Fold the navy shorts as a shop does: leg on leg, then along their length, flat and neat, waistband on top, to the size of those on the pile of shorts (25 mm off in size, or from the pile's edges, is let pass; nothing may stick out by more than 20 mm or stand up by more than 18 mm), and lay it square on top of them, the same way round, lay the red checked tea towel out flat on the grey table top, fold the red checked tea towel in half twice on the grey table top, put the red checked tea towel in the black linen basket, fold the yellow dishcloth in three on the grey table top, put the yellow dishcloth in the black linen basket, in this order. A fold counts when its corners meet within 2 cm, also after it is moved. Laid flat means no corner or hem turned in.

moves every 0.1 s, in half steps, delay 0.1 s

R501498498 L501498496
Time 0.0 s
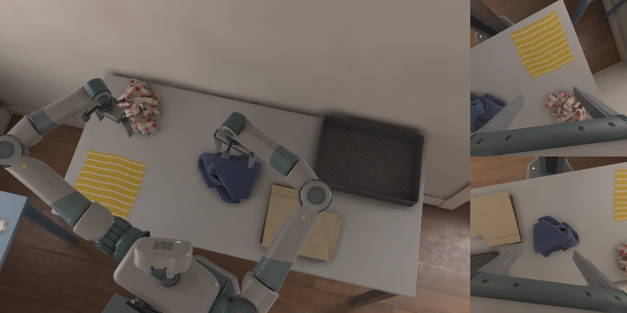C568 R503905411500600500413500550128e566848354 L387908443500600500413500550128e323842388

B500500505
B500500519
R499498496 B501500536
B501500551
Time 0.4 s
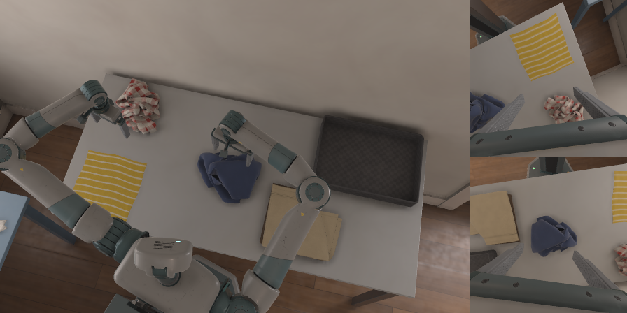C568 R497905414500600500411500545128e562848361 L379908440500600500411500545128e317842381

L498498499 B502500560
B502500563
B501499560
B501499551
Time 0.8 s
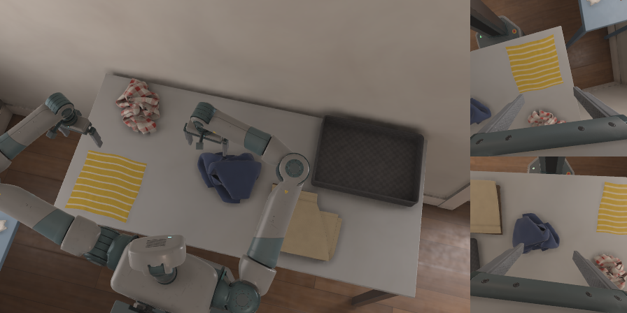C568 R472905422500600500404500528128e546848381 L351908425500600500404500528128e302842356

B501500536
B500500518
hold
hold
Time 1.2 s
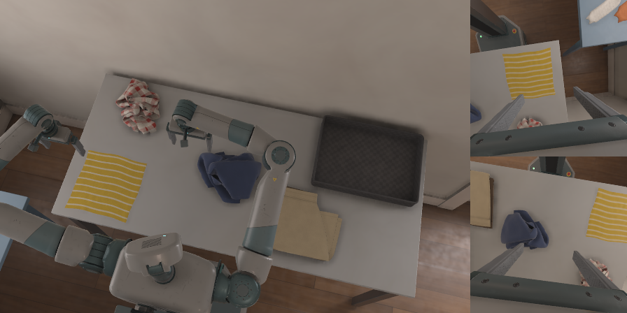C568 R462905423500600500402501522128e539848387 L342908418500600500402500522128e298842346

hold
hold
hold
R513512511500498500494
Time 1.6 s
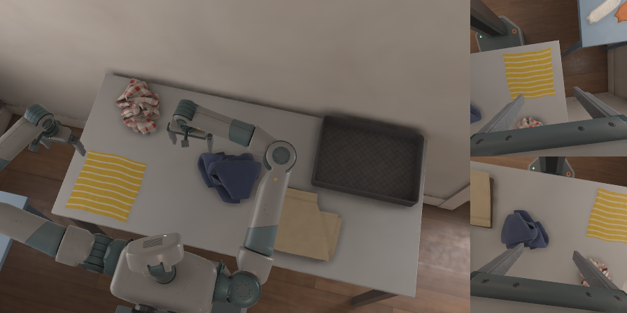C568 R463905423500600500402500522128e539848387 L343908418500600500402500522128e298842346

R528528525500496500485
R541544542500494500500
R549554553500492500491
R554560557500490500500
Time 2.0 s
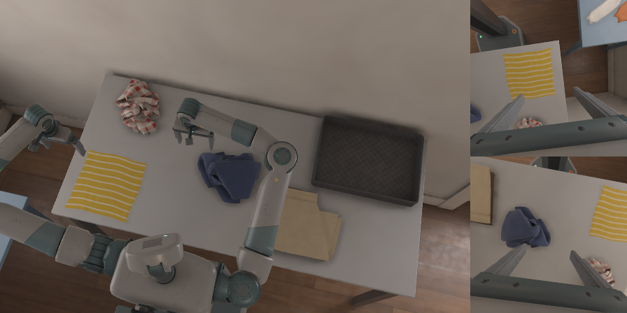C568 R468911428500600499402500519104e542853387 L343908418500600500402500522128e298842346

R557566561502490499490
R560568564502490499500
R563570567502490499490
R563572567502490499500
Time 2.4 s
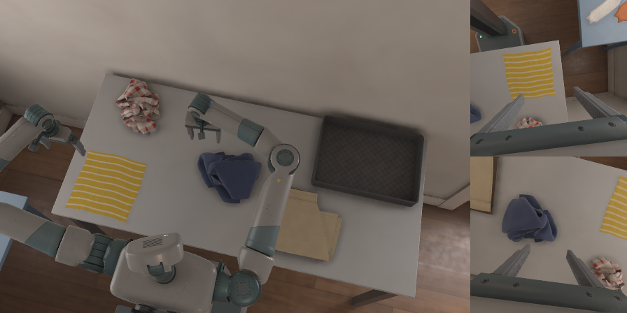C568 R476922439500600499401500513084e545860388 L343908418500600500402500522128e298842346

R563570567502490499492
R560568564502490499500
R557562561502490499494
R550558552502492499500
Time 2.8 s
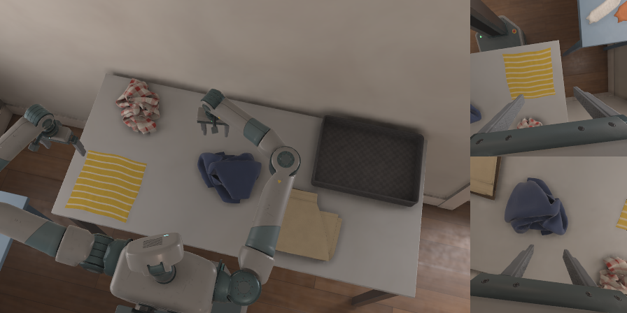C568 R486933449500600499400500508070e545867389 L343908418500600500402500522128e297842346

R544548545502492499500
R530534531
hold
hold
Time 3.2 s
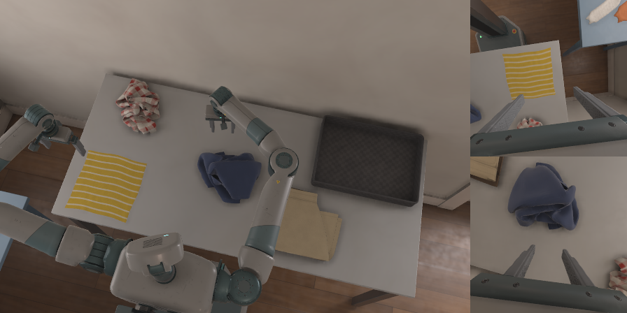C568 R491940456500600500400500504070e545871389 L343908418500600500402500522128e297842346

R504500499
R503498497
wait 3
R501496496
R503496495
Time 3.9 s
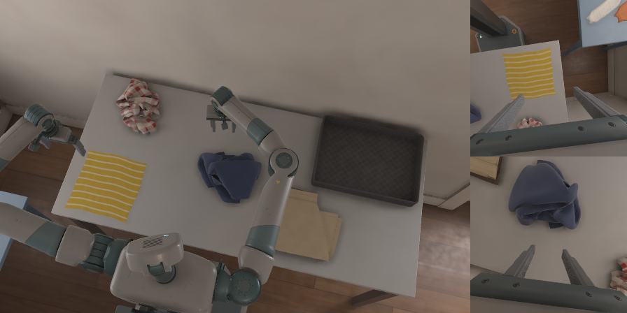C568 R492940456501600500400501504070e545872389 L343908418500600500402500522128e297842346

R503496495
hold
hold
hold
R499512488498498501497
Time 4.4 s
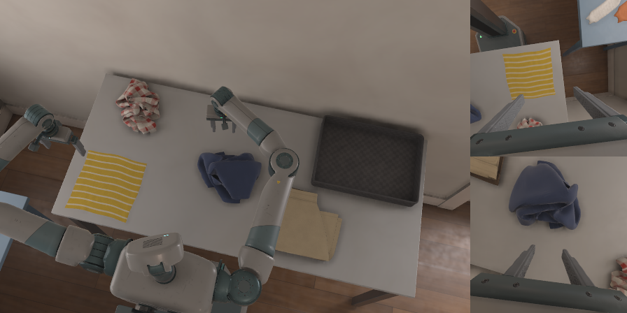C568 R492940456500600500400500504070e545871389 L343908418500600500402500522128e297842346

R496526478494494502496
R493542469492492500500
R491550463490490501497
R491554461487488499500
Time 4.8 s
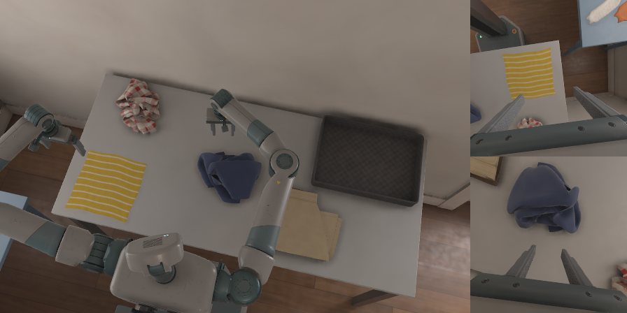C568 R491945452500600496400500501063e546875389 L343908418500600500402500522128e297842346

R490556459487488499496
R491556461487486499500
R493554462487486499497
R494552466485486500500
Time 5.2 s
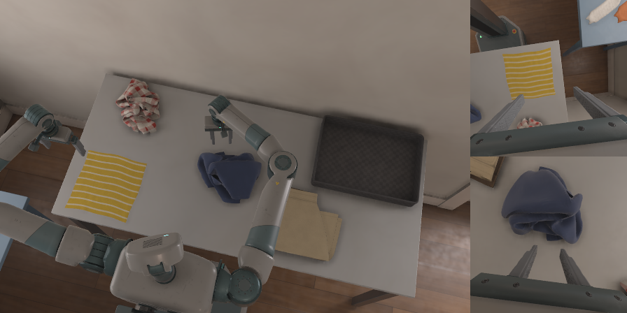C568 R489954446501599489400501494056e545880389 L343908418500600500402500522128e297842346

R496550472485486500500
R498546478490490501500
R497544484
R501540487
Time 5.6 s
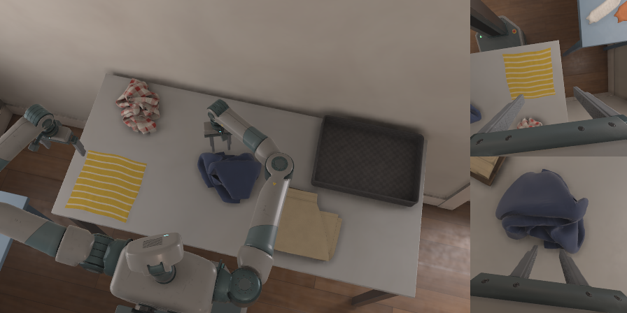C568 R488962443502599483401500487056e543885389 L343908418500600500402500522128e298842346

R501536489
R501534489
R502530491
R502524493
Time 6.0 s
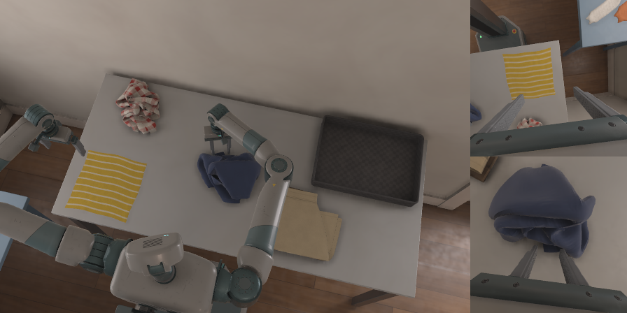C568 R488968441502599483401500487056e543889389 L343908418500600500402500522128e298842346

R503520495
R503518495
R503514495
R503510497
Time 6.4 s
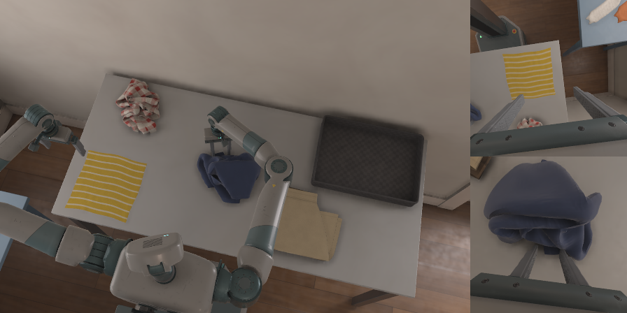C568 R489971441502599483401500487056e543890389 L343908418500600500402500522128e298842346

hold
hold
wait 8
R501498498500500500493
hold
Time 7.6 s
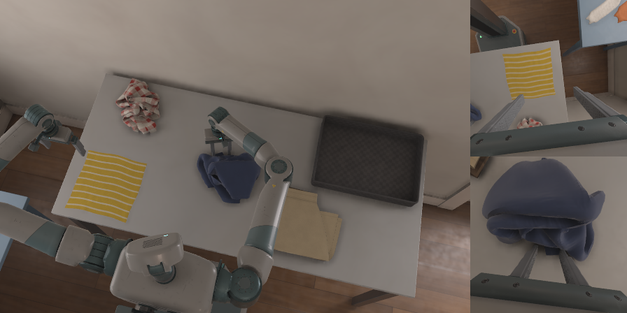C568 R489972441502599483401500487055e543891389 L343908418500600500402500522128e298842346

R501500498
hold
R501500498500500500493
hold
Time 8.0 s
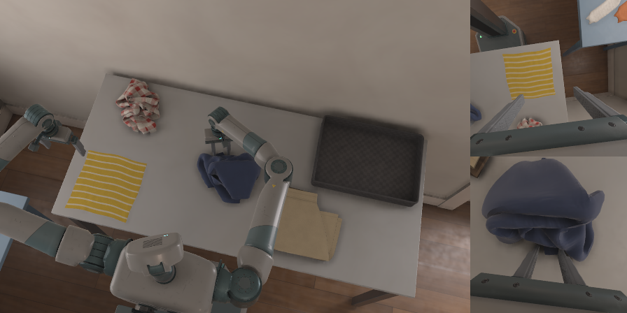C568 R489972441502598483401499487042e543891389 L343908418500600500402500522128e298842346

R501500498500500500493
hold
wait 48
R501500498500500500491
hold
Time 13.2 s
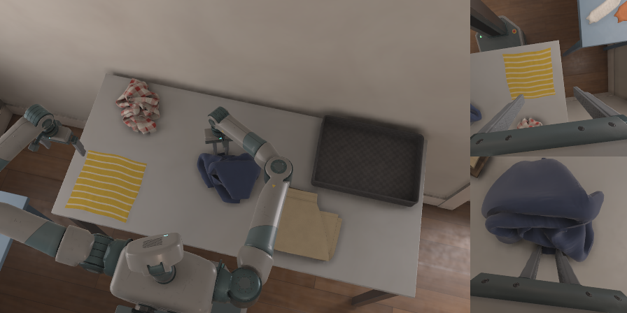C568 R489972441502598483401499487035e543891389 L343908418500600500402500522128e298842346

hold
hold
R502500499502500499493
hold
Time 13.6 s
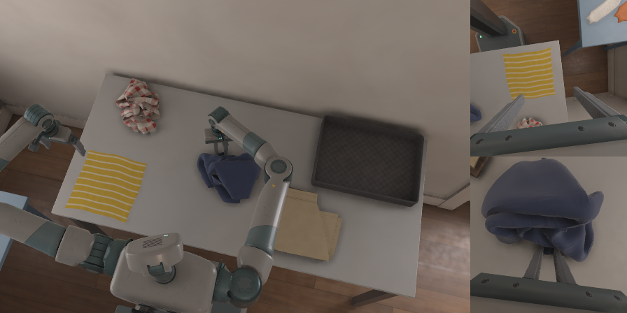C568 R489972441501598482401499487019e543891389 L343908418500600500402500522128e298842346

R504500499501500498493
hold
R501502498
R501502498500500500500
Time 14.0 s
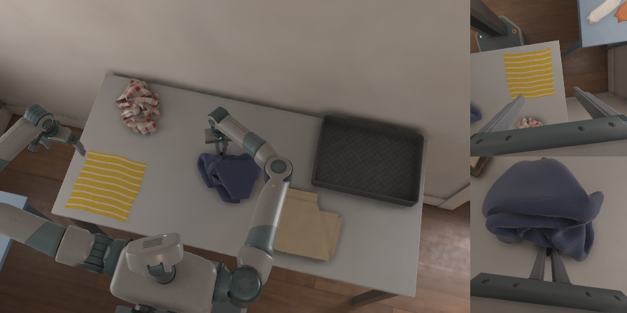C568 R489972441502599483401500487013e542891389 L343908418500600500402500522128e298842346

R501502498500500500494
hold
R501502498500500500495
R501502498500498500495
R501502498500498500495
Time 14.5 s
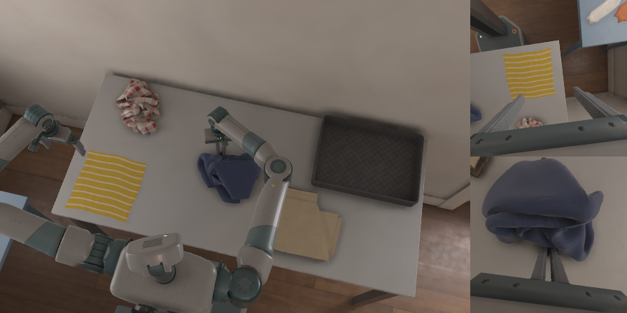C568 R489972441502598483401500487009e542891389 L343908418500600500402500522128e298842346

hold
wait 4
R506490505502502499500
R508478514504502501500
R513464523506504500500
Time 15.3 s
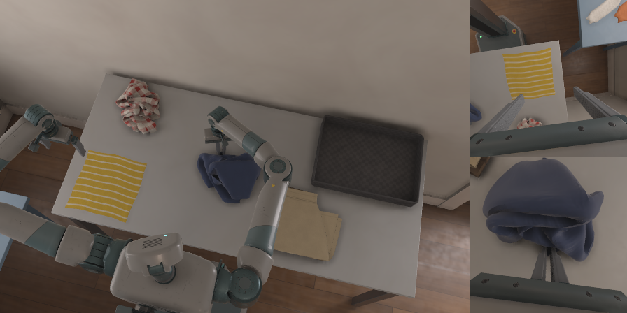C568 R489971442502599483401500487009e542890389 L343908418500600500402500522128e298842346

R512456528508502500500
R512448526508504500500
R511444524511504501500
R510438520511504501500
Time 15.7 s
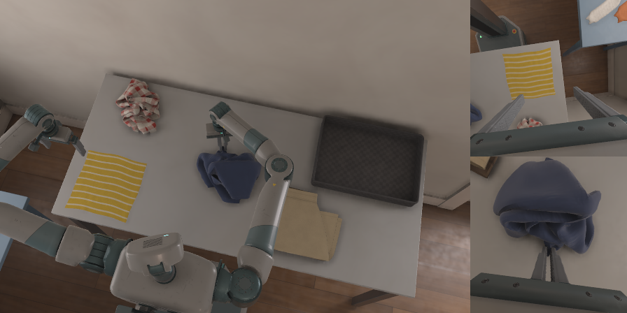C568 R491964446502599487401501489009e543886389 L343908418500600500402500522128e298842346

R508434514511502501500
R507426508511502503500
R505420503512500505500
R501414498514500506500
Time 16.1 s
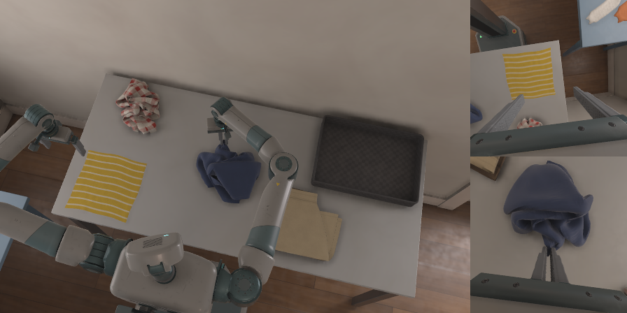C568 R492953449501600494400500490009e547880388 L343908418500600500402500522128e298842346

R501406496514498506500
R500400492514498506500
R499394490514498506500e531442485
R499388488514498506500e534438480
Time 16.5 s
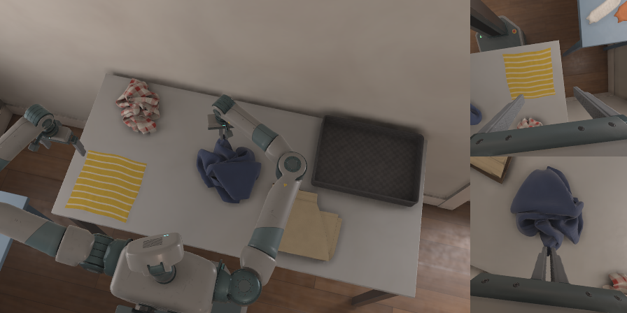C568 R492938448497600502401498489009e553871386 L343908418500600500402500522128e297842346

R498384486517498508500
R498380486517498508500
R497378484517498508500
R497376484516498506500
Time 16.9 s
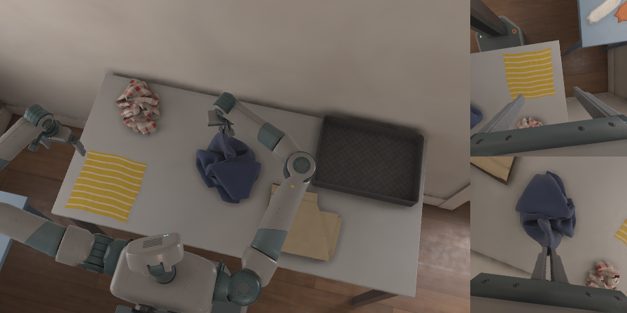C568 R491920446494599511401495488009e559861382 L343908418500600500402500522128e297842346

R497374484516498506500
R497374484517498508500
R496376485517498508500
R496378485519498507500
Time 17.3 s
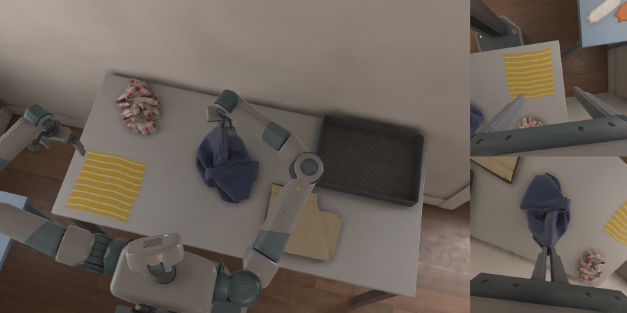C568 R490900444490597520401492487009e562852378 L343908418500600500402500522128e297842346

R496380485521496508500
R496380485521496508500
R496382485523494508500e518448470
R494380487524494510500
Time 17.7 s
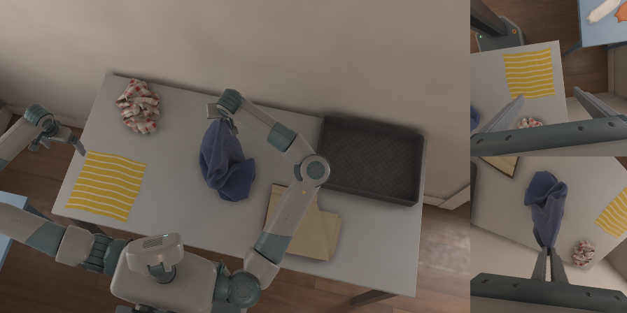C568 R489882443485594531402490484009e565844374 L343908418500600500402500522128e297842346

R494382487524494510500
R494384487524494510500
R496384487523494508500
R496386485525496507500
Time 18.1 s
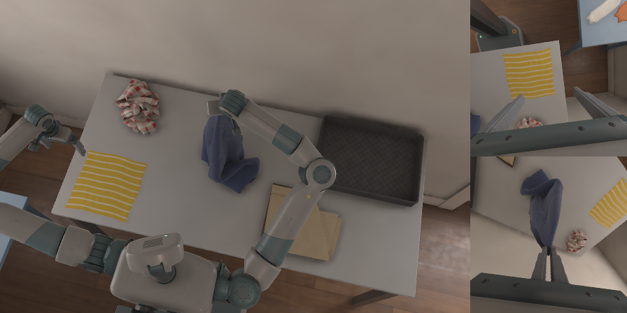C568 R488864441480588542403488479009e568837369 L343908418500600500402500522128e298842346

R496388485523496508500
R495390483523496508500
R495392483523494508500
R496392485523494508500
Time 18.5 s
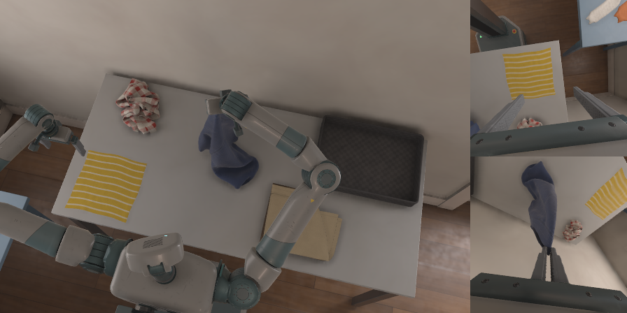C568 R487847439475582552404487475009e569831365 L343908418500600500402500522128e298842346

R496396485523494508500
R496398485521496508500e503466476
R495402483521496508500
R495404483521496507500
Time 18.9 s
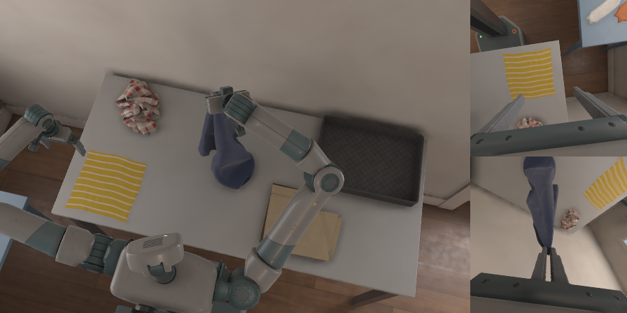C568 R486831437470574560405486471009e570825361 L343908418500600500402500522128e298842346

R496408485519496507500
R497412484519496507500
R498416486519496507500
R497420484518496505500
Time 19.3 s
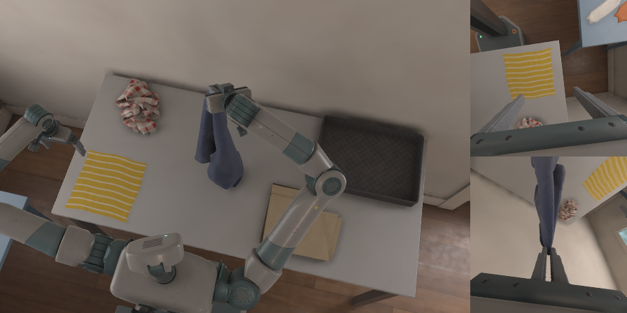C568 R485817435466566567407486467009e570821358 L343908418500600500402500522128e298842346

R498424486516496506500
R496428485516496506500
R496436487514496504500
R499454490511498503500
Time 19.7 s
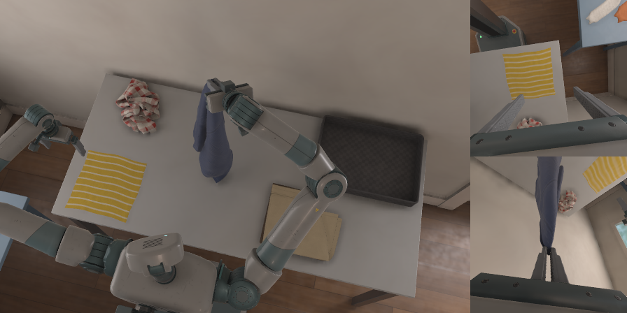C568 R485806434463560571408486464009e570818356 L343908418500600500402500522128e298842346

hold
hold
R503494495
hold
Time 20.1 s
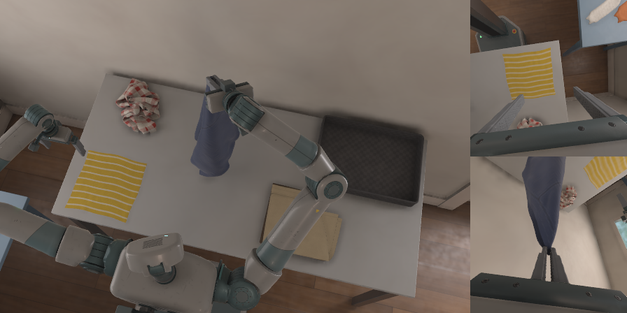C568 R484803433463558573408486463009e570817356 L343908418500600500402500522128e298842346

hold
hold
hold
R503498495
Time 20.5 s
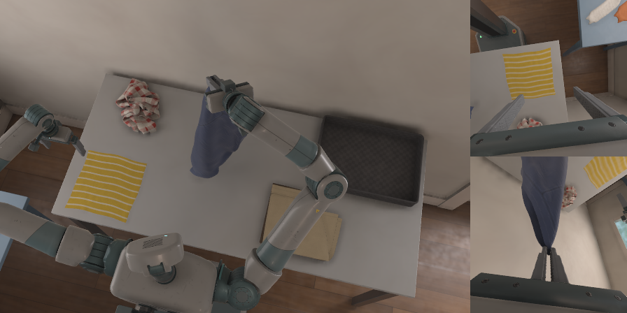C568 R484803433463558573408486463009e569817356 L343908418500600500402500522128e298842346

hold
hold
hold
hold
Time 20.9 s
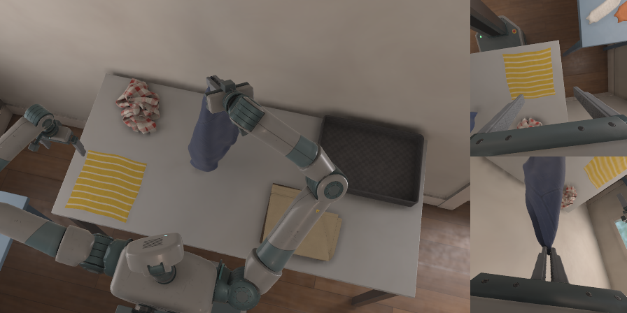C568 R484803433463558573408486463009e570817356 L343908418500600500402500522128e298842346

hold
hold
hold
hold
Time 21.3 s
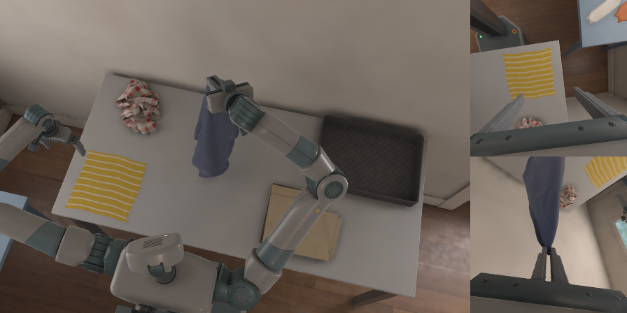C568 R484803433463558573408486463009e570817356 L343908418500600500402500522128e298842346

hold
hold
hold
hold
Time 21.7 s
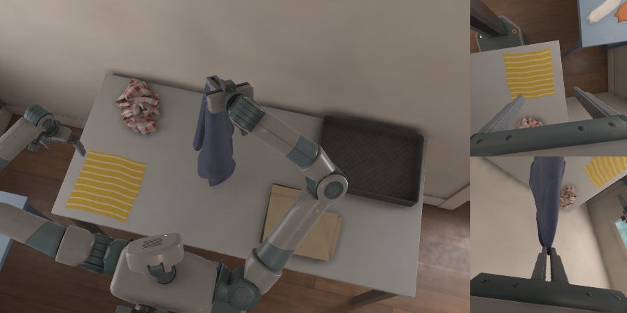C568 R485803433463558573408486463009e570817356 L343908418500600500402500522128e298842346

hold
hold
hold
hold
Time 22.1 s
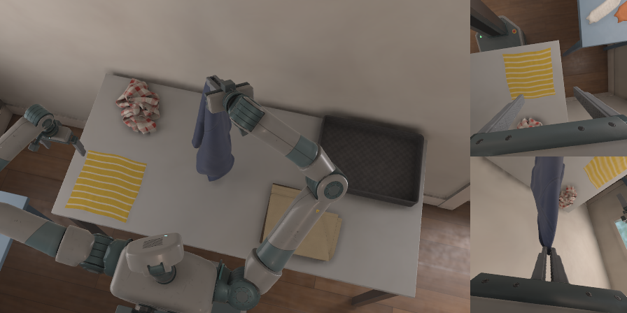C568 R484803433463558573408486463009e570817356 L343908418500600500402500522128e298842346

hold
hold
hold
hold
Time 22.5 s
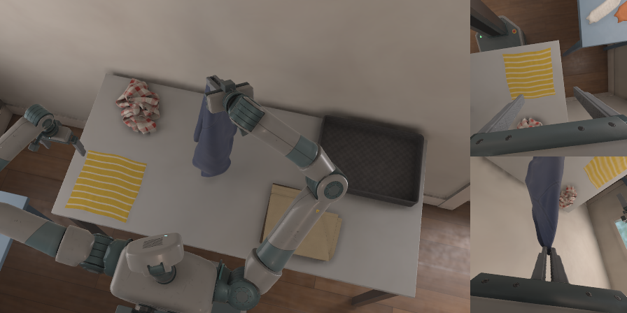C568 R484803433463558573408486463009e570817356 L343908418500600500402500522128e298842346

hold
hold
hold
hold
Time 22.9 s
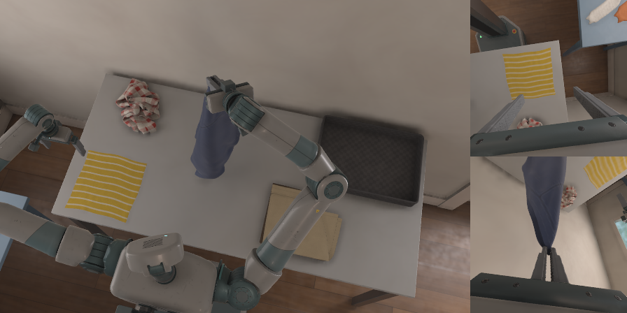C568 R484803433463558573408486463009e570817356 L343908418500600500402500522128e298842346

hold
hold
hold
hold
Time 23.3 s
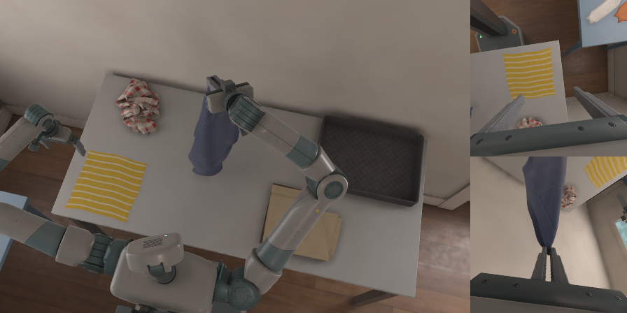C568 R484803433463558573408486463009e570817356 L343908418500600500402500522128e298842346

hold
hold
hold
hold
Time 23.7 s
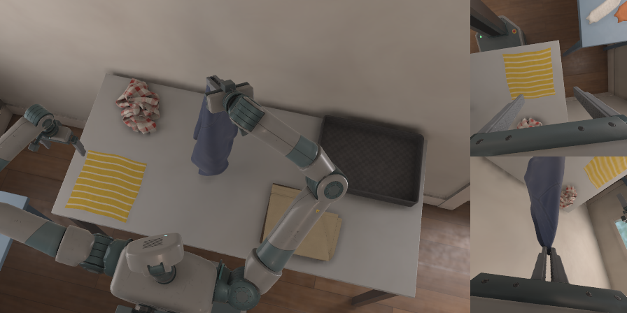C568 R484803433463558573408486463009e570817356 L343908418500600500402500522128e298842346

hold
hold
hold
hold
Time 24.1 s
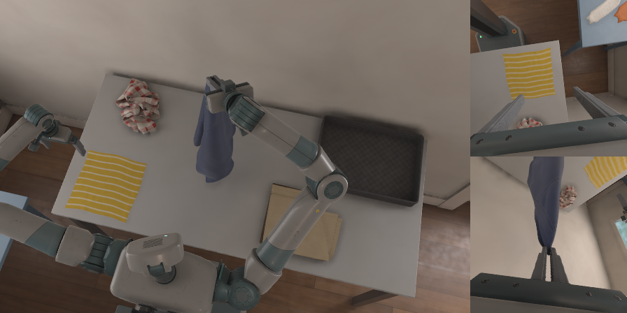C568 R484803433463558573408486463009e570817356 L343908418500600500402500522128e298842346

hold
hold
hold
hold
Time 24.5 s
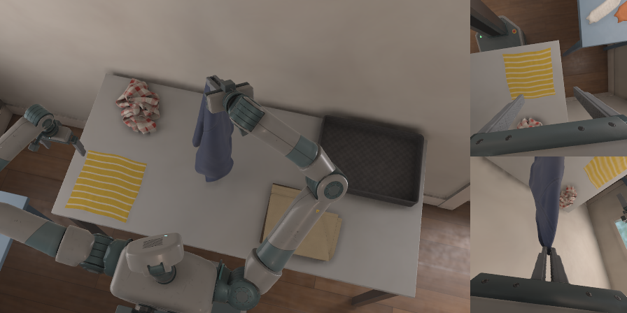C568 R484803433463558573408486463009e570817356 L343908418500600500402500522128e298842346

hold
hold
hold
hold
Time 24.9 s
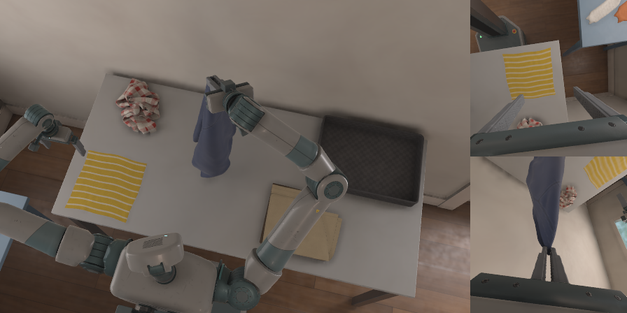C568 R484803433463558573408486463009e570817356 L343908418500600500402500522128e298842346

hold
hold
hold
hold
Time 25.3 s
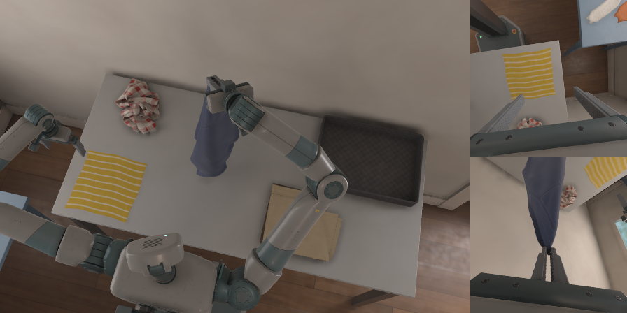C568 R484803433463558573408486463009e570817356 L343908418500600500402500522128e298842346

hold
hold
hold
hold
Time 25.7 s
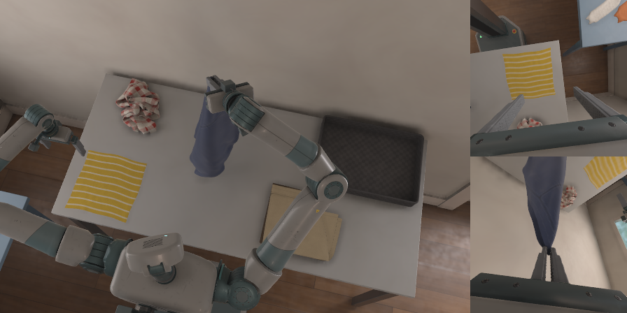C568 R484803433463558573408486463009e570817356 L343908418500600500402500522128e298842346

hold
hold
hold
hold
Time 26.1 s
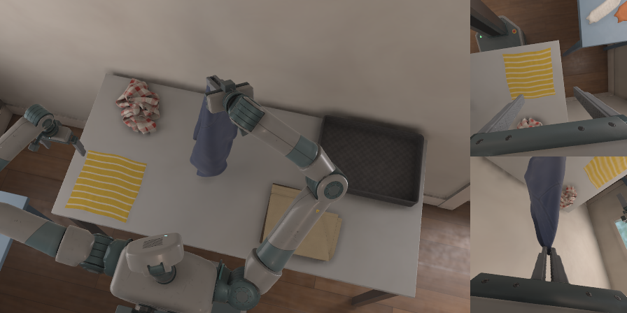C568 R484803433463558573408486463009e570817356 L343908418500600500402500522128e298842346

hold
hold
hold
hold
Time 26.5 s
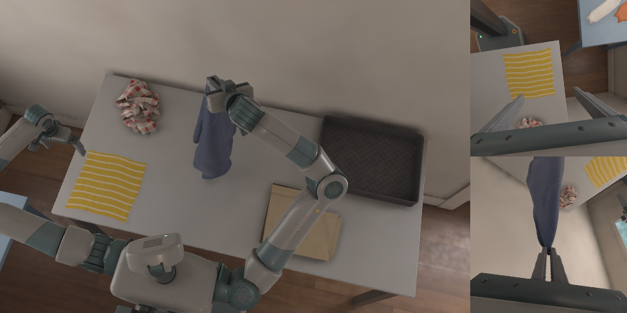C568 R484803433463558573408486463009e570817356 L343908418500600500402500522128e298842346

hold
hold
hold
hold
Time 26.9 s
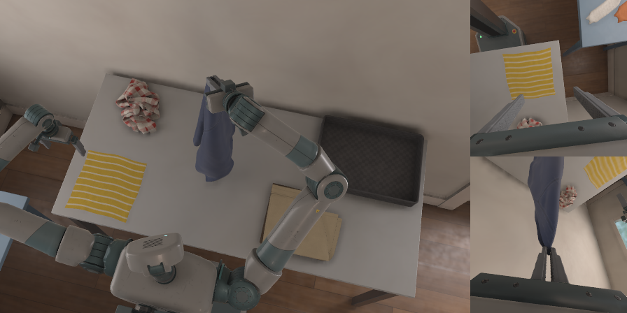C568 R484803433463558573408486463009e570817356 L343908418500600500402500522128e298842346

hold
hold
hold
hold
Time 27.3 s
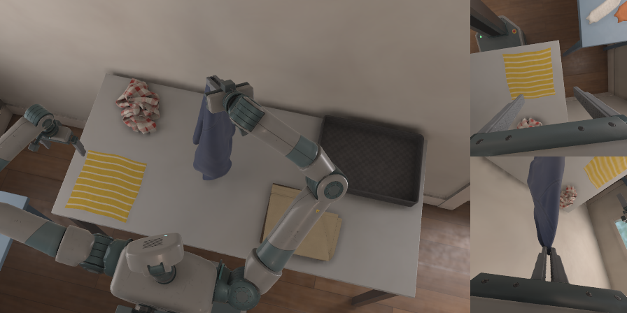C568 R484803433463558573408486463009e570817356 L343908418500600500402500522128e298842346

hold
hold
hold
hold
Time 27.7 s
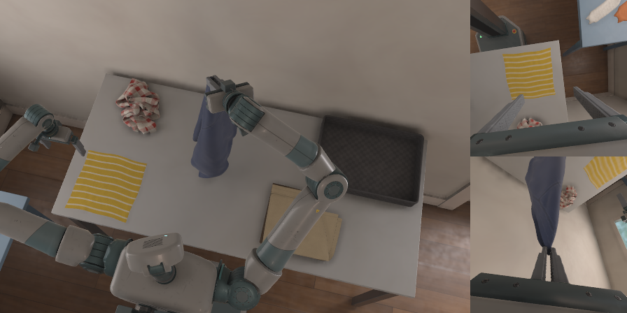C568 R484803433463558573408486463009e570817356 L343908418500600500402500522128e298842346

hold
hold
hold
hold
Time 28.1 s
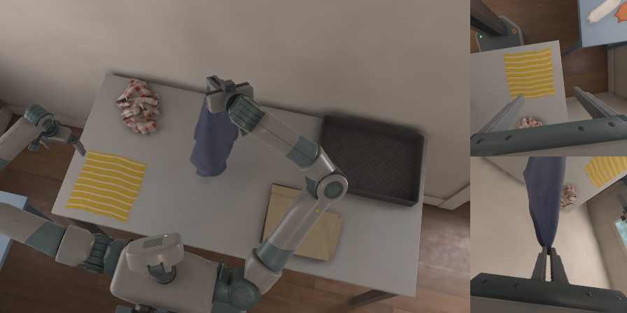C568 R484803433463558573408486463009e570817356 L343908418500600500402500522128e298842346

hold
hold
hold
R506496498497504505500 L508494498501502498500
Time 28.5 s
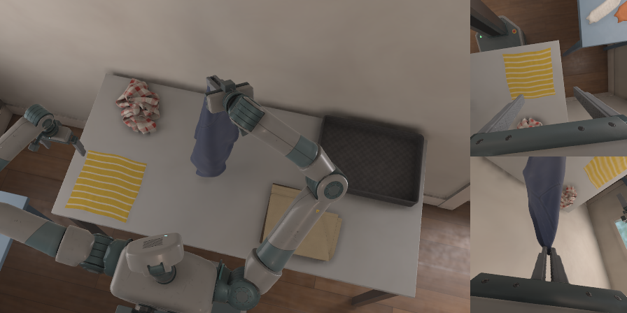C568 R484803433463558573408486463009e570817356 L343908418500600500402500522128e298842346

R510496499494508508500 L515492500503506497496
R513494501491512511500 L521490502505508494500
R515494502489514513500 L523490502504510493500
R518494503489516513500 L526490503506510492500
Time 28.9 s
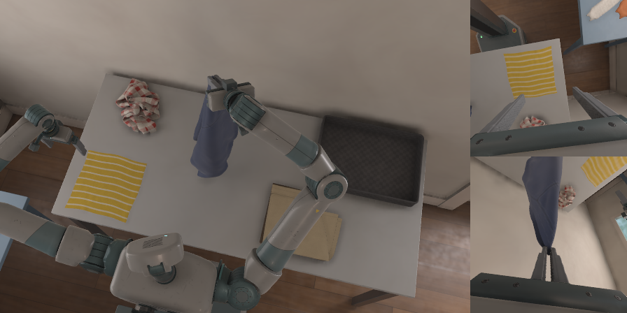C568 R486803434464559572407480469009e569817356 L345907419503600502403502525124e297842346

R518494503487518514500 L526490503506512492495
R518494503487518514500 L528488502506512492500
R518494503488518516500 L530488502505512490497
R520494505486520517500 L532488503505512490500
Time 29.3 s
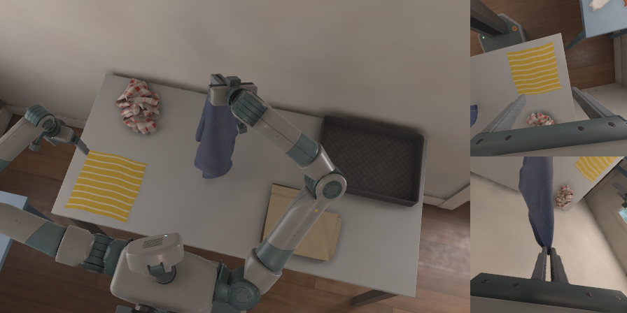C568 R488802435466561571406471480009e568816356 L349905420507600504405506532116e297843346

R520494505486520517500 L534488503505512490500
R520494505484520517500 L535488505507514490500
R520494503484520517500 L537488504507514490494
R520494503485522519500 L537486504507516490500
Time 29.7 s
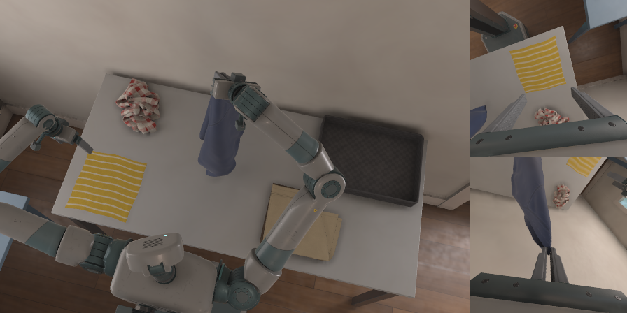C568 R491802436468564569408461493009e567815355 L354904421513599507408510538110e297844346

R520494505485522519500 L538486503507516490497
R520494505485524519500 L540486503507516490500
R520494505483524520500 L542488502507514490497
R518494505483524520500 L543488504507514488500
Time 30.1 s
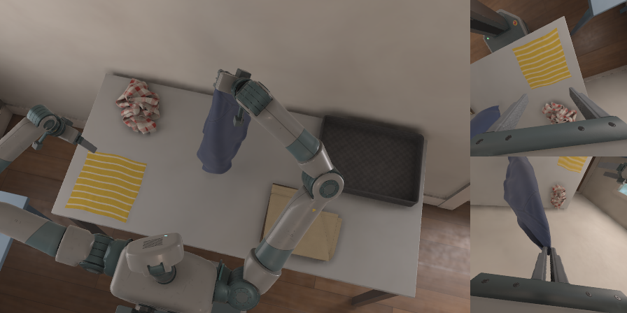C568 R494801438469567567413452508008e566813356 L360902422519598509413513547104e297844347

R518494505483524520500 L542488502507516488496
R518494505483524520500 L543486504509516487500
R520494505481524520500 L545486504509516487497
R518494505481524522500 L547486503509516487500
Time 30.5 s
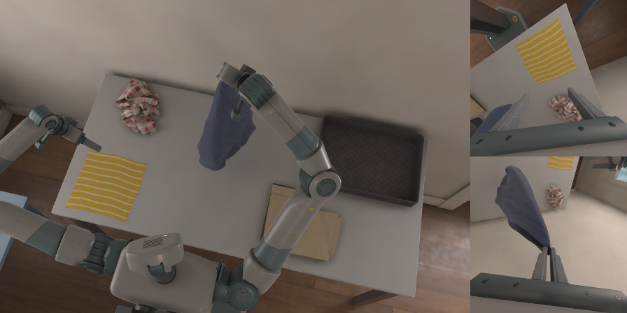C568 R496801439471571564420445525008e563812356 L367901423527596511418517555097e298844348

R518494503481524522500 L547486503509516487497
R516496504481526522500 L549486503509518487500
R516496504481526522500 L548488501509518487496
R514496504481526522500 L549488503509518487500
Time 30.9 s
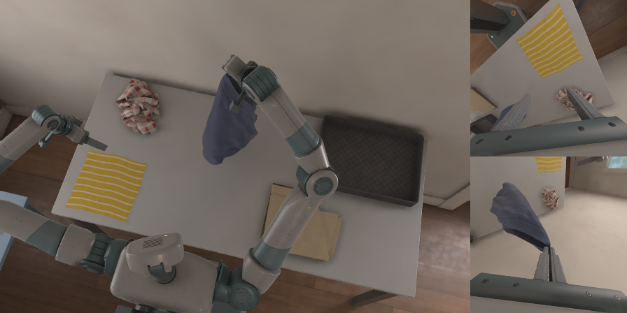C568 R499801440470574560432439541003e561811357 L374899424534593512425519563090e298843349

R514496506481526522500 L549488503509516487500
R514496506483528520500 L551488502511516487500
R514496506486530517500 L551486502513516486496
R514496506488530516500 L551488502515516487500
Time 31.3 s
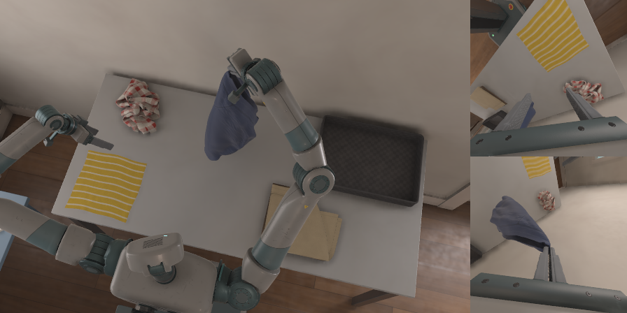C568 R501801442471577557446438557003e558809357 L382897425542590514432521570086e299843351

R514494506488532516500 L551488502515516487500
R516494506488532516500 L553488503517516487500
R516494506488532516500 L553486503516516485497
R514496504490532515500 L553488503515516485500
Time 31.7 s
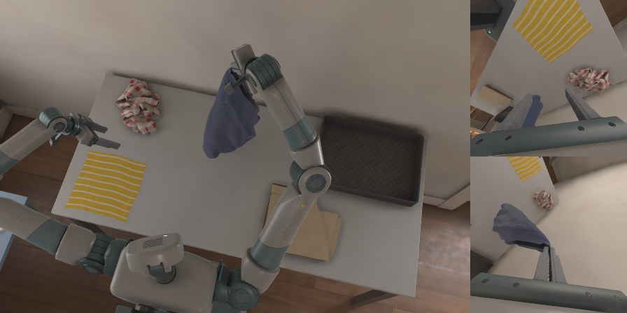C568 R503800444474578556462438569003e556808357 L390896426549585517440519578083e299844352

R512496505490532515500 L552488501515516485500
R512496505489530513500 L552488501515516487500
R514496504490530515500 L552488501515516487496
R512496505490530515500 L552488501515516487500
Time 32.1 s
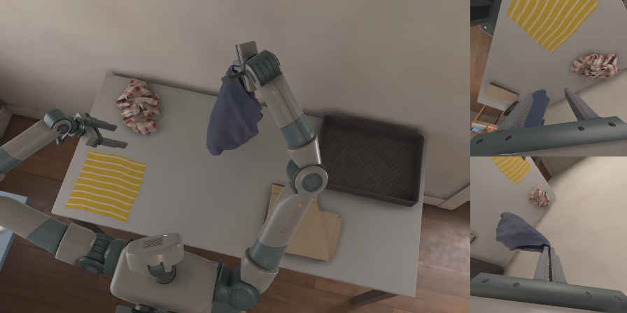C568 R504800445477580556480440578003e553806357 L398895427557580519449517584079e300844354

R512496505490530515500 L552488501515516487500
R511496503489528513500 L552488500515514487500
R511496503489528513500 L552488500515514487497
R511496503489528513500 L552490500515514485500
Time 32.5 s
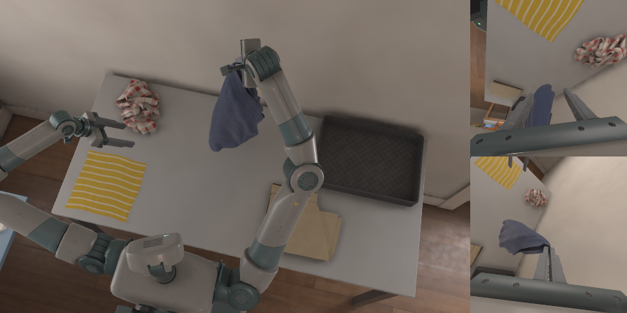C568 R506800446480582554497444583003e550805358 L406893427564575520457513589076e301844356

R509496504489528513500 L550490500513514488500
R509498502491526513500 L549490498513514488500
R509498502491526513500 L548490499513514488497
R509498502491526513500 L545492497513512488500
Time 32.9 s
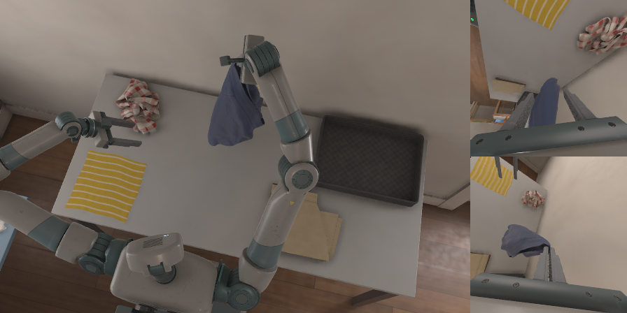C568 R507800447482583552513450585003e547804358 L414892428570569520465509593073e302844359

R507496502491524511500 L545490497511512488500
R505496503493524510500 L543492498512512490500
R506496500493522510500 L543492498512512490500
R506498500493522510500 L541492498510510491500
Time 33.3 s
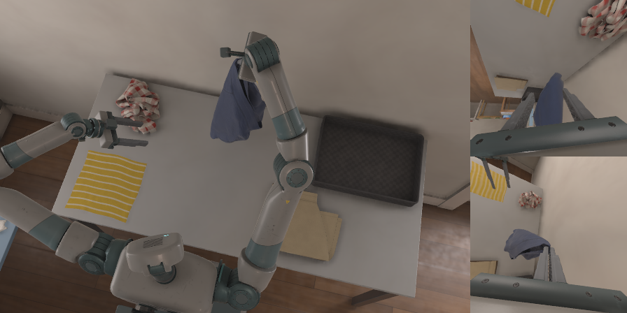C568 R508800449484585550527455585003e543803359 L421891428575563519471505596073e304844362

R506498500493520510500 L539492497510510491497
R504498501495520510500 L537492498510510491500
R504498499494518508500 L532494497508508491500
L524494497507506494500
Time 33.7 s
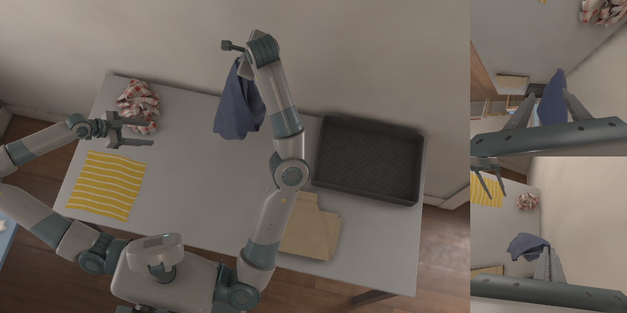C568 R508800449484586548539460583003e540802360 L426890428579559518477501597070e305844365

hold
R503496495
hold
hold
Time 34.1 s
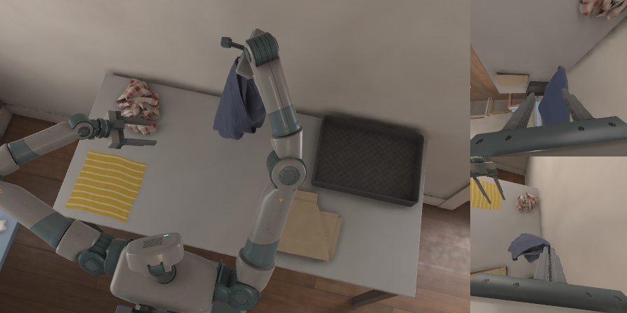C568 R508800449485587548541462583003e539802360 L428890428580557518478500598070e306844365

hold
hold
hold
hold
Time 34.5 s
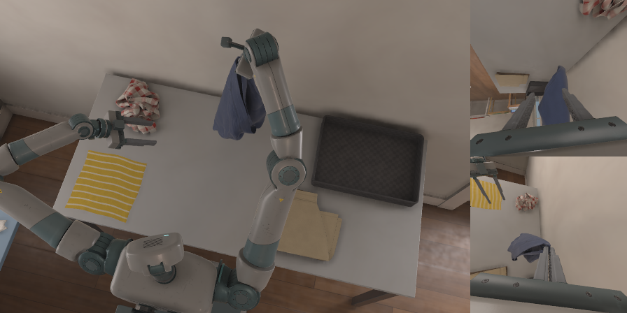C568 R508800449485587548541462583003e539802360 L428890428580557518478500598070e306844365

R503498495
L505496494
L504494493
hold
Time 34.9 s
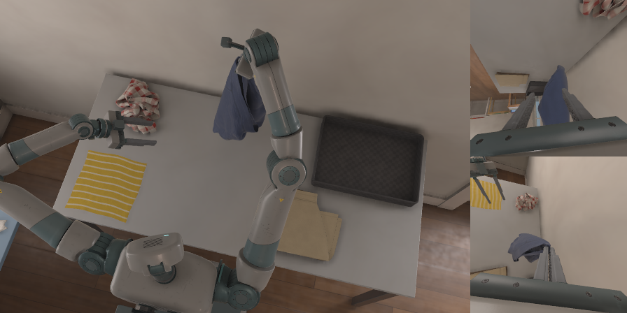C568 R509800449485587548541462583003e539802360 L428890428580557518478500598070e306844365

hold
hold
L501498498
hold
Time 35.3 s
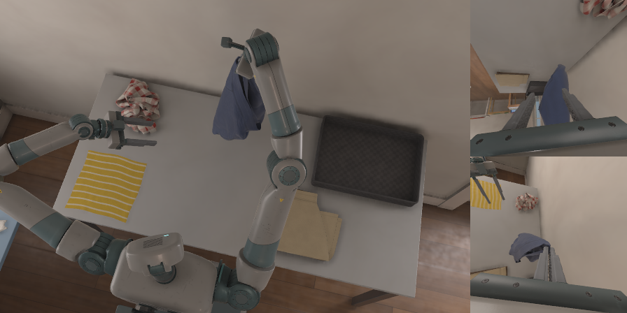C568 R509800449485587548541462583003e539802360 L428890428580557518478500598070e306844365

hold
hold
hold
hold
hold
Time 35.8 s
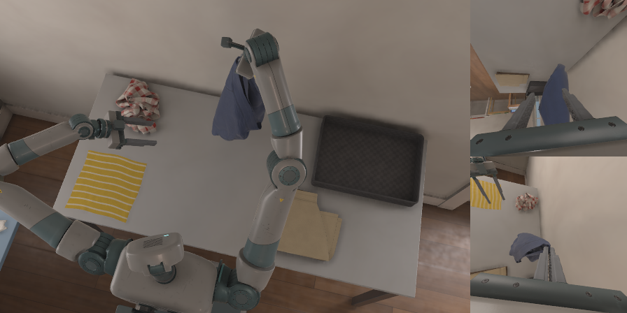C568 R509800449485587548541462583003e539802360 L428890428580557518478500598070e306844365

hold
hold
hold
hold
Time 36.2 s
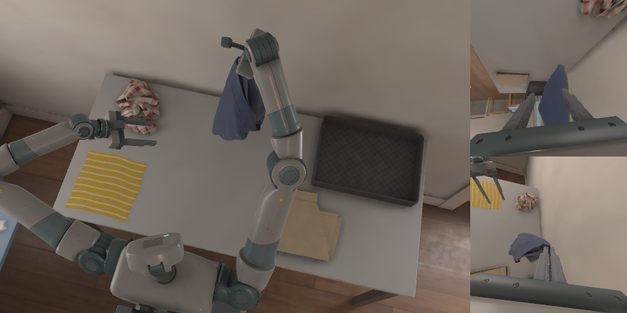C568 R509800449485587548541462583003e539802360 L428890428580557518478500598070e306844365

hold
hold
hold
hold
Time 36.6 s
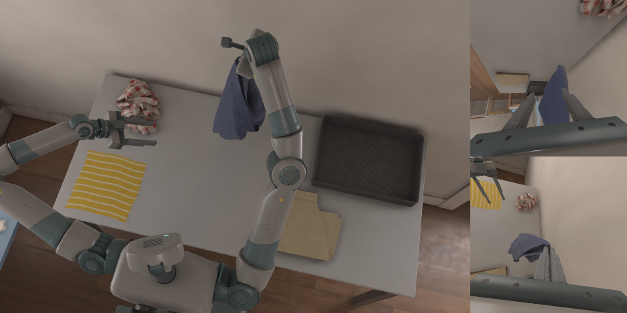C568 R509800449485587548541462583003e539802360 L428890428580557518478500598070e306844365

hold
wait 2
R503498495499506504500
R503498495500510506500
R503498495498516509500
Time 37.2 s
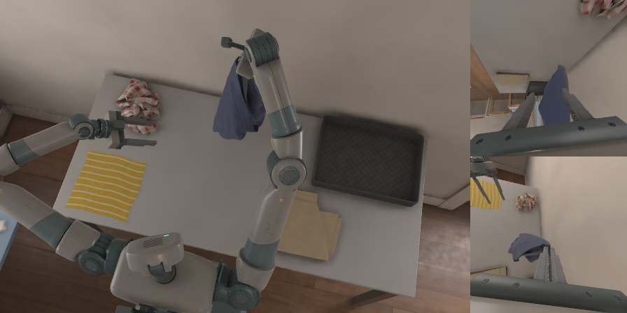C568 R509800449485587548543462582003e539802360 L428890428580557518478500598070e306844365

R502498493498518509500
R502500493496520509500
R502500493497520511500
R500500494497520511500
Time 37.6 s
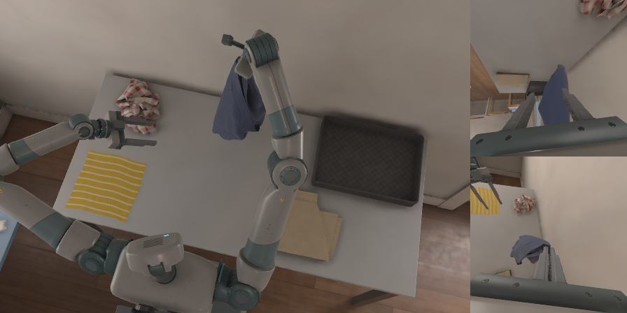C568 R509800449486587548552466578003e539802360 L428890428580557518478500598070e306844365

R502500493497522511500
R502500493497524511500
R502500493497524511500
R502498493498524513500
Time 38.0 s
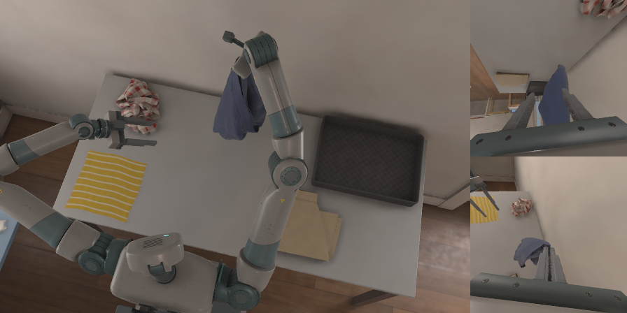C568 R509801449486587548563470572003e540802360 L428890428580557518478500598070e306844365

R502500493496524514500
R502500493496526514500
R502500493496526514500
R502500493496528514500
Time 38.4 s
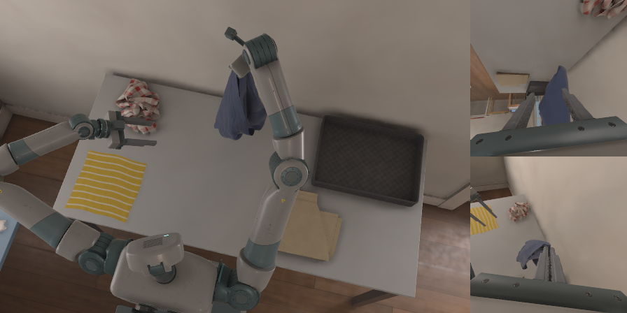C568 R509801449487587548574477563003e540802359 L428890428580557518478500598070e306844365

R502500491496528514500
R502500491496528514500
R502500491496528514500
R502500493496530514500
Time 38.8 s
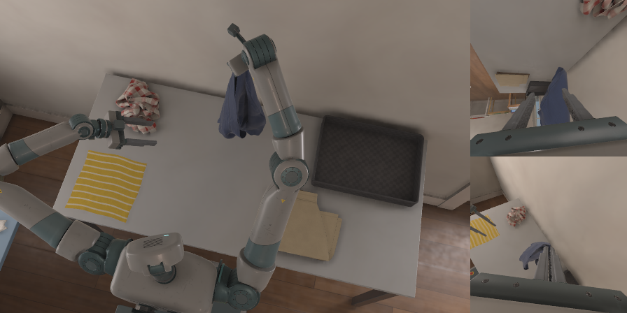C568 R509802448487587547584484551003e541802359 L428890428580557518478500598070e306844365

R502500493496530514500
R502498493496530516500
R502498493496530516500
R502498493496530516500
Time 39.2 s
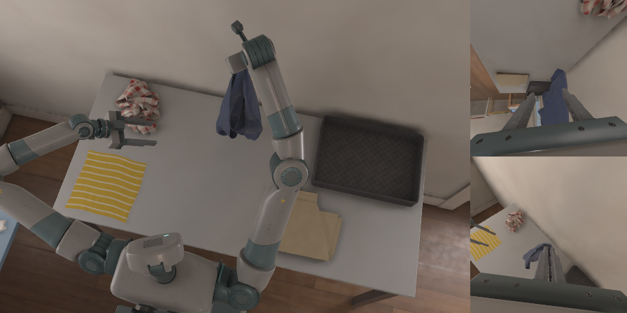C568 R508802448488588547592492537003e541802359 L428890428580557518478500598070e306844365

R502500491496530516500
R502500491496532514500e493496498
R502500491496532514500e491496498
R502500493496532516500e494496500
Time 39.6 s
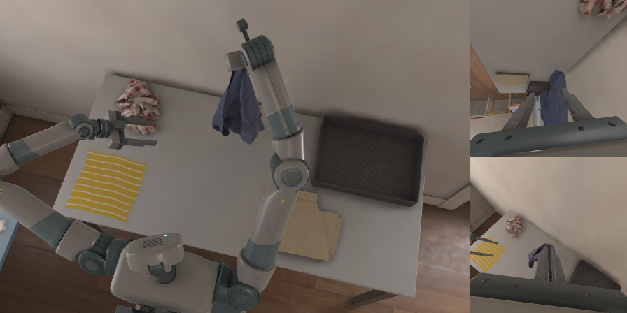C568 R509802447489588546598501521003e541801358 L428890428580557518478500598070e306844365

R500498494496532516500
R502498493496532516500
R502498493496532516500
R502500491496532514500
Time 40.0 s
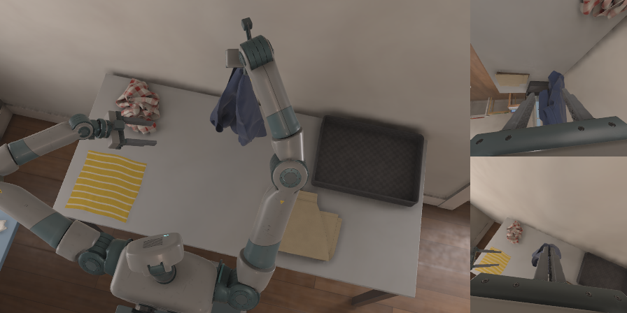C568 R508803447490588546600509503003e540801358 L428890428580557518478500598070e306844365

R502500491496532514500
R502500491496532514500
R502498493498532515500
R502498493498532515500
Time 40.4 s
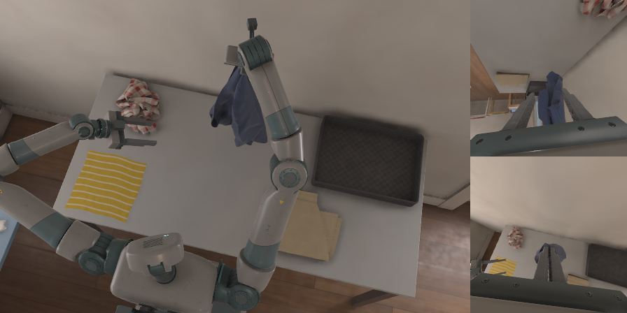C568 R508803446491589545598517486003e540800358 L428890428580557518478500598070e306844365

R502498493498530513500
R502498491496530514500
R502500491496530514500
R502500493496530514500
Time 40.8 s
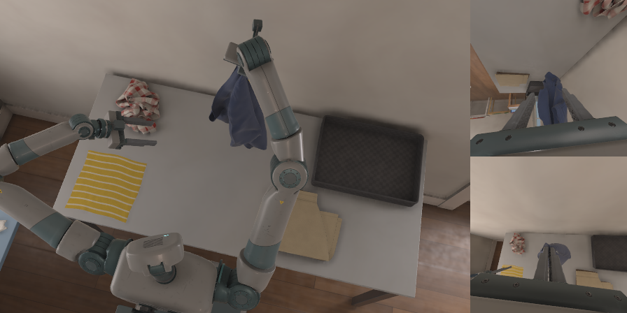C568 R508803446492589545592524469003e540800358 L428890428580557518478500598070e306844365

R502500493498528513500
R502498493498528513500
R502498493497528511500
R502498493497528511500
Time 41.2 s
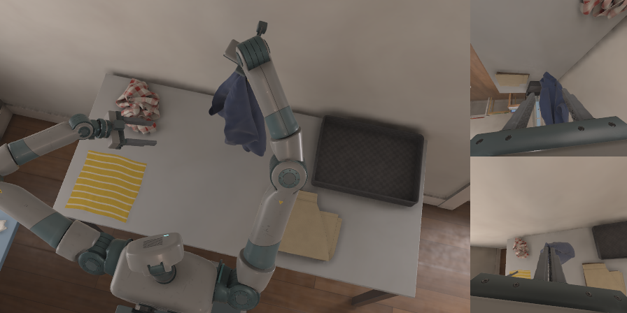C568 R508804445493589544584529455003e540800357 L428890428580557518478500598070e306844365

R502498493497526511500
R502498491497526511500
R502498493497524511500
R502498493497524511500
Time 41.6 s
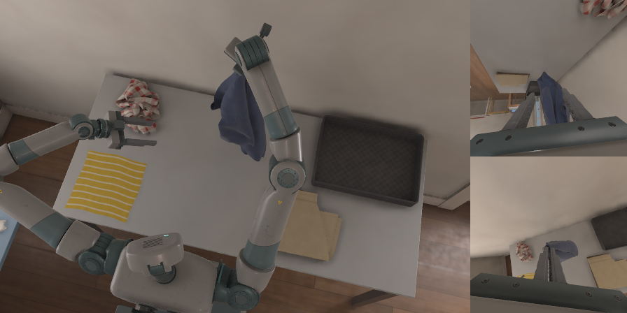C568 R508804445494590543575533442003e539799357 L428890428580557518478500598070e306844365

R502498493497522511500
R502498493498522509500
R502498493498520509500
R502498493498520509500
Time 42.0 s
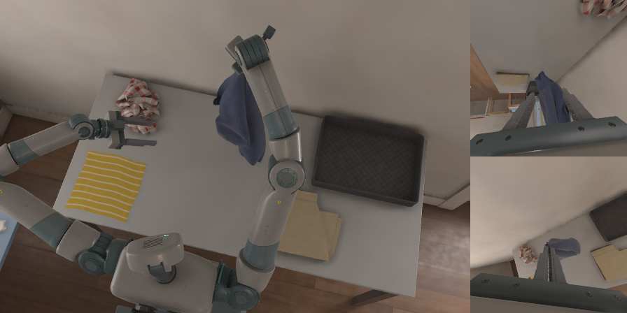C568 R508804445494590542565536433003e539799357 L428890428580557518478500598070e306844365

R502498493498518509500
hold
hold
hold
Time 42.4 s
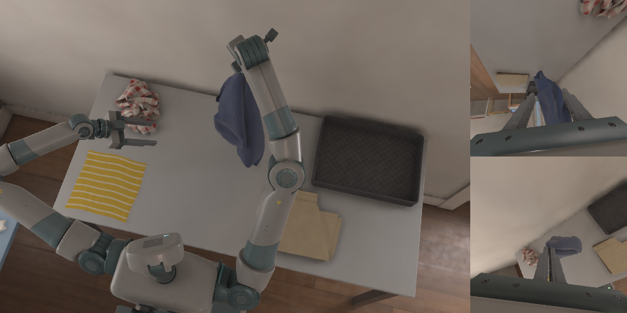C568 R508804444494591542557538427003e539799357 L428890428580557518478500598070e306844365

R500498494500502500500
hold
hold
hold
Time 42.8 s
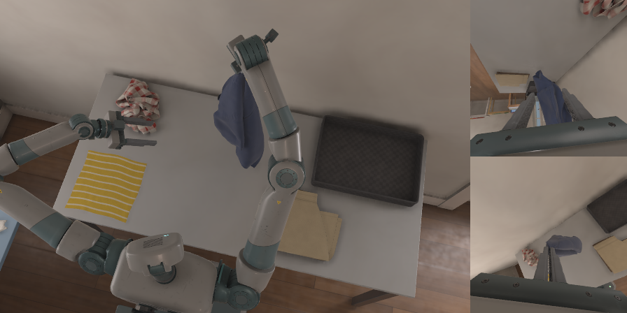C568 R508804444494591542557537427003e538799357 L428890428580557518478500598070e306844365

hold
hold
hold
hold
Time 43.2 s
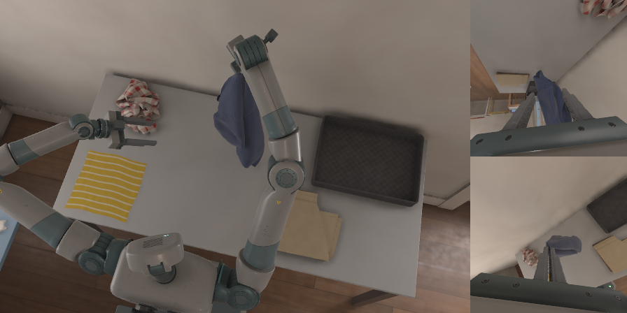C568 R508804444494591542557537427003e538799357 L428890428580557518478500598070e306844365

hold
hold
hold
hold
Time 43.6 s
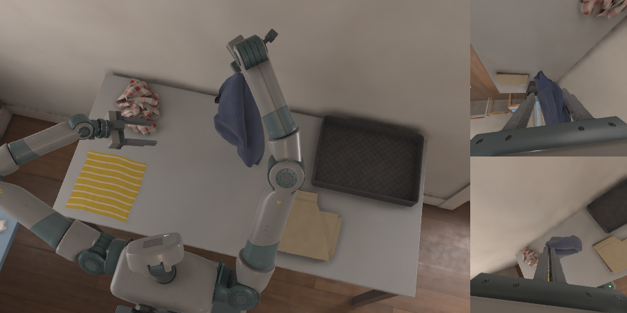C568 R508804444494591542557537427003e538799357 L428890428580557518478500598070e306844365

hold
hold
hold
hold
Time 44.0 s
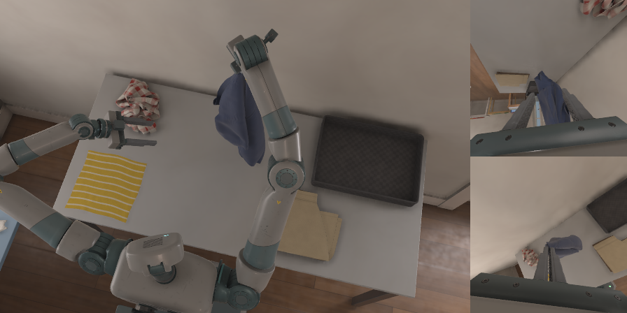C568 R508804444494591542557537427003e538799357 L428890428580557518478500598070e306844365

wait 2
L520492511501498498500
L539484526502496493497
R503496497 L560476543503494489500
L573470552504494486500
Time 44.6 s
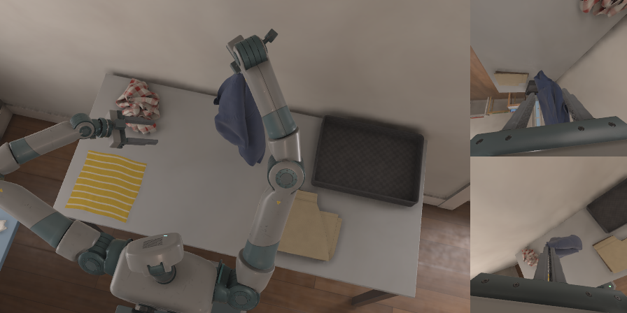C568 R508804444494591542557537427003e538799357 L431888430581556519477500597067e309842369

L582468560506492484500
L585464565505492482496
L588462566505492482500
L590460566507490481500
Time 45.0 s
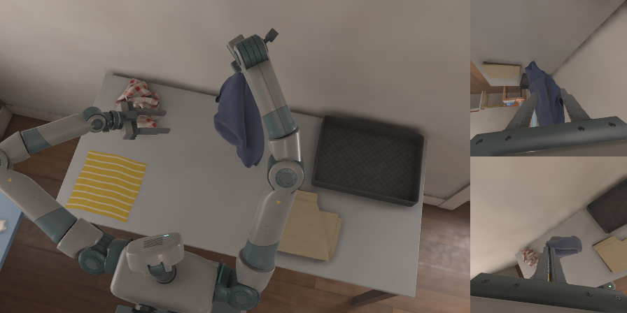C568 R508804444494591542557537427003e538799357 L444884440584548523473500596063e318838379

L587462564507490481500
L584464561505492482497
L576468555506492484500
L566472548504494486500
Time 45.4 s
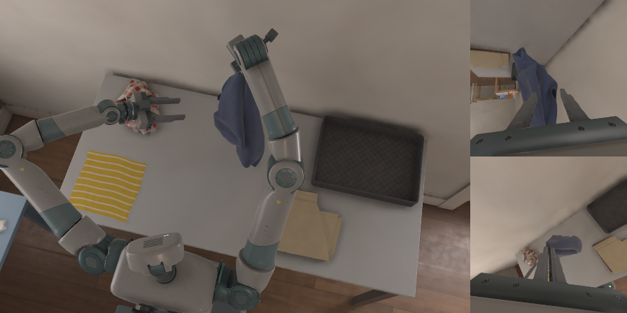C568 R508804444494591542557537427003e538799357 L457878451587540528469500595060e328837388

L546480530
L525488516
L510492505501498498500
hold
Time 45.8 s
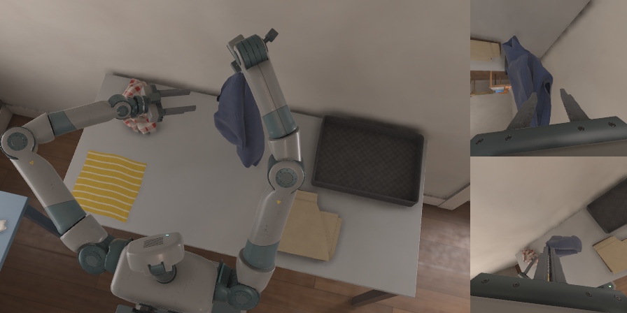C568 R508804444494591542557537427003e538799357 L464876456589535531467500595060e332837392

hold
R503498495
L503498495
hold
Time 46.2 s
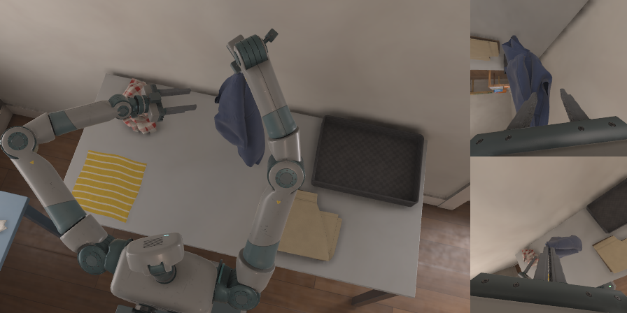C568 R508804444494591542557537427003e538799357 L464875457589534531467500594060e332837392

hold
hold
hold
hold
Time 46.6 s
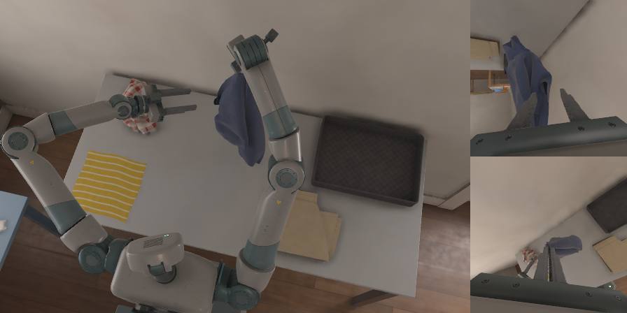C568 R508804444494591542557537427003e538799357 L464875456589535531467500594060e333837392

hold
hold
hold
hold
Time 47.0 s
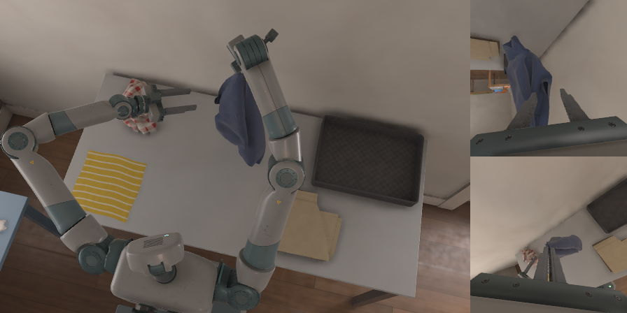C568 R508804444494591542557537427003e538799357 L464875456589535531467500594060e333837392

hold
hold
hold
hold
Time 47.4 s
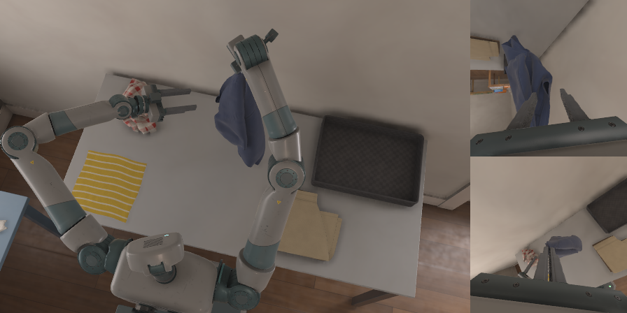C568 R508804444494591542557537427003e538799357 L464875456589535531467500594060e333837392

hold
hold
hold
hold
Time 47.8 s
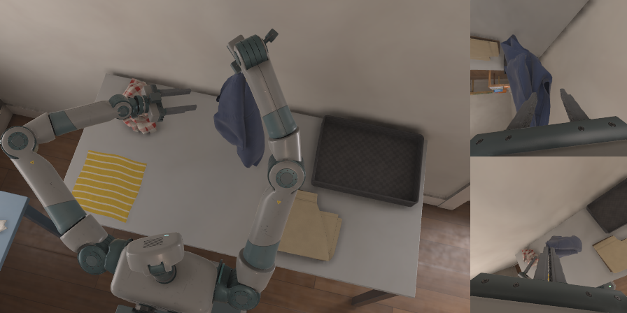C568 R508804444494591542557537427003e538799357 L464875456589535531467500594060e333837392

hold
hold
L515502500
L530508504500498500500
L545516506
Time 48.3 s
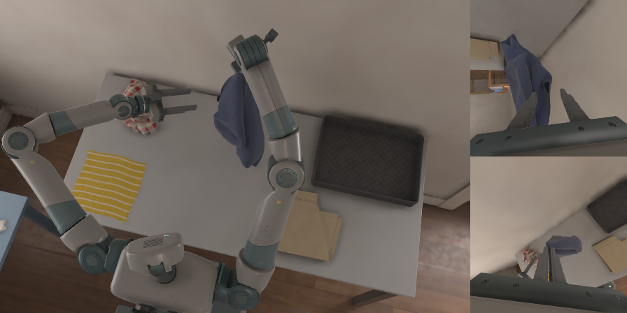C568 R508804444494591542557537427003e538799357 L466876457589535531467500594060e334837393

L556520507
L561524509502498499500
L565524510502496499500
L565524510
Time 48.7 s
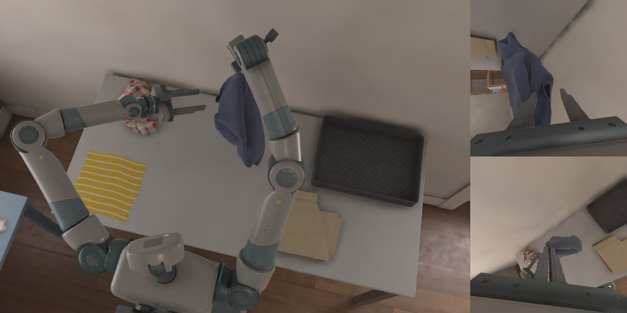C568 R508804444494591542557537427003e538799357 L475880459588534532466500594060e343834398

L567524510
L565524510500498500500
L563524509500496500500
L550518508
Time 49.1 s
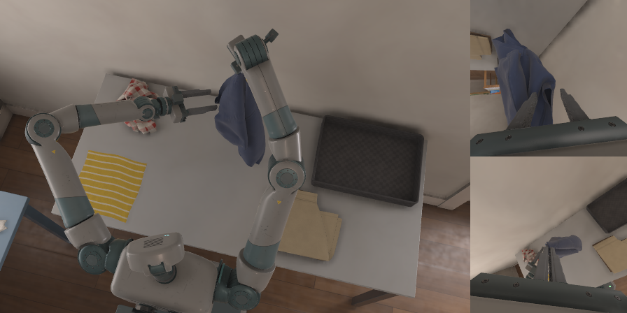C568 R508804444494591542557537427003e538799357 L485884461588534533464500593060e354832403

L538512503
L528508502e528514519
L523508502e518524518
Le511524516
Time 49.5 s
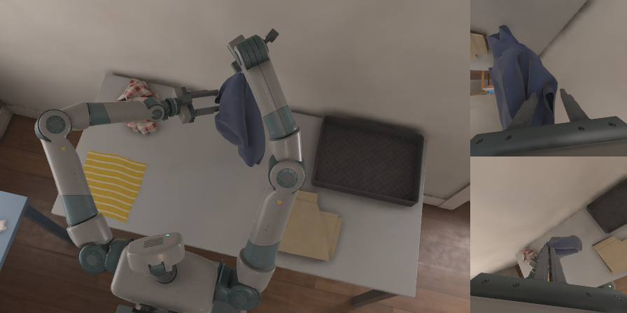C568 R509804444494591542557537427003e538799357 L491886462587534535463500593060e359832405

hold
hold
hold
hold
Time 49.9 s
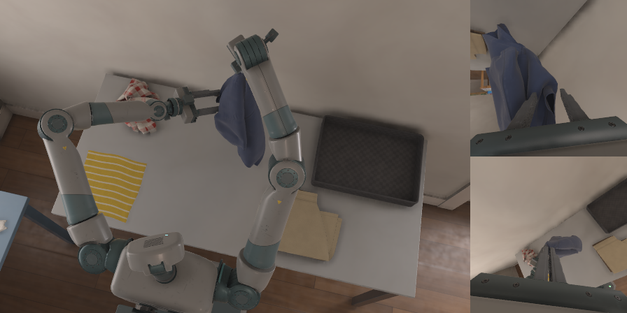C568 R508804444494591542557537427003e538799357 L492887462587534535463500593060e360833406

hold
hold
hold
hold
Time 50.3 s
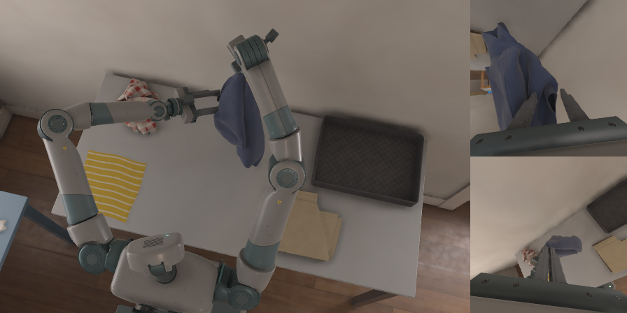C568 R509804444494591542557537427003e538799357 L492887462587534535463500593060e360833406

hold
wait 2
L500498500500500500488
L499498502500500500476
L499500502
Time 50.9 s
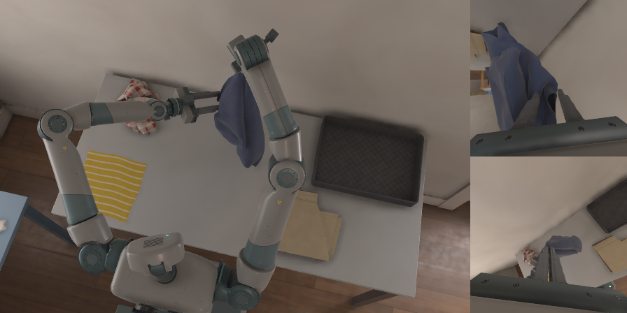C568 R508804444494591542557537427003e538799357 L491887463587534534463500593036e360833406

L499500502500500500488
L499500502
L497498503502500499490
L499498502502500499490
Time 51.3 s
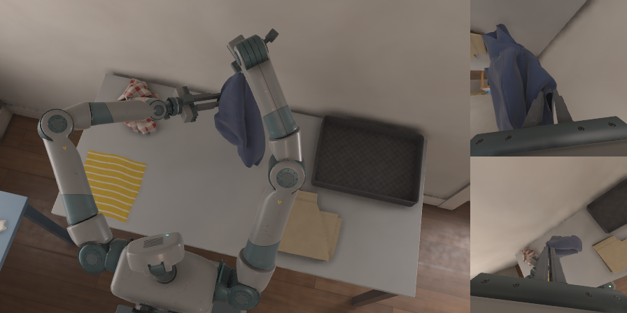C568 R508804444494591542557537427003e538799357 L491887463587534534463500593014e360834406

L498498501500500500497
hold
L499498498
hold
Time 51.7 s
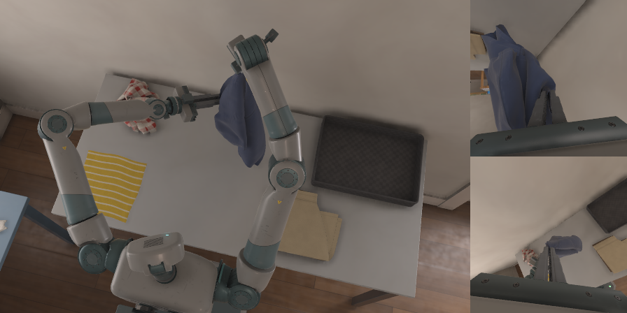C568 R508804444494591542557537427003e538799357 L491887464587534534463500593011e359835406

L499498498500500500494
L499498498500500500494
hold
hold
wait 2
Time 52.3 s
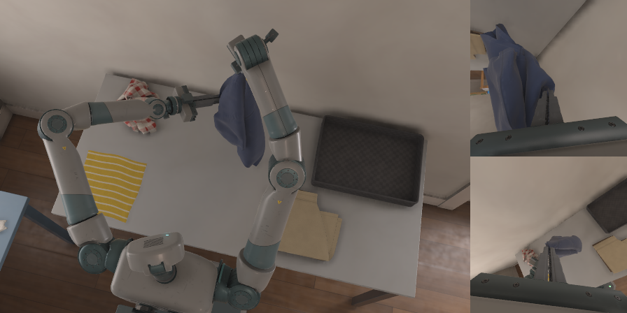C568 R508804444494591542557537427003e538799357 L491887464587534534463500593004e359835406

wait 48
R499496496501496498500 L493494498502500501500
R499494496503490495500 L485490500504500505500
R497494497504486493500 L480486502504500507500
R497494497504484493500 L475482501504502507500
R499494498504482491500 L473482501504502507500
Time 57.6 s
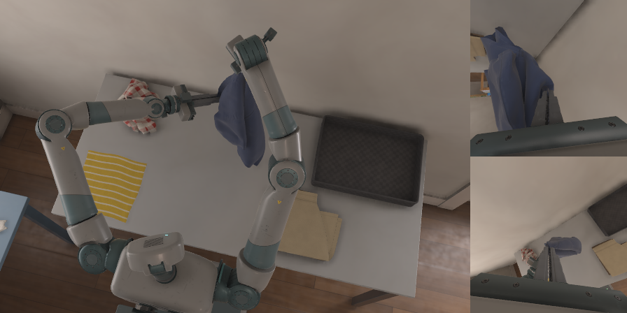C568 R508804444495590543562537431003e538799357 L488886464587536535464498593004e358832404

R500494500504480491500 L472482504504502507500
R498494501505480490500 L470480504505502509500
R498494499505480490500 L468480503505502509500
R498494499505480488500 L468480503505502509500e483488486
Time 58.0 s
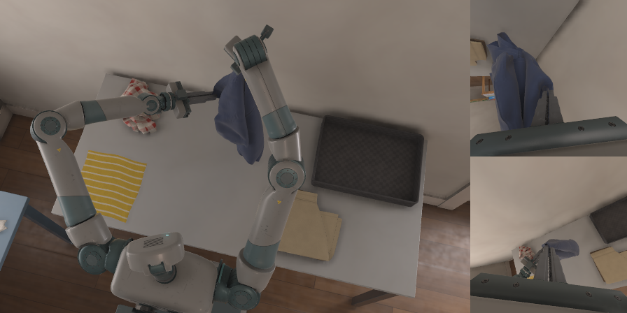C568 R508803445495590544571534439003e538799357 L483883466585539535465494593004e355829402

R498496499505478488500 L468478503505502509500e482492487
R496496499505476488500 L466478504505502511500e480496489
R498496501505476488500 L464476504505502511500e478498488
R498496501505476488500 L462474505505502511500e476500488
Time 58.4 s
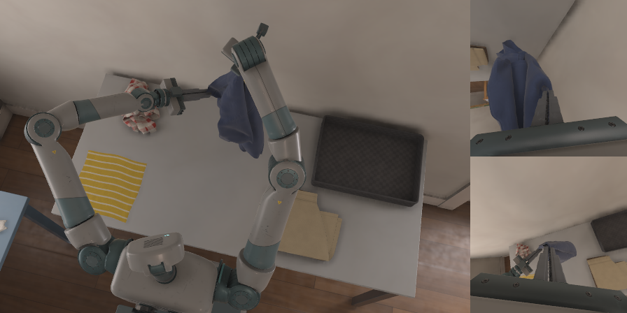C568 R507803445495589545580531449003e539799357 L478880466584542535467490594004e352827399

R500496500504476486500 L462474505505502511500e476504490
R498498499506476486500 L460472505505502511500e474504489
R498498499506474486500 L460472505505502511500e476502488
R498500501506474486500 L457472504505502511500e478500488
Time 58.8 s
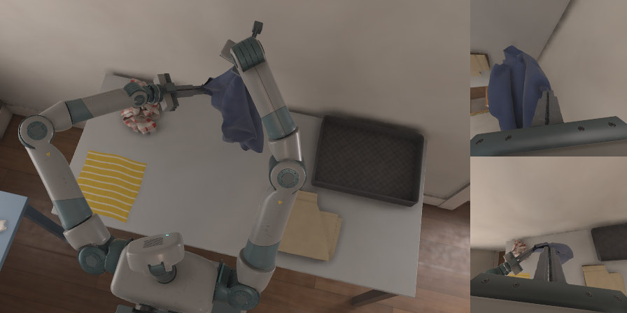C568 R507803446495588547588525461003e539799357 L471876468582546535468485594004e348826397

R500500500506474486500 L457472504506502513500e480498487
R500502500506474484500 L457470504508502512500e482496487
R500502500506474484500 L457470504508502512500
R500502500506474484500 L456468505508502512500
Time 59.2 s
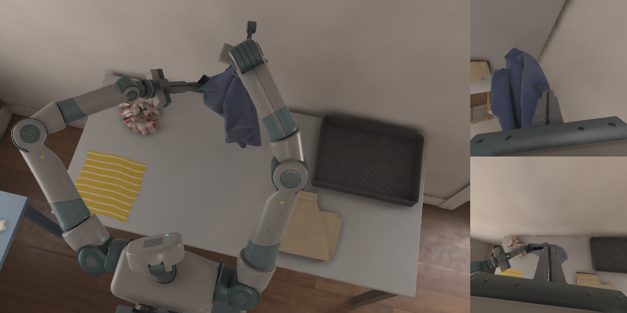C568 R506803447496587549595518475003e541800357 L464872469579550536471480593004e344825394

R498502501506472484500 L456468505505502511500
R498502501506472484500 L456466505505502511500
R499504502506472484500 L456466505506502513500
R499506502505472482500 L456466505506502513500
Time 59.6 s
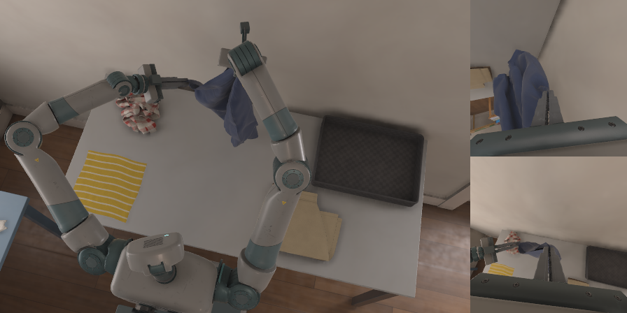C568 R506804448496586551599510490003e542800357 L457867470576554536473475593004e340824391

R499508502505472482500 L455466503506502513500
R499508502505472482500 L456464505508504512500
R498508501505472482500 L456462505508504512500
R496510501505472482500 L456464505508502512500
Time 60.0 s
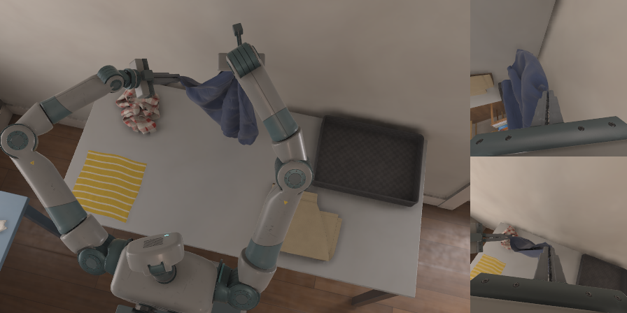C568 R505806449497585552600500506003e544802358 L450862471573558537477470593004e338823388

R497512503505472482500 L456464505506502513500
R497512503505472482500 L457464502506502513500
R497512503505472482500 L457464502506502513500
R495514504505474482500 L457462502508502514500
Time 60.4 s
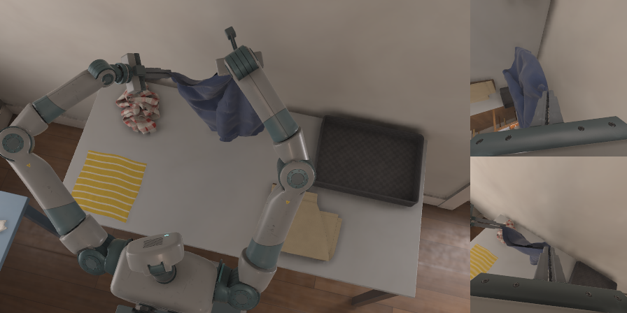C568 R504808450498584554597490521003e546803358 L442857473569561538480466592004e336821386

R495514504505474480500 L459462502508502514500
R493514504505474480500 L459462502506502513500
R493514504505472480500 L459464503506504513500
R493516504505472482500 L461464503506504513500
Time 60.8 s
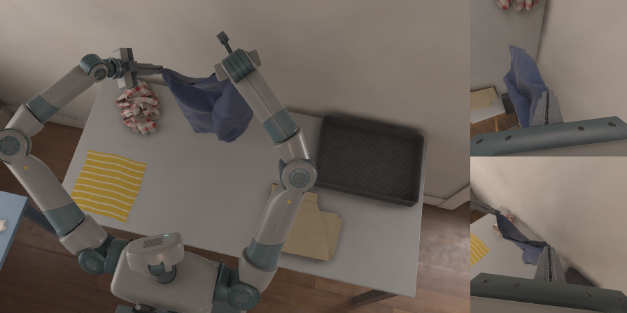C568 R503811451499583556592479534003e547804359 L436851473565565539484461591004e335819383

R493516504505472482500 L461464503508502512500
R493516504505474482500 L463464502508502512500
R490516503505474480500 L465466500506502513500
R490516503505474480500 L465466500506502513500
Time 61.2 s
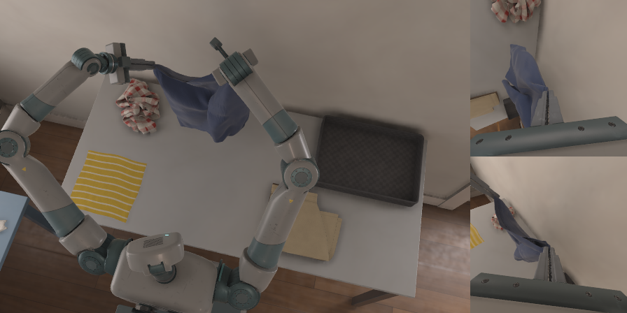C568 R501814452499582558583469546003e549806360 L429846474561568541488457589004e335818382

R488516503505476480500 L467466501506502513500
R489516505505476480500 L467468501508502512500
R489516505505476480500 L469468501508502512500
R489516505503476480500 L469468501505502511500
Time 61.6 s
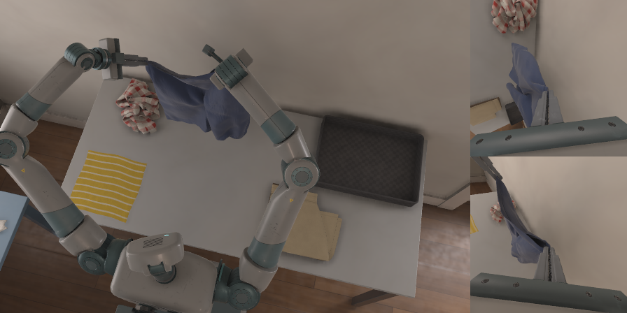C568 R499817454500581559572459556003e549807361 L424842475557570542492453588004e335816380

R488516503503476482500 L471468500505502511500
R487516504503476482500 L471472500505502511500
R487514506503478482500 L473472500505502511500
R487512504503478482500 L473474500505502511500
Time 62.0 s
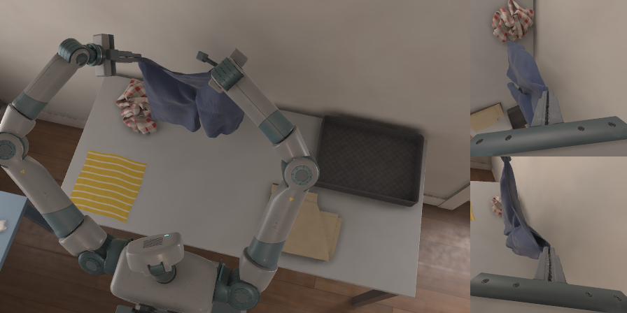C568 R497820455500580560559451564003e549809362 L419837476553573544496451587004e336814379

R487512504503480482500 L475474499507502510500
R488512503503480482500 L475474501507502510500
R488512503503480482500 L477476500505502511500
R488512503503480482500 L477476500505502509500
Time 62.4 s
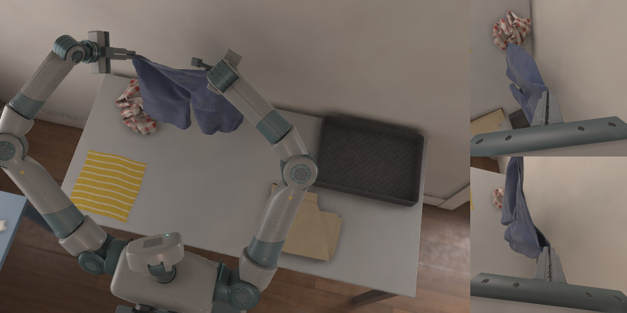C568 R495822456501579562547445569003e548809363 L415834476550574545500448585004e337812378

R488512503504482484500 L479478500505502509500
R488512503504482484500 L480478497505502509500
R488510503502484485500 L481478499505502509500
R488510501502484485500 L483480499505502509500
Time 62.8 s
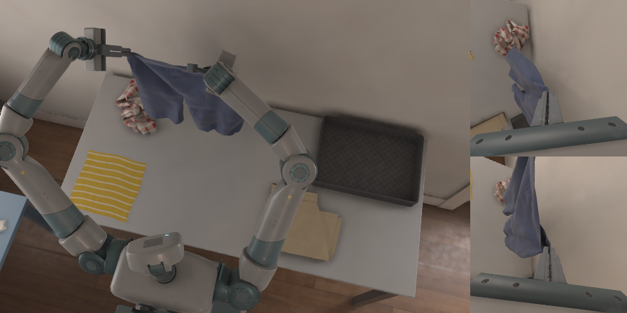C568 R492824458502577563535440572003e548810364 L411831477547575546504446584004e338811377

R488508501502484487500 L483480499504502507500
R490508501502484487500 L483482499504502507500
R490506501503486489500 L485482498504500507500
R494504500502490491500 L491488496504500505500
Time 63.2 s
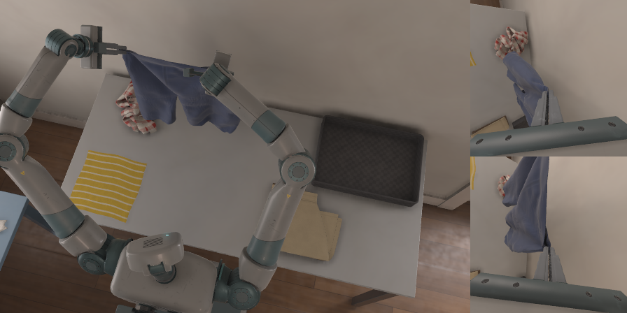C568 R490826458502577564524437574003e547811365 L408828477544576547507445583004e338810377

hold
hold
hold
hold
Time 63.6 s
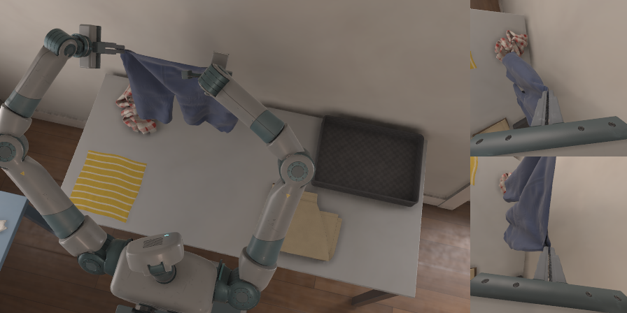C568 R490827459502577564521437575003e547811365 L407828477543577548508444582004e338809377

hold
hold
hold
hold
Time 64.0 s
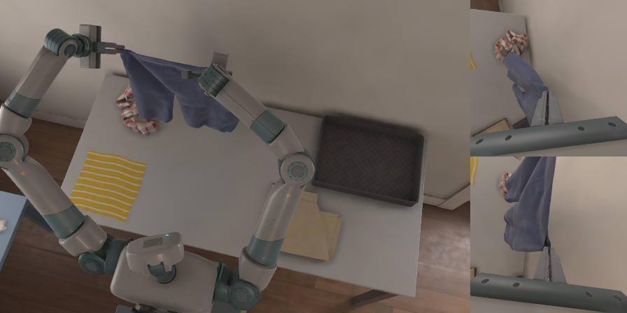C568 R490827459502577564521437575003e547811365 L407828477543576548508444582004e338809377

hold
hold
hold
hold
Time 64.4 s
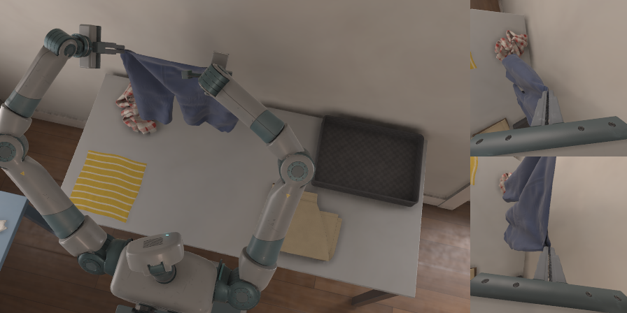C568 R490827459502577564521437575003e547811365 L407828477543576548508444582004e338809377

hold
hold
hold
hold
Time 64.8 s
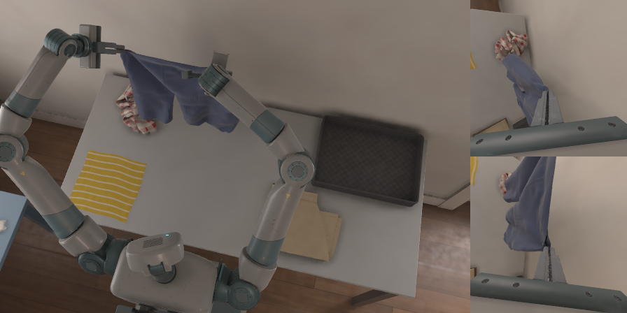C568 R490827459502577564521437575003e547811365 L407828477543576548507444582004e338809377

hold
hold
hold
hold
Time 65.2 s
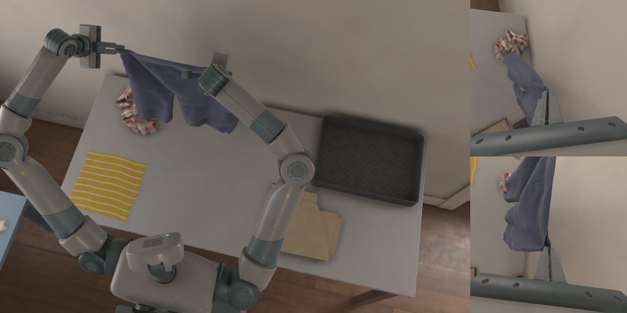C568 R490827459502577564521437575003e547811365 L407828477543576548507444582004e338809377

hold
hold
hold
hold
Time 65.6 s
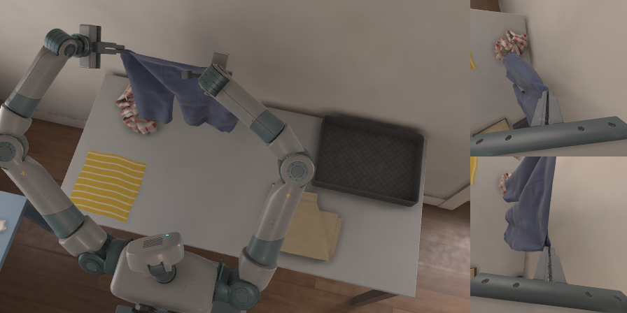C568 R490827459502577564521437575003e547811365 L407828477543576548507444582004e338809377

hold
hold
hold
hold
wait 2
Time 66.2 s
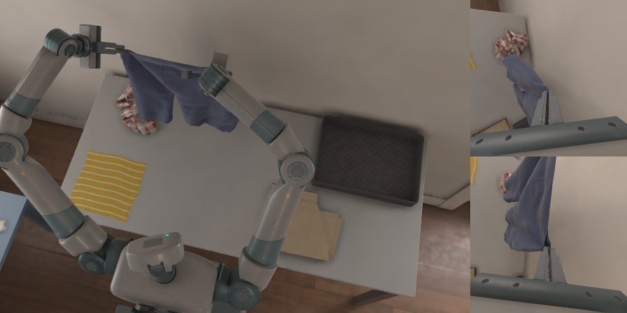C568 R490827459502577564521437575003e547811365 L407828477543576548508444582004e338809377

hold
hold
hold
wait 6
B500498500
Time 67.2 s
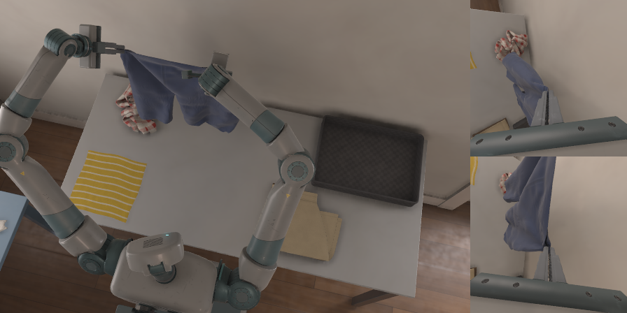C568 R490827459502577564521437575003e547811365 L407828477543576548508444582004e338809377

B499489500
B498475500
B498460500
B497449500
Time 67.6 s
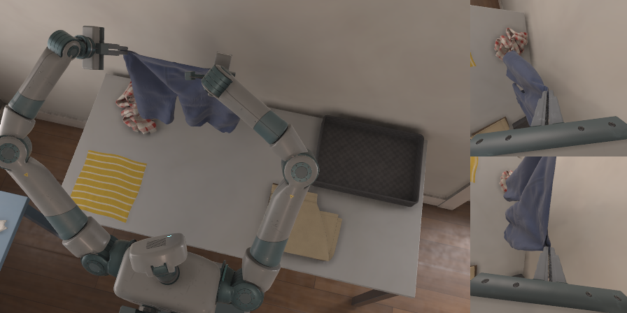C568 R497827456503577564520437575003e557811362 L415828475543576548507444583004e348809374

B497444500
B497444500
B497449500
B497459500
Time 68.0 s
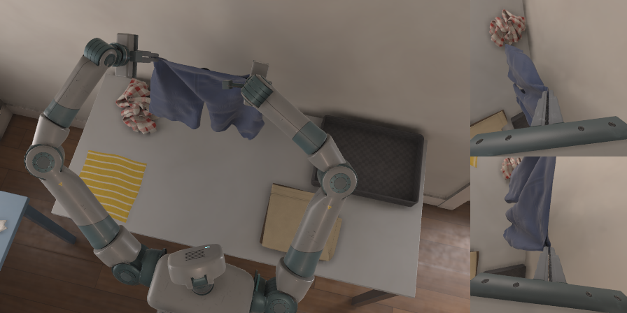C568 R524827449502577564521437575003e579811356 L441828468542577548508444582004e371809367

B498473500
B500489500
hold
L488500501
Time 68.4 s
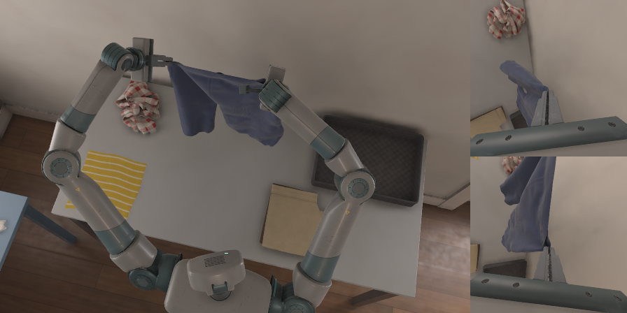C568 R530826447502576564521437575003e586811354 L448827466542577548508444582004e378809365

hold
hold
hold
hold
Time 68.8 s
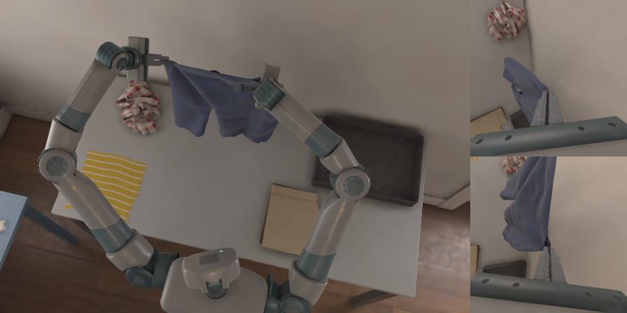C568 R529827448502577564521437575003e586811354 L446828466543576548507444582004e377809366

hold
hold
hold
hold
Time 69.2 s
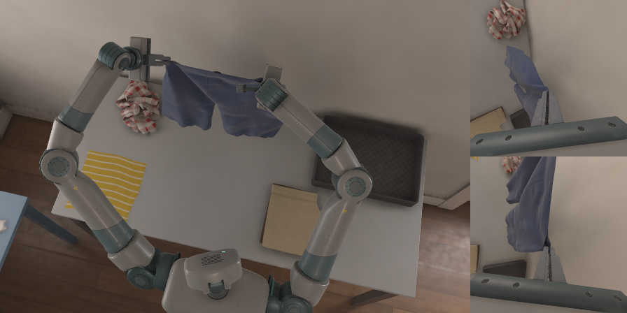C568 R528827448502577564521437575003e586811354 L446828466543576548507444582004e377809366

hold
hold
hold
L501498498
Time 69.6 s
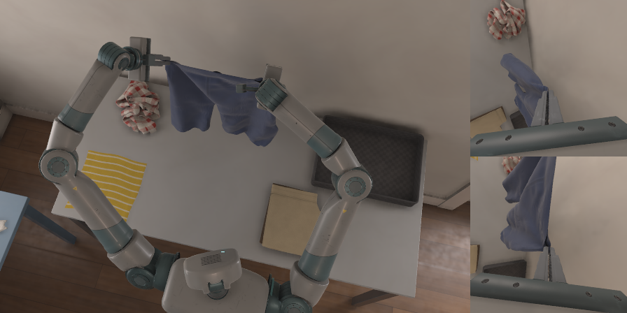C568 R529827448502577564521437575003e586811354 L446828466543576548508444582004e377809365

hold
hold
hold
hold
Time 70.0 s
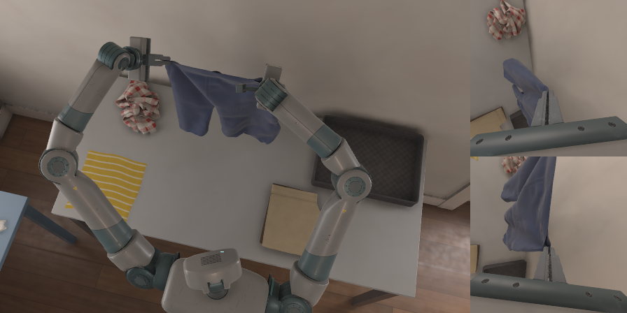C568 R529827448502577564521437575003e586811354 L446828466543576548507444582004e377809366

hold
L501496496
hold
hold
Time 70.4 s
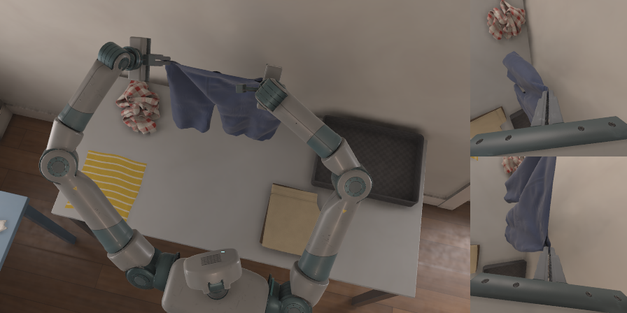C568 R529827448502577564521437575003e586811354 L446828466543577548508444582004e377809366

hold
hold
hold
hold
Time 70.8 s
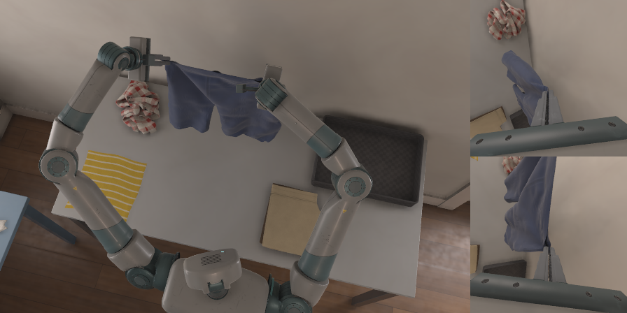C568 R529827448502577564521437575003e586811354 L446828466543576548507444582004e377809366

hold
hold
hold
hold
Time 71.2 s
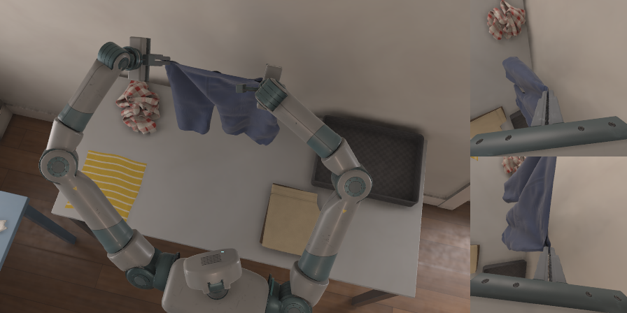C568 R529827448502577564521437575003e586811354 L446828466543576548507444582004e377809366

hold
hold
hold
hold
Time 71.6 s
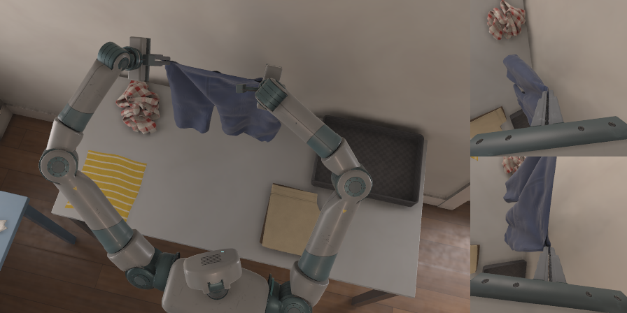C568 R529827448502577564521437575003e586811354 L446828466543576548507444582004e377809366

hold
hold
hold
hold
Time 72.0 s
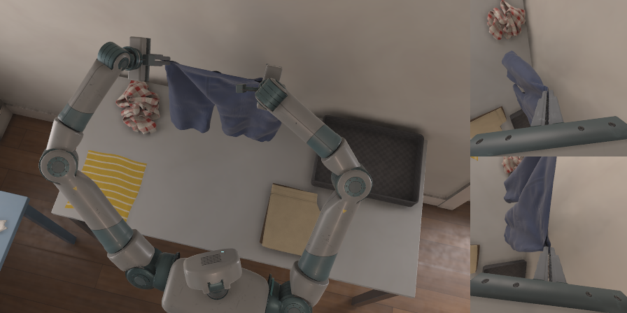C568 R529827448502577564521437575003e586811354 L446828466543576548507444582004e377809366

hold
hold
hold
hold
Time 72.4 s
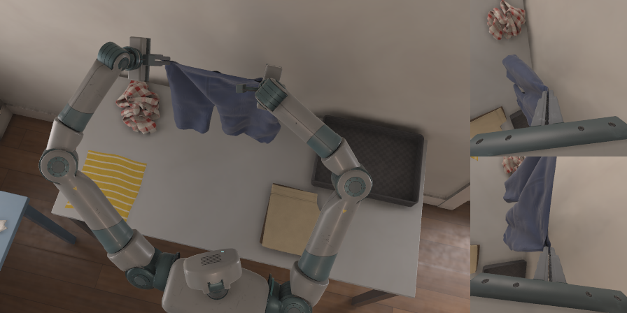C568 R529827448502577564521437575003e586811354 L446828466543576548507444582004e377809366

hold
hold
hold
hold
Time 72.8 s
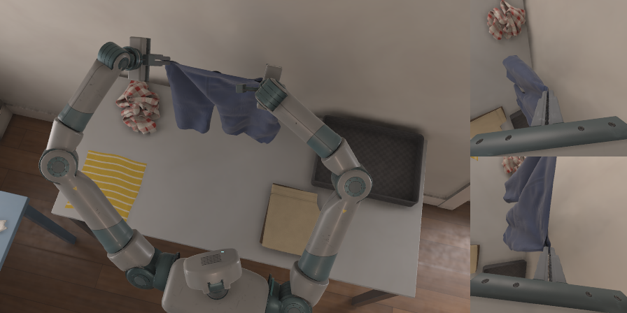C568 R529827448502577564521437575003e586811354 L446828466543576548507444582004e377809366

hold
hold
hold
hold
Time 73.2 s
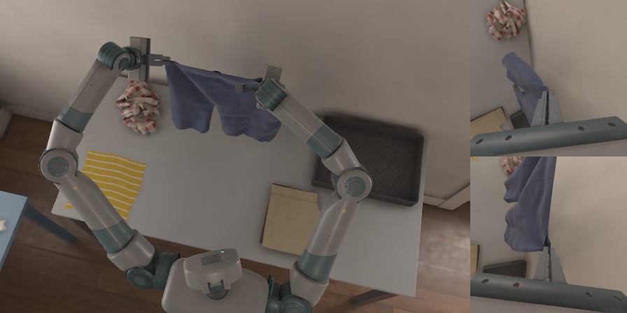C568 R529827448502577564521437575003e586811354 L446828466543576548507444582004e377809366

R502498501 L502498499
R505500526502500499500 L507498525504500499500
R511502553506500498500 L511500553506498498500
R516506577508502498500 L515504579508498498500
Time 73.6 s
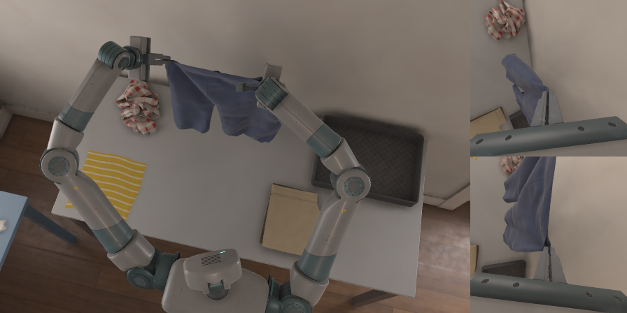C568 R529827451502576565521436574003e584812355 L447828469543576549507443582004e379810368

R519510588509502495500 L515510589510498499500
R517514589509502495500 L516512591510498499500
R516514585511502495500 L513514588512498499500
R515516581512500497500 L514516583512498497500
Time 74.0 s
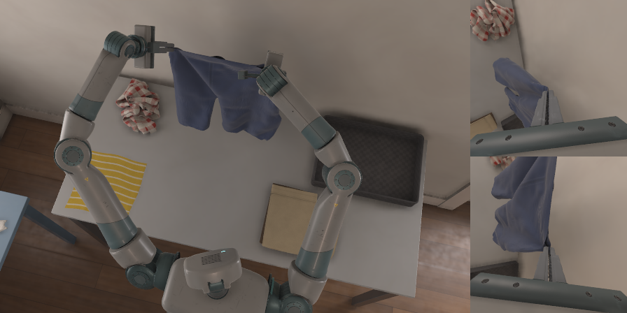C568 R531829466505573568520433571003e578815360 L449830484543573553506439579004e387812376

R516520577513502496500 L513518580513498496500
R517526572513502496500 L513524575513498496500
R515530566513502494500 L512528569514498498500
R513532559513502494500 L509530560514498498500
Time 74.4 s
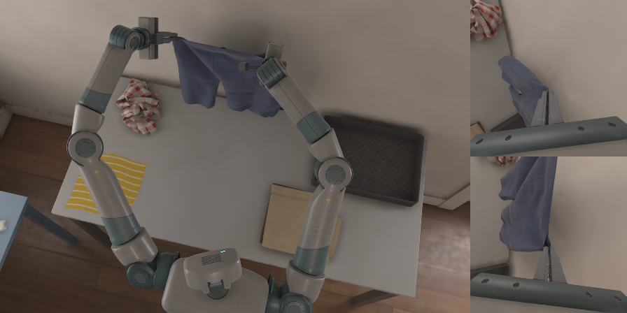C568 R534833478507569572519428567003e574820365 L451834497544569557505434575004e393817382

R510534549513502494500 L509532552514498498500
R509538539513502494500 L507536540513498496500
R508540527513502496500 L506540527513498496500
R506548513510500497500 L502546514512498497500
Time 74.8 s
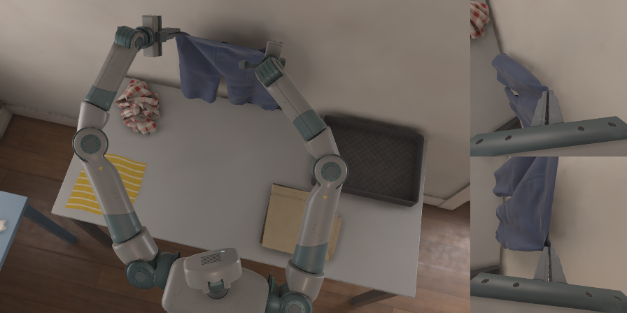C568 R534840486509564576517424562003e574824367 L452841505544564562503429571004e393821386

R504554501508500498500 L501554502
R501562489 L499562490506498498500
R499568482 L498568480
R498568471500500500500 L496566470
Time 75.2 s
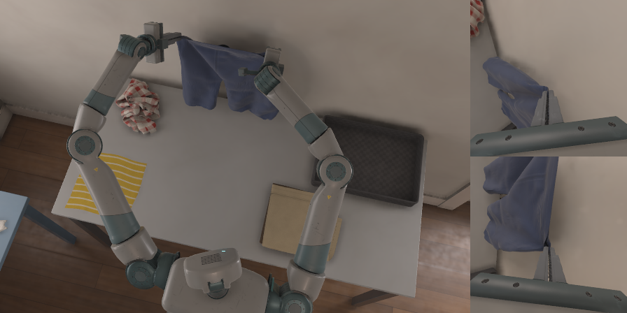C568 R535849486510561578517421560003e580829368 L452851505544562565502427568004e386824384

R495560462 L493558462498500501500
R493552448498500501500 L491550448
R490546436496500501500 L488544437497500503500
R487542425 L487542425
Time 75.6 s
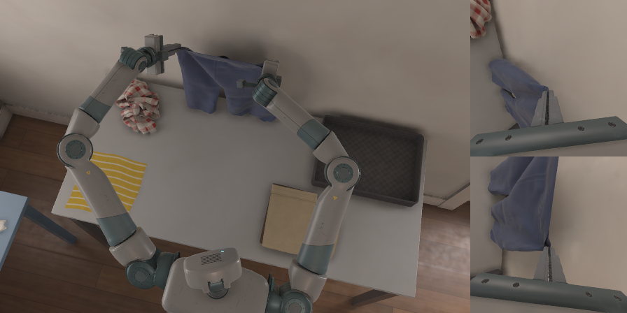C568 R533859479510562578517422560003e586831367 L450860499544562565502427569004e379825380

R485542419496500499500 L484540417497500503500
R484544417494500500500 L484544415495500504500
R485548419492500500500 L484548417493502504500
R485556421488500501500 L485554421491502505500e466498468
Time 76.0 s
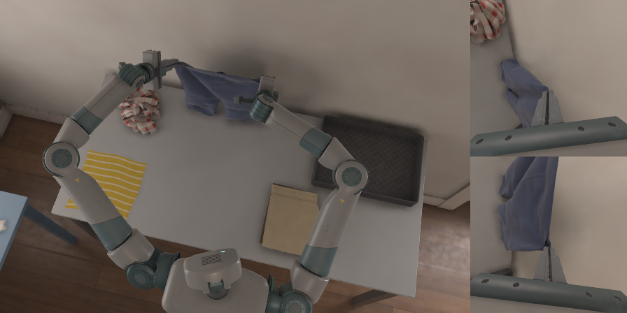C568 R530866467510564576517423562003e592831364 L447867486543564564503429570004e370825373

R486560423486500502500e515506496 L484560423490500507500e471498471
R486564423484500503500 L484564423486500508500
R488566422484500503500 L484566421486500510500
R485570421482500501500 L485568421486500510500
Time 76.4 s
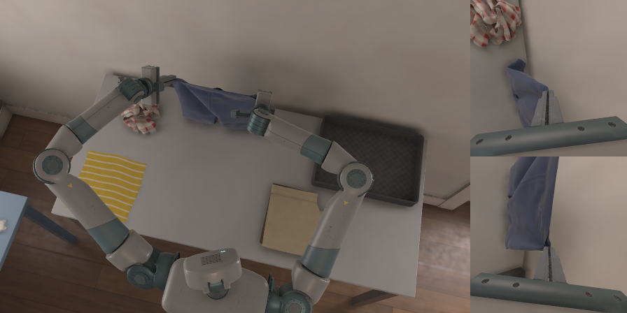C568 R528876455509570571518429568003e595832363 L445877475540570559506433574004e365824367

R487568427484500501500 L485568425486500510500
R490550445488500501500 L490548445
L494528466
hold
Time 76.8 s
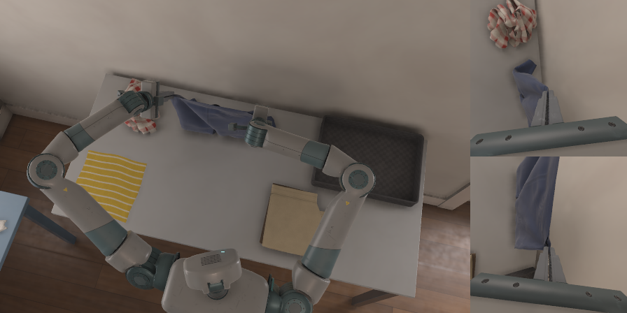C568 R526885446508574566518433572003e597835364 L443886466537574555508438578004e362825364

hold
hold
hold
hold
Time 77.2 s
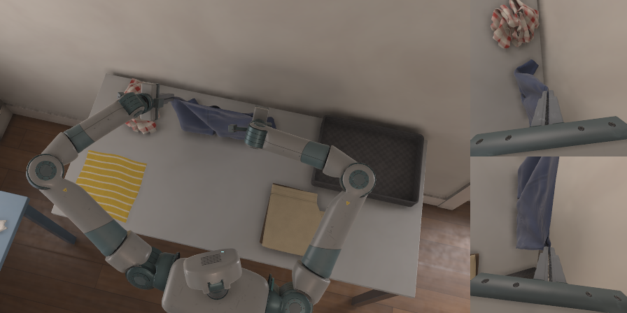C568 R526885446508575566518434573003e597835364 L442887465537575555508438578004e361825364

hold
hold
hold
R497522474494500500500 L497520474495500504500
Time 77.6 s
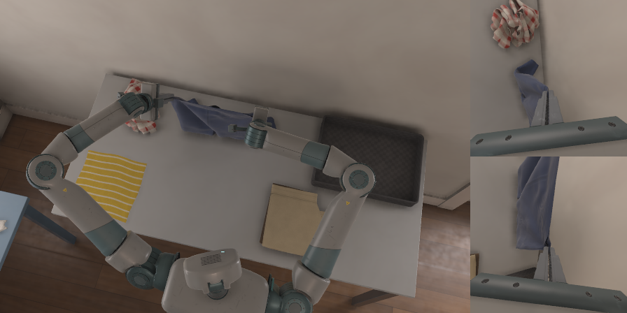C568 R526885446508575566518434573003e597835364 L442887465537575555508438578004e361825364

R492546450490500501500 L492544450492500507500
R487566433486500502500 L486566431488500508500
R487572425484500503500 L484574423486500508500
R486576423482500503500e499526511 L484576421486500510500
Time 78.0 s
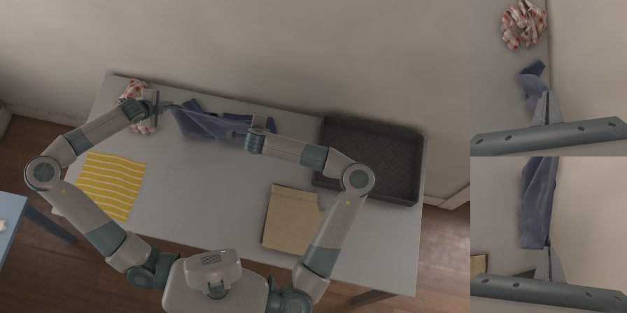C568 R524894438507579561519439577003e598838364 L441895457534579551510443582004e359826362

R486578423482500501500e499524511 L484576421486500510500
R486576423482500501500e497526511 L486574423486500510500
R486574423484500501500e497526511 L484574423484500511500
R486572423482500503500 L484572423484500511500
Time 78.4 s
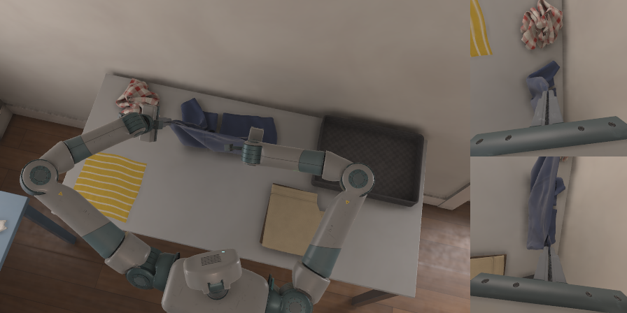C568 R521906426507584553519447582003e598841366 L438908445530584545513450586004e356828360

R487572425482500503500 L484572423484500511500
R487570425482500503500 L484570423484500511500
R487570427482500501500 L485568425484500511500
R485568427482500501500 L485568425484500511500
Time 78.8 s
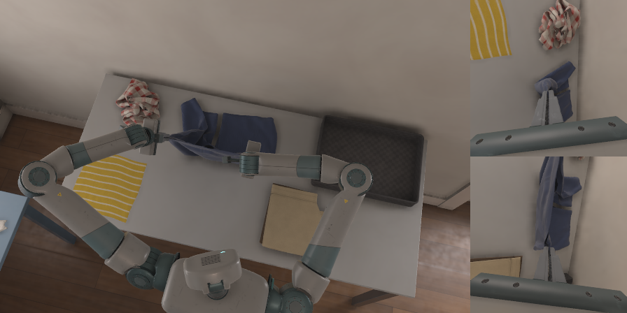C568 R519918414505589545520455587003e598846368 L435919434525589538516458589004e355830359

R486566429482500501500 L485566427484500509500
R486566429482500503500 L486566429486500510500
R488566431482500503500 L486564429486500510500
R488566431482500503500e491538513 L486564429486500510500
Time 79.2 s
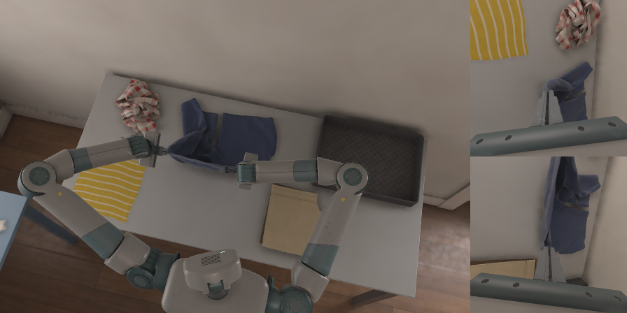C568 R516929404504593537520463591003e597852370 L433930423520593531518466592004e354831360

R486564431482500503500e489536513 L486562431486500510500
R487562433484500503500 L485562434486500508500e503518518
R487560435484500503500 L485560434486500508500e503520518
R489558434484500503500 L486560435486500508500e506520519
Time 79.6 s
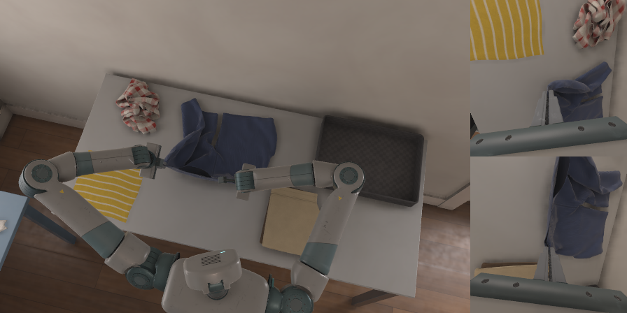C568 R514939394503596528521472594003e595858372 L430941412516596523519474595004e354834362

R488558437484500503500 L487556435486500510500e509518522
R488556437484500503500 L488556437488500510500e511516524
R489556439486500502500 L487554439488502510500e509518522
R489554441488500501500 L487552441e506522519
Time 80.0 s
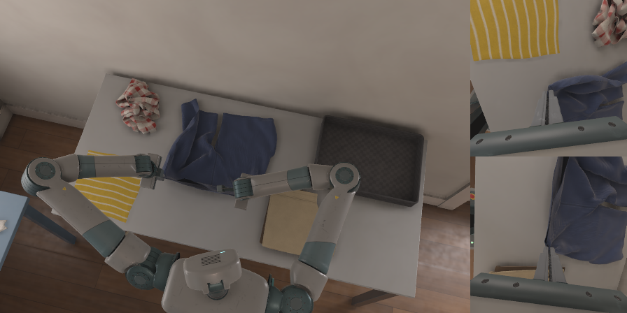C568 R512948384502598520521480596003e594865374 L428950403511598517520481596004e355836365

R490552443492500500500 L487550441493500504500e500526515
R490548445494500500500 L490548443495500504500e498530513
R491548446494500500500 L490548445495500504500e496534514
R491546448 L491546448495500504500
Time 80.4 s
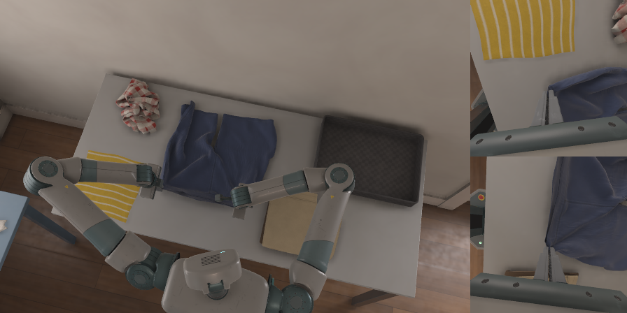C568 R510957376502599516521484596003e591871375 L426958394509599514521485597004e354841367

R490544451494500502500 L490544451
R491542453 L491542453495500504500
R491540455496500501500 L491538455
R494528466 L495526468
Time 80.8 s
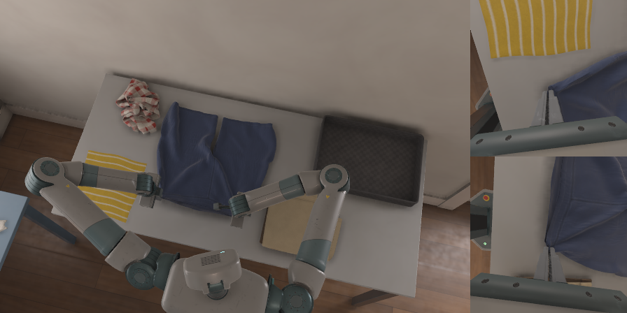C568 R509964368501599514521486597003e588878376 L424965387507599511521488597004e354846368

L496514480
R500504492498500501500
hold
hold
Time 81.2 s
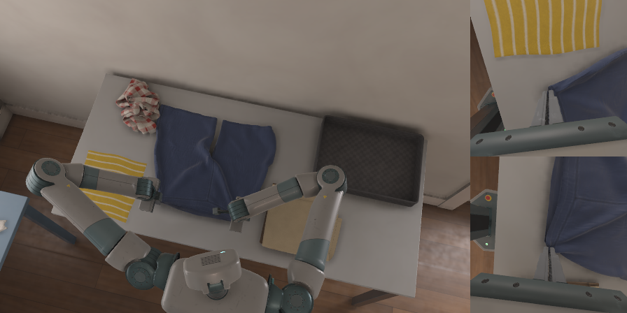C568 R508966366501599513521487597003e588880377 L424967385507599511521488597004e353848368

hold
R505506496 L501504496495500504500
R508514493 L499508496491500505500
R512520490 L498512494488500508500
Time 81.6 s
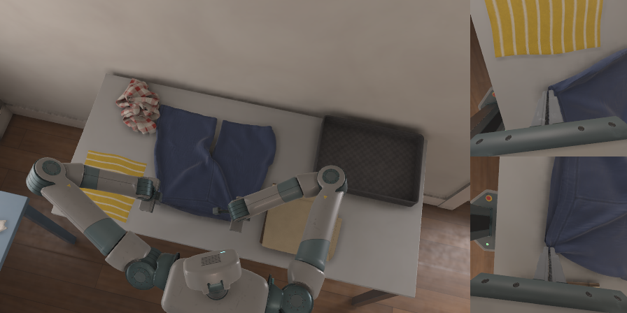C568 R508967366501599513521488597003e588881376 L424968385506599509521490597004e355848370

R511522488 L498512494488500508500
R509518489 L496510493488500508500
R505514488499500498505 L495506491488500508505
R505508488 L495504491
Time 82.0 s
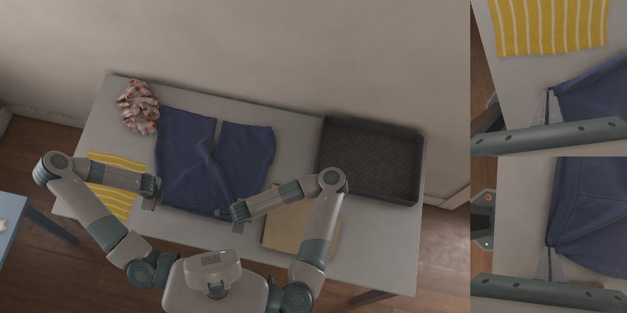C568 R510970365501599512521488597007e589883376 L423970384502600502522498598007e360845374

R501504489500500500507 L498502492495500504508
R501500489 L499500490
R499498490500500500508 L499498490501500502507
R499498488 L499496488
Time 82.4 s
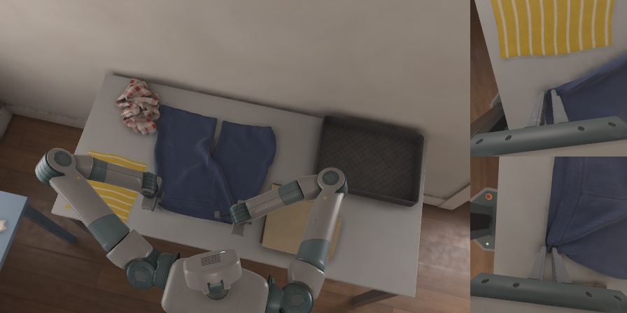C568 R510970363501599512521488597022e589884376 L423970383500600500522500598022e361845376

R499498488500500500507 L498498486500500500508
R498500486 L498498486
R498498486 L498498486
R501494483 L490492486
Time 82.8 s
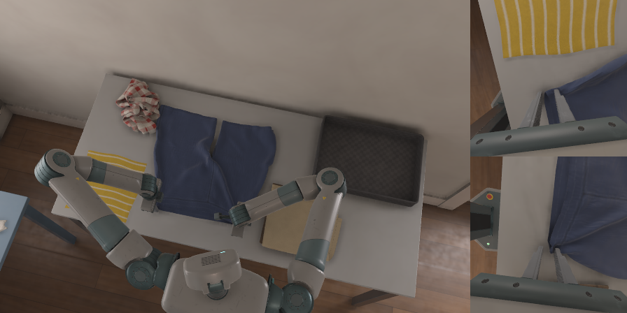C568 R509970362501599512521488597029e588885376 L422970381500600499522500598030e360845375

R505488480 L480488487
R510480476e502484499 L468480490
R514474477500500500505 L458472493501500502505e458490448
R516468483 L456466498
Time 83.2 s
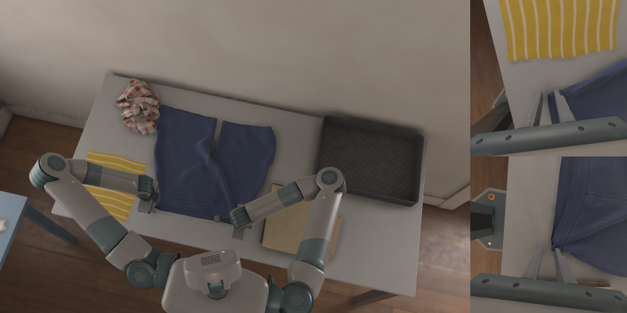C568 R510968359501599512521488597031e588883376 L418968380500600500522500598036e355844369

R518462489500500500509 L456462505500500500504
R517456495 L458456512
R516450497500500500505 L457450517500500500506
R517444501 L456444521
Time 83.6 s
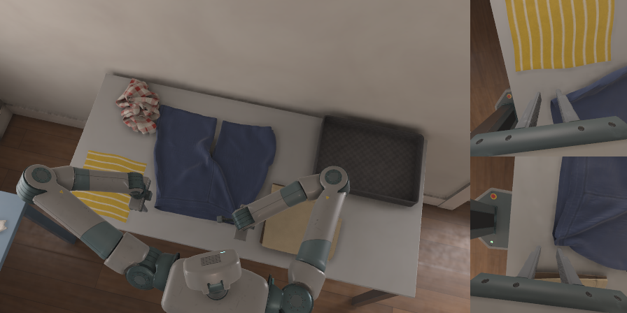C568 R513962358501599512521488597045e591878376 L411962382501600500522500598046e348842358

R519438507500500500505 L456438527501500502505
R520432511e529434485 L453430532
R520430513 L456430534
R515446510 L468446526
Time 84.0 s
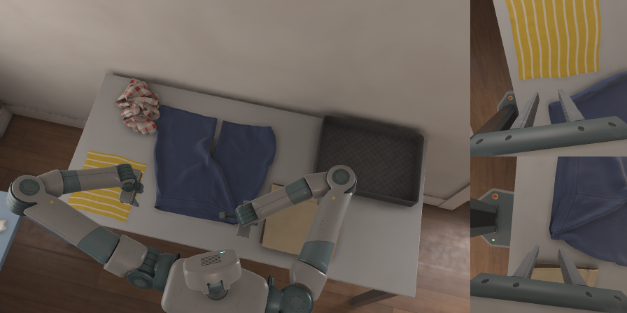C568 R516952359501599512521488597050e595869374 L403952387500600500522500598051e344837348

L483468513
hold
L498494501
hold
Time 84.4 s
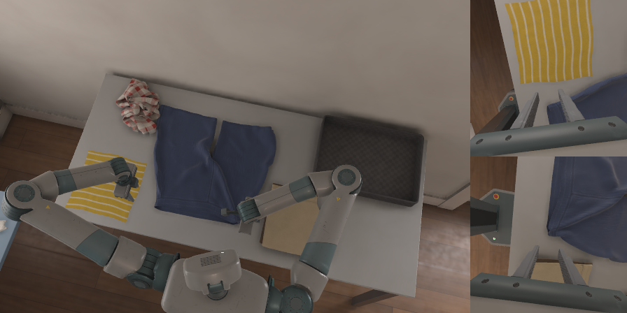C568 R516948360501599512521488597050e596865373 L401948389500600500522500598051e343835345

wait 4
R502500499
hold
hold
hold
R511490518501492498500
R521482536501484496500
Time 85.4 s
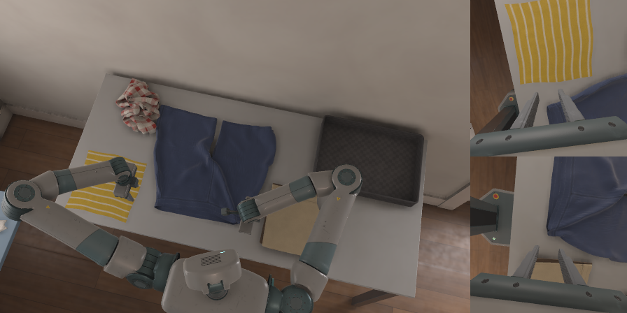C568 R517948360501599512521488597050e597865372 L401948389500600500522500598051e343835345

R530476554503476495500
R533474565503472495500
R538474572503468495500
R539472578502466493500
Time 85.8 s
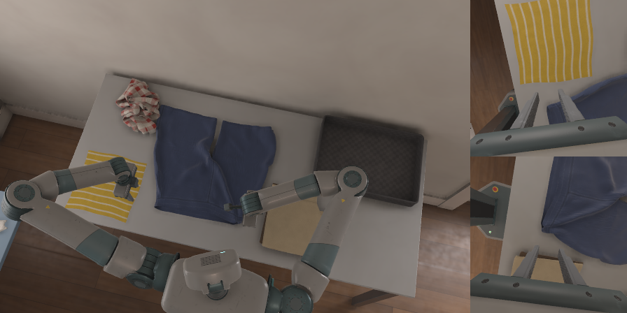C568 R521945369502599513509487599050e603862369 L401948389500600500522500598051e343835345

R543474583502464493500e536476473
R542474588504462491500
R543476592504460491500
R542478594504458491500
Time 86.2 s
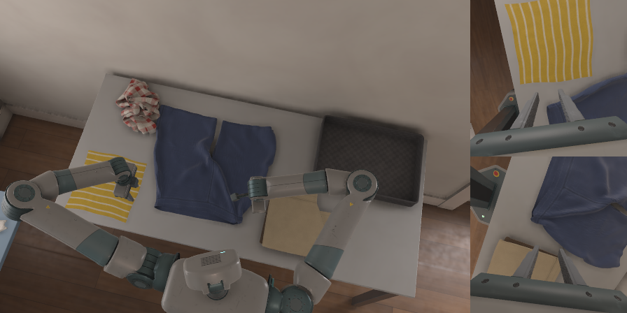C568 R527941383504599515488486598050e608858365 L401948389500600500522500598051e343835345

R543482598504456493500
R542484600504454493500
R540486603504454491500
R538488603505454490500e498500501
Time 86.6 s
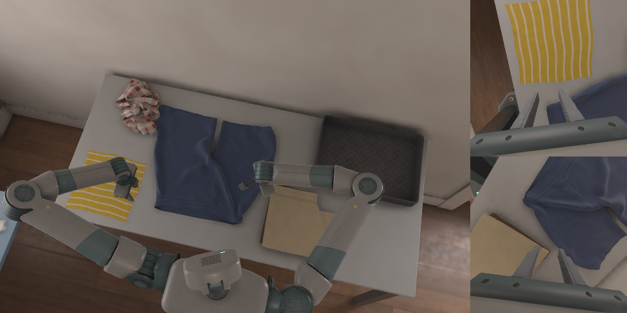C568 R533938398504598517465486592050e611858363 L401948389500600500522500598051e343835345

R534490605505454490500e493498504
R532494605505454490500
R529496606505456490500
R529500606505456488503
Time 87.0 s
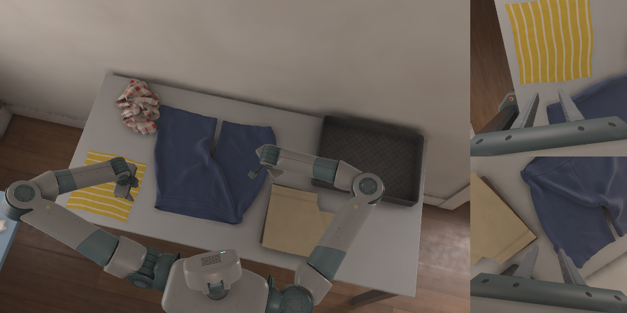C568 R538937415505598520442487580050e610858364 L401948389500600500522500598051e343836345

R526504605505458488500
R526510603505458488500
R523514602505460488500
R523516600505460488503
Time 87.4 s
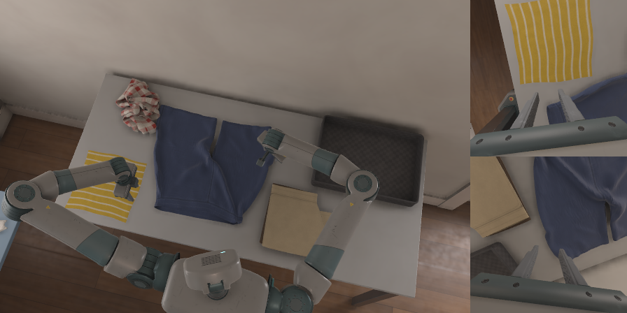C568 R543938432506597522424490565053e606861367 L401948389500600500522500598051e343836345

R521520596505462488500
R520522592505462488500
R519524588505464490500
R518524584505466490503
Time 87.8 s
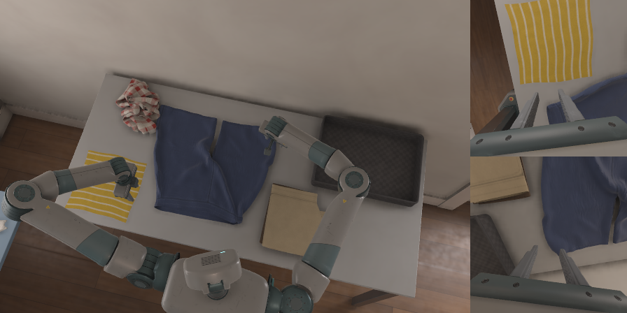C568 R546942448507597525412494547056e600864371 L401948389500600500522500598051e343836345

R516526579505468490500
R515526575505470490500
R511526568506472492500
R511524559504476493500
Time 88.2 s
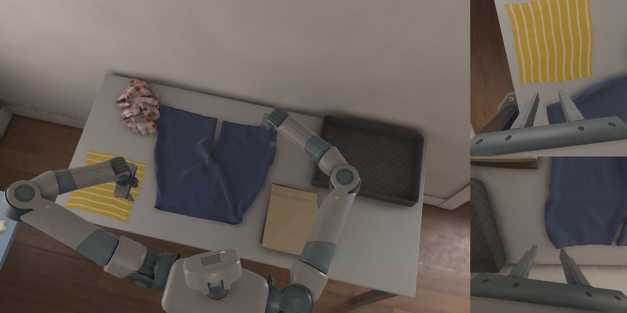C568 R548946461507596528405498531059e593869374 L401948389500600500522500598051e343835345

R508516541505484494500
hold
hold
hold
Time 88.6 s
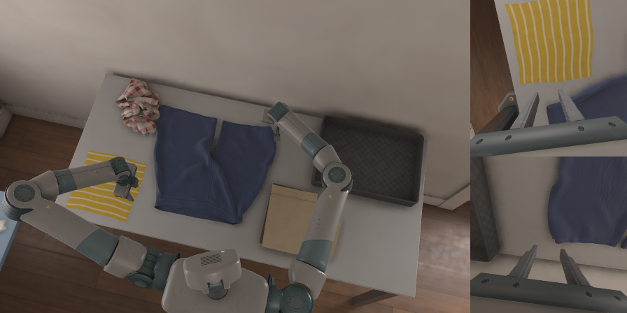C568 R549949468507595530402500522059e590871376 L401948389500600500522500598051e343835345

hold
R510508497496500501500
R517520495494500502495
R523530493490500503500
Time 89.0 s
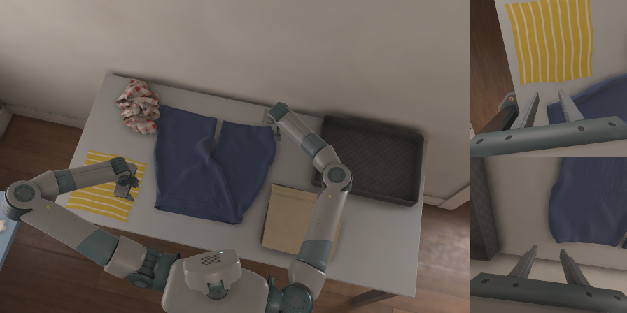C568 R550950468507595529402500522054e590872376 L401948389500600500522500598051e343835345

R525534493490498503496
R525538493488500503500
R521540492488500503496
R517540493488500503500
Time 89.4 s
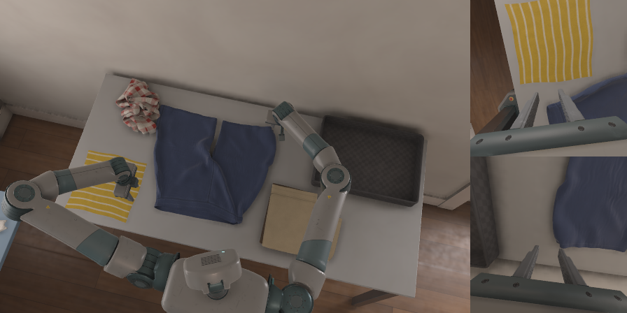C568 R554956467505597523402500522046e589876376 L401948389500600500522500598051e343835345

R512540492488498501500
R505540494490500501500
R497538497492500502500
R491536498496500501500
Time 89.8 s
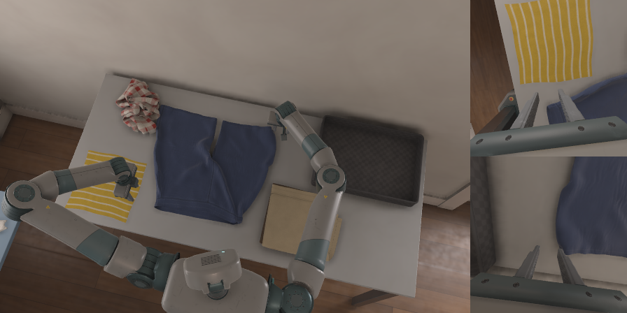C568 R555963467504598518402500521046e586881377 L401948389500600500522500598051e343836345

R485534500
R482528501
R480524502
R482522501
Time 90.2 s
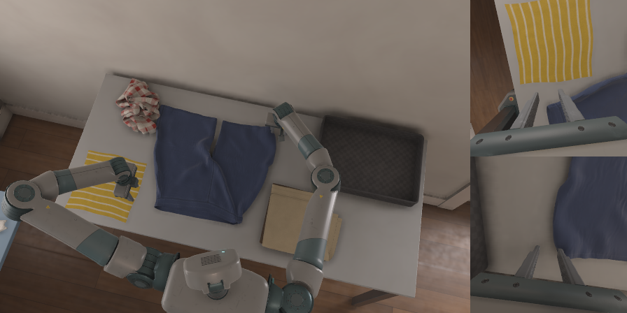C568 R552968467504599517402500521046e582884378 L401948389500600500522500598051e343835345

R482518501
R484514501
R486512502
R488508501
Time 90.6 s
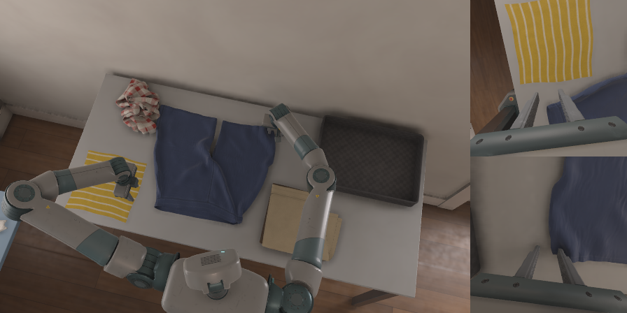C568 R549971468504599517402500521046e579886379 L401948389500600500522500598051e343835345

R489506499
R491502498
hold
R499502498
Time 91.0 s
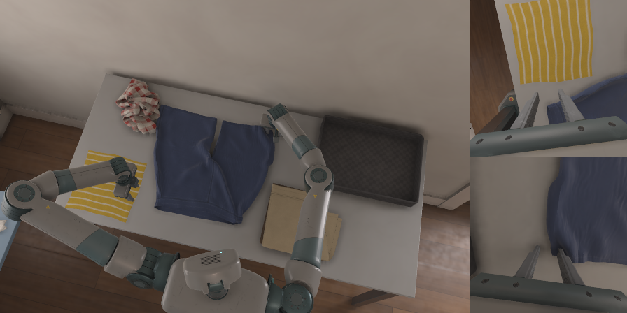C568 R548972468504599517402500521046e578887379 L401948389500600500522500598051e343835345

hold
hold
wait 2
R501502496500500500492
R503502495500500500485
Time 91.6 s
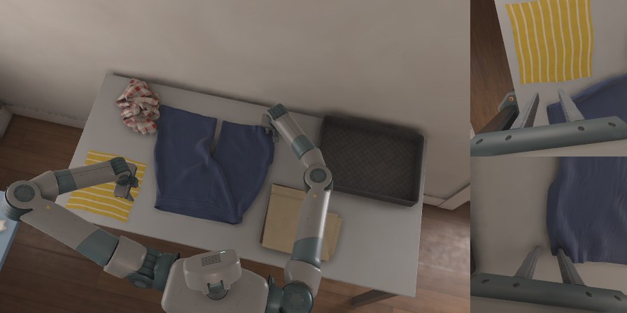C568 R547972468503599517402500521038e577887379 L401948389500600500522500598051e343835345

hold
R505504496500502500492
hold
R505504496500500500492
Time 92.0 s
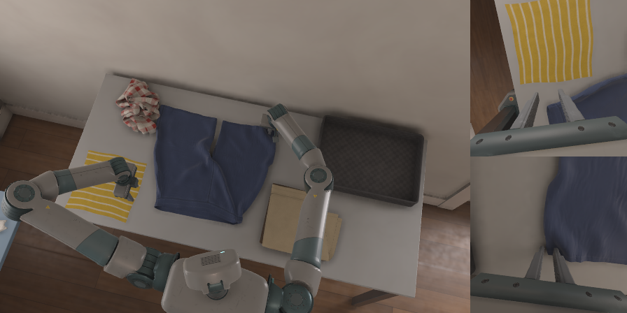C568 R547972468503599517402499522023e578887379 L401948389500600500522500598051e343835345

R505504494499500498500
R505506494499500498492
hold
hold
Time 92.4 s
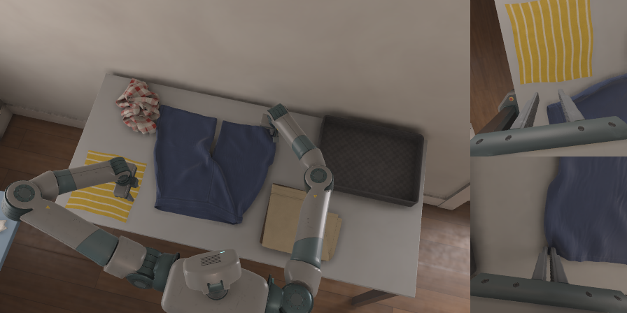C568 R548972468504598517402500522007e578887379 L401948389500600500522500598051e343835345

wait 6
R503506495500500500500
hold
hold
hold
hold
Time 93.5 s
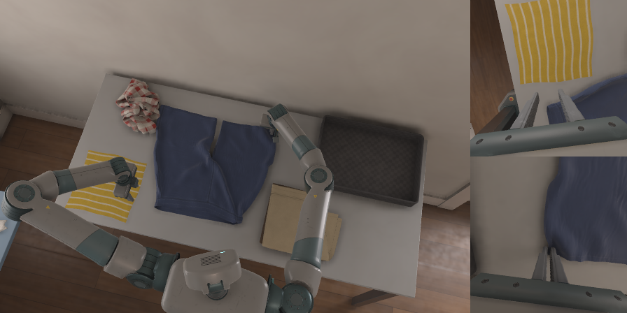C568 R548972468504598517402500522007e578887379 L401948389500600500522500598051e343835345

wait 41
R505506494
R509502495
R515498496
R522492496
R526488495
R528490496
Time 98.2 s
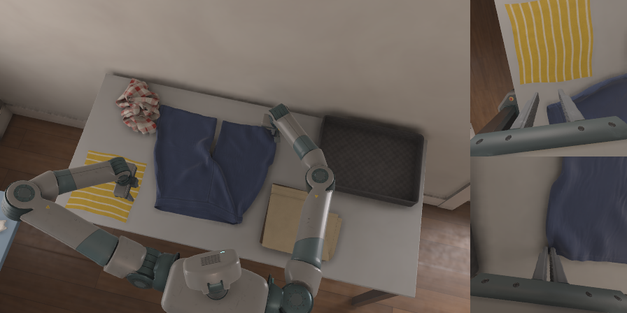C568 R550971468504598517402500522006e580886379 L401948389500600500522500598051e343835345

R526492497500500500495
R524494495
R524498495
R524500495
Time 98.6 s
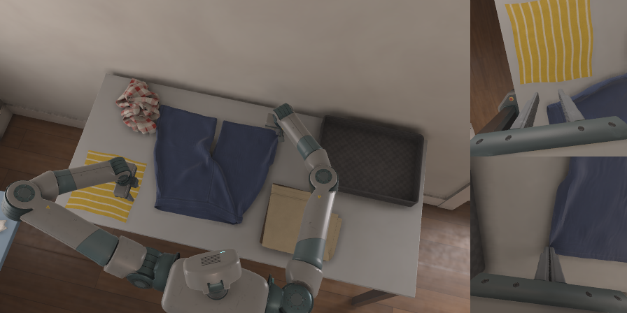C568 R554970467504599517402500522001e582886378 L401948389500600500522500598051e343835345

R524500495
R524500495
R524502495
hold
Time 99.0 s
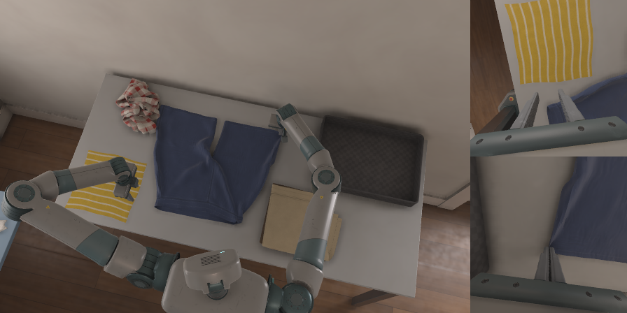C568 R557970467504599517402500521001e584886377 L401948389500600500522500598051e343835345

hold
hold
R503500497
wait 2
R505500496500500500510
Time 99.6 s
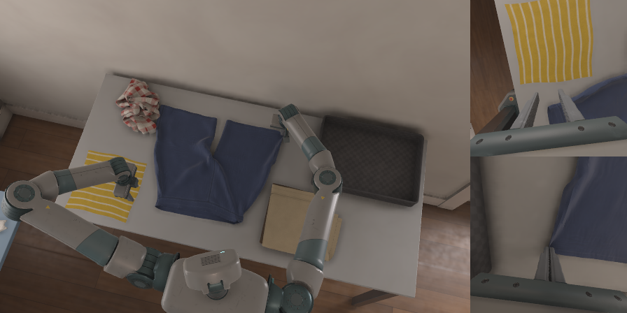C568 R558970467503599517402500522001e585886377 L401948389500600500522500598051e343835345

R507500496
R510502497
R510500497502500499507
R509498495
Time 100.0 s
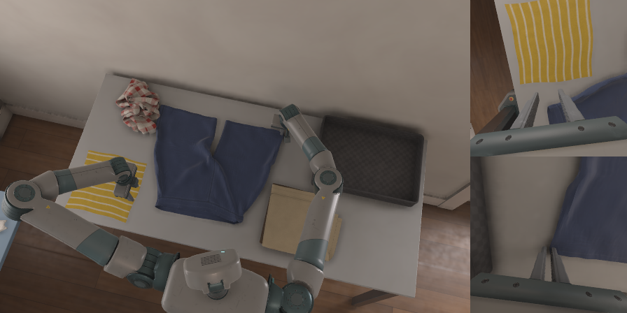C568 R559971467504599517402500522018e586886377 L401948389500600500522500598051e343835345

R511498495500500500506
R515496494
R517494493500500500504
R521486492
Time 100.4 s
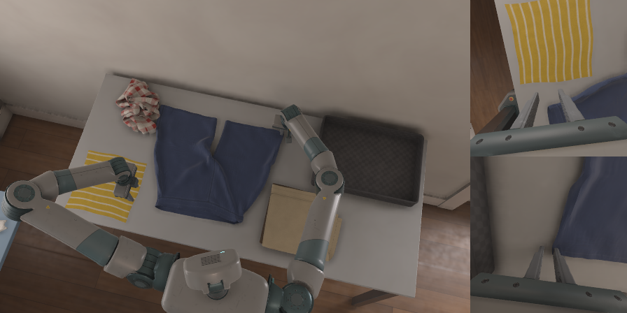C568 R561971467504599517402500522028e587886376 L401948389500600500522500598051e343835345

R520476490500500500504
R515464487
R506456484500500500504
R490442474498500501500e517458495
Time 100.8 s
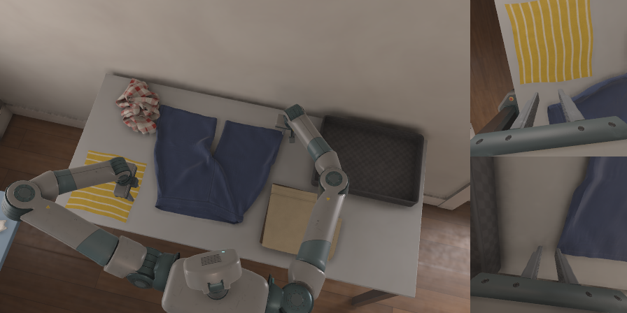C568 R564966465504598517402500522036e591883375 L401948389500600500522500598051e343836345

R472430462498500501504
R454418449496500501500
R442414436496500501504
R432420430494500502500
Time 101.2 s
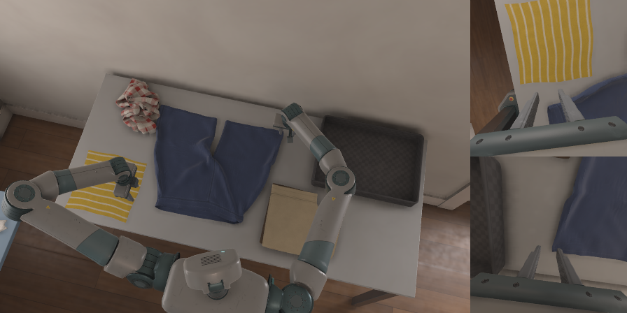C568 R558955459504599516402500522044e595874374 L401948389500600500522500598051e343836345

R428426429494500502500
R422438431492500502500
R419446430492500500500
R411452430490500503500
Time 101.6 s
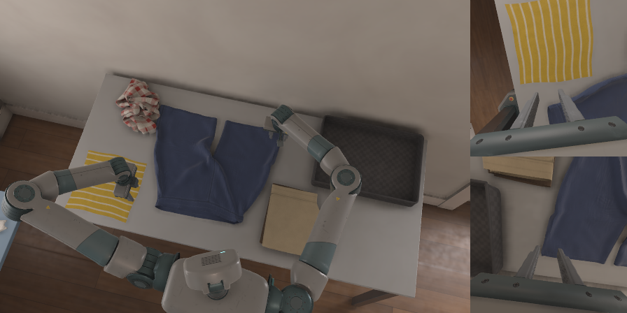C568 R546944448503599513402500522044e596866373 L401948389500600500522500598051e343836345

R407456429490500503503
R403458430490500503500
R398462429492500502500
R395466431492500502500
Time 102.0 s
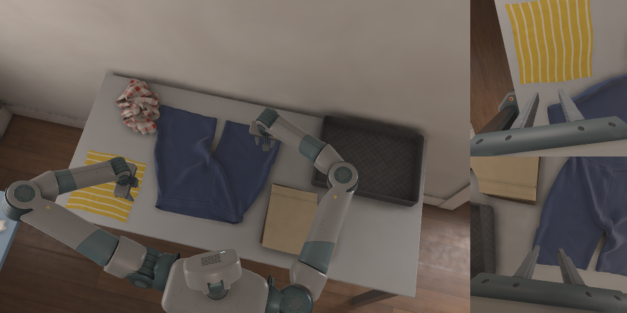C568 R530938437502600508402500522047e591862374 L401948389500600500522500598051e343836345

R393468433492500502500
R391474434492500502500
R394478435492500502500
R394482437492500502500e434482517
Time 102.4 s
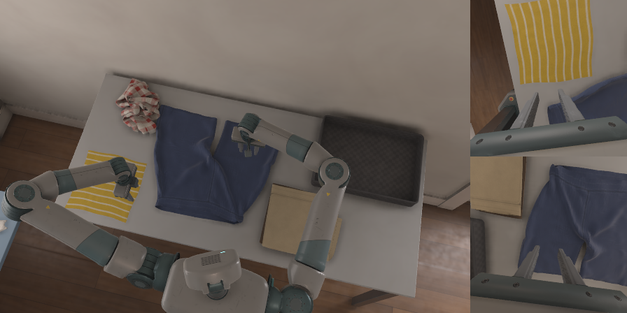C568 R513934427501600505402500522047e583859377 L401948389500600500522500598051e343836345

R397484440492500502500e428488519
R402488443e430488516
R412492446494500502500
R439494461
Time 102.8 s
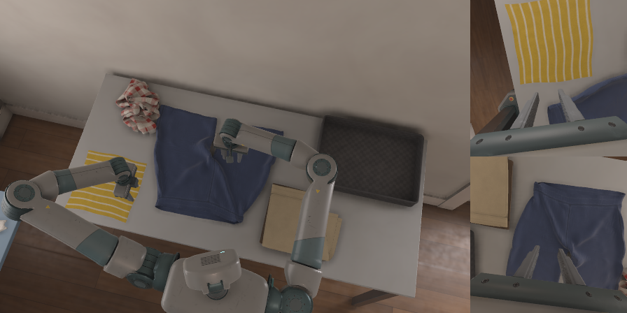C568 R497932419501600501402501522047e572856379 L401948389500600500522500598051e343835345

R467496478
hold
hold
hold
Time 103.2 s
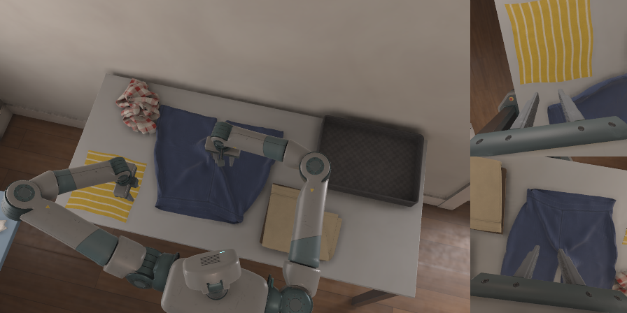C568 R493932416501600500402501522047e569856380 L401948389500600500522500598051e343835345

hold
hold
B500505497
B500514492
B499524486
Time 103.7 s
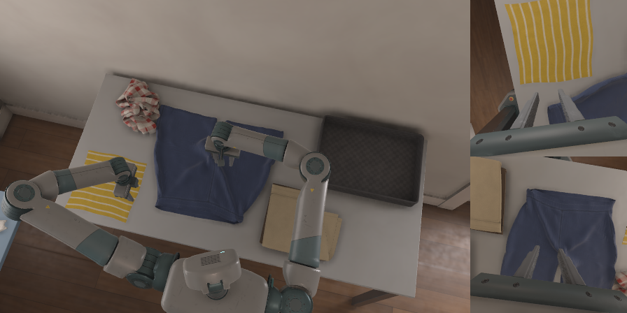C568 R493931416500600500403500523047e568856380 L401948389500600500522500597051e342835347

B499533481
B499541476
B500548472
B500554469
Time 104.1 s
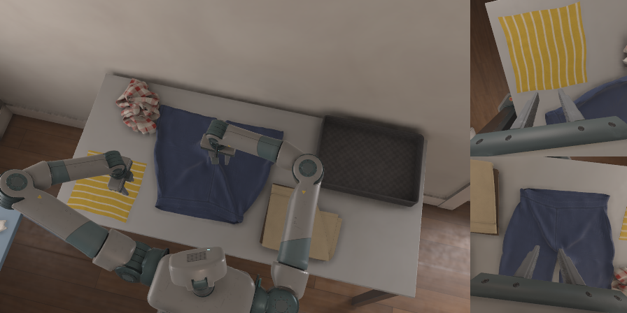C568 R486932419500600500404500529047e559856377 L393948398500600500528500596051e331836361

B500558466
B499561464
R501498496 B499562463
B500562464
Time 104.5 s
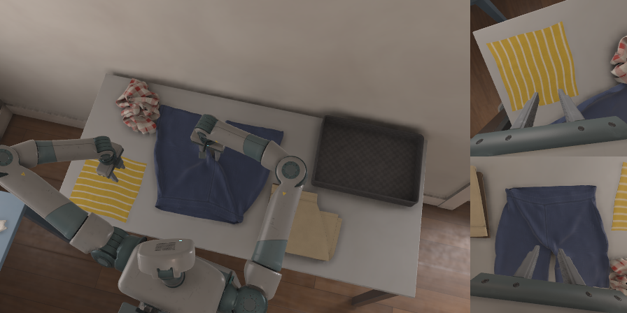C568 R477932424500600500408500538047e544856375 L382948413500600500538500592051e316835383

B500559465
B500556467
B499551470
B499545474
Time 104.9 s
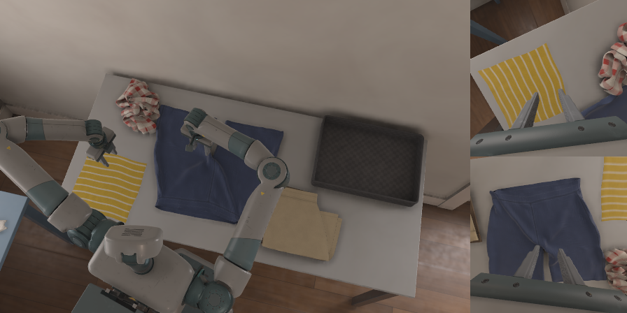C568 R468932431500600500412500548047e531856375 L372948429500600500547500588051e304835406

B499536478
B500528483
B500519489
B500509495
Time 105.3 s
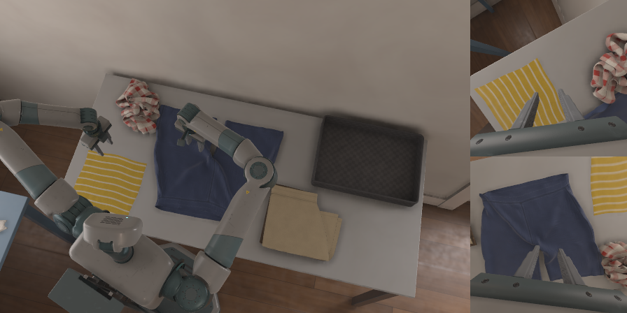C568 R463932434500600500415500553047e524856375 L367948439500600500553500585051e299835418

hold
hold
hold
hold
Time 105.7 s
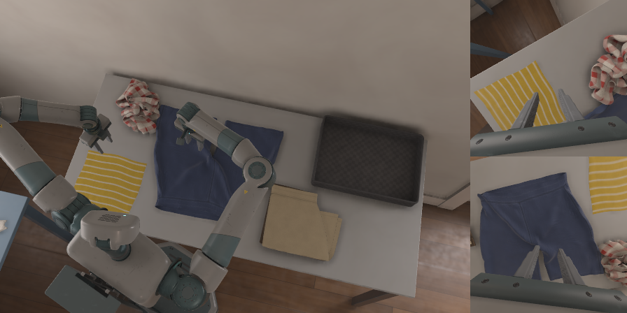C568 R463932434500600500415500553047e523856375 L368948439500600500553500585051e299835418

hold
hold
hold
hold
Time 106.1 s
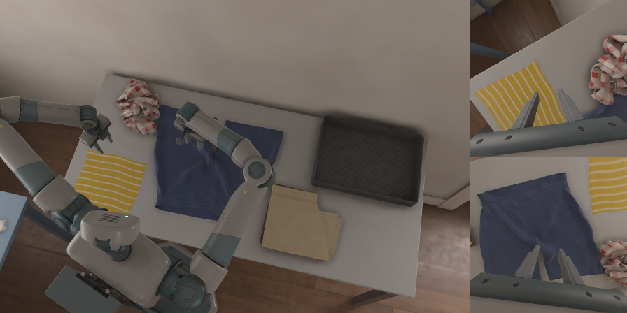C568 R462932435500600500415500553047e523856375 L367948440500600500553500585051e298835418

hold
L499498498
L496498501500496500500
L495498504502494499500
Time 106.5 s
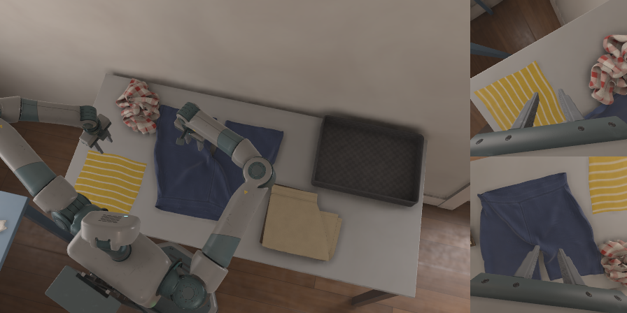C568 R463932435500600500415500553047e523856375 L367948440500600500553500585051e298835418

L492496507502490499500
L491494511502486499500e486514494
L487494514501482498500
L484494517503478497500
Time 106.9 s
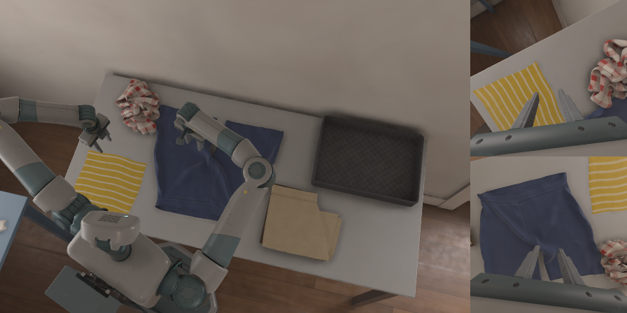C568 R463932435500600500415500553047e523856375 L366948441500600500548499588051e296837417

L483496520503476497500e475524486
L481496522503472497500e473528487
L479496523501468498500e469536486
L478496525501466496500e471540486
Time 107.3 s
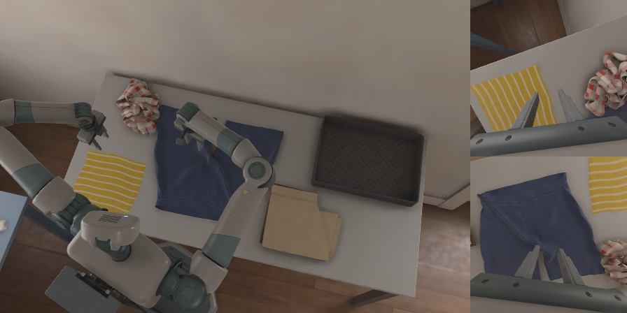C568 R463932435500600500415500553047e523856375 L363947445502600502536497593051e291841414

L478498525501464496500e468542484
L479500527500460494500e468544482
L478504525500458494500e471554486
L481506526500456492500e471560486
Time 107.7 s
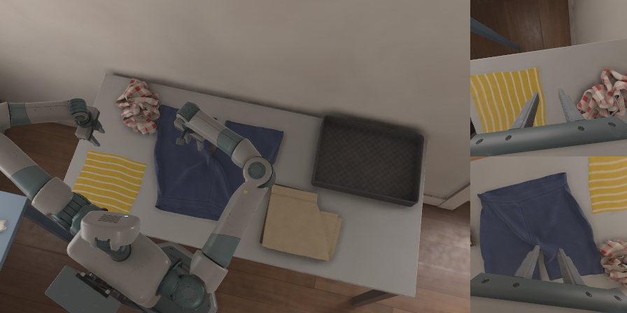C568 R463932435500600500415500553047e523856375 L360947449505600503516497599051e286848411

L484508525498456492500e471564487
L487510527498456492500e477570492
L493512525495456491500e480578495
L499514525493454492500e486582502
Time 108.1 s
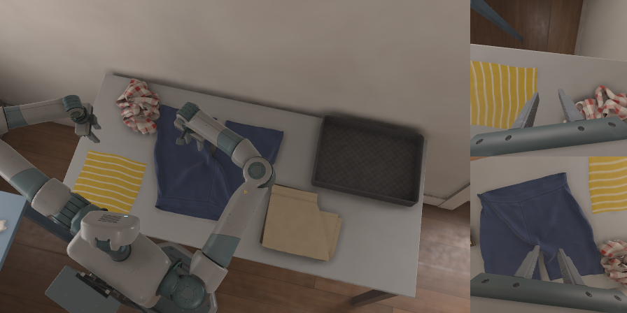C568 R463932435500600500415500553047e523856375 L357949454509600503491498600051e282857408

L505516526491454490500e492588507
L512518526491454490500e494590508
L520518525489456491500
L528518525489458491500
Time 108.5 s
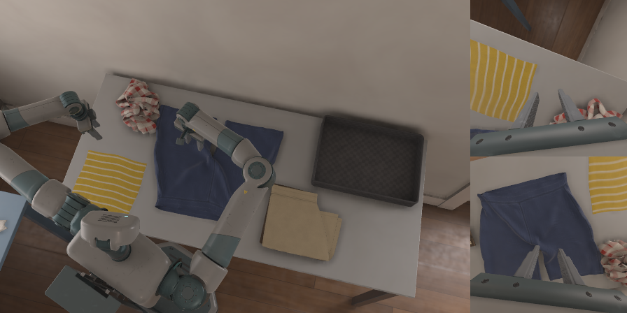C568 R463932435500600500415500553047e523856375 L358952458514599501466504594051e281870409

L536516525487460491500
L543514525488460493500e526582534
L549512525486462494500e534576538
L558508527486464496500e542570544
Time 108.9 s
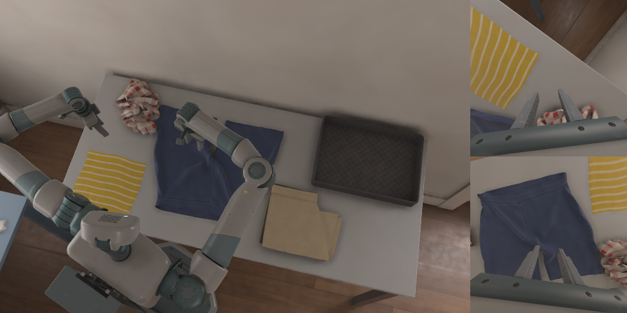C568 R463932435500600500415500553047e523856375 L363955463519598497447512584051e284882413

L564504527486466496500e552564551
L570500528487468498500e557558554
L572494527485470500500e562548557
L577488528488472501500e570538561
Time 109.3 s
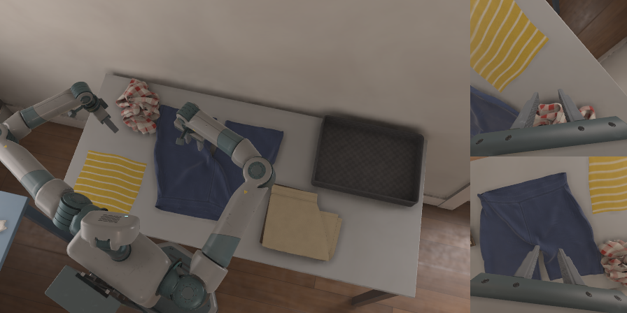C568 R463932435500600500415500553047e523856375 L373956468522597493432520571051e292891421

L579480527488474503500e572528560
L579476527490474503500e576518561
L579470527491476505500e577514559
L578464525493478506500e579504558
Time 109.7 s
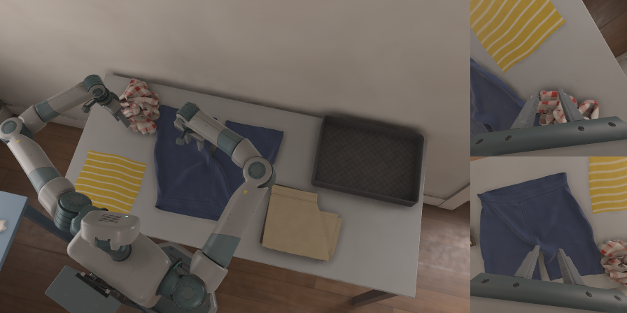C568 R463932435500600500415500553047e523856375 L385954472522597490423523559051e303895431

L576458524494478508500e581494558
L574454524496480509500e583482557
L569450524497480511500e582478553
L567446522499482513500e581472549
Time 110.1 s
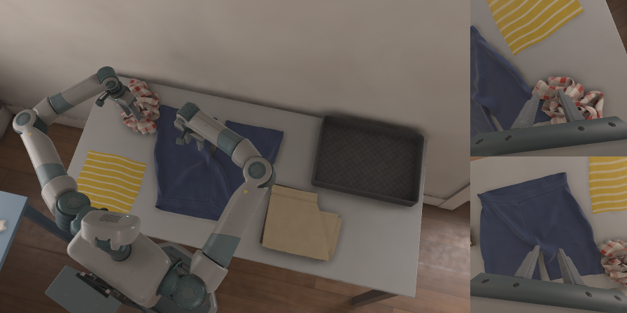C568 R463932435500600500415500553047e523856375 L397948477519598489415522548051e315893439

L561444522501482512500e577468544
L558442521503482512500e572460540
L553440518503482512500e571460536
L546440516506484513500e565456531
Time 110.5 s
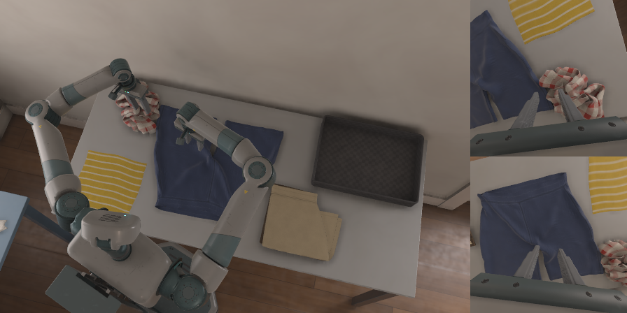C568 R463932435500600500415500553047e523856375 L407939481513599490410516540051e327887446

L544440514506484513500e567456529
L537442514505484511500e557454523
L535444513507486510500e554458520
L530448510507486508500e549460517
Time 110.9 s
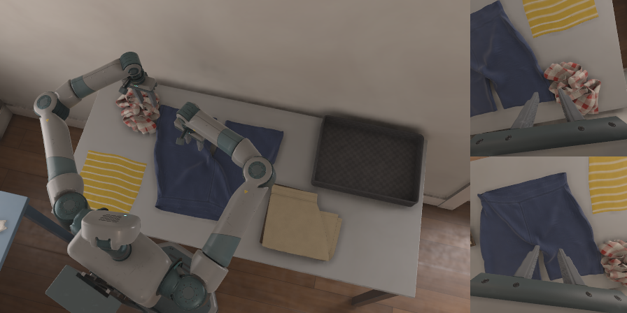C568 R463932435500600500415500553047e523856375 L413930483507600494406509532051e335880450

L528450509507488508500e544466514
L523454508507490508500e538468510
Re497504503 L518460505506492507500e534470509
L516466504506492505500e527474507
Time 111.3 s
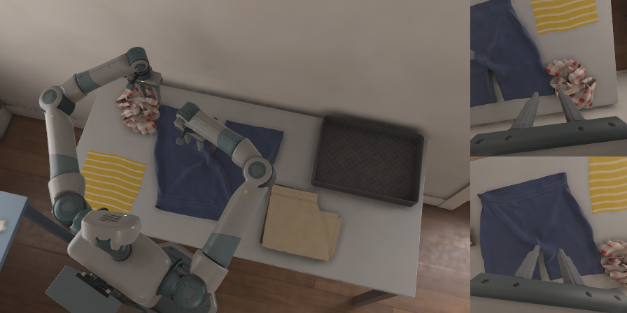C568 R463932435500600500415500553047e523856375 L417923485503600497403503526051e341874451

L511472503504494505500e522480504
L509478502503494503500e518484503
hold
L503490497
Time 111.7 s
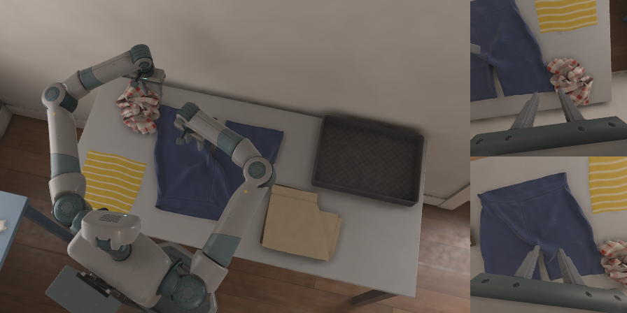C568 R463932435500600500415500553047e523856375 L419919486501600500403501522051e344871452

hold
hold
hold
R484506480500496500506 L503508503
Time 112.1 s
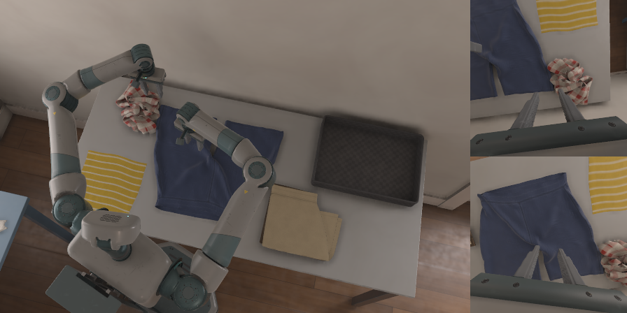C568 R463932435500600500415500553047e523856375 L419919486500600500402500522051e344871452

R467514459500492500512 L505522511500500500497
R449522438500486500500 L507534517
R437528427500484500507 L508542521
R430532418500482500500 L511548522
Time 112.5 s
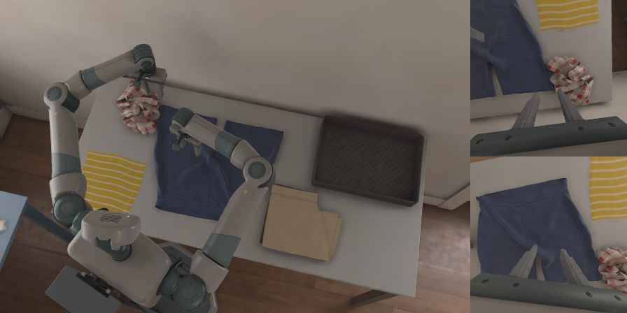C568 R456935427501600500412500548066e522857375 L420923489500600499402500521048e345873452

R424534412500480500507 L513550523502500501497
R421536406500480500500 L514554525
R418536403501480502506 L512556528
R420536402499480502500e464514521 L512556528
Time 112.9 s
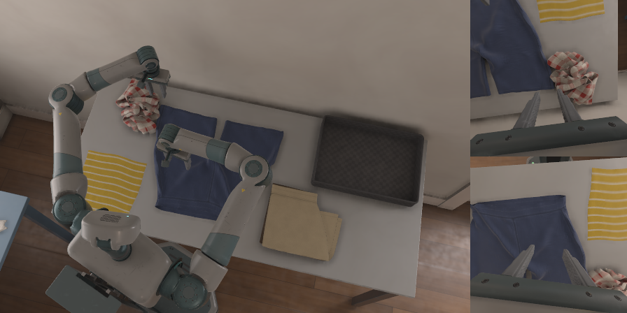C568 R444941414501600501408501539079e519859378 L422932493500600500402500522045e348877453

R420536404499480502506 L512556528502500499497
R423534408498480501500 L512552526
R427532413500480500504 L511550524
R434530421500482500500 L511544522
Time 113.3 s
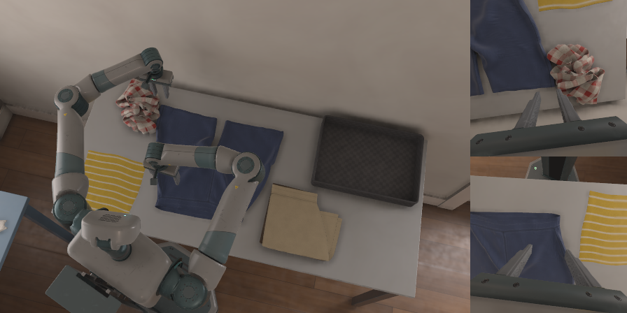C568 R431946399501600500404500528089e512860381 L424941498500600500402500522042e352881453

R443526431500484500500 L509536518
R461516453 L507524510
R480508473 L504512505
hold
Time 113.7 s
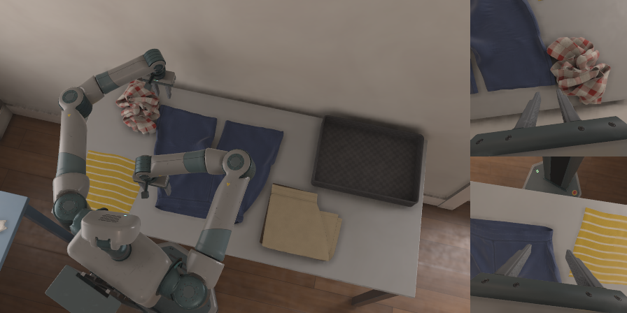C568 R424950391501600501402501522089e506862384 L425946500500600500402500522042e354883454

hold
hold
hold
R498510494 L498512494
R497522488 L496528493500500500497
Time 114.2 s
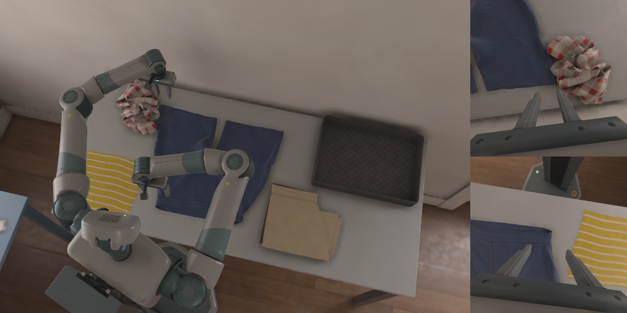C568 R424950391501600500402500522089e505863384 L425947500500600500402500522042e354883454

R496534485 L495544489
R495540483499500502500 L494552487e495522497
R497544482 L494556485
R495544483 L494556487
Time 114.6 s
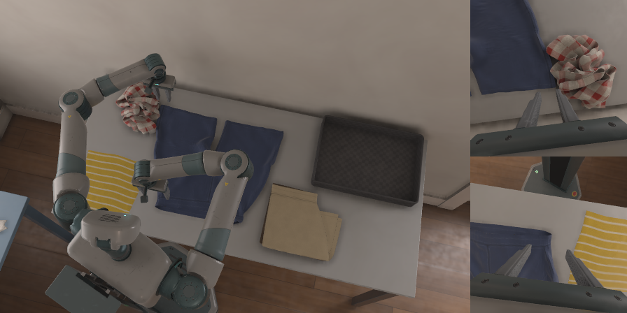C568 R423956389500600500402500522089e505867385 L424954499500600500402500522039e352887453

R496544485 L494556487
R497542488 L495552491
R498540492 L496546493
R500538494 L496542495
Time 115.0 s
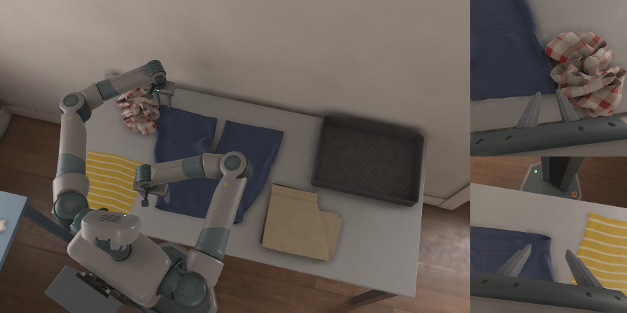C568 R422963387500600499402500522089e504872386 L423963498500600500402500522039e351891452

R501534496 L497536497
R501530498 L496532495
R501526498 L499526496
R499522498 L499522496
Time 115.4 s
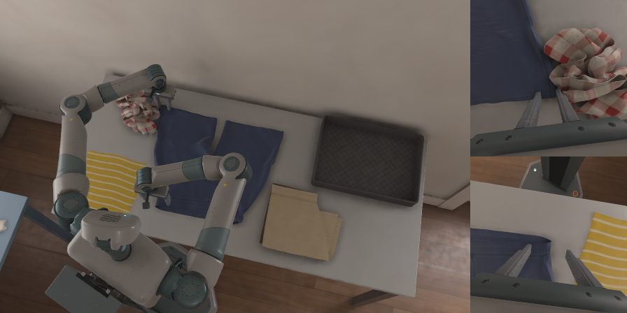C568 R422969387500600499402500522089e503876386 L423969498500600500402500522039e351894452

R499518498 L499518498
R499514498 L499512498
R501508498 L499506498
L499502498500502500500
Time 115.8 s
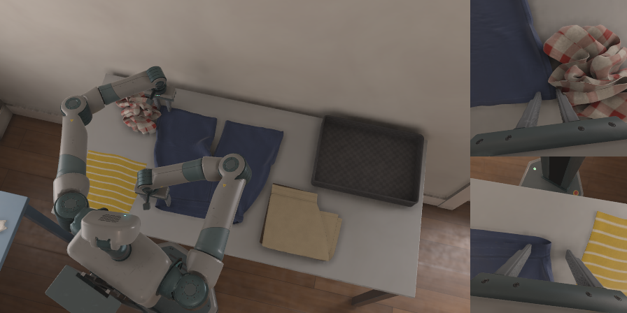C568 R422971387500600499402500522089e503878386 L423972498500600500402500522039e351895452

hold
hold
L499498498500500500497
L499498498500500500509
hold
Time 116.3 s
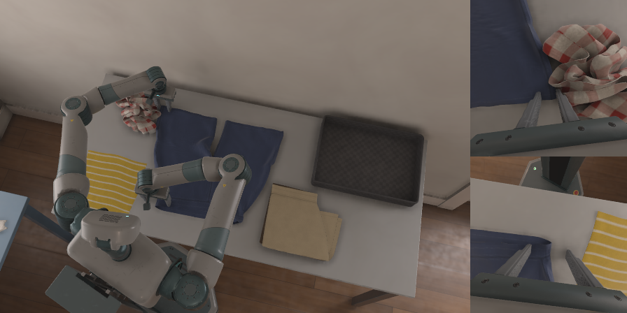C568 R422972387500600500402500522089e503878386 L423972498500600500403500522036e351895452

hold
hold
hold
R498500499500500500495
R495500497500500500490
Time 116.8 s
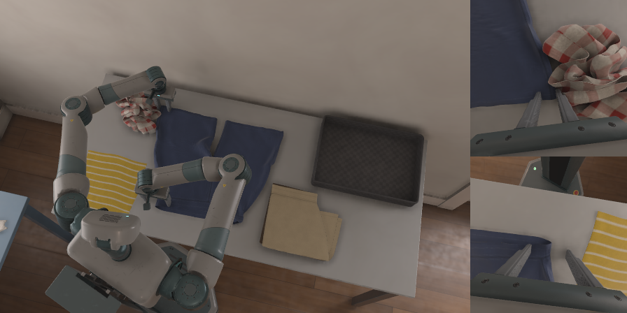C568 R422972387500600499402500522084e503878386 L422972498500600500403500522038e351895452

R493500498
R491498498502500499495
R491498498
R491498498501500502494
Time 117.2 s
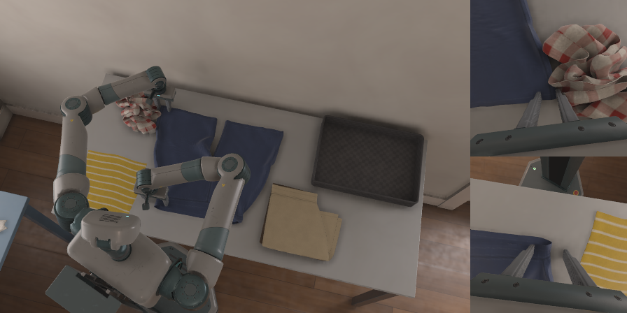C568 R421972387500600500402500522075e502878386 L422972498500600500403500522038e351895452

R491500496501500502500
R491500496500500500495
R491500496
R491500498500500500495
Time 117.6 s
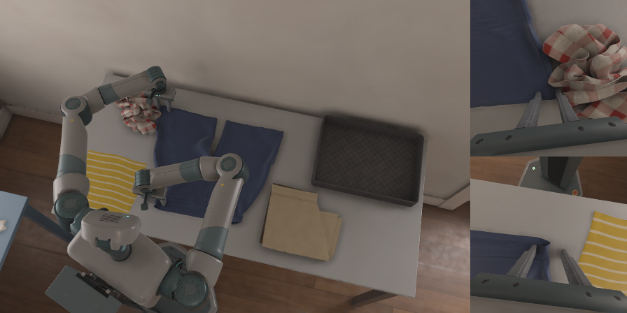C568 R420972387500600500402500522064e500879387 L422972498500600500403500522038e351895452

R493500498
R493500498501500502495
R493500498
R491500498
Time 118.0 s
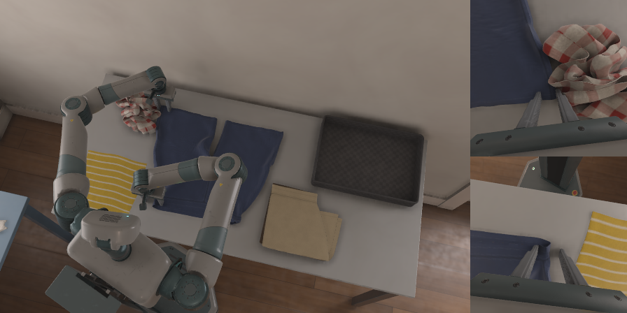C568 R419972387500600500402500522054e499879387 L422972498500600500403500522038e351895452

hold
hold
hold
hold
R505500494500500500492 L505500496500500500494
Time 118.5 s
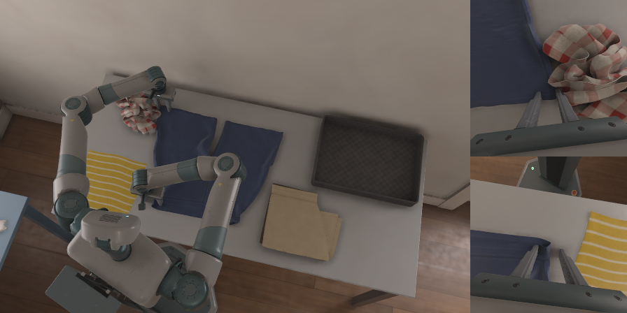C568 R418972387500600500402500522054e499879387 L422972498500600500403500522038e351895452

R508500493500500500484 L507500496500500500490
R515500494 L509500495
R515500494502500499492 L511500495500498500493
R517500493 L511500495
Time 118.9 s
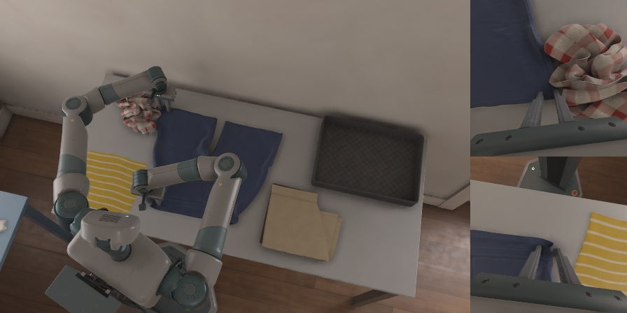C568 R419972386500600500402500522030e500879387 L423972498500600500403500522021e352895452

R515500494500500500490 L509500495500500500495
R513500496500500500490 L509500495500500500500
R511500495500500500494 L507500496500500500494
R509502495 L507500496
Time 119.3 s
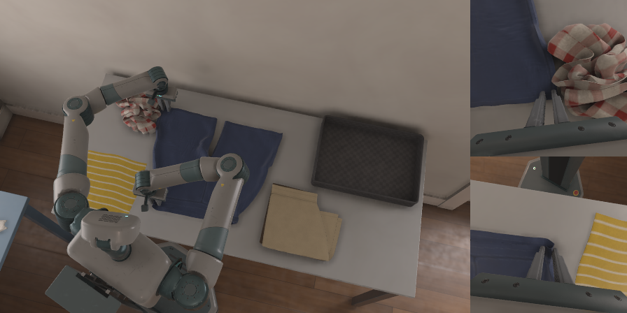C568 R421972386500600500402500522014e502878386 L425972497500600500402500522010e353895452

R509502495500500500494 L505500496500500500497
L505500496
R507500496
hold
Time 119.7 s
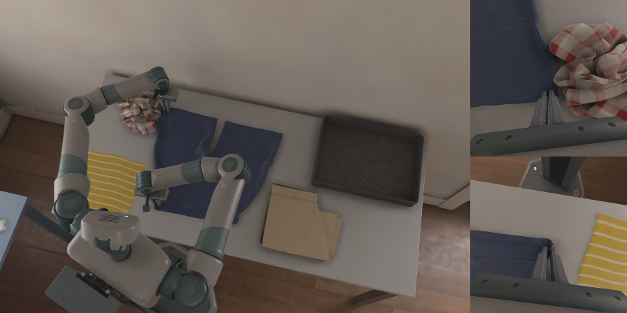C568 R422972385500600500402500522009e503878386 L426972497500600500402500522005e354895452

L503500495
hold
R501502498500500500495 L503500495500500500495
R501502498500500500495e498496501
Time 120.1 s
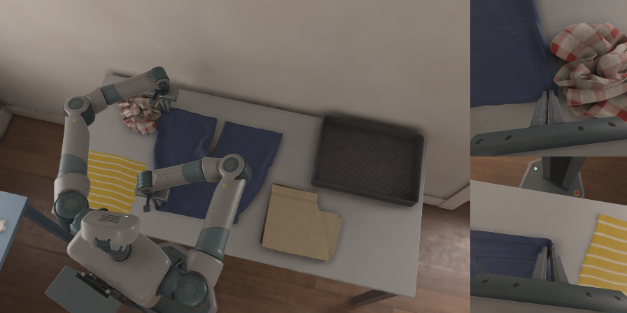C568 R423972385500600500402500522008e503878386 L426972497500600500402500522003e354895452

L501500498e507496502
hold
hold
hold
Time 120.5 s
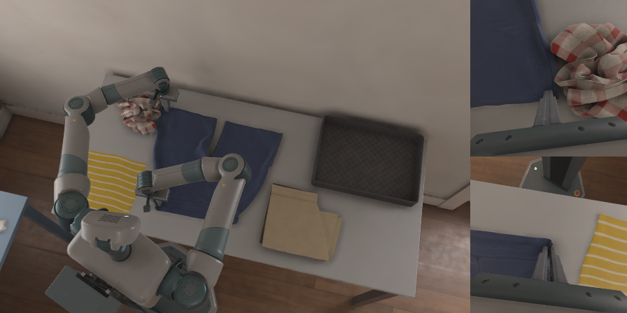C568 R423972385500600500402500521007e503877386 L426972497500600500402500522000e354895452

R501498498 L501498498
R501496498 L503494497
R504490499 L505486496
R506480498 L508476493
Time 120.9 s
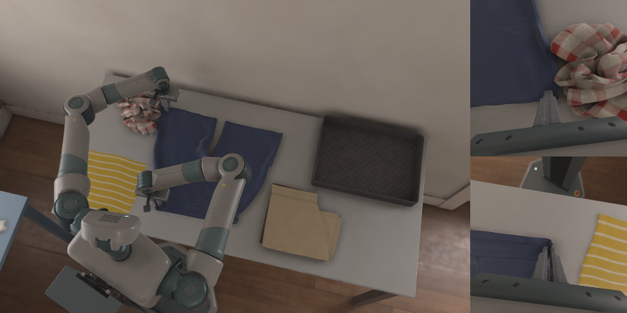C568 R423972385500600500402500521007e503877386 L426972497500600500402500522000e354894452

R508470498 L512464492
R507462496 L516454491
R507464496 L514456492
L509470495
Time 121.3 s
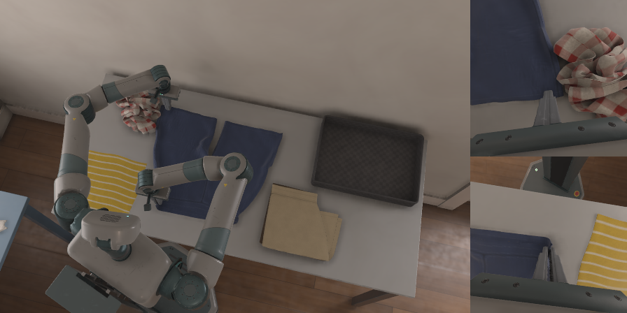C568 R424967385500600500402500522006e505874385 L428966496500600500402500522000e355892453

hold
L501492498
hold
hold
hold
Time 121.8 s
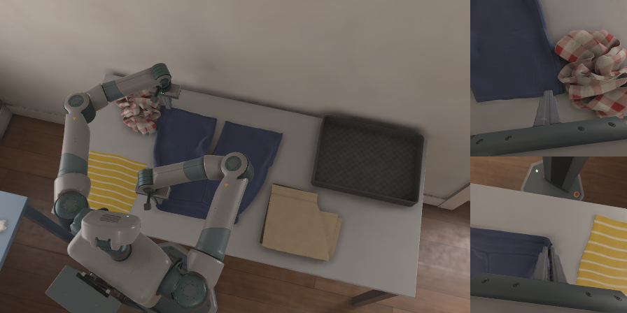C568 R424965385500600500402500521006e505873385 L429964496500600500402500522000e355891453

L494498500500500500510
L486500502500500500518
L478502504
L476504503501500502512
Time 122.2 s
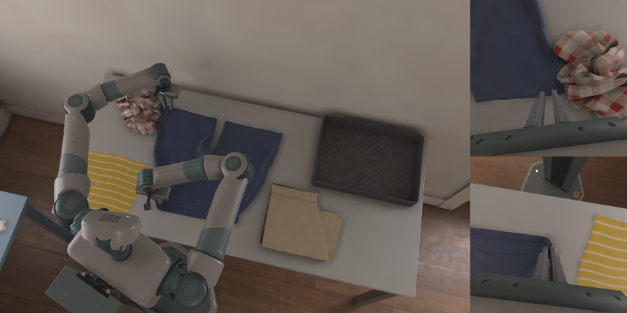C568 R424965385500600500402500521006e505873385 L427964497500600499402500522018e354891453

L476506503
L478508502501500502512
L482510503
L486512502
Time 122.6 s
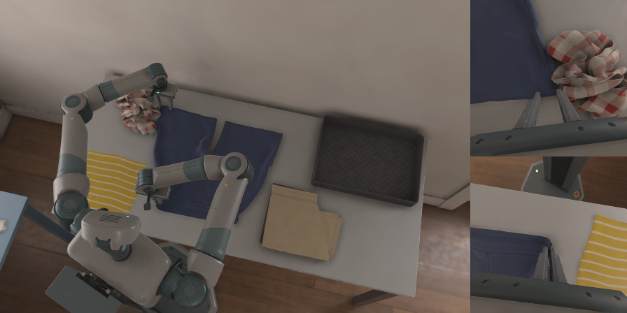C568 R424965385500600500402500521006e505873385 L424966497499600500402500522042e352892452

L492516500502500499500
L495518497
L497520497
L499520498
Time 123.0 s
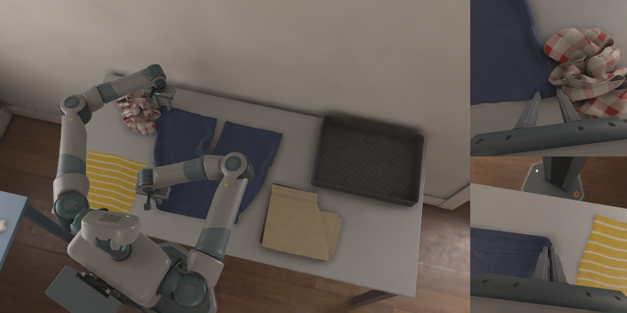C568 R424965385500600500402500521006e505873385 L422969498500600500402500522042e351893452

L499520498
L501520498
hold
hold
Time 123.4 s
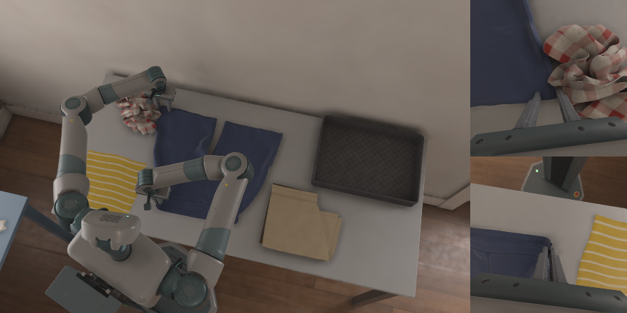C568 R424965385500600500402500521006e505873385 L422972498500600500402500522042e351895452

hold
L499504498
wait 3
L499506496500500500494
L499506496500500500490
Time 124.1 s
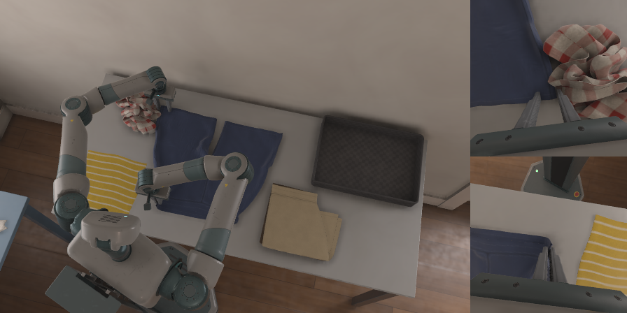C568 R424965385500600500402500521006e505873385 L422972498500600500402500522038e351895452

hold
L499508498500500500493
hold
L499510498500500500494
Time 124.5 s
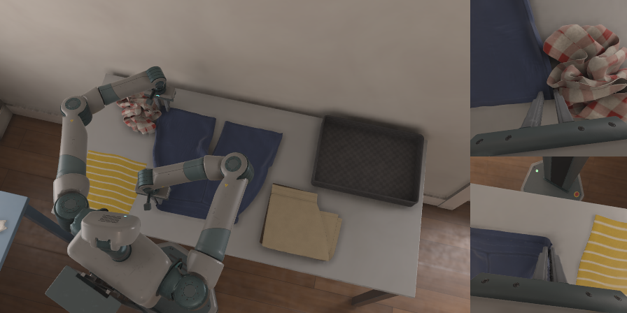C568 R424965385500600500402500521006e505873385 L422972498500600500402500522026e351895452

hold
L499510496500500500494
hold
L499510496500500500494
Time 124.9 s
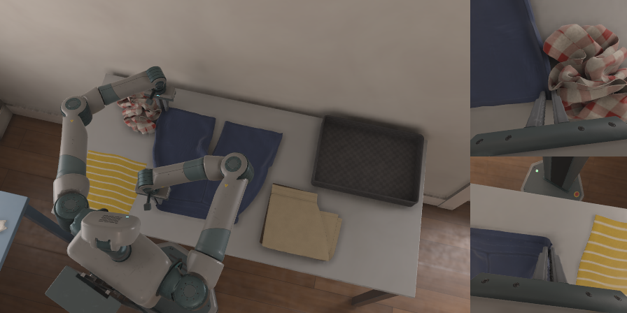C568 R424965385500600500402500521006e505873385 L422972498500600500402500522016e351895452

L499512496
L499512496498500499497
hold
hold
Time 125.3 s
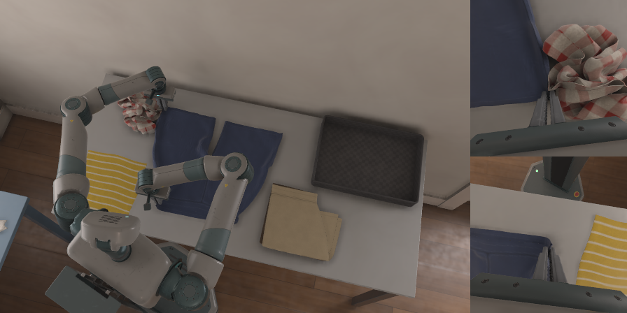C568 R424965385500600500402500521006e505873385 L422972498500600500402500521008e351895452

hold
L499512496500500500500
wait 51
R504494499 L501504496
R506490498 L503496495
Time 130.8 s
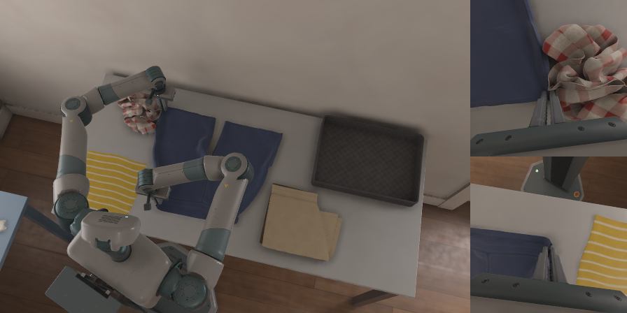C568 R425965385500600500402500521006e505873385 L422972498500600500402500522008e351895452

R510486497501502502500 L509484495
R512482497 L515472494e512482505
R515480494 L521458492e516480506
R516476491 L524448491e521478507
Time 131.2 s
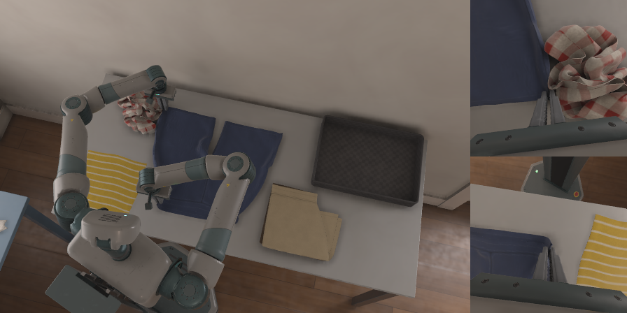C568 R426963385500600500402499522006e507871384 L424969498500600500402500522008e352893452

R516476491 L528446490e523478506
R516476491 L534446488
R517478493 L536448488
R515480494 L536452488
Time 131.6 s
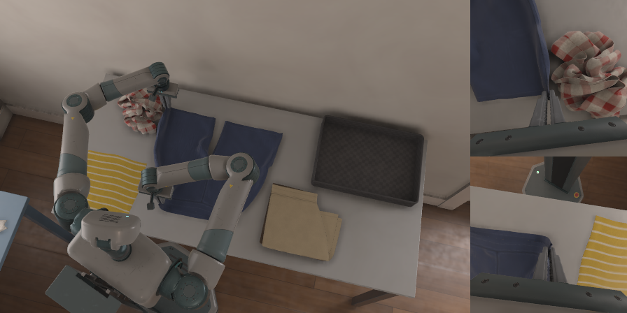C568 R429959384499600500403499522006e510868383 L428961496500600500402500521008e355890453

R511486495 L526466490
R505492494
hold
hold
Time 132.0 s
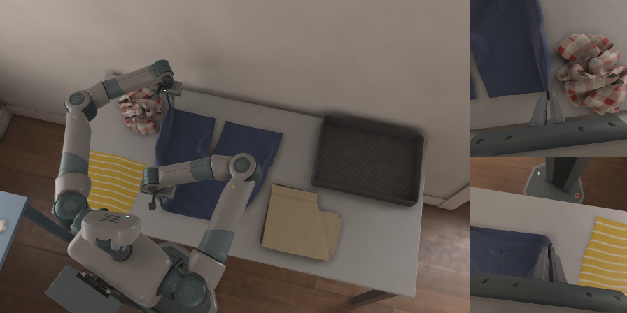C568 R430958384499600500403499522006e512867382 L432957495500600500402500521008e357888454

hold
hold
R503492497 L509480495
R505484496 L515464494
R508476493 L525444493
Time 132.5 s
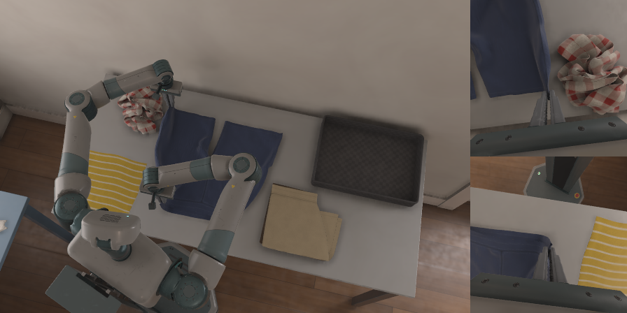C568 R430957384499600500403499522006e512866382 L432956495500600500402500521008e358887454

R510472493 L530436489
R514470492501500498500 L538428489
R516470491 L542422488
R516468491 L546420487
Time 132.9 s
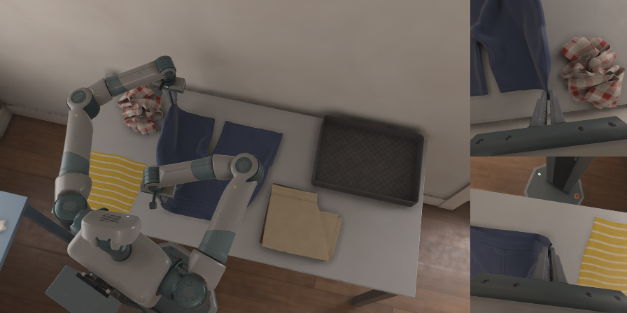C568 R432953383500600501403500522006e514863381 L437946494500600500402500522008e363883454

R518466491 L552416485502502499500
R519466493 L555418482e555456503
R521468492 L558420483e563452501
R521470492 L558424483
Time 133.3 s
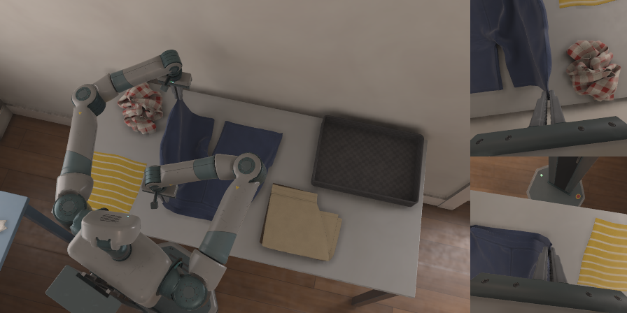C568 R435948382501600501403500522006e516859379 L445934492500600500402500522008e370876455

R521472492 L557428481
R521474492 L555434482500500500500
R519476493 L547444484
L534460488
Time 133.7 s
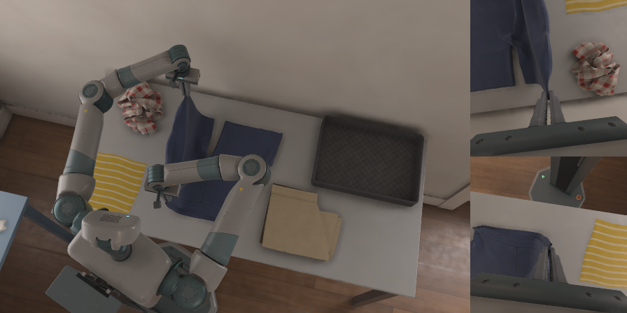C568 R438944381500600501403500522006e520856377 L454923490500600500403500522008e379870454

R507490494 L519478493
hold
hold
hold
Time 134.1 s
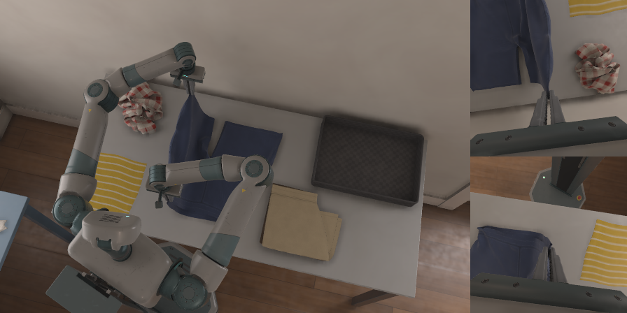C568 R439943381501600501402500522006e520856376 L457920489500600500402500522008e381869454

hold
hold
hold
hold
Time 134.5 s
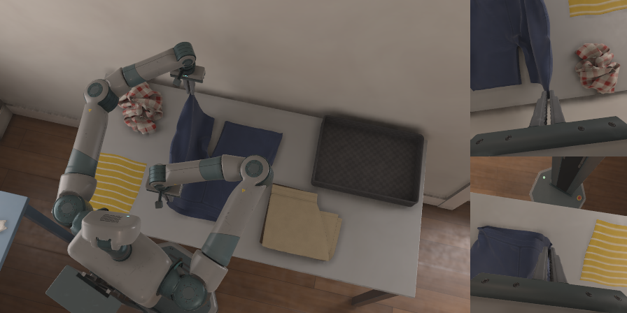C568 R439943381501600501402500522006e521856376 L457919489500600500403500522008e381869454

hold
hold
hold
hold
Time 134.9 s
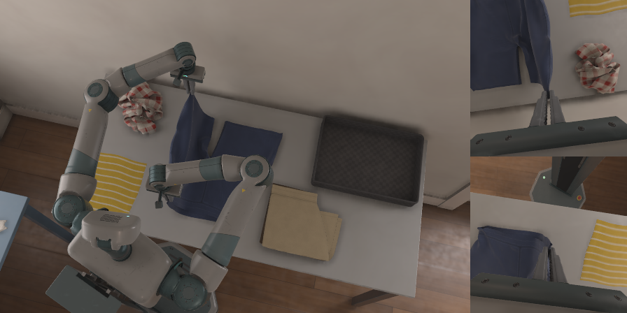C568 R439943381501600501402500522006e520856376 L457919489500600500403500522008e381869454

B501498499
B505489497
B511476492
B517463488
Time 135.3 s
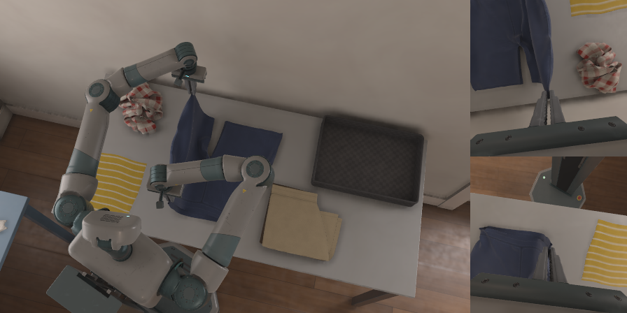C568 R443942380501600500403501523006e527856374 L463919489501600500403501523008e388869453

B521453484
B523447482
B523447482
R493498498500498500500 B521451484
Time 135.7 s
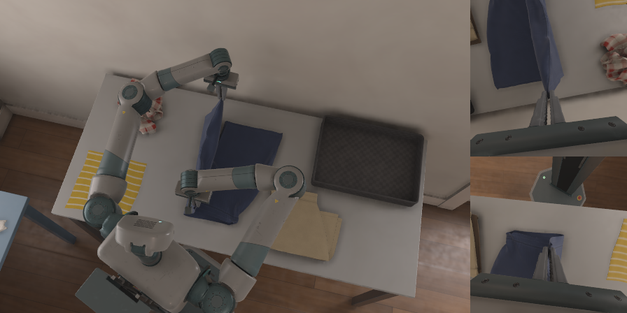C568 R473943374500600501404500528006e554856364 L499920481500600500404500528008e420869451

L491496498 B518459486
B513470490
B507484494
hold
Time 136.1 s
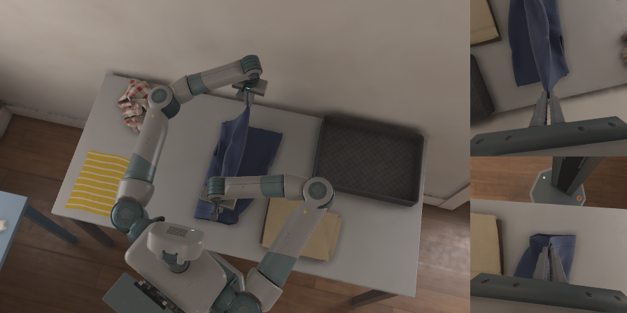C568 R490943370500600501405500530006e570856358 L519920476499600500405499531007e439869448

hold
hold
hold
hold
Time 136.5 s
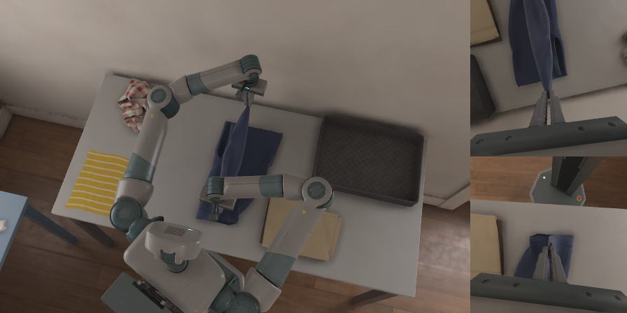C568 R488943370501600500405501530006e570856358 L517919477500600500405500531007e438869448

hold
hold
hold
hold
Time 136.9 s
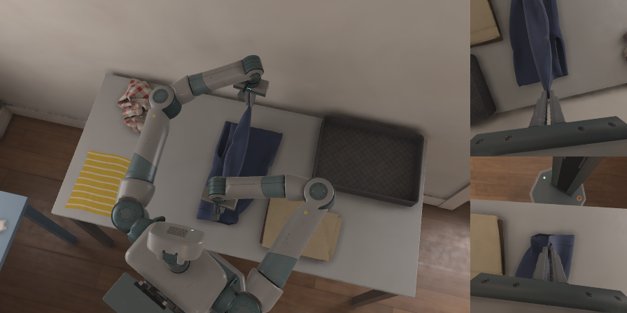C568 R489943370500600500405500530006e570856358 L518920476500600500405500531007e439869448

hold
hold
hold
hold
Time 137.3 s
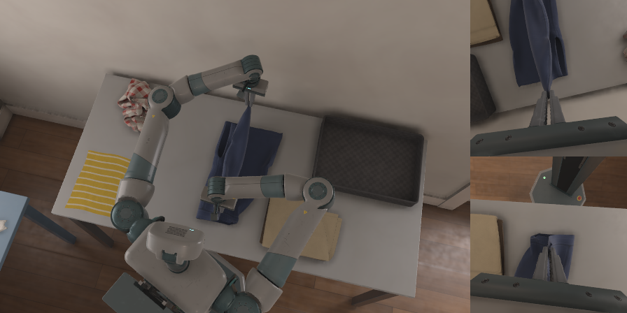C568 R489943370500600500405500530006e570856358 L518920476500600500405500531007e439869448

hold
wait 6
R491494498 L489486497
R482488501500498500500 L479476500500498500500
R472484504 L467466501
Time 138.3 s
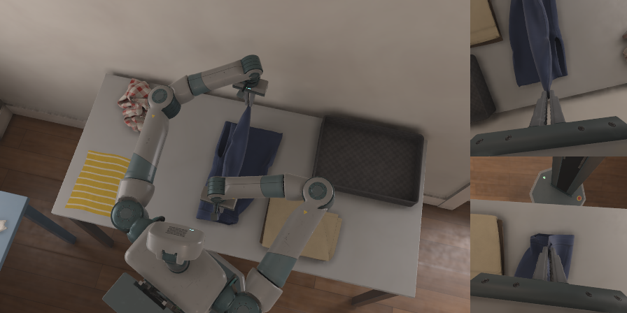C568 R488942370500600500405500530006e569856358 L517918476500600500405500531007e438868448

R468482505 L461462501500496500500
R464482506500498500500 L459460502
R464480506 L457460502500496500500e472472504
R462482505501496502500 L457460502e465464502
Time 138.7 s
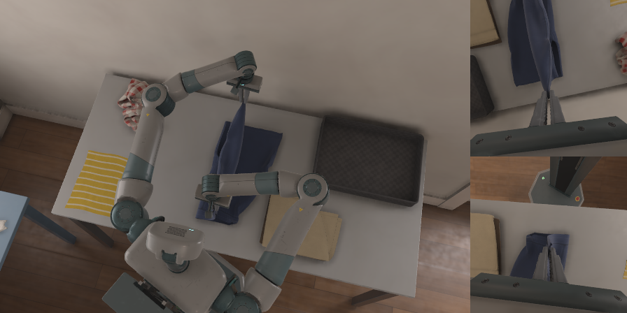C568 R483940372501600500404501529006e564854361 L510913477500600500404500529008e432866449

R460482505 L453462503500496500500e461464501
R460486505501496502500 L451466502
R458488506 L447468505
R455488509 L443472506500498500500e454480501
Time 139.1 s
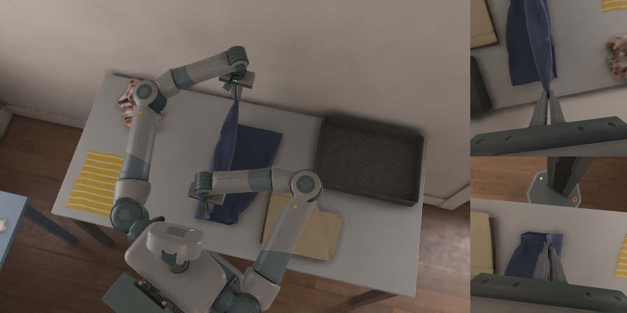C568 R477937373500600500404500527006e559853364 L502908478500600500404500528008e425861449

R453490509 L440474507e454474501
R453490509 L440476507e449476498
R454492507 L442478507
R464494506 L451482504
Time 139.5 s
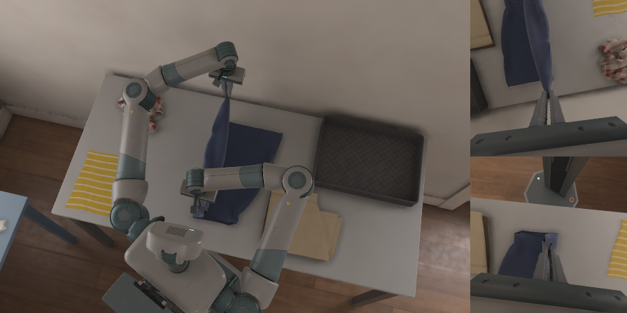C568 R469936375500600500404500527006e552853367 L493904480501600500404501527007e416857449

R474496503 L465488502
L483496499
R497498497 L499504498
R507500496 L511514495501500502500
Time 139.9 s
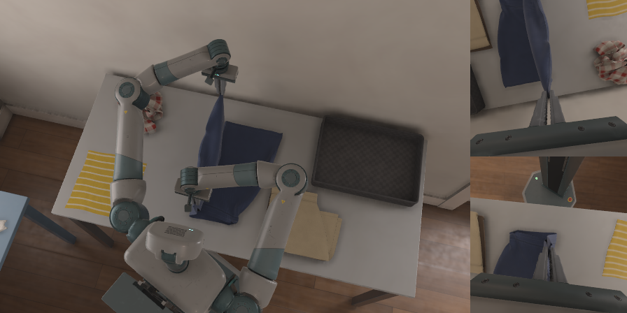C568 R466936376500600500404500527006e549853368 L489903480501600500404501527007e413857449

R511502495 L519522494
R515506494 L523526493
R517506493 L525528493
R519508493 L529528492
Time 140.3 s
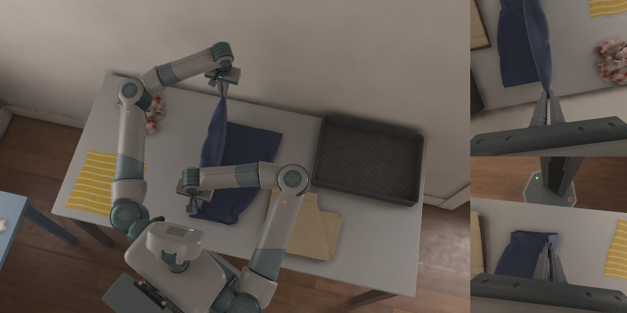C568 R468937375500600500404500527006e551853368 L492907480500600500404500527007e415859449

R521508492 L533528491
R522510491 L535528490
R524512491 L537530489
R524514491 L537530489
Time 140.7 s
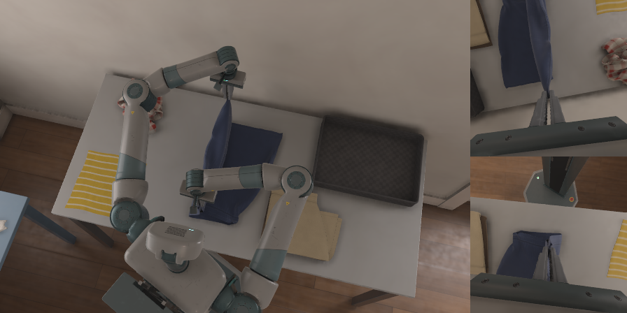C568 R471938374500600500404500527006e554854366 L497912479500600500404500527007e419861450

R524514491 L537530489
R524512491 L535528492
R522510491 L533526491
R516508491 L524518491
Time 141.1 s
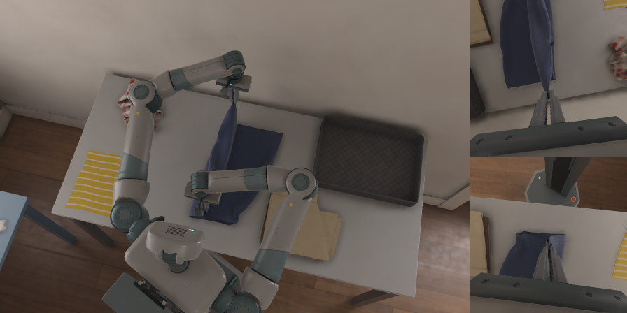C568 R475941374500600500404499527006e558856365 L503917478500600500404500527007e424864450

hold
hold
L501498498
hold
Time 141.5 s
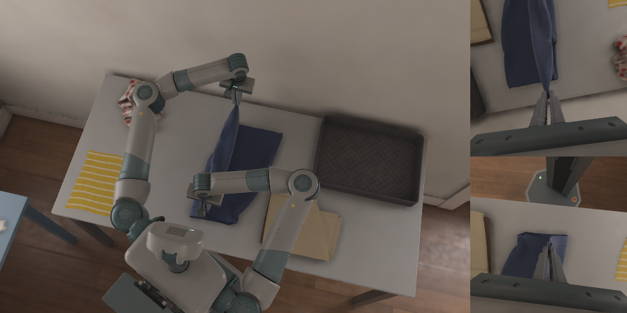C568 R476941373500600500404500527006e559856365 L505919478500600500404500527007e425864450

hold
hold
hold
hold
hold
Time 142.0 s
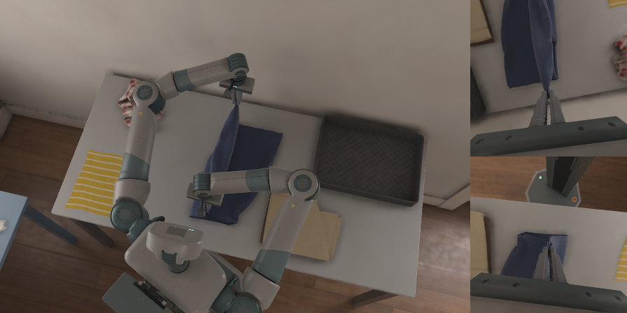C568 R476941373500600500404500527006e559856365 L505919478500600500404500527007e425864450

hold
R509504495501500502500 L513508494502500499500
R521510494501500504500 L527522492504500501500e529504498
R531516491502498506500 L540534488505498503500
R537518489502498508500 L549542488506498505500
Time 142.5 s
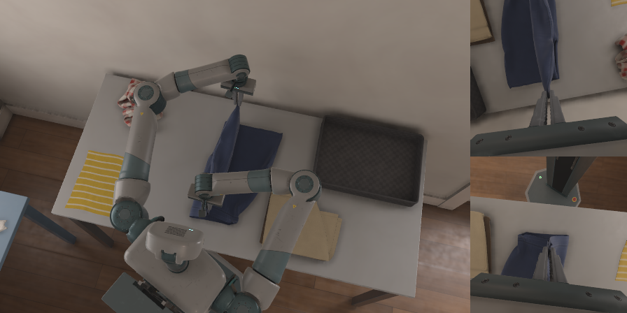C568 R478943373498600500404498527006e562858363 L508922477499600501404499527007e428865449

R538522489503498510500 L552546487507498504500
R538524489503498510500e561526466 L556550486507498504500
R538524489503498512500e562528461 L558554483507498504500
R537524489503498512500 L562556484507498504500
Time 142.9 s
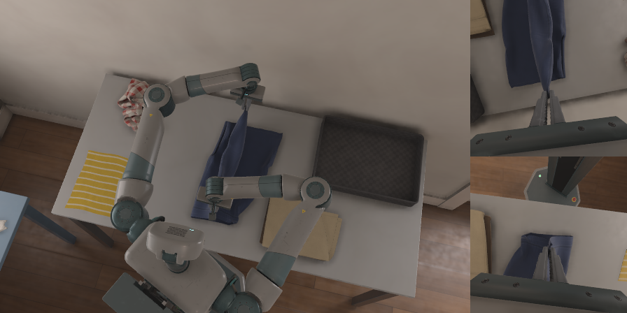C568 R485947371493600502404493525006e571862358 L516930475497600504403496525007e437868448

R535524490503498512500 L564558484507498504500
R534526488503498512500 L566560483507498504500
R530526489503498512500 L566562483508498506500
R528526490503496512500 L566562483508496506500
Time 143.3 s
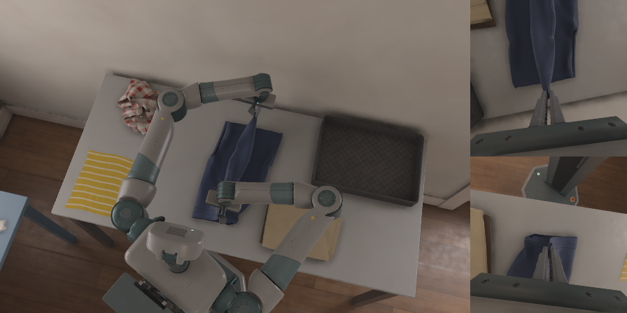C568 R490951370486599503404486524006e580867352 L527940473494599508403492524007e448873446

R526526490504496513500 L565562481508496506500
R525524493504496513500 L563558482508496506500
R522522491504498513500 L560556483508498506500
R521522492503498512500 L556552484508498506500
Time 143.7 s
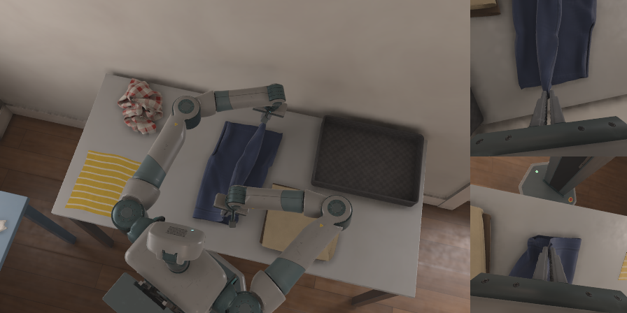C568 R494955369479598505405478522006e588873345 L537950471490599511403487522007e461878441

R519520493503498512500 L550546486506498507500e585524455
R517520493503498512500 L544542487506498507500
R515518494503500512500 L538536489506500507500
R513516494501500512500 L534532488506500507500
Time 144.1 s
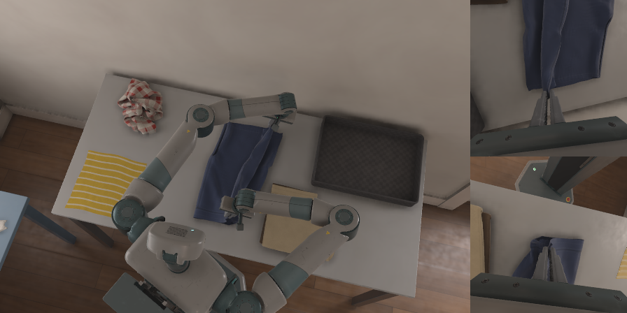C568 R497958368473596506406472520006e594878338 L545957469486598514404483520007e473881434

R511514495503500512500 L528528490
R507512496503500510500 L524524491504500505500
R505508496 L515516494
hold
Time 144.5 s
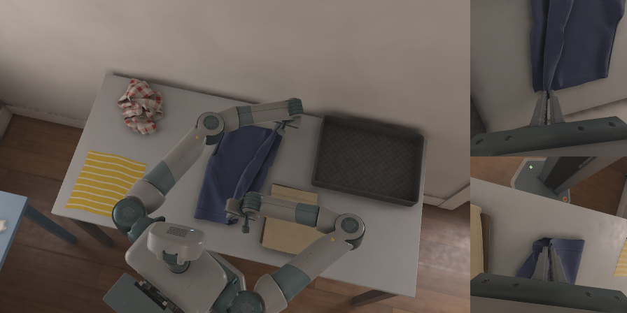C568 R499961368467594507408467520006e598882333 L549962468483597516404480520007e481884428

hold
L498498499502500499500
L498498499
hold
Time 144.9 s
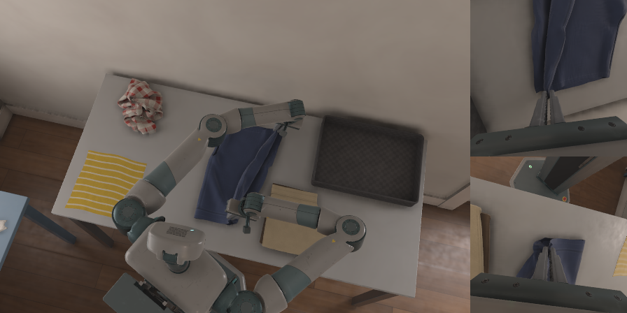C568 R499961368467594508408466520006e598882332 L549962468482597517404479520007e481885428

hold
hold
R496498499 L496498499
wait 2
L496498499
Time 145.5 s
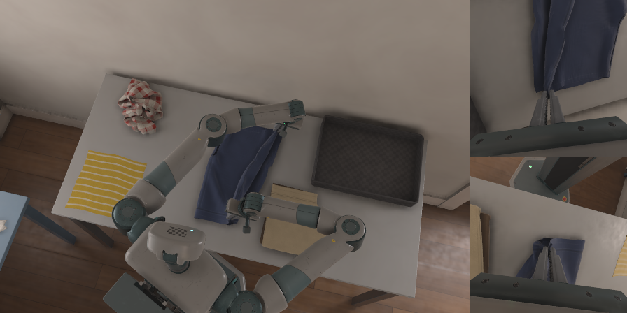C568 R499961368467594508408466520006e598882333 L549962468482597517404479520007e481885428

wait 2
R498498499
R496498499 L493496498 B501499500
R492498500 L491496498 B502497500
R490500501 L487498499 B502496500
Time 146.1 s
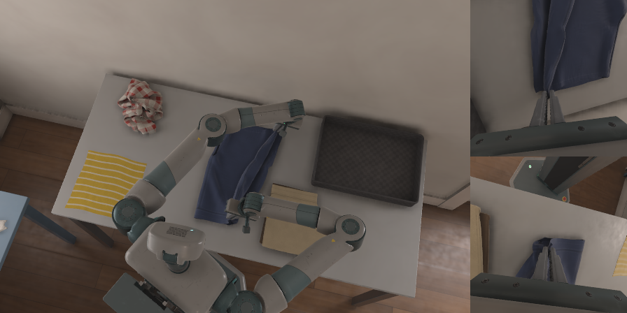C568 R499961368467594508408466520006e598882333 L549962468483597517404479520007e481884429

R485500500 L485498500 B503495500
R481498499 L481498499 B504494500
R477498500 L477496500 B504493500
R473498501 L475498499 B505492500
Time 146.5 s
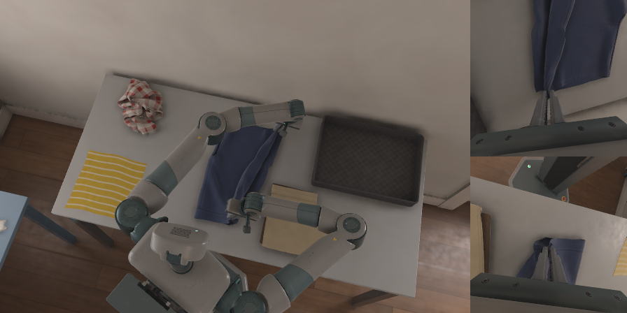C568 R499961368467594507408466520006e600883335 L550962468483597517404479520007e481884431

R471498500 L469496501 B506490500
R467498501 L467498501 B506489500
R467500501 L465498502 B506489500
R463500500 L463498500 B507489500
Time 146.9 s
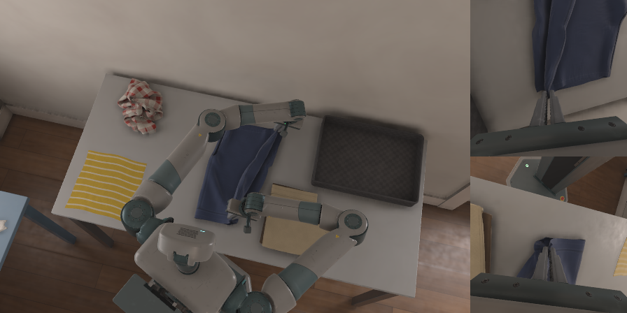C568 R500961368467594507408466520006e601884338 L550962468483597517404479520007e480884434

R459498502 L459498502 B508488500
R457498504e470502532 L457498502e463494523 B508487501
R457498504e472504531 L457498502 B508486501
R455498503e468500534 L454496501 B509486500
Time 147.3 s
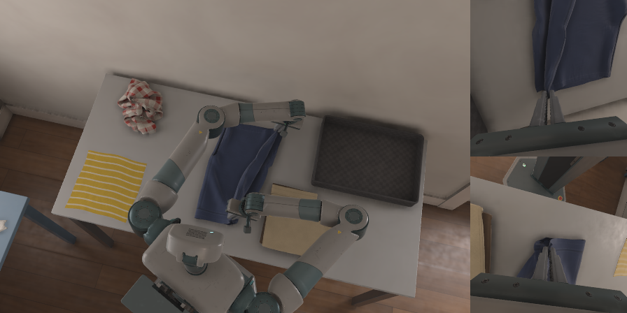C568 R500961368467594507408466520006e603885343 L550962468483597517404479520007e479883437

R454498501 L454496501 B509486500
R455498503 L453500503 B509485500
R453498503 L453498503 B508485500
R455498503 L455496503 B508486500
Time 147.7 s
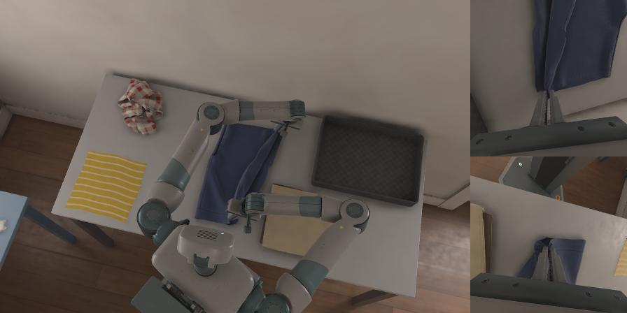C568 R500961368467594507408466520006e604885348 L550962468483597517404479520007e479883440

R454498501 L454496501 B508486500
R455498503 L455498503 B509486500
R459498502 L457500502 B509487500
R459498502 L461500501 B508488500
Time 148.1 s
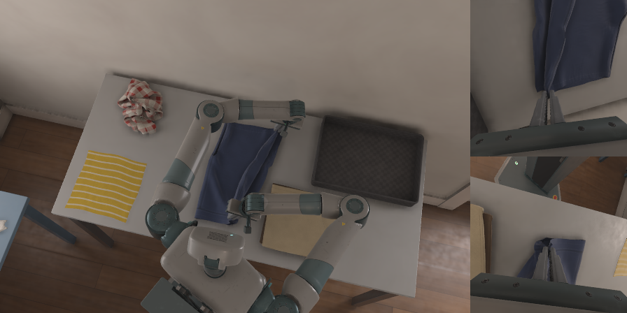C568 R500961368467594507408466520006e605886353 L550962468483597517404479520007e479882442

R461498501 L461498501 B507488500
R461498501 L463496500 B506488500
R466498499 L465496500 B506489500
R469500501 L469498501 B506491500
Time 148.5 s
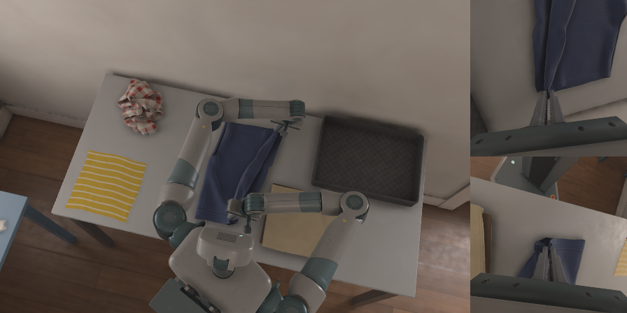C568 R500961368467594507408466520006e605887356 L550962468483597517404480520007e479882443

R473500500 L471498500 B506492500
R473500501 L475498501 B505493500
R477498500 L477498500 B504494501
R481498499 L483496499e492496502 B503495500
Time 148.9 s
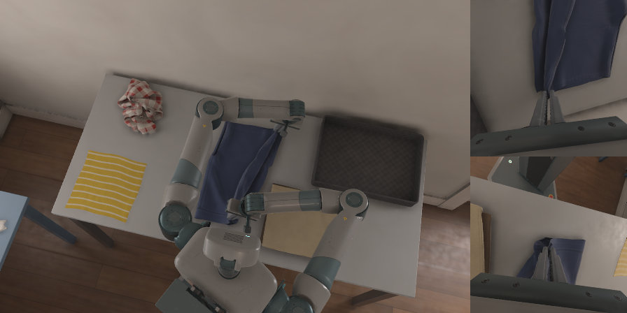C568 R499961368467594507408466520006e605888358 L550962468483597517404479520007e478882444

R485498498 L485496498e494494502 B502496500
R491498498 B501497500
R495498497 L493498498
hold
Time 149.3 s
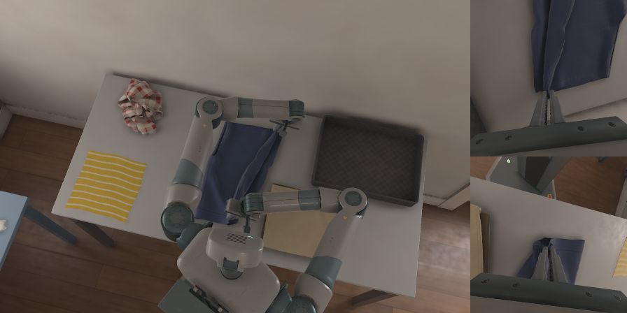C568 R499961368467594507408466520006e604888359 L549962468482597517404479520007e478881444

hold
hold
hold
hold
R501500498501500504500 L501500498502500506500
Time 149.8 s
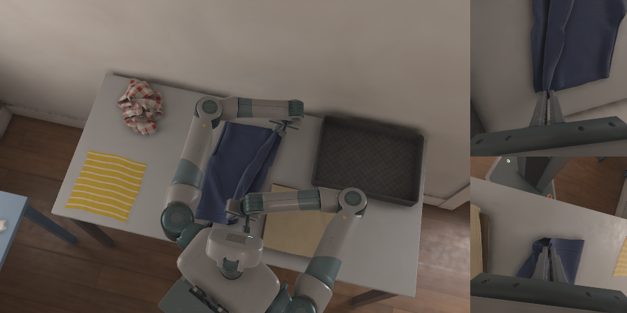C568 R498961368467594507408466520006e604888359 L549962468483597517404479520007e478881444

R501502498503500510500 L501502498503500512500
R501504496504500515500 L503504495504498520500
R503504495503500518500 L503504495505498524500
R501504496504500520500 L503504495505498526500
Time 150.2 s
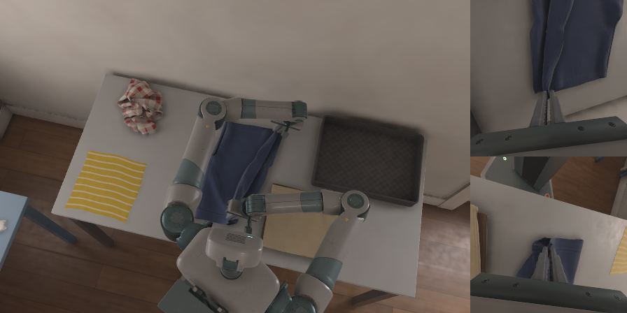C568 R499962368461592509410460519006e608892356 L549963468475595518406471519007e484882442

R501504498504500522500 L503506497508498527500
R501506498505500524500 L503506497508498529500
R501506498505500524500 L503506497509498531500
R503506497505502526500 L505504494507500531500
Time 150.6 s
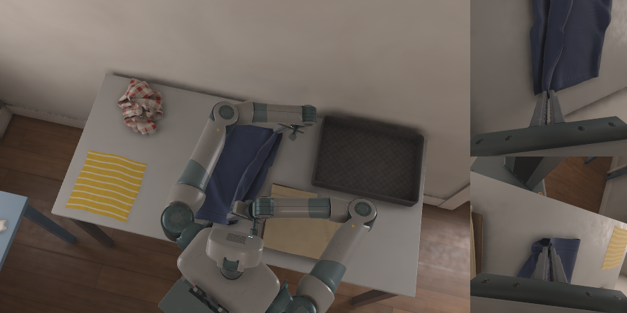C568 R499963368451586511416449518006e615899349 L550964468460589521411457516007e495883439

R501506498507502525500 L503506495507500531500
R501504496507502525500 L503504495506498529500
R503504495507500523500 L503504497506498529500
R503504495504500522500 L503502497506498527500
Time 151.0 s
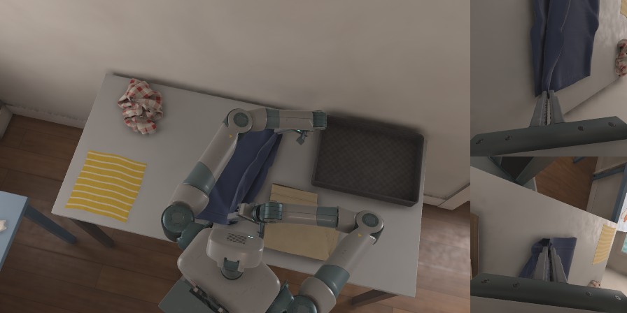C568 R499964368439578514423438517006e622907341 L550965467446581523420442514007e507886433

R503504497504500520500 L503504495506500527500
R501504498503500518500 L503504495507500525500
R501502498504500515500 L503502497506500521500
R499502498503500512500 L501500498
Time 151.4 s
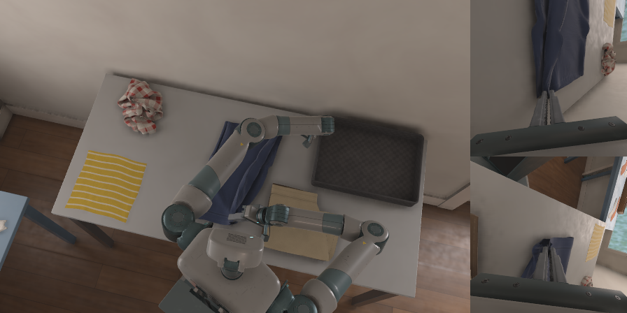C568 R500964367432572515430430515006e627912334 L551966467435572525429431512007e518891426

hold
hold
hold
hold
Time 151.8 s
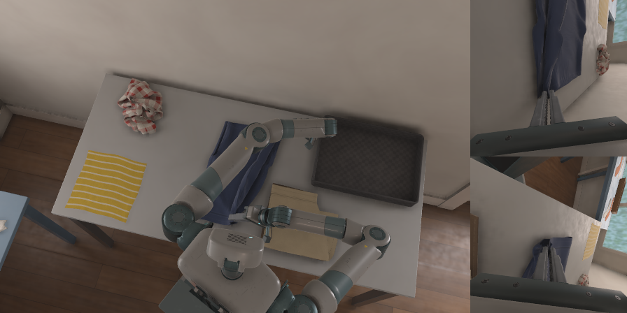C568 R500965367430569516432428515006e627913332 L551967467433570526431429511007e520892424

R499498498
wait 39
R501502498 L499500498
R503506497500500500510 L499502498501498502505
hold
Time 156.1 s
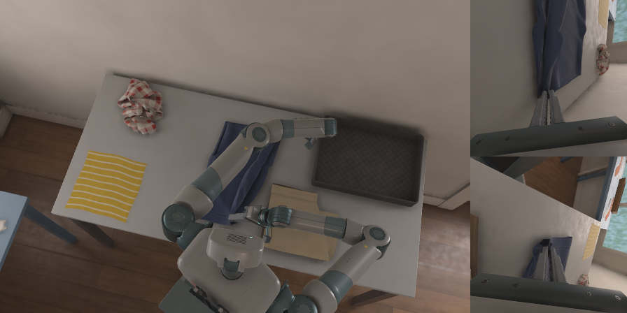C568 R500965367430569516432428515006e628913332 L551967467433570526431429511008e520892423

R501502498 L497498497500498500503
R498496499500500500497 L495494497500500500500
R494494500500500500504 L491492498500500500507
L491492498
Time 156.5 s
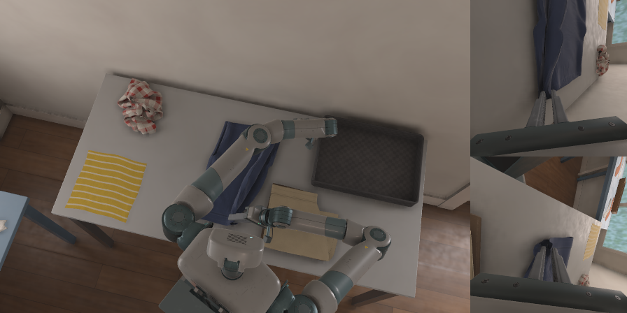C568 R500965367430569516432428515015e628913331 L551967467432569525431428511022e520892423

R496494499
R506496498 L503494497
R517496495 L517494493
R533498491 L532494489
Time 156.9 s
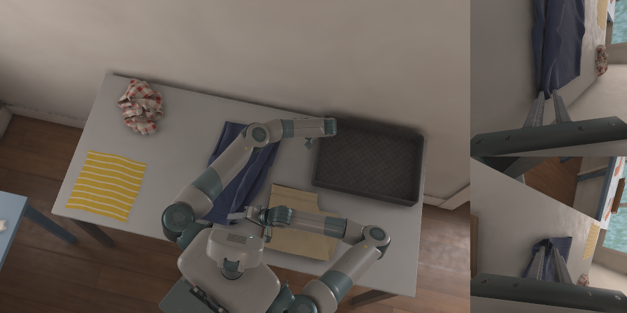C568 R500965367430569516432428515020e628913331 L551966467432569525431428511022e521892423

R544498487 L542496486
R548498486e538470466 L542496488
R544498487499500498504 L536494488499502498500
R535496490497500490500 L521492488497500490500
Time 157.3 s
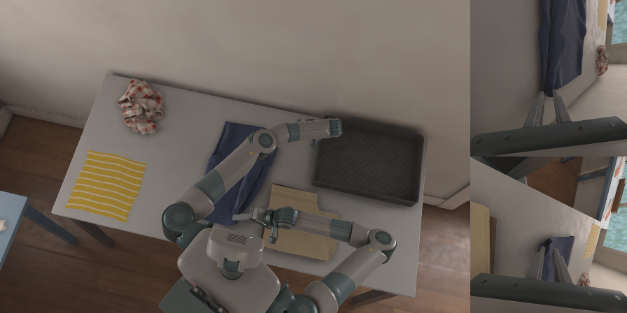C568 R507964366429569516433428515020e634909326 L558966466432569525431428511022e529894416

R527492492494500479500 L510486485493500481500e468468534
R522482496494500471500 L498474478490500474500e434450567
R518472499493500469503 L491462469489500470500e412440577
R516460499492500467500 L486450458487500468500e403434576
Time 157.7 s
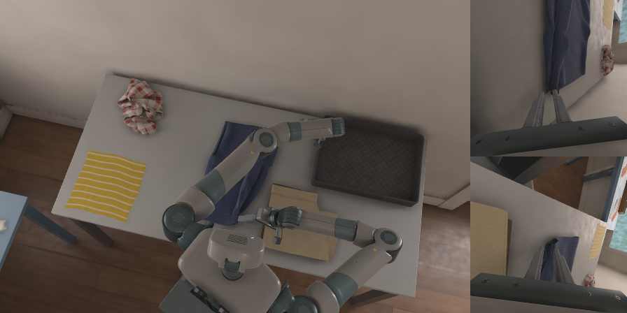C568 R512963365437576514425435517027e633901331 L560964463439576523425435514022e521887424

R516456499492500467500 L484442451487498468500e405428567
R516450499492500467500 L482436445485498469500e405428561
R515450500492500467503 L479436443485498469500
R515454500492500467500 L477442442485498469500
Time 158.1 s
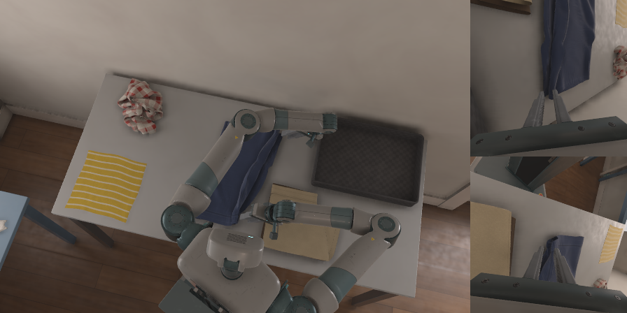C568 R515956365452587511415450519030e628886341 L558955456453586517415450517022e505876434

R513460502493500469500 L477448442485498469497
R509466504494500471500 L473456443487498470497
R507472504494500473500 L469462444488498474500
R506476505495500474500 L462466447491500476500
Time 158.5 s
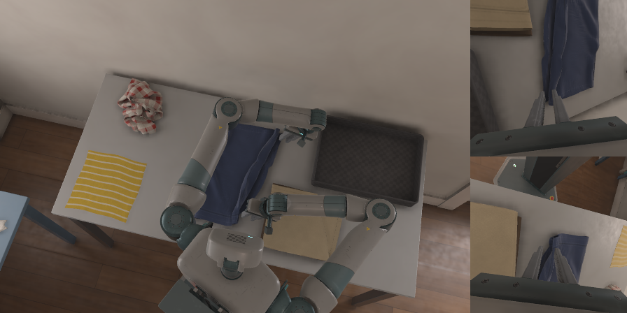C568 R517950366467594507408466521030e620872348 L554948448468594511408466520019e489871441

R504478505495500474500 L456468448491500476496
R502480506495500474500 L445470447491500476500e400492523
R500480506495500474500 L439472447491498476500e391492519
R498482507495500474500 L431476447491500478500
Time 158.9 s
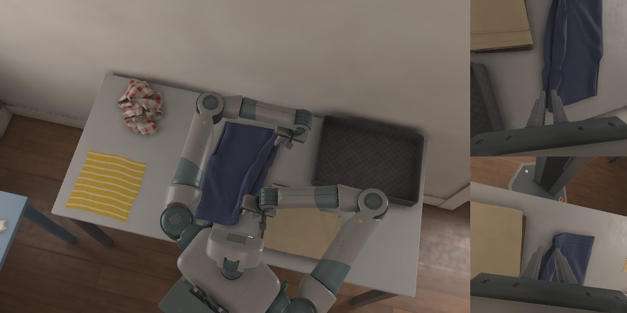C568 R517947367480598504404480522030e611864354 L547943440481598507404480521015e473869445

R496484509495500474500 L426478444491500478495
R496486509495500474500 L421480444491500478500
R495488510495500476500 L422482446491500478500
L442488458493500483500
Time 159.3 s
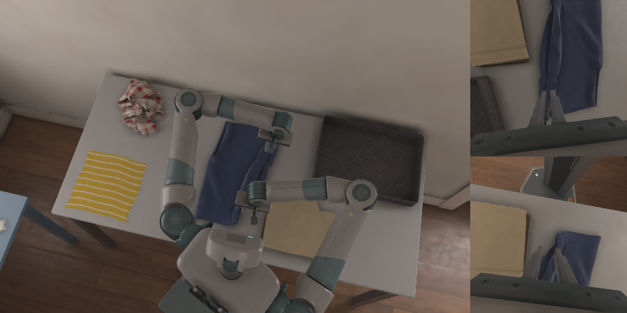C568 R517944369494600501403494522030e601857359 L535940432494600503403494522009e454870446

R497496503497500490500
L488496487
L498498494
R501498498
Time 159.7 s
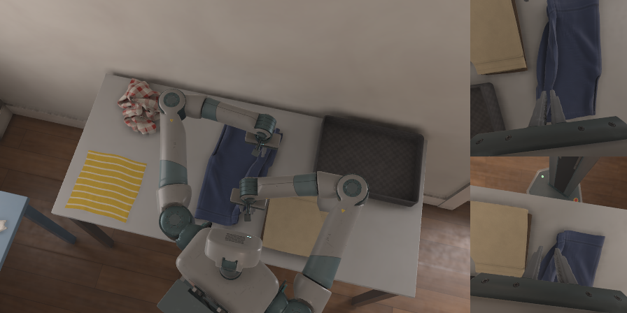C568 R516944370500600499403500522030e598856361 L530939428500600501402500522009e447871446

hold
hold
hold
R501498496 L501498498
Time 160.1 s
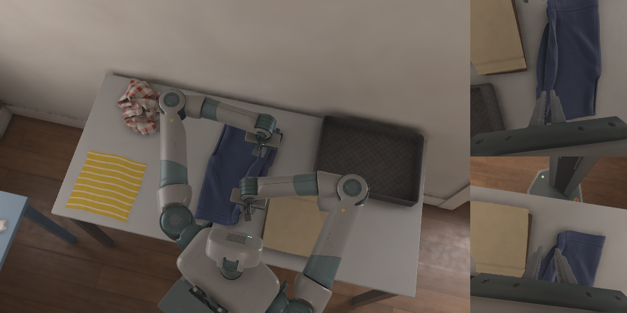C568 R516944370500600499402500522030e598856361 L529939428500600500402500522009e447871446

R503498495 L503498497
hold
hold
hold
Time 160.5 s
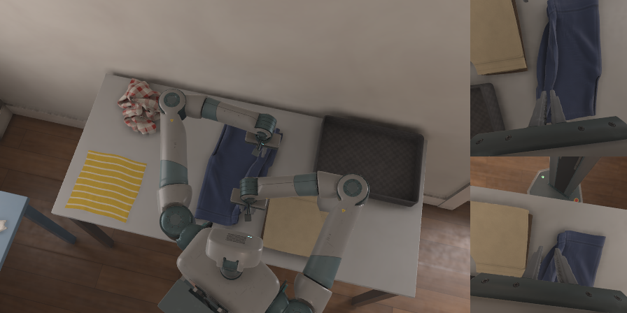C568 R516944370500600499402500522030e598856361 L530939428500600500402500522009e447871446

R487500498502500499497 L491500496500514500506
R473500500502500499496 L480502495500528500512
R462500498e465498516 L472504496500540500500
R458502500e463500517 L469506494500546500506
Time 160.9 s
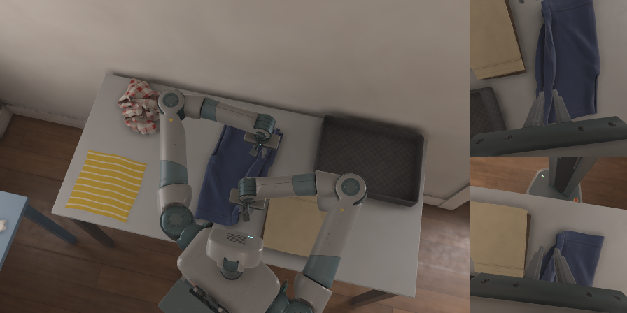C568 R513944370500600500402500522026e595856362 L527939428500600500406500533021e445871446

R460502499e467502516 L469506494500548500500
R464504498500500500495e465504514 L471508494500548500506
R466506499 L474508495500548500500
R466508499 L474510495501548502505
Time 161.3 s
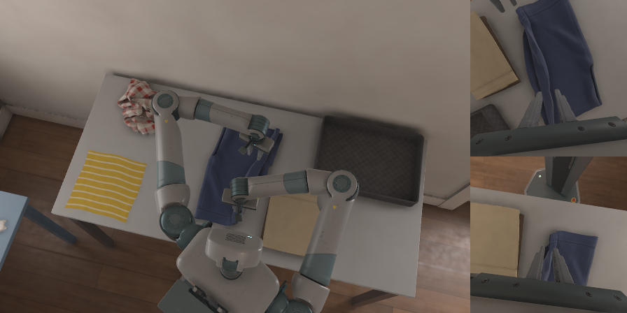C568 R507945370500600500402500522021e588856365 L523941427500600500417500556033e440872445

R466508499 L476512495501548502500e480504497
R468510499501498502496 L477514494500548500506e478504496
R470510498 L479514493500548500500
R472512498 L479516493500548500506
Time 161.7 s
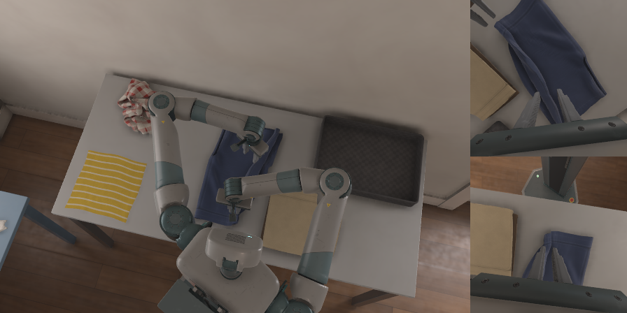C568 R502947370500600500402500522017e584857367 L519943427500600500435500576044e436873444

R474510497 L481514493500548500500
R477512498500500500496 L483516492500548500505
R479514498 L484518494500548500500
R479516498 L486520494500548500506
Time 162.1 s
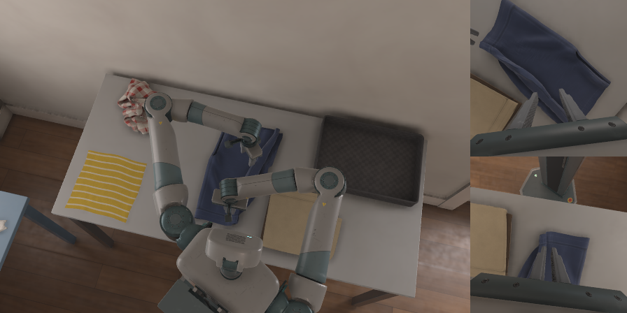C568 R498949370500600500402500521013e580859368 L516946426500600500457500590055e434875444

R480516497 L486520494500548500500
R482516497502500499496 L488520493500548500506
R484518496 L488522493500548500500
R487518498 L490522495500546500506e495510497
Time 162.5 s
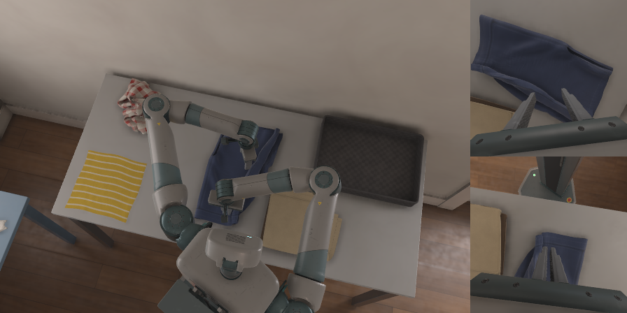C568 R495952370500600500402500522007e576861369 L514950426500600500483500599067e432877443

R487518499 L490524495500546500500e493506498
R489518499 L492522494500548500505
R491520496 L494524493500548500500
R493520496500500500492 L494524493500548500506
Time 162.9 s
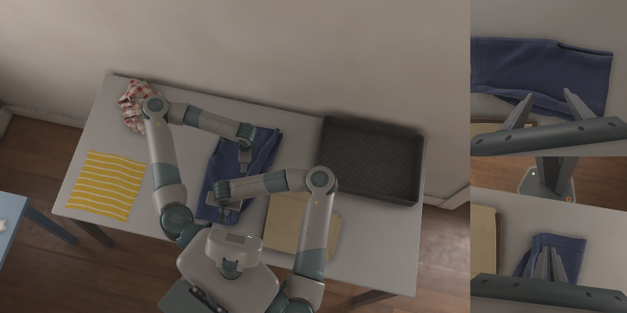C568 R493955370500600500402500521007e574863370 L513954425500600499509501600078e430878443

R493520498 L496524495502548499500
R496520499 L496524495502548499506
R498520499 L498524494500548500500
R499522496 L498526494500544500500
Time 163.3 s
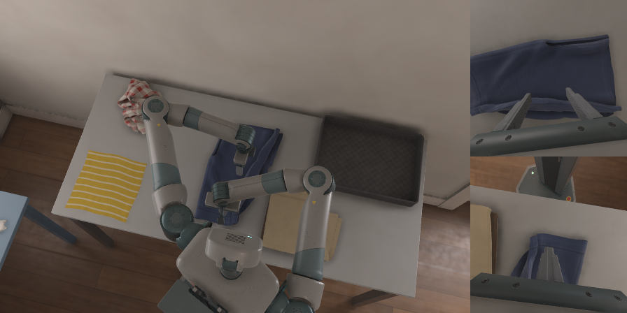C568 R492958371500600500402500521000e573865371 L512958425500600500535500594090e430880443

R499524496 L500530494500532500500
R501530496501500502500 L500534494
R503534497 L503538495
R507538496 L507542494
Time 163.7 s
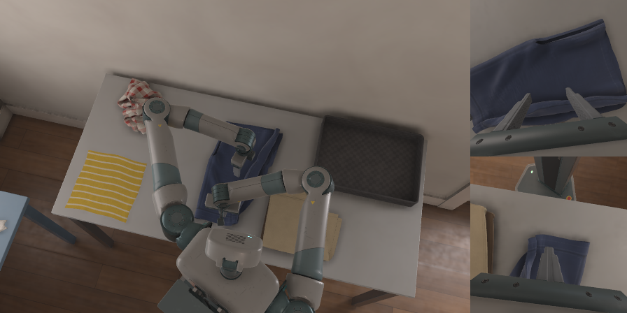C568 R492963370500600500402500522000e573868371 L512963424500600500547500588090e431883443

R509534495 L508538493
R509528495e510536499 L510530493
R513518494e518542497 L516516489
R517508493e526538495 L523508485e531500506
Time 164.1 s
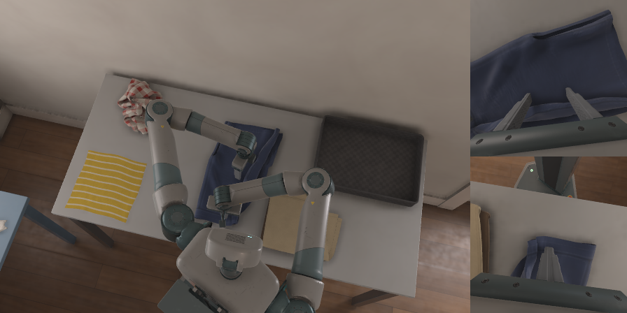C568 R494968370500600500402500521000e574873371 L513969424500600500547500588090e433886443

R523500493e529524494 L532500480e540498507
R529496492e531510493 L539496476
R531496491 L542496473
R533494491 L544494473
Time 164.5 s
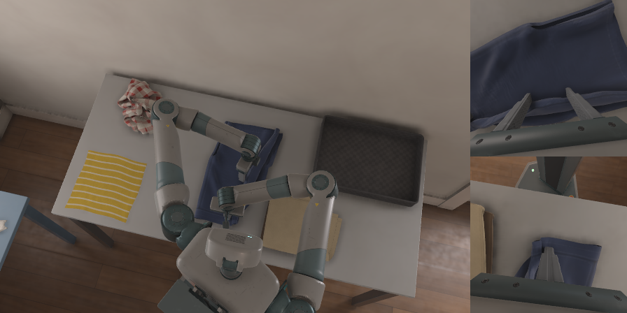C568 R498968369499600500402499521000e579876370 L519969421500600500547500588090e440886444

R535492490 L544492473
R535490490 L544488473
R535490490 L542486473
R534490488 L543486475
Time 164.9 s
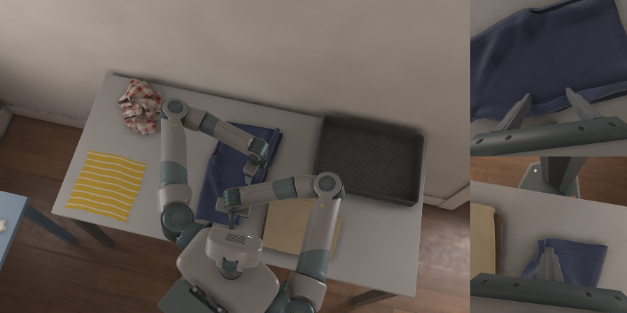C568 R503967368499600500402499521000e584874368 L526968417500600500547500588090e448886445

R537494489 L543490475
R538498489 L544494473
R540500488 L544498473
R538502489 L542500473
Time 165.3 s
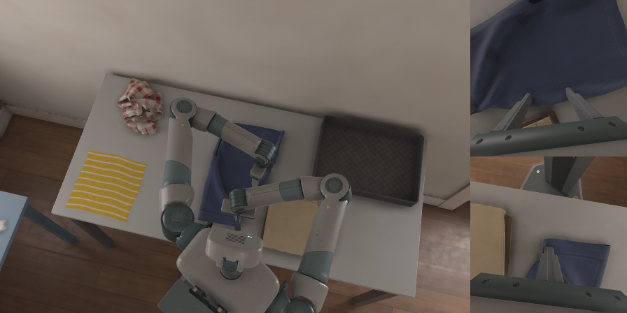C568 R509966367499600500402499522000e590874366 L533967413500600500547500588090e456887446

R535502490 L537502477
R527502492 L530500481
R519496494 L521494486
R513486496 L512484490
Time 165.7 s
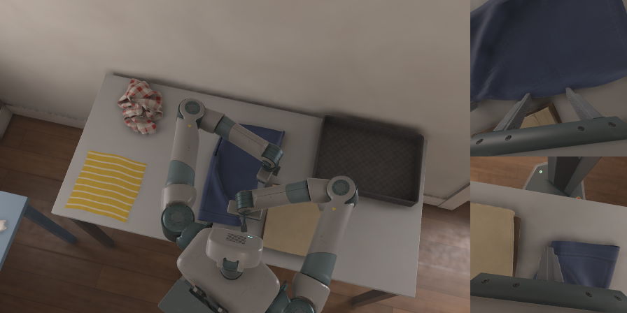C568 R514967366499600500402499522000e594873365 L538967410500600500547500588090e462887445

R510472499 L508470493
R509458502 L507456494
R507442502 L505442494
R506432505 L505430494e505456503
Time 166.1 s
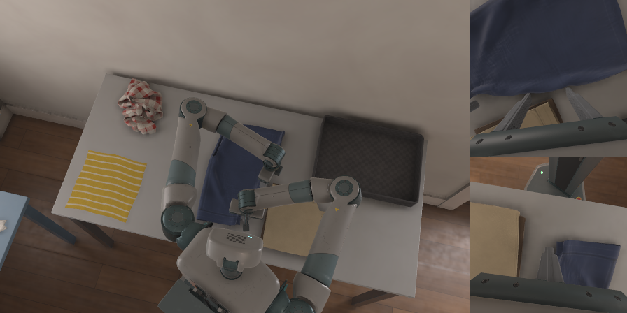C568 R515961366500600500402499521000e596869363 L539961410500600500547500588090e463884446

R504420507 L503420495e501446504
R504416507 L501416498e502450501
R503436503 L501436498e501464502
hold
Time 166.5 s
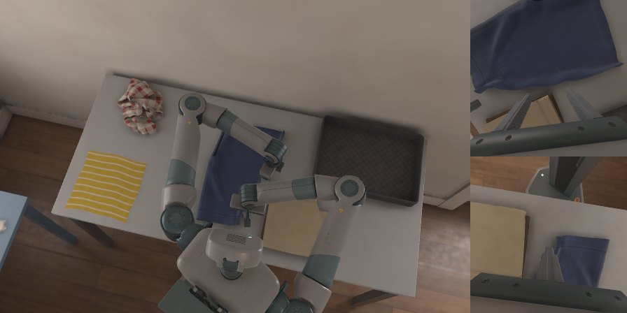C568 R516949367500600500402499522000e598861362 L539949409500600500547500588090e463877446

L499484498
R499494498 L499494498
hold
hold
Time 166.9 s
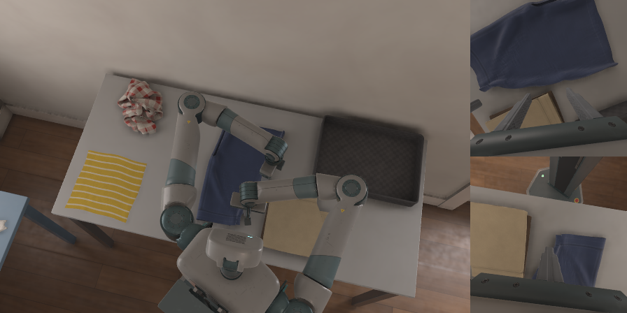C568 R516948368500600500402500521000e598860362 L539948409500600500547500588090e463876446

R484508494 L469510515
R466516491 L440522532500502500500
R453526489 L417532545
R451528487 L413536546
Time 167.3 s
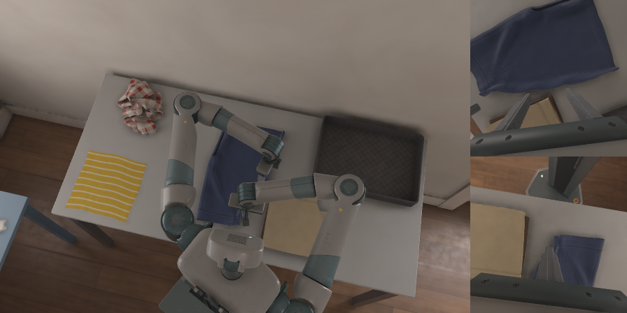C568 R512950367500600500402500522000e594861364 L532950413500600500548500588090e455877446

R455530488 L425536543
R465530487500502500500 L437536533
R474530489 L453536526
R481532491 L466538518
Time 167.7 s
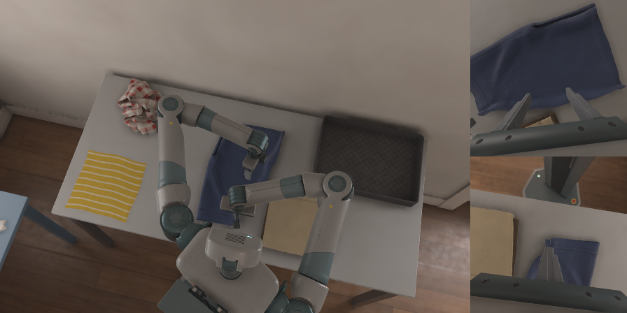C568 R506955365500600500402500522000e587865367 L521956420500600499548500588090e441881445

R487532491 L480542510e478518496
R494534493 L492544502502500499500e493518498
R498538494 L499546498
R498538494 L505546494
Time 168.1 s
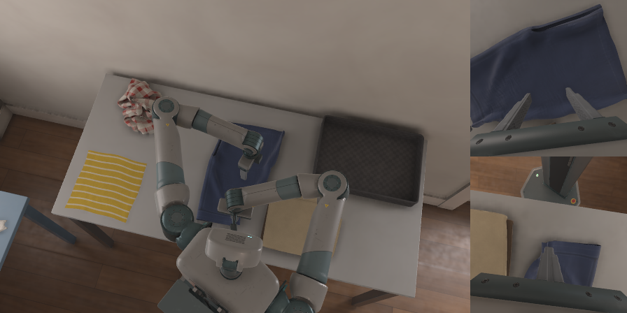C568 R504960365500600500403500522000e585869368 L519964421500600500548500588090e439884445

R499536496 L507540494
R499532496 L510530493
R501528496 L514518490
R501524498 L518508489
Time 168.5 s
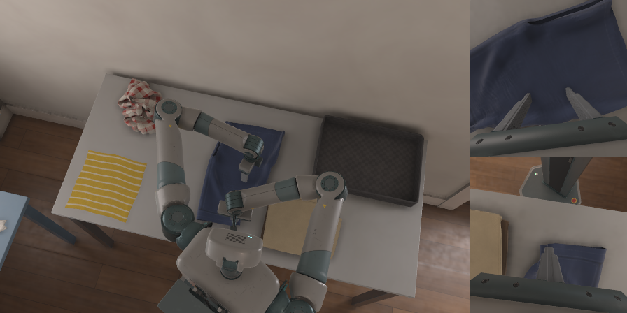C568 R504966364500600500403500522000e584873368 L520969420500600500548500588090e441887445

R503520497 L523502485
R503518497 L530498481
R503516497 L535498477
R505514496 L537498477
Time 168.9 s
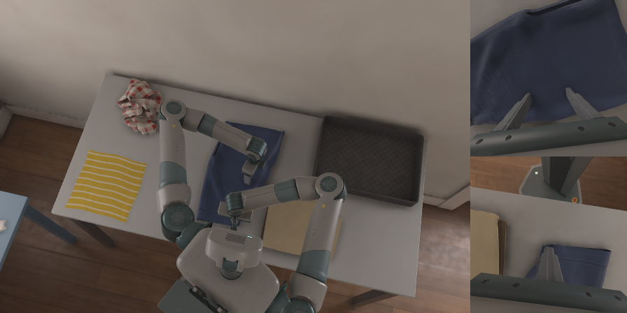C568 R504969364500600500402500522000e585875368 L525970418500600500548500588090e446888445

R505510496 L539498476
R505508496 L537498477
L539498476
R503502497 L537498477
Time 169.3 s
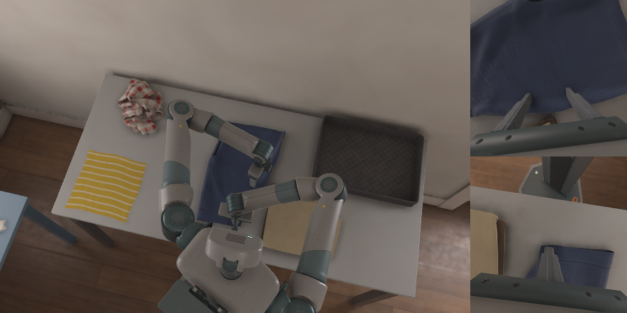C568 R505971364500600500403500522000e585876368 L530970415500600500548500588090e453889445

R503500497 L538498474
L537500477
R503500497 L533500478
R505498496 L525498485e531496499
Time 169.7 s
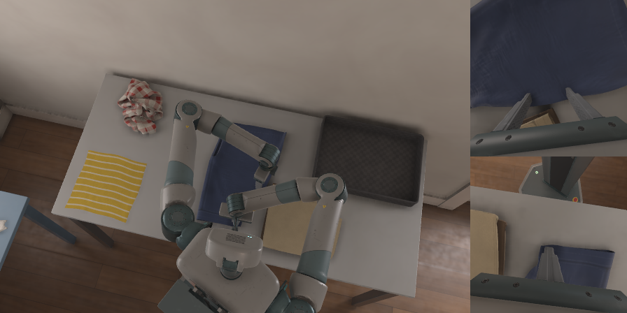C568 R505971364500600500403500522000e585876368 L536970412500600500548500588090e460890445

R506494498e502488499 L516492489e521490500
R506484498e504482499 L508486493e509488502
R507470502 L503474495
R509456504 L501462498
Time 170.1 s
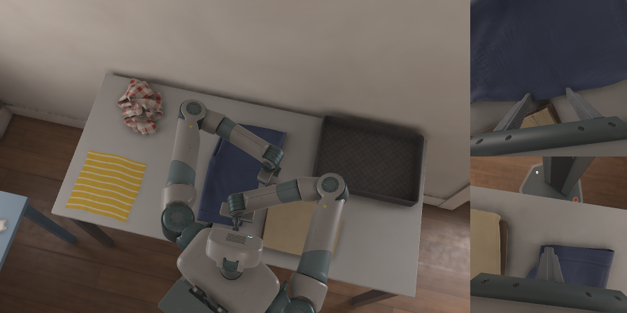C568 R506969364500600500403500522000e586874368 L538969410500600500548500588090e462888445

R512440507 L501448498
R513426511 L499436498
R514414513 L499426498
R514412513 L499424498
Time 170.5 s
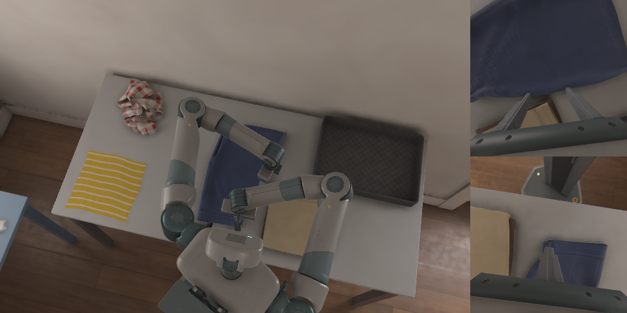C568 R508958366500600500403500522000e589866366 L538960411500600500548500588090e462883446

R510432507 L499444496
L501466496
hold
L501494498
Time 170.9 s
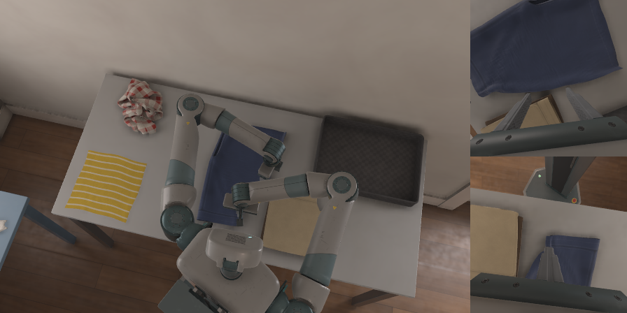C568 R509950367500600500403500522000e591861365 L538953410500600500548500588090e462879446

hold
hold
L499498498 B500500501
B501501508
B503504522
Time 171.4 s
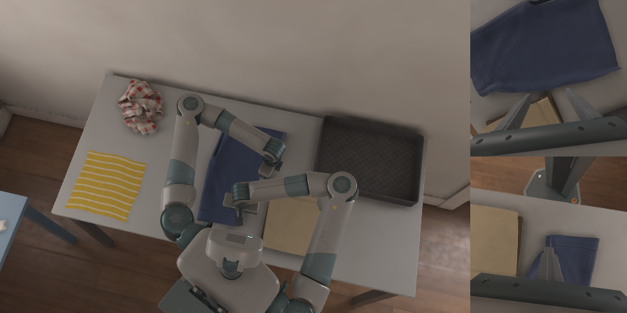C568 R509950368500600500402500521000e590861366 L537953411500600500548500588090e460879446

B504506539
R498500501499500498500 B506509552
B507510562
R499498498 B507511568
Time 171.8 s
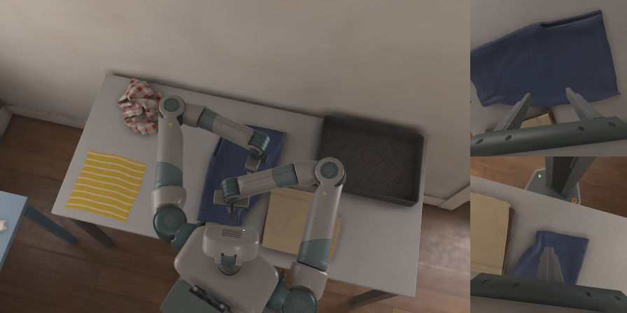C568 R496950373500600500400500507000e576861383 L517953420500600500534500594090e436879443

B507512570
B507512568
B507510562
B505508553
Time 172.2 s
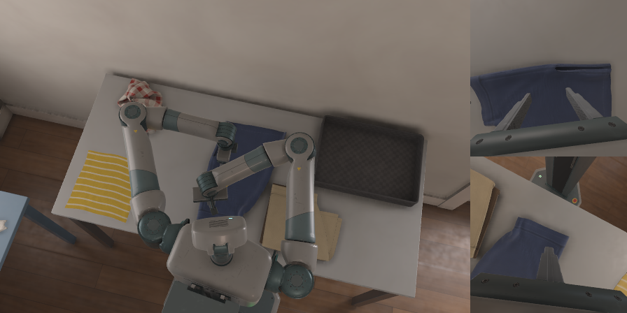C568 R476950377501600500401501487000e553861403 L488953428500600500514500599090e404879434

B504506540
B502504524
hold
hold
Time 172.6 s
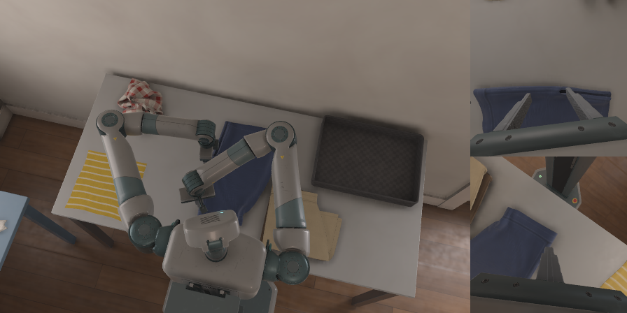C568 R468950378501600500402501479000e543861410 L476953429501600500506500600090e392879428

hold
hold
hold
hold
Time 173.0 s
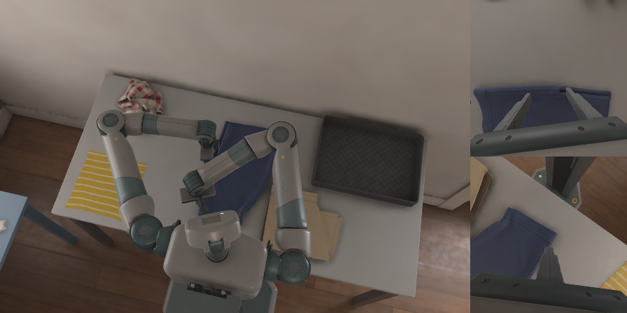C568 R469950378500600500402500479000e543861410 L476953429500600500507500600090e392879428

hold
hold
R516498512500508500500 L506498505500500500497
R528498525500518500510 L508498514500502500500
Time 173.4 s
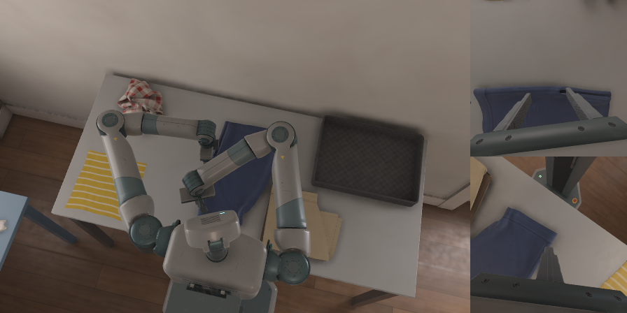C568 R469950378500600500402500480000e544861410 L476953429500600500507500600087e392879428

R543500540500526500507 L511498522
R551500546499532498508 L514498525498502501497
R554500551499534498500 L516496527498502501500
R557500554499536498504 L517496530
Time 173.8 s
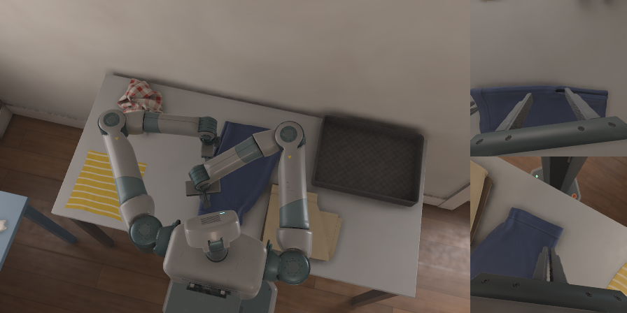C568 R476950385501600499400501495006e553861410 L478953433500600499508501600084e394879429

R560500557498538499500 L516496533500504500500
R565500560498540499503 L516496535500504500495
R566498564499544498500 L517496537498504501500
R569498567499544498503 L519496536
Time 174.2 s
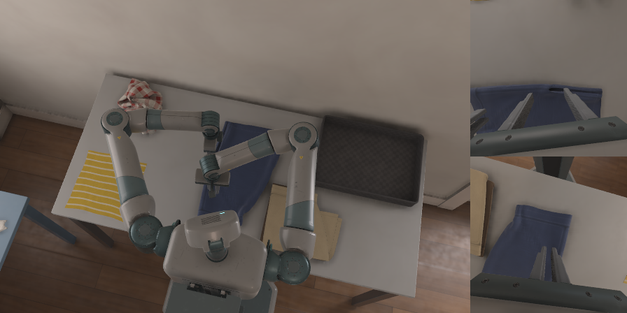C568 R486950395501600498401502517013e565861409 L481952439500600498510502600079e397879430

R572498569499546498500e577496484 L519498538498504501500
R574500570499546498504 L519498538498504501495
R575500572499548498500 L520498540
R576500574499550498503 L520496542500504500497
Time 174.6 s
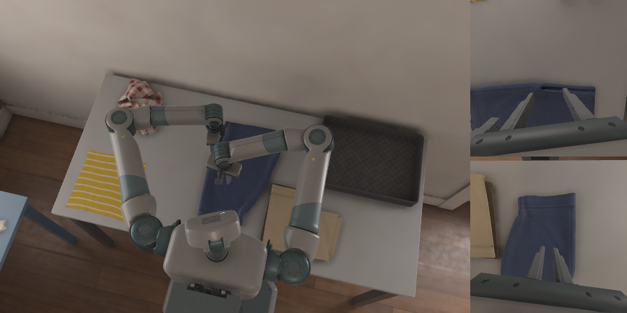C568 R497951406502600497409503541020e577861406 L483952445500600497511503599074e401880431

R578500575499550498500 L520496542500504500500
R578500575499550498504 L520496542500504500497
R580500575499550498500 L520496542498504501500
R579498577499552498503 L521496544
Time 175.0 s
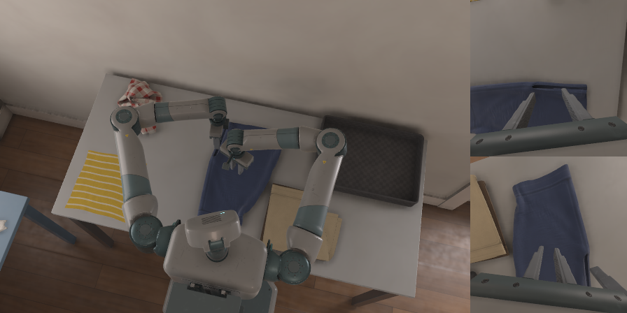C568 R509951418502600495424504564027e588862403 L487952452499600496514504599068e405880433

R579498577499552498500e546502480 L521496544498504501500e538496508
R579498577499550498504e541502482 L521496544498504501495
R579498577499550498500e537502483 L520496542
R578500575499550498503 L520498542500504500497
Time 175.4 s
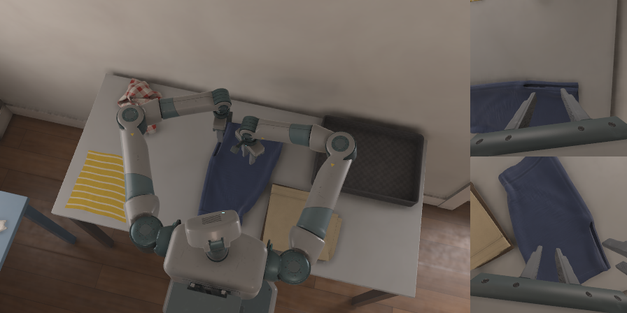C568 R521951431501600494445506583034e595862400 L490952459499600494516506599063e411879434

R576500574499550498500 L520498542500504500500
R575500572499548498503 L520498540500504500500
R573500573499548498500 L520496540498504501500
R572498571499546498503 L517496539498504501495
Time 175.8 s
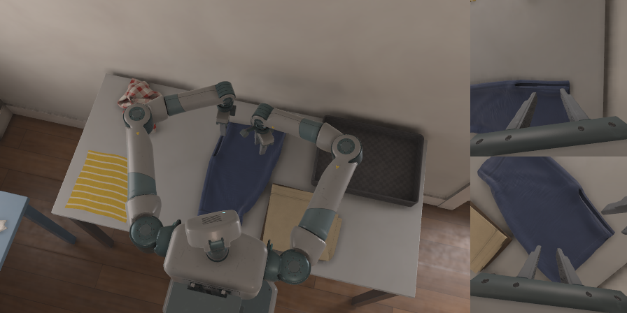C568 R533951443500600493469507595040e599863398 L493952466499600493518507598060e416879435

R568498568499544498500 L517496537
R565498567499544498503 L516498535
R564500563499542498500 L516498535500502500500
R561500559499540498500 L516496533500504500496
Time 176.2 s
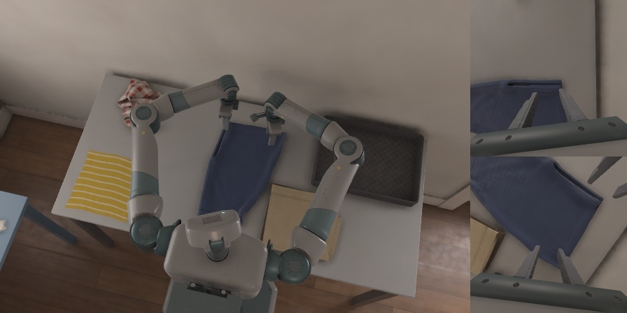C568 R544951454499600492493508599046e600865397 L496952472498600492519508598055e422880436

R558500556499536498500 L513496532
R553498553501534498504 L515496529500504500500
R549498548501532498500 L512496528
R544498544501530498500 L511498524500502500500
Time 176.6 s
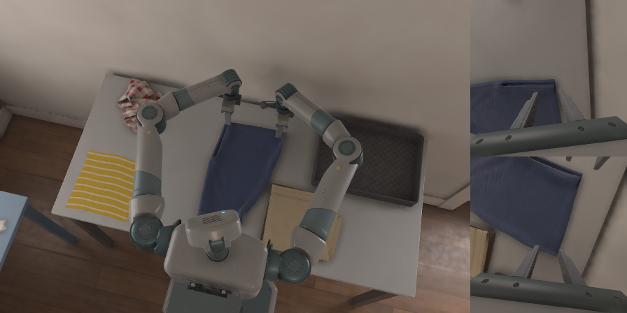C568 R552951463498600491512509599050e599867398 L498951477498600492521508597051e428880436

R531498528499522498500 L507498517
R517498516
hold
hold
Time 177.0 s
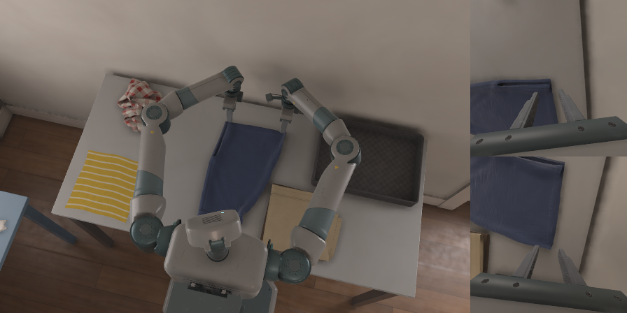C568 R556951467498600491522509597050e598868399 L499951480498600492522509597051e430880436

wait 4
R498498499
hold
hold
hold
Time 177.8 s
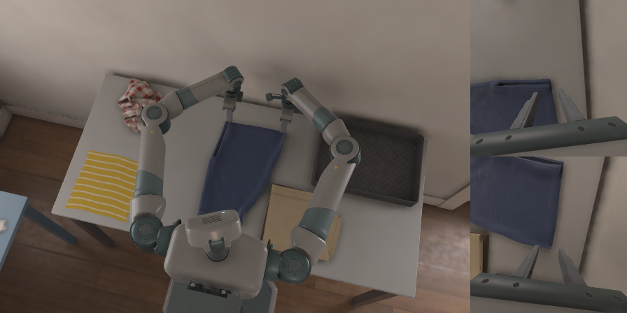C568 R556951467498600491522509597050e598868399 L499951480498600492522508597051e430880436

L509518472502500499500e500508500
L520540448506500498500e489518499
L528556430508500498500
L528558430510500497500
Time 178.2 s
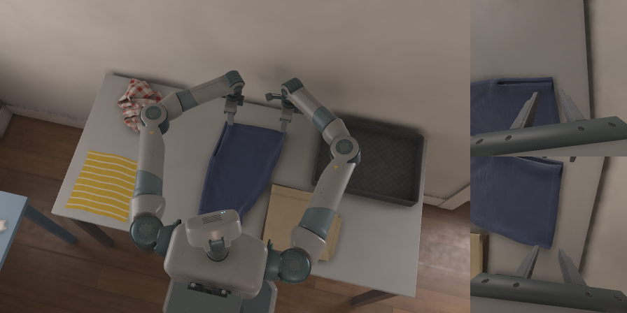C568 R556951467498600491522509597050e598868399 L501956474498600494522506597051e428881436

L523554443510500497500
L517548458510500497500
L511542474
L506536486
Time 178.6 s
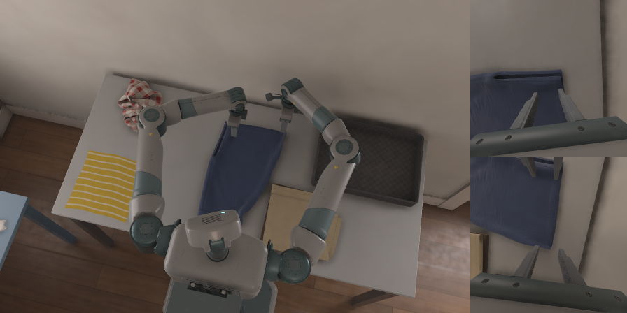C568 R556951467498600491522509597050e598868399 L505964467500600499522501598051e426886436

L502532493
L501528498
L499522498
L499516498
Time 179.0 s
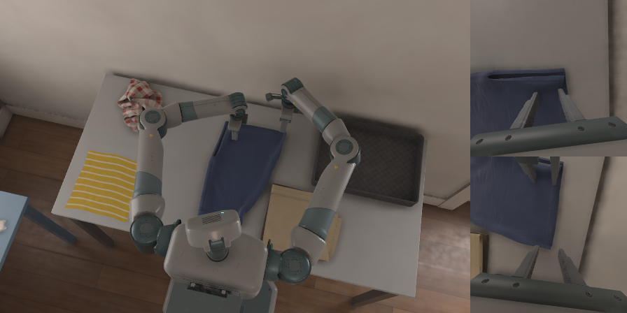C568 R556951467498600491522509597050e598868399 L505970466500600500522500598051e427889435

L496508499
L494502500500500500497
L488500501500500500508
L484498503
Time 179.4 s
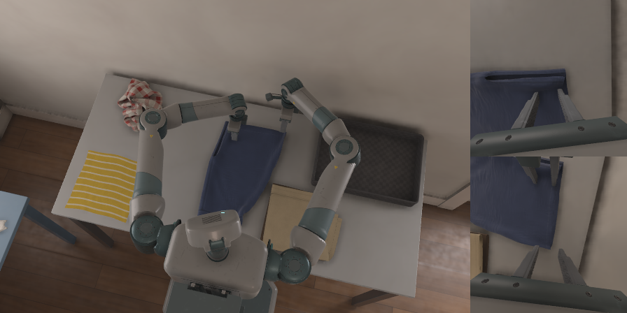C568 R556951467498600491522509597050e598868399 L504971467500600500522500598049e426890435

L480498504
L478498504
L478498504
L481498506
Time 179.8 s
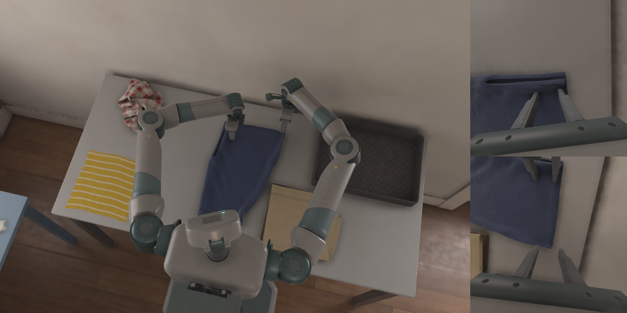C568 R556951467498600491522509597050e598868399 L501971467500600500522500598049e424890435

L486490510496500501500
L492480517490500503500
L497468524486500502500
L499460532486500502500
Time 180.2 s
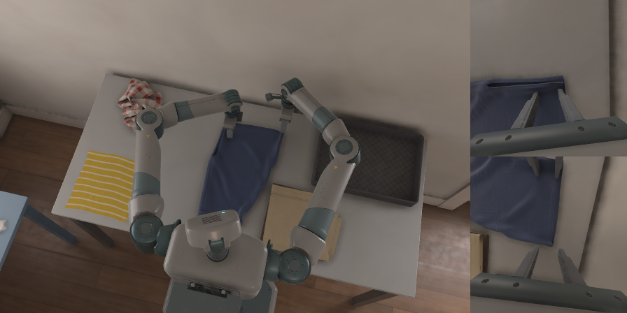C568 R556951467498600491522509597050e598868399 L500969470499600496522504598049e425889435

L497460534e535478505
Re491500505 L497460534
L495464533
L492466529
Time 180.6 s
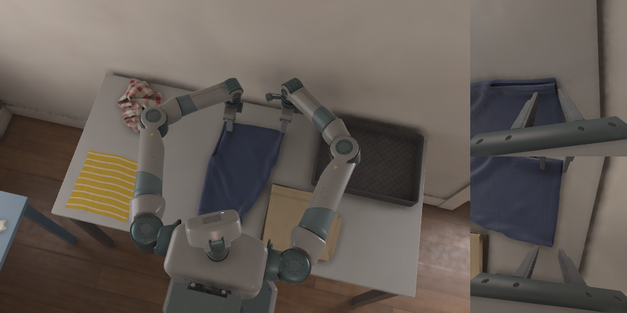C568 R556952467498600491522509597050e598867399 L499963476499600491522509597049e428885436

L493478521
hold
hold
hold
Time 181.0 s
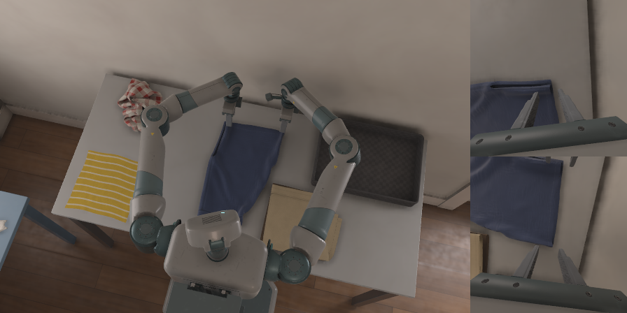C568 R556951467498600491522509597050e598867399 L498960479499600491522509597049e429884436

L499496498
hold
R499500498
R494512500 L499504498498500501500
R490526501500500500496 L499512498498500501497
R485540500 L499518498
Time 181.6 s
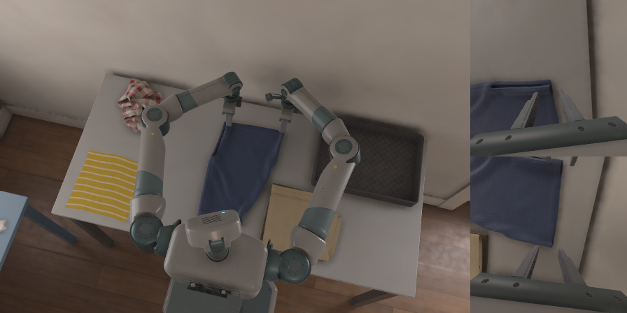C568 R556953467498600491522509597050e597868399 L498961479498600491522509597046e430884436

R484548501498500501494 L500522500499500502500
R484552501 L499524498
R486550502 L499526498
R492548500 L499526498
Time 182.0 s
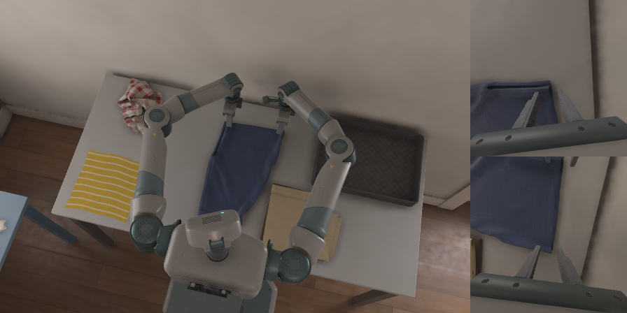C568 R553961468498599490522510597044e594873401 L499965479497599490522510597046e431886436

R495542497 L499524498500502500497
R497538497 L499522498
R499534498500498500500 L499520498
R499530498 L499520498500500500500
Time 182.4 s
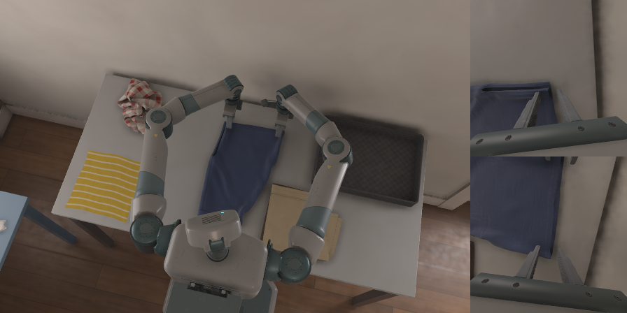C568 R553968468497599490522510597044e593877402 L499969479497599490522511597043e432889436

R499526498 L499518498
R499520498 L499516496
R499514498 L499512496
hold
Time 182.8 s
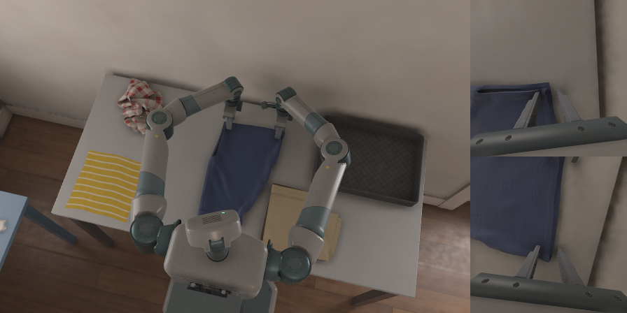C568 R553972468498599490521510597044e592880402 L499971479497599490522511597044e432890435

R499504498 L499506498
hold
hold
R501502496498502501495 L499502496498500501496
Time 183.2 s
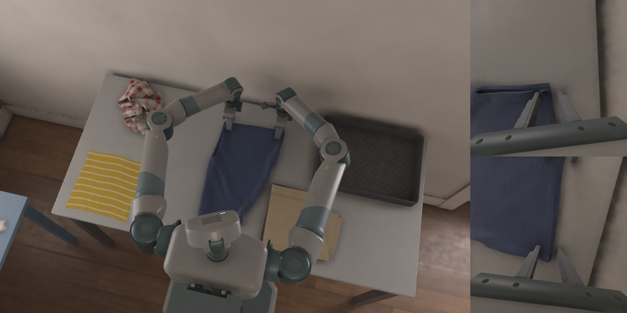C568 R553972468498599490521510597044e592880402 L498972479497599490522510597043e432891435

R500504492496502501491 L500502494496500501492
R499504490 L499504490494500502500
R499504490494500502495 L499504490494500502495
R499504488 L499504488494500502500
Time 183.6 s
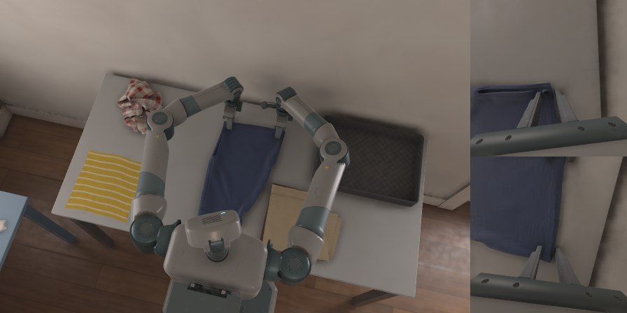C568 R552972468497599488522512597030e592880402 L498972478497599488522512597031e433891435

R499504488494500500495 L499504488494500502494
R498506486494500500500 L498506486494500502500
R499506488494500500495 L499506488494500502495
R498506486492500502500 L499506488492500502500
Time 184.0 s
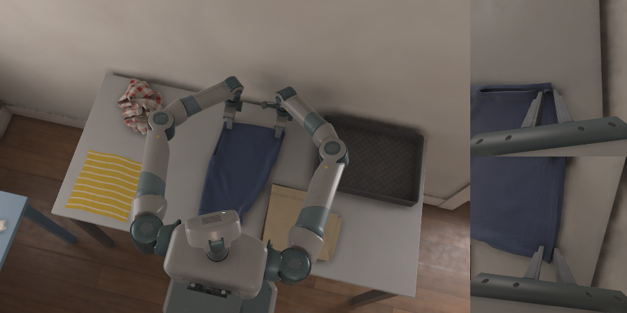C568 R552972467497599486522514597021e591881402 L498972477497599486521515597021e434891435

R499506488492500502495 L499506488492500502495
R499506488492500502500 L499506488492500500500
R497506490494500502494 L497506488492500500494
R497506490494500500500
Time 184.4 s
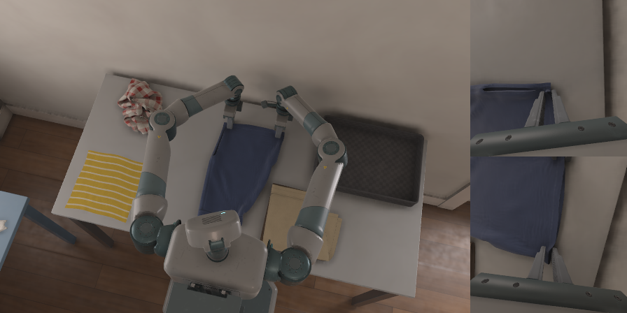C568 R552972466496598483522518596013e590882403 L498972477496598482521518596014e435892435

R499506490494500500496 L497506490492500502495
R500506492492500500500
L498506492494500502500
R500506494496500501495 L498506494496500501494
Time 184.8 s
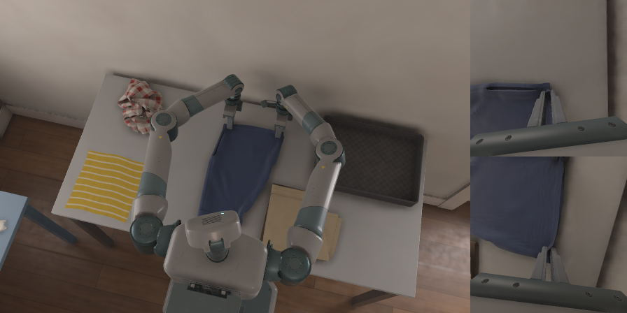C568 R552972465495598479522521595010e588882404 L498972476496598479521521595012e437892435

R500506494498500501495 L498506494496500501494
R501508496
hold
hold
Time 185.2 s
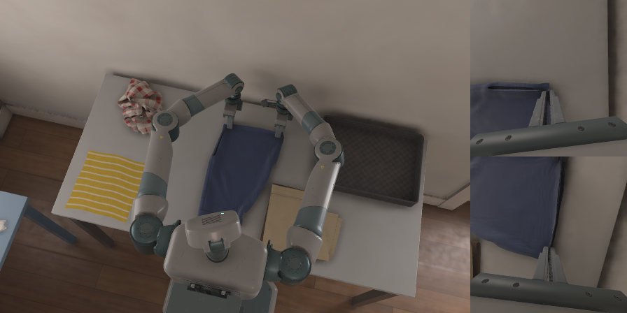C568 R552972465495597478522522595005e587883404 L498971476496597478521523595008e438892435

R501508496500500500490
hold
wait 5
R500500494 L498502492
R500492492 L497494490
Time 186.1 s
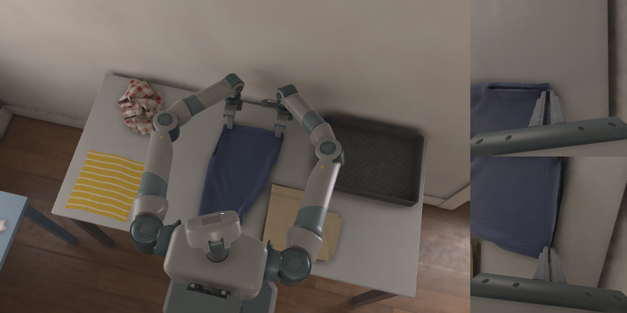C568 R552972465495597478522522595004e588883404 L498971476495597478521523595008e438892435

R501482487 L496484487
R500472485 L494476485e490486503
R499466484499498498500 L494470485502500501500e488480503
R498464486 L494466485
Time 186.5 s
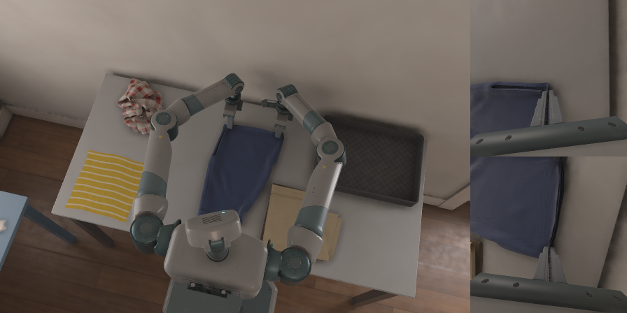C568 R552969464495597478522522595004e590880403 L498969474495597477521523595005e435890435

R498464486 L496466487
R499468488 L496470487
L497480490
R500488494 L498488494
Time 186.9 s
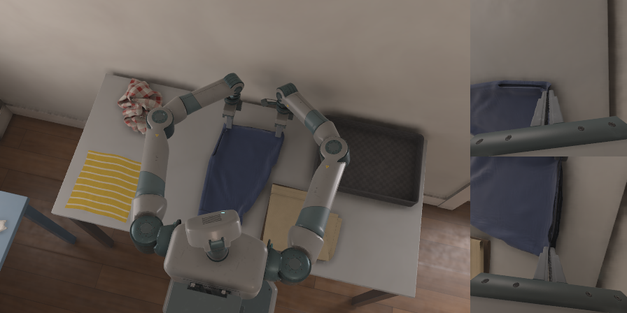C568 R551964462496598478521522595004e592877402 L497964472495598479521522595005e433887436

hold
hold
hold
R497484490502500499500 L497482490502500499500
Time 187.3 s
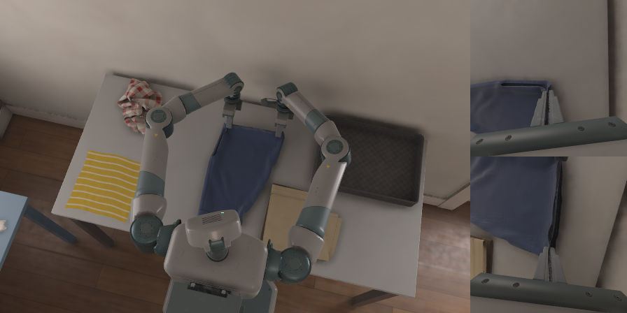C568 R551963462496597478521523595004e592877402 L497964472495598479521522595005e433887436

R497470482504500499500 L495468483504500499500
R494454473506500498500 L493452475506502498500
R494444464506500500500 L491444467506502498500
R492438459508500500500e538452479 L491438461506500498500
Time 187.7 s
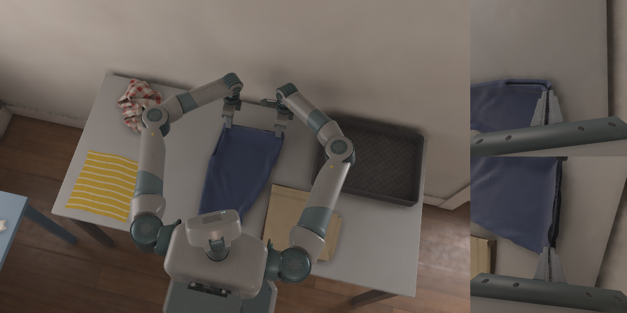C568 R551958458496598481521520596004e596872400 L497958469496598481522519596005e428884436

R491434455508500500500e537448477 L490434457506500498500e462462498
R489432449508500498500 L488430451508500498500
R488430445508500498500 L487428448508500498500
R488430443512500497500 L486430444512500497500
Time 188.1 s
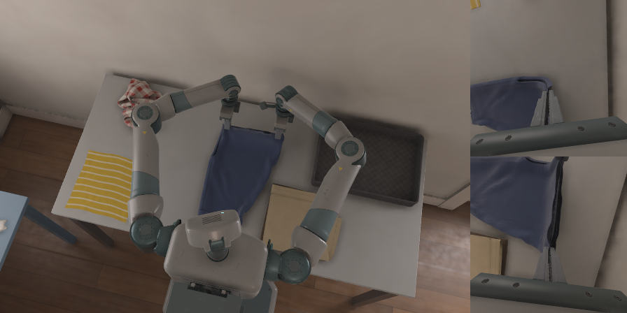C568 R549948451497599486521515597004e603863395 L495947462497599486522515596005e420877436

R487432441514500498500 L486432444513500496500
R487436441516500497500 L485436442516500497500
R489440441516500497500 L485440442516500497500
R490446445515500496500 L486446444514500498500
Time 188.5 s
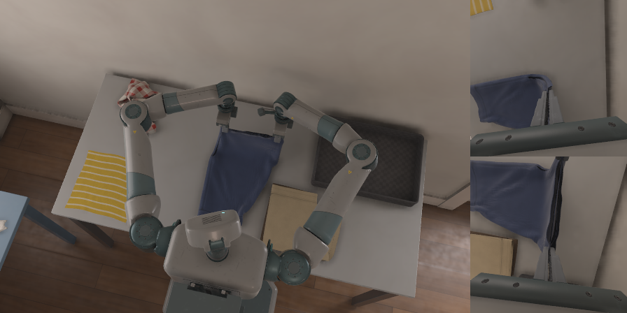C568 R547937442498600494521506597004e610854389 L493937454499600494522506597005e412872434

R489454449512500497500 L487452449512500497500
R491468463508500498500 L492468465508500498500
L494482481
hold
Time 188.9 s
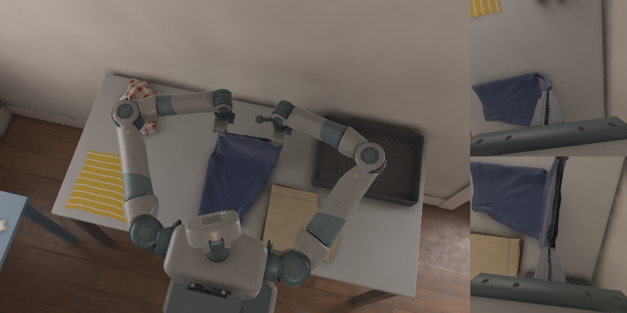C568 R546932436500600500522500598004e613850386 L492931447500600500522500598005e408868433

hold
hold
hold
hold
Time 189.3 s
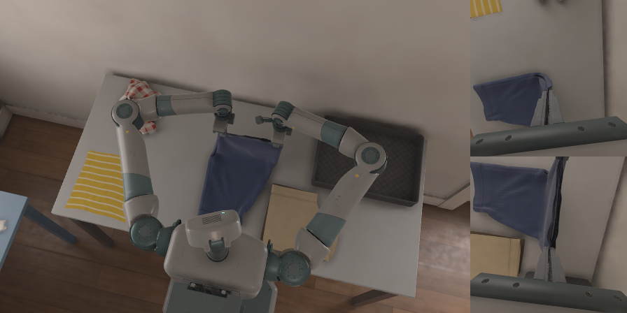C568 R546931436499600500522501598004e613849386 L491931447500600499522500598005e408868433

hold
L499498498 B499500500
B491500500
B477500500
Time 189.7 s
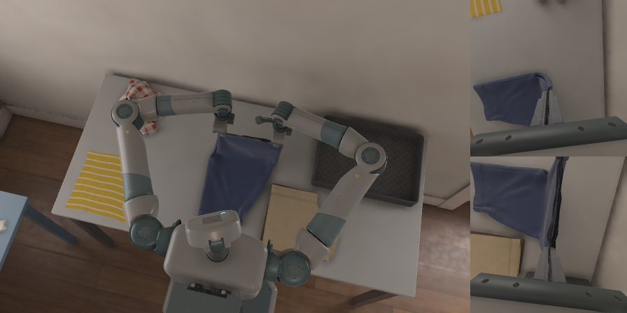C568 R545932435499600499522501598004e613849384 L491932447500600499522501598005e407868432

R500494492 B462500500
B451500500
B445500500
B444500500
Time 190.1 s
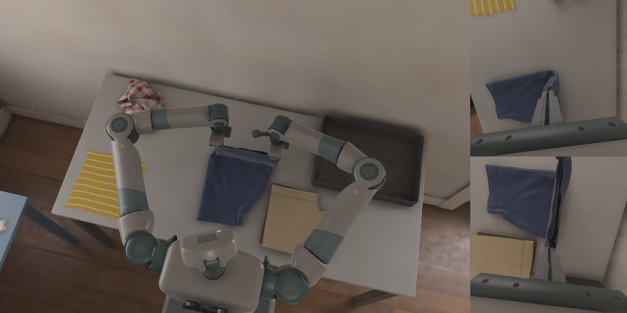C568 R541931415499600500522500598004e609849365 L487931426500600500522500598005e403868413

B451500500
B462500500
B477500500
hold
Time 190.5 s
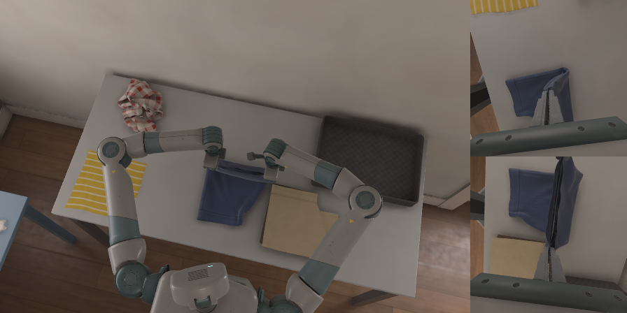C568 R537931398500600500522500598004e605850349 L483931410500600500522500598005e400868396

hold
hold
hold
hold
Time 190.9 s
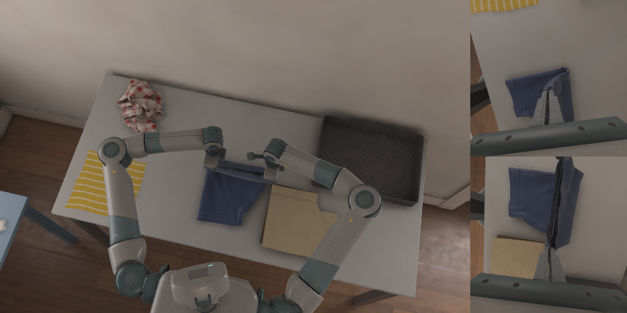C568 R538932400499600499522501598004e605850349 L484932411500600499522501598005e400868396

hold
hold
hold
hold
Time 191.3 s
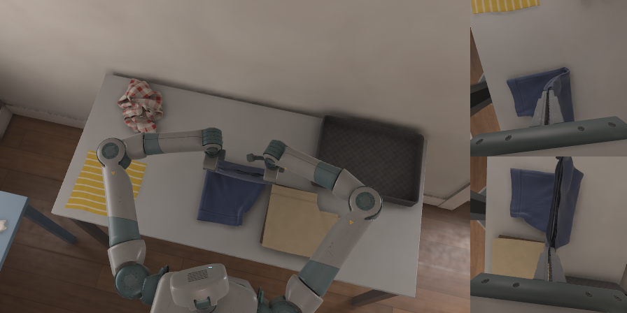C568 R538931399499600500522500598004e605849349 L483931410500600499522500598005e400868396

hold
hold
R496508487506500498500 L498508486506500498500
R496518478510500497500 L495518476510500497500
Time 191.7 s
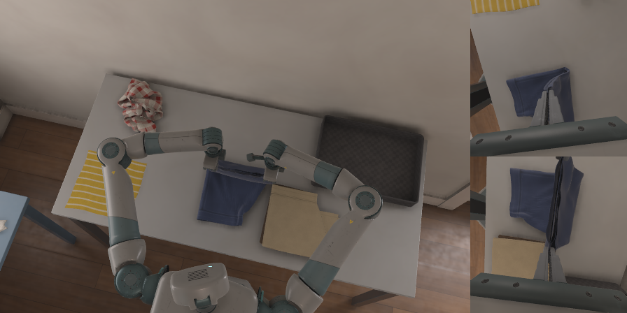C568 R538932399500600500522500598004e605849349 L483931410501600500522500598005e399868396

R493528469515500496500 L492528467516500497500
R491532463520500496500 L491532463518500497500
R492536459522500496500 L492536459522500496500
R492540459524500495500 L492540459524500495500
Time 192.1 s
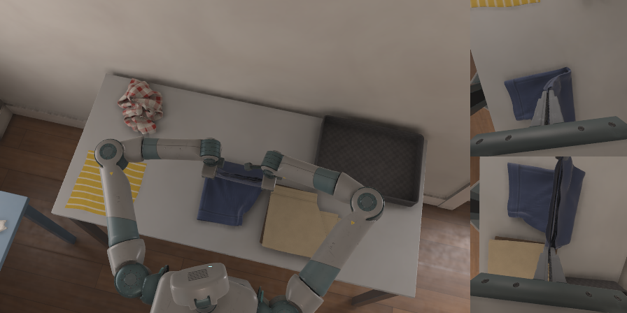C568 R536937394502600510522490597003e608850347 L482937405502600509522490597005e396871395

R492542459523500493500 L492542459524500495500
R490544459525500493500 L490544459526500495500
R490544459525500493500 L490544459526500495500
R491544461527500494500 L491544461527500494500
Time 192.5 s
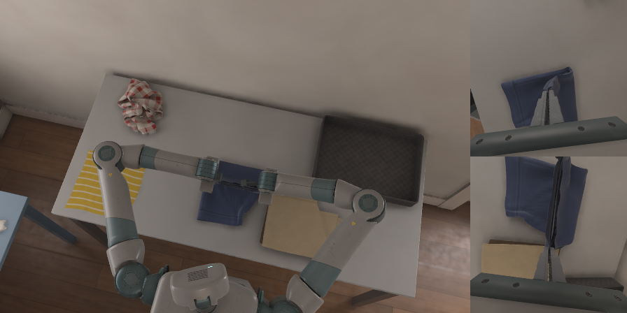C568 R535944388506597523521476595003e608853347 L481944399505597523521476595005e394875395

R491544463527500494500e492528515 L491544463527500494500
R492542465527500494500 L492544465527500494500
R492542467527500494500 L492542467527500494500
R493542469527500494500 L493542469526500495500
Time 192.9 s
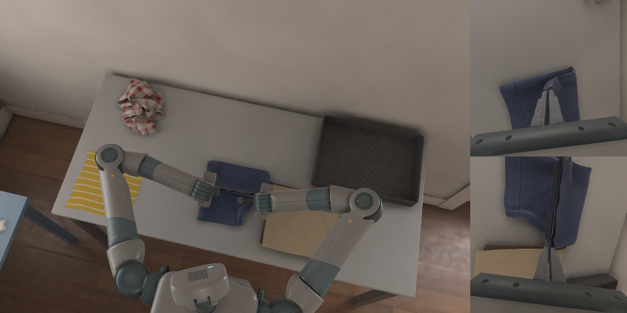C568 R534951382509592537520462590003e607858350 L480951394508592538520462590005e395881395

R494542471527500494500 L494540471527500494500
R495540474527500494500 L495540474526500495500
R496538478526500495500 L495540476525500493500e520550498
R496538480526500495500 L496538480525500493500e522554496
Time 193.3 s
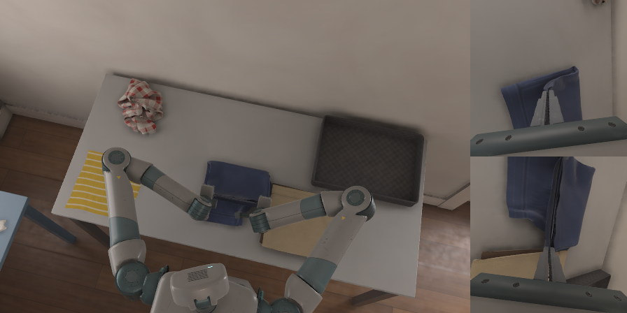C568 R533958378511586550519448584003e603868354 L479958390511586550519448584005e398890395

R495536483526500495500 L497534482525500493500
R496534485524500495500 L497532484524500495500
R496530487521500494500 L498530486522500496500
R497526490519500494500 L499528490518500497500
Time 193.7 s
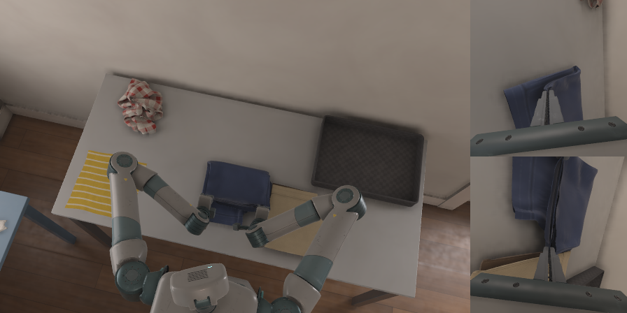C568 R532963376513578561517437576003e598879358 L478964387514578561517437576005e401899394

R500520492e480536510 L498518494514500498500
Re493516504 L499508496
hold
hold
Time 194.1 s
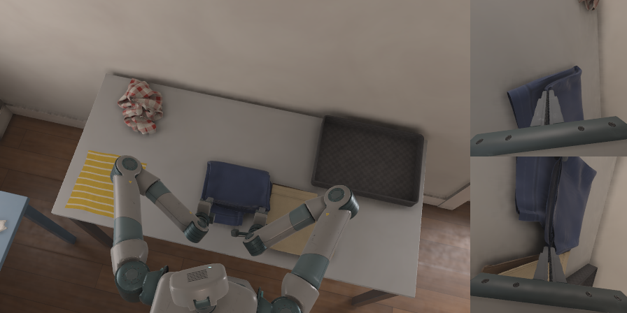C568 R532965376515573566515432572004e594883359 L478966387515574565516433572005e403903394

L499500498500500500500
hold
hold
hold
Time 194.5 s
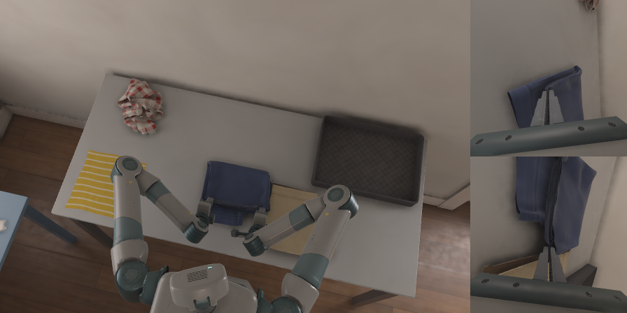C568 R532965376515573567515432572004e594883360 L478966387515574565516433572005e403903394

R503510497495502504510 L501496502500500500503
R503510497495502504508 L501496504498500501507
R502508499495502504500 L502494506
R499500498495500504505 L503494503498498501506
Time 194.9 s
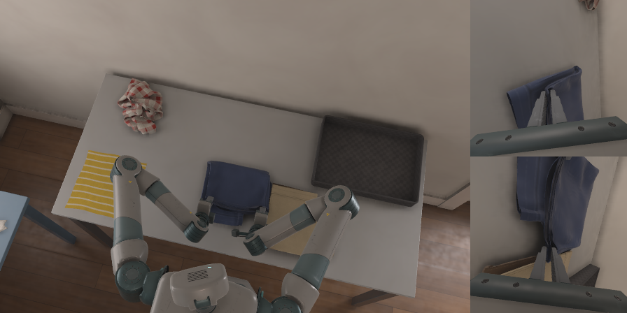C568 R533966376515575565516433573012e595883359 L478966387515575565516434573012e402902394

L501494502498498501500
R499498496494500502500 L499494498496500501500
R497498490488500503500 L499494490490500503500
R495498483483500505500 L497494482482500503500
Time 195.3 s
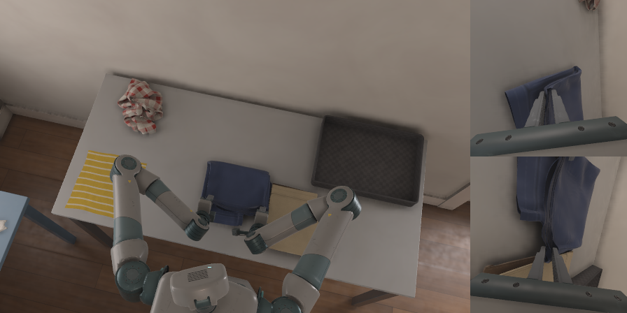C568 R532966375514577562517436575017e597882358 L478965387514576563517435574018e402901394

R492496471477500507500 L494494471476500505500
R491494463474500505503 L492494465474500505503
R491490463473500506500 L493492462474500505500e491472505
R492486467473500506500 L492488467474500505500
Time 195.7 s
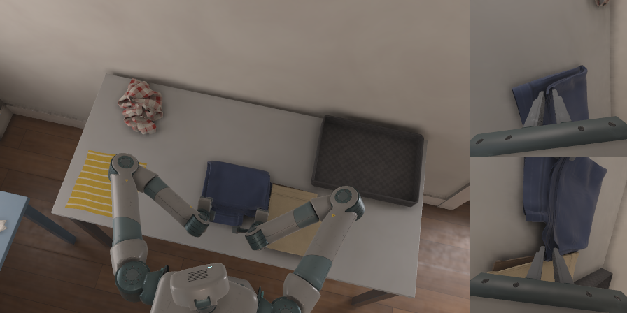C568 R531966371511585552519447583020e599878357 L477964383512584553518446582021e400898394

R496478480473500506503 L496480478473500506503
R500472492473500506506e527438480 L498472492473500506506
R502460506473500506500 L501460504473500506500
R502452514473500506503 L504450513473500506503
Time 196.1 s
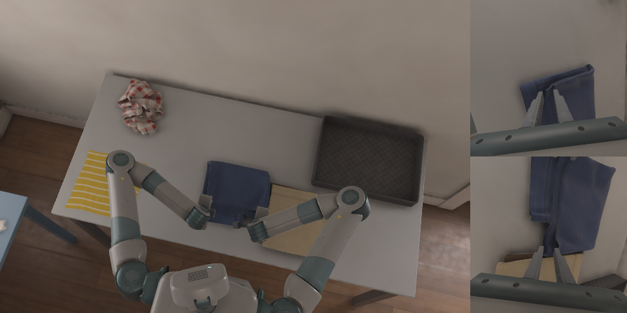C568 R531962369509592538520461590026e603869354 L477961381509591540520459589027e398891395

R504448522473500508500 L506448519473500506500
R505450526475500507507 L508450527474500505507
R506456534477500507500 L508456533476500505500
R505462540481500506507 L507462540480500504507
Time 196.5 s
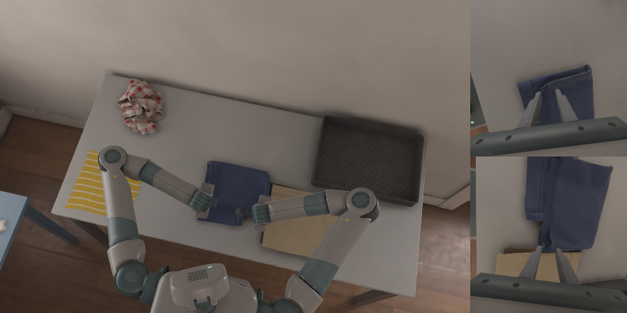C568 R532955373505597525521474594036e607859350 L478953385505596526521473594037e395882395

R506468548483500505500e509468487 L506466548482500503500
R508470556485500504506 L505470555484500503506
R508472564485500504500 L504472565486500502500
R508474572487500504507 L502474572486500502507
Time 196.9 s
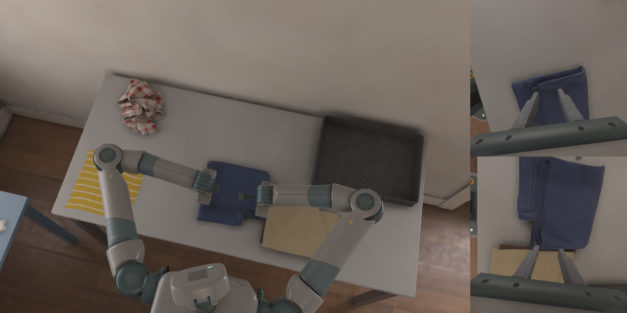C568 R533950382503599516522484596049e608855348 L479949394504599517521483596050e393878395

R507478581487500504500 L503476582486500502500
R509482589487500504507 L501478591487500504507
R509484597485500504500 L501482598487500504500
R509486604484500503506 L501484606487500504506e526490509
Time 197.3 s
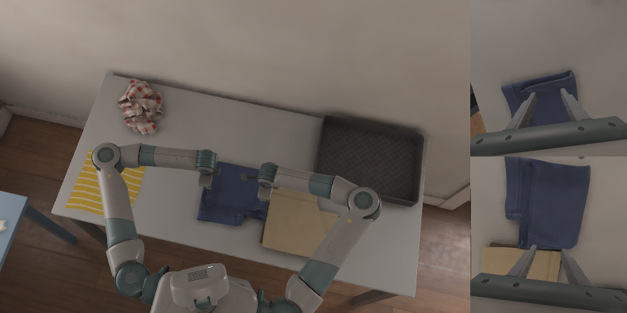C568 R534947395501600507522493597063e605856350 L479945408502600508521491597064e393876395

R509488610486500502500 L501488612486500502500e534494511
R508492608488500503500 L499490613486500502500e543496512
R506496579492500502500 L499496582e536500510
R505496544 L499496546
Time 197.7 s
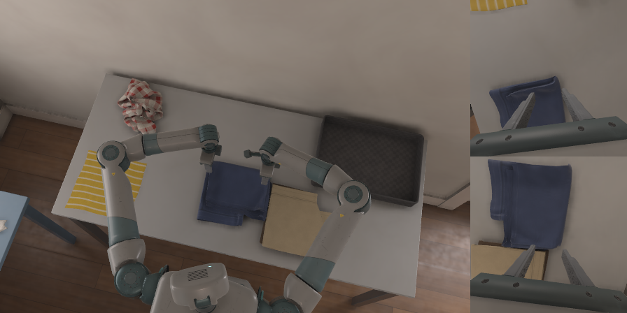C568 R536946412499600499522501597069e598858356 L479944425500600500521500598070e399875396

hold
hold
hold
hold
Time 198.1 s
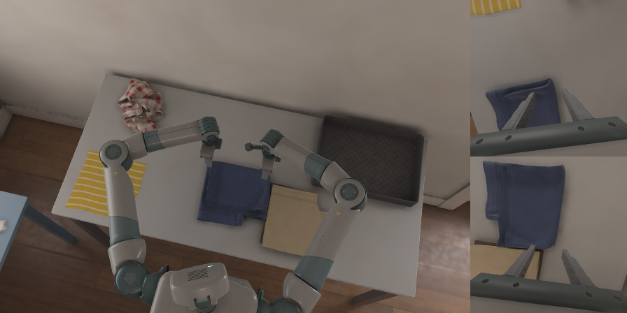C568 R536945414499600499522502597069e596859357 L479944427500600500522500598070e399875396

R500500500
hold
R497504482500500500494 L505506480500500500494
R491514455 L513518451
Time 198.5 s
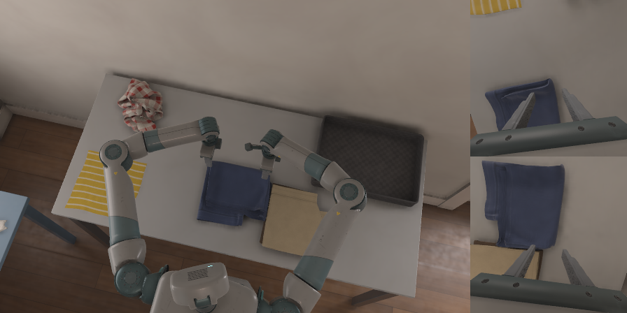C568 R536946414499600499522501597063e596859357 L479944427500600500521500598064e399875396

R486524431500500500495 L520530424500500500495
R483530420 L524536410
R482532418500500500494 L524536410500500500494
R484534423e512508492 L523538414
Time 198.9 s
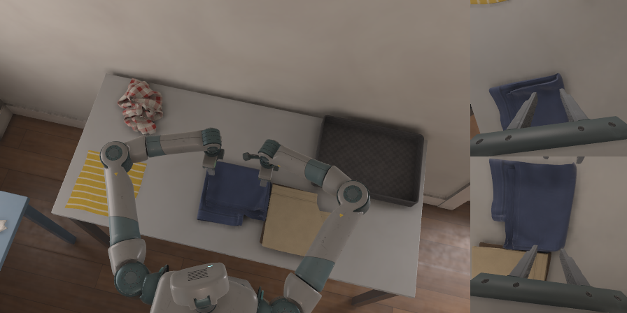C568 R534950403499600499522501597052e600860355 L483949415500600500521500598053e399878396

R484534432500498500494 L520540424498500501494e513522502
R487536439 L516540433
R489536449502500499494 L512538442498500501493
R492536459 L509538454
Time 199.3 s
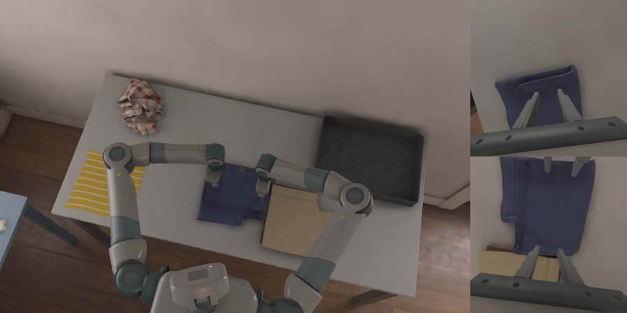C568 R531956393500600499522501598040e602861354 L485956404500600500521500598040e401882397

R494538471 L505540467500500500500
R496540480 L500544479
R496544487 L498546486
R497546490 L499548490
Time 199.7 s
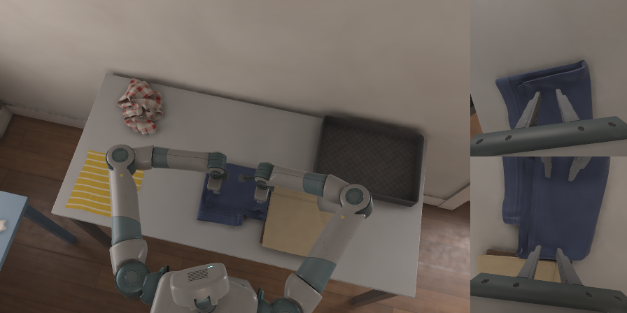C568 R531963390500600500522500598040e602865354 L486963400500600500521500598040e402886396

R498544492 L500544492
R498536492 L498534492
R499526490 L497524490
R498512486 L497512488
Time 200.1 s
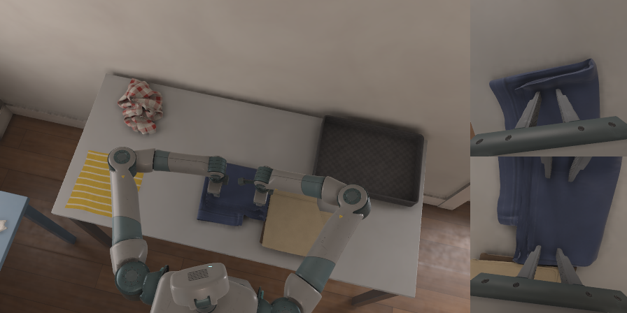C568 R530969389500600500522500598040e602869355 L486969399500600500521500598040e402890396

R496504480 L496504487
R495500476 L495502483
R495500476 L497500482
R494500479 L497500484
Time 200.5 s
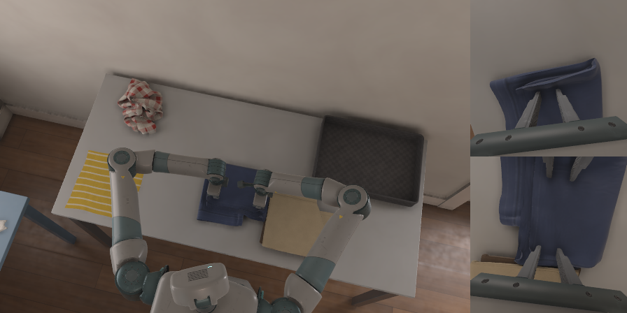C568 R530970386500600500522500598040e602869355 L485970397500600500521500598040e401891396

R496492487500500500503 L499494488500500500504
R499482496 L498484494
R502466508500500500503 L501468504500500500507
R504452515e496470499 L503452512
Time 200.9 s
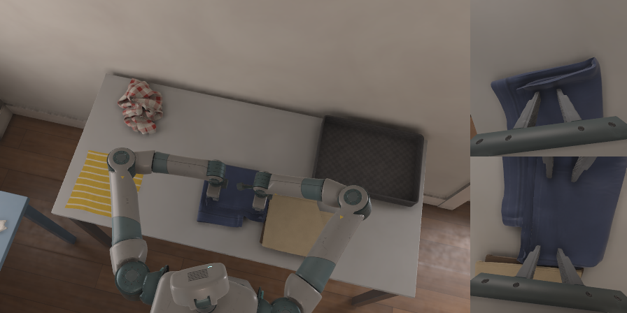C568 R530968385500600500522500598046e602868354 L485968396500600500521500598047e401890396

R504442522500500500504 L503442518500500500504
R506440527 L506440521
R507448531498500501504 L505448526498500501504
R508458535 L504458530
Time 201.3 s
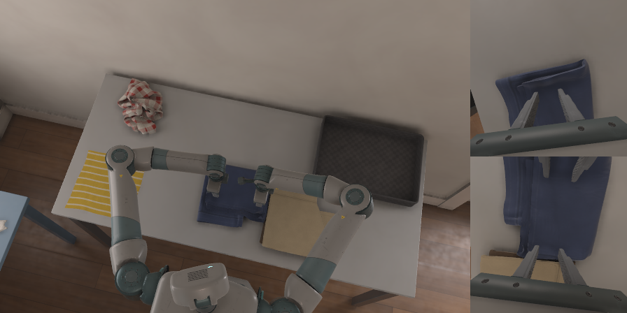C568 R531959389500600500522500598054e602863354 L486959399500600500521500598055e402885397

R507468540496498501504 L502468535496500501504
R506474544494500502500 L498472542494500502500
R506476548494500502504 L494476552494500502504e507484502
R507478554494500500500 L490478559494500502500e507484502
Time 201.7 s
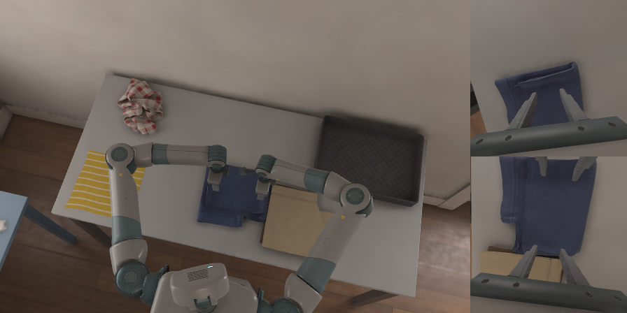C568 R532955396499600497522503598062e601861354 L486955406499600497521503598063e402882397

R509480560494500500504 L488480566494500502504e507484502
R508484564494500502500 L485484571494500502500
R510486570494500502504 L483486578494500502504
R510490576496500501500 L481488585
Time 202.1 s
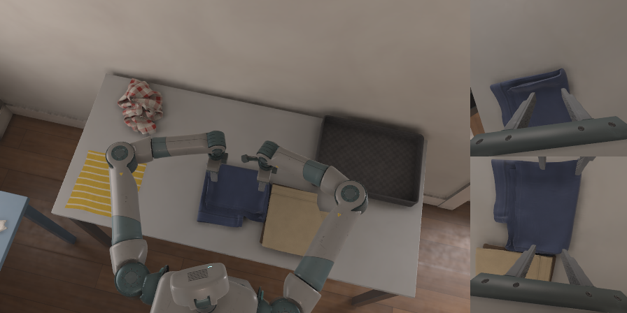C568 R533952406498600493522507597070e597862357 L484952417498600493521507597071e404880397

R508492564496500501500 L484492573496500501500
R506496542 L489496547
hold
hold
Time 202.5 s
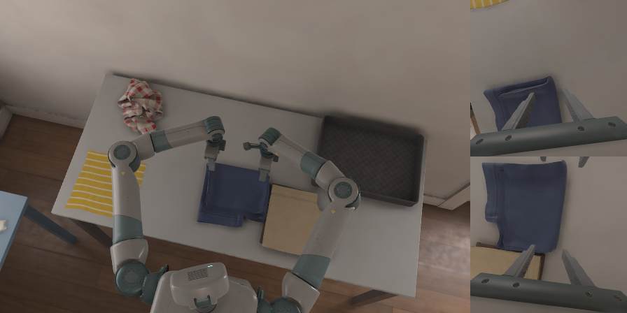C568 R534952415498600491522510597070e593864360 L482952426498600491521510597071e406880398

hold
hold
hold
R497518503498500501494 L498518499498500501494
R495538506496500499487 L496536499496500501487
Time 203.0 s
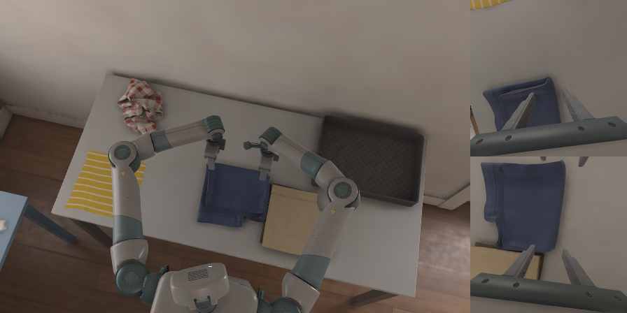C568 R534952415498600491522509597070e592864360 L482952426498600491521509597071e406880398

R492556509494500500500e468536520 L494554500494500500500
R492562509494500500500 L492560502494500500500
R493560506 L494560500
R496554501496500501500 L496554499
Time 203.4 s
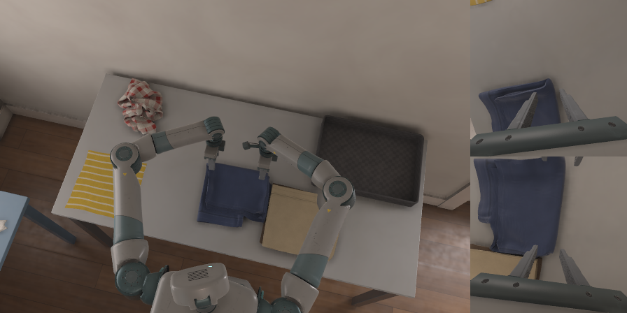C568 R533960417498599488522512597057e588870363 L481960427497599488522512597058e406885397

R499548498 L499548496498500501500
R501542498 L499542498e515522500
R501538498 L499536498
R499530498 L499530498
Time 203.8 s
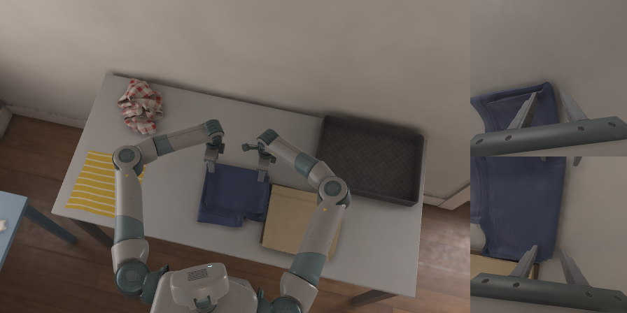C568 R533968417497599486522514597057e587875364 L480968427497599486522514597058e407889397

R499520498 L501520498
R499512498 L501514498
hold
hold
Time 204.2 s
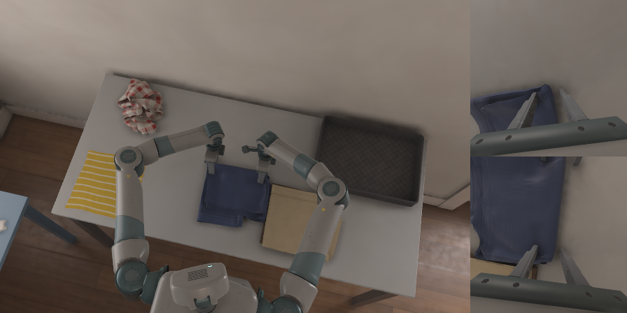C568 R533971417497599486522514597057e587876364 L481971427497599486522514597058e408891397

hold
R500504494498500501493 L498504494498500501493
R500504492494500502488 L497504490494500502488
R499504488492500502500 L497504488492500502500
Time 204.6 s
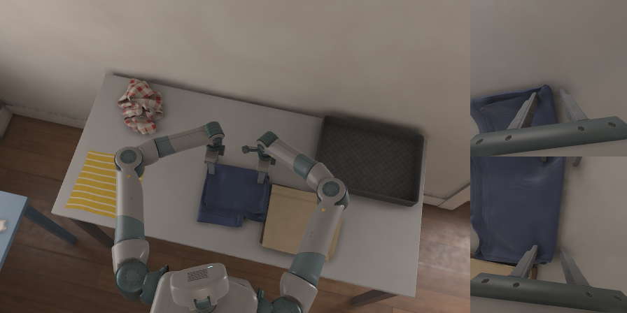C568 R533971416497599486522515597045e586877364 L481971427497599486522514597046e408891397

R499504488492500502495 L497504488492500502495
R498506486492500502500 L496506487490500503500
R498506486490500503493 L496506487490500503493
R497508484490500501500 L497508484490500503500
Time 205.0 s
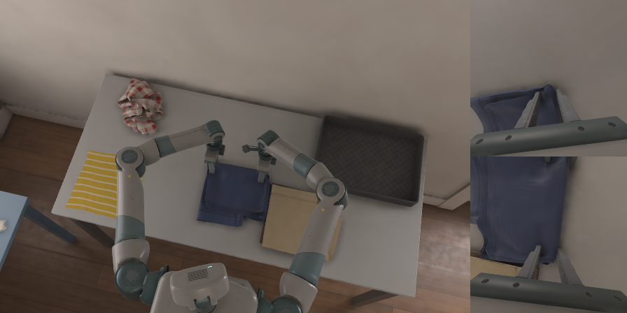C568 R533971415496598482521519596034e586878364 L480971426496598482521519596034e409891397

R498508486490500501495 L498508486490500503495
R497508484488500501500 L497508484488500503500
R497508484488500503493 L496508485488500503493
R497508482488500503500 L495508483488500503500
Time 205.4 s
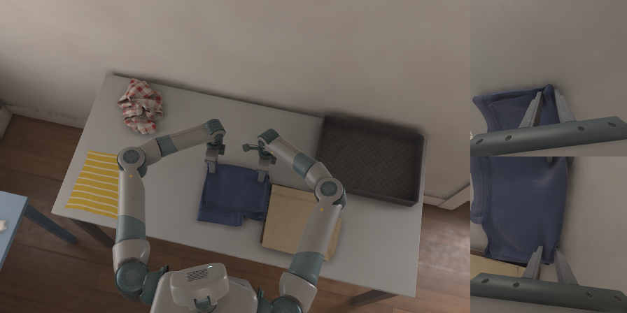C568 R533971414495597477521523595024e584879365 L480971425495597477521523595025e411892397

R497508484488500503494 L496508485488500501493
R497508482488500501500 L497508482488500503500
R498508486488498501492 L498508486488500503493
R498508486488498503500 L498508486488500503500
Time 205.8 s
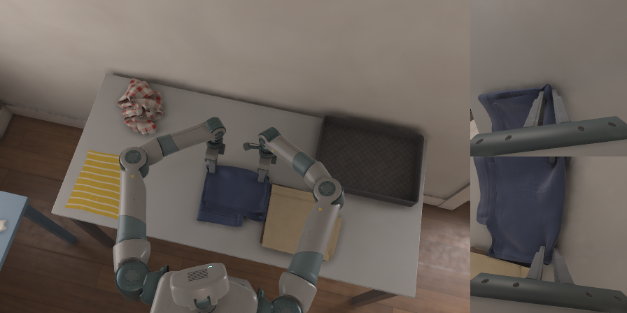C568 R532971413494596472521529593015e583880365 L480971423494596472521528594017e413892397

R499510488490500503492 L497508488490500503492
L497508490492500502500
R499512490496500499494 L497510490494500502493
R500512492498500499494 L498510492498500501493
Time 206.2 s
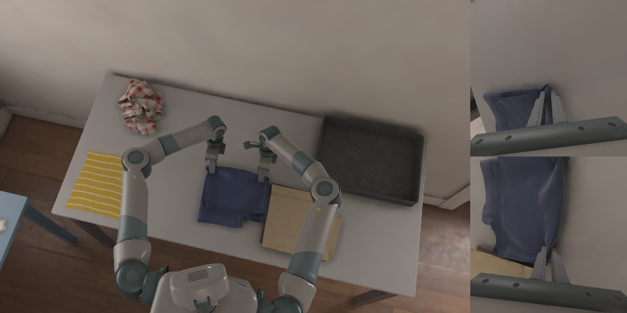C568 R532971412492594468521533592010e582881366 L480971422493594467520533592011e414893397

R500514492498500499495 L498512494500502500495
R500514492500500500495 L498512494501502502495
R500514492500498500495 L498512494501502502495
L498512494501500502500
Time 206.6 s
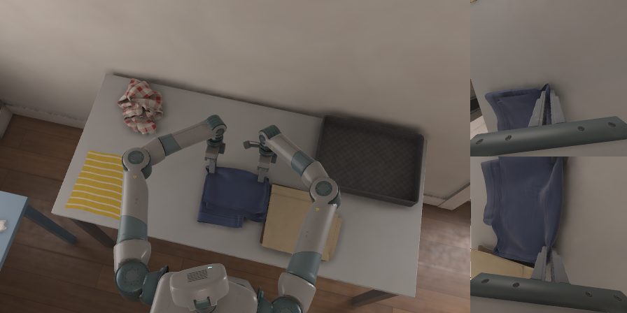C568 R532971412492594467521534592010e582881366 L479971422493594467521534592010e415893397

hold
hold
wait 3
R499500488 L497500490
R499484484501500498500 L496484487502500501500
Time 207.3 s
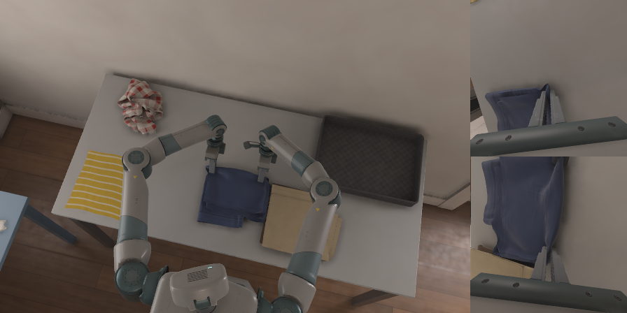C568 R532971412492594467520534592010e582881366 L479971422493594467520534592009e414893397

R498470478503502497500 L494470481504500501500
R497456474 L491456478506500500500e473468501
R496444472506500498500 L491442476508502498500e471464502
R494434473508500498500 L490434474508502498500e469458501
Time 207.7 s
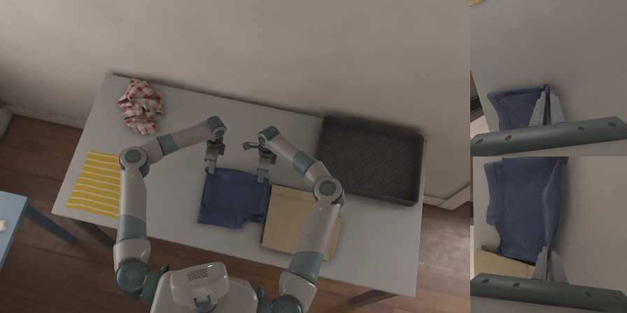C568 R531966409493595469521532592007e586876364 L479966420493595469520532593009e410889398

R494430471512500497500 L492430473512500497500e464464498
R493428469513500496500 L492428471514500498500e459460495
R492424465515500496500 L491424469516500497500e457458494
R491420463517500495500 L488422466516500497500e458456493
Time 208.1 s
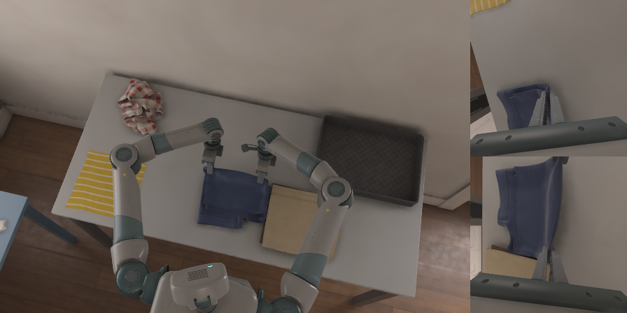C568 R530956405495597475521526594007e591867361 L477956416494597476521525595009e403882397

R490418465517500495500 L489418468518500497500e460452493
R491416469518500497500 L489416470517500495500
R493416477518500497500 L493414477517500495500
R497414484518500497500 L496414485518500497500
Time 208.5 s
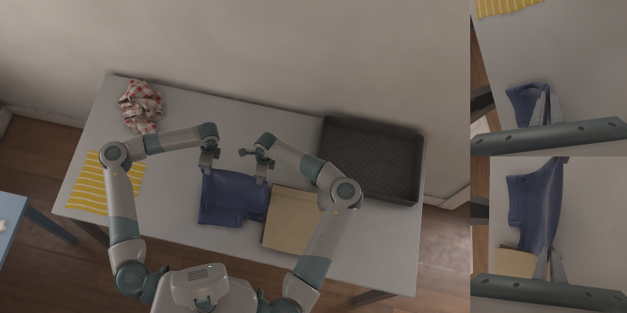C568 R529943400497599485522515596007e596857357 L476943411497599486521515597008e396874396

R500414492519500494500e508436479 L498414492518500497500
R501416498519500494500e503438480 L499414498520500496500
R501416502519500494500e502438479 L501416502520500496500
R501418504519500494500 L501418504520500496500
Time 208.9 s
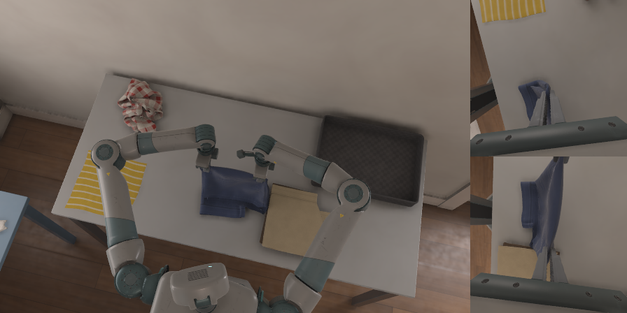C568 R528930399499600495522505597007e597846353 L476930410499600496522504598008e393867394

R502418508519500494500 L502418506520502496500
R502420508520500496500 L502420508519502494500
R503424510520500496500 L502424508519500494500
R503426510517500495500 L502426508519500494500
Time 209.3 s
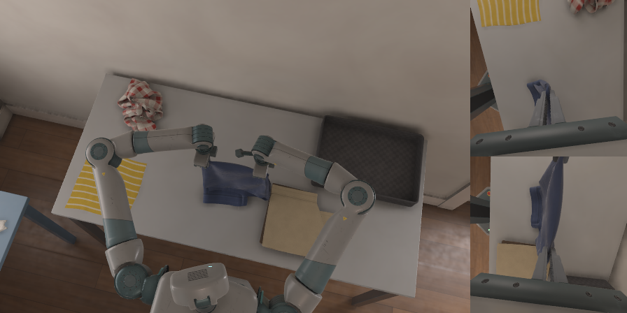C568 R529917401502600506522494597007e598838349 L476917411501600506522494597008e392860393

R504430513517500495500 L502430508518500497500e495458491
R504434513515500496500 L503434510516500497500
R504440513515500496500 L503438512514500498500
R504448513513500496500 L505446509514500498500
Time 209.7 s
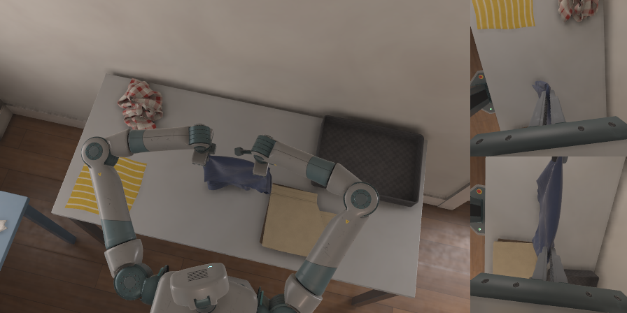C568 R529906403504599515522485596007e598832347 L476907413503599516522484596008e391853392

R503462510 L502462506
L501478502506500498500
L500490500
L500494500
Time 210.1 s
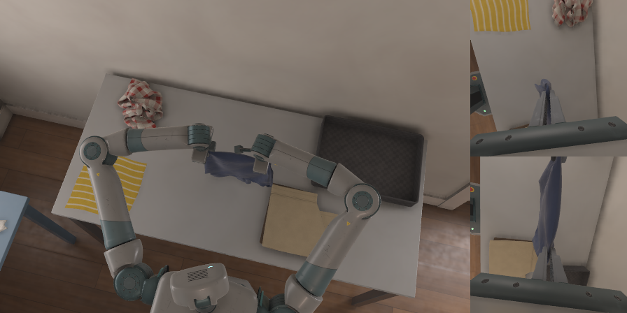C568 R529901405505598520522480596007e597830346 L477901414504598520522479595008e391851391

hold
hold
hold
hold
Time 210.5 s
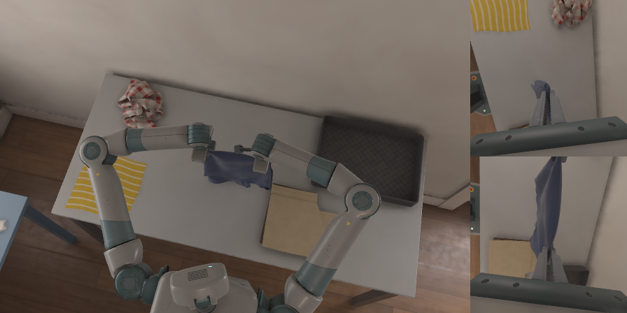C568 R529901405505598520522480596007e597830346 L477901414504598520522479595008e391851391

hold
hold
hold
hold
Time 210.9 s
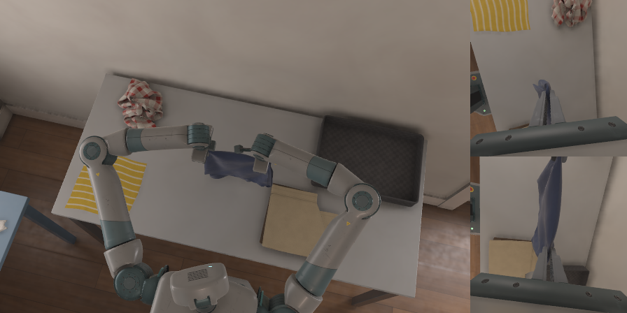C568 R529901405505598520522480596007e597830346 L477901414504598520522479595008e391851391

hold
hold
hold
hold
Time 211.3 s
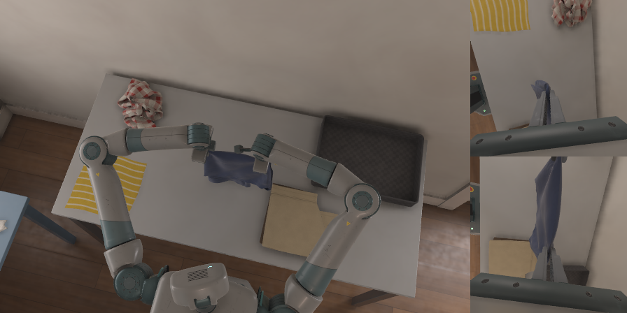C568 R529901405505598520522480596007e597830346 L477901414504598520522479595008e391851391

hold
hold
hold
hold
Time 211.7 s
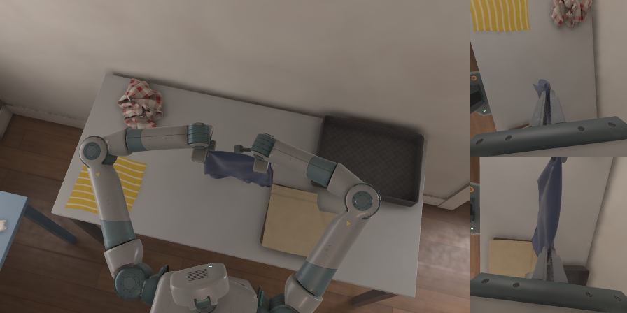C568 R529901405505598520522480596007e597830346 L477901414504598520522479595008e391851391

hold
hold
hold
hold
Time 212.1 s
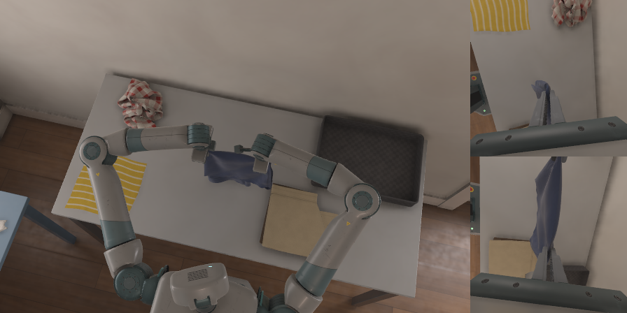C568 R529901405505598520522480596007e597830346 L477901414504598520522479595008e391851391

hold
hold
hold
hold
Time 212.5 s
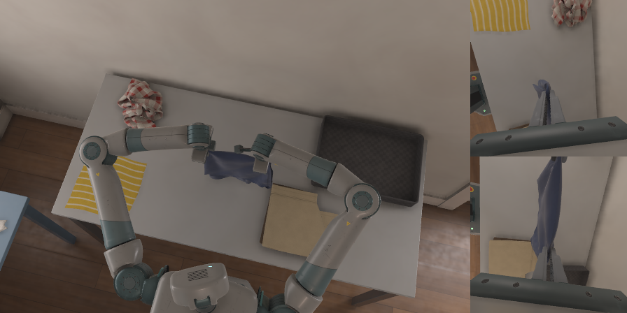C568 R529901405505598520522480596007e597830346 L477901414504598520522479595008e391851391

hold
hold
hold
hold
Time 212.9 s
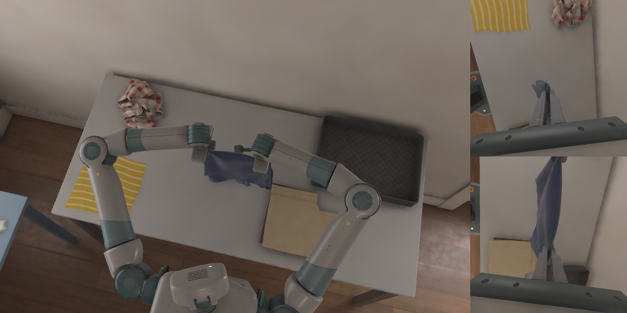C568 R529901405505598520522480596007e597830346 L477901414504598520522479595008e391851391

hold
hold
hold
R504486515510500499500 L505486517510500497500
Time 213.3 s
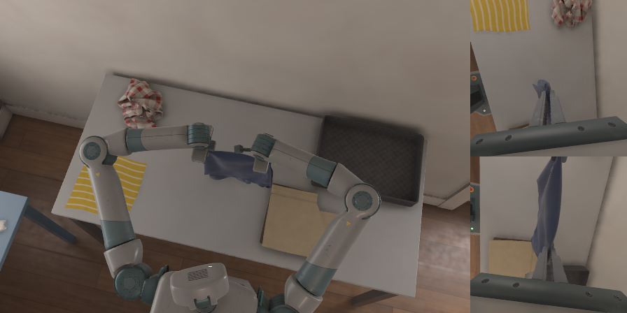C568 R529901405505598520522480596007e597830346 L477901414504598520522479595008e391851391

R510474535520498496500e500486492 L509474537519500494500
R514464550528498496500 L513464552527500492500
R516464554530498496500 L512462555529500494500
R512472540524500495500 L508470541524500495500
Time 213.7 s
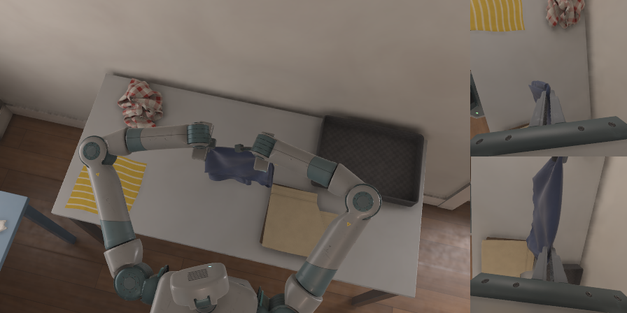C568 R531897410506595529520470593007e598828344 L478898420507595529521470593008e391849391

hold
hold
L500496500
hold
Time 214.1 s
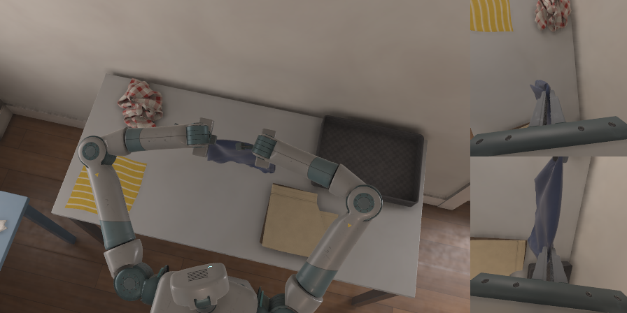C568 R532895415508593536520463591007e598827343 L479895425508593537520463590008e391849390

hold
hold
hold
hold
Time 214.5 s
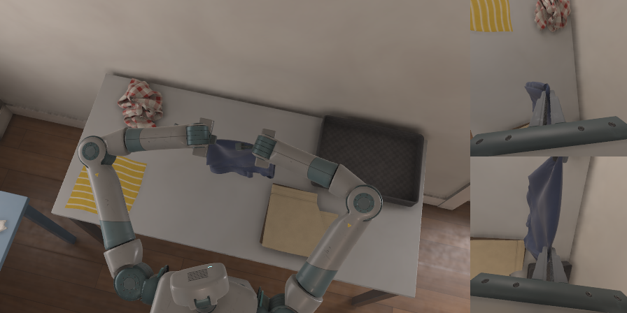C568 R532895415508593537520463591007e598827343 L479895424508593537520462590008e391849390

hold
B498497500
B495489500
B490478500
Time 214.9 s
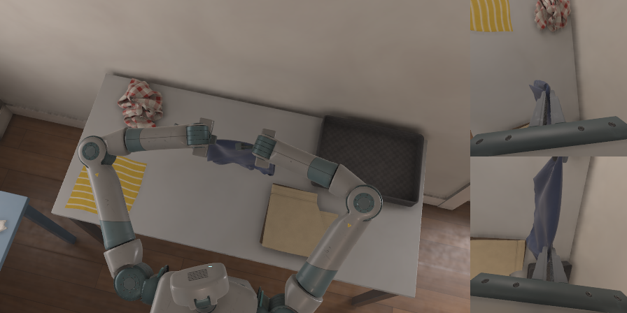C568 R532895414508593536520463591007e599827342 L479895424508593536520463591008e392849389

B486467500
B482459500
B479451500
B476446500
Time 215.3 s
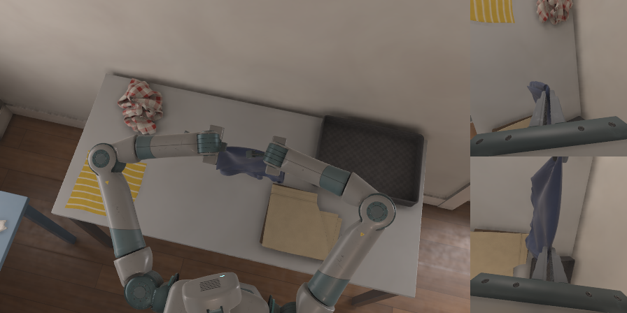C568 R546895404508593537520463591007e615827331 L493895414508593537520462590008e408849378

B474442501
B473440501
B473439500
B474441500
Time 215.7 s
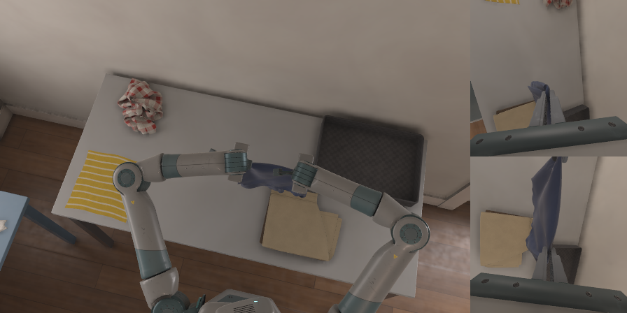C568 R568895388508593537520463591007e637827315 L515895398508593537520462590008e430849361

B475444500
B477449500
B480455500
B484464500
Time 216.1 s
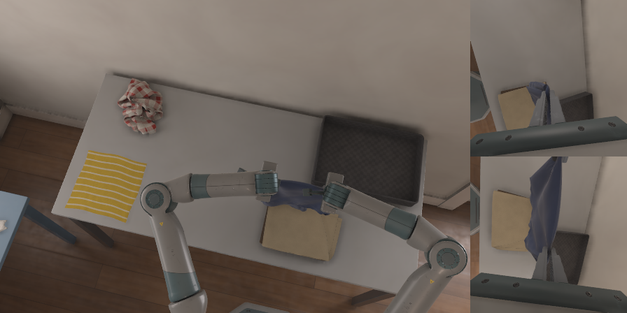C568 R589895372507593537520463591007e657827300 L536895382508593537520462590008e450849347

B488473500
B493483500
hold
hold
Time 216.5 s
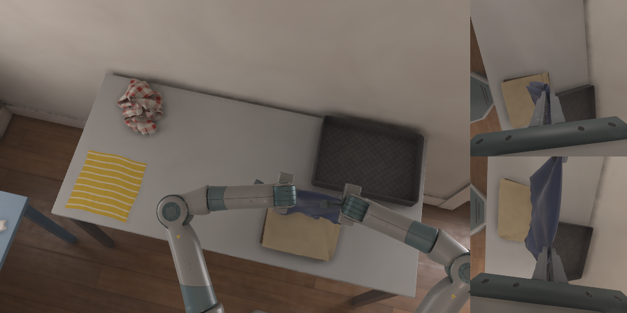C568 R599895366507593537520463591007e664827295 L546895375508593537520462590008e457849342

hold
hold
hold
hold
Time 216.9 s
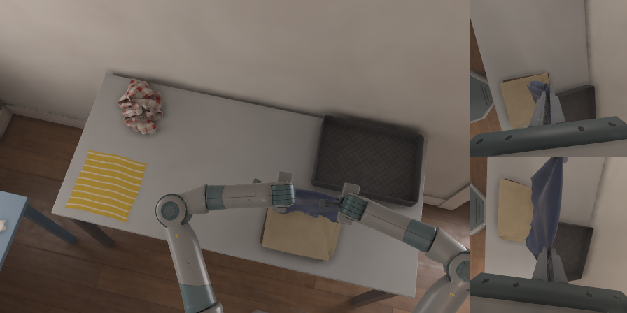C568 R597895367508593536520463591007e664827295 L544895376508593537520463591008e457849342

hold
hold
hold
hold
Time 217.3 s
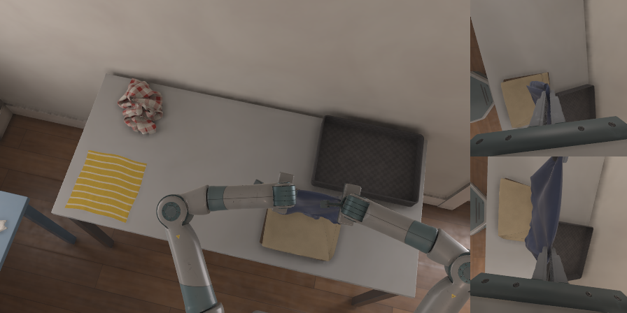C568 R598895366508593537520463591007e664827295 L545895376508593537520463590008e457849342

hold
hold
hold
hold
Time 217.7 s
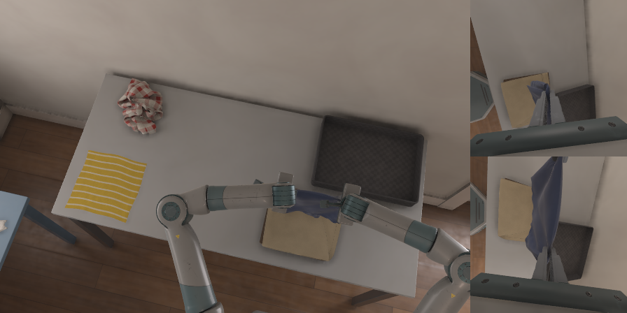C568 R598895366508593537520463591007e664827295 L545895376508593537520463590008e457849342

hold
hold
hold
hold
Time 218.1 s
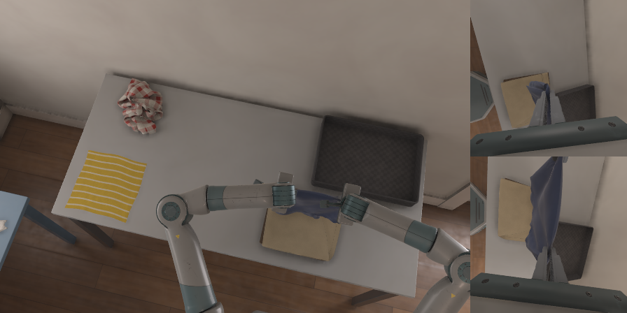C568 R598895366508593537520463591007e664827295 L545895376508593537520463590008e457849342

hold
hold
hold
hold
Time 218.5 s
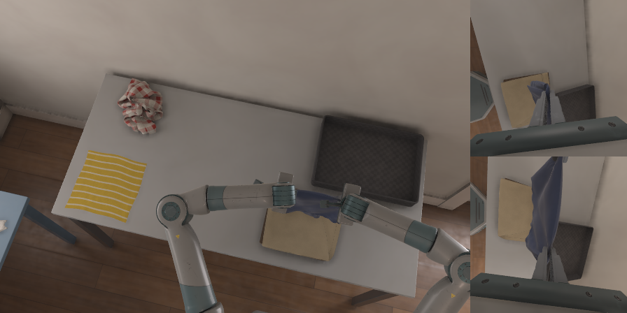C568 R598895366508593537520463591007e664827295 L545895376508593537520463590008e457849342

hold
hold
hold
hold
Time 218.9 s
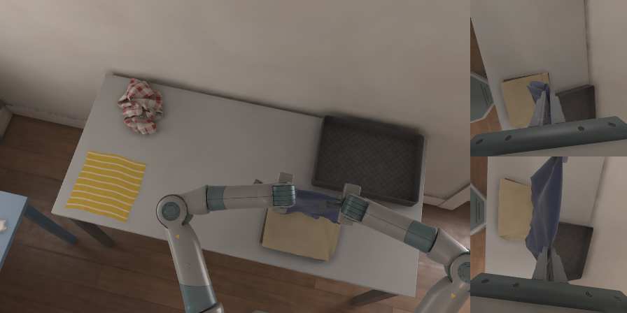C568 R598895366508593537520463591007e664827295 L545895376508593537520463590008e457849342

R503498516 L503498516
R504498536500498500500 L504498536500498500500
R508498556 L507498554
R508498564 L508498562
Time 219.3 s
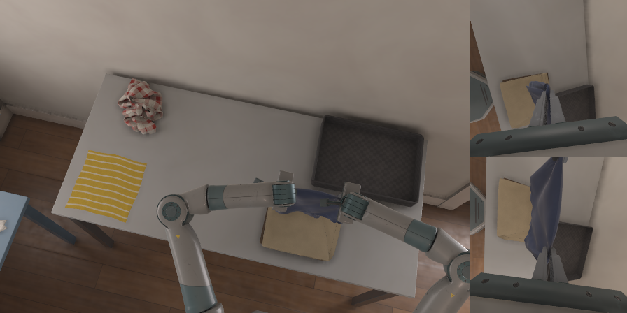C568 R598895369507593536519463591007e663828297 L545895379508593536520463591008e458850343

R511498568502498499500 L508498564502498499500
R509498566502498499500 L508496564
R508498564502496499500 L508496562502496499500
R510500562 L508498562502496499500
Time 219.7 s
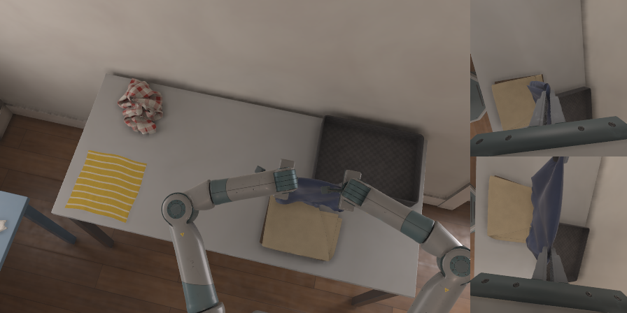C568 R599895380507593536518463591007e659831301 L547895390507593536519463591008e462851344

R509500560 L507500558502496499500
R508500556502498499500 L507502554502496499500
R506500548502496499500 L505500544
R505502538 L505502538502496499500e523502506
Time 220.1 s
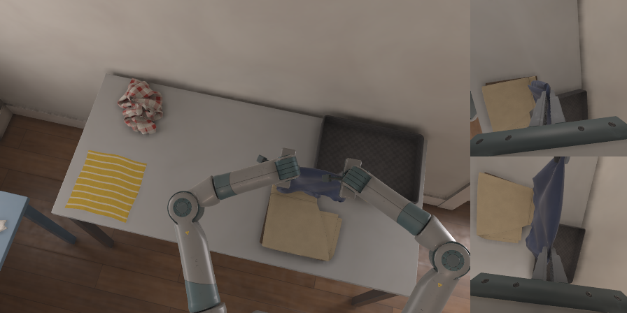C568 R601896390506593536517463591007e655834305 L548896399507593536517463592008e466852345

R504510530 L504508528
R502518522502498499500 L502518522
R503532516 L503532516
R501544510 L501544510
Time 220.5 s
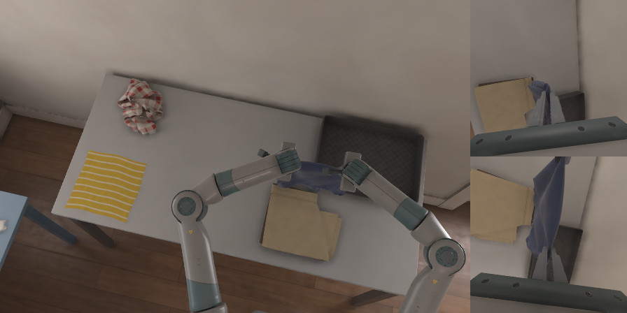C568 R601898396506593536516463592007e654837307 L548898404506593536516463592008e468853346

R500546500504500499500e500520508 L500546500504500499500
R499542488 L499542488
R497536474506500498500 L495536476506500498500
R496532466506500498500 L494534466506500498500
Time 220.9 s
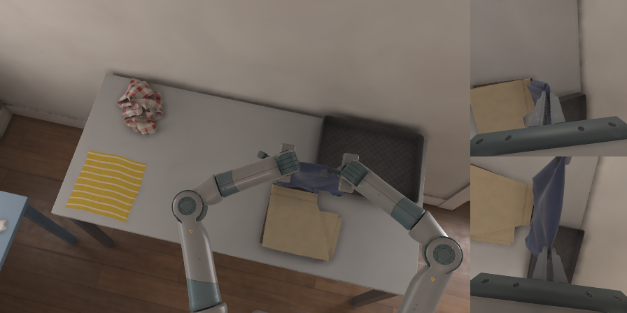C568 R601905396506592538515462591007e655839307 L548905405506592538516462591008e466857346

R495534462506500498500 L493532462
R496534464 L493532462506500498500
R494532464504500501500 L494532464
R496530466504500501500 L494532464504500501500
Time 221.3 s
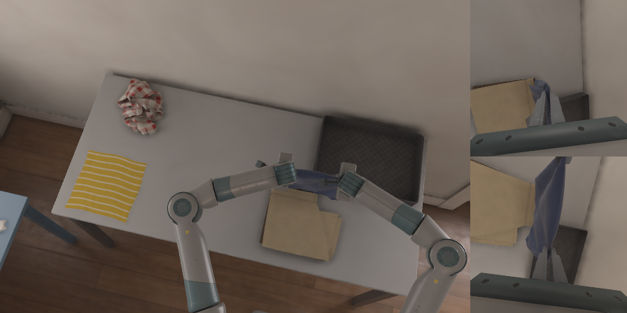C568 R600911391507591540515459590007e658840306 L547911400507591540515459590008e462860346

R496530466506500498500 L494530464504500501500e487510498
R496528464506500498500 L496526466
R496526466 L496524466506500498500
R494524466504500499500 L495524468
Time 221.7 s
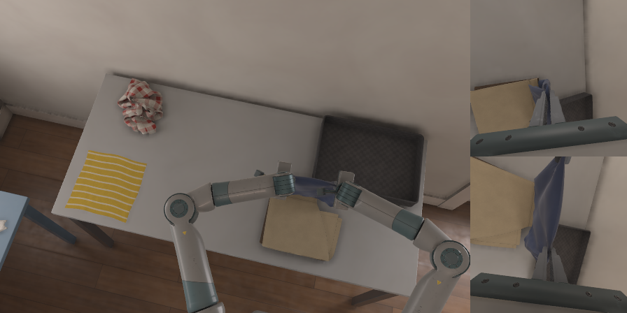C568 R599916386507590543515457589007e661841305 L547916395507590543515457589008e459862345

R495522468504500499500 L495522468504500499500
R496520472 L496520472504500499500
R498512480 L498512478
R501506487
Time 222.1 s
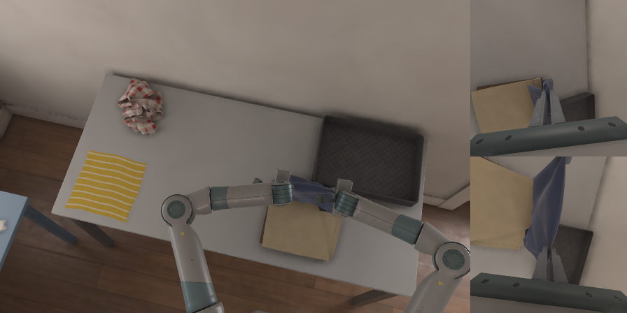C568 R599920381508589544515455588007e663842304 L546920390508589544515455588008e457864345

hold
hold
hold
L499498498
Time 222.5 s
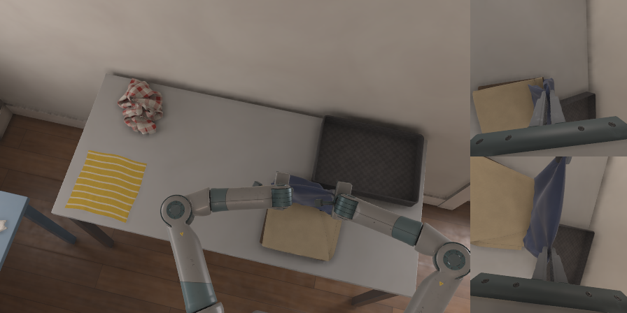C568 R599921380508589544515455588007e663842304 L546920389508589545515455588008e457864345

hold
hold
hold
R503498497
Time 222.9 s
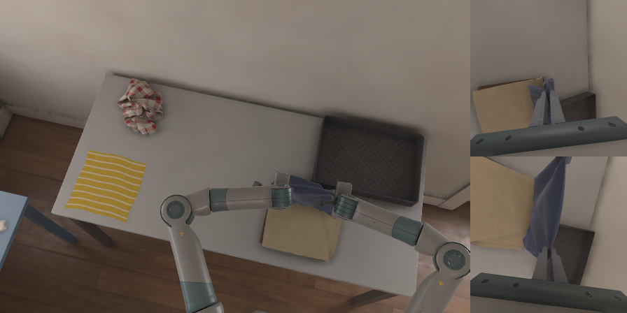C568 R599921380508589544515455588007e663842304 L546920389508589545515455588008e457864345

hold
hold
hold
hold
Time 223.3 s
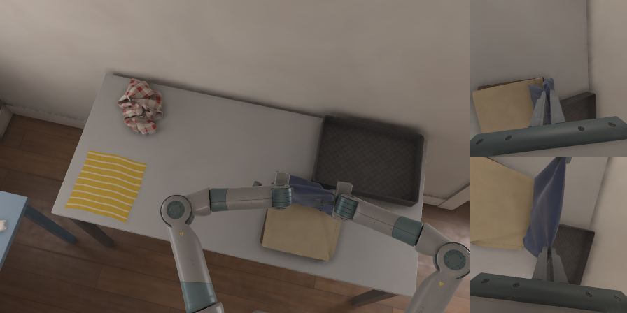C568 R599921380507589544515455588007e663842304 L546920389508589545515455588008e457864345

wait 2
R500500494502500499500 L500502494
R499506490 L499506490
R497510484504500499500 L497512484502498499500
R496514480 L496514480504498501500
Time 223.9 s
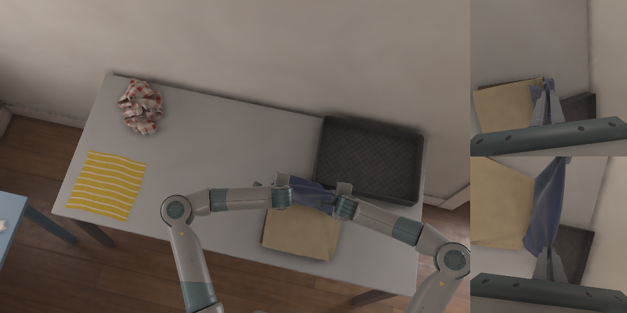C568 R599921379507589545515455588007e664843304 L546921389508589545515455588008e457865345

R495518476506500500500 L495518476
R496522472506500500500 L496520472506500500500
R494526466508500500500e506512500 L494526466506500498500
R495530460508500498500e504510501 L494530458508500498500
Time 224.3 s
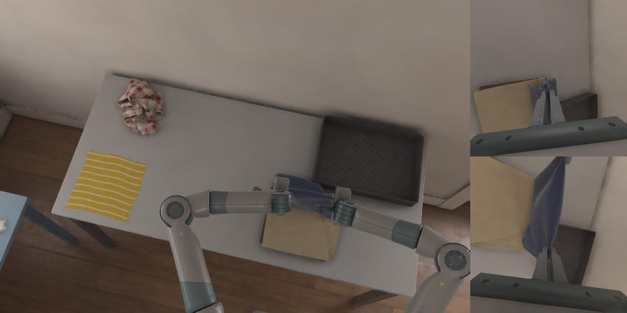C568 R598925376508588547515452587007e665844303 L545924385507588547514453587008e456867345

R492534452508500498500e505516503 L492534452508500498500
R493536448510500497500e507518502 L493536448510500499500
R493538448510500499500e505520503 L493536448510500499500
R494538450510500499500e504524505 L493538448510500499500
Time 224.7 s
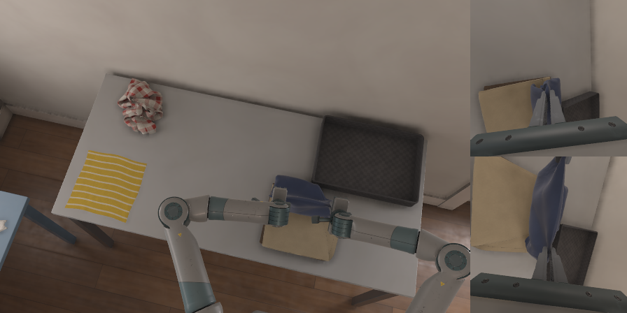C568 R597930369509585551514448584007e666846303 L544930378508586551514448584008e454871344

R494540450510500499500 L494540450510500497500
R494540450510500497500 L494540450510500497500
R494542450510500497500 L494540450510500497500
R492540452510500497500 L492540452510500499500
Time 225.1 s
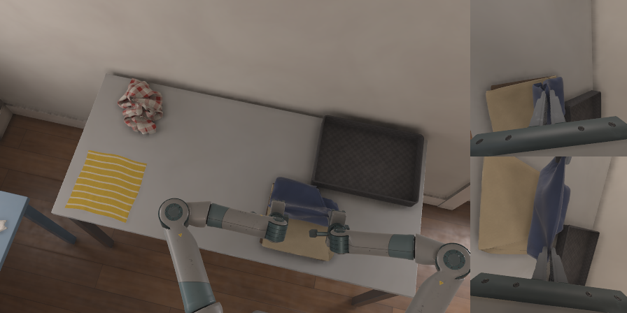C568 R596937362509582556514443581007e666851304 L543937370509583555513444582008e453876344

R492540452508500500500 L494540452508500500500
R493540454508500500500 L493540454508500500500
R493538454508500500500 L495538454508500500500
R495538456510500497500e488538516 L494536456510500499500
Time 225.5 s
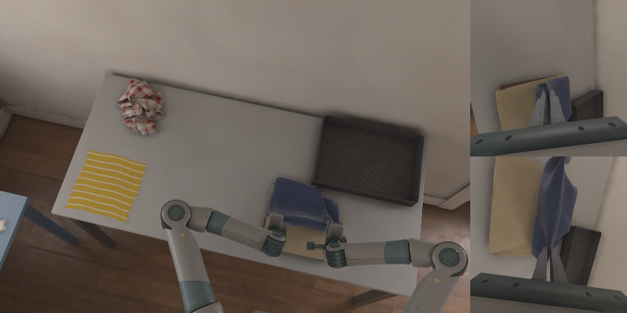C568 R595943354510580560513439578007e666857306 L542943363510580559513440579008e454882344

R494536458508500498500 L494534458508500498500
R495534460508500498500 L495534460508500498500
R495532462508500498500 L495532462508500498500
R496530464508500498500 L494530464508500500500e513534501
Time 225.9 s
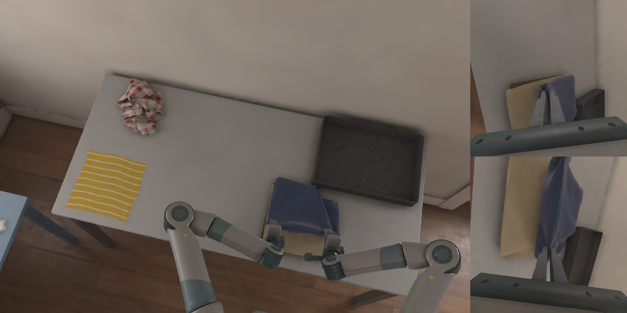C568 R594949348510577563513436576007e664863309 L541949357510577563513436576008e456888344

R495528468508500500500 L494526466e513528501
R496524472 L496522470506500500500e511526501
R498516480 L498514478504500499500e508518500
hold
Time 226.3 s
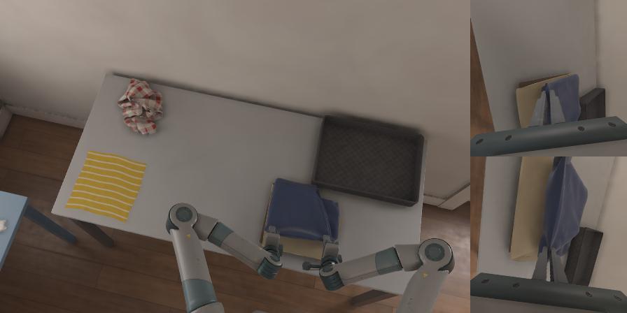C568 R593954343510574566512433573007e662869311 L540954352511575565512434574008e458893345

hold
hold
hold
L499498498
B496500500
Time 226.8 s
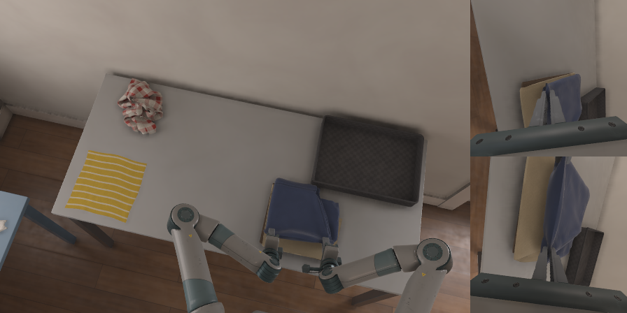C568 R593955343510574566512433573007e662869311 L540954351511574566512433573008e458893345

B486500500
B475500500
B474500500
B485500500
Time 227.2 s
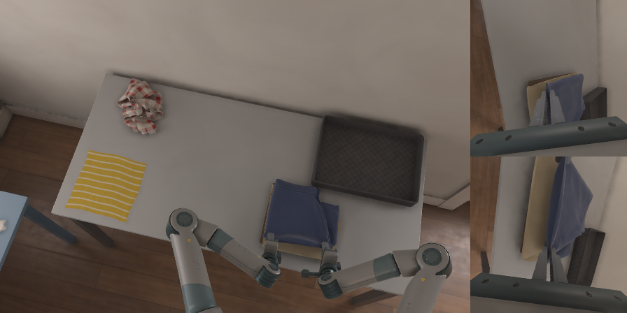C568 R591954334510574566512433573007e660869303 L538954343511574566512433573008e457893337

hold
R503508512
hold
hold
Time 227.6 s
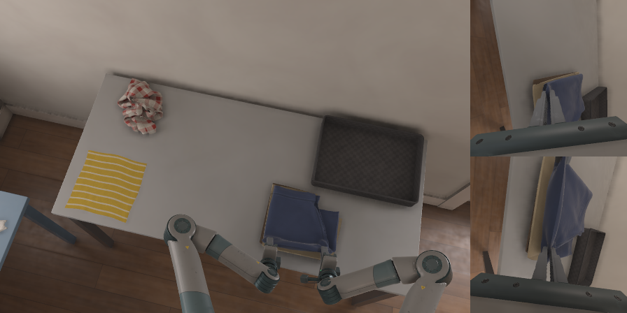C568 R591956335510575566513433574007e660869302 L538955343511575565512434574008e456893336

hold
hold
hold
hold
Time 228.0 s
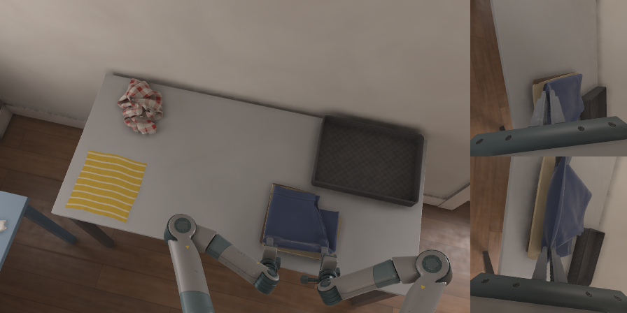C568 R591955333510574566512433573007e660869302 L538954342511574566512433573008e456893336

hold
hold
hold
R499504498 L499504498
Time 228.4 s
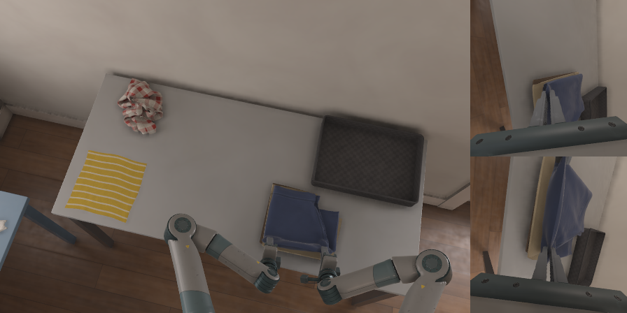C568 R591955334510574566512433573007e660869302 L538954342511575566512433574008e456893336

R499510498 L499510498
R501516496 L499516498
R501520496 L501520496
R501522496 L501522496
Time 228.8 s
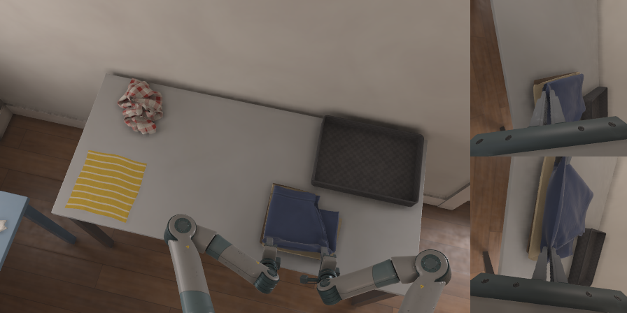C568 R591957333510574566512433573007e660871302 L538957342511575566512433574008e456895335

R501522498 L501524496
R501522498 L499522498
R501520496 L499520498
R501516498499500498500
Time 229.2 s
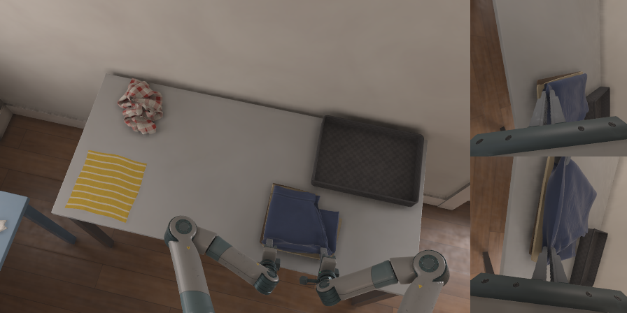C568 R591960333510574567512433573008e659874302 L538960342511574566512433573008e456897335

hold
R502508499
hold
hold
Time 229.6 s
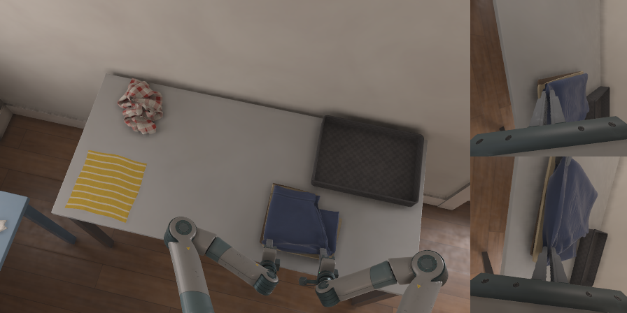C568 R591961333511574567512432573007e659875303 L538961342512574566512433573008e456898335

hold
hold
R503498503498502501500 L499498502499500502509
R504494507496502501507 L499494504497500503510
R504492507494502502500 L500490506495500504505
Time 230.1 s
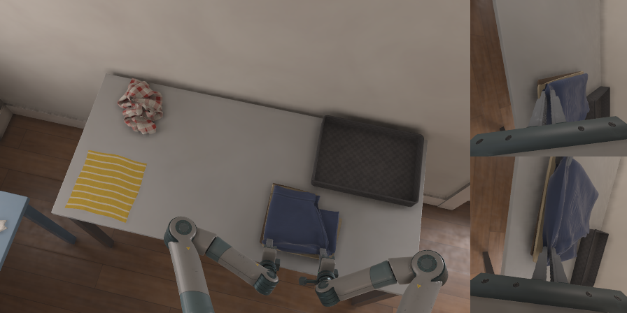C568 R591961333511574566512433573015e659875302 L538961342511574566512433573018e456898335

R504488507494502502507 L502486506494500502504
R502486501494502500500 L501486502
R501488498494500500500 L499488498494500502500
R500490492488500501500e505476494 L500490492490500503500
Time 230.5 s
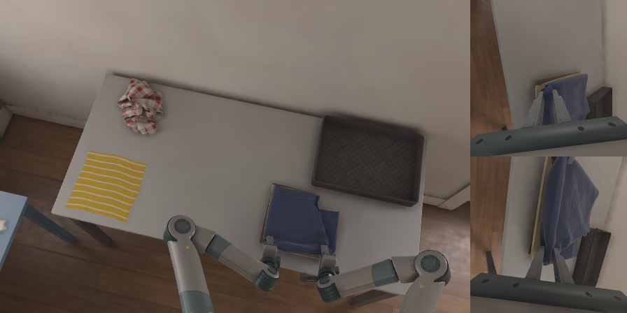C568 R592959334511577563513436576022e660872302 L538959343511576564513435575022e455895335

R497494484482500503500e508470493 L497494484482498503500
R495494476478500504500 L495496476478498504500
R492496467476500505503 L493496469476500505503
R492496465476500505500 L494496464476500505500
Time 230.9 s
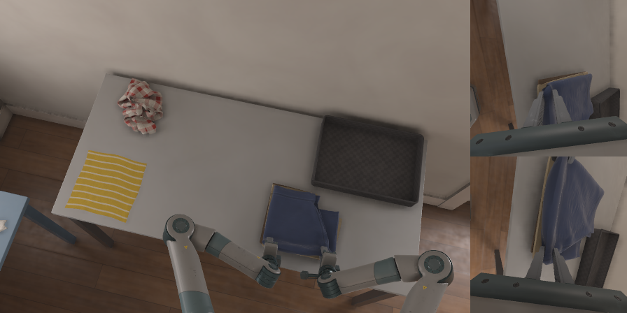C568 R591959331510583555514444582025e661868301 L538959340508583556514444582025e455893335

R492494467474500505500 L494494466474500503500
R494488471472500504497 L494488471472500504497
R495480476470500504500 L495480474470500504500
R494470481470500504500 L496470478470500504500e490454501
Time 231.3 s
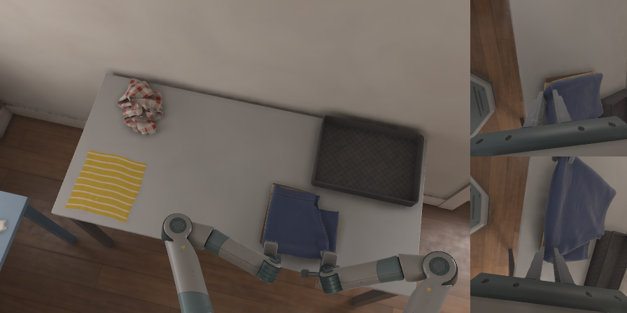C568 R590957327508590542515457589022e663863299 L537957336507590543515457589022e453889335

R496462485471500506511 L497460484470500504511e492454500
R497452490474500505500 L499452490474500503500e494452500
R500444500478500504520 L502444499478500504515
R502436514482500503500e510452483 L506436513482500503500
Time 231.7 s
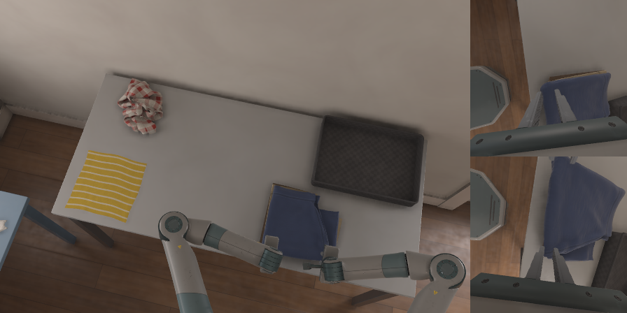C568 R590951325505596528516471594022e665856297 L536951334504596529516471594042e452881335

R505430526482500503529e507448481 L507430525484500503509
R509428537485500504500 L511428537484500503500
R511428545485500504509 L510428543484500503509
R511434547485500504500 L511434547484500503500
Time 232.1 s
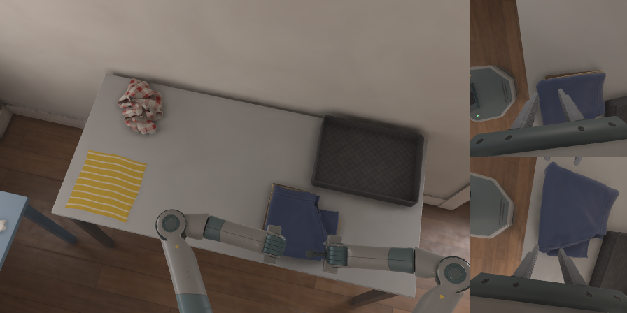C568 R591940331504598519517480597060e666849294 L538940339503598520516480597060e452874335

R512442549484500503510 L512442549484500503510
R514454550486502502500 L513452552486500502500
R519462551488502501510 L512460555488502501510
R527468550488504503500 L509466560488504501500
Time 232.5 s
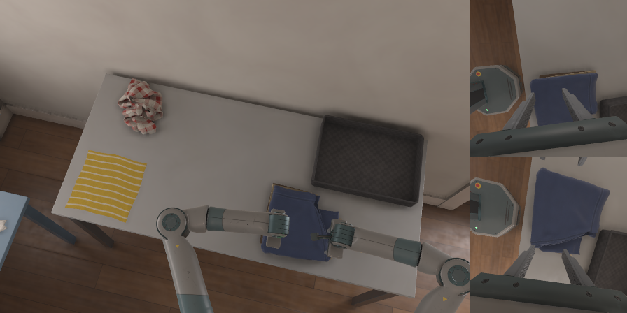C568 R593932339502599511518489598080e665846293 L540932348501599512517488598080e454869336

R538472552488504503510 L508472564488504503510
R549476553488506503500 L508476571488504503500
R555478555488506501510 L509478574488504503510
R560484557488504501500 L507482581490506501500e541492511
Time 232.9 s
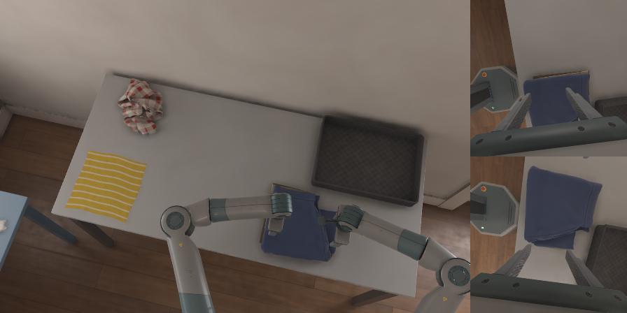C568 R600928348501600504520496598100e666848293 L541928359500600504519496598100e459868337

R560488556490504501500 L506486579490506501500
R545492541 L503492560
R525494522496502501500
hold
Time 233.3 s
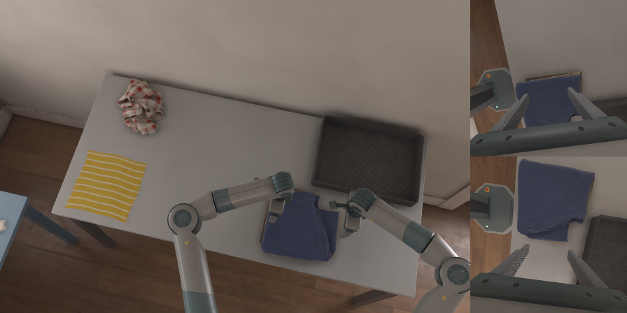C568 R607927355500600499522501598100e666849294 L542927369500600499522501598100e463867339

hold
hold
hold
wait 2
R499500498
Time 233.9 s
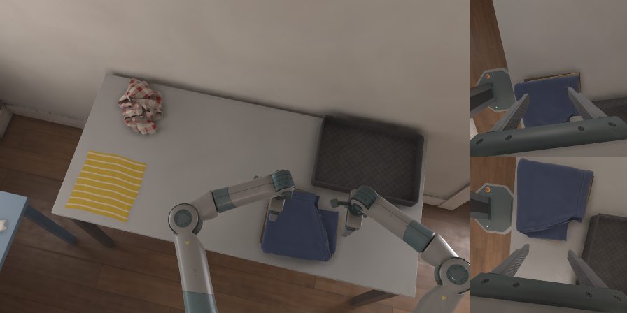C568 R608927355500600499522501597100e666850294 L542926370500600500522500598100e463867339

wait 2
R477506465500500500483e496494501 L497506459500500500484
R453514432502500499467 L494514423500500500467
R437522406 L492522392
R433526399502500499483 L489526384500500500483
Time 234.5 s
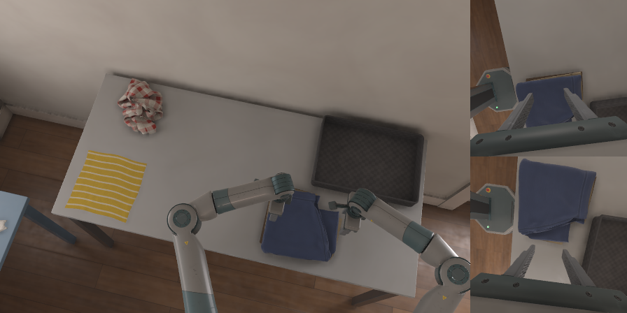C568 R604928350500600499522501597067e666848293 L541928363500600500522500598067e460868338

R437532404 L489532389
R443536410500500500483 L491538396498500501484e482516495
R449540417e487508512 L491540405e486518494
R452542422498500501484e487508512 L491542411498500501483
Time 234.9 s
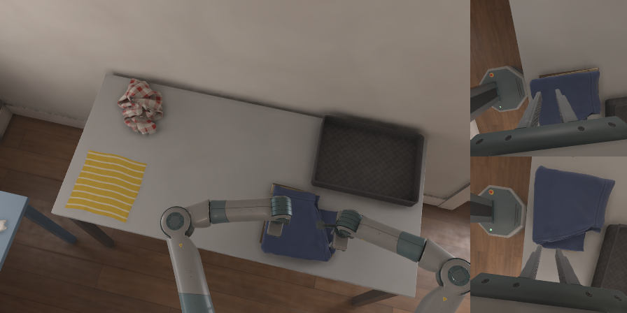C568 R594934335501600500522500597033e666849294 L540933347499600501522500598034e456871337

R459544431 L493544419
R465548437500500500483 L492548428498500501483
R474550445 L492550436
R480552452 L492552444
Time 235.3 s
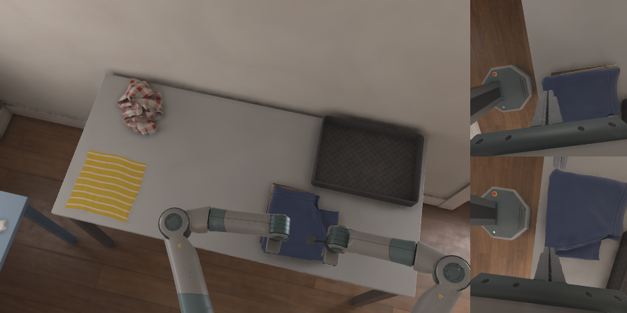C568 R587941325501600500522500597000e663850296 L538941334499600500522500598000e454875336

R486558458 L492556452499500498500
R490562465 L492562459
R494566471 L492566467
R496568478 L494568473
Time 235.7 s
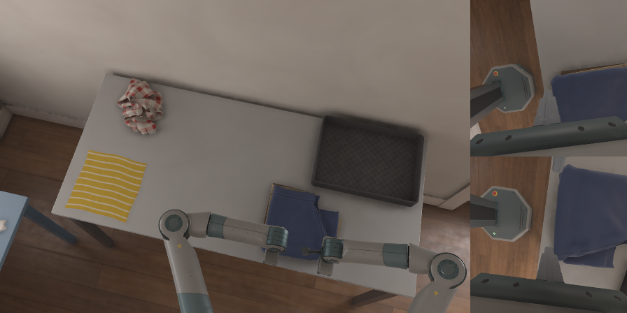C568 R585950319501600500522500597000e662856298 L537950327500600500522500598000e453882336

R498566486 L497566482
R498562494e495540512 L499560490
R499552498 L501552496
R500540500 L502540501
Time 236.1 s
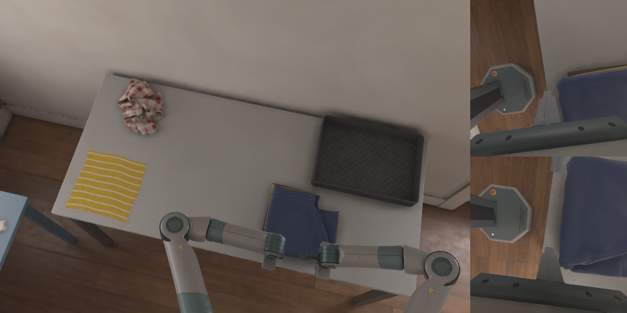C568 R585961317501600500522500597000e661863300 L537960325500600500522500598000e453888335

R501526502 L501526504
R504512505 L502512506
R503502510 L503502510
R503498510 L504498513
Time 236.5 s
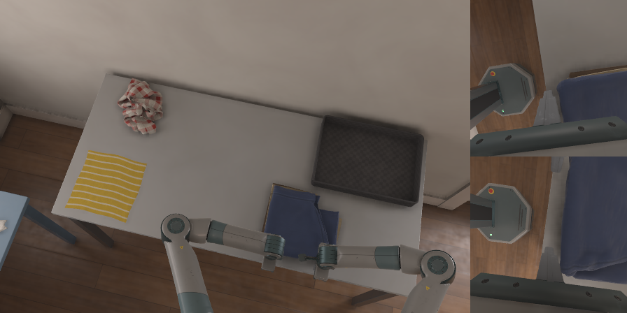C568 R585965317501600500522500597000e661865301 L537965325500600500522500598000e453890335

R503498512 L504498515
R504498513 L505498517
R504498515 L506498519
R504498515 L504498522
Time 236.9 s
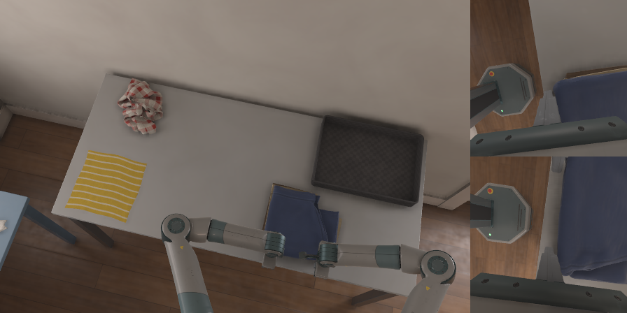C568 R585965320501600500522500597000e661865301 L538965328500600500522500598000e454890335

R504498515 L504498522
R504498515 L504498520
R504498513 L505498517
R503500512 L504498515
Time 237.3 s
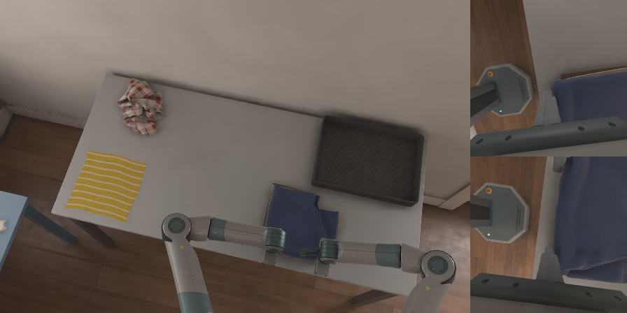C568 R586965322501600500522500597000e661865301 L538965332500600500522500598000e454890335

R503500510 L503498512
hold
R500498500 L501500502
R498496494 L500498494
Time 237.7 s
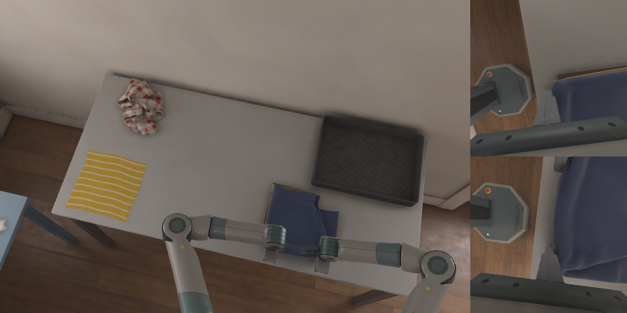C568 R586965324501600500522500597000e661866301 L539965333500600499522501598000e454890335

R498496486 L498498486
R497496482 L497496482
R497496484 L496496485
hold
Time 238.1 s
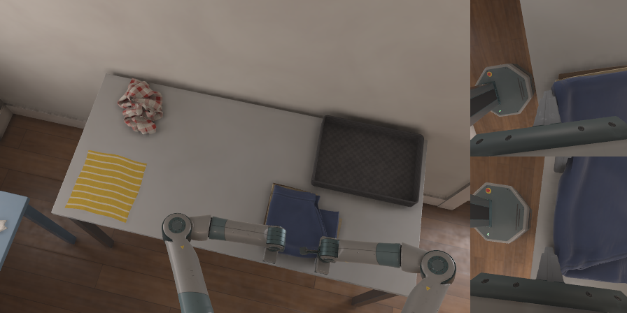C568 R586965322501600500522500597000e661865301 L538964332500600500522500598000e454890335

hold
hold
hold
R501468496501498502500 L501470498
R503440495e509460487 L499442498e499460504
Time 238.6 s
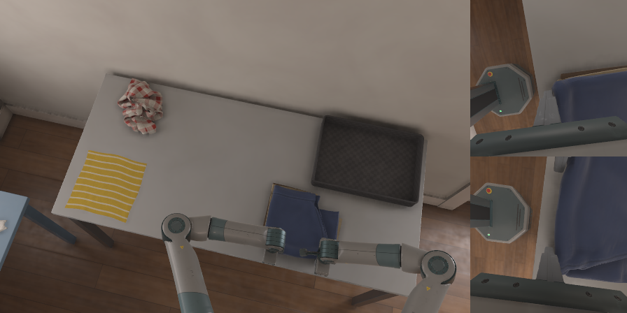C568 R586965322501600500522500597000e661865300 L538964331500600500522500598000e454889335

R505426494 L499428498
R505432496500498500519 L498434499502500501519
R507452502504500499500 L499454504506500500500
R510470512508500498539 L501472512510500499530
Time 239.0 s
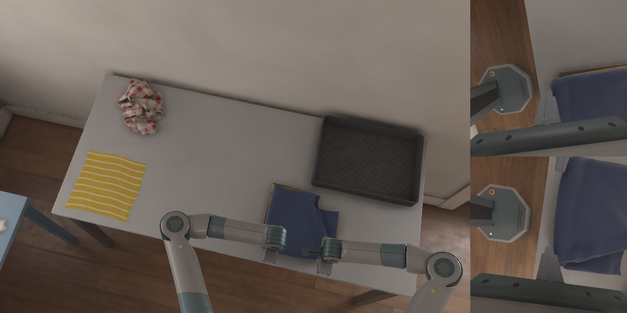C568 R586954321500600501521500598012e663858298 L538954331500600500522500598019e453882336

R511484522514500498500 L504484520514500498500
R512490528516500497519 L503490524516500497519
R510494526518500497500 L503492526516500497500
R509494524516500497500 L504494522515500496500
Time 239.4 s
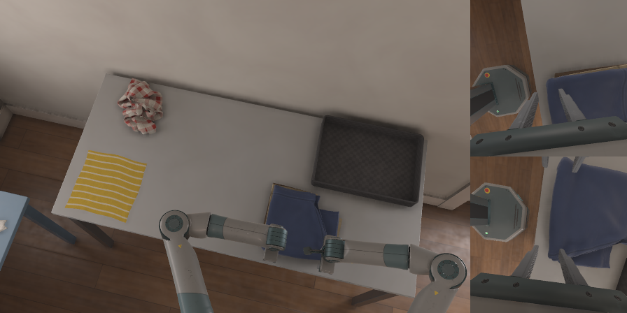C568 R588952325501600507521493597058e664856297 L538952335501600508522492597058e453881336

R504500515512500497500 L502500514512500497500
R503506510 L502508508
R501516504 L501518502
R502526499 L500526500
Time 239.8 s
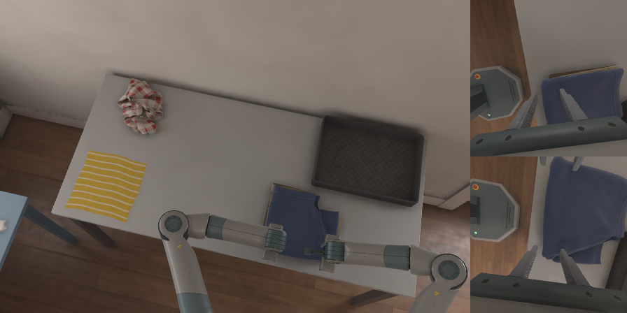C568 R589952328503599513521487597058e664856297 L539952337503599513521486597058e453881336

R502536499 L500536500
R499546498e495530510 L502544499
R499552498e495532510 L501552498
R499554498 L499554498
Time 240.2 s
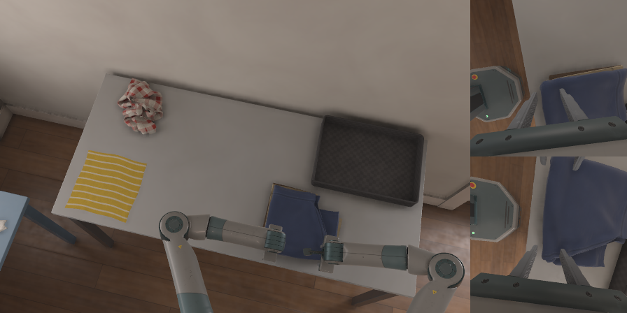C568 R589958328503599513521486597058e663860299 L539958337503599514521486597058e453886335

R499542498 L499542498
hold
hold
R501506498
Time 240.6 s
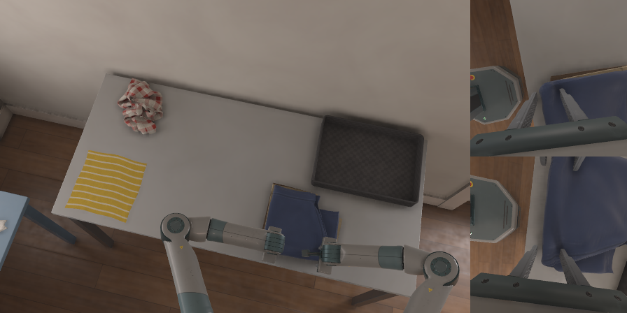C568 R589964328503599514521486597058e662863299 L539964337503599514521486597058e453889335

hold
hold
R502504501500500500494 L501504502500500500494
R501504504502500499489 L501504504502500499489
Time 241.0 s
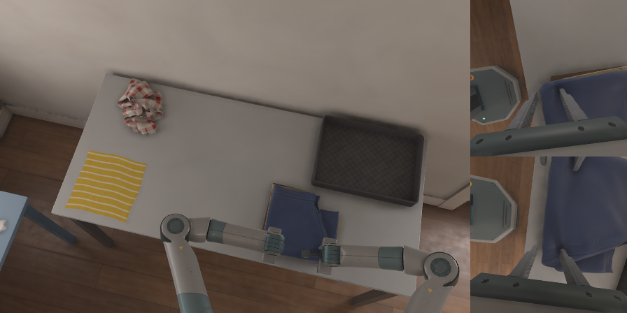C568 R589964328503599515521485597052e663863299 L539964337503599515521485597058e453889335

R502504506504500499500 L502504506504500499500
R501504504504500499494 L501506504502500501493
R504504505504500499500 L502504506504500501500
R504504505504500499493 L502506506504500501494
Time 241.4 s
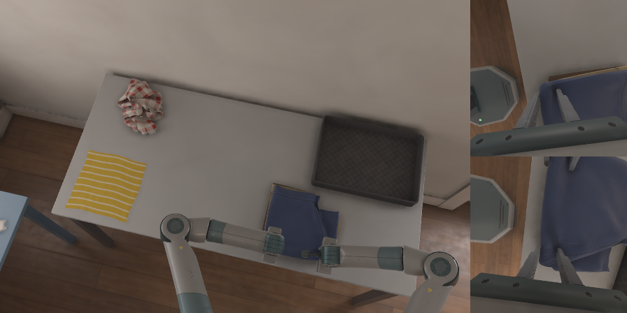C568 R589964329504598517521482596041e662863300 L539964339504598518521482596041e453889335

R504504507504500499500 L500504506504500499500
R504506505504500499495 L500506506504500499494
R502504508504500499500 L500506506504500499500
R504506505504500499493 L502506506504500499493
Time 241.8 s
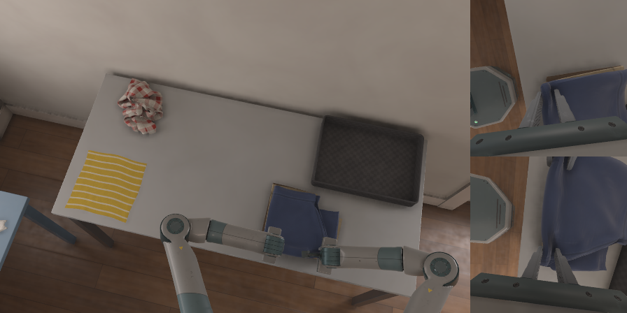C568 R590964330504598520521479596030e662863299 L539964340505598521521479595031e453889335

R504506507506500498500 L502506506504500501500
R504506507506500498493 L500506506504500501492
R504506507506500498500 L500506508504500501500
R505506509506502498491 L501508510504500499491
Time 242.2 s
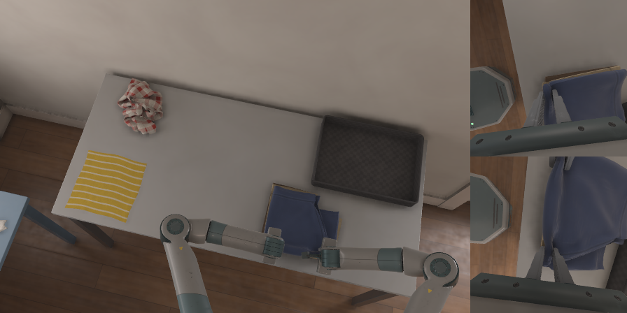C568 R590963331504597523521476595021e662864300 L540963341505597523521476595021e453889335

R505506511506502498490 L501506510506500498490
R505506509506500498492 L500508508506500498492
L500508508
R506508507501500498493 L500508508502500501493
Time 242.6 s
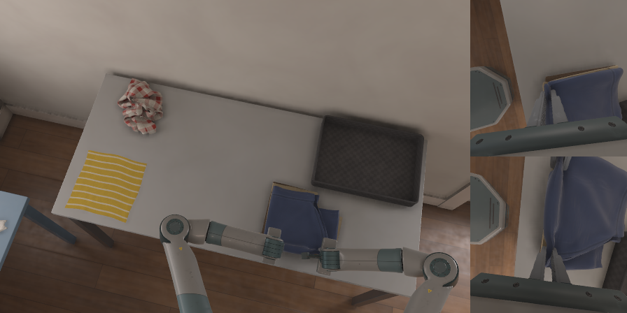C568 R590963332505596526520473594013e662864300 L540963342506596526520473594013e452890335

R506508505499502498493 L500508506501500502494
R506508505499502498494 L497508503501500502495
L497508503501500502495
L499508502501500502495
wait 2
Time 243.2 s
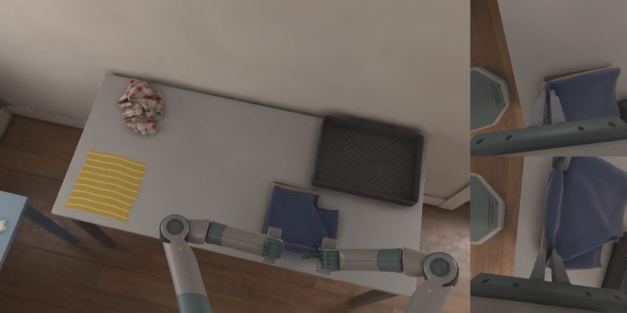C568 R590963333505596526521473594012e662864300 L540963342506596527521472594010e453890335

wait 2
R507498508 L498498507
R506486513 L499486511
R507474519501502498494 L501474516
R507466519 L501464518
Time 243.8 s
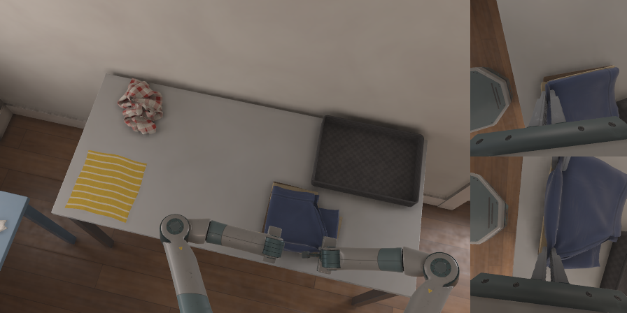C568 R590961334505596526521473594008e662862299 L540961344506596526521473594009e453888335

R507458517e501470496 L501456518
R506452515e500464494 L503452516
R506454513 L504452515
R504460513 L503460512
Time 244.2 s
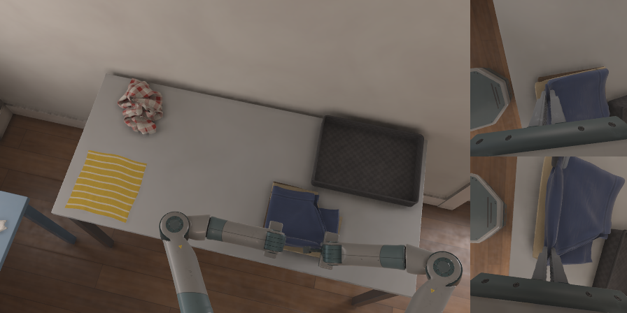C568 R591955337506596527521473594007e663857298 L541955347506596526521473594009e453884336

R503472510 L502472508
hold
hold
hold
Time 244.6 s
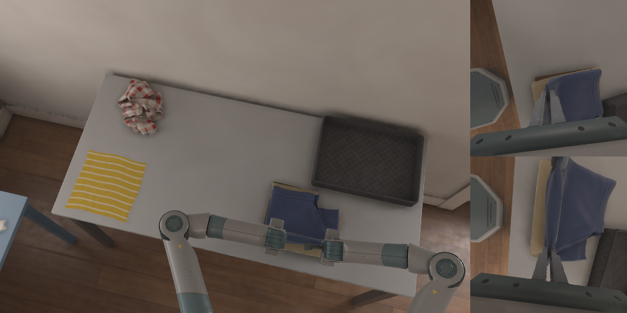C568 R591951338506596527521473594007e663855298 L541951348506596526521473594009e453882336

R501498498
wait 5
R503486510 L501486512
R507472523502500499500 L503472526
R508456535 L507456540e507468504
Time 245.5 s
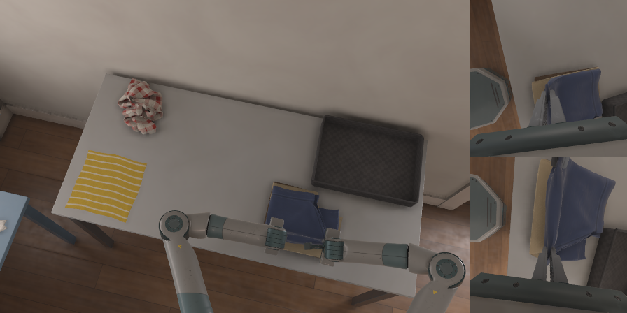C568 R592950340506596527521473594007e663854297 L541950350506596526521473594009e453881336

R510450541504500499500 L508450543502500499500
R509442547e496470495 L508442550504500501500
R511438551504500499500e494466495 L509438554
R511434553 L510434557504500499500
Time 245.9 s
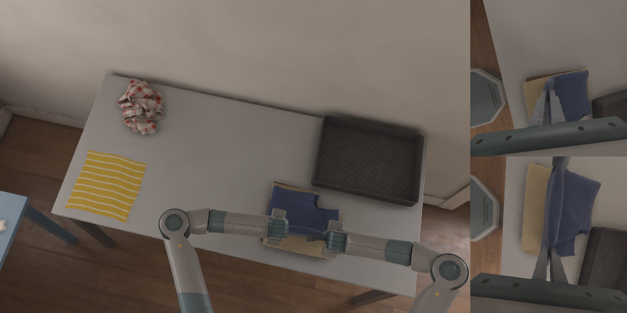C568 R593942347506596528521471593007e663849296 L543942357506596527521472594009e454875336

R512432557504500499500 L511432559504500499500
R511428559 L510428564
R511426561504500499500 L511426566504500499500
R512422563 L511422566
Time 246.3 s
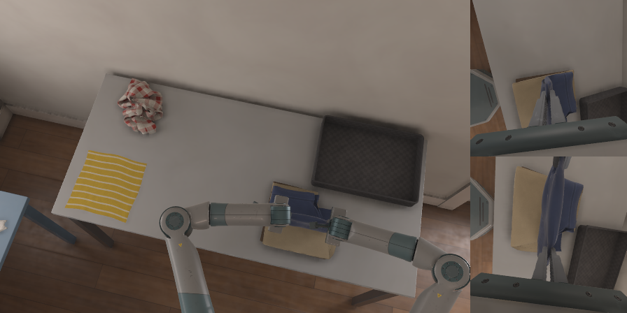C568 R595931357507595529521470593007e661845296 L545931368506596528521471593009e456869337

R514418563 L513418565504500499500
R512412563 L511412566
R512408563 L511408566
R512408563 L513408565
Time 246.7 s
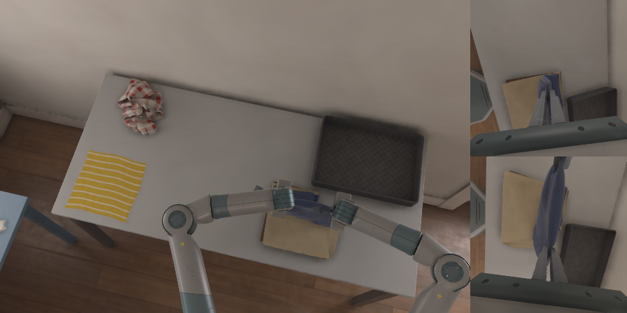C568 R597918367507595529521470593007e659840296 L547918378507595529521470593009e460863337

R512412563e470472504 L512412563
R513422561 L511422561
R511432561 L511432559502500501500
R510448557504500499500 L508446558
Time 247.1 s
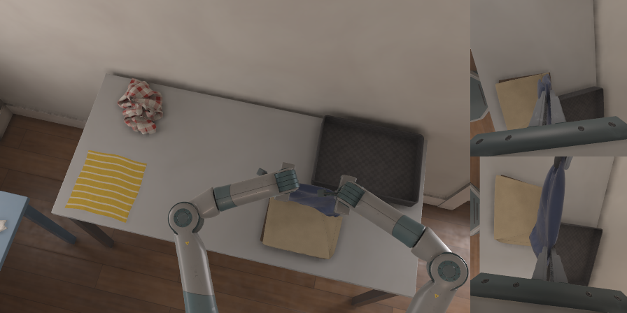C568 R598905377507595529521470593007e654836297 L548906388507595529521470593009e466857338

R510462555 L510460555504500501500
R511474551506500498500 L509474552e534486503
R509480547506500498500 L508482548506500500500
R508486543506500498500 L506486544508500498500
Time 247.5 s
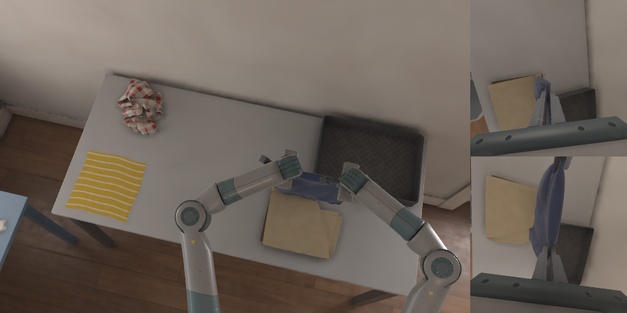C568 R600901386507595531521468593007e649836299 L550901397506595530521469593009e471854338

R509490537506500498500 L505488538
R505494526 L503492526
hold
L501496502502500501500
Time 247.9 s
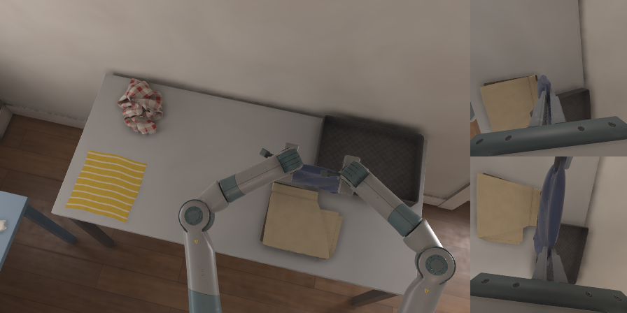C568 R601900392507594533520466592007e647837300 L551900403507594532521467592009e473854339

L499496498
hold
hold
R501496498
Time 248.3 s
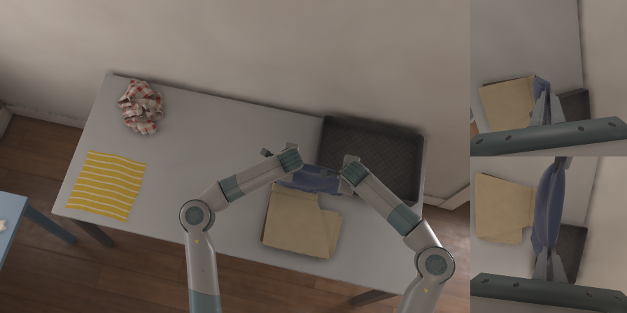C568 R601900392507594533520466592007e647837300 L551900403507594533521466592009e474854339

hold
hold
hold
hold
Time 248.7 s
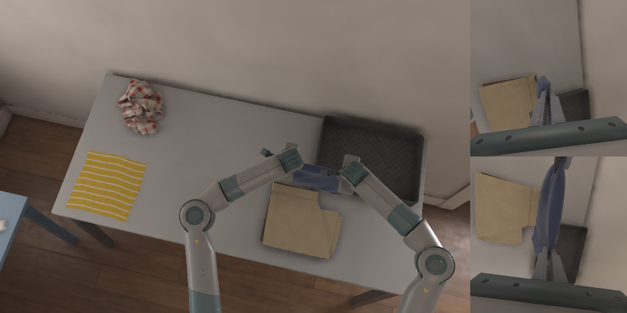C568 R601900392508594533520466592007e647837300 L551900403507594533521466592009e474854339

hold
hold
hold
hold
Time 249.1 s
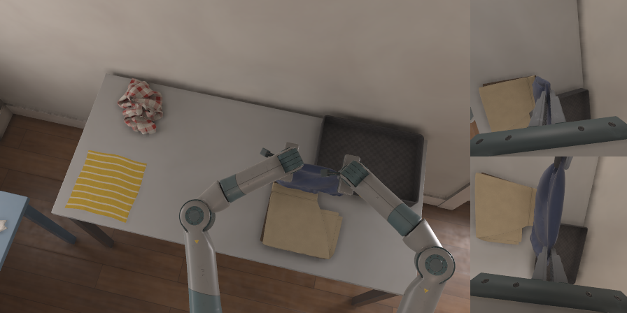C568 R601900392508594533520466592007e647837300 L551900403507594533521466592009e474854339

hold
hold
hold
hold
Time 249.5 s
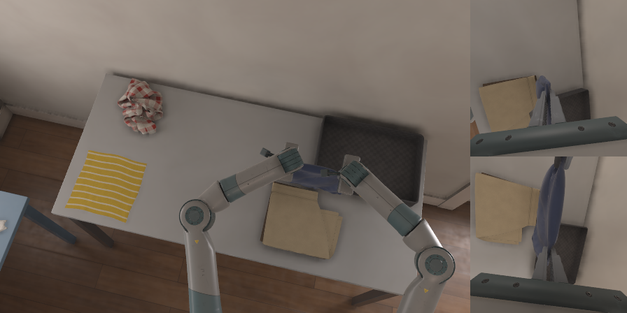C568 R601900392508594533520466592007e647837300 L551900403507594533521466592009e474854339

hold
hold
hold
hold
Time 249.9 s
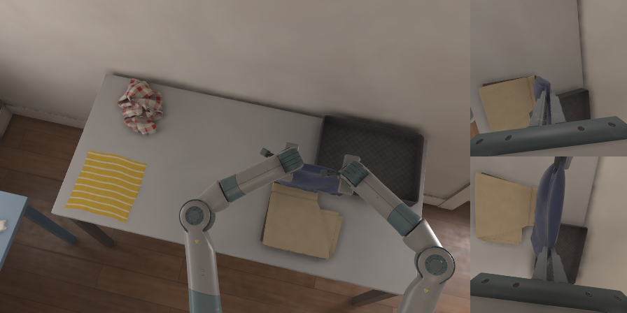C568 R601900392508594533520466592007e647837300 L551900403507594533521466592009e474854339

hold
hold
hold
hold
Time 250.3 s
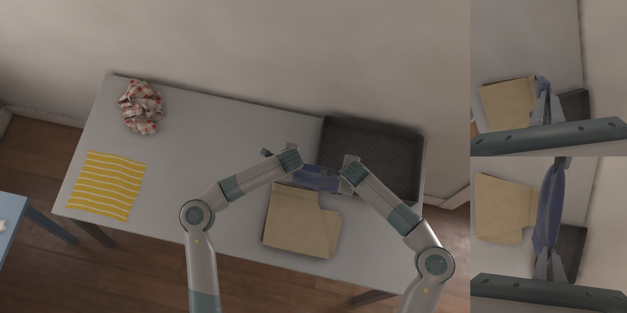C568 R601900392508594533520466592007e647837300 L551900403507594533521466592009e474854339

hold
hold
hold
hold
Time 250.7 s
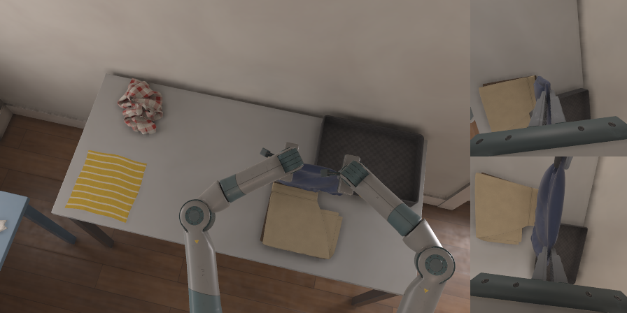C568 R601900392508594533520466592007e647837300 L551900403507594533521466592009e474854339

hold
hold
hold
hold
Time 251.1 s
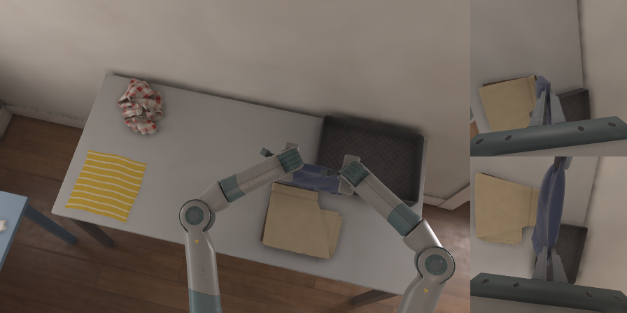C568 R601900392508594533520466592007e647837300 L551900403507594533521466592009e474854339

hold
hold
hold
hold
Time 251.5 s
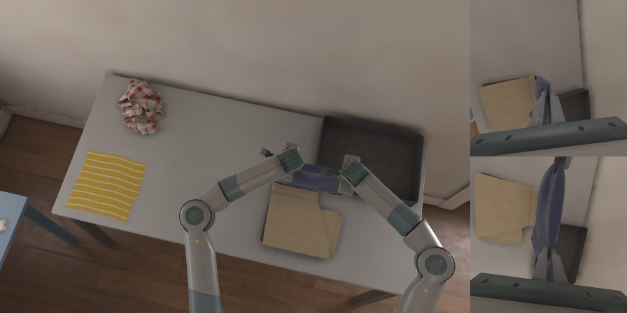C568 R601900392508594533520466592007e647837300 L551900403507594533521466592009e474854339

hold
hold
hold
hold
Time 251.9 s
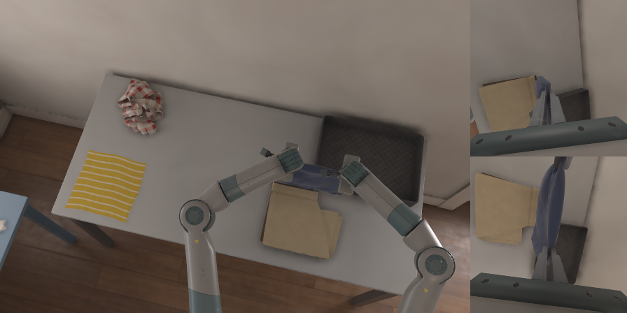C568 R601900392508594533520466592007e647837300 L551900403507594533521466592009e474854339

hold
hold
hold
hold
hold
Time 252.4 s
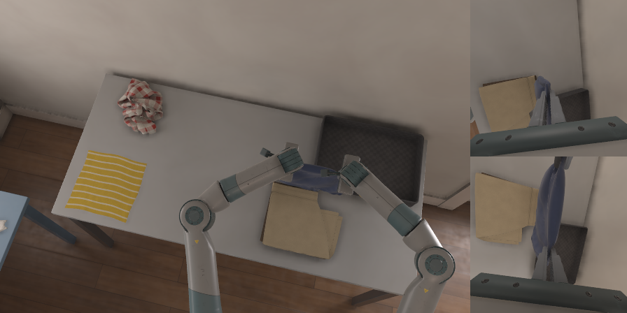C568 R601900392508594533520466592007e647837300 L551900403507594533521466592009e474854339

hold
hold
hold
hold
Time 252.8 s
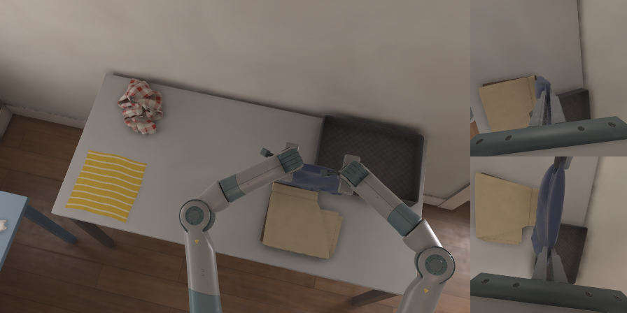C568 R601900392508594533520466592007e647837300 L551900403507594533521466592009e474854339

hold
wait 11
R503500497 L501500498
R503506497 L501504498
R506510498502500499500 L503510495502500499500
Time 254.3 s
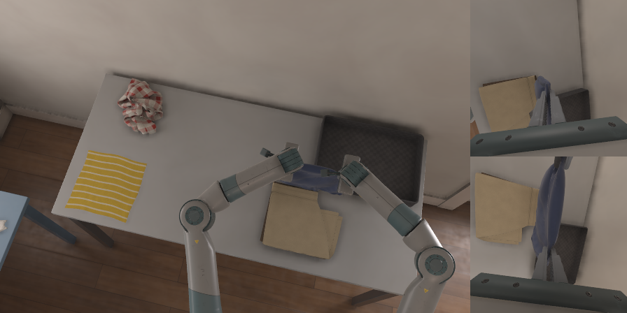C568 R601900392508594533520466592007e647837300 L551900403507594533521466592009e474854339

R505514496 L503514495
R503518497 L500516494
R502522493502500499500 L500520492502500499500
R499526488504500499500 L496524487504498499500
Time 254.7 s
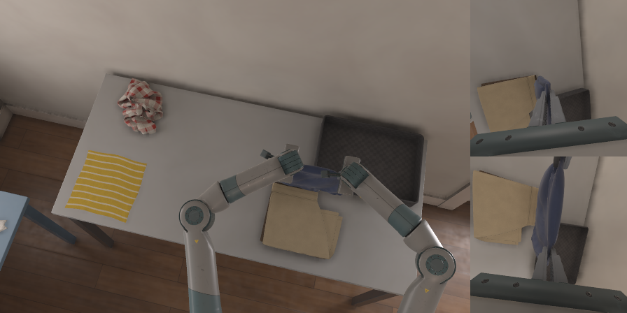C568 R601903392508594534520465592007e648839301 L551903402507594534520466592009e473856339

R497530482506500498500 L494530481506498498500
R497534474506500498500 L495534474506500498500
R495536468506500498500 L494536471508500498500
R496536466508500498500 L494536466508500498500
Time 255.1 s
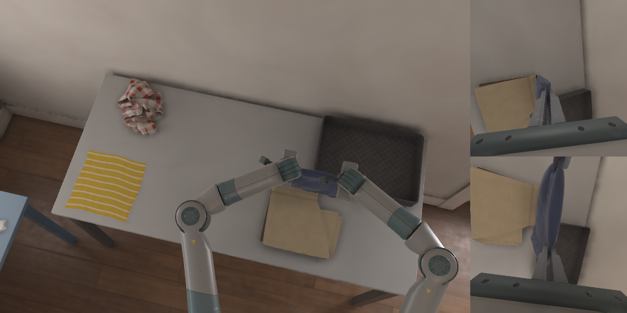C568 R601909389508593536520463591007e651840300 L551909399508593536520463591009e469859339

R494538464508500498500 L493538462508500500500
R495538462510500497500 L495540460508500500500
R494540458510500499500e522504489 L494540458510500499500
R495542456510500499500e520506490 L494542456510500497500e470522498
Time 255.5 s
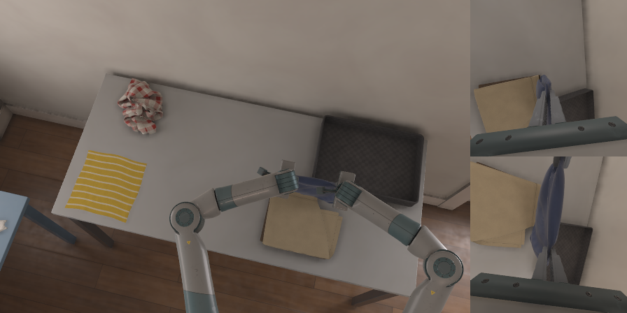C568 R600915383509591541520458589007e655841298 L550915394509591541519458589009e464863338

R495542454510500499500 L494542456510500497500
R495544454510500497500 L493544454510500497500
R492546452510500497500 L492546452508500498500
R492546452508500498500 L492546450508500498500
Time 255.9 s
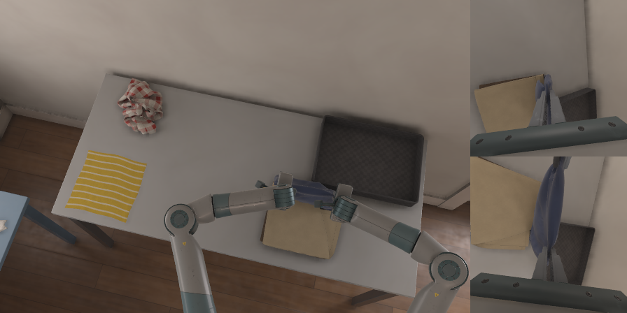C568 R599922377510588546519453586007e659842296 L549922387510588546518453586009e459866337

R492546450508500498500 L492546450508500498500
R494546450510500497500 L492546450510500499500
R494546450510500497500 L492544450510500499500
R494544450510500497500 L492544450510500499500
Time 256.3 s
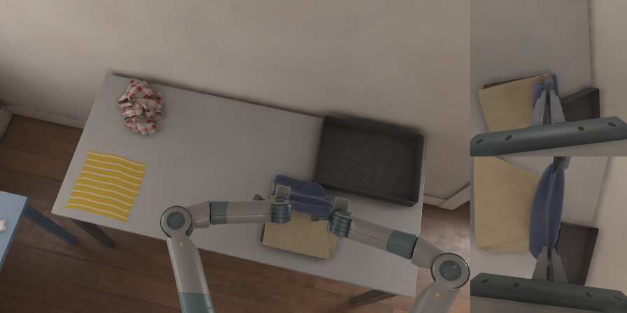C568 R598930369511586550518449584007e661845296 L547930380511586550518449584009e456871337

R494544450508500498500 L492542450510500497500
R494542450508500498500 L492542450508500498500
R492542452510500497500 L492542452508500498500
R493540454510500497500e500526508 L493540454508500500500
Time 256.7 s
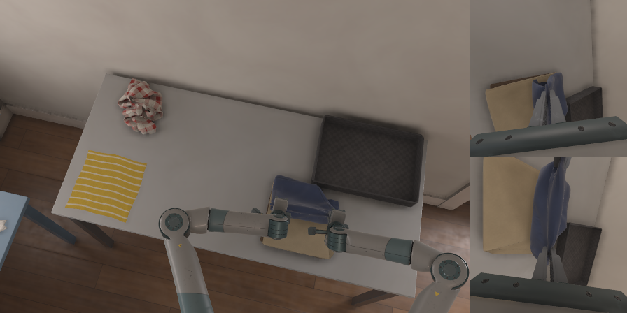C568 R597937362512583554518445581007e662849297 L546937372512583554517445582009e454876336

R494538456510500499500e498526509 L493538454510500499500
R494536458 L494536458
R494536458506500498500 L493534460508500498500
R493532462506500498500 L493532462506500498500
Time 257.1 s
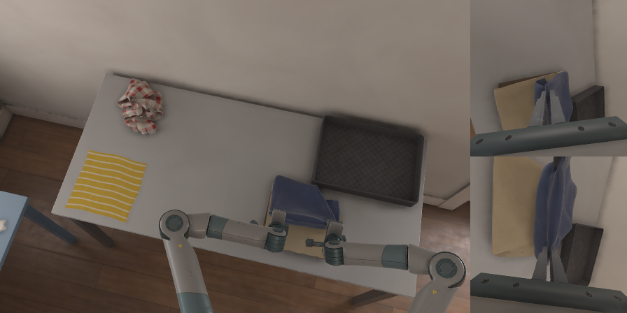C568 R595943355512581558517441579007e662853298 L545943366512581557517441579009e453881336

R494530464506500498500 L494530464506500498500e499524498
R494530466506500498500 L494530466e504522499
R495528468 L496526470504500501500e500522500
R496524472504502499500 L496524472504500501500e500522500
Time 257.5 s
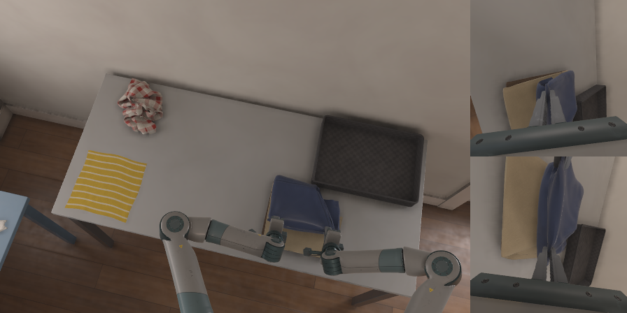C568 R594948350513579560517439577007e661858299 L544948361513579559517439578009e453885335

R497522474504502499500 L494524473504500499500e501522498
R497520476504500499500 L495522474504500499500
R496518478504500499500 L496518478504500499500
R497512484
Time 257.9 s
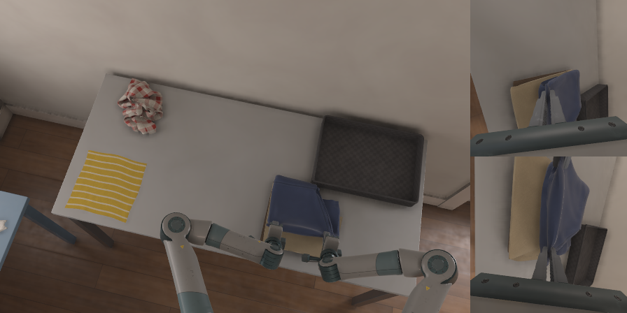C568 R594952347513578561517437576007e660861301 L544952357513578561516438576009e453888335

R499506490
hold
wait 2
L499498498
hold
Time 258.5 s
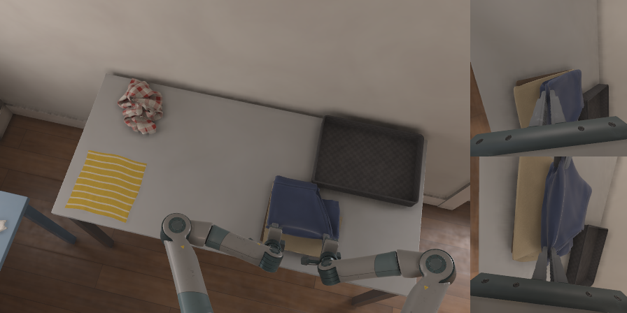C568 R593953346514578562517437576007e660862301 L543953356514578561516437576009e453889335

hold
R500500494502500499500 L498500494502500499500
R499504490 L497504488504500501500
R497508484504500499500 L496508485
R497510482 L495508483506500500500
R497512482506500498500 L496510485
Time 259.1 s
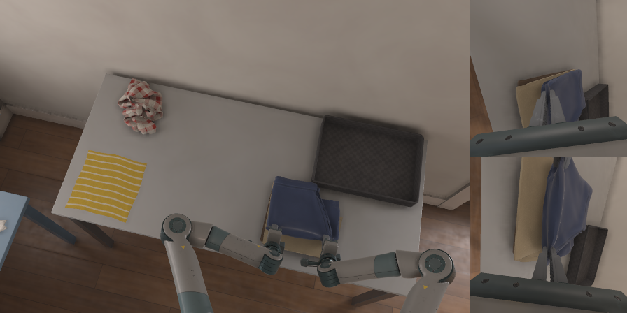C568 R593954344514577563517436575007e659864301 L543954355514577563516436575009e453891335

R497514484 L496512485506502498500
R498514486506500498500 L496514487
R499514488 L496516487504500499500
R499516488 L497514488504500499500
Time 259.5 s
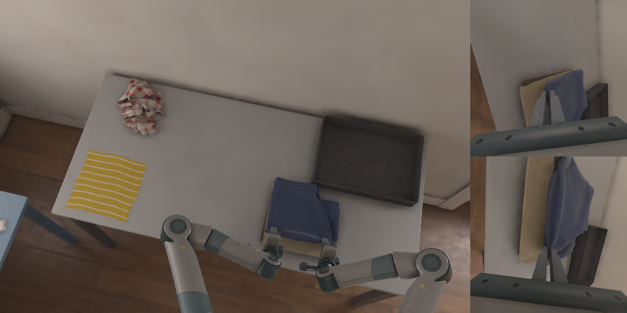C568 R593957342514575565516434573007e658867302 L542957353515575564516434573009e453893334

R501516489 L497514490
R500514492502500499500e491512505 L498514492504500501500
R500512494 L498512494
L499508496
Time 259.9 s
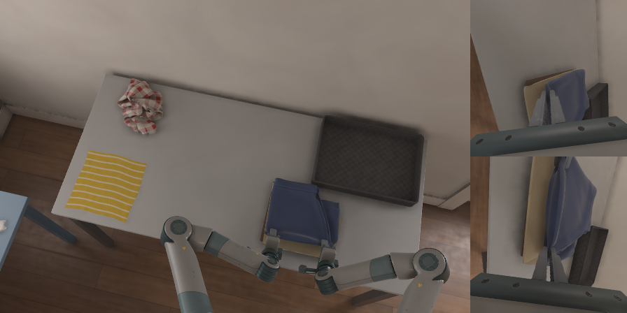C568 R592959341514575565516433573007e657869303 L542959351515574565516433572009e453896334

R501504496502500499500
hold
hold
hold
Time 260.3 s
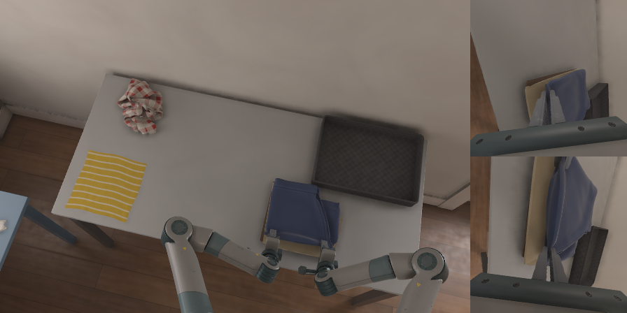C568 R592960341514574566516433572007e657870303 L542960351515574566516433572009e453897334

R502496493 L500496492
R502492487499502498500 L501492487
R504490484 L501492483
R504490484 L501492483
R504494486 L502494487500498500500
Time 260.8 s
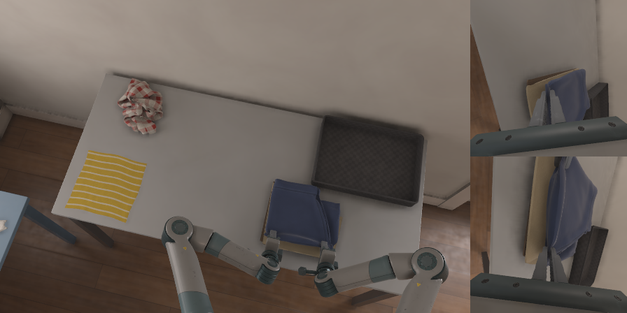C568 R592959339515574565516433573007e657870303 L542959350515574566516433572009e454897334

R503496489500502500500 L501496489
R502502493 L502502493
R503506495 L501506496500500500508
L499506498498500501500
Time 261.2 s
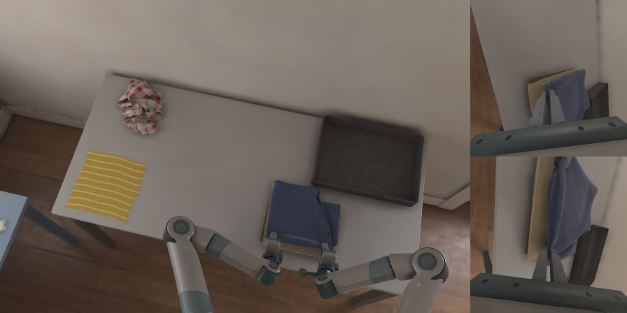C568 R593959338515574565516433573007e657870303 L542959349514574566516433572009e455897334

R502502499498500501507 L500502500498500501510
R502496501496500501500 L501496502496500501505
R501492504496500501512 L503492503
R501490504496500501500 L504490505496500501507
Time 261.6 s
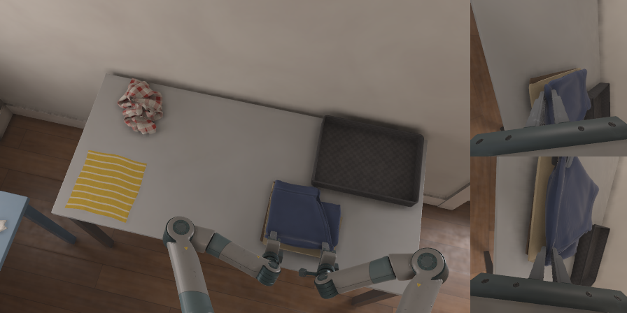C568 R593960338515575564516434573022e658870303 L542960349514575565516434573016e455897334

R501490502496500501500 L501490504494500502500
R499492496490500501500 L499492496490500501500
R497494488484500503500 L498494486484500503500
R495496476478500504500 L495496474478500504500
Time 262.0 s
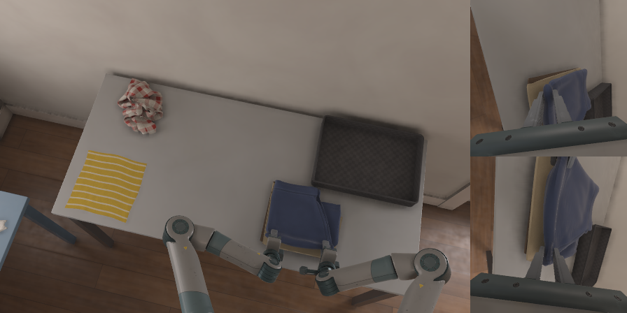C568 R593959338514578561517437576022e659867302 L543959349513578562517437576023e454895335

R493498469476500505500e510474491 L493496469476500505500e496476501
R492496465475500507500 L492496465474500505500e497472503
R492494467475500507500 L492494467474500505500
R494488471473500506500 L494488471473500506500
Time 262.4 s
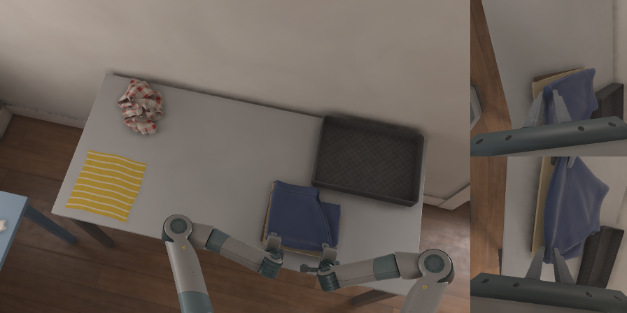C568 R592958334512585551518448583022e660863301 L542958345511585551518448583023e454891335

R495480474471500506500 L495480474471500506500
R496470478471500506500 L496470480471500506500
R495462483471502506511 L497462482471500506511
R495454491475500507500 L499454490474500505500
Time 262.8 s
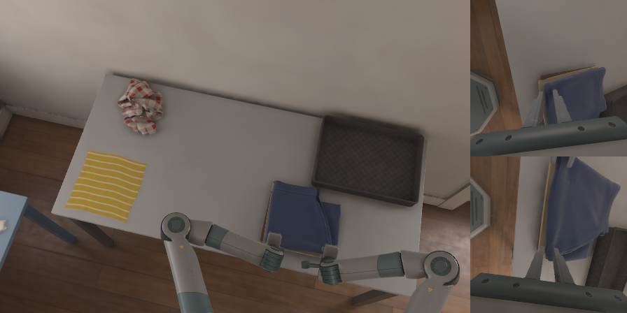C568 R591955330509592537520462590024e662858298 L541955341508592537520462590027e453885335

R496446501479500506508e510454483 L499446498478500504508
R499438511481500506500 L501438510481500506500
R500430521483500505509 L502430520483500505509
R500426529485500504500 L503426530485500504500
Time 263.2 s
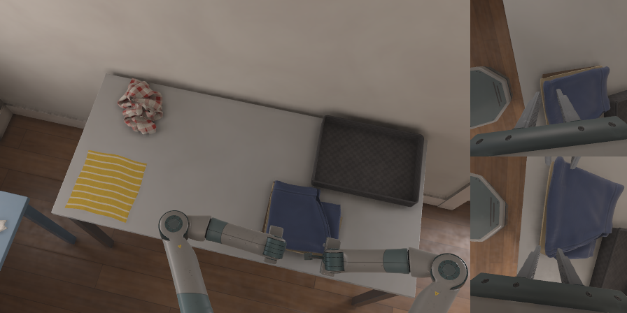C568 R591947331506596525521474594050e664850296 L540947342506597526520474594051e453878336

R500426535485500504509 L504426536484500503509
R501434539484500503500 L503432539486500502500
R503442541484500503510 L503442541486500502510
R510452541487500504500 L502452543487500504500
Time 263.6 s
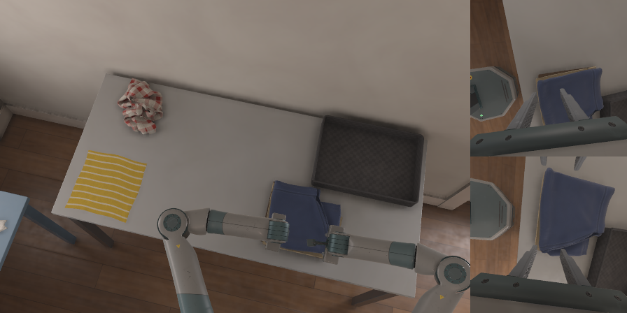C568 R591936337504598517522483596069e663846294 L541936347504598517521482596070e454872336

R519460543488500503510 L501460546487500504510
R529468542488500503500 L502466549488500503500
R538470543488500503510 L503470553488500501510
R546474545488500503500 L502474556488500501500
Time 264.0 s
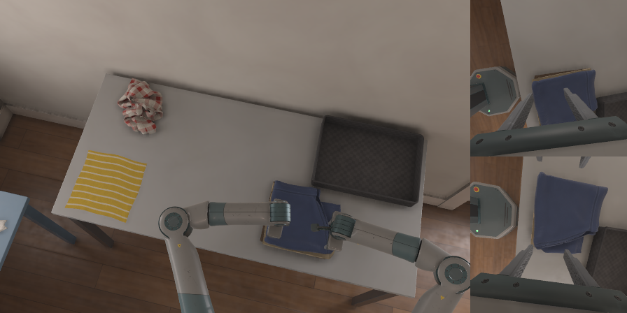C568 R594930344503600509522490597089e664846294 L541930355502600509521490597090e457869337

R555478547488500503510e506506498 L501478560488500501510e529488508
R564484548488500501500 L502482564488500503500
R566488548490500501500 L501488562490500503500
R551492533 L501492546
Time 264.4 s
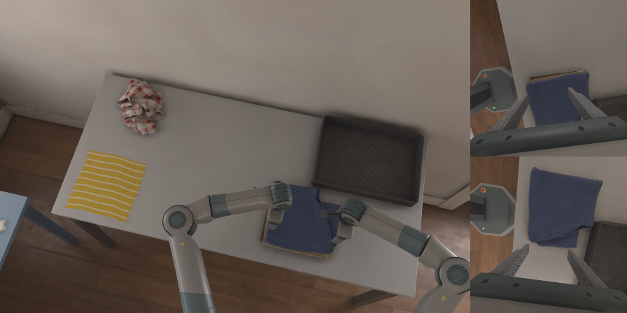C568 R603927352501600502522497598099e665847294 L541927365501600502521498598100e461868338

R530494518496500501500
R512496505 L498496509500500500500
hold
hold
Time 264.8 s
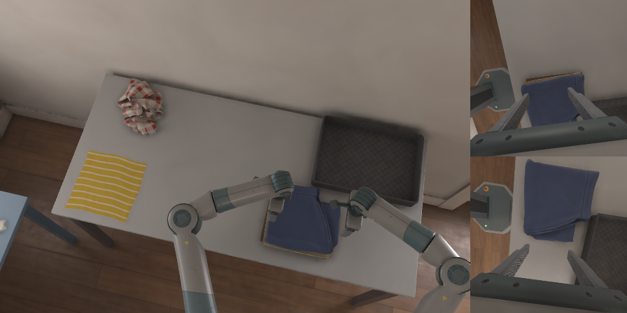C568 R608926355500600500522500598099e666847293 L541926370500600500521500598100e462867338

hold
hold
hold
R492500509500500500496 L501500489500492500500
R485502521500500500491 L503500480500484500497
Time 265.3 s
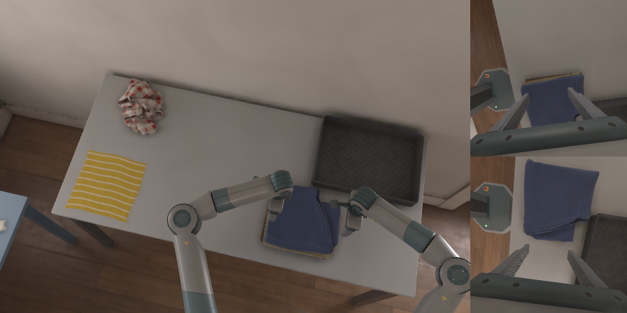C568 R608926356500600500522500598096e665848294 L541926370500600500521500598100e462868338

R478504533 L503500474500478500500
R476504540500500500494 L502502472500474500497
R475506543 L503502468500472500500
R475506545502500499494 L503504466500468500500
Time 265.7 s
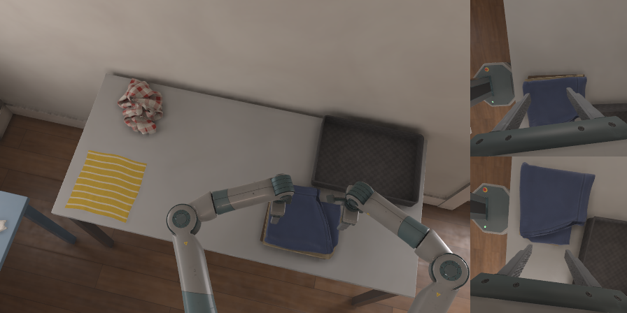C568 R604927362500600499522501598084e660849298 L542927366500600500507500600094e462868338

R474508545 L504504463500468500500
R474508547502500499493 L504506463500466500495
R472510548 L504508463500464500500
R472510548502500499493 L504510463498462501497
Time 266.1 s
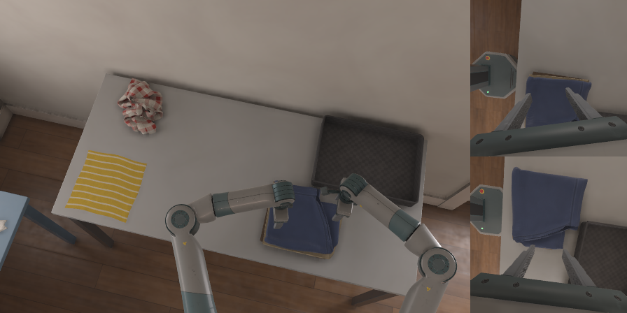C568 R600929369500600500522500598071e652851303 L543928360500600501489499599089e461868338

R472512548 L502512464498460501500e500500500
R472514548502500499492 L504514463498460501497
R474516547 L502514464500460500500
R474516547501500502493 L504516463500460500497
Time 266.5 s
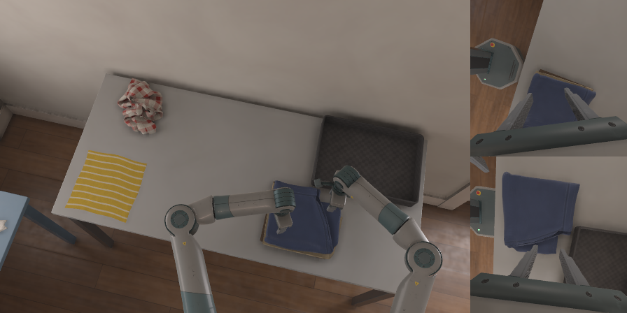C568 R596931377501600500522500598056e644855307 L543930355500600500468500595083e460868338

R475518545 L505516465500458500500
R475520543502500499492 L505518467500456500496
R477520542502500499500 L503520468500456500500
R478520540502500499492 L503522468500456500497
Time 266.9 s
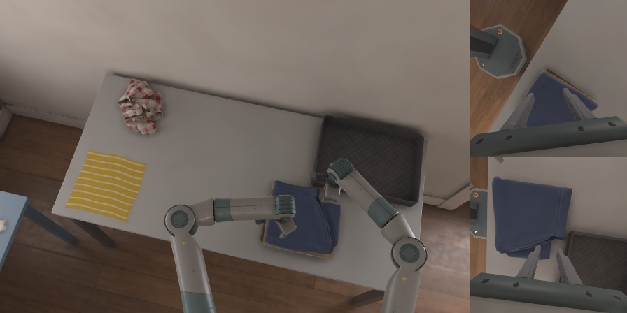C568 R592935385500600500522500598041e635859311 L544933350500600500446500584076e460870338

R479522535 L502524470500456500500
R480522533502500499492 L502524472500456500497
R484524530 L503526476500454500500
R485524527502500499492 L504526478500454500497
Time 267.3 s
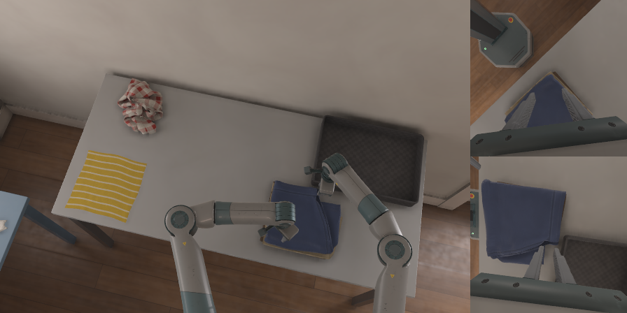C568 R588939391500600500522500598025e626863314 L544938346500600500427499569070e460872338

R486522523 L505526480500454500500
R489524520502500499492 L503528480500456500496
R490524515 L502528485500456500500e502516501
R493524512500500500491 L502528487500456500500e498516501
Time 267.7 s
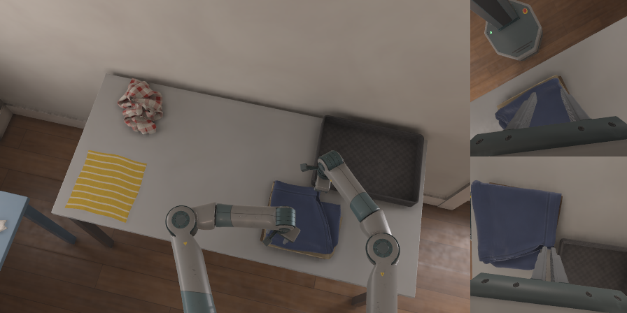C568 R586943395500600500522500598009e619867316 L544942343500600500413499549063e460875338

R494526508 L501526489500456500500e502512501
R497526505 L502528491500458500497
R499524502 L503528495500466500500
R502524499 L503528495500476500500
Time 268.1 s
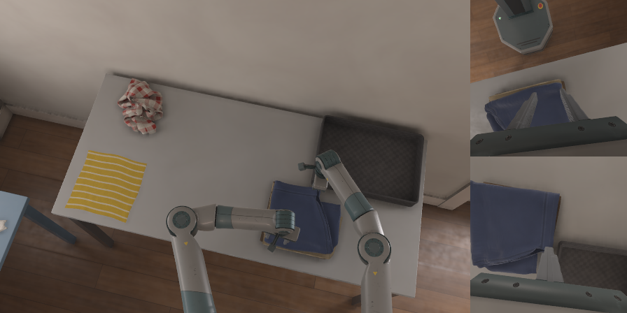C568 R585947396500600500522500598000e614871316 L544947342500600500404499527060e460876338

R501526498 L501530496
R501526496 L501530498
R501526496 L501534498
R501528496 L501534498
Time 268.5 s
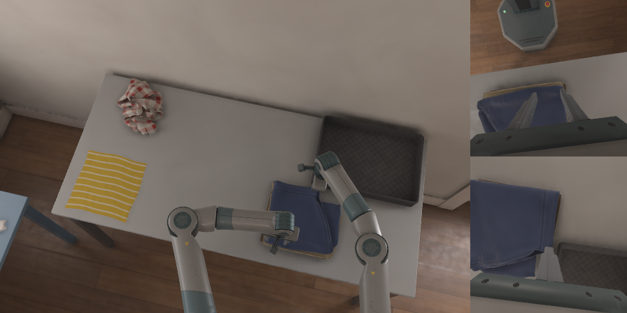C568 R585951397500600500522500598000e614874316 L544952342500600500402500522060e460880338

R501528496 L501536498
R501528496 L499534498
R501526496 L499534498
R501524496 L501532498
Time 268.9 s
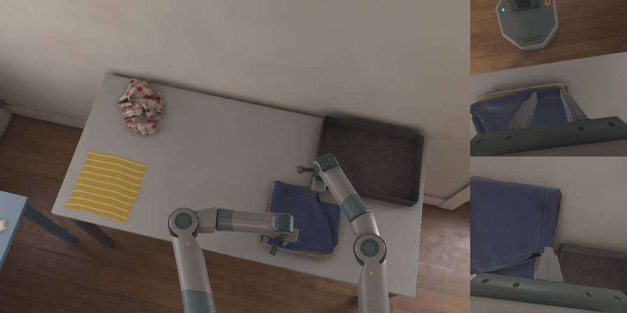C568 R585956397500600500522500598000e613877316 L544958342499600500402499522060e460883338

R501524496 L501532498
R503522495 L501528498
L501520498
R503506495 L501510498500500500497
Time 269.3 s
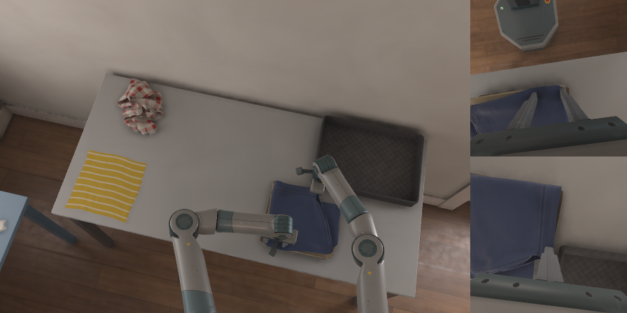C568 R585960397500600500522500598000e612879316 L544962342500600500402500522060e461886338

L501506498500500500490
hold
L499504498500500500509
hold
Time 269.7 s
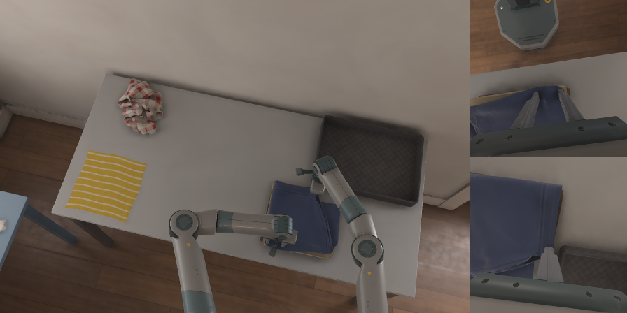C568 R585960396500600500522500598000e612879316 L544963342500600500402500522059e460886338

L501504498
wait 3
R503498495
R504498493
hold
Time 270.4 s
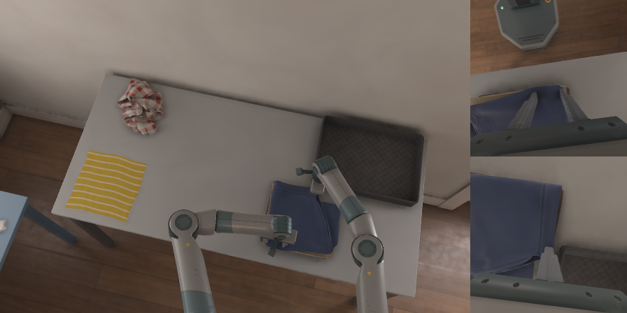C568 R585960396500600500522500598000e613879316 L544963342500600500402500522059e460886338

hold
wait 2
R501500496
R501504496
R501508496
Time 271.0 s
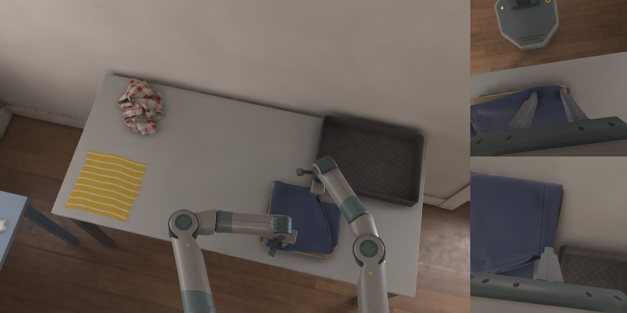C568 R585960396500600500522500598000e613879316 L544963342500600500402500522059e460886338

R501510496502500501500
R501510496
R503510495
R501508496
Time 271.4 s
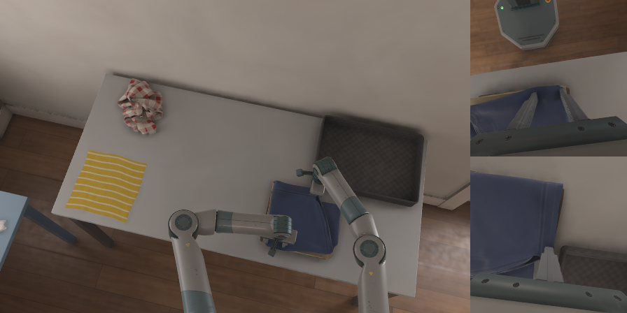C568 R585962396500600501522499598000e615880316 L544963342500600500402500522059e460886338

R501506496
R501504498500498500500
R503504497
R505502496
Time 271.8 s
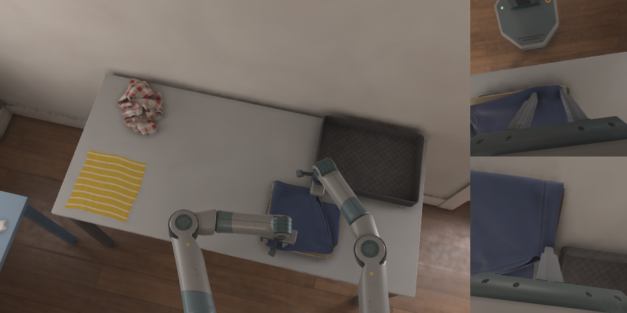C568 R585963396500600501522499598000e614880316 L544963342500600500402500522059e460886338

R509502495
R511502495
R513502494
R515502494
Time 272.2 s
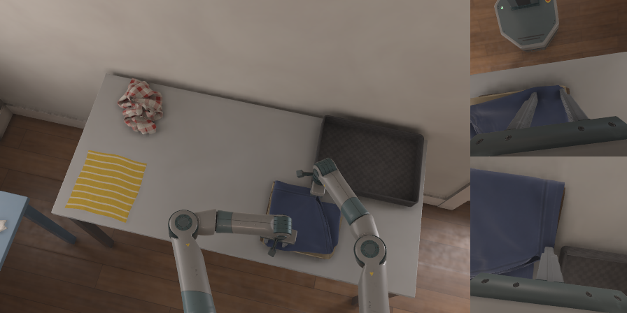C568 R586963396500600501521499598000e615880316 L544963342500600500402500522059e460886338

R517502493
R517502493
R515502494
hold
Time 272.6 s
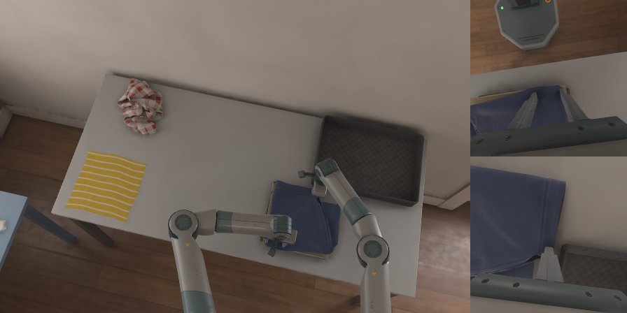C568 R588963395500600501521499598000e618880316 L544963342500600500402500522059e460887338

R509502495
hold
hold
hold
R505494496 L501496498
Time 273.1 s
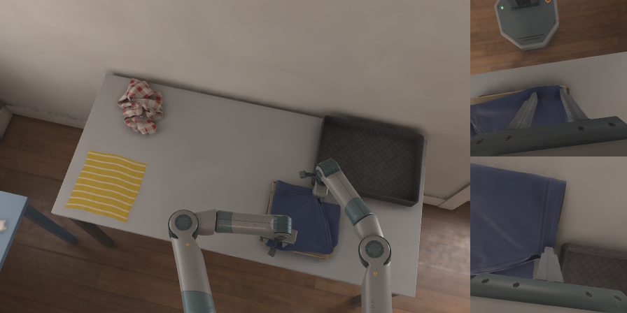C568 R588963395500600501521499598000e618880316 L544963342500600500402500522059e460887338

R505486496 L501488498
R505480496500502500500 L501478498
R503474497 L501472498
R501470496 L501470498
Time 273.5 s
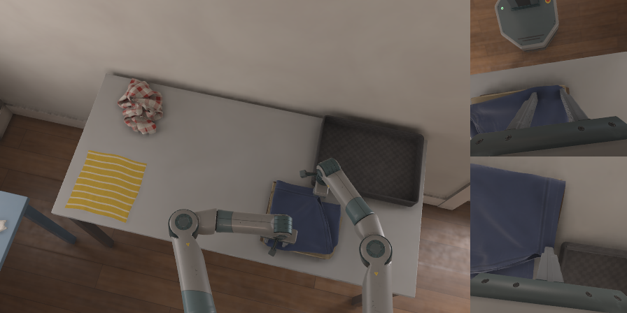C568 R589961395500600501522499598000e619879316 L544960342500600500402500522059e460885338

R500470494498500501510 L501470498
R500472494498496501508 L501474498
R502474491498492501511 L503476497
R504474478500484500500 L510480497
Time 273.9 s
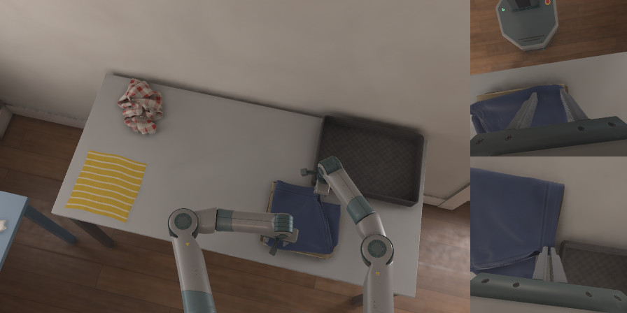C568 R589957395500600500520500598010e619876316 L544956342500600500402500522059e460883338

R508474462500478500524 L517482495e523488506
R509476445500472500500 L523484493e525484507
R512480432500468500509e576466482 L527486492e527490507
R511486430500468500500 L527490494
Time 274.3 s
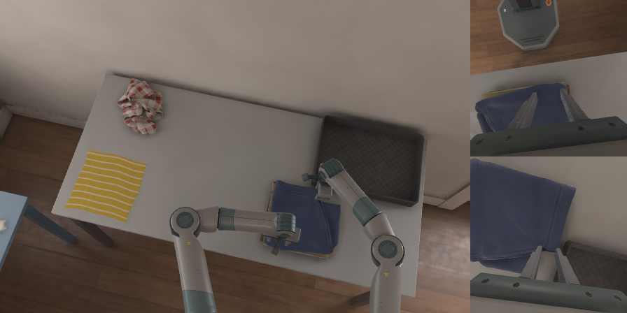C568 R590953389500600500507500600043e630871314 L547954342500600500402500522059e463881339

R509492431500470500506 L526496495
R508500433498472501500 L521502494
R506506436498474501505 L519506494
R506512440498476501500 L517508495
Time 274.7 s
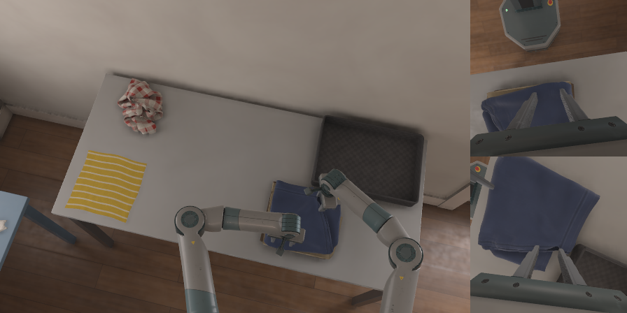C568 R591953378500600500491500600054e640867311 L551954341500600500402500522059e467881340

R506516448498476501504 L515512496
R503518460500478500500 L512514497
R500518473500480500500 L508516498
R501520483 L503518497
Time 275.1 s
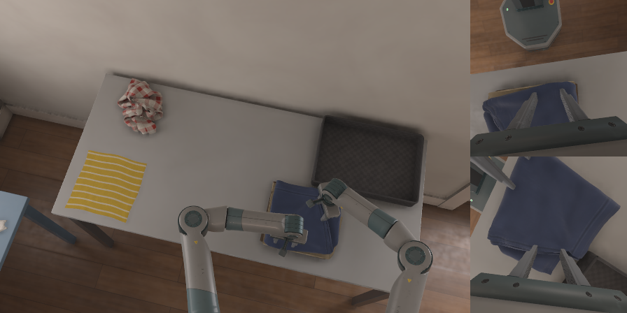C568 R591956372500600500478500598058e646867309 L553956341500600500402500522059e469882340

R502522491 L501522498
R501524496 L499526498
R499524498 L499528498
R499522498 L499526498
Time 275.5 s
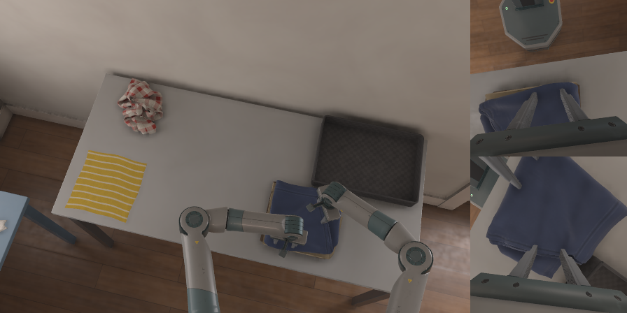C568 R592960371500600500476500597058e646870309 L553960341500600500402500522059e469885340

R499518498 L499522498
R501512498 L499514498
R501508498 L499508498
R504504499
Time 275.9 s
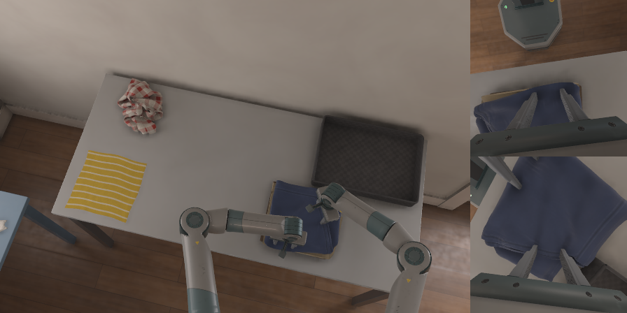C568 R592962371500600500476500597058e646871309 L553962341500600500402500522060e469886340

R506504498 L499506498
R506502500
R508502500
hold
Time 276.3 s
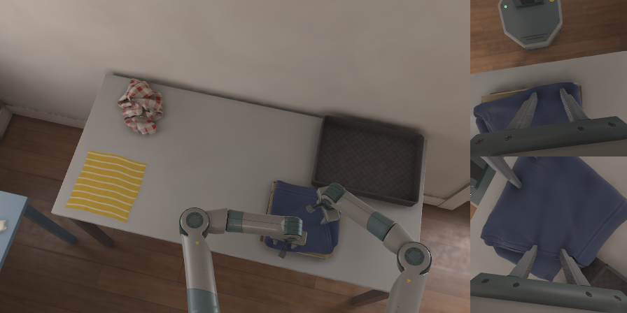C568 R592962371500600500476500597058e646872309 L553962341500600500402500522060e469887340

hold
hold
R504500499500500500500
hold
hold
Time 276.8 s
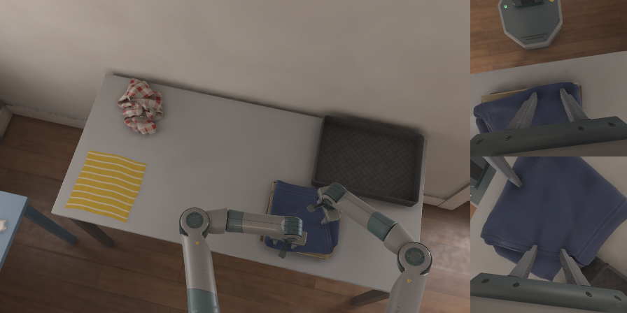C568 R593962371500600500476500597058e646872309 L553962341500600500402500522060e469887340

R501492498 L499496498
R501486498 L499488498
R501478498500498500500 L499480498
R499474498 L499474498
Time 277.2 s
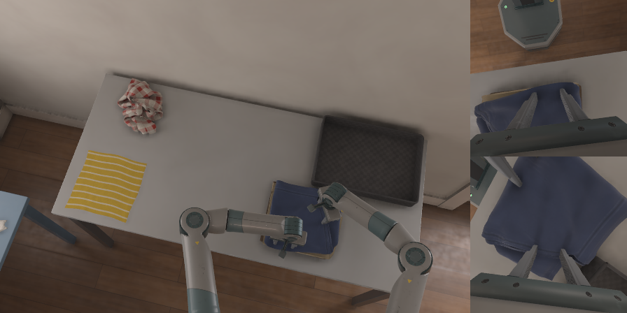C568 R593961371500600500476500597058e647871308 L553961341500600500402500522059e469886340

R499472498 L499470496
R499472496 L499468496
R499474496 L498468499
R499476496500498500500 L498468499
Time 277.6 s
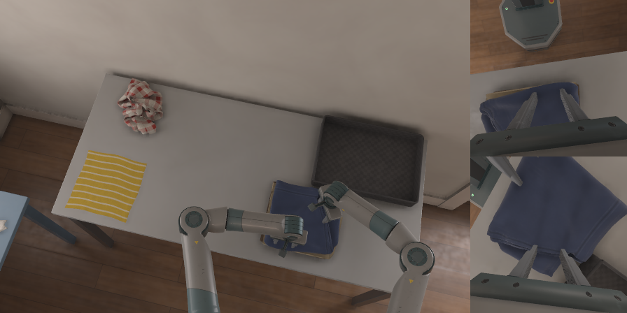C568 R593957371500600500475500597058e647869308 L553957341500600500402500522059e468883340

R498478494500490500500 L494468502
R497480488500478500500 L490470503500498500504
R494480479500470500500 L481470507
R492480471500466500500 L474470512501500502506e476476497
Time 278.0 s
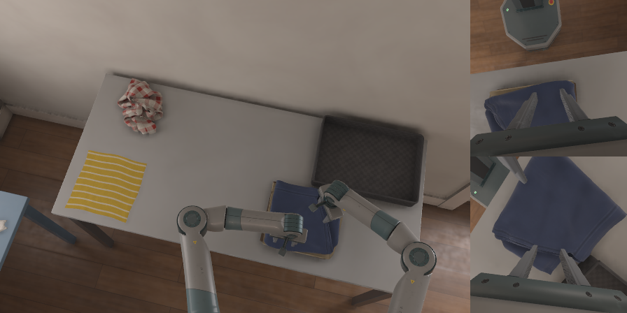C568 R592954370500600500466500594058e648867308 L552952341500600500402500521063e467881340

R488480460500464500500e509484495 L465470516
R486482452500462500500 L458470520
R482484445500460500500 L453472524500500500500
R481488441500460500500 L449472525500500500505
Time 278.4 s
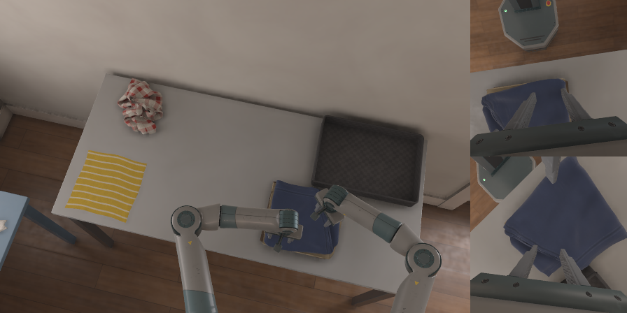C568 R590951363500600500448500585058e651864306 L545948345499600500402499522065e461877338

R481488441500460500500 L451476525
R481490443500458500500 L453478524
R480494445500460500500 L456482521
R480498445500460500500 L460482520500500500503
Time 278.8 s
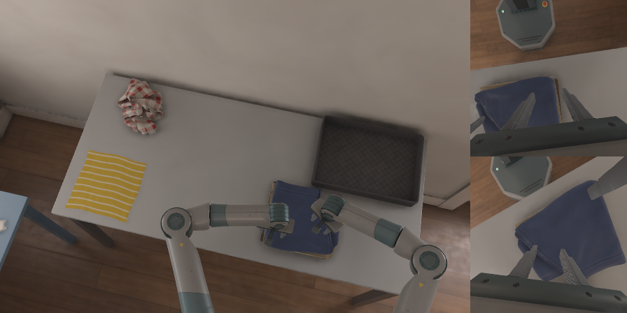C568 R587950354500600500430500571058e654862304 L538944349500600500402500522070e454875336

R478502446498462501500 L461484517
R478502444498462501500 L463486517
R476504445498462501500 L465488514
R476504447500460500500 L465488514500500500504
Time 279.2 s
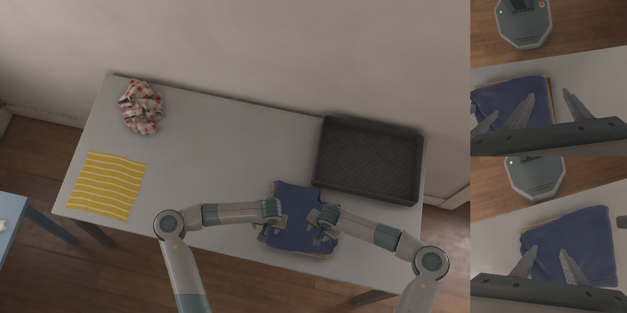C568 R584950346500600500417500555058e655862304 L532942352500600500402500522073e449874334

R475506449500460500500 L467490514
R478508454500460500500e493502504 L467490514
R481508462500460500500 L468490513
R485510469500462500500 L470490513
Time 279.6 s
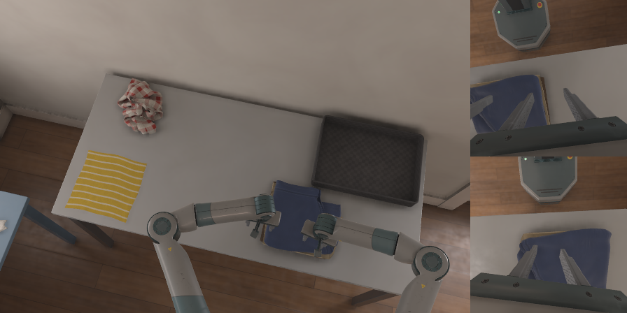C568 R580952339500600500407500536058e654862304 L526941354500600500402500522077e444874332

R492512479500470500500 L471492515
R496516487500480500500 L473492514501498502503
R498524494500488500500 L475492514
R499528496 L476492511
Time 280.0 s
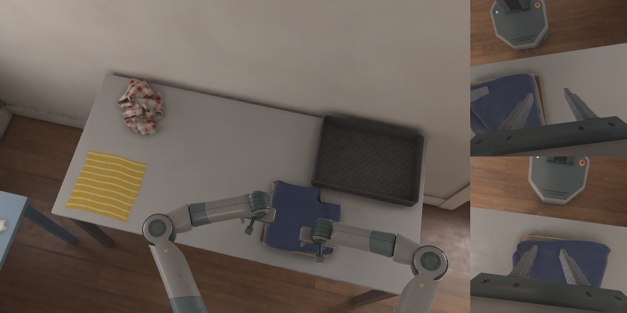C568 R579954337500600500403500522058e654864304 L522940357500600500402500521080e441874331

R501522498 L483494507500500500500
R501512498
hold
hold
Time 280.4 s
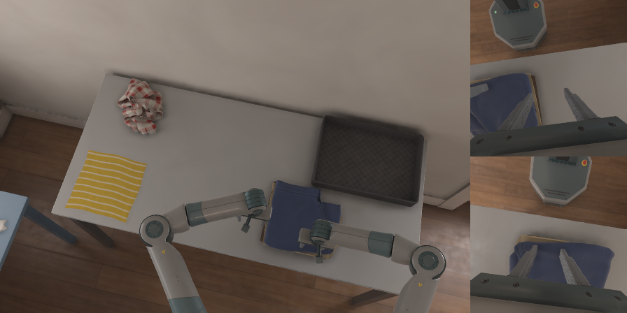C568 R579957337500600500402500521058e654866305 L520940358500600500402500521080e440873330

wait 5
R500498500 L503498497
hold
hold
hold
R499512498 L496496501
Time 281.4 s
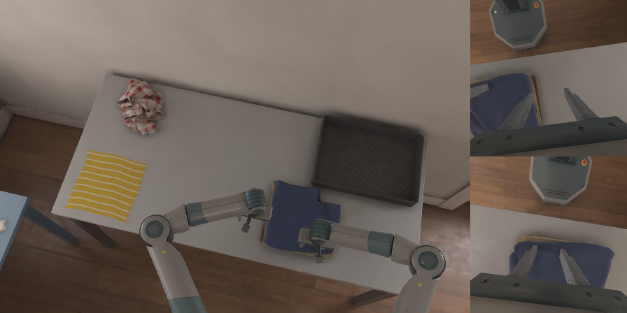C568 R578957337500600500402500521058e654866305 L520940358500600500402500521080e440873330

R499524498 L489494505
R501532498 L484494509
R502528499 L484494509
L487496506
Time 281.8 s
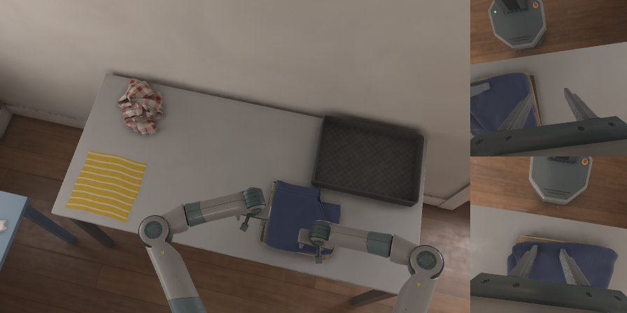C568 R578961337500600500402500521058e653868305 L518939359500600500402500521080e439873330

R501506498 L489496505
R501490498 L493498504
R501478498 L495498504
R501466498 L497498503
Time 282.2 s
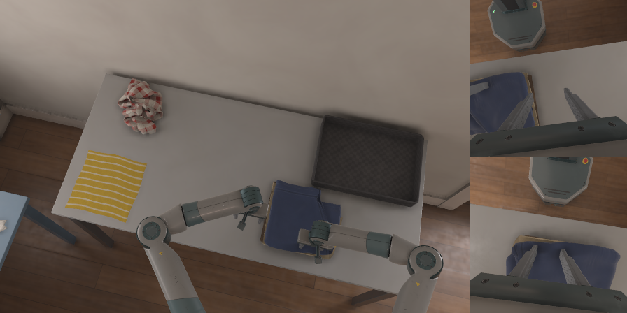C568 R578961337500600500402500521058e653868305 L516939360500600500402500521080e438873329

R501460498 L496498501
R507460496 L496498499
R515466496 L496498499
R526474495 L496498501
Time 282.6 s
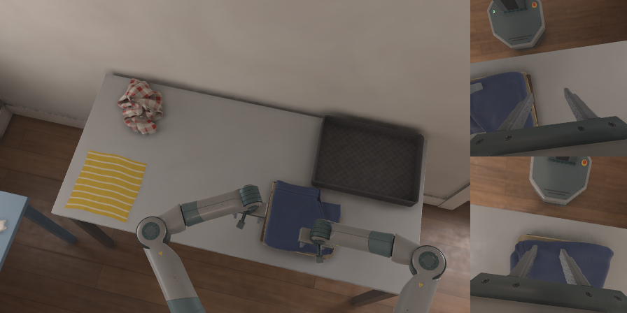C568 R579955337500600500402500521058e654865304 L515939361500600500402500521080e437873329

R534482494e525486485
R538492495 L498498501e500494500
R538500495
R534506496 L498496499
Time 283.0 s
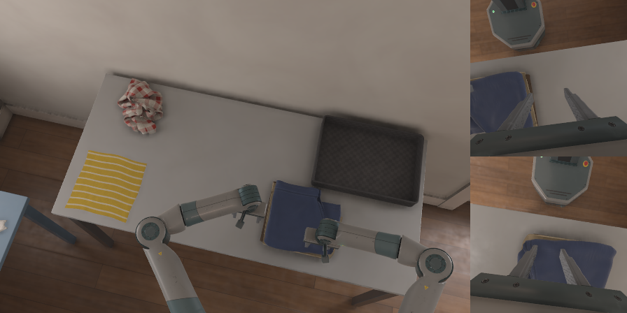C568 R585953336500600500402500521058e659863302 L515939361500600500402500521080e437873329

R526512497 L498498499
R516514497
R508514498
R503514497 L498498499
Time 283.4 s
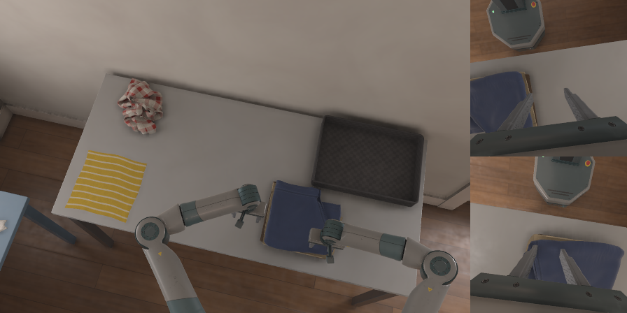C568 R588956336500600500402500521058e661864300 L514939362500600500402500521080e436872328

R501514498
R501516498
R501516498 L500498500
R501516498
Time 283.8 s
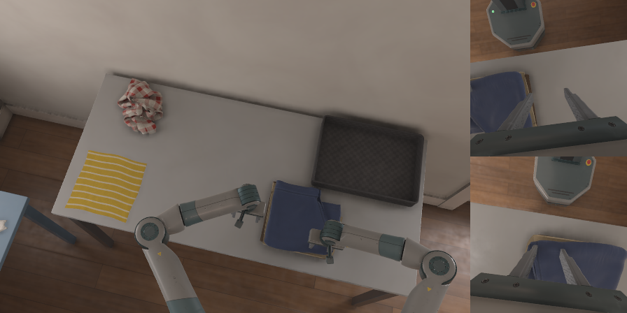C568 R588958336500600500402500521058e661866301 L514939362500600500402500521080e436872328

R501514498
R499514498
R499514498
R499516498
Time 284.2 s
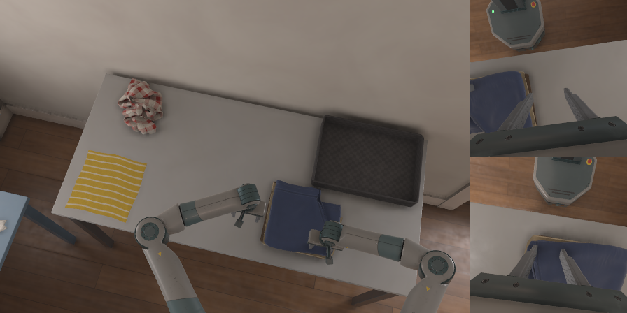C568 R588961336500600500402500521058e661867301 L514939362500600500402500521080e436872328

R501516498
hold
hold
hold
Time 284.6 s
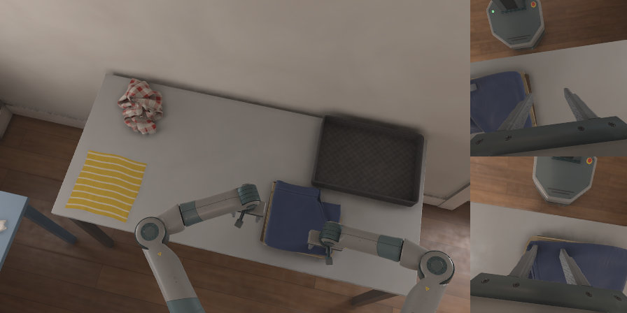C568 R588962336500600500402500521058e661868301 L514939362500600500402500521080e436873328

hold
R501494498
R501486498
R501476496
R501466496
R501458496
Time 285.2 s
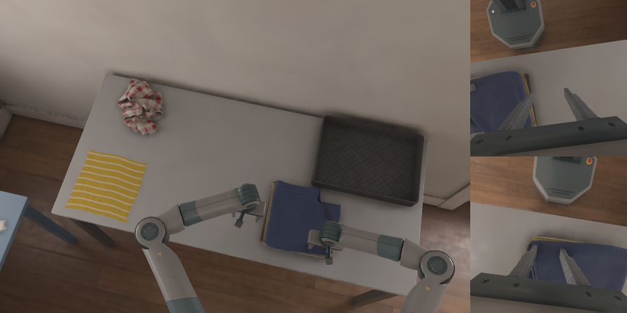C568 R588960336500600500402500521058e661867301 L514939362500600500402500521080e436873328

R501454496498500501509
R498450492
R493448492498500501509
R487446489
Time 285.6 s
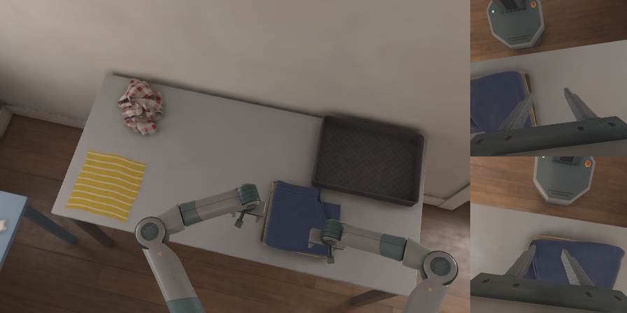C568 R587953336500600499402500521076e662863300 L514939362500600500402500521080e436872328

R477444486500500500509
R468446482e475464507
R461444480500500500508
R456446477
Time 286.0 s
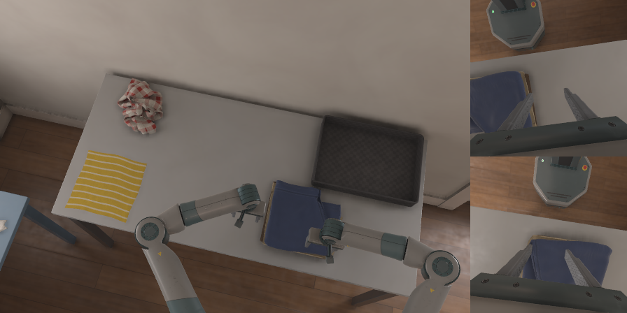C568 R584945334500600500402500521093e659857301 L514939362500600500402500521080e436873328

R456448477500500500506
R456454477
R460458478
R471470486
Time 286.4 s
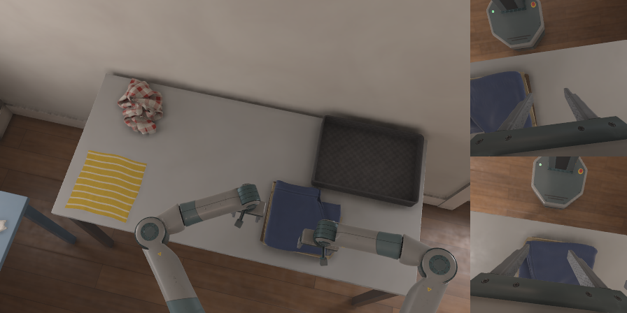C568 R577937331500600500402500521099e654852302 L514939362500600500402500521080e436873328

hold
hold
L501498498
R501498496
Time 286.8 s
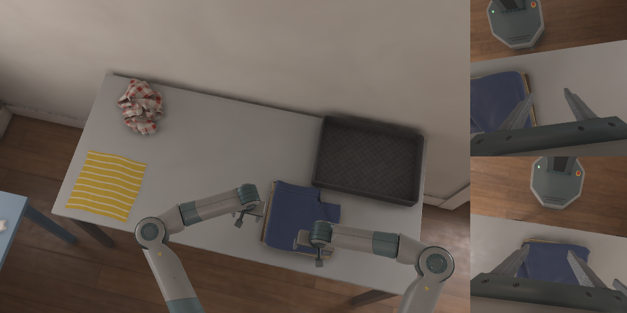C568 R574934330500600499402500521099e653851302 L514939362500600500402500521080e436873328

hold
hold
R501498498 B501503500
B503510500
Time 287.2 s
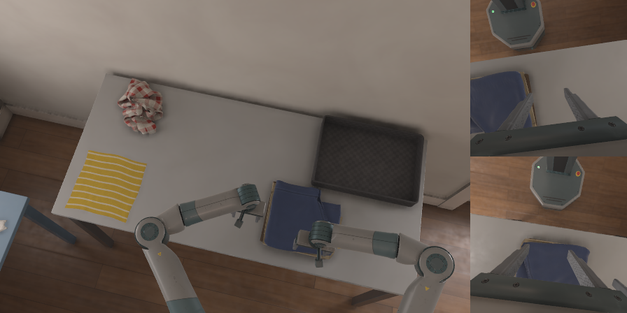C568 R573934329500600500402500521099e652851303 L514939362500600500402500521080e436873328

B505517500
B507524500
B509531500
B511537500
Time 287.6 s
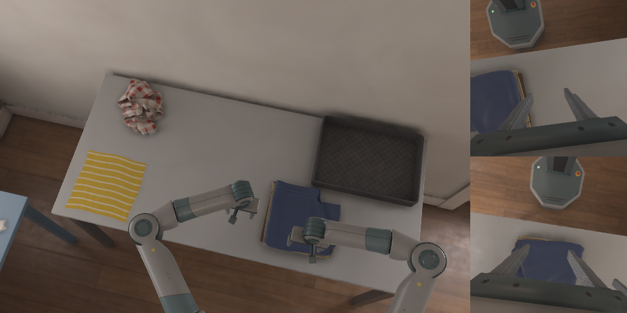C568 R565934334500600500402500521099e643851307 L505939367499600500402499521080e427873333

B513542500
B514548500
B515553500
B517557500
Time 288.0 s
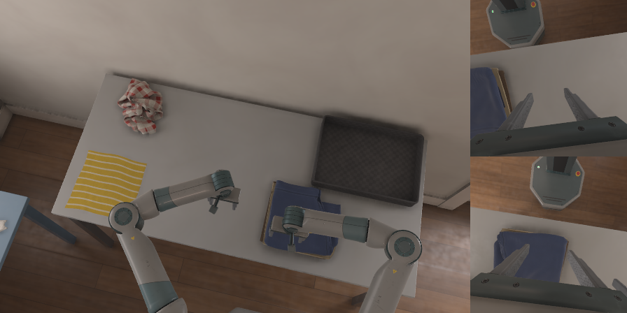C568 R546934345500600499402500521099e625851318 L486939377499600500402499521080e408873344

B518560500
B519564500
B519566500
B520568500
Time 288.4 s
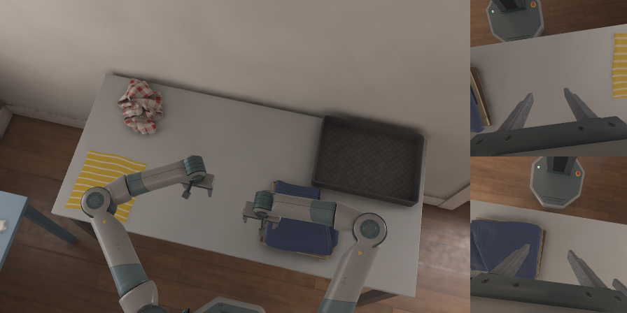C568 R521934358500600499402500521099e600851331 L461939391499600500402500521080e383873357

B520569501
B521570501
B520569500
B520568500
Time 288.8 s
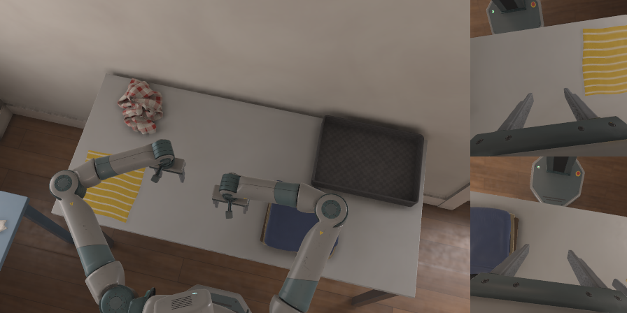C568 R493934373500600499402500521099e572851346 L433939406500600500402500521080e356873372

B519566500
B519563500
B518560500
B517557500
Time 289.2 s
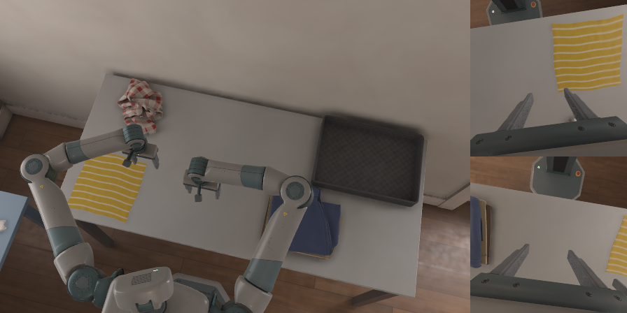C568 R467934387500600499402500521099e547851360 L408939420500600500402500521080e330873386

B515552500
B514547500
B512542500
B511536500
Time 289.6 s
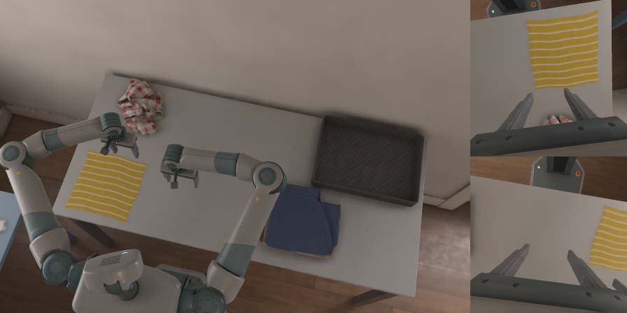C568 R448934398500600499402500521099e528851371 L388939430500600500402500521080e311873396

B509529500
B507523500
B504516500
B503509500
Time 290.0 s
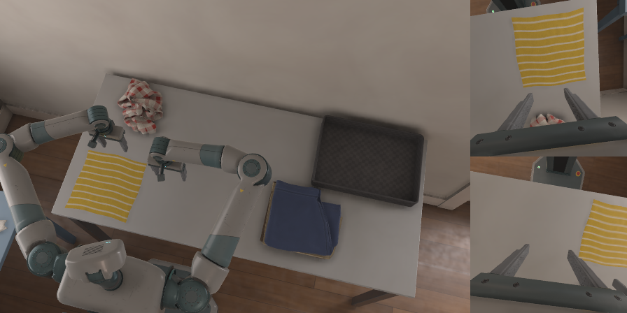C568 R439934403500600499402500521099e518851376 L379939436500600499402500521080e302873402

hold
hold
hold
hold
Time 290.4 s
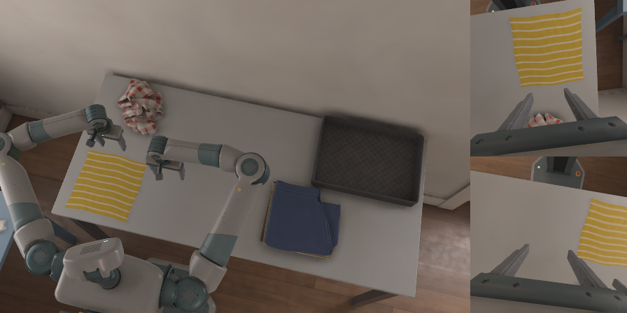C568 R439934403500600499402500521099e517851376 L379939436499600500402500521080e301873402

hold
hold
hold
hold
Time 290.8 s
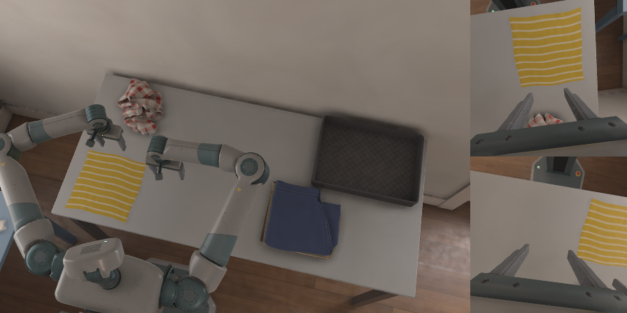C568 R438934403500600499402500521099e517851376 L378939436500600500402500521080e301873402

R497498524504494501497 L502492522504500499500
R492496550509488504500 L500488550506500498497
R485494579514482504497 L499484577510500497500
R484494596518478505493 L500480594512500499500
R482494609520474505500 L500478606516500497500
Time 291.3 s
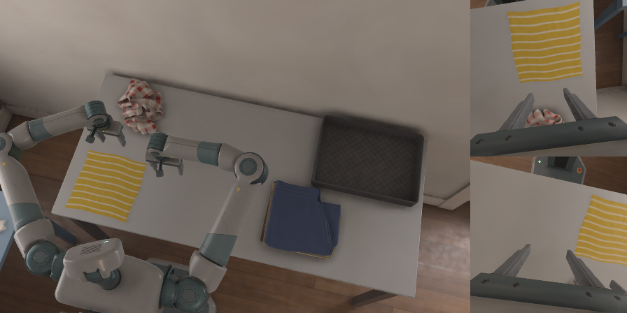C568 R437934412498600504401498515089e515852378 L378938444501600502402500521077e303872403

R480492618523472506495 L500474615518500497500
R478490625523470506500e468518518 L500474623518500497500e539490518
R477490629524468505496 L499472627518500497496e545488520
R476490632524468505500 L498472630518500497500e550488521
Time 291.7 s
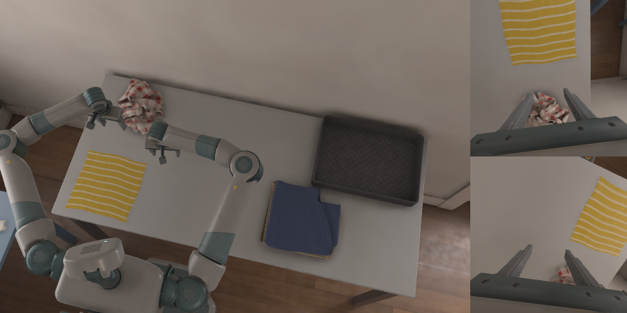C568 R433933431494599514400494499080e510855381 L378934462502599510402500521077e308871406

R476490634527468507496 L499470632520500496495
R476490632525468507500 L500472629520500496500
R477490628525470507496 L501472625520500496500
R477490621524472505500 L499474619518500497500
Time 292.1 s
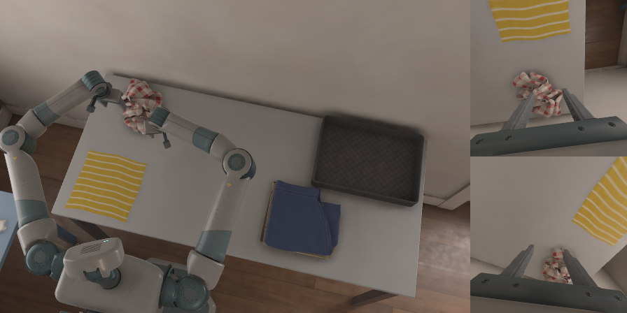C568 R429932452487596524402492480072e504860384 L378930483505598519402500521072e317870409

R479490614523474506497 L499474611516500497500
R479490602523474506500 L498476601516500497497
R484490588518478505500 L500478587514500498500
R490494559513486502500 L500484558
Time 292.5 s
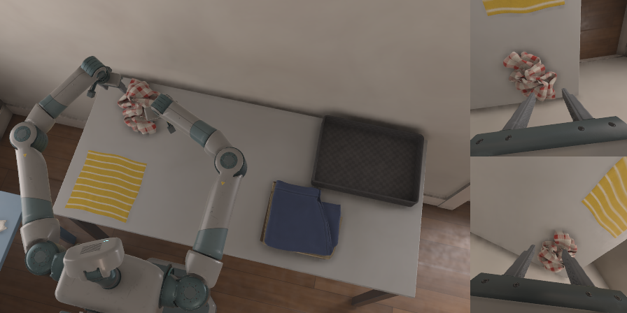C568 R425931470480592532407492465069e498864386 L377927501506596527402501522069e327870412

R495494533509492502500 L503490530
R499496511 L501494510504500501500
hold
hold
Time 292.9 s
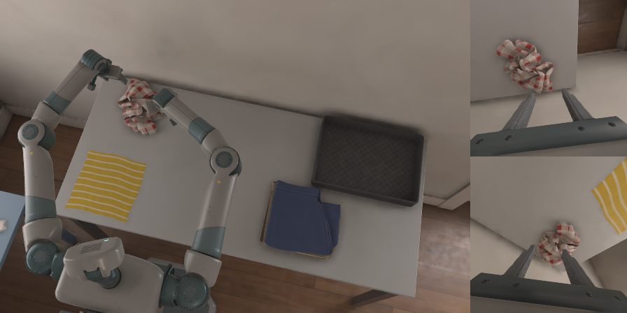C568 R424930476477591535409493460069e496866387 L377926507507595529402500522069e330870413

hold
hold
B506502500
B517506500
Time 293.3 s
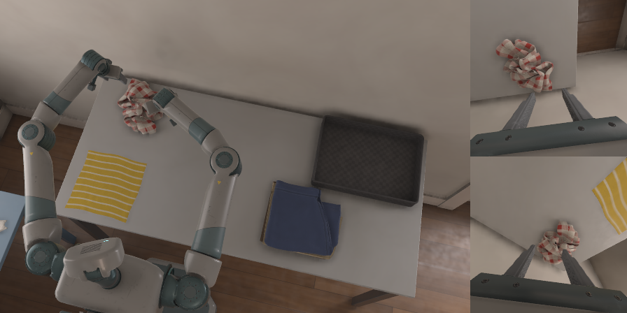C568 R424930476477591536409493460069e496866388 L377925507506595530402500522069e330870414

B528511500
B536514500
B539515500
B538514500
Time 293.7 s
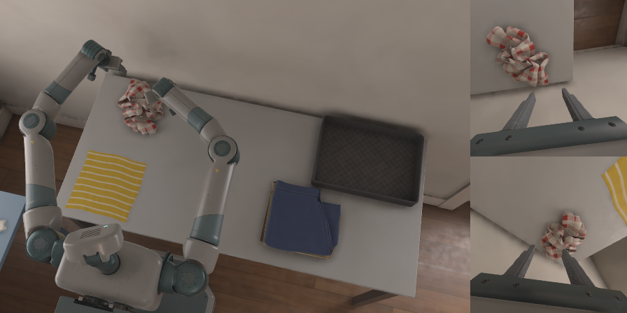C568 R422931492477591535408492460069e493866403 L375927523506595530402500522069e328870429

B532512500
B523508500
B511504500
hold
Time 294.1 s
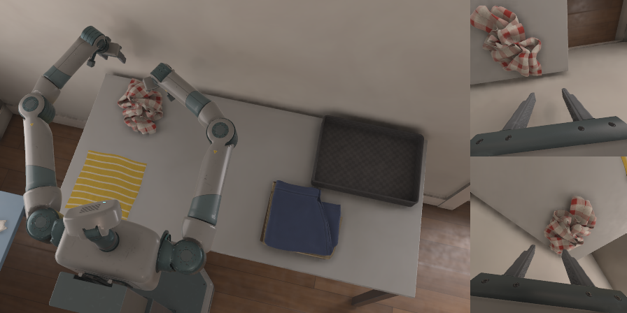C568 R420931503477591535409493460069e492865414 L373926534507595530402500522069e325869440

hold
hold
hold
hold
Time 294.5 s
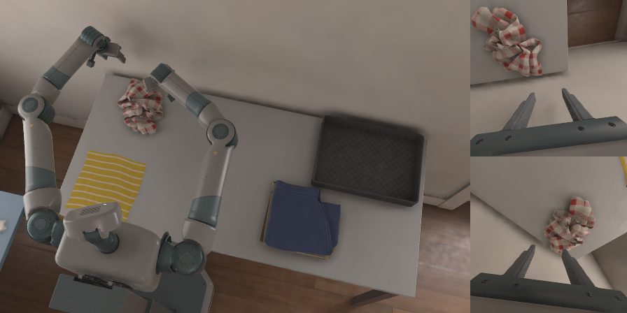C568 R420930502477591536409493460069e492866413 L373925533507595530402500522069e326870439

hold
hold
hold
hold
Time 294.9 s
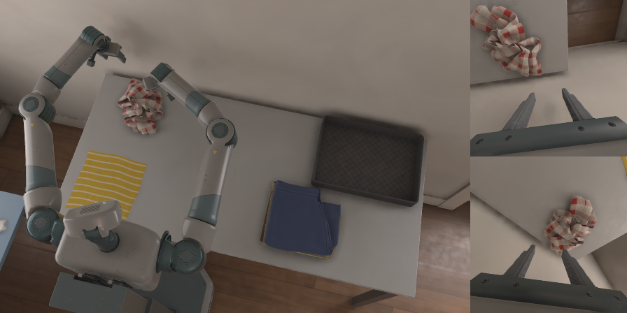C568 R420930502477591536409493460069e492866414 L373926533507595530402500522069e326870440

hold
hold
hold
hold
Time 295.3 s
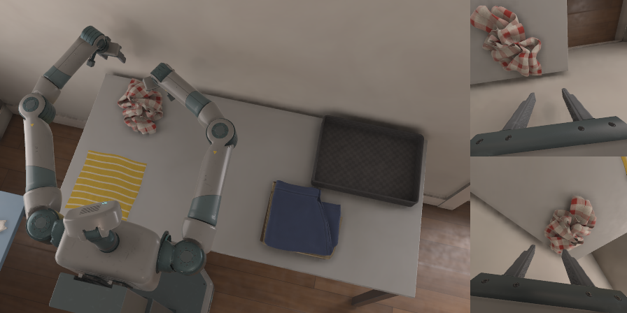C568 R420930503477591536409493460069e492866414 L373926534507595530402500522069e326870440

R507498490500500500497 L506518498500500500497
R514498483500500500495 L510540499
R521498479 L515562502498500499497
R524498476500500500497 L518570503498500499493
R524496474 L520578503
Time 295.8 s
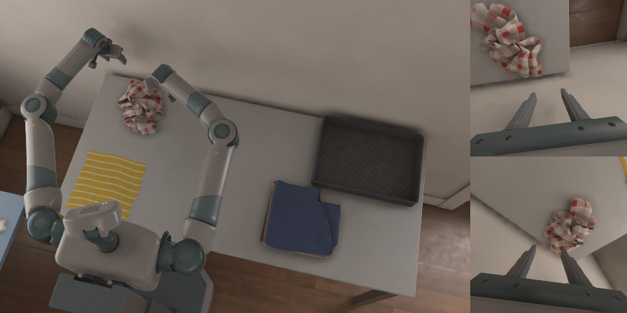C568 R422930501477591536408493460061e495865413 L375932534507595529402500522059e328874440

R525496472500500500496 L518580503498500499496
R525496472 L520582503498502499500
R525498472500500500496 L518580503498502499495
R524498474 L518578503498502499500
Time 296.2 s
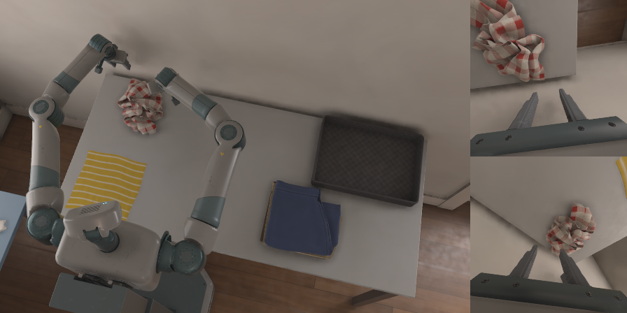C568 R426930497477591536408493460053e501865411 L378945535508596527403502522050e333881441

R522498475500500500496 L516574499498500499496
R521498477 L514566498498500499500
R519498478 L510560497498500499500
R517498479 L510552497e540526501
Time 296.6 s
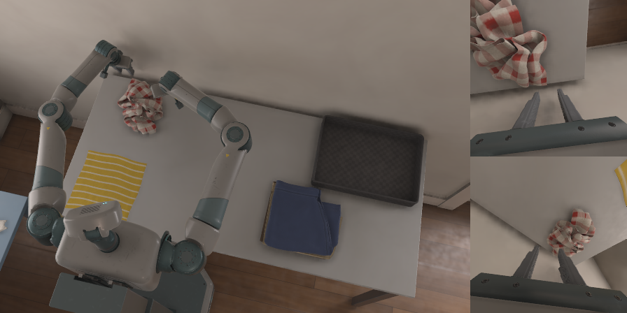C568 R429930493478591536408493460049e506864409 L380957536509596525403503523046e338888441

R515498481 L507548496e536522502
R514498483 L505542494500500500500
R513498486500500500497 L505538494
R511498487 L503534495
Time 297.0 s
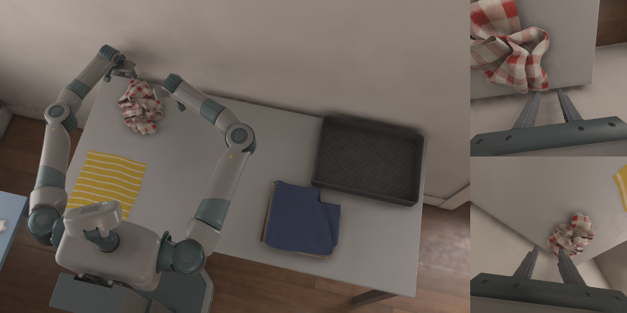C568 R432930491478591536408493460048e509864408 L381965536509596525403503523046e340891441

R509498487 L502530493
R507498490 L502524493
R506498492 L502518493
R504498493 L500512494
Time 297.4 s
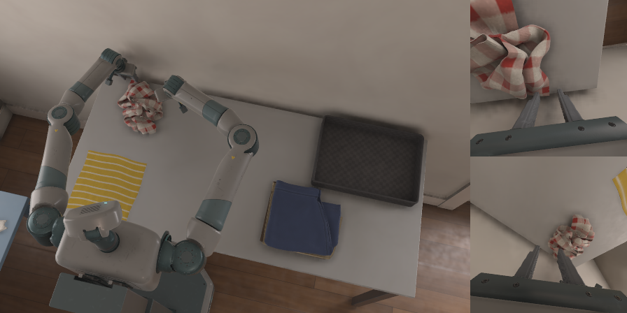C568 R433930489478591536408493460046e511863407 L381970536509596525403503523046e342893441

R505498494 L500508494
hold
hold
hold
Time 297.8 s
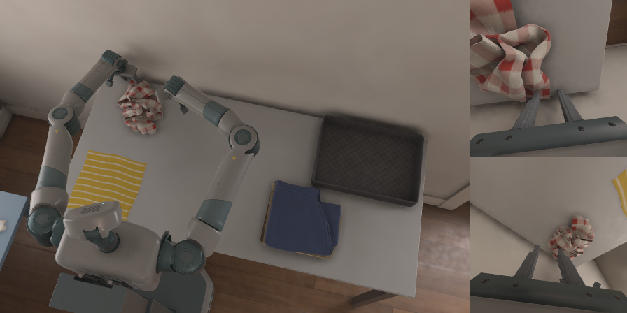C568 R433930489478591536408493460046e511863407 L381972535509596525403503523046e342894441

hold
L502502493498500501494
L506502492498500499488
L510500493
L510500493499500498495
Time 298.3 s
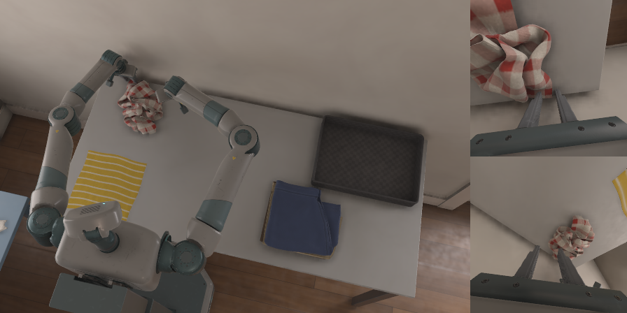C568 R433930489478591536408493460046e511863407 L382972535509597524403504523035e342894441

L512500492499502498500
L510500493499502498493
L510500493
L510500493499500498494
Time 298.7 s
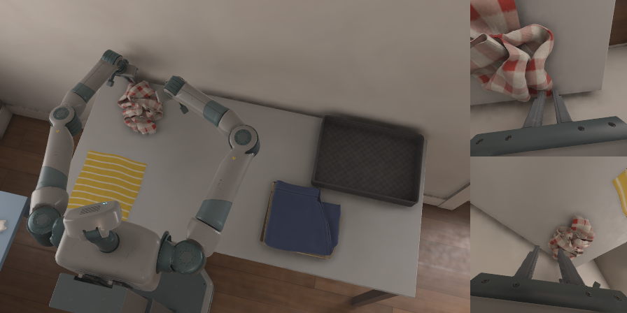C568 R433930489478591536408493461046e511863407 L383972535510597524403505523022e343894441

L510500491499500496500
L510500491499500496495
L508500493499502496500
L508500493498502494496
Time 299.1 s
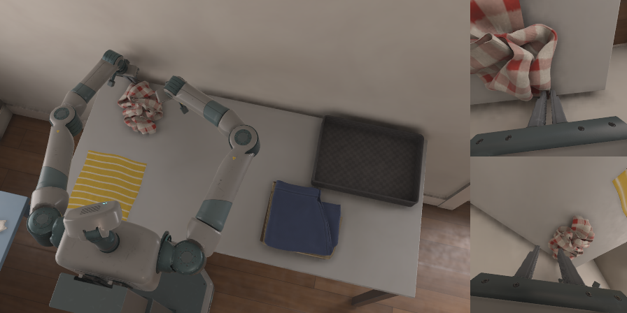C568 R433930489478591536408493460046e511863407 L385972535512596523403507523011e343894441

L510500493498502492500
L508500493497502490495
L508500493499504488500
L508500493498504486500
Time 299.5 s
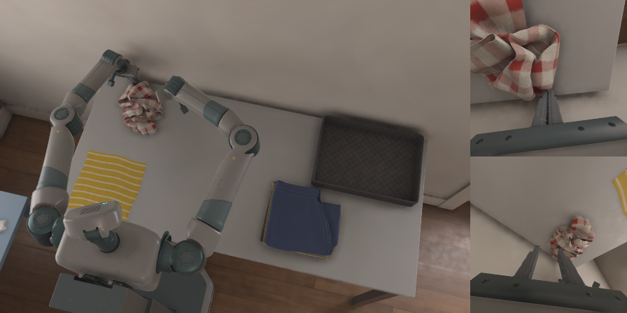C568 R433930489478591536408493460046e511863407 L386972534516596522404511524002e343895440

hold
L505500494498502492500
hold
R501498498
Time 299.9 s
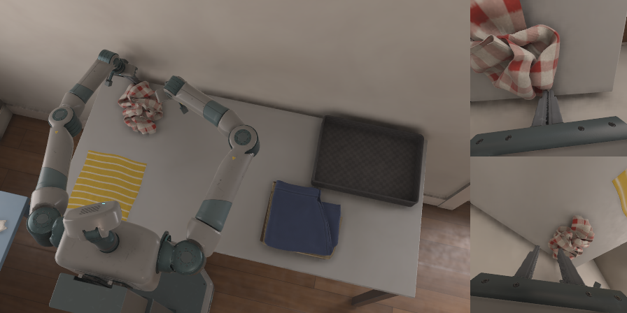C568 R433930489478591536408493460046e511863407 L386971534522595521405516526002e342896440

hold
hold
R513498486499502502500 L502488493501500504500
R524498474499504502500 L500474492502498508500
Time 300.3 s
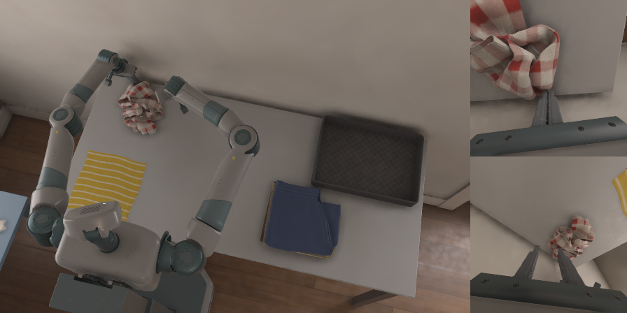C568 R434930489477591536408493461046e511863406 L386971534522595520405516526002e343895440

R537498462499506502500 L495458491503496512500
R543496454499506502500 L490446488504496513500
R548498451499508502500 L488438487504496515500
R551498448497508505500 L489436484504496515500
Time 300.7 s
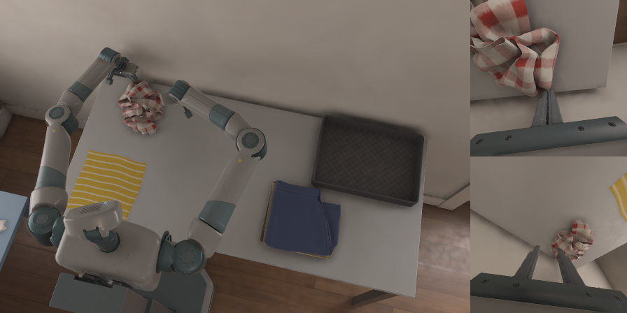C568 R440930483477591536407491464046e519863402 L386965533515596523403509524002e338891441

R555500445497508505500 L491430484504496515500e492454507
R561498443497508505500 L493426481504496513500
R563498438500506506500 L498418478
R567498435500506506500e576504440 L503412474
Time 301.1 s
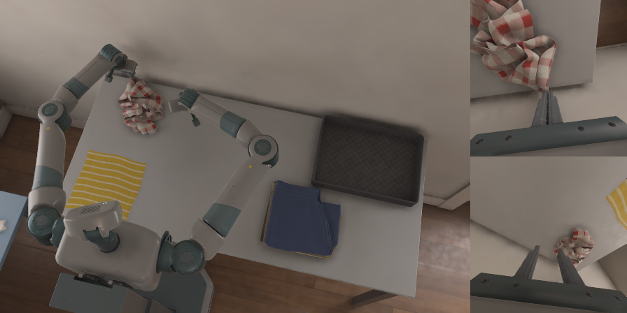C568 R449930474476590536406488468046e530863395 L384954531507596525403501522002e334884441

R572498431500504508500e579504434 L506406469
R574498431500504508500 L513402465
R577498428500504508500 L517398460
R577498428500504508500 L521396457
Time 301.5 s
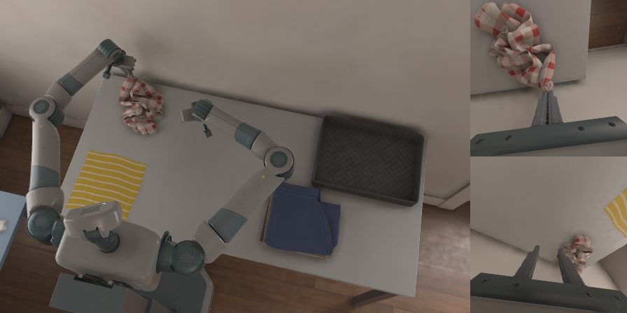C568 R460930464473589538406484470046e543864383 L386939526507596526402501522002e330876441

R575498428502506508500 L523394452e496444499
R572498431502506508500 L525394451e499444498
R567498435500506508500 L527396449e501446498
R561498437500504508500 L526400447500500500500e501448496
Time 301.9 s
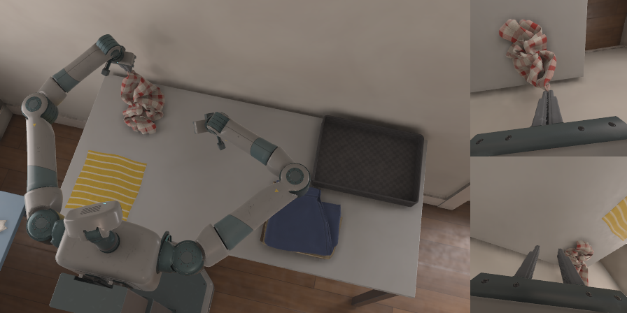C568 R472930453471587539406480473046e555866369 L390922519507596526402501522002e327868440

R554498441500504508500 L528404446502500499500
R548498444500504508500 L528406446504500499500
R545496447500504508500 L531410443504500499500
R542496450500504508500 L531414443504500499500
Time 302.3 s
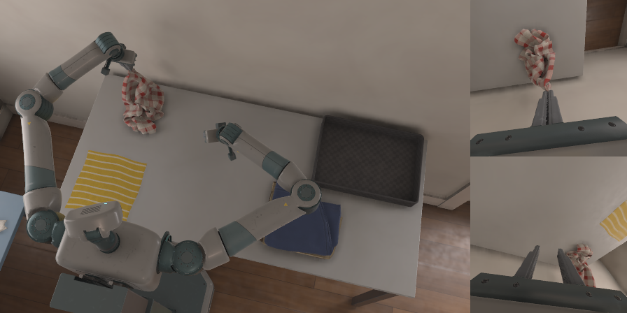C568 R481930444467585541406476475046e563868357 L395908511507596527402501522002e326860439

R538498452500504508500 L533416442504500499500
R535498455500504508500 L535420442504500499500
R531498458500502508500 L537422439506500498500e510456493
R528498461500502506500 L535428440e512456492
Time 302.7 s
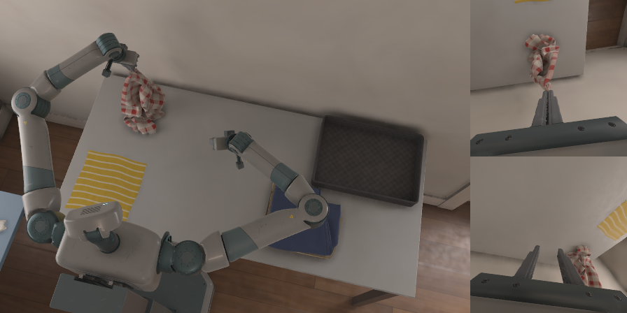C568 R487930437464584542407472477046e567871346 L401895502507595530402501522002e326853437

R525498466500502506500 L533432442504500499500
R520498469500504506500 L532438445504500499500
R517498472500504506500 L531444447
R514498475 L528450452504500499500
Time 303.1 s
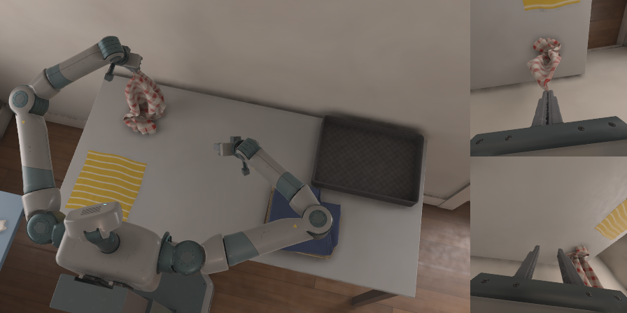C568 R491930432462582542408468479046e570872338 L406885493508594532402501522002e328847436

R509496481 L519464465
R503498489501500502500 L511478480
L502490491
R498498499
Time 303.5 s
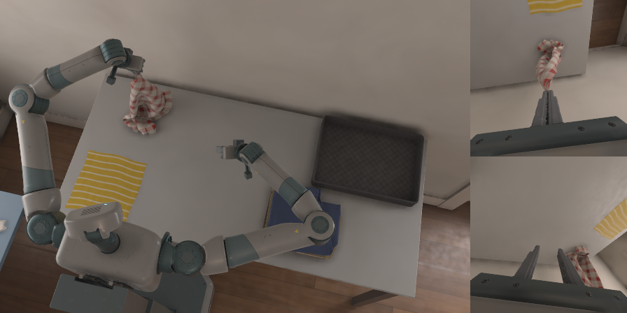C568 R492930430461582542408467479046e571873334 L409880489508594533402501522002e329844436

hold
hold
hold
hold
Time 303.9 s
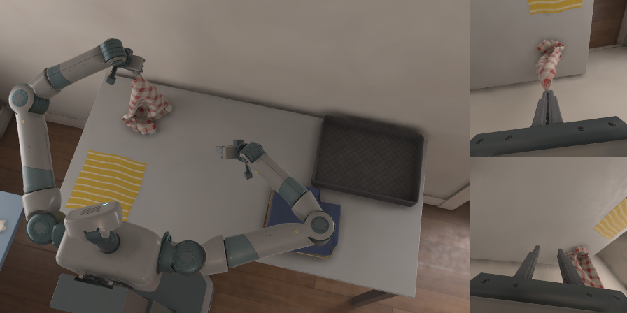C568 R492930430461582542408467479046e571873334 L409880489508594533402501522002e329844436

R496498499 L496498499
L494498500
hold
hold
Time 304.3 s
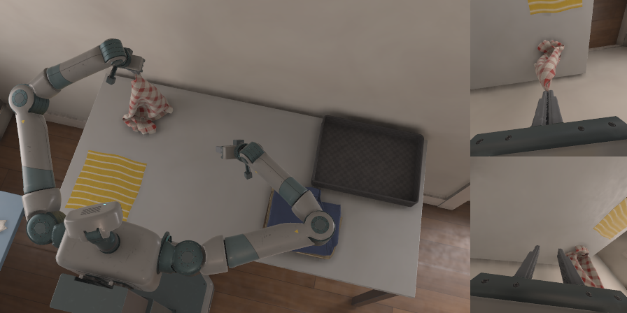C568 R492930430461582542408467479046e571873335 L409880489508594533402501522002e329844435

hold
hold
hold
hold
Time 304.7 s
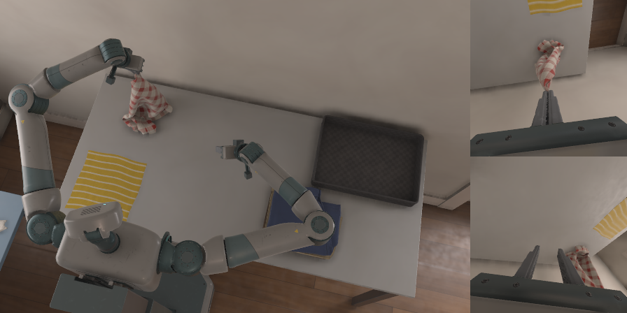C568 R492930430461582542408467479046e571873335 L409880489508594533402501522002e329844435

hold
hold
R497494497e496488507 L497496497
R497488497e498484507 L497488497e504488501
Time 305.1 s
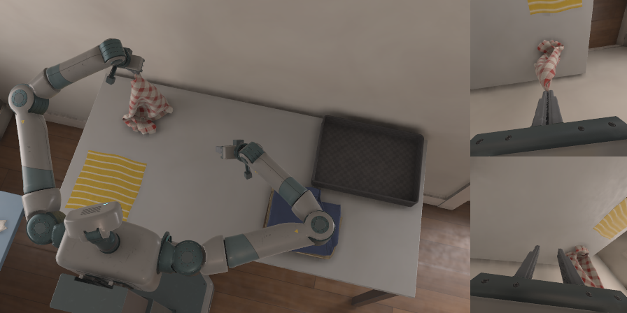C568 R492930430461582542408467479046e571872335 L409880489508594533402501522002e329844435

R498476499e498474507 L497478497e504478501
R498464499e500466506 L498464499e504464501
R498454499e500458506 L497454497e505458503
R498442499e500448506 L498442499e505448503
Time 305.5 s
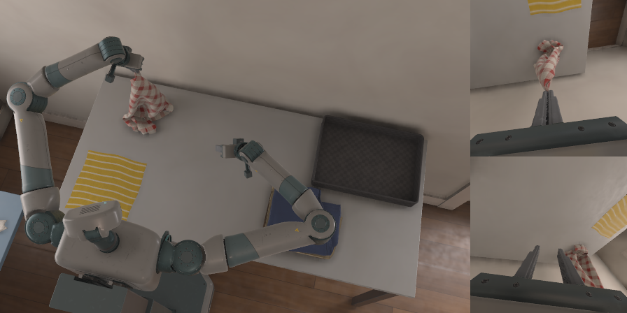C568 R492925430461582542408467479046e571867335 L409876489508594533402501522002e329840435

R498432499e500442506 L497432497e507440502
R498426499e499436504 L498428499e508436500
R498432499e499442504 L497434497e506442500
R498442499e500446506 L497442497e506448500
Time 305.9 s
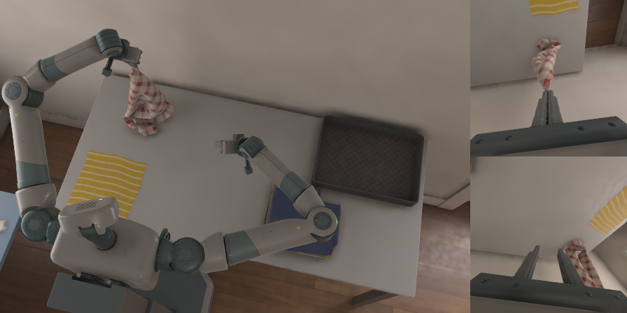C568 R492914430461582543408467479046e571858335 L409865489508594533402501522002e329830435

R498448499e500452506 L497448497e505452503
R498446499e500448506 L498446499e505450503
R497442497e499444504 L498442499e505446503
R497440497e499442504 L498440499e504442501
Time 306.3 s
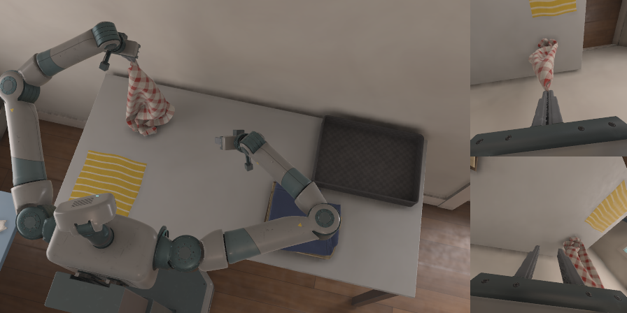C568 R492906430461582542408467479046e571849335 L409857489508594533402501522002e329821435

R497440497e499442504 L495440497e504444501
R498442499e498446507 L495442497e504448501
R498448499e498450507 L497448497e505452503
R498446499e498448507 L498446499e505450503
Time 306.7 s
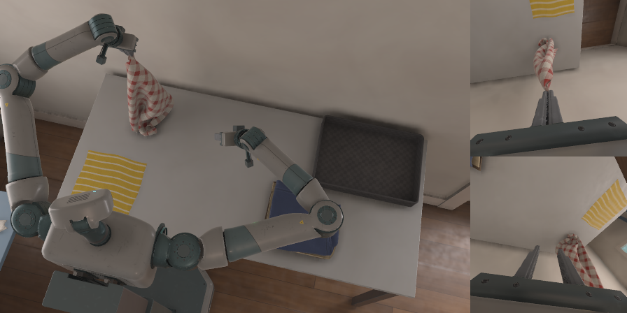C568 R492897430461582542408467479046e571841335 L409848489508594533402501522002e329813435

R498442499e500446506 L498442499e505446503
R498440499e499442504 L497438497e505442503
R497438497e499440504 L497438497e505442503
R497436497e499438504 L497436497e504440501
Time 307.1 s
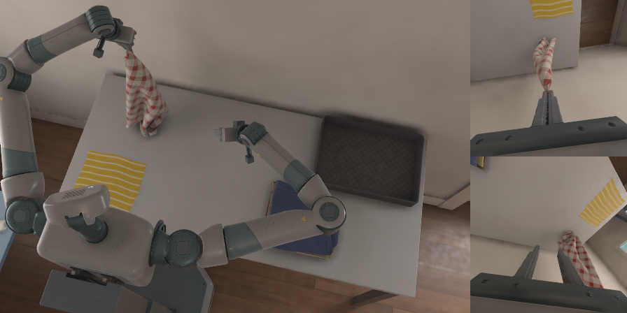C568 R492888430461582542408467479046e571832335 L409839489508594533402501522002e329803435

R497440497e498440507 L497442497e505444503
R498438499e498440507 L496438499e506442500
R498444499e498446507 L498444499e507448502
R498444499e498448507 L496444499e505448503
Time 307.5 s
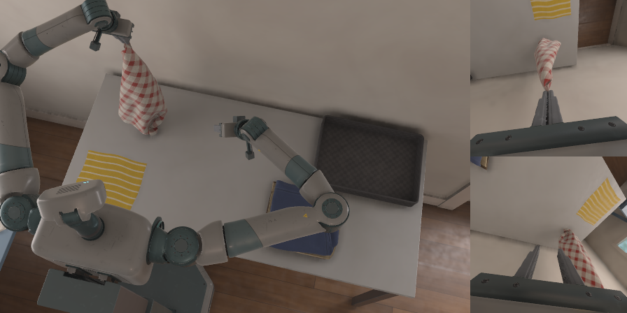C568 R492879430461582542408467479046e571822334 L409830489508594533402501522002e329794435

R498442499e498446507 L497442497e505446503
R498440499e500442506 L497440497e505444503
R497442497e500442506 L497442497e505444503
R497448497e500444506 L497450497e503448503
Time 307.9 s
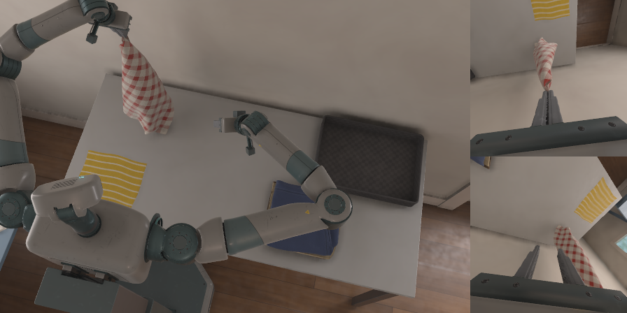C568 R492870430461582542408467479046e571813334 L409821489508594533402501522002e329785435

R497458497e498452507 L495458497e503456503
R498470499e498466507 L495470497e503470503
R498482499
hold
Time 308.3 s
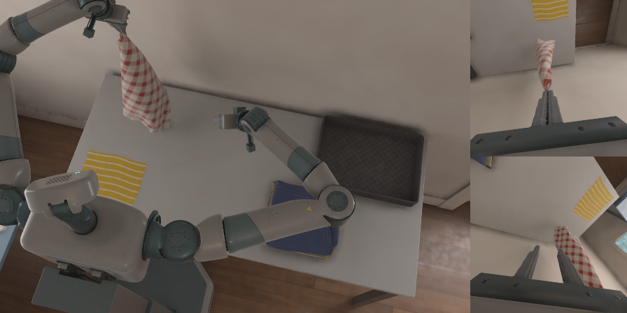C568 R492865430461582542408467479046e571807335 L409816489508594533402501522002e328779435

hold
hold
hold
hold
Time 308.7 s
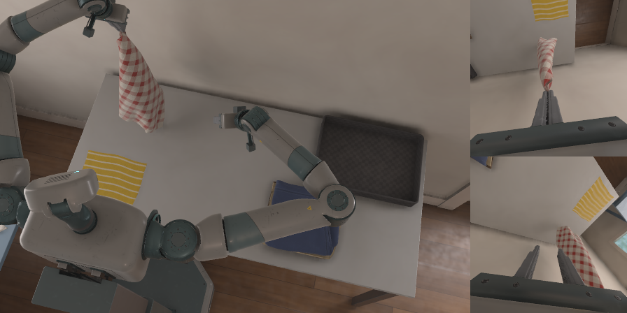C568 R492865430461582542408467479046e571807334 L409816489508594533402501522002e328779435

hold
hold
hold
hold
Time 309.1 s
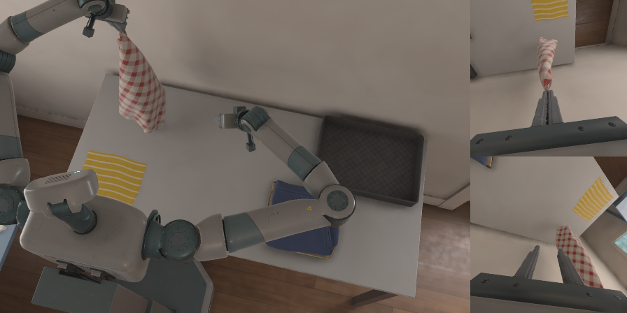C568 R492865430461582542408467479046e571807334 L409816489508594533402501522002e328779435

hold
hold
hold
hold
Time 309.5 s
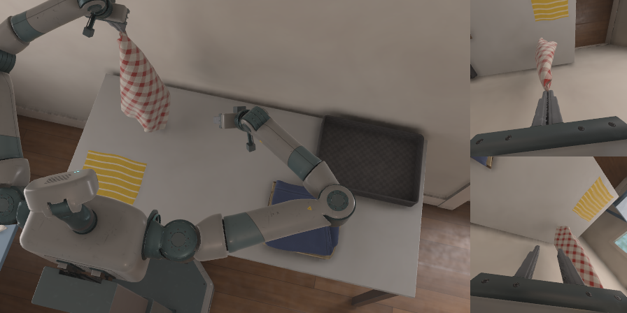C568 R492865430461582542408467479046e571807334 L409815489508594533402501522002e328779435

hold
hold
hold
hold
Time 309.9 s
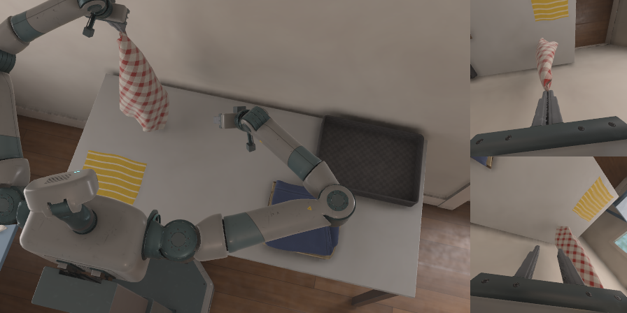C568 R492865430461582542408467479046e571807334 L409815489508594533402501522002e328779435

hold
hold
hold
hold
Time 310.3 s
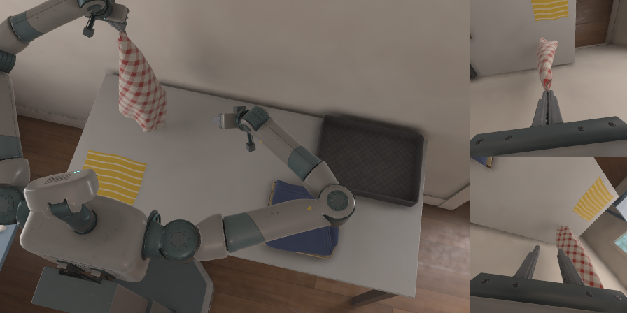C568 R492865430461582542408467479046e571807334 L409815489508594533402501522002e328779435

hold
hold
hold
hold
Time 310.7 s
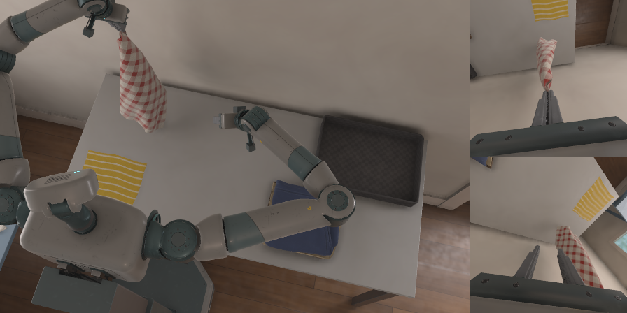C568 R492865430461582542408467479046e571807334 L409815489508594533402501522002e328779435

hold
hold
hold
hold
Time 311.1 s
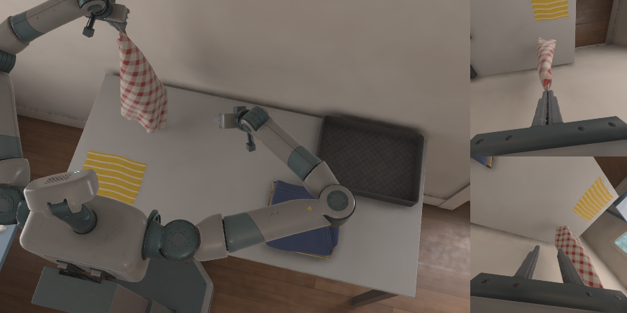C568 R492865430461582542408467479046e571807334 L409815489508594533402501522002e328779435

hold
hold
hold
hold
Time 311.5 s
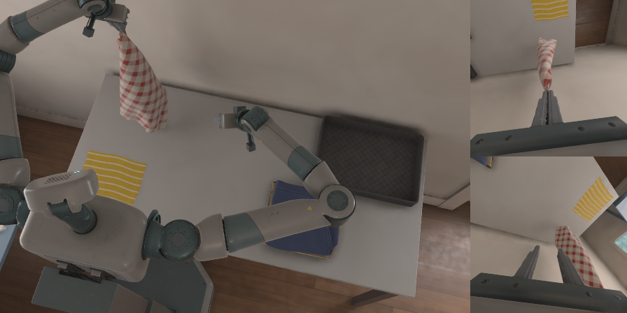C568 R492865430461582542408467479046e571807334 L409815489508594533402501522002e328779435

hold
hold
hold
hold
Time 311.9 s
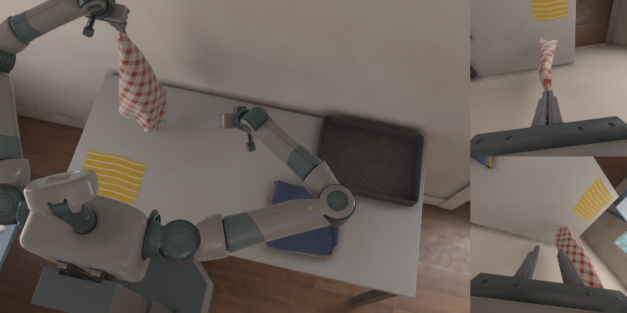C568 R492865430461582542408467479046e571807334 L409815489508594533402501522002e328779435

hold
hold
hold
hold
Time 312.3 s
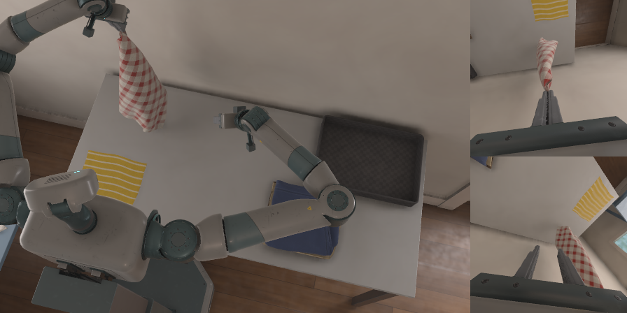C568 R492865430461582542408467479046e571807334 L409815489508594533402501522002e328779435

hold
hold
hold
hold
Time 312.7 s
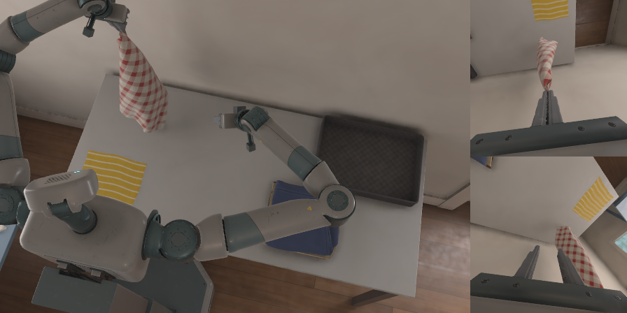C568 R492865430461582542408467479046e571807334 L409815489508594533402501522002e328779435

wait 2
L497494497501508504500
L499492496500516506500
L498488494500524508500
L498488494498528509500
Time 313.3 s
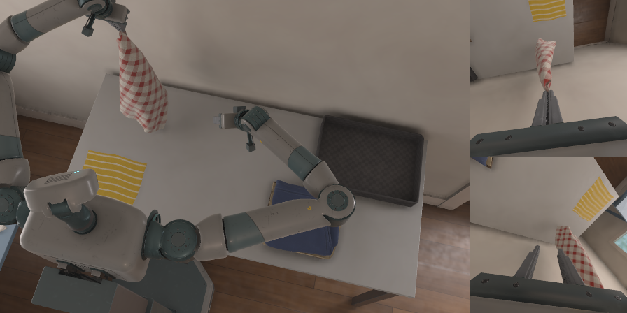C568 R492865430461582542408467479046e571807334 L409815489508594533404498529002e329779435

L498486494498530509500
L498486492498534509500
L498486492499536511500
L498486492499538511500
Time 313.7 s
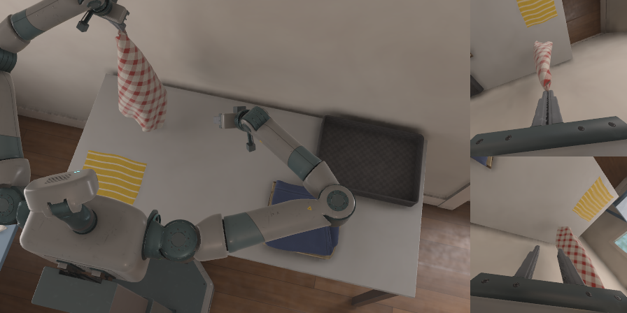C568 R492865430461582542408467479046e571807334 L409813489509595531411494545002e330778435

L498484494499538513500
L498484494499540513500
L498484492499540513500
L498484492499542513500
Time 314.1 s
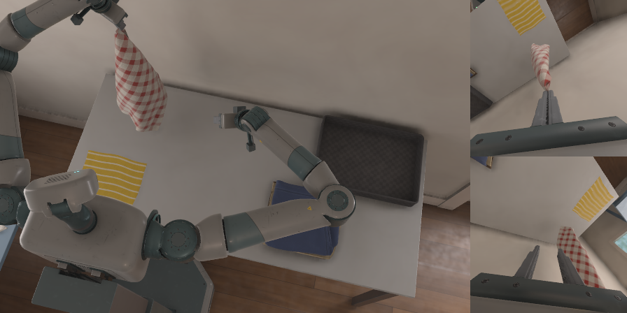C568 R492865430461582542408467479046e571807334 L409811488509596528423488563002e331777435

L498484492499544513500e514488498
L498484492499544513500
L498486492499546513500
L498486492498546515500
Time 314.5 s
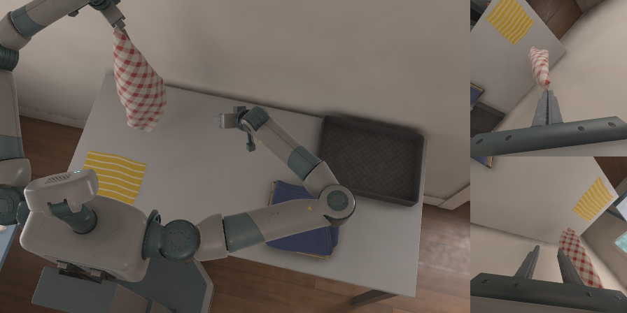C568 R492865430461582542408467479046e571807334 L410809487508596526442484580002e333775435

L498488492498548515500
L498488492498548515500
L498488492500548515500
L498488492500548515500e517480495
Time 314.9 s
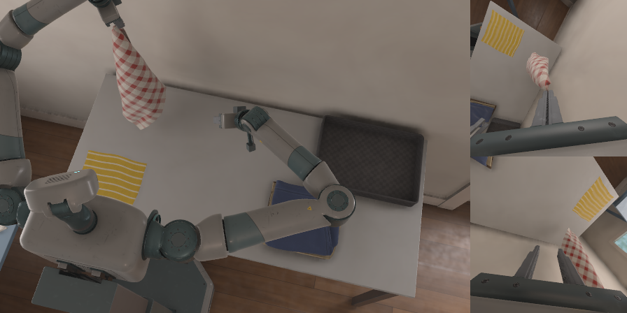C568 R492865430461582542408467479046e571807334 L410807486507597523466481592002e335774435

L496490493498550515500e514472492
L496490493498550515500e514474492
L496490495499550513500e513484496
L498492494501550512500
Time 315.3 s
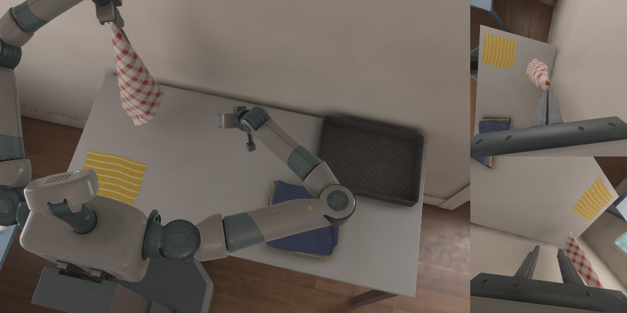C568 R492865430461582542408467479046e571807334 L410806486505598520494480598002e337770434

L496492495501550510500
L498492494501550510500
L498494494501550510500
L498494494501550510500
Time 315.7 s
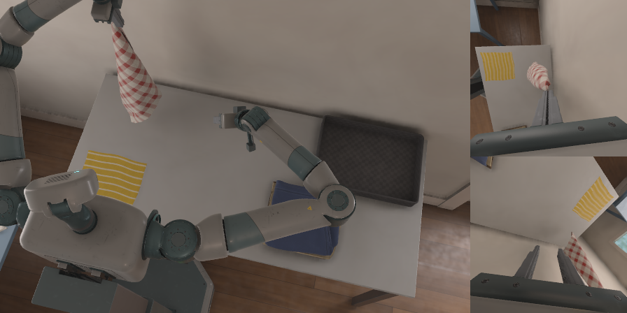C568 R492865430461582542408467479046e571807334 L410805485504598520522480596002e337770434

L498494494501550510500
L498494494500548508500
L498494494500548508500e507490496
L496494495502548508500e502478491
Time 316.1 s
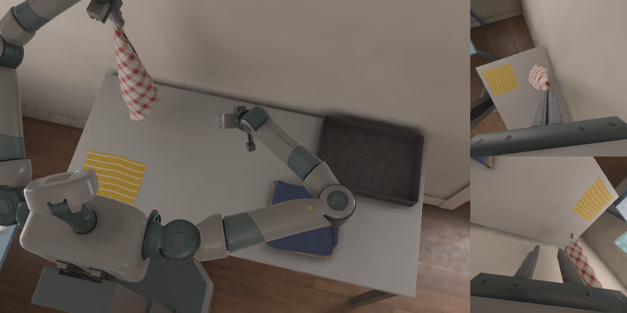C568 R492865430461582542408467479046e571807334 L410804485504598518547482586002e338770434

L496494495502546508500
L496494495502546508500
L496496495500544508500
L497496497500542508500
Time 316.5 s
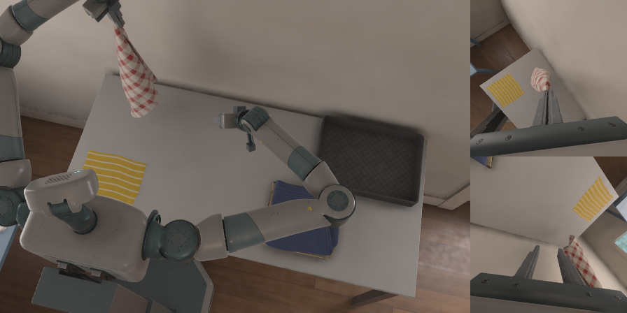C568 R492865430461582542408467479046e571807334 L410804484505598518568483571002e338768433

L499496496500542508500
L499496496500540508500
L496496495502538508500
L496496495502536508500e508498500
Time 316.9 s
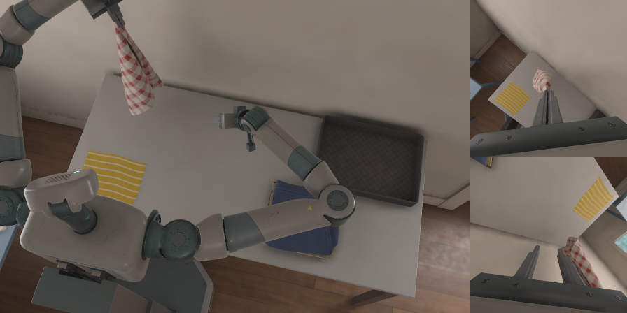C568 R492865430461582542408467479046e571807334 L411803484504598517583487554002e339768433

L496496495502536508500
L496496495500534506500
L497498497500532506500
L497498497501528504500
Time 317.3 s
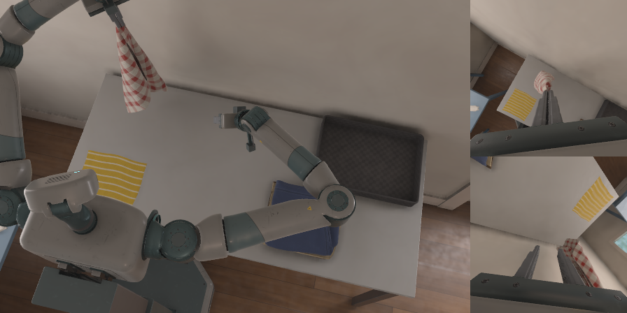C568 R492865430461582542408467479046e571807334 L411803484504598517592490538002e339768433

L497498497501520504500
hold
hold
hold
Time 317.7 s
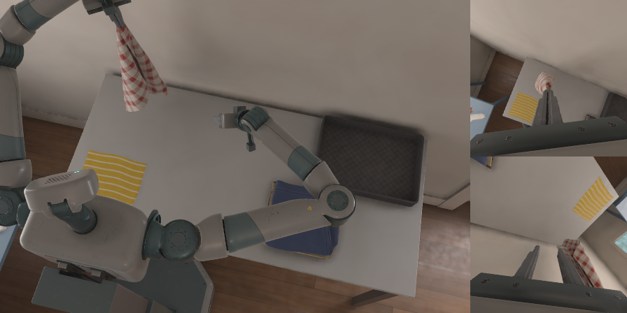C568 R492865430461582542408467479046e571807334 L411803484503598517595492530002e339768433

hold
hold
hold
hold
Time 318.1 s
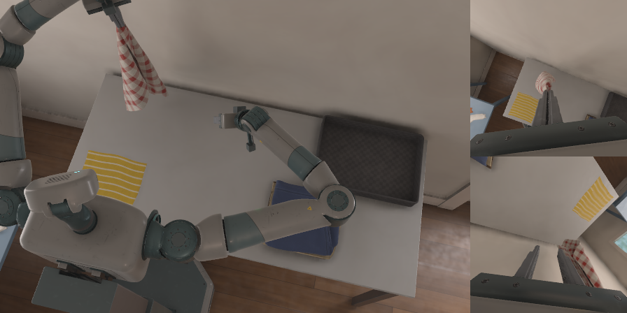C568 R492865430461582542408467479046e571807334 L411803484503598517595492530002e339768433

hold
B499499500
B495493500
L497498497 B487483499
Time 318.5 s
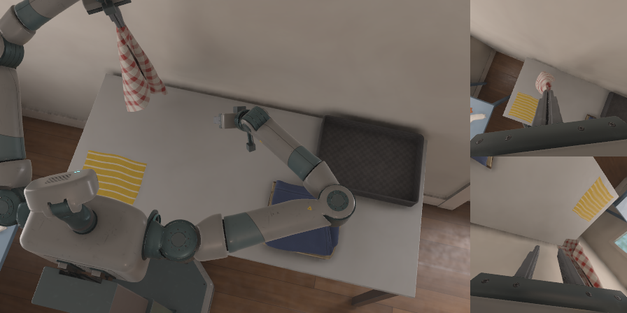C568 R492865430461582542408467479046e572807333 L411803484503599517595492530002e340768432

B479472499
B472463499
B466456498
B463452498
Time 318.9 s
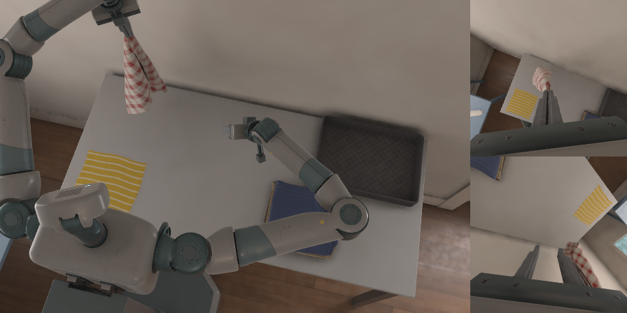C568 R505865415461582543408467479046e584807318 L424803469504598517595491529002e353768418

B463452498
B466455498
B470460498
B475467499
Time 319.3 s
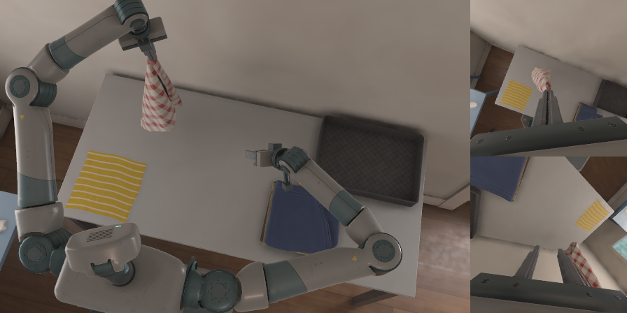C568 R523865394461581543408467480046e600807299 L442803449503598517595492529002e370768399

B482477499
B491489499
hold
hold
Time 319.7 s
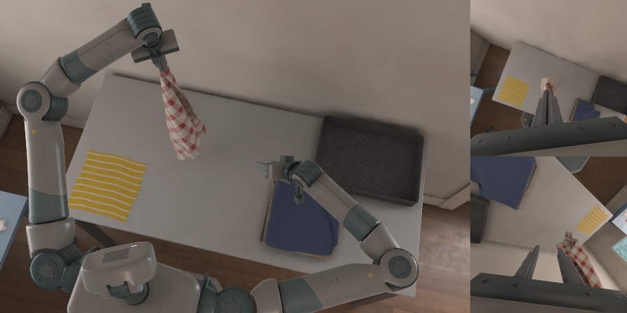C568 R528865388461581543408467480046e605807293 L448803443503598517596492528002e375768393

hold
hold
hold
hold
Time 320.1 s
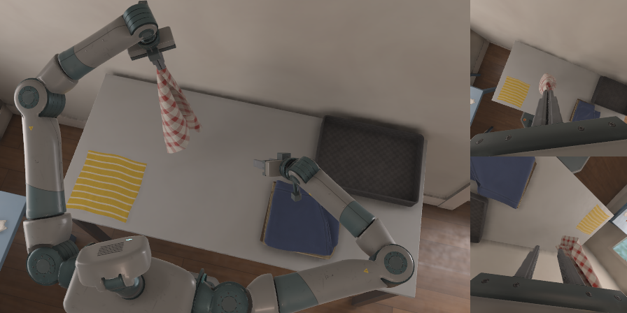C568 R527865390462582543408467480046e605807292 L446803444504599517595492529002e375768394

hold
hold
hold
hold
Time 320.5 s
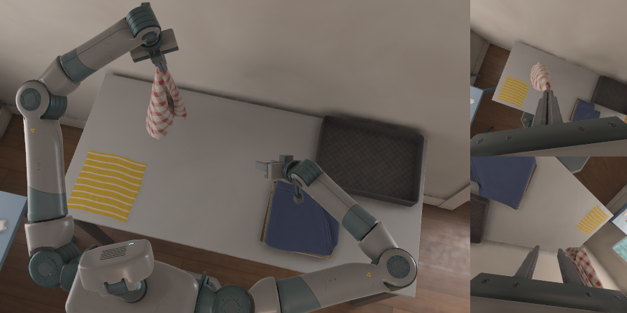C568 R527865389461582543408467480046e605807292 L447803444503598517596492528002e375768393

hold
hold
L498496494
hold
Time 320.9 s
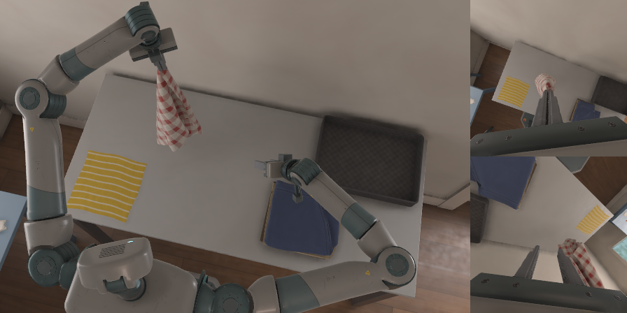C568 R527865389461582543408467480046e605807292 L447803444503598517595492528002e375768393

hold
hold
hold
hold
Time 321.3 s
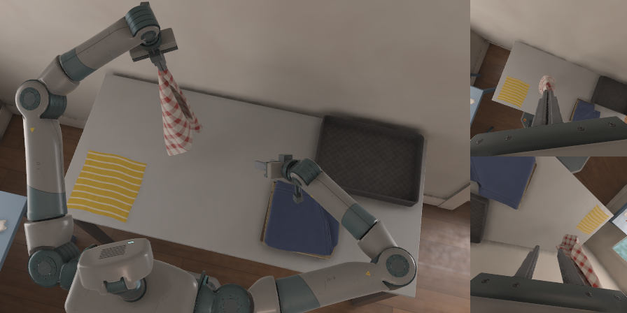C568 R527865389461582543408467480046e605807292 L447803444503598517595492528002e375768393

hold
hold
hold
hold
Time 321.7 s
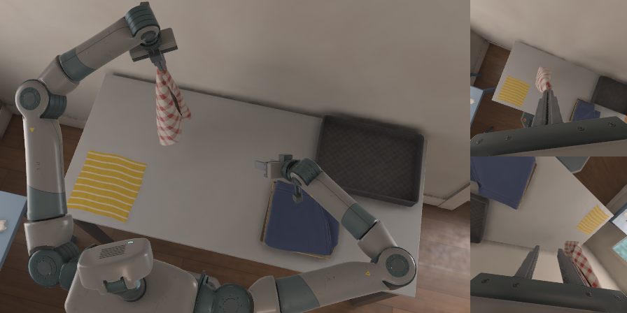C568 R527865389461582543408467480046e605807292 L447803444503598517595492528002e375768393

hold
hold
hold
hold
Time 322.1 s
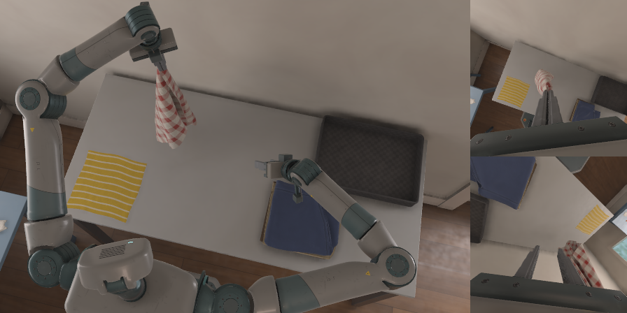C568 R527865389461582543408467480046e605807292 L447803444503598517595492528002e375768393

hold
hold
hold
hold
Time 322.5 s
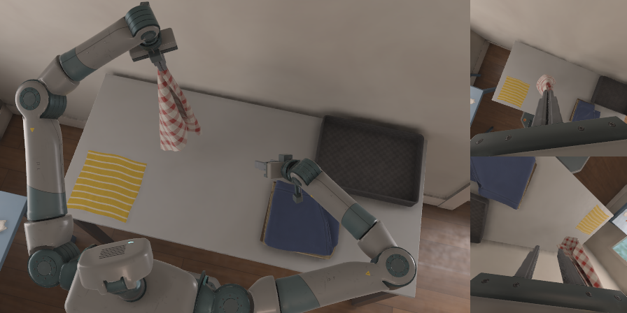C568 R527865389461582543408467480046e605807292 L447803444503598517595492528002e375768393

hold
hold
hold
hold
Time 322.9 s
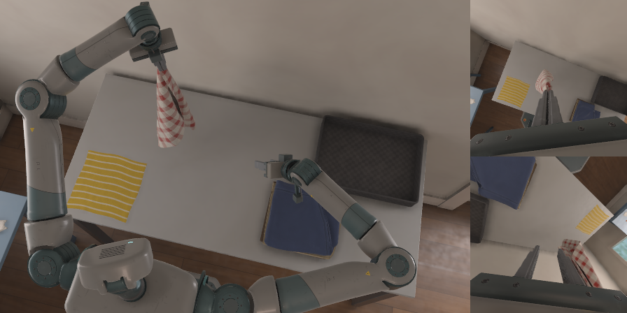C568 R527865389461582543408467480046e605807292 L447803444503598517595492528002e375768393

hold
hold
hold
hold
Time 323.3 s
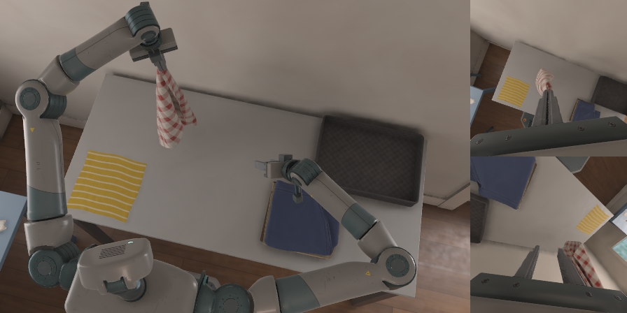C568 R527865389461582543408467480046e605807292 L447803444503598517595492528002e375768393

hold
hold
hold
hold
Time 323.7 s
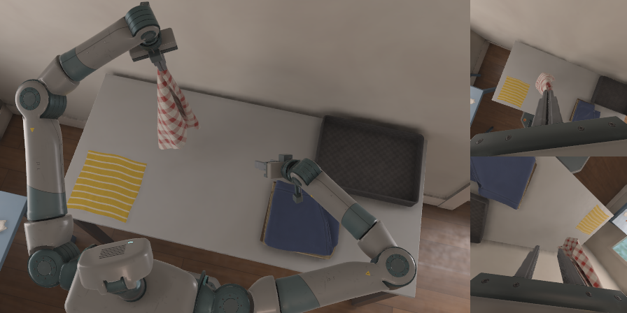C568 R527865389461582543408467480046e605807292 L447803444503598517595492528002e375768393

hold
hold
hold
hold
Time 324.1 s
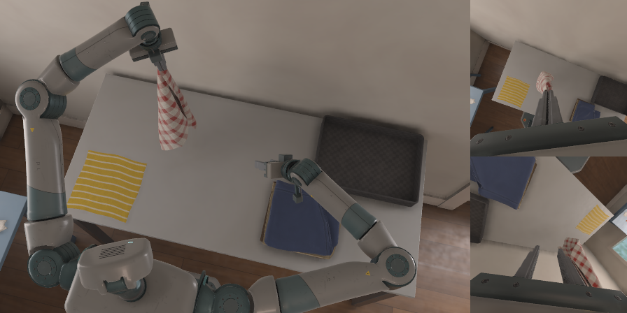C568 R527865389461582543408467480046e605807292 L447803444503598517595492528002e375768393

hold
hold
hold
hold
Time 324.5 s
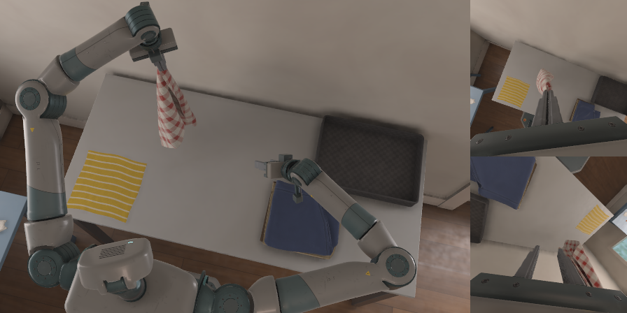C568 R527865389461582543408467480046e605807292 L447803444503598517595492528002e375768393

hold
hold
hold
hold
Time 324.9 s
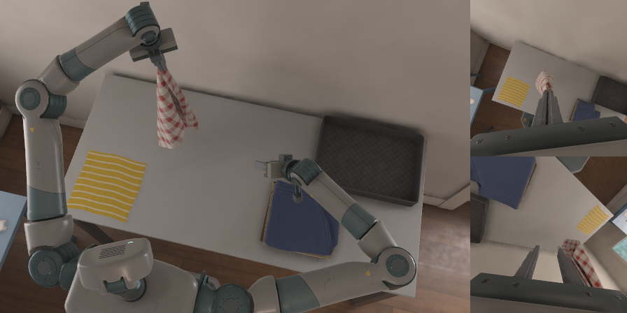C568 R527865389461582543408467480046e605807292 L447803444503598517595492528002e375768393

hold
hold
hold
hold
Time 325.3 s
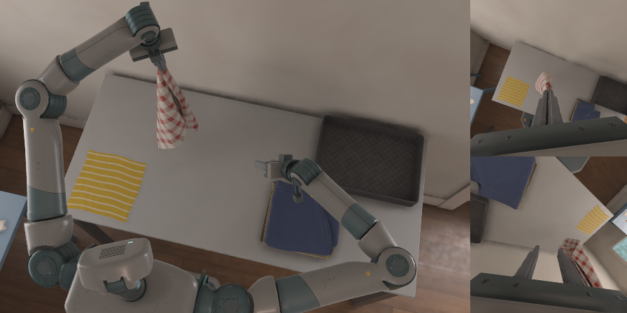C568 R527865389461582543408467480046e605807292 L447803444503598517595492528002e375768393

hold
hold
hold
hold
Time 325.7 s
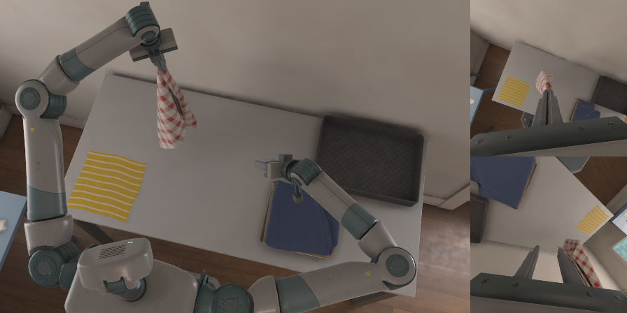C568 R527865389461582543408467480046e605807292 L447803444503598517595492528002e375768393

hold
hold
hold
hold
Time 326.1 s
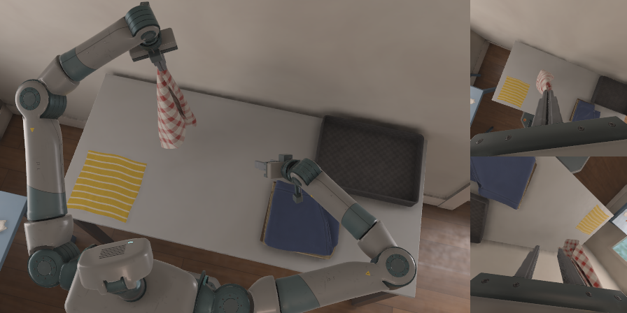C568 R527865389461582543408467480046e605807292 L447803444503598517595492528002e375768393

hold
hold
hold
hold
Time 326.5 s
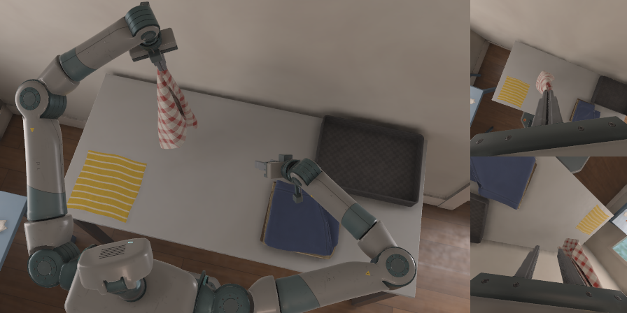C568 R527865389461582543408467480046e605807292 L447803444503598517595492528002e375768393

hold
hold
hold
hold
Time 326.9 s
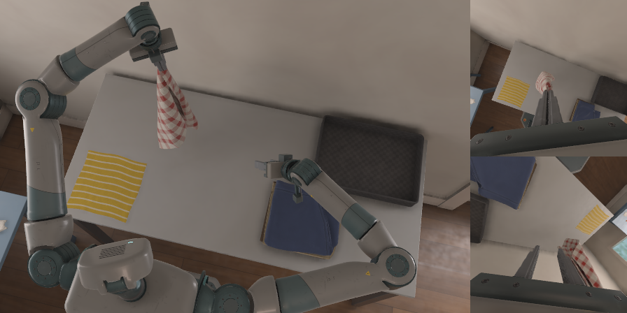C568 R527865389461582543408467480046e605807292 L447803444503598517595492528002e375768393

hold
hold
hold
hold
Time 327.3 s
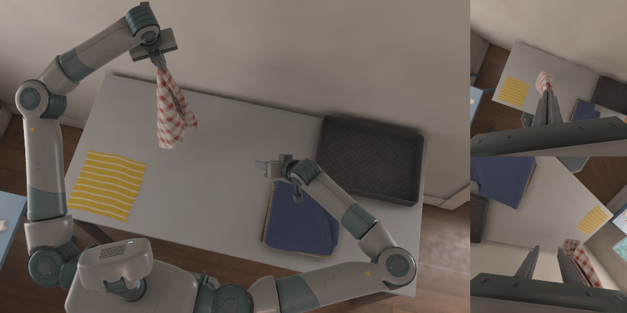C568 R527865389461582543408467480046e605807292 L447803444503598517595492528002e375768393

hold
hold
hold
hold
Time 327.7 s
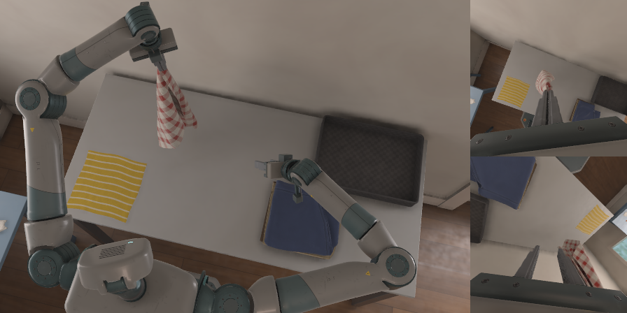C568 R527865389461582543408467480046e605807292 L447803444503598517595492528002e375768393

hold
hold
hold
hold
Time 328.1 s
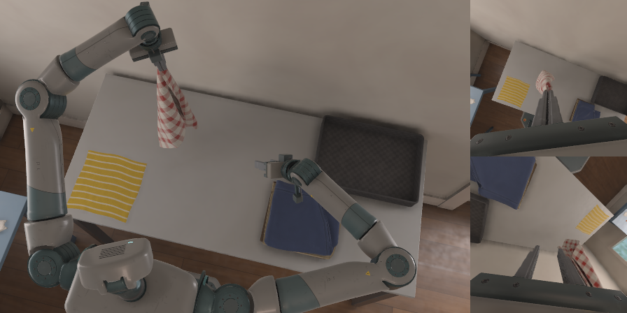C568 R527865389461582543408467480046e605807292 L447803444503598517595492528002e375768393

hold
hold
hold
hold
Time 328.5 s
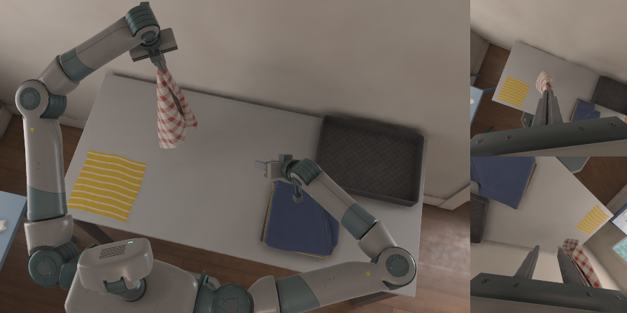C568 R527865389461582543408467480046e605807292 L447803444503598517595492528002e375768393

hold
hold
hold
hold
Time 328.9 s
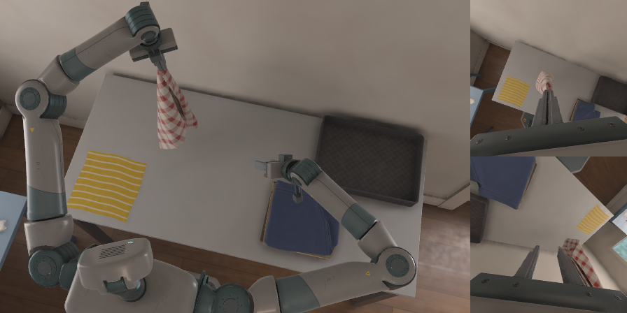C568 R527865389461582543408467480046e605807292 L447803444503598517595492528002e375768393

hold
hold
hold
hold
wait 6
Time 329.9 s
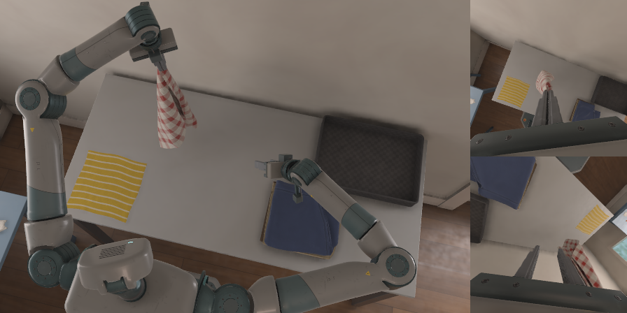C568 R527865389461582543408467480046e605807292 L447803444503598517595492528002e375768393

hold
hold
hold
hold
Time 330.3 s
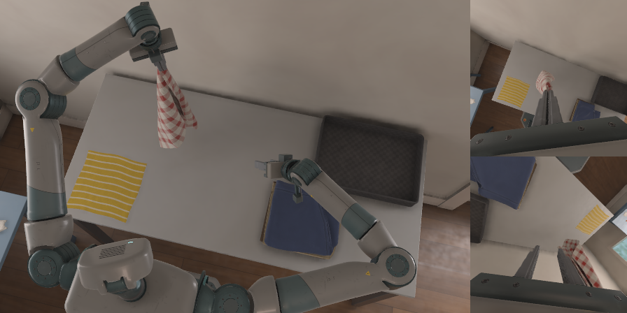C568 R527865389461582543408467480046e605807292 L447803444503598517595492528002e375768393

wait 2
R490500503497506505500
R485500506496512509500
R478502511494516514500
R477502513493518519500
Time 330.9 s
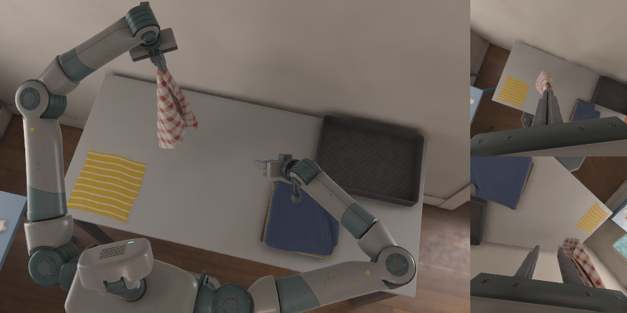C568 R526865390460581543408463485046e605807293 L447803444503598517595492528002e375768393

R475504514492520521500
R473504514492522521497
R471504515492524521500
R469504515492524523500
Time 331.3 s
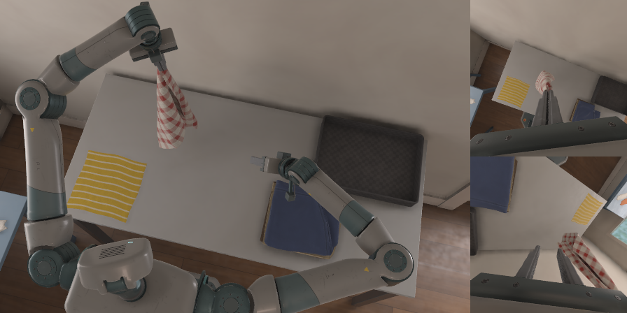C568 R522866393456578544412452498043e604809296 L447803444503598517595492529002e375768393

R469504515490526524500
R468506518491526526500
R468506518491528526500
R466506520489528526500
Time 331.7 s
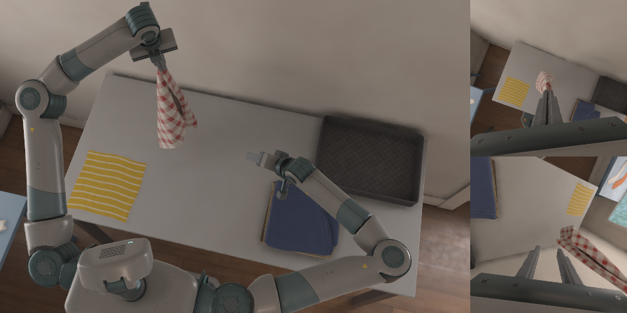C568 R518867396452574547420441513043e604811298 L447803444503598517596492528002e375768393

R466506520489528526500
R464506521489530528500
R462508521489530528500
R462508521490530530497e491518526
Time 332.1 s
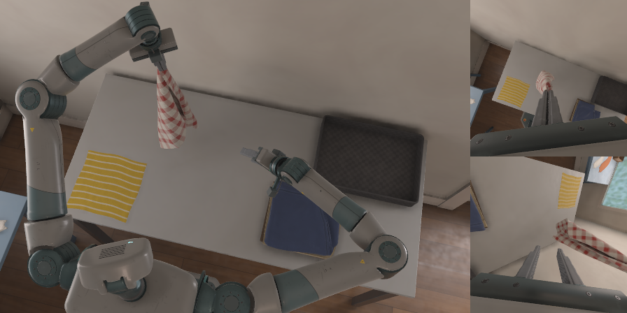C568 R513869399450570550433431529043e603813301 L447803444503598517595492528002e375768393

R462508521490532530500e489514528
R462510521488532531500e489520528
R461508522488532531500
R461510524488532531500
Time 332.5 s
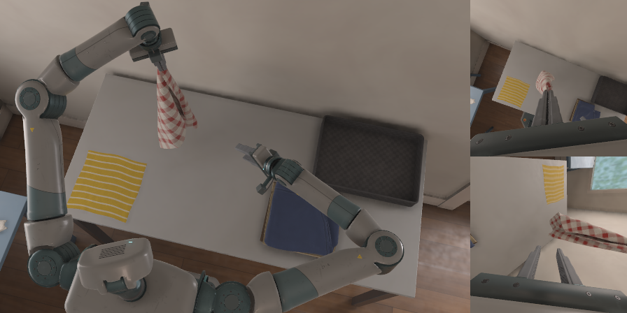C568 R507870403447565555451424544040e601816305 L447803444503598517595492529002e375768393

R461510524488532531500
R461510524489534532500
R461510524489534532500
R461510524487534533500
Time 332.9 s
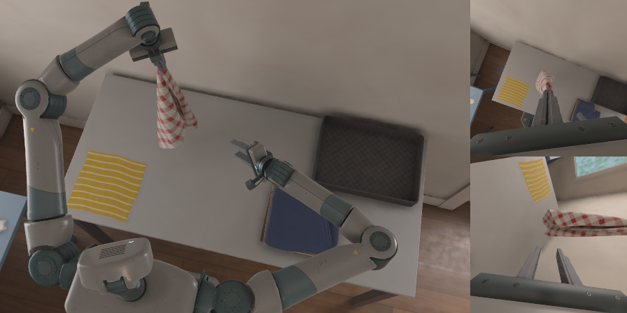C568 R502872407447560560474421556040e599823309 L447803444503598517595492528002e375768393

R459512524485530535500
R459512524486526537497
R457512523486522539500
R459512522485520542500
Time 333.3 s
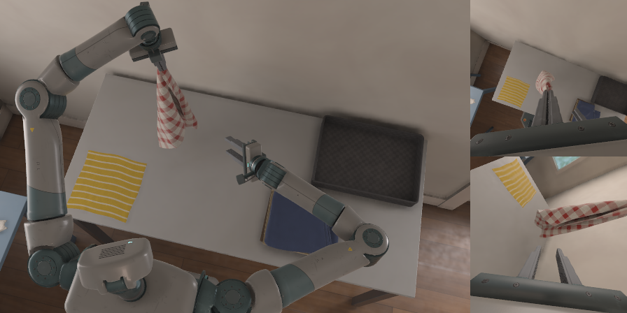C568 R495874411445554564499423564037e596832313 L447803444503598517596492528002e375768393

R458512520485520542500
R459512522485520542500
R458512520485520542500e472566512
R459512522487520541500e470570511
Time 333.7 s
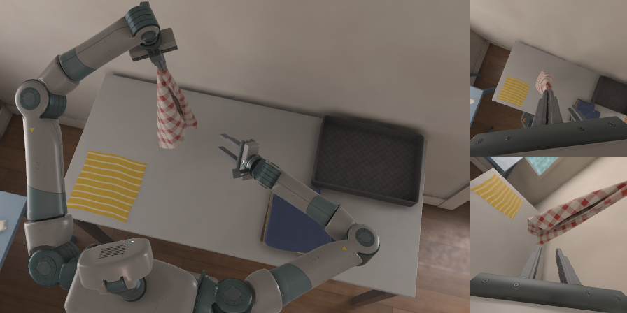C568 R489877415440547565523432569037e593842315 L447803444503598517596492528002e375768393

R461514522487520541497
R461514522487520541500
R461514522486518539500
R462514521486518539500
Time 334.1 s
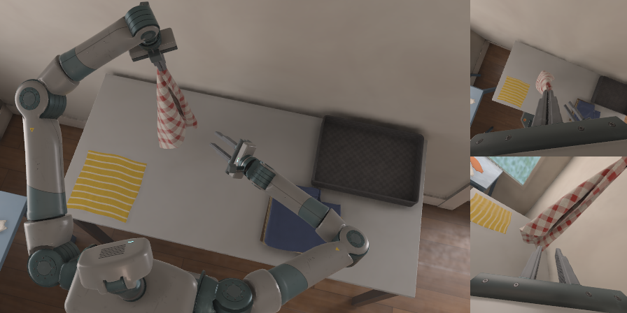C568 R483879419438538569544445571034e587854315 L447803444503598517595492529002e375768393

R462512519488518537500
R464514521488518537500
R464514519488518537497
R466514518487518535500
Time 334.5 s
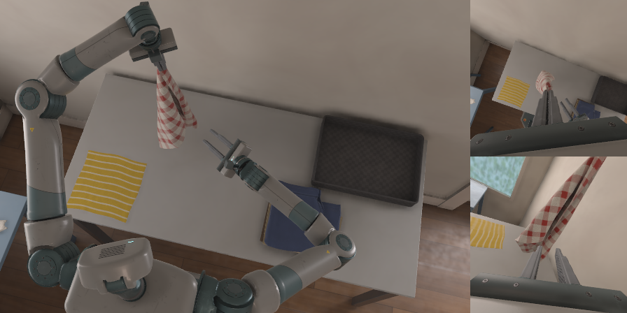C568 R477882423438531572560461569031e580867314 L447803444503598517595492528002e375768393

R468512520489516534500
R468512520489516532500
R470512517490516532500
R471512517490516530500
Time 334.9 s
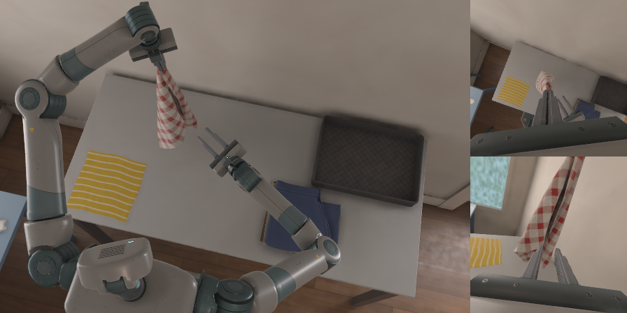C568 R473884426439524575572478566031e570880313 L447803444504598517595492528002e375768393

R471512515489514528500
R473512514491514528500e427568486
R475512514491512526500e427564486
R479510512492512523500e432556486
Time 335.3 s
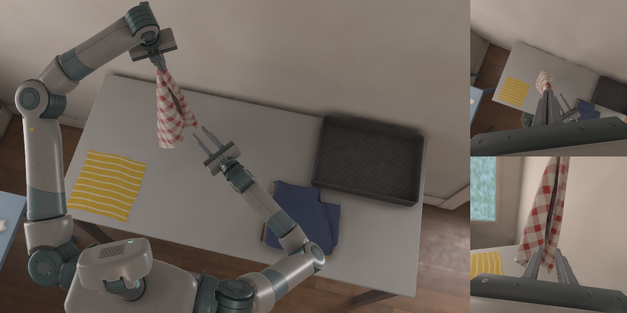C568 R468886429441519578579493561031e560891310 L446803444504598517595492528002e375768393

R486506508494508516500
hold
hold
hold
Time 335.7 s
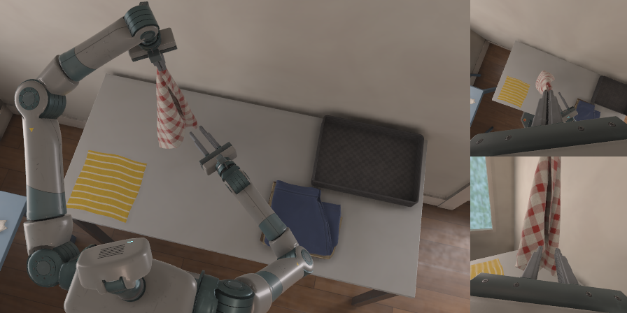C568 R467887430443517580581500558031e554895309 L446803444504598517595492528002e375768393

hold
R492500509500500500496
R487502518500500500493
R479504529
R479506535502500499497
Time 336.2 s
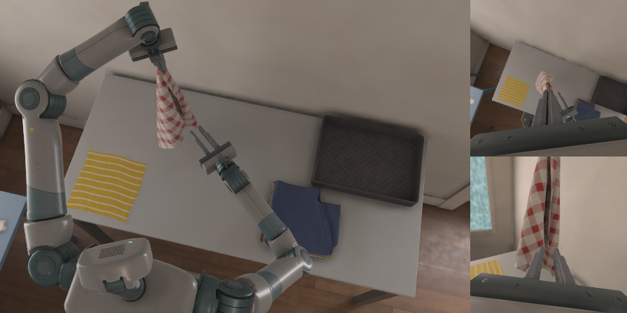C568 R465888432442517580581500558024e552895311 L447803444503598517595492528002e375768393

R478506538
R476506538
R475506536
R476506534
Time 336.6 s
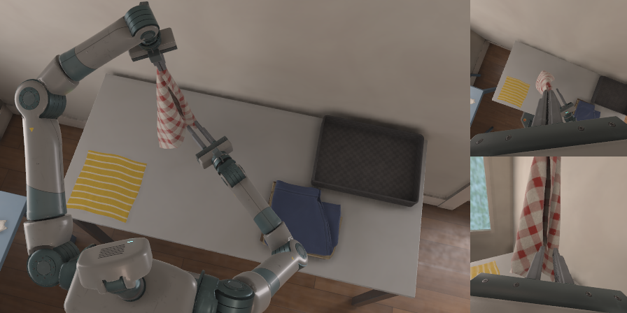C568 R462889438442517580581500558021e548895316 L446803444504598517595492528002e375768393

R476506532 L499498496
R478504531
R479504527
R480504525
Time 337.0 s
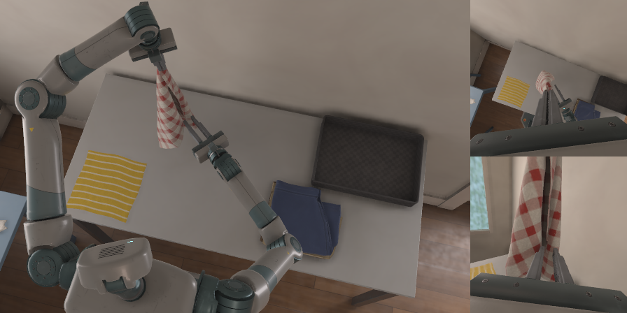C568 R458890444442517580581500558021e544894321 L446803444504598517595492528002e375768393

R481504522
R483502520
R485500515
R489500512
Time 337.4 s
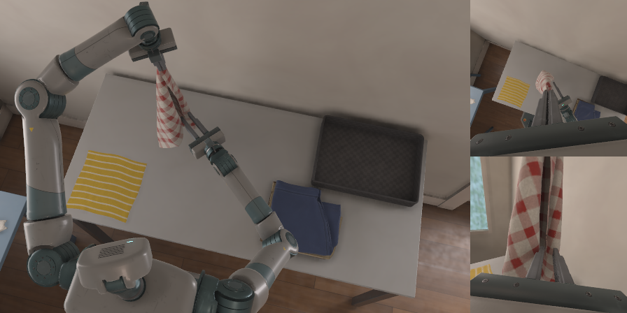C568 R455891448442517580581500558021e541894324 L446803444504598517595492528002e375768393

hold
hold
hold
R499498498
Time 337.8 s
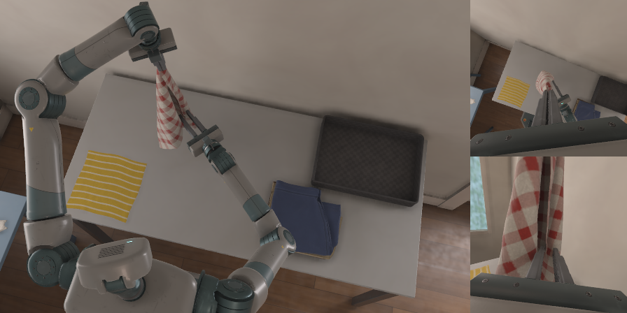C568 R454891449443517580581500558021e540894325 L446803444504598517595492528002e375768393

hold
hold
hold
hold
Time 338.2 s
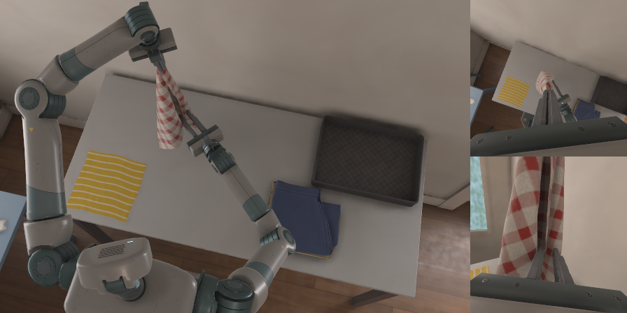C568 R454891449443517580581500558021e540894325 L446803444504598517595492528002e375768393

hold
hold
hold
hold
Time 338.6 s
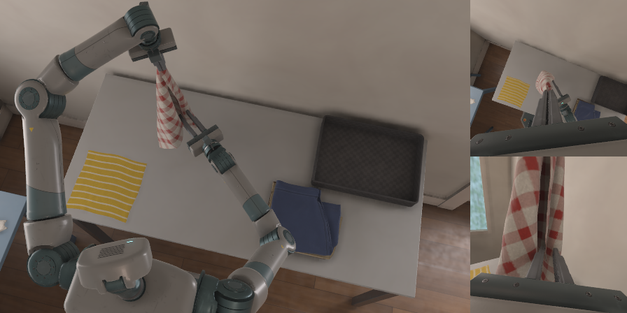C568 R454891449443517580581500558021e540894325 L446803444504598517595492528002e375768393

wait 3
R499498496500500500493
R496498495500500500490
R496498493
R494498493500500500496
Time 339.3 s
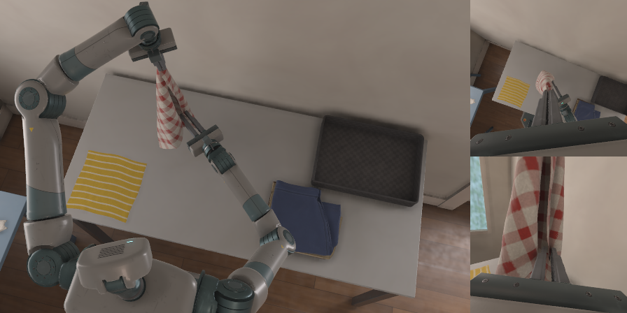C568 R454891449443517580581500558011e540894325 L446803444504598517595492528002e375768393

hold
R496498495
hold
R499498496500500500495
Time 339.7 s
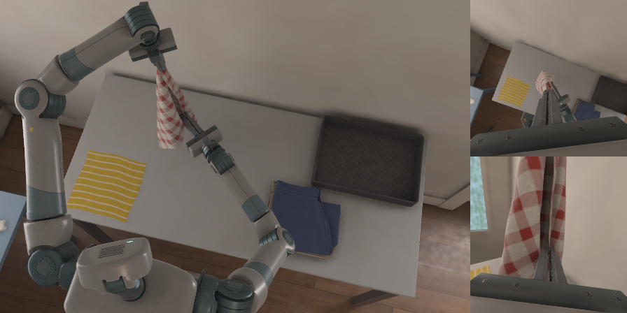C568 R453891449443517580581500558005e539894325 L446803444504598517595492528002e375768393

hold
hold
hold
hold
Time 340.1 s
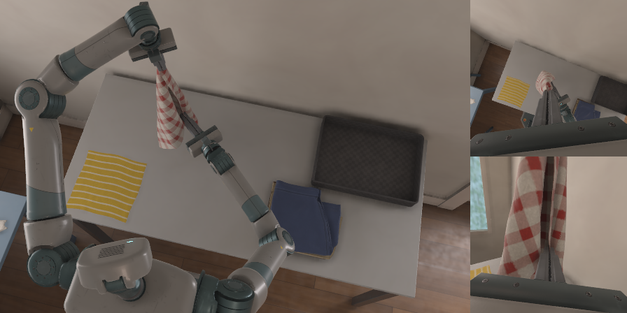C568 R453891449443517580581500558002e539894325 L446803444504598517595492528002e375768393

hold
hold
hold
R499498496
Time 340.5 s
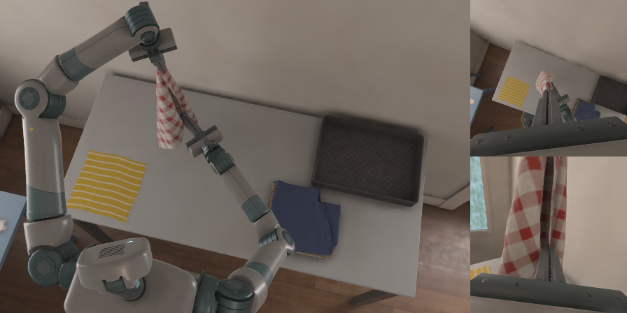C568 R453891449443517580581500558002e539894325 L446803444504598517595492528002e375768393

hold
R498498494
hold
hold
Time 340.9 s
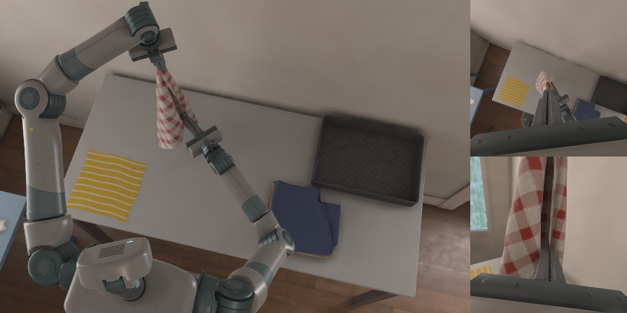C568 R453892448443517580581500558002e539895324 L446803444504598517595492528002e375768393

hold
hold
hold
hold
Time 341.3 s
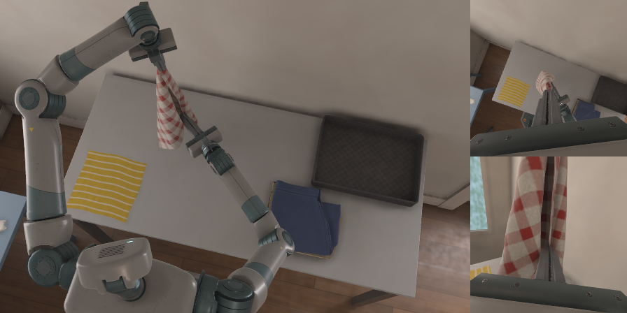C568 R453892448443517580581500558002e539895324 L446803444504598517595492528002e375768393

hold
R520496496498500494500e531476512 L499502502499496496500
R540492495494498487500e556458519 L499508511496492493500
R561490495493496481500e579440523 L499512517493488490500
R572488496489494478500e587428527 L500514521492486488500
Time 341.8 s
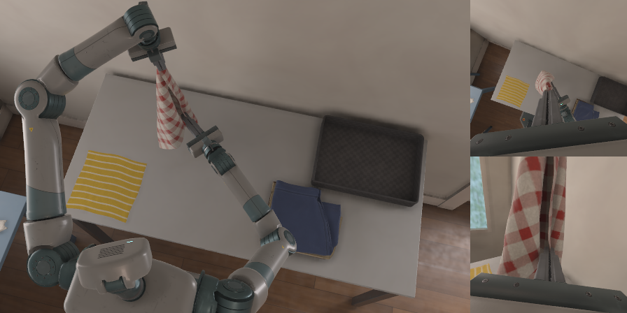C568 R457891448443520580581498559002e545891326 L446804445505599516595490531002e374769394

R578486496489492476500 L499516525492484486500
R580482498488492474500 L497516526492484486500
R582478497490490472500 L496518528491482484500
R585476498489490470500 L496520528491482484500
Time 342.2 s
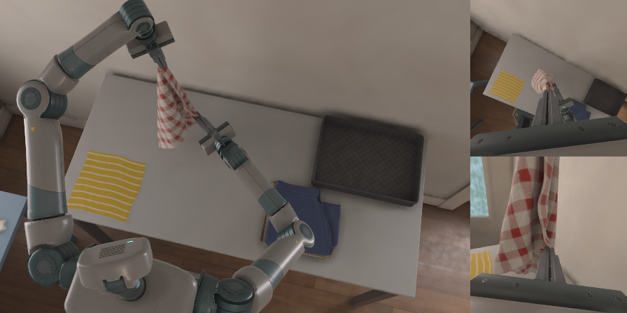C568 R469889448444532576578491562002e559878329 L446807449511599512591485539002e374773395

R587472500487490468500 L496520530491480482500
R588470504487492468500 L497520532491480482500
R589466505486492467500 L497522534490478480500
R588462508486490467500 L497524534488478481500
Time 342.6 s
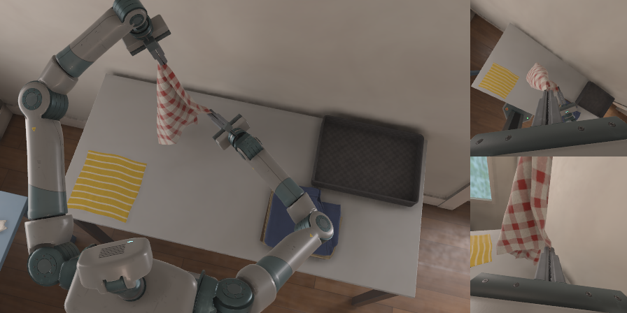C568 R483885449447546571573482566002e570862333 L446810455520598508584479550002e373777397

R589456512486490467500e536392531 L495524535488478481500
R587450514486490465500 L496524537488478481500
R585446515486490465500 L496522537490476480500
R582442516485490463500 L496524537488476481500
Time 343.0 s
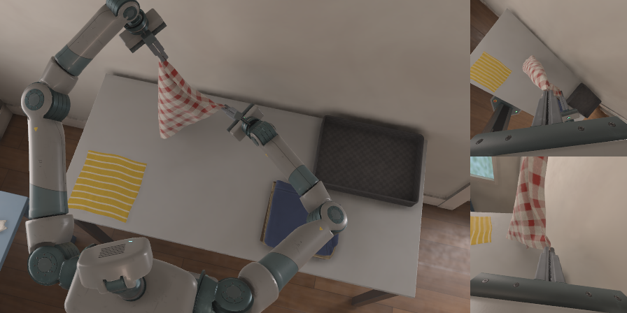C568 R497879451453560564565474572002e576846337 L446814461529596504575474561002e373782398

R580438516486490465500 L496524537488476479500
R575434516485490463500 L496524537488476479500
R571430517486490465500 L496526537489476478500
R570424517486490465500 L496524537490478480500
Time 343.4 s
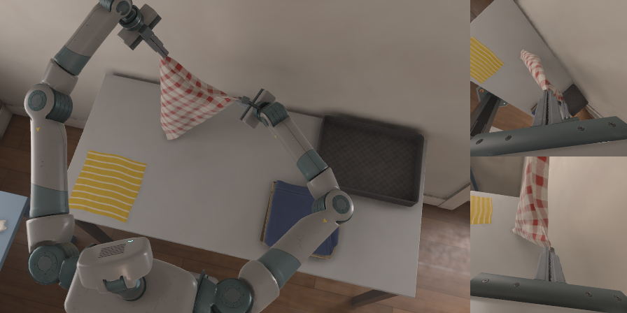C568 R510870454463574557555469577002e576832343 L445819467540592502563471572002e373787399

R564424519486490465500 L495524535488478481500
R556422519486492465500 L495522535488478481500
R545422520486492465500 L497524534488478481500
R536424523488492466500 L497524534490478480500
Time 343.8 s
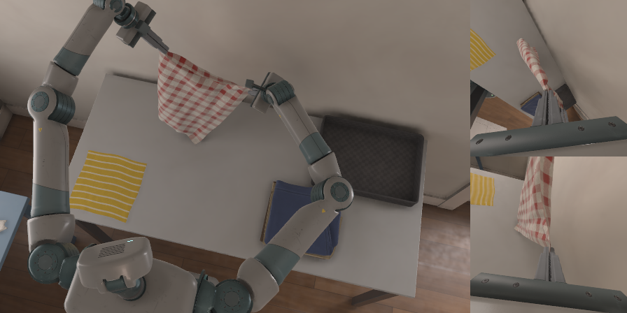C568 R520858458475584549545465583002e571818350 L445823474549587501551470581002e373791401

R528426523488492466500 L496522530491478482500
R524426524489492468500 L496522530491478482500
R521428523489492468500 L496520528491480482500
R519430522489492470500 L498518528491482484500
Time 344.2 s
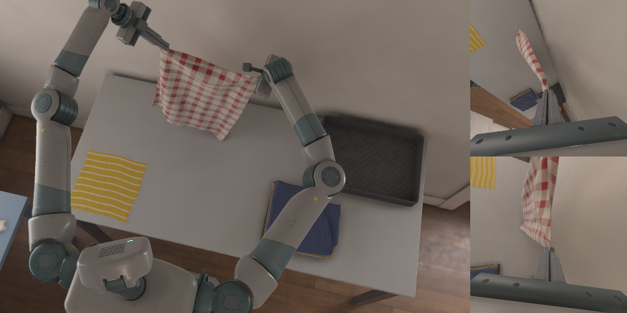C568 R525847462488590542534464587002e562806357 L444827480557582503538470588002e373796401

R516434520490492472500 L498518523489482484500
R516438518490494474500 L498516521492484486500
R515442515491494476500 L499516519492484488500
R512448513492494479500 L499514517493486490500
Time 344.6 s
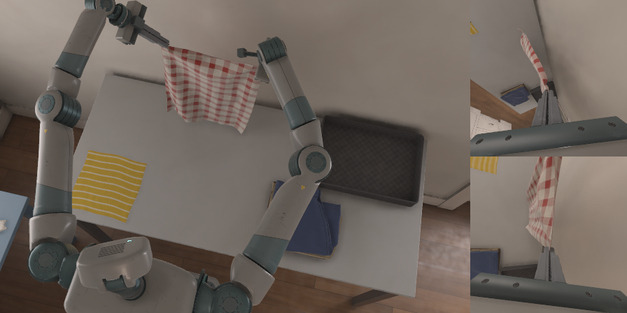C568 R527837466500593536525465590002e550795363 L444830484564577504527473592002e375799402

R507460508496496485500 L499510511495490491500
hold
R503490497
L500498492500498500500
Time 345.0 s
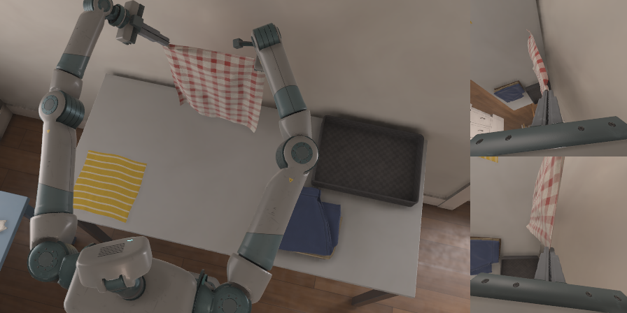C568 R528832468507594533521466592002e544791365 L444832487567574505521474594002e377800402

hold
L500498492
hold
hold
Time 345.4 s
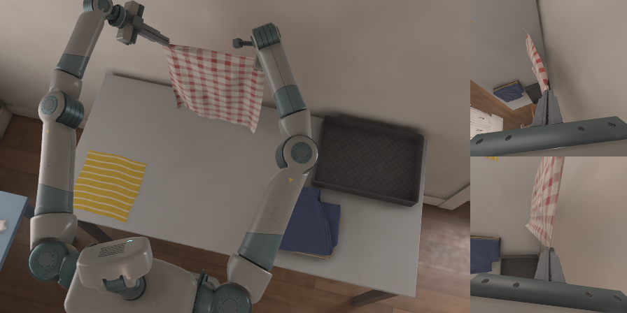C568 R529831468507594533521466592002e544791365 L444832487567574506521474594002e376800402

hold
hold
hold
hold
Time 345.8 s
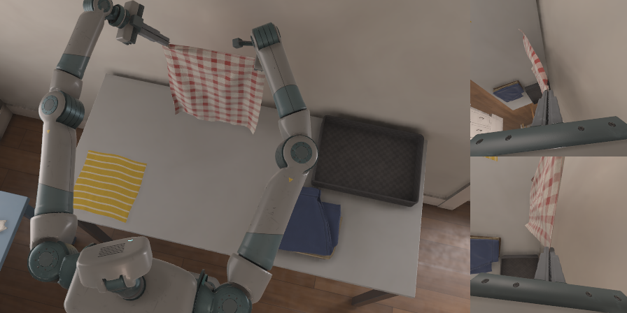C568 R529831468507594533521466592002e544791365 L444832487567574505521474594002e376800402

hold
hold
hold
hold
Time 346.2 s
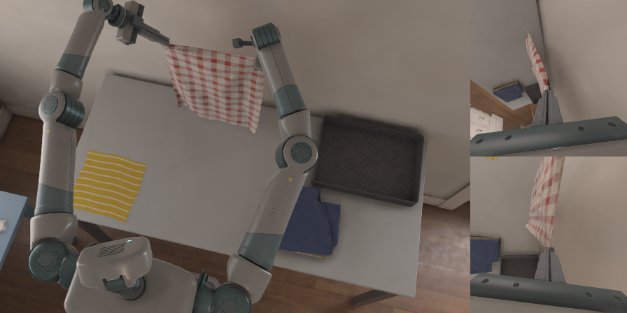C568 R529831468507594533521466592002e544791365 L444832487567574505521474594002e376800402

hold
hold
hold
hold
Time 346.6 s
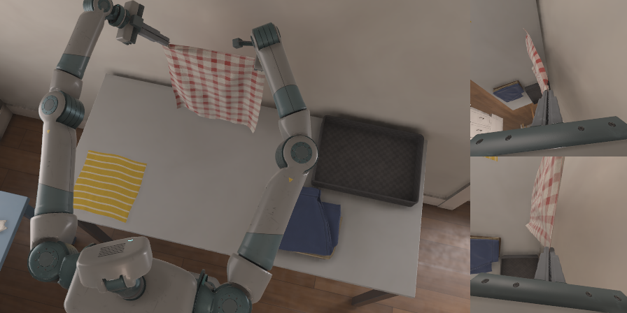C568 R529831468507594533521466592002e544791365 L444832487567574505521474594002e376800402

hold
hold
hold
hold
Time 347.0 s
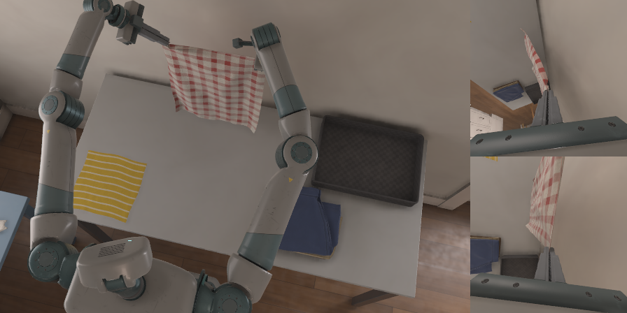C568 R529831468507594533521466592002e544791365 L444832487567574505521474594002e376800402

hold
hold
hold
hold
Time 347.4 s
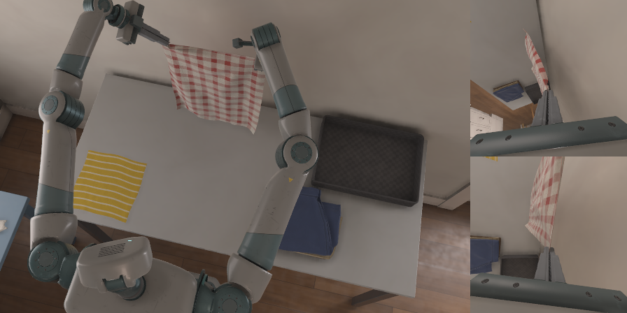C568 R529831468507594533521466592002e544791365 L444832487567574505521474594002e376800402

hold
hold
hold
hold
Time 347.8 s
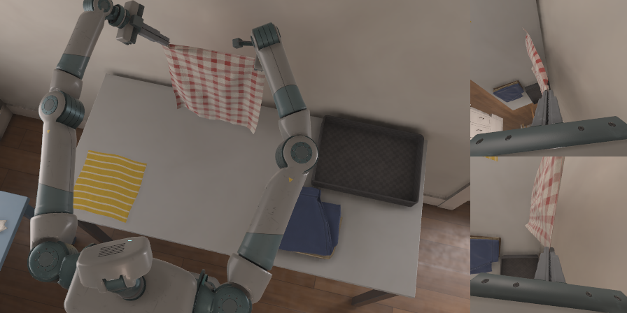C568 R529831468507594533521466592002e544791365 L444832487567574505521474594002e376800402

hold
hold
hold
hold
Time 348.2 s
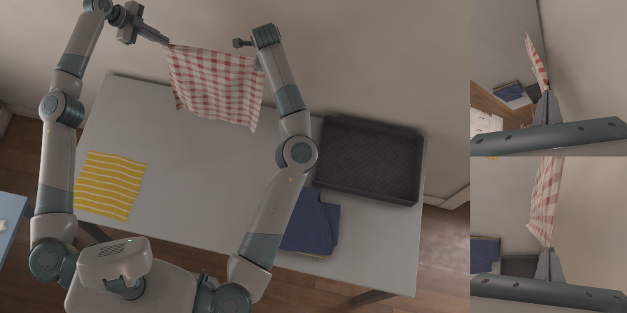C568 R529831468507594533521466592002e544791365 L444832487567574505521474594002e376800402

R501500498506500498500 L503500495509498502500
R504502501513500496500 L503502497518498503500e460508497
R507506504520500496500 L504504501526496505500
R508506506524500495500 L507504502533494505500
R509506510527498494500 L508504506537494506500
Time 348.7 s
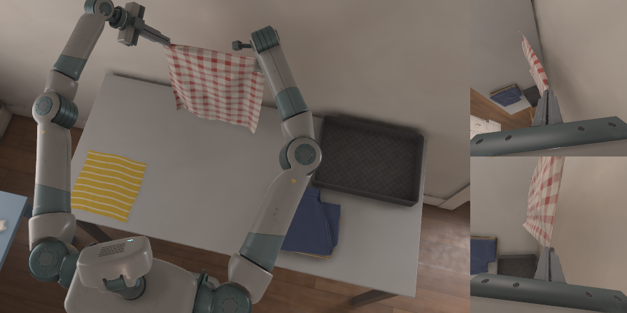C568 R529832469509591540520459589002e550793362 L445832488565575513520466592002e366801401

R511506516529498494500 L509506510541492505500
R510506520531498493500 L509506516543492506500
R509506522531500493500 L507506519543494506500
R507508525524500495500 L508504521532496503500
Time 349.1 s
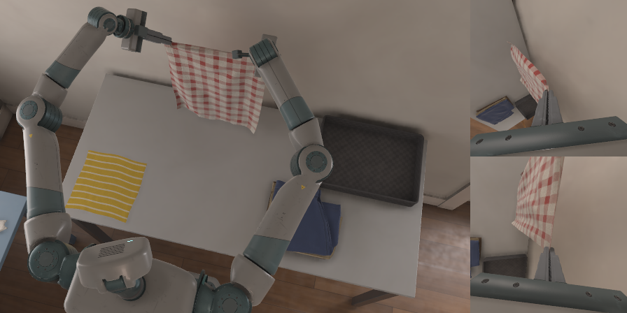C568 R531833472512584553518445582002e557797359 L446834491562572532518447583002e356805399

R507510525 L506506521
R508510529 L508508527
R508512533 L509512531
R508512535 L509510537
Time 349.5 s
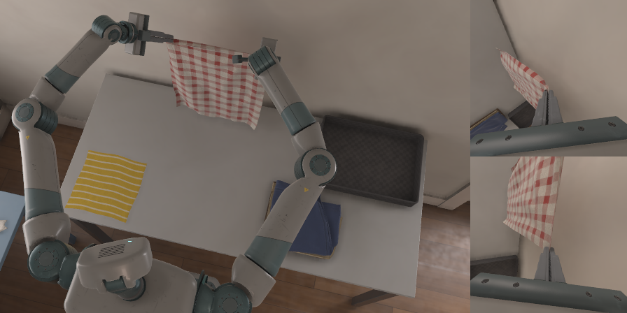C568 R532835476513579560517439577002e557799360 L447835495561569540518439577002e358806400

R509510537 L509510537
R509508533 L508508535
R508506529 L509506531
R506502519 L506504519
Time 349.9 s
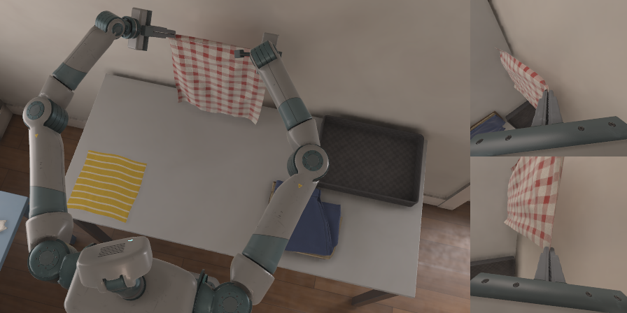C568 R533837483513579560517439577002e551800363 L448837501561568540518439577002e365807401

R503500510 L503500510502498501500
hold
hold
hold
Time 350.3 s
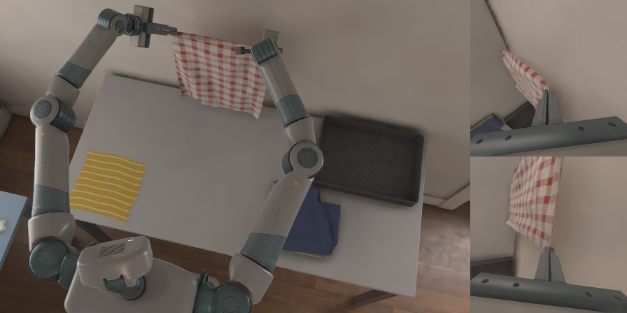C568 R534838485513579560517439577002e550800364 L449838504560568541517439577002e367807402

hold
hold
hold
R501498496 L502498493
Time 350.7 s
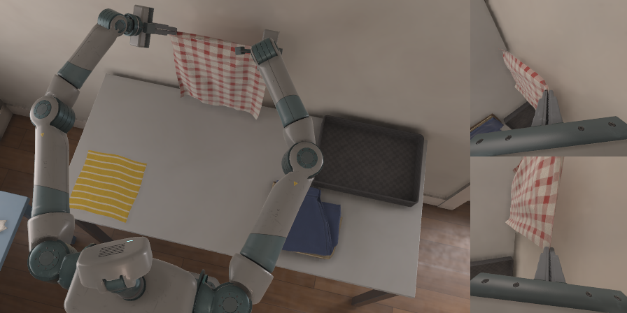C568 R534838485513579560517439577002e549800364 L449838504560568541517439577002e368807402

R503498495
hold
L500496494
hold
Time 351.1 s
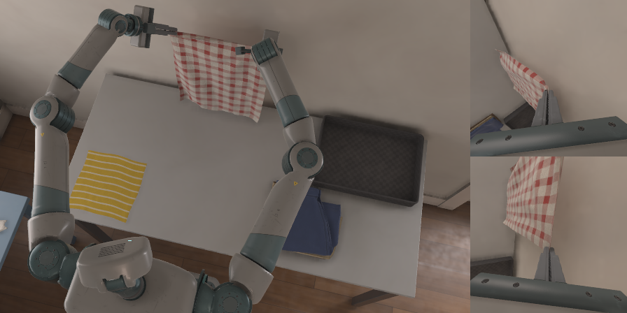C568 R534838485513579560517439577002e550800364 L449838504560568541517439577002e367807402

hold
hold
hold
hold
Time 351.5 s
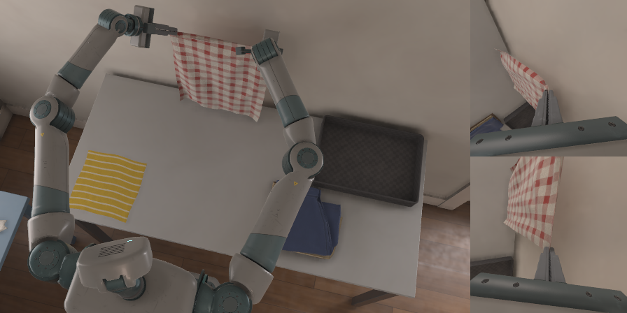C568 R534838485513579560517439577002e550800364 L449838503560568541517439577002e367807402

hold
R499502490 L499502490
R497508484 L498508486502502499500
R496514478 L494516481502502501500
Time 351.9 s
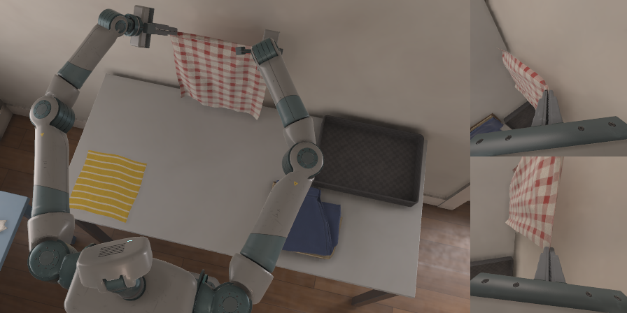C568 R534838485514579560517439577002e551801363 L449838503560568541517439577002e366807401

R494518473 L493518477
R493520469 L492522471502502501500
R494522464 L492524467
R493526460 L491526461502504501500e467518493
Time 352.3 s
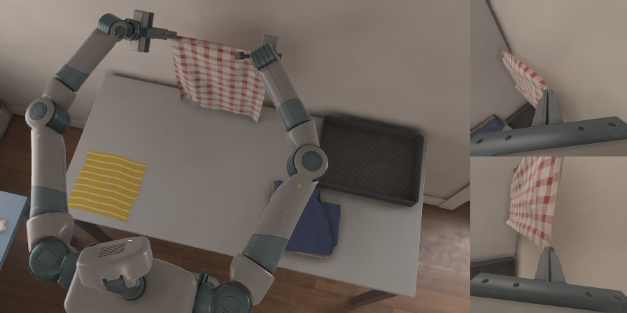C568 R533841481514579560517438577002e555803361 L448841500560568541518438576002e361810400

R492528457 L492526457502504501500e464514492
R490530451 L488530451503506503500
R488532445 L488532443503506503500
R487532439 L486534437503506503500
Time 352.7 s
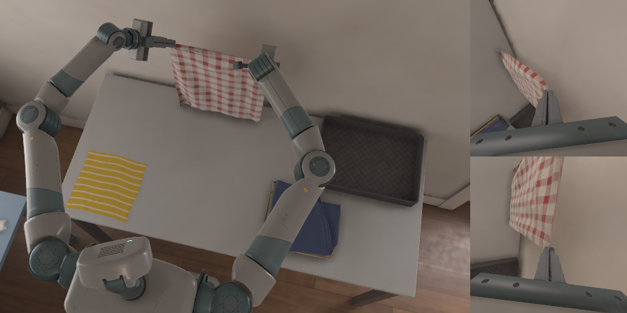C568 R532846475514579560517438577002e561806357 L447846494560568541521437575002e353812398

R485536434501500502500 L485536434503506503500
R486542431 L484540430504508505500
R488548429 L485546427504508505500
R485556427500500500500 L485556425504508505500e450524477
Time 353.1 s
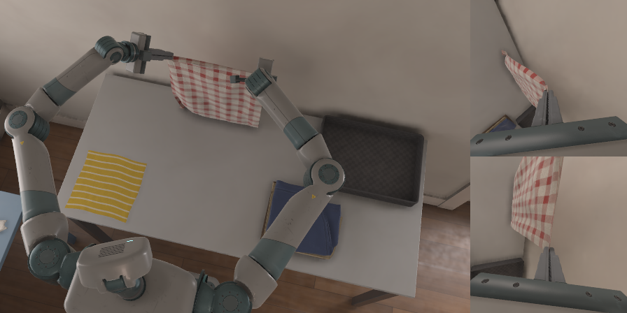C568 R529852465513578561517438577002e568810352 L444852484560569540525436573002e343816395

R485562425 L485562425504508505500
R484568423 L483566426506508505500
R482568424 L482570424506508505500
R485568425 L483568426506506505500
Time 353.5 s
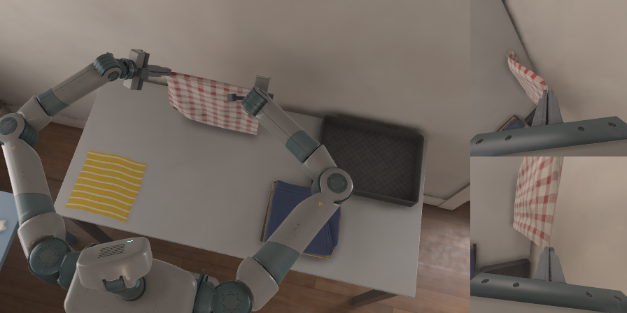C568 R527862454514578561517438576002e574815347 L442862473560569540529435570002e334820391

R485566427 L485566425504508505500
R486566431502500499500 L486564429504508505500
R487564433 L486564431504508505500
R487562435 L487560435506508505500
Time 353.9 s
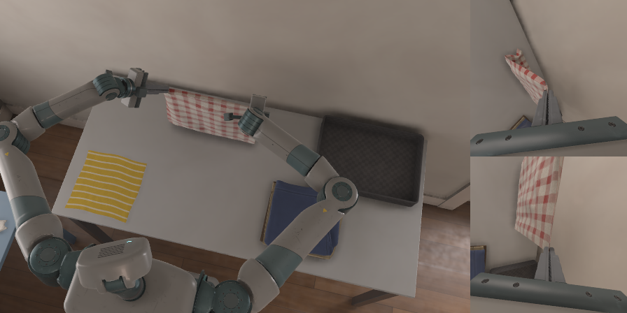C568 R524873443514578561517437576002e578822342 L439873462560570539534434567002e328825386

R486558437 L486558437506506505500e474518481
R487556441 L487554441504506505500e479516483
R488554443 L488552443503506503500
R489550447 L489550447503506503500
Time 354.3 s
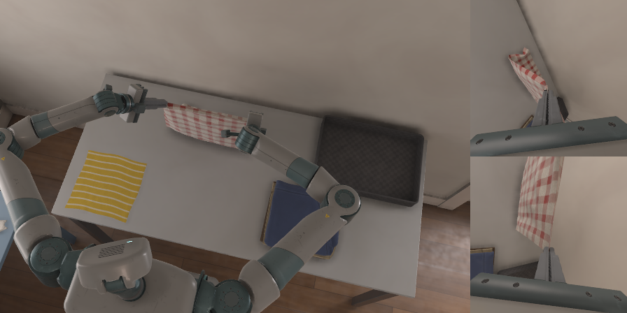C568 R522883434514578561517437576002e580828339 L437883452559571539537433564002e323828383

R490546451 L489546449503506503500
R491542455 L491544453503506503500
R492538459 L492538459503506503500
R494526471 L494526471
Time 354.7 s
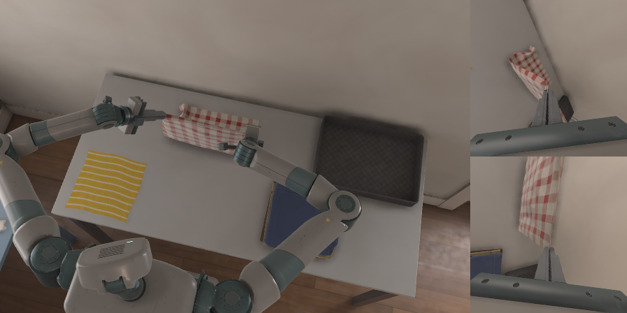C568 R521890426514578561517437576002e581832336 L436890445559571538541433562002e320831380

L497512482
hold
hold
hold
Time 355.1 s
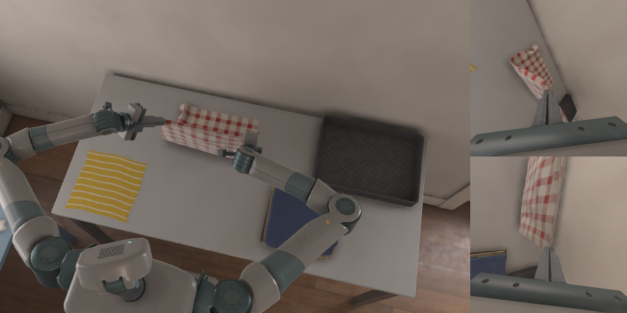C568 R520893424514578561517437576002e582833335 L435893442559571538542433561002e320832379

R501498498
hold
hold
hold
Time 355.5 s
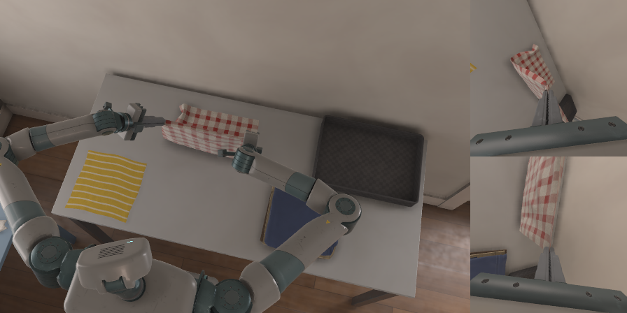C568 R520893424514578561517437576002e582833335 L435893442559571538542433561002e319832379

hold
hold
hold
hold
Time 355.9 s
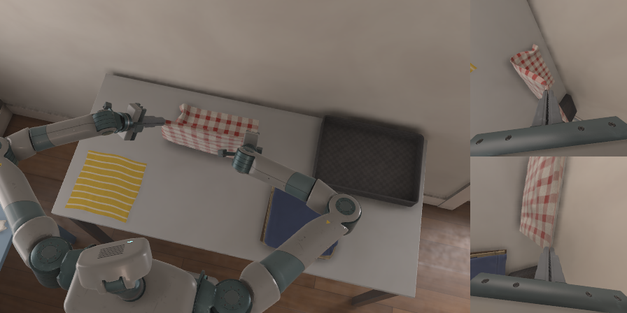C568 R520893424514578561517437576002e582833335 L435893442559571538542433561002e319832379

hold
hold
hold
hold
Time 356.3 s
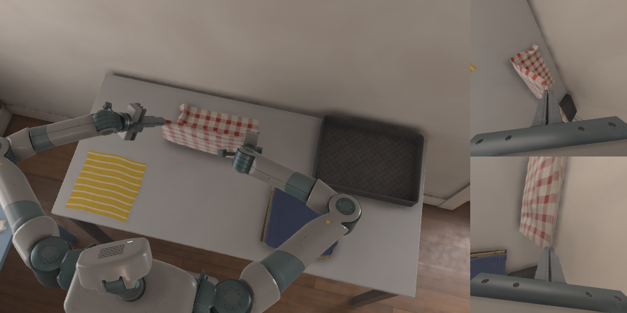C568 R520893424514578561517437576002e582833335 L435893442559571538542433561002e319832379

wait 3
Re499498504 Le506504505
hold
Re501502504 Le504508505
R499496498e501508504 Le504510505
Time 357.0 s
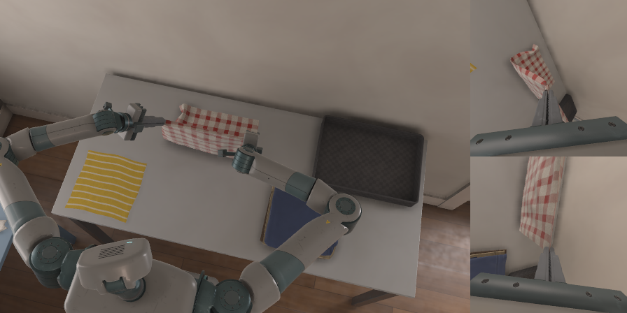C568 R520893424514578561517437576002e582833336 L435893442559571538542433561002e319833379

Re501512504 Le502514506
Re501514504 Le501516504
Re501516504 Le501518504
R501496496e501518504 L501496498e502522506
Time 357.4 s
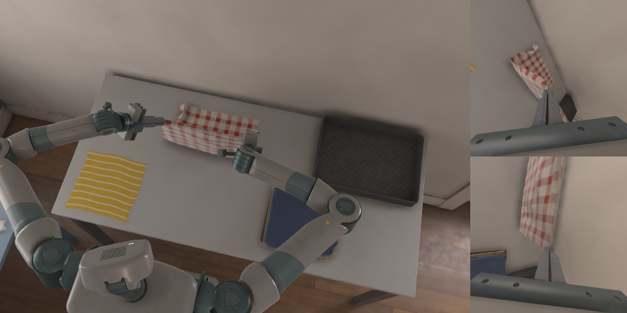C568 R520893424514578561517437576002e582835336 L435893442559571538542433561002e319835379

Re501520504 Le502524506
Re501522504 Le502526506
Re501522504 L499496498e502526506
Re501524504 Le502528506
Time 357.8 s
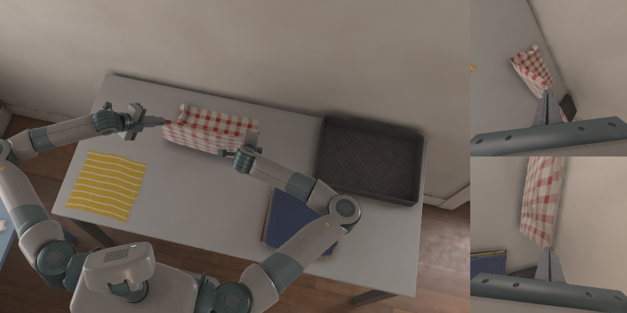C568 R520893423514578561517437576002e583838336 L435893442559571538542433561002e319839380

Re501526504 Le502530506
Re499526504 Le502532506
Re499526504 Le504532505
Re499524504 Le504528505
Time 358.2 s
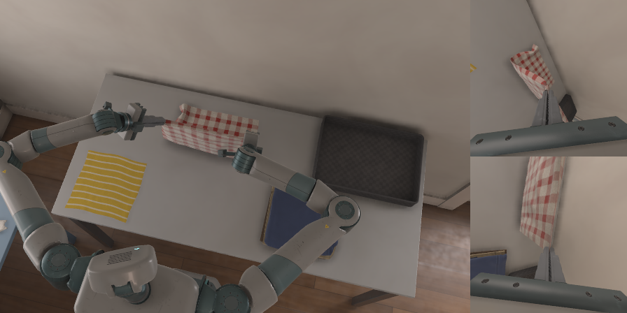C568 R520893424514578561517437576002e583842337 L435893442559571538542433561002e318843380

Re499524504 Le504528505
Re499526504 Le504530505
Re499526504 Le504532505
Re497528505 Le506532507
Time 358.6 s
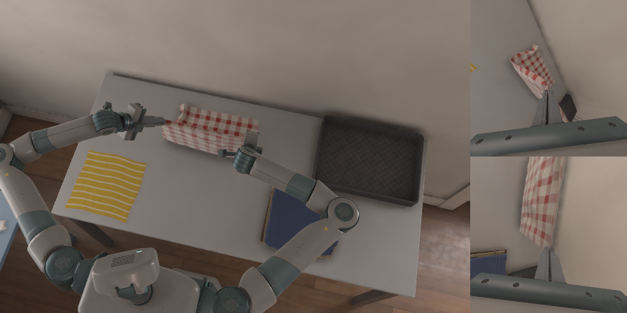C568 R520893423514578561517437576002e583846337 L435893442559571538542433561002e318848380

Re497528505 Le506534507
Re497530505 Le506534507
Re497530503 Le508536506
Re497530503 Le508536506
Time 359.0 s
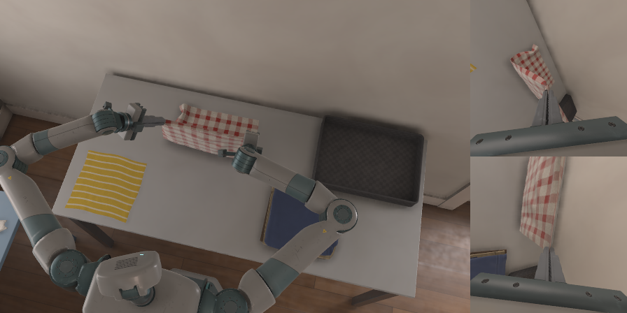C568 R520893423514578561517437576002e583850338 L435893442559571538542433561002e318853381

Re495528504 Le508536506
Re495530504 Le508536506
Re495530504 Le508534506
Re495528504 Le510532505
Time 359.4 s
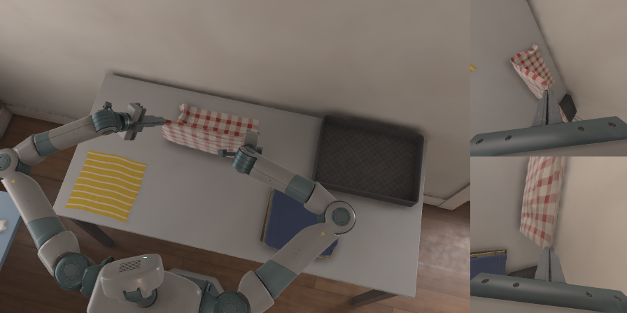C568 R520893423514578561517437576002e582854338 L435893442559571538542433561002e319858381

Re495524504 Le508528506
Re495522504 Le508524506
Re497518503 L501500498e507522504
R499500498e496518501 Le508520506
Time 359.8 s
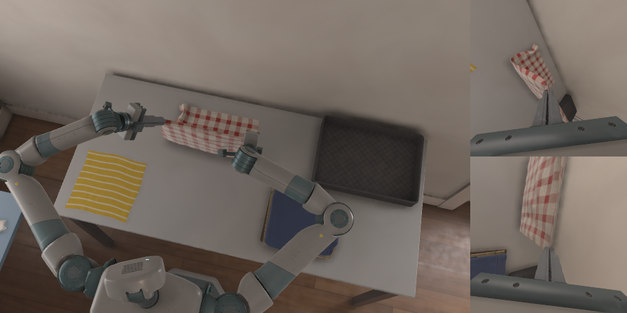C568 R520893424514578561517437576002e582858338 L435893442559571538542433561002e320862382

Re495516504
Re496514501 Le506514505
R501498498
L499498496
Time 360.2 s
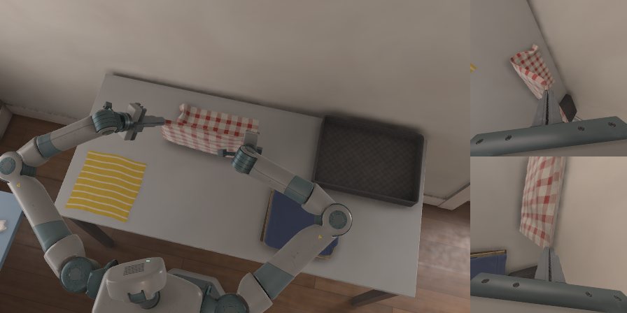C568 R520893424514578561517437576002e581859338 L435893442559571538542433561002e320864382

Re498508501 Le504510505
hold
hold
hold
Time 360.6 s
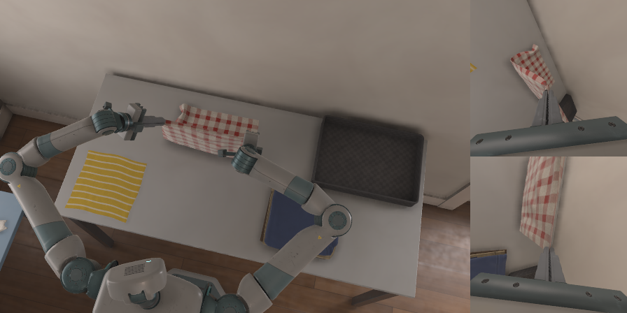C568 R520893424514578561517437576002e581860338 L435893442559571538542433561002e320865382

hold
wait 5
R501500502 L501498502 B498500500
R502498506 L502498506 B497500500
R502498508 L502498508 B495500500
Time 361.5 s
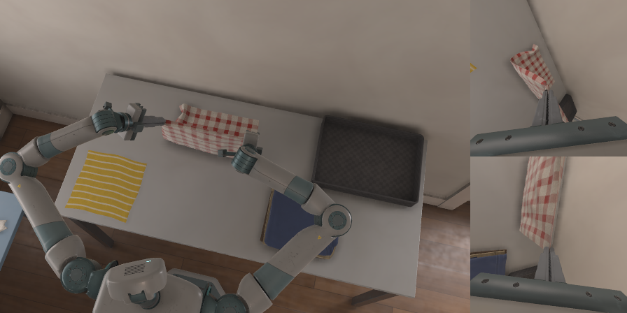C568 R520893424514578561517437576002e581860338 L435893442559571538542433561002e320865381

R503498512 L503498512 B494500500
R506498515 L504498515 B492500500
R506498519 L506498519 B491500501
R507498523 L509498522 B489500501
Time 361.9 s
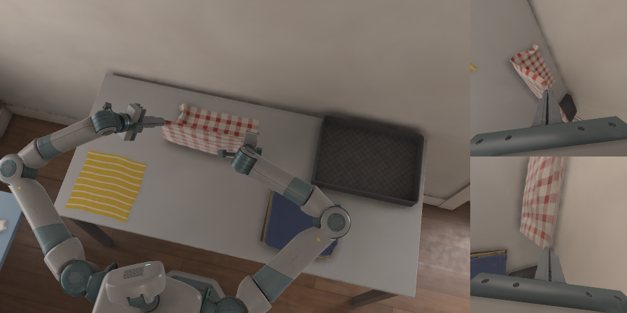C568 R520893423514578561517437576002e579860336 L435893442559571538542433561002e321866379

R508498527 L508498527 B488500500
R508498529 L509496531 B487500500
R509498531 L509496533 B487500500
R510498535 L510498535 B486500500
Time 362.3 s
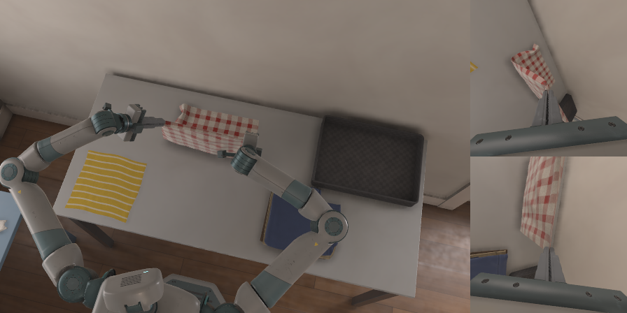C568 R520893423513578561517437576002e577861332 L435893441559571538542433561002e323866376

R511498537 L511498537 B485500500
R511498538 L509498539 B484500501
R511496538 L509498539 B484500501
R510496541 L510498541 B483500500
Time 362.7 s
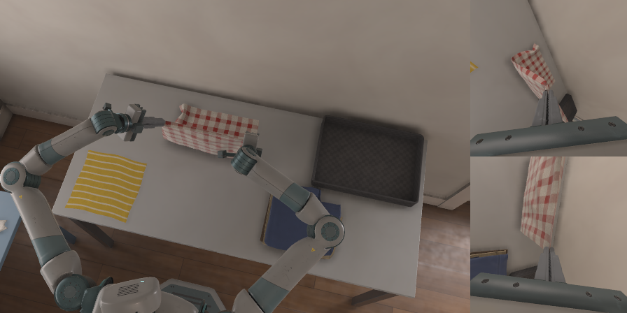C568 R520893423513578561517438576002e573861328 L435893441559571538542433561002e325866372

R510498543 L510500543e530498516 B483500500
R512498542 L512498542 B483500500
R512498540 L512496540502500501500 B484500501
R512498540 L512496540 B484500501
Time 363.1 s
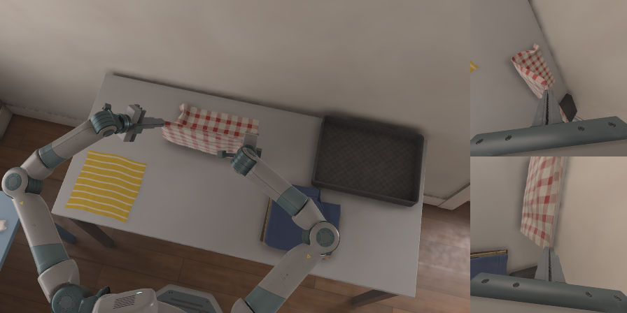C568 R520893422513578561517438576002e569861323 L435893441559571538542433561002e328866367

R511498538 L512496540 B485500500
R511496537 L509498539 B485500500
R510496535 L511498537 B486500500
R509498533 L508498533 B486500500
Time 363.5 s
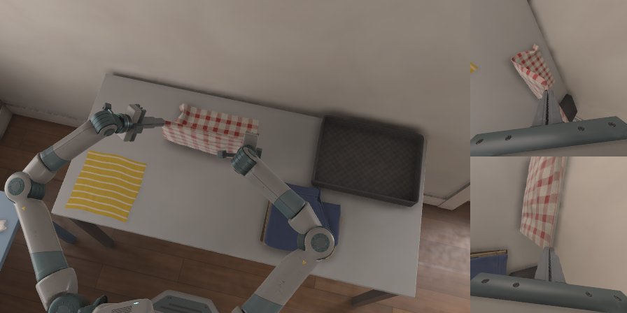C568 R520893423513578561517438576002e565861319 L435893441559571538542433561002e331866363

R509496531 L507498531 B487500500
R508498529 L508498529 B489500501
R507496525 L507498525 B490500501
R507498523 L505498524 B491500500
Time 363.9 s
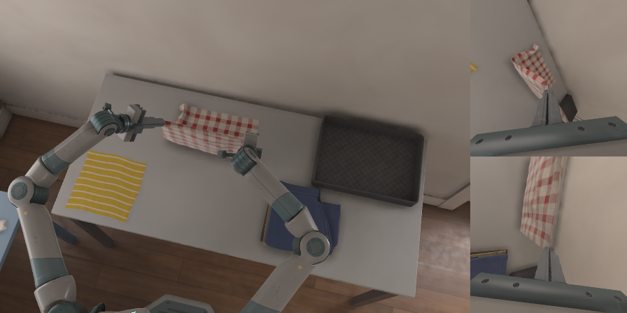C568 R520893423513578561517437576002e562861317 L434893441559571538542433561002e334866360

R506498519 L506498519 B493500500
R504496513 L504496513 B495500500
R503498512 L503498512 B496500500
B497500500
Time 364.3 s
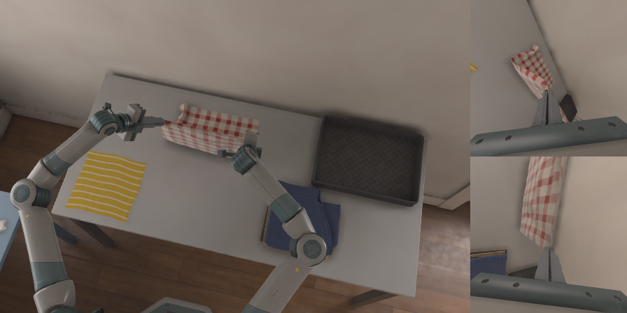C568 R520893423513578561517437576002e560861315 L435893442559571538542433561002e336866358

R501498502 L501498502
hold
hold
hold
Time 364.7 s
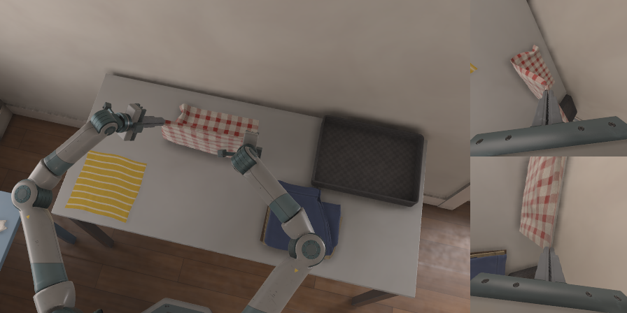C568 R520893424513578561517437576002e559862315 L435893442559571538542433561002e336866358

hold
hold
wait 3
R498510486 L498508486
R497522474 L497520474502502501500
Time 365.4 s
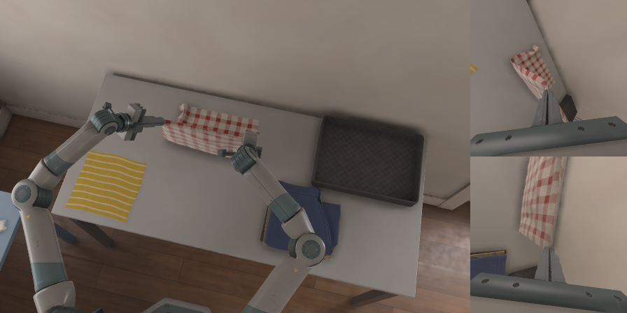C568 R520893424513578561517437576002e559862315 L435893442559571538542433561002e336866358

R495534462 L493532462503504503500
R494538456 L492538457
R492544450 L492544450503506503500
R491548448 L491550448
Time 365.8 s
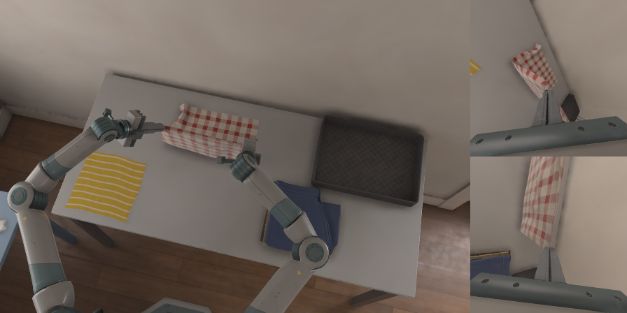C568 R519899417513578562517437576002e563865312 L434899436559571538544432559002e331870356

R490554445 L490554445503506503500
R489558441 L489556441503506503500
R489560439 L489560439503506503500
R487562435502500499500 L487562435503506503500e463524480
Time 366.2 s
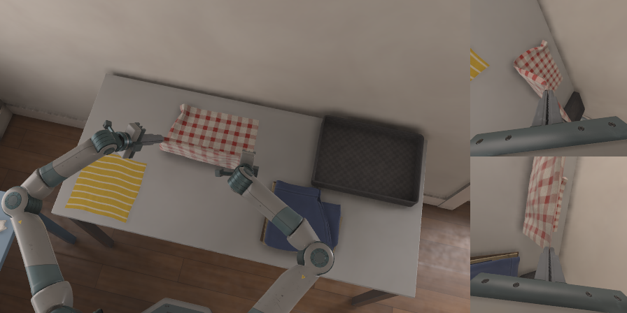C568 R517908409513578562517437576002e568870308 L432908428558572538547432557002e324874353

R487566433 L487566433503506503500
R486568431 L486568431504506505500
R486572429 L488570429504508505500
R486574429 L485574427504508505500
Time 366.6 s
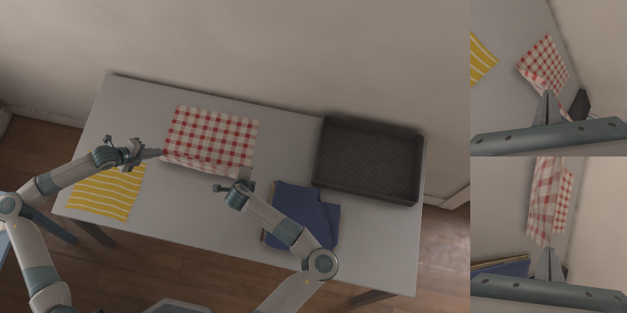C568 R515919398514577562516436575002e572876304 L430919417558572538550432554002e318878349

R485578427 L485576425504508505500
R485580425 L485578425504508505500
R484582423 L484580423504508505500
R484582423e510544478 L484582423506508505500
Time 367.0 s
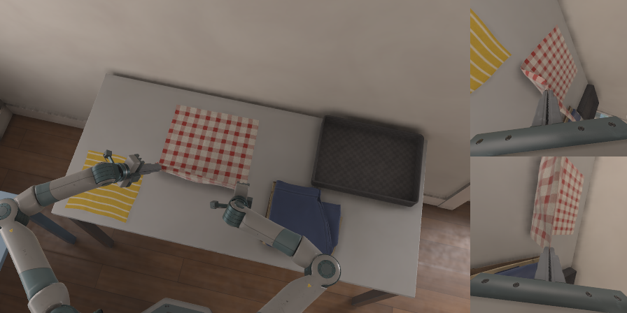C568 R512932387514577562516436575002e575884300 L427932406558573537554432550002e312884344

R484582423 L484582423506508505500
R483580426 L483580426506508505500
R483578426 L485578425504508505500
R485576425 L483576426504508505500
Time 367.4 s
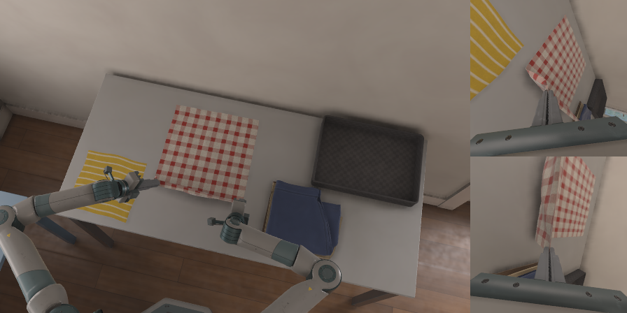C568 R510945376514577562516436575002e577891296 L425945395557573537557432546002e307890340

R485574425502500499500 L485574425504508505500
R485570427 L485570427504506505500
R484566432 L486566429503506503500
R486562435 L487562435503506503500
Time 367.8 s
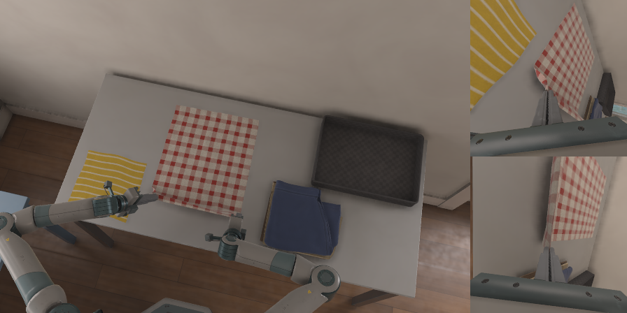C568 R507957364514576563516436575002e577900292 L422956383557574536561433542002e303896335

R488558443e497540484 L488558443
R490552451e498534486 L488552451503504503500
R493546460e497530488 L491546461
R493540469e497526490 L493538469e497518490
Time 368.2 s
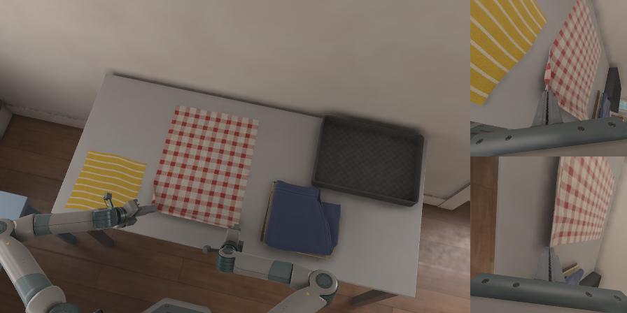C568 R506965357514576563516436575002e577906290 L421965375557574536563433540002e301901331

R496528478 L496526480e499508496
hold
L500504494
hold
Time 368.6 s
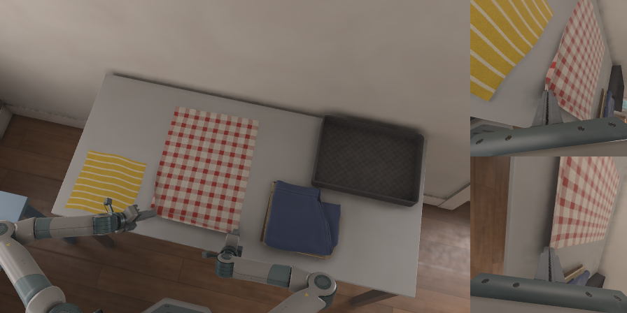C568 R505969354514577563516436575002e577908289 L420969373556574536563433540002e301902331

hold
hold
hold
R500498500
L500498500
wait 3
L501498498500508500500
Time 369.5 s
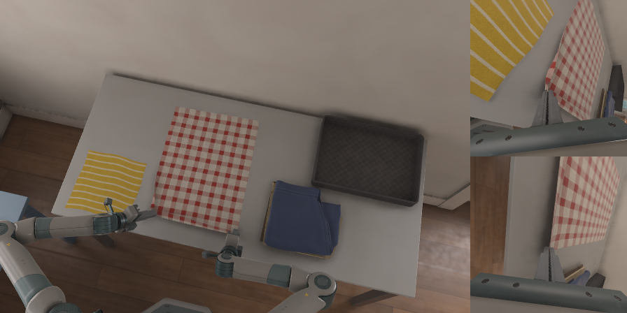C568 R505969354514577563516436575002e577908289 L420969373556574536563433540002e301902331

L501498498499516498500
L499500498499524498500
L499500498501530498500
L499498498501534498500
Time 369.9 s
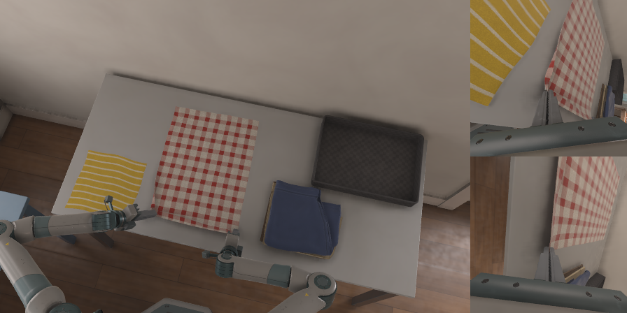C568 R505969354514577563516436575002e577908289 L420969373561574529566433533002e300899331

L499498498501538498500
L499498498501540498500
L498498499501542498500
L498498499501542498500
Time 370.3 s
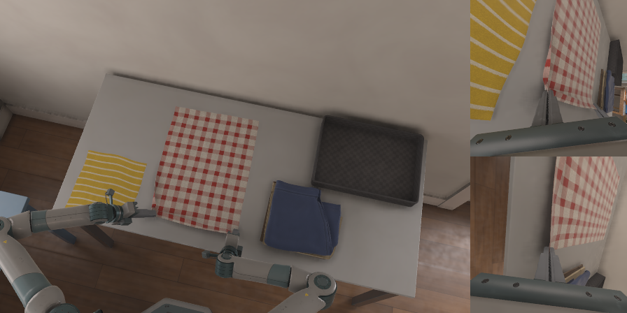C568 R505969354514577563516436575002e577908289 L420969373566573516571432518002e300892333

L498498501501542498500
L499498498501542496500
L499496498501540496500
L499496496501540496500
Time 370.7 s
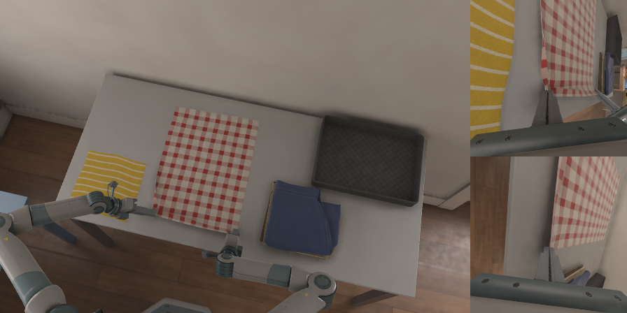C568 R505969354514577563516436575002e577908289 L419970373569572501572431502002e302891335

L498496494501536498500
L498496494501534498500
L499496496501530498500
hold
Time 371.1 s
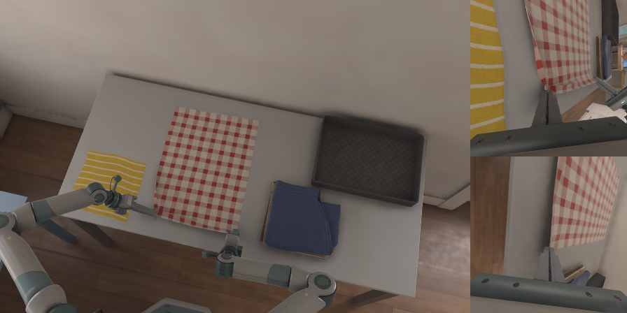C568 R505969354514577563516436575002e577908289 L419969373569571488570430488002e305894337

L501498496499512498500
L499498498
hold
hold
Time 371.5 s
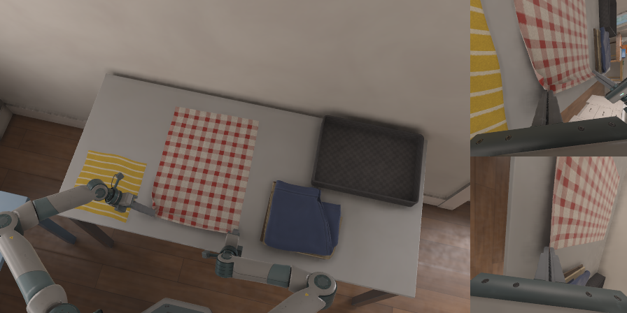C568 R505969354514577563516436575002e577908289 L419969373569570484569429485002e306895337

hold
L496498495
R499500498 L491500492
R499500496 L487500489e493492496
R496500495 L484500488e493490496
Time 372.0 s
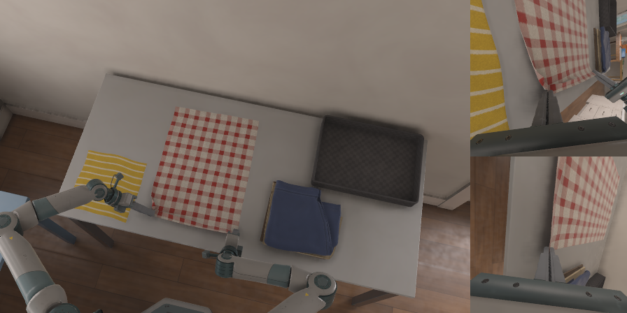C568 R505969354514577563516436575002e577908289 L418970372569570484569429485002e305895337

L484498488501500502500e490492493
R497500497 L482498487e489496491
R497500497500502500500 L482500487
R497500497 L482500487
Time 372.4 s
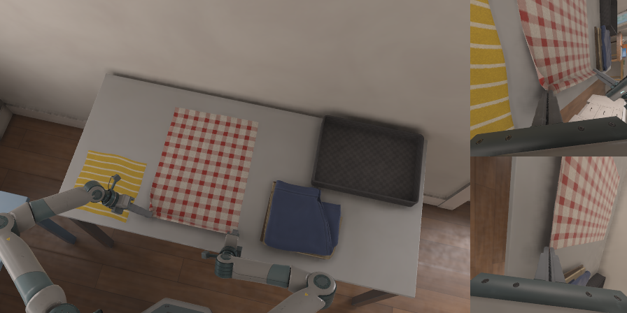C568 R504970354514577563516436575002e576909289 L415970371569571485569429485002e303894335

L482498487
R499500496 L484498488
hold
R501498496
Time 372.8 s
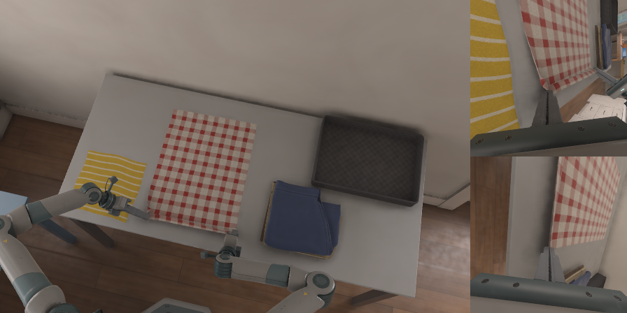C568 R504970354514577563517436575002e576909290 L413970369569571485569429485002e301894333

hold
R501498498
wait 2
R502498499500500500510 L499496498500500500510
R503496503500500500507 L501496498500500500507
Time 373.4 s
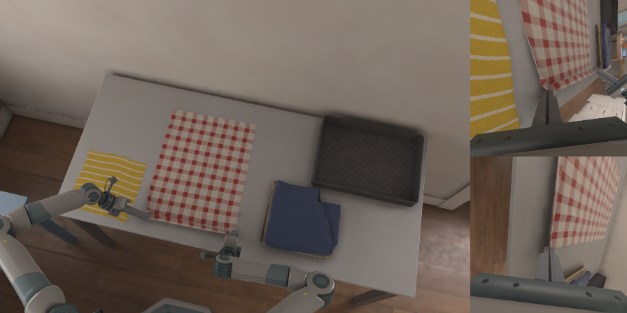C568 R504970354514577562517436575002e576909290 L413970369569571484569429485012e300894333

R502494506 L504494499
R501494504502500499503 L506494498500500500503
R501494502 L506492498
R500494500 L503492497
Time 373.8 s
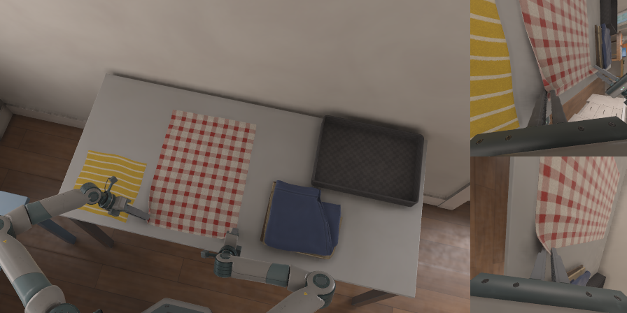C568 R504969354515576563517436575011e576909290 L413969369569571484569429485012e301893333

R499494498 L501492498
R500494494 L498494499502498499500
R498496486 L490496501
R497496474500500500503 L482496503502500499503
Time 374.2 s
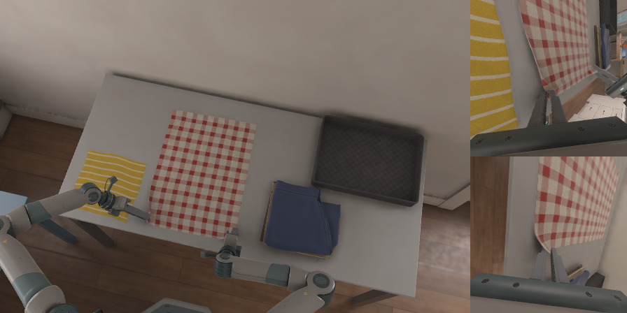C568 R504968354515576563517435574011e576909290 L413968369569571485569429485012e300893333

R492496465 L474496503500500500500
R491496461 L470496504
R491498463 L472496504
R493498469498500501506 L476496505501498504503
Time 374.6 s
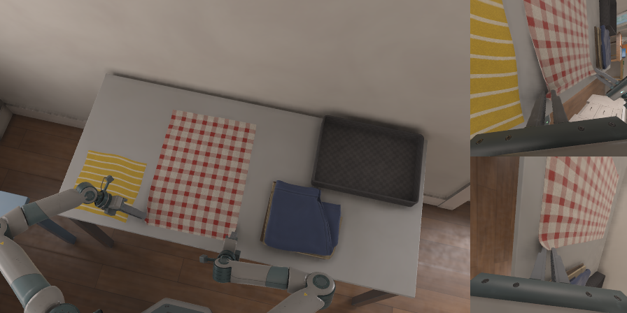C568 R503968349514576563517435574011e576910289 L409968370569571485569429485015e298893331

R498494478490500503500 L482492503499492511500
R497488484485500504503 L488486501499486517503
R499476488479500506500 L492478502496480522500e501460510
R497468490477498507503 L494468500497478524503e504452513
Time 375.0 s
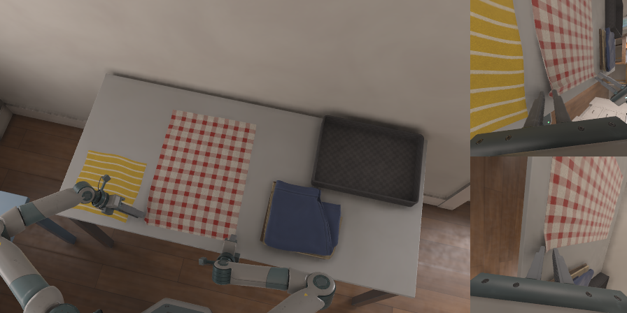C568 R502967346513581558518441578020e576908290 L406967370565575488575434490021e297889330

R499458490476500505500 L494458500497478524500
R500450492478500504500 L494452500497480524500
R499444490478500504500 L494446500497480524500
R498442492479500506505 L494440500498482521505
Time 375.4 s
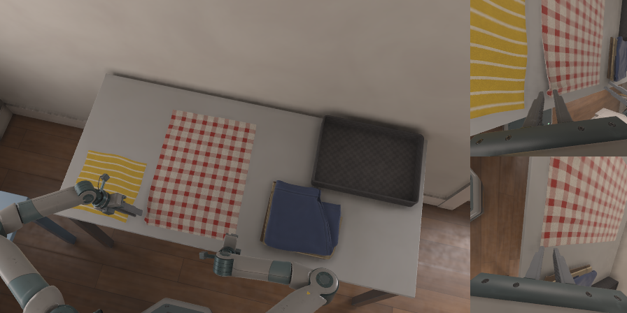C568 R502960345511587547519451585023e577901292 L405960371555583494583444500024e297882332

R498440492481500506500e503442518 L496438499498482521500
R500440492483500505500 L495440497497482520500
R500442492482500503500 L497442497497484518500
R500446494484500503500 L495446497496486516500
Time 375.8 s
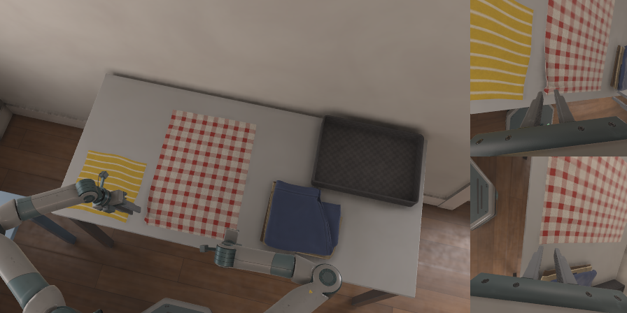C568 R502951344508592538520461590028e578892295 L404951371546589498588454510029e298876334

R498460494 L498460499
L498478499500496506500
L499490498
hold
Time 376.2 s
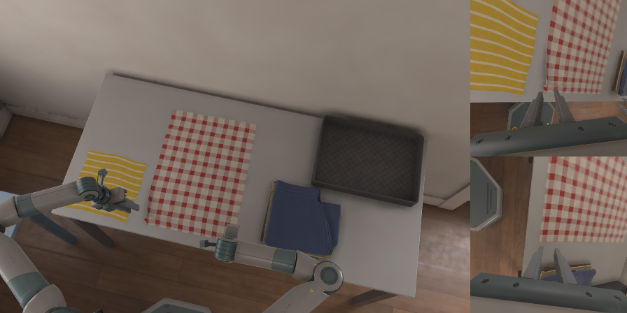C568 R502946343508594534521465591028e577888296 L403946371542591499590458513029e299873334

hold
hold
L509500504499492502500
L517504510495484506500
L523506516494478508500
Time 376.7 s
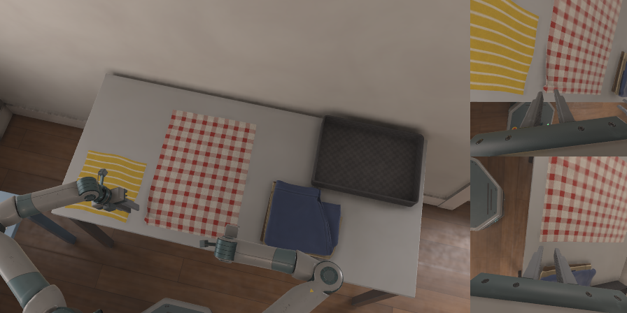C568 R501946343508594534521465591028e577888296 L404946371541591499590459517029e301873336

L525508520495474510500e542488536
L525508522495472510500
L526508519493470510500
L527508521493470510500
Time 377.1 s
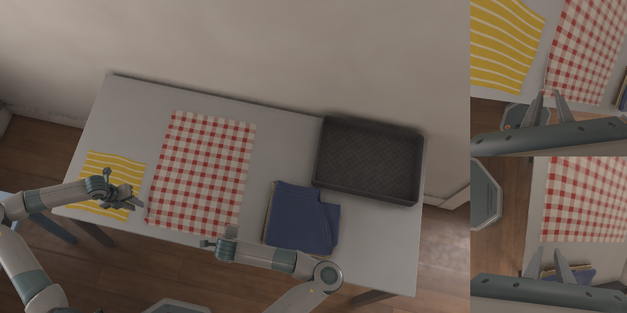C568 R502946343508594534521465592028e577889296 L409948375537593501588465531029e307871341

L527510521493468510500
L527512521493468512500
L529512521491466513500
L527512521491464513500
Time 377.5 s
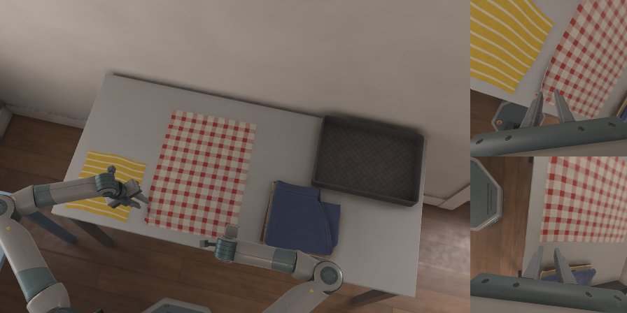C568 R502946343508594534521465591028e577889296 L413950379530595503583472548029e314870347

L527514521491464513500
L527514521491462513500
L525514520491462513500
L522514519491460513500
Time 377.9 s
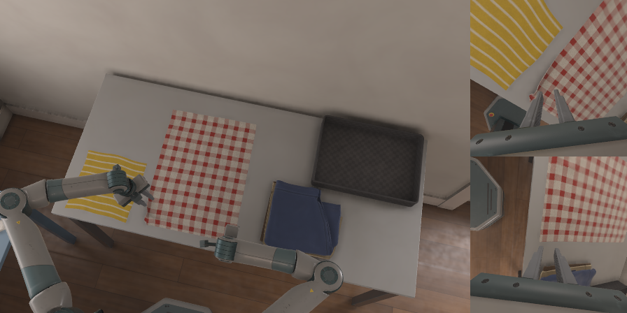C568 R502946343508594534521465591028e577889296 L417952382523597503573481565029e323869352

L521516517492460515497
L520516517490460515500e565494531
L519516515490458515500
L517516514490458515500
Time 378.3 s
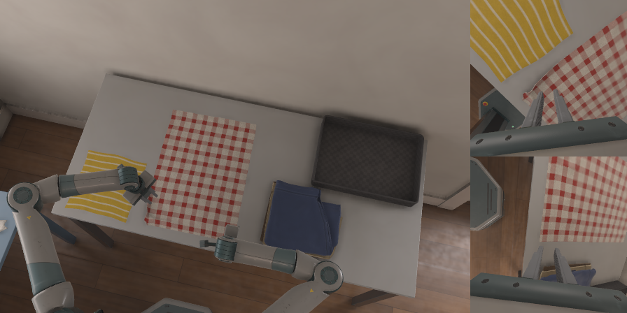C568 R502946343508594534521465591028e577888296 L420955385514599501558490581026e333869357

L515518510490458515500
L511518509490456515500
L510516507490456515500
L506516505490456515500
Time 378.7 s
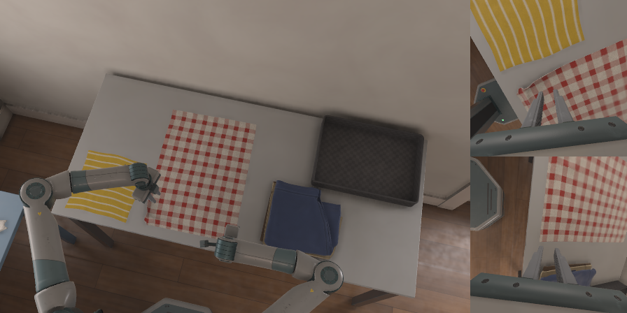C568 R502946343508594534521465591028e577888296 L422958387506600498538500593026e341869360

L504518501492458515500
L502520499493464512500
L499520498494474508500e532508510
L498522499
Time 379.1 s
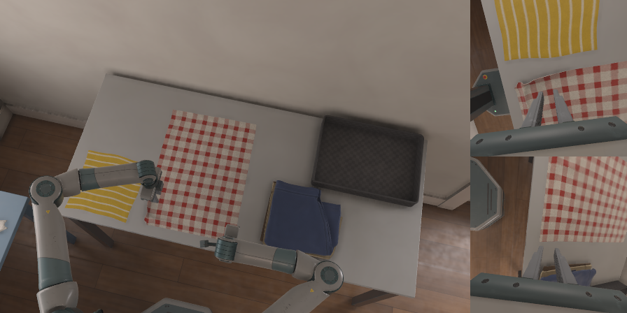C568 R502946343508594534521465591028e577888296 L423961388499600494518506598026e347870362

L498524499499492502500
L497528497
L498528499
L498526499
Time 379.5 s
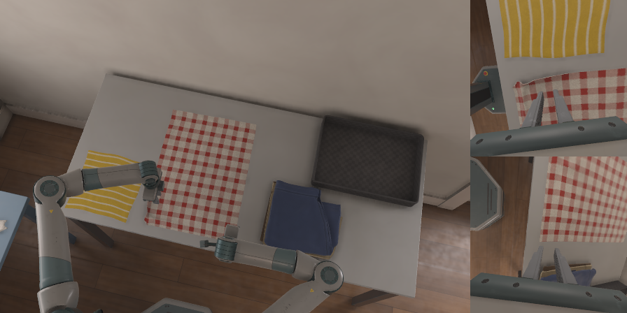C568 R502946343508594534521465591028e577888296 L423966388499600493514507599026e348872362

L496524499
L496522499
L496518499
L496512499
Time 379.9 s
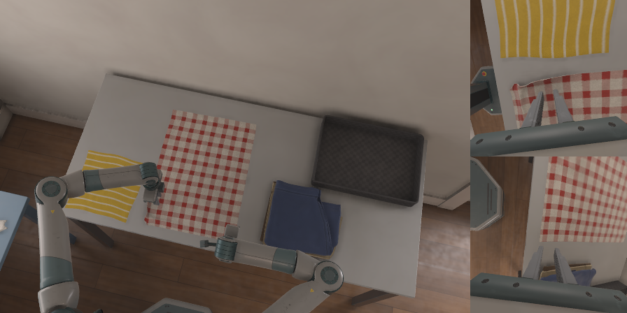C568 R502946343508594534521465591028e577888296 L422970388499600493514507599026e348875362

L494506500
L492502500
L487502499
L485500500
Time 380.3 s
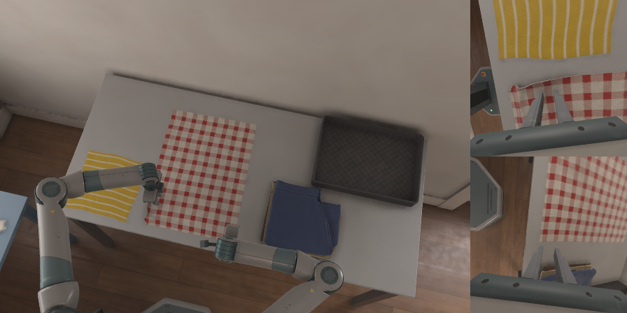C568 R502946343508594534521465591028e577888296 L421971388499600493514507599026e348875362

L484500501
L482500503
L482500503
L482500503
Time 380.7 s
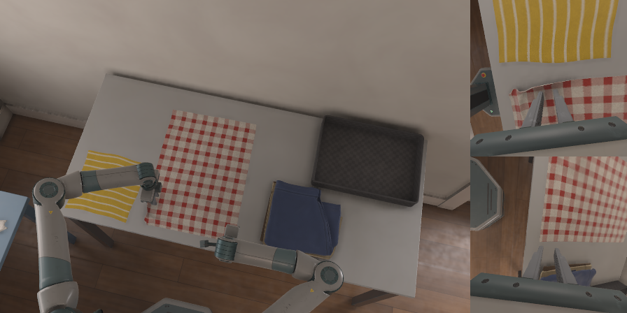C568 R502946343508594534521465591028e577888296 L419971389499600493514507599026e346875362

L484500501
L487500499
L489500499
L492500500
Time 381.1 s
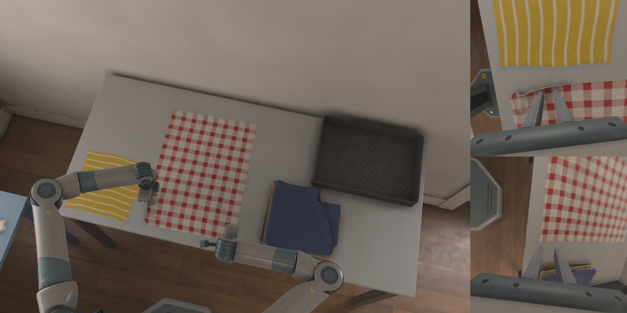C568 R502946343508594534521465591028e577888296 L417971389499600493514507599026e344876361

L494500500500500500497
L494500500
hold
L496500499
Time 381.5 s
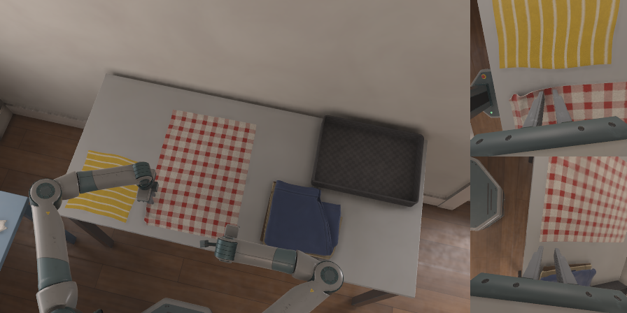C568 R502946343508594534521465591028e577888296 L416972389499600493514507599023e343876361

hold
L498500499
L498500499
L498502499500500500503
hold
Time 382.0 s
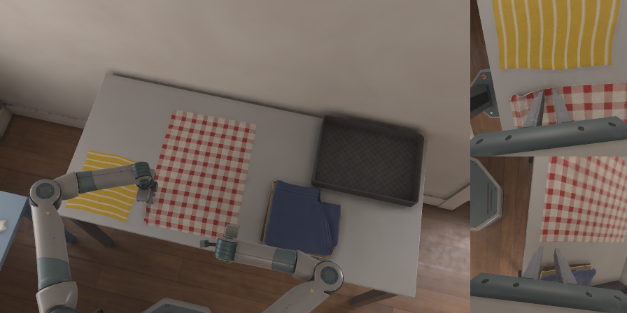C568 R502946343508594534521465591028e577888296 L415972389499600493514507599025e343876361

hold
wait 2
L498502494502500499500
L497502488506502498509
L497502484
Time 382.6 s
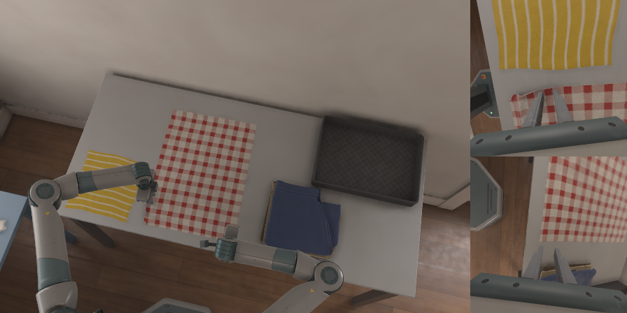C568 R502946343508594534521465591028e577888296 L415972389499600494515506599026e342876360

L497502482506500498509e496494499
L497502482
L497502482502500499510
L497500482
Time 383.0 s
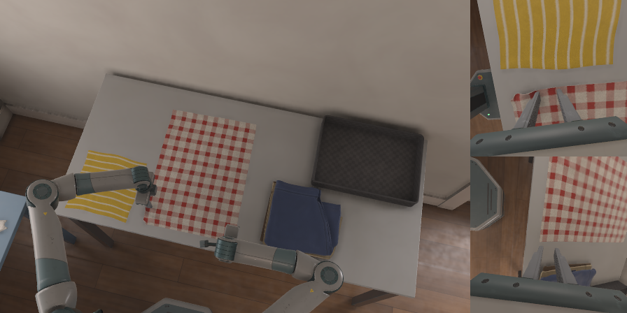C568 R502946343508594534521465591028e577888296 L415972387500600497515503599053e340875360

L497500482500500500509
L497500482
L497500482500500500509
L497500482
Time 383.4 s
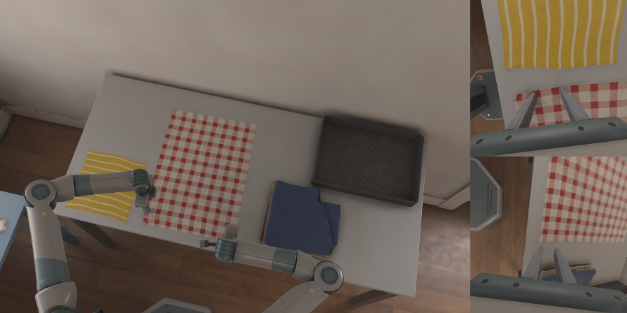C568 R502946343508594534521465591028e577888296 L415972385500600498515502599072e339874360

L497500482500500500510
L497500482
L497500482500500500509
L497500484
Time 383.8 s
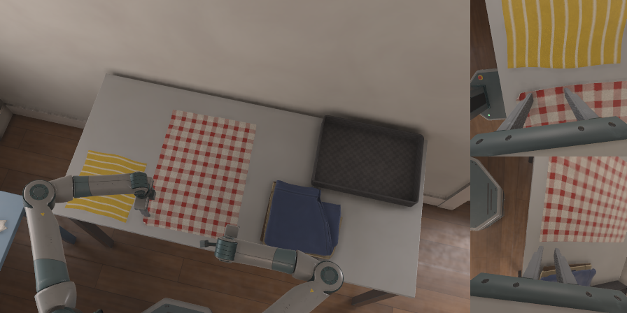C568 R502946343508594534521465591028e577888296 L414972382500600498515502599091e338874359

L497500484500500500509
hold
L498500492
hold
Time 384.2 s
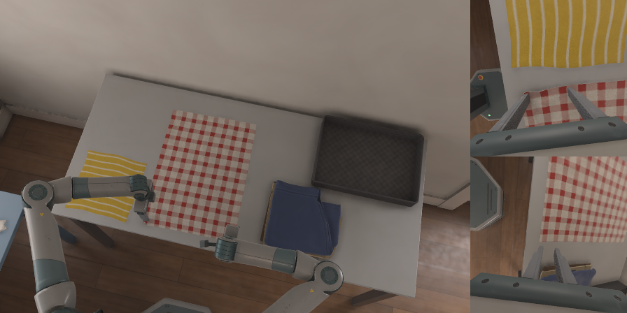C568 R502946343508594534521465591028e577888296 L414972380500600499515501599100e338874359

hold
hold
L496502495
L496504493500500500505
L495504491500502500500
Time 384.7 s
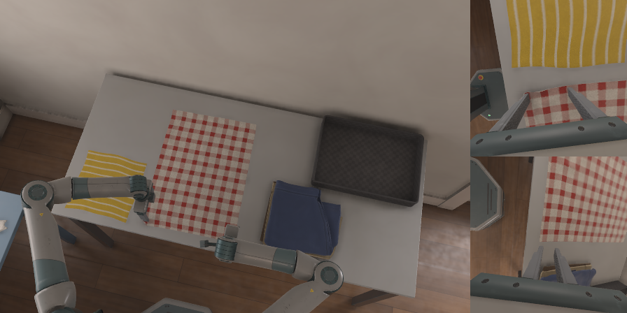C568 R502946343508594534521465591028e577888296 L414972380500600499515501599105e337874359

L495504489498502501505
L495502489498504501500
L495504489498504501505
L495504489500504500500
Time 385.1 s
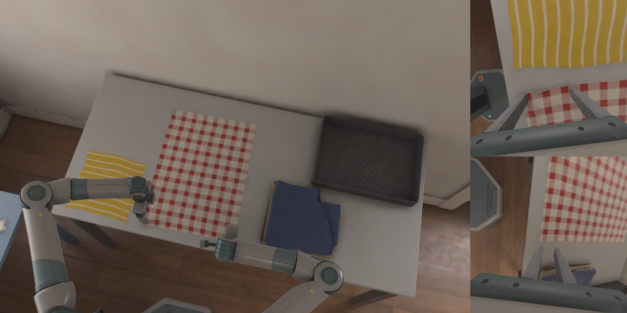C568 R502946343508594534521465591028e577888296 L413972379500600499517501599115e336874358

L495504491500504500504
L495504491500504500500
L498504494500502500500
L498504494
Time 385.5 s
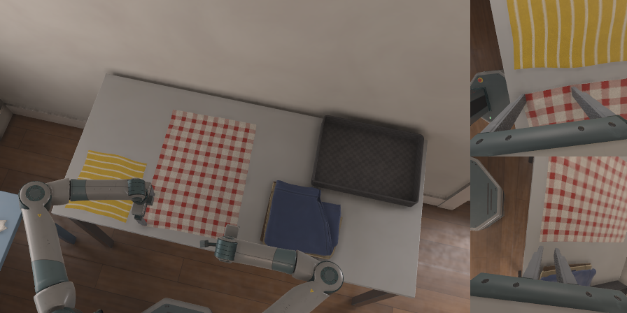C568 R502946343508594534521465591028e577888296 L413972378500600500518500598119e336874358

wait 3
L499500496
L499494496
L499486498
L499478498
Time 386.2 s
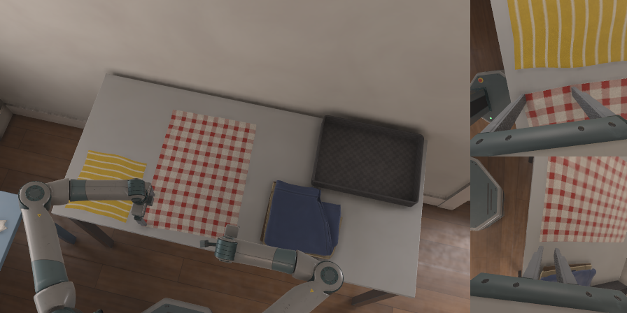C568 R502946343508594534521465592028e577888296 L413972378500600500518500598119e335874358

R499498498 L500468500
L499464498500500500495
L500458500
L499452504500500500494e502472499
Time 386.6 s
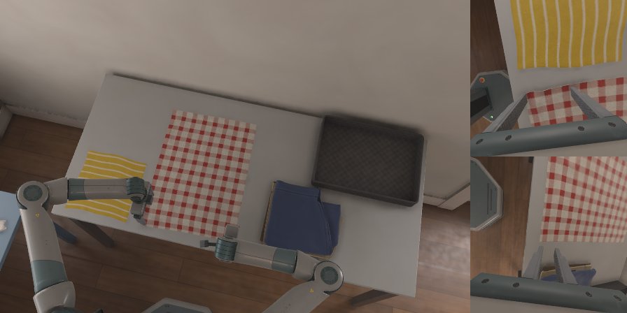C568 R502946343508594534521465591028e577888296 L413967378500600500518500598114e335872358

L498446509
L498442513500500500496
L497440518
L495438520500500500496
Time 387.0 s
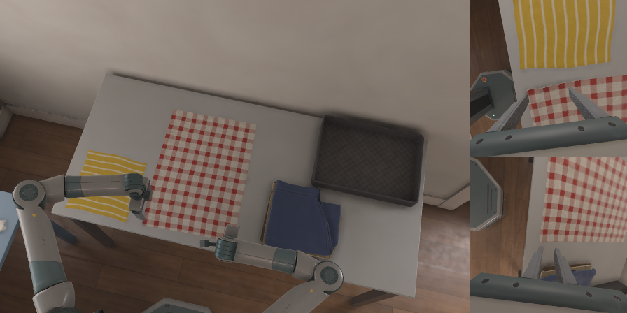C568 R502946343508594534521465591028e577889296 L412958380500600500518500598104e334866357

L493440521
L495446520
L497462511
L500478506
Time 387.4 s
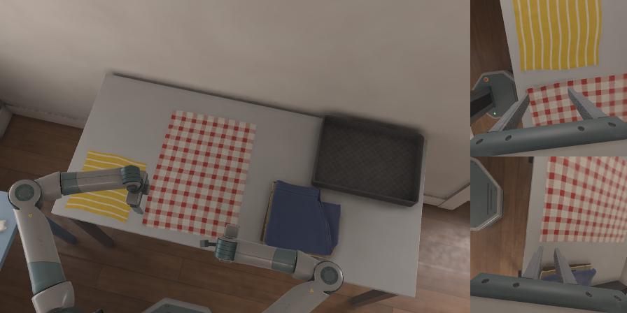C568 R502946343508594534521465591028e577889296 L412950383500600500518500598100e333863356

hold
hold
hold
hold
B504500500
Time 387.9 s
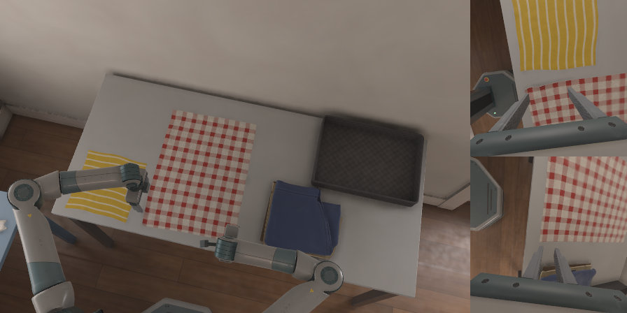C568 R502946343508594534521465591028e577889296 L412949384500600500518500598100e333862356

B512501500
B522502500
B530503500
B537504500
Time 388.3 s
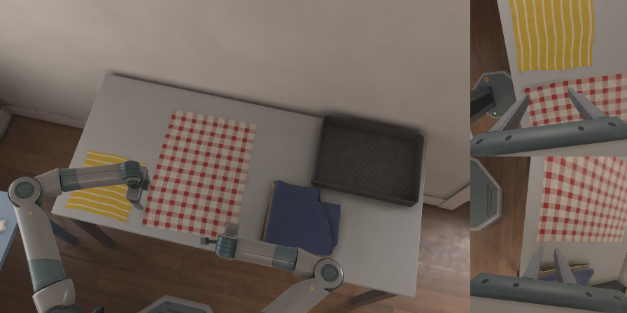C568 R503946349508594534521465591028e578889304 L413949390500600500518500598100e335862365

B543504499
B548504499
B551504500
L499498498 B553505500
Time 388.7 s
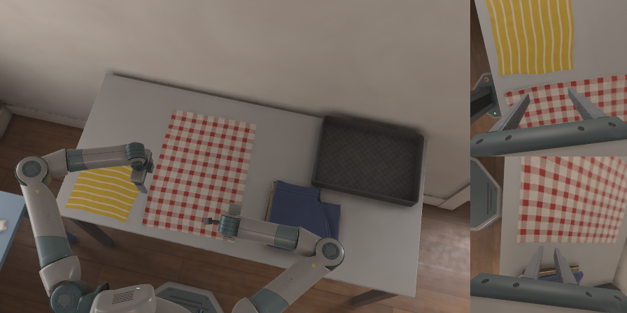C568 R505946369508594534521465591028e581889324 L415949409500600500518500598100e337862385

B553505499
B552505499
B550505500
B546504500
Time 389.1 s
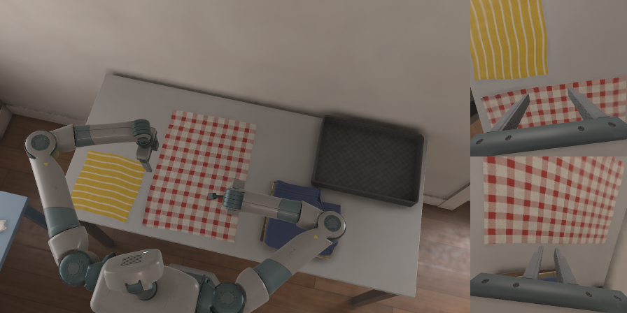C568 R508946392508594534521465591028e584889347 L418949432500600500519500598100e340862408

B540504500
B534503500
B526502499
B518501499
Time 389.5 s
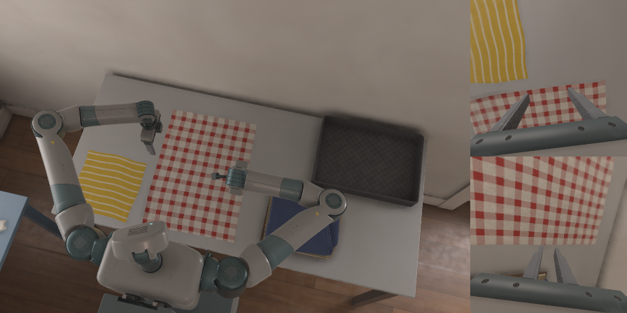C568 R510946408508594534521465591028e586888362 L420949449500600500519500598100e342862423

B509501500
hold
hold
hold
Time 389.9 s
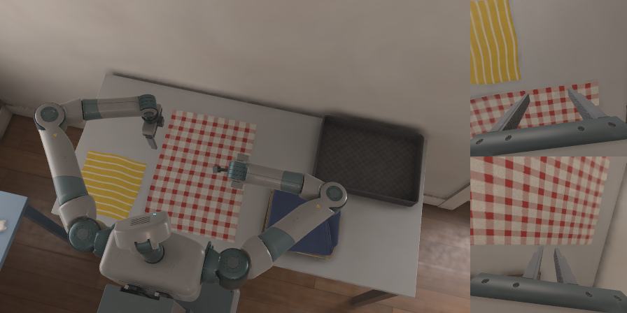C568 R511946411508594534521465591028e586888364 L421949452500600500519500598100e342862425

hold
hold
hold
hold
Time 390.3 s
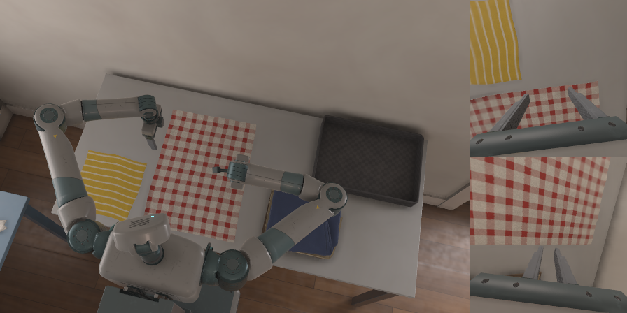C568 R511946411508594534521465591028e586889364 L421949452500600500519500598100e342862425

hold
R504500522496500501503 L504500513500500500495
R509504547492500502505 L510502528500500500489
R515506573488500503500 L517502545
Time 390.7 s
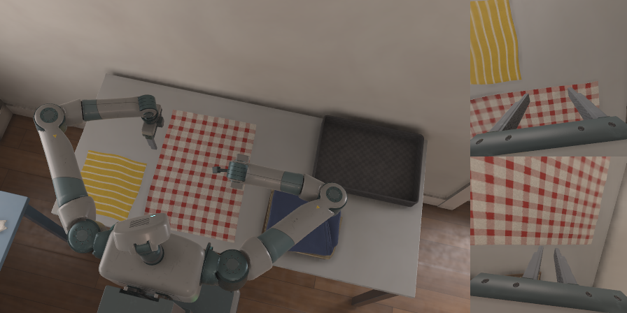C568 R511946413508594533521466592033e586888364 L421949453500600500519500598089e344863426

R517508587487498504500 L520504555500500500492
R518508599486498502500 L522502562
R520508605486498502504 L524502568502500499492
R520508613485498504500 L525504572e553510518
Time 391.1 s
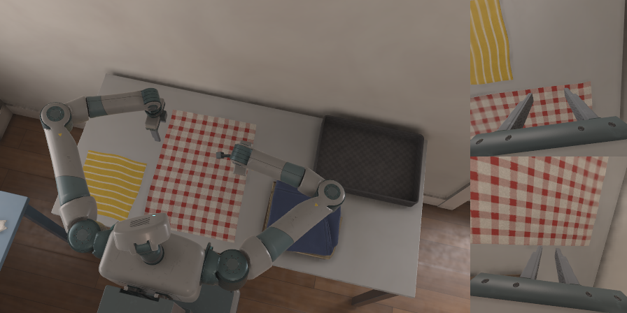C568 R514948427506597525521474594037e583888369 L424950462500600499519501598073e349864428

R523508616485498504503 L526506574502500499492e559508518
R524508620485498504500 L526504576e564512519
R522510621485498504500 L527504578502502499492e566518518
R522508619484498503500 L526502576e568522518
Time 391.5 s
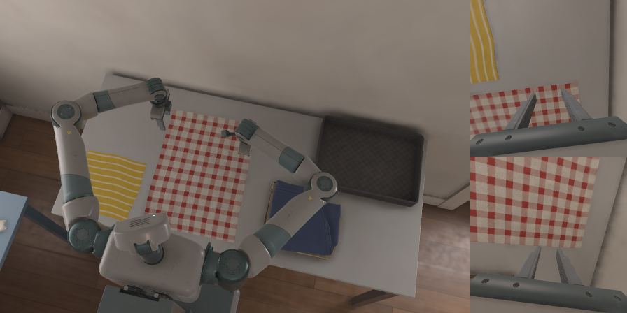C568 R518950445503599516520484597040e575887377 L429951474500600499519501598057e359866431

R521510615484500503504 L525504572502500499494e571520517
R521508608484500503500 L522504569
R519508603486500502500 L523504564502500501495
R518504593488498501500 L521502558
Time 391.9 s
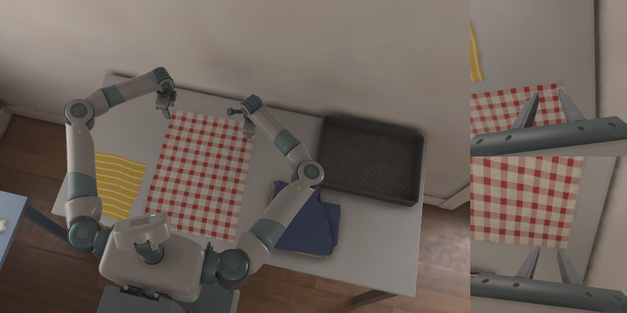C568 R521952464501600506520494598044e562886388 L433952486500600499519501598046e369868433

R515504581490498501500 L519502551
R509502554 L512500534
hold
hold
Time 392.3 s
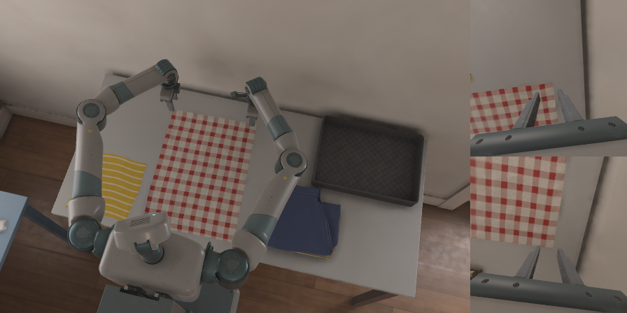C568 R523953476500600499519501598044e550885395 L435953494500600499519501598046e376870434

R502496499502500499500
hold
hold
R502516499 L498516501
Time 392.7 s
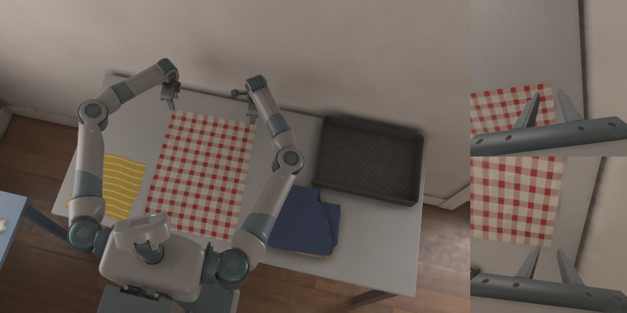C568 R524952477500600500519500598044e550885395 L436952494500600500519500598046e376870434

R502532499 L498532501
R504548499498500501500 L496548501498500499500
R504556501 L497556503
R504558501496500501500 L497558503496500499500
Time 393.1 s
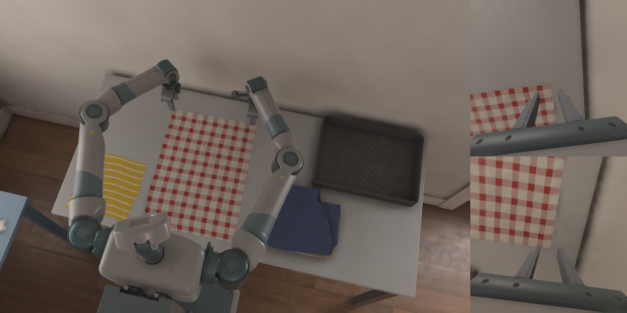C568 R524958477500600499519501598044e549888396 L435958494500600499519501598046e377875434

R504556499 L497556503e532538501
R501550498498500501500 L498550499496500501500
R501542498498500501500 L499542498
R501534498 L499534498
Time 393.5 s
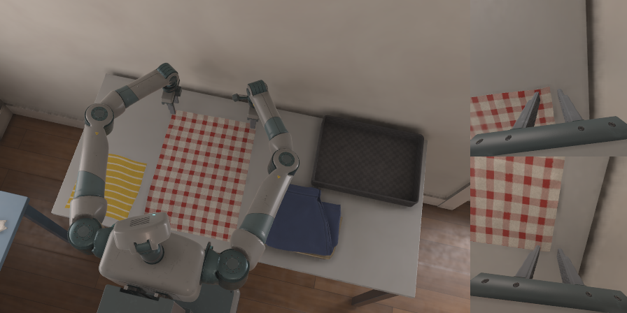C568 R525967478499600498519503598044e546892396 L435967495500600497519503598046e380880434

R501528498 L499528498
R499524498 L499522498
R499518498 L501518496
L501512496
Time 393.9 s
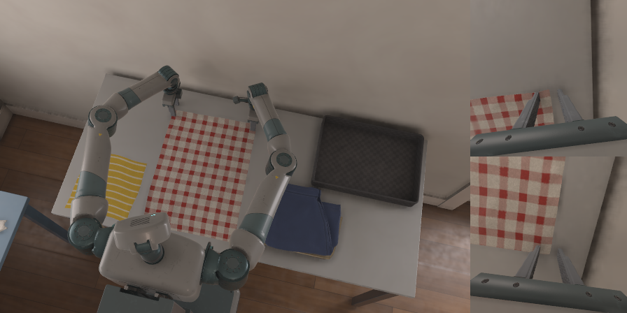C568 R525972478499600497519503598044e545894397 L435971495500600497519503598046e382882434

R499506496
R499502496 L499502498
hold
hold
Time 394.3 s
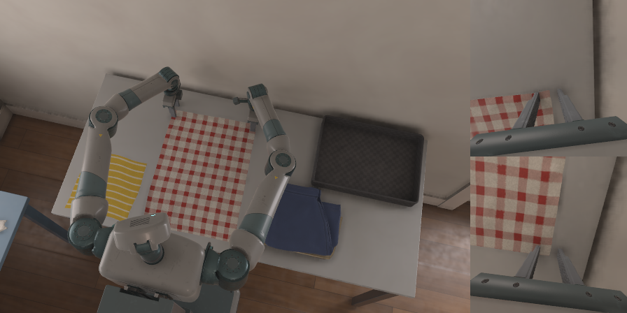C568 R525972478499600497519503598044e544895397 L435972495500600497519503598046e382883434

hold
R498502494498500501500 L498502494498500501500
R497502490498502501496 L498502492498500501494
R499502488 L497502488
R498502486498500501493 L496502487496500501490
R497502484496500501500 L496502485
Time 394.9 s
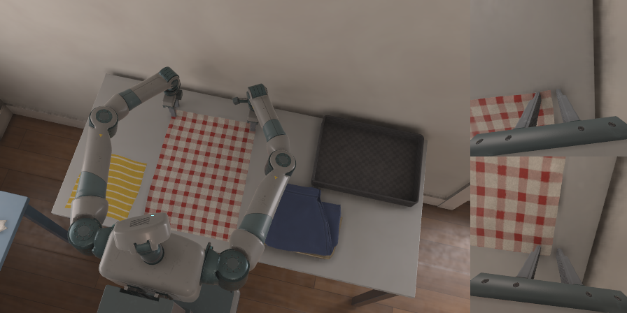C568 R525972477499600497520503598034e545895396 L435972495499600497519503598035e381883434

R498502486496500501494 L498502486496500501494
R498502486 L497502484496500501500
R498502486496500499494 L497502484496500501493
R497502484 L497502484494500502500
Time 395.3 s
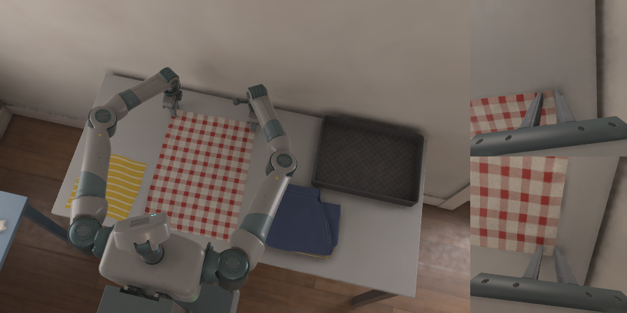C568 R524972476499600496520505598023e546895396 L435972494499600496519505598023e381883434

R496502485494500502493 L496502485494500502493
R496502485494500502500 L496502485492500500500
R496502487492500502494 L496502485492500500493
R497502484490500503500 L496502485490500501500
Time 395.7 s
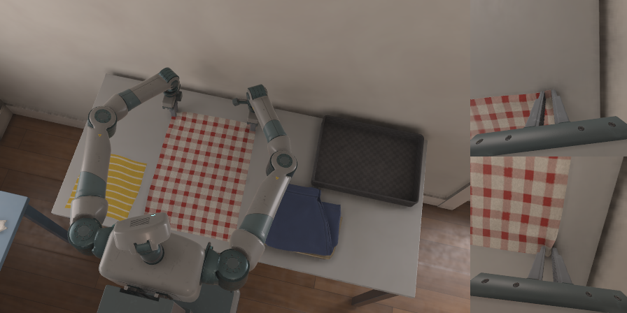C568 R524972474499600493520507598011e545895396 L434972492499600493519507598012e381883434

R497502484490500503497 L498502486490500503495
R497502484492500500500 L498502486
R498502486 L497502488
hold
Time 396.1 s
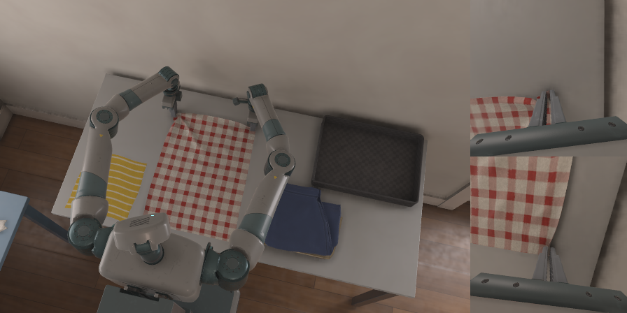C568 R524972473498599489520511597006e543895397 L434972490498599489519511597009e383884434

L496502493498500501500
hold
R500502492498500501495
L499502496500500500495
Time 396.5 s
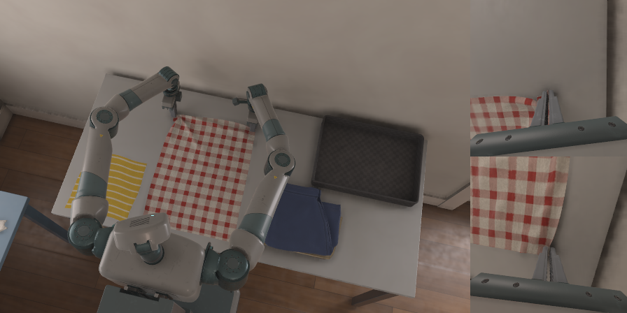C568 R524972472498599489520511597006e544895397 L434972490498599488519512597004e382884434

hold
hold
hold
hold
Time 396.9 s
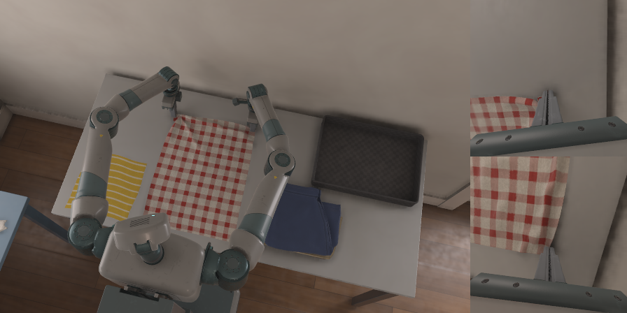C568 R524972472498599488520512597002e544895397 L434972490498599488519512597002e382884434

R499492496 L499492496
R499484496 L498482494
R498472494 L498470494501500502500
R498460492501500502500 L498458492
R498450486 L497450488e496468501
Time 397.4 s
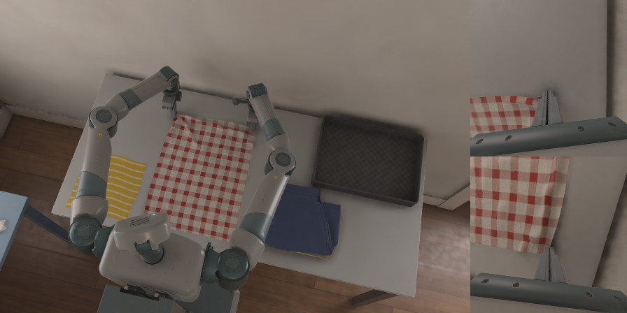C568 R523970472498599488520512597002e545893396 L434970489498599488519512597002e381882434

R497446482 L497446484502500499500
R497438474502500499500 L495436476
R494430464504500499500 L492430465504500499500
R491420453506500498500 L491422453504500499500
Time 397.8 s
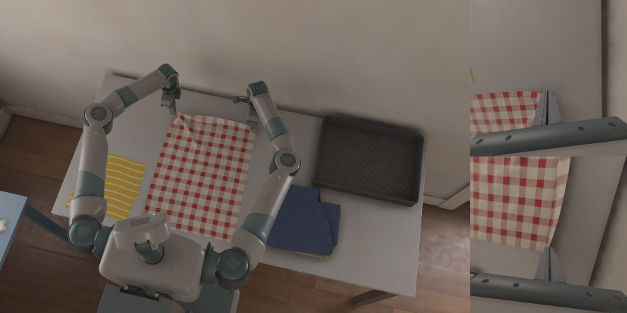C568 R523962469498599489519512597002e551889394 L433962487498599489519511597002e376875434

R490416443 L488416443506500498500
R489416439504500501500 L488416437e443446489
R490418436504498501500 L487418435506500498500e444444487
R490424438508498500500 L488424437508500498500
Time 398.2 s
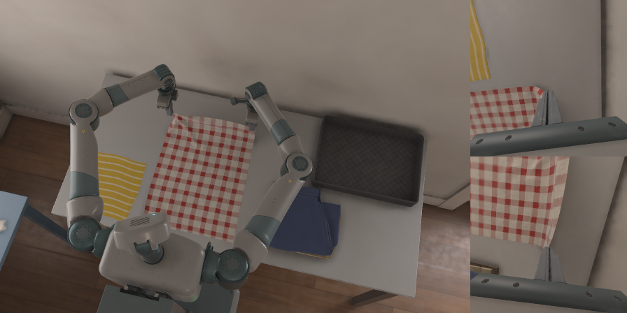C568 R521949461498600492519508598002e561884389 L432949479498600492519508598002e365866432

R491428440510500497500 L489428439510500497500
R489432441512500497500 L489432441512498497500
R487436441512500497500 L489436441512498499500
R490442443512500499500 L490442443512500499500
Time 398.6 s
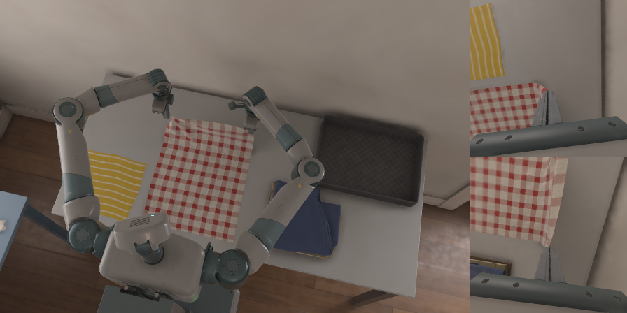C568 R520938452500600498519502598002e570880383 L430938469500600498519502598002e355858429

R490444445512500499500 L490444445512500499500
R491450446512500499500 L491450446512500497500e463466481
R491454448512500497500 L489454449510500497500
R491460453510500497500 L490458451510500497500
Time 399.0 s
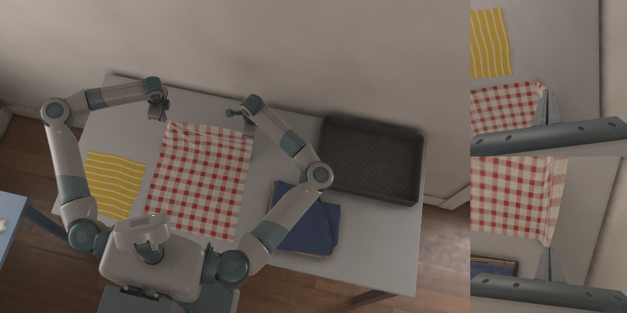C568 R518929444501600505519495598002e575876378 L429929461501600505519495598002e348852426

R492466459508500498500 L492466457508500498500
R494476471 L495476468506500498500
hold
L498494492
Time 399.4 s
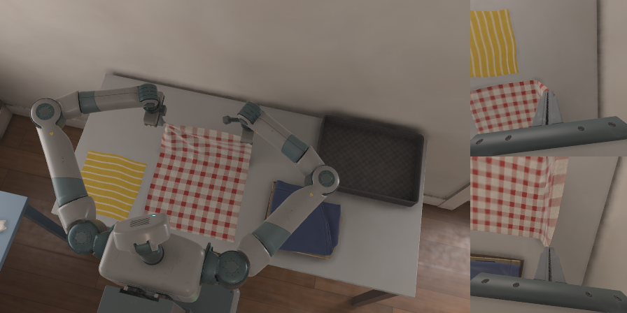C568 R517924438502600510519490598002e578874375 L427924455502600510519490598002e345849424

hold
hold
hold
hold
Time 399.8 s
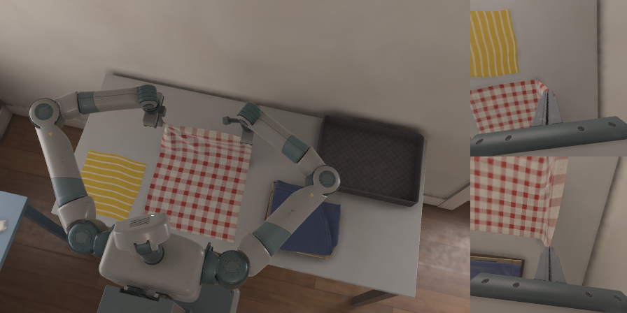C568 R517924437502600509519490598002e578874375 L427924455502600510519490598002e344849423

hold
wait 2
B497500500
B487500500
R499496496502500499500 B473499500
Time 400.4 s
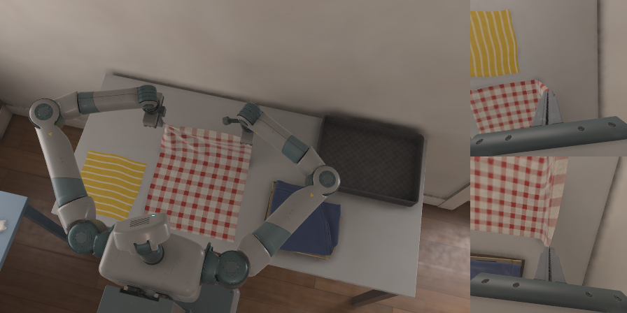C568 R517925436502600509519491598002e577874373 L427925454502600509519491598002e344849421

R499492490 B459499500
L499490488 B448498500
B441498500
B439498500
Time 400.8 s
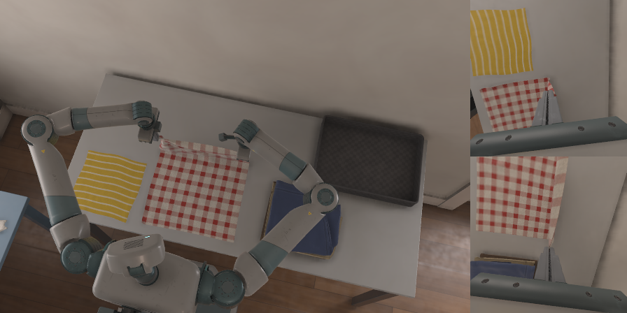C568 R513924414502599510519490598002e574874352 L423923431502599510519490598002e340849401

B441499500
B445499500
R499502502 B453499500
B463499500
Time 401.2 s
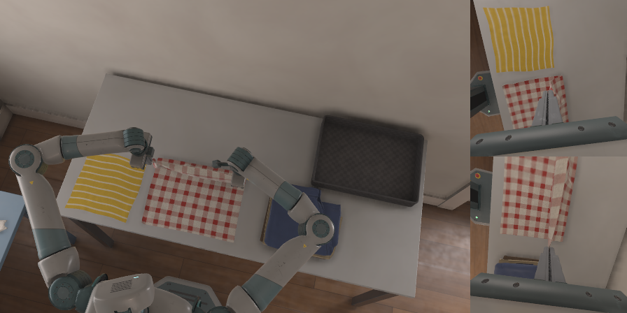C568 R508924391502599510519490598002e569874329 L418924408502599510519490598002e336849377

B477499500
B490499500
hold
hold
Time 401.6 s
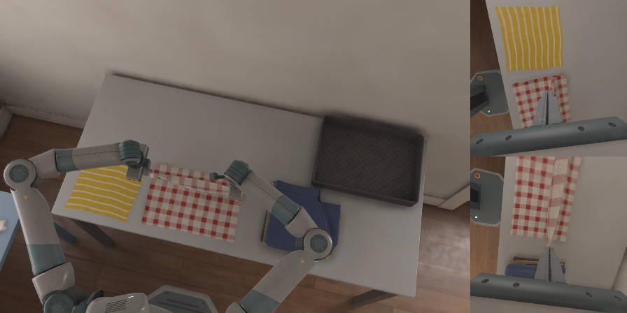C568 R507924385502599510519490598002e568874323 L417924402502600510519490598002e335849371

hold
hold
hold
hold
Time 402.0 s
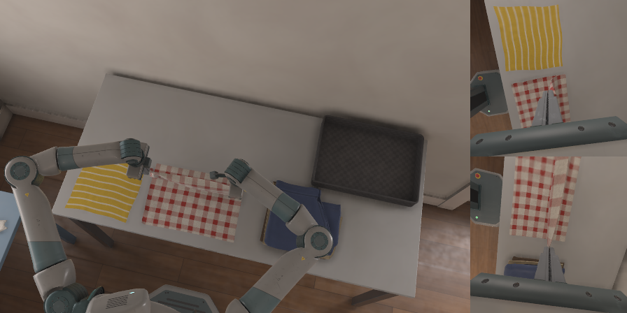C568 R507924385502599510519490598002e568874323 L417924402502599510519490598002e334849371

hold
hold
hold
hold
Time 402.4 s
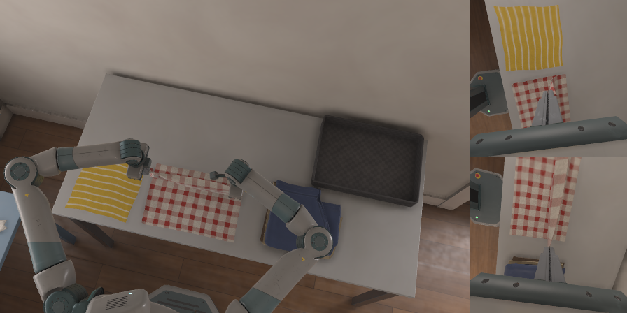C568 R507924385502599510519490598002e568874323 L417924403502600510519490598002e334849371

hold
hold
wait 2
R497508490502500499500 L499508490502500499500
R496518480504500499500 L496520480504500499500
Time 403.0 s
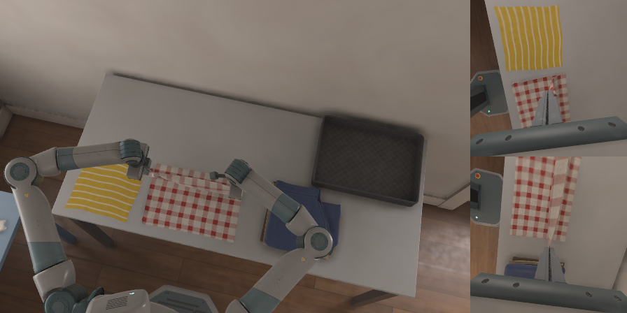C568 R507924385502599510519490598002e568874323 L417924402502600510519490598002e334849371

R496530470508500498500 L494530473508500498500
R494536464508500498500 L494536466510500497500
R493542460510500497500 L493540462510500497500
R492544459510500499500 L492546459510500497500
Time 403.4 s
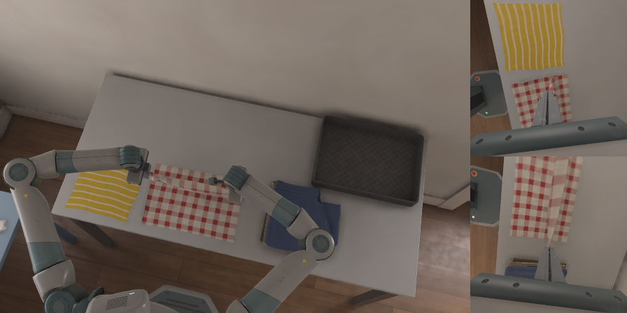C568 R506929381503599513519486597002e571878320 L416929399503599514519486597002e332852371

R491548455510500499500 L494550456510500497500
R492552452510500499500 L493552454510500497500
R492554450510500499500 L492556450512500497500
R489558449512498497500 L491558448512500497500e492526500
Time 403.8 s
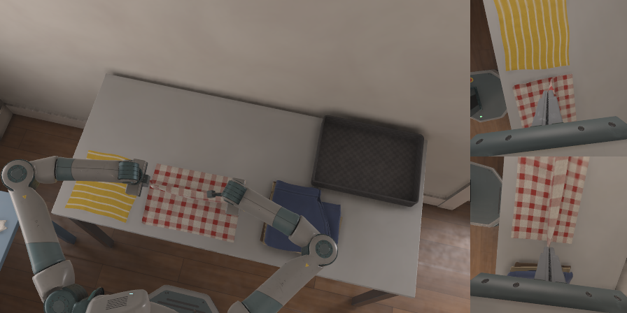C568 R505937374504598519518480596002e574883316 L415937392504598519518481596002e329856370

R490560445512498497500 L491560446513500496500e494532502
R488562443513498496500 L490562445514500498500
R487562441514500498500 L492564444513498496500
R489564441514500498500 L492564442513498496500
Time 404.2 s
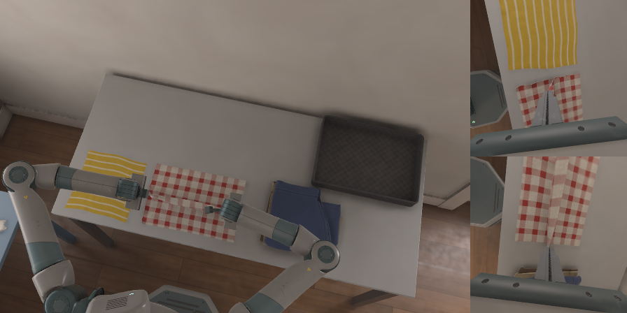C568 R503947366506596526517473595002e576889312 L414947384506596526518473595002e328862371

R490564443513500496500 L492564444513500496500
R490562445513498496500 L490562445513500496500
R489556449513498496500 L492556450513500496500
R491552453514500498500 L493552454513500496500
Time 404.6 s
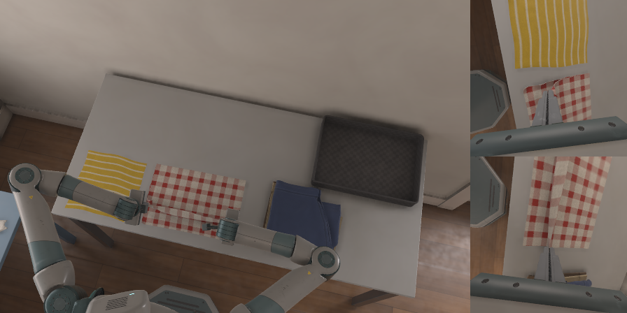C568 R502957357507594533516466593002e577897308 L413957376508594533517466593002e329871372

R492546457512500499500 L495546460513500496500
R493542462512500497500 L494540464512498497500
R492536467510500497500e499532488 L496536470510498497500
R494530473510500497500 L495530476508498500500
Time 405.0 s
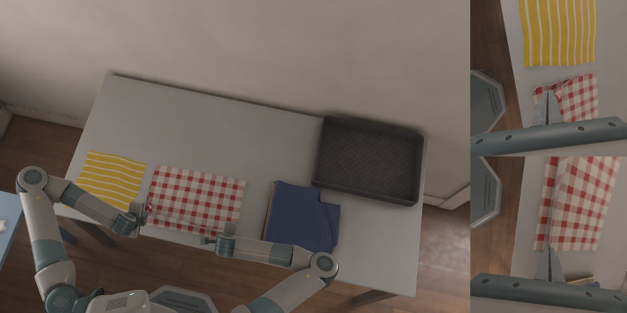C568 R501965351509591539516460590002e577904305 L412965369509591540516459590002e330880373

R494518481 L497522484506500500500
hold
L500504494502500499500
hold
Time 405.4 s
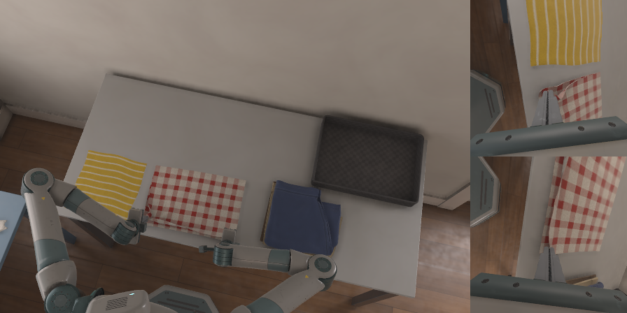C568 R500968348509590542515457589002e577907304 L411968367509590542515457589002e332884373

L499498498
hold
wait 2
R499502498 L497500497
R499504498498498501500 L496502495498500501500e496492501
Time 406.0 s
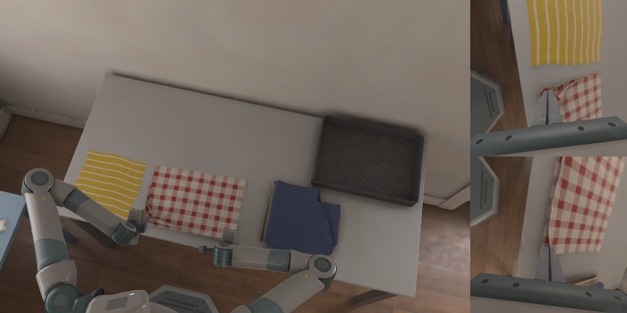C568 R500968348509590542515457589002e577907304 L411968367509590543515456589002e332884373

R501506498 L494502493
R501504498496500501500 L494502493496500499500
R501504498496500501500
R500502500496500499510 L497500497496500499510
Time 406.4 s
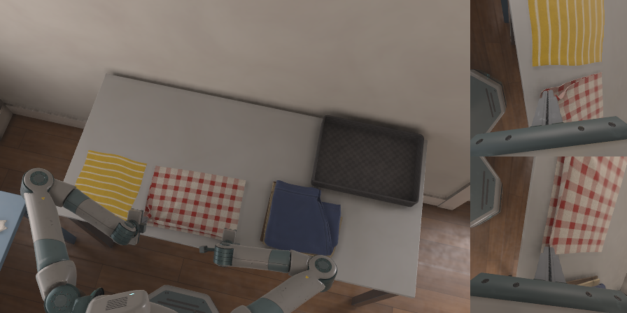C568 R500969348509591541515458590002e577907303 L411969366509591541515458590002e331883373

R499500502496500499506 L500498500496500501506
R499498504496500501500 L501498502496500501500
R499496504496500501500 L501496504496500501500
R501496502494500502507 L501496502494500502507
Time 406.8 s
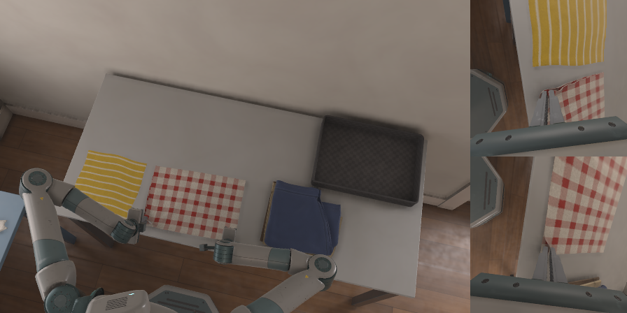C568 R500969349509592539515461591006e577906304 L411969367509592539515460591006e331882373

R499496498492500502500 L500496500492500502500
R498496494490500503500 L498496494490500501500
R498498486487500504500 L497498488486500502500
R496498480484500503500 L494500481484500503500
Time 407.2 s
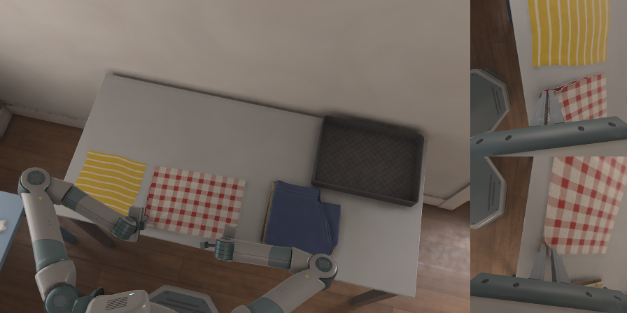C568 R500969348507594534516465592013e577904304 L411969366508594534516465592007e330880372

R495498474482500503500 L493500477483500505500
R493498475482500503500 L495500474483500505500
R494498479482500503500 L495498476483500505500
R495498483483500505505 L497496482482500503505
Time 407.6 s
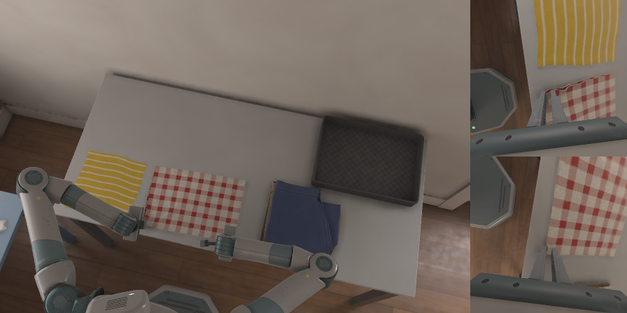C568 R500969345506597525516475595013e577903305 L410969363506597525516474595013e330878372

R497490488485500504500 L497490488484500503500
R497482490485500504504 L498480492484500503504
R498470494486500502500 L498470492487500504500
R499460496488500501504 L500460494488500503503
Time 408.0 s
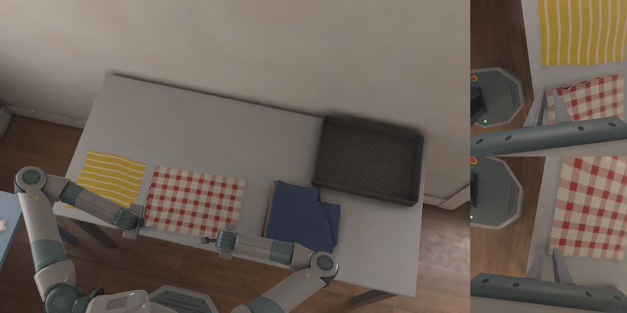C568 R499967343504599516517483597021e577901306 L409967362504599517517483597022e329875372

R499452496488500503500 L500452494488500503500
R498446494488500503500 L499446496488500501503e496452495
R499442496490500503500 L499442496490500501500
R499442496490500501505 L499442496490500503500
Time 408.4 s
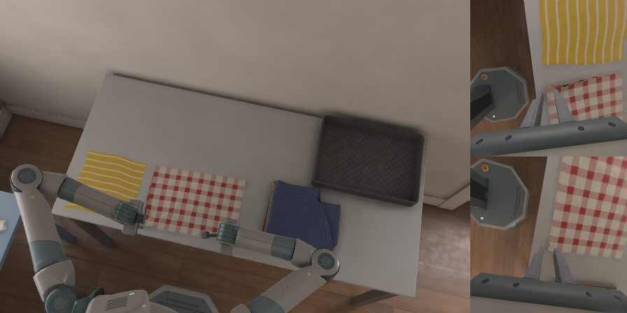C568 R499959343502599510517490598025e577896308 L409959361503599510517489598028e328868372

R499444498492500500500e500460515 L499444496492500502500
R499448498492500502500 L499448498492500502500
R499462498494500502500 L499462498
L499478498496500501503
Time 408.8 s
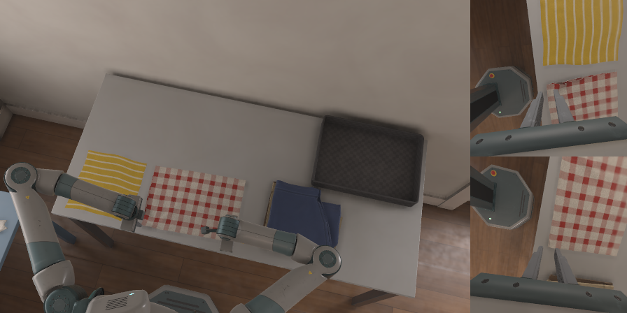C568 R499951343501600506517494598030e577890310 L409951361502600506517494598028e327862371

hold
hold
hold
hold
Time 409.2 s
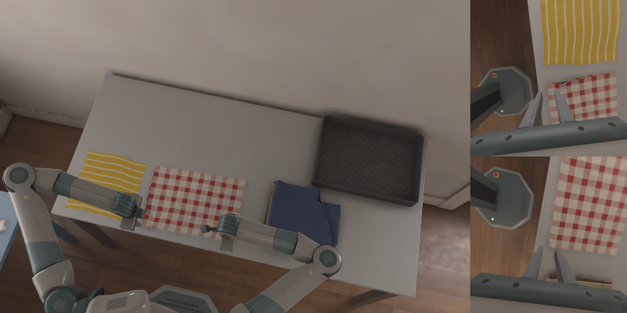C568 R499950343501600505517495598030e577889310 L409950361501600505517495598031e327861371

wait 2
B500500495
B500500482
B500500464
B500500449
B500500442
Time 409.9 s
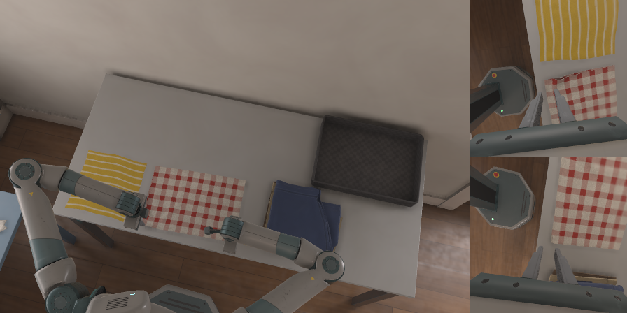C568 R506950338502600505524495597030e583889295 L418950362502600505524494597031e340861380

B500500443
B500500452
B500500467
R498498499 B500500486
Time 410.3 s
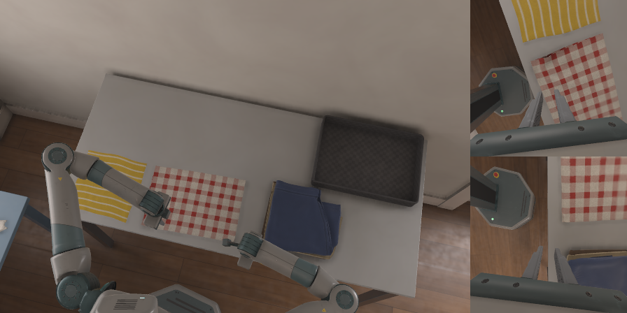C568 R520950324502600505539495592030e589889273 L437950362502600505539495592031e360861391

hold
hold
R495496506500492500500 L505494511500492500500 B500500499
R493496510500484500503 L513490523500484500503
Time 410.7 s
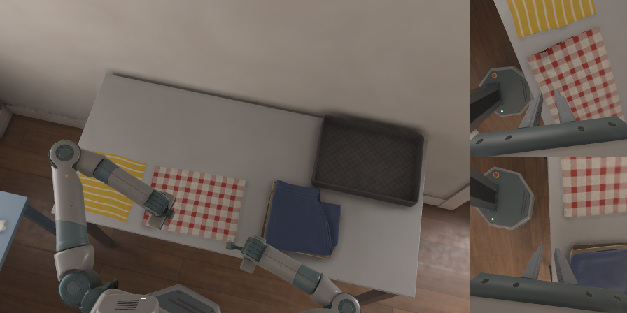C568 R521950323502600505540495592030e589889272 L438950362503600505540495591031e361861391

R490494517498478501500 L521486536498476501500
R487496520498474501500 L524486541498470501500
R486494523498472501500 L527486544498468501500
R486494525498468501503 L530486546498464501500
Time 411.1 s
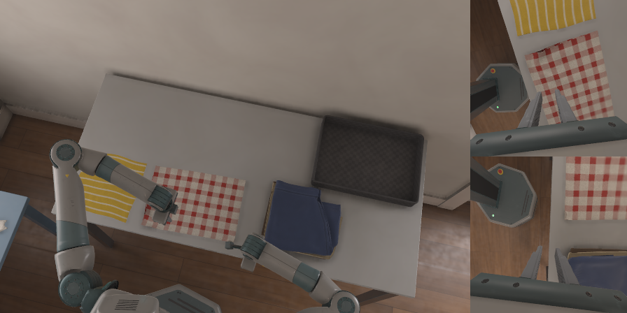C568 R519950326501600504529496596033e587889275 L441948368502600504528496596034e363860391

R486494525498466499500 L534486546498464499500
R484496525498466499500 L537486550498462499505
R484496525498464499500 L540488551498460499500
R484496525498462501504 L542488552500458500500e535492505
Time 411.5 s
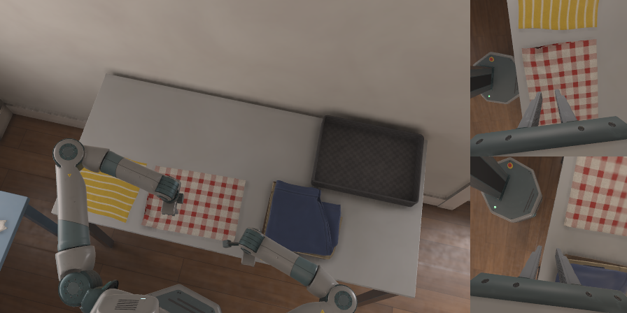C568 R517949330501600503511497599036e585889280 L447946376501600503508497600039e366860392

R483496526498460501500 L545490549498456501500e541490505
R483498526498460501500 L549490548498456501504e547496505
R482498524498460501500 L551490548498454499500e547502505
R482498524498458501505 L553492547499454498500e549502505
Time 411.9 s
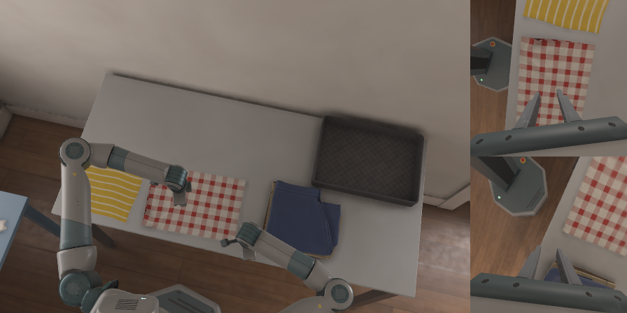C568 R515949334500600502490498599040e583888285 L454945384500600501484499599043e373859393

R481498522498458499500 L553494545498452499500
R481498522498456499500 L556496542498452501503
R483498520498456499500 L558498542500454500500
R483500520498454501500 L559498539500454500500
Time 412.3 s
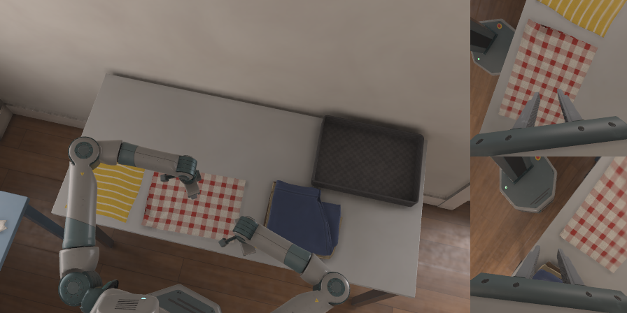C568 R512949338500600500467500594045e580888289 L463944391500600500459500591046e381859393

R482500518500454500500 L562500536502456499500
R480502518500452500503 L564502536502456499500
R480502516500452500500 L568506532502456499500
R480504516500452500500 L569508530501456498503e571508494
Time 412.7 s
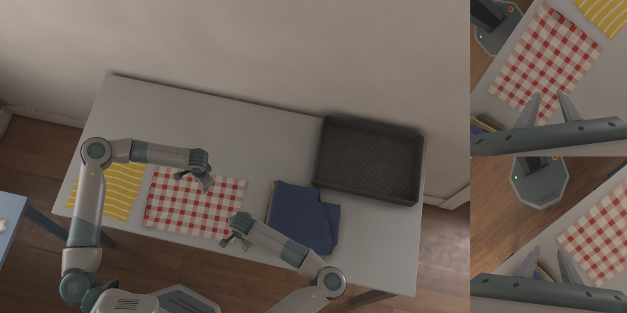C568 R509949341500600500444501583048e578888293 L473944397499600500438500579046e391860393

R482504516500454500500 L570510528499458498500
R482504516500454500500 L572510527502458499500
R483504513500456500500 L572512525502460499500
R485506513500456500503e490496515 L573514521502460499500
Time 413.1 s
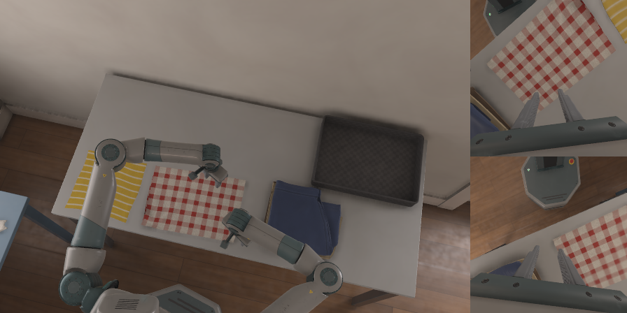C568 R506950344500600499424501566048e575888297 L484946402500600500422500562049e403862392

R484508511501458502500 L572516519502462499500
R482508511502460501500 L571516515502462499503
R484508509502462499500 L568516514501464498500
R486508508500462500500 L566516512501466498500
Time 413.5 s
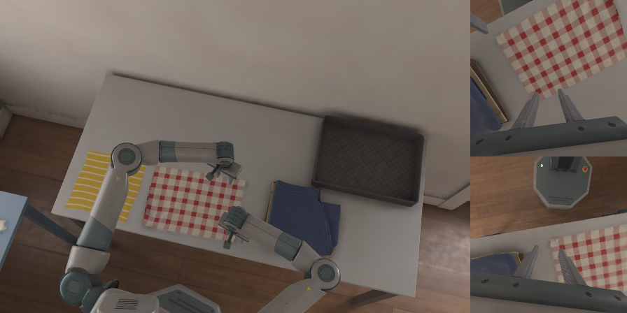C568 R504952346500600500411500547051e574887299 L496949405499600500410500544052e415865389

R485506506500464500500 L563516511501468498500
R485506506500466500500 L560518507500470500500
R487506506500470500500 L558516506500472500500
R488506503500472500500 L551514504502474499500
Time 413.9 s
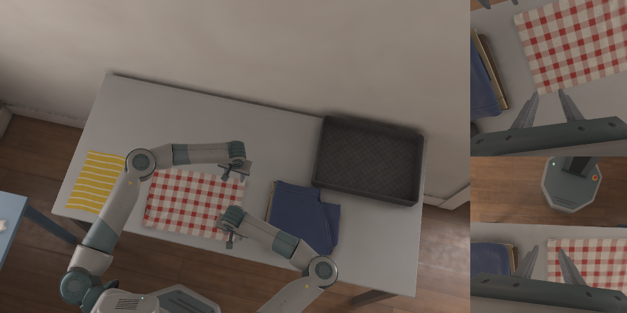C568 R502953347500600500404500528051e572888301 L506952407500600499404500528052e426869385

R492504502 L536510502
R494502500
hold
hold
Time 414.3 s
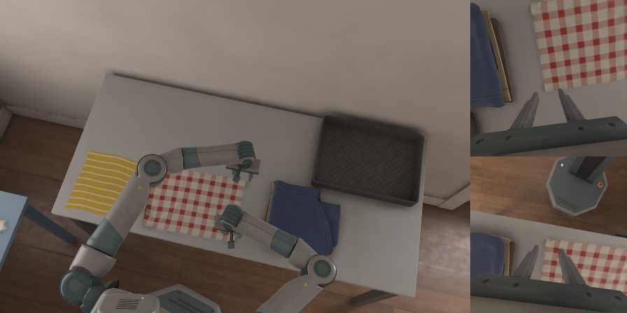C568 R501954348500600500402500519051e572888301 L512954408500600500402500519052e431871383

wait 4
R498498499
R496498499 L496498499
hold
hold
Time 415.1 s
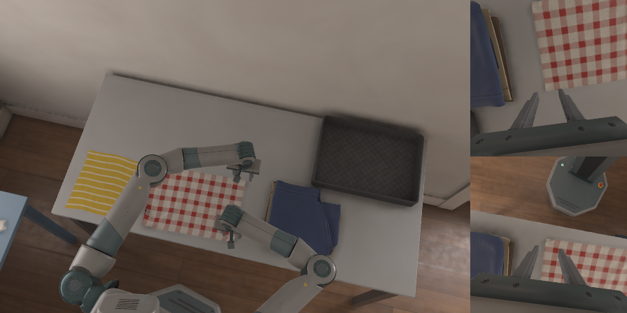C568 R501954348500600500402500518051e571888302 L512954408500600500402500518052e431871383

hold
hold
R500512500 L498512499e515508496
R500528500501498502500 L497526497501498502500
R500542500 L497540497
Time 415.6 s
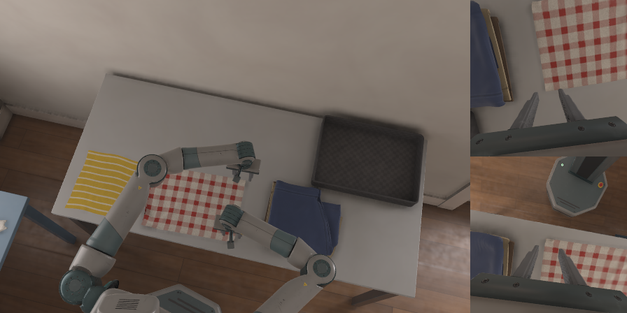C568 R501955348500600500402500518051e571889301 L512955408500600500402500518052e432871383

R500550500501500504500 L497548497499498504500
R502552501501500504500 L497552497499500504500
R500550500502500506500 L499550496501500504500
R500546500 L497544497501500504500
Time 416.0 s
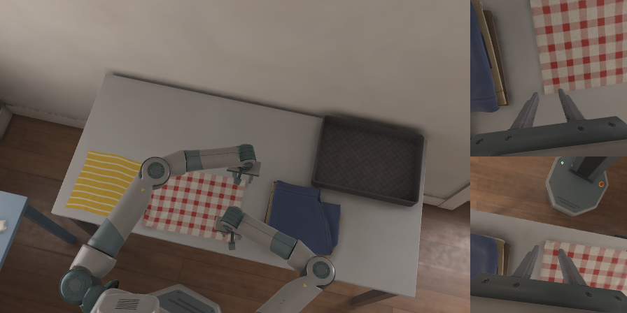C568 R501963348498600500402498518051e572895299 L512963408498600500402498518052e434876381

R500540500503500503500 L497540497501500504500
R498534501 L497532497501500504500
R498526499 L497528497
R498522499501500502500 L497522497
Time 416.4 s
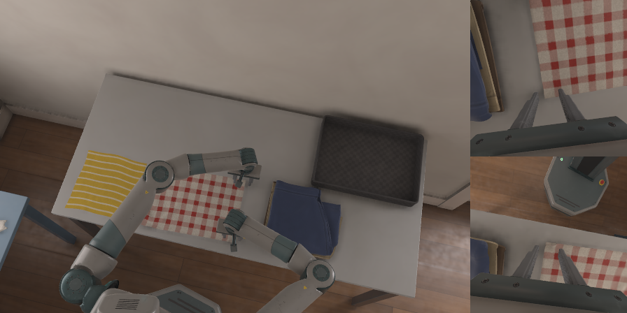C568 R501969349496600501402496518051e572898298 L512969408495600500402495518052e437880380

R498518499 L496516499
R498512499 L498510499
R498506499 L498506499
L498504499
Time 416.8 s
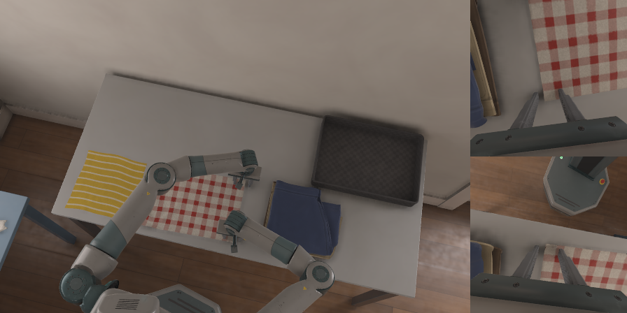C568 R501972349495600501402495518051e572900297 L512972408495600501402495518052e437882379

hold
hold
R496502499 L494500500
R492502500500500500493 L492500500501500502492
R490502501501500502500 L488500501
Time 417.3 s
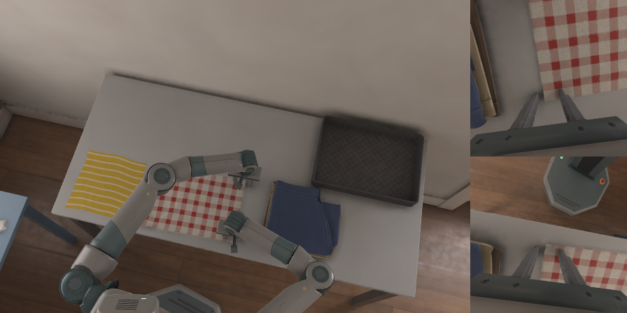C568 R501972349495600501402495518049e572900297 L512972408495600501402495518052e437882380

R488500501501500502493 L485500500501500504485
R486500502501500504500 L484500501
R486500502501500504494 L484500501501500504494
R485500500501500504500 L484500501501500504500
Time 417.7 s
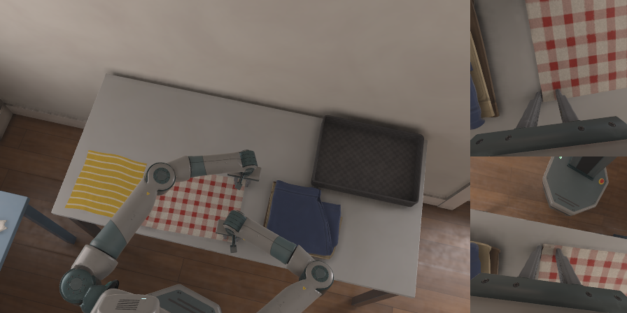C568 R500972349494600501402494518031e571901298 L510972408494600501402494518032e436882380

R487500499501500504492 L486500502502500506492
R485500500502500506500 L486500502500500506500
R488500501502500506494 L486500502500500506493
R488500501500500508500 L485500500502500508500
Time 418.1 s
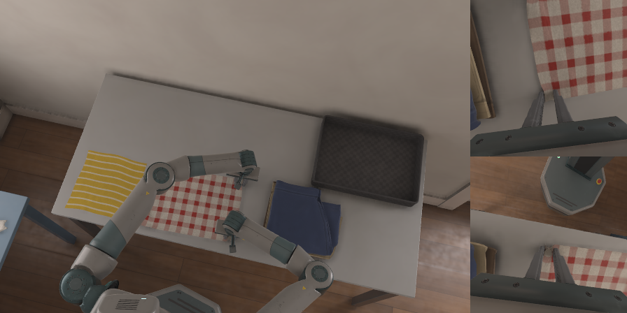C568 R498972349492600502402492518017e572901297 L509972408492600501402492518018e436882380

R488500501500500508493 L485500500503500510494
R488500501501500512500 L485500500503500512500
R488500501504500513496 L488500501502500514495e536504475
R488500501 L488500501
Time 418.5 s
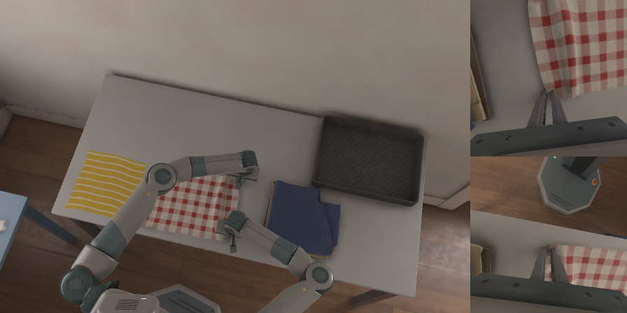C568 R497972349487599502402487518006e572902295 L507972409487599502402487518008e439882378

R490500501502500506500 L489500499
R490500501 L492500500
hold
L494500500
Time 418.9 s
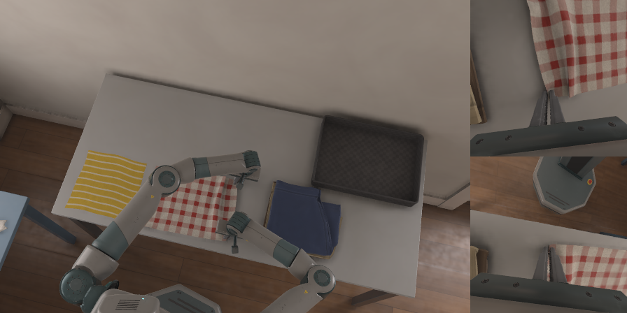C568 R496972350483599503403483517005e573903295 L506972409483598503403483518007e440881377

R496500499500500500495
hold
hold
hold
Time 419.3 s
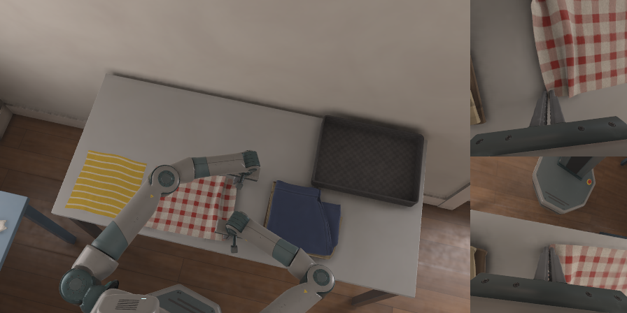C568 R495972350483599503403483517003e573903295 L505972409483598503403483518007e440881378

hold
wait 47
R499484498 L498482499502500499500
R499468498 L498466499
R498452499500502500500 L498450499504502499495
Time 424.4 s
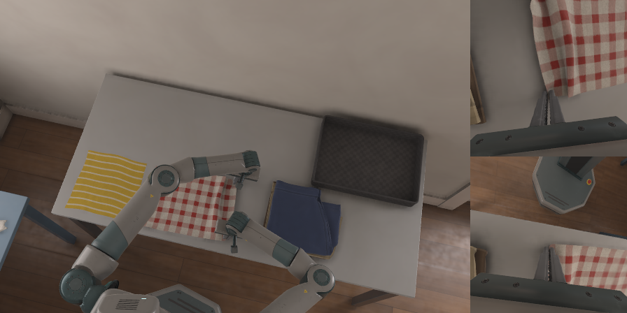C568 R495971350483599503403483517003e573902295 L505970409483598503403482517006e440880378

R494444500 L495442497
R490442501499500498500 L487438499501500498500
R482442501 L482438501499500496500
R473440506499500496500 L472440504499500496500
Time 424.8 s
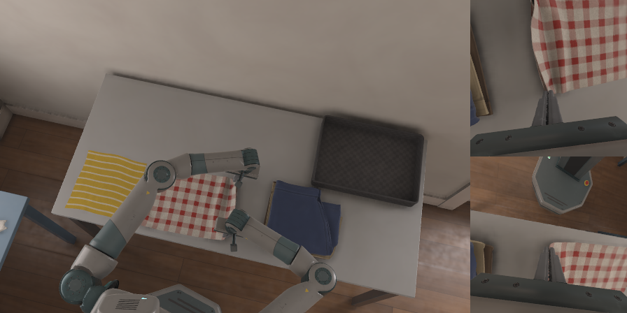C568 R494962350483599503403483518003e573898297 L504961409484599504403483518002e436874380

R466440506499500496500 L464442506499500496500e458456520
R460442505498500494500 L460442505499500496500e454460522
R458442506498500494500 L456440506499500496500e448460521
R456442506498500492500 L456442505498500492500e440462524
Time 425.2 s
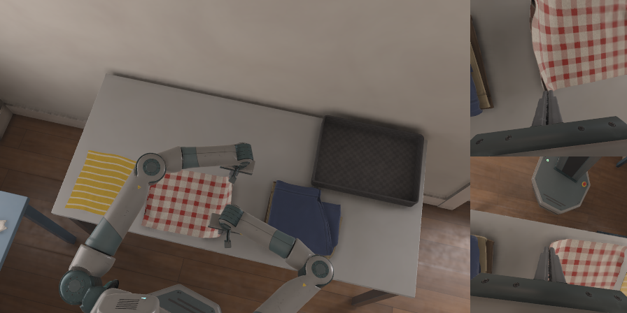C568 R489953351486599503403486518003e569892303 L499952410486599504403486518002e428867384

R455440509499500490500 L454440507497500490500
R454442507499500488500 L452442508496500487500
R452446508498498486500 L452444508496498487500
R452448508496498487500 L450448506496498487500
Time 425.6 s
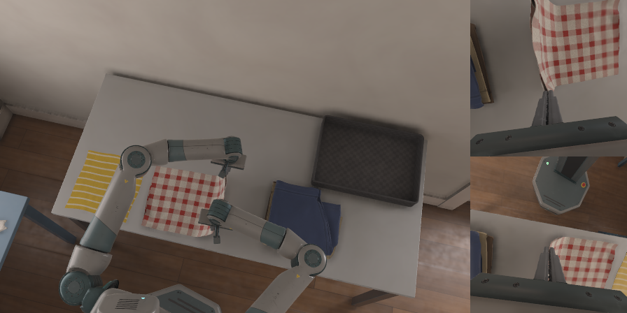C568 R482944353492600502402491518003e562885312 L492944412492600503402492518002e416860388

R452452508496500487500 L450452506497500488500
R454456507497500488500 L454456507497500490500
R458464506497500490500 L458462506497500490500
R472474504 L472474504
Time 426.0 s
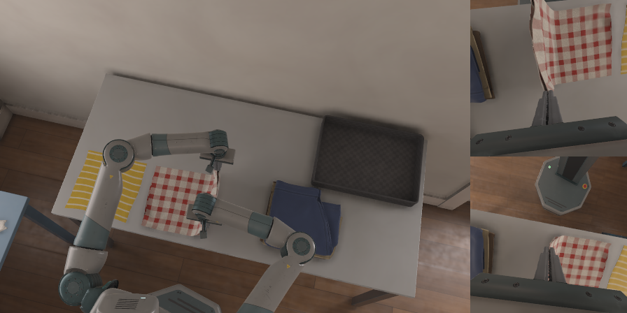C568 R474937354498600500402498518003e552878320 L484937413498600501402498518002e404857391

L484486501
hold
hold
hold
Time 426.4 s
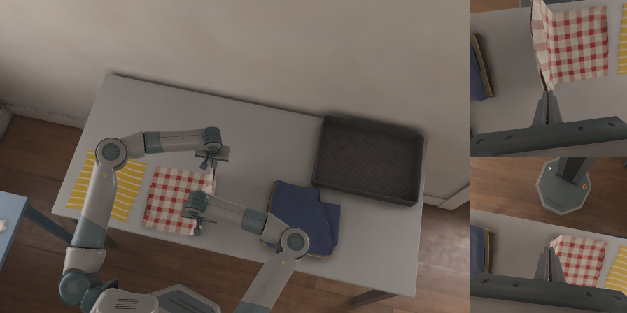C568 R473935355499600499402500518003e550877322 L482935413500600500402500518002e401856391

hold
hold
hold
L501498496
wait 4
B499504500
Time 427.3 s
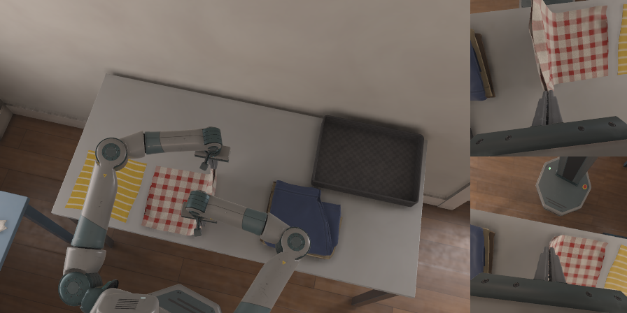C568 R473935354499600499402500518003e550877322 L482935413500600500402500518002e401856391

B496515500
R497498497 B492530500
B488543500
R487498499501500496500 B486551500
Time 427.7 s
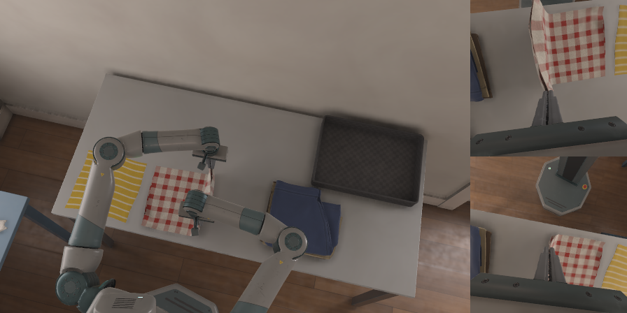C568 R465936356499600499402499518003e539877324 L475935414499600501402499518002e389856394

B486552500
B487547500
B490537500
B494523500
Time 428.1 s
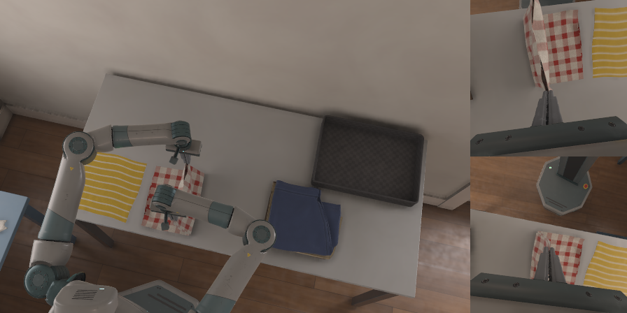C568 R441935361501600500402501518003e518877329 L451935420500600500402500518002e368856398

R507498496501500502500
hold
R505498496
hold
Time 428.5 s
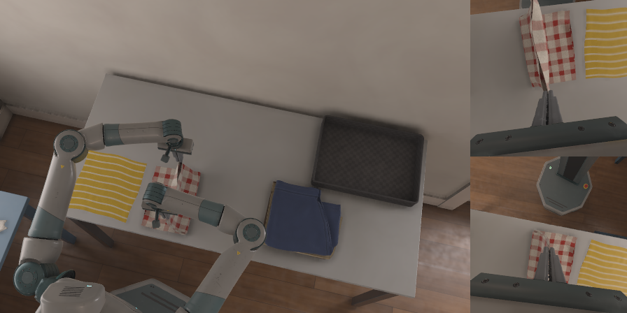C568 R439936361500600500402500518003e517877329 L449935420500600500402500518002e367856398

hold
hold
hold
hold
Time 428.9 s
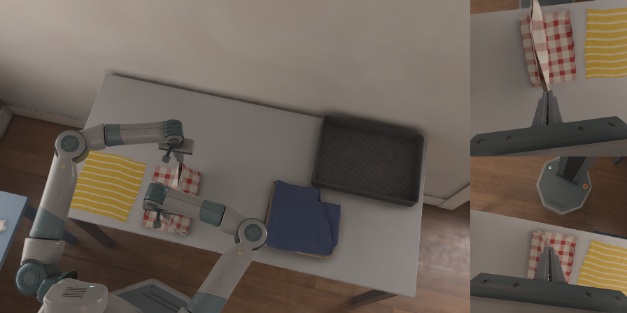C568 R438935361500600500402500518003e516877329 L448935420500600500402500518002e366856398

hold
hold
hold
R491508498499500496500 L489508499499500496500
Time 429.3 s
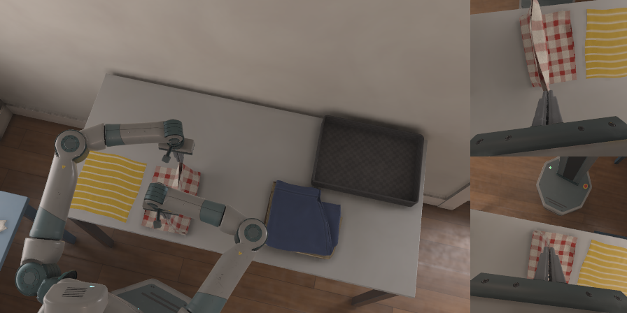C568 R439935361500600500402500518003e516877329 L448935420500600500402500518002e366856398

R484518501498500492500 L481518499498500492500
R475528501499500490500 L473528500497500488500
R470532503499500488500 L467534501496500487500
R467536501498500486500 L463538502496500487500
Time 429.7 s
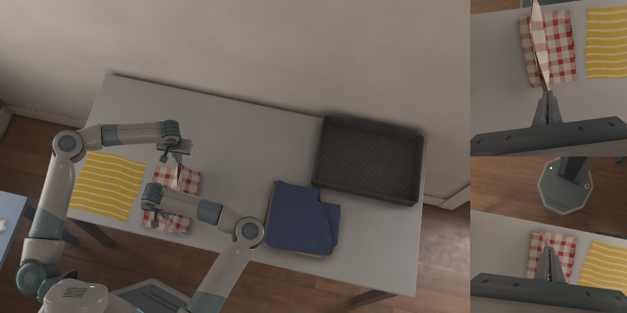C568 R436938362504600499402504518003e511878332 L446938420504600499402504518002e360859400

R465540502497500484500 L461540501496500485500
R463542500497498482500 L461544501497500482500
R461544501497498482500e429498535 L459544502497500482500
R461546503497498482500e425484534 L457546502496498480500e426540503
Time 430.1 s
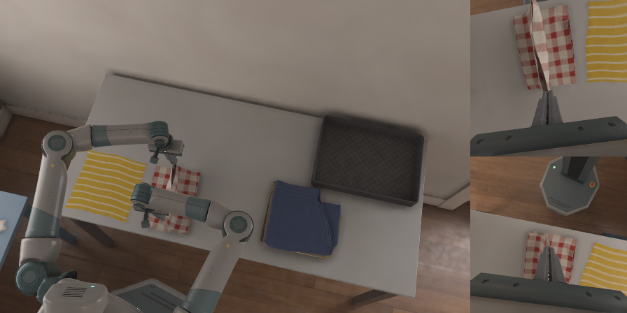C568 R431945362512599497402513517003e501879337 L439945421512599497402512518002e348865401

R461546503496500480500e420486534 L457546502494498481500
R461546503496500480500e415498531 L459544502494498479500e424538497
R461548501496500478500 L458550500494500479500
R463546502496500478500 L459546503496500478500
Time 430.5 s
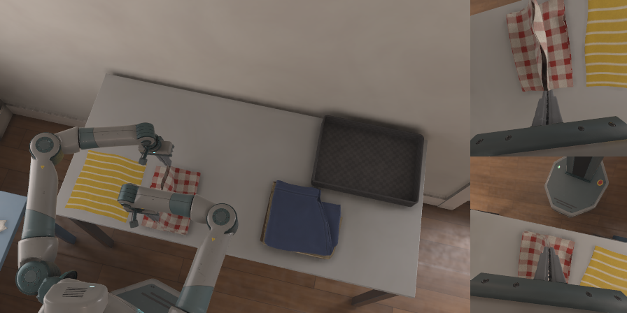C568 R424953363523597495404523516003e488878343 L433953422523597495404523516002e336871401

R465546502496500478500 L461546501496500478500
R469544501496498480500 L463542502496498478500
R471540502497498482500 L467538501496498480500
R473536501497498482500 L471536500497500482500
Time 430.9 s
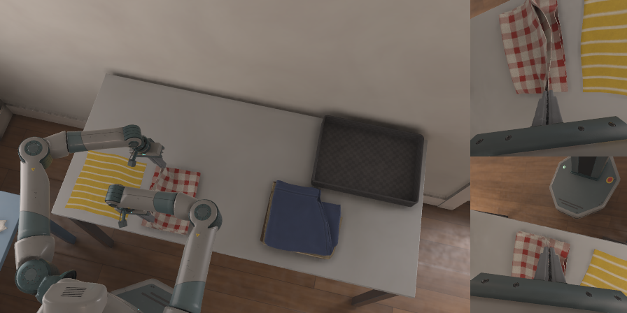C568 R419960364534594492408535515003e474882346 L426960423534594492407535515002e324878399

R477532500497500484500 L475532499497500484500
R479528500498500486500 L479528500496500487500
R483522499499500488500 L481524499497500488500
R489514499 L487516499
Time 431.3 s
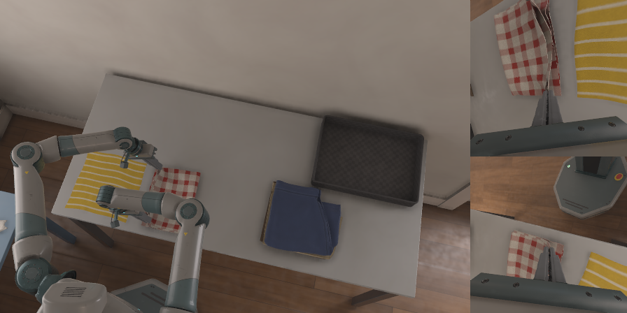C568 R415966364542590490411543514003e464885347 L422966423542590490411543514002e318884396

hold
hold
hold
hold
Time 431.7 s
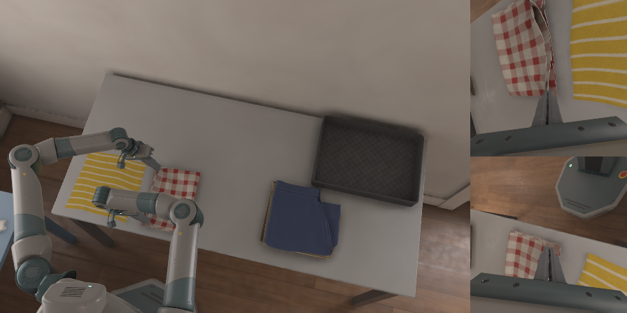C568 R414967364544589490412545514003e462885347 L421967423544589490412545514002e317885396

hold
hold
L503498495
hold
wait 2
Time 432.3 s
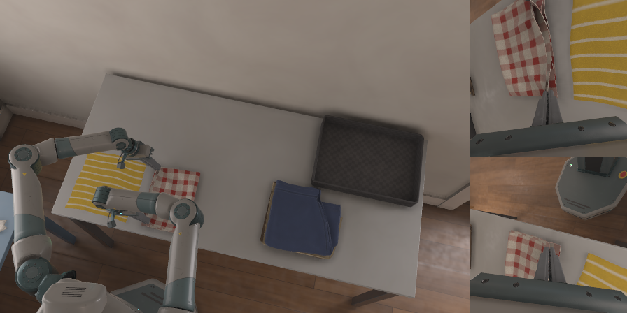C568 R414967364544589490412545514003e462885347 L421968423544589490412545514002e317885396

hold
R499502496 L499500498
R499504496 L498502501
R497506497 L498502501499498498500
R497506497 L498502501
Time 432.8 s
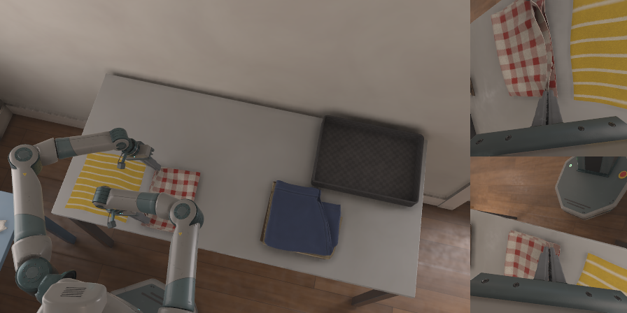C568 R414968364544589490412545514003e462886347 L421968423544589490412545514002e317885396

hold
R499500496498498501510 L499500498502500501510
R503498497499498502505 L501498498502500501506
R505496496501500504497 L505496496501500504500
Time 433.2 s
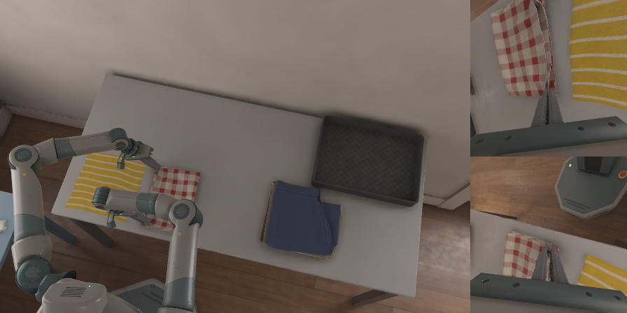C568 R413969364544589490412545514008e462886347 L421969423544589490412545514012e316885396

R507494496501500504505 L505494496501500504500
R505494496501500504506 L505494496502500506507
R501496498502500506500 L501494498502500508500
R495498497503500510500 L499496498503500510500
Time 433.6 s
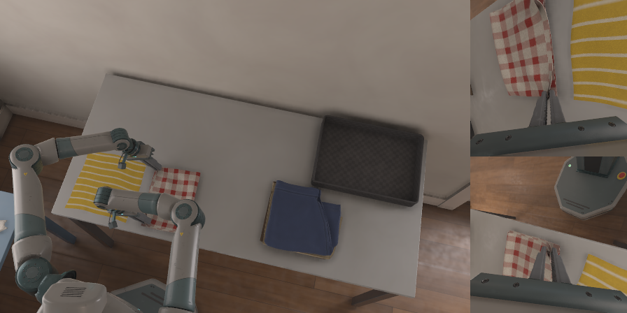C568 R414968364542590490411543514013e464886347 L421968423542590491411543514013e318884396

R487498499503500512500 L494496500503500512500e516484506
R482498501504500515500 L486498502504500513500
R474500503503500516497 L480498502504500515500
R468500505503500516509 L476500503503500516500
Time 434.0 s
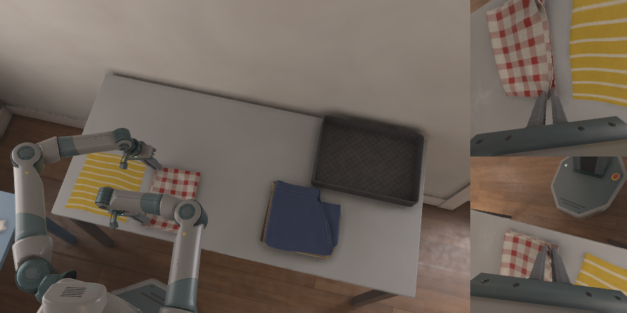C568 R412968364536593492408537514011e467886346 L420968424537593492408537514013e320882397

R466500506503500516500 L476498503503500516500
R468498505505500517503 L476500503503500518503
R476498503505500517500 L482498501505500517500
R484496501505500517506 L488496501505500517506
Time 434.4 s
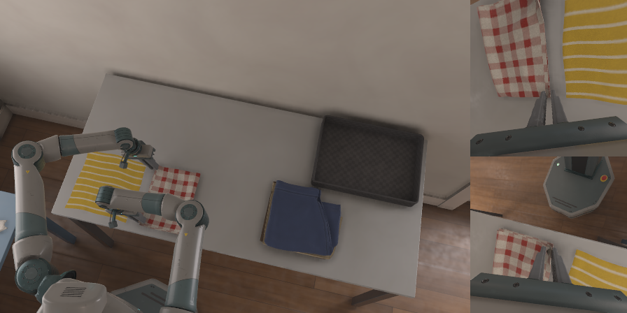C568 R407968366528596493405529515015e468887346 L416968424528596494405529515016e322880398

R490488501504500515500 L494486500504500515500
R494478500504500515505 L496478499504500515505
R496466499504500515500 L495466497504500515500
R496456499503500516505 L495454497502500514505
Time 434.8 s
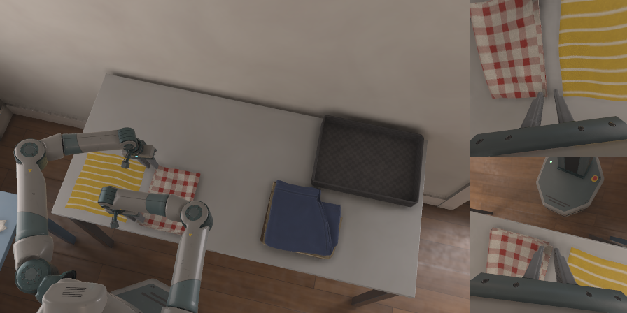C568 R405967366520598496403520515026e473887345 L415967425520598496403520516027e325876399

R498446499502500514500 L497444497502500514500e526460505
R498440499502500514505 L499440496502500514505
R499438498503500512500 L499438498504500513500
R499438498503500512503 L499438498503500512503
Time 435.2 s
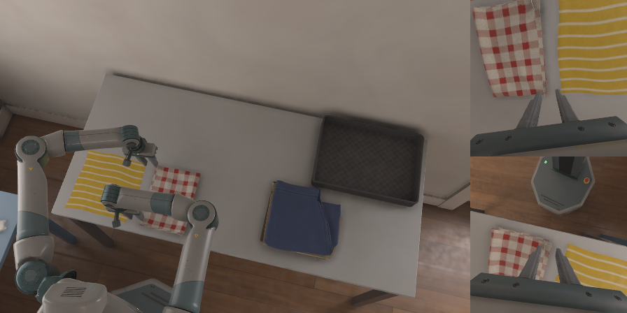C568 R404959366512599497402512516036e478883345 L414958425513599497402513516037e328870399

R499440498503500510500 L499438498503500512500
R499444498501500510500 L499444496503500510500
R501460496 L499458498
hold
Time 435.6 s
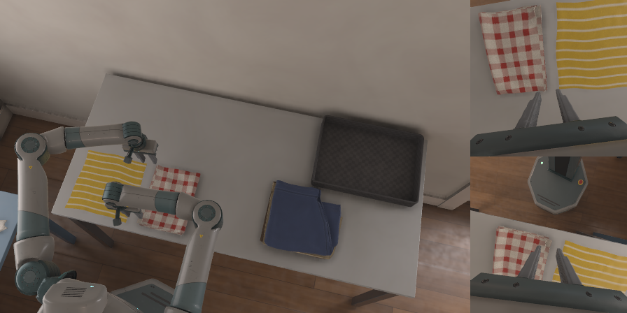C568 R404949366506600498401506516039e482879344 L414949425507600499402507516040e330865399

hold
hold
hold
hold
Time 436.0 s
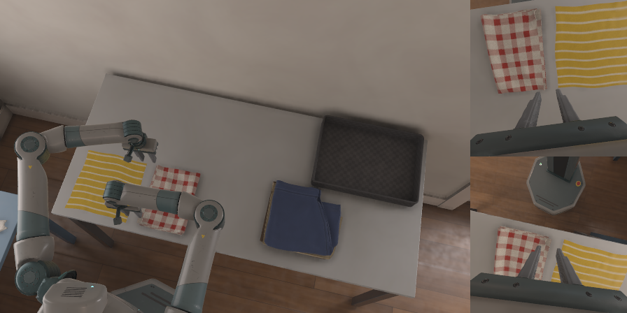C568 R404948366505600498401505516039e482879344 L414948425506600499401506516040e330864399

hold
hold
R501498498 L503498497
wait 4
R506516498502502499503 L505514496500500500503
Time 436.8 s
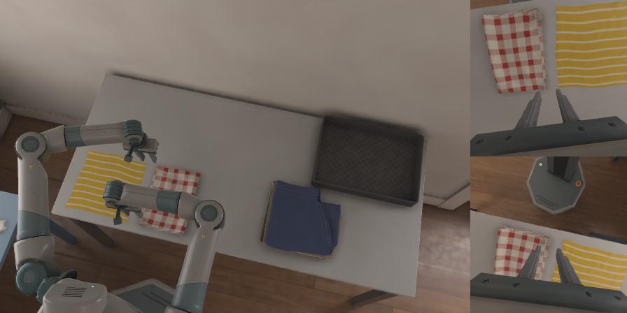C568 R404948366505600498401505516039e482879344 L414948425506600499401506516040e331864399

R510534499502502499506 L510534493500502500505
R515552500 L516552491e527526507
R515562502502502499505 L520562490500502500503
R515564500 L522564489500502500500
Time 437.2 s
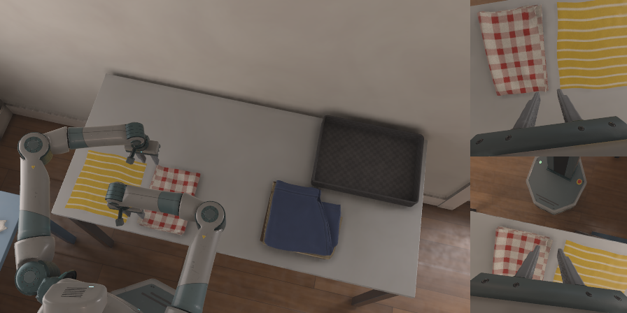C568 R406955367506600499402506517050e483882344 L416954424506600499402506517048e333867400

R512564499501502498503 L520564490500502500503
R510558499 L514560492499502498500
R508552500501504498500 L511552495499502498500
R506544498 L507546494
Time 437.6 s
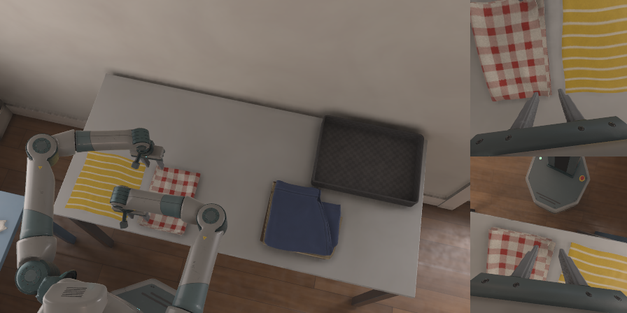C568 R408964367507600499402507518053e484888343 L419965423506600498402507518051e336873401

R504538499 L505538496
R501532498500500500500 L501532496
R501526498 L499524498
R499518498 L499518498
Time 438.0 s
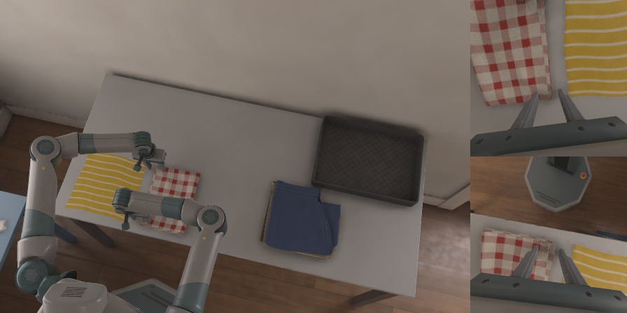C568 R408970367507600499402507519053e483891342 L419970423507600498402507518051e337876401

R499512498 L501512498
L501506498
R501502498
hold
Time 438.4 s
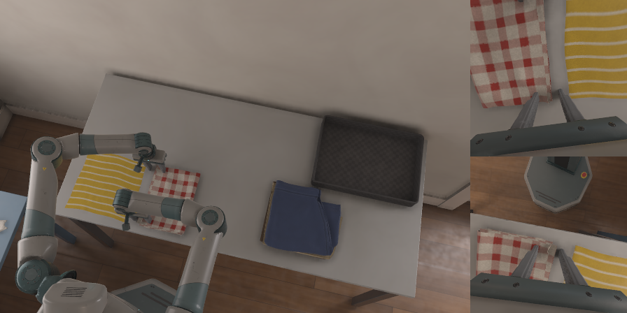C568 R408972367507600499402507519053e483892342 L419972423507600498402507518051e338878401

hold
R501500498
hold
R503502497 L503500497502502499500
R505502496500500500495 L505500496501502498495
R507502496 L510500497e506498500
R507502496499500498495 L510500497499500496491
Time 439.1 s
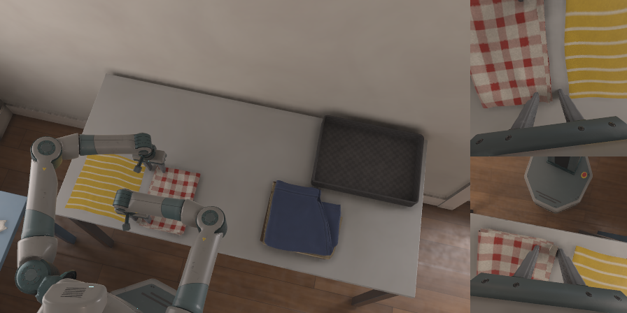C568 R408972367507600499402507519048e484892342 L420972423507600499402507519046e337877401

R509502495 L510500497
R509502495499500496493 L510500497499500496495
R511502495 L512500497
R510502497499500496495 L511500495501500496493
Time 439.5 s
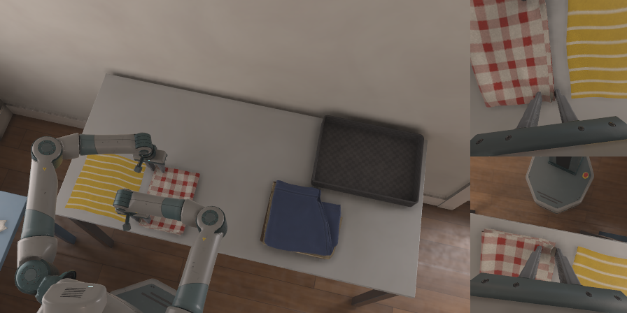C568 R409972367509600498402509519036e483892342 L421972423509600498402509519036e338877401

R512502497499500496500 L511500495500500494500
R512502497501500496494 L509500495500500494495
R512502497500500494500 L509500495498500494500
R509502495500500494500 L510500497498500494500
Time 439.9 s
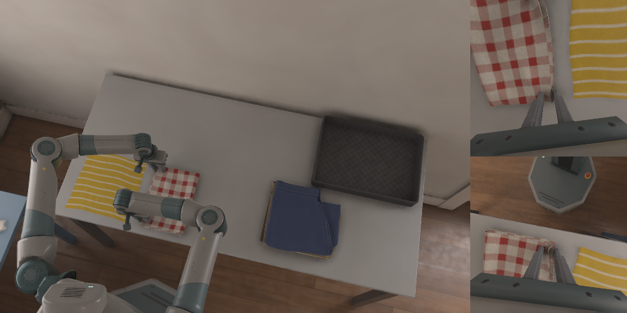C568 R411972366511599498402511519026e483891342 L422972422512599498402512519025e337878401

R507502496
hold
hold
R507502496499500498494 L505502496501500498494
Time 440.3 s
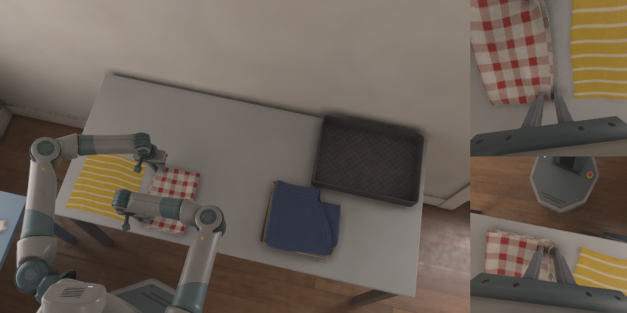C568 R411972366513599498403513519026e483891343 L423972422513599497403513518025e337878401

hold
R504502499
hold
hold
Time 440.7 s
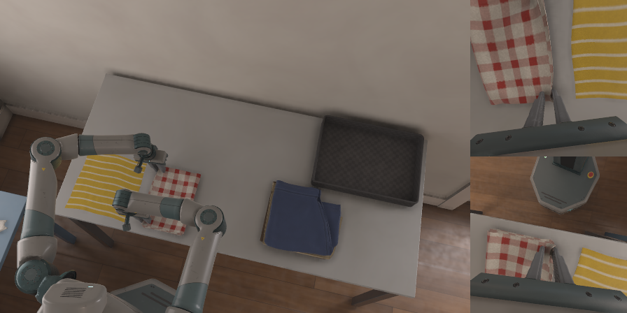C568 R412972366513599498403514519021e482891343 L423972422514599498403514519020e337878401

hold
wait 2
R506504498499500498500 L505502496499500496500
R508504498498500494494 L508504498498500492495
R510504497497500490500 L510504497497500488500
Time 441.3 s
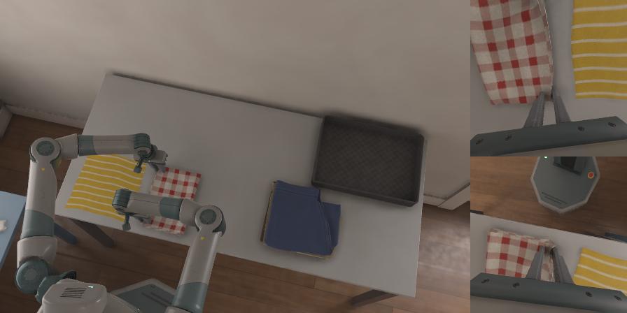C568 R412972366514599497403515518020e482891343 L423972422515599498403515519016e336879400

R513504496498500486490 L512504497496500487494
R513504496498500486500 L512504497496500487500
R512504497499500488495 L509504495497500488496
R512504497497500490500 L509502495
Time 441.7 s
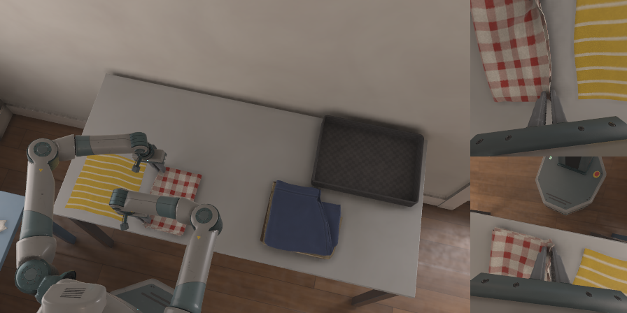C568 R413971366521598496404522518008e478889344 L425972422522597495404523518006e333880400

R511506495 L507504496
R509506495 L505502496
hold
hold
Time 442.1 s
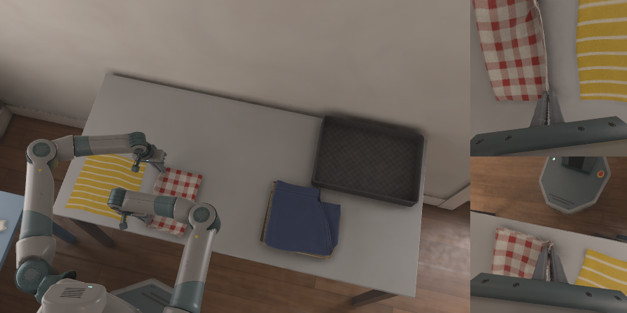C568 R414971366524597495405524518007e477889344 L426972422524597495405524518006e333881400

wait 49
L501502498
hold
hold
hold
R505500496 L501496498
R505494496501500502500 L501490498
R505486496 L503482497501500502495
R505480496501500504500 L503474497
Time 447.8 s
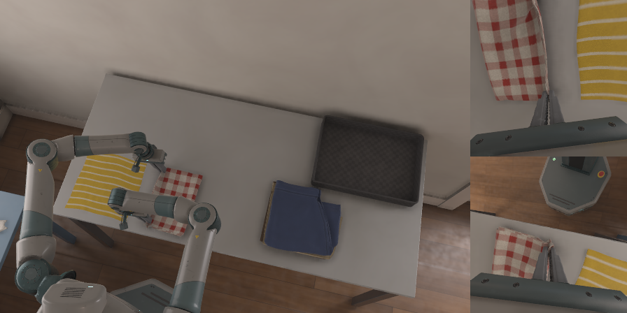C568 R414971366523597495405524518006e478888344 L426971422524597495405524518004e333881400

R503474495 L503470497502500501500
R503470495 L503468497503500503500
R503470497499500502495 L503470497
R503470497e512492499 L503470497501498504500
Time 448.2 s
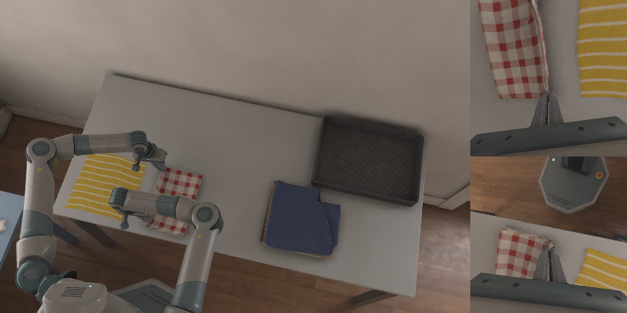C568 R415967366522597496404522518005e480886344 L426967422522597496404523518004e333878400

R503474497499500504500e512494499 L503474497e512484499
R503478497e512500497 L503476497
R503484497e508500498
Re504500499
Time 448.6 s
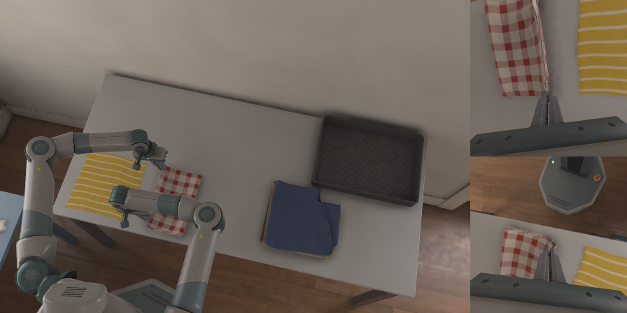C568 R415963366520598495404521518003e482885344 L427963422521598496404521518004e334875400

hold
hold
hold
R495498497500500500510
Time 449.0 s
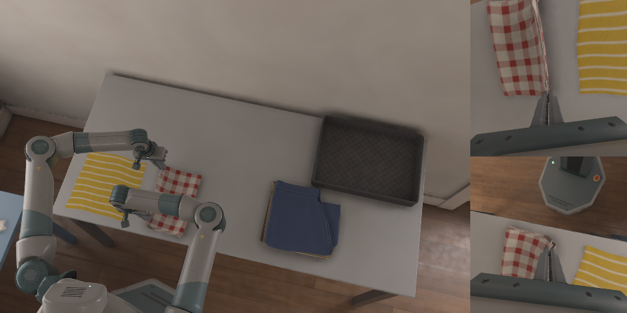C568 R415963366520598495404521518003e482885344 L427963422521598496404521518004e334875400

R491500498500500500522
R485502500
R484502501500500500510
R484502501
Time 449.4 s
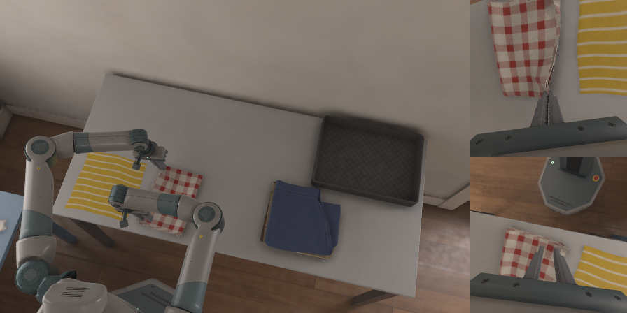C568 R414963366520598495404521518036e480885344 L427963422521598496404521518004e334875400

R485502500
R489500499
hold
hold
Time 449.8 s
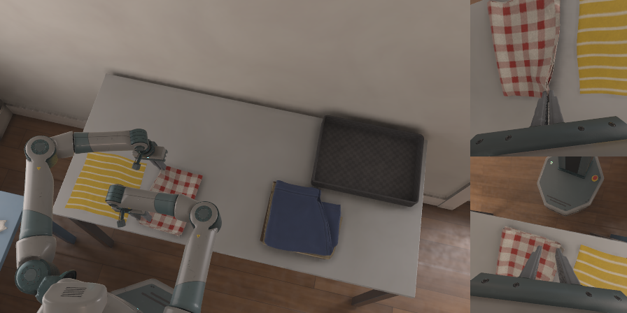C568 R412964366520598495404521518036e478885345 L427963422521598496404521518004e334875400

hold
R497496505501500498500 L501494498
R491494511500500494503 L503492495
R487492518500500492500 L503490495
R483492521499500490500 L503490495
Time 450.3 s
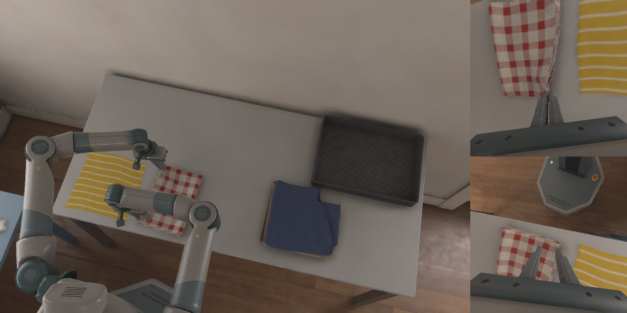C568 R411963368522597495404522518039e475885345 L427962422521598496404521518004e334875400

R486494523499500488503 L505488494
R488494522498500486505 L507488494
R492494521498500486500 L507486494
R495494520498500486500 L507486494
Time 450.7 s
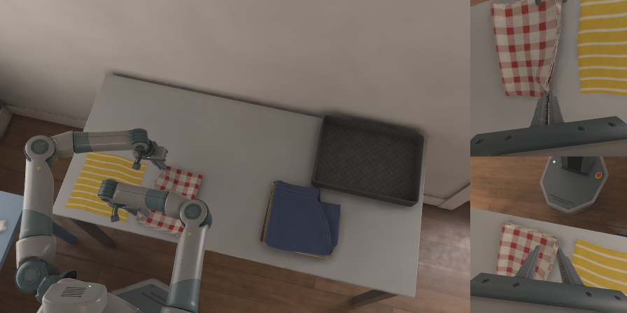C568 R408962371528596494406529518044e467883347 L427961421521598496404521518004e334874400

R499498517499500488500 L507486494
R503502516499500490500 L507486494
R503510512500500492500 L505488494
R505516511500500494500 L505488494
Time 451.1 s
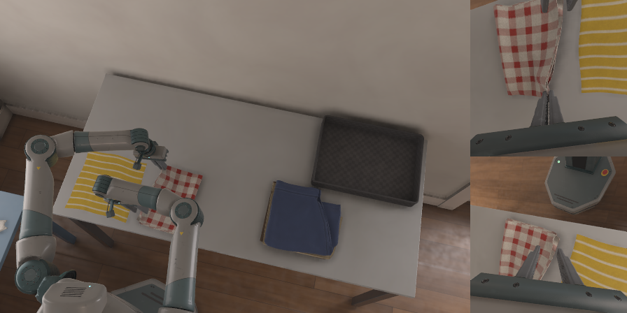C568 R408963375535594492408535517044e461883347 L428959421521598496404521518004e335873400

R505522509500500494500 L505488494
R504524507498498494500 L505488494
R504526505498498494500 L505488494
R503524503 L505490496
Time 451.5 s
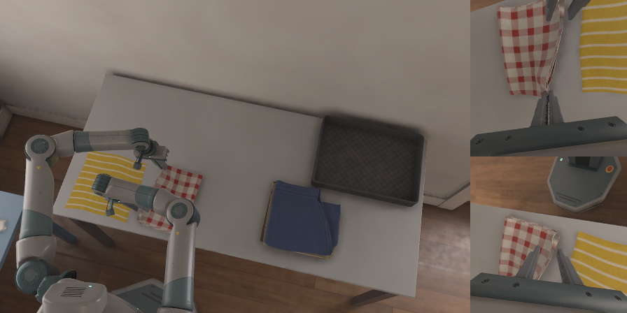C568 R409966376538592492409539517044e458885347 L429958420521598496404521518004e335872400

R502516501
R502508499501500498500
hold
hold
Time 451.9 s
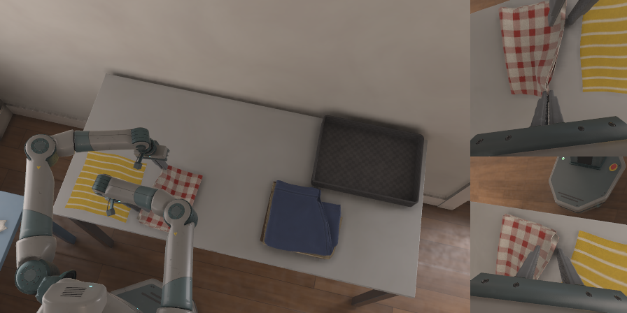C568 R409969377539592492410540516044e457886347 L429957420521598496404521518004e335872401

hold
hold
R501498504
R503498512498500501503
R507496519
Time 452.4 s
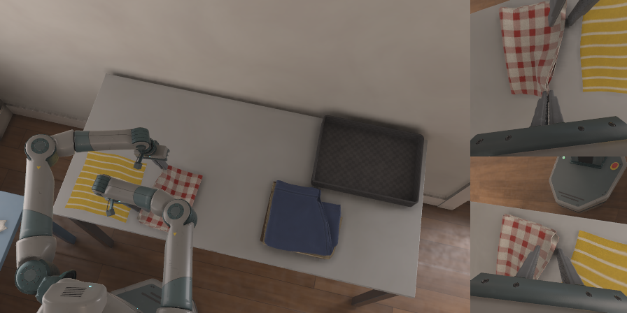C568 R409969377540591492410541517044e456886347 L429957420521598496404521518004e335872401

R509496522
R512496526500502500500
R512496528500502500503
R515498529
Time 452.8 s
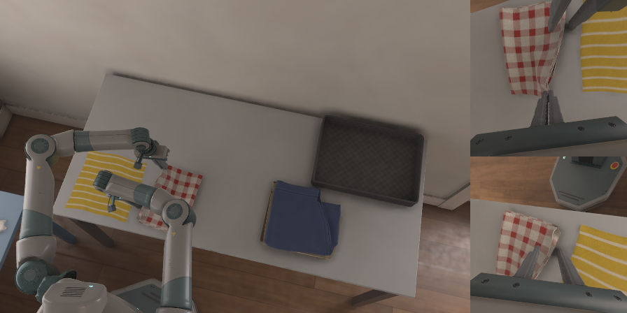C568 R410969381540591491410541517050e455886347 L429957420521598496404521518004e335872401

R514498527500500500496
R514498519
R512498511502500501495
R511500503
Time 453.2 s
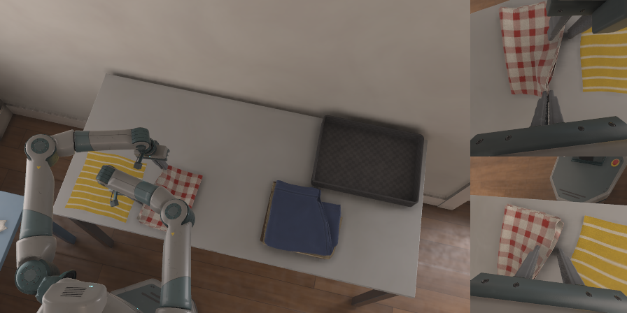C568 R412969386540591490410541517040e455886347 L429957420521598496404521518004e335872401

R512500499500500500494
R511502495500500500500
R511502495500500500496
R511502495
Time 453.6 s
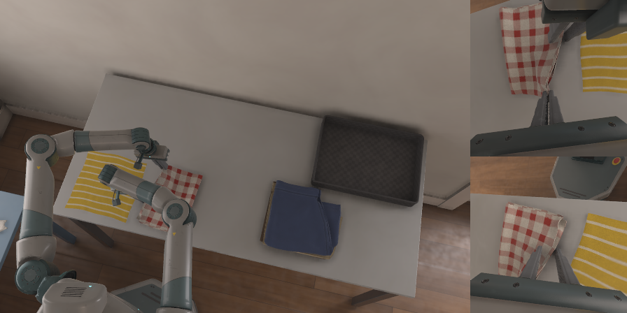C568 R414969386539591491410541517030e457886347 L429957420521598496404521518004e335872401

R511500495500500500495
R511500495
R511500495500500500497
R509500495
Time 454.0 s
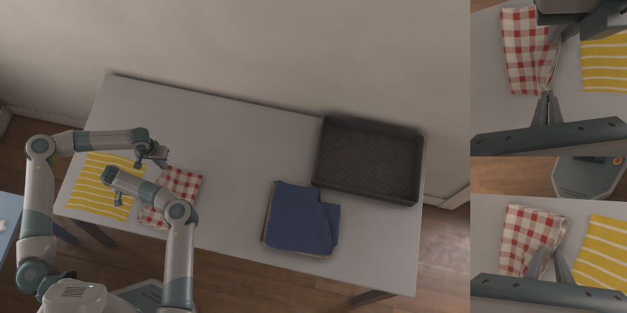C568 R416970386539591491410540517022e458886347 L429957420521598496404521518004e335872401

R509500495500500500496
R509500495
R509500495500500500497
R507500496
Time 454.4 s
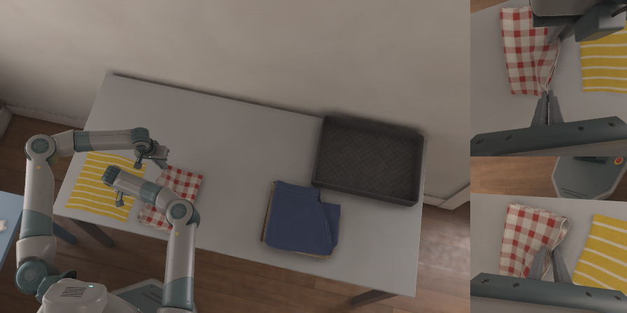C568 R417970385539591491410541517015e460886347 L429957420521598496404521518004e335872401

R507500496
hold
hold
hold
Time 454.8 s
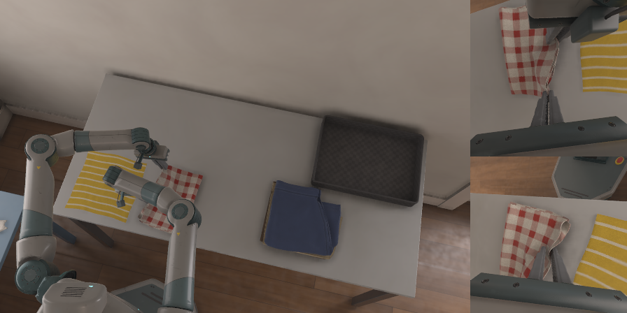C568 R418970385539591490410541517016e460886347 L429957420521598496404521518004e335872401

hold
R500498492
R498498486
R497498482
R496498478
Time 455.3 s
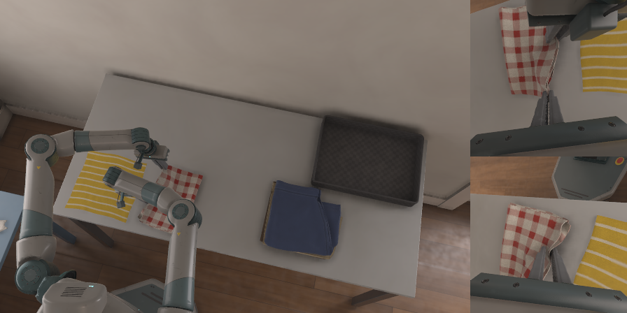C568 R417970384539591491410541517016e461886347 L429957420521598496404521518004e335872401

R495498476502498499500
R495498474
R494498473
R494498473
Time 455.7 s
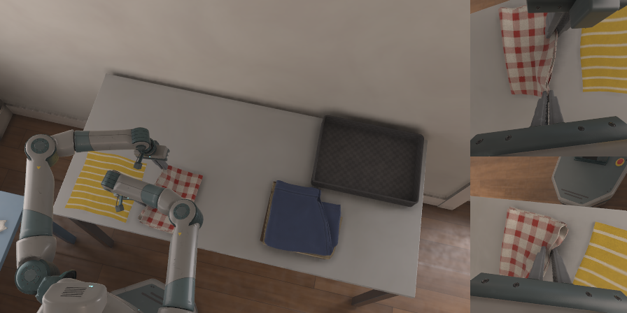C568 R416970380540591492410541516016e462886347 L429957420521598496404521518004e335872401

R494498473
R494498471
R494498471
R494498471
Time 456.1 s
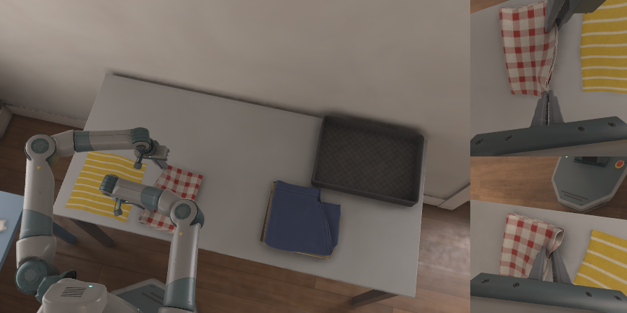C568 R415970376540591492410541517016e463886347 L429957420521598496404521518004e335872401

R494498473
R495498474
R495498476
R496498478
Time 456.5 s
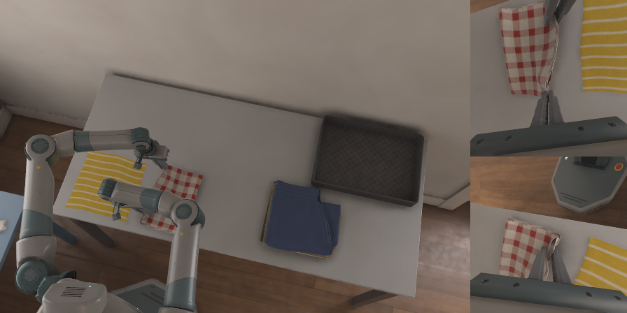C568 R414970373540591492410541517016e463886346 L429957420521598496404521518004e335872401

hold
hold
hold
hold
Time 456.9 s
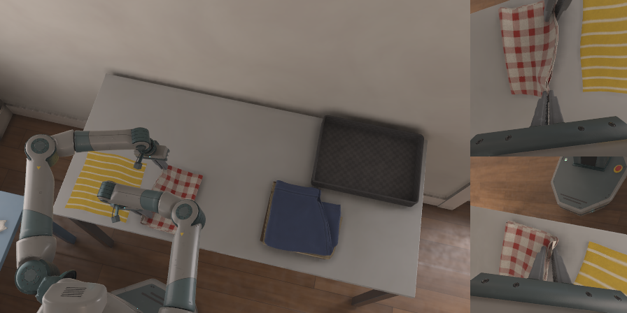C568 R414970371540591492410541516016e464886346 L429957420521598496404521518004e335872400

hold
R503498497500500500496
R505498496500500500493
R507498496
R507498496500502500500
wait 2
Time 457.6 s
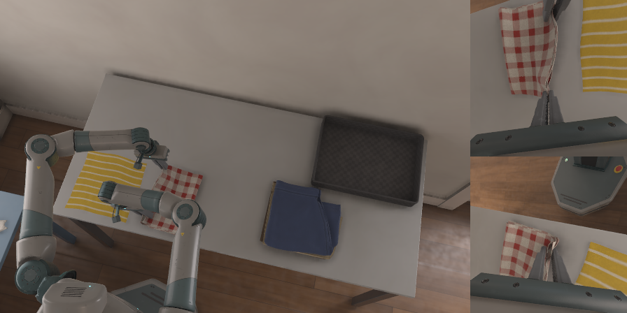C568 R415970371540591491410541517007e465886346 L429957420521598496404521518004e335872401

hold
R501500496500500500497
hold
hold
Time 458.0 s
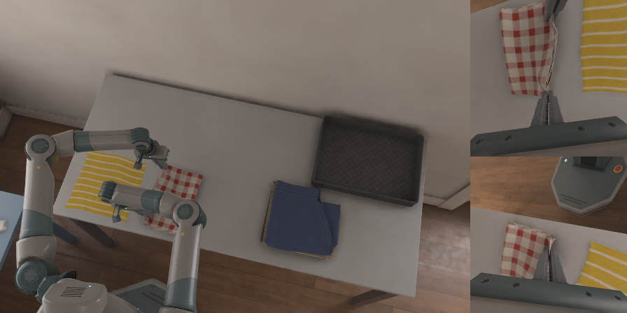C568 R415970371540591491410541517004e465887346 L429957420521598496404521518004e335872400

hold
hold
R501500498500500500490
hold
hold
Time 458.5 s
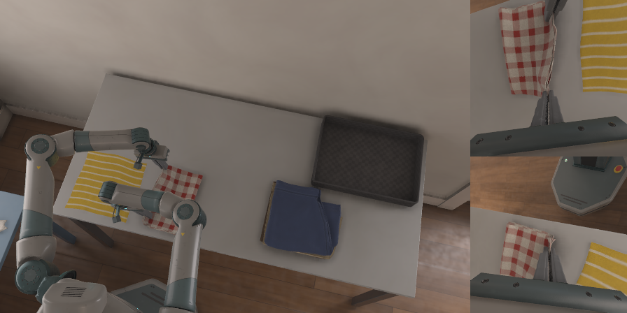C568 R415971371540591491410541517004e464887346 L429957420521598496404521518004e335872401

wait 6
R503492497501500504500 L501496496501500502500
R507484494502500508500 L503494497
R508476493501500510500 L503492497
R512472492501500512500 L505492496501500502500
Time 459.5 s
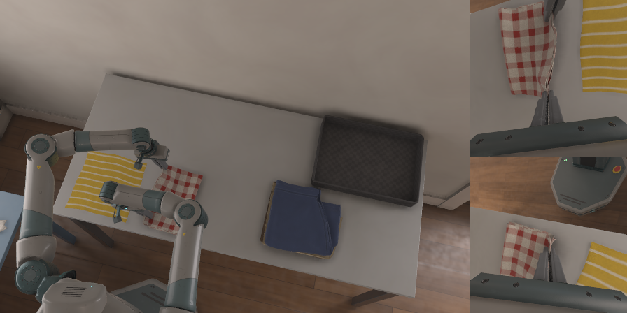C568 R416969370537592492409538517004e468885346 L430957420520598496404521518004e336872401

R512468492501500512500 L505492496
R512466492504500513500 L503492497501502502500
R512464492504500513500e552492491 L503492497
R514464492503500516500 L503490497501500504500
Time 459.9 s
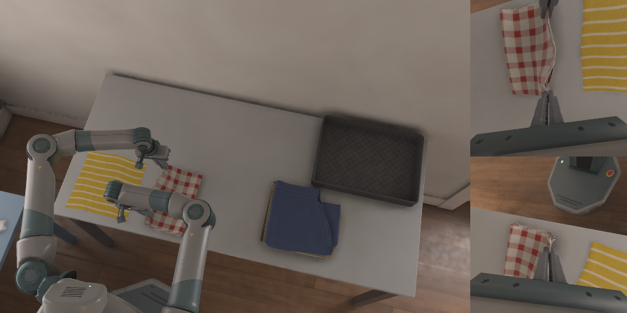C568 R418964369531595493407531518004e475883345 L430956420519598496404520518004e337871401

R514462490503500516500 L505490496
R514462492502500514500 L506490498499500504500
R514464492504500513500 L506492498
R512466490504500513500 L504492499
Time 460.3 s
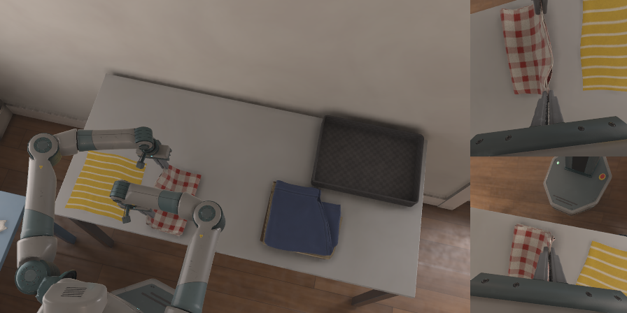C568 R420959368523597495404524518004e483881344 L431955420517598496403518518004e339870401

R510470493503500512500 L503492497501500502500
R508474493501500510500
R507480494
R503488495501500504500
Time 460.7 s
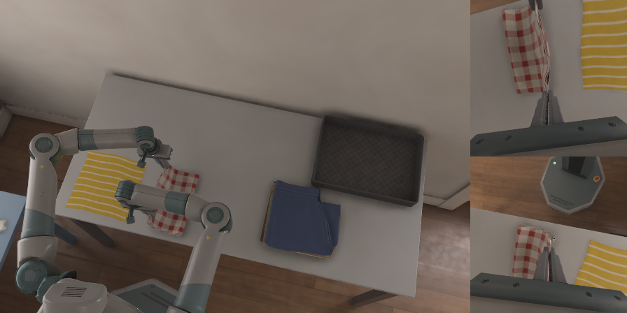C568 R421955368517598496403518518004e489880342 L431954420517599496403517518004e340870401

L501498498
hold
R501498498
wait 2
R511486495501500502500 L511486495501500502500
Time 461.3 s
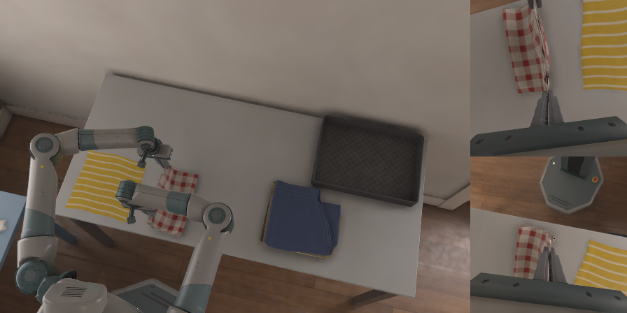C568 R421954368517598496403517518004e489879342 L431954420517599496403517518004e340870401

R522474491501500504500 L522474491501500504500
R535460490502500508500 L533460491502500506500
R540454488500500508500 L540454488502500508500
R542450488501500510500 L542448488502500508500e556466498
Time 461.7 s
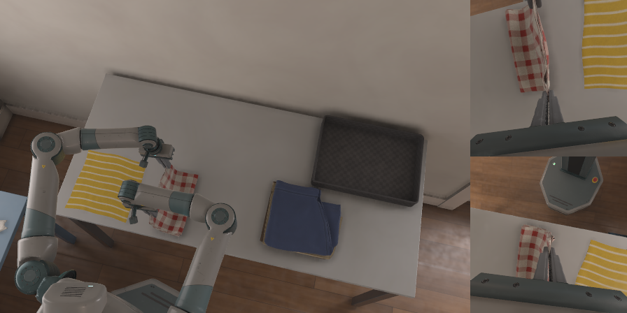C568 R425950367515599497403515518004e496877340 L435950419515599496403515518004e345867401

R545448489500500508500 L545446489505500509500
R547444489503500510500 L545444489505500509500
R551442487503500510500 L549442488503500510500
R552440487 L551440487502500508500
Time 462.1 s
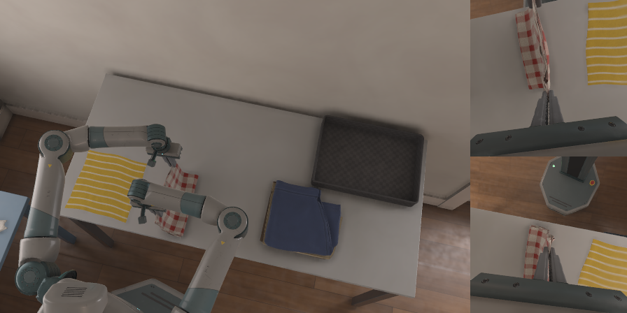C568 R432942365510599498402510518004e505873335 L442942418510599498402510518004e354861400

R556438486502500506500 L554438486
R559436487 L558436485
R561436487 L561436487501500502500
R561436489 L561436489e572468483
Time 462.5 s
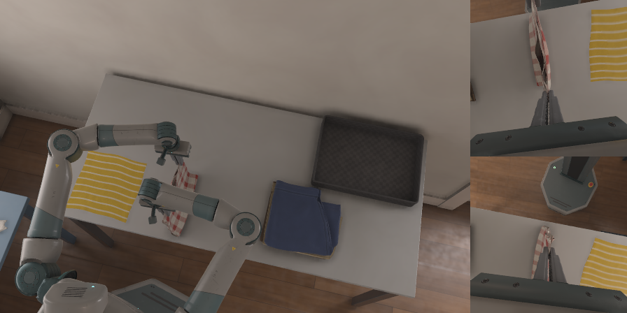C568 R440933364507600499402507518004e514868330 L450933416507600499402507519004e364856399

R558436492 L557436490
R550440494 L546438495
R539440499 L532440501501500498500
R529444508499498498500 L520444511501498498500
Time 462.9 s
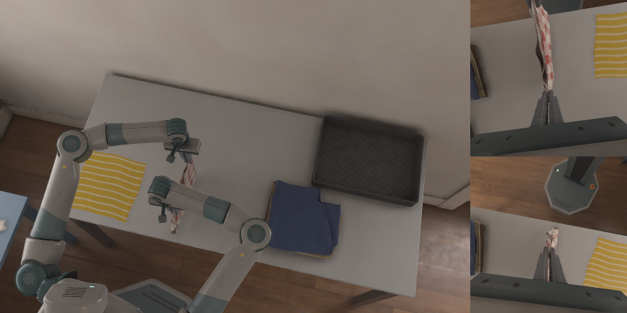C568 R450923363506600499402506518004e521862325 L459923415507600499402507519004e372851396

R524446518499496496500e498450492 L512446519503496495500
R523448531498496494500e490436495 L509448531503494495500
R521450538500496494500e485440498 L509450539503494495500
R522454546500496494500e480456504 L511454547503496495500
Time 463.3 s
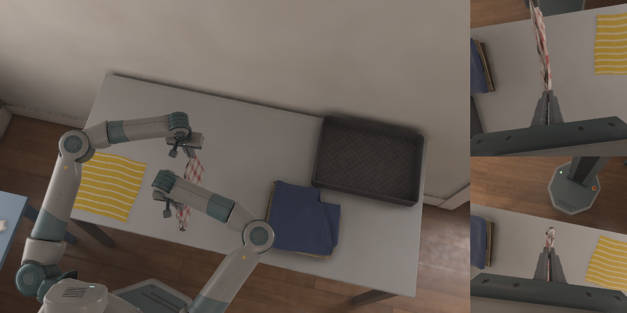C568 R454915366508600498402509516004e520853324 L461915419509600500402509517004e373848395

R521456550501494496500e479466506 L513456551503496495500
R520460555501494496500e475464507 L514460554503496495500
R518464555501496496500e471456506 L514462554503494495500
R517466553501496496500e471462508 L513466552503494495500
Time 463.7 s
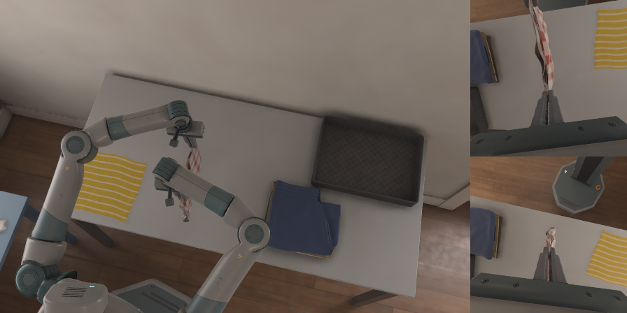C568 R457908374511599498402511514004e516847325 L464908427511599501402511514004e378847394

R514470548501496496500 L511470547503496495500
R509478533 L508478533
hold
R502496506
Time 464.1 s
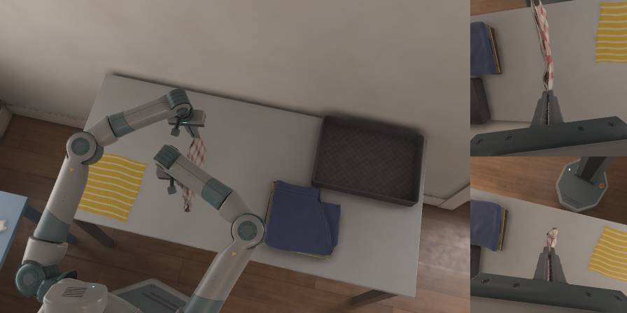C568 R459904382513599498402513512004e513843326 L465904435514599501402514513004e381846392

hold
R499498498
hold
hold
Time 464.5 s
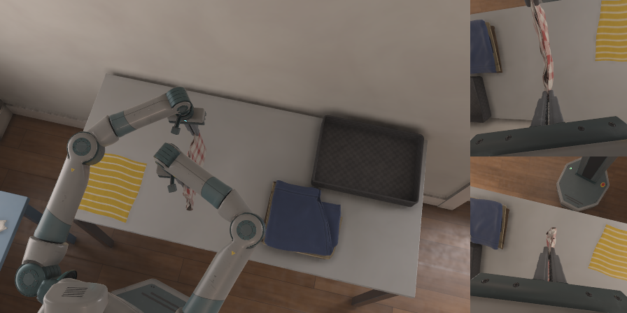C568 R459904382514599498402514512004e512843326 L465904435514599502402514513004e382846392

hold
R498498499
L497498497
hold
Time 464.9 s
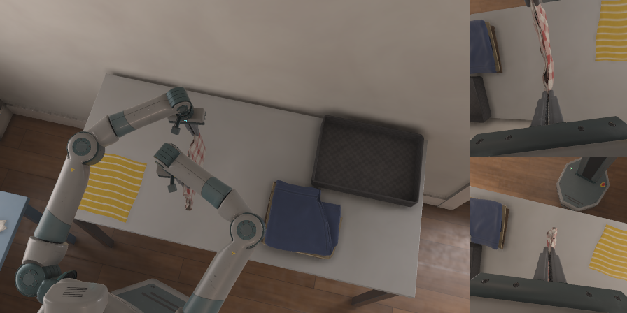C568 R459904382514599498402514512004e512843326 L465904435514599502402514513004e382846392

hold
hold
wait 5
B501499500
B504495499
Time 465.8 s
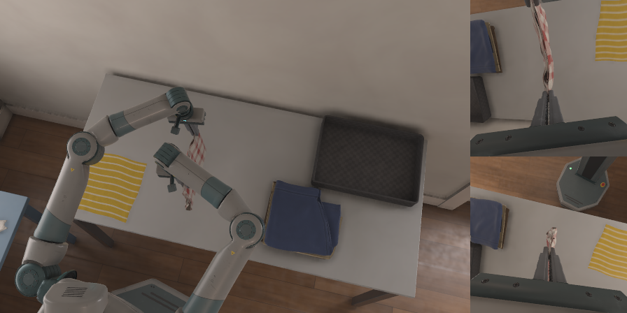C568 R459904382514599498402514512004e512843326 L465904435514599502402514513004e381846393

B509490499
B513484499
B517480498
B520475497
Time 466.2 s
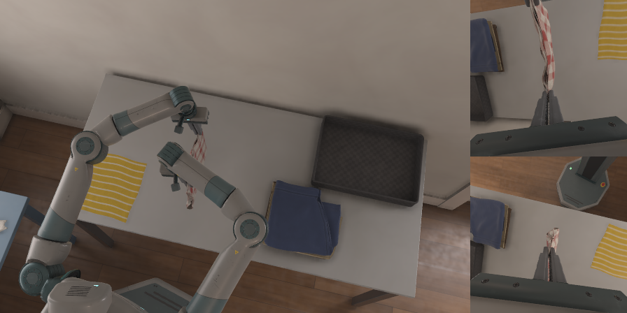C568 R466904384514599498402514512004e520843327 L472904437514599502402514513004e390847394

B524471496
B527467496
L501498496 B530464496
B533460496
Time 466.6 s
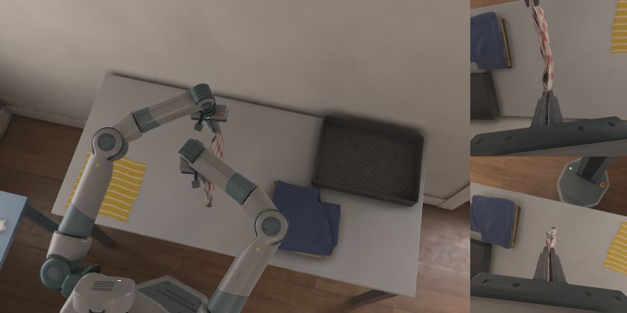C568 R484904387514599498402514513004e539843330 L491904439514599502402514514004e409846398

B536456496
B539453495
B541451494
B543449494
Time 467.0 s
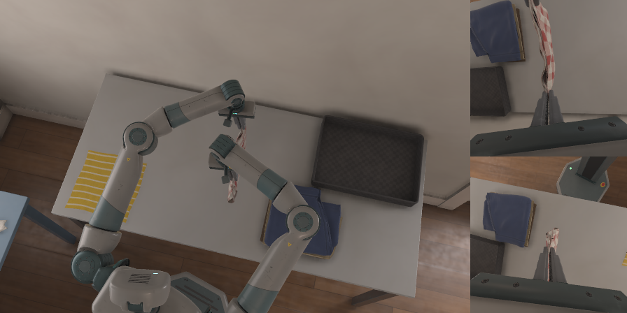C568 R510904391514599498402514514004e565843333 L518904443514599501402514515004e437847404

B544446494
B545445494
B546444494
B547444494
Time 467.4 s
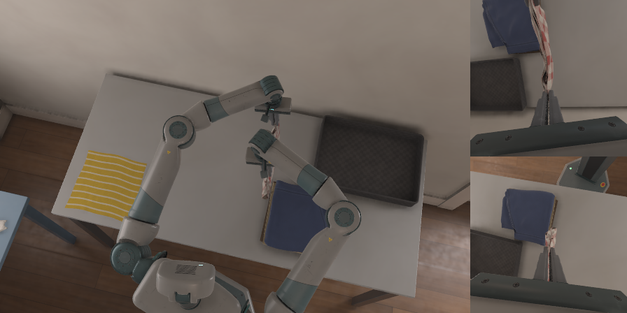C568 R543904395513599497402514516004e597843337 L551904448514599501402514517004e469846410

B547443494
B547443494
B546444494
B545445494
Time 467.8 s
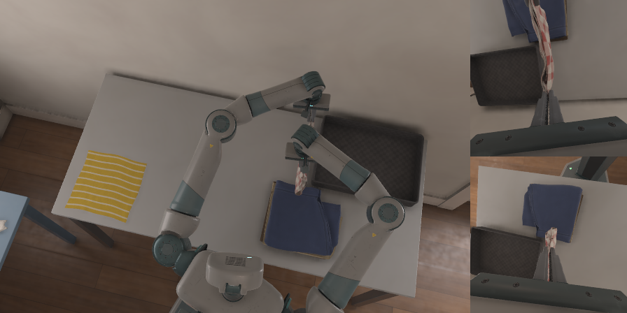C568 R577904400513599497403514518004e630843340 L586904452514599501403514519004e503846415

B544447494
B542449494
B540451494
B538453495
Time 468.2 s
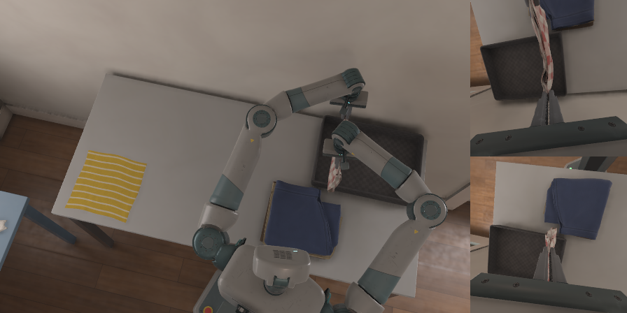C568 R608904403513599497403514520004e660843342 L618904455514599501403513521004e535846420

B536457495
B533460495
B530464496
B527468497
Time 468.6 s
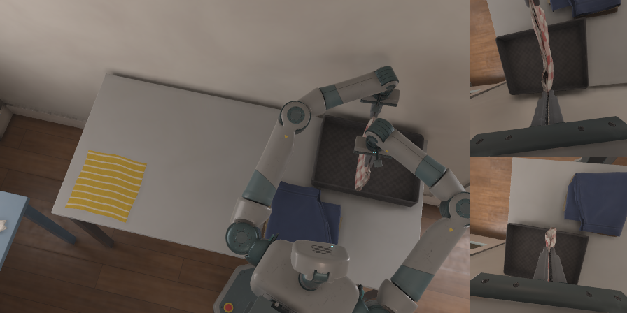C568 R634904405513599497403514521004e683843344 L645904457514599501403513522004e559846423

B524472497
B520476497
B516480498
B512485498
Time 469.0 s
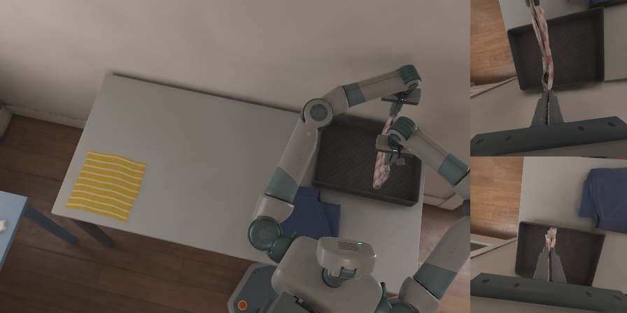C568 R650904406513599497403513522004e698843344 L662904458514599500404513523004e574846425

B508490499
B504495500
hold
hold
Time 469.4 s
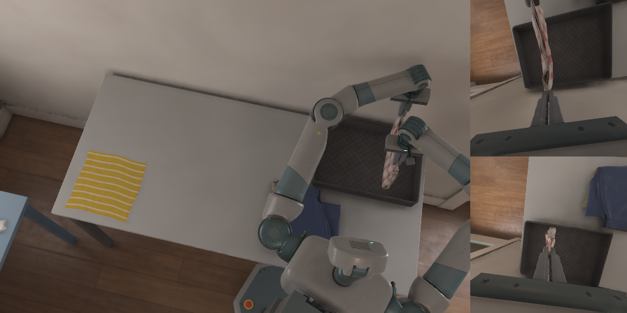C568 R655904406513599497403513522004e701843345 L667904458514599500404513523004e578846425

hold
hold
hold
hold
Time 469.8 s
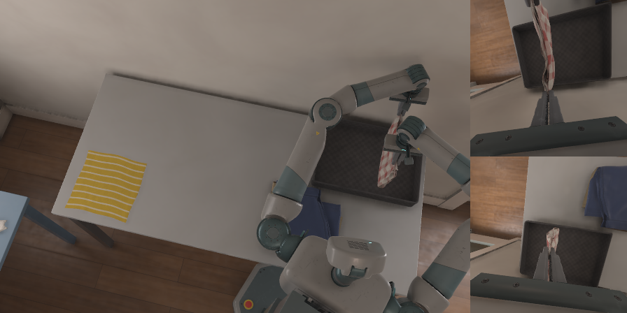C568 R654904407513599497403514522004e701843345 L666904458514599500404514523004e578846425

hold
hold
hold
hold
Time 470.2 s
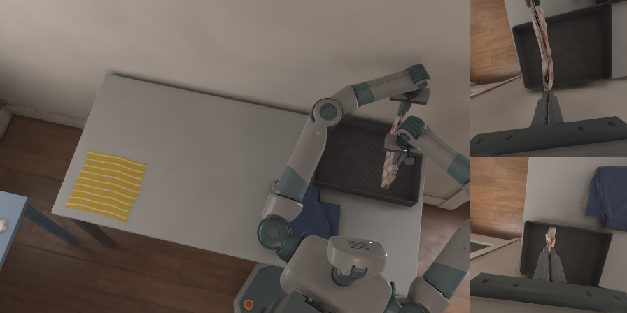C568 R655904406513599497403514522004e701843345 L666904458514599500404514523004e578846425

hold
hold
hold
hold
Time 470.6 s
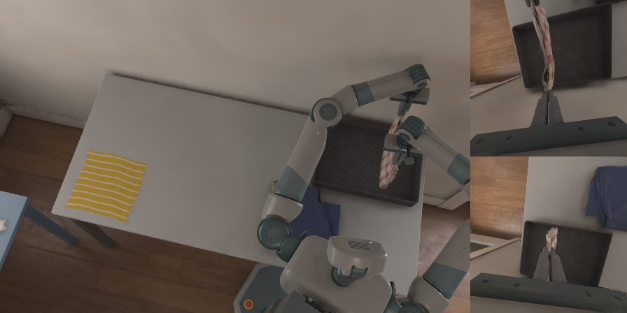C568 R655904407513599497403514522004e701843345 L666904458514599500404514523004e578846425

hold
hold
hold
hold
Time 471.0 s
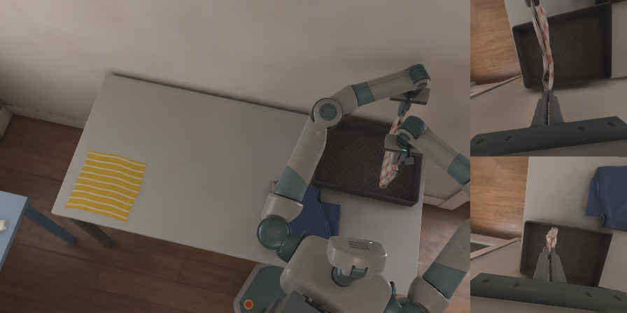C568 R655904407513599497403514522004e701843345 L666904458514599500404514523004e578846425

hold
hold
hold
hold
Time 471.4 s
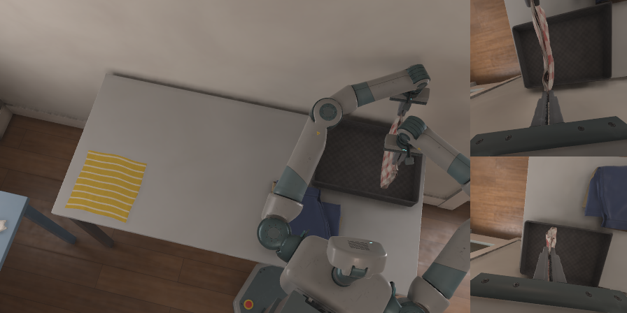C568 R655904407513599497403514522004e701843345 L666904458514599500404514523004e578846425

hold
hold
hold
hold
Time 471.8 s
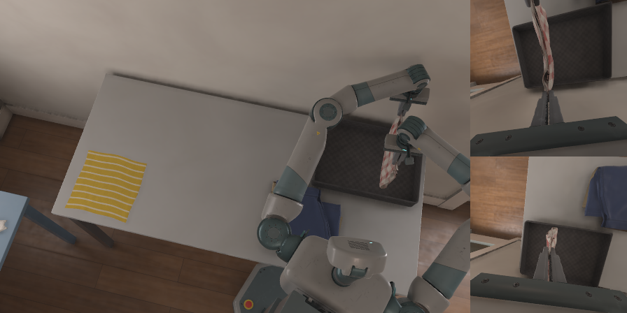C568 R655904407513599497403514522004e701843345 L666904458514599500404514523004e578846425

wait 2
R501498498 L501498496
R512500497 L511498495
R523502493499500498500 L523500493501500498500
R533504492 L533500492
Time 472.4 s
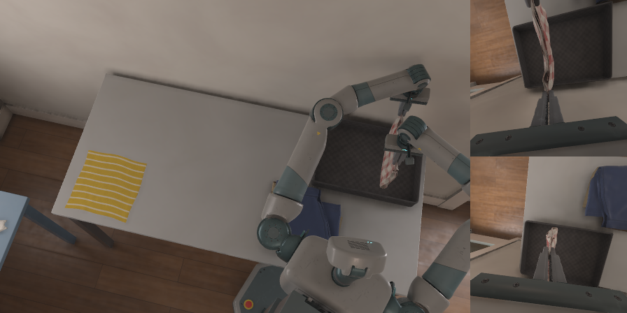C568 R656904406513599496403514522004e702843344 L668904458514599500404514523004e580847424

R539506491499500496500 L538502493503500495500
R541510492501500496500 L539502491503500495500
R543512492500500494500 L541504490502500493500
R541516492 L541506492502500493500
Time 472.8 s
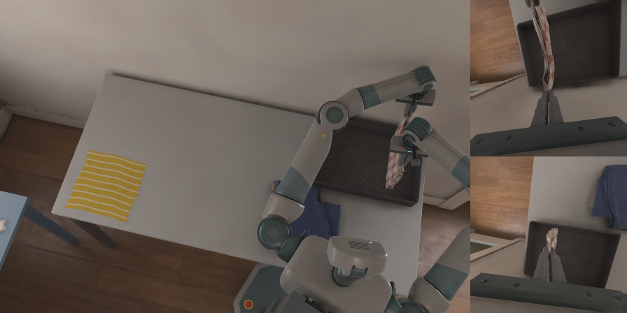C568 R662906405516599496404516522004e705844342 L674905457517599501404516523004e584848422

R541518490499500496500 L543508492504500493500
R541522490499500496500 L541510492
R541524490498500494500 L541510490505500494500
R539526491500500494500 L539512491502500493500
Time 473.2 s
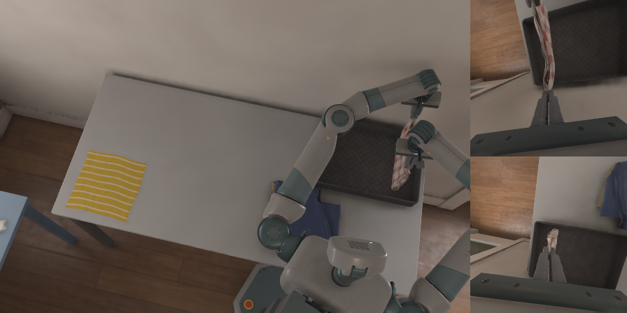C568 R669910404518598496404518522004e708846339 L681906456520598503404518523004e590850420

R537528489500500494500 L535516490502500493500
R535534490 L533524491500500494500
R533542491499500496500 L533532491
R533550491499500496500 L533542491501500496500
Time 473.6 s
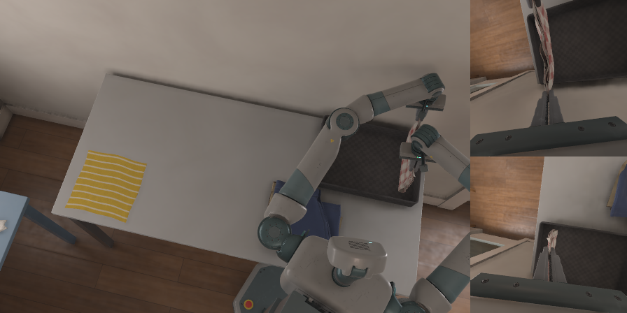C568 R675915403521598496405521522004e711849337 L687910455523597503405521523004e594853418

R533556491499500496500 L532548489501500496500
R527558492499500496500 L526556490501500496500e526534488
R521560494499500496500 L519556493500500494500
R507558496499500496500 L503556497
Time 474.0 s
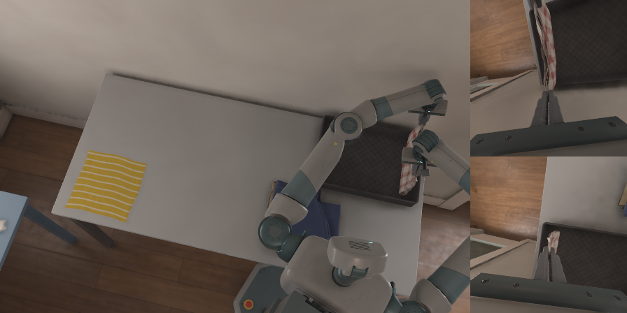C568 R680924402523597495405523521004e714855336 L692919454525597504406523523004e597857417

R492556500501500496500 L487554499499500496500
R472554504501500496500 L468552503499500496500
R459552508501500496500 L452552508498500494500
R448554509498500494500e464528542 L441554511498502492500
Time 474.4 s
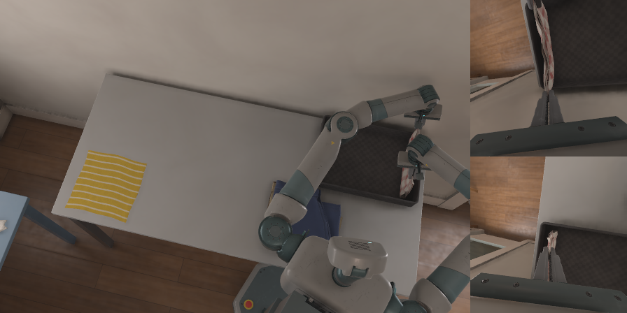C568 R678933403525597495406525521004e712859339 L689927455526596504406525523004e591862422

R443554510498500492500e457526546 L437560512498502492500
R441556513497500490500 L433564513497502490500
R441558511497500490500 L432566511497502490500
R441558511500500492500 L431568512497500490500
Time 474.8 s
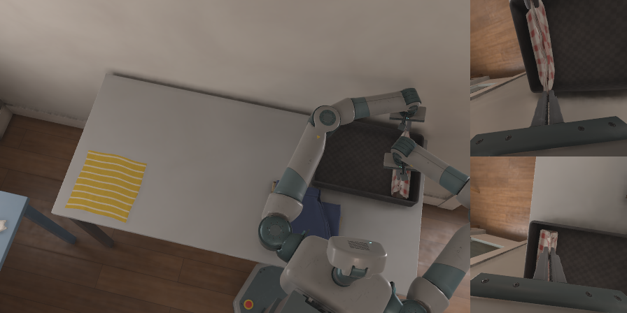C568 R669943405529595493407530521004e705863347 L679938457531595502408530524004e576867429

R441556511500500492500 L431566512497500490500e426540532
R443552510500500492500 L432566511496500493500
R443552510498500492500 L434562511498502492500
R446550509500500492500 L436562510498502492500
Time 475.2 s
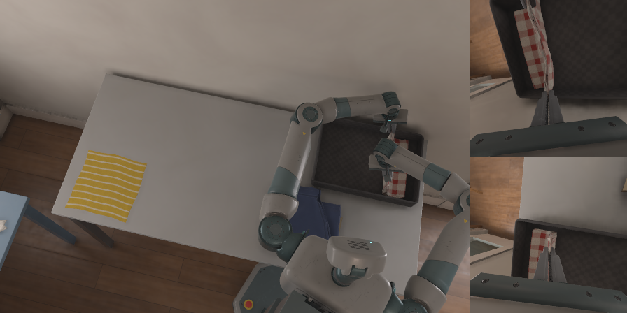C568 R660952407533594492408534521004e696869354 L668948459535594501409534523004e563873434

R446550509500500492500 L437560512497502490500
R448546509500500492500 L439556511497500490500
R450544508500500492500 L441552511498500492500
R456538506498500492500 L448546507498500492500
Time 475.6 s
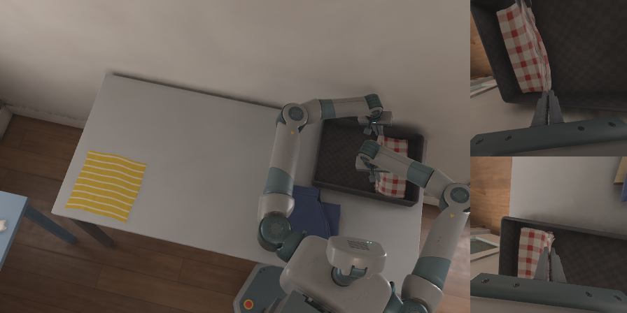C568 R651960409538592492410539520004e687874360 L658958462540592499411539523004e552880436

R460534505498500492500 L454540507498500494500
R468526505498500492500 L462534505498502494500
R472522504500500494500 L468526505500502494500
R478516502500500494500 L476520503500500494500e475514501
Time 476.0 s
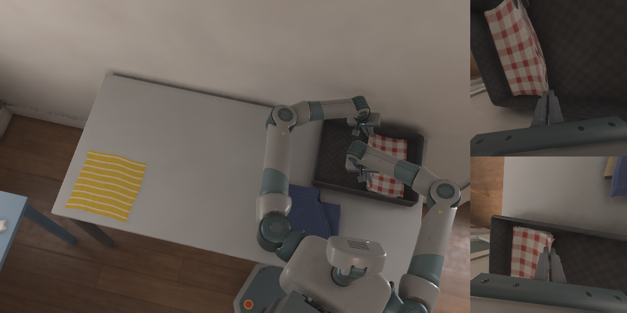C568 R645965410541591490412542520004e679878363 L652964463543590498412542523004e544884437

R482512501 L480516502500500494500e482514501
R484510503501500496500 L485512500498500494500
R488508501499500496500 L487508499
L491504498
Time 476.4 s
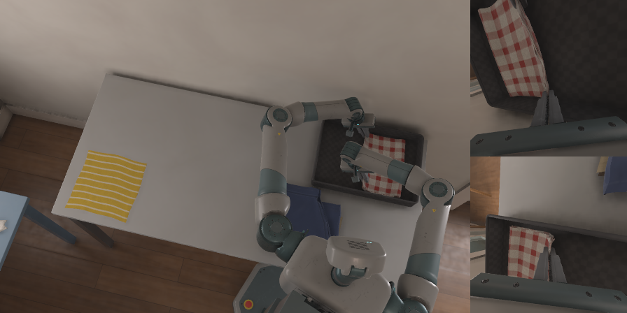C568 R643967411543590490413545520004e675879365 L649967464545589498414545523004e540886437

hold
hold
hold
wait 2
R499498496502500499510 L501498498502500499510
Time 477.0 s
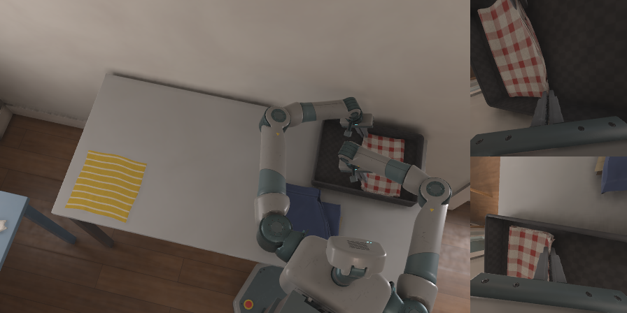C568 R642967411544589490413545520004e674880365 L648967464546589498414545523004e540886437

R500500494502500499505 L503498495502500499506
hold
R501500496500500500505 L503498495500500500504
R501498496
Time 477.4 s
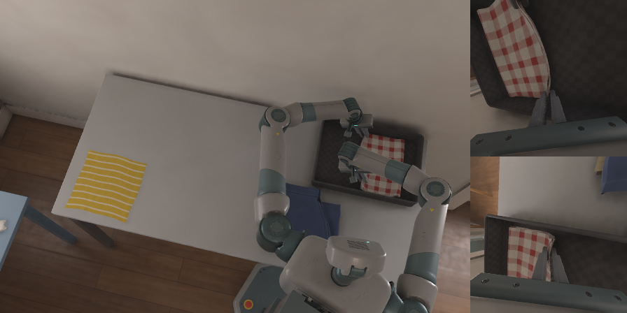C568 R642967410544589490413545520008e675880365 L649967464546589498414545523011e540886437

R499498496500498500500 L501500496
R497498497501498502500 L497498497501500502500
R493498498501500504500 L495498497501500504500
R487498499502500506500 L489498499502500506500
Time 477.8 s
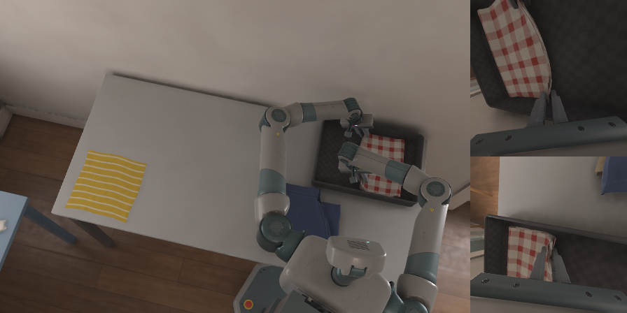C568 R642967410544589491413545519013e675880365 L648967464546589498414545523014e540886437

R482498501502500508500 L485498500502500508500
R476498503502500508500 L482498501502500508500
R472498504502500508500 L480496502502500508500
R472498504502500508500 L480496502502500508500
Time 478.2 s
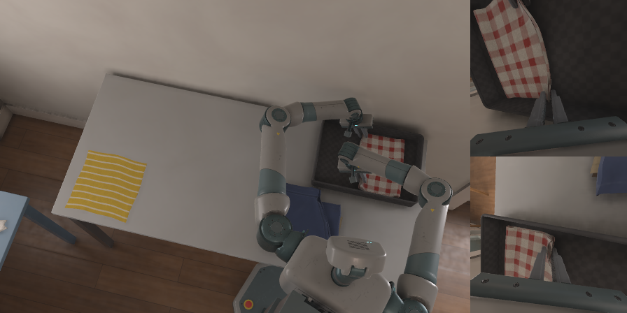C568 R639967411541591491411541520013e674880365 L646968464542591499412541524014e540885437

R472498504502500508500 L482496501502498508500
R474498503503500512500 L482496501503498512500
R476498503504500513500 L482498501504498513500
R476496503504500515500 L482496501504498515500
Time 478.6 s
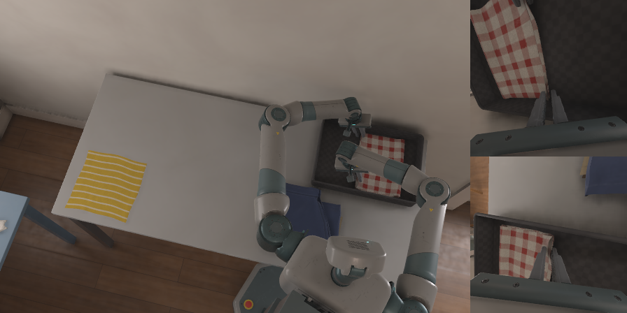C568 R634967412536593492409537520013e674881365 L643967465538593500410537523014e540883437

R476496503504500515500 L484496501504498515500
R478494502503500518500 L484494501504498515500
R480494502503500518500 L485492500503500518500
R484486501503500518500 L486486502503500518500
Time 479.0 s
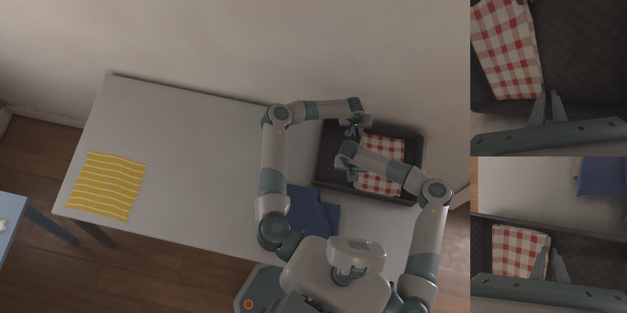C568 R631967413528596494406528521013e677881364 L640967465530595503407529523014e542880438

R485474500505500517500 L490474501503498518500
R487458499504500515500 L491456498505498517500
R487444499504500515503e517488495 L491442498505498517503e530456497
R492432500503500516500e530474487 L491430498505498517500e530452497
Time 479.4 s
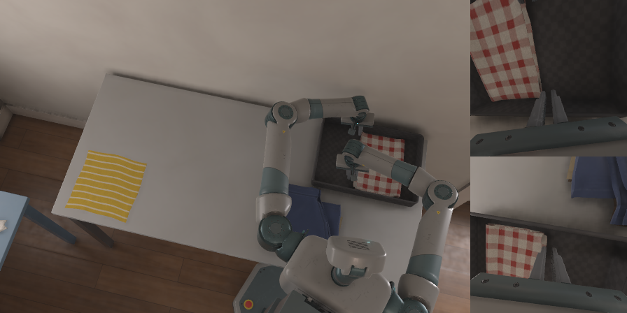C568 R628963413519598496404519521013e681880363 L639963466521598504405519523016e546875437

R491426498503500518500 L491426498504498515500e528450496
R495424497504500515500 L494424495502500514500e526454495
R498422494503500512500 L498422492501500512500e527454494
R500420492503500510500 L503418489501500510500e525454493
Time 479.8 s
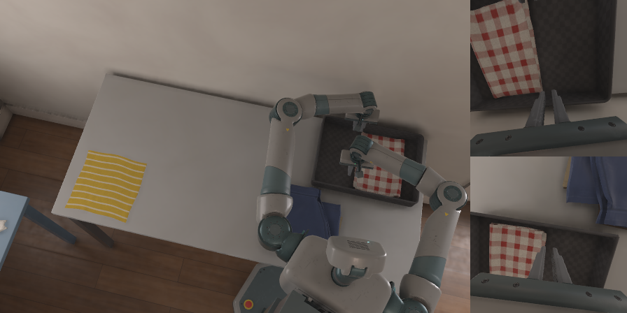C568 R627952413510599498403511522016e686874360 L637952466513599506403511523017e549867437

R503416489500500508503 L506416486503498510503
R504412486500500508500 L509412481503498510500
R506414484502500508500 L510414478
R506436486502500506500 L507434481502500506500
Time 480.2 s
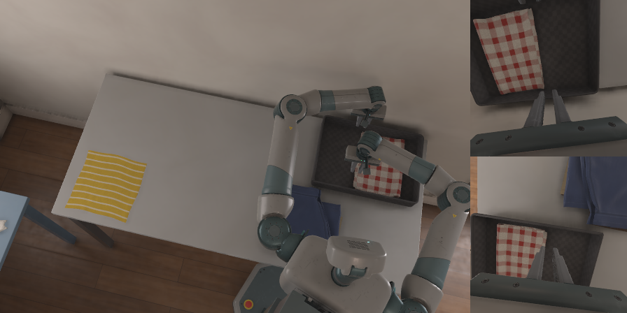C568 R627939412506600499403506522019e690867358 L638939464508599508403506522020e552859435

hold
L502484493
hold
hold
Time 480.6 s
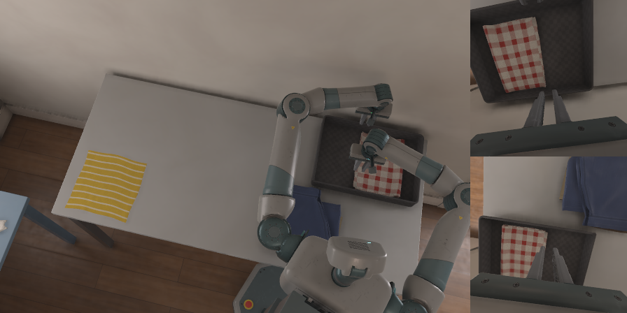C568 R628933411504600500402504522019e691865357 L639933462506600508403504522020e553857435

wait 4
R501498496 L501496496
hold
hold
R501496498
L501498498
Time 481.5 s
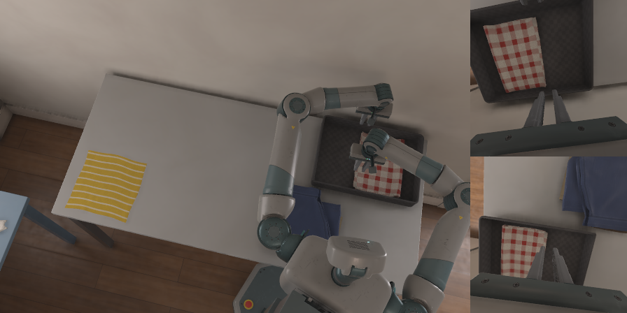C568 R628933411504600499402504522019e691865357 L639932462506600508403504522020e553856435

hold
hold
L479498493498500494500
L458498491495500491504
L434500488492500486500e408512512
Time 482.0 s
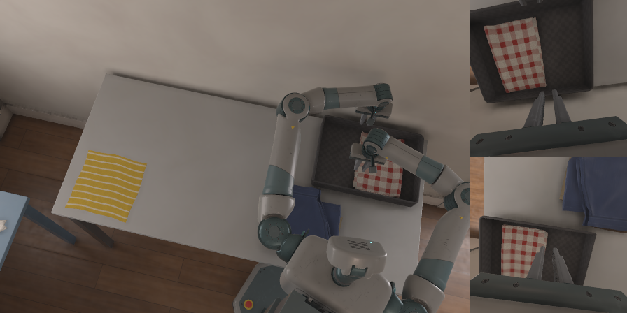C568 R628933411504600499402504522019e691865357 L637933462508599507403506522020e549857436

L421502487491500482506e388514509
L414504483489502478500e373520506
L407506481487502477509e363530500
L402508478486502475500e354536492
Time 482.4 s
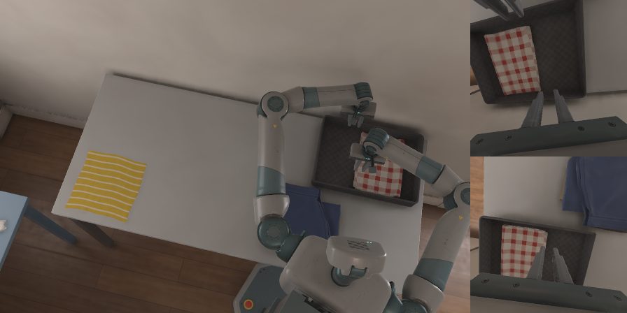C568 R628933411504600499402504522019e691865357 L624933460519598502404518522029e529859437

L395510476486500475503e354536484
L391512475486500475500
L388512474486502473503
L388516472488502472500
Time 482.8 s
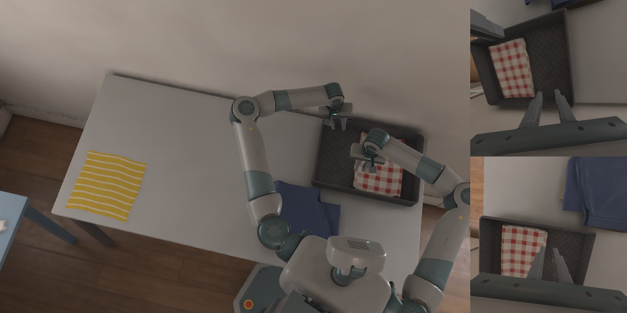C568 R628933411504600499402504522019e691865357 L607936457532594495408533521035e505865433

L387520470490502472503
L389524470492500471500
L389528470492500473503
L393532468492500473500
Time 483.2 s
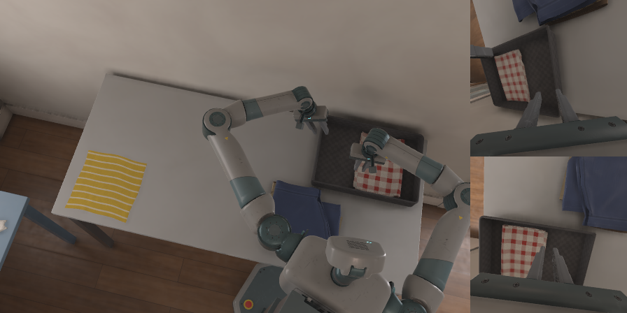C568 R628933411504600499402504522019e691865357 L589940452547588490414548519041e481872423

L397534467493500475503
L401536468495500474500
L408538470495500476500
L414536471496500478500
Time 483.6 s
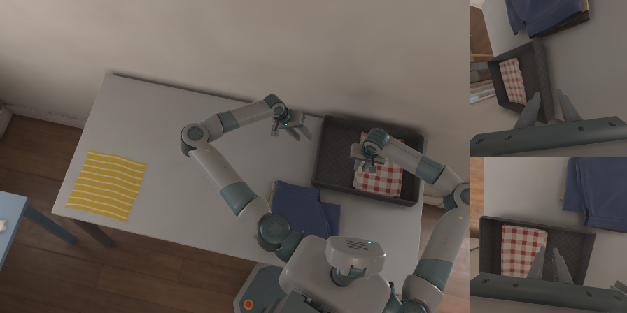C568 R628933411504600499402504522019e691865357 L573946448559580487422560518044e464877411

L426532474495500483500
L449520481497500488500
L472510489498500494503
hold
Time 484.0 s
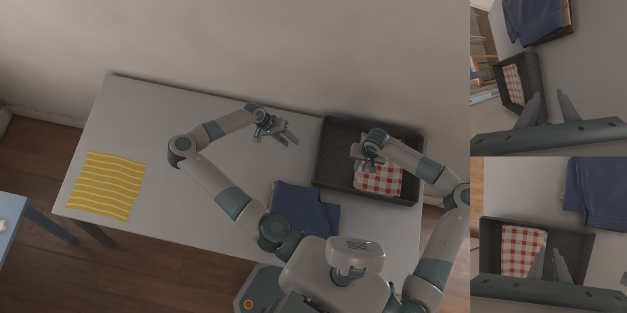C568 R628933411504600499402504522019e691865357 L564950445565575486427567516047e456878403

hold
hold
hold
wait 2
B499501500
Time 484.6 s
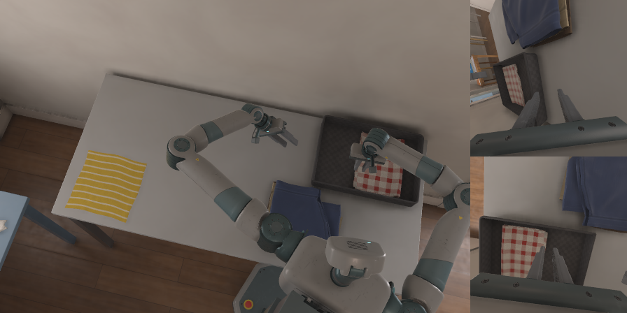C568 R628933411504600499402504522019e691865357 L563950445565575485427567516047e456878402

B498504501
B495509503
B493515504
B490520506
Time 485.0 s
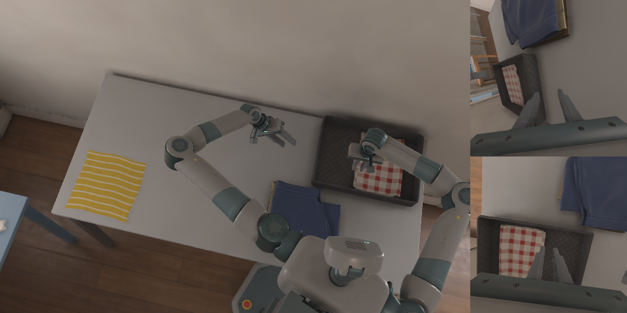C568 R624933411504600500402504521019e687865358 L559950445565575486427566516047e451878402

R497498497 B488524507
B485528509
B483533510
B480537512
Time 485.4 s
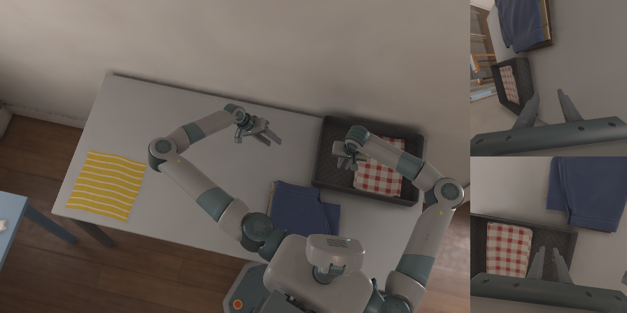C568 R607933414504600500402504518019e671865362 L541950446565575488427566514047e434878400

B478541513
B476544514
B475548515
R501498498 B473551516
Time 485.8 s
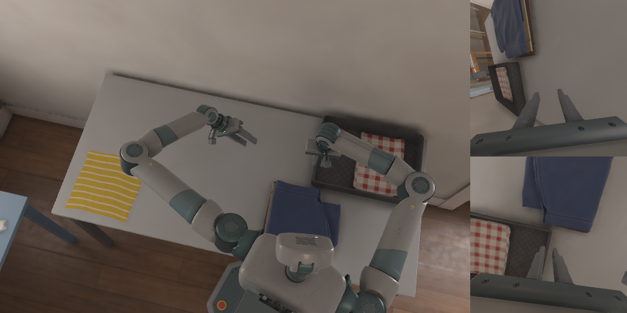C568 R579933417504600500401504514019e646865368 L512950446566575490426567511047e408878395

B471554517
B470557517
B469559518
B467561519
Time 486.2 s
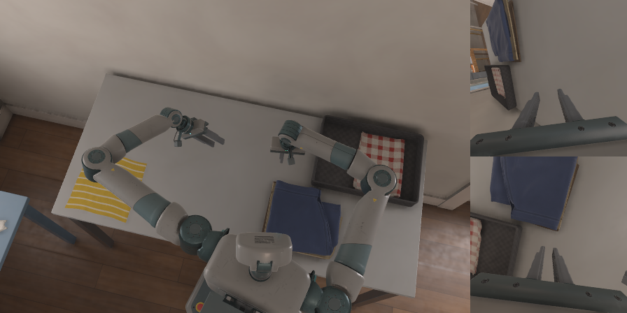C568 R545933419504600500400504509019e614865373 L476950444566575494426567507047e375878389

B466563520
B466564520
B465565520
B465566521
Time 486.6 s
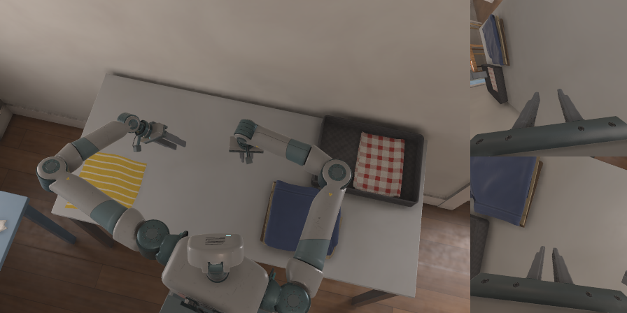C568 R505933419504600500400504503019e578865378 L435950440567575498425567502047e337878379

B465566521
B465565521
B465565520
B465564520
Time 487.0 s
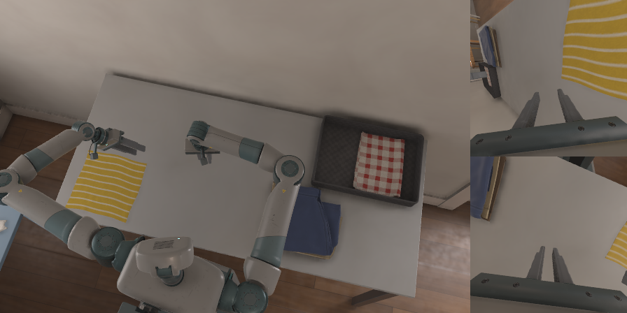C568 R465933417504600500400504497019e539865380 L393950434567575502425567498047e300878366

B466563519
B467561519
B469559519
B470557518
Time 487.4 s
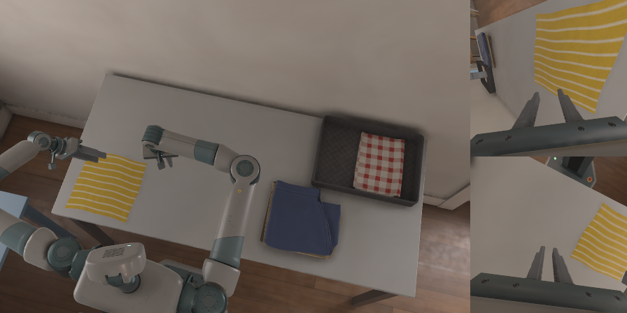C568 R427933412504600501400504491019e504865380 L355950425566575506426567493047e265878352

B471555517
B472552516
B474548515
B476544514
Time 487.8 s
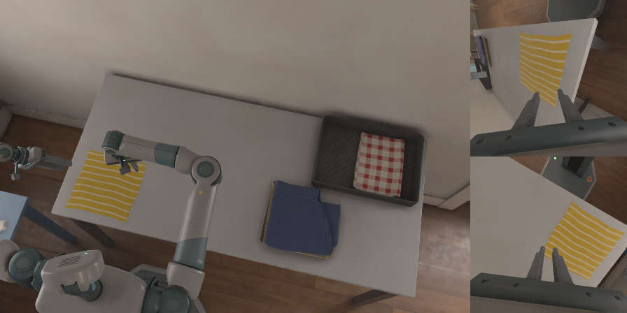C568 R395933406504600501401504486019e473865378 L322950416566575509426567490047e236878339

B478541513
B481537512
B483533510
B485529509
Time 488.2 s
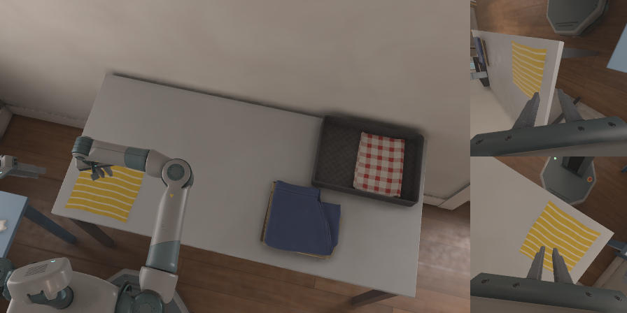C568 R372933402504600501402504483019e452865376 L299950408566575511427567487047e216878328

B487525507
B490520506
B493514505
B495509503
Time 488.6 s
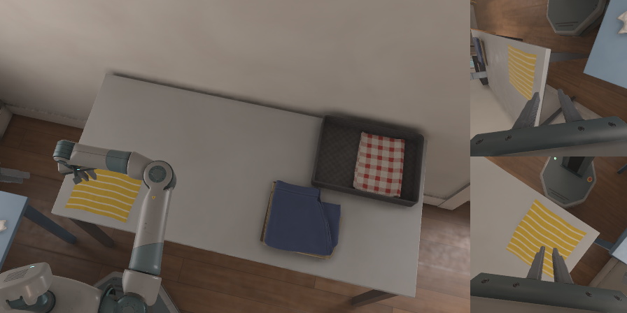C568 R360933398504600501402504481019e440865375 L287950404565574513427567486047e205878322

B497505501
hold
hold
hold
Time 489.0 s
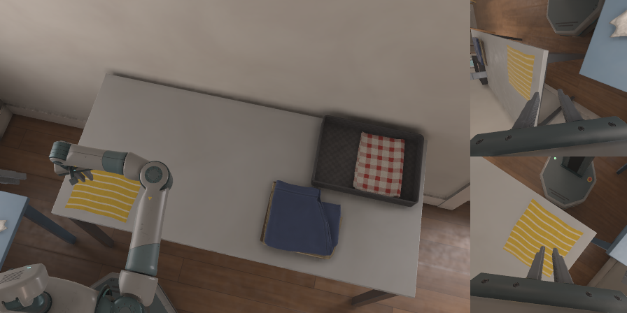C568 R359933398504600501402504480019e438865374 L286950403565575513427567486047e204878321

hold
R499498496500500500503 L504498499
R494502493500502500500 L518498511499502504500
R487506489500506500500 L534500525499506511500
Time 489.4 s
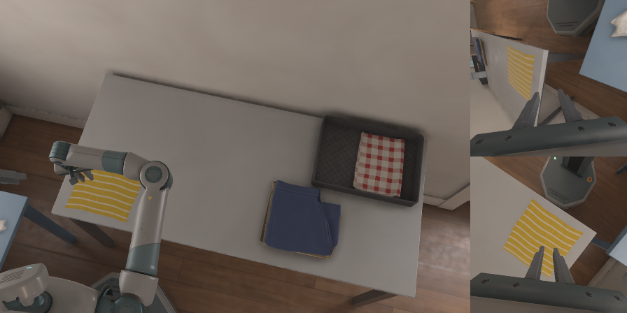C568 R358933398504600501402504481022e438865374 L286950403565575513427566485047e204878322

R481512485501508502500 L551500539498508515500
R476516482501510502503 L559502547499510517500
R471520479501510502500 L565502552499510519500
R469520478501512502500 L567502551500510521500
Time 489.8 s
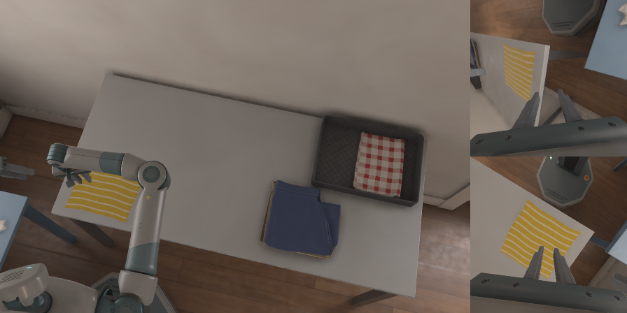C568 R354935396503600501401503485025e435867375 L294951411559580509421560489047e209879335

R467524478501512502500 L571502552498512523500
R467526478499514502505 L572504554499512525500
R467530478499514502500 L574504554499512525500e580490612
R467530478499514502500 L574506554497512526500e589484612
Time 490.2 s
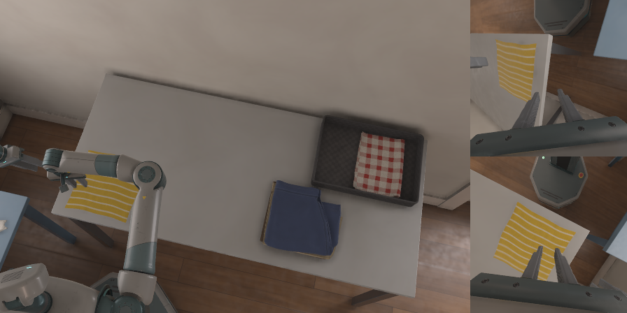C568 R349940393502600500400502493030e431870375 L305952419549587504413549494047e220878351

R465534479501516502500 L575506551497514526500
R464536477501516502505 L575508549498514528500
R463538480501516502500 L574508547500514527500
R463540480501516504500 L571508544500514529500
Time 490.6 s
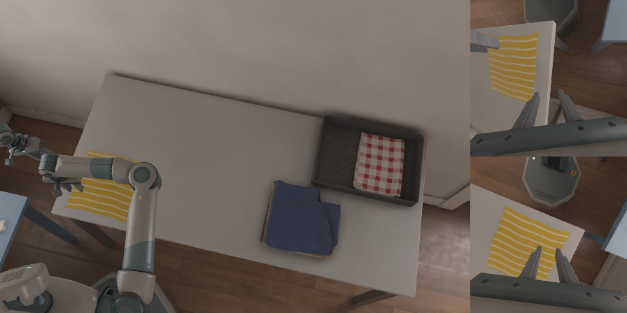C568 R343945390502600500400502501035e426873375 L317954428536593499407536500047e235876368

R463542480501514504500 L570510540500516527500
R465544479501514502505 L569512536500516527500
R463548481500514500500 L570518534501514525500
R461552482499514498500 L574526533503514524500
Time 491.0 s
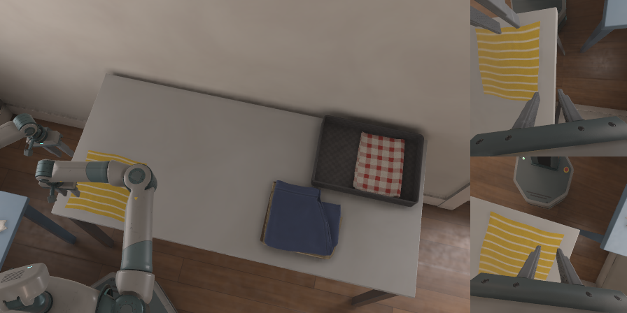C568 R337953387501600500400501509040e421878375 L328956434522598496403522508047e252874380

R461558482499514498500 L573536531506514521500e612504555
R462560484499514498504 L573544529507514519500
R469560486499514498500 L563548523507514517500
R473554487499512498500 L551548519507514517500
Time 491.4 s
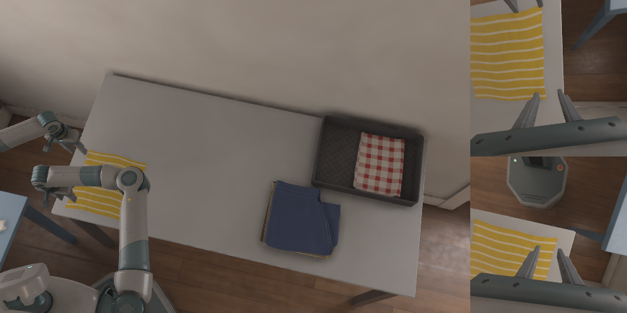C568 R331962385502600499401502517044e413884375 L339963439511599497402511516047e268875388

R483546490501510498500 L534542511506512513500
R490538493 L520534505505510511500
R497528497502504499500 L509526502
R499522496 L504522501
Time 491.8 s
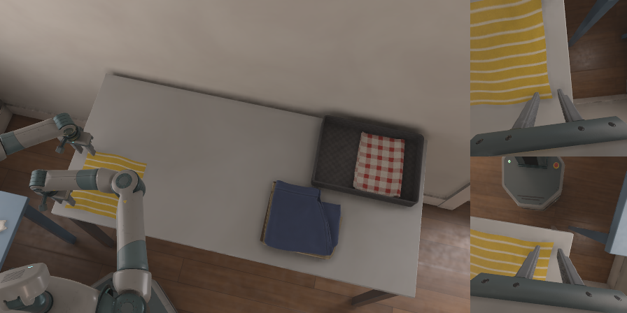C568 R329969384503600499402504521044e410888374 L343969441504600499402504522047e276878390

R501518498 L502518499
R501516498 L501514498
R501510498 L501512498
R501508498 L501508498
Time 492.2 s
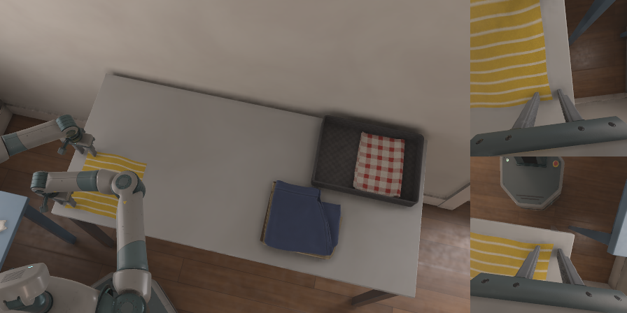C568 R329972384503600499402503522044e409890373 L343972441503600499403504522047e277879391

hold
hold
R503502497 L503502497
R507502496498502499496 L507502496499500498493
R509502495 L509502495
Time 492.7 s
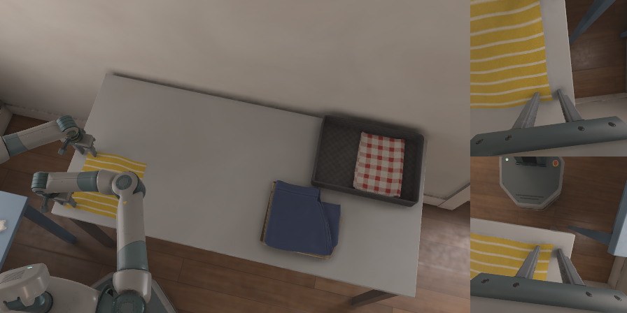C568 R329972384503600500402503522044e410890373 L343972441503600499403503522047e277880391

R511502495499500496494 L511500495499500498494
R513502496499500496500 L513500494
R515502496499500496494 L515500494499500496493
R517502495 L515500494
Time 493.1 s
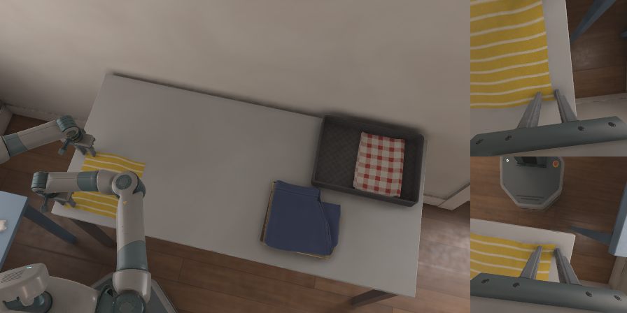C568 R329972383504600499402504522029e410890374 L344972441504600499403504522029e278880391

R517502495499500496492 L513500494499500496493
R515502496498500494500 L513500496499500496500
R513502496498500494494 L513500496498500494494
R515502496498500492500 L513500496498500494500
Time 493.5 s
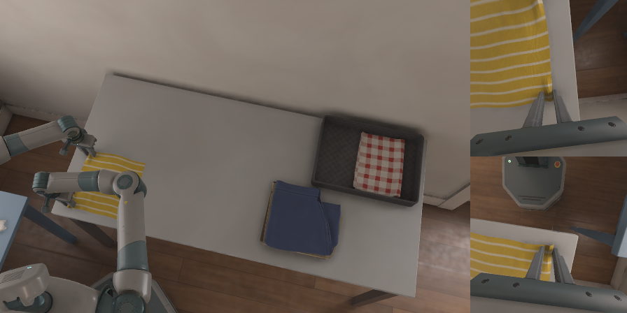C568 R331972383505600499403505522016e410890374 L346972441505600499403505522017e278881391

R515500496498500492494 L512500497498500492494
R515502496497500490500 L513500496498500492500
R515500496497502490496 L512500497497500490497
R515500496 L513500496
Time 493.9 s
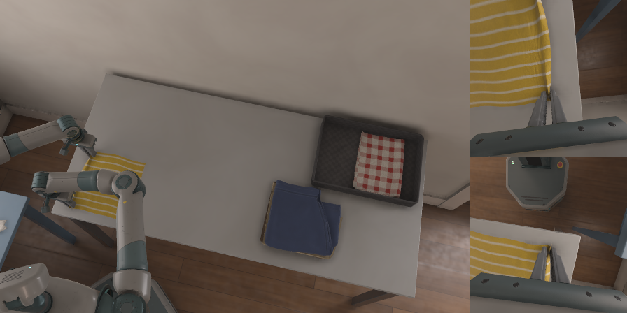C568 R332972383509600498403509522005e409889373 L347972440509600498403509522006e277882391

R513500496498500494500 L511500495500500494500
hold
L509500495499500498497
Le506500500
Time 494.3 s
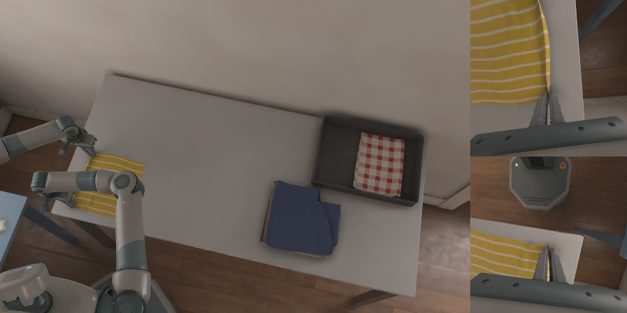C568 R334972382511599497403512522005e409889373 L348972440512599498403512522003e277882390

R506502498499500498495
hold
hold
R503500497 L501500498500500500490
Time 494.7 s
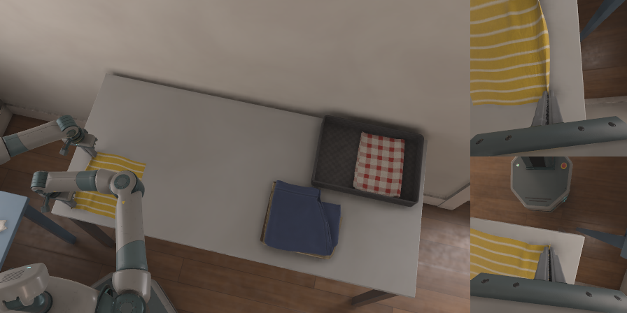C568 R334972382512599497403512522002e409889373 L349972440512599497403512522003e277881390

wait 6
R505494496 L503492497
R507484496 L503484497
R508474498 L506474498
R508468498502502501500 L506466498502500499500
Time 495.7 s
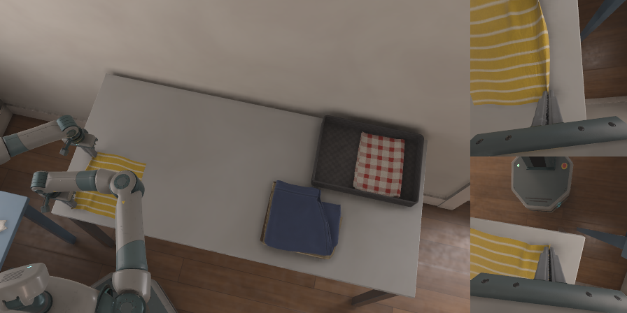C568 R335971382512599497403513522002e409888374 L349971440512599497403512522003e277881390

R508468498 L507464496
R507472496 L507468496
R506478498500500500500 L505476496
hold
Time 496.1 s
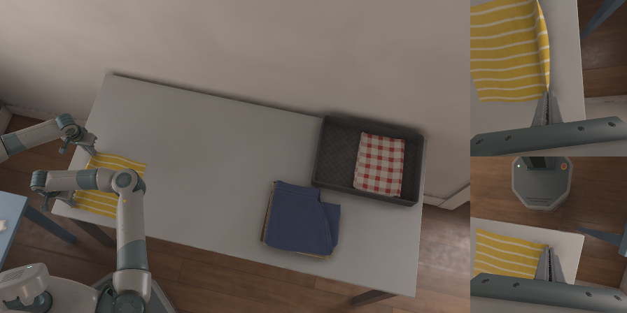C568 R335967382512599498403512522002e411885374 L350966440512599498403512522003e276878390

R503494497
hold
hold
hold
R507490496501500504500 L506492498501500504500
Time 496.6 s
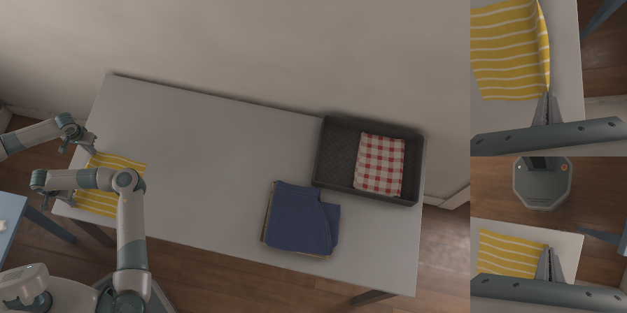C568 R336966382512599497403512522002e411885374 L350965440512599498403512522003e276878390

R512482497502500506500 L512484497502500506500
R515476496503500510500 L518476497503500510500
R519474494503500512500 L524474495503500512500
R523474493503500512500 L526474495502500514500
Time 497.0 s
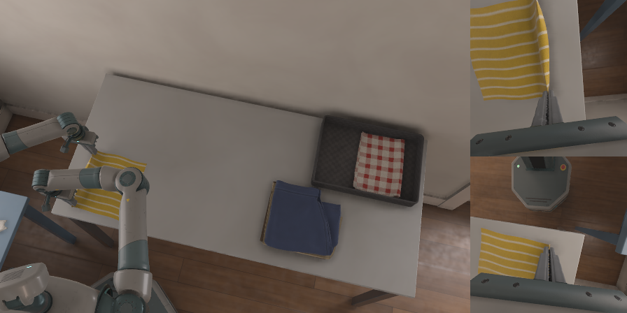C568 R338963382508600498403508522002e416883375 L352963439508600499403508522003e280876391

R525474493502500514500 L527474494502500514500
R529476492503498516500 L529478494503502516500e557478511
R531480491503498518500 L531480493505500517500e559478510
R535484490503500518500 L537484491506500519500e572478510
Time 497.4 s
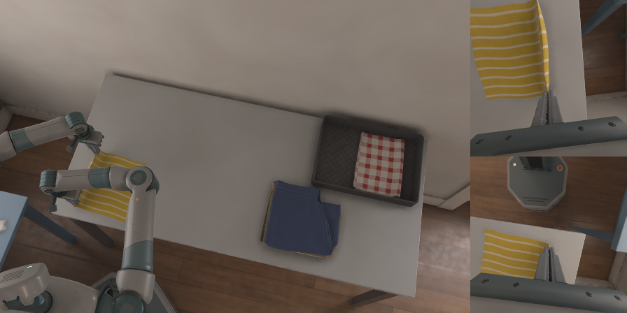C568 R342960381500600500402500522002e426882375 L356960439500600500402500522003e287872393

R538486489504500520500 L538486489506500519500
R540488488504500522500 L540488488504500522500
R545490489504500522500 L543490490506500521500
R546498487504500522500 L547496489505500524500
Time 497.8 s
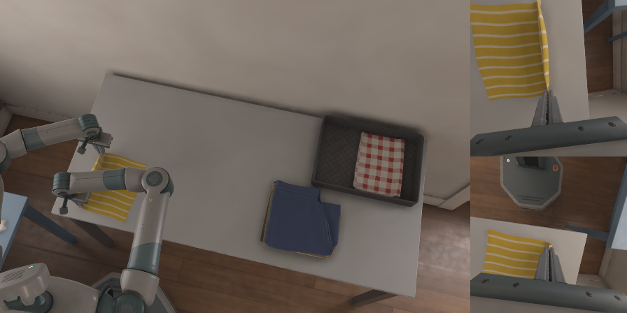C568 R348958380489599503403489522002e440884374 L362958438489599502403489522003e298869394

R547504489504500522500 L549504488507500523500
R549514488504500522500 L551512487507500523500
R547520489504500522500 L548518486506500521500
R545524489504500522500 L544522487506500521500
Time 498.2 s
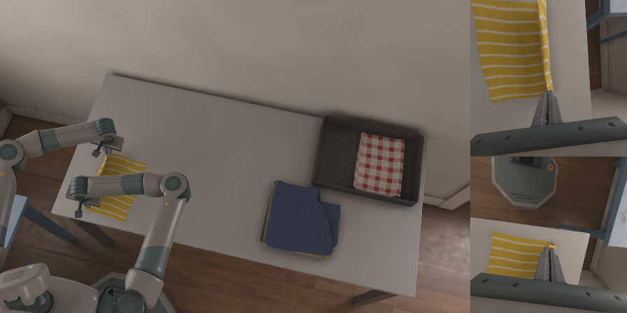C568 R355960378477597505405477521002e455888370 L370960436477597505405476521003e313870394

R538524489506500519500 L538524489506500519500
R533522491505500517500 L533522491505502517500
R529522492504500513500 L529520492504502513500
R525520493503500512500 L523520493503500512500
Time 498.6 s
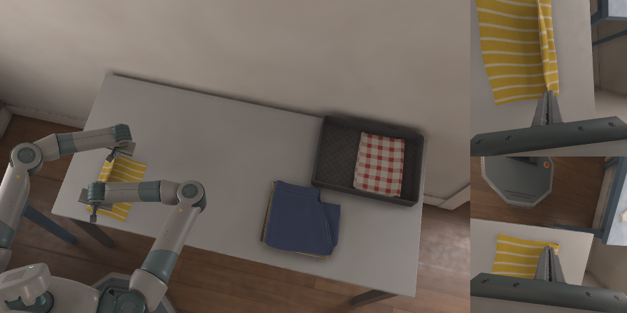C568 R361963377468594508408467521002e467894364 L376963435468594507408467521003e325873393

R521520494503500512500 L521520494503500512500
R517518495503500510500 L517518495503500510500
R513518496503500510500 L515516496503500510500
R509516495503500510500 L509514495503500510500
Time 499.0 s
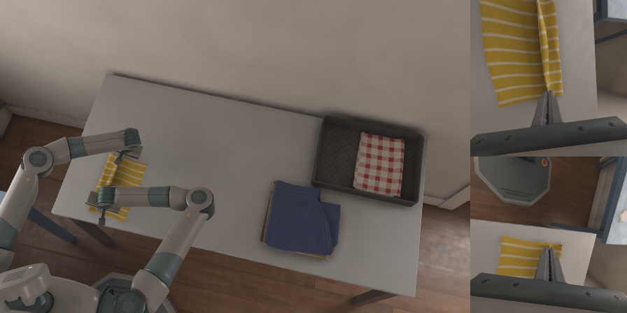C568 R364967376462592509410461520002e473899360 L379967434462592509410461520003e333876391

R507514496502500508500 L505514496502500508500
R503510497 L503510497502500506500
Le521508494
R499502498501500502500
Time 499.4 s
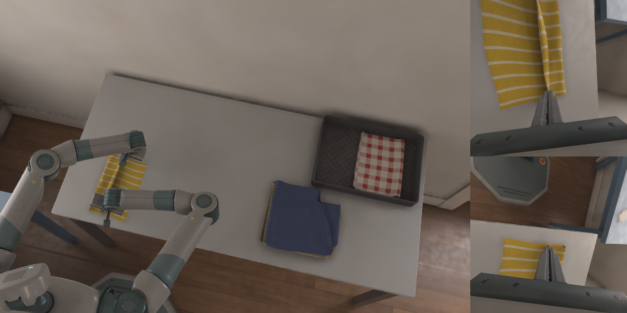C568 R365969376459591510411458520002e476901358 L380969434459591509412458520003e337879390

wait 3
R498498499
hold
R496498499 L495498497
R494498500 L493498498
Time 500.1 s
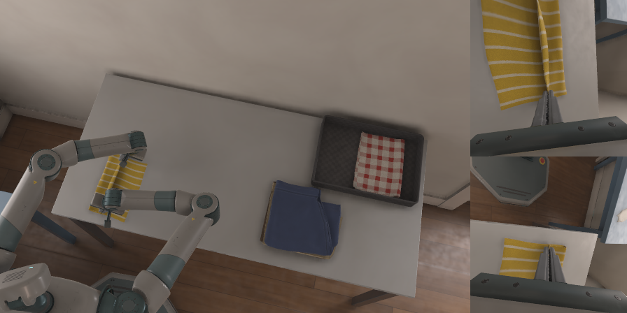C568 R365969376459591510412458520002e477901358 L380969434459591509412458520003e337878390

hold
hold
L498498499
hold
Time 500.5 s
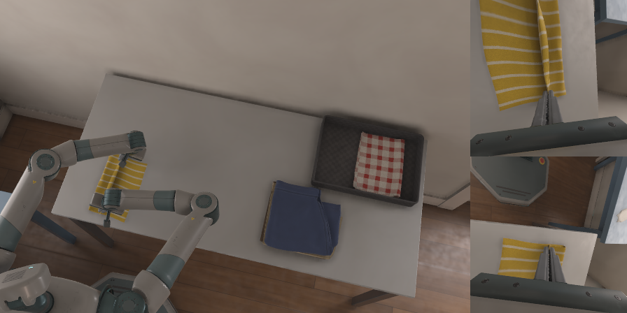C568 R365969376459591510412458520002e476901358 L380969434459591509412458520003e337878390

hold
R485490500 L495494497
R474480503501500502500 L493488498501500502500
R464472504 L491482498501500504500
R462472505499500504500 L491482498
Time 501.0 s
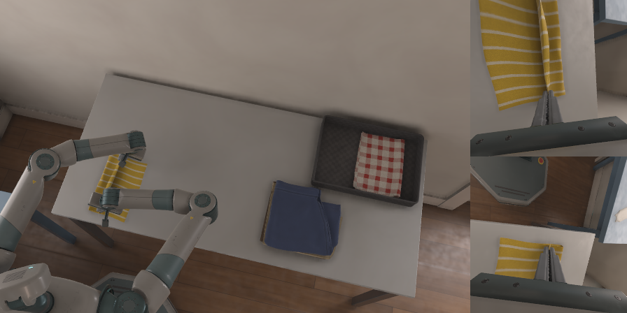C568 R362967377458590510412457520002e474901359 L379968434458590509412457520003e336877390

R466478504 L493484498501500504500
R474484503500500506500 L496488499502500506500
R484492501503500510500 L498492499502500508500
R491500498503500512500 L499498498503500512500
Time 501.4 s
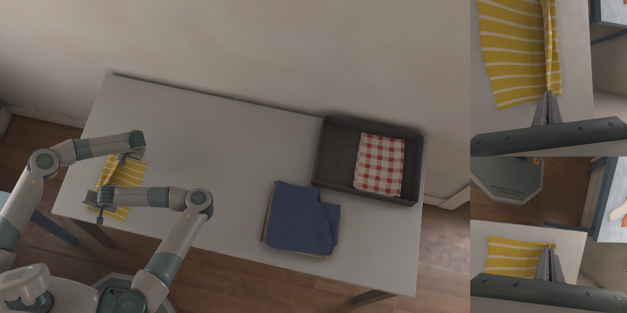C568 R358964378456589510413455520002e471900361 L378966434456589510413455520003e337876390

R501510496504500513500 L501504498504500513500
R507516496504500513500 L503510497504500513500
R513524494501500512500 L506514498503500512500
R515526494501500512500 L506514498503500510500
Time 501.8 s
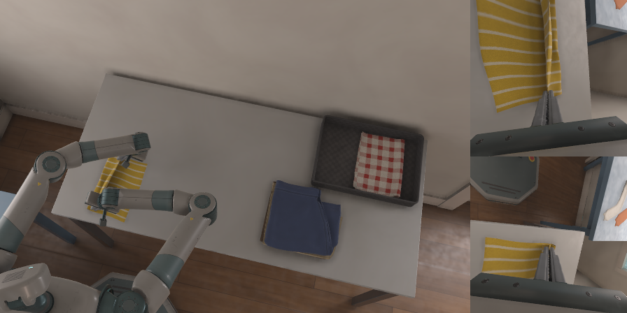C568 R358966378450586511417448519002e476905357 L379967434450586511416448519003e343879388

L506510498502502508500
R505510496
hold
hold
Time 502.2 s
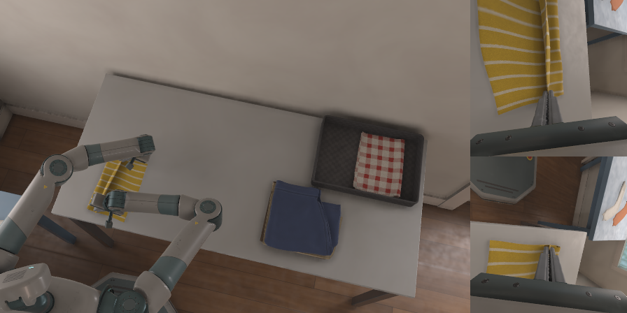C568 R360969377447584512418445519002e479908354 L380969434447584512418445519003e346881386

hold
hold
R499498496 L495496497
R499496496502498499510 L493496498502498499510
R495494497502498499505 L492494500502498499506
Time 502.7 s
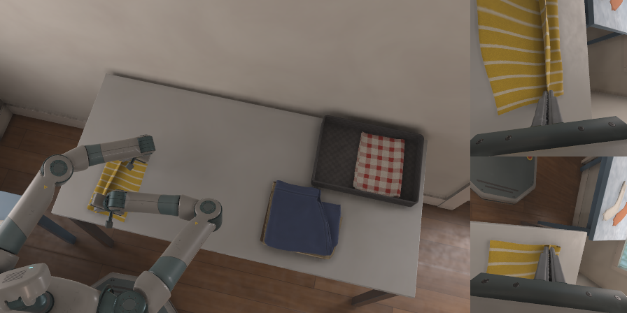C568 R360969377447584512418445519003e479908354 L380969434447584512418445519005e346881386

R493492498 L490492501
R489492499 L489492499499500498506
R490492501499500498515 L489492499499500498513
R490492501 L489492499
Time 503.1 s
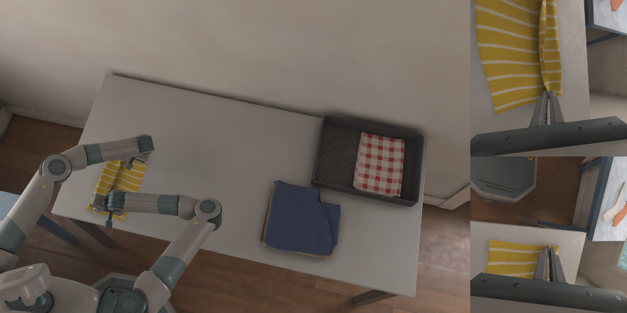C568 R359968377447584512418445518005e478907355 L379968434447584512418446518020e344880387

R490492501500502500520 L489492499500500500507
hold
R496496499500500500500
R498498499
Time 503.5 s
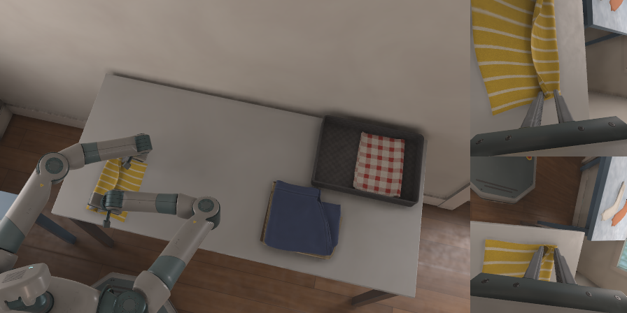C568 R358967378447584512418445518026e477907356 L378967434447584512418446518027e343879388

hold
hold
R499500498498500494500 L499498498498500494500
R501500498499500490500 L501498498497500490500
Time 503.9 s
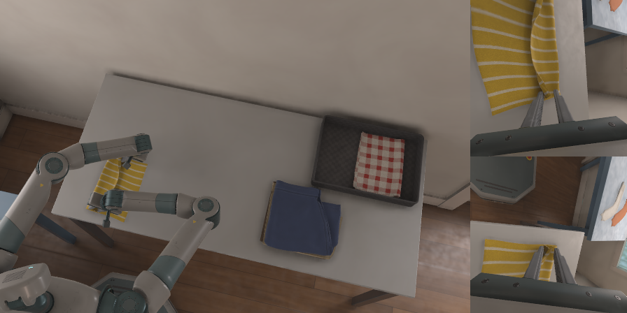C568 R358967378447584512418446518026e477907356 L378967434447584512418446518027e343879388

R503502497497500484500 L503500497497500484500e476490509
R505502496496500480500 L505502496496500480500
R509502495496500478500 L508502498496500478500
R513502496495502476500 L510502497495500476500
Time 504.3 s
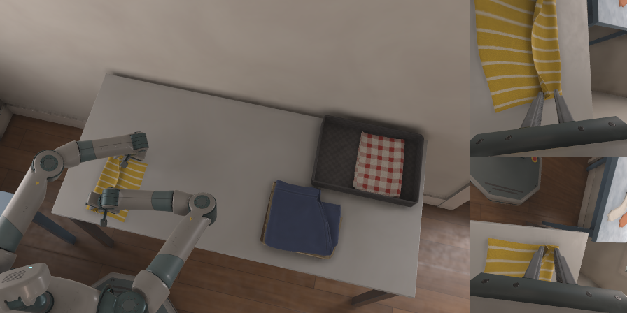C568 R359968377455589510413454519026e473903359 L379968434456589510413454519027e338877390

R515504496495502474500 L513500494495500474500
R519504494495500474500 L515500494495500474500
R519502493495500474500 L517500493493500475500
R522502491493500475500 L519502493493500475500
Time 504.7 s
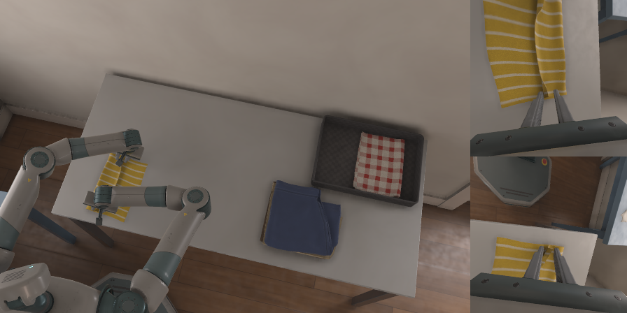C568 R362968377468594508408467521026e468898363 L381968434468594508408467521027e331876392

R525502493495500476500 L523502493493500477500
R531504491495500476500 L525502493495500476500
R535504490495500476500e479472514 L529502492495500476500
R538502489495500476500e485470513 L531502491495500476500
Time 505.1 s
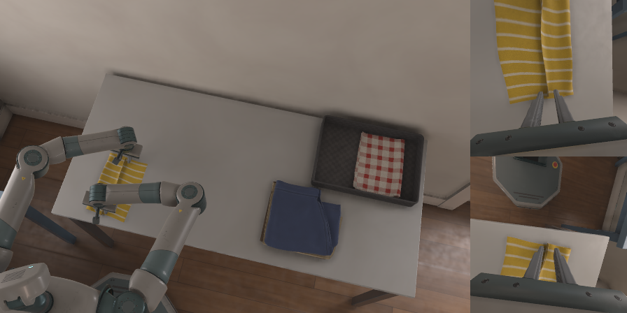C568 R367969376480598505404480521026e464894366 L385969433480598504404480521027e325878393

R541500490496500478500 L533500491496500478500
R544498487496500478504 L535498490496500478504
R544494487494500481500 L538494487496500480500e492504500
R545490483494500481504 L540490486496500480503
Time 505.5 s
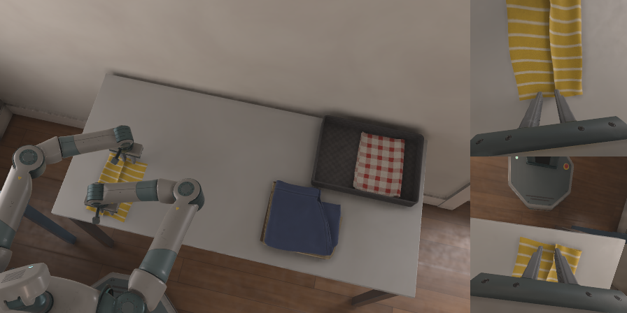C568 R373969374492600502403491522030e462890367 L390969432492600502403492522031e322879393

R543486483496500485500 L539486484497500484500
R541484484498500486504 L537484485496500487505
R539484483 L535484486
R535482484499500496504 L535482486499500496504
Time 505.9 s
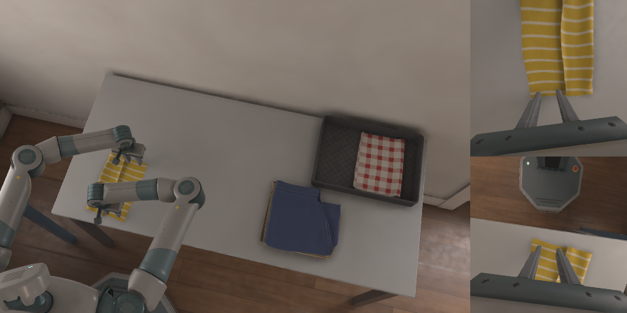C568 R380967372499600500402499522038e464887367 L397967430499600500402499522039e322878393

R533482486499500498500 L532482487
R532482487499500498503 L532480487500500500503
R528482488 L528482488
R524484489 L524482489
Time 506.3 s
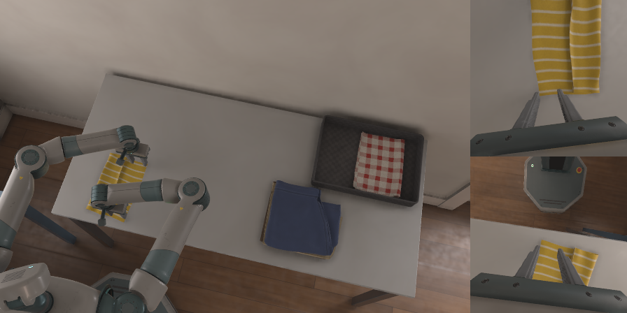C568 R385965370500600500402500522045e468884365 L402964428500600500402500522046e326878392

R514488492500500500500
R507492494
hold
L499496498
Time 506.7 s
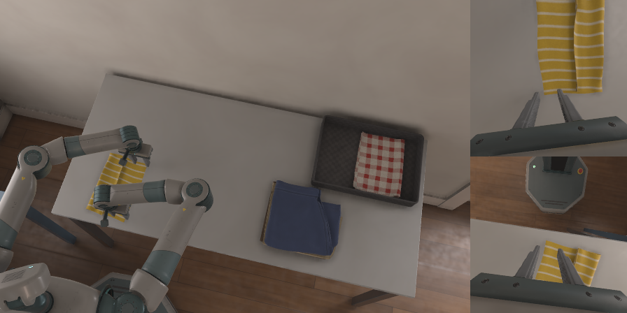C568 R387963369500600500402500522045e470884364 L404963427500600500402500522046e328877392

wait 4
R501498498
hold
hold
hold
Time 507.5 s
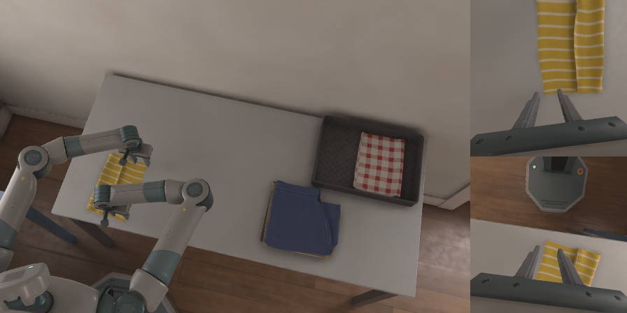C568 R387963369500600500402500522045e471883364 L404963427500600500402500522046e328877392

hold
R501510498501500502500 L503510495
R506522498 L506522492502500501497
R510532497499500504500 L509532489503500503500
R510536497500500506500 L510534491502500506500
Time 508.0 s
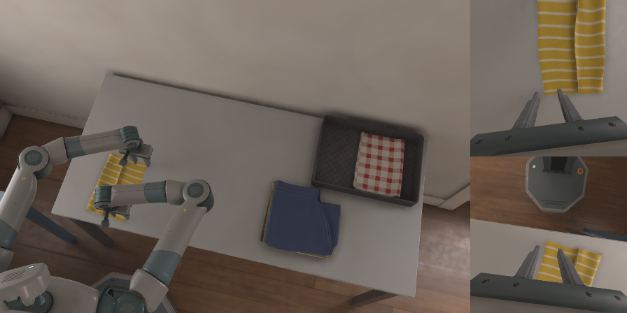C568 R388965369499600500402499522045e472886363 L404965427499600500402499522043e330879392

R506532498 L508532491502500506500
R501528498501500504500 L505528494
R499522498 L499524496
R499518498 L498518499
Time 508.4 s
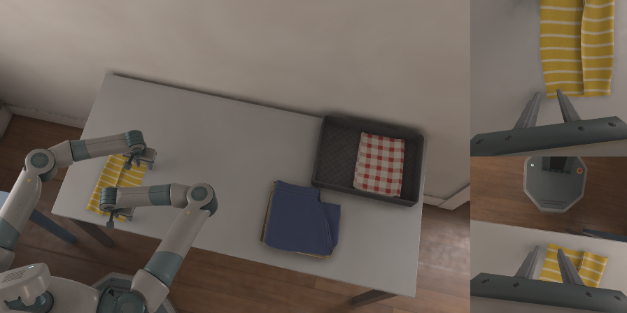C568 R389970369497600500402497522045e474889362 L406970426497600501402497522043e333882391

R499512498 L498512499
R499508498 L499506498
hold
L499502498
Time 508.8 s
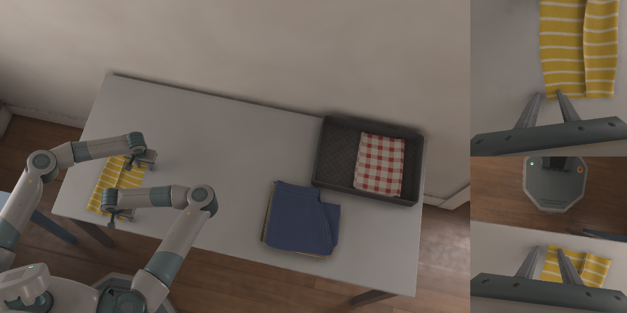C568 R389972369496600500402496522045e474890361 L406972426497600501402496522043e333883391

hold
hold
R496502499 L495502497
R494502500501500502493 L493502498501500502496e504498499
R490502501 L491502498
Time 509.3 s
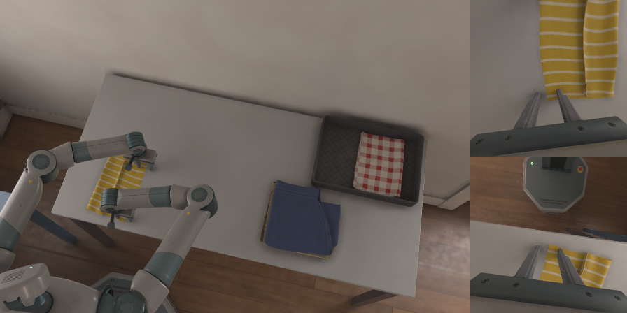C568 R389972369497600501402497522045e474890361 L406972426497600501402497522039e333883391

R488502501501500504488 L487502499501500502494
R485502500 L485502500499500502500
R485502500501500504494 L484502501499500504494
R484502501 L484502503
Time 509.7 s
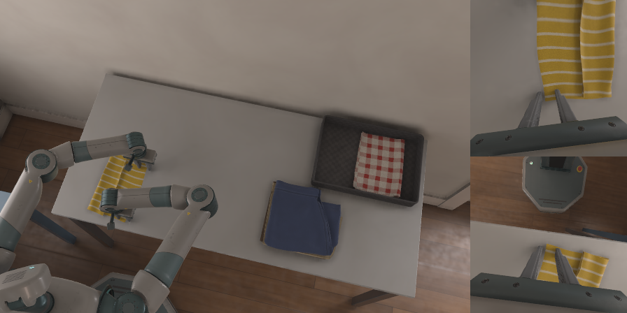C568 R388972369496600501403496522028e474891362 L405972426496600501403496522028e333882391

R486502502501500504494 L486502502501500504493
R486502502502500506500 L486502502501500504500
R488502501502500506493 L485502500501500504494
R486502502502500506500 L485502500502500506500
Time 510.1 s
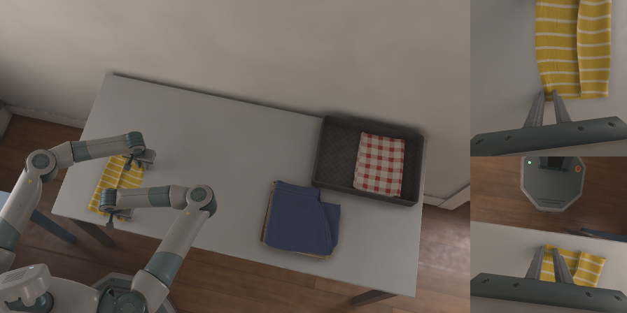C568 R387972369494600501403494522016e474891362 L403972426494600501403494522015e332882391

R488502501502500508494 L487502499502500508495
R486502502503500510500 L485502500503500510500
R488502501503500510497 L486502502503500510497
R486502502 L484502503
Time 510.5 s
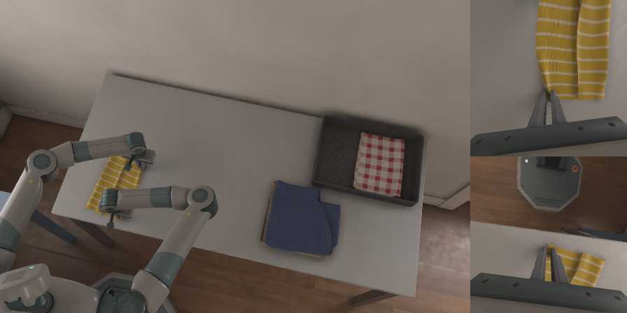C568 R386972370490599502403490522007e475892361 L402972426491600502403490522006e334881391

R485502500 L484502503
hold
R490502501501500502500 L488502501501500502495
R494502500
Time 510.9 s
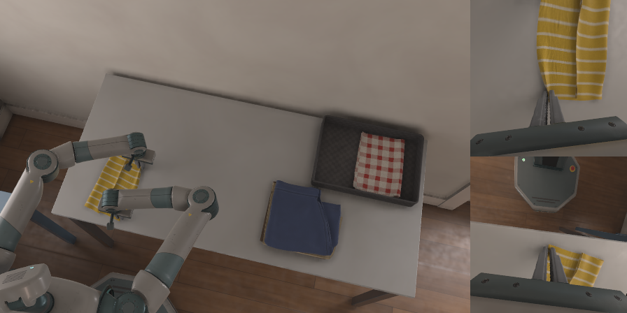C568 R384972370489599503403488522007e475893361 L401972427489599503403489522002e334881391

hold
hold
hold
hold
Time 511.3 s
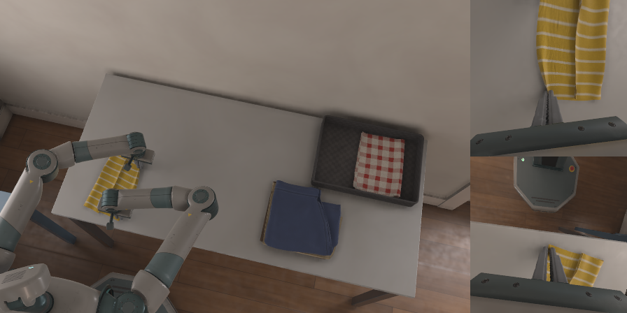C568 R384972370488599503403488522007e475893361 L401972427488599503403488522002e334881391

hold
hold
hold
hold
hold
hold
hold
L498502499500500500500
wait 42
R496496499 L496494499
R494488500 L492486500
R490480501499500498500 L490478501499500498500
R488472501499500496495 L488470501
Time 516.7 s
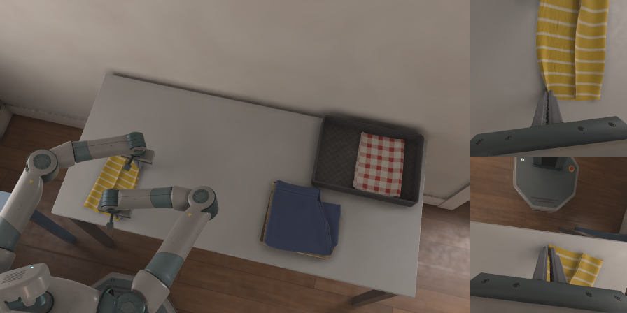C568 R383972370488599503403488522005e474892361 L400972427488599503403488522002e333880391

R488470501 L488470501
R488474501 L488472501499500498500
R492482500
hold
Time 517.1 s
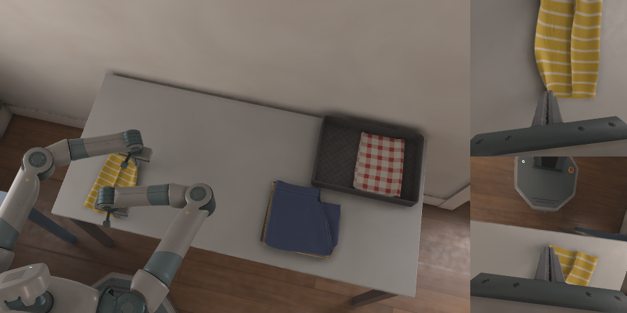C568 R382968371490599502403489522001e472890363 L398967428489599502403489522002e330878392

hold
hold
hold
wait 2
R494490502501502498500 L494492500499500496500
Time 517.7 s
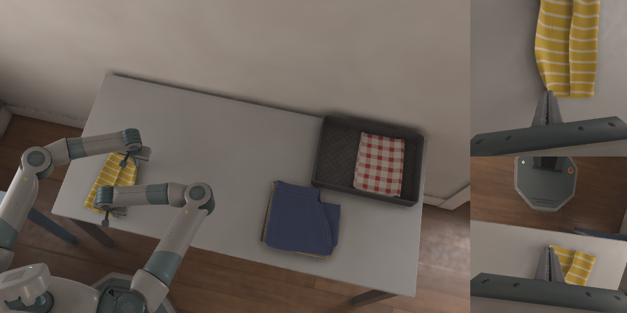C568 R381967371490599502403489522001e472889363 L398967428489599502403489522002e330878392

R488482503501502496500 L490486503498500494500
R483474507500504494500e470476517 L485482504499502490500
R479472508498504492500e466470520 L483480505499502490500
R476472509498504492500e462472521 L479480506499504488500e460492505
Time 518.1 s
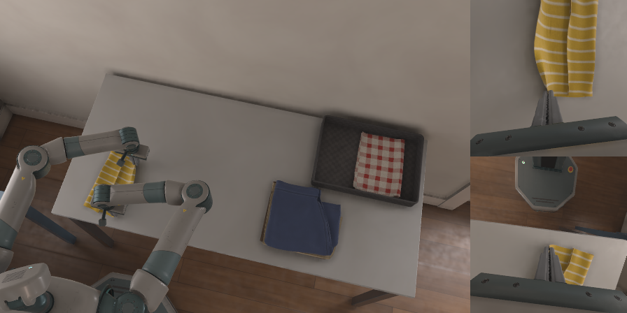C568 R380964372492600502403492523001e468886365 L396965428493600502403493523002e325877393

R474472510498504492500 L479480508497504488500e462494507
R470474511498504492500 L476482509496504487500e454498507
R468478511499504490500 L474486510495504483500e446506507
R464480512499504490500 L472488510494504481500e435508504
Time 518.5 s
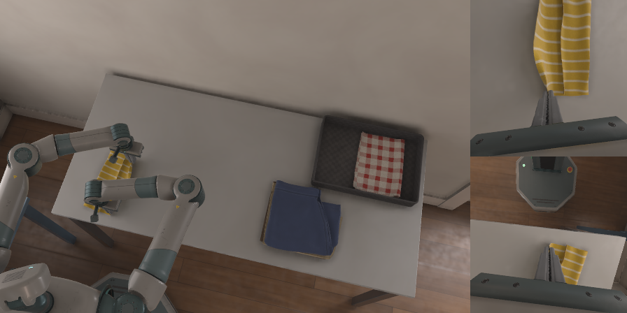C568 R375960374497600501403497525001e461882369 L393962430500600500403500525002e318875394

R461484516499504488500 L468490511494504479500
R456488515497506488500 L466492512493504477500
R453490516497506488500 L465494514493506475500
R451496518497504488500 L463498515492504473500
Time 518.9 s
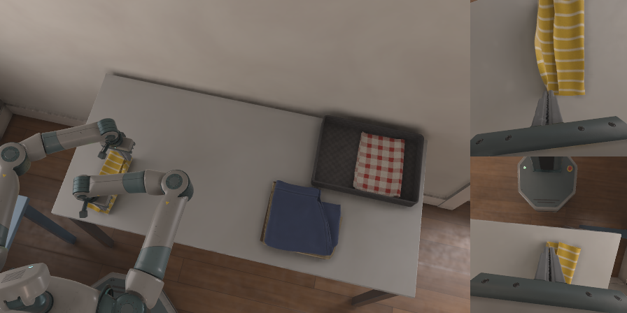C568 R369958376503600499404503528001e450880372 L388961432512599496405513527002e306877395

R447502517496504487500 L460500514492504473500
R447510517498504486500 L460506514492502471500
R445516518498504486500 L460508514492502471500
R449518517498502486500 L462512513492502471500
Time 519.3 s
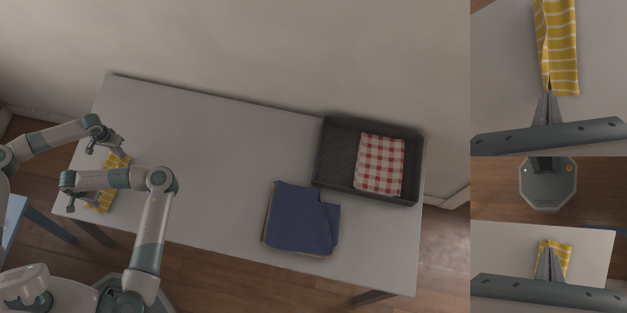C568 R360959380511599497405511530001e437880375 L382962435527596491408528528003e294883394

R454520515496502487500 L466514512493502475500
R460520512497502488500 L471514508495502476500
R465520510497502490500 L477512507496502480500
R469520509497502490500 L479512506495502483500
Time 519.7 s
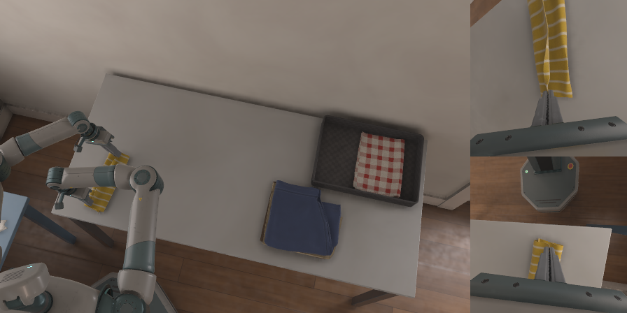C568 R353962382517598495407518531001e424882375 L377964437539591488413541528003e285889391

R473518506498502492500 L483510505496502485500
R476518505498500492500 L485512504496502487500
R481516506498500492500 L488510503496500487500
R485516504498500492500 L490510503497500488500
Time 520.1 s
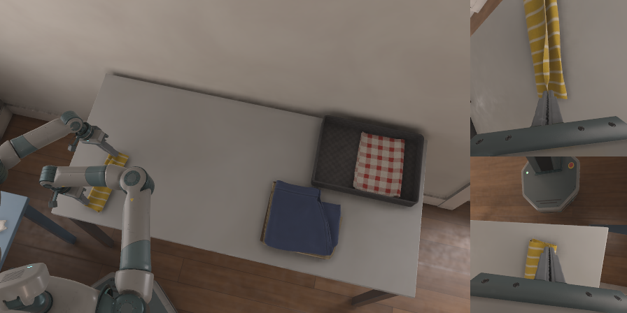C568 R349966383522597493408523531001e416884375 L374966438546587485417549527003e281894390

R488514503500502494500 L492508502497500488500e494518495
R492510500 L498506499
hold
hold
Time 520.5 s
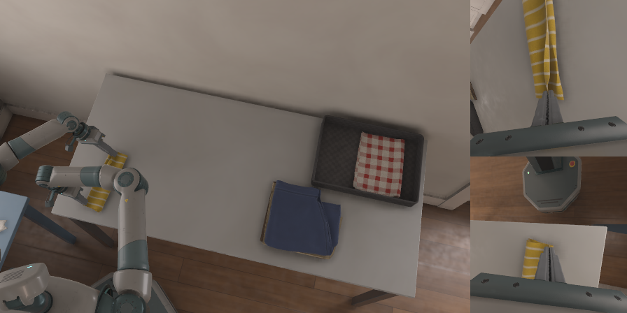C568 R347968384525597493409526531001e413885374 L373968438551585484420553527003e280895389

hold
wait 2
R501498498498500499500
L503496497
R503498497 L505496496
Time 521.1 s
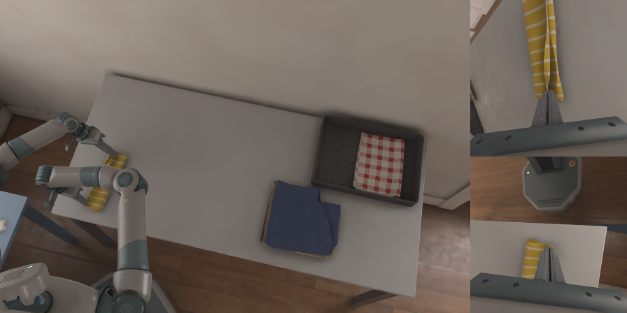C568 R347968384525597492409526531001e412885374 L373968438551585484420553527003e280895389

R503498497500500500500
hold
hold
L501498498
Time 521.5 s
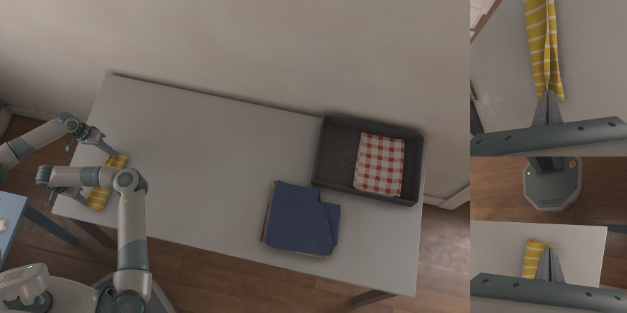C568 R347968384525597492409526531001e412885374 L373968438551585484420553527003e280895389

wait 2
L498498499499502498500
L496498499
L494498502
L494498502499500498500
hold
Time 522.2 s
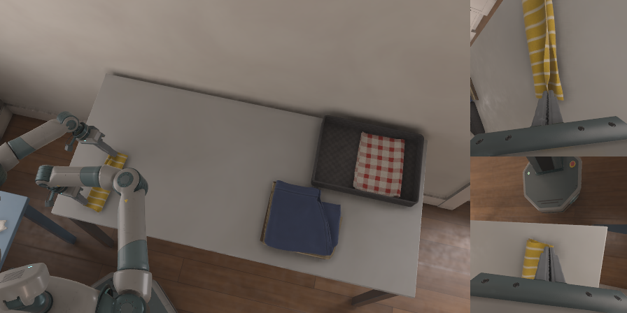C568 R347968384525597492409526531001e412885374 L372968439551584483420554527003e280896389

L498498499
hold
hold
hold
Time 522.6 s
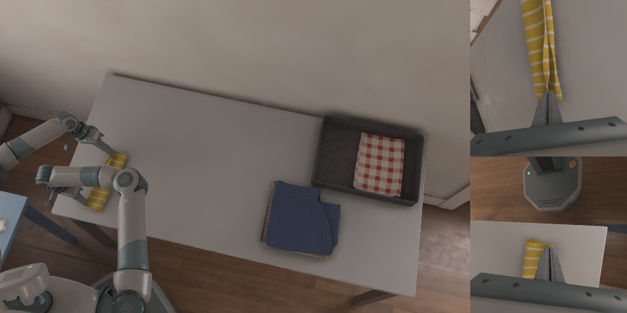C568 R347968384525597492409526531001e412885374 L372968439552584483421554527003e279896389

R503498497 L503496495
R505498494501500502510 L505494494500500500510
R507496494501498502506 L507492494500500500506
R509496495 L509492495
R511496495500500500507 L511490495500502500506
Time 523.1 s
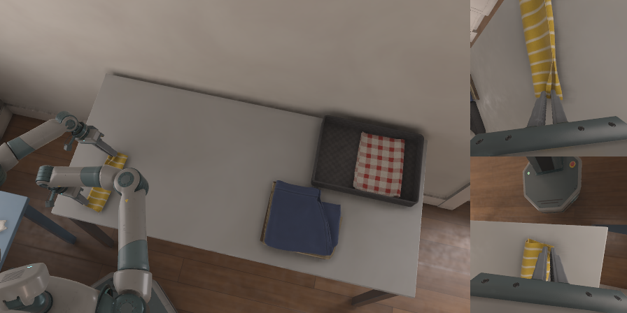C568 R348968384524597492408526531005e414885374 L372967438552584483421555527007e280896389

R513496494500500500514 L511492495500502500513
R513496494 L511492495
R511494495500500500507 L508492493500500500507
hold
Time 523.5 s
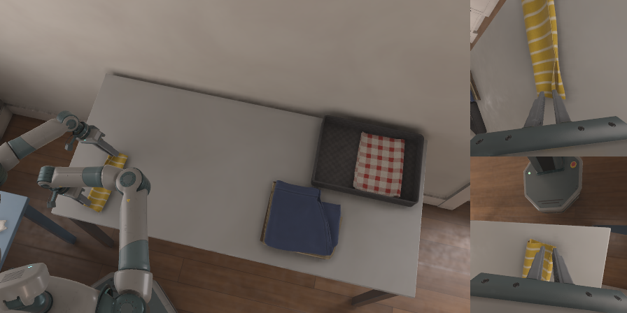C568 R349967383524597492408526531026e415884375 L374967438552584482421555527027e281896389

R505496496
L501496498
hold
hold
R499498498501500502500 L499500498502500508500
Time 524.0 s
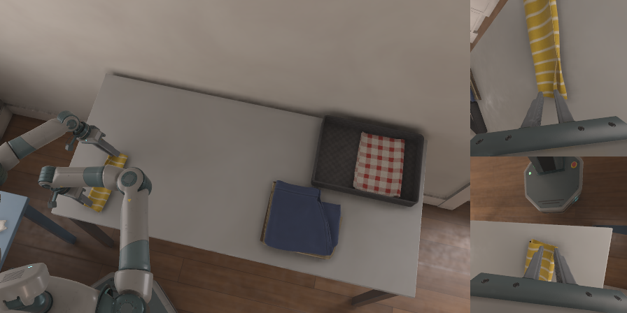C568 R350967383524597492408526531026e416884375 L374966438552584482421555527027e280895389

R498496501502500506500 L494500502504500515500
R494496502502500508500 L490500503507500523500
R494496502503500510500 L487500506510498526500
R492496502503500512500 L483500505511498530500
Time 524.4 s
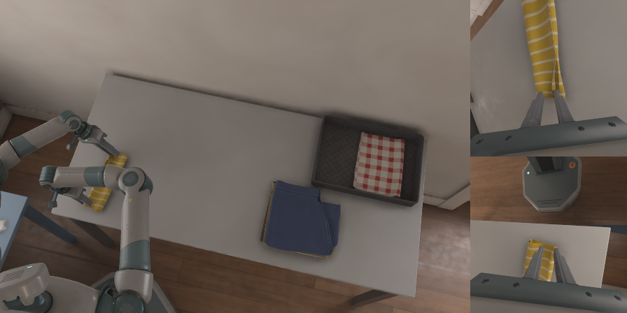C568 R349967383521597493408522531026e417884375 L373966439543589485416546528027e283892391

R492496502503500512500 L481500506511498532500
R492494502506500513500 L479500506512500534500
R490494501506500513500 L477500507511500532500e539462514
R490494503504500515500 L475502507511500532500
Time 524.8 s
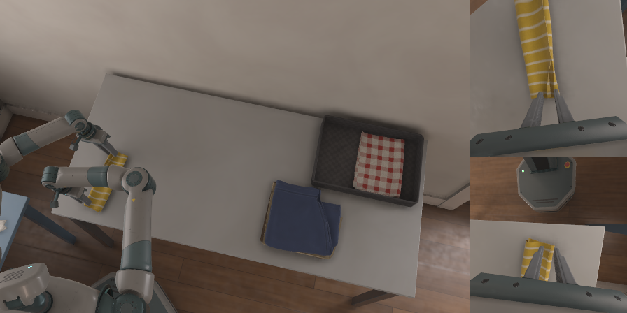C568 R348966384515599495406516531026e421885375 L370967440527596491409529530027e287886392

R490492503504500515500 L471502506511500532500
R490492503504500515500 L469502507511500530500
R492492500504500513500 L465500510511500530500
R492492500504500513500 L461500509507500525500
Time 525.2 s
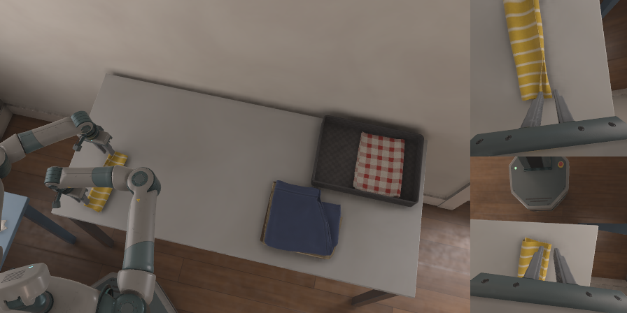C568 R346966385507600497405507532026e425885375 L365968441511599496406512531027e291881393

R494490502505500511500 L460496512506500521500
R496490501505500509500 L463494511504500515500
R498490499502500508500 L473492506503500512500
R499490498 L486486502
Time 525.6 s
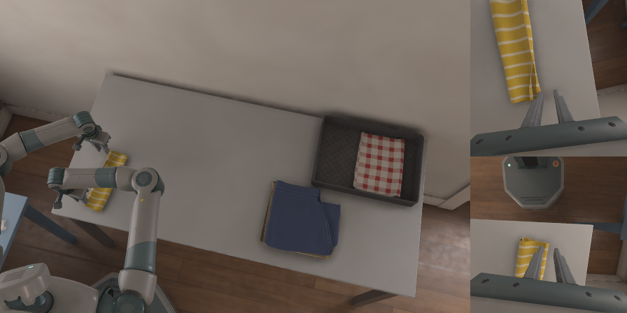C568 R345964385501600500405501532026e428885375 L359967443501600499405502532027e292879394

R502490499 L498480499
R502490499 L507474496
R502490499 L510470493
L508476493
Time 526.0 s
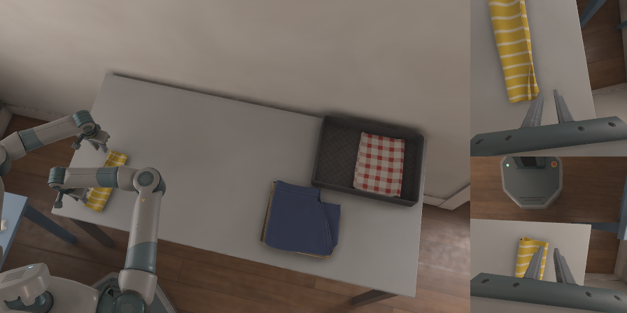C568 R345963385500600500405500532026e428885375 L359964443500600499405500532027e292877394

hold
hold
hold
hold
R512498492500500500495 L519498493502500499495
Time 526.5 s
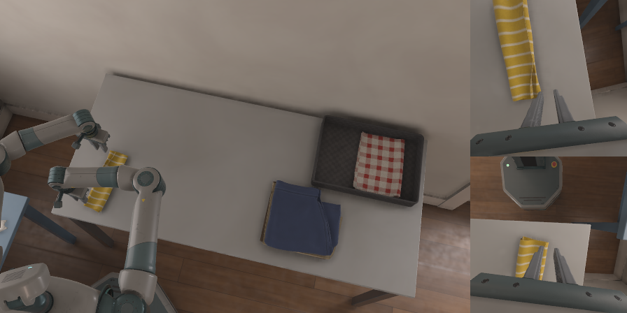C568 R345963385500600500405500532026e428885375 L359963443500600499405500532027e292876394

R521498486502500499489 L536498488502500499488e533498505
R532498482 L553498483
R538500481502502501493 L561498480501502502494
R540500480 L561500480
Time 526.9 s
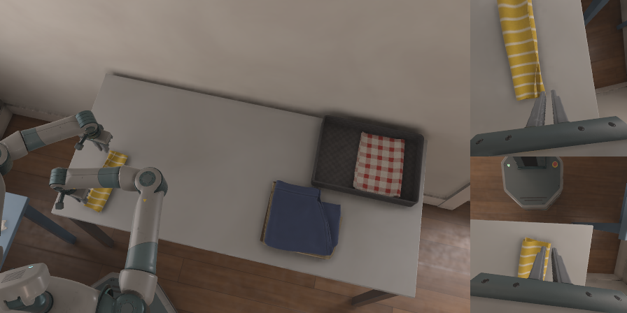C568 R348963384500600500405500532007e432885375 L365963441500600500405500532008e297876394

R540502480 L558502479
R536510479501500504500 L553510481503500503500
R534518480502500508500 L547518482504500505500
R528528482503500510500 L537528485505500509500
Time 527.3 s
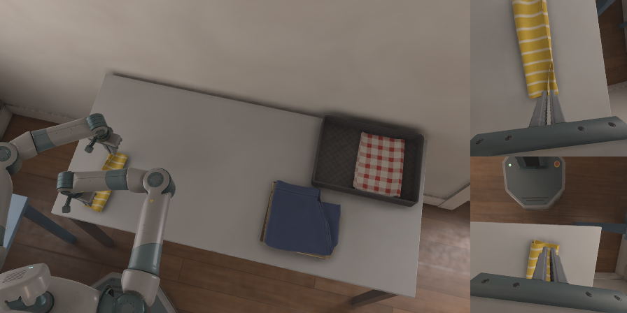C568 R354964381499600501405499532007e440886374 L373964439499600501405498532008e305877395

R523532487503500510503 L528534490503500512503
R514532492502500508503 L517532493502500508503
R505528494502500506503 L507526496502500506496
R501522498501500502497 L501520498502500501500
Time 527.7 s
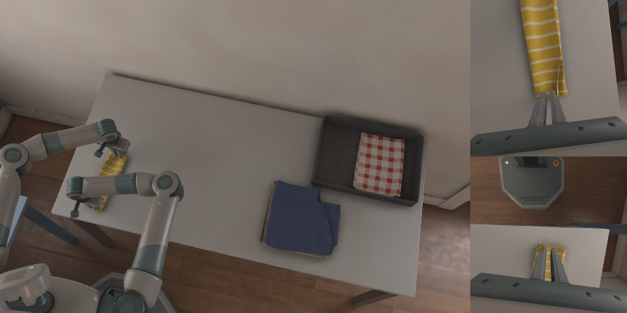C568 R358969379494600503406493532010e445890372 L378969437493600502406493532011e311880394

R499518498 L499516498
R499512498 L499514498
R499508498 L499510498
Le510502499
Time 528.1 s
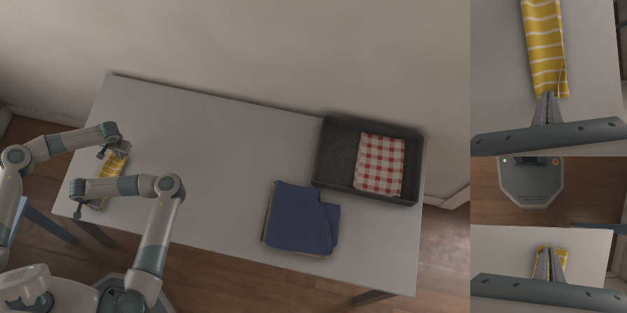C568 R357972379493600503406493532004e445892372 L378972437493600503406493532004e311881394

R501504498
hold
hold
hold
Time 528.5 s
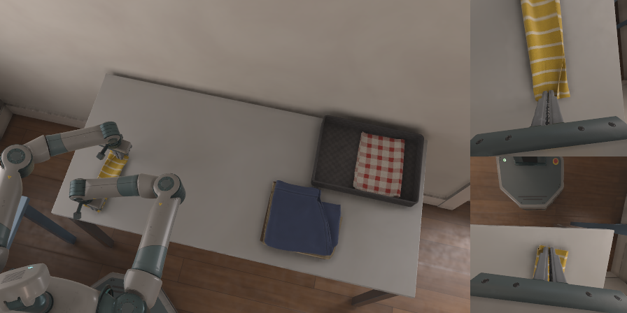C568 R357972379493600503406493532004e445891372 L378972437493600503406493532004e312880394

R498504499 L498504499
R494504500498498501506 L494504500498500501507
R492504500 L490504501498498499500
R490504501498498499510 L490504501498498499507
R492504500 L488504501499500496500
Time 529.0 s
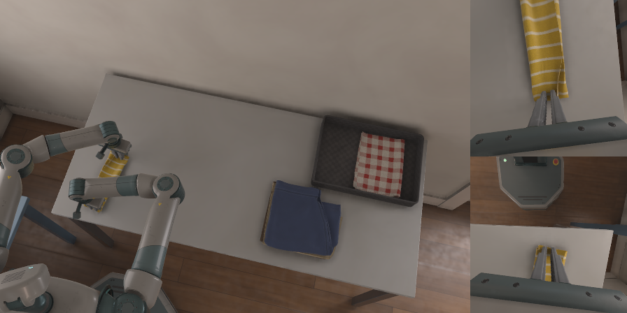C568 R356972379494600502405493532016e444891372 L377972438494600502405494532017e311880394

R492504500499500496507 L488504501499500496506
R490504501 L486504502
R490504501499500496506 L488504501499500498507
R490504501 L488504501
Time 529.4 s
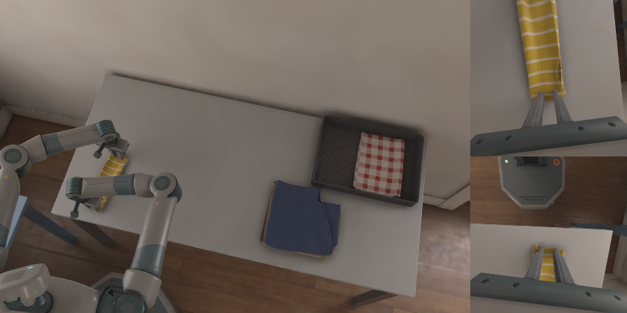C568 R355972380496600502405496532029e441891373 L376972438496600501405496532031e308881394

R490504501498500499506 L488504501499500498506
R490502503 L488504501
R490502503500500500506 L488504501500500500507
R490502501500500500500 L488502501500500500500
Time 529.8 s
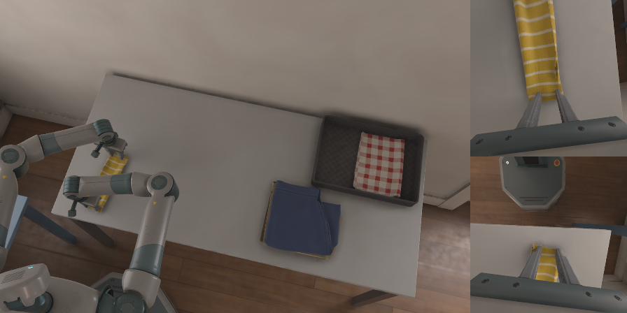C568 R354972380497600501405497532041e439891373 L374972439498600501405497532044e306881394

R490504501499500498506 L488502501500500500506
R492504500498500494500 L490502501496500495500
R496502499497500490500 L494502500495500491500
R501502498 L499502498
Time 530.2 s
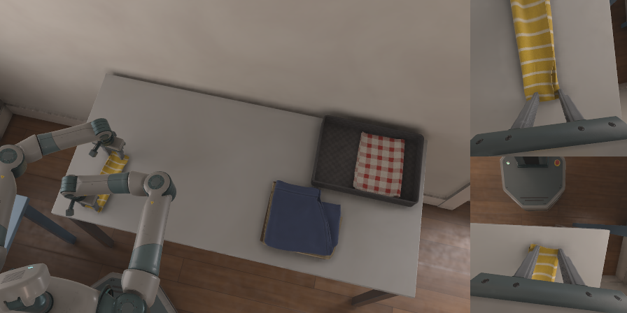C568 R353972381500600500405500532047e436890374 L373972439500600500405500532050e304882394

R505502496499500496507 L505502496499500496507
R509502495 L508500493
R513500494500502500507 L512500492500500500508
R513500494 L512500492
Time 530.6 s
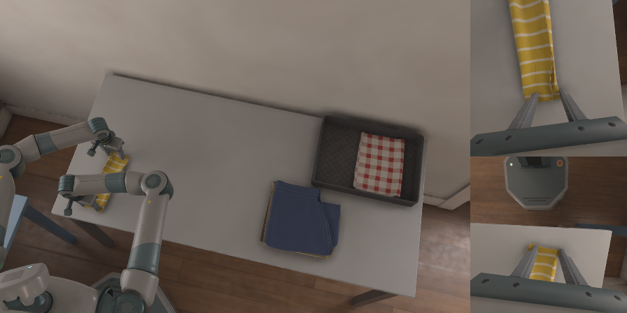C568 R353972380502600499405502532061e435890374 L373972439502600499405502532065e303882394

R513500494500500500508 L513500494501500502507
R513500494 L513500494
R513500494501500502507 L513500494501500502507
R513500494 L511500495
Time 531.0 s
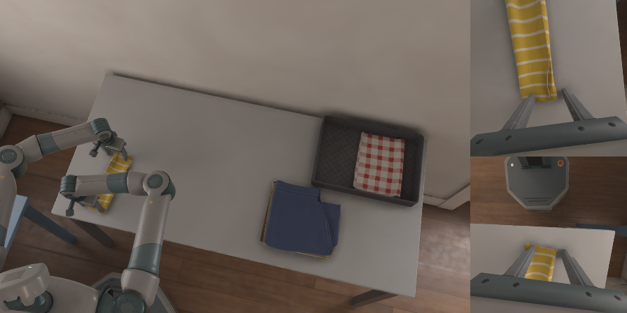C568 R355972380502600499405502532076e437890374 L375972438502600499405502532079e305882394

R511500495501500502507 L511500495500500500508
hold
R505500496
L501500498
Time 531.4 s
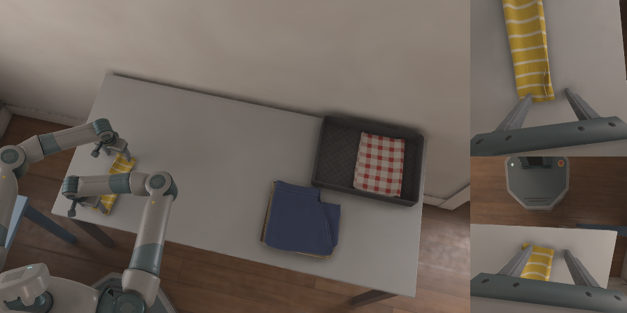C568 R356972379501600499405502532083e438890373 L377972438502600499405502532087e306882394

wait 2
L501492498502500501496
L501484498503500503491
L501474498
L501470498501500504489
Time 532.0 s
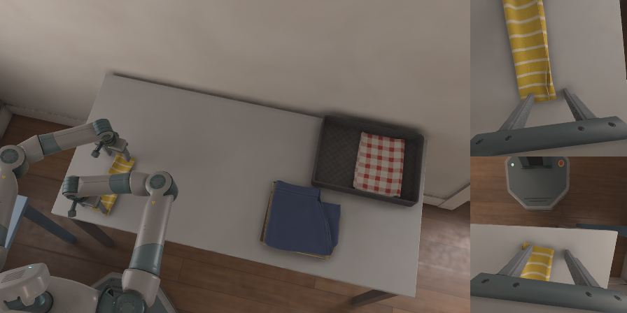C568 R356972379502600499405502532083e439890373 L377971438501600500405501532078e306881394

L503472497501500504500
L505478496501500502484
L507482496
L508486493501500502484
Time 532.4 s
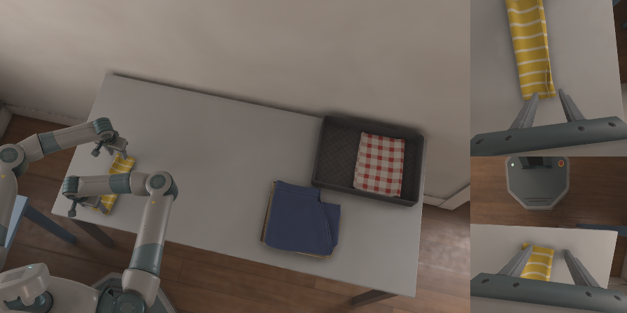C568 R356972379501600499405502532083e439890373 L377967437500600500405500532051e307879394

L510488493
L512490492500500500488
hold
L507496496e513496501
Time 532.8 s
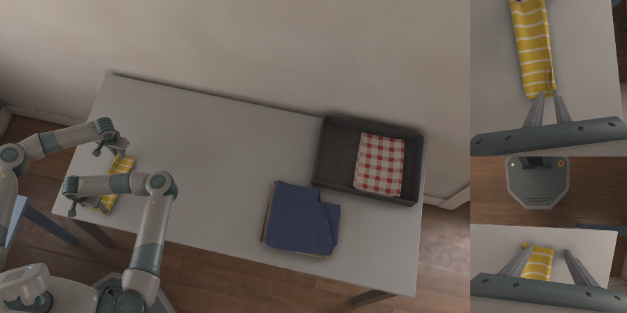C568 R356972379501600499405502532083e439890373 L379966437499600500405499532023e308878394

L503502497e513498501
L501508498e513504501
L501514498e506512498
L499520498
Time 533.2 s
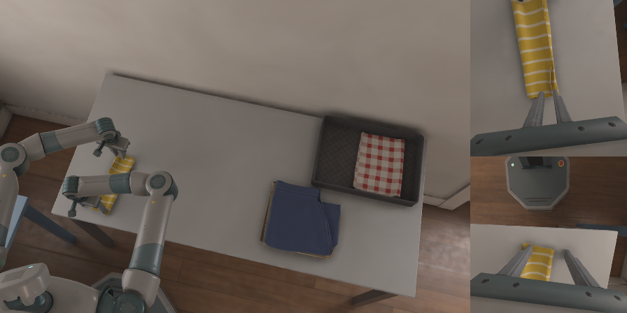C568 R356972379501600499405502532083e439890373 L379966437500600500405500532023e308878394

L499522498
L499522498
L501516498
hold
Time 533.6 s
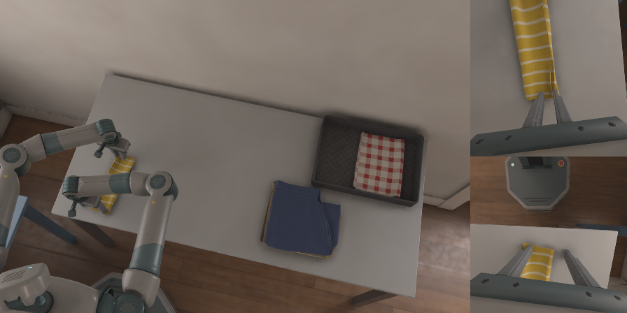C568 R356972379502600499405502532083e439890373 L379970437500600500405500532023e309880394

hold
hold
hold
L498496499
L494496500502502499494
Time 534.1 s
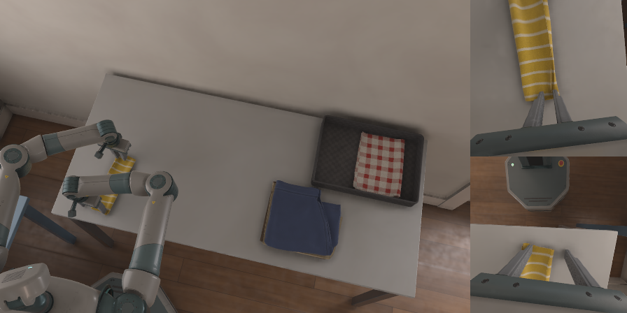C568 R356972379502600499405502532083e439890373 L380971437500600500405500532023e309881394

L490494501
L490496501502500499494
L492496500500500500500
L494498500500500500497
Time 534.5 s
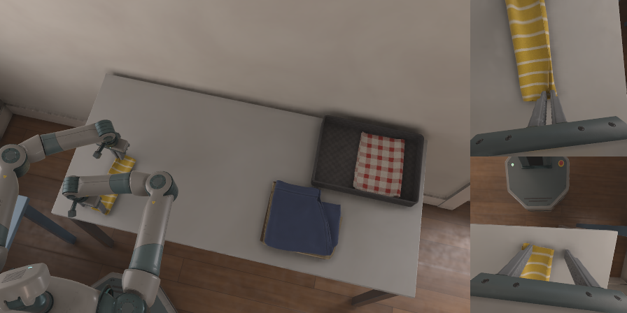C568 R356972379502600499405502532083e439890373 L378970437500600501405500532011e307880394

L494498500
L494498500
L494498500
hold
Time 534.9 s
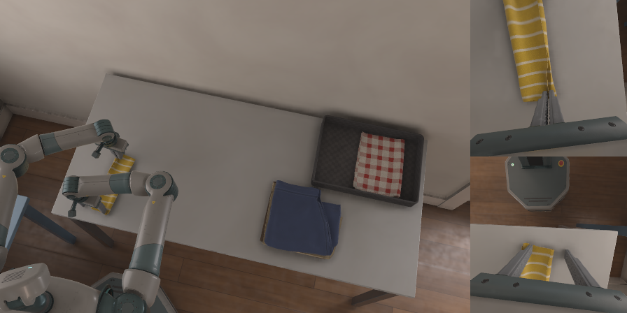C568 R356972379502600499405502532083e439890373 L377970437500600501405500532005e306880394

hold
L499498498500500500495
hold
L499500498
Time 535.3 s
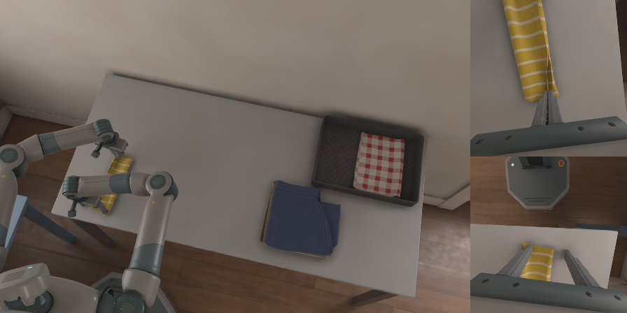C568 R356972379501600499405502532083e439890373 L377970437500600501405500532002e306880394

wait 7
L501494498499500496500
L502486499498500492500
L500480500497500488500
L500478500494500487500
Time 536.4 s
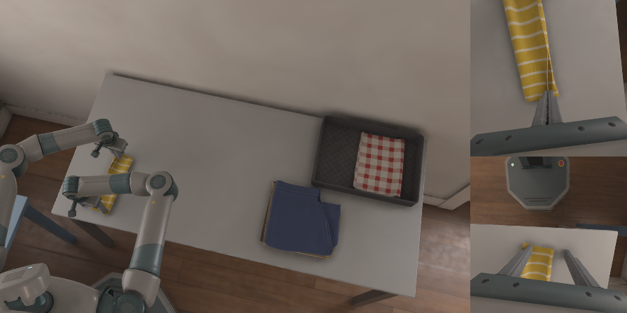C568 R356972379501600499405502532083e439890373 L377969437502600500405502532002e304880394

L498478501494500485500
L496482501493500483500
L490488503492498479500
L486494502493498475500
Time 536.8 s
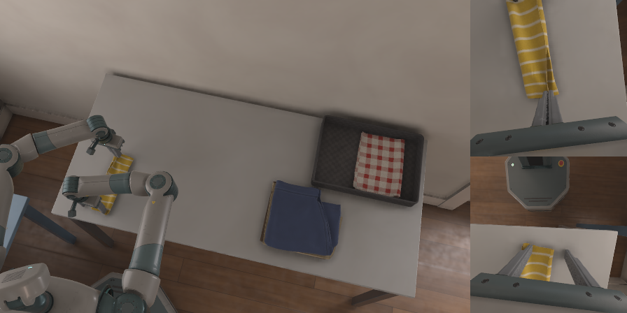C568 R356972379501600499405502532083e439890373 L376966438510599496406511532002e299881394

L480500504492500473500
L476504505492500471500
L476506505490500474500
L482508503490500474500
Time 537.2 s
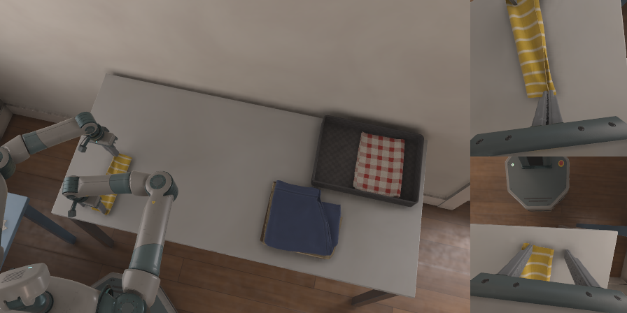C568 R356972379502600499405502532083e439890373 L373966439524597492408526531002e289886393

L490508501490500474500e468536489
L494510500493500475500e474534491
L500508500493500477500
L502508499494500481500
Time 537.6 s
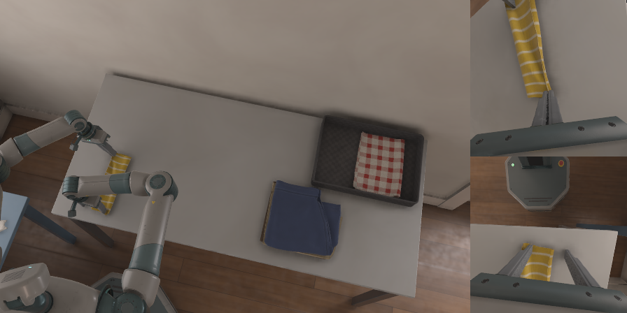C568 R356972379502600499405502532083e439890373 L371968439538592487413540529002e284891391

L502506499496500487500
hold
L501500498
hold
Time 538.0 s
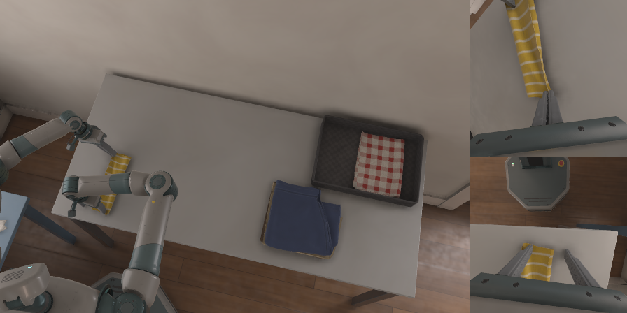C568 R356972379502600499405502532083e439890373 L371970440544588485416547528002e282894390

hold
hold
L505496496501500502510
L507494496502500506508
R502498499501500502500 L509492495502500508500
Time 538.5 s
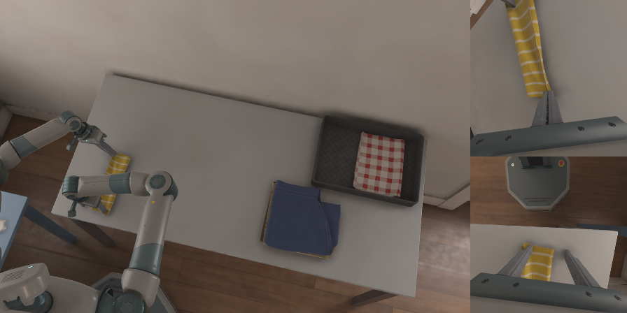C568 R356972379502600499405502532083e438890373 L371969440544589485416546528012e283893390

R502496499501500504500 L509492495502500508504
L505494496502500508500
R499494498 L503496497503500510500
R499492498 L498498499506500515500
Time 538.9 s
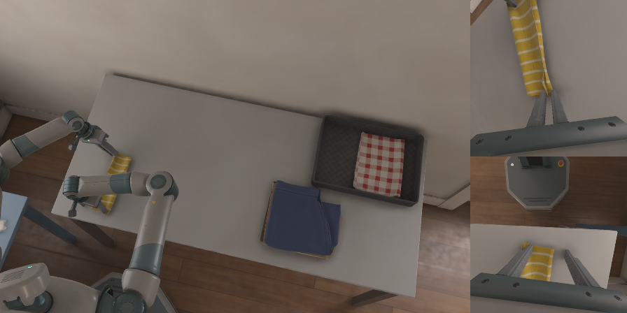C568 R356972379501600499405501532083e439890373 L372969439540591486414543529014e284891391

R499490498501502502497 L494498500508500521500
R499488498 L488500501509500524500
R499488498 L485502500510500526500
R500486500 L484502503510500528500
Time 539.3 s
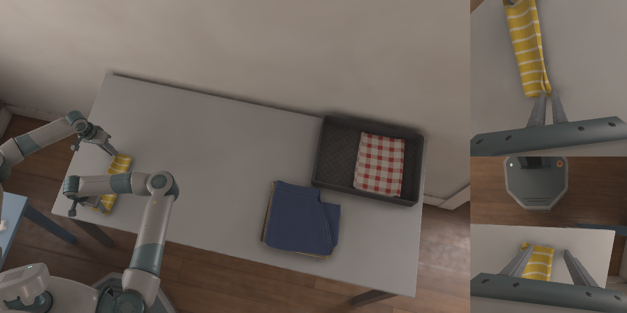C568 R356970379500600500405500532080e440889373 L371969440530595490410532530014e288888392

R500484500500500500492 L480502504510500528503
R500480500500498500500 L478500504510500528500
R498478501500498500492 L476498505510500526500
R496478501500496500500 L478496504507500525500e533474505
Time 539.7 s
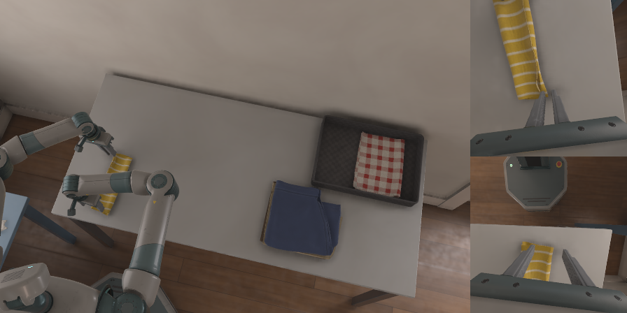C568 R356968380500600500405500532064e440887373 L368969440516599495407517532017e292884393

R494478502502496499494 L480496504507500523511
R494478502 L486490502506498519500
R494478502500498500494 L493486498504496513509
R496480501500498500500 L501476496
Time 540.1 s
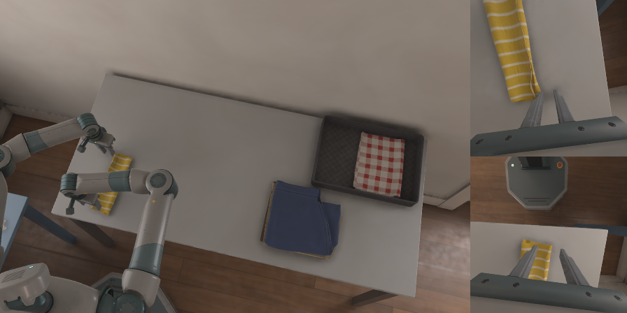C568 R355965380500600500405500530052e439886374 L365969441504600498405504531037e295880394

R497484503500498500494 L507470494502496506509
R497486503 L514464490502496506500
R495488506500498500500 L518460489
R497490503 L516468491
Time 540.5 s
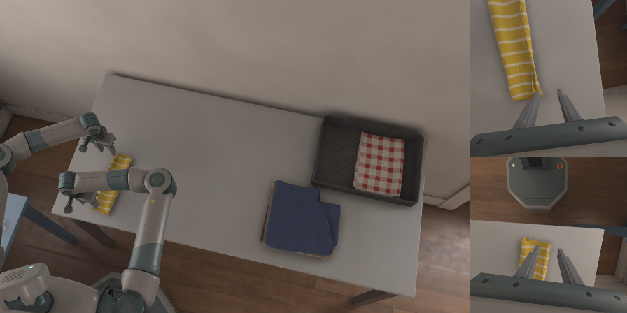C568 R354962381500600500404500529046e438884374 L366965441501600499404501529046e297876394

L508480493501498502500
hold
hold
L501496498
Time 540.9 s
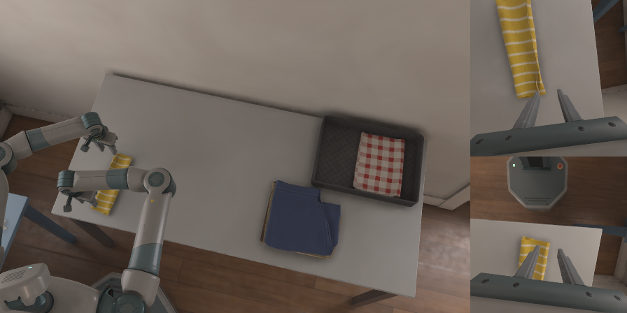C568 R354962382500600500404500529046e438884374 L368961440500600500404500528046e298875394

hold
L503498497500500500494
L512500492
L523504487500500500492
L532508482
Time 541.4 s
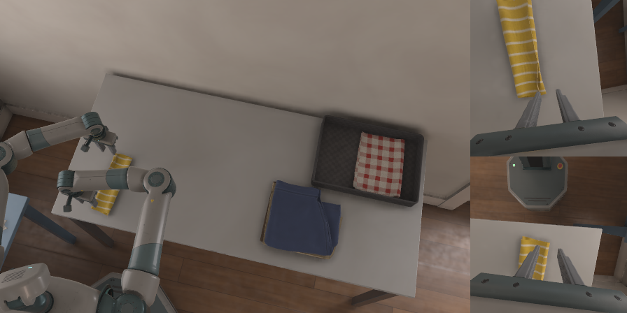C568 R354962382500600500404500529046e438884374 L368962439500600500404500528032e299875394

L538510481502498499490
L534512482
L529514485
R501498498 L518516489
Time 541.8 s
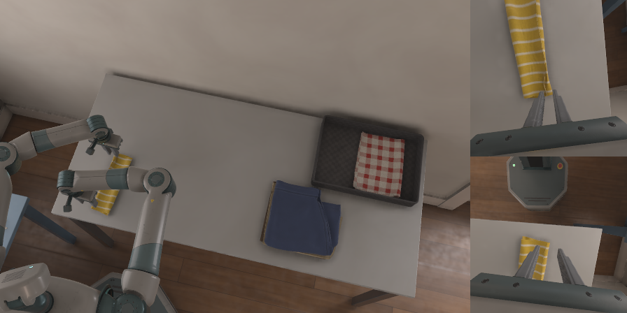C568 R354962382500600500404500529046e438884374 L374963437500600500404500528022e303877395

L508516493
L503516497e510510499
L501518498e513510501
L501516498
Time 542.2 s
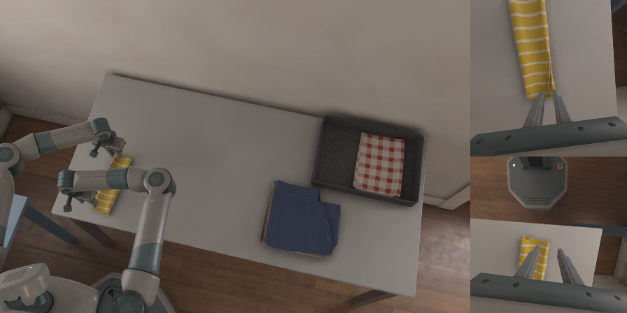C568 R354962382500600500404500529046e438884374 L375966436500600500404500527022e304878395

L501516498
hold
hold
hold
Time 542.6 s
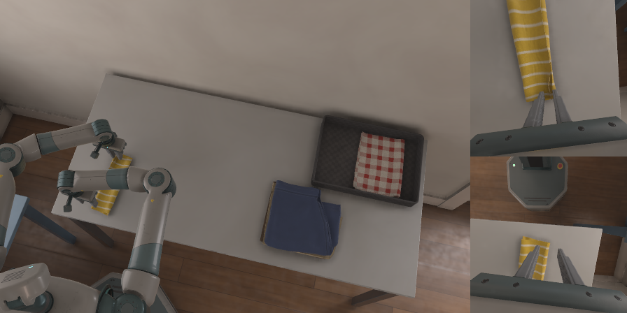C568 R354962382500600500404500529046e438884374 L375969436500600500404500527022e304879394

hold
L499500496500498500500
L497502497499498498494
L495502497
L496500499500500500493
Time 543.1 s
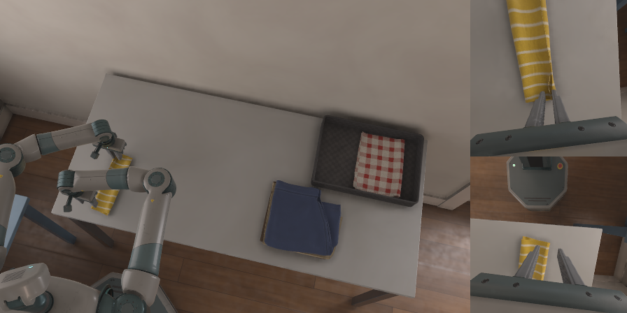C568 R354962382500600500404500529046e438884374 L375969436501600500404500527016e304880394

L496498499
L496498499500500500497
L494498500
L494498500500500500495
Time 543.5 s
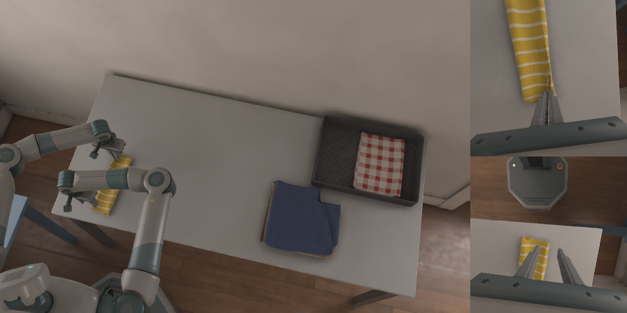C568 R354962382500600500404500529046e438884374 L374969436501600500404501527005e303880394

hold
hold
hold
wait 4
L501494498498500492500
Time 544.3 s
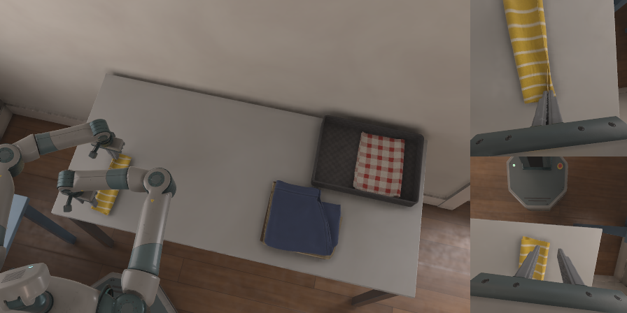C568 R354962382500600500404500529046e438884374 L374970437500600500404500527002e303880394

L503490497496500487500
L505486496494500479500
L507486496493500475500
L509484495492500473500
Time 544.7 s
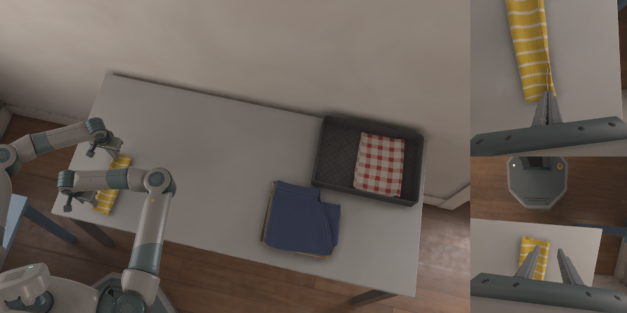C568 R354962382500600500404500529046e438884374 L374968437509600497404510527002e298881394

L509484495492500471500
L511484495493500469500
L511484495492500467500
L512484497492500465500
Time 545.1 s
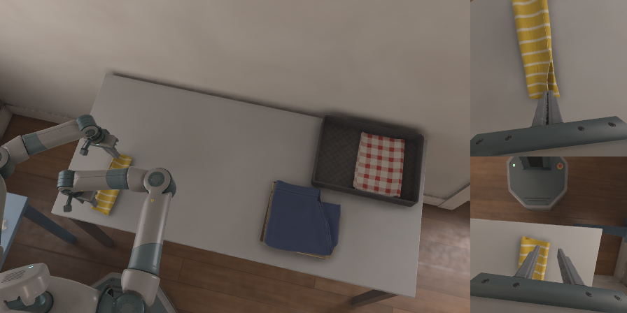C568 R354962382500600500404500529046e438884374 L376966436525597493407526526002e290885393

L511484495489500463500e457536488
L511486495489500462500e459538487
L511486495489500462500e463542486
L511488495488500460500
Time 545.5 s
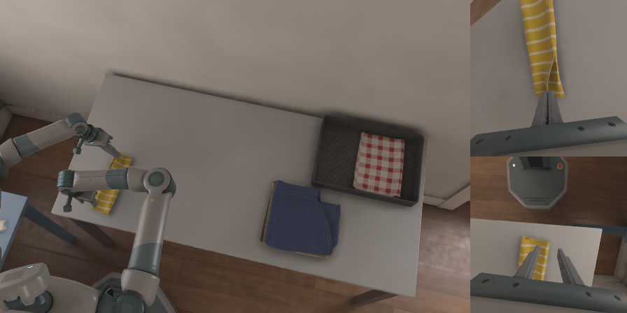C568 R354962382500600500404500529046e438884374 L377964436544589488414546524002e282890391

L511486495488500460500
L511488495488500458500
L511486495490498457500
L510488497490498457500
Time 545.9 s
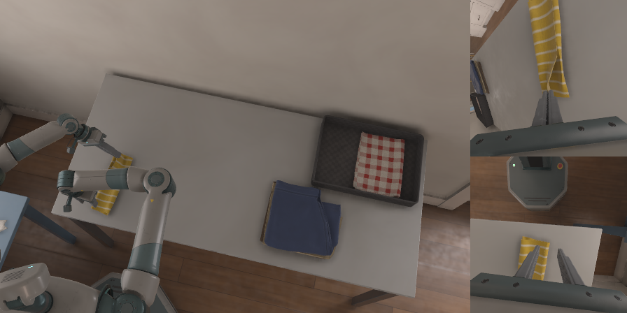C568 R354962382500600500404500529046e438884374 L379962435562576482427565520002e277899388

L509486495490498457500
L507488496489500462500
L503490497490500465500
L494496502
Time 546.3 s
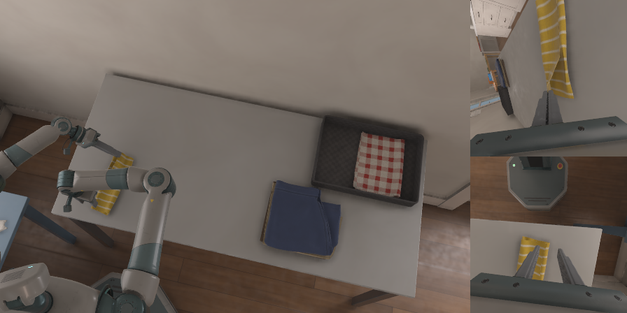C568 R354962382500600500404500529046e438884374 L380961435577560478442580516002e274909384

L485502504
L477506507499500498500
L471512508501500504500
L473512508
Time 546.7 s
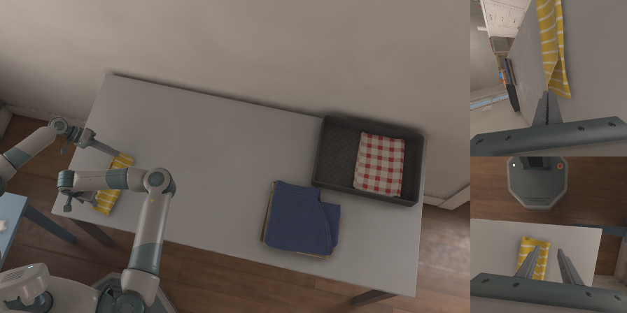C568 R354962382500600500404500529046e438884374 L377962436580556478446583515002e273911383

L475514507502500506500
L481514506
L485514504502500506500e505494503
L487514504
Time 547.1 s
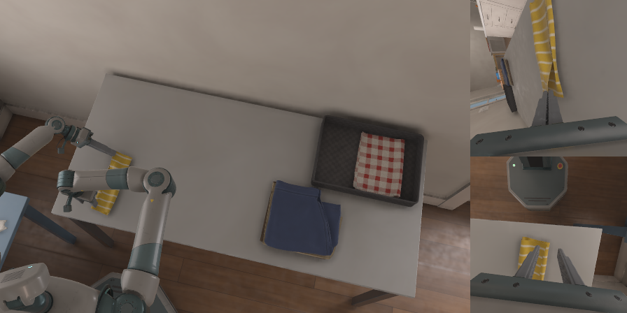C568 R354962382500600500404500529046e438884374 L373965437578558478444581515002e273911383

L488512503504500505500
L490514501
L492514500501500504500
L494514500501500504500
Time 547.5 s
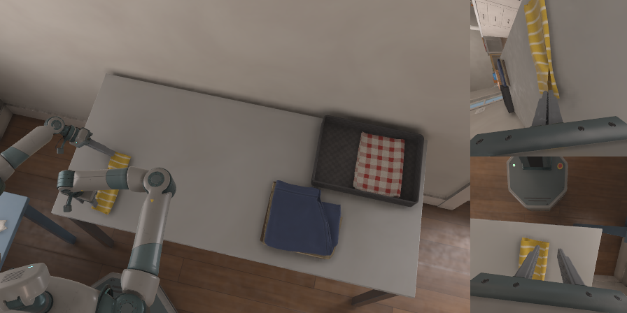C568 R354962382500600500404500529046e438884374 L371967438577560479442580516002e272911383

L496512499
hold
L499502498501500502500
hold
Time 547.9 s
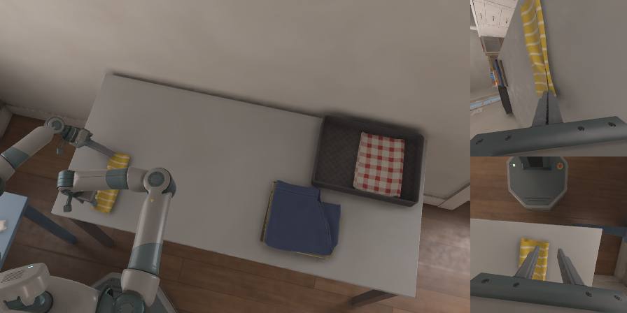C568 R354962382500600500404500529046e438884374 L370969439576561479441579516002e273911383

L501498498
hold
hold
L503496497500500500510
L505494496500500500507
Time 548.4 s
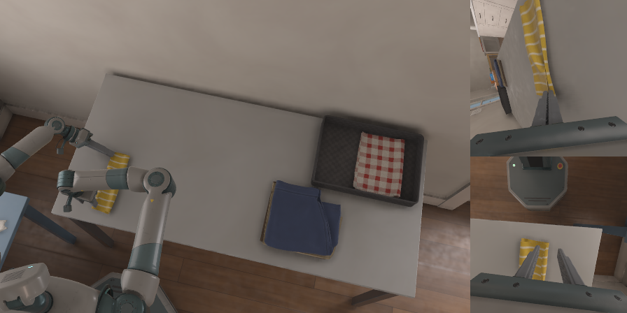C568 R354962382500600500404500529046e438884374 L370969439576562479441579516007e273911383

L505490496
L505490496500500500504
L503490497
L501490498500500500505
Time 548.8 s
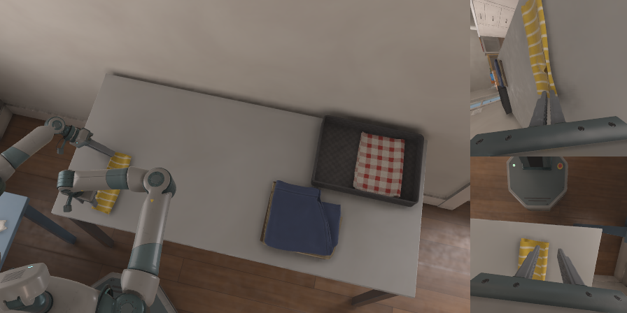C568 R354962382500600500404500529046e438884374 L371968438576562479441579516012e273910383

L499492498501500502500
L496492499503500503500
L492494500504500507500
L488494501502500508500
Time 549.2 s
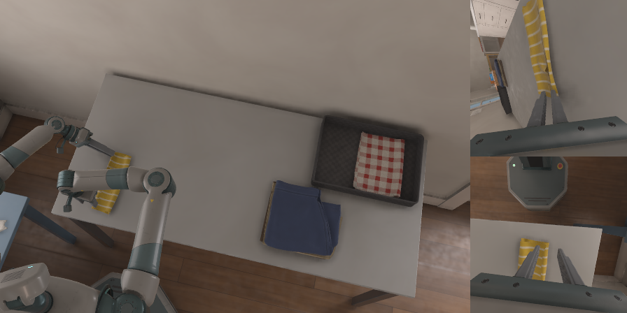C568 R354962382500600500404500529046e438884374 L370967439575563479439578517013e272909383

L486494502502500508500
L485494500503500510506
L488494501505500517500
L490492501507500525507
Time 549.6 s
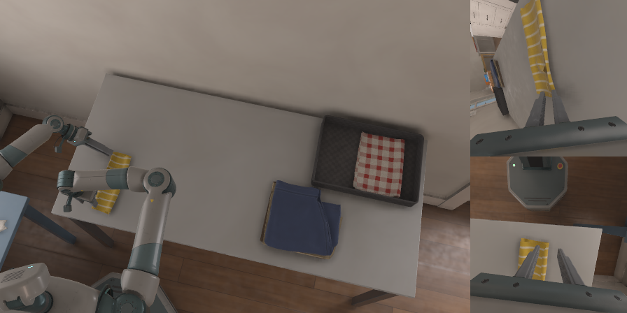C568 R354962382500600500404500529046e438884374 L368966439571567480435574518019e271907384

L490490501508500529500
L490488501509500533505e514444521
L490488501509500533500
L490486503510500535505
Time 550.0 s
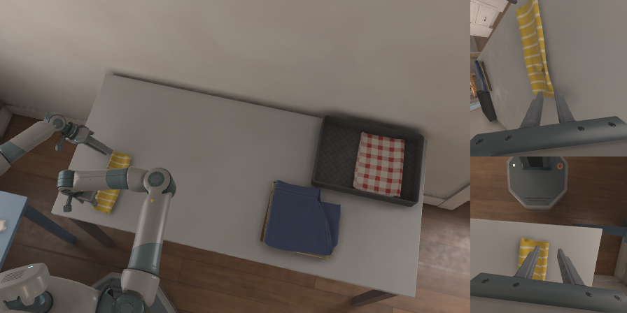C568 R354962382500600500404500529046e438884374 L366965440559579484424562521029e272899386

L490486503510500535500
L492486502510500535503
L492486500510500535500
L494486500510500535503
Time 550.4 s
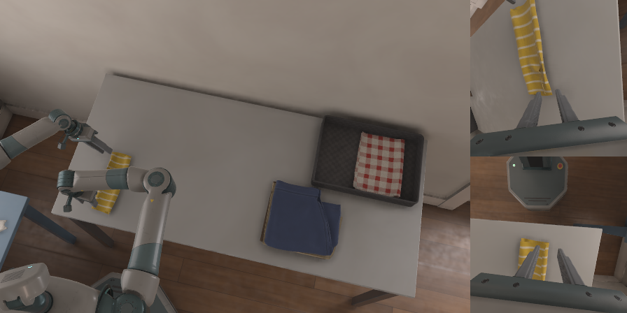C568 R354962382500600500404500529046e438884374 L365963440544589488414545524037e275890389

L495488497510500535500
L499488496510500535503
L501488496510500535500
L501488496510500535503e556456515
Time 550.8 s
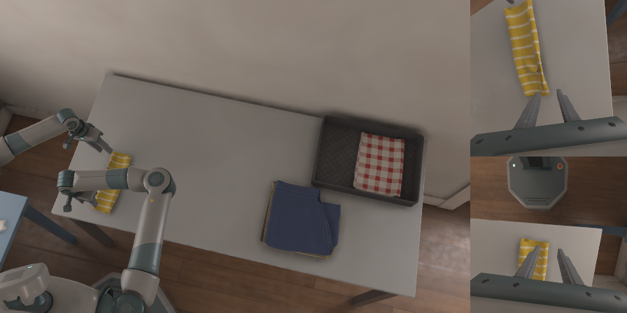C568 R354962382500600500404500529046e438884374 L364962440526596493407527526043e281884391

L503486495510500535500
L503488495509500533500
L502490493507500523500
L503494495504500513500
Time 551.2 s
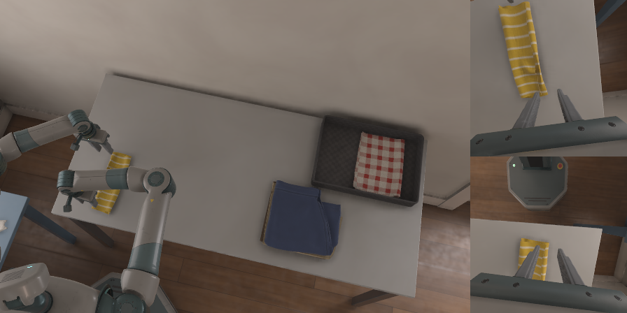C568 R354962382500600500404500529046e438883374 L364960440509600498404510527046e289877393

hold
hold
hold
hold
L513502494500498500494
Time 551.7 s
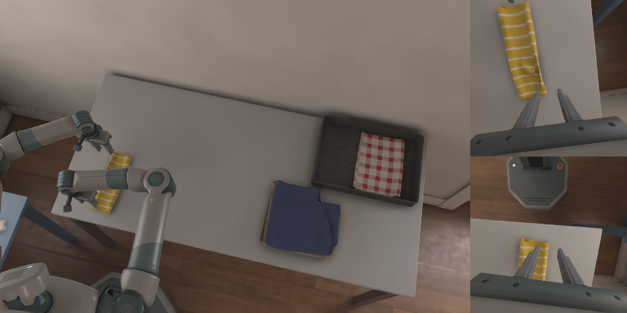C568 R354962382500600500404500529046e438883374 L364960440507600498404507527046e290877393

L526508490500498500486
L538516487500496500500
L542520486500494500490
L538522487500494500500
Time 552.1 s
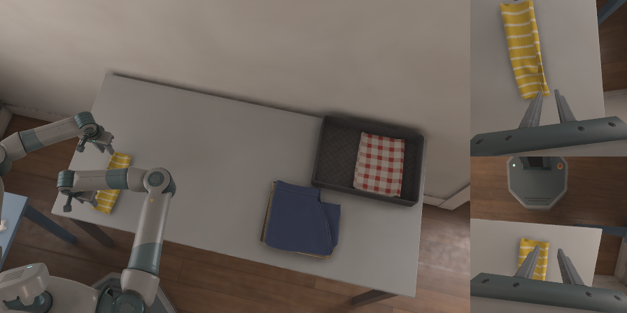C568 R354962382500600500404500529046e438883374 L368962439507600498404507525022e294878394

L532524489500494500500
L519524493
L511524495
L503522497501498502500
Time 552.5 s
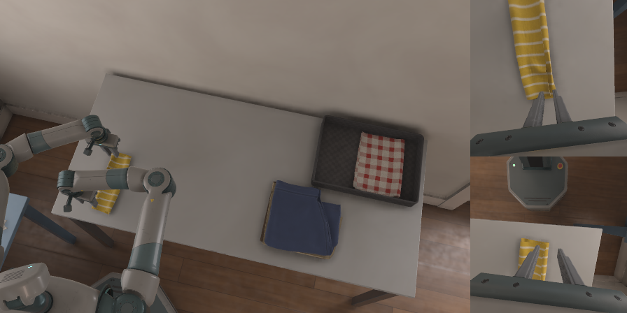C568 R354962382500600500404500529046e438883374 L373966437507600498403507522022e297881394

L501522498
L501518498
L501516498
hold
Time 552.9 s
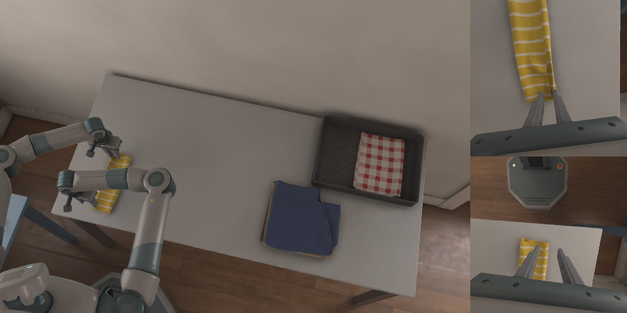C568 R354962382500600500404500529046e438883374 L373970437506600498403506522022e299883394

L499504498
Le506498500
hold
hold
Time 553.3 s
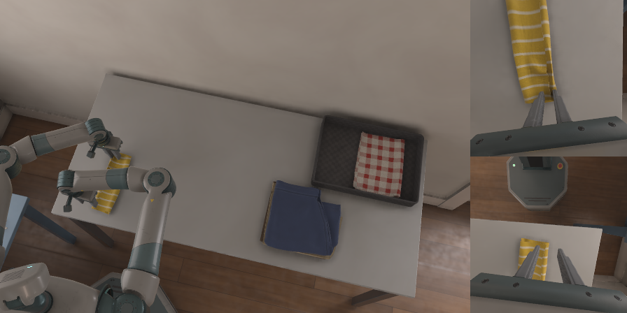C568 R354962382500600500404500529046e438883374 L373971437506600498403506522022e299883394

hold
L499496498
L498498499501500498494
L494498500
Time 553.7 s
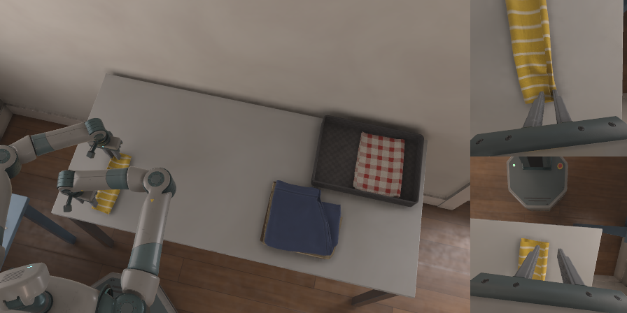C568 R354962382500600500404500529046e438883374 L373971437506600498403507522020e298882394

L494498500499500498494
L494498500
L496498499500500500497
L494498500
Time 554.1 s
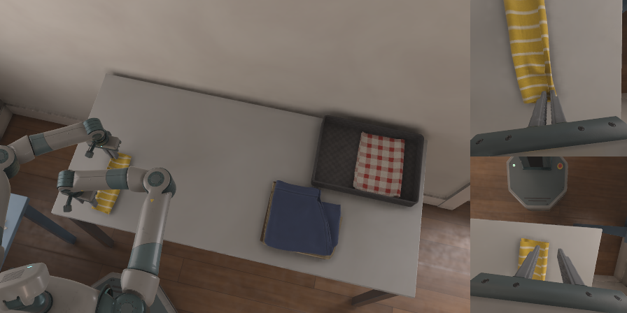C568 R354962382500600500404500529046e438883374 L372971438507600498403508522005e297883394

L493498498500500500503
hold
hold
L499498498
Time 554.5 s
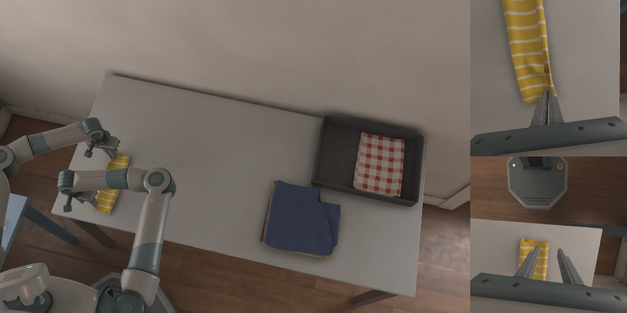C568 R354962382500600500404500529046e438883374 L371971438508600498403508522005e296883394

L499498498501500502495
hold
hold
hold
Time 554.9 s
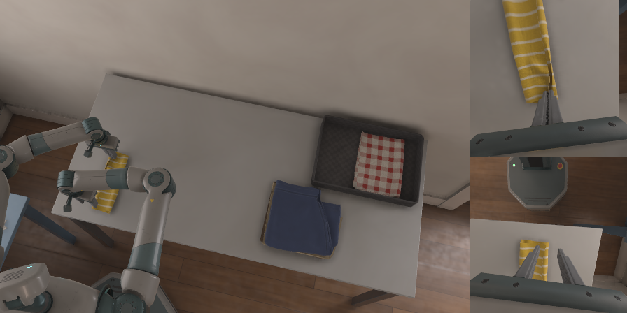C568 R354962381500600500404500529046e438883374 L371970438507600498403507522002e296882394

L499504498500500500500
hold
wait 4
R500498500501500502497 L499504498498500492500
R496498501501500502496 L498504499497500484500
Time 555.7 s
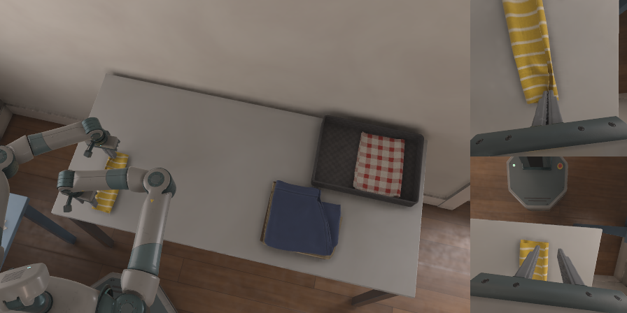C568 R354962382500600500404500529045e438883374 L371970438508600498403508522002e296883394

R495498504501498502500 L498502499495500476500
R493500504501498502497 L496502499494500473500
R494500508501498504500 L495502497494500471500
R496500509501498504497 L496502499493500469500
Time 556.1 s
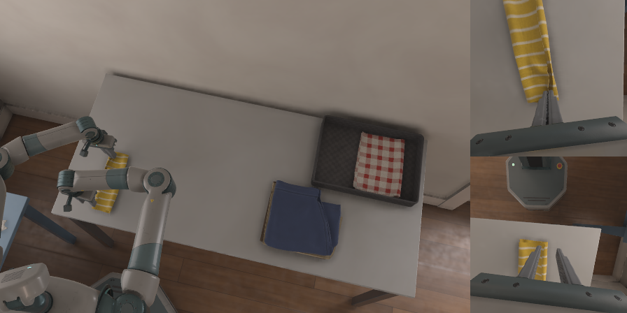C568 R353962382499600500404499528039e438884374 L371970438519598496404520522002e288886392

R498498513 L497500497492500465500
R499498517501498504497 L499498498491500463500
R499500519 L499498498491500461500
R500500523501498504497 L499496498491500461500
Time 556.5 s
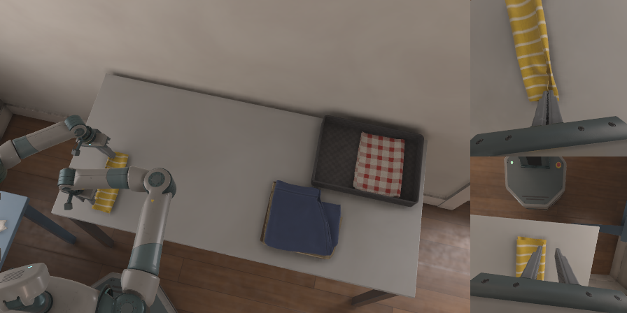C568 R352962385497600500404497527033e438884374 L370970438537593492410538521002e279893390

R501500527501498504500 L501494498490500459500e458552477
R500500529501498504496 L501492498490500459500
R501500531501498504500 L503490497492500457500
R504500534504498505496 L503488497492500457500
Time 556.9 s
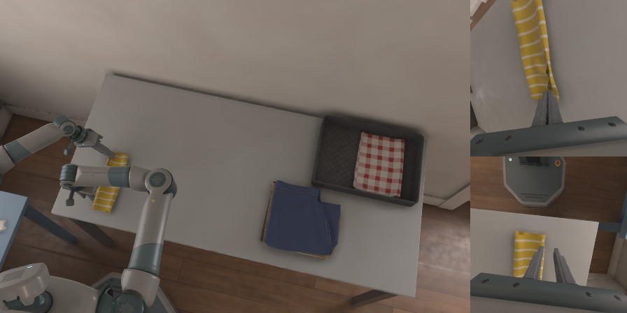C568 R352962389495600501404495526026e439885374 L370970438556582487420558518002e273901386

R505502540506498505500 L503490497491498463500
R507504546507498504494 L502490499494498471500
R511506561510498505500 L502492499496500480500
R513510575512496507495 L501494498499500488500
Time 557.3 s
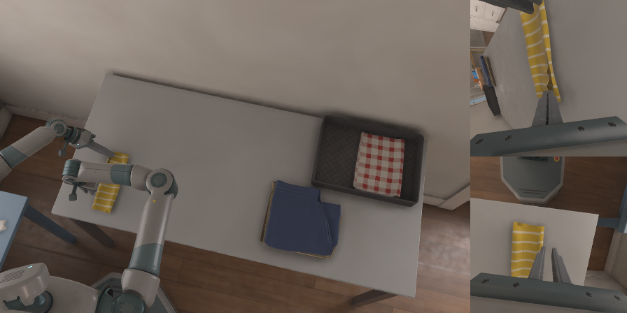C568 R353963396493600503403492525016e440885374 L370968438571569484433573515002e270908383

R518512591514496506500
R520516596514496506496 L501496498499500496500
R519516594514496506500
R518518584516498506495 L501496498499500496500
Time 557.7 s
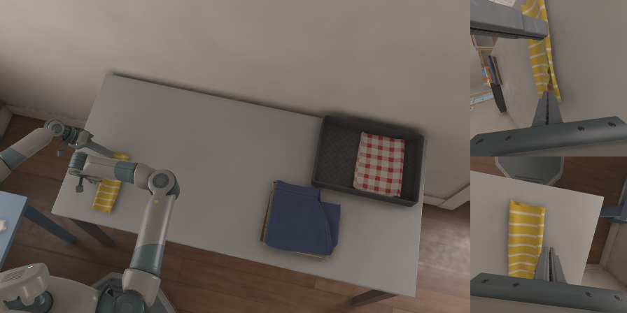C568 R355965410489599509403487522004e441887373 L370968438574566483436575514002e269909382

R514518565514498504500 L501496498
R510518541512498505500
R509518522
R509518510
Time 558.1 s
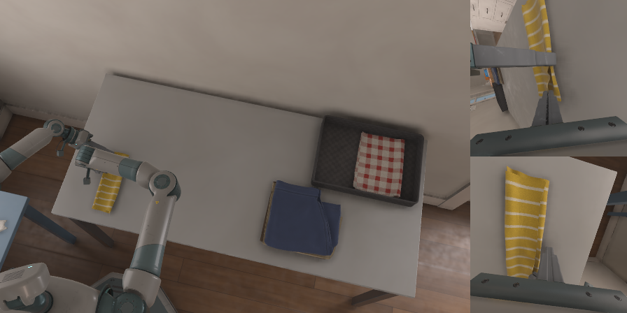C568 R357968420486598516403483520000e442890373 L370968438575565483437576514002e269909382

R509516504
R508514500
R508510498
R507506496 L499498498
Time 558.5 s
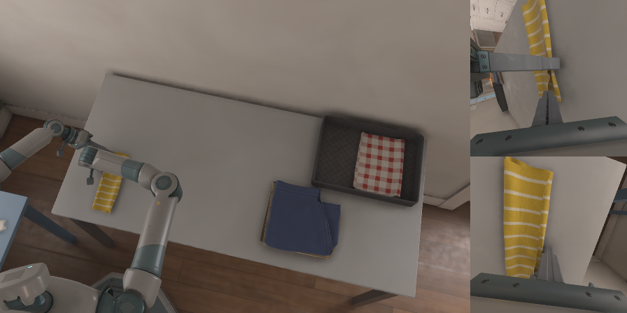C568 R358971421486598517403483519000e443891372 L370968438575565483437576514002e269910382

L498498499
R505498496 L494498500
R505498496 L490496501
R505498496 L488496501
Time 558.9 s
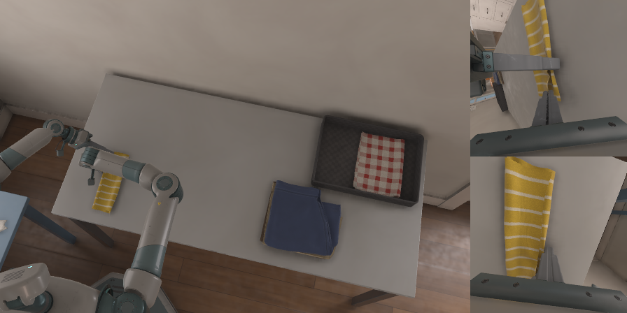C568 R359972421486598517403482519000e444891372 L370968438574565483437576514002e269910382

R505498496 L486496502
L486496502
L486496502
L486496502
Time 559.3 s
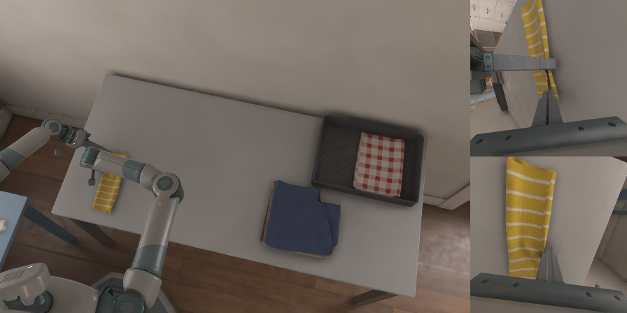C568 R359972421486598517403482519000e444891372 L367968439574565483437576514002e268909381

hold
L494498500
hold
hold
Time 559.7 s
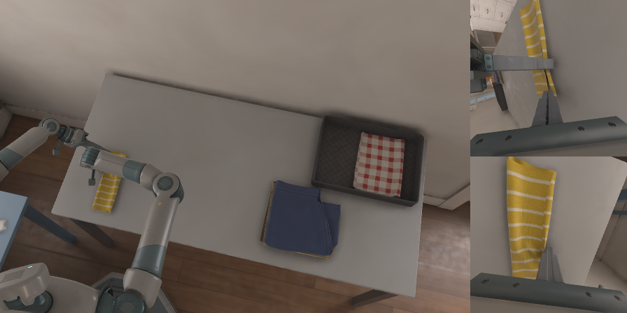C568 R359972421486598517403482519000e444891372 L366968439575565483437576514002e267909381

hold
R505498496502500499500 L498498501
L494498502e507498504
R507498496 L492500502e505496503
R507498496 L492500502
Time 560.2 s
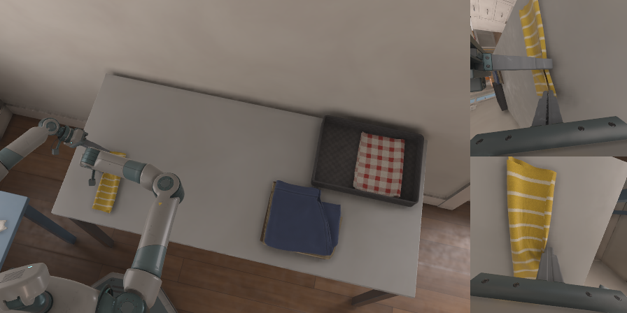C568 R360972421486597517403483519000e445891372 L365968440575564483437576514002e267909381

L494502500
L498504499
L501506498
L501508498
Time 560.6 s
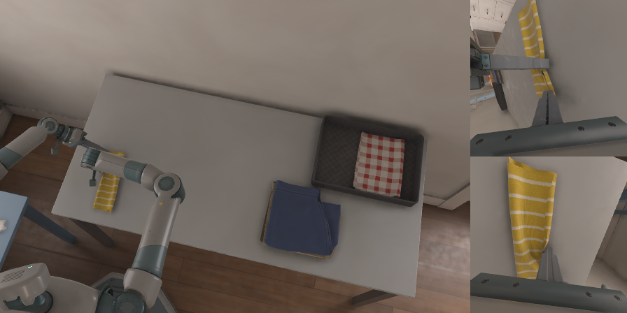C568 R360972421486597518403483519000e445891372 L364968440575565483437576514002e267909381

L501508498
L501508498
hold
hold
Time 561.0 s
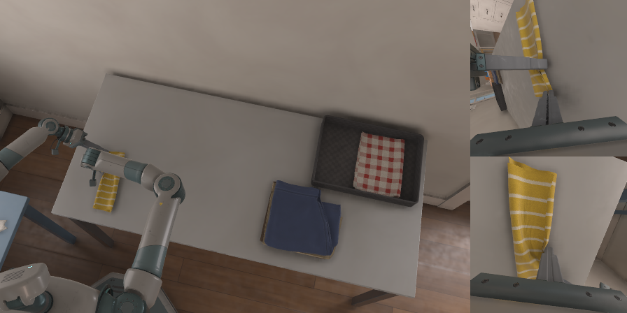C568 R360972421486597518403483519000e445891372 L364970440575564483437576514002e268910381

hold
R499488498
R498478499 L501502498500500500500
R498470499
R498468501
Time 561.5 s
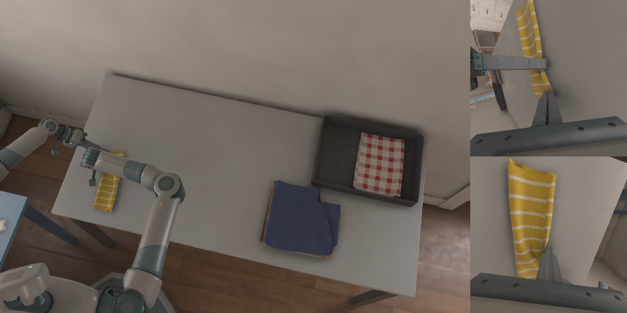C568 R360970421486597518403483519000e445890372 L364970440575564483437577514002e268910381

R502468499498500501500
R510470499497498503500
R530472502494498508500
R551476504493498510500
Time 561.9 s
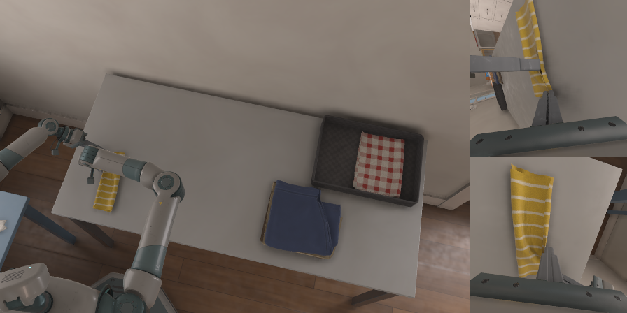C568 R360966421485598517403482519000e447888372 L364970440575564483438577514002e268910381

R558480514491500513500
R557488523491500513500
R547496541491500511500
R539502555490500507500
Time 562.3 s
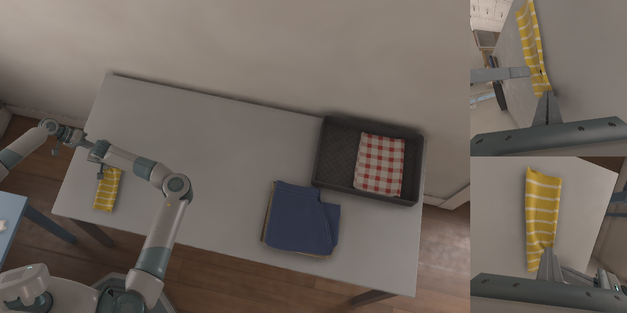C568 R369963423479597512405477520000e455888370 L364970440575564483437577514002e268910381

R533504563491500505500
R526508561491500505500
R518514549
R511520537
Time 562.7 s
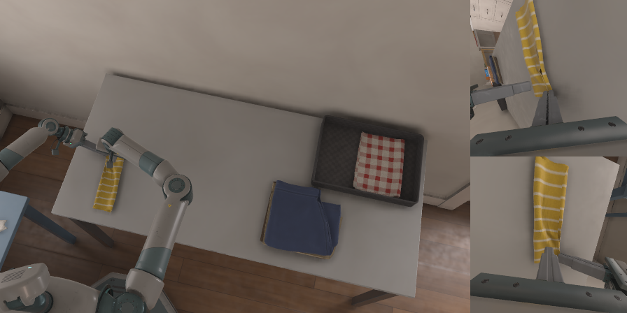C568 R374964433476597506405475521000e452890371 L364970440575564483438577514002e268910381

R503528524
R499530517
R497528511
R500520508
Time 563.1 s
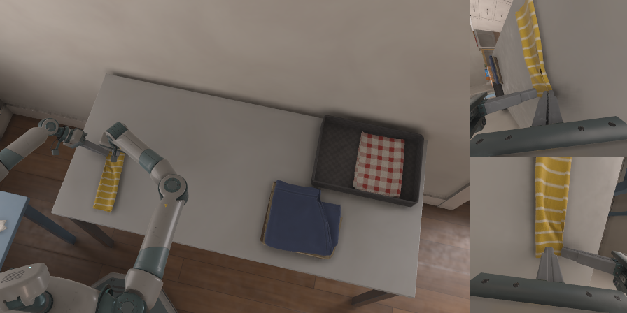C568 R374968438475597505406475521000e448893371 L364970440575564483438577514002e268910381

R511512503
R522506498
R529504494
R533502492
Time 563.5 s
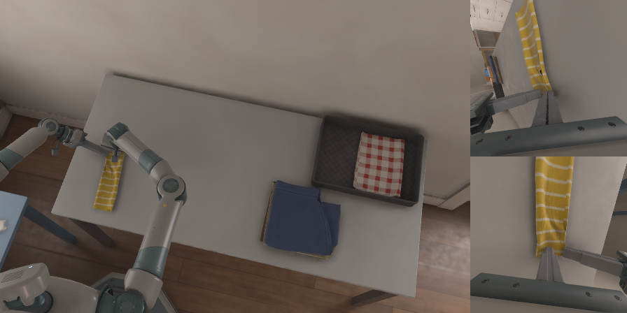C568 R376971438475597506406474521000e449894371 L364970440575564483438577514002e268910381

R533502492
R531502493
R529502494
R521502494
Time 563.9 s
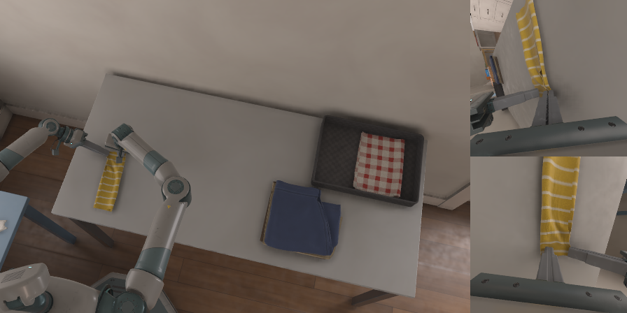C568 R380971438475597506406474521000e453894369 L364970440575564483438577514002e268910381

R513500496
hold
R508502498
hold
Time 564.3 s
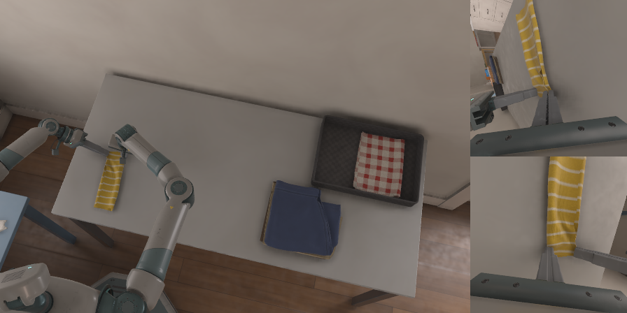C568 R382972437475597506406474521000e455894369 L364970440575564483438577514002e268910381

R503500497
hold
hold
R499500498497496490500
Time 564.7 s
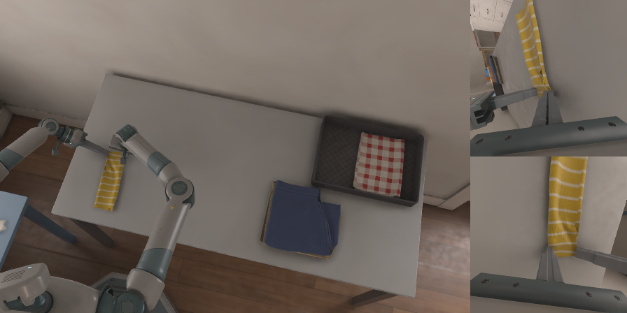C568 R383972437475597506406475521000e455894369 L364970440575564483438577514002e268910381

R497500497497492482500
R495500497495488474500
R499500496494488473500
R501500498496492478500
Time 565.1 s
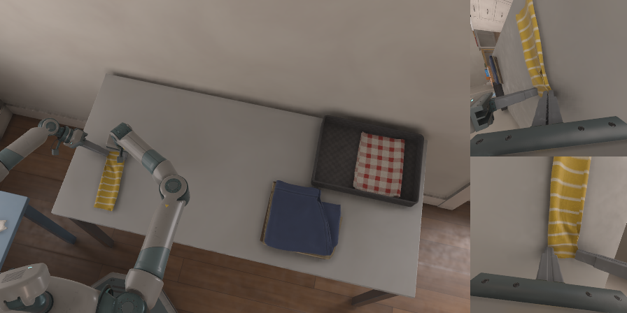C568 R382972437486599502402486517000e447892371 L364970440575564483438577514002e268910381

hold
hold
hold
hold
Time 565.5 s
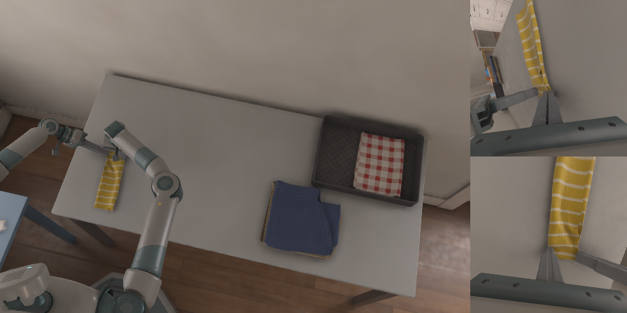C568 R382972437491600501402491515000e444891372 L364970440575564483438577514002e268910381

R501492496
R501484496
R500478494
R501476489
R500480473
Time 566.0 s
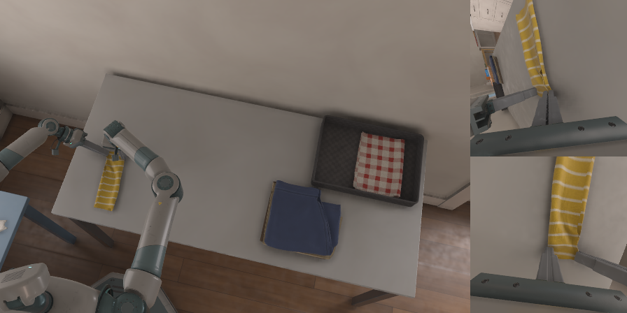C568 R382970437491600501402491515000e444889372 L364970440575564483438577514002e268910381

R500484456
R500494456
R501504468
R501516483
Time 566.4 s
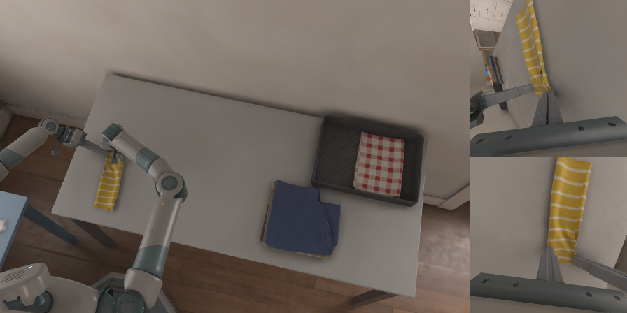C568 R382968431491600502402491515000e449888372 L364970440575564483438577514002e268910381

R500522492
R500522494
R501518496
hold
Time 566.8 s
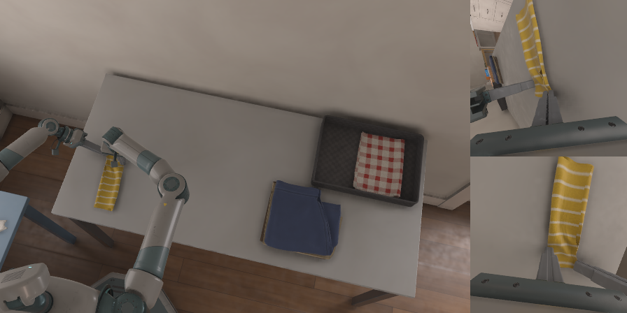C568 R382971430491600501402491515000e449890371 L364970440575564483438577514002e268910381

hold
R501496498
R501488496
R500480494
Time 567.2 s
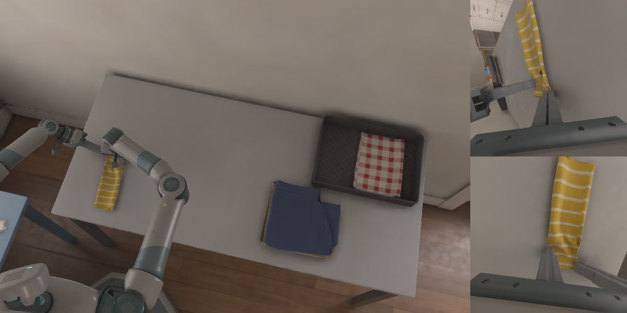C568 R382972430491600501402491515000e449890371 L364970440575564483438577514002e268910381

R501472489
R500472473
R500478458
R499492461
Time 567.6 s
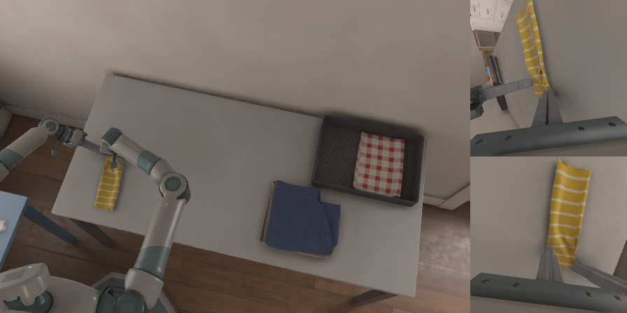C568 R382968427491600502402491515000e452888371 L364970440575564483438577514002e268910381

R500504471
R499516484
R501524489
R500524494
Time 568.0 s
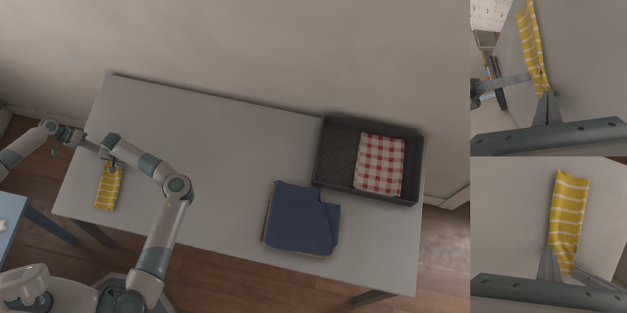C568 R382970423491600501402491515000e454889370 L364970440575564483438577514002e268910381

R501520498
R501512498
hold
hold
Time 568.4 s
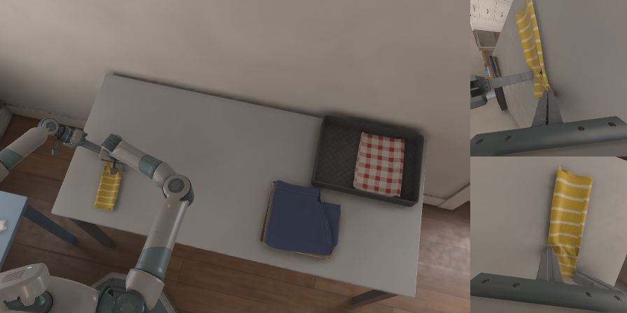C568 R381972423491600501402491515000e454890370 L364970440575564483438577514002e268910381

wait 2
L501498498500500500510
L503496497500500500507
R501504498499498498500 L501496498499500502500
L503496497499500502505
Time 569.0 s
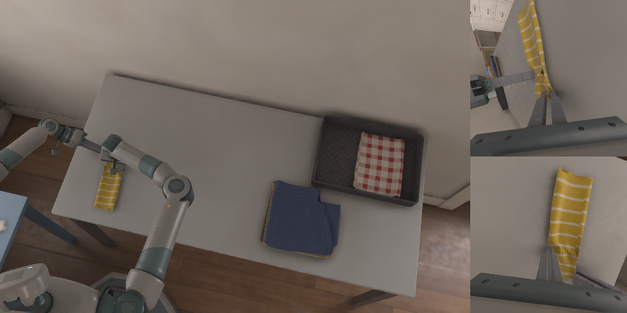C568 R382972423491600501402491515000e454890370 L364969440575564483438577514007e268910381

L503492497
L503490497
R501500498 L498492499501500504500
R501494498 L496492499502500506500
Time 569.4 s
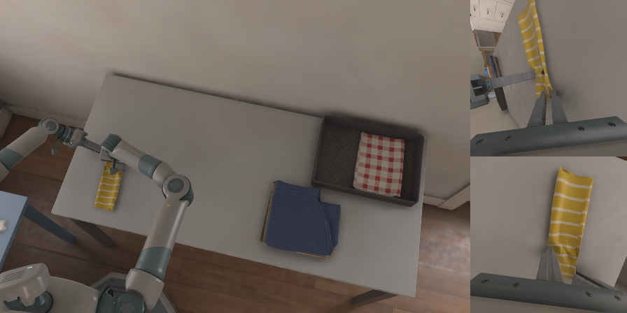C568 R381972423492600501401492514000e453890370 L364969440575564483437577514013e268909381

R501484498 L490492501502500508500
R501474496 L488492501502500508500
R501468496 L487492499502500508500
R500468494500500500510 L487490499503500510506
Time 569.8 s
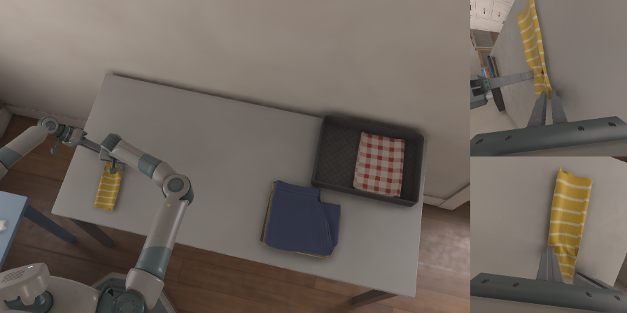C568 R381970423492600501401492514000e454888370 L363968441572567484434574515013e266907382

R497470490500502500508 L489492499502500514500
R493474483499502498510 L492492500504500520505
R488476472 L494492500504500522500
R483478461499500496506 L494488502505500524504
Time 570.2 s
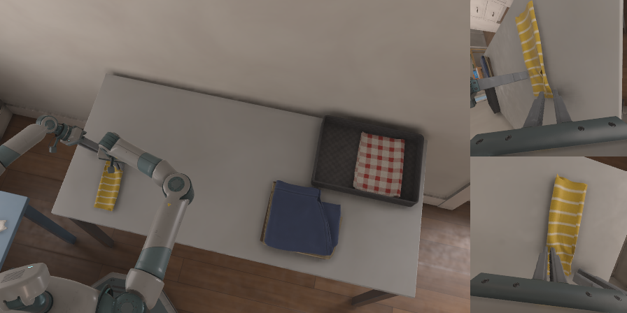C568 R381966422493600501401492515010e454886371 L361967441567573485429569516022e266903383

R476478453 L492488500505500526500
R469480444499502496505 L494484502507500525504e518456518
R466482439499502496500 L494486500507500525500e520456519
R465484435499502496505 L492484502505500526504
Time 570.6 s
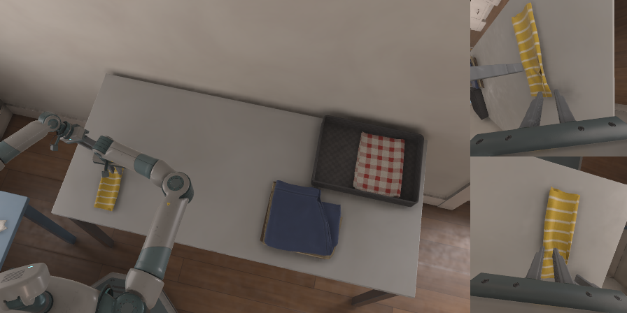C568 R377962415494600501401494516021e453884371 L360965441557581487420558517030e268896385

R465488437e485488504 L494486500505500526500
R464490440499500496504 L492486500505500526503
R464494442 L494488500506500527500
R465496444499502496504 L496488499506498527500
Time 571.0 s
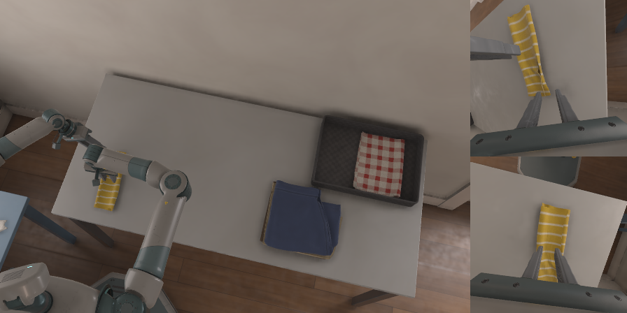C568 R371961405497600501401496516030e450882372 L358963442545589489413546519037e271889387

R465498445 L498490499506498527500
R464498446499502498504 L499488498506498527505
R462498447 L501490498506498527500
R461498445499500498504 L503488497506498527500
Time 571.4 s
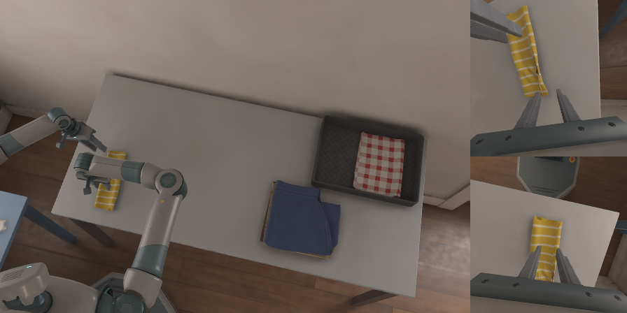C568 R365961397498600500401498517038e447882373 L358962442531595493407532519042e276884390

R461500445499500498500 L505490496506498527500
R459500445499500498504 L507488496506498527504
R459500445499502498500 L507490496506498527500
R460500447499502498500 L507490496506498527500
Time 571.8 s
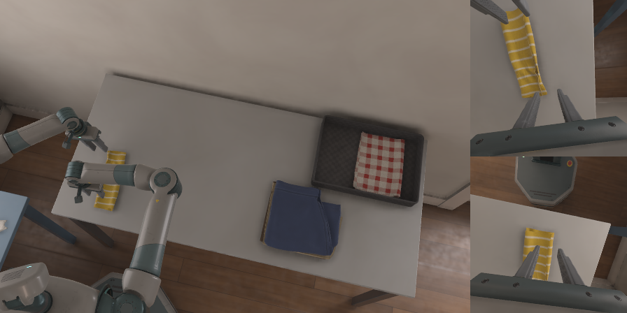C568 R358961388499600500402499517046e441882374 L358961442517598496403518519046e282879392

R470500461
L505494496503498512500
L501496498
hold
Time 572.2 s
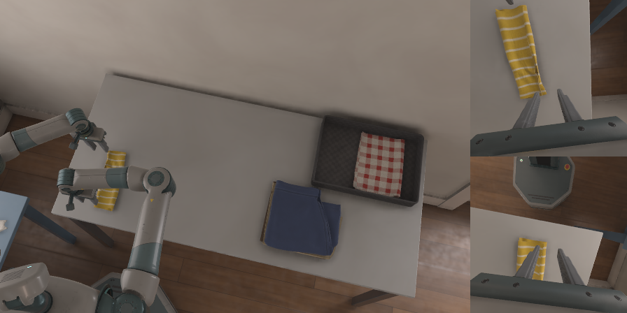C568 R354961383500600500402500518046e437882374 L359960442507600498402507518046e287877393

hold
hold
L515500496501498502491
L529502494501496504478
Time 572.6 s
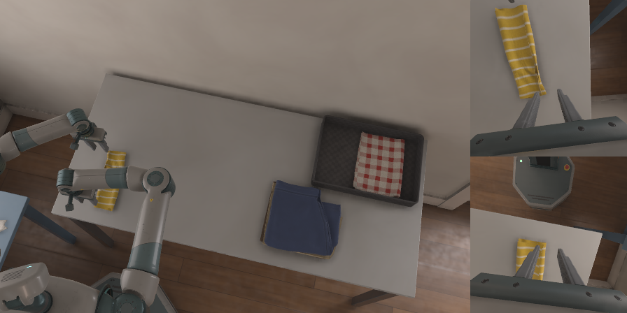C568 R354961383500600500402500518046e437882374 L359960441506600498402507518041e287877393

L541504490502492506500
L545508491502490508486
L545510491502488508500
L544514494502488508500
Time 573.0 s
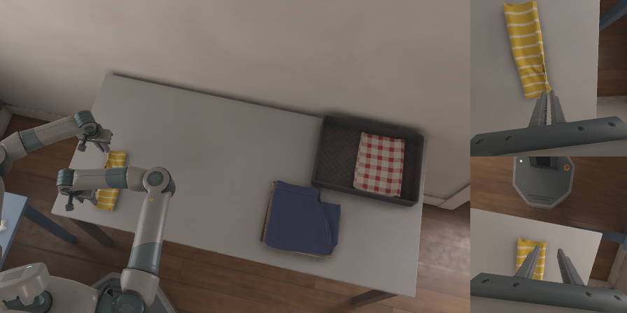C568 R354961383500600500402500518046e437882374 L366961440503600499401503513009e295878394

R501498498 L540520493503490510500
L534526494501494510500
L526530495501496510500
L520532496501498510503
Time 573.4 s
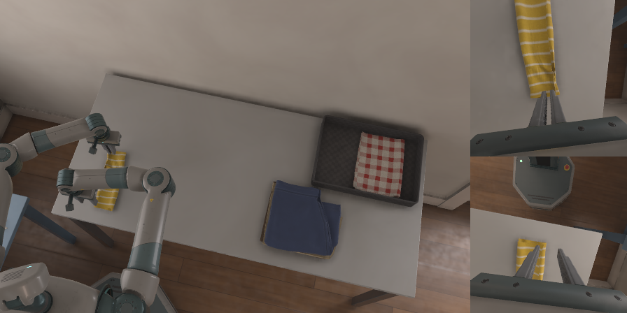C568 R354961383500600500402500518046e437882374 L372965440498600500400498509009e303880394

L512530497502500506503
L505526496501500504503
L501520498501500502495
L501516498
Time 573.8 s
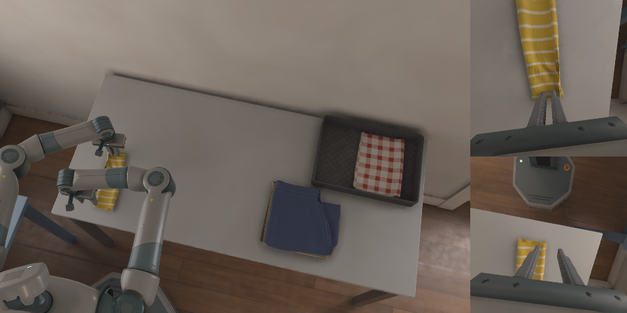C568 R354961383500600500402500518046e437882374 L373970440495600500400495508004e307882394

L501512498
L501508498e510504499
hold
hold
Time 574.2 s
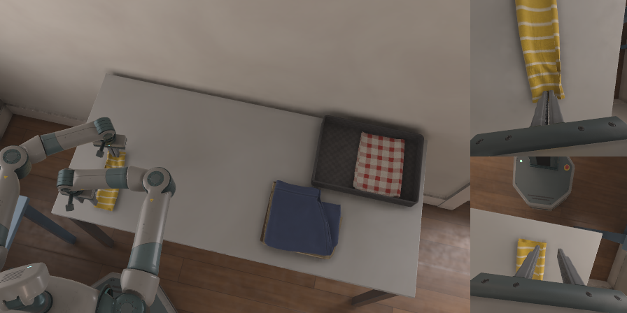C568 R354961383500600500402500518046e437882374 L373972440495600500400495508004e308883394

L499502498
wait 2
L498502499501500498500
L493502498501500496506
L491502498500500494500
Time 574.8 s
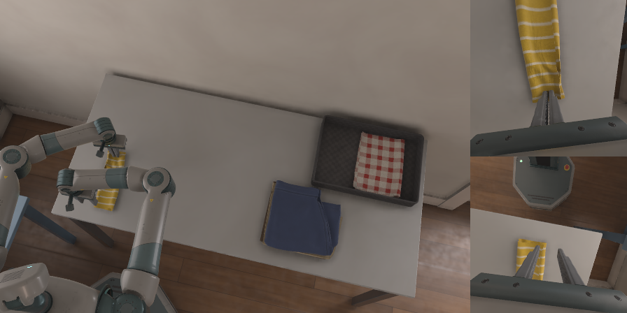C568 R354961383500600500402500518046e437882374 L373972440495600500400495508004e307883394

L489502499501500496513
L489502499499500496500
L487502498499500498506
L487502498
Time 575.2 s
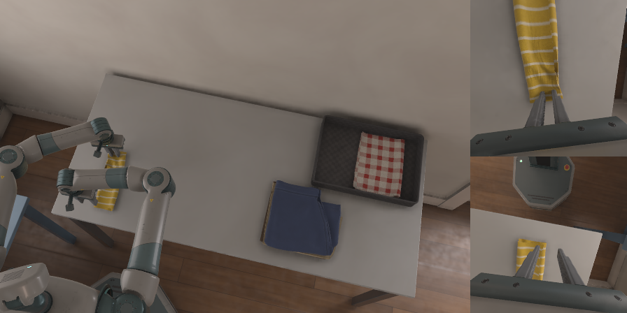C568 R354961383500600500402500518046e437882374 L372972440498600501400498508023e304883394

L487502498500500500507
L487502498
L489502497500500500507
L487502498
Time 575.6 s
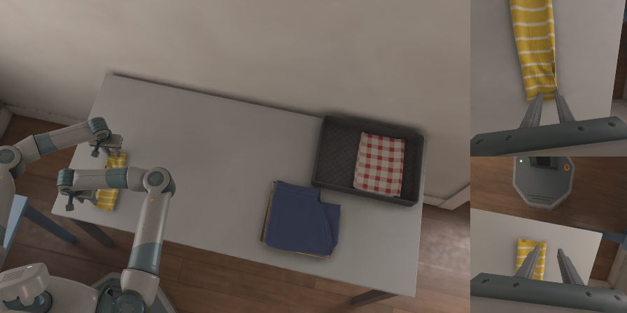C568 R354961383500600500402500518046e437882374 L370972440499600501400499508037e302883394

L489502497500500500506
L487502498
L489502499500500500507
L491500498
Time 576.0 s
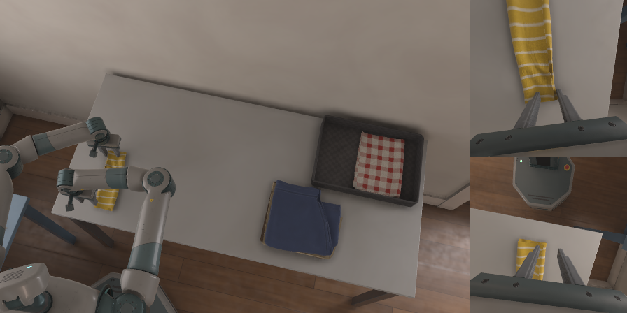C568 R354961383500600500402500518046e437882374 L368972440499600501400499508050e300883394

hold
hold
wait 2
L498496499
L498490499
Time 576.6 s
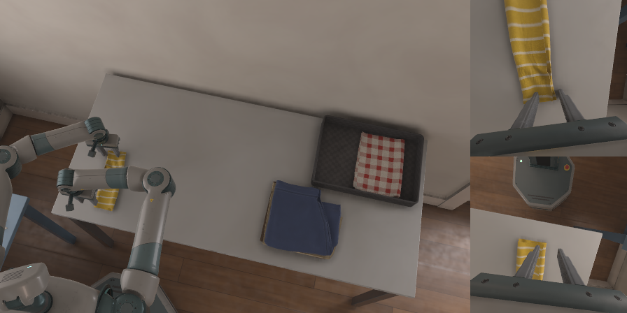C568 R354961383500600500402500518046e437882374 L367972440499600501400499508051e299883394

L498484499
L497480497498500501497
L493476498
L487474499
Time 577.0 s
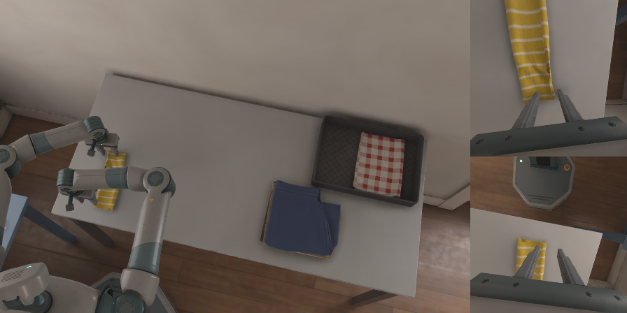C568 R354961383500600500402500518046e437882374 L367969440499600500400499508047e298882394

L482474501
L475474501
L471476500
L469480501
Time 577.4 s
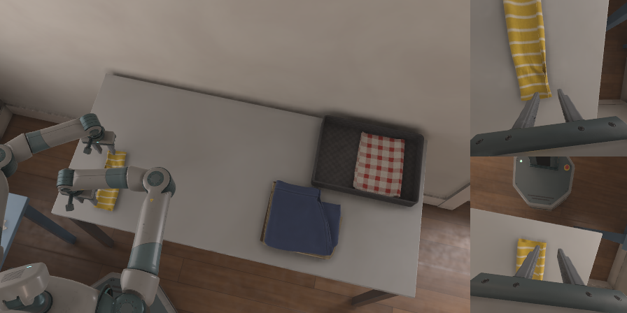C568 R354961383500600500402500518046e437882374 L363966441499600500400499508047e295880394

L477486500e482490497
hold
L496494499500500500500
L499496498
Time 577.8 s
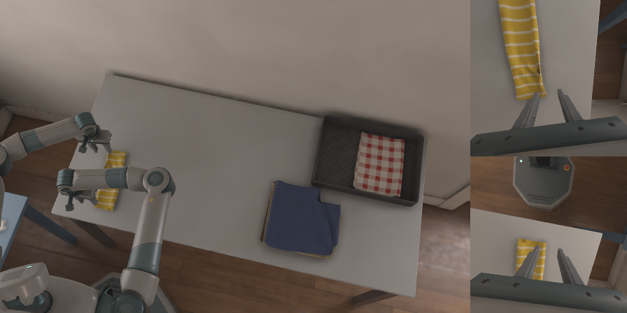C568 R354961383500600500402500518046e437882374 L360964441499600500400499508047e292878394

hold
hold
R516500497500500500497 L515498496500500500496
R532502497 L531498493502500499492
R548506499500498500496 L545500491
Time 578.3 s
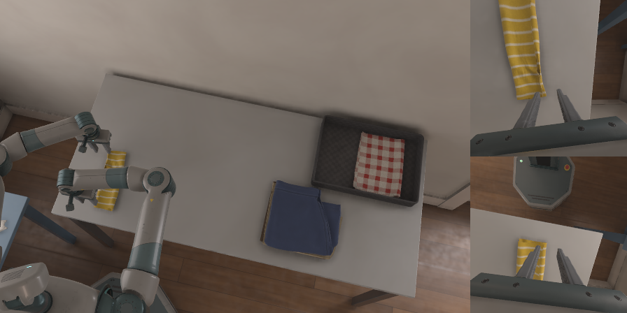C568 R355961383500600500402500518043e439882374 L362964441500600500400500508039e294878394

R553508497500498500492 L551500489502500499495
R551512498 L549502490
R545514497500498500500 L543504492
R537520498 L535510492
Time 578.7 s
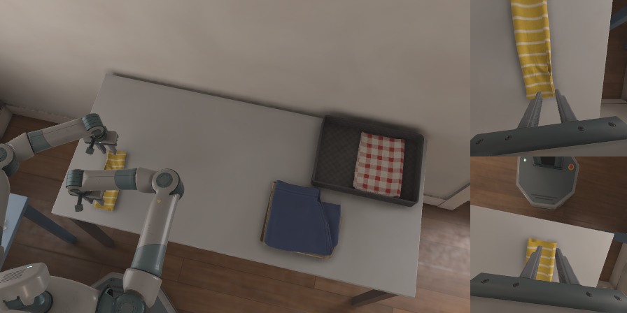C568 R363963383500600500401500517035e446883373 L370965440500600500400500508034e299879394

R530524497 L527514494
R522528498 L521520494499500498500
R514530498 L513522494
R508526498 L507522496
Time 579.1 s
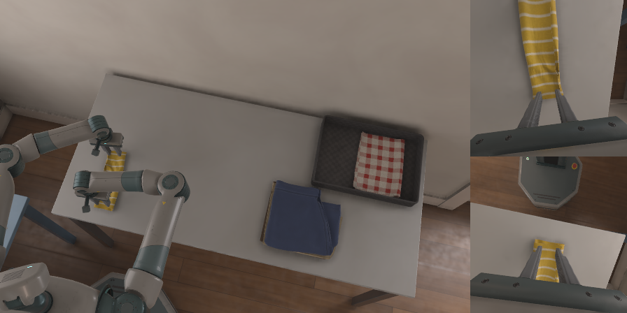C568 R367967383500600500401500517035e450886371 L373968439500600500400500508034e303881394

R504522499 L503518497
R502518499 L501516498e510508499
R502516499 L501514498
R499512498 L501510498
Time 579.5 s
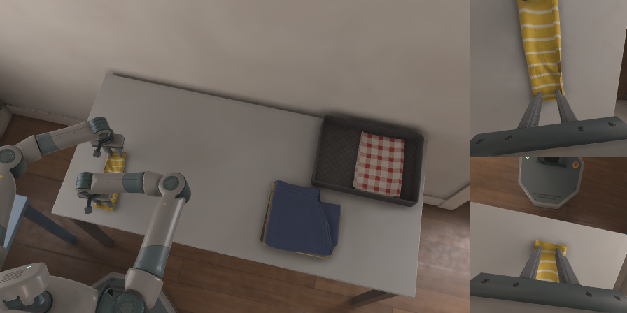C568 R368971383500600500401500517035e450888371 L374971439501600500400501508034e304883394

R499508498500500500497 L501508498500500500497
R499504498500500500508 L501504498500500500496
hold
L499502498500500500503
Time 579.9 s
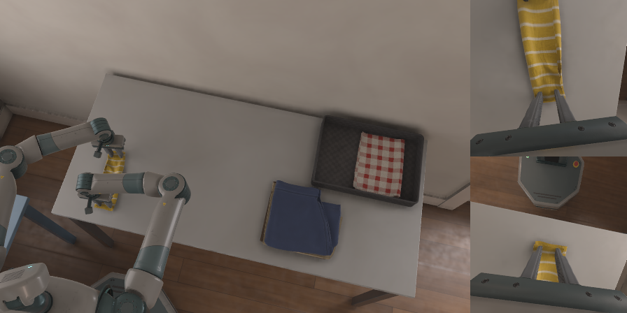C568 R368972383500600500401500517033e450889371 L374972439501600500400501508030e304883394

hold
hold
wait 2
R501502498502500499495 L499502498501500502495
R499502498502500501490 L499502498501500502490
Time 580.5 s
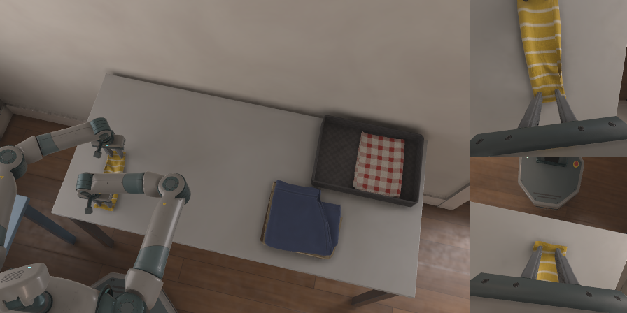C568 R368972383500600500401500517028e450889371 L374972439501600500400501508029e304883394

hold
hold
hold
R501502498500500500497 L498502499501498502497
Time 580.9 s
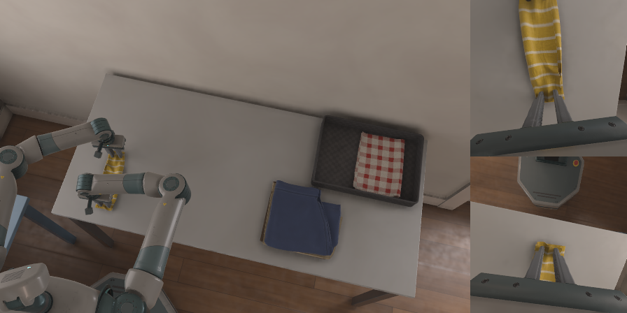C568 R368972383500600501401500517023e450889371 L374972439500600500400500508024e304883394

hold
hold
hold
R501502498500500500495 L498502499500500500495
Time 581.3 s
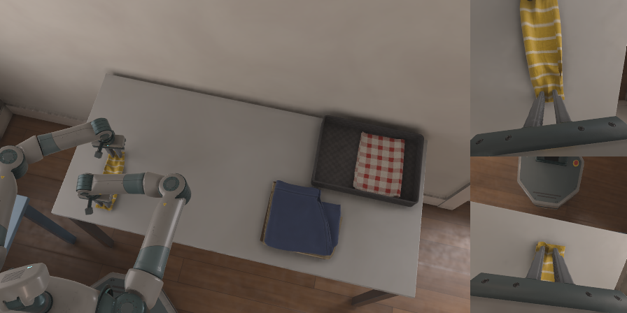C568 R368972383500600501401500517020e450889371 L374972439500600500400500507021e305883394

hold
R499502498500500500496 L498502499500500500496
hold
R499502498500500500496 L498502499501500502497
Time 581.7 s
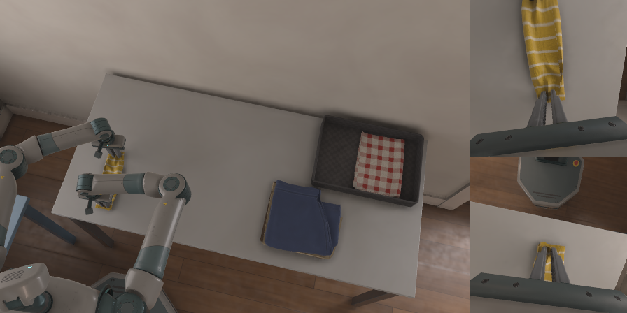C568 R368972383500600501401500516012e450889371 L374972439500600500400500508012e304883394

hold
L498502499500500500497
L498502499500500500500
L498502499500500500506
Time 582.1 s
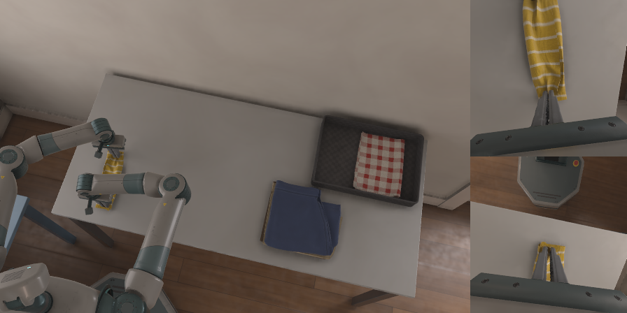C568 R368972383500600501401500516007e450889371 L374972439500600500400500508003e304883394

hold
hold
hold
R501502498500500500497 L499502496500500500497
hold
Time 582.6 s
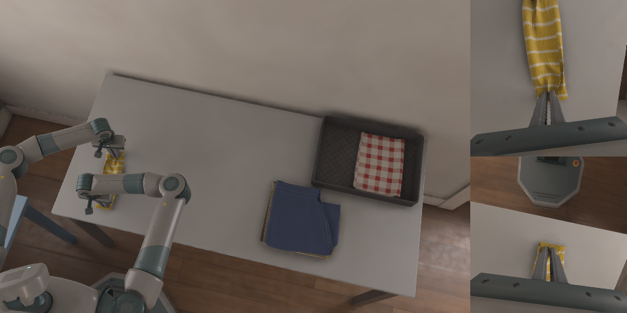C568 R368972383500600501401500516003e450889371 L374972439500600500400500508003e304883394

hold
R499502498500502500504 L499502498501500502504
R501502498500502500495 L499502498501500502495
hold
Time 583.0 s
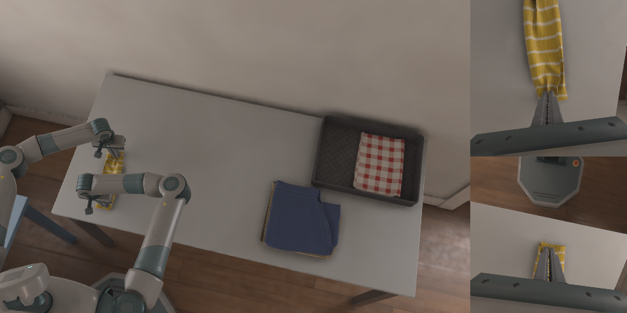C568 R368972383500600501401500517002e450889371 L374972439500600501400500508002e304883394

R501502498500500500500
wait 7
R499502498 L497502497499500498500
R499502498498500499510 L497502497498500499510
R499502498498500499506 L497502497498500499506
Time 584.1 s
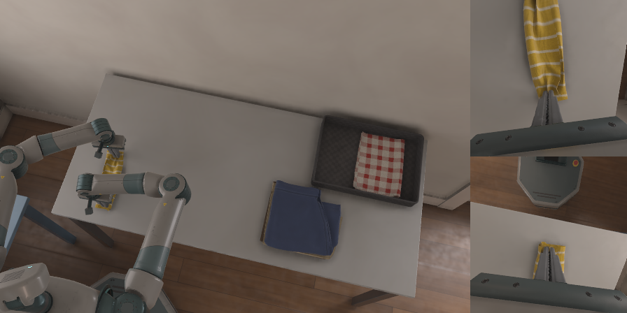C568 R368972383500600501401500517004e450889371 L374972439500600501400500508005e304883394

L497502497
R499500498500500500506 L498502499500500500504
R498500499
hold
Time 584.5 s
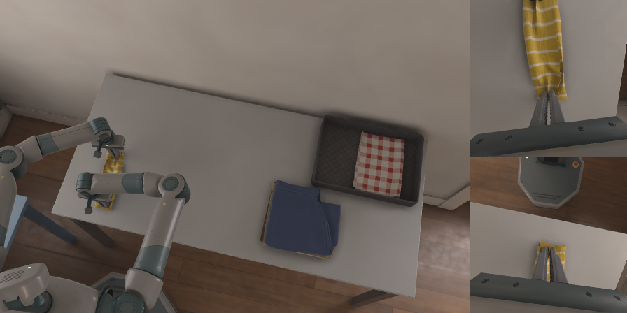C568 R368972383500600500401500517012e450889371 L374972439500600500400500508012e304883394

R498502499500500500505 L498502499500500500506
hold
R499502498500500500505 L497502497500500500505
R498500499
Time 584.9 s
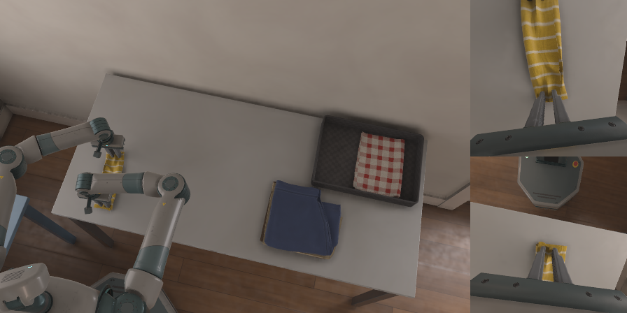C568 R367972383500600500401500517022e450889371 L373972439501600500400501508023e303883394

R497500497500500500506 L497502497500500500505
hold
R498502499500500500505 L498502499500500500506
R501500498499500498500 L499502498499500498500
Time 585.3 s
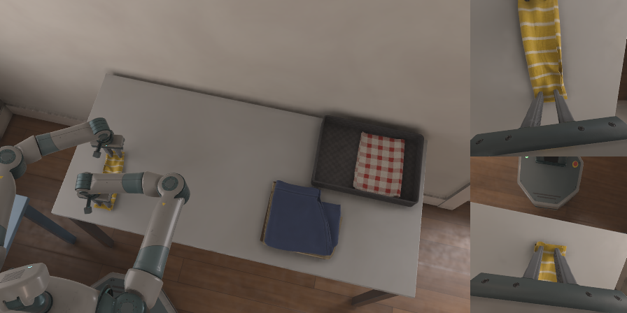C568 R367972383500600500401500517032e449889371 L373972439501600500400501508033e303883394

R505500496501500496506 L503502497499500498506
R507500496 L505502496
R507502496499498498506 L507502496499500498506
R510502497 L509502495
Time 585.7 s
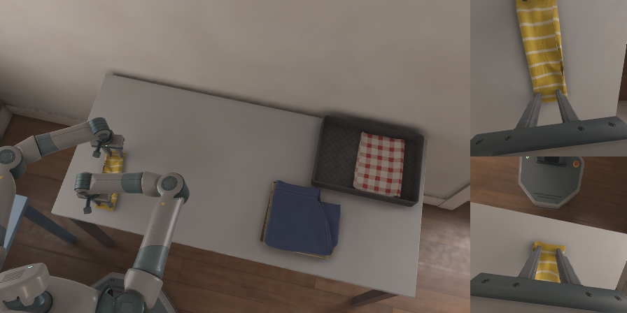C568 R367972383502600500401502517043e449888371 L373972439502600500400502508044e303884394

R512502497500500500506 L510502497500500500505
R512500497 L510502497
R509500495500500500506 L510502497500500500506
R507500496
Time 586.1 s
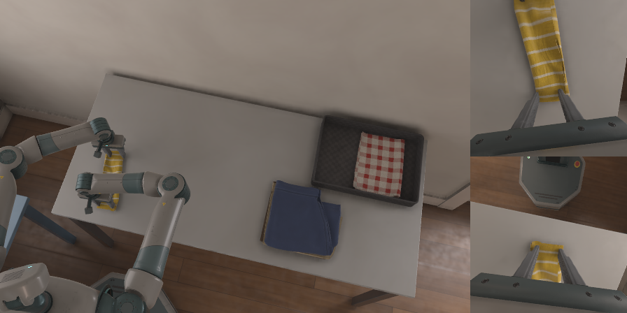C568 R369972383502600500401502517054e450888371 L375972439502600500400502508055e304884394

hold
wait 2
R501496498 L501496498
R504490499 L501490498
R502484499 L501482498
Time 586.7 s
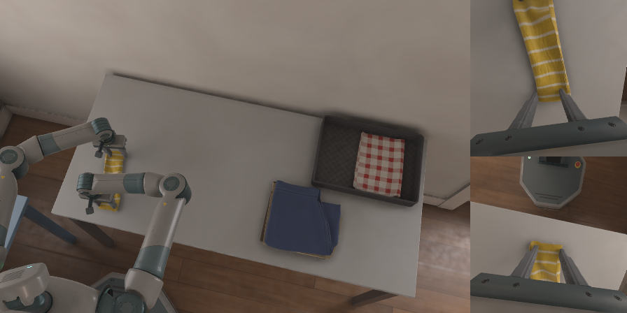C568 R369972382502600499401502516054e451888371 L375971439501600500400502508055e305884394

R502480499502502499497 L499478498502500499497
R496478499 L495476497
R489478499502500499497 L489476499
R477478500501500502500 L479476500
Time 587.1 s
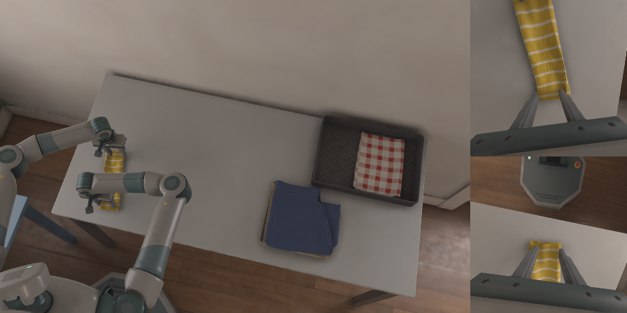C568 R369969383502600500401502517048e451886371 L375969439502600500400502508052e303882394

R468478503 L468478503501500502496
R456480506 L457480504e475486501
R446482507501500502497 L450482506e466486499
R444484508 L447484505
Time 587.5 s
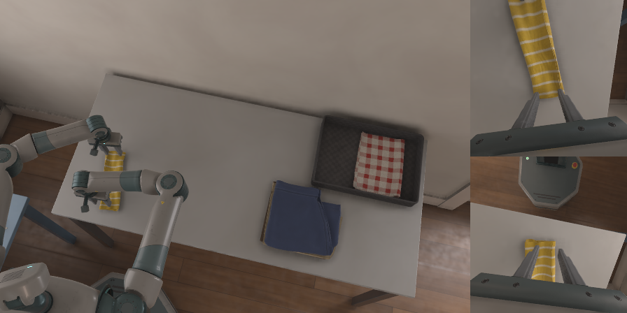C568 R364966383501600500401501517045e445885373 L370965440501600500400501508048e298879394

R446486507 L450486506
R462490505 L465488502
L481494499499500502497
hold
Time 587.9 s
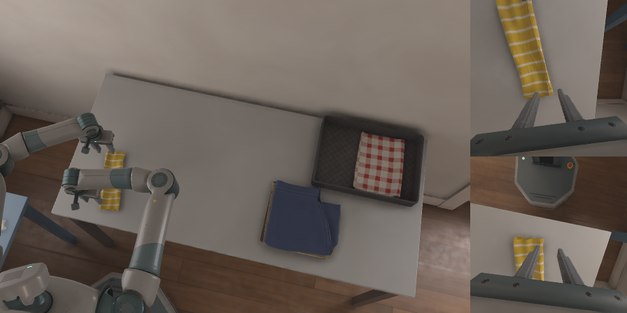C568 R356964385501600500401501517046e439884374 L363964441501600501400501508048e293878394

L499498498
L501498498500500500500
hold
hold
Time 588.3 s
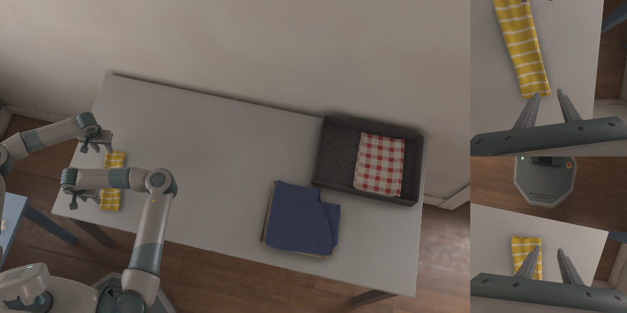C568 R356964385500600500401500517046e439885374 L363964441500600500400500508045e293878394

hold
hold
R511502495499496498500 L501502498499498498500
R520504490499490496496 L501504496501496498497
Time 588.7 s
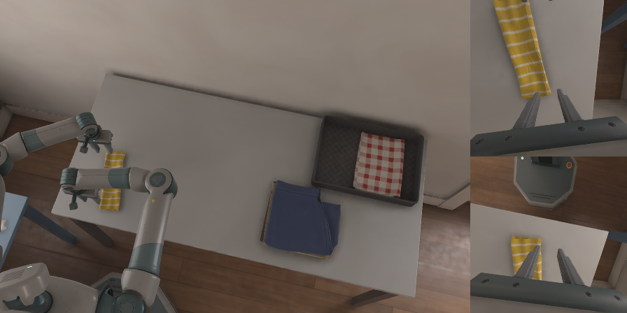C568 R356964385501600500401500517046e439885374 L362964441501600500400501508045e293878394

R527508486500484494500 L501508496501492496500
R531510485500480494500 L501512496500490494500
R529514485500478494500 L501514496500488492500
R524516489500478492500 L501516496500490492500
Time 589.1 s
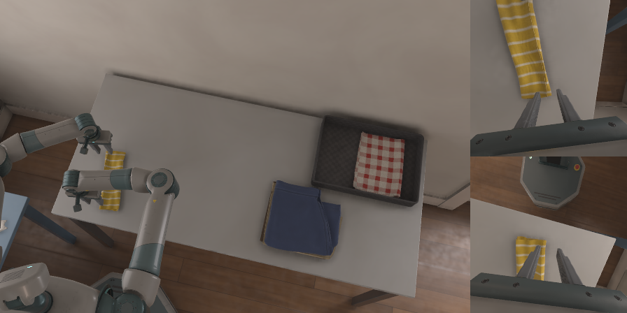C568 R360966383504600500400504507042e441884374 L362966440504600500400504503042e291880393

R517518493498484494500 L503518495500492494500
R509518495499490496497 L503520497499496498497
R505520496499496498497 L501520498
R501520498 L501520498500500500500
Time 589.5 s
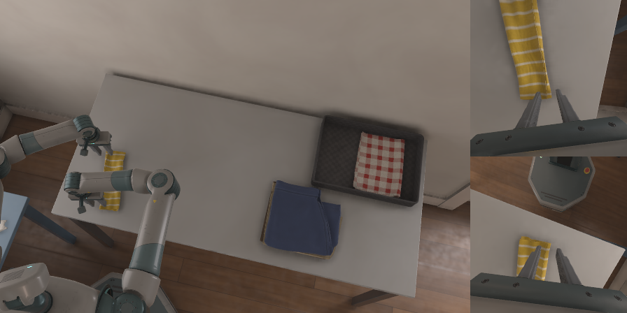C568 R362969382506600500400506500039e441886373 L363969440506600500400506500039e290882393

R501520498 L501518498
R499518498 L499516498
L499512498
hold
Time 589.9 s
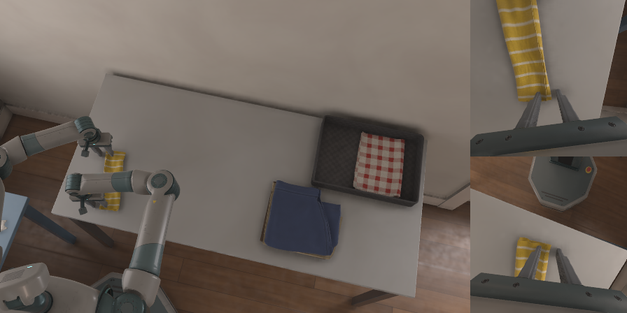C568 R362972382507600500400507500039e440888373 L363972440506600500400506500039e290884393

hold
hold
R504502499 L503502497
R506502498500498500496 L505502496499498498496
R510502499 L507502496
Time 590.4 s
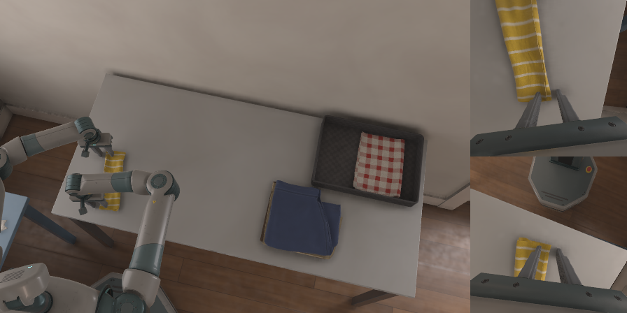C568 R362972382507600500400507499035e440888373 L363972440507600500400507500035e290884393

R510502499501500498495 L507502496501500498495
R510502499 L510502497501500498500
R510502499501500496495 L510502497501500496495
R510502499 L512502497
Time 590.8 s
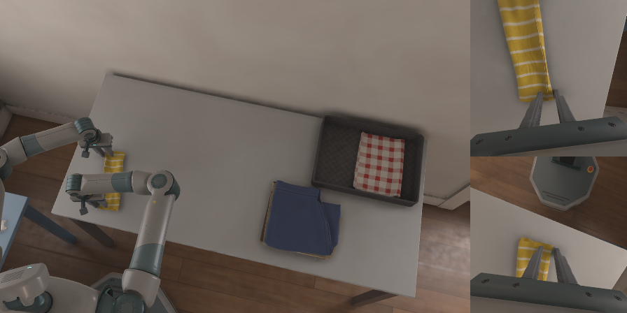C568 R364972382508600500400508499024e440887373 L364972440509600501400509499025e290885393

R510502499501500496495 L510502497499500496494
R510502499500500494500 L512502497498500494500
R512502499500500494493 L510502497500500494495
R512502499500500492500 L510502497500500492500e498504499
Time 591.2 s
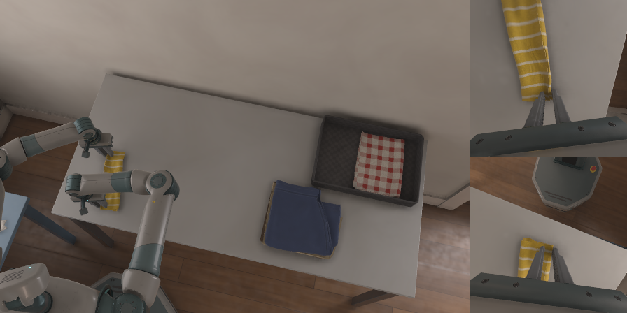C568 R365972382511599500401511499014e440887374 L365972440511599500401511499015e289886393

R512502497500500492495 L508502498500500492495
R510502497 L510502497500500494500
R510502497501500496496 L508502498501500496497
R512502499 L510502497
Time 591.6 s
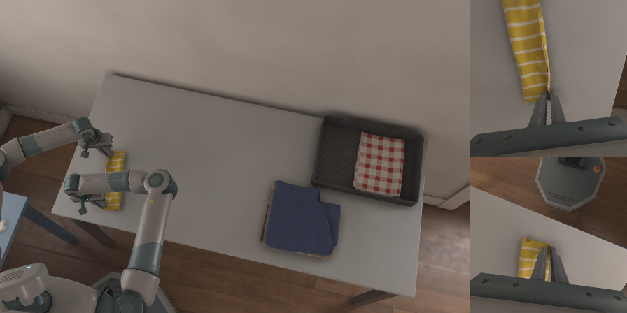C568 R366972382515599500401515499005e438885374 L367972440515599500401515499005e288885392

R512504497 L508502498
L508502498
hold
R506502498500500500509
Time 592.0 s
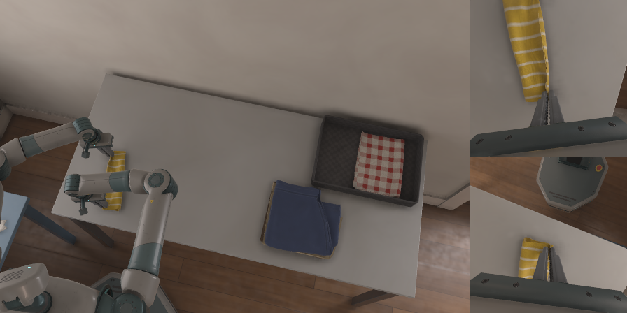C568 R367972382515599501401515499005e439885374 L368972440516599501401516499005e289886392

R506502498500500500490
hold
hold
R501504496
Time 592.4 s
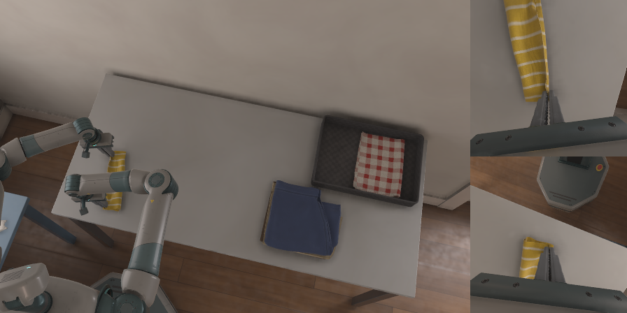C568 R367972382515599501401515499001e439885374 L368972440516599501401516499005e289886392

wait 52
R498502494497502503500
R494502495496502507510
R492502494496502507507
R491502496497500505504
R489502497
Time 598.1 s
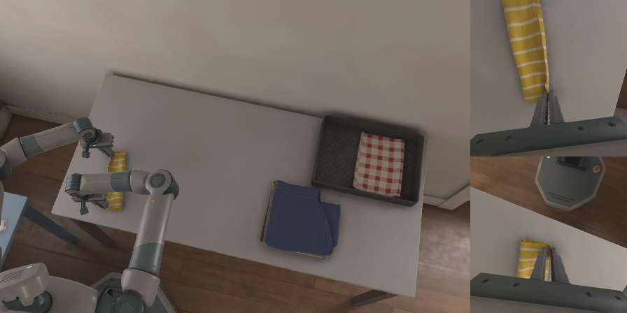C568 R366972382513599499401513500008e440886373 L368972440516599500401516499005e289886392

R487502498500500500509
hold
hold
L499502498500500500495
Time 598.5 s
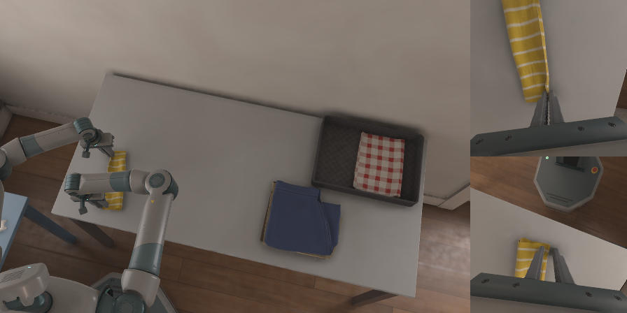C568 R365972382513599499401513500023e438886374 L368972440516599501401516499005e289886392

hold
hold
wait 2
R497494497 L499500498
R497486497500498500503 L499498498499500498500
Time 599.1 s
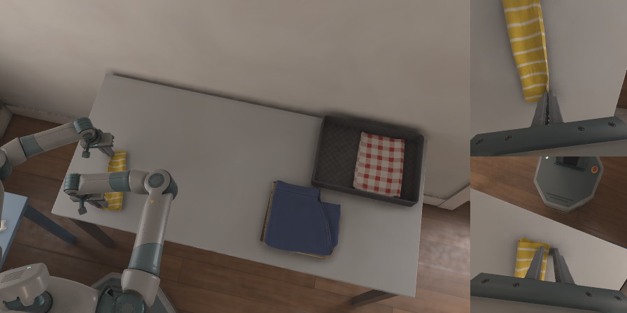C568 R365972382513599499401513500023e438886374 L368972440516599501401516499003e289886392

R498478499501498498500 L499494498499500496500
R498472499501498496500 L499492498498500494500
R498472499500500494500 L501488496500500494500
R496474499500500494500 L503484497500500494500
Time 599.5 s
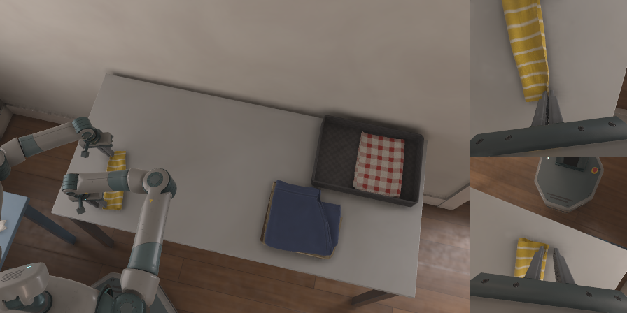C568 R364969382514599500401514499024e437884374 L367971440518598500402518499003e287886392

R492480502501500489500 L503480497500500494500
R488484508502500485500 L505478496500500492500
R483486513501500481500 L505476496500500492500
R476488517500500479500 L507474496500500492500
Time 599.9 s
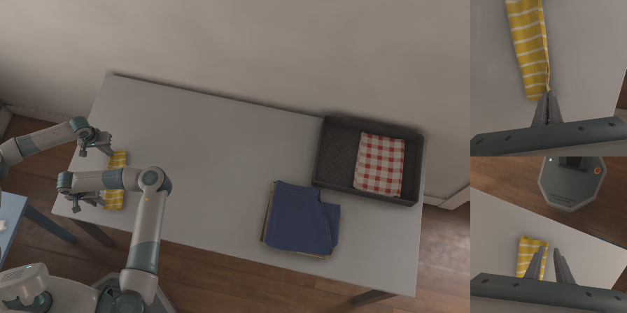C568 R363966383520598500402520499026e430881375 L368969440522598500402522499003e285885392

R471490521500500479500 L509472495500500494500
R465492525500500479503 L511470495500500494500
R465492525501500483500 L512472492500500494500
R467494524502500485500 L510474493
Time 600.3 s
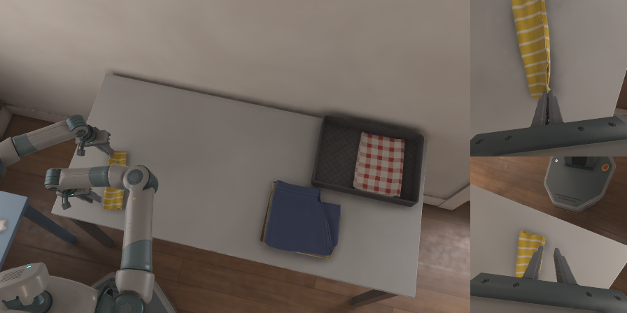C568 R358965387531595499405531499029e417880375 L369965440525597500403525499003e283884392

R478496517
hold
L503494497
hold
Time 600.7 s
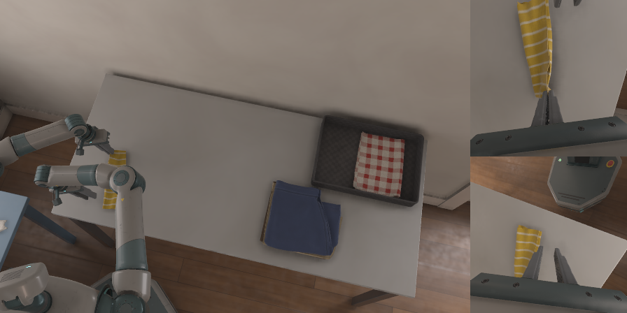C568 R354964389536593500407536499029e410880374 L370962439527596500404527499003e283884392

hold
hold
R505494503504500499500 L503490497
R510492507505500496500 L507482496501500502500
R518488511509500495500 L511474495501500504500
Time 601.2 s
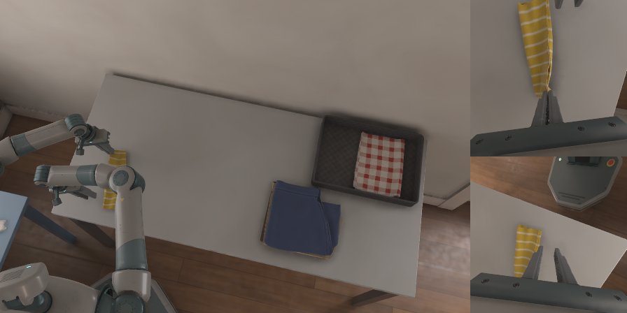C568 R354964390537593501407537500029e410879374 L370962439527596500404527499003e283883392

R521488515511500495500 L513470494502500506500
R523486516513500496500 L513468494500500506500
R521486517513500496500 L513466494500500506500
R521488515512500497500 L511466495500500506500e527474507
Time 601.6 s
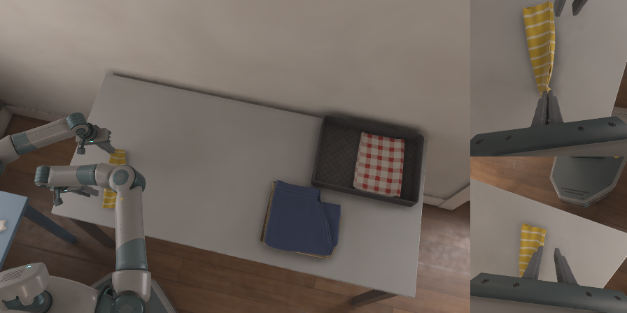C568 R357963392539592506408539502029e412877375 L372957438524597500403524499003e285880392

R518488513510500497500 L511470495
R513492509508500498500 L507480496501500504500
hold
hold
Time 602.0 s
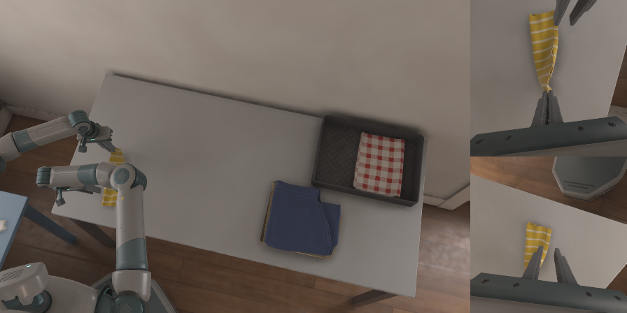C568 R360961395540591511409540504029e413875375 L373953438522598500402522499003e287876393

hold
hold
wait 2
R507498510496502493504
R512498521492504486508
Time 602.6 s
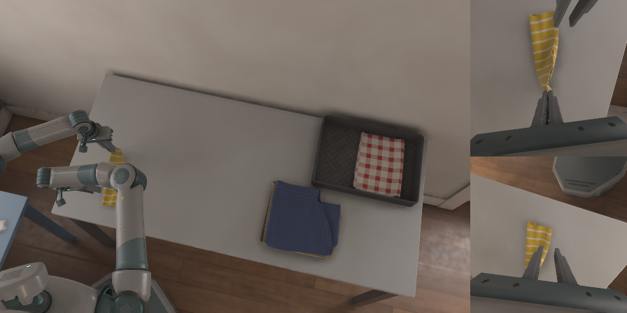C568 R360961395541590511409541504033e412875375 L374953438521598500402521499003e288876393

R517500530490506480500
R518500532490508480503
R519502530489508478500
R518502526489508478504
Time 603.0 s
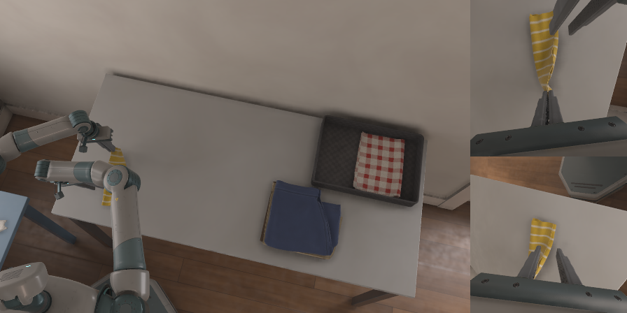C568 R362961401551586504414551505040e405876374 L373953438521598500402521499003e288876393

R516504520489508478500
R515506516490508480500
R512508513494506485500
R511512509
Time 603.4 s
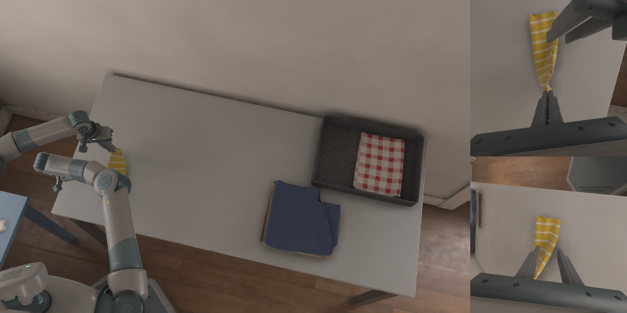C568 R365963404561580496421561505044e396880372 L373953438521598500402521499003e288876393

R510516505
R507520504
R507520504
R507518504500500500495
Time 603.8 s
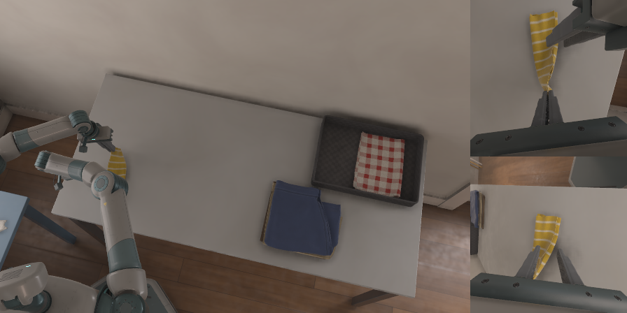C568 R366966405562578496422562505044e395883371 L374953438521598500402521499003e288876393

R511512501
R512510499500500500495
R516506497
R518506497500500500495
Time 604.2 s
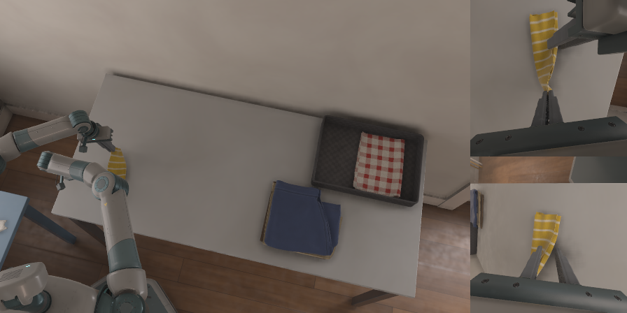C568 R367968406562578496422562505034e396884371 L374953438521598500402521499003e288876393

R520504496
R519502494501500502495
R519502494
R517500495500500500497
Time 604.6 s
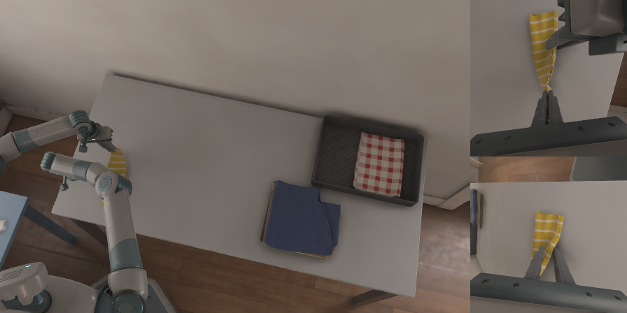C568 R370969405562579496422562505024e399884372 L374953438521598500402521499003e288876393

R512500492
R507500488500500500497
R505500480
R503500474
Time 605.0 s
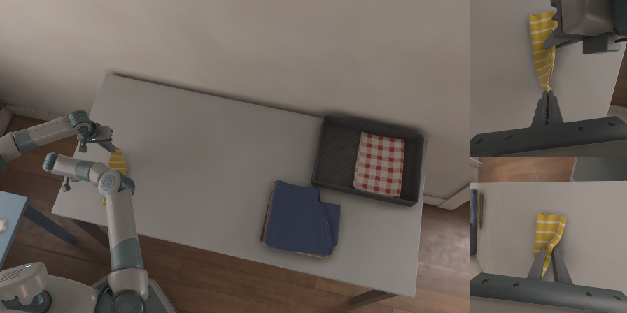C568 R371969404562579496422562505018e401884372 L373953438521598500402521499003e288876393

R501500468
R498500465500500500497
R498500463
R498500463
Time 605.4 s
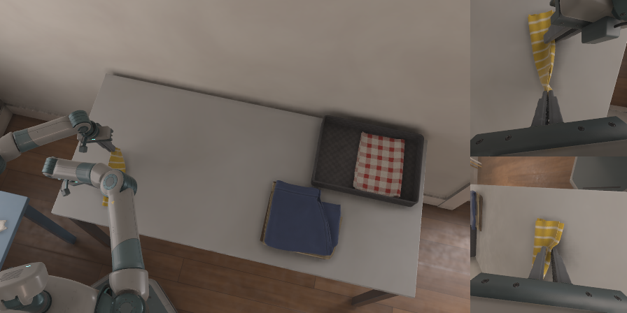C568 R371969399562579496422562505015e403883373 L374953438521598500402521499003e288876393

R500500465
R501498466
R501498466
R501498466
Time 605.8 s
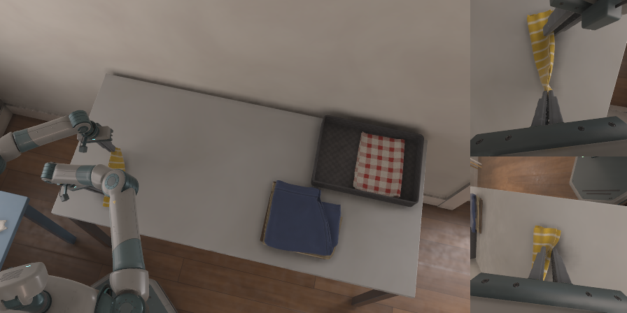C568 R371970394562579496422562505015e404883373 L374953438521598500402521499003e288876393

R501498466
R501498468
R503498468500500500500
R504498470
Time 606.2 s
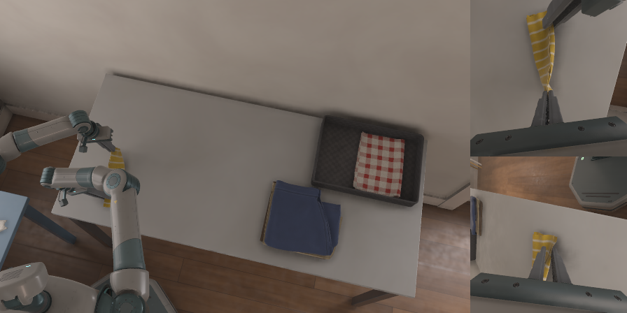C568 R371970389562579496422562505015e405883373 L374953438521598500402521499003e288876393

R503498476
R502498485
hold
hold
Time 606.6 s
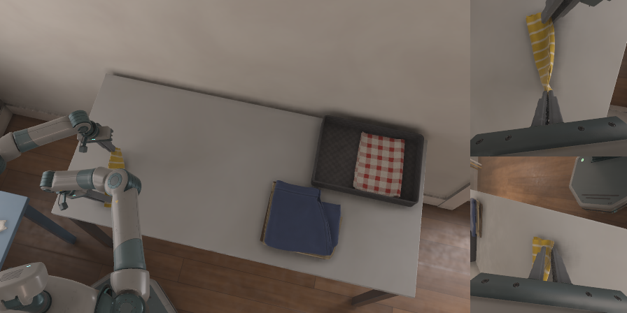C568 R371970387562579496422562505015e406883373 L374953438521598500402521499003e288876393

hold
R499502498
R498504499500500500495
R498504499
R498506499501500502493
R498504499
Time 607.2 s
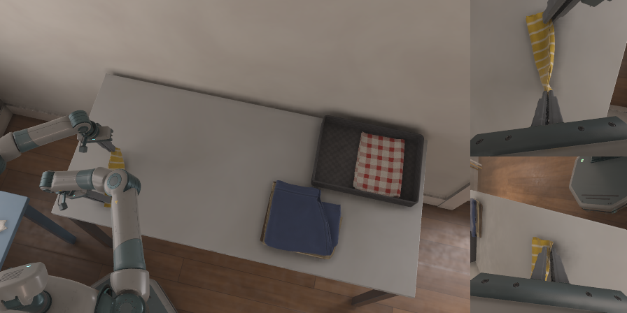C568 R370970387562578496422562505005e405884373 L374953438521598500402521499003e288876393

R498504499
R498502499500500500495
hold
L501498498
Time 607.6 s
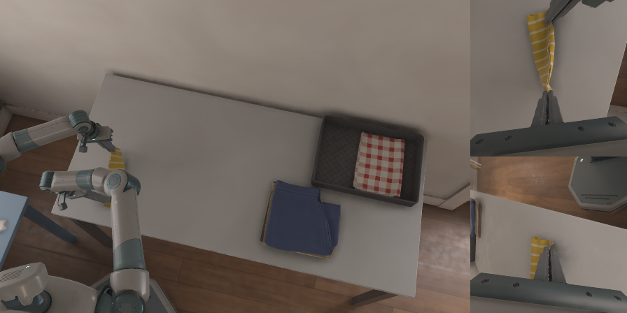C568 R370971387562578496422562505003e405884373 L374953438521598500402521499003e288876393

R501502498
hold
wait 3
R503490495500500508500 L502496499500502500500
R504480493501500516500 L504494499
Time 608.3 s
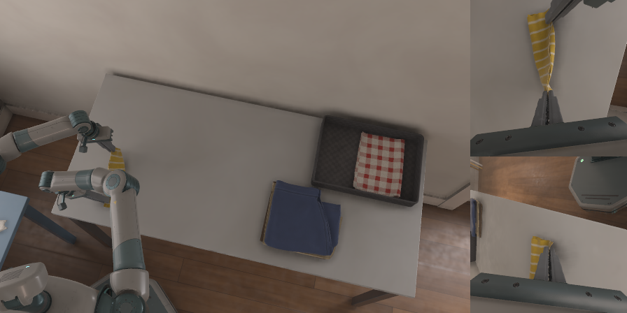C568 R370971387562578496422562505003e405884373 L374953438521598500402521499003e288876393

R508466491503500524500 L506492500
R510456491502500529500e575456514 L508490500501502502500
R512450490503500530500 L506488500
R509446489501500533500e585438507 L506488500501504502500e508506500
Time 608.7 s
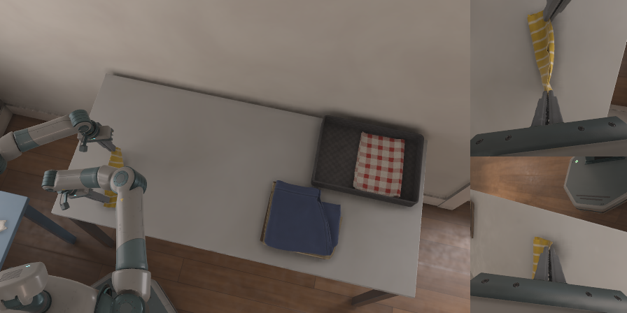C568 R371966386552586497415552505003e416878375 L374952439521598500402521501003e289877393

R509446489501502533500 L504488501e511500501
R509446487501502531500 L506490500
R509452489500500529500 L506490500500502500500
R507458490501500525500 L506492500
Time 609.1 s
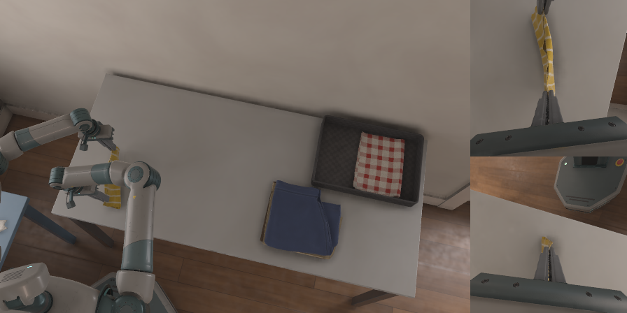C568 R372958384536593498407536506003e430869375 L375951439521598500402521502003e290876393

R507472494501500518500 L504494501500502500500
R503484495
hold
hold
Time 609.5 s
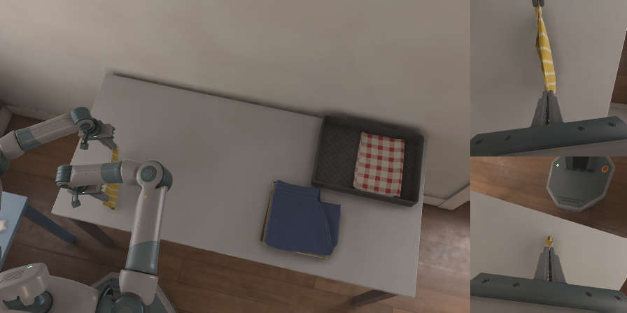C568 R373954384527596499404527506003e436867375 L376950439521598499402521503003e290876393

hold
hold
hold
hold
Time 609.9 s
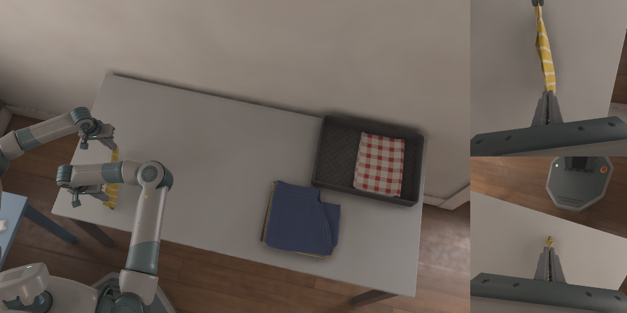C568 R373954384527596499404527506003e436867375 L376950439521598499402521503003e290876393

L501498498
R501496498 L502496499
R507484504501500502500 L508484506
R512470513 L515470515502502501500
R519454524500500506500 L519456524505502503500
R525444530500500506500 L523448529507502502500
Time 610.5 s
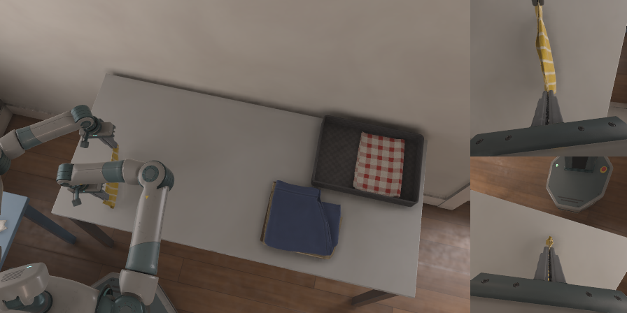C568 R374950386526597499404526506003e438865374 L377947441520598500402520504003e293874394

R528438533500500508500 L526440534507502502500
R528434533500498508500 L529438535507502502500
R529434535500498508500 L529436535507502502500
R526434534500498508500 L529436535507502502500
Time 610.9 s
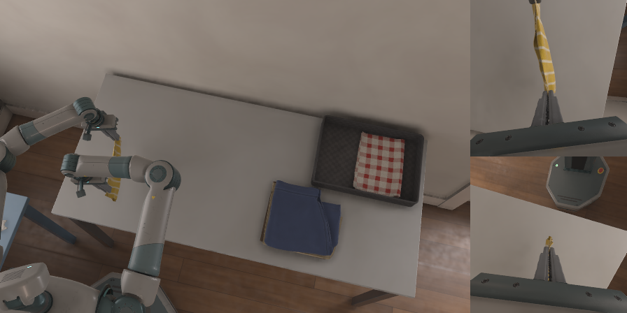C568 R378940391521598499402521505003e445860373 L381938447519598503402519505003e300870394

R525440530500500508500 L526442532507502504500
R520448525 L523450529e556474498
R515464516501500504500 L516466518e539480497
R509480508 L507480508504500501500
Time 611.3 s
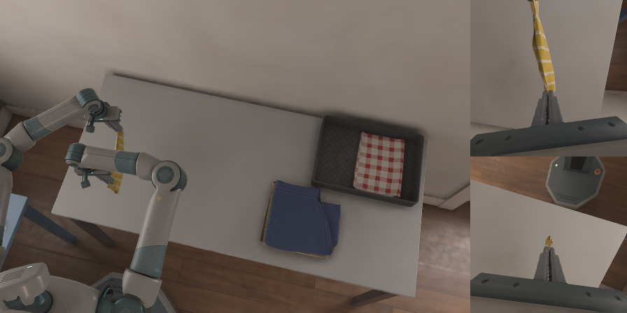C568 R382932396518598499402518505003e450856371 L385930452517598505402517507003e307865394

hold
hold
hold
hold
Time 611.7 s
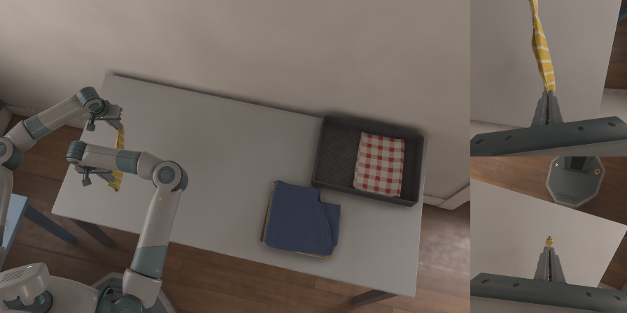C568 R382931397518598499402518505003e450856371 L385929453517598506402517507003e307864394

L501498498
B501497500
B502493499
B504487499
B506482498
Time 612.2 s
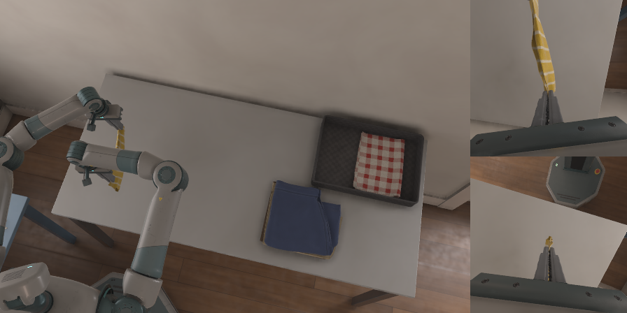C568 R384931397518598499402518505003e454856371 L387929453518598506402517507003e310864395

B509477497
B510472497
B511468497
B513463496
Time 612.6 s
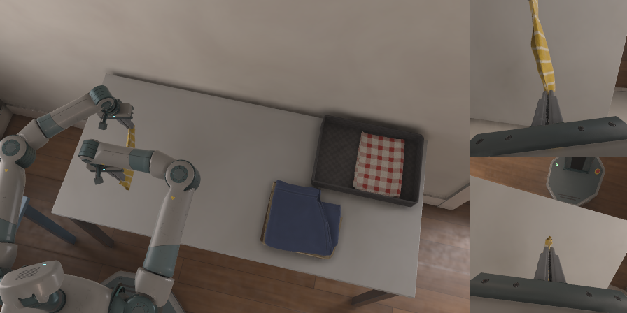C568 R396931399518598499402518506003e467856372 L400929455518598506402517508003e324864397

B515459495
B516454495
B517451494
B518447493
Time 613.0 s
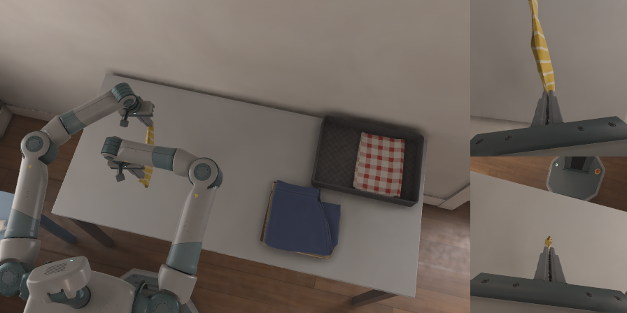C568 R418931402518598499402518508003e489856374 L422929458518598506402517509003e346864402

B519444493
B520440493
B521438493
B522436493
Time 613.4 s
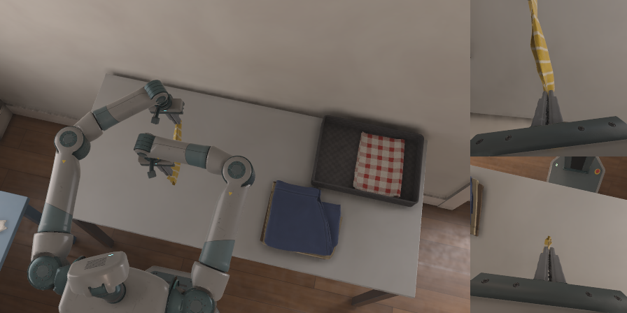C568 R447931405518598498402518510003e518856376 L452929460518598505402517511003e376864406

B523434492
B524432492
B524431492
B524430492
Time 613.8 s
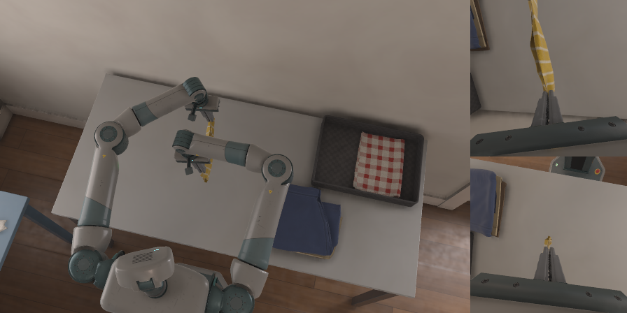C568 R480931408518598498402518512003e551856377 L487929464518598505402517513003e410864411

B524429492
B524429492
B524430492
B524431492
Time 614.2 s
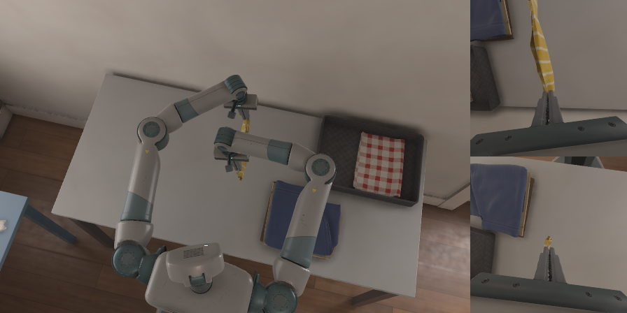C568 R516931410517598497403518514003e586856378 L524929466518598505403517516003e445864415

B524432492
B523433492
L499498498 B522435492
B521437493
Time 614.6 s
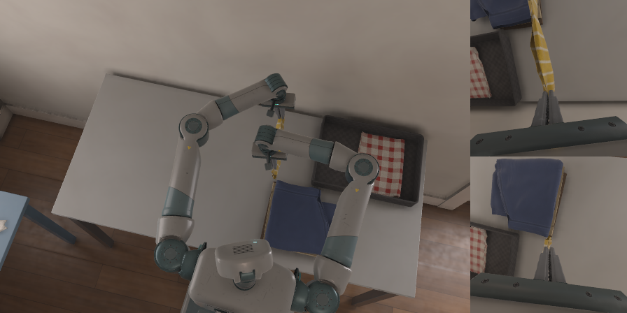C568 R550931412517598497403518517003e619856378 L560929467518598504403517518003e480864418

B521440493
B520443493
B519446494
B517450494
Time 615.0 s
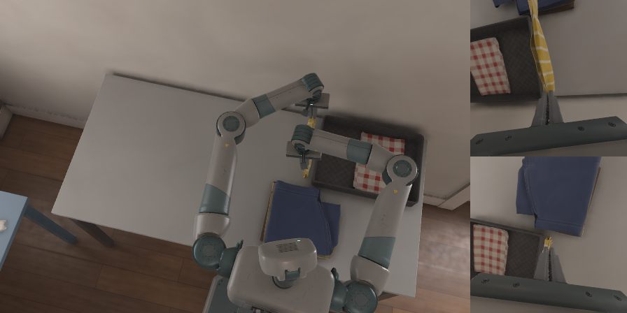C568 R581931412517598497403517519003e648856377 L591929467518598504404517520003e509864420

B516454495
B515457495
B513461496
B512466496
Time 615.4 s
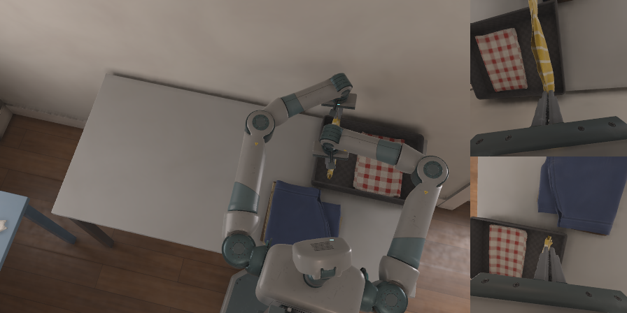C568 R603931412517598496404517520003e669856376 L615929467518598504404517522003e531864421

B510471496
B509476497
B507481498
B505486499
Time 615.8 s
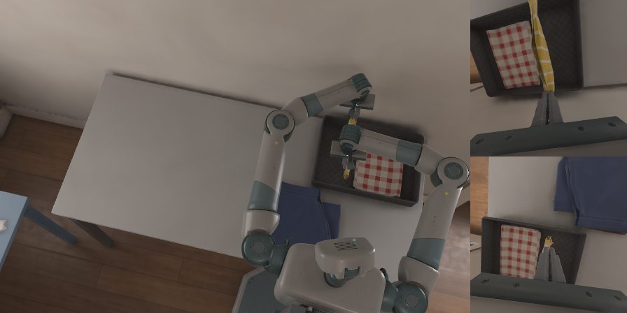C568 R618931412517598496404517521003e681856376 L630929467518598503404517523003e544864422

B503491499
hold
hold
hold
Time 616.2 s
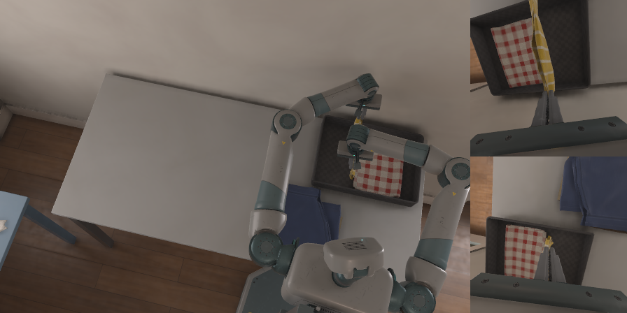C568 R621931412517598496404517521003e684856375 L634929467518598503404517523003e547864422

hold
hold
hold
hold
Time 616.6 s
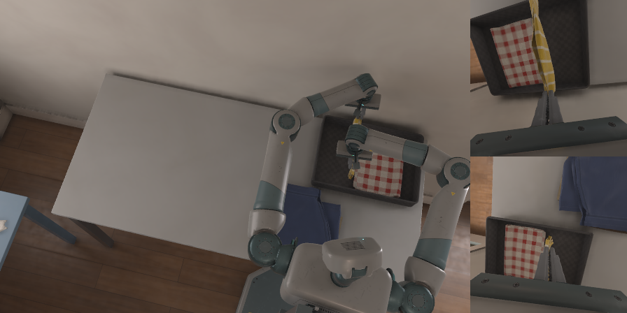C568 R621931412517598496404518521003e684856375 L633929467518598503404517523003e547864422

hold
R503508495 L501510496
R505520494 L505524494
R508530491 L506538492
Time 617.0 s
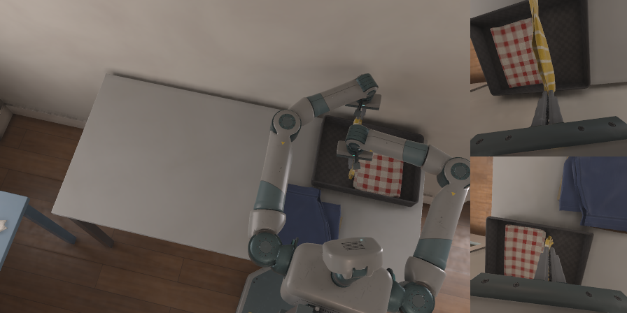C568 R621932412517598496404518521003e684856375 L633930467518598503404517523003e547865422

R508536491 L508546493499500498500
R508540491499500498500 L508550493
R506542492 L507552494498500499500
R504542493 L505552494
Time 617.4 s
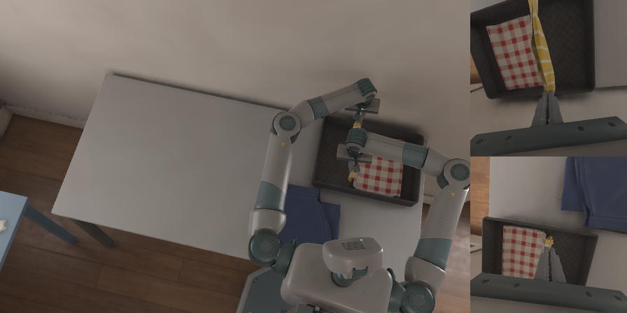C568 R623939411518598496404518521003e685860376 L635938466519598503404518523003e547870422

R504544493 L505556494498500499500
R504548493499500498500 L503558495499500496500
R503550495499500496500 L503560495e501538498
R501550496498500494500 L499558498500500494500e498538501
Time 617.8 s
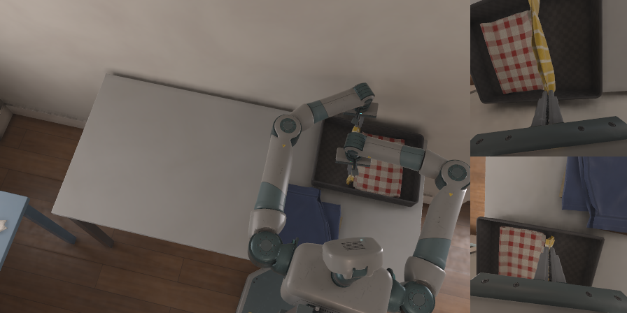C568 R623946411519598496404519521003e685865376 L635948465520598501404519522003e548876422

R497548497500500494500 L498556499500500492500e496538501
R495544497499500490500 L494550500499500488500
R488538501498500486500 L490540501497502484500
R480534502496500480500 L484532503497502482500
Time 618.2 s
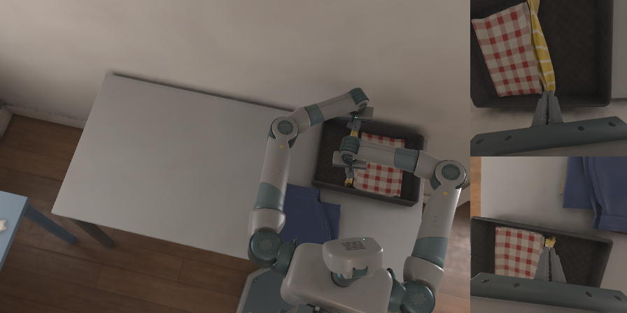C568 R623954411524597495405524521003e681869378 L635956465525597500406524522003e544881423

R474530503496500478500 L476528505496502480500
R470528504496500478500 L476524503496502478500
R468528503496500478500 L474524503495500476500
R470528503496500478500 L476522503495500476500
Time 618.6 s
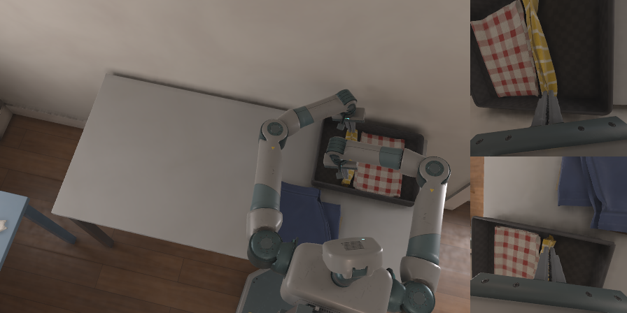C568 R619959412535593492409536520003e669871382 L631961466535593497409535522003e535887423

R470530503496500478500 L478522504496500478500
R472528504496500480500 L478522504496502480500
R474526503497500482500 L480520504496502480500
R478522502497500482500 L482518501497502482500
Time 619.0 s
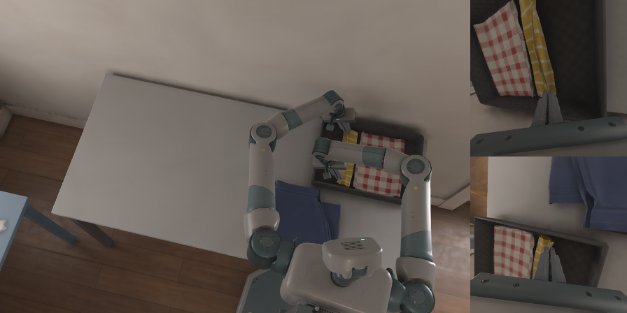C568 R614964413545589490413546519003e656875385 L628965467546589494414546522003e527893422

R480520502497500484500 L482516503497500484500
R482518501498500486500 L486514502498500486500
R484514501499500488500 L488512501498500486500
R485512500499500488500 L488512501499500488500
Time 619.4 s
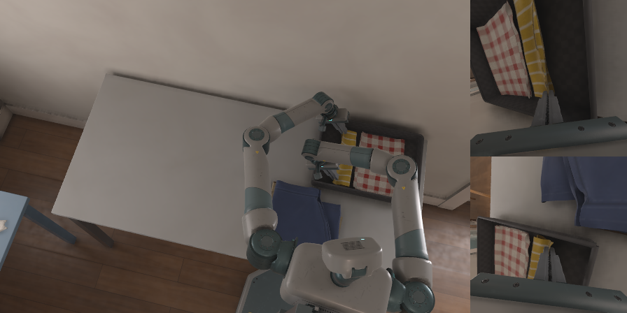C568 R611967413552585488417553518003e647879386 L625967468553585493418553521003e522898421

R487512499497500490500 L490510501499500490500
R493508498498500492500
R495502497
hold
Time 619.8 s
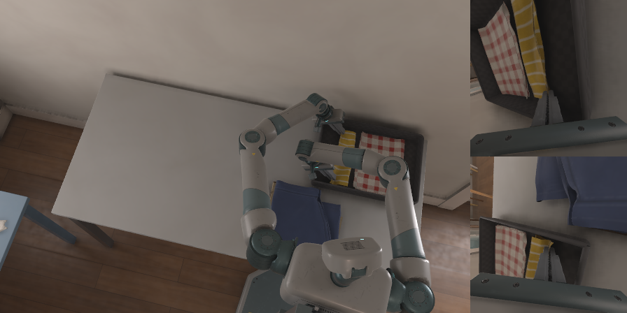C568 R609969414556582488420557518003e642881386 L623969468556582492420557521003e520901420

hold
hold
R503496497500500500510 L506496498499500498510
R507496496500500500507 L510496497499500498507
R511494495 L511494495
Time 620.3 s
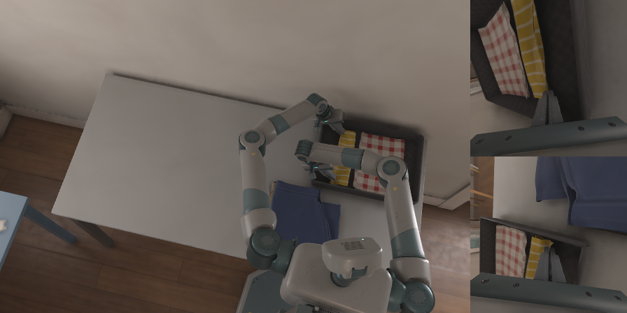C568 R609969414556582487420557518013e642881386 L624969468557582492421557521013e520901420

R512494497502500499504 L511494495
L509494495500500500504
R506494498 L505494496
R499496498502500506500 L499496498500500506500
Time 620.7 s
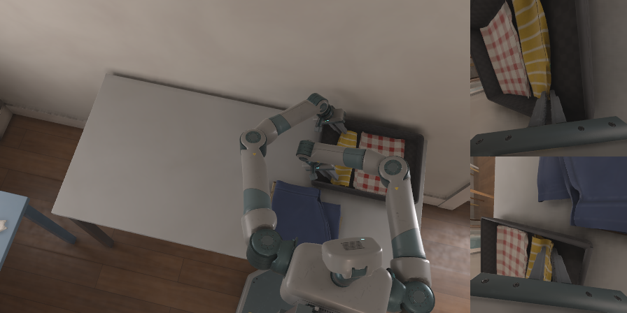C568 R611968413556582488420557518014e643880386 L625968468557582492421558521014e521901420

R496496499501500512500 L494496500501500512500
R489498499503500518500 L489496499503500518500e521470508
R484498501504500520500 L485498500506498519500
R482498501504500520500 L480498502506498519500
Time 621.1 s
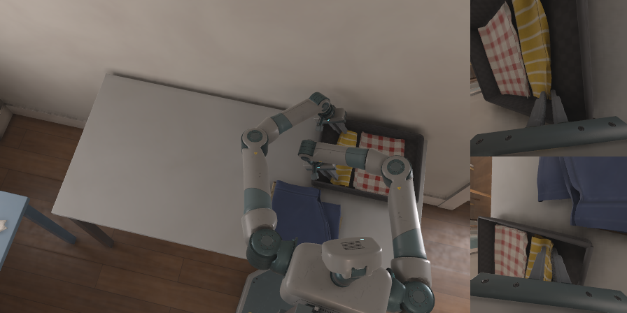C568 R610968414551585489417552518014e647879386 L624968468552585492418553521014e523897421

R478498502506500519500 L476498503506498519500
R478498502506500519500 L476498503504500522500
R480498502506500521500 L478496502504500522500
R482498503505502524500 L480498502505500524500
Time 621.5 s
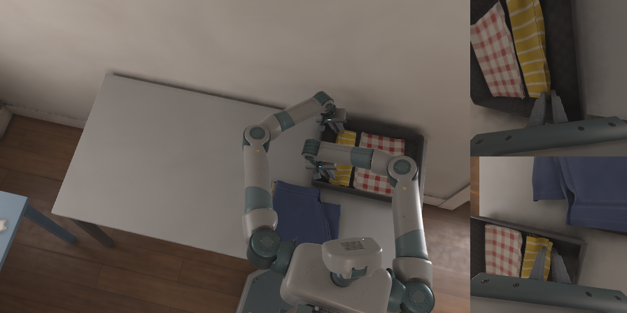C568 R606968414542590491412543520014e651879385 L621968469543590495412543522014e524893422

R482498501505500524500 L480498502507498523500
R484498503505500526500 L482496501507498523500
R484498501505500526500 L482496501505498526500
R486496502505500526500 L484494501505498526500
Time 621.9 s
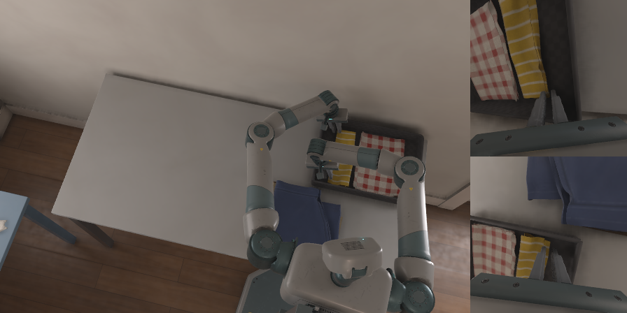C568 R603968415530595494407530521014e658879384 L617968470531595498408531522014e527889423

R487494499505500526506 L484492503505500526506
R492484500505500524500 L487484499505500524500
R493472498504500522510 L488472501506500521506
R496458499506500519500 L490458501506498519500
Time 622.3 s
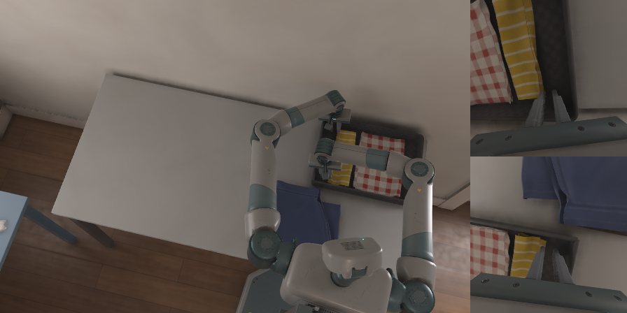C568 R602967415517599496404517521026e666879383 L615967470518598501404518523026e533885424

R496448499505500517509 L491450498506498519509
R498444499504500515500 L496444499504498515500
R503444497501500512509 L499444498503500512509e532460501
R507444496500500508500 L503442497500500508500
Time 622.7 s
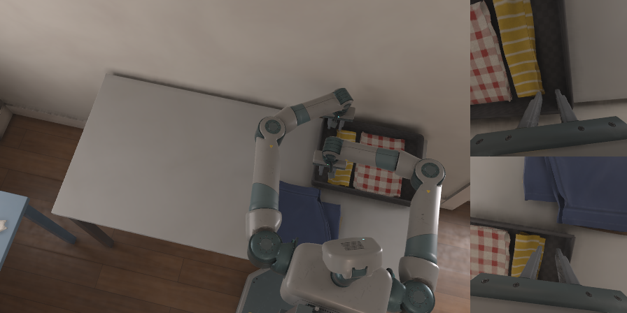C568 R601960416507600499403507522044e672876381 L614960471509600503403508522044e536879424

R507446496502500506500 L505444494500500508500
R507460496501500504500 L505458496
hold
hold
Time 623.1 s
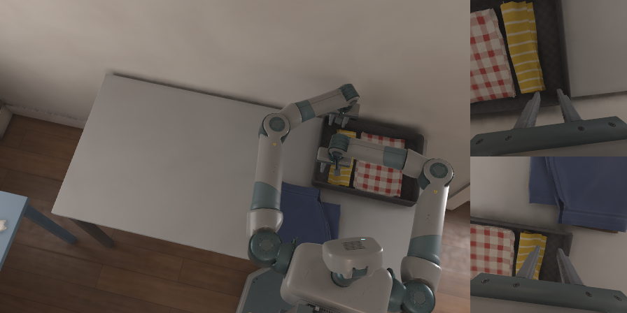C568 R602952415504600500402504522044e676872380 L614952470505600504403504522044e538874424

hold
hold
hold
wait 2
R501498498 L499498496
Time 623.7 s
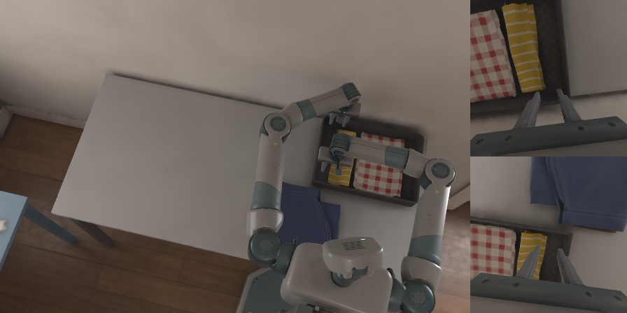C568 R602951415504600499402504522044e676872380 L614951471505600504403504522044e539874424

hold
hold
hold
R510502493501500502494 L509502495500500500494
R521508488501500502485 L519506493501500502485
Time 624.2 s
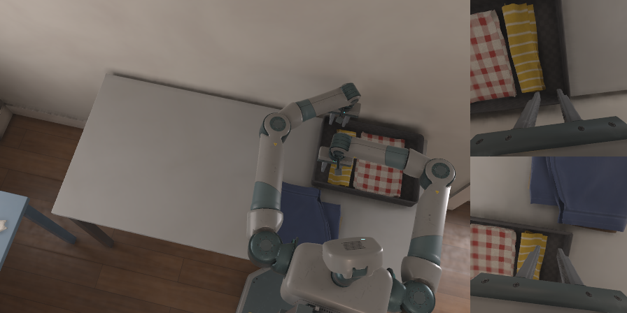C568 R602952415504600499402504522037e676872380 L614952470505600504403504522040e539874424

R531514485 L528512490
R537518483501500502491 L532516487499500504491
R539522483501500504500 L533522486
R539524483501500504490 L533526486499500504490
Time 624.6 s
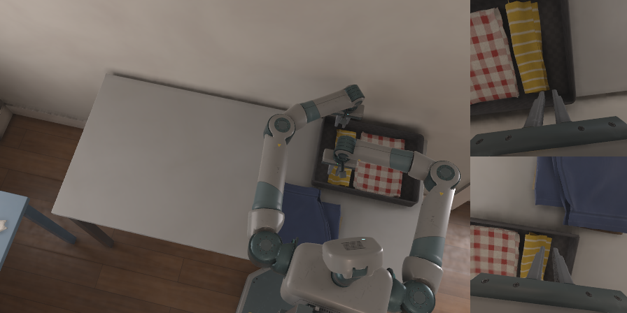C568 R608954413502600500402502522020e682874378 L619954469503600503402502522020e544876423

R539528483501500504500 L533530486499500504500
R539530483501500504500 L533532486497500505500
R539536483502500506500 L533536486500500506500
R538540481500500508497 L532540487500500508497
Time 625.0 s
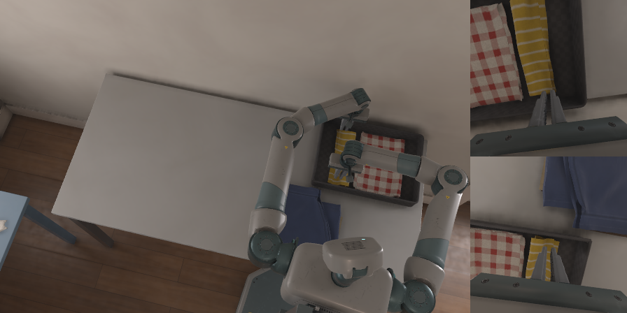C568 R614959411500600501402500522010e689877374 L624959467501600502402500522010e552879421

R532542482500500508500 L527544486502500508500
R525540486502500508500 L521542488502500508500
R514534492502500506500 L512534492
R507528496 L503528497
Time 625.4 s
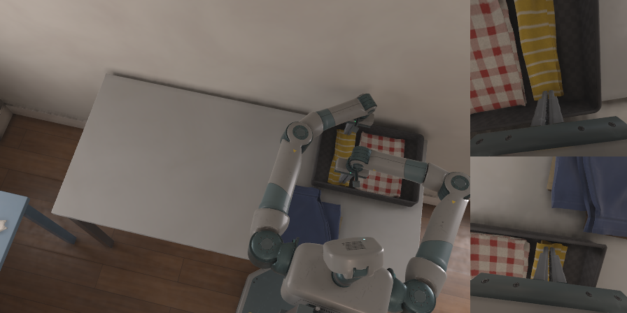C568 R618966409496600501402496522004e696882370 L628966466496600503403496522004e560883419

R501522498 L499522498
R499520498 L498518499
R499516498 L499514498
R499512498 L499510496
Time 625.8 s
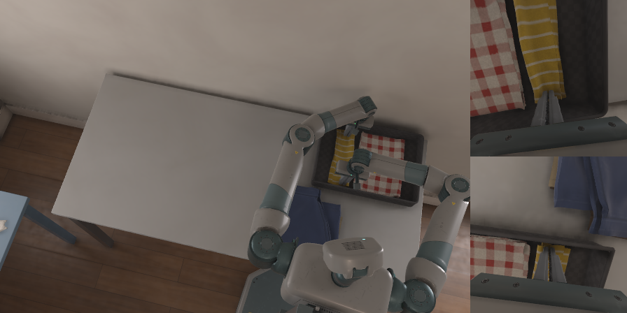C568 R619970409495600501403495522004e696885370 L628970466496600503403495522004e561885418

R499508498 L499506496
R499506498
hold
hold
R498502499499500498500 L495504497
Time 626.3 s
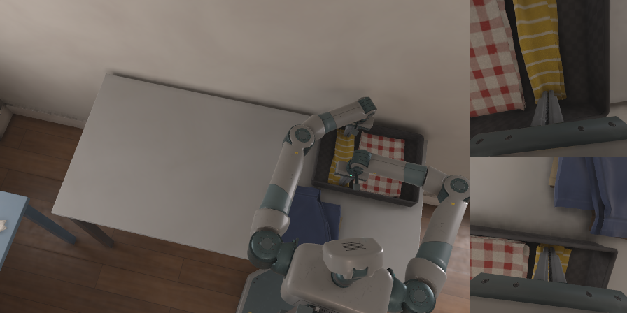C568 R619970409495600501403495522003e696885370 L629970466496600503403495522004e561886418

R494502500499500496506 L493502498498500499506
R492502500498500494500 L491502498
R490502501499500496507 L489502499498500499511e494500500
R490502501499500496500e482496511 L489502499499500498500e497500503
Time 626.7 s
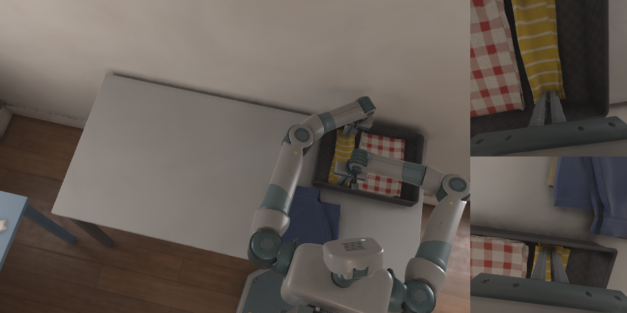C568 R618970409497600501402497522016e694885371 L628970466497600502403496522015e560886418

R490502501499500498506 L489502499499500498505
R490502501499500498500 L489502499
R489502499499500498506 L489502499499500498506
R489502499 L487502499
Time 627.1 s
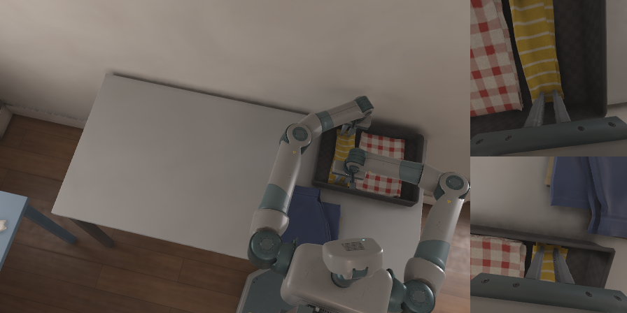C568 R616970409498600500402498522028e691884373 L627970466498600502402498522026e558885419

R489502499500500500506 L487502499500500500505
R490502501500500500500 L487502499
R490502501500500500506 L489502499500500500506
R487502499 L489502499
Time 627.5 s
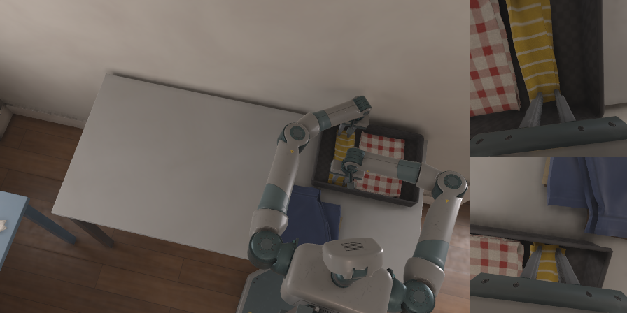C568 R615970409499600500402499522040e690884373 L625970466499600502402498522037e555885420

R487502499500500500507 L489502499500500500505
R487500499 L489502499
R489502499500500500506 L490502501500500500506
R492502500499500498500
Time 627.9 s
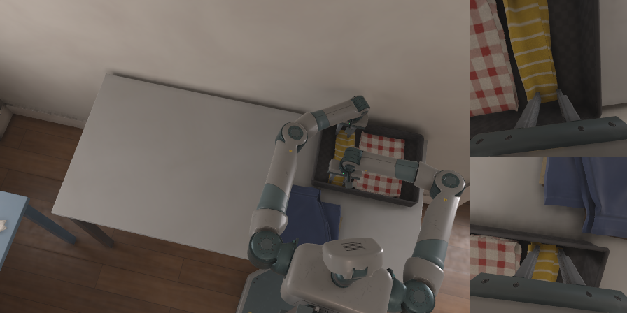C568 R613970410499600500402499522053e688884374 L624970467499600502402499522048e554885420

R496502499498500494500 L494502500498498501497
R496502499498500494497
R498502499499500496490
R496502499 L497502497501500502500
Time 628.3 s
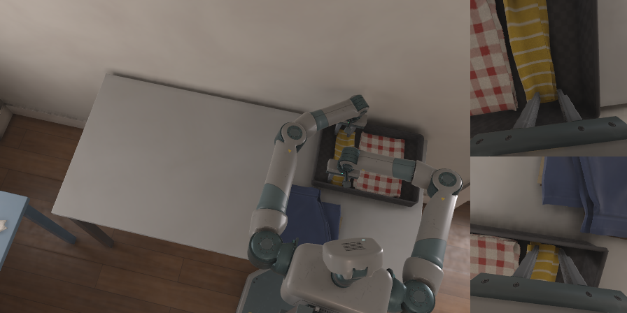C568 R613971410502600499402502522043e686884375 L623970467500600501402499521045e554885420

R495502497500500500506
hold
R495502497
R493502498500500500496 L497502497501500502503
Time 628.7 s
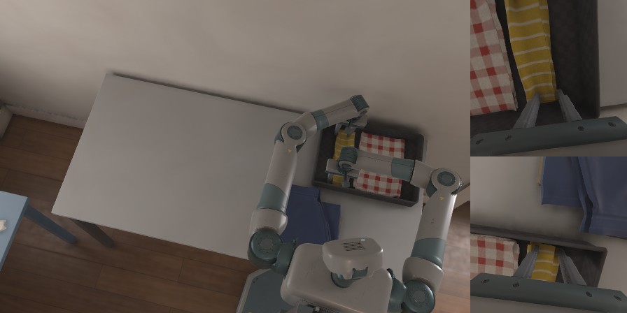C568 R612971410502600499402503522049e685884376 L623970467499600502402499522045e553885420

R494502500500500500493
L497502497500500500497
R498502499
L498502499
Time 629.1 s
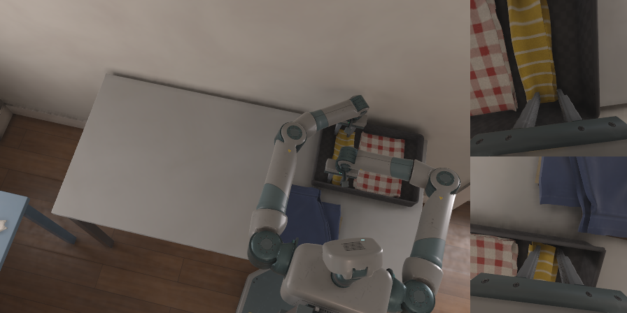C568 R612971410503600499402503522042e685884376 L623970467499600502402499522045e553885421

hold
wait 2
L498502499501500502503
hold
hold
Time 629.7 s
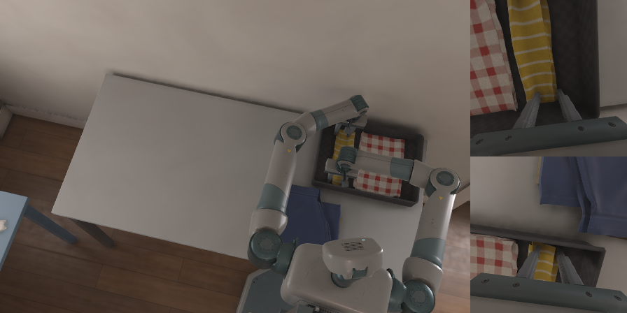C568 R612971410503600499402503522042e685884376 L623970467500600502402499522048e553885420

R499498498 L499498496501500502497
R499494498501500502500 L499494496
R499488498 L499490496500500500500
R499482498501500504500 L498484499
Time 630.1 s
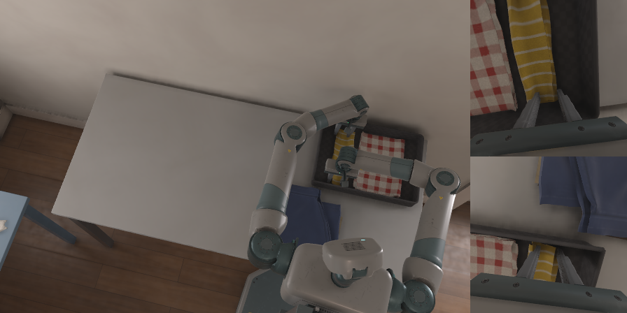C568 R612970410502600499402502522042e685883376 L623970467499600502402499522045e553885421

R497476497 L498476499
R497470497501500504503 L497472497499500498503
R496466499 L497468497
R492464502500500500500 L494464500501500498500
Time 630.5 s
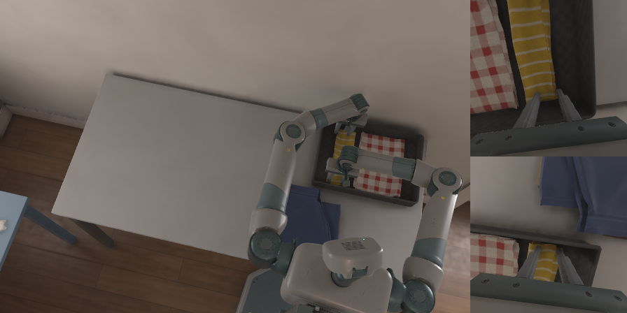C568 R611967410500600500402501522045e686881375 L623967467500600502402499522048e552883421

R485460506499500498500 L488458503503500497500
R478456509499500496503 L483454505503500495500e473474508
R472452512 L478452504503500495500e471472508
R469450515501500496500 L474452505503500495503
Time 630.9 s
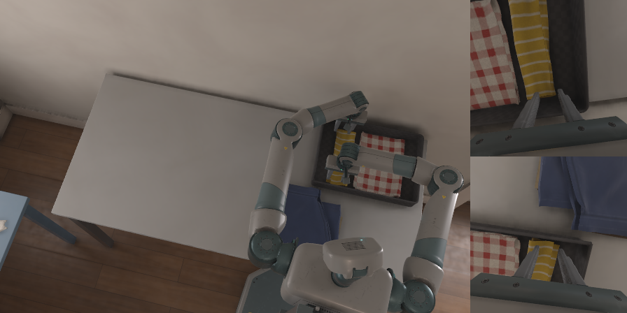C568 R609961411501600499402502522048e683877377 L621961468502600503402501522048e547879422

R469454515 L474452505
R471458515 L476456505501500498500
R479470508499500498500 L482468503
R488482503
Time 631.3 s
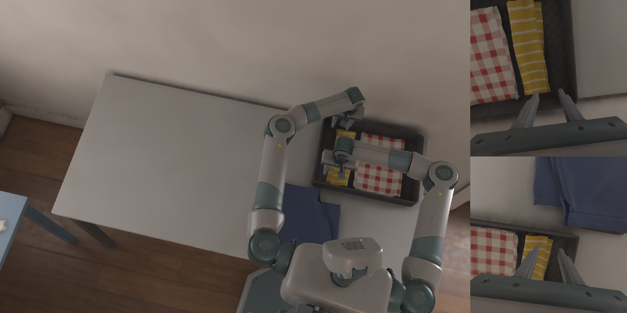C568 R604954414503600500403503522048e678873379 L617954469504600504402503522051e541875423

R496492501
hold
hold
hold
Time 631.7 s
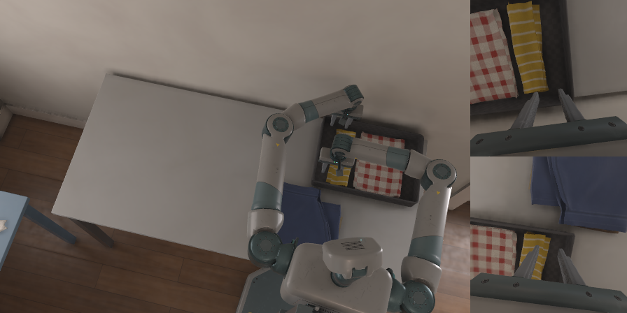C568 R603952415503600499403504522048e677873380 L617952469504600504402503522051e541874423

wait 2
R531504485497502490487
R561510472494504481468
R585520463494508471500
R591528461492510465483
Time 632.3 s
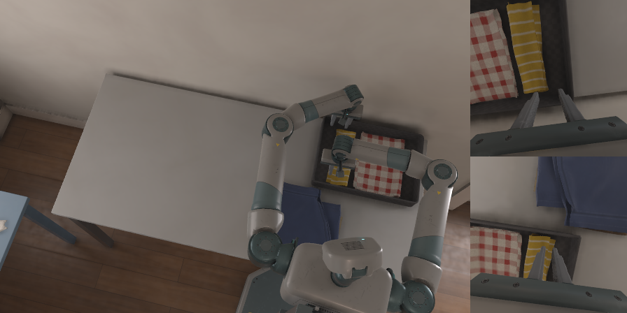C568 R610954412511599497404512524016e679872379 L617952469504600504402503522051e541874423

R580536466490512459500
R565542473488510460500
R543546481489508462500
R528544488491504467500
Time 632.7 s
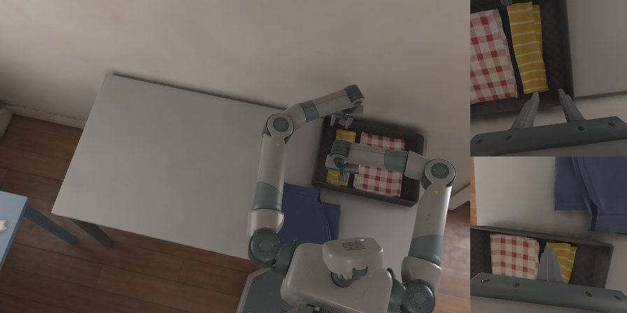C568 R621961407531594490410533528000e675873381 L617952469504600504402503522051e541874423

R515532494
hold
R503506497
hold
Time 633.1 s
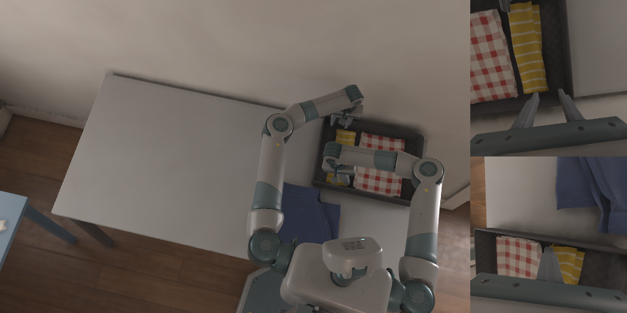C568 R623965407540591487413542527000e669876382 L616953469504600504402503522051e541874423

hold
hold
R499504498
R498508499499500498500
R498510499
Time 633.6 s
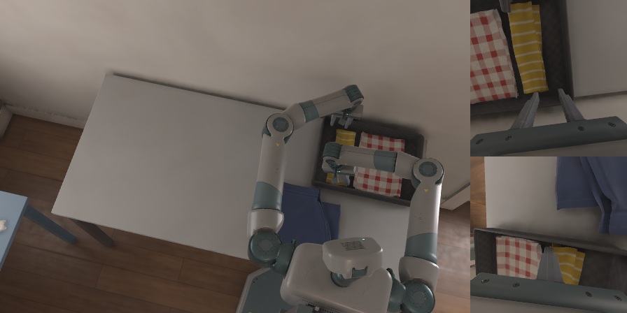C568 R623966407540591487413542527000e669876382 L617952469504600504402503522051e541874423

R498510499
R501508498
R505508496
R509508495501500502500
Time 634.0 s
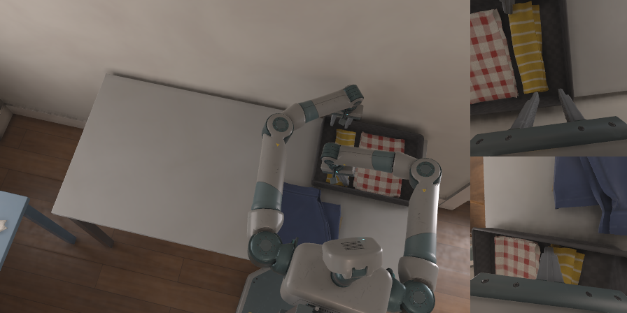C568 R623967407541590487414543527000e668877382 L616952469504600504402503522051e541874423

R509508495502500506500
R507506496503500512500
R505504496506500515500
R501502498506500513500
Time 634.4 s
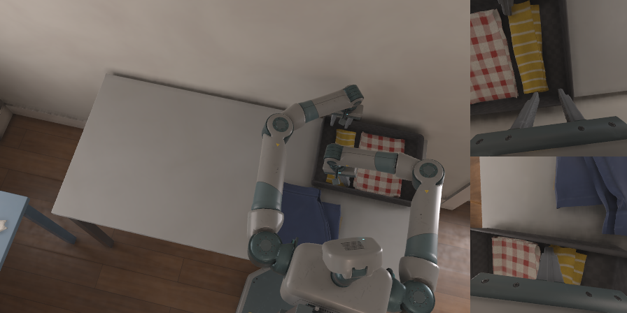C568 R624969406537592488412538528000e673878381 L617953469504600504402503522051e541874423

R501500498
hold
R499498498501500502500
hold
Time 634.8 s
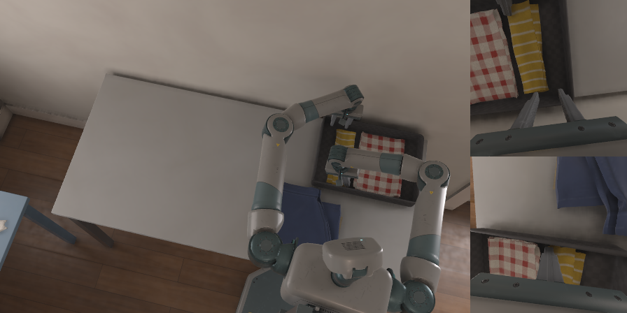C568 R624969406533594490411535528000e675878380 L617952469504600504402503522051e541874423

hold
R499500496502500506500
R497500497501502512500
R495500497503502516500
R494500500506500519500
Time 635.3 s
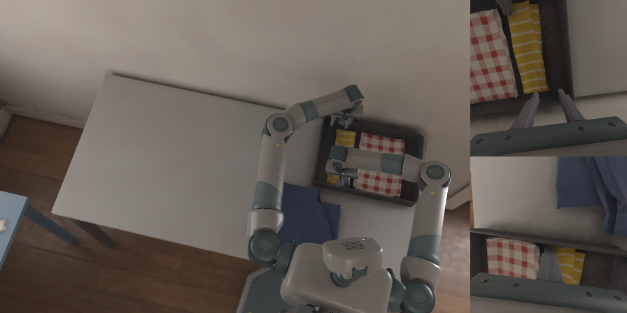C568 R624969406530595490410531529000e678878379 L617952469504600504402503522051e541874423

R492502500506500521500
R490502501509500522500
R488502501509500524500
R488500503509500524500
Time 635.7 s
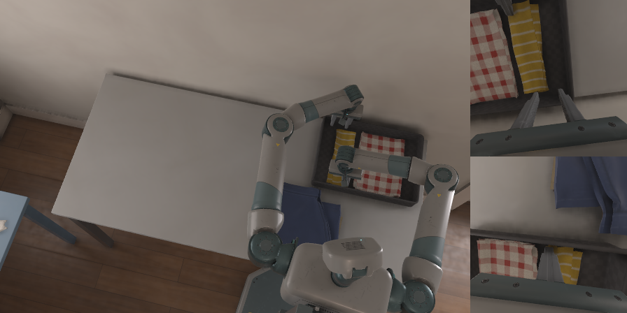C568 R622970407519598494407520530000e685880376 L617952469504600504402503522051e541874423

R488500501507500523500
R490500501506500521500
R490500501505500517500
R490500501504500515500
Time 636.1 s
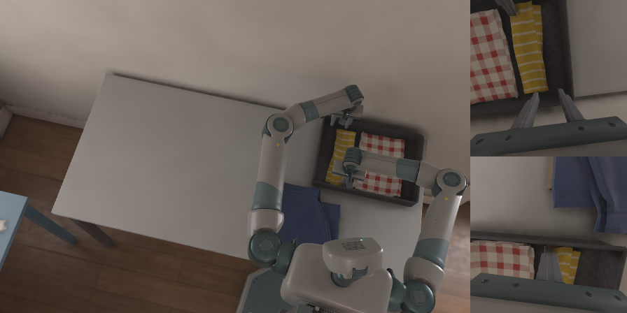C568 R621970407507600498405507530000e691882373 L617952469504600504402503522051e541874423

R494500502503500512500
R494500500503500510500
hold
hold
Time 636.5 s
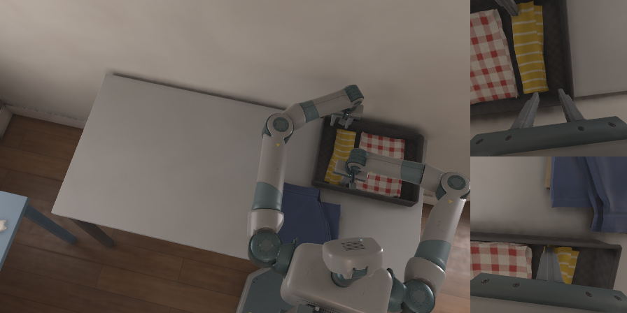C568 R620970408500600499405500530000e694883371 L617952469504600504402503522051e541874423

hold
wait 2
R499494498
R499488498502502499500e497488503
R498484499
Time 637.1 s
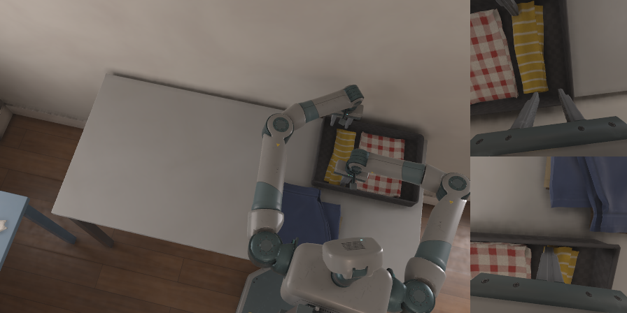C568 R619970408499600500405500530000e694883371 L617952469504600504402503522051e541874423

R494482500501504498510
R486482502499504498509
R479484506499506498516
R465486510500508500500
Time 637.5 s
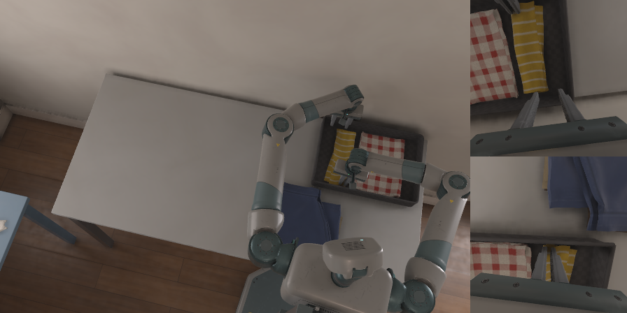C568 R618967408500600500405500532008e692881373 L617952469504600504402503522051e541874423

R456488515500510500508
R453492516500510500500
R456496515500510500504
R462500511500508500500
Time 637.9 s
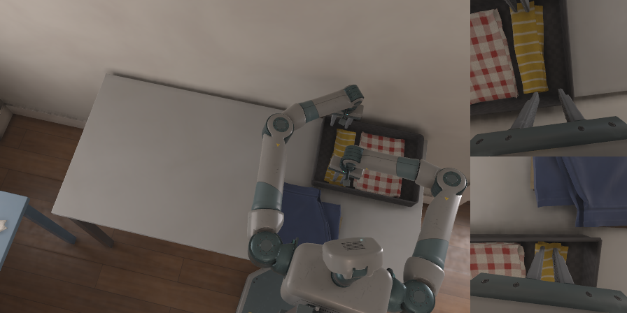C568 R612966411500600500407500537024e686881376 L617952469504600504402503522051e541874423

R465504510500506500503
R471506508502506499500
R477506507
R485504504
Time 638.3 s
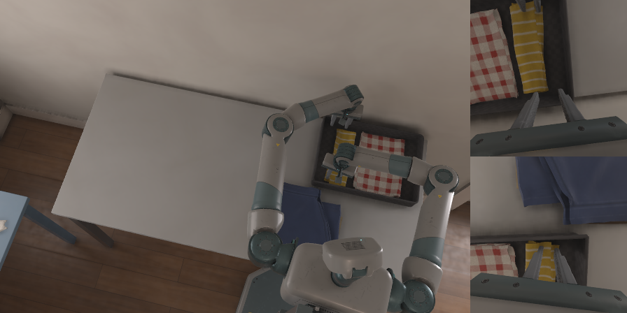C568 R606967413501600500409501541027e681882378 L617952469504600504402503522051e541874423

R492502502500502500500
hold
hold
hold
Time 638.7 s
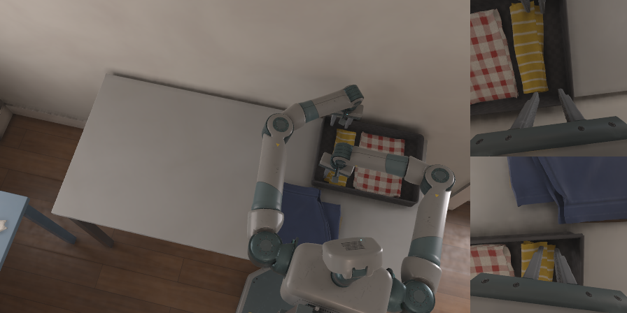C568 R605967413501600500409501542027e680882378 L617952469504600504402503522051e541874423

R499502498499500496500
R499506498496500493500
R499510498
R499512498
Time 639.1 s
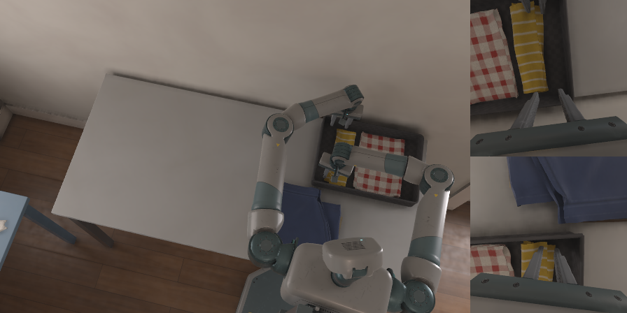C568 R605968413503600499409503542027e678882379 L617952469504600504402503522051e541874423

R501512498
R501510498
R501508498
hold
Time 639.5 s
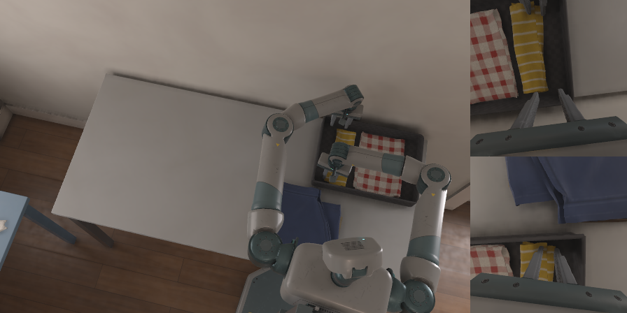C568 R605970413504600498409504542027e677883379 L617952469504600504402503522051e541874423

R499502498
hold
R499500498
R498500499499500498497
R496500499
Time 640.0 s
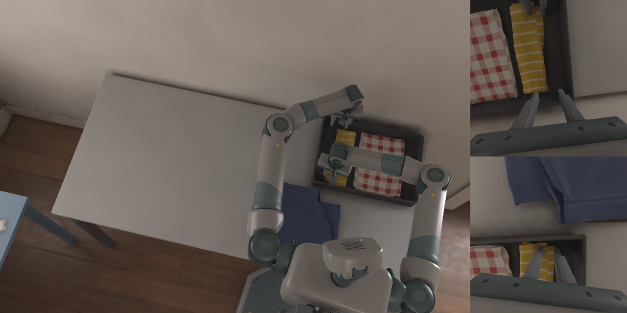C568 R605971413504600498409505542027e677884379 L617952469504600504402503522051e541874423

R496500499499500498496
R496500499499500498500
R496500499499500496500
hold
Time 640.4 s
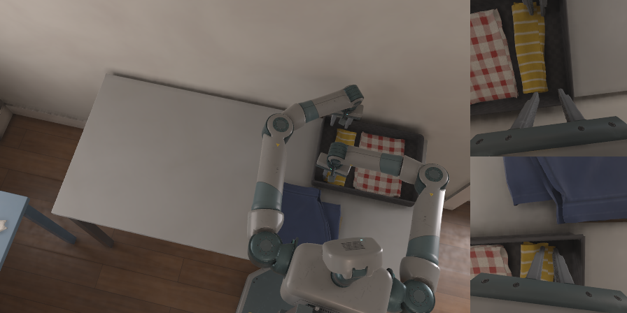C568 R604971413505600497409506542021e675883380 L617952469504600504402503522051e541874423

hold
R500500500
R500500500500500500497
hold
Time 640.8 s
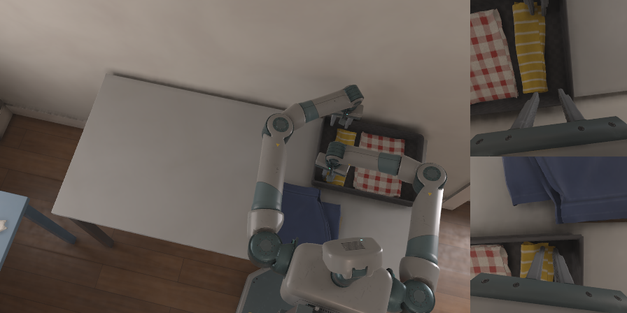C568 R604971414507600497409507542021e674883380 L617952469504600504402503522051e541874423

hold
R501500498
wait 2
R501498498
R501494498
R501490498
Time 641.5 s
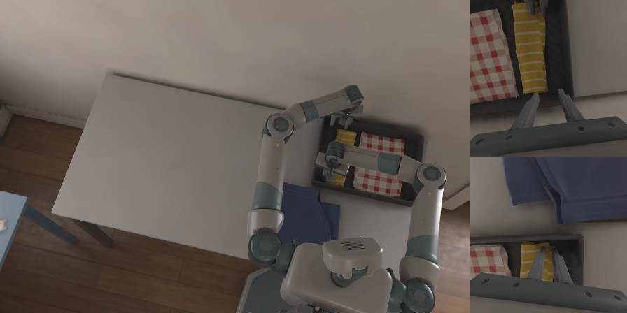C568 R604971414507600497409507542018e674883380 L617953469504600504402503522051e541874423

R503484497502500501504
R507478496503498503500
R512474492504494505500
R520476490504492507503
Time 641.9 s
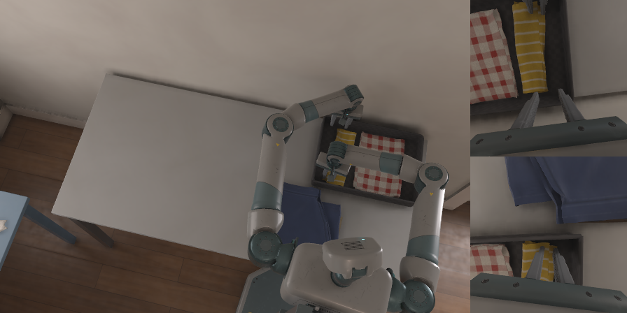C568 R605968413505600498409506541022e676882380 L616952469504600504402503522051e541874423

R528480488505490509506
R530488487504490507500
R532494489502490506500
R528502490501490504500
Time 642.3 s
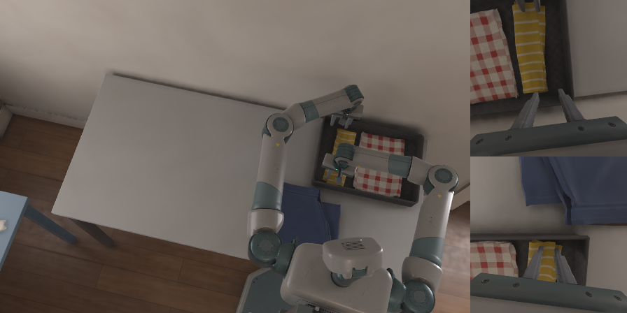C568 R609966412501600500407501536028e684881377 L617952469504600504402503522051e541874423

R524506491501492504500
R517508493501494502500
R509504495501496502503
R503502497500498500500
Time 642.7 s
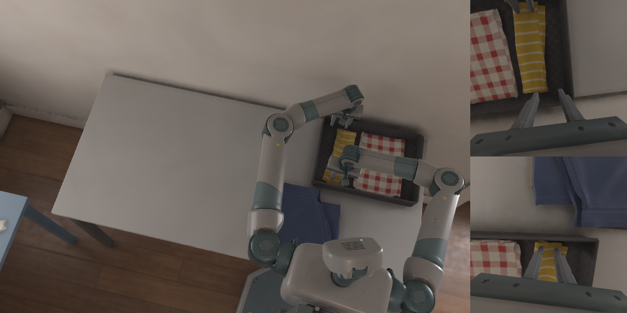C568 R612967411500600501405499532031e687881375 L617952469504600504402503522051e541874423

hold
R499498498
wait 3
R501504498
R501512498
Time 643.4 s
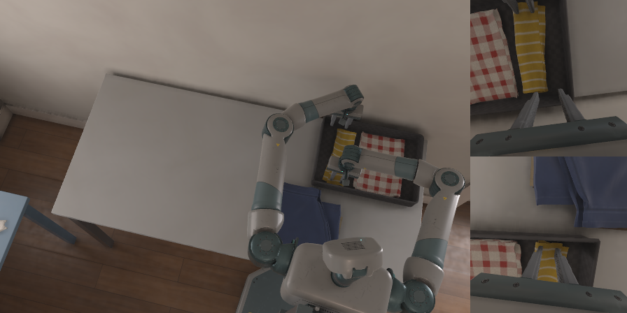C568 R612967411500600501405500532031e687881375 L617952469504600504402503522051e541874423

R501516498498500499500
R501516498
R499512498
R499510498
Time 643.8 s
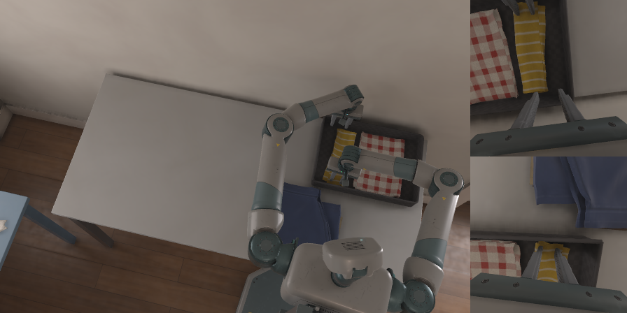C568 R612969411500600500405500532031e687883375 L617952469504600504402503522051e541874423

hold
R501502498501500502497
hold
R505500496500502500497
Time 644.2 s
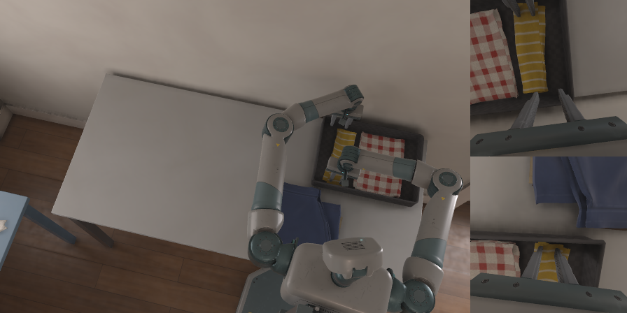C568 R612970411500600499405500532028e687884375 L617952469504600504402503522051e541874423

R507500496
R507500496502500499497
R509500495
R509500495500500500496
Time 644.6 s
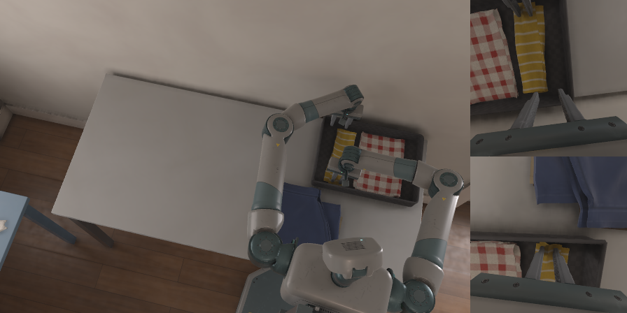C568 R613970411500600500405500532022e688884375 L617952469504600504402503522051e541874423

R509498495
R507498496500500500497
R505498496
R505498494500500500496
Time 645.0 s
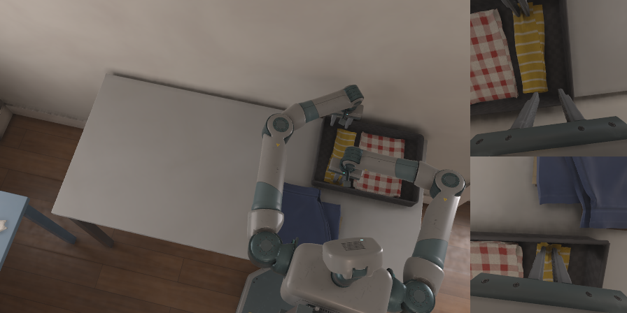C568 R614970410500600500405500532015e689883374 L617953469504600504402503522051e541874423

hold
R503496497
hold
R501496498500500500497
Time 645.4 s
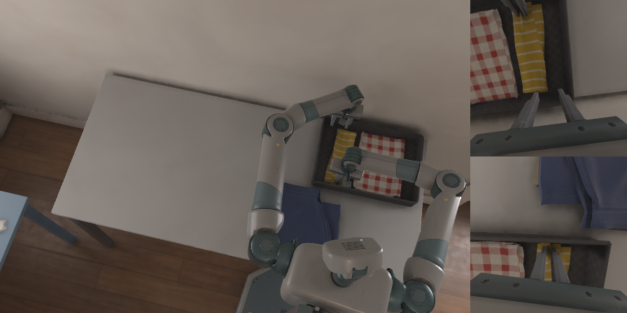C568 R615970410500600500405500532011e689883374 L617952469504600504402503522051e541874423

R501496498500500500497
hold
hold
R499498498502500499497
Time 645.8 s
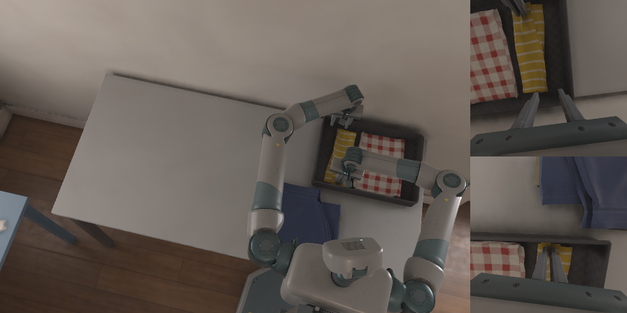C568 R615970410500600499405500532007e690883374 L617952469504600504402503522051e541874423

hold
R499498498500500500504
R499498498500500500500
R499498498500500500495
hold
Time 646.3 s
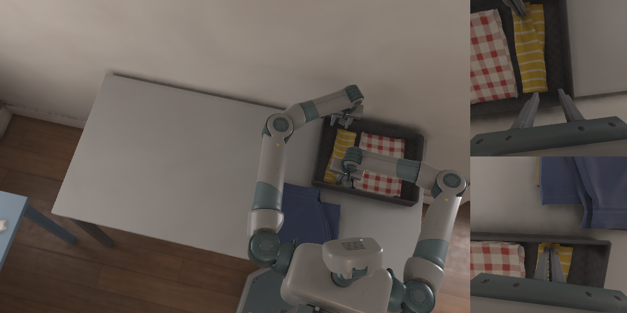C568 R615970410500600500405500532003e690883374 L617952469504600504402503522051e541874423

hold
hold
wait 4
R501496498502500506500 L499498488499502498494
R501496498503500512500 L495498476496502495488
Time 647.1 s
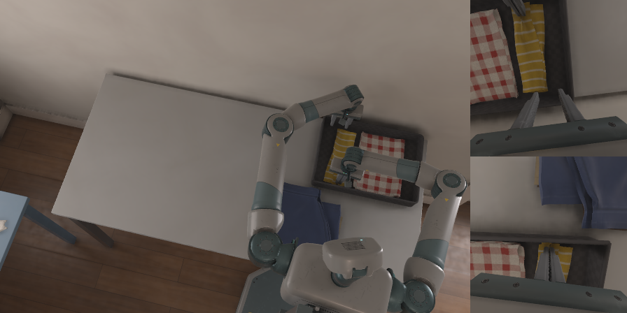C568 R615970410500600500405500532002e690883374 L617952469504600504402503522049e541874423

R501496498506500519500 L492500465496504493500
R501498498509500522500 L490500457496504493493
R499498498509500524500 L487502449494506493500
R499498498510500526500 L485502442493506492492e455506503
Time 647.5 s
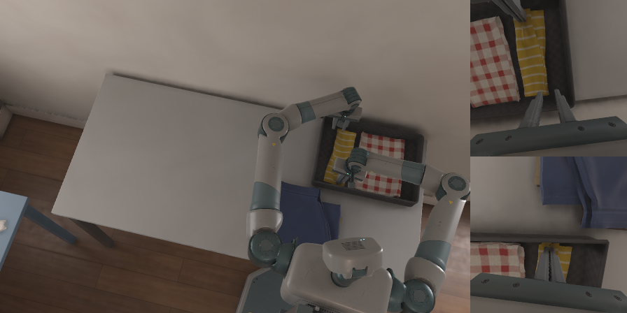C568 R615970410491600503406490532002e697886369 L615953464507600502403506524032e534875424

R499496498510500528500 L483504434493506490500e449506502
R499496498511500530500 L481506428493506490492
R501498498511500532500 L479510419491506484500
R501496498511500532500 L478512411490506480493
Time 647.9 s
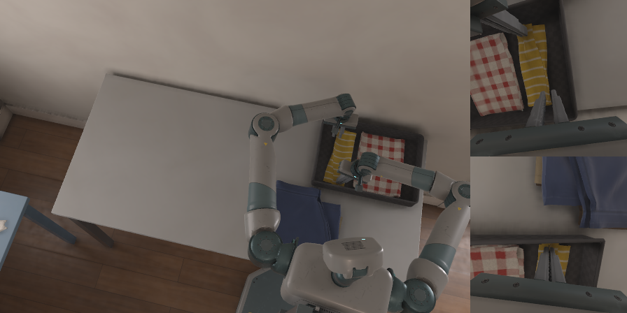C568 R615969410476597508408474531002e706890362 L613954454512599498404512527016e524876424

R501496498512500534500 L475518399488506472500
R501496498512500536500 L473522393489508470493
R499496498512500534500 L473526393489508468500e401548481
R499498498511500530500 L477526400489506470500e410544478
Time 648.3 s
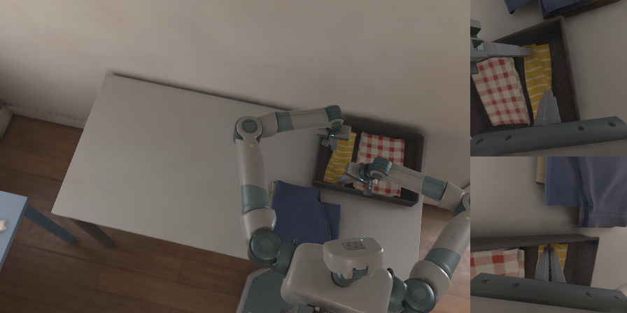C568 R616969410458590514415456529002e715896353 L609957439526596493408527529000e508882422

R500498500509500522500 L481528412491504476500
R499498498 L484526423493502483500
R499498498502500508500 L485524434494502487500
L487522441495502489500
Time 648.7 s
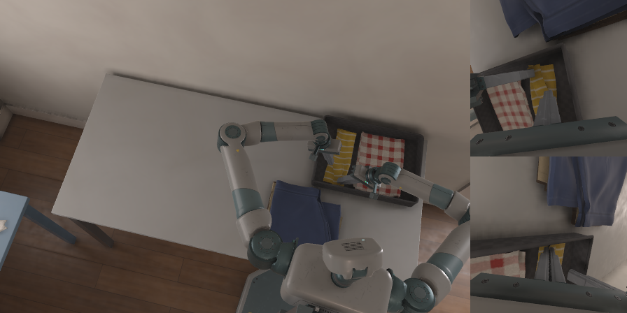C568 R616969410448584518421445527002e718900348 L606961426538592488413540530000e497888419

R499500498501500504500 L488522451495500491500
L490520459496500493500
R498500499501500504500 L492518467496500493500
L495514474498500492500
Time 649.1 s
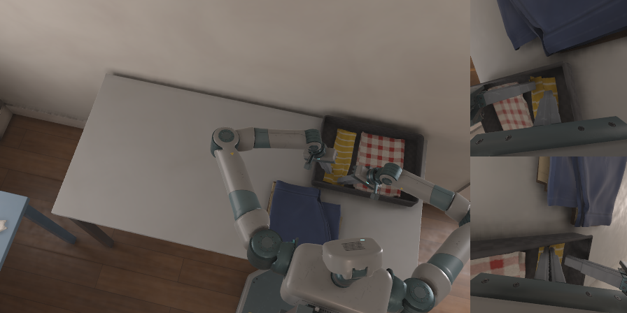C568 R616969410447583518422444527002e719901347 L604965418542590486415544529000e492892417

L497510482
L499504490
hold
hold
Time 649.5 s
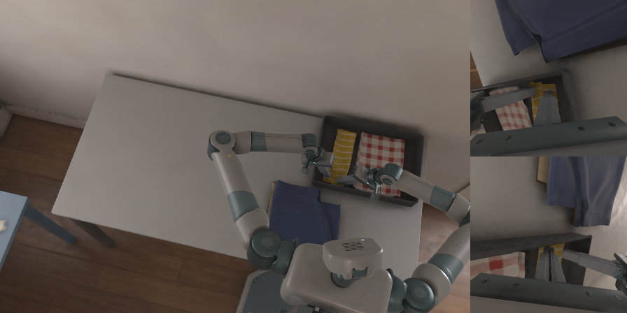C568 R615969410446582518422443526002e719901347 L604967416545588485416547528000e491893416

hold
L497506497
L495514497
R499500498502500499500 L493518498
L495516497
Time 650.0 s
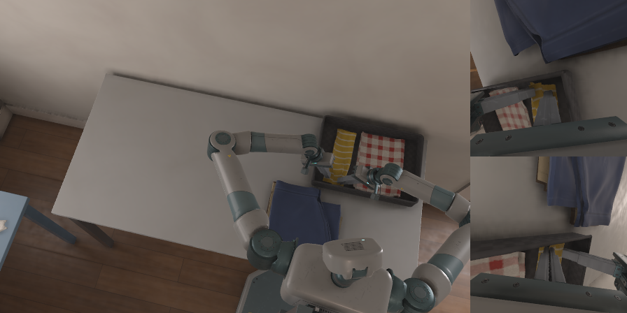C568 R615969410446582518422443526002e719901347 L604968415545588485417547528000e490894415

L497510497
L499506498501500502500
L501502496
R498500501 L503502495
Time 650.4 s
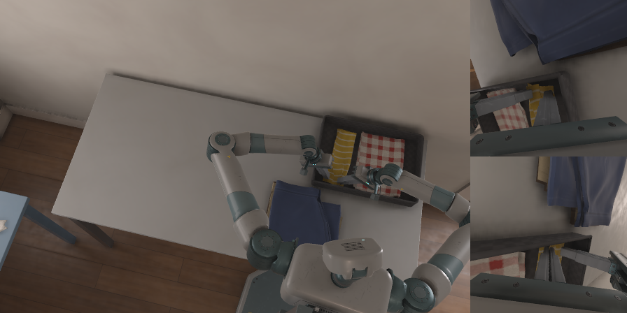C568 R615969410446582519422443526002e719901347 L603970415545588485417547528000e490895415

R496500501 L504502493
R494500502 L506502492
R494500502 L506502492
R494500502 L506502492
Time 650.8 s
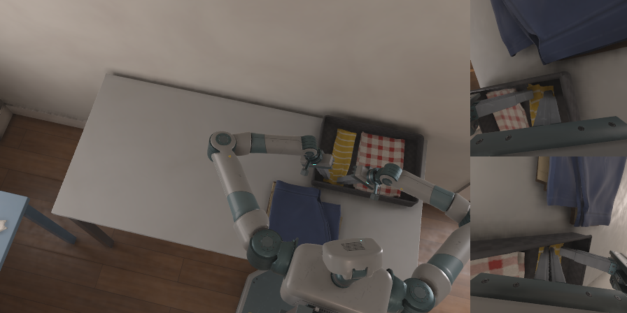C568 R615969410446582519422443526002e719901347 L604970415544588485416547528000e491895416

L505502490
R494500502 L507502490
L507502490
R494500500
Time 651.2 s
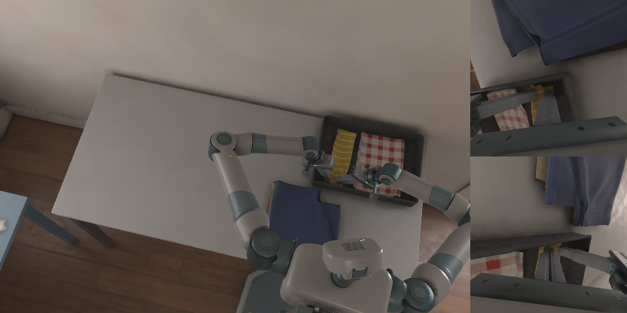C568 R614969410446582519422443526002e718901348 L605970414544588485416547528000e492895416

L506502492
R496500499
hold
hold
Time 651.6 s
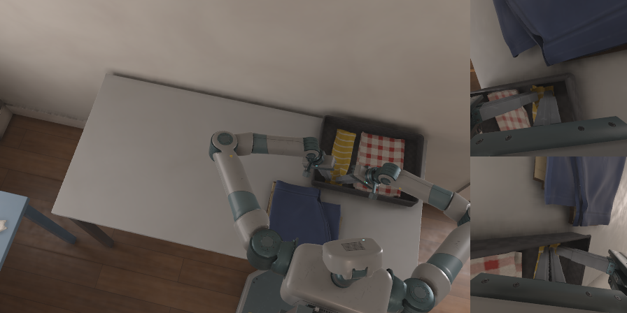C568 R614969411446582519422443526002e718901348 L606970413544588485416547528000e492895416

hold
R500504500501498502500
R500506500
R499508498
R501508498
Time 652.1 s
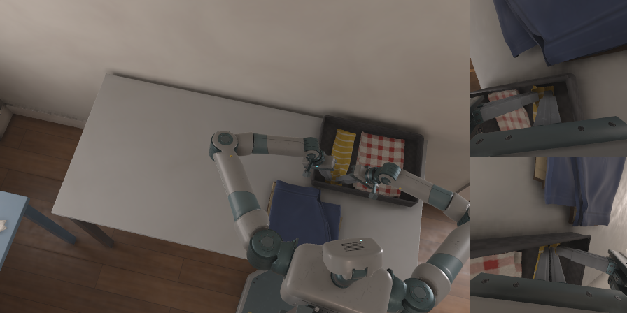C568 R614969411445582518422442525002e718902348 L606970413544588485416547528000e492895416

R503508497
R507508496
R509508495
R511508495
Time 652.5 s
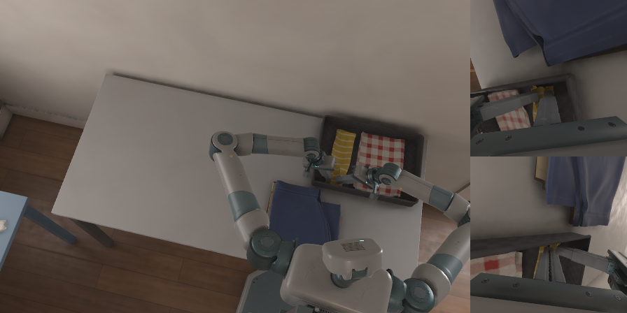C568 R614969410445581519423442525002e718902347 L606970413544588485416547528000e492895416

R513508494
R515508494
R515508494
R513508494
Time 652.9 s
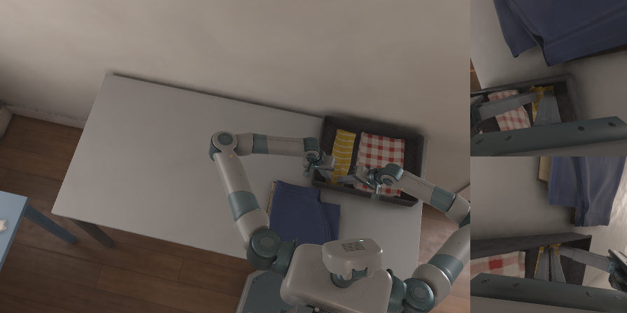C568 R616969410445581519423442525002e720902346 L606970413544588485416547528000e492895416

R511508495
Re501496502
L501498498e505496503
L501492498e503492503
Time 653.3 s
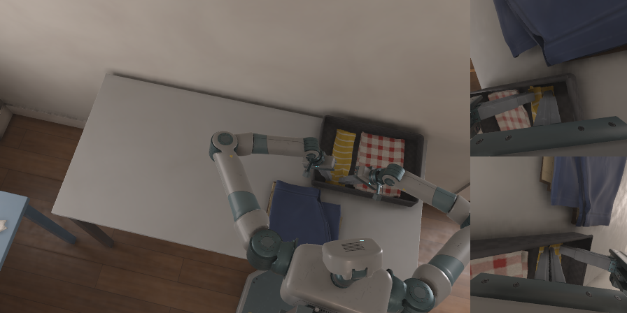C568 R617969410444581519423441525002e720901345 L606970413544588485416547528000e492895416

L499478502e501484504
L498466507e497482503
L498470507e494484502
L499480502
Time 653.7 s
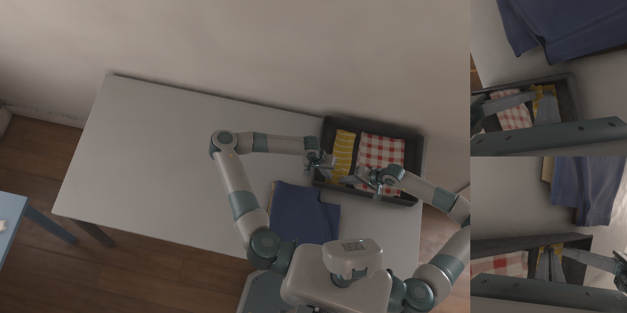C568 R617969410444581519423441525002e720901345 L605966414544588485416547528000e492893416

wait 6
L500500500
hold
hold
L502500499
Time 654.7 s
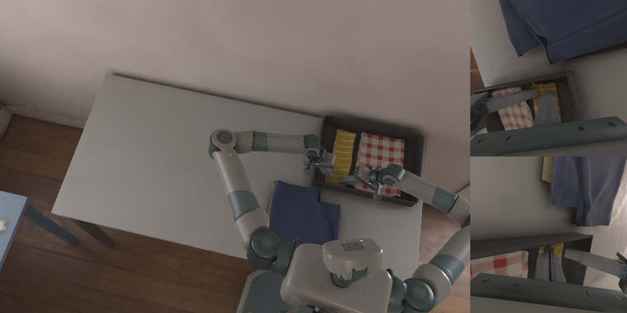C568 R617969410445581519423441525002e720901345 L605965414544588485416547528000e492892416

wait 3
R503508497497502497500 L499492502
L496484507
L496478514501500502500
R503508497497502497500 L495474520
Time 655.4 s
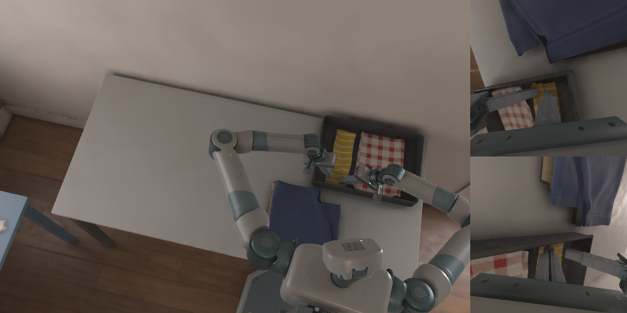C568 R617969410445582518423442526002e720900345 L605964415544588485416547528000e492891417

R503508497498502494500 L497472526499500504500
R503508497498500492500 L499472534501500504500
R501510496497500488500 L502470541502500506500
R501510496494500485500 L502470549502498508500
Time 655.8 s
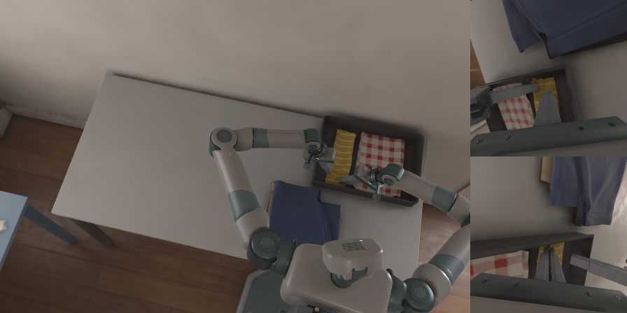C568 R617969410447583518422444527002e719899347 L605960420542589485415545528000e493889417

R501510498492500479500 L505470561503496512500
R501510498490500474500 L505472569504496513500
R501510498489500468500 L507474573504496515500e549470517
R501510498488500464500 L508478572506496513500e551472517
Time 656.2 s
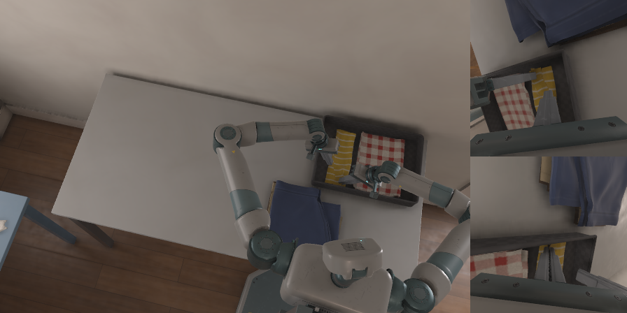C568 R617969410456588515416453529002e715895353 L605956429537592487412540528000e498884420

R501510498487500462500 L509480566506496513500e553472516
R501510496487500462500 L508486558505496511500
R501510498487500462500 L509486552505496511500
R501508498487500462500 L509490545503496512500
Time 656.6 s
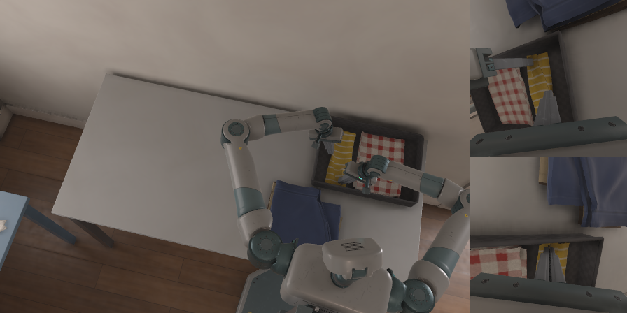C568 R617970410473596509409472531002e706889362 L606953440531594490409533527000e505881422

R501508496487500462500 L509490539503496510500
R501508496490500465500 L508492533503496510500
R501506496491500469500 L506494527504496507500
R501506498493500475500 L504496522504498507500
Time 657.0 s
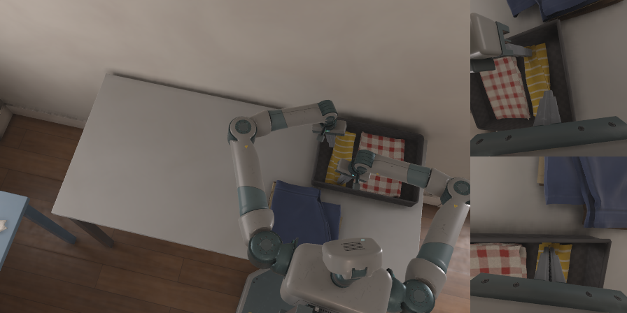C568 R617970410492600502406492532002e695885371 L608952447526596492407527525000e511879423

L504498513
R503504497
hold
hold
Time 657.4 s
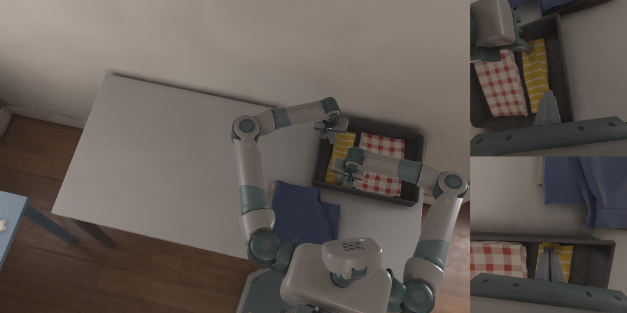C568 R617970410500600500405500532002e691883373 L608952449524597493406525525000e513878423

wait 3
L501498498
hold
hold
R501504498502500506500
R499506498503500510510 L501498498
R499506498503500512504
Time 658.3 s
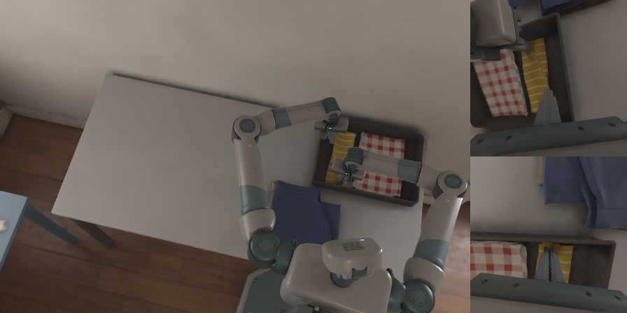C568 R617970410499600500405499532007e692884372 L608952449524597493406525525000e513878423

R497506497502500508496
R496506499501500502500
R494506500499500498506
R492506500
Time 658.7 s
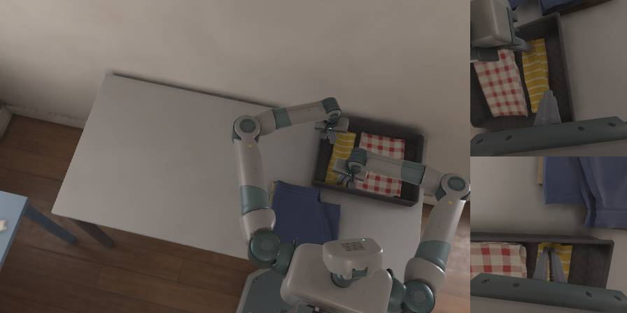C568 R616970410496600501405496532011e693884372 L608952449524597493406525525000e513878423

R494506500499500498505
R492506500
R493506498499500498503
R493506498499500496500
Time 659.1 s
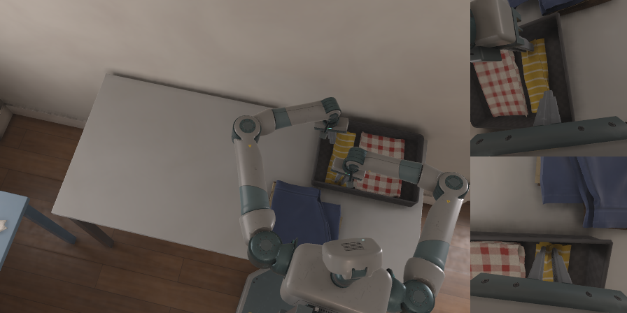C568 R616970410497600500405497532019e691884373 L608952449524597493406525525000e513878423

R497506497498500492500
hold
R498506499
R496506499
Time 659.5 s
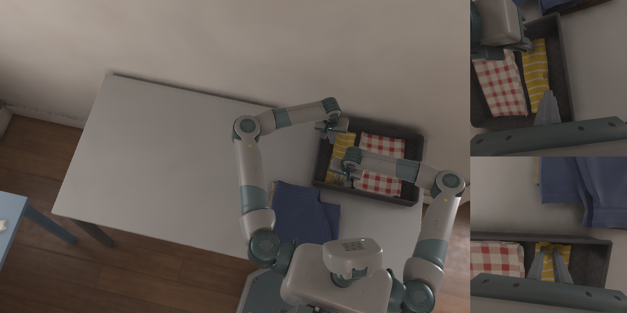C568 R615971410501600499405501532019e689884374 L608952449524597493406525525000e513878423

R496506499500500500497
R494506500
R496506499500500500496
R494506500
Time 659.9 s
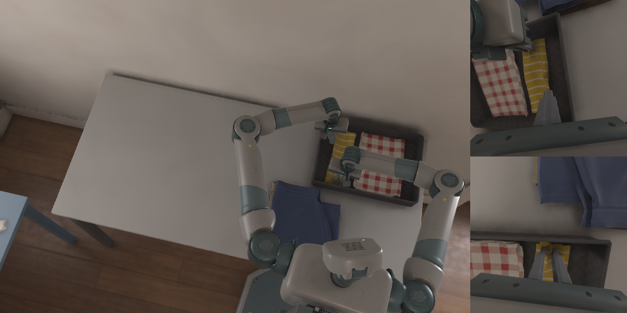C568 R615971411501600499405501532013e688884375 L608952449524597493406525525000e513878423

R494506500500500500497
R494506500
R494506500499500498497
R494506500
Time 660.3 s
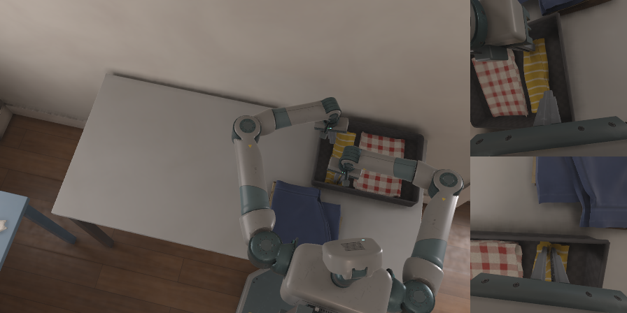C568 R614971411501600499405502532005e687884375 L608952449524597493406525525000e513878423

R496506499499500498495
R496506499
hold
hold
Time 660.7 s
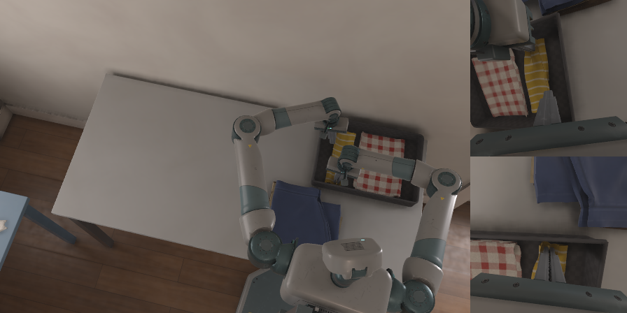C568 R613971411502600499405503532002e686884376 L608952449524597493406525525000e513878423

hold
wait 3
R497506497504500507500
R497508497508498514500
R498508499
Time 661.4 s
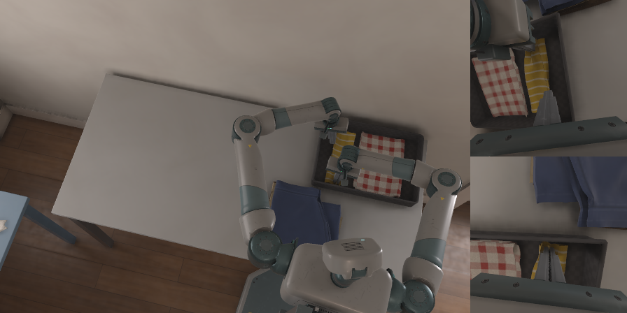C568 R613971411500600500405500532002e687884375 L608952449524597493406525525000e513878423

R496508499504500507510
R494508500501500502506
R494508500499500498503
R494508500
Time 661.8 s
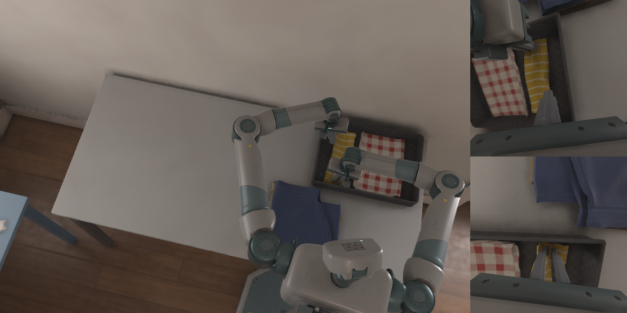C568 R612971411498600501405497532012e689885374 L608952449524597493406525525000e513878423

R492508500499500498503
R492508500
R492508500500500500508
R491508498
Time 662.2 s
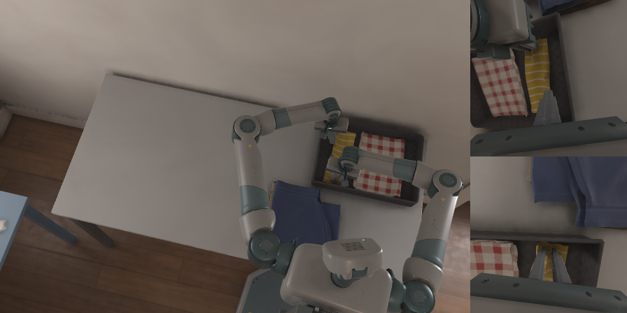C568 R611971412499600501405498532020e687885375 L608952449524597493406525525000e513878423

R491508498500500500505
R490508501
R492508500500500500505
R490508501
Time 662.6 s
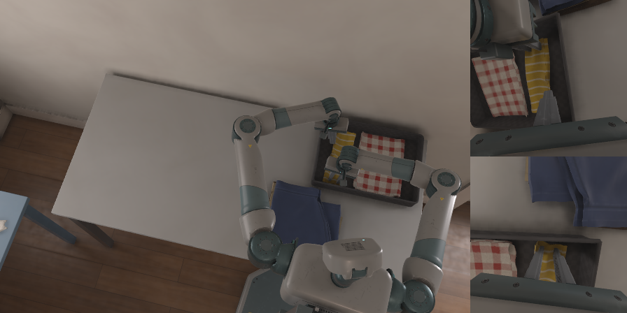C568 R610971412499600501405499532028e685885376 L608952449524597493406525525000e513878423

R492508500500500500506
R489508499
R491508498500500500508
R491508498
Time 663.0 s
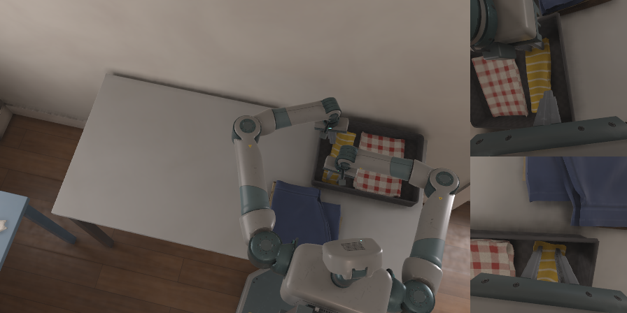C568 R609971412499600500405499531039e684885376 L608952449524597493406525525000e513878423

R494506500500500500505
hold
hold
hold
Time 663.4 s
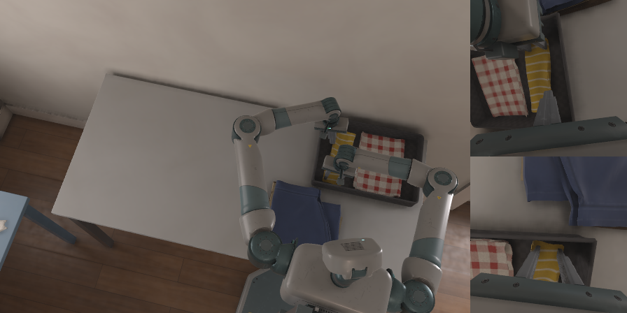C568 R608971413500600500405500531043e683885377 L608952449524597493406525525000e513878423

R497506497504500507500
R497506497505502511500
R497504497507502517500
R499504498506502519500
R503504497505500517500
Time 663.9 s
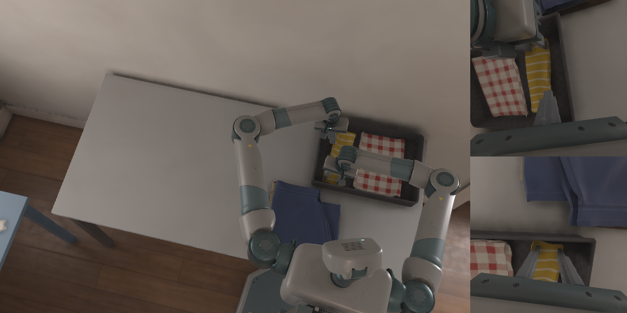C568 R608970413495600502405494532044e687886375 L608952449524597493406525525000e513878423

R507506494504500515490
R508508493503500512490
R510508493502500508493
R512510492501500504495
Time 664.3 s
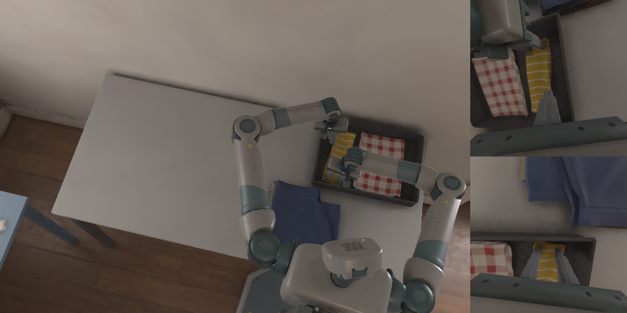C568 R609970412488599504406487532027e692887372 L608952449524597493406525525000e513878423

R510510493499500498493
R511512495497500490500
R505512496496500485500
R503512497494500481500
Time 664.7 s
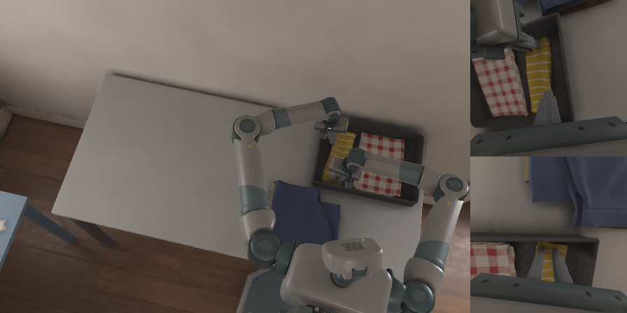C568 R610970412490599504406489532019e691886373 L608952449524597493406525525000e513878423

R503512497494500479500
hold
R503510497497500490500
R501510498
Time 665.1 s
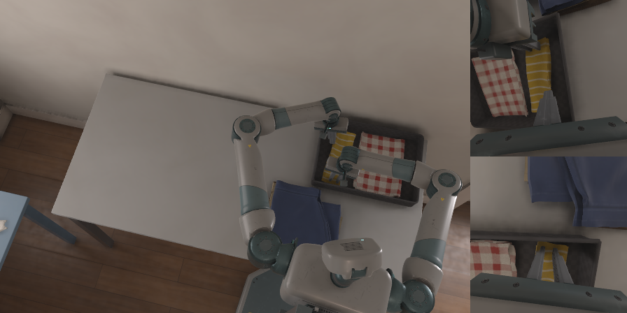C568 R610971412500600501405499532019e685885376 L608952449524597493406525525000e513878423

R499510498499500498497
hold
R498510499499500498495
R496510499
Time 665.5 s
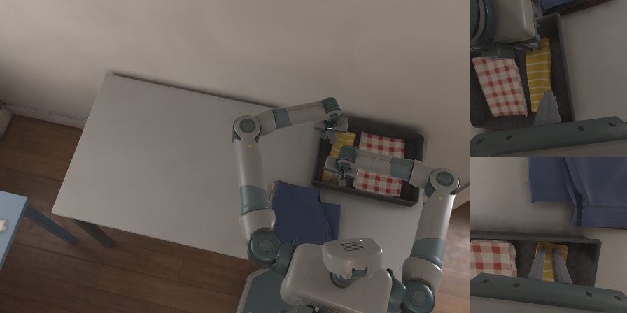C568 R610971412501600500405500532013e684884376 L608952449524597493406525525000e513878423

R496510499499500498497
R496510499
R496510499499500498497
R494510500499500496500
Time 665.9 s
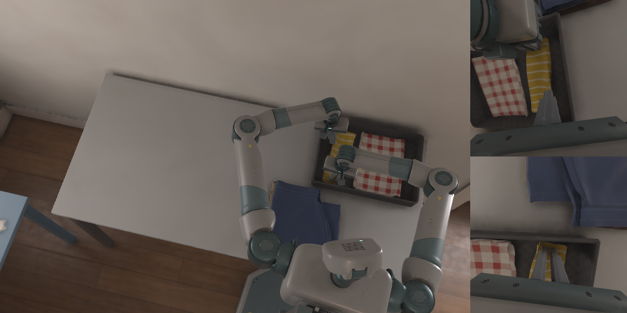C568 R609971412501600500405501532006e683884377 L608952449524597493406525525000e513878423

R496510499499500496495
R496510499
hold
R498508499498502492500
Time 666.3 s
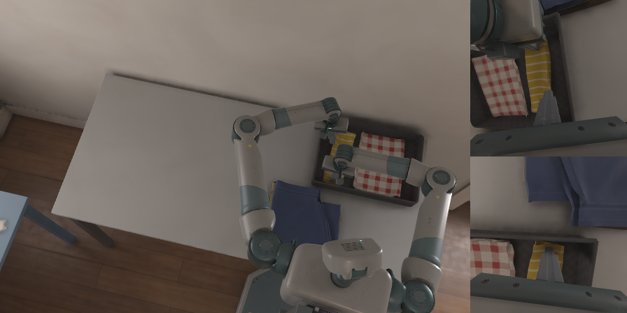C568 R609971412503600499405503532000e682884377 L608952449524597493406525525000e513878423

R498508499496502487500
hold
hold
R499508498501500496500
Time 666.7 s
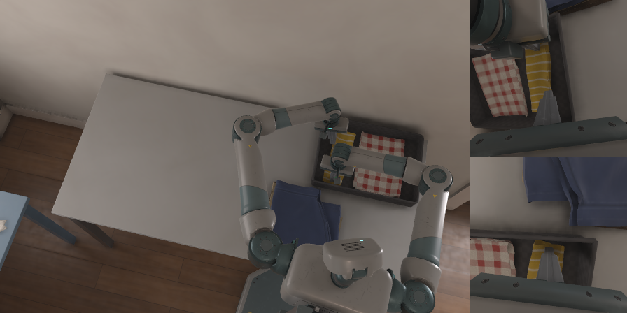C568 R609970412508600497406509532000e678883379 L608952449524597493406525525000e513878423

hold
hold
hold
R501506496
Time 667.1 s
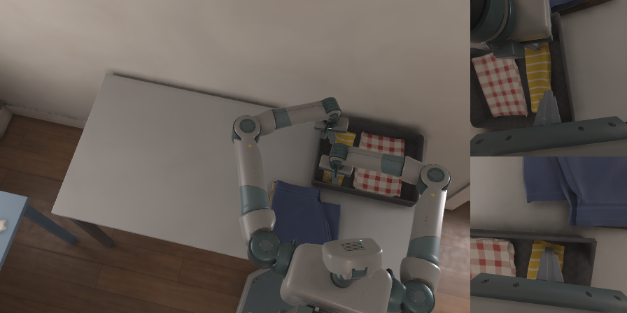C568 R608970413509600497406510532000e677883379 L608952449524597493406525525000e513878423

R501502496
R501494496
R501488498500500500515
R499478498501498502500
R500468500501496504529
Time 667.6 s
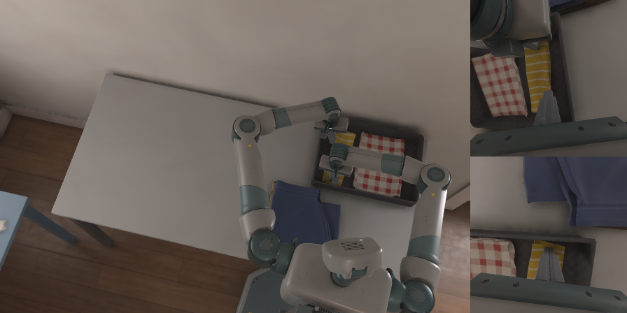C568 R608969412509600497406510532015e677882379 L608952449524597493406525525000e513878423

R501460502502494506500
R501456504502492508511e517474495
R502456506502492508500
R502458508502494508500
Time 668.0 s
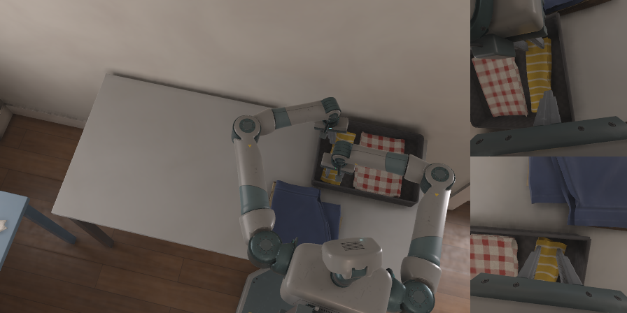C568 R609963413506600499404506528040e680878379 L608952449524597493406525525000e513878423

R501470504
hold
hold
hold
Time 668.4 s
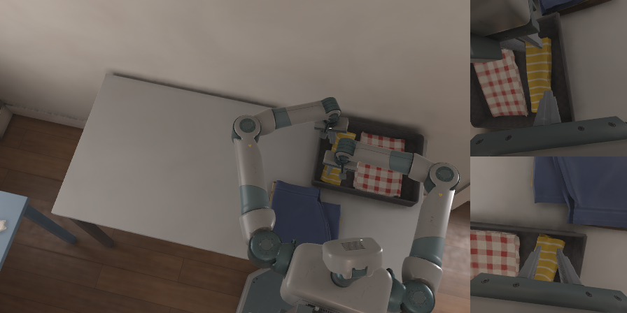C568 R609960414504600499404504527040e681876378 L608952449524597493406525525000e513878423

hold
R506478486500498500513 L508486498502498506521
R513458473501496502530 L514474498503498510540
R519434459 L523460500504496515540
R523420450501494504517 L527452499505496517540
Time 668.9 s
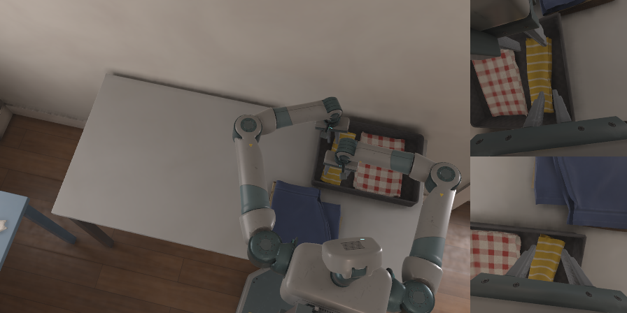C568 R609956412503600499403503526070e684873377 L609950449521598494406522524046e517875424

R523414443 L531448499504496520533
R523412443499494504513 L529446500506496519525
R522418446 L529450500506496519500
R520426453499494502500 L525454499505496517500e563460496
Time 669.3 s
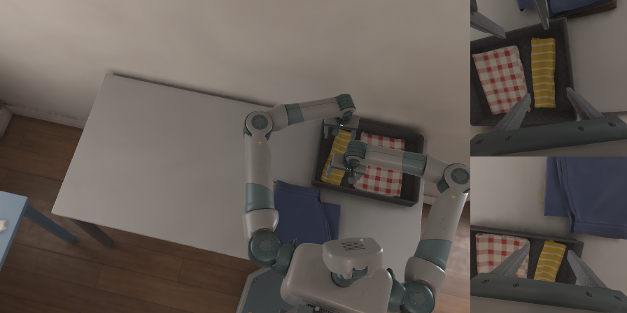C568 R613943404501600500403501523100e692865373 L614942450511599497403512523100e527869424

R513450467 L518468499e549468496
R507472481 Le529486498
hold
R499494496500500500500
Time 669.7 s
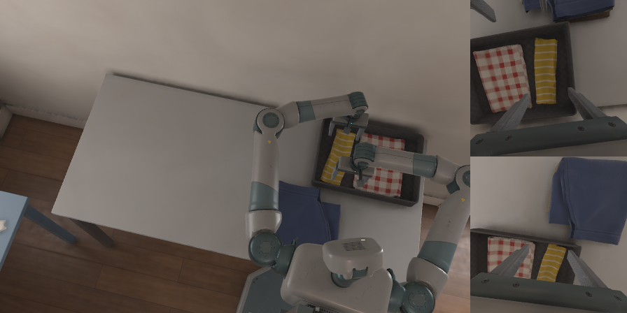C568 R615935399500600500402500521100e695862371 L617937450505600499402505521100e532865424

hold
hold
R512494490 L480492483
R522488483 L460486470
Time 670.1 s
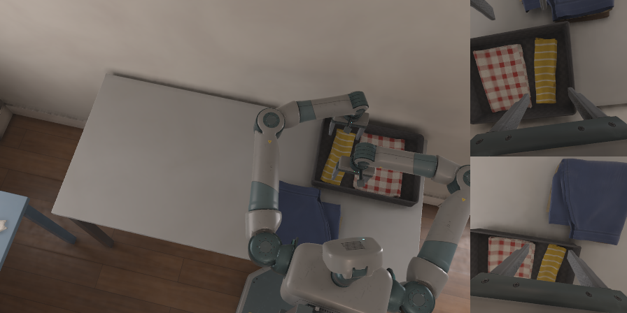C568 R615935399500600500402500521100e695861371 L617937450505600499402505521100e532865424

R535482477 L440480459501500502500
R540478472 L430476452
R547478468 L421474444e421478494
R551476467e550486463 L416472439501500502500
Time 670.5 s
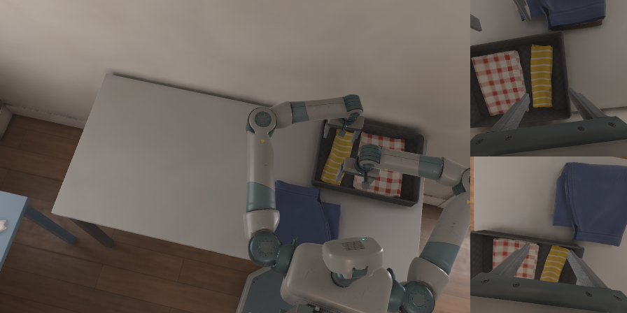C568 R620932396500600500402500521100e701860367 L608935444504600499402504521100e521862424

R554474464e549486461 L410470434
R556472463e554482455 L405468432499500502500
R558472462 L403468430499500502500
R559472460 L400466429
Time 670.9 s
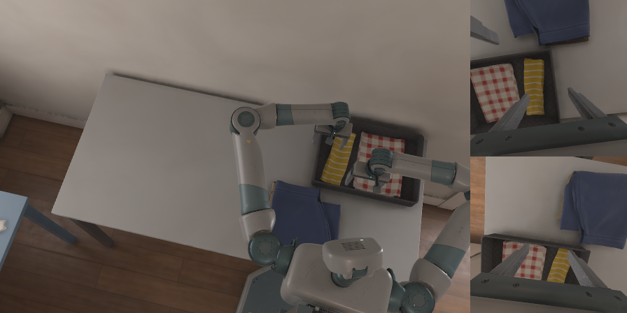C568 R629928390500600500402500521100e709857360 L594930434504600500402504521100e505858421

R560472462 L398466428499500504500
R561470459500502500500 L398466428
R559470460 L398466428
R560472462 L400468429
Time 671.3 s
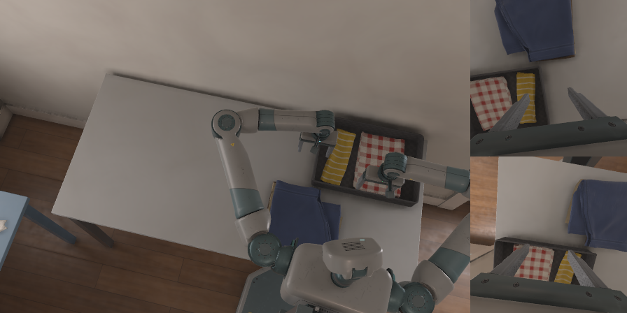C568 R638924385500600500402500522100e718855351 L578925423503600500402502521100e490856416

R558472462 L403468432499502504500
R556474463 L408470433
R553474466e537488448 L413470438
R549476469 L418472440
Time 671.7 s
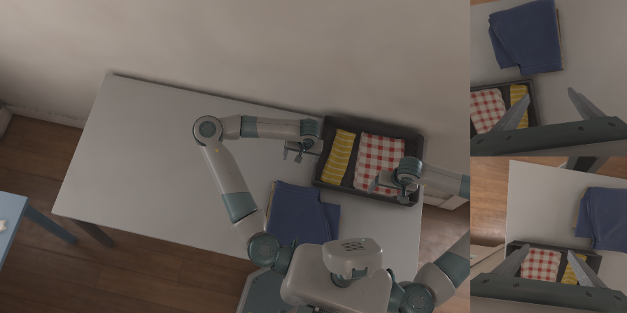C568 R647920379500600500402499522100e725854342 L563920413501600501402501522100e475855409

R544478471 L426476446499500502500
R538482472 L434478452e445490460
R526486482 L455484467e463490471
R516492489 Le483496486
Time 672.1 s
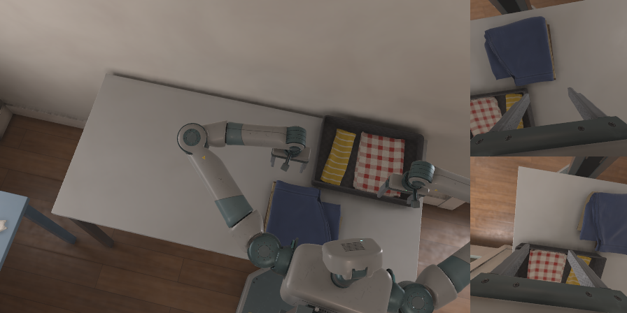C568 R654917375500600500402500522100e730853335 L551917404501600500403501522100e465853402

hold
hold
hold
hold
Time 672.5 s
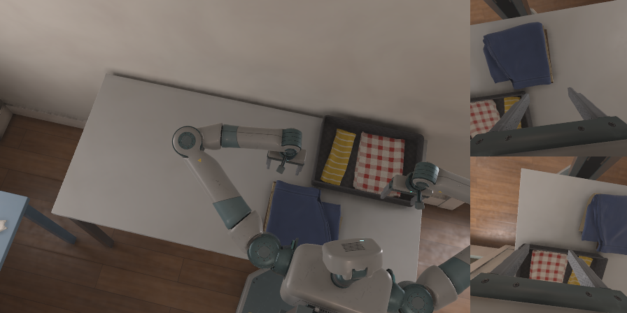C568 R656916374500600500402500522100e730853334 L549916403500600500403500522100e465853402

hold
hold
hold
hold
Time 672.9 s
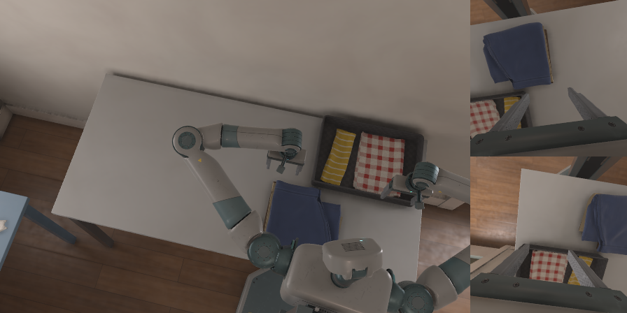C568 R656916374500600500402500522100e730853334 L549916403500600500403500522100e465853402

hold
hold
hold
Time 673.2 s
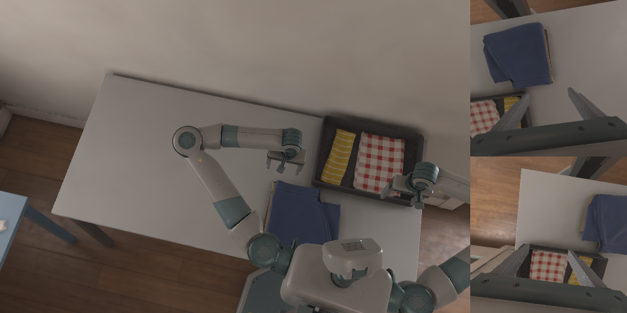C568 R656916374500600500402500522100e730853334 L549916403500600500403500522100e465853402

hold
hold
hold
hold
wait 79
done
